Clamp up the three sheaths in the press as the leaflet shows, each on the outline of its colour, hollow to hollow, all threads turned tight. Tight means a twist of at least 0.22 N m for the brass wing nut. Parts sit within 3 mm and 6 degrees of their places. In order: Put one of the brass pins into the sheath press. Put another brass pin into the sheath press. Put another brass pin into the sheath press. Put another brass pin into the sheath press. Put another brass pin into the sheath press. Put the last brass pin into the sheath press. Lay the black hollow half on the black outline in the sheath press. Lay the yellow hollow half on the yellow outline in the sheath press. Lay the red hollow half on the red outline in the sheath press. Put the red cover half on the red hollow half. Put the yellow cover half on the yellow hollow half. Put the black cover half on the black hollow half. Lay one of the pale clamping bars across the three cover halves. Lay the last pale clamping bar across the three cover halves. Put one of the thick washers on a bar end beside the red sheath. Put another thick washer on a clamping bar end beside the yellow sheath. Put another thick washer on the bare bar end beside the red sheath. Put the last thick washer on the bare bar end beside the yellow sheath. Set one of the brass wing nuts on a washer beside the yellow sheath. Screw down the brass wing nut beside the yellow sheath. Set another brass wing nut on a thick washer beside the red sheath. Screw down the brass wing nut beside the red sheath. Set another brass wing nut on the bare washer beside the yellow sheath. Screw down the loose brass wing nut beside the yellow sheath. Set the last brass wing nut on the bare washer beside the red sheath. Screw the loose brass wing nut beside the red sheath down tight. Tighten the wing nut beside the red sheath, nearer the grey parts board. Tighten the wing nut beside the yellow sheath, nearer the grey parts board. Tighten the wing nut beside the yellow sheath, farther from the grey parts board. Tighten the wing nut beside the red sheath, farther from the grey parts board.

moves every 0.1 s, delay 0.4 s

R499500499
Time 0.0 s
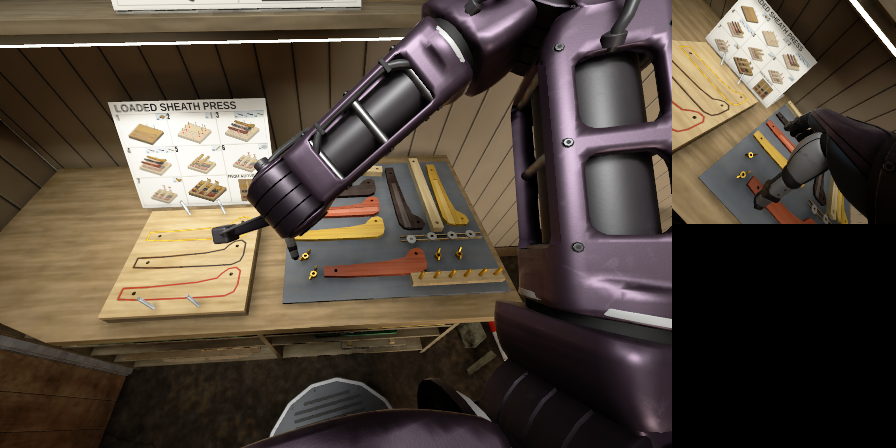C552 R482589316500600500477500597081t513490603i518589604m503590605r489590602l476588586e544511311 E487552

hold
Ri501500500r500491501l500498501
Rm501500500r500464495l502480506
Ri502500500m502500500r502447472l505455497
Rr502458456l506449473
Rr502482464l503470461
Rl501491470
Rl500500489
Rr500501496l501500496
B500504497
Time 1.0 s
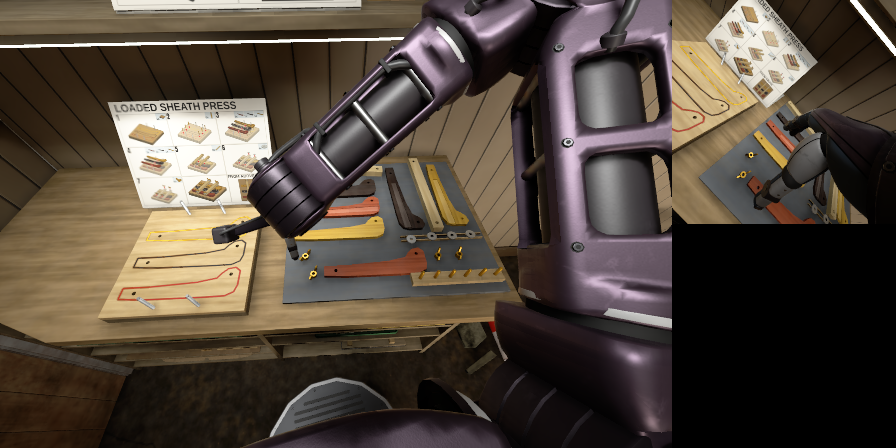C552 R482589315500600500477500597081t513490603i520589604m505590605r491536575l481541581e544511311 E487552

Rr500500498 B501513490
B503525481
B505538472
B507548464
B508557457
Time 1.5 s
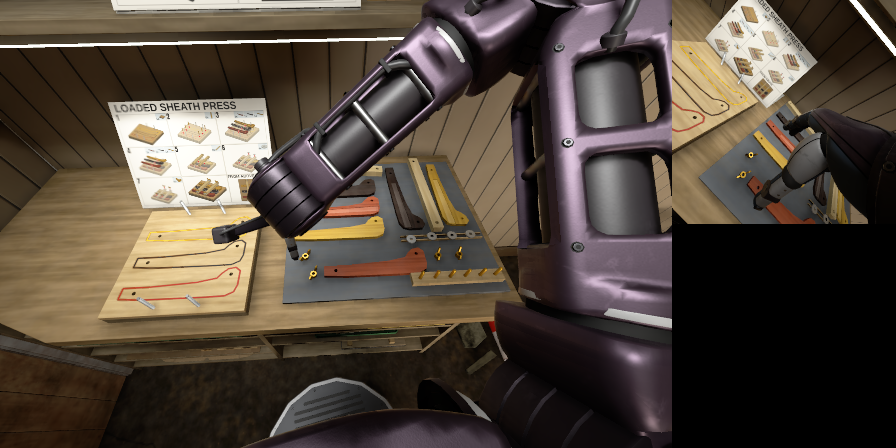C552 R482589315499600500477500597081t513489603i520589604m505590605r491534556l482532551e544511311 E487552

B509562452
B510565450
B510565451
B509562453
B508556457
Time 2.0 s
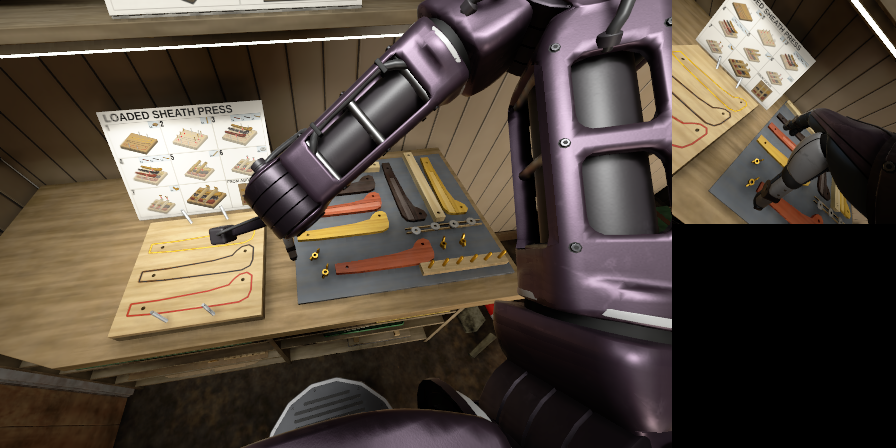C552 R482589315500600500477500597081t513489603i520589604m505590605r492533556l482532551e543511311 E487552

B507549462
B505539470
B503528478
B502515488
hold
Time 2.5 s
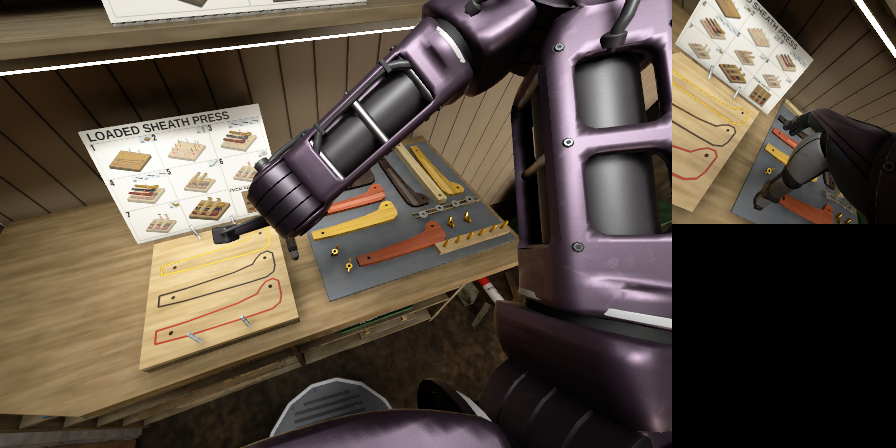C552 R483589316500600500477500597081t513489603i520589604m505590605r492533556l482532551e545511311 E487552

hold
hold
hold
hold
R506503504500498500500t500505501i500493501m500494500
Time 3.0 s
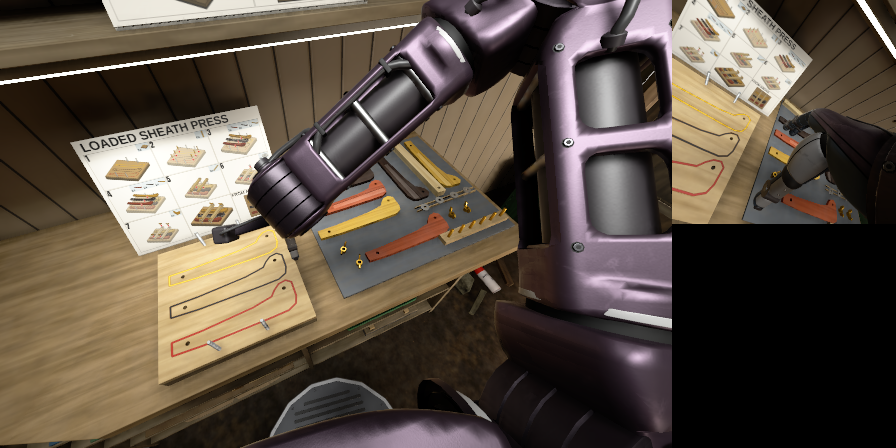C552 R483589316500600500477500597081t513489603i520589604m505590605r492533556l482532551e545511311 E487552

R516507511500496500500t500512501i500485501m500488500
R528513518500494500500t500513501m500488500
R536516524500492500500t500512500i500489500m500488500
R542518526500491500500t500512500i500489500m500488500
R544519526500490500500t500512500i500489500m500488500e566536489
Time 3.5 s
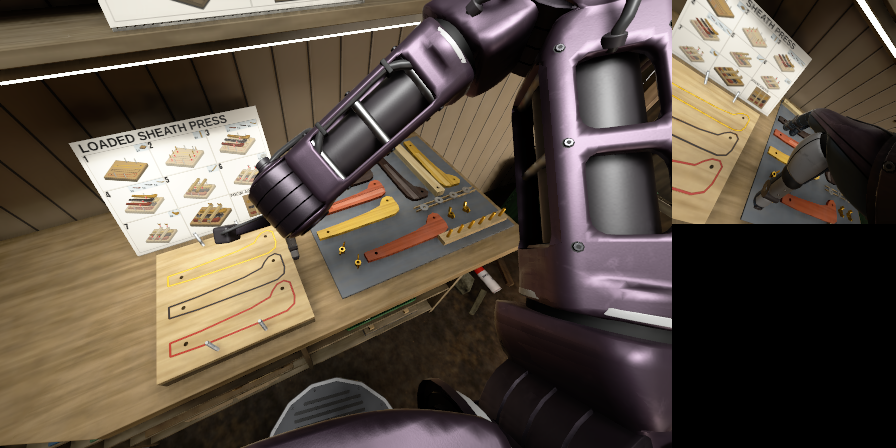C552 R484589316500600500476500597081t513491604i520587605m505588605r492533556l482532551e546511311 E487552

R544519524500490500500t500512500i500489500m500488500e566548484
R545519524501490500500t500510500i500489500m500488500e563549476
R546519523501490499500t500510500i500494500m500495500e555544470
R547519522501490499500t500503500i500496500m500494500e545535467
R548519520501490500500t500504500e535526467
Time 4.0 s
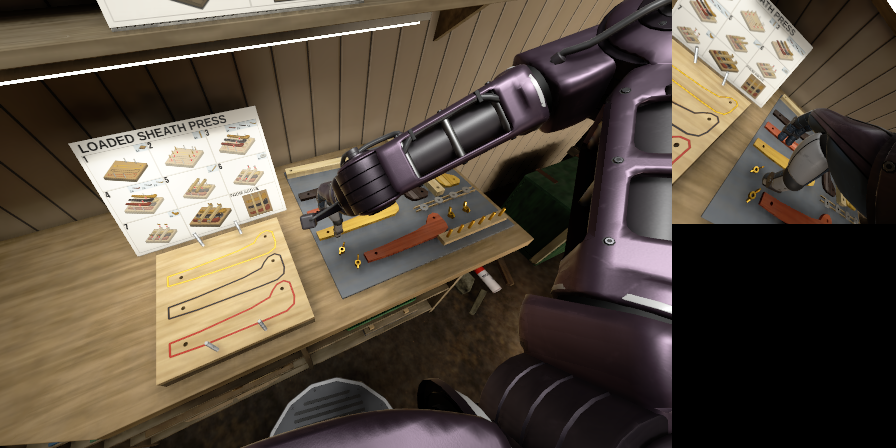C552 R502598328499600499462500592043t513511605i520566606m505568605r492533556l482532551e573524310 E487552

R549520518501490500500t500503499i500496499m500497499r500500499l500500499e530521467
R549519517501490500500t500502500i500499500m500499500e523518471
R549519516500490499500e517515476
R549519514500490499500
R549520512501489499500
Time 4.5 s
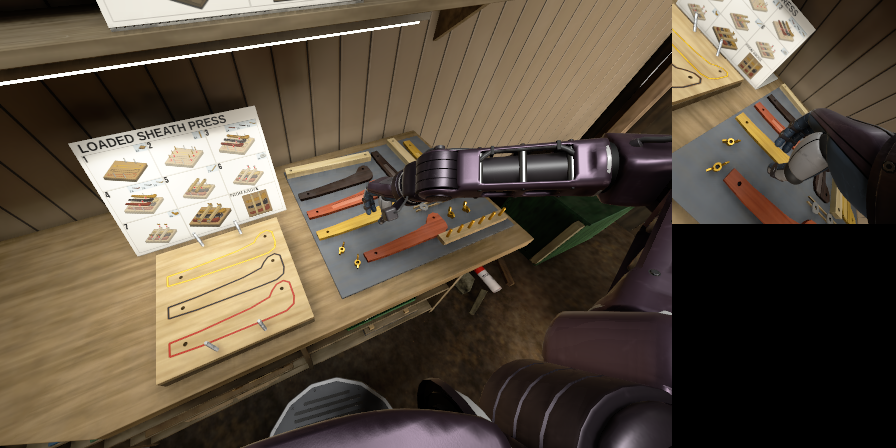C552 R527608340499600500446500584021t513522605i520555606m505555606r492533556l482532551e599544295 E487552

R550519511501489499500r500500501
R550518510501490499500
R546517508500491500500
R540516506500491500500
R531514504501492500500
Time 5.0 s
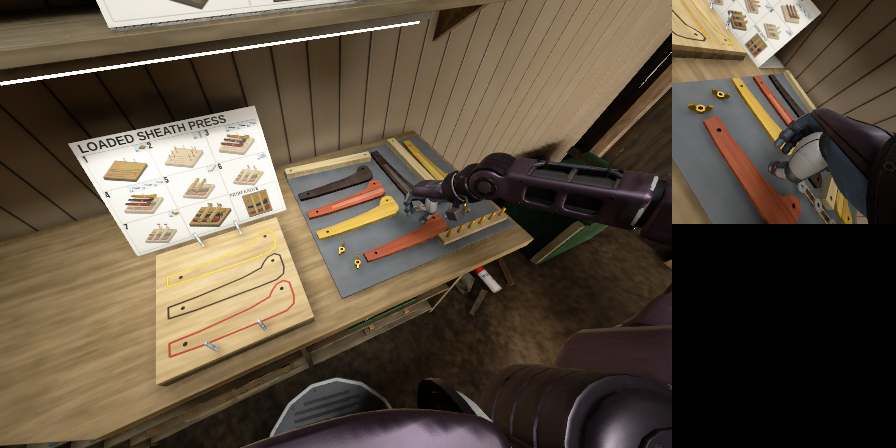C552 R553618349500600500432500573018t513524605i520554606m505554606r492533555l482532550e607551283 E487552

R523513503501494499500
R513511502
R505509501
R501505500
hold
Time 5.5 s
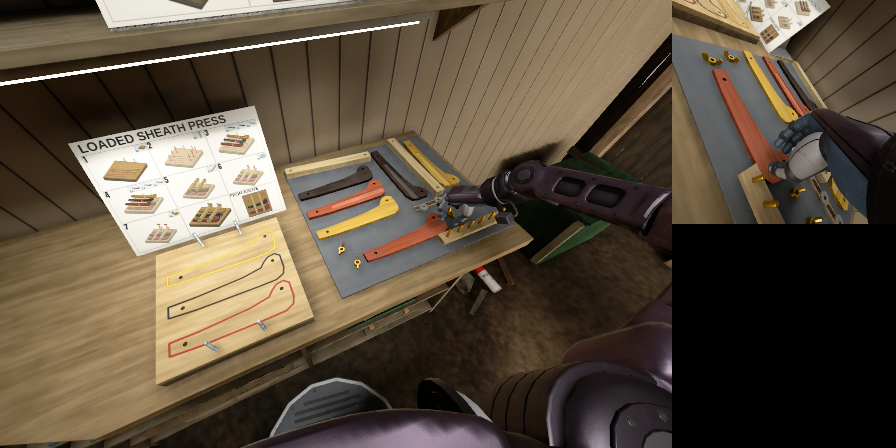C552 R576627353499600500421499562018t513524605i520554606m505554606r492533556l482532550e608555282 E487552

hold
hold
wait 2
R498499498
hold
hold
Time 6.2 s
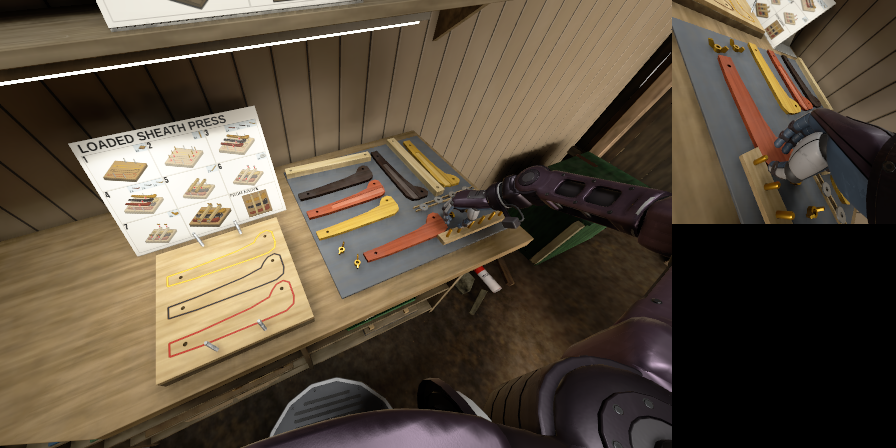C552 R580631354500600500420500560018t513524605i520554606m505554606r492533556l482532550e607556284 E487552

hold
R499499500
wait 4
R498502498
R498506496
R498511495
R498513496
R498513498
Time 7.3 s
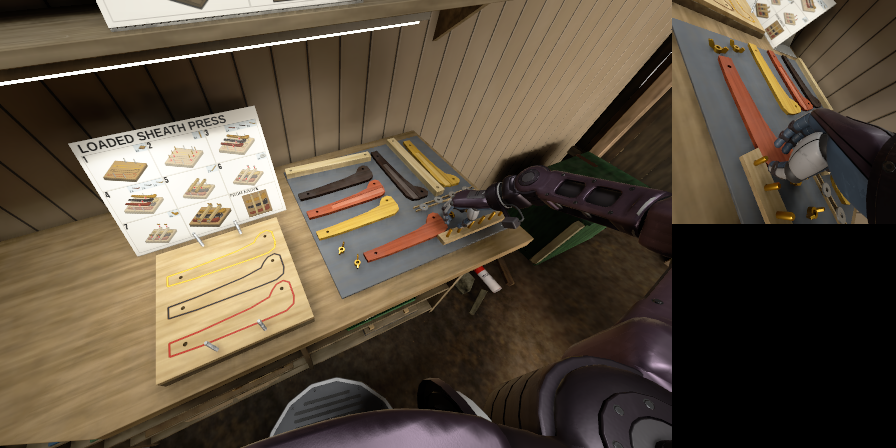C552 R580631353500600500420500560018t513524605i520554606m505554606r492533556l482532550e607556283 E487552

R498511499
R499507500
R499504499
hold
R499500499
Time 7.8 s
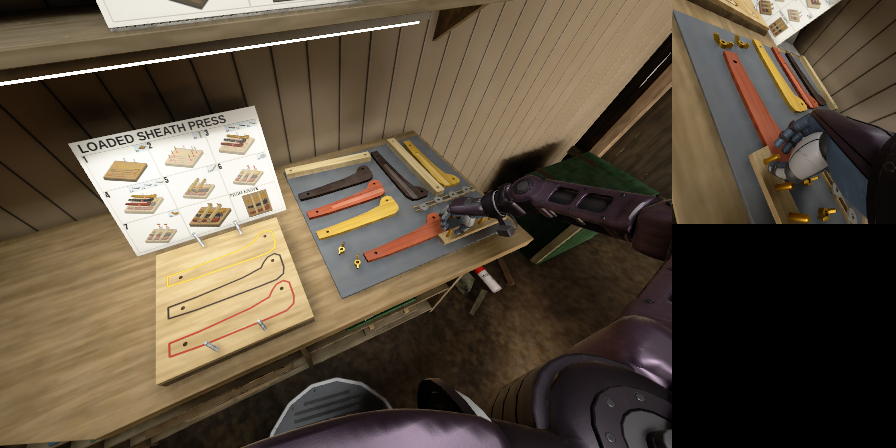C552 R579637352500600500420500560018t513524605i520554606m505554606r492533556l482532550e606558284 E487552

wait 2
Rt500505500i498498500m499497500
hold
Rt500505500i499498500m499497500
Rt500506500i500498500m499497500
Ri500498500m499497500
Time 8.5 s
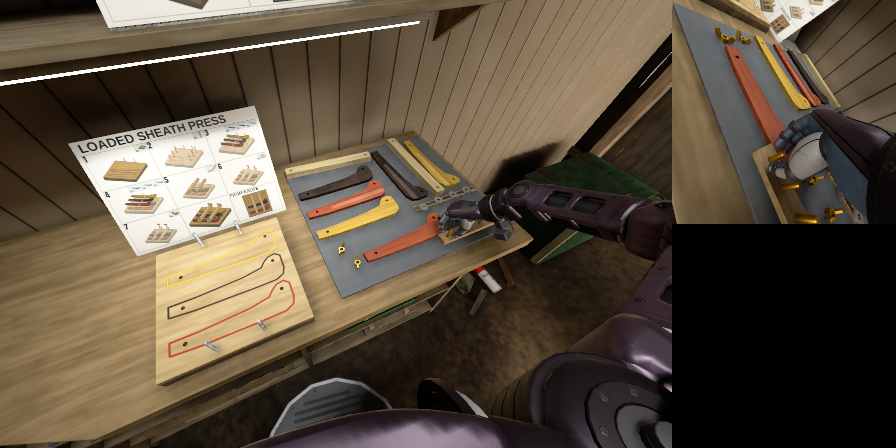C552 R579639352500600500420500560018t513524605i520554606m505554606r492533556l482532550e606559285 E487552

Ri500498500m500496499
Rt500502499i500498500m500496499
Ri500497500m500496499
Rt499501499i500497499m500497499
Rt499503499i499496499
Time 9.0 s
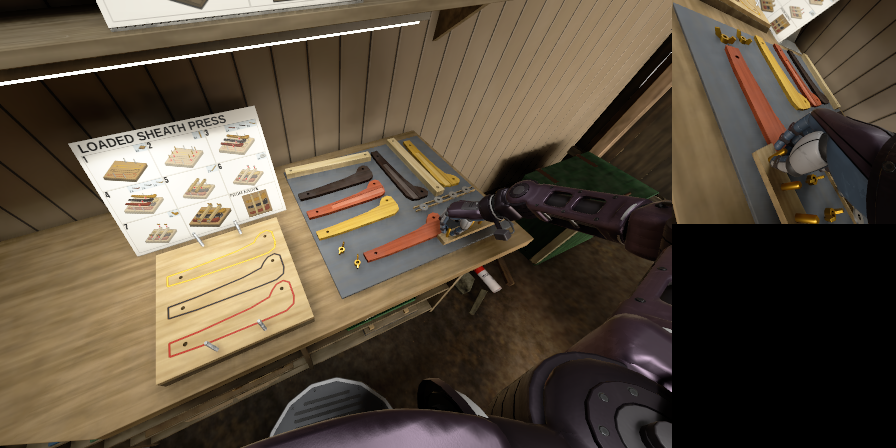C552 R579639352500600500420500560007t513531605i518551606m503550606r492533556l482532550e606559285 E487552

Rt499505499i499496499
Rt500507498
R499498500t501508498i499496499m500499499
R499491500i500495498m500498499
R498482500t501508498m500497499e503491497
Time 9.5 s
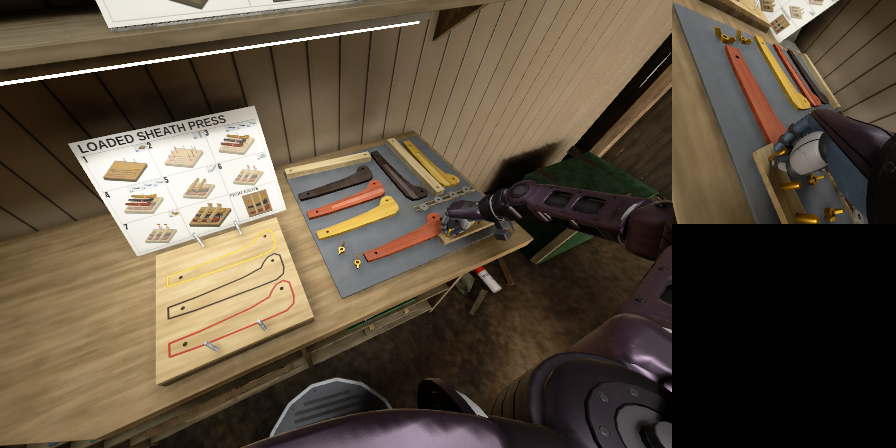C552 R579639352500600500420500560002t512532604i518548605m504545604r492533556l482532550e606559285 E487552

R496470499500499500500
R491463498
R476467495
R460474493499499500500
R449486493
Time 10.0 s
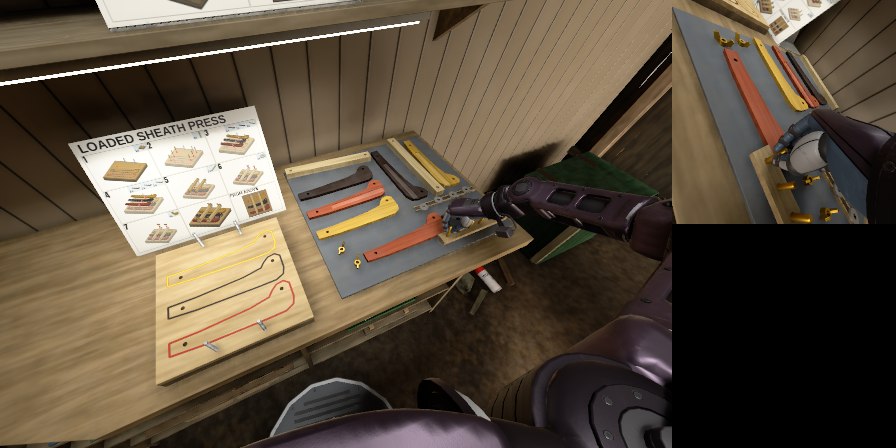C552 R579636352500600500420500560000t512534604i518548605m503544604r492533556l482532550e607558284 E487552

R445495492500498500500
R444499491
R445499489500499501500
R445499487500499501500
R446500486500498500500
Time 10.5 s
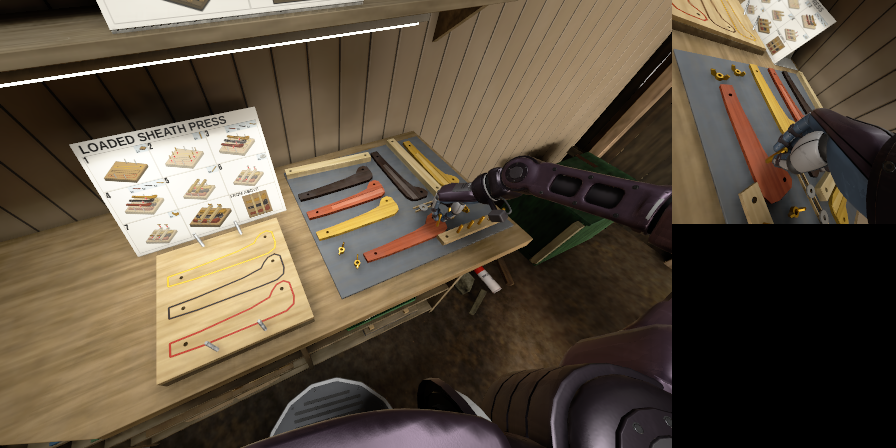C552 R565622350500600500419501558000t511534604i518548605m503543604r492533556l482532550e608553282 E487552

R445500485e481496526
R446499485500499500500e478498527
R446499483500499501500e475500527
R447500481500498501500
R448500480
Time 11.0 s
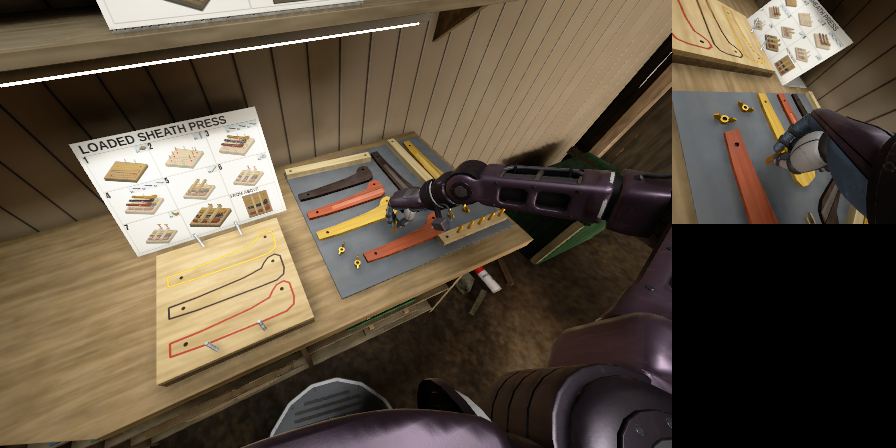C552 R536622344500600500417500556000t511534604i518548605m503543604r492533556l482532550e602552292 E487552

R448499480500499500500
R448499479500499500500
R448500477500498500500
R450500476e458510521
R451500475500499500500e457508519
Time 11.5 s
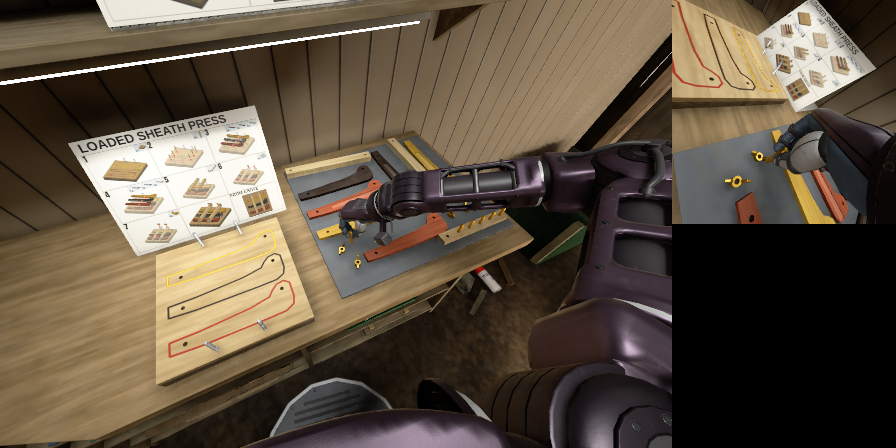C552 R509622335500600500415500553000t511534604i518548605m503543604r492533556l482532550e588553306 E487552

R451499473500498501500e455509516
R452500472
R453499471500499500500
R453500470500498500500
R453499469e447508502
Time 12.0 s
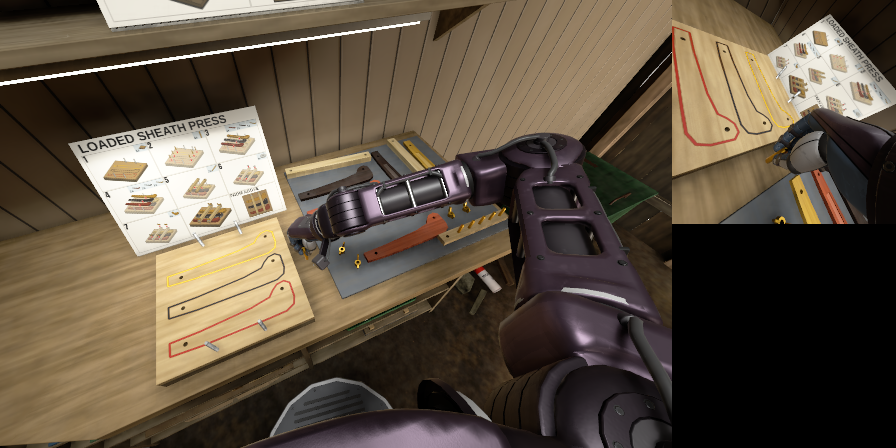C552 R482622324501600500414500551000t511534604i518548605m503543604r492533556l482532550e567558318 E487552

R454500468500498500500e446507498
R455500467e447508494
R456500466500498500500e448509490
R457499465e449506487
R458500465501498501500e452513482
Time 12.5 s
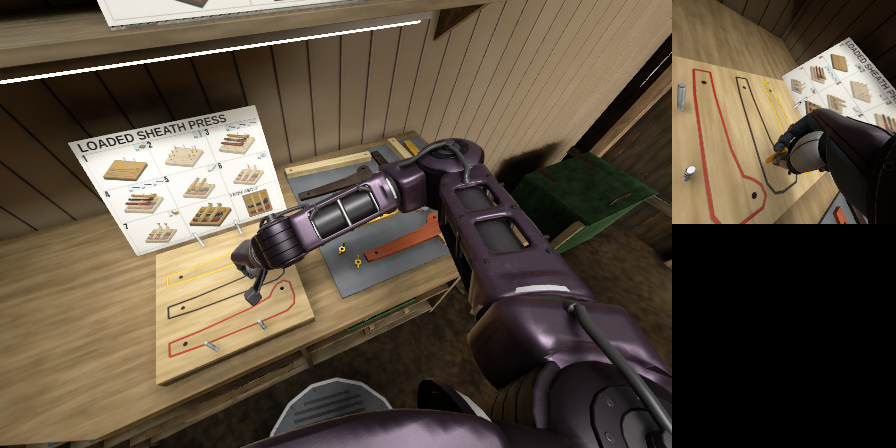C552 R458622309500600500413500548000t511534604i518548605m503543604r492533556l482532550e540564322 E487552

R462502467e461524479
R468505471500499500500e469530477
R476510479e478525480
R484515486e487522484
R493514493e497519490
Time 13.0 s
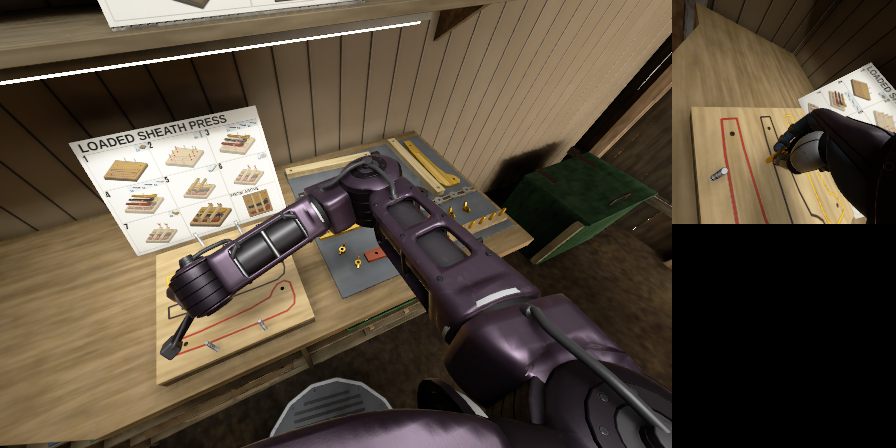C552 R435622291500600500411500546000t511534604i518548605m503543604r492533556l482532550e513569316 E487552

R498511497e501516493
Re503509497
hold
R500500500
hold
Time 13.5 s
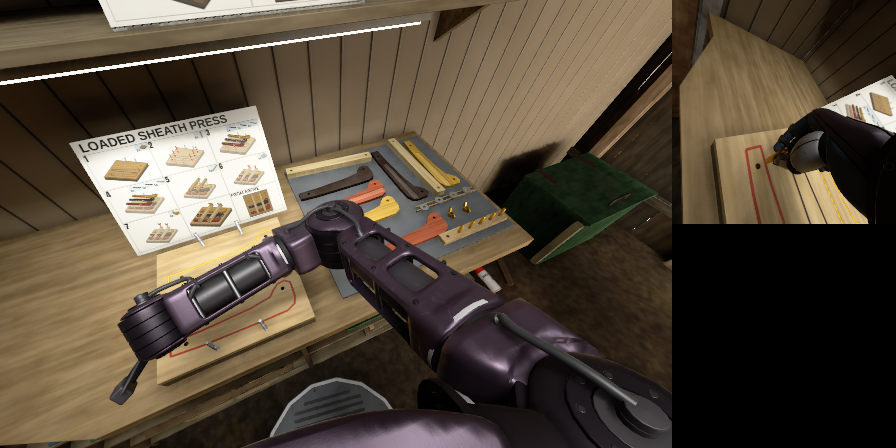C552 R424627281501600500411501545000t511534604i518548605m503543604r492533556l482532550e503581307 E487552

hold
hold
R501500499
hold
R501501500
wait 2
R500499499
hold
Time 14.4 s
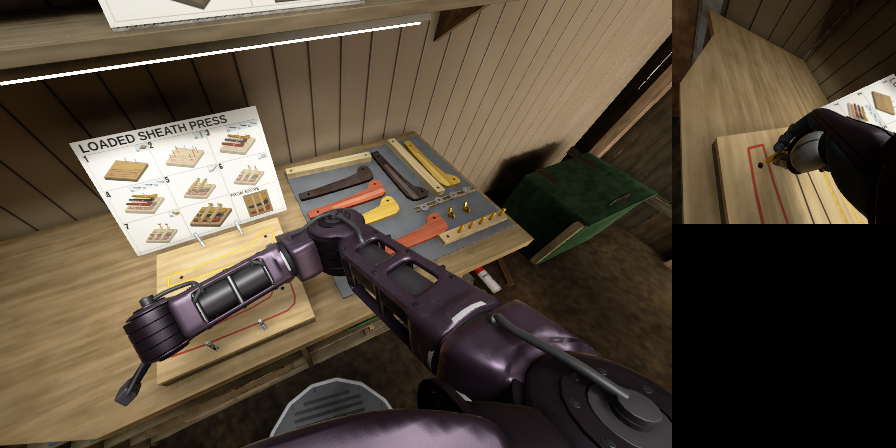C552 R424629282500600500411500545000t511534604i518548605m503543604r492533556l482532550e504584306 E487552

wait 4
R501502499500499502500
R502505499499499503500e508512498
R503506499499500504500e511517497
R503506498499500504500e511517496
R502507498499500503500e508511497
R501508499e505508498
R500508500500501501500e504508497
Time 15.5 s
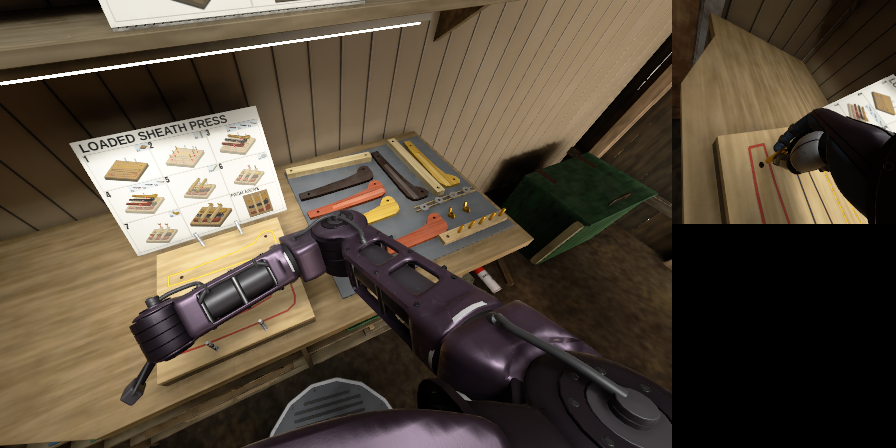C552 R424630281498600500410499544000t511534604i518548605m503543604r492533556l482532550e506586306 E487552

R500507500e504510495
R500505500e503510494
R500504499e502509495
Re501505497
hold
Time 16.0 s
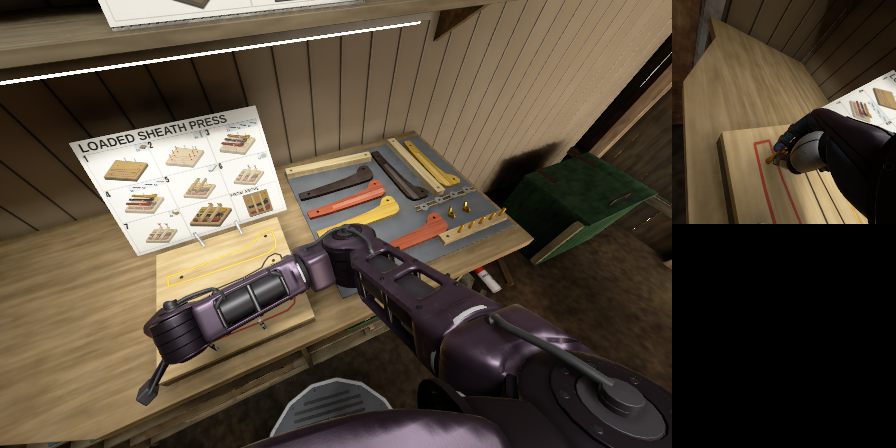C552 R425633281494600498411495545000t511534604i518548605m503543604r492533556l482532550e509592304 E487552

hold
hold
Rt500499500i500498499m500501500
R500500500t499500500i500499500m500499500
Rt500498500i500502500m500502500
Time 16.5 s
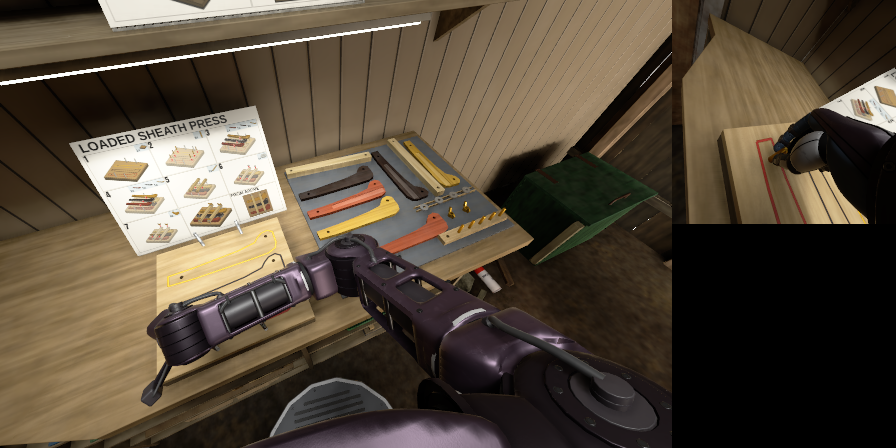C552 R425635281493600498411495545000t511534604i518548605m503543604r492533556l482532550e510595302 E487552

Rt500497500i500504500m499505500
Rt501491500i500508500m500510501
R500498499i500508500m501512502
R500494499i501504500m502507502
R500490499t501498500i501499500
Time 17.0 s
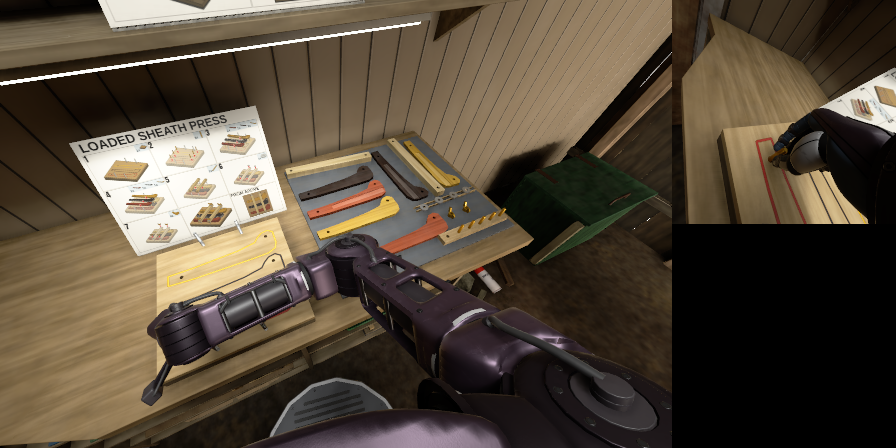C552 R425635281493600498411495545002t511533605i519550606m503543603r492533556l482532550e510595302 E487552

R500484499m501500500
R502477501
R511470505e504479516
R523467511e514465527
R537476517500500499500e530470529
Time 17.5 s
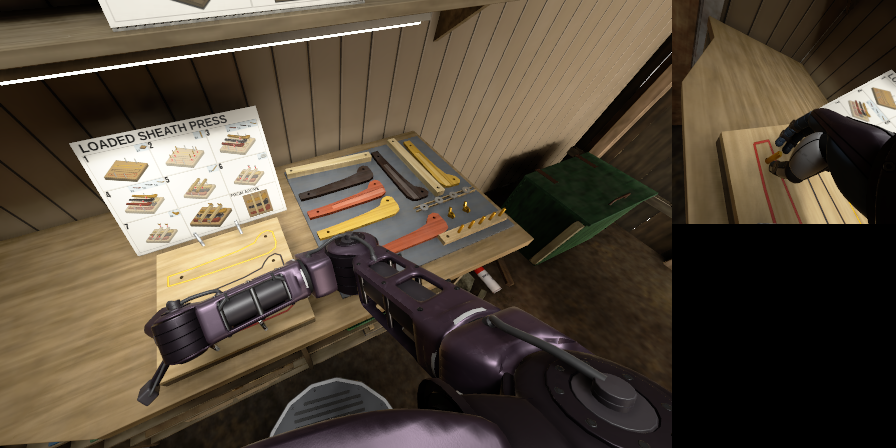C552 R425632281493600498411495545019t512524605i519556606m505555606r492533556l482532550e510594303 E487552

R547490521e544484523
R551497523
R552499523500499499500
R552500523
R551501523500500499500
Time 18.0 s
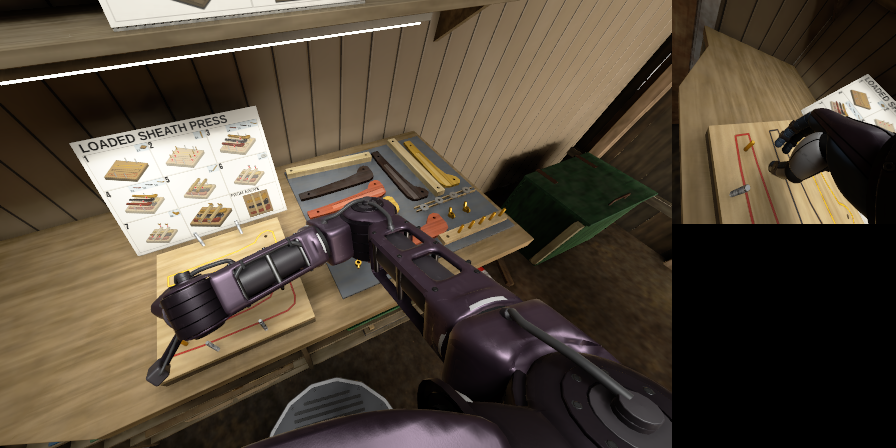C552 R437619287494600499411495545018t512524605i520555606m505555605r492533556l482532550e516583312 E487552

R551501523e561487498
R550500523
R550500523500500498500
R551500523
R550500523
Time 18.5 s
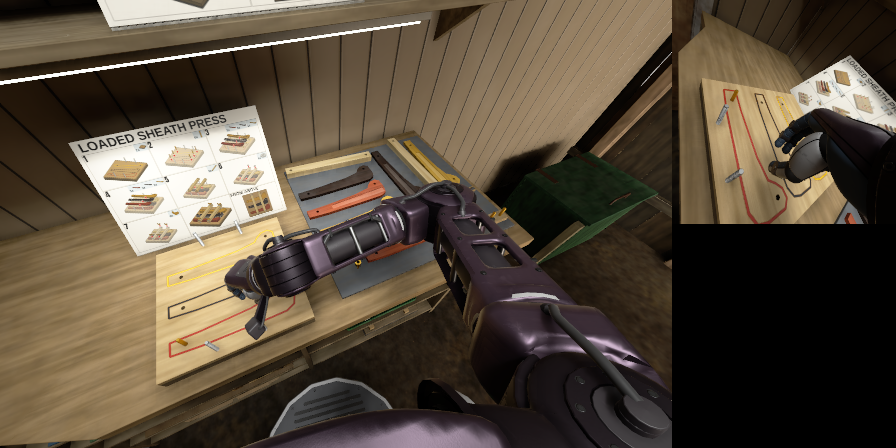C552 R464619299494600499411495545018t512524605i520555606m505555605r492533556l482532550e546580318 E487552

R550500523
R550500523501500499500e548477472
R551500523
R550499523500500499500
R550500523
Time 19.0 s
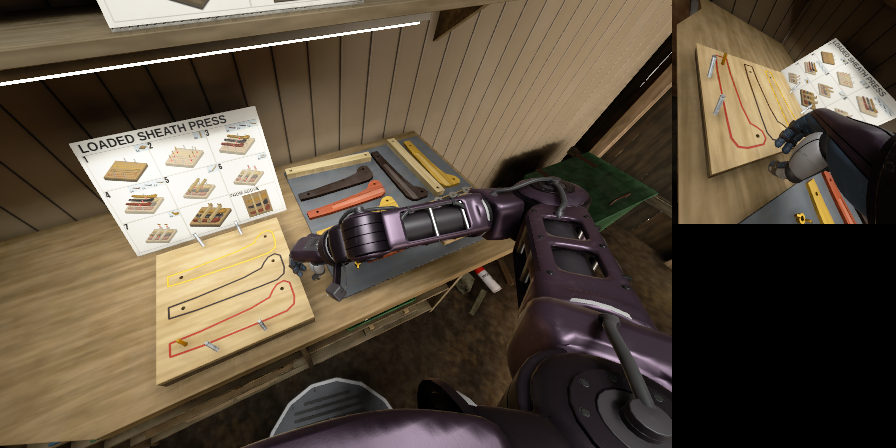C552 R490619311496600499411497544018t512524605i520555606m505555605r492533556l482532550e577572310 E487552

R551500524500500499500
R551500523
R550499523501500499500
R549500523
R550500524
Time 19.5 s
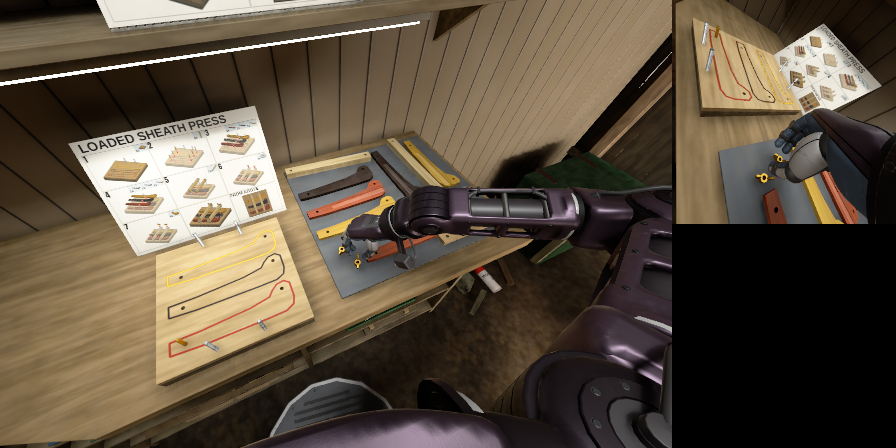C552 R517619324496600499411497545018t512524605i520555606m505555605r492533556l482532550e599561295 E487552

R550500523500500498500
R551500523
R550500523
R550500523
R550499523501499499500
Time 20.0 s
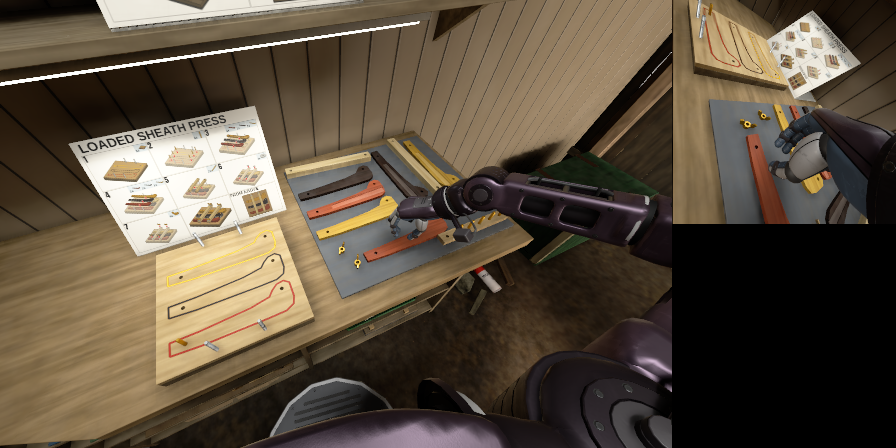C552 R544619336497600500411498545018t512524605i520555606m505555605r492533556l482532550e608557281 E487552

R549500523
R548502523e493502515
R542509520500500498500
R534517516
R520524509
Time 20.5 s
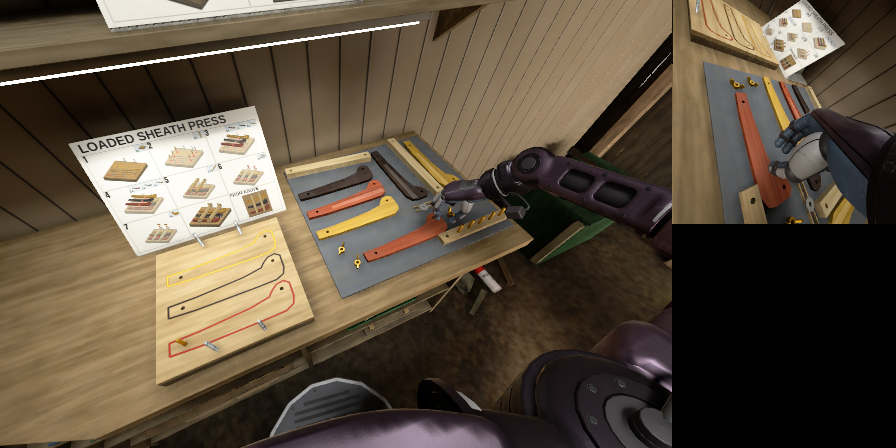C552 R571619349498600500410498544018t512524605i520555606m505555605r492533556l482532550e609557279 E487552

R509524504
R502519501
R500512500
R499505499
hold
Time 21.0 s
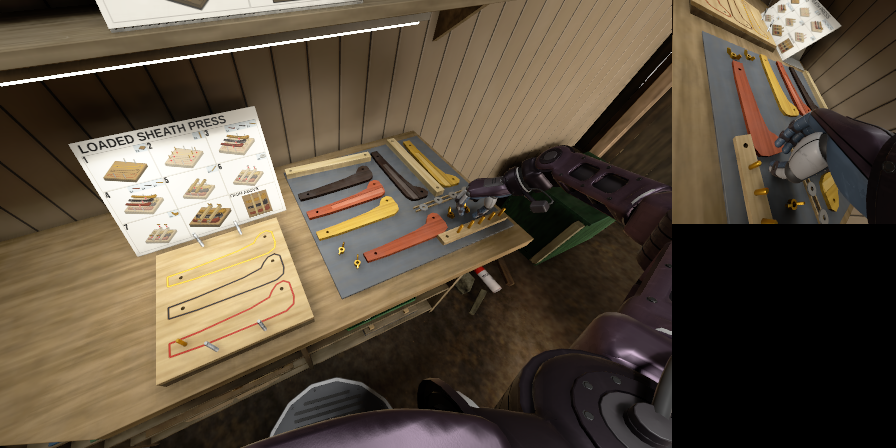C552 R588627357499600500410500544018t512524605i520555606m505555605r492533556l482532550e605560287 E487552

hold
hold
hold
hold
hold
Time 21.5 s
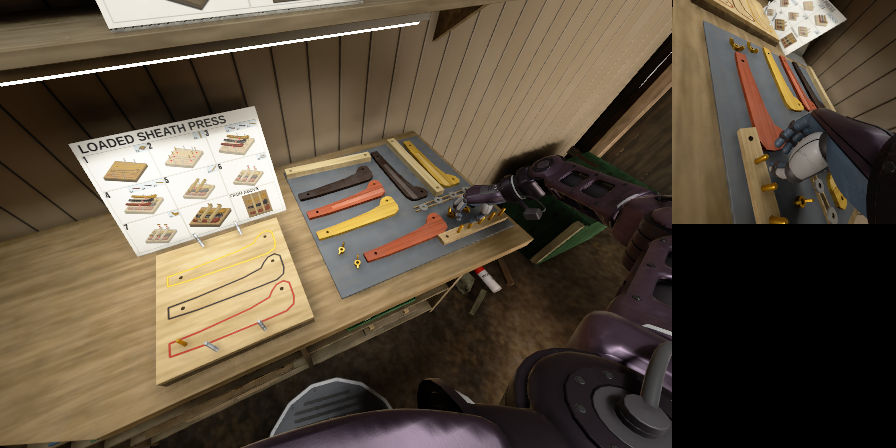C552 R589632357500600500410500544018t512524605i520555606m505555605r492533556l482532550e603563289 E487552

R498499500
hold
hold
R499499499
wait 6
R499502497
R498506496
R498510495
R497513496
R498514497
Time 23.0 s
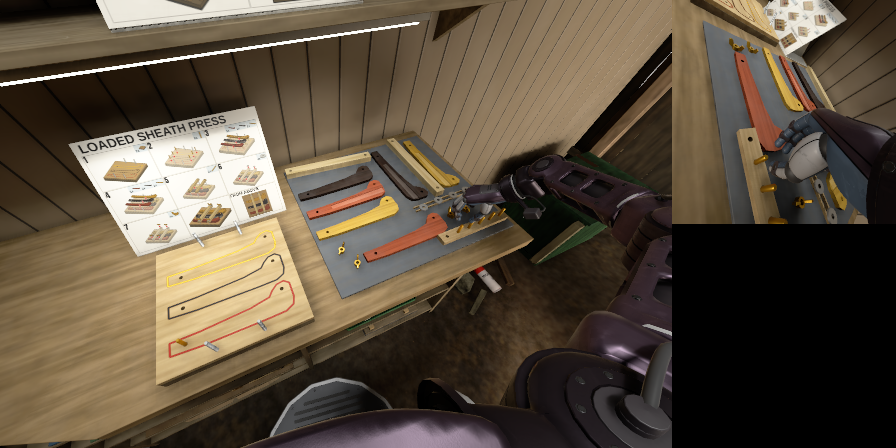C552 R589631357500600500410500544018t512524605i520555606m505555605r492533556l482532550e603563289 E487552

R499511498
R499507499
R499504500
hold
R499500499
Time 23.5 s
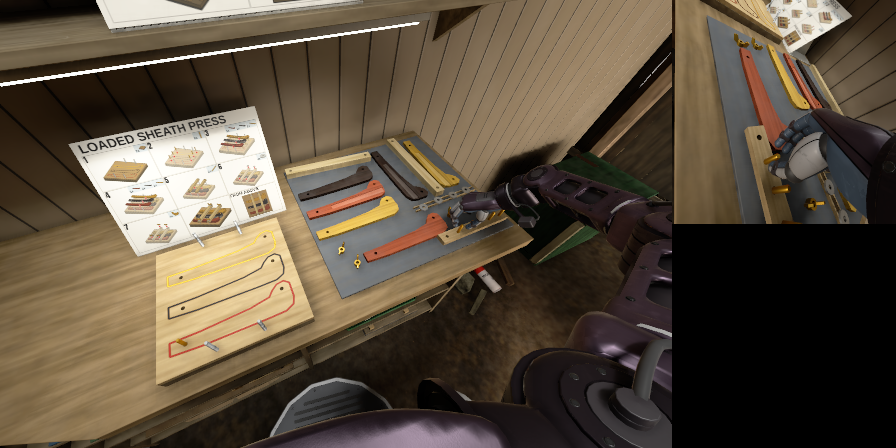C552 R588637355500600500410500544018t512524605i520555606m505555605r492533556l482532550e603565288 E487552

hold
hold
Rt500505500i498498500m499497500
Rt500504500i499498500
Rt500505500i499498500
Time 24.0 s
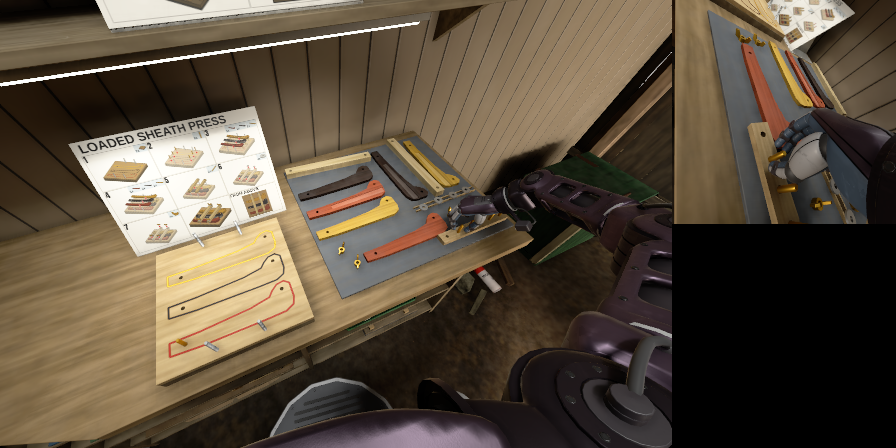C552 R588640355500600500410500544018t512524605i520555606m505555605r492533556l482532550e602566289 E487552

Rt501505500i500498500m499497500
Rt501505500i500498500m499497500
Ri500498500m499497500
Ri500498500m500496499
Ri500498500m500496499
Ri500497500m500496499
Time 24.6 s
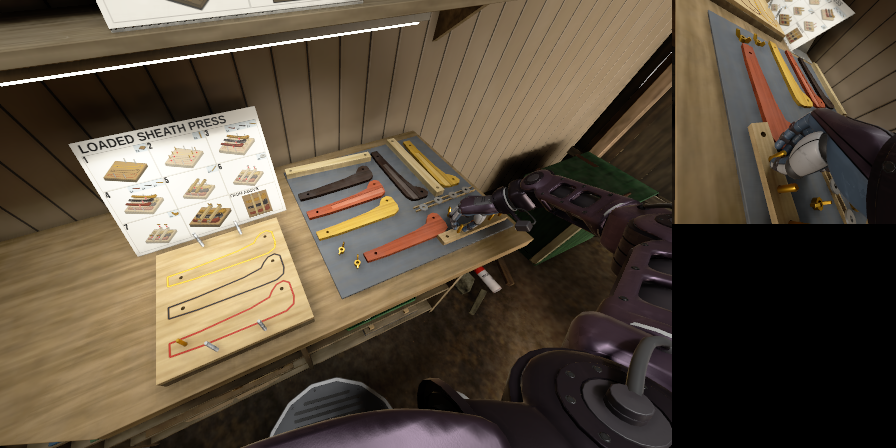C552 R588639355500600500410500544010t513530605i518553606m504551605r492533556l482532550e602566289 E487552

hold
Rt499501499i499496499
Rt499500499i499495498
Rt499500499
Rt499502499m501499499
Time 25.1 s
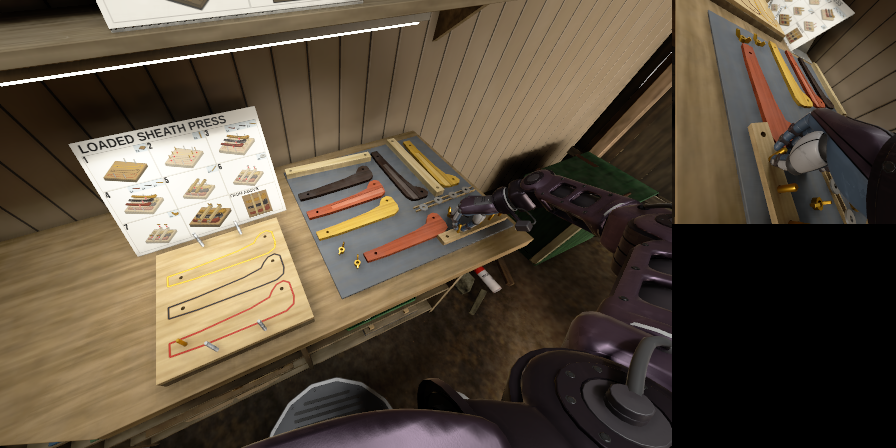C552 R588639355500600500410500544003t513532605i518550606m503545604r492533556l482532550e602566289 E487552

Rt500505499
R499498499t500506499m501499499
R499495499
R499489499
R499482499
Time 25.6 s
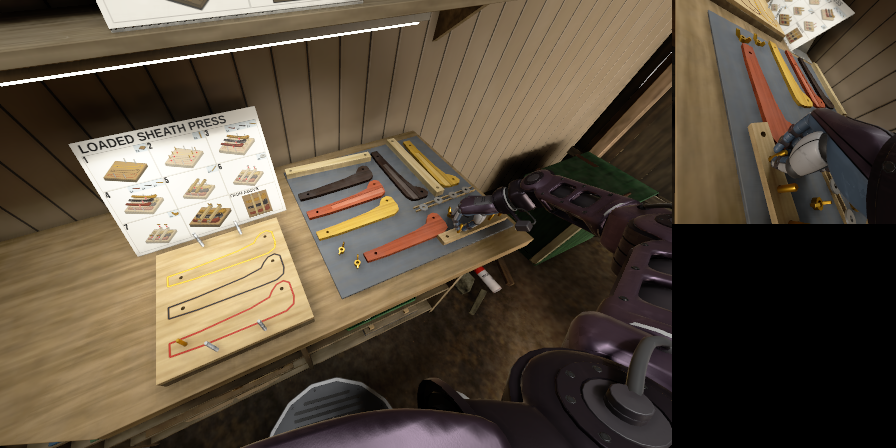C552 R588639355500600500410500544002t512531604i518546605m503544604r492533556l482532550e602566289 E487552

R496471498
R491464496
R476467491
R462475486
R453487482
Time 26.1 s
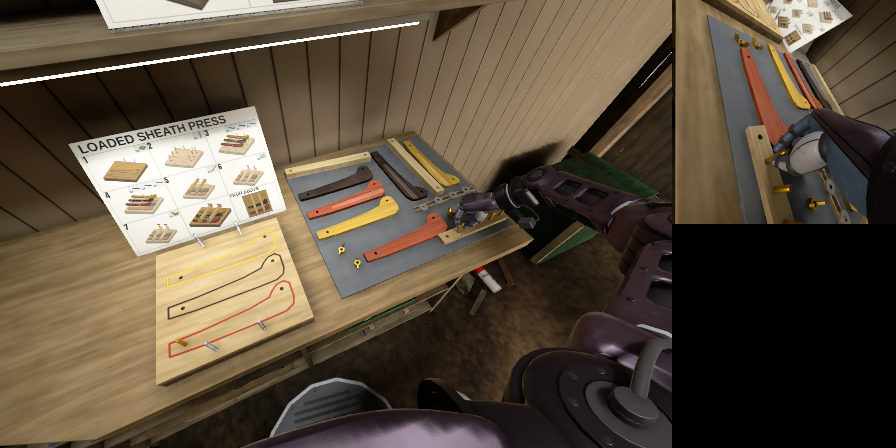C552 R588636355500600500410500544001t512532605i518547605m504545604r492533556l482532550e603564288 E487552

R449495481
R448499481e502495499
R448500481
R448499481
R447500480
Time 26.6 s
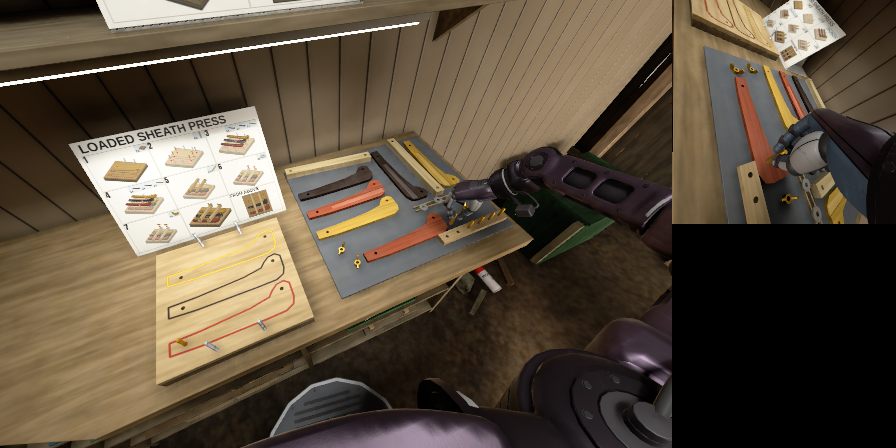C552 R574622350501600500410500544001t512532605i518547605m504545604r492533556l482532550e608558281 E487552

R447500480
R448500480
R448499481
R448499481
R448500481e479505527
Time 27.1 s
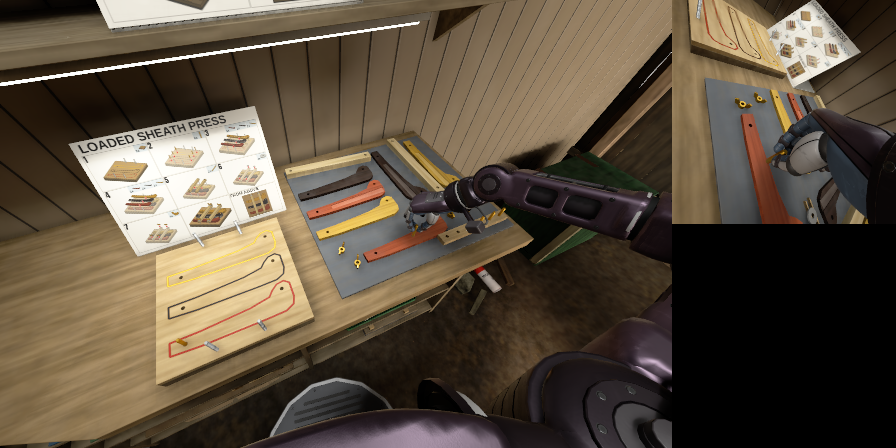C552 R547622341500600500410500544001t512532605i518547605m504545604r492533556l482532550e608557283 E487552

R449500481
R449499481
R449500480
R448500480
R448500481
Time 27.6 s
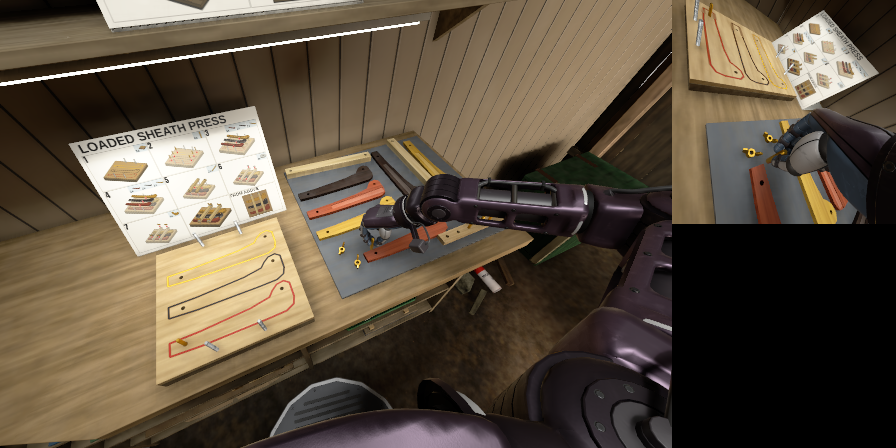C552 R521622331500600500410500544001t512532605i518547605m504545604r492533556l482532550e600560294 E487552

R449499481
R449500481e452512523
R453502482
R459504484
R470510488
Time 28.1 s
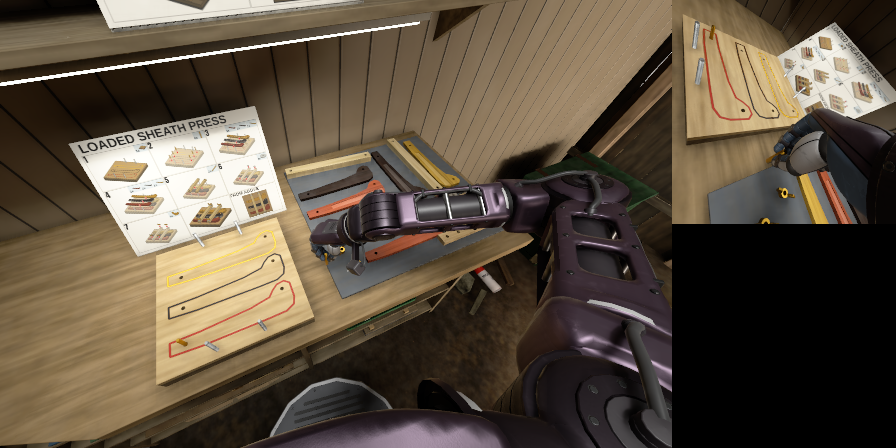C552 R494622321500600500410500544001t512532605i518547605m504545604r492533556l482532550e581567309 E487552

R480514492
R491514496
R497510498
R499506499
hold
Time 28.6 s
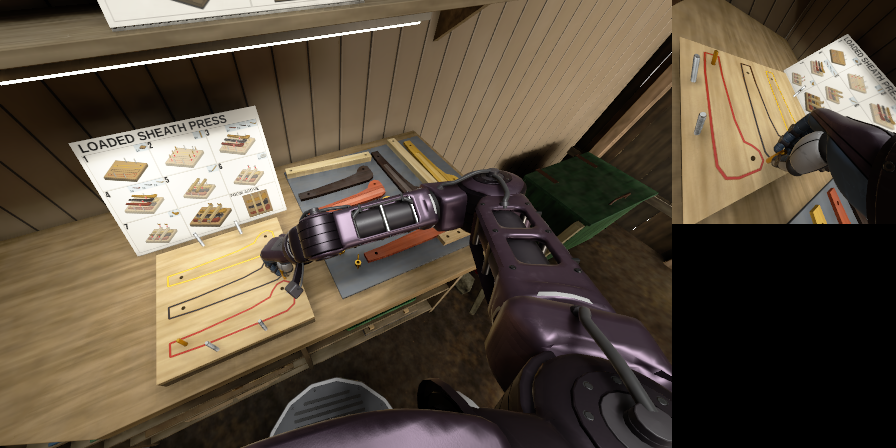C552 R472624313500600500410500544001t512532605i518547605m504545604r492533556l482532550e559574317 E487552

hold
hold
hold
hold
hold
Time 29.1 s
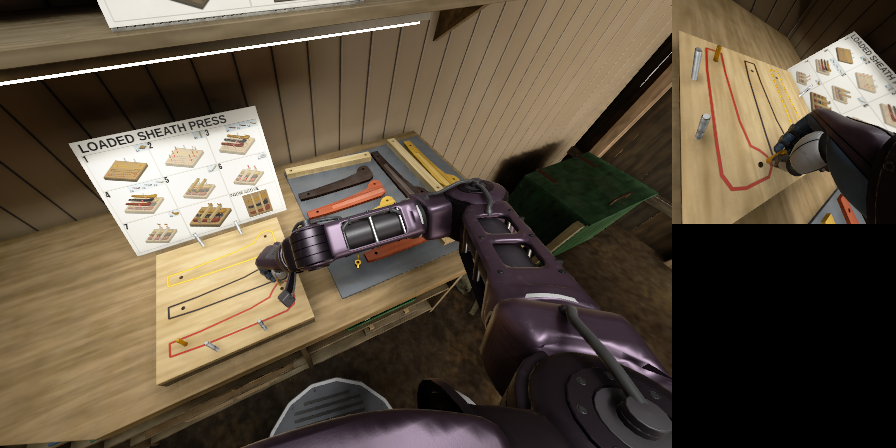C552 R470629312500600500410500544001t512532605i518547605m504545604r492533556l482532550e557578317 E487552

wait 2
R499502499498500500500
R499504500496500499500
R500506501494500498500
R499507501494500498500
R499507500495500499500
R499507500
R500507500
R500507499
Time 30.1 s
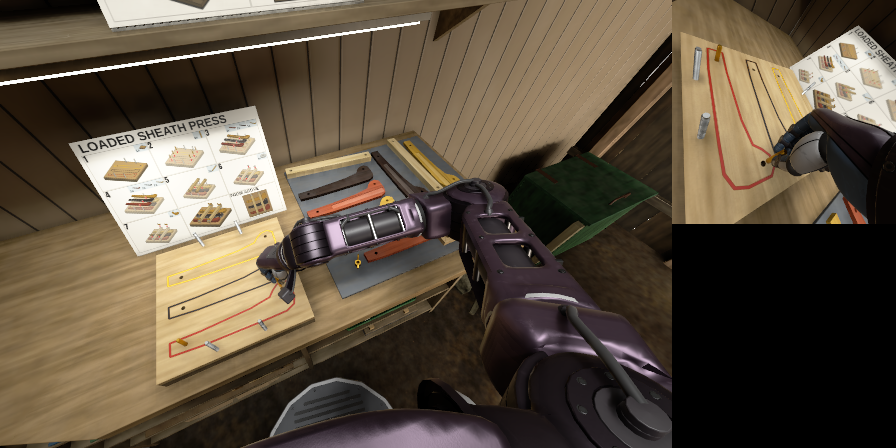C552 R470630312501600495410503544001t512532605i518547605m504545604r492533556l482532550e557578317 E487552

R500506499
R499504499
hold
hold
hold
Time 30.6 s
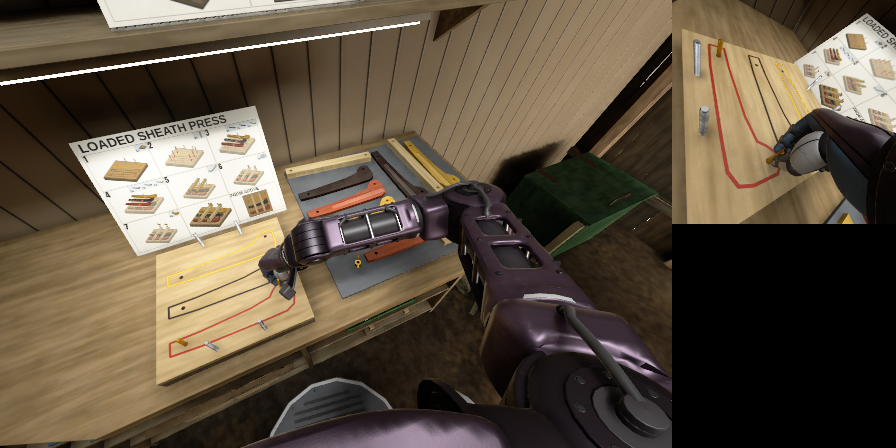C552 R470634312502599490410506544001t512532605i518547605m504545604r492533556l482532550e556579316 E487552

Rt500501500i500499500m500499500
R499500499t500501500i500499500m500499500
Rt500498500i500502500m500502500
Rt500496500i500504500m500505500
R499499499t500492499i500508500m500509500
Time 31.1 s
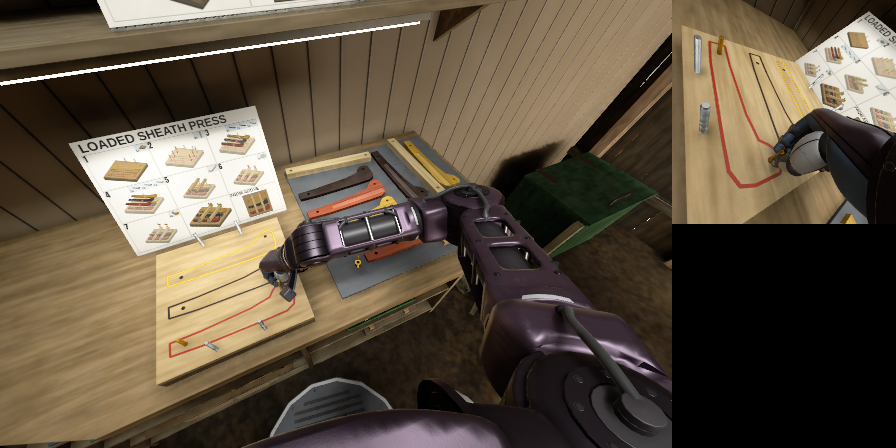C552 R470635312502599490410506544001t512532605i518547605m504545604r492533556l482532550e556580316 E487552

R499497499i501506500m500507501
R500494499t501496500i502503500m501504501
R500490500t501499500m501502501
R501484500e501487504
R504480501
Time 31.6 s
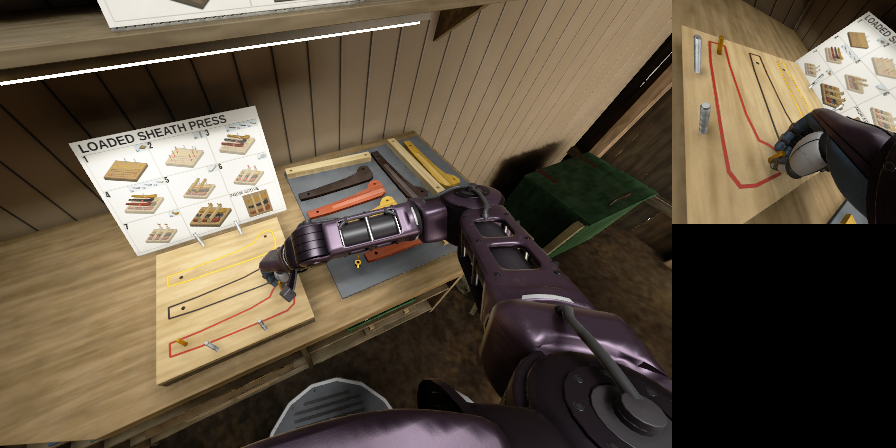C552 R470635312502599490410506544011t512527605i518551605m504550604r492533556l482532550e556580316 E487552

R519481506500501499500
R535484512500502500500
R545490516501502500500
R549496518501502500500
R550499518501502500500
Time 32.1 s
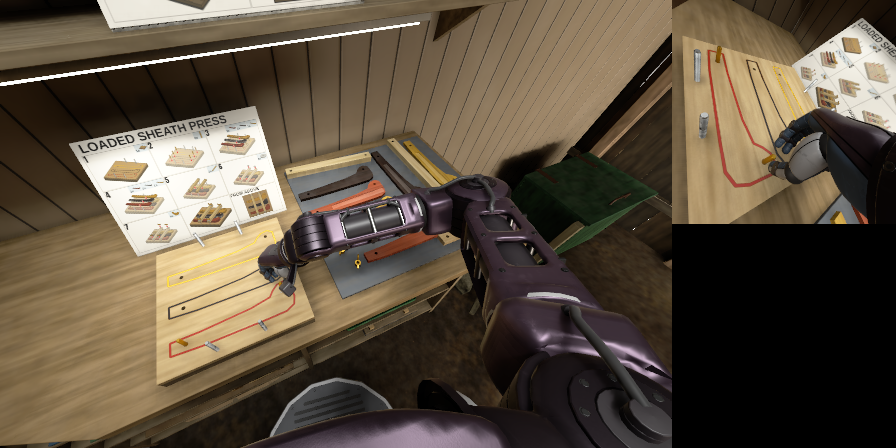C552 R471629312502600490410506544018t513524604i520554605m505554605r492533556l482532550e558575317 E487552

R550500519501502500500e545484476
R550500518501502500500
R550500518501502500500
R550499518502502499500
R550500519
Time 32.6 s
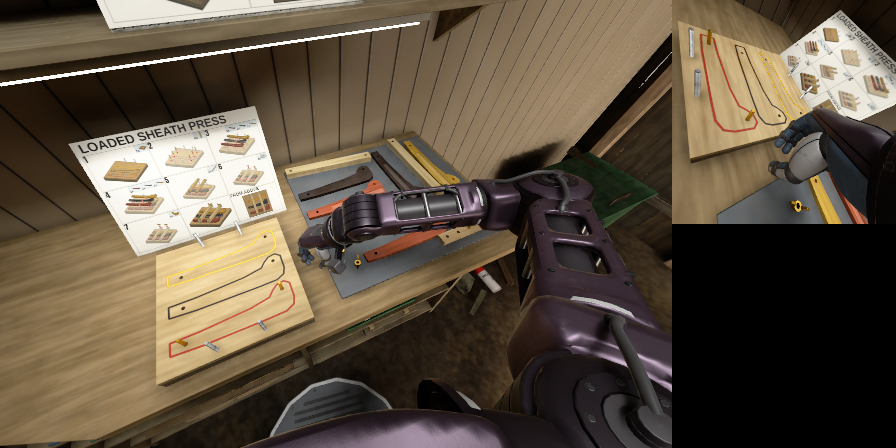C552 R493625321501600491412505547018t513524604i520554605m505554605r492533556l482532550e580568310 E487552

R550500519501502500500
R550500519501502500500
R550500518502502500500
R549500518502502500500
R550499519
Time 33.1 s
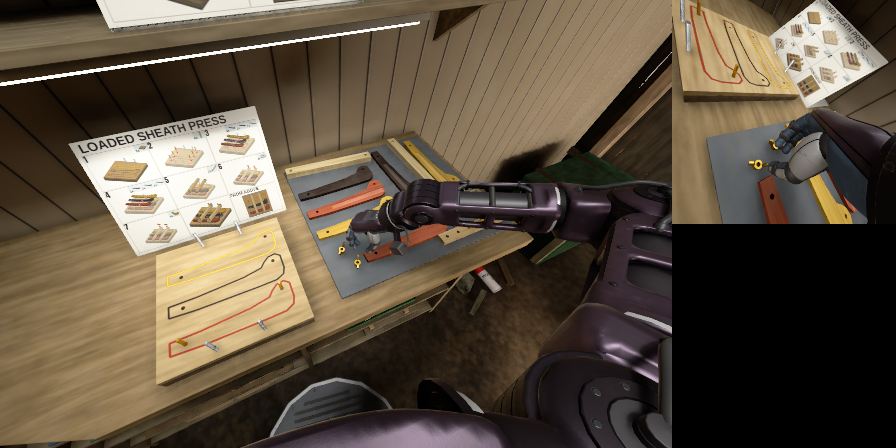C552 R520624331501600494414504550018t513524604i520554605m505554605r492533556l482532550e598561296 E487552

R550499519501502499500
R550500519501502499500
R549500518501502500500
R549500518502502500500
R550499519
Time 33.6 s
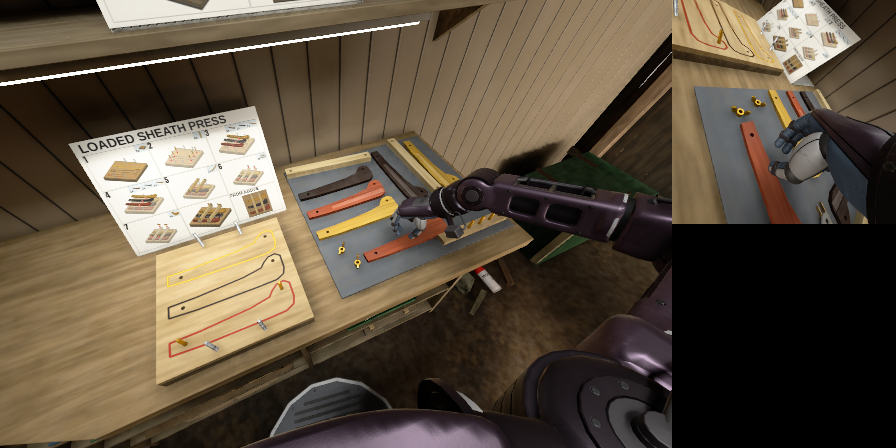C552 R546625341500600496416502554018t513524604i520554605m505554605r492533556l482532550e607558284 E487552

R550500519501502499500
R548500519501502499500e495501509
R545502517502502500500e493503512
R539503515
R529510510501501499500
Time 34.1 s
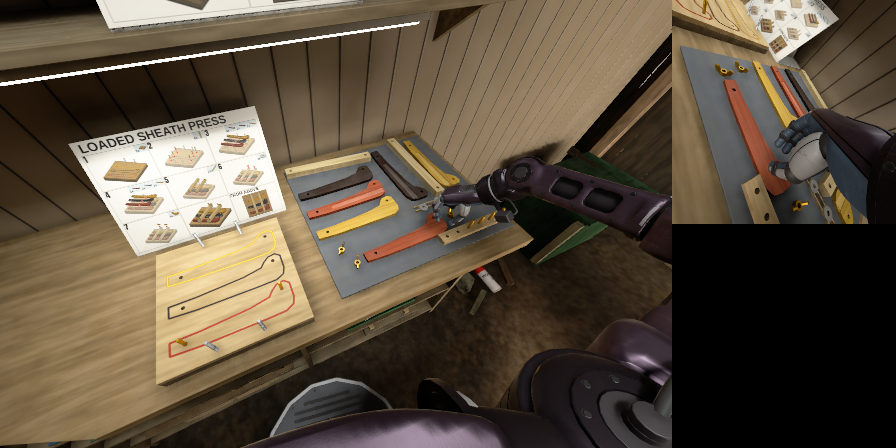C552 R573625351500600498418501557018t513524604i520554605m505554605r492533556l482532550e608558281 E487552

R518514507
R508514503
R502510500
R500505499
hold
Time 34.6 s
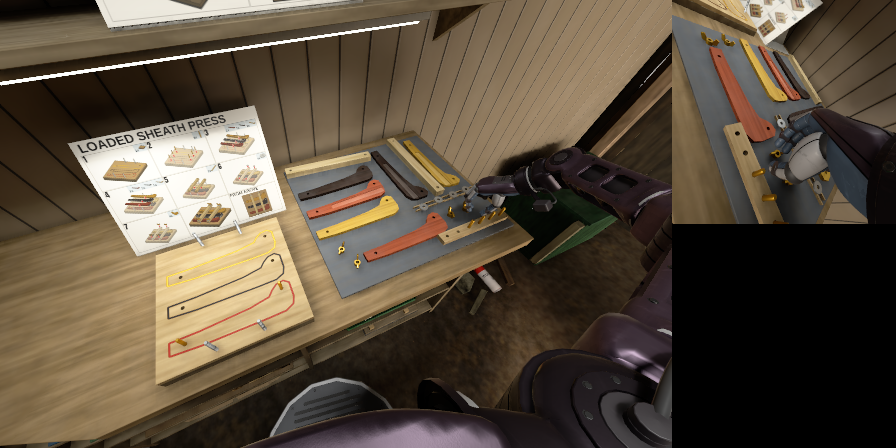C552 R595626360499600500419499559018t513524604i520554605m505554605r492533556l482532550e605561287 E487552

hold
hold
hold
hold
hold
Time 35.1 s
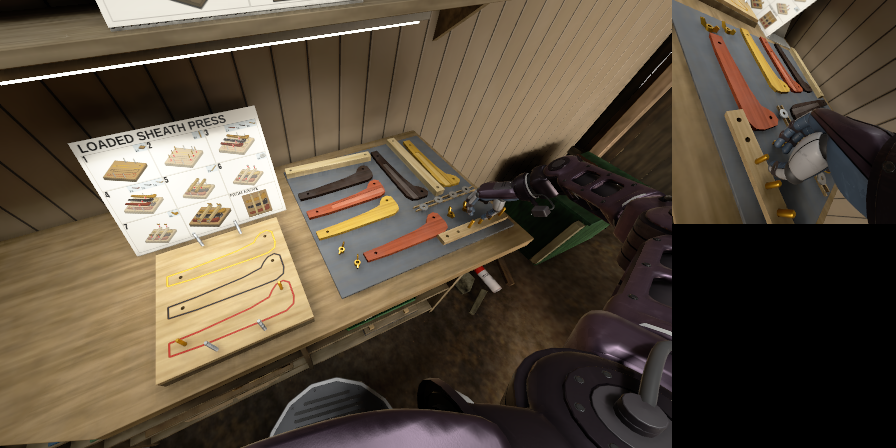C552 R598631360500600500419500559018t513524604i520554605m505554605r492533556l482532550e602564289 E487552

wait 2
R498502498
R497506497
R496510496
R496513496
R498513497
R499511498
R499508499
R499505499
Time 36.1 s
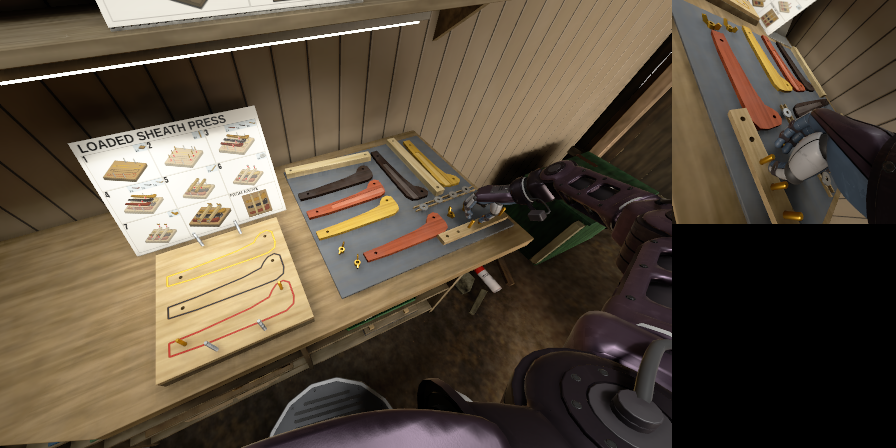C552 R597634360500600500419500559018t513524604i520554605m505554605r492533556l482532550e603564289 E487552

hold
hold
hold
Rt500503501i499498500m499497500
hold
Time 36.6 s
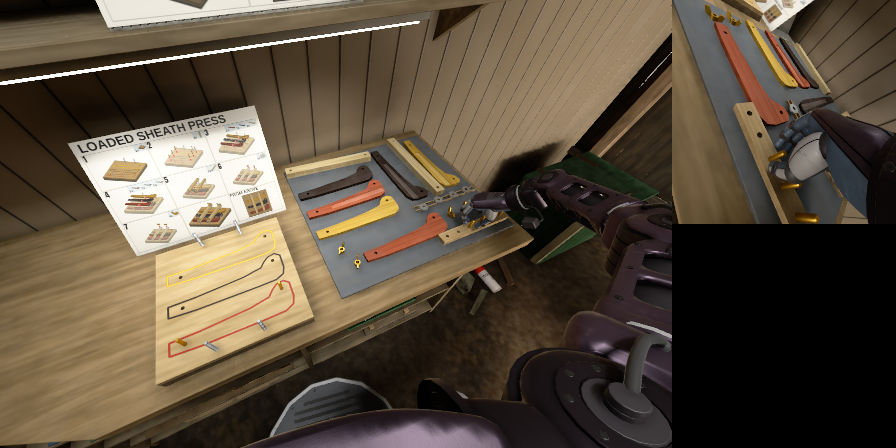C552 R597639359500600500419500559018t513524604i520554605m505554605r492533556l482532550e601567290 E487552

Rt500504500i499498500
Rt500506499i499498500m499497500
Rt501506499i499498500m499497500
Ri500498500m499497500
Ri500498500m500496499
Rt500501500i500498500m500496499
Ri500498500m500496499
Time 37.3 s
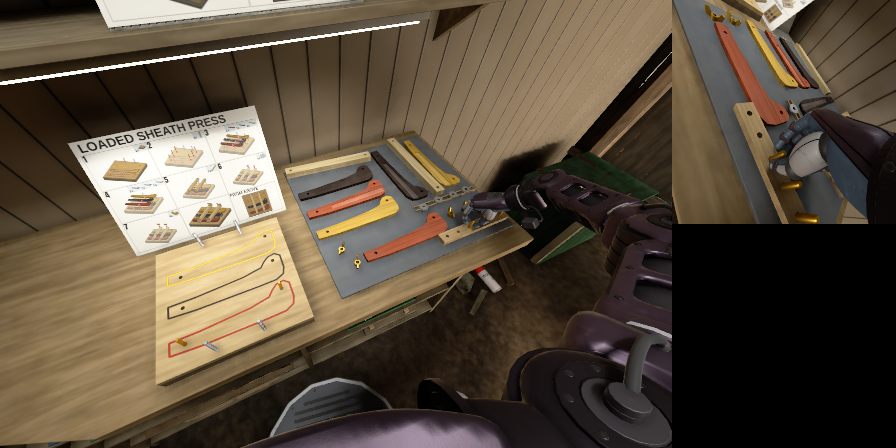C552 R597639359500600500419500559011t513528605i518552605m504551605r492533556l482532550e601567290 E487552

Ri500498500
Rt500502500i500498500
Rt499503500i499498500
Rt499505500i499497500
Rt499505499
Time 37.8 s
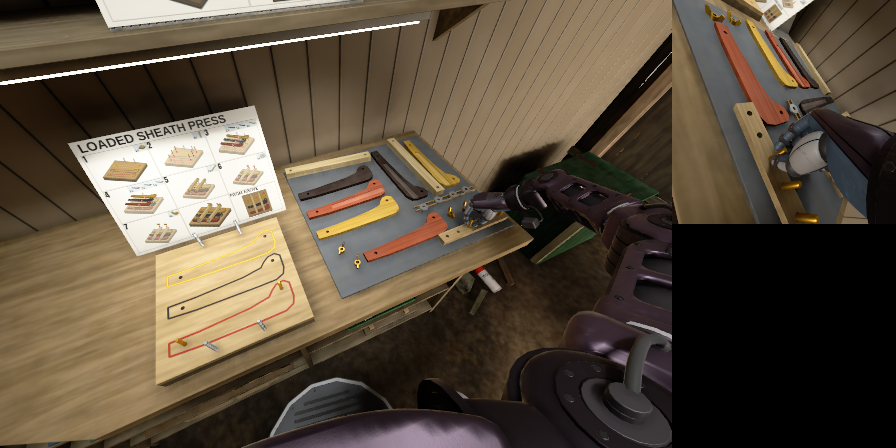C552 R597639359500600500419500559003t513532604i518549605m503545604r492533556l482532550e601567290 E487552

Ri499497499
R499498500t499500499m501499499
R499495500t498497500
R499488499t498497500
R499480499
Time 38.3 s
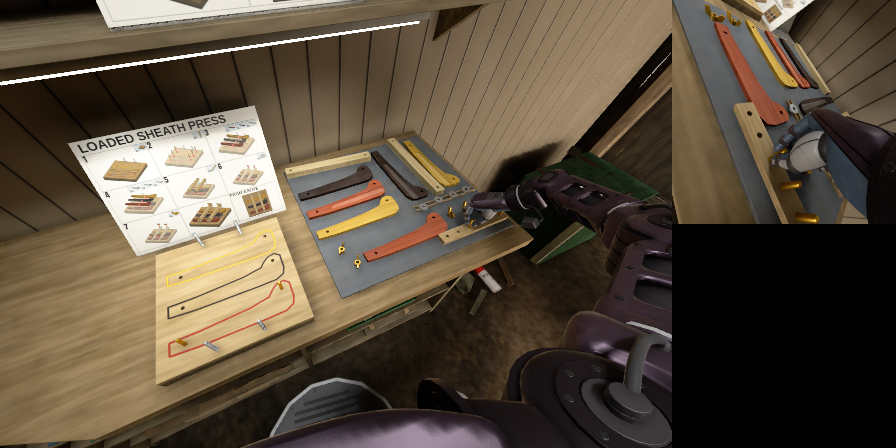C552 R597639359500600500419500559001t512533605i518549606m503544604r492533556l482532550e601567290 E487552

R498469498t501505498m499500500
R494460497t502509498m499501501
R481460493t503511497
R465467488
R452480484500499500500t503509497
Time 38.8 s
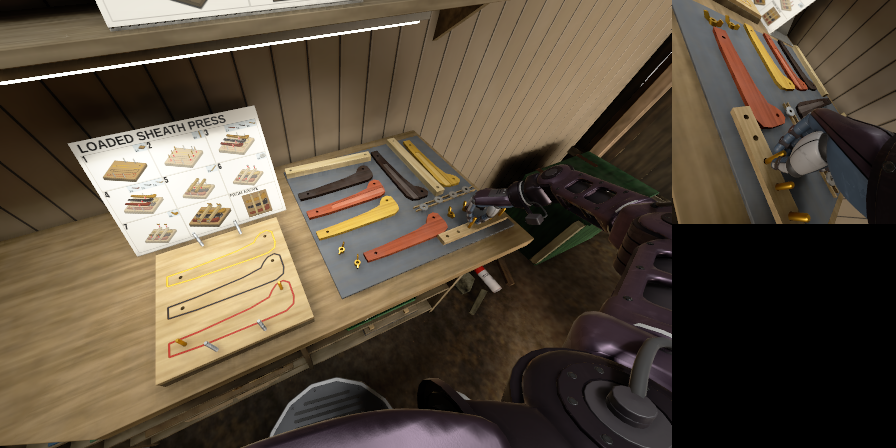C552 R597635359500600500419500559003t510529605i517547605m504544603r492533556l482532550e603565288 E487552

R446492482500498500500t502507498m501499500
R444498482
R444500482499498501500e501497500
R444500481e498497505
R444499481500498501500
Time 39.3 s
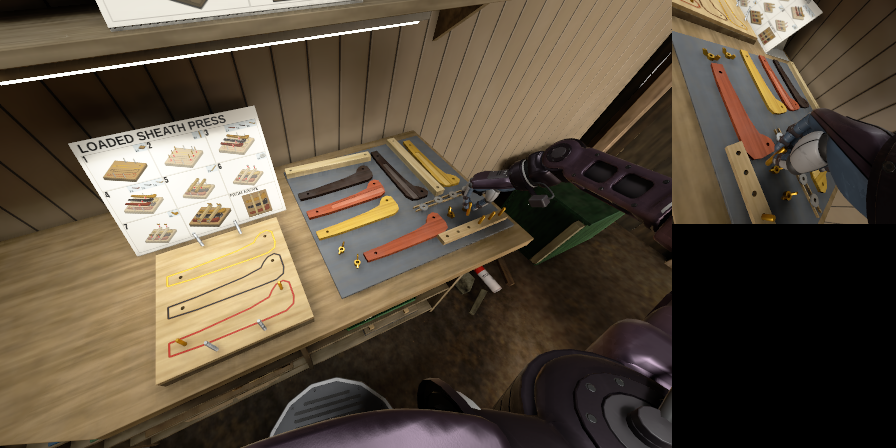C552 R584618355501600500419500559000t512535604i517550606m503545604r492533556l482532550e609557280 E487552

R443500481
R444500481500499500500
R444500482500498500500
R444499482
R444499482499499501500e480504528
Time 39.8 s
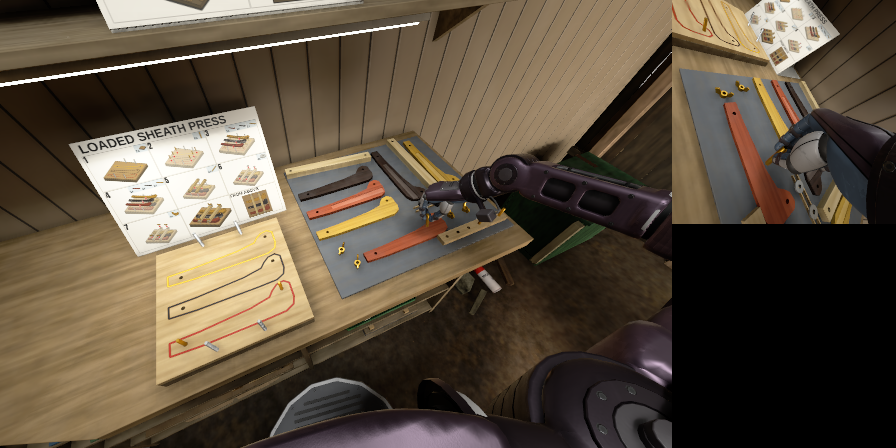C552 R555618346500600500417500556000t512535604i517551606m504545605r492533556l482532550e609556280 E487552

R443500481499499501500
R444500481500498500500
R444500481
R445499482500499500500
R445500482500499501500e459511530
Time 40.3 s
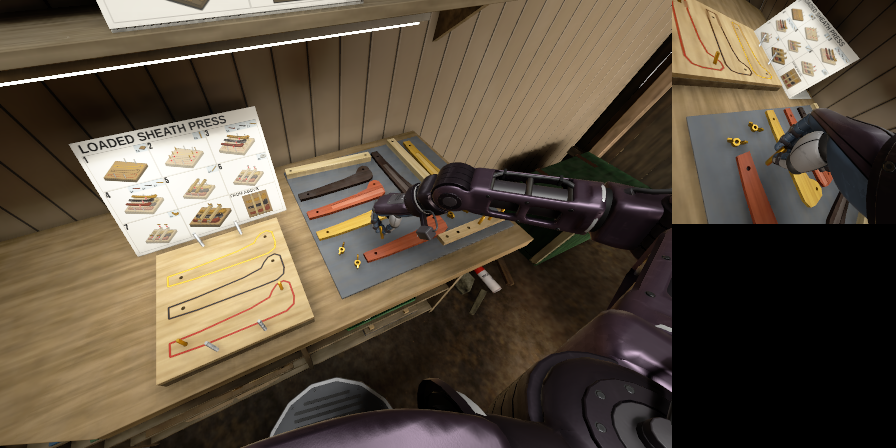C552 R526618336500600500416500554000t512535604i517551606m504544605r492533556l482532550e602558292 E487552

R444500481500498501500
R444499481
R445499481500499500500
R444500481500498500500
R444500481e442506515
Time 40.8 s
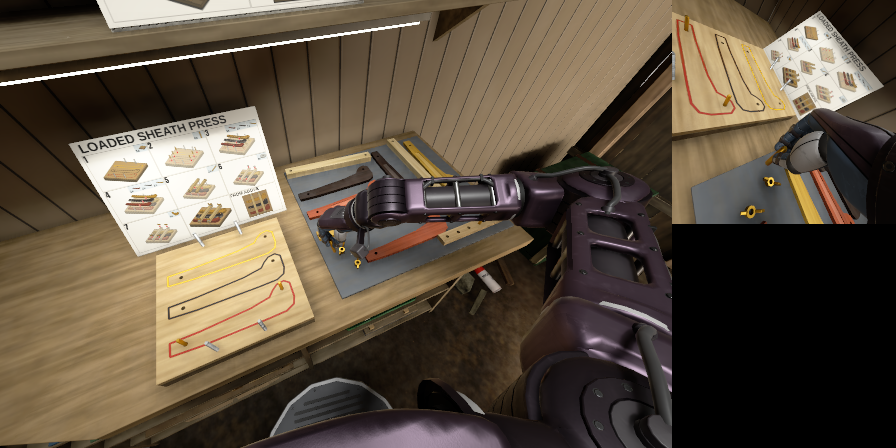C552 R498618327500600500414500552000t512535604i517551606m504544605r492533556l482532550e584564308 E487552

R444499481
R445499481501498500500
R446500481
R445500481500498501500
R443499481e443502492
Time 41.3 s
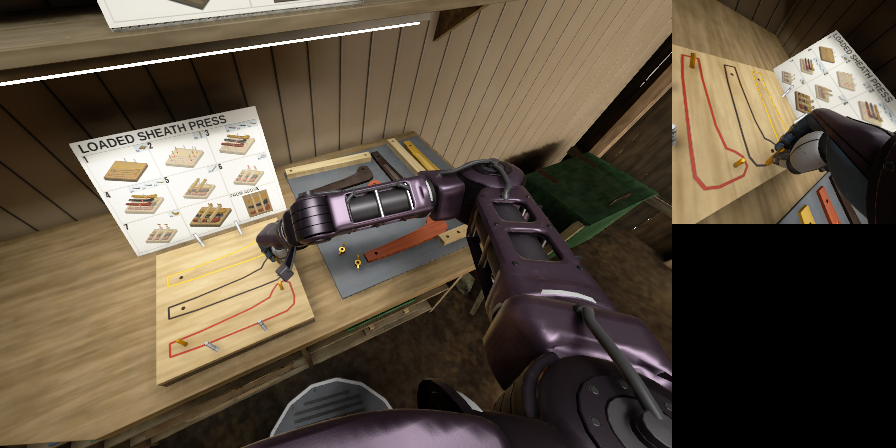C552 R469618317500600500413500549000t512535604i517551606m504544605r492533556l482532550e555570319 E487552

R444499482500499500500e444499488
R446501482501498500500e447500484
R452506483e454503481
R460512486
R474519491500499501500e477516483
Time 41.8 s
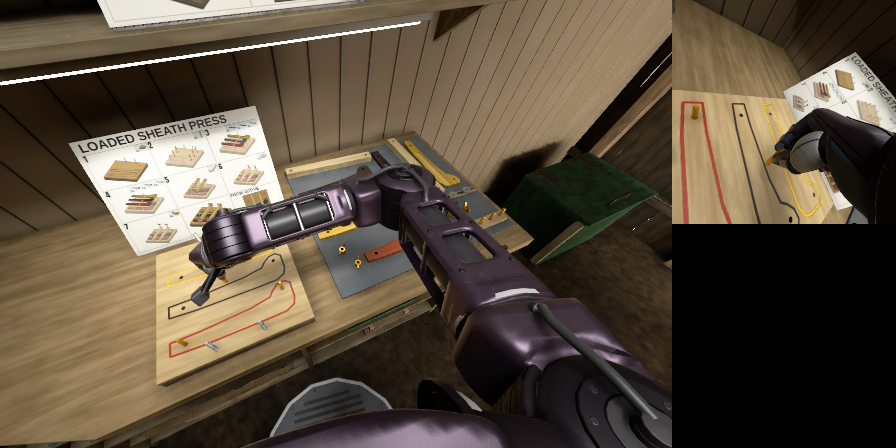C552 R440618308500600500412500547000t512535604i517551606m504544605r492533556l482532550e525572319 E487552

R487523495e490524486
R496519499e499520491
R500513500
hold
R501502500
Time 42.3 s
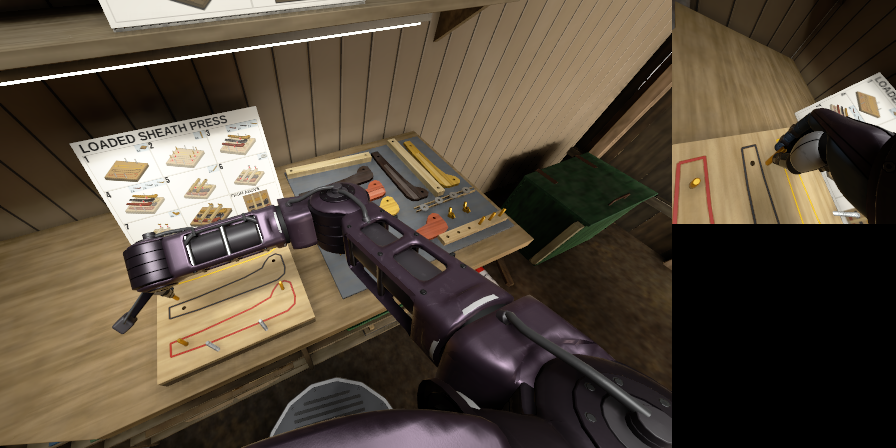C552 R417623300500600500411500545000t512535604i517551606m504544605r492533556l482532550e504575310 E487552

hold
hold
hold
hold
R501500499
hold
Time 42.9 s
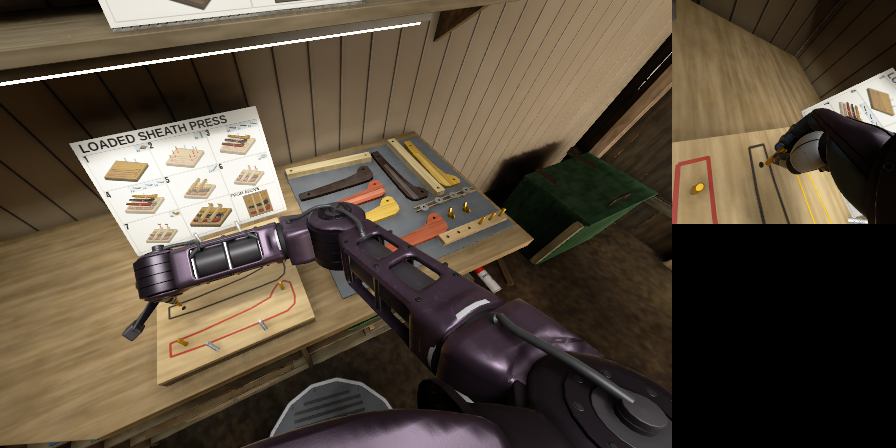C552 R416629300500600500410500544000t512535604i517551606m504544605r492533556l482532550e503581307 E487552

hold
R500500500
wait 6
R501502499500500504500
R503504499499500507500
R504506499498500510500
R504506499498500511500
R503507499499500508500
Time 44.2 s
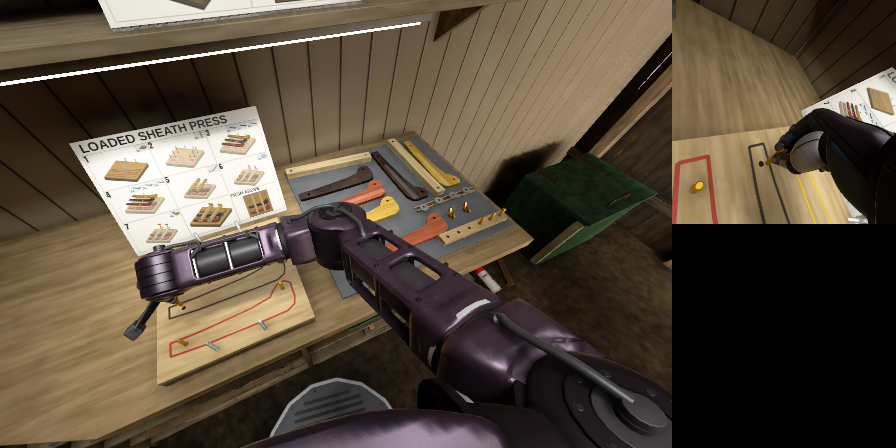C552 R416629300499600500410499544000t512535604i517551606m504544605r492533556l482532550e503581307 E487552

R501507500499500504500
R500507499
R500507499
R500506499
R500504500
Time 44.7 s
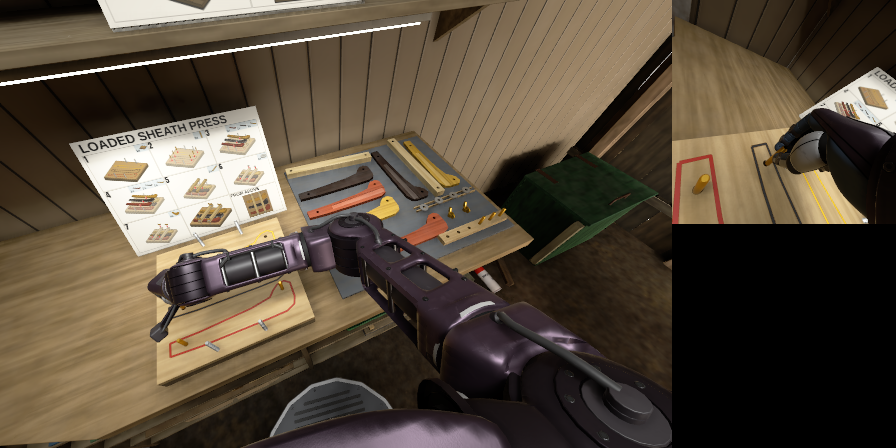C552 R417632300484599498411487545000t512535604i517551606m504544605r492533556l482532550e511588308 E487552

hold
hold
R500500499
hold
Rt500498500i500496499
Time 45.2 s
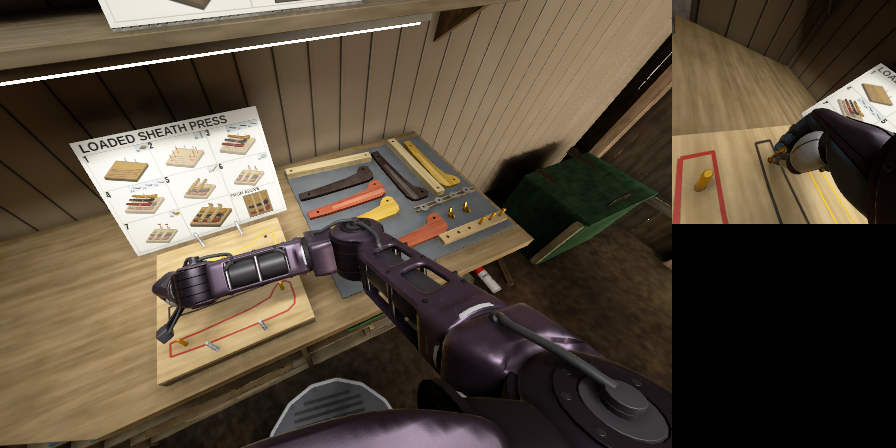C552 R417635300483599497412487545000t512535604i517551606m504544605r492533556l482532550e512590307 E487552

Rt500499500i500499500
Ri500501500m500501500
Rt500499500i499504500m500504500
Rt500496500i499506500m500506501
Rt500492500i501507499m500509500
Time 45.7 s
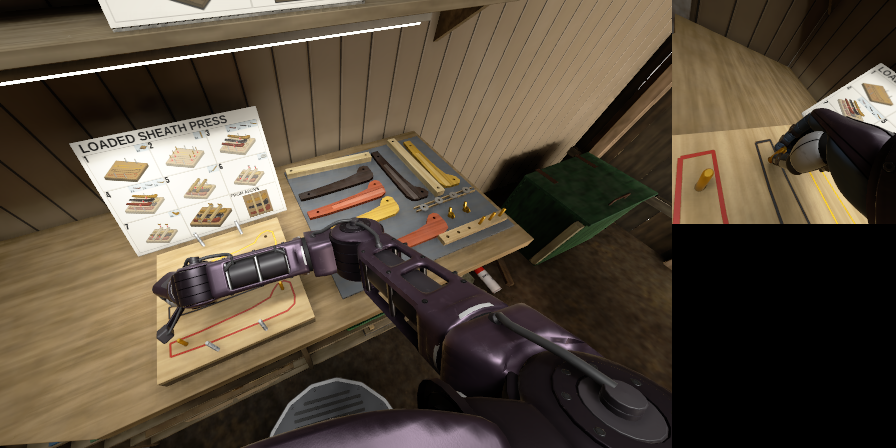C552 R418635300483599497412487545001t512533604i517550606m504544605r492533556l482532550e512590307 E487552

R500498499i503502499m501507500
R500494499i503499499m501504500
R500490500t500498500
R501484500
R506480501500501500500e505488509
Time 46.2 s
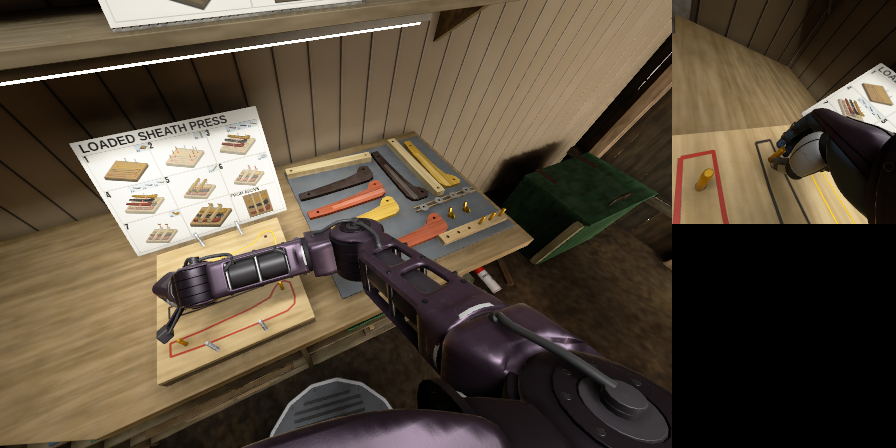C552 R417635300483599497412487545014t512528604i517557606m504552605r492533556l482532550e512590307 E487552

R521480507500502500500i500499500
R538484512500503499500
R548491516500504499500
R552496517500504498500e548496513
R553500517500504498500e551495510
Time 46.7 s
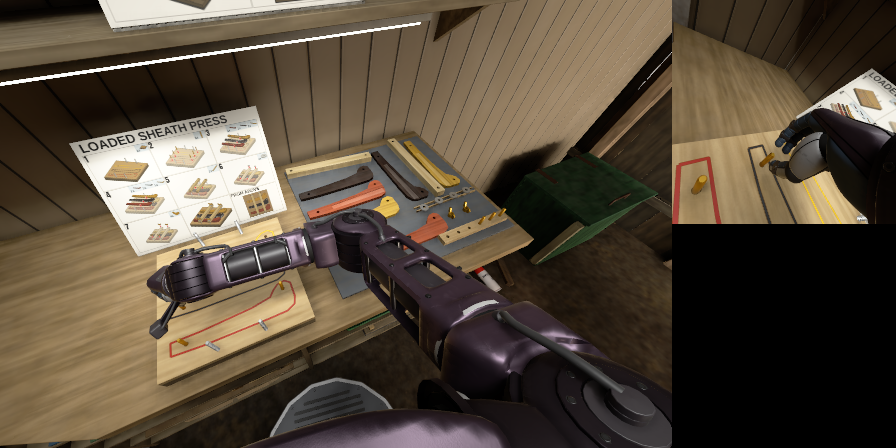C552 R420628301483599497412486546017t512525604i519555605m505554605r492533556l482532550e512587309 E487552

R553501517500504498500e552494506
R553501517500504498500e552494502
R553500517500504498500e552492499
R552500517500504498500e552490496
R552500517499504498500e552488492
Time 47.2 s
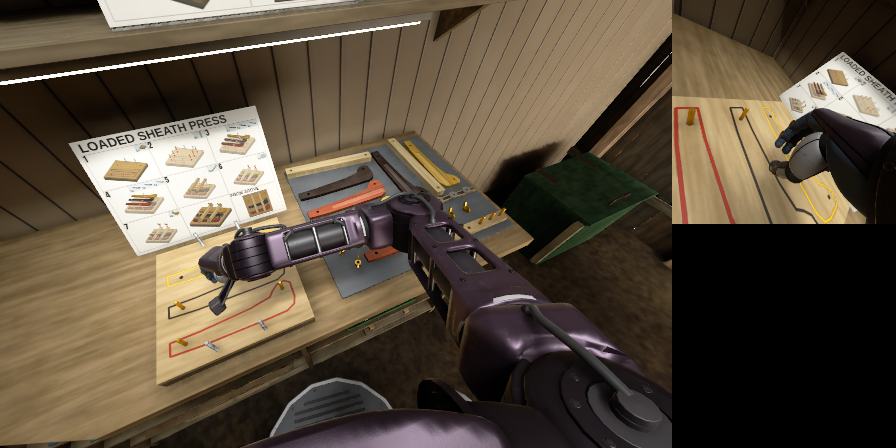C552 R445624309485599498415488552017t512525604i519554605m505554605r492533556l482532550e534584316 E487552

R552500516499504498500e551487488
R552499517500504498500e550485485
R552500517500504498500e548483482
R552500517500504498500e546482479
R552500517500504498500e543482476
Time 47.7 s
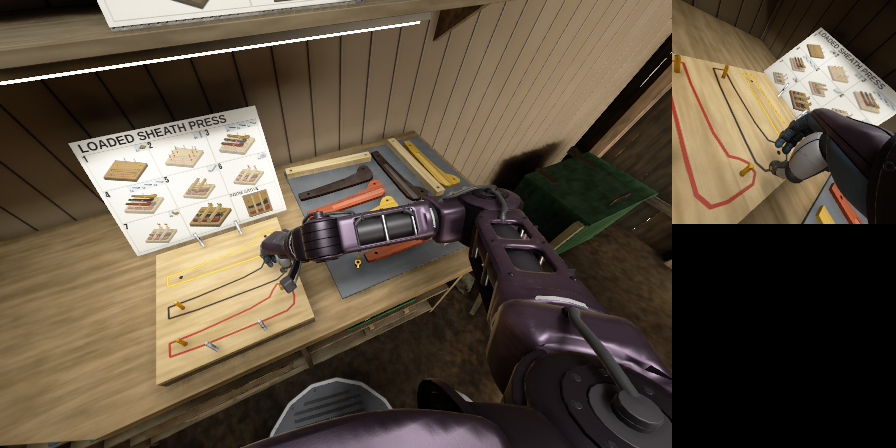C552 R473625319487599499419490558017t512525604i519554605m505554605r492533556l482532550e562580314 E487552

R552500517500505498500e539482474
R552500517500505498500
R552500517500504498500
R553500518500504498500
R552499518500504499500
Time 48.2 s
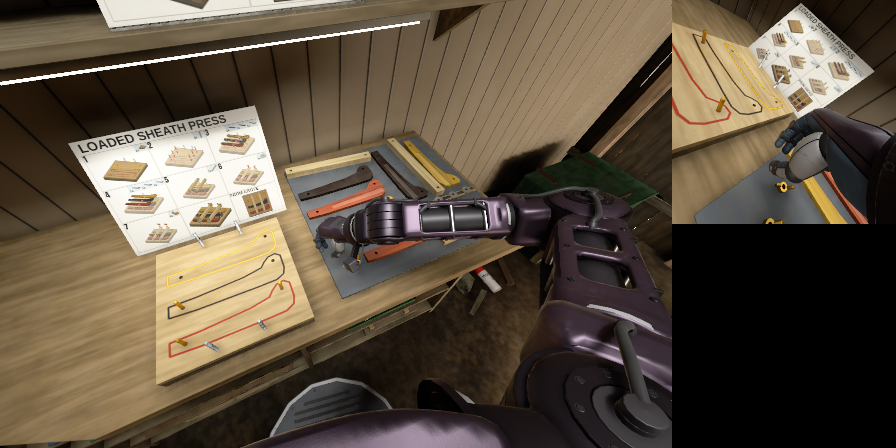C552 R500625328490600500423493564017t512525604i519554605m505554605r492533556l482532550e586571304 E487552

R551499517500504499500
R551500517499504498500
R552500518500505498500
R553500518500505498500
R552500517500504498500
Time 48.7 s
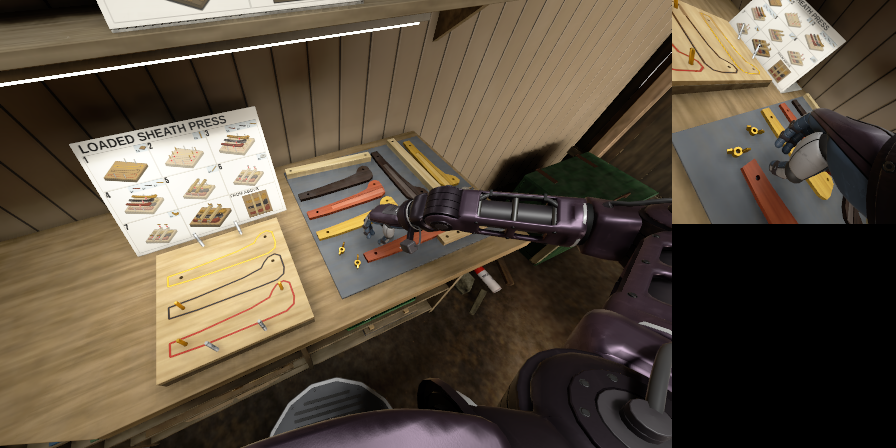C552 R528625338492600500428494569017t512525604i519554605m505554605r492533556l482532550e602563290 E487552

R552499517500504498500
R551499517500504498500
R551500517500504498500
R552500518500504498500
R552500517500504498500
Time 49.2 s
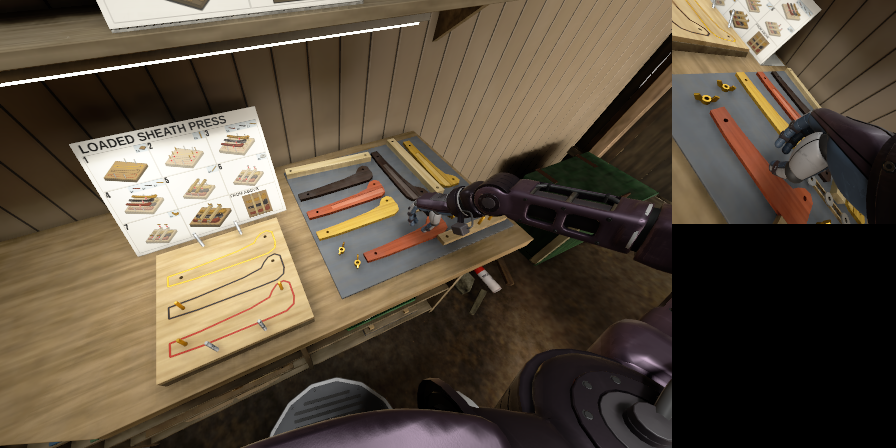C552 R556625347495600500434497575017t512525604i519554605m505554605r492533556l482532550e609558280 E487552

R552499518500504498500
R550500517500504498500
R546502516500504498500
R541504514500503498500e490504516
R530509510500502498500e490508518
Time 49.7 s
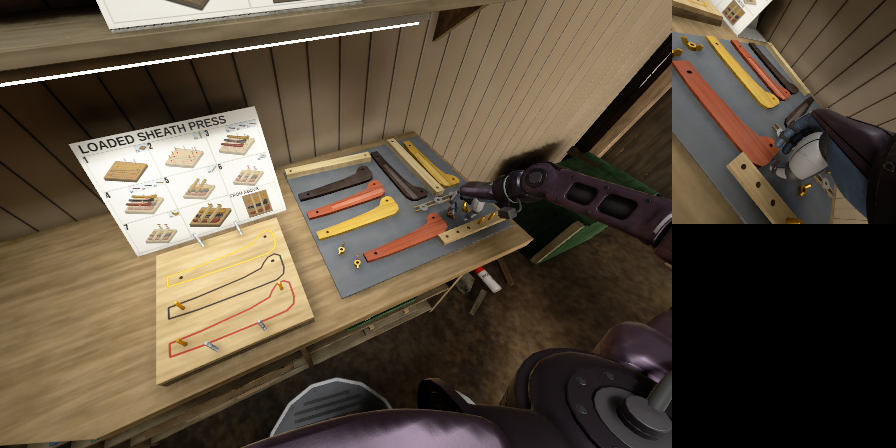C552 R584625356498600500440499580017t512525604i519554605m505554605r492533556l482532550e610558277 E487552

R519513507501502499500e491511515
R509515502
R503510500
R500505499
R499501499
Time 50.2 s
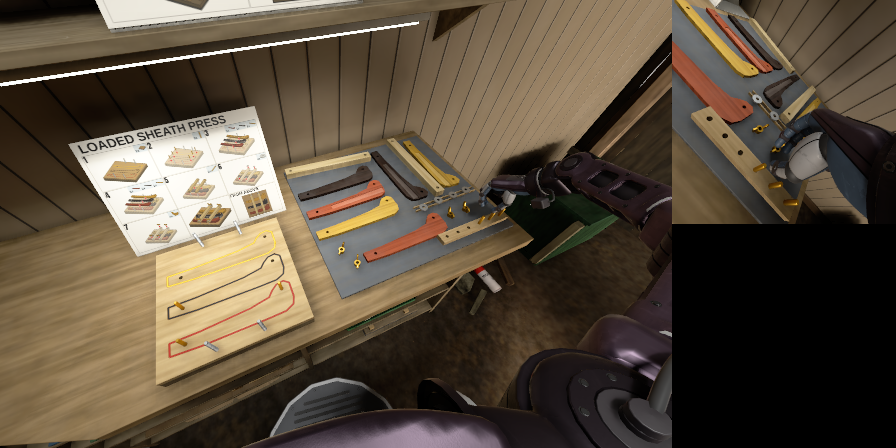C552 R605627363499600500444500583017t512525604i519554605m505554605r492533556l482532550e606560284 E487552

hold
hold
hold
hold
R498498499
hold
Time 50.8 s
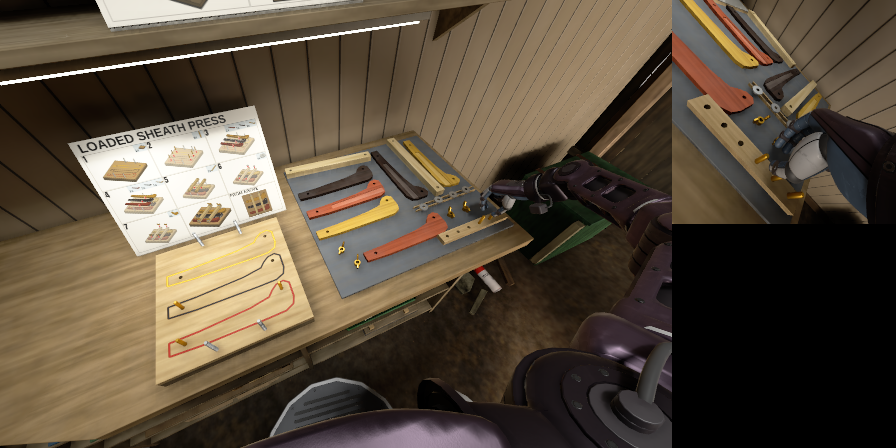C552 R607631364500600500445500583017t512525604i519554605m505554605r492533556l482532550e604563287 E487552

R498499499
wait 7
R498502499
R496505498
R495510497500500499500
R496513497
R497513498
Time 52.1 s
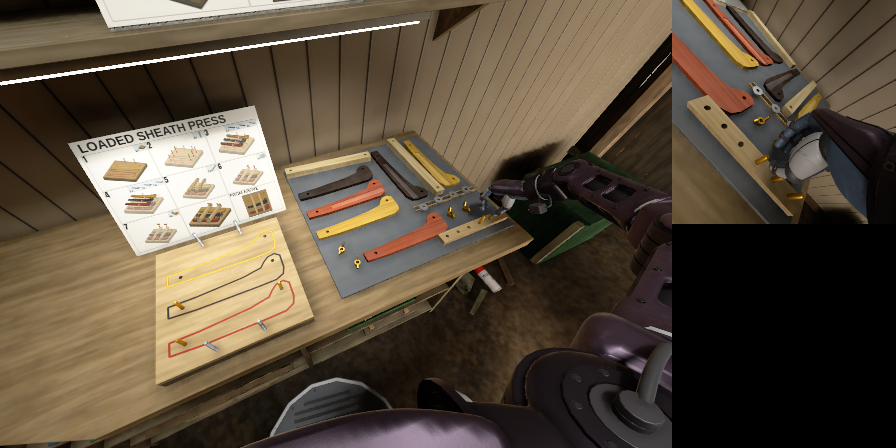C552 R607631364500600500445500583017t512525604i519554605m505554605r492533556l482532550e604563287 E487552

R498511499
R499507499
R499504499
hold
hold
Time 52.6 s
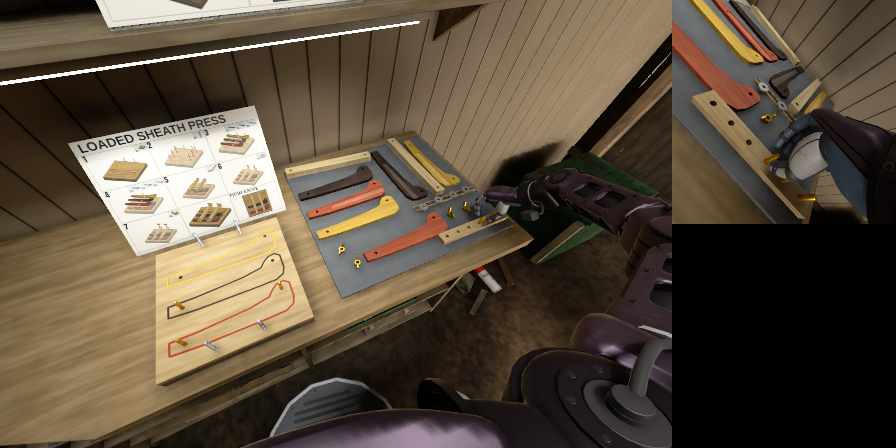C552 R605637363500600500445500583017t512525604i519554605m505554605r492533556l482532550e604565287 E487552

hold
Rt500504500i499498500m499497500
hold
Ri499498500
Rt501504500i499498500m499497500
Rt501505500i500498500
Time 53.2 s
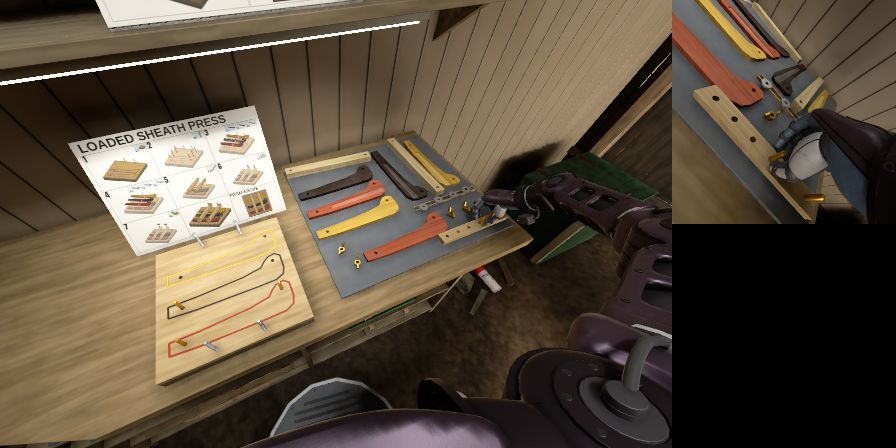C552 R605639363501600500445500583017t512525604i519554605m505554605r492533556l482532550e603566288 E487552

Ri500498500m500497500
Ri500498500m500497500
Ri500498500m500496499
Rt500502500i500498500m500496499
Rt500503499i500498500m500497499
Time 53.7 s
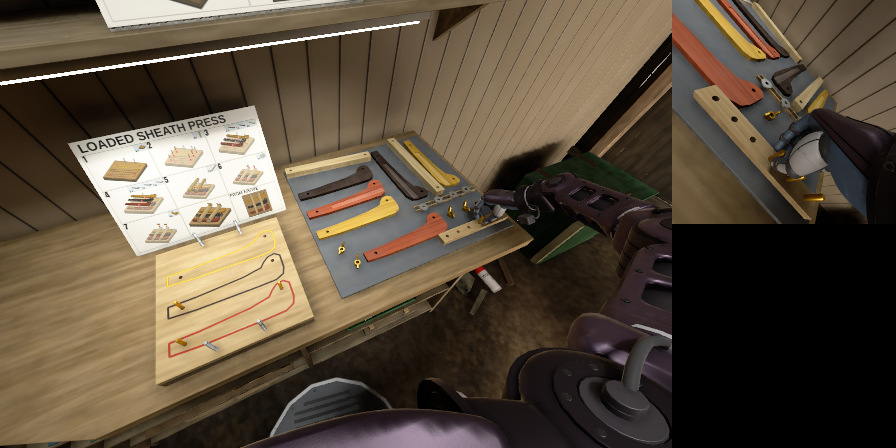C552 R605639363501600500445500583007t513531604i518551605m503550605r492533556l482532550e603566288 E487552

Rt499504499i499498500
hold
R499498499i499497500
R499491499t499502499i500496499m500499499
R498481499t499501499m500498499
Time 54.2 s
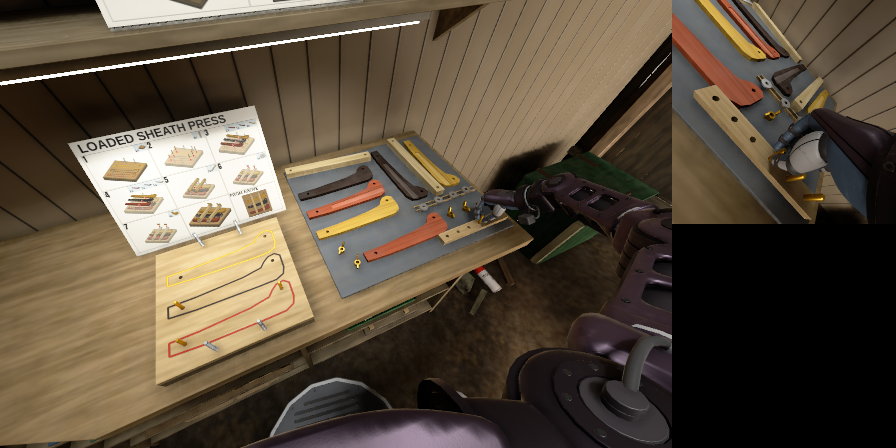C552 R605639363501600500445500583002t513533605i518549606m503545604r492533556l482532550e603566288 E487552

R495469498t499500499
R489462497t499501499m501497499
R473466493
R457476490
R446487488
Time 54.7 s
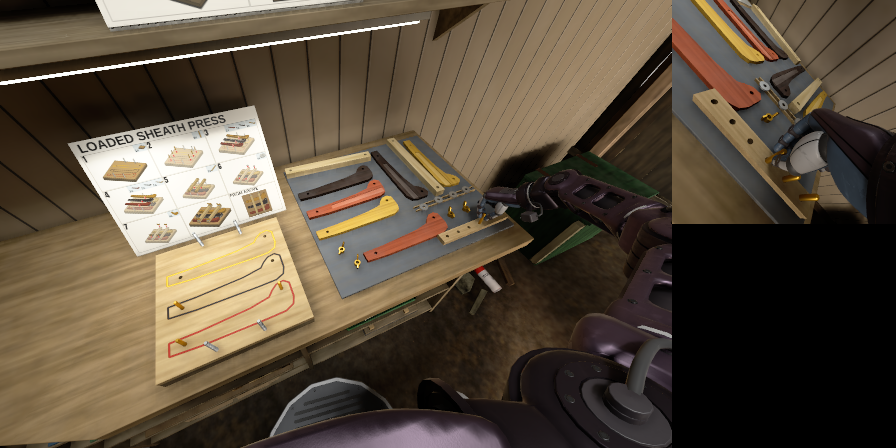C552 R605636363501600500445500583001t512532605i518548606m503544604r492533556l482532550e604564286 E487552

R444495487
R442499487
R442500487e499497505
R441500486
R442499486
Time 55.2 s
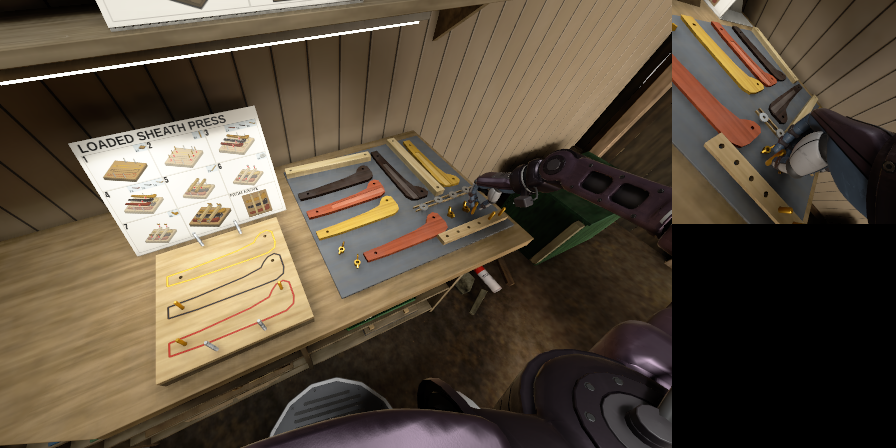C552 R590622360501600500445500583001t511531604i518547605m504543603r492533556l482532550e610557278 E487552

R442500486
R442500487
R443500487
R443500487
R442499487
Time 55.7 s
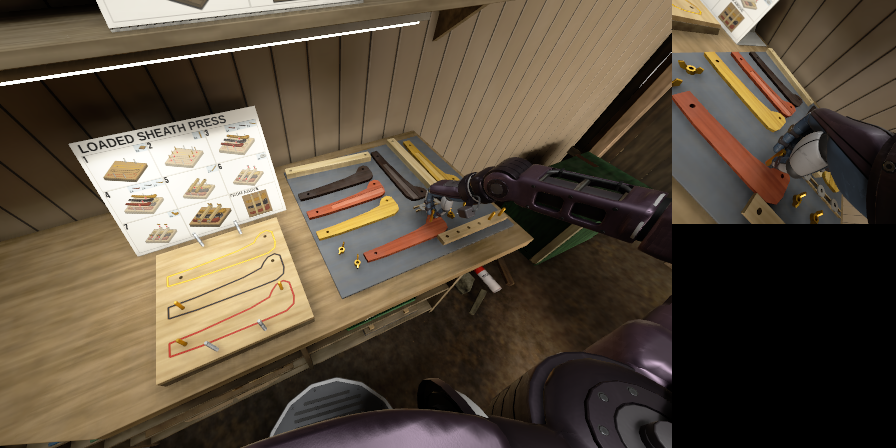C552 R560622353501600500445500583001t511531604i518547605m504543603r492533556l482532550e608556281 E487552

R442499487e473508531
R443500487e469507532
R443500487
R442500486
R443499487
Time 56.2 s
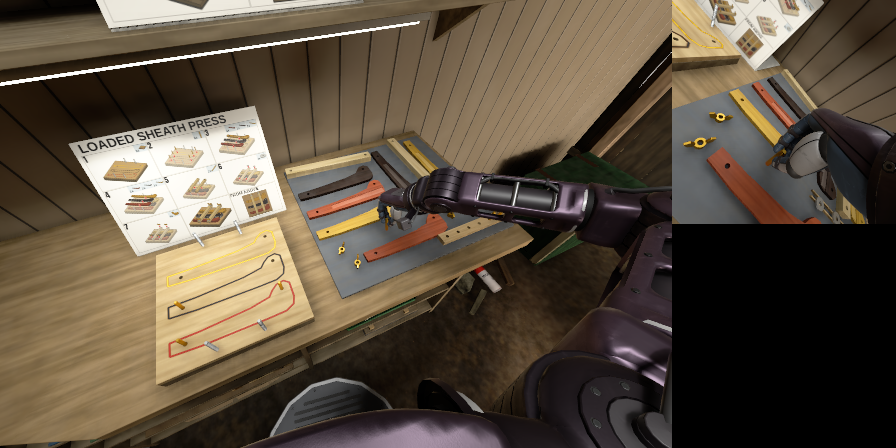C552 R530622346501600500445500583001t511531604i518547605m504543603r492533556l482532550e600561294 E487552

R443499487
R443500486e450509523
R442500486e446507520
R445499487e446499517
R449501487e447490514
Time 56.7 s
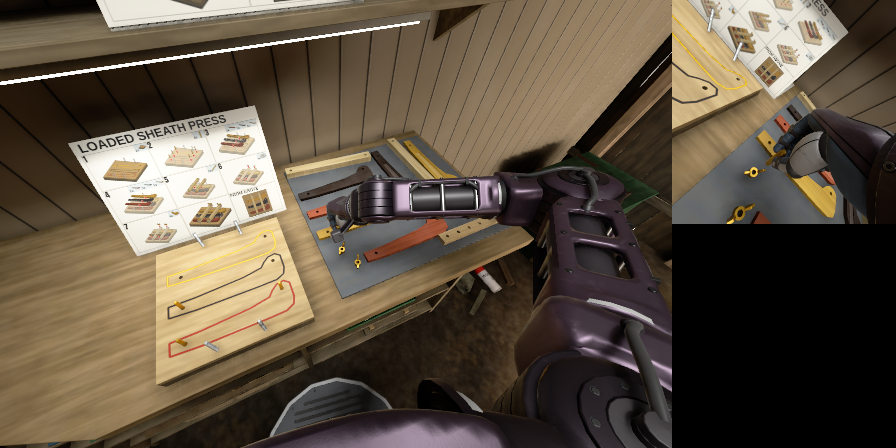C552 R501621339501600500445500583001t511531604i518547605m504543603r492533556l482532550e580566310 E487552

R456504489e452487510
R467509492
R478514494
R489514496
R496511498
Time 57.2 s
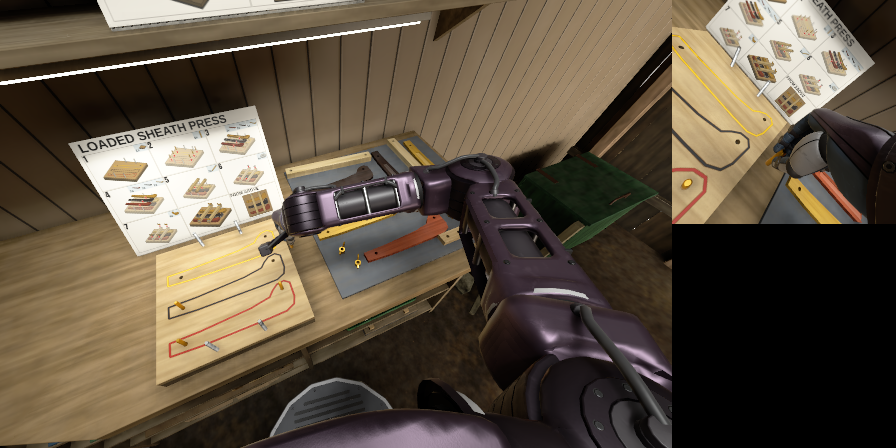C552 R472622333501600500445500584001t511531604i518547605m504543603r492533556l482532550e552568320 E487552

R500506499
R500502499
hold
hold
hold
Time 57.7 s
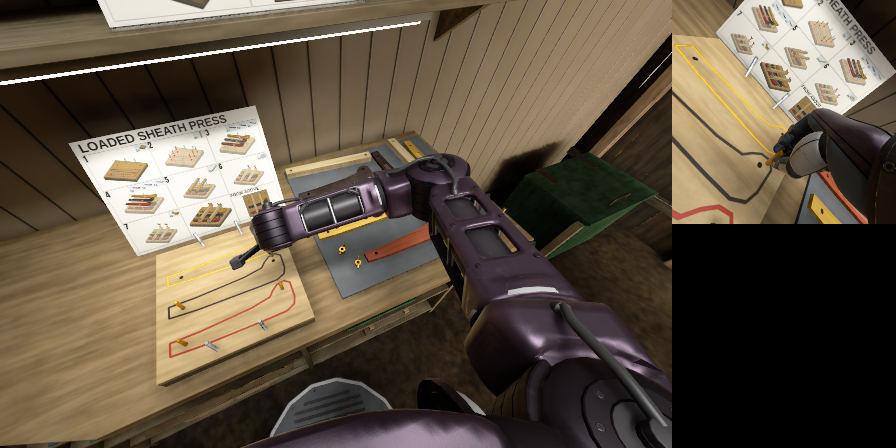C552 R462628330501600500445500584001t511531604i518547605m504543603r492533556l482532550e541570321 E487552

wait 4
R500502500499500502500
R501504500497500505500
R501506500497500507500
R501506500497500507500
R501507500498500505500
R500507499
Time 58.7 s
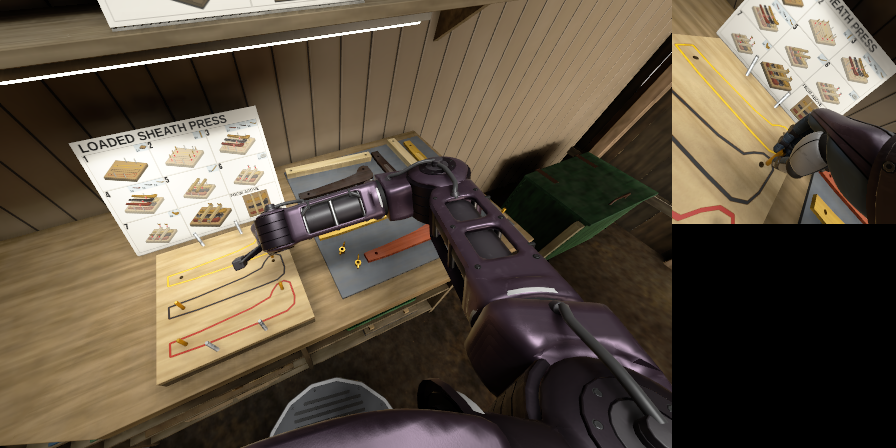C552 R462629331499600499445500583001t511531604i518547605m504543603r492533556l482532550e541570321 E487552

R499507499500500501500
R499506499
R499505499
R499504499
hold
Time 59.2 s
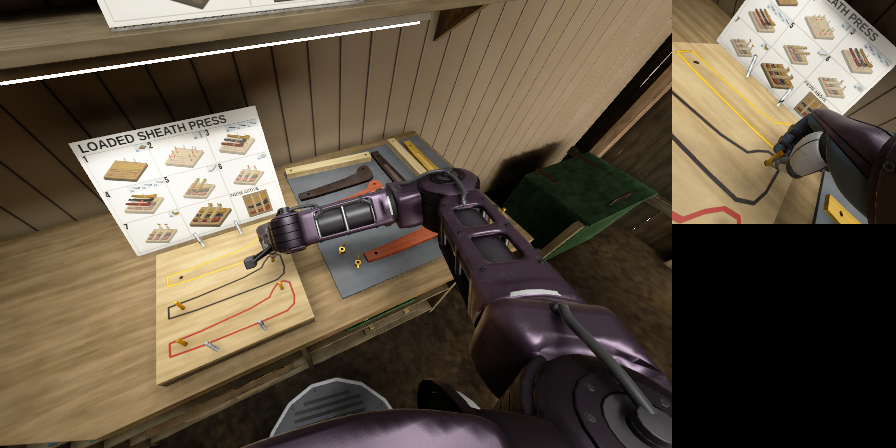C552 R462633331490599495445499583001t511531604i518547605m504543603r492533556l482532550e546574319 E487552

hold
hold
Rt500501500i500499500m500501500
R500500499t500501500i500499500m500499500
Rt500498500i500502500m500502500
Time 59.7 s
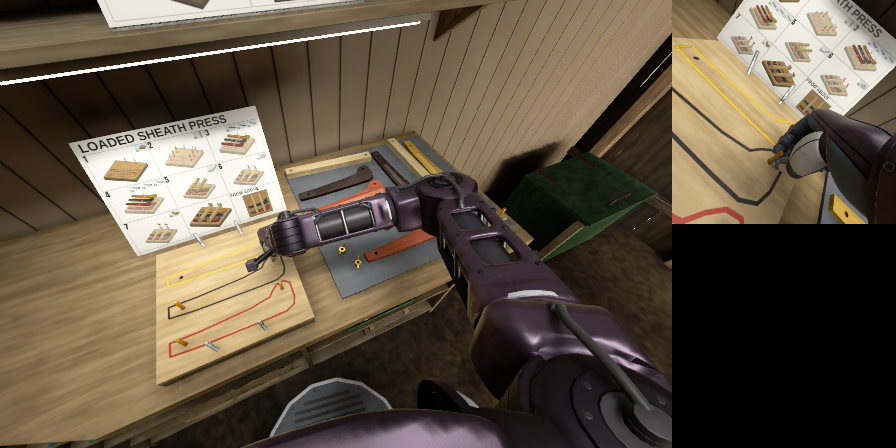C552 R462635331490599495445498583001t511531604i518547605m504543603r492533556l482532550e546576319 E487552

Rt500496500i500505500m500504500
R499499499t500493500i500508500m500509501
R499497499t501495500i501506500m500509501
R499494499m501506501
R500490499i501501500m501503501e500491503
R501484500t501500500i501500500
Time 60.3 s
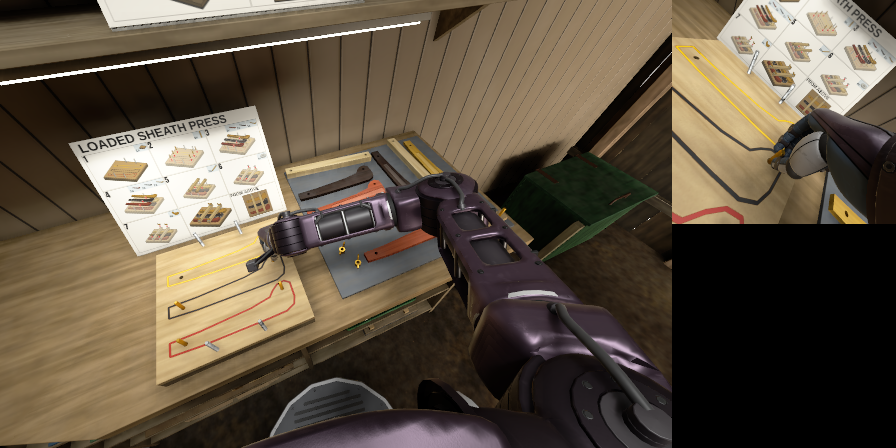C552 R462635331490599495445498583005t511529604i518549606m504545604r492533556l482532550e546576319 E487552

R506479501
R522480504500502499500
R539484508500503499500
R551491511500503499500e548487492
R555496512500503499500e549487488
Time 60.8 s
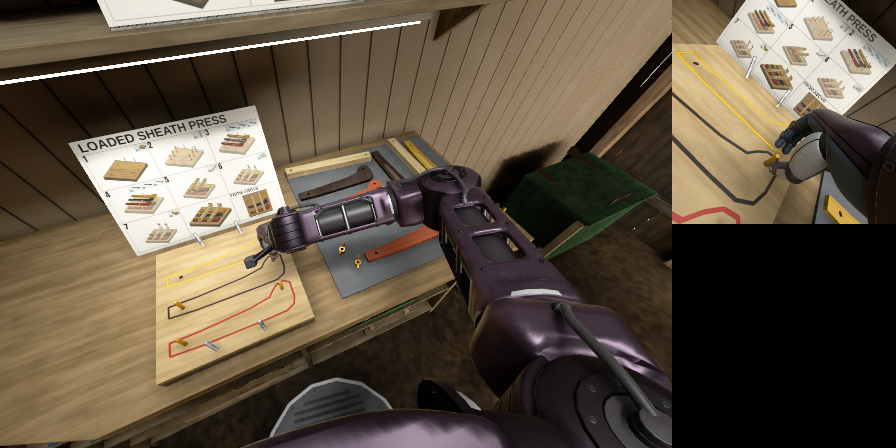C552 R462631331490599495445498583018t512524604i519555606m505554605r492533556l482532550e547573320 E487552

R555500512500503498500e548490484
R555500512500504498500e548492480
R554500512500504499500e544489478
R555500512500504499500
R555499512501504498500
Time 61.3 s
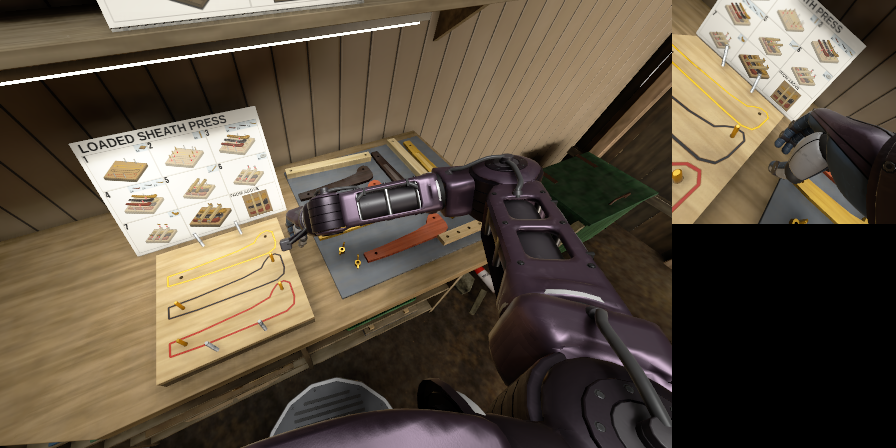C552 R483624336490599496449499586018t512524604i520555606m505554605r492533556l482532550e565567317 E487552

R555499512501503498500
R555500512500503498500
R555500512500504499500
R556500513500504499500
R555499513501504498500
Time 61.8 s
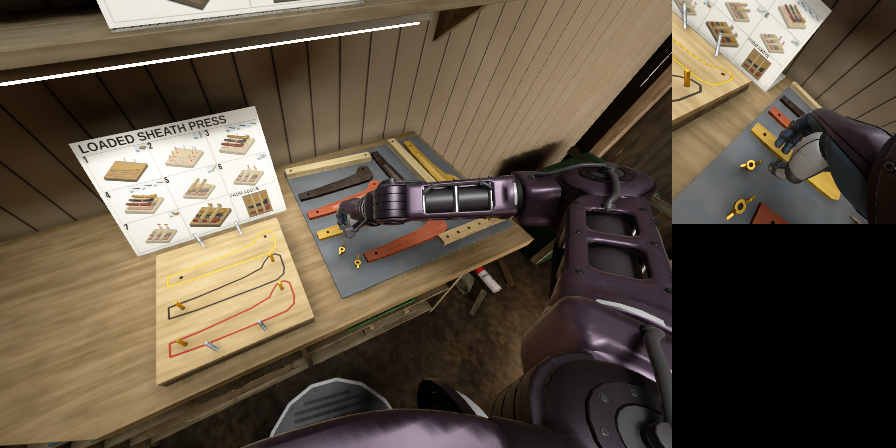C552 R512624343492600497455499589018t512524604i520555606m505554605r492533556l482532550e588562305 E487552

R555499513501504498500
R555500512500504498500
R555500513500504498500
R555499513500504499500
R556499513501503499500
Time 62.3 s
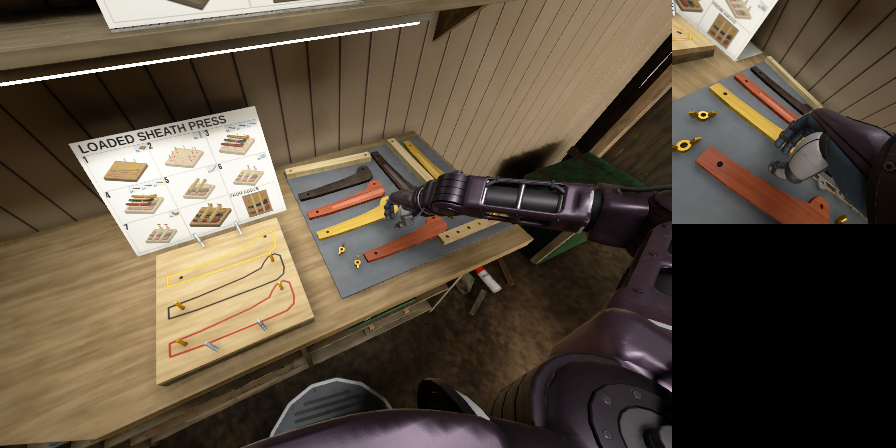C552 R541624350495600498461500592018t512524604i520555606m505554605r492533556l482532550e603558290 E487552

R555499513501503498500
R555500513501504498500
R554500512500504498500
R555500512500503498500
R554499512501503498500e497501508
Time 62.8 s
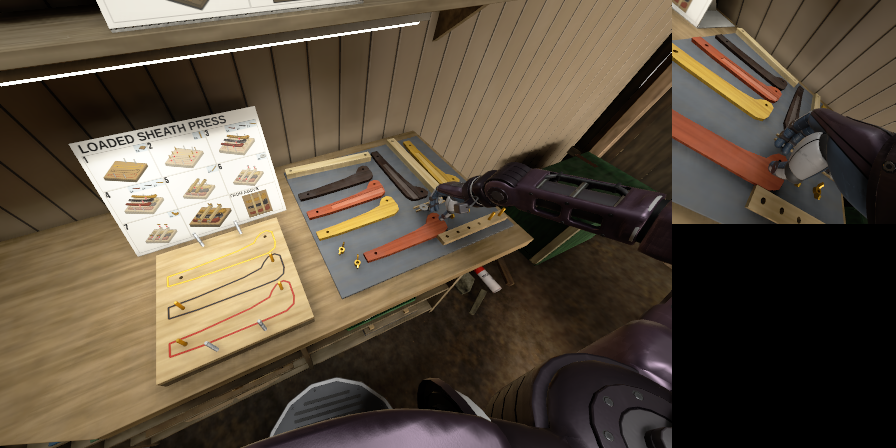C552 R571624356496600498467500594018t512524604i520555606m505554605r492533556l482532550e609556280 E487552

R550501512501503498500e494502512
R543503511501503498500e492505515
R531509507
R521514504500502499500
R510514502
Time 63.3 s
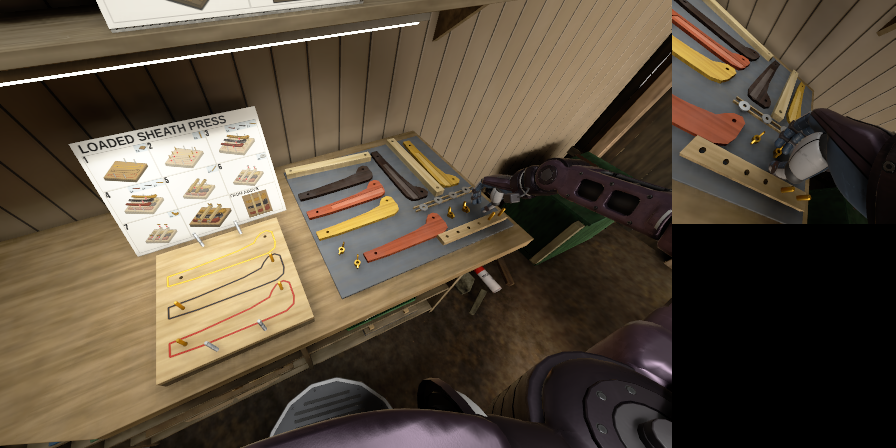C552 R600625363499600499473501596018t512524604i520555606m505554605r492533556l482532550e609557280 E487552

R502511500
R499506499
hold
hold
hold
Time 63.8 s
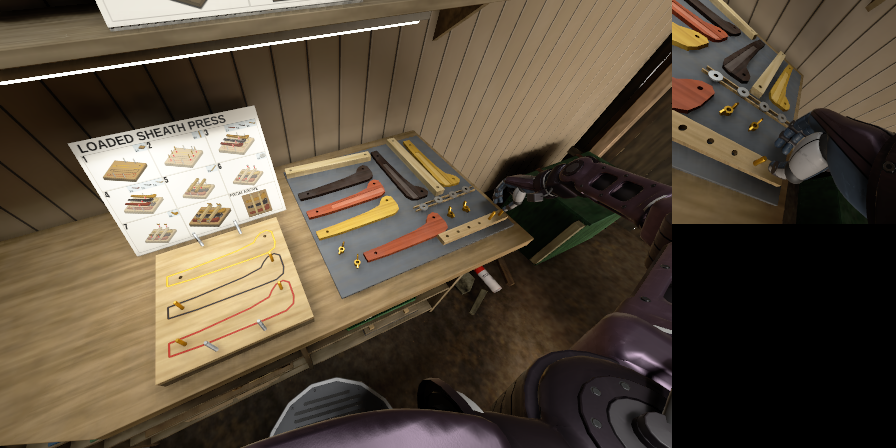C552 R616629367500600500477500597018t512524604i520555606m505554605r492533556l482532550e605560286 E487552

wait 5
R497501499
R495505499
R494510498
R495513498
R497513499
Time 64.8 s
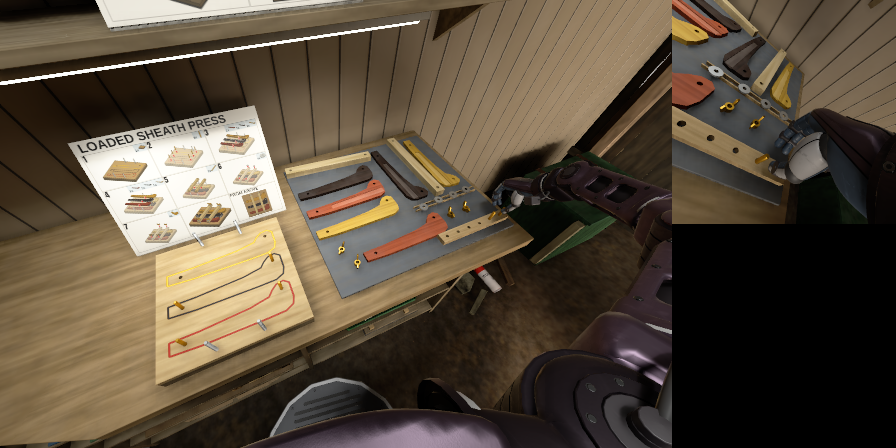C552 R616631367500600500477500597018t512524604i520555606m505554605r492533556l482532550e604561287 E487552

R498510499
R499507499
R499504499
hold
hold
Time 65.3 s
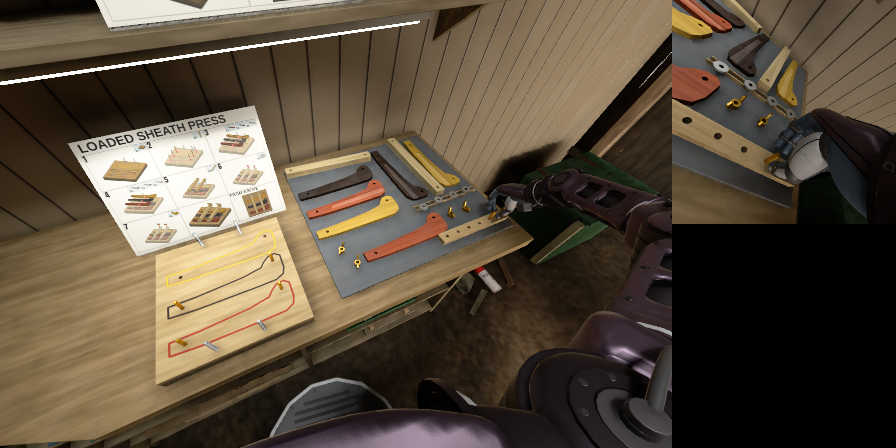C552 R614637367500600500477500597018t512524604i520555606m505554605r492533556l482532550e603563288 E487552

hold
Rt500503500i499498500m499497500
hold
Rt500504500i499498500
Rt500504500i499498500m499497500
Rt500504500i499498500m499497500
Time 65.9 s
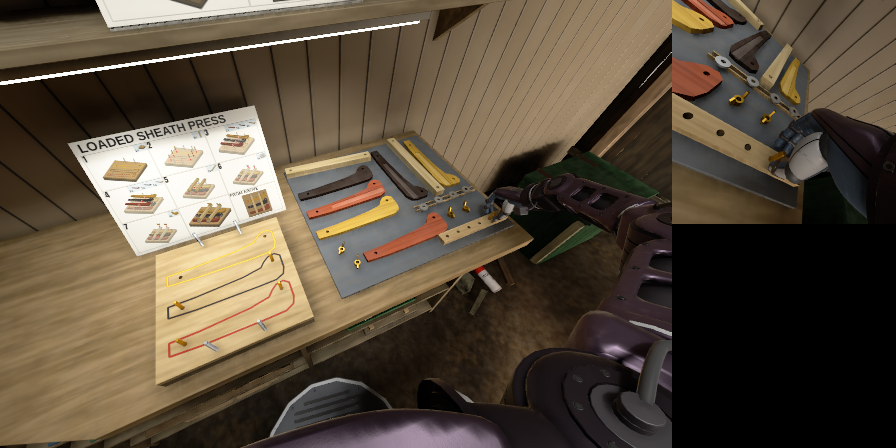C552 R614639367500600500477500597018t512524604i520555606m505554605r492533556l482532550e603565288 E487552

Rt501505500i500498500m499496499
Ri500498500m500496499
Ri500497500m500496499
Rt500501500
Ri500496499
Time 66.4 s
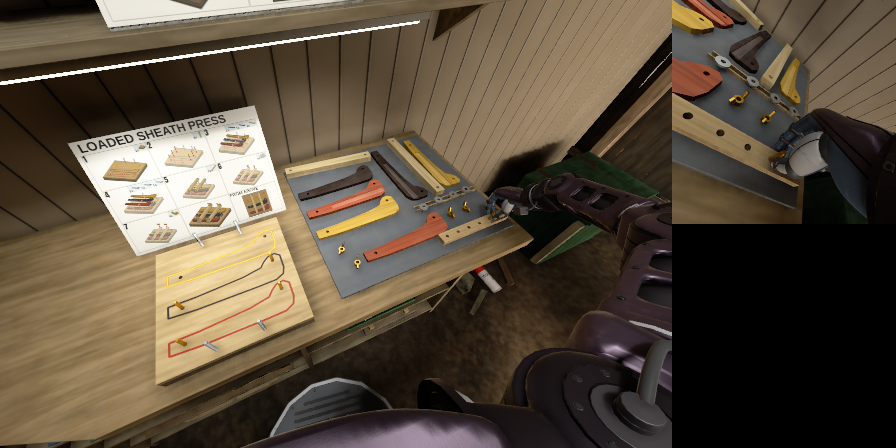C552 R614639367500600500477500597007t513530605i518551606m503549605r492533556l482532550e603565288 E487552

Rt499502499i500495498
Rt499503499i499495498
Ri499495498
Rt500505498i499497499m501498499
Rt500506498m501497498
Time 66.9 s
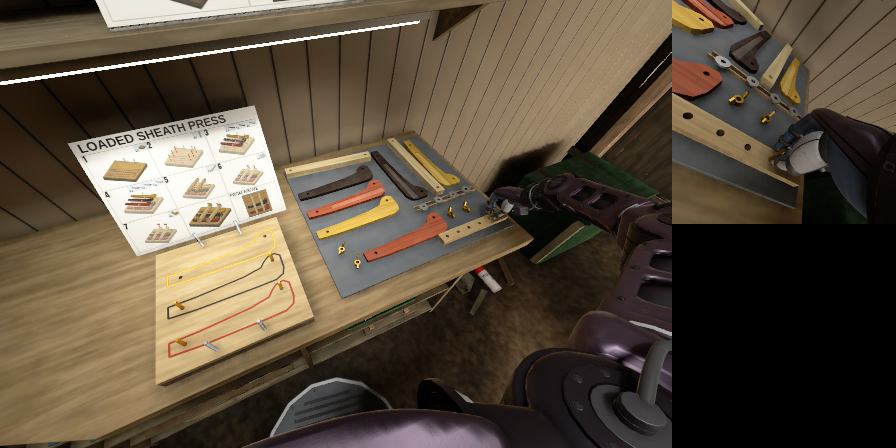C552 R614639367500600500477500597002t513532605i518548606m503545604r492533556l482532550e603565288 E487552

R499497499t500507498
R499495499t500508498i500498500m500497498
R499489499
R498481499
R496470499
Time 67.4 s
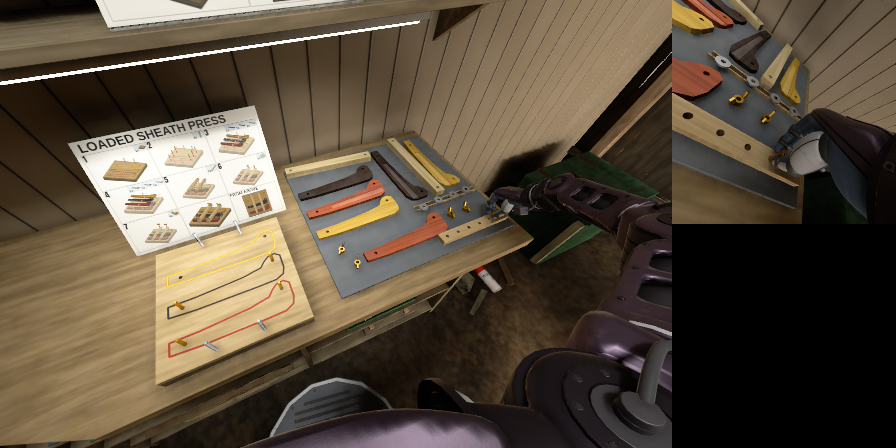C552 R614639367500600500477500597001t512532604i517547605m504544604r492533556l482532550e603565288 E487552

R490464498
R474467496
R458476494
R448487494
R446495494
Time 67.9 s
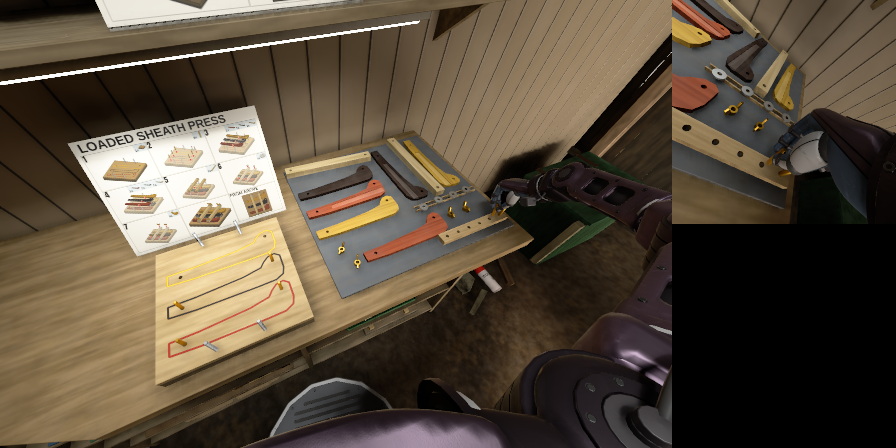C552 R613630367500600500477500597000t512534604i518548606m504544603r492533556l482532550e605561286 E487552

R444499494e500495502
R444500493e496497507
R444500493e495498510
R445500493e492499515
R445499494
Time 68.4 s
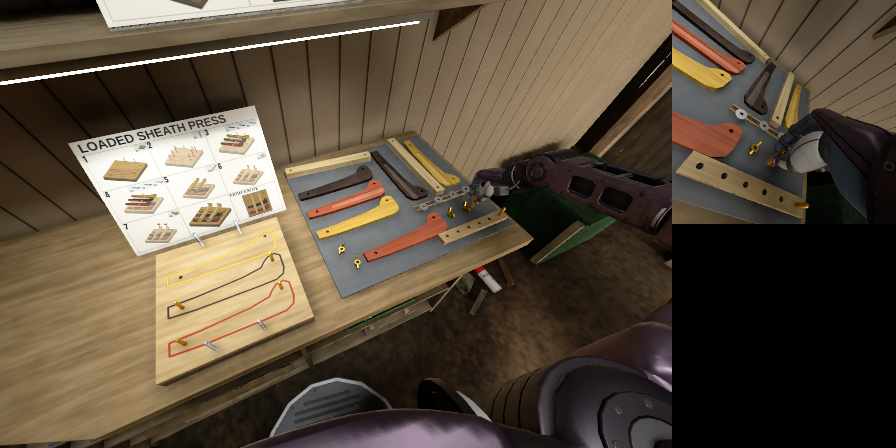C552 R591621364501600500477500597000t512534604i518548606m504544603r492533556l482532550e609555280 E487552

R444499494
R445500494
R444500494
R445500494
R445500493e476501527
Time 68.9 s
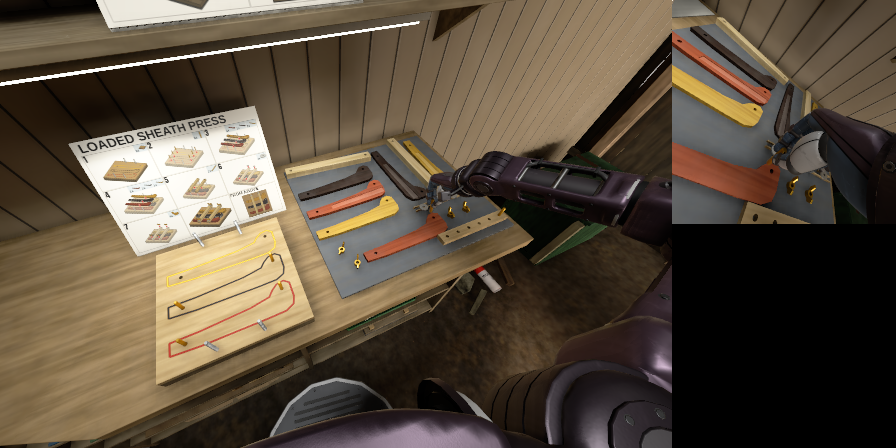C552 R562621361501600500477500597000t512534604i518548606m504544603r492533556l482532550e605554286 E487552

R445499493
R445499493500499500500
R444500493
R445499494
R445499493e460503524
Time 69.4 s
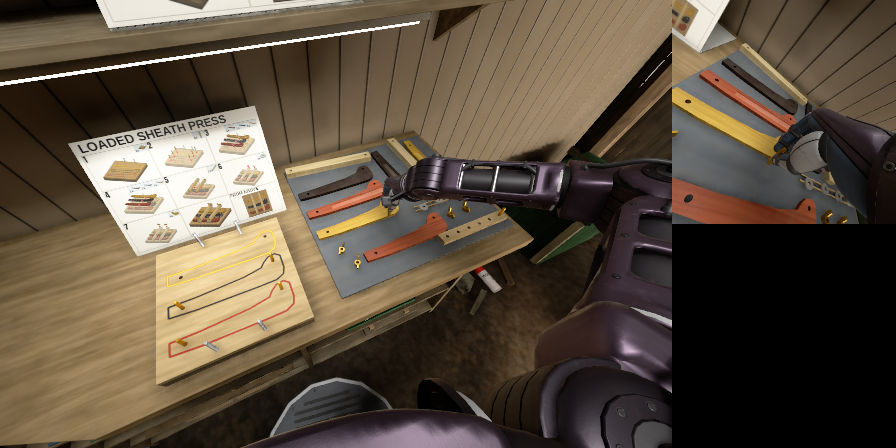C552 R533622358500600500477500597000t512534604i518548606m504544603r492533556l482532550e595556300 E487552

R445499493e455501523
R446500493
R445499493
R445499493
R445499493e448504510
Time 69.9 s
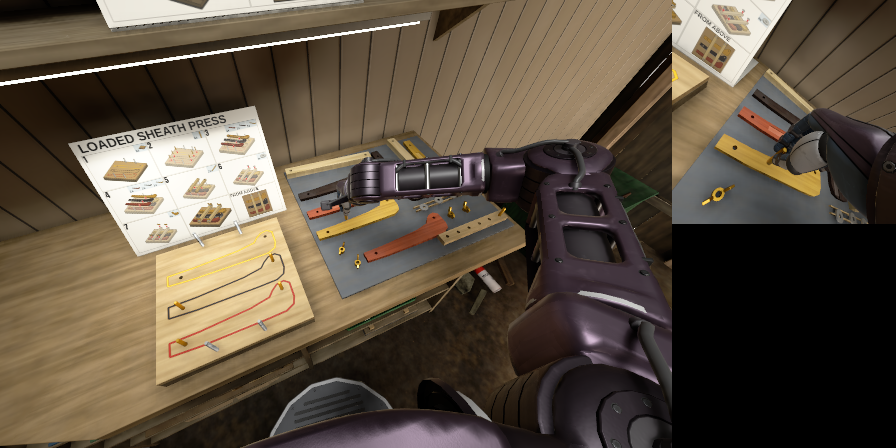C552 R505622355500600500476500597000t512534604i518548606m504544603r492533556l482532550e576558314 E487552

R445500493e447497507
R446500493e446492504
R451501493e450496500
R457503494
R468509496
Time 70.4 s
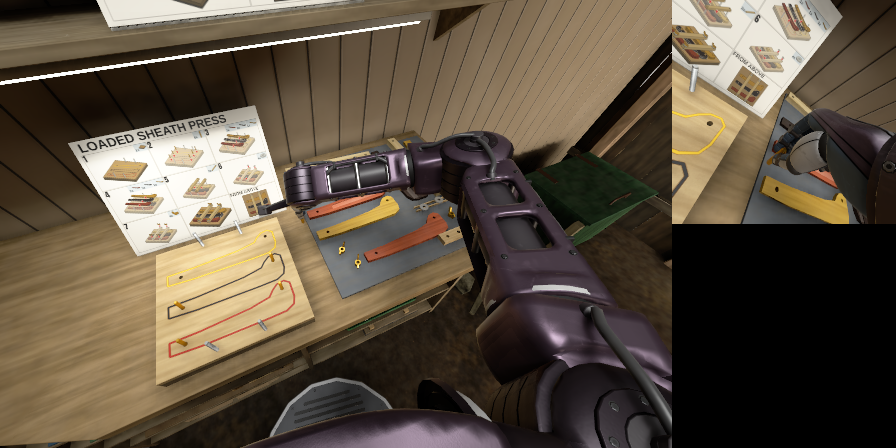C552 R477621352500600499476501597000t512534604i518548606m504544603r492533556l482532550e551560322 E487552

R480515497
R490514498
R497510499
R500505499
hold
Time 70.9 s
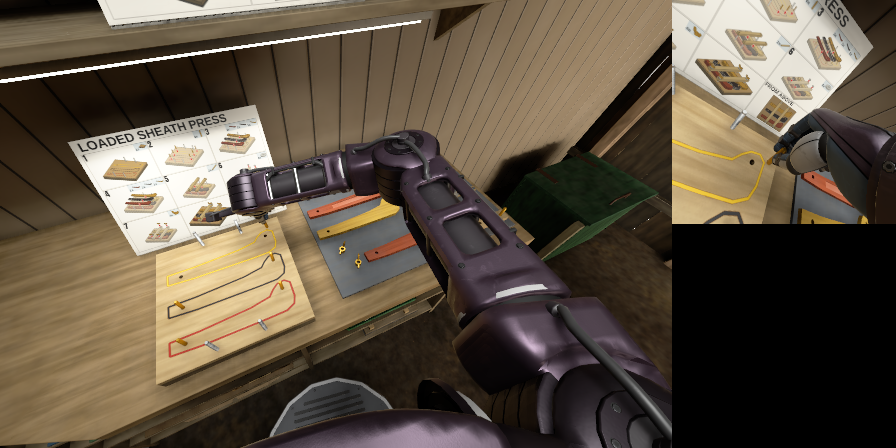C552 R455624349501600499476501597000t512534604i518548606m504544603r492533556l482532550e527560321 E487552

hold
hold
hold
hold
hold
hold
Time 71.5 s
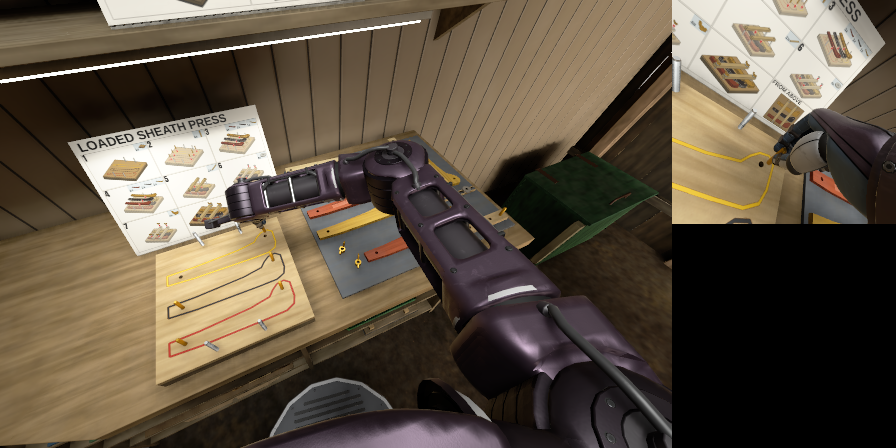C552 R454628349500600500476500597000t512534604i518548606m504544603r492533556l482532550e524564320 E487552

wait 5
R501502498500500503500
R501504497501500506500
R502506497502500508500
R502506497502500509500
R501507497501500507500
R501506498
R500507499500500501500
R499507499
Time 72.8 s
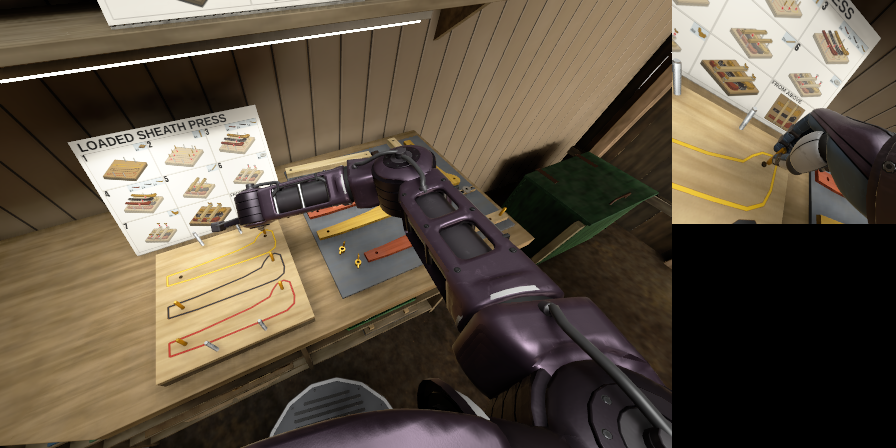C552 R454630349492600501476497597000t512534604i518548606m504544603r492533556l482532550e528566321 E487552

R499505499
R499503499
R500502499
Re499497500
hold
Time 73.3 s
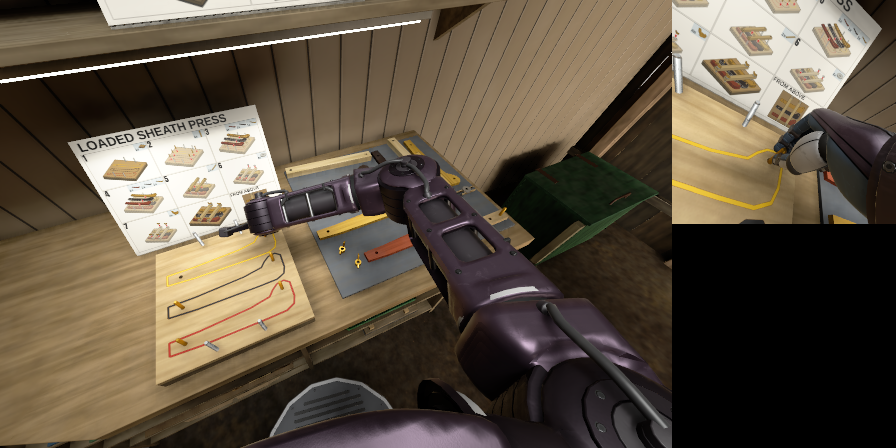C552 R454634349487599502477495597000t512534604i518548606m504544603r492533556l482532550e531570320 E487552

hold
Rt499499500i500497499m500500501
Rt499500500i500499500m500500501
Rt500499500i500501500m500501500
Rt500498500i499504500m500503499
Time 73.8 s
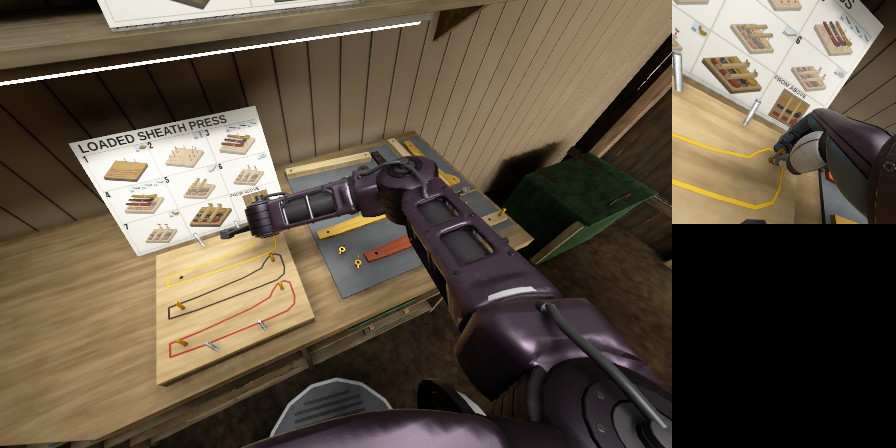C552 R454635349486599502477495597000t512534604i518548606m504544603r492533556l482532550e530570320 E487552

R499498499t500496500i499506500m500505500
R499497499t501492500i500507500m500510501
R499494498i502503500m501507502
R500490499m501504501
R502484499
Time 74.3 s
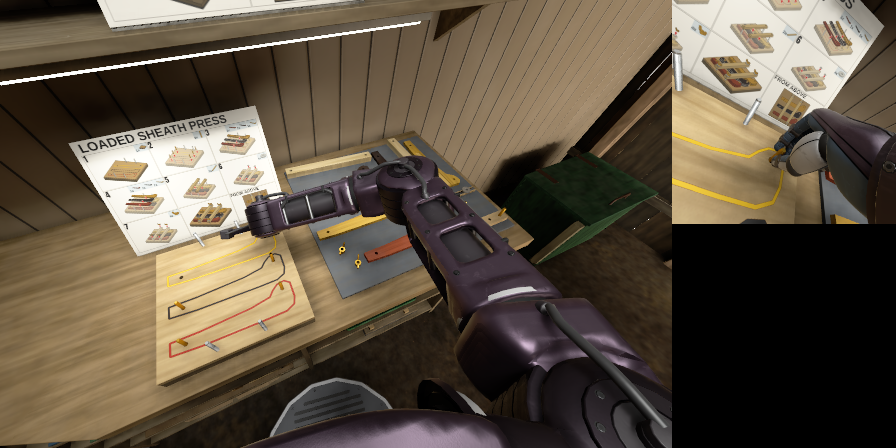C552 R454635349486599502477495597005t512531605i517551606m504546603r492533556l482532550e530570320 E487552

R506480500i501499499m501501500
R521480502500502500500
R537484504500503499500e534485504
R548490505500503499500e542486502
R553496506499503498500
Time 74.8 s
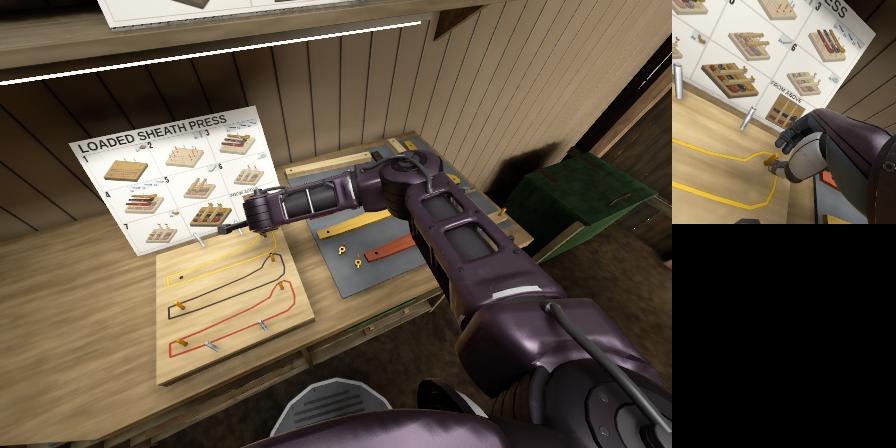C552 R455630349486599502477495597018t513524605i519555606m505554605r492533556l482532550e531568321 E487552

R554499505499503498500
R554500506500503498500
R553500506500503499500e545494489
R553500505499503499500e545492486
R554499506499503498500e542491484
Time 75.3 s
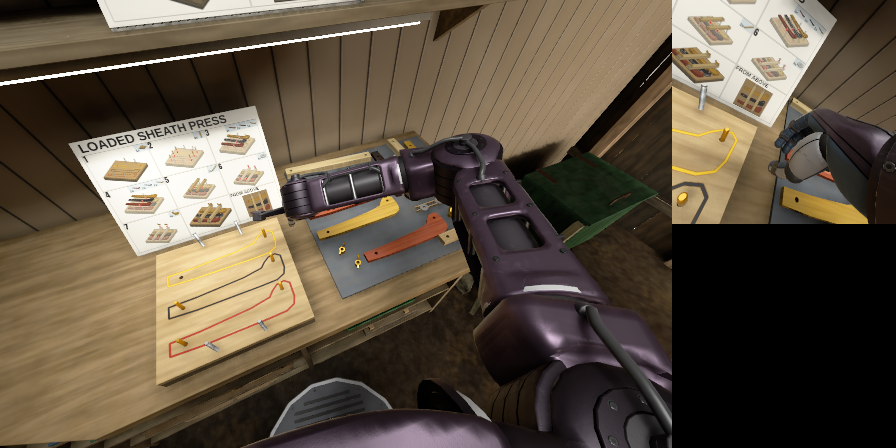C552 R476624351488599502481496598018t513524605i520554605m505555605r492533556l482532550e549562322 E487552

R553499506499503498500
R553499506500504499500
R553500506500504499500
R554500506500503498500
R553500506499503498500e532493475
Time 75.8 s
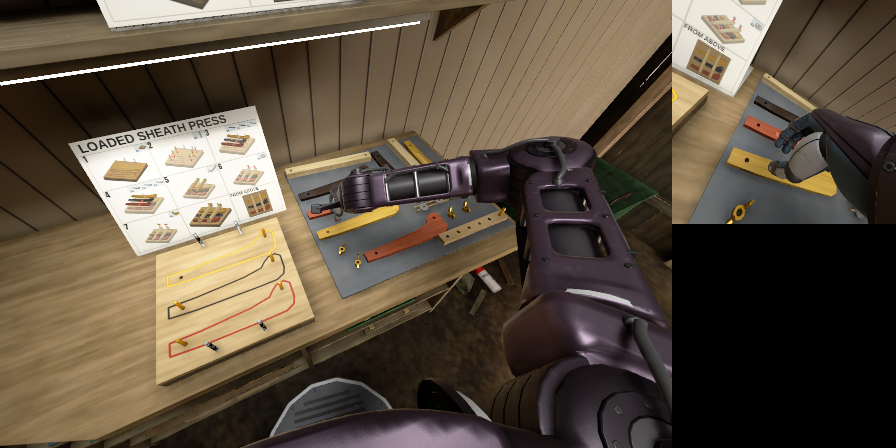C552 R505624355491600502487497599018t513524605i520554605m505555605r492533556l482532550e572559315 E487552

R553500506499503498500e529491475
R552499506500504499500
R553499506500504499500
R554499506500503498500
R553499506500503498500
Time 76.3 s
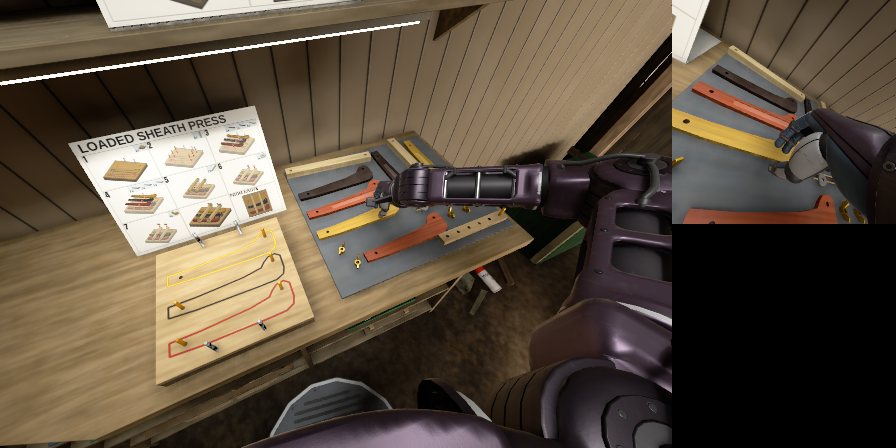C552 R533624359493600501492498600018t513524605i520554605m505555605r492533556l482532550e591556303 E487552

R553499507500503498500
R553499507499503499500e512496483
R554499507499504499500e509496486
R553500506500504498500
R553500506500503498500
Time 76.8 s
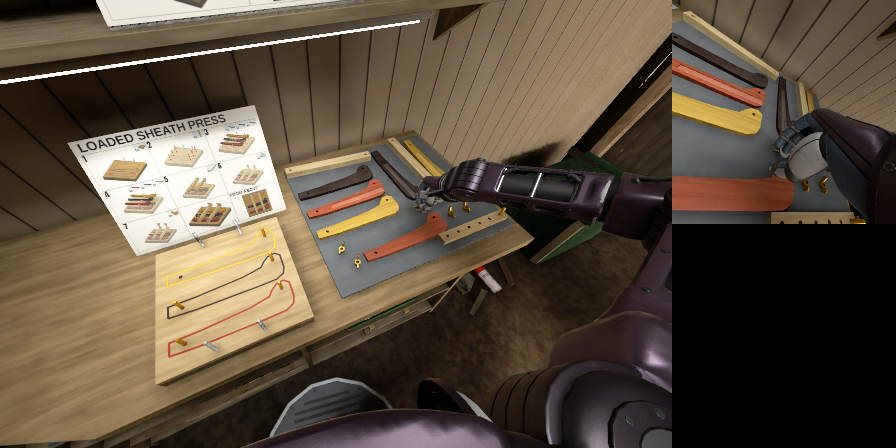C552 R561624362495600501498498600018t513524605i520554605m505555605r492533556l482532550e603554290 E487552

R554499506500503498500
R554499507500503498500
R552499506500503498500
R551500506500503498500
R548501506500503499500
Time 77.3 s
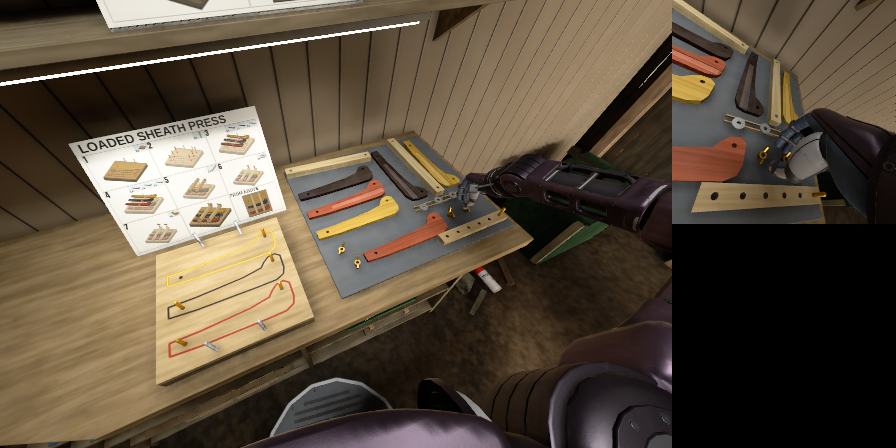C552 R590624366497600500504500600018t513524605i520554605m505555605r492533556l482532550e607554283 E487552

R542504505500503499500
R530510503
R519514502500501498500
R509513501
R502510500
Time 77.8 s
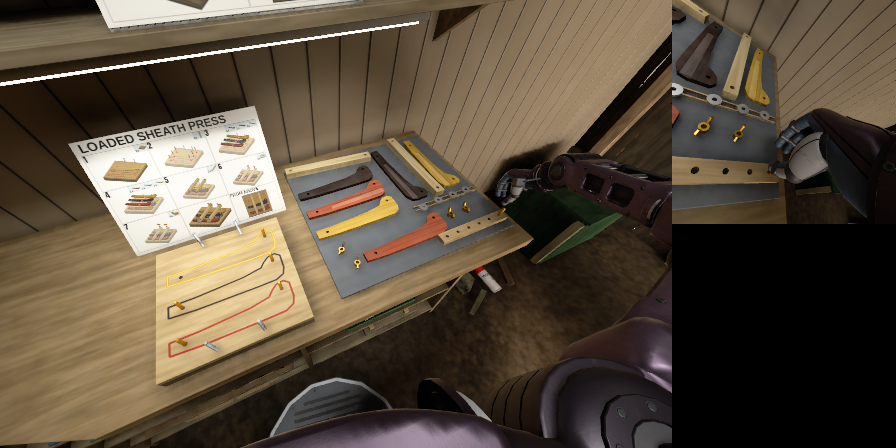C552 R617625369499600500510500600018t513524605i520554605m505555605r492533556l482532550e607556284 E487552

hold
hold
hold
hold
hold
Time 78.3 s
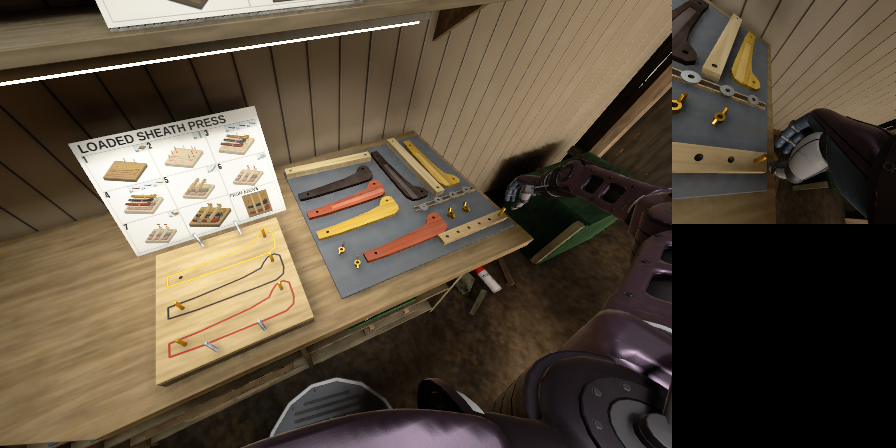C552 R625631370500600500511500599018t513524605i520554605m505555605r492533556l482532550e603561289 E487552

R497499499
hold
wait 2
R497501499
R496505500
R495510500
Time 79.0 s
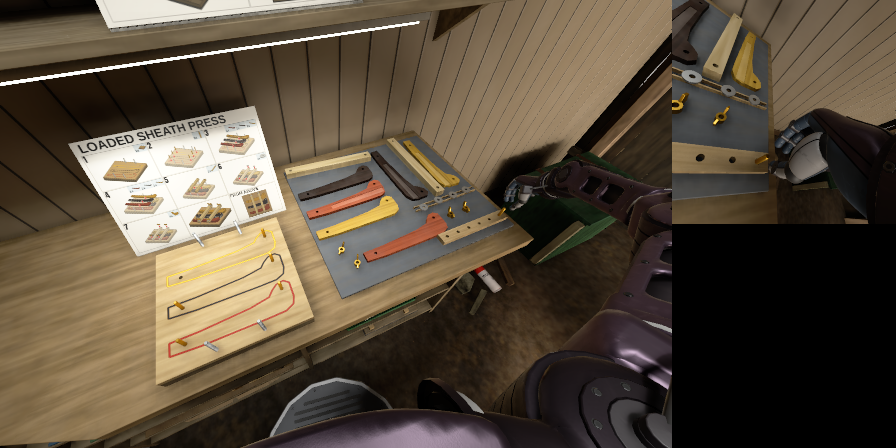C552 R624631370500600500511500599018t513524605i520554605m505555605r492533556l482532550e603561289 E487552

R495513500500500501500
R495513499
R497511499
R499507499
R499504499
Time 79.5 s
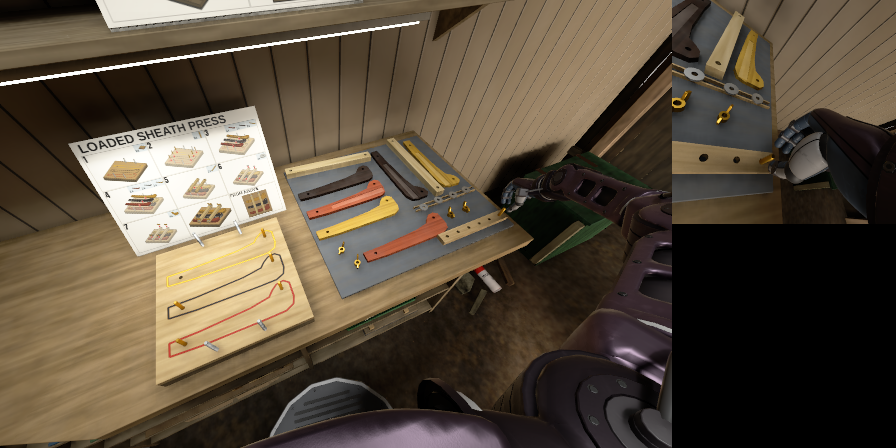C552 R623634371500600500511500599018t513524605i520554605m505555605r492533556l482532550e602562290 E487552

hold
hold
hold
Rt500504500i498498500m499497500
hold
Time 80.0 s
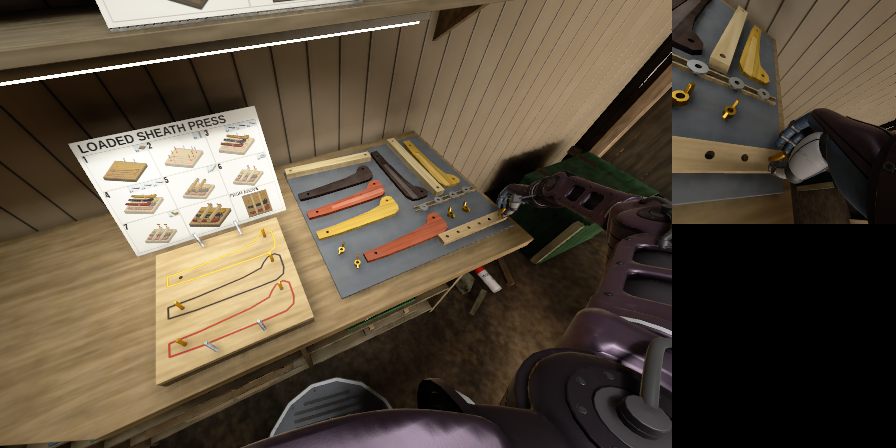C552 R623639371499600500511500599018t513524605i520554605m505555605r492533556l482532550e600566291 E487552

Rt500504500i499498500
Rt500505500i500498500m499497500
Rt500505500i500498500
Ri500498500m499497500
Ri500498500m500497500
Ri500498500m500496499
Ri500498500m500496499
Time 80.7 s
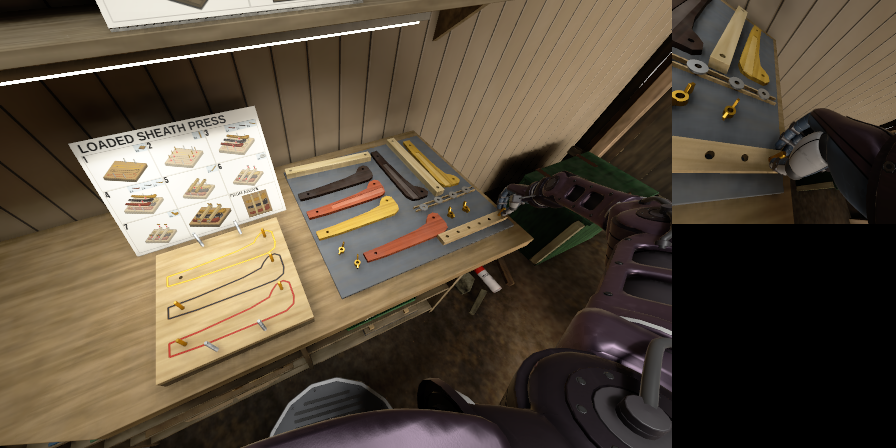C552 R623639371499600500511500599010t513529605i518552605m504551605r492533556l482532550e600566292 E487552

Ri500498500m500496499
Rt500502500i500498500m500496499
Rt500503499i499497500m500495498
Rt499503499
Rt499501499i499496499
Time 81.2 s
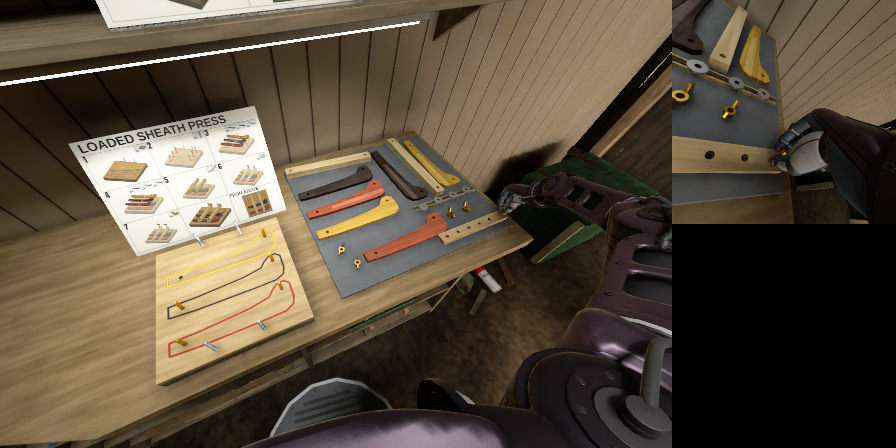C552 R623639371499600500511500599003t513532605i518549605m503546605r492533556l482532550e600566292 E487552

Rt498502499i499495498m501500499
R498498499i500495498m501502500
R498495499t499505498i500495498m501503500
R499490499e501490500
R499485499e503488498
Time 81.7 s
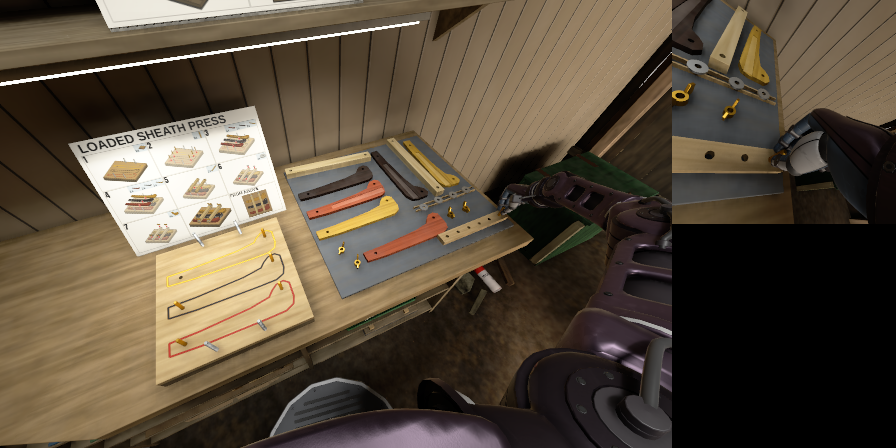C552 R623639371499600500511500599000t513532605i517547606m503542603r492533556l482532550e600566292 E487552

R498477499
R498470498
R499463498
R499459498
R499463499
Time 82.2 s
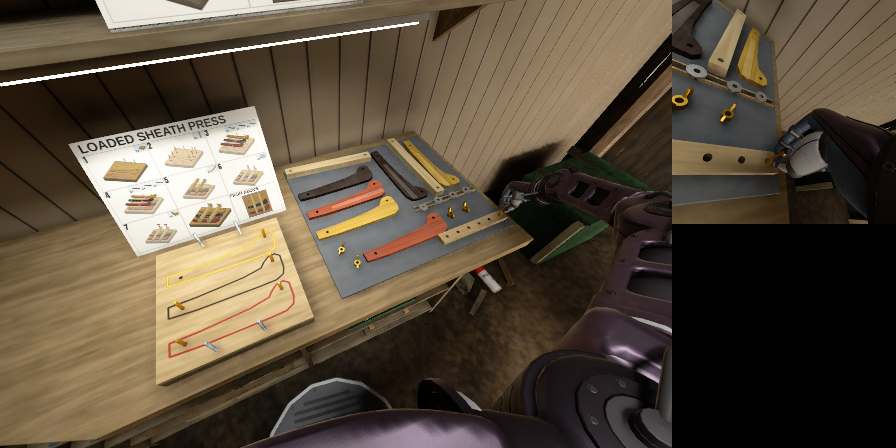C552 R623636371499600500511500599001t510532604i518545605m504545603r492533556l482532550e601562291 E487552

R498471499
R498480499
R498487499
R499493499
hold
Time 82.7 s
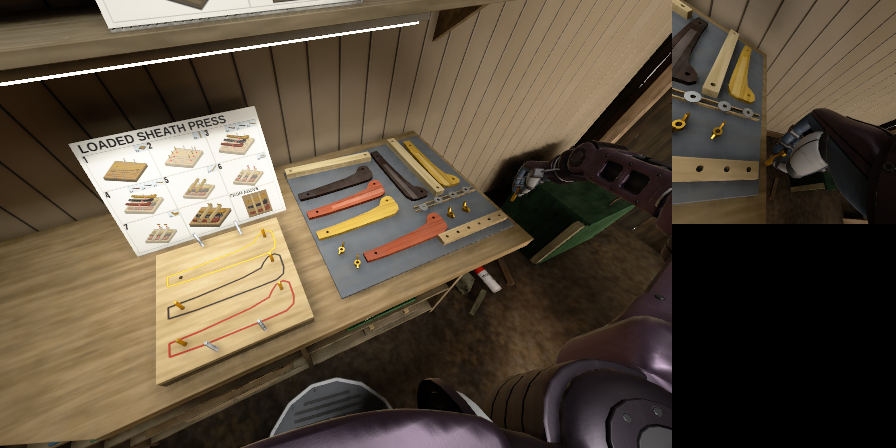C552 R623618371499600500511500599001t510532604i518545605m504545603r492533556l482532550e606554285 E487552

hold
hold
hold
B500499501
B502495509
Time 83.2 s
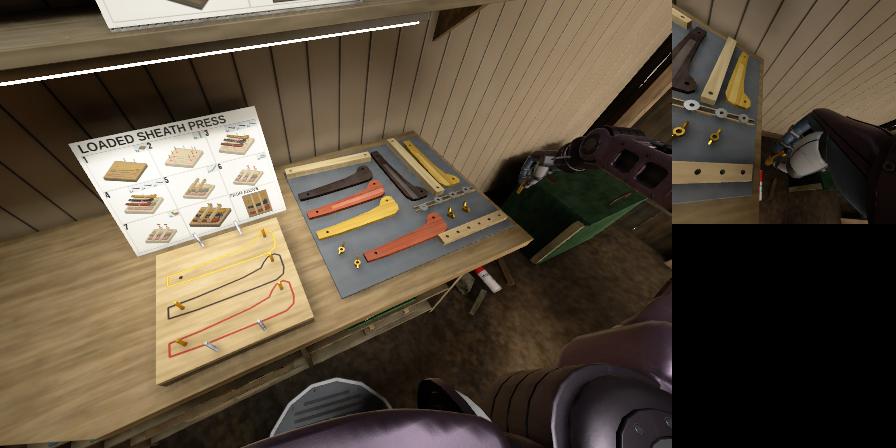C552 R623612371499600500511500599001t510532604i518545605m504545603r492533556l482532550e607553284 E487552

B505487524
B508478542
B511471556
B513467564
B514465568
B513466567
B512469560
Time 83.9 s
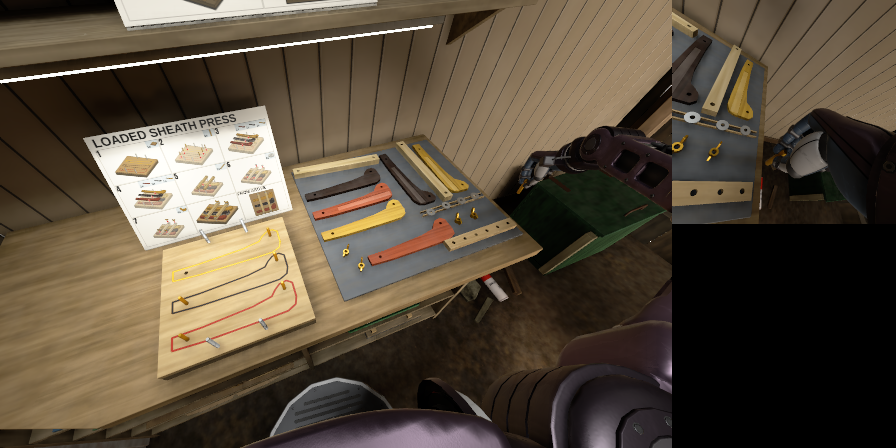C552 R623612371499600500511500599001t510532604i518545605m504545603r492533556l482532550e608553285 E487552

B509476547
B506484532
B503493515
hold
hold
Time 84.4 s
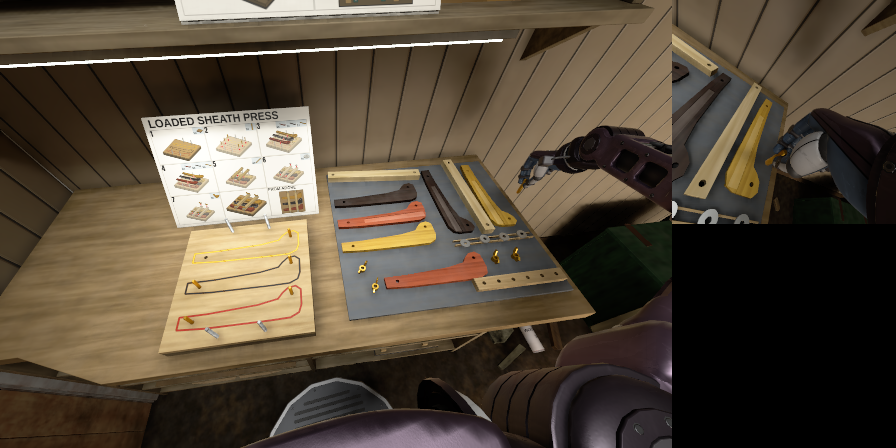C552 R622613370499600500511500599001t510532604i518545605m504545603r492533556l482532550e606553284 E487552

hold
hold
hold
hold
hold
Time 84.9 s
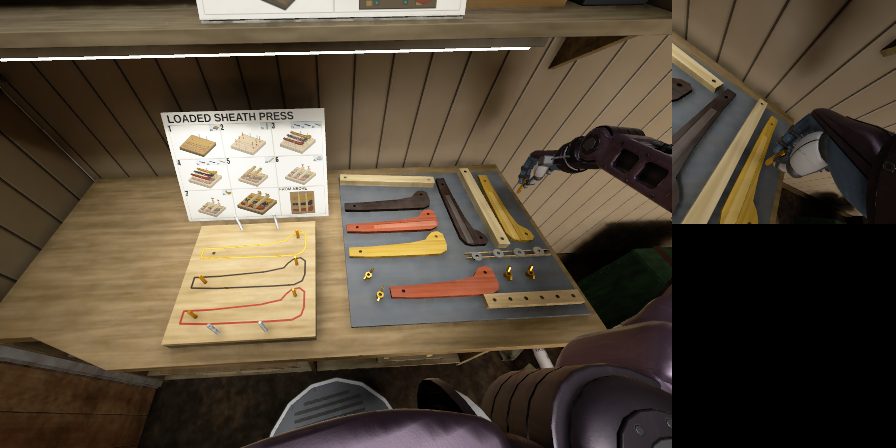C552 R623612371499600500511500599001t510532604i518545605m504545603r492533556l482532550e607553284 E487552

R490499497500499500500
R480500496500498500500
R468500494500496500500
R459500492500495500500
R451500491500494500500
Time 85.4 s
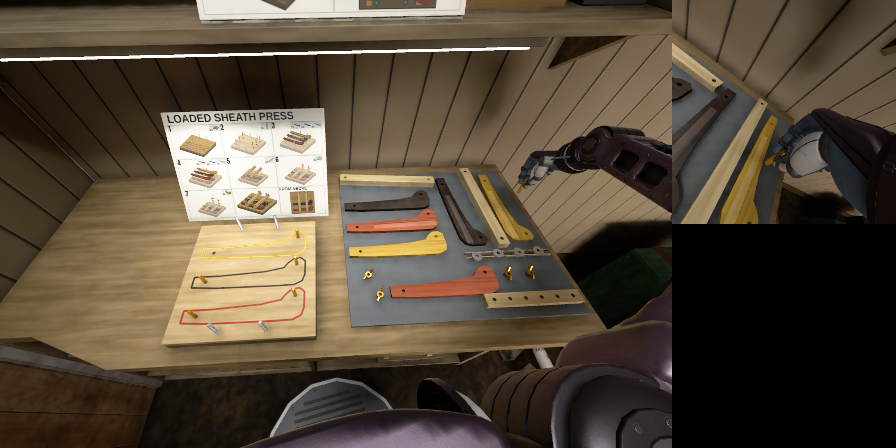C552 R623612371499600500511500599001t510532604i518545605m504545603r492533556l482532550e607553284 E487552

R445500490500493500500
R443501489500493500500
R442501489500493500500
R443501490500493501500
R442501490500493501500
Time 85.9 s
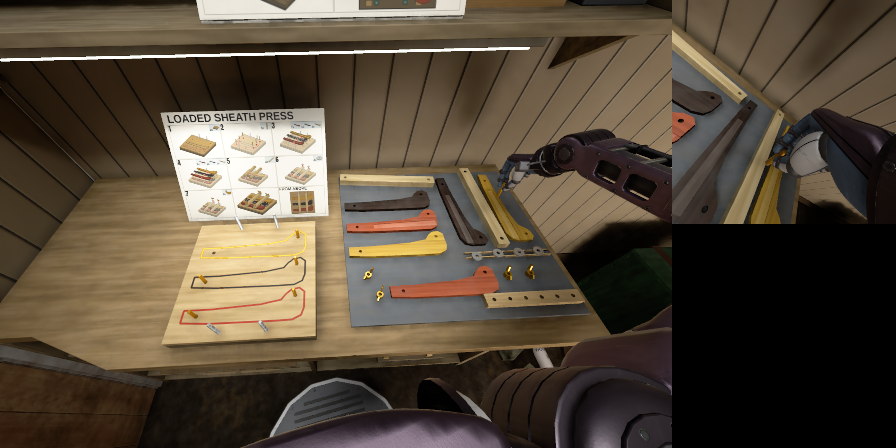C552 R606613368500600500504500600001t510532604i518545605m504545603r492533556l482532550e609552279 E487552

R443502490499493500500
R443501490499493500500
R443501490500493501500
R443501490500493501500
R443501490500493500500
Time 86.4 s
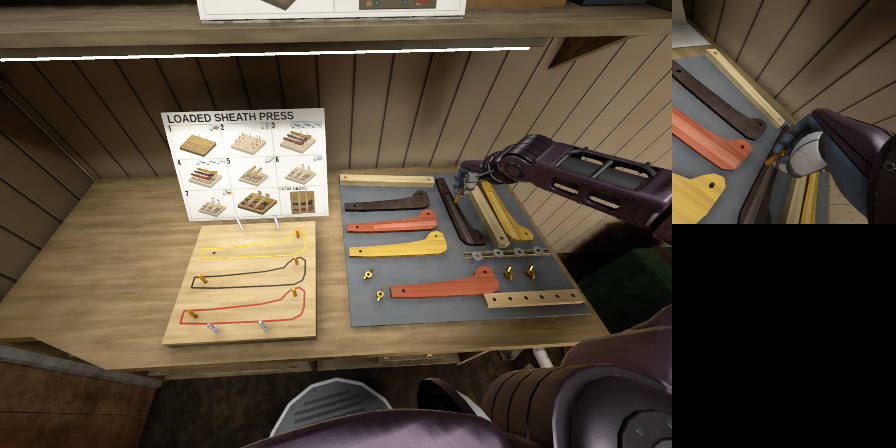C552 R576613363500600500492500600001t510532604i518545605m504545603r492533556l482532550e609553281 E487552

R443501490500493500500
R443501489500493500500
R443501489500492501500
R443501490500492501500
R442501490500493500500
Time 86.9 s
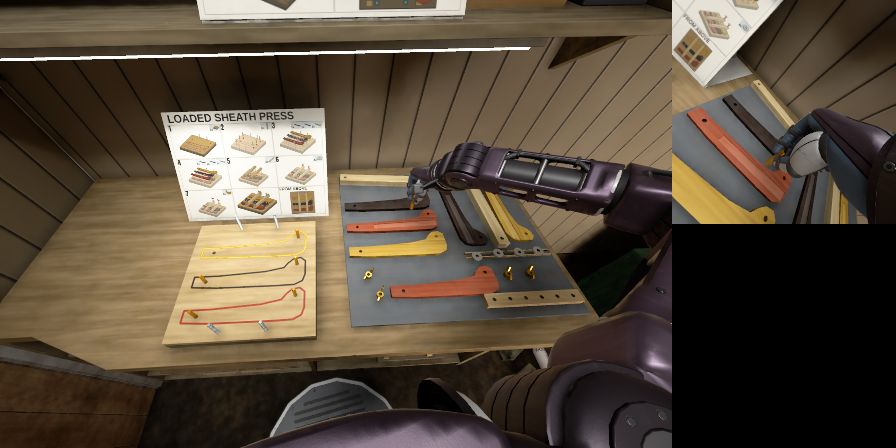C552 R547614358500600500479500598001t510532604i518545605m504545603r492533556l482532550e602553292 E487552

R443501490500493500500e459485532
R443501490500493500500e456483529
R444500490500493500500e456493525
R444502489500493500500e456503521
R444501489500493500500e455502518
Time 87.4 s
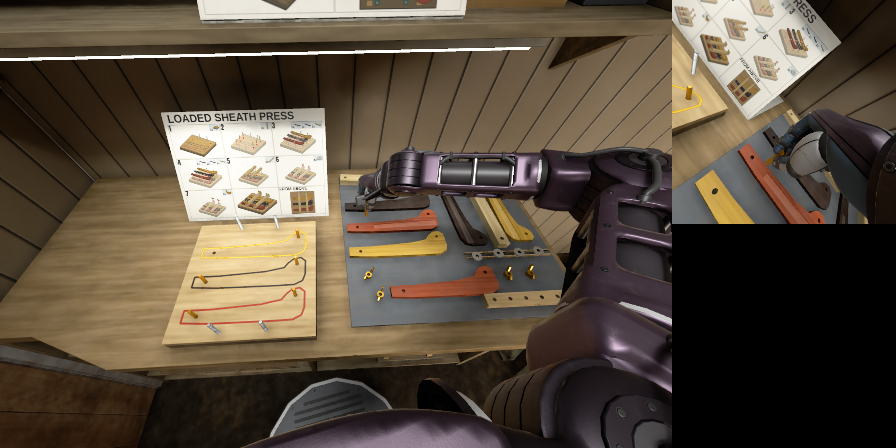C552 R517615352499600500466500594001t510532604i518545605m504545603r492533556l482532550e587556306 E487552

R444501489500493500500
R443501489500493501500
R444501489500493501500
R444500489501493500500e449502505
R444501489501493500500e449501501
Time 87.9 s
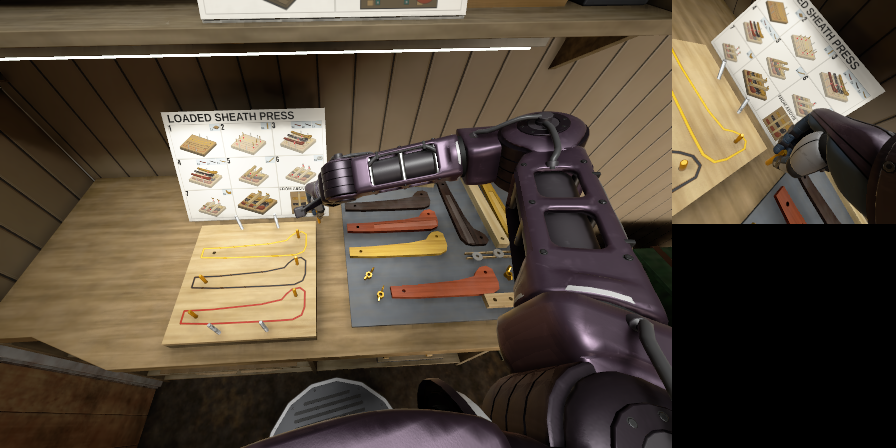C552 R488616347500600500455500589001t510532604i518545605m504545603r492533556l482532550e564552319 E487552

R443501490500493500500e450504498
R443501489500493501500e450506494
R443501489501493501500e450507491
R444500490501493501500
R450508490500494500500e456519484
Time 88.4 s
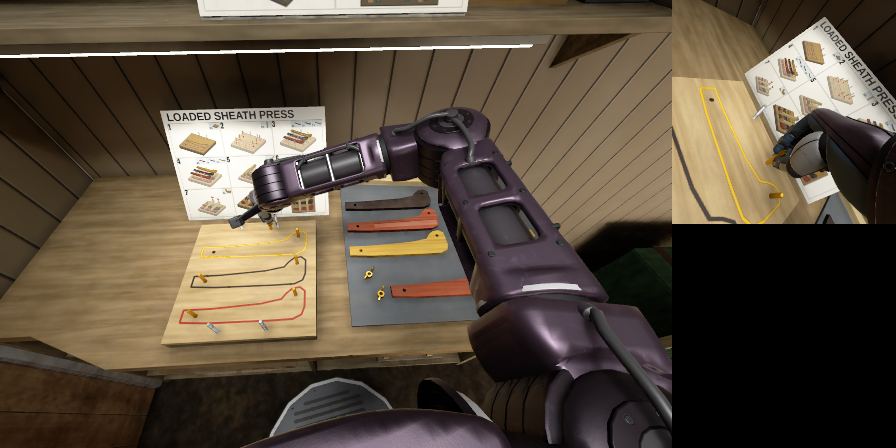C552 R459617342500600500444500583001t510532604i518545605m504545603r492533556l482532550e538554323 E487552

R459512492500495501500e464528483
R474520495501497501500e477532485
R487524498e488529489
R496519499e495521493
R500512499e499513497
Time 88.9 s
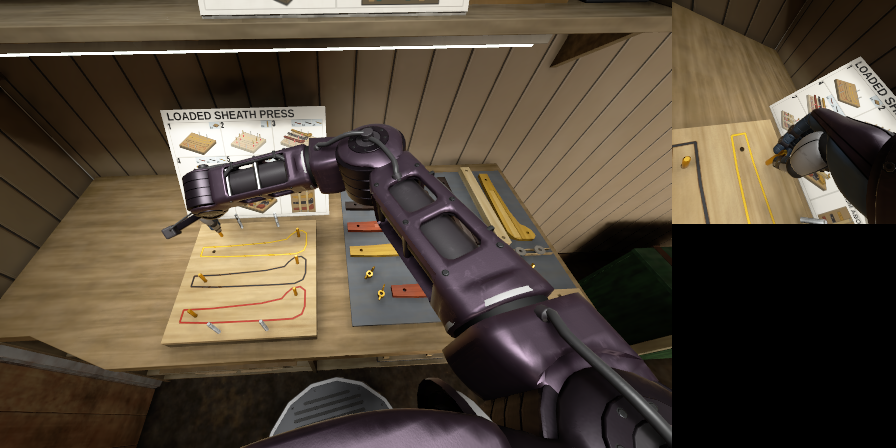C552 R430618337500600499434501575001t510532604i518545605m504545603r492533556l482532550e513558317 E487552

R501506500e501509498
Re500505499
hold
hold
hold
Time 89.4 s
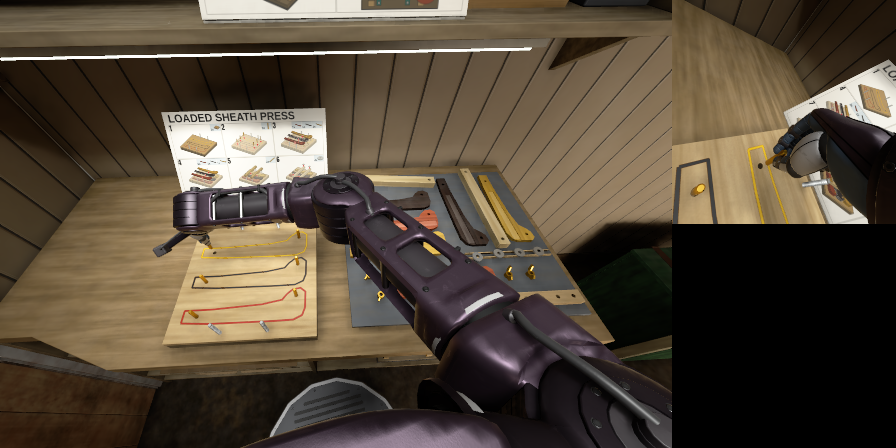C552 R423628336499600500432500573001t510532604i518545605m504545603r492533556l482532550e506571312 E487552

hold
R501500499
hold
R501500499
hold
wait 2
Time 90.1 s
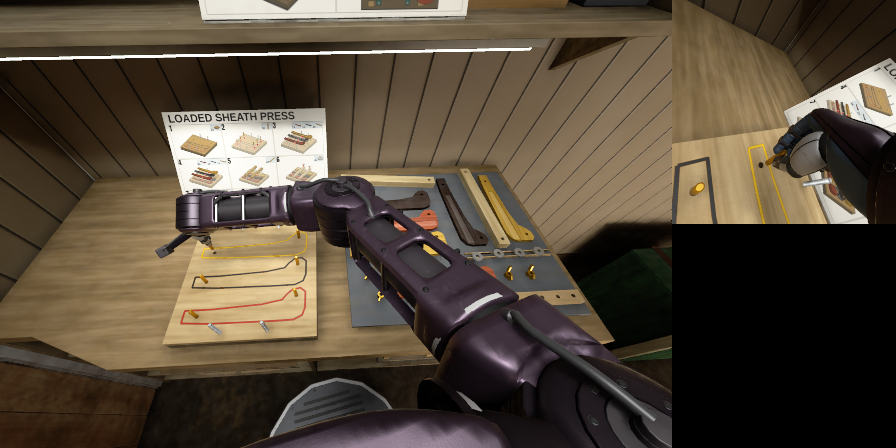C552 R423629336499600500432499574001t510532604i518545605m504545603r492533556l482532550e506572312 E487552

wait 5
R500501498499500501500
R501504498499500502500e504508500
R501506499499500503500e505512499
R501506499499500504500e506512499
R500506499e504510498
R500507499500500502500e503508498
R500507499
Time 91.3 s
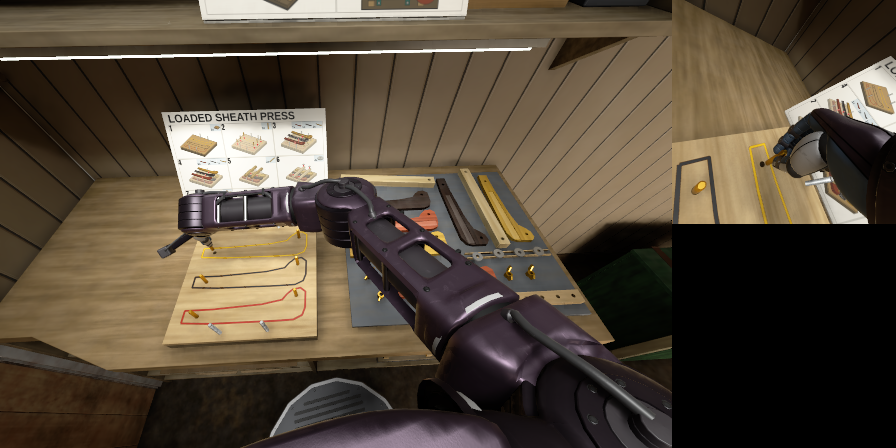C552 R423629336498600499432499574001t510532604i518545605m504545603r492533556l482532550e507574312 E487552

R500507499
R500505499
R500503499
hold
hold
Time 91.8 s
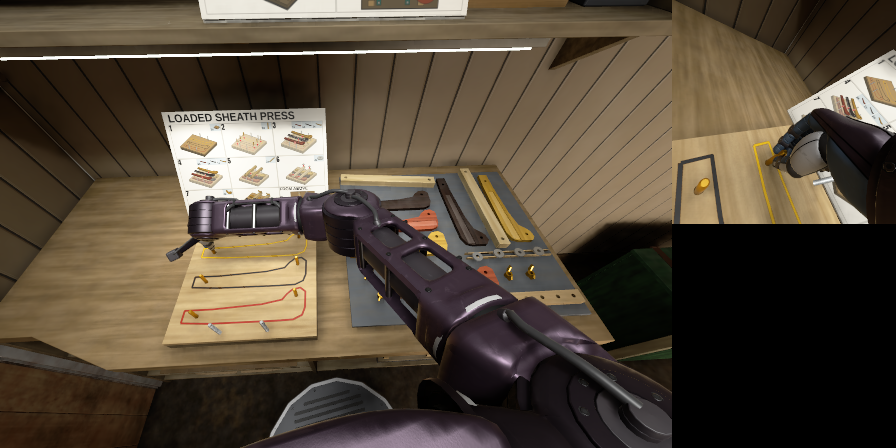C552 R423633336493600498432497573001t510532604i518545605m504545603r492533556l482532550e509578311 E487552

hold
R500500499t500501500i500498499
Rt500501500i500499500
Rt500498500i500502500m500502500
Rt500496500i500505500m500505500
Rt501489500i500512500m500512501
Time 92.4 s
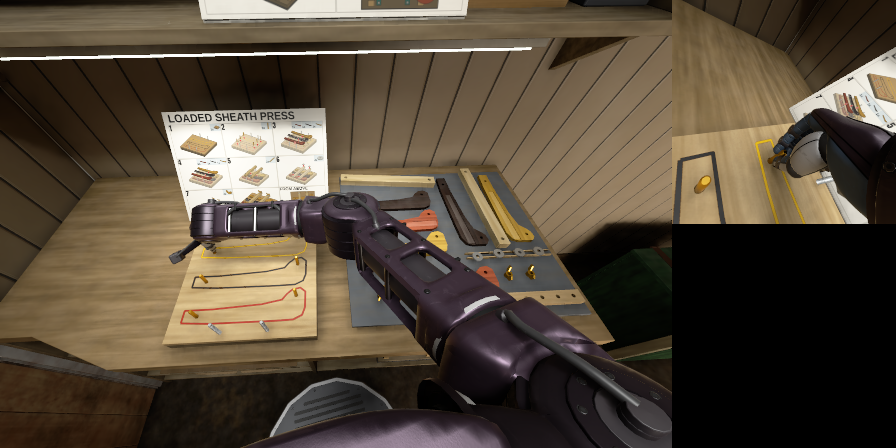C552 R423635336493600498432497573001t510532604i518545605m504545603r492533556l482532550e509579311 E487552

Rt502479500i500522500m500522501
Rt502483500i501518500m500518501
Rm501510501
Ri502504501
Ri501501500m501501500
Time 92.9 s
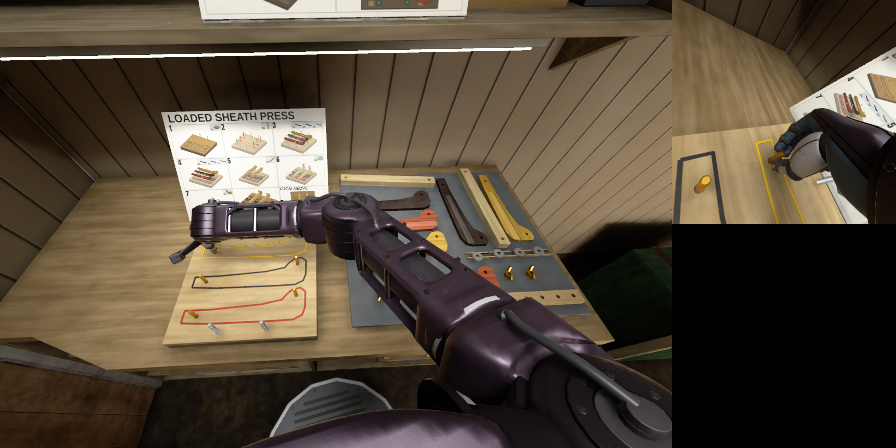C552 R423635336493600498432497573012t510526604i518551605m504551604r492533556l482532550e509579311 E487552

Ri501500500
hold
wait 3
R500498499
R500496499
R500492499
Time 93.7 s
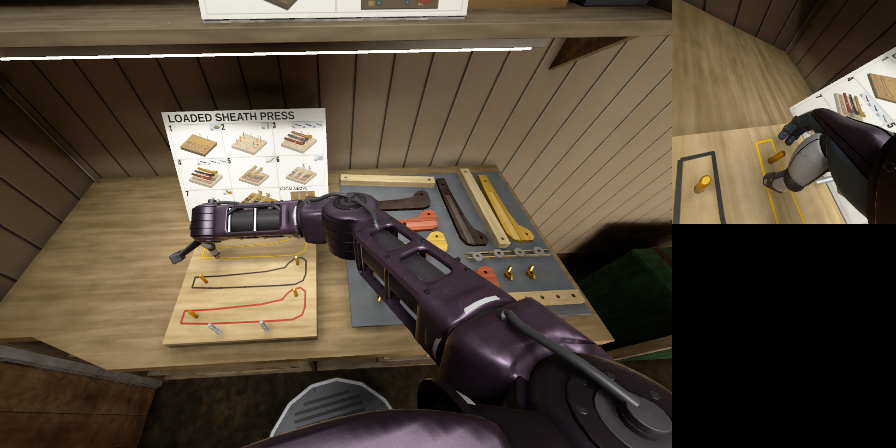C552 R423635336493600498432497573047t512509604i520569605m506569605r492533556l482532550e509579311 E487552

R500487499
R500480499
R506473503500503500500
R517466509500507499500
R530471515500512499500e524482515
R540484520500516499500
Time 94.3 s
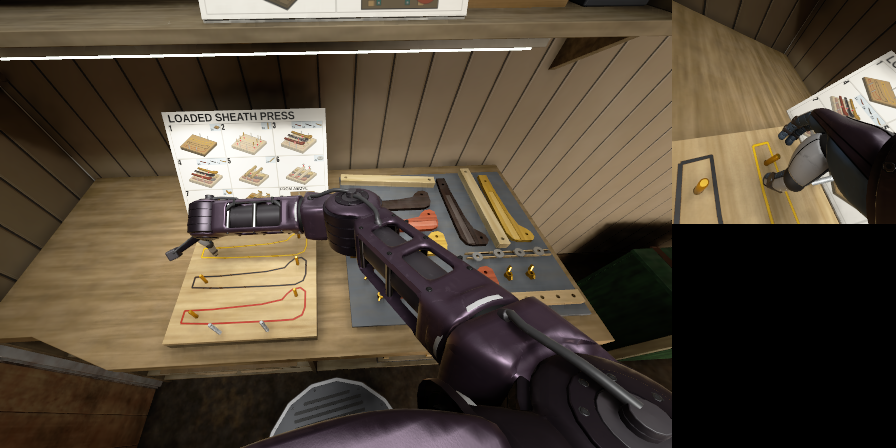C552 R423631336493600498432497574047t512509604i520569605m506569605r492533556l482532550e509578311 E487552

R547495524500519499500
R549499525500520499500
R549500523500520499500e533495507
R548500521500519499500e532482508
R548499520500519499500e529473508
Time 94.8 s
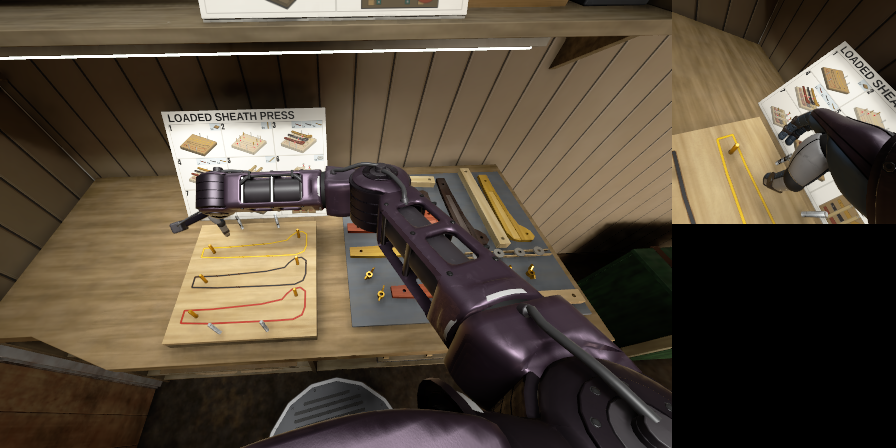C552 R437618343494600499448497585047t512509604i520569605m506569605r492533556l482532550e518571317 E487552

R548499520500520499500e525469507
R549499519500520499500e522468505
R549499518500519499500e520470503
R549499516500519499500e520472501
R550499515500520499500
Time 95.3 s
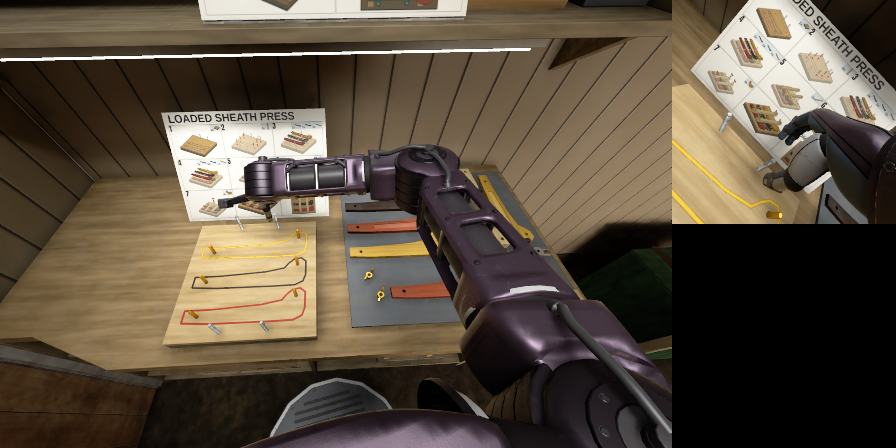C552 R463619356495600501481498598047t512509604i520569605m506569605r492533556l482532550e535566321 E487552

R549499513500520499500
R549501512499519499500
R549500512499519499500
R551499511500520499500
R551499509500520499500
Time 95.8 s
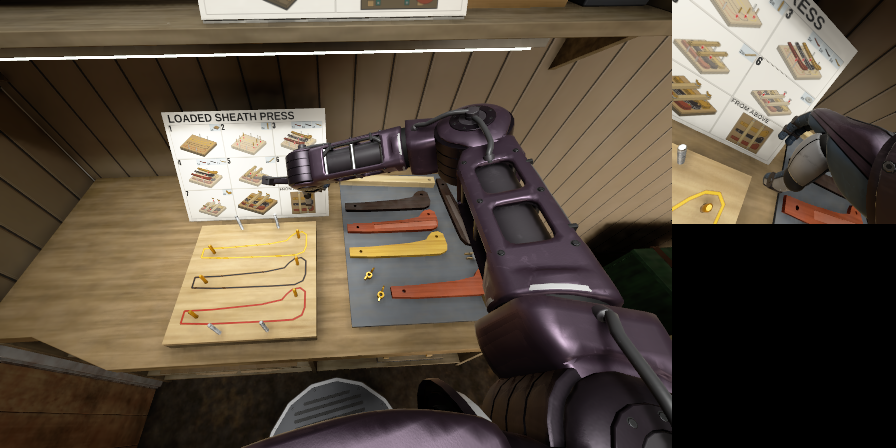C552 R489619365496600503517498599047t512509604i520569605m506569605r492533556l482532550e547552323 E487552

R551499508500520499500
R551499508499520499500
R551499507499519499500
R551499505500519499500
R552499504500520499500
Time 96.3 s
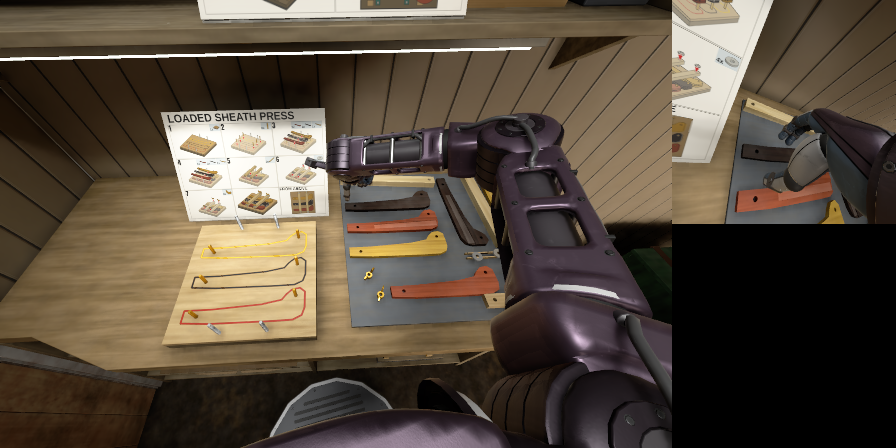C552 R516619371498600503550499587047t512509604i520569605m506569605r492533556l482532550e561553320 E487552

R553499503500520499500
R553500502499520499500
R553499500499519499500
R554499499500519499500
R556499498500519500500
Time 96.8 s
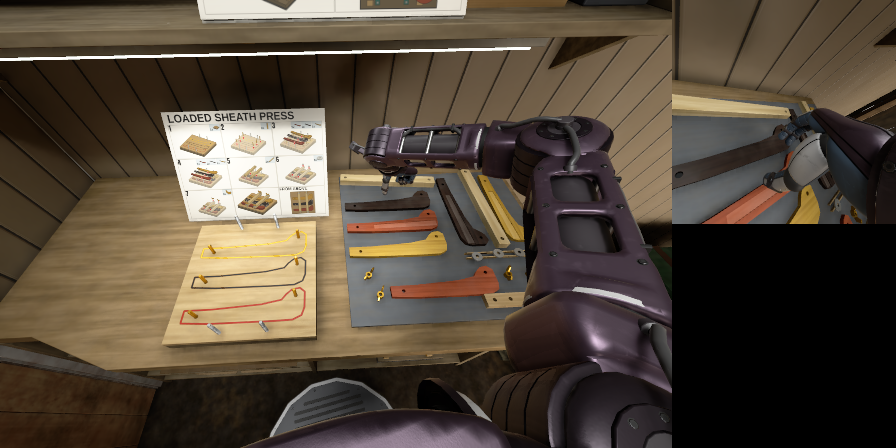C552 R543619375500600502577499564047t512509604i520569605m506569605r492533556l482532550e572552316 E487552

R556499497499518500500
R555503496499517499500
R552511496500517499500
R540523497500514499500e495504503
R523534498500510500500
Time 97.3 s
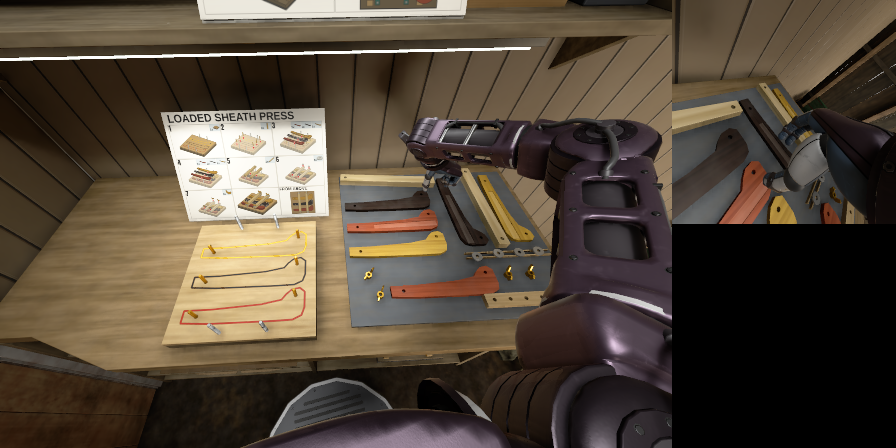C552 R572619375500600501594499534047t512509604i520569605m506569605r492533556l482532550e580550311 E487552

R508535500500506499500
R502534498500504499500
R500524499
R499516498501501500500
R499508499
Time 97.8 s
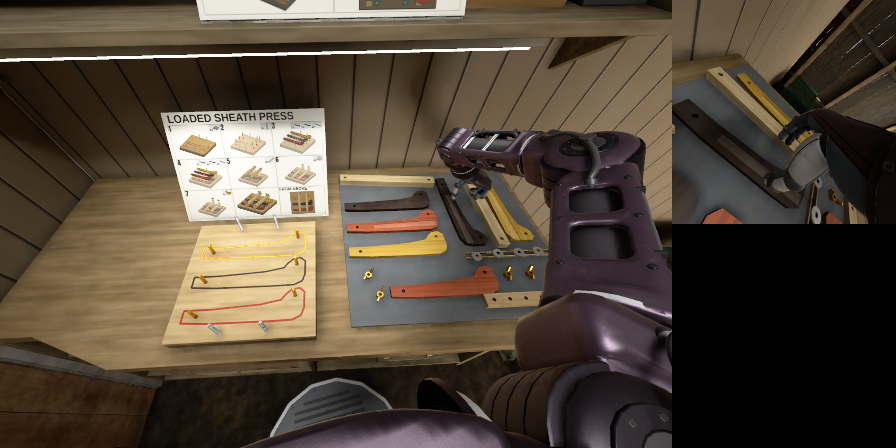C552 R593630374501600500600499510047t512509604i520569605m506569605r492533556l482532550e581554311 E487552

R499502499
R499500499500500500500
hold
hold
hold
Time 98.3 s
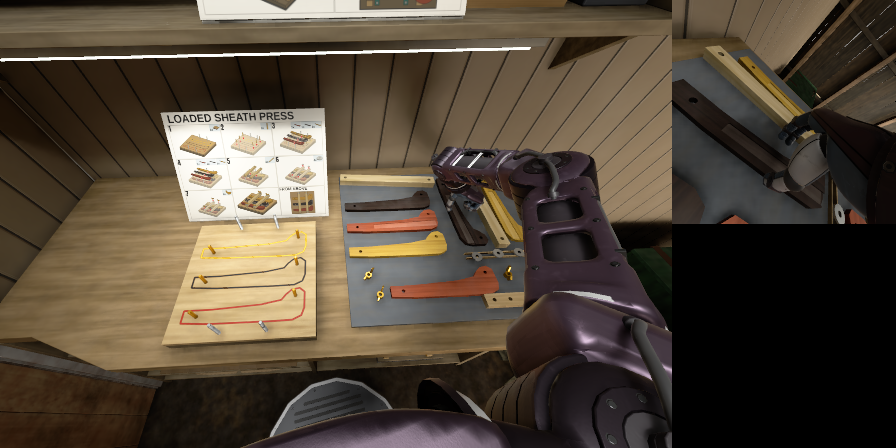C552 R593640374501600500600499507047t512509604i520569605m506569605r492533556l482532550e576563313 E487552

hold
hold
R499498499
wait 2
R499499498
hold
R499500499
R499503499
R499507499
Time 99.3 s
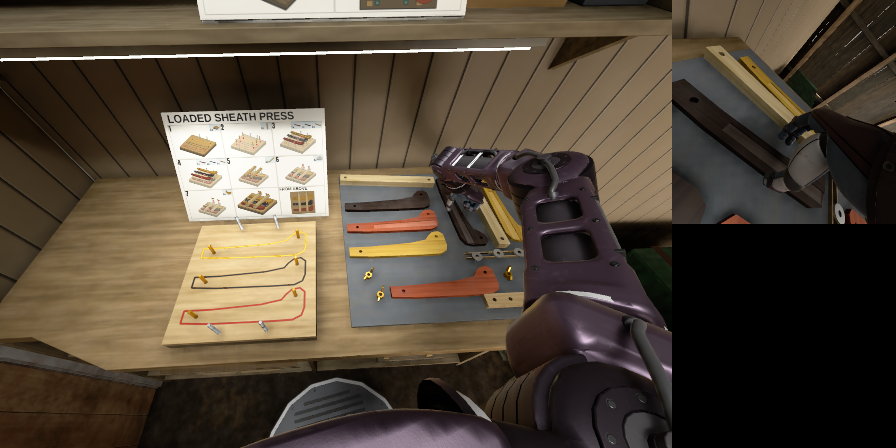C552 R593640374501600500600499507047t512509604i520569605m506569605r492533556l482532550e576563313 E487552

R499510499
R499511499
R499509498
R500505499
R500502499
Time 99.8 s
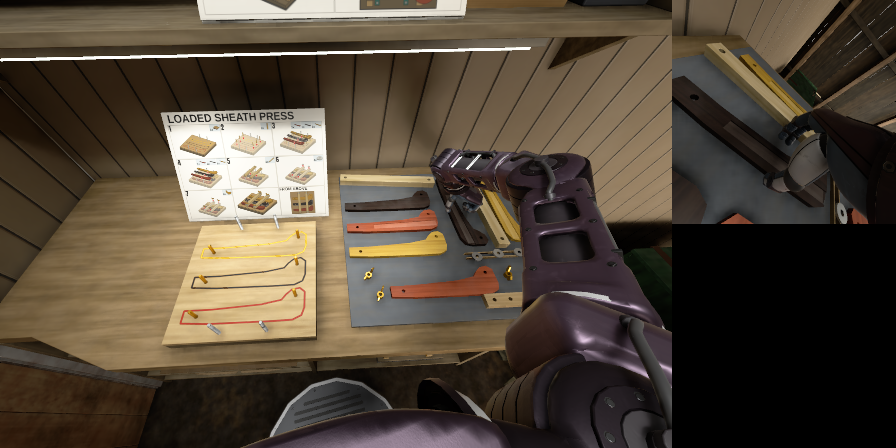C552 R593642374501600500600499507047t512509604i520569605m506569605r492533556l482532550e576564313 E487552

hold
Rt501500500
hold
Rt501505500i500495500m500495500
R499499499
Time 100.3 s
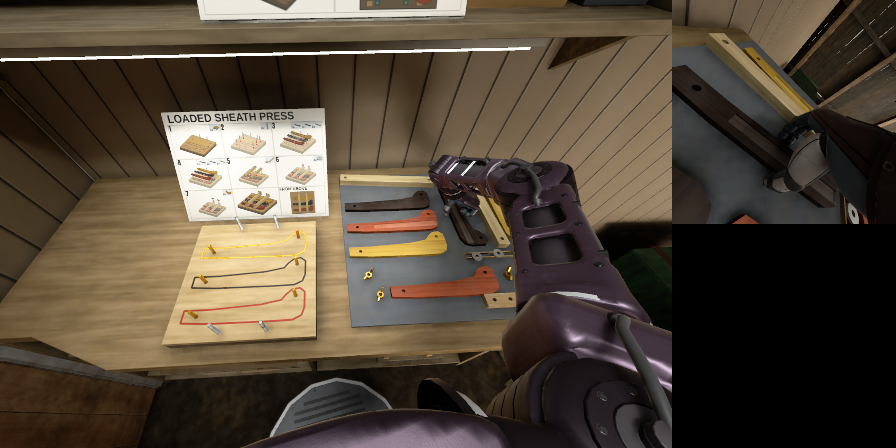C552 R593646374501600500600499507047t512509604i520569605m506569605r492533556l482532550e574567313 E487552

Ri500495500m500495500
R500499499t500505500i500495500m500495500
Ri500495500m500495500
Rt500504500i500495500m500495500
Rt500501500i500499500m500499500
Rt500507499i499498499m500498499r500501499
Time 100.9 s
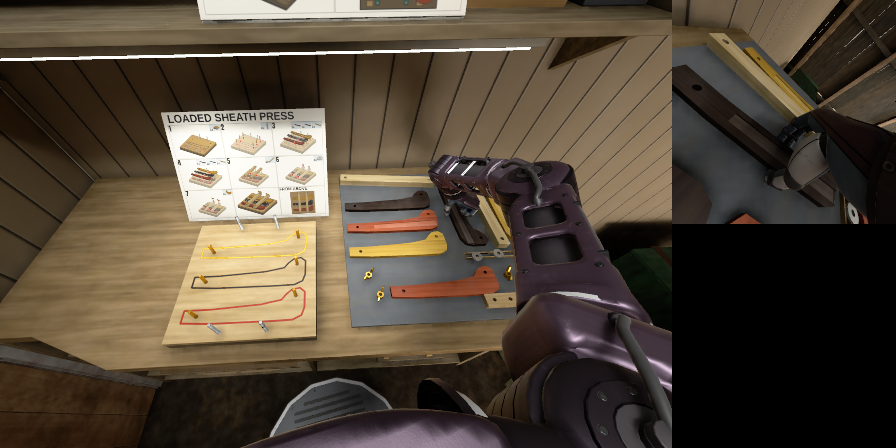C552 R593646374501600500600499507039t513513604i520564605m506564605r492533556l482532550e574567313 E487552

Rt501512498i499496499m499496498r500500497l500500498
Rt501515497i499494499m499494498l501500498
Rr500500497l501500498
Ri500493499m500493499l501501498
Rr500500498
Rm500493498r500500498l500500498
hold
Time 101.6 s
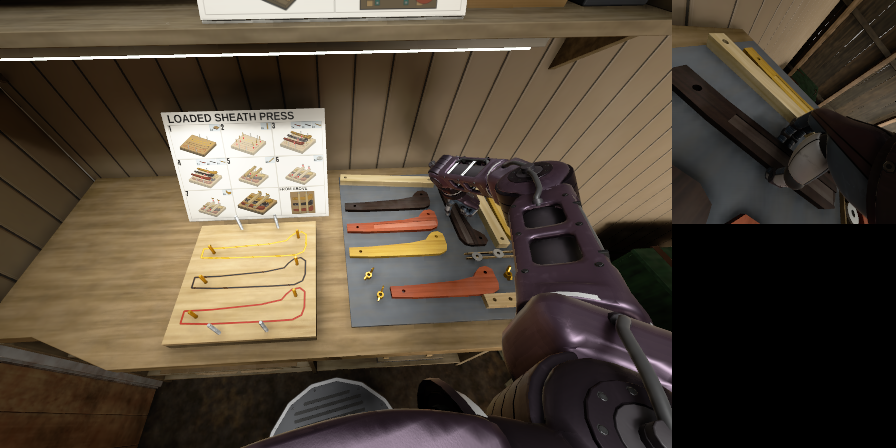C552 R593646374501600500600499507033t513516604i520561605m505561605r492533553l483532548e574567313 E487552

R499497499r500500498l500500498
R499490499
R499481499
R496470497t500514498r500501498l500501499
R490464495500498500500
R476467489500492500500e517472493
R462477483500487500500e514475493
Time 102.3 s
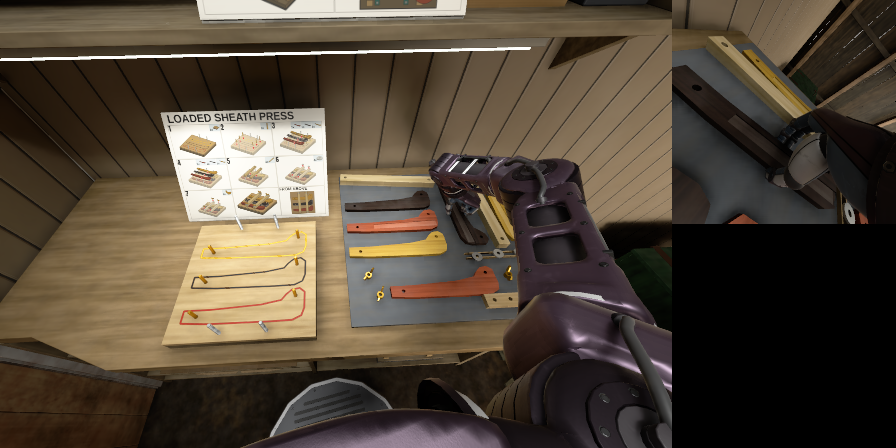C552 R593643374501600500600499507033t513515604i520560605m505561605r492533549l482533544e575566313 E487552

R452488480500485500500e508484496
R448495479500484500500e502492498
R448499479499484500500
R448499478499483500500
R448498478500483500500
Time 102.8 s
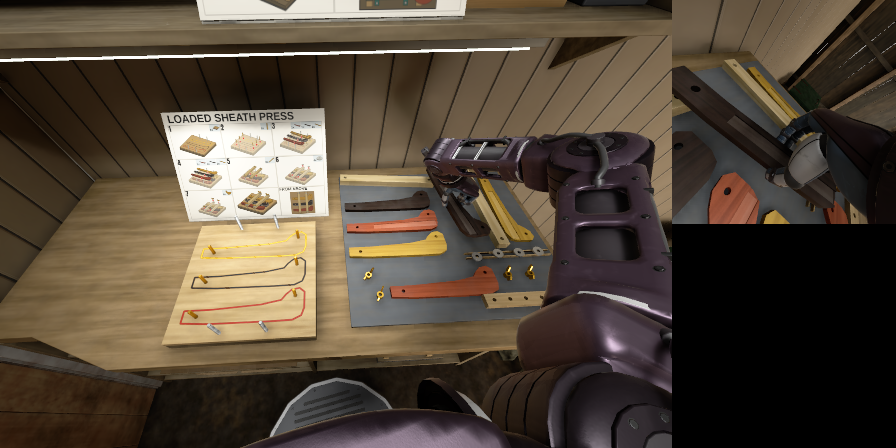C552 R581630369501600501598498520033t512515605i520560605m505561605r492534548l482534543e582554310 E487552

R448497478500483501500e480484511
R448494478499484501500e476482512
R449491479499484500500e473484512
R449488479500484500500e471483511
R450487479500484500500e468483510
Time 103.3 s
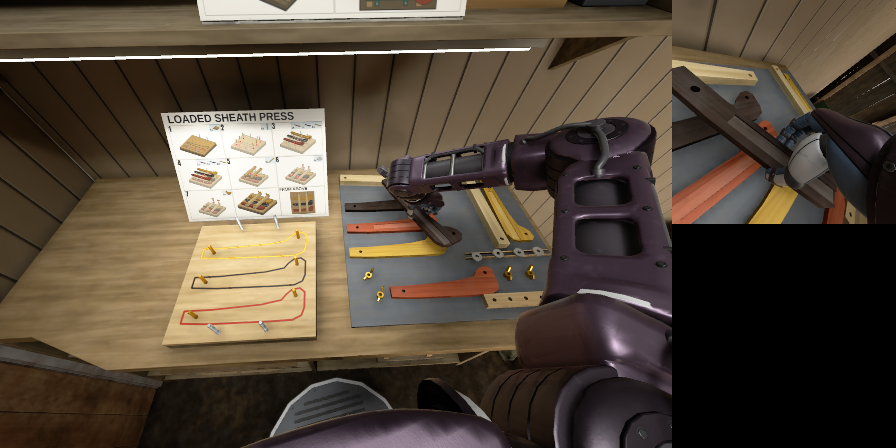C552 R554629358502600501588498548033t512515605i520560605m505561605r492534548l482534543e580550312 E487552

R450487479500484500500e463481509
R448487479499483500500e455473507
R449488479499483500500e453474504
R449489478500484500500t502514497r499501499l500501499e458483502
R450491479500484501500e458487499
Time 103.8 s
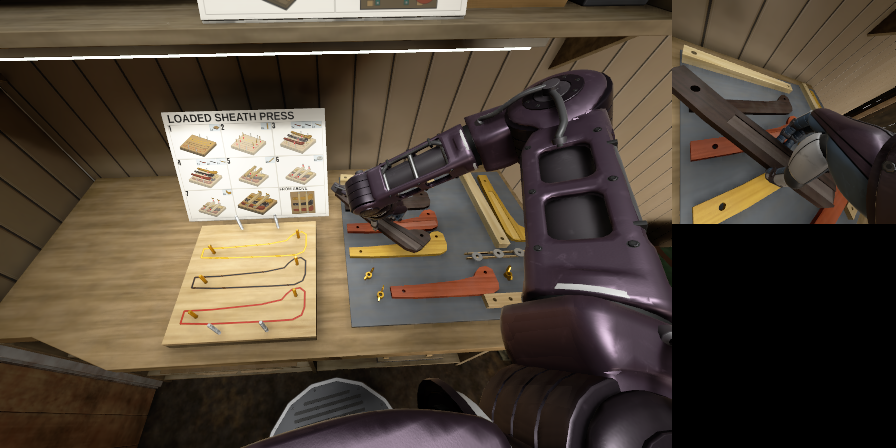C552 R528624347501600501570498571033t512515605i520560605m505561605r492534548l482534543e565541318 E487552

R450494479500484501500e454486496
R448495479500483500500e455491495
R448497478500483500500e462501496
R449499478499483500500e464504495
R449500479500484500500e465504494
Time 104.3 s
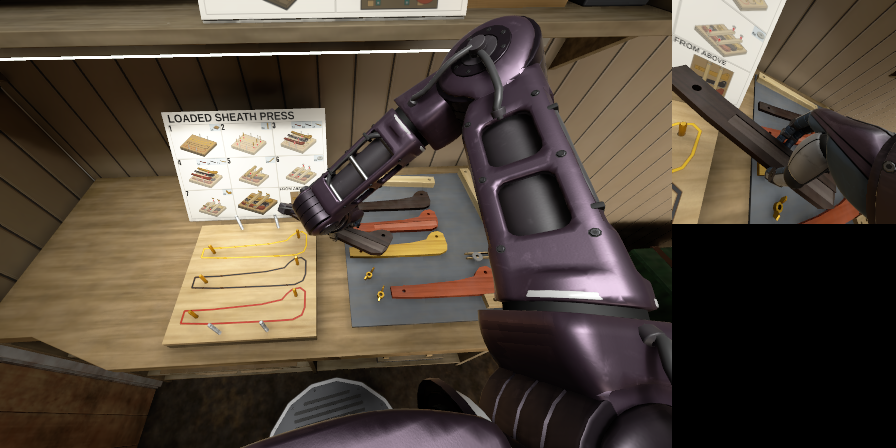C552 R502619337501600501546499589033t513515604i520560605m505561605r491535547l482535542e542530320 E487552

R448499479500483500500e467510494
R449500478500483501500e478520499
R454505480500485501500e483531502
R462510484500488501500e486535502
R475516490500492500500e490532501
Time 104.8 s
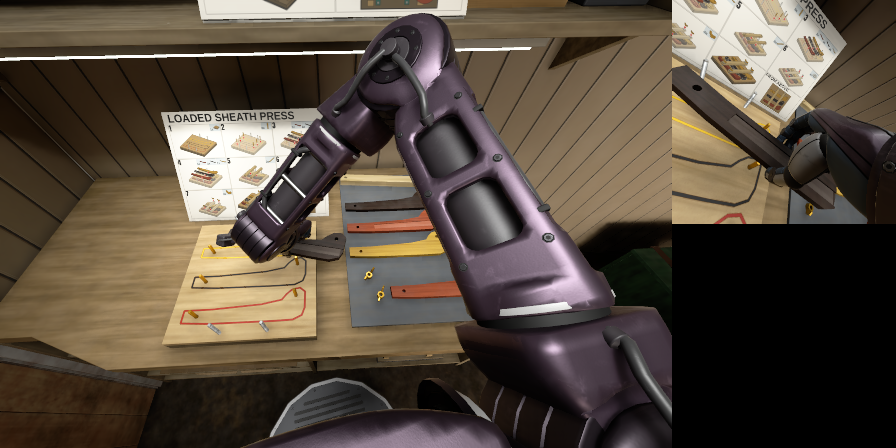C552 R475618326501600501517498598033t513515604i520560605m505561605r491535547l482535542e521529317 E487552

R487520494500495500500e495526501
R495517498e496519500
R499511499e498513500
R500505499t500514497i499493498r500501500e500505500
hold
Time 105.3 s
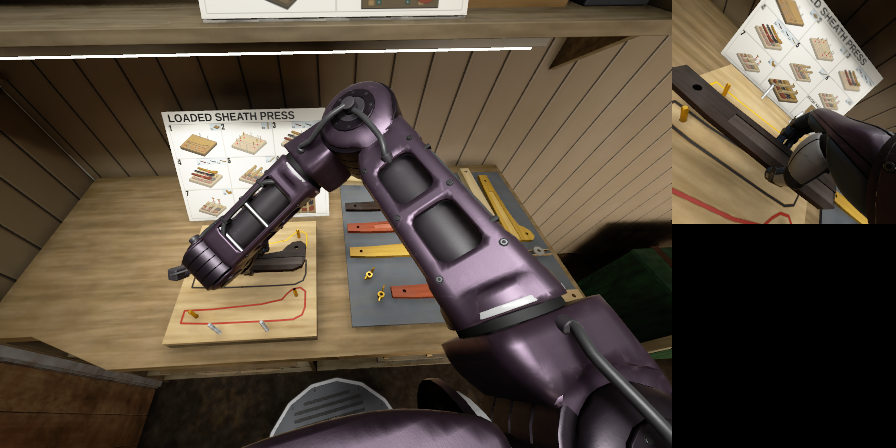C552 R456623318501600501496499600033t513515604i520560605m505561605r491535547l482535542e511543317 E487552

hold
hold
hold
hold
R500500499
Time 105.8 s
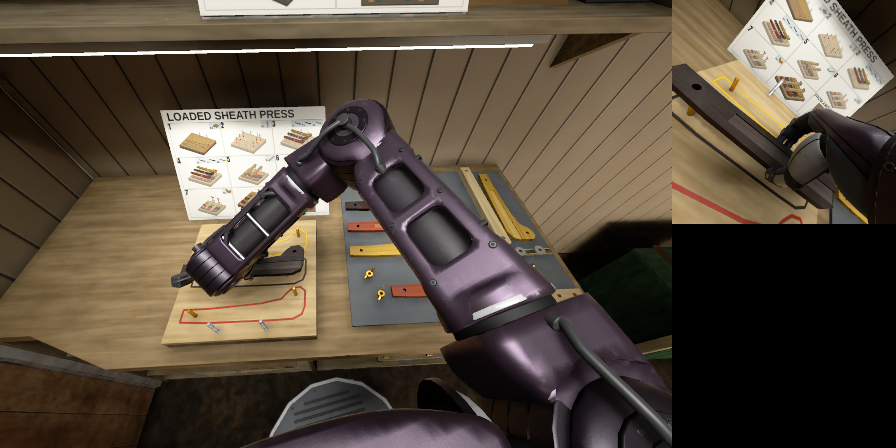C552 R455626318500600501494499600033t513515604i520560605m505561605r491536547l482535542e510548317 E487552

R501501499
hold
hold
hold
hold
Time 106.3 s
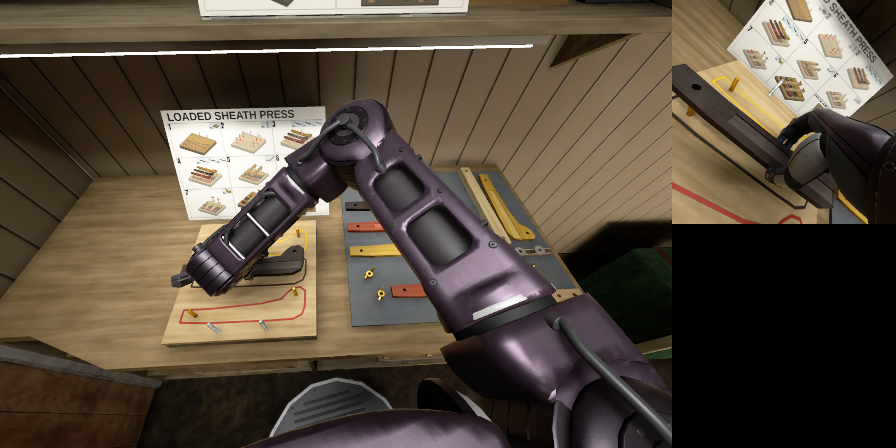C552 R455627318500600501495499600033t513515604i520560605m505561605r491536547l482535542e510548317 E487552

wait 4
R498501499500500499500
R498504499500500497500
R498506499
R499506499
R500506499
R500506499
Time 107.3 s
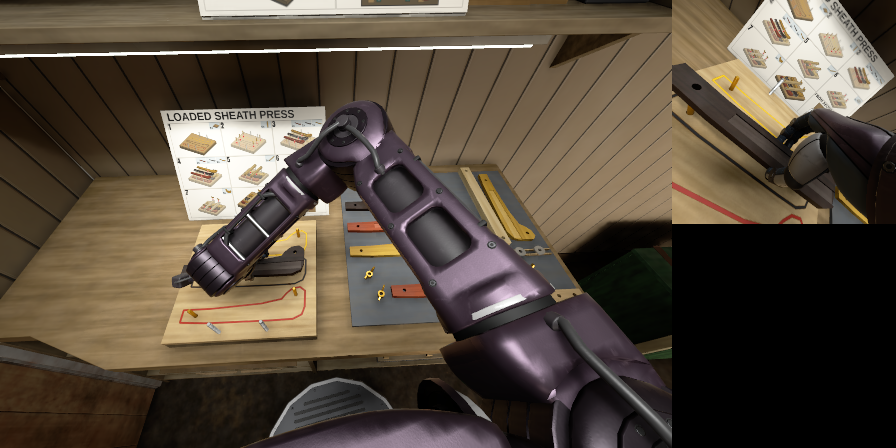C552 R455627318501600501495499600033t513515604i520560605m505561605r491536547l482535542e510548317 E487552

R500506499
R500507499
R500507499
R500507499
R500506499501500501500e503510501
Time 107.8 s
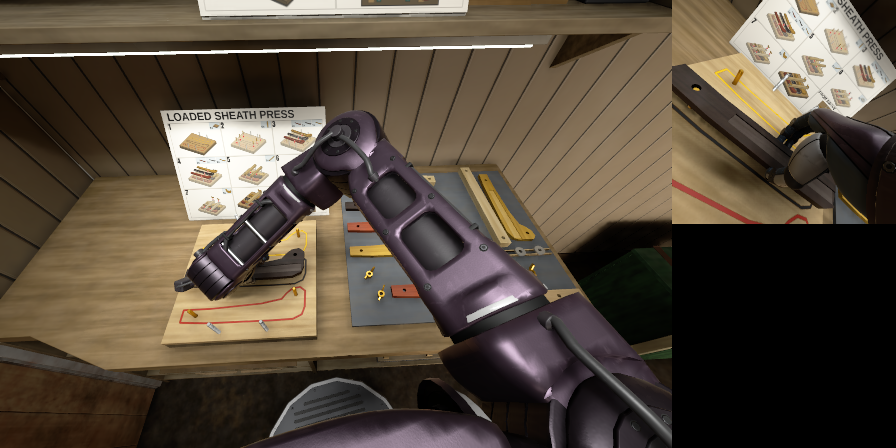C552 R455631318503600501495499600033t513515604i520560605m505561605r491536547l482535542e508551316 E487552

R500506499
R500506500
R500507499
R500505499
R500503499
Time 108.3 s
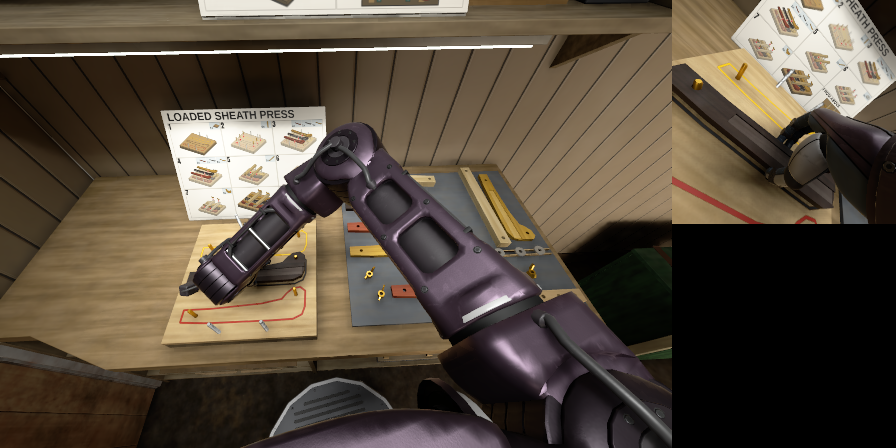C552 R455635318502600502495499600033t513515604i520560605m505561605r491536547l482535542e508555316 E487552

R500501499
hold
hold
R500500499t500507499i499497499m500497499
Rt499500500i500499500m500499500
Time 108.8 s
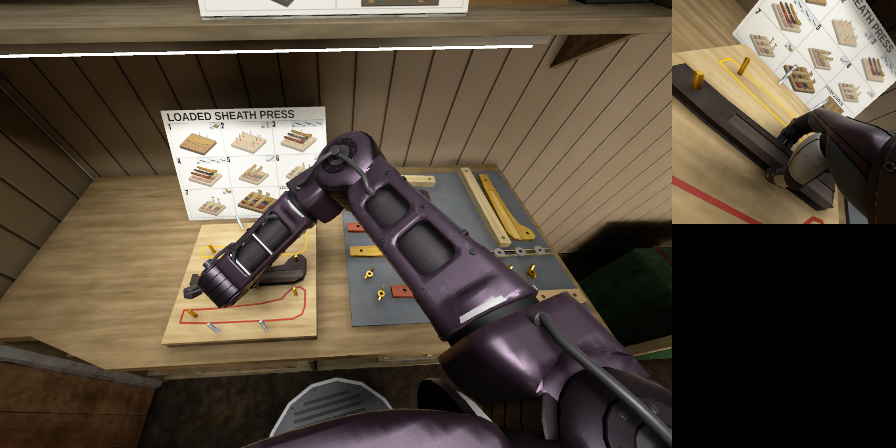C552 R455638318502600502495498600033t512515604i520560605m505561605r491536547l482535542e509558316 E487552

Rt500498500i500502500m500502500
Rt500496500i500504500m500504500
Rt500494500i500508500m500508500r500500501l500500501
Rt500496500r500497503l500498504
Rm500504500r500498505l500499503
Rr500499503l501499505
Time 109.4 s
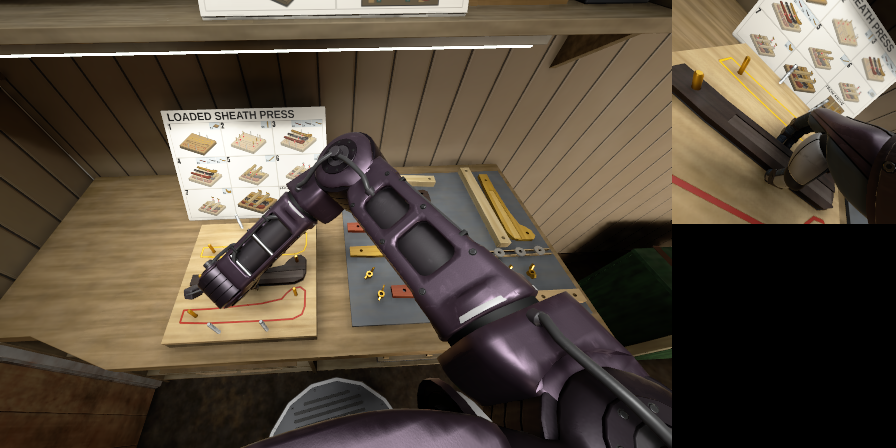C552 R455638318502600502495498600037t512513604i520562605m505562605r491536547l482535542e509558316 E487552

Rr500500502
R499500499t500501500r500500502l501499503
hold
R500499499r500500502l500500501
R500496499r500500502l500500501
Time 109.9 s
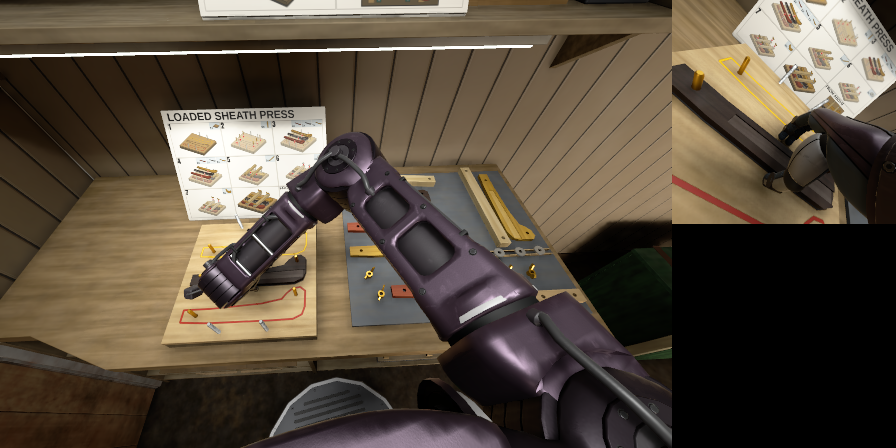C552 R455638318502600502495498600048t512509604i520569605m505570605r491534552l482533547e509558316 E487552

R500492499
R500487499
R500481499e502481502
R500472500e501472500
R499464499e503464500
R499464499e503467499
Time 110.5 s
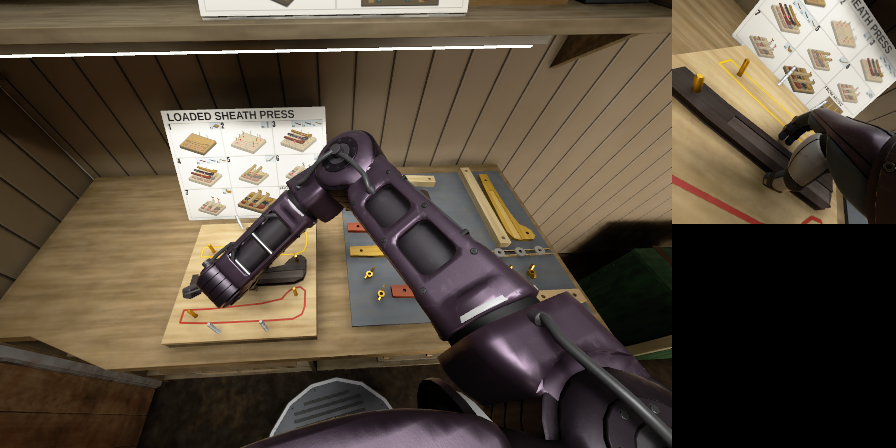C552 R455636318502600502495498600047t512509604i520569605m505570605r492533555l482533550e509557316 E487552

R500474499e504476499
R500484499
R500494499
hold
hold
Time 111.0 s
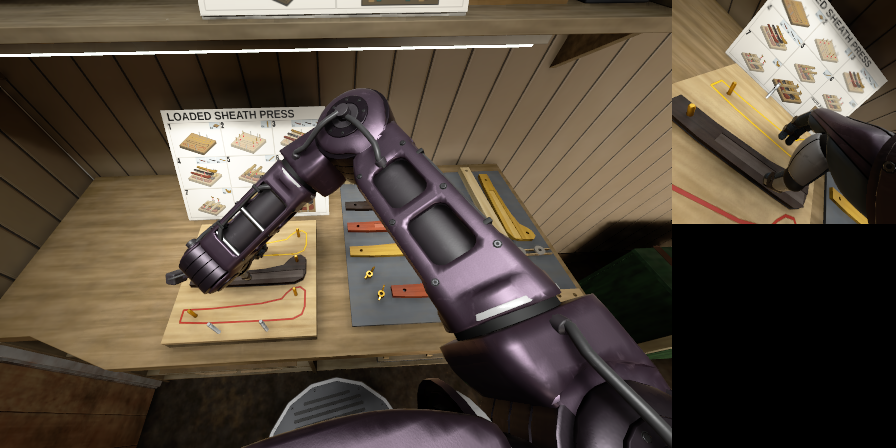C552 R455622318502600502494498600047t512509604i520569605m505570605r492534555l482533550e510543316 E487552

B499497501
B497486505
B495471511
B492457516
B491448519
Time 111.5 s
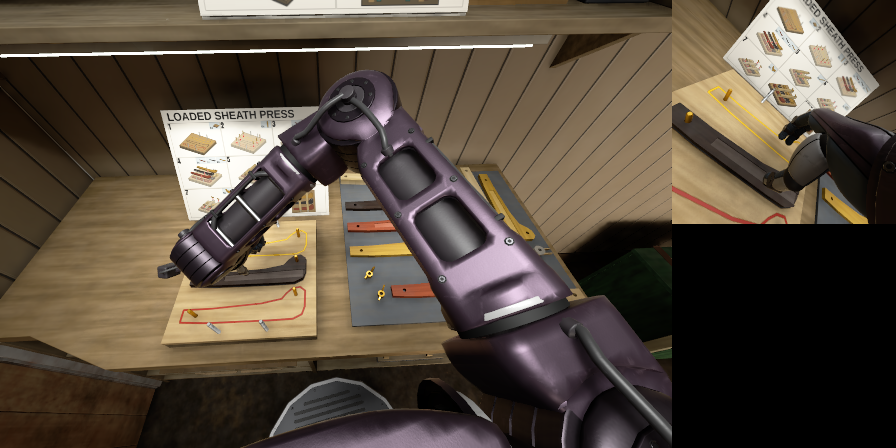C552 R455618318502600502495498600047t512509604i520569605m505570605r492534555l482533550e510540316 E487552

B490443520
B490444521
B491450519
B492459515
B495472510
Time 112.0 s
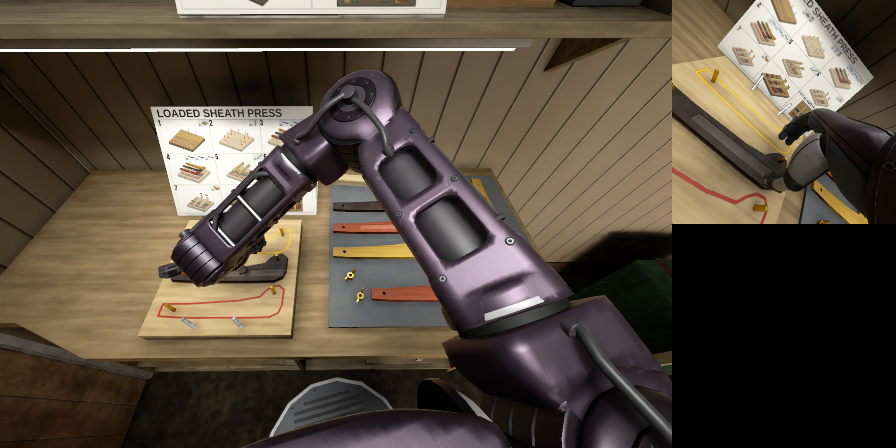C552 R455618318502600502495498600047t512509604i520569605m505570605r492534555l482533550e508540316 E487552

B498488505
hold
hold
hold
hold
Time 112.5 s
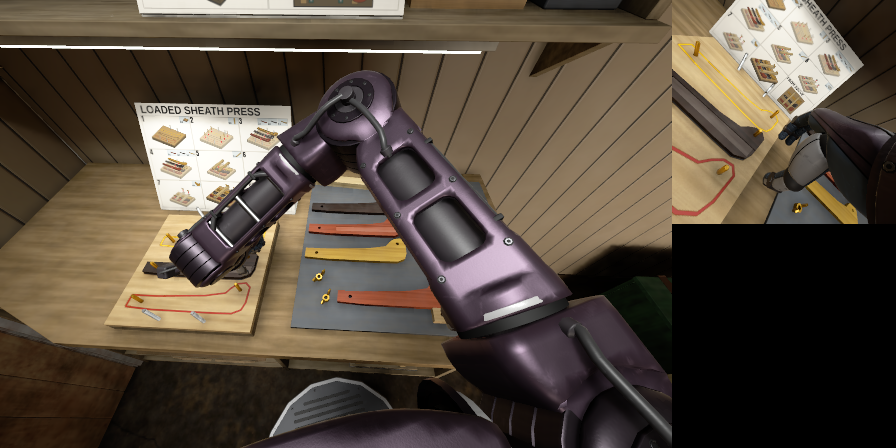C552 R454617318502600502495498600047t512509604i520569605m505570605r492534555l482533550e508540316 E487552

hold
hold
hold
R507500505500503500500t500502500i500498500m500497500
R517500512500506500500t501505500e512496504
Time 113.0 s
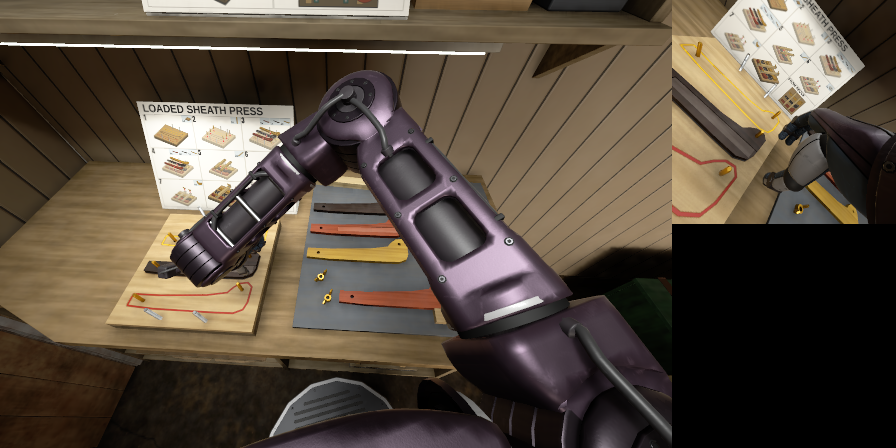C552 R455618318502600502495498600047t512509604i520569605m505570605r492534555l482533550e510540316 E487552

R529501520500511500500t500501500i500499500m500499500e516488504
R538501526500514500500t500505499i500497500m500497499e516478501
R546502532500518500500t500499500i500499500m500499500e522477502
R552501536500520500500t500499500e532488506
R555501535500521500500i500501500m500501500e539497508
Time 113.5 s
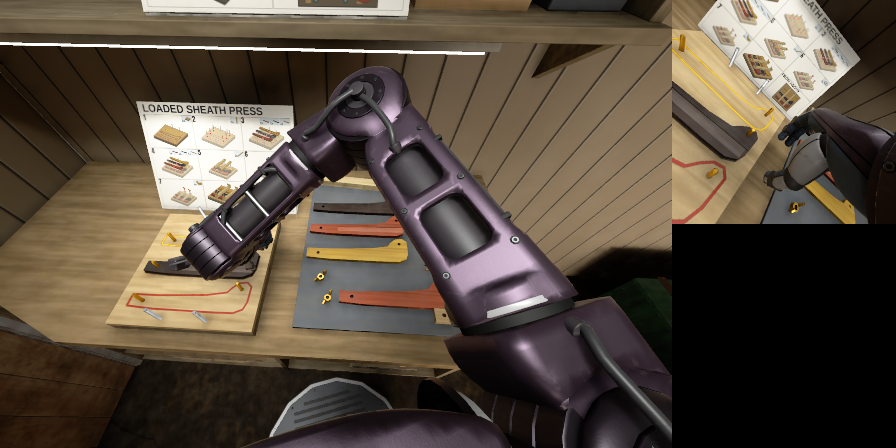C552 R460618321502600501500499600043t513512604i520567605m505567605r492534555l482533550e513540317 E487552

R558502534500521500500e541500507
R559502532501521500500e542502505
R559502530501521500500e540500502
R559502527500521499500
R560501525500521499500
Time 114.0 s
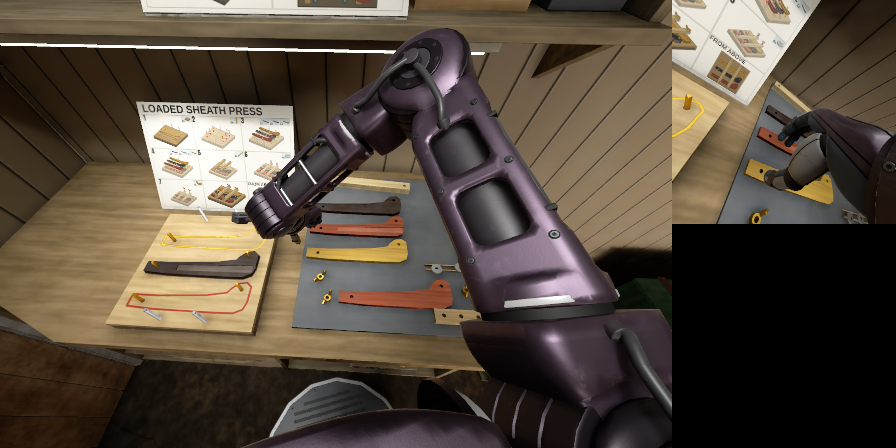C552 R486619339502600500534499594042t512512604i520566605m505566605r492534555l482533550e527532319 E487552

R561502523500521500500e538504497
R563502521501522500500
R562501519501521499500
R563502516500521499500
R564502514500521500500
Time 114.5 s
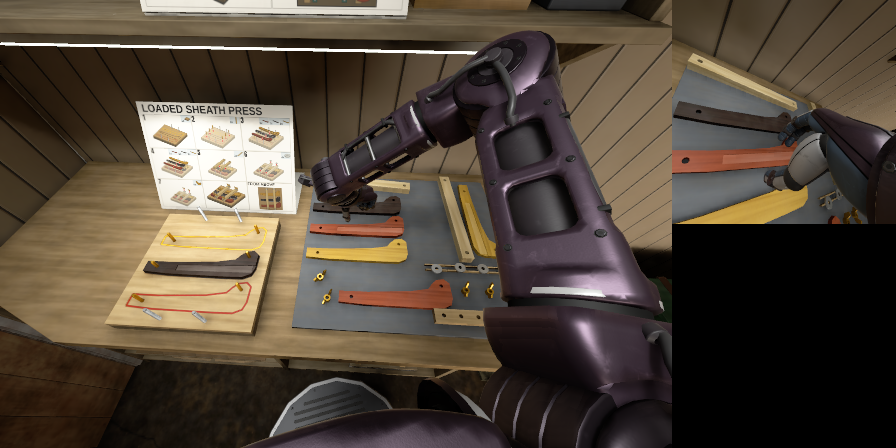C552 R517620354502600500567499575042t512512604i520567605m505567605r492534555l482533550e548533320 E487552

R565502512501521500500
R565501510501521499500
R565501508501521499500e523508490
R565501506501521500500e519507491
R565501504501521500500e517511493
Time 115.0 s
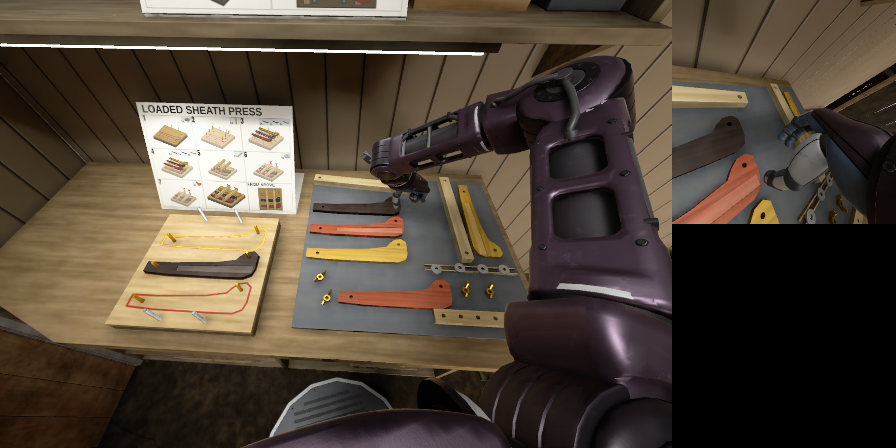C552 R551622364501600499590500544042t512512604i520567605m505567605r492534555l482533550e567537316 E487552

R562503502500519499500e518520492
R557508500500517499500e513522494
R543518499501513499500e505526500
R528527500501509499500
R513529499
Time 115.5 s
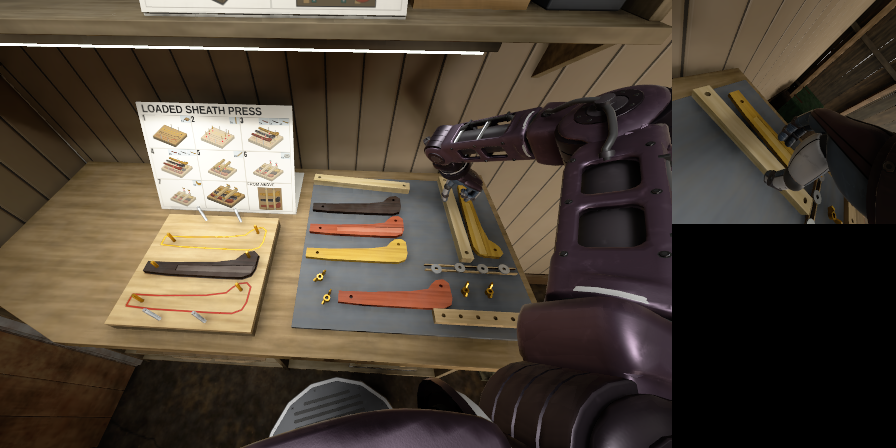C552 R585623368501600500600499507042t512512604i520567605m505567605r492534555l482533550e579542312 E487552

R504526499500501500500e495525502
R500518499
R499512499
hold
hold
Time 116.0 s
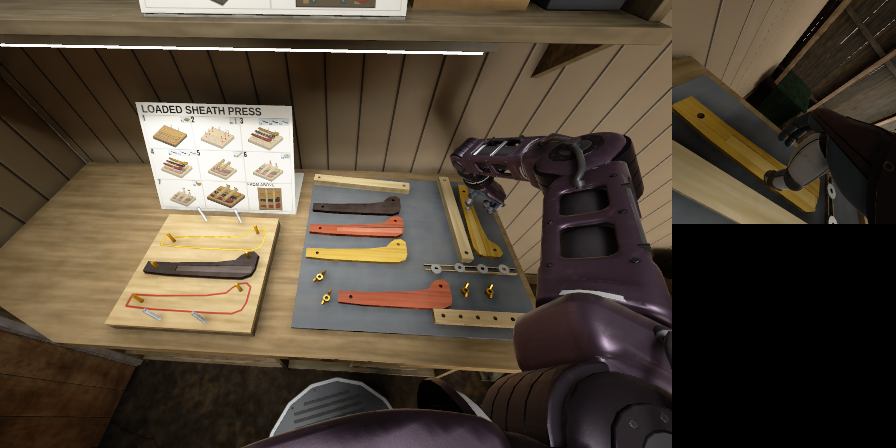C552 R602634368501600499599499490042t512512604i520567605m505567605r492534555l482533550e581555311 E487552

hold
R500499498
hold
hold
hold
hold
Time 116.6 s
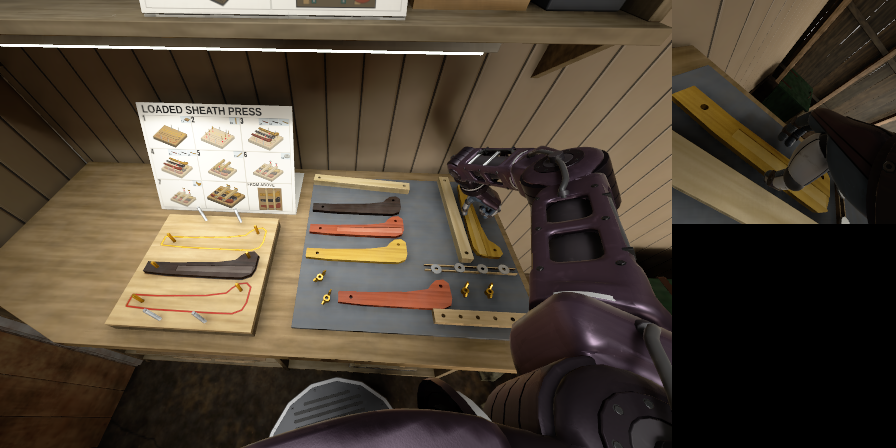C552 R602639368501600499599499490042t512512604i520567605m505567605r492534555l482533550e579560311 E487552

R499498499
R498498499
hold
R499499499
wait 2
R499500499
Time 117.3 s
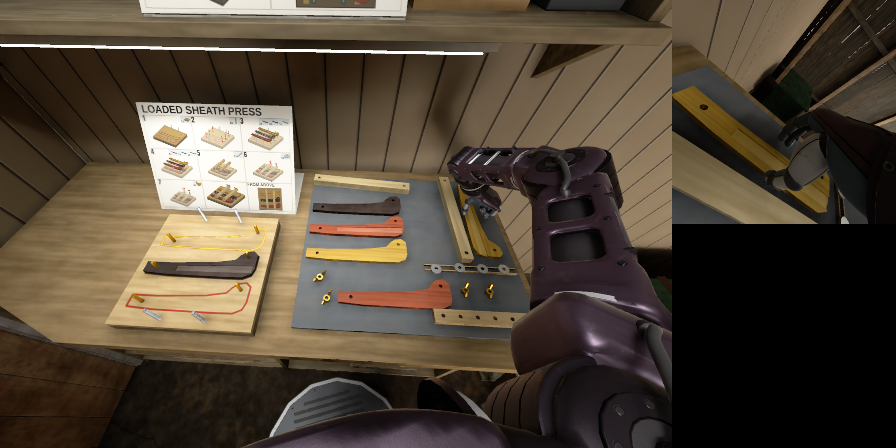C552 R602639368501600499599499490042t512512604i520567605m505567605r492534555l482533550e579560311 E487552

R499501499
R500503499501501500500
R500503499
R500503499
R499503499
R499504499
R499504499
R500503499
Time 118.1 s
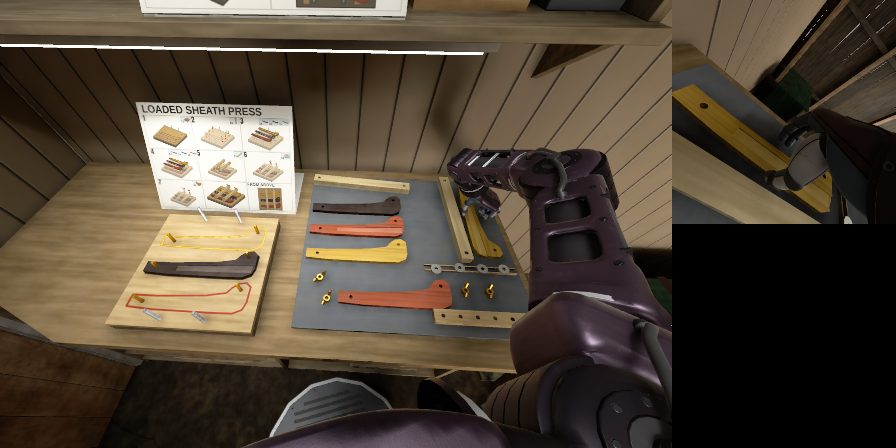C552 R602640368501600500599499489042t512512604i520567605m505567605r492534555l482533550e579561312 E487552

R500503499
R499504499
R499504499
R499503499e500507499
R499502499
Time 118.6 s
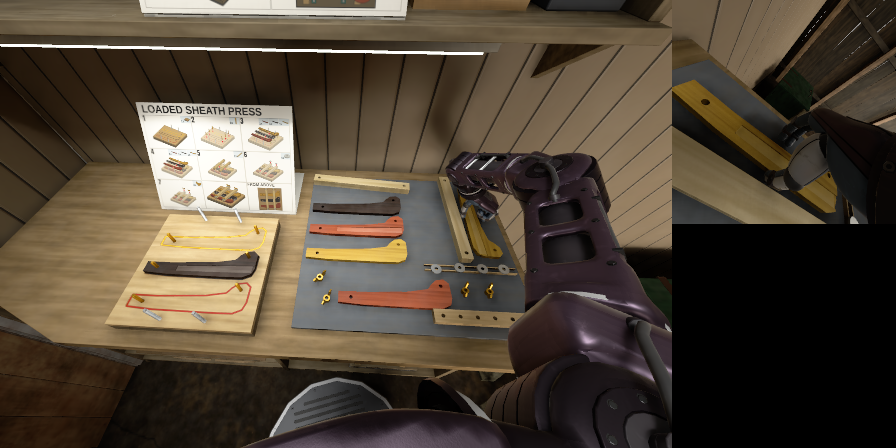C552 R602643368501600500599499489042t512512604i520567605m505567605r492534555l482533550e578563312 E487552

hold
R499500499
hold
hold
R499499499t500505500i500495500m500495500
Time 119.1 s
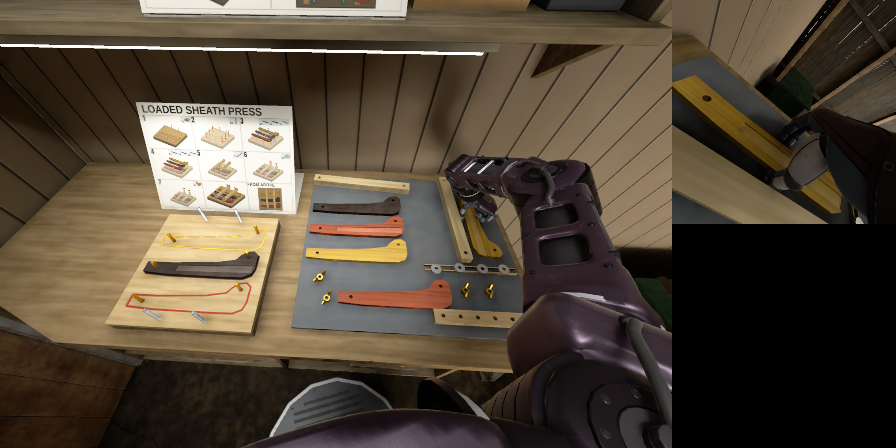C552 R602645368501600500599499489042t512512604i520567605m505567605r492534555l482533550e578565312 E487552

hold
Rt500505500i500495500m500495500
Rt500504500i500495500m500495500
Rt500499500m500501500
Rt500504500i500499500m500499500
Rt501510499i499498500m500497499r500501499l500500498
R499499499t501516497i499496499m500494498r500500497l501500498
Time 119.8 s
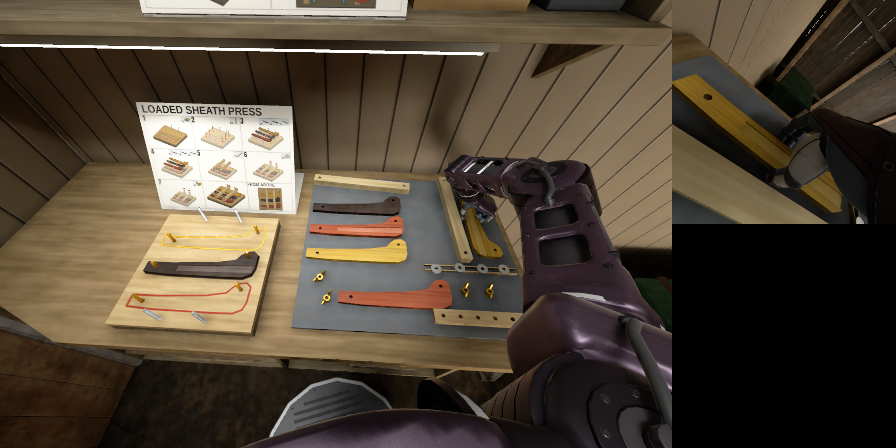C552 R602645368501600500599499489034t512515604i520562605m505562605r492534555l482533550e578565312 E487552

Rt501514497i499495499
Rt501514497i500492498m500492498r500500498l501500498
Rr500500498
Rr500500498l500500498
Rm499492498r500500498l500500498
hold
R499498499r500500498l500501498
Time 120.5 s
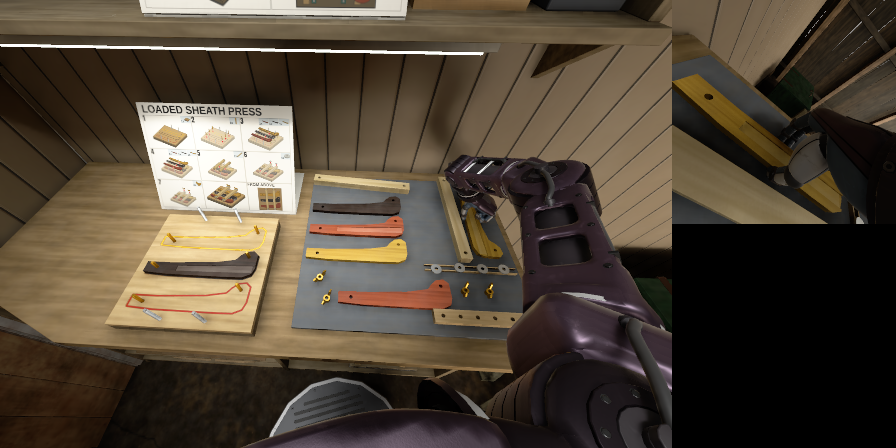C552 R602645368501600500599499489032t513517604i520561605m506562605r492534552l483533548e578565312 E487552

R499492499
R500485499
R500475499r500501499l500501499
R500467498
R499461498
R499458499
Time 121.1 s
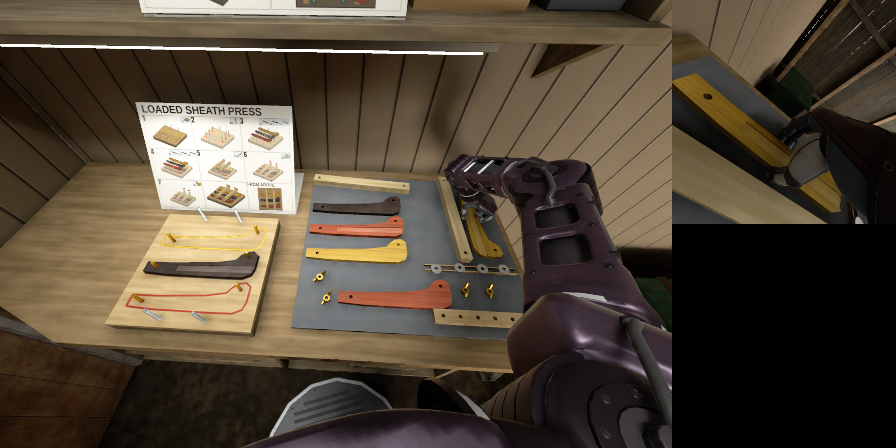C552 R602644368501600500599499489032t513517604i520560605m505561605r492534549l482534544e578565311 E487552

R499462499i499493499r500501499
R499468499
R499478499e499481500
R500486499
hold
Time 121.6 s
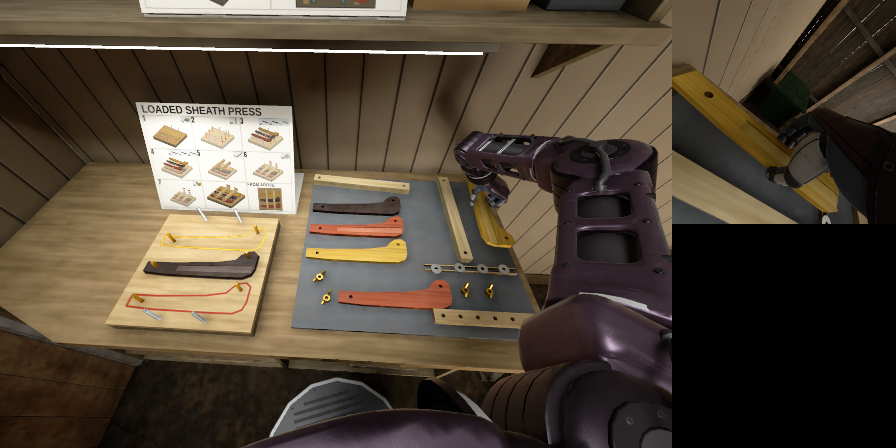C552 R602627368501600500599499489032t513517604i520560605m505561605r492534548l482535543e585554308 E487552

hold
R499499499
hold
B500501500
B497507497
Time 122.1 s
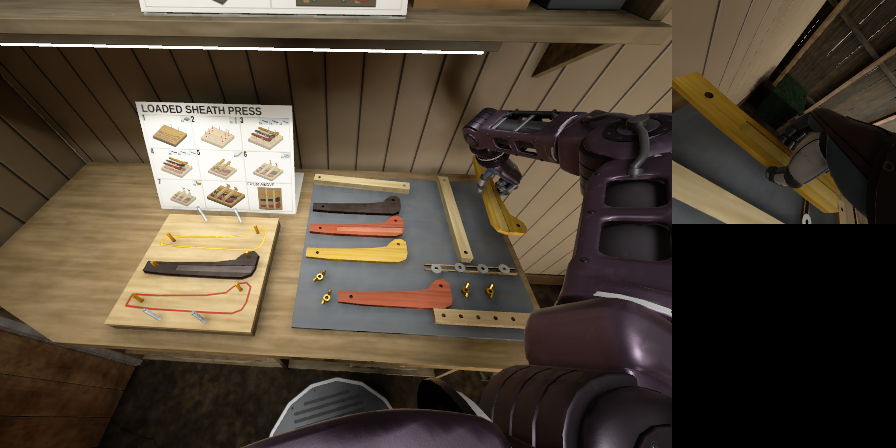C552 R602617368501600500599499489032t513517604i520560605m505561605r492535547l482535543e586546307 E487552

B493519493
R498497497 B487533488
B483544484
R497496496500500499500 B480553481
B479557480
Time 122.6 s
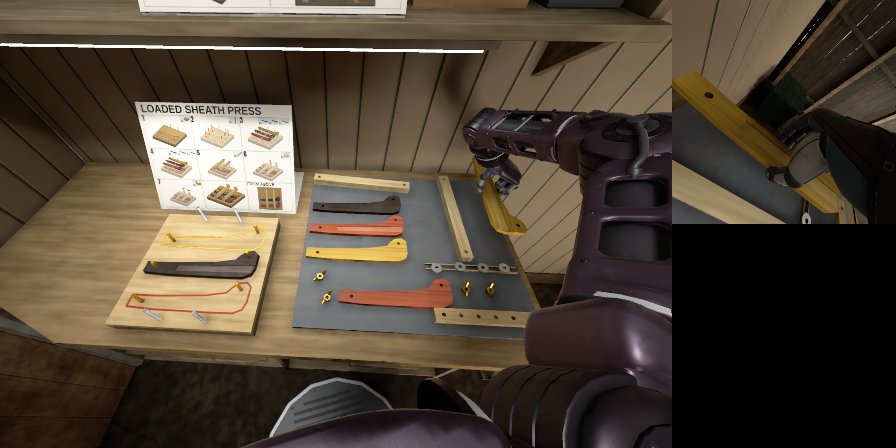C552 R602617368501600500599499489032t513517604i520560605m505561605r492535547l482535543e585546307 E487552

B478558479
B480554480
B482548482
B486538486
B490526491
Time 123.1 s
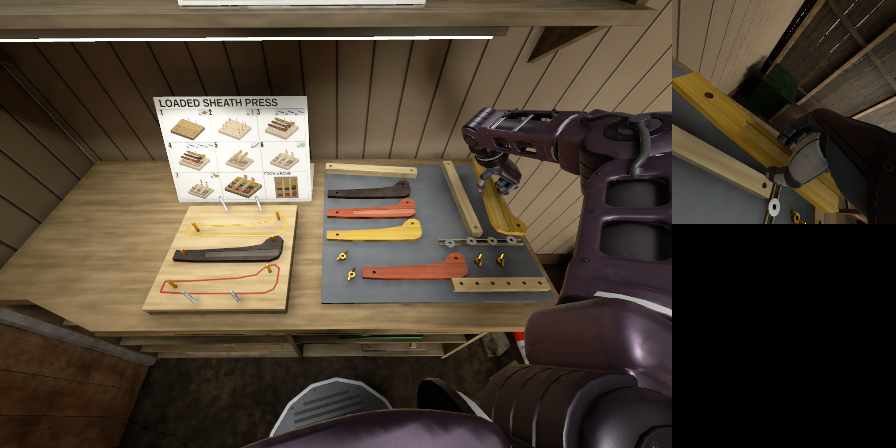C552 R602616368502600500599498489032t513517604i520560605m505561605r492535547l482535543e588546310 E487552

B495512496
hold
hold
hold
hold
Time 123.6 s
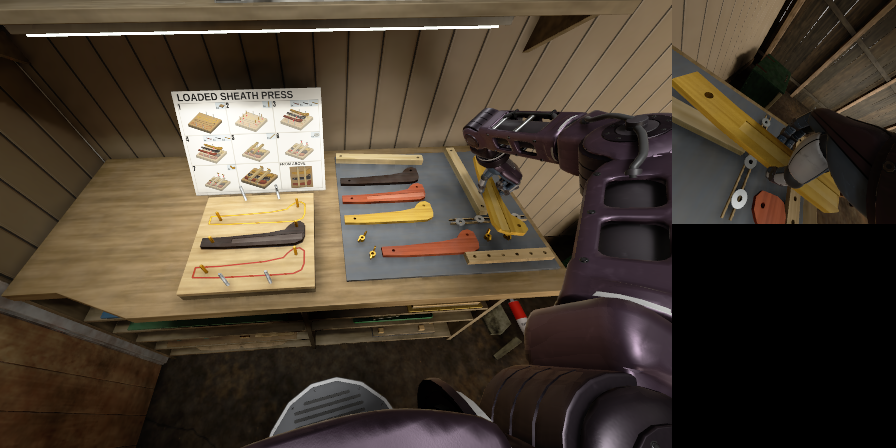C552 R603616368502600500599498489032t513517604i520560605m505561605r492535547l482535543e588547309 E487552

hold
hold
hold
R491499500500497500500
R481499501500494500500
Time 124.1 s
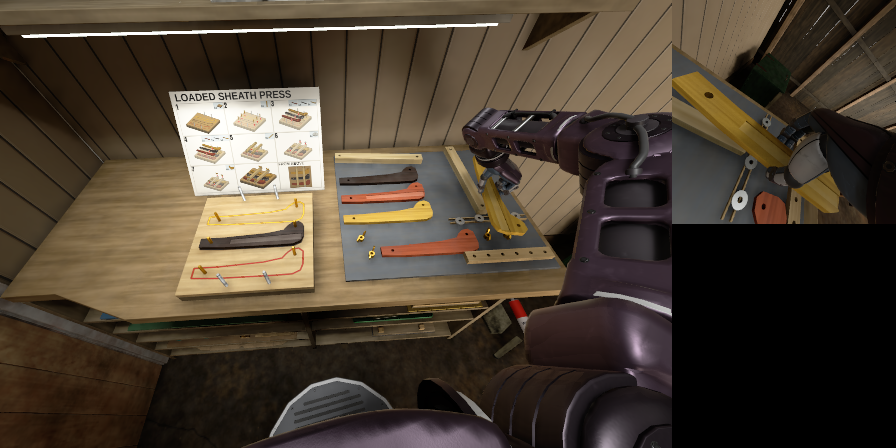C552 R602617368501600500599499489032t513517604i520560605m505561605r492535547l482535543e586546307 E487552

R468498503500491500500
R459499505500487500500e490493506
R451499506500484500500e486492509
R446499506500483500500e484493509
R442499505500482500500e482495510
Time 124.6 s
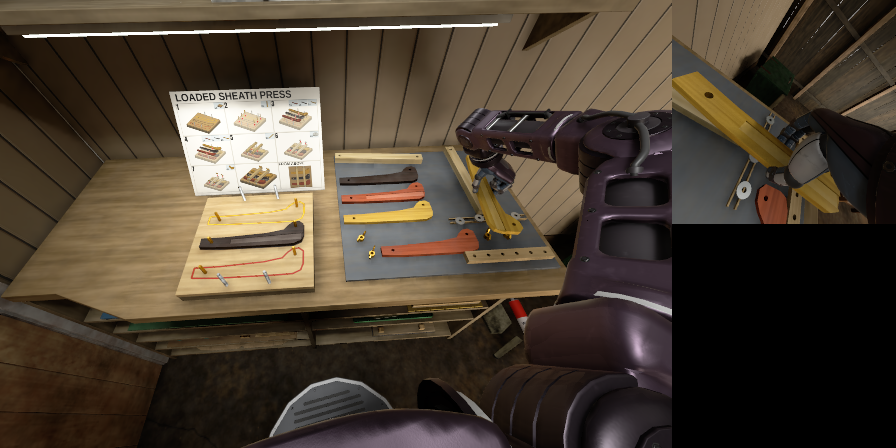C552 R597617368501600500600499495032t513517604i520560605m505561605r492535547l482535543e585546308 E487552

R443499504500482500500e481496510
R442499504500482501500e478496511
R443499503500482501500
R442499502500481500500
R442499501500481500500
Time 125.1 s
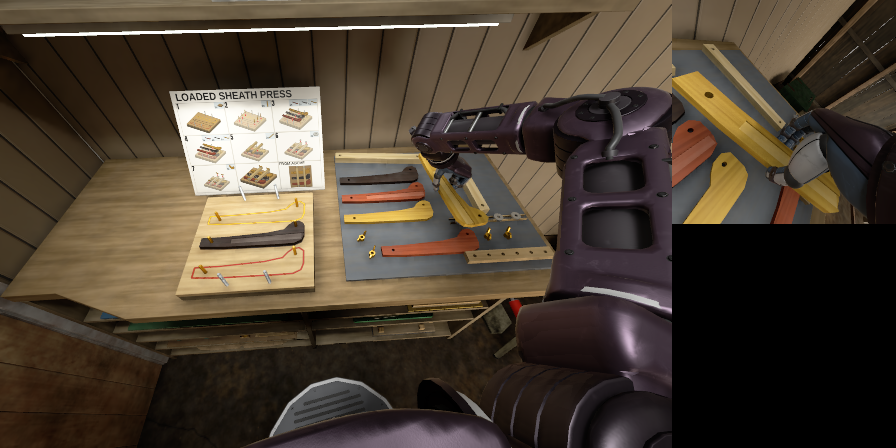C552 R571616372502600500597498524032t513517604i520560605m505561605r492535547l482535543e578542312 E487552

R443499500500482500500e472497509
R443499500500482501500e470498509
R443499499500482501500e469499508
R443499498500481500500
R443499497500481500500
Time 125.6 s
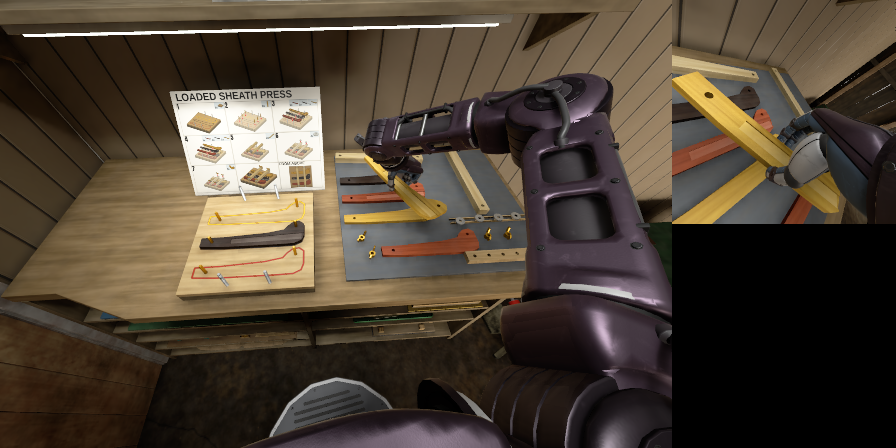C552 R541616374501600501584499555032t513517604i520560605m505561605r492535547l482535543e565541318 E487552

R442499496500482501500
R443499495500482501500e467502503
R442499494500481500500e466502501
R442499494501481500500e465504500
R442500493501482501500e465504498
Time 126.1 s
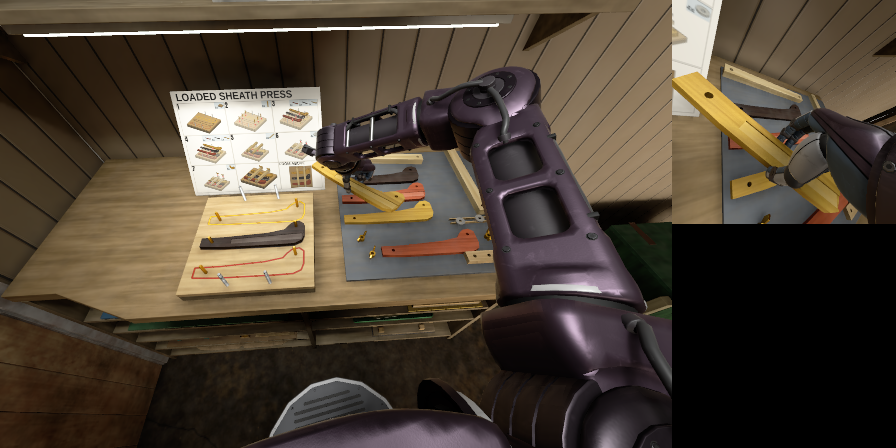C552 R511617373501600500561499579032t513517604i520560605m505561605r492535547l482535543e549541321 E487552

R443499492500482501500
R444499491500482500500
R444499490500482500500
R444500490500482500500e469518493
R449504490501483501500e472521493
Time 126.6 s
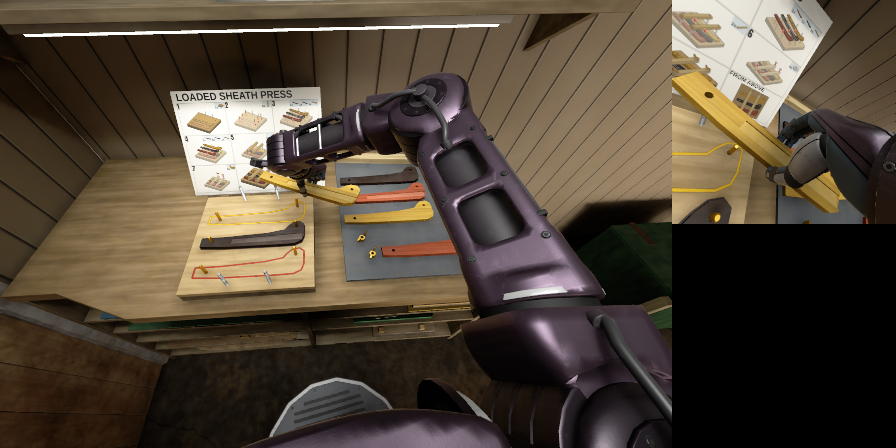C552 R481617371500600501531499595032t513517604i520560605m505561605r492535547l482535543e532543322 E487552

R458510492501486501500
R472516494500491500500e483526492
R485520496500495500500e490530495
R495518498e496524497
R499512500
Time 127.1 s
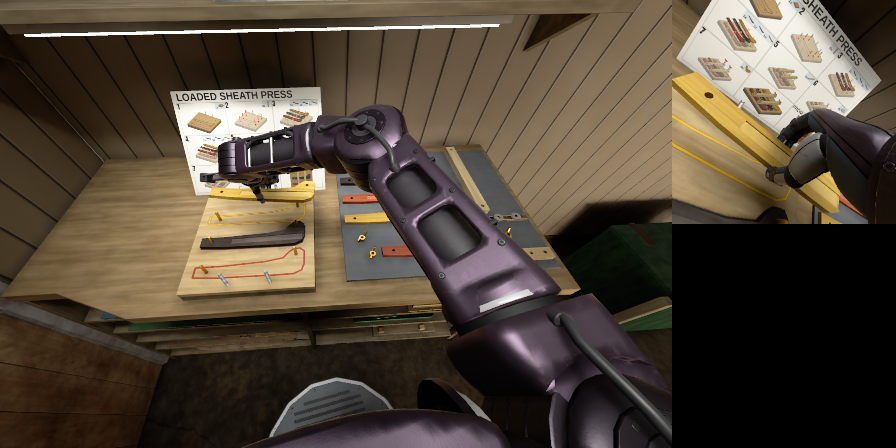C552 R453618366500600501500499600032t513517604i520560605m505561605r492535547l482535543e515550318 E487552

hold
R500501498
hold
hold
hold
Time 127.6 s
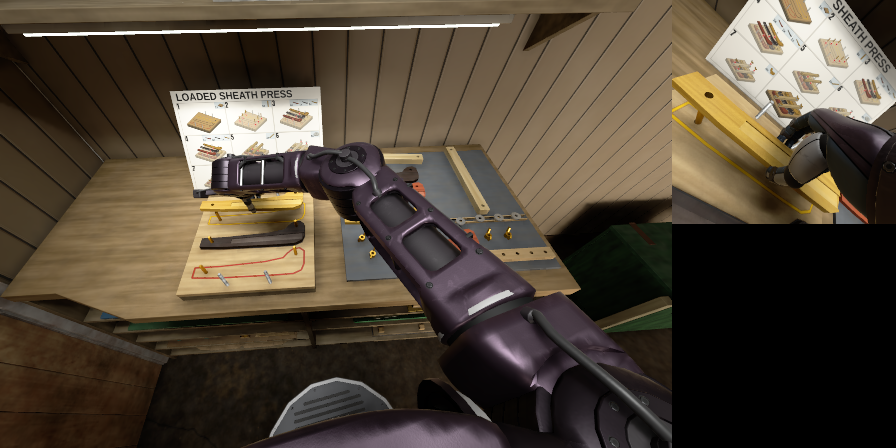C552 R448626365500600500494500600032t513517604i520560605m505561605r492535547l482535543e509562316 E487552

hold
R500499500
R501500500
hold
hold
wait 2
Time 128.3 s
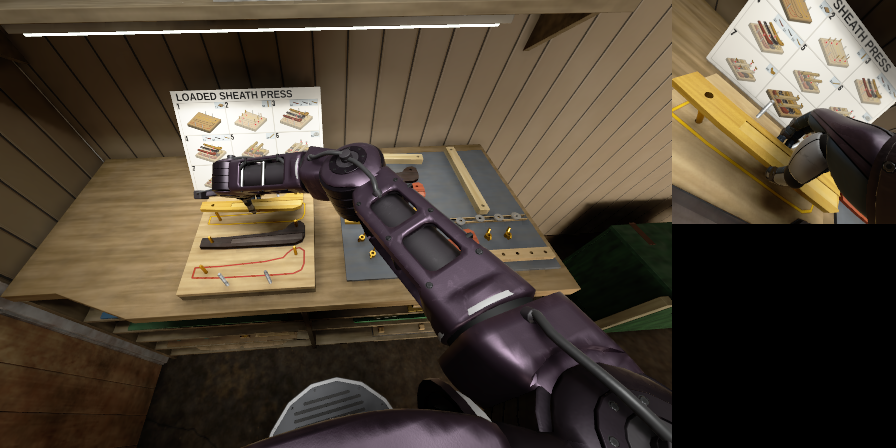C552 R448626365500600501494499600032t513517604i520560605m505561605r492535547l482535543e509562316 E487552

hold
Rt500514497i499492498m500493498r499501500
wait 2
R499501498501500498500
R498503497501500496500e495507495
R498505497e495510496
R499506498500500498500e498509496
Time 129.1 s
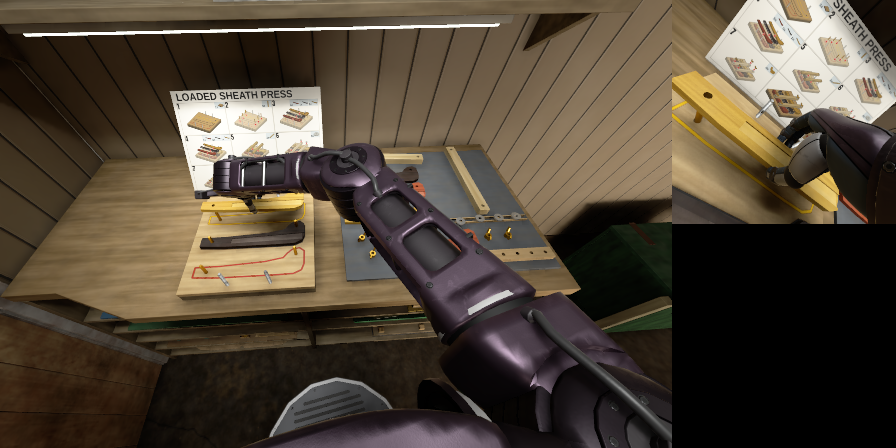C552 R448626365500600501494499600032t512517604i520560605m505561605r491536547l482535543e510562316 E487552

R500507499e499509497
R500507499e500509497
R500507499e499509498
R500509499e500509497
R499510499500499500500e501510497
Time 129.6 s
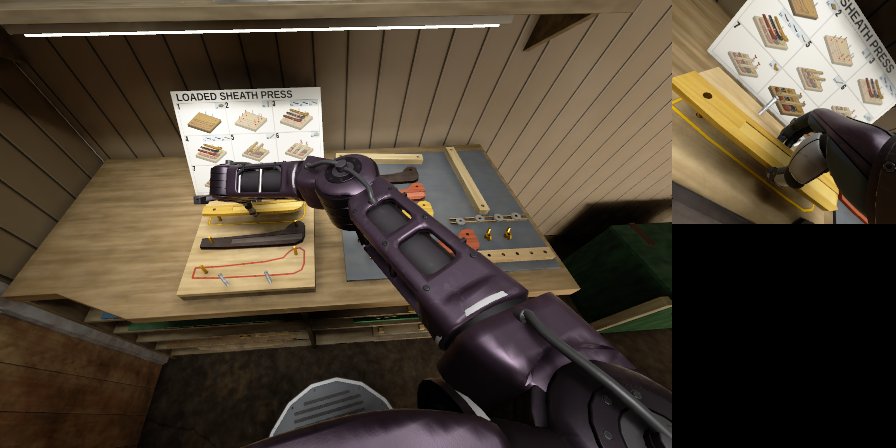C552 R448629365504600501494499600032t512517604i520560605m505561605r491536547l482535543e508565314 E487552

R499510499
R500508499500500501500t502512498i499494499m500494499
R500506498t501507499m500496500
R500506498i500496500e501510497
R500507499t501508498i500494499m500497499e500511496
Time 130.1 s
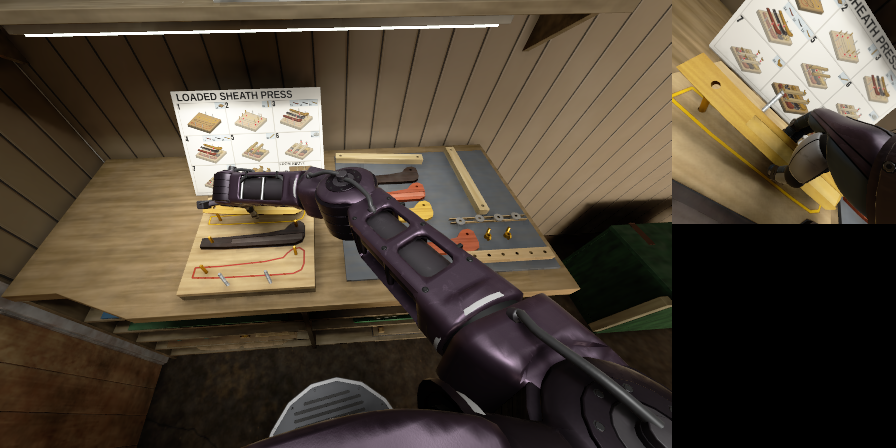C552 R448633365504600502493499600020t512524603i519556604m505556604r491536547l482535543e507570313 E487552

R500506500i500492499m500497500e501509496
R500506500t502509498m500497500
hold
Rt502510497m500499499
Ri498493498
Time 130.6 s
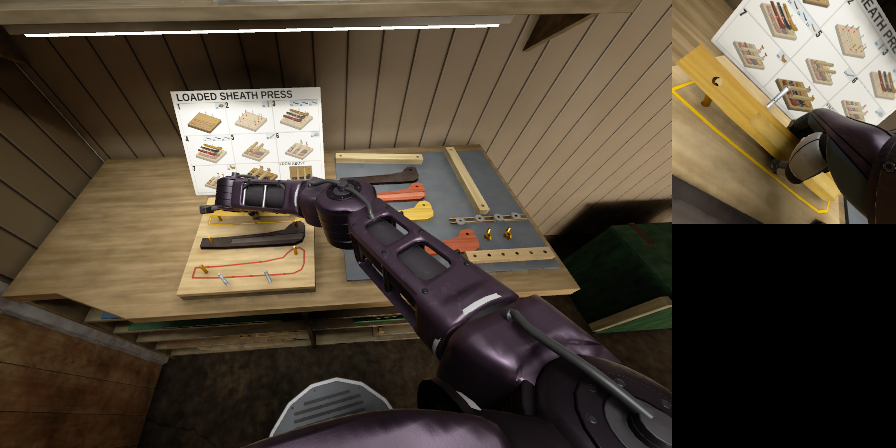C552 R447636365504600502493498600014t512527603i520554605m505551603r491536547l482535543e507574312 E487552

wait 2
R501500501
R501499500
R500496500
R500493500
R500491499
R500491498
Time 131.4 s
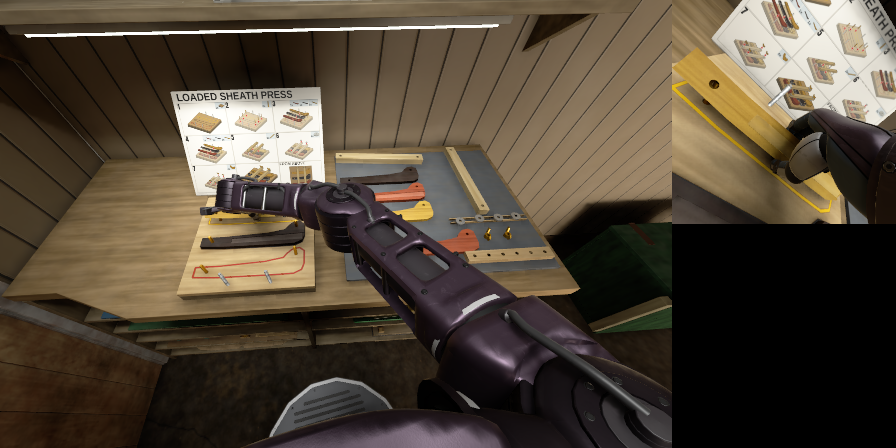C552 R447637365504600502493498600013t512527604i520554605m505550603r491535546l482535543e507575311 E487552

R500491497500499501500
R500493497
R500495497t503510497m500497499
R500496498
hold
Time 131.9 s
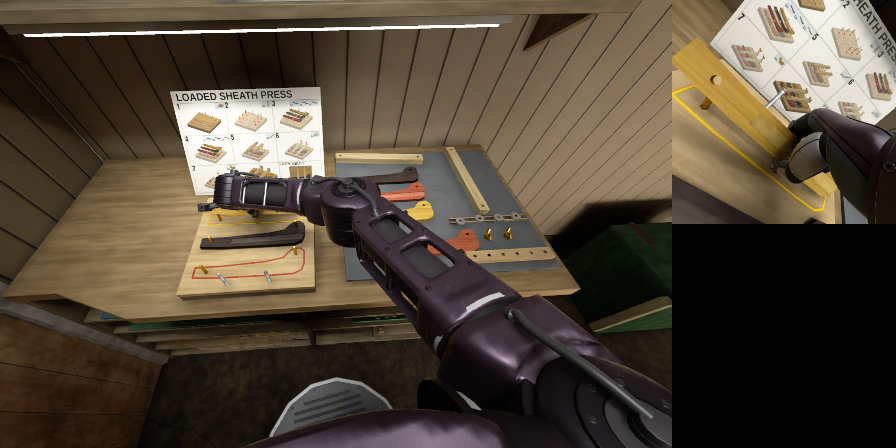C552 R447633364503600502493498600011t512528603i519552604m505551603r491536547l482535543e508574313 E487552

Rt501509498m499495499
hold
hold
hold
hold
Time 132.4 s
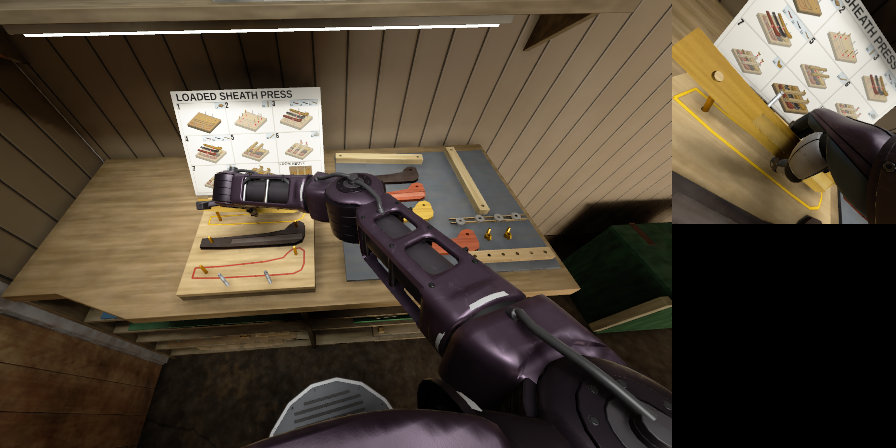C552 R448632364503600502493499600010t513529603i519551604m506551604r491536547l482535543e510573314 E487552

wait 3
R500498496
R500496494501499499500
R499494491503499499500
R498494489504499499500t500510496i500497500m500493497
R493495488505498498500
R489496489505497498500
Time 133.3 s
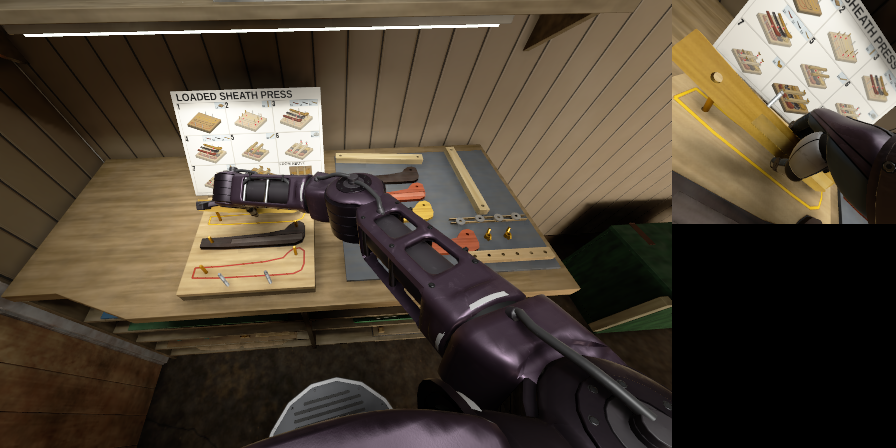C552 R448631363503600502493499600009t513529604i519550604m505551605r491536547l482535543e510572314 E487552

R485498491505498498500t501508497i500498500m499494497
R485500493506498498500t501506499i500500501m499495498
R484500493506498498500t501507498i500499500
R485500493505498498500t502509497i500497499e485507490
R487504494504498498500t502510497m500494497
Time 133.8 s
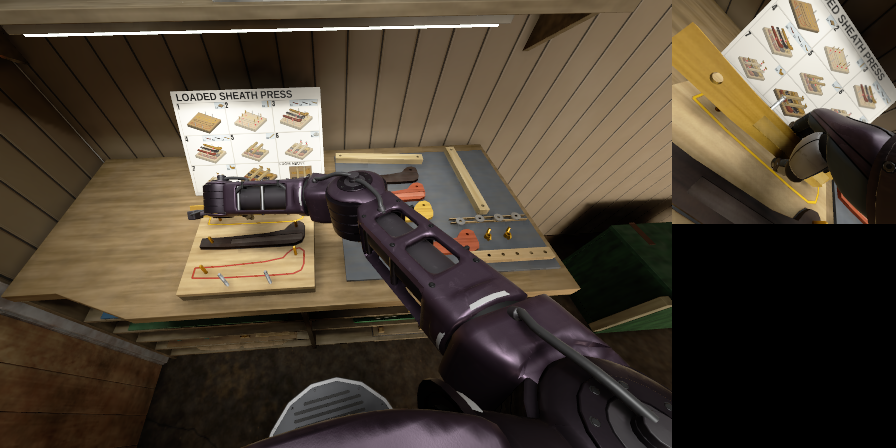C552 R445629359505599509489492599008t512529603i519549604m506551605r491536547l482535543e510572314 E487552

R490509495504498498500t502511497m500493497
R494511497
R498511498
R500511498e498512494
R500509499e499512494
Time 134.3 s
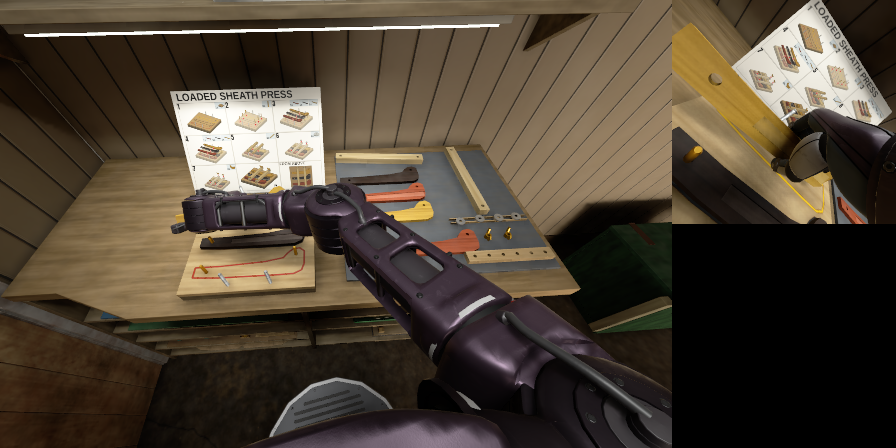C552 R438630356508598518486484598009t512529603i520549604m505551605r491536547l482535543e502574309 E487552

R500507499
R500506499
R500504499
R500502499
R500501500
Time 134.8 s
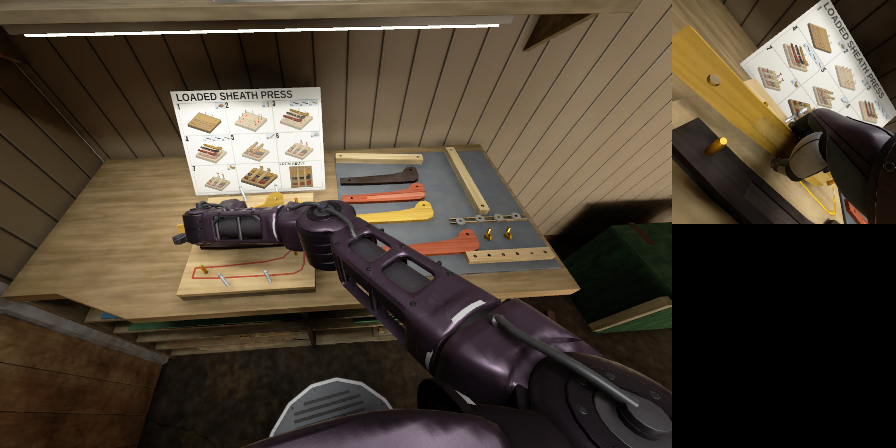C552 R436636355509598520484482597008t512529604i520549604m505550605r491536547l482535543e500579305 E487552

hold
Rt504509497i499496499
hold
hold
hold
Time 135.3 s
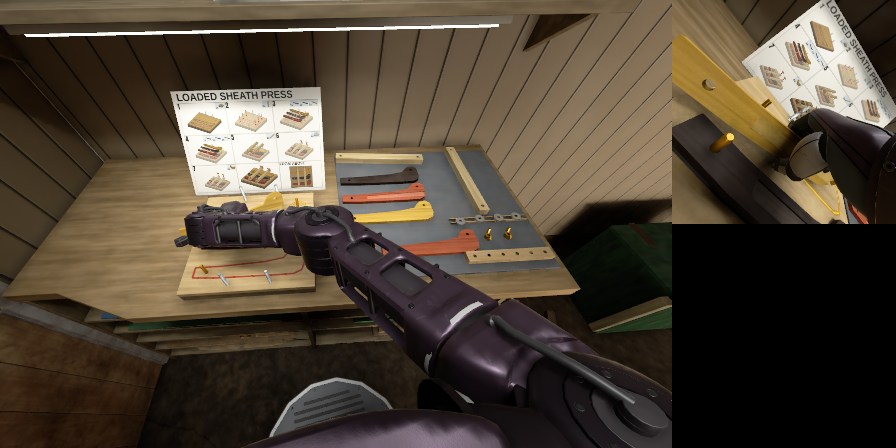C552 R436637356509597520484481597008t511530603i520550605m505550604r491536547l482535543e499580305 E487552

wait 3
R503499499500503499500
R506498499500506498500
R507499500499508497500
R508501500499509497500t504509497m499492496
R506502499499507497500
R505502499500505498500
hold
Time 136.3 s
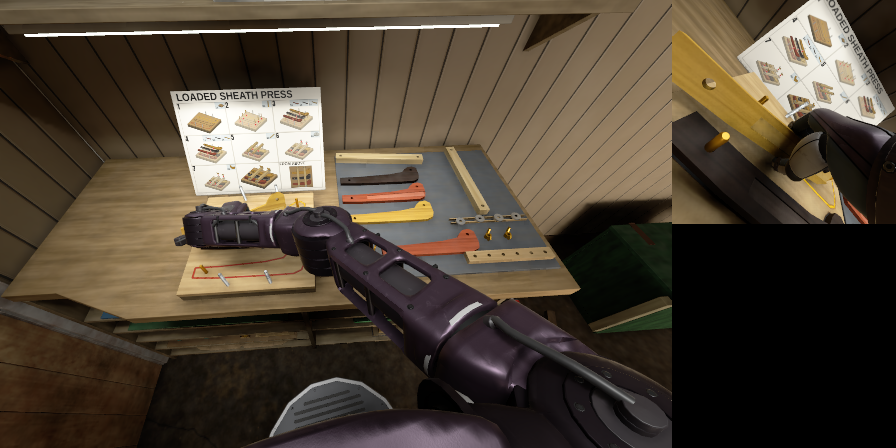C552 R438637355513597519489482598007t512530603i520549604m505550604r491536547l482535543e498580304 E487552

R502502500
hold
hold
hold
hold
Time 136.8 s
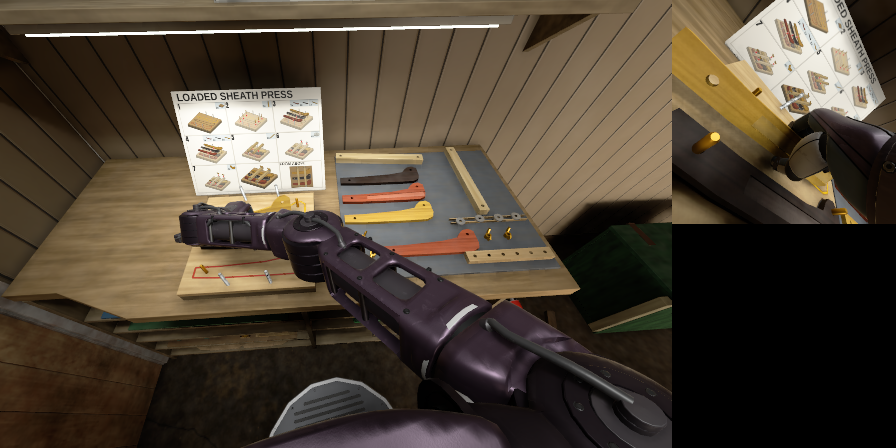C552 R440638356518597517498483599007t513530603i520549604m505550604r491536547l482535543e495580302 E487552

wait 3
R500500500
hold
Rt501508497
hold
R500499499
R500499499
hold
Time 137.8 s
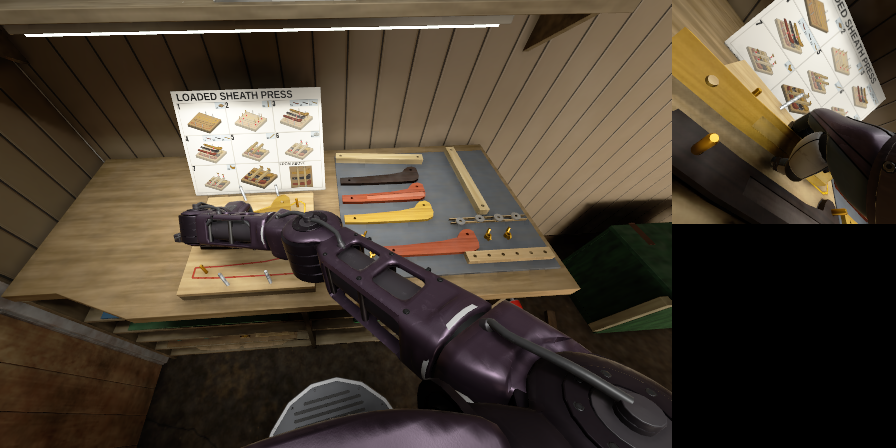C552 R440637356518597517498483599007t513530603i520549604m505550604r491536547l482535543e495580301 E487552

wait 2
Rt502508498i499498500m500494497
R501500499t501503499i500499500m500498499
R501502499t500499500i500501500m500501500
Rt500497500i500502500m500503500
Rt500495500i500504500m500504500
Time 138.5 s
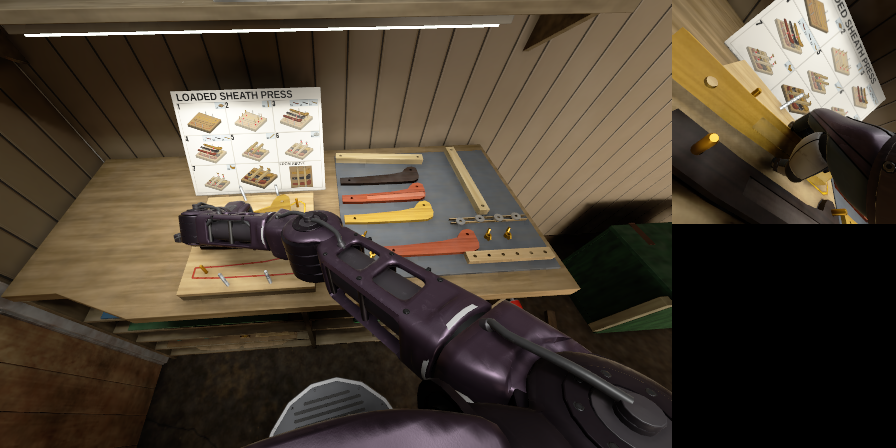C552 R440637356518597517498483599007t512529603i520549604m505549604r491536547l482535543e495580301 E487552

Rt500483501i501515500m500516500r500498502l500500501
R501501499t501476502i501521500m500517501r500499503l501498504
Rt501473501i500515500r501498504l500499503
Rt502475500i499505500m500506500r500499505
Rt502477499m500502500l500500501
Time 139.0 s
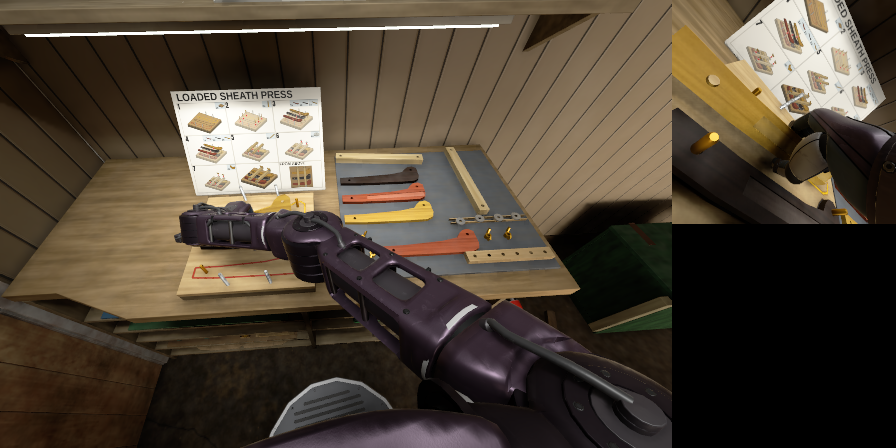C552 R440638356518597517498483598013t512528602i520554605m505554604r491536547l482535543e495580302 E487552

Rt502479499r500501503l501500501
Rt502480499i500499500r500500502
Rt502480499m500499500l500500501
R499504496t502479498l500500501
R499504497t502479498l500500501
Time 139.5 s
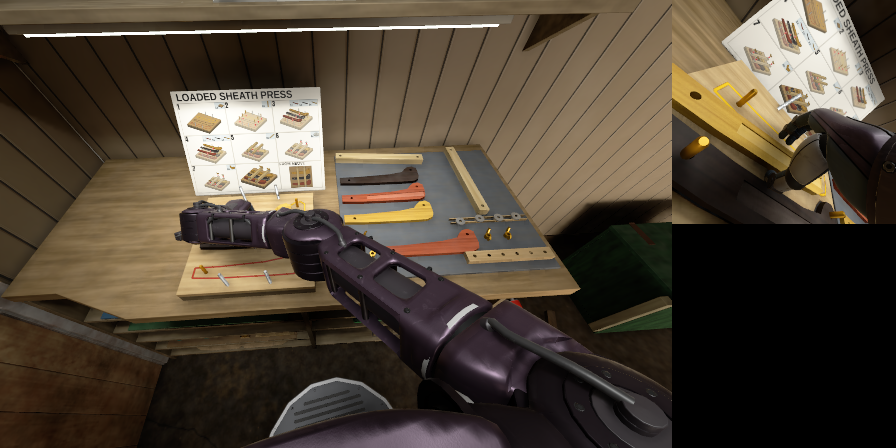C552 R440637356518597517498483599046t512512604i520570605m505570605r491534554l482533547e495580302 E487552

R498503497l500500501
R498502497l500500501
R498501497t503483497
R498500497t503485497
R498500498500500500500t503488497l501500501
R498499498t503491498
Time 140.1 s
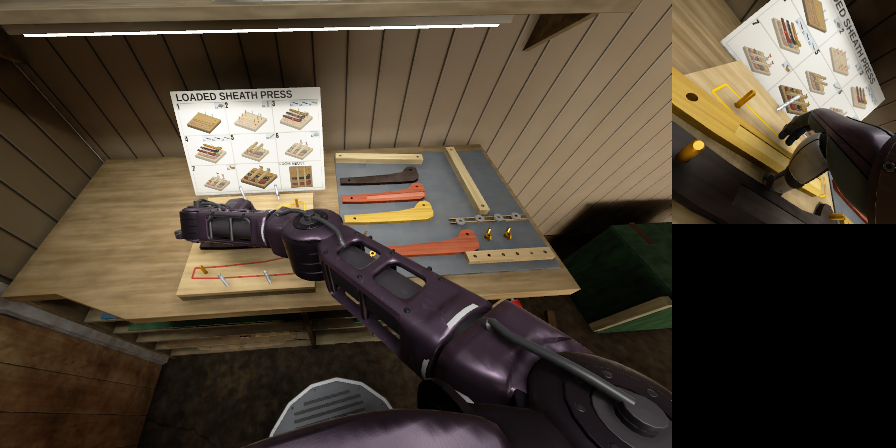C552 R440636357518597517498483599049t512508604i520569605m505569605r491534555l482533548e495579302 E487552

R498498498
R498497498
R498498499t501493499
Rt500494499
R499496500500499500500t499496499
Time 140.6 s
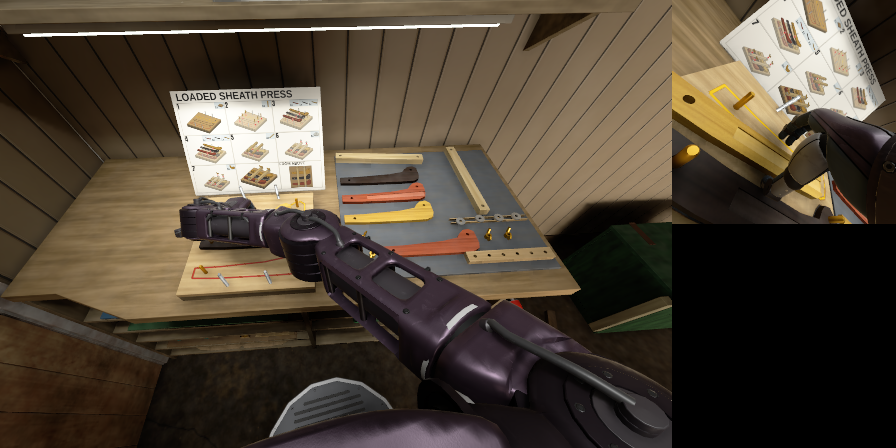C552 R440636358518597517498483599052t514505603i520569605m505569605r491533555l482533550e494579301 E487552

R499492502499498501500
R501492504497496503500t498499500
R504494504494492505500t498508502
R506496504492489507500t499510503
R506496504492488508500
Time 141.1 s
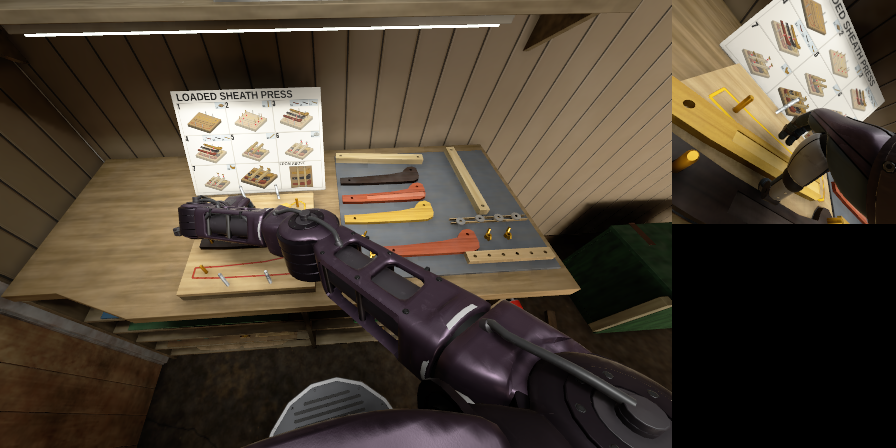C552 R440635358518597517498483599056t515501602i520569605m505569605r491534555l482533550e494578301 E487552

R505497504493490507500
R504497503494492506500
R503498501495494504500
R502499500497496502500
R501499500499498501500
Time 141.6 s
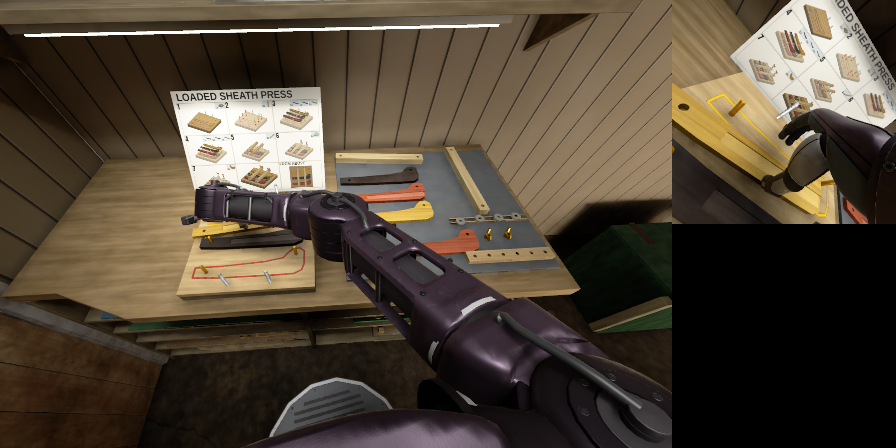C552 R441632360507599508484493598050t513507604i520569605m505569605r491534555l482533550e505577309 E487552

R500499500500499501500
hold
hold
hold
hold
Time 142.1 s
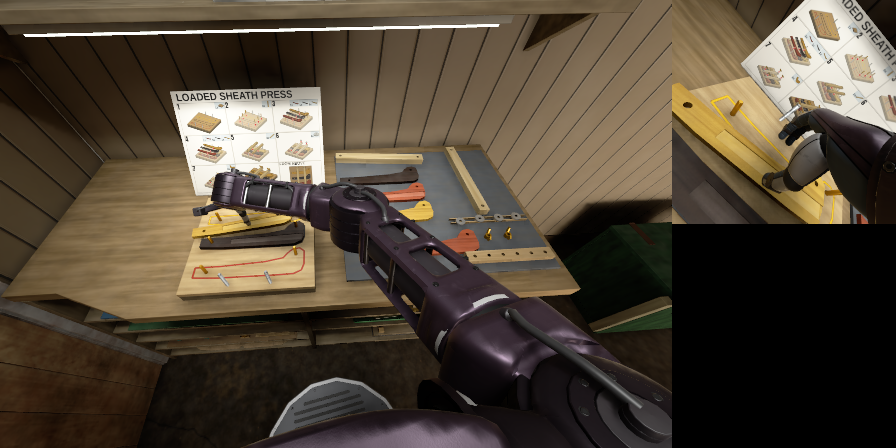C552 R442632361500600501475499597048t513509604i520569605m505569605r491534555l482533550e511578312 E487552

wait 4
R500500498
R501501496500501500500
R502502496
R502503496500501499500
R501503496500502499500
R500502495
R500502495500501500500
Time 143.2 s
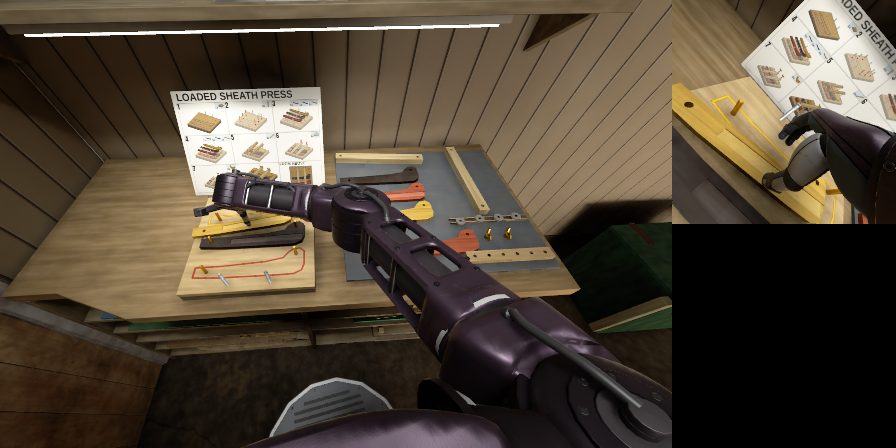C552 R442632361499600501475499597048t513509604i520569605m505569605r491534555l482533550e512578312 E487552

R501503496500501500500
R502503496
R501503497500501500500
R501504497500501500500
R500504497
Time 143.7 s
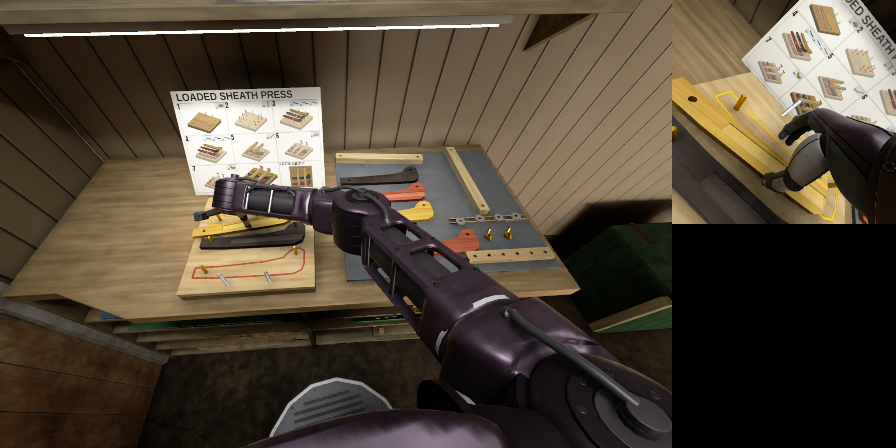C552 R443634359500600501477499597048t513509604i520569605m505569605r491534555l482533550e512579312 E487552

R500504498
R500503499
R500504499
R500504499
R500503499
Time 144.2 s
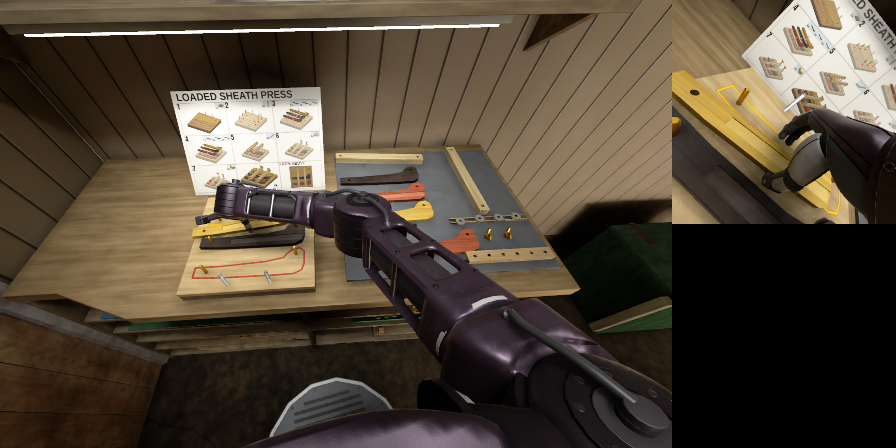C552 R444636358500600501479499598048t513509604i520569605m505569605r491534555l482533550e512580312 E487552

R500502499
hold
hold
Rt500505500i500495500m500495500
hold
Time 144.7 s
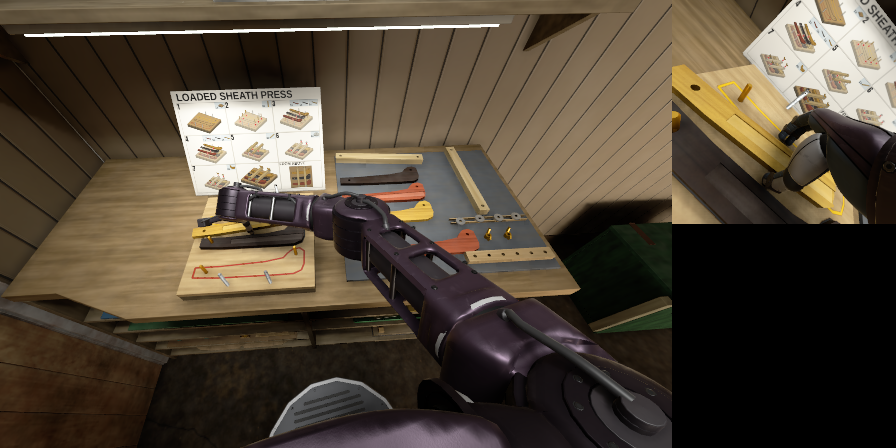C552 R444638358500600501479499598048t513509604i520569605m505569605r491534555l482533550e512581311 E487552

Ri500495500m500495500
Rt500504500i500495500m500495500
Rt500504500i500495500m500495500
Rt500505500i500496500m500495500
Rt500501500i500496500m501500500
Ri500498500m500501500
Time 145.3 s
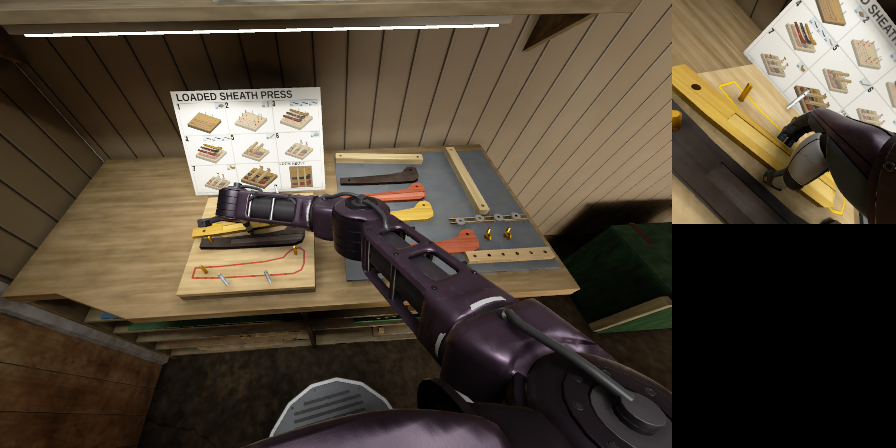C552 R444638358500600501479499598040t513512604i520564605m505564605r491534555l482533550e512582311 E487552

Rt500506499m500497499
Rt500512498i499496499m499494498r500500498l500500498
Rt500516498i499494499m500493498
Rr500500497
Ri499493498m500493498l501500498
Rr500500498
Rr500500498l500500498
R499498499
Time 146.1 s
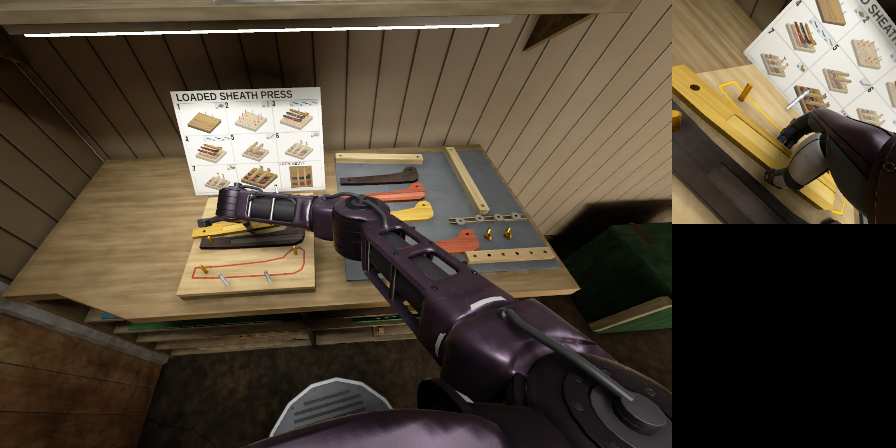C552 R444638358500600501479499598033t513514604i520559605m505560605r491533554l482533548e512582311 E487552

R500496499t501515497i500494499r500500498l500500498
R499492499e501494503
R500490499r500501498l500501498e502492504
R500488499
R500487499
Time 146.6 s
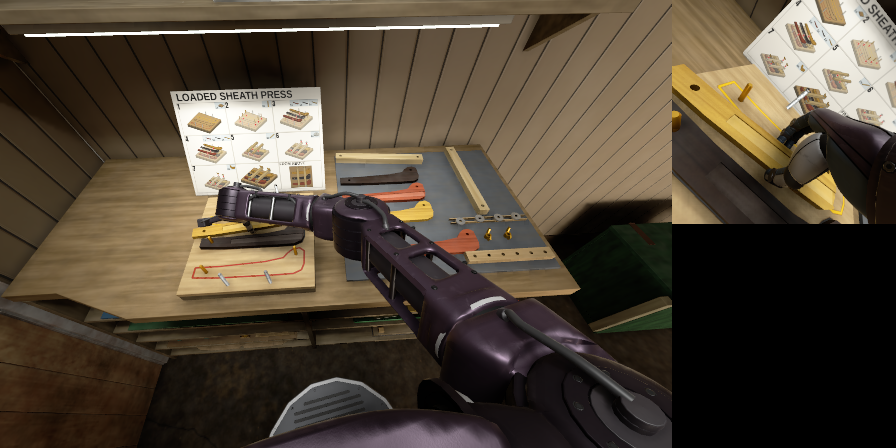C552 R444637358500600501479499598033t513514605i520559605m505560605r492533551l482533546e512581311 E487552

R500487499
R500487499r500501499l500501499
R500484499e502489505
R500480499500501500500e502482507
R503472502500502500500e504476509
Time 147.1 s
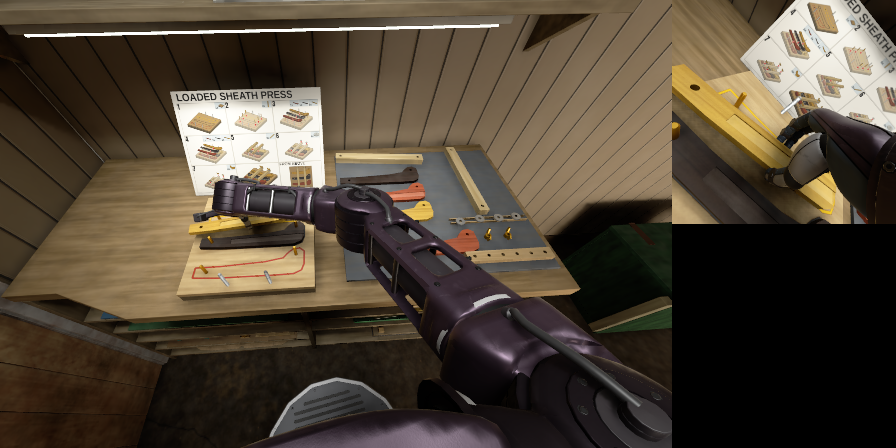C552 R444632358500600501479499598033t513515605i520559605m505560605r492534548l482534543e513579313 E487552

R507468507500504500500r500501499e506472509
R515480514500507500500e506481507
R520498519499509500500
R516513515499508499500
R508520508500505499500
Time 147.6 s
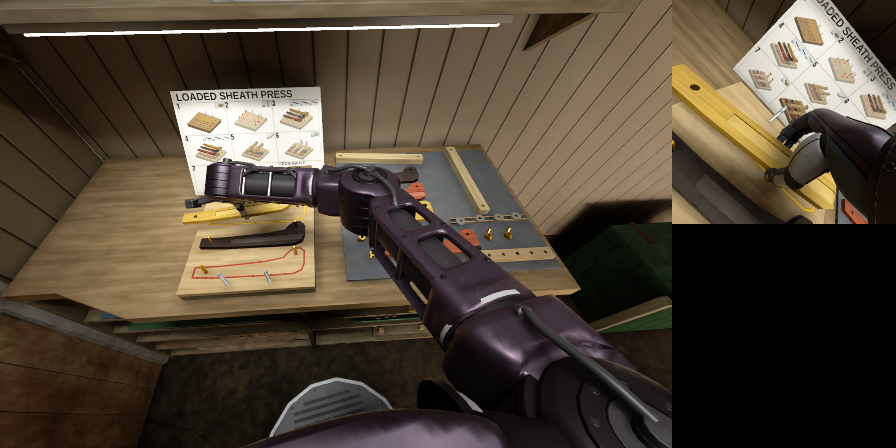C552 R445621359500600501481499598033t513515605i520559605m505560605r492535547l481535543e515571316 E487552

R502518501
R500512499
hold
hold
hold
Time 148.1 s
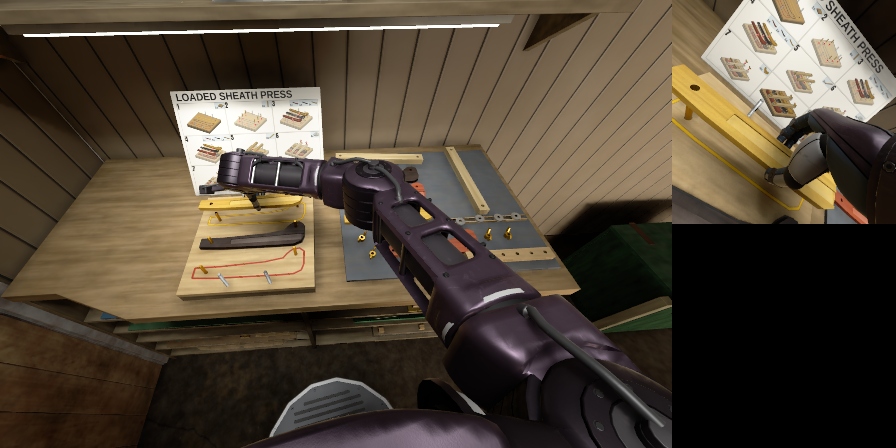C552 R451624366501600500493500600033t513515605i520559605m505560605r492536547l481535543e516569317 E487552

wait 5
R500500498
R499502498
R499504498500501499500
R499504498
R499505498
R500505498
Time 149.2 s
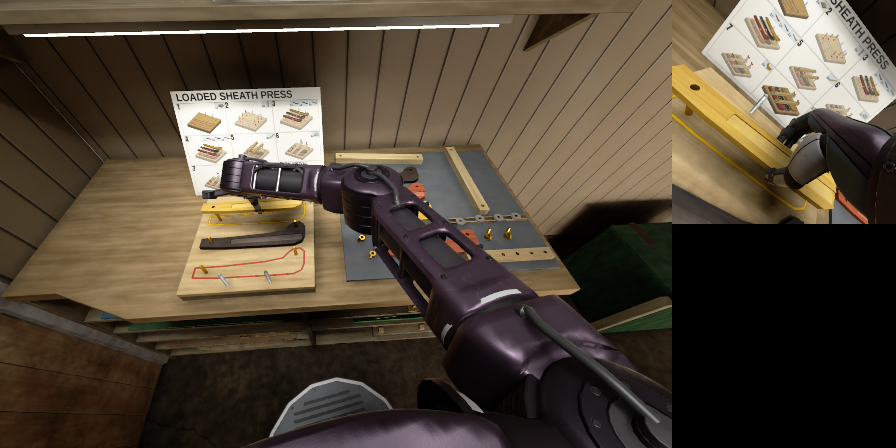C552 R451627366501600501492499600033t513515605i520559605m505560605r492536547l481535543e516571316 E487552

R500505499
R500505499
R500505499
R500505499
R500505499
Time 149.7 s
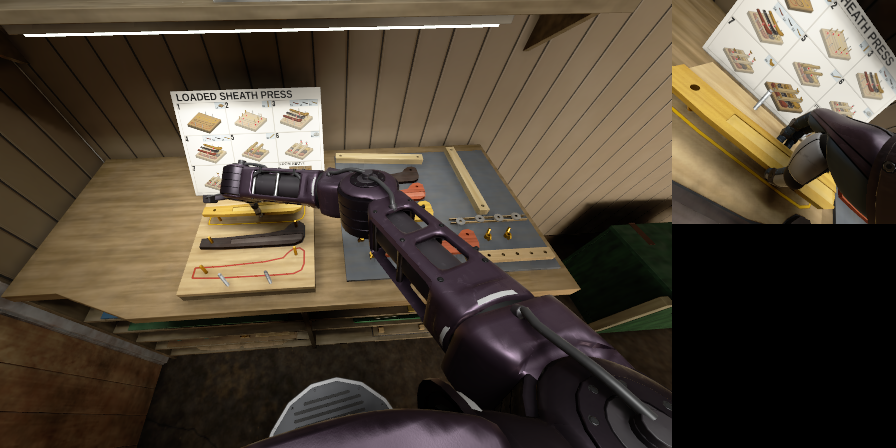C552 R451630365501600500493500600033t513515605i520559605m505560605r492536547l481535543e515572315 E487552

R499505499
R499505499
R500505499501500501500
R500505499
R500505499
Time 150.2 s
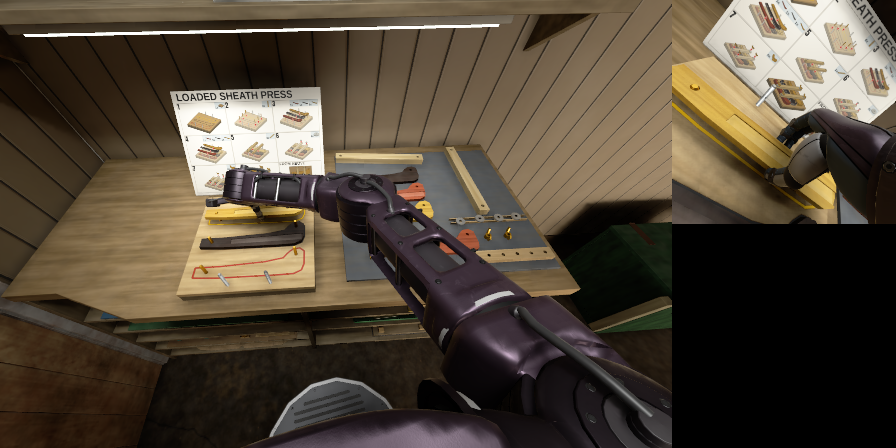C552 R451633365502600500493500600033t513515605i520559605m505560605r492536547l481535543e514574315 E487552

R500505499
R500505499
R500504499
R500503499
R500502499
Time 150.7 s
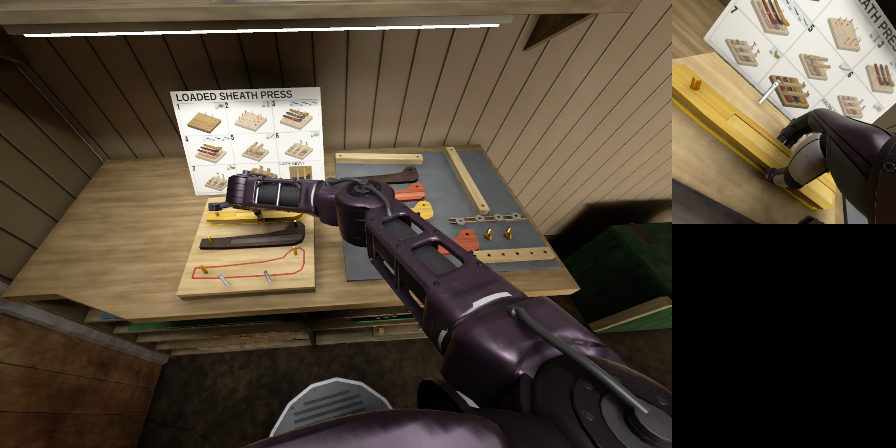C552 R451636365501600501493499600033t513515605i520559605m505560605r492536547l481535543e514576314 E487552

hold
hold
Rt502511498i499494499m500494499
Rt501504500i500498500m500498500
R499500499t500499500i500501500m500501500
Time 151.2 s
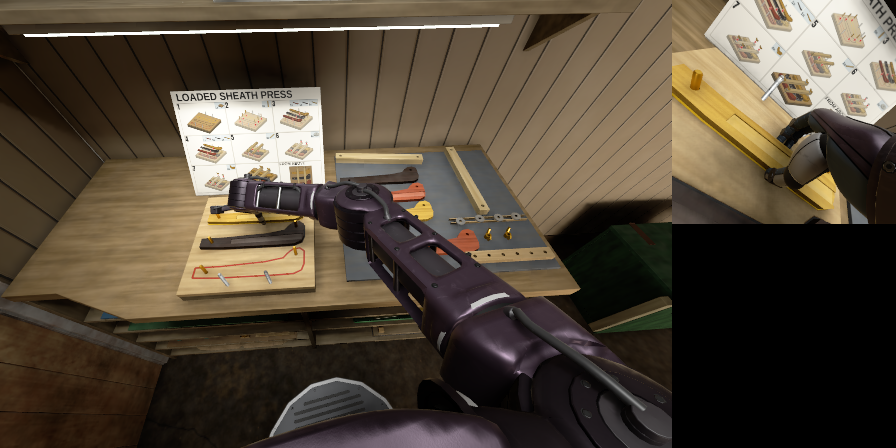C552 R451638365501600501493499600033t513515605i520559605m505560605r492536547l481535543e513577313 E487552

Rt500497500i500503500m500503500
Rt500496500i500505500m500505500
R500500499t500493500i500509500m500508500r500498502l500499501
Ri500507500r500498505l501498504
Rt499495500r500499504l500499503
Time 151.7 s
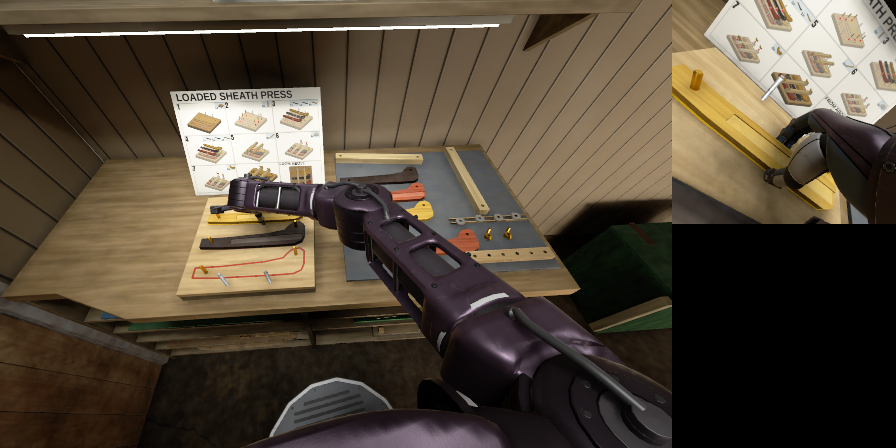C552 R451638365501600501493499600036t513513605i520561605m506561606r492536547l481535543e513577313 E487552

Rr500501504l500500504
Rr500500504l500499503
Rt500501500r500499504l501499504
R500499499t500505500i499498500m500498500l501499502
R500498499t501511500i499495500m500495499r500500499l500500499
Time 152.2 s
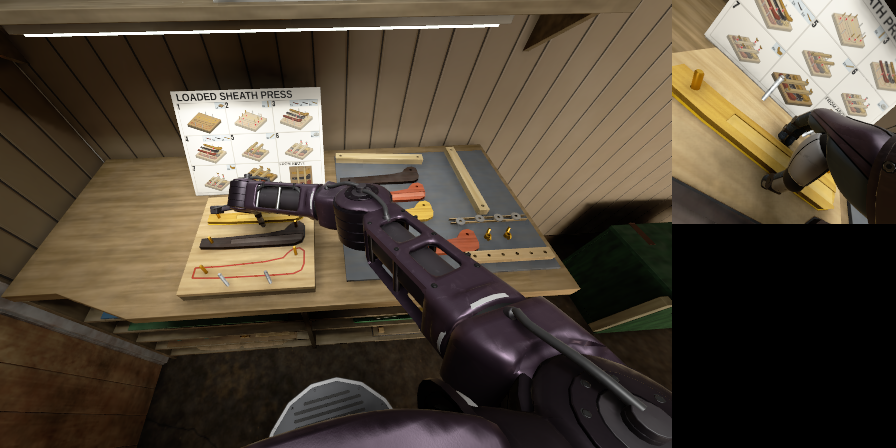C552 R451638365501600501493499600051t513506605i520569605m506569605r492534551l482534546e513577313 E487552

R500494499t501515499i499493500m499493499r500500497l500500498
R500490499t500499500i500502500m500502500r500500501l500500501
R500483499t499494500r500500502
R501477500t499492500e507485507
R514473503t500497500
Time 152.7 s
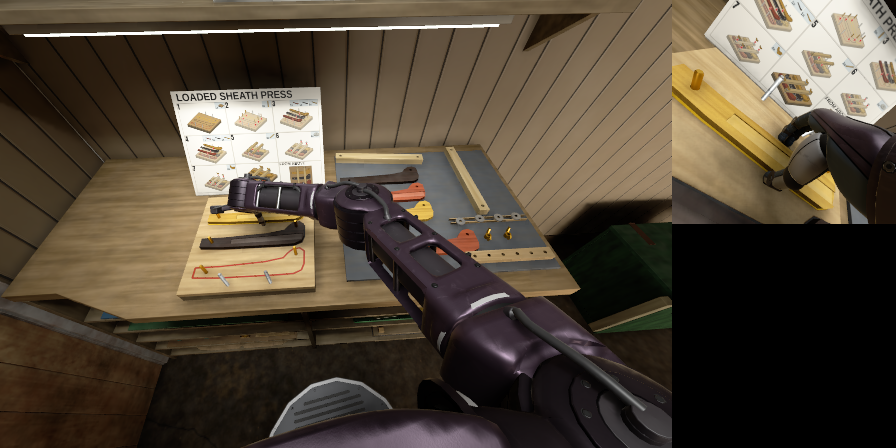C552 R451638365501600501493499600041t513513605i519566605m506566605r492534554l482533549e513577313 E487552

R529471507
R543479510
R551490513
R554498514e550497505
R554500513e549495502
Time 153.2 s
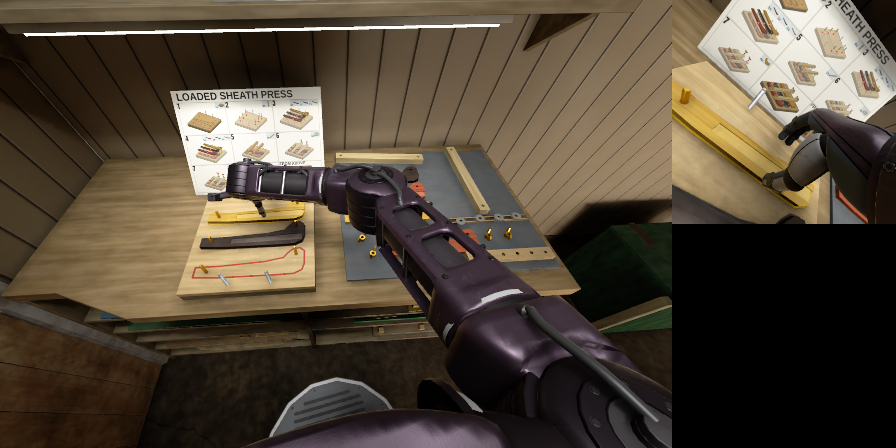C552 R455627366501600501493499600048t512509605i520569605m506569605r492534555l482533550e518571317 E487552

R554500513e546496499
R555500514e545496496
R555499514e542495494
R555499514e541496491
R554499513500500501500e538496490
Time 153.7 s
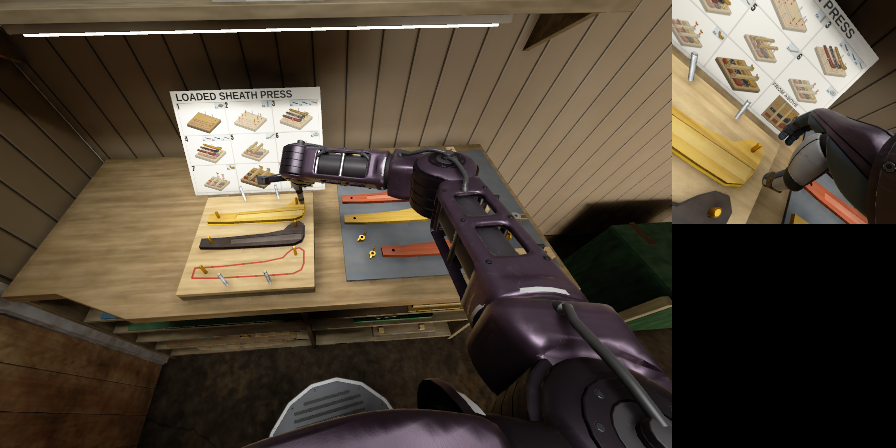C552 R482623373500600501493499600048t513509605i520569605m506569605r492534555l482533550e542568321 E487552

R555500513
R555500514
R555500514
R553501513
R552503513
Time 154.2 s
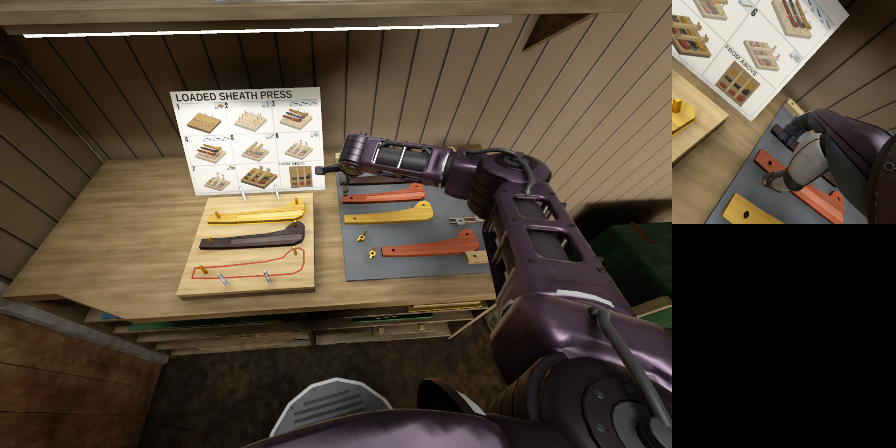C552 R511623381500600501493499600048t513509605i520569605m506569605r492534555l482533550e564566318 E487552

R543514511e511501494
R531525508e503507497
R516529504
R505527500
R500520499
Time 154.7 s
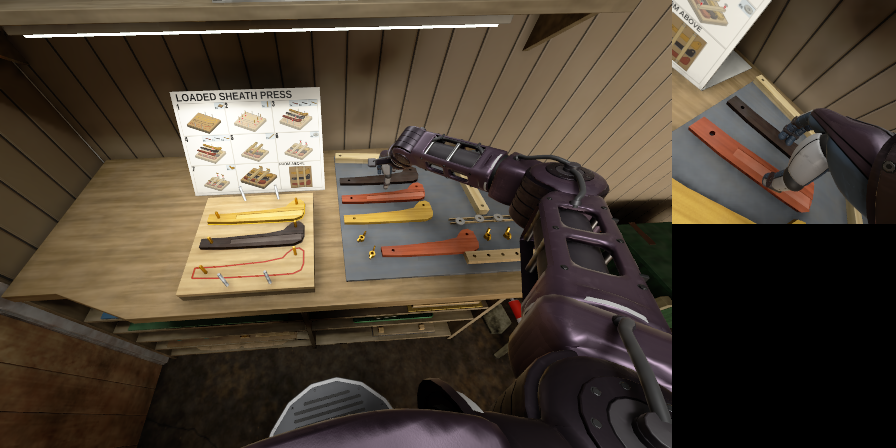C552 R539625389499600501493499600048t513509605i520569605m506569605r492534555l482533550e578566311 E487552

R499513499
R499506499
hold
hold
hold
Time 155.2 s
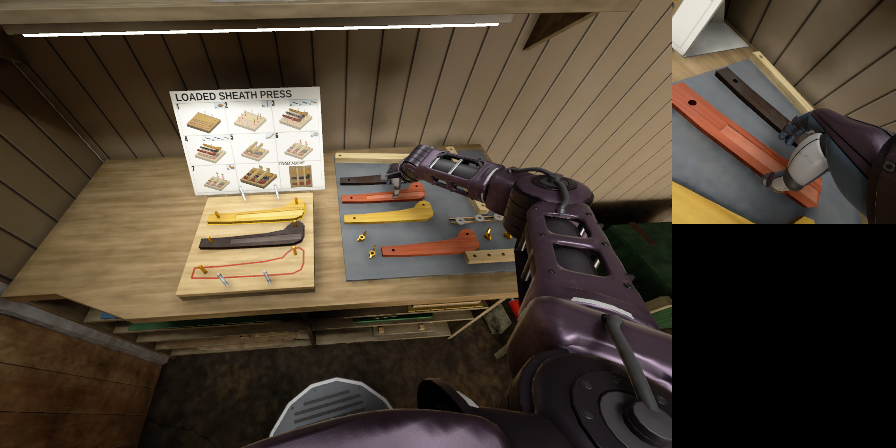C552 R545638390500600501493499600048t513509605i520569605m506569605r492534555l482533550e577570311 E487552

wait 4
R499503499
R499507499
R499511498
R499511498
R499508499
R499505499
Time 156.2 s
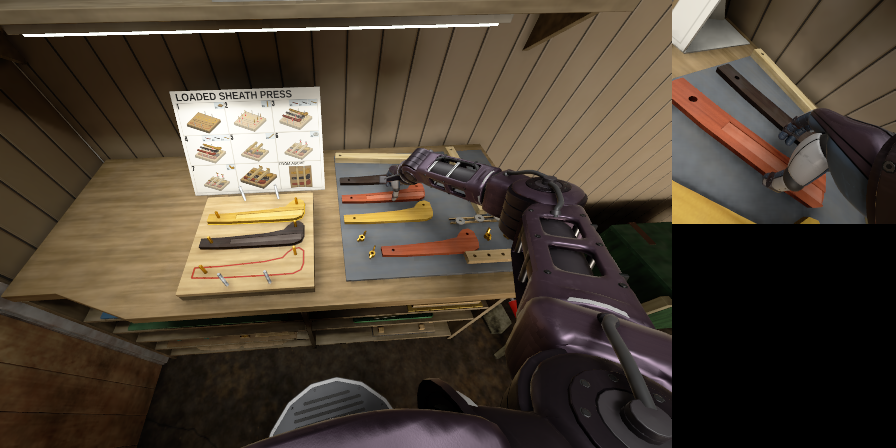C552 R545640391500600501493499600048t513509605i520569605m506569605r492534555l482533550e576572311 E487552

R499502499
hold
hold
Rt500506500i500495500m500495500
hold
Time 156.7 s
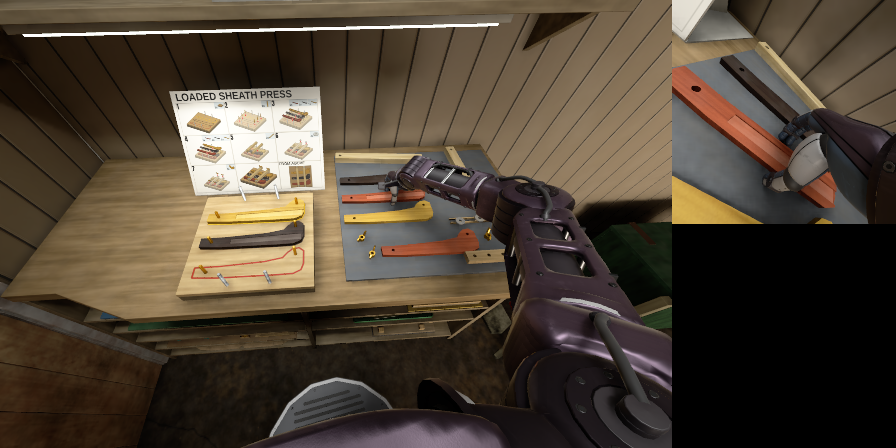C552 R545644390500600501493499600048t513509605i520569605m506569605r492534555l482533550e575574311 E487552

Ri500495500m500495500
Rt500505500i500495500m500495500
Ri500495500m500495500
Rt500505500i500495500m500495500
Rt500501500i500499500m500499500
Rt500506499i500498499m500498499r500500499
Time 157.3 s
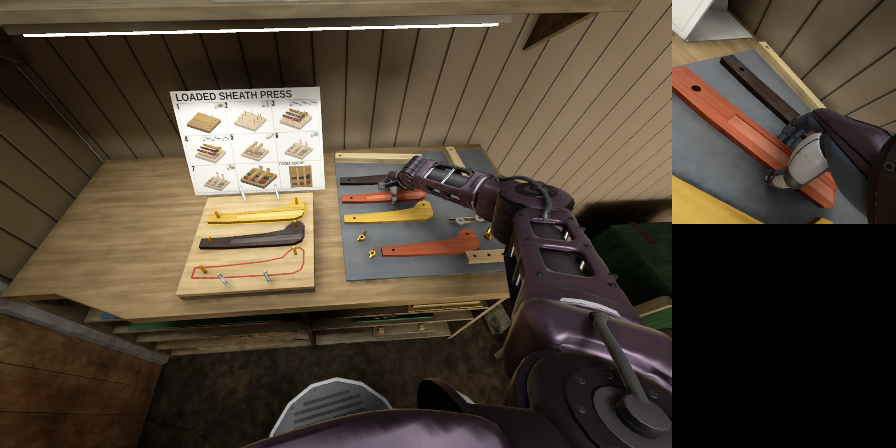C552 R545644391500600501493499600038t513513605i520564605m506564605r492534555l482533550e575574311 E487552

Rt501512498i500495499m499495498r500500498l500500498
Rt501516497i500493499m499493498r500500497l501500498
Rt501515497l501500498
Rt501515497i499492498m500492498r500500498l501500498
Rr500500498
Rr500500498l500500498
hold
R499499499i499493499m500493498r500500498l500500498
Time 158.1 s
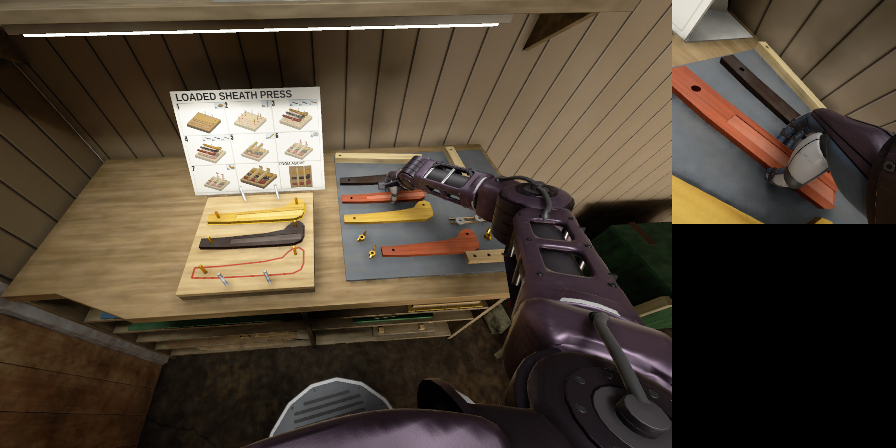C552 R545644390500600501493499600033t513515605i520560605m505561605r492534552l483533548e575574311 E487552

hold
hold
Rr499501498l500501499
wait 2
R500491499
R499481499r500501499l500501499
R497469497
R492462494
R480463485e512481497
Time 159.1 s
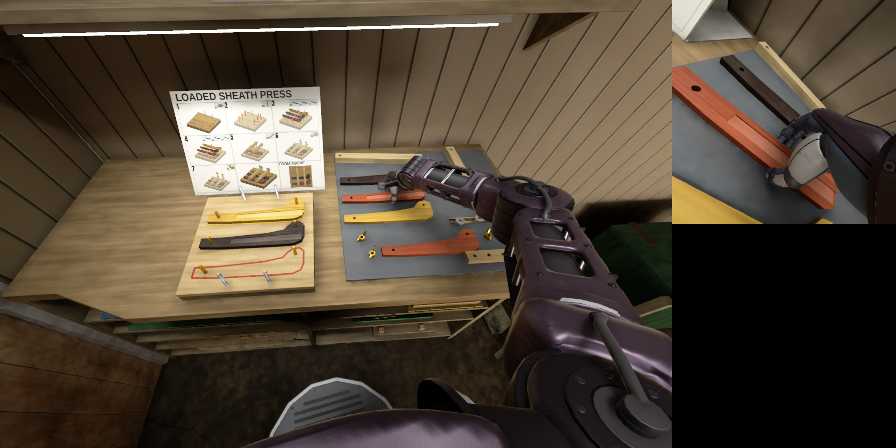C552 R545644390500600501493499600033t513515605i520560606m506561605r491534548l482534544e574574311 E487552

R468469477e507483500
R460479470
R456487468
R454491467
R455492467
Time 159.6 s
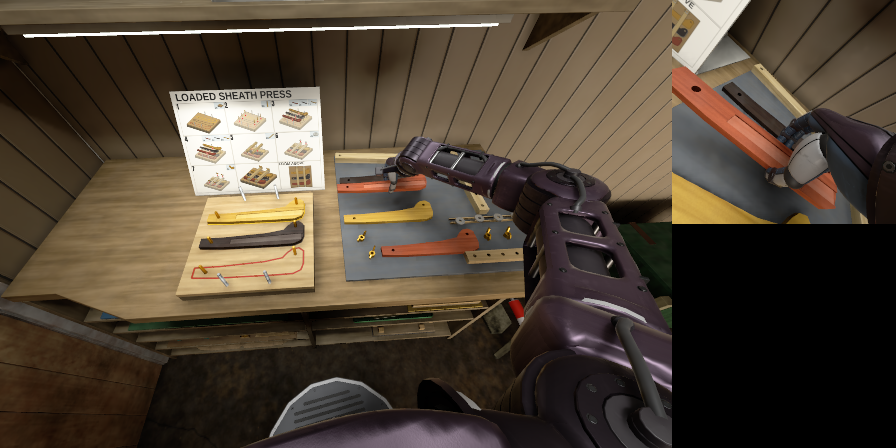C552 R539628387500600501493499600033t513515605i520560606m506561605r492535547l482535543e580567310 E487552

R455490467
R455488467e481499510
R455487467e476492513
R455488467e471484515
R454491467e466477516
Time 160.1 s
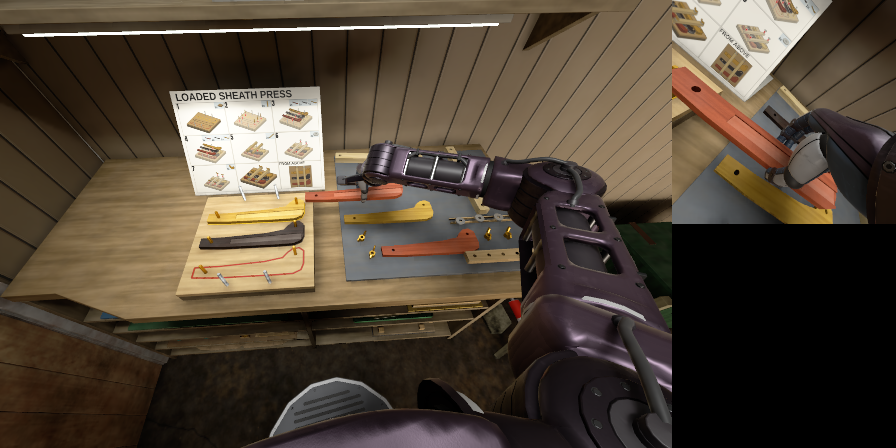C552 R517622370500600501493499600033t513515605i520560606m506561605r492535547l482535543e578566312 E487552

R454494467e458473516
R454497467e455475513
R455498467e450475510
R455499467
R455501466
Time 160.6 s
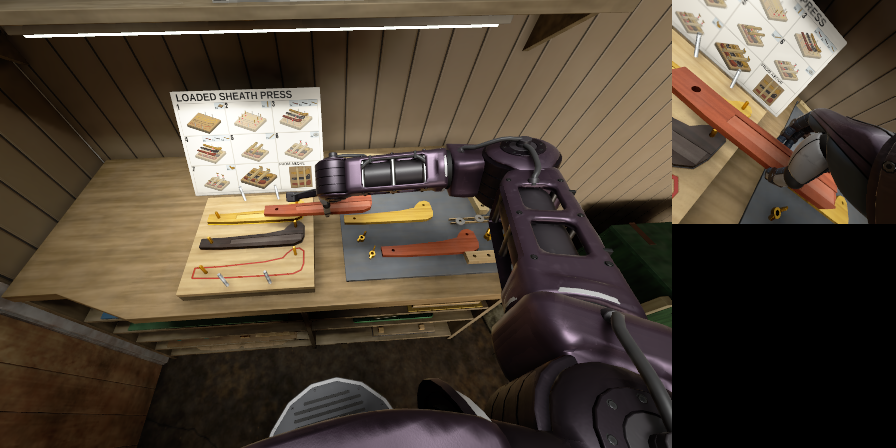C552 R494617354499600501493498600033t513515605i520560606m506561605r492535547l482535543e564560318 E487552

R455499467e438465495
R456499468e432458488
R460503471e446480487
R466509474
R478517483e477520495
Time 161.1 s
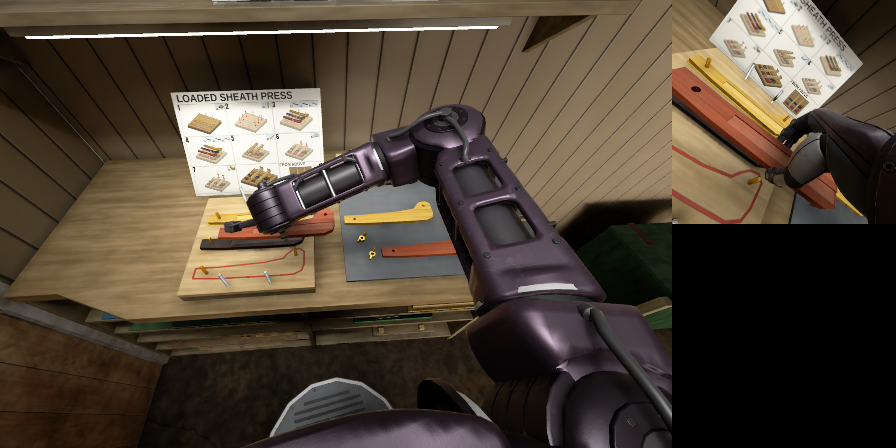C552 R471618337499600501493499600033t513515605i520560606m506561605r492535547l482535543e539552323 E487552

R489521491e490527499
R496518497e500526502
R499511499e502518501
R500505499
R500501499
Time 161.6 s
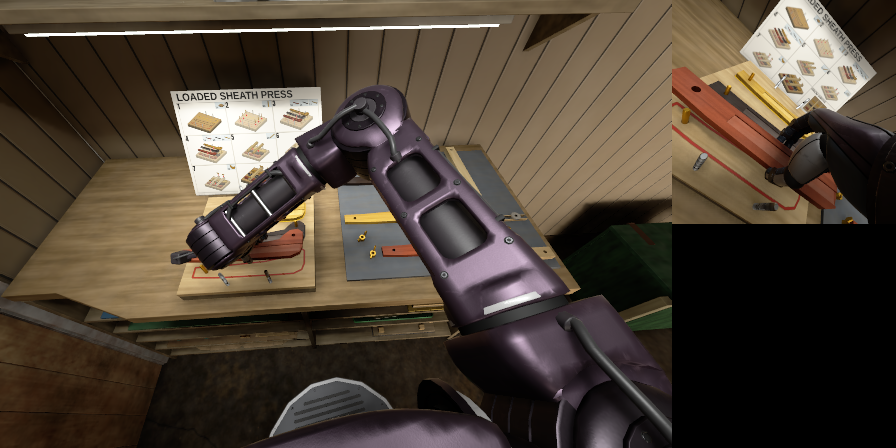C552 R454622325500600501493499600033t513515605i520560606m506561605r492535547l482535543e514545318 E487552

hold
hold
hold
hold
R501500499
hold
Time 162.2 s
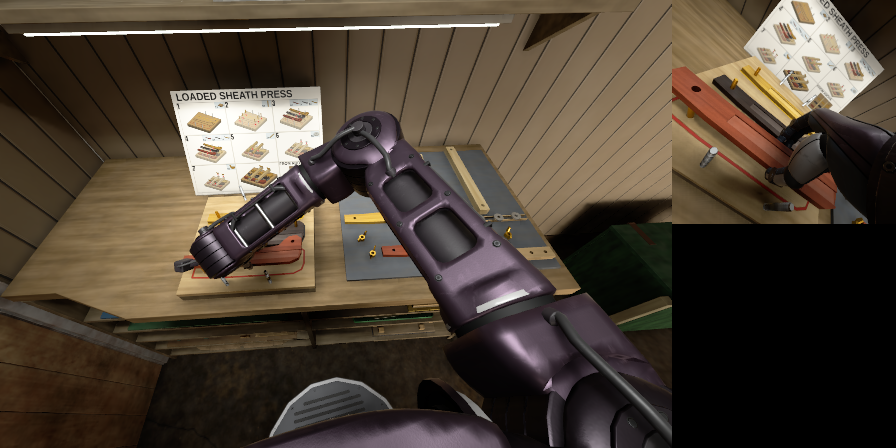C552 R454626325499600501493499600033t513515605i520560606m506561605r492535547l482535543e514552318 E487552

R500500499
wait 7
R500500499
R500502498
R500503498501500499500
R500504499
R499505499
R499505499
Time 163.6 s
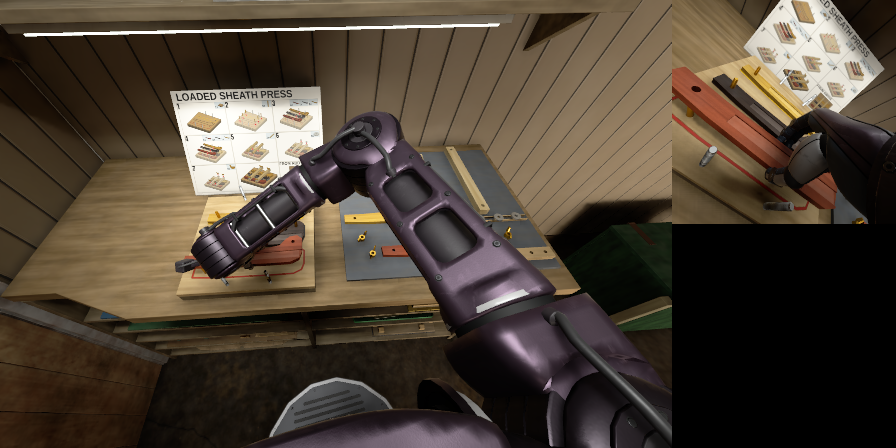C552 R454626325499600501493499600033t513515605i520560606m506561605r492535547l482535543e514552318 E487552

R500505499
R500505499
R500505499
R500505499e502509500
R500505499500499501500
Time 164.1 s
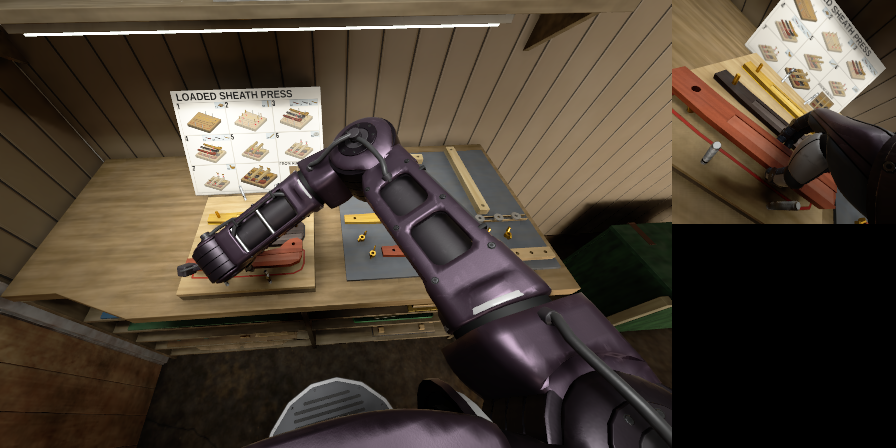C552 R454629324500600502493498600033t513515605i520560606m506561605r492535547l482535543e513554318 E487552

R500505499
R500505499
R500505499
R500505499
R499505499
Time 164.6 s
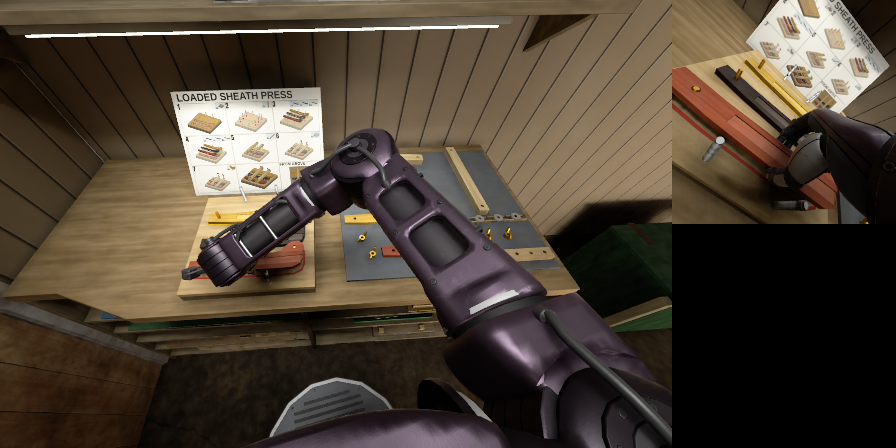C552 R454632324500600502493498600033t513515605i520560606m506561605r492535547l482535543e514558318 E487552

R499505499
R500505499
R500505499500500501500
R500504499
hold
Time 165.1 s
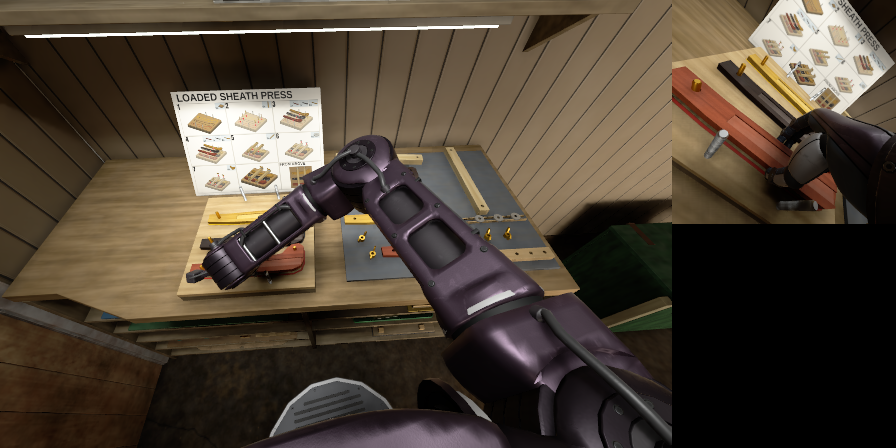C552 R454635324499600502492498600033t513515605i520560606m506561605r492535547l482535543e514561318 E487552

hold
hold
R500500499t500508499i500496499m500496499r500501500
Rt500501500i500499500m500499500r500501500
Rt500498500i500502500m500502500r500499500
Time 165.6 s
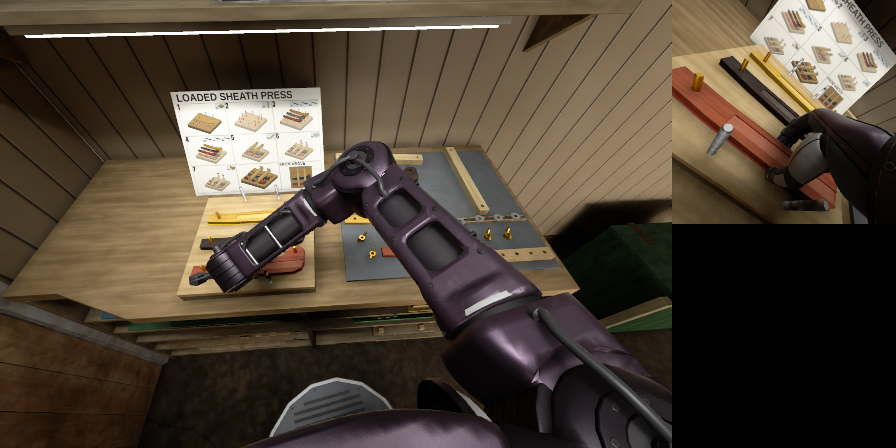C552 R454638324499600501492498600033t513515605i520560606m506561605r492535547l482535543e514562317 E487552

Rt500496500i500504500m500504500r500499500
Rt500493500i500510500m500509500r500499501l500500501
Rt500495500i500508500m500507500r500500503l500499503
Rt500498500r500501504
Rt500501500i500501500r500499505l501499504
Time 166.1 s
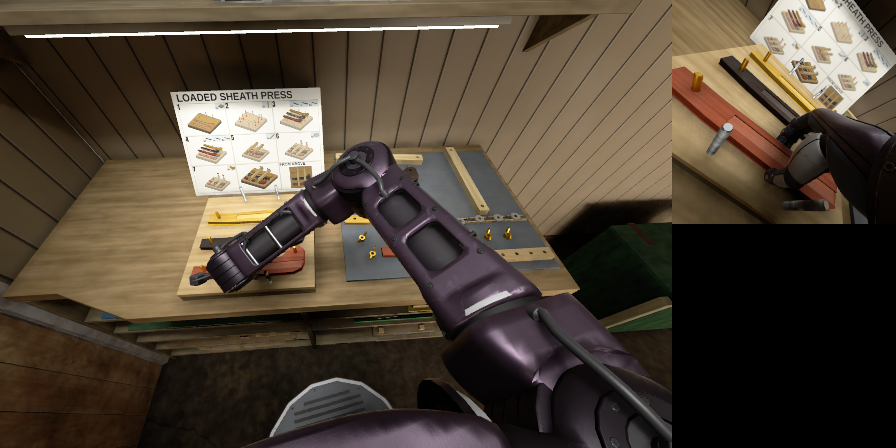C552 R454638324499600501492498600036t513513605i520561606m506562606r492535547l482535543e514563318 E487552

Rr500500503l500500503
Rr500500503
Rr500500502l500500501
R500499499l500500501
R500496499r500500501
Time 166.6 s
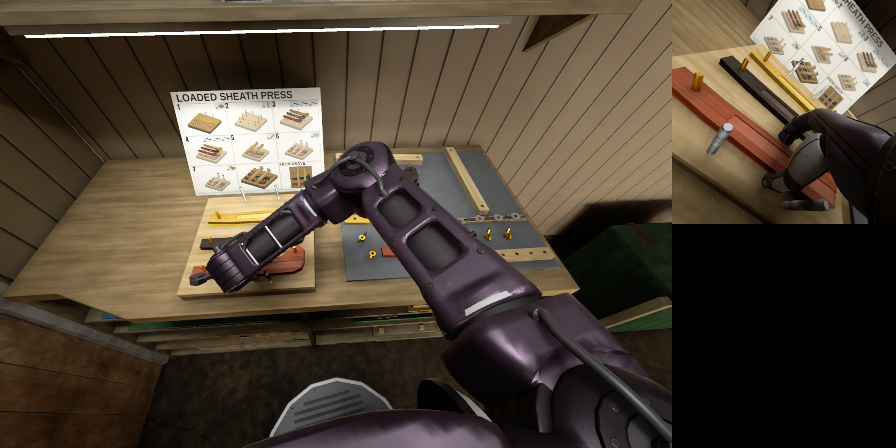C552 R454638324499600501492498600049t513508605i520570606m506570605r492535551l482534546e514562318 E487552

R499492499r500500501
R499488499l501499501
R500482499e501486502
R503472500e499469502
R508462501
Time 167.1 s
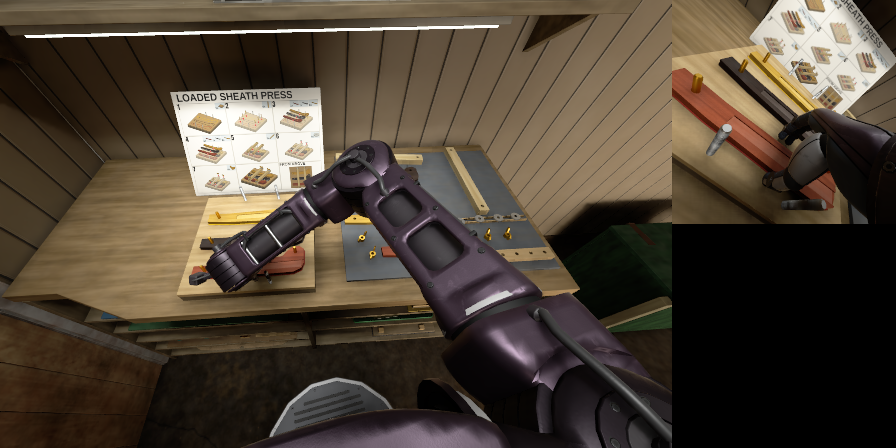C552 R454637324499600502492498600048t513509605i520570606m506570605r492534555l481534549e514562318 E487552

R520461502e508442499
R537472505e522447501
R549486507500501499500e538469505
R555495508e547487507
R555499508e550491505
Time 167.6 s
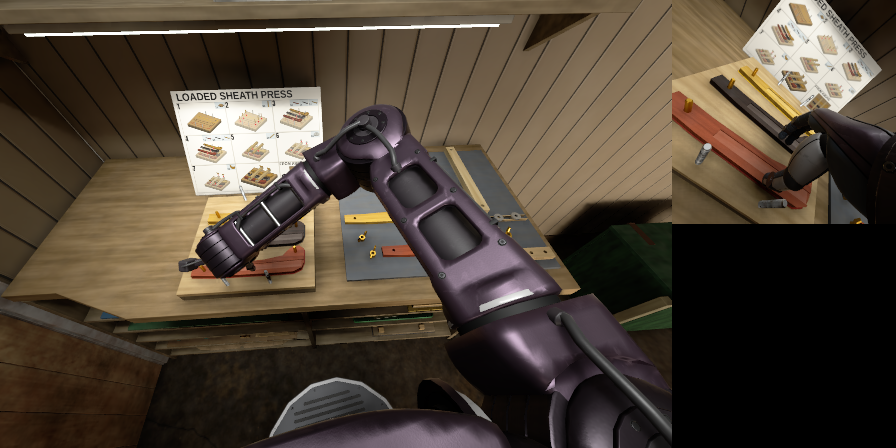C552 R456623325498600502492498600048t513509605i520570606m506570605r492534555l482533550e516551319 E487552

R555500508e550493501
R555500507
R554500507
R554500507
R554499508e563506484
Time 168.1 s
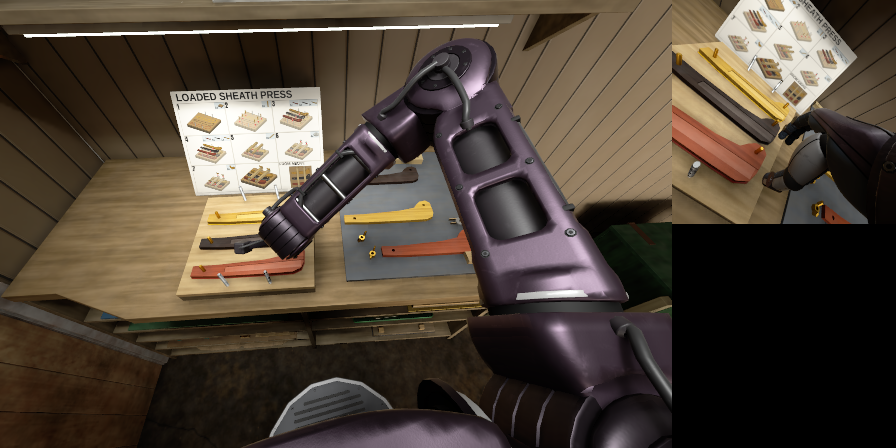C552 R482618329498600502493498600048t513509605i520570606m506570605r492534555l482533550e534535321 E487552

R553499508e571517477
R554500507e574524468
R555500507e571527459
R554500508e563527453
R554500508e555526448
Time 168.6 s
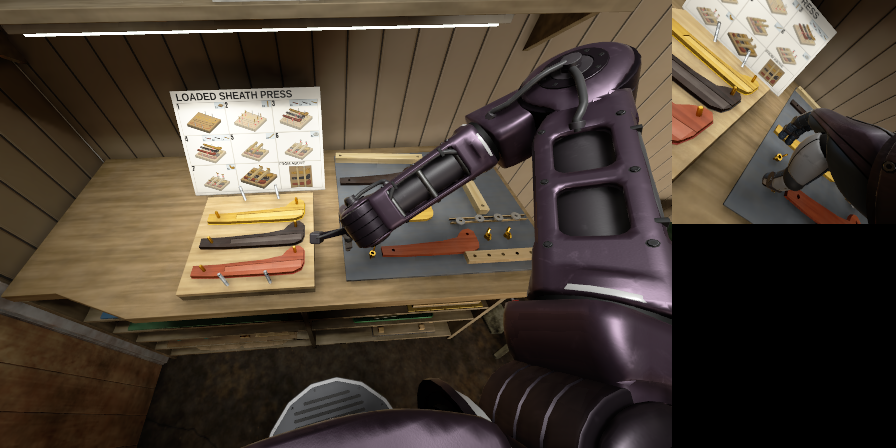C552 R511617333499600502493498600048t513509605i520570606m506570605r492534555l482533550e565534317 E487552

R555500508e545523447
R555500508e536517448
R555499508500500499500e527512452
R553503508
R549512508
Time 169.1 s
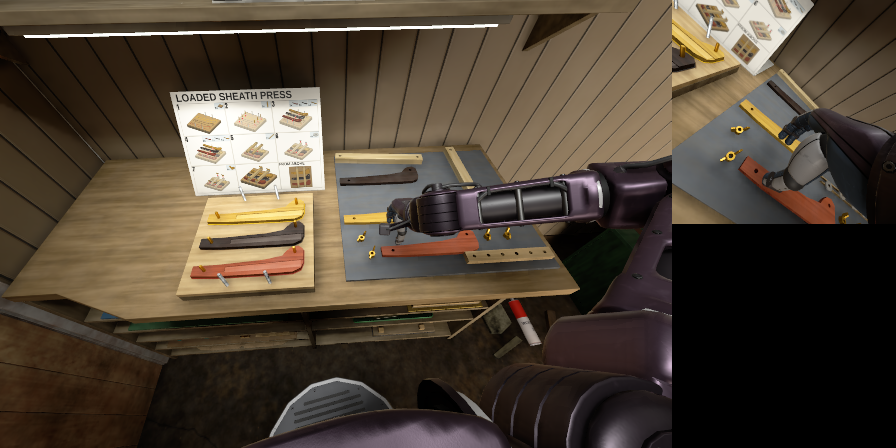C552 R539618338499600501493499600048t513509605i520570606m506570605r492534555l482533550e599548295 E487552

R539524506
R524534504
R509537501
R501533500
R499525500
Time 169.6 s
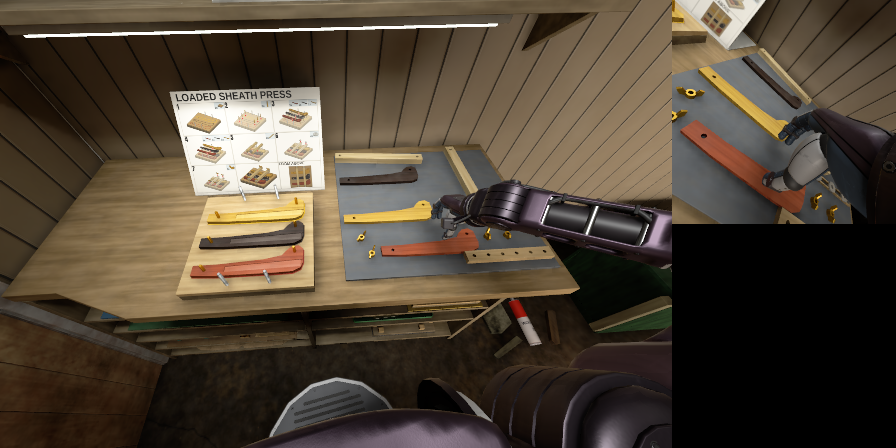C552 R567621342499600501493499600048t513509605i520570606m506570605r492534555l482533550e612554273 E487552

R499516500
R499509499
hold
hold
hold
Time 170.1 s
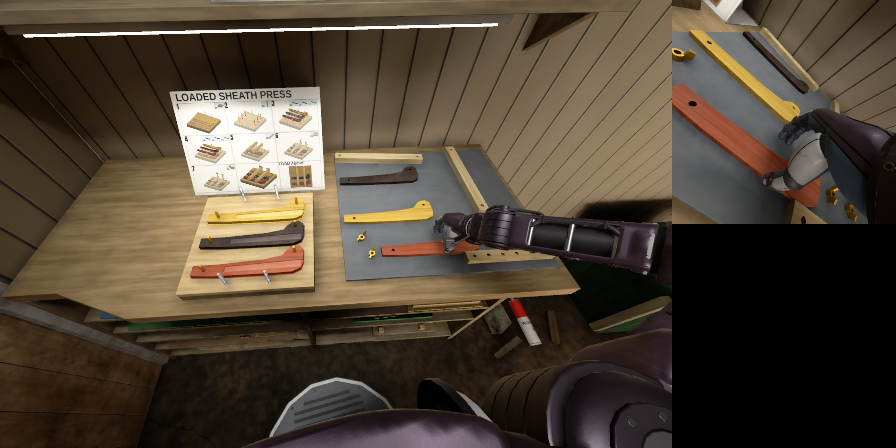C552 R571637343500600501493499600048t513509605i520570606m506570605r492534555l482533550e611556276 E487552

hold
R499500500
R498500501
hold
R499499500
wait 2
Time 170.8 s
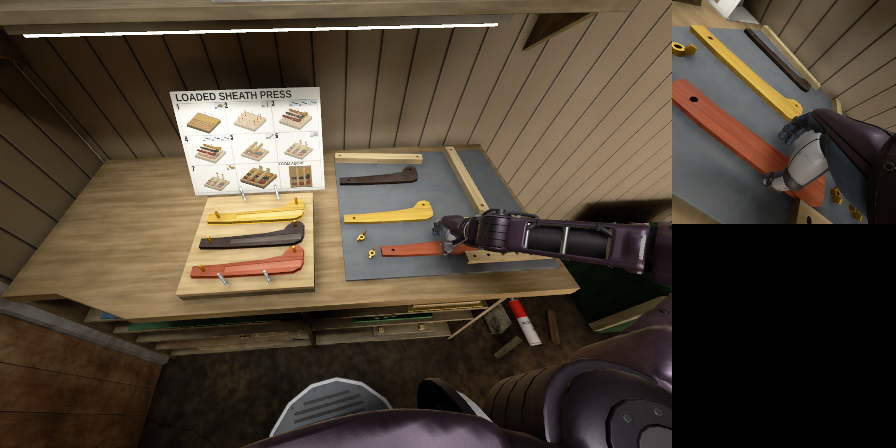C552 R571639343500600501493499600048t513509605i520570606m506570605r492534555l482533550e610556278 E487552

R499503500
R499508500
R499512499500501499500
R499512499
R499509500
R499506500
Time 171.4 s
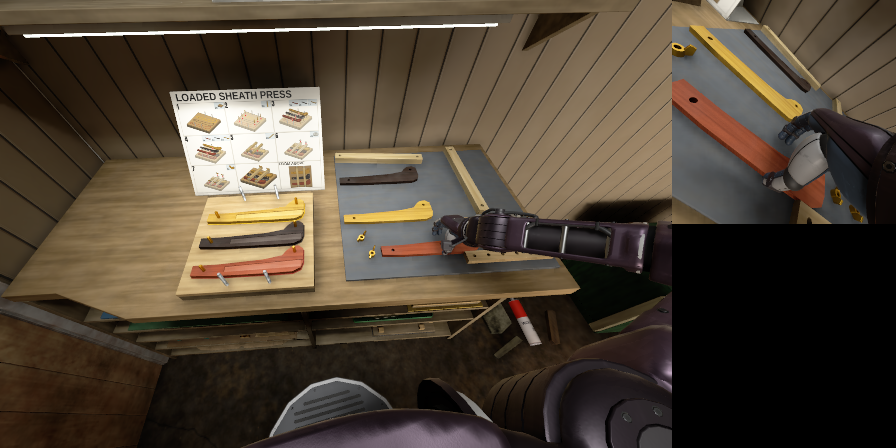C552 R571639343500600501493499600048t513509605i520570606m506570605r492534555l482533550e610556278 E487552

hold
hold
Rt500504500i500496500m500495500
R500499500
Rt500504500i500495500m500495500
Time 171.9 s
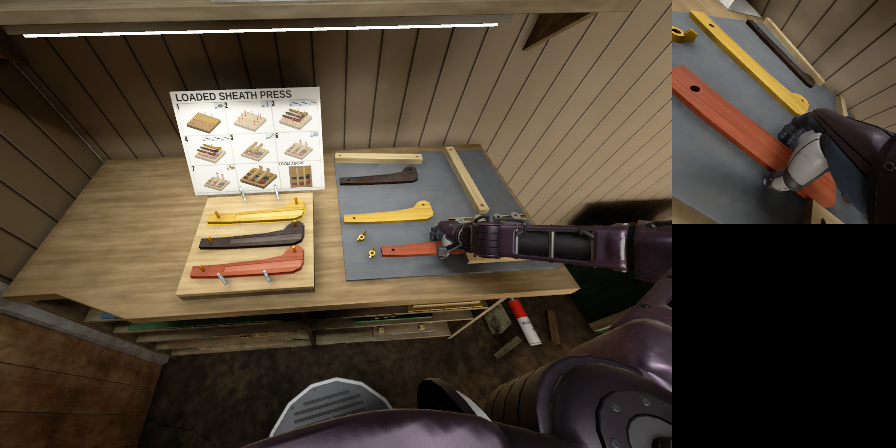C552 R571644343500600501494499600048t513509605i520570606m506570605r492534555l482533550e608558281 E487552

Rt500504500i500494500m500494500
Rt500504500i500494500m500494500
Rt500504500i500493500m500494500
Rt500499500i500493500m500499500
Rt500504499i500497499m500498499
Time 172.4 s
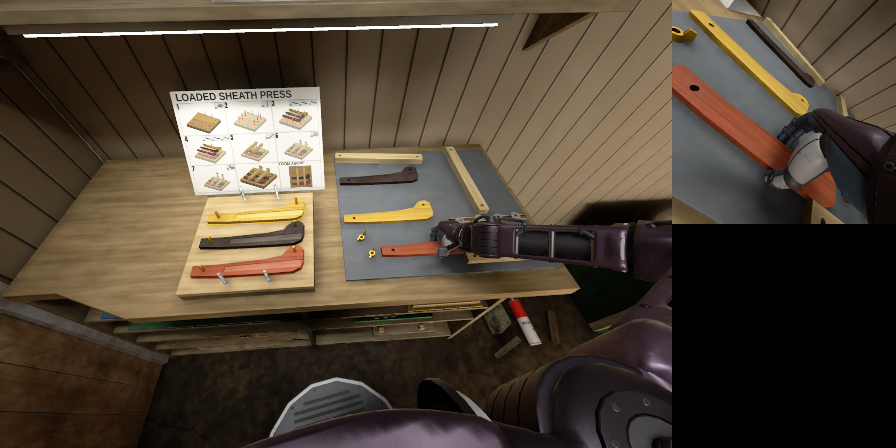C552 R571644343500600501494499600040t513513605i520565606m506564606r492534555l482533550e608558281 E487552

Rt501510498i499497498m499496498r500500499l500500499
Rt501516497i499495498m499494498r500500497l500500498
Rt501516498i499494499m500493498l501500498
Ri499493499l501500498
Rr500500498l501500498
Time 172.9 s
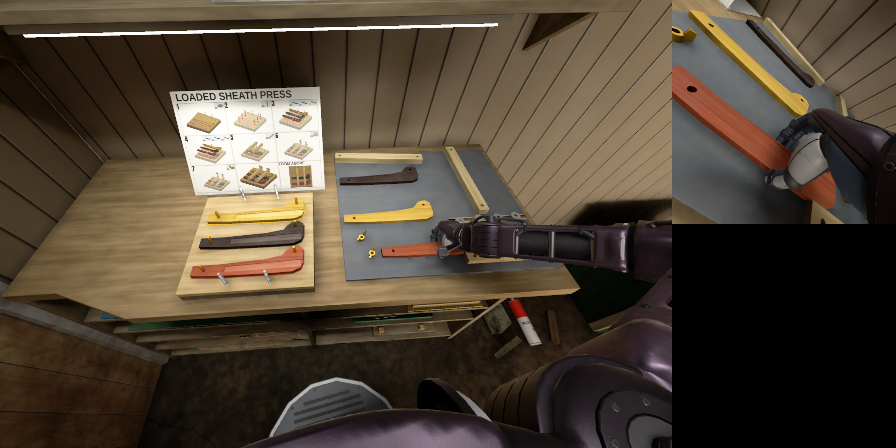C552 R571644343500600501494499600035t512513605i520559606m506560606r492534555l482533550e608558281 E487552

Rt501514497i499492498r500500498l500500498
R499498499
R499491499r500500498l500500498
R498481500
R495469499
R489463498i500493499m499493498r500501498l500501499
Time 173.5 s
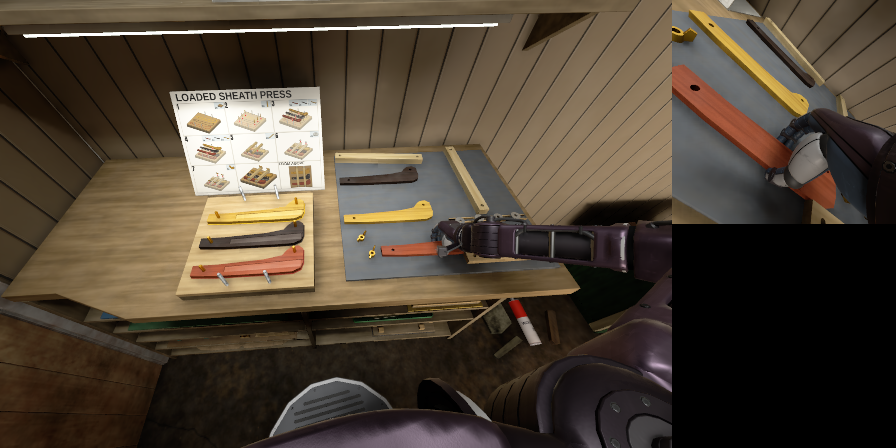C552 R571644343500600501494499600033t513515605i520559605m506560605r492534551l483533546e608558281 E487552

R472468495
R455479493
R445487492
R443491492i499493498r499501499l500501499
R444490491
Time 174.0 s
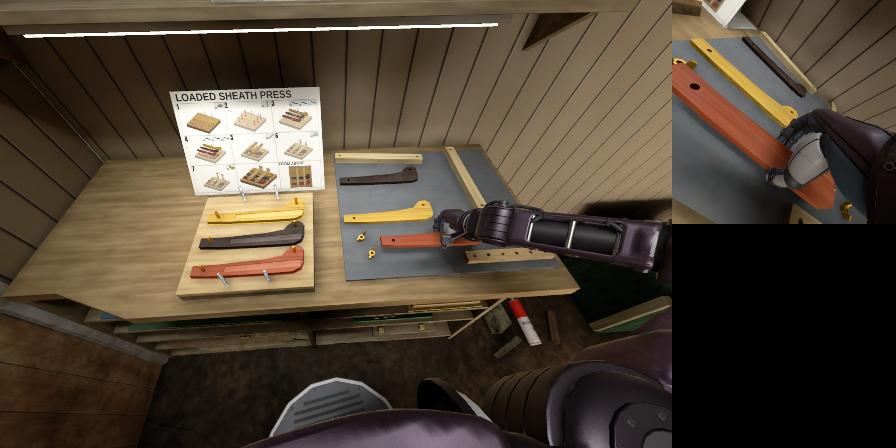C552 R568631343500600502494498600033t513515604i520559606m505560605r492534549l482533544e611556276 E487552

R443487491
R444485491e465496541
R445484491
R444485491e454490540
R444487491
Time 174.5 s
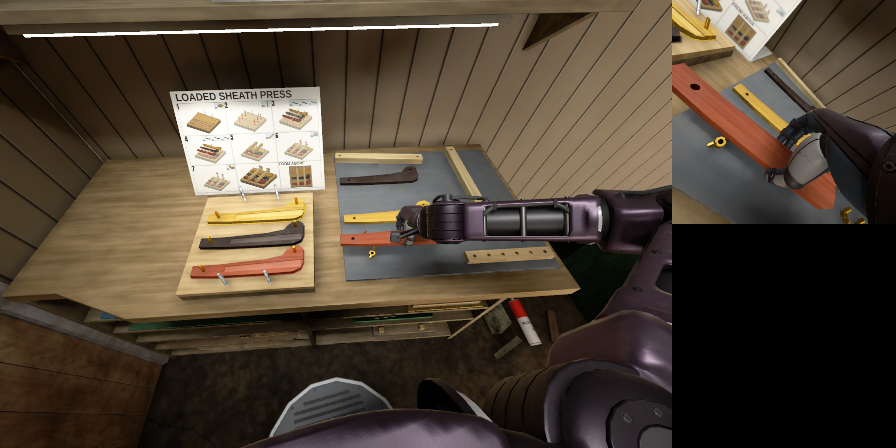C552 R540624338501600501494499600033t513515604i520559605m505560605r491536547l482535543e603555291 E487552

R443491491
R443495491e427468530
R443497491e422458523
R443498491500500500500e424465513
R443499490e426474503
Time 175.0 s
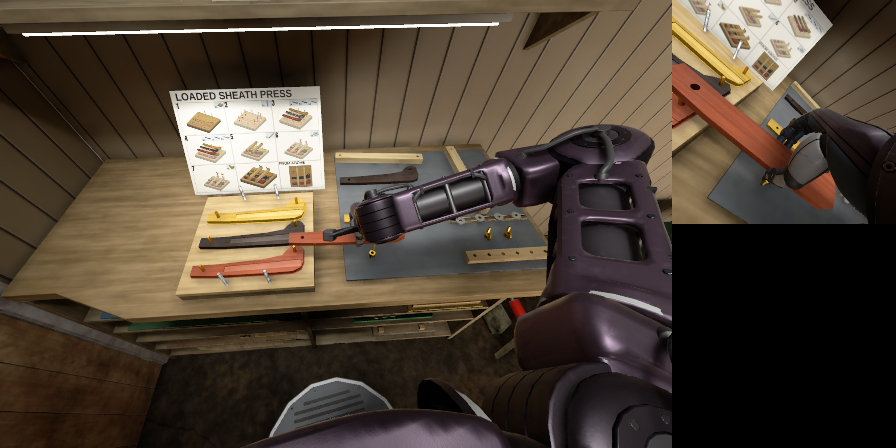C552 R511617334501600501494499600033t513515604i520559605m505560605r491536547l482535543e580552312 E487552

R443499490e431482497
R443499490e440495494
R444499490e451508494
R449504491e459517494
R456509492t500514498m500493498e465525494
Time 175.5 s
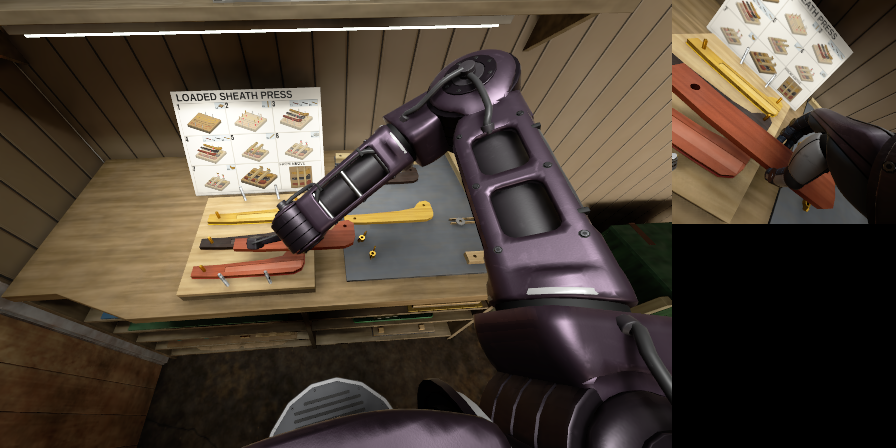C552 R482617329501600501494499600033t513515604i520559605m505560605r491536547l482535543e541537321 E487552

R471516495e479531497
R485521497e492533500
R495518499e498525501
R499512499e499514500
R501505499e500506500
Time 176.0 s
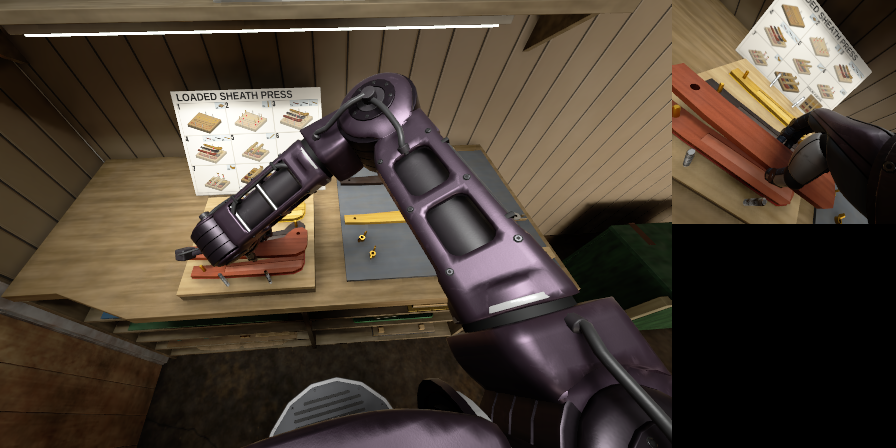C552 R456619325501600501494499600033t512514605i520559605m505560605r491536547l482535543e516542318 E487552

hold
R500499499
hold
hold
hold
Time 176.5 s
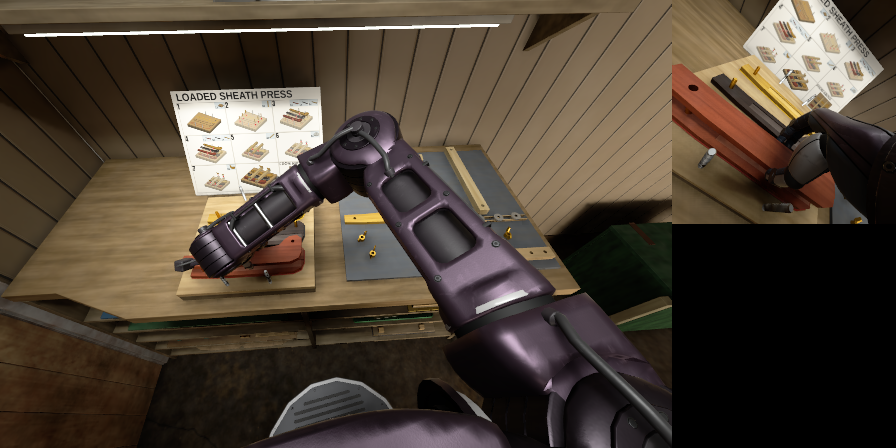C552 R454626325500600501494499600033t512514605i520559605m505560605r491536547l482535543e514552318 E487552

R500500498
R501500498
hold
hold
hold
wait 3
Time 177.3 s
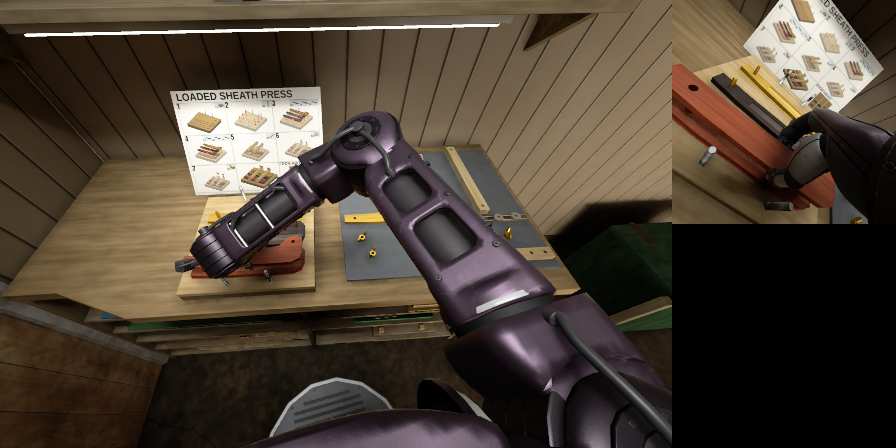C552 R454626325500600501494499600033t512514605i520559605m505560605r491536547l482535543e514552318 E487552

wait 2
R499500499500501499500
R499502499500501498500
R499503498
R499504498500500498500e493500499
R500505499t502515497
R499505499
R500505499
R500504499
R500505499
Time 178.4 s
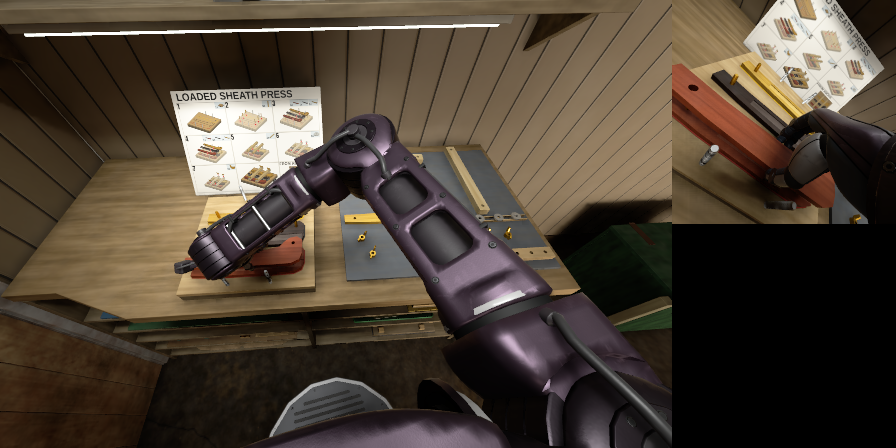C552 R454628324503600501495499600033t512514605i520559605m505560605r491536547l482535543e512553318 E487552

R500505499
R500505499
R500505499e501508500
R500505499500500501500e504509501
R500505500e504508501
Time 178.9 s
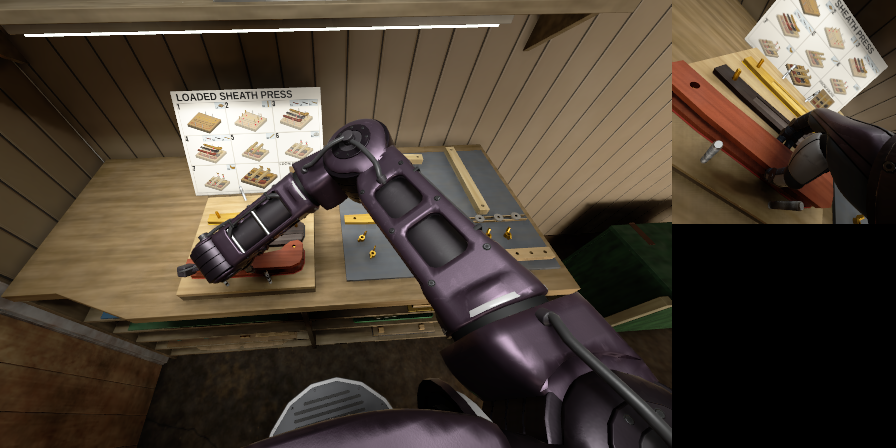C552 R454631324503600501495499600033t513515605i520559605m505560605r491536547l482535543e511555317 E487552

R500504499
R500503499
hold
hold
hold
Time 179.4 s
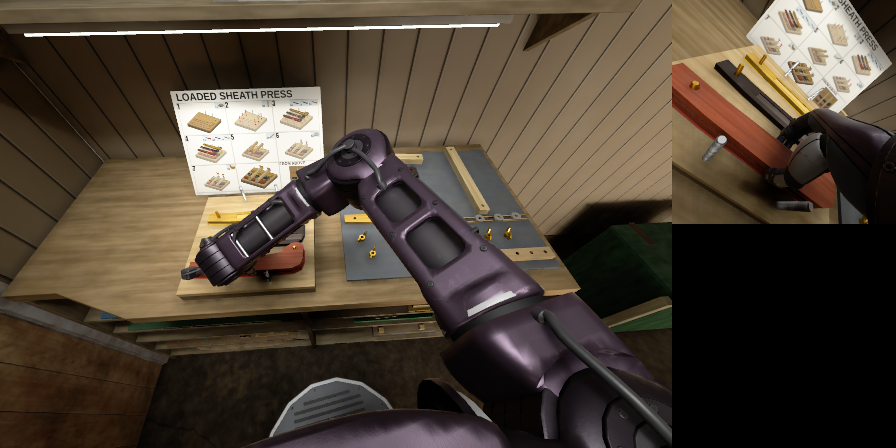C552 R454634325502600501494499600033t513515605i520559605m505560605r491536547l482535543e512558317 E487552

R500500499t500508499i499496499m500496499
Rt500501500i500499500m500499500
R499500499t500498500i500502500m500502500
Rt500496500i500504500m500504500
Rt500493500i500510500m500509500r500500501l500500501
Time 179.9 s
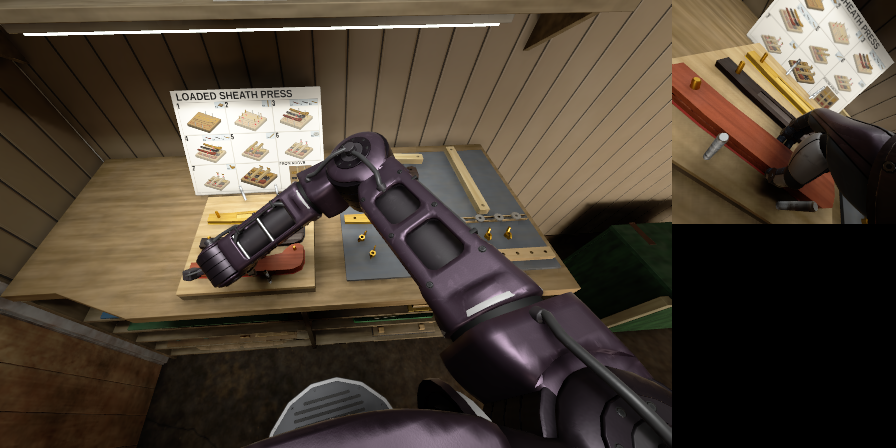C552 R454634325502600501495499600033t513515605i520559605m505560605r491536547l482535543e512559317 E487552

R500500499t500495500i500508500l500499503
Rt500499500m500504500r500499505
Rr500499503l501499504
Rl500500503
Rr500500502
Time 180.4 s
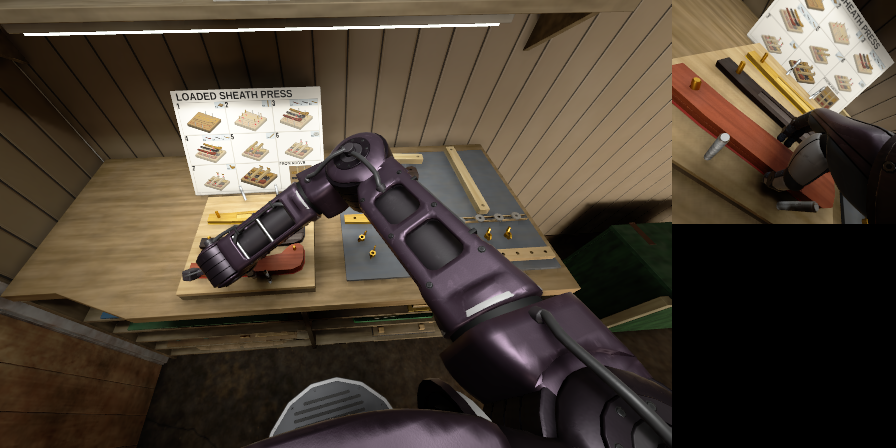C552 R454635325502600501495499600046t512508605i520567605m506567606r491536548l482535543e512559317 E487552

R500499499l500500501
R500498499l500500501
R500496499r500500502
R500493499l501500501
R500487499e501489501
R500481500r500500501e500480501
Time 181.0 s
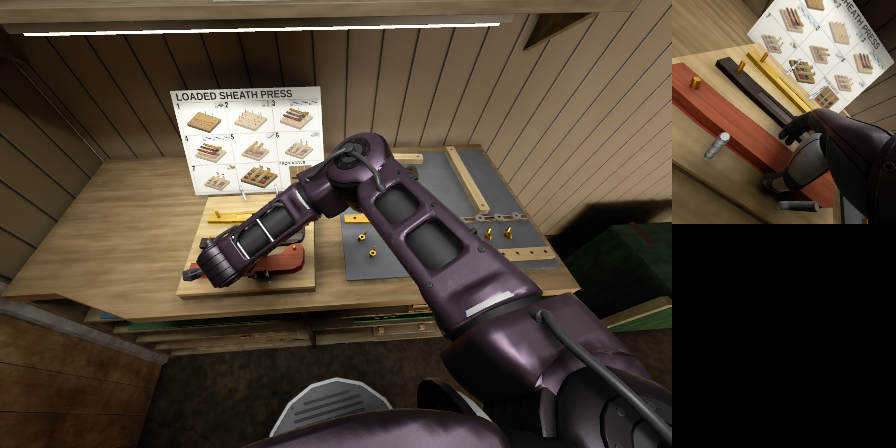C552 R454635325502600501495499600048t512509605i520569605m506569606r491535553l481534548e512559317 E487552

R504473502l500499501
R514465506r500499501e512459503
R528467513e519448502
R541480519e532460504
R549492523500500501500e545479507
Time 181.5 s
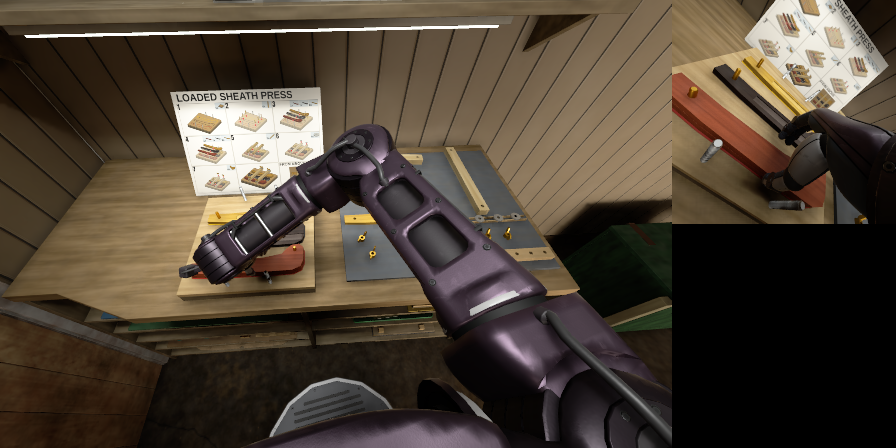C552 R454630325502600501495499600048t512509605i520569605m506569606r491534555l482534549e512555318 E487552

R552498525e552490507
R553499525
R552500524
R552500524
R551500524e559511494
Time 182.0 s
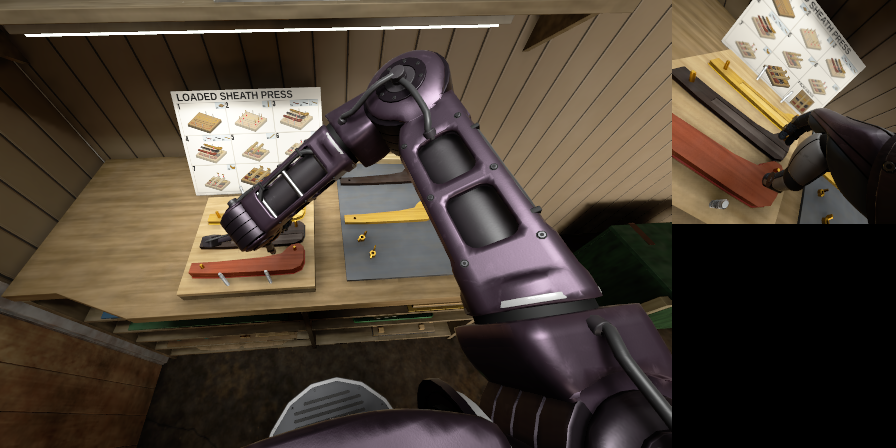C552 R470618333502600501494499600048t512509605i520569605m506569606r491534556l482532550e526536320 E487552

R551499524500500500500e563522490
R551500525e560521485
R551500525e556519480
R551499524501500500500e548513478
R551499524e542510477
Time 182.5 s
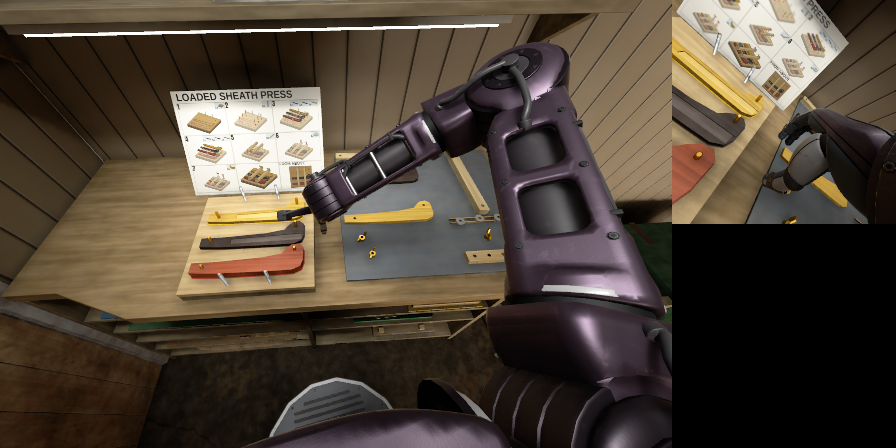C552 R497617346501600501494499600048t512509605i520569605m506569606r491534556l482532550e555536320 E487552

R551499524e536508477
R550504524
R548511523
R539522519500500500500
R523533511
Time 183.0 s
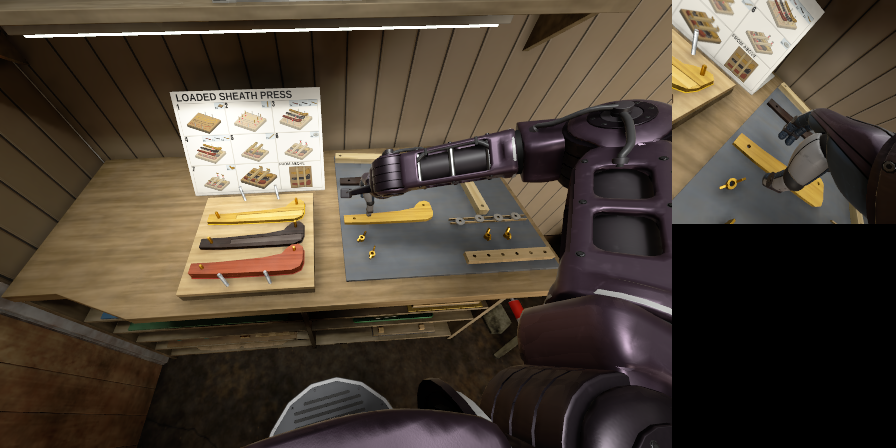C552 R524618359501600501494499600048t512509605i520569605m506569606r491534556l482532550e582545310 E487552

R509537504
R502534501501500500500
R499525499e493511505
R499516499
R499509499
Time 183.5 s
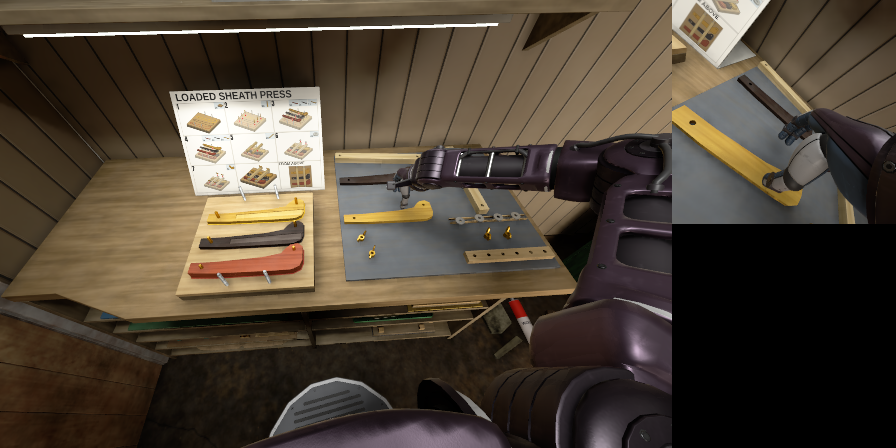C552 R546626370500600501494499600048t512509605i520569605m506569606r491534556l482532550e590551304 E487552

hold
hold
R499499499
hold
hold
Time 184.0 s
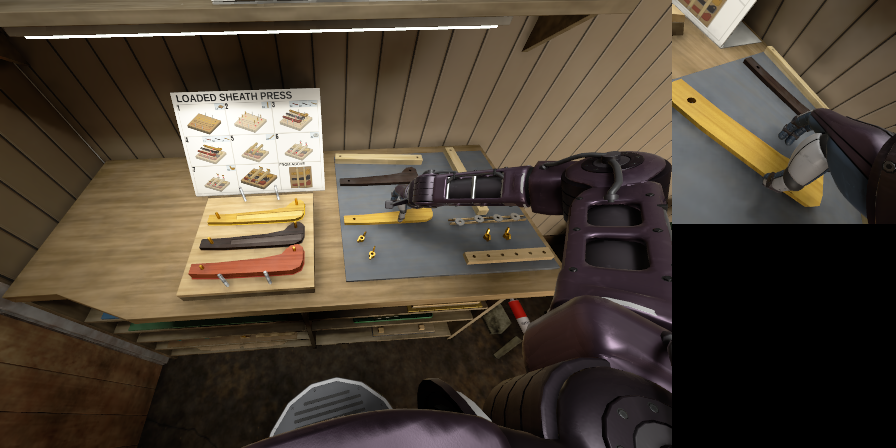C552 R547639370500600501494499600048t512509605i520569605m506569606r491534556l482532550e588558306 E487552

hold
hold
R499498499
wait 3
R499504500
R499508500500499500500
R499511500
R500512499
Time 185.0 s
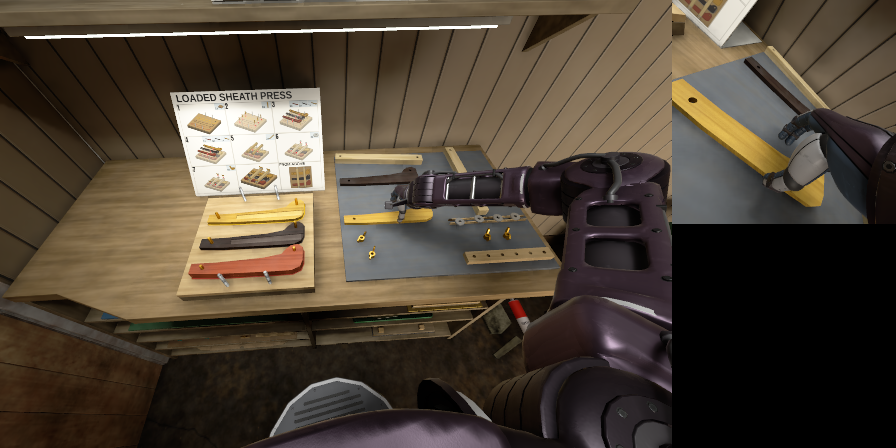C552 R546639370500600501494499600048t512509605i520569605m506569606r491534556l482532550e588558306 E487552

R499509499
R499506499
hold
hold
Rt500505500i500495500m500494500
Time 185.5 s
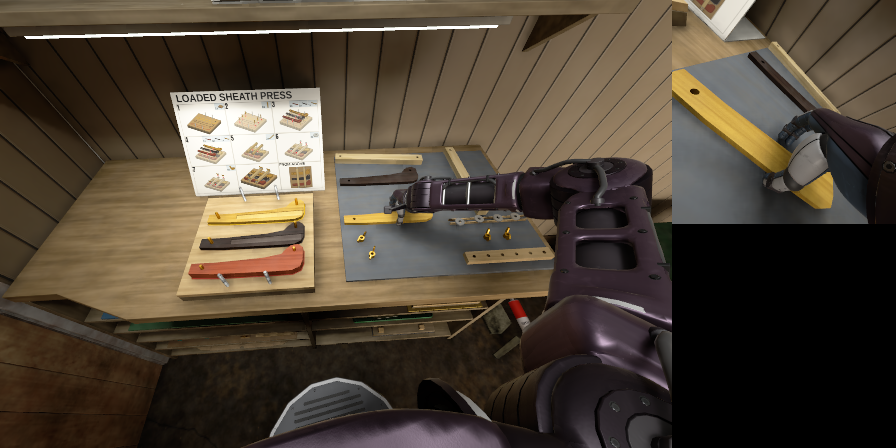C552 R546644370500600501493499600048t512509605i520569605m506569606r491534556l482532550e586560307 E487552

R500499499
Ri500495500m500494500
Rt500504500i500495500m500494500
Rt500504500i500495500m500494500
Rt500504500i500495500m500497500
Rt500499500i500495500m500500499
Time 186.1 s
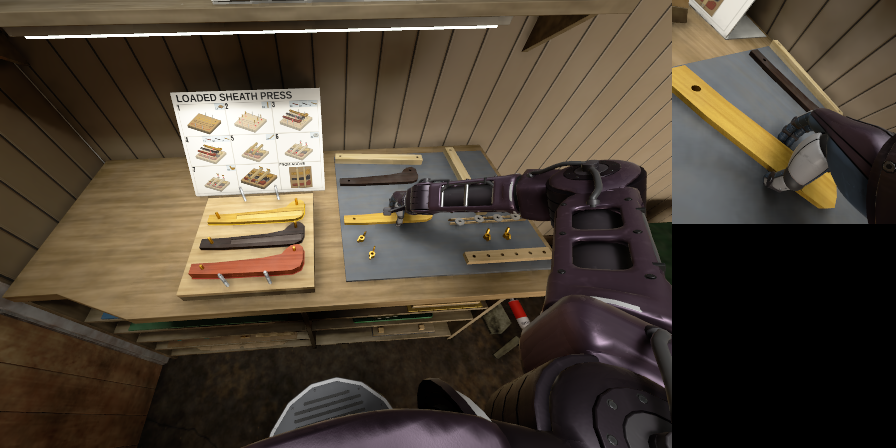C552 R546645370500600501493499600042t512511605i520566605m506565606r491534556l482532550e586561307 E487552

Rt500502500i500499500m500497499
Rt501508498i499498499m500495498r500500499l501500499
Rt501515497i499496498m499493498r500500497l501500498
Rt501516497i499494499m499492498
Rr500500497l501500498
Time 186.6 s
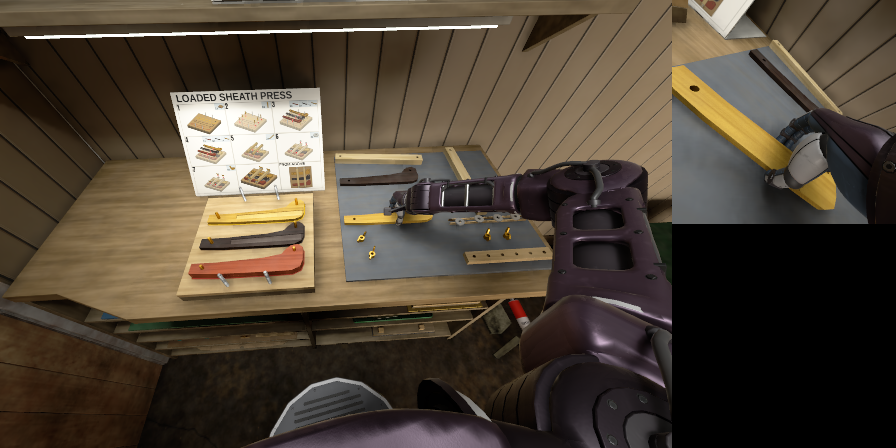C552 R546645370500600501493499600036t512512605i520559606m506561606r491534556l482532550e586561307 E487552

Rl501500498
Rr500500498
R499498499r500500498l500500498
R499491499
R499482499r500500498l500500498
R497471499
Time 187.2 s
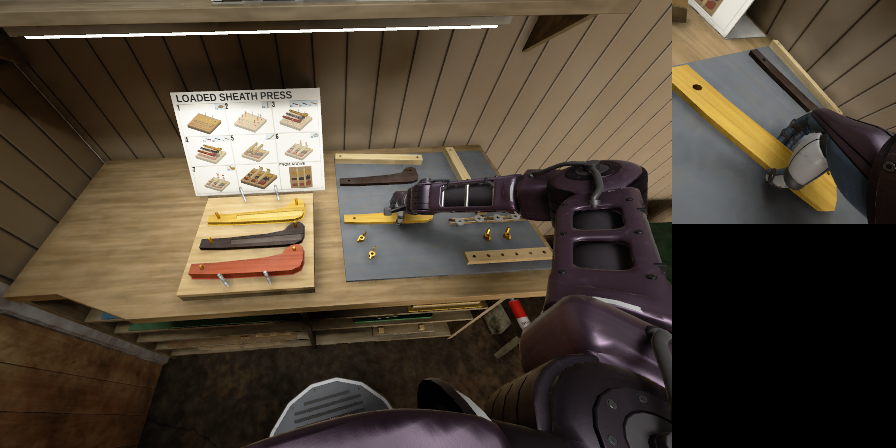C552 R546645370500600501493499600033t513514604i519559605m505560605r492533552l483533547e586561307 E487552

R492464499
R479464498r500501499l500501499e498480504
R465469497
R454476497
R449481497
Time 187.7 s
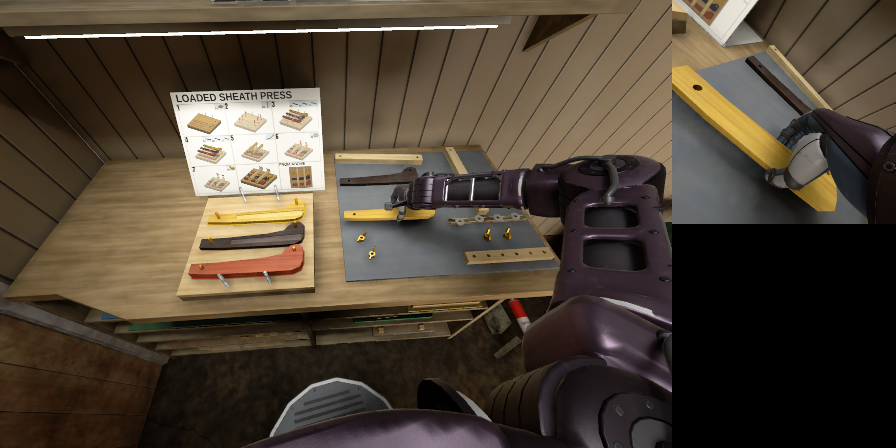C552 R546638370500600501493499600033t513514604i519559606m505560606r492533549l482533545e588558306 E487552

R448484497t500514497r500501499l500501499e468491519
R449484497
R448486497
R447489496
R447493496t500514498i500494498m500492497r499501499l500501500e458497514
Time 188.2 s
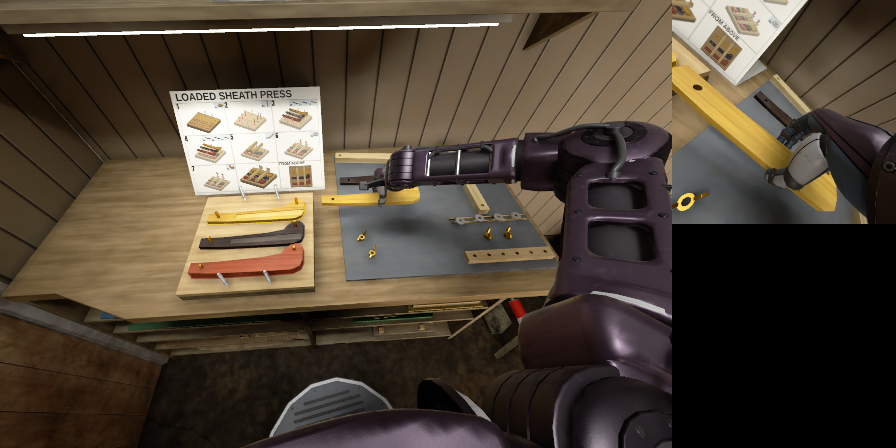C552 R528623369500600501493499600033t513514604i519559606m505560606r492534548l482534544e581550311 E487552

R447495497
R446496497
R446498496
R447499496e452506504
R447499496e452503500
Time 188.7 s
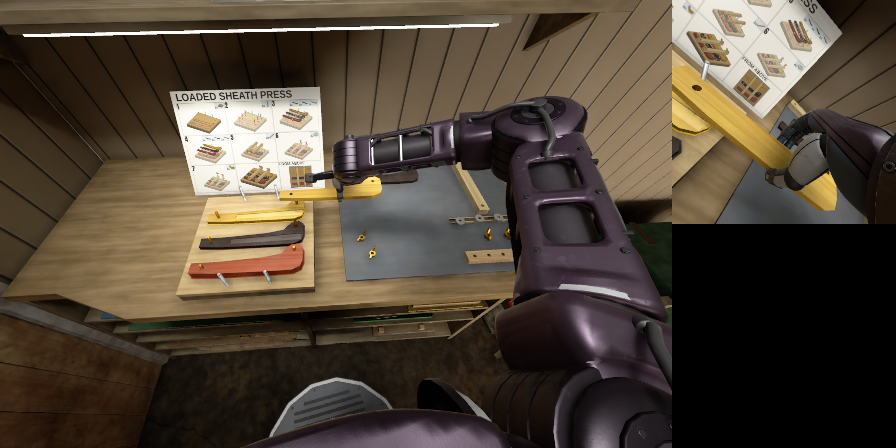C552 R501617368500600501493499600033t512514604i520559605m505560606r492535547l482535543e561547320 E487552

R447499496e451505497
R447500496e450509494
R452505496e452513491
R461511497e461514489
R476517498e474516491
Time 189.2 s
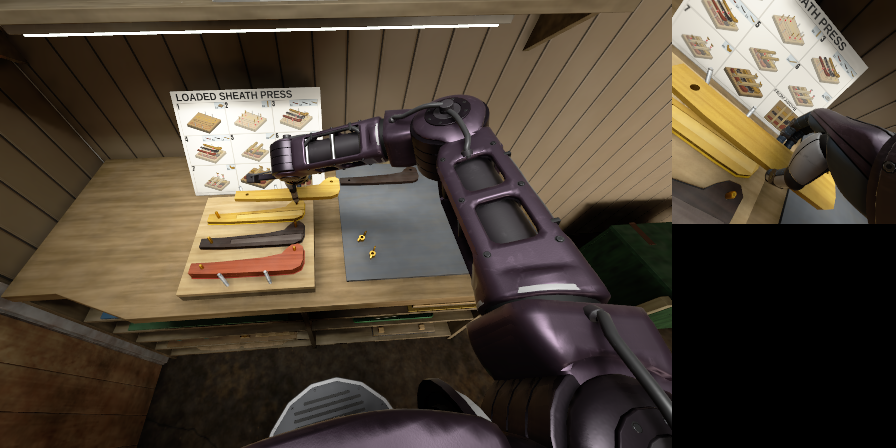C552 R474616367500600501493499600033t512514604i520559605m505559605r491536547l481535543e536549323 E487552

R488520499e485521494
R497517499e495518497
R500511499e498513499
R500505499e501506499
Re499503500
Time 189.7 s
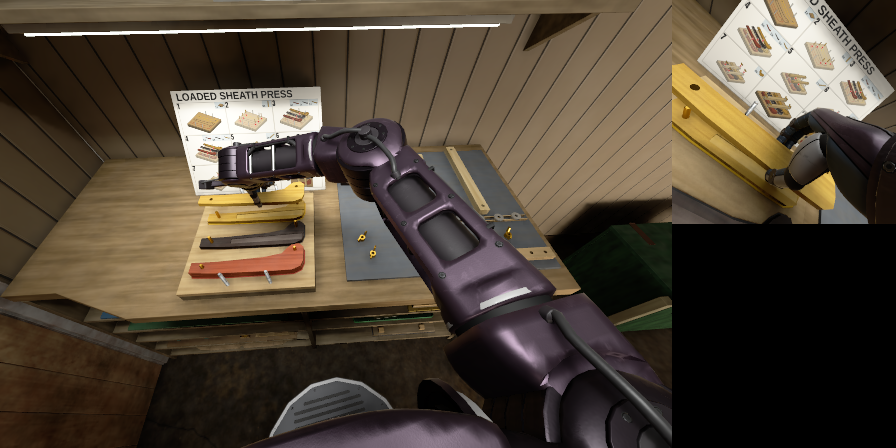C552 R452621366500600501493499600033t512514604i520559605m505559605r491536547l481535543e515556318 E487552

hold
hold
hold
hold
hold
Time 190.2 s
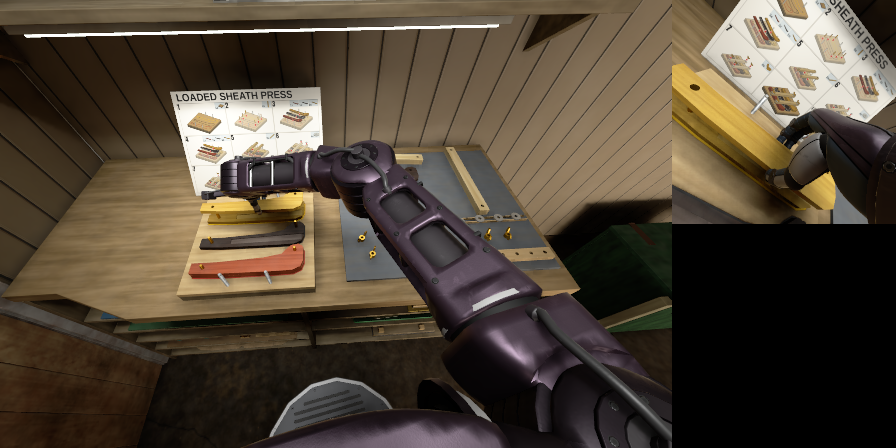C552 R451627366500600501493499600033t512514604i520559605m505559605r491536547l481535543e513562317 E487552

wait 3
R500500500500500499500
R499502500500500498500e495507498
R499504500500500498500e497509497
R499504500500500498500e496509497
R500505500e496508498
R500505499501500499500e499508498
R500505499e501508498
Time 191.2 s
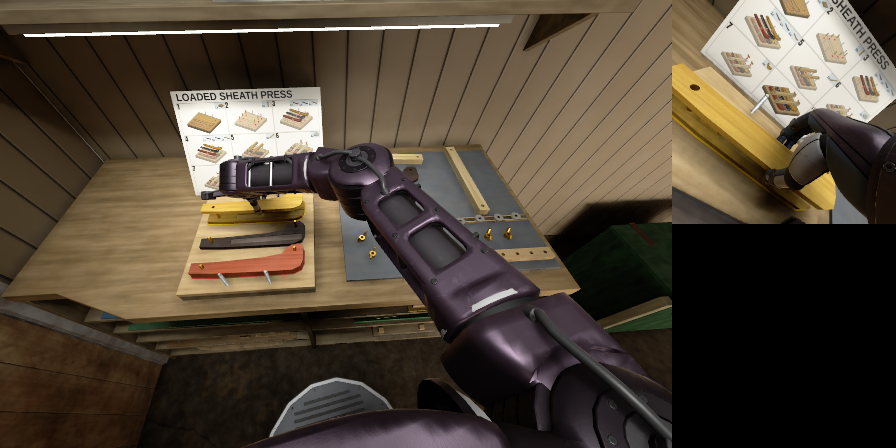C552 R451627366502600501493499600033t512514604i520559605m505559605r491536547l481535543e512563317 E487552

R500505499e500508498
R500505498e501508498
R499505498500500501500e500507499
R500504498e502509499
R500504498
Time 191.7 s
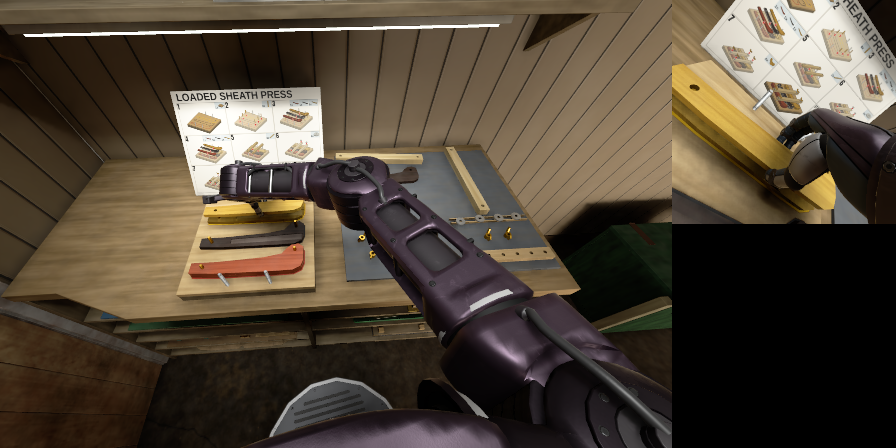C552 R451630366504600502493499600033t512514604i520559605m505559605r491536547l481535543e512567316 E487552

R501505498
R500505499500500501500
R500504499e501509498
R500502499e501509498
R500501498
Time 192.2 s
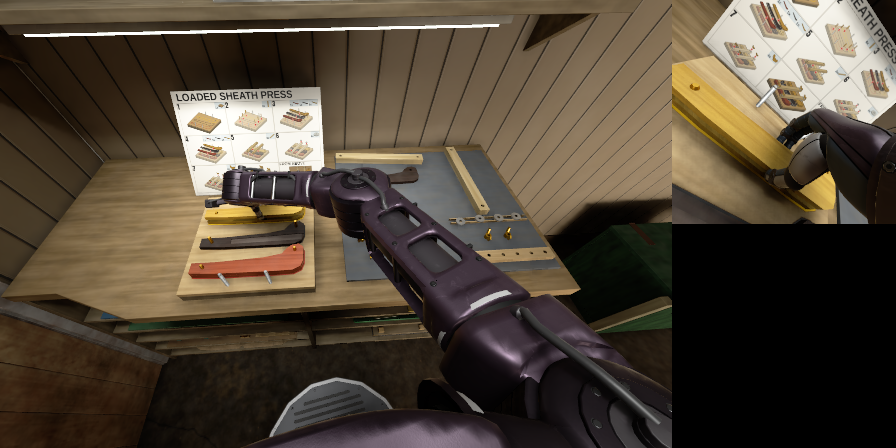C552 R451633366503600501493499600033t512514604i520559605m505559605r491536547l481535543e512571315 E487552

hold
hold
hold
Rt501508499i499497500m500496499
Rt500501500i500499500m500499500
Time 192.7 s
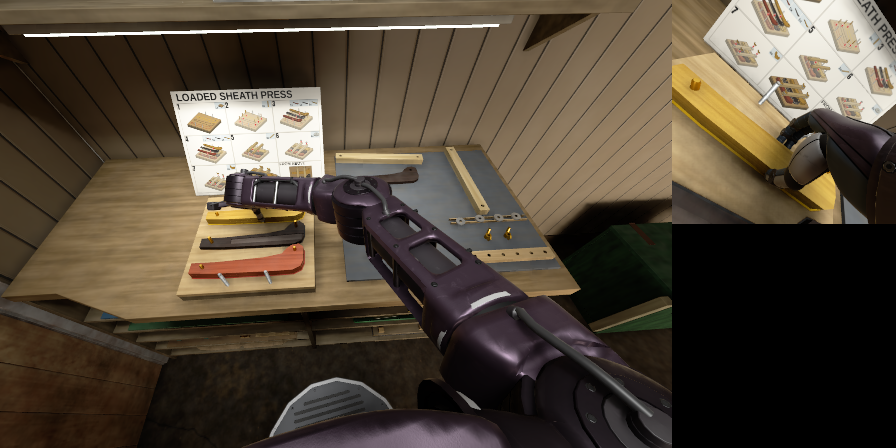C552 R451635365502600501493499600033t512514604i520559605m505559605r491536547l481535543e513574314 E487552

R500500500t500498500i500502500m500502500
Rt500496500i500504500m500504500
Rt500494500i500509500m500510500r500500501l500500501
Rm500508500r500499503l500498502
Rt501499500l501498505
Ri500502500r500499505l501499503
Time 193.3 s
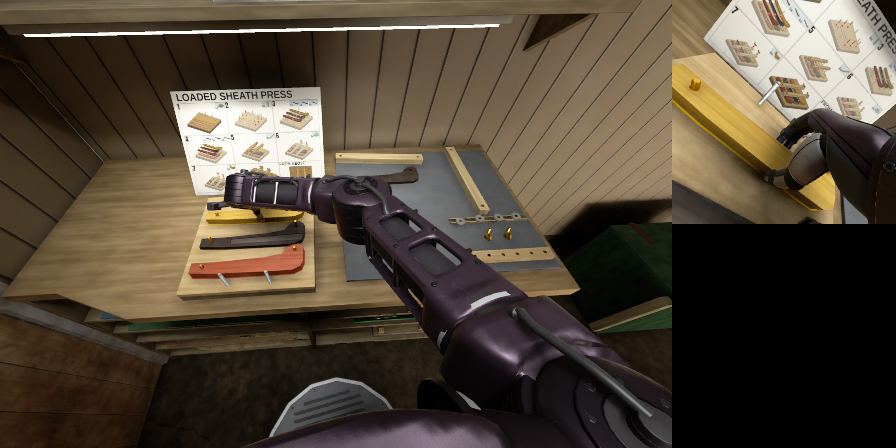C552 R451635366502600501493499600036t512512605i520560605m505561606r491536547l481535543e513574314 E487552

Rt501502500
Rr500500503l500500501
R500499498t500501500l500500501
R500498499r500500502l500500501
R500495499l500500501
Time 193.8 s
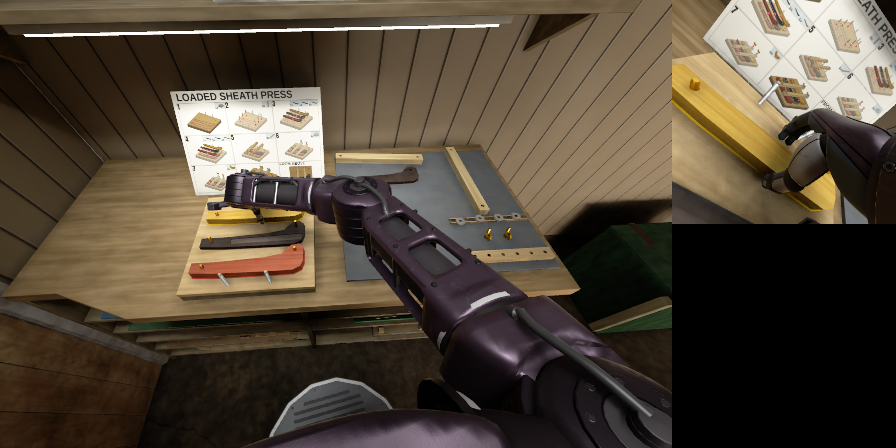C552 R451635366502600501493499600049t512508605i520569605m505570605r491535551l482534547e512574314 E487552

R500492499l500500501
R500488499
R500483499
R499477499l501500501
R499469499
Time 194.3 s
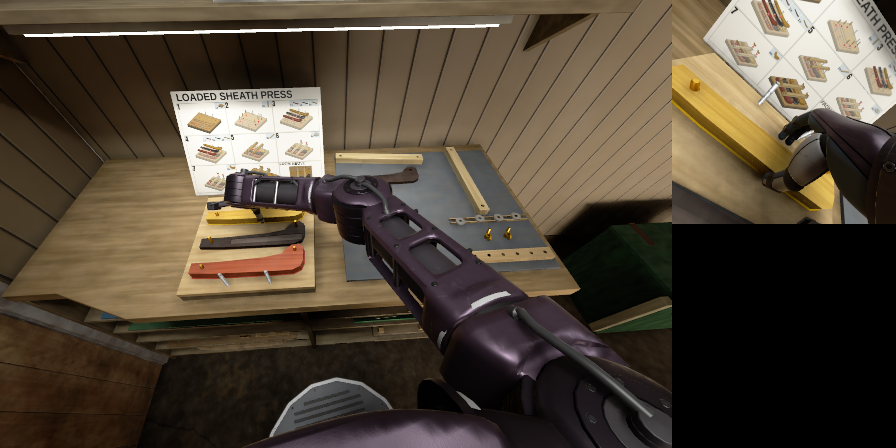C552 R451634366502600501493499600048t513509605i520569605m505570605r491534555l482534548e513574314 E487552

R500469499
R500476499l500499500e502482505
R500486499
R499493499
hold
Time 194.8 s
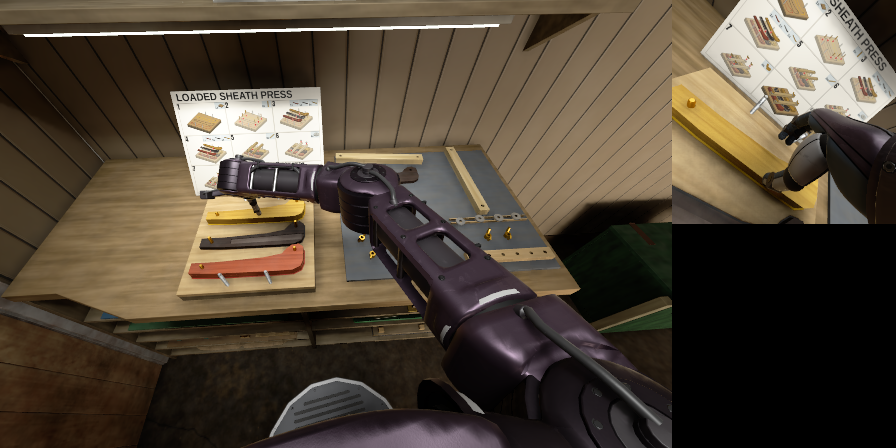C552 R451624366502600501493499600048t513509605i520569605m505570605r491534555l482534550e515569316 E487552

hold
hold
hold
R500500499
hold
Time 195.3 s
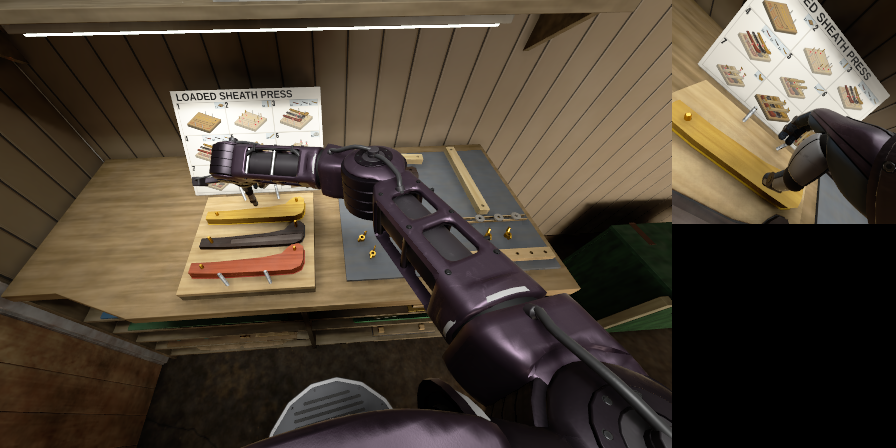C552 R451617366502600501493499600048t513509605i520569605m505570605r491534555l482533550e516564318 E487552

R500500499
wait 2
B500498503
B501492512
B502482526
R502500499 B504472541
B506463554
B508456564
B508452571
B509450574
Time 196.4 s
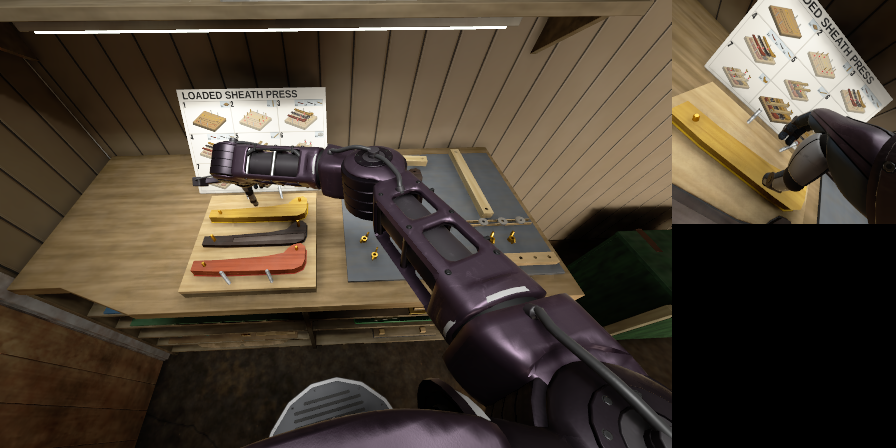C552 R451617366502600501493499600048t513509605i520569605m505570605r491534555l482533550e517564318 E487552

B509449576
B509452572
B507457566
B506463556
B505470544
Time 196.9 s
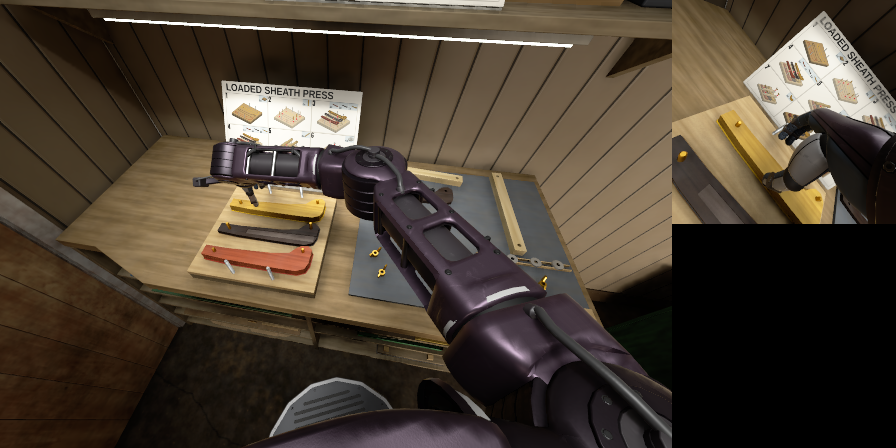C552 R451617366502600501493499600048t513509605i520569605m505570605r491534555l482533550e516564318 E487552

B503479531
B501489517
hold
hold
hold
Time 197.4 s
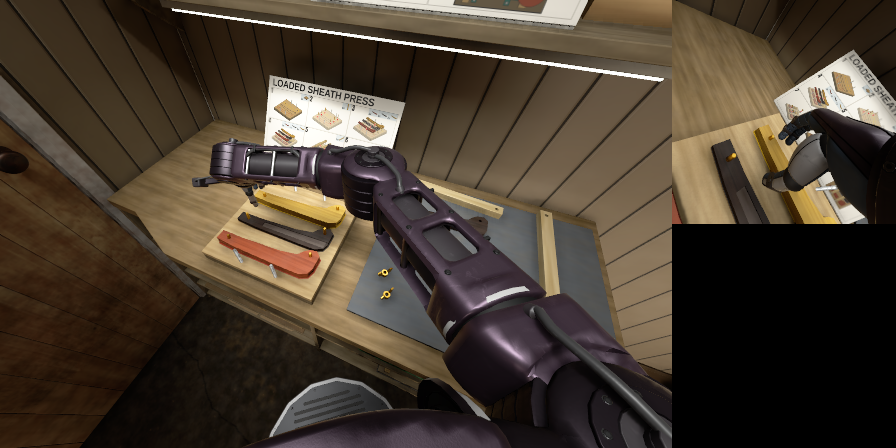C552 R451617365502600501493499600048t513509605i520569605m505570605r491534555l482533550e515564318 E487552

hold
R502500499
R509500498500501500500e510496503
R520500498500502500500e520491507
R534500499500504500500e531483510
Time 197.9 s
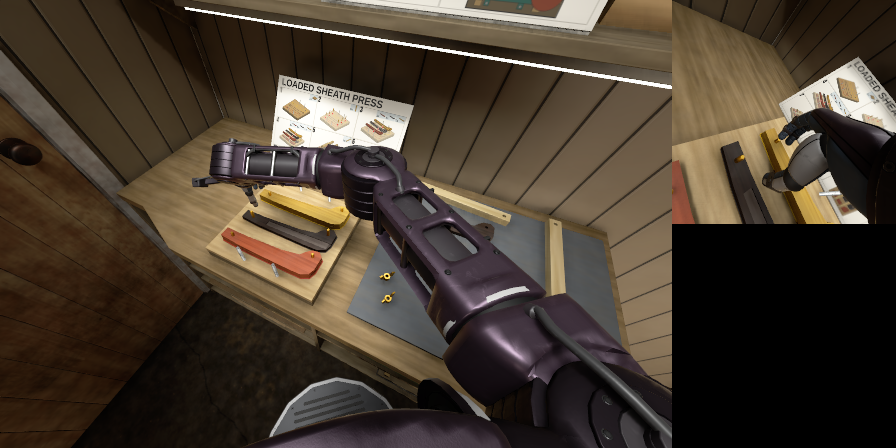C552 R451617365502600501493499600048t513509605i520569605m505570605r491534555l482533550e516564318 E487552

R545501499500505500500e539479510
R552501498500506500500e543476508
R555501497500507500500e544476505
R555502497500507500500e544485502
R553502497499506500500e546494499
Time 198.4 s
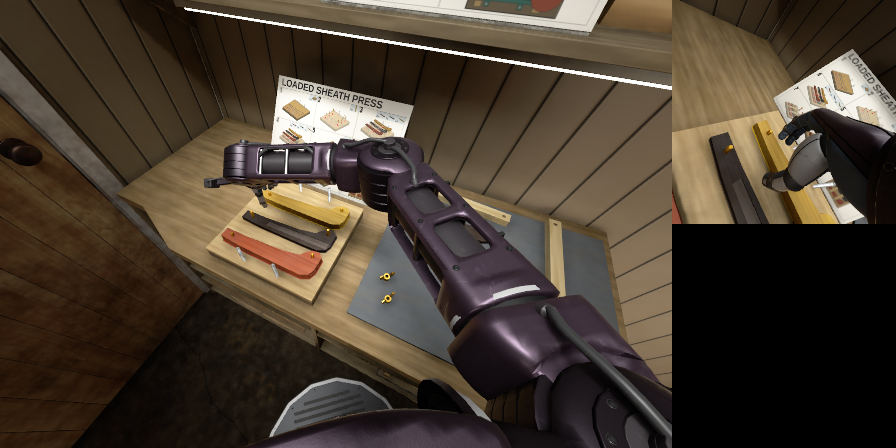C552 R459618365502600501496499600048t513509605i520569605m505570605r491534555l482533550e524560321 E487552

R553502497499506500500e546498496
R553501498500506500500
R554501497500506500500
R553502497500506499500
R553502498500507499500
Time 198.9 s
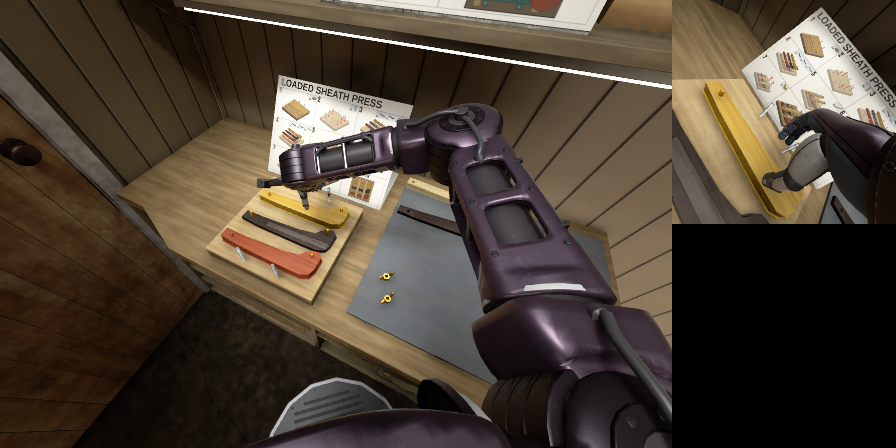C552 R487619364501600501507499600048t513509605i520569605m505570605r491534555l482533550e547552323 E487552

R553502498500507500500
R553502497500506500500
R553502497500506500500
R553501497500506500500e535496478
R553501497500506500500
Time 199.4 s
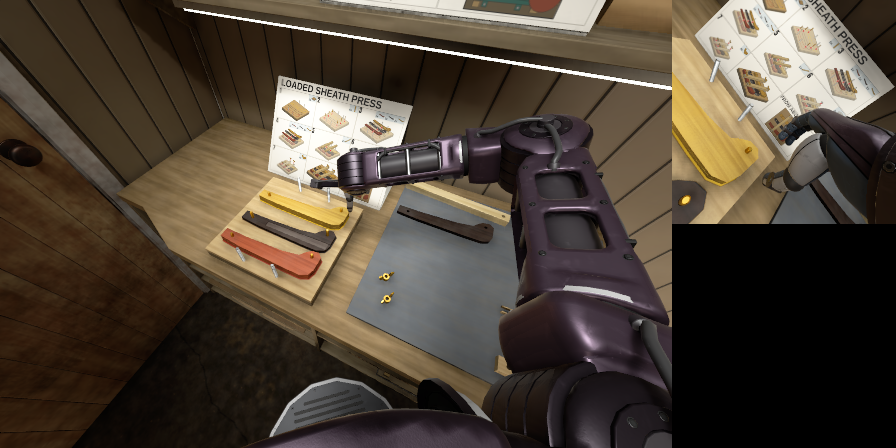C552 R515621364501600501519498598048t513509605i520569605m505570605r491534555l482533550e570552317 E487552

R553501498500506500500
R553502498500506500500
R554502498500507500500
R553502498500507500500
R553504498500506500500
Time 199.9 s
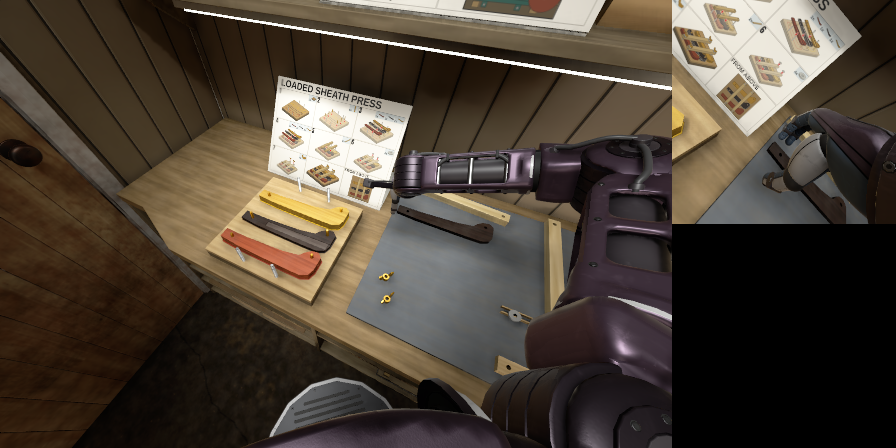C552 R543622363501600501529499596048t513509605i520569605m505570605r491534555l482533550e589552305 E487552

R551508498500506500500
R540518498500505499500
R526527498500503499500
R513530499e497505505
R504526500
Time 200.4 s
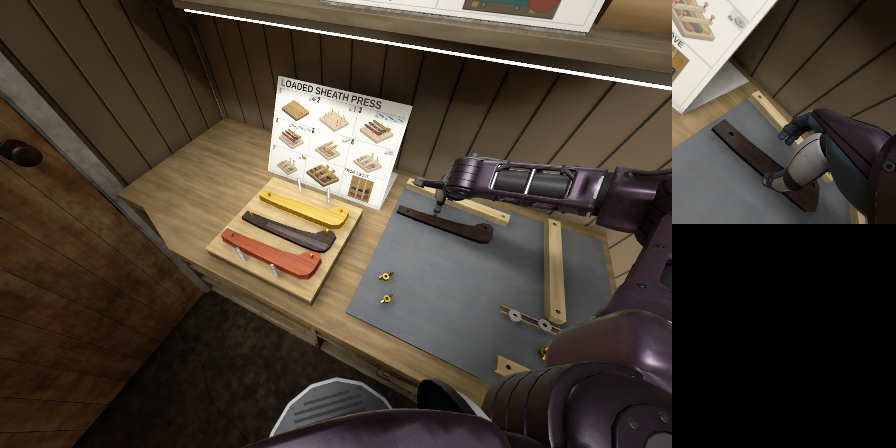C552 R572623362500600501540499592048t513509605i520569605m505570605r491534555l482533550e602554291 E487552

R500518500
R499512499
R499505499
hold
hold
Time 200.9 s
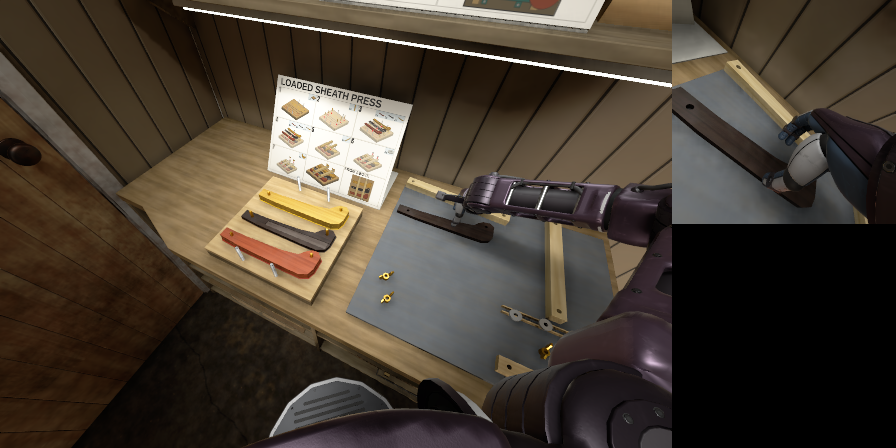C552 R585635362501600501544499590048t513509605i520569605m505570605r491534555l482533550e603556290 E487552

hold
hold
R498499500
R498498500
hold
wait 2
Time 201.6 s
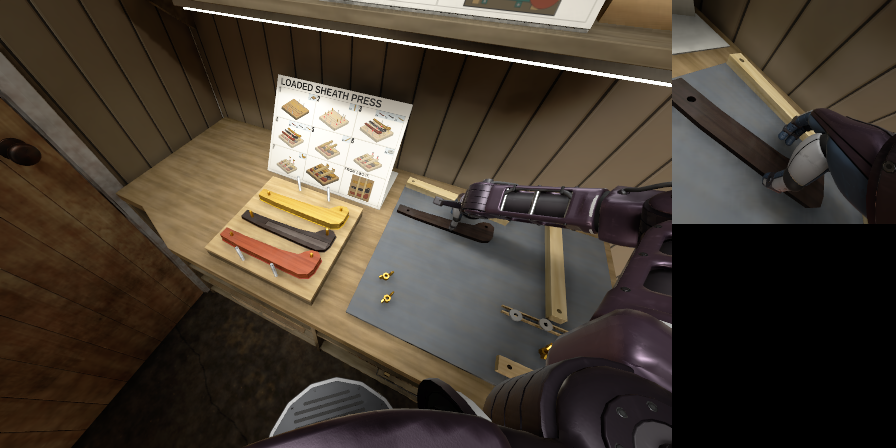C552 R585638362501600501544499590048t513509605i520569605m505570605r491534555l482533550e602557291 E487552

R499504499
R499508499
R499511499501500500500
R499512499
R500510499
R499506500
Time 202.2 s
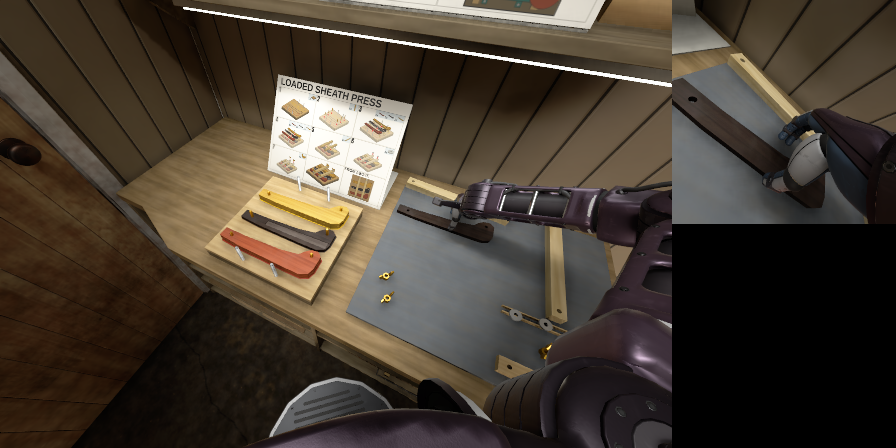C552 R584639362501600501544499590048t513509605i520569605m505570605r491534555l482533550e602557291 E487552

R499502500
hold
hold
hold
R499499499t500505500i500495500m500495500
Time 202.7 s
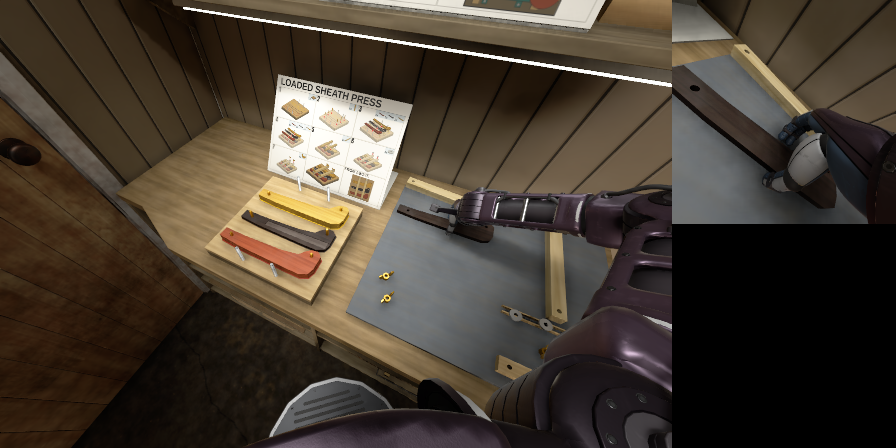C552 R584644362501600502544498590048t512509604i520569605m505570605r491534555l482533550e601559293 E487552

hold
Rt500505500i500495500m500495500
R499499500t500504500i500495500m500494500
Rt500504500i500495500m500495500
Rt500501500i500495500m500494500
Rt500502500i500499500m500498499
Rt501508499i500498500m500497499r500500499
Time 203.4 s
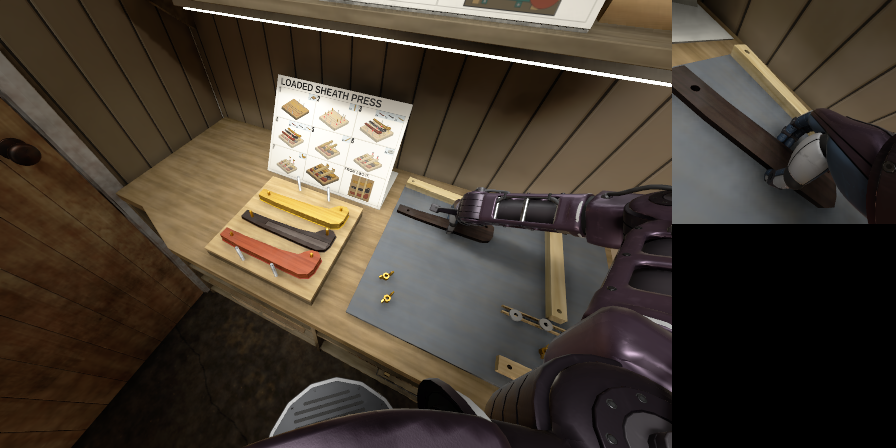C552 R584644361501600501544498590038t512513605i520563605m505564606r491534555l482533550e601559293 E487552

Rt501515497i499496499m500495498r500500498l501500498
Rt501515497i499495499m500494498
Rt501515497i499493498m500492497r500500498l501501498
Rr500500498l501500498
Rm499492498r500500498l500500498
Rr500500498l500500498
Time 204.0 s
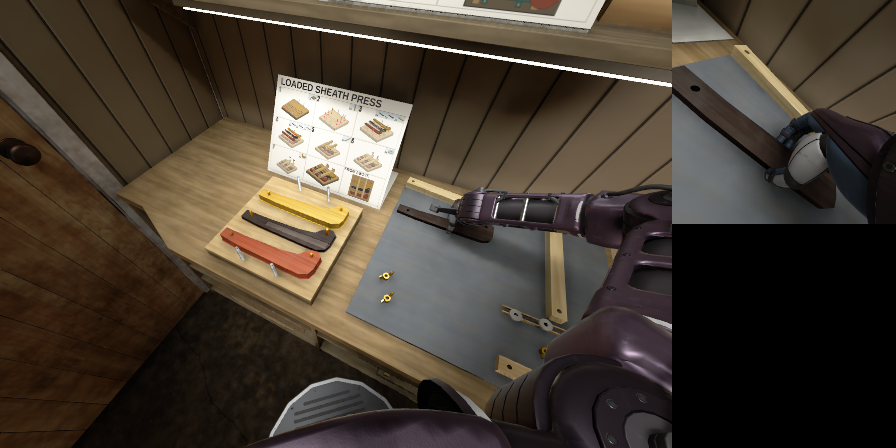C552 R584644362501600502544498590034t513515604i520561605m505561606r491534554l482533549e601559293 E487552

R500497499
R500490499r500500498l500501498
R499482499
R496470499500499500500
R491462498500497500500r500501498l500501499
R476463497500492500500
R461470496500488500500e501489500
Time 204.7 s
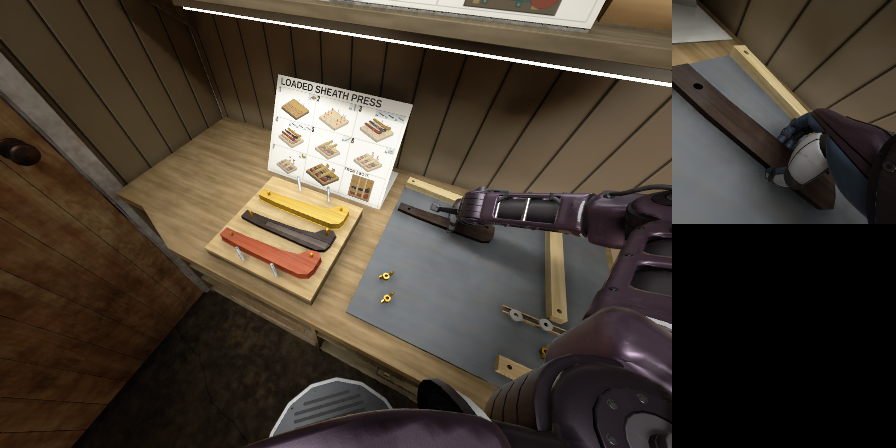C552 R584643361501600502544498590033t513516604i520560605m505561605r492534550l482533545e601559292 E487552

R451478495500485500500e495491508
R446482495500485500500e491493513
R446484495500486500500e489495516
R447483494500488500500e485494518
R447485494499491500500e481494522
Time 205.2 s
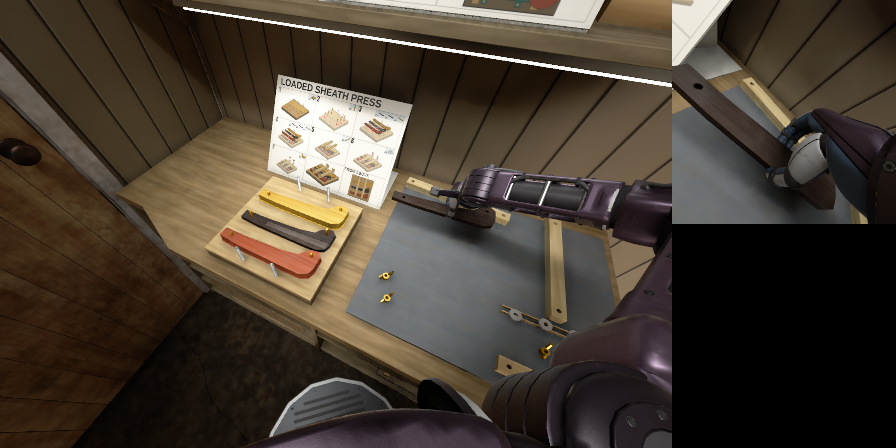C552 R575627361500600502535498594033t513516604i520560605m505561605r492535548l482535543e604554289 E487552

R445488494500493500500e477495525
R444493494500495500500t500514497r500501499e471496528
R445497494500497500500e466498529
R444498494500499501500e461501529
R444499494500501501500e457499528
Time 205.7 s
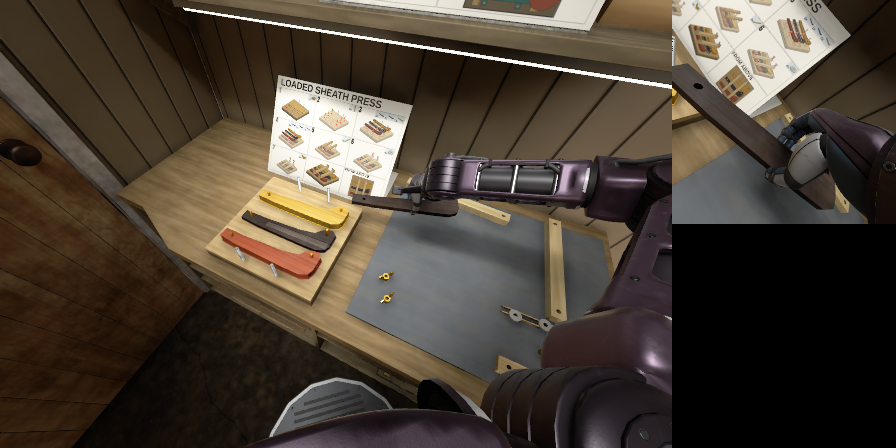C552 R548618358500600502513498599033t513516604i520560605m505561605r492535548l482535543e597551297 E487552

R443499493500504500500e449491528
R443499493500506500500e439482526
R444499493500509500500e431478521
R445498494500511500500e427478514
R444499494500513500500e423480507
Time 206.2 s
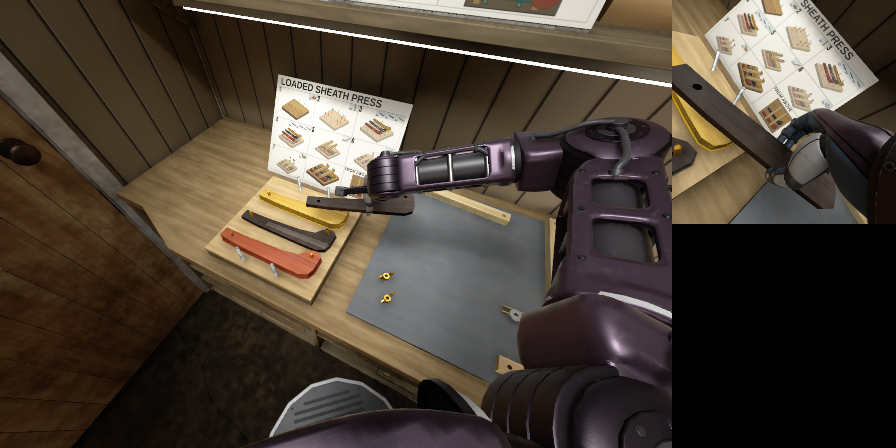C552 R519616355500600502509498600033t512515604i520560605m505561605r492536547l482535543e579549312 E487552

R445500494500515500500e424485499
R451503494501515500500e435498495
R459509494501513500500e445509493
R473516496500509500500e460510493
R486520497500504500500e475511495
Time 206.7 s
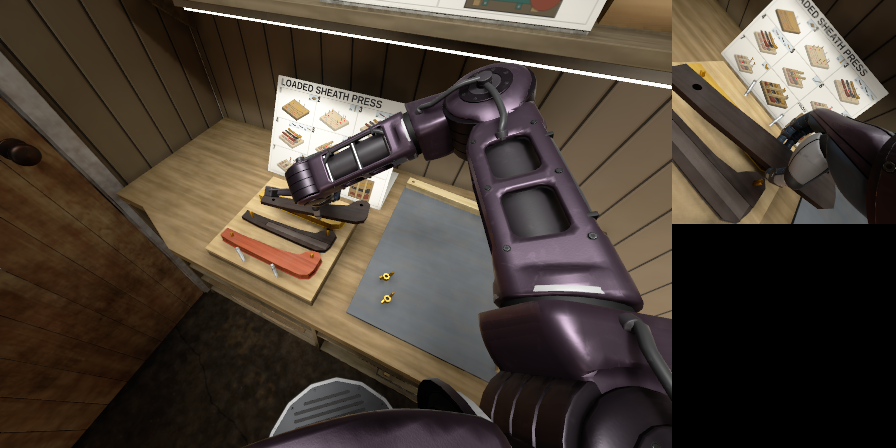C552 R490617352500600501526499597033t512515604i520560605m505561605r492536547l482535543e543540322 E487552

R495517499
R499512499
R500505499500500501500
hold
hold
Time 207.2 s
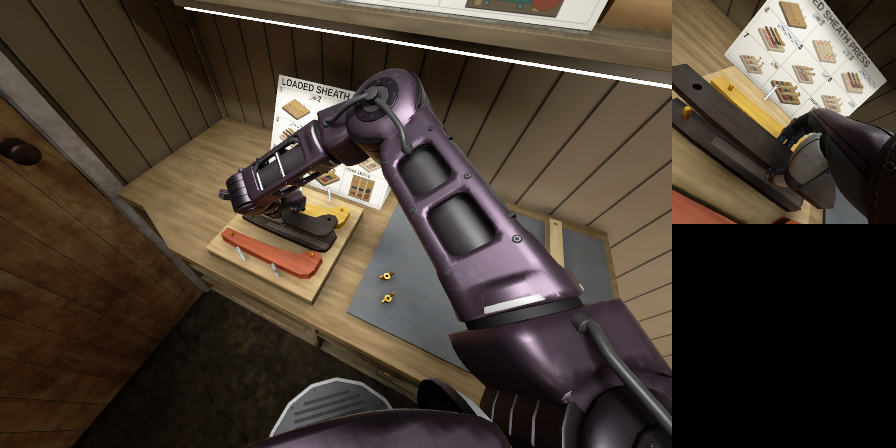C552 R473623351501600501544498590033t512515604i520560605m505561605r492536547l482535543e518542319 E487552

hold
hold
hold
R500500498
hold
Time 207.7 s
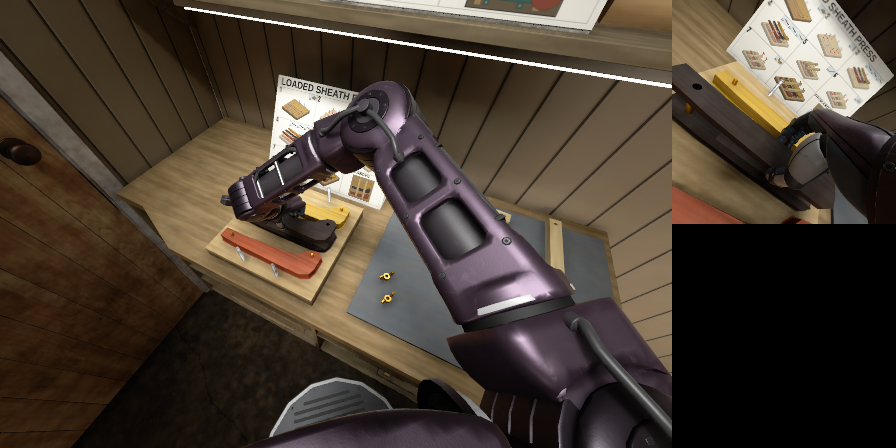C552 R472626351500600501544499590033t512515604i520560605m505561605r492536547l482535543e517544319 E487552

hold
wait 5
Rt499515497i500493499m500492498
R500499499500500499500
R499501498500500498500
R498502498499500497500
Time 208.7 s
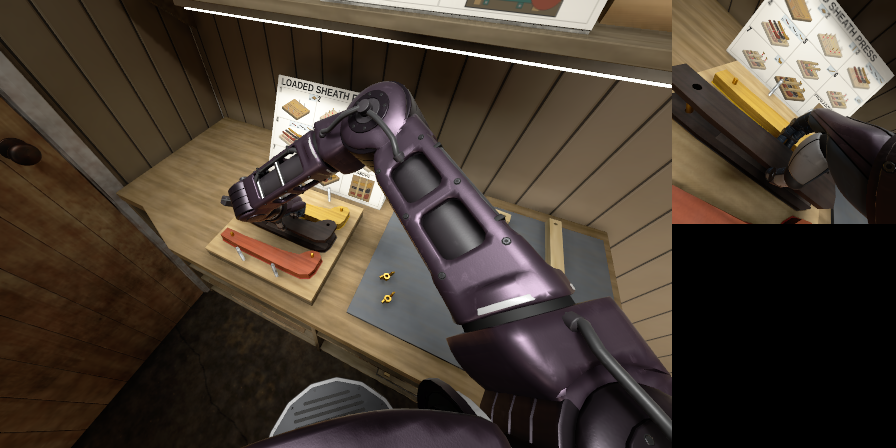C552 R472626351500600501544499590033t512515604i520560605m505561605r492536547l482535543e517544319 E487552

R498503498499499497500t502514497m500491497
R499504498
R500505499
R500505499
R500505499
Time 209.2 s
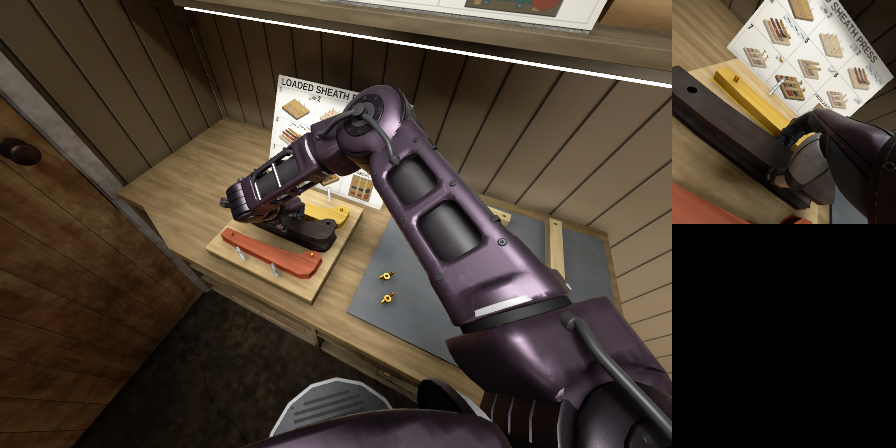C552 R472627350503600500544498590033t511516604i520560605m505561606r492536547l482535543e516545319 E487552

R500499499
R499498499
hold
Rt503515498i499494499m500493498
hold
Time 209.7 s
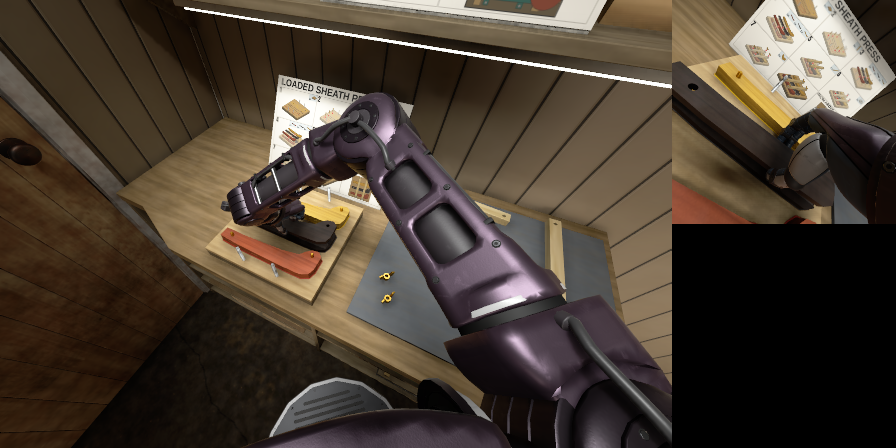C552 R472629351504600501544498590033t511515604i520559605m506560605r492536547l482535543e515547319 E487552

hold
hold
hold
R500498498499501500500
R500498498498502501500
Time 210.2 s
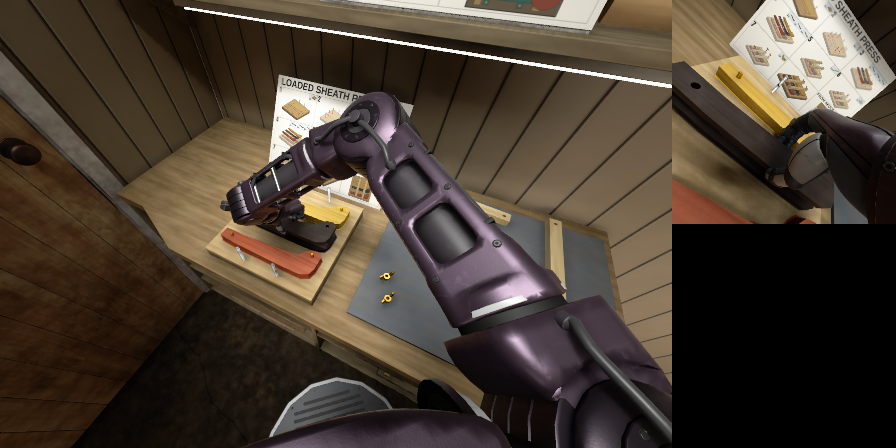C552 R472629350504600500544498590033t513515605i520560605m506561605r492536547l482535543e515547318 E487552

hold
hold
R500500499
hold
R500501499t500515497m499493498
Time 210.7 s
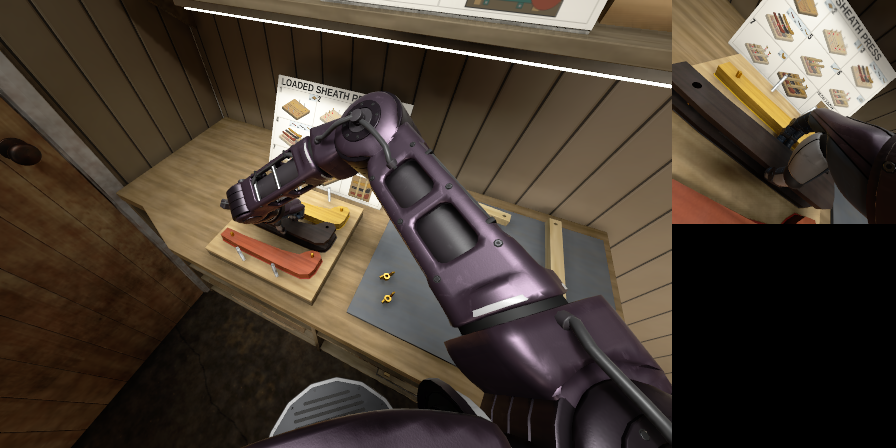C552 R472629350503600498545500589033t513515605i520560605m506561605r492536547l482535543e515547319 E487552

R500502499
R500503499
R500499499
hold
hold
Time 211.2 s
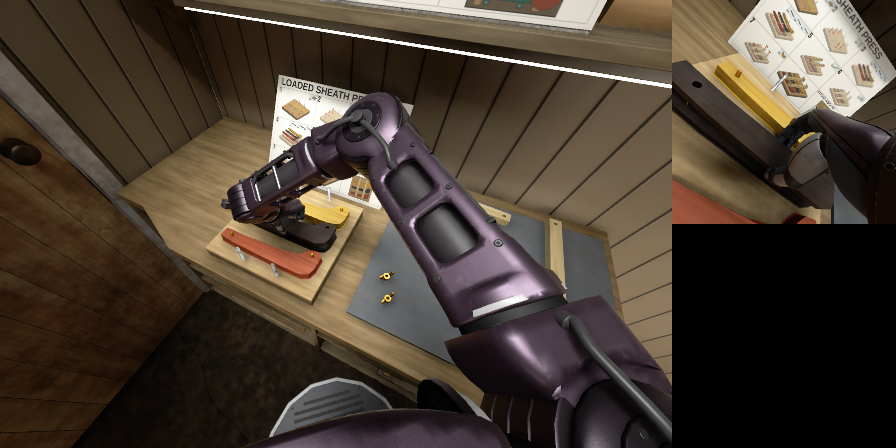C552 R472629350503600498545500589033t513515605i520560605m505561605r492536547l482535543e515547319 E487552

hold
hold
hold
hold
hold
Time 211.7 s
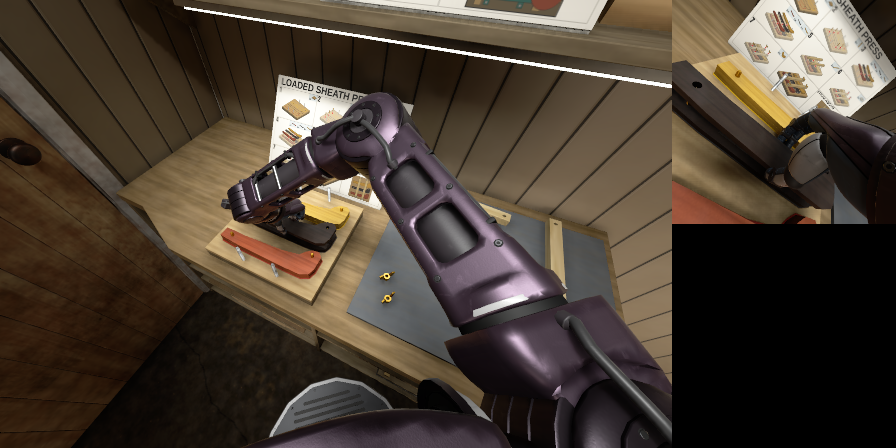C552 R472629350503600498545500589033t513515605i520560605m505561605r492536547l482535543e516547319 E487552

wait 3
R499498499
R499497499
R499497499499499500500
R500497499498498500500
R500498499
hold
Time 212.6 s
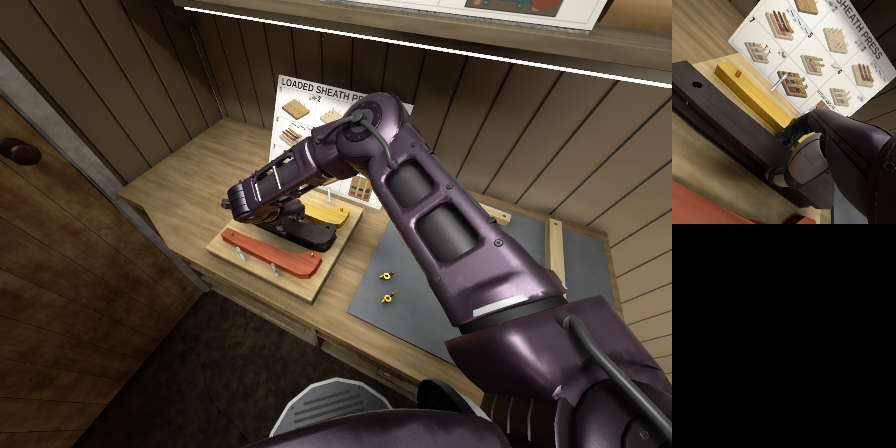C552 R472629350503600498545500589033t513515605i520560605m505561605r492536547l482535543e516547319 E487552

R499500498
hold
hold
hold
hold
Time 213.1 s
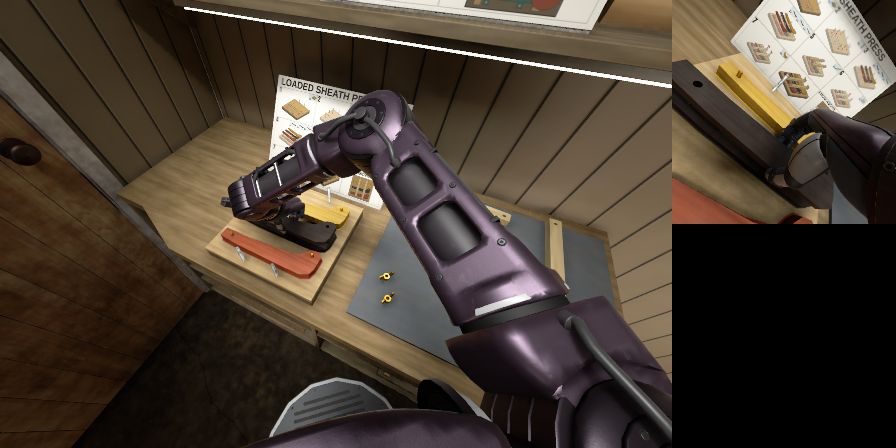C552 R472628350503600496544502590033t513515605i520560605m505561605r492536547l482535543e516546319 E487552

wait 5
R500499500500499500500
R500500500
hold
R500501498
R499501498
R499502499t500515497i499493498m500494499
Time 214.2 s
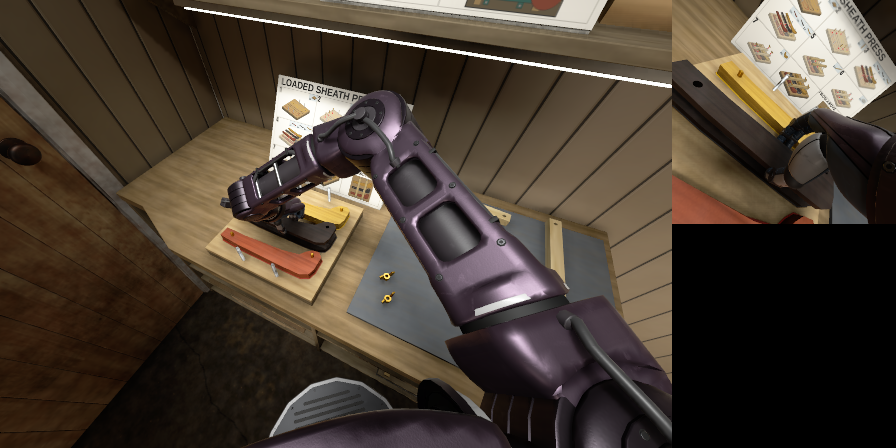C552 R472628350503600496543502590033t513515605i520560605m505561605r492536547l482535543e516547319 E487552

R500502499
R500502499
R500502499
R500503499
R500504499
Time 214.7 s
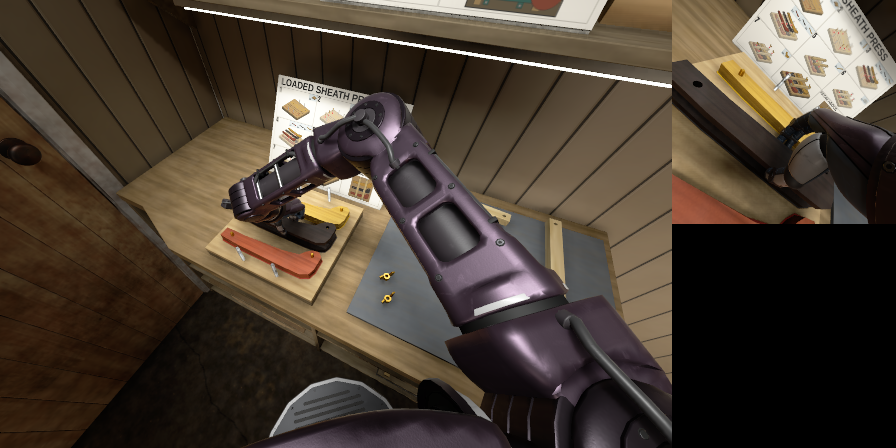C552 R472629350503600496543502590033t512515605i520560605m505561605r492536547l482535543e516547319 E487552

R499504499
R499504499
R500504499
R499498499
hold
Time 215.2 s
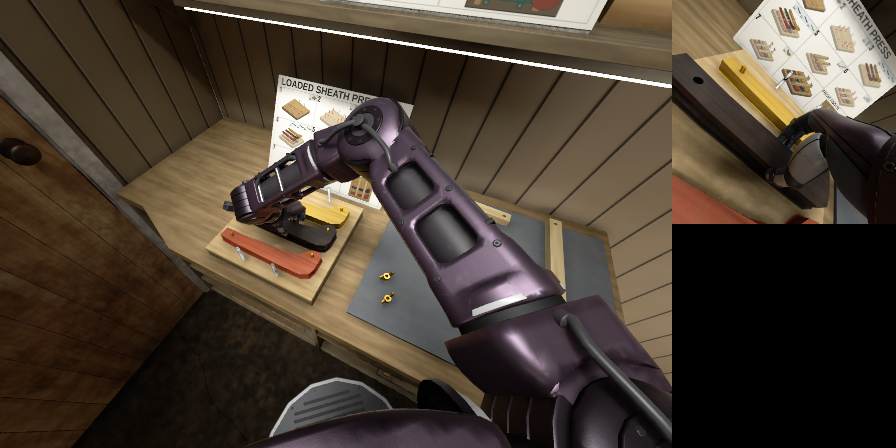C552 R472631350503600496543502590033t512515605i520560605m505561606r492536547l482535543e516549319 E487552

hold
hold
hold
R500499499
hold
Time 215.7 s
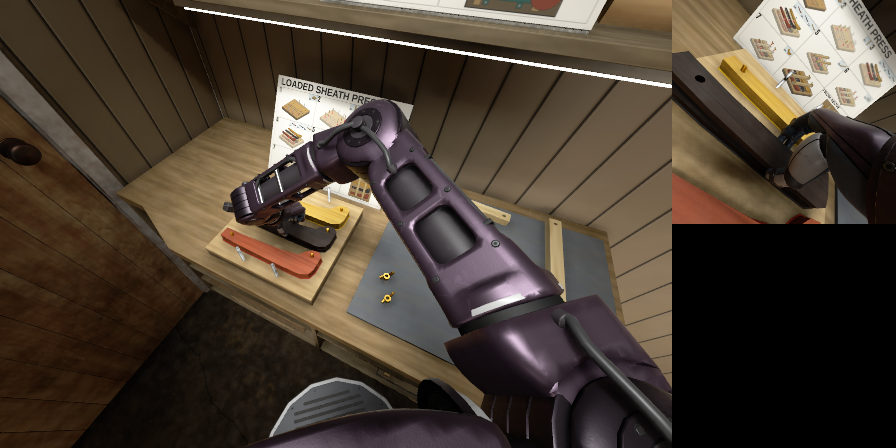C552 R472632350503600496543502590033t512515605i520560605m505561606r492536547l482535543e516549319 E487552

hold
hold
R500499499500500499500
R499500499t502515497m500493498
R499501499500500499500
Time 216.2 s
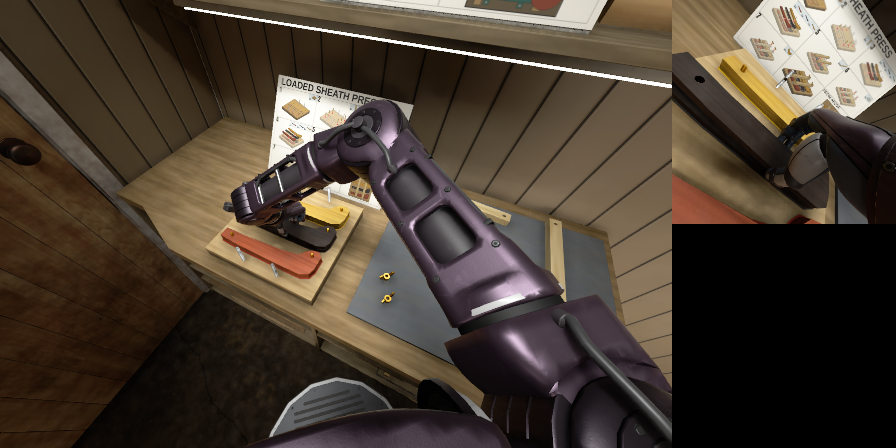C552 R472632350503600496543502590033t512515605i520560605m505561606r492536547l482535543e516549319 E487552

R499501499500500499500
R500501499
R500502499500500499500
R500502499
R499502499500500499500e499506501
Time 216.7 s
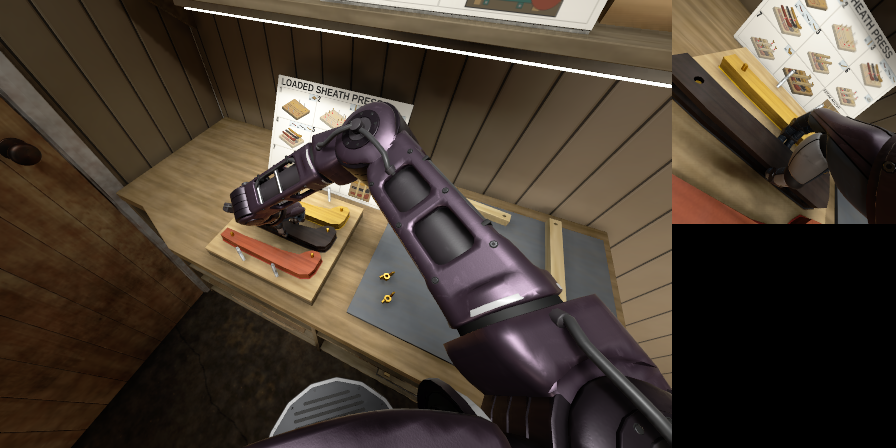C552 R472632350504600496543502590033t512515605i520560605m506561606r492536547l482535543e515550319 E487552

R499503499500500499500e499506500
R500503499500500499500e499505500
hold
hold
hold
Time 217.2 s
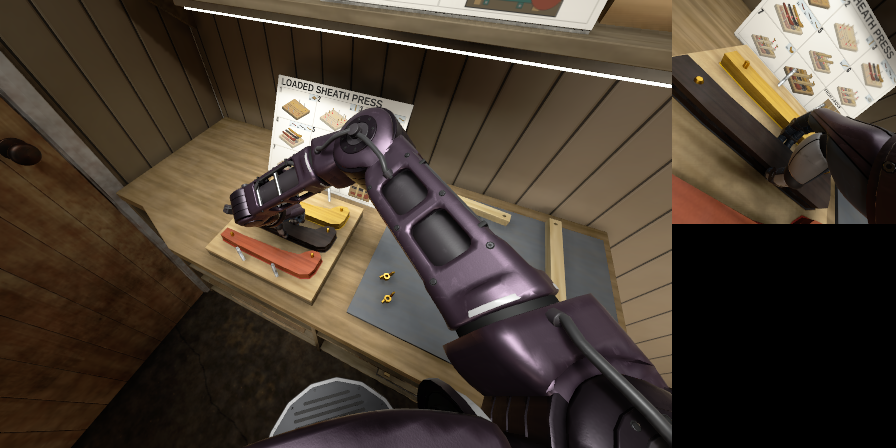C552 R472634350506600496543502590033t512515605i520560605m506561606r492536547l482535543e515551319 E487552

hold
hold
hold
hold
hold
hold
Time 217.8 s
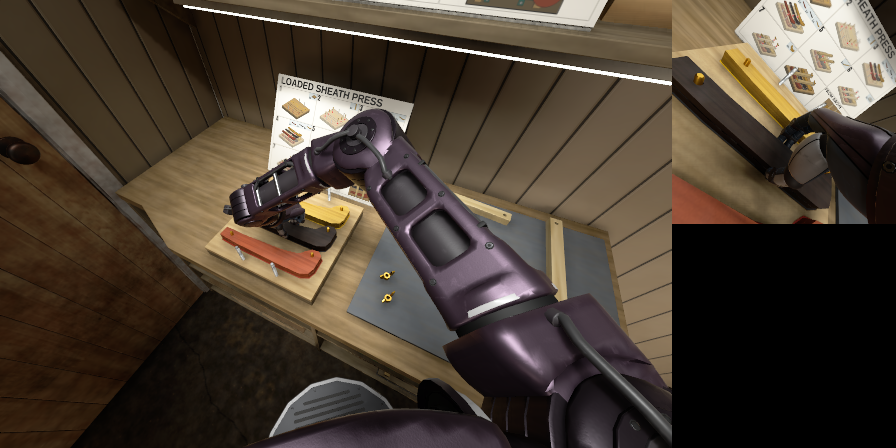C552 R472634350506600496543501590033t512515605i520560605m506561606r492536547l482535543e515552318 E487552

Rt501510498i499495499m500495498
Rt500502500i500499500m500499500
R499500499t500499500i500502500m500502500
Rt500497500i500504500m500504500
Rt500494500i500507500m500508500r500500501l500500501
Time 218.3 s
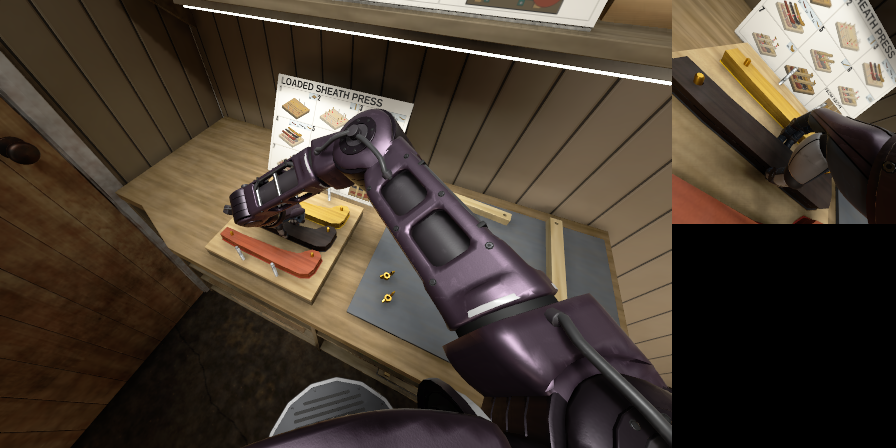C552 R472634350506600496543501590033t513515605i520560605m506561606r492536547l482535543e515552318 E487552

Rt500494500i500507500m500507500r500500503
Rt500497500r500499503l501498504
Rr500498505l500499503
Rt500501500r500499503
Rr500500503l500500501
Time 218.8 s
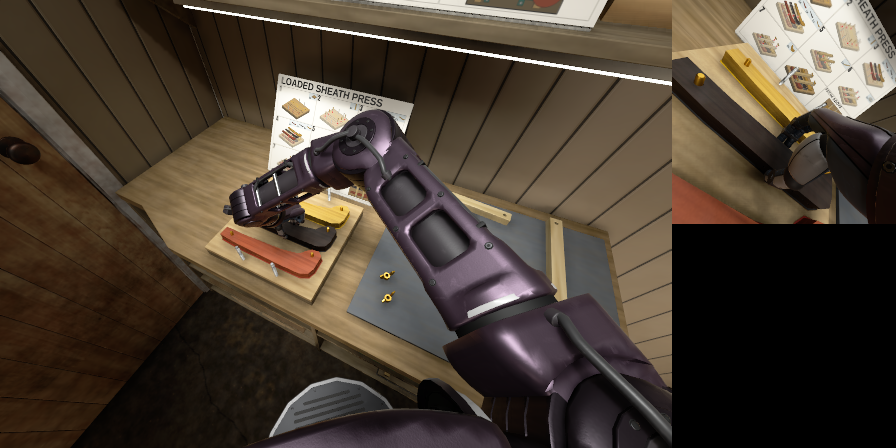C552 R472634351506600496543501590041t512511605i520565605m506566606r492536547l482535543e514552318 E487552

R500499499m500499499r500500502l500500501
R500498499r500499502l500500501
R500496499r500500502l500500501
R500493499l501499502
R500489499r500500501l501499502
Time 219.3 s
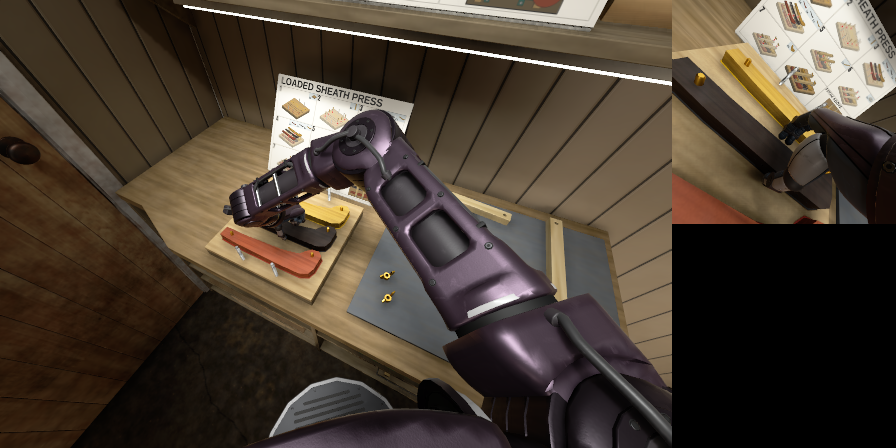C552 R472634350506600496543501590048t512509605i520569605m506570606r492534553l482534547e514552318 E487552

R501482499
R507477501
R524477505500501500500
R540481510
R551490513501501501500e543484507
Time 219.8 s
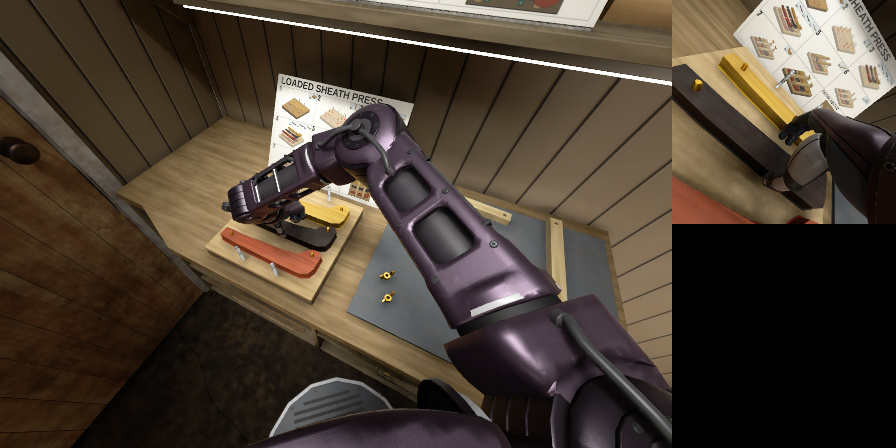C552 R472630350506600496543501590047t512509605i520569605m506569605r492534556l482533550e515550319 E487552

R554497515501501501500e544486504
R555499515501502501500
R555499514
R555499514500501500500
R556500515500502500500e543497494
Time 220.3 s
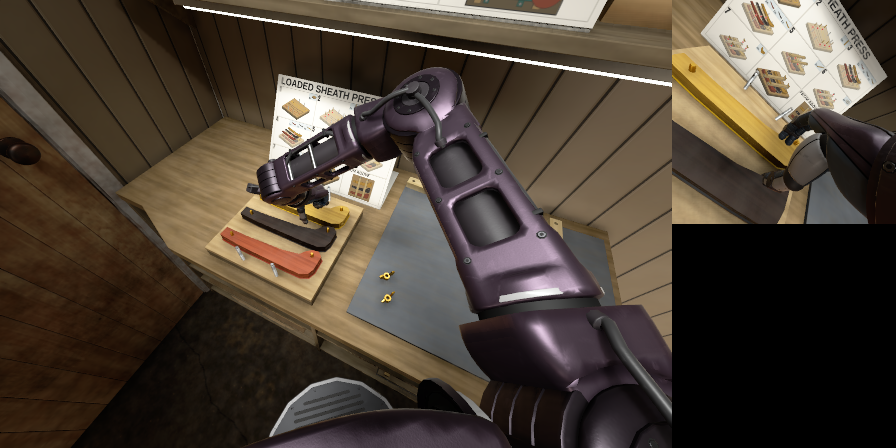C552 R489623355505600497544501590047t512509605i520569605m506569605r492534556l482533550e530542321 E487552

R555499515501502501500e546502491
R554499515e550509488
R554500514501501500500e550516485
R555500515501502500500e546519483
R556499515501502501500e545519479
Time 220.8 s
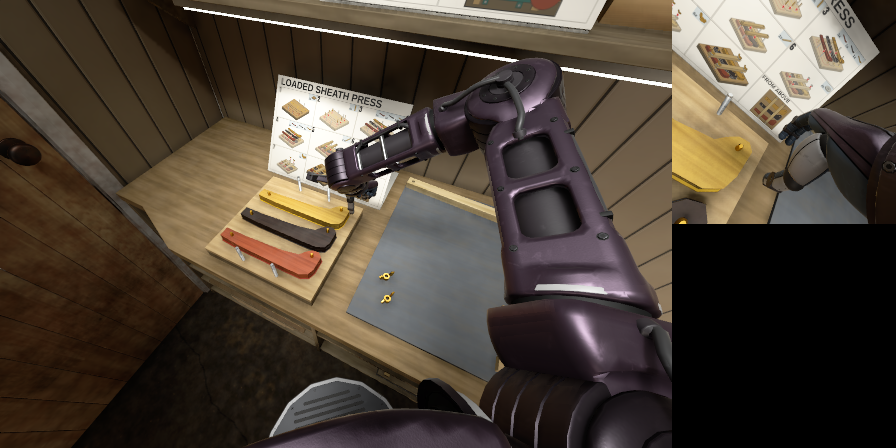C552 R519623364504600497547501588047t512509605i520569605m506569605r492534556l482533550e554539321 E487552

R556499515e537515480
R555499515501501500500e531512480
R554499515502501500500e525511483
R554499515502502501500
R555499515
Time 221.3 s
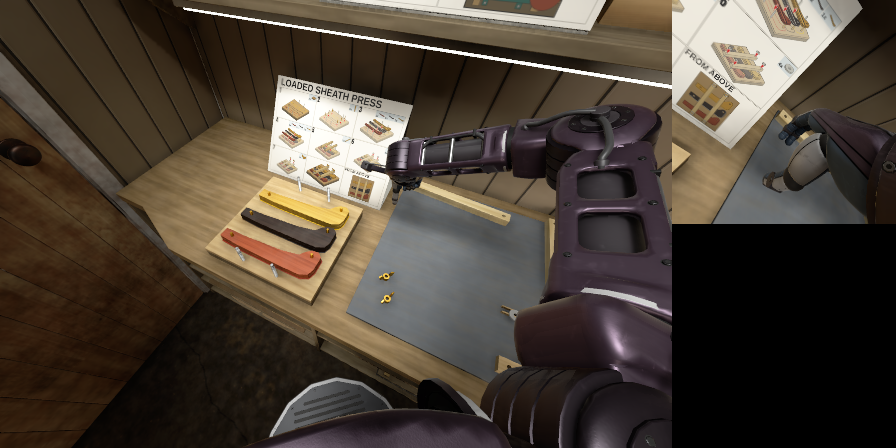C552 R548623372502600498549501587048t512509605i520569605m506569605r492534556l482533550e578547312 E487552

R555500515501502500500
R552503514501502500500
R544513512
R532521509
R518525505501500500500e491513507
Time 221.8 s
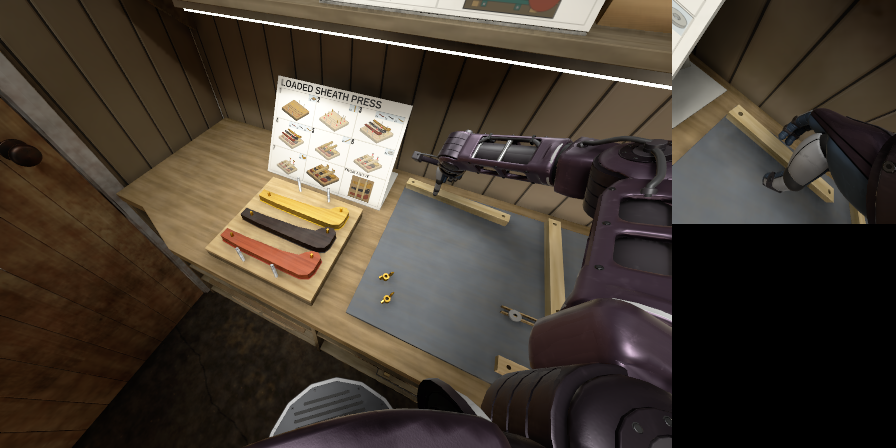C552 R577623381501600499551500586048t512509605i520569605m506569605r492534556l482533550e590552304 E487552

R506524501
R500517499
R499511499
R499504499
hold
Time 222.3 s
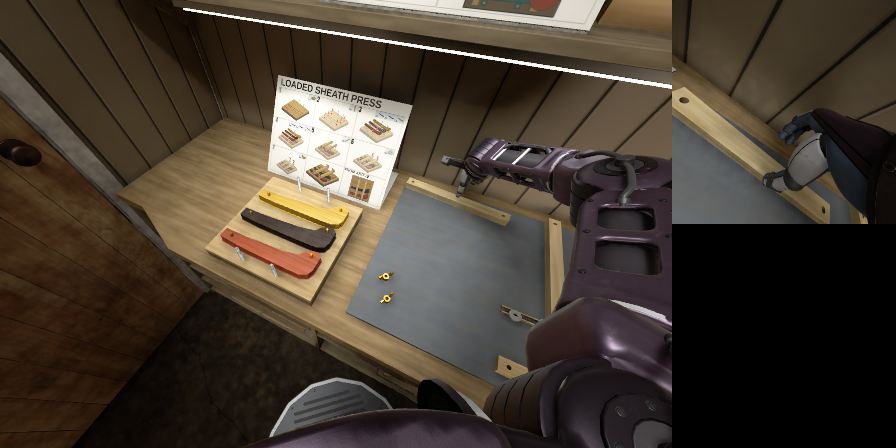C552 R594632386500600500552500586048t512509605i520569605m506569605r492534556l482533550e589557304 E487552

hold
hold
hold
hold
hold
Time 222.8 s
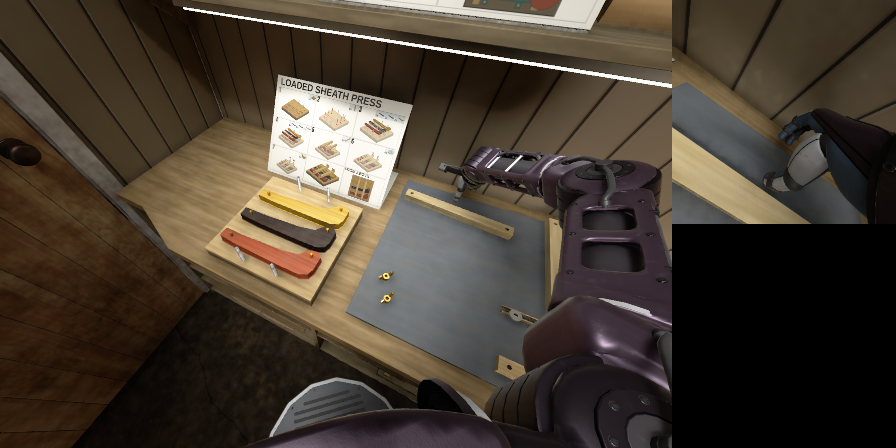C552 R594636386500600500552500585048t512509605i520569605m506569605r492534556l482533550e588560306 E487552

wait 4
R498494494
R497489487
R494489474
R491493463500499500500
R490497460500498501500
R490500463500498501500
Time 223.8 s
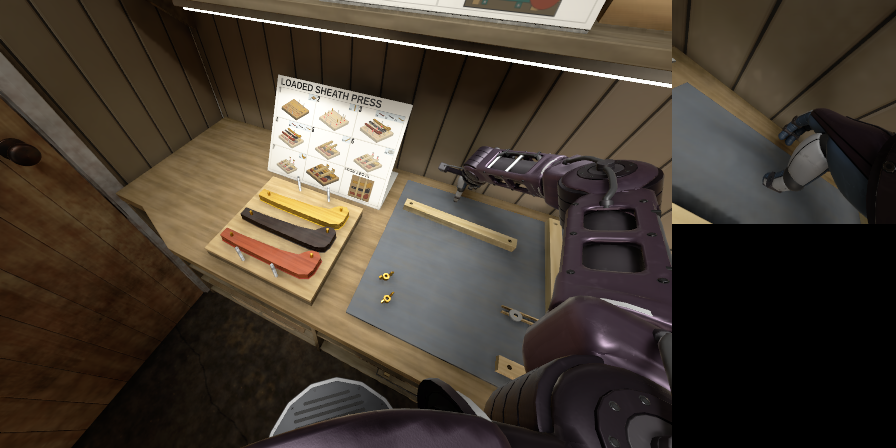C552 R594636385500600500552500585048t512509605i520569605m506569605r492534556l482533550e588559305 E487552

R491503470
R494506477499499500500
R496508487
R498508495
hold
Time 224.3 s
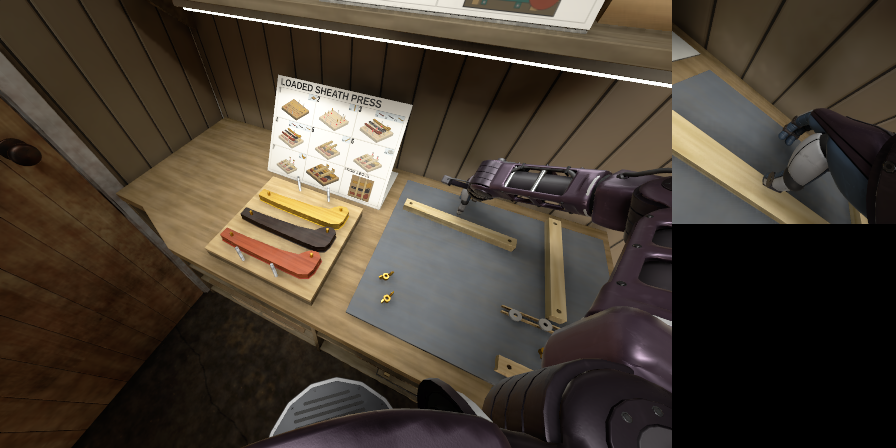C552 R590633369500600501550499586048t512509605i520569605m506569605r492534556l482533550e601556293 E487552

hold
hold
hold
hold
hold
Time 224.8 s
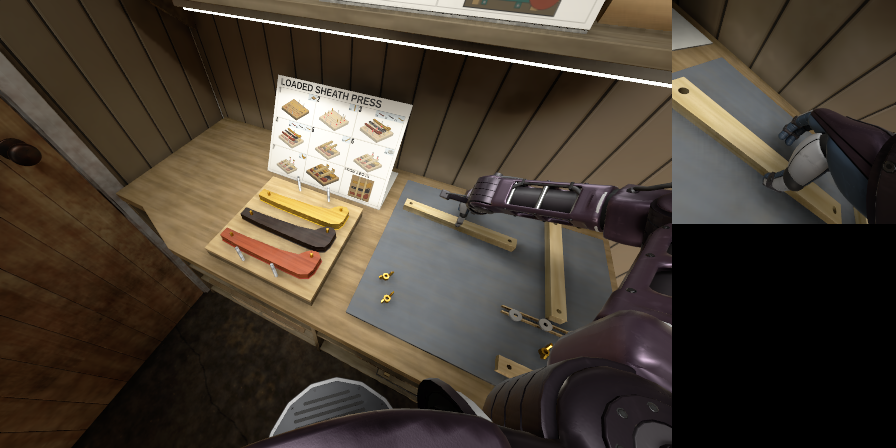C552 R589636363500600500550500587048t512509605i520569605m506569605r492534556l482533550e603557290 E487552

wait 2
R499505499
R499510499
R500514499e496502505
R499514499e494503508
R499510500
R499506500
R499503499
hold
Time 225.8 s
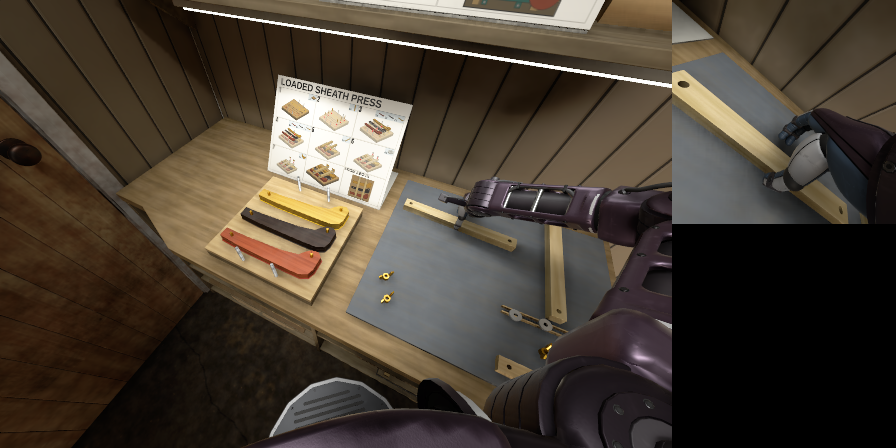C552 R589640363500600500550500587048t512509605i520569605m506569605r492534556l482533550e602557291 E487552

hold
hold
Rt500505500i500495500m500496500
hold
Rt500505500i500495500m500495500
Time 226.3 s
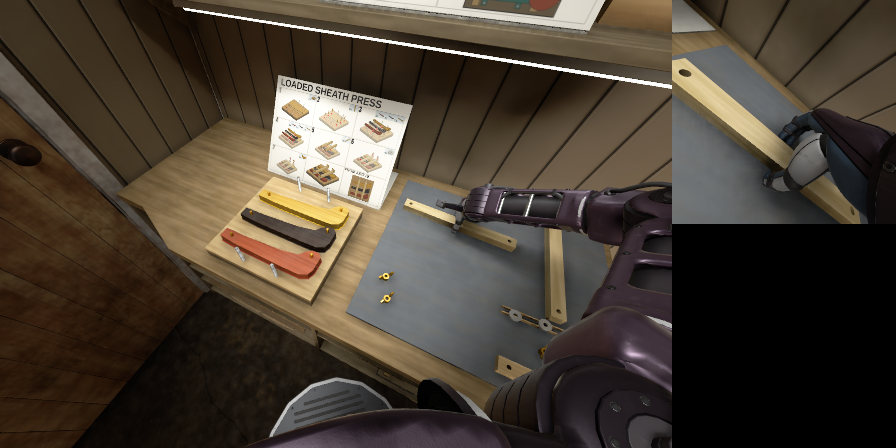C552 R589644363500600500550500587048t512509605i520569605m506569605r492534556l482533550e601559293 E487552

Rt500504500i500495500m500496500
Rt500504500i500495500m500496500
Rt500504500i500496500m500496500
Rt500505500i500496500m500496500
Rt500505499i500496500m500496500
Rt500500499i500498500m500496500
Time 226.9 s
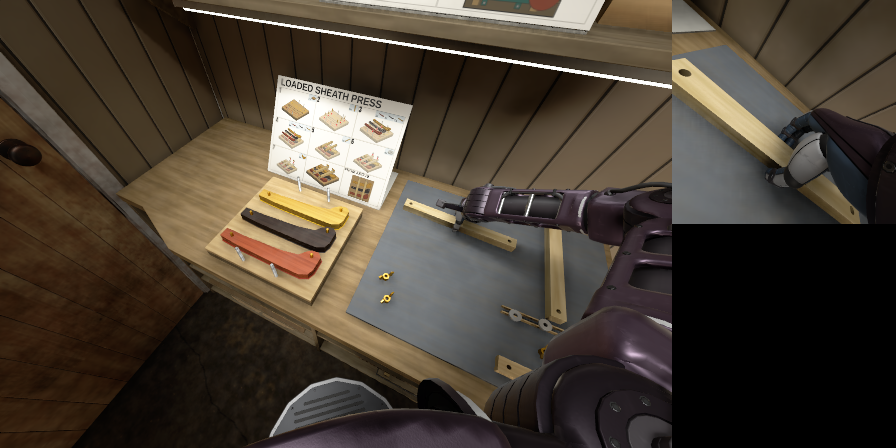C552 R589644363500600500550500587035t513515605i520562605m506563605r492534556l482533550e601559293 E487552

Rt500503499m500499500
Rt501511498i499496499m499497499r500500498l500500499
Rt502519496i499493498m499495498l500500498
Rt502519495i499492498m499493497r500500497l501500498
Ri499491498m500492497l501500498
Rt501518495r500500498l501500498
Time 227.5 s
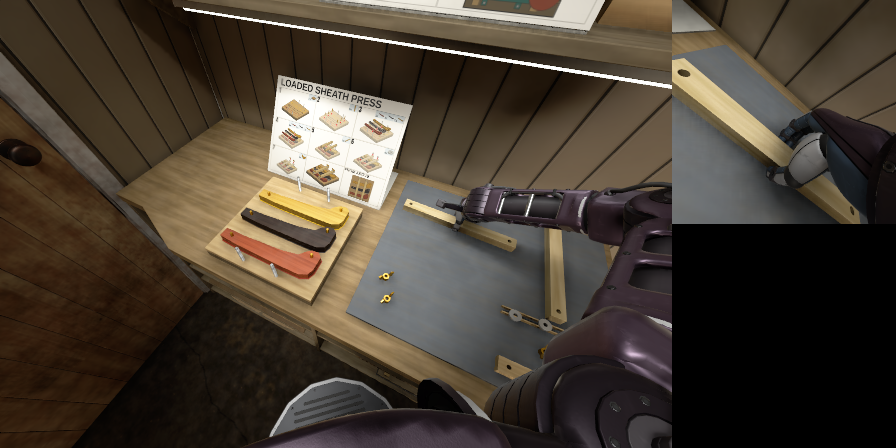C552 R589644363500600500550500587028t512518604i520558605m506558605r492534556l482533550e601559293 E487552

Rr500500498l500500498
Rr500500498l500500498
R499494500
R499486500r500500498l500501498
R498475499501499500500
R495463498501498500500
R484460494500495500500r500501498l500501499
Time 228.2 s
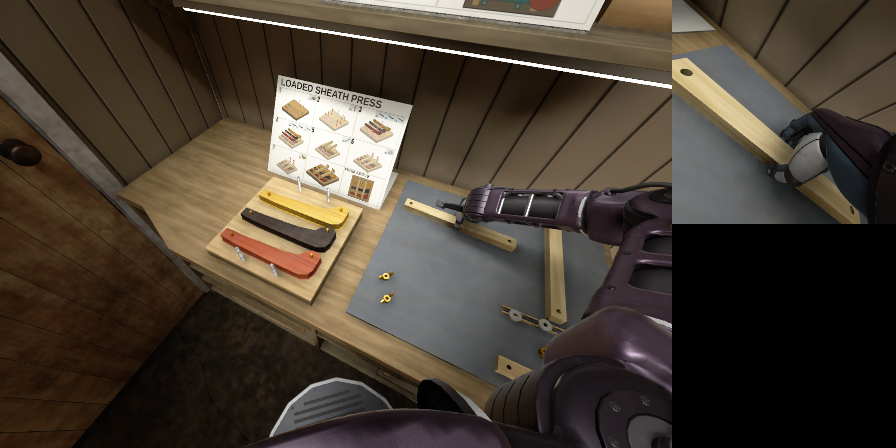C552 R589644363500600500550500587025t513520604i520558605m505558605r492534551l483533546e601559293 E487552

R466468490500489500500
R453478488500483500500
R447485488500481500500e498495505
R444488487499480500500r499501499l500501500e494495510
R444486488500480500500e492495511
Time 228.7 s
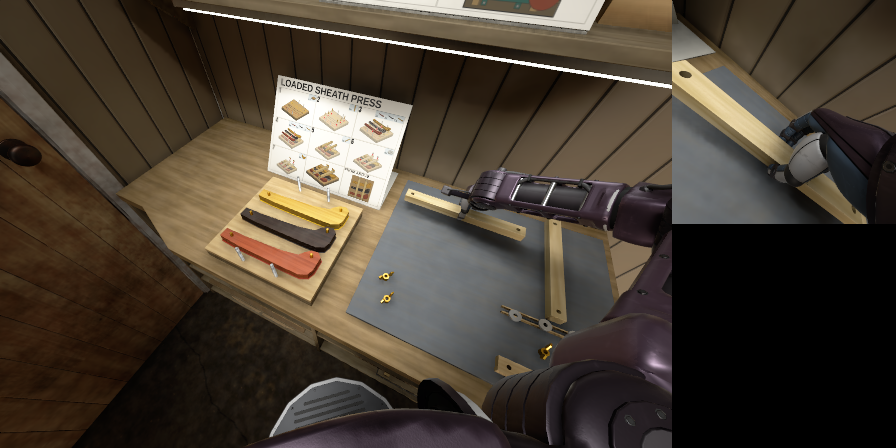C552 R586630362500600501547499588025t512520604i520558605m505558605r492534549l482534544e604555288 E487552

R445484490500480500500e489494514
R445484492500480500500e486492518
R444487493500480500500e484493520
R444492494500480501500e479493523
R444495496499480501500e477495524
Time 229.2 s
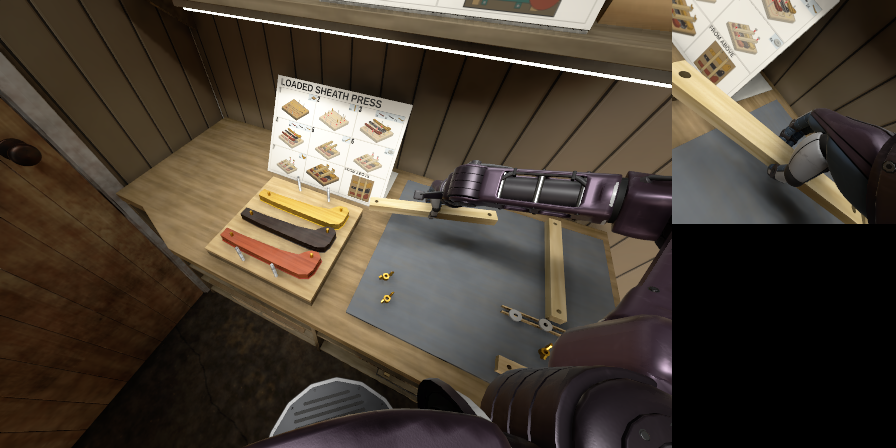C552 R560621356500600501515499599025t512520604i520558605m505558605r491535547l482535543e603552290 E487552

R445496498500480500500e473496525
R444498499500481500500e469497526
R444499500500481500500e466497525
R444499501500480500500e465496523
R445499503500480501500e463495521
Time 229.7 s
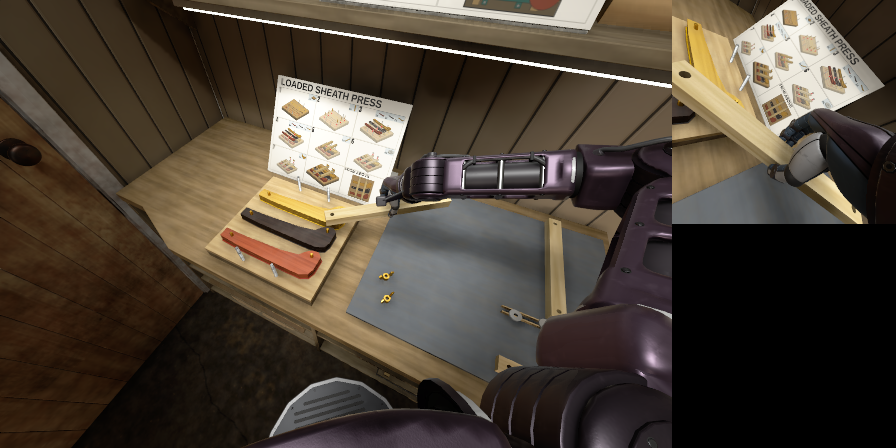C552 R531616353500600500479500598025t512520604i520558605m505558605r491535547l482535543e593548301 E487552

R445499504500480501500
R445499506500480500500
R444498508500480500500
R444498509501481501500
R447499509501482501500e453500509
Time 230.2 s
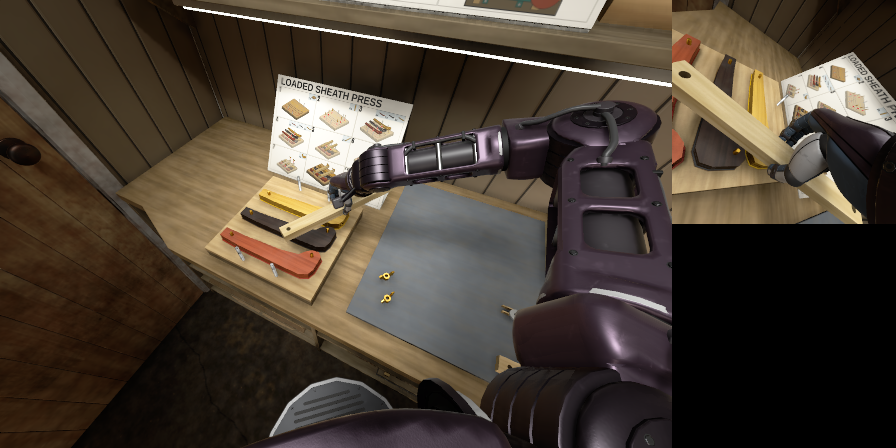C552 R502615353500600500446500584025t512520604i520558605m505558605r491535547l482535543e575546314 E487552

R453500510501483500500
R460501509500486500500
R468504507500489501500
R479506505501492501500
R489507502501495500500
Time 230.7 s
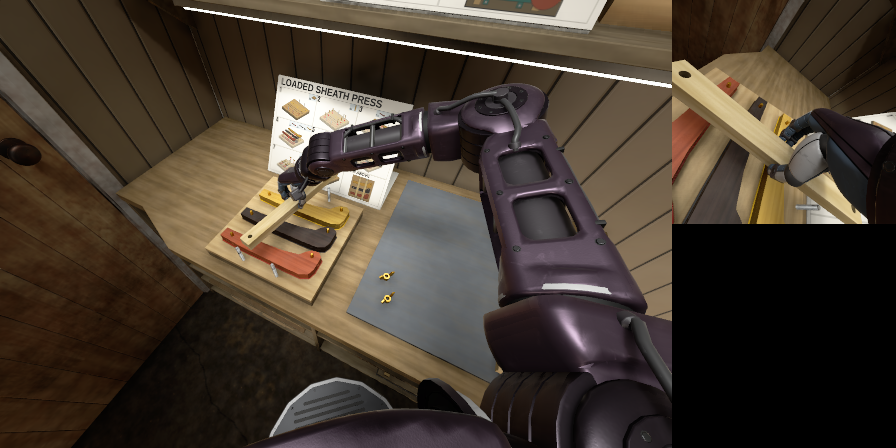C552 R474616358500600500420500560025t512520604i520558605m505558605r491535547l482535543e550545322 E487552

R496505500
R499503499
hold
hold
hold
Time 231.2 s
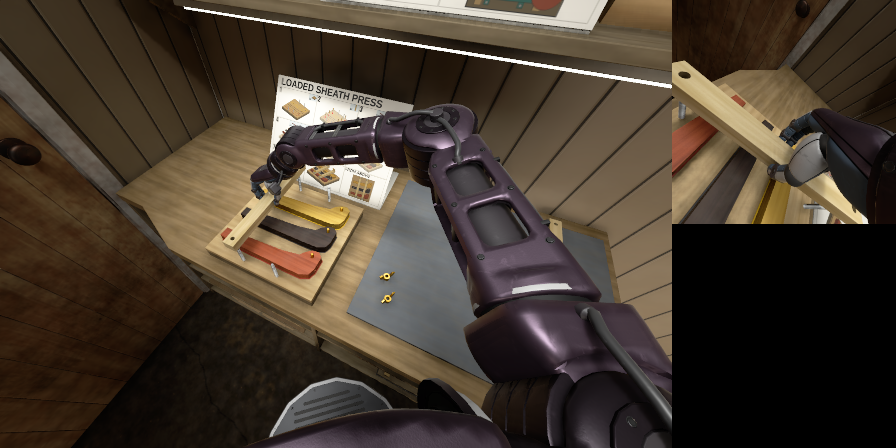C552 R460618361500600500410500545025t512520604i520558605m505558605r491535547l482535543e537553323 E487552

hold
hold
hold
hold
hold
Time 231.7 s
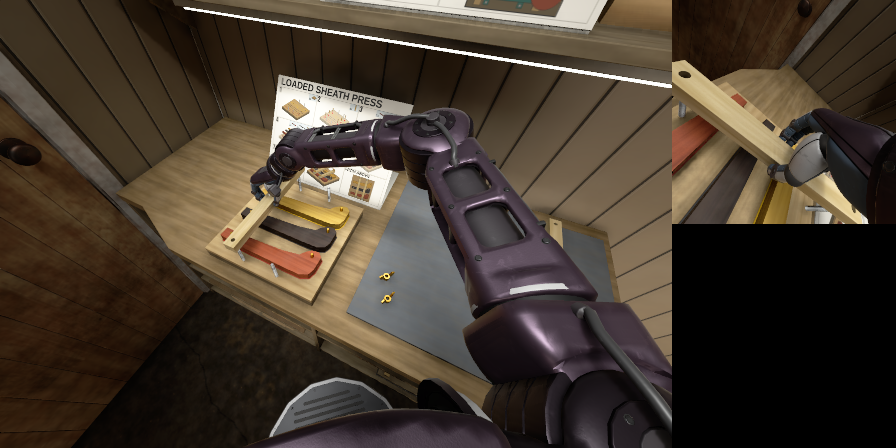C552 R459619361500600500410500544025t512520604i520558605m505558605r491535547l482535543e536553323 E487552

hold
R499502498
R499504498499501500500
R500505499
R500504499499501501500
R500504498
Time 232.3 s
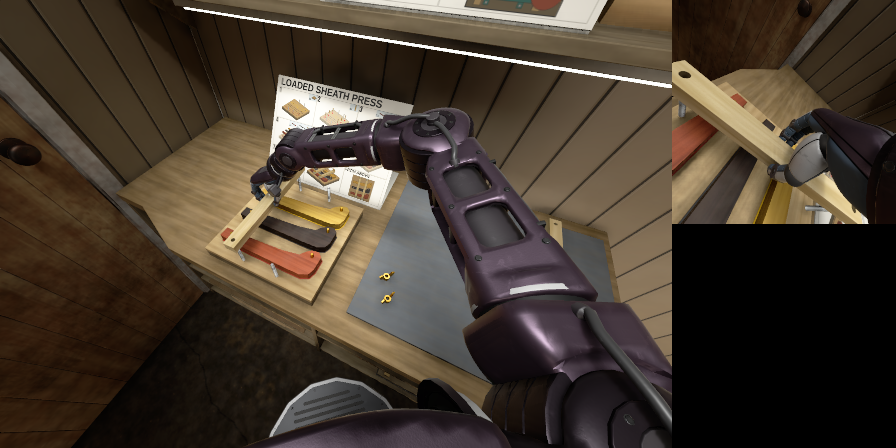C552 R459619361500600500410500544025t512520604i520558605m505558605r491535547l482535543e536553323 E487552

R499504498
R499505499
R499505499
R500504499
R500504499
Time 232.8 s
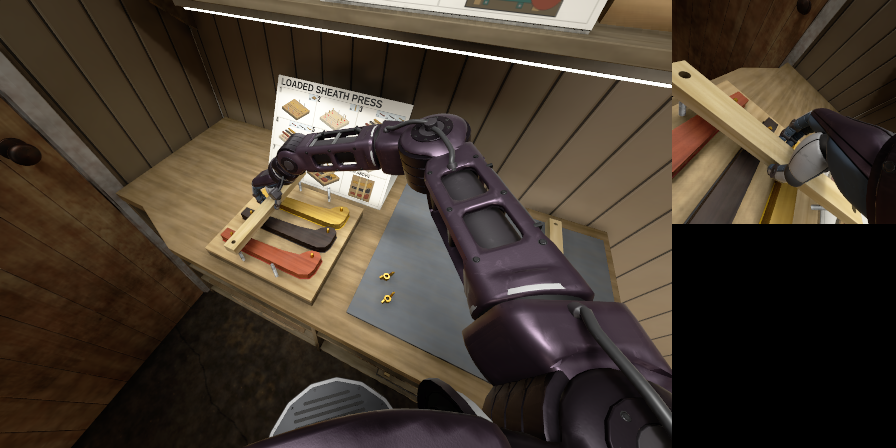C552 R459622361499600498411500546025t512520604i520558605m505558605r491535547l482535543e536555323 E487552

R499504499
R499504498
R499504499
R499505499
R499505499
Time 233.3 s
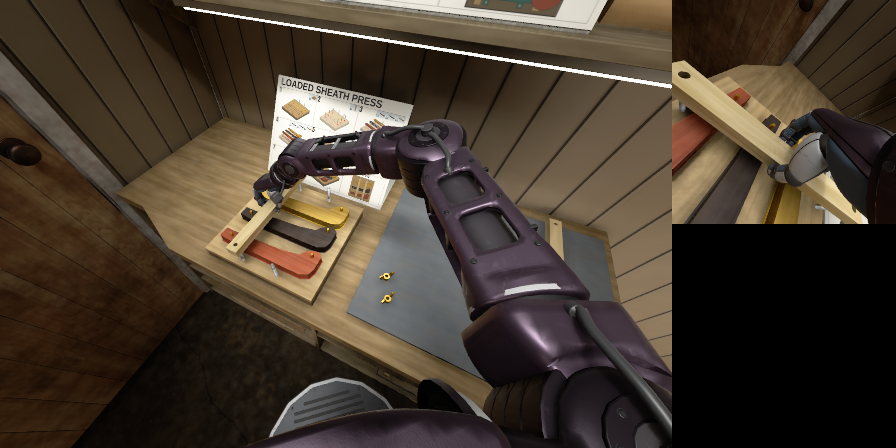C552 R460625361499600498411500546025t512520604i520558605m505558605r491535547l482535543e536557322 E487552

R500504498
R500504498
R499504499t501517496i499490497r500501500e496500500
R499505499
R499504499
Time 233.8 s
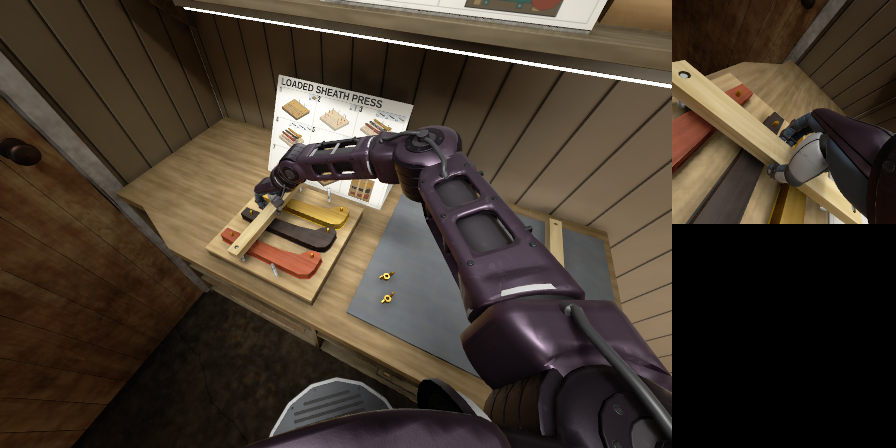C552 R459628361499600498411500546025t512520604i520558605m505558605r491535547l482535543e535559322 E487552

R500503499
R500501499
hold
hold
hold
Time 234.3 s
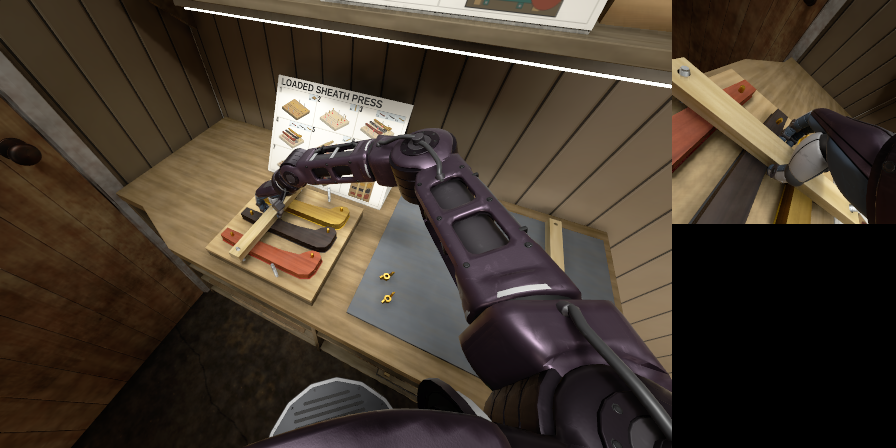C552 R459631361499600498411500546025t512520605i519557605m505558605r491536547l482535543e534560322 E487552

R499500499t501510498i500495499m500495499
Rt500501500i500499500m500499500
Rt500498500i500502500m500502500
Rt500496500i500504500m500504500
Rt500491500i500509500m500509500r500500501l500500501
Rt500491500i500510500m500509500l500498502
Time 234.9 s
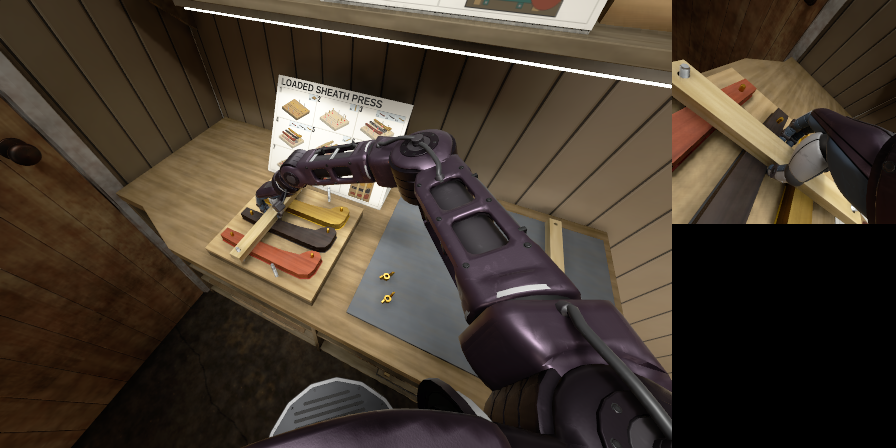C552 R459631361499600498411500546026t512520605i520558605m505558605r491536547l482535543e534561322 E487552

Ri500507500r500498505l501498505
Rt501498500r500499503l500499503
Rr500498503
Rr500499503l500500501
Rr500499503
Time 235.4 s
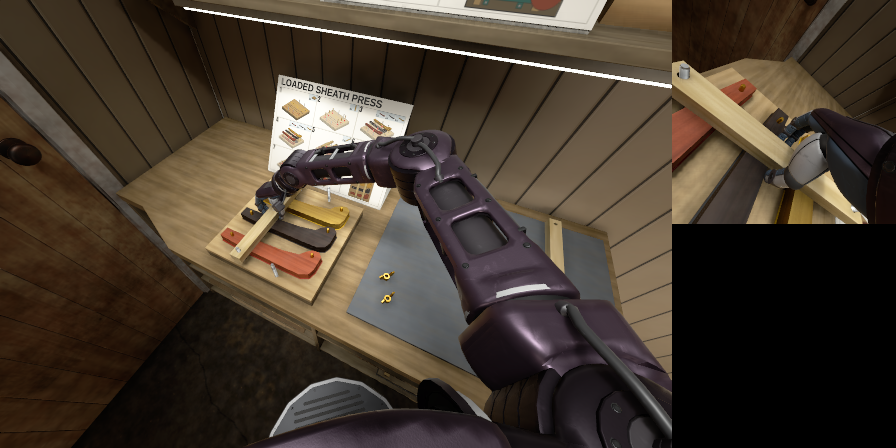C552 R459631361499600498411500546043t512511605i520566605m506567605r491536548l482535544e534561322 E487552

Rl500500501
Rr500500502l500500501
R500498499l500500501
R500496499
R499492499l501500501
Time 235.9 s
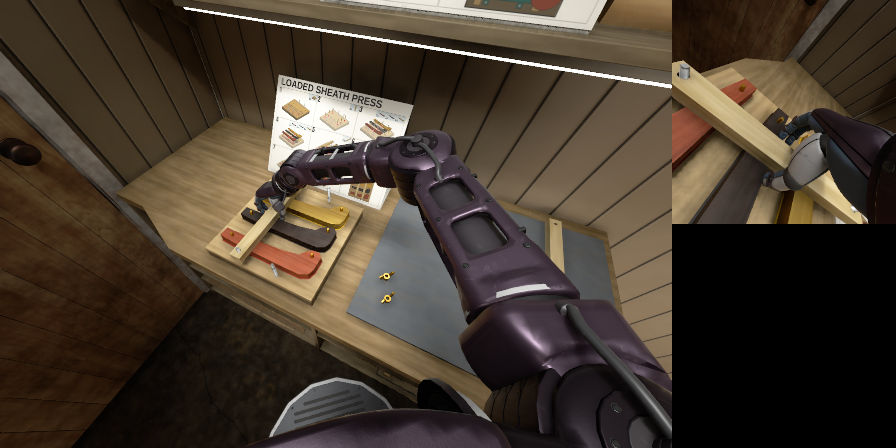C552 R459631361499600498411500546048t513509605i520569605m506569605r492533554l482533548e534561322 E487552

R499489499l501499501
R499485498
R499481498
R499476499
R499477499
R500482499
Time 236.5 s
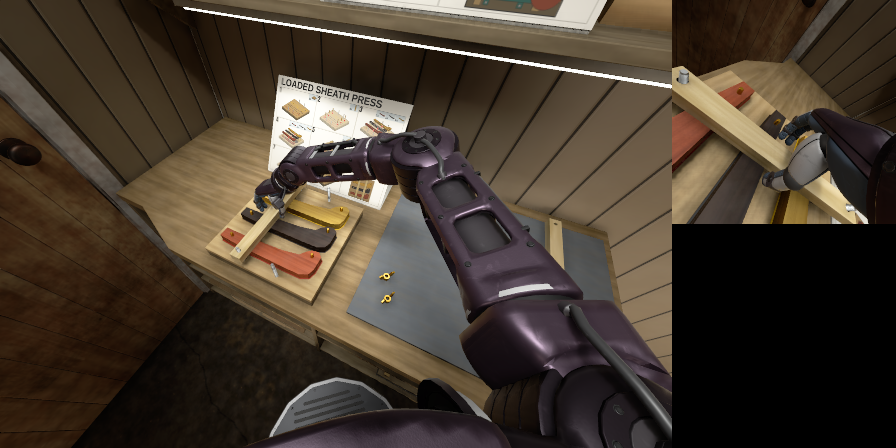C552 R459629361499600498411500546048t513509605i520569605m506569605r492533556l482533549e535559322 E487552

R500489498
R499495499
hold
hold
hold
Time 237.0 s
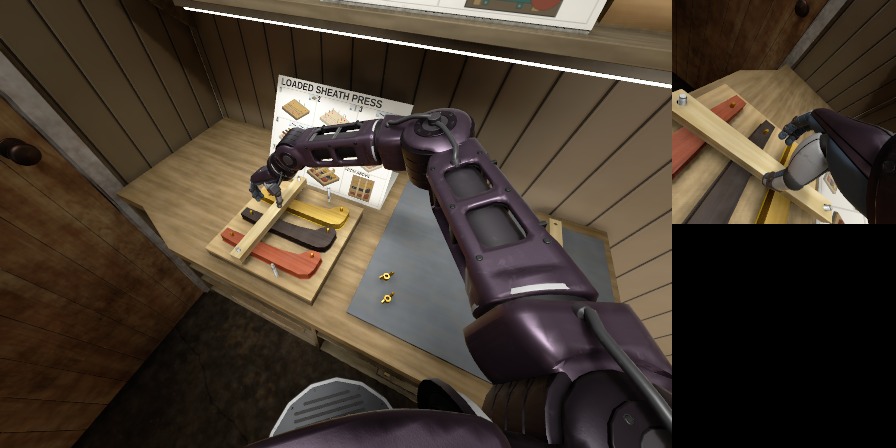C552 R459618361499600499411500546048t513509605i520569605m506569605r492533556l482533550e537553323 E487552

B498498498
B493489493
B485477484
B476465476
B469456470
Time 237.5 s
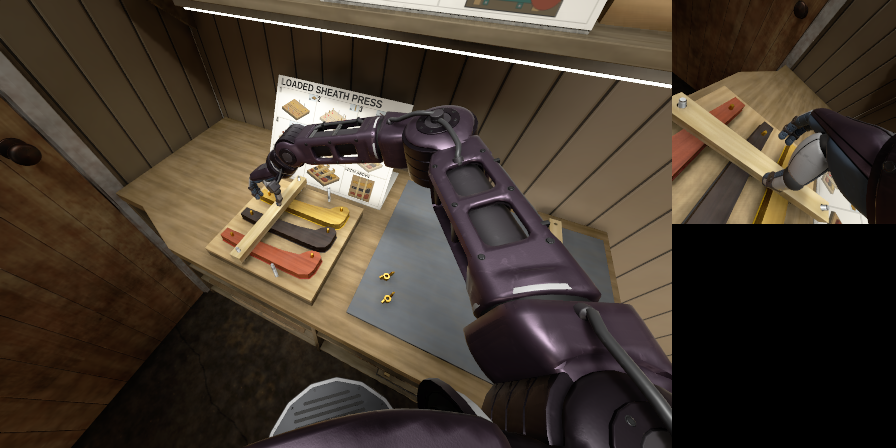C552 R459617361499600498411500546048t513509605i520569605m506569605r492533556l482533550e537553323 E487552

B466451467
B467452466
B469455468
B474463474
B481473481
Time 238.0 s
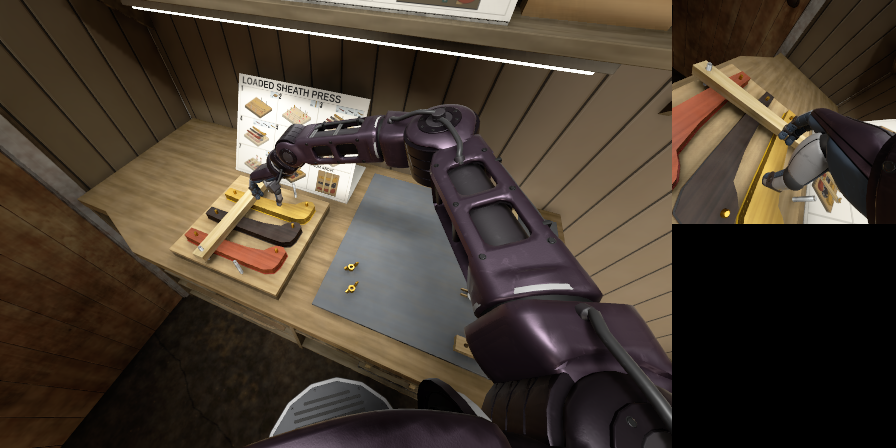C552 R460617361499600498411500546048t513509605i520569605m506569605r492533556l482533550e533552324 E487552

B490486490
hold
hold
hold
hold
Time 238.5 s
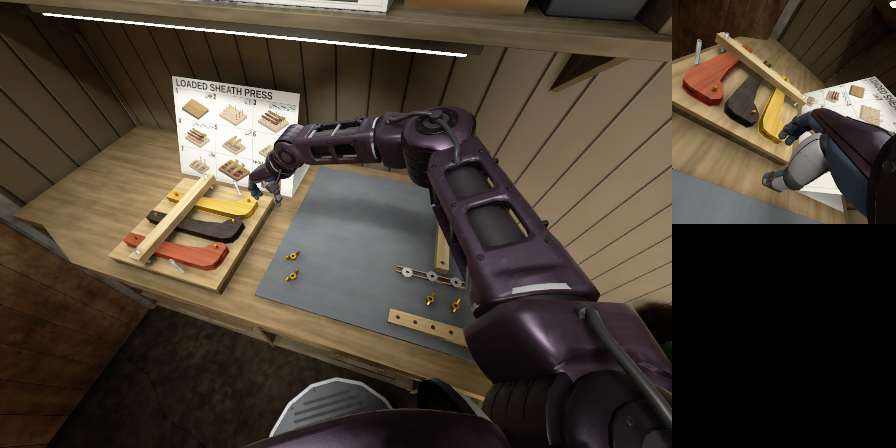C552 R458617361498600499411499545048t513509605i520569605m506569605r492533556l482533550e534553324 E487552

R503498498
hold
hold
R500500499
R509501499
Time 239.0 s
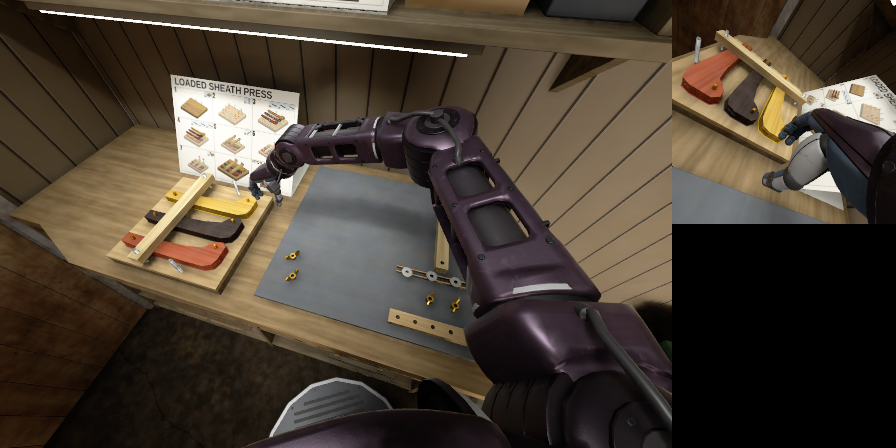C552 R459617361499600498411500546048t513509605i520569605m506569605r492533556l482533550e537553323 E487552

R520501499501499500500
R534503499502498499500
R545505499503498499500
R551506498503498499500e544497495
R553506498503497499500e545497492
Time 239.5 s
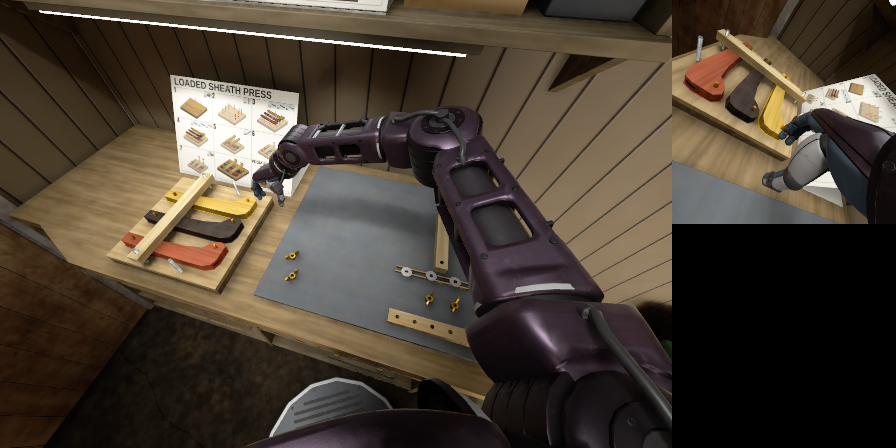C552 R462618361499600498411500545048t513509605i520569605m506569605r492533556l482533550e539553323 E487552

R553506499502497498500
R553506499502498498500
R553506499502498499500
R553506498503497499500
R553506499503497498500e538504479
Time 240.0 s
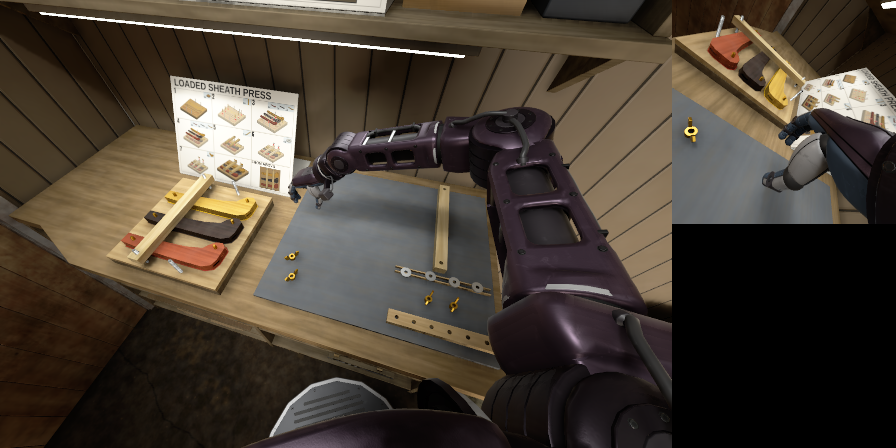C552 R486621361500600504409499541048t513509605i520569605m506569605r492533556l482533550e559552321 E487552

R553506499503498498500e534504479
R553506499502498498500e532506478
R553506499502498498500e530507476
R553506499503497499500e527507476
R553506499503497499500
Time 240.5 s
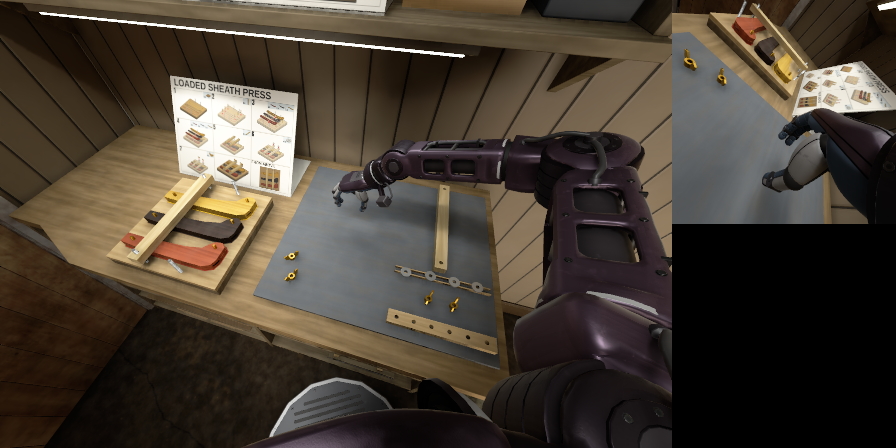C552 R515624362502600509407499537048t513509605i520569605m506569605r492533556l482533550e580554312 E487552

R553507499503498498500
R553506500503498498500
R552506500503497498500
R552506499503497498500
R548506499
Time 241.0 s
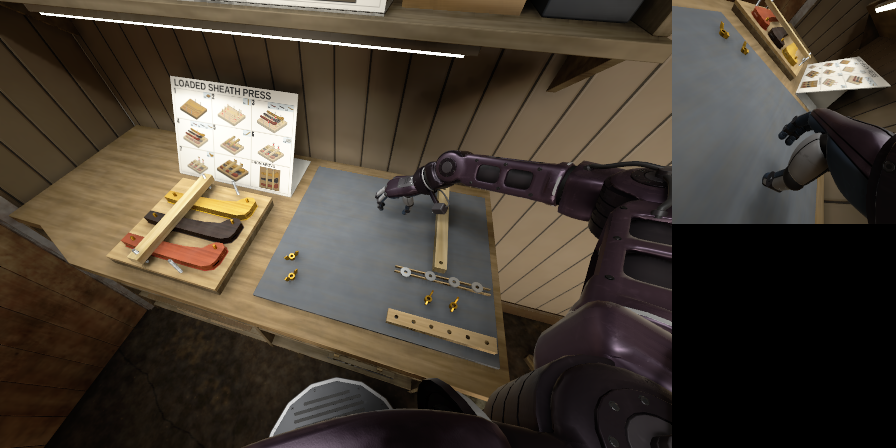C552 R543628362504599514406499534048t513509605i520569605m506569605r492533556l482533550e595558300 E487552

R542507499502498499500
R532510500502498499500
R522512500
R511512500
R503509499
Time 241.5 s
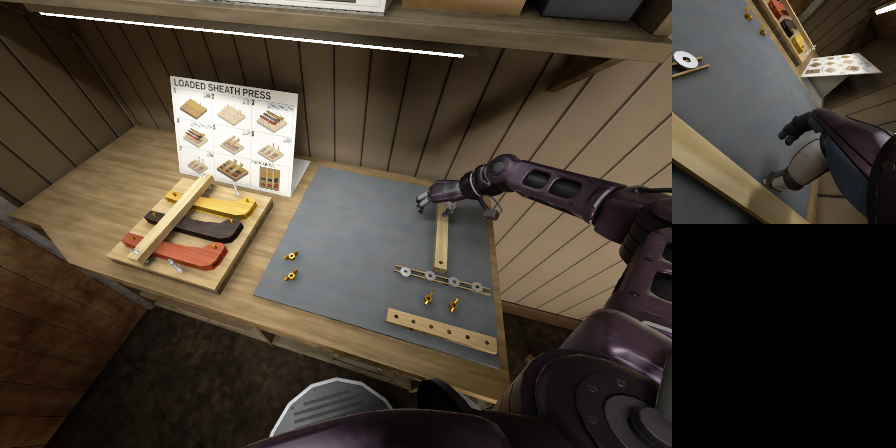C552 R570631362505598518405500530048t513509605i520569605m506569605r492533556l482533550e602561290 E487552

R500505499
hold
hold
hold
hold
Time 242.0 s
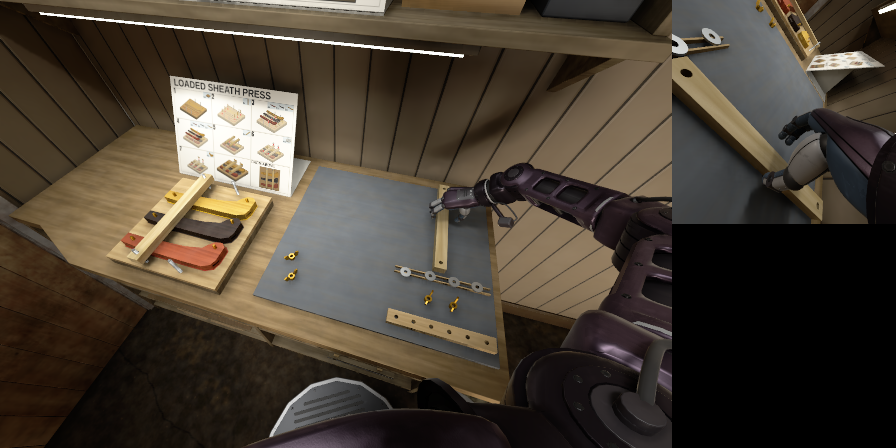C552 R578637362506598519404500528048t513509605i520569605m506569605r492533556l482533550e602564290 E487552

hold
R498499500
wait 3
R499504499e498499504
R498509500501500499500
R498512500
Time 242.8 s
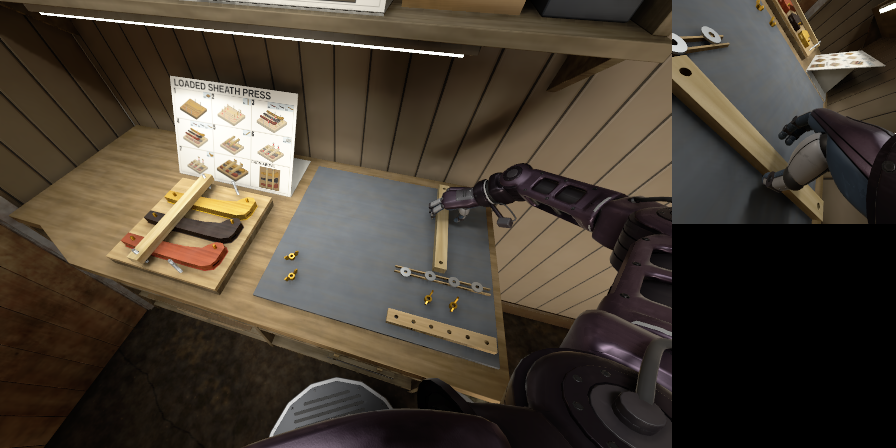C552 R578637362506598519404500529048t513509605i520569605m506569605r492533556l482533550e602565290 E487552

R498514500
R499511499
R499507499
hold
hold
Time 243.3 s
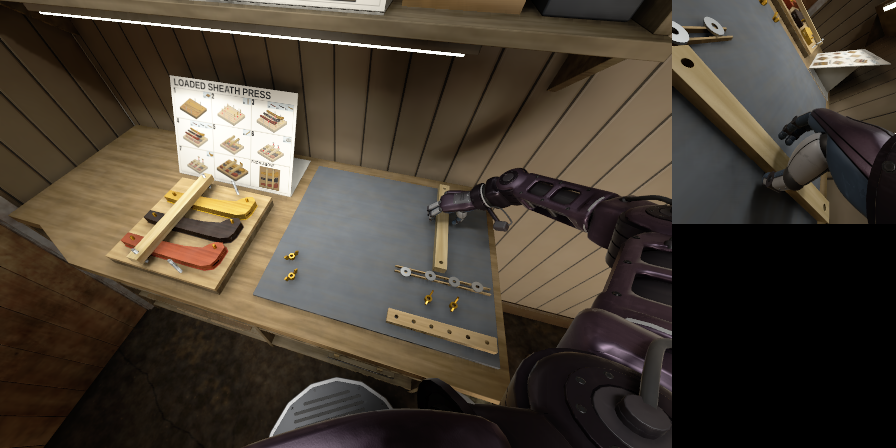C552 R578641362506598520404500528048t513509605i520569605m506569605r492533556l482533550e601565291 E487552

hold
Rt500504500i500495500m500495500
hold
Rt500505500i500495500m500495500
Rt500504500i500495500m500495500
Rt500504500i500495500m500495500
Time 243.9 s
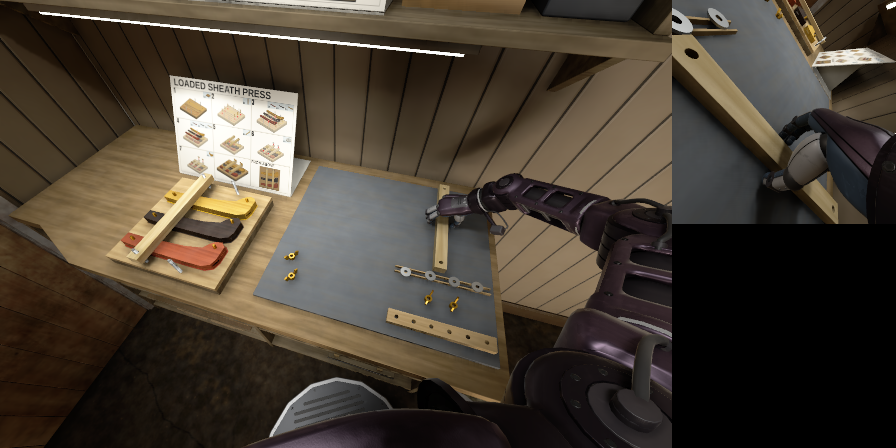C552 R578644362507598520404500528047t513509605i520569605m506569605r492533556l482533550e600567292 E487552

Rt500505500i500495500m500495500
Rt500505500i500495500m500495500
Rt500506500i500495500m500495500
Rt500500499i500495500m499500500
Rt500508498i500497499m500497499
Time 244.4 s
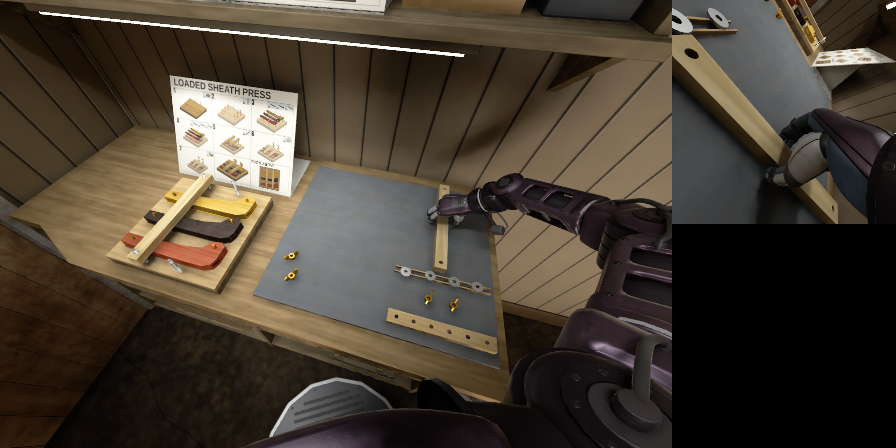C552 R578643362507598520404500528032t513516605i520561605m506560605r492533556l482533550e600567292 E487552

Rt501515496i499494498m500494498r500500498l500500498
Rt502521494i499492497m500492497
Rr500500497l501500498
Rt501519495i499491498m499491497l501501498
Rr500500498
Rr500500498l500500498
hold
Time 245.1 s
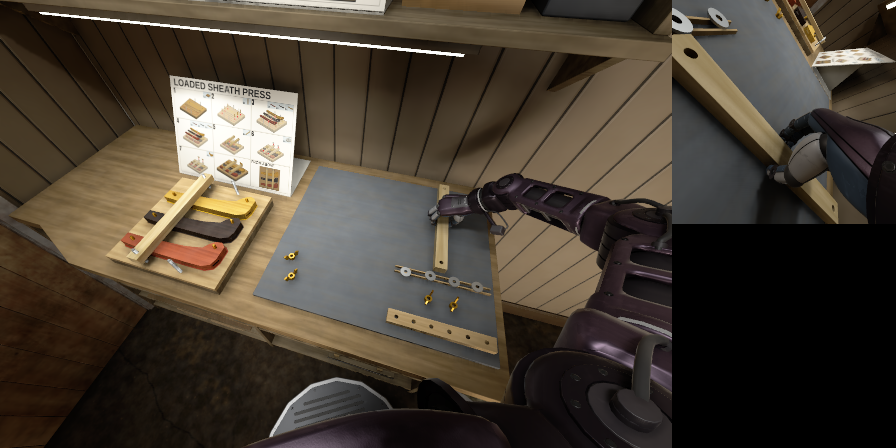C552 R578644362506598520404500529025t513519604i520557605m506557605r492533554l482533548e600567292 E487552

R499496500t502519495r500500498l500500498
R499489500
R500480499r500500498
R500472498
R499464498
R499458499
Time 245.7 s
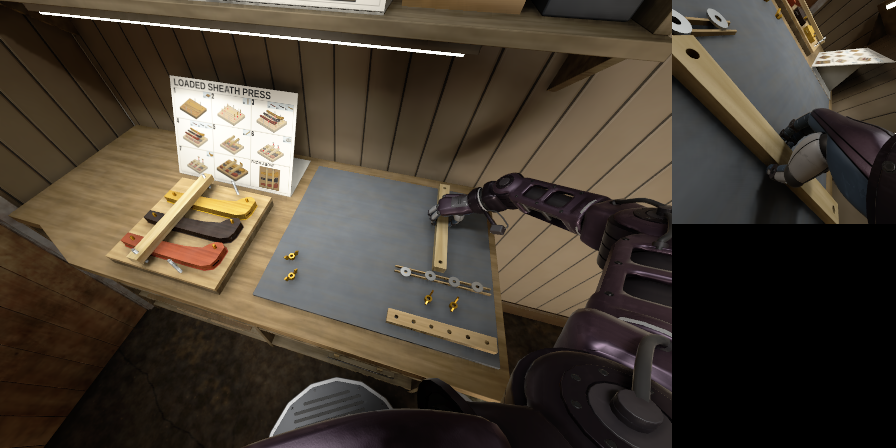C552 R578643362506598520404500528025t513520604i520557606m505557605r492533550l482533545e600567292 E487552

R499458499t501518495r500501499l500501499
R499465499
R499474499
R499483500
R499490500
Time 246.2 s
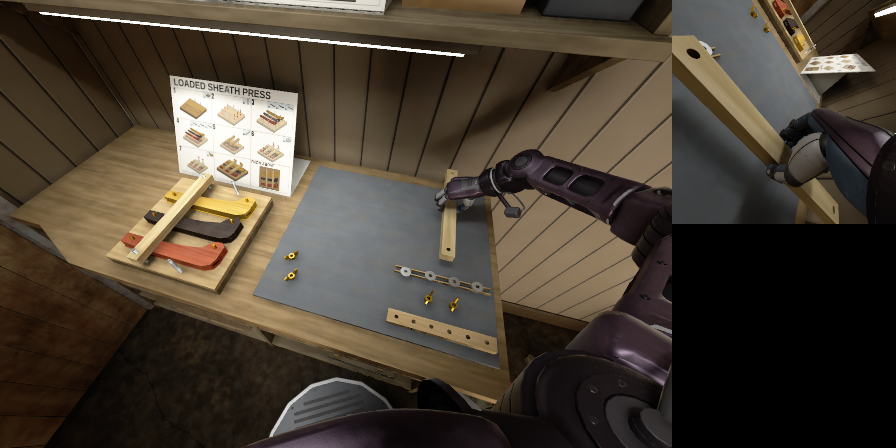C552 R578626362507598520404501529025t513520604i520557606m505557605r492533549l482533544e604560288 E487552

Rr500501499l500501499
R499498499
hold
hold
Ri498490497r499501500 B501502498
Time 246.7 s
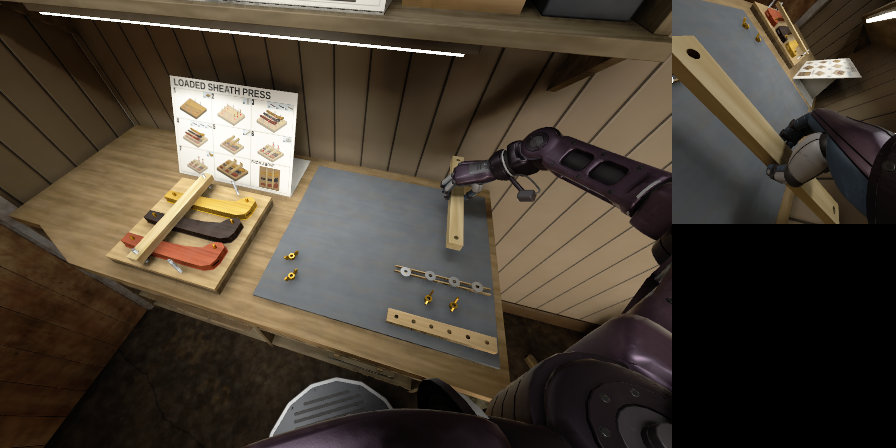C552 R578616362507598520404501529025t513520604i520557606m505557605r492534548l482534543e606557286 E487552

B503509493
B505519485
B508529476
B512539469
B515546463
B517553457
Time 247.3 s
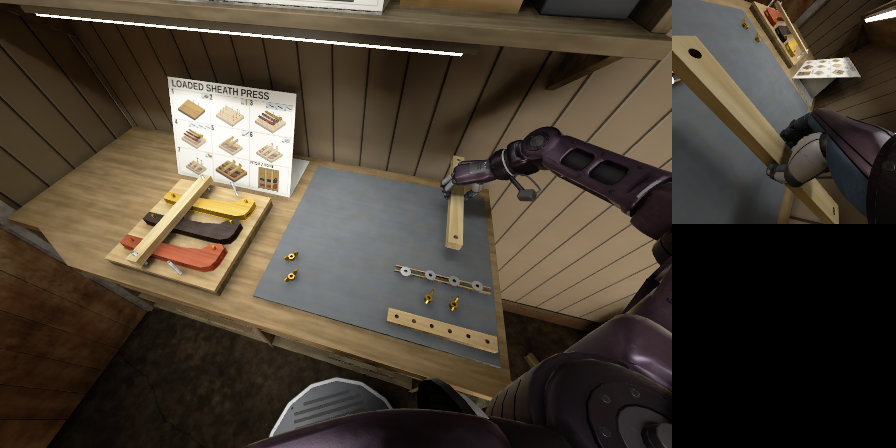C552 R577616362506598520404500529025t513520604i519557605m505557605r491535547l482535542e605556286 E487552

B519558452
B520563448
B521566446
B522567445
B522566446
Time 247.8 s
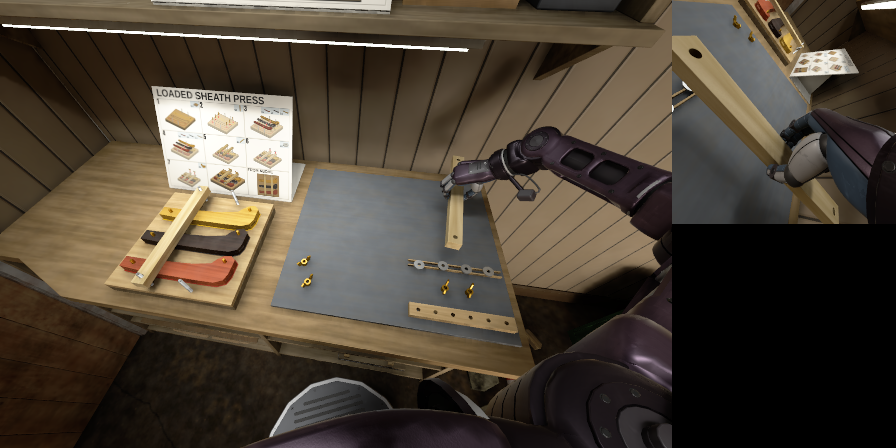C552 R577616362506598520404500529025t513520604i519557605m505557605r491535547l482535542e607556287 E487552

B521565447
B520561450
B518556454
B516549459
B513542465
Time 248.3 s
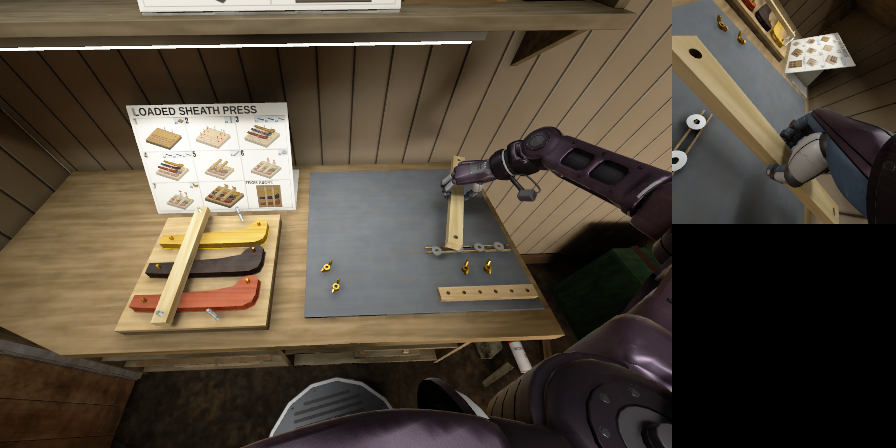C552 R578616362507598520404500529025t513520604i519557605m505557605r491535547l482535542e608556288 E487552

B511534472
B508525480
B504514488
hold
hold
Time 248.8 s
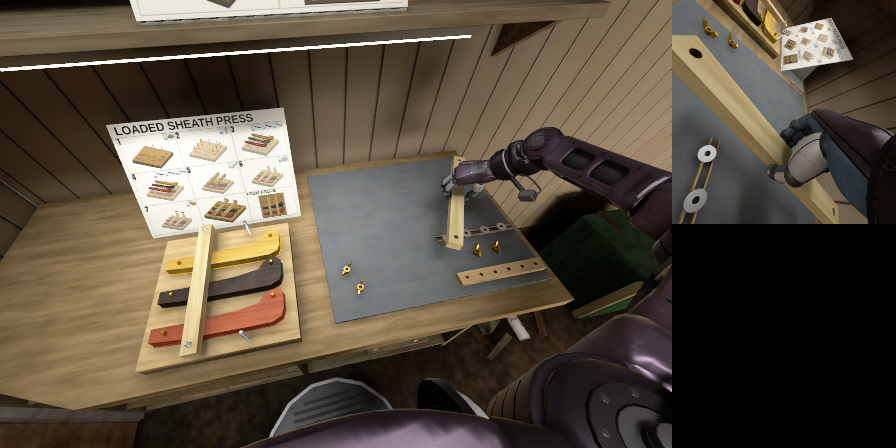C552 R578616362507598520404501529025t513520604i519557605m505557605r491535547l482535542e608557287 E487552

hold
hold
Rt500518495i500490497
hold
hold
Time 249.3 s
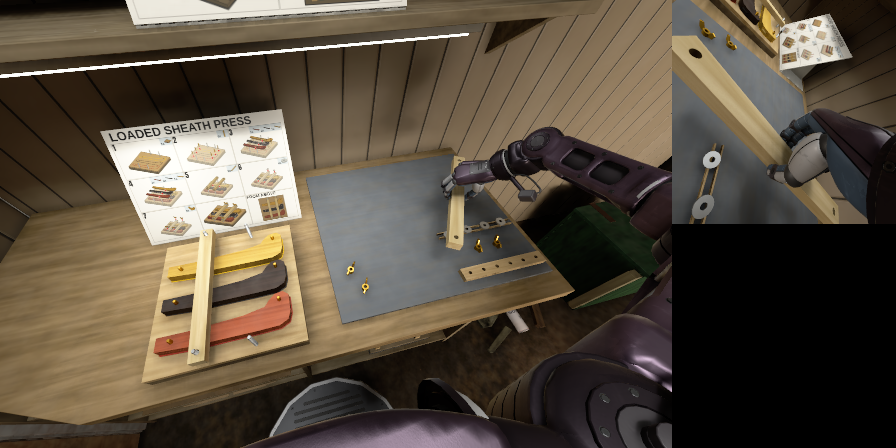C552 R578616362506598520404500529025t513520604i519557605m505557605r491535547l482535542e605557286 E487552

hold
R491499496500499500500
R481499492500498500500
R470498488500497500500
R463498485500496500500
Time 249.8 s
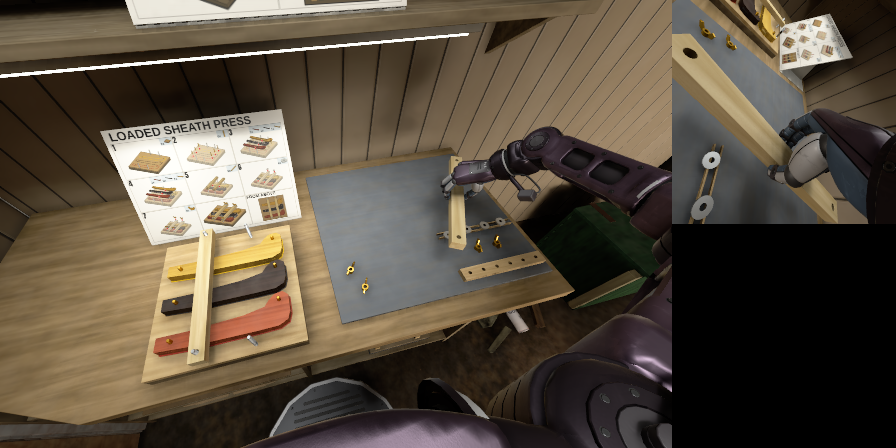C552 R578616362507598520404500529025t512519604i520557605m505557605r491535547l482535542e606556286 E487552

R455499482500494500500
R450499480500493500500
R447499479500493500500
R446499479500494500500
R447499479500494500500t502518496m500491496e491499514
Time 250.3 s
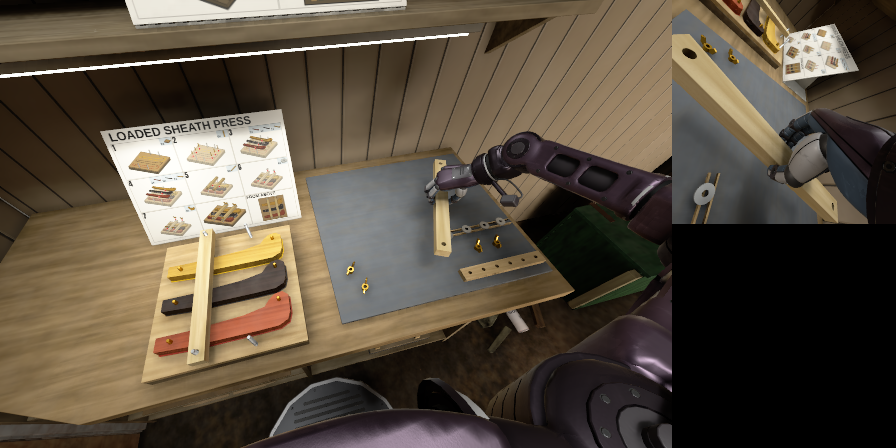C552 R565616357506598521403501524025t512519604i520557605m505557605r491535547l482535542e606556285 E487552

R446499479500493501500e488499517
R447499479500493501500e485499520
R447500479500494500500
R447499479500494500500
R447499479499494500500
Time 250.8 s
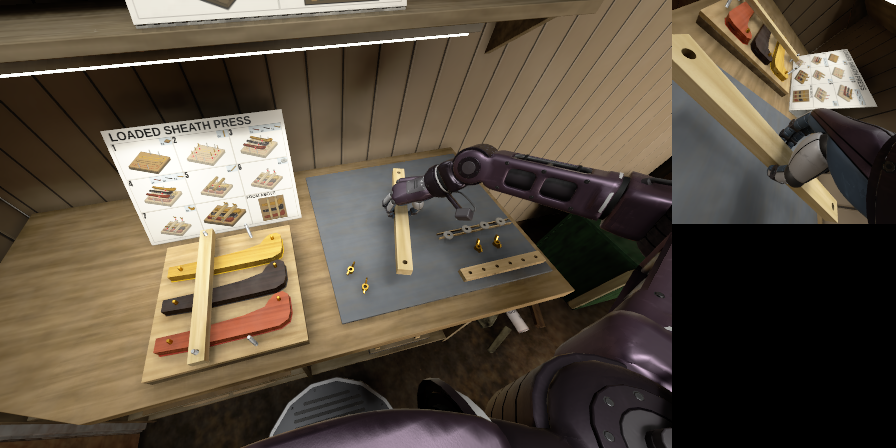C552 R538616347504598521401501512025t512519604i520556605m505557605r491535547l482535542e603557289 E487552

R447499479499494501500
R447499479500494501500t503519495e469502526
R447499479500493500500
R447499479500493500500
R447499479500494500500
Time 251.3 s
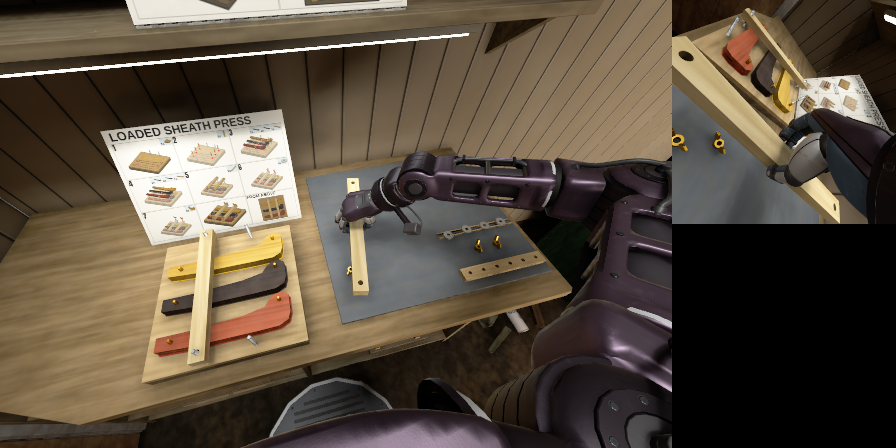C552 R510616336501598521400501501025t512519605i520556605m505557605r491535547l482535542e593557301 E487552

R448499479500494500500
R448499479500493500500
R448499479500493501500e452505514
R452500480501494501500e454504510
R457501482501495500500e458503507
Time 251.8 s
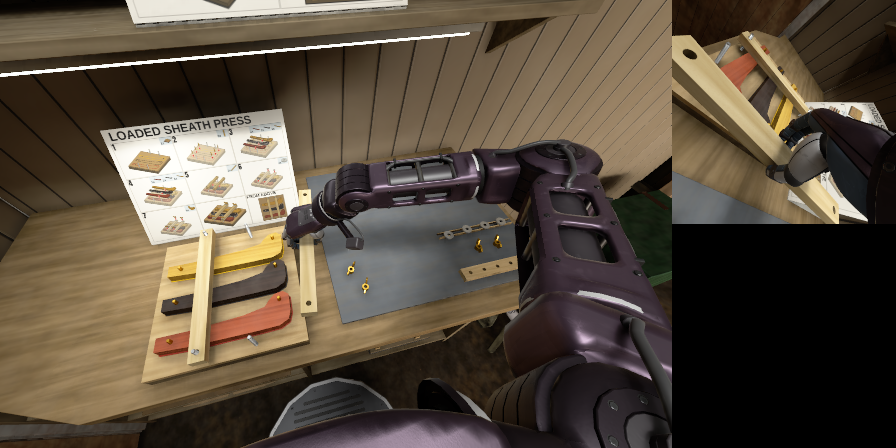C552 R483615326499598521401501489025t513519605i520556605m505556605r491535547l482535542e574559315 E487552

R466503486500496500500e466504504
R474505489500497501500e476504502
R485506493e485505500
R494506496e494506499
R499504499
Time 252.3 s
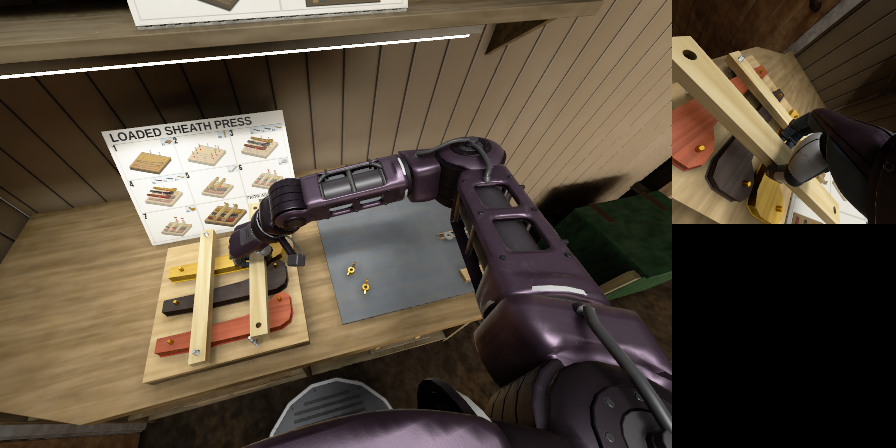C552 R458617316496598521402501478025t513519605i520556605m505556605r491535547l482535542e549562322 E487552

hold
R499500499
hold
hold
hold
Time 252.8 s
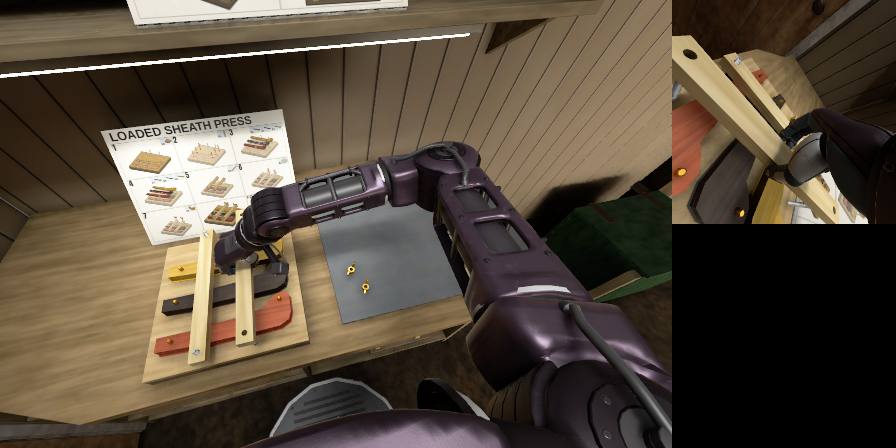C552 R453619314495598521403500477025t513519605i520556605m505556604r491535547l482535542e542565322 E487552

hold
Rm500493498
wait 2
R500501499500500499500
R499503499500500498500
R499505499499499497500
R499506499
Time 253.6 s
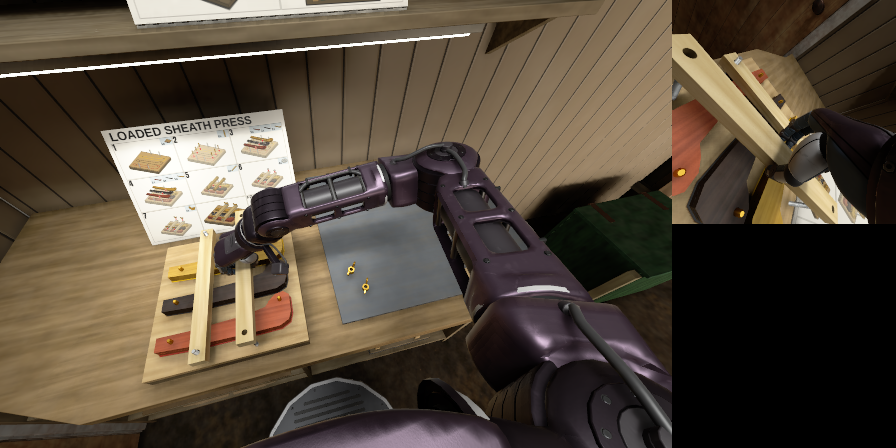C552 R453619314495598521403500477025t513519605i520556605m506557605r491535547l482535542e542565322 E487552

R499505499500500499500
R499505499
R500505499
R500505499
R499505499
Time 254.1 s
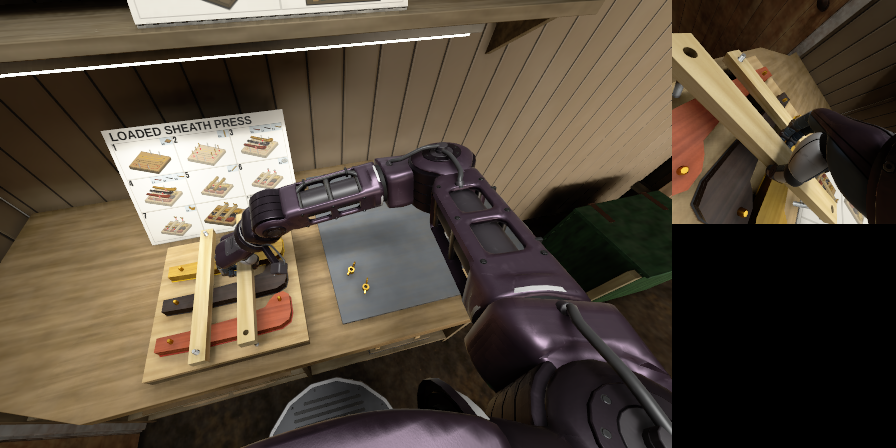C552 R453622314498598520403503476025t513519605i520556605m506557605r491535547l482535542e541565322 E487552

R499505499
R499506499
R500505499
R500505499
R500505499
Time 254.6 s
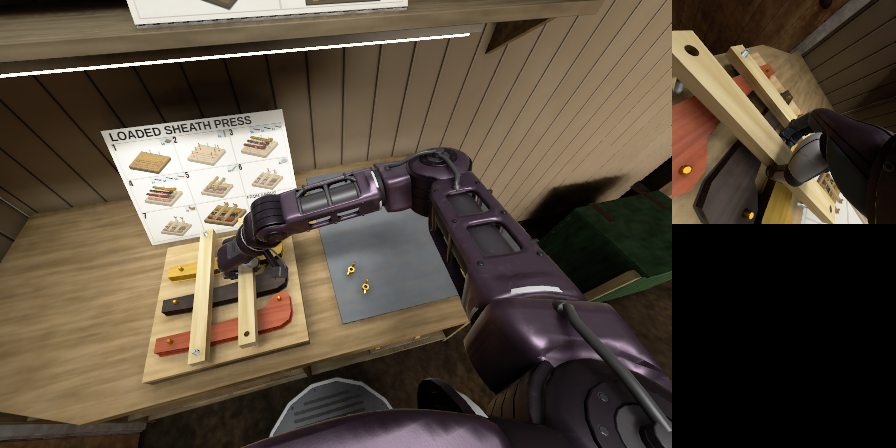C552 R453625314498598520403503476025t513519605i520556605m506557605r491535547l482535542e540567321 E487552

R499505499
R499505498
R499506498
R499505499
R499504499
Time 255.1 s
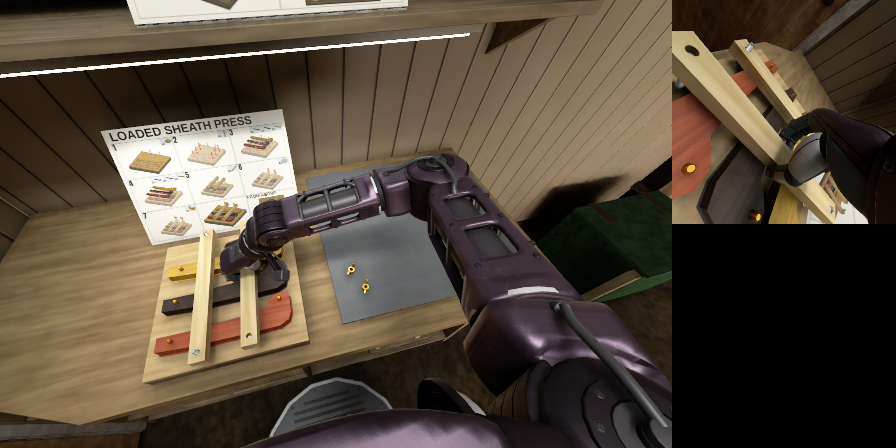C552 R453628315498598520403503476025t514519605i520556605m506557605r491535547l482535542e540569321 E487552

R500503499
hold
hold
hold
hold
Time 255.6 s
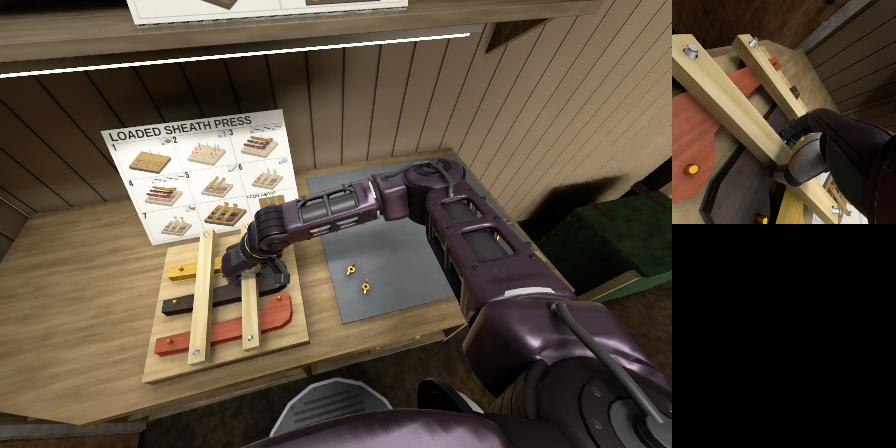C552 R453631314498598520403503476025t514519605i520556605m506557605r491535547l482535542e540571320 E487552

hold
R500500499
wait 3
Rt501511498i499495499m499496499
R500500498t500501500i500499500m500499500
Rt500498500i500502500m500502500
R499500499t500496500i500504500m500504500
Rt500492500i500509500m500510500r500500501l500500501
R499500499t500491499i500511500m500511500r500500503l500499503
Rt499495500r500499503l501498505
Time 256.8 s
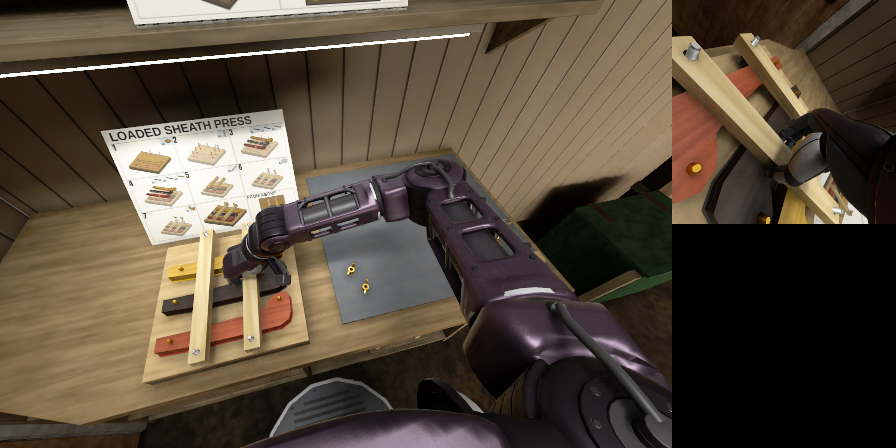C552 R453631314498598520403503476027t513517605i520557605m506557605r491535547l482535542e540571320 E487552

Rr500499505l500499503
Rl501498503
Rt500501500r500499504l501499502
Rl501499502
hold
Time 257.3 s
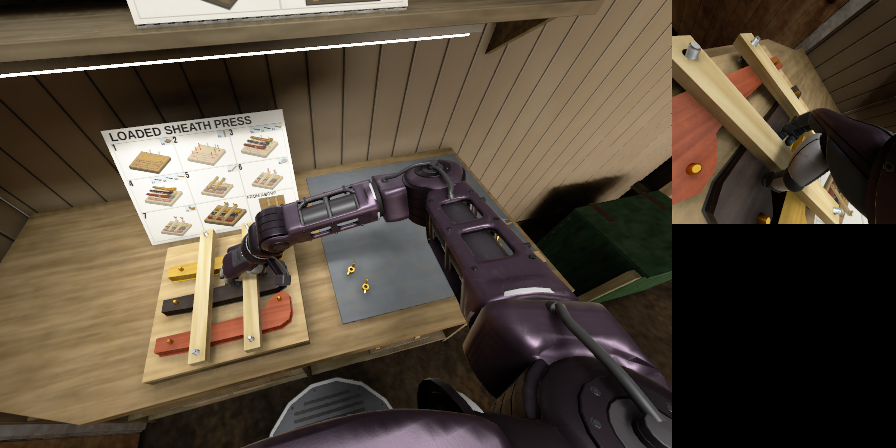C552 R453631314498598520403503476048t513508605i520569605m506569605r491535550l482534546e540571320 E487552

Rl500500501
R500498499
R500496499
R499493499
R499488499
R499481499
R500479499
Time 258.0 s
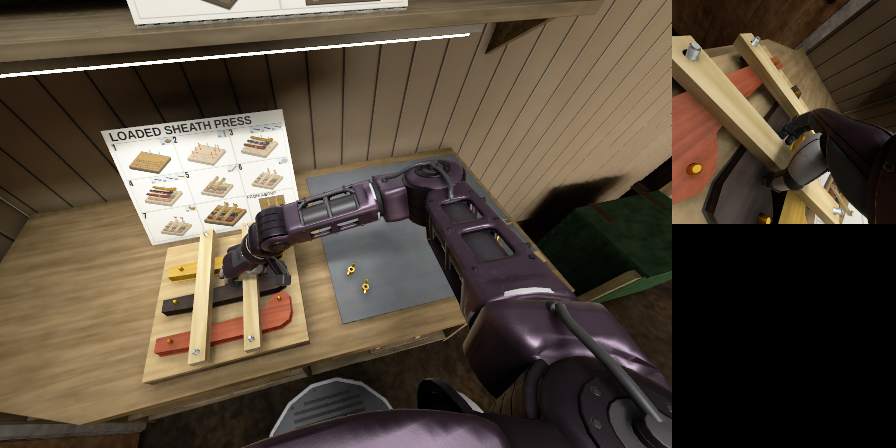C552 R453631314498598520403503476048t513509605i520569605m506570605r491533555l482532549e540571320 E487552

R500481499
R499486499
hold
hold
hold
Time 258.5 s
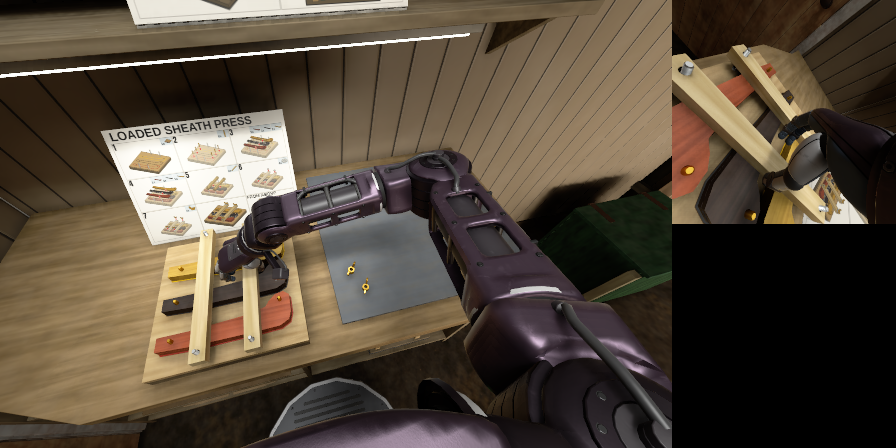C552 R453624314498598520403503476048t513509605i520569605m506570605r491533555l482532549e541567321 E487552

R509500502500503500500t500504500i499495500m500495500
R520500506499506500500
R534499510498509501500t500504500i500495500m500495500e535496498
R544499513498512501500t500503500i500498500m500498500e545498494
R550499515498514501500t500506499i500497500m500497499r500501498l500501499e553500489
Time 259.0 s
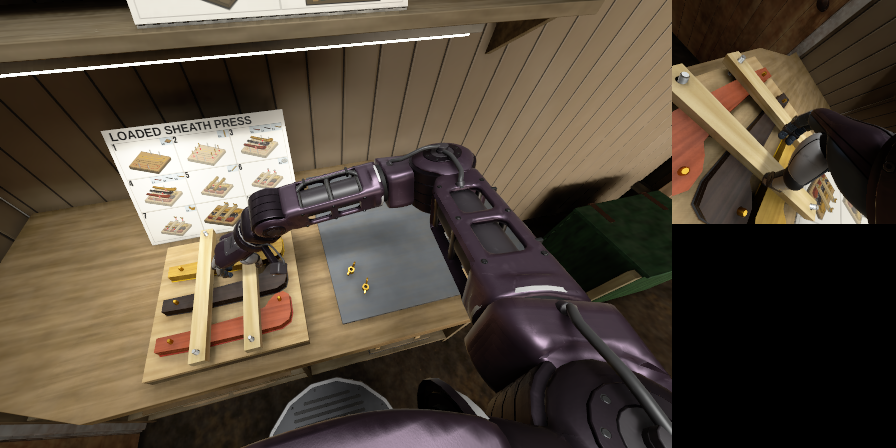C552 R453621314498598520403503476048t513509605i520569605m506570605r491533555l482532549e541565322 E487552

R552500514498514501500t500502500i500498500m500498500r500501500l500500501e553499485
R552500515498514501500i500501500m499500500r500500501l500500501e551496482
R552500515498514501500t500498500i500501500m500501500
R552500515498514501500m500501500
R552500515498515501500
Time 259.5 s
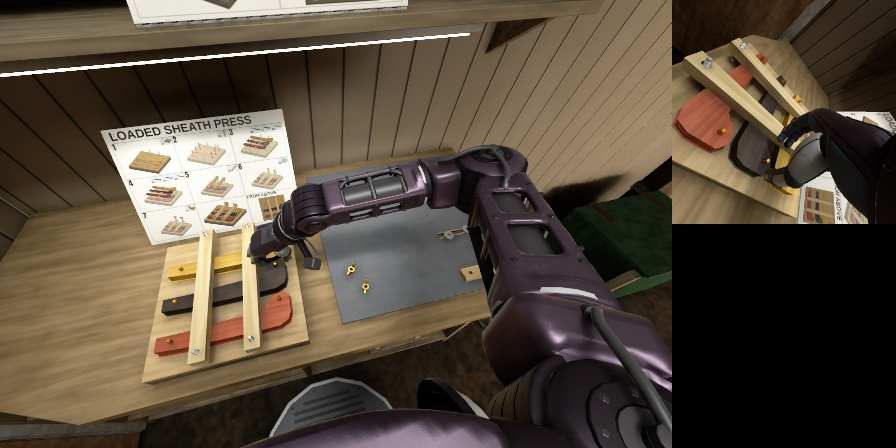C552 R471620320500598517400501493036t513515605i520563605m506564605r491534555l482533549e560565319 E487552

R551500515498515501500
R552500516498514501500
R552500516498514501500
R552500516498514501500
R552500516498515501500
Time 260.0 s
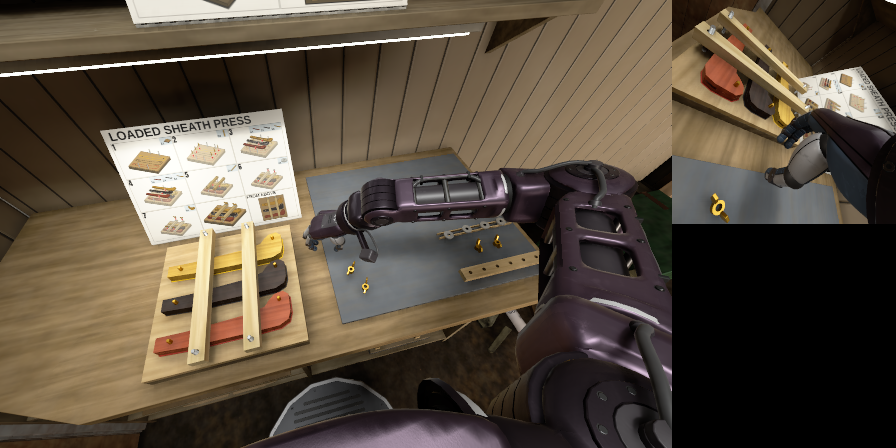C552 R499620328501599514402498519036t513515604i520564605m505563605r491534556l482533550e585563307 E487552

R552500516498515501500
R552499516498514501500
R552499516498514502500
R552500516498515501500
R551500515498515501500
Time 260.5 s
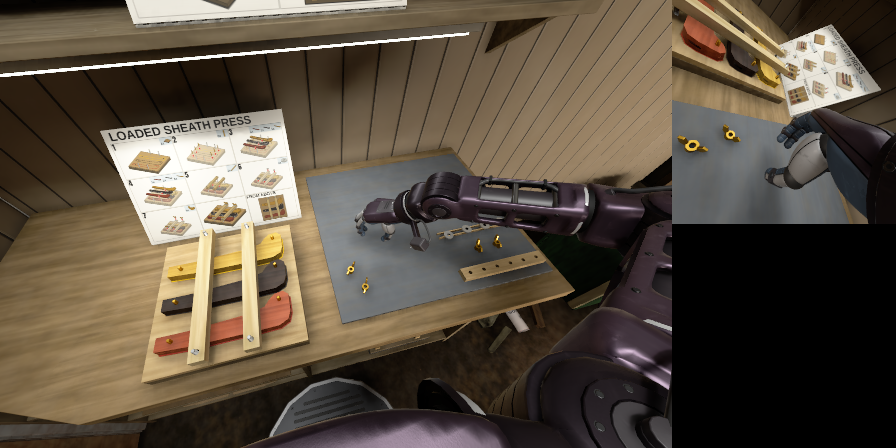C552 R527620337501600510410497544036t513515604i520564605m505564605r491534556l482533550e602559291 E487552

R552500516498514501500
R552500516498514501500
R551504516498514501500
R548510514499514501500
R535522511499510501500
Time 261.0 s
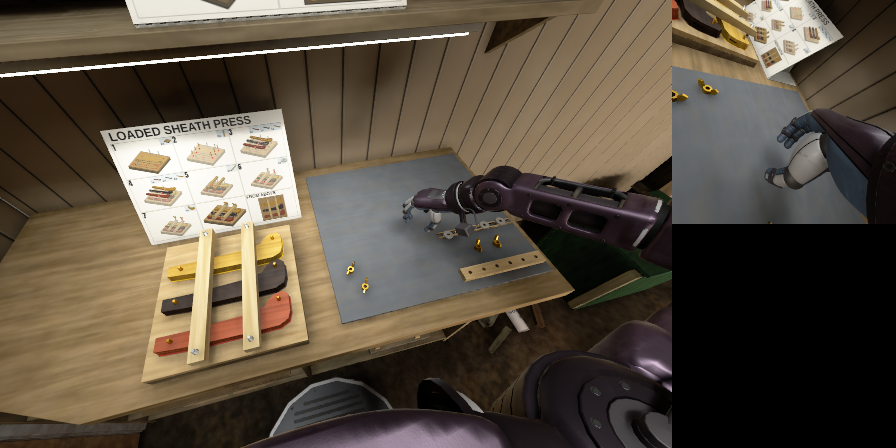C552 R554620345500600505425497566036t513515604i520564605m505564605r491534556l482533550e610556278 E487552

R521531507499506500500
R508532503e495505512
R502527501
R499518500
R499513499
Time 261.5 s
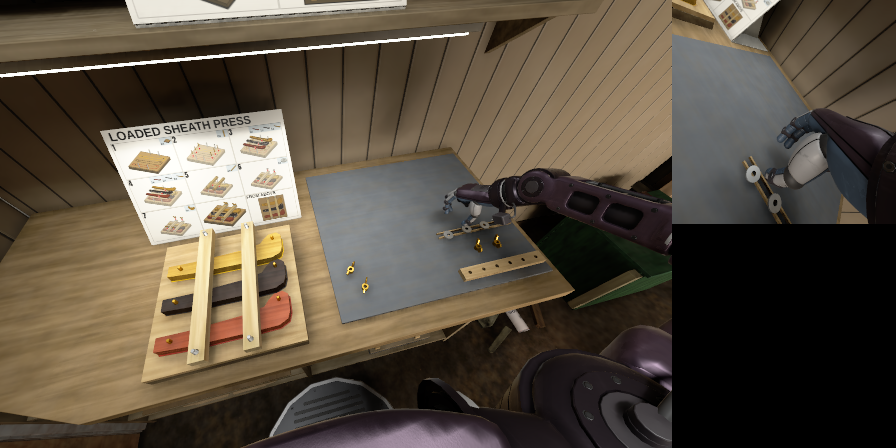C552 R579625353498600502443497582036t513515604i520564605m505564605r491534556l482533550e611556275 E487552

R499506499
hold
hold
hold
hold
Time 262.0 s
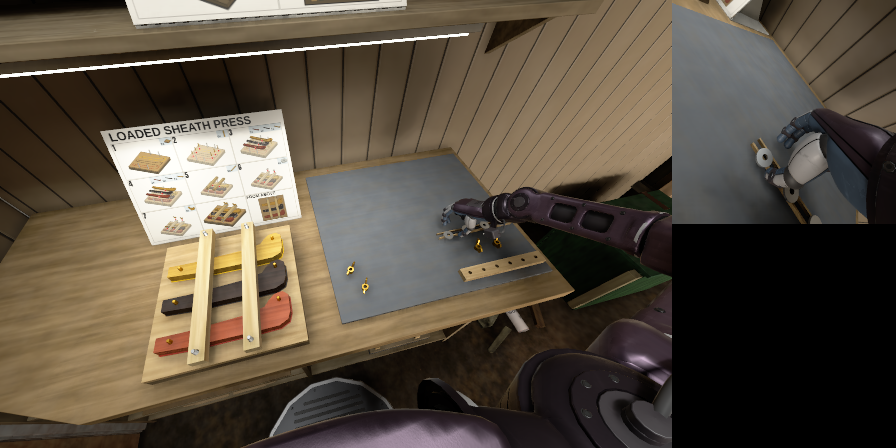C552 R582638354498600502444498583036t513515604i520564605m505564605r491534556l482533550e609560280 E487552

hold
R498498500
hold
hold
hold
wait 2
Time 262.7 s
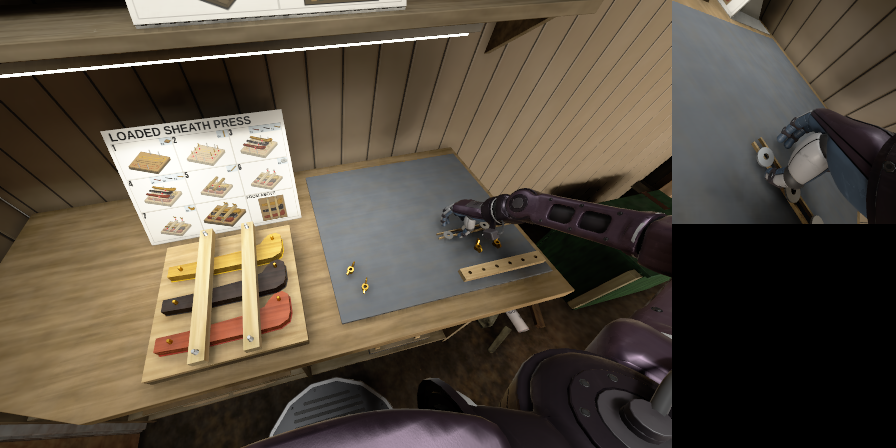C552 R582638354499600502444498583036t513515604i520564605m505564605r491534556l482533550e609560280 E487552

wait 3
R496503498500501500500
R495506497
R495510496
R496511497501500500500
R498509499
R499505499
hold
R498500499
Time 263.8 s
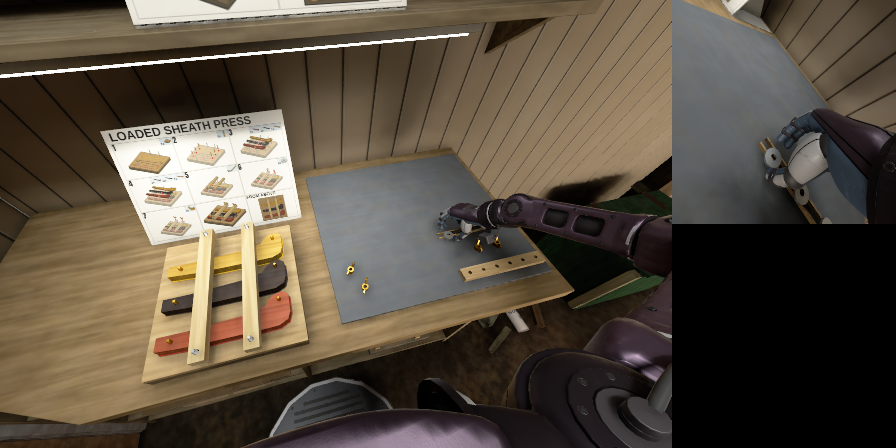C552 R580642353498600502445498583036t513515604i520564605m505564605r491534556l482533550e608560280 E487552

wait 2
Rt500505500i500495500m500495500
hold
Rt500505500i500495500m500495500
Rt500504500i500501500m500495500
Rt500504500i500501500m500496500
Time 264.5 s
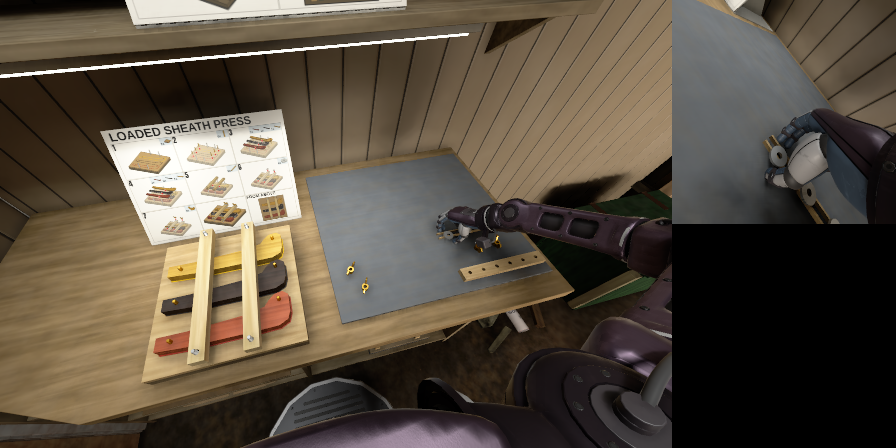C552 R580644353498600503445497583036t513515604i520564605m505564605r491534556l482533550e608562281 E487552

Rt500504500m500495500
Rt500504500m500501500
Rt500501499i500497499m500499499
Rt500505498i500495499m500496498r500500498l500500499
Rt500504499l501500498
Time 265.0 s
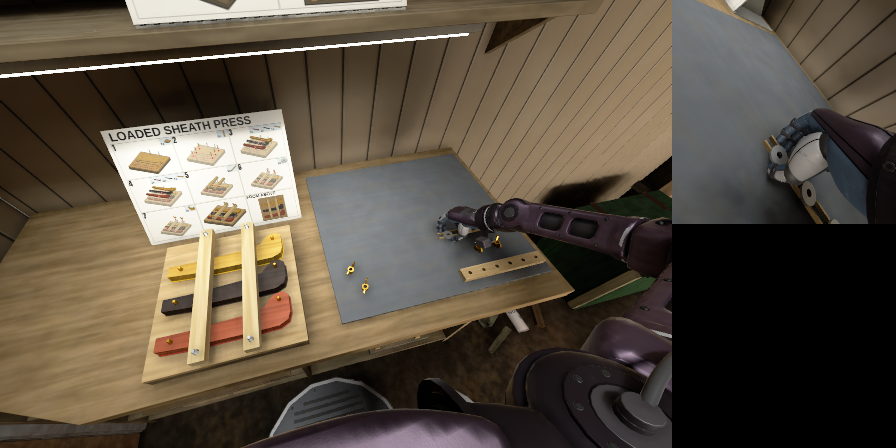C552 R580644353498600503445497583025t513521605i520562606m505556605r491534556l482533550e608562281 E487552

Rm500496499r500500497
R499499499l501500498
Rr500500498l500500498
Rr500500498
Rl500501498
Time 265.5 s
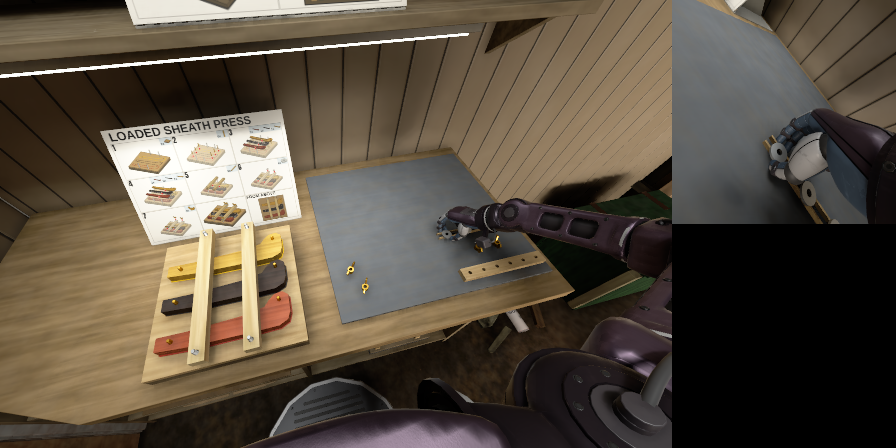C552 R580644353498600503445497583021t513525604i520561605m505556605r491534554l482533549e608562281 E487552

R499498499r500501498
R499490499
R498481498l500501499
R493471496500499500500t500504499
R484467491500497500500
R469475483500494500500
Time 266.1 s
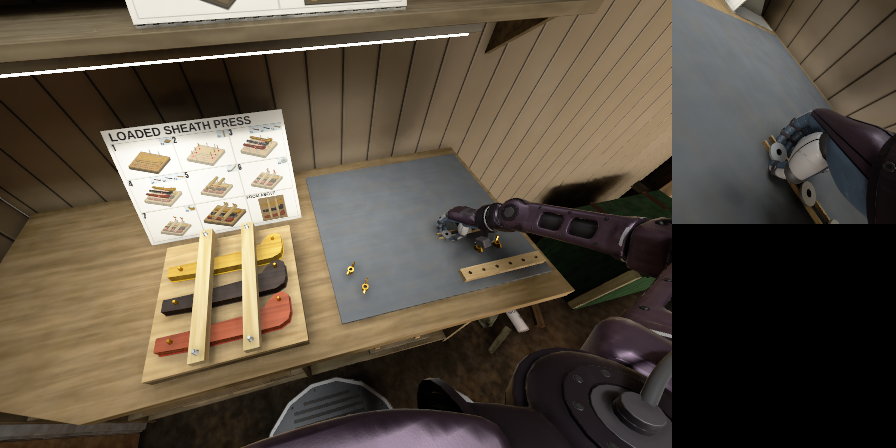C552 R580644353498600502445497583021t513525604i520560605m505555605r492534551l482533546e608562281 E487552

R455488476500491500500
R448497473500489500500
R447499472500489500500
R447500472499489500500
R447500472499489500500
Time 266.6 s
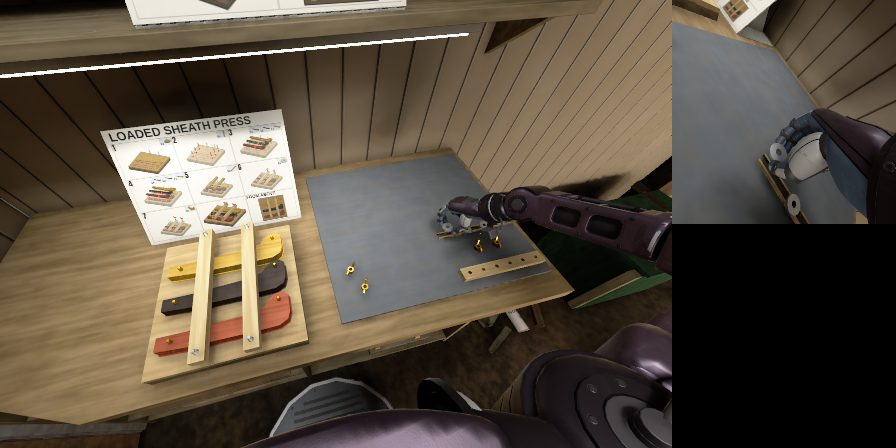C552 R574631349498600503441497581019t513525604i520558605m505555605r492535550l482534545e611557276 E487552

R447500472500489501500
R448499472500489501500e490505519
R447497471500489500500
R448494472500489500500
R448493472500489500500
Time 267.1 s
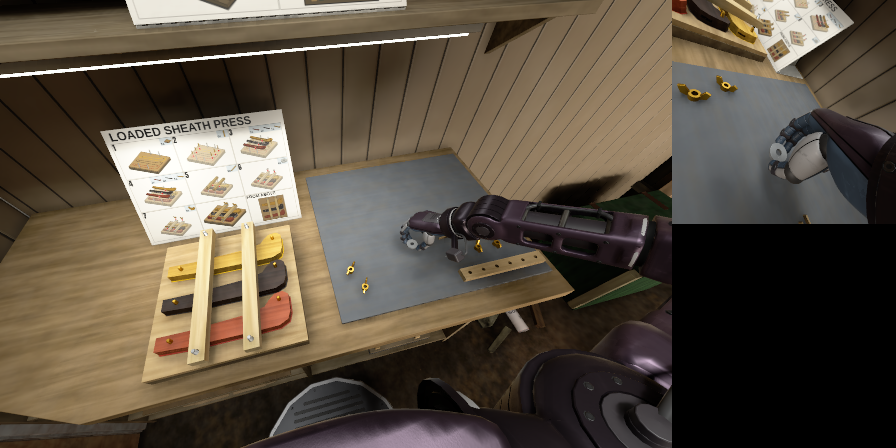C552 R547631335499600502426498568019t513525604i520558605m505555605r492535550l482534545e609558279 E487552

R448491472500489500500
R450489473499490500500
R449486473499490501500
R450484473500489501500e463507532
R450483472500489500500e456504534
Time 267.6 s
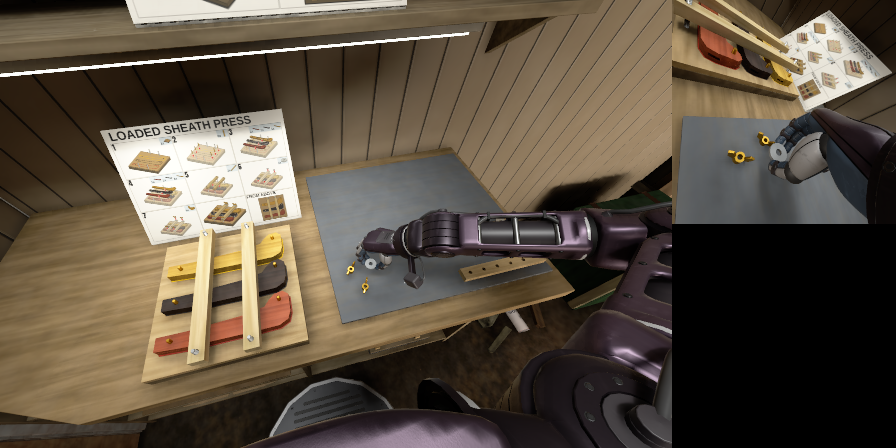C552 R520628320498600502415497552019t513525604i520558605m505555605r492535550l482534545e602563291 E487552

R451484473500490500500
R450487473500490500500
R449491473500489500500
R448495472500489500500
R448498471500489501500e437505513
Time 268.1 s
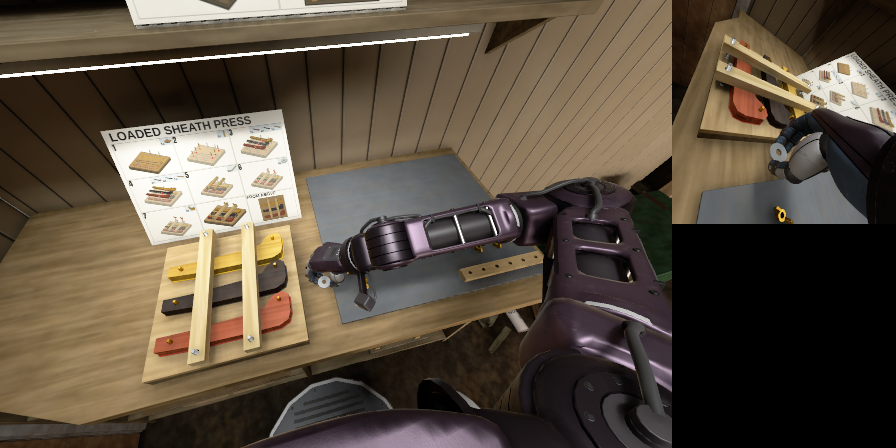C552 R494621306497600501406497535019t513525604i520558605m505555605r492535550l482534545e583568308 E487552

R448499471500489501500
R448499472500489500500
R449500472500489500500
R452501474500490501500
R458502477500492501500
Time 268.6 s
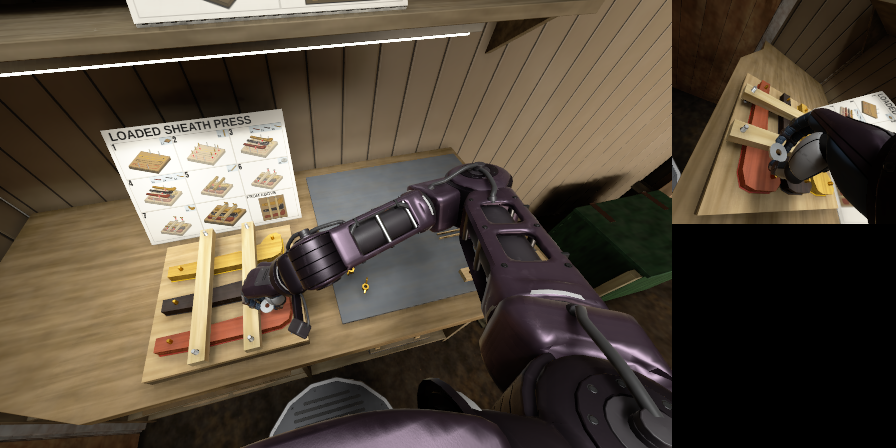C552 R468617292497600500401497516019t513525604i520558605m505555605r492535550l482534545e552572319 E487552

R468507482500494501500
R478511487500495501500
R489512493
R496510498
R500506500500500500500
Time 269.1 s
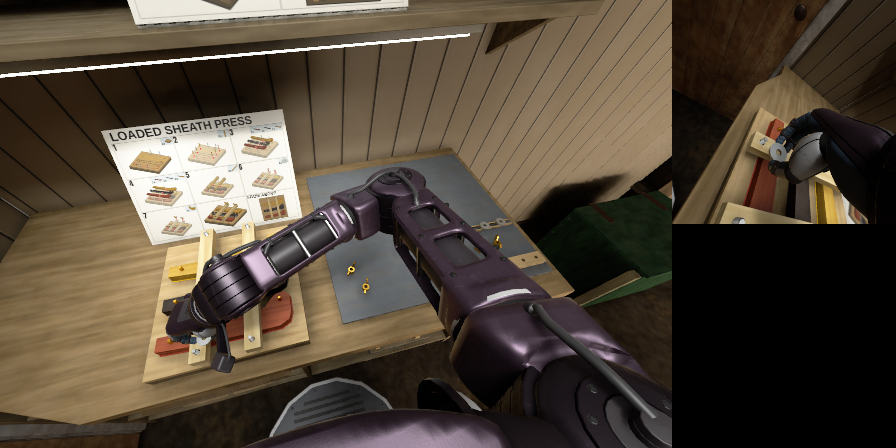C552 R443618279497600500400497498019t513525604i520558605m505555605r492535550l482534545e523574318 E487552

hold
hold
hold
hold
R500500499
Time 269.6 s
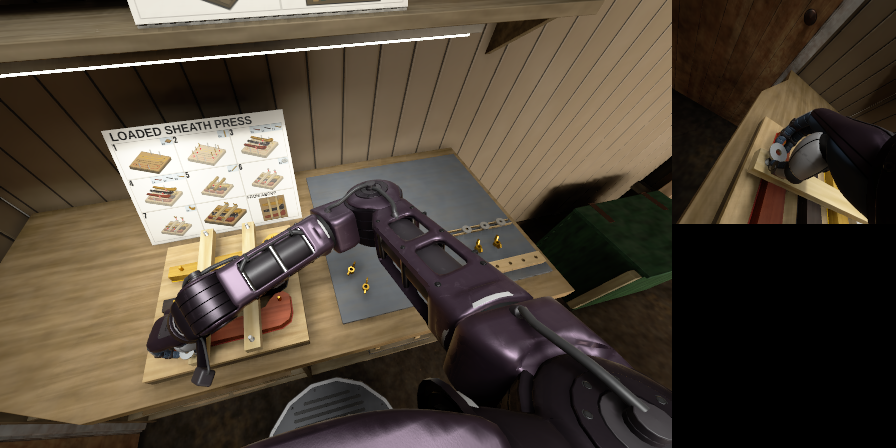C552 R437623275497600500400497494019t513525604i520558605m505555605r492535550l482534545e518577315 E487552

R501500499
Rt499504499i500498500m500497500
hold
hold
hold
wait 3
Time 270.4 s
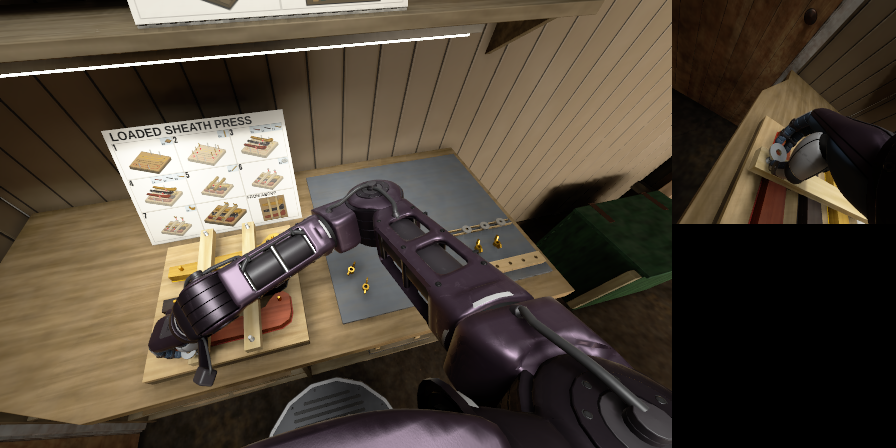C552 R437623275497600500400497494019t513525604i520558605m505555606r492535550l482534545e518577315 E487552

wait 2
R500502500
R501504501500500501500
R501505501499500502500
R501505501499500502500e505502501
R500506500
R500506500
R500504499
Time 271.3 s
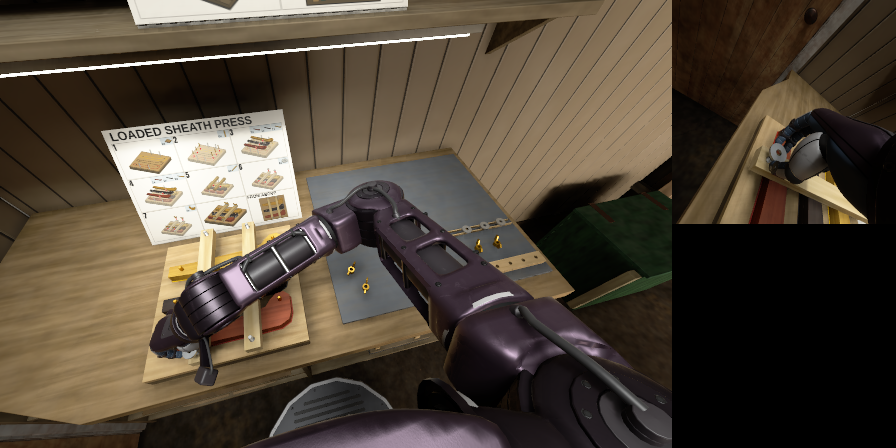C552 R438624276496600500400496494019t512525604i520558605m506555606r492535550l482534545e519578315 E487552

R500503499t501504499i499497499m500496498
hold
hold
Rt501504500i500499500m500498500
Rl500500501
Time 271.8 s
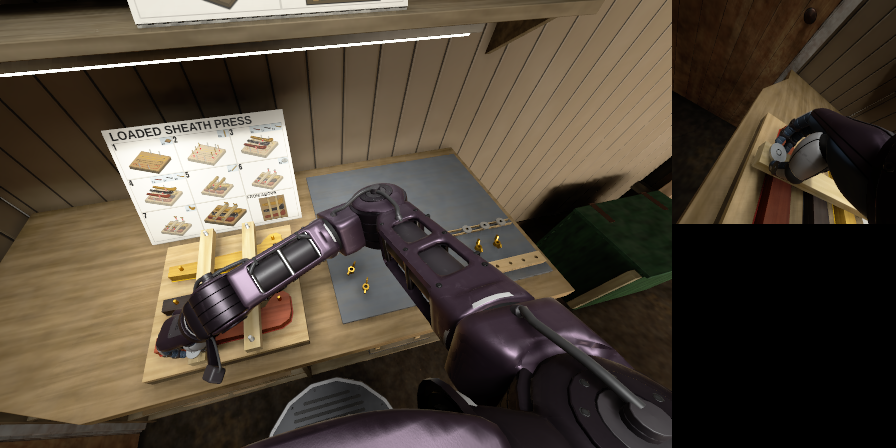C552 R438626276495600499400495494019t512525604i520558605m506555606r492535550l482534545e520579315 E487552

Rt500503500
Rt500501500i500499500m500499500l501500500
Rt500499500i500501500m500501500l500500499
Rt500497500i500503500m500503500
Rt500495500i500505500m500505500
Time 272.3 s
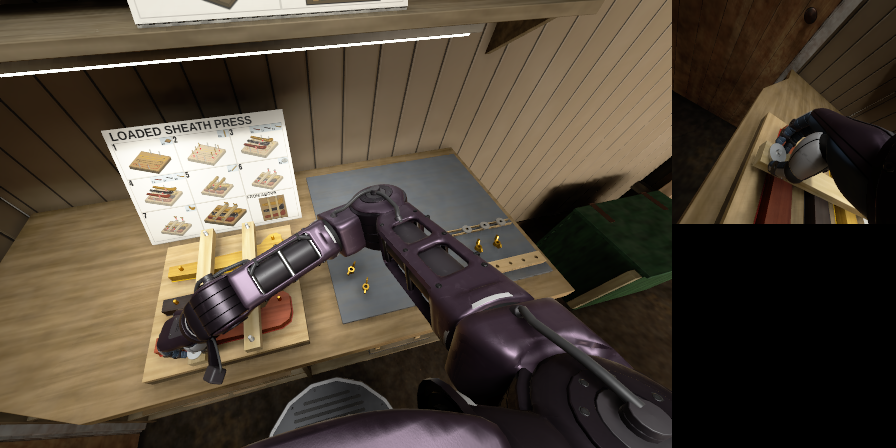C552 R438627276495600499400495494019t513524605i520557605m506554605r492535550l482534545e520579315 E487552

Rt499493499i500505500m500510499r500500502l500500501
Ri500503500m500510499r500499504
Rm500506500l501498503
Rm500500501r500500503
Rr500500502l501499503
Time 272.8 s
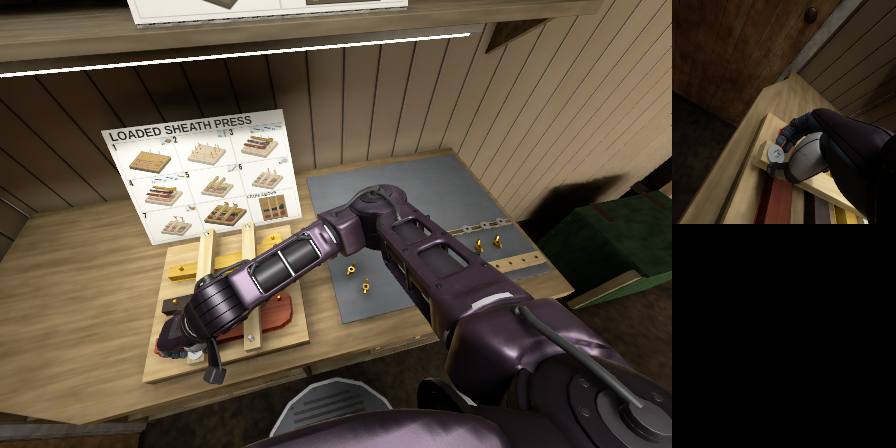C552 R438627276495600499400495494025t513521605i520560605m506557605r492535550l481534545e520579315 E487552

hold
Rr500500501
R499498500l500500501
R500494500l500500501
R500490499
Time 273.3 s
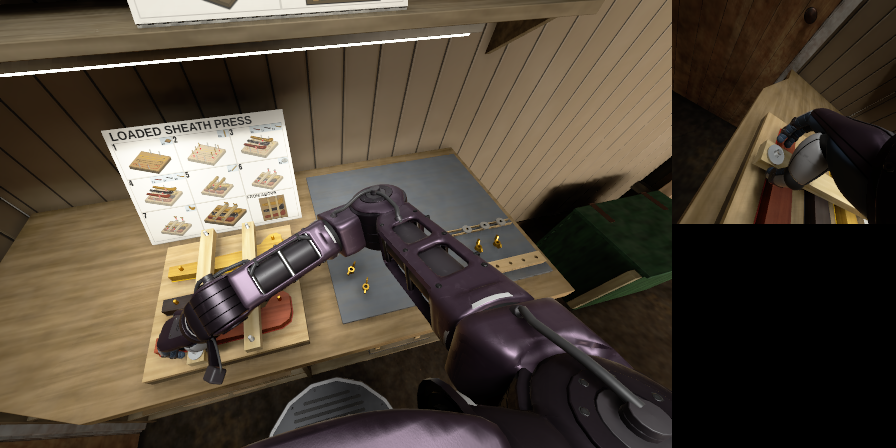C552 R438627276495600499400495494036t513515604i520563605m506564606r492534555l482532548e520580315 E487552

R502485500
R507481504500501500500
R521482514500504500500
R535487523500507500500
R544494529500508500500
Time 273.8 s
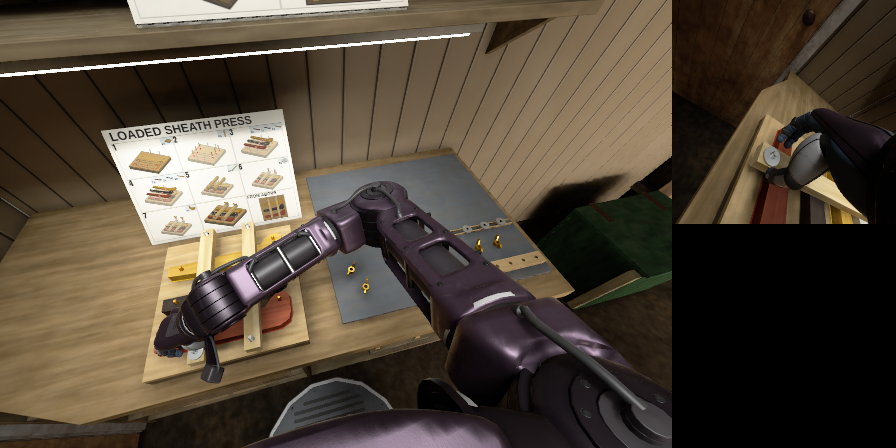C552 R438624276495600499400494494036t513515604i520563605m506564606r492534555l482533550e520578315 E487552

R547498531500509500500e556492505
R547500530500509499500
R547500530500509499500
R547500529500509499500
R548500529500509499500
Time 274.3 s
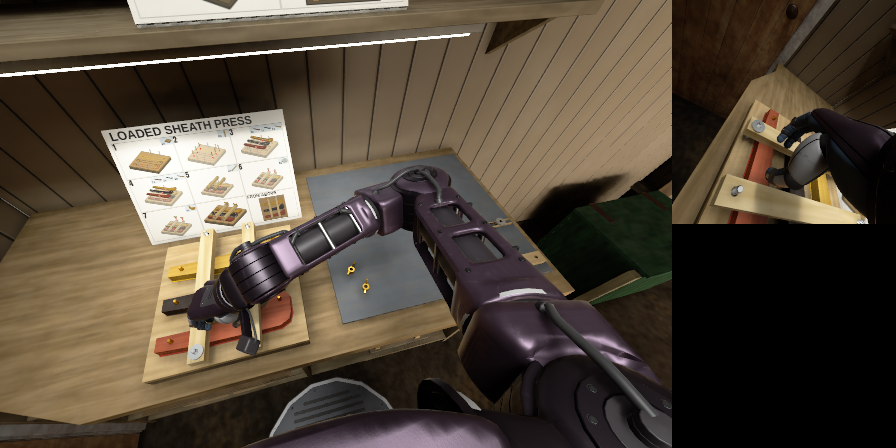C552 R453617286494600499400494504036t513515604i520563605m506564606r492534555l482533550e535574320 E487552

R549500529500509499500
R548500528500509499500e554485478
R548500528500509499500e550483475
R548500527500508499500e546483472
R549500527500509499500e544486468
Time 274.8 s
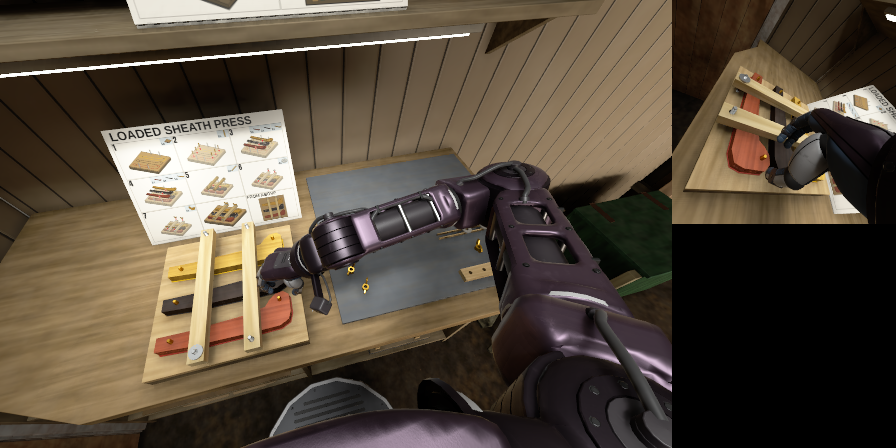C552 R479617302494600500402495520036t513515604i520563605m506564606r492534555l482533550e566569316 E487552

R549500526501509499500e538487467
R550500526500509499500
R549500525500509499500
R550500526500509500500
R550500525500509500500
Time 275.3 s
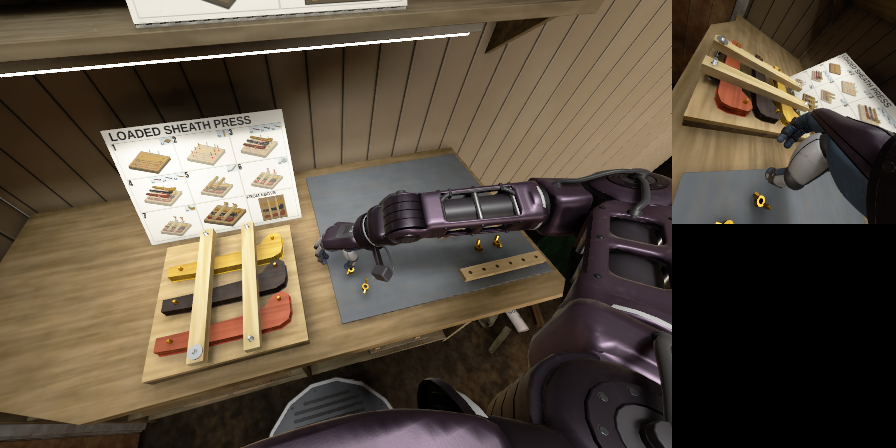C552 R505617317495600501407495536036t513515604i520563605m506564606r492534555l482533550e591561303 E487552

R551499525500509499500
R550499524500509499500
R551500523500509499500
R551500522500509499500
R552500522500509499500
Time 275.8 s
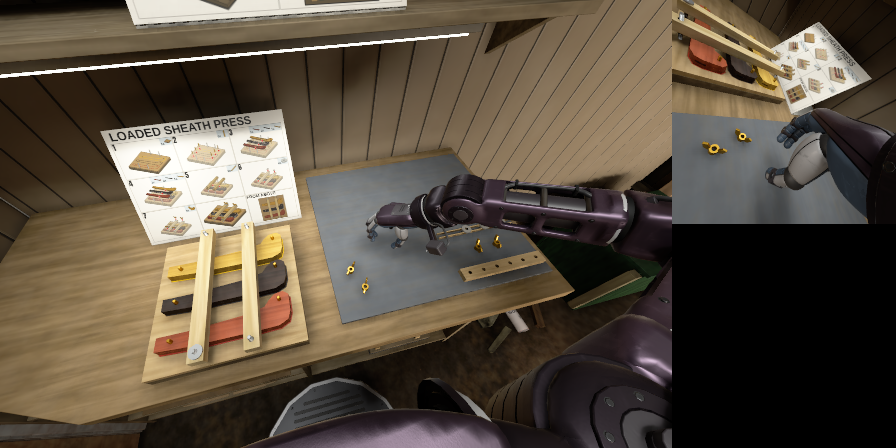C552 R532618331496600501414496550036t513515604i520563605m506564606r492534555l482533550e606557286 E487552

R552500522500509499500
R552500521501509499500
R552499521501509499500
R553500520500509499500
R553500521500509499500
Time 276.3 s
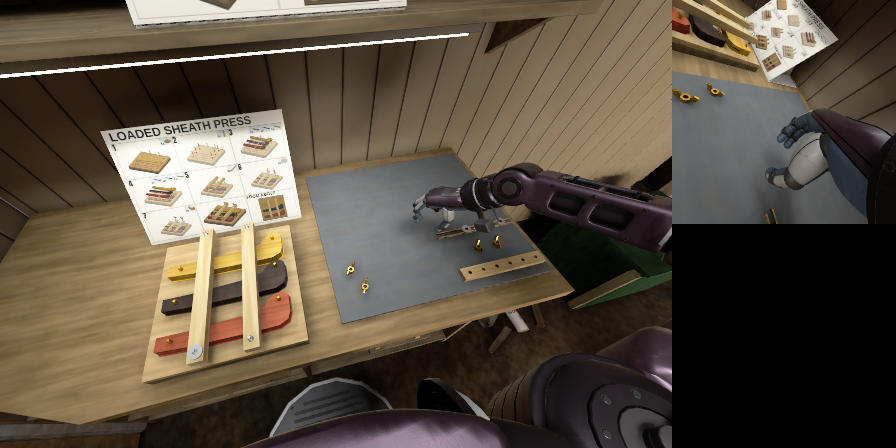C552 R559618343497600501423497564036t513515604i520563605m506564606r492534555l482533550e611555275 E487552

R553500520500509499500
R552501519500509499500
R550507518500508499500
R545516516500507499500e488507522
R530528510500505499500e487511523
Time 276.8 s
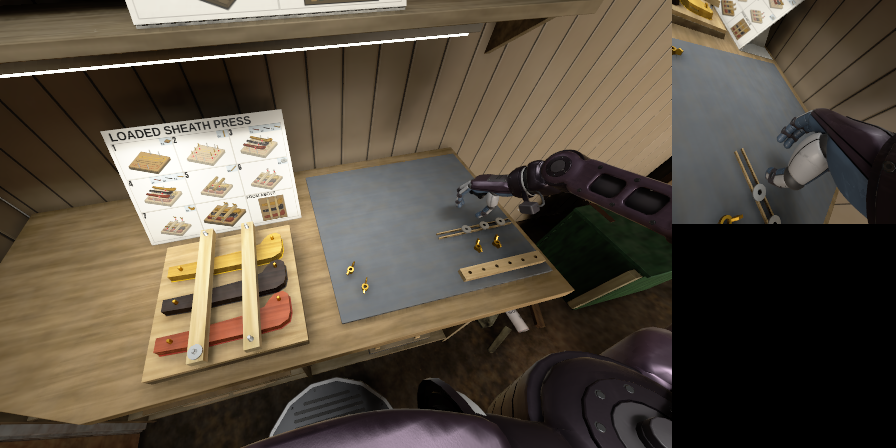C552 R587618354497600502434497575036t513515604i520563605m506564606r492534555l482533550e612555274 E487552

R516536506500503499500e486517520
R505537501500502499500
R500530500
R499519499
R498512499
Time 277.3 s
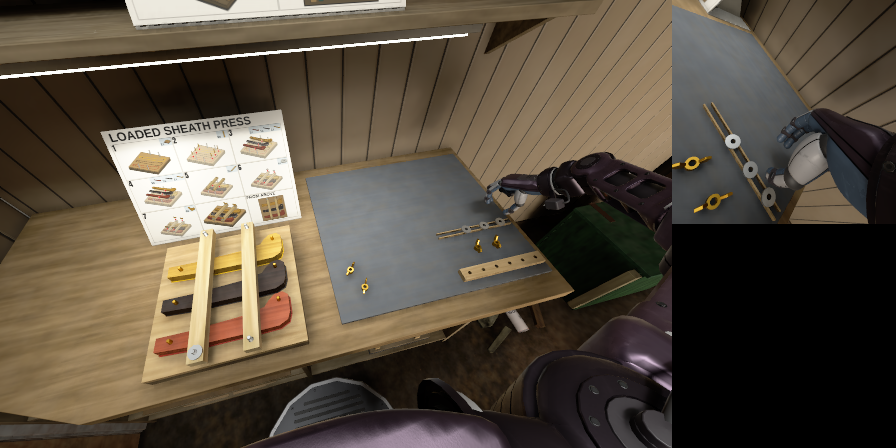C552 R609626362498600502444497583036t513515604i520563605m506564606r492534555l482533550e607558283 E487552

R499505499
R499501499
hold
hold
hold
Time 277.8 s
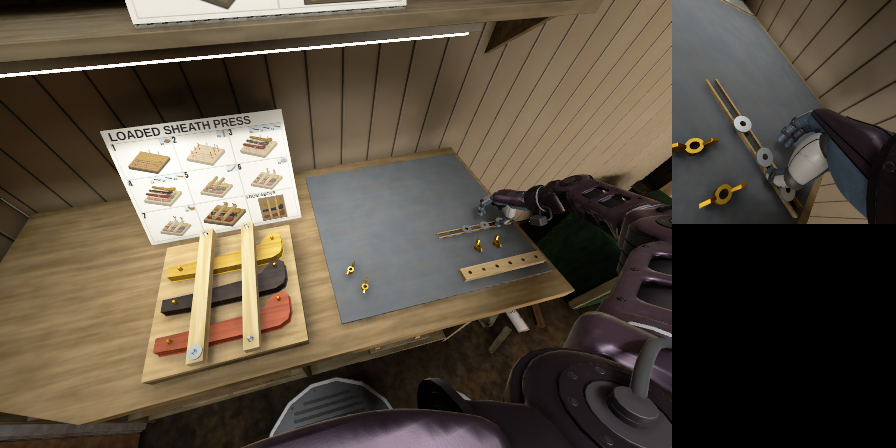C552 R610638362498600502445497583036t513515604i520563605m506564606r492534555l482533550e603566288 E487552

hold
R498499499
hold
R498498499
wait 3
R499499500
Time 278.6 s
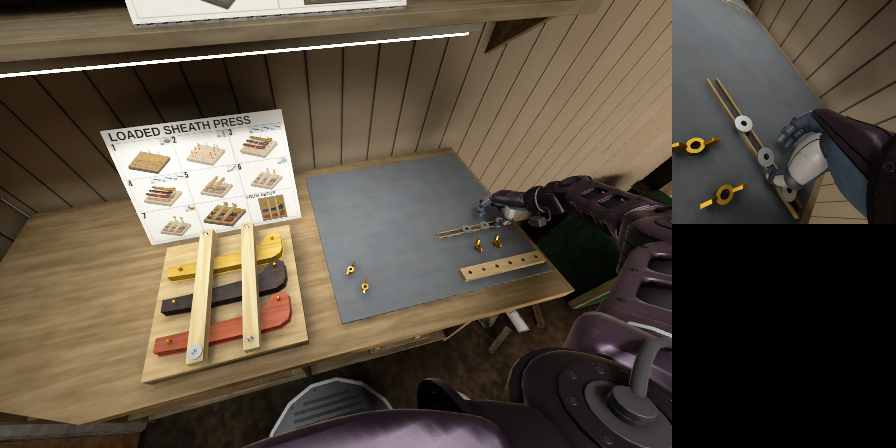C552 R610638362498600502445498583036t513515604i520563605m506564606r492534555l482533550e603566288 E487552

hold
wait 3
R497503497
R495506496
R495509497e499509498
R496511497
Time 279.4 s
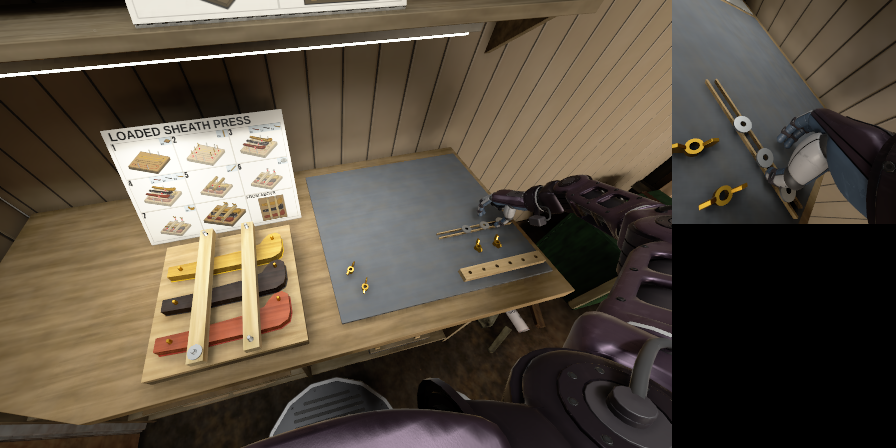C552 R610638362498600502445497583036t513515604i520563605m506564606r492534555l482533550e603566288 E487552

R498510498
R498505499
R499502499
R499500499
hold
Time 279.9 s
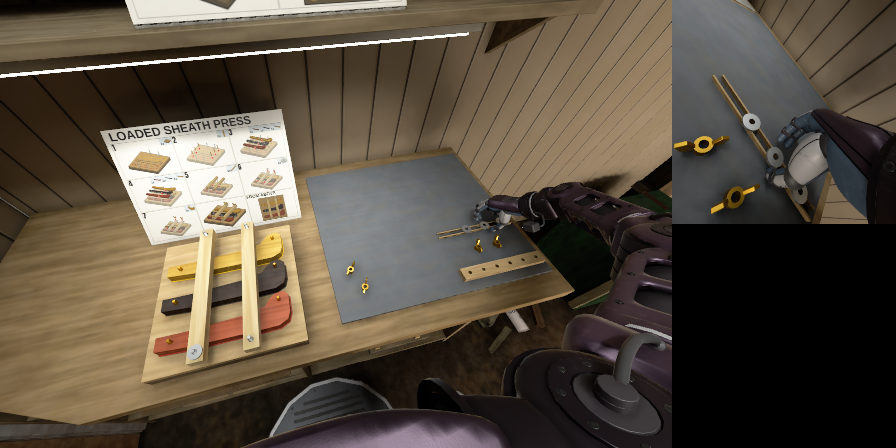C552 R608643361498600502445498583036t513515604i520563605m506564606r492534555l482533550e603568287 E487552

hold
Rt500504500i500495500m500494499
hold
Ri500496500m500495500
Rt500503500i500496500m500496500
Rt500503500i500496500m500496500
Ri500496500m500495500
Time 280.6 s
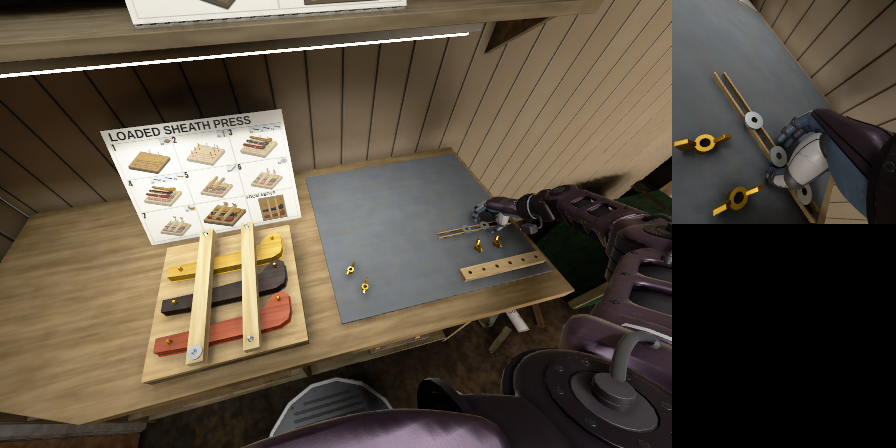C552 R608644361498600502445497583034t513516604i520562605m506562605r492534555l482533550e602570288 E487552

Rt500503500i500496500m500495500
Rt500499500i500495500m499500500
Rt500502500i500499500m500499500
Rt500506499i499498499m500498499r500500498l500501499
Rt501507499m500497499l500500498
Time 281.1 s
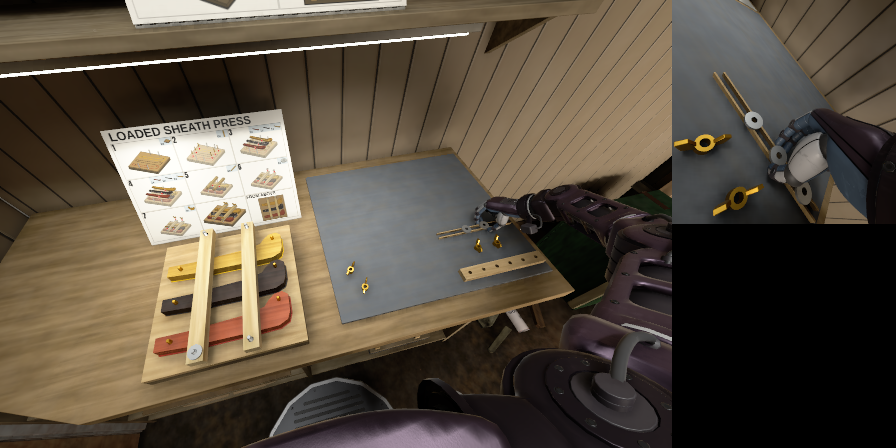C552 R608644361498600502445497583022t513520604i520555605m506555605r492534555l482533550e602570288 E487552

Rt501507499i499497499m500496499r500500497
Ri500496499l500500498
Rr500500498l501500498
Rr500500498
R499495499l500501498
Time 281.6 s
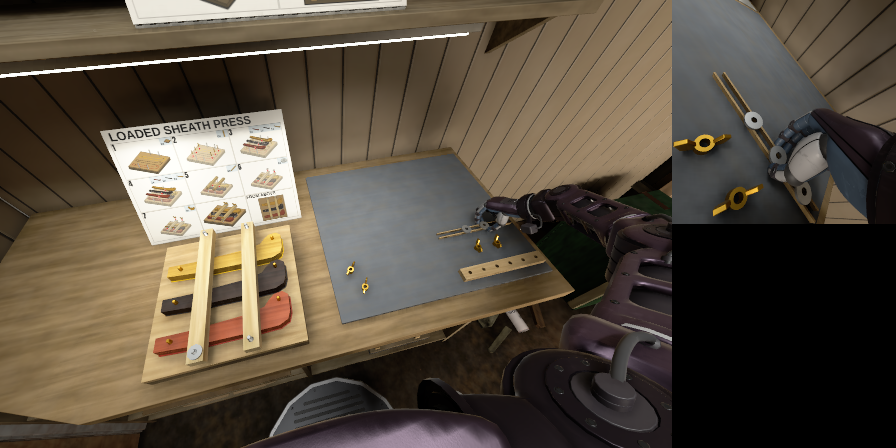C552 R608644361498600502445497583020t512521604i520554605m505553605r492534554l482533549e602570288 E487552

R499487499
R496477499e509491490
R490467498501499500500r500501499e513485486
R477469497e513482485
R460481495500499500500e509483488
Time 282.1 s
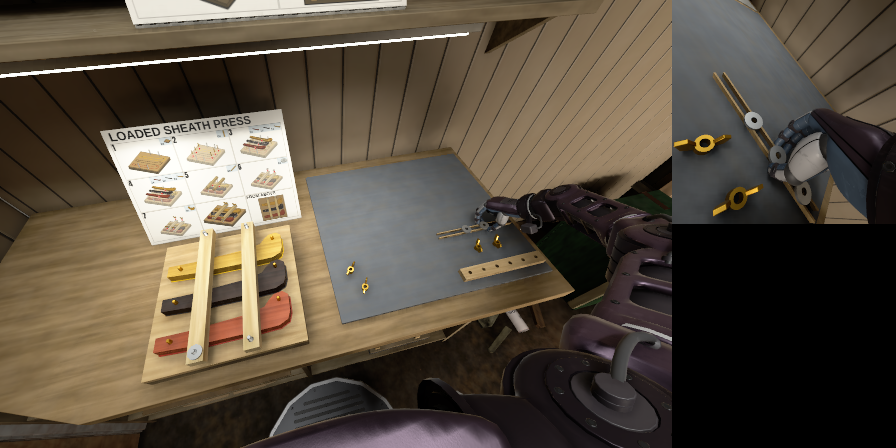C552 R608643361498600502445498583019t513521604i520554605m506553605r492534551l482533546e602569288 E487552

R448493495e505491493
R444498495500498500500e502494497
R443500494e499499503
R443499494500498501500
R443499493
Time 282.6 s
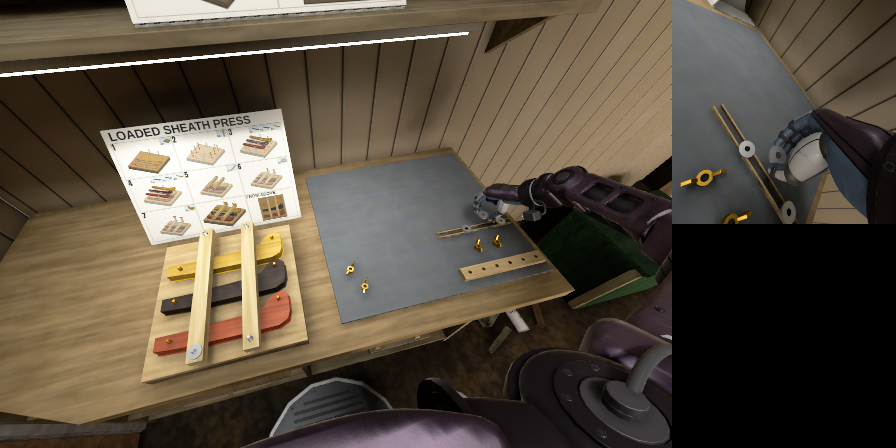C552 R599631360499600502444497583019t513521604i520554605m506552605r492535550l482534545e608561281 E487552

R443499494500499500500
R444500494500499500500
R444500494499498500500
R443499494
R444499494500499500500
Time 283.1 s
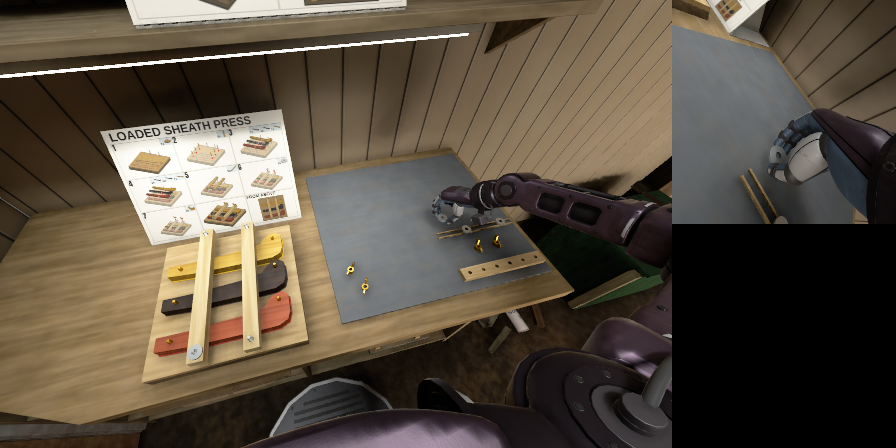C552 R570631357499600503441497581019t513521604i520554605m506552605r492535550l482534545e607560282 E487552

R444500494500499501500
R444500494500499501500e478509524
R444499494500498500500
R444496494
R445492493500499500500
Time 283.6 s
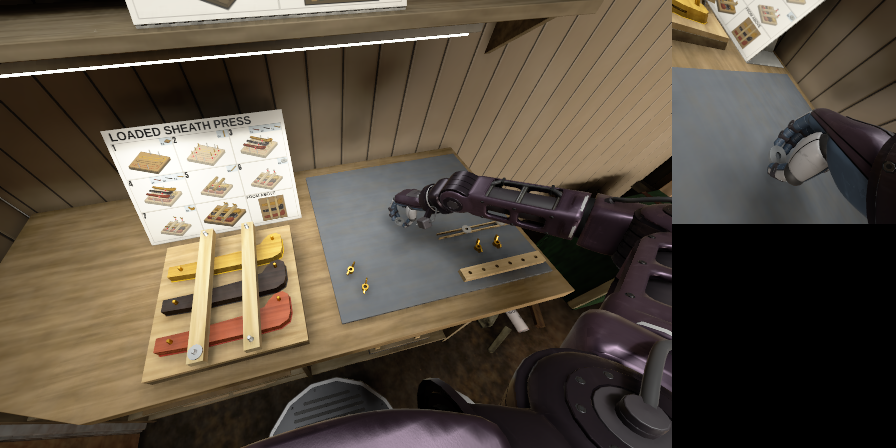C552 R541631354499600502439498579019t513521604i520554605m506552605r492535550l482534545e601564291 E487552

R446486493500499500500
R447482494500498500500
R448480494
R448481494501499500500e462497521
R447483494501499500500
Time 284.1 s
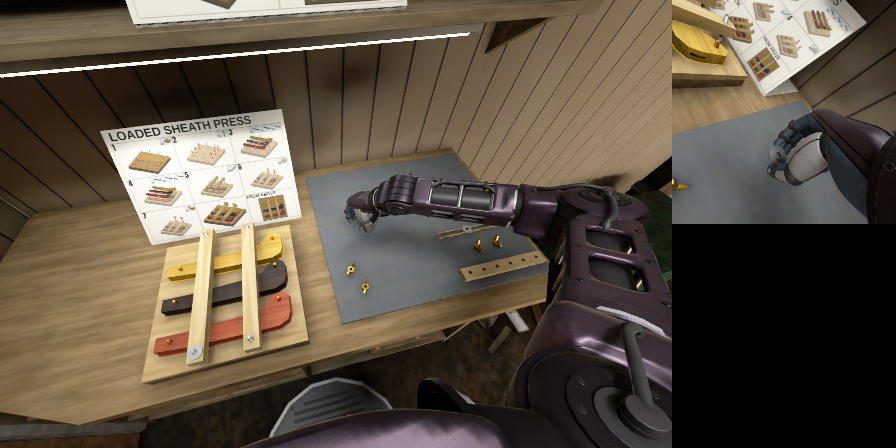C552 R513629352498600502437498578019t513521604i520554605m506552605r492535550l482534545e587570304 E487552

R445487494500498500500
R445491494
R445495494500498500500
R445497493e449501507
R444498493e448499504
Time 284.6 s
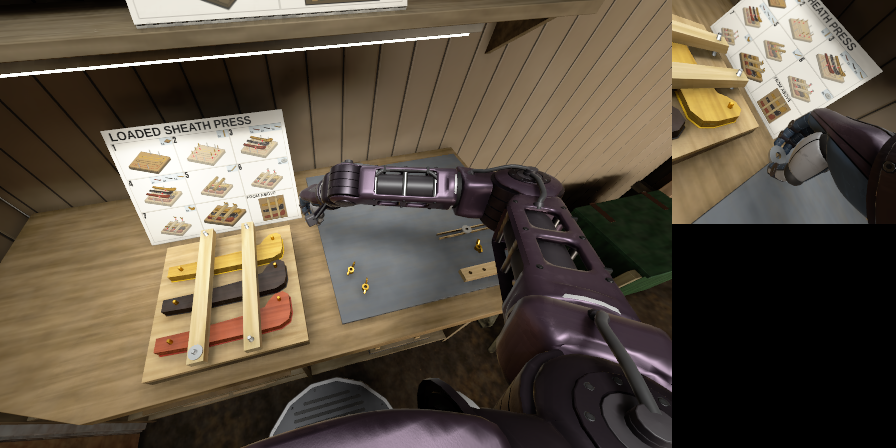C552 R485620349499600502436497576019t513521604i520554605m506552605r492535550l482534545e567570316 E487552

R445498493501499501500e449499500
R445498494501498501500e448499496
R445498494
R447500493500498500500
R451501493e451495486
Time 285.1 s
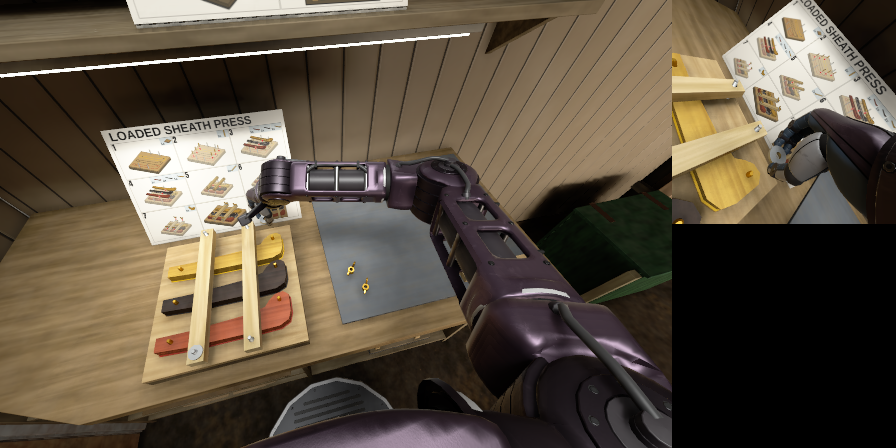C552 R457618346499600501434498575019t513521604i520554605m506552605r492535550l482534545e540571320 E487552

R461505495e459494486
R471509497501499501500e470501486
R483512498
R493511498
R499507499
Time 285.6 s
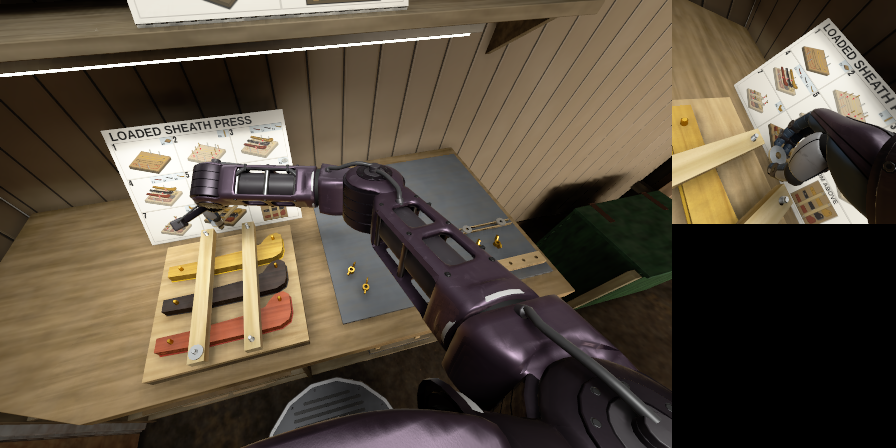C552 R429618343499600501431499573019t513521604i520554605m506552605r492535550l482534545e513570316 E487552

hold
hold
R500500499
hold
hold
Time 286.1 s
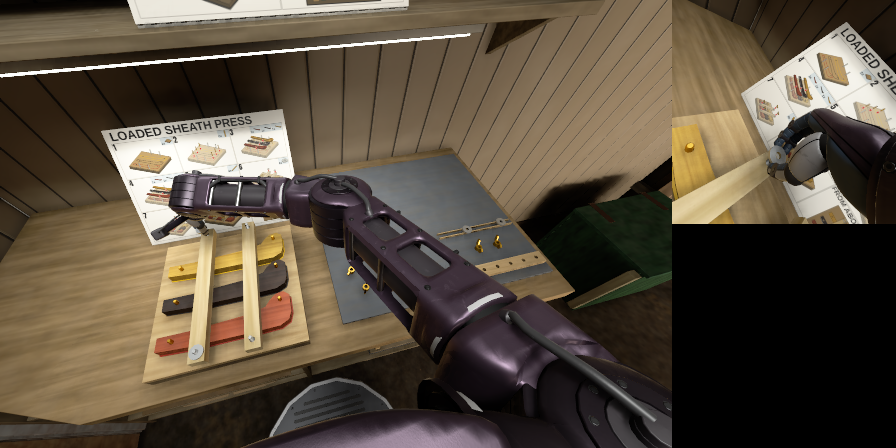C552 R421623342498600501431498572019t513521604i520554605m506552605r492535550l482534545e504571311 E487552

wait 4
R501501499500500499500
R501503500
R501504499500500499500
R501505499t502507498m500498499
R500505499
R500505499
R500504499
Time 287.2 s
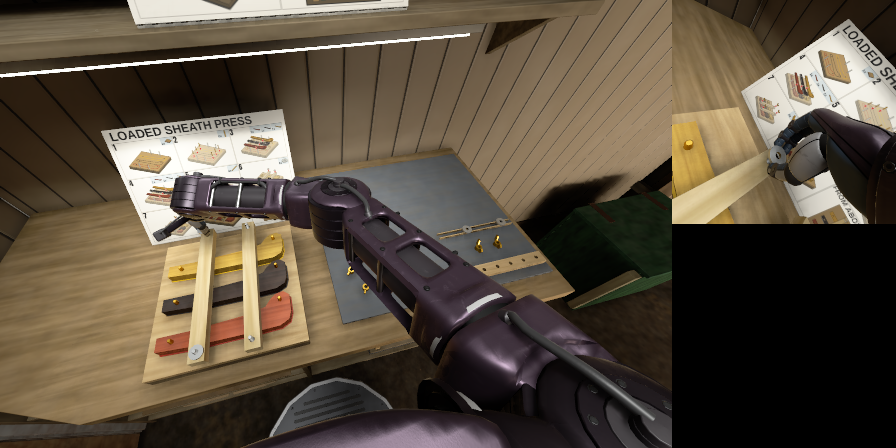C552 R421624343499600501431498572019t513521604i520554605m506552605r492535550l482534545e504572311 E487552

hold
R500501499
hold
hold
Rt500504499i499497499
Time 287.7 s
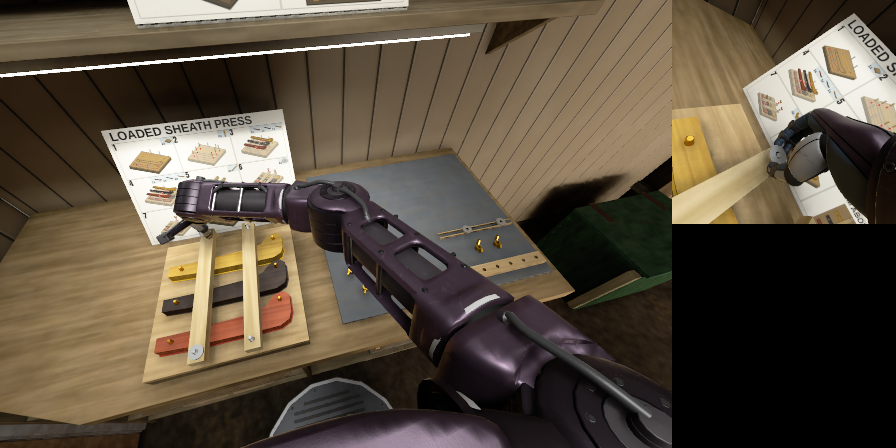C552 R421627343499600501431498572019t514522604i521554605m506553605r492535550l482534545e504573310 E487552

hold
Rr500500501l500500501
R501500499
hold
hold
hold
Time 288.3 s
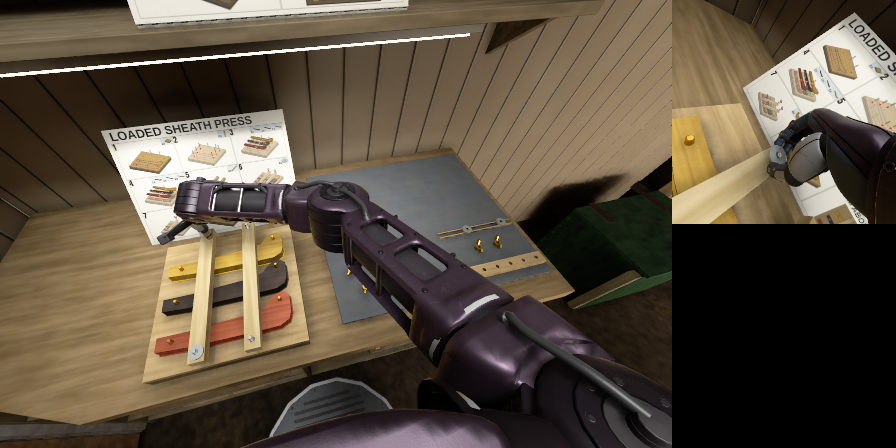C552 R421627343499600501431498572020t514521604i520554605m506553605r492535550l482534545e503573310 E487552

Rt500502500i500499500m500499500
R500501499t500499500i500499500m500499500
Rt500498500i500502500m500502500
Rt500496500i500504500m500505500
Rt500492501i500509500m500512500r500500501l500500501
Rt499490501i500509500m500511500r500499502
Rt499490501m500506500r500499503l500500501
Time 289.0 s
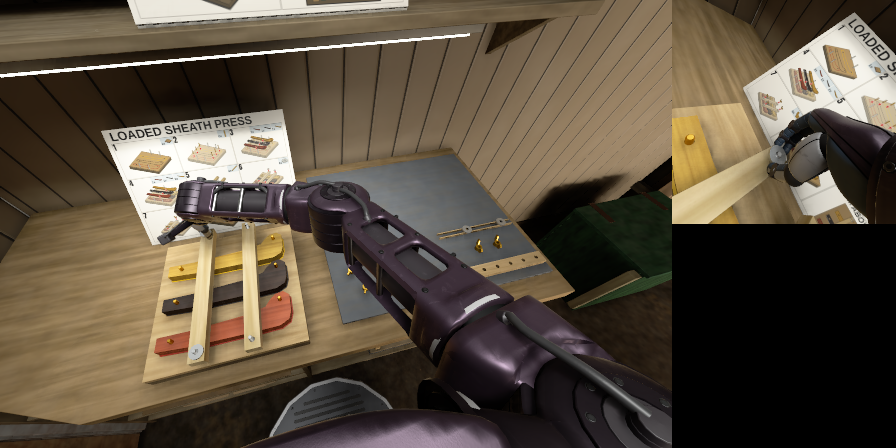C552 R421627343499600501431498572021t514521604i520555605m506553605r492535551l482534546e504573310 E487552

Rt499491500i500501500m500501500l500500501
Rt499492500r500500502l500500501
Rr500500502l501499503
hold
R500499499
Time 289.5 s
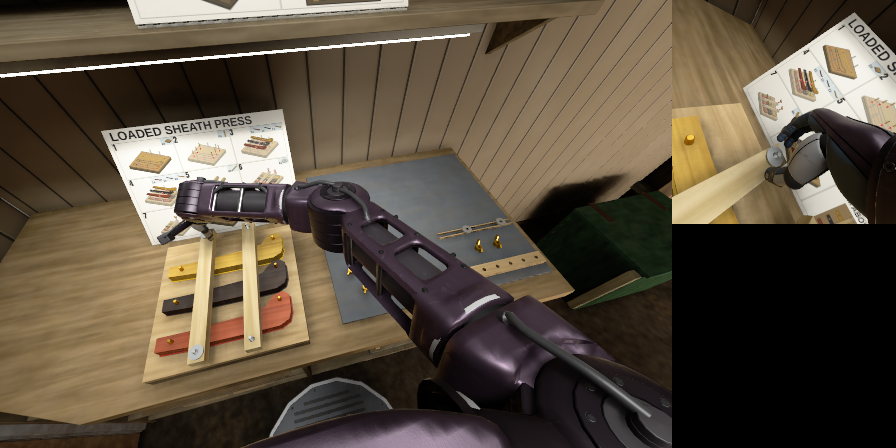C552 R421627343499600501431498572038t513514604i520565605m506565605r492534553l482534547e504573310 E487552

R500497499
R500493499t499500500
R502487499t500506500
R504481499t500507500
R516481500
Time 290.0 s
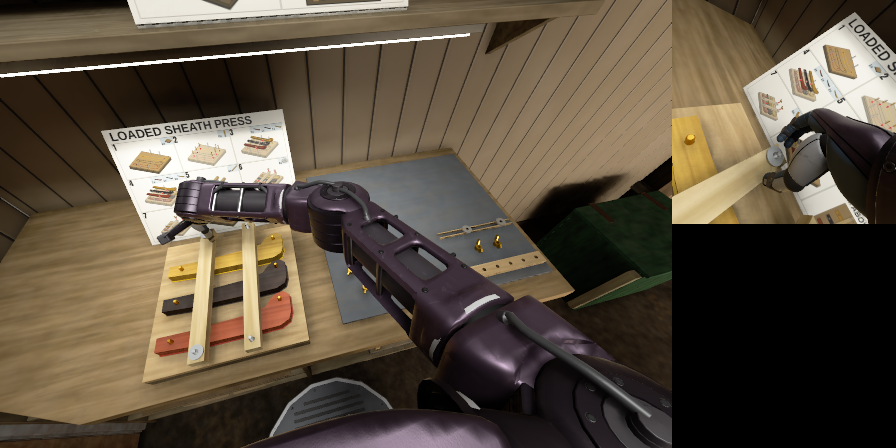C552 R421627343499600501431499572043t512508604i520564605m506564605r492534556l482533550e504573310 E487552

R533484502500501500500e537492518
R548490504500502500500e549494520
R554496504e554497517
R555499504500501500500
R556500504500502499500
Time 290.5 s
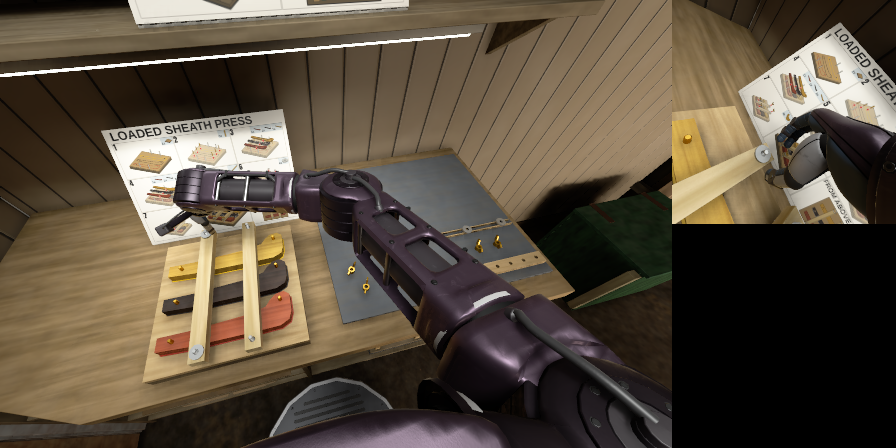C552 R426619343499600502431498572037t512514604i520564605m506564605r492534556l482533550e508570313 E487552

R556500504
R555500503499501500500
R556500504499501500500e554495496
R555500504500502500500e553494492
R555500504500502499500e550493489
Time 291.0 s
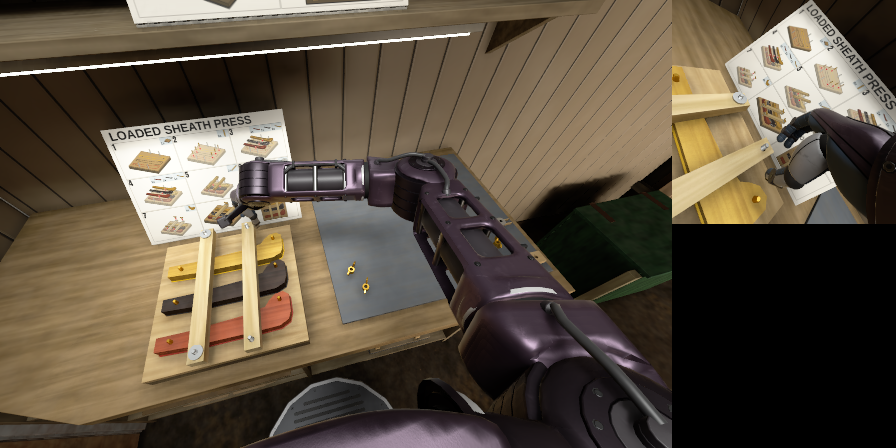C552 R454617346499600502434498575037t512515604i520564605m506564605r492534556l482533550e535569321 E487552

R554500503
R554500504500501500500
R554499504500502500500
R555499504
R554500504500502500500
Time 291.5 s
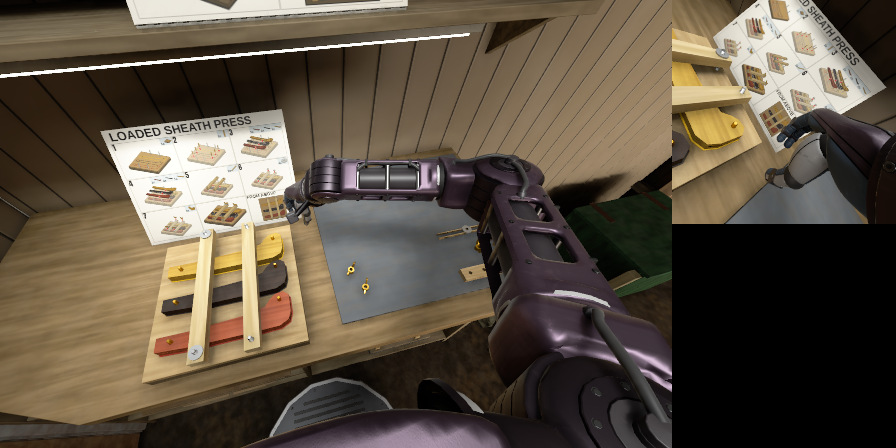C552 R483618348499600502435498576037t512515604i520564605m506564605r492534556l482533550e563568318 E487552

R555500504500502500500
R554499504e534487472
R554499504500501499500
R555500505500502499500
R555500505500502500500
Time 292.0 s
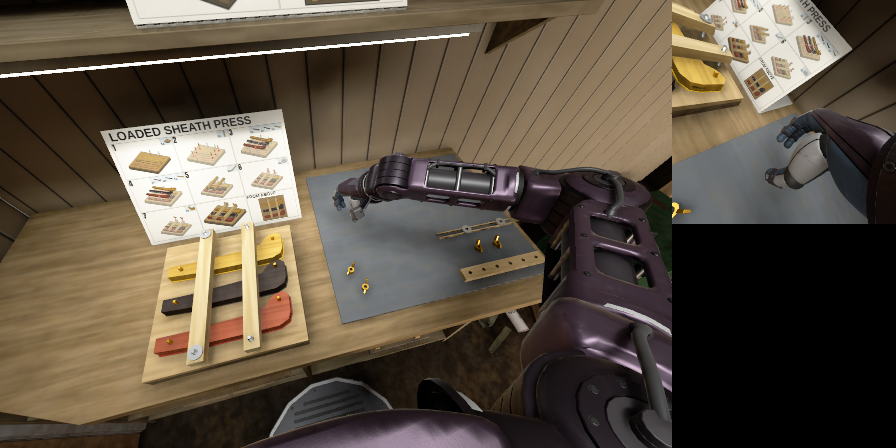C552 R512618351498600502438497578037t512515604i520564605m506564605r492534556l482533550e586565306 E487552

R554500505500502500500
R555499505500502500500
R554499504
R555500504500502500500
R555500505
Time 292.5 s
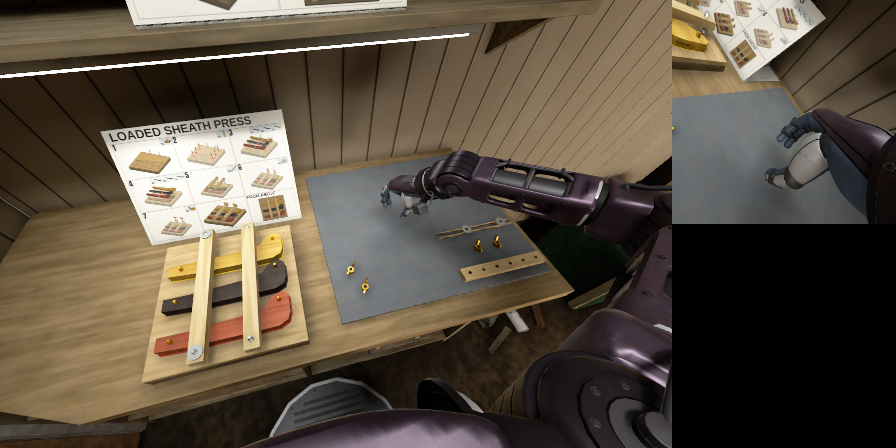C552 R541618354499600502440497580037t512515604i520564605m506564605r492534556l482533550e602559291 E487552

R555500505500502499500
R554499505
R552504504500501500500
R549513504500501500500
R539524504
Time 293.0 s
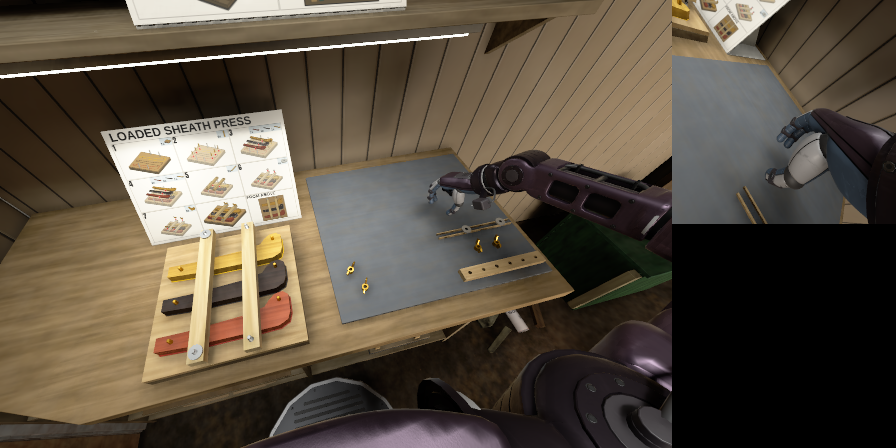C552 R571618356498600502443497582037t512515604i520564605m506564605r492534556l482533550e609557279 E487552

R521534502500501499500
R508537500
R501532499
R499524499
R499515500e496506506
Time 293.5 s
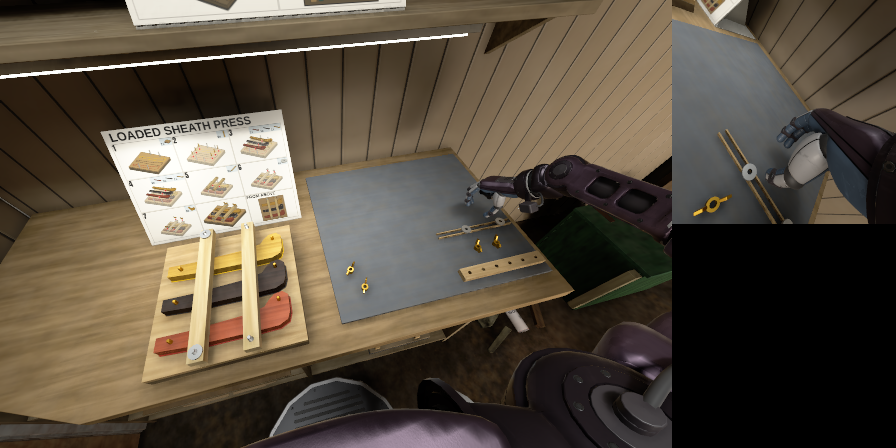C552 R595625359498600502444497583037t512515604i520564605m506564605r492534556l482533550e610558277 E487552

R499508500e497501505
hold
hold
hold
hold
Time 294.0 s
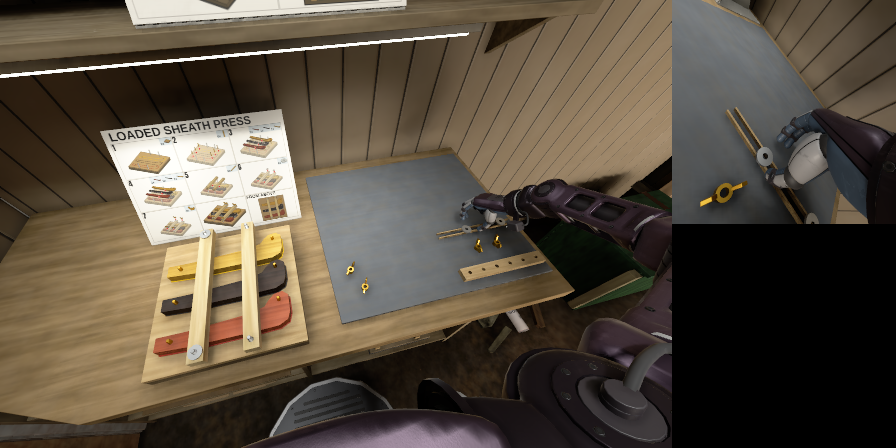C552 R596638359499600502445498583037t512515604i520564605m506564605r492534556l482533550e607563281 E487552

hold
hold
R498498500
hold
hold
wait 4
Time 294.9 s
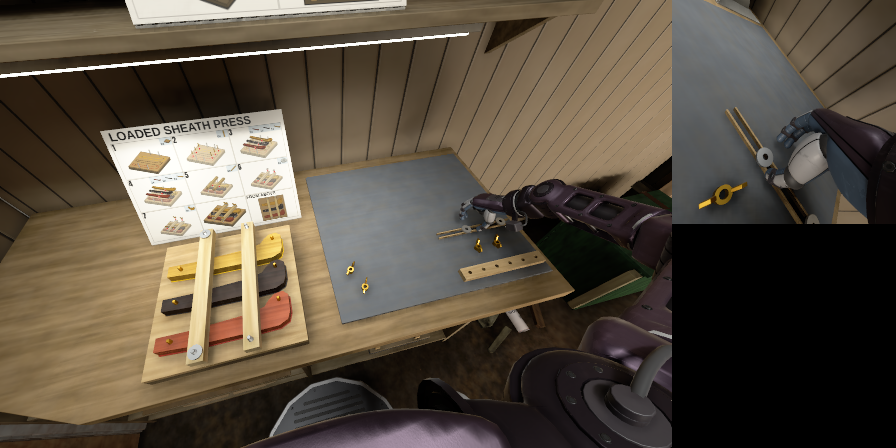C552 R596638359499600502445498583037t512515604i520564605m506564605r492534556l482533550e607563282 E487552

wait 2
R496503498
R495507496
R495510496
R496510497
R497509499
R498505500
R499502500
R499500499
hold
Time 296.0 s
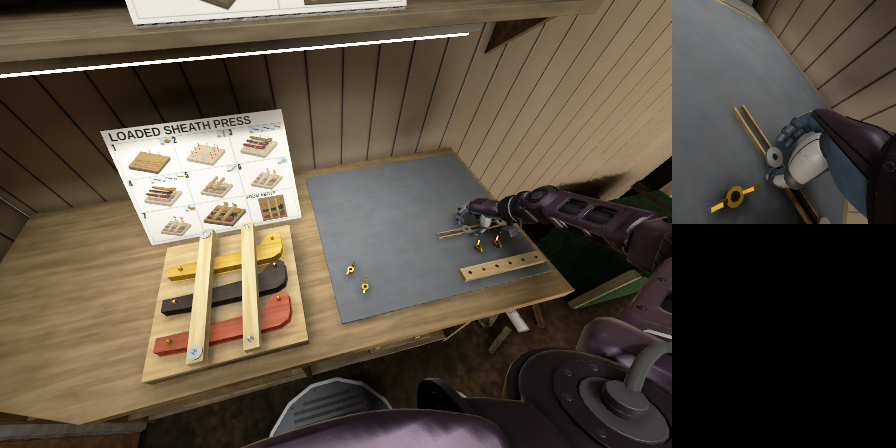C552 R594642358499600502445498583037t512515604i520564605m506564605r492534556l482533550e607564282 E487552

hold
Rt500505500i500495500m500495500
hold
Ri500494500m500494500
Rt500504500i500494500m500494500
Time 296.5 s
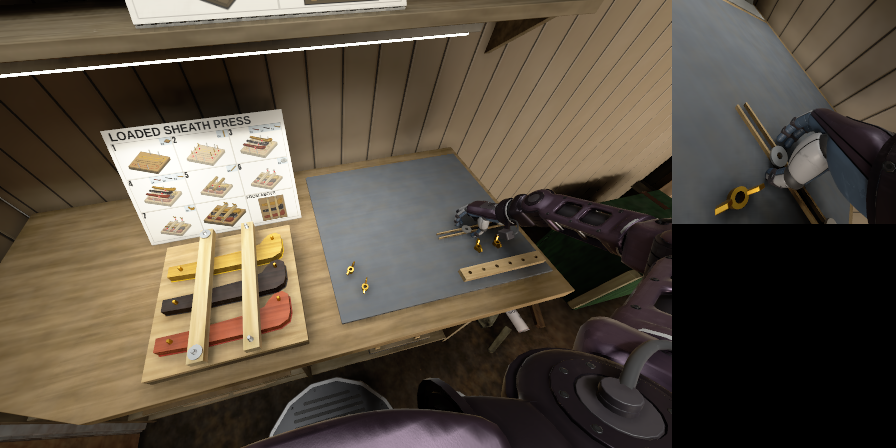C552 R594644358499600502445498583037t512515604i520564605m506564605r492534556l482533550e606565283 E487552

Rt500504500i500494500m500494500
Rt500504500i500494500m500494500
Rt500501500i499498500m500499500
Rt501505499i499497499m499498499r500500499l500500499
Rt501507498m499498498r500500497l500500498
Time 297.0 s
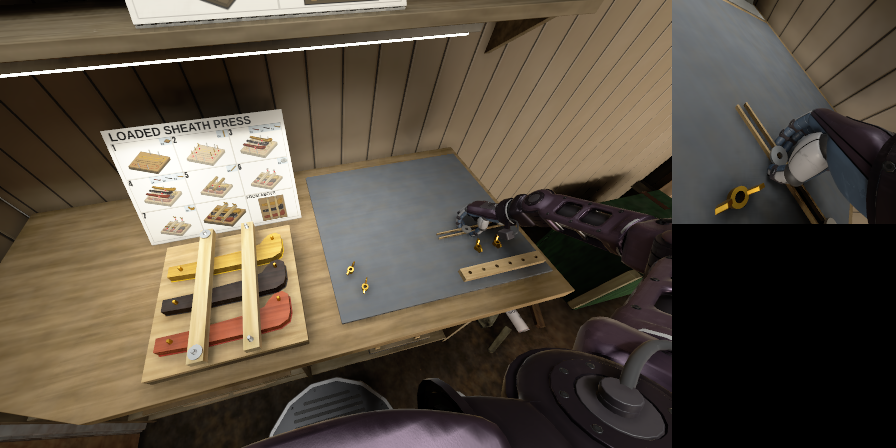C552 R594644358499600502445498583023t512520605i520556606m506556606r492534556l482533550e606565283 E487552

Rt501508498i499495498m500495498
Rt500506499m500496499r500500497l500500498
Rt500505499i500495499l500500498
Rr500501498
R499498499m500497499l500501499
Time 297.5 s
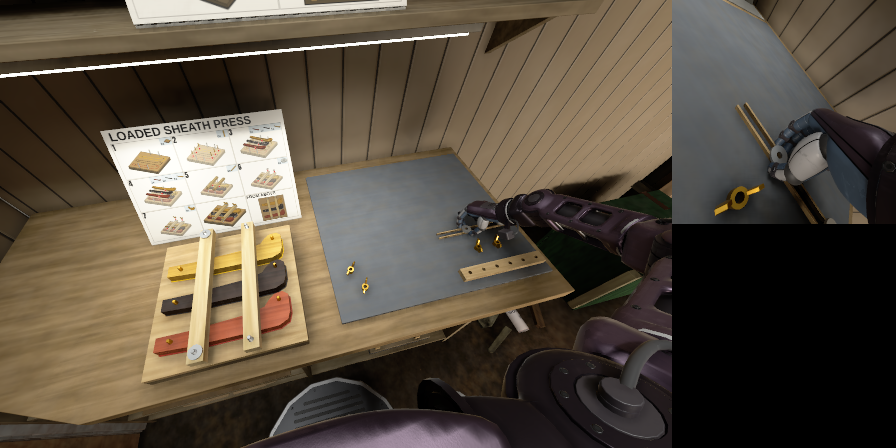C552 R594644358499600502445498583020t513522604i520555606m505554605r492534554l482533549e606565283 E487552

R499491499
R498482499500499500500
R493472497500498500500
R486467494500497500500
R470475488500493500500
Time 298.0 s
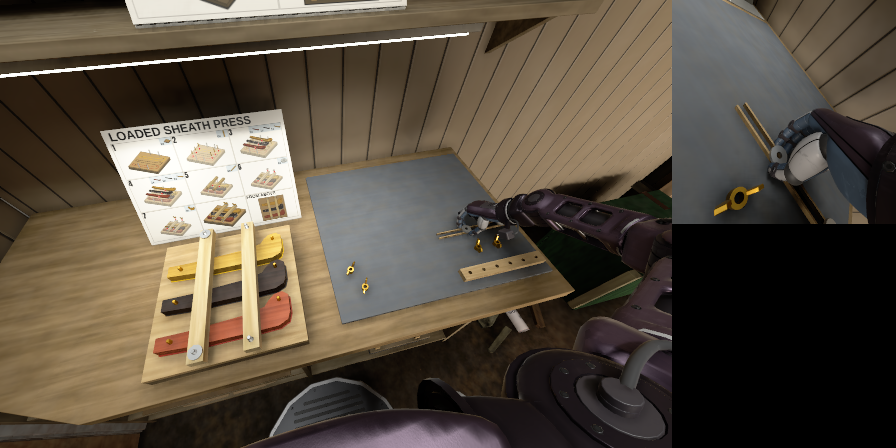C552 R594644358499600502445498583020t513522604i521554606m505554606r492534551l482534546e606565283 E487552

R456488483500490500500
R448496480500488500500
R446499480500487500500t500506499
R446499478500487501500t500507499i499496499
R447500477500487501500l500500499
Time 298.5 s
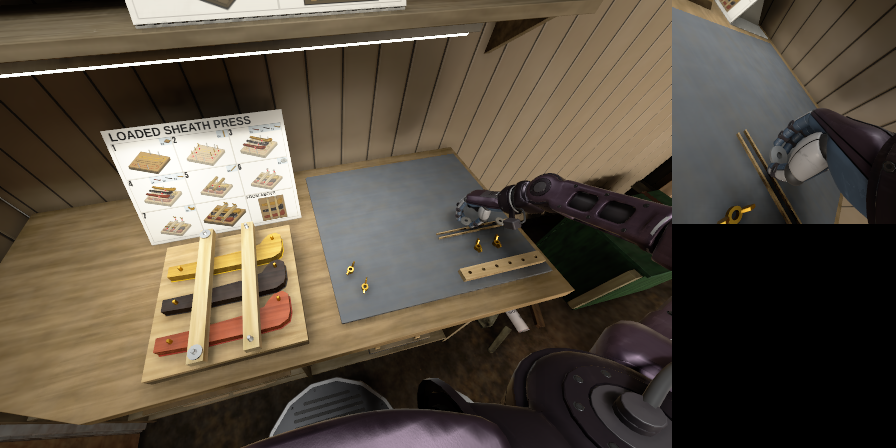C552 R586631354499600502439498579020t512522604i521554606m505554606r492535551l482534546e610559278 E487552

R448499477500487500500r499501499
R448500476500487500500
R449499476500487500500e493501514
R449500474499487500500t501506499
R449499474499487500500
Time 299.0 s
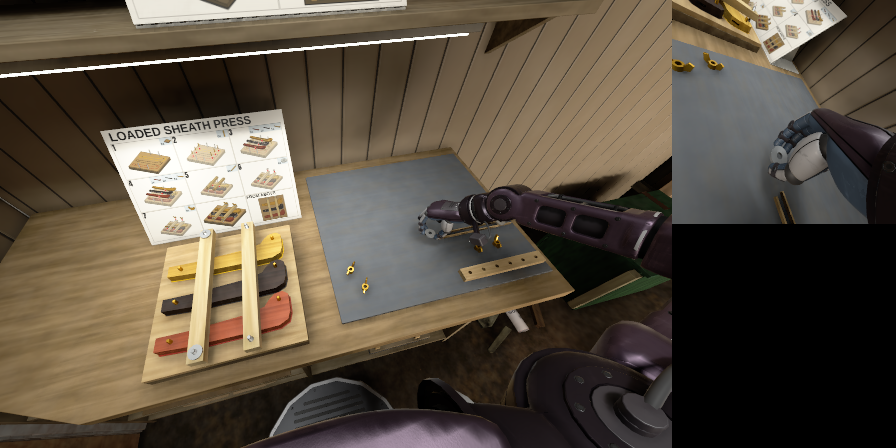C552 R559631343498600502422497563020t512522605i521554606m505554606r492535551l482534546e610559278 E487552

R450499473499488501500
R451496472500488501500i499497499r500499501l501500501
R452492472500487500500
R452489472500487500500
R453486472500488500500
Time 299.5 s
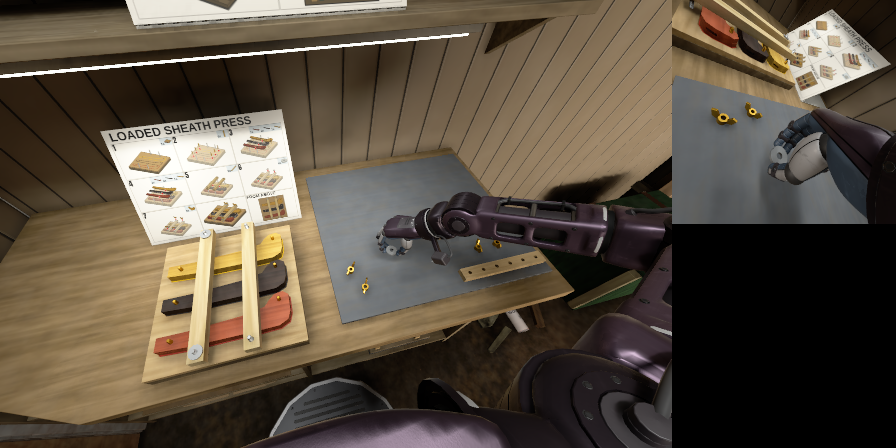C552 R533631330498600501410498543020t512521605i521554606m505554606r491535550l482534545e606561285 E487552

R453485470500488500500
R454485470500488500500e470504528
R455486469500487500500
R455486468500487500500
R455488468500488500500
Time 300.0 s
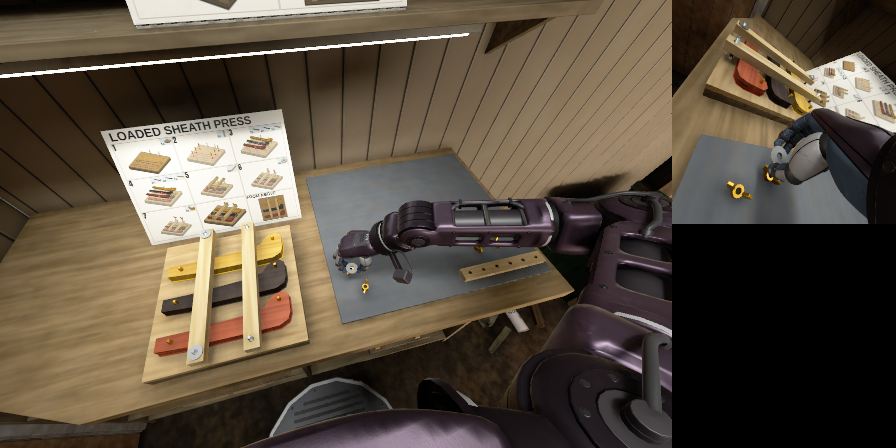C552 R508626316498600501403498522020t512521605i520554605m505554606r491534551l482534546e596566297 E487552

R455490467500488501500
R455493466500487501500
R457496466500487500500
R461499468500489500500e449507512
R465502471500490500500e454506508
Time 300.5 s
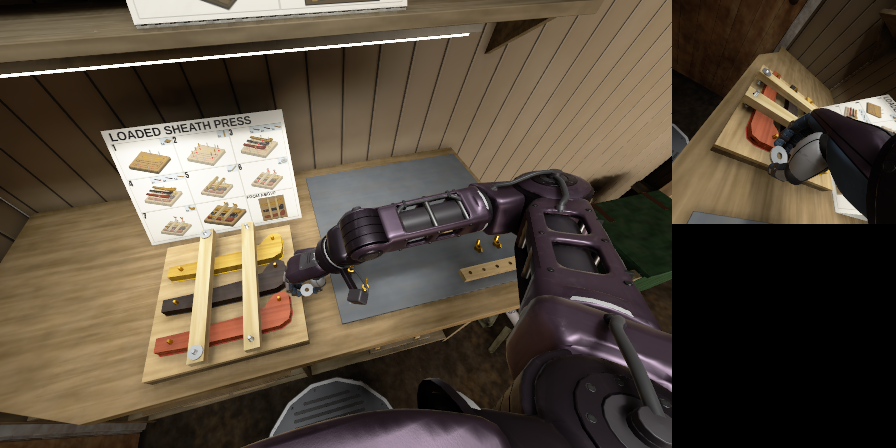C552 R485619300498600501400498500020t512521605i520554605m505554606r491534551l482534546e577569311 E487552

R473508478500492500500e465508503
R481512485500495500500e477509500
R490512491e489510498
R497510496500499501500
R500506499
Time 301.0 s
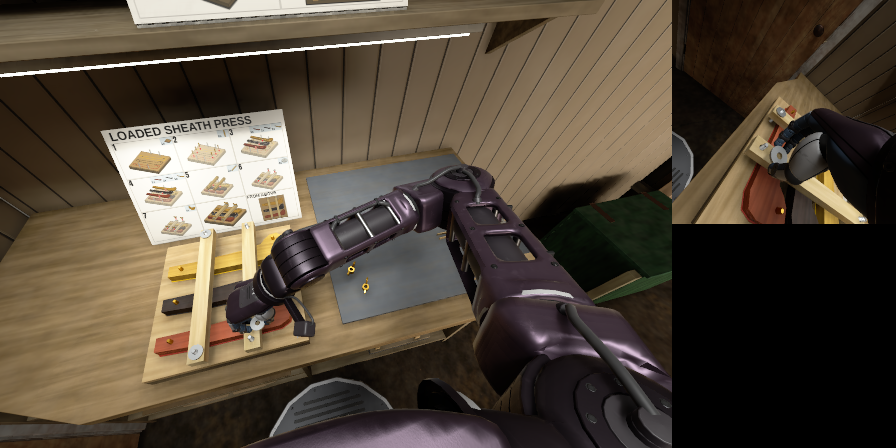C552 R465618284498600500402498479020t512522605i520554605m505554606r491534551l482534546e550573319 E487552

hold
hold
hold
hold
hold
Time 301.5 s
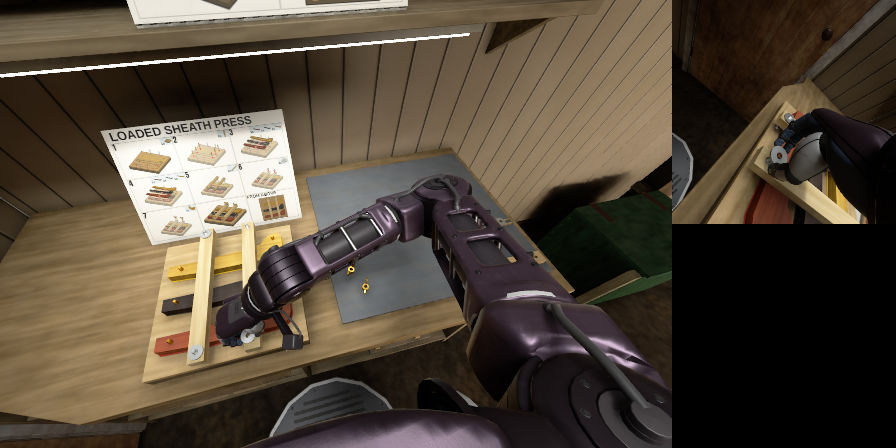C552 R461623281497600500403497476020t512522605i520554605m505554606r491534551l482534546e544577319 E487552

R500501499
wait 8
R499501499500500499500
R498503499
R498504500500500499500
R499504499500500499500
R499505499
R499505499
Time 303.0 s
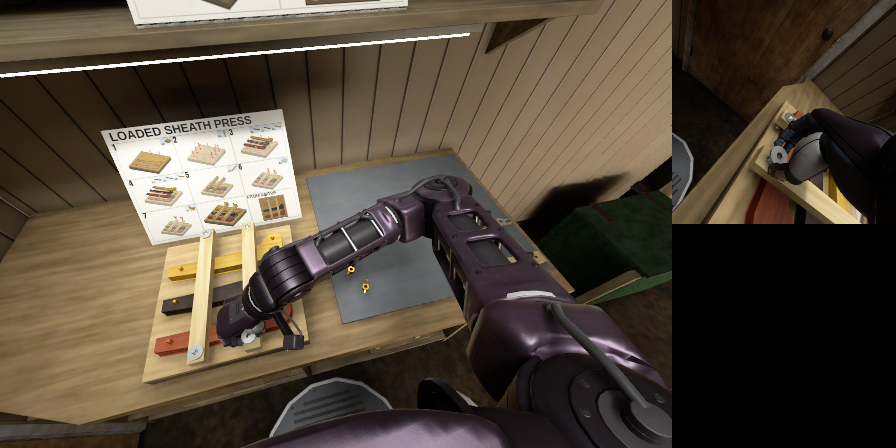C552 R462624281498600500403498476020t512522605i520554605m505554606r491534551l482534546e544577319 E487552

R499504500
hold
R499501499
hold
hold
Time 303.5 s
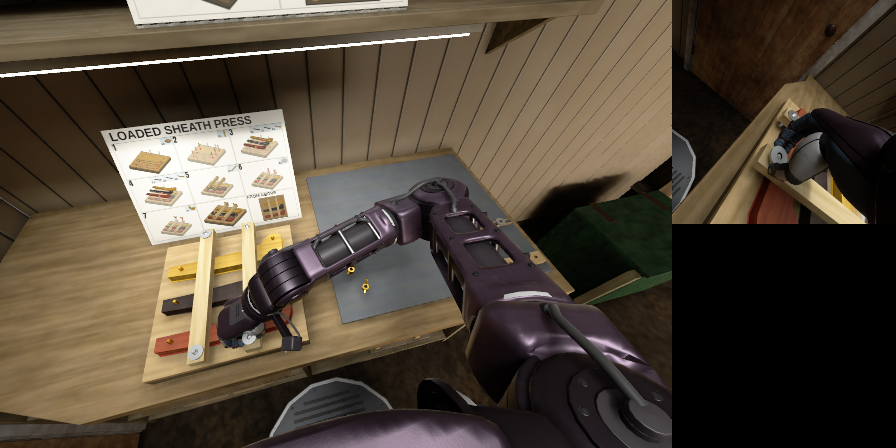C552 R461626281499600500403499476020t512522605i520554605m505554606r491534551l482534546e543579318 E487552

hold
Rt500503500i500498500m500499500
Rt500499500i500499500m500499500
Rt500498500i500502500m500502500
Rt500496500i500505500m500504500
Rt500492500i500510500m500510500r500500501l500500501
Rt501495500r500500502
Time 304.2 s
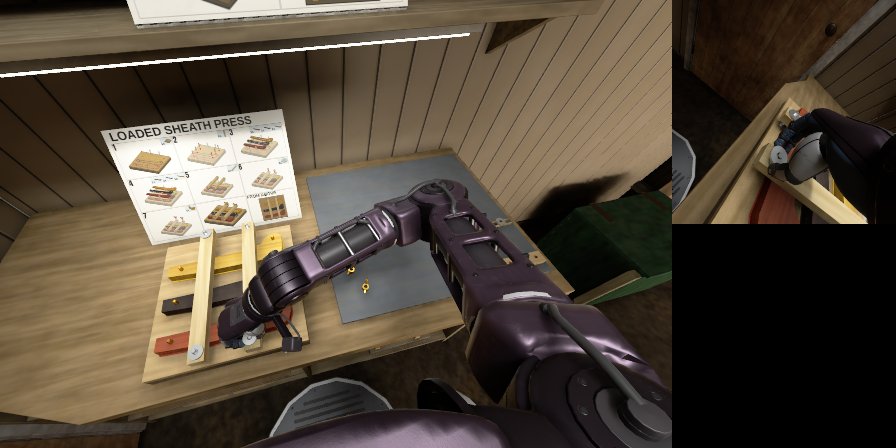C552 R461627281499600500403499476020t512521605i520554606m505554606r491534551l482534546e543579318 E487552

Rt501498499l500500501
Rr500500502l500500501
Rl500500501
Rr500500502l500500501
Rl500500501
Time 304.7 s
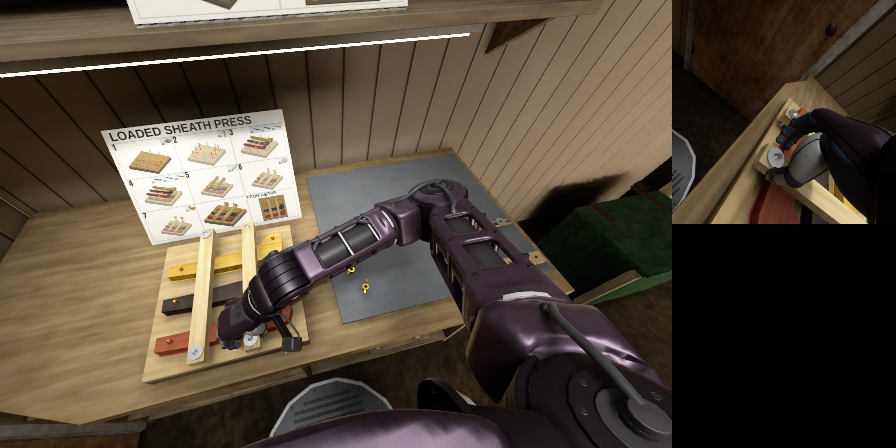C552 R461627281499600500403499476036t512514605i520563606m505562606r491534552l482534547e543579318 E487552

Rl500500501
Rr500499501
R500499500
R500496500
R499493499
R500488500
R502483502500501500500
R511482510500504500500
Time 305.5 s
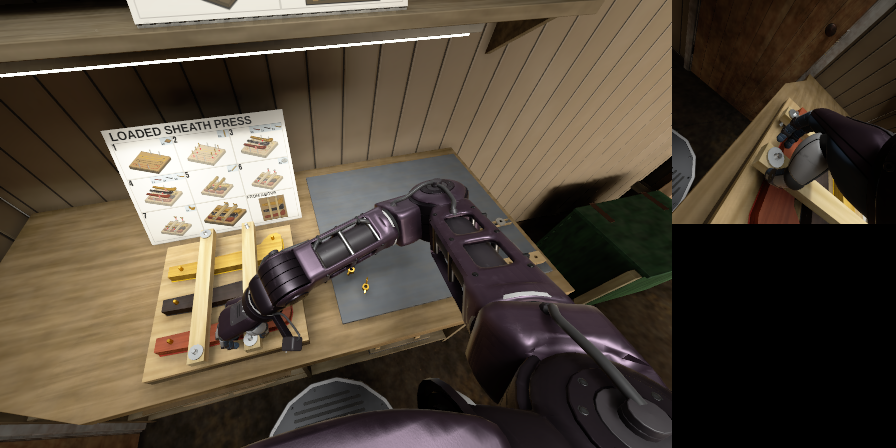C552 R461626281499600500403499476037t513515604i520564606m505564606r491534555l482534549e543579318 E487552

R524485521500509500500
R534491530500513500500
R539496536500514500500
R540499536500514499500
R541500535500515499500
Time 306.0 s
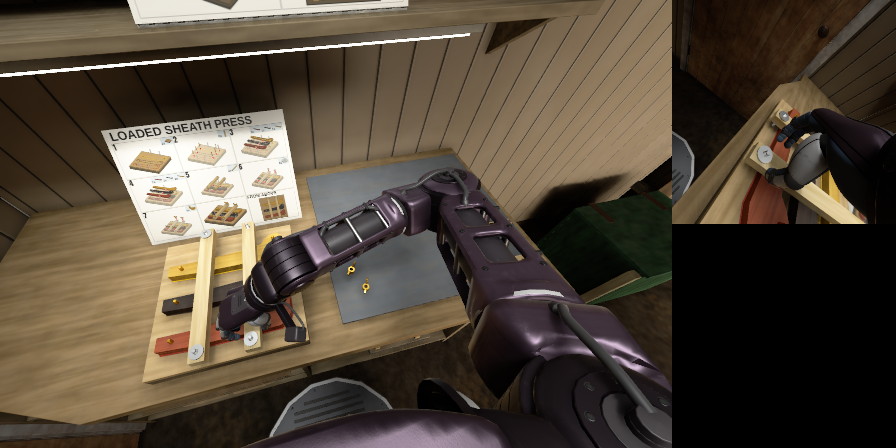C552 R465619284498600500402499480037t513515604i520564606m505564606r491533556l482534549e546574319 E487552

R542500534500515500500
R542500533500515500500e547487476
R542500533500515500500e541485475
R543500533501515499500
R544500531501515499500
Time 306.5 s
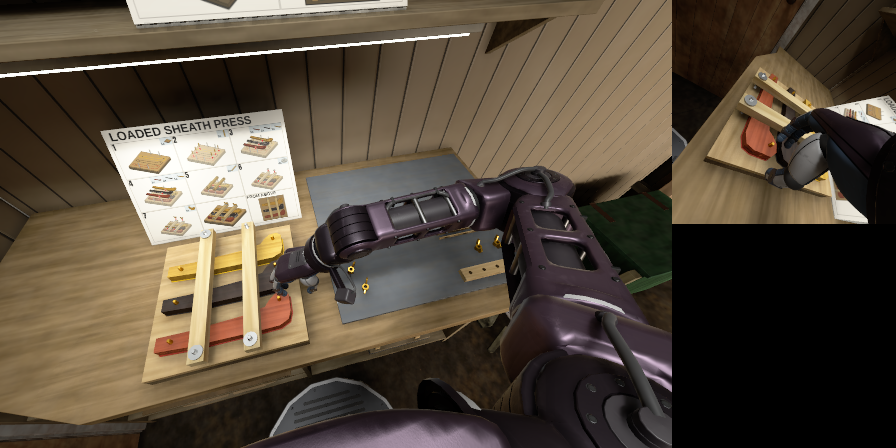C552 R486617303499600500400499506037t513515604i520564606m505564606r491533556l482534549e572569314 E487552

R545500530500515500500
R545500529500515500500
R546500529500515500500
R546499527500515500500
R548499527500515499500
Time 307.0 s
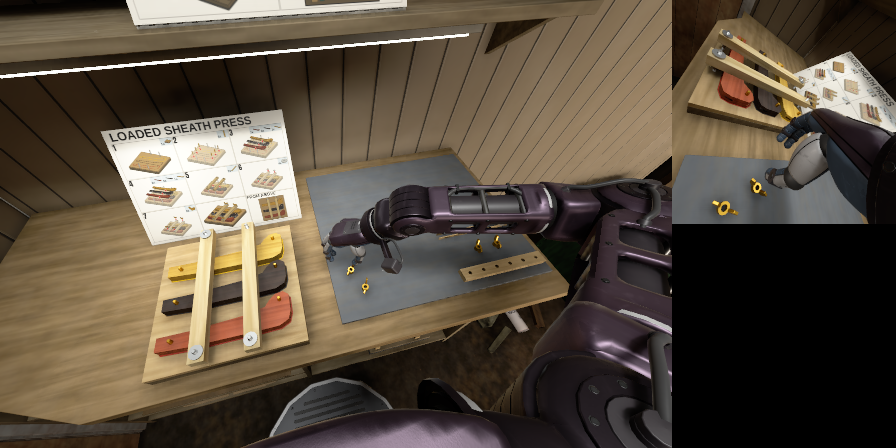C552 R509618320499600501406498533037t513515604i520564606m505564606r491533556l482534549e594563300 E487552

R547500525501515499500
R548500524501515500500
R549500523500515500500
R549500523500516499500
R549500522500515499500
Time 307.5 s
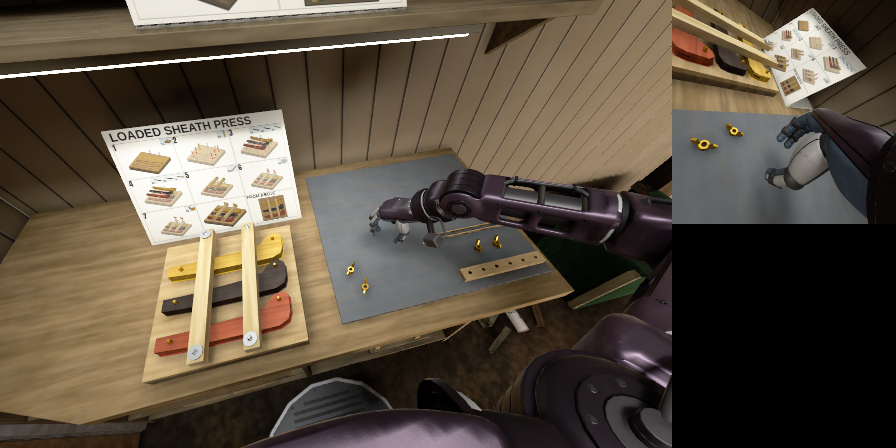C552 R533618335499600501418498557037t513515604i520564606m505564606r491533556l482534549e606559286 E487552

R550499521500515500500
R551499519501515500500
R552500518501516499500
R552500517500516499500
R551499517500515500500
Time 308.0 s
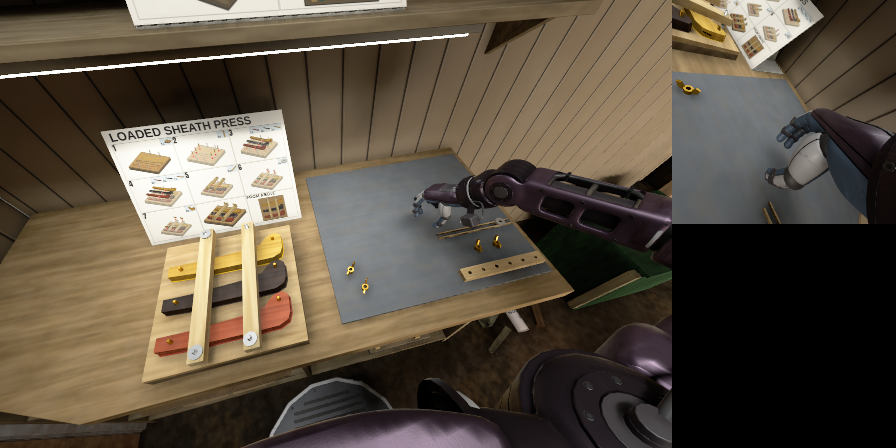C552 R559618347499600501436498577037t513515604i520564606m505564606r491533556l482534549e611556277 E487552

R551499516501515500500
R552500514501515499500
R552500512500515499500
R553499512500515499500
R551504511500514499500
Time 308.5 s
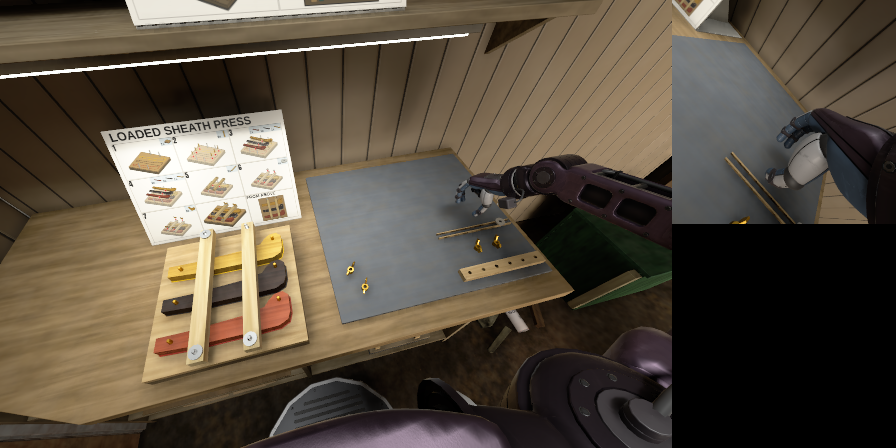C552 R587618356498600502460498592037t513515604i520564606m505564606r491533556l482534549e612555273 E487552

R548513510500513500500
R537524508501511500500e491510519
R521534505501506499500e489512518
R508536503
R501533500500501499500
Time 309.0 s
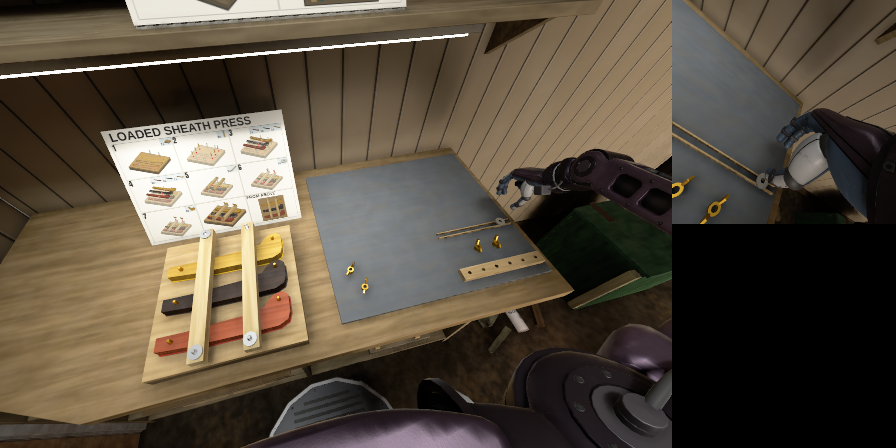C552 R615619363499600502485498599037t513515604i520564606m505564606r491533556l482534549e611556275 E487552

R498524499
R498515499
R498508499
hold
hold
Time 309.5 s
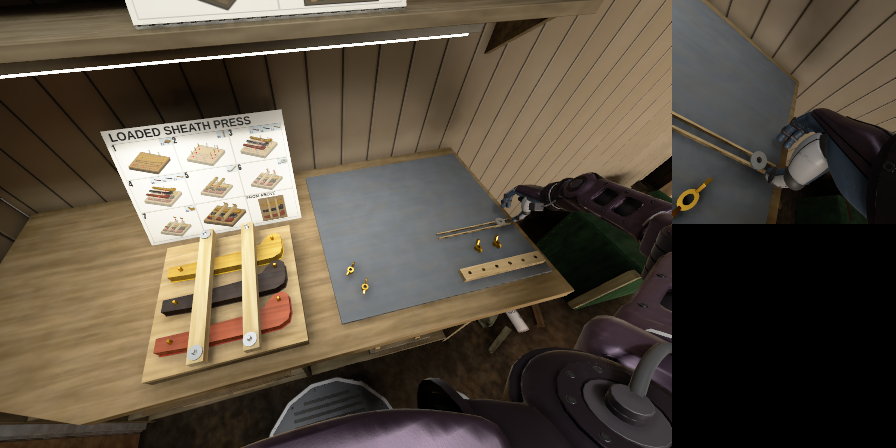C552 R623636365500600503494497600037t513515604i520564606m505564606r491533556l482534549e606563284 E487552

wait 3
R498498500
hold
R498498499
hold
hold
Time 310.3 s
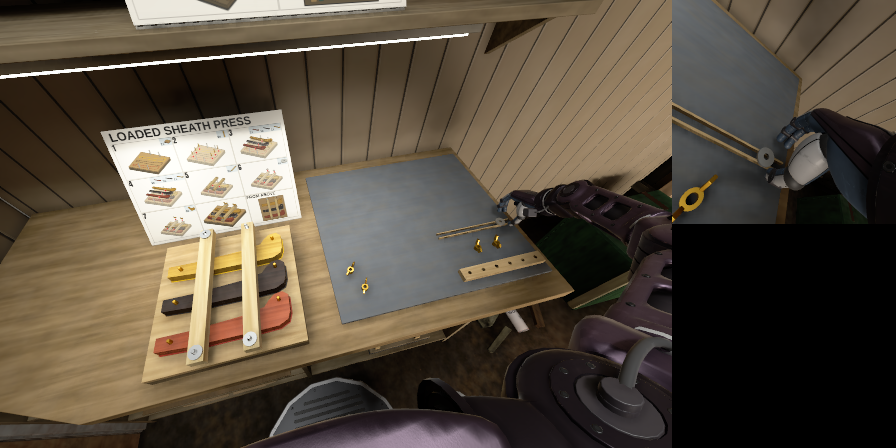C552 R623639365500600503494497600037t513515604i520564606m505564606r491533556l482534549e605566285 E487552

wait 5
R497502499
R494506499
R494510499
R496511499
R497509499
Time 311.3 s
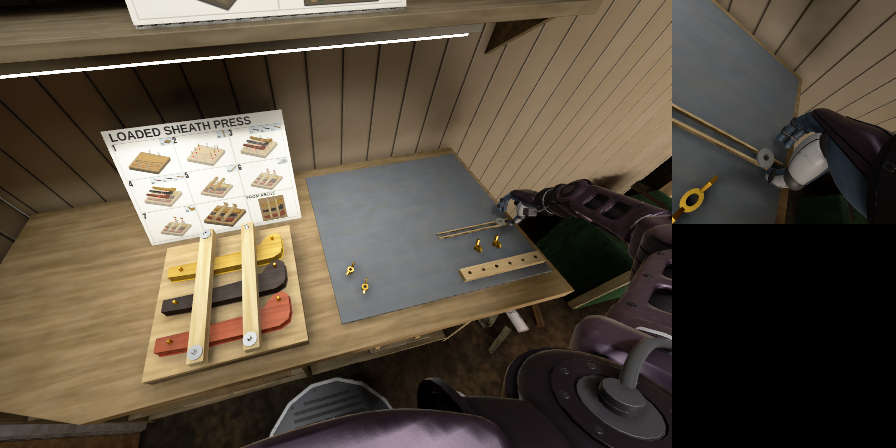C552 R623638365500600503494497600037t513515604i520564606m505564606r491533556l482534549e605566285 E487552

R498505499
hold
hold
hold
Rt500505500i500493499m500494499l501499501
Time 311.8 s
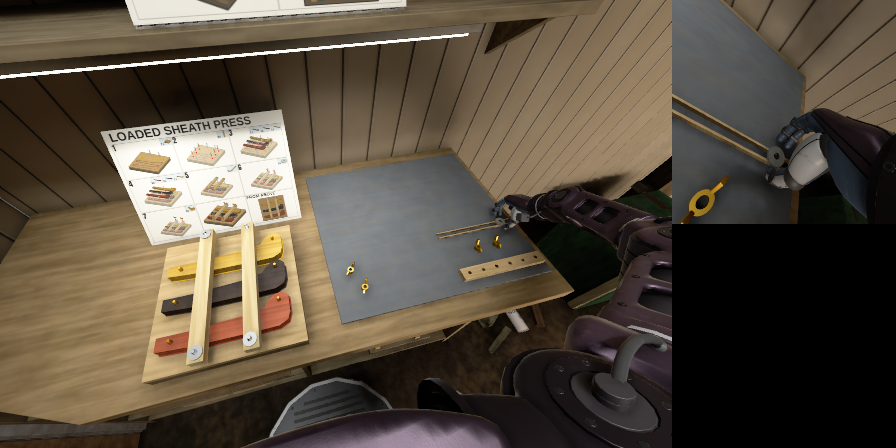C552 R621643365500600503494497600037t513515604i520564606m505564606r491533556l482534549e604568286 E487552

hold
Ri499494500m500494500
Rt500503500i499496500m500495500
R498499500t500503500i500496500m500495500
Rt500503500i500495500m500495500
Rt500501500i500495500m500495500
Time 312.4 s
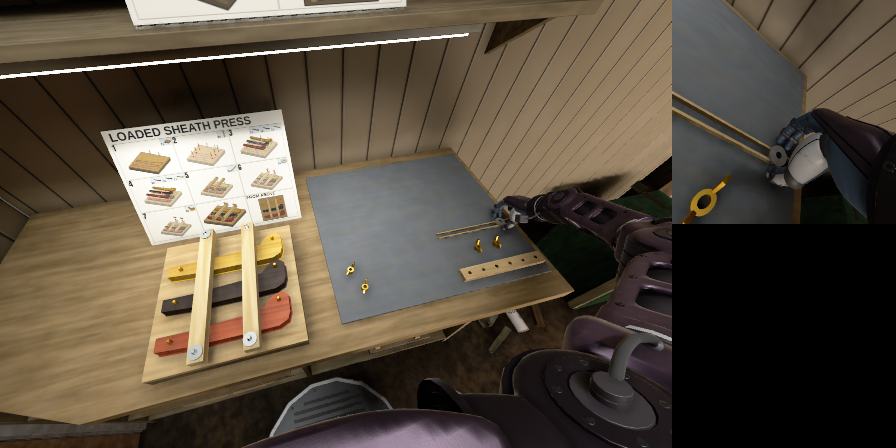C552 R621644365500600503494497600029t513518604i520559605m505560605r491533556l482533550e603569286 E487552

R499499499i500499500m500499500
Rt500507499i500499499m500498499r500501498l500500499
Rr500500497l500500498
Rt501508499i499497500m500497499
Ri499497500r500500498l500500498
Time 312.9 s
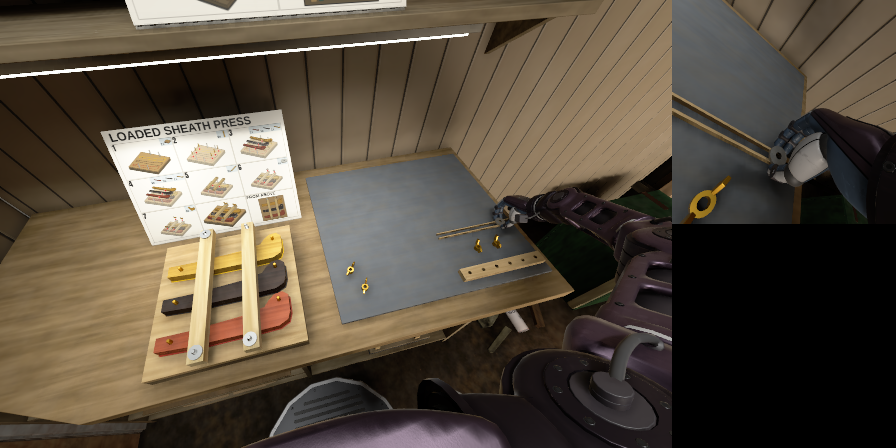C552 R621644365500600503494497600021t513520604i520553606m505553606r491533556l482533550e603569286 E487552

Ri499496499m500496498r500500498l501500498
Rr500500498
hold
R498495499t500507498i500497499m500497499r500501499l500501499
R498487499
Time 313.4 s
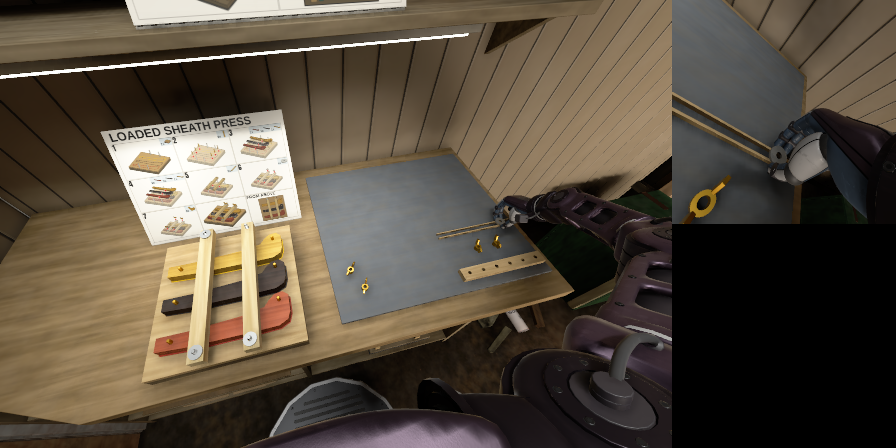C552 R621644365500600503494497600020t513521605i520554606m505554606r492534552l482533547e603569286 E487552

R496476499
R490467498
R477469497r500501499l500500499
R460482495
R447493495
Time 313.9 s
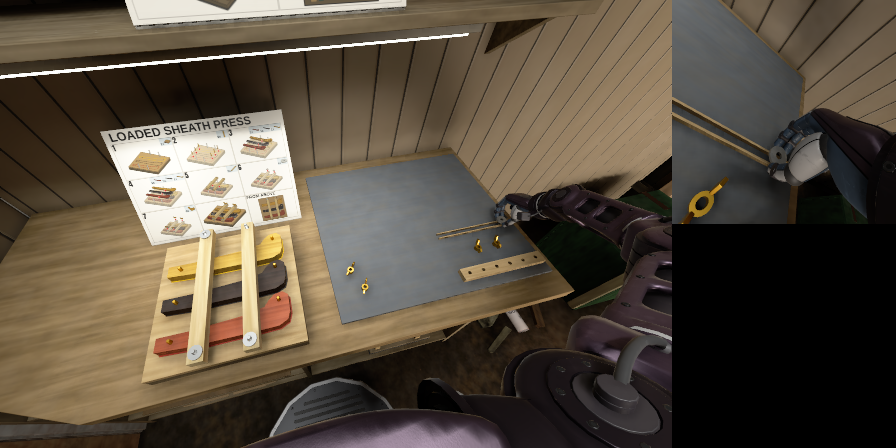C552 R621641365500600503494497600020t513521604i520553605m505553605r492534551l482534546e604567285 E487552

R443498495
R443499494
R443499494
R444499494
R444500495e493502514
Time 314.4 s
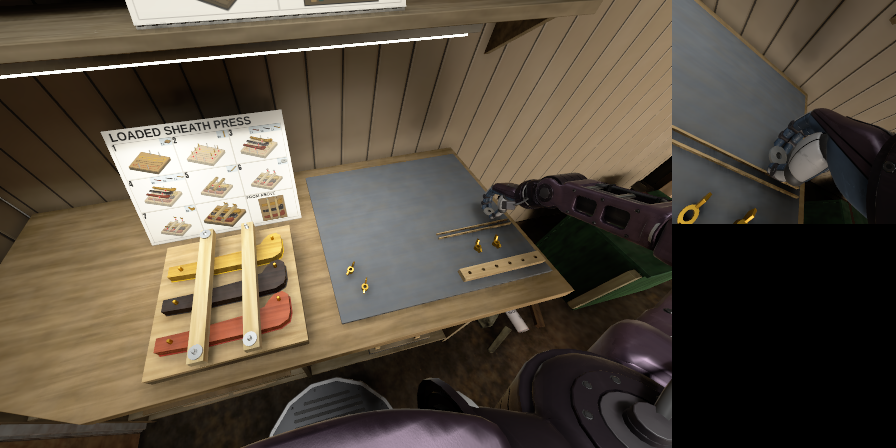C552 R604631363500600503493497600020t513521604i520553605m505553605r492535550l482534545e609558279 E487552

R443500495
R444499495
R444500494
R445500494
R444499495
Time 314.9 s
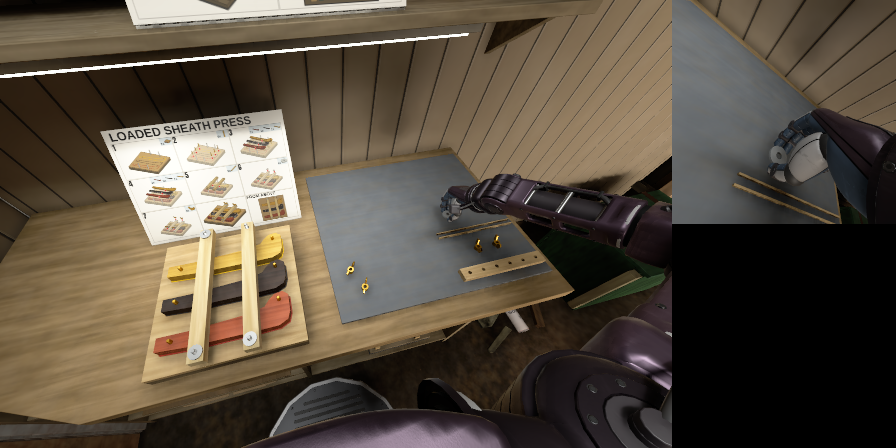C552 R575631360500600503494497600020t513521604i520553605m505553605r492535550l482534545e608559282 E487552

R444500494e476509527
R444499494e473507528
R444497494e470507528
R445496495e467508527
R445495495e464508526
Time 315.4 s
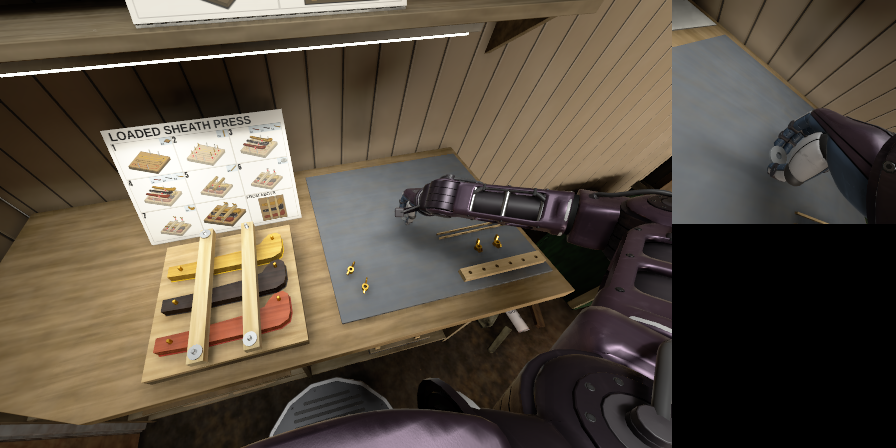C552 R546630358500600503494497600020t513521604i520553605m505553605r492535550l482534545e600563293 E487552

R445493494e462506524
R444492494e459504523
R446490494e456494523
R446486494e450480524
R446483494e449471521
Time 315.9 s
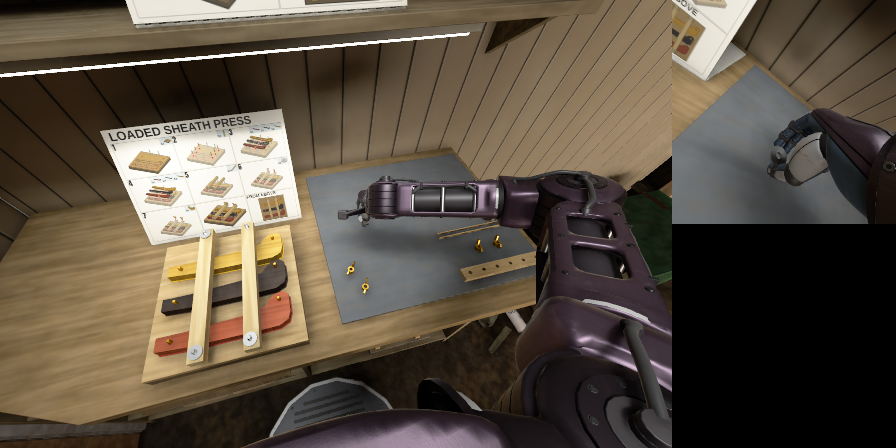C552 R517629355500600503494497600020t513521604i520553605m505553605r492535550l482534545e583567308 E487552

R448482494e448468516
R447482494e445471511
R447485494e449485505
R446490494e450496501
R446495494e449503497
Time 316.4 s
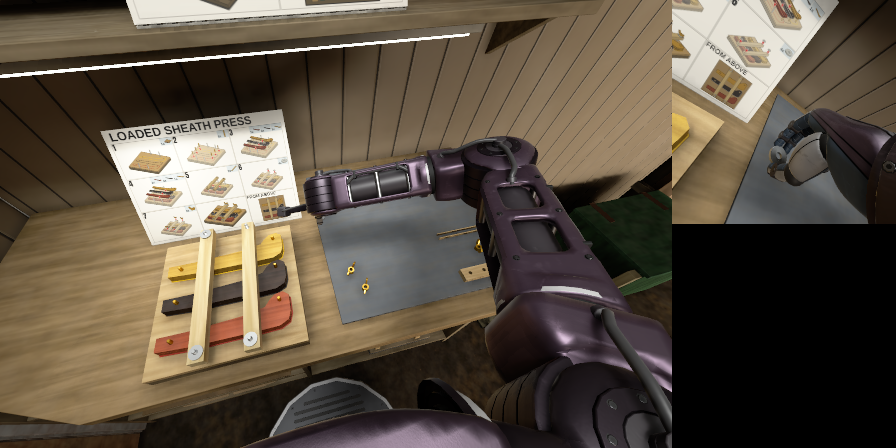C552 R489623352500600503494497600020t513521604i520553605m505553605r492535550l482534545e559561320 E487552

R447498494e450505493
R452499495e454506491
R460505495e461508490
R471511496e472515491
R482510498e483515493
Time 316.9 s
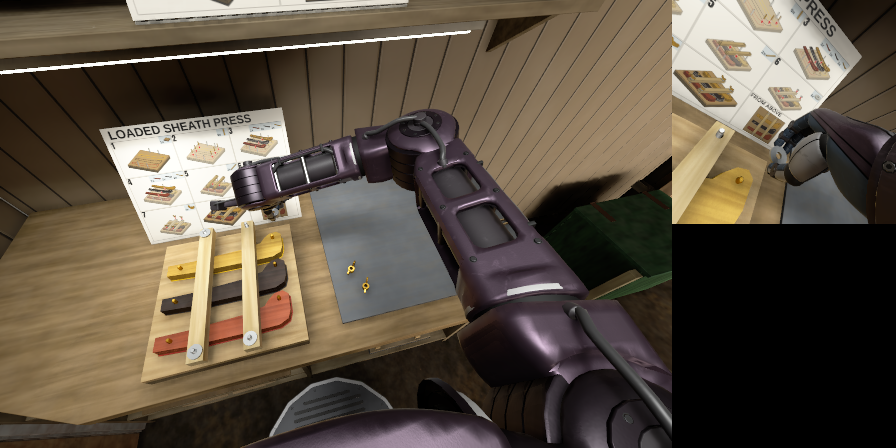C552 R461617350500600503494497600020t513521604i520553605m505553605r492535550l482534545e531554322 E487552

R492511498e493514496
R498507498e499511498
R500504499e501507499
Re501501500
hold
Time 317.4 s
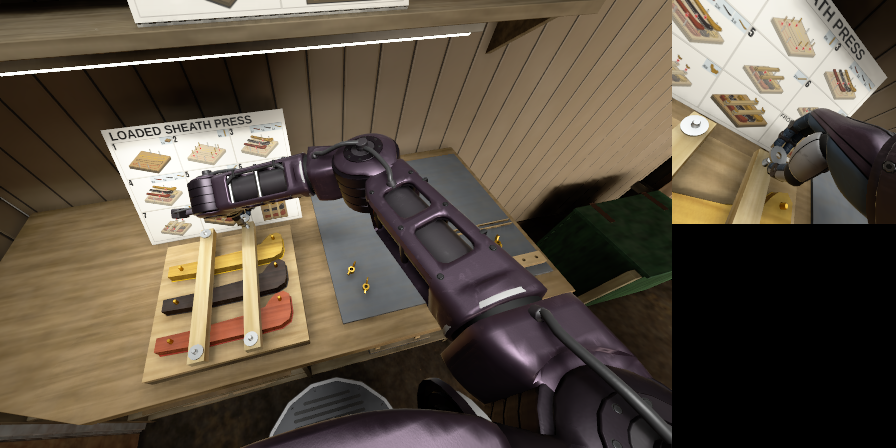C552 R446621348500600502494498600020t513521604i520553605m505553605r492535550l482534545e514560318 E487552

R500499498
hold
hold
hold
hold
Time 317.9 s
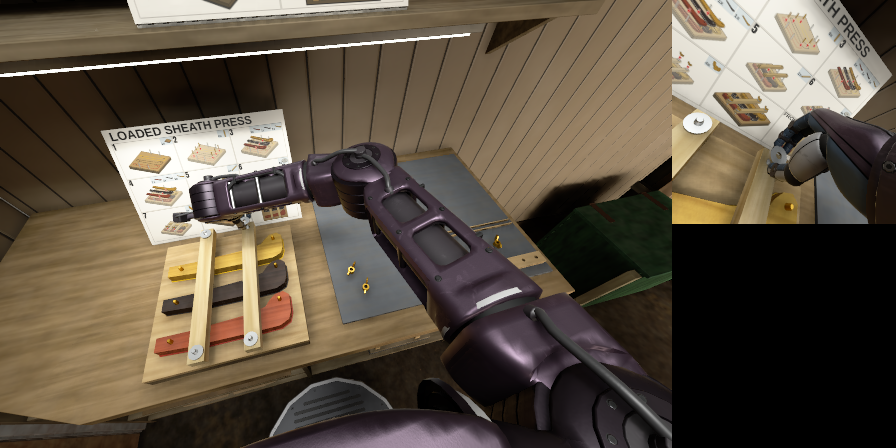C552 R445623348500600503494497600020t513521604i520553605m505553605r492535550l482534545e513562317 E487552

R501500499
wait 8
R500501499
R500503499
R499505498
R499505498499500500500e501507499
R500505499e501508499
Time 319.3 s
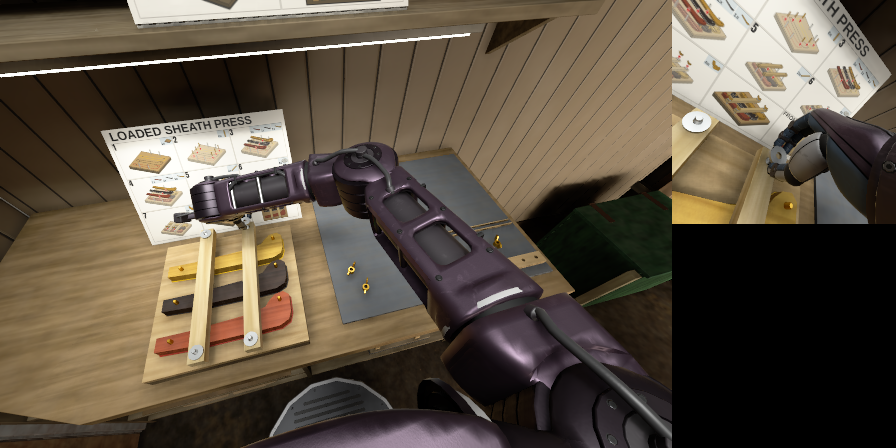C552 R446623348500600503494497600020t513521604i520553605m505553605r492535550l482534545e513562317 E487552

R500505499500500500500e501506499
R500504499e501505499
Re501507499
R500501499
hold
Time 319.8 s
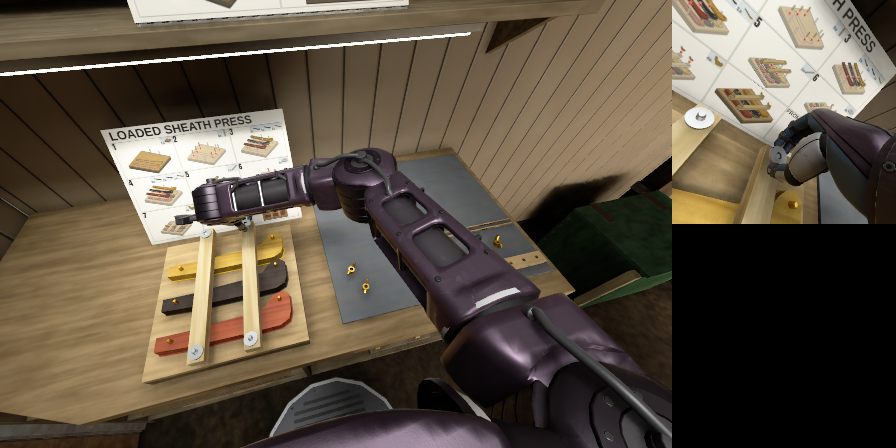C552 R446625348500600502494498600020t513521604i520553605m505553605r492535550l482534545e514565317 E487552

hold
Rt500505499i500498499m500497499
Rt500501500i500499500m500499500
Rt500499500i500501500m500501500
Rt500496500i500503500m500503500
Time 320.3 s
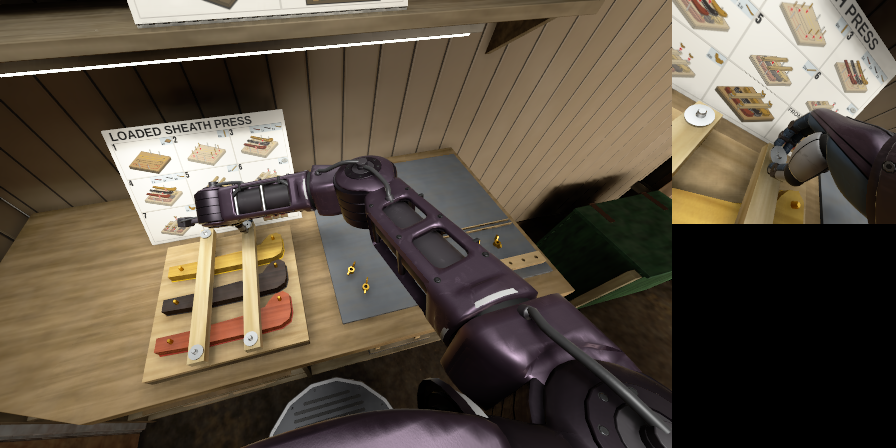C552 R446627348500600502494498600020t513521604i520553605m505553605r492535550l482534545e514567317 E487552

Rt500494500i500505500m500505500
Rt500491500i500509500m500510499r500500502l500499502
Rt500491500m500508500l500499503
Rt500492500m500504500
Rt499494500i499501500r500500502l500500503
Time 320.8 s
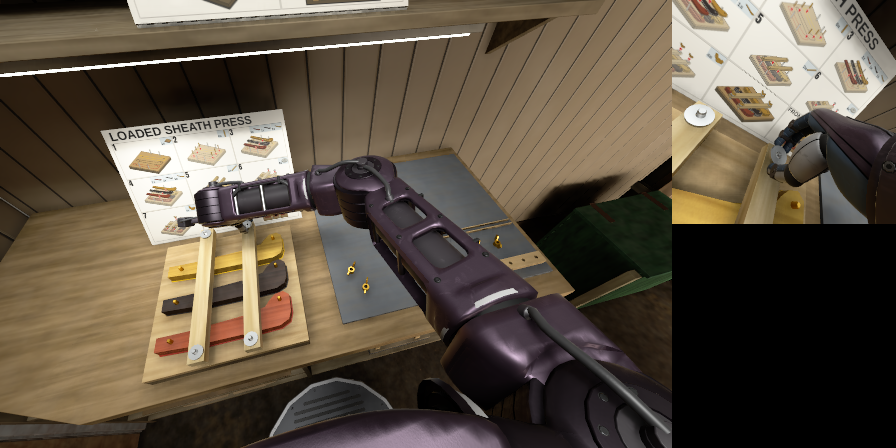C552 R446627348500600502494498600024t513520604i520556605m505556606r492535550l482534545e514567317 E487552

Rl500500501
Rt499497501r500500502l500500501
R500499499t499499501l501500501
R500498499r500500501
R500495499
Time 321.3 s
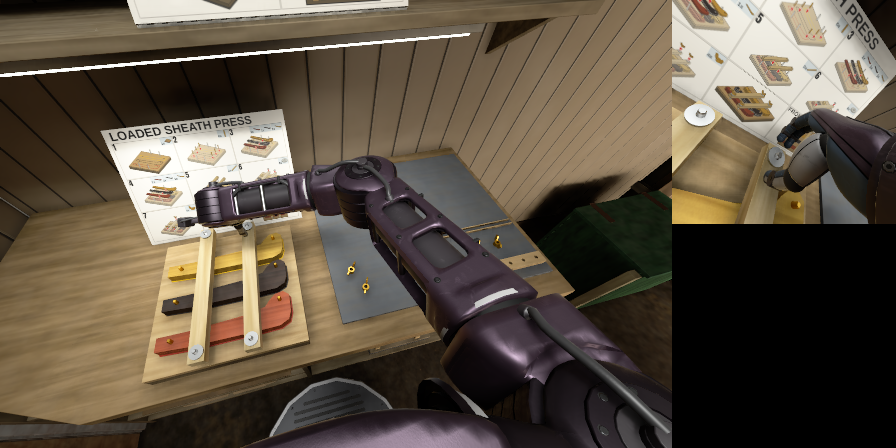C552 R446627348500600502494498600041t513511604i520564605m505564605r492535553l482533549e514567317 E487552

R500490499t500502500r500499501l500500501e500489502
R500485499t501505500e499481503
R499481499e498476503
R499482499e499480502
R500485499e500485501
R500492499e500491501
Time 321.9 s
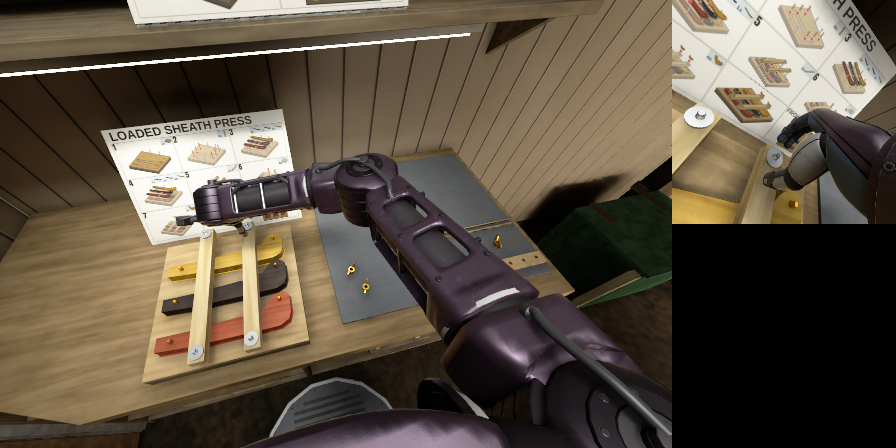C552 R446625348500600502494498600041t512510605i520564605m505564605r492535554l482533550e514565317 E487552

hold
hold
hold
R510499500500498500500t500505500i500495500m500495500e511494504
R521499502500496500500t500505499i500498499m500498499l500500499e521487508
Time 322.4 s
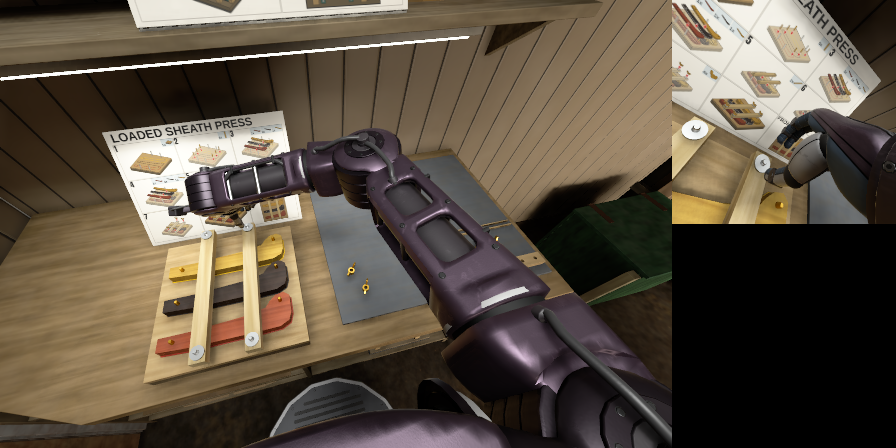C552 R446618348500600502494498600037t513514605i520564605m505564605r492534555l482533550e513557318 E487552

R536499504500493500500i500497500m500497500l501500500
R545499505500491500500t500504499i500498500m500498500l501500500
R552500506500490500500t499500500e555489508
R555500506500490500500t500503500
R554499504500490500500t500499500
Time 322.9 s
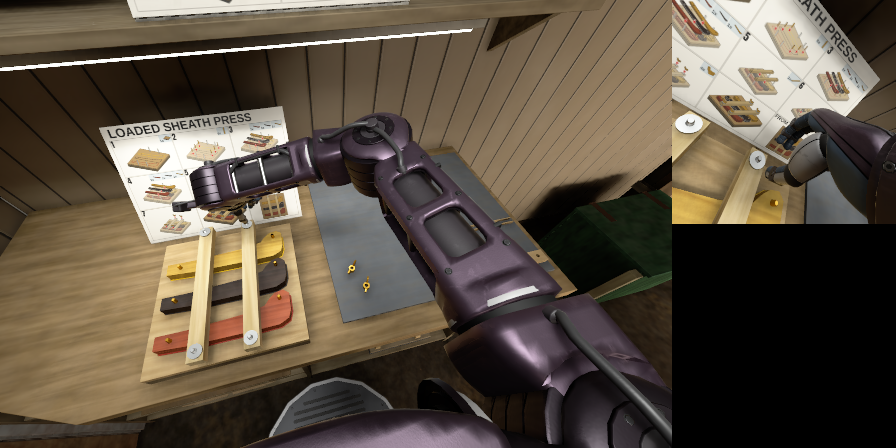C552 R450616349500600502491498600031t513518605i520561605m505561605r492534555l482533550e518552320 E487552

R554499503500489500500
R554500503499489499500
R554500502499489499500
R553499501500490500500
R553499501500490500500
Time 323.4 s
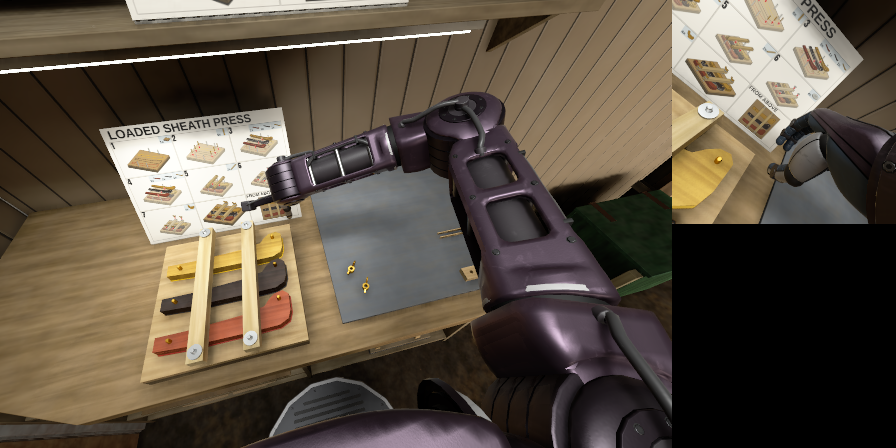C552 R476616352499600503474497596026t513521604i520559605m505559605r492534555l483533550e546548322 E487552

R554499501500489500500e549495473
R554500499500489500500e544493471
R553500498500490500500e542498468
R553500498500490499500e541507465
R555499498500489499500e536508464
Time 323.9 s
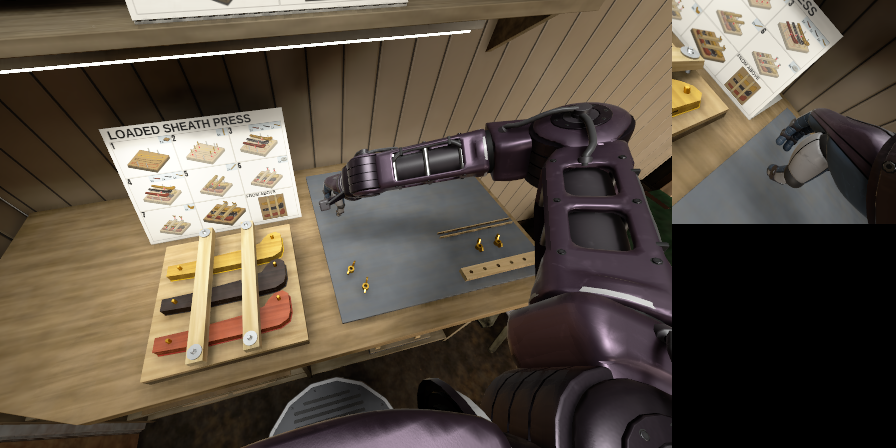C552 R504616354499600502455498589027t513519604i520559605m505559605r492534555l483533550e576547314 E487552

R555499497500489499500e533507463
R553499495500489500500e527509465
R553500494500489499500
R554501494500488499500
R553500493500488499500
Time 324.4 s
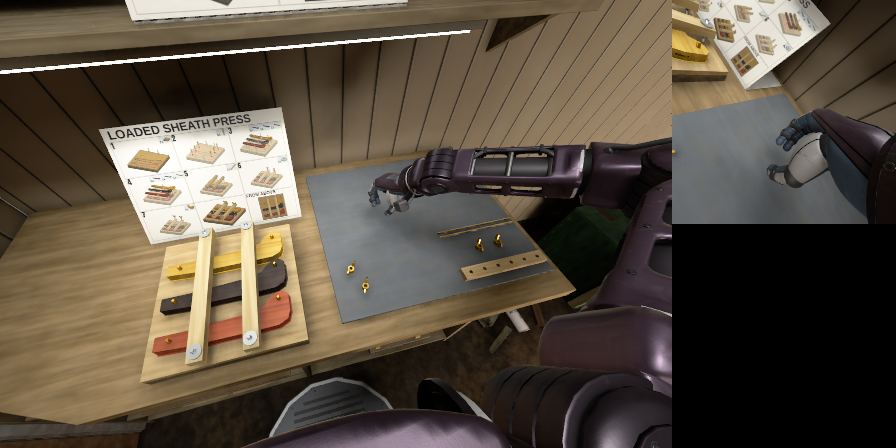C552 R533616353498600501439498579027t513519604i520559605m505559605r492534555l483533550e598547297 E487552

R553499492500489500500
R553499492500489500500
R553499492500488499500
R552501491500488499500
R550507490500489499500
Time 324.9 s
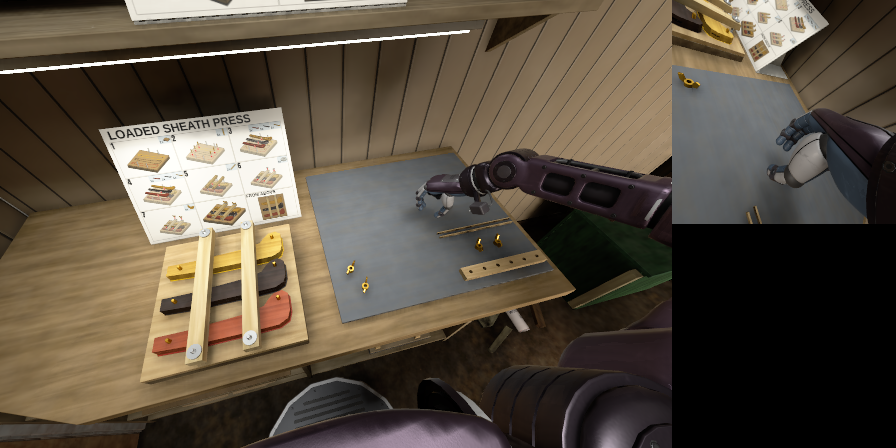C552 R562616351498600501425498566027t513519604i520559605m505559605r492534555l483533550e609552280 E487552

R546515491500491499500
R533526493500493499500
R517534497
R505534499
R500528499
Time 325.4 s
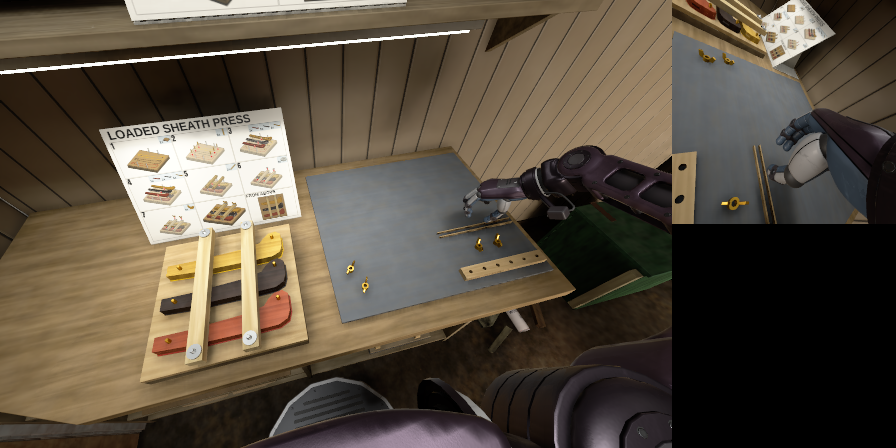C552 R589617346498600501413498550027t513519604i520559605m505559605r492534555l483533550e612554274 E487552

R499519499
R499512499
R499505500
R499501500
R499499499500499500500
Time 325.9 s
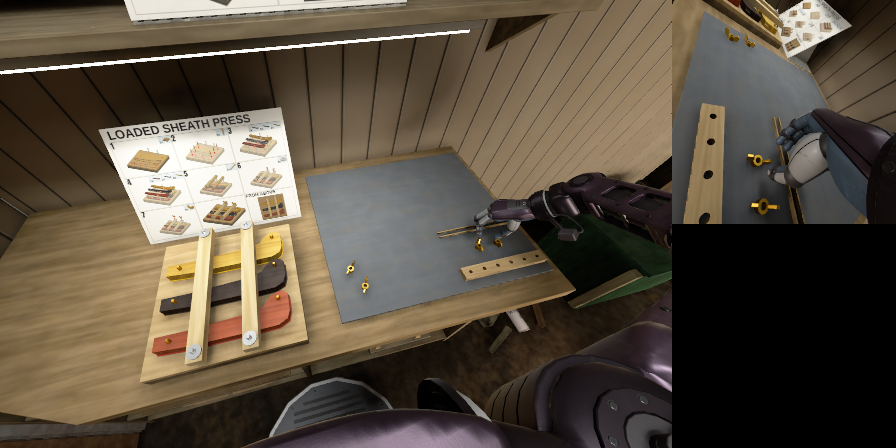C552 R599632344498600501410498545027t513519604i520559605m505559605r492534555l483533550e609557280 E487552

hold
hold
hold
hold
R498499500
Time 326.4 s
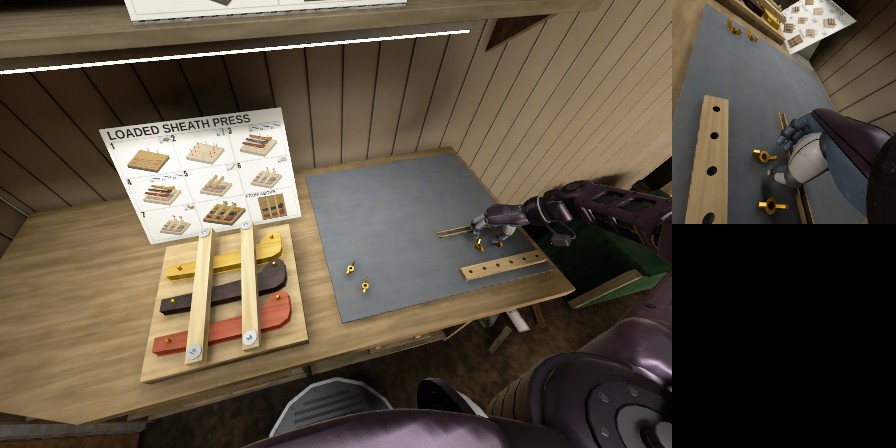C552 R599636344499600501410498544027t513519604i520559605m505559605r492534555l483533550e608558281 E487552

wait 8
R498502498
R497505497
R497510496
R497513496
R498512497e498508501
R498510498e498508502
R499507499e498507501
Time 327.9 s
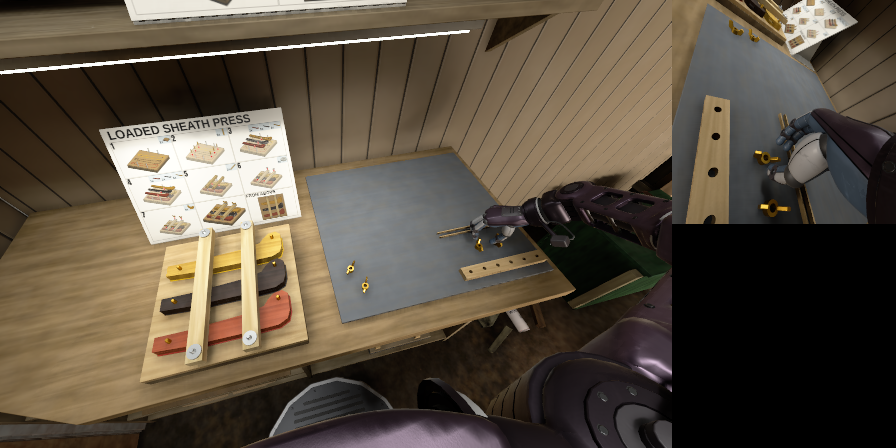C552 R598637344499600501410498544027t513519604i520559605m505559605r492534555l483533550e608559281 E487552

R499504500
hold
hold
Rt500504500i500496500m500495500
hold
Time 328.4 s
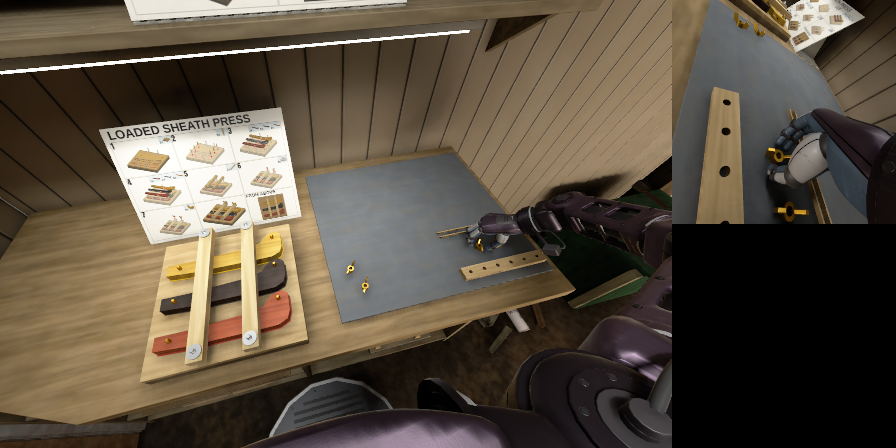C552 R598643343498600501410498544027t513519604i520559605m505559605r492534555l483533550e607562282 E487552

Ri500496500m500495500
Rt500503500i500496500m500495500
Rt500503500i500496500m500495500
Ri500495500m500495500
Rt500503500i500495500m500495500
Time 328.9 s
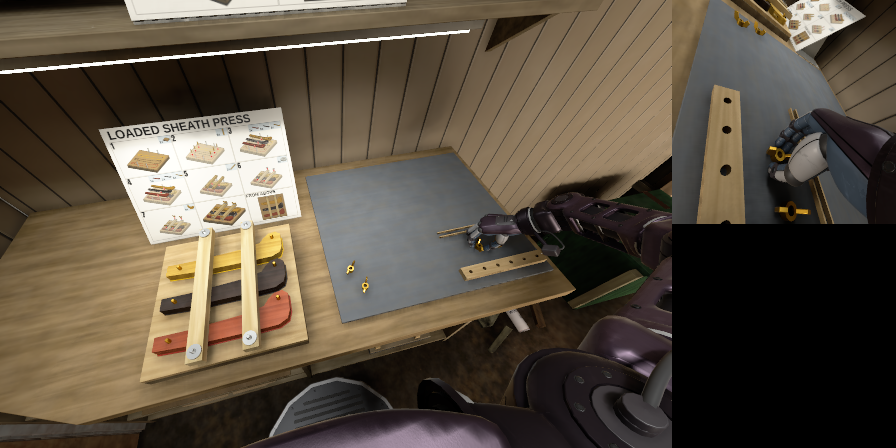C552 R598643343499600501410498544020t513522604i520555605m505555605r492534555l483533550e607562282 E487552

Rt500504500i500495500m500495500
Rt500499500i500495500m500500499
Rt500501500i500499500m500498499
Rt500507498i500498498m500496498l500500499
Rt501511497i499497498m500495498r500500497l500500498
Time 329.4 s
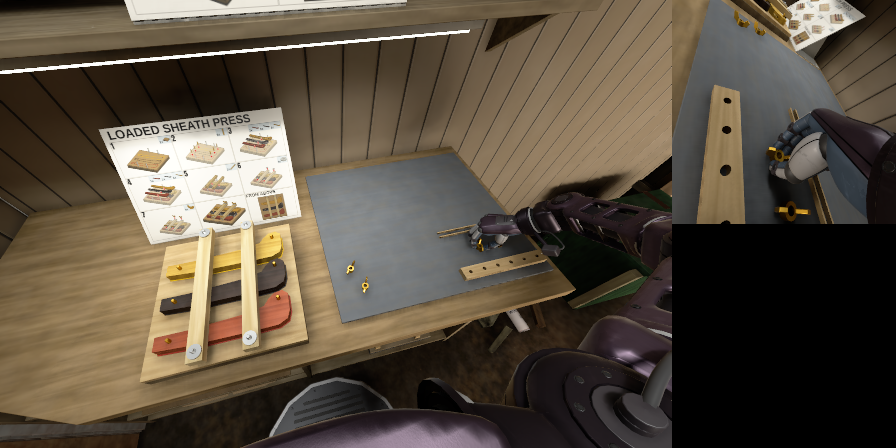C552 R598643343498600501410498544011t513525604i520549605m505548606r492534555l483533550e607562282 E487552

Rt501509498i499498499m499497499
Ri499497499m499496499l500500498
Rr500500498l500500498
Rr500500498
Rm500496498r500500498l500500498
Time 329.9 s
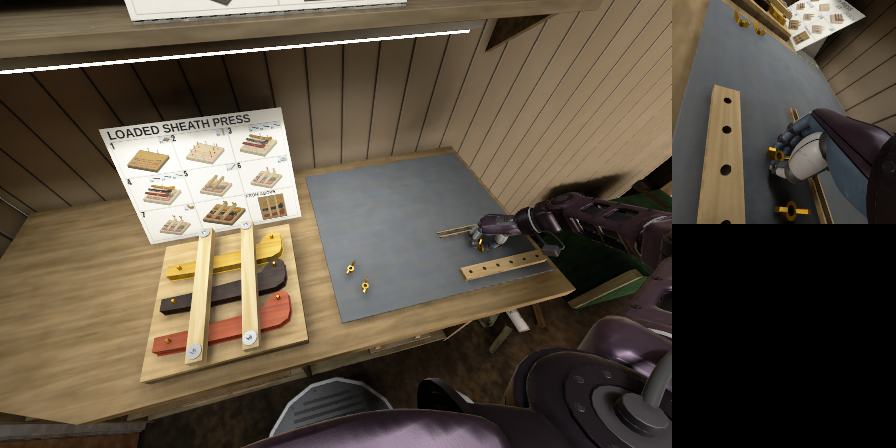C552 R598643343499600501410498544009t513525604i520547605m506547605r492534553l483533549e607562282 E487552

hold
Rt500508498r500501498l500501498
hold
hold
Rr499501499l500501499
hold
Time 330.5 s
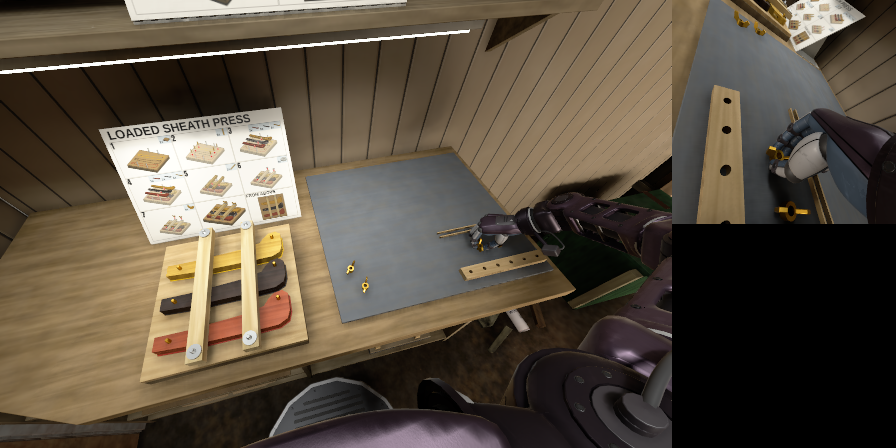C552 R598643343498600501410498544009t513525604i520548605m505546605r492534550l482533546e607562282 E487552

hold
R499491499t499509498r500501499
R498482500500501500500i499496499
R493471500
R485467500500502500500t500509497m500495498l500500499
R469475500500505500500
R454488501500508500500
R445496501500509500500t500510497i500495498
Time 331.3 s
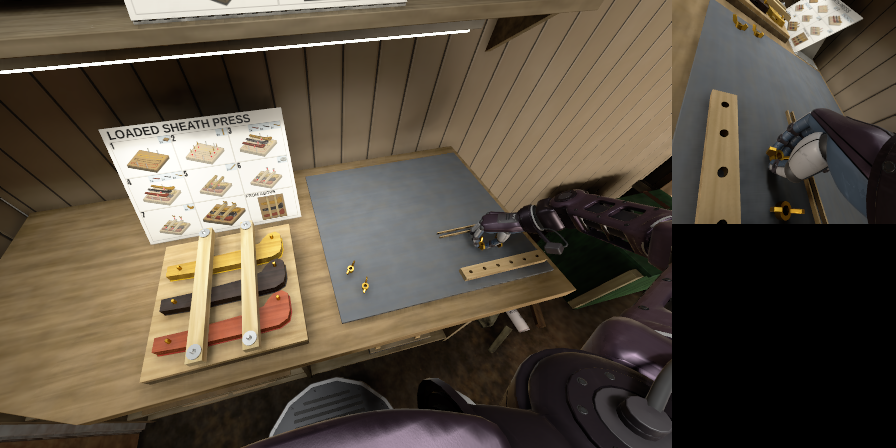C552 R598640343498600501410498544009t513526604i520548605m505547605r491536548l482535543e608561280 E487552

R444498502500509500500
R443499502500509501500m499494497
R444500501500509501500t501510497
R444500501500509501500
R443499501500510500500
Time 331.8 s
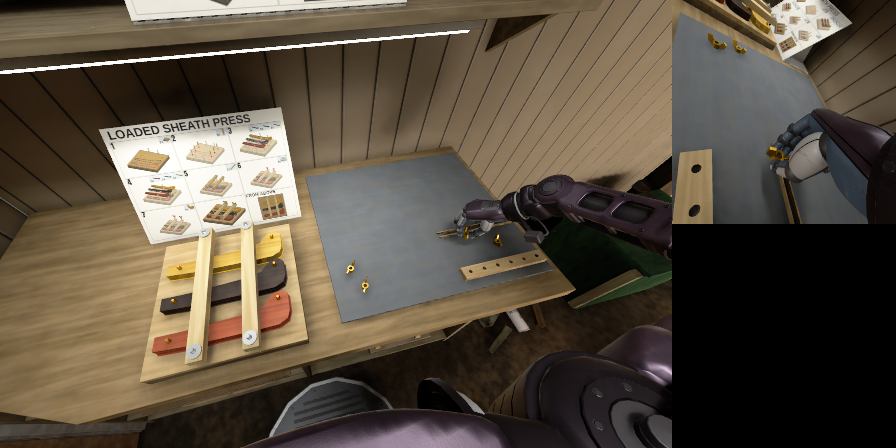C552 R581630344499600501415499553009t513526604i520547605m506547606r491536547l481535543e611556275 E487552

R444499501500510500500
R444500501500510500500
R445500501500509500500
R445499502500509500500t500508498i499497499m500495498
R445497502500510500500t500507498m500496498e470511532
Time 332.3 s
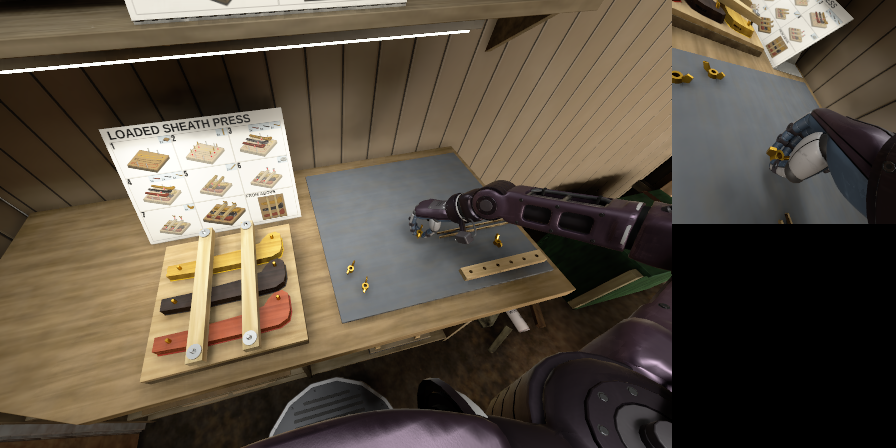C552 R552630345499600501425498566008t513526604i520547605m505547605r491536547l481535543e607558283 E487552

R445494502500510501500
R445492502501509501500l501500501
R445491501500509500500t501508498
R446488501500509500500
R447486501500509500500e452503526
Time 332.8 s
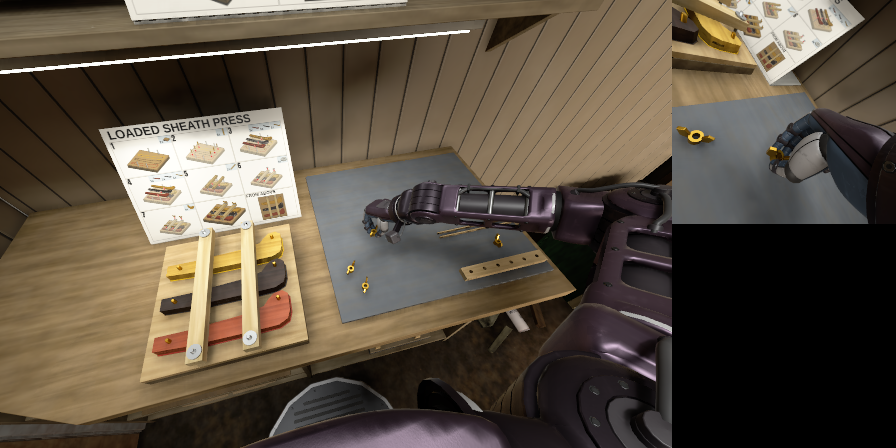C552 R523630345500600501436499577009t513526604i520547605m505547605r491536547l481535543e595563299 E487552

R446484501500509500500e450499524
R447482501501509500500e448498520
R448483500500508500500e446491517
R447485500500508500500e442480515
R445489501500509500500e438472511
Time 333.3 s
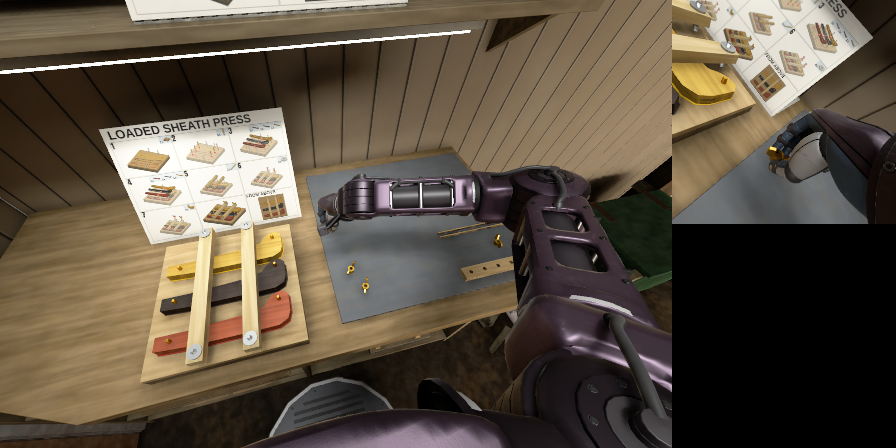C552 R495625346499600501450499587009t513526604i520547605m505547605r491536547l482535543e573568314 E487552

R446493501501509500500t500510497i499496499m500495498e436471505
R451496500501508500500t500511497e442480498
R456499500500507500500l500500499e450494494
R465504500500505500500e461504492
R474509500501504500500t500510497i499495498e470510492
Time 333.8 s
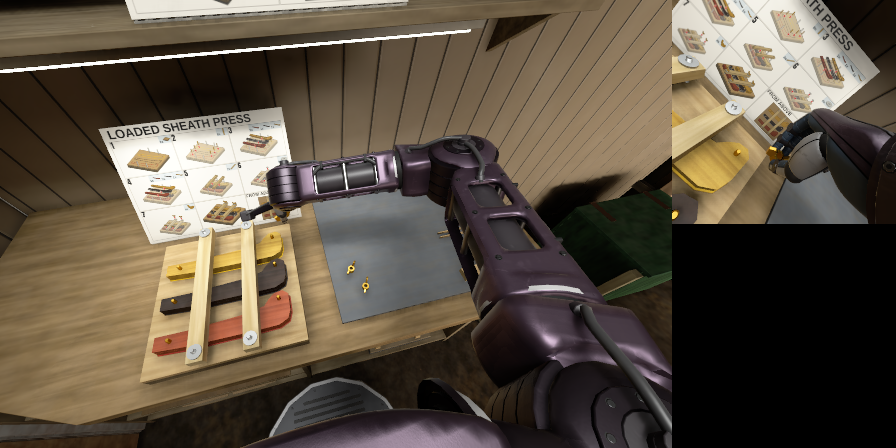C552 R467617347499600501464499593009t513526604i520547605m505547605r491536547l482535543e543560322 E487552

R486508500e484508495
R495509498e493507498
R499505499
hold
hold
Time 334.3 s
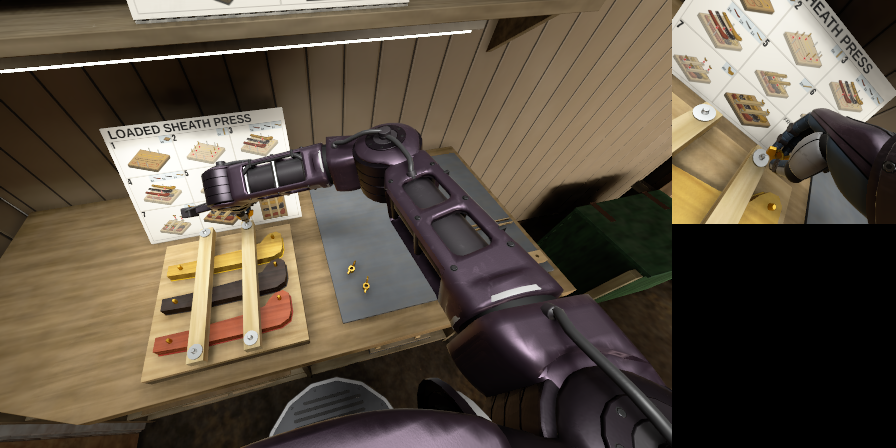C552 R447618348500600501476499597008t513526604i520547605m505547606r491536547l482535542e519558320 E487552

hold
hold
hold
R501499498
hold
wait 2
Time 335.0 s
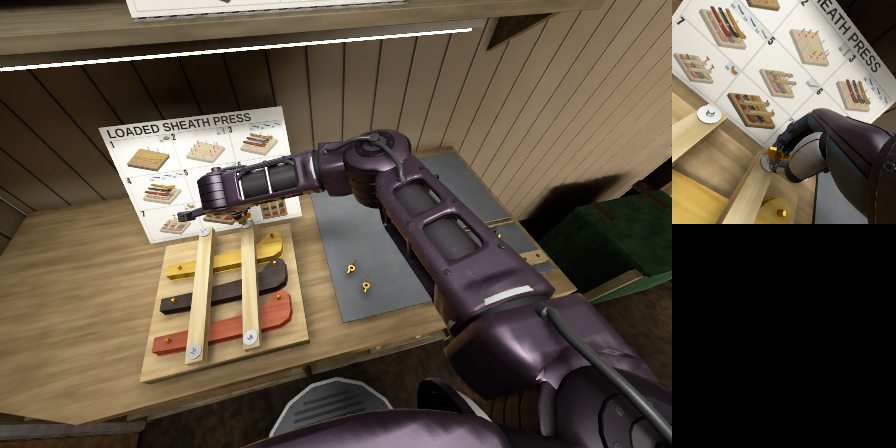C552 R445620348500600502476498597008t513526604i520547605m506547606r491536547l482535542e517559319 E487552

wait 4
R500500499
Rt501510497i498495498
R500501499502500500500
R499502499503500500500
R499503498503500499500
R499502498
R500502499502500500500
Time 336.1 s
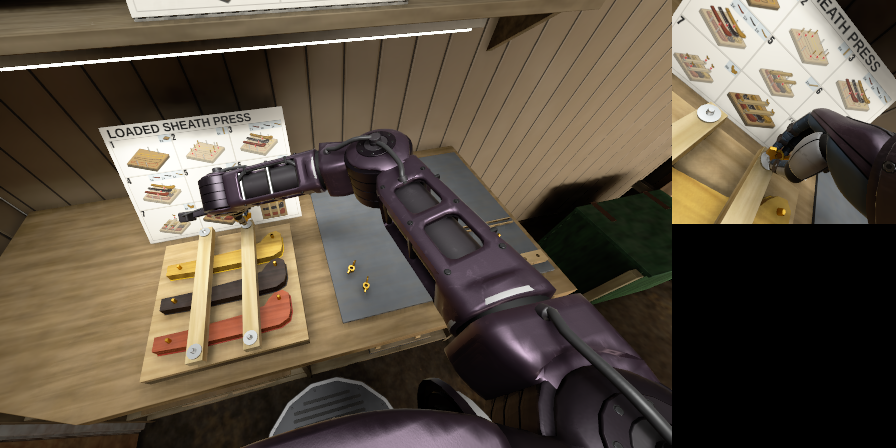C552 R446620348500600502476498597008t513526604i520547605m505547606r491536547l482535542e518559319 E487552

R500503499
R500503499
R500502499
R500501499
R500499499
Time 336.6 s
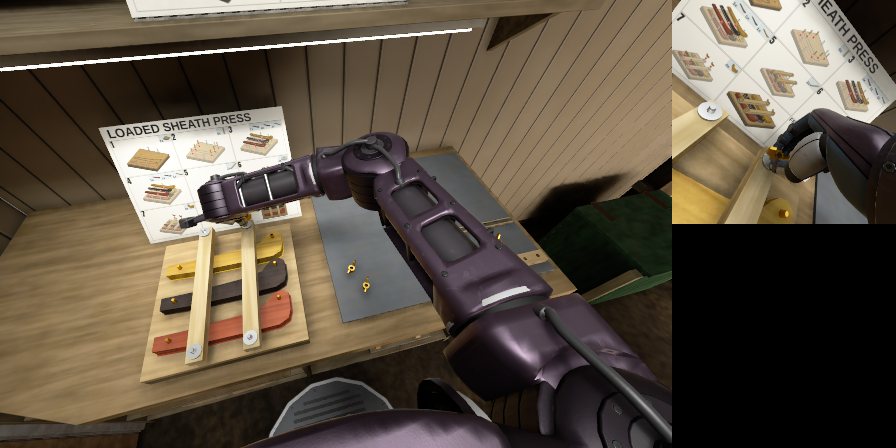C552 R446622348500600506476494597008t513526604i519547605m505547606r491536547l482535542e517560319 E487552

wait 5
R500498498499500500500t501506498i500497499m500496498
R500498498498500500500t500501500i500499500m500499500
R500498497498500500500t500498500i500501500m500501500
R500497497498500500500t500496500i500503500m500503500
R500497497498500500500t500493500i500508499m500508499r500500501l500500501
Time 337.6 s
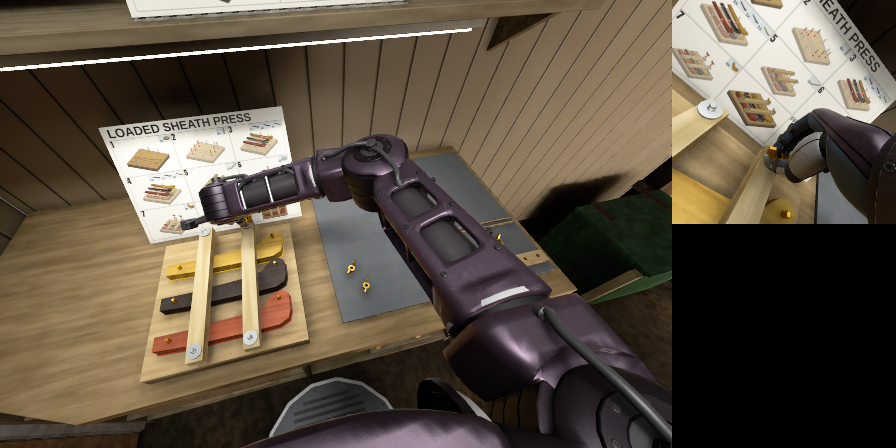C552 R445622348500600506476494597009t513526604i519548605m505547606r491536547l482535542e517560319 E487552

R500497497498500500500t500486500i501518499m500520498r500498503
R500497497498500500500t500490500i499517499m499520498r500499502l500499503
R502498498498500500500i499509500m499510499r500499505l501498504
R513499496m500501500l501499505
R523499492m500497501r500500503
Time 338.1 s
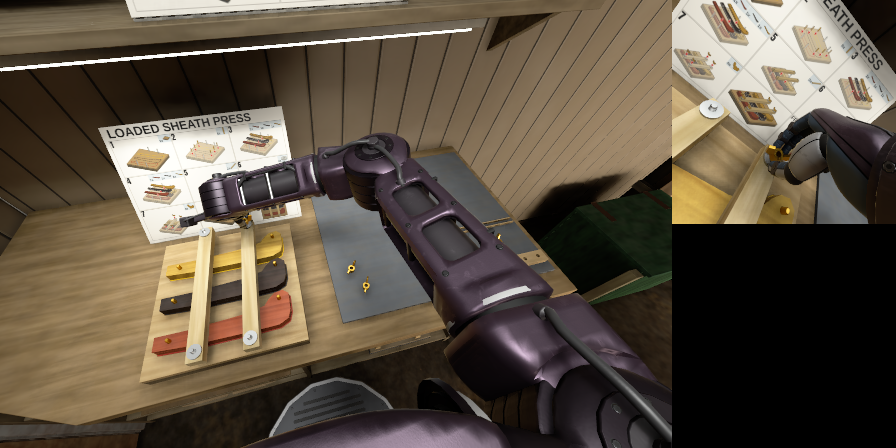C552 R446622347500600503476497597018t513522604i520553605m506552606r491536547l482535543e517560319 E487552

R521499486r500500502l500500502e517492505
R511500480l500500502e505488502
R495501477i500497500e490487499
R482500478i500495500r500499501e479492495
R473500486i501494500e471498492
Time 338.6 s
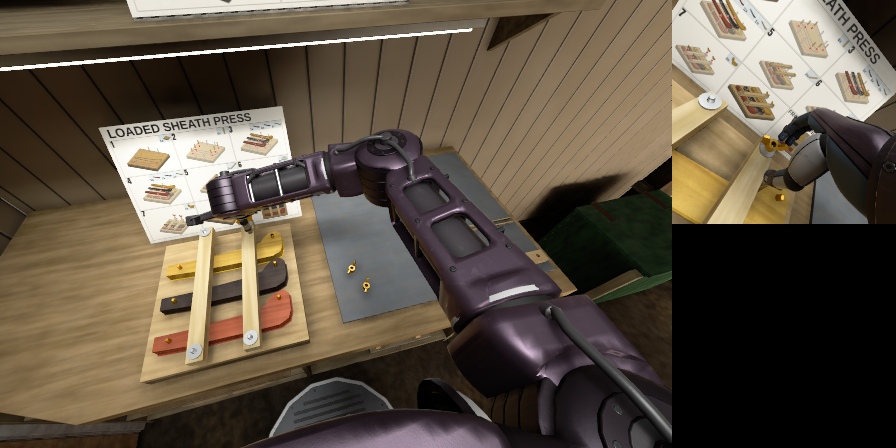C552 R451621346500600500476500597043t513512604i519567605m505568605r492535553l482533548e523559320 E487552

R468500496i502495500e473508491
R473501507i502497500e482515493
R485501517e490509496
R498501521i500502500
R509501521m503510502
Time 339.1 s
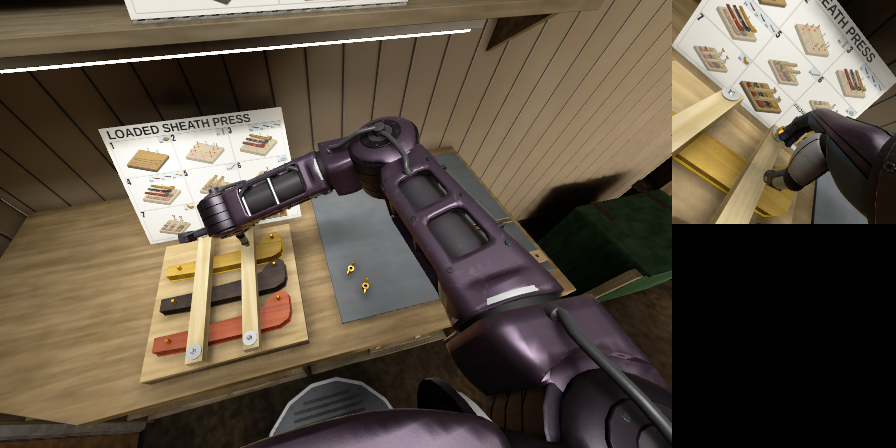C552 R448622337500600500477500597042t513512604i518567605m505567605r492534555l482533550e517555319 E487552

R520501516m504515503
R528502507i499503500m503516503
R527502495m502515503e525496507
R518501484i498500500m500504500e514495503
R502500477m499497499e500496500
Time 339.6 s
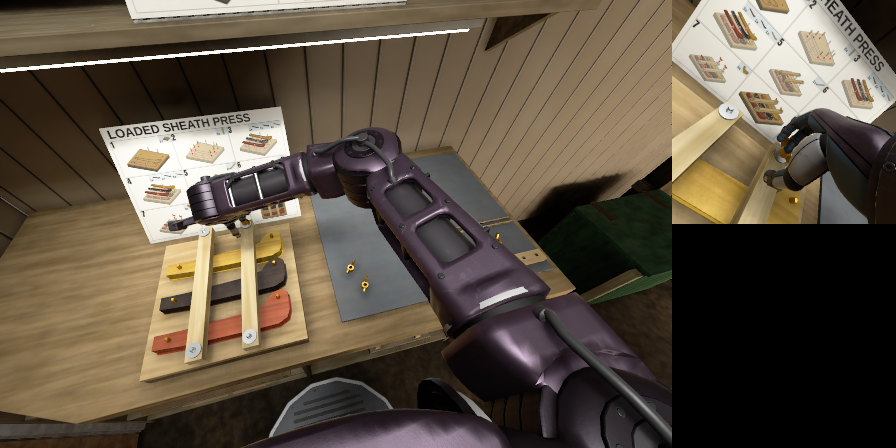C552 R444621345500600500477500597036t513512604i521564605m504557603r492534555l482533550e514558319 E487552

R487499477i498496500m499494499e483495496
R475500483i499494500m499496500e474498494
R468499492i500493500
R471500503i502494500e476510492
R479499515i502498500e487513494
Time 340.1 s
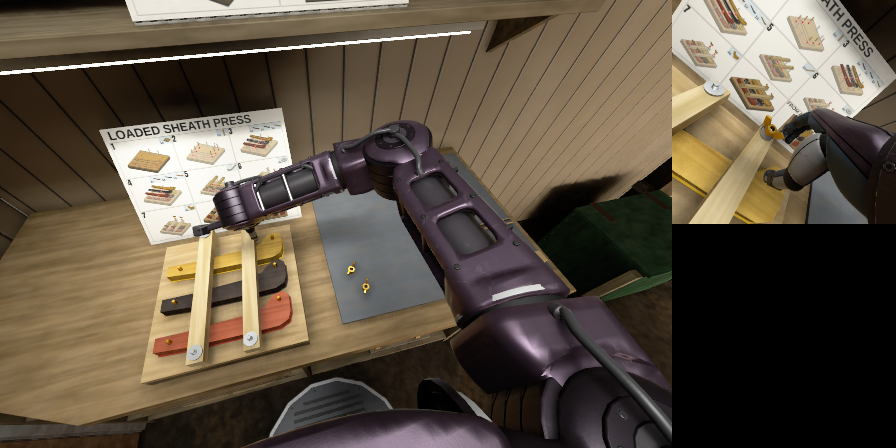C552 R453622340500600500476499597047t513512604i520572605m506571605r492534555l482533550e523556321 E487552

R494501520i502501500m501502500
R505501521i501502500e508500503
R517501518500499500500m502513502e518493507
R526502511m503515503
R528502498i500503500m503514503
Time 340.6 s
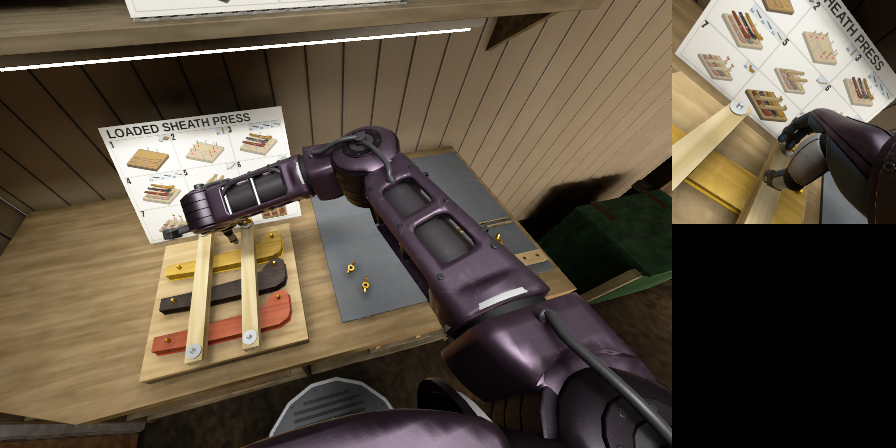C552 R442621340501600500477500597038t513512604i519565605m502560604r492534555l482533550e512558318 E487552

R523501487i499501500m501503501
R508500479m500496499
R492499476i498496500m499495499e490496498
R477500481i499494500e476495494
R469500489
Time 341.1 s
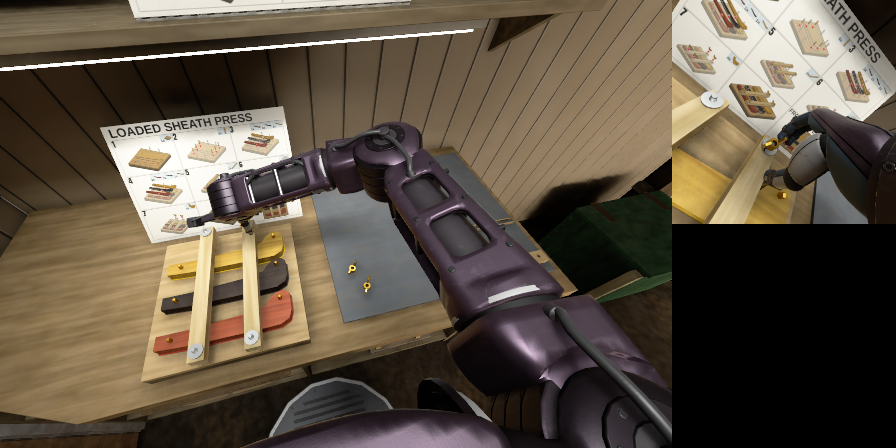C552 R451622345500600500476500597045t513512604i521568605m506571606r492534555l482533550e522557320 E487552

R469499500i501494500e475508491
R476500511i502497500e483513493
R490500519i501500500e495507498
R501501521i501502500e505500502
R513501520m503512503e517496506
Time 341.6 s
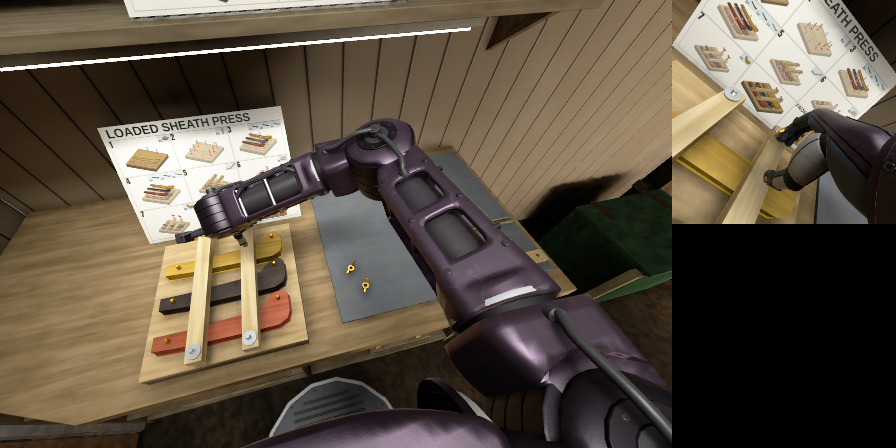C552 R446622337500600500477500597042t513512604i518567605m505567605r492534555l482533550e516556319 E487552

R523501514i500503500m503516504
R528502503i500504500m503516503
R531502496m501517503
R520503487i498501500m499514503
R505503482i498498500m496507502e494493499
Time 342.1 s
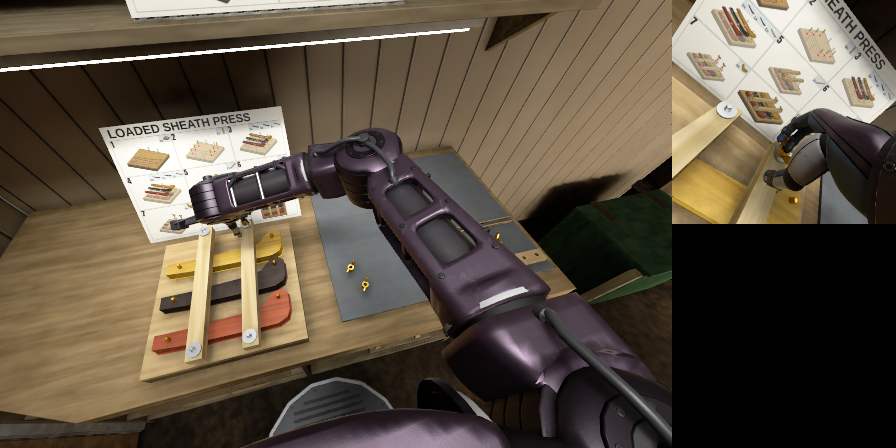C552 R444622345500600500477500597036t513512604i520564605m504557603r492534555l482533550e515558319 E487552

R489503482i496491500m494501501e478489495
R477504486i498489500m494494500
R471503496i500496500m497488500e474509491
R472502505i501500500m503485500e480517492
R479502513m508484500e493517496
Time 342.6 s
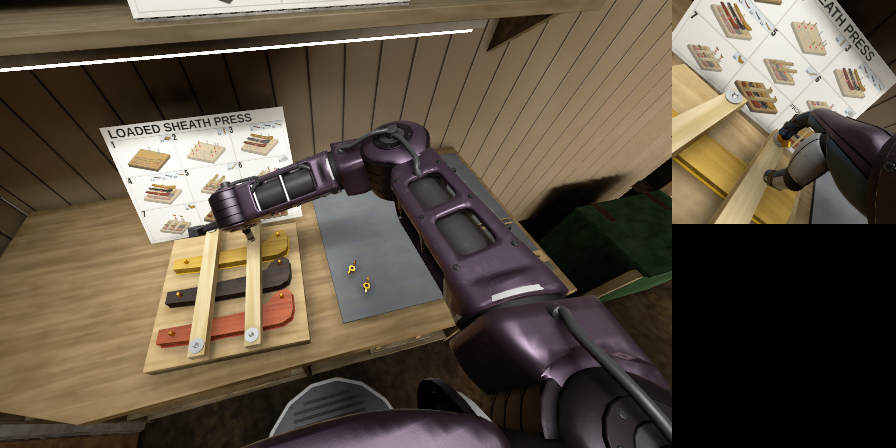C552 R451621340499600501475499597053t513512604i521575605m510580606r492534555l482533550e522556321 E487552

R489503517m511487500e502510500
R508503516m509486499e516500506
R521504512m508491499e525495508
R527505503e528496509
R529505494m501497499
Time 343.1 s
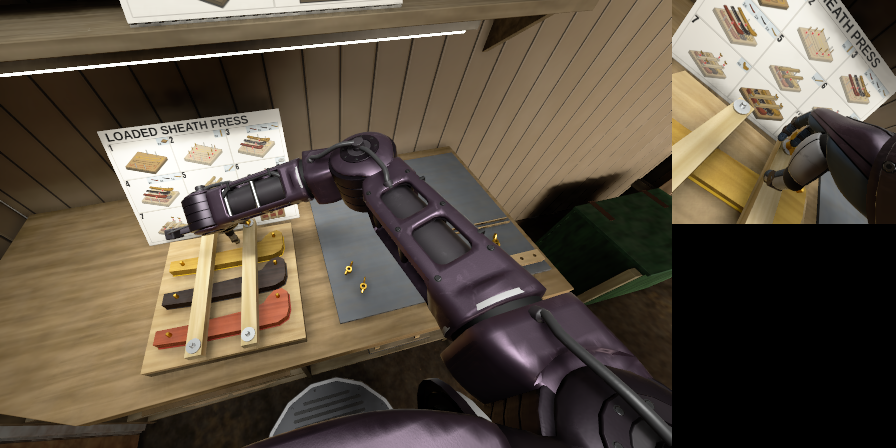C552 R441622341501600501479499598046t513512604i520566605m497574606r492534555l482533550e511559317 E487552

R523505486i498498500m497495499
R516504483i496494500e504495501
R512502489i497497500m490482497e499491500
R511498497m488473497e499488500
R510493500m487469496e501489501
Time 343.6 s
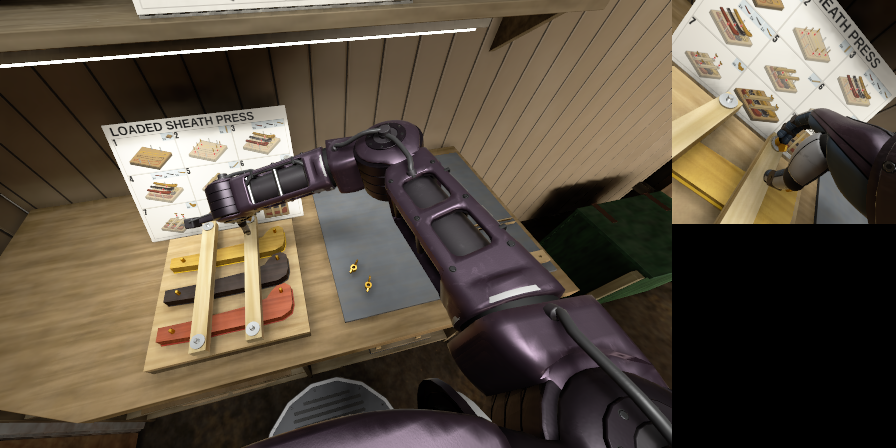C552 R450620344499600501474498597046t513512604i523572605m513570606r492534555l482533550e524556321 E487552

R504488502m491473494
R496485508m495477492
R487488513m499489495
R483494515m501507502
R485498514m501514505
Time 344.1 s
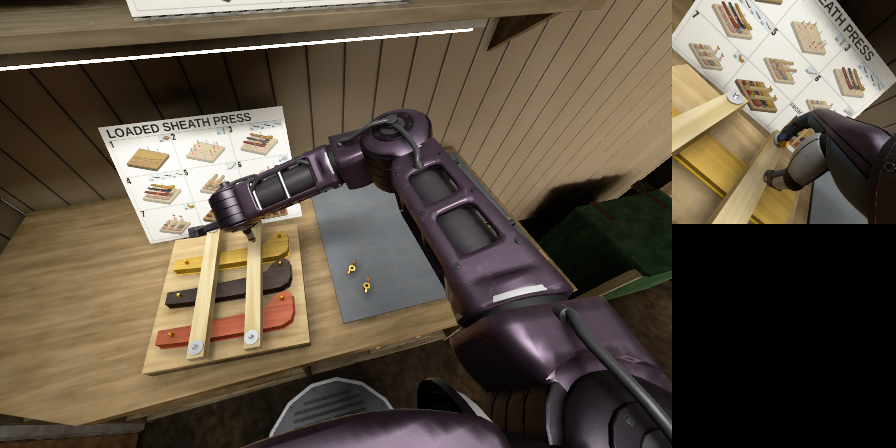C552 R453621340500600500475500597045t513512604i520566605m509572607r492534555l482533550e523553320 E487552

R490499510m501513504
R494500505t499500500m501507502
hold
hold
R500499499
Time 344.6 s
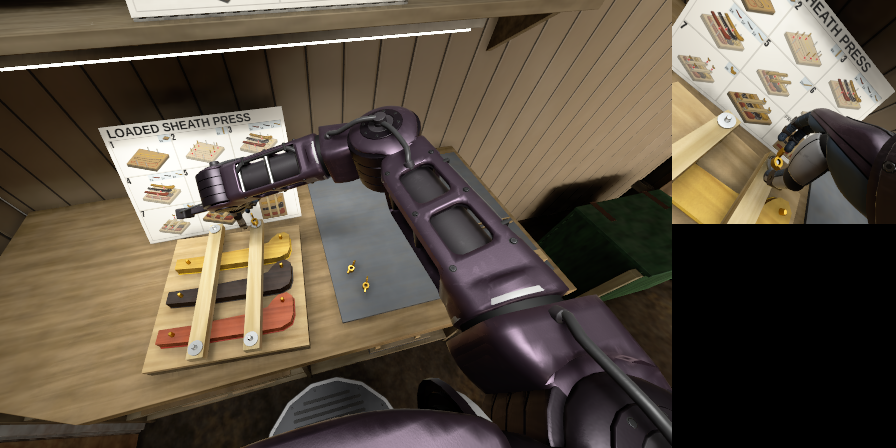C552 R447616346501600500476500597038t513512604i520566605m504559603r492534555l482533550e518551320 E487552

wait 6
R501500495
R502501489
R503501482
R503503479e502497501
R502510484e498500500
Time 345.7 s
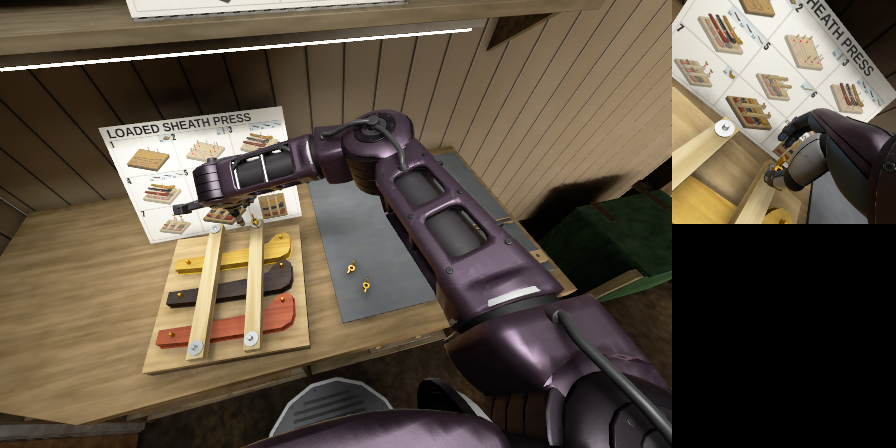C552 R446616348500600500476500597042t512512604i520566605m505566605r492534555l482533550e517552319 E487552

R500516492
R500514501
R501506508
R502502509
R501500506
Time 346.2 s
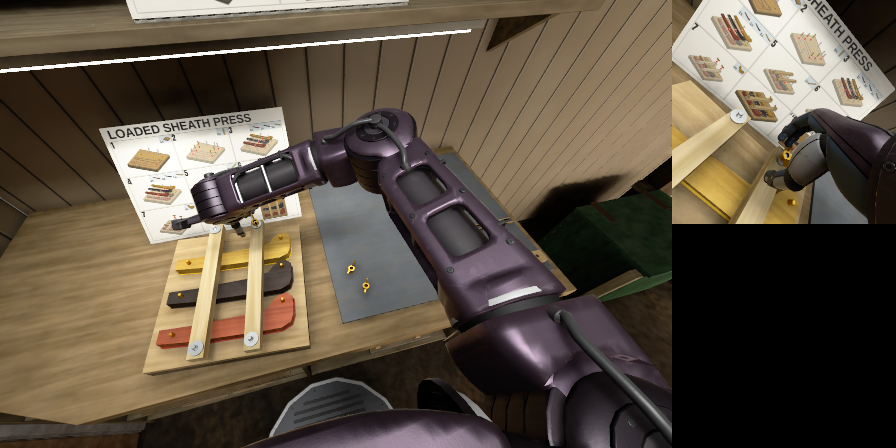C552 R447618341500600500476500597042t512512604i520566605m505566605r492534555l482533550e517552320 E487552

hold
Rm500501500
hold
R500500500
hold
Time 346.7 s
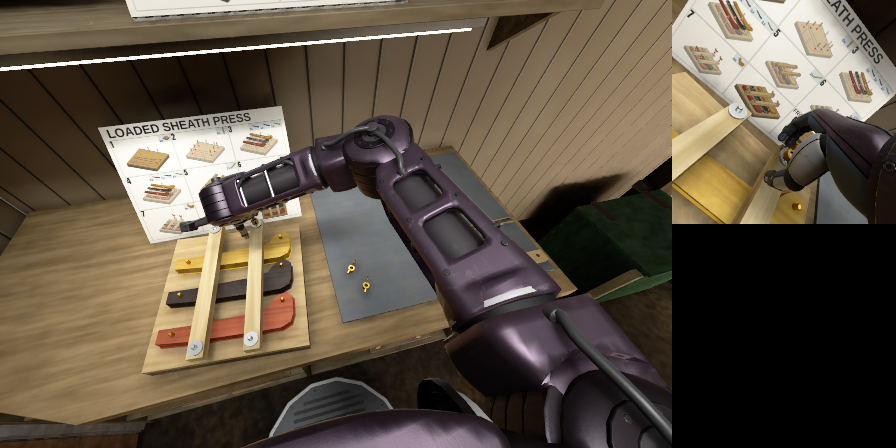C552 R447622343500600500476500597042t512512604i520566605m505566605r492534555l482533550e517554319 E487552

hold
R501499500
R503500502
R504500503
R505500504
R505499503m499501501
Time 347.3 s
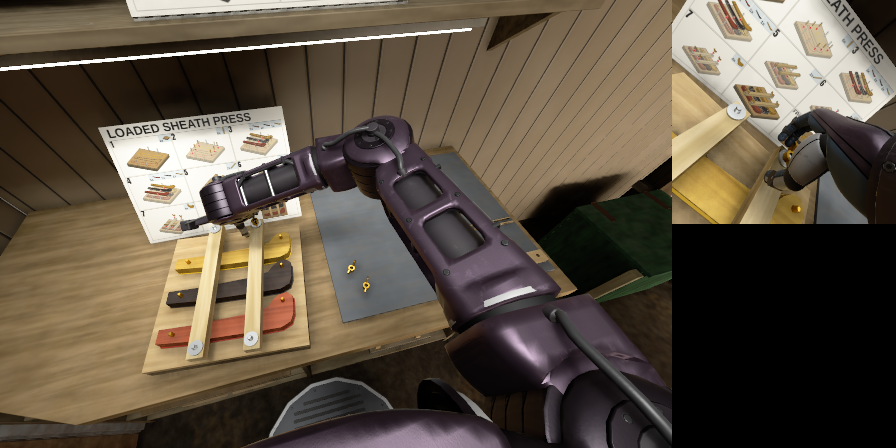C552 R448622344500600500476500597042t512512604i520566605m505567605r492534555l482533550e517554319 E487552

R506499503
R506499502
R506500502
R506500501
R506500501
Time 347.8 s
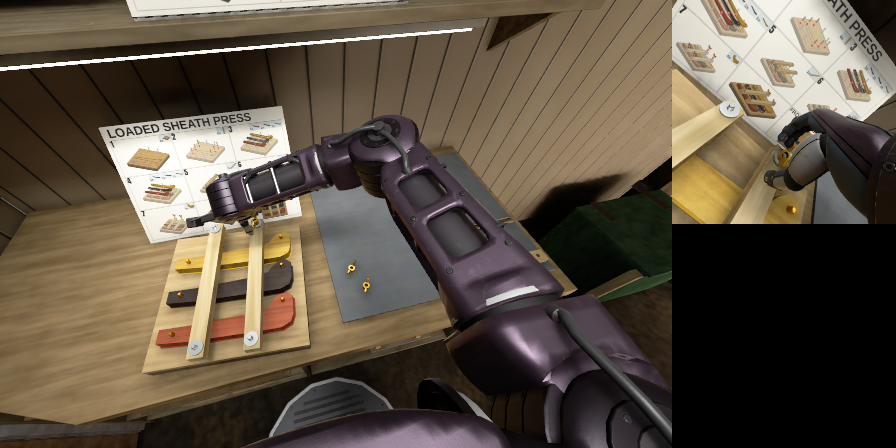C552 R450622346500600500476500597041t512512604i520566605m506566605r492534555l482533550e519554320 E487552

R506499500
R506499499
R505499499
R505500498
R506500498m501499499
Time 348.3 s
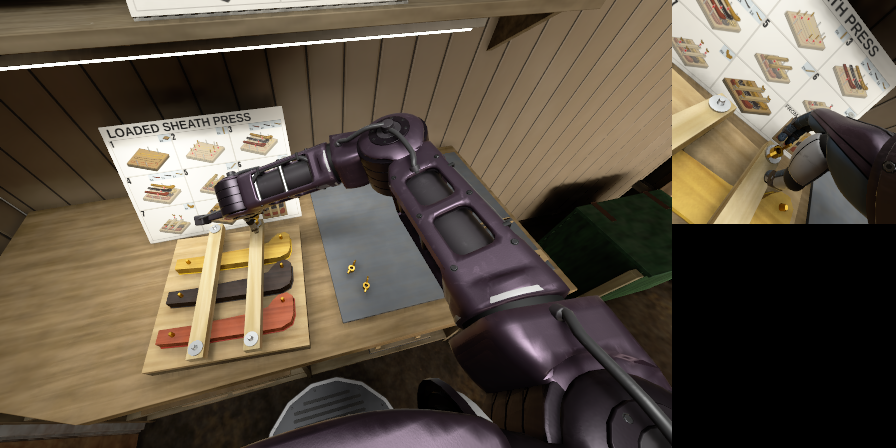C552 R453622347500600500476500597043t512512604i520566605m505568606r492534555l482533550e522554321 E487552

R506500498
R506499497
R506499497
R506500497
R506500496
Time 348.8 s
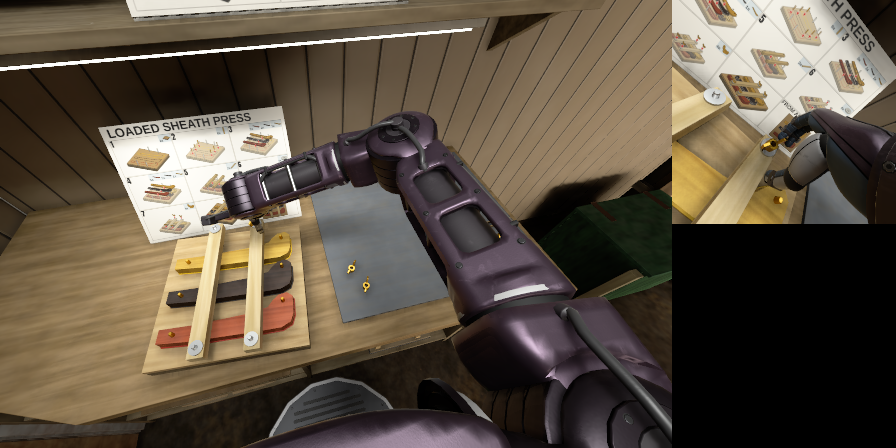C552 R456622347500600500476500597042t512512604i520567605m505567605r492534555l482533550e525554321 E487552

R505499494
R504499493i499497500
R502500493
R502500493i499496500
R501500493
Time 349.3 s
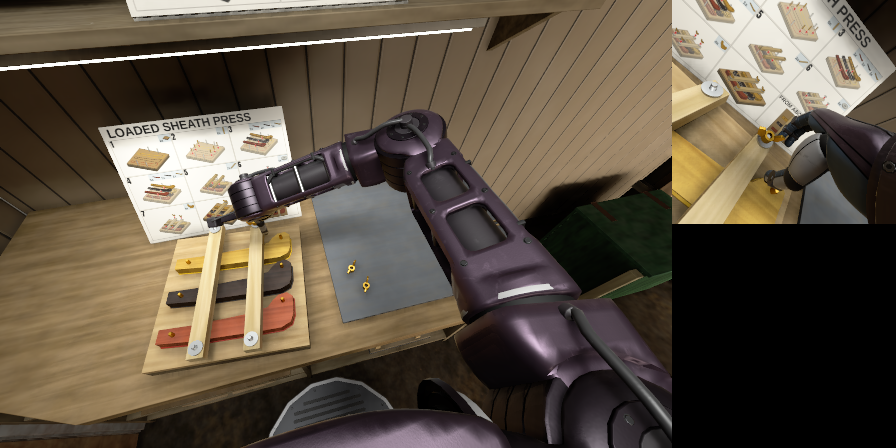C552 R459622346500600500476500597043t512512604i520569605m506566605r492534555l482533550e528554322 E487552

R500499493i500495499
R498499492e496497501
R497499492i500495499
R497499493i500495500
R496499494
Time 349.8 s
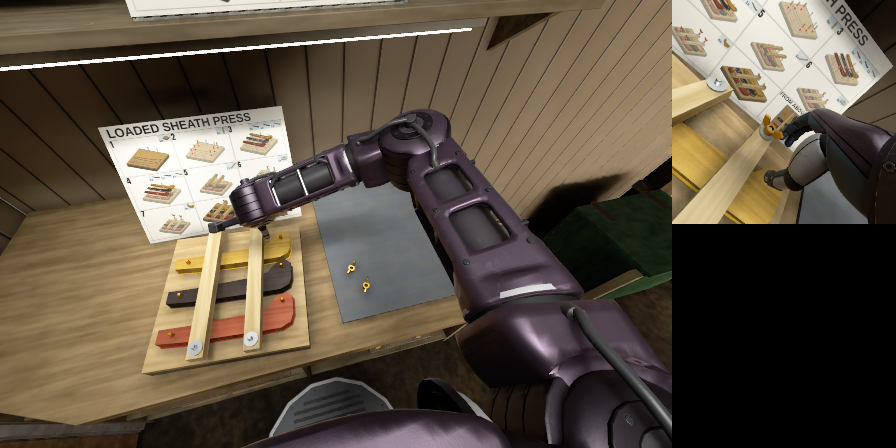C552 R460622343500600500477500597043t512512604i520569606m506566605r492534555l482533550e529553322 E487552

R495500494i500495500
R495500494
R494499494i500496500
R494499494
R494499495
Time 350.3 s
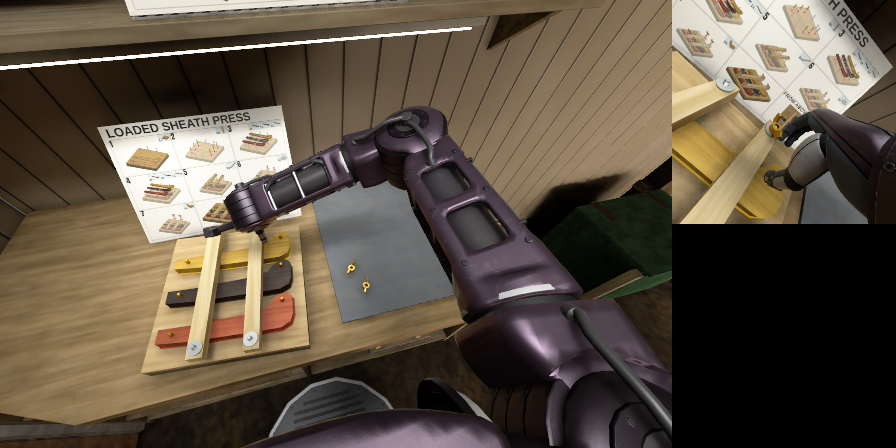C552 R458622340500600500477500597042t512512604i520567605m506566605r492534555l482533550e528552322 E487552

R493500496i501498500
R492500496
R492500497i501500500
R493500497i501501500
R493500498i501503500
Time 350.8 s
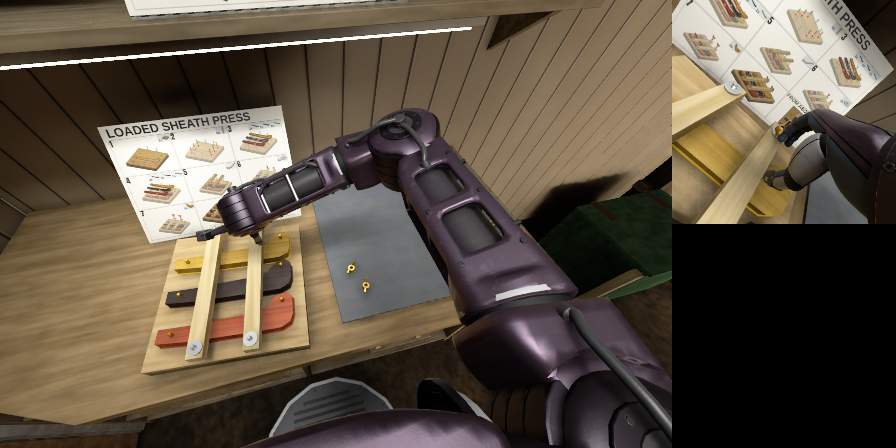C552 R456622338500600500477500597041t512512604i519564605m506566605r492534555l482533550e525553321 E487552

R493501499
R493501500i501504500
R493500500i501504500
R493500500
R493500500i501504500
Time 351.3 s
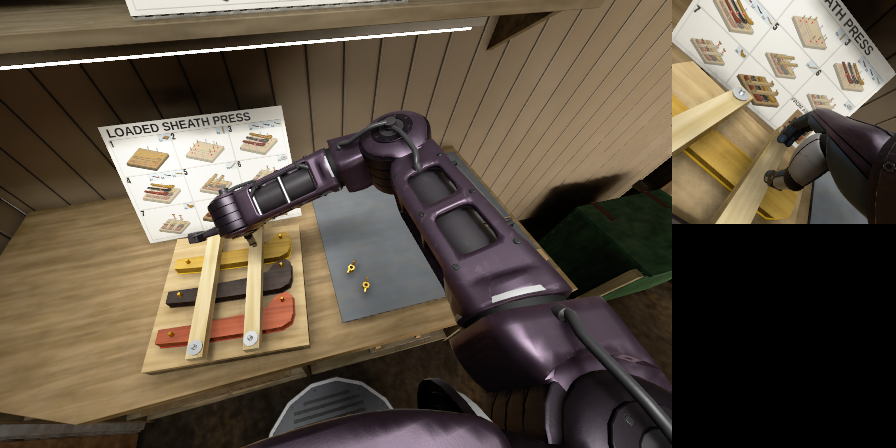C552 R453621337500600500477500597040t512512604i519563605m506566605r492534555l482533550e523553321 E487552

R493500501
R499500499i501503501m500501501
R500500497i500501501m501502501
Ri499499500
Ri499498499
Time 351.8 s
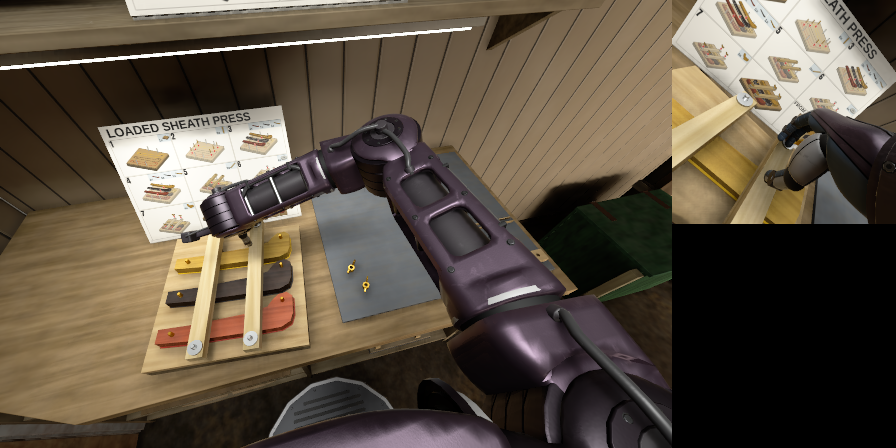C552 R450622338500600500477500597042t512512604i520567605m505566605r492534555l482533550e520554320 E487552

Rm501500500
Ri500499500
hold
R499500496
R500500494m502500499e500496500
R500500493e498493501
R498500496m501499500e496493499
R496499500m499500500e496495499
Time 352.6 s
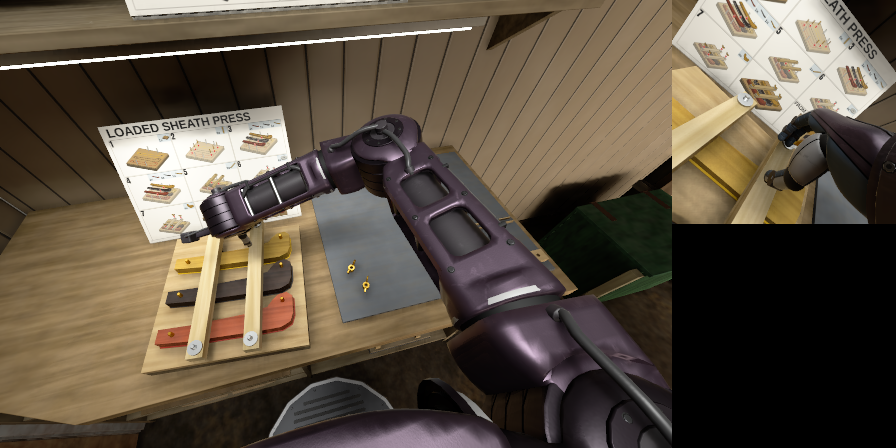C552 R450622337500600500477500597043t512512604i520567605m505567606r492534555l482533550e520554320 E487552

R495499502e495497498
R495500502m499500500e495498500
R494500502
R494500504m500502501
R495500505m500503501
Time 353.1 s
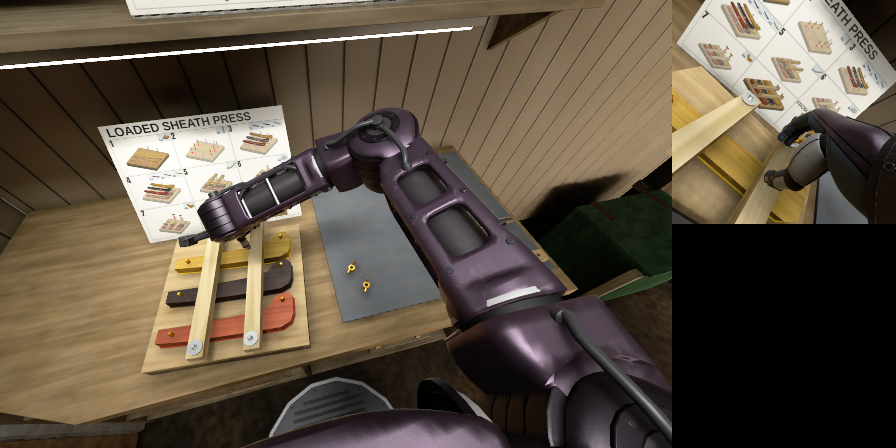C552 R450622336500600500476500597042t512512604i520567605m506567605r492534555l482533550e518552320 E487552

R496500505m501504501
R497500505
R498500505m501505500
R499500506
R500500506
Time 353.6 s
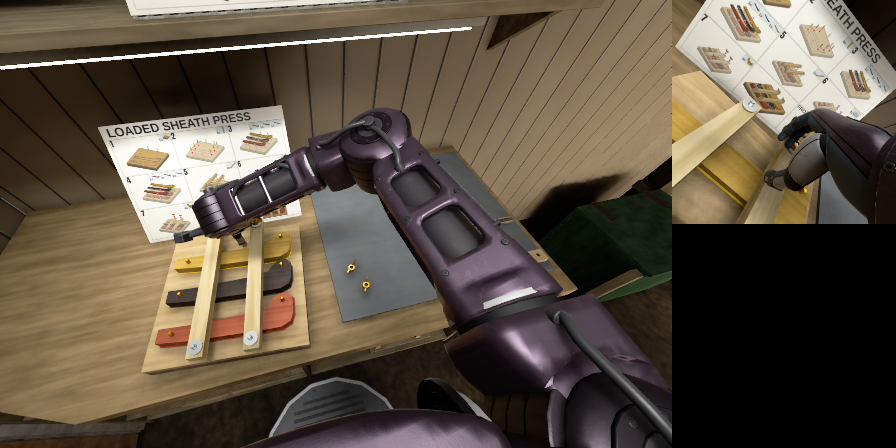C552 R447621338500600500477500597041t512512604i520567605m505564605r492534555l482533550e516552319 E487552

R501500505
R502500505m499503501
R502500505
R502500504
hold
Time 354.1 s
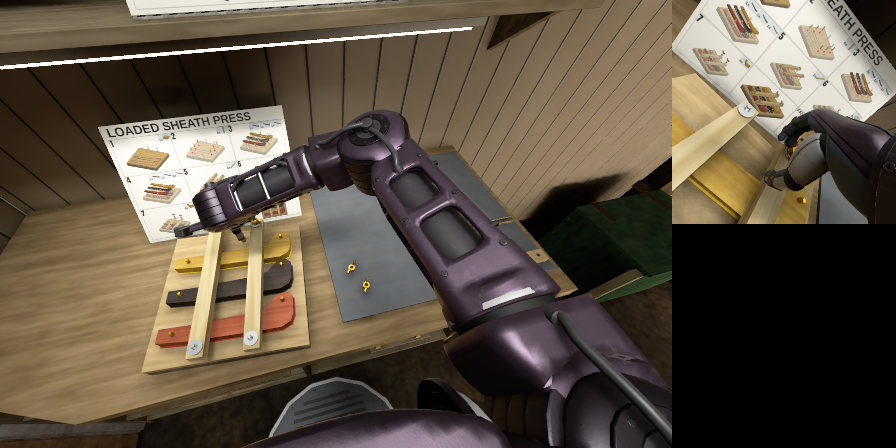C552 R446621341500600500476500597042t512512604i520567605m506567605r492534555l482533550e516552319 E487552

R501500500m499501500
hold
Rm499500500
hold
hold
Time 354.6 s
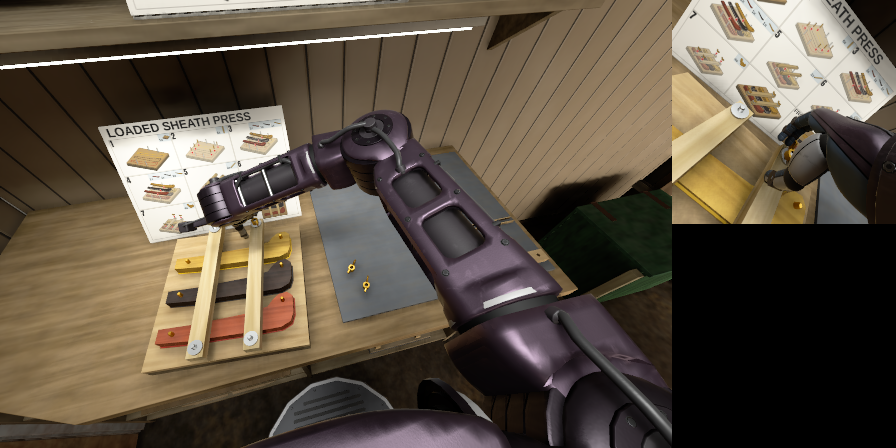C552 R447621343500600500476500597043t512512604i520567605m506568606r492534555l482533550e517552319 E487552

R502500501
R503500503m500499500
R505500504
R505500503
R505500503
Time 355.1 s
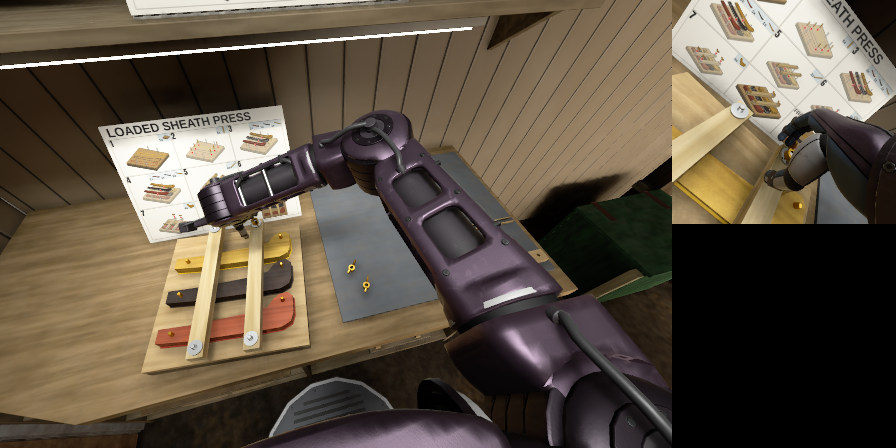C552 R447621343500600500476500597043t512512604i520567605m505568606r492534555l482533550e517552319 E487552

R505499502
R506499502m499501499
R506500502
R507500502
R507499501m499500500
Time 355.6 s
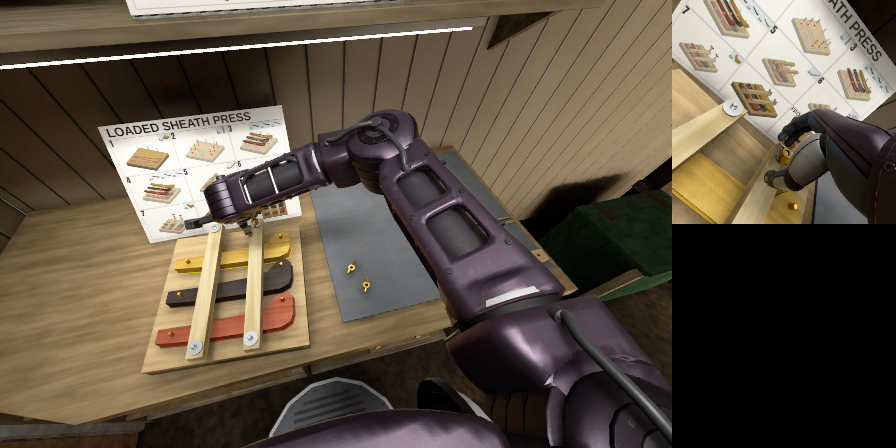C552 R449622345500600500476500597042t512512604i520567605m506566606r492534555l482533550e519552320 E487552

R507499500
R507499499
R507500499500500500500m499498500e505497502
R506500498e506497501
R505499497m500497500e506498501
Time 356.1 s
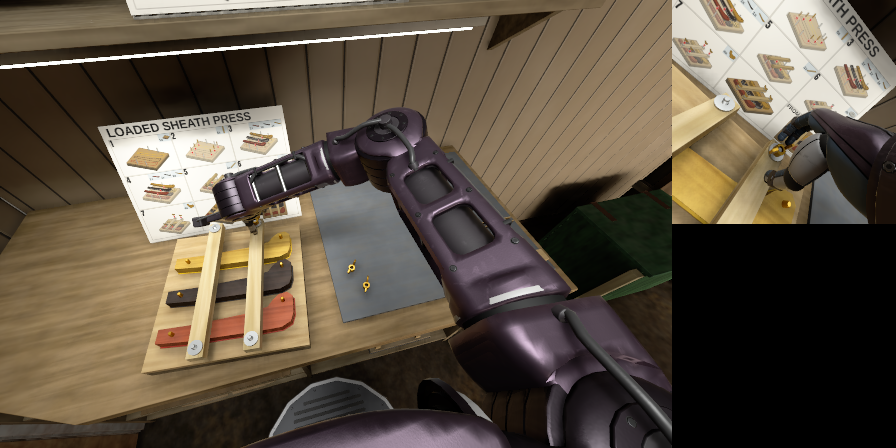C552 R452622346500600500476500597043t512512604i520567605m505568605r492534555l482533550e522552321 E487552

R505499497
R505500497
R506500496m501500500
R506499496
R506499496i498496500
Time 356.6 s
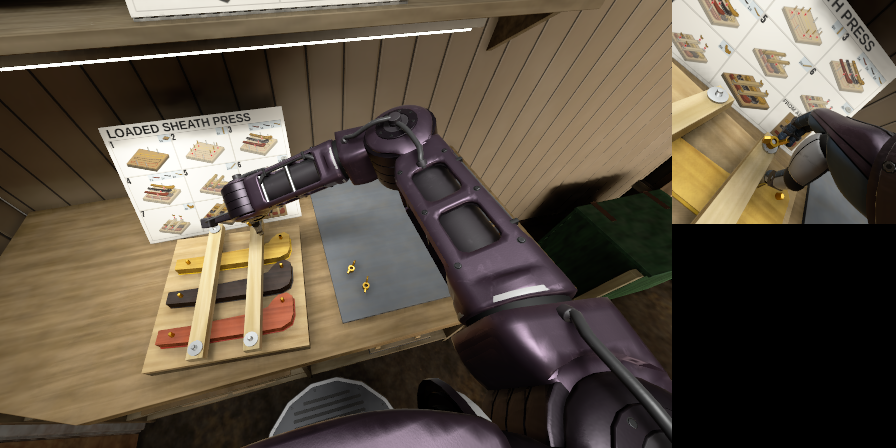C552 R456622346500600500476500597043t512512604i520567605m504567605r492534555l482533550e525552321 E487552

R505500495i498495500
R504500494i498494499
R503500493i498493499
R502500492
R501499492i499494500
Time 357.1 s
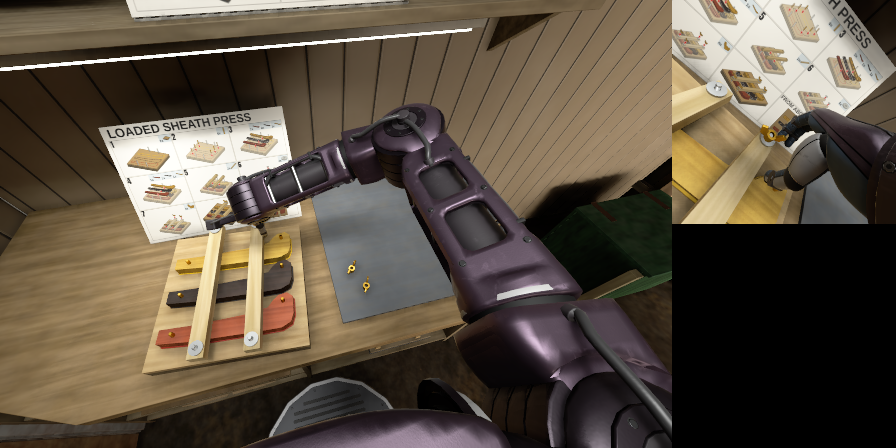C552 R458622344500600500476500597044t512512604i521570605m506566605r492534555l482533550e527551322 E487552

R500499492i500494500
R499499493
Ri501496500
hold
Ri501497500
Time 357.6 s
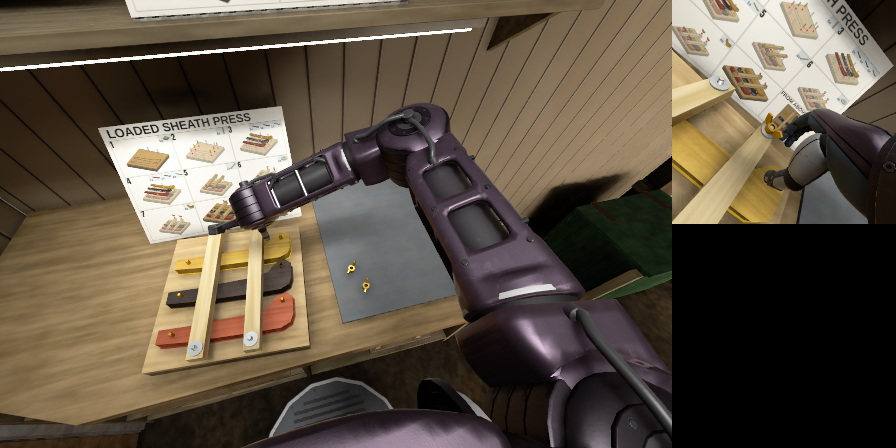C552 R460622342500600500476500597042t512512604i519567605m506566605r492534555l482533550e528551322 E487552

Ri501498500
hold
Ri501499500
R499499499t500505500i500494500m500495500
R500497502i500495500e501496500
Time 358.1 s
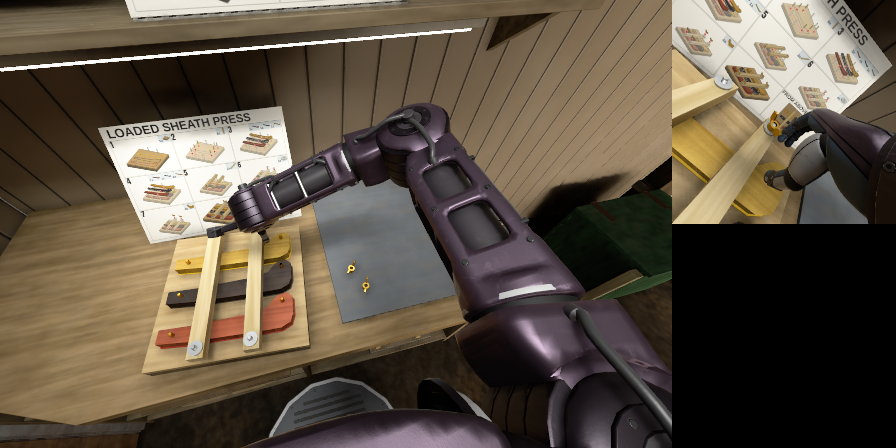C552 R460622340500600500476500597041t512512604i519565605m506566605r492534555l482533550e528551322 E487552

R501493504t500505500i500495500m500495500e502491500
R501485504t500504500m500497500
R502480502500499500500t500503500i500497500l500500499
R506479499500498500500t501508499i500495499m500496499r500500498l500500498
R515484495500494500500t500501500i500499500m500499500r500500501l501500500
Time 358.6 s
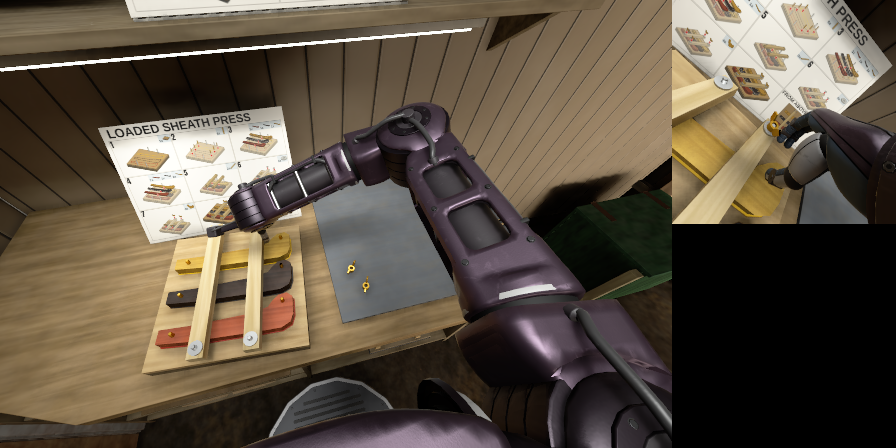C552 R460622341500600500476500597034t512515604i520562606m506563605r492534555l482533550e528551322 E487552

R527490491501489500500i500502500r500500501l500500501
R537495488501485500500l500500501
R541498487500483500500e550491496
R542499487500482500500m500501500e552491492
R542500487500482500500
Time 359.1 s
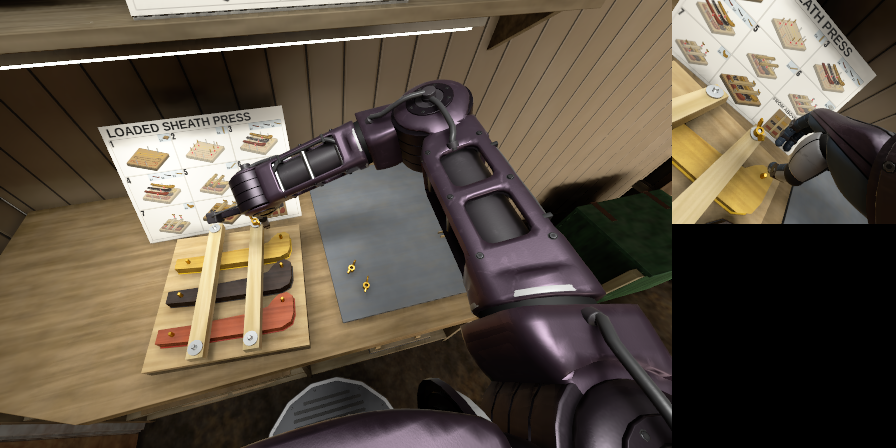C552 R463613342500600500472500596022t513522604i520556605m506558605r492534554l482533549e534544322 E487552

R541500486500482500500
R541500486500482500500
R541500487500483500500
R541500487500483500500e550503473
R538507487500483500500e546513472
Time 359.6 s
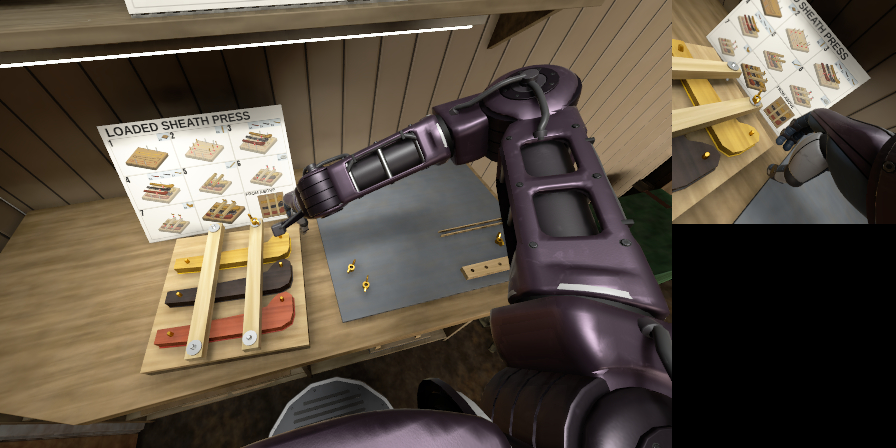C552 R484611336499600501445499583027t513520604i520559605m506559605r492534556l482533550e559540319 E487552

R533520489500484500500e540521474
R525531492500487500500e524526482
R513537496500491500500e510525493
R503537499500495499500
R499532499500497499500
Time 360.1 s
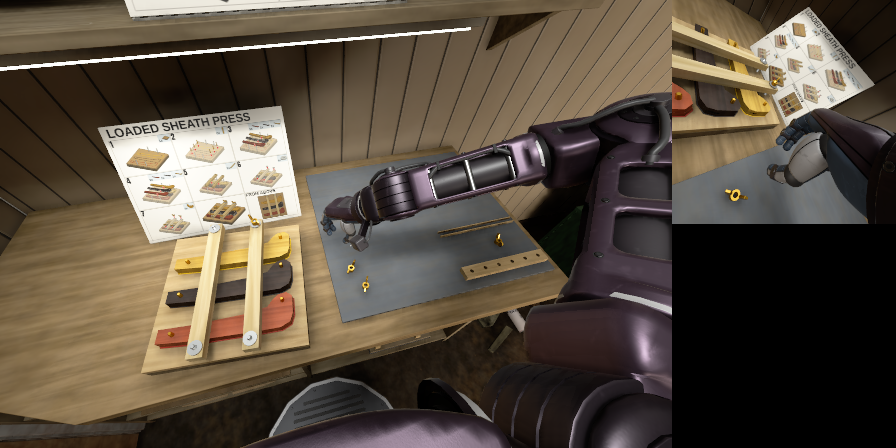C552 R505613329498600501422498562027t513520604i520559605m506560605r492534556l482533550e586543307 E487552

R499523499
R500515499500499500500
R500509499
hold
hold
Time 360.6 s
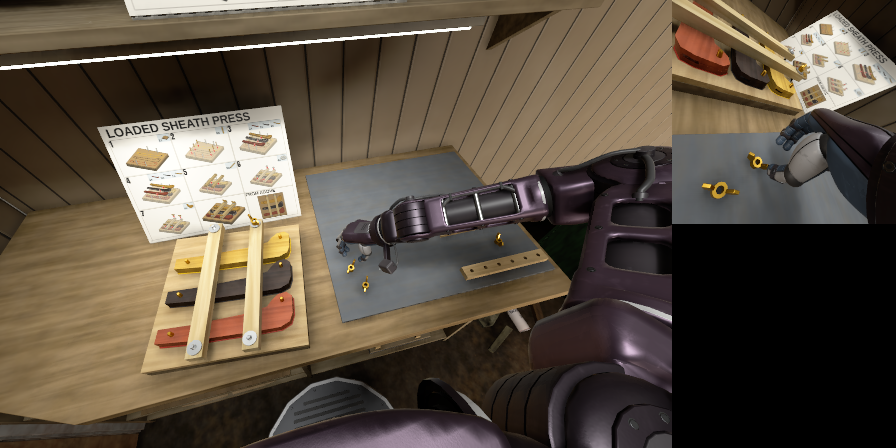C552 R512630327498600501413498550027t513520604i520559605m506560605r492534556l482533550e591555304 E487552

R499499500
hold
hold
hold
hold
hold
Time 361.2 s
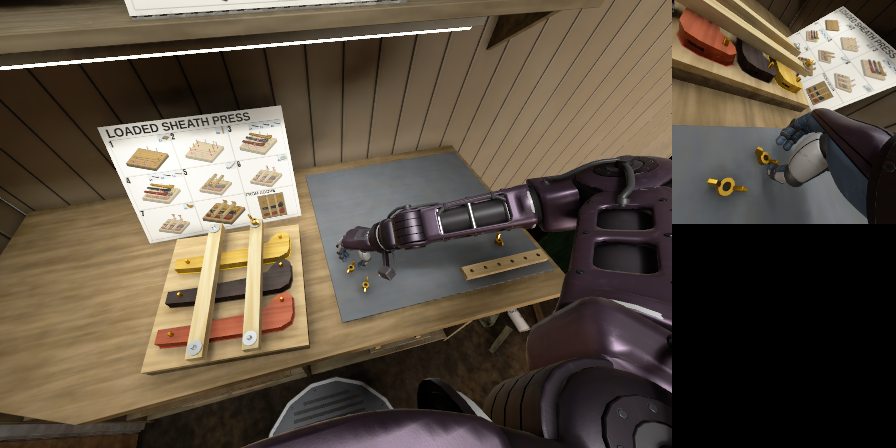C552 R512635327498600501413498549027t513520604i520559605m506560605r492534556l482533550e590557304 E487552

hold
R498502498
R497506497
R497510497
R498513497
R498512498
R499510498
R499507499
R499504499
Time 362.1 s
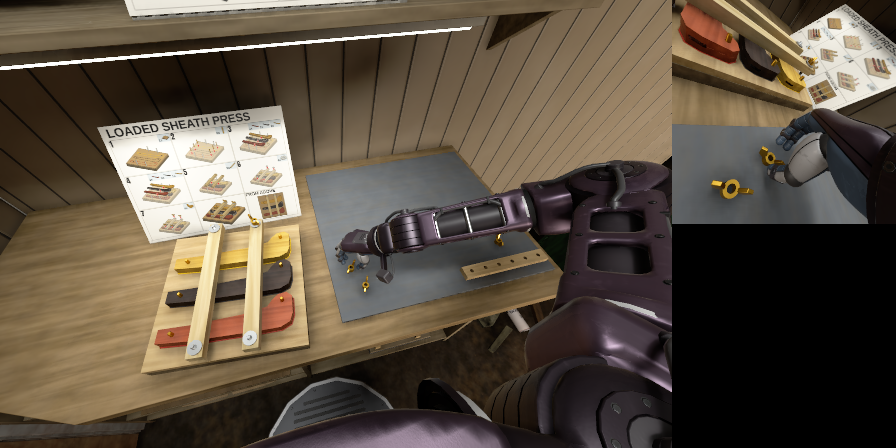C552 R512638326498600501413498549027t513520604i520559605m506560605r492534556l482533550e589559305 E487552

R499502499
hold
R500500500
hold
Rt500504500i500495500m500495500
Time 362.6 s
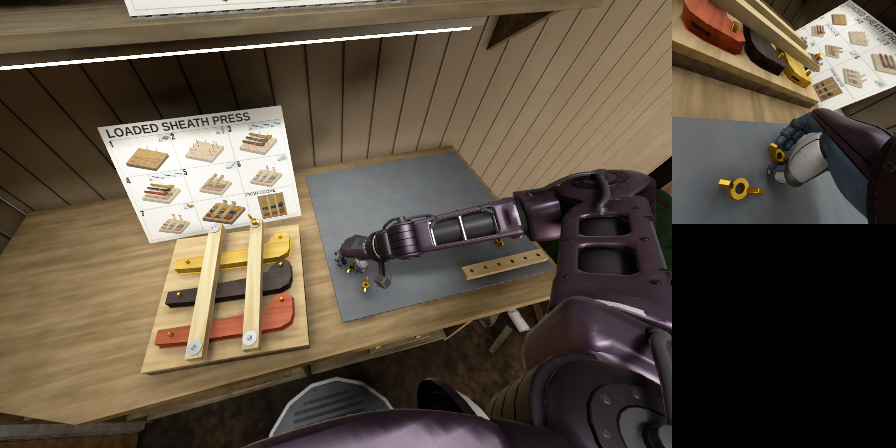C552 R511642326498600501413498549027t513520604i520559605m506560605r492534556l482533550e589563305 E487552

hold
Rt500504500i500495500m500495500
Rt500504500i500495500m500495500
Rt500504500i500495500m500495500
Rt500504500i500495500m500495500
Rt500504500i500495500m500495500
Rt499500500m500495500
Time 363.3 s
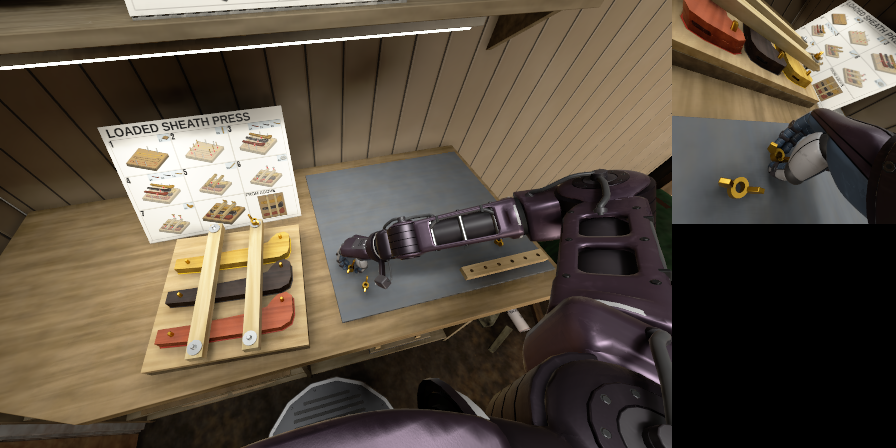C552 R511642326498600501413498549018t513523604i520554605m506554605r492534556l482533550e589563305 E487552

Rt500503499i500498499m500499499
Rt501508497i499497498m499498498r500500499l500500499
Rt501513496i499496498m499497498r500500497l501500498
hold
Ri499494498m500496498r500500497l501500498
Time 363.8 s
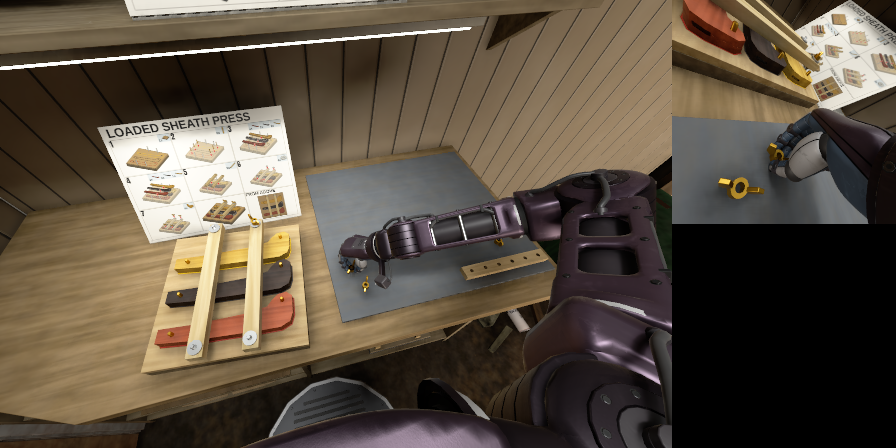C552 R511642326498600501413498549011t513525605i520548606m506548606r492534556l482533550e589563305 E487552

Rt501510497l500500498
Rr500500498l500500498
hold
Rr500500498l500500498
hold
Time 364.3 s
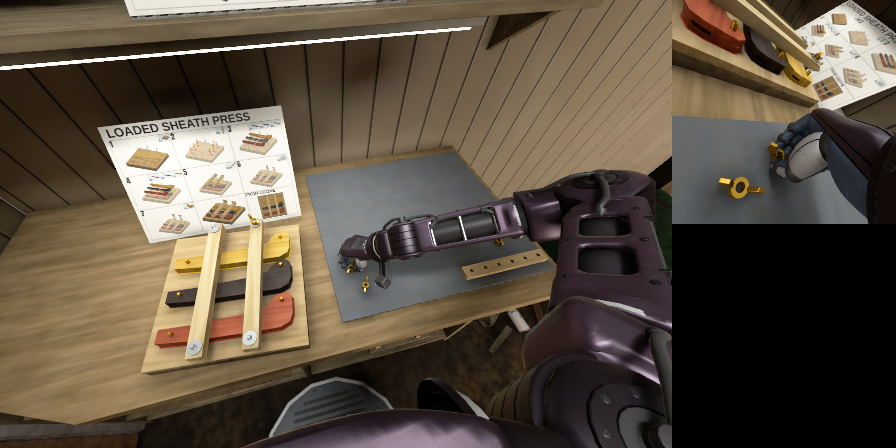C552 R511642326498600501413498549009t513527604i520548605m505548605r492533552l483533548e589563305 E487552

Rr500500498l500501498
hold
R498500500
Rr500501499l500501499
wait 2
R499492499
R499483499r500501499
R496472498500499500500
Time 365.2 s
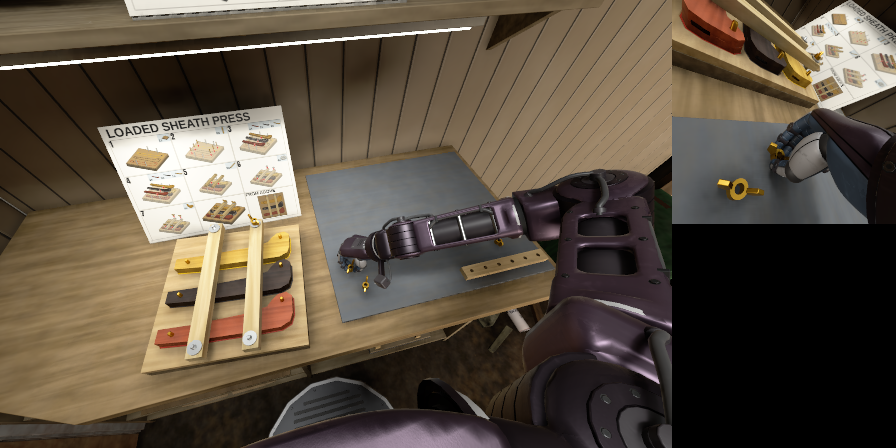C552 R511642326498600501413498549009t513527604i520548605m505548605r492534548l482535543e588563305 E487552

R489466495500498500500e498477504
R475470489500495500500
R461477482500493500500r499501500
R454480478500492500500
R455481475500492500500
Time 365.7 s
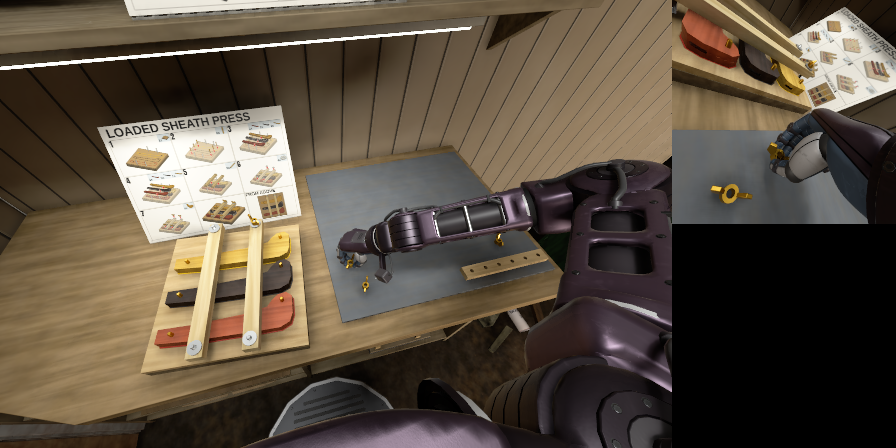C552 R510634326498600501412498548009t513527604i520548605m505548605r492535547l482535543e589559305 E487552

R457483472500491500500e464494520
R459486468500491500500e459497518
R460489465500491500500e458501516
R462491462500491500500e458503514
R465491459500491501500e456502511
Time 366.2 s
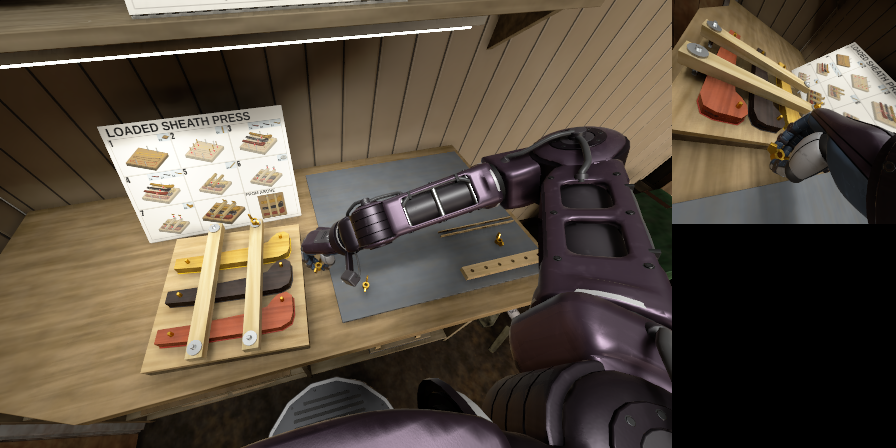C552 R490622315498600500407498537009t513527604i520548605m505548605r491536547l482535543e577554313 E487552

R469491458500491501500e457502508
R473493459500492500500
R478497462499493500500
R483503470499495500500
R488508478500496500500
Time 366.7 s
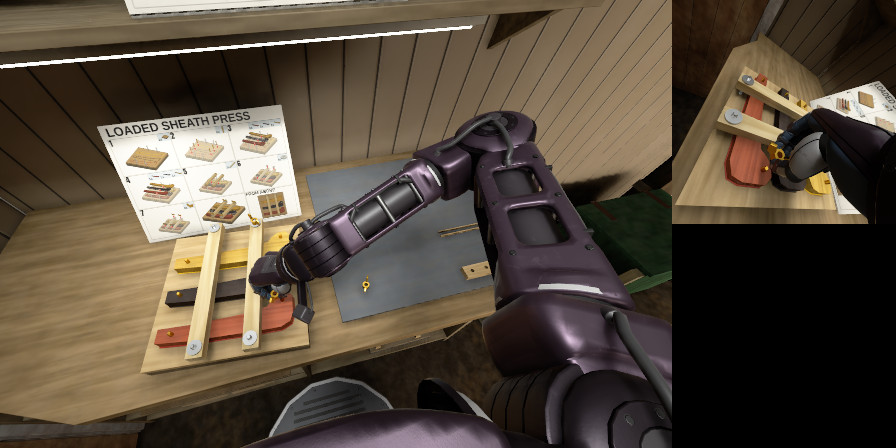C552 R471616296498600500402498521009t513527604i520548605m505548605r491536547l482535543e555554321 E487552

R494511488
R498509495
R500505499
hold
hold
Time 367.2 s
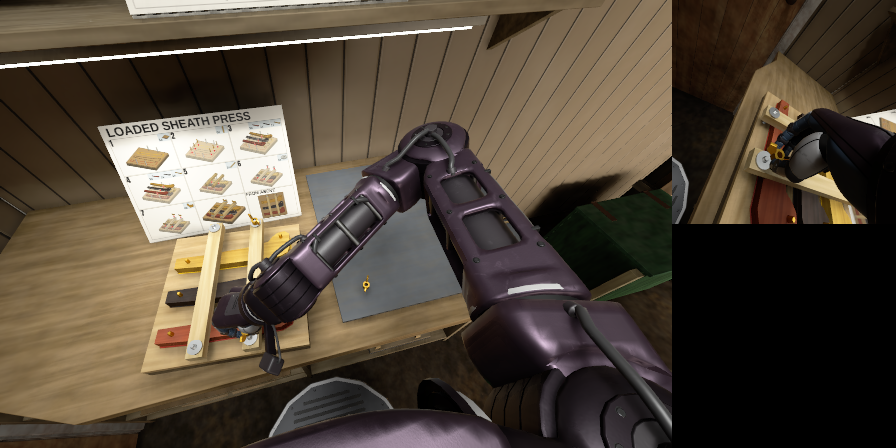C552 R462617281498600500401498511009t513527604i520548605m505548605r491536547l482535543e537558323 E487552

R499500499
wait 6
R499501500
R500502500500500501500t502510498i498493498
R500503500
R500503499500500501500
R499503499
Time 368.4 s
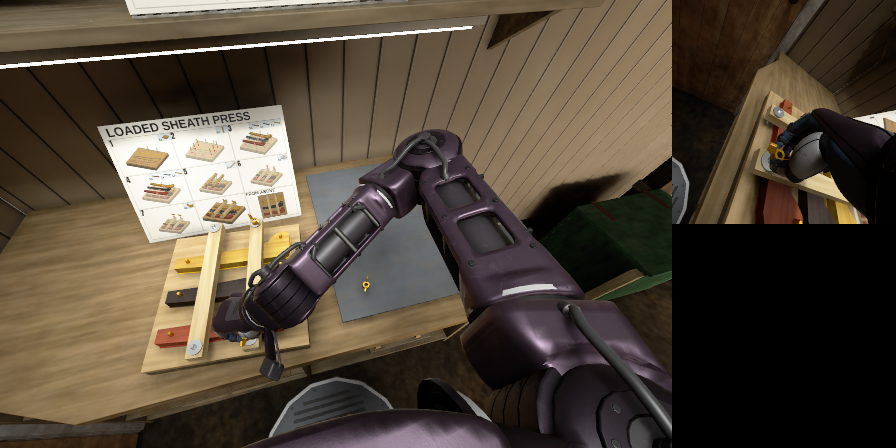C552 R462619280498600500401498511009t513527604i520548605m505548605r491536547l482535543e535561322 E487552

R499503499
R499503499
R500503499
hold
R499502500
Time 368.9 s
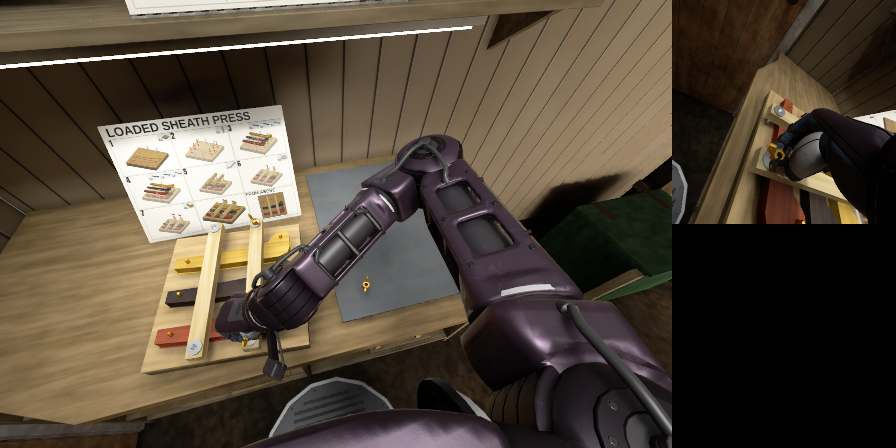C552 R462621281497600500401497511009t513526605i519548606m505548605r491536547l482535543e537562322 E487552

R499500499
hold
hold
hold
hold
hold
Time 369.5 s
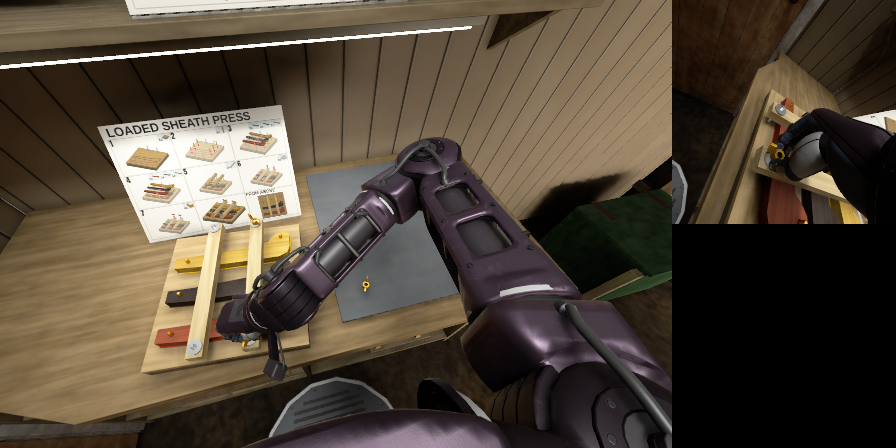C552 R462622281497600500401497511009t513527605i519548606m505548605r491536547l482535543e537563322 E487552

R500499500500494500500t500507498i499496498m500498499
R501498501500489500500t500502500i500499500m500499500
R502498502500486499500t500498500i500501500m500501500
R502498503500486499500t500496500i500503500m500503500
R502497504500486498500t500493500i500507499m500507500r500500501l500500501
R502497504501486498500t500486500i500517499m500517500
R501497504501486499500t500489500i500517498r500498505l501498504
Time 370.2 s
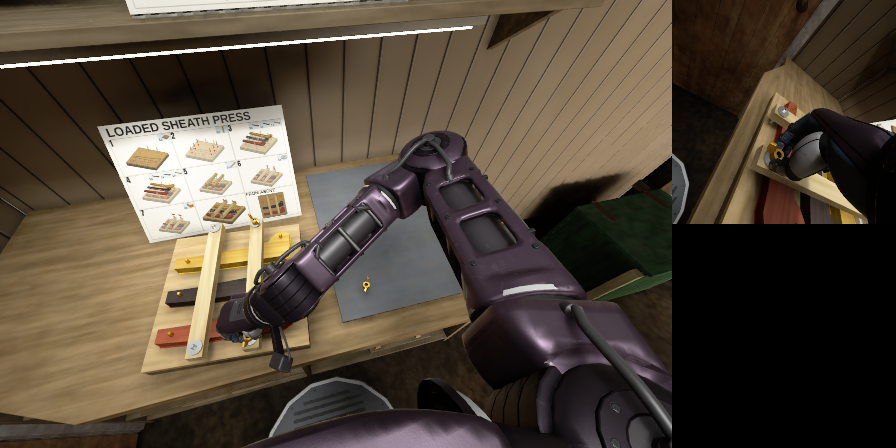C552 R462621281497600499400497501011t513526605i520550606m505549605r491536547l482535543e538561322 E487552

R501498506500487499500i499510499m500509500r500499503l500499503
R506499515500490499500i500501500l501498503e500468498
R513500521500494500500i500497501r500500502l501499502e505469496
R520500514l501499502e517482498
R524500500500499500500e522499499
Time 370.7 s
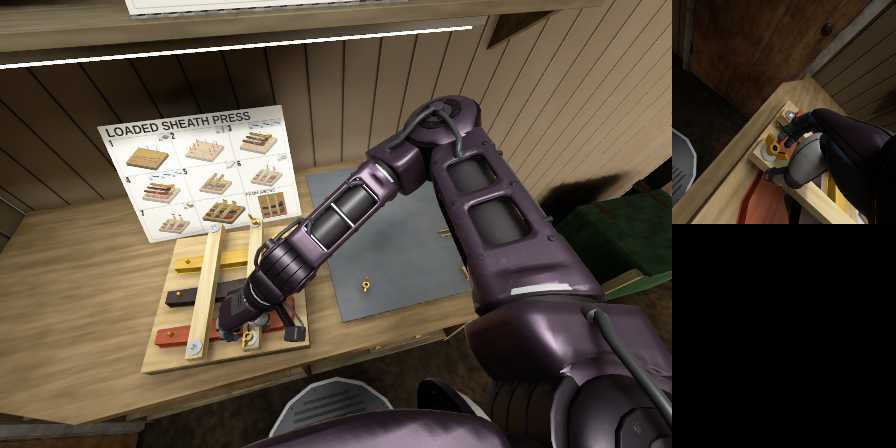C552 R463620283499600500403499475042t513513605i520569605m505566605r491534550l482534546e537550323 E487552

R522500484r500500502l500500501
R516500473i500495500l500500501
R504500469i501495499r500500502
R491500472
R479500482i500501500
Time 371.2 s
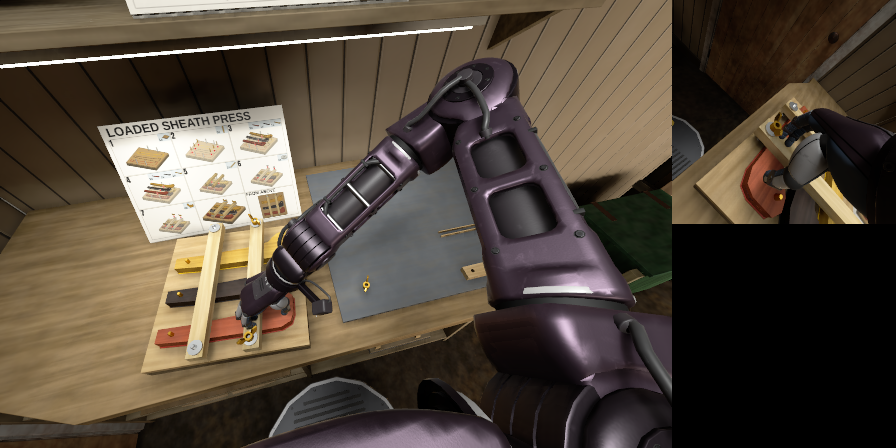C552 R472620288500600500405499468045t513512605i520571606m505567605r491534553l482532549e543539322 E487552

R474500496
R475500513m501505501
R482501525
R495501530m500505501
R507500529m499502500
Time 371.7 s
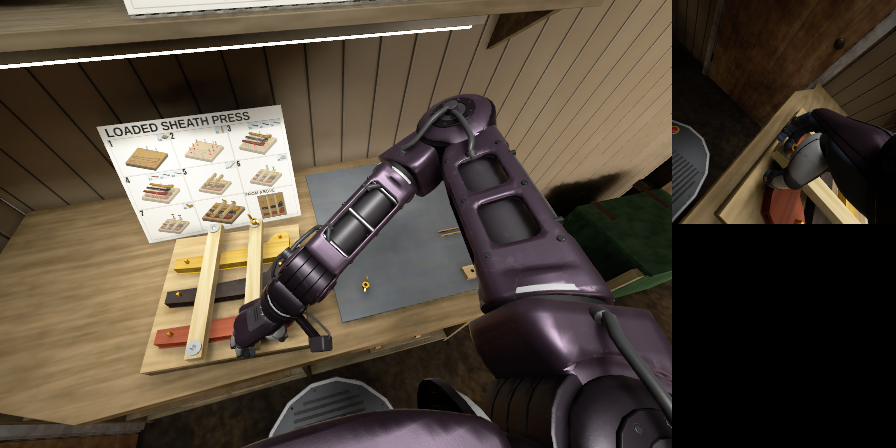C552 R470620277500600499405499468040t513512605i520566605m505563605r491534555l482532550e541549323 E487552

R518500516m499499499
R524500502m499498500
R523500486i499495500m500498500
R517500475i500494500
R505500469i501495500
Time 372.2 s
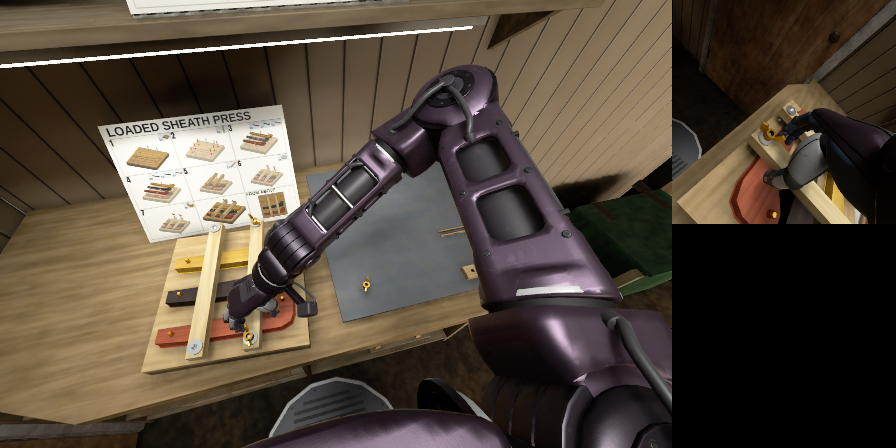C552 R467620289500600499405499467046t513512605i520570606m506569606r491534555l482532550e538541322 E487552

R492500471
R481500481i500501500e476509502
R476501492m501501500e473499501
R476501505i500502500
R480501518m502512502
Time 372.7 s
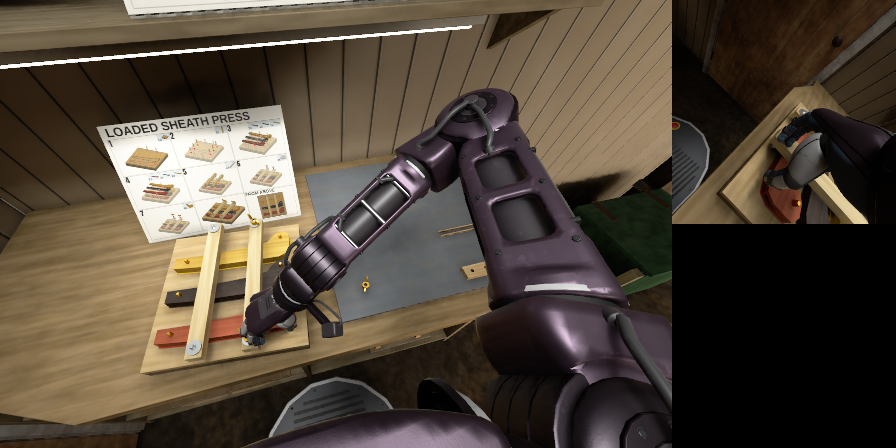C552 R474620280499600500405499468042t513512605i520565606m504567606r491534555l482532550e547547322 E487552

R489502527m503517503
R497501534m501521504
R510503528m501516502
R521504515m498508502
R523504497i498499500m496499501
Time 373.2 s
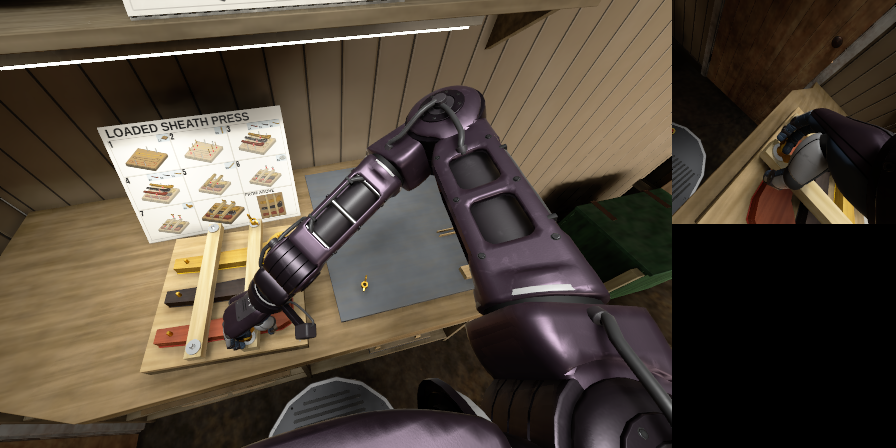C552 R465620282500600498406499467036t513512605i521566605m506554602r491534555l482532550e536547324 E487552

R517502480m496493501
R505499470m498491500
R493499471m498492499
R482500482
R476501495
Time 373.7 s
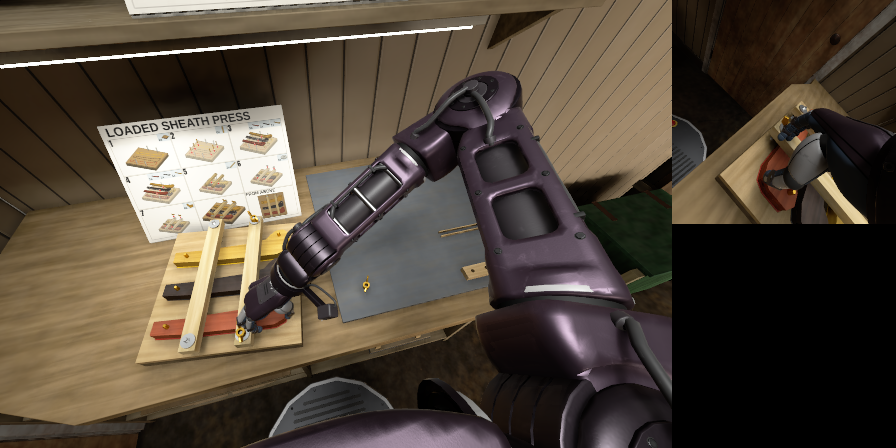C552 R474621286499600499406499467047t513512605i520567606m507576606r491534555l482532550e545543322 E487552

R477501510
R481500522e487482499
R491499531e496475498
R501499537e507475498
R516500529m494483499
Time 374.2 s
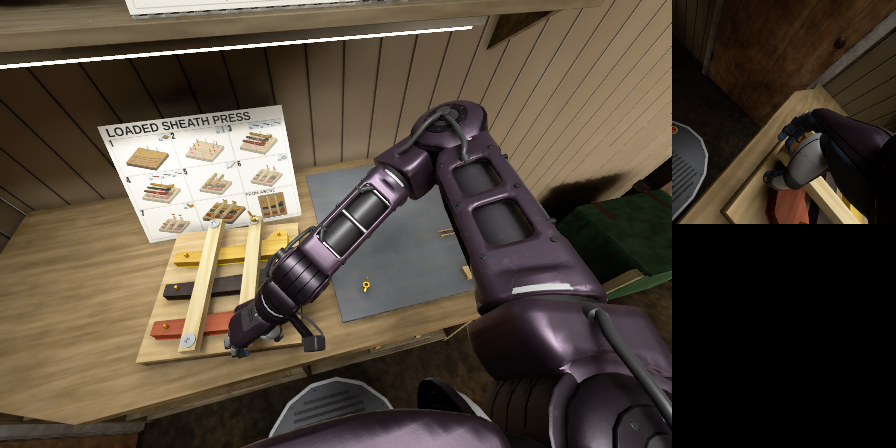C552 R468621277500600499405500467043t513512605i520567606m505566605r491534555l482532550e540551323 E487552

R527500515m497475498
R529501494i497493500m499479497
R524501479i498489500m500481496
R513502470i499487499m501480495
R503503467i500490499m504479496
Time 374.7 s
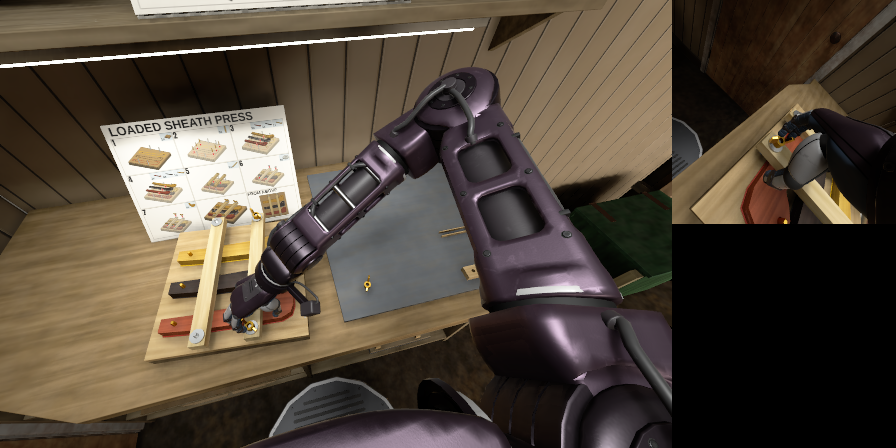C552 R468621289500600499406500467052t513512605i521575606m505576606r491534555l482532550e540542322 E487552

R489503477i501500500m503481496
R477500492i501504501m502501501
R475500508m501510503
R480500521i500502500m501511503
R492500528m500507502
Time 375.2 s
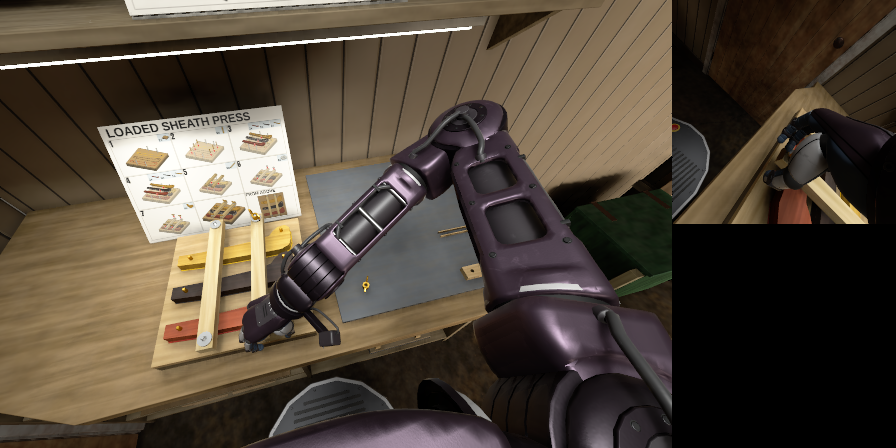C552 R473621278499600499405499468035t513512605i519562605m504556602r491534555l482532550e545551323 E487552

R503500527e506476499
R514500518
R519499507m500501500
R512497502
R503494501
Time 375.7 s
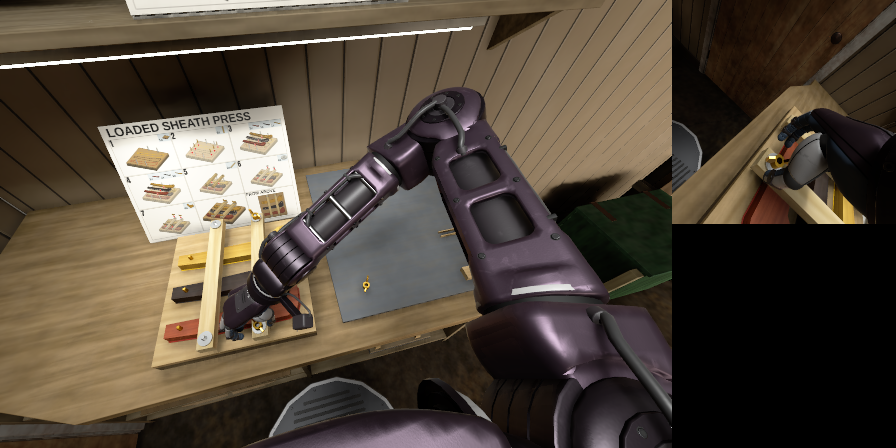C552 R465621286500600499405500468042t513512605i520567605m505566605r491534555l482532550e538547323 E487552

R499490499i500494500m501494499
R498486497i500495500m500493499
R492487490i500499500
R485491482
R483496480m500501500
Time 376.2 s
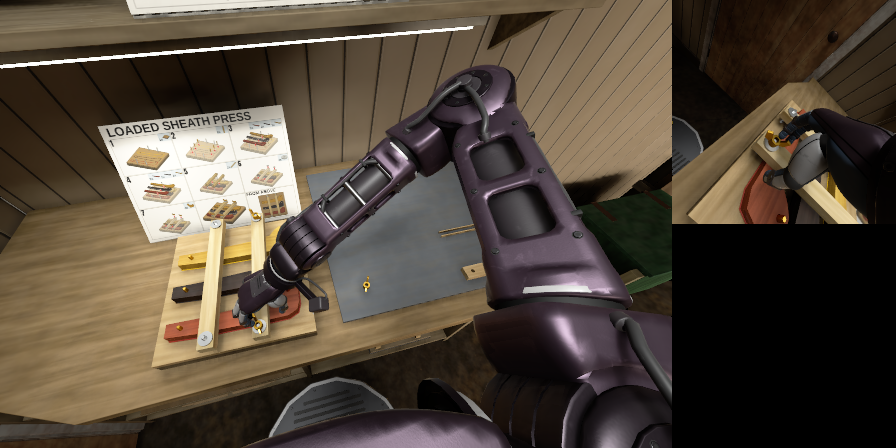C552 R470620290500600499405499468046t513512605i520568605m505571606r491534555l482532550e543541322 E487552

R485499483m500502500
R490501488
R494501492
hold
hold
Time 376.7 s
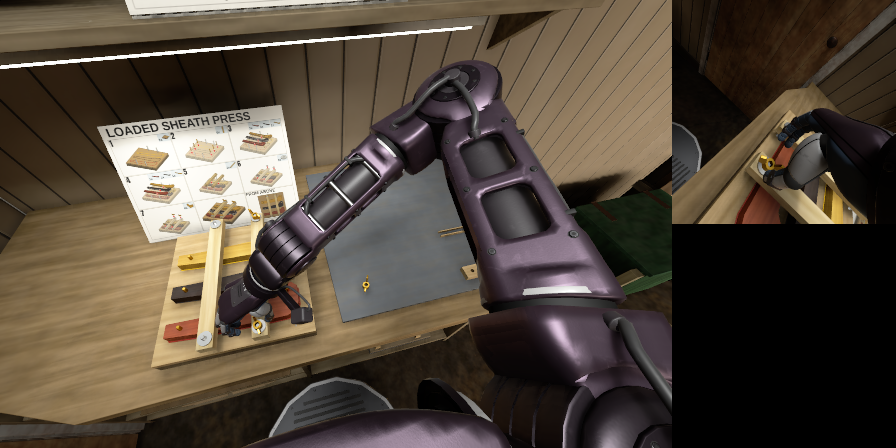C552 R464615283500600500405500468042t513512605i520566605m505565605r491534555l482532550e538540322 E487552

R499500499
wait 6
R503500502
R506501505
R511501509
R513503511
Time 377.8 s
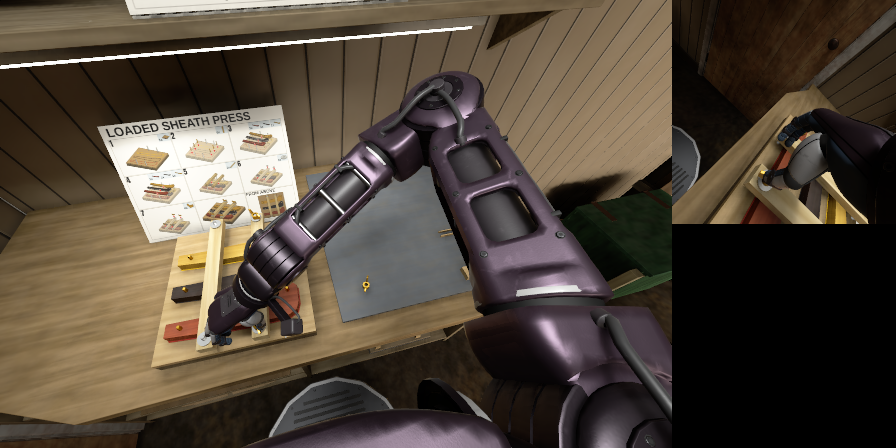C552 R462615281500600499405500468042t513512605i520566605m505566605r491534555l482532550e534543322 E487552

R510508510
R505513508
R501512508
R499508509
R498504507
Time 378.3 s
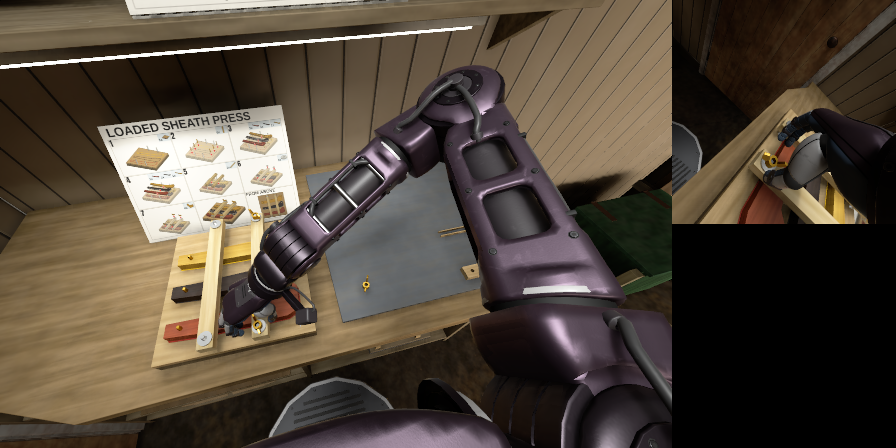C552 R467616285500600499405499468042t513512605i520566605m505566605r491534555l482532550e539541322 E487552

R498501504
hold
hold
hold
R500500501
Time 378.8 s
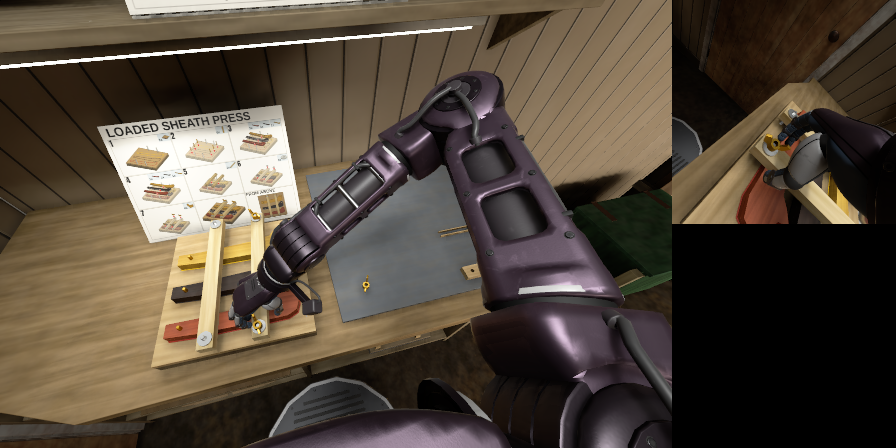C552 R467621289500600499405500468042t513512605i520566605m505566605r491534555l482532550e541543322 E487552

R500500503
R501500504
R501500504
R501500505
R502499505
R502499505
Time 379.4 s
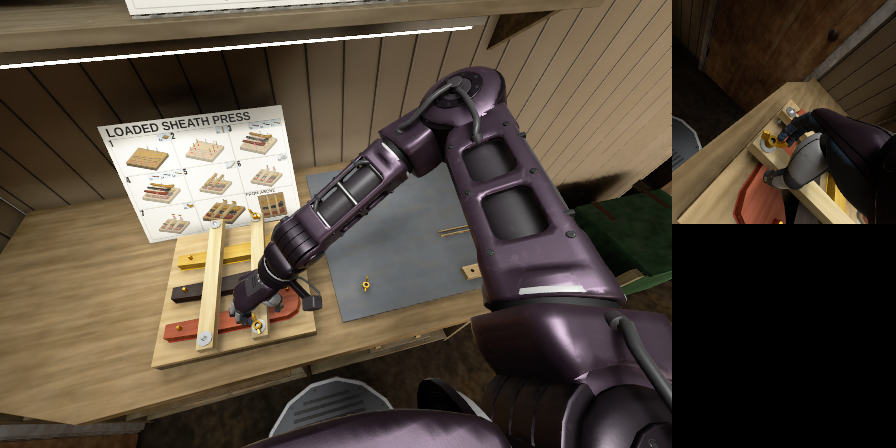C552 R468621291500600499405500468042t513512605i520566605m505566605r491534555l482532550e540542322 E487552

R503500505e501493499
R504500504e502494499
R505500503i499496500e503495499
R506500502i499495500e504497499
R506500501e504498499
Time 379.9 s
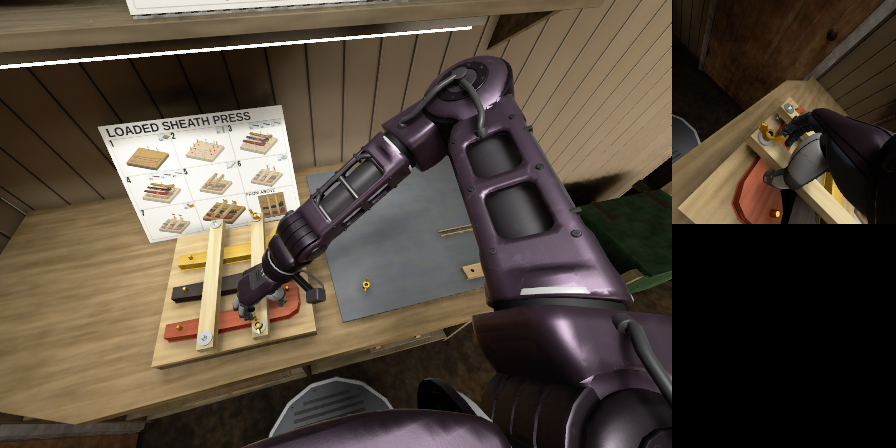C552 R469621293500600499405500468044t513512605i520569605m505566605r491534555l482532550e541539322 E487552

R506500500i500494499e504499499
R506500500i500494499
R506500498
R505500497i500496500
R505500496
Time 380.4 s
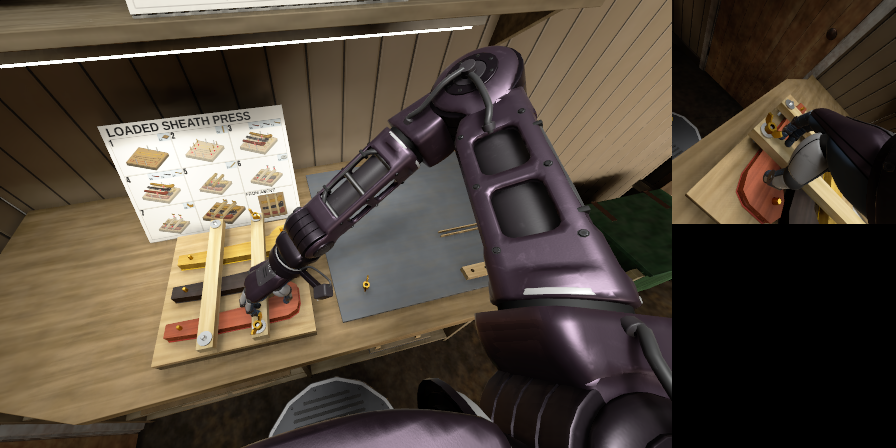C552 R472621295500600499405500468044t513512605i520569606m505566605r491534555l482532550e543536321 E487552

R505500496
R504500495i500498500
R504500495i500499500
R504500495
R504500494i501500500
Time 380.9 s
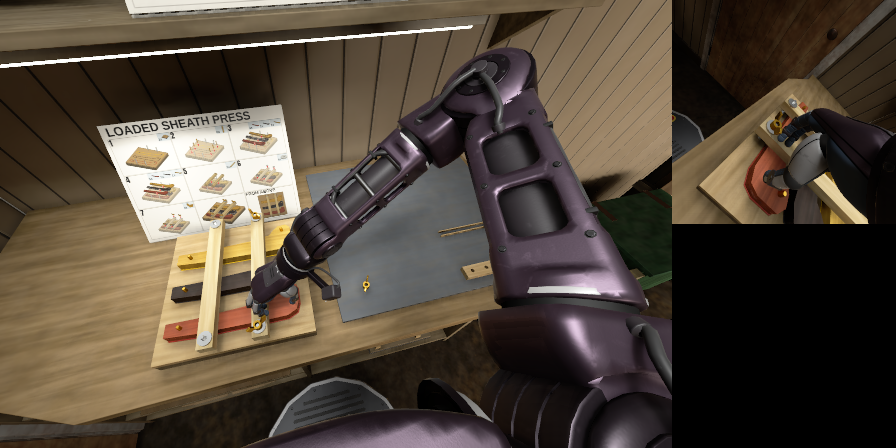C552 R474621294500600499405500468041t513512605i519565605m505566605r491534555l482532550e546537321 E487552

R503500493
R503500493i501500500
R502500493
R502500493i501501500
R501500493
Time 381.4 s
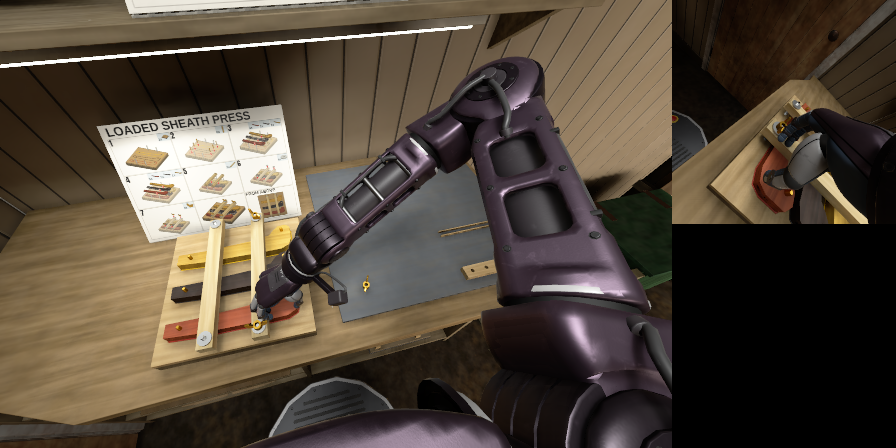C552 R477621292500600499405500468042t513512605i519565605m505566605r491534555l482532550e549539321 E487552

R500500494i501502500
Ri501503500
R499499498
Ri500503500
hold
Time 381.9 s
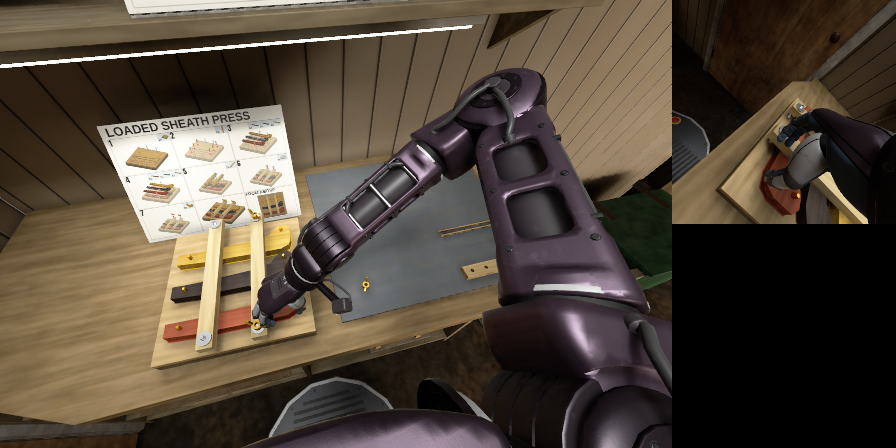C552 R478621289500600499405500468041t513512605i520564605m505566605r491534555l482532550e551542321 E487552

R499500498
R499500493i499502501
R499500488
R497501486
R495501485
R492500486i500499500
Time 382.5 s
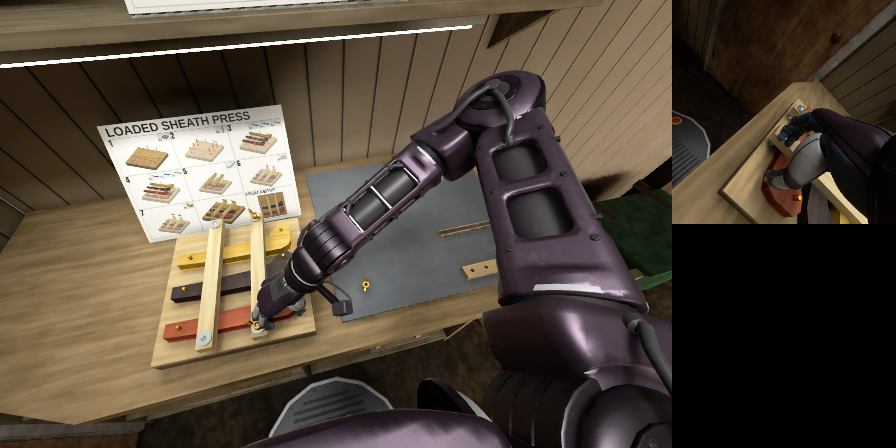C552 R478621288500600500405500468042t513512605i520566605m505566605r491534555l482532550e551542322 E487552

R490500488m502502501
R487500493i500499499m502504501
R485501498m502505501
R486501503m501505501
R488500507m500505500
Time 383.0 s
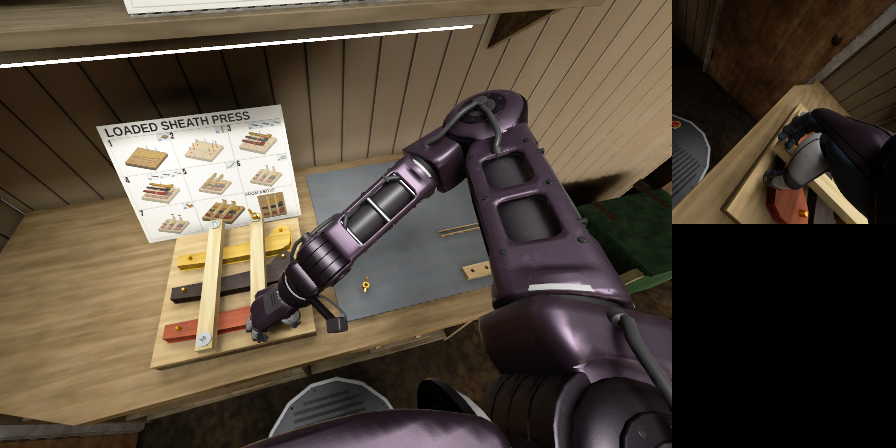C552 R476621283500600499405499468041t513512605i520568606m504563605r491534555l482532550e549548322 E487552

R490500510
R491500511
R493500511m499502500
R495501513
R498500514m498499500
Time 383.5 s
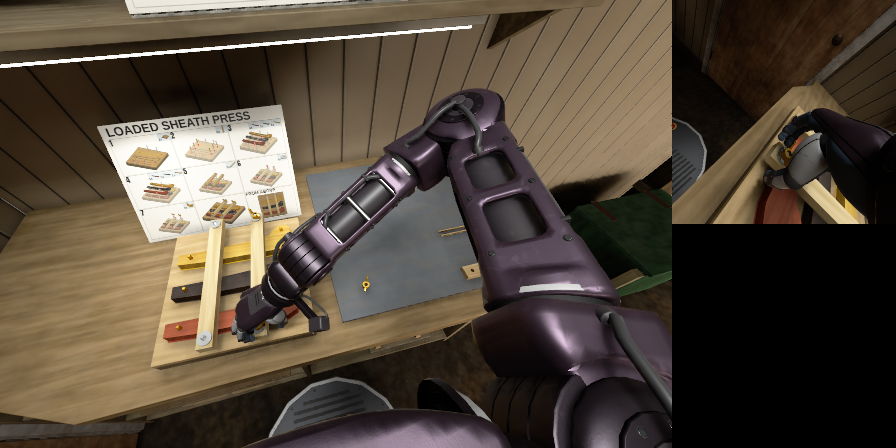C552 R470621284500600499405500467043t513512605i520567605m507567605r491534555l482532550e543548323 E487552

R501500513
R503500511m499497500
R506500511i499498500m500498500e501487498
R509500510i499496500
R510500507
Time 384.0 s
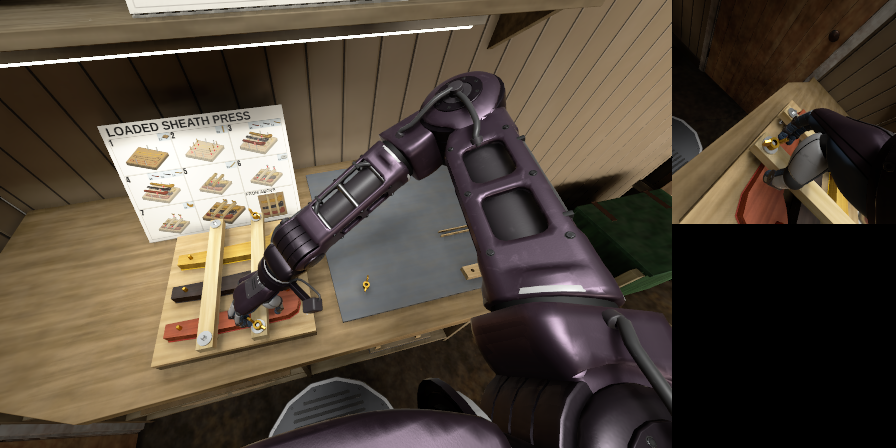C552 R468621290500600499405500467045t513512605i520568605m505570605r491534555l482532550e541543322 E487552

R507500503i499494500
Ri499493500
hold
Ri500494500
hold
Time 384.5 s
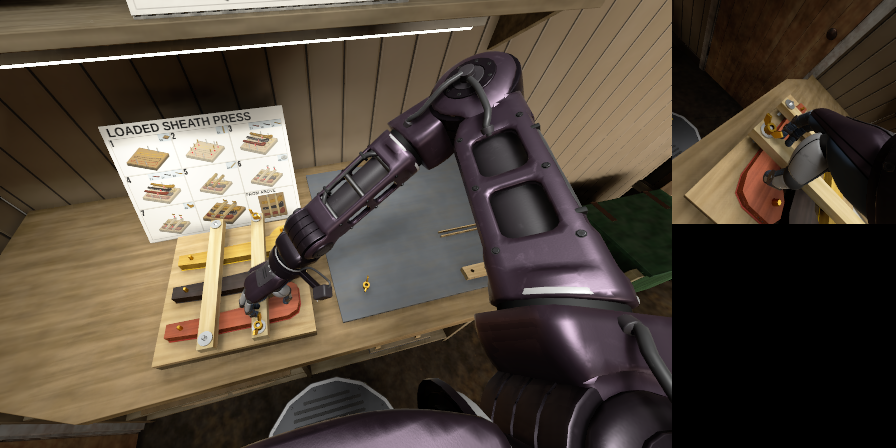C552 R471621295500600499405499468045t513512605i520570605m505567605r491534555l482532550e543538322 E487552

R504501498
R510503497
R514504494
R513503492i500498500
R511502490
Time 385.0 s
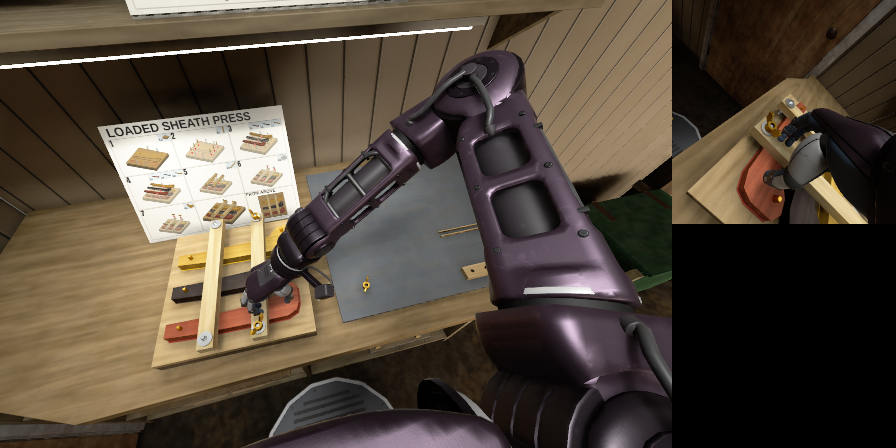C552 R472621295500600500405500468042t513512605i519565606m505567605r491534555l482532550e543538322 E487552

R508502487i501499500
R504501485i501501500
R501500485i501503500
R498500486i500503500
R496500486m501500500
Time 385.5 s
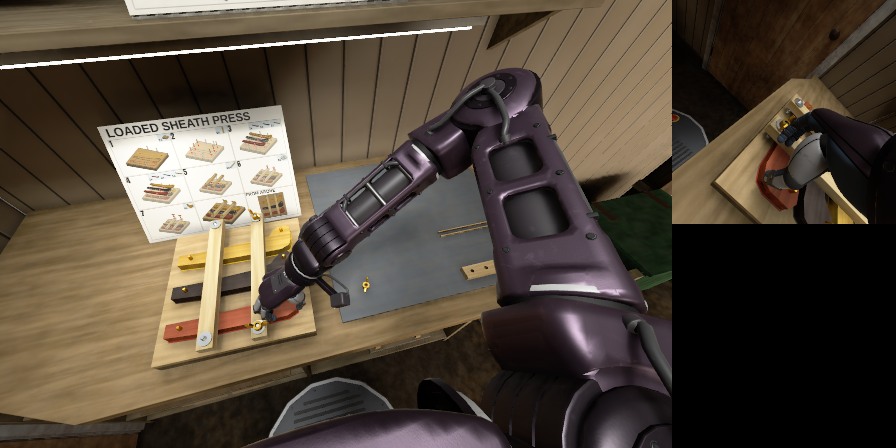C552 R478623292500600499405500468041t513512605i519563605m505567605r491534555l482532550e550542322 E487552

R493499486
R490498487i500501500m502502500
R488498489
R486498491
R484498496m502506501
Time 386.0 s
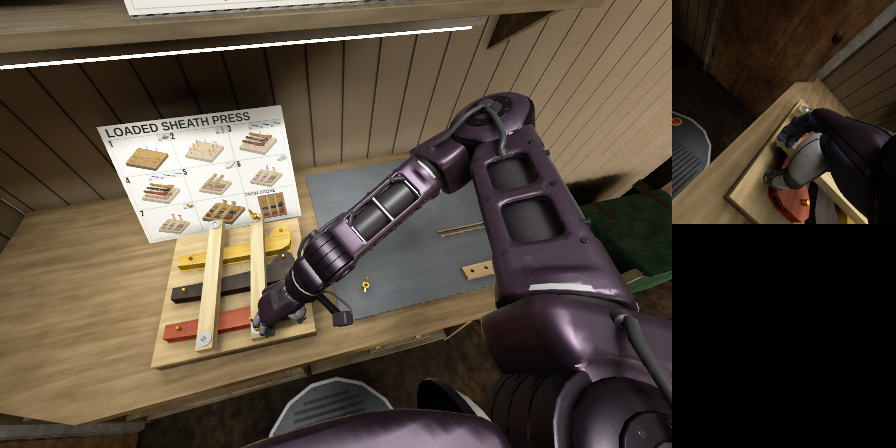C552 R478623285500600500405500468042t513512605i520566605m504565605r491534555l482532550e552548322 E487552

R484498502m501507501
R486498507
R488499510m500505501
R491499512m499503500
R493499514
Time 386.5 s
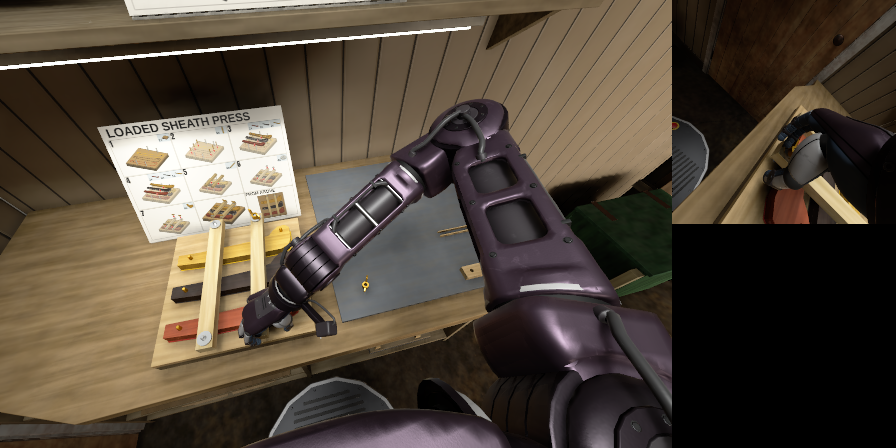C552 R472622282500600499405500468041t513512605i520567605m507565605r491534555l482532550e546551323 E487552

R495499515m498502500
R498500516
R503501515m497497500
R506500513m499496500
R509501512
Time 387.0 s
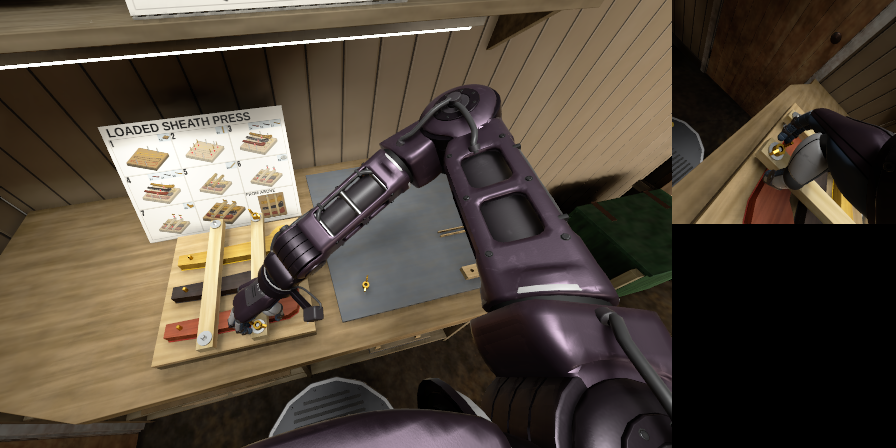C552 R468622288500600499406500467045t513512605i520567605m508571606r491534555l482532550e542546323 E487552

R511502510i498494500e507493498
R510502507i497490500e508494499
Ri496487500e503497499
Ri497484499
Ri497483499
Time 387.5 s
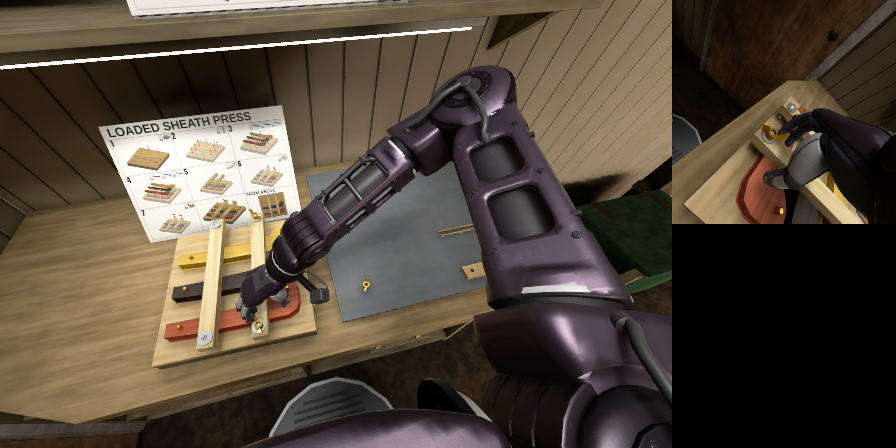C552 R470622294499600499406499467047t513512605i522575605m505568606r491534555l482532550e543541323 E487552

R502501501i498482499
Rt500501500i499491500m500497500
R499500500t500504500i500498500m500494500
R494498498i500499500
R493491498t500504500i500499500m500495500
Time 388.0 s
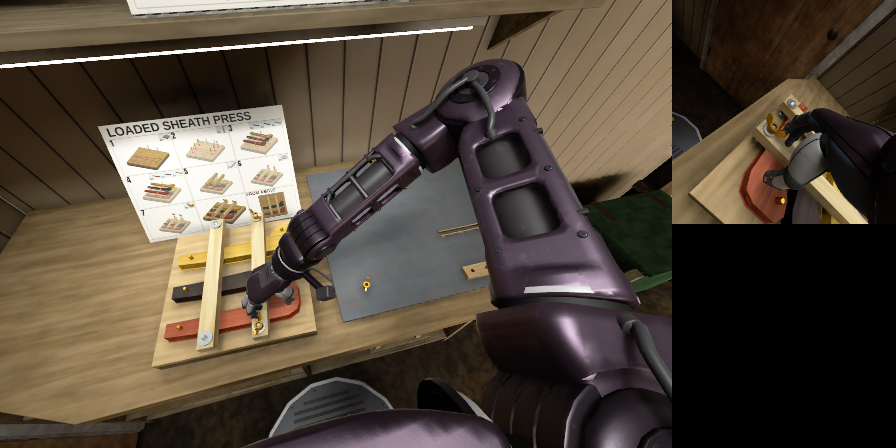C552 R472622294500600499405499467047t513512605i519574605m505567606r491534555l482532550e545540322 E487552

R496482498t500504500i500501500
R501478500501501500500t499501499i500499500m500499499
R506480501t500504499i500496500m500497499l500501500
R519485508500504500500t500502500i500493500m500499500
R534491514500508500500i500488500e549501494
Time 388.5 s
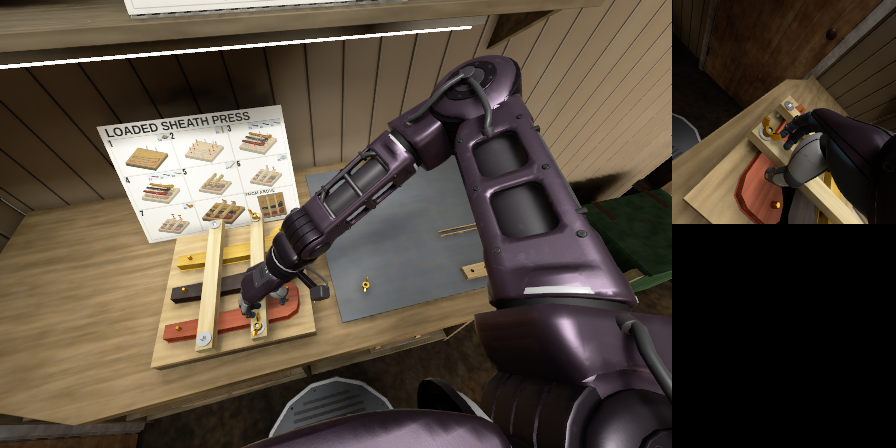C552 R470619294500600499405500468039t513516605i519573605m505560606r491534555l482532550e543539322 E487552

R544496519500510500500t500501500i500499500m500499500e567518491
R548499520500510500500t499500500i501500500m500501500e572527484
R549500521500510500500t500501500i500499500m500500499e569525476
R548500520500511500500t500505499i500494499m500498499r500500499e561518470
R548500521500511500500t501510498i499493499m500496499r500500497l501500498e556517465
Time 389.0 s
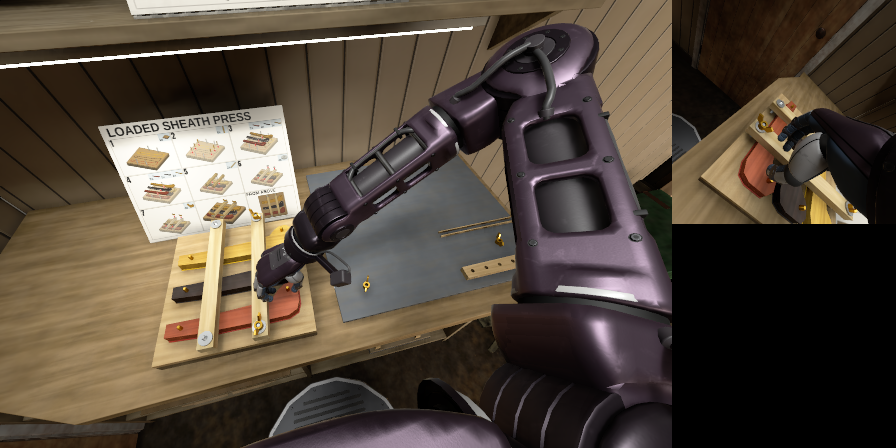C552 R480612299499600500403499476030t513519604i519564605m505559605r491534555l482533550e554531319 E487552

R547501520500510500500t500499500i500496500m500501501r500500501l501500500e548516463
R545510519500510500500r500500501e539516465
R538522517500509500500l500500501e528521472
R525533511500506500500l500500501
R511538505
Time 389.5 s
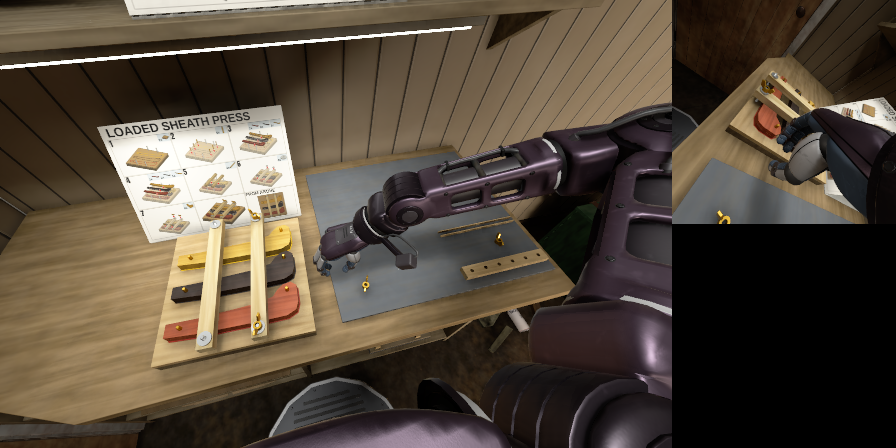C552 R506612310498600500400498494020t513526603i519560605m505556604r491534554l482533549e587543306 E487552

R502537501
R499530500500500499500t500499500
R499521500
R500513499e499511500
R500507499
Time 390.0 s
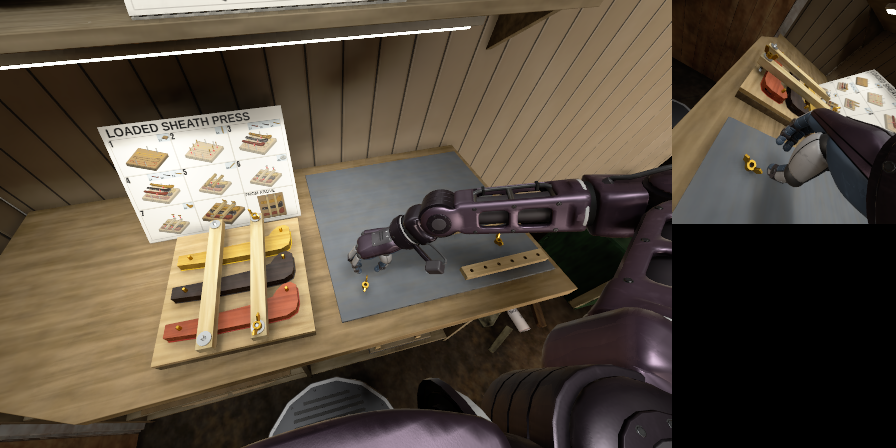C552 R520626316498600500400498505026t513520604i520559605m505559605r491534555l482533550e599552295 E487552

hold
hold
hold
hold
hold
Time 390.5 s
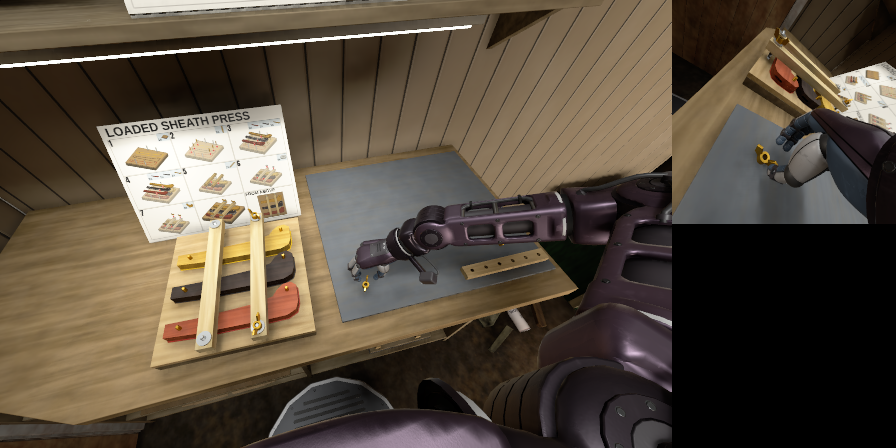C552 R520634316498600500400498505027t513519604i520559605m505559605r491534555l482533550e597557297 E487552

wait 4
R498502498
R498506496
R498510495500501500500
R499513495
R499513497
R499511499
R499507499
R499504499
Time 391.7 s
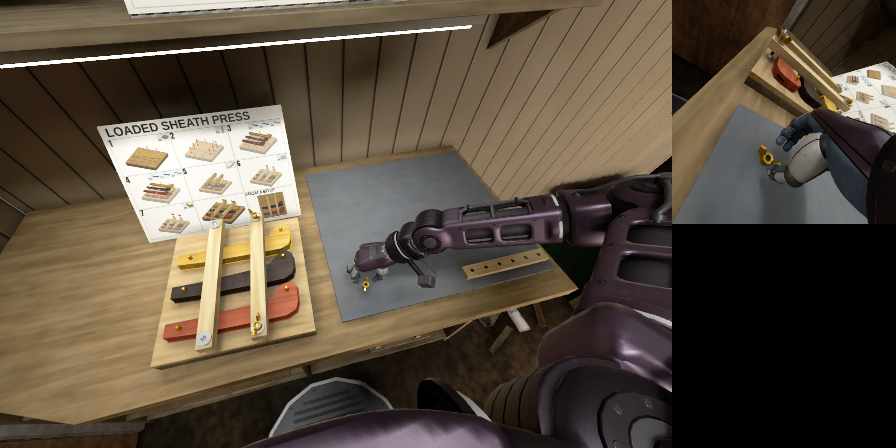C552 R520636315498600500400498506027t513519604i520559605m505559605r491534555l482533550e597559297 E487552

hold
hold
hold
Rt500504500i500496500m500495500
hold
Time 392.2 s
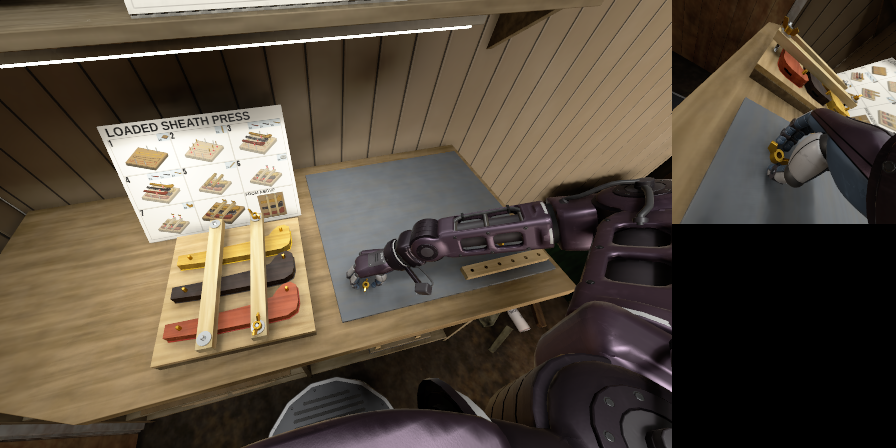C552 R520641314498600500400498506027t513519604i520559605m505559605r491534555l482533550e596561298 E487552

Rt500504500i500496500m500494500
Rt500504500i500496500m500494500
Ri500496500m500494499
Rt500503500i500496500m500494499
Rt500504500i500495500m500495500
Rt500499500i500495500m500501500
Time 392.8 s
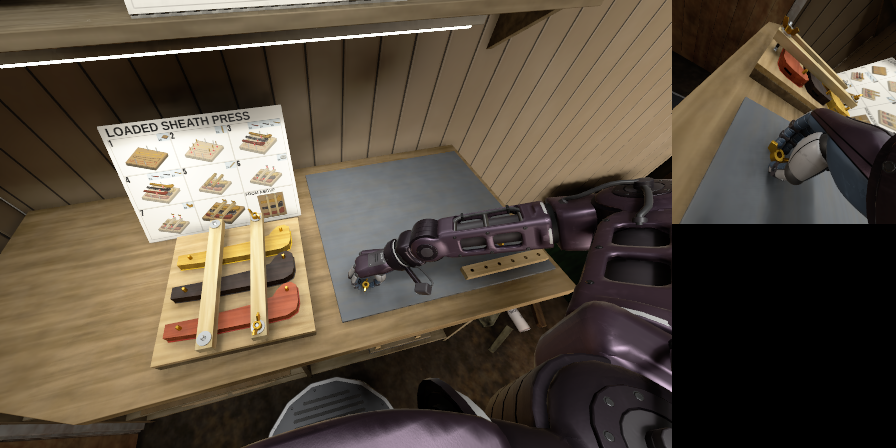C552 R520641314498600500400498506018t513523604i520555605m505553606r491534555l482533550e596561298 E487552

Rm500501500
Rt500505499i500499499m500497499
Rt501511498i499499499m500495499r500500498l500500498
Rt501507498i500500499m500497499
Rt501506498i499498499r500500498
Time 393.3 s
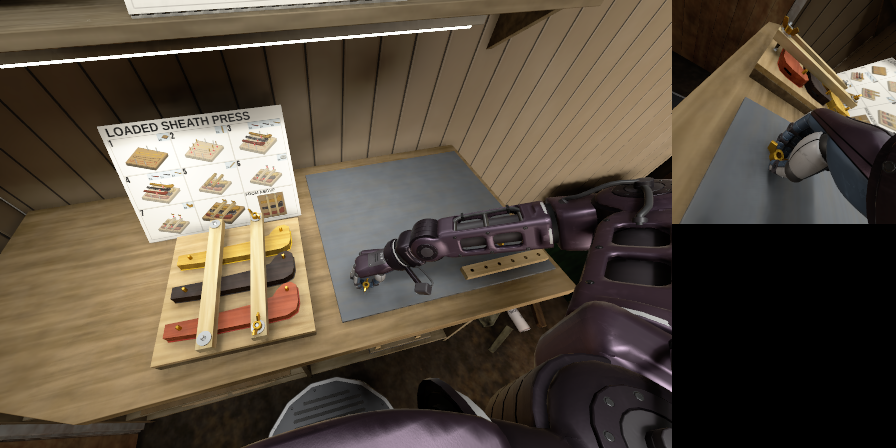C552 R520641314498600500400498506011t513525605i520549606m505548605r491534555l482533550e596561298 E487552

Rt500506498i499496499m500497498r500500498l501500498
Rt500507498m500496498r500500498
Rr500500498l501500498
Rr500500498l500500498
R499496499r500500498
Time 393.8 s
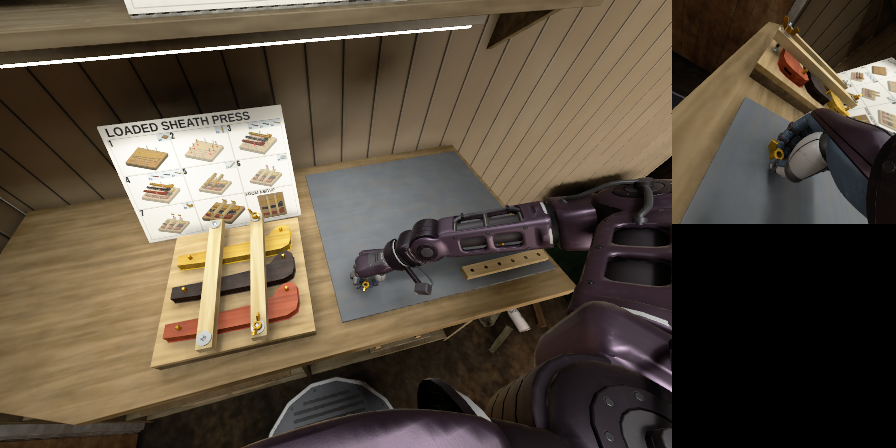C552 R520641314498600500400498506009t513527604i520550605m505547605r491534553l482533548e596561298 E487552

R499488499t500508498r500500498l500500498
R497478500501501500500r500501498l500501498
R493469501500502500500i500496498
R482467506500506500500r500501499
R466475511500511500500r500501499l500501499
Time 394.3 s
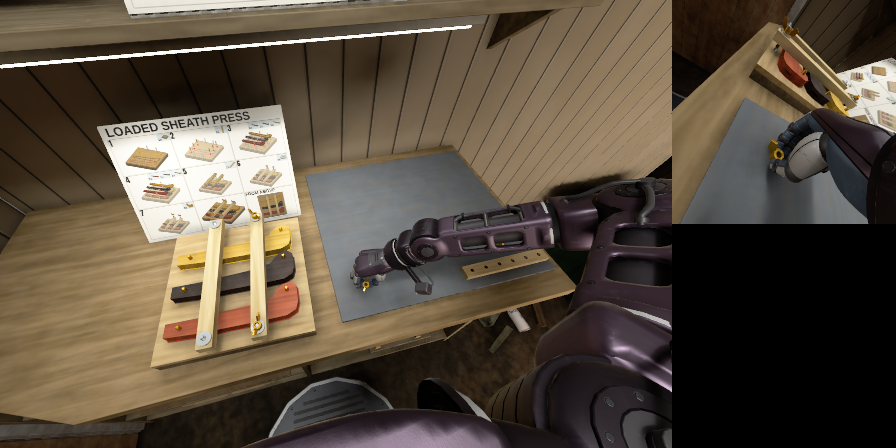C552 R520640314498600500400498506009t513527604i520550605m505547605r492534550l482533545e596561298 E487552

R455483515500514500500t500509498i499496499
R450485517500516500500r500501499
R450485517500517500500t500510497i499495499m499495498
R451484516500517500500e459504527
R452484516500516500500
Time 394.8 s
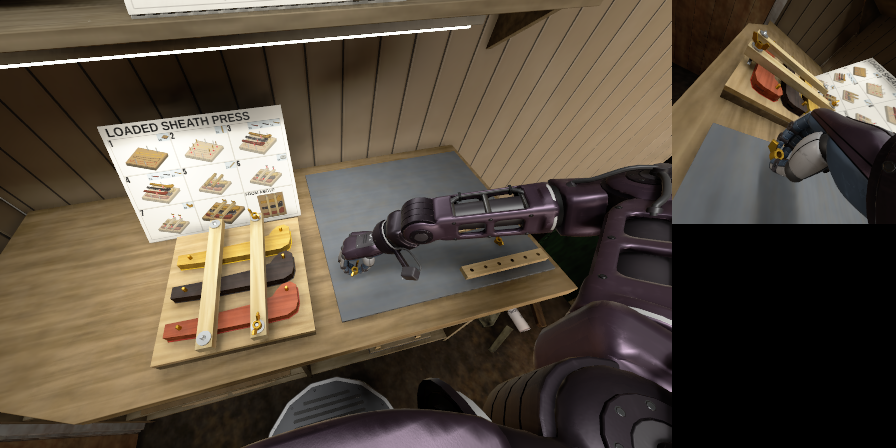C552 R510627318498600501402498517009t513527604i520549605m505547605r492535548l482535543e595557300 E487552

R451483517500516501500t500509497
R452485516500516501500
R451485516501517500500
R451486516501517500500
R451488516500517500500e447498509
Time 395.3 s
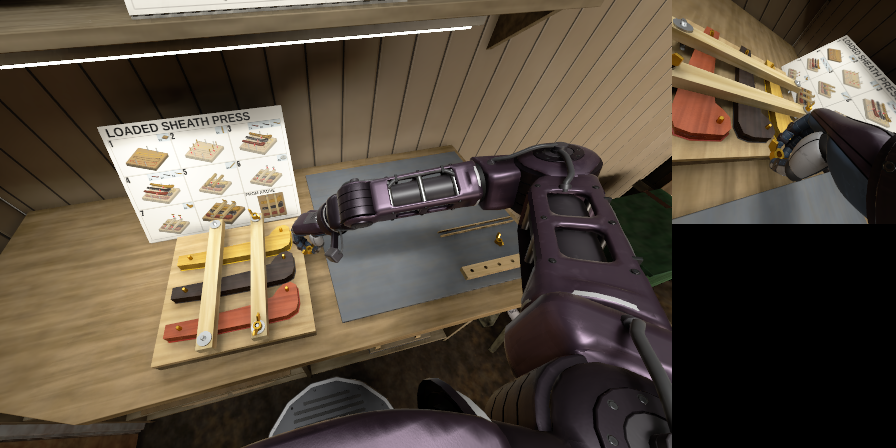C552 R485619327499600500411499545008t513528604i520550605m504547605r492536547l482535543e574560314 E487552

R451492517500516500500e445497505
R449495517501517500500e442497501
R449497517501517500500
R449499517501517500500
R453501516501516500500
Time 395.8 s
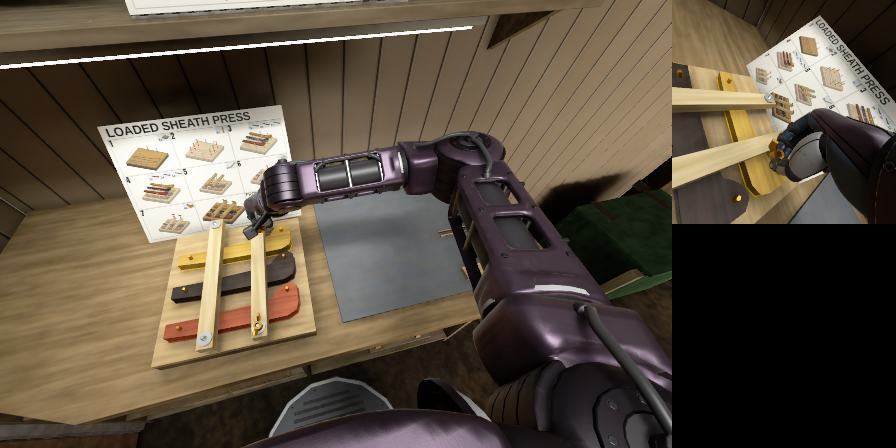C552 R460612336499600500428499569008t513528604i520549605m504546605r492536547l482535543e548561322 E487552

R457504514501514500500
R467509511501511500500
R479516507501507501500
R491517504501504501500
R498514502
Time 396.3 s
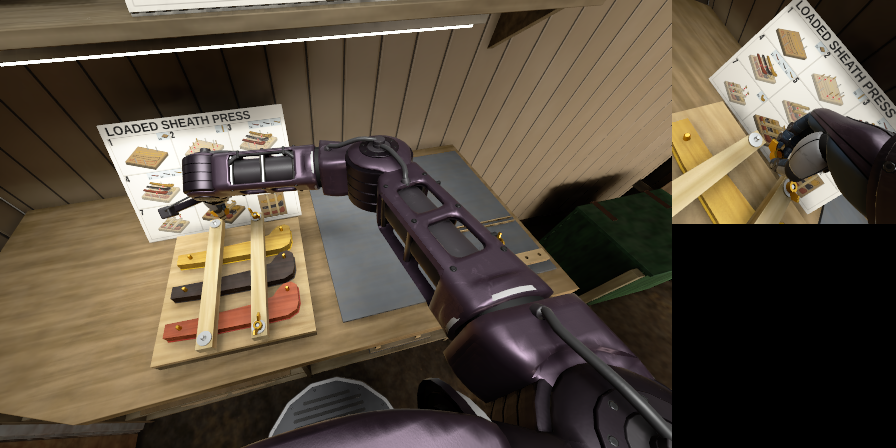C552 R434611345499600501451499587008t513528604i520549605m504546605r492536547l482535543e517560319 E487552

R500509500t500505498i499496498m501497498
hold
Rr500500501l500500501
Rt500507498i499497499m500497499
hold
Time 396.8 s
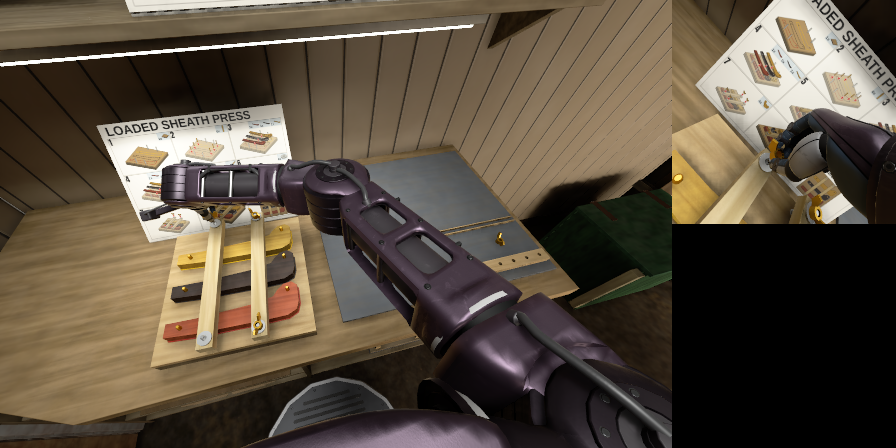C552 R426618348499600501460498592008t513527604i520549605m505546605r492536547l482535543e503565312 E487552

hold
hold
R501499499
Rt500508498
hold
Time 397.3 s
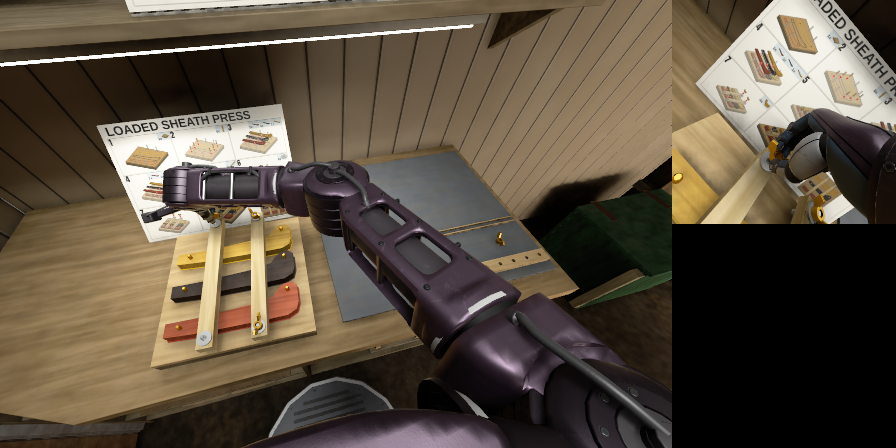C552 R426619348499600502460498592009t513526604i520549605m506546605r492536548l481535544e503566312 E487552

Rt501508498m499496498r500500499
Ri499496499
Rt501508498l500500499
hold
Rt500508498
hold
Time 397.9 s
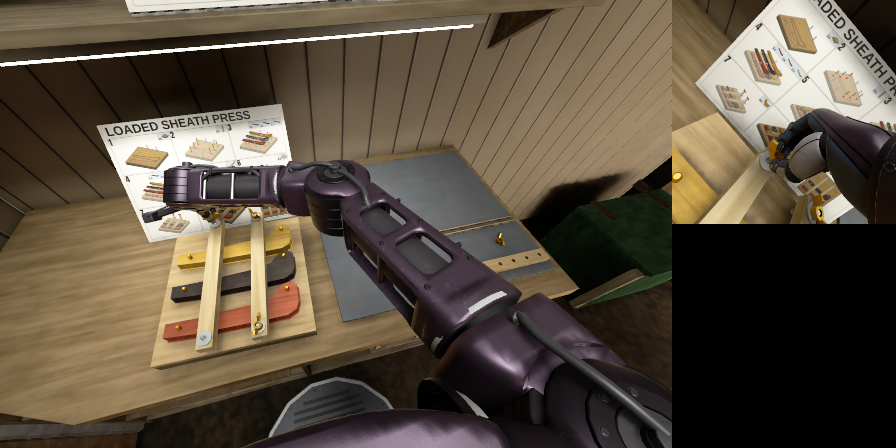C552 R427618348499600502460498592009t513527604i520549605m506547605r492536548l481535544e503566312 E487552

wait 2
R500500498
R501501498501500501500
R501502499
R501503499501500501500
R500503499
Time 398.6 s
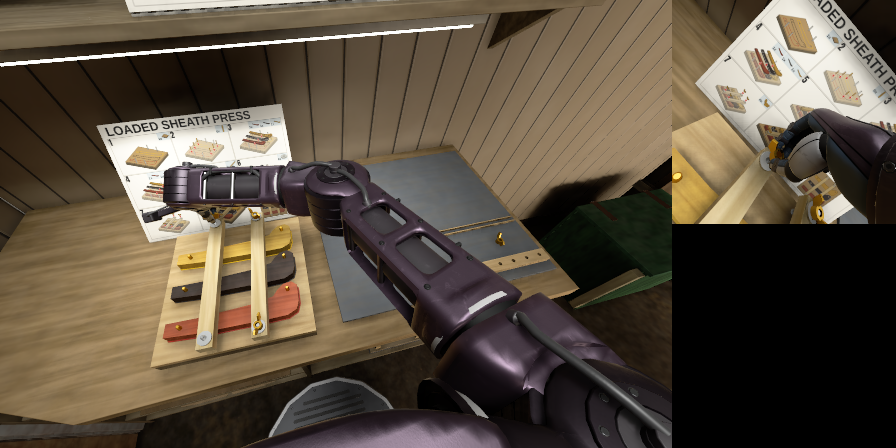C552 R427618348499600502460498592009t513527604i520550605m505546605r492536547l481535543e503566312 E487552

R500503499501500500500e501507498
R500502499
R500502499
R500502498
R500502499
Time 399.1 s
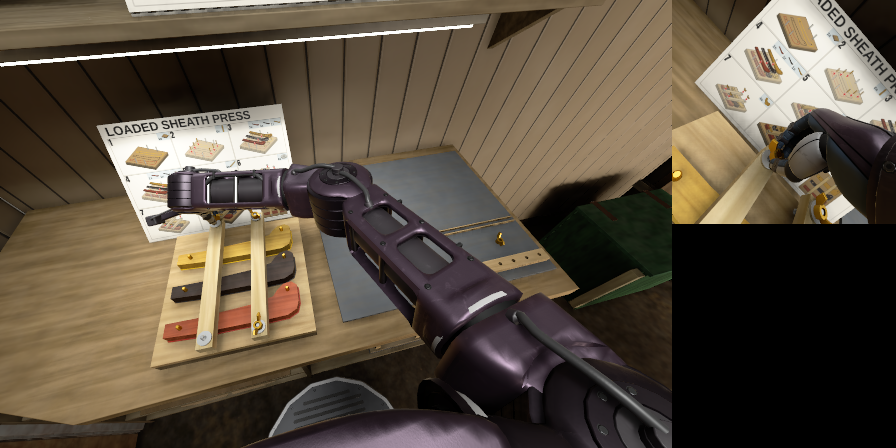C552 R427620348497600503460496592009t513527604i520550605m505546605r492536547l481535543e504567312 E487552

R500499499
hold
hold
hold
hold
Rt499508498i499495498
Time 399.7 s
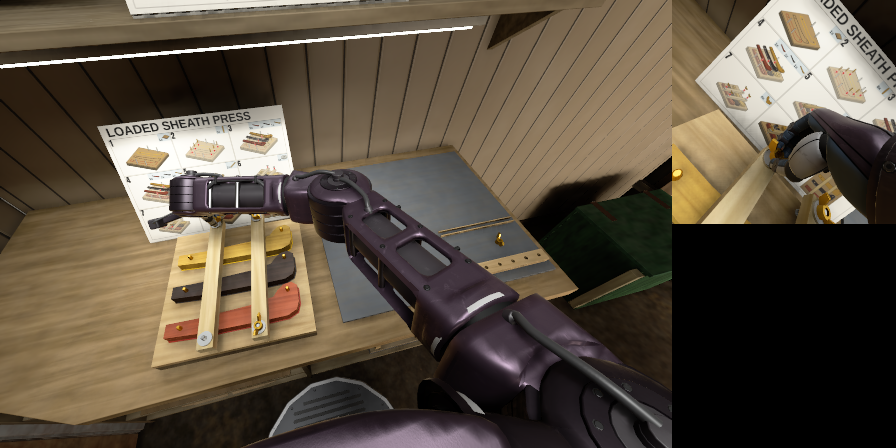C552 R427622348498600503460496592008t513527604i520550605m505546605r492536547l481535543e504569312 E487552

Rt499506499i500496499m500497499
R500498498t500502500i500499500m500499500
R500498497499500500500t500499500i500501500m500501500
R500498497499500499500t500497500i499503500m500503500
R500497496499500499500t500495499i500505499m500505499
R500497496499500499500t500485500i500516499m500520499r500500501l501499503
R501498497t500488500i500516499m500521498r500498505l500499503
R501498498499500499500i500509500m500514499r500499504l501498505
R502498498498500499500m500503500l500500503
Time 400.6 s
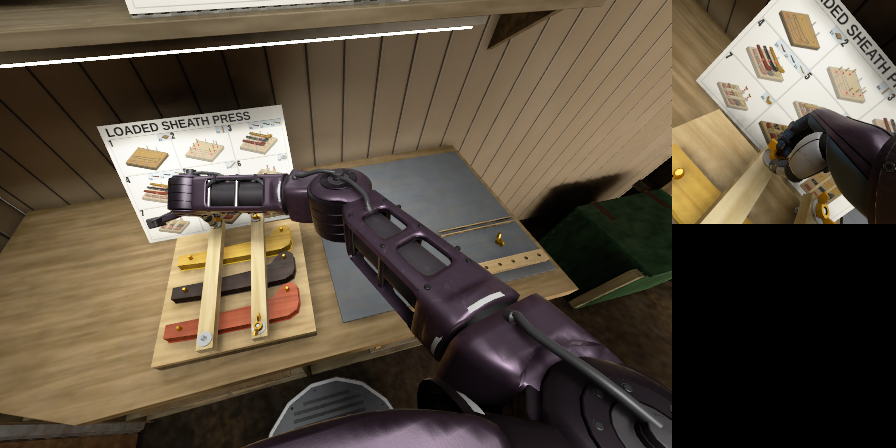C552 R427621347498600502460497592014t513525604i520553606m505550605r492536547l481535543e504569312 E487552

R506498497m500498501r500500502l500500502
R512499497l500500501
R514499497r500500502l500500501
R514500496l500500501
R512501494r500500502
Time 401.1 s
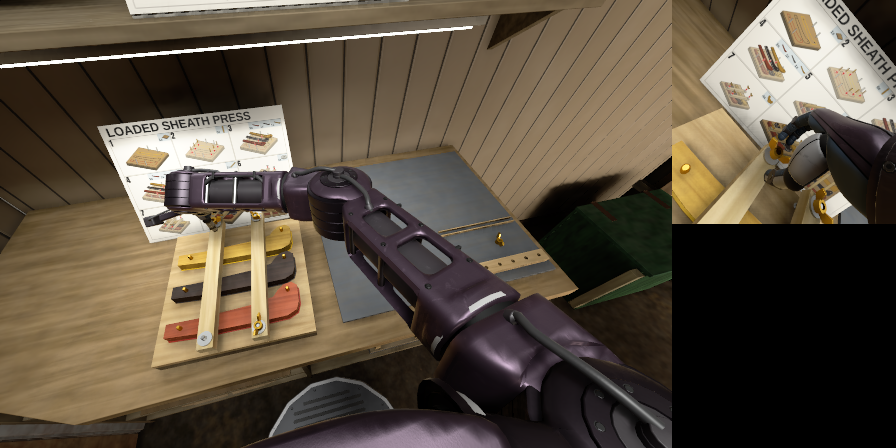C552 R428620346500600500460500592043t513512604i520567605m505569604r492535552l482533548e504568312 E487552

R510501491r500499502l501499501
R507501488e509497504
R505502486e505495503
R501502485i500496500
R497501485i500495500
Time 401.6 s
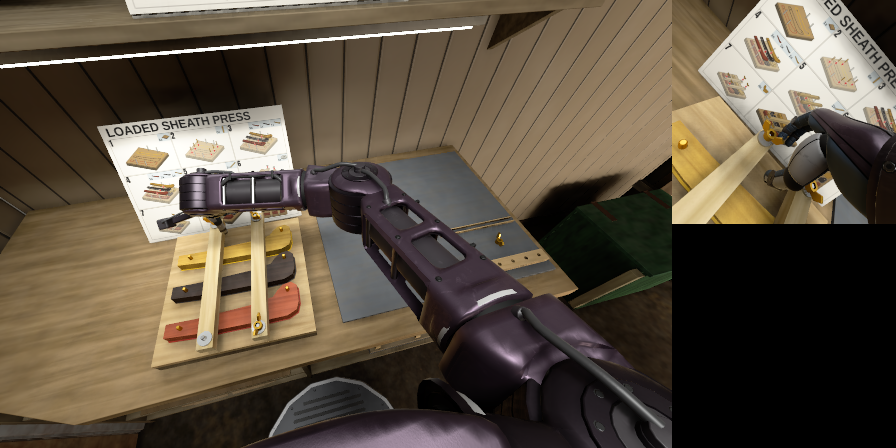C552 R434620344499600500460500592043t513512604i520567605m505567605r492534554l482533549e511569315 E487552

R493501486i500494500
R491501487i500494500
R488501489
R486501492
R486500496
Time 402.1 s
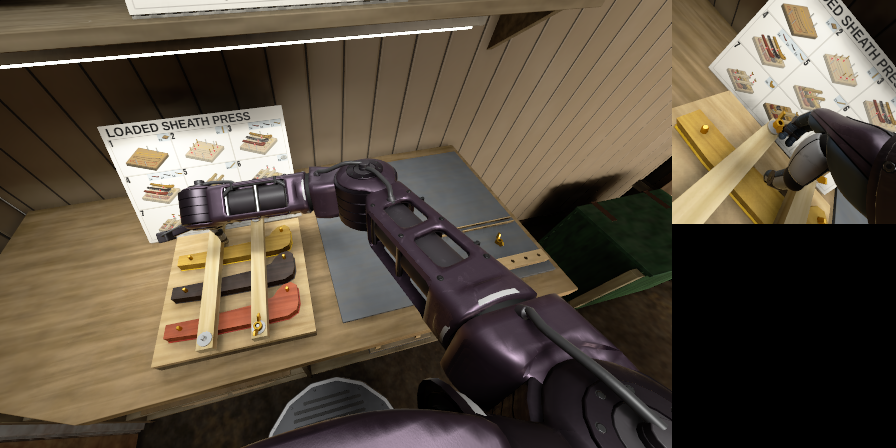C552 R435621338499600500460500592044t513512604i520569605m505567605r492534555l482533550e513568316 E487552

R486500499i501502500
R487499502i500503500
R487499504i500503500
R487499506m502501501
R489498509
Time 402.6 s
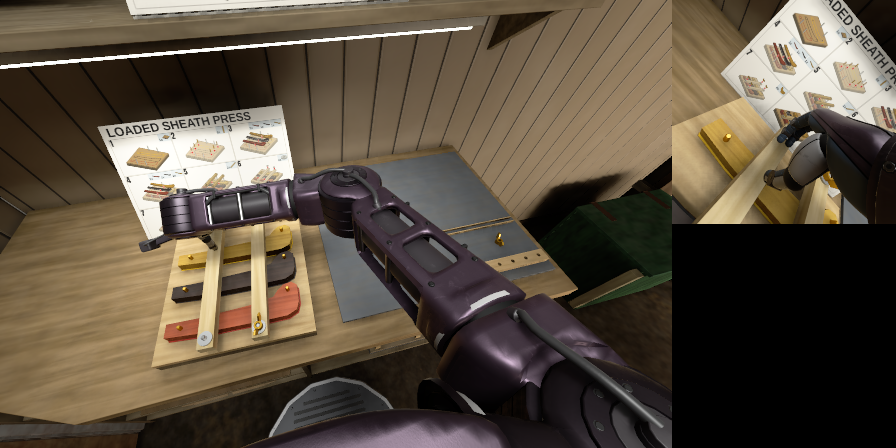C552 R430622335500600500460500592040t513512604i520563605m504566605r492534555l482533550e508569314 E487552

R493498512m502504501
R498498515m501505500
R503498514
R506498513m500504500
R509498511
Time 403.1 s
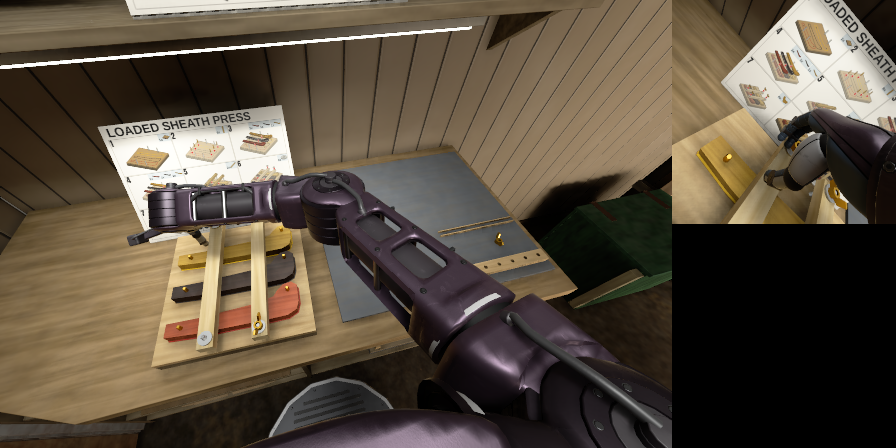C552 R424621338500600500460500592041t513512604i520566605m505564605r492534555l482533550e502569311 E487552

R511499508
R513499506e512495508
R514499504e514496508
R515499500m498500500
R515500497m498498500
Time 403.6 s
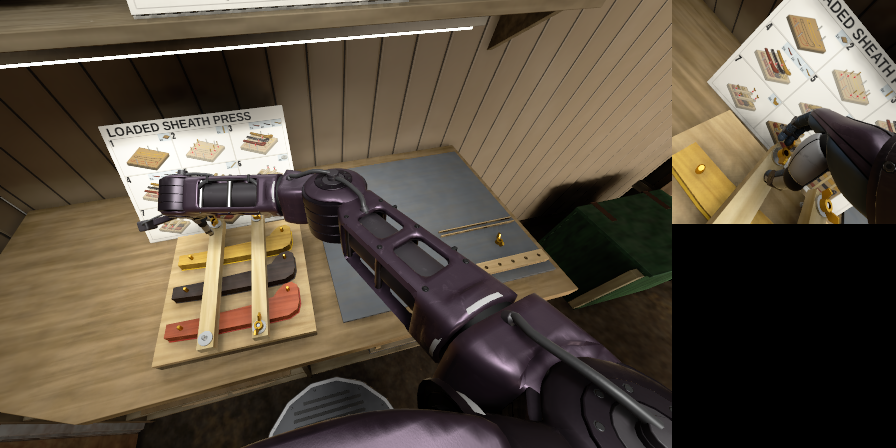C552 R426621344500600500460500592042t513512604i520566605m507568605r492534555l482533550e502568311 E487552

R513500494m499498500
R511501491m500498500
R509501489i499496500
R506502486
R502502485i499494500
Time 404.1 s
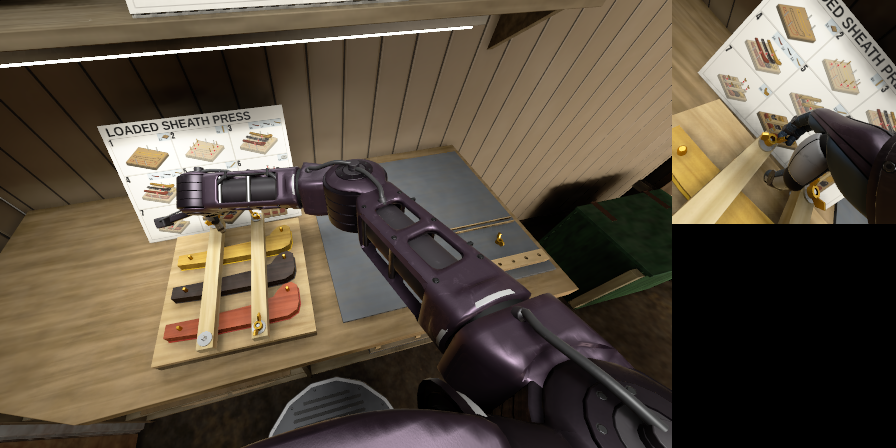C552 R433620345499600500460500592044t513512604i521569605m505569605r492534555l482533550e510567315 E487552

R498502484i499493500
R494501486
R491501487i500495500
R489501489
R487501492i500498500
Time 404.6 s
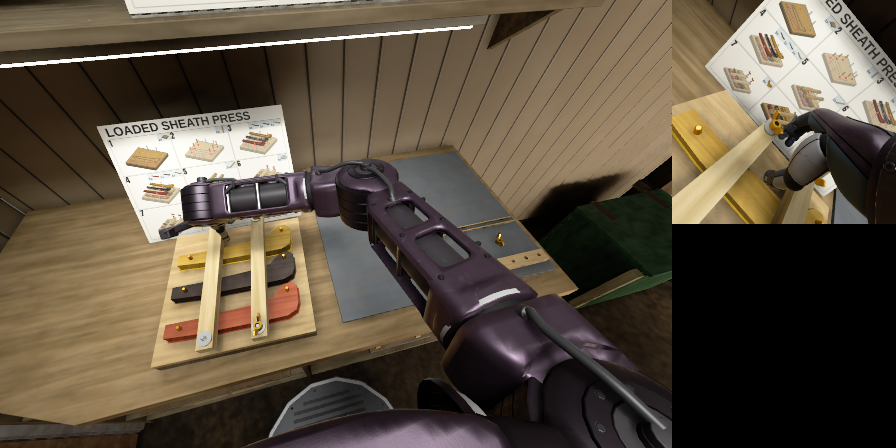C552 R436621340500600500460500592043t513512604i520568605m505567605r492534555l482533550e514568316 E487552

R486501495i501501500
R486500498i501503500
R486499500i501504500m501500500
R486499503
R487499506
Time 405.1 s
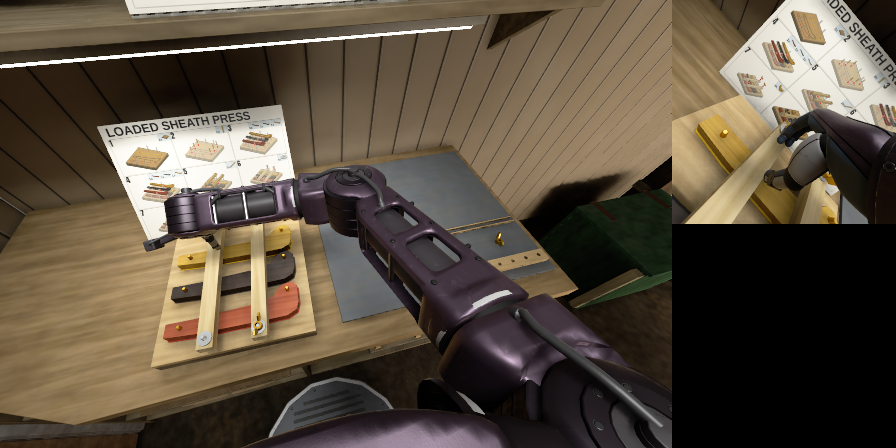C552 R431622335500600500460500592040t513512604i519562605m505567605r492534555l482533550e509569314 E487552

R489498509
R493498512m502503500e493494497
R498498514m501504500
R502498514m501505500
R505498513
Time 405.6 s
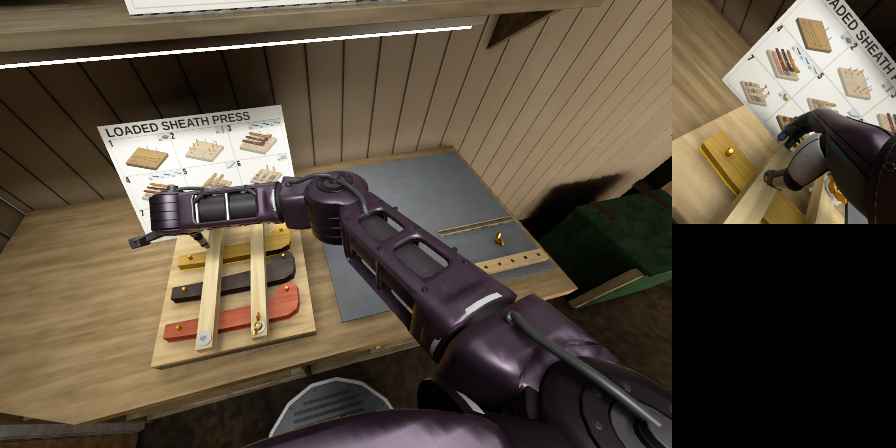C552 R425622337500600499460500592041t513512604i520566605m505564605r492534555l482533550e503569311 E487552

R508498511m499504500
R511499509m499502501
R513499507
R514499505m498501500
R515499501m498500500
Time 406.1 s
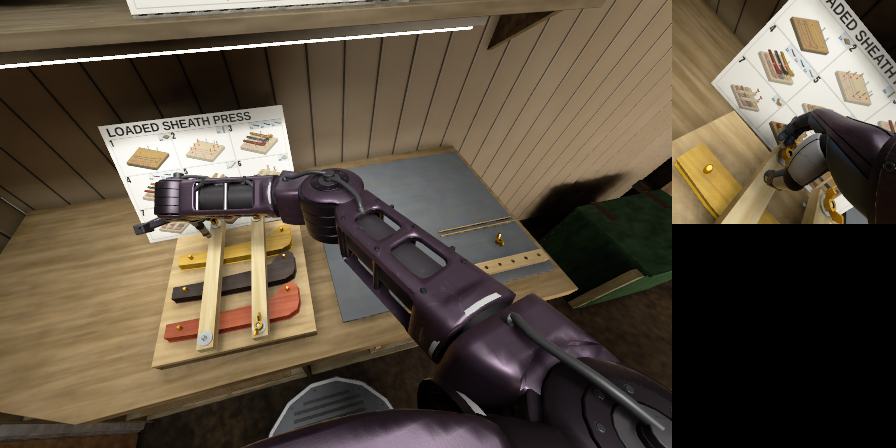C552 R425621343500600500460500592042t513512604i520567605m507567605r492534555l482533550e501568310 E487552

R515499498m498498500
R512500494m500498500
R511501492m500498500
R510501489i498496500
R508501488
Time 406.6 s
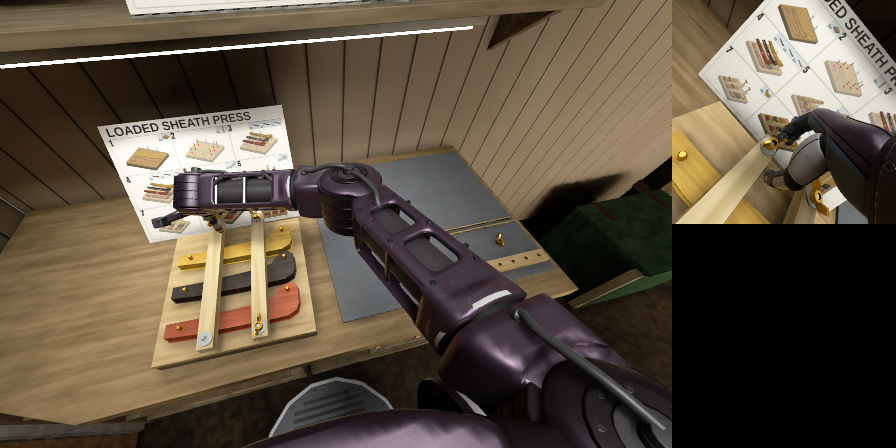C552 R431621346499600500460500592044t513512604i521568605m505569606r492534555l482533550e508568314 E487552

R504501491i498494500
Ri499493499
hold
hold
Ri501497500
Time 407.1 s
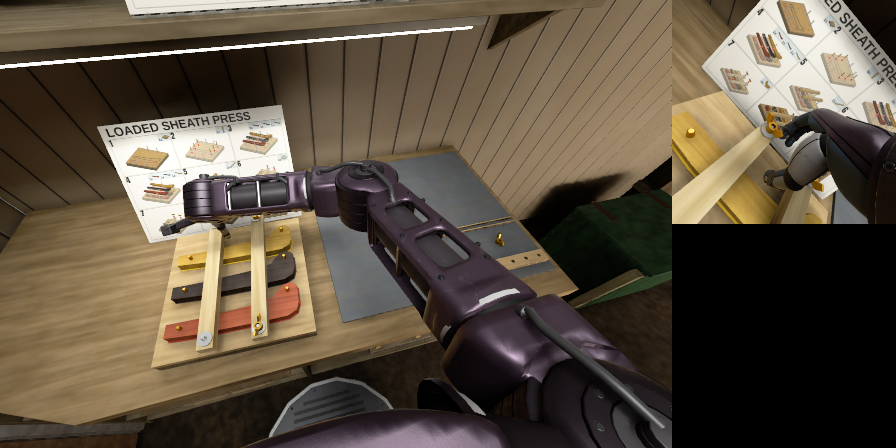C552 R436621342500600500460500592044t513512604i520570606m505567606r492534555l482533550e514569316 E487552

hold
hold
Ri501498500
hold
Ri501499500
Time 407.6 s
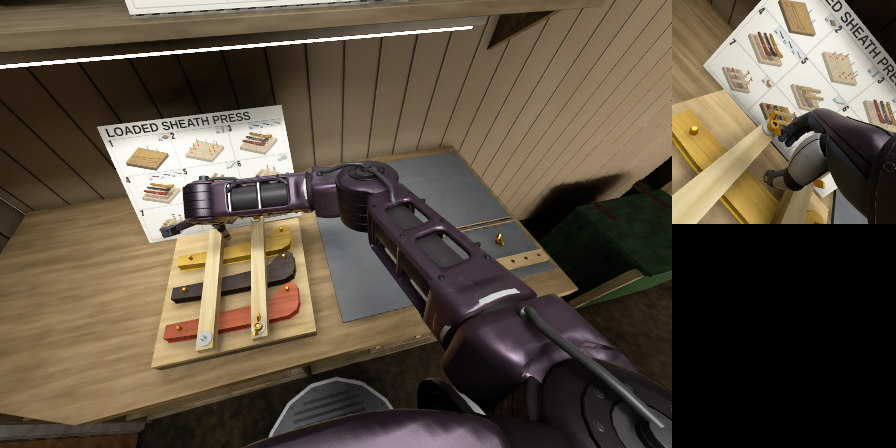C552 R436621341500600500460500592042t513512604i519566605m505567606r492534555l482533550e514569316 E487552

hold
hold
R499500494i501500500
R497501488e498497500
R495501486e495498499
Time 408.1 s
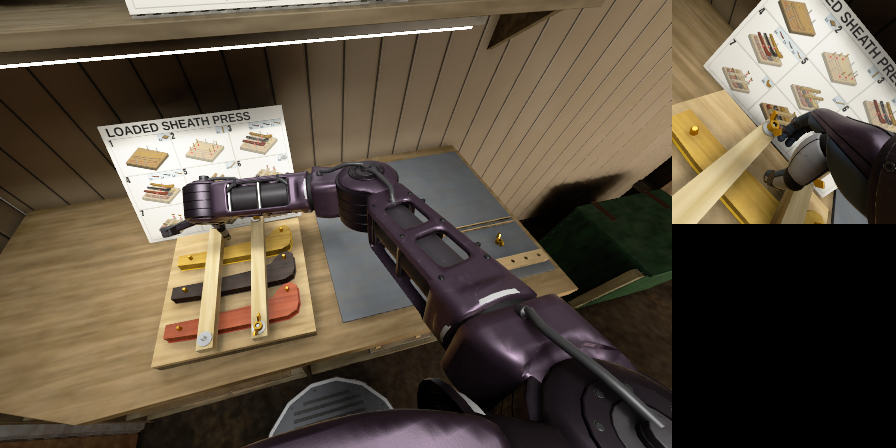C552 R436621341500600500460500592042t513512604i520565605m505567606r492534555l482533550e514569316 E487552

R492501486
R490501488i500499501
R488501491
R486501494
R486501497i500501500
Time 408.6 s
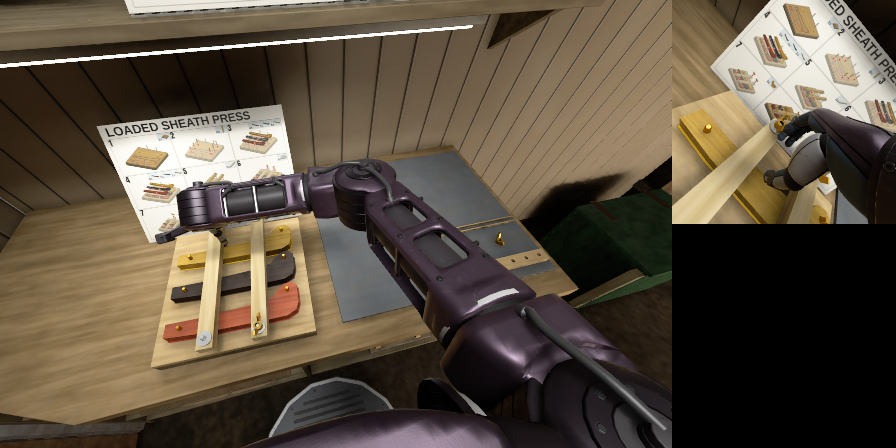C552 R435621338500600500460500592042t513512604i520567605m505567606r492534555l482533550e513568316 E487552

R486500500
R486499503i500501499
R486499506
R488499508
R492499511m502503500
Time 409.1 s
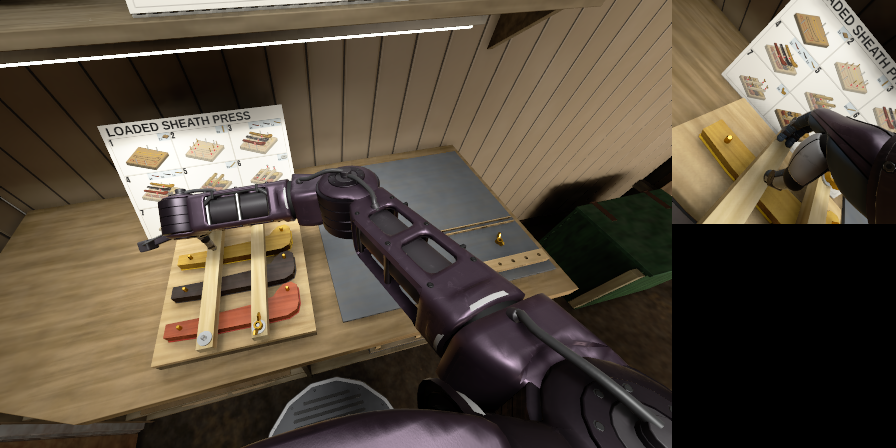C552 R429622335500600500460500592041t513512604i520566606m504566605r492534555l482533550e507569313 E487552

R497498514m502504500
R502498514m502505500
R505498513
R508498512m500504500
R510498510
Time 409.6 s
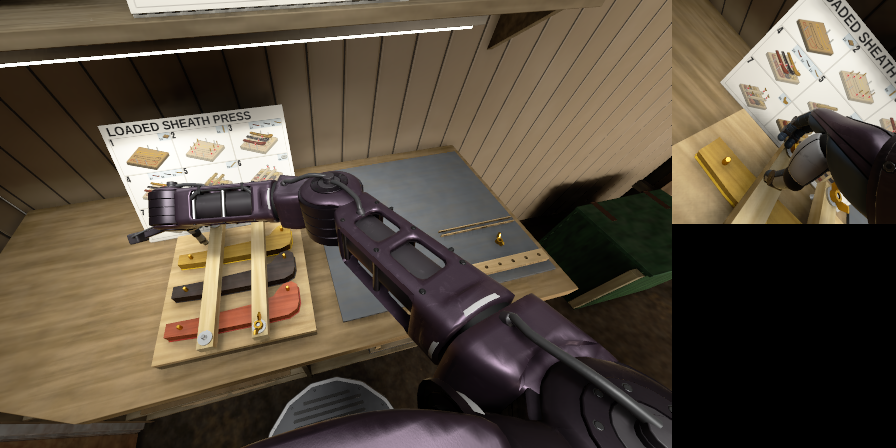C552 R424622339500600500460500592041t513512604i520566605m505564605r492534555l482533550e501569310 E487552

R512498507
R514499504m499501500
R515499501m498500500e515497508
R515500498m498498500
R513500494
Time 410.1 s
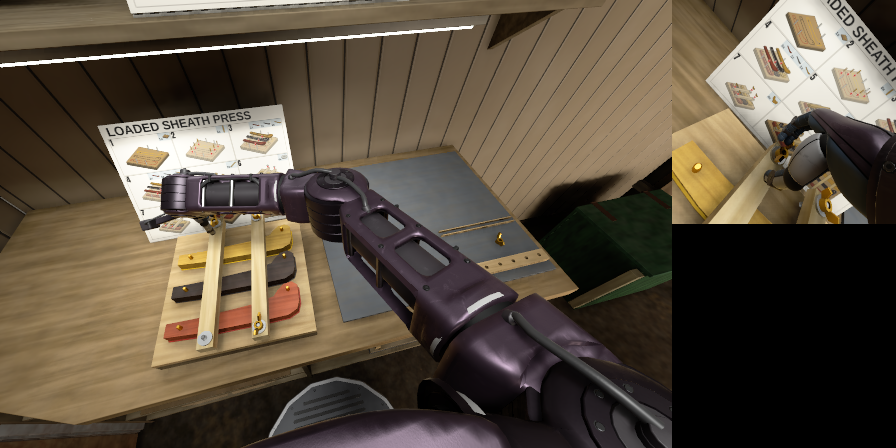C552 R427621345500600500460500592043t513512604i520566605m507569605r492534555l482533550e503568311 E487552

R512501492i499498500m500498500
R510501489m500498500
R507502487i498495500
R503502485i498494500
R499502484i499493500
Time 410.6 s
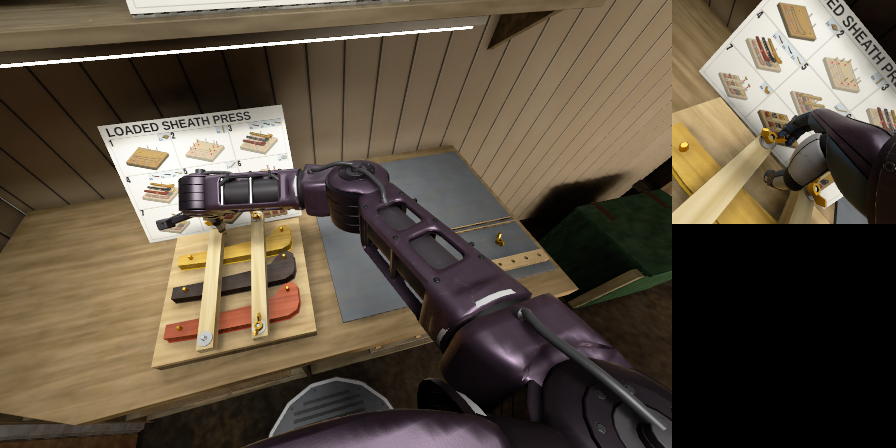C552 R434621345499600500460500592045t513512604i521570605m505568605r492534555l482533550e511568315 E487552

R495502485i500493500
R491501487
R489501489
R487501491
R486501494
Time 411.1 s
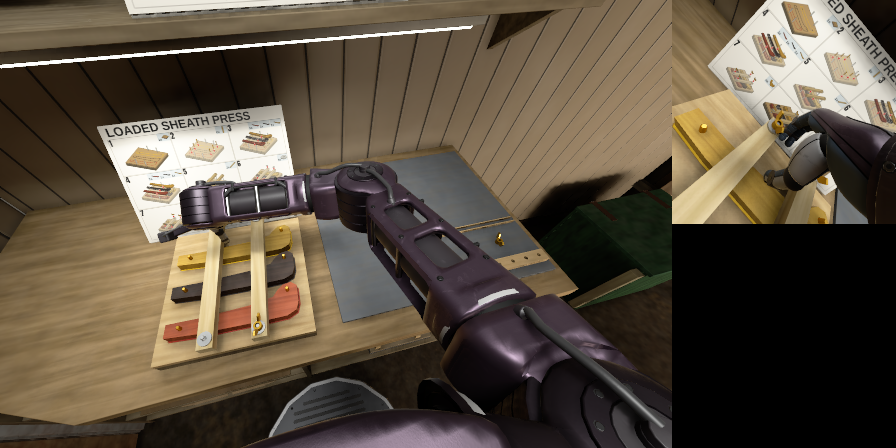C552 R435622338500600500460500592042t513512604i519567605m505567605r492534555l482533550e513569316 E487552

R486500498i501502500
R486499501i501503500
R486499503i500503500m501501500
R487499506i500502500e488496494
R489498509e489495495
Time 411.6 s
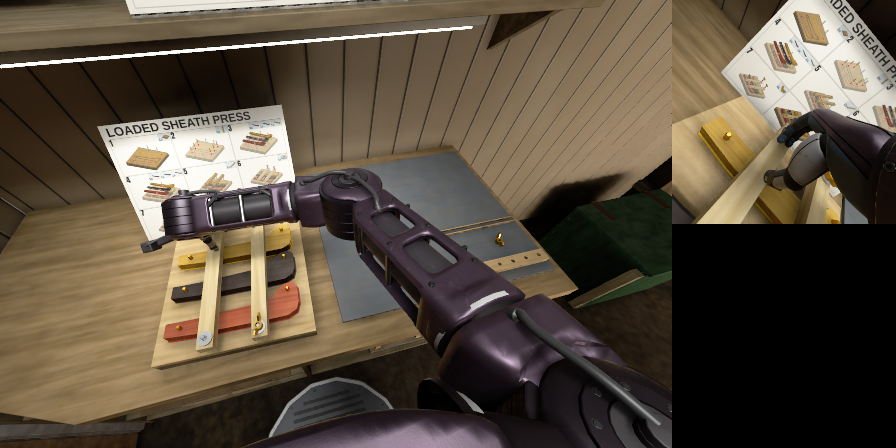C552 R430623335500600500460500592040t513512604i519563605m505566605r492534555l482533550e508570314 E487552

R493498513i500501500m502504501e493496497
R498498514
R502498514m501505501
R505498513m500504500
R508498511
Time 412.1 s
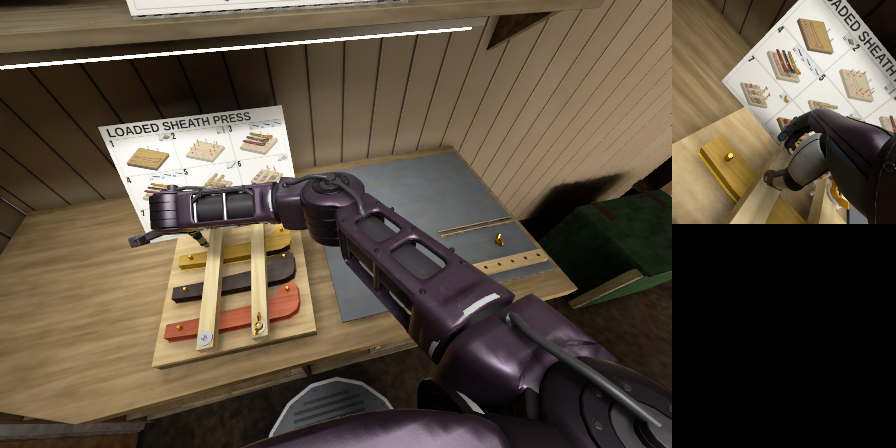C552 R424622338500600500460500592040t513512604i520566605m505564605r492534555l482533550e502569311 E487552

R511498509m499502500
R514499507
R515499504m498501500
R515499500
R514499497m498498499
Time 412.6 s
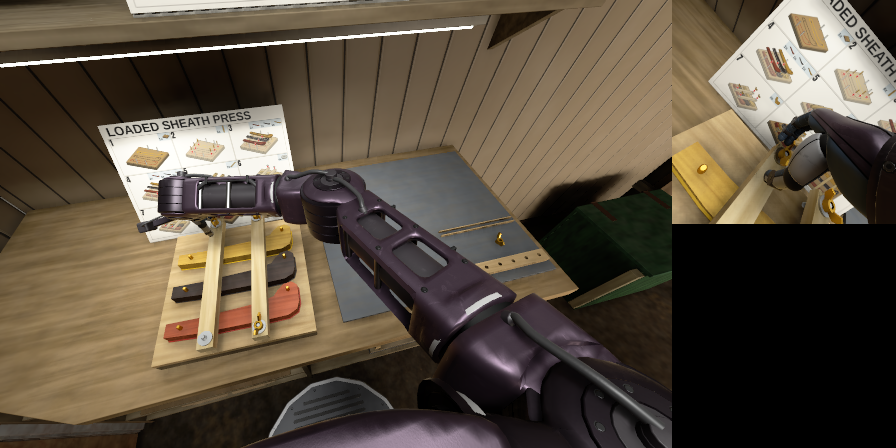C552 R426621344500600500460500592043t513512604i520567605m507568605r492534555l482533550e502568311 E487552

R513500494m500498500
R512501491i499497500m500498500
R510502489m501498500
R506502486i499495500e506500502
R502502485i499494500e502499501
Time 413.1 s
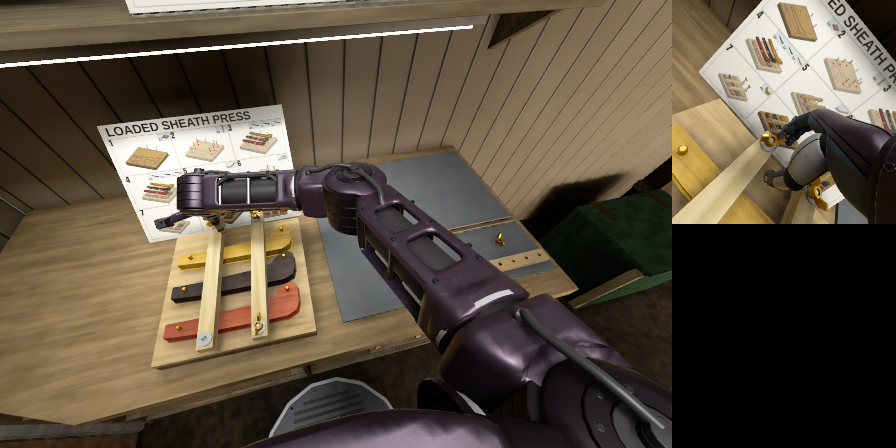C552 R433621345499600500460500592044t513512604i521569605m505569605r492534555l482533550e509568314 E487552

R498501485i499493499
R497501489i500493499
R497500494
hold
Ri501497500
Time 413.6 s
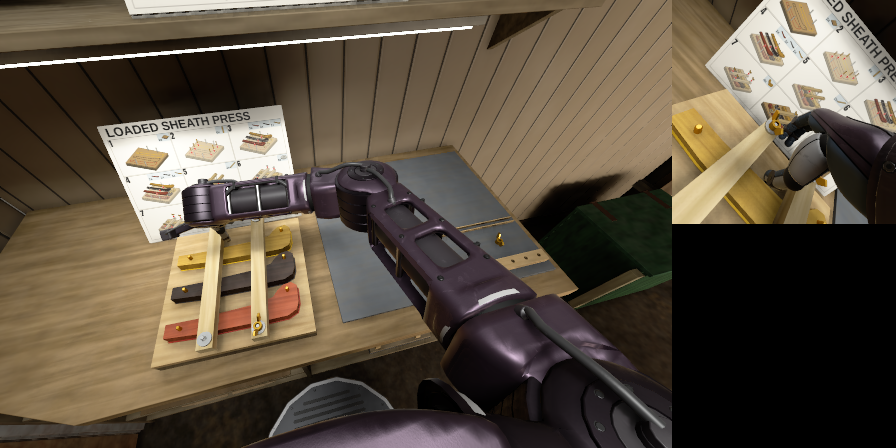C552 R436622340500600500460500592043t513512604i519569605m506567605r492534555l482533550e514569316 E487552

hold
Ri501498501
Ri501499501
hold
Ri500499500
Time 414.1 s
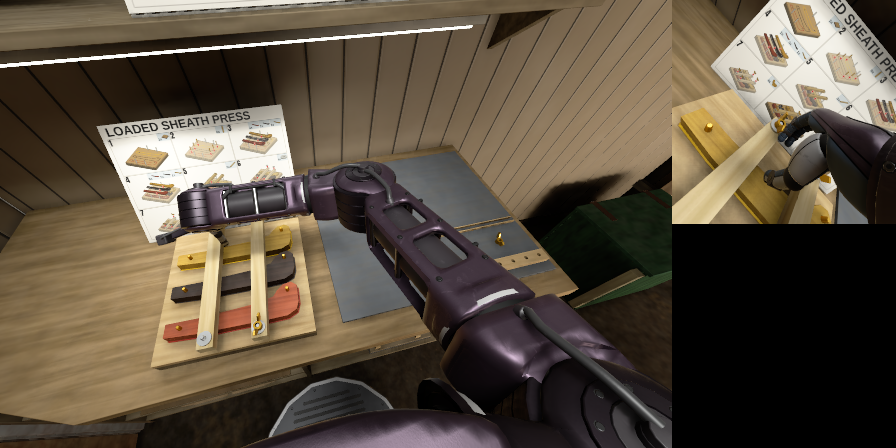C552 R435622338500600500460500592041t513512604i519565605m506567605r492534555l482533550e513569316 E487552

Ri501500500
R501499502i501500500
R502497507
R502490508i500501500e502489503
R501482504e501480504
R500478500e499476504
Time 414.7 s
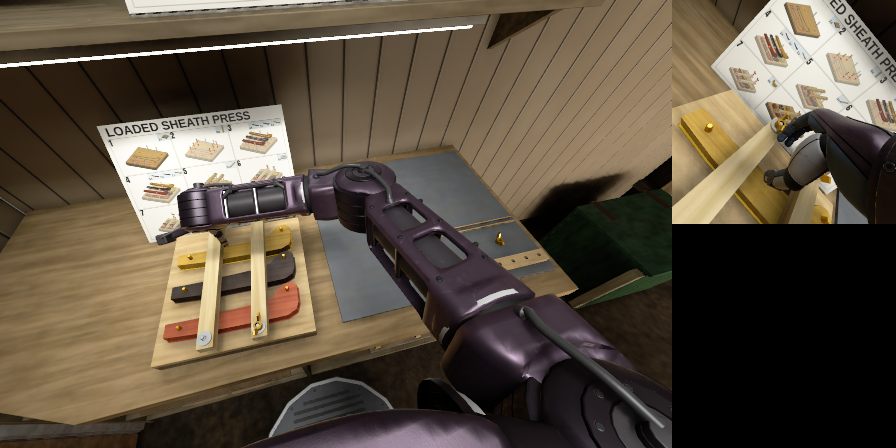C552 R435622338499600500460500592041t513512604i520565606m506567605r492534555l482533550e513569316 E487552

R500480499e498476503
R500485499e499481502
R500488499e500488501
R500493499i500501500e500493501
R500496499e500498500
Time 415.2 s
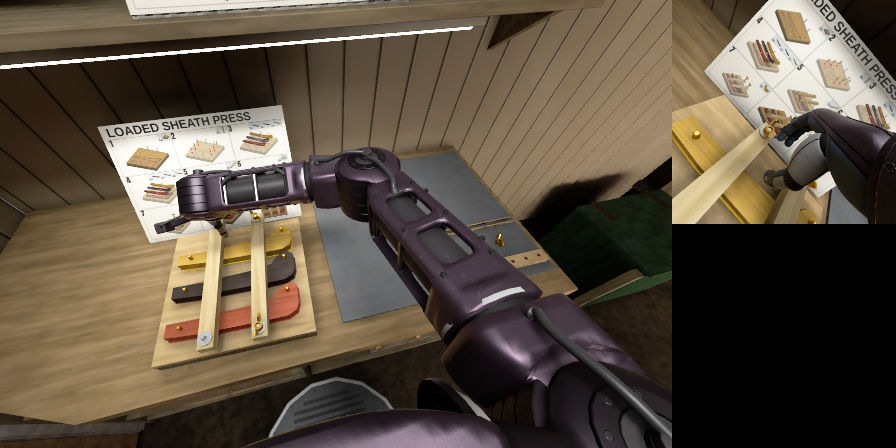C552 R436616341500600500460500592042t513512604i520566606m506567605r492534555l482533550e514563317 E487552

hold
hold
hold
hold
B500500498
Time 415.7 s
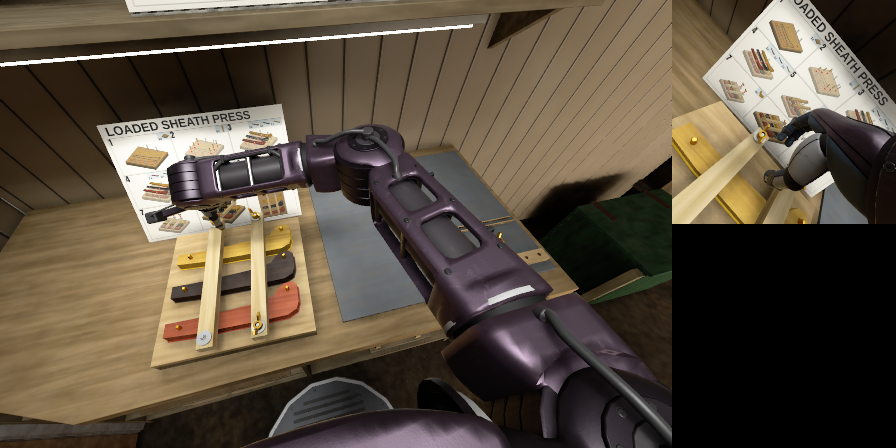C552 R436611341500600500460500592042t513512604i520567606m506567605r492534555l482533550e514557318 E487552

B500501490
B499503477
B498504461
B498505448
B498507437
B498508430
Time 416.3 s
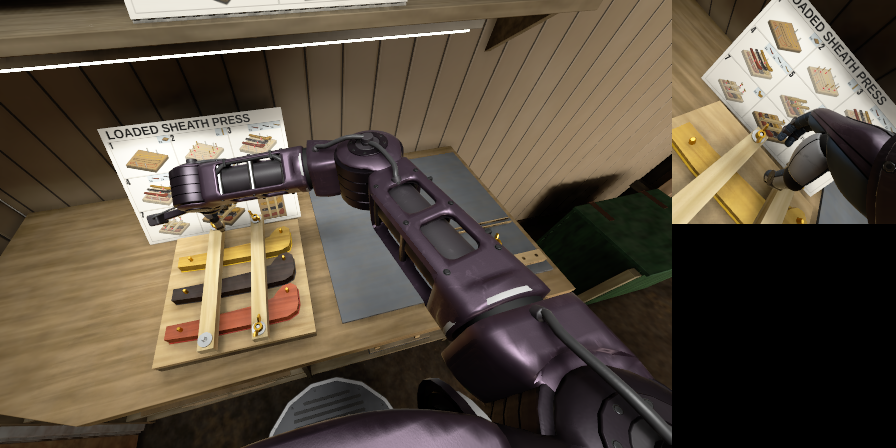C552 R436612341500600500460500592042t513512604i520567606m506567605r492534555l482533550e514558318 E487552

B498508427
B498508425
R500500499 B498508427
B498507433
B498506442
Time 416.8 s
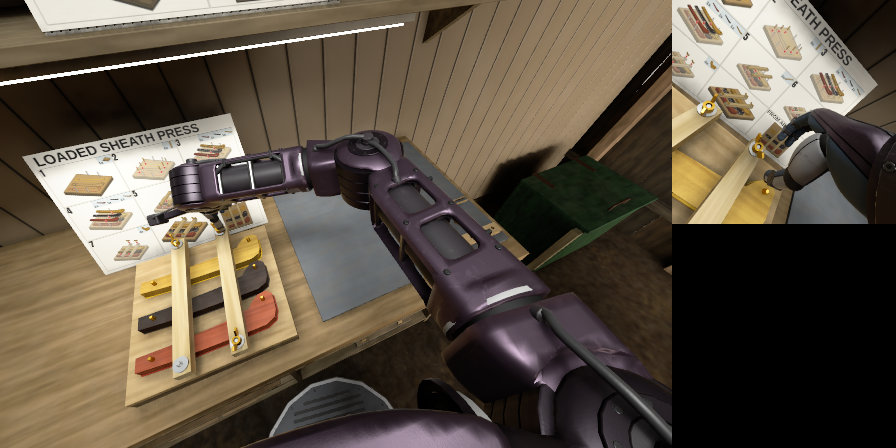C552 R436612341500600500460500592042t513512604i520567606m506567605r492534555l482533550e513558318 E487552

B498505454
B499504467
B499502482
hold
hold
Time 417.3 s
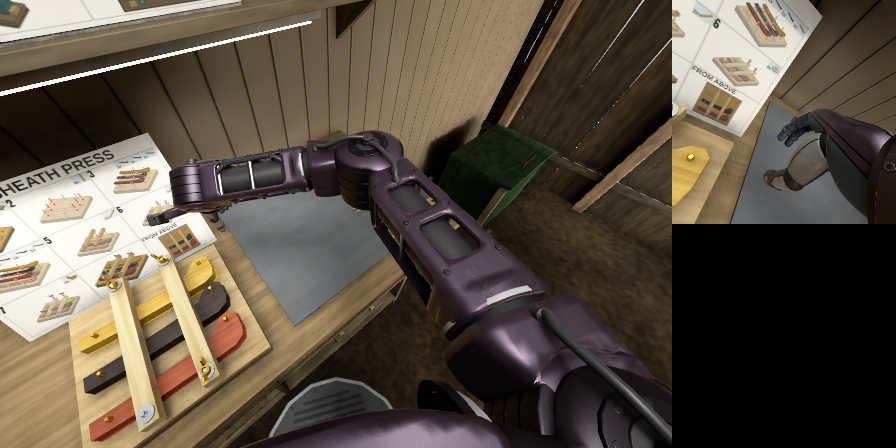C552 R436612341500600500460500592042t513512604i520567606m506567605r492534555l482533550e514558318 E487552

hold
hold
E502500
E518502
E547505
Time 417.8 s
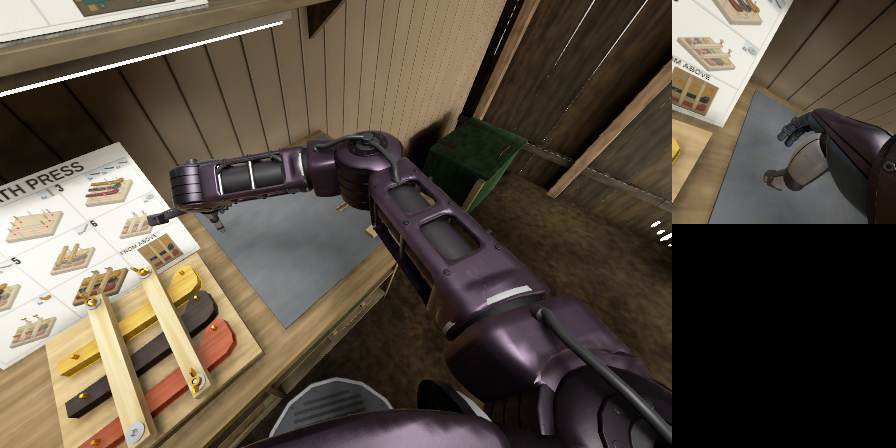C552 R436612341500600500460500592042t513512604i520567606m506567605r492534555l482533550e514558318 E487552

E582509
E611512
E628514
E627514
E611512
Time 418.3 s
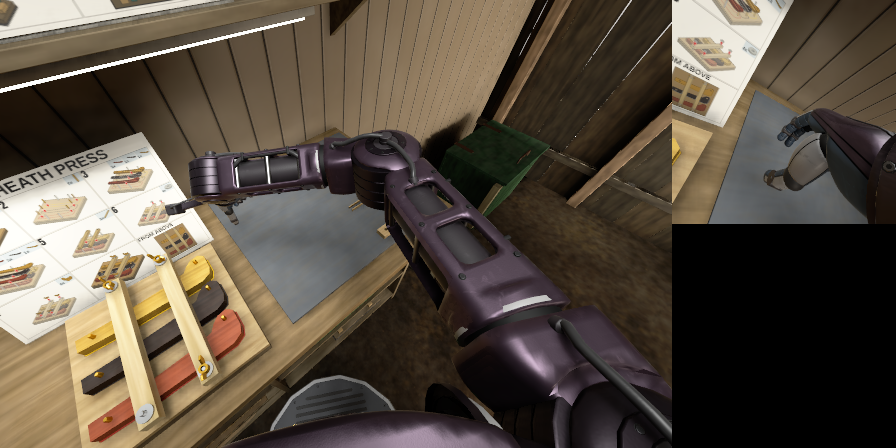C553 R448612347500600500470500595042t513512604i520567606m506567605r492534555l482533550e522558316 E492553

E578509
hold
hold
hold
hold
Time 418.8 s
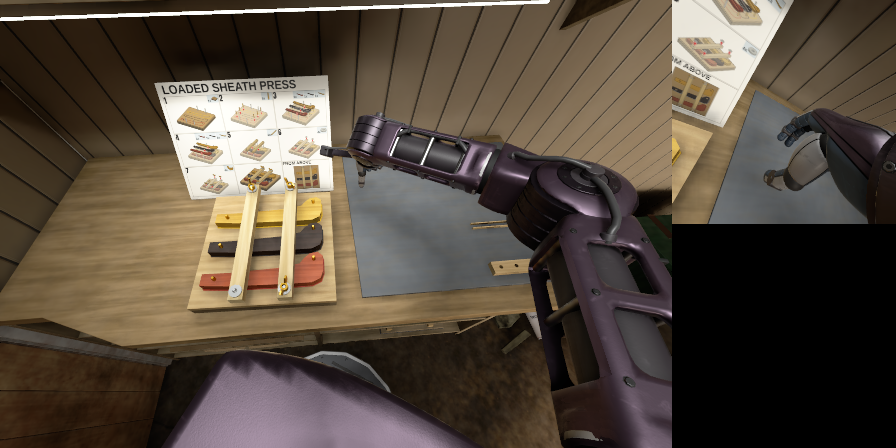C556 R525611358499600500531500595042t513512604i520567606m506567605r492534555l482533550e568557290 E528557

hold
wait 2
R508501495500503500500t500505500i500494500m500495500e506495497
R520503490500507500500e513492494
R534506485500511500500t500505500i500494499m500495500e521491488
R543507481500514500500t500504500i500497500m500496500e523488487
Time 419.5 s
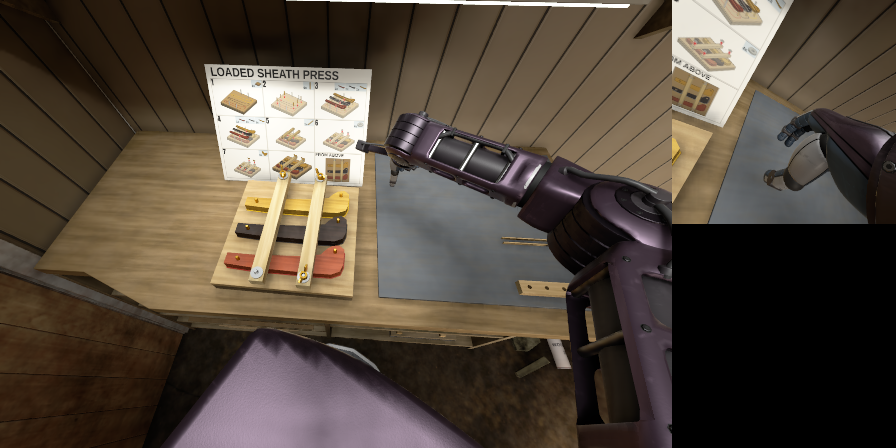C557 R538611355499600500540500591042t513512604i520567606m506567605r492534555l482533550e574557283 E534557

R549508478500516499500i499497500m500499500e525490484
R551509477500517499500i500499500m500499500e526498481
R553508477500518499500t500503499i500498499m500498499e524491481
R551509477500517500500t499500500i500501500m500499500
R551509477500517500500
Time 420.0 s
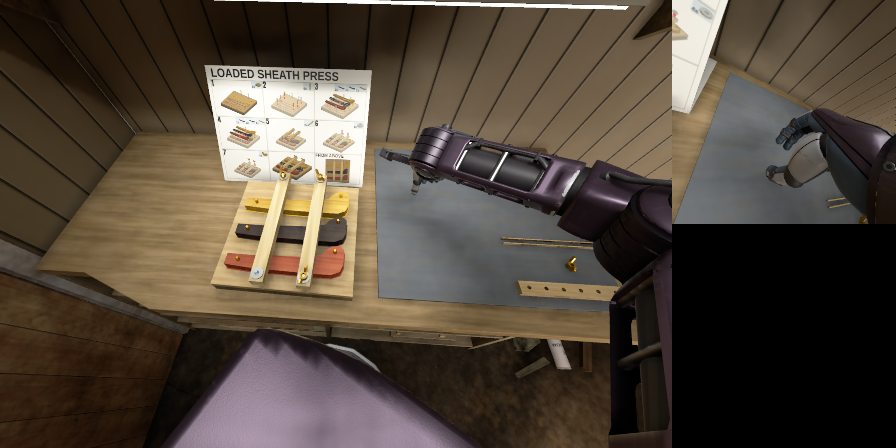C557 R553613349500600500556500583029t513518604i520560605m506560605r492534555l482533550e581552279 E534557

R551510476499518500500t500499501
R552508477500518499500
R551508478500517499500
R551509477500517499500
R551508477500517499500e509487489
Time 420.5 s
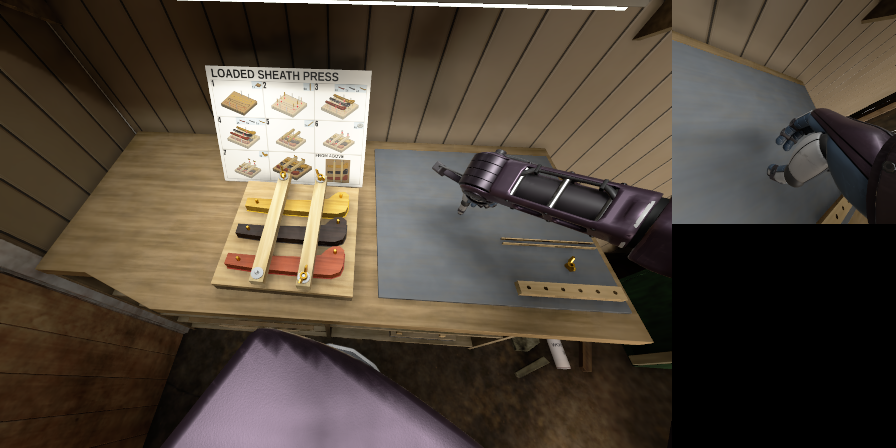C557 R581619337500600501579500562027t512519604i520559605m506559605r492534555l482533550e594552268 E534557

R551508477500517499500e508486490
R551507479500517499500
R552509477499518500500
R551508477500517500500
R546508479500516499500e504509492
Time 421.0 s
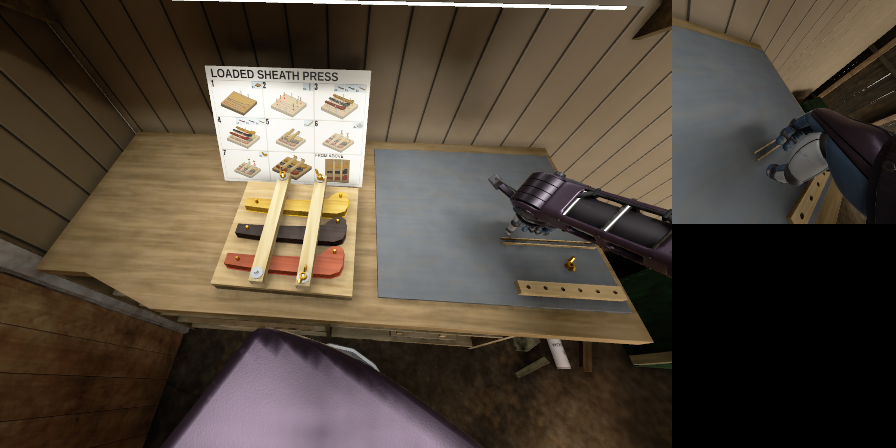C557 R608624325501600501594499534027t513519605i520559605m506559605r492534555l482533550e602553258 E534557

R540508482500514499500e501507498
R531510486500511499500e499508501
R523511490500508499500e499515500
R513511494
R504509497
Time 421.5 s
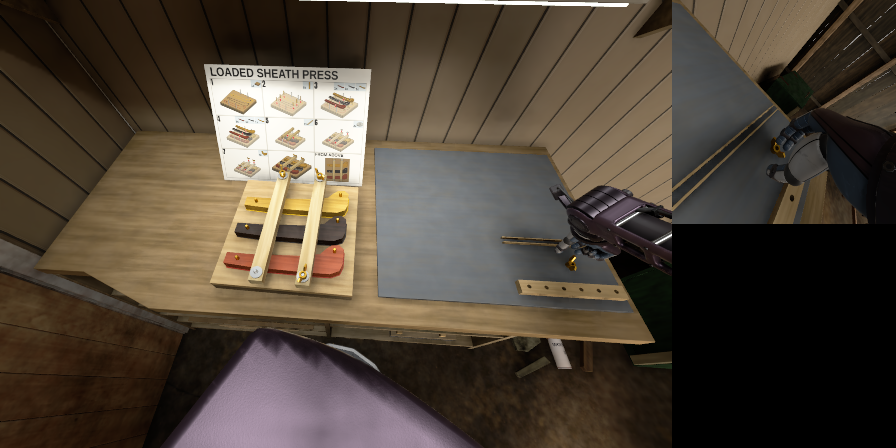C557 R635628314501600500600499504027t513519605i520559605m506559605r492534555l482533550e606554251 E534557

R499504500500500499500
R498501500
hold
hold
hold
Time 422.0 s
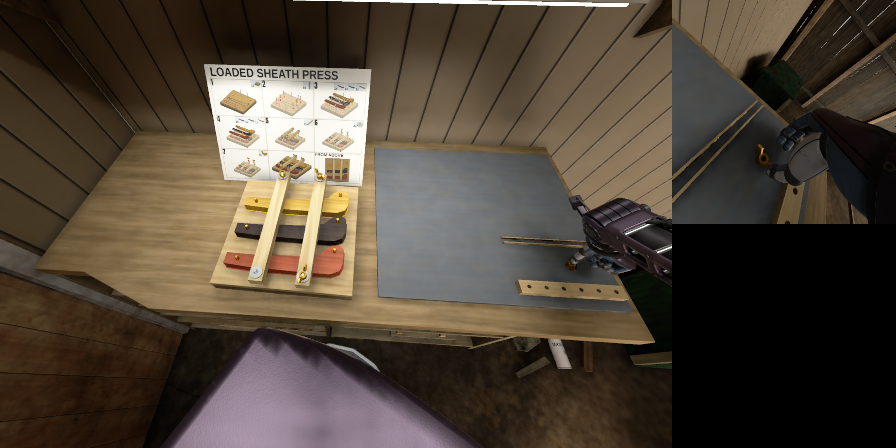C557 R644634310501600500600499495027t513519605i520559605m506559605r492534555l482533550e605560251 E534557

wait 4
R499501502500501500500
R499505503
R499510504
R499512504
R498512502
R498509501
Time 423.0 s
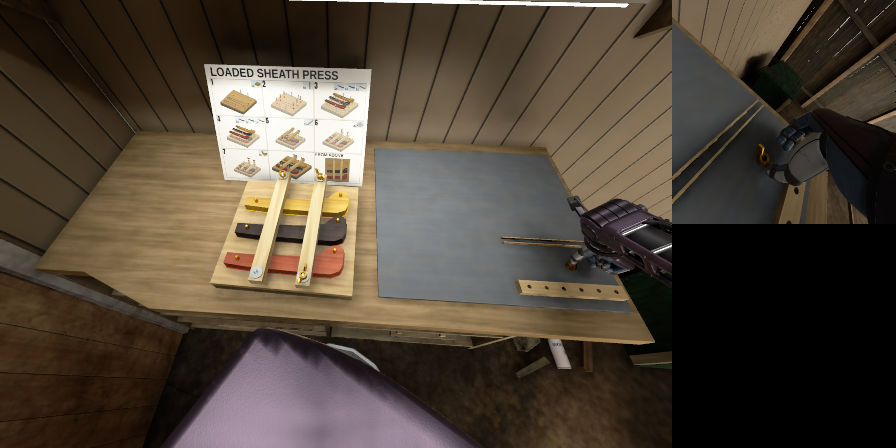C557 R644634310502600500600498494027t513519605i520559605m506559605r492534555l482533550e605560252 E534557

R499506500
R499503500
R499501500
hold
hold
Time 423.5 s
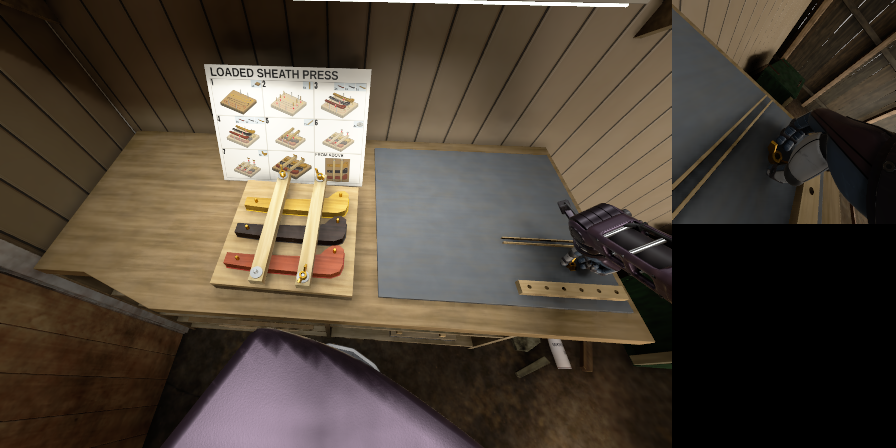C557 R644640312502600500600498494027t513519605i520559605m506559605r492534555l482533550e602565255 E534557

Rt500506500i500495500m500495500
hold
Rt500507500i500495500m500495500
R499500499t500506500i500495500m500495500
Rt500506499i500495500m500495500
R499500499500501500500t500507499i500494500m500495500
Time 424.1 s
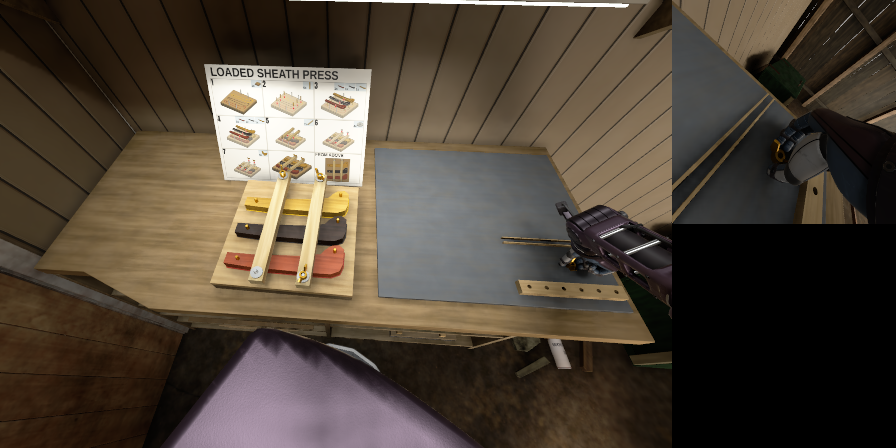C557 R644641312502600500600498494023t513522605i520557605m506557605r492534555l482533550e602566255 E534557

Rt500502500i500494500m500499500
R499500500t500504499i500498499m500498499
Rt501509497i499497498m499496498r500500498l500501499
Rt501513496i499496498m499495498l500500498
Rr500500497
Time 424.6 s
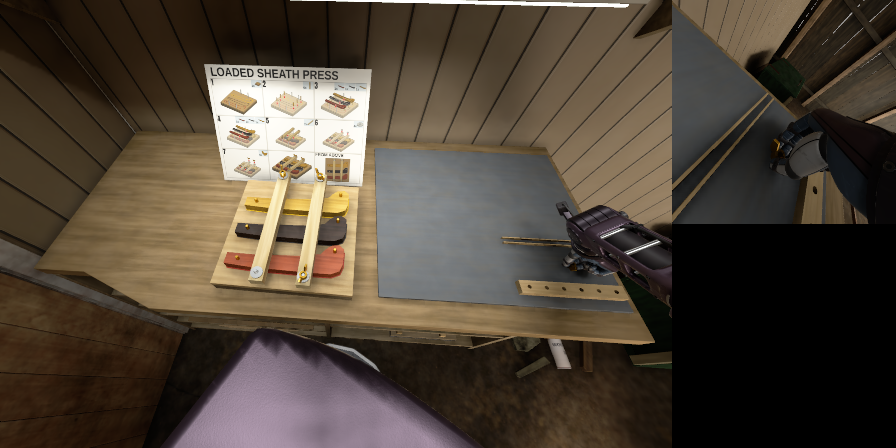C557 R644641312502600500600498493010t513528605i520550606m506550606r492534555l482533550e602566255 E534557

Ri499494498m500495498l501500498
Rr500500498l501500498
Rr500500498
Rr500500498l500500498
R499496500
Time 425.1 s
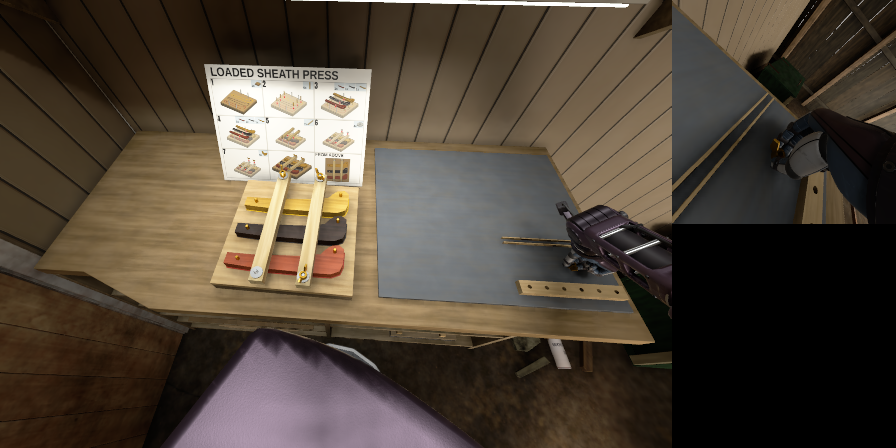C557 R644641312501600500600499493008t513529605i520550606m505550605r492534553l482533548e602566255 E534557

R499489500r500500498l500500498
R499478500
R499468500
R498461500t502511496r499501499l500501499e508474492
R498456500e507470491
R499456499
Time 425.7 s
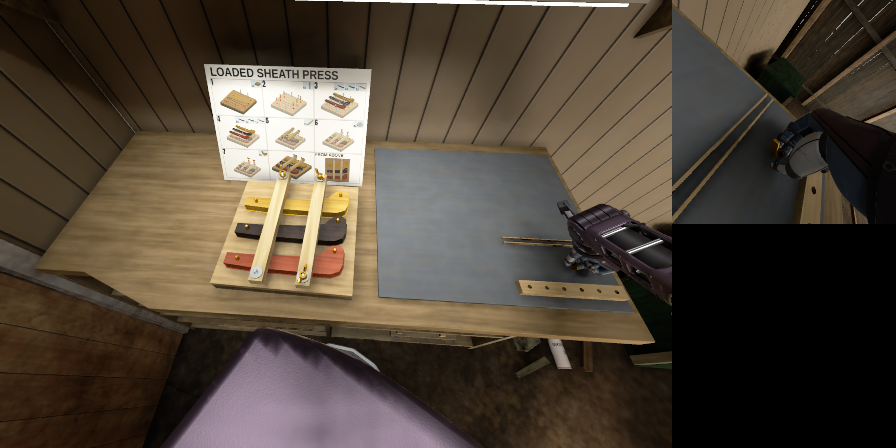C557 R644640312501600500600499493008t512529605i521550605m505550605r492533550l482533545e602565255 E534557

R499462499
R499471500i498493498r500501499l500501499
R499480500e499482499
R498489500
hold
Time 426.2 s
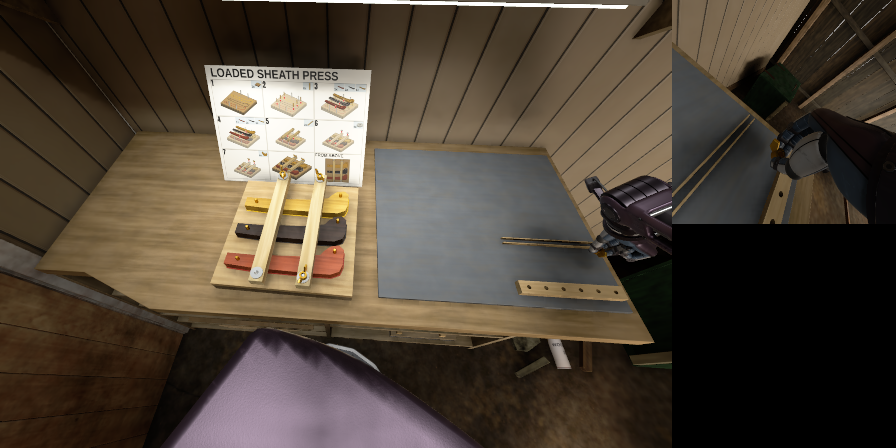C557 R644620312502600500600498493008t513529604i521550605m505550605r491534548l482534543e607553250 E534557

hold
hold
R499499500
B496504498
B489512495
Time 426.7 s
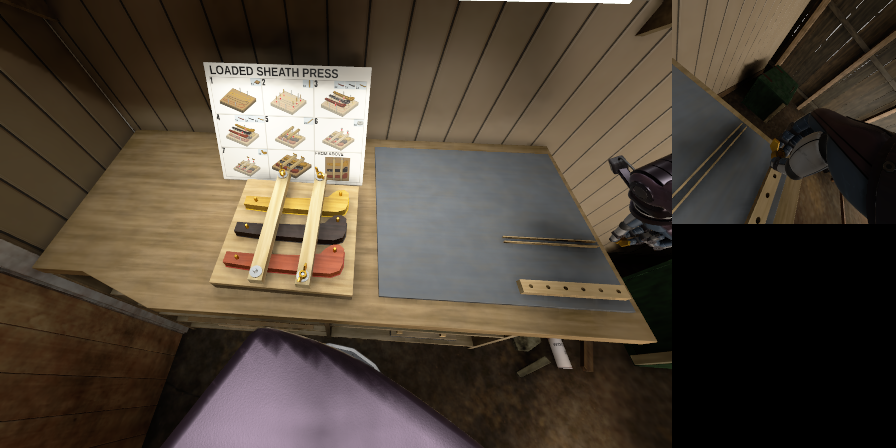C557 R644610312502600500600498493008t513529604i520550606m505550605r492535547l482535543e607544249 E534557

B481521491
B474529488
B467537485
B462543483
B459547481
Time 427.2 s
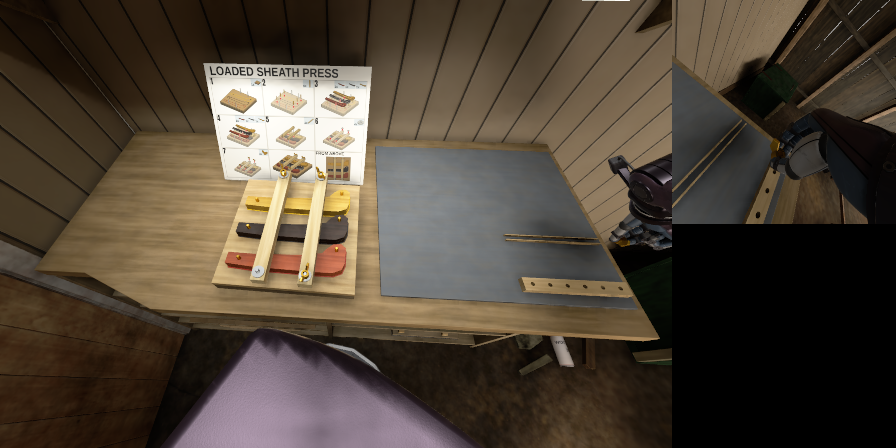C557 R643611312501600500600499493008t513529604i520550606m505550605r492535547l482535543e606544250 E534557

B456550479
B455551478
B456550479
B457548480
B461544482
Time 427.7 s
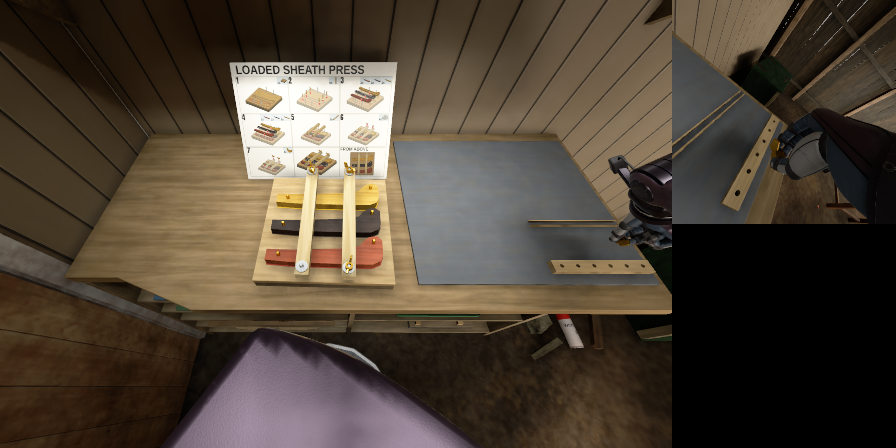C557 R643610312502600500600498493008t513529604i520550606m505550605r492535547l482535543e610544251 E534557

B465540484
B471534486
B477526489
B485517493
B492508497
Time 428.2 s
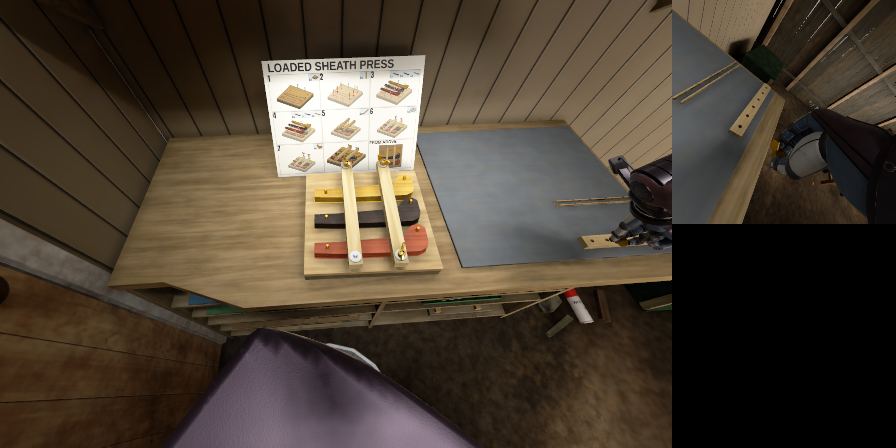C557 R644610312502600500600498493008t513529604i520550606m505550605r492535547l482535543e610545251 E534557

hold
hold
hold
hold
hold
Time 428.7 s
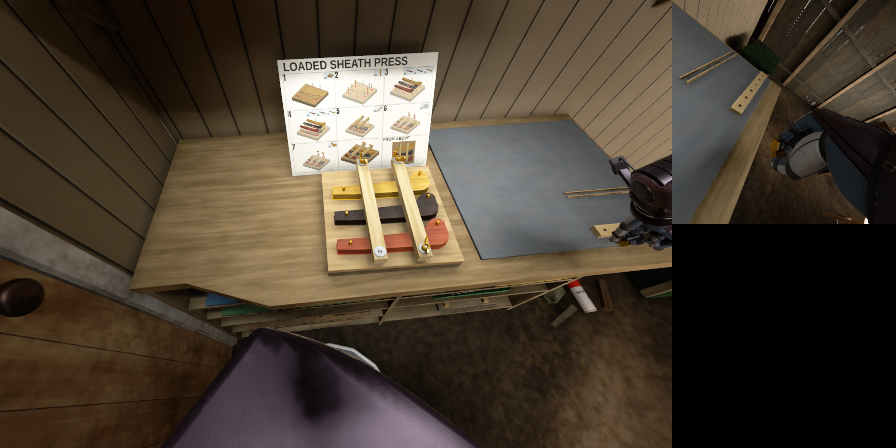C557 R644610312502600500600498493008t513529604i520550606m505550605r492535547l482535543e608545250 E534557

hold
hold
R492499500500496500500
R483499500500492500500t502510497r500501499
R473499499500488500500
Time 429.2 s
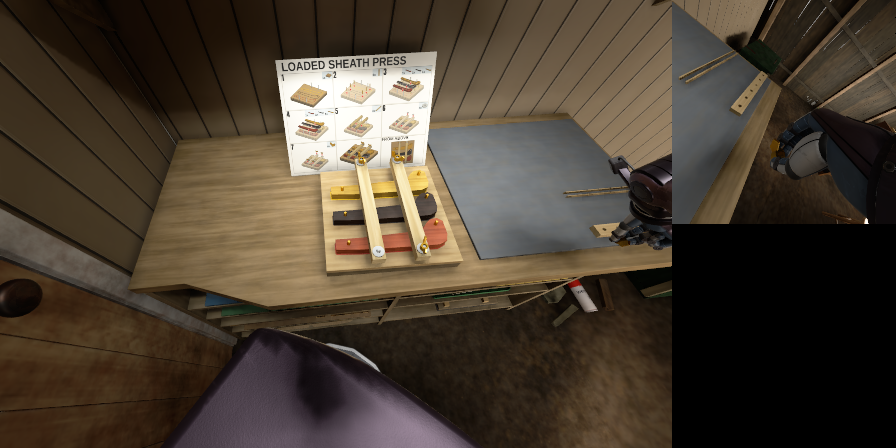C557 R644610312502600500600498493008t513529604i520550606m505550605r492535547l482535543e607545250 E534557

R465499499500483500500
R455499500500478500500
R448499500500474500500e504490487
R443499500500472500500
R441499499500471500500
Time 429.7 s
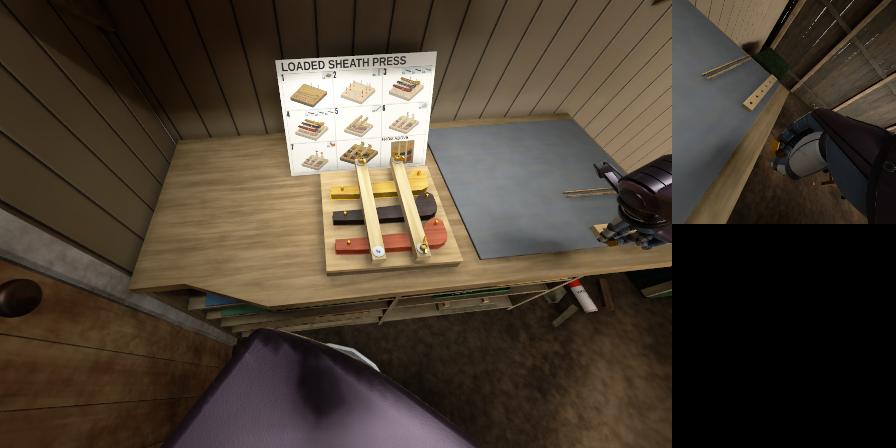C557 R636610312502600500600498506008t513529604i520550606m505550605r492536547l482535543e608543247 E534557

R441499500500470501500
R441500500500470501500e499495500
R441500500500471500500
R441499500500471500500
R441500500499471501500
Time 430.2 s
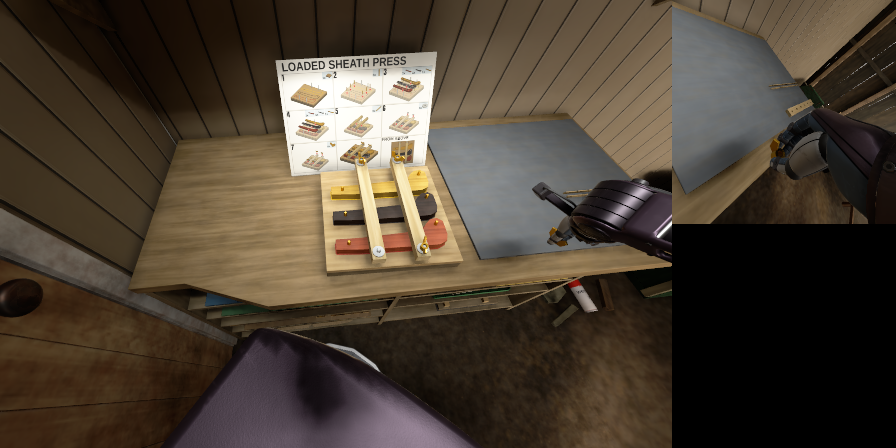C557 R609610312502600501585498552008t513529604i520550606m505549605r492536547l482535542e610540241 E534557

R441500500499470501500e493497515
R441500500500470500500e492496517
R441500500500471500500e490497520
R442500500500471501500t500510497i499492497e489499521
R442499500500471501500e487498523
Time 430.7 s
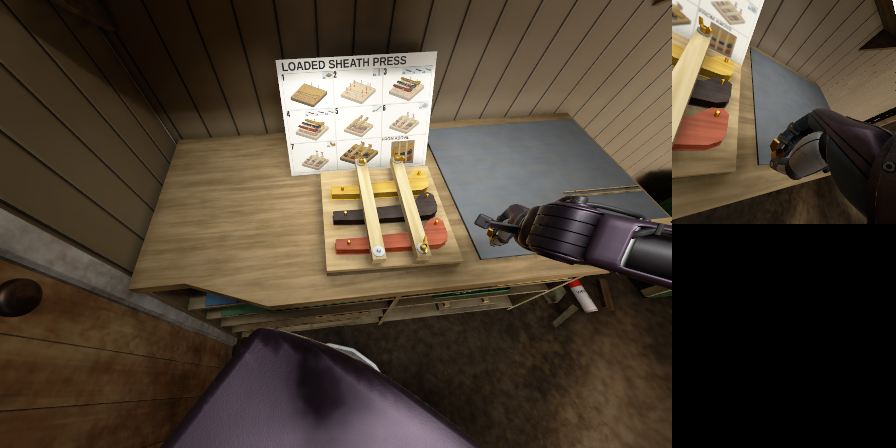C557 R578610312501600501547498588008t513529604i520550606m505549605r492536547l482535542e609538244 E534557

R441499500500472500500e483498527
R442500500500474500500e479498529
R448502500500477501500e478499527
R457506500500480501500
R470512500500485500500
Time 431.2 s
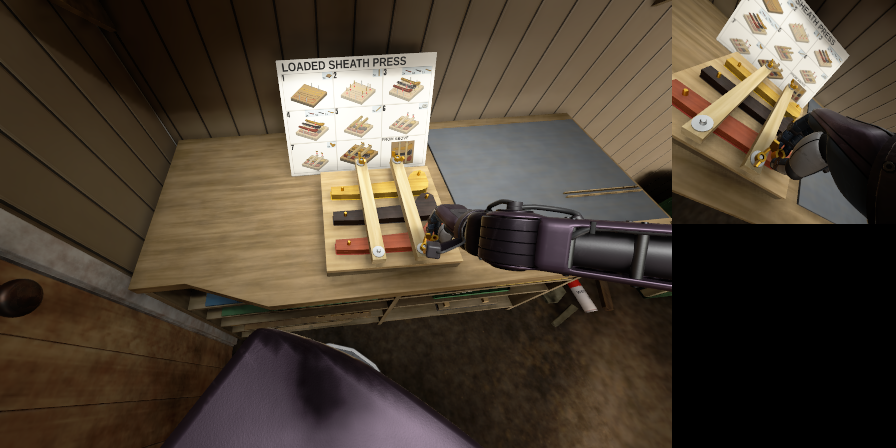C557 R548610312500600502496498600008t512529604i520549605m505549605r492536547l482535542e603537255 E534557

R481517500500489500500t503511497
R491515500500493501500
R497511500500496501500
hold
R499502499
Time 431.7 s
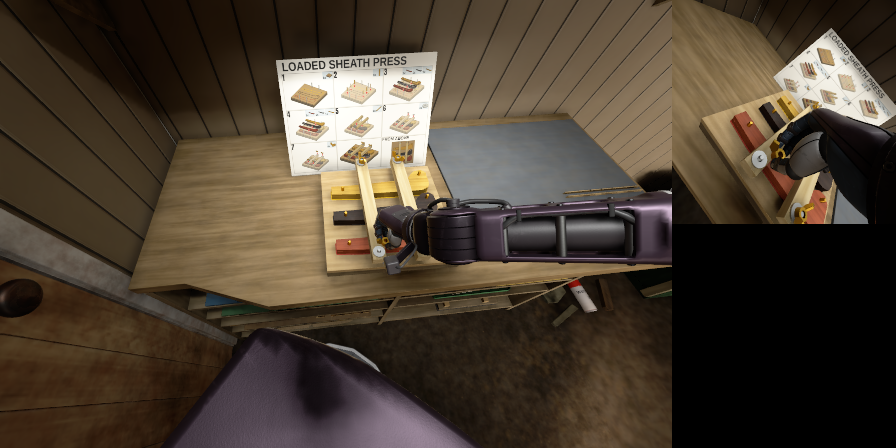C557 R527613312500600501461499592008t512529604i520549605m505549605r492536547l482535542e593538268 E534557

hold
hold
hold
hold
hold
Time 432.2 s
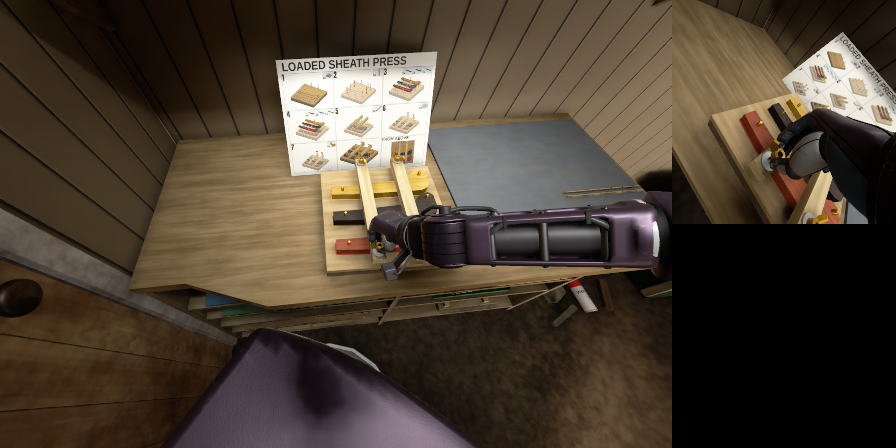C557 R525618312499600501456498590008t513528605i520549605m505549605r492536547l482535542e592542270 E534557

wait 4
R499500500500500499500
R499501500
R499503500500500498500
R499503500
R499503500
R499503499500500499500
R499503499
R499503500
R499503500
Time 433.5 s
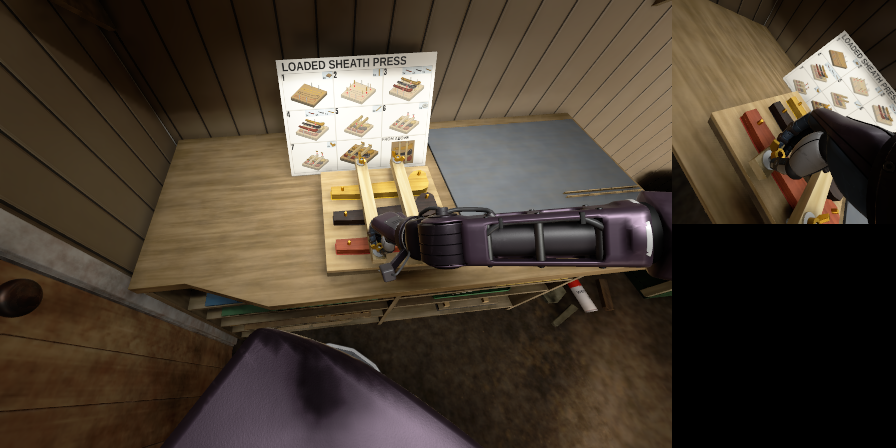C557 R525618312501600501456499590008t513528605i520549605m505549605r492536547l482535542e591542270 E534557

R499502500
R499501500
hold
R499500500
hold
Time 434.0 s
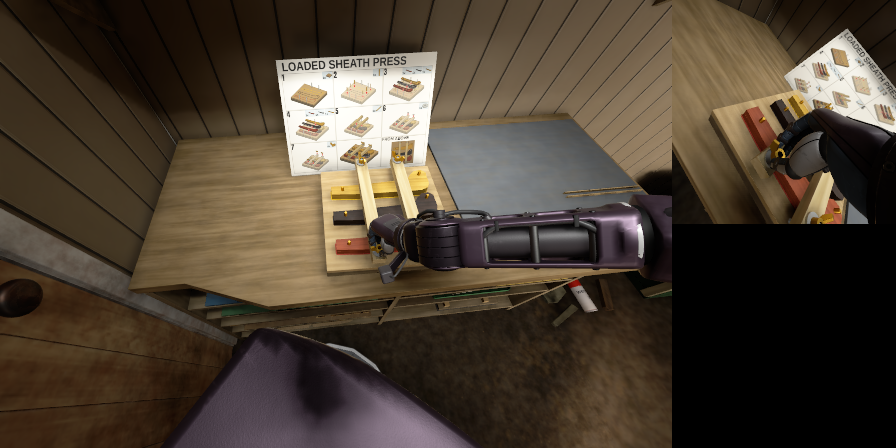C557 R525620312502600501456500590008t513528605i520549605m505549605r492536547l482535542e591544271 E534557

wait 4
Rt502511497i498494498m500497499
R500499499t501505499i499497499m500498499
Rt500499500i501500500m500501500
R500498499t500497500i500502500m500502500
R500498498499500501500t500495500i500504500m500504500
R501498498t500489500i500511500m500511500r500500501l500500501
R501498498t500486500i501518499m500518499r500499503l500499504
R500498498i499513500m500513500r500498506l500499503
R500498498i499506500m500505500l501499505
R506498499i499500500r500500502
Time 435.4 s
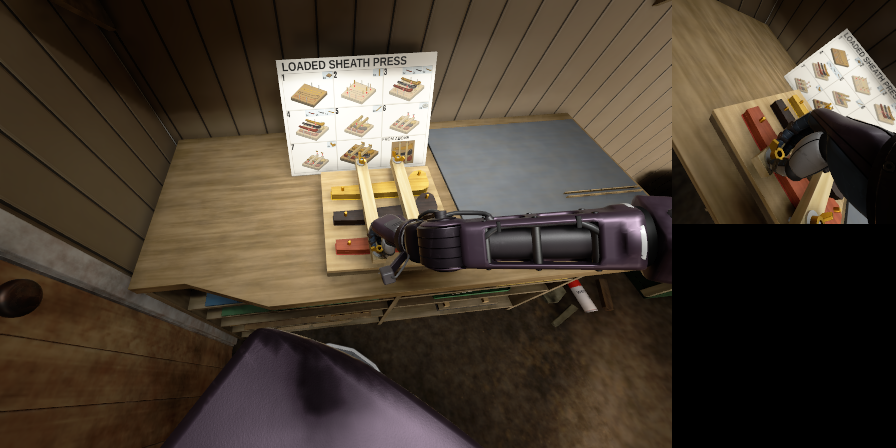C557 R526620311501600501456500590014t513526605i521552606m505552605r492536547l482535542e592544270 E534557

R511499499r500500502l500499503
R513500498
R512500497r500500502l500500501
R511501495r500500502
R510501492
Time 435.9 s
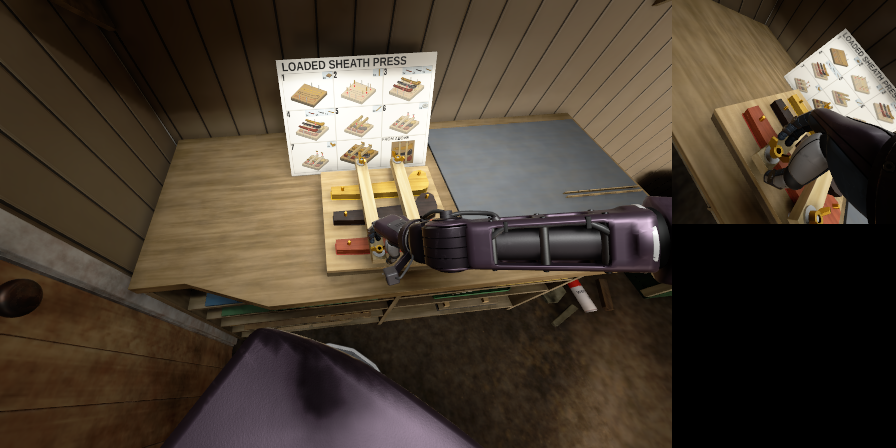C557 R527619310501600500456500590043t513512605i520568605m505567605r492534553l482533548e593543268 E534557

R507502490
R504502488
R501502486i499496500
R498502486i499495500
R494502487i500494500
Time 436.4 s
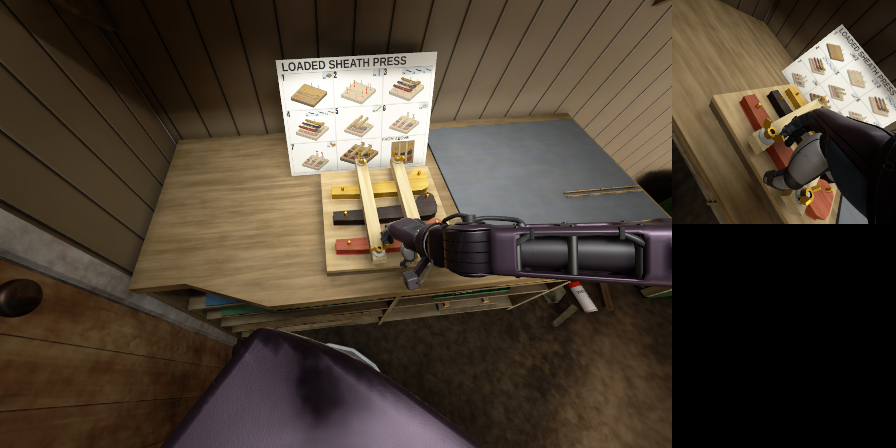C557 R534619308500600500456500590044t513511605i520569605m505567605r492534555l482533550e598542263 E534557

R490501488i500495500
R487501490i501495500e496503506
R486500492
R485500496
R485500499500500500500i501501500
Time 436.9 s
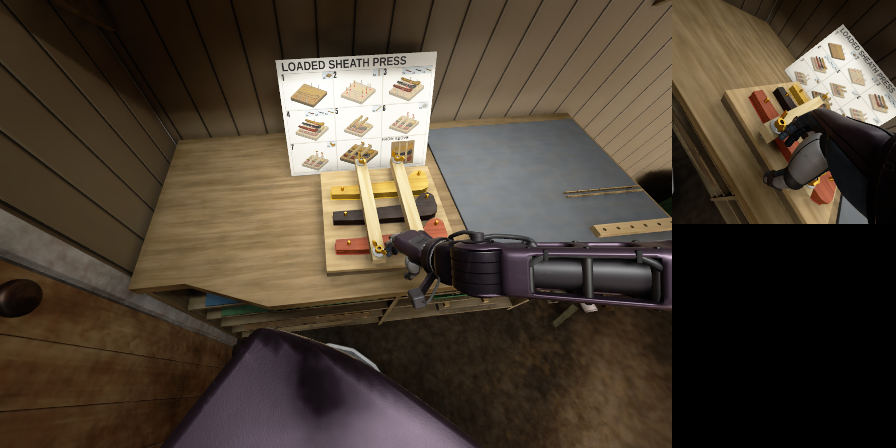C557 R534620302500600500456500590044t513511605i519568605m505567605r492534555l482533550e600545260 E534557

R485500502i500503500
R485500504i500503500
R486499507
R488499510
R492498513i500501500m502504500
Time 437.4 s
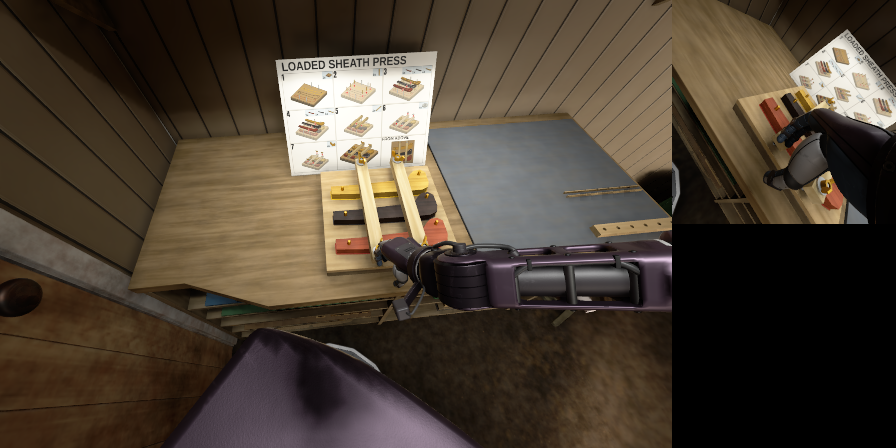C557 R528620299501600501456500590041t513511605i520563605m504566605r492534555l482533550e598547264 E534557

R497498515m501505500
R501498515
R504498513m500504501
R508498511m500503501
R510499509
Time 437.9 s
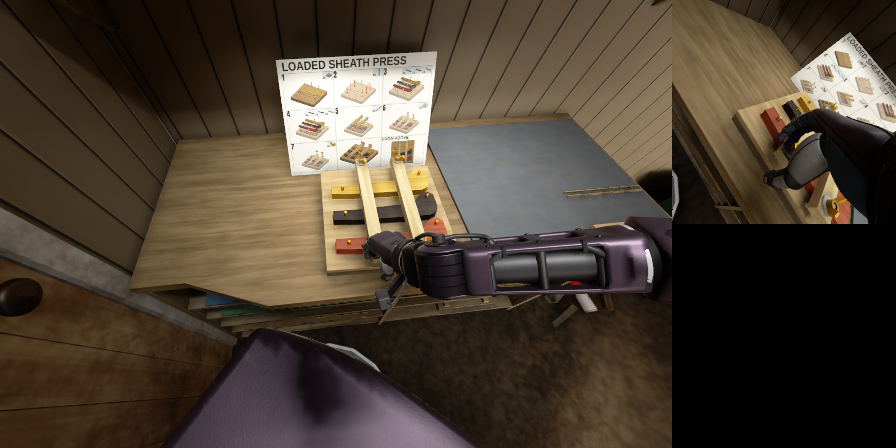C557 R523620303500600500456500590041t513511605i520566605m505564605r492534555l482533550e594547269 E534557

R512499508m499502500e504493495
R513500505e505493494
R513500502m498499500
R513500498m499497500
R512500495m500497500
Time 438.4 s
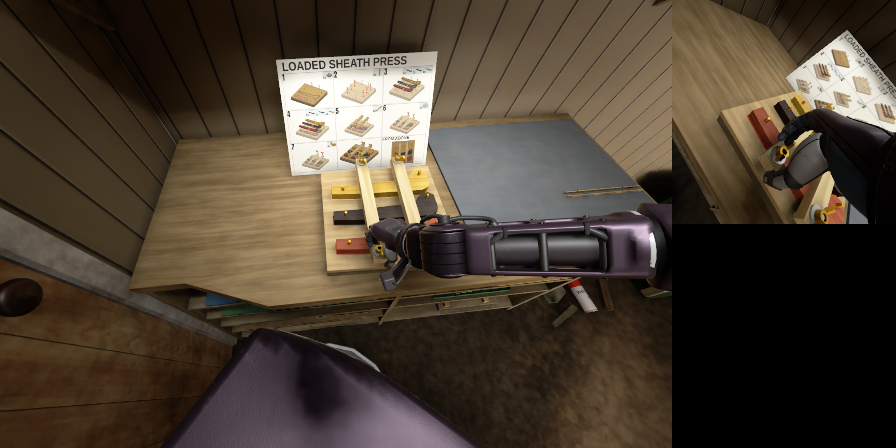C557 R526619309500600500456500590044t513511605i520567605m507569606r492534555l482533550e594545269 E534557

R511501493
R509502490i498496500
R506502487i498495500
R502502485i499494500
R498502486i499493500
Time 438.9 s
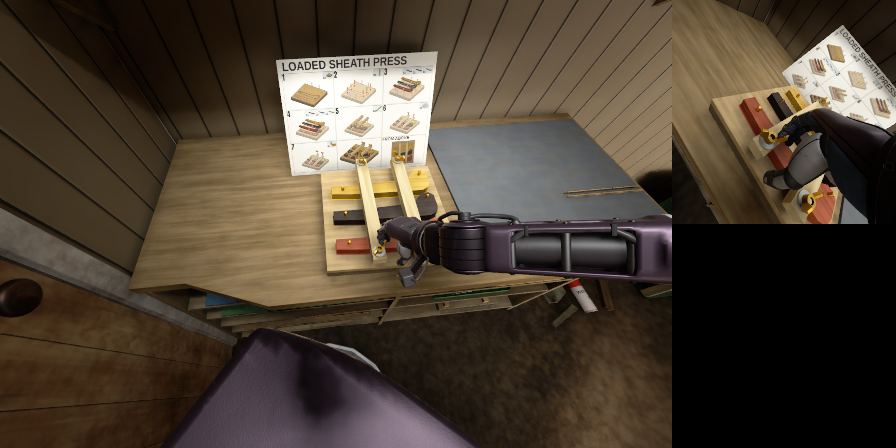C557 R532619309500600500456500590045t513511605i521570605m505568606r492534555l482533550e597543264 E534557

R494502487
R491502488i500495500
R489502490
R486501492i501498500
R485500495i502500500e494503509
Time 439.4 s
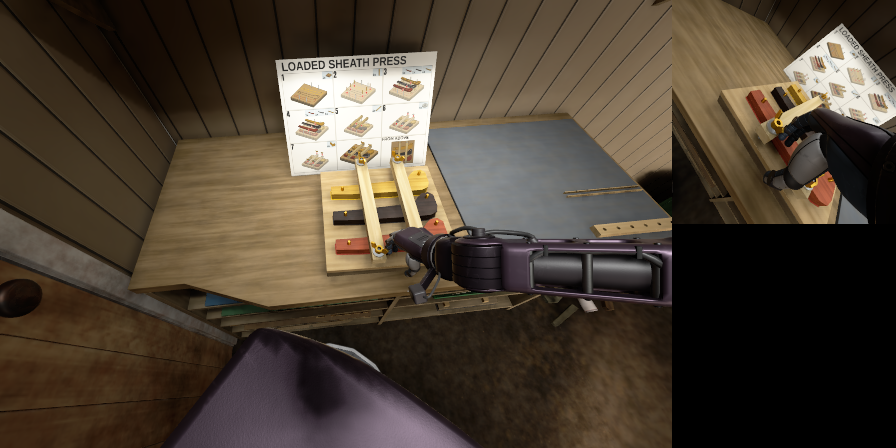C557 R535620304500600500456500590043t513511605i519567605m505567606r492534555l482533550e600544260 E534557

R484500498i502502500e491501512
R485500501i501503500
R485499503i500503500
R486499506
R487499509
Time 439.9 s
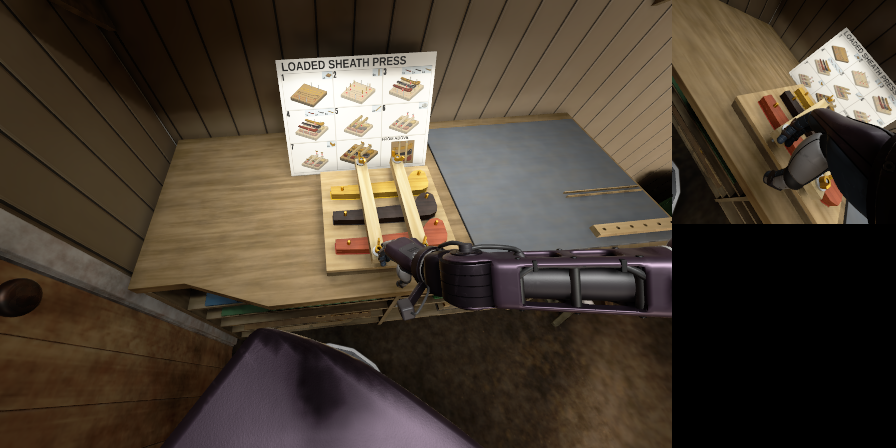C557 R530621299500600500456500590041t513511605i519562605m505567606r492534555l482533550e599548262 E534557

R491498512i500501500m502504500
R496498515
R500498515m501505500
R504498514
R507498512m499504500
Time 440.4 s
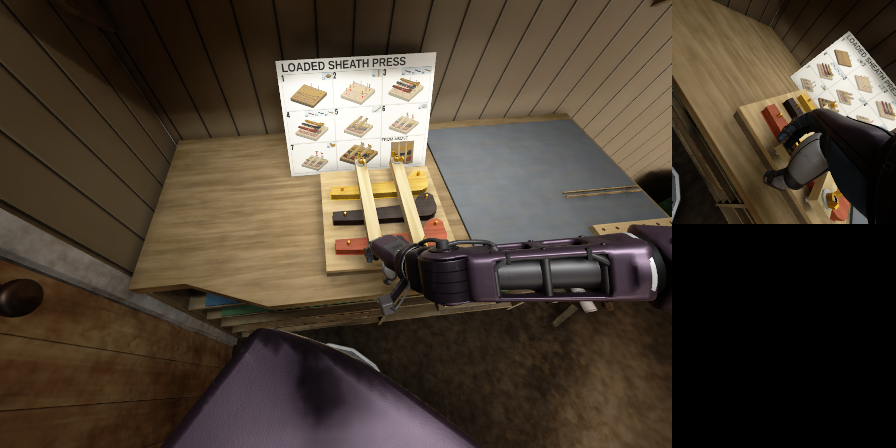C557 R523621301500600500457500590041t513511605i520566605m505564605r492534555l482533550e594549268 E534557

R509499510m499502500
R511499508m498502500
R513499506
R514500503m498499500
R513500499e508494491
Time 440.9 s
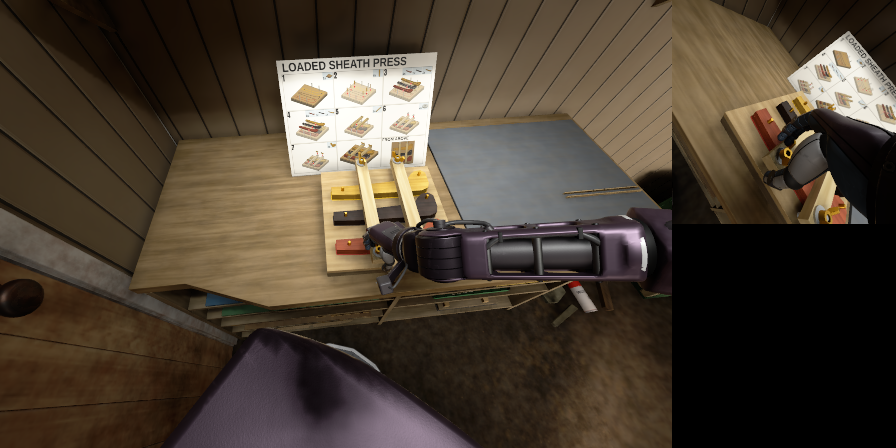C557 R524620308500600500456500590043t513511605i520567605m507568605r492534555l482533550e593547269 E534557

R511501495m500497500e508494491
R511501493e508499490
R509502490i498497500e508502490
R507502489i498495500
R503501491i498494500
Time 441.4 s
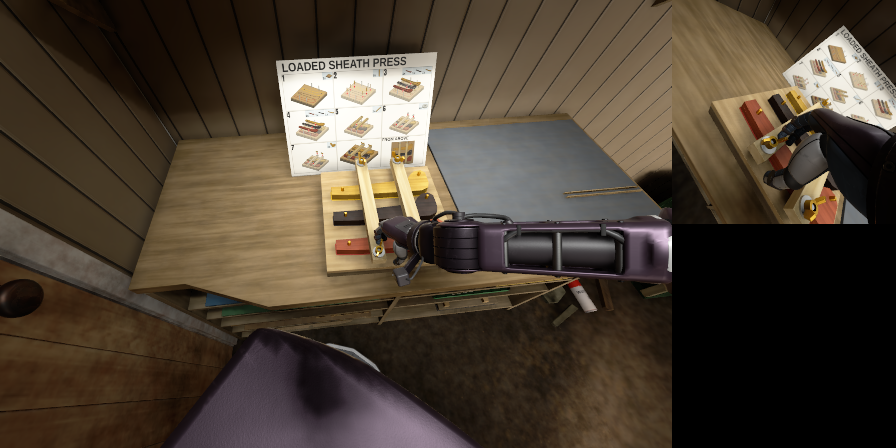C557 R531620310500600500456500590045t513511605i521568606m505569605r492534555l482533550e596544266 E534557

Ri499493499
Ri500494499
hold
hold
Ri501497500
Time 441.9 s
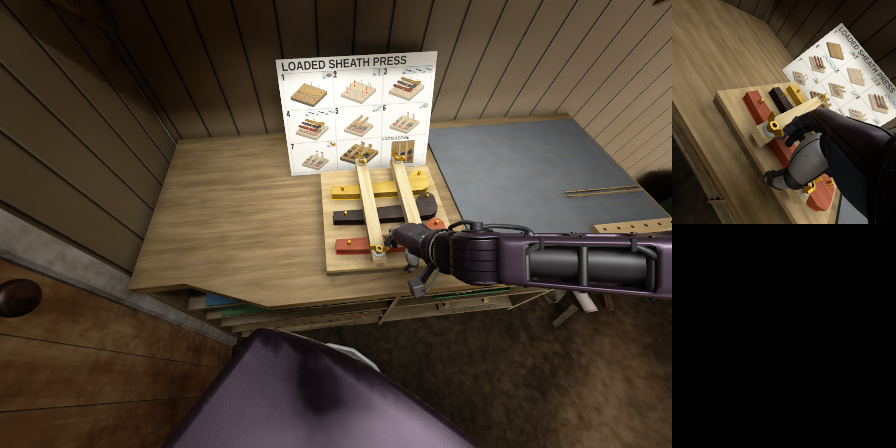C557 R535620306500600501456500590044t513511605i519569606m505567605r492534555l482533550e600544261 E534557

hold
Ri501498500
hold
hold
R498500494i501499500
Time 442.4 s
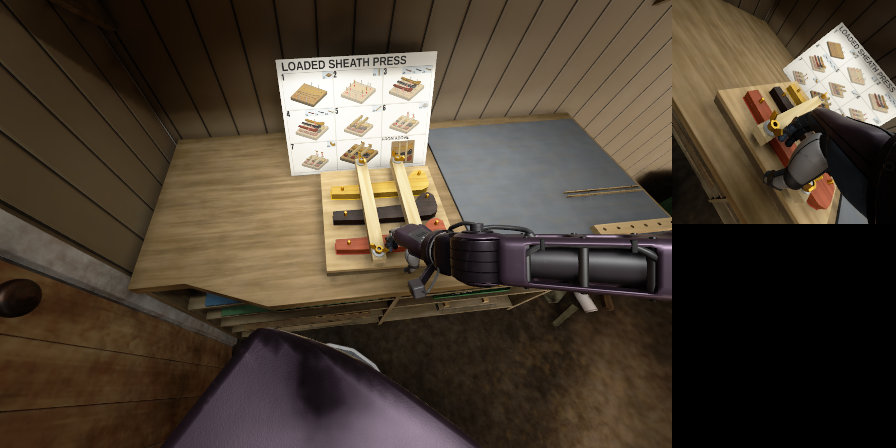C557 R535620306500600500456500590042t513511605i519566605m505567605r492534555l482533550e600544261 E534557

R497501489
R495502486i500499500
R492502487
R490502489i500499500
R487501492
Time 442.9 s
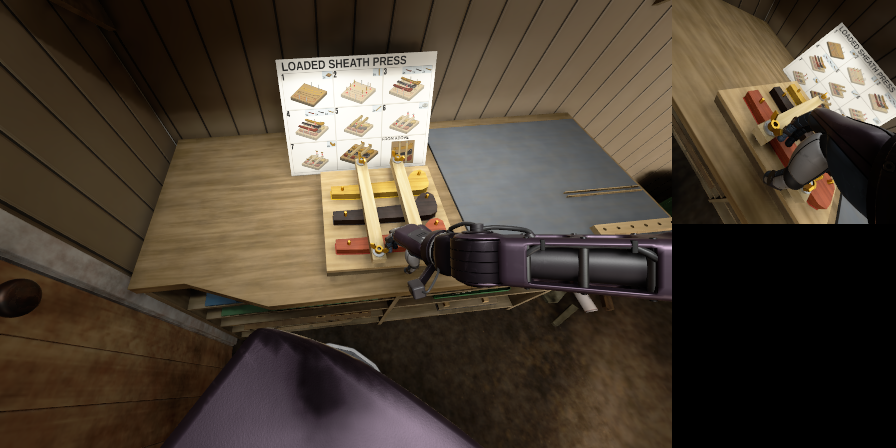C557 R535620305500600500456500590042t513511605i520565605m505567605r492534555l482533550e600544261 E534557

R486500495
R485500497i501501501
R485500500i501503501
R485500503
R485499506
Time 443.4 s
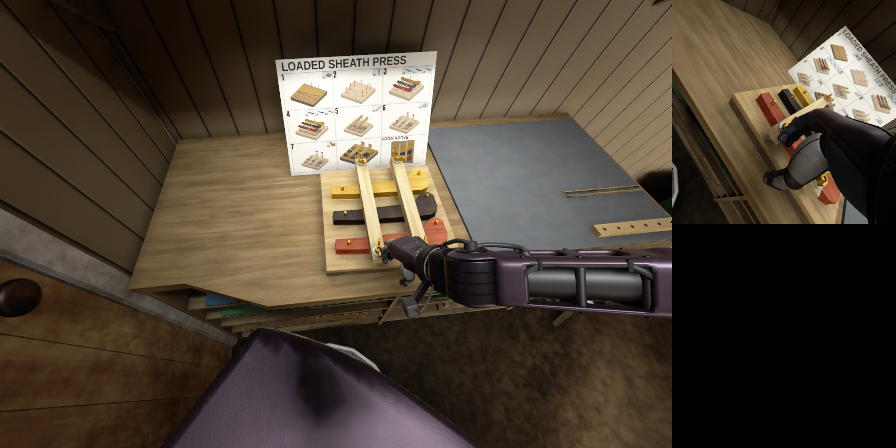C557 R531621300500600500456500590042t513511605i519565605m505567605r492534555l482533550e600548261 E534557

R487499509i500500499e489497512
R490498511m502504501
R495498514m502505501
R500498515
R504498514m501504500
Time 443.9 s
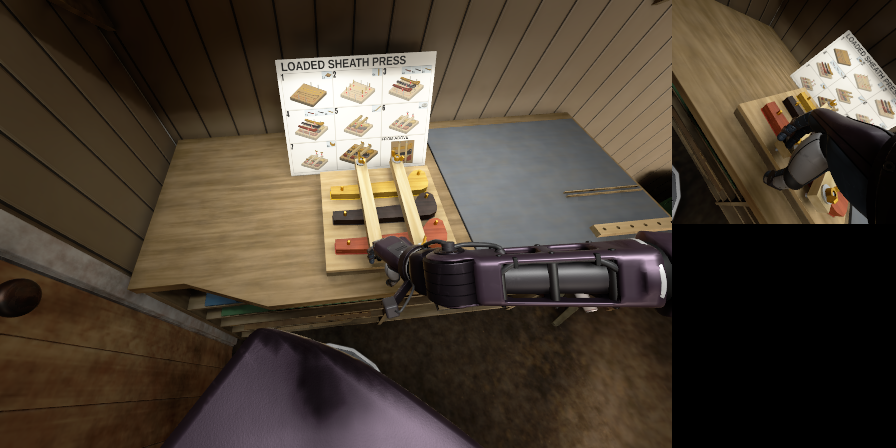C557 R525621300500600500457500590041t513511605i520567606m504564605r492534555l482533550e596550266 E534557

R506498513m500504500
R509499511
R511499509m499502500
R512499506
R513500503m498500500
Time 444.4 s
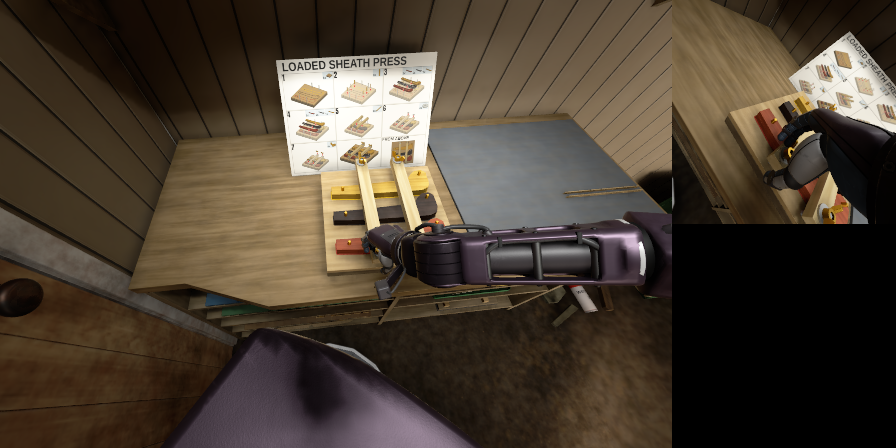C557 R523620306500600500456500590043t513511605i520566605m507567605r492534555l482533550e593548269 E534557

R513500500m498498500
R512500496m499497500
R512501493e508496490
R510502491i498497501
R508502489
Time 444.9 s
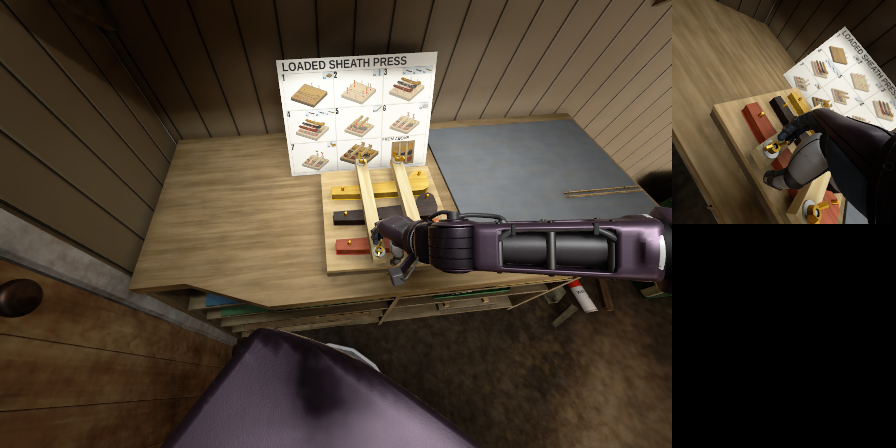C557 R529620310500600500456500590044t513511605i520566605m506570605r492534555l482533550e596545266 E534557

R503502486i498494500
R500502485i499493500
R496502486i499493499
R493502488i500494499
R489502489
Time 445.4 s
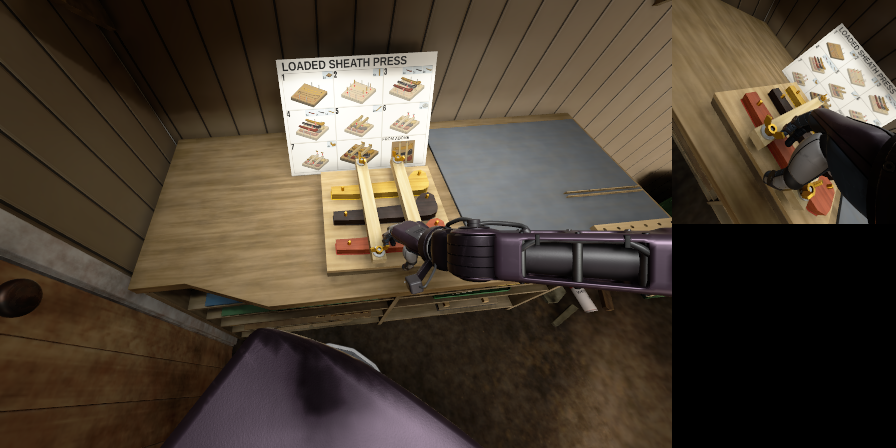C557 R535620307500600501456500590045t513511605i520571606m505567606r492534555l482533550e600544261 E534557

R487501491
R485500494i501499500
R485500496i502501500
R485500500i502503501
R485500502i501504501m501500500
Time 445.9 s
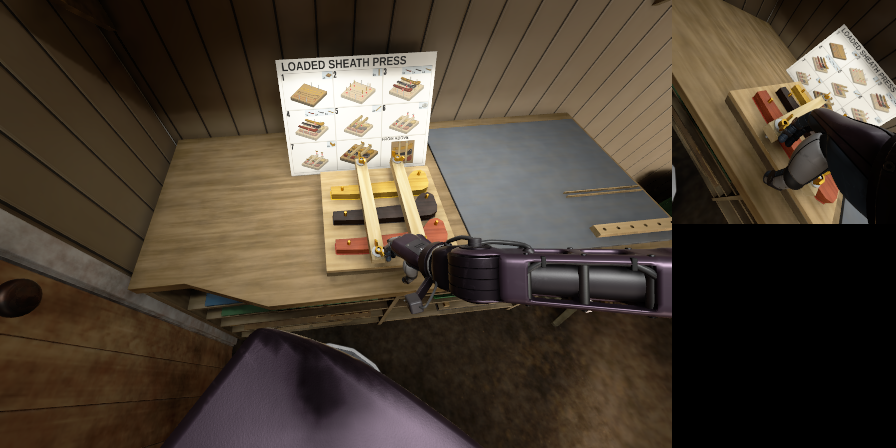C557 R533621301500600500456500590042t513511605i518564605m505567606r492534555l482533550e601548260 E534557

R485500505i500503500
R486499508e490498512
R489498511m502503500e490493511
R494498514m502504500
R499498515m501505500
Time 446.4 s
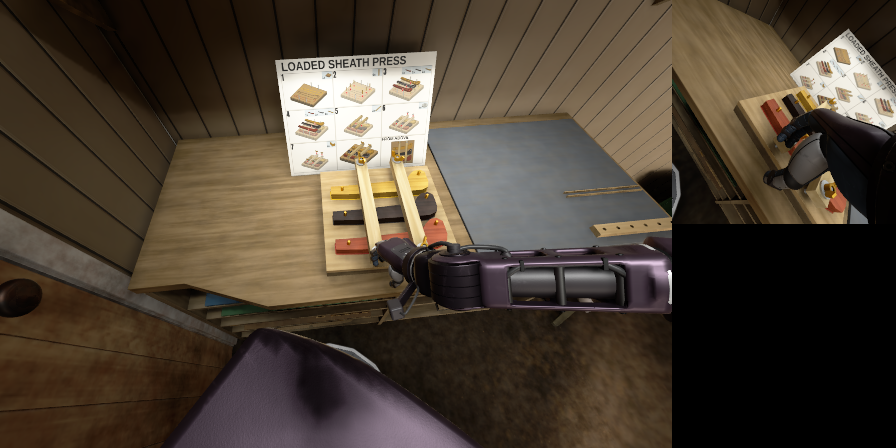C557 R526621299500600500457500590041t513511605i520565606m504566605r492534555l482533550e597551264 E534557

R503498515
R506498513m500504500
R508499511
R510499509
R512499507
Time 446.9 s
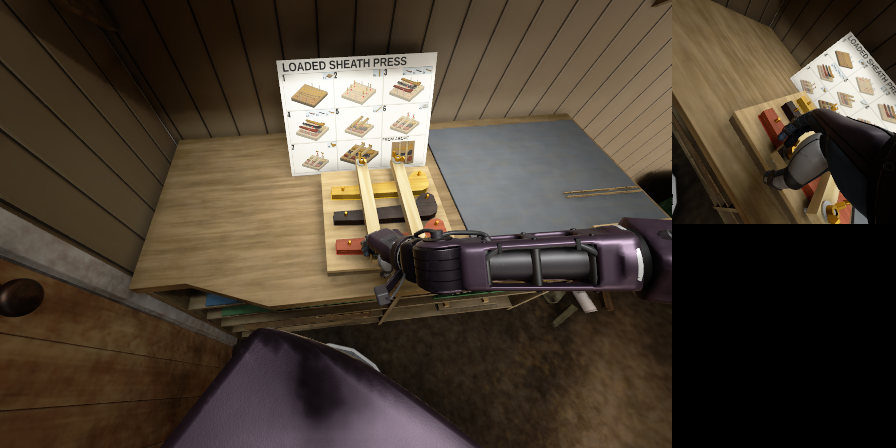C557 R523621305500600500456500590042t513511605i520566605m506565605r492534555l482533550e594549269 E534557

R514500504m498501501
R515500501
R513500497m498497500
R512501495m500497500
R511502492i498497500
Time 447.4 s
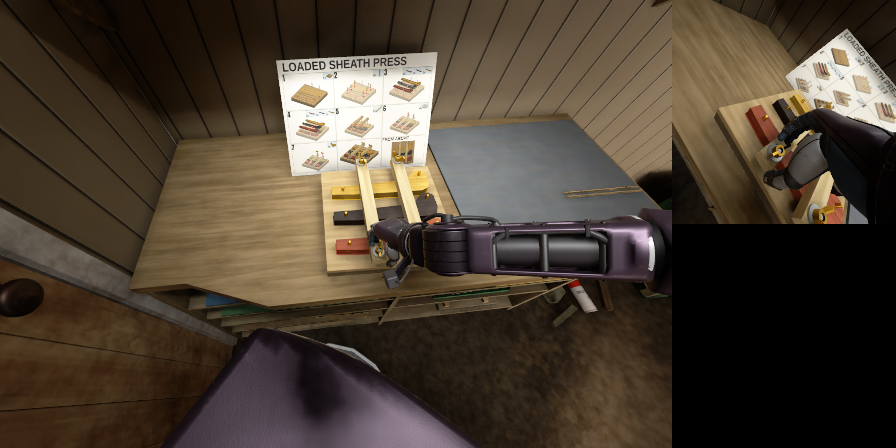C557 R527620310500600500456500590044t513511605i520566605m507569605r492534555l482533550e595547268 E534557

R510502490i498495500
Ri497492500
R502501496i497490500
Ri498488500
Ri499487500
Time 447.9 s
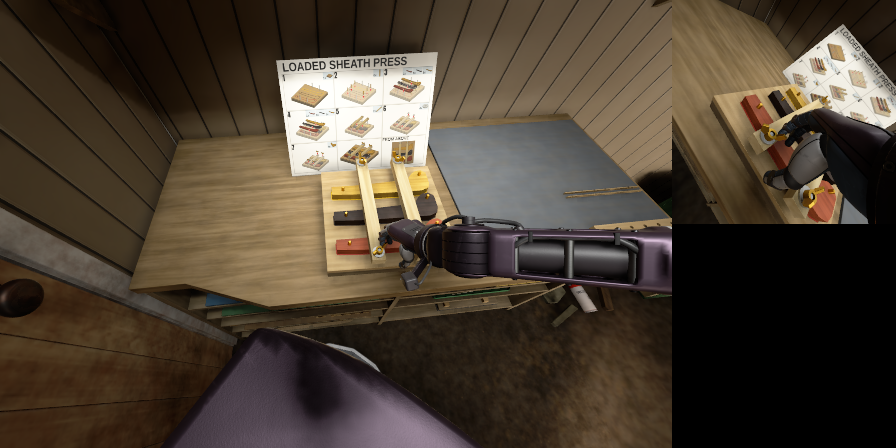C557 R533620308500600501456500590046t513511605i522572605m505567606r492534555l482533550e599546262 E534557

Ri499486500
Ri499485499
Ri499484499
R501501497499500500500i499483498
Ri498483498
R500501495i498482498
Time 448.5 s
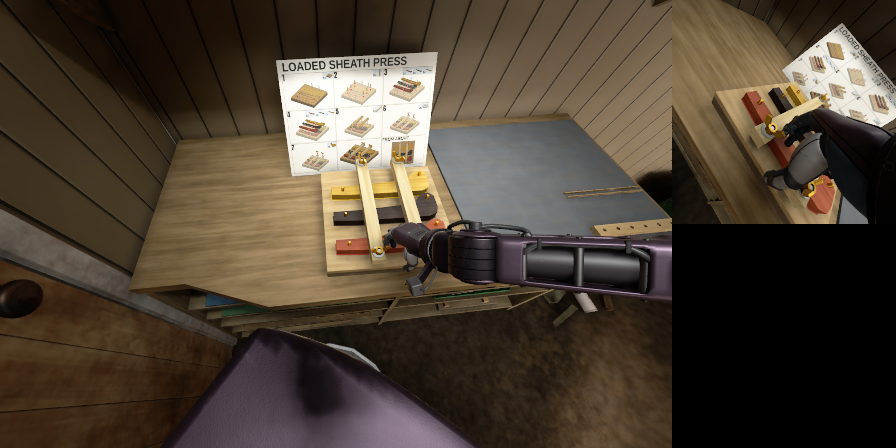C557 R535620307500600501456499590046t513511605i520572606m505567606r492534555l482533550e600546261 E534557

R500501491i498481497
R501502486
R499503483i499479497
R496503481i499475497e503503497
R492503480i500470497
R489503480i501465496
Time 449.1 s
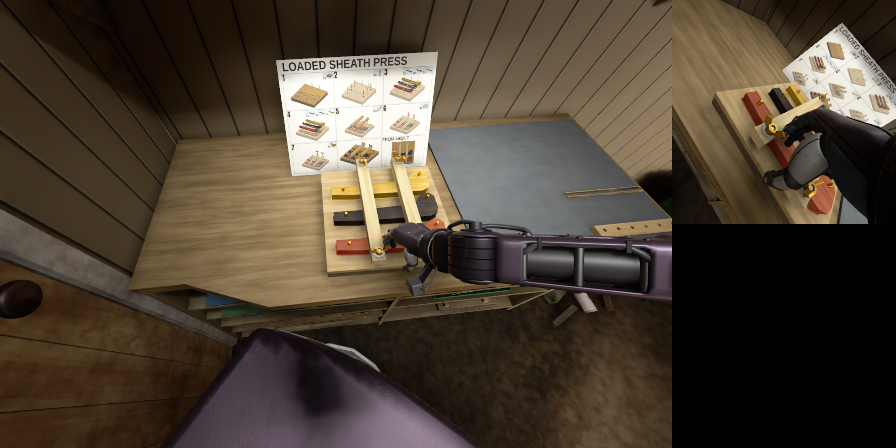C557 R535620307500600500456500590046t513511605i519572605m505567606r492534555l482533550e601546260 E534557

R485503481i503461495
R482503481i503458494
R479503483i503456493
R476503485m502501500
R479502492m502501500
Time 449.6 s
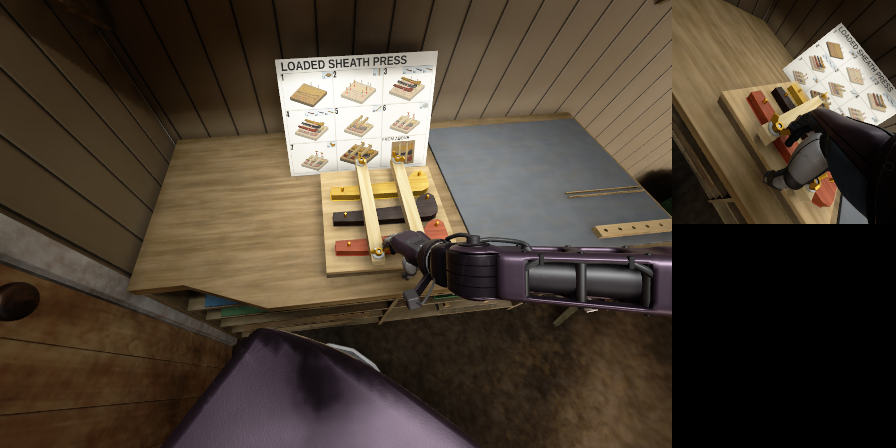C558 R533621302501600502458499591051t513511605i515583604m504567606r492534555l482533550e601548258 E534557

R483502497m500501500
R486500501i500481493
R487499503i500488495
R489498501i500494498
Ri501501500
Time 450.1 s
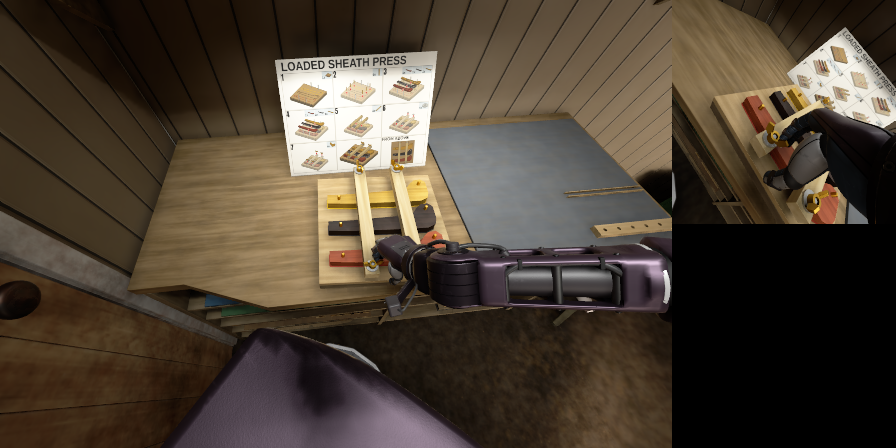C557 R527621301501600501458499591038t513511605i518558604m505566606r492534555l482533550e597551264 E534557

R493497497i502506502
Ri503510503
Ri504513503
Ri504516504
Ri504517503
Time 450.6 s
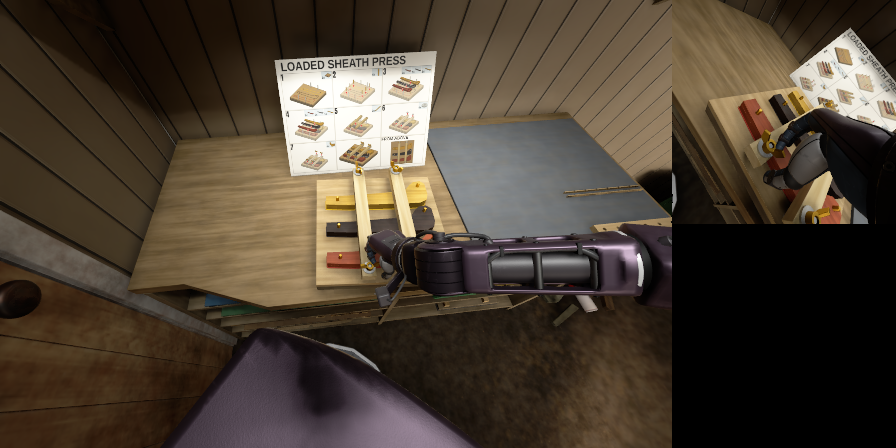C557 R523622303501600500457500590032t513512605i519545601m505567606r492534555l482533550e594551267 E534557

Ri499509501
Ri497504500
hold
hold
R499494500
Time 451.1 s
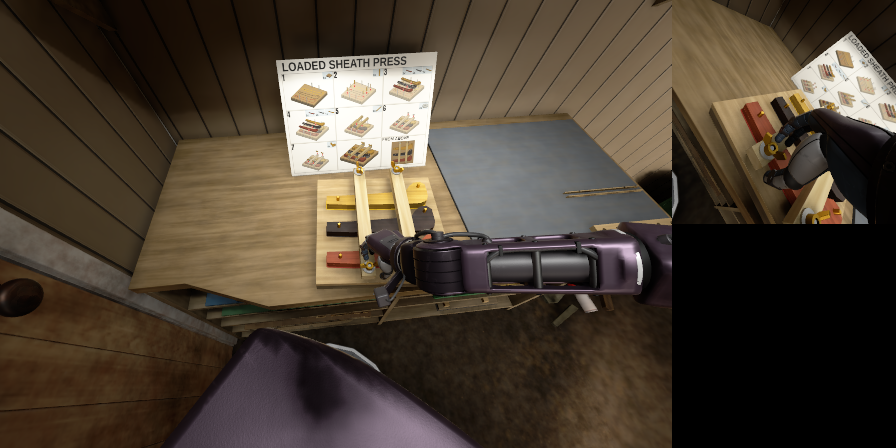C557 R523621303500600500456500590041t513512605i523563605m505567606r492534555l482533550e594551268 E534557

R499486500e500484500
R499478500e498478500
R498471500e500471498
R499473500
R499481500
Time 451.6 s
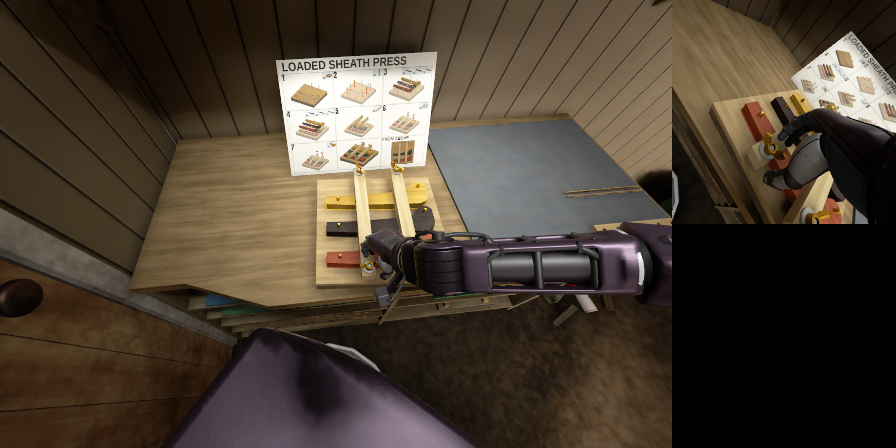C557 R523620303500600500456500590043t513511605i520567605m505567606r492534555l482533550e594550268 E534557

R499490499
hold
R499499500
hold
hold
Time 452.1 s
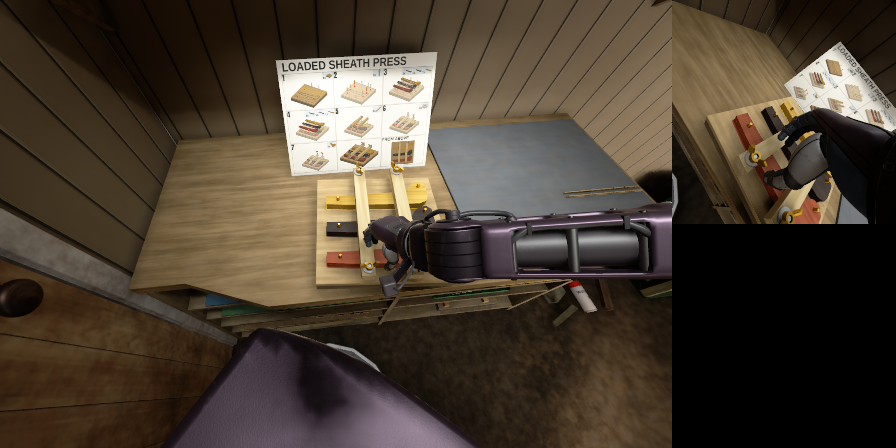C557 R523609303500600500456500590043t513511605i520567605m505567606r492534555l482533550e594539267 E534557

hold
hold
R498501501
hold
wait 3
Rt500497500i499504501m500494498
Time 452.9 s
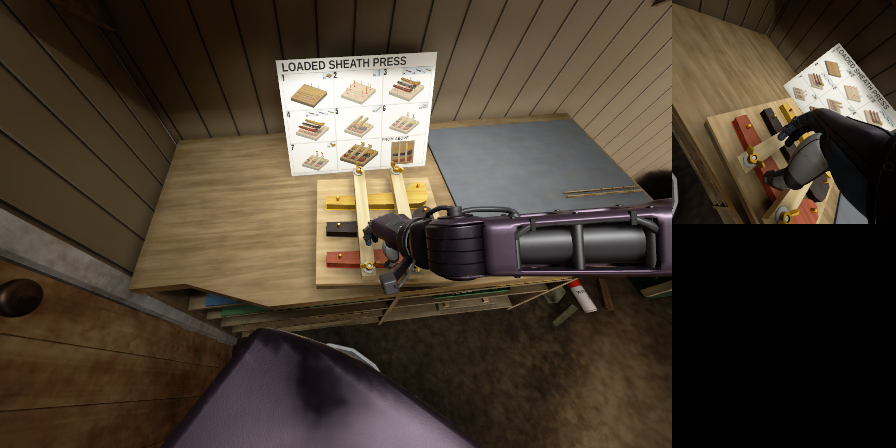C557 R523608304500600500456500590043t513511605i520567605m505567606r492534555l482533550e594538267 E534557

Rt500490501i497512501m499481488
Rt500483499i495518499m499473472
Rt500482498i494516498m500479466
Ri495510498m501489474
hold
Rm501498494
Rm500500496
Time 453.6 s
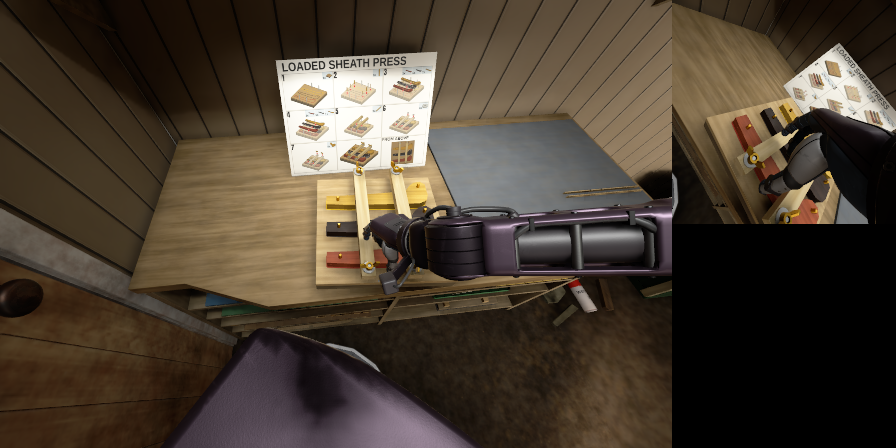C557 R523608304500600500456500590051t513499605i516583606m504542584r492534555l482533550e594538267 E534557

R499500500500499500500t500507501i500492501
R499500500500495500500t500511501i500488501
R499500500500491500500t500515501i500489500
R498500500500485500500t500512500i500494499
R498500500500480500500t500512500i500492499
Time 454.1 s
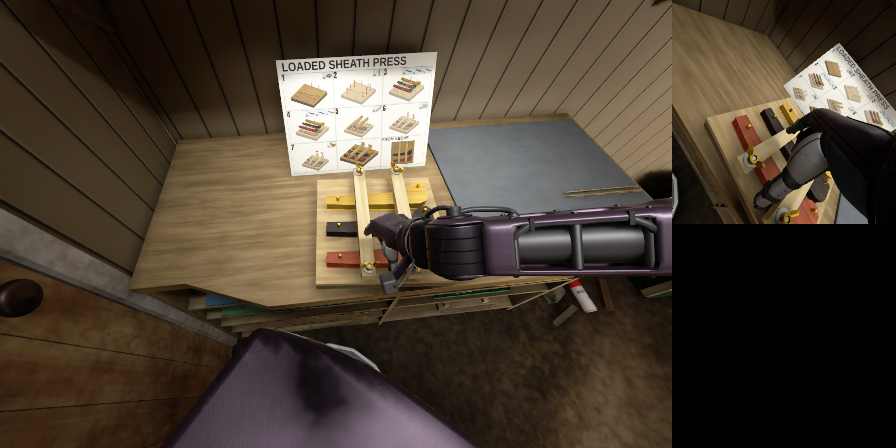C557 R523608304500600500456500590059t513490603i513587605m505536563r492534555l482533550e594538267 E534557

R497501499500476500500t500513500i500489500e493477500
R497501499500474500500t500511500i500489500
R497501499500473500500t500509500i500493500
R495501499500472500500t501506499i501491499m500500499r500500499
R496500502501474500500t500499500i500498500m500501500r499500500e425441520
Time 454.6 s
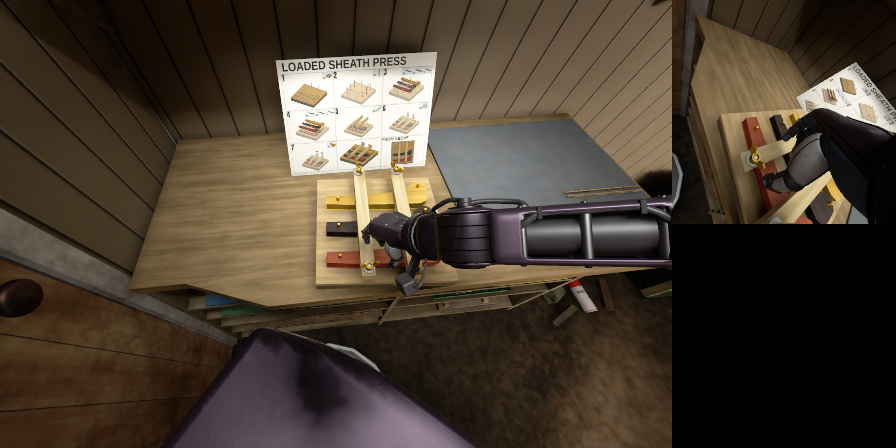C557 R522608303500600500435500576031t513510605i513570605m505536563r492534555l482533550e594535266 E534557

R498499503501476500500t501507498i501491498r499500500e439465515
R498500499500474500500t502524491i503476491m500500498r500500498l500500498e470491509
R499501497499473500500t500507499i500493499m500499500r501500500l501500500e487503508
R499502498499473500500t499492503i499509503m500500501l500500501e492507508
R498502499499473500500i498514504e493509509
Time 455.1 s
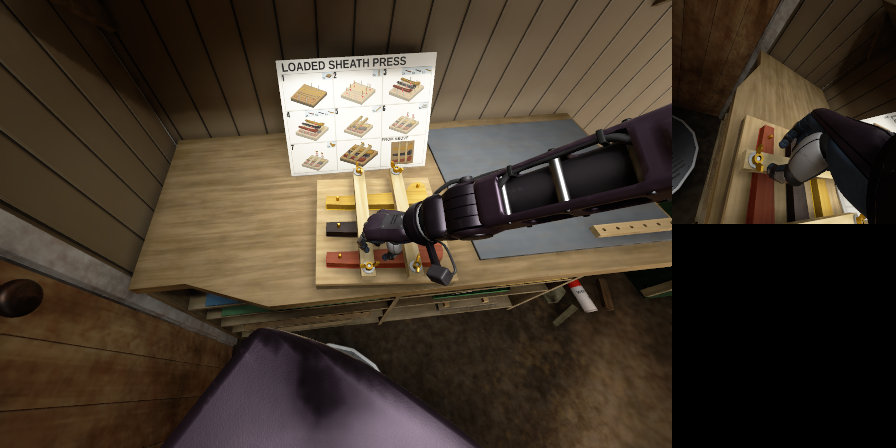C557 R521609304500600501407500538015t513520604i513558605m505537562r491534555l482533550e573511271 E534557

R497501499500472500500t499492502e495510509
R497501499500472500500e498512508
R498501499500473500500i500501500e499514508
R498501500500473500500e500515508
R498501500500474500500e501516508
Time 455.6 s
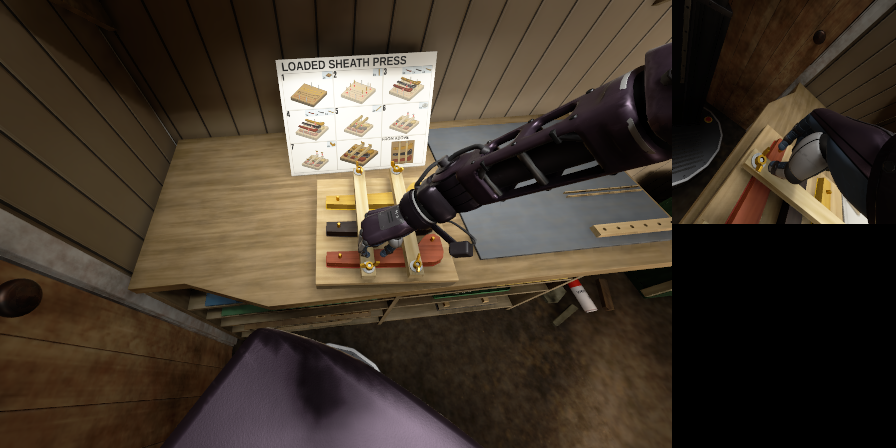C557 R521609303500600500401500490011t513523605i513556605m505537563r492534555l482533550e564511276 E534557

R497502500500476500500e501517508
R498502499500479500500e501515507
R498502499500482500500e501514506
R498504499501485500500e501514505
R498507500501488500500e501515505
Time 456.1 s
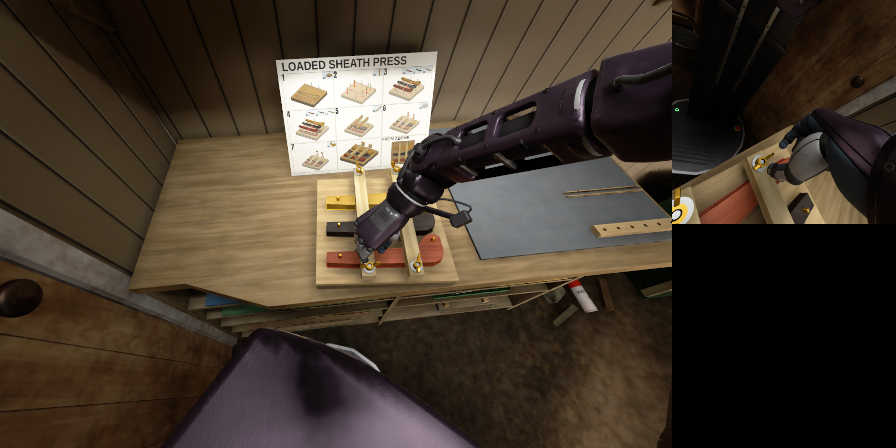C557 R520610303500600500417500444014t512521605i513557605m505537563r492534555l482533550e563518280 E534557

R499508500500493500500e503514504
R499508499e504513503
R499506499
hold
hold
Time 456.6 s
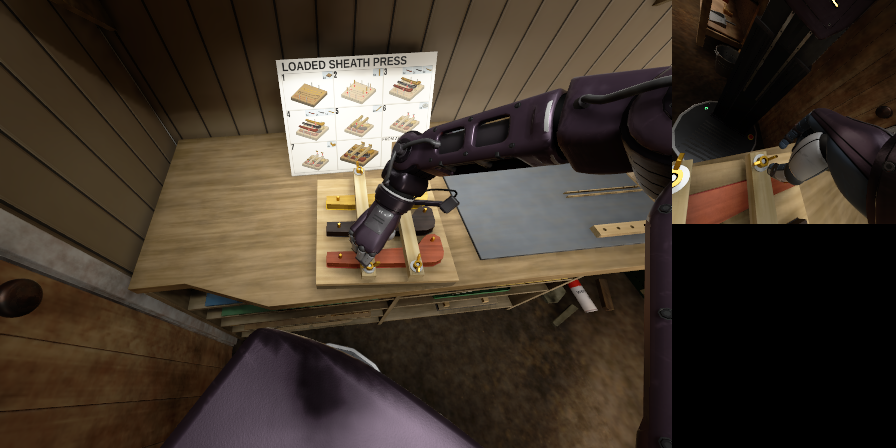C557 R520612303500600500436500423014t512521605i513557605m505537563r492534555l482533550e564526283 E534557

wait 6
R499502499
R499506499500499500500e502506501
R499510499e503511502
R500512500500499499500e504514502
R500511500e503513502
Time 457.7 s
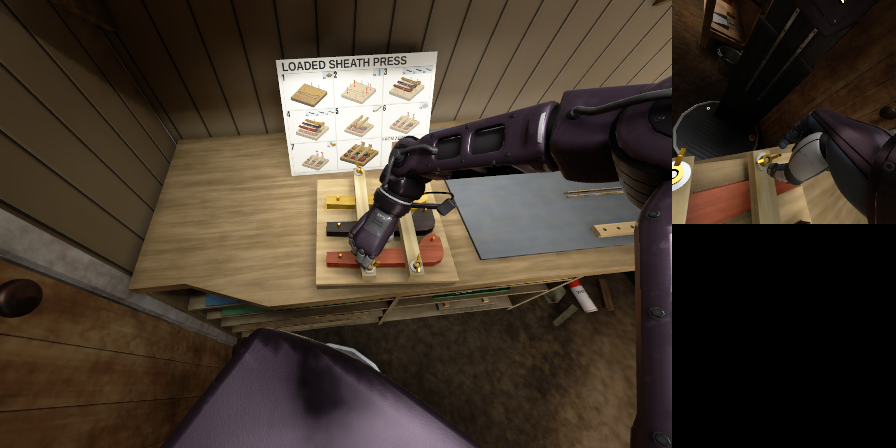C557 R519614303500600500437500423014t512521605i513557605m505537563r492534555l482533550e565529284 E534557

R499509500e503511501
R499506500e504509500
R499504499e504508500
hold
hold
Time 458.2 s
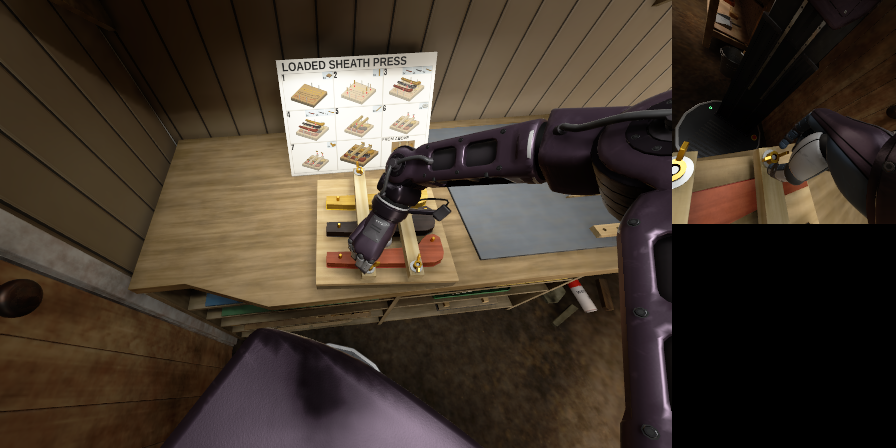C557 R520619303500600500438500422014t512521605i513557605m505537563r492534555l482533550e566535285 E534557

hold
hold
R499500500500507500500t500506500i500496500e508503497
R499500500500515500500e517505493
R500500499500519500500t500506500i500495500
R500499499500520500500t500506500i500495500e518501491
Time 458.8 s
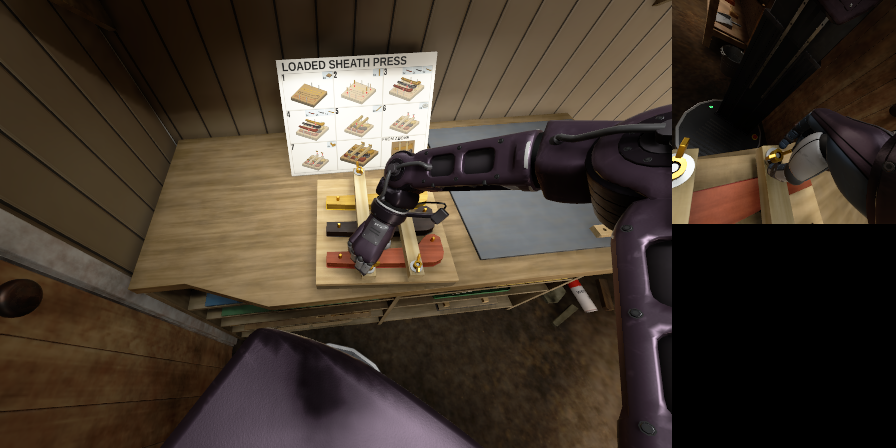C557 R520621303500600500438500422014t512521605i513557605m505537563r492534555l482533550e568537285 E534557

R499499500500520500500t500502500i500495500
R499499500500519500500t501505498i500496498m500500499
R499500500501519500500t502510497i501492497m500500498r500500498l500500498
R499500500501519500500t504517495i502485495m500500497l501500498
R499499501500520500500i502486496r500500497
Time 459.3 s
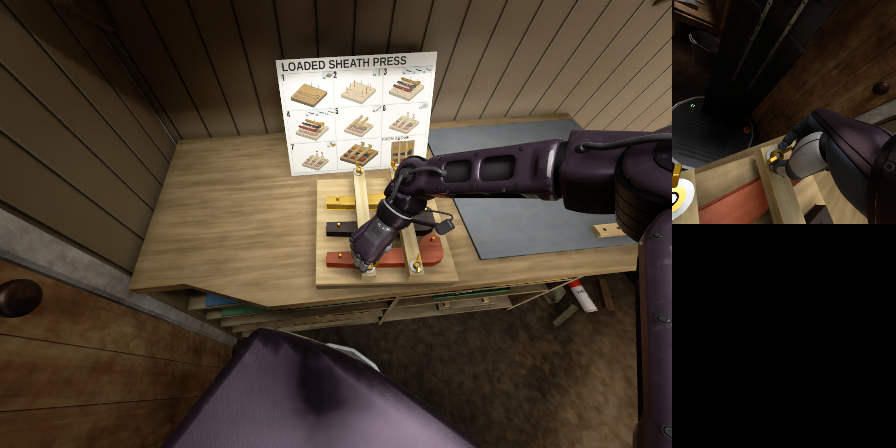C557 R520621303501600500421500439006t512527605i513553606m505537563r492534555l482533550e574539282 E534557

R499499501500520500500m500500497l501500498
R499499502500520500500r500500498
R499499501501519500500
R499500502501515500500m500500497r499500498l500500498
R499500502501511500500
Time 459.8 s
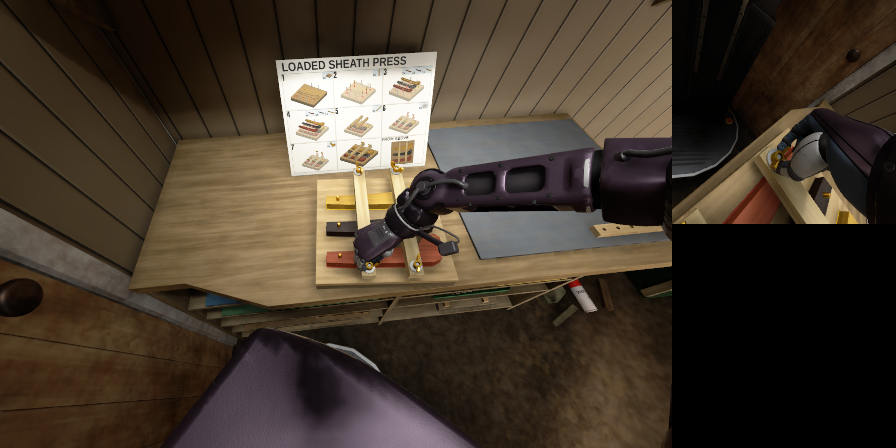C557 R519621302500600500405500469004t506528604i514552606m505537560r492534553l482533548e579536279 E534557

R499500501500499500500t512513497r500500498l500500498
R499500501m500500498r500501498l500500498
hold
hold
Rm500501498r500501499l500501499
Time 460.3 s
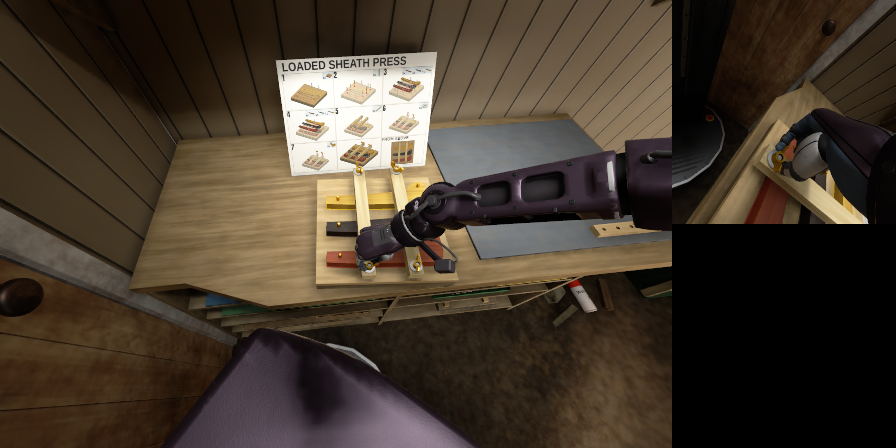C557 R519621302500600499400500496002t500530603i516551606m505537556r492534550l482533546e581532277 E534557

R499500501501500499500t510510499i500490497m500501499
R499500502501494500500t504504500i500496499m500500501
R499499504500486500500t500499500i500501500m500499501r500499501l500499501e502514502
R499499504500482500500t500497500i500503500e502519503
R499500503500481500500t499495500i500505500e501518503
R499500502501482500500t504493501i499508500m500499504r500500503l500500502e499518504
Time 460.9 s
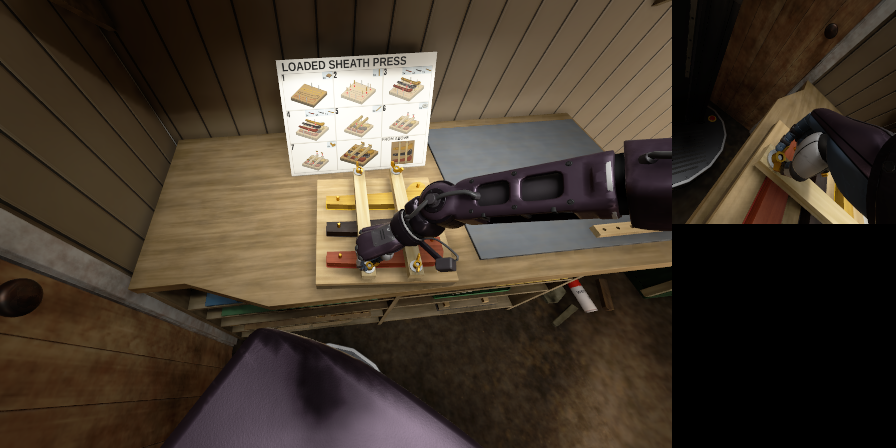C557 R519621302500600499400500491002t501530603i516550605m505538553r492535548l482534543e581533277 E534557

R498499501501484499500t508494501i498508500m500500505r500500503l500500503e498517504
R499493500500489499500t509497501i497508500m500500505r500499503
R499486500t506499501m500500504r500499503
R499475500t504500500i497502499m500500503r500500502l501500501
R499466499i497500500m500500502r500501503l501500503
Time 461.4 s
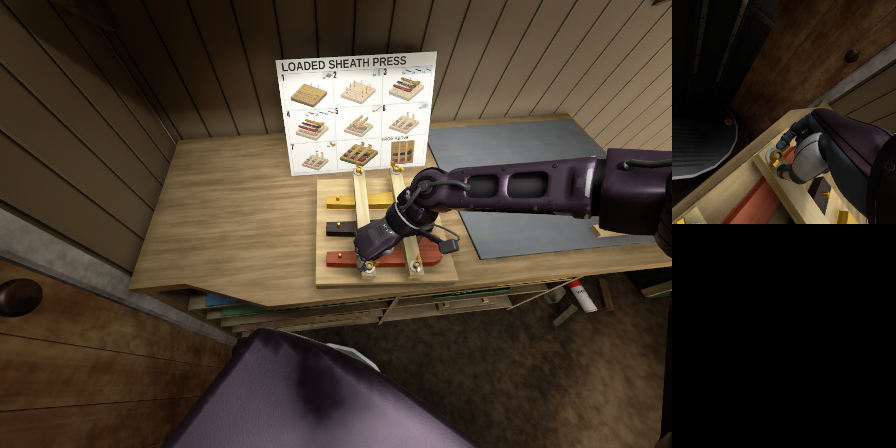C557 R519621303500600499407499463009t502524604i516554605m505537555r492534549l482533545e581541278 E534557

R499464499i499497500r500500502l500500501
R499467500i501496500m500500501l500500502
R499476500i501496500r500500501
R499484500
R499493499t501500500
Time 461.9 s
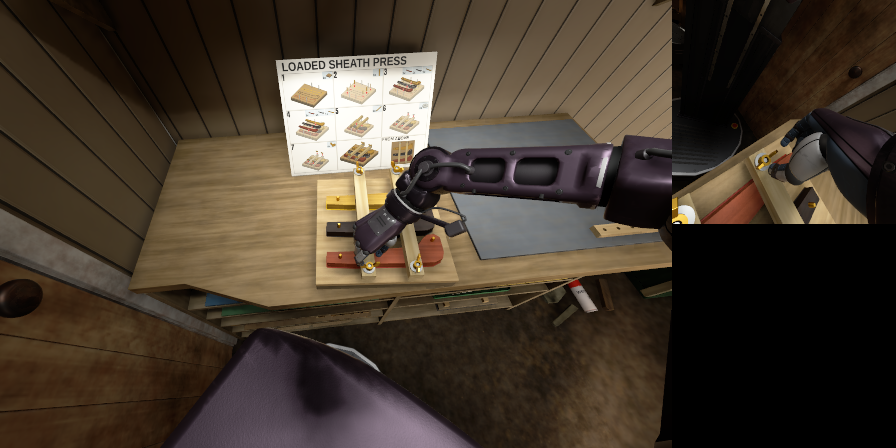C557 R520611303500600500411500454015t512522604i512562605m505536561r492534554l482533548e582537277 E534557

hold
hold
R499500500
hold
R497499500500501502500
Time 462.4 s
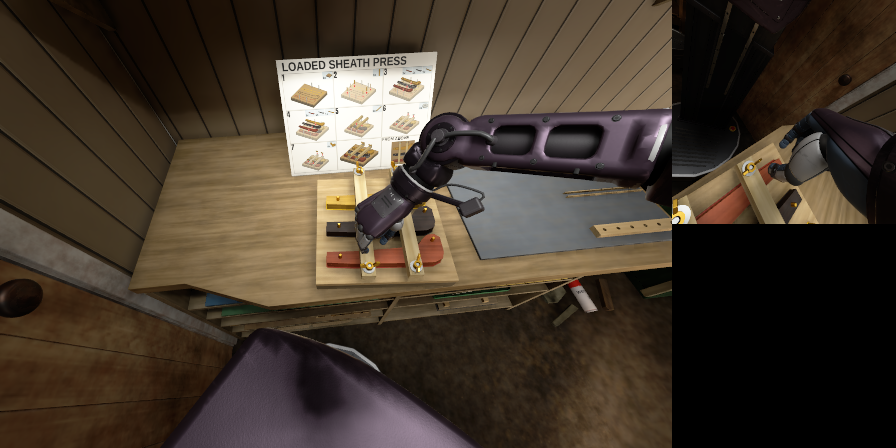C557 R520600303500600499411500454013t512522604i513558605m505536562r492534556l482533550e583530275 E534557

R491496501501502506500
R484491502502505512500e506502496
R477485504503509519500e510502493
R474478509505514525500e514504490
R474472515506519527500e517508488
R480467522506525528500e520510485
R490465529506531527500e521510483
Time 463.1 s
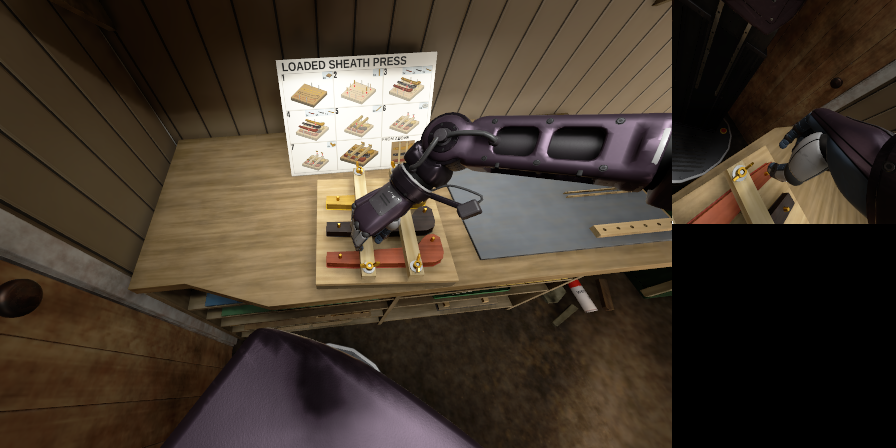C557 R516598303492600501410493457013t513522604i513558605m505536562r492534556l482533550e584531274 E534557

R504469534504537522500e522510480
R519478535501540516500e523514478
R532491530496541509500
R543505521491540502500e522514475
R547519508485535495500e519512476
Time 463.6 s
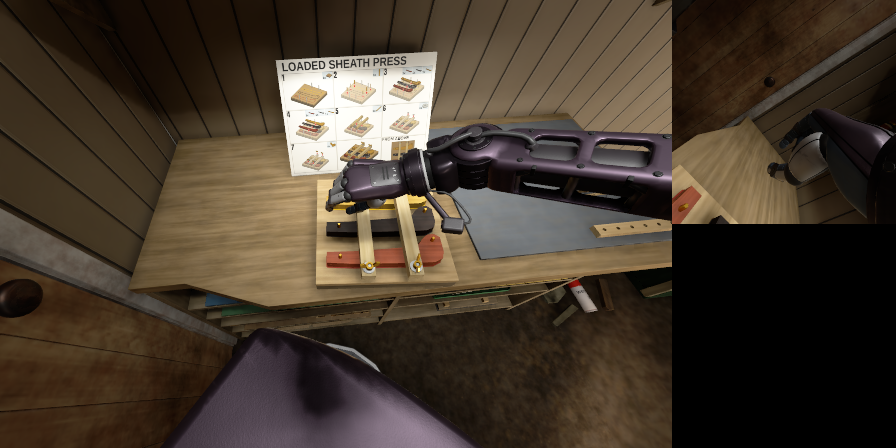C557 R504583313452585522412453489013t513522604i513558605m505536562r492534556l482533550e592535268 E534557

R547529492480529490500e517511476
R543534478477523488500e516510476
R537533468476516487500e512508479
R529530463476510488500e509505482
R521523464478505490500e507504486
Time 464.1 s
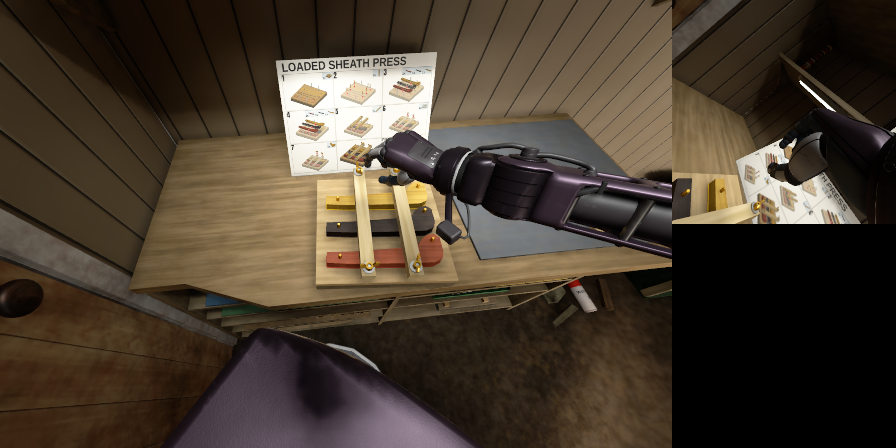C557 R522581327468583544432447551013t513522604i513558605m505536562r492534556l482533550e603541256 E534557

R515516468482503492500e505503489
R509510477488501495500e503502492
R503506487493500497500e501501497
hold
hold
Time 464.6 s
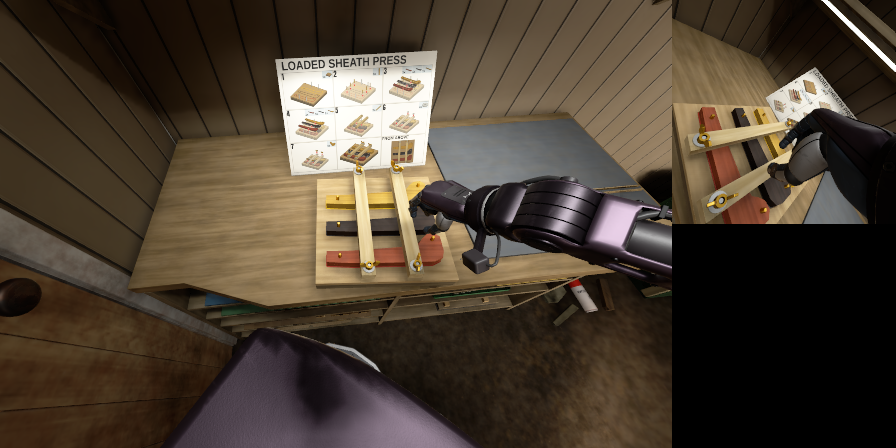C557 R541597311495599512443487581013t513522604i513558605m505536562r492534556l482533550e609545246 E534557

hold
hold
R499506500
R499513500
R499520500
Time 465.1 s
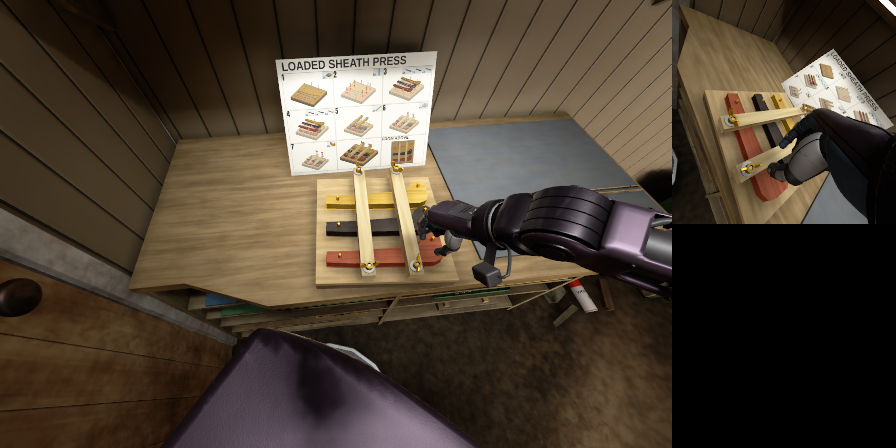C557 R544600304500600500444500583013t513522604i513558605m505536562r492534556l482533550e610545244 E534557

R499524500
R499523500
R499519500
R499512500
R499507500
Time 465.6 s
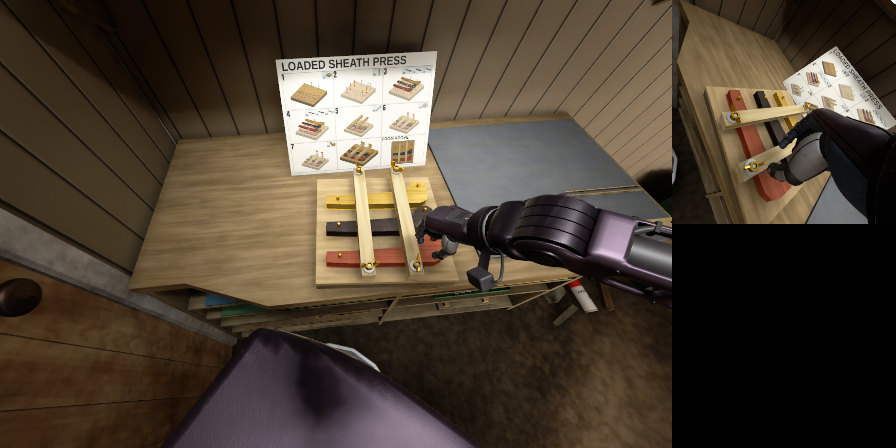C557 R544605304500600500443500583013t513522604i513558605m505536562r492534556l482533550e610549244 E534557

R499503500
R499501500
hold
hold
hold
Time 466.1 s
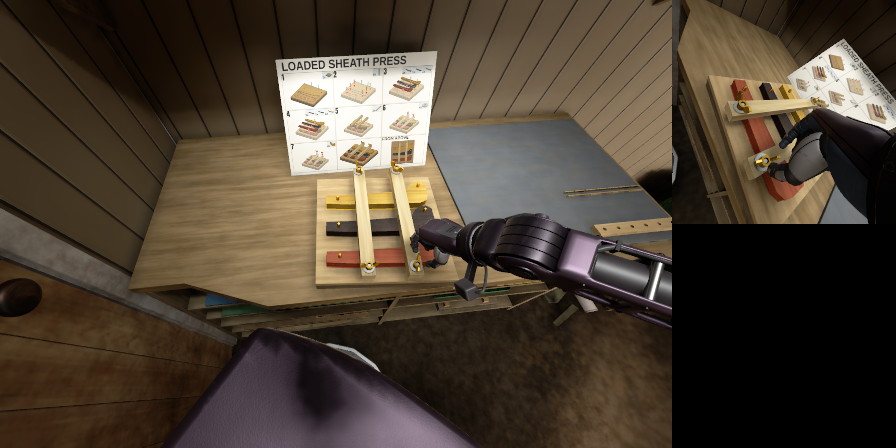C557 R545613304500600500444500583013t513522604i513558605m505536562r492534556l482533550e609555244 E534557

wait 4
R499502500500502500500
R499505500500503500500
R498508500500504500500
R498511500500505500500
R498512500
R499511500
R499508500
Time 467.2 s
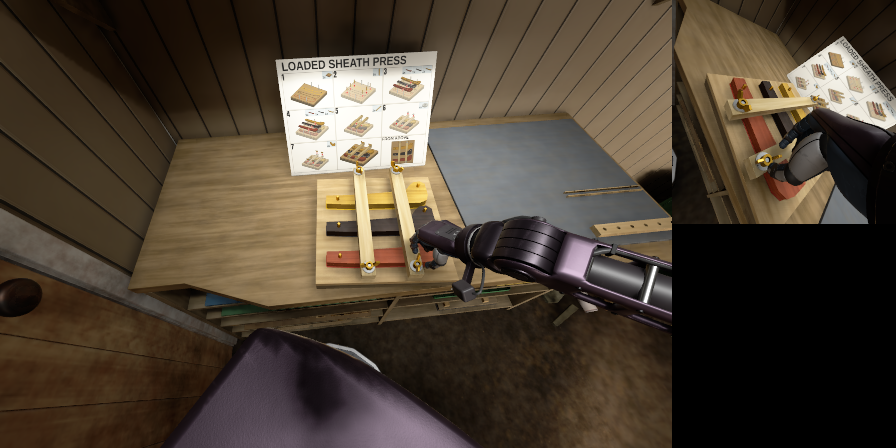C557 R545615304500600500445500584013t513522604i513558605m505536562r492534556l482533550e609556244 E534557

R499505500
hold
hold
hold
R499500500500508500500t500504500i500495500
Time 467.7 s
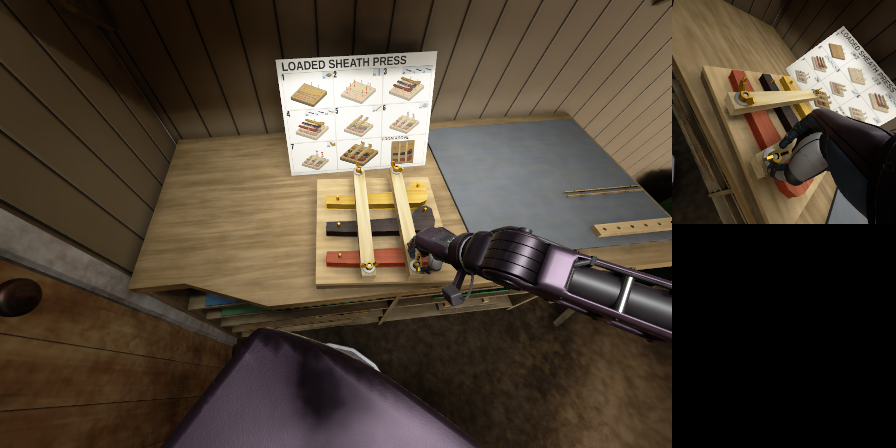C557 R544620304500600500449500586013t513522604i513558605m505536562r492534556l482533550e609561244 E534557

R499500500500515500500
R499500500500518500500t500504500i500495500
R498500500500519500500t500504500i501495500e496510504
R498500500500519499500t500502500i500496500
R499499500500519499500t501503499i501495499r500500499
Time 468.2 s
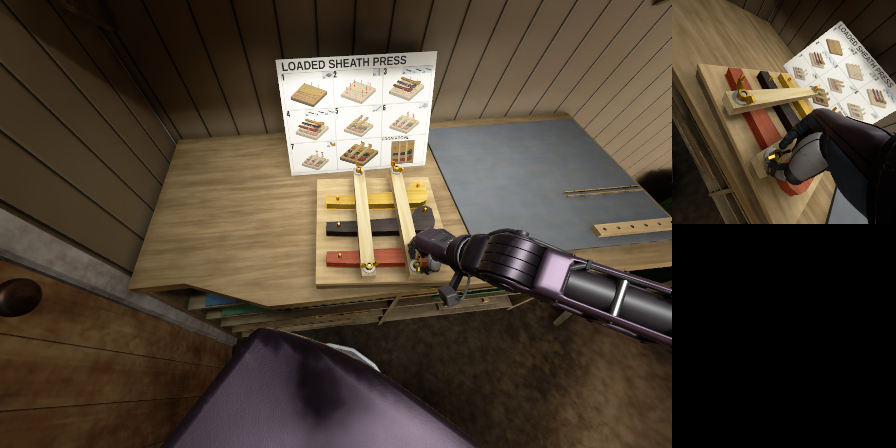C557 R545621304500600500456500590010t513523604i513556605m505536562r492534556l482533550e609562244 E534557

R499500500500519500500t502510497i501489496m500500498r500500498l500500498
R499500500500519500500t503513497i502487496m500500497r500500497l501500498e493505511
R499500499500519500500t504513497i501487496l501500498e493497515
R499500500500519499500t506513497m500500497r500500498l501500498e493491519
R499500500500519499500t507513497i501486495r500500498l500500498e491474527
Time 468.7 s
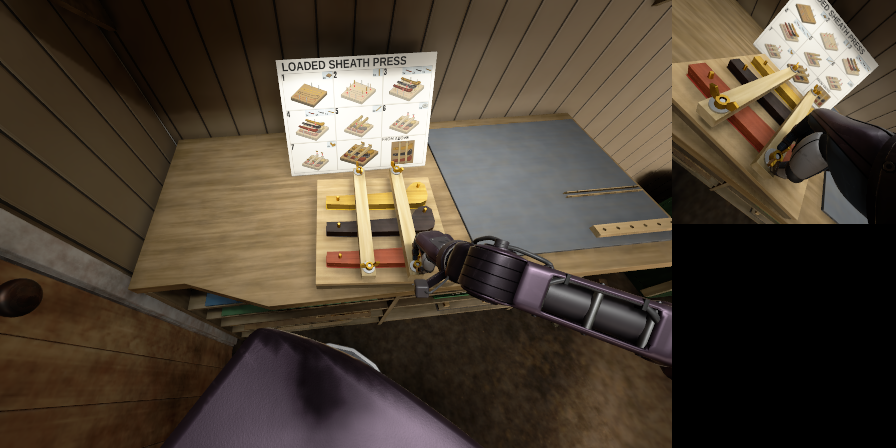C557 R544621304500600500488500599007t510525604i514552606m505536562r492534555l482533550e607569246 E534557

R500500500500518499500m500500497r500500498l500500498e487458533
R501500499499515500500r500500498l500500498e487462527
R501500499499511500500e489472519
R500500499500500500500m500500498r500500498l500500498e501501499
hold
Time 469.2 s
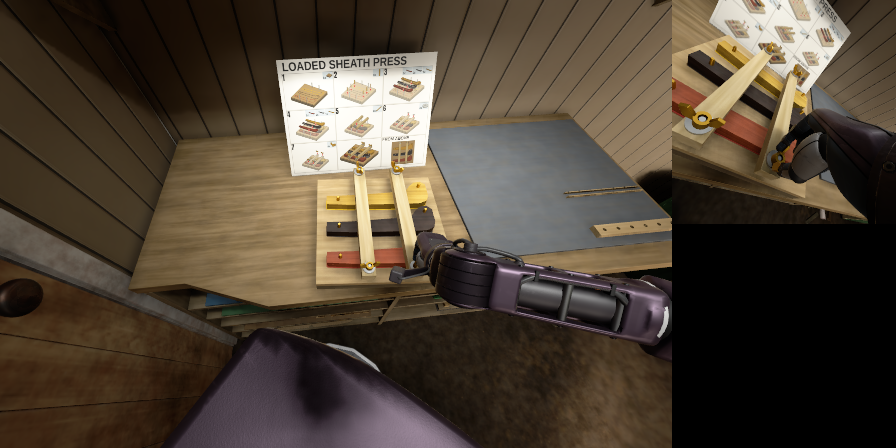C557 R544621304500600501521499598004t502527603i515551606m505537558r492533552l483533546e603565255 E534557

R500500499
Rm500501498r499501499l500501499
hold
Rt511511498i500490496
R501500499500495499500t505505500i500495499e503492498
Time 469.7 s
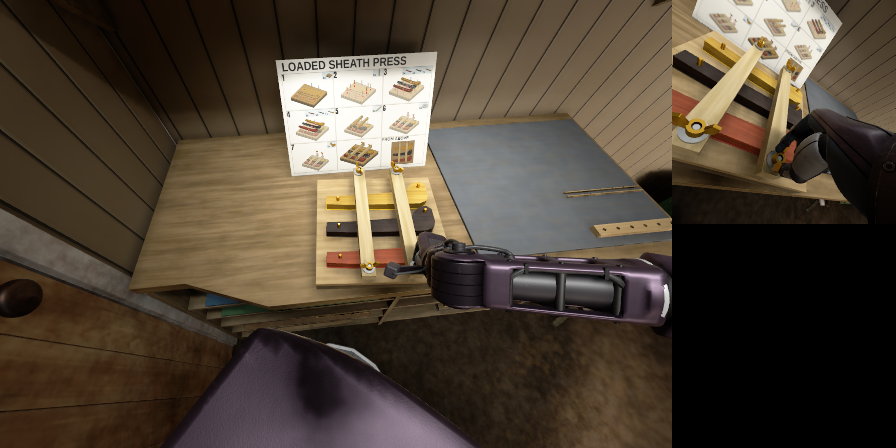C557 R544621304499600501527499596002t501528603i515548605m505537555r492533549l482533544e600557260 E534557

R503500498500488499500t500499500i500501500m500499501r501499500l500499500
R503500498500483500500t500497500i500503500
R502500498500481500500t499495500i500504500e509489487
R502500499500481500500t504492501i499509500m500500503r500500503l500500502
R501500500500483500500t508494501i498510500m500500505l501499503
R500495501500488500500t509496501i497510500m500500505r499501504l500500505
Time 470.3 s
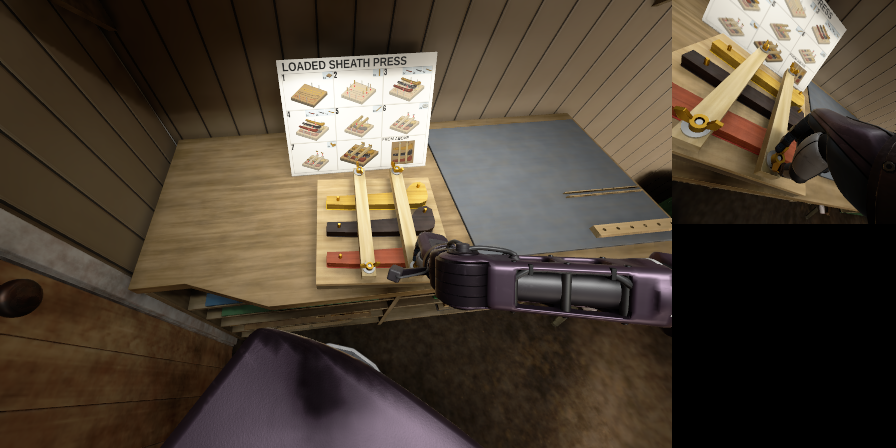C557 R544621304499600502519499598003t501528603i516549605m505537553r492534548l482534543e602555259 E534557

R499489501t507499501i497507500m500500505r499501503
R499481501i497504500r500500503l500500502
R498476500t502500500i497501499m500500502r500500502l500500501e500477498
R498478499i499498500m500500501r500500502l500500501
R498485500t501500500i501496500l500500501
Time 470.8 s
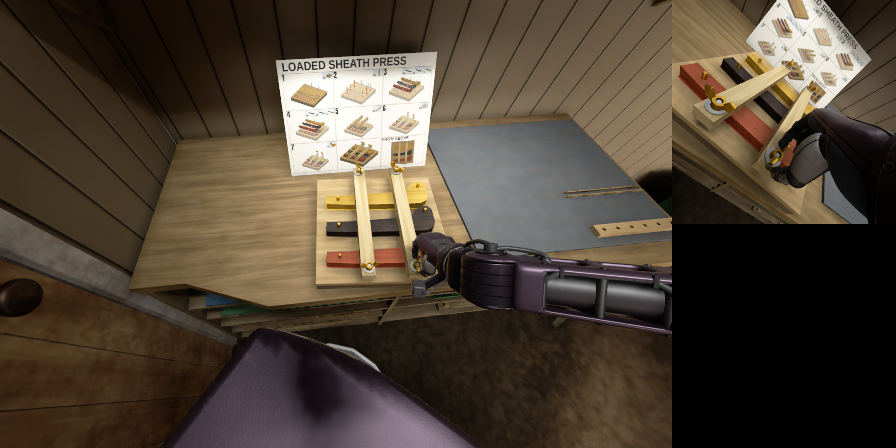C557 R545620303499600501489499599016t508520604i514560605m505536558r492533551l482532546e605550254 E534557

R499492500
Ri501497500
hold
hold
hold
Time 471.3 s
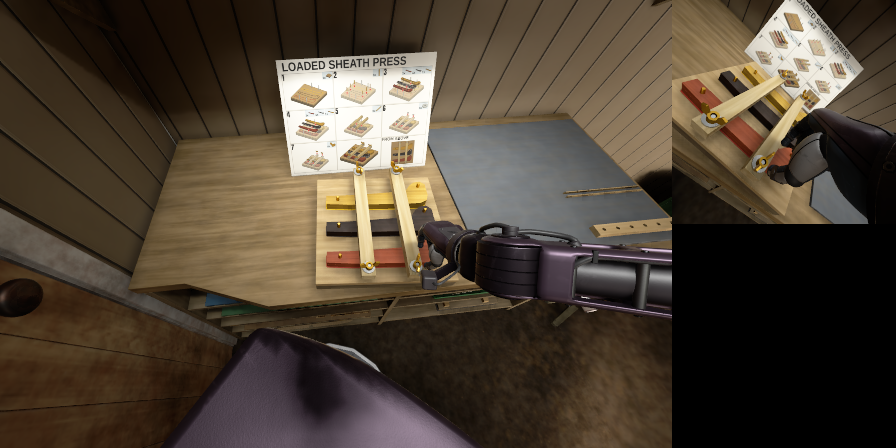C557 R545611304499600501488499599017t512519604i512562605m505536562r492534555l482533549e605541253 E534557

B503498506
B509493520
B516487537
B523482552
B528479562
B532478568
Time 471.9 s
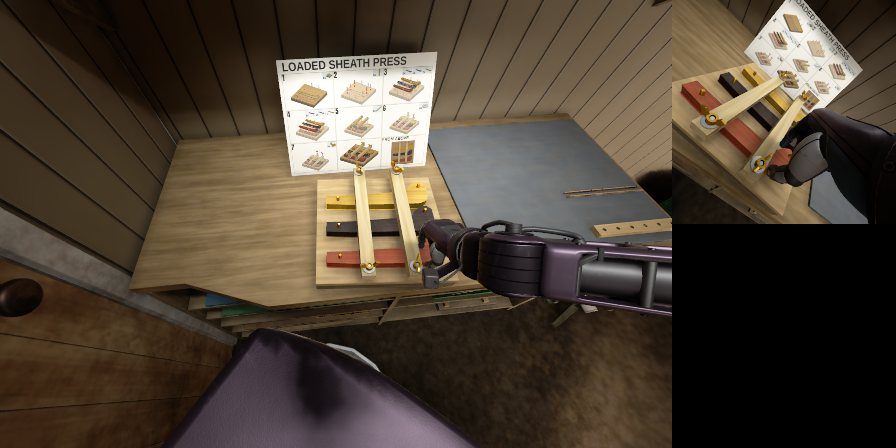C557 R545610304499600501488499599016t512519604i513559605m505536562r492534555l482533550e605540253 E534557

B531478568
B528480562
B523483552
B516488536
B509493520
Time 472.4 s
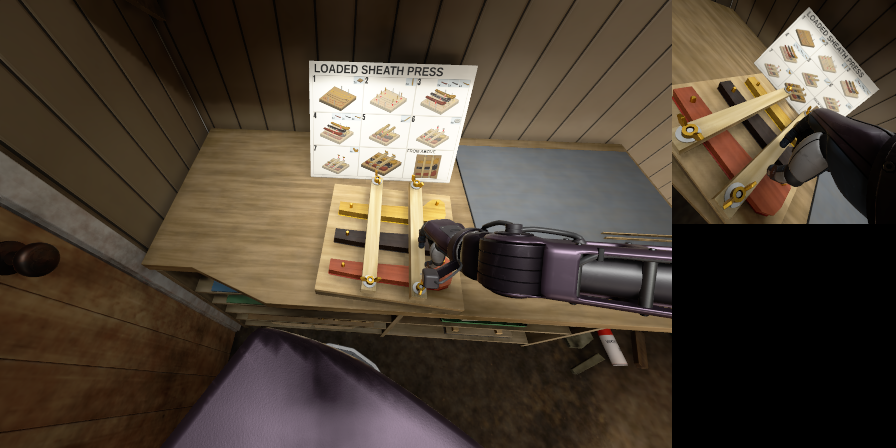C557 R545610304499600501488499599016t512519604i513559605m505536562r492534555l482533550e605540253 E534557

hold
hold
hold
hold
R501500501500499500500t500501500
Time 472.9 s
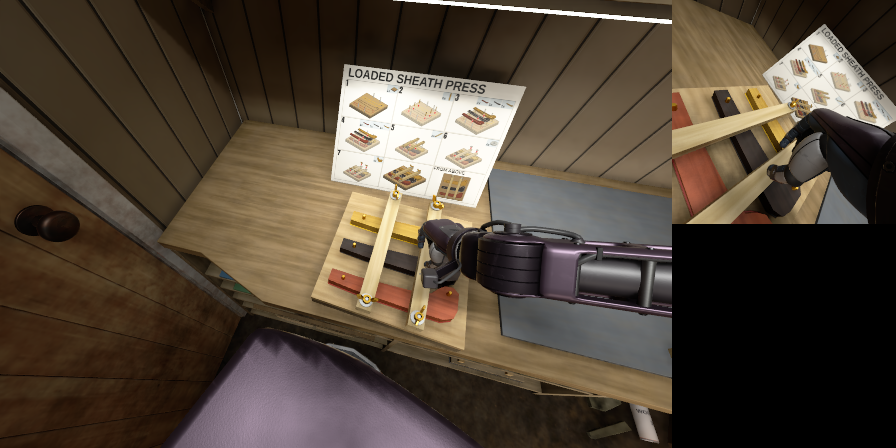C557 R544610303499600501488499599016t512519604i513559605m505536562r492534555l482533550e604540252 E534557

R502500506500496500500t500503500i500498500
R504500512500491500500t501508499i501493499m500500499r500500498l501500499
R507500519500485500500t500502500i500499500m500500501r500500501l501500500
R511500524500480499500t500499500r500500501
R512500526500479499500r500500501l500500501
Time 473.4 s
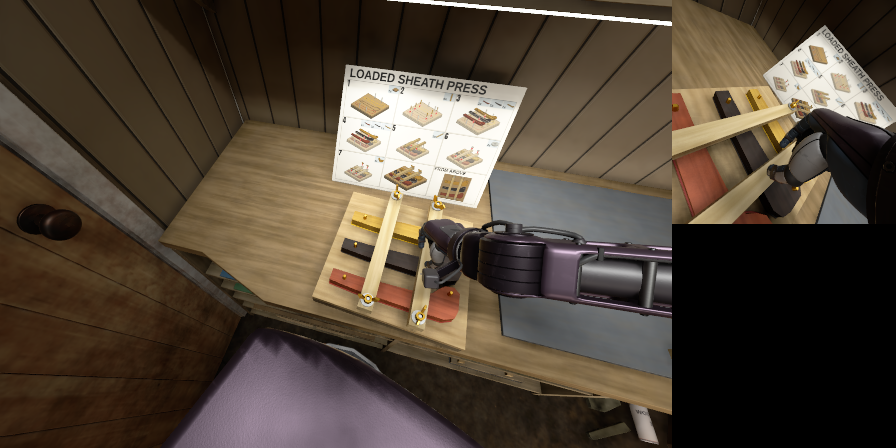C557 R545610303499600501488499599016t512520605i513559605m505536562r492534555l482533550e605540252 E534557

R511499525500480500500t500498500e486476512
R510499524500481500500e482476516
R510499522500483499500e487487513
R508498520501486499500
R507499518501486500500
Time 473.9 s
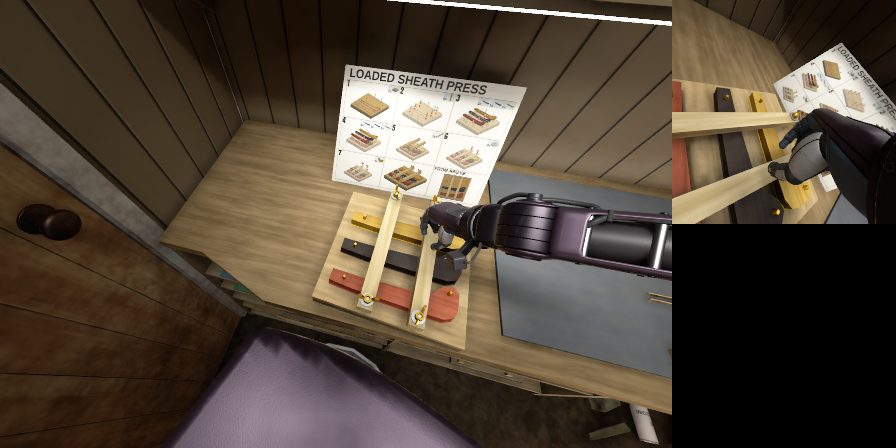C557 R549610313499600500461499592012t513522604i513558605m505536563r492534556l482533550e603533253 E534557

R508500516500486500500
R510500519500483500500
R511500526500479499500
R512501529500477499500
R511501528500478499500
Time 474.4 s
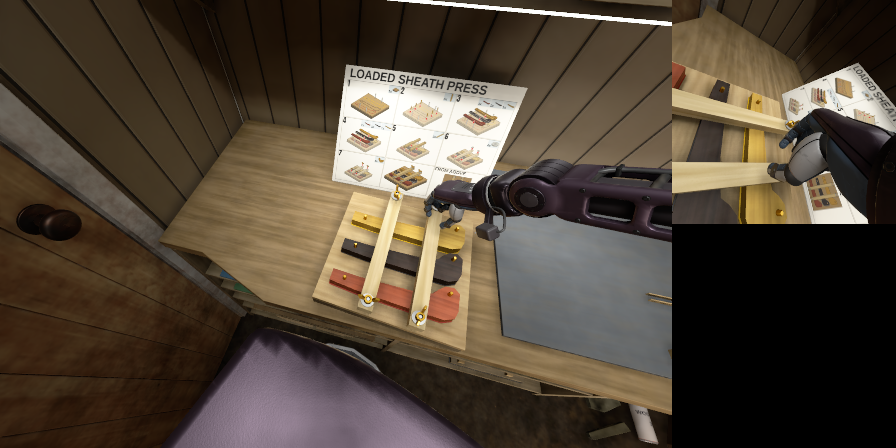C557 R555610325500600500436500577013t513521604i513558605m505536563r492534556l482533550e600534258 E534557

R510502523501481500500
R508505517501485500500
R505507511501490499500
R502508506500495499500
R500507502
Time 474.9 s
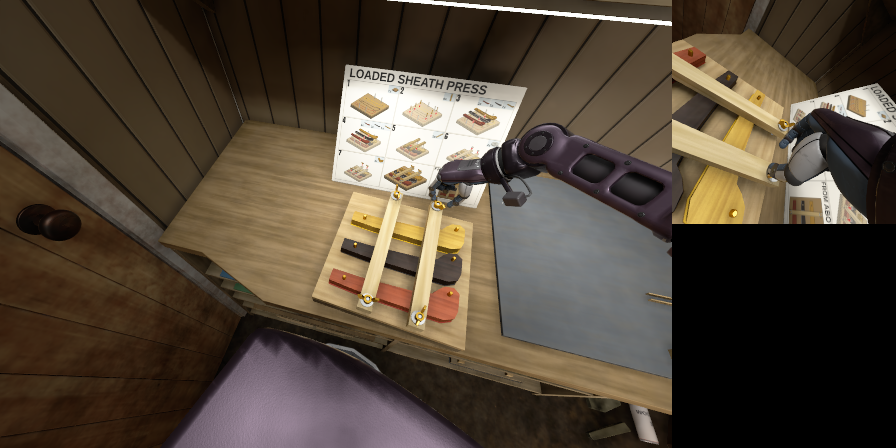C557 R561610337500600499414500550013t513521604i513558605m505536563r492534556l482533550e596552265 E534557

hold
hold
hold
hold
hold
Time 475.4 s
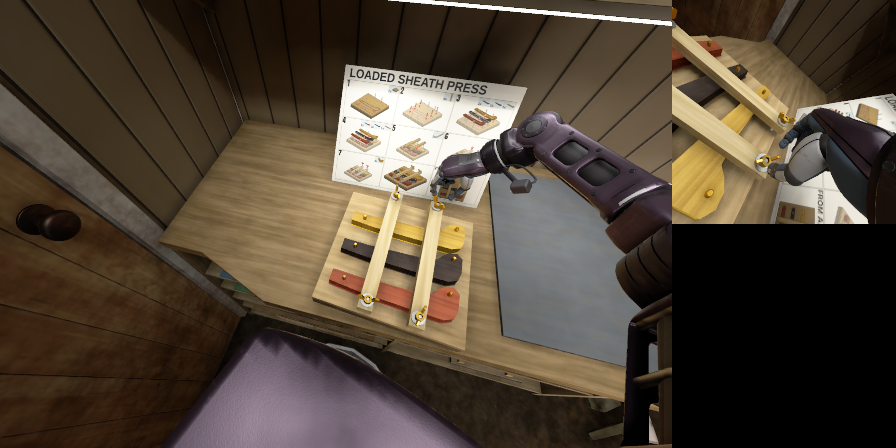C557 R564614343499600499407500536013t513521604i513558605m505536563r492534556l482533550e589558273 E534557

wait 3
R499502500501501500500
R499504500501503500500
R499507499500504500500
R498510499500505500500
R498512499
R499511500
R499508500
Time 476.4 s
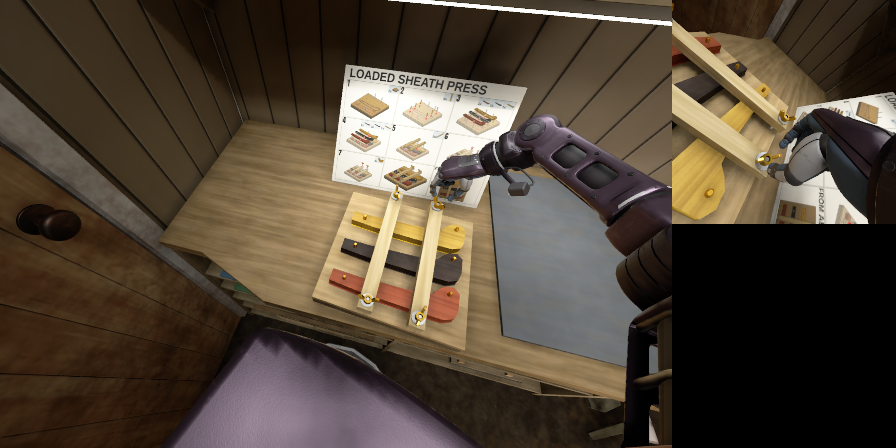C557 R564615343500600500407500538013t513521604i513558605m505536563r492534556l482533550e589558272 E534557

R499505500
R499502500500501499500e500497500
hold
hold
hold
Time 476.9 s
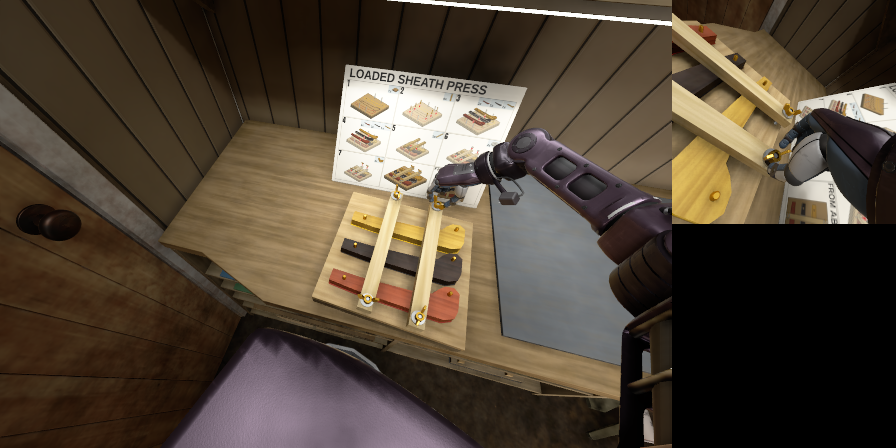C557 R564620343500600500409500542013t513521604i513558605m505536563r492534556l482533550e589562271 E534557

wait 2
R498499499500506500500t500505500i500496500
R498499499500513500500
R499499499500516500500t500505500i500496500
R499500500500516500500t500504500i500496500
R499500500500516500500t500504500i500496500
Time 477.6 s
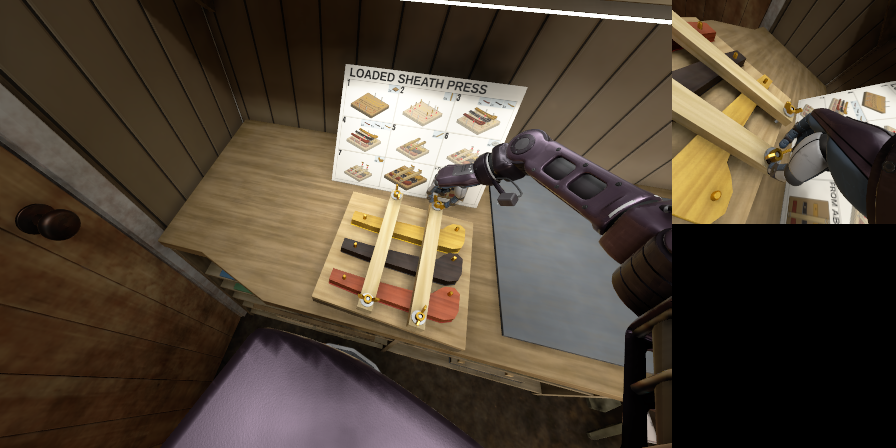C557 R564621343500600500409500542013t513521604i513558605m505536563r492534556l482533550e589560271 E534557

R499500500500517500500t500501500i500499500e507488493
R499500500500516500500t501506498i500495498m500500499r500500499l500500499
R499500500500516500500t502510497i501490497m500500497r500500497l501500498
R500500500500517500500t504514496i502487496e501480500
R500499500500517500500m500500497r500500497l501500498
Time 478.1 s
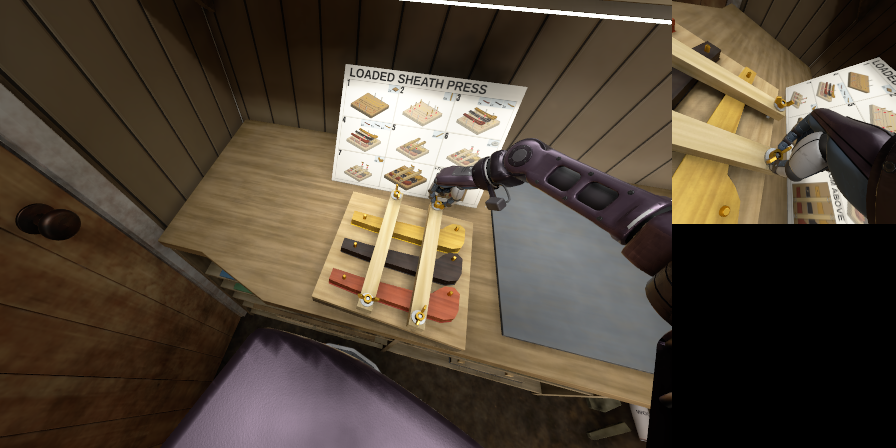C557 R564621343500600500424500565006t512526605i513553606m505536563r492534556l482533550e594557268 E534557

R500499500500516499500t505513496m500500497l500500498
R499499500500515499500r500500498l500500498
R499499500500515500500m500500497r500500498l500500498e489476508
R499499500500514500500e488479508
R500499500500511500500t508512497m500500497r500500498l500501498e489483507
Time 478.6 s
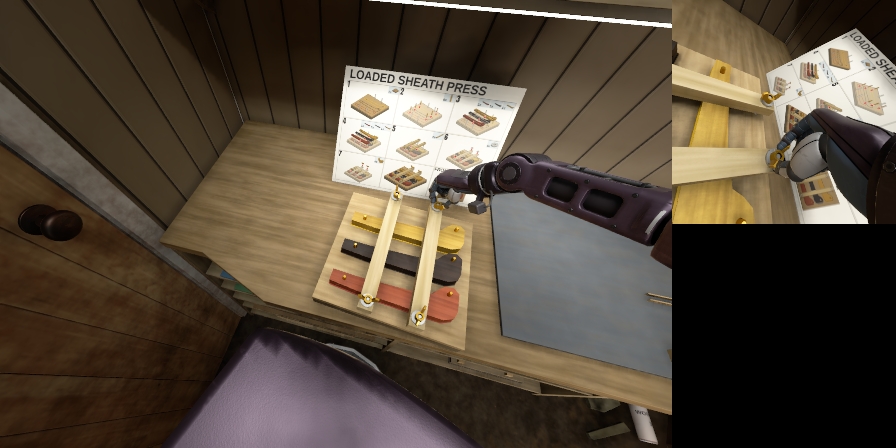C557 R564622343500600500446500584005t508527604i515552605m506536560r492534553l483533548e595549267 E534557

R500499500500508499500e491488506
R500499500500507499500
R500499500499506500500m500501499r500501498l500501499
R500499500499506500500e498498501
R500499500500506499500
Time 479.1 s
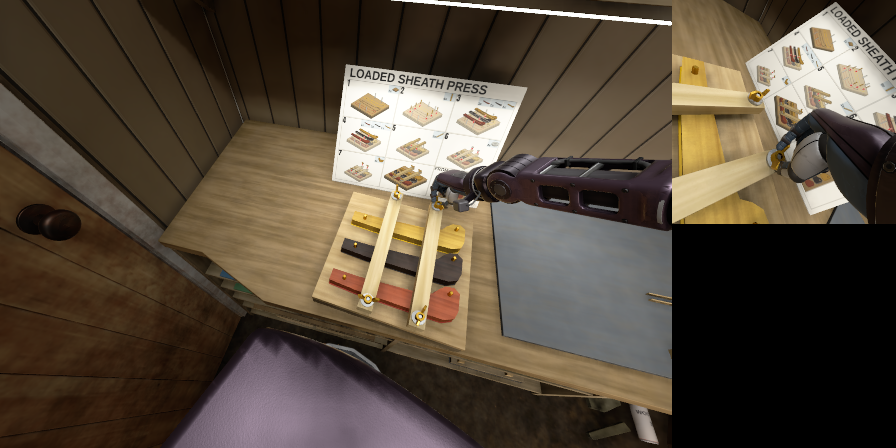C557 R563621342500600500467500594004t505528603i515552605m506537555r492534550l482533545e590538270 E534557

R499500500500506499500
R499500500500506500500m500500499r499501499
R500499500500506500500
R500499500500506499500
R500499500500506499500e504506498
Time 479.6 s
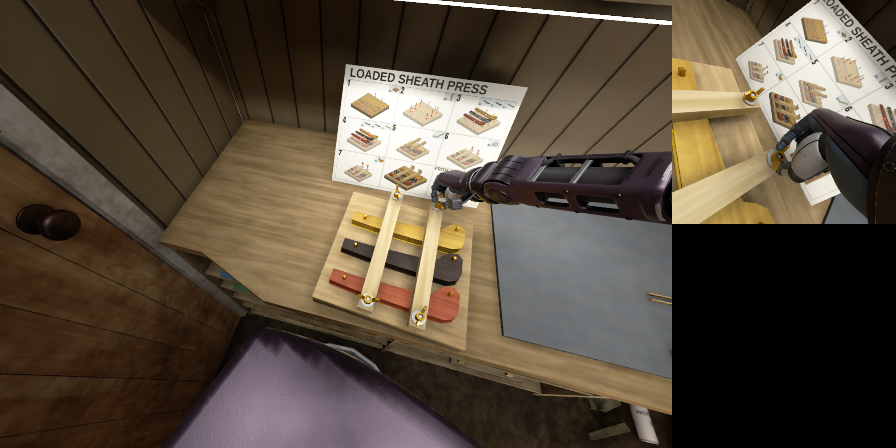C557 R563621342500600500476500597004t505528603i515552605m506537553r492534548l482535543e589535271 E534557

R500499500500506500500
R500499500500505500500e504507498
R500499500500505499500e504508498
R500499500500506499500
R500499500500506499500
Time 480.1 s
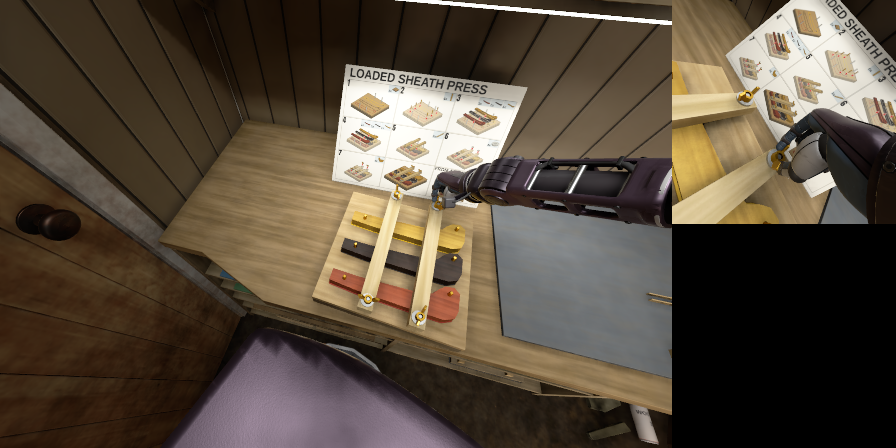C557 R563621342500600500484500599004t504529603i516552605m506537552r491535547l482535543e590537270 E534557

R500499500500506499500
R500499500499507499500
R500499501500510500500
R500499501500513500500
R500499500500515499500
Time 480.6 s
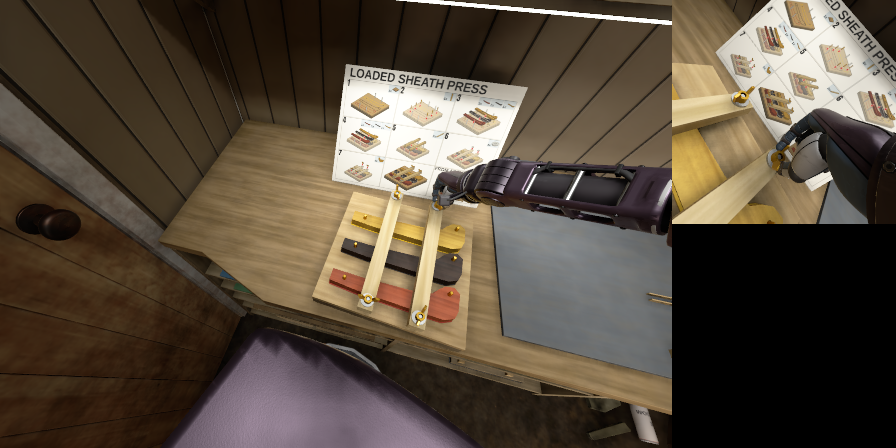C557 R563621342500600500493500600003t504529603i516552605m506537552r491535547l482535543e592540269 E534557

R500499500500515499500
R500499500500512499500
R500499500500509499500
R500499500499507499500
R500499500499506500500
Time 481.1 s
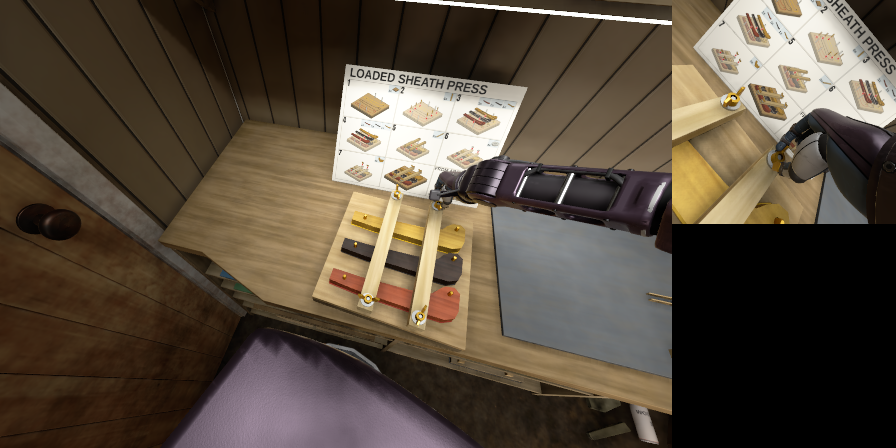C557 R563621343500600500510500600003t502529603i516551605m506537552r491535547l482535543e592542270 E534557

R501499500500506500500
R501499500500507499500
R501499500500507499500
R501499500499506499500
R499500499500500500500
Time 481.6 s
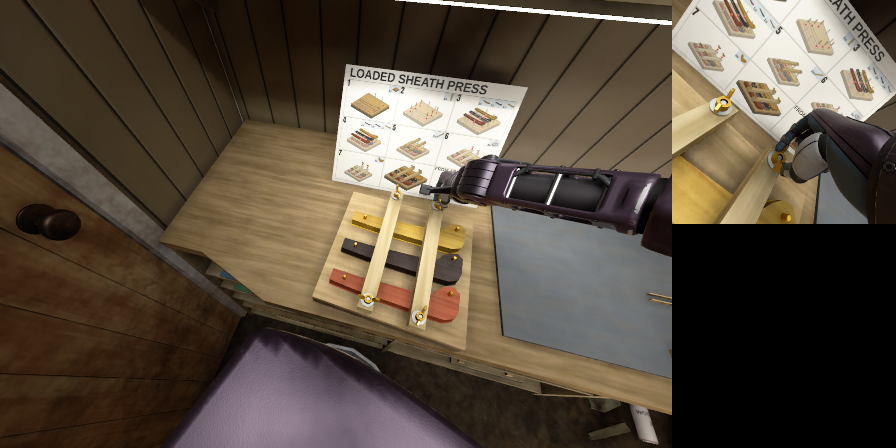C557 R563621343500600500523500597003t501529602i516550605m506537552r491535547l482535543e591544271 E534557

hold
hold
R500500500
hold
Rr500501500l500501500
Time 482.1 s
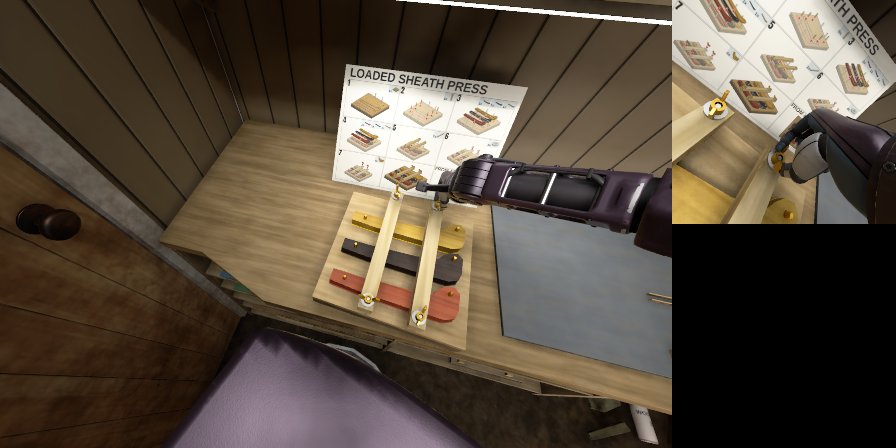C557 R563621343500600501529500596002t500529602i516550605m506537552r491535547l482535543e591544271 E534557

R501499499500495499500t512509499i499493497m500500501r500501501l500500501
R502499498500488499500t512501501i499499499m500500505r501498502l501499503
R502499498500483500500t511494502i498506501m500500507r500499504l501498505
R502499499500482500500t510493502i498508501m500501506r500499507l500499503
R501499499500482500500t510493501i497508501m500500505
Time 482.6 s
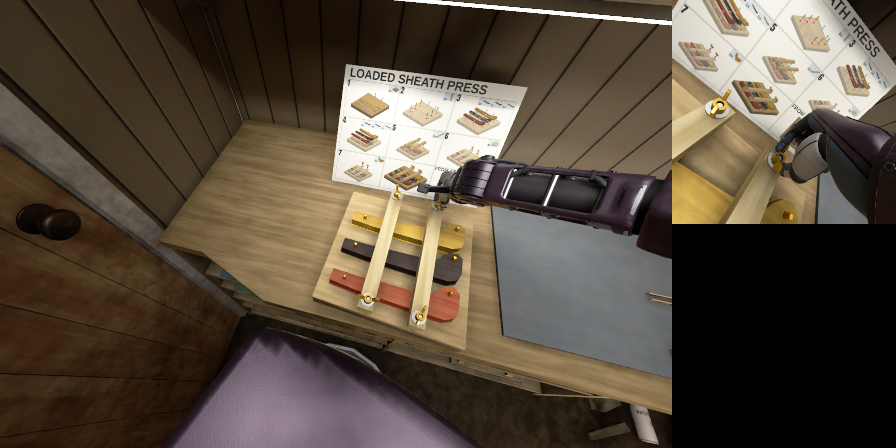C557 R563621343499600501528499596002t501529602i516549605m506537552r491535547l482535543e591544271 E534557

R501499499500483499500t510493501i497508501l500500501e503499497
R500492500500488499500t509494500i497508500
R499484501t508496500i497507500l500500501
R494475503500495500500i496505500l500500501
R487471505500491500500t502504500i499499500l501500502
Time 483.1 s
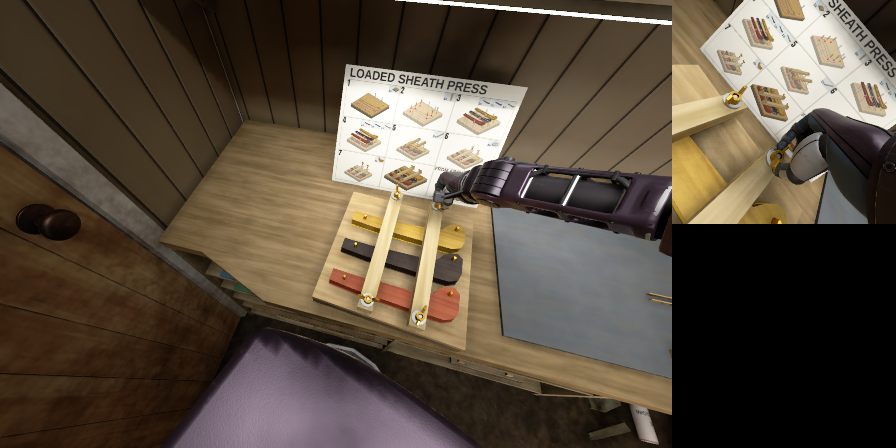C557 R564621342499600501499499600009t508524604i515554605m506538560r492534554l482533547e593543268 E534557

R480478506500487500500t497509499i501492499m500499499r500500499l501500501
R477489507500485500500t496501500i501497500m500499500r500499500
R477497508500484500500t497501500i501496500
R476500508500483500500t498498500i500501500r500500501
R476500507500482499500t499500500
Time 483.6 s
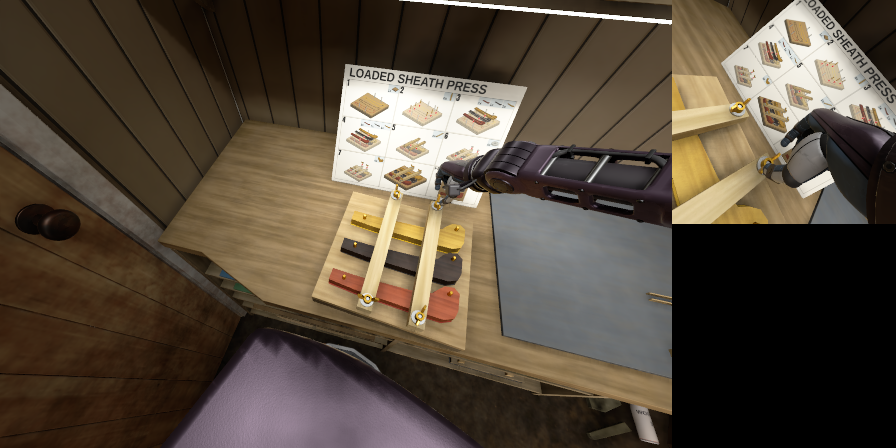C557 R562612343500600500483500599019t517518604i512562606m506537562r492534555l482533549e593537268 E534557

R476500507501483499500i500501500
R478500507501484500500
R480501506500486500500
R483503505500488500500
R486506503500490500500
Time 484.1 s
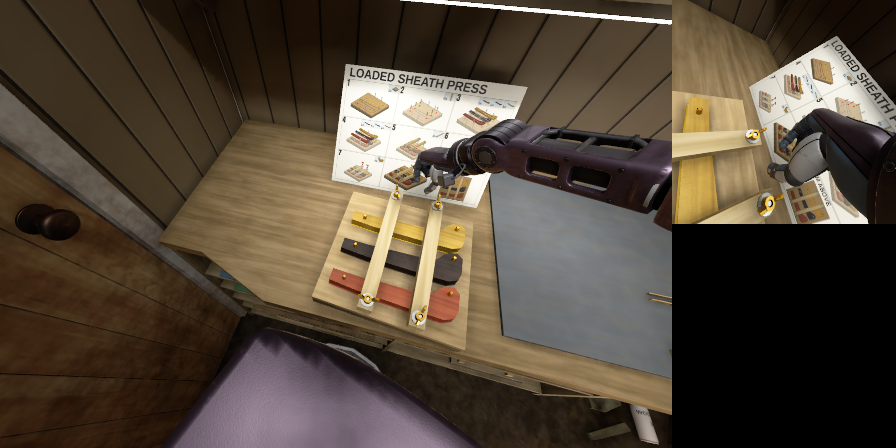C557 R550610347500600500455500589013t513521604i513557605m506536562r492534556l482533550e589541272 E534557

R491508502500494500500
R496508501500498499500e496503504
R498505500
R499502499
hold
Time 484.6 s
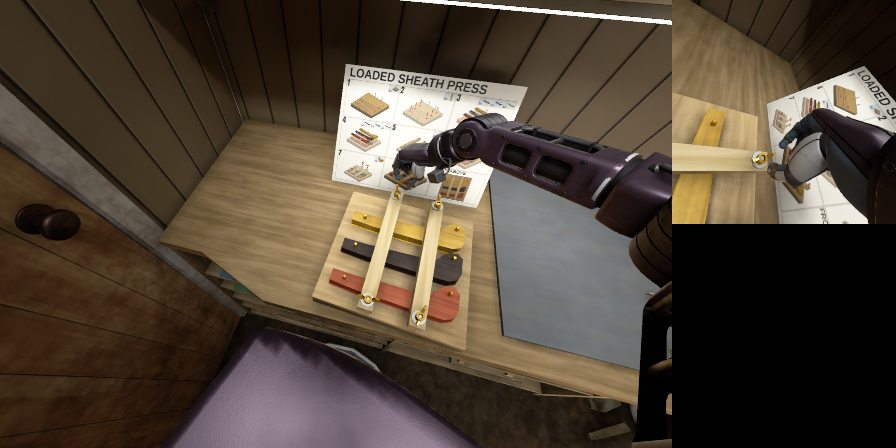C557 R541611350500600500435500576013t513521604i513558605m506536562r492534556l482533550e585550276 E534557

hold
hold
hold
hold
hold
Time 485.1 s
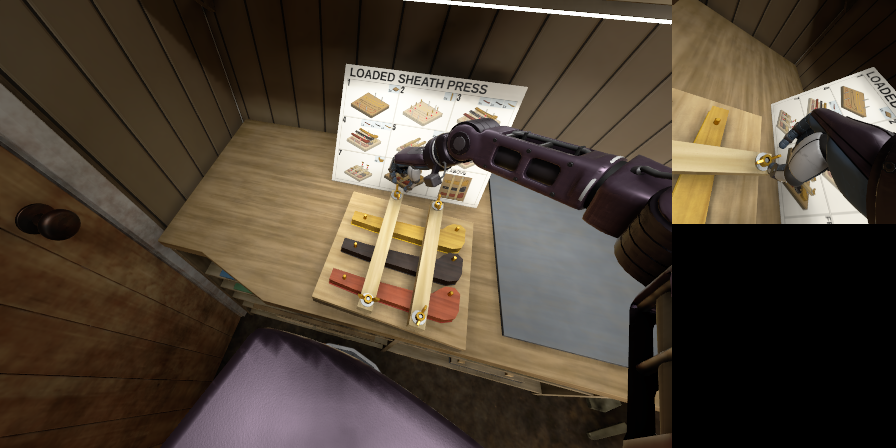C557 R540614351501600500434501575013t513521604i513558605m506536562r492534556l482533550e584550277 E534557

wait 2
R498502500
R498505500
R498510500500499500500
R499512499
R499511499
R500509500
R499506500
R499504499
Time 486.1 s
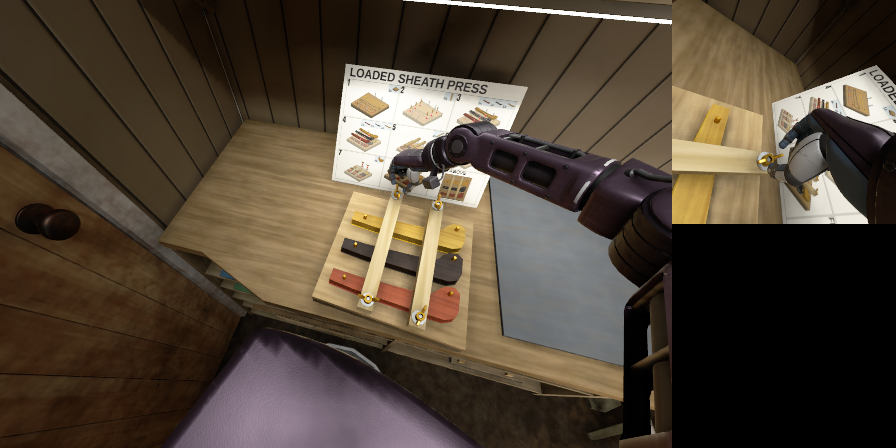C557 R540616351501600500433501574013t513521604i513558605m506536562r492534556l482533550e583552277 E534557

hold
hold
hold
hold
hold
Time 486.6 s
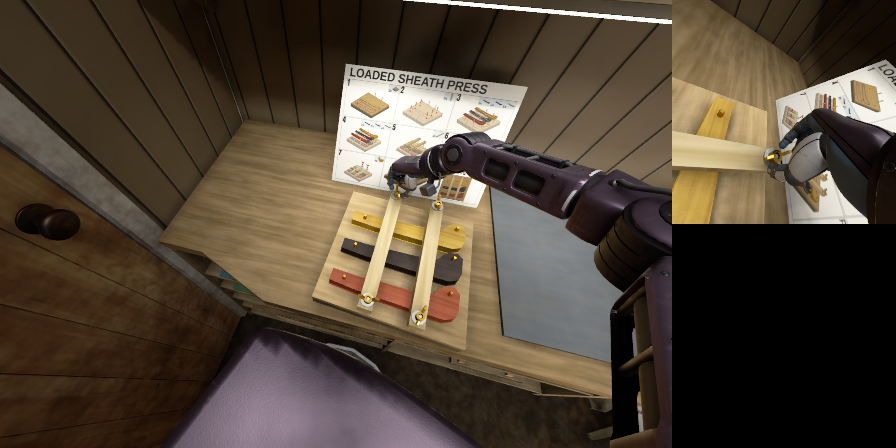C557 R540620351500600500433500574013t513521604i513558605m506536562r492534556l482533550e583556277 E534557

hold
R498499499
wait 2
R499499500
R499499500501501500500t500504500i500495500
R499500500500507500500
R499500499500514500500t500504500i500495500
R499499499500517500500t500503500i500495500
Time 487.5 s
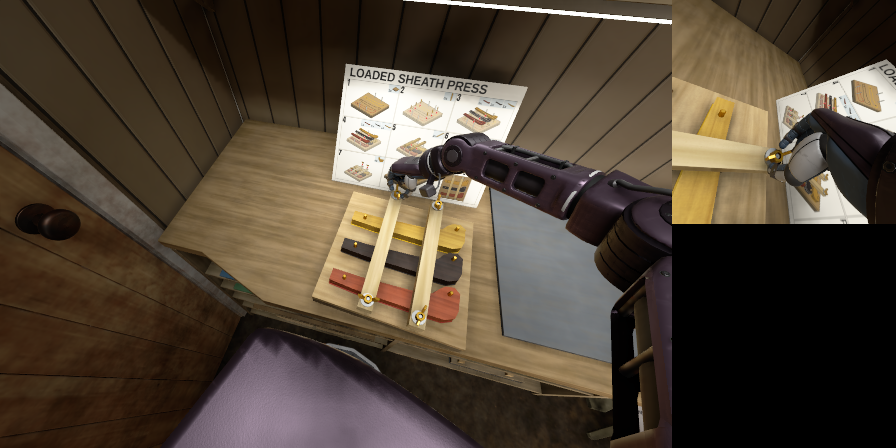C557 R540620351501600500433500574013t513521604i513558605m506536562r492534556l482533550e583555277 E534557

R499499499500518500500t500503500i501495500e497483502
R499500499500518500500t500499500i500498499e498490501
R499500499500518500500t501504499i501494498r500500499e498497502
R499500499500518500500t502510497i502488496m500500498r500500497l500500498e500504501
R499500499500518500500m500500497
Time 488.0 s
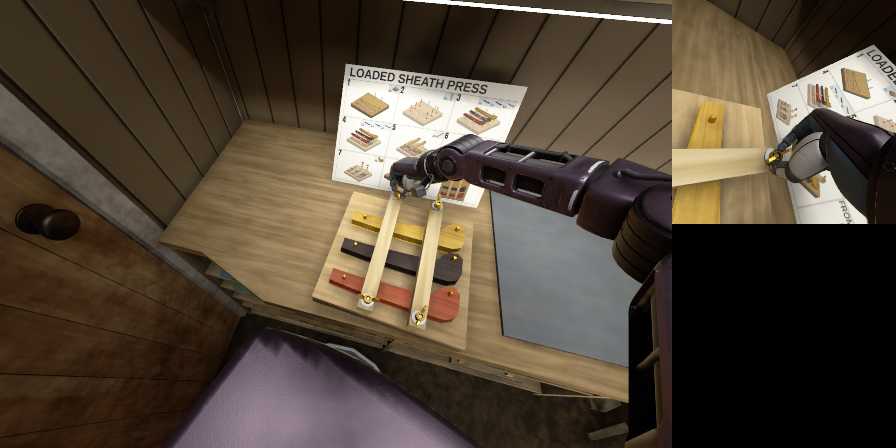C557 R540620351500600500449500586006t512525604i513552606m506536562r492534556l482533550e582550278 E534557

R499499499500518500500t504511497i501488496
R499499499500518500500t505511497i501487496m500500497r500500498l501500498
R500499500500518500500t506512497r500500498
R500499500500518500500m500500497r500500498l500500498
R500499499500518500500r500500498l500500498
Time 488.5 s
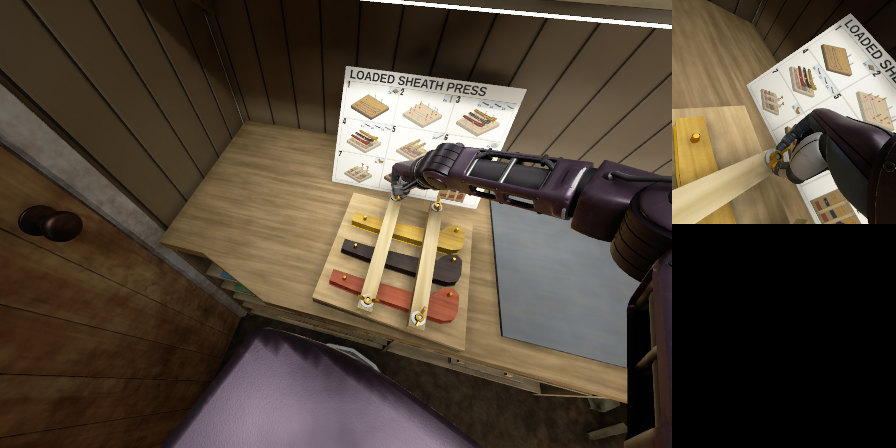C557 R540622351500600500478500598005t508526604i515551605m506536560r492534553l482533548e582550278 E534557

R500499499500518500500m500500497r500500498
R500499499500514500500
R500499499500510499500i500487495r500501498l500501498
R500499499500507499500t510511498m500501499
R500499499500506499500
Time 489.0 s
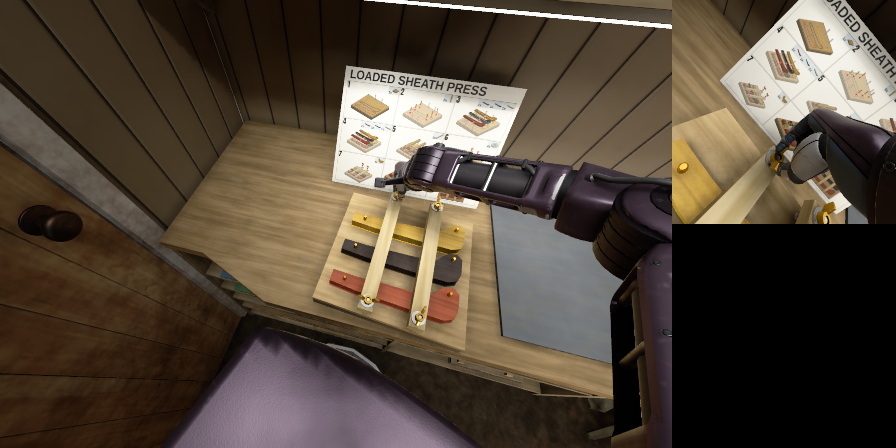C557 R540621351500600500509500600003t505527603i515550606m506536556r492534550l482533545e580552279 E534557

R500499498500506500500
R500499498499507500500t511512497m500501499r500501499l500501500
R500499499499506499500
R500499498499506499500
R500499498500506499500
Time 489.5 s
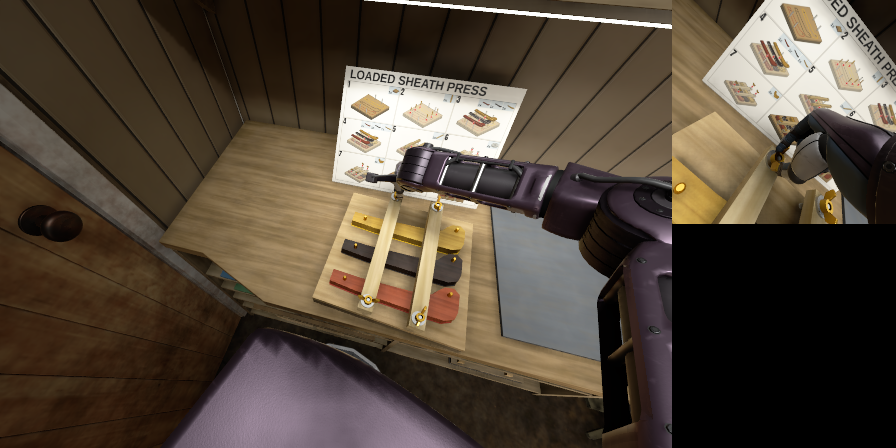C557 R540621351500600501524499597004t504527603i515550606m506537553r492534548l482534543e578553281 E534557

R501499499500506500500
R501499498499505500500
R501499498499506499500
R500499499499506499500t513511498r499501500
R500499499500506499500
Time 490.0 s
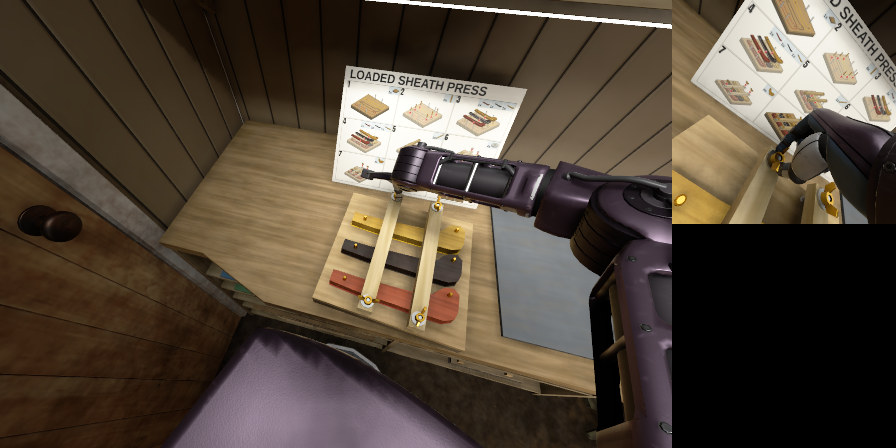C557 R540621351500600501533499594004t503528603i514550606m506538553r492535547l482535543e576553281 E534557

R500499498500506499500
R500499498499506499500
R500499499499506500500t515512497
R500499498499506500500
R500499499500500500500
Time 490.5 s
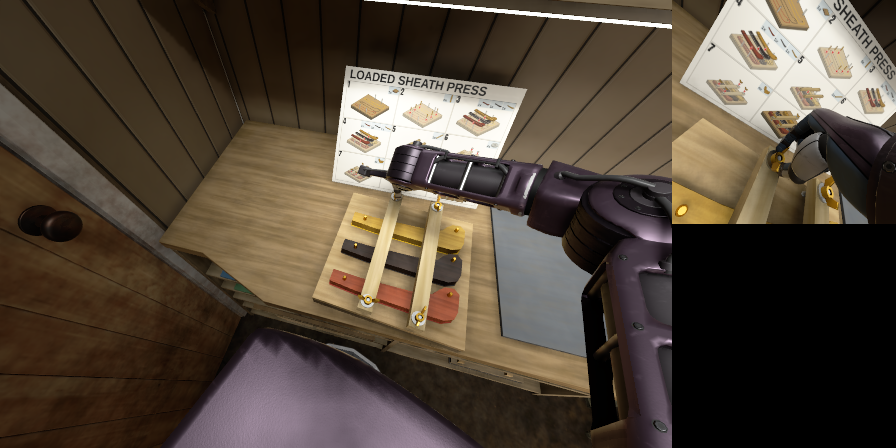C557 R540621351500600501541499591004t503528603i515550606m506538553r491536547l482535543e575554282 E534557

hold
hold
hold
hold
R500499498500493499500t513511498i501489496
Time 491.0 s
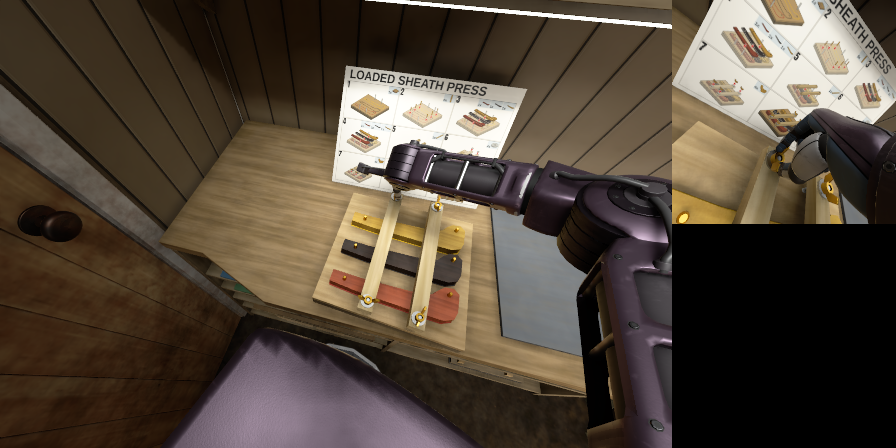C557 R540621351499600501544500590004t504528603i515549606m506538553r491536547l482535543e574555283 E534557

R501500497500485499500t506505500i500495499
R501500497500482500500t499500500i500501500
R501500498499482500500t498497500i500502500
R501500499499482500500t498495499i500504499
R500498499500484500500t502494500i499507499m500499503r500499502l500500501e507494496
R499489499500490500500t505496501i498507500m500500505r500499503l500498504
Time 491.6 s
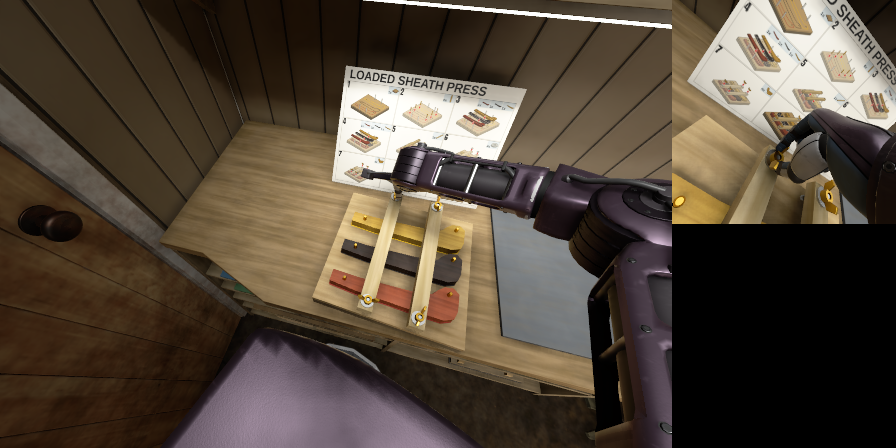C557 R540621351500600501531499595004t506528603i515550606m506538553r491536547l482535543e577554281 E534557

R498480498500494500500t506498501i498506500m500500505l500499503
R496474492500492500500t505499501i499501500m500500505r500499505l501498504
R494475486500488500500i499499500m500499504l501499503
R493483481500484500500t502500500i500498500m500499504r500499504
R492494479500481500500m499500502r500500502l500500501
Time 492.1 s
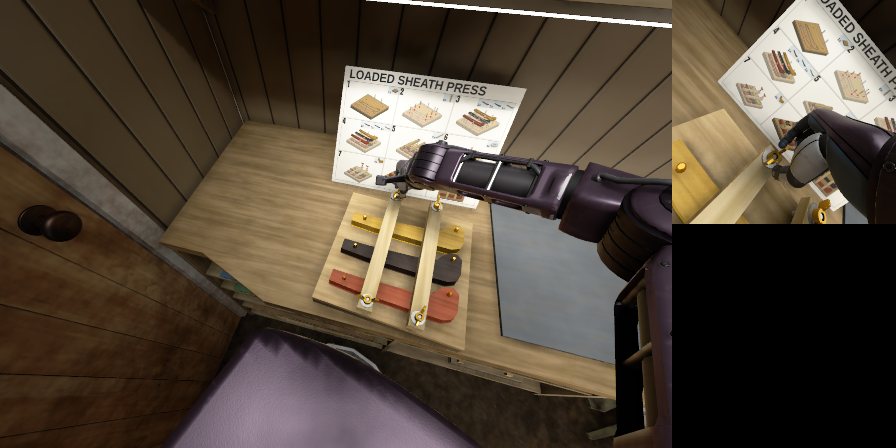C557 R540619350499600500506500600014t508521604i513558605m506538556r491535550l481534545e581552279 E534557

R492499479500480500500t501500500l500500501e511491490
R492500480500481500500e510493491
R492499479500481500500e508492492
R492500479499480500500e508494492
R492500479499480500500m500500501e507496493
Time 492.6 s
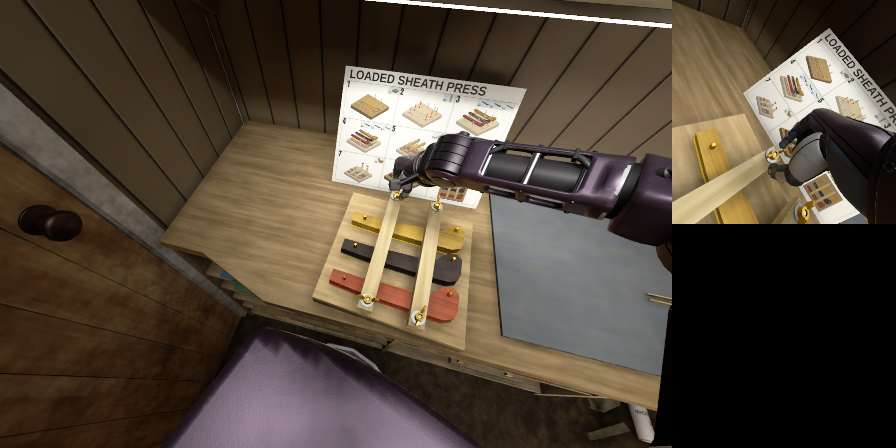C557 R537611342500600501480499598014t512521604i513558605m505537562r491534555l482533549e587545274 E534557

R492500479500481500500e505493494
R491500479500481500500e505494494
R491499479500481500500
R492499479500481500500
R492500479500480499500
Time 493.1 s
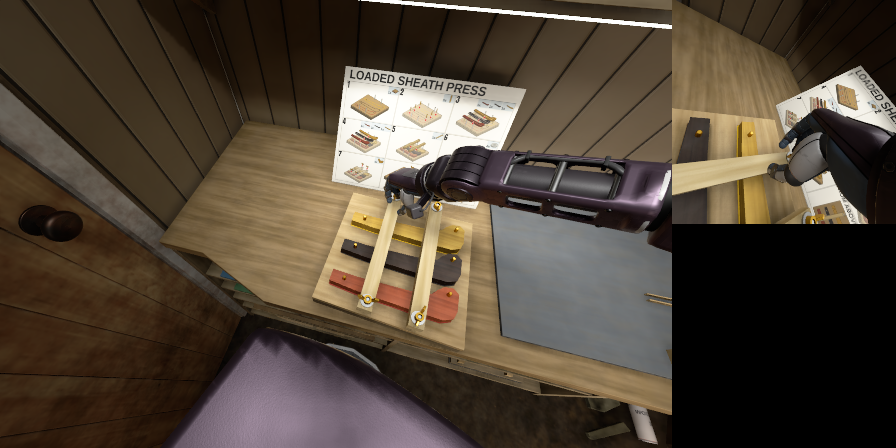C557 R534611332500600500447500585014t512521604i513558605m505537562r491534555l482533550e591542270 E534557

R492500479500480499500
R492500479500480500500
R491500479499480500500
R491500479499480500500
R492500480500480500500
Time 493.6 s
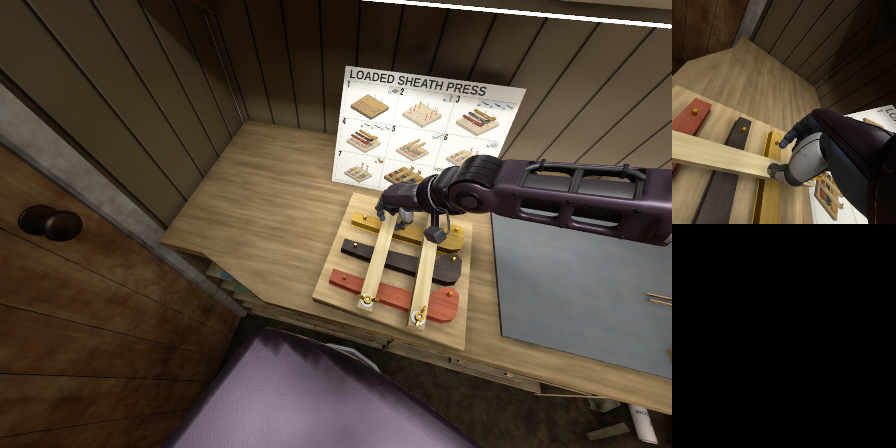C557 R530610321500600501421500562014t512521604i513558605m505537563r491534555l482533550e594540267 E534557

R492500480500481500500
R492500479500481500500e500506500
R491500479500480500500
R491500479500480499500
R492500480500481499500
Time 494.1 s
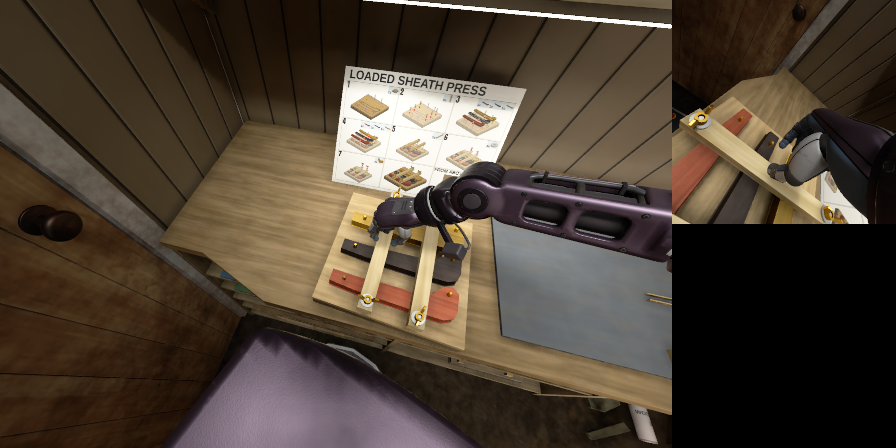C557 R526611310500600500405500531014t512521604i513558605m505537563r491534555l482533550e597546265 E534557

R492500480500481500500
R492500479500481500500
R491500479500480500500
R492500480500481500500
R492500482500483500500e493501507
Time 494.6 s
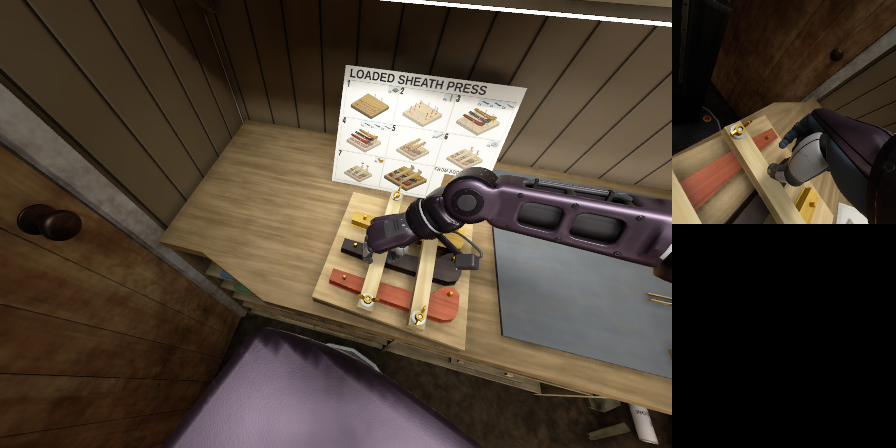C557 R523610299500600501400500496014t512521604i513558605m505537563r491534555l482533550e597549265 E534557

R493501483499485500500
R494504486500487500500
R495507489500490500500
R497509494500494499500
R498509498
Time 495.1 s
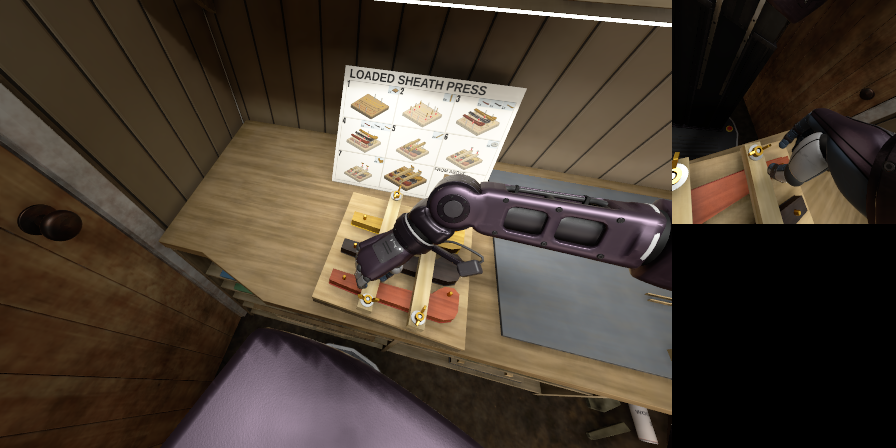C557 R519610289500600501407500463014t512521604i513558605m505537563r491534555l482533550e595552267 E534557

hold
hold
R499500500
hold
hold
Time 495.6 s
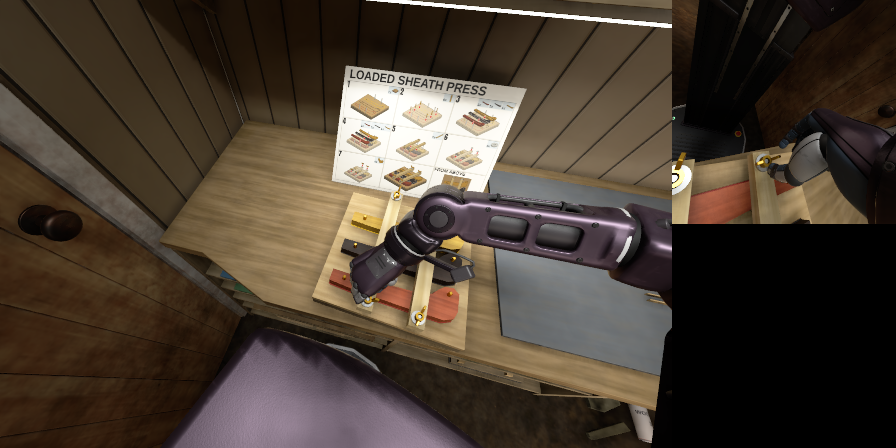C557 R518614285500600501412500452014t512521604i513558605m505537563r491534555l482533550e593554269 E534557

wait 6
R499503500500499500500
R499506500
R499510500499499500500
R499513500
R499512500500499500500
R499510500
R499506500
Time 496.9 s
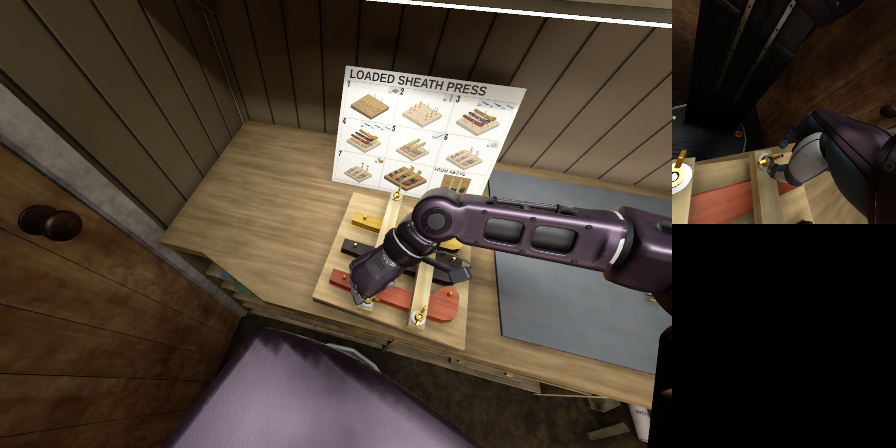C557 R518616285500600500413500451014t512521604i513558605m505537563r491534555l482533550e593555269 E534557

R499504500
hold
hold
hold
R499500500500508500500t500504500i500495500e504494497
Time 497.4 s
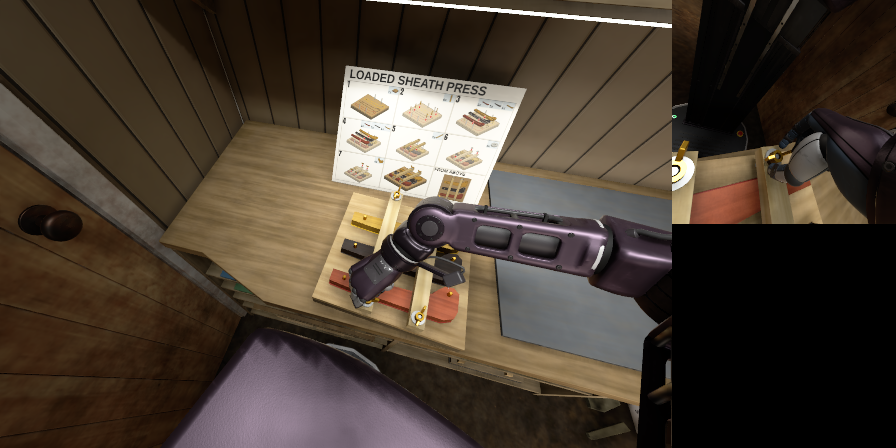C557 R518621285500600500413500450014t512521604i513558605m505537563r491534555l482533550e592559269 E534557

R499500500500516500500
R499500500500519500500t500504500i500495500
R499500499500519500500t500504500i500495500
R499499500500519500500i500495500
R499500500500520500500t501502500i500496499
R499500500500520500500t502508498i501491497m500500499r500500499l501500499
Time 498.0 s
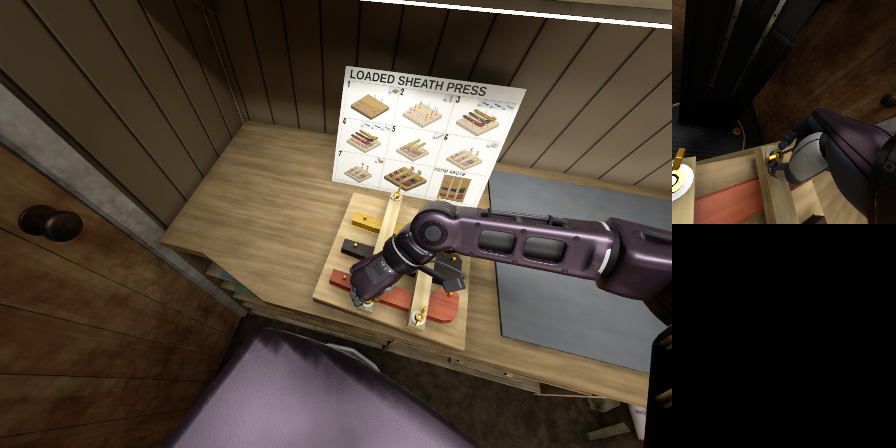C557 R518622286500600500408500460010t513524604i513554605m505537563r491534555l482533550e594558268 E534557

R499500500500519500500t503513496i502486495m500500497r500500497l501500498
R499500501500519500500t505514496i502485495
R500500501500520500500m500500497l501500498
R500499501500521500500m500500497r500500498l501500498
R500499502500520500500r500500498
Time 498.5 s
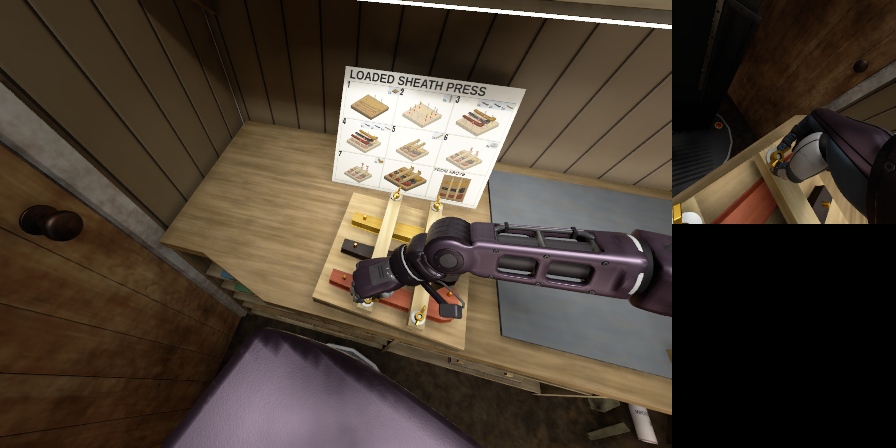C557 R517622285500600500400500494007t509525604i513552606m505537563r491534555l482533550e597555265 E534557

R500499502500515499500m500500497r500500498l500500498
R501499502501511499500
R499500501500499500500m500500498r500500498l500500498
Rt514511499m500500498r500501498l500501498
hold
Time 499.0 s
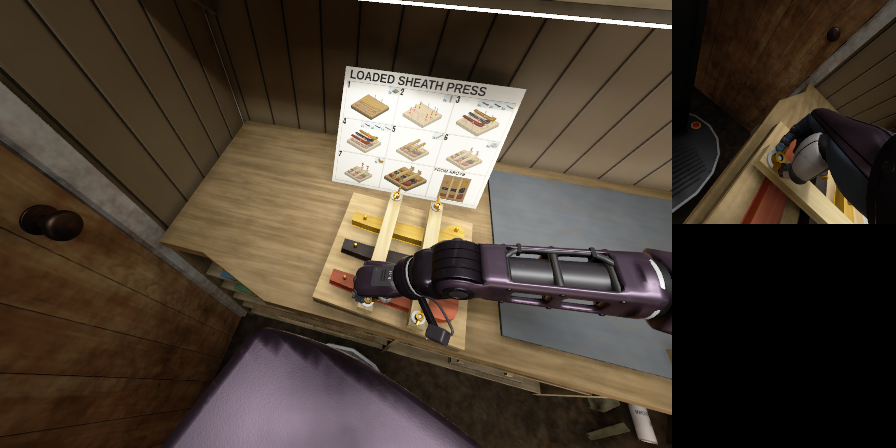C557 R517622285499600500404499527003t501528602i515550606m505537558r492534551l483533546e600558261 E534557

Ri500490496m500500498r500501498
hold
Rt511510499i500491497m500501499r500501499l500501500
R501500502500495499500t505504500i500496499
R502500504500487499500t500499500i500501500m500500501r500500501l500499500
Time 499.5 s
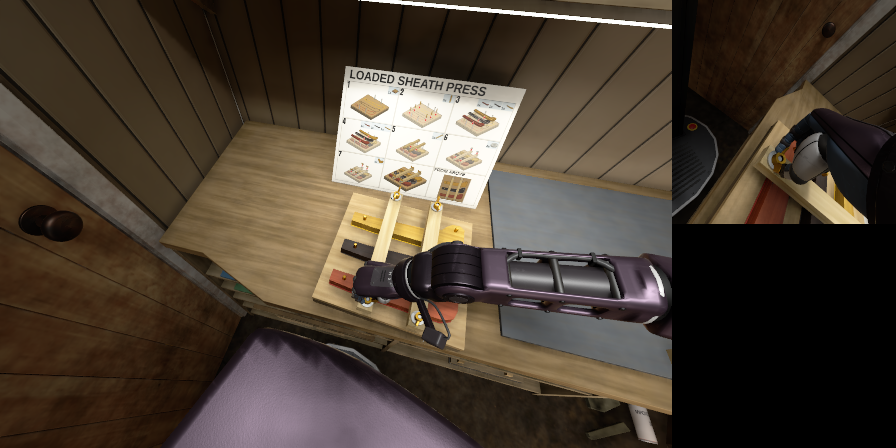C557 R517622285499600499404499529002t500528602i515548605m505537554r492535548l482534543e600558260 E534557

R502501505500483500500t500497500i500502500l500499500
R501501505500482500500t499494500i500504500
R500500504501482500500t504486501i499515500m500499503r500500502l500500502
R499499503501483500500t508482502i498525499m500500505r500500503
R499492502500489500500t509486501i497527498m500500505r500499503l501499505
R500484500t507492501i497517498m500500505r500500502e501489500
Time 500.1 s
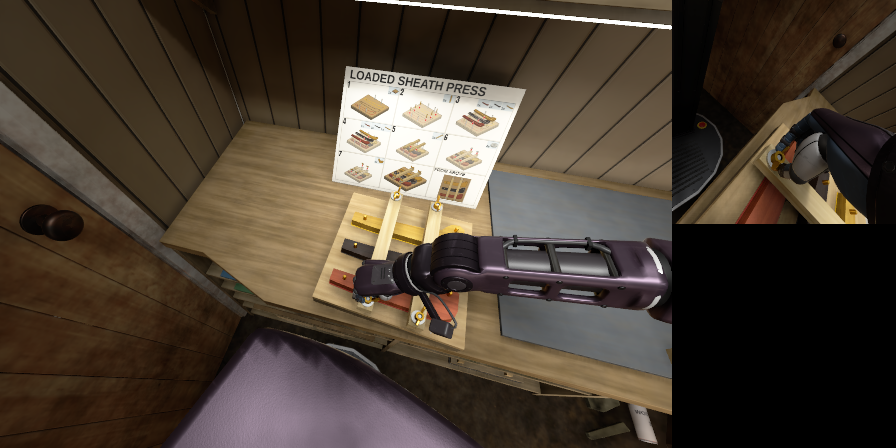C557 R518622286499600499401499514004t500527603i516550606m505537554r492535548l482534543e599553263 E534557

R509474497500503500500t505497500i499501500r500500502e510479488
R520469495500509500500i500494501m500500502
R531474493500514500500m500500501r500500502l500500501
R538484492500516500500i500496501l500500501
R541489492500518500500r500500502l500500501
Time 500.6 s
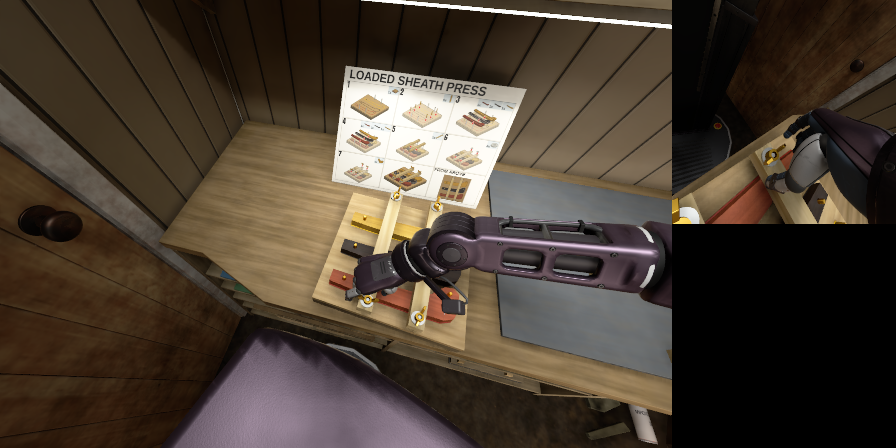C557 R518619286499600499400499492037t509508604i513579604m505537560r492534552l482533548e597551265 E534557

R541491492499518499500
R541491492499518499500r500499501e516492449
R541491492500518499500e512494448
R541491492500518499500e508498449
R541491492500517499500e505499450
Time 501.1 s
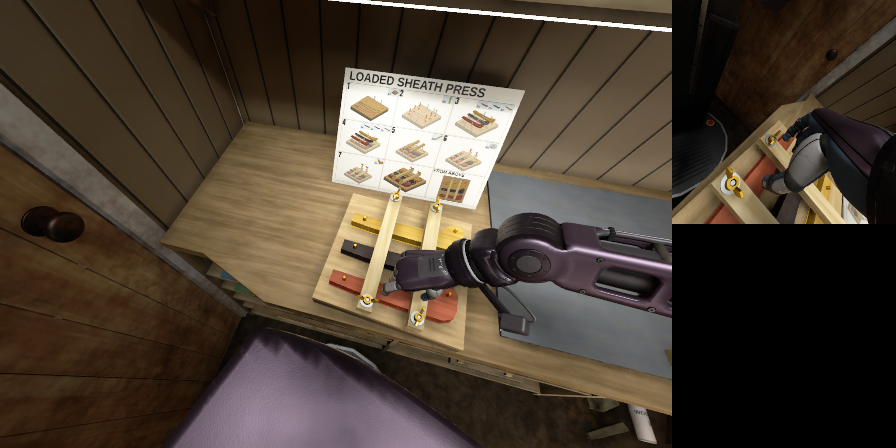C557 R534608283499600500401499516035t512507604i513572606m505537562r492535554l482533550e609544245 E534557

R542491493500517499500
R542491492500518500500
R541492492500518500500
R541491493500518499500
R538492494499516499500
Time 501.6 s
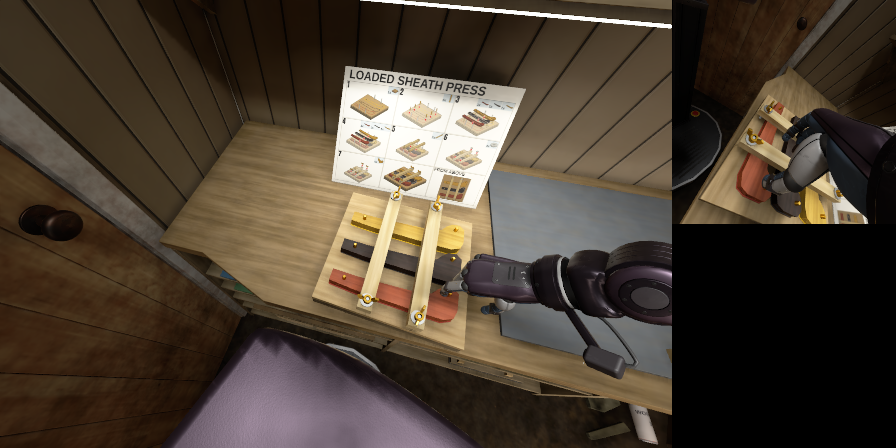C557 R557603279500600500412500547035t512507604i513572606m505537562r492534555l482533550e615541218 E534557

R534493494499515499500
R528494495500512499500
R522495496500510499500
R515496498500507500500
R509497499500505500500
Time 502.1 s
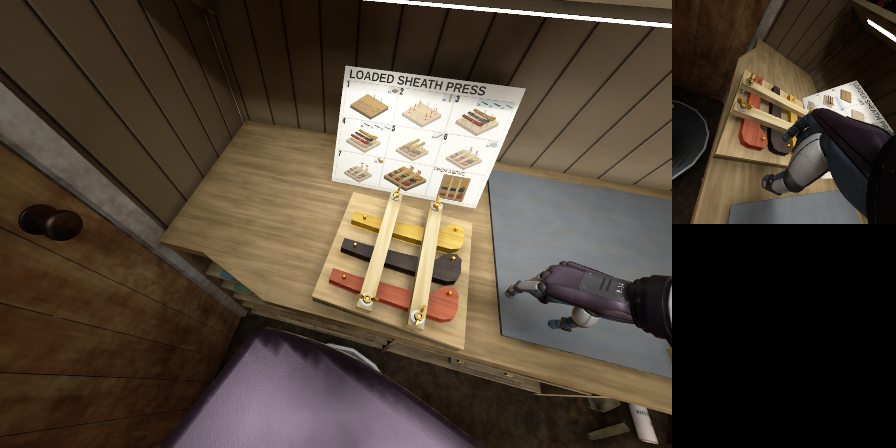C557 R579598275500600500431500572035t512507604i513572606m505537562r492534555l482533550e613544197 E534557

R504499500
hold
hold
hold
hold
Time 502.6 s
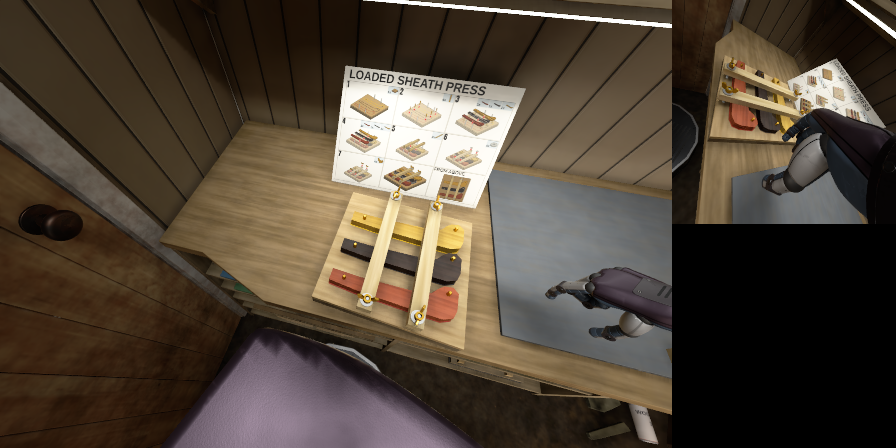C557 R590596273500600500444500583035t512507604i513572606m505537562r492534555l482533550e611546190 E534557

hold
hold
R499500501
hold
hold
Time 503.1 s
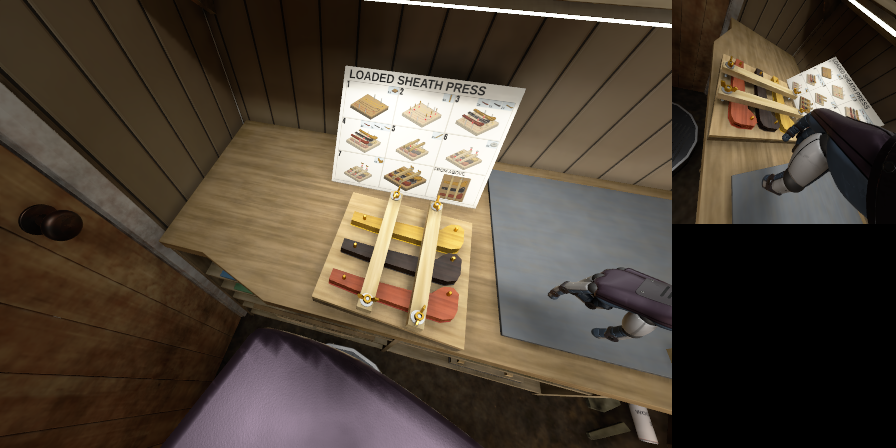C557 R590596273500600500444500583035t512507604i513572606m505537562r492534555l482533550e611546190 E534557

hold
hold
hold
hold
hold
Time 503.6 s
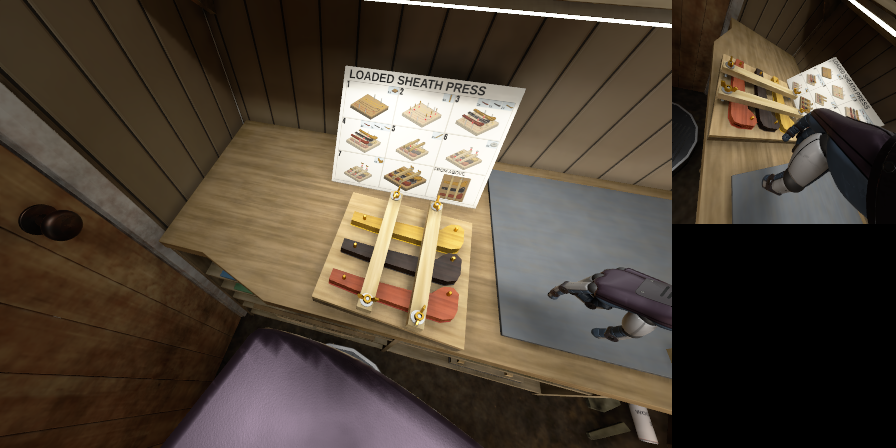C557 R590596273500600500444500583035t512507604i513572606m505537562r492534555l482533550e611546190 E534557

done
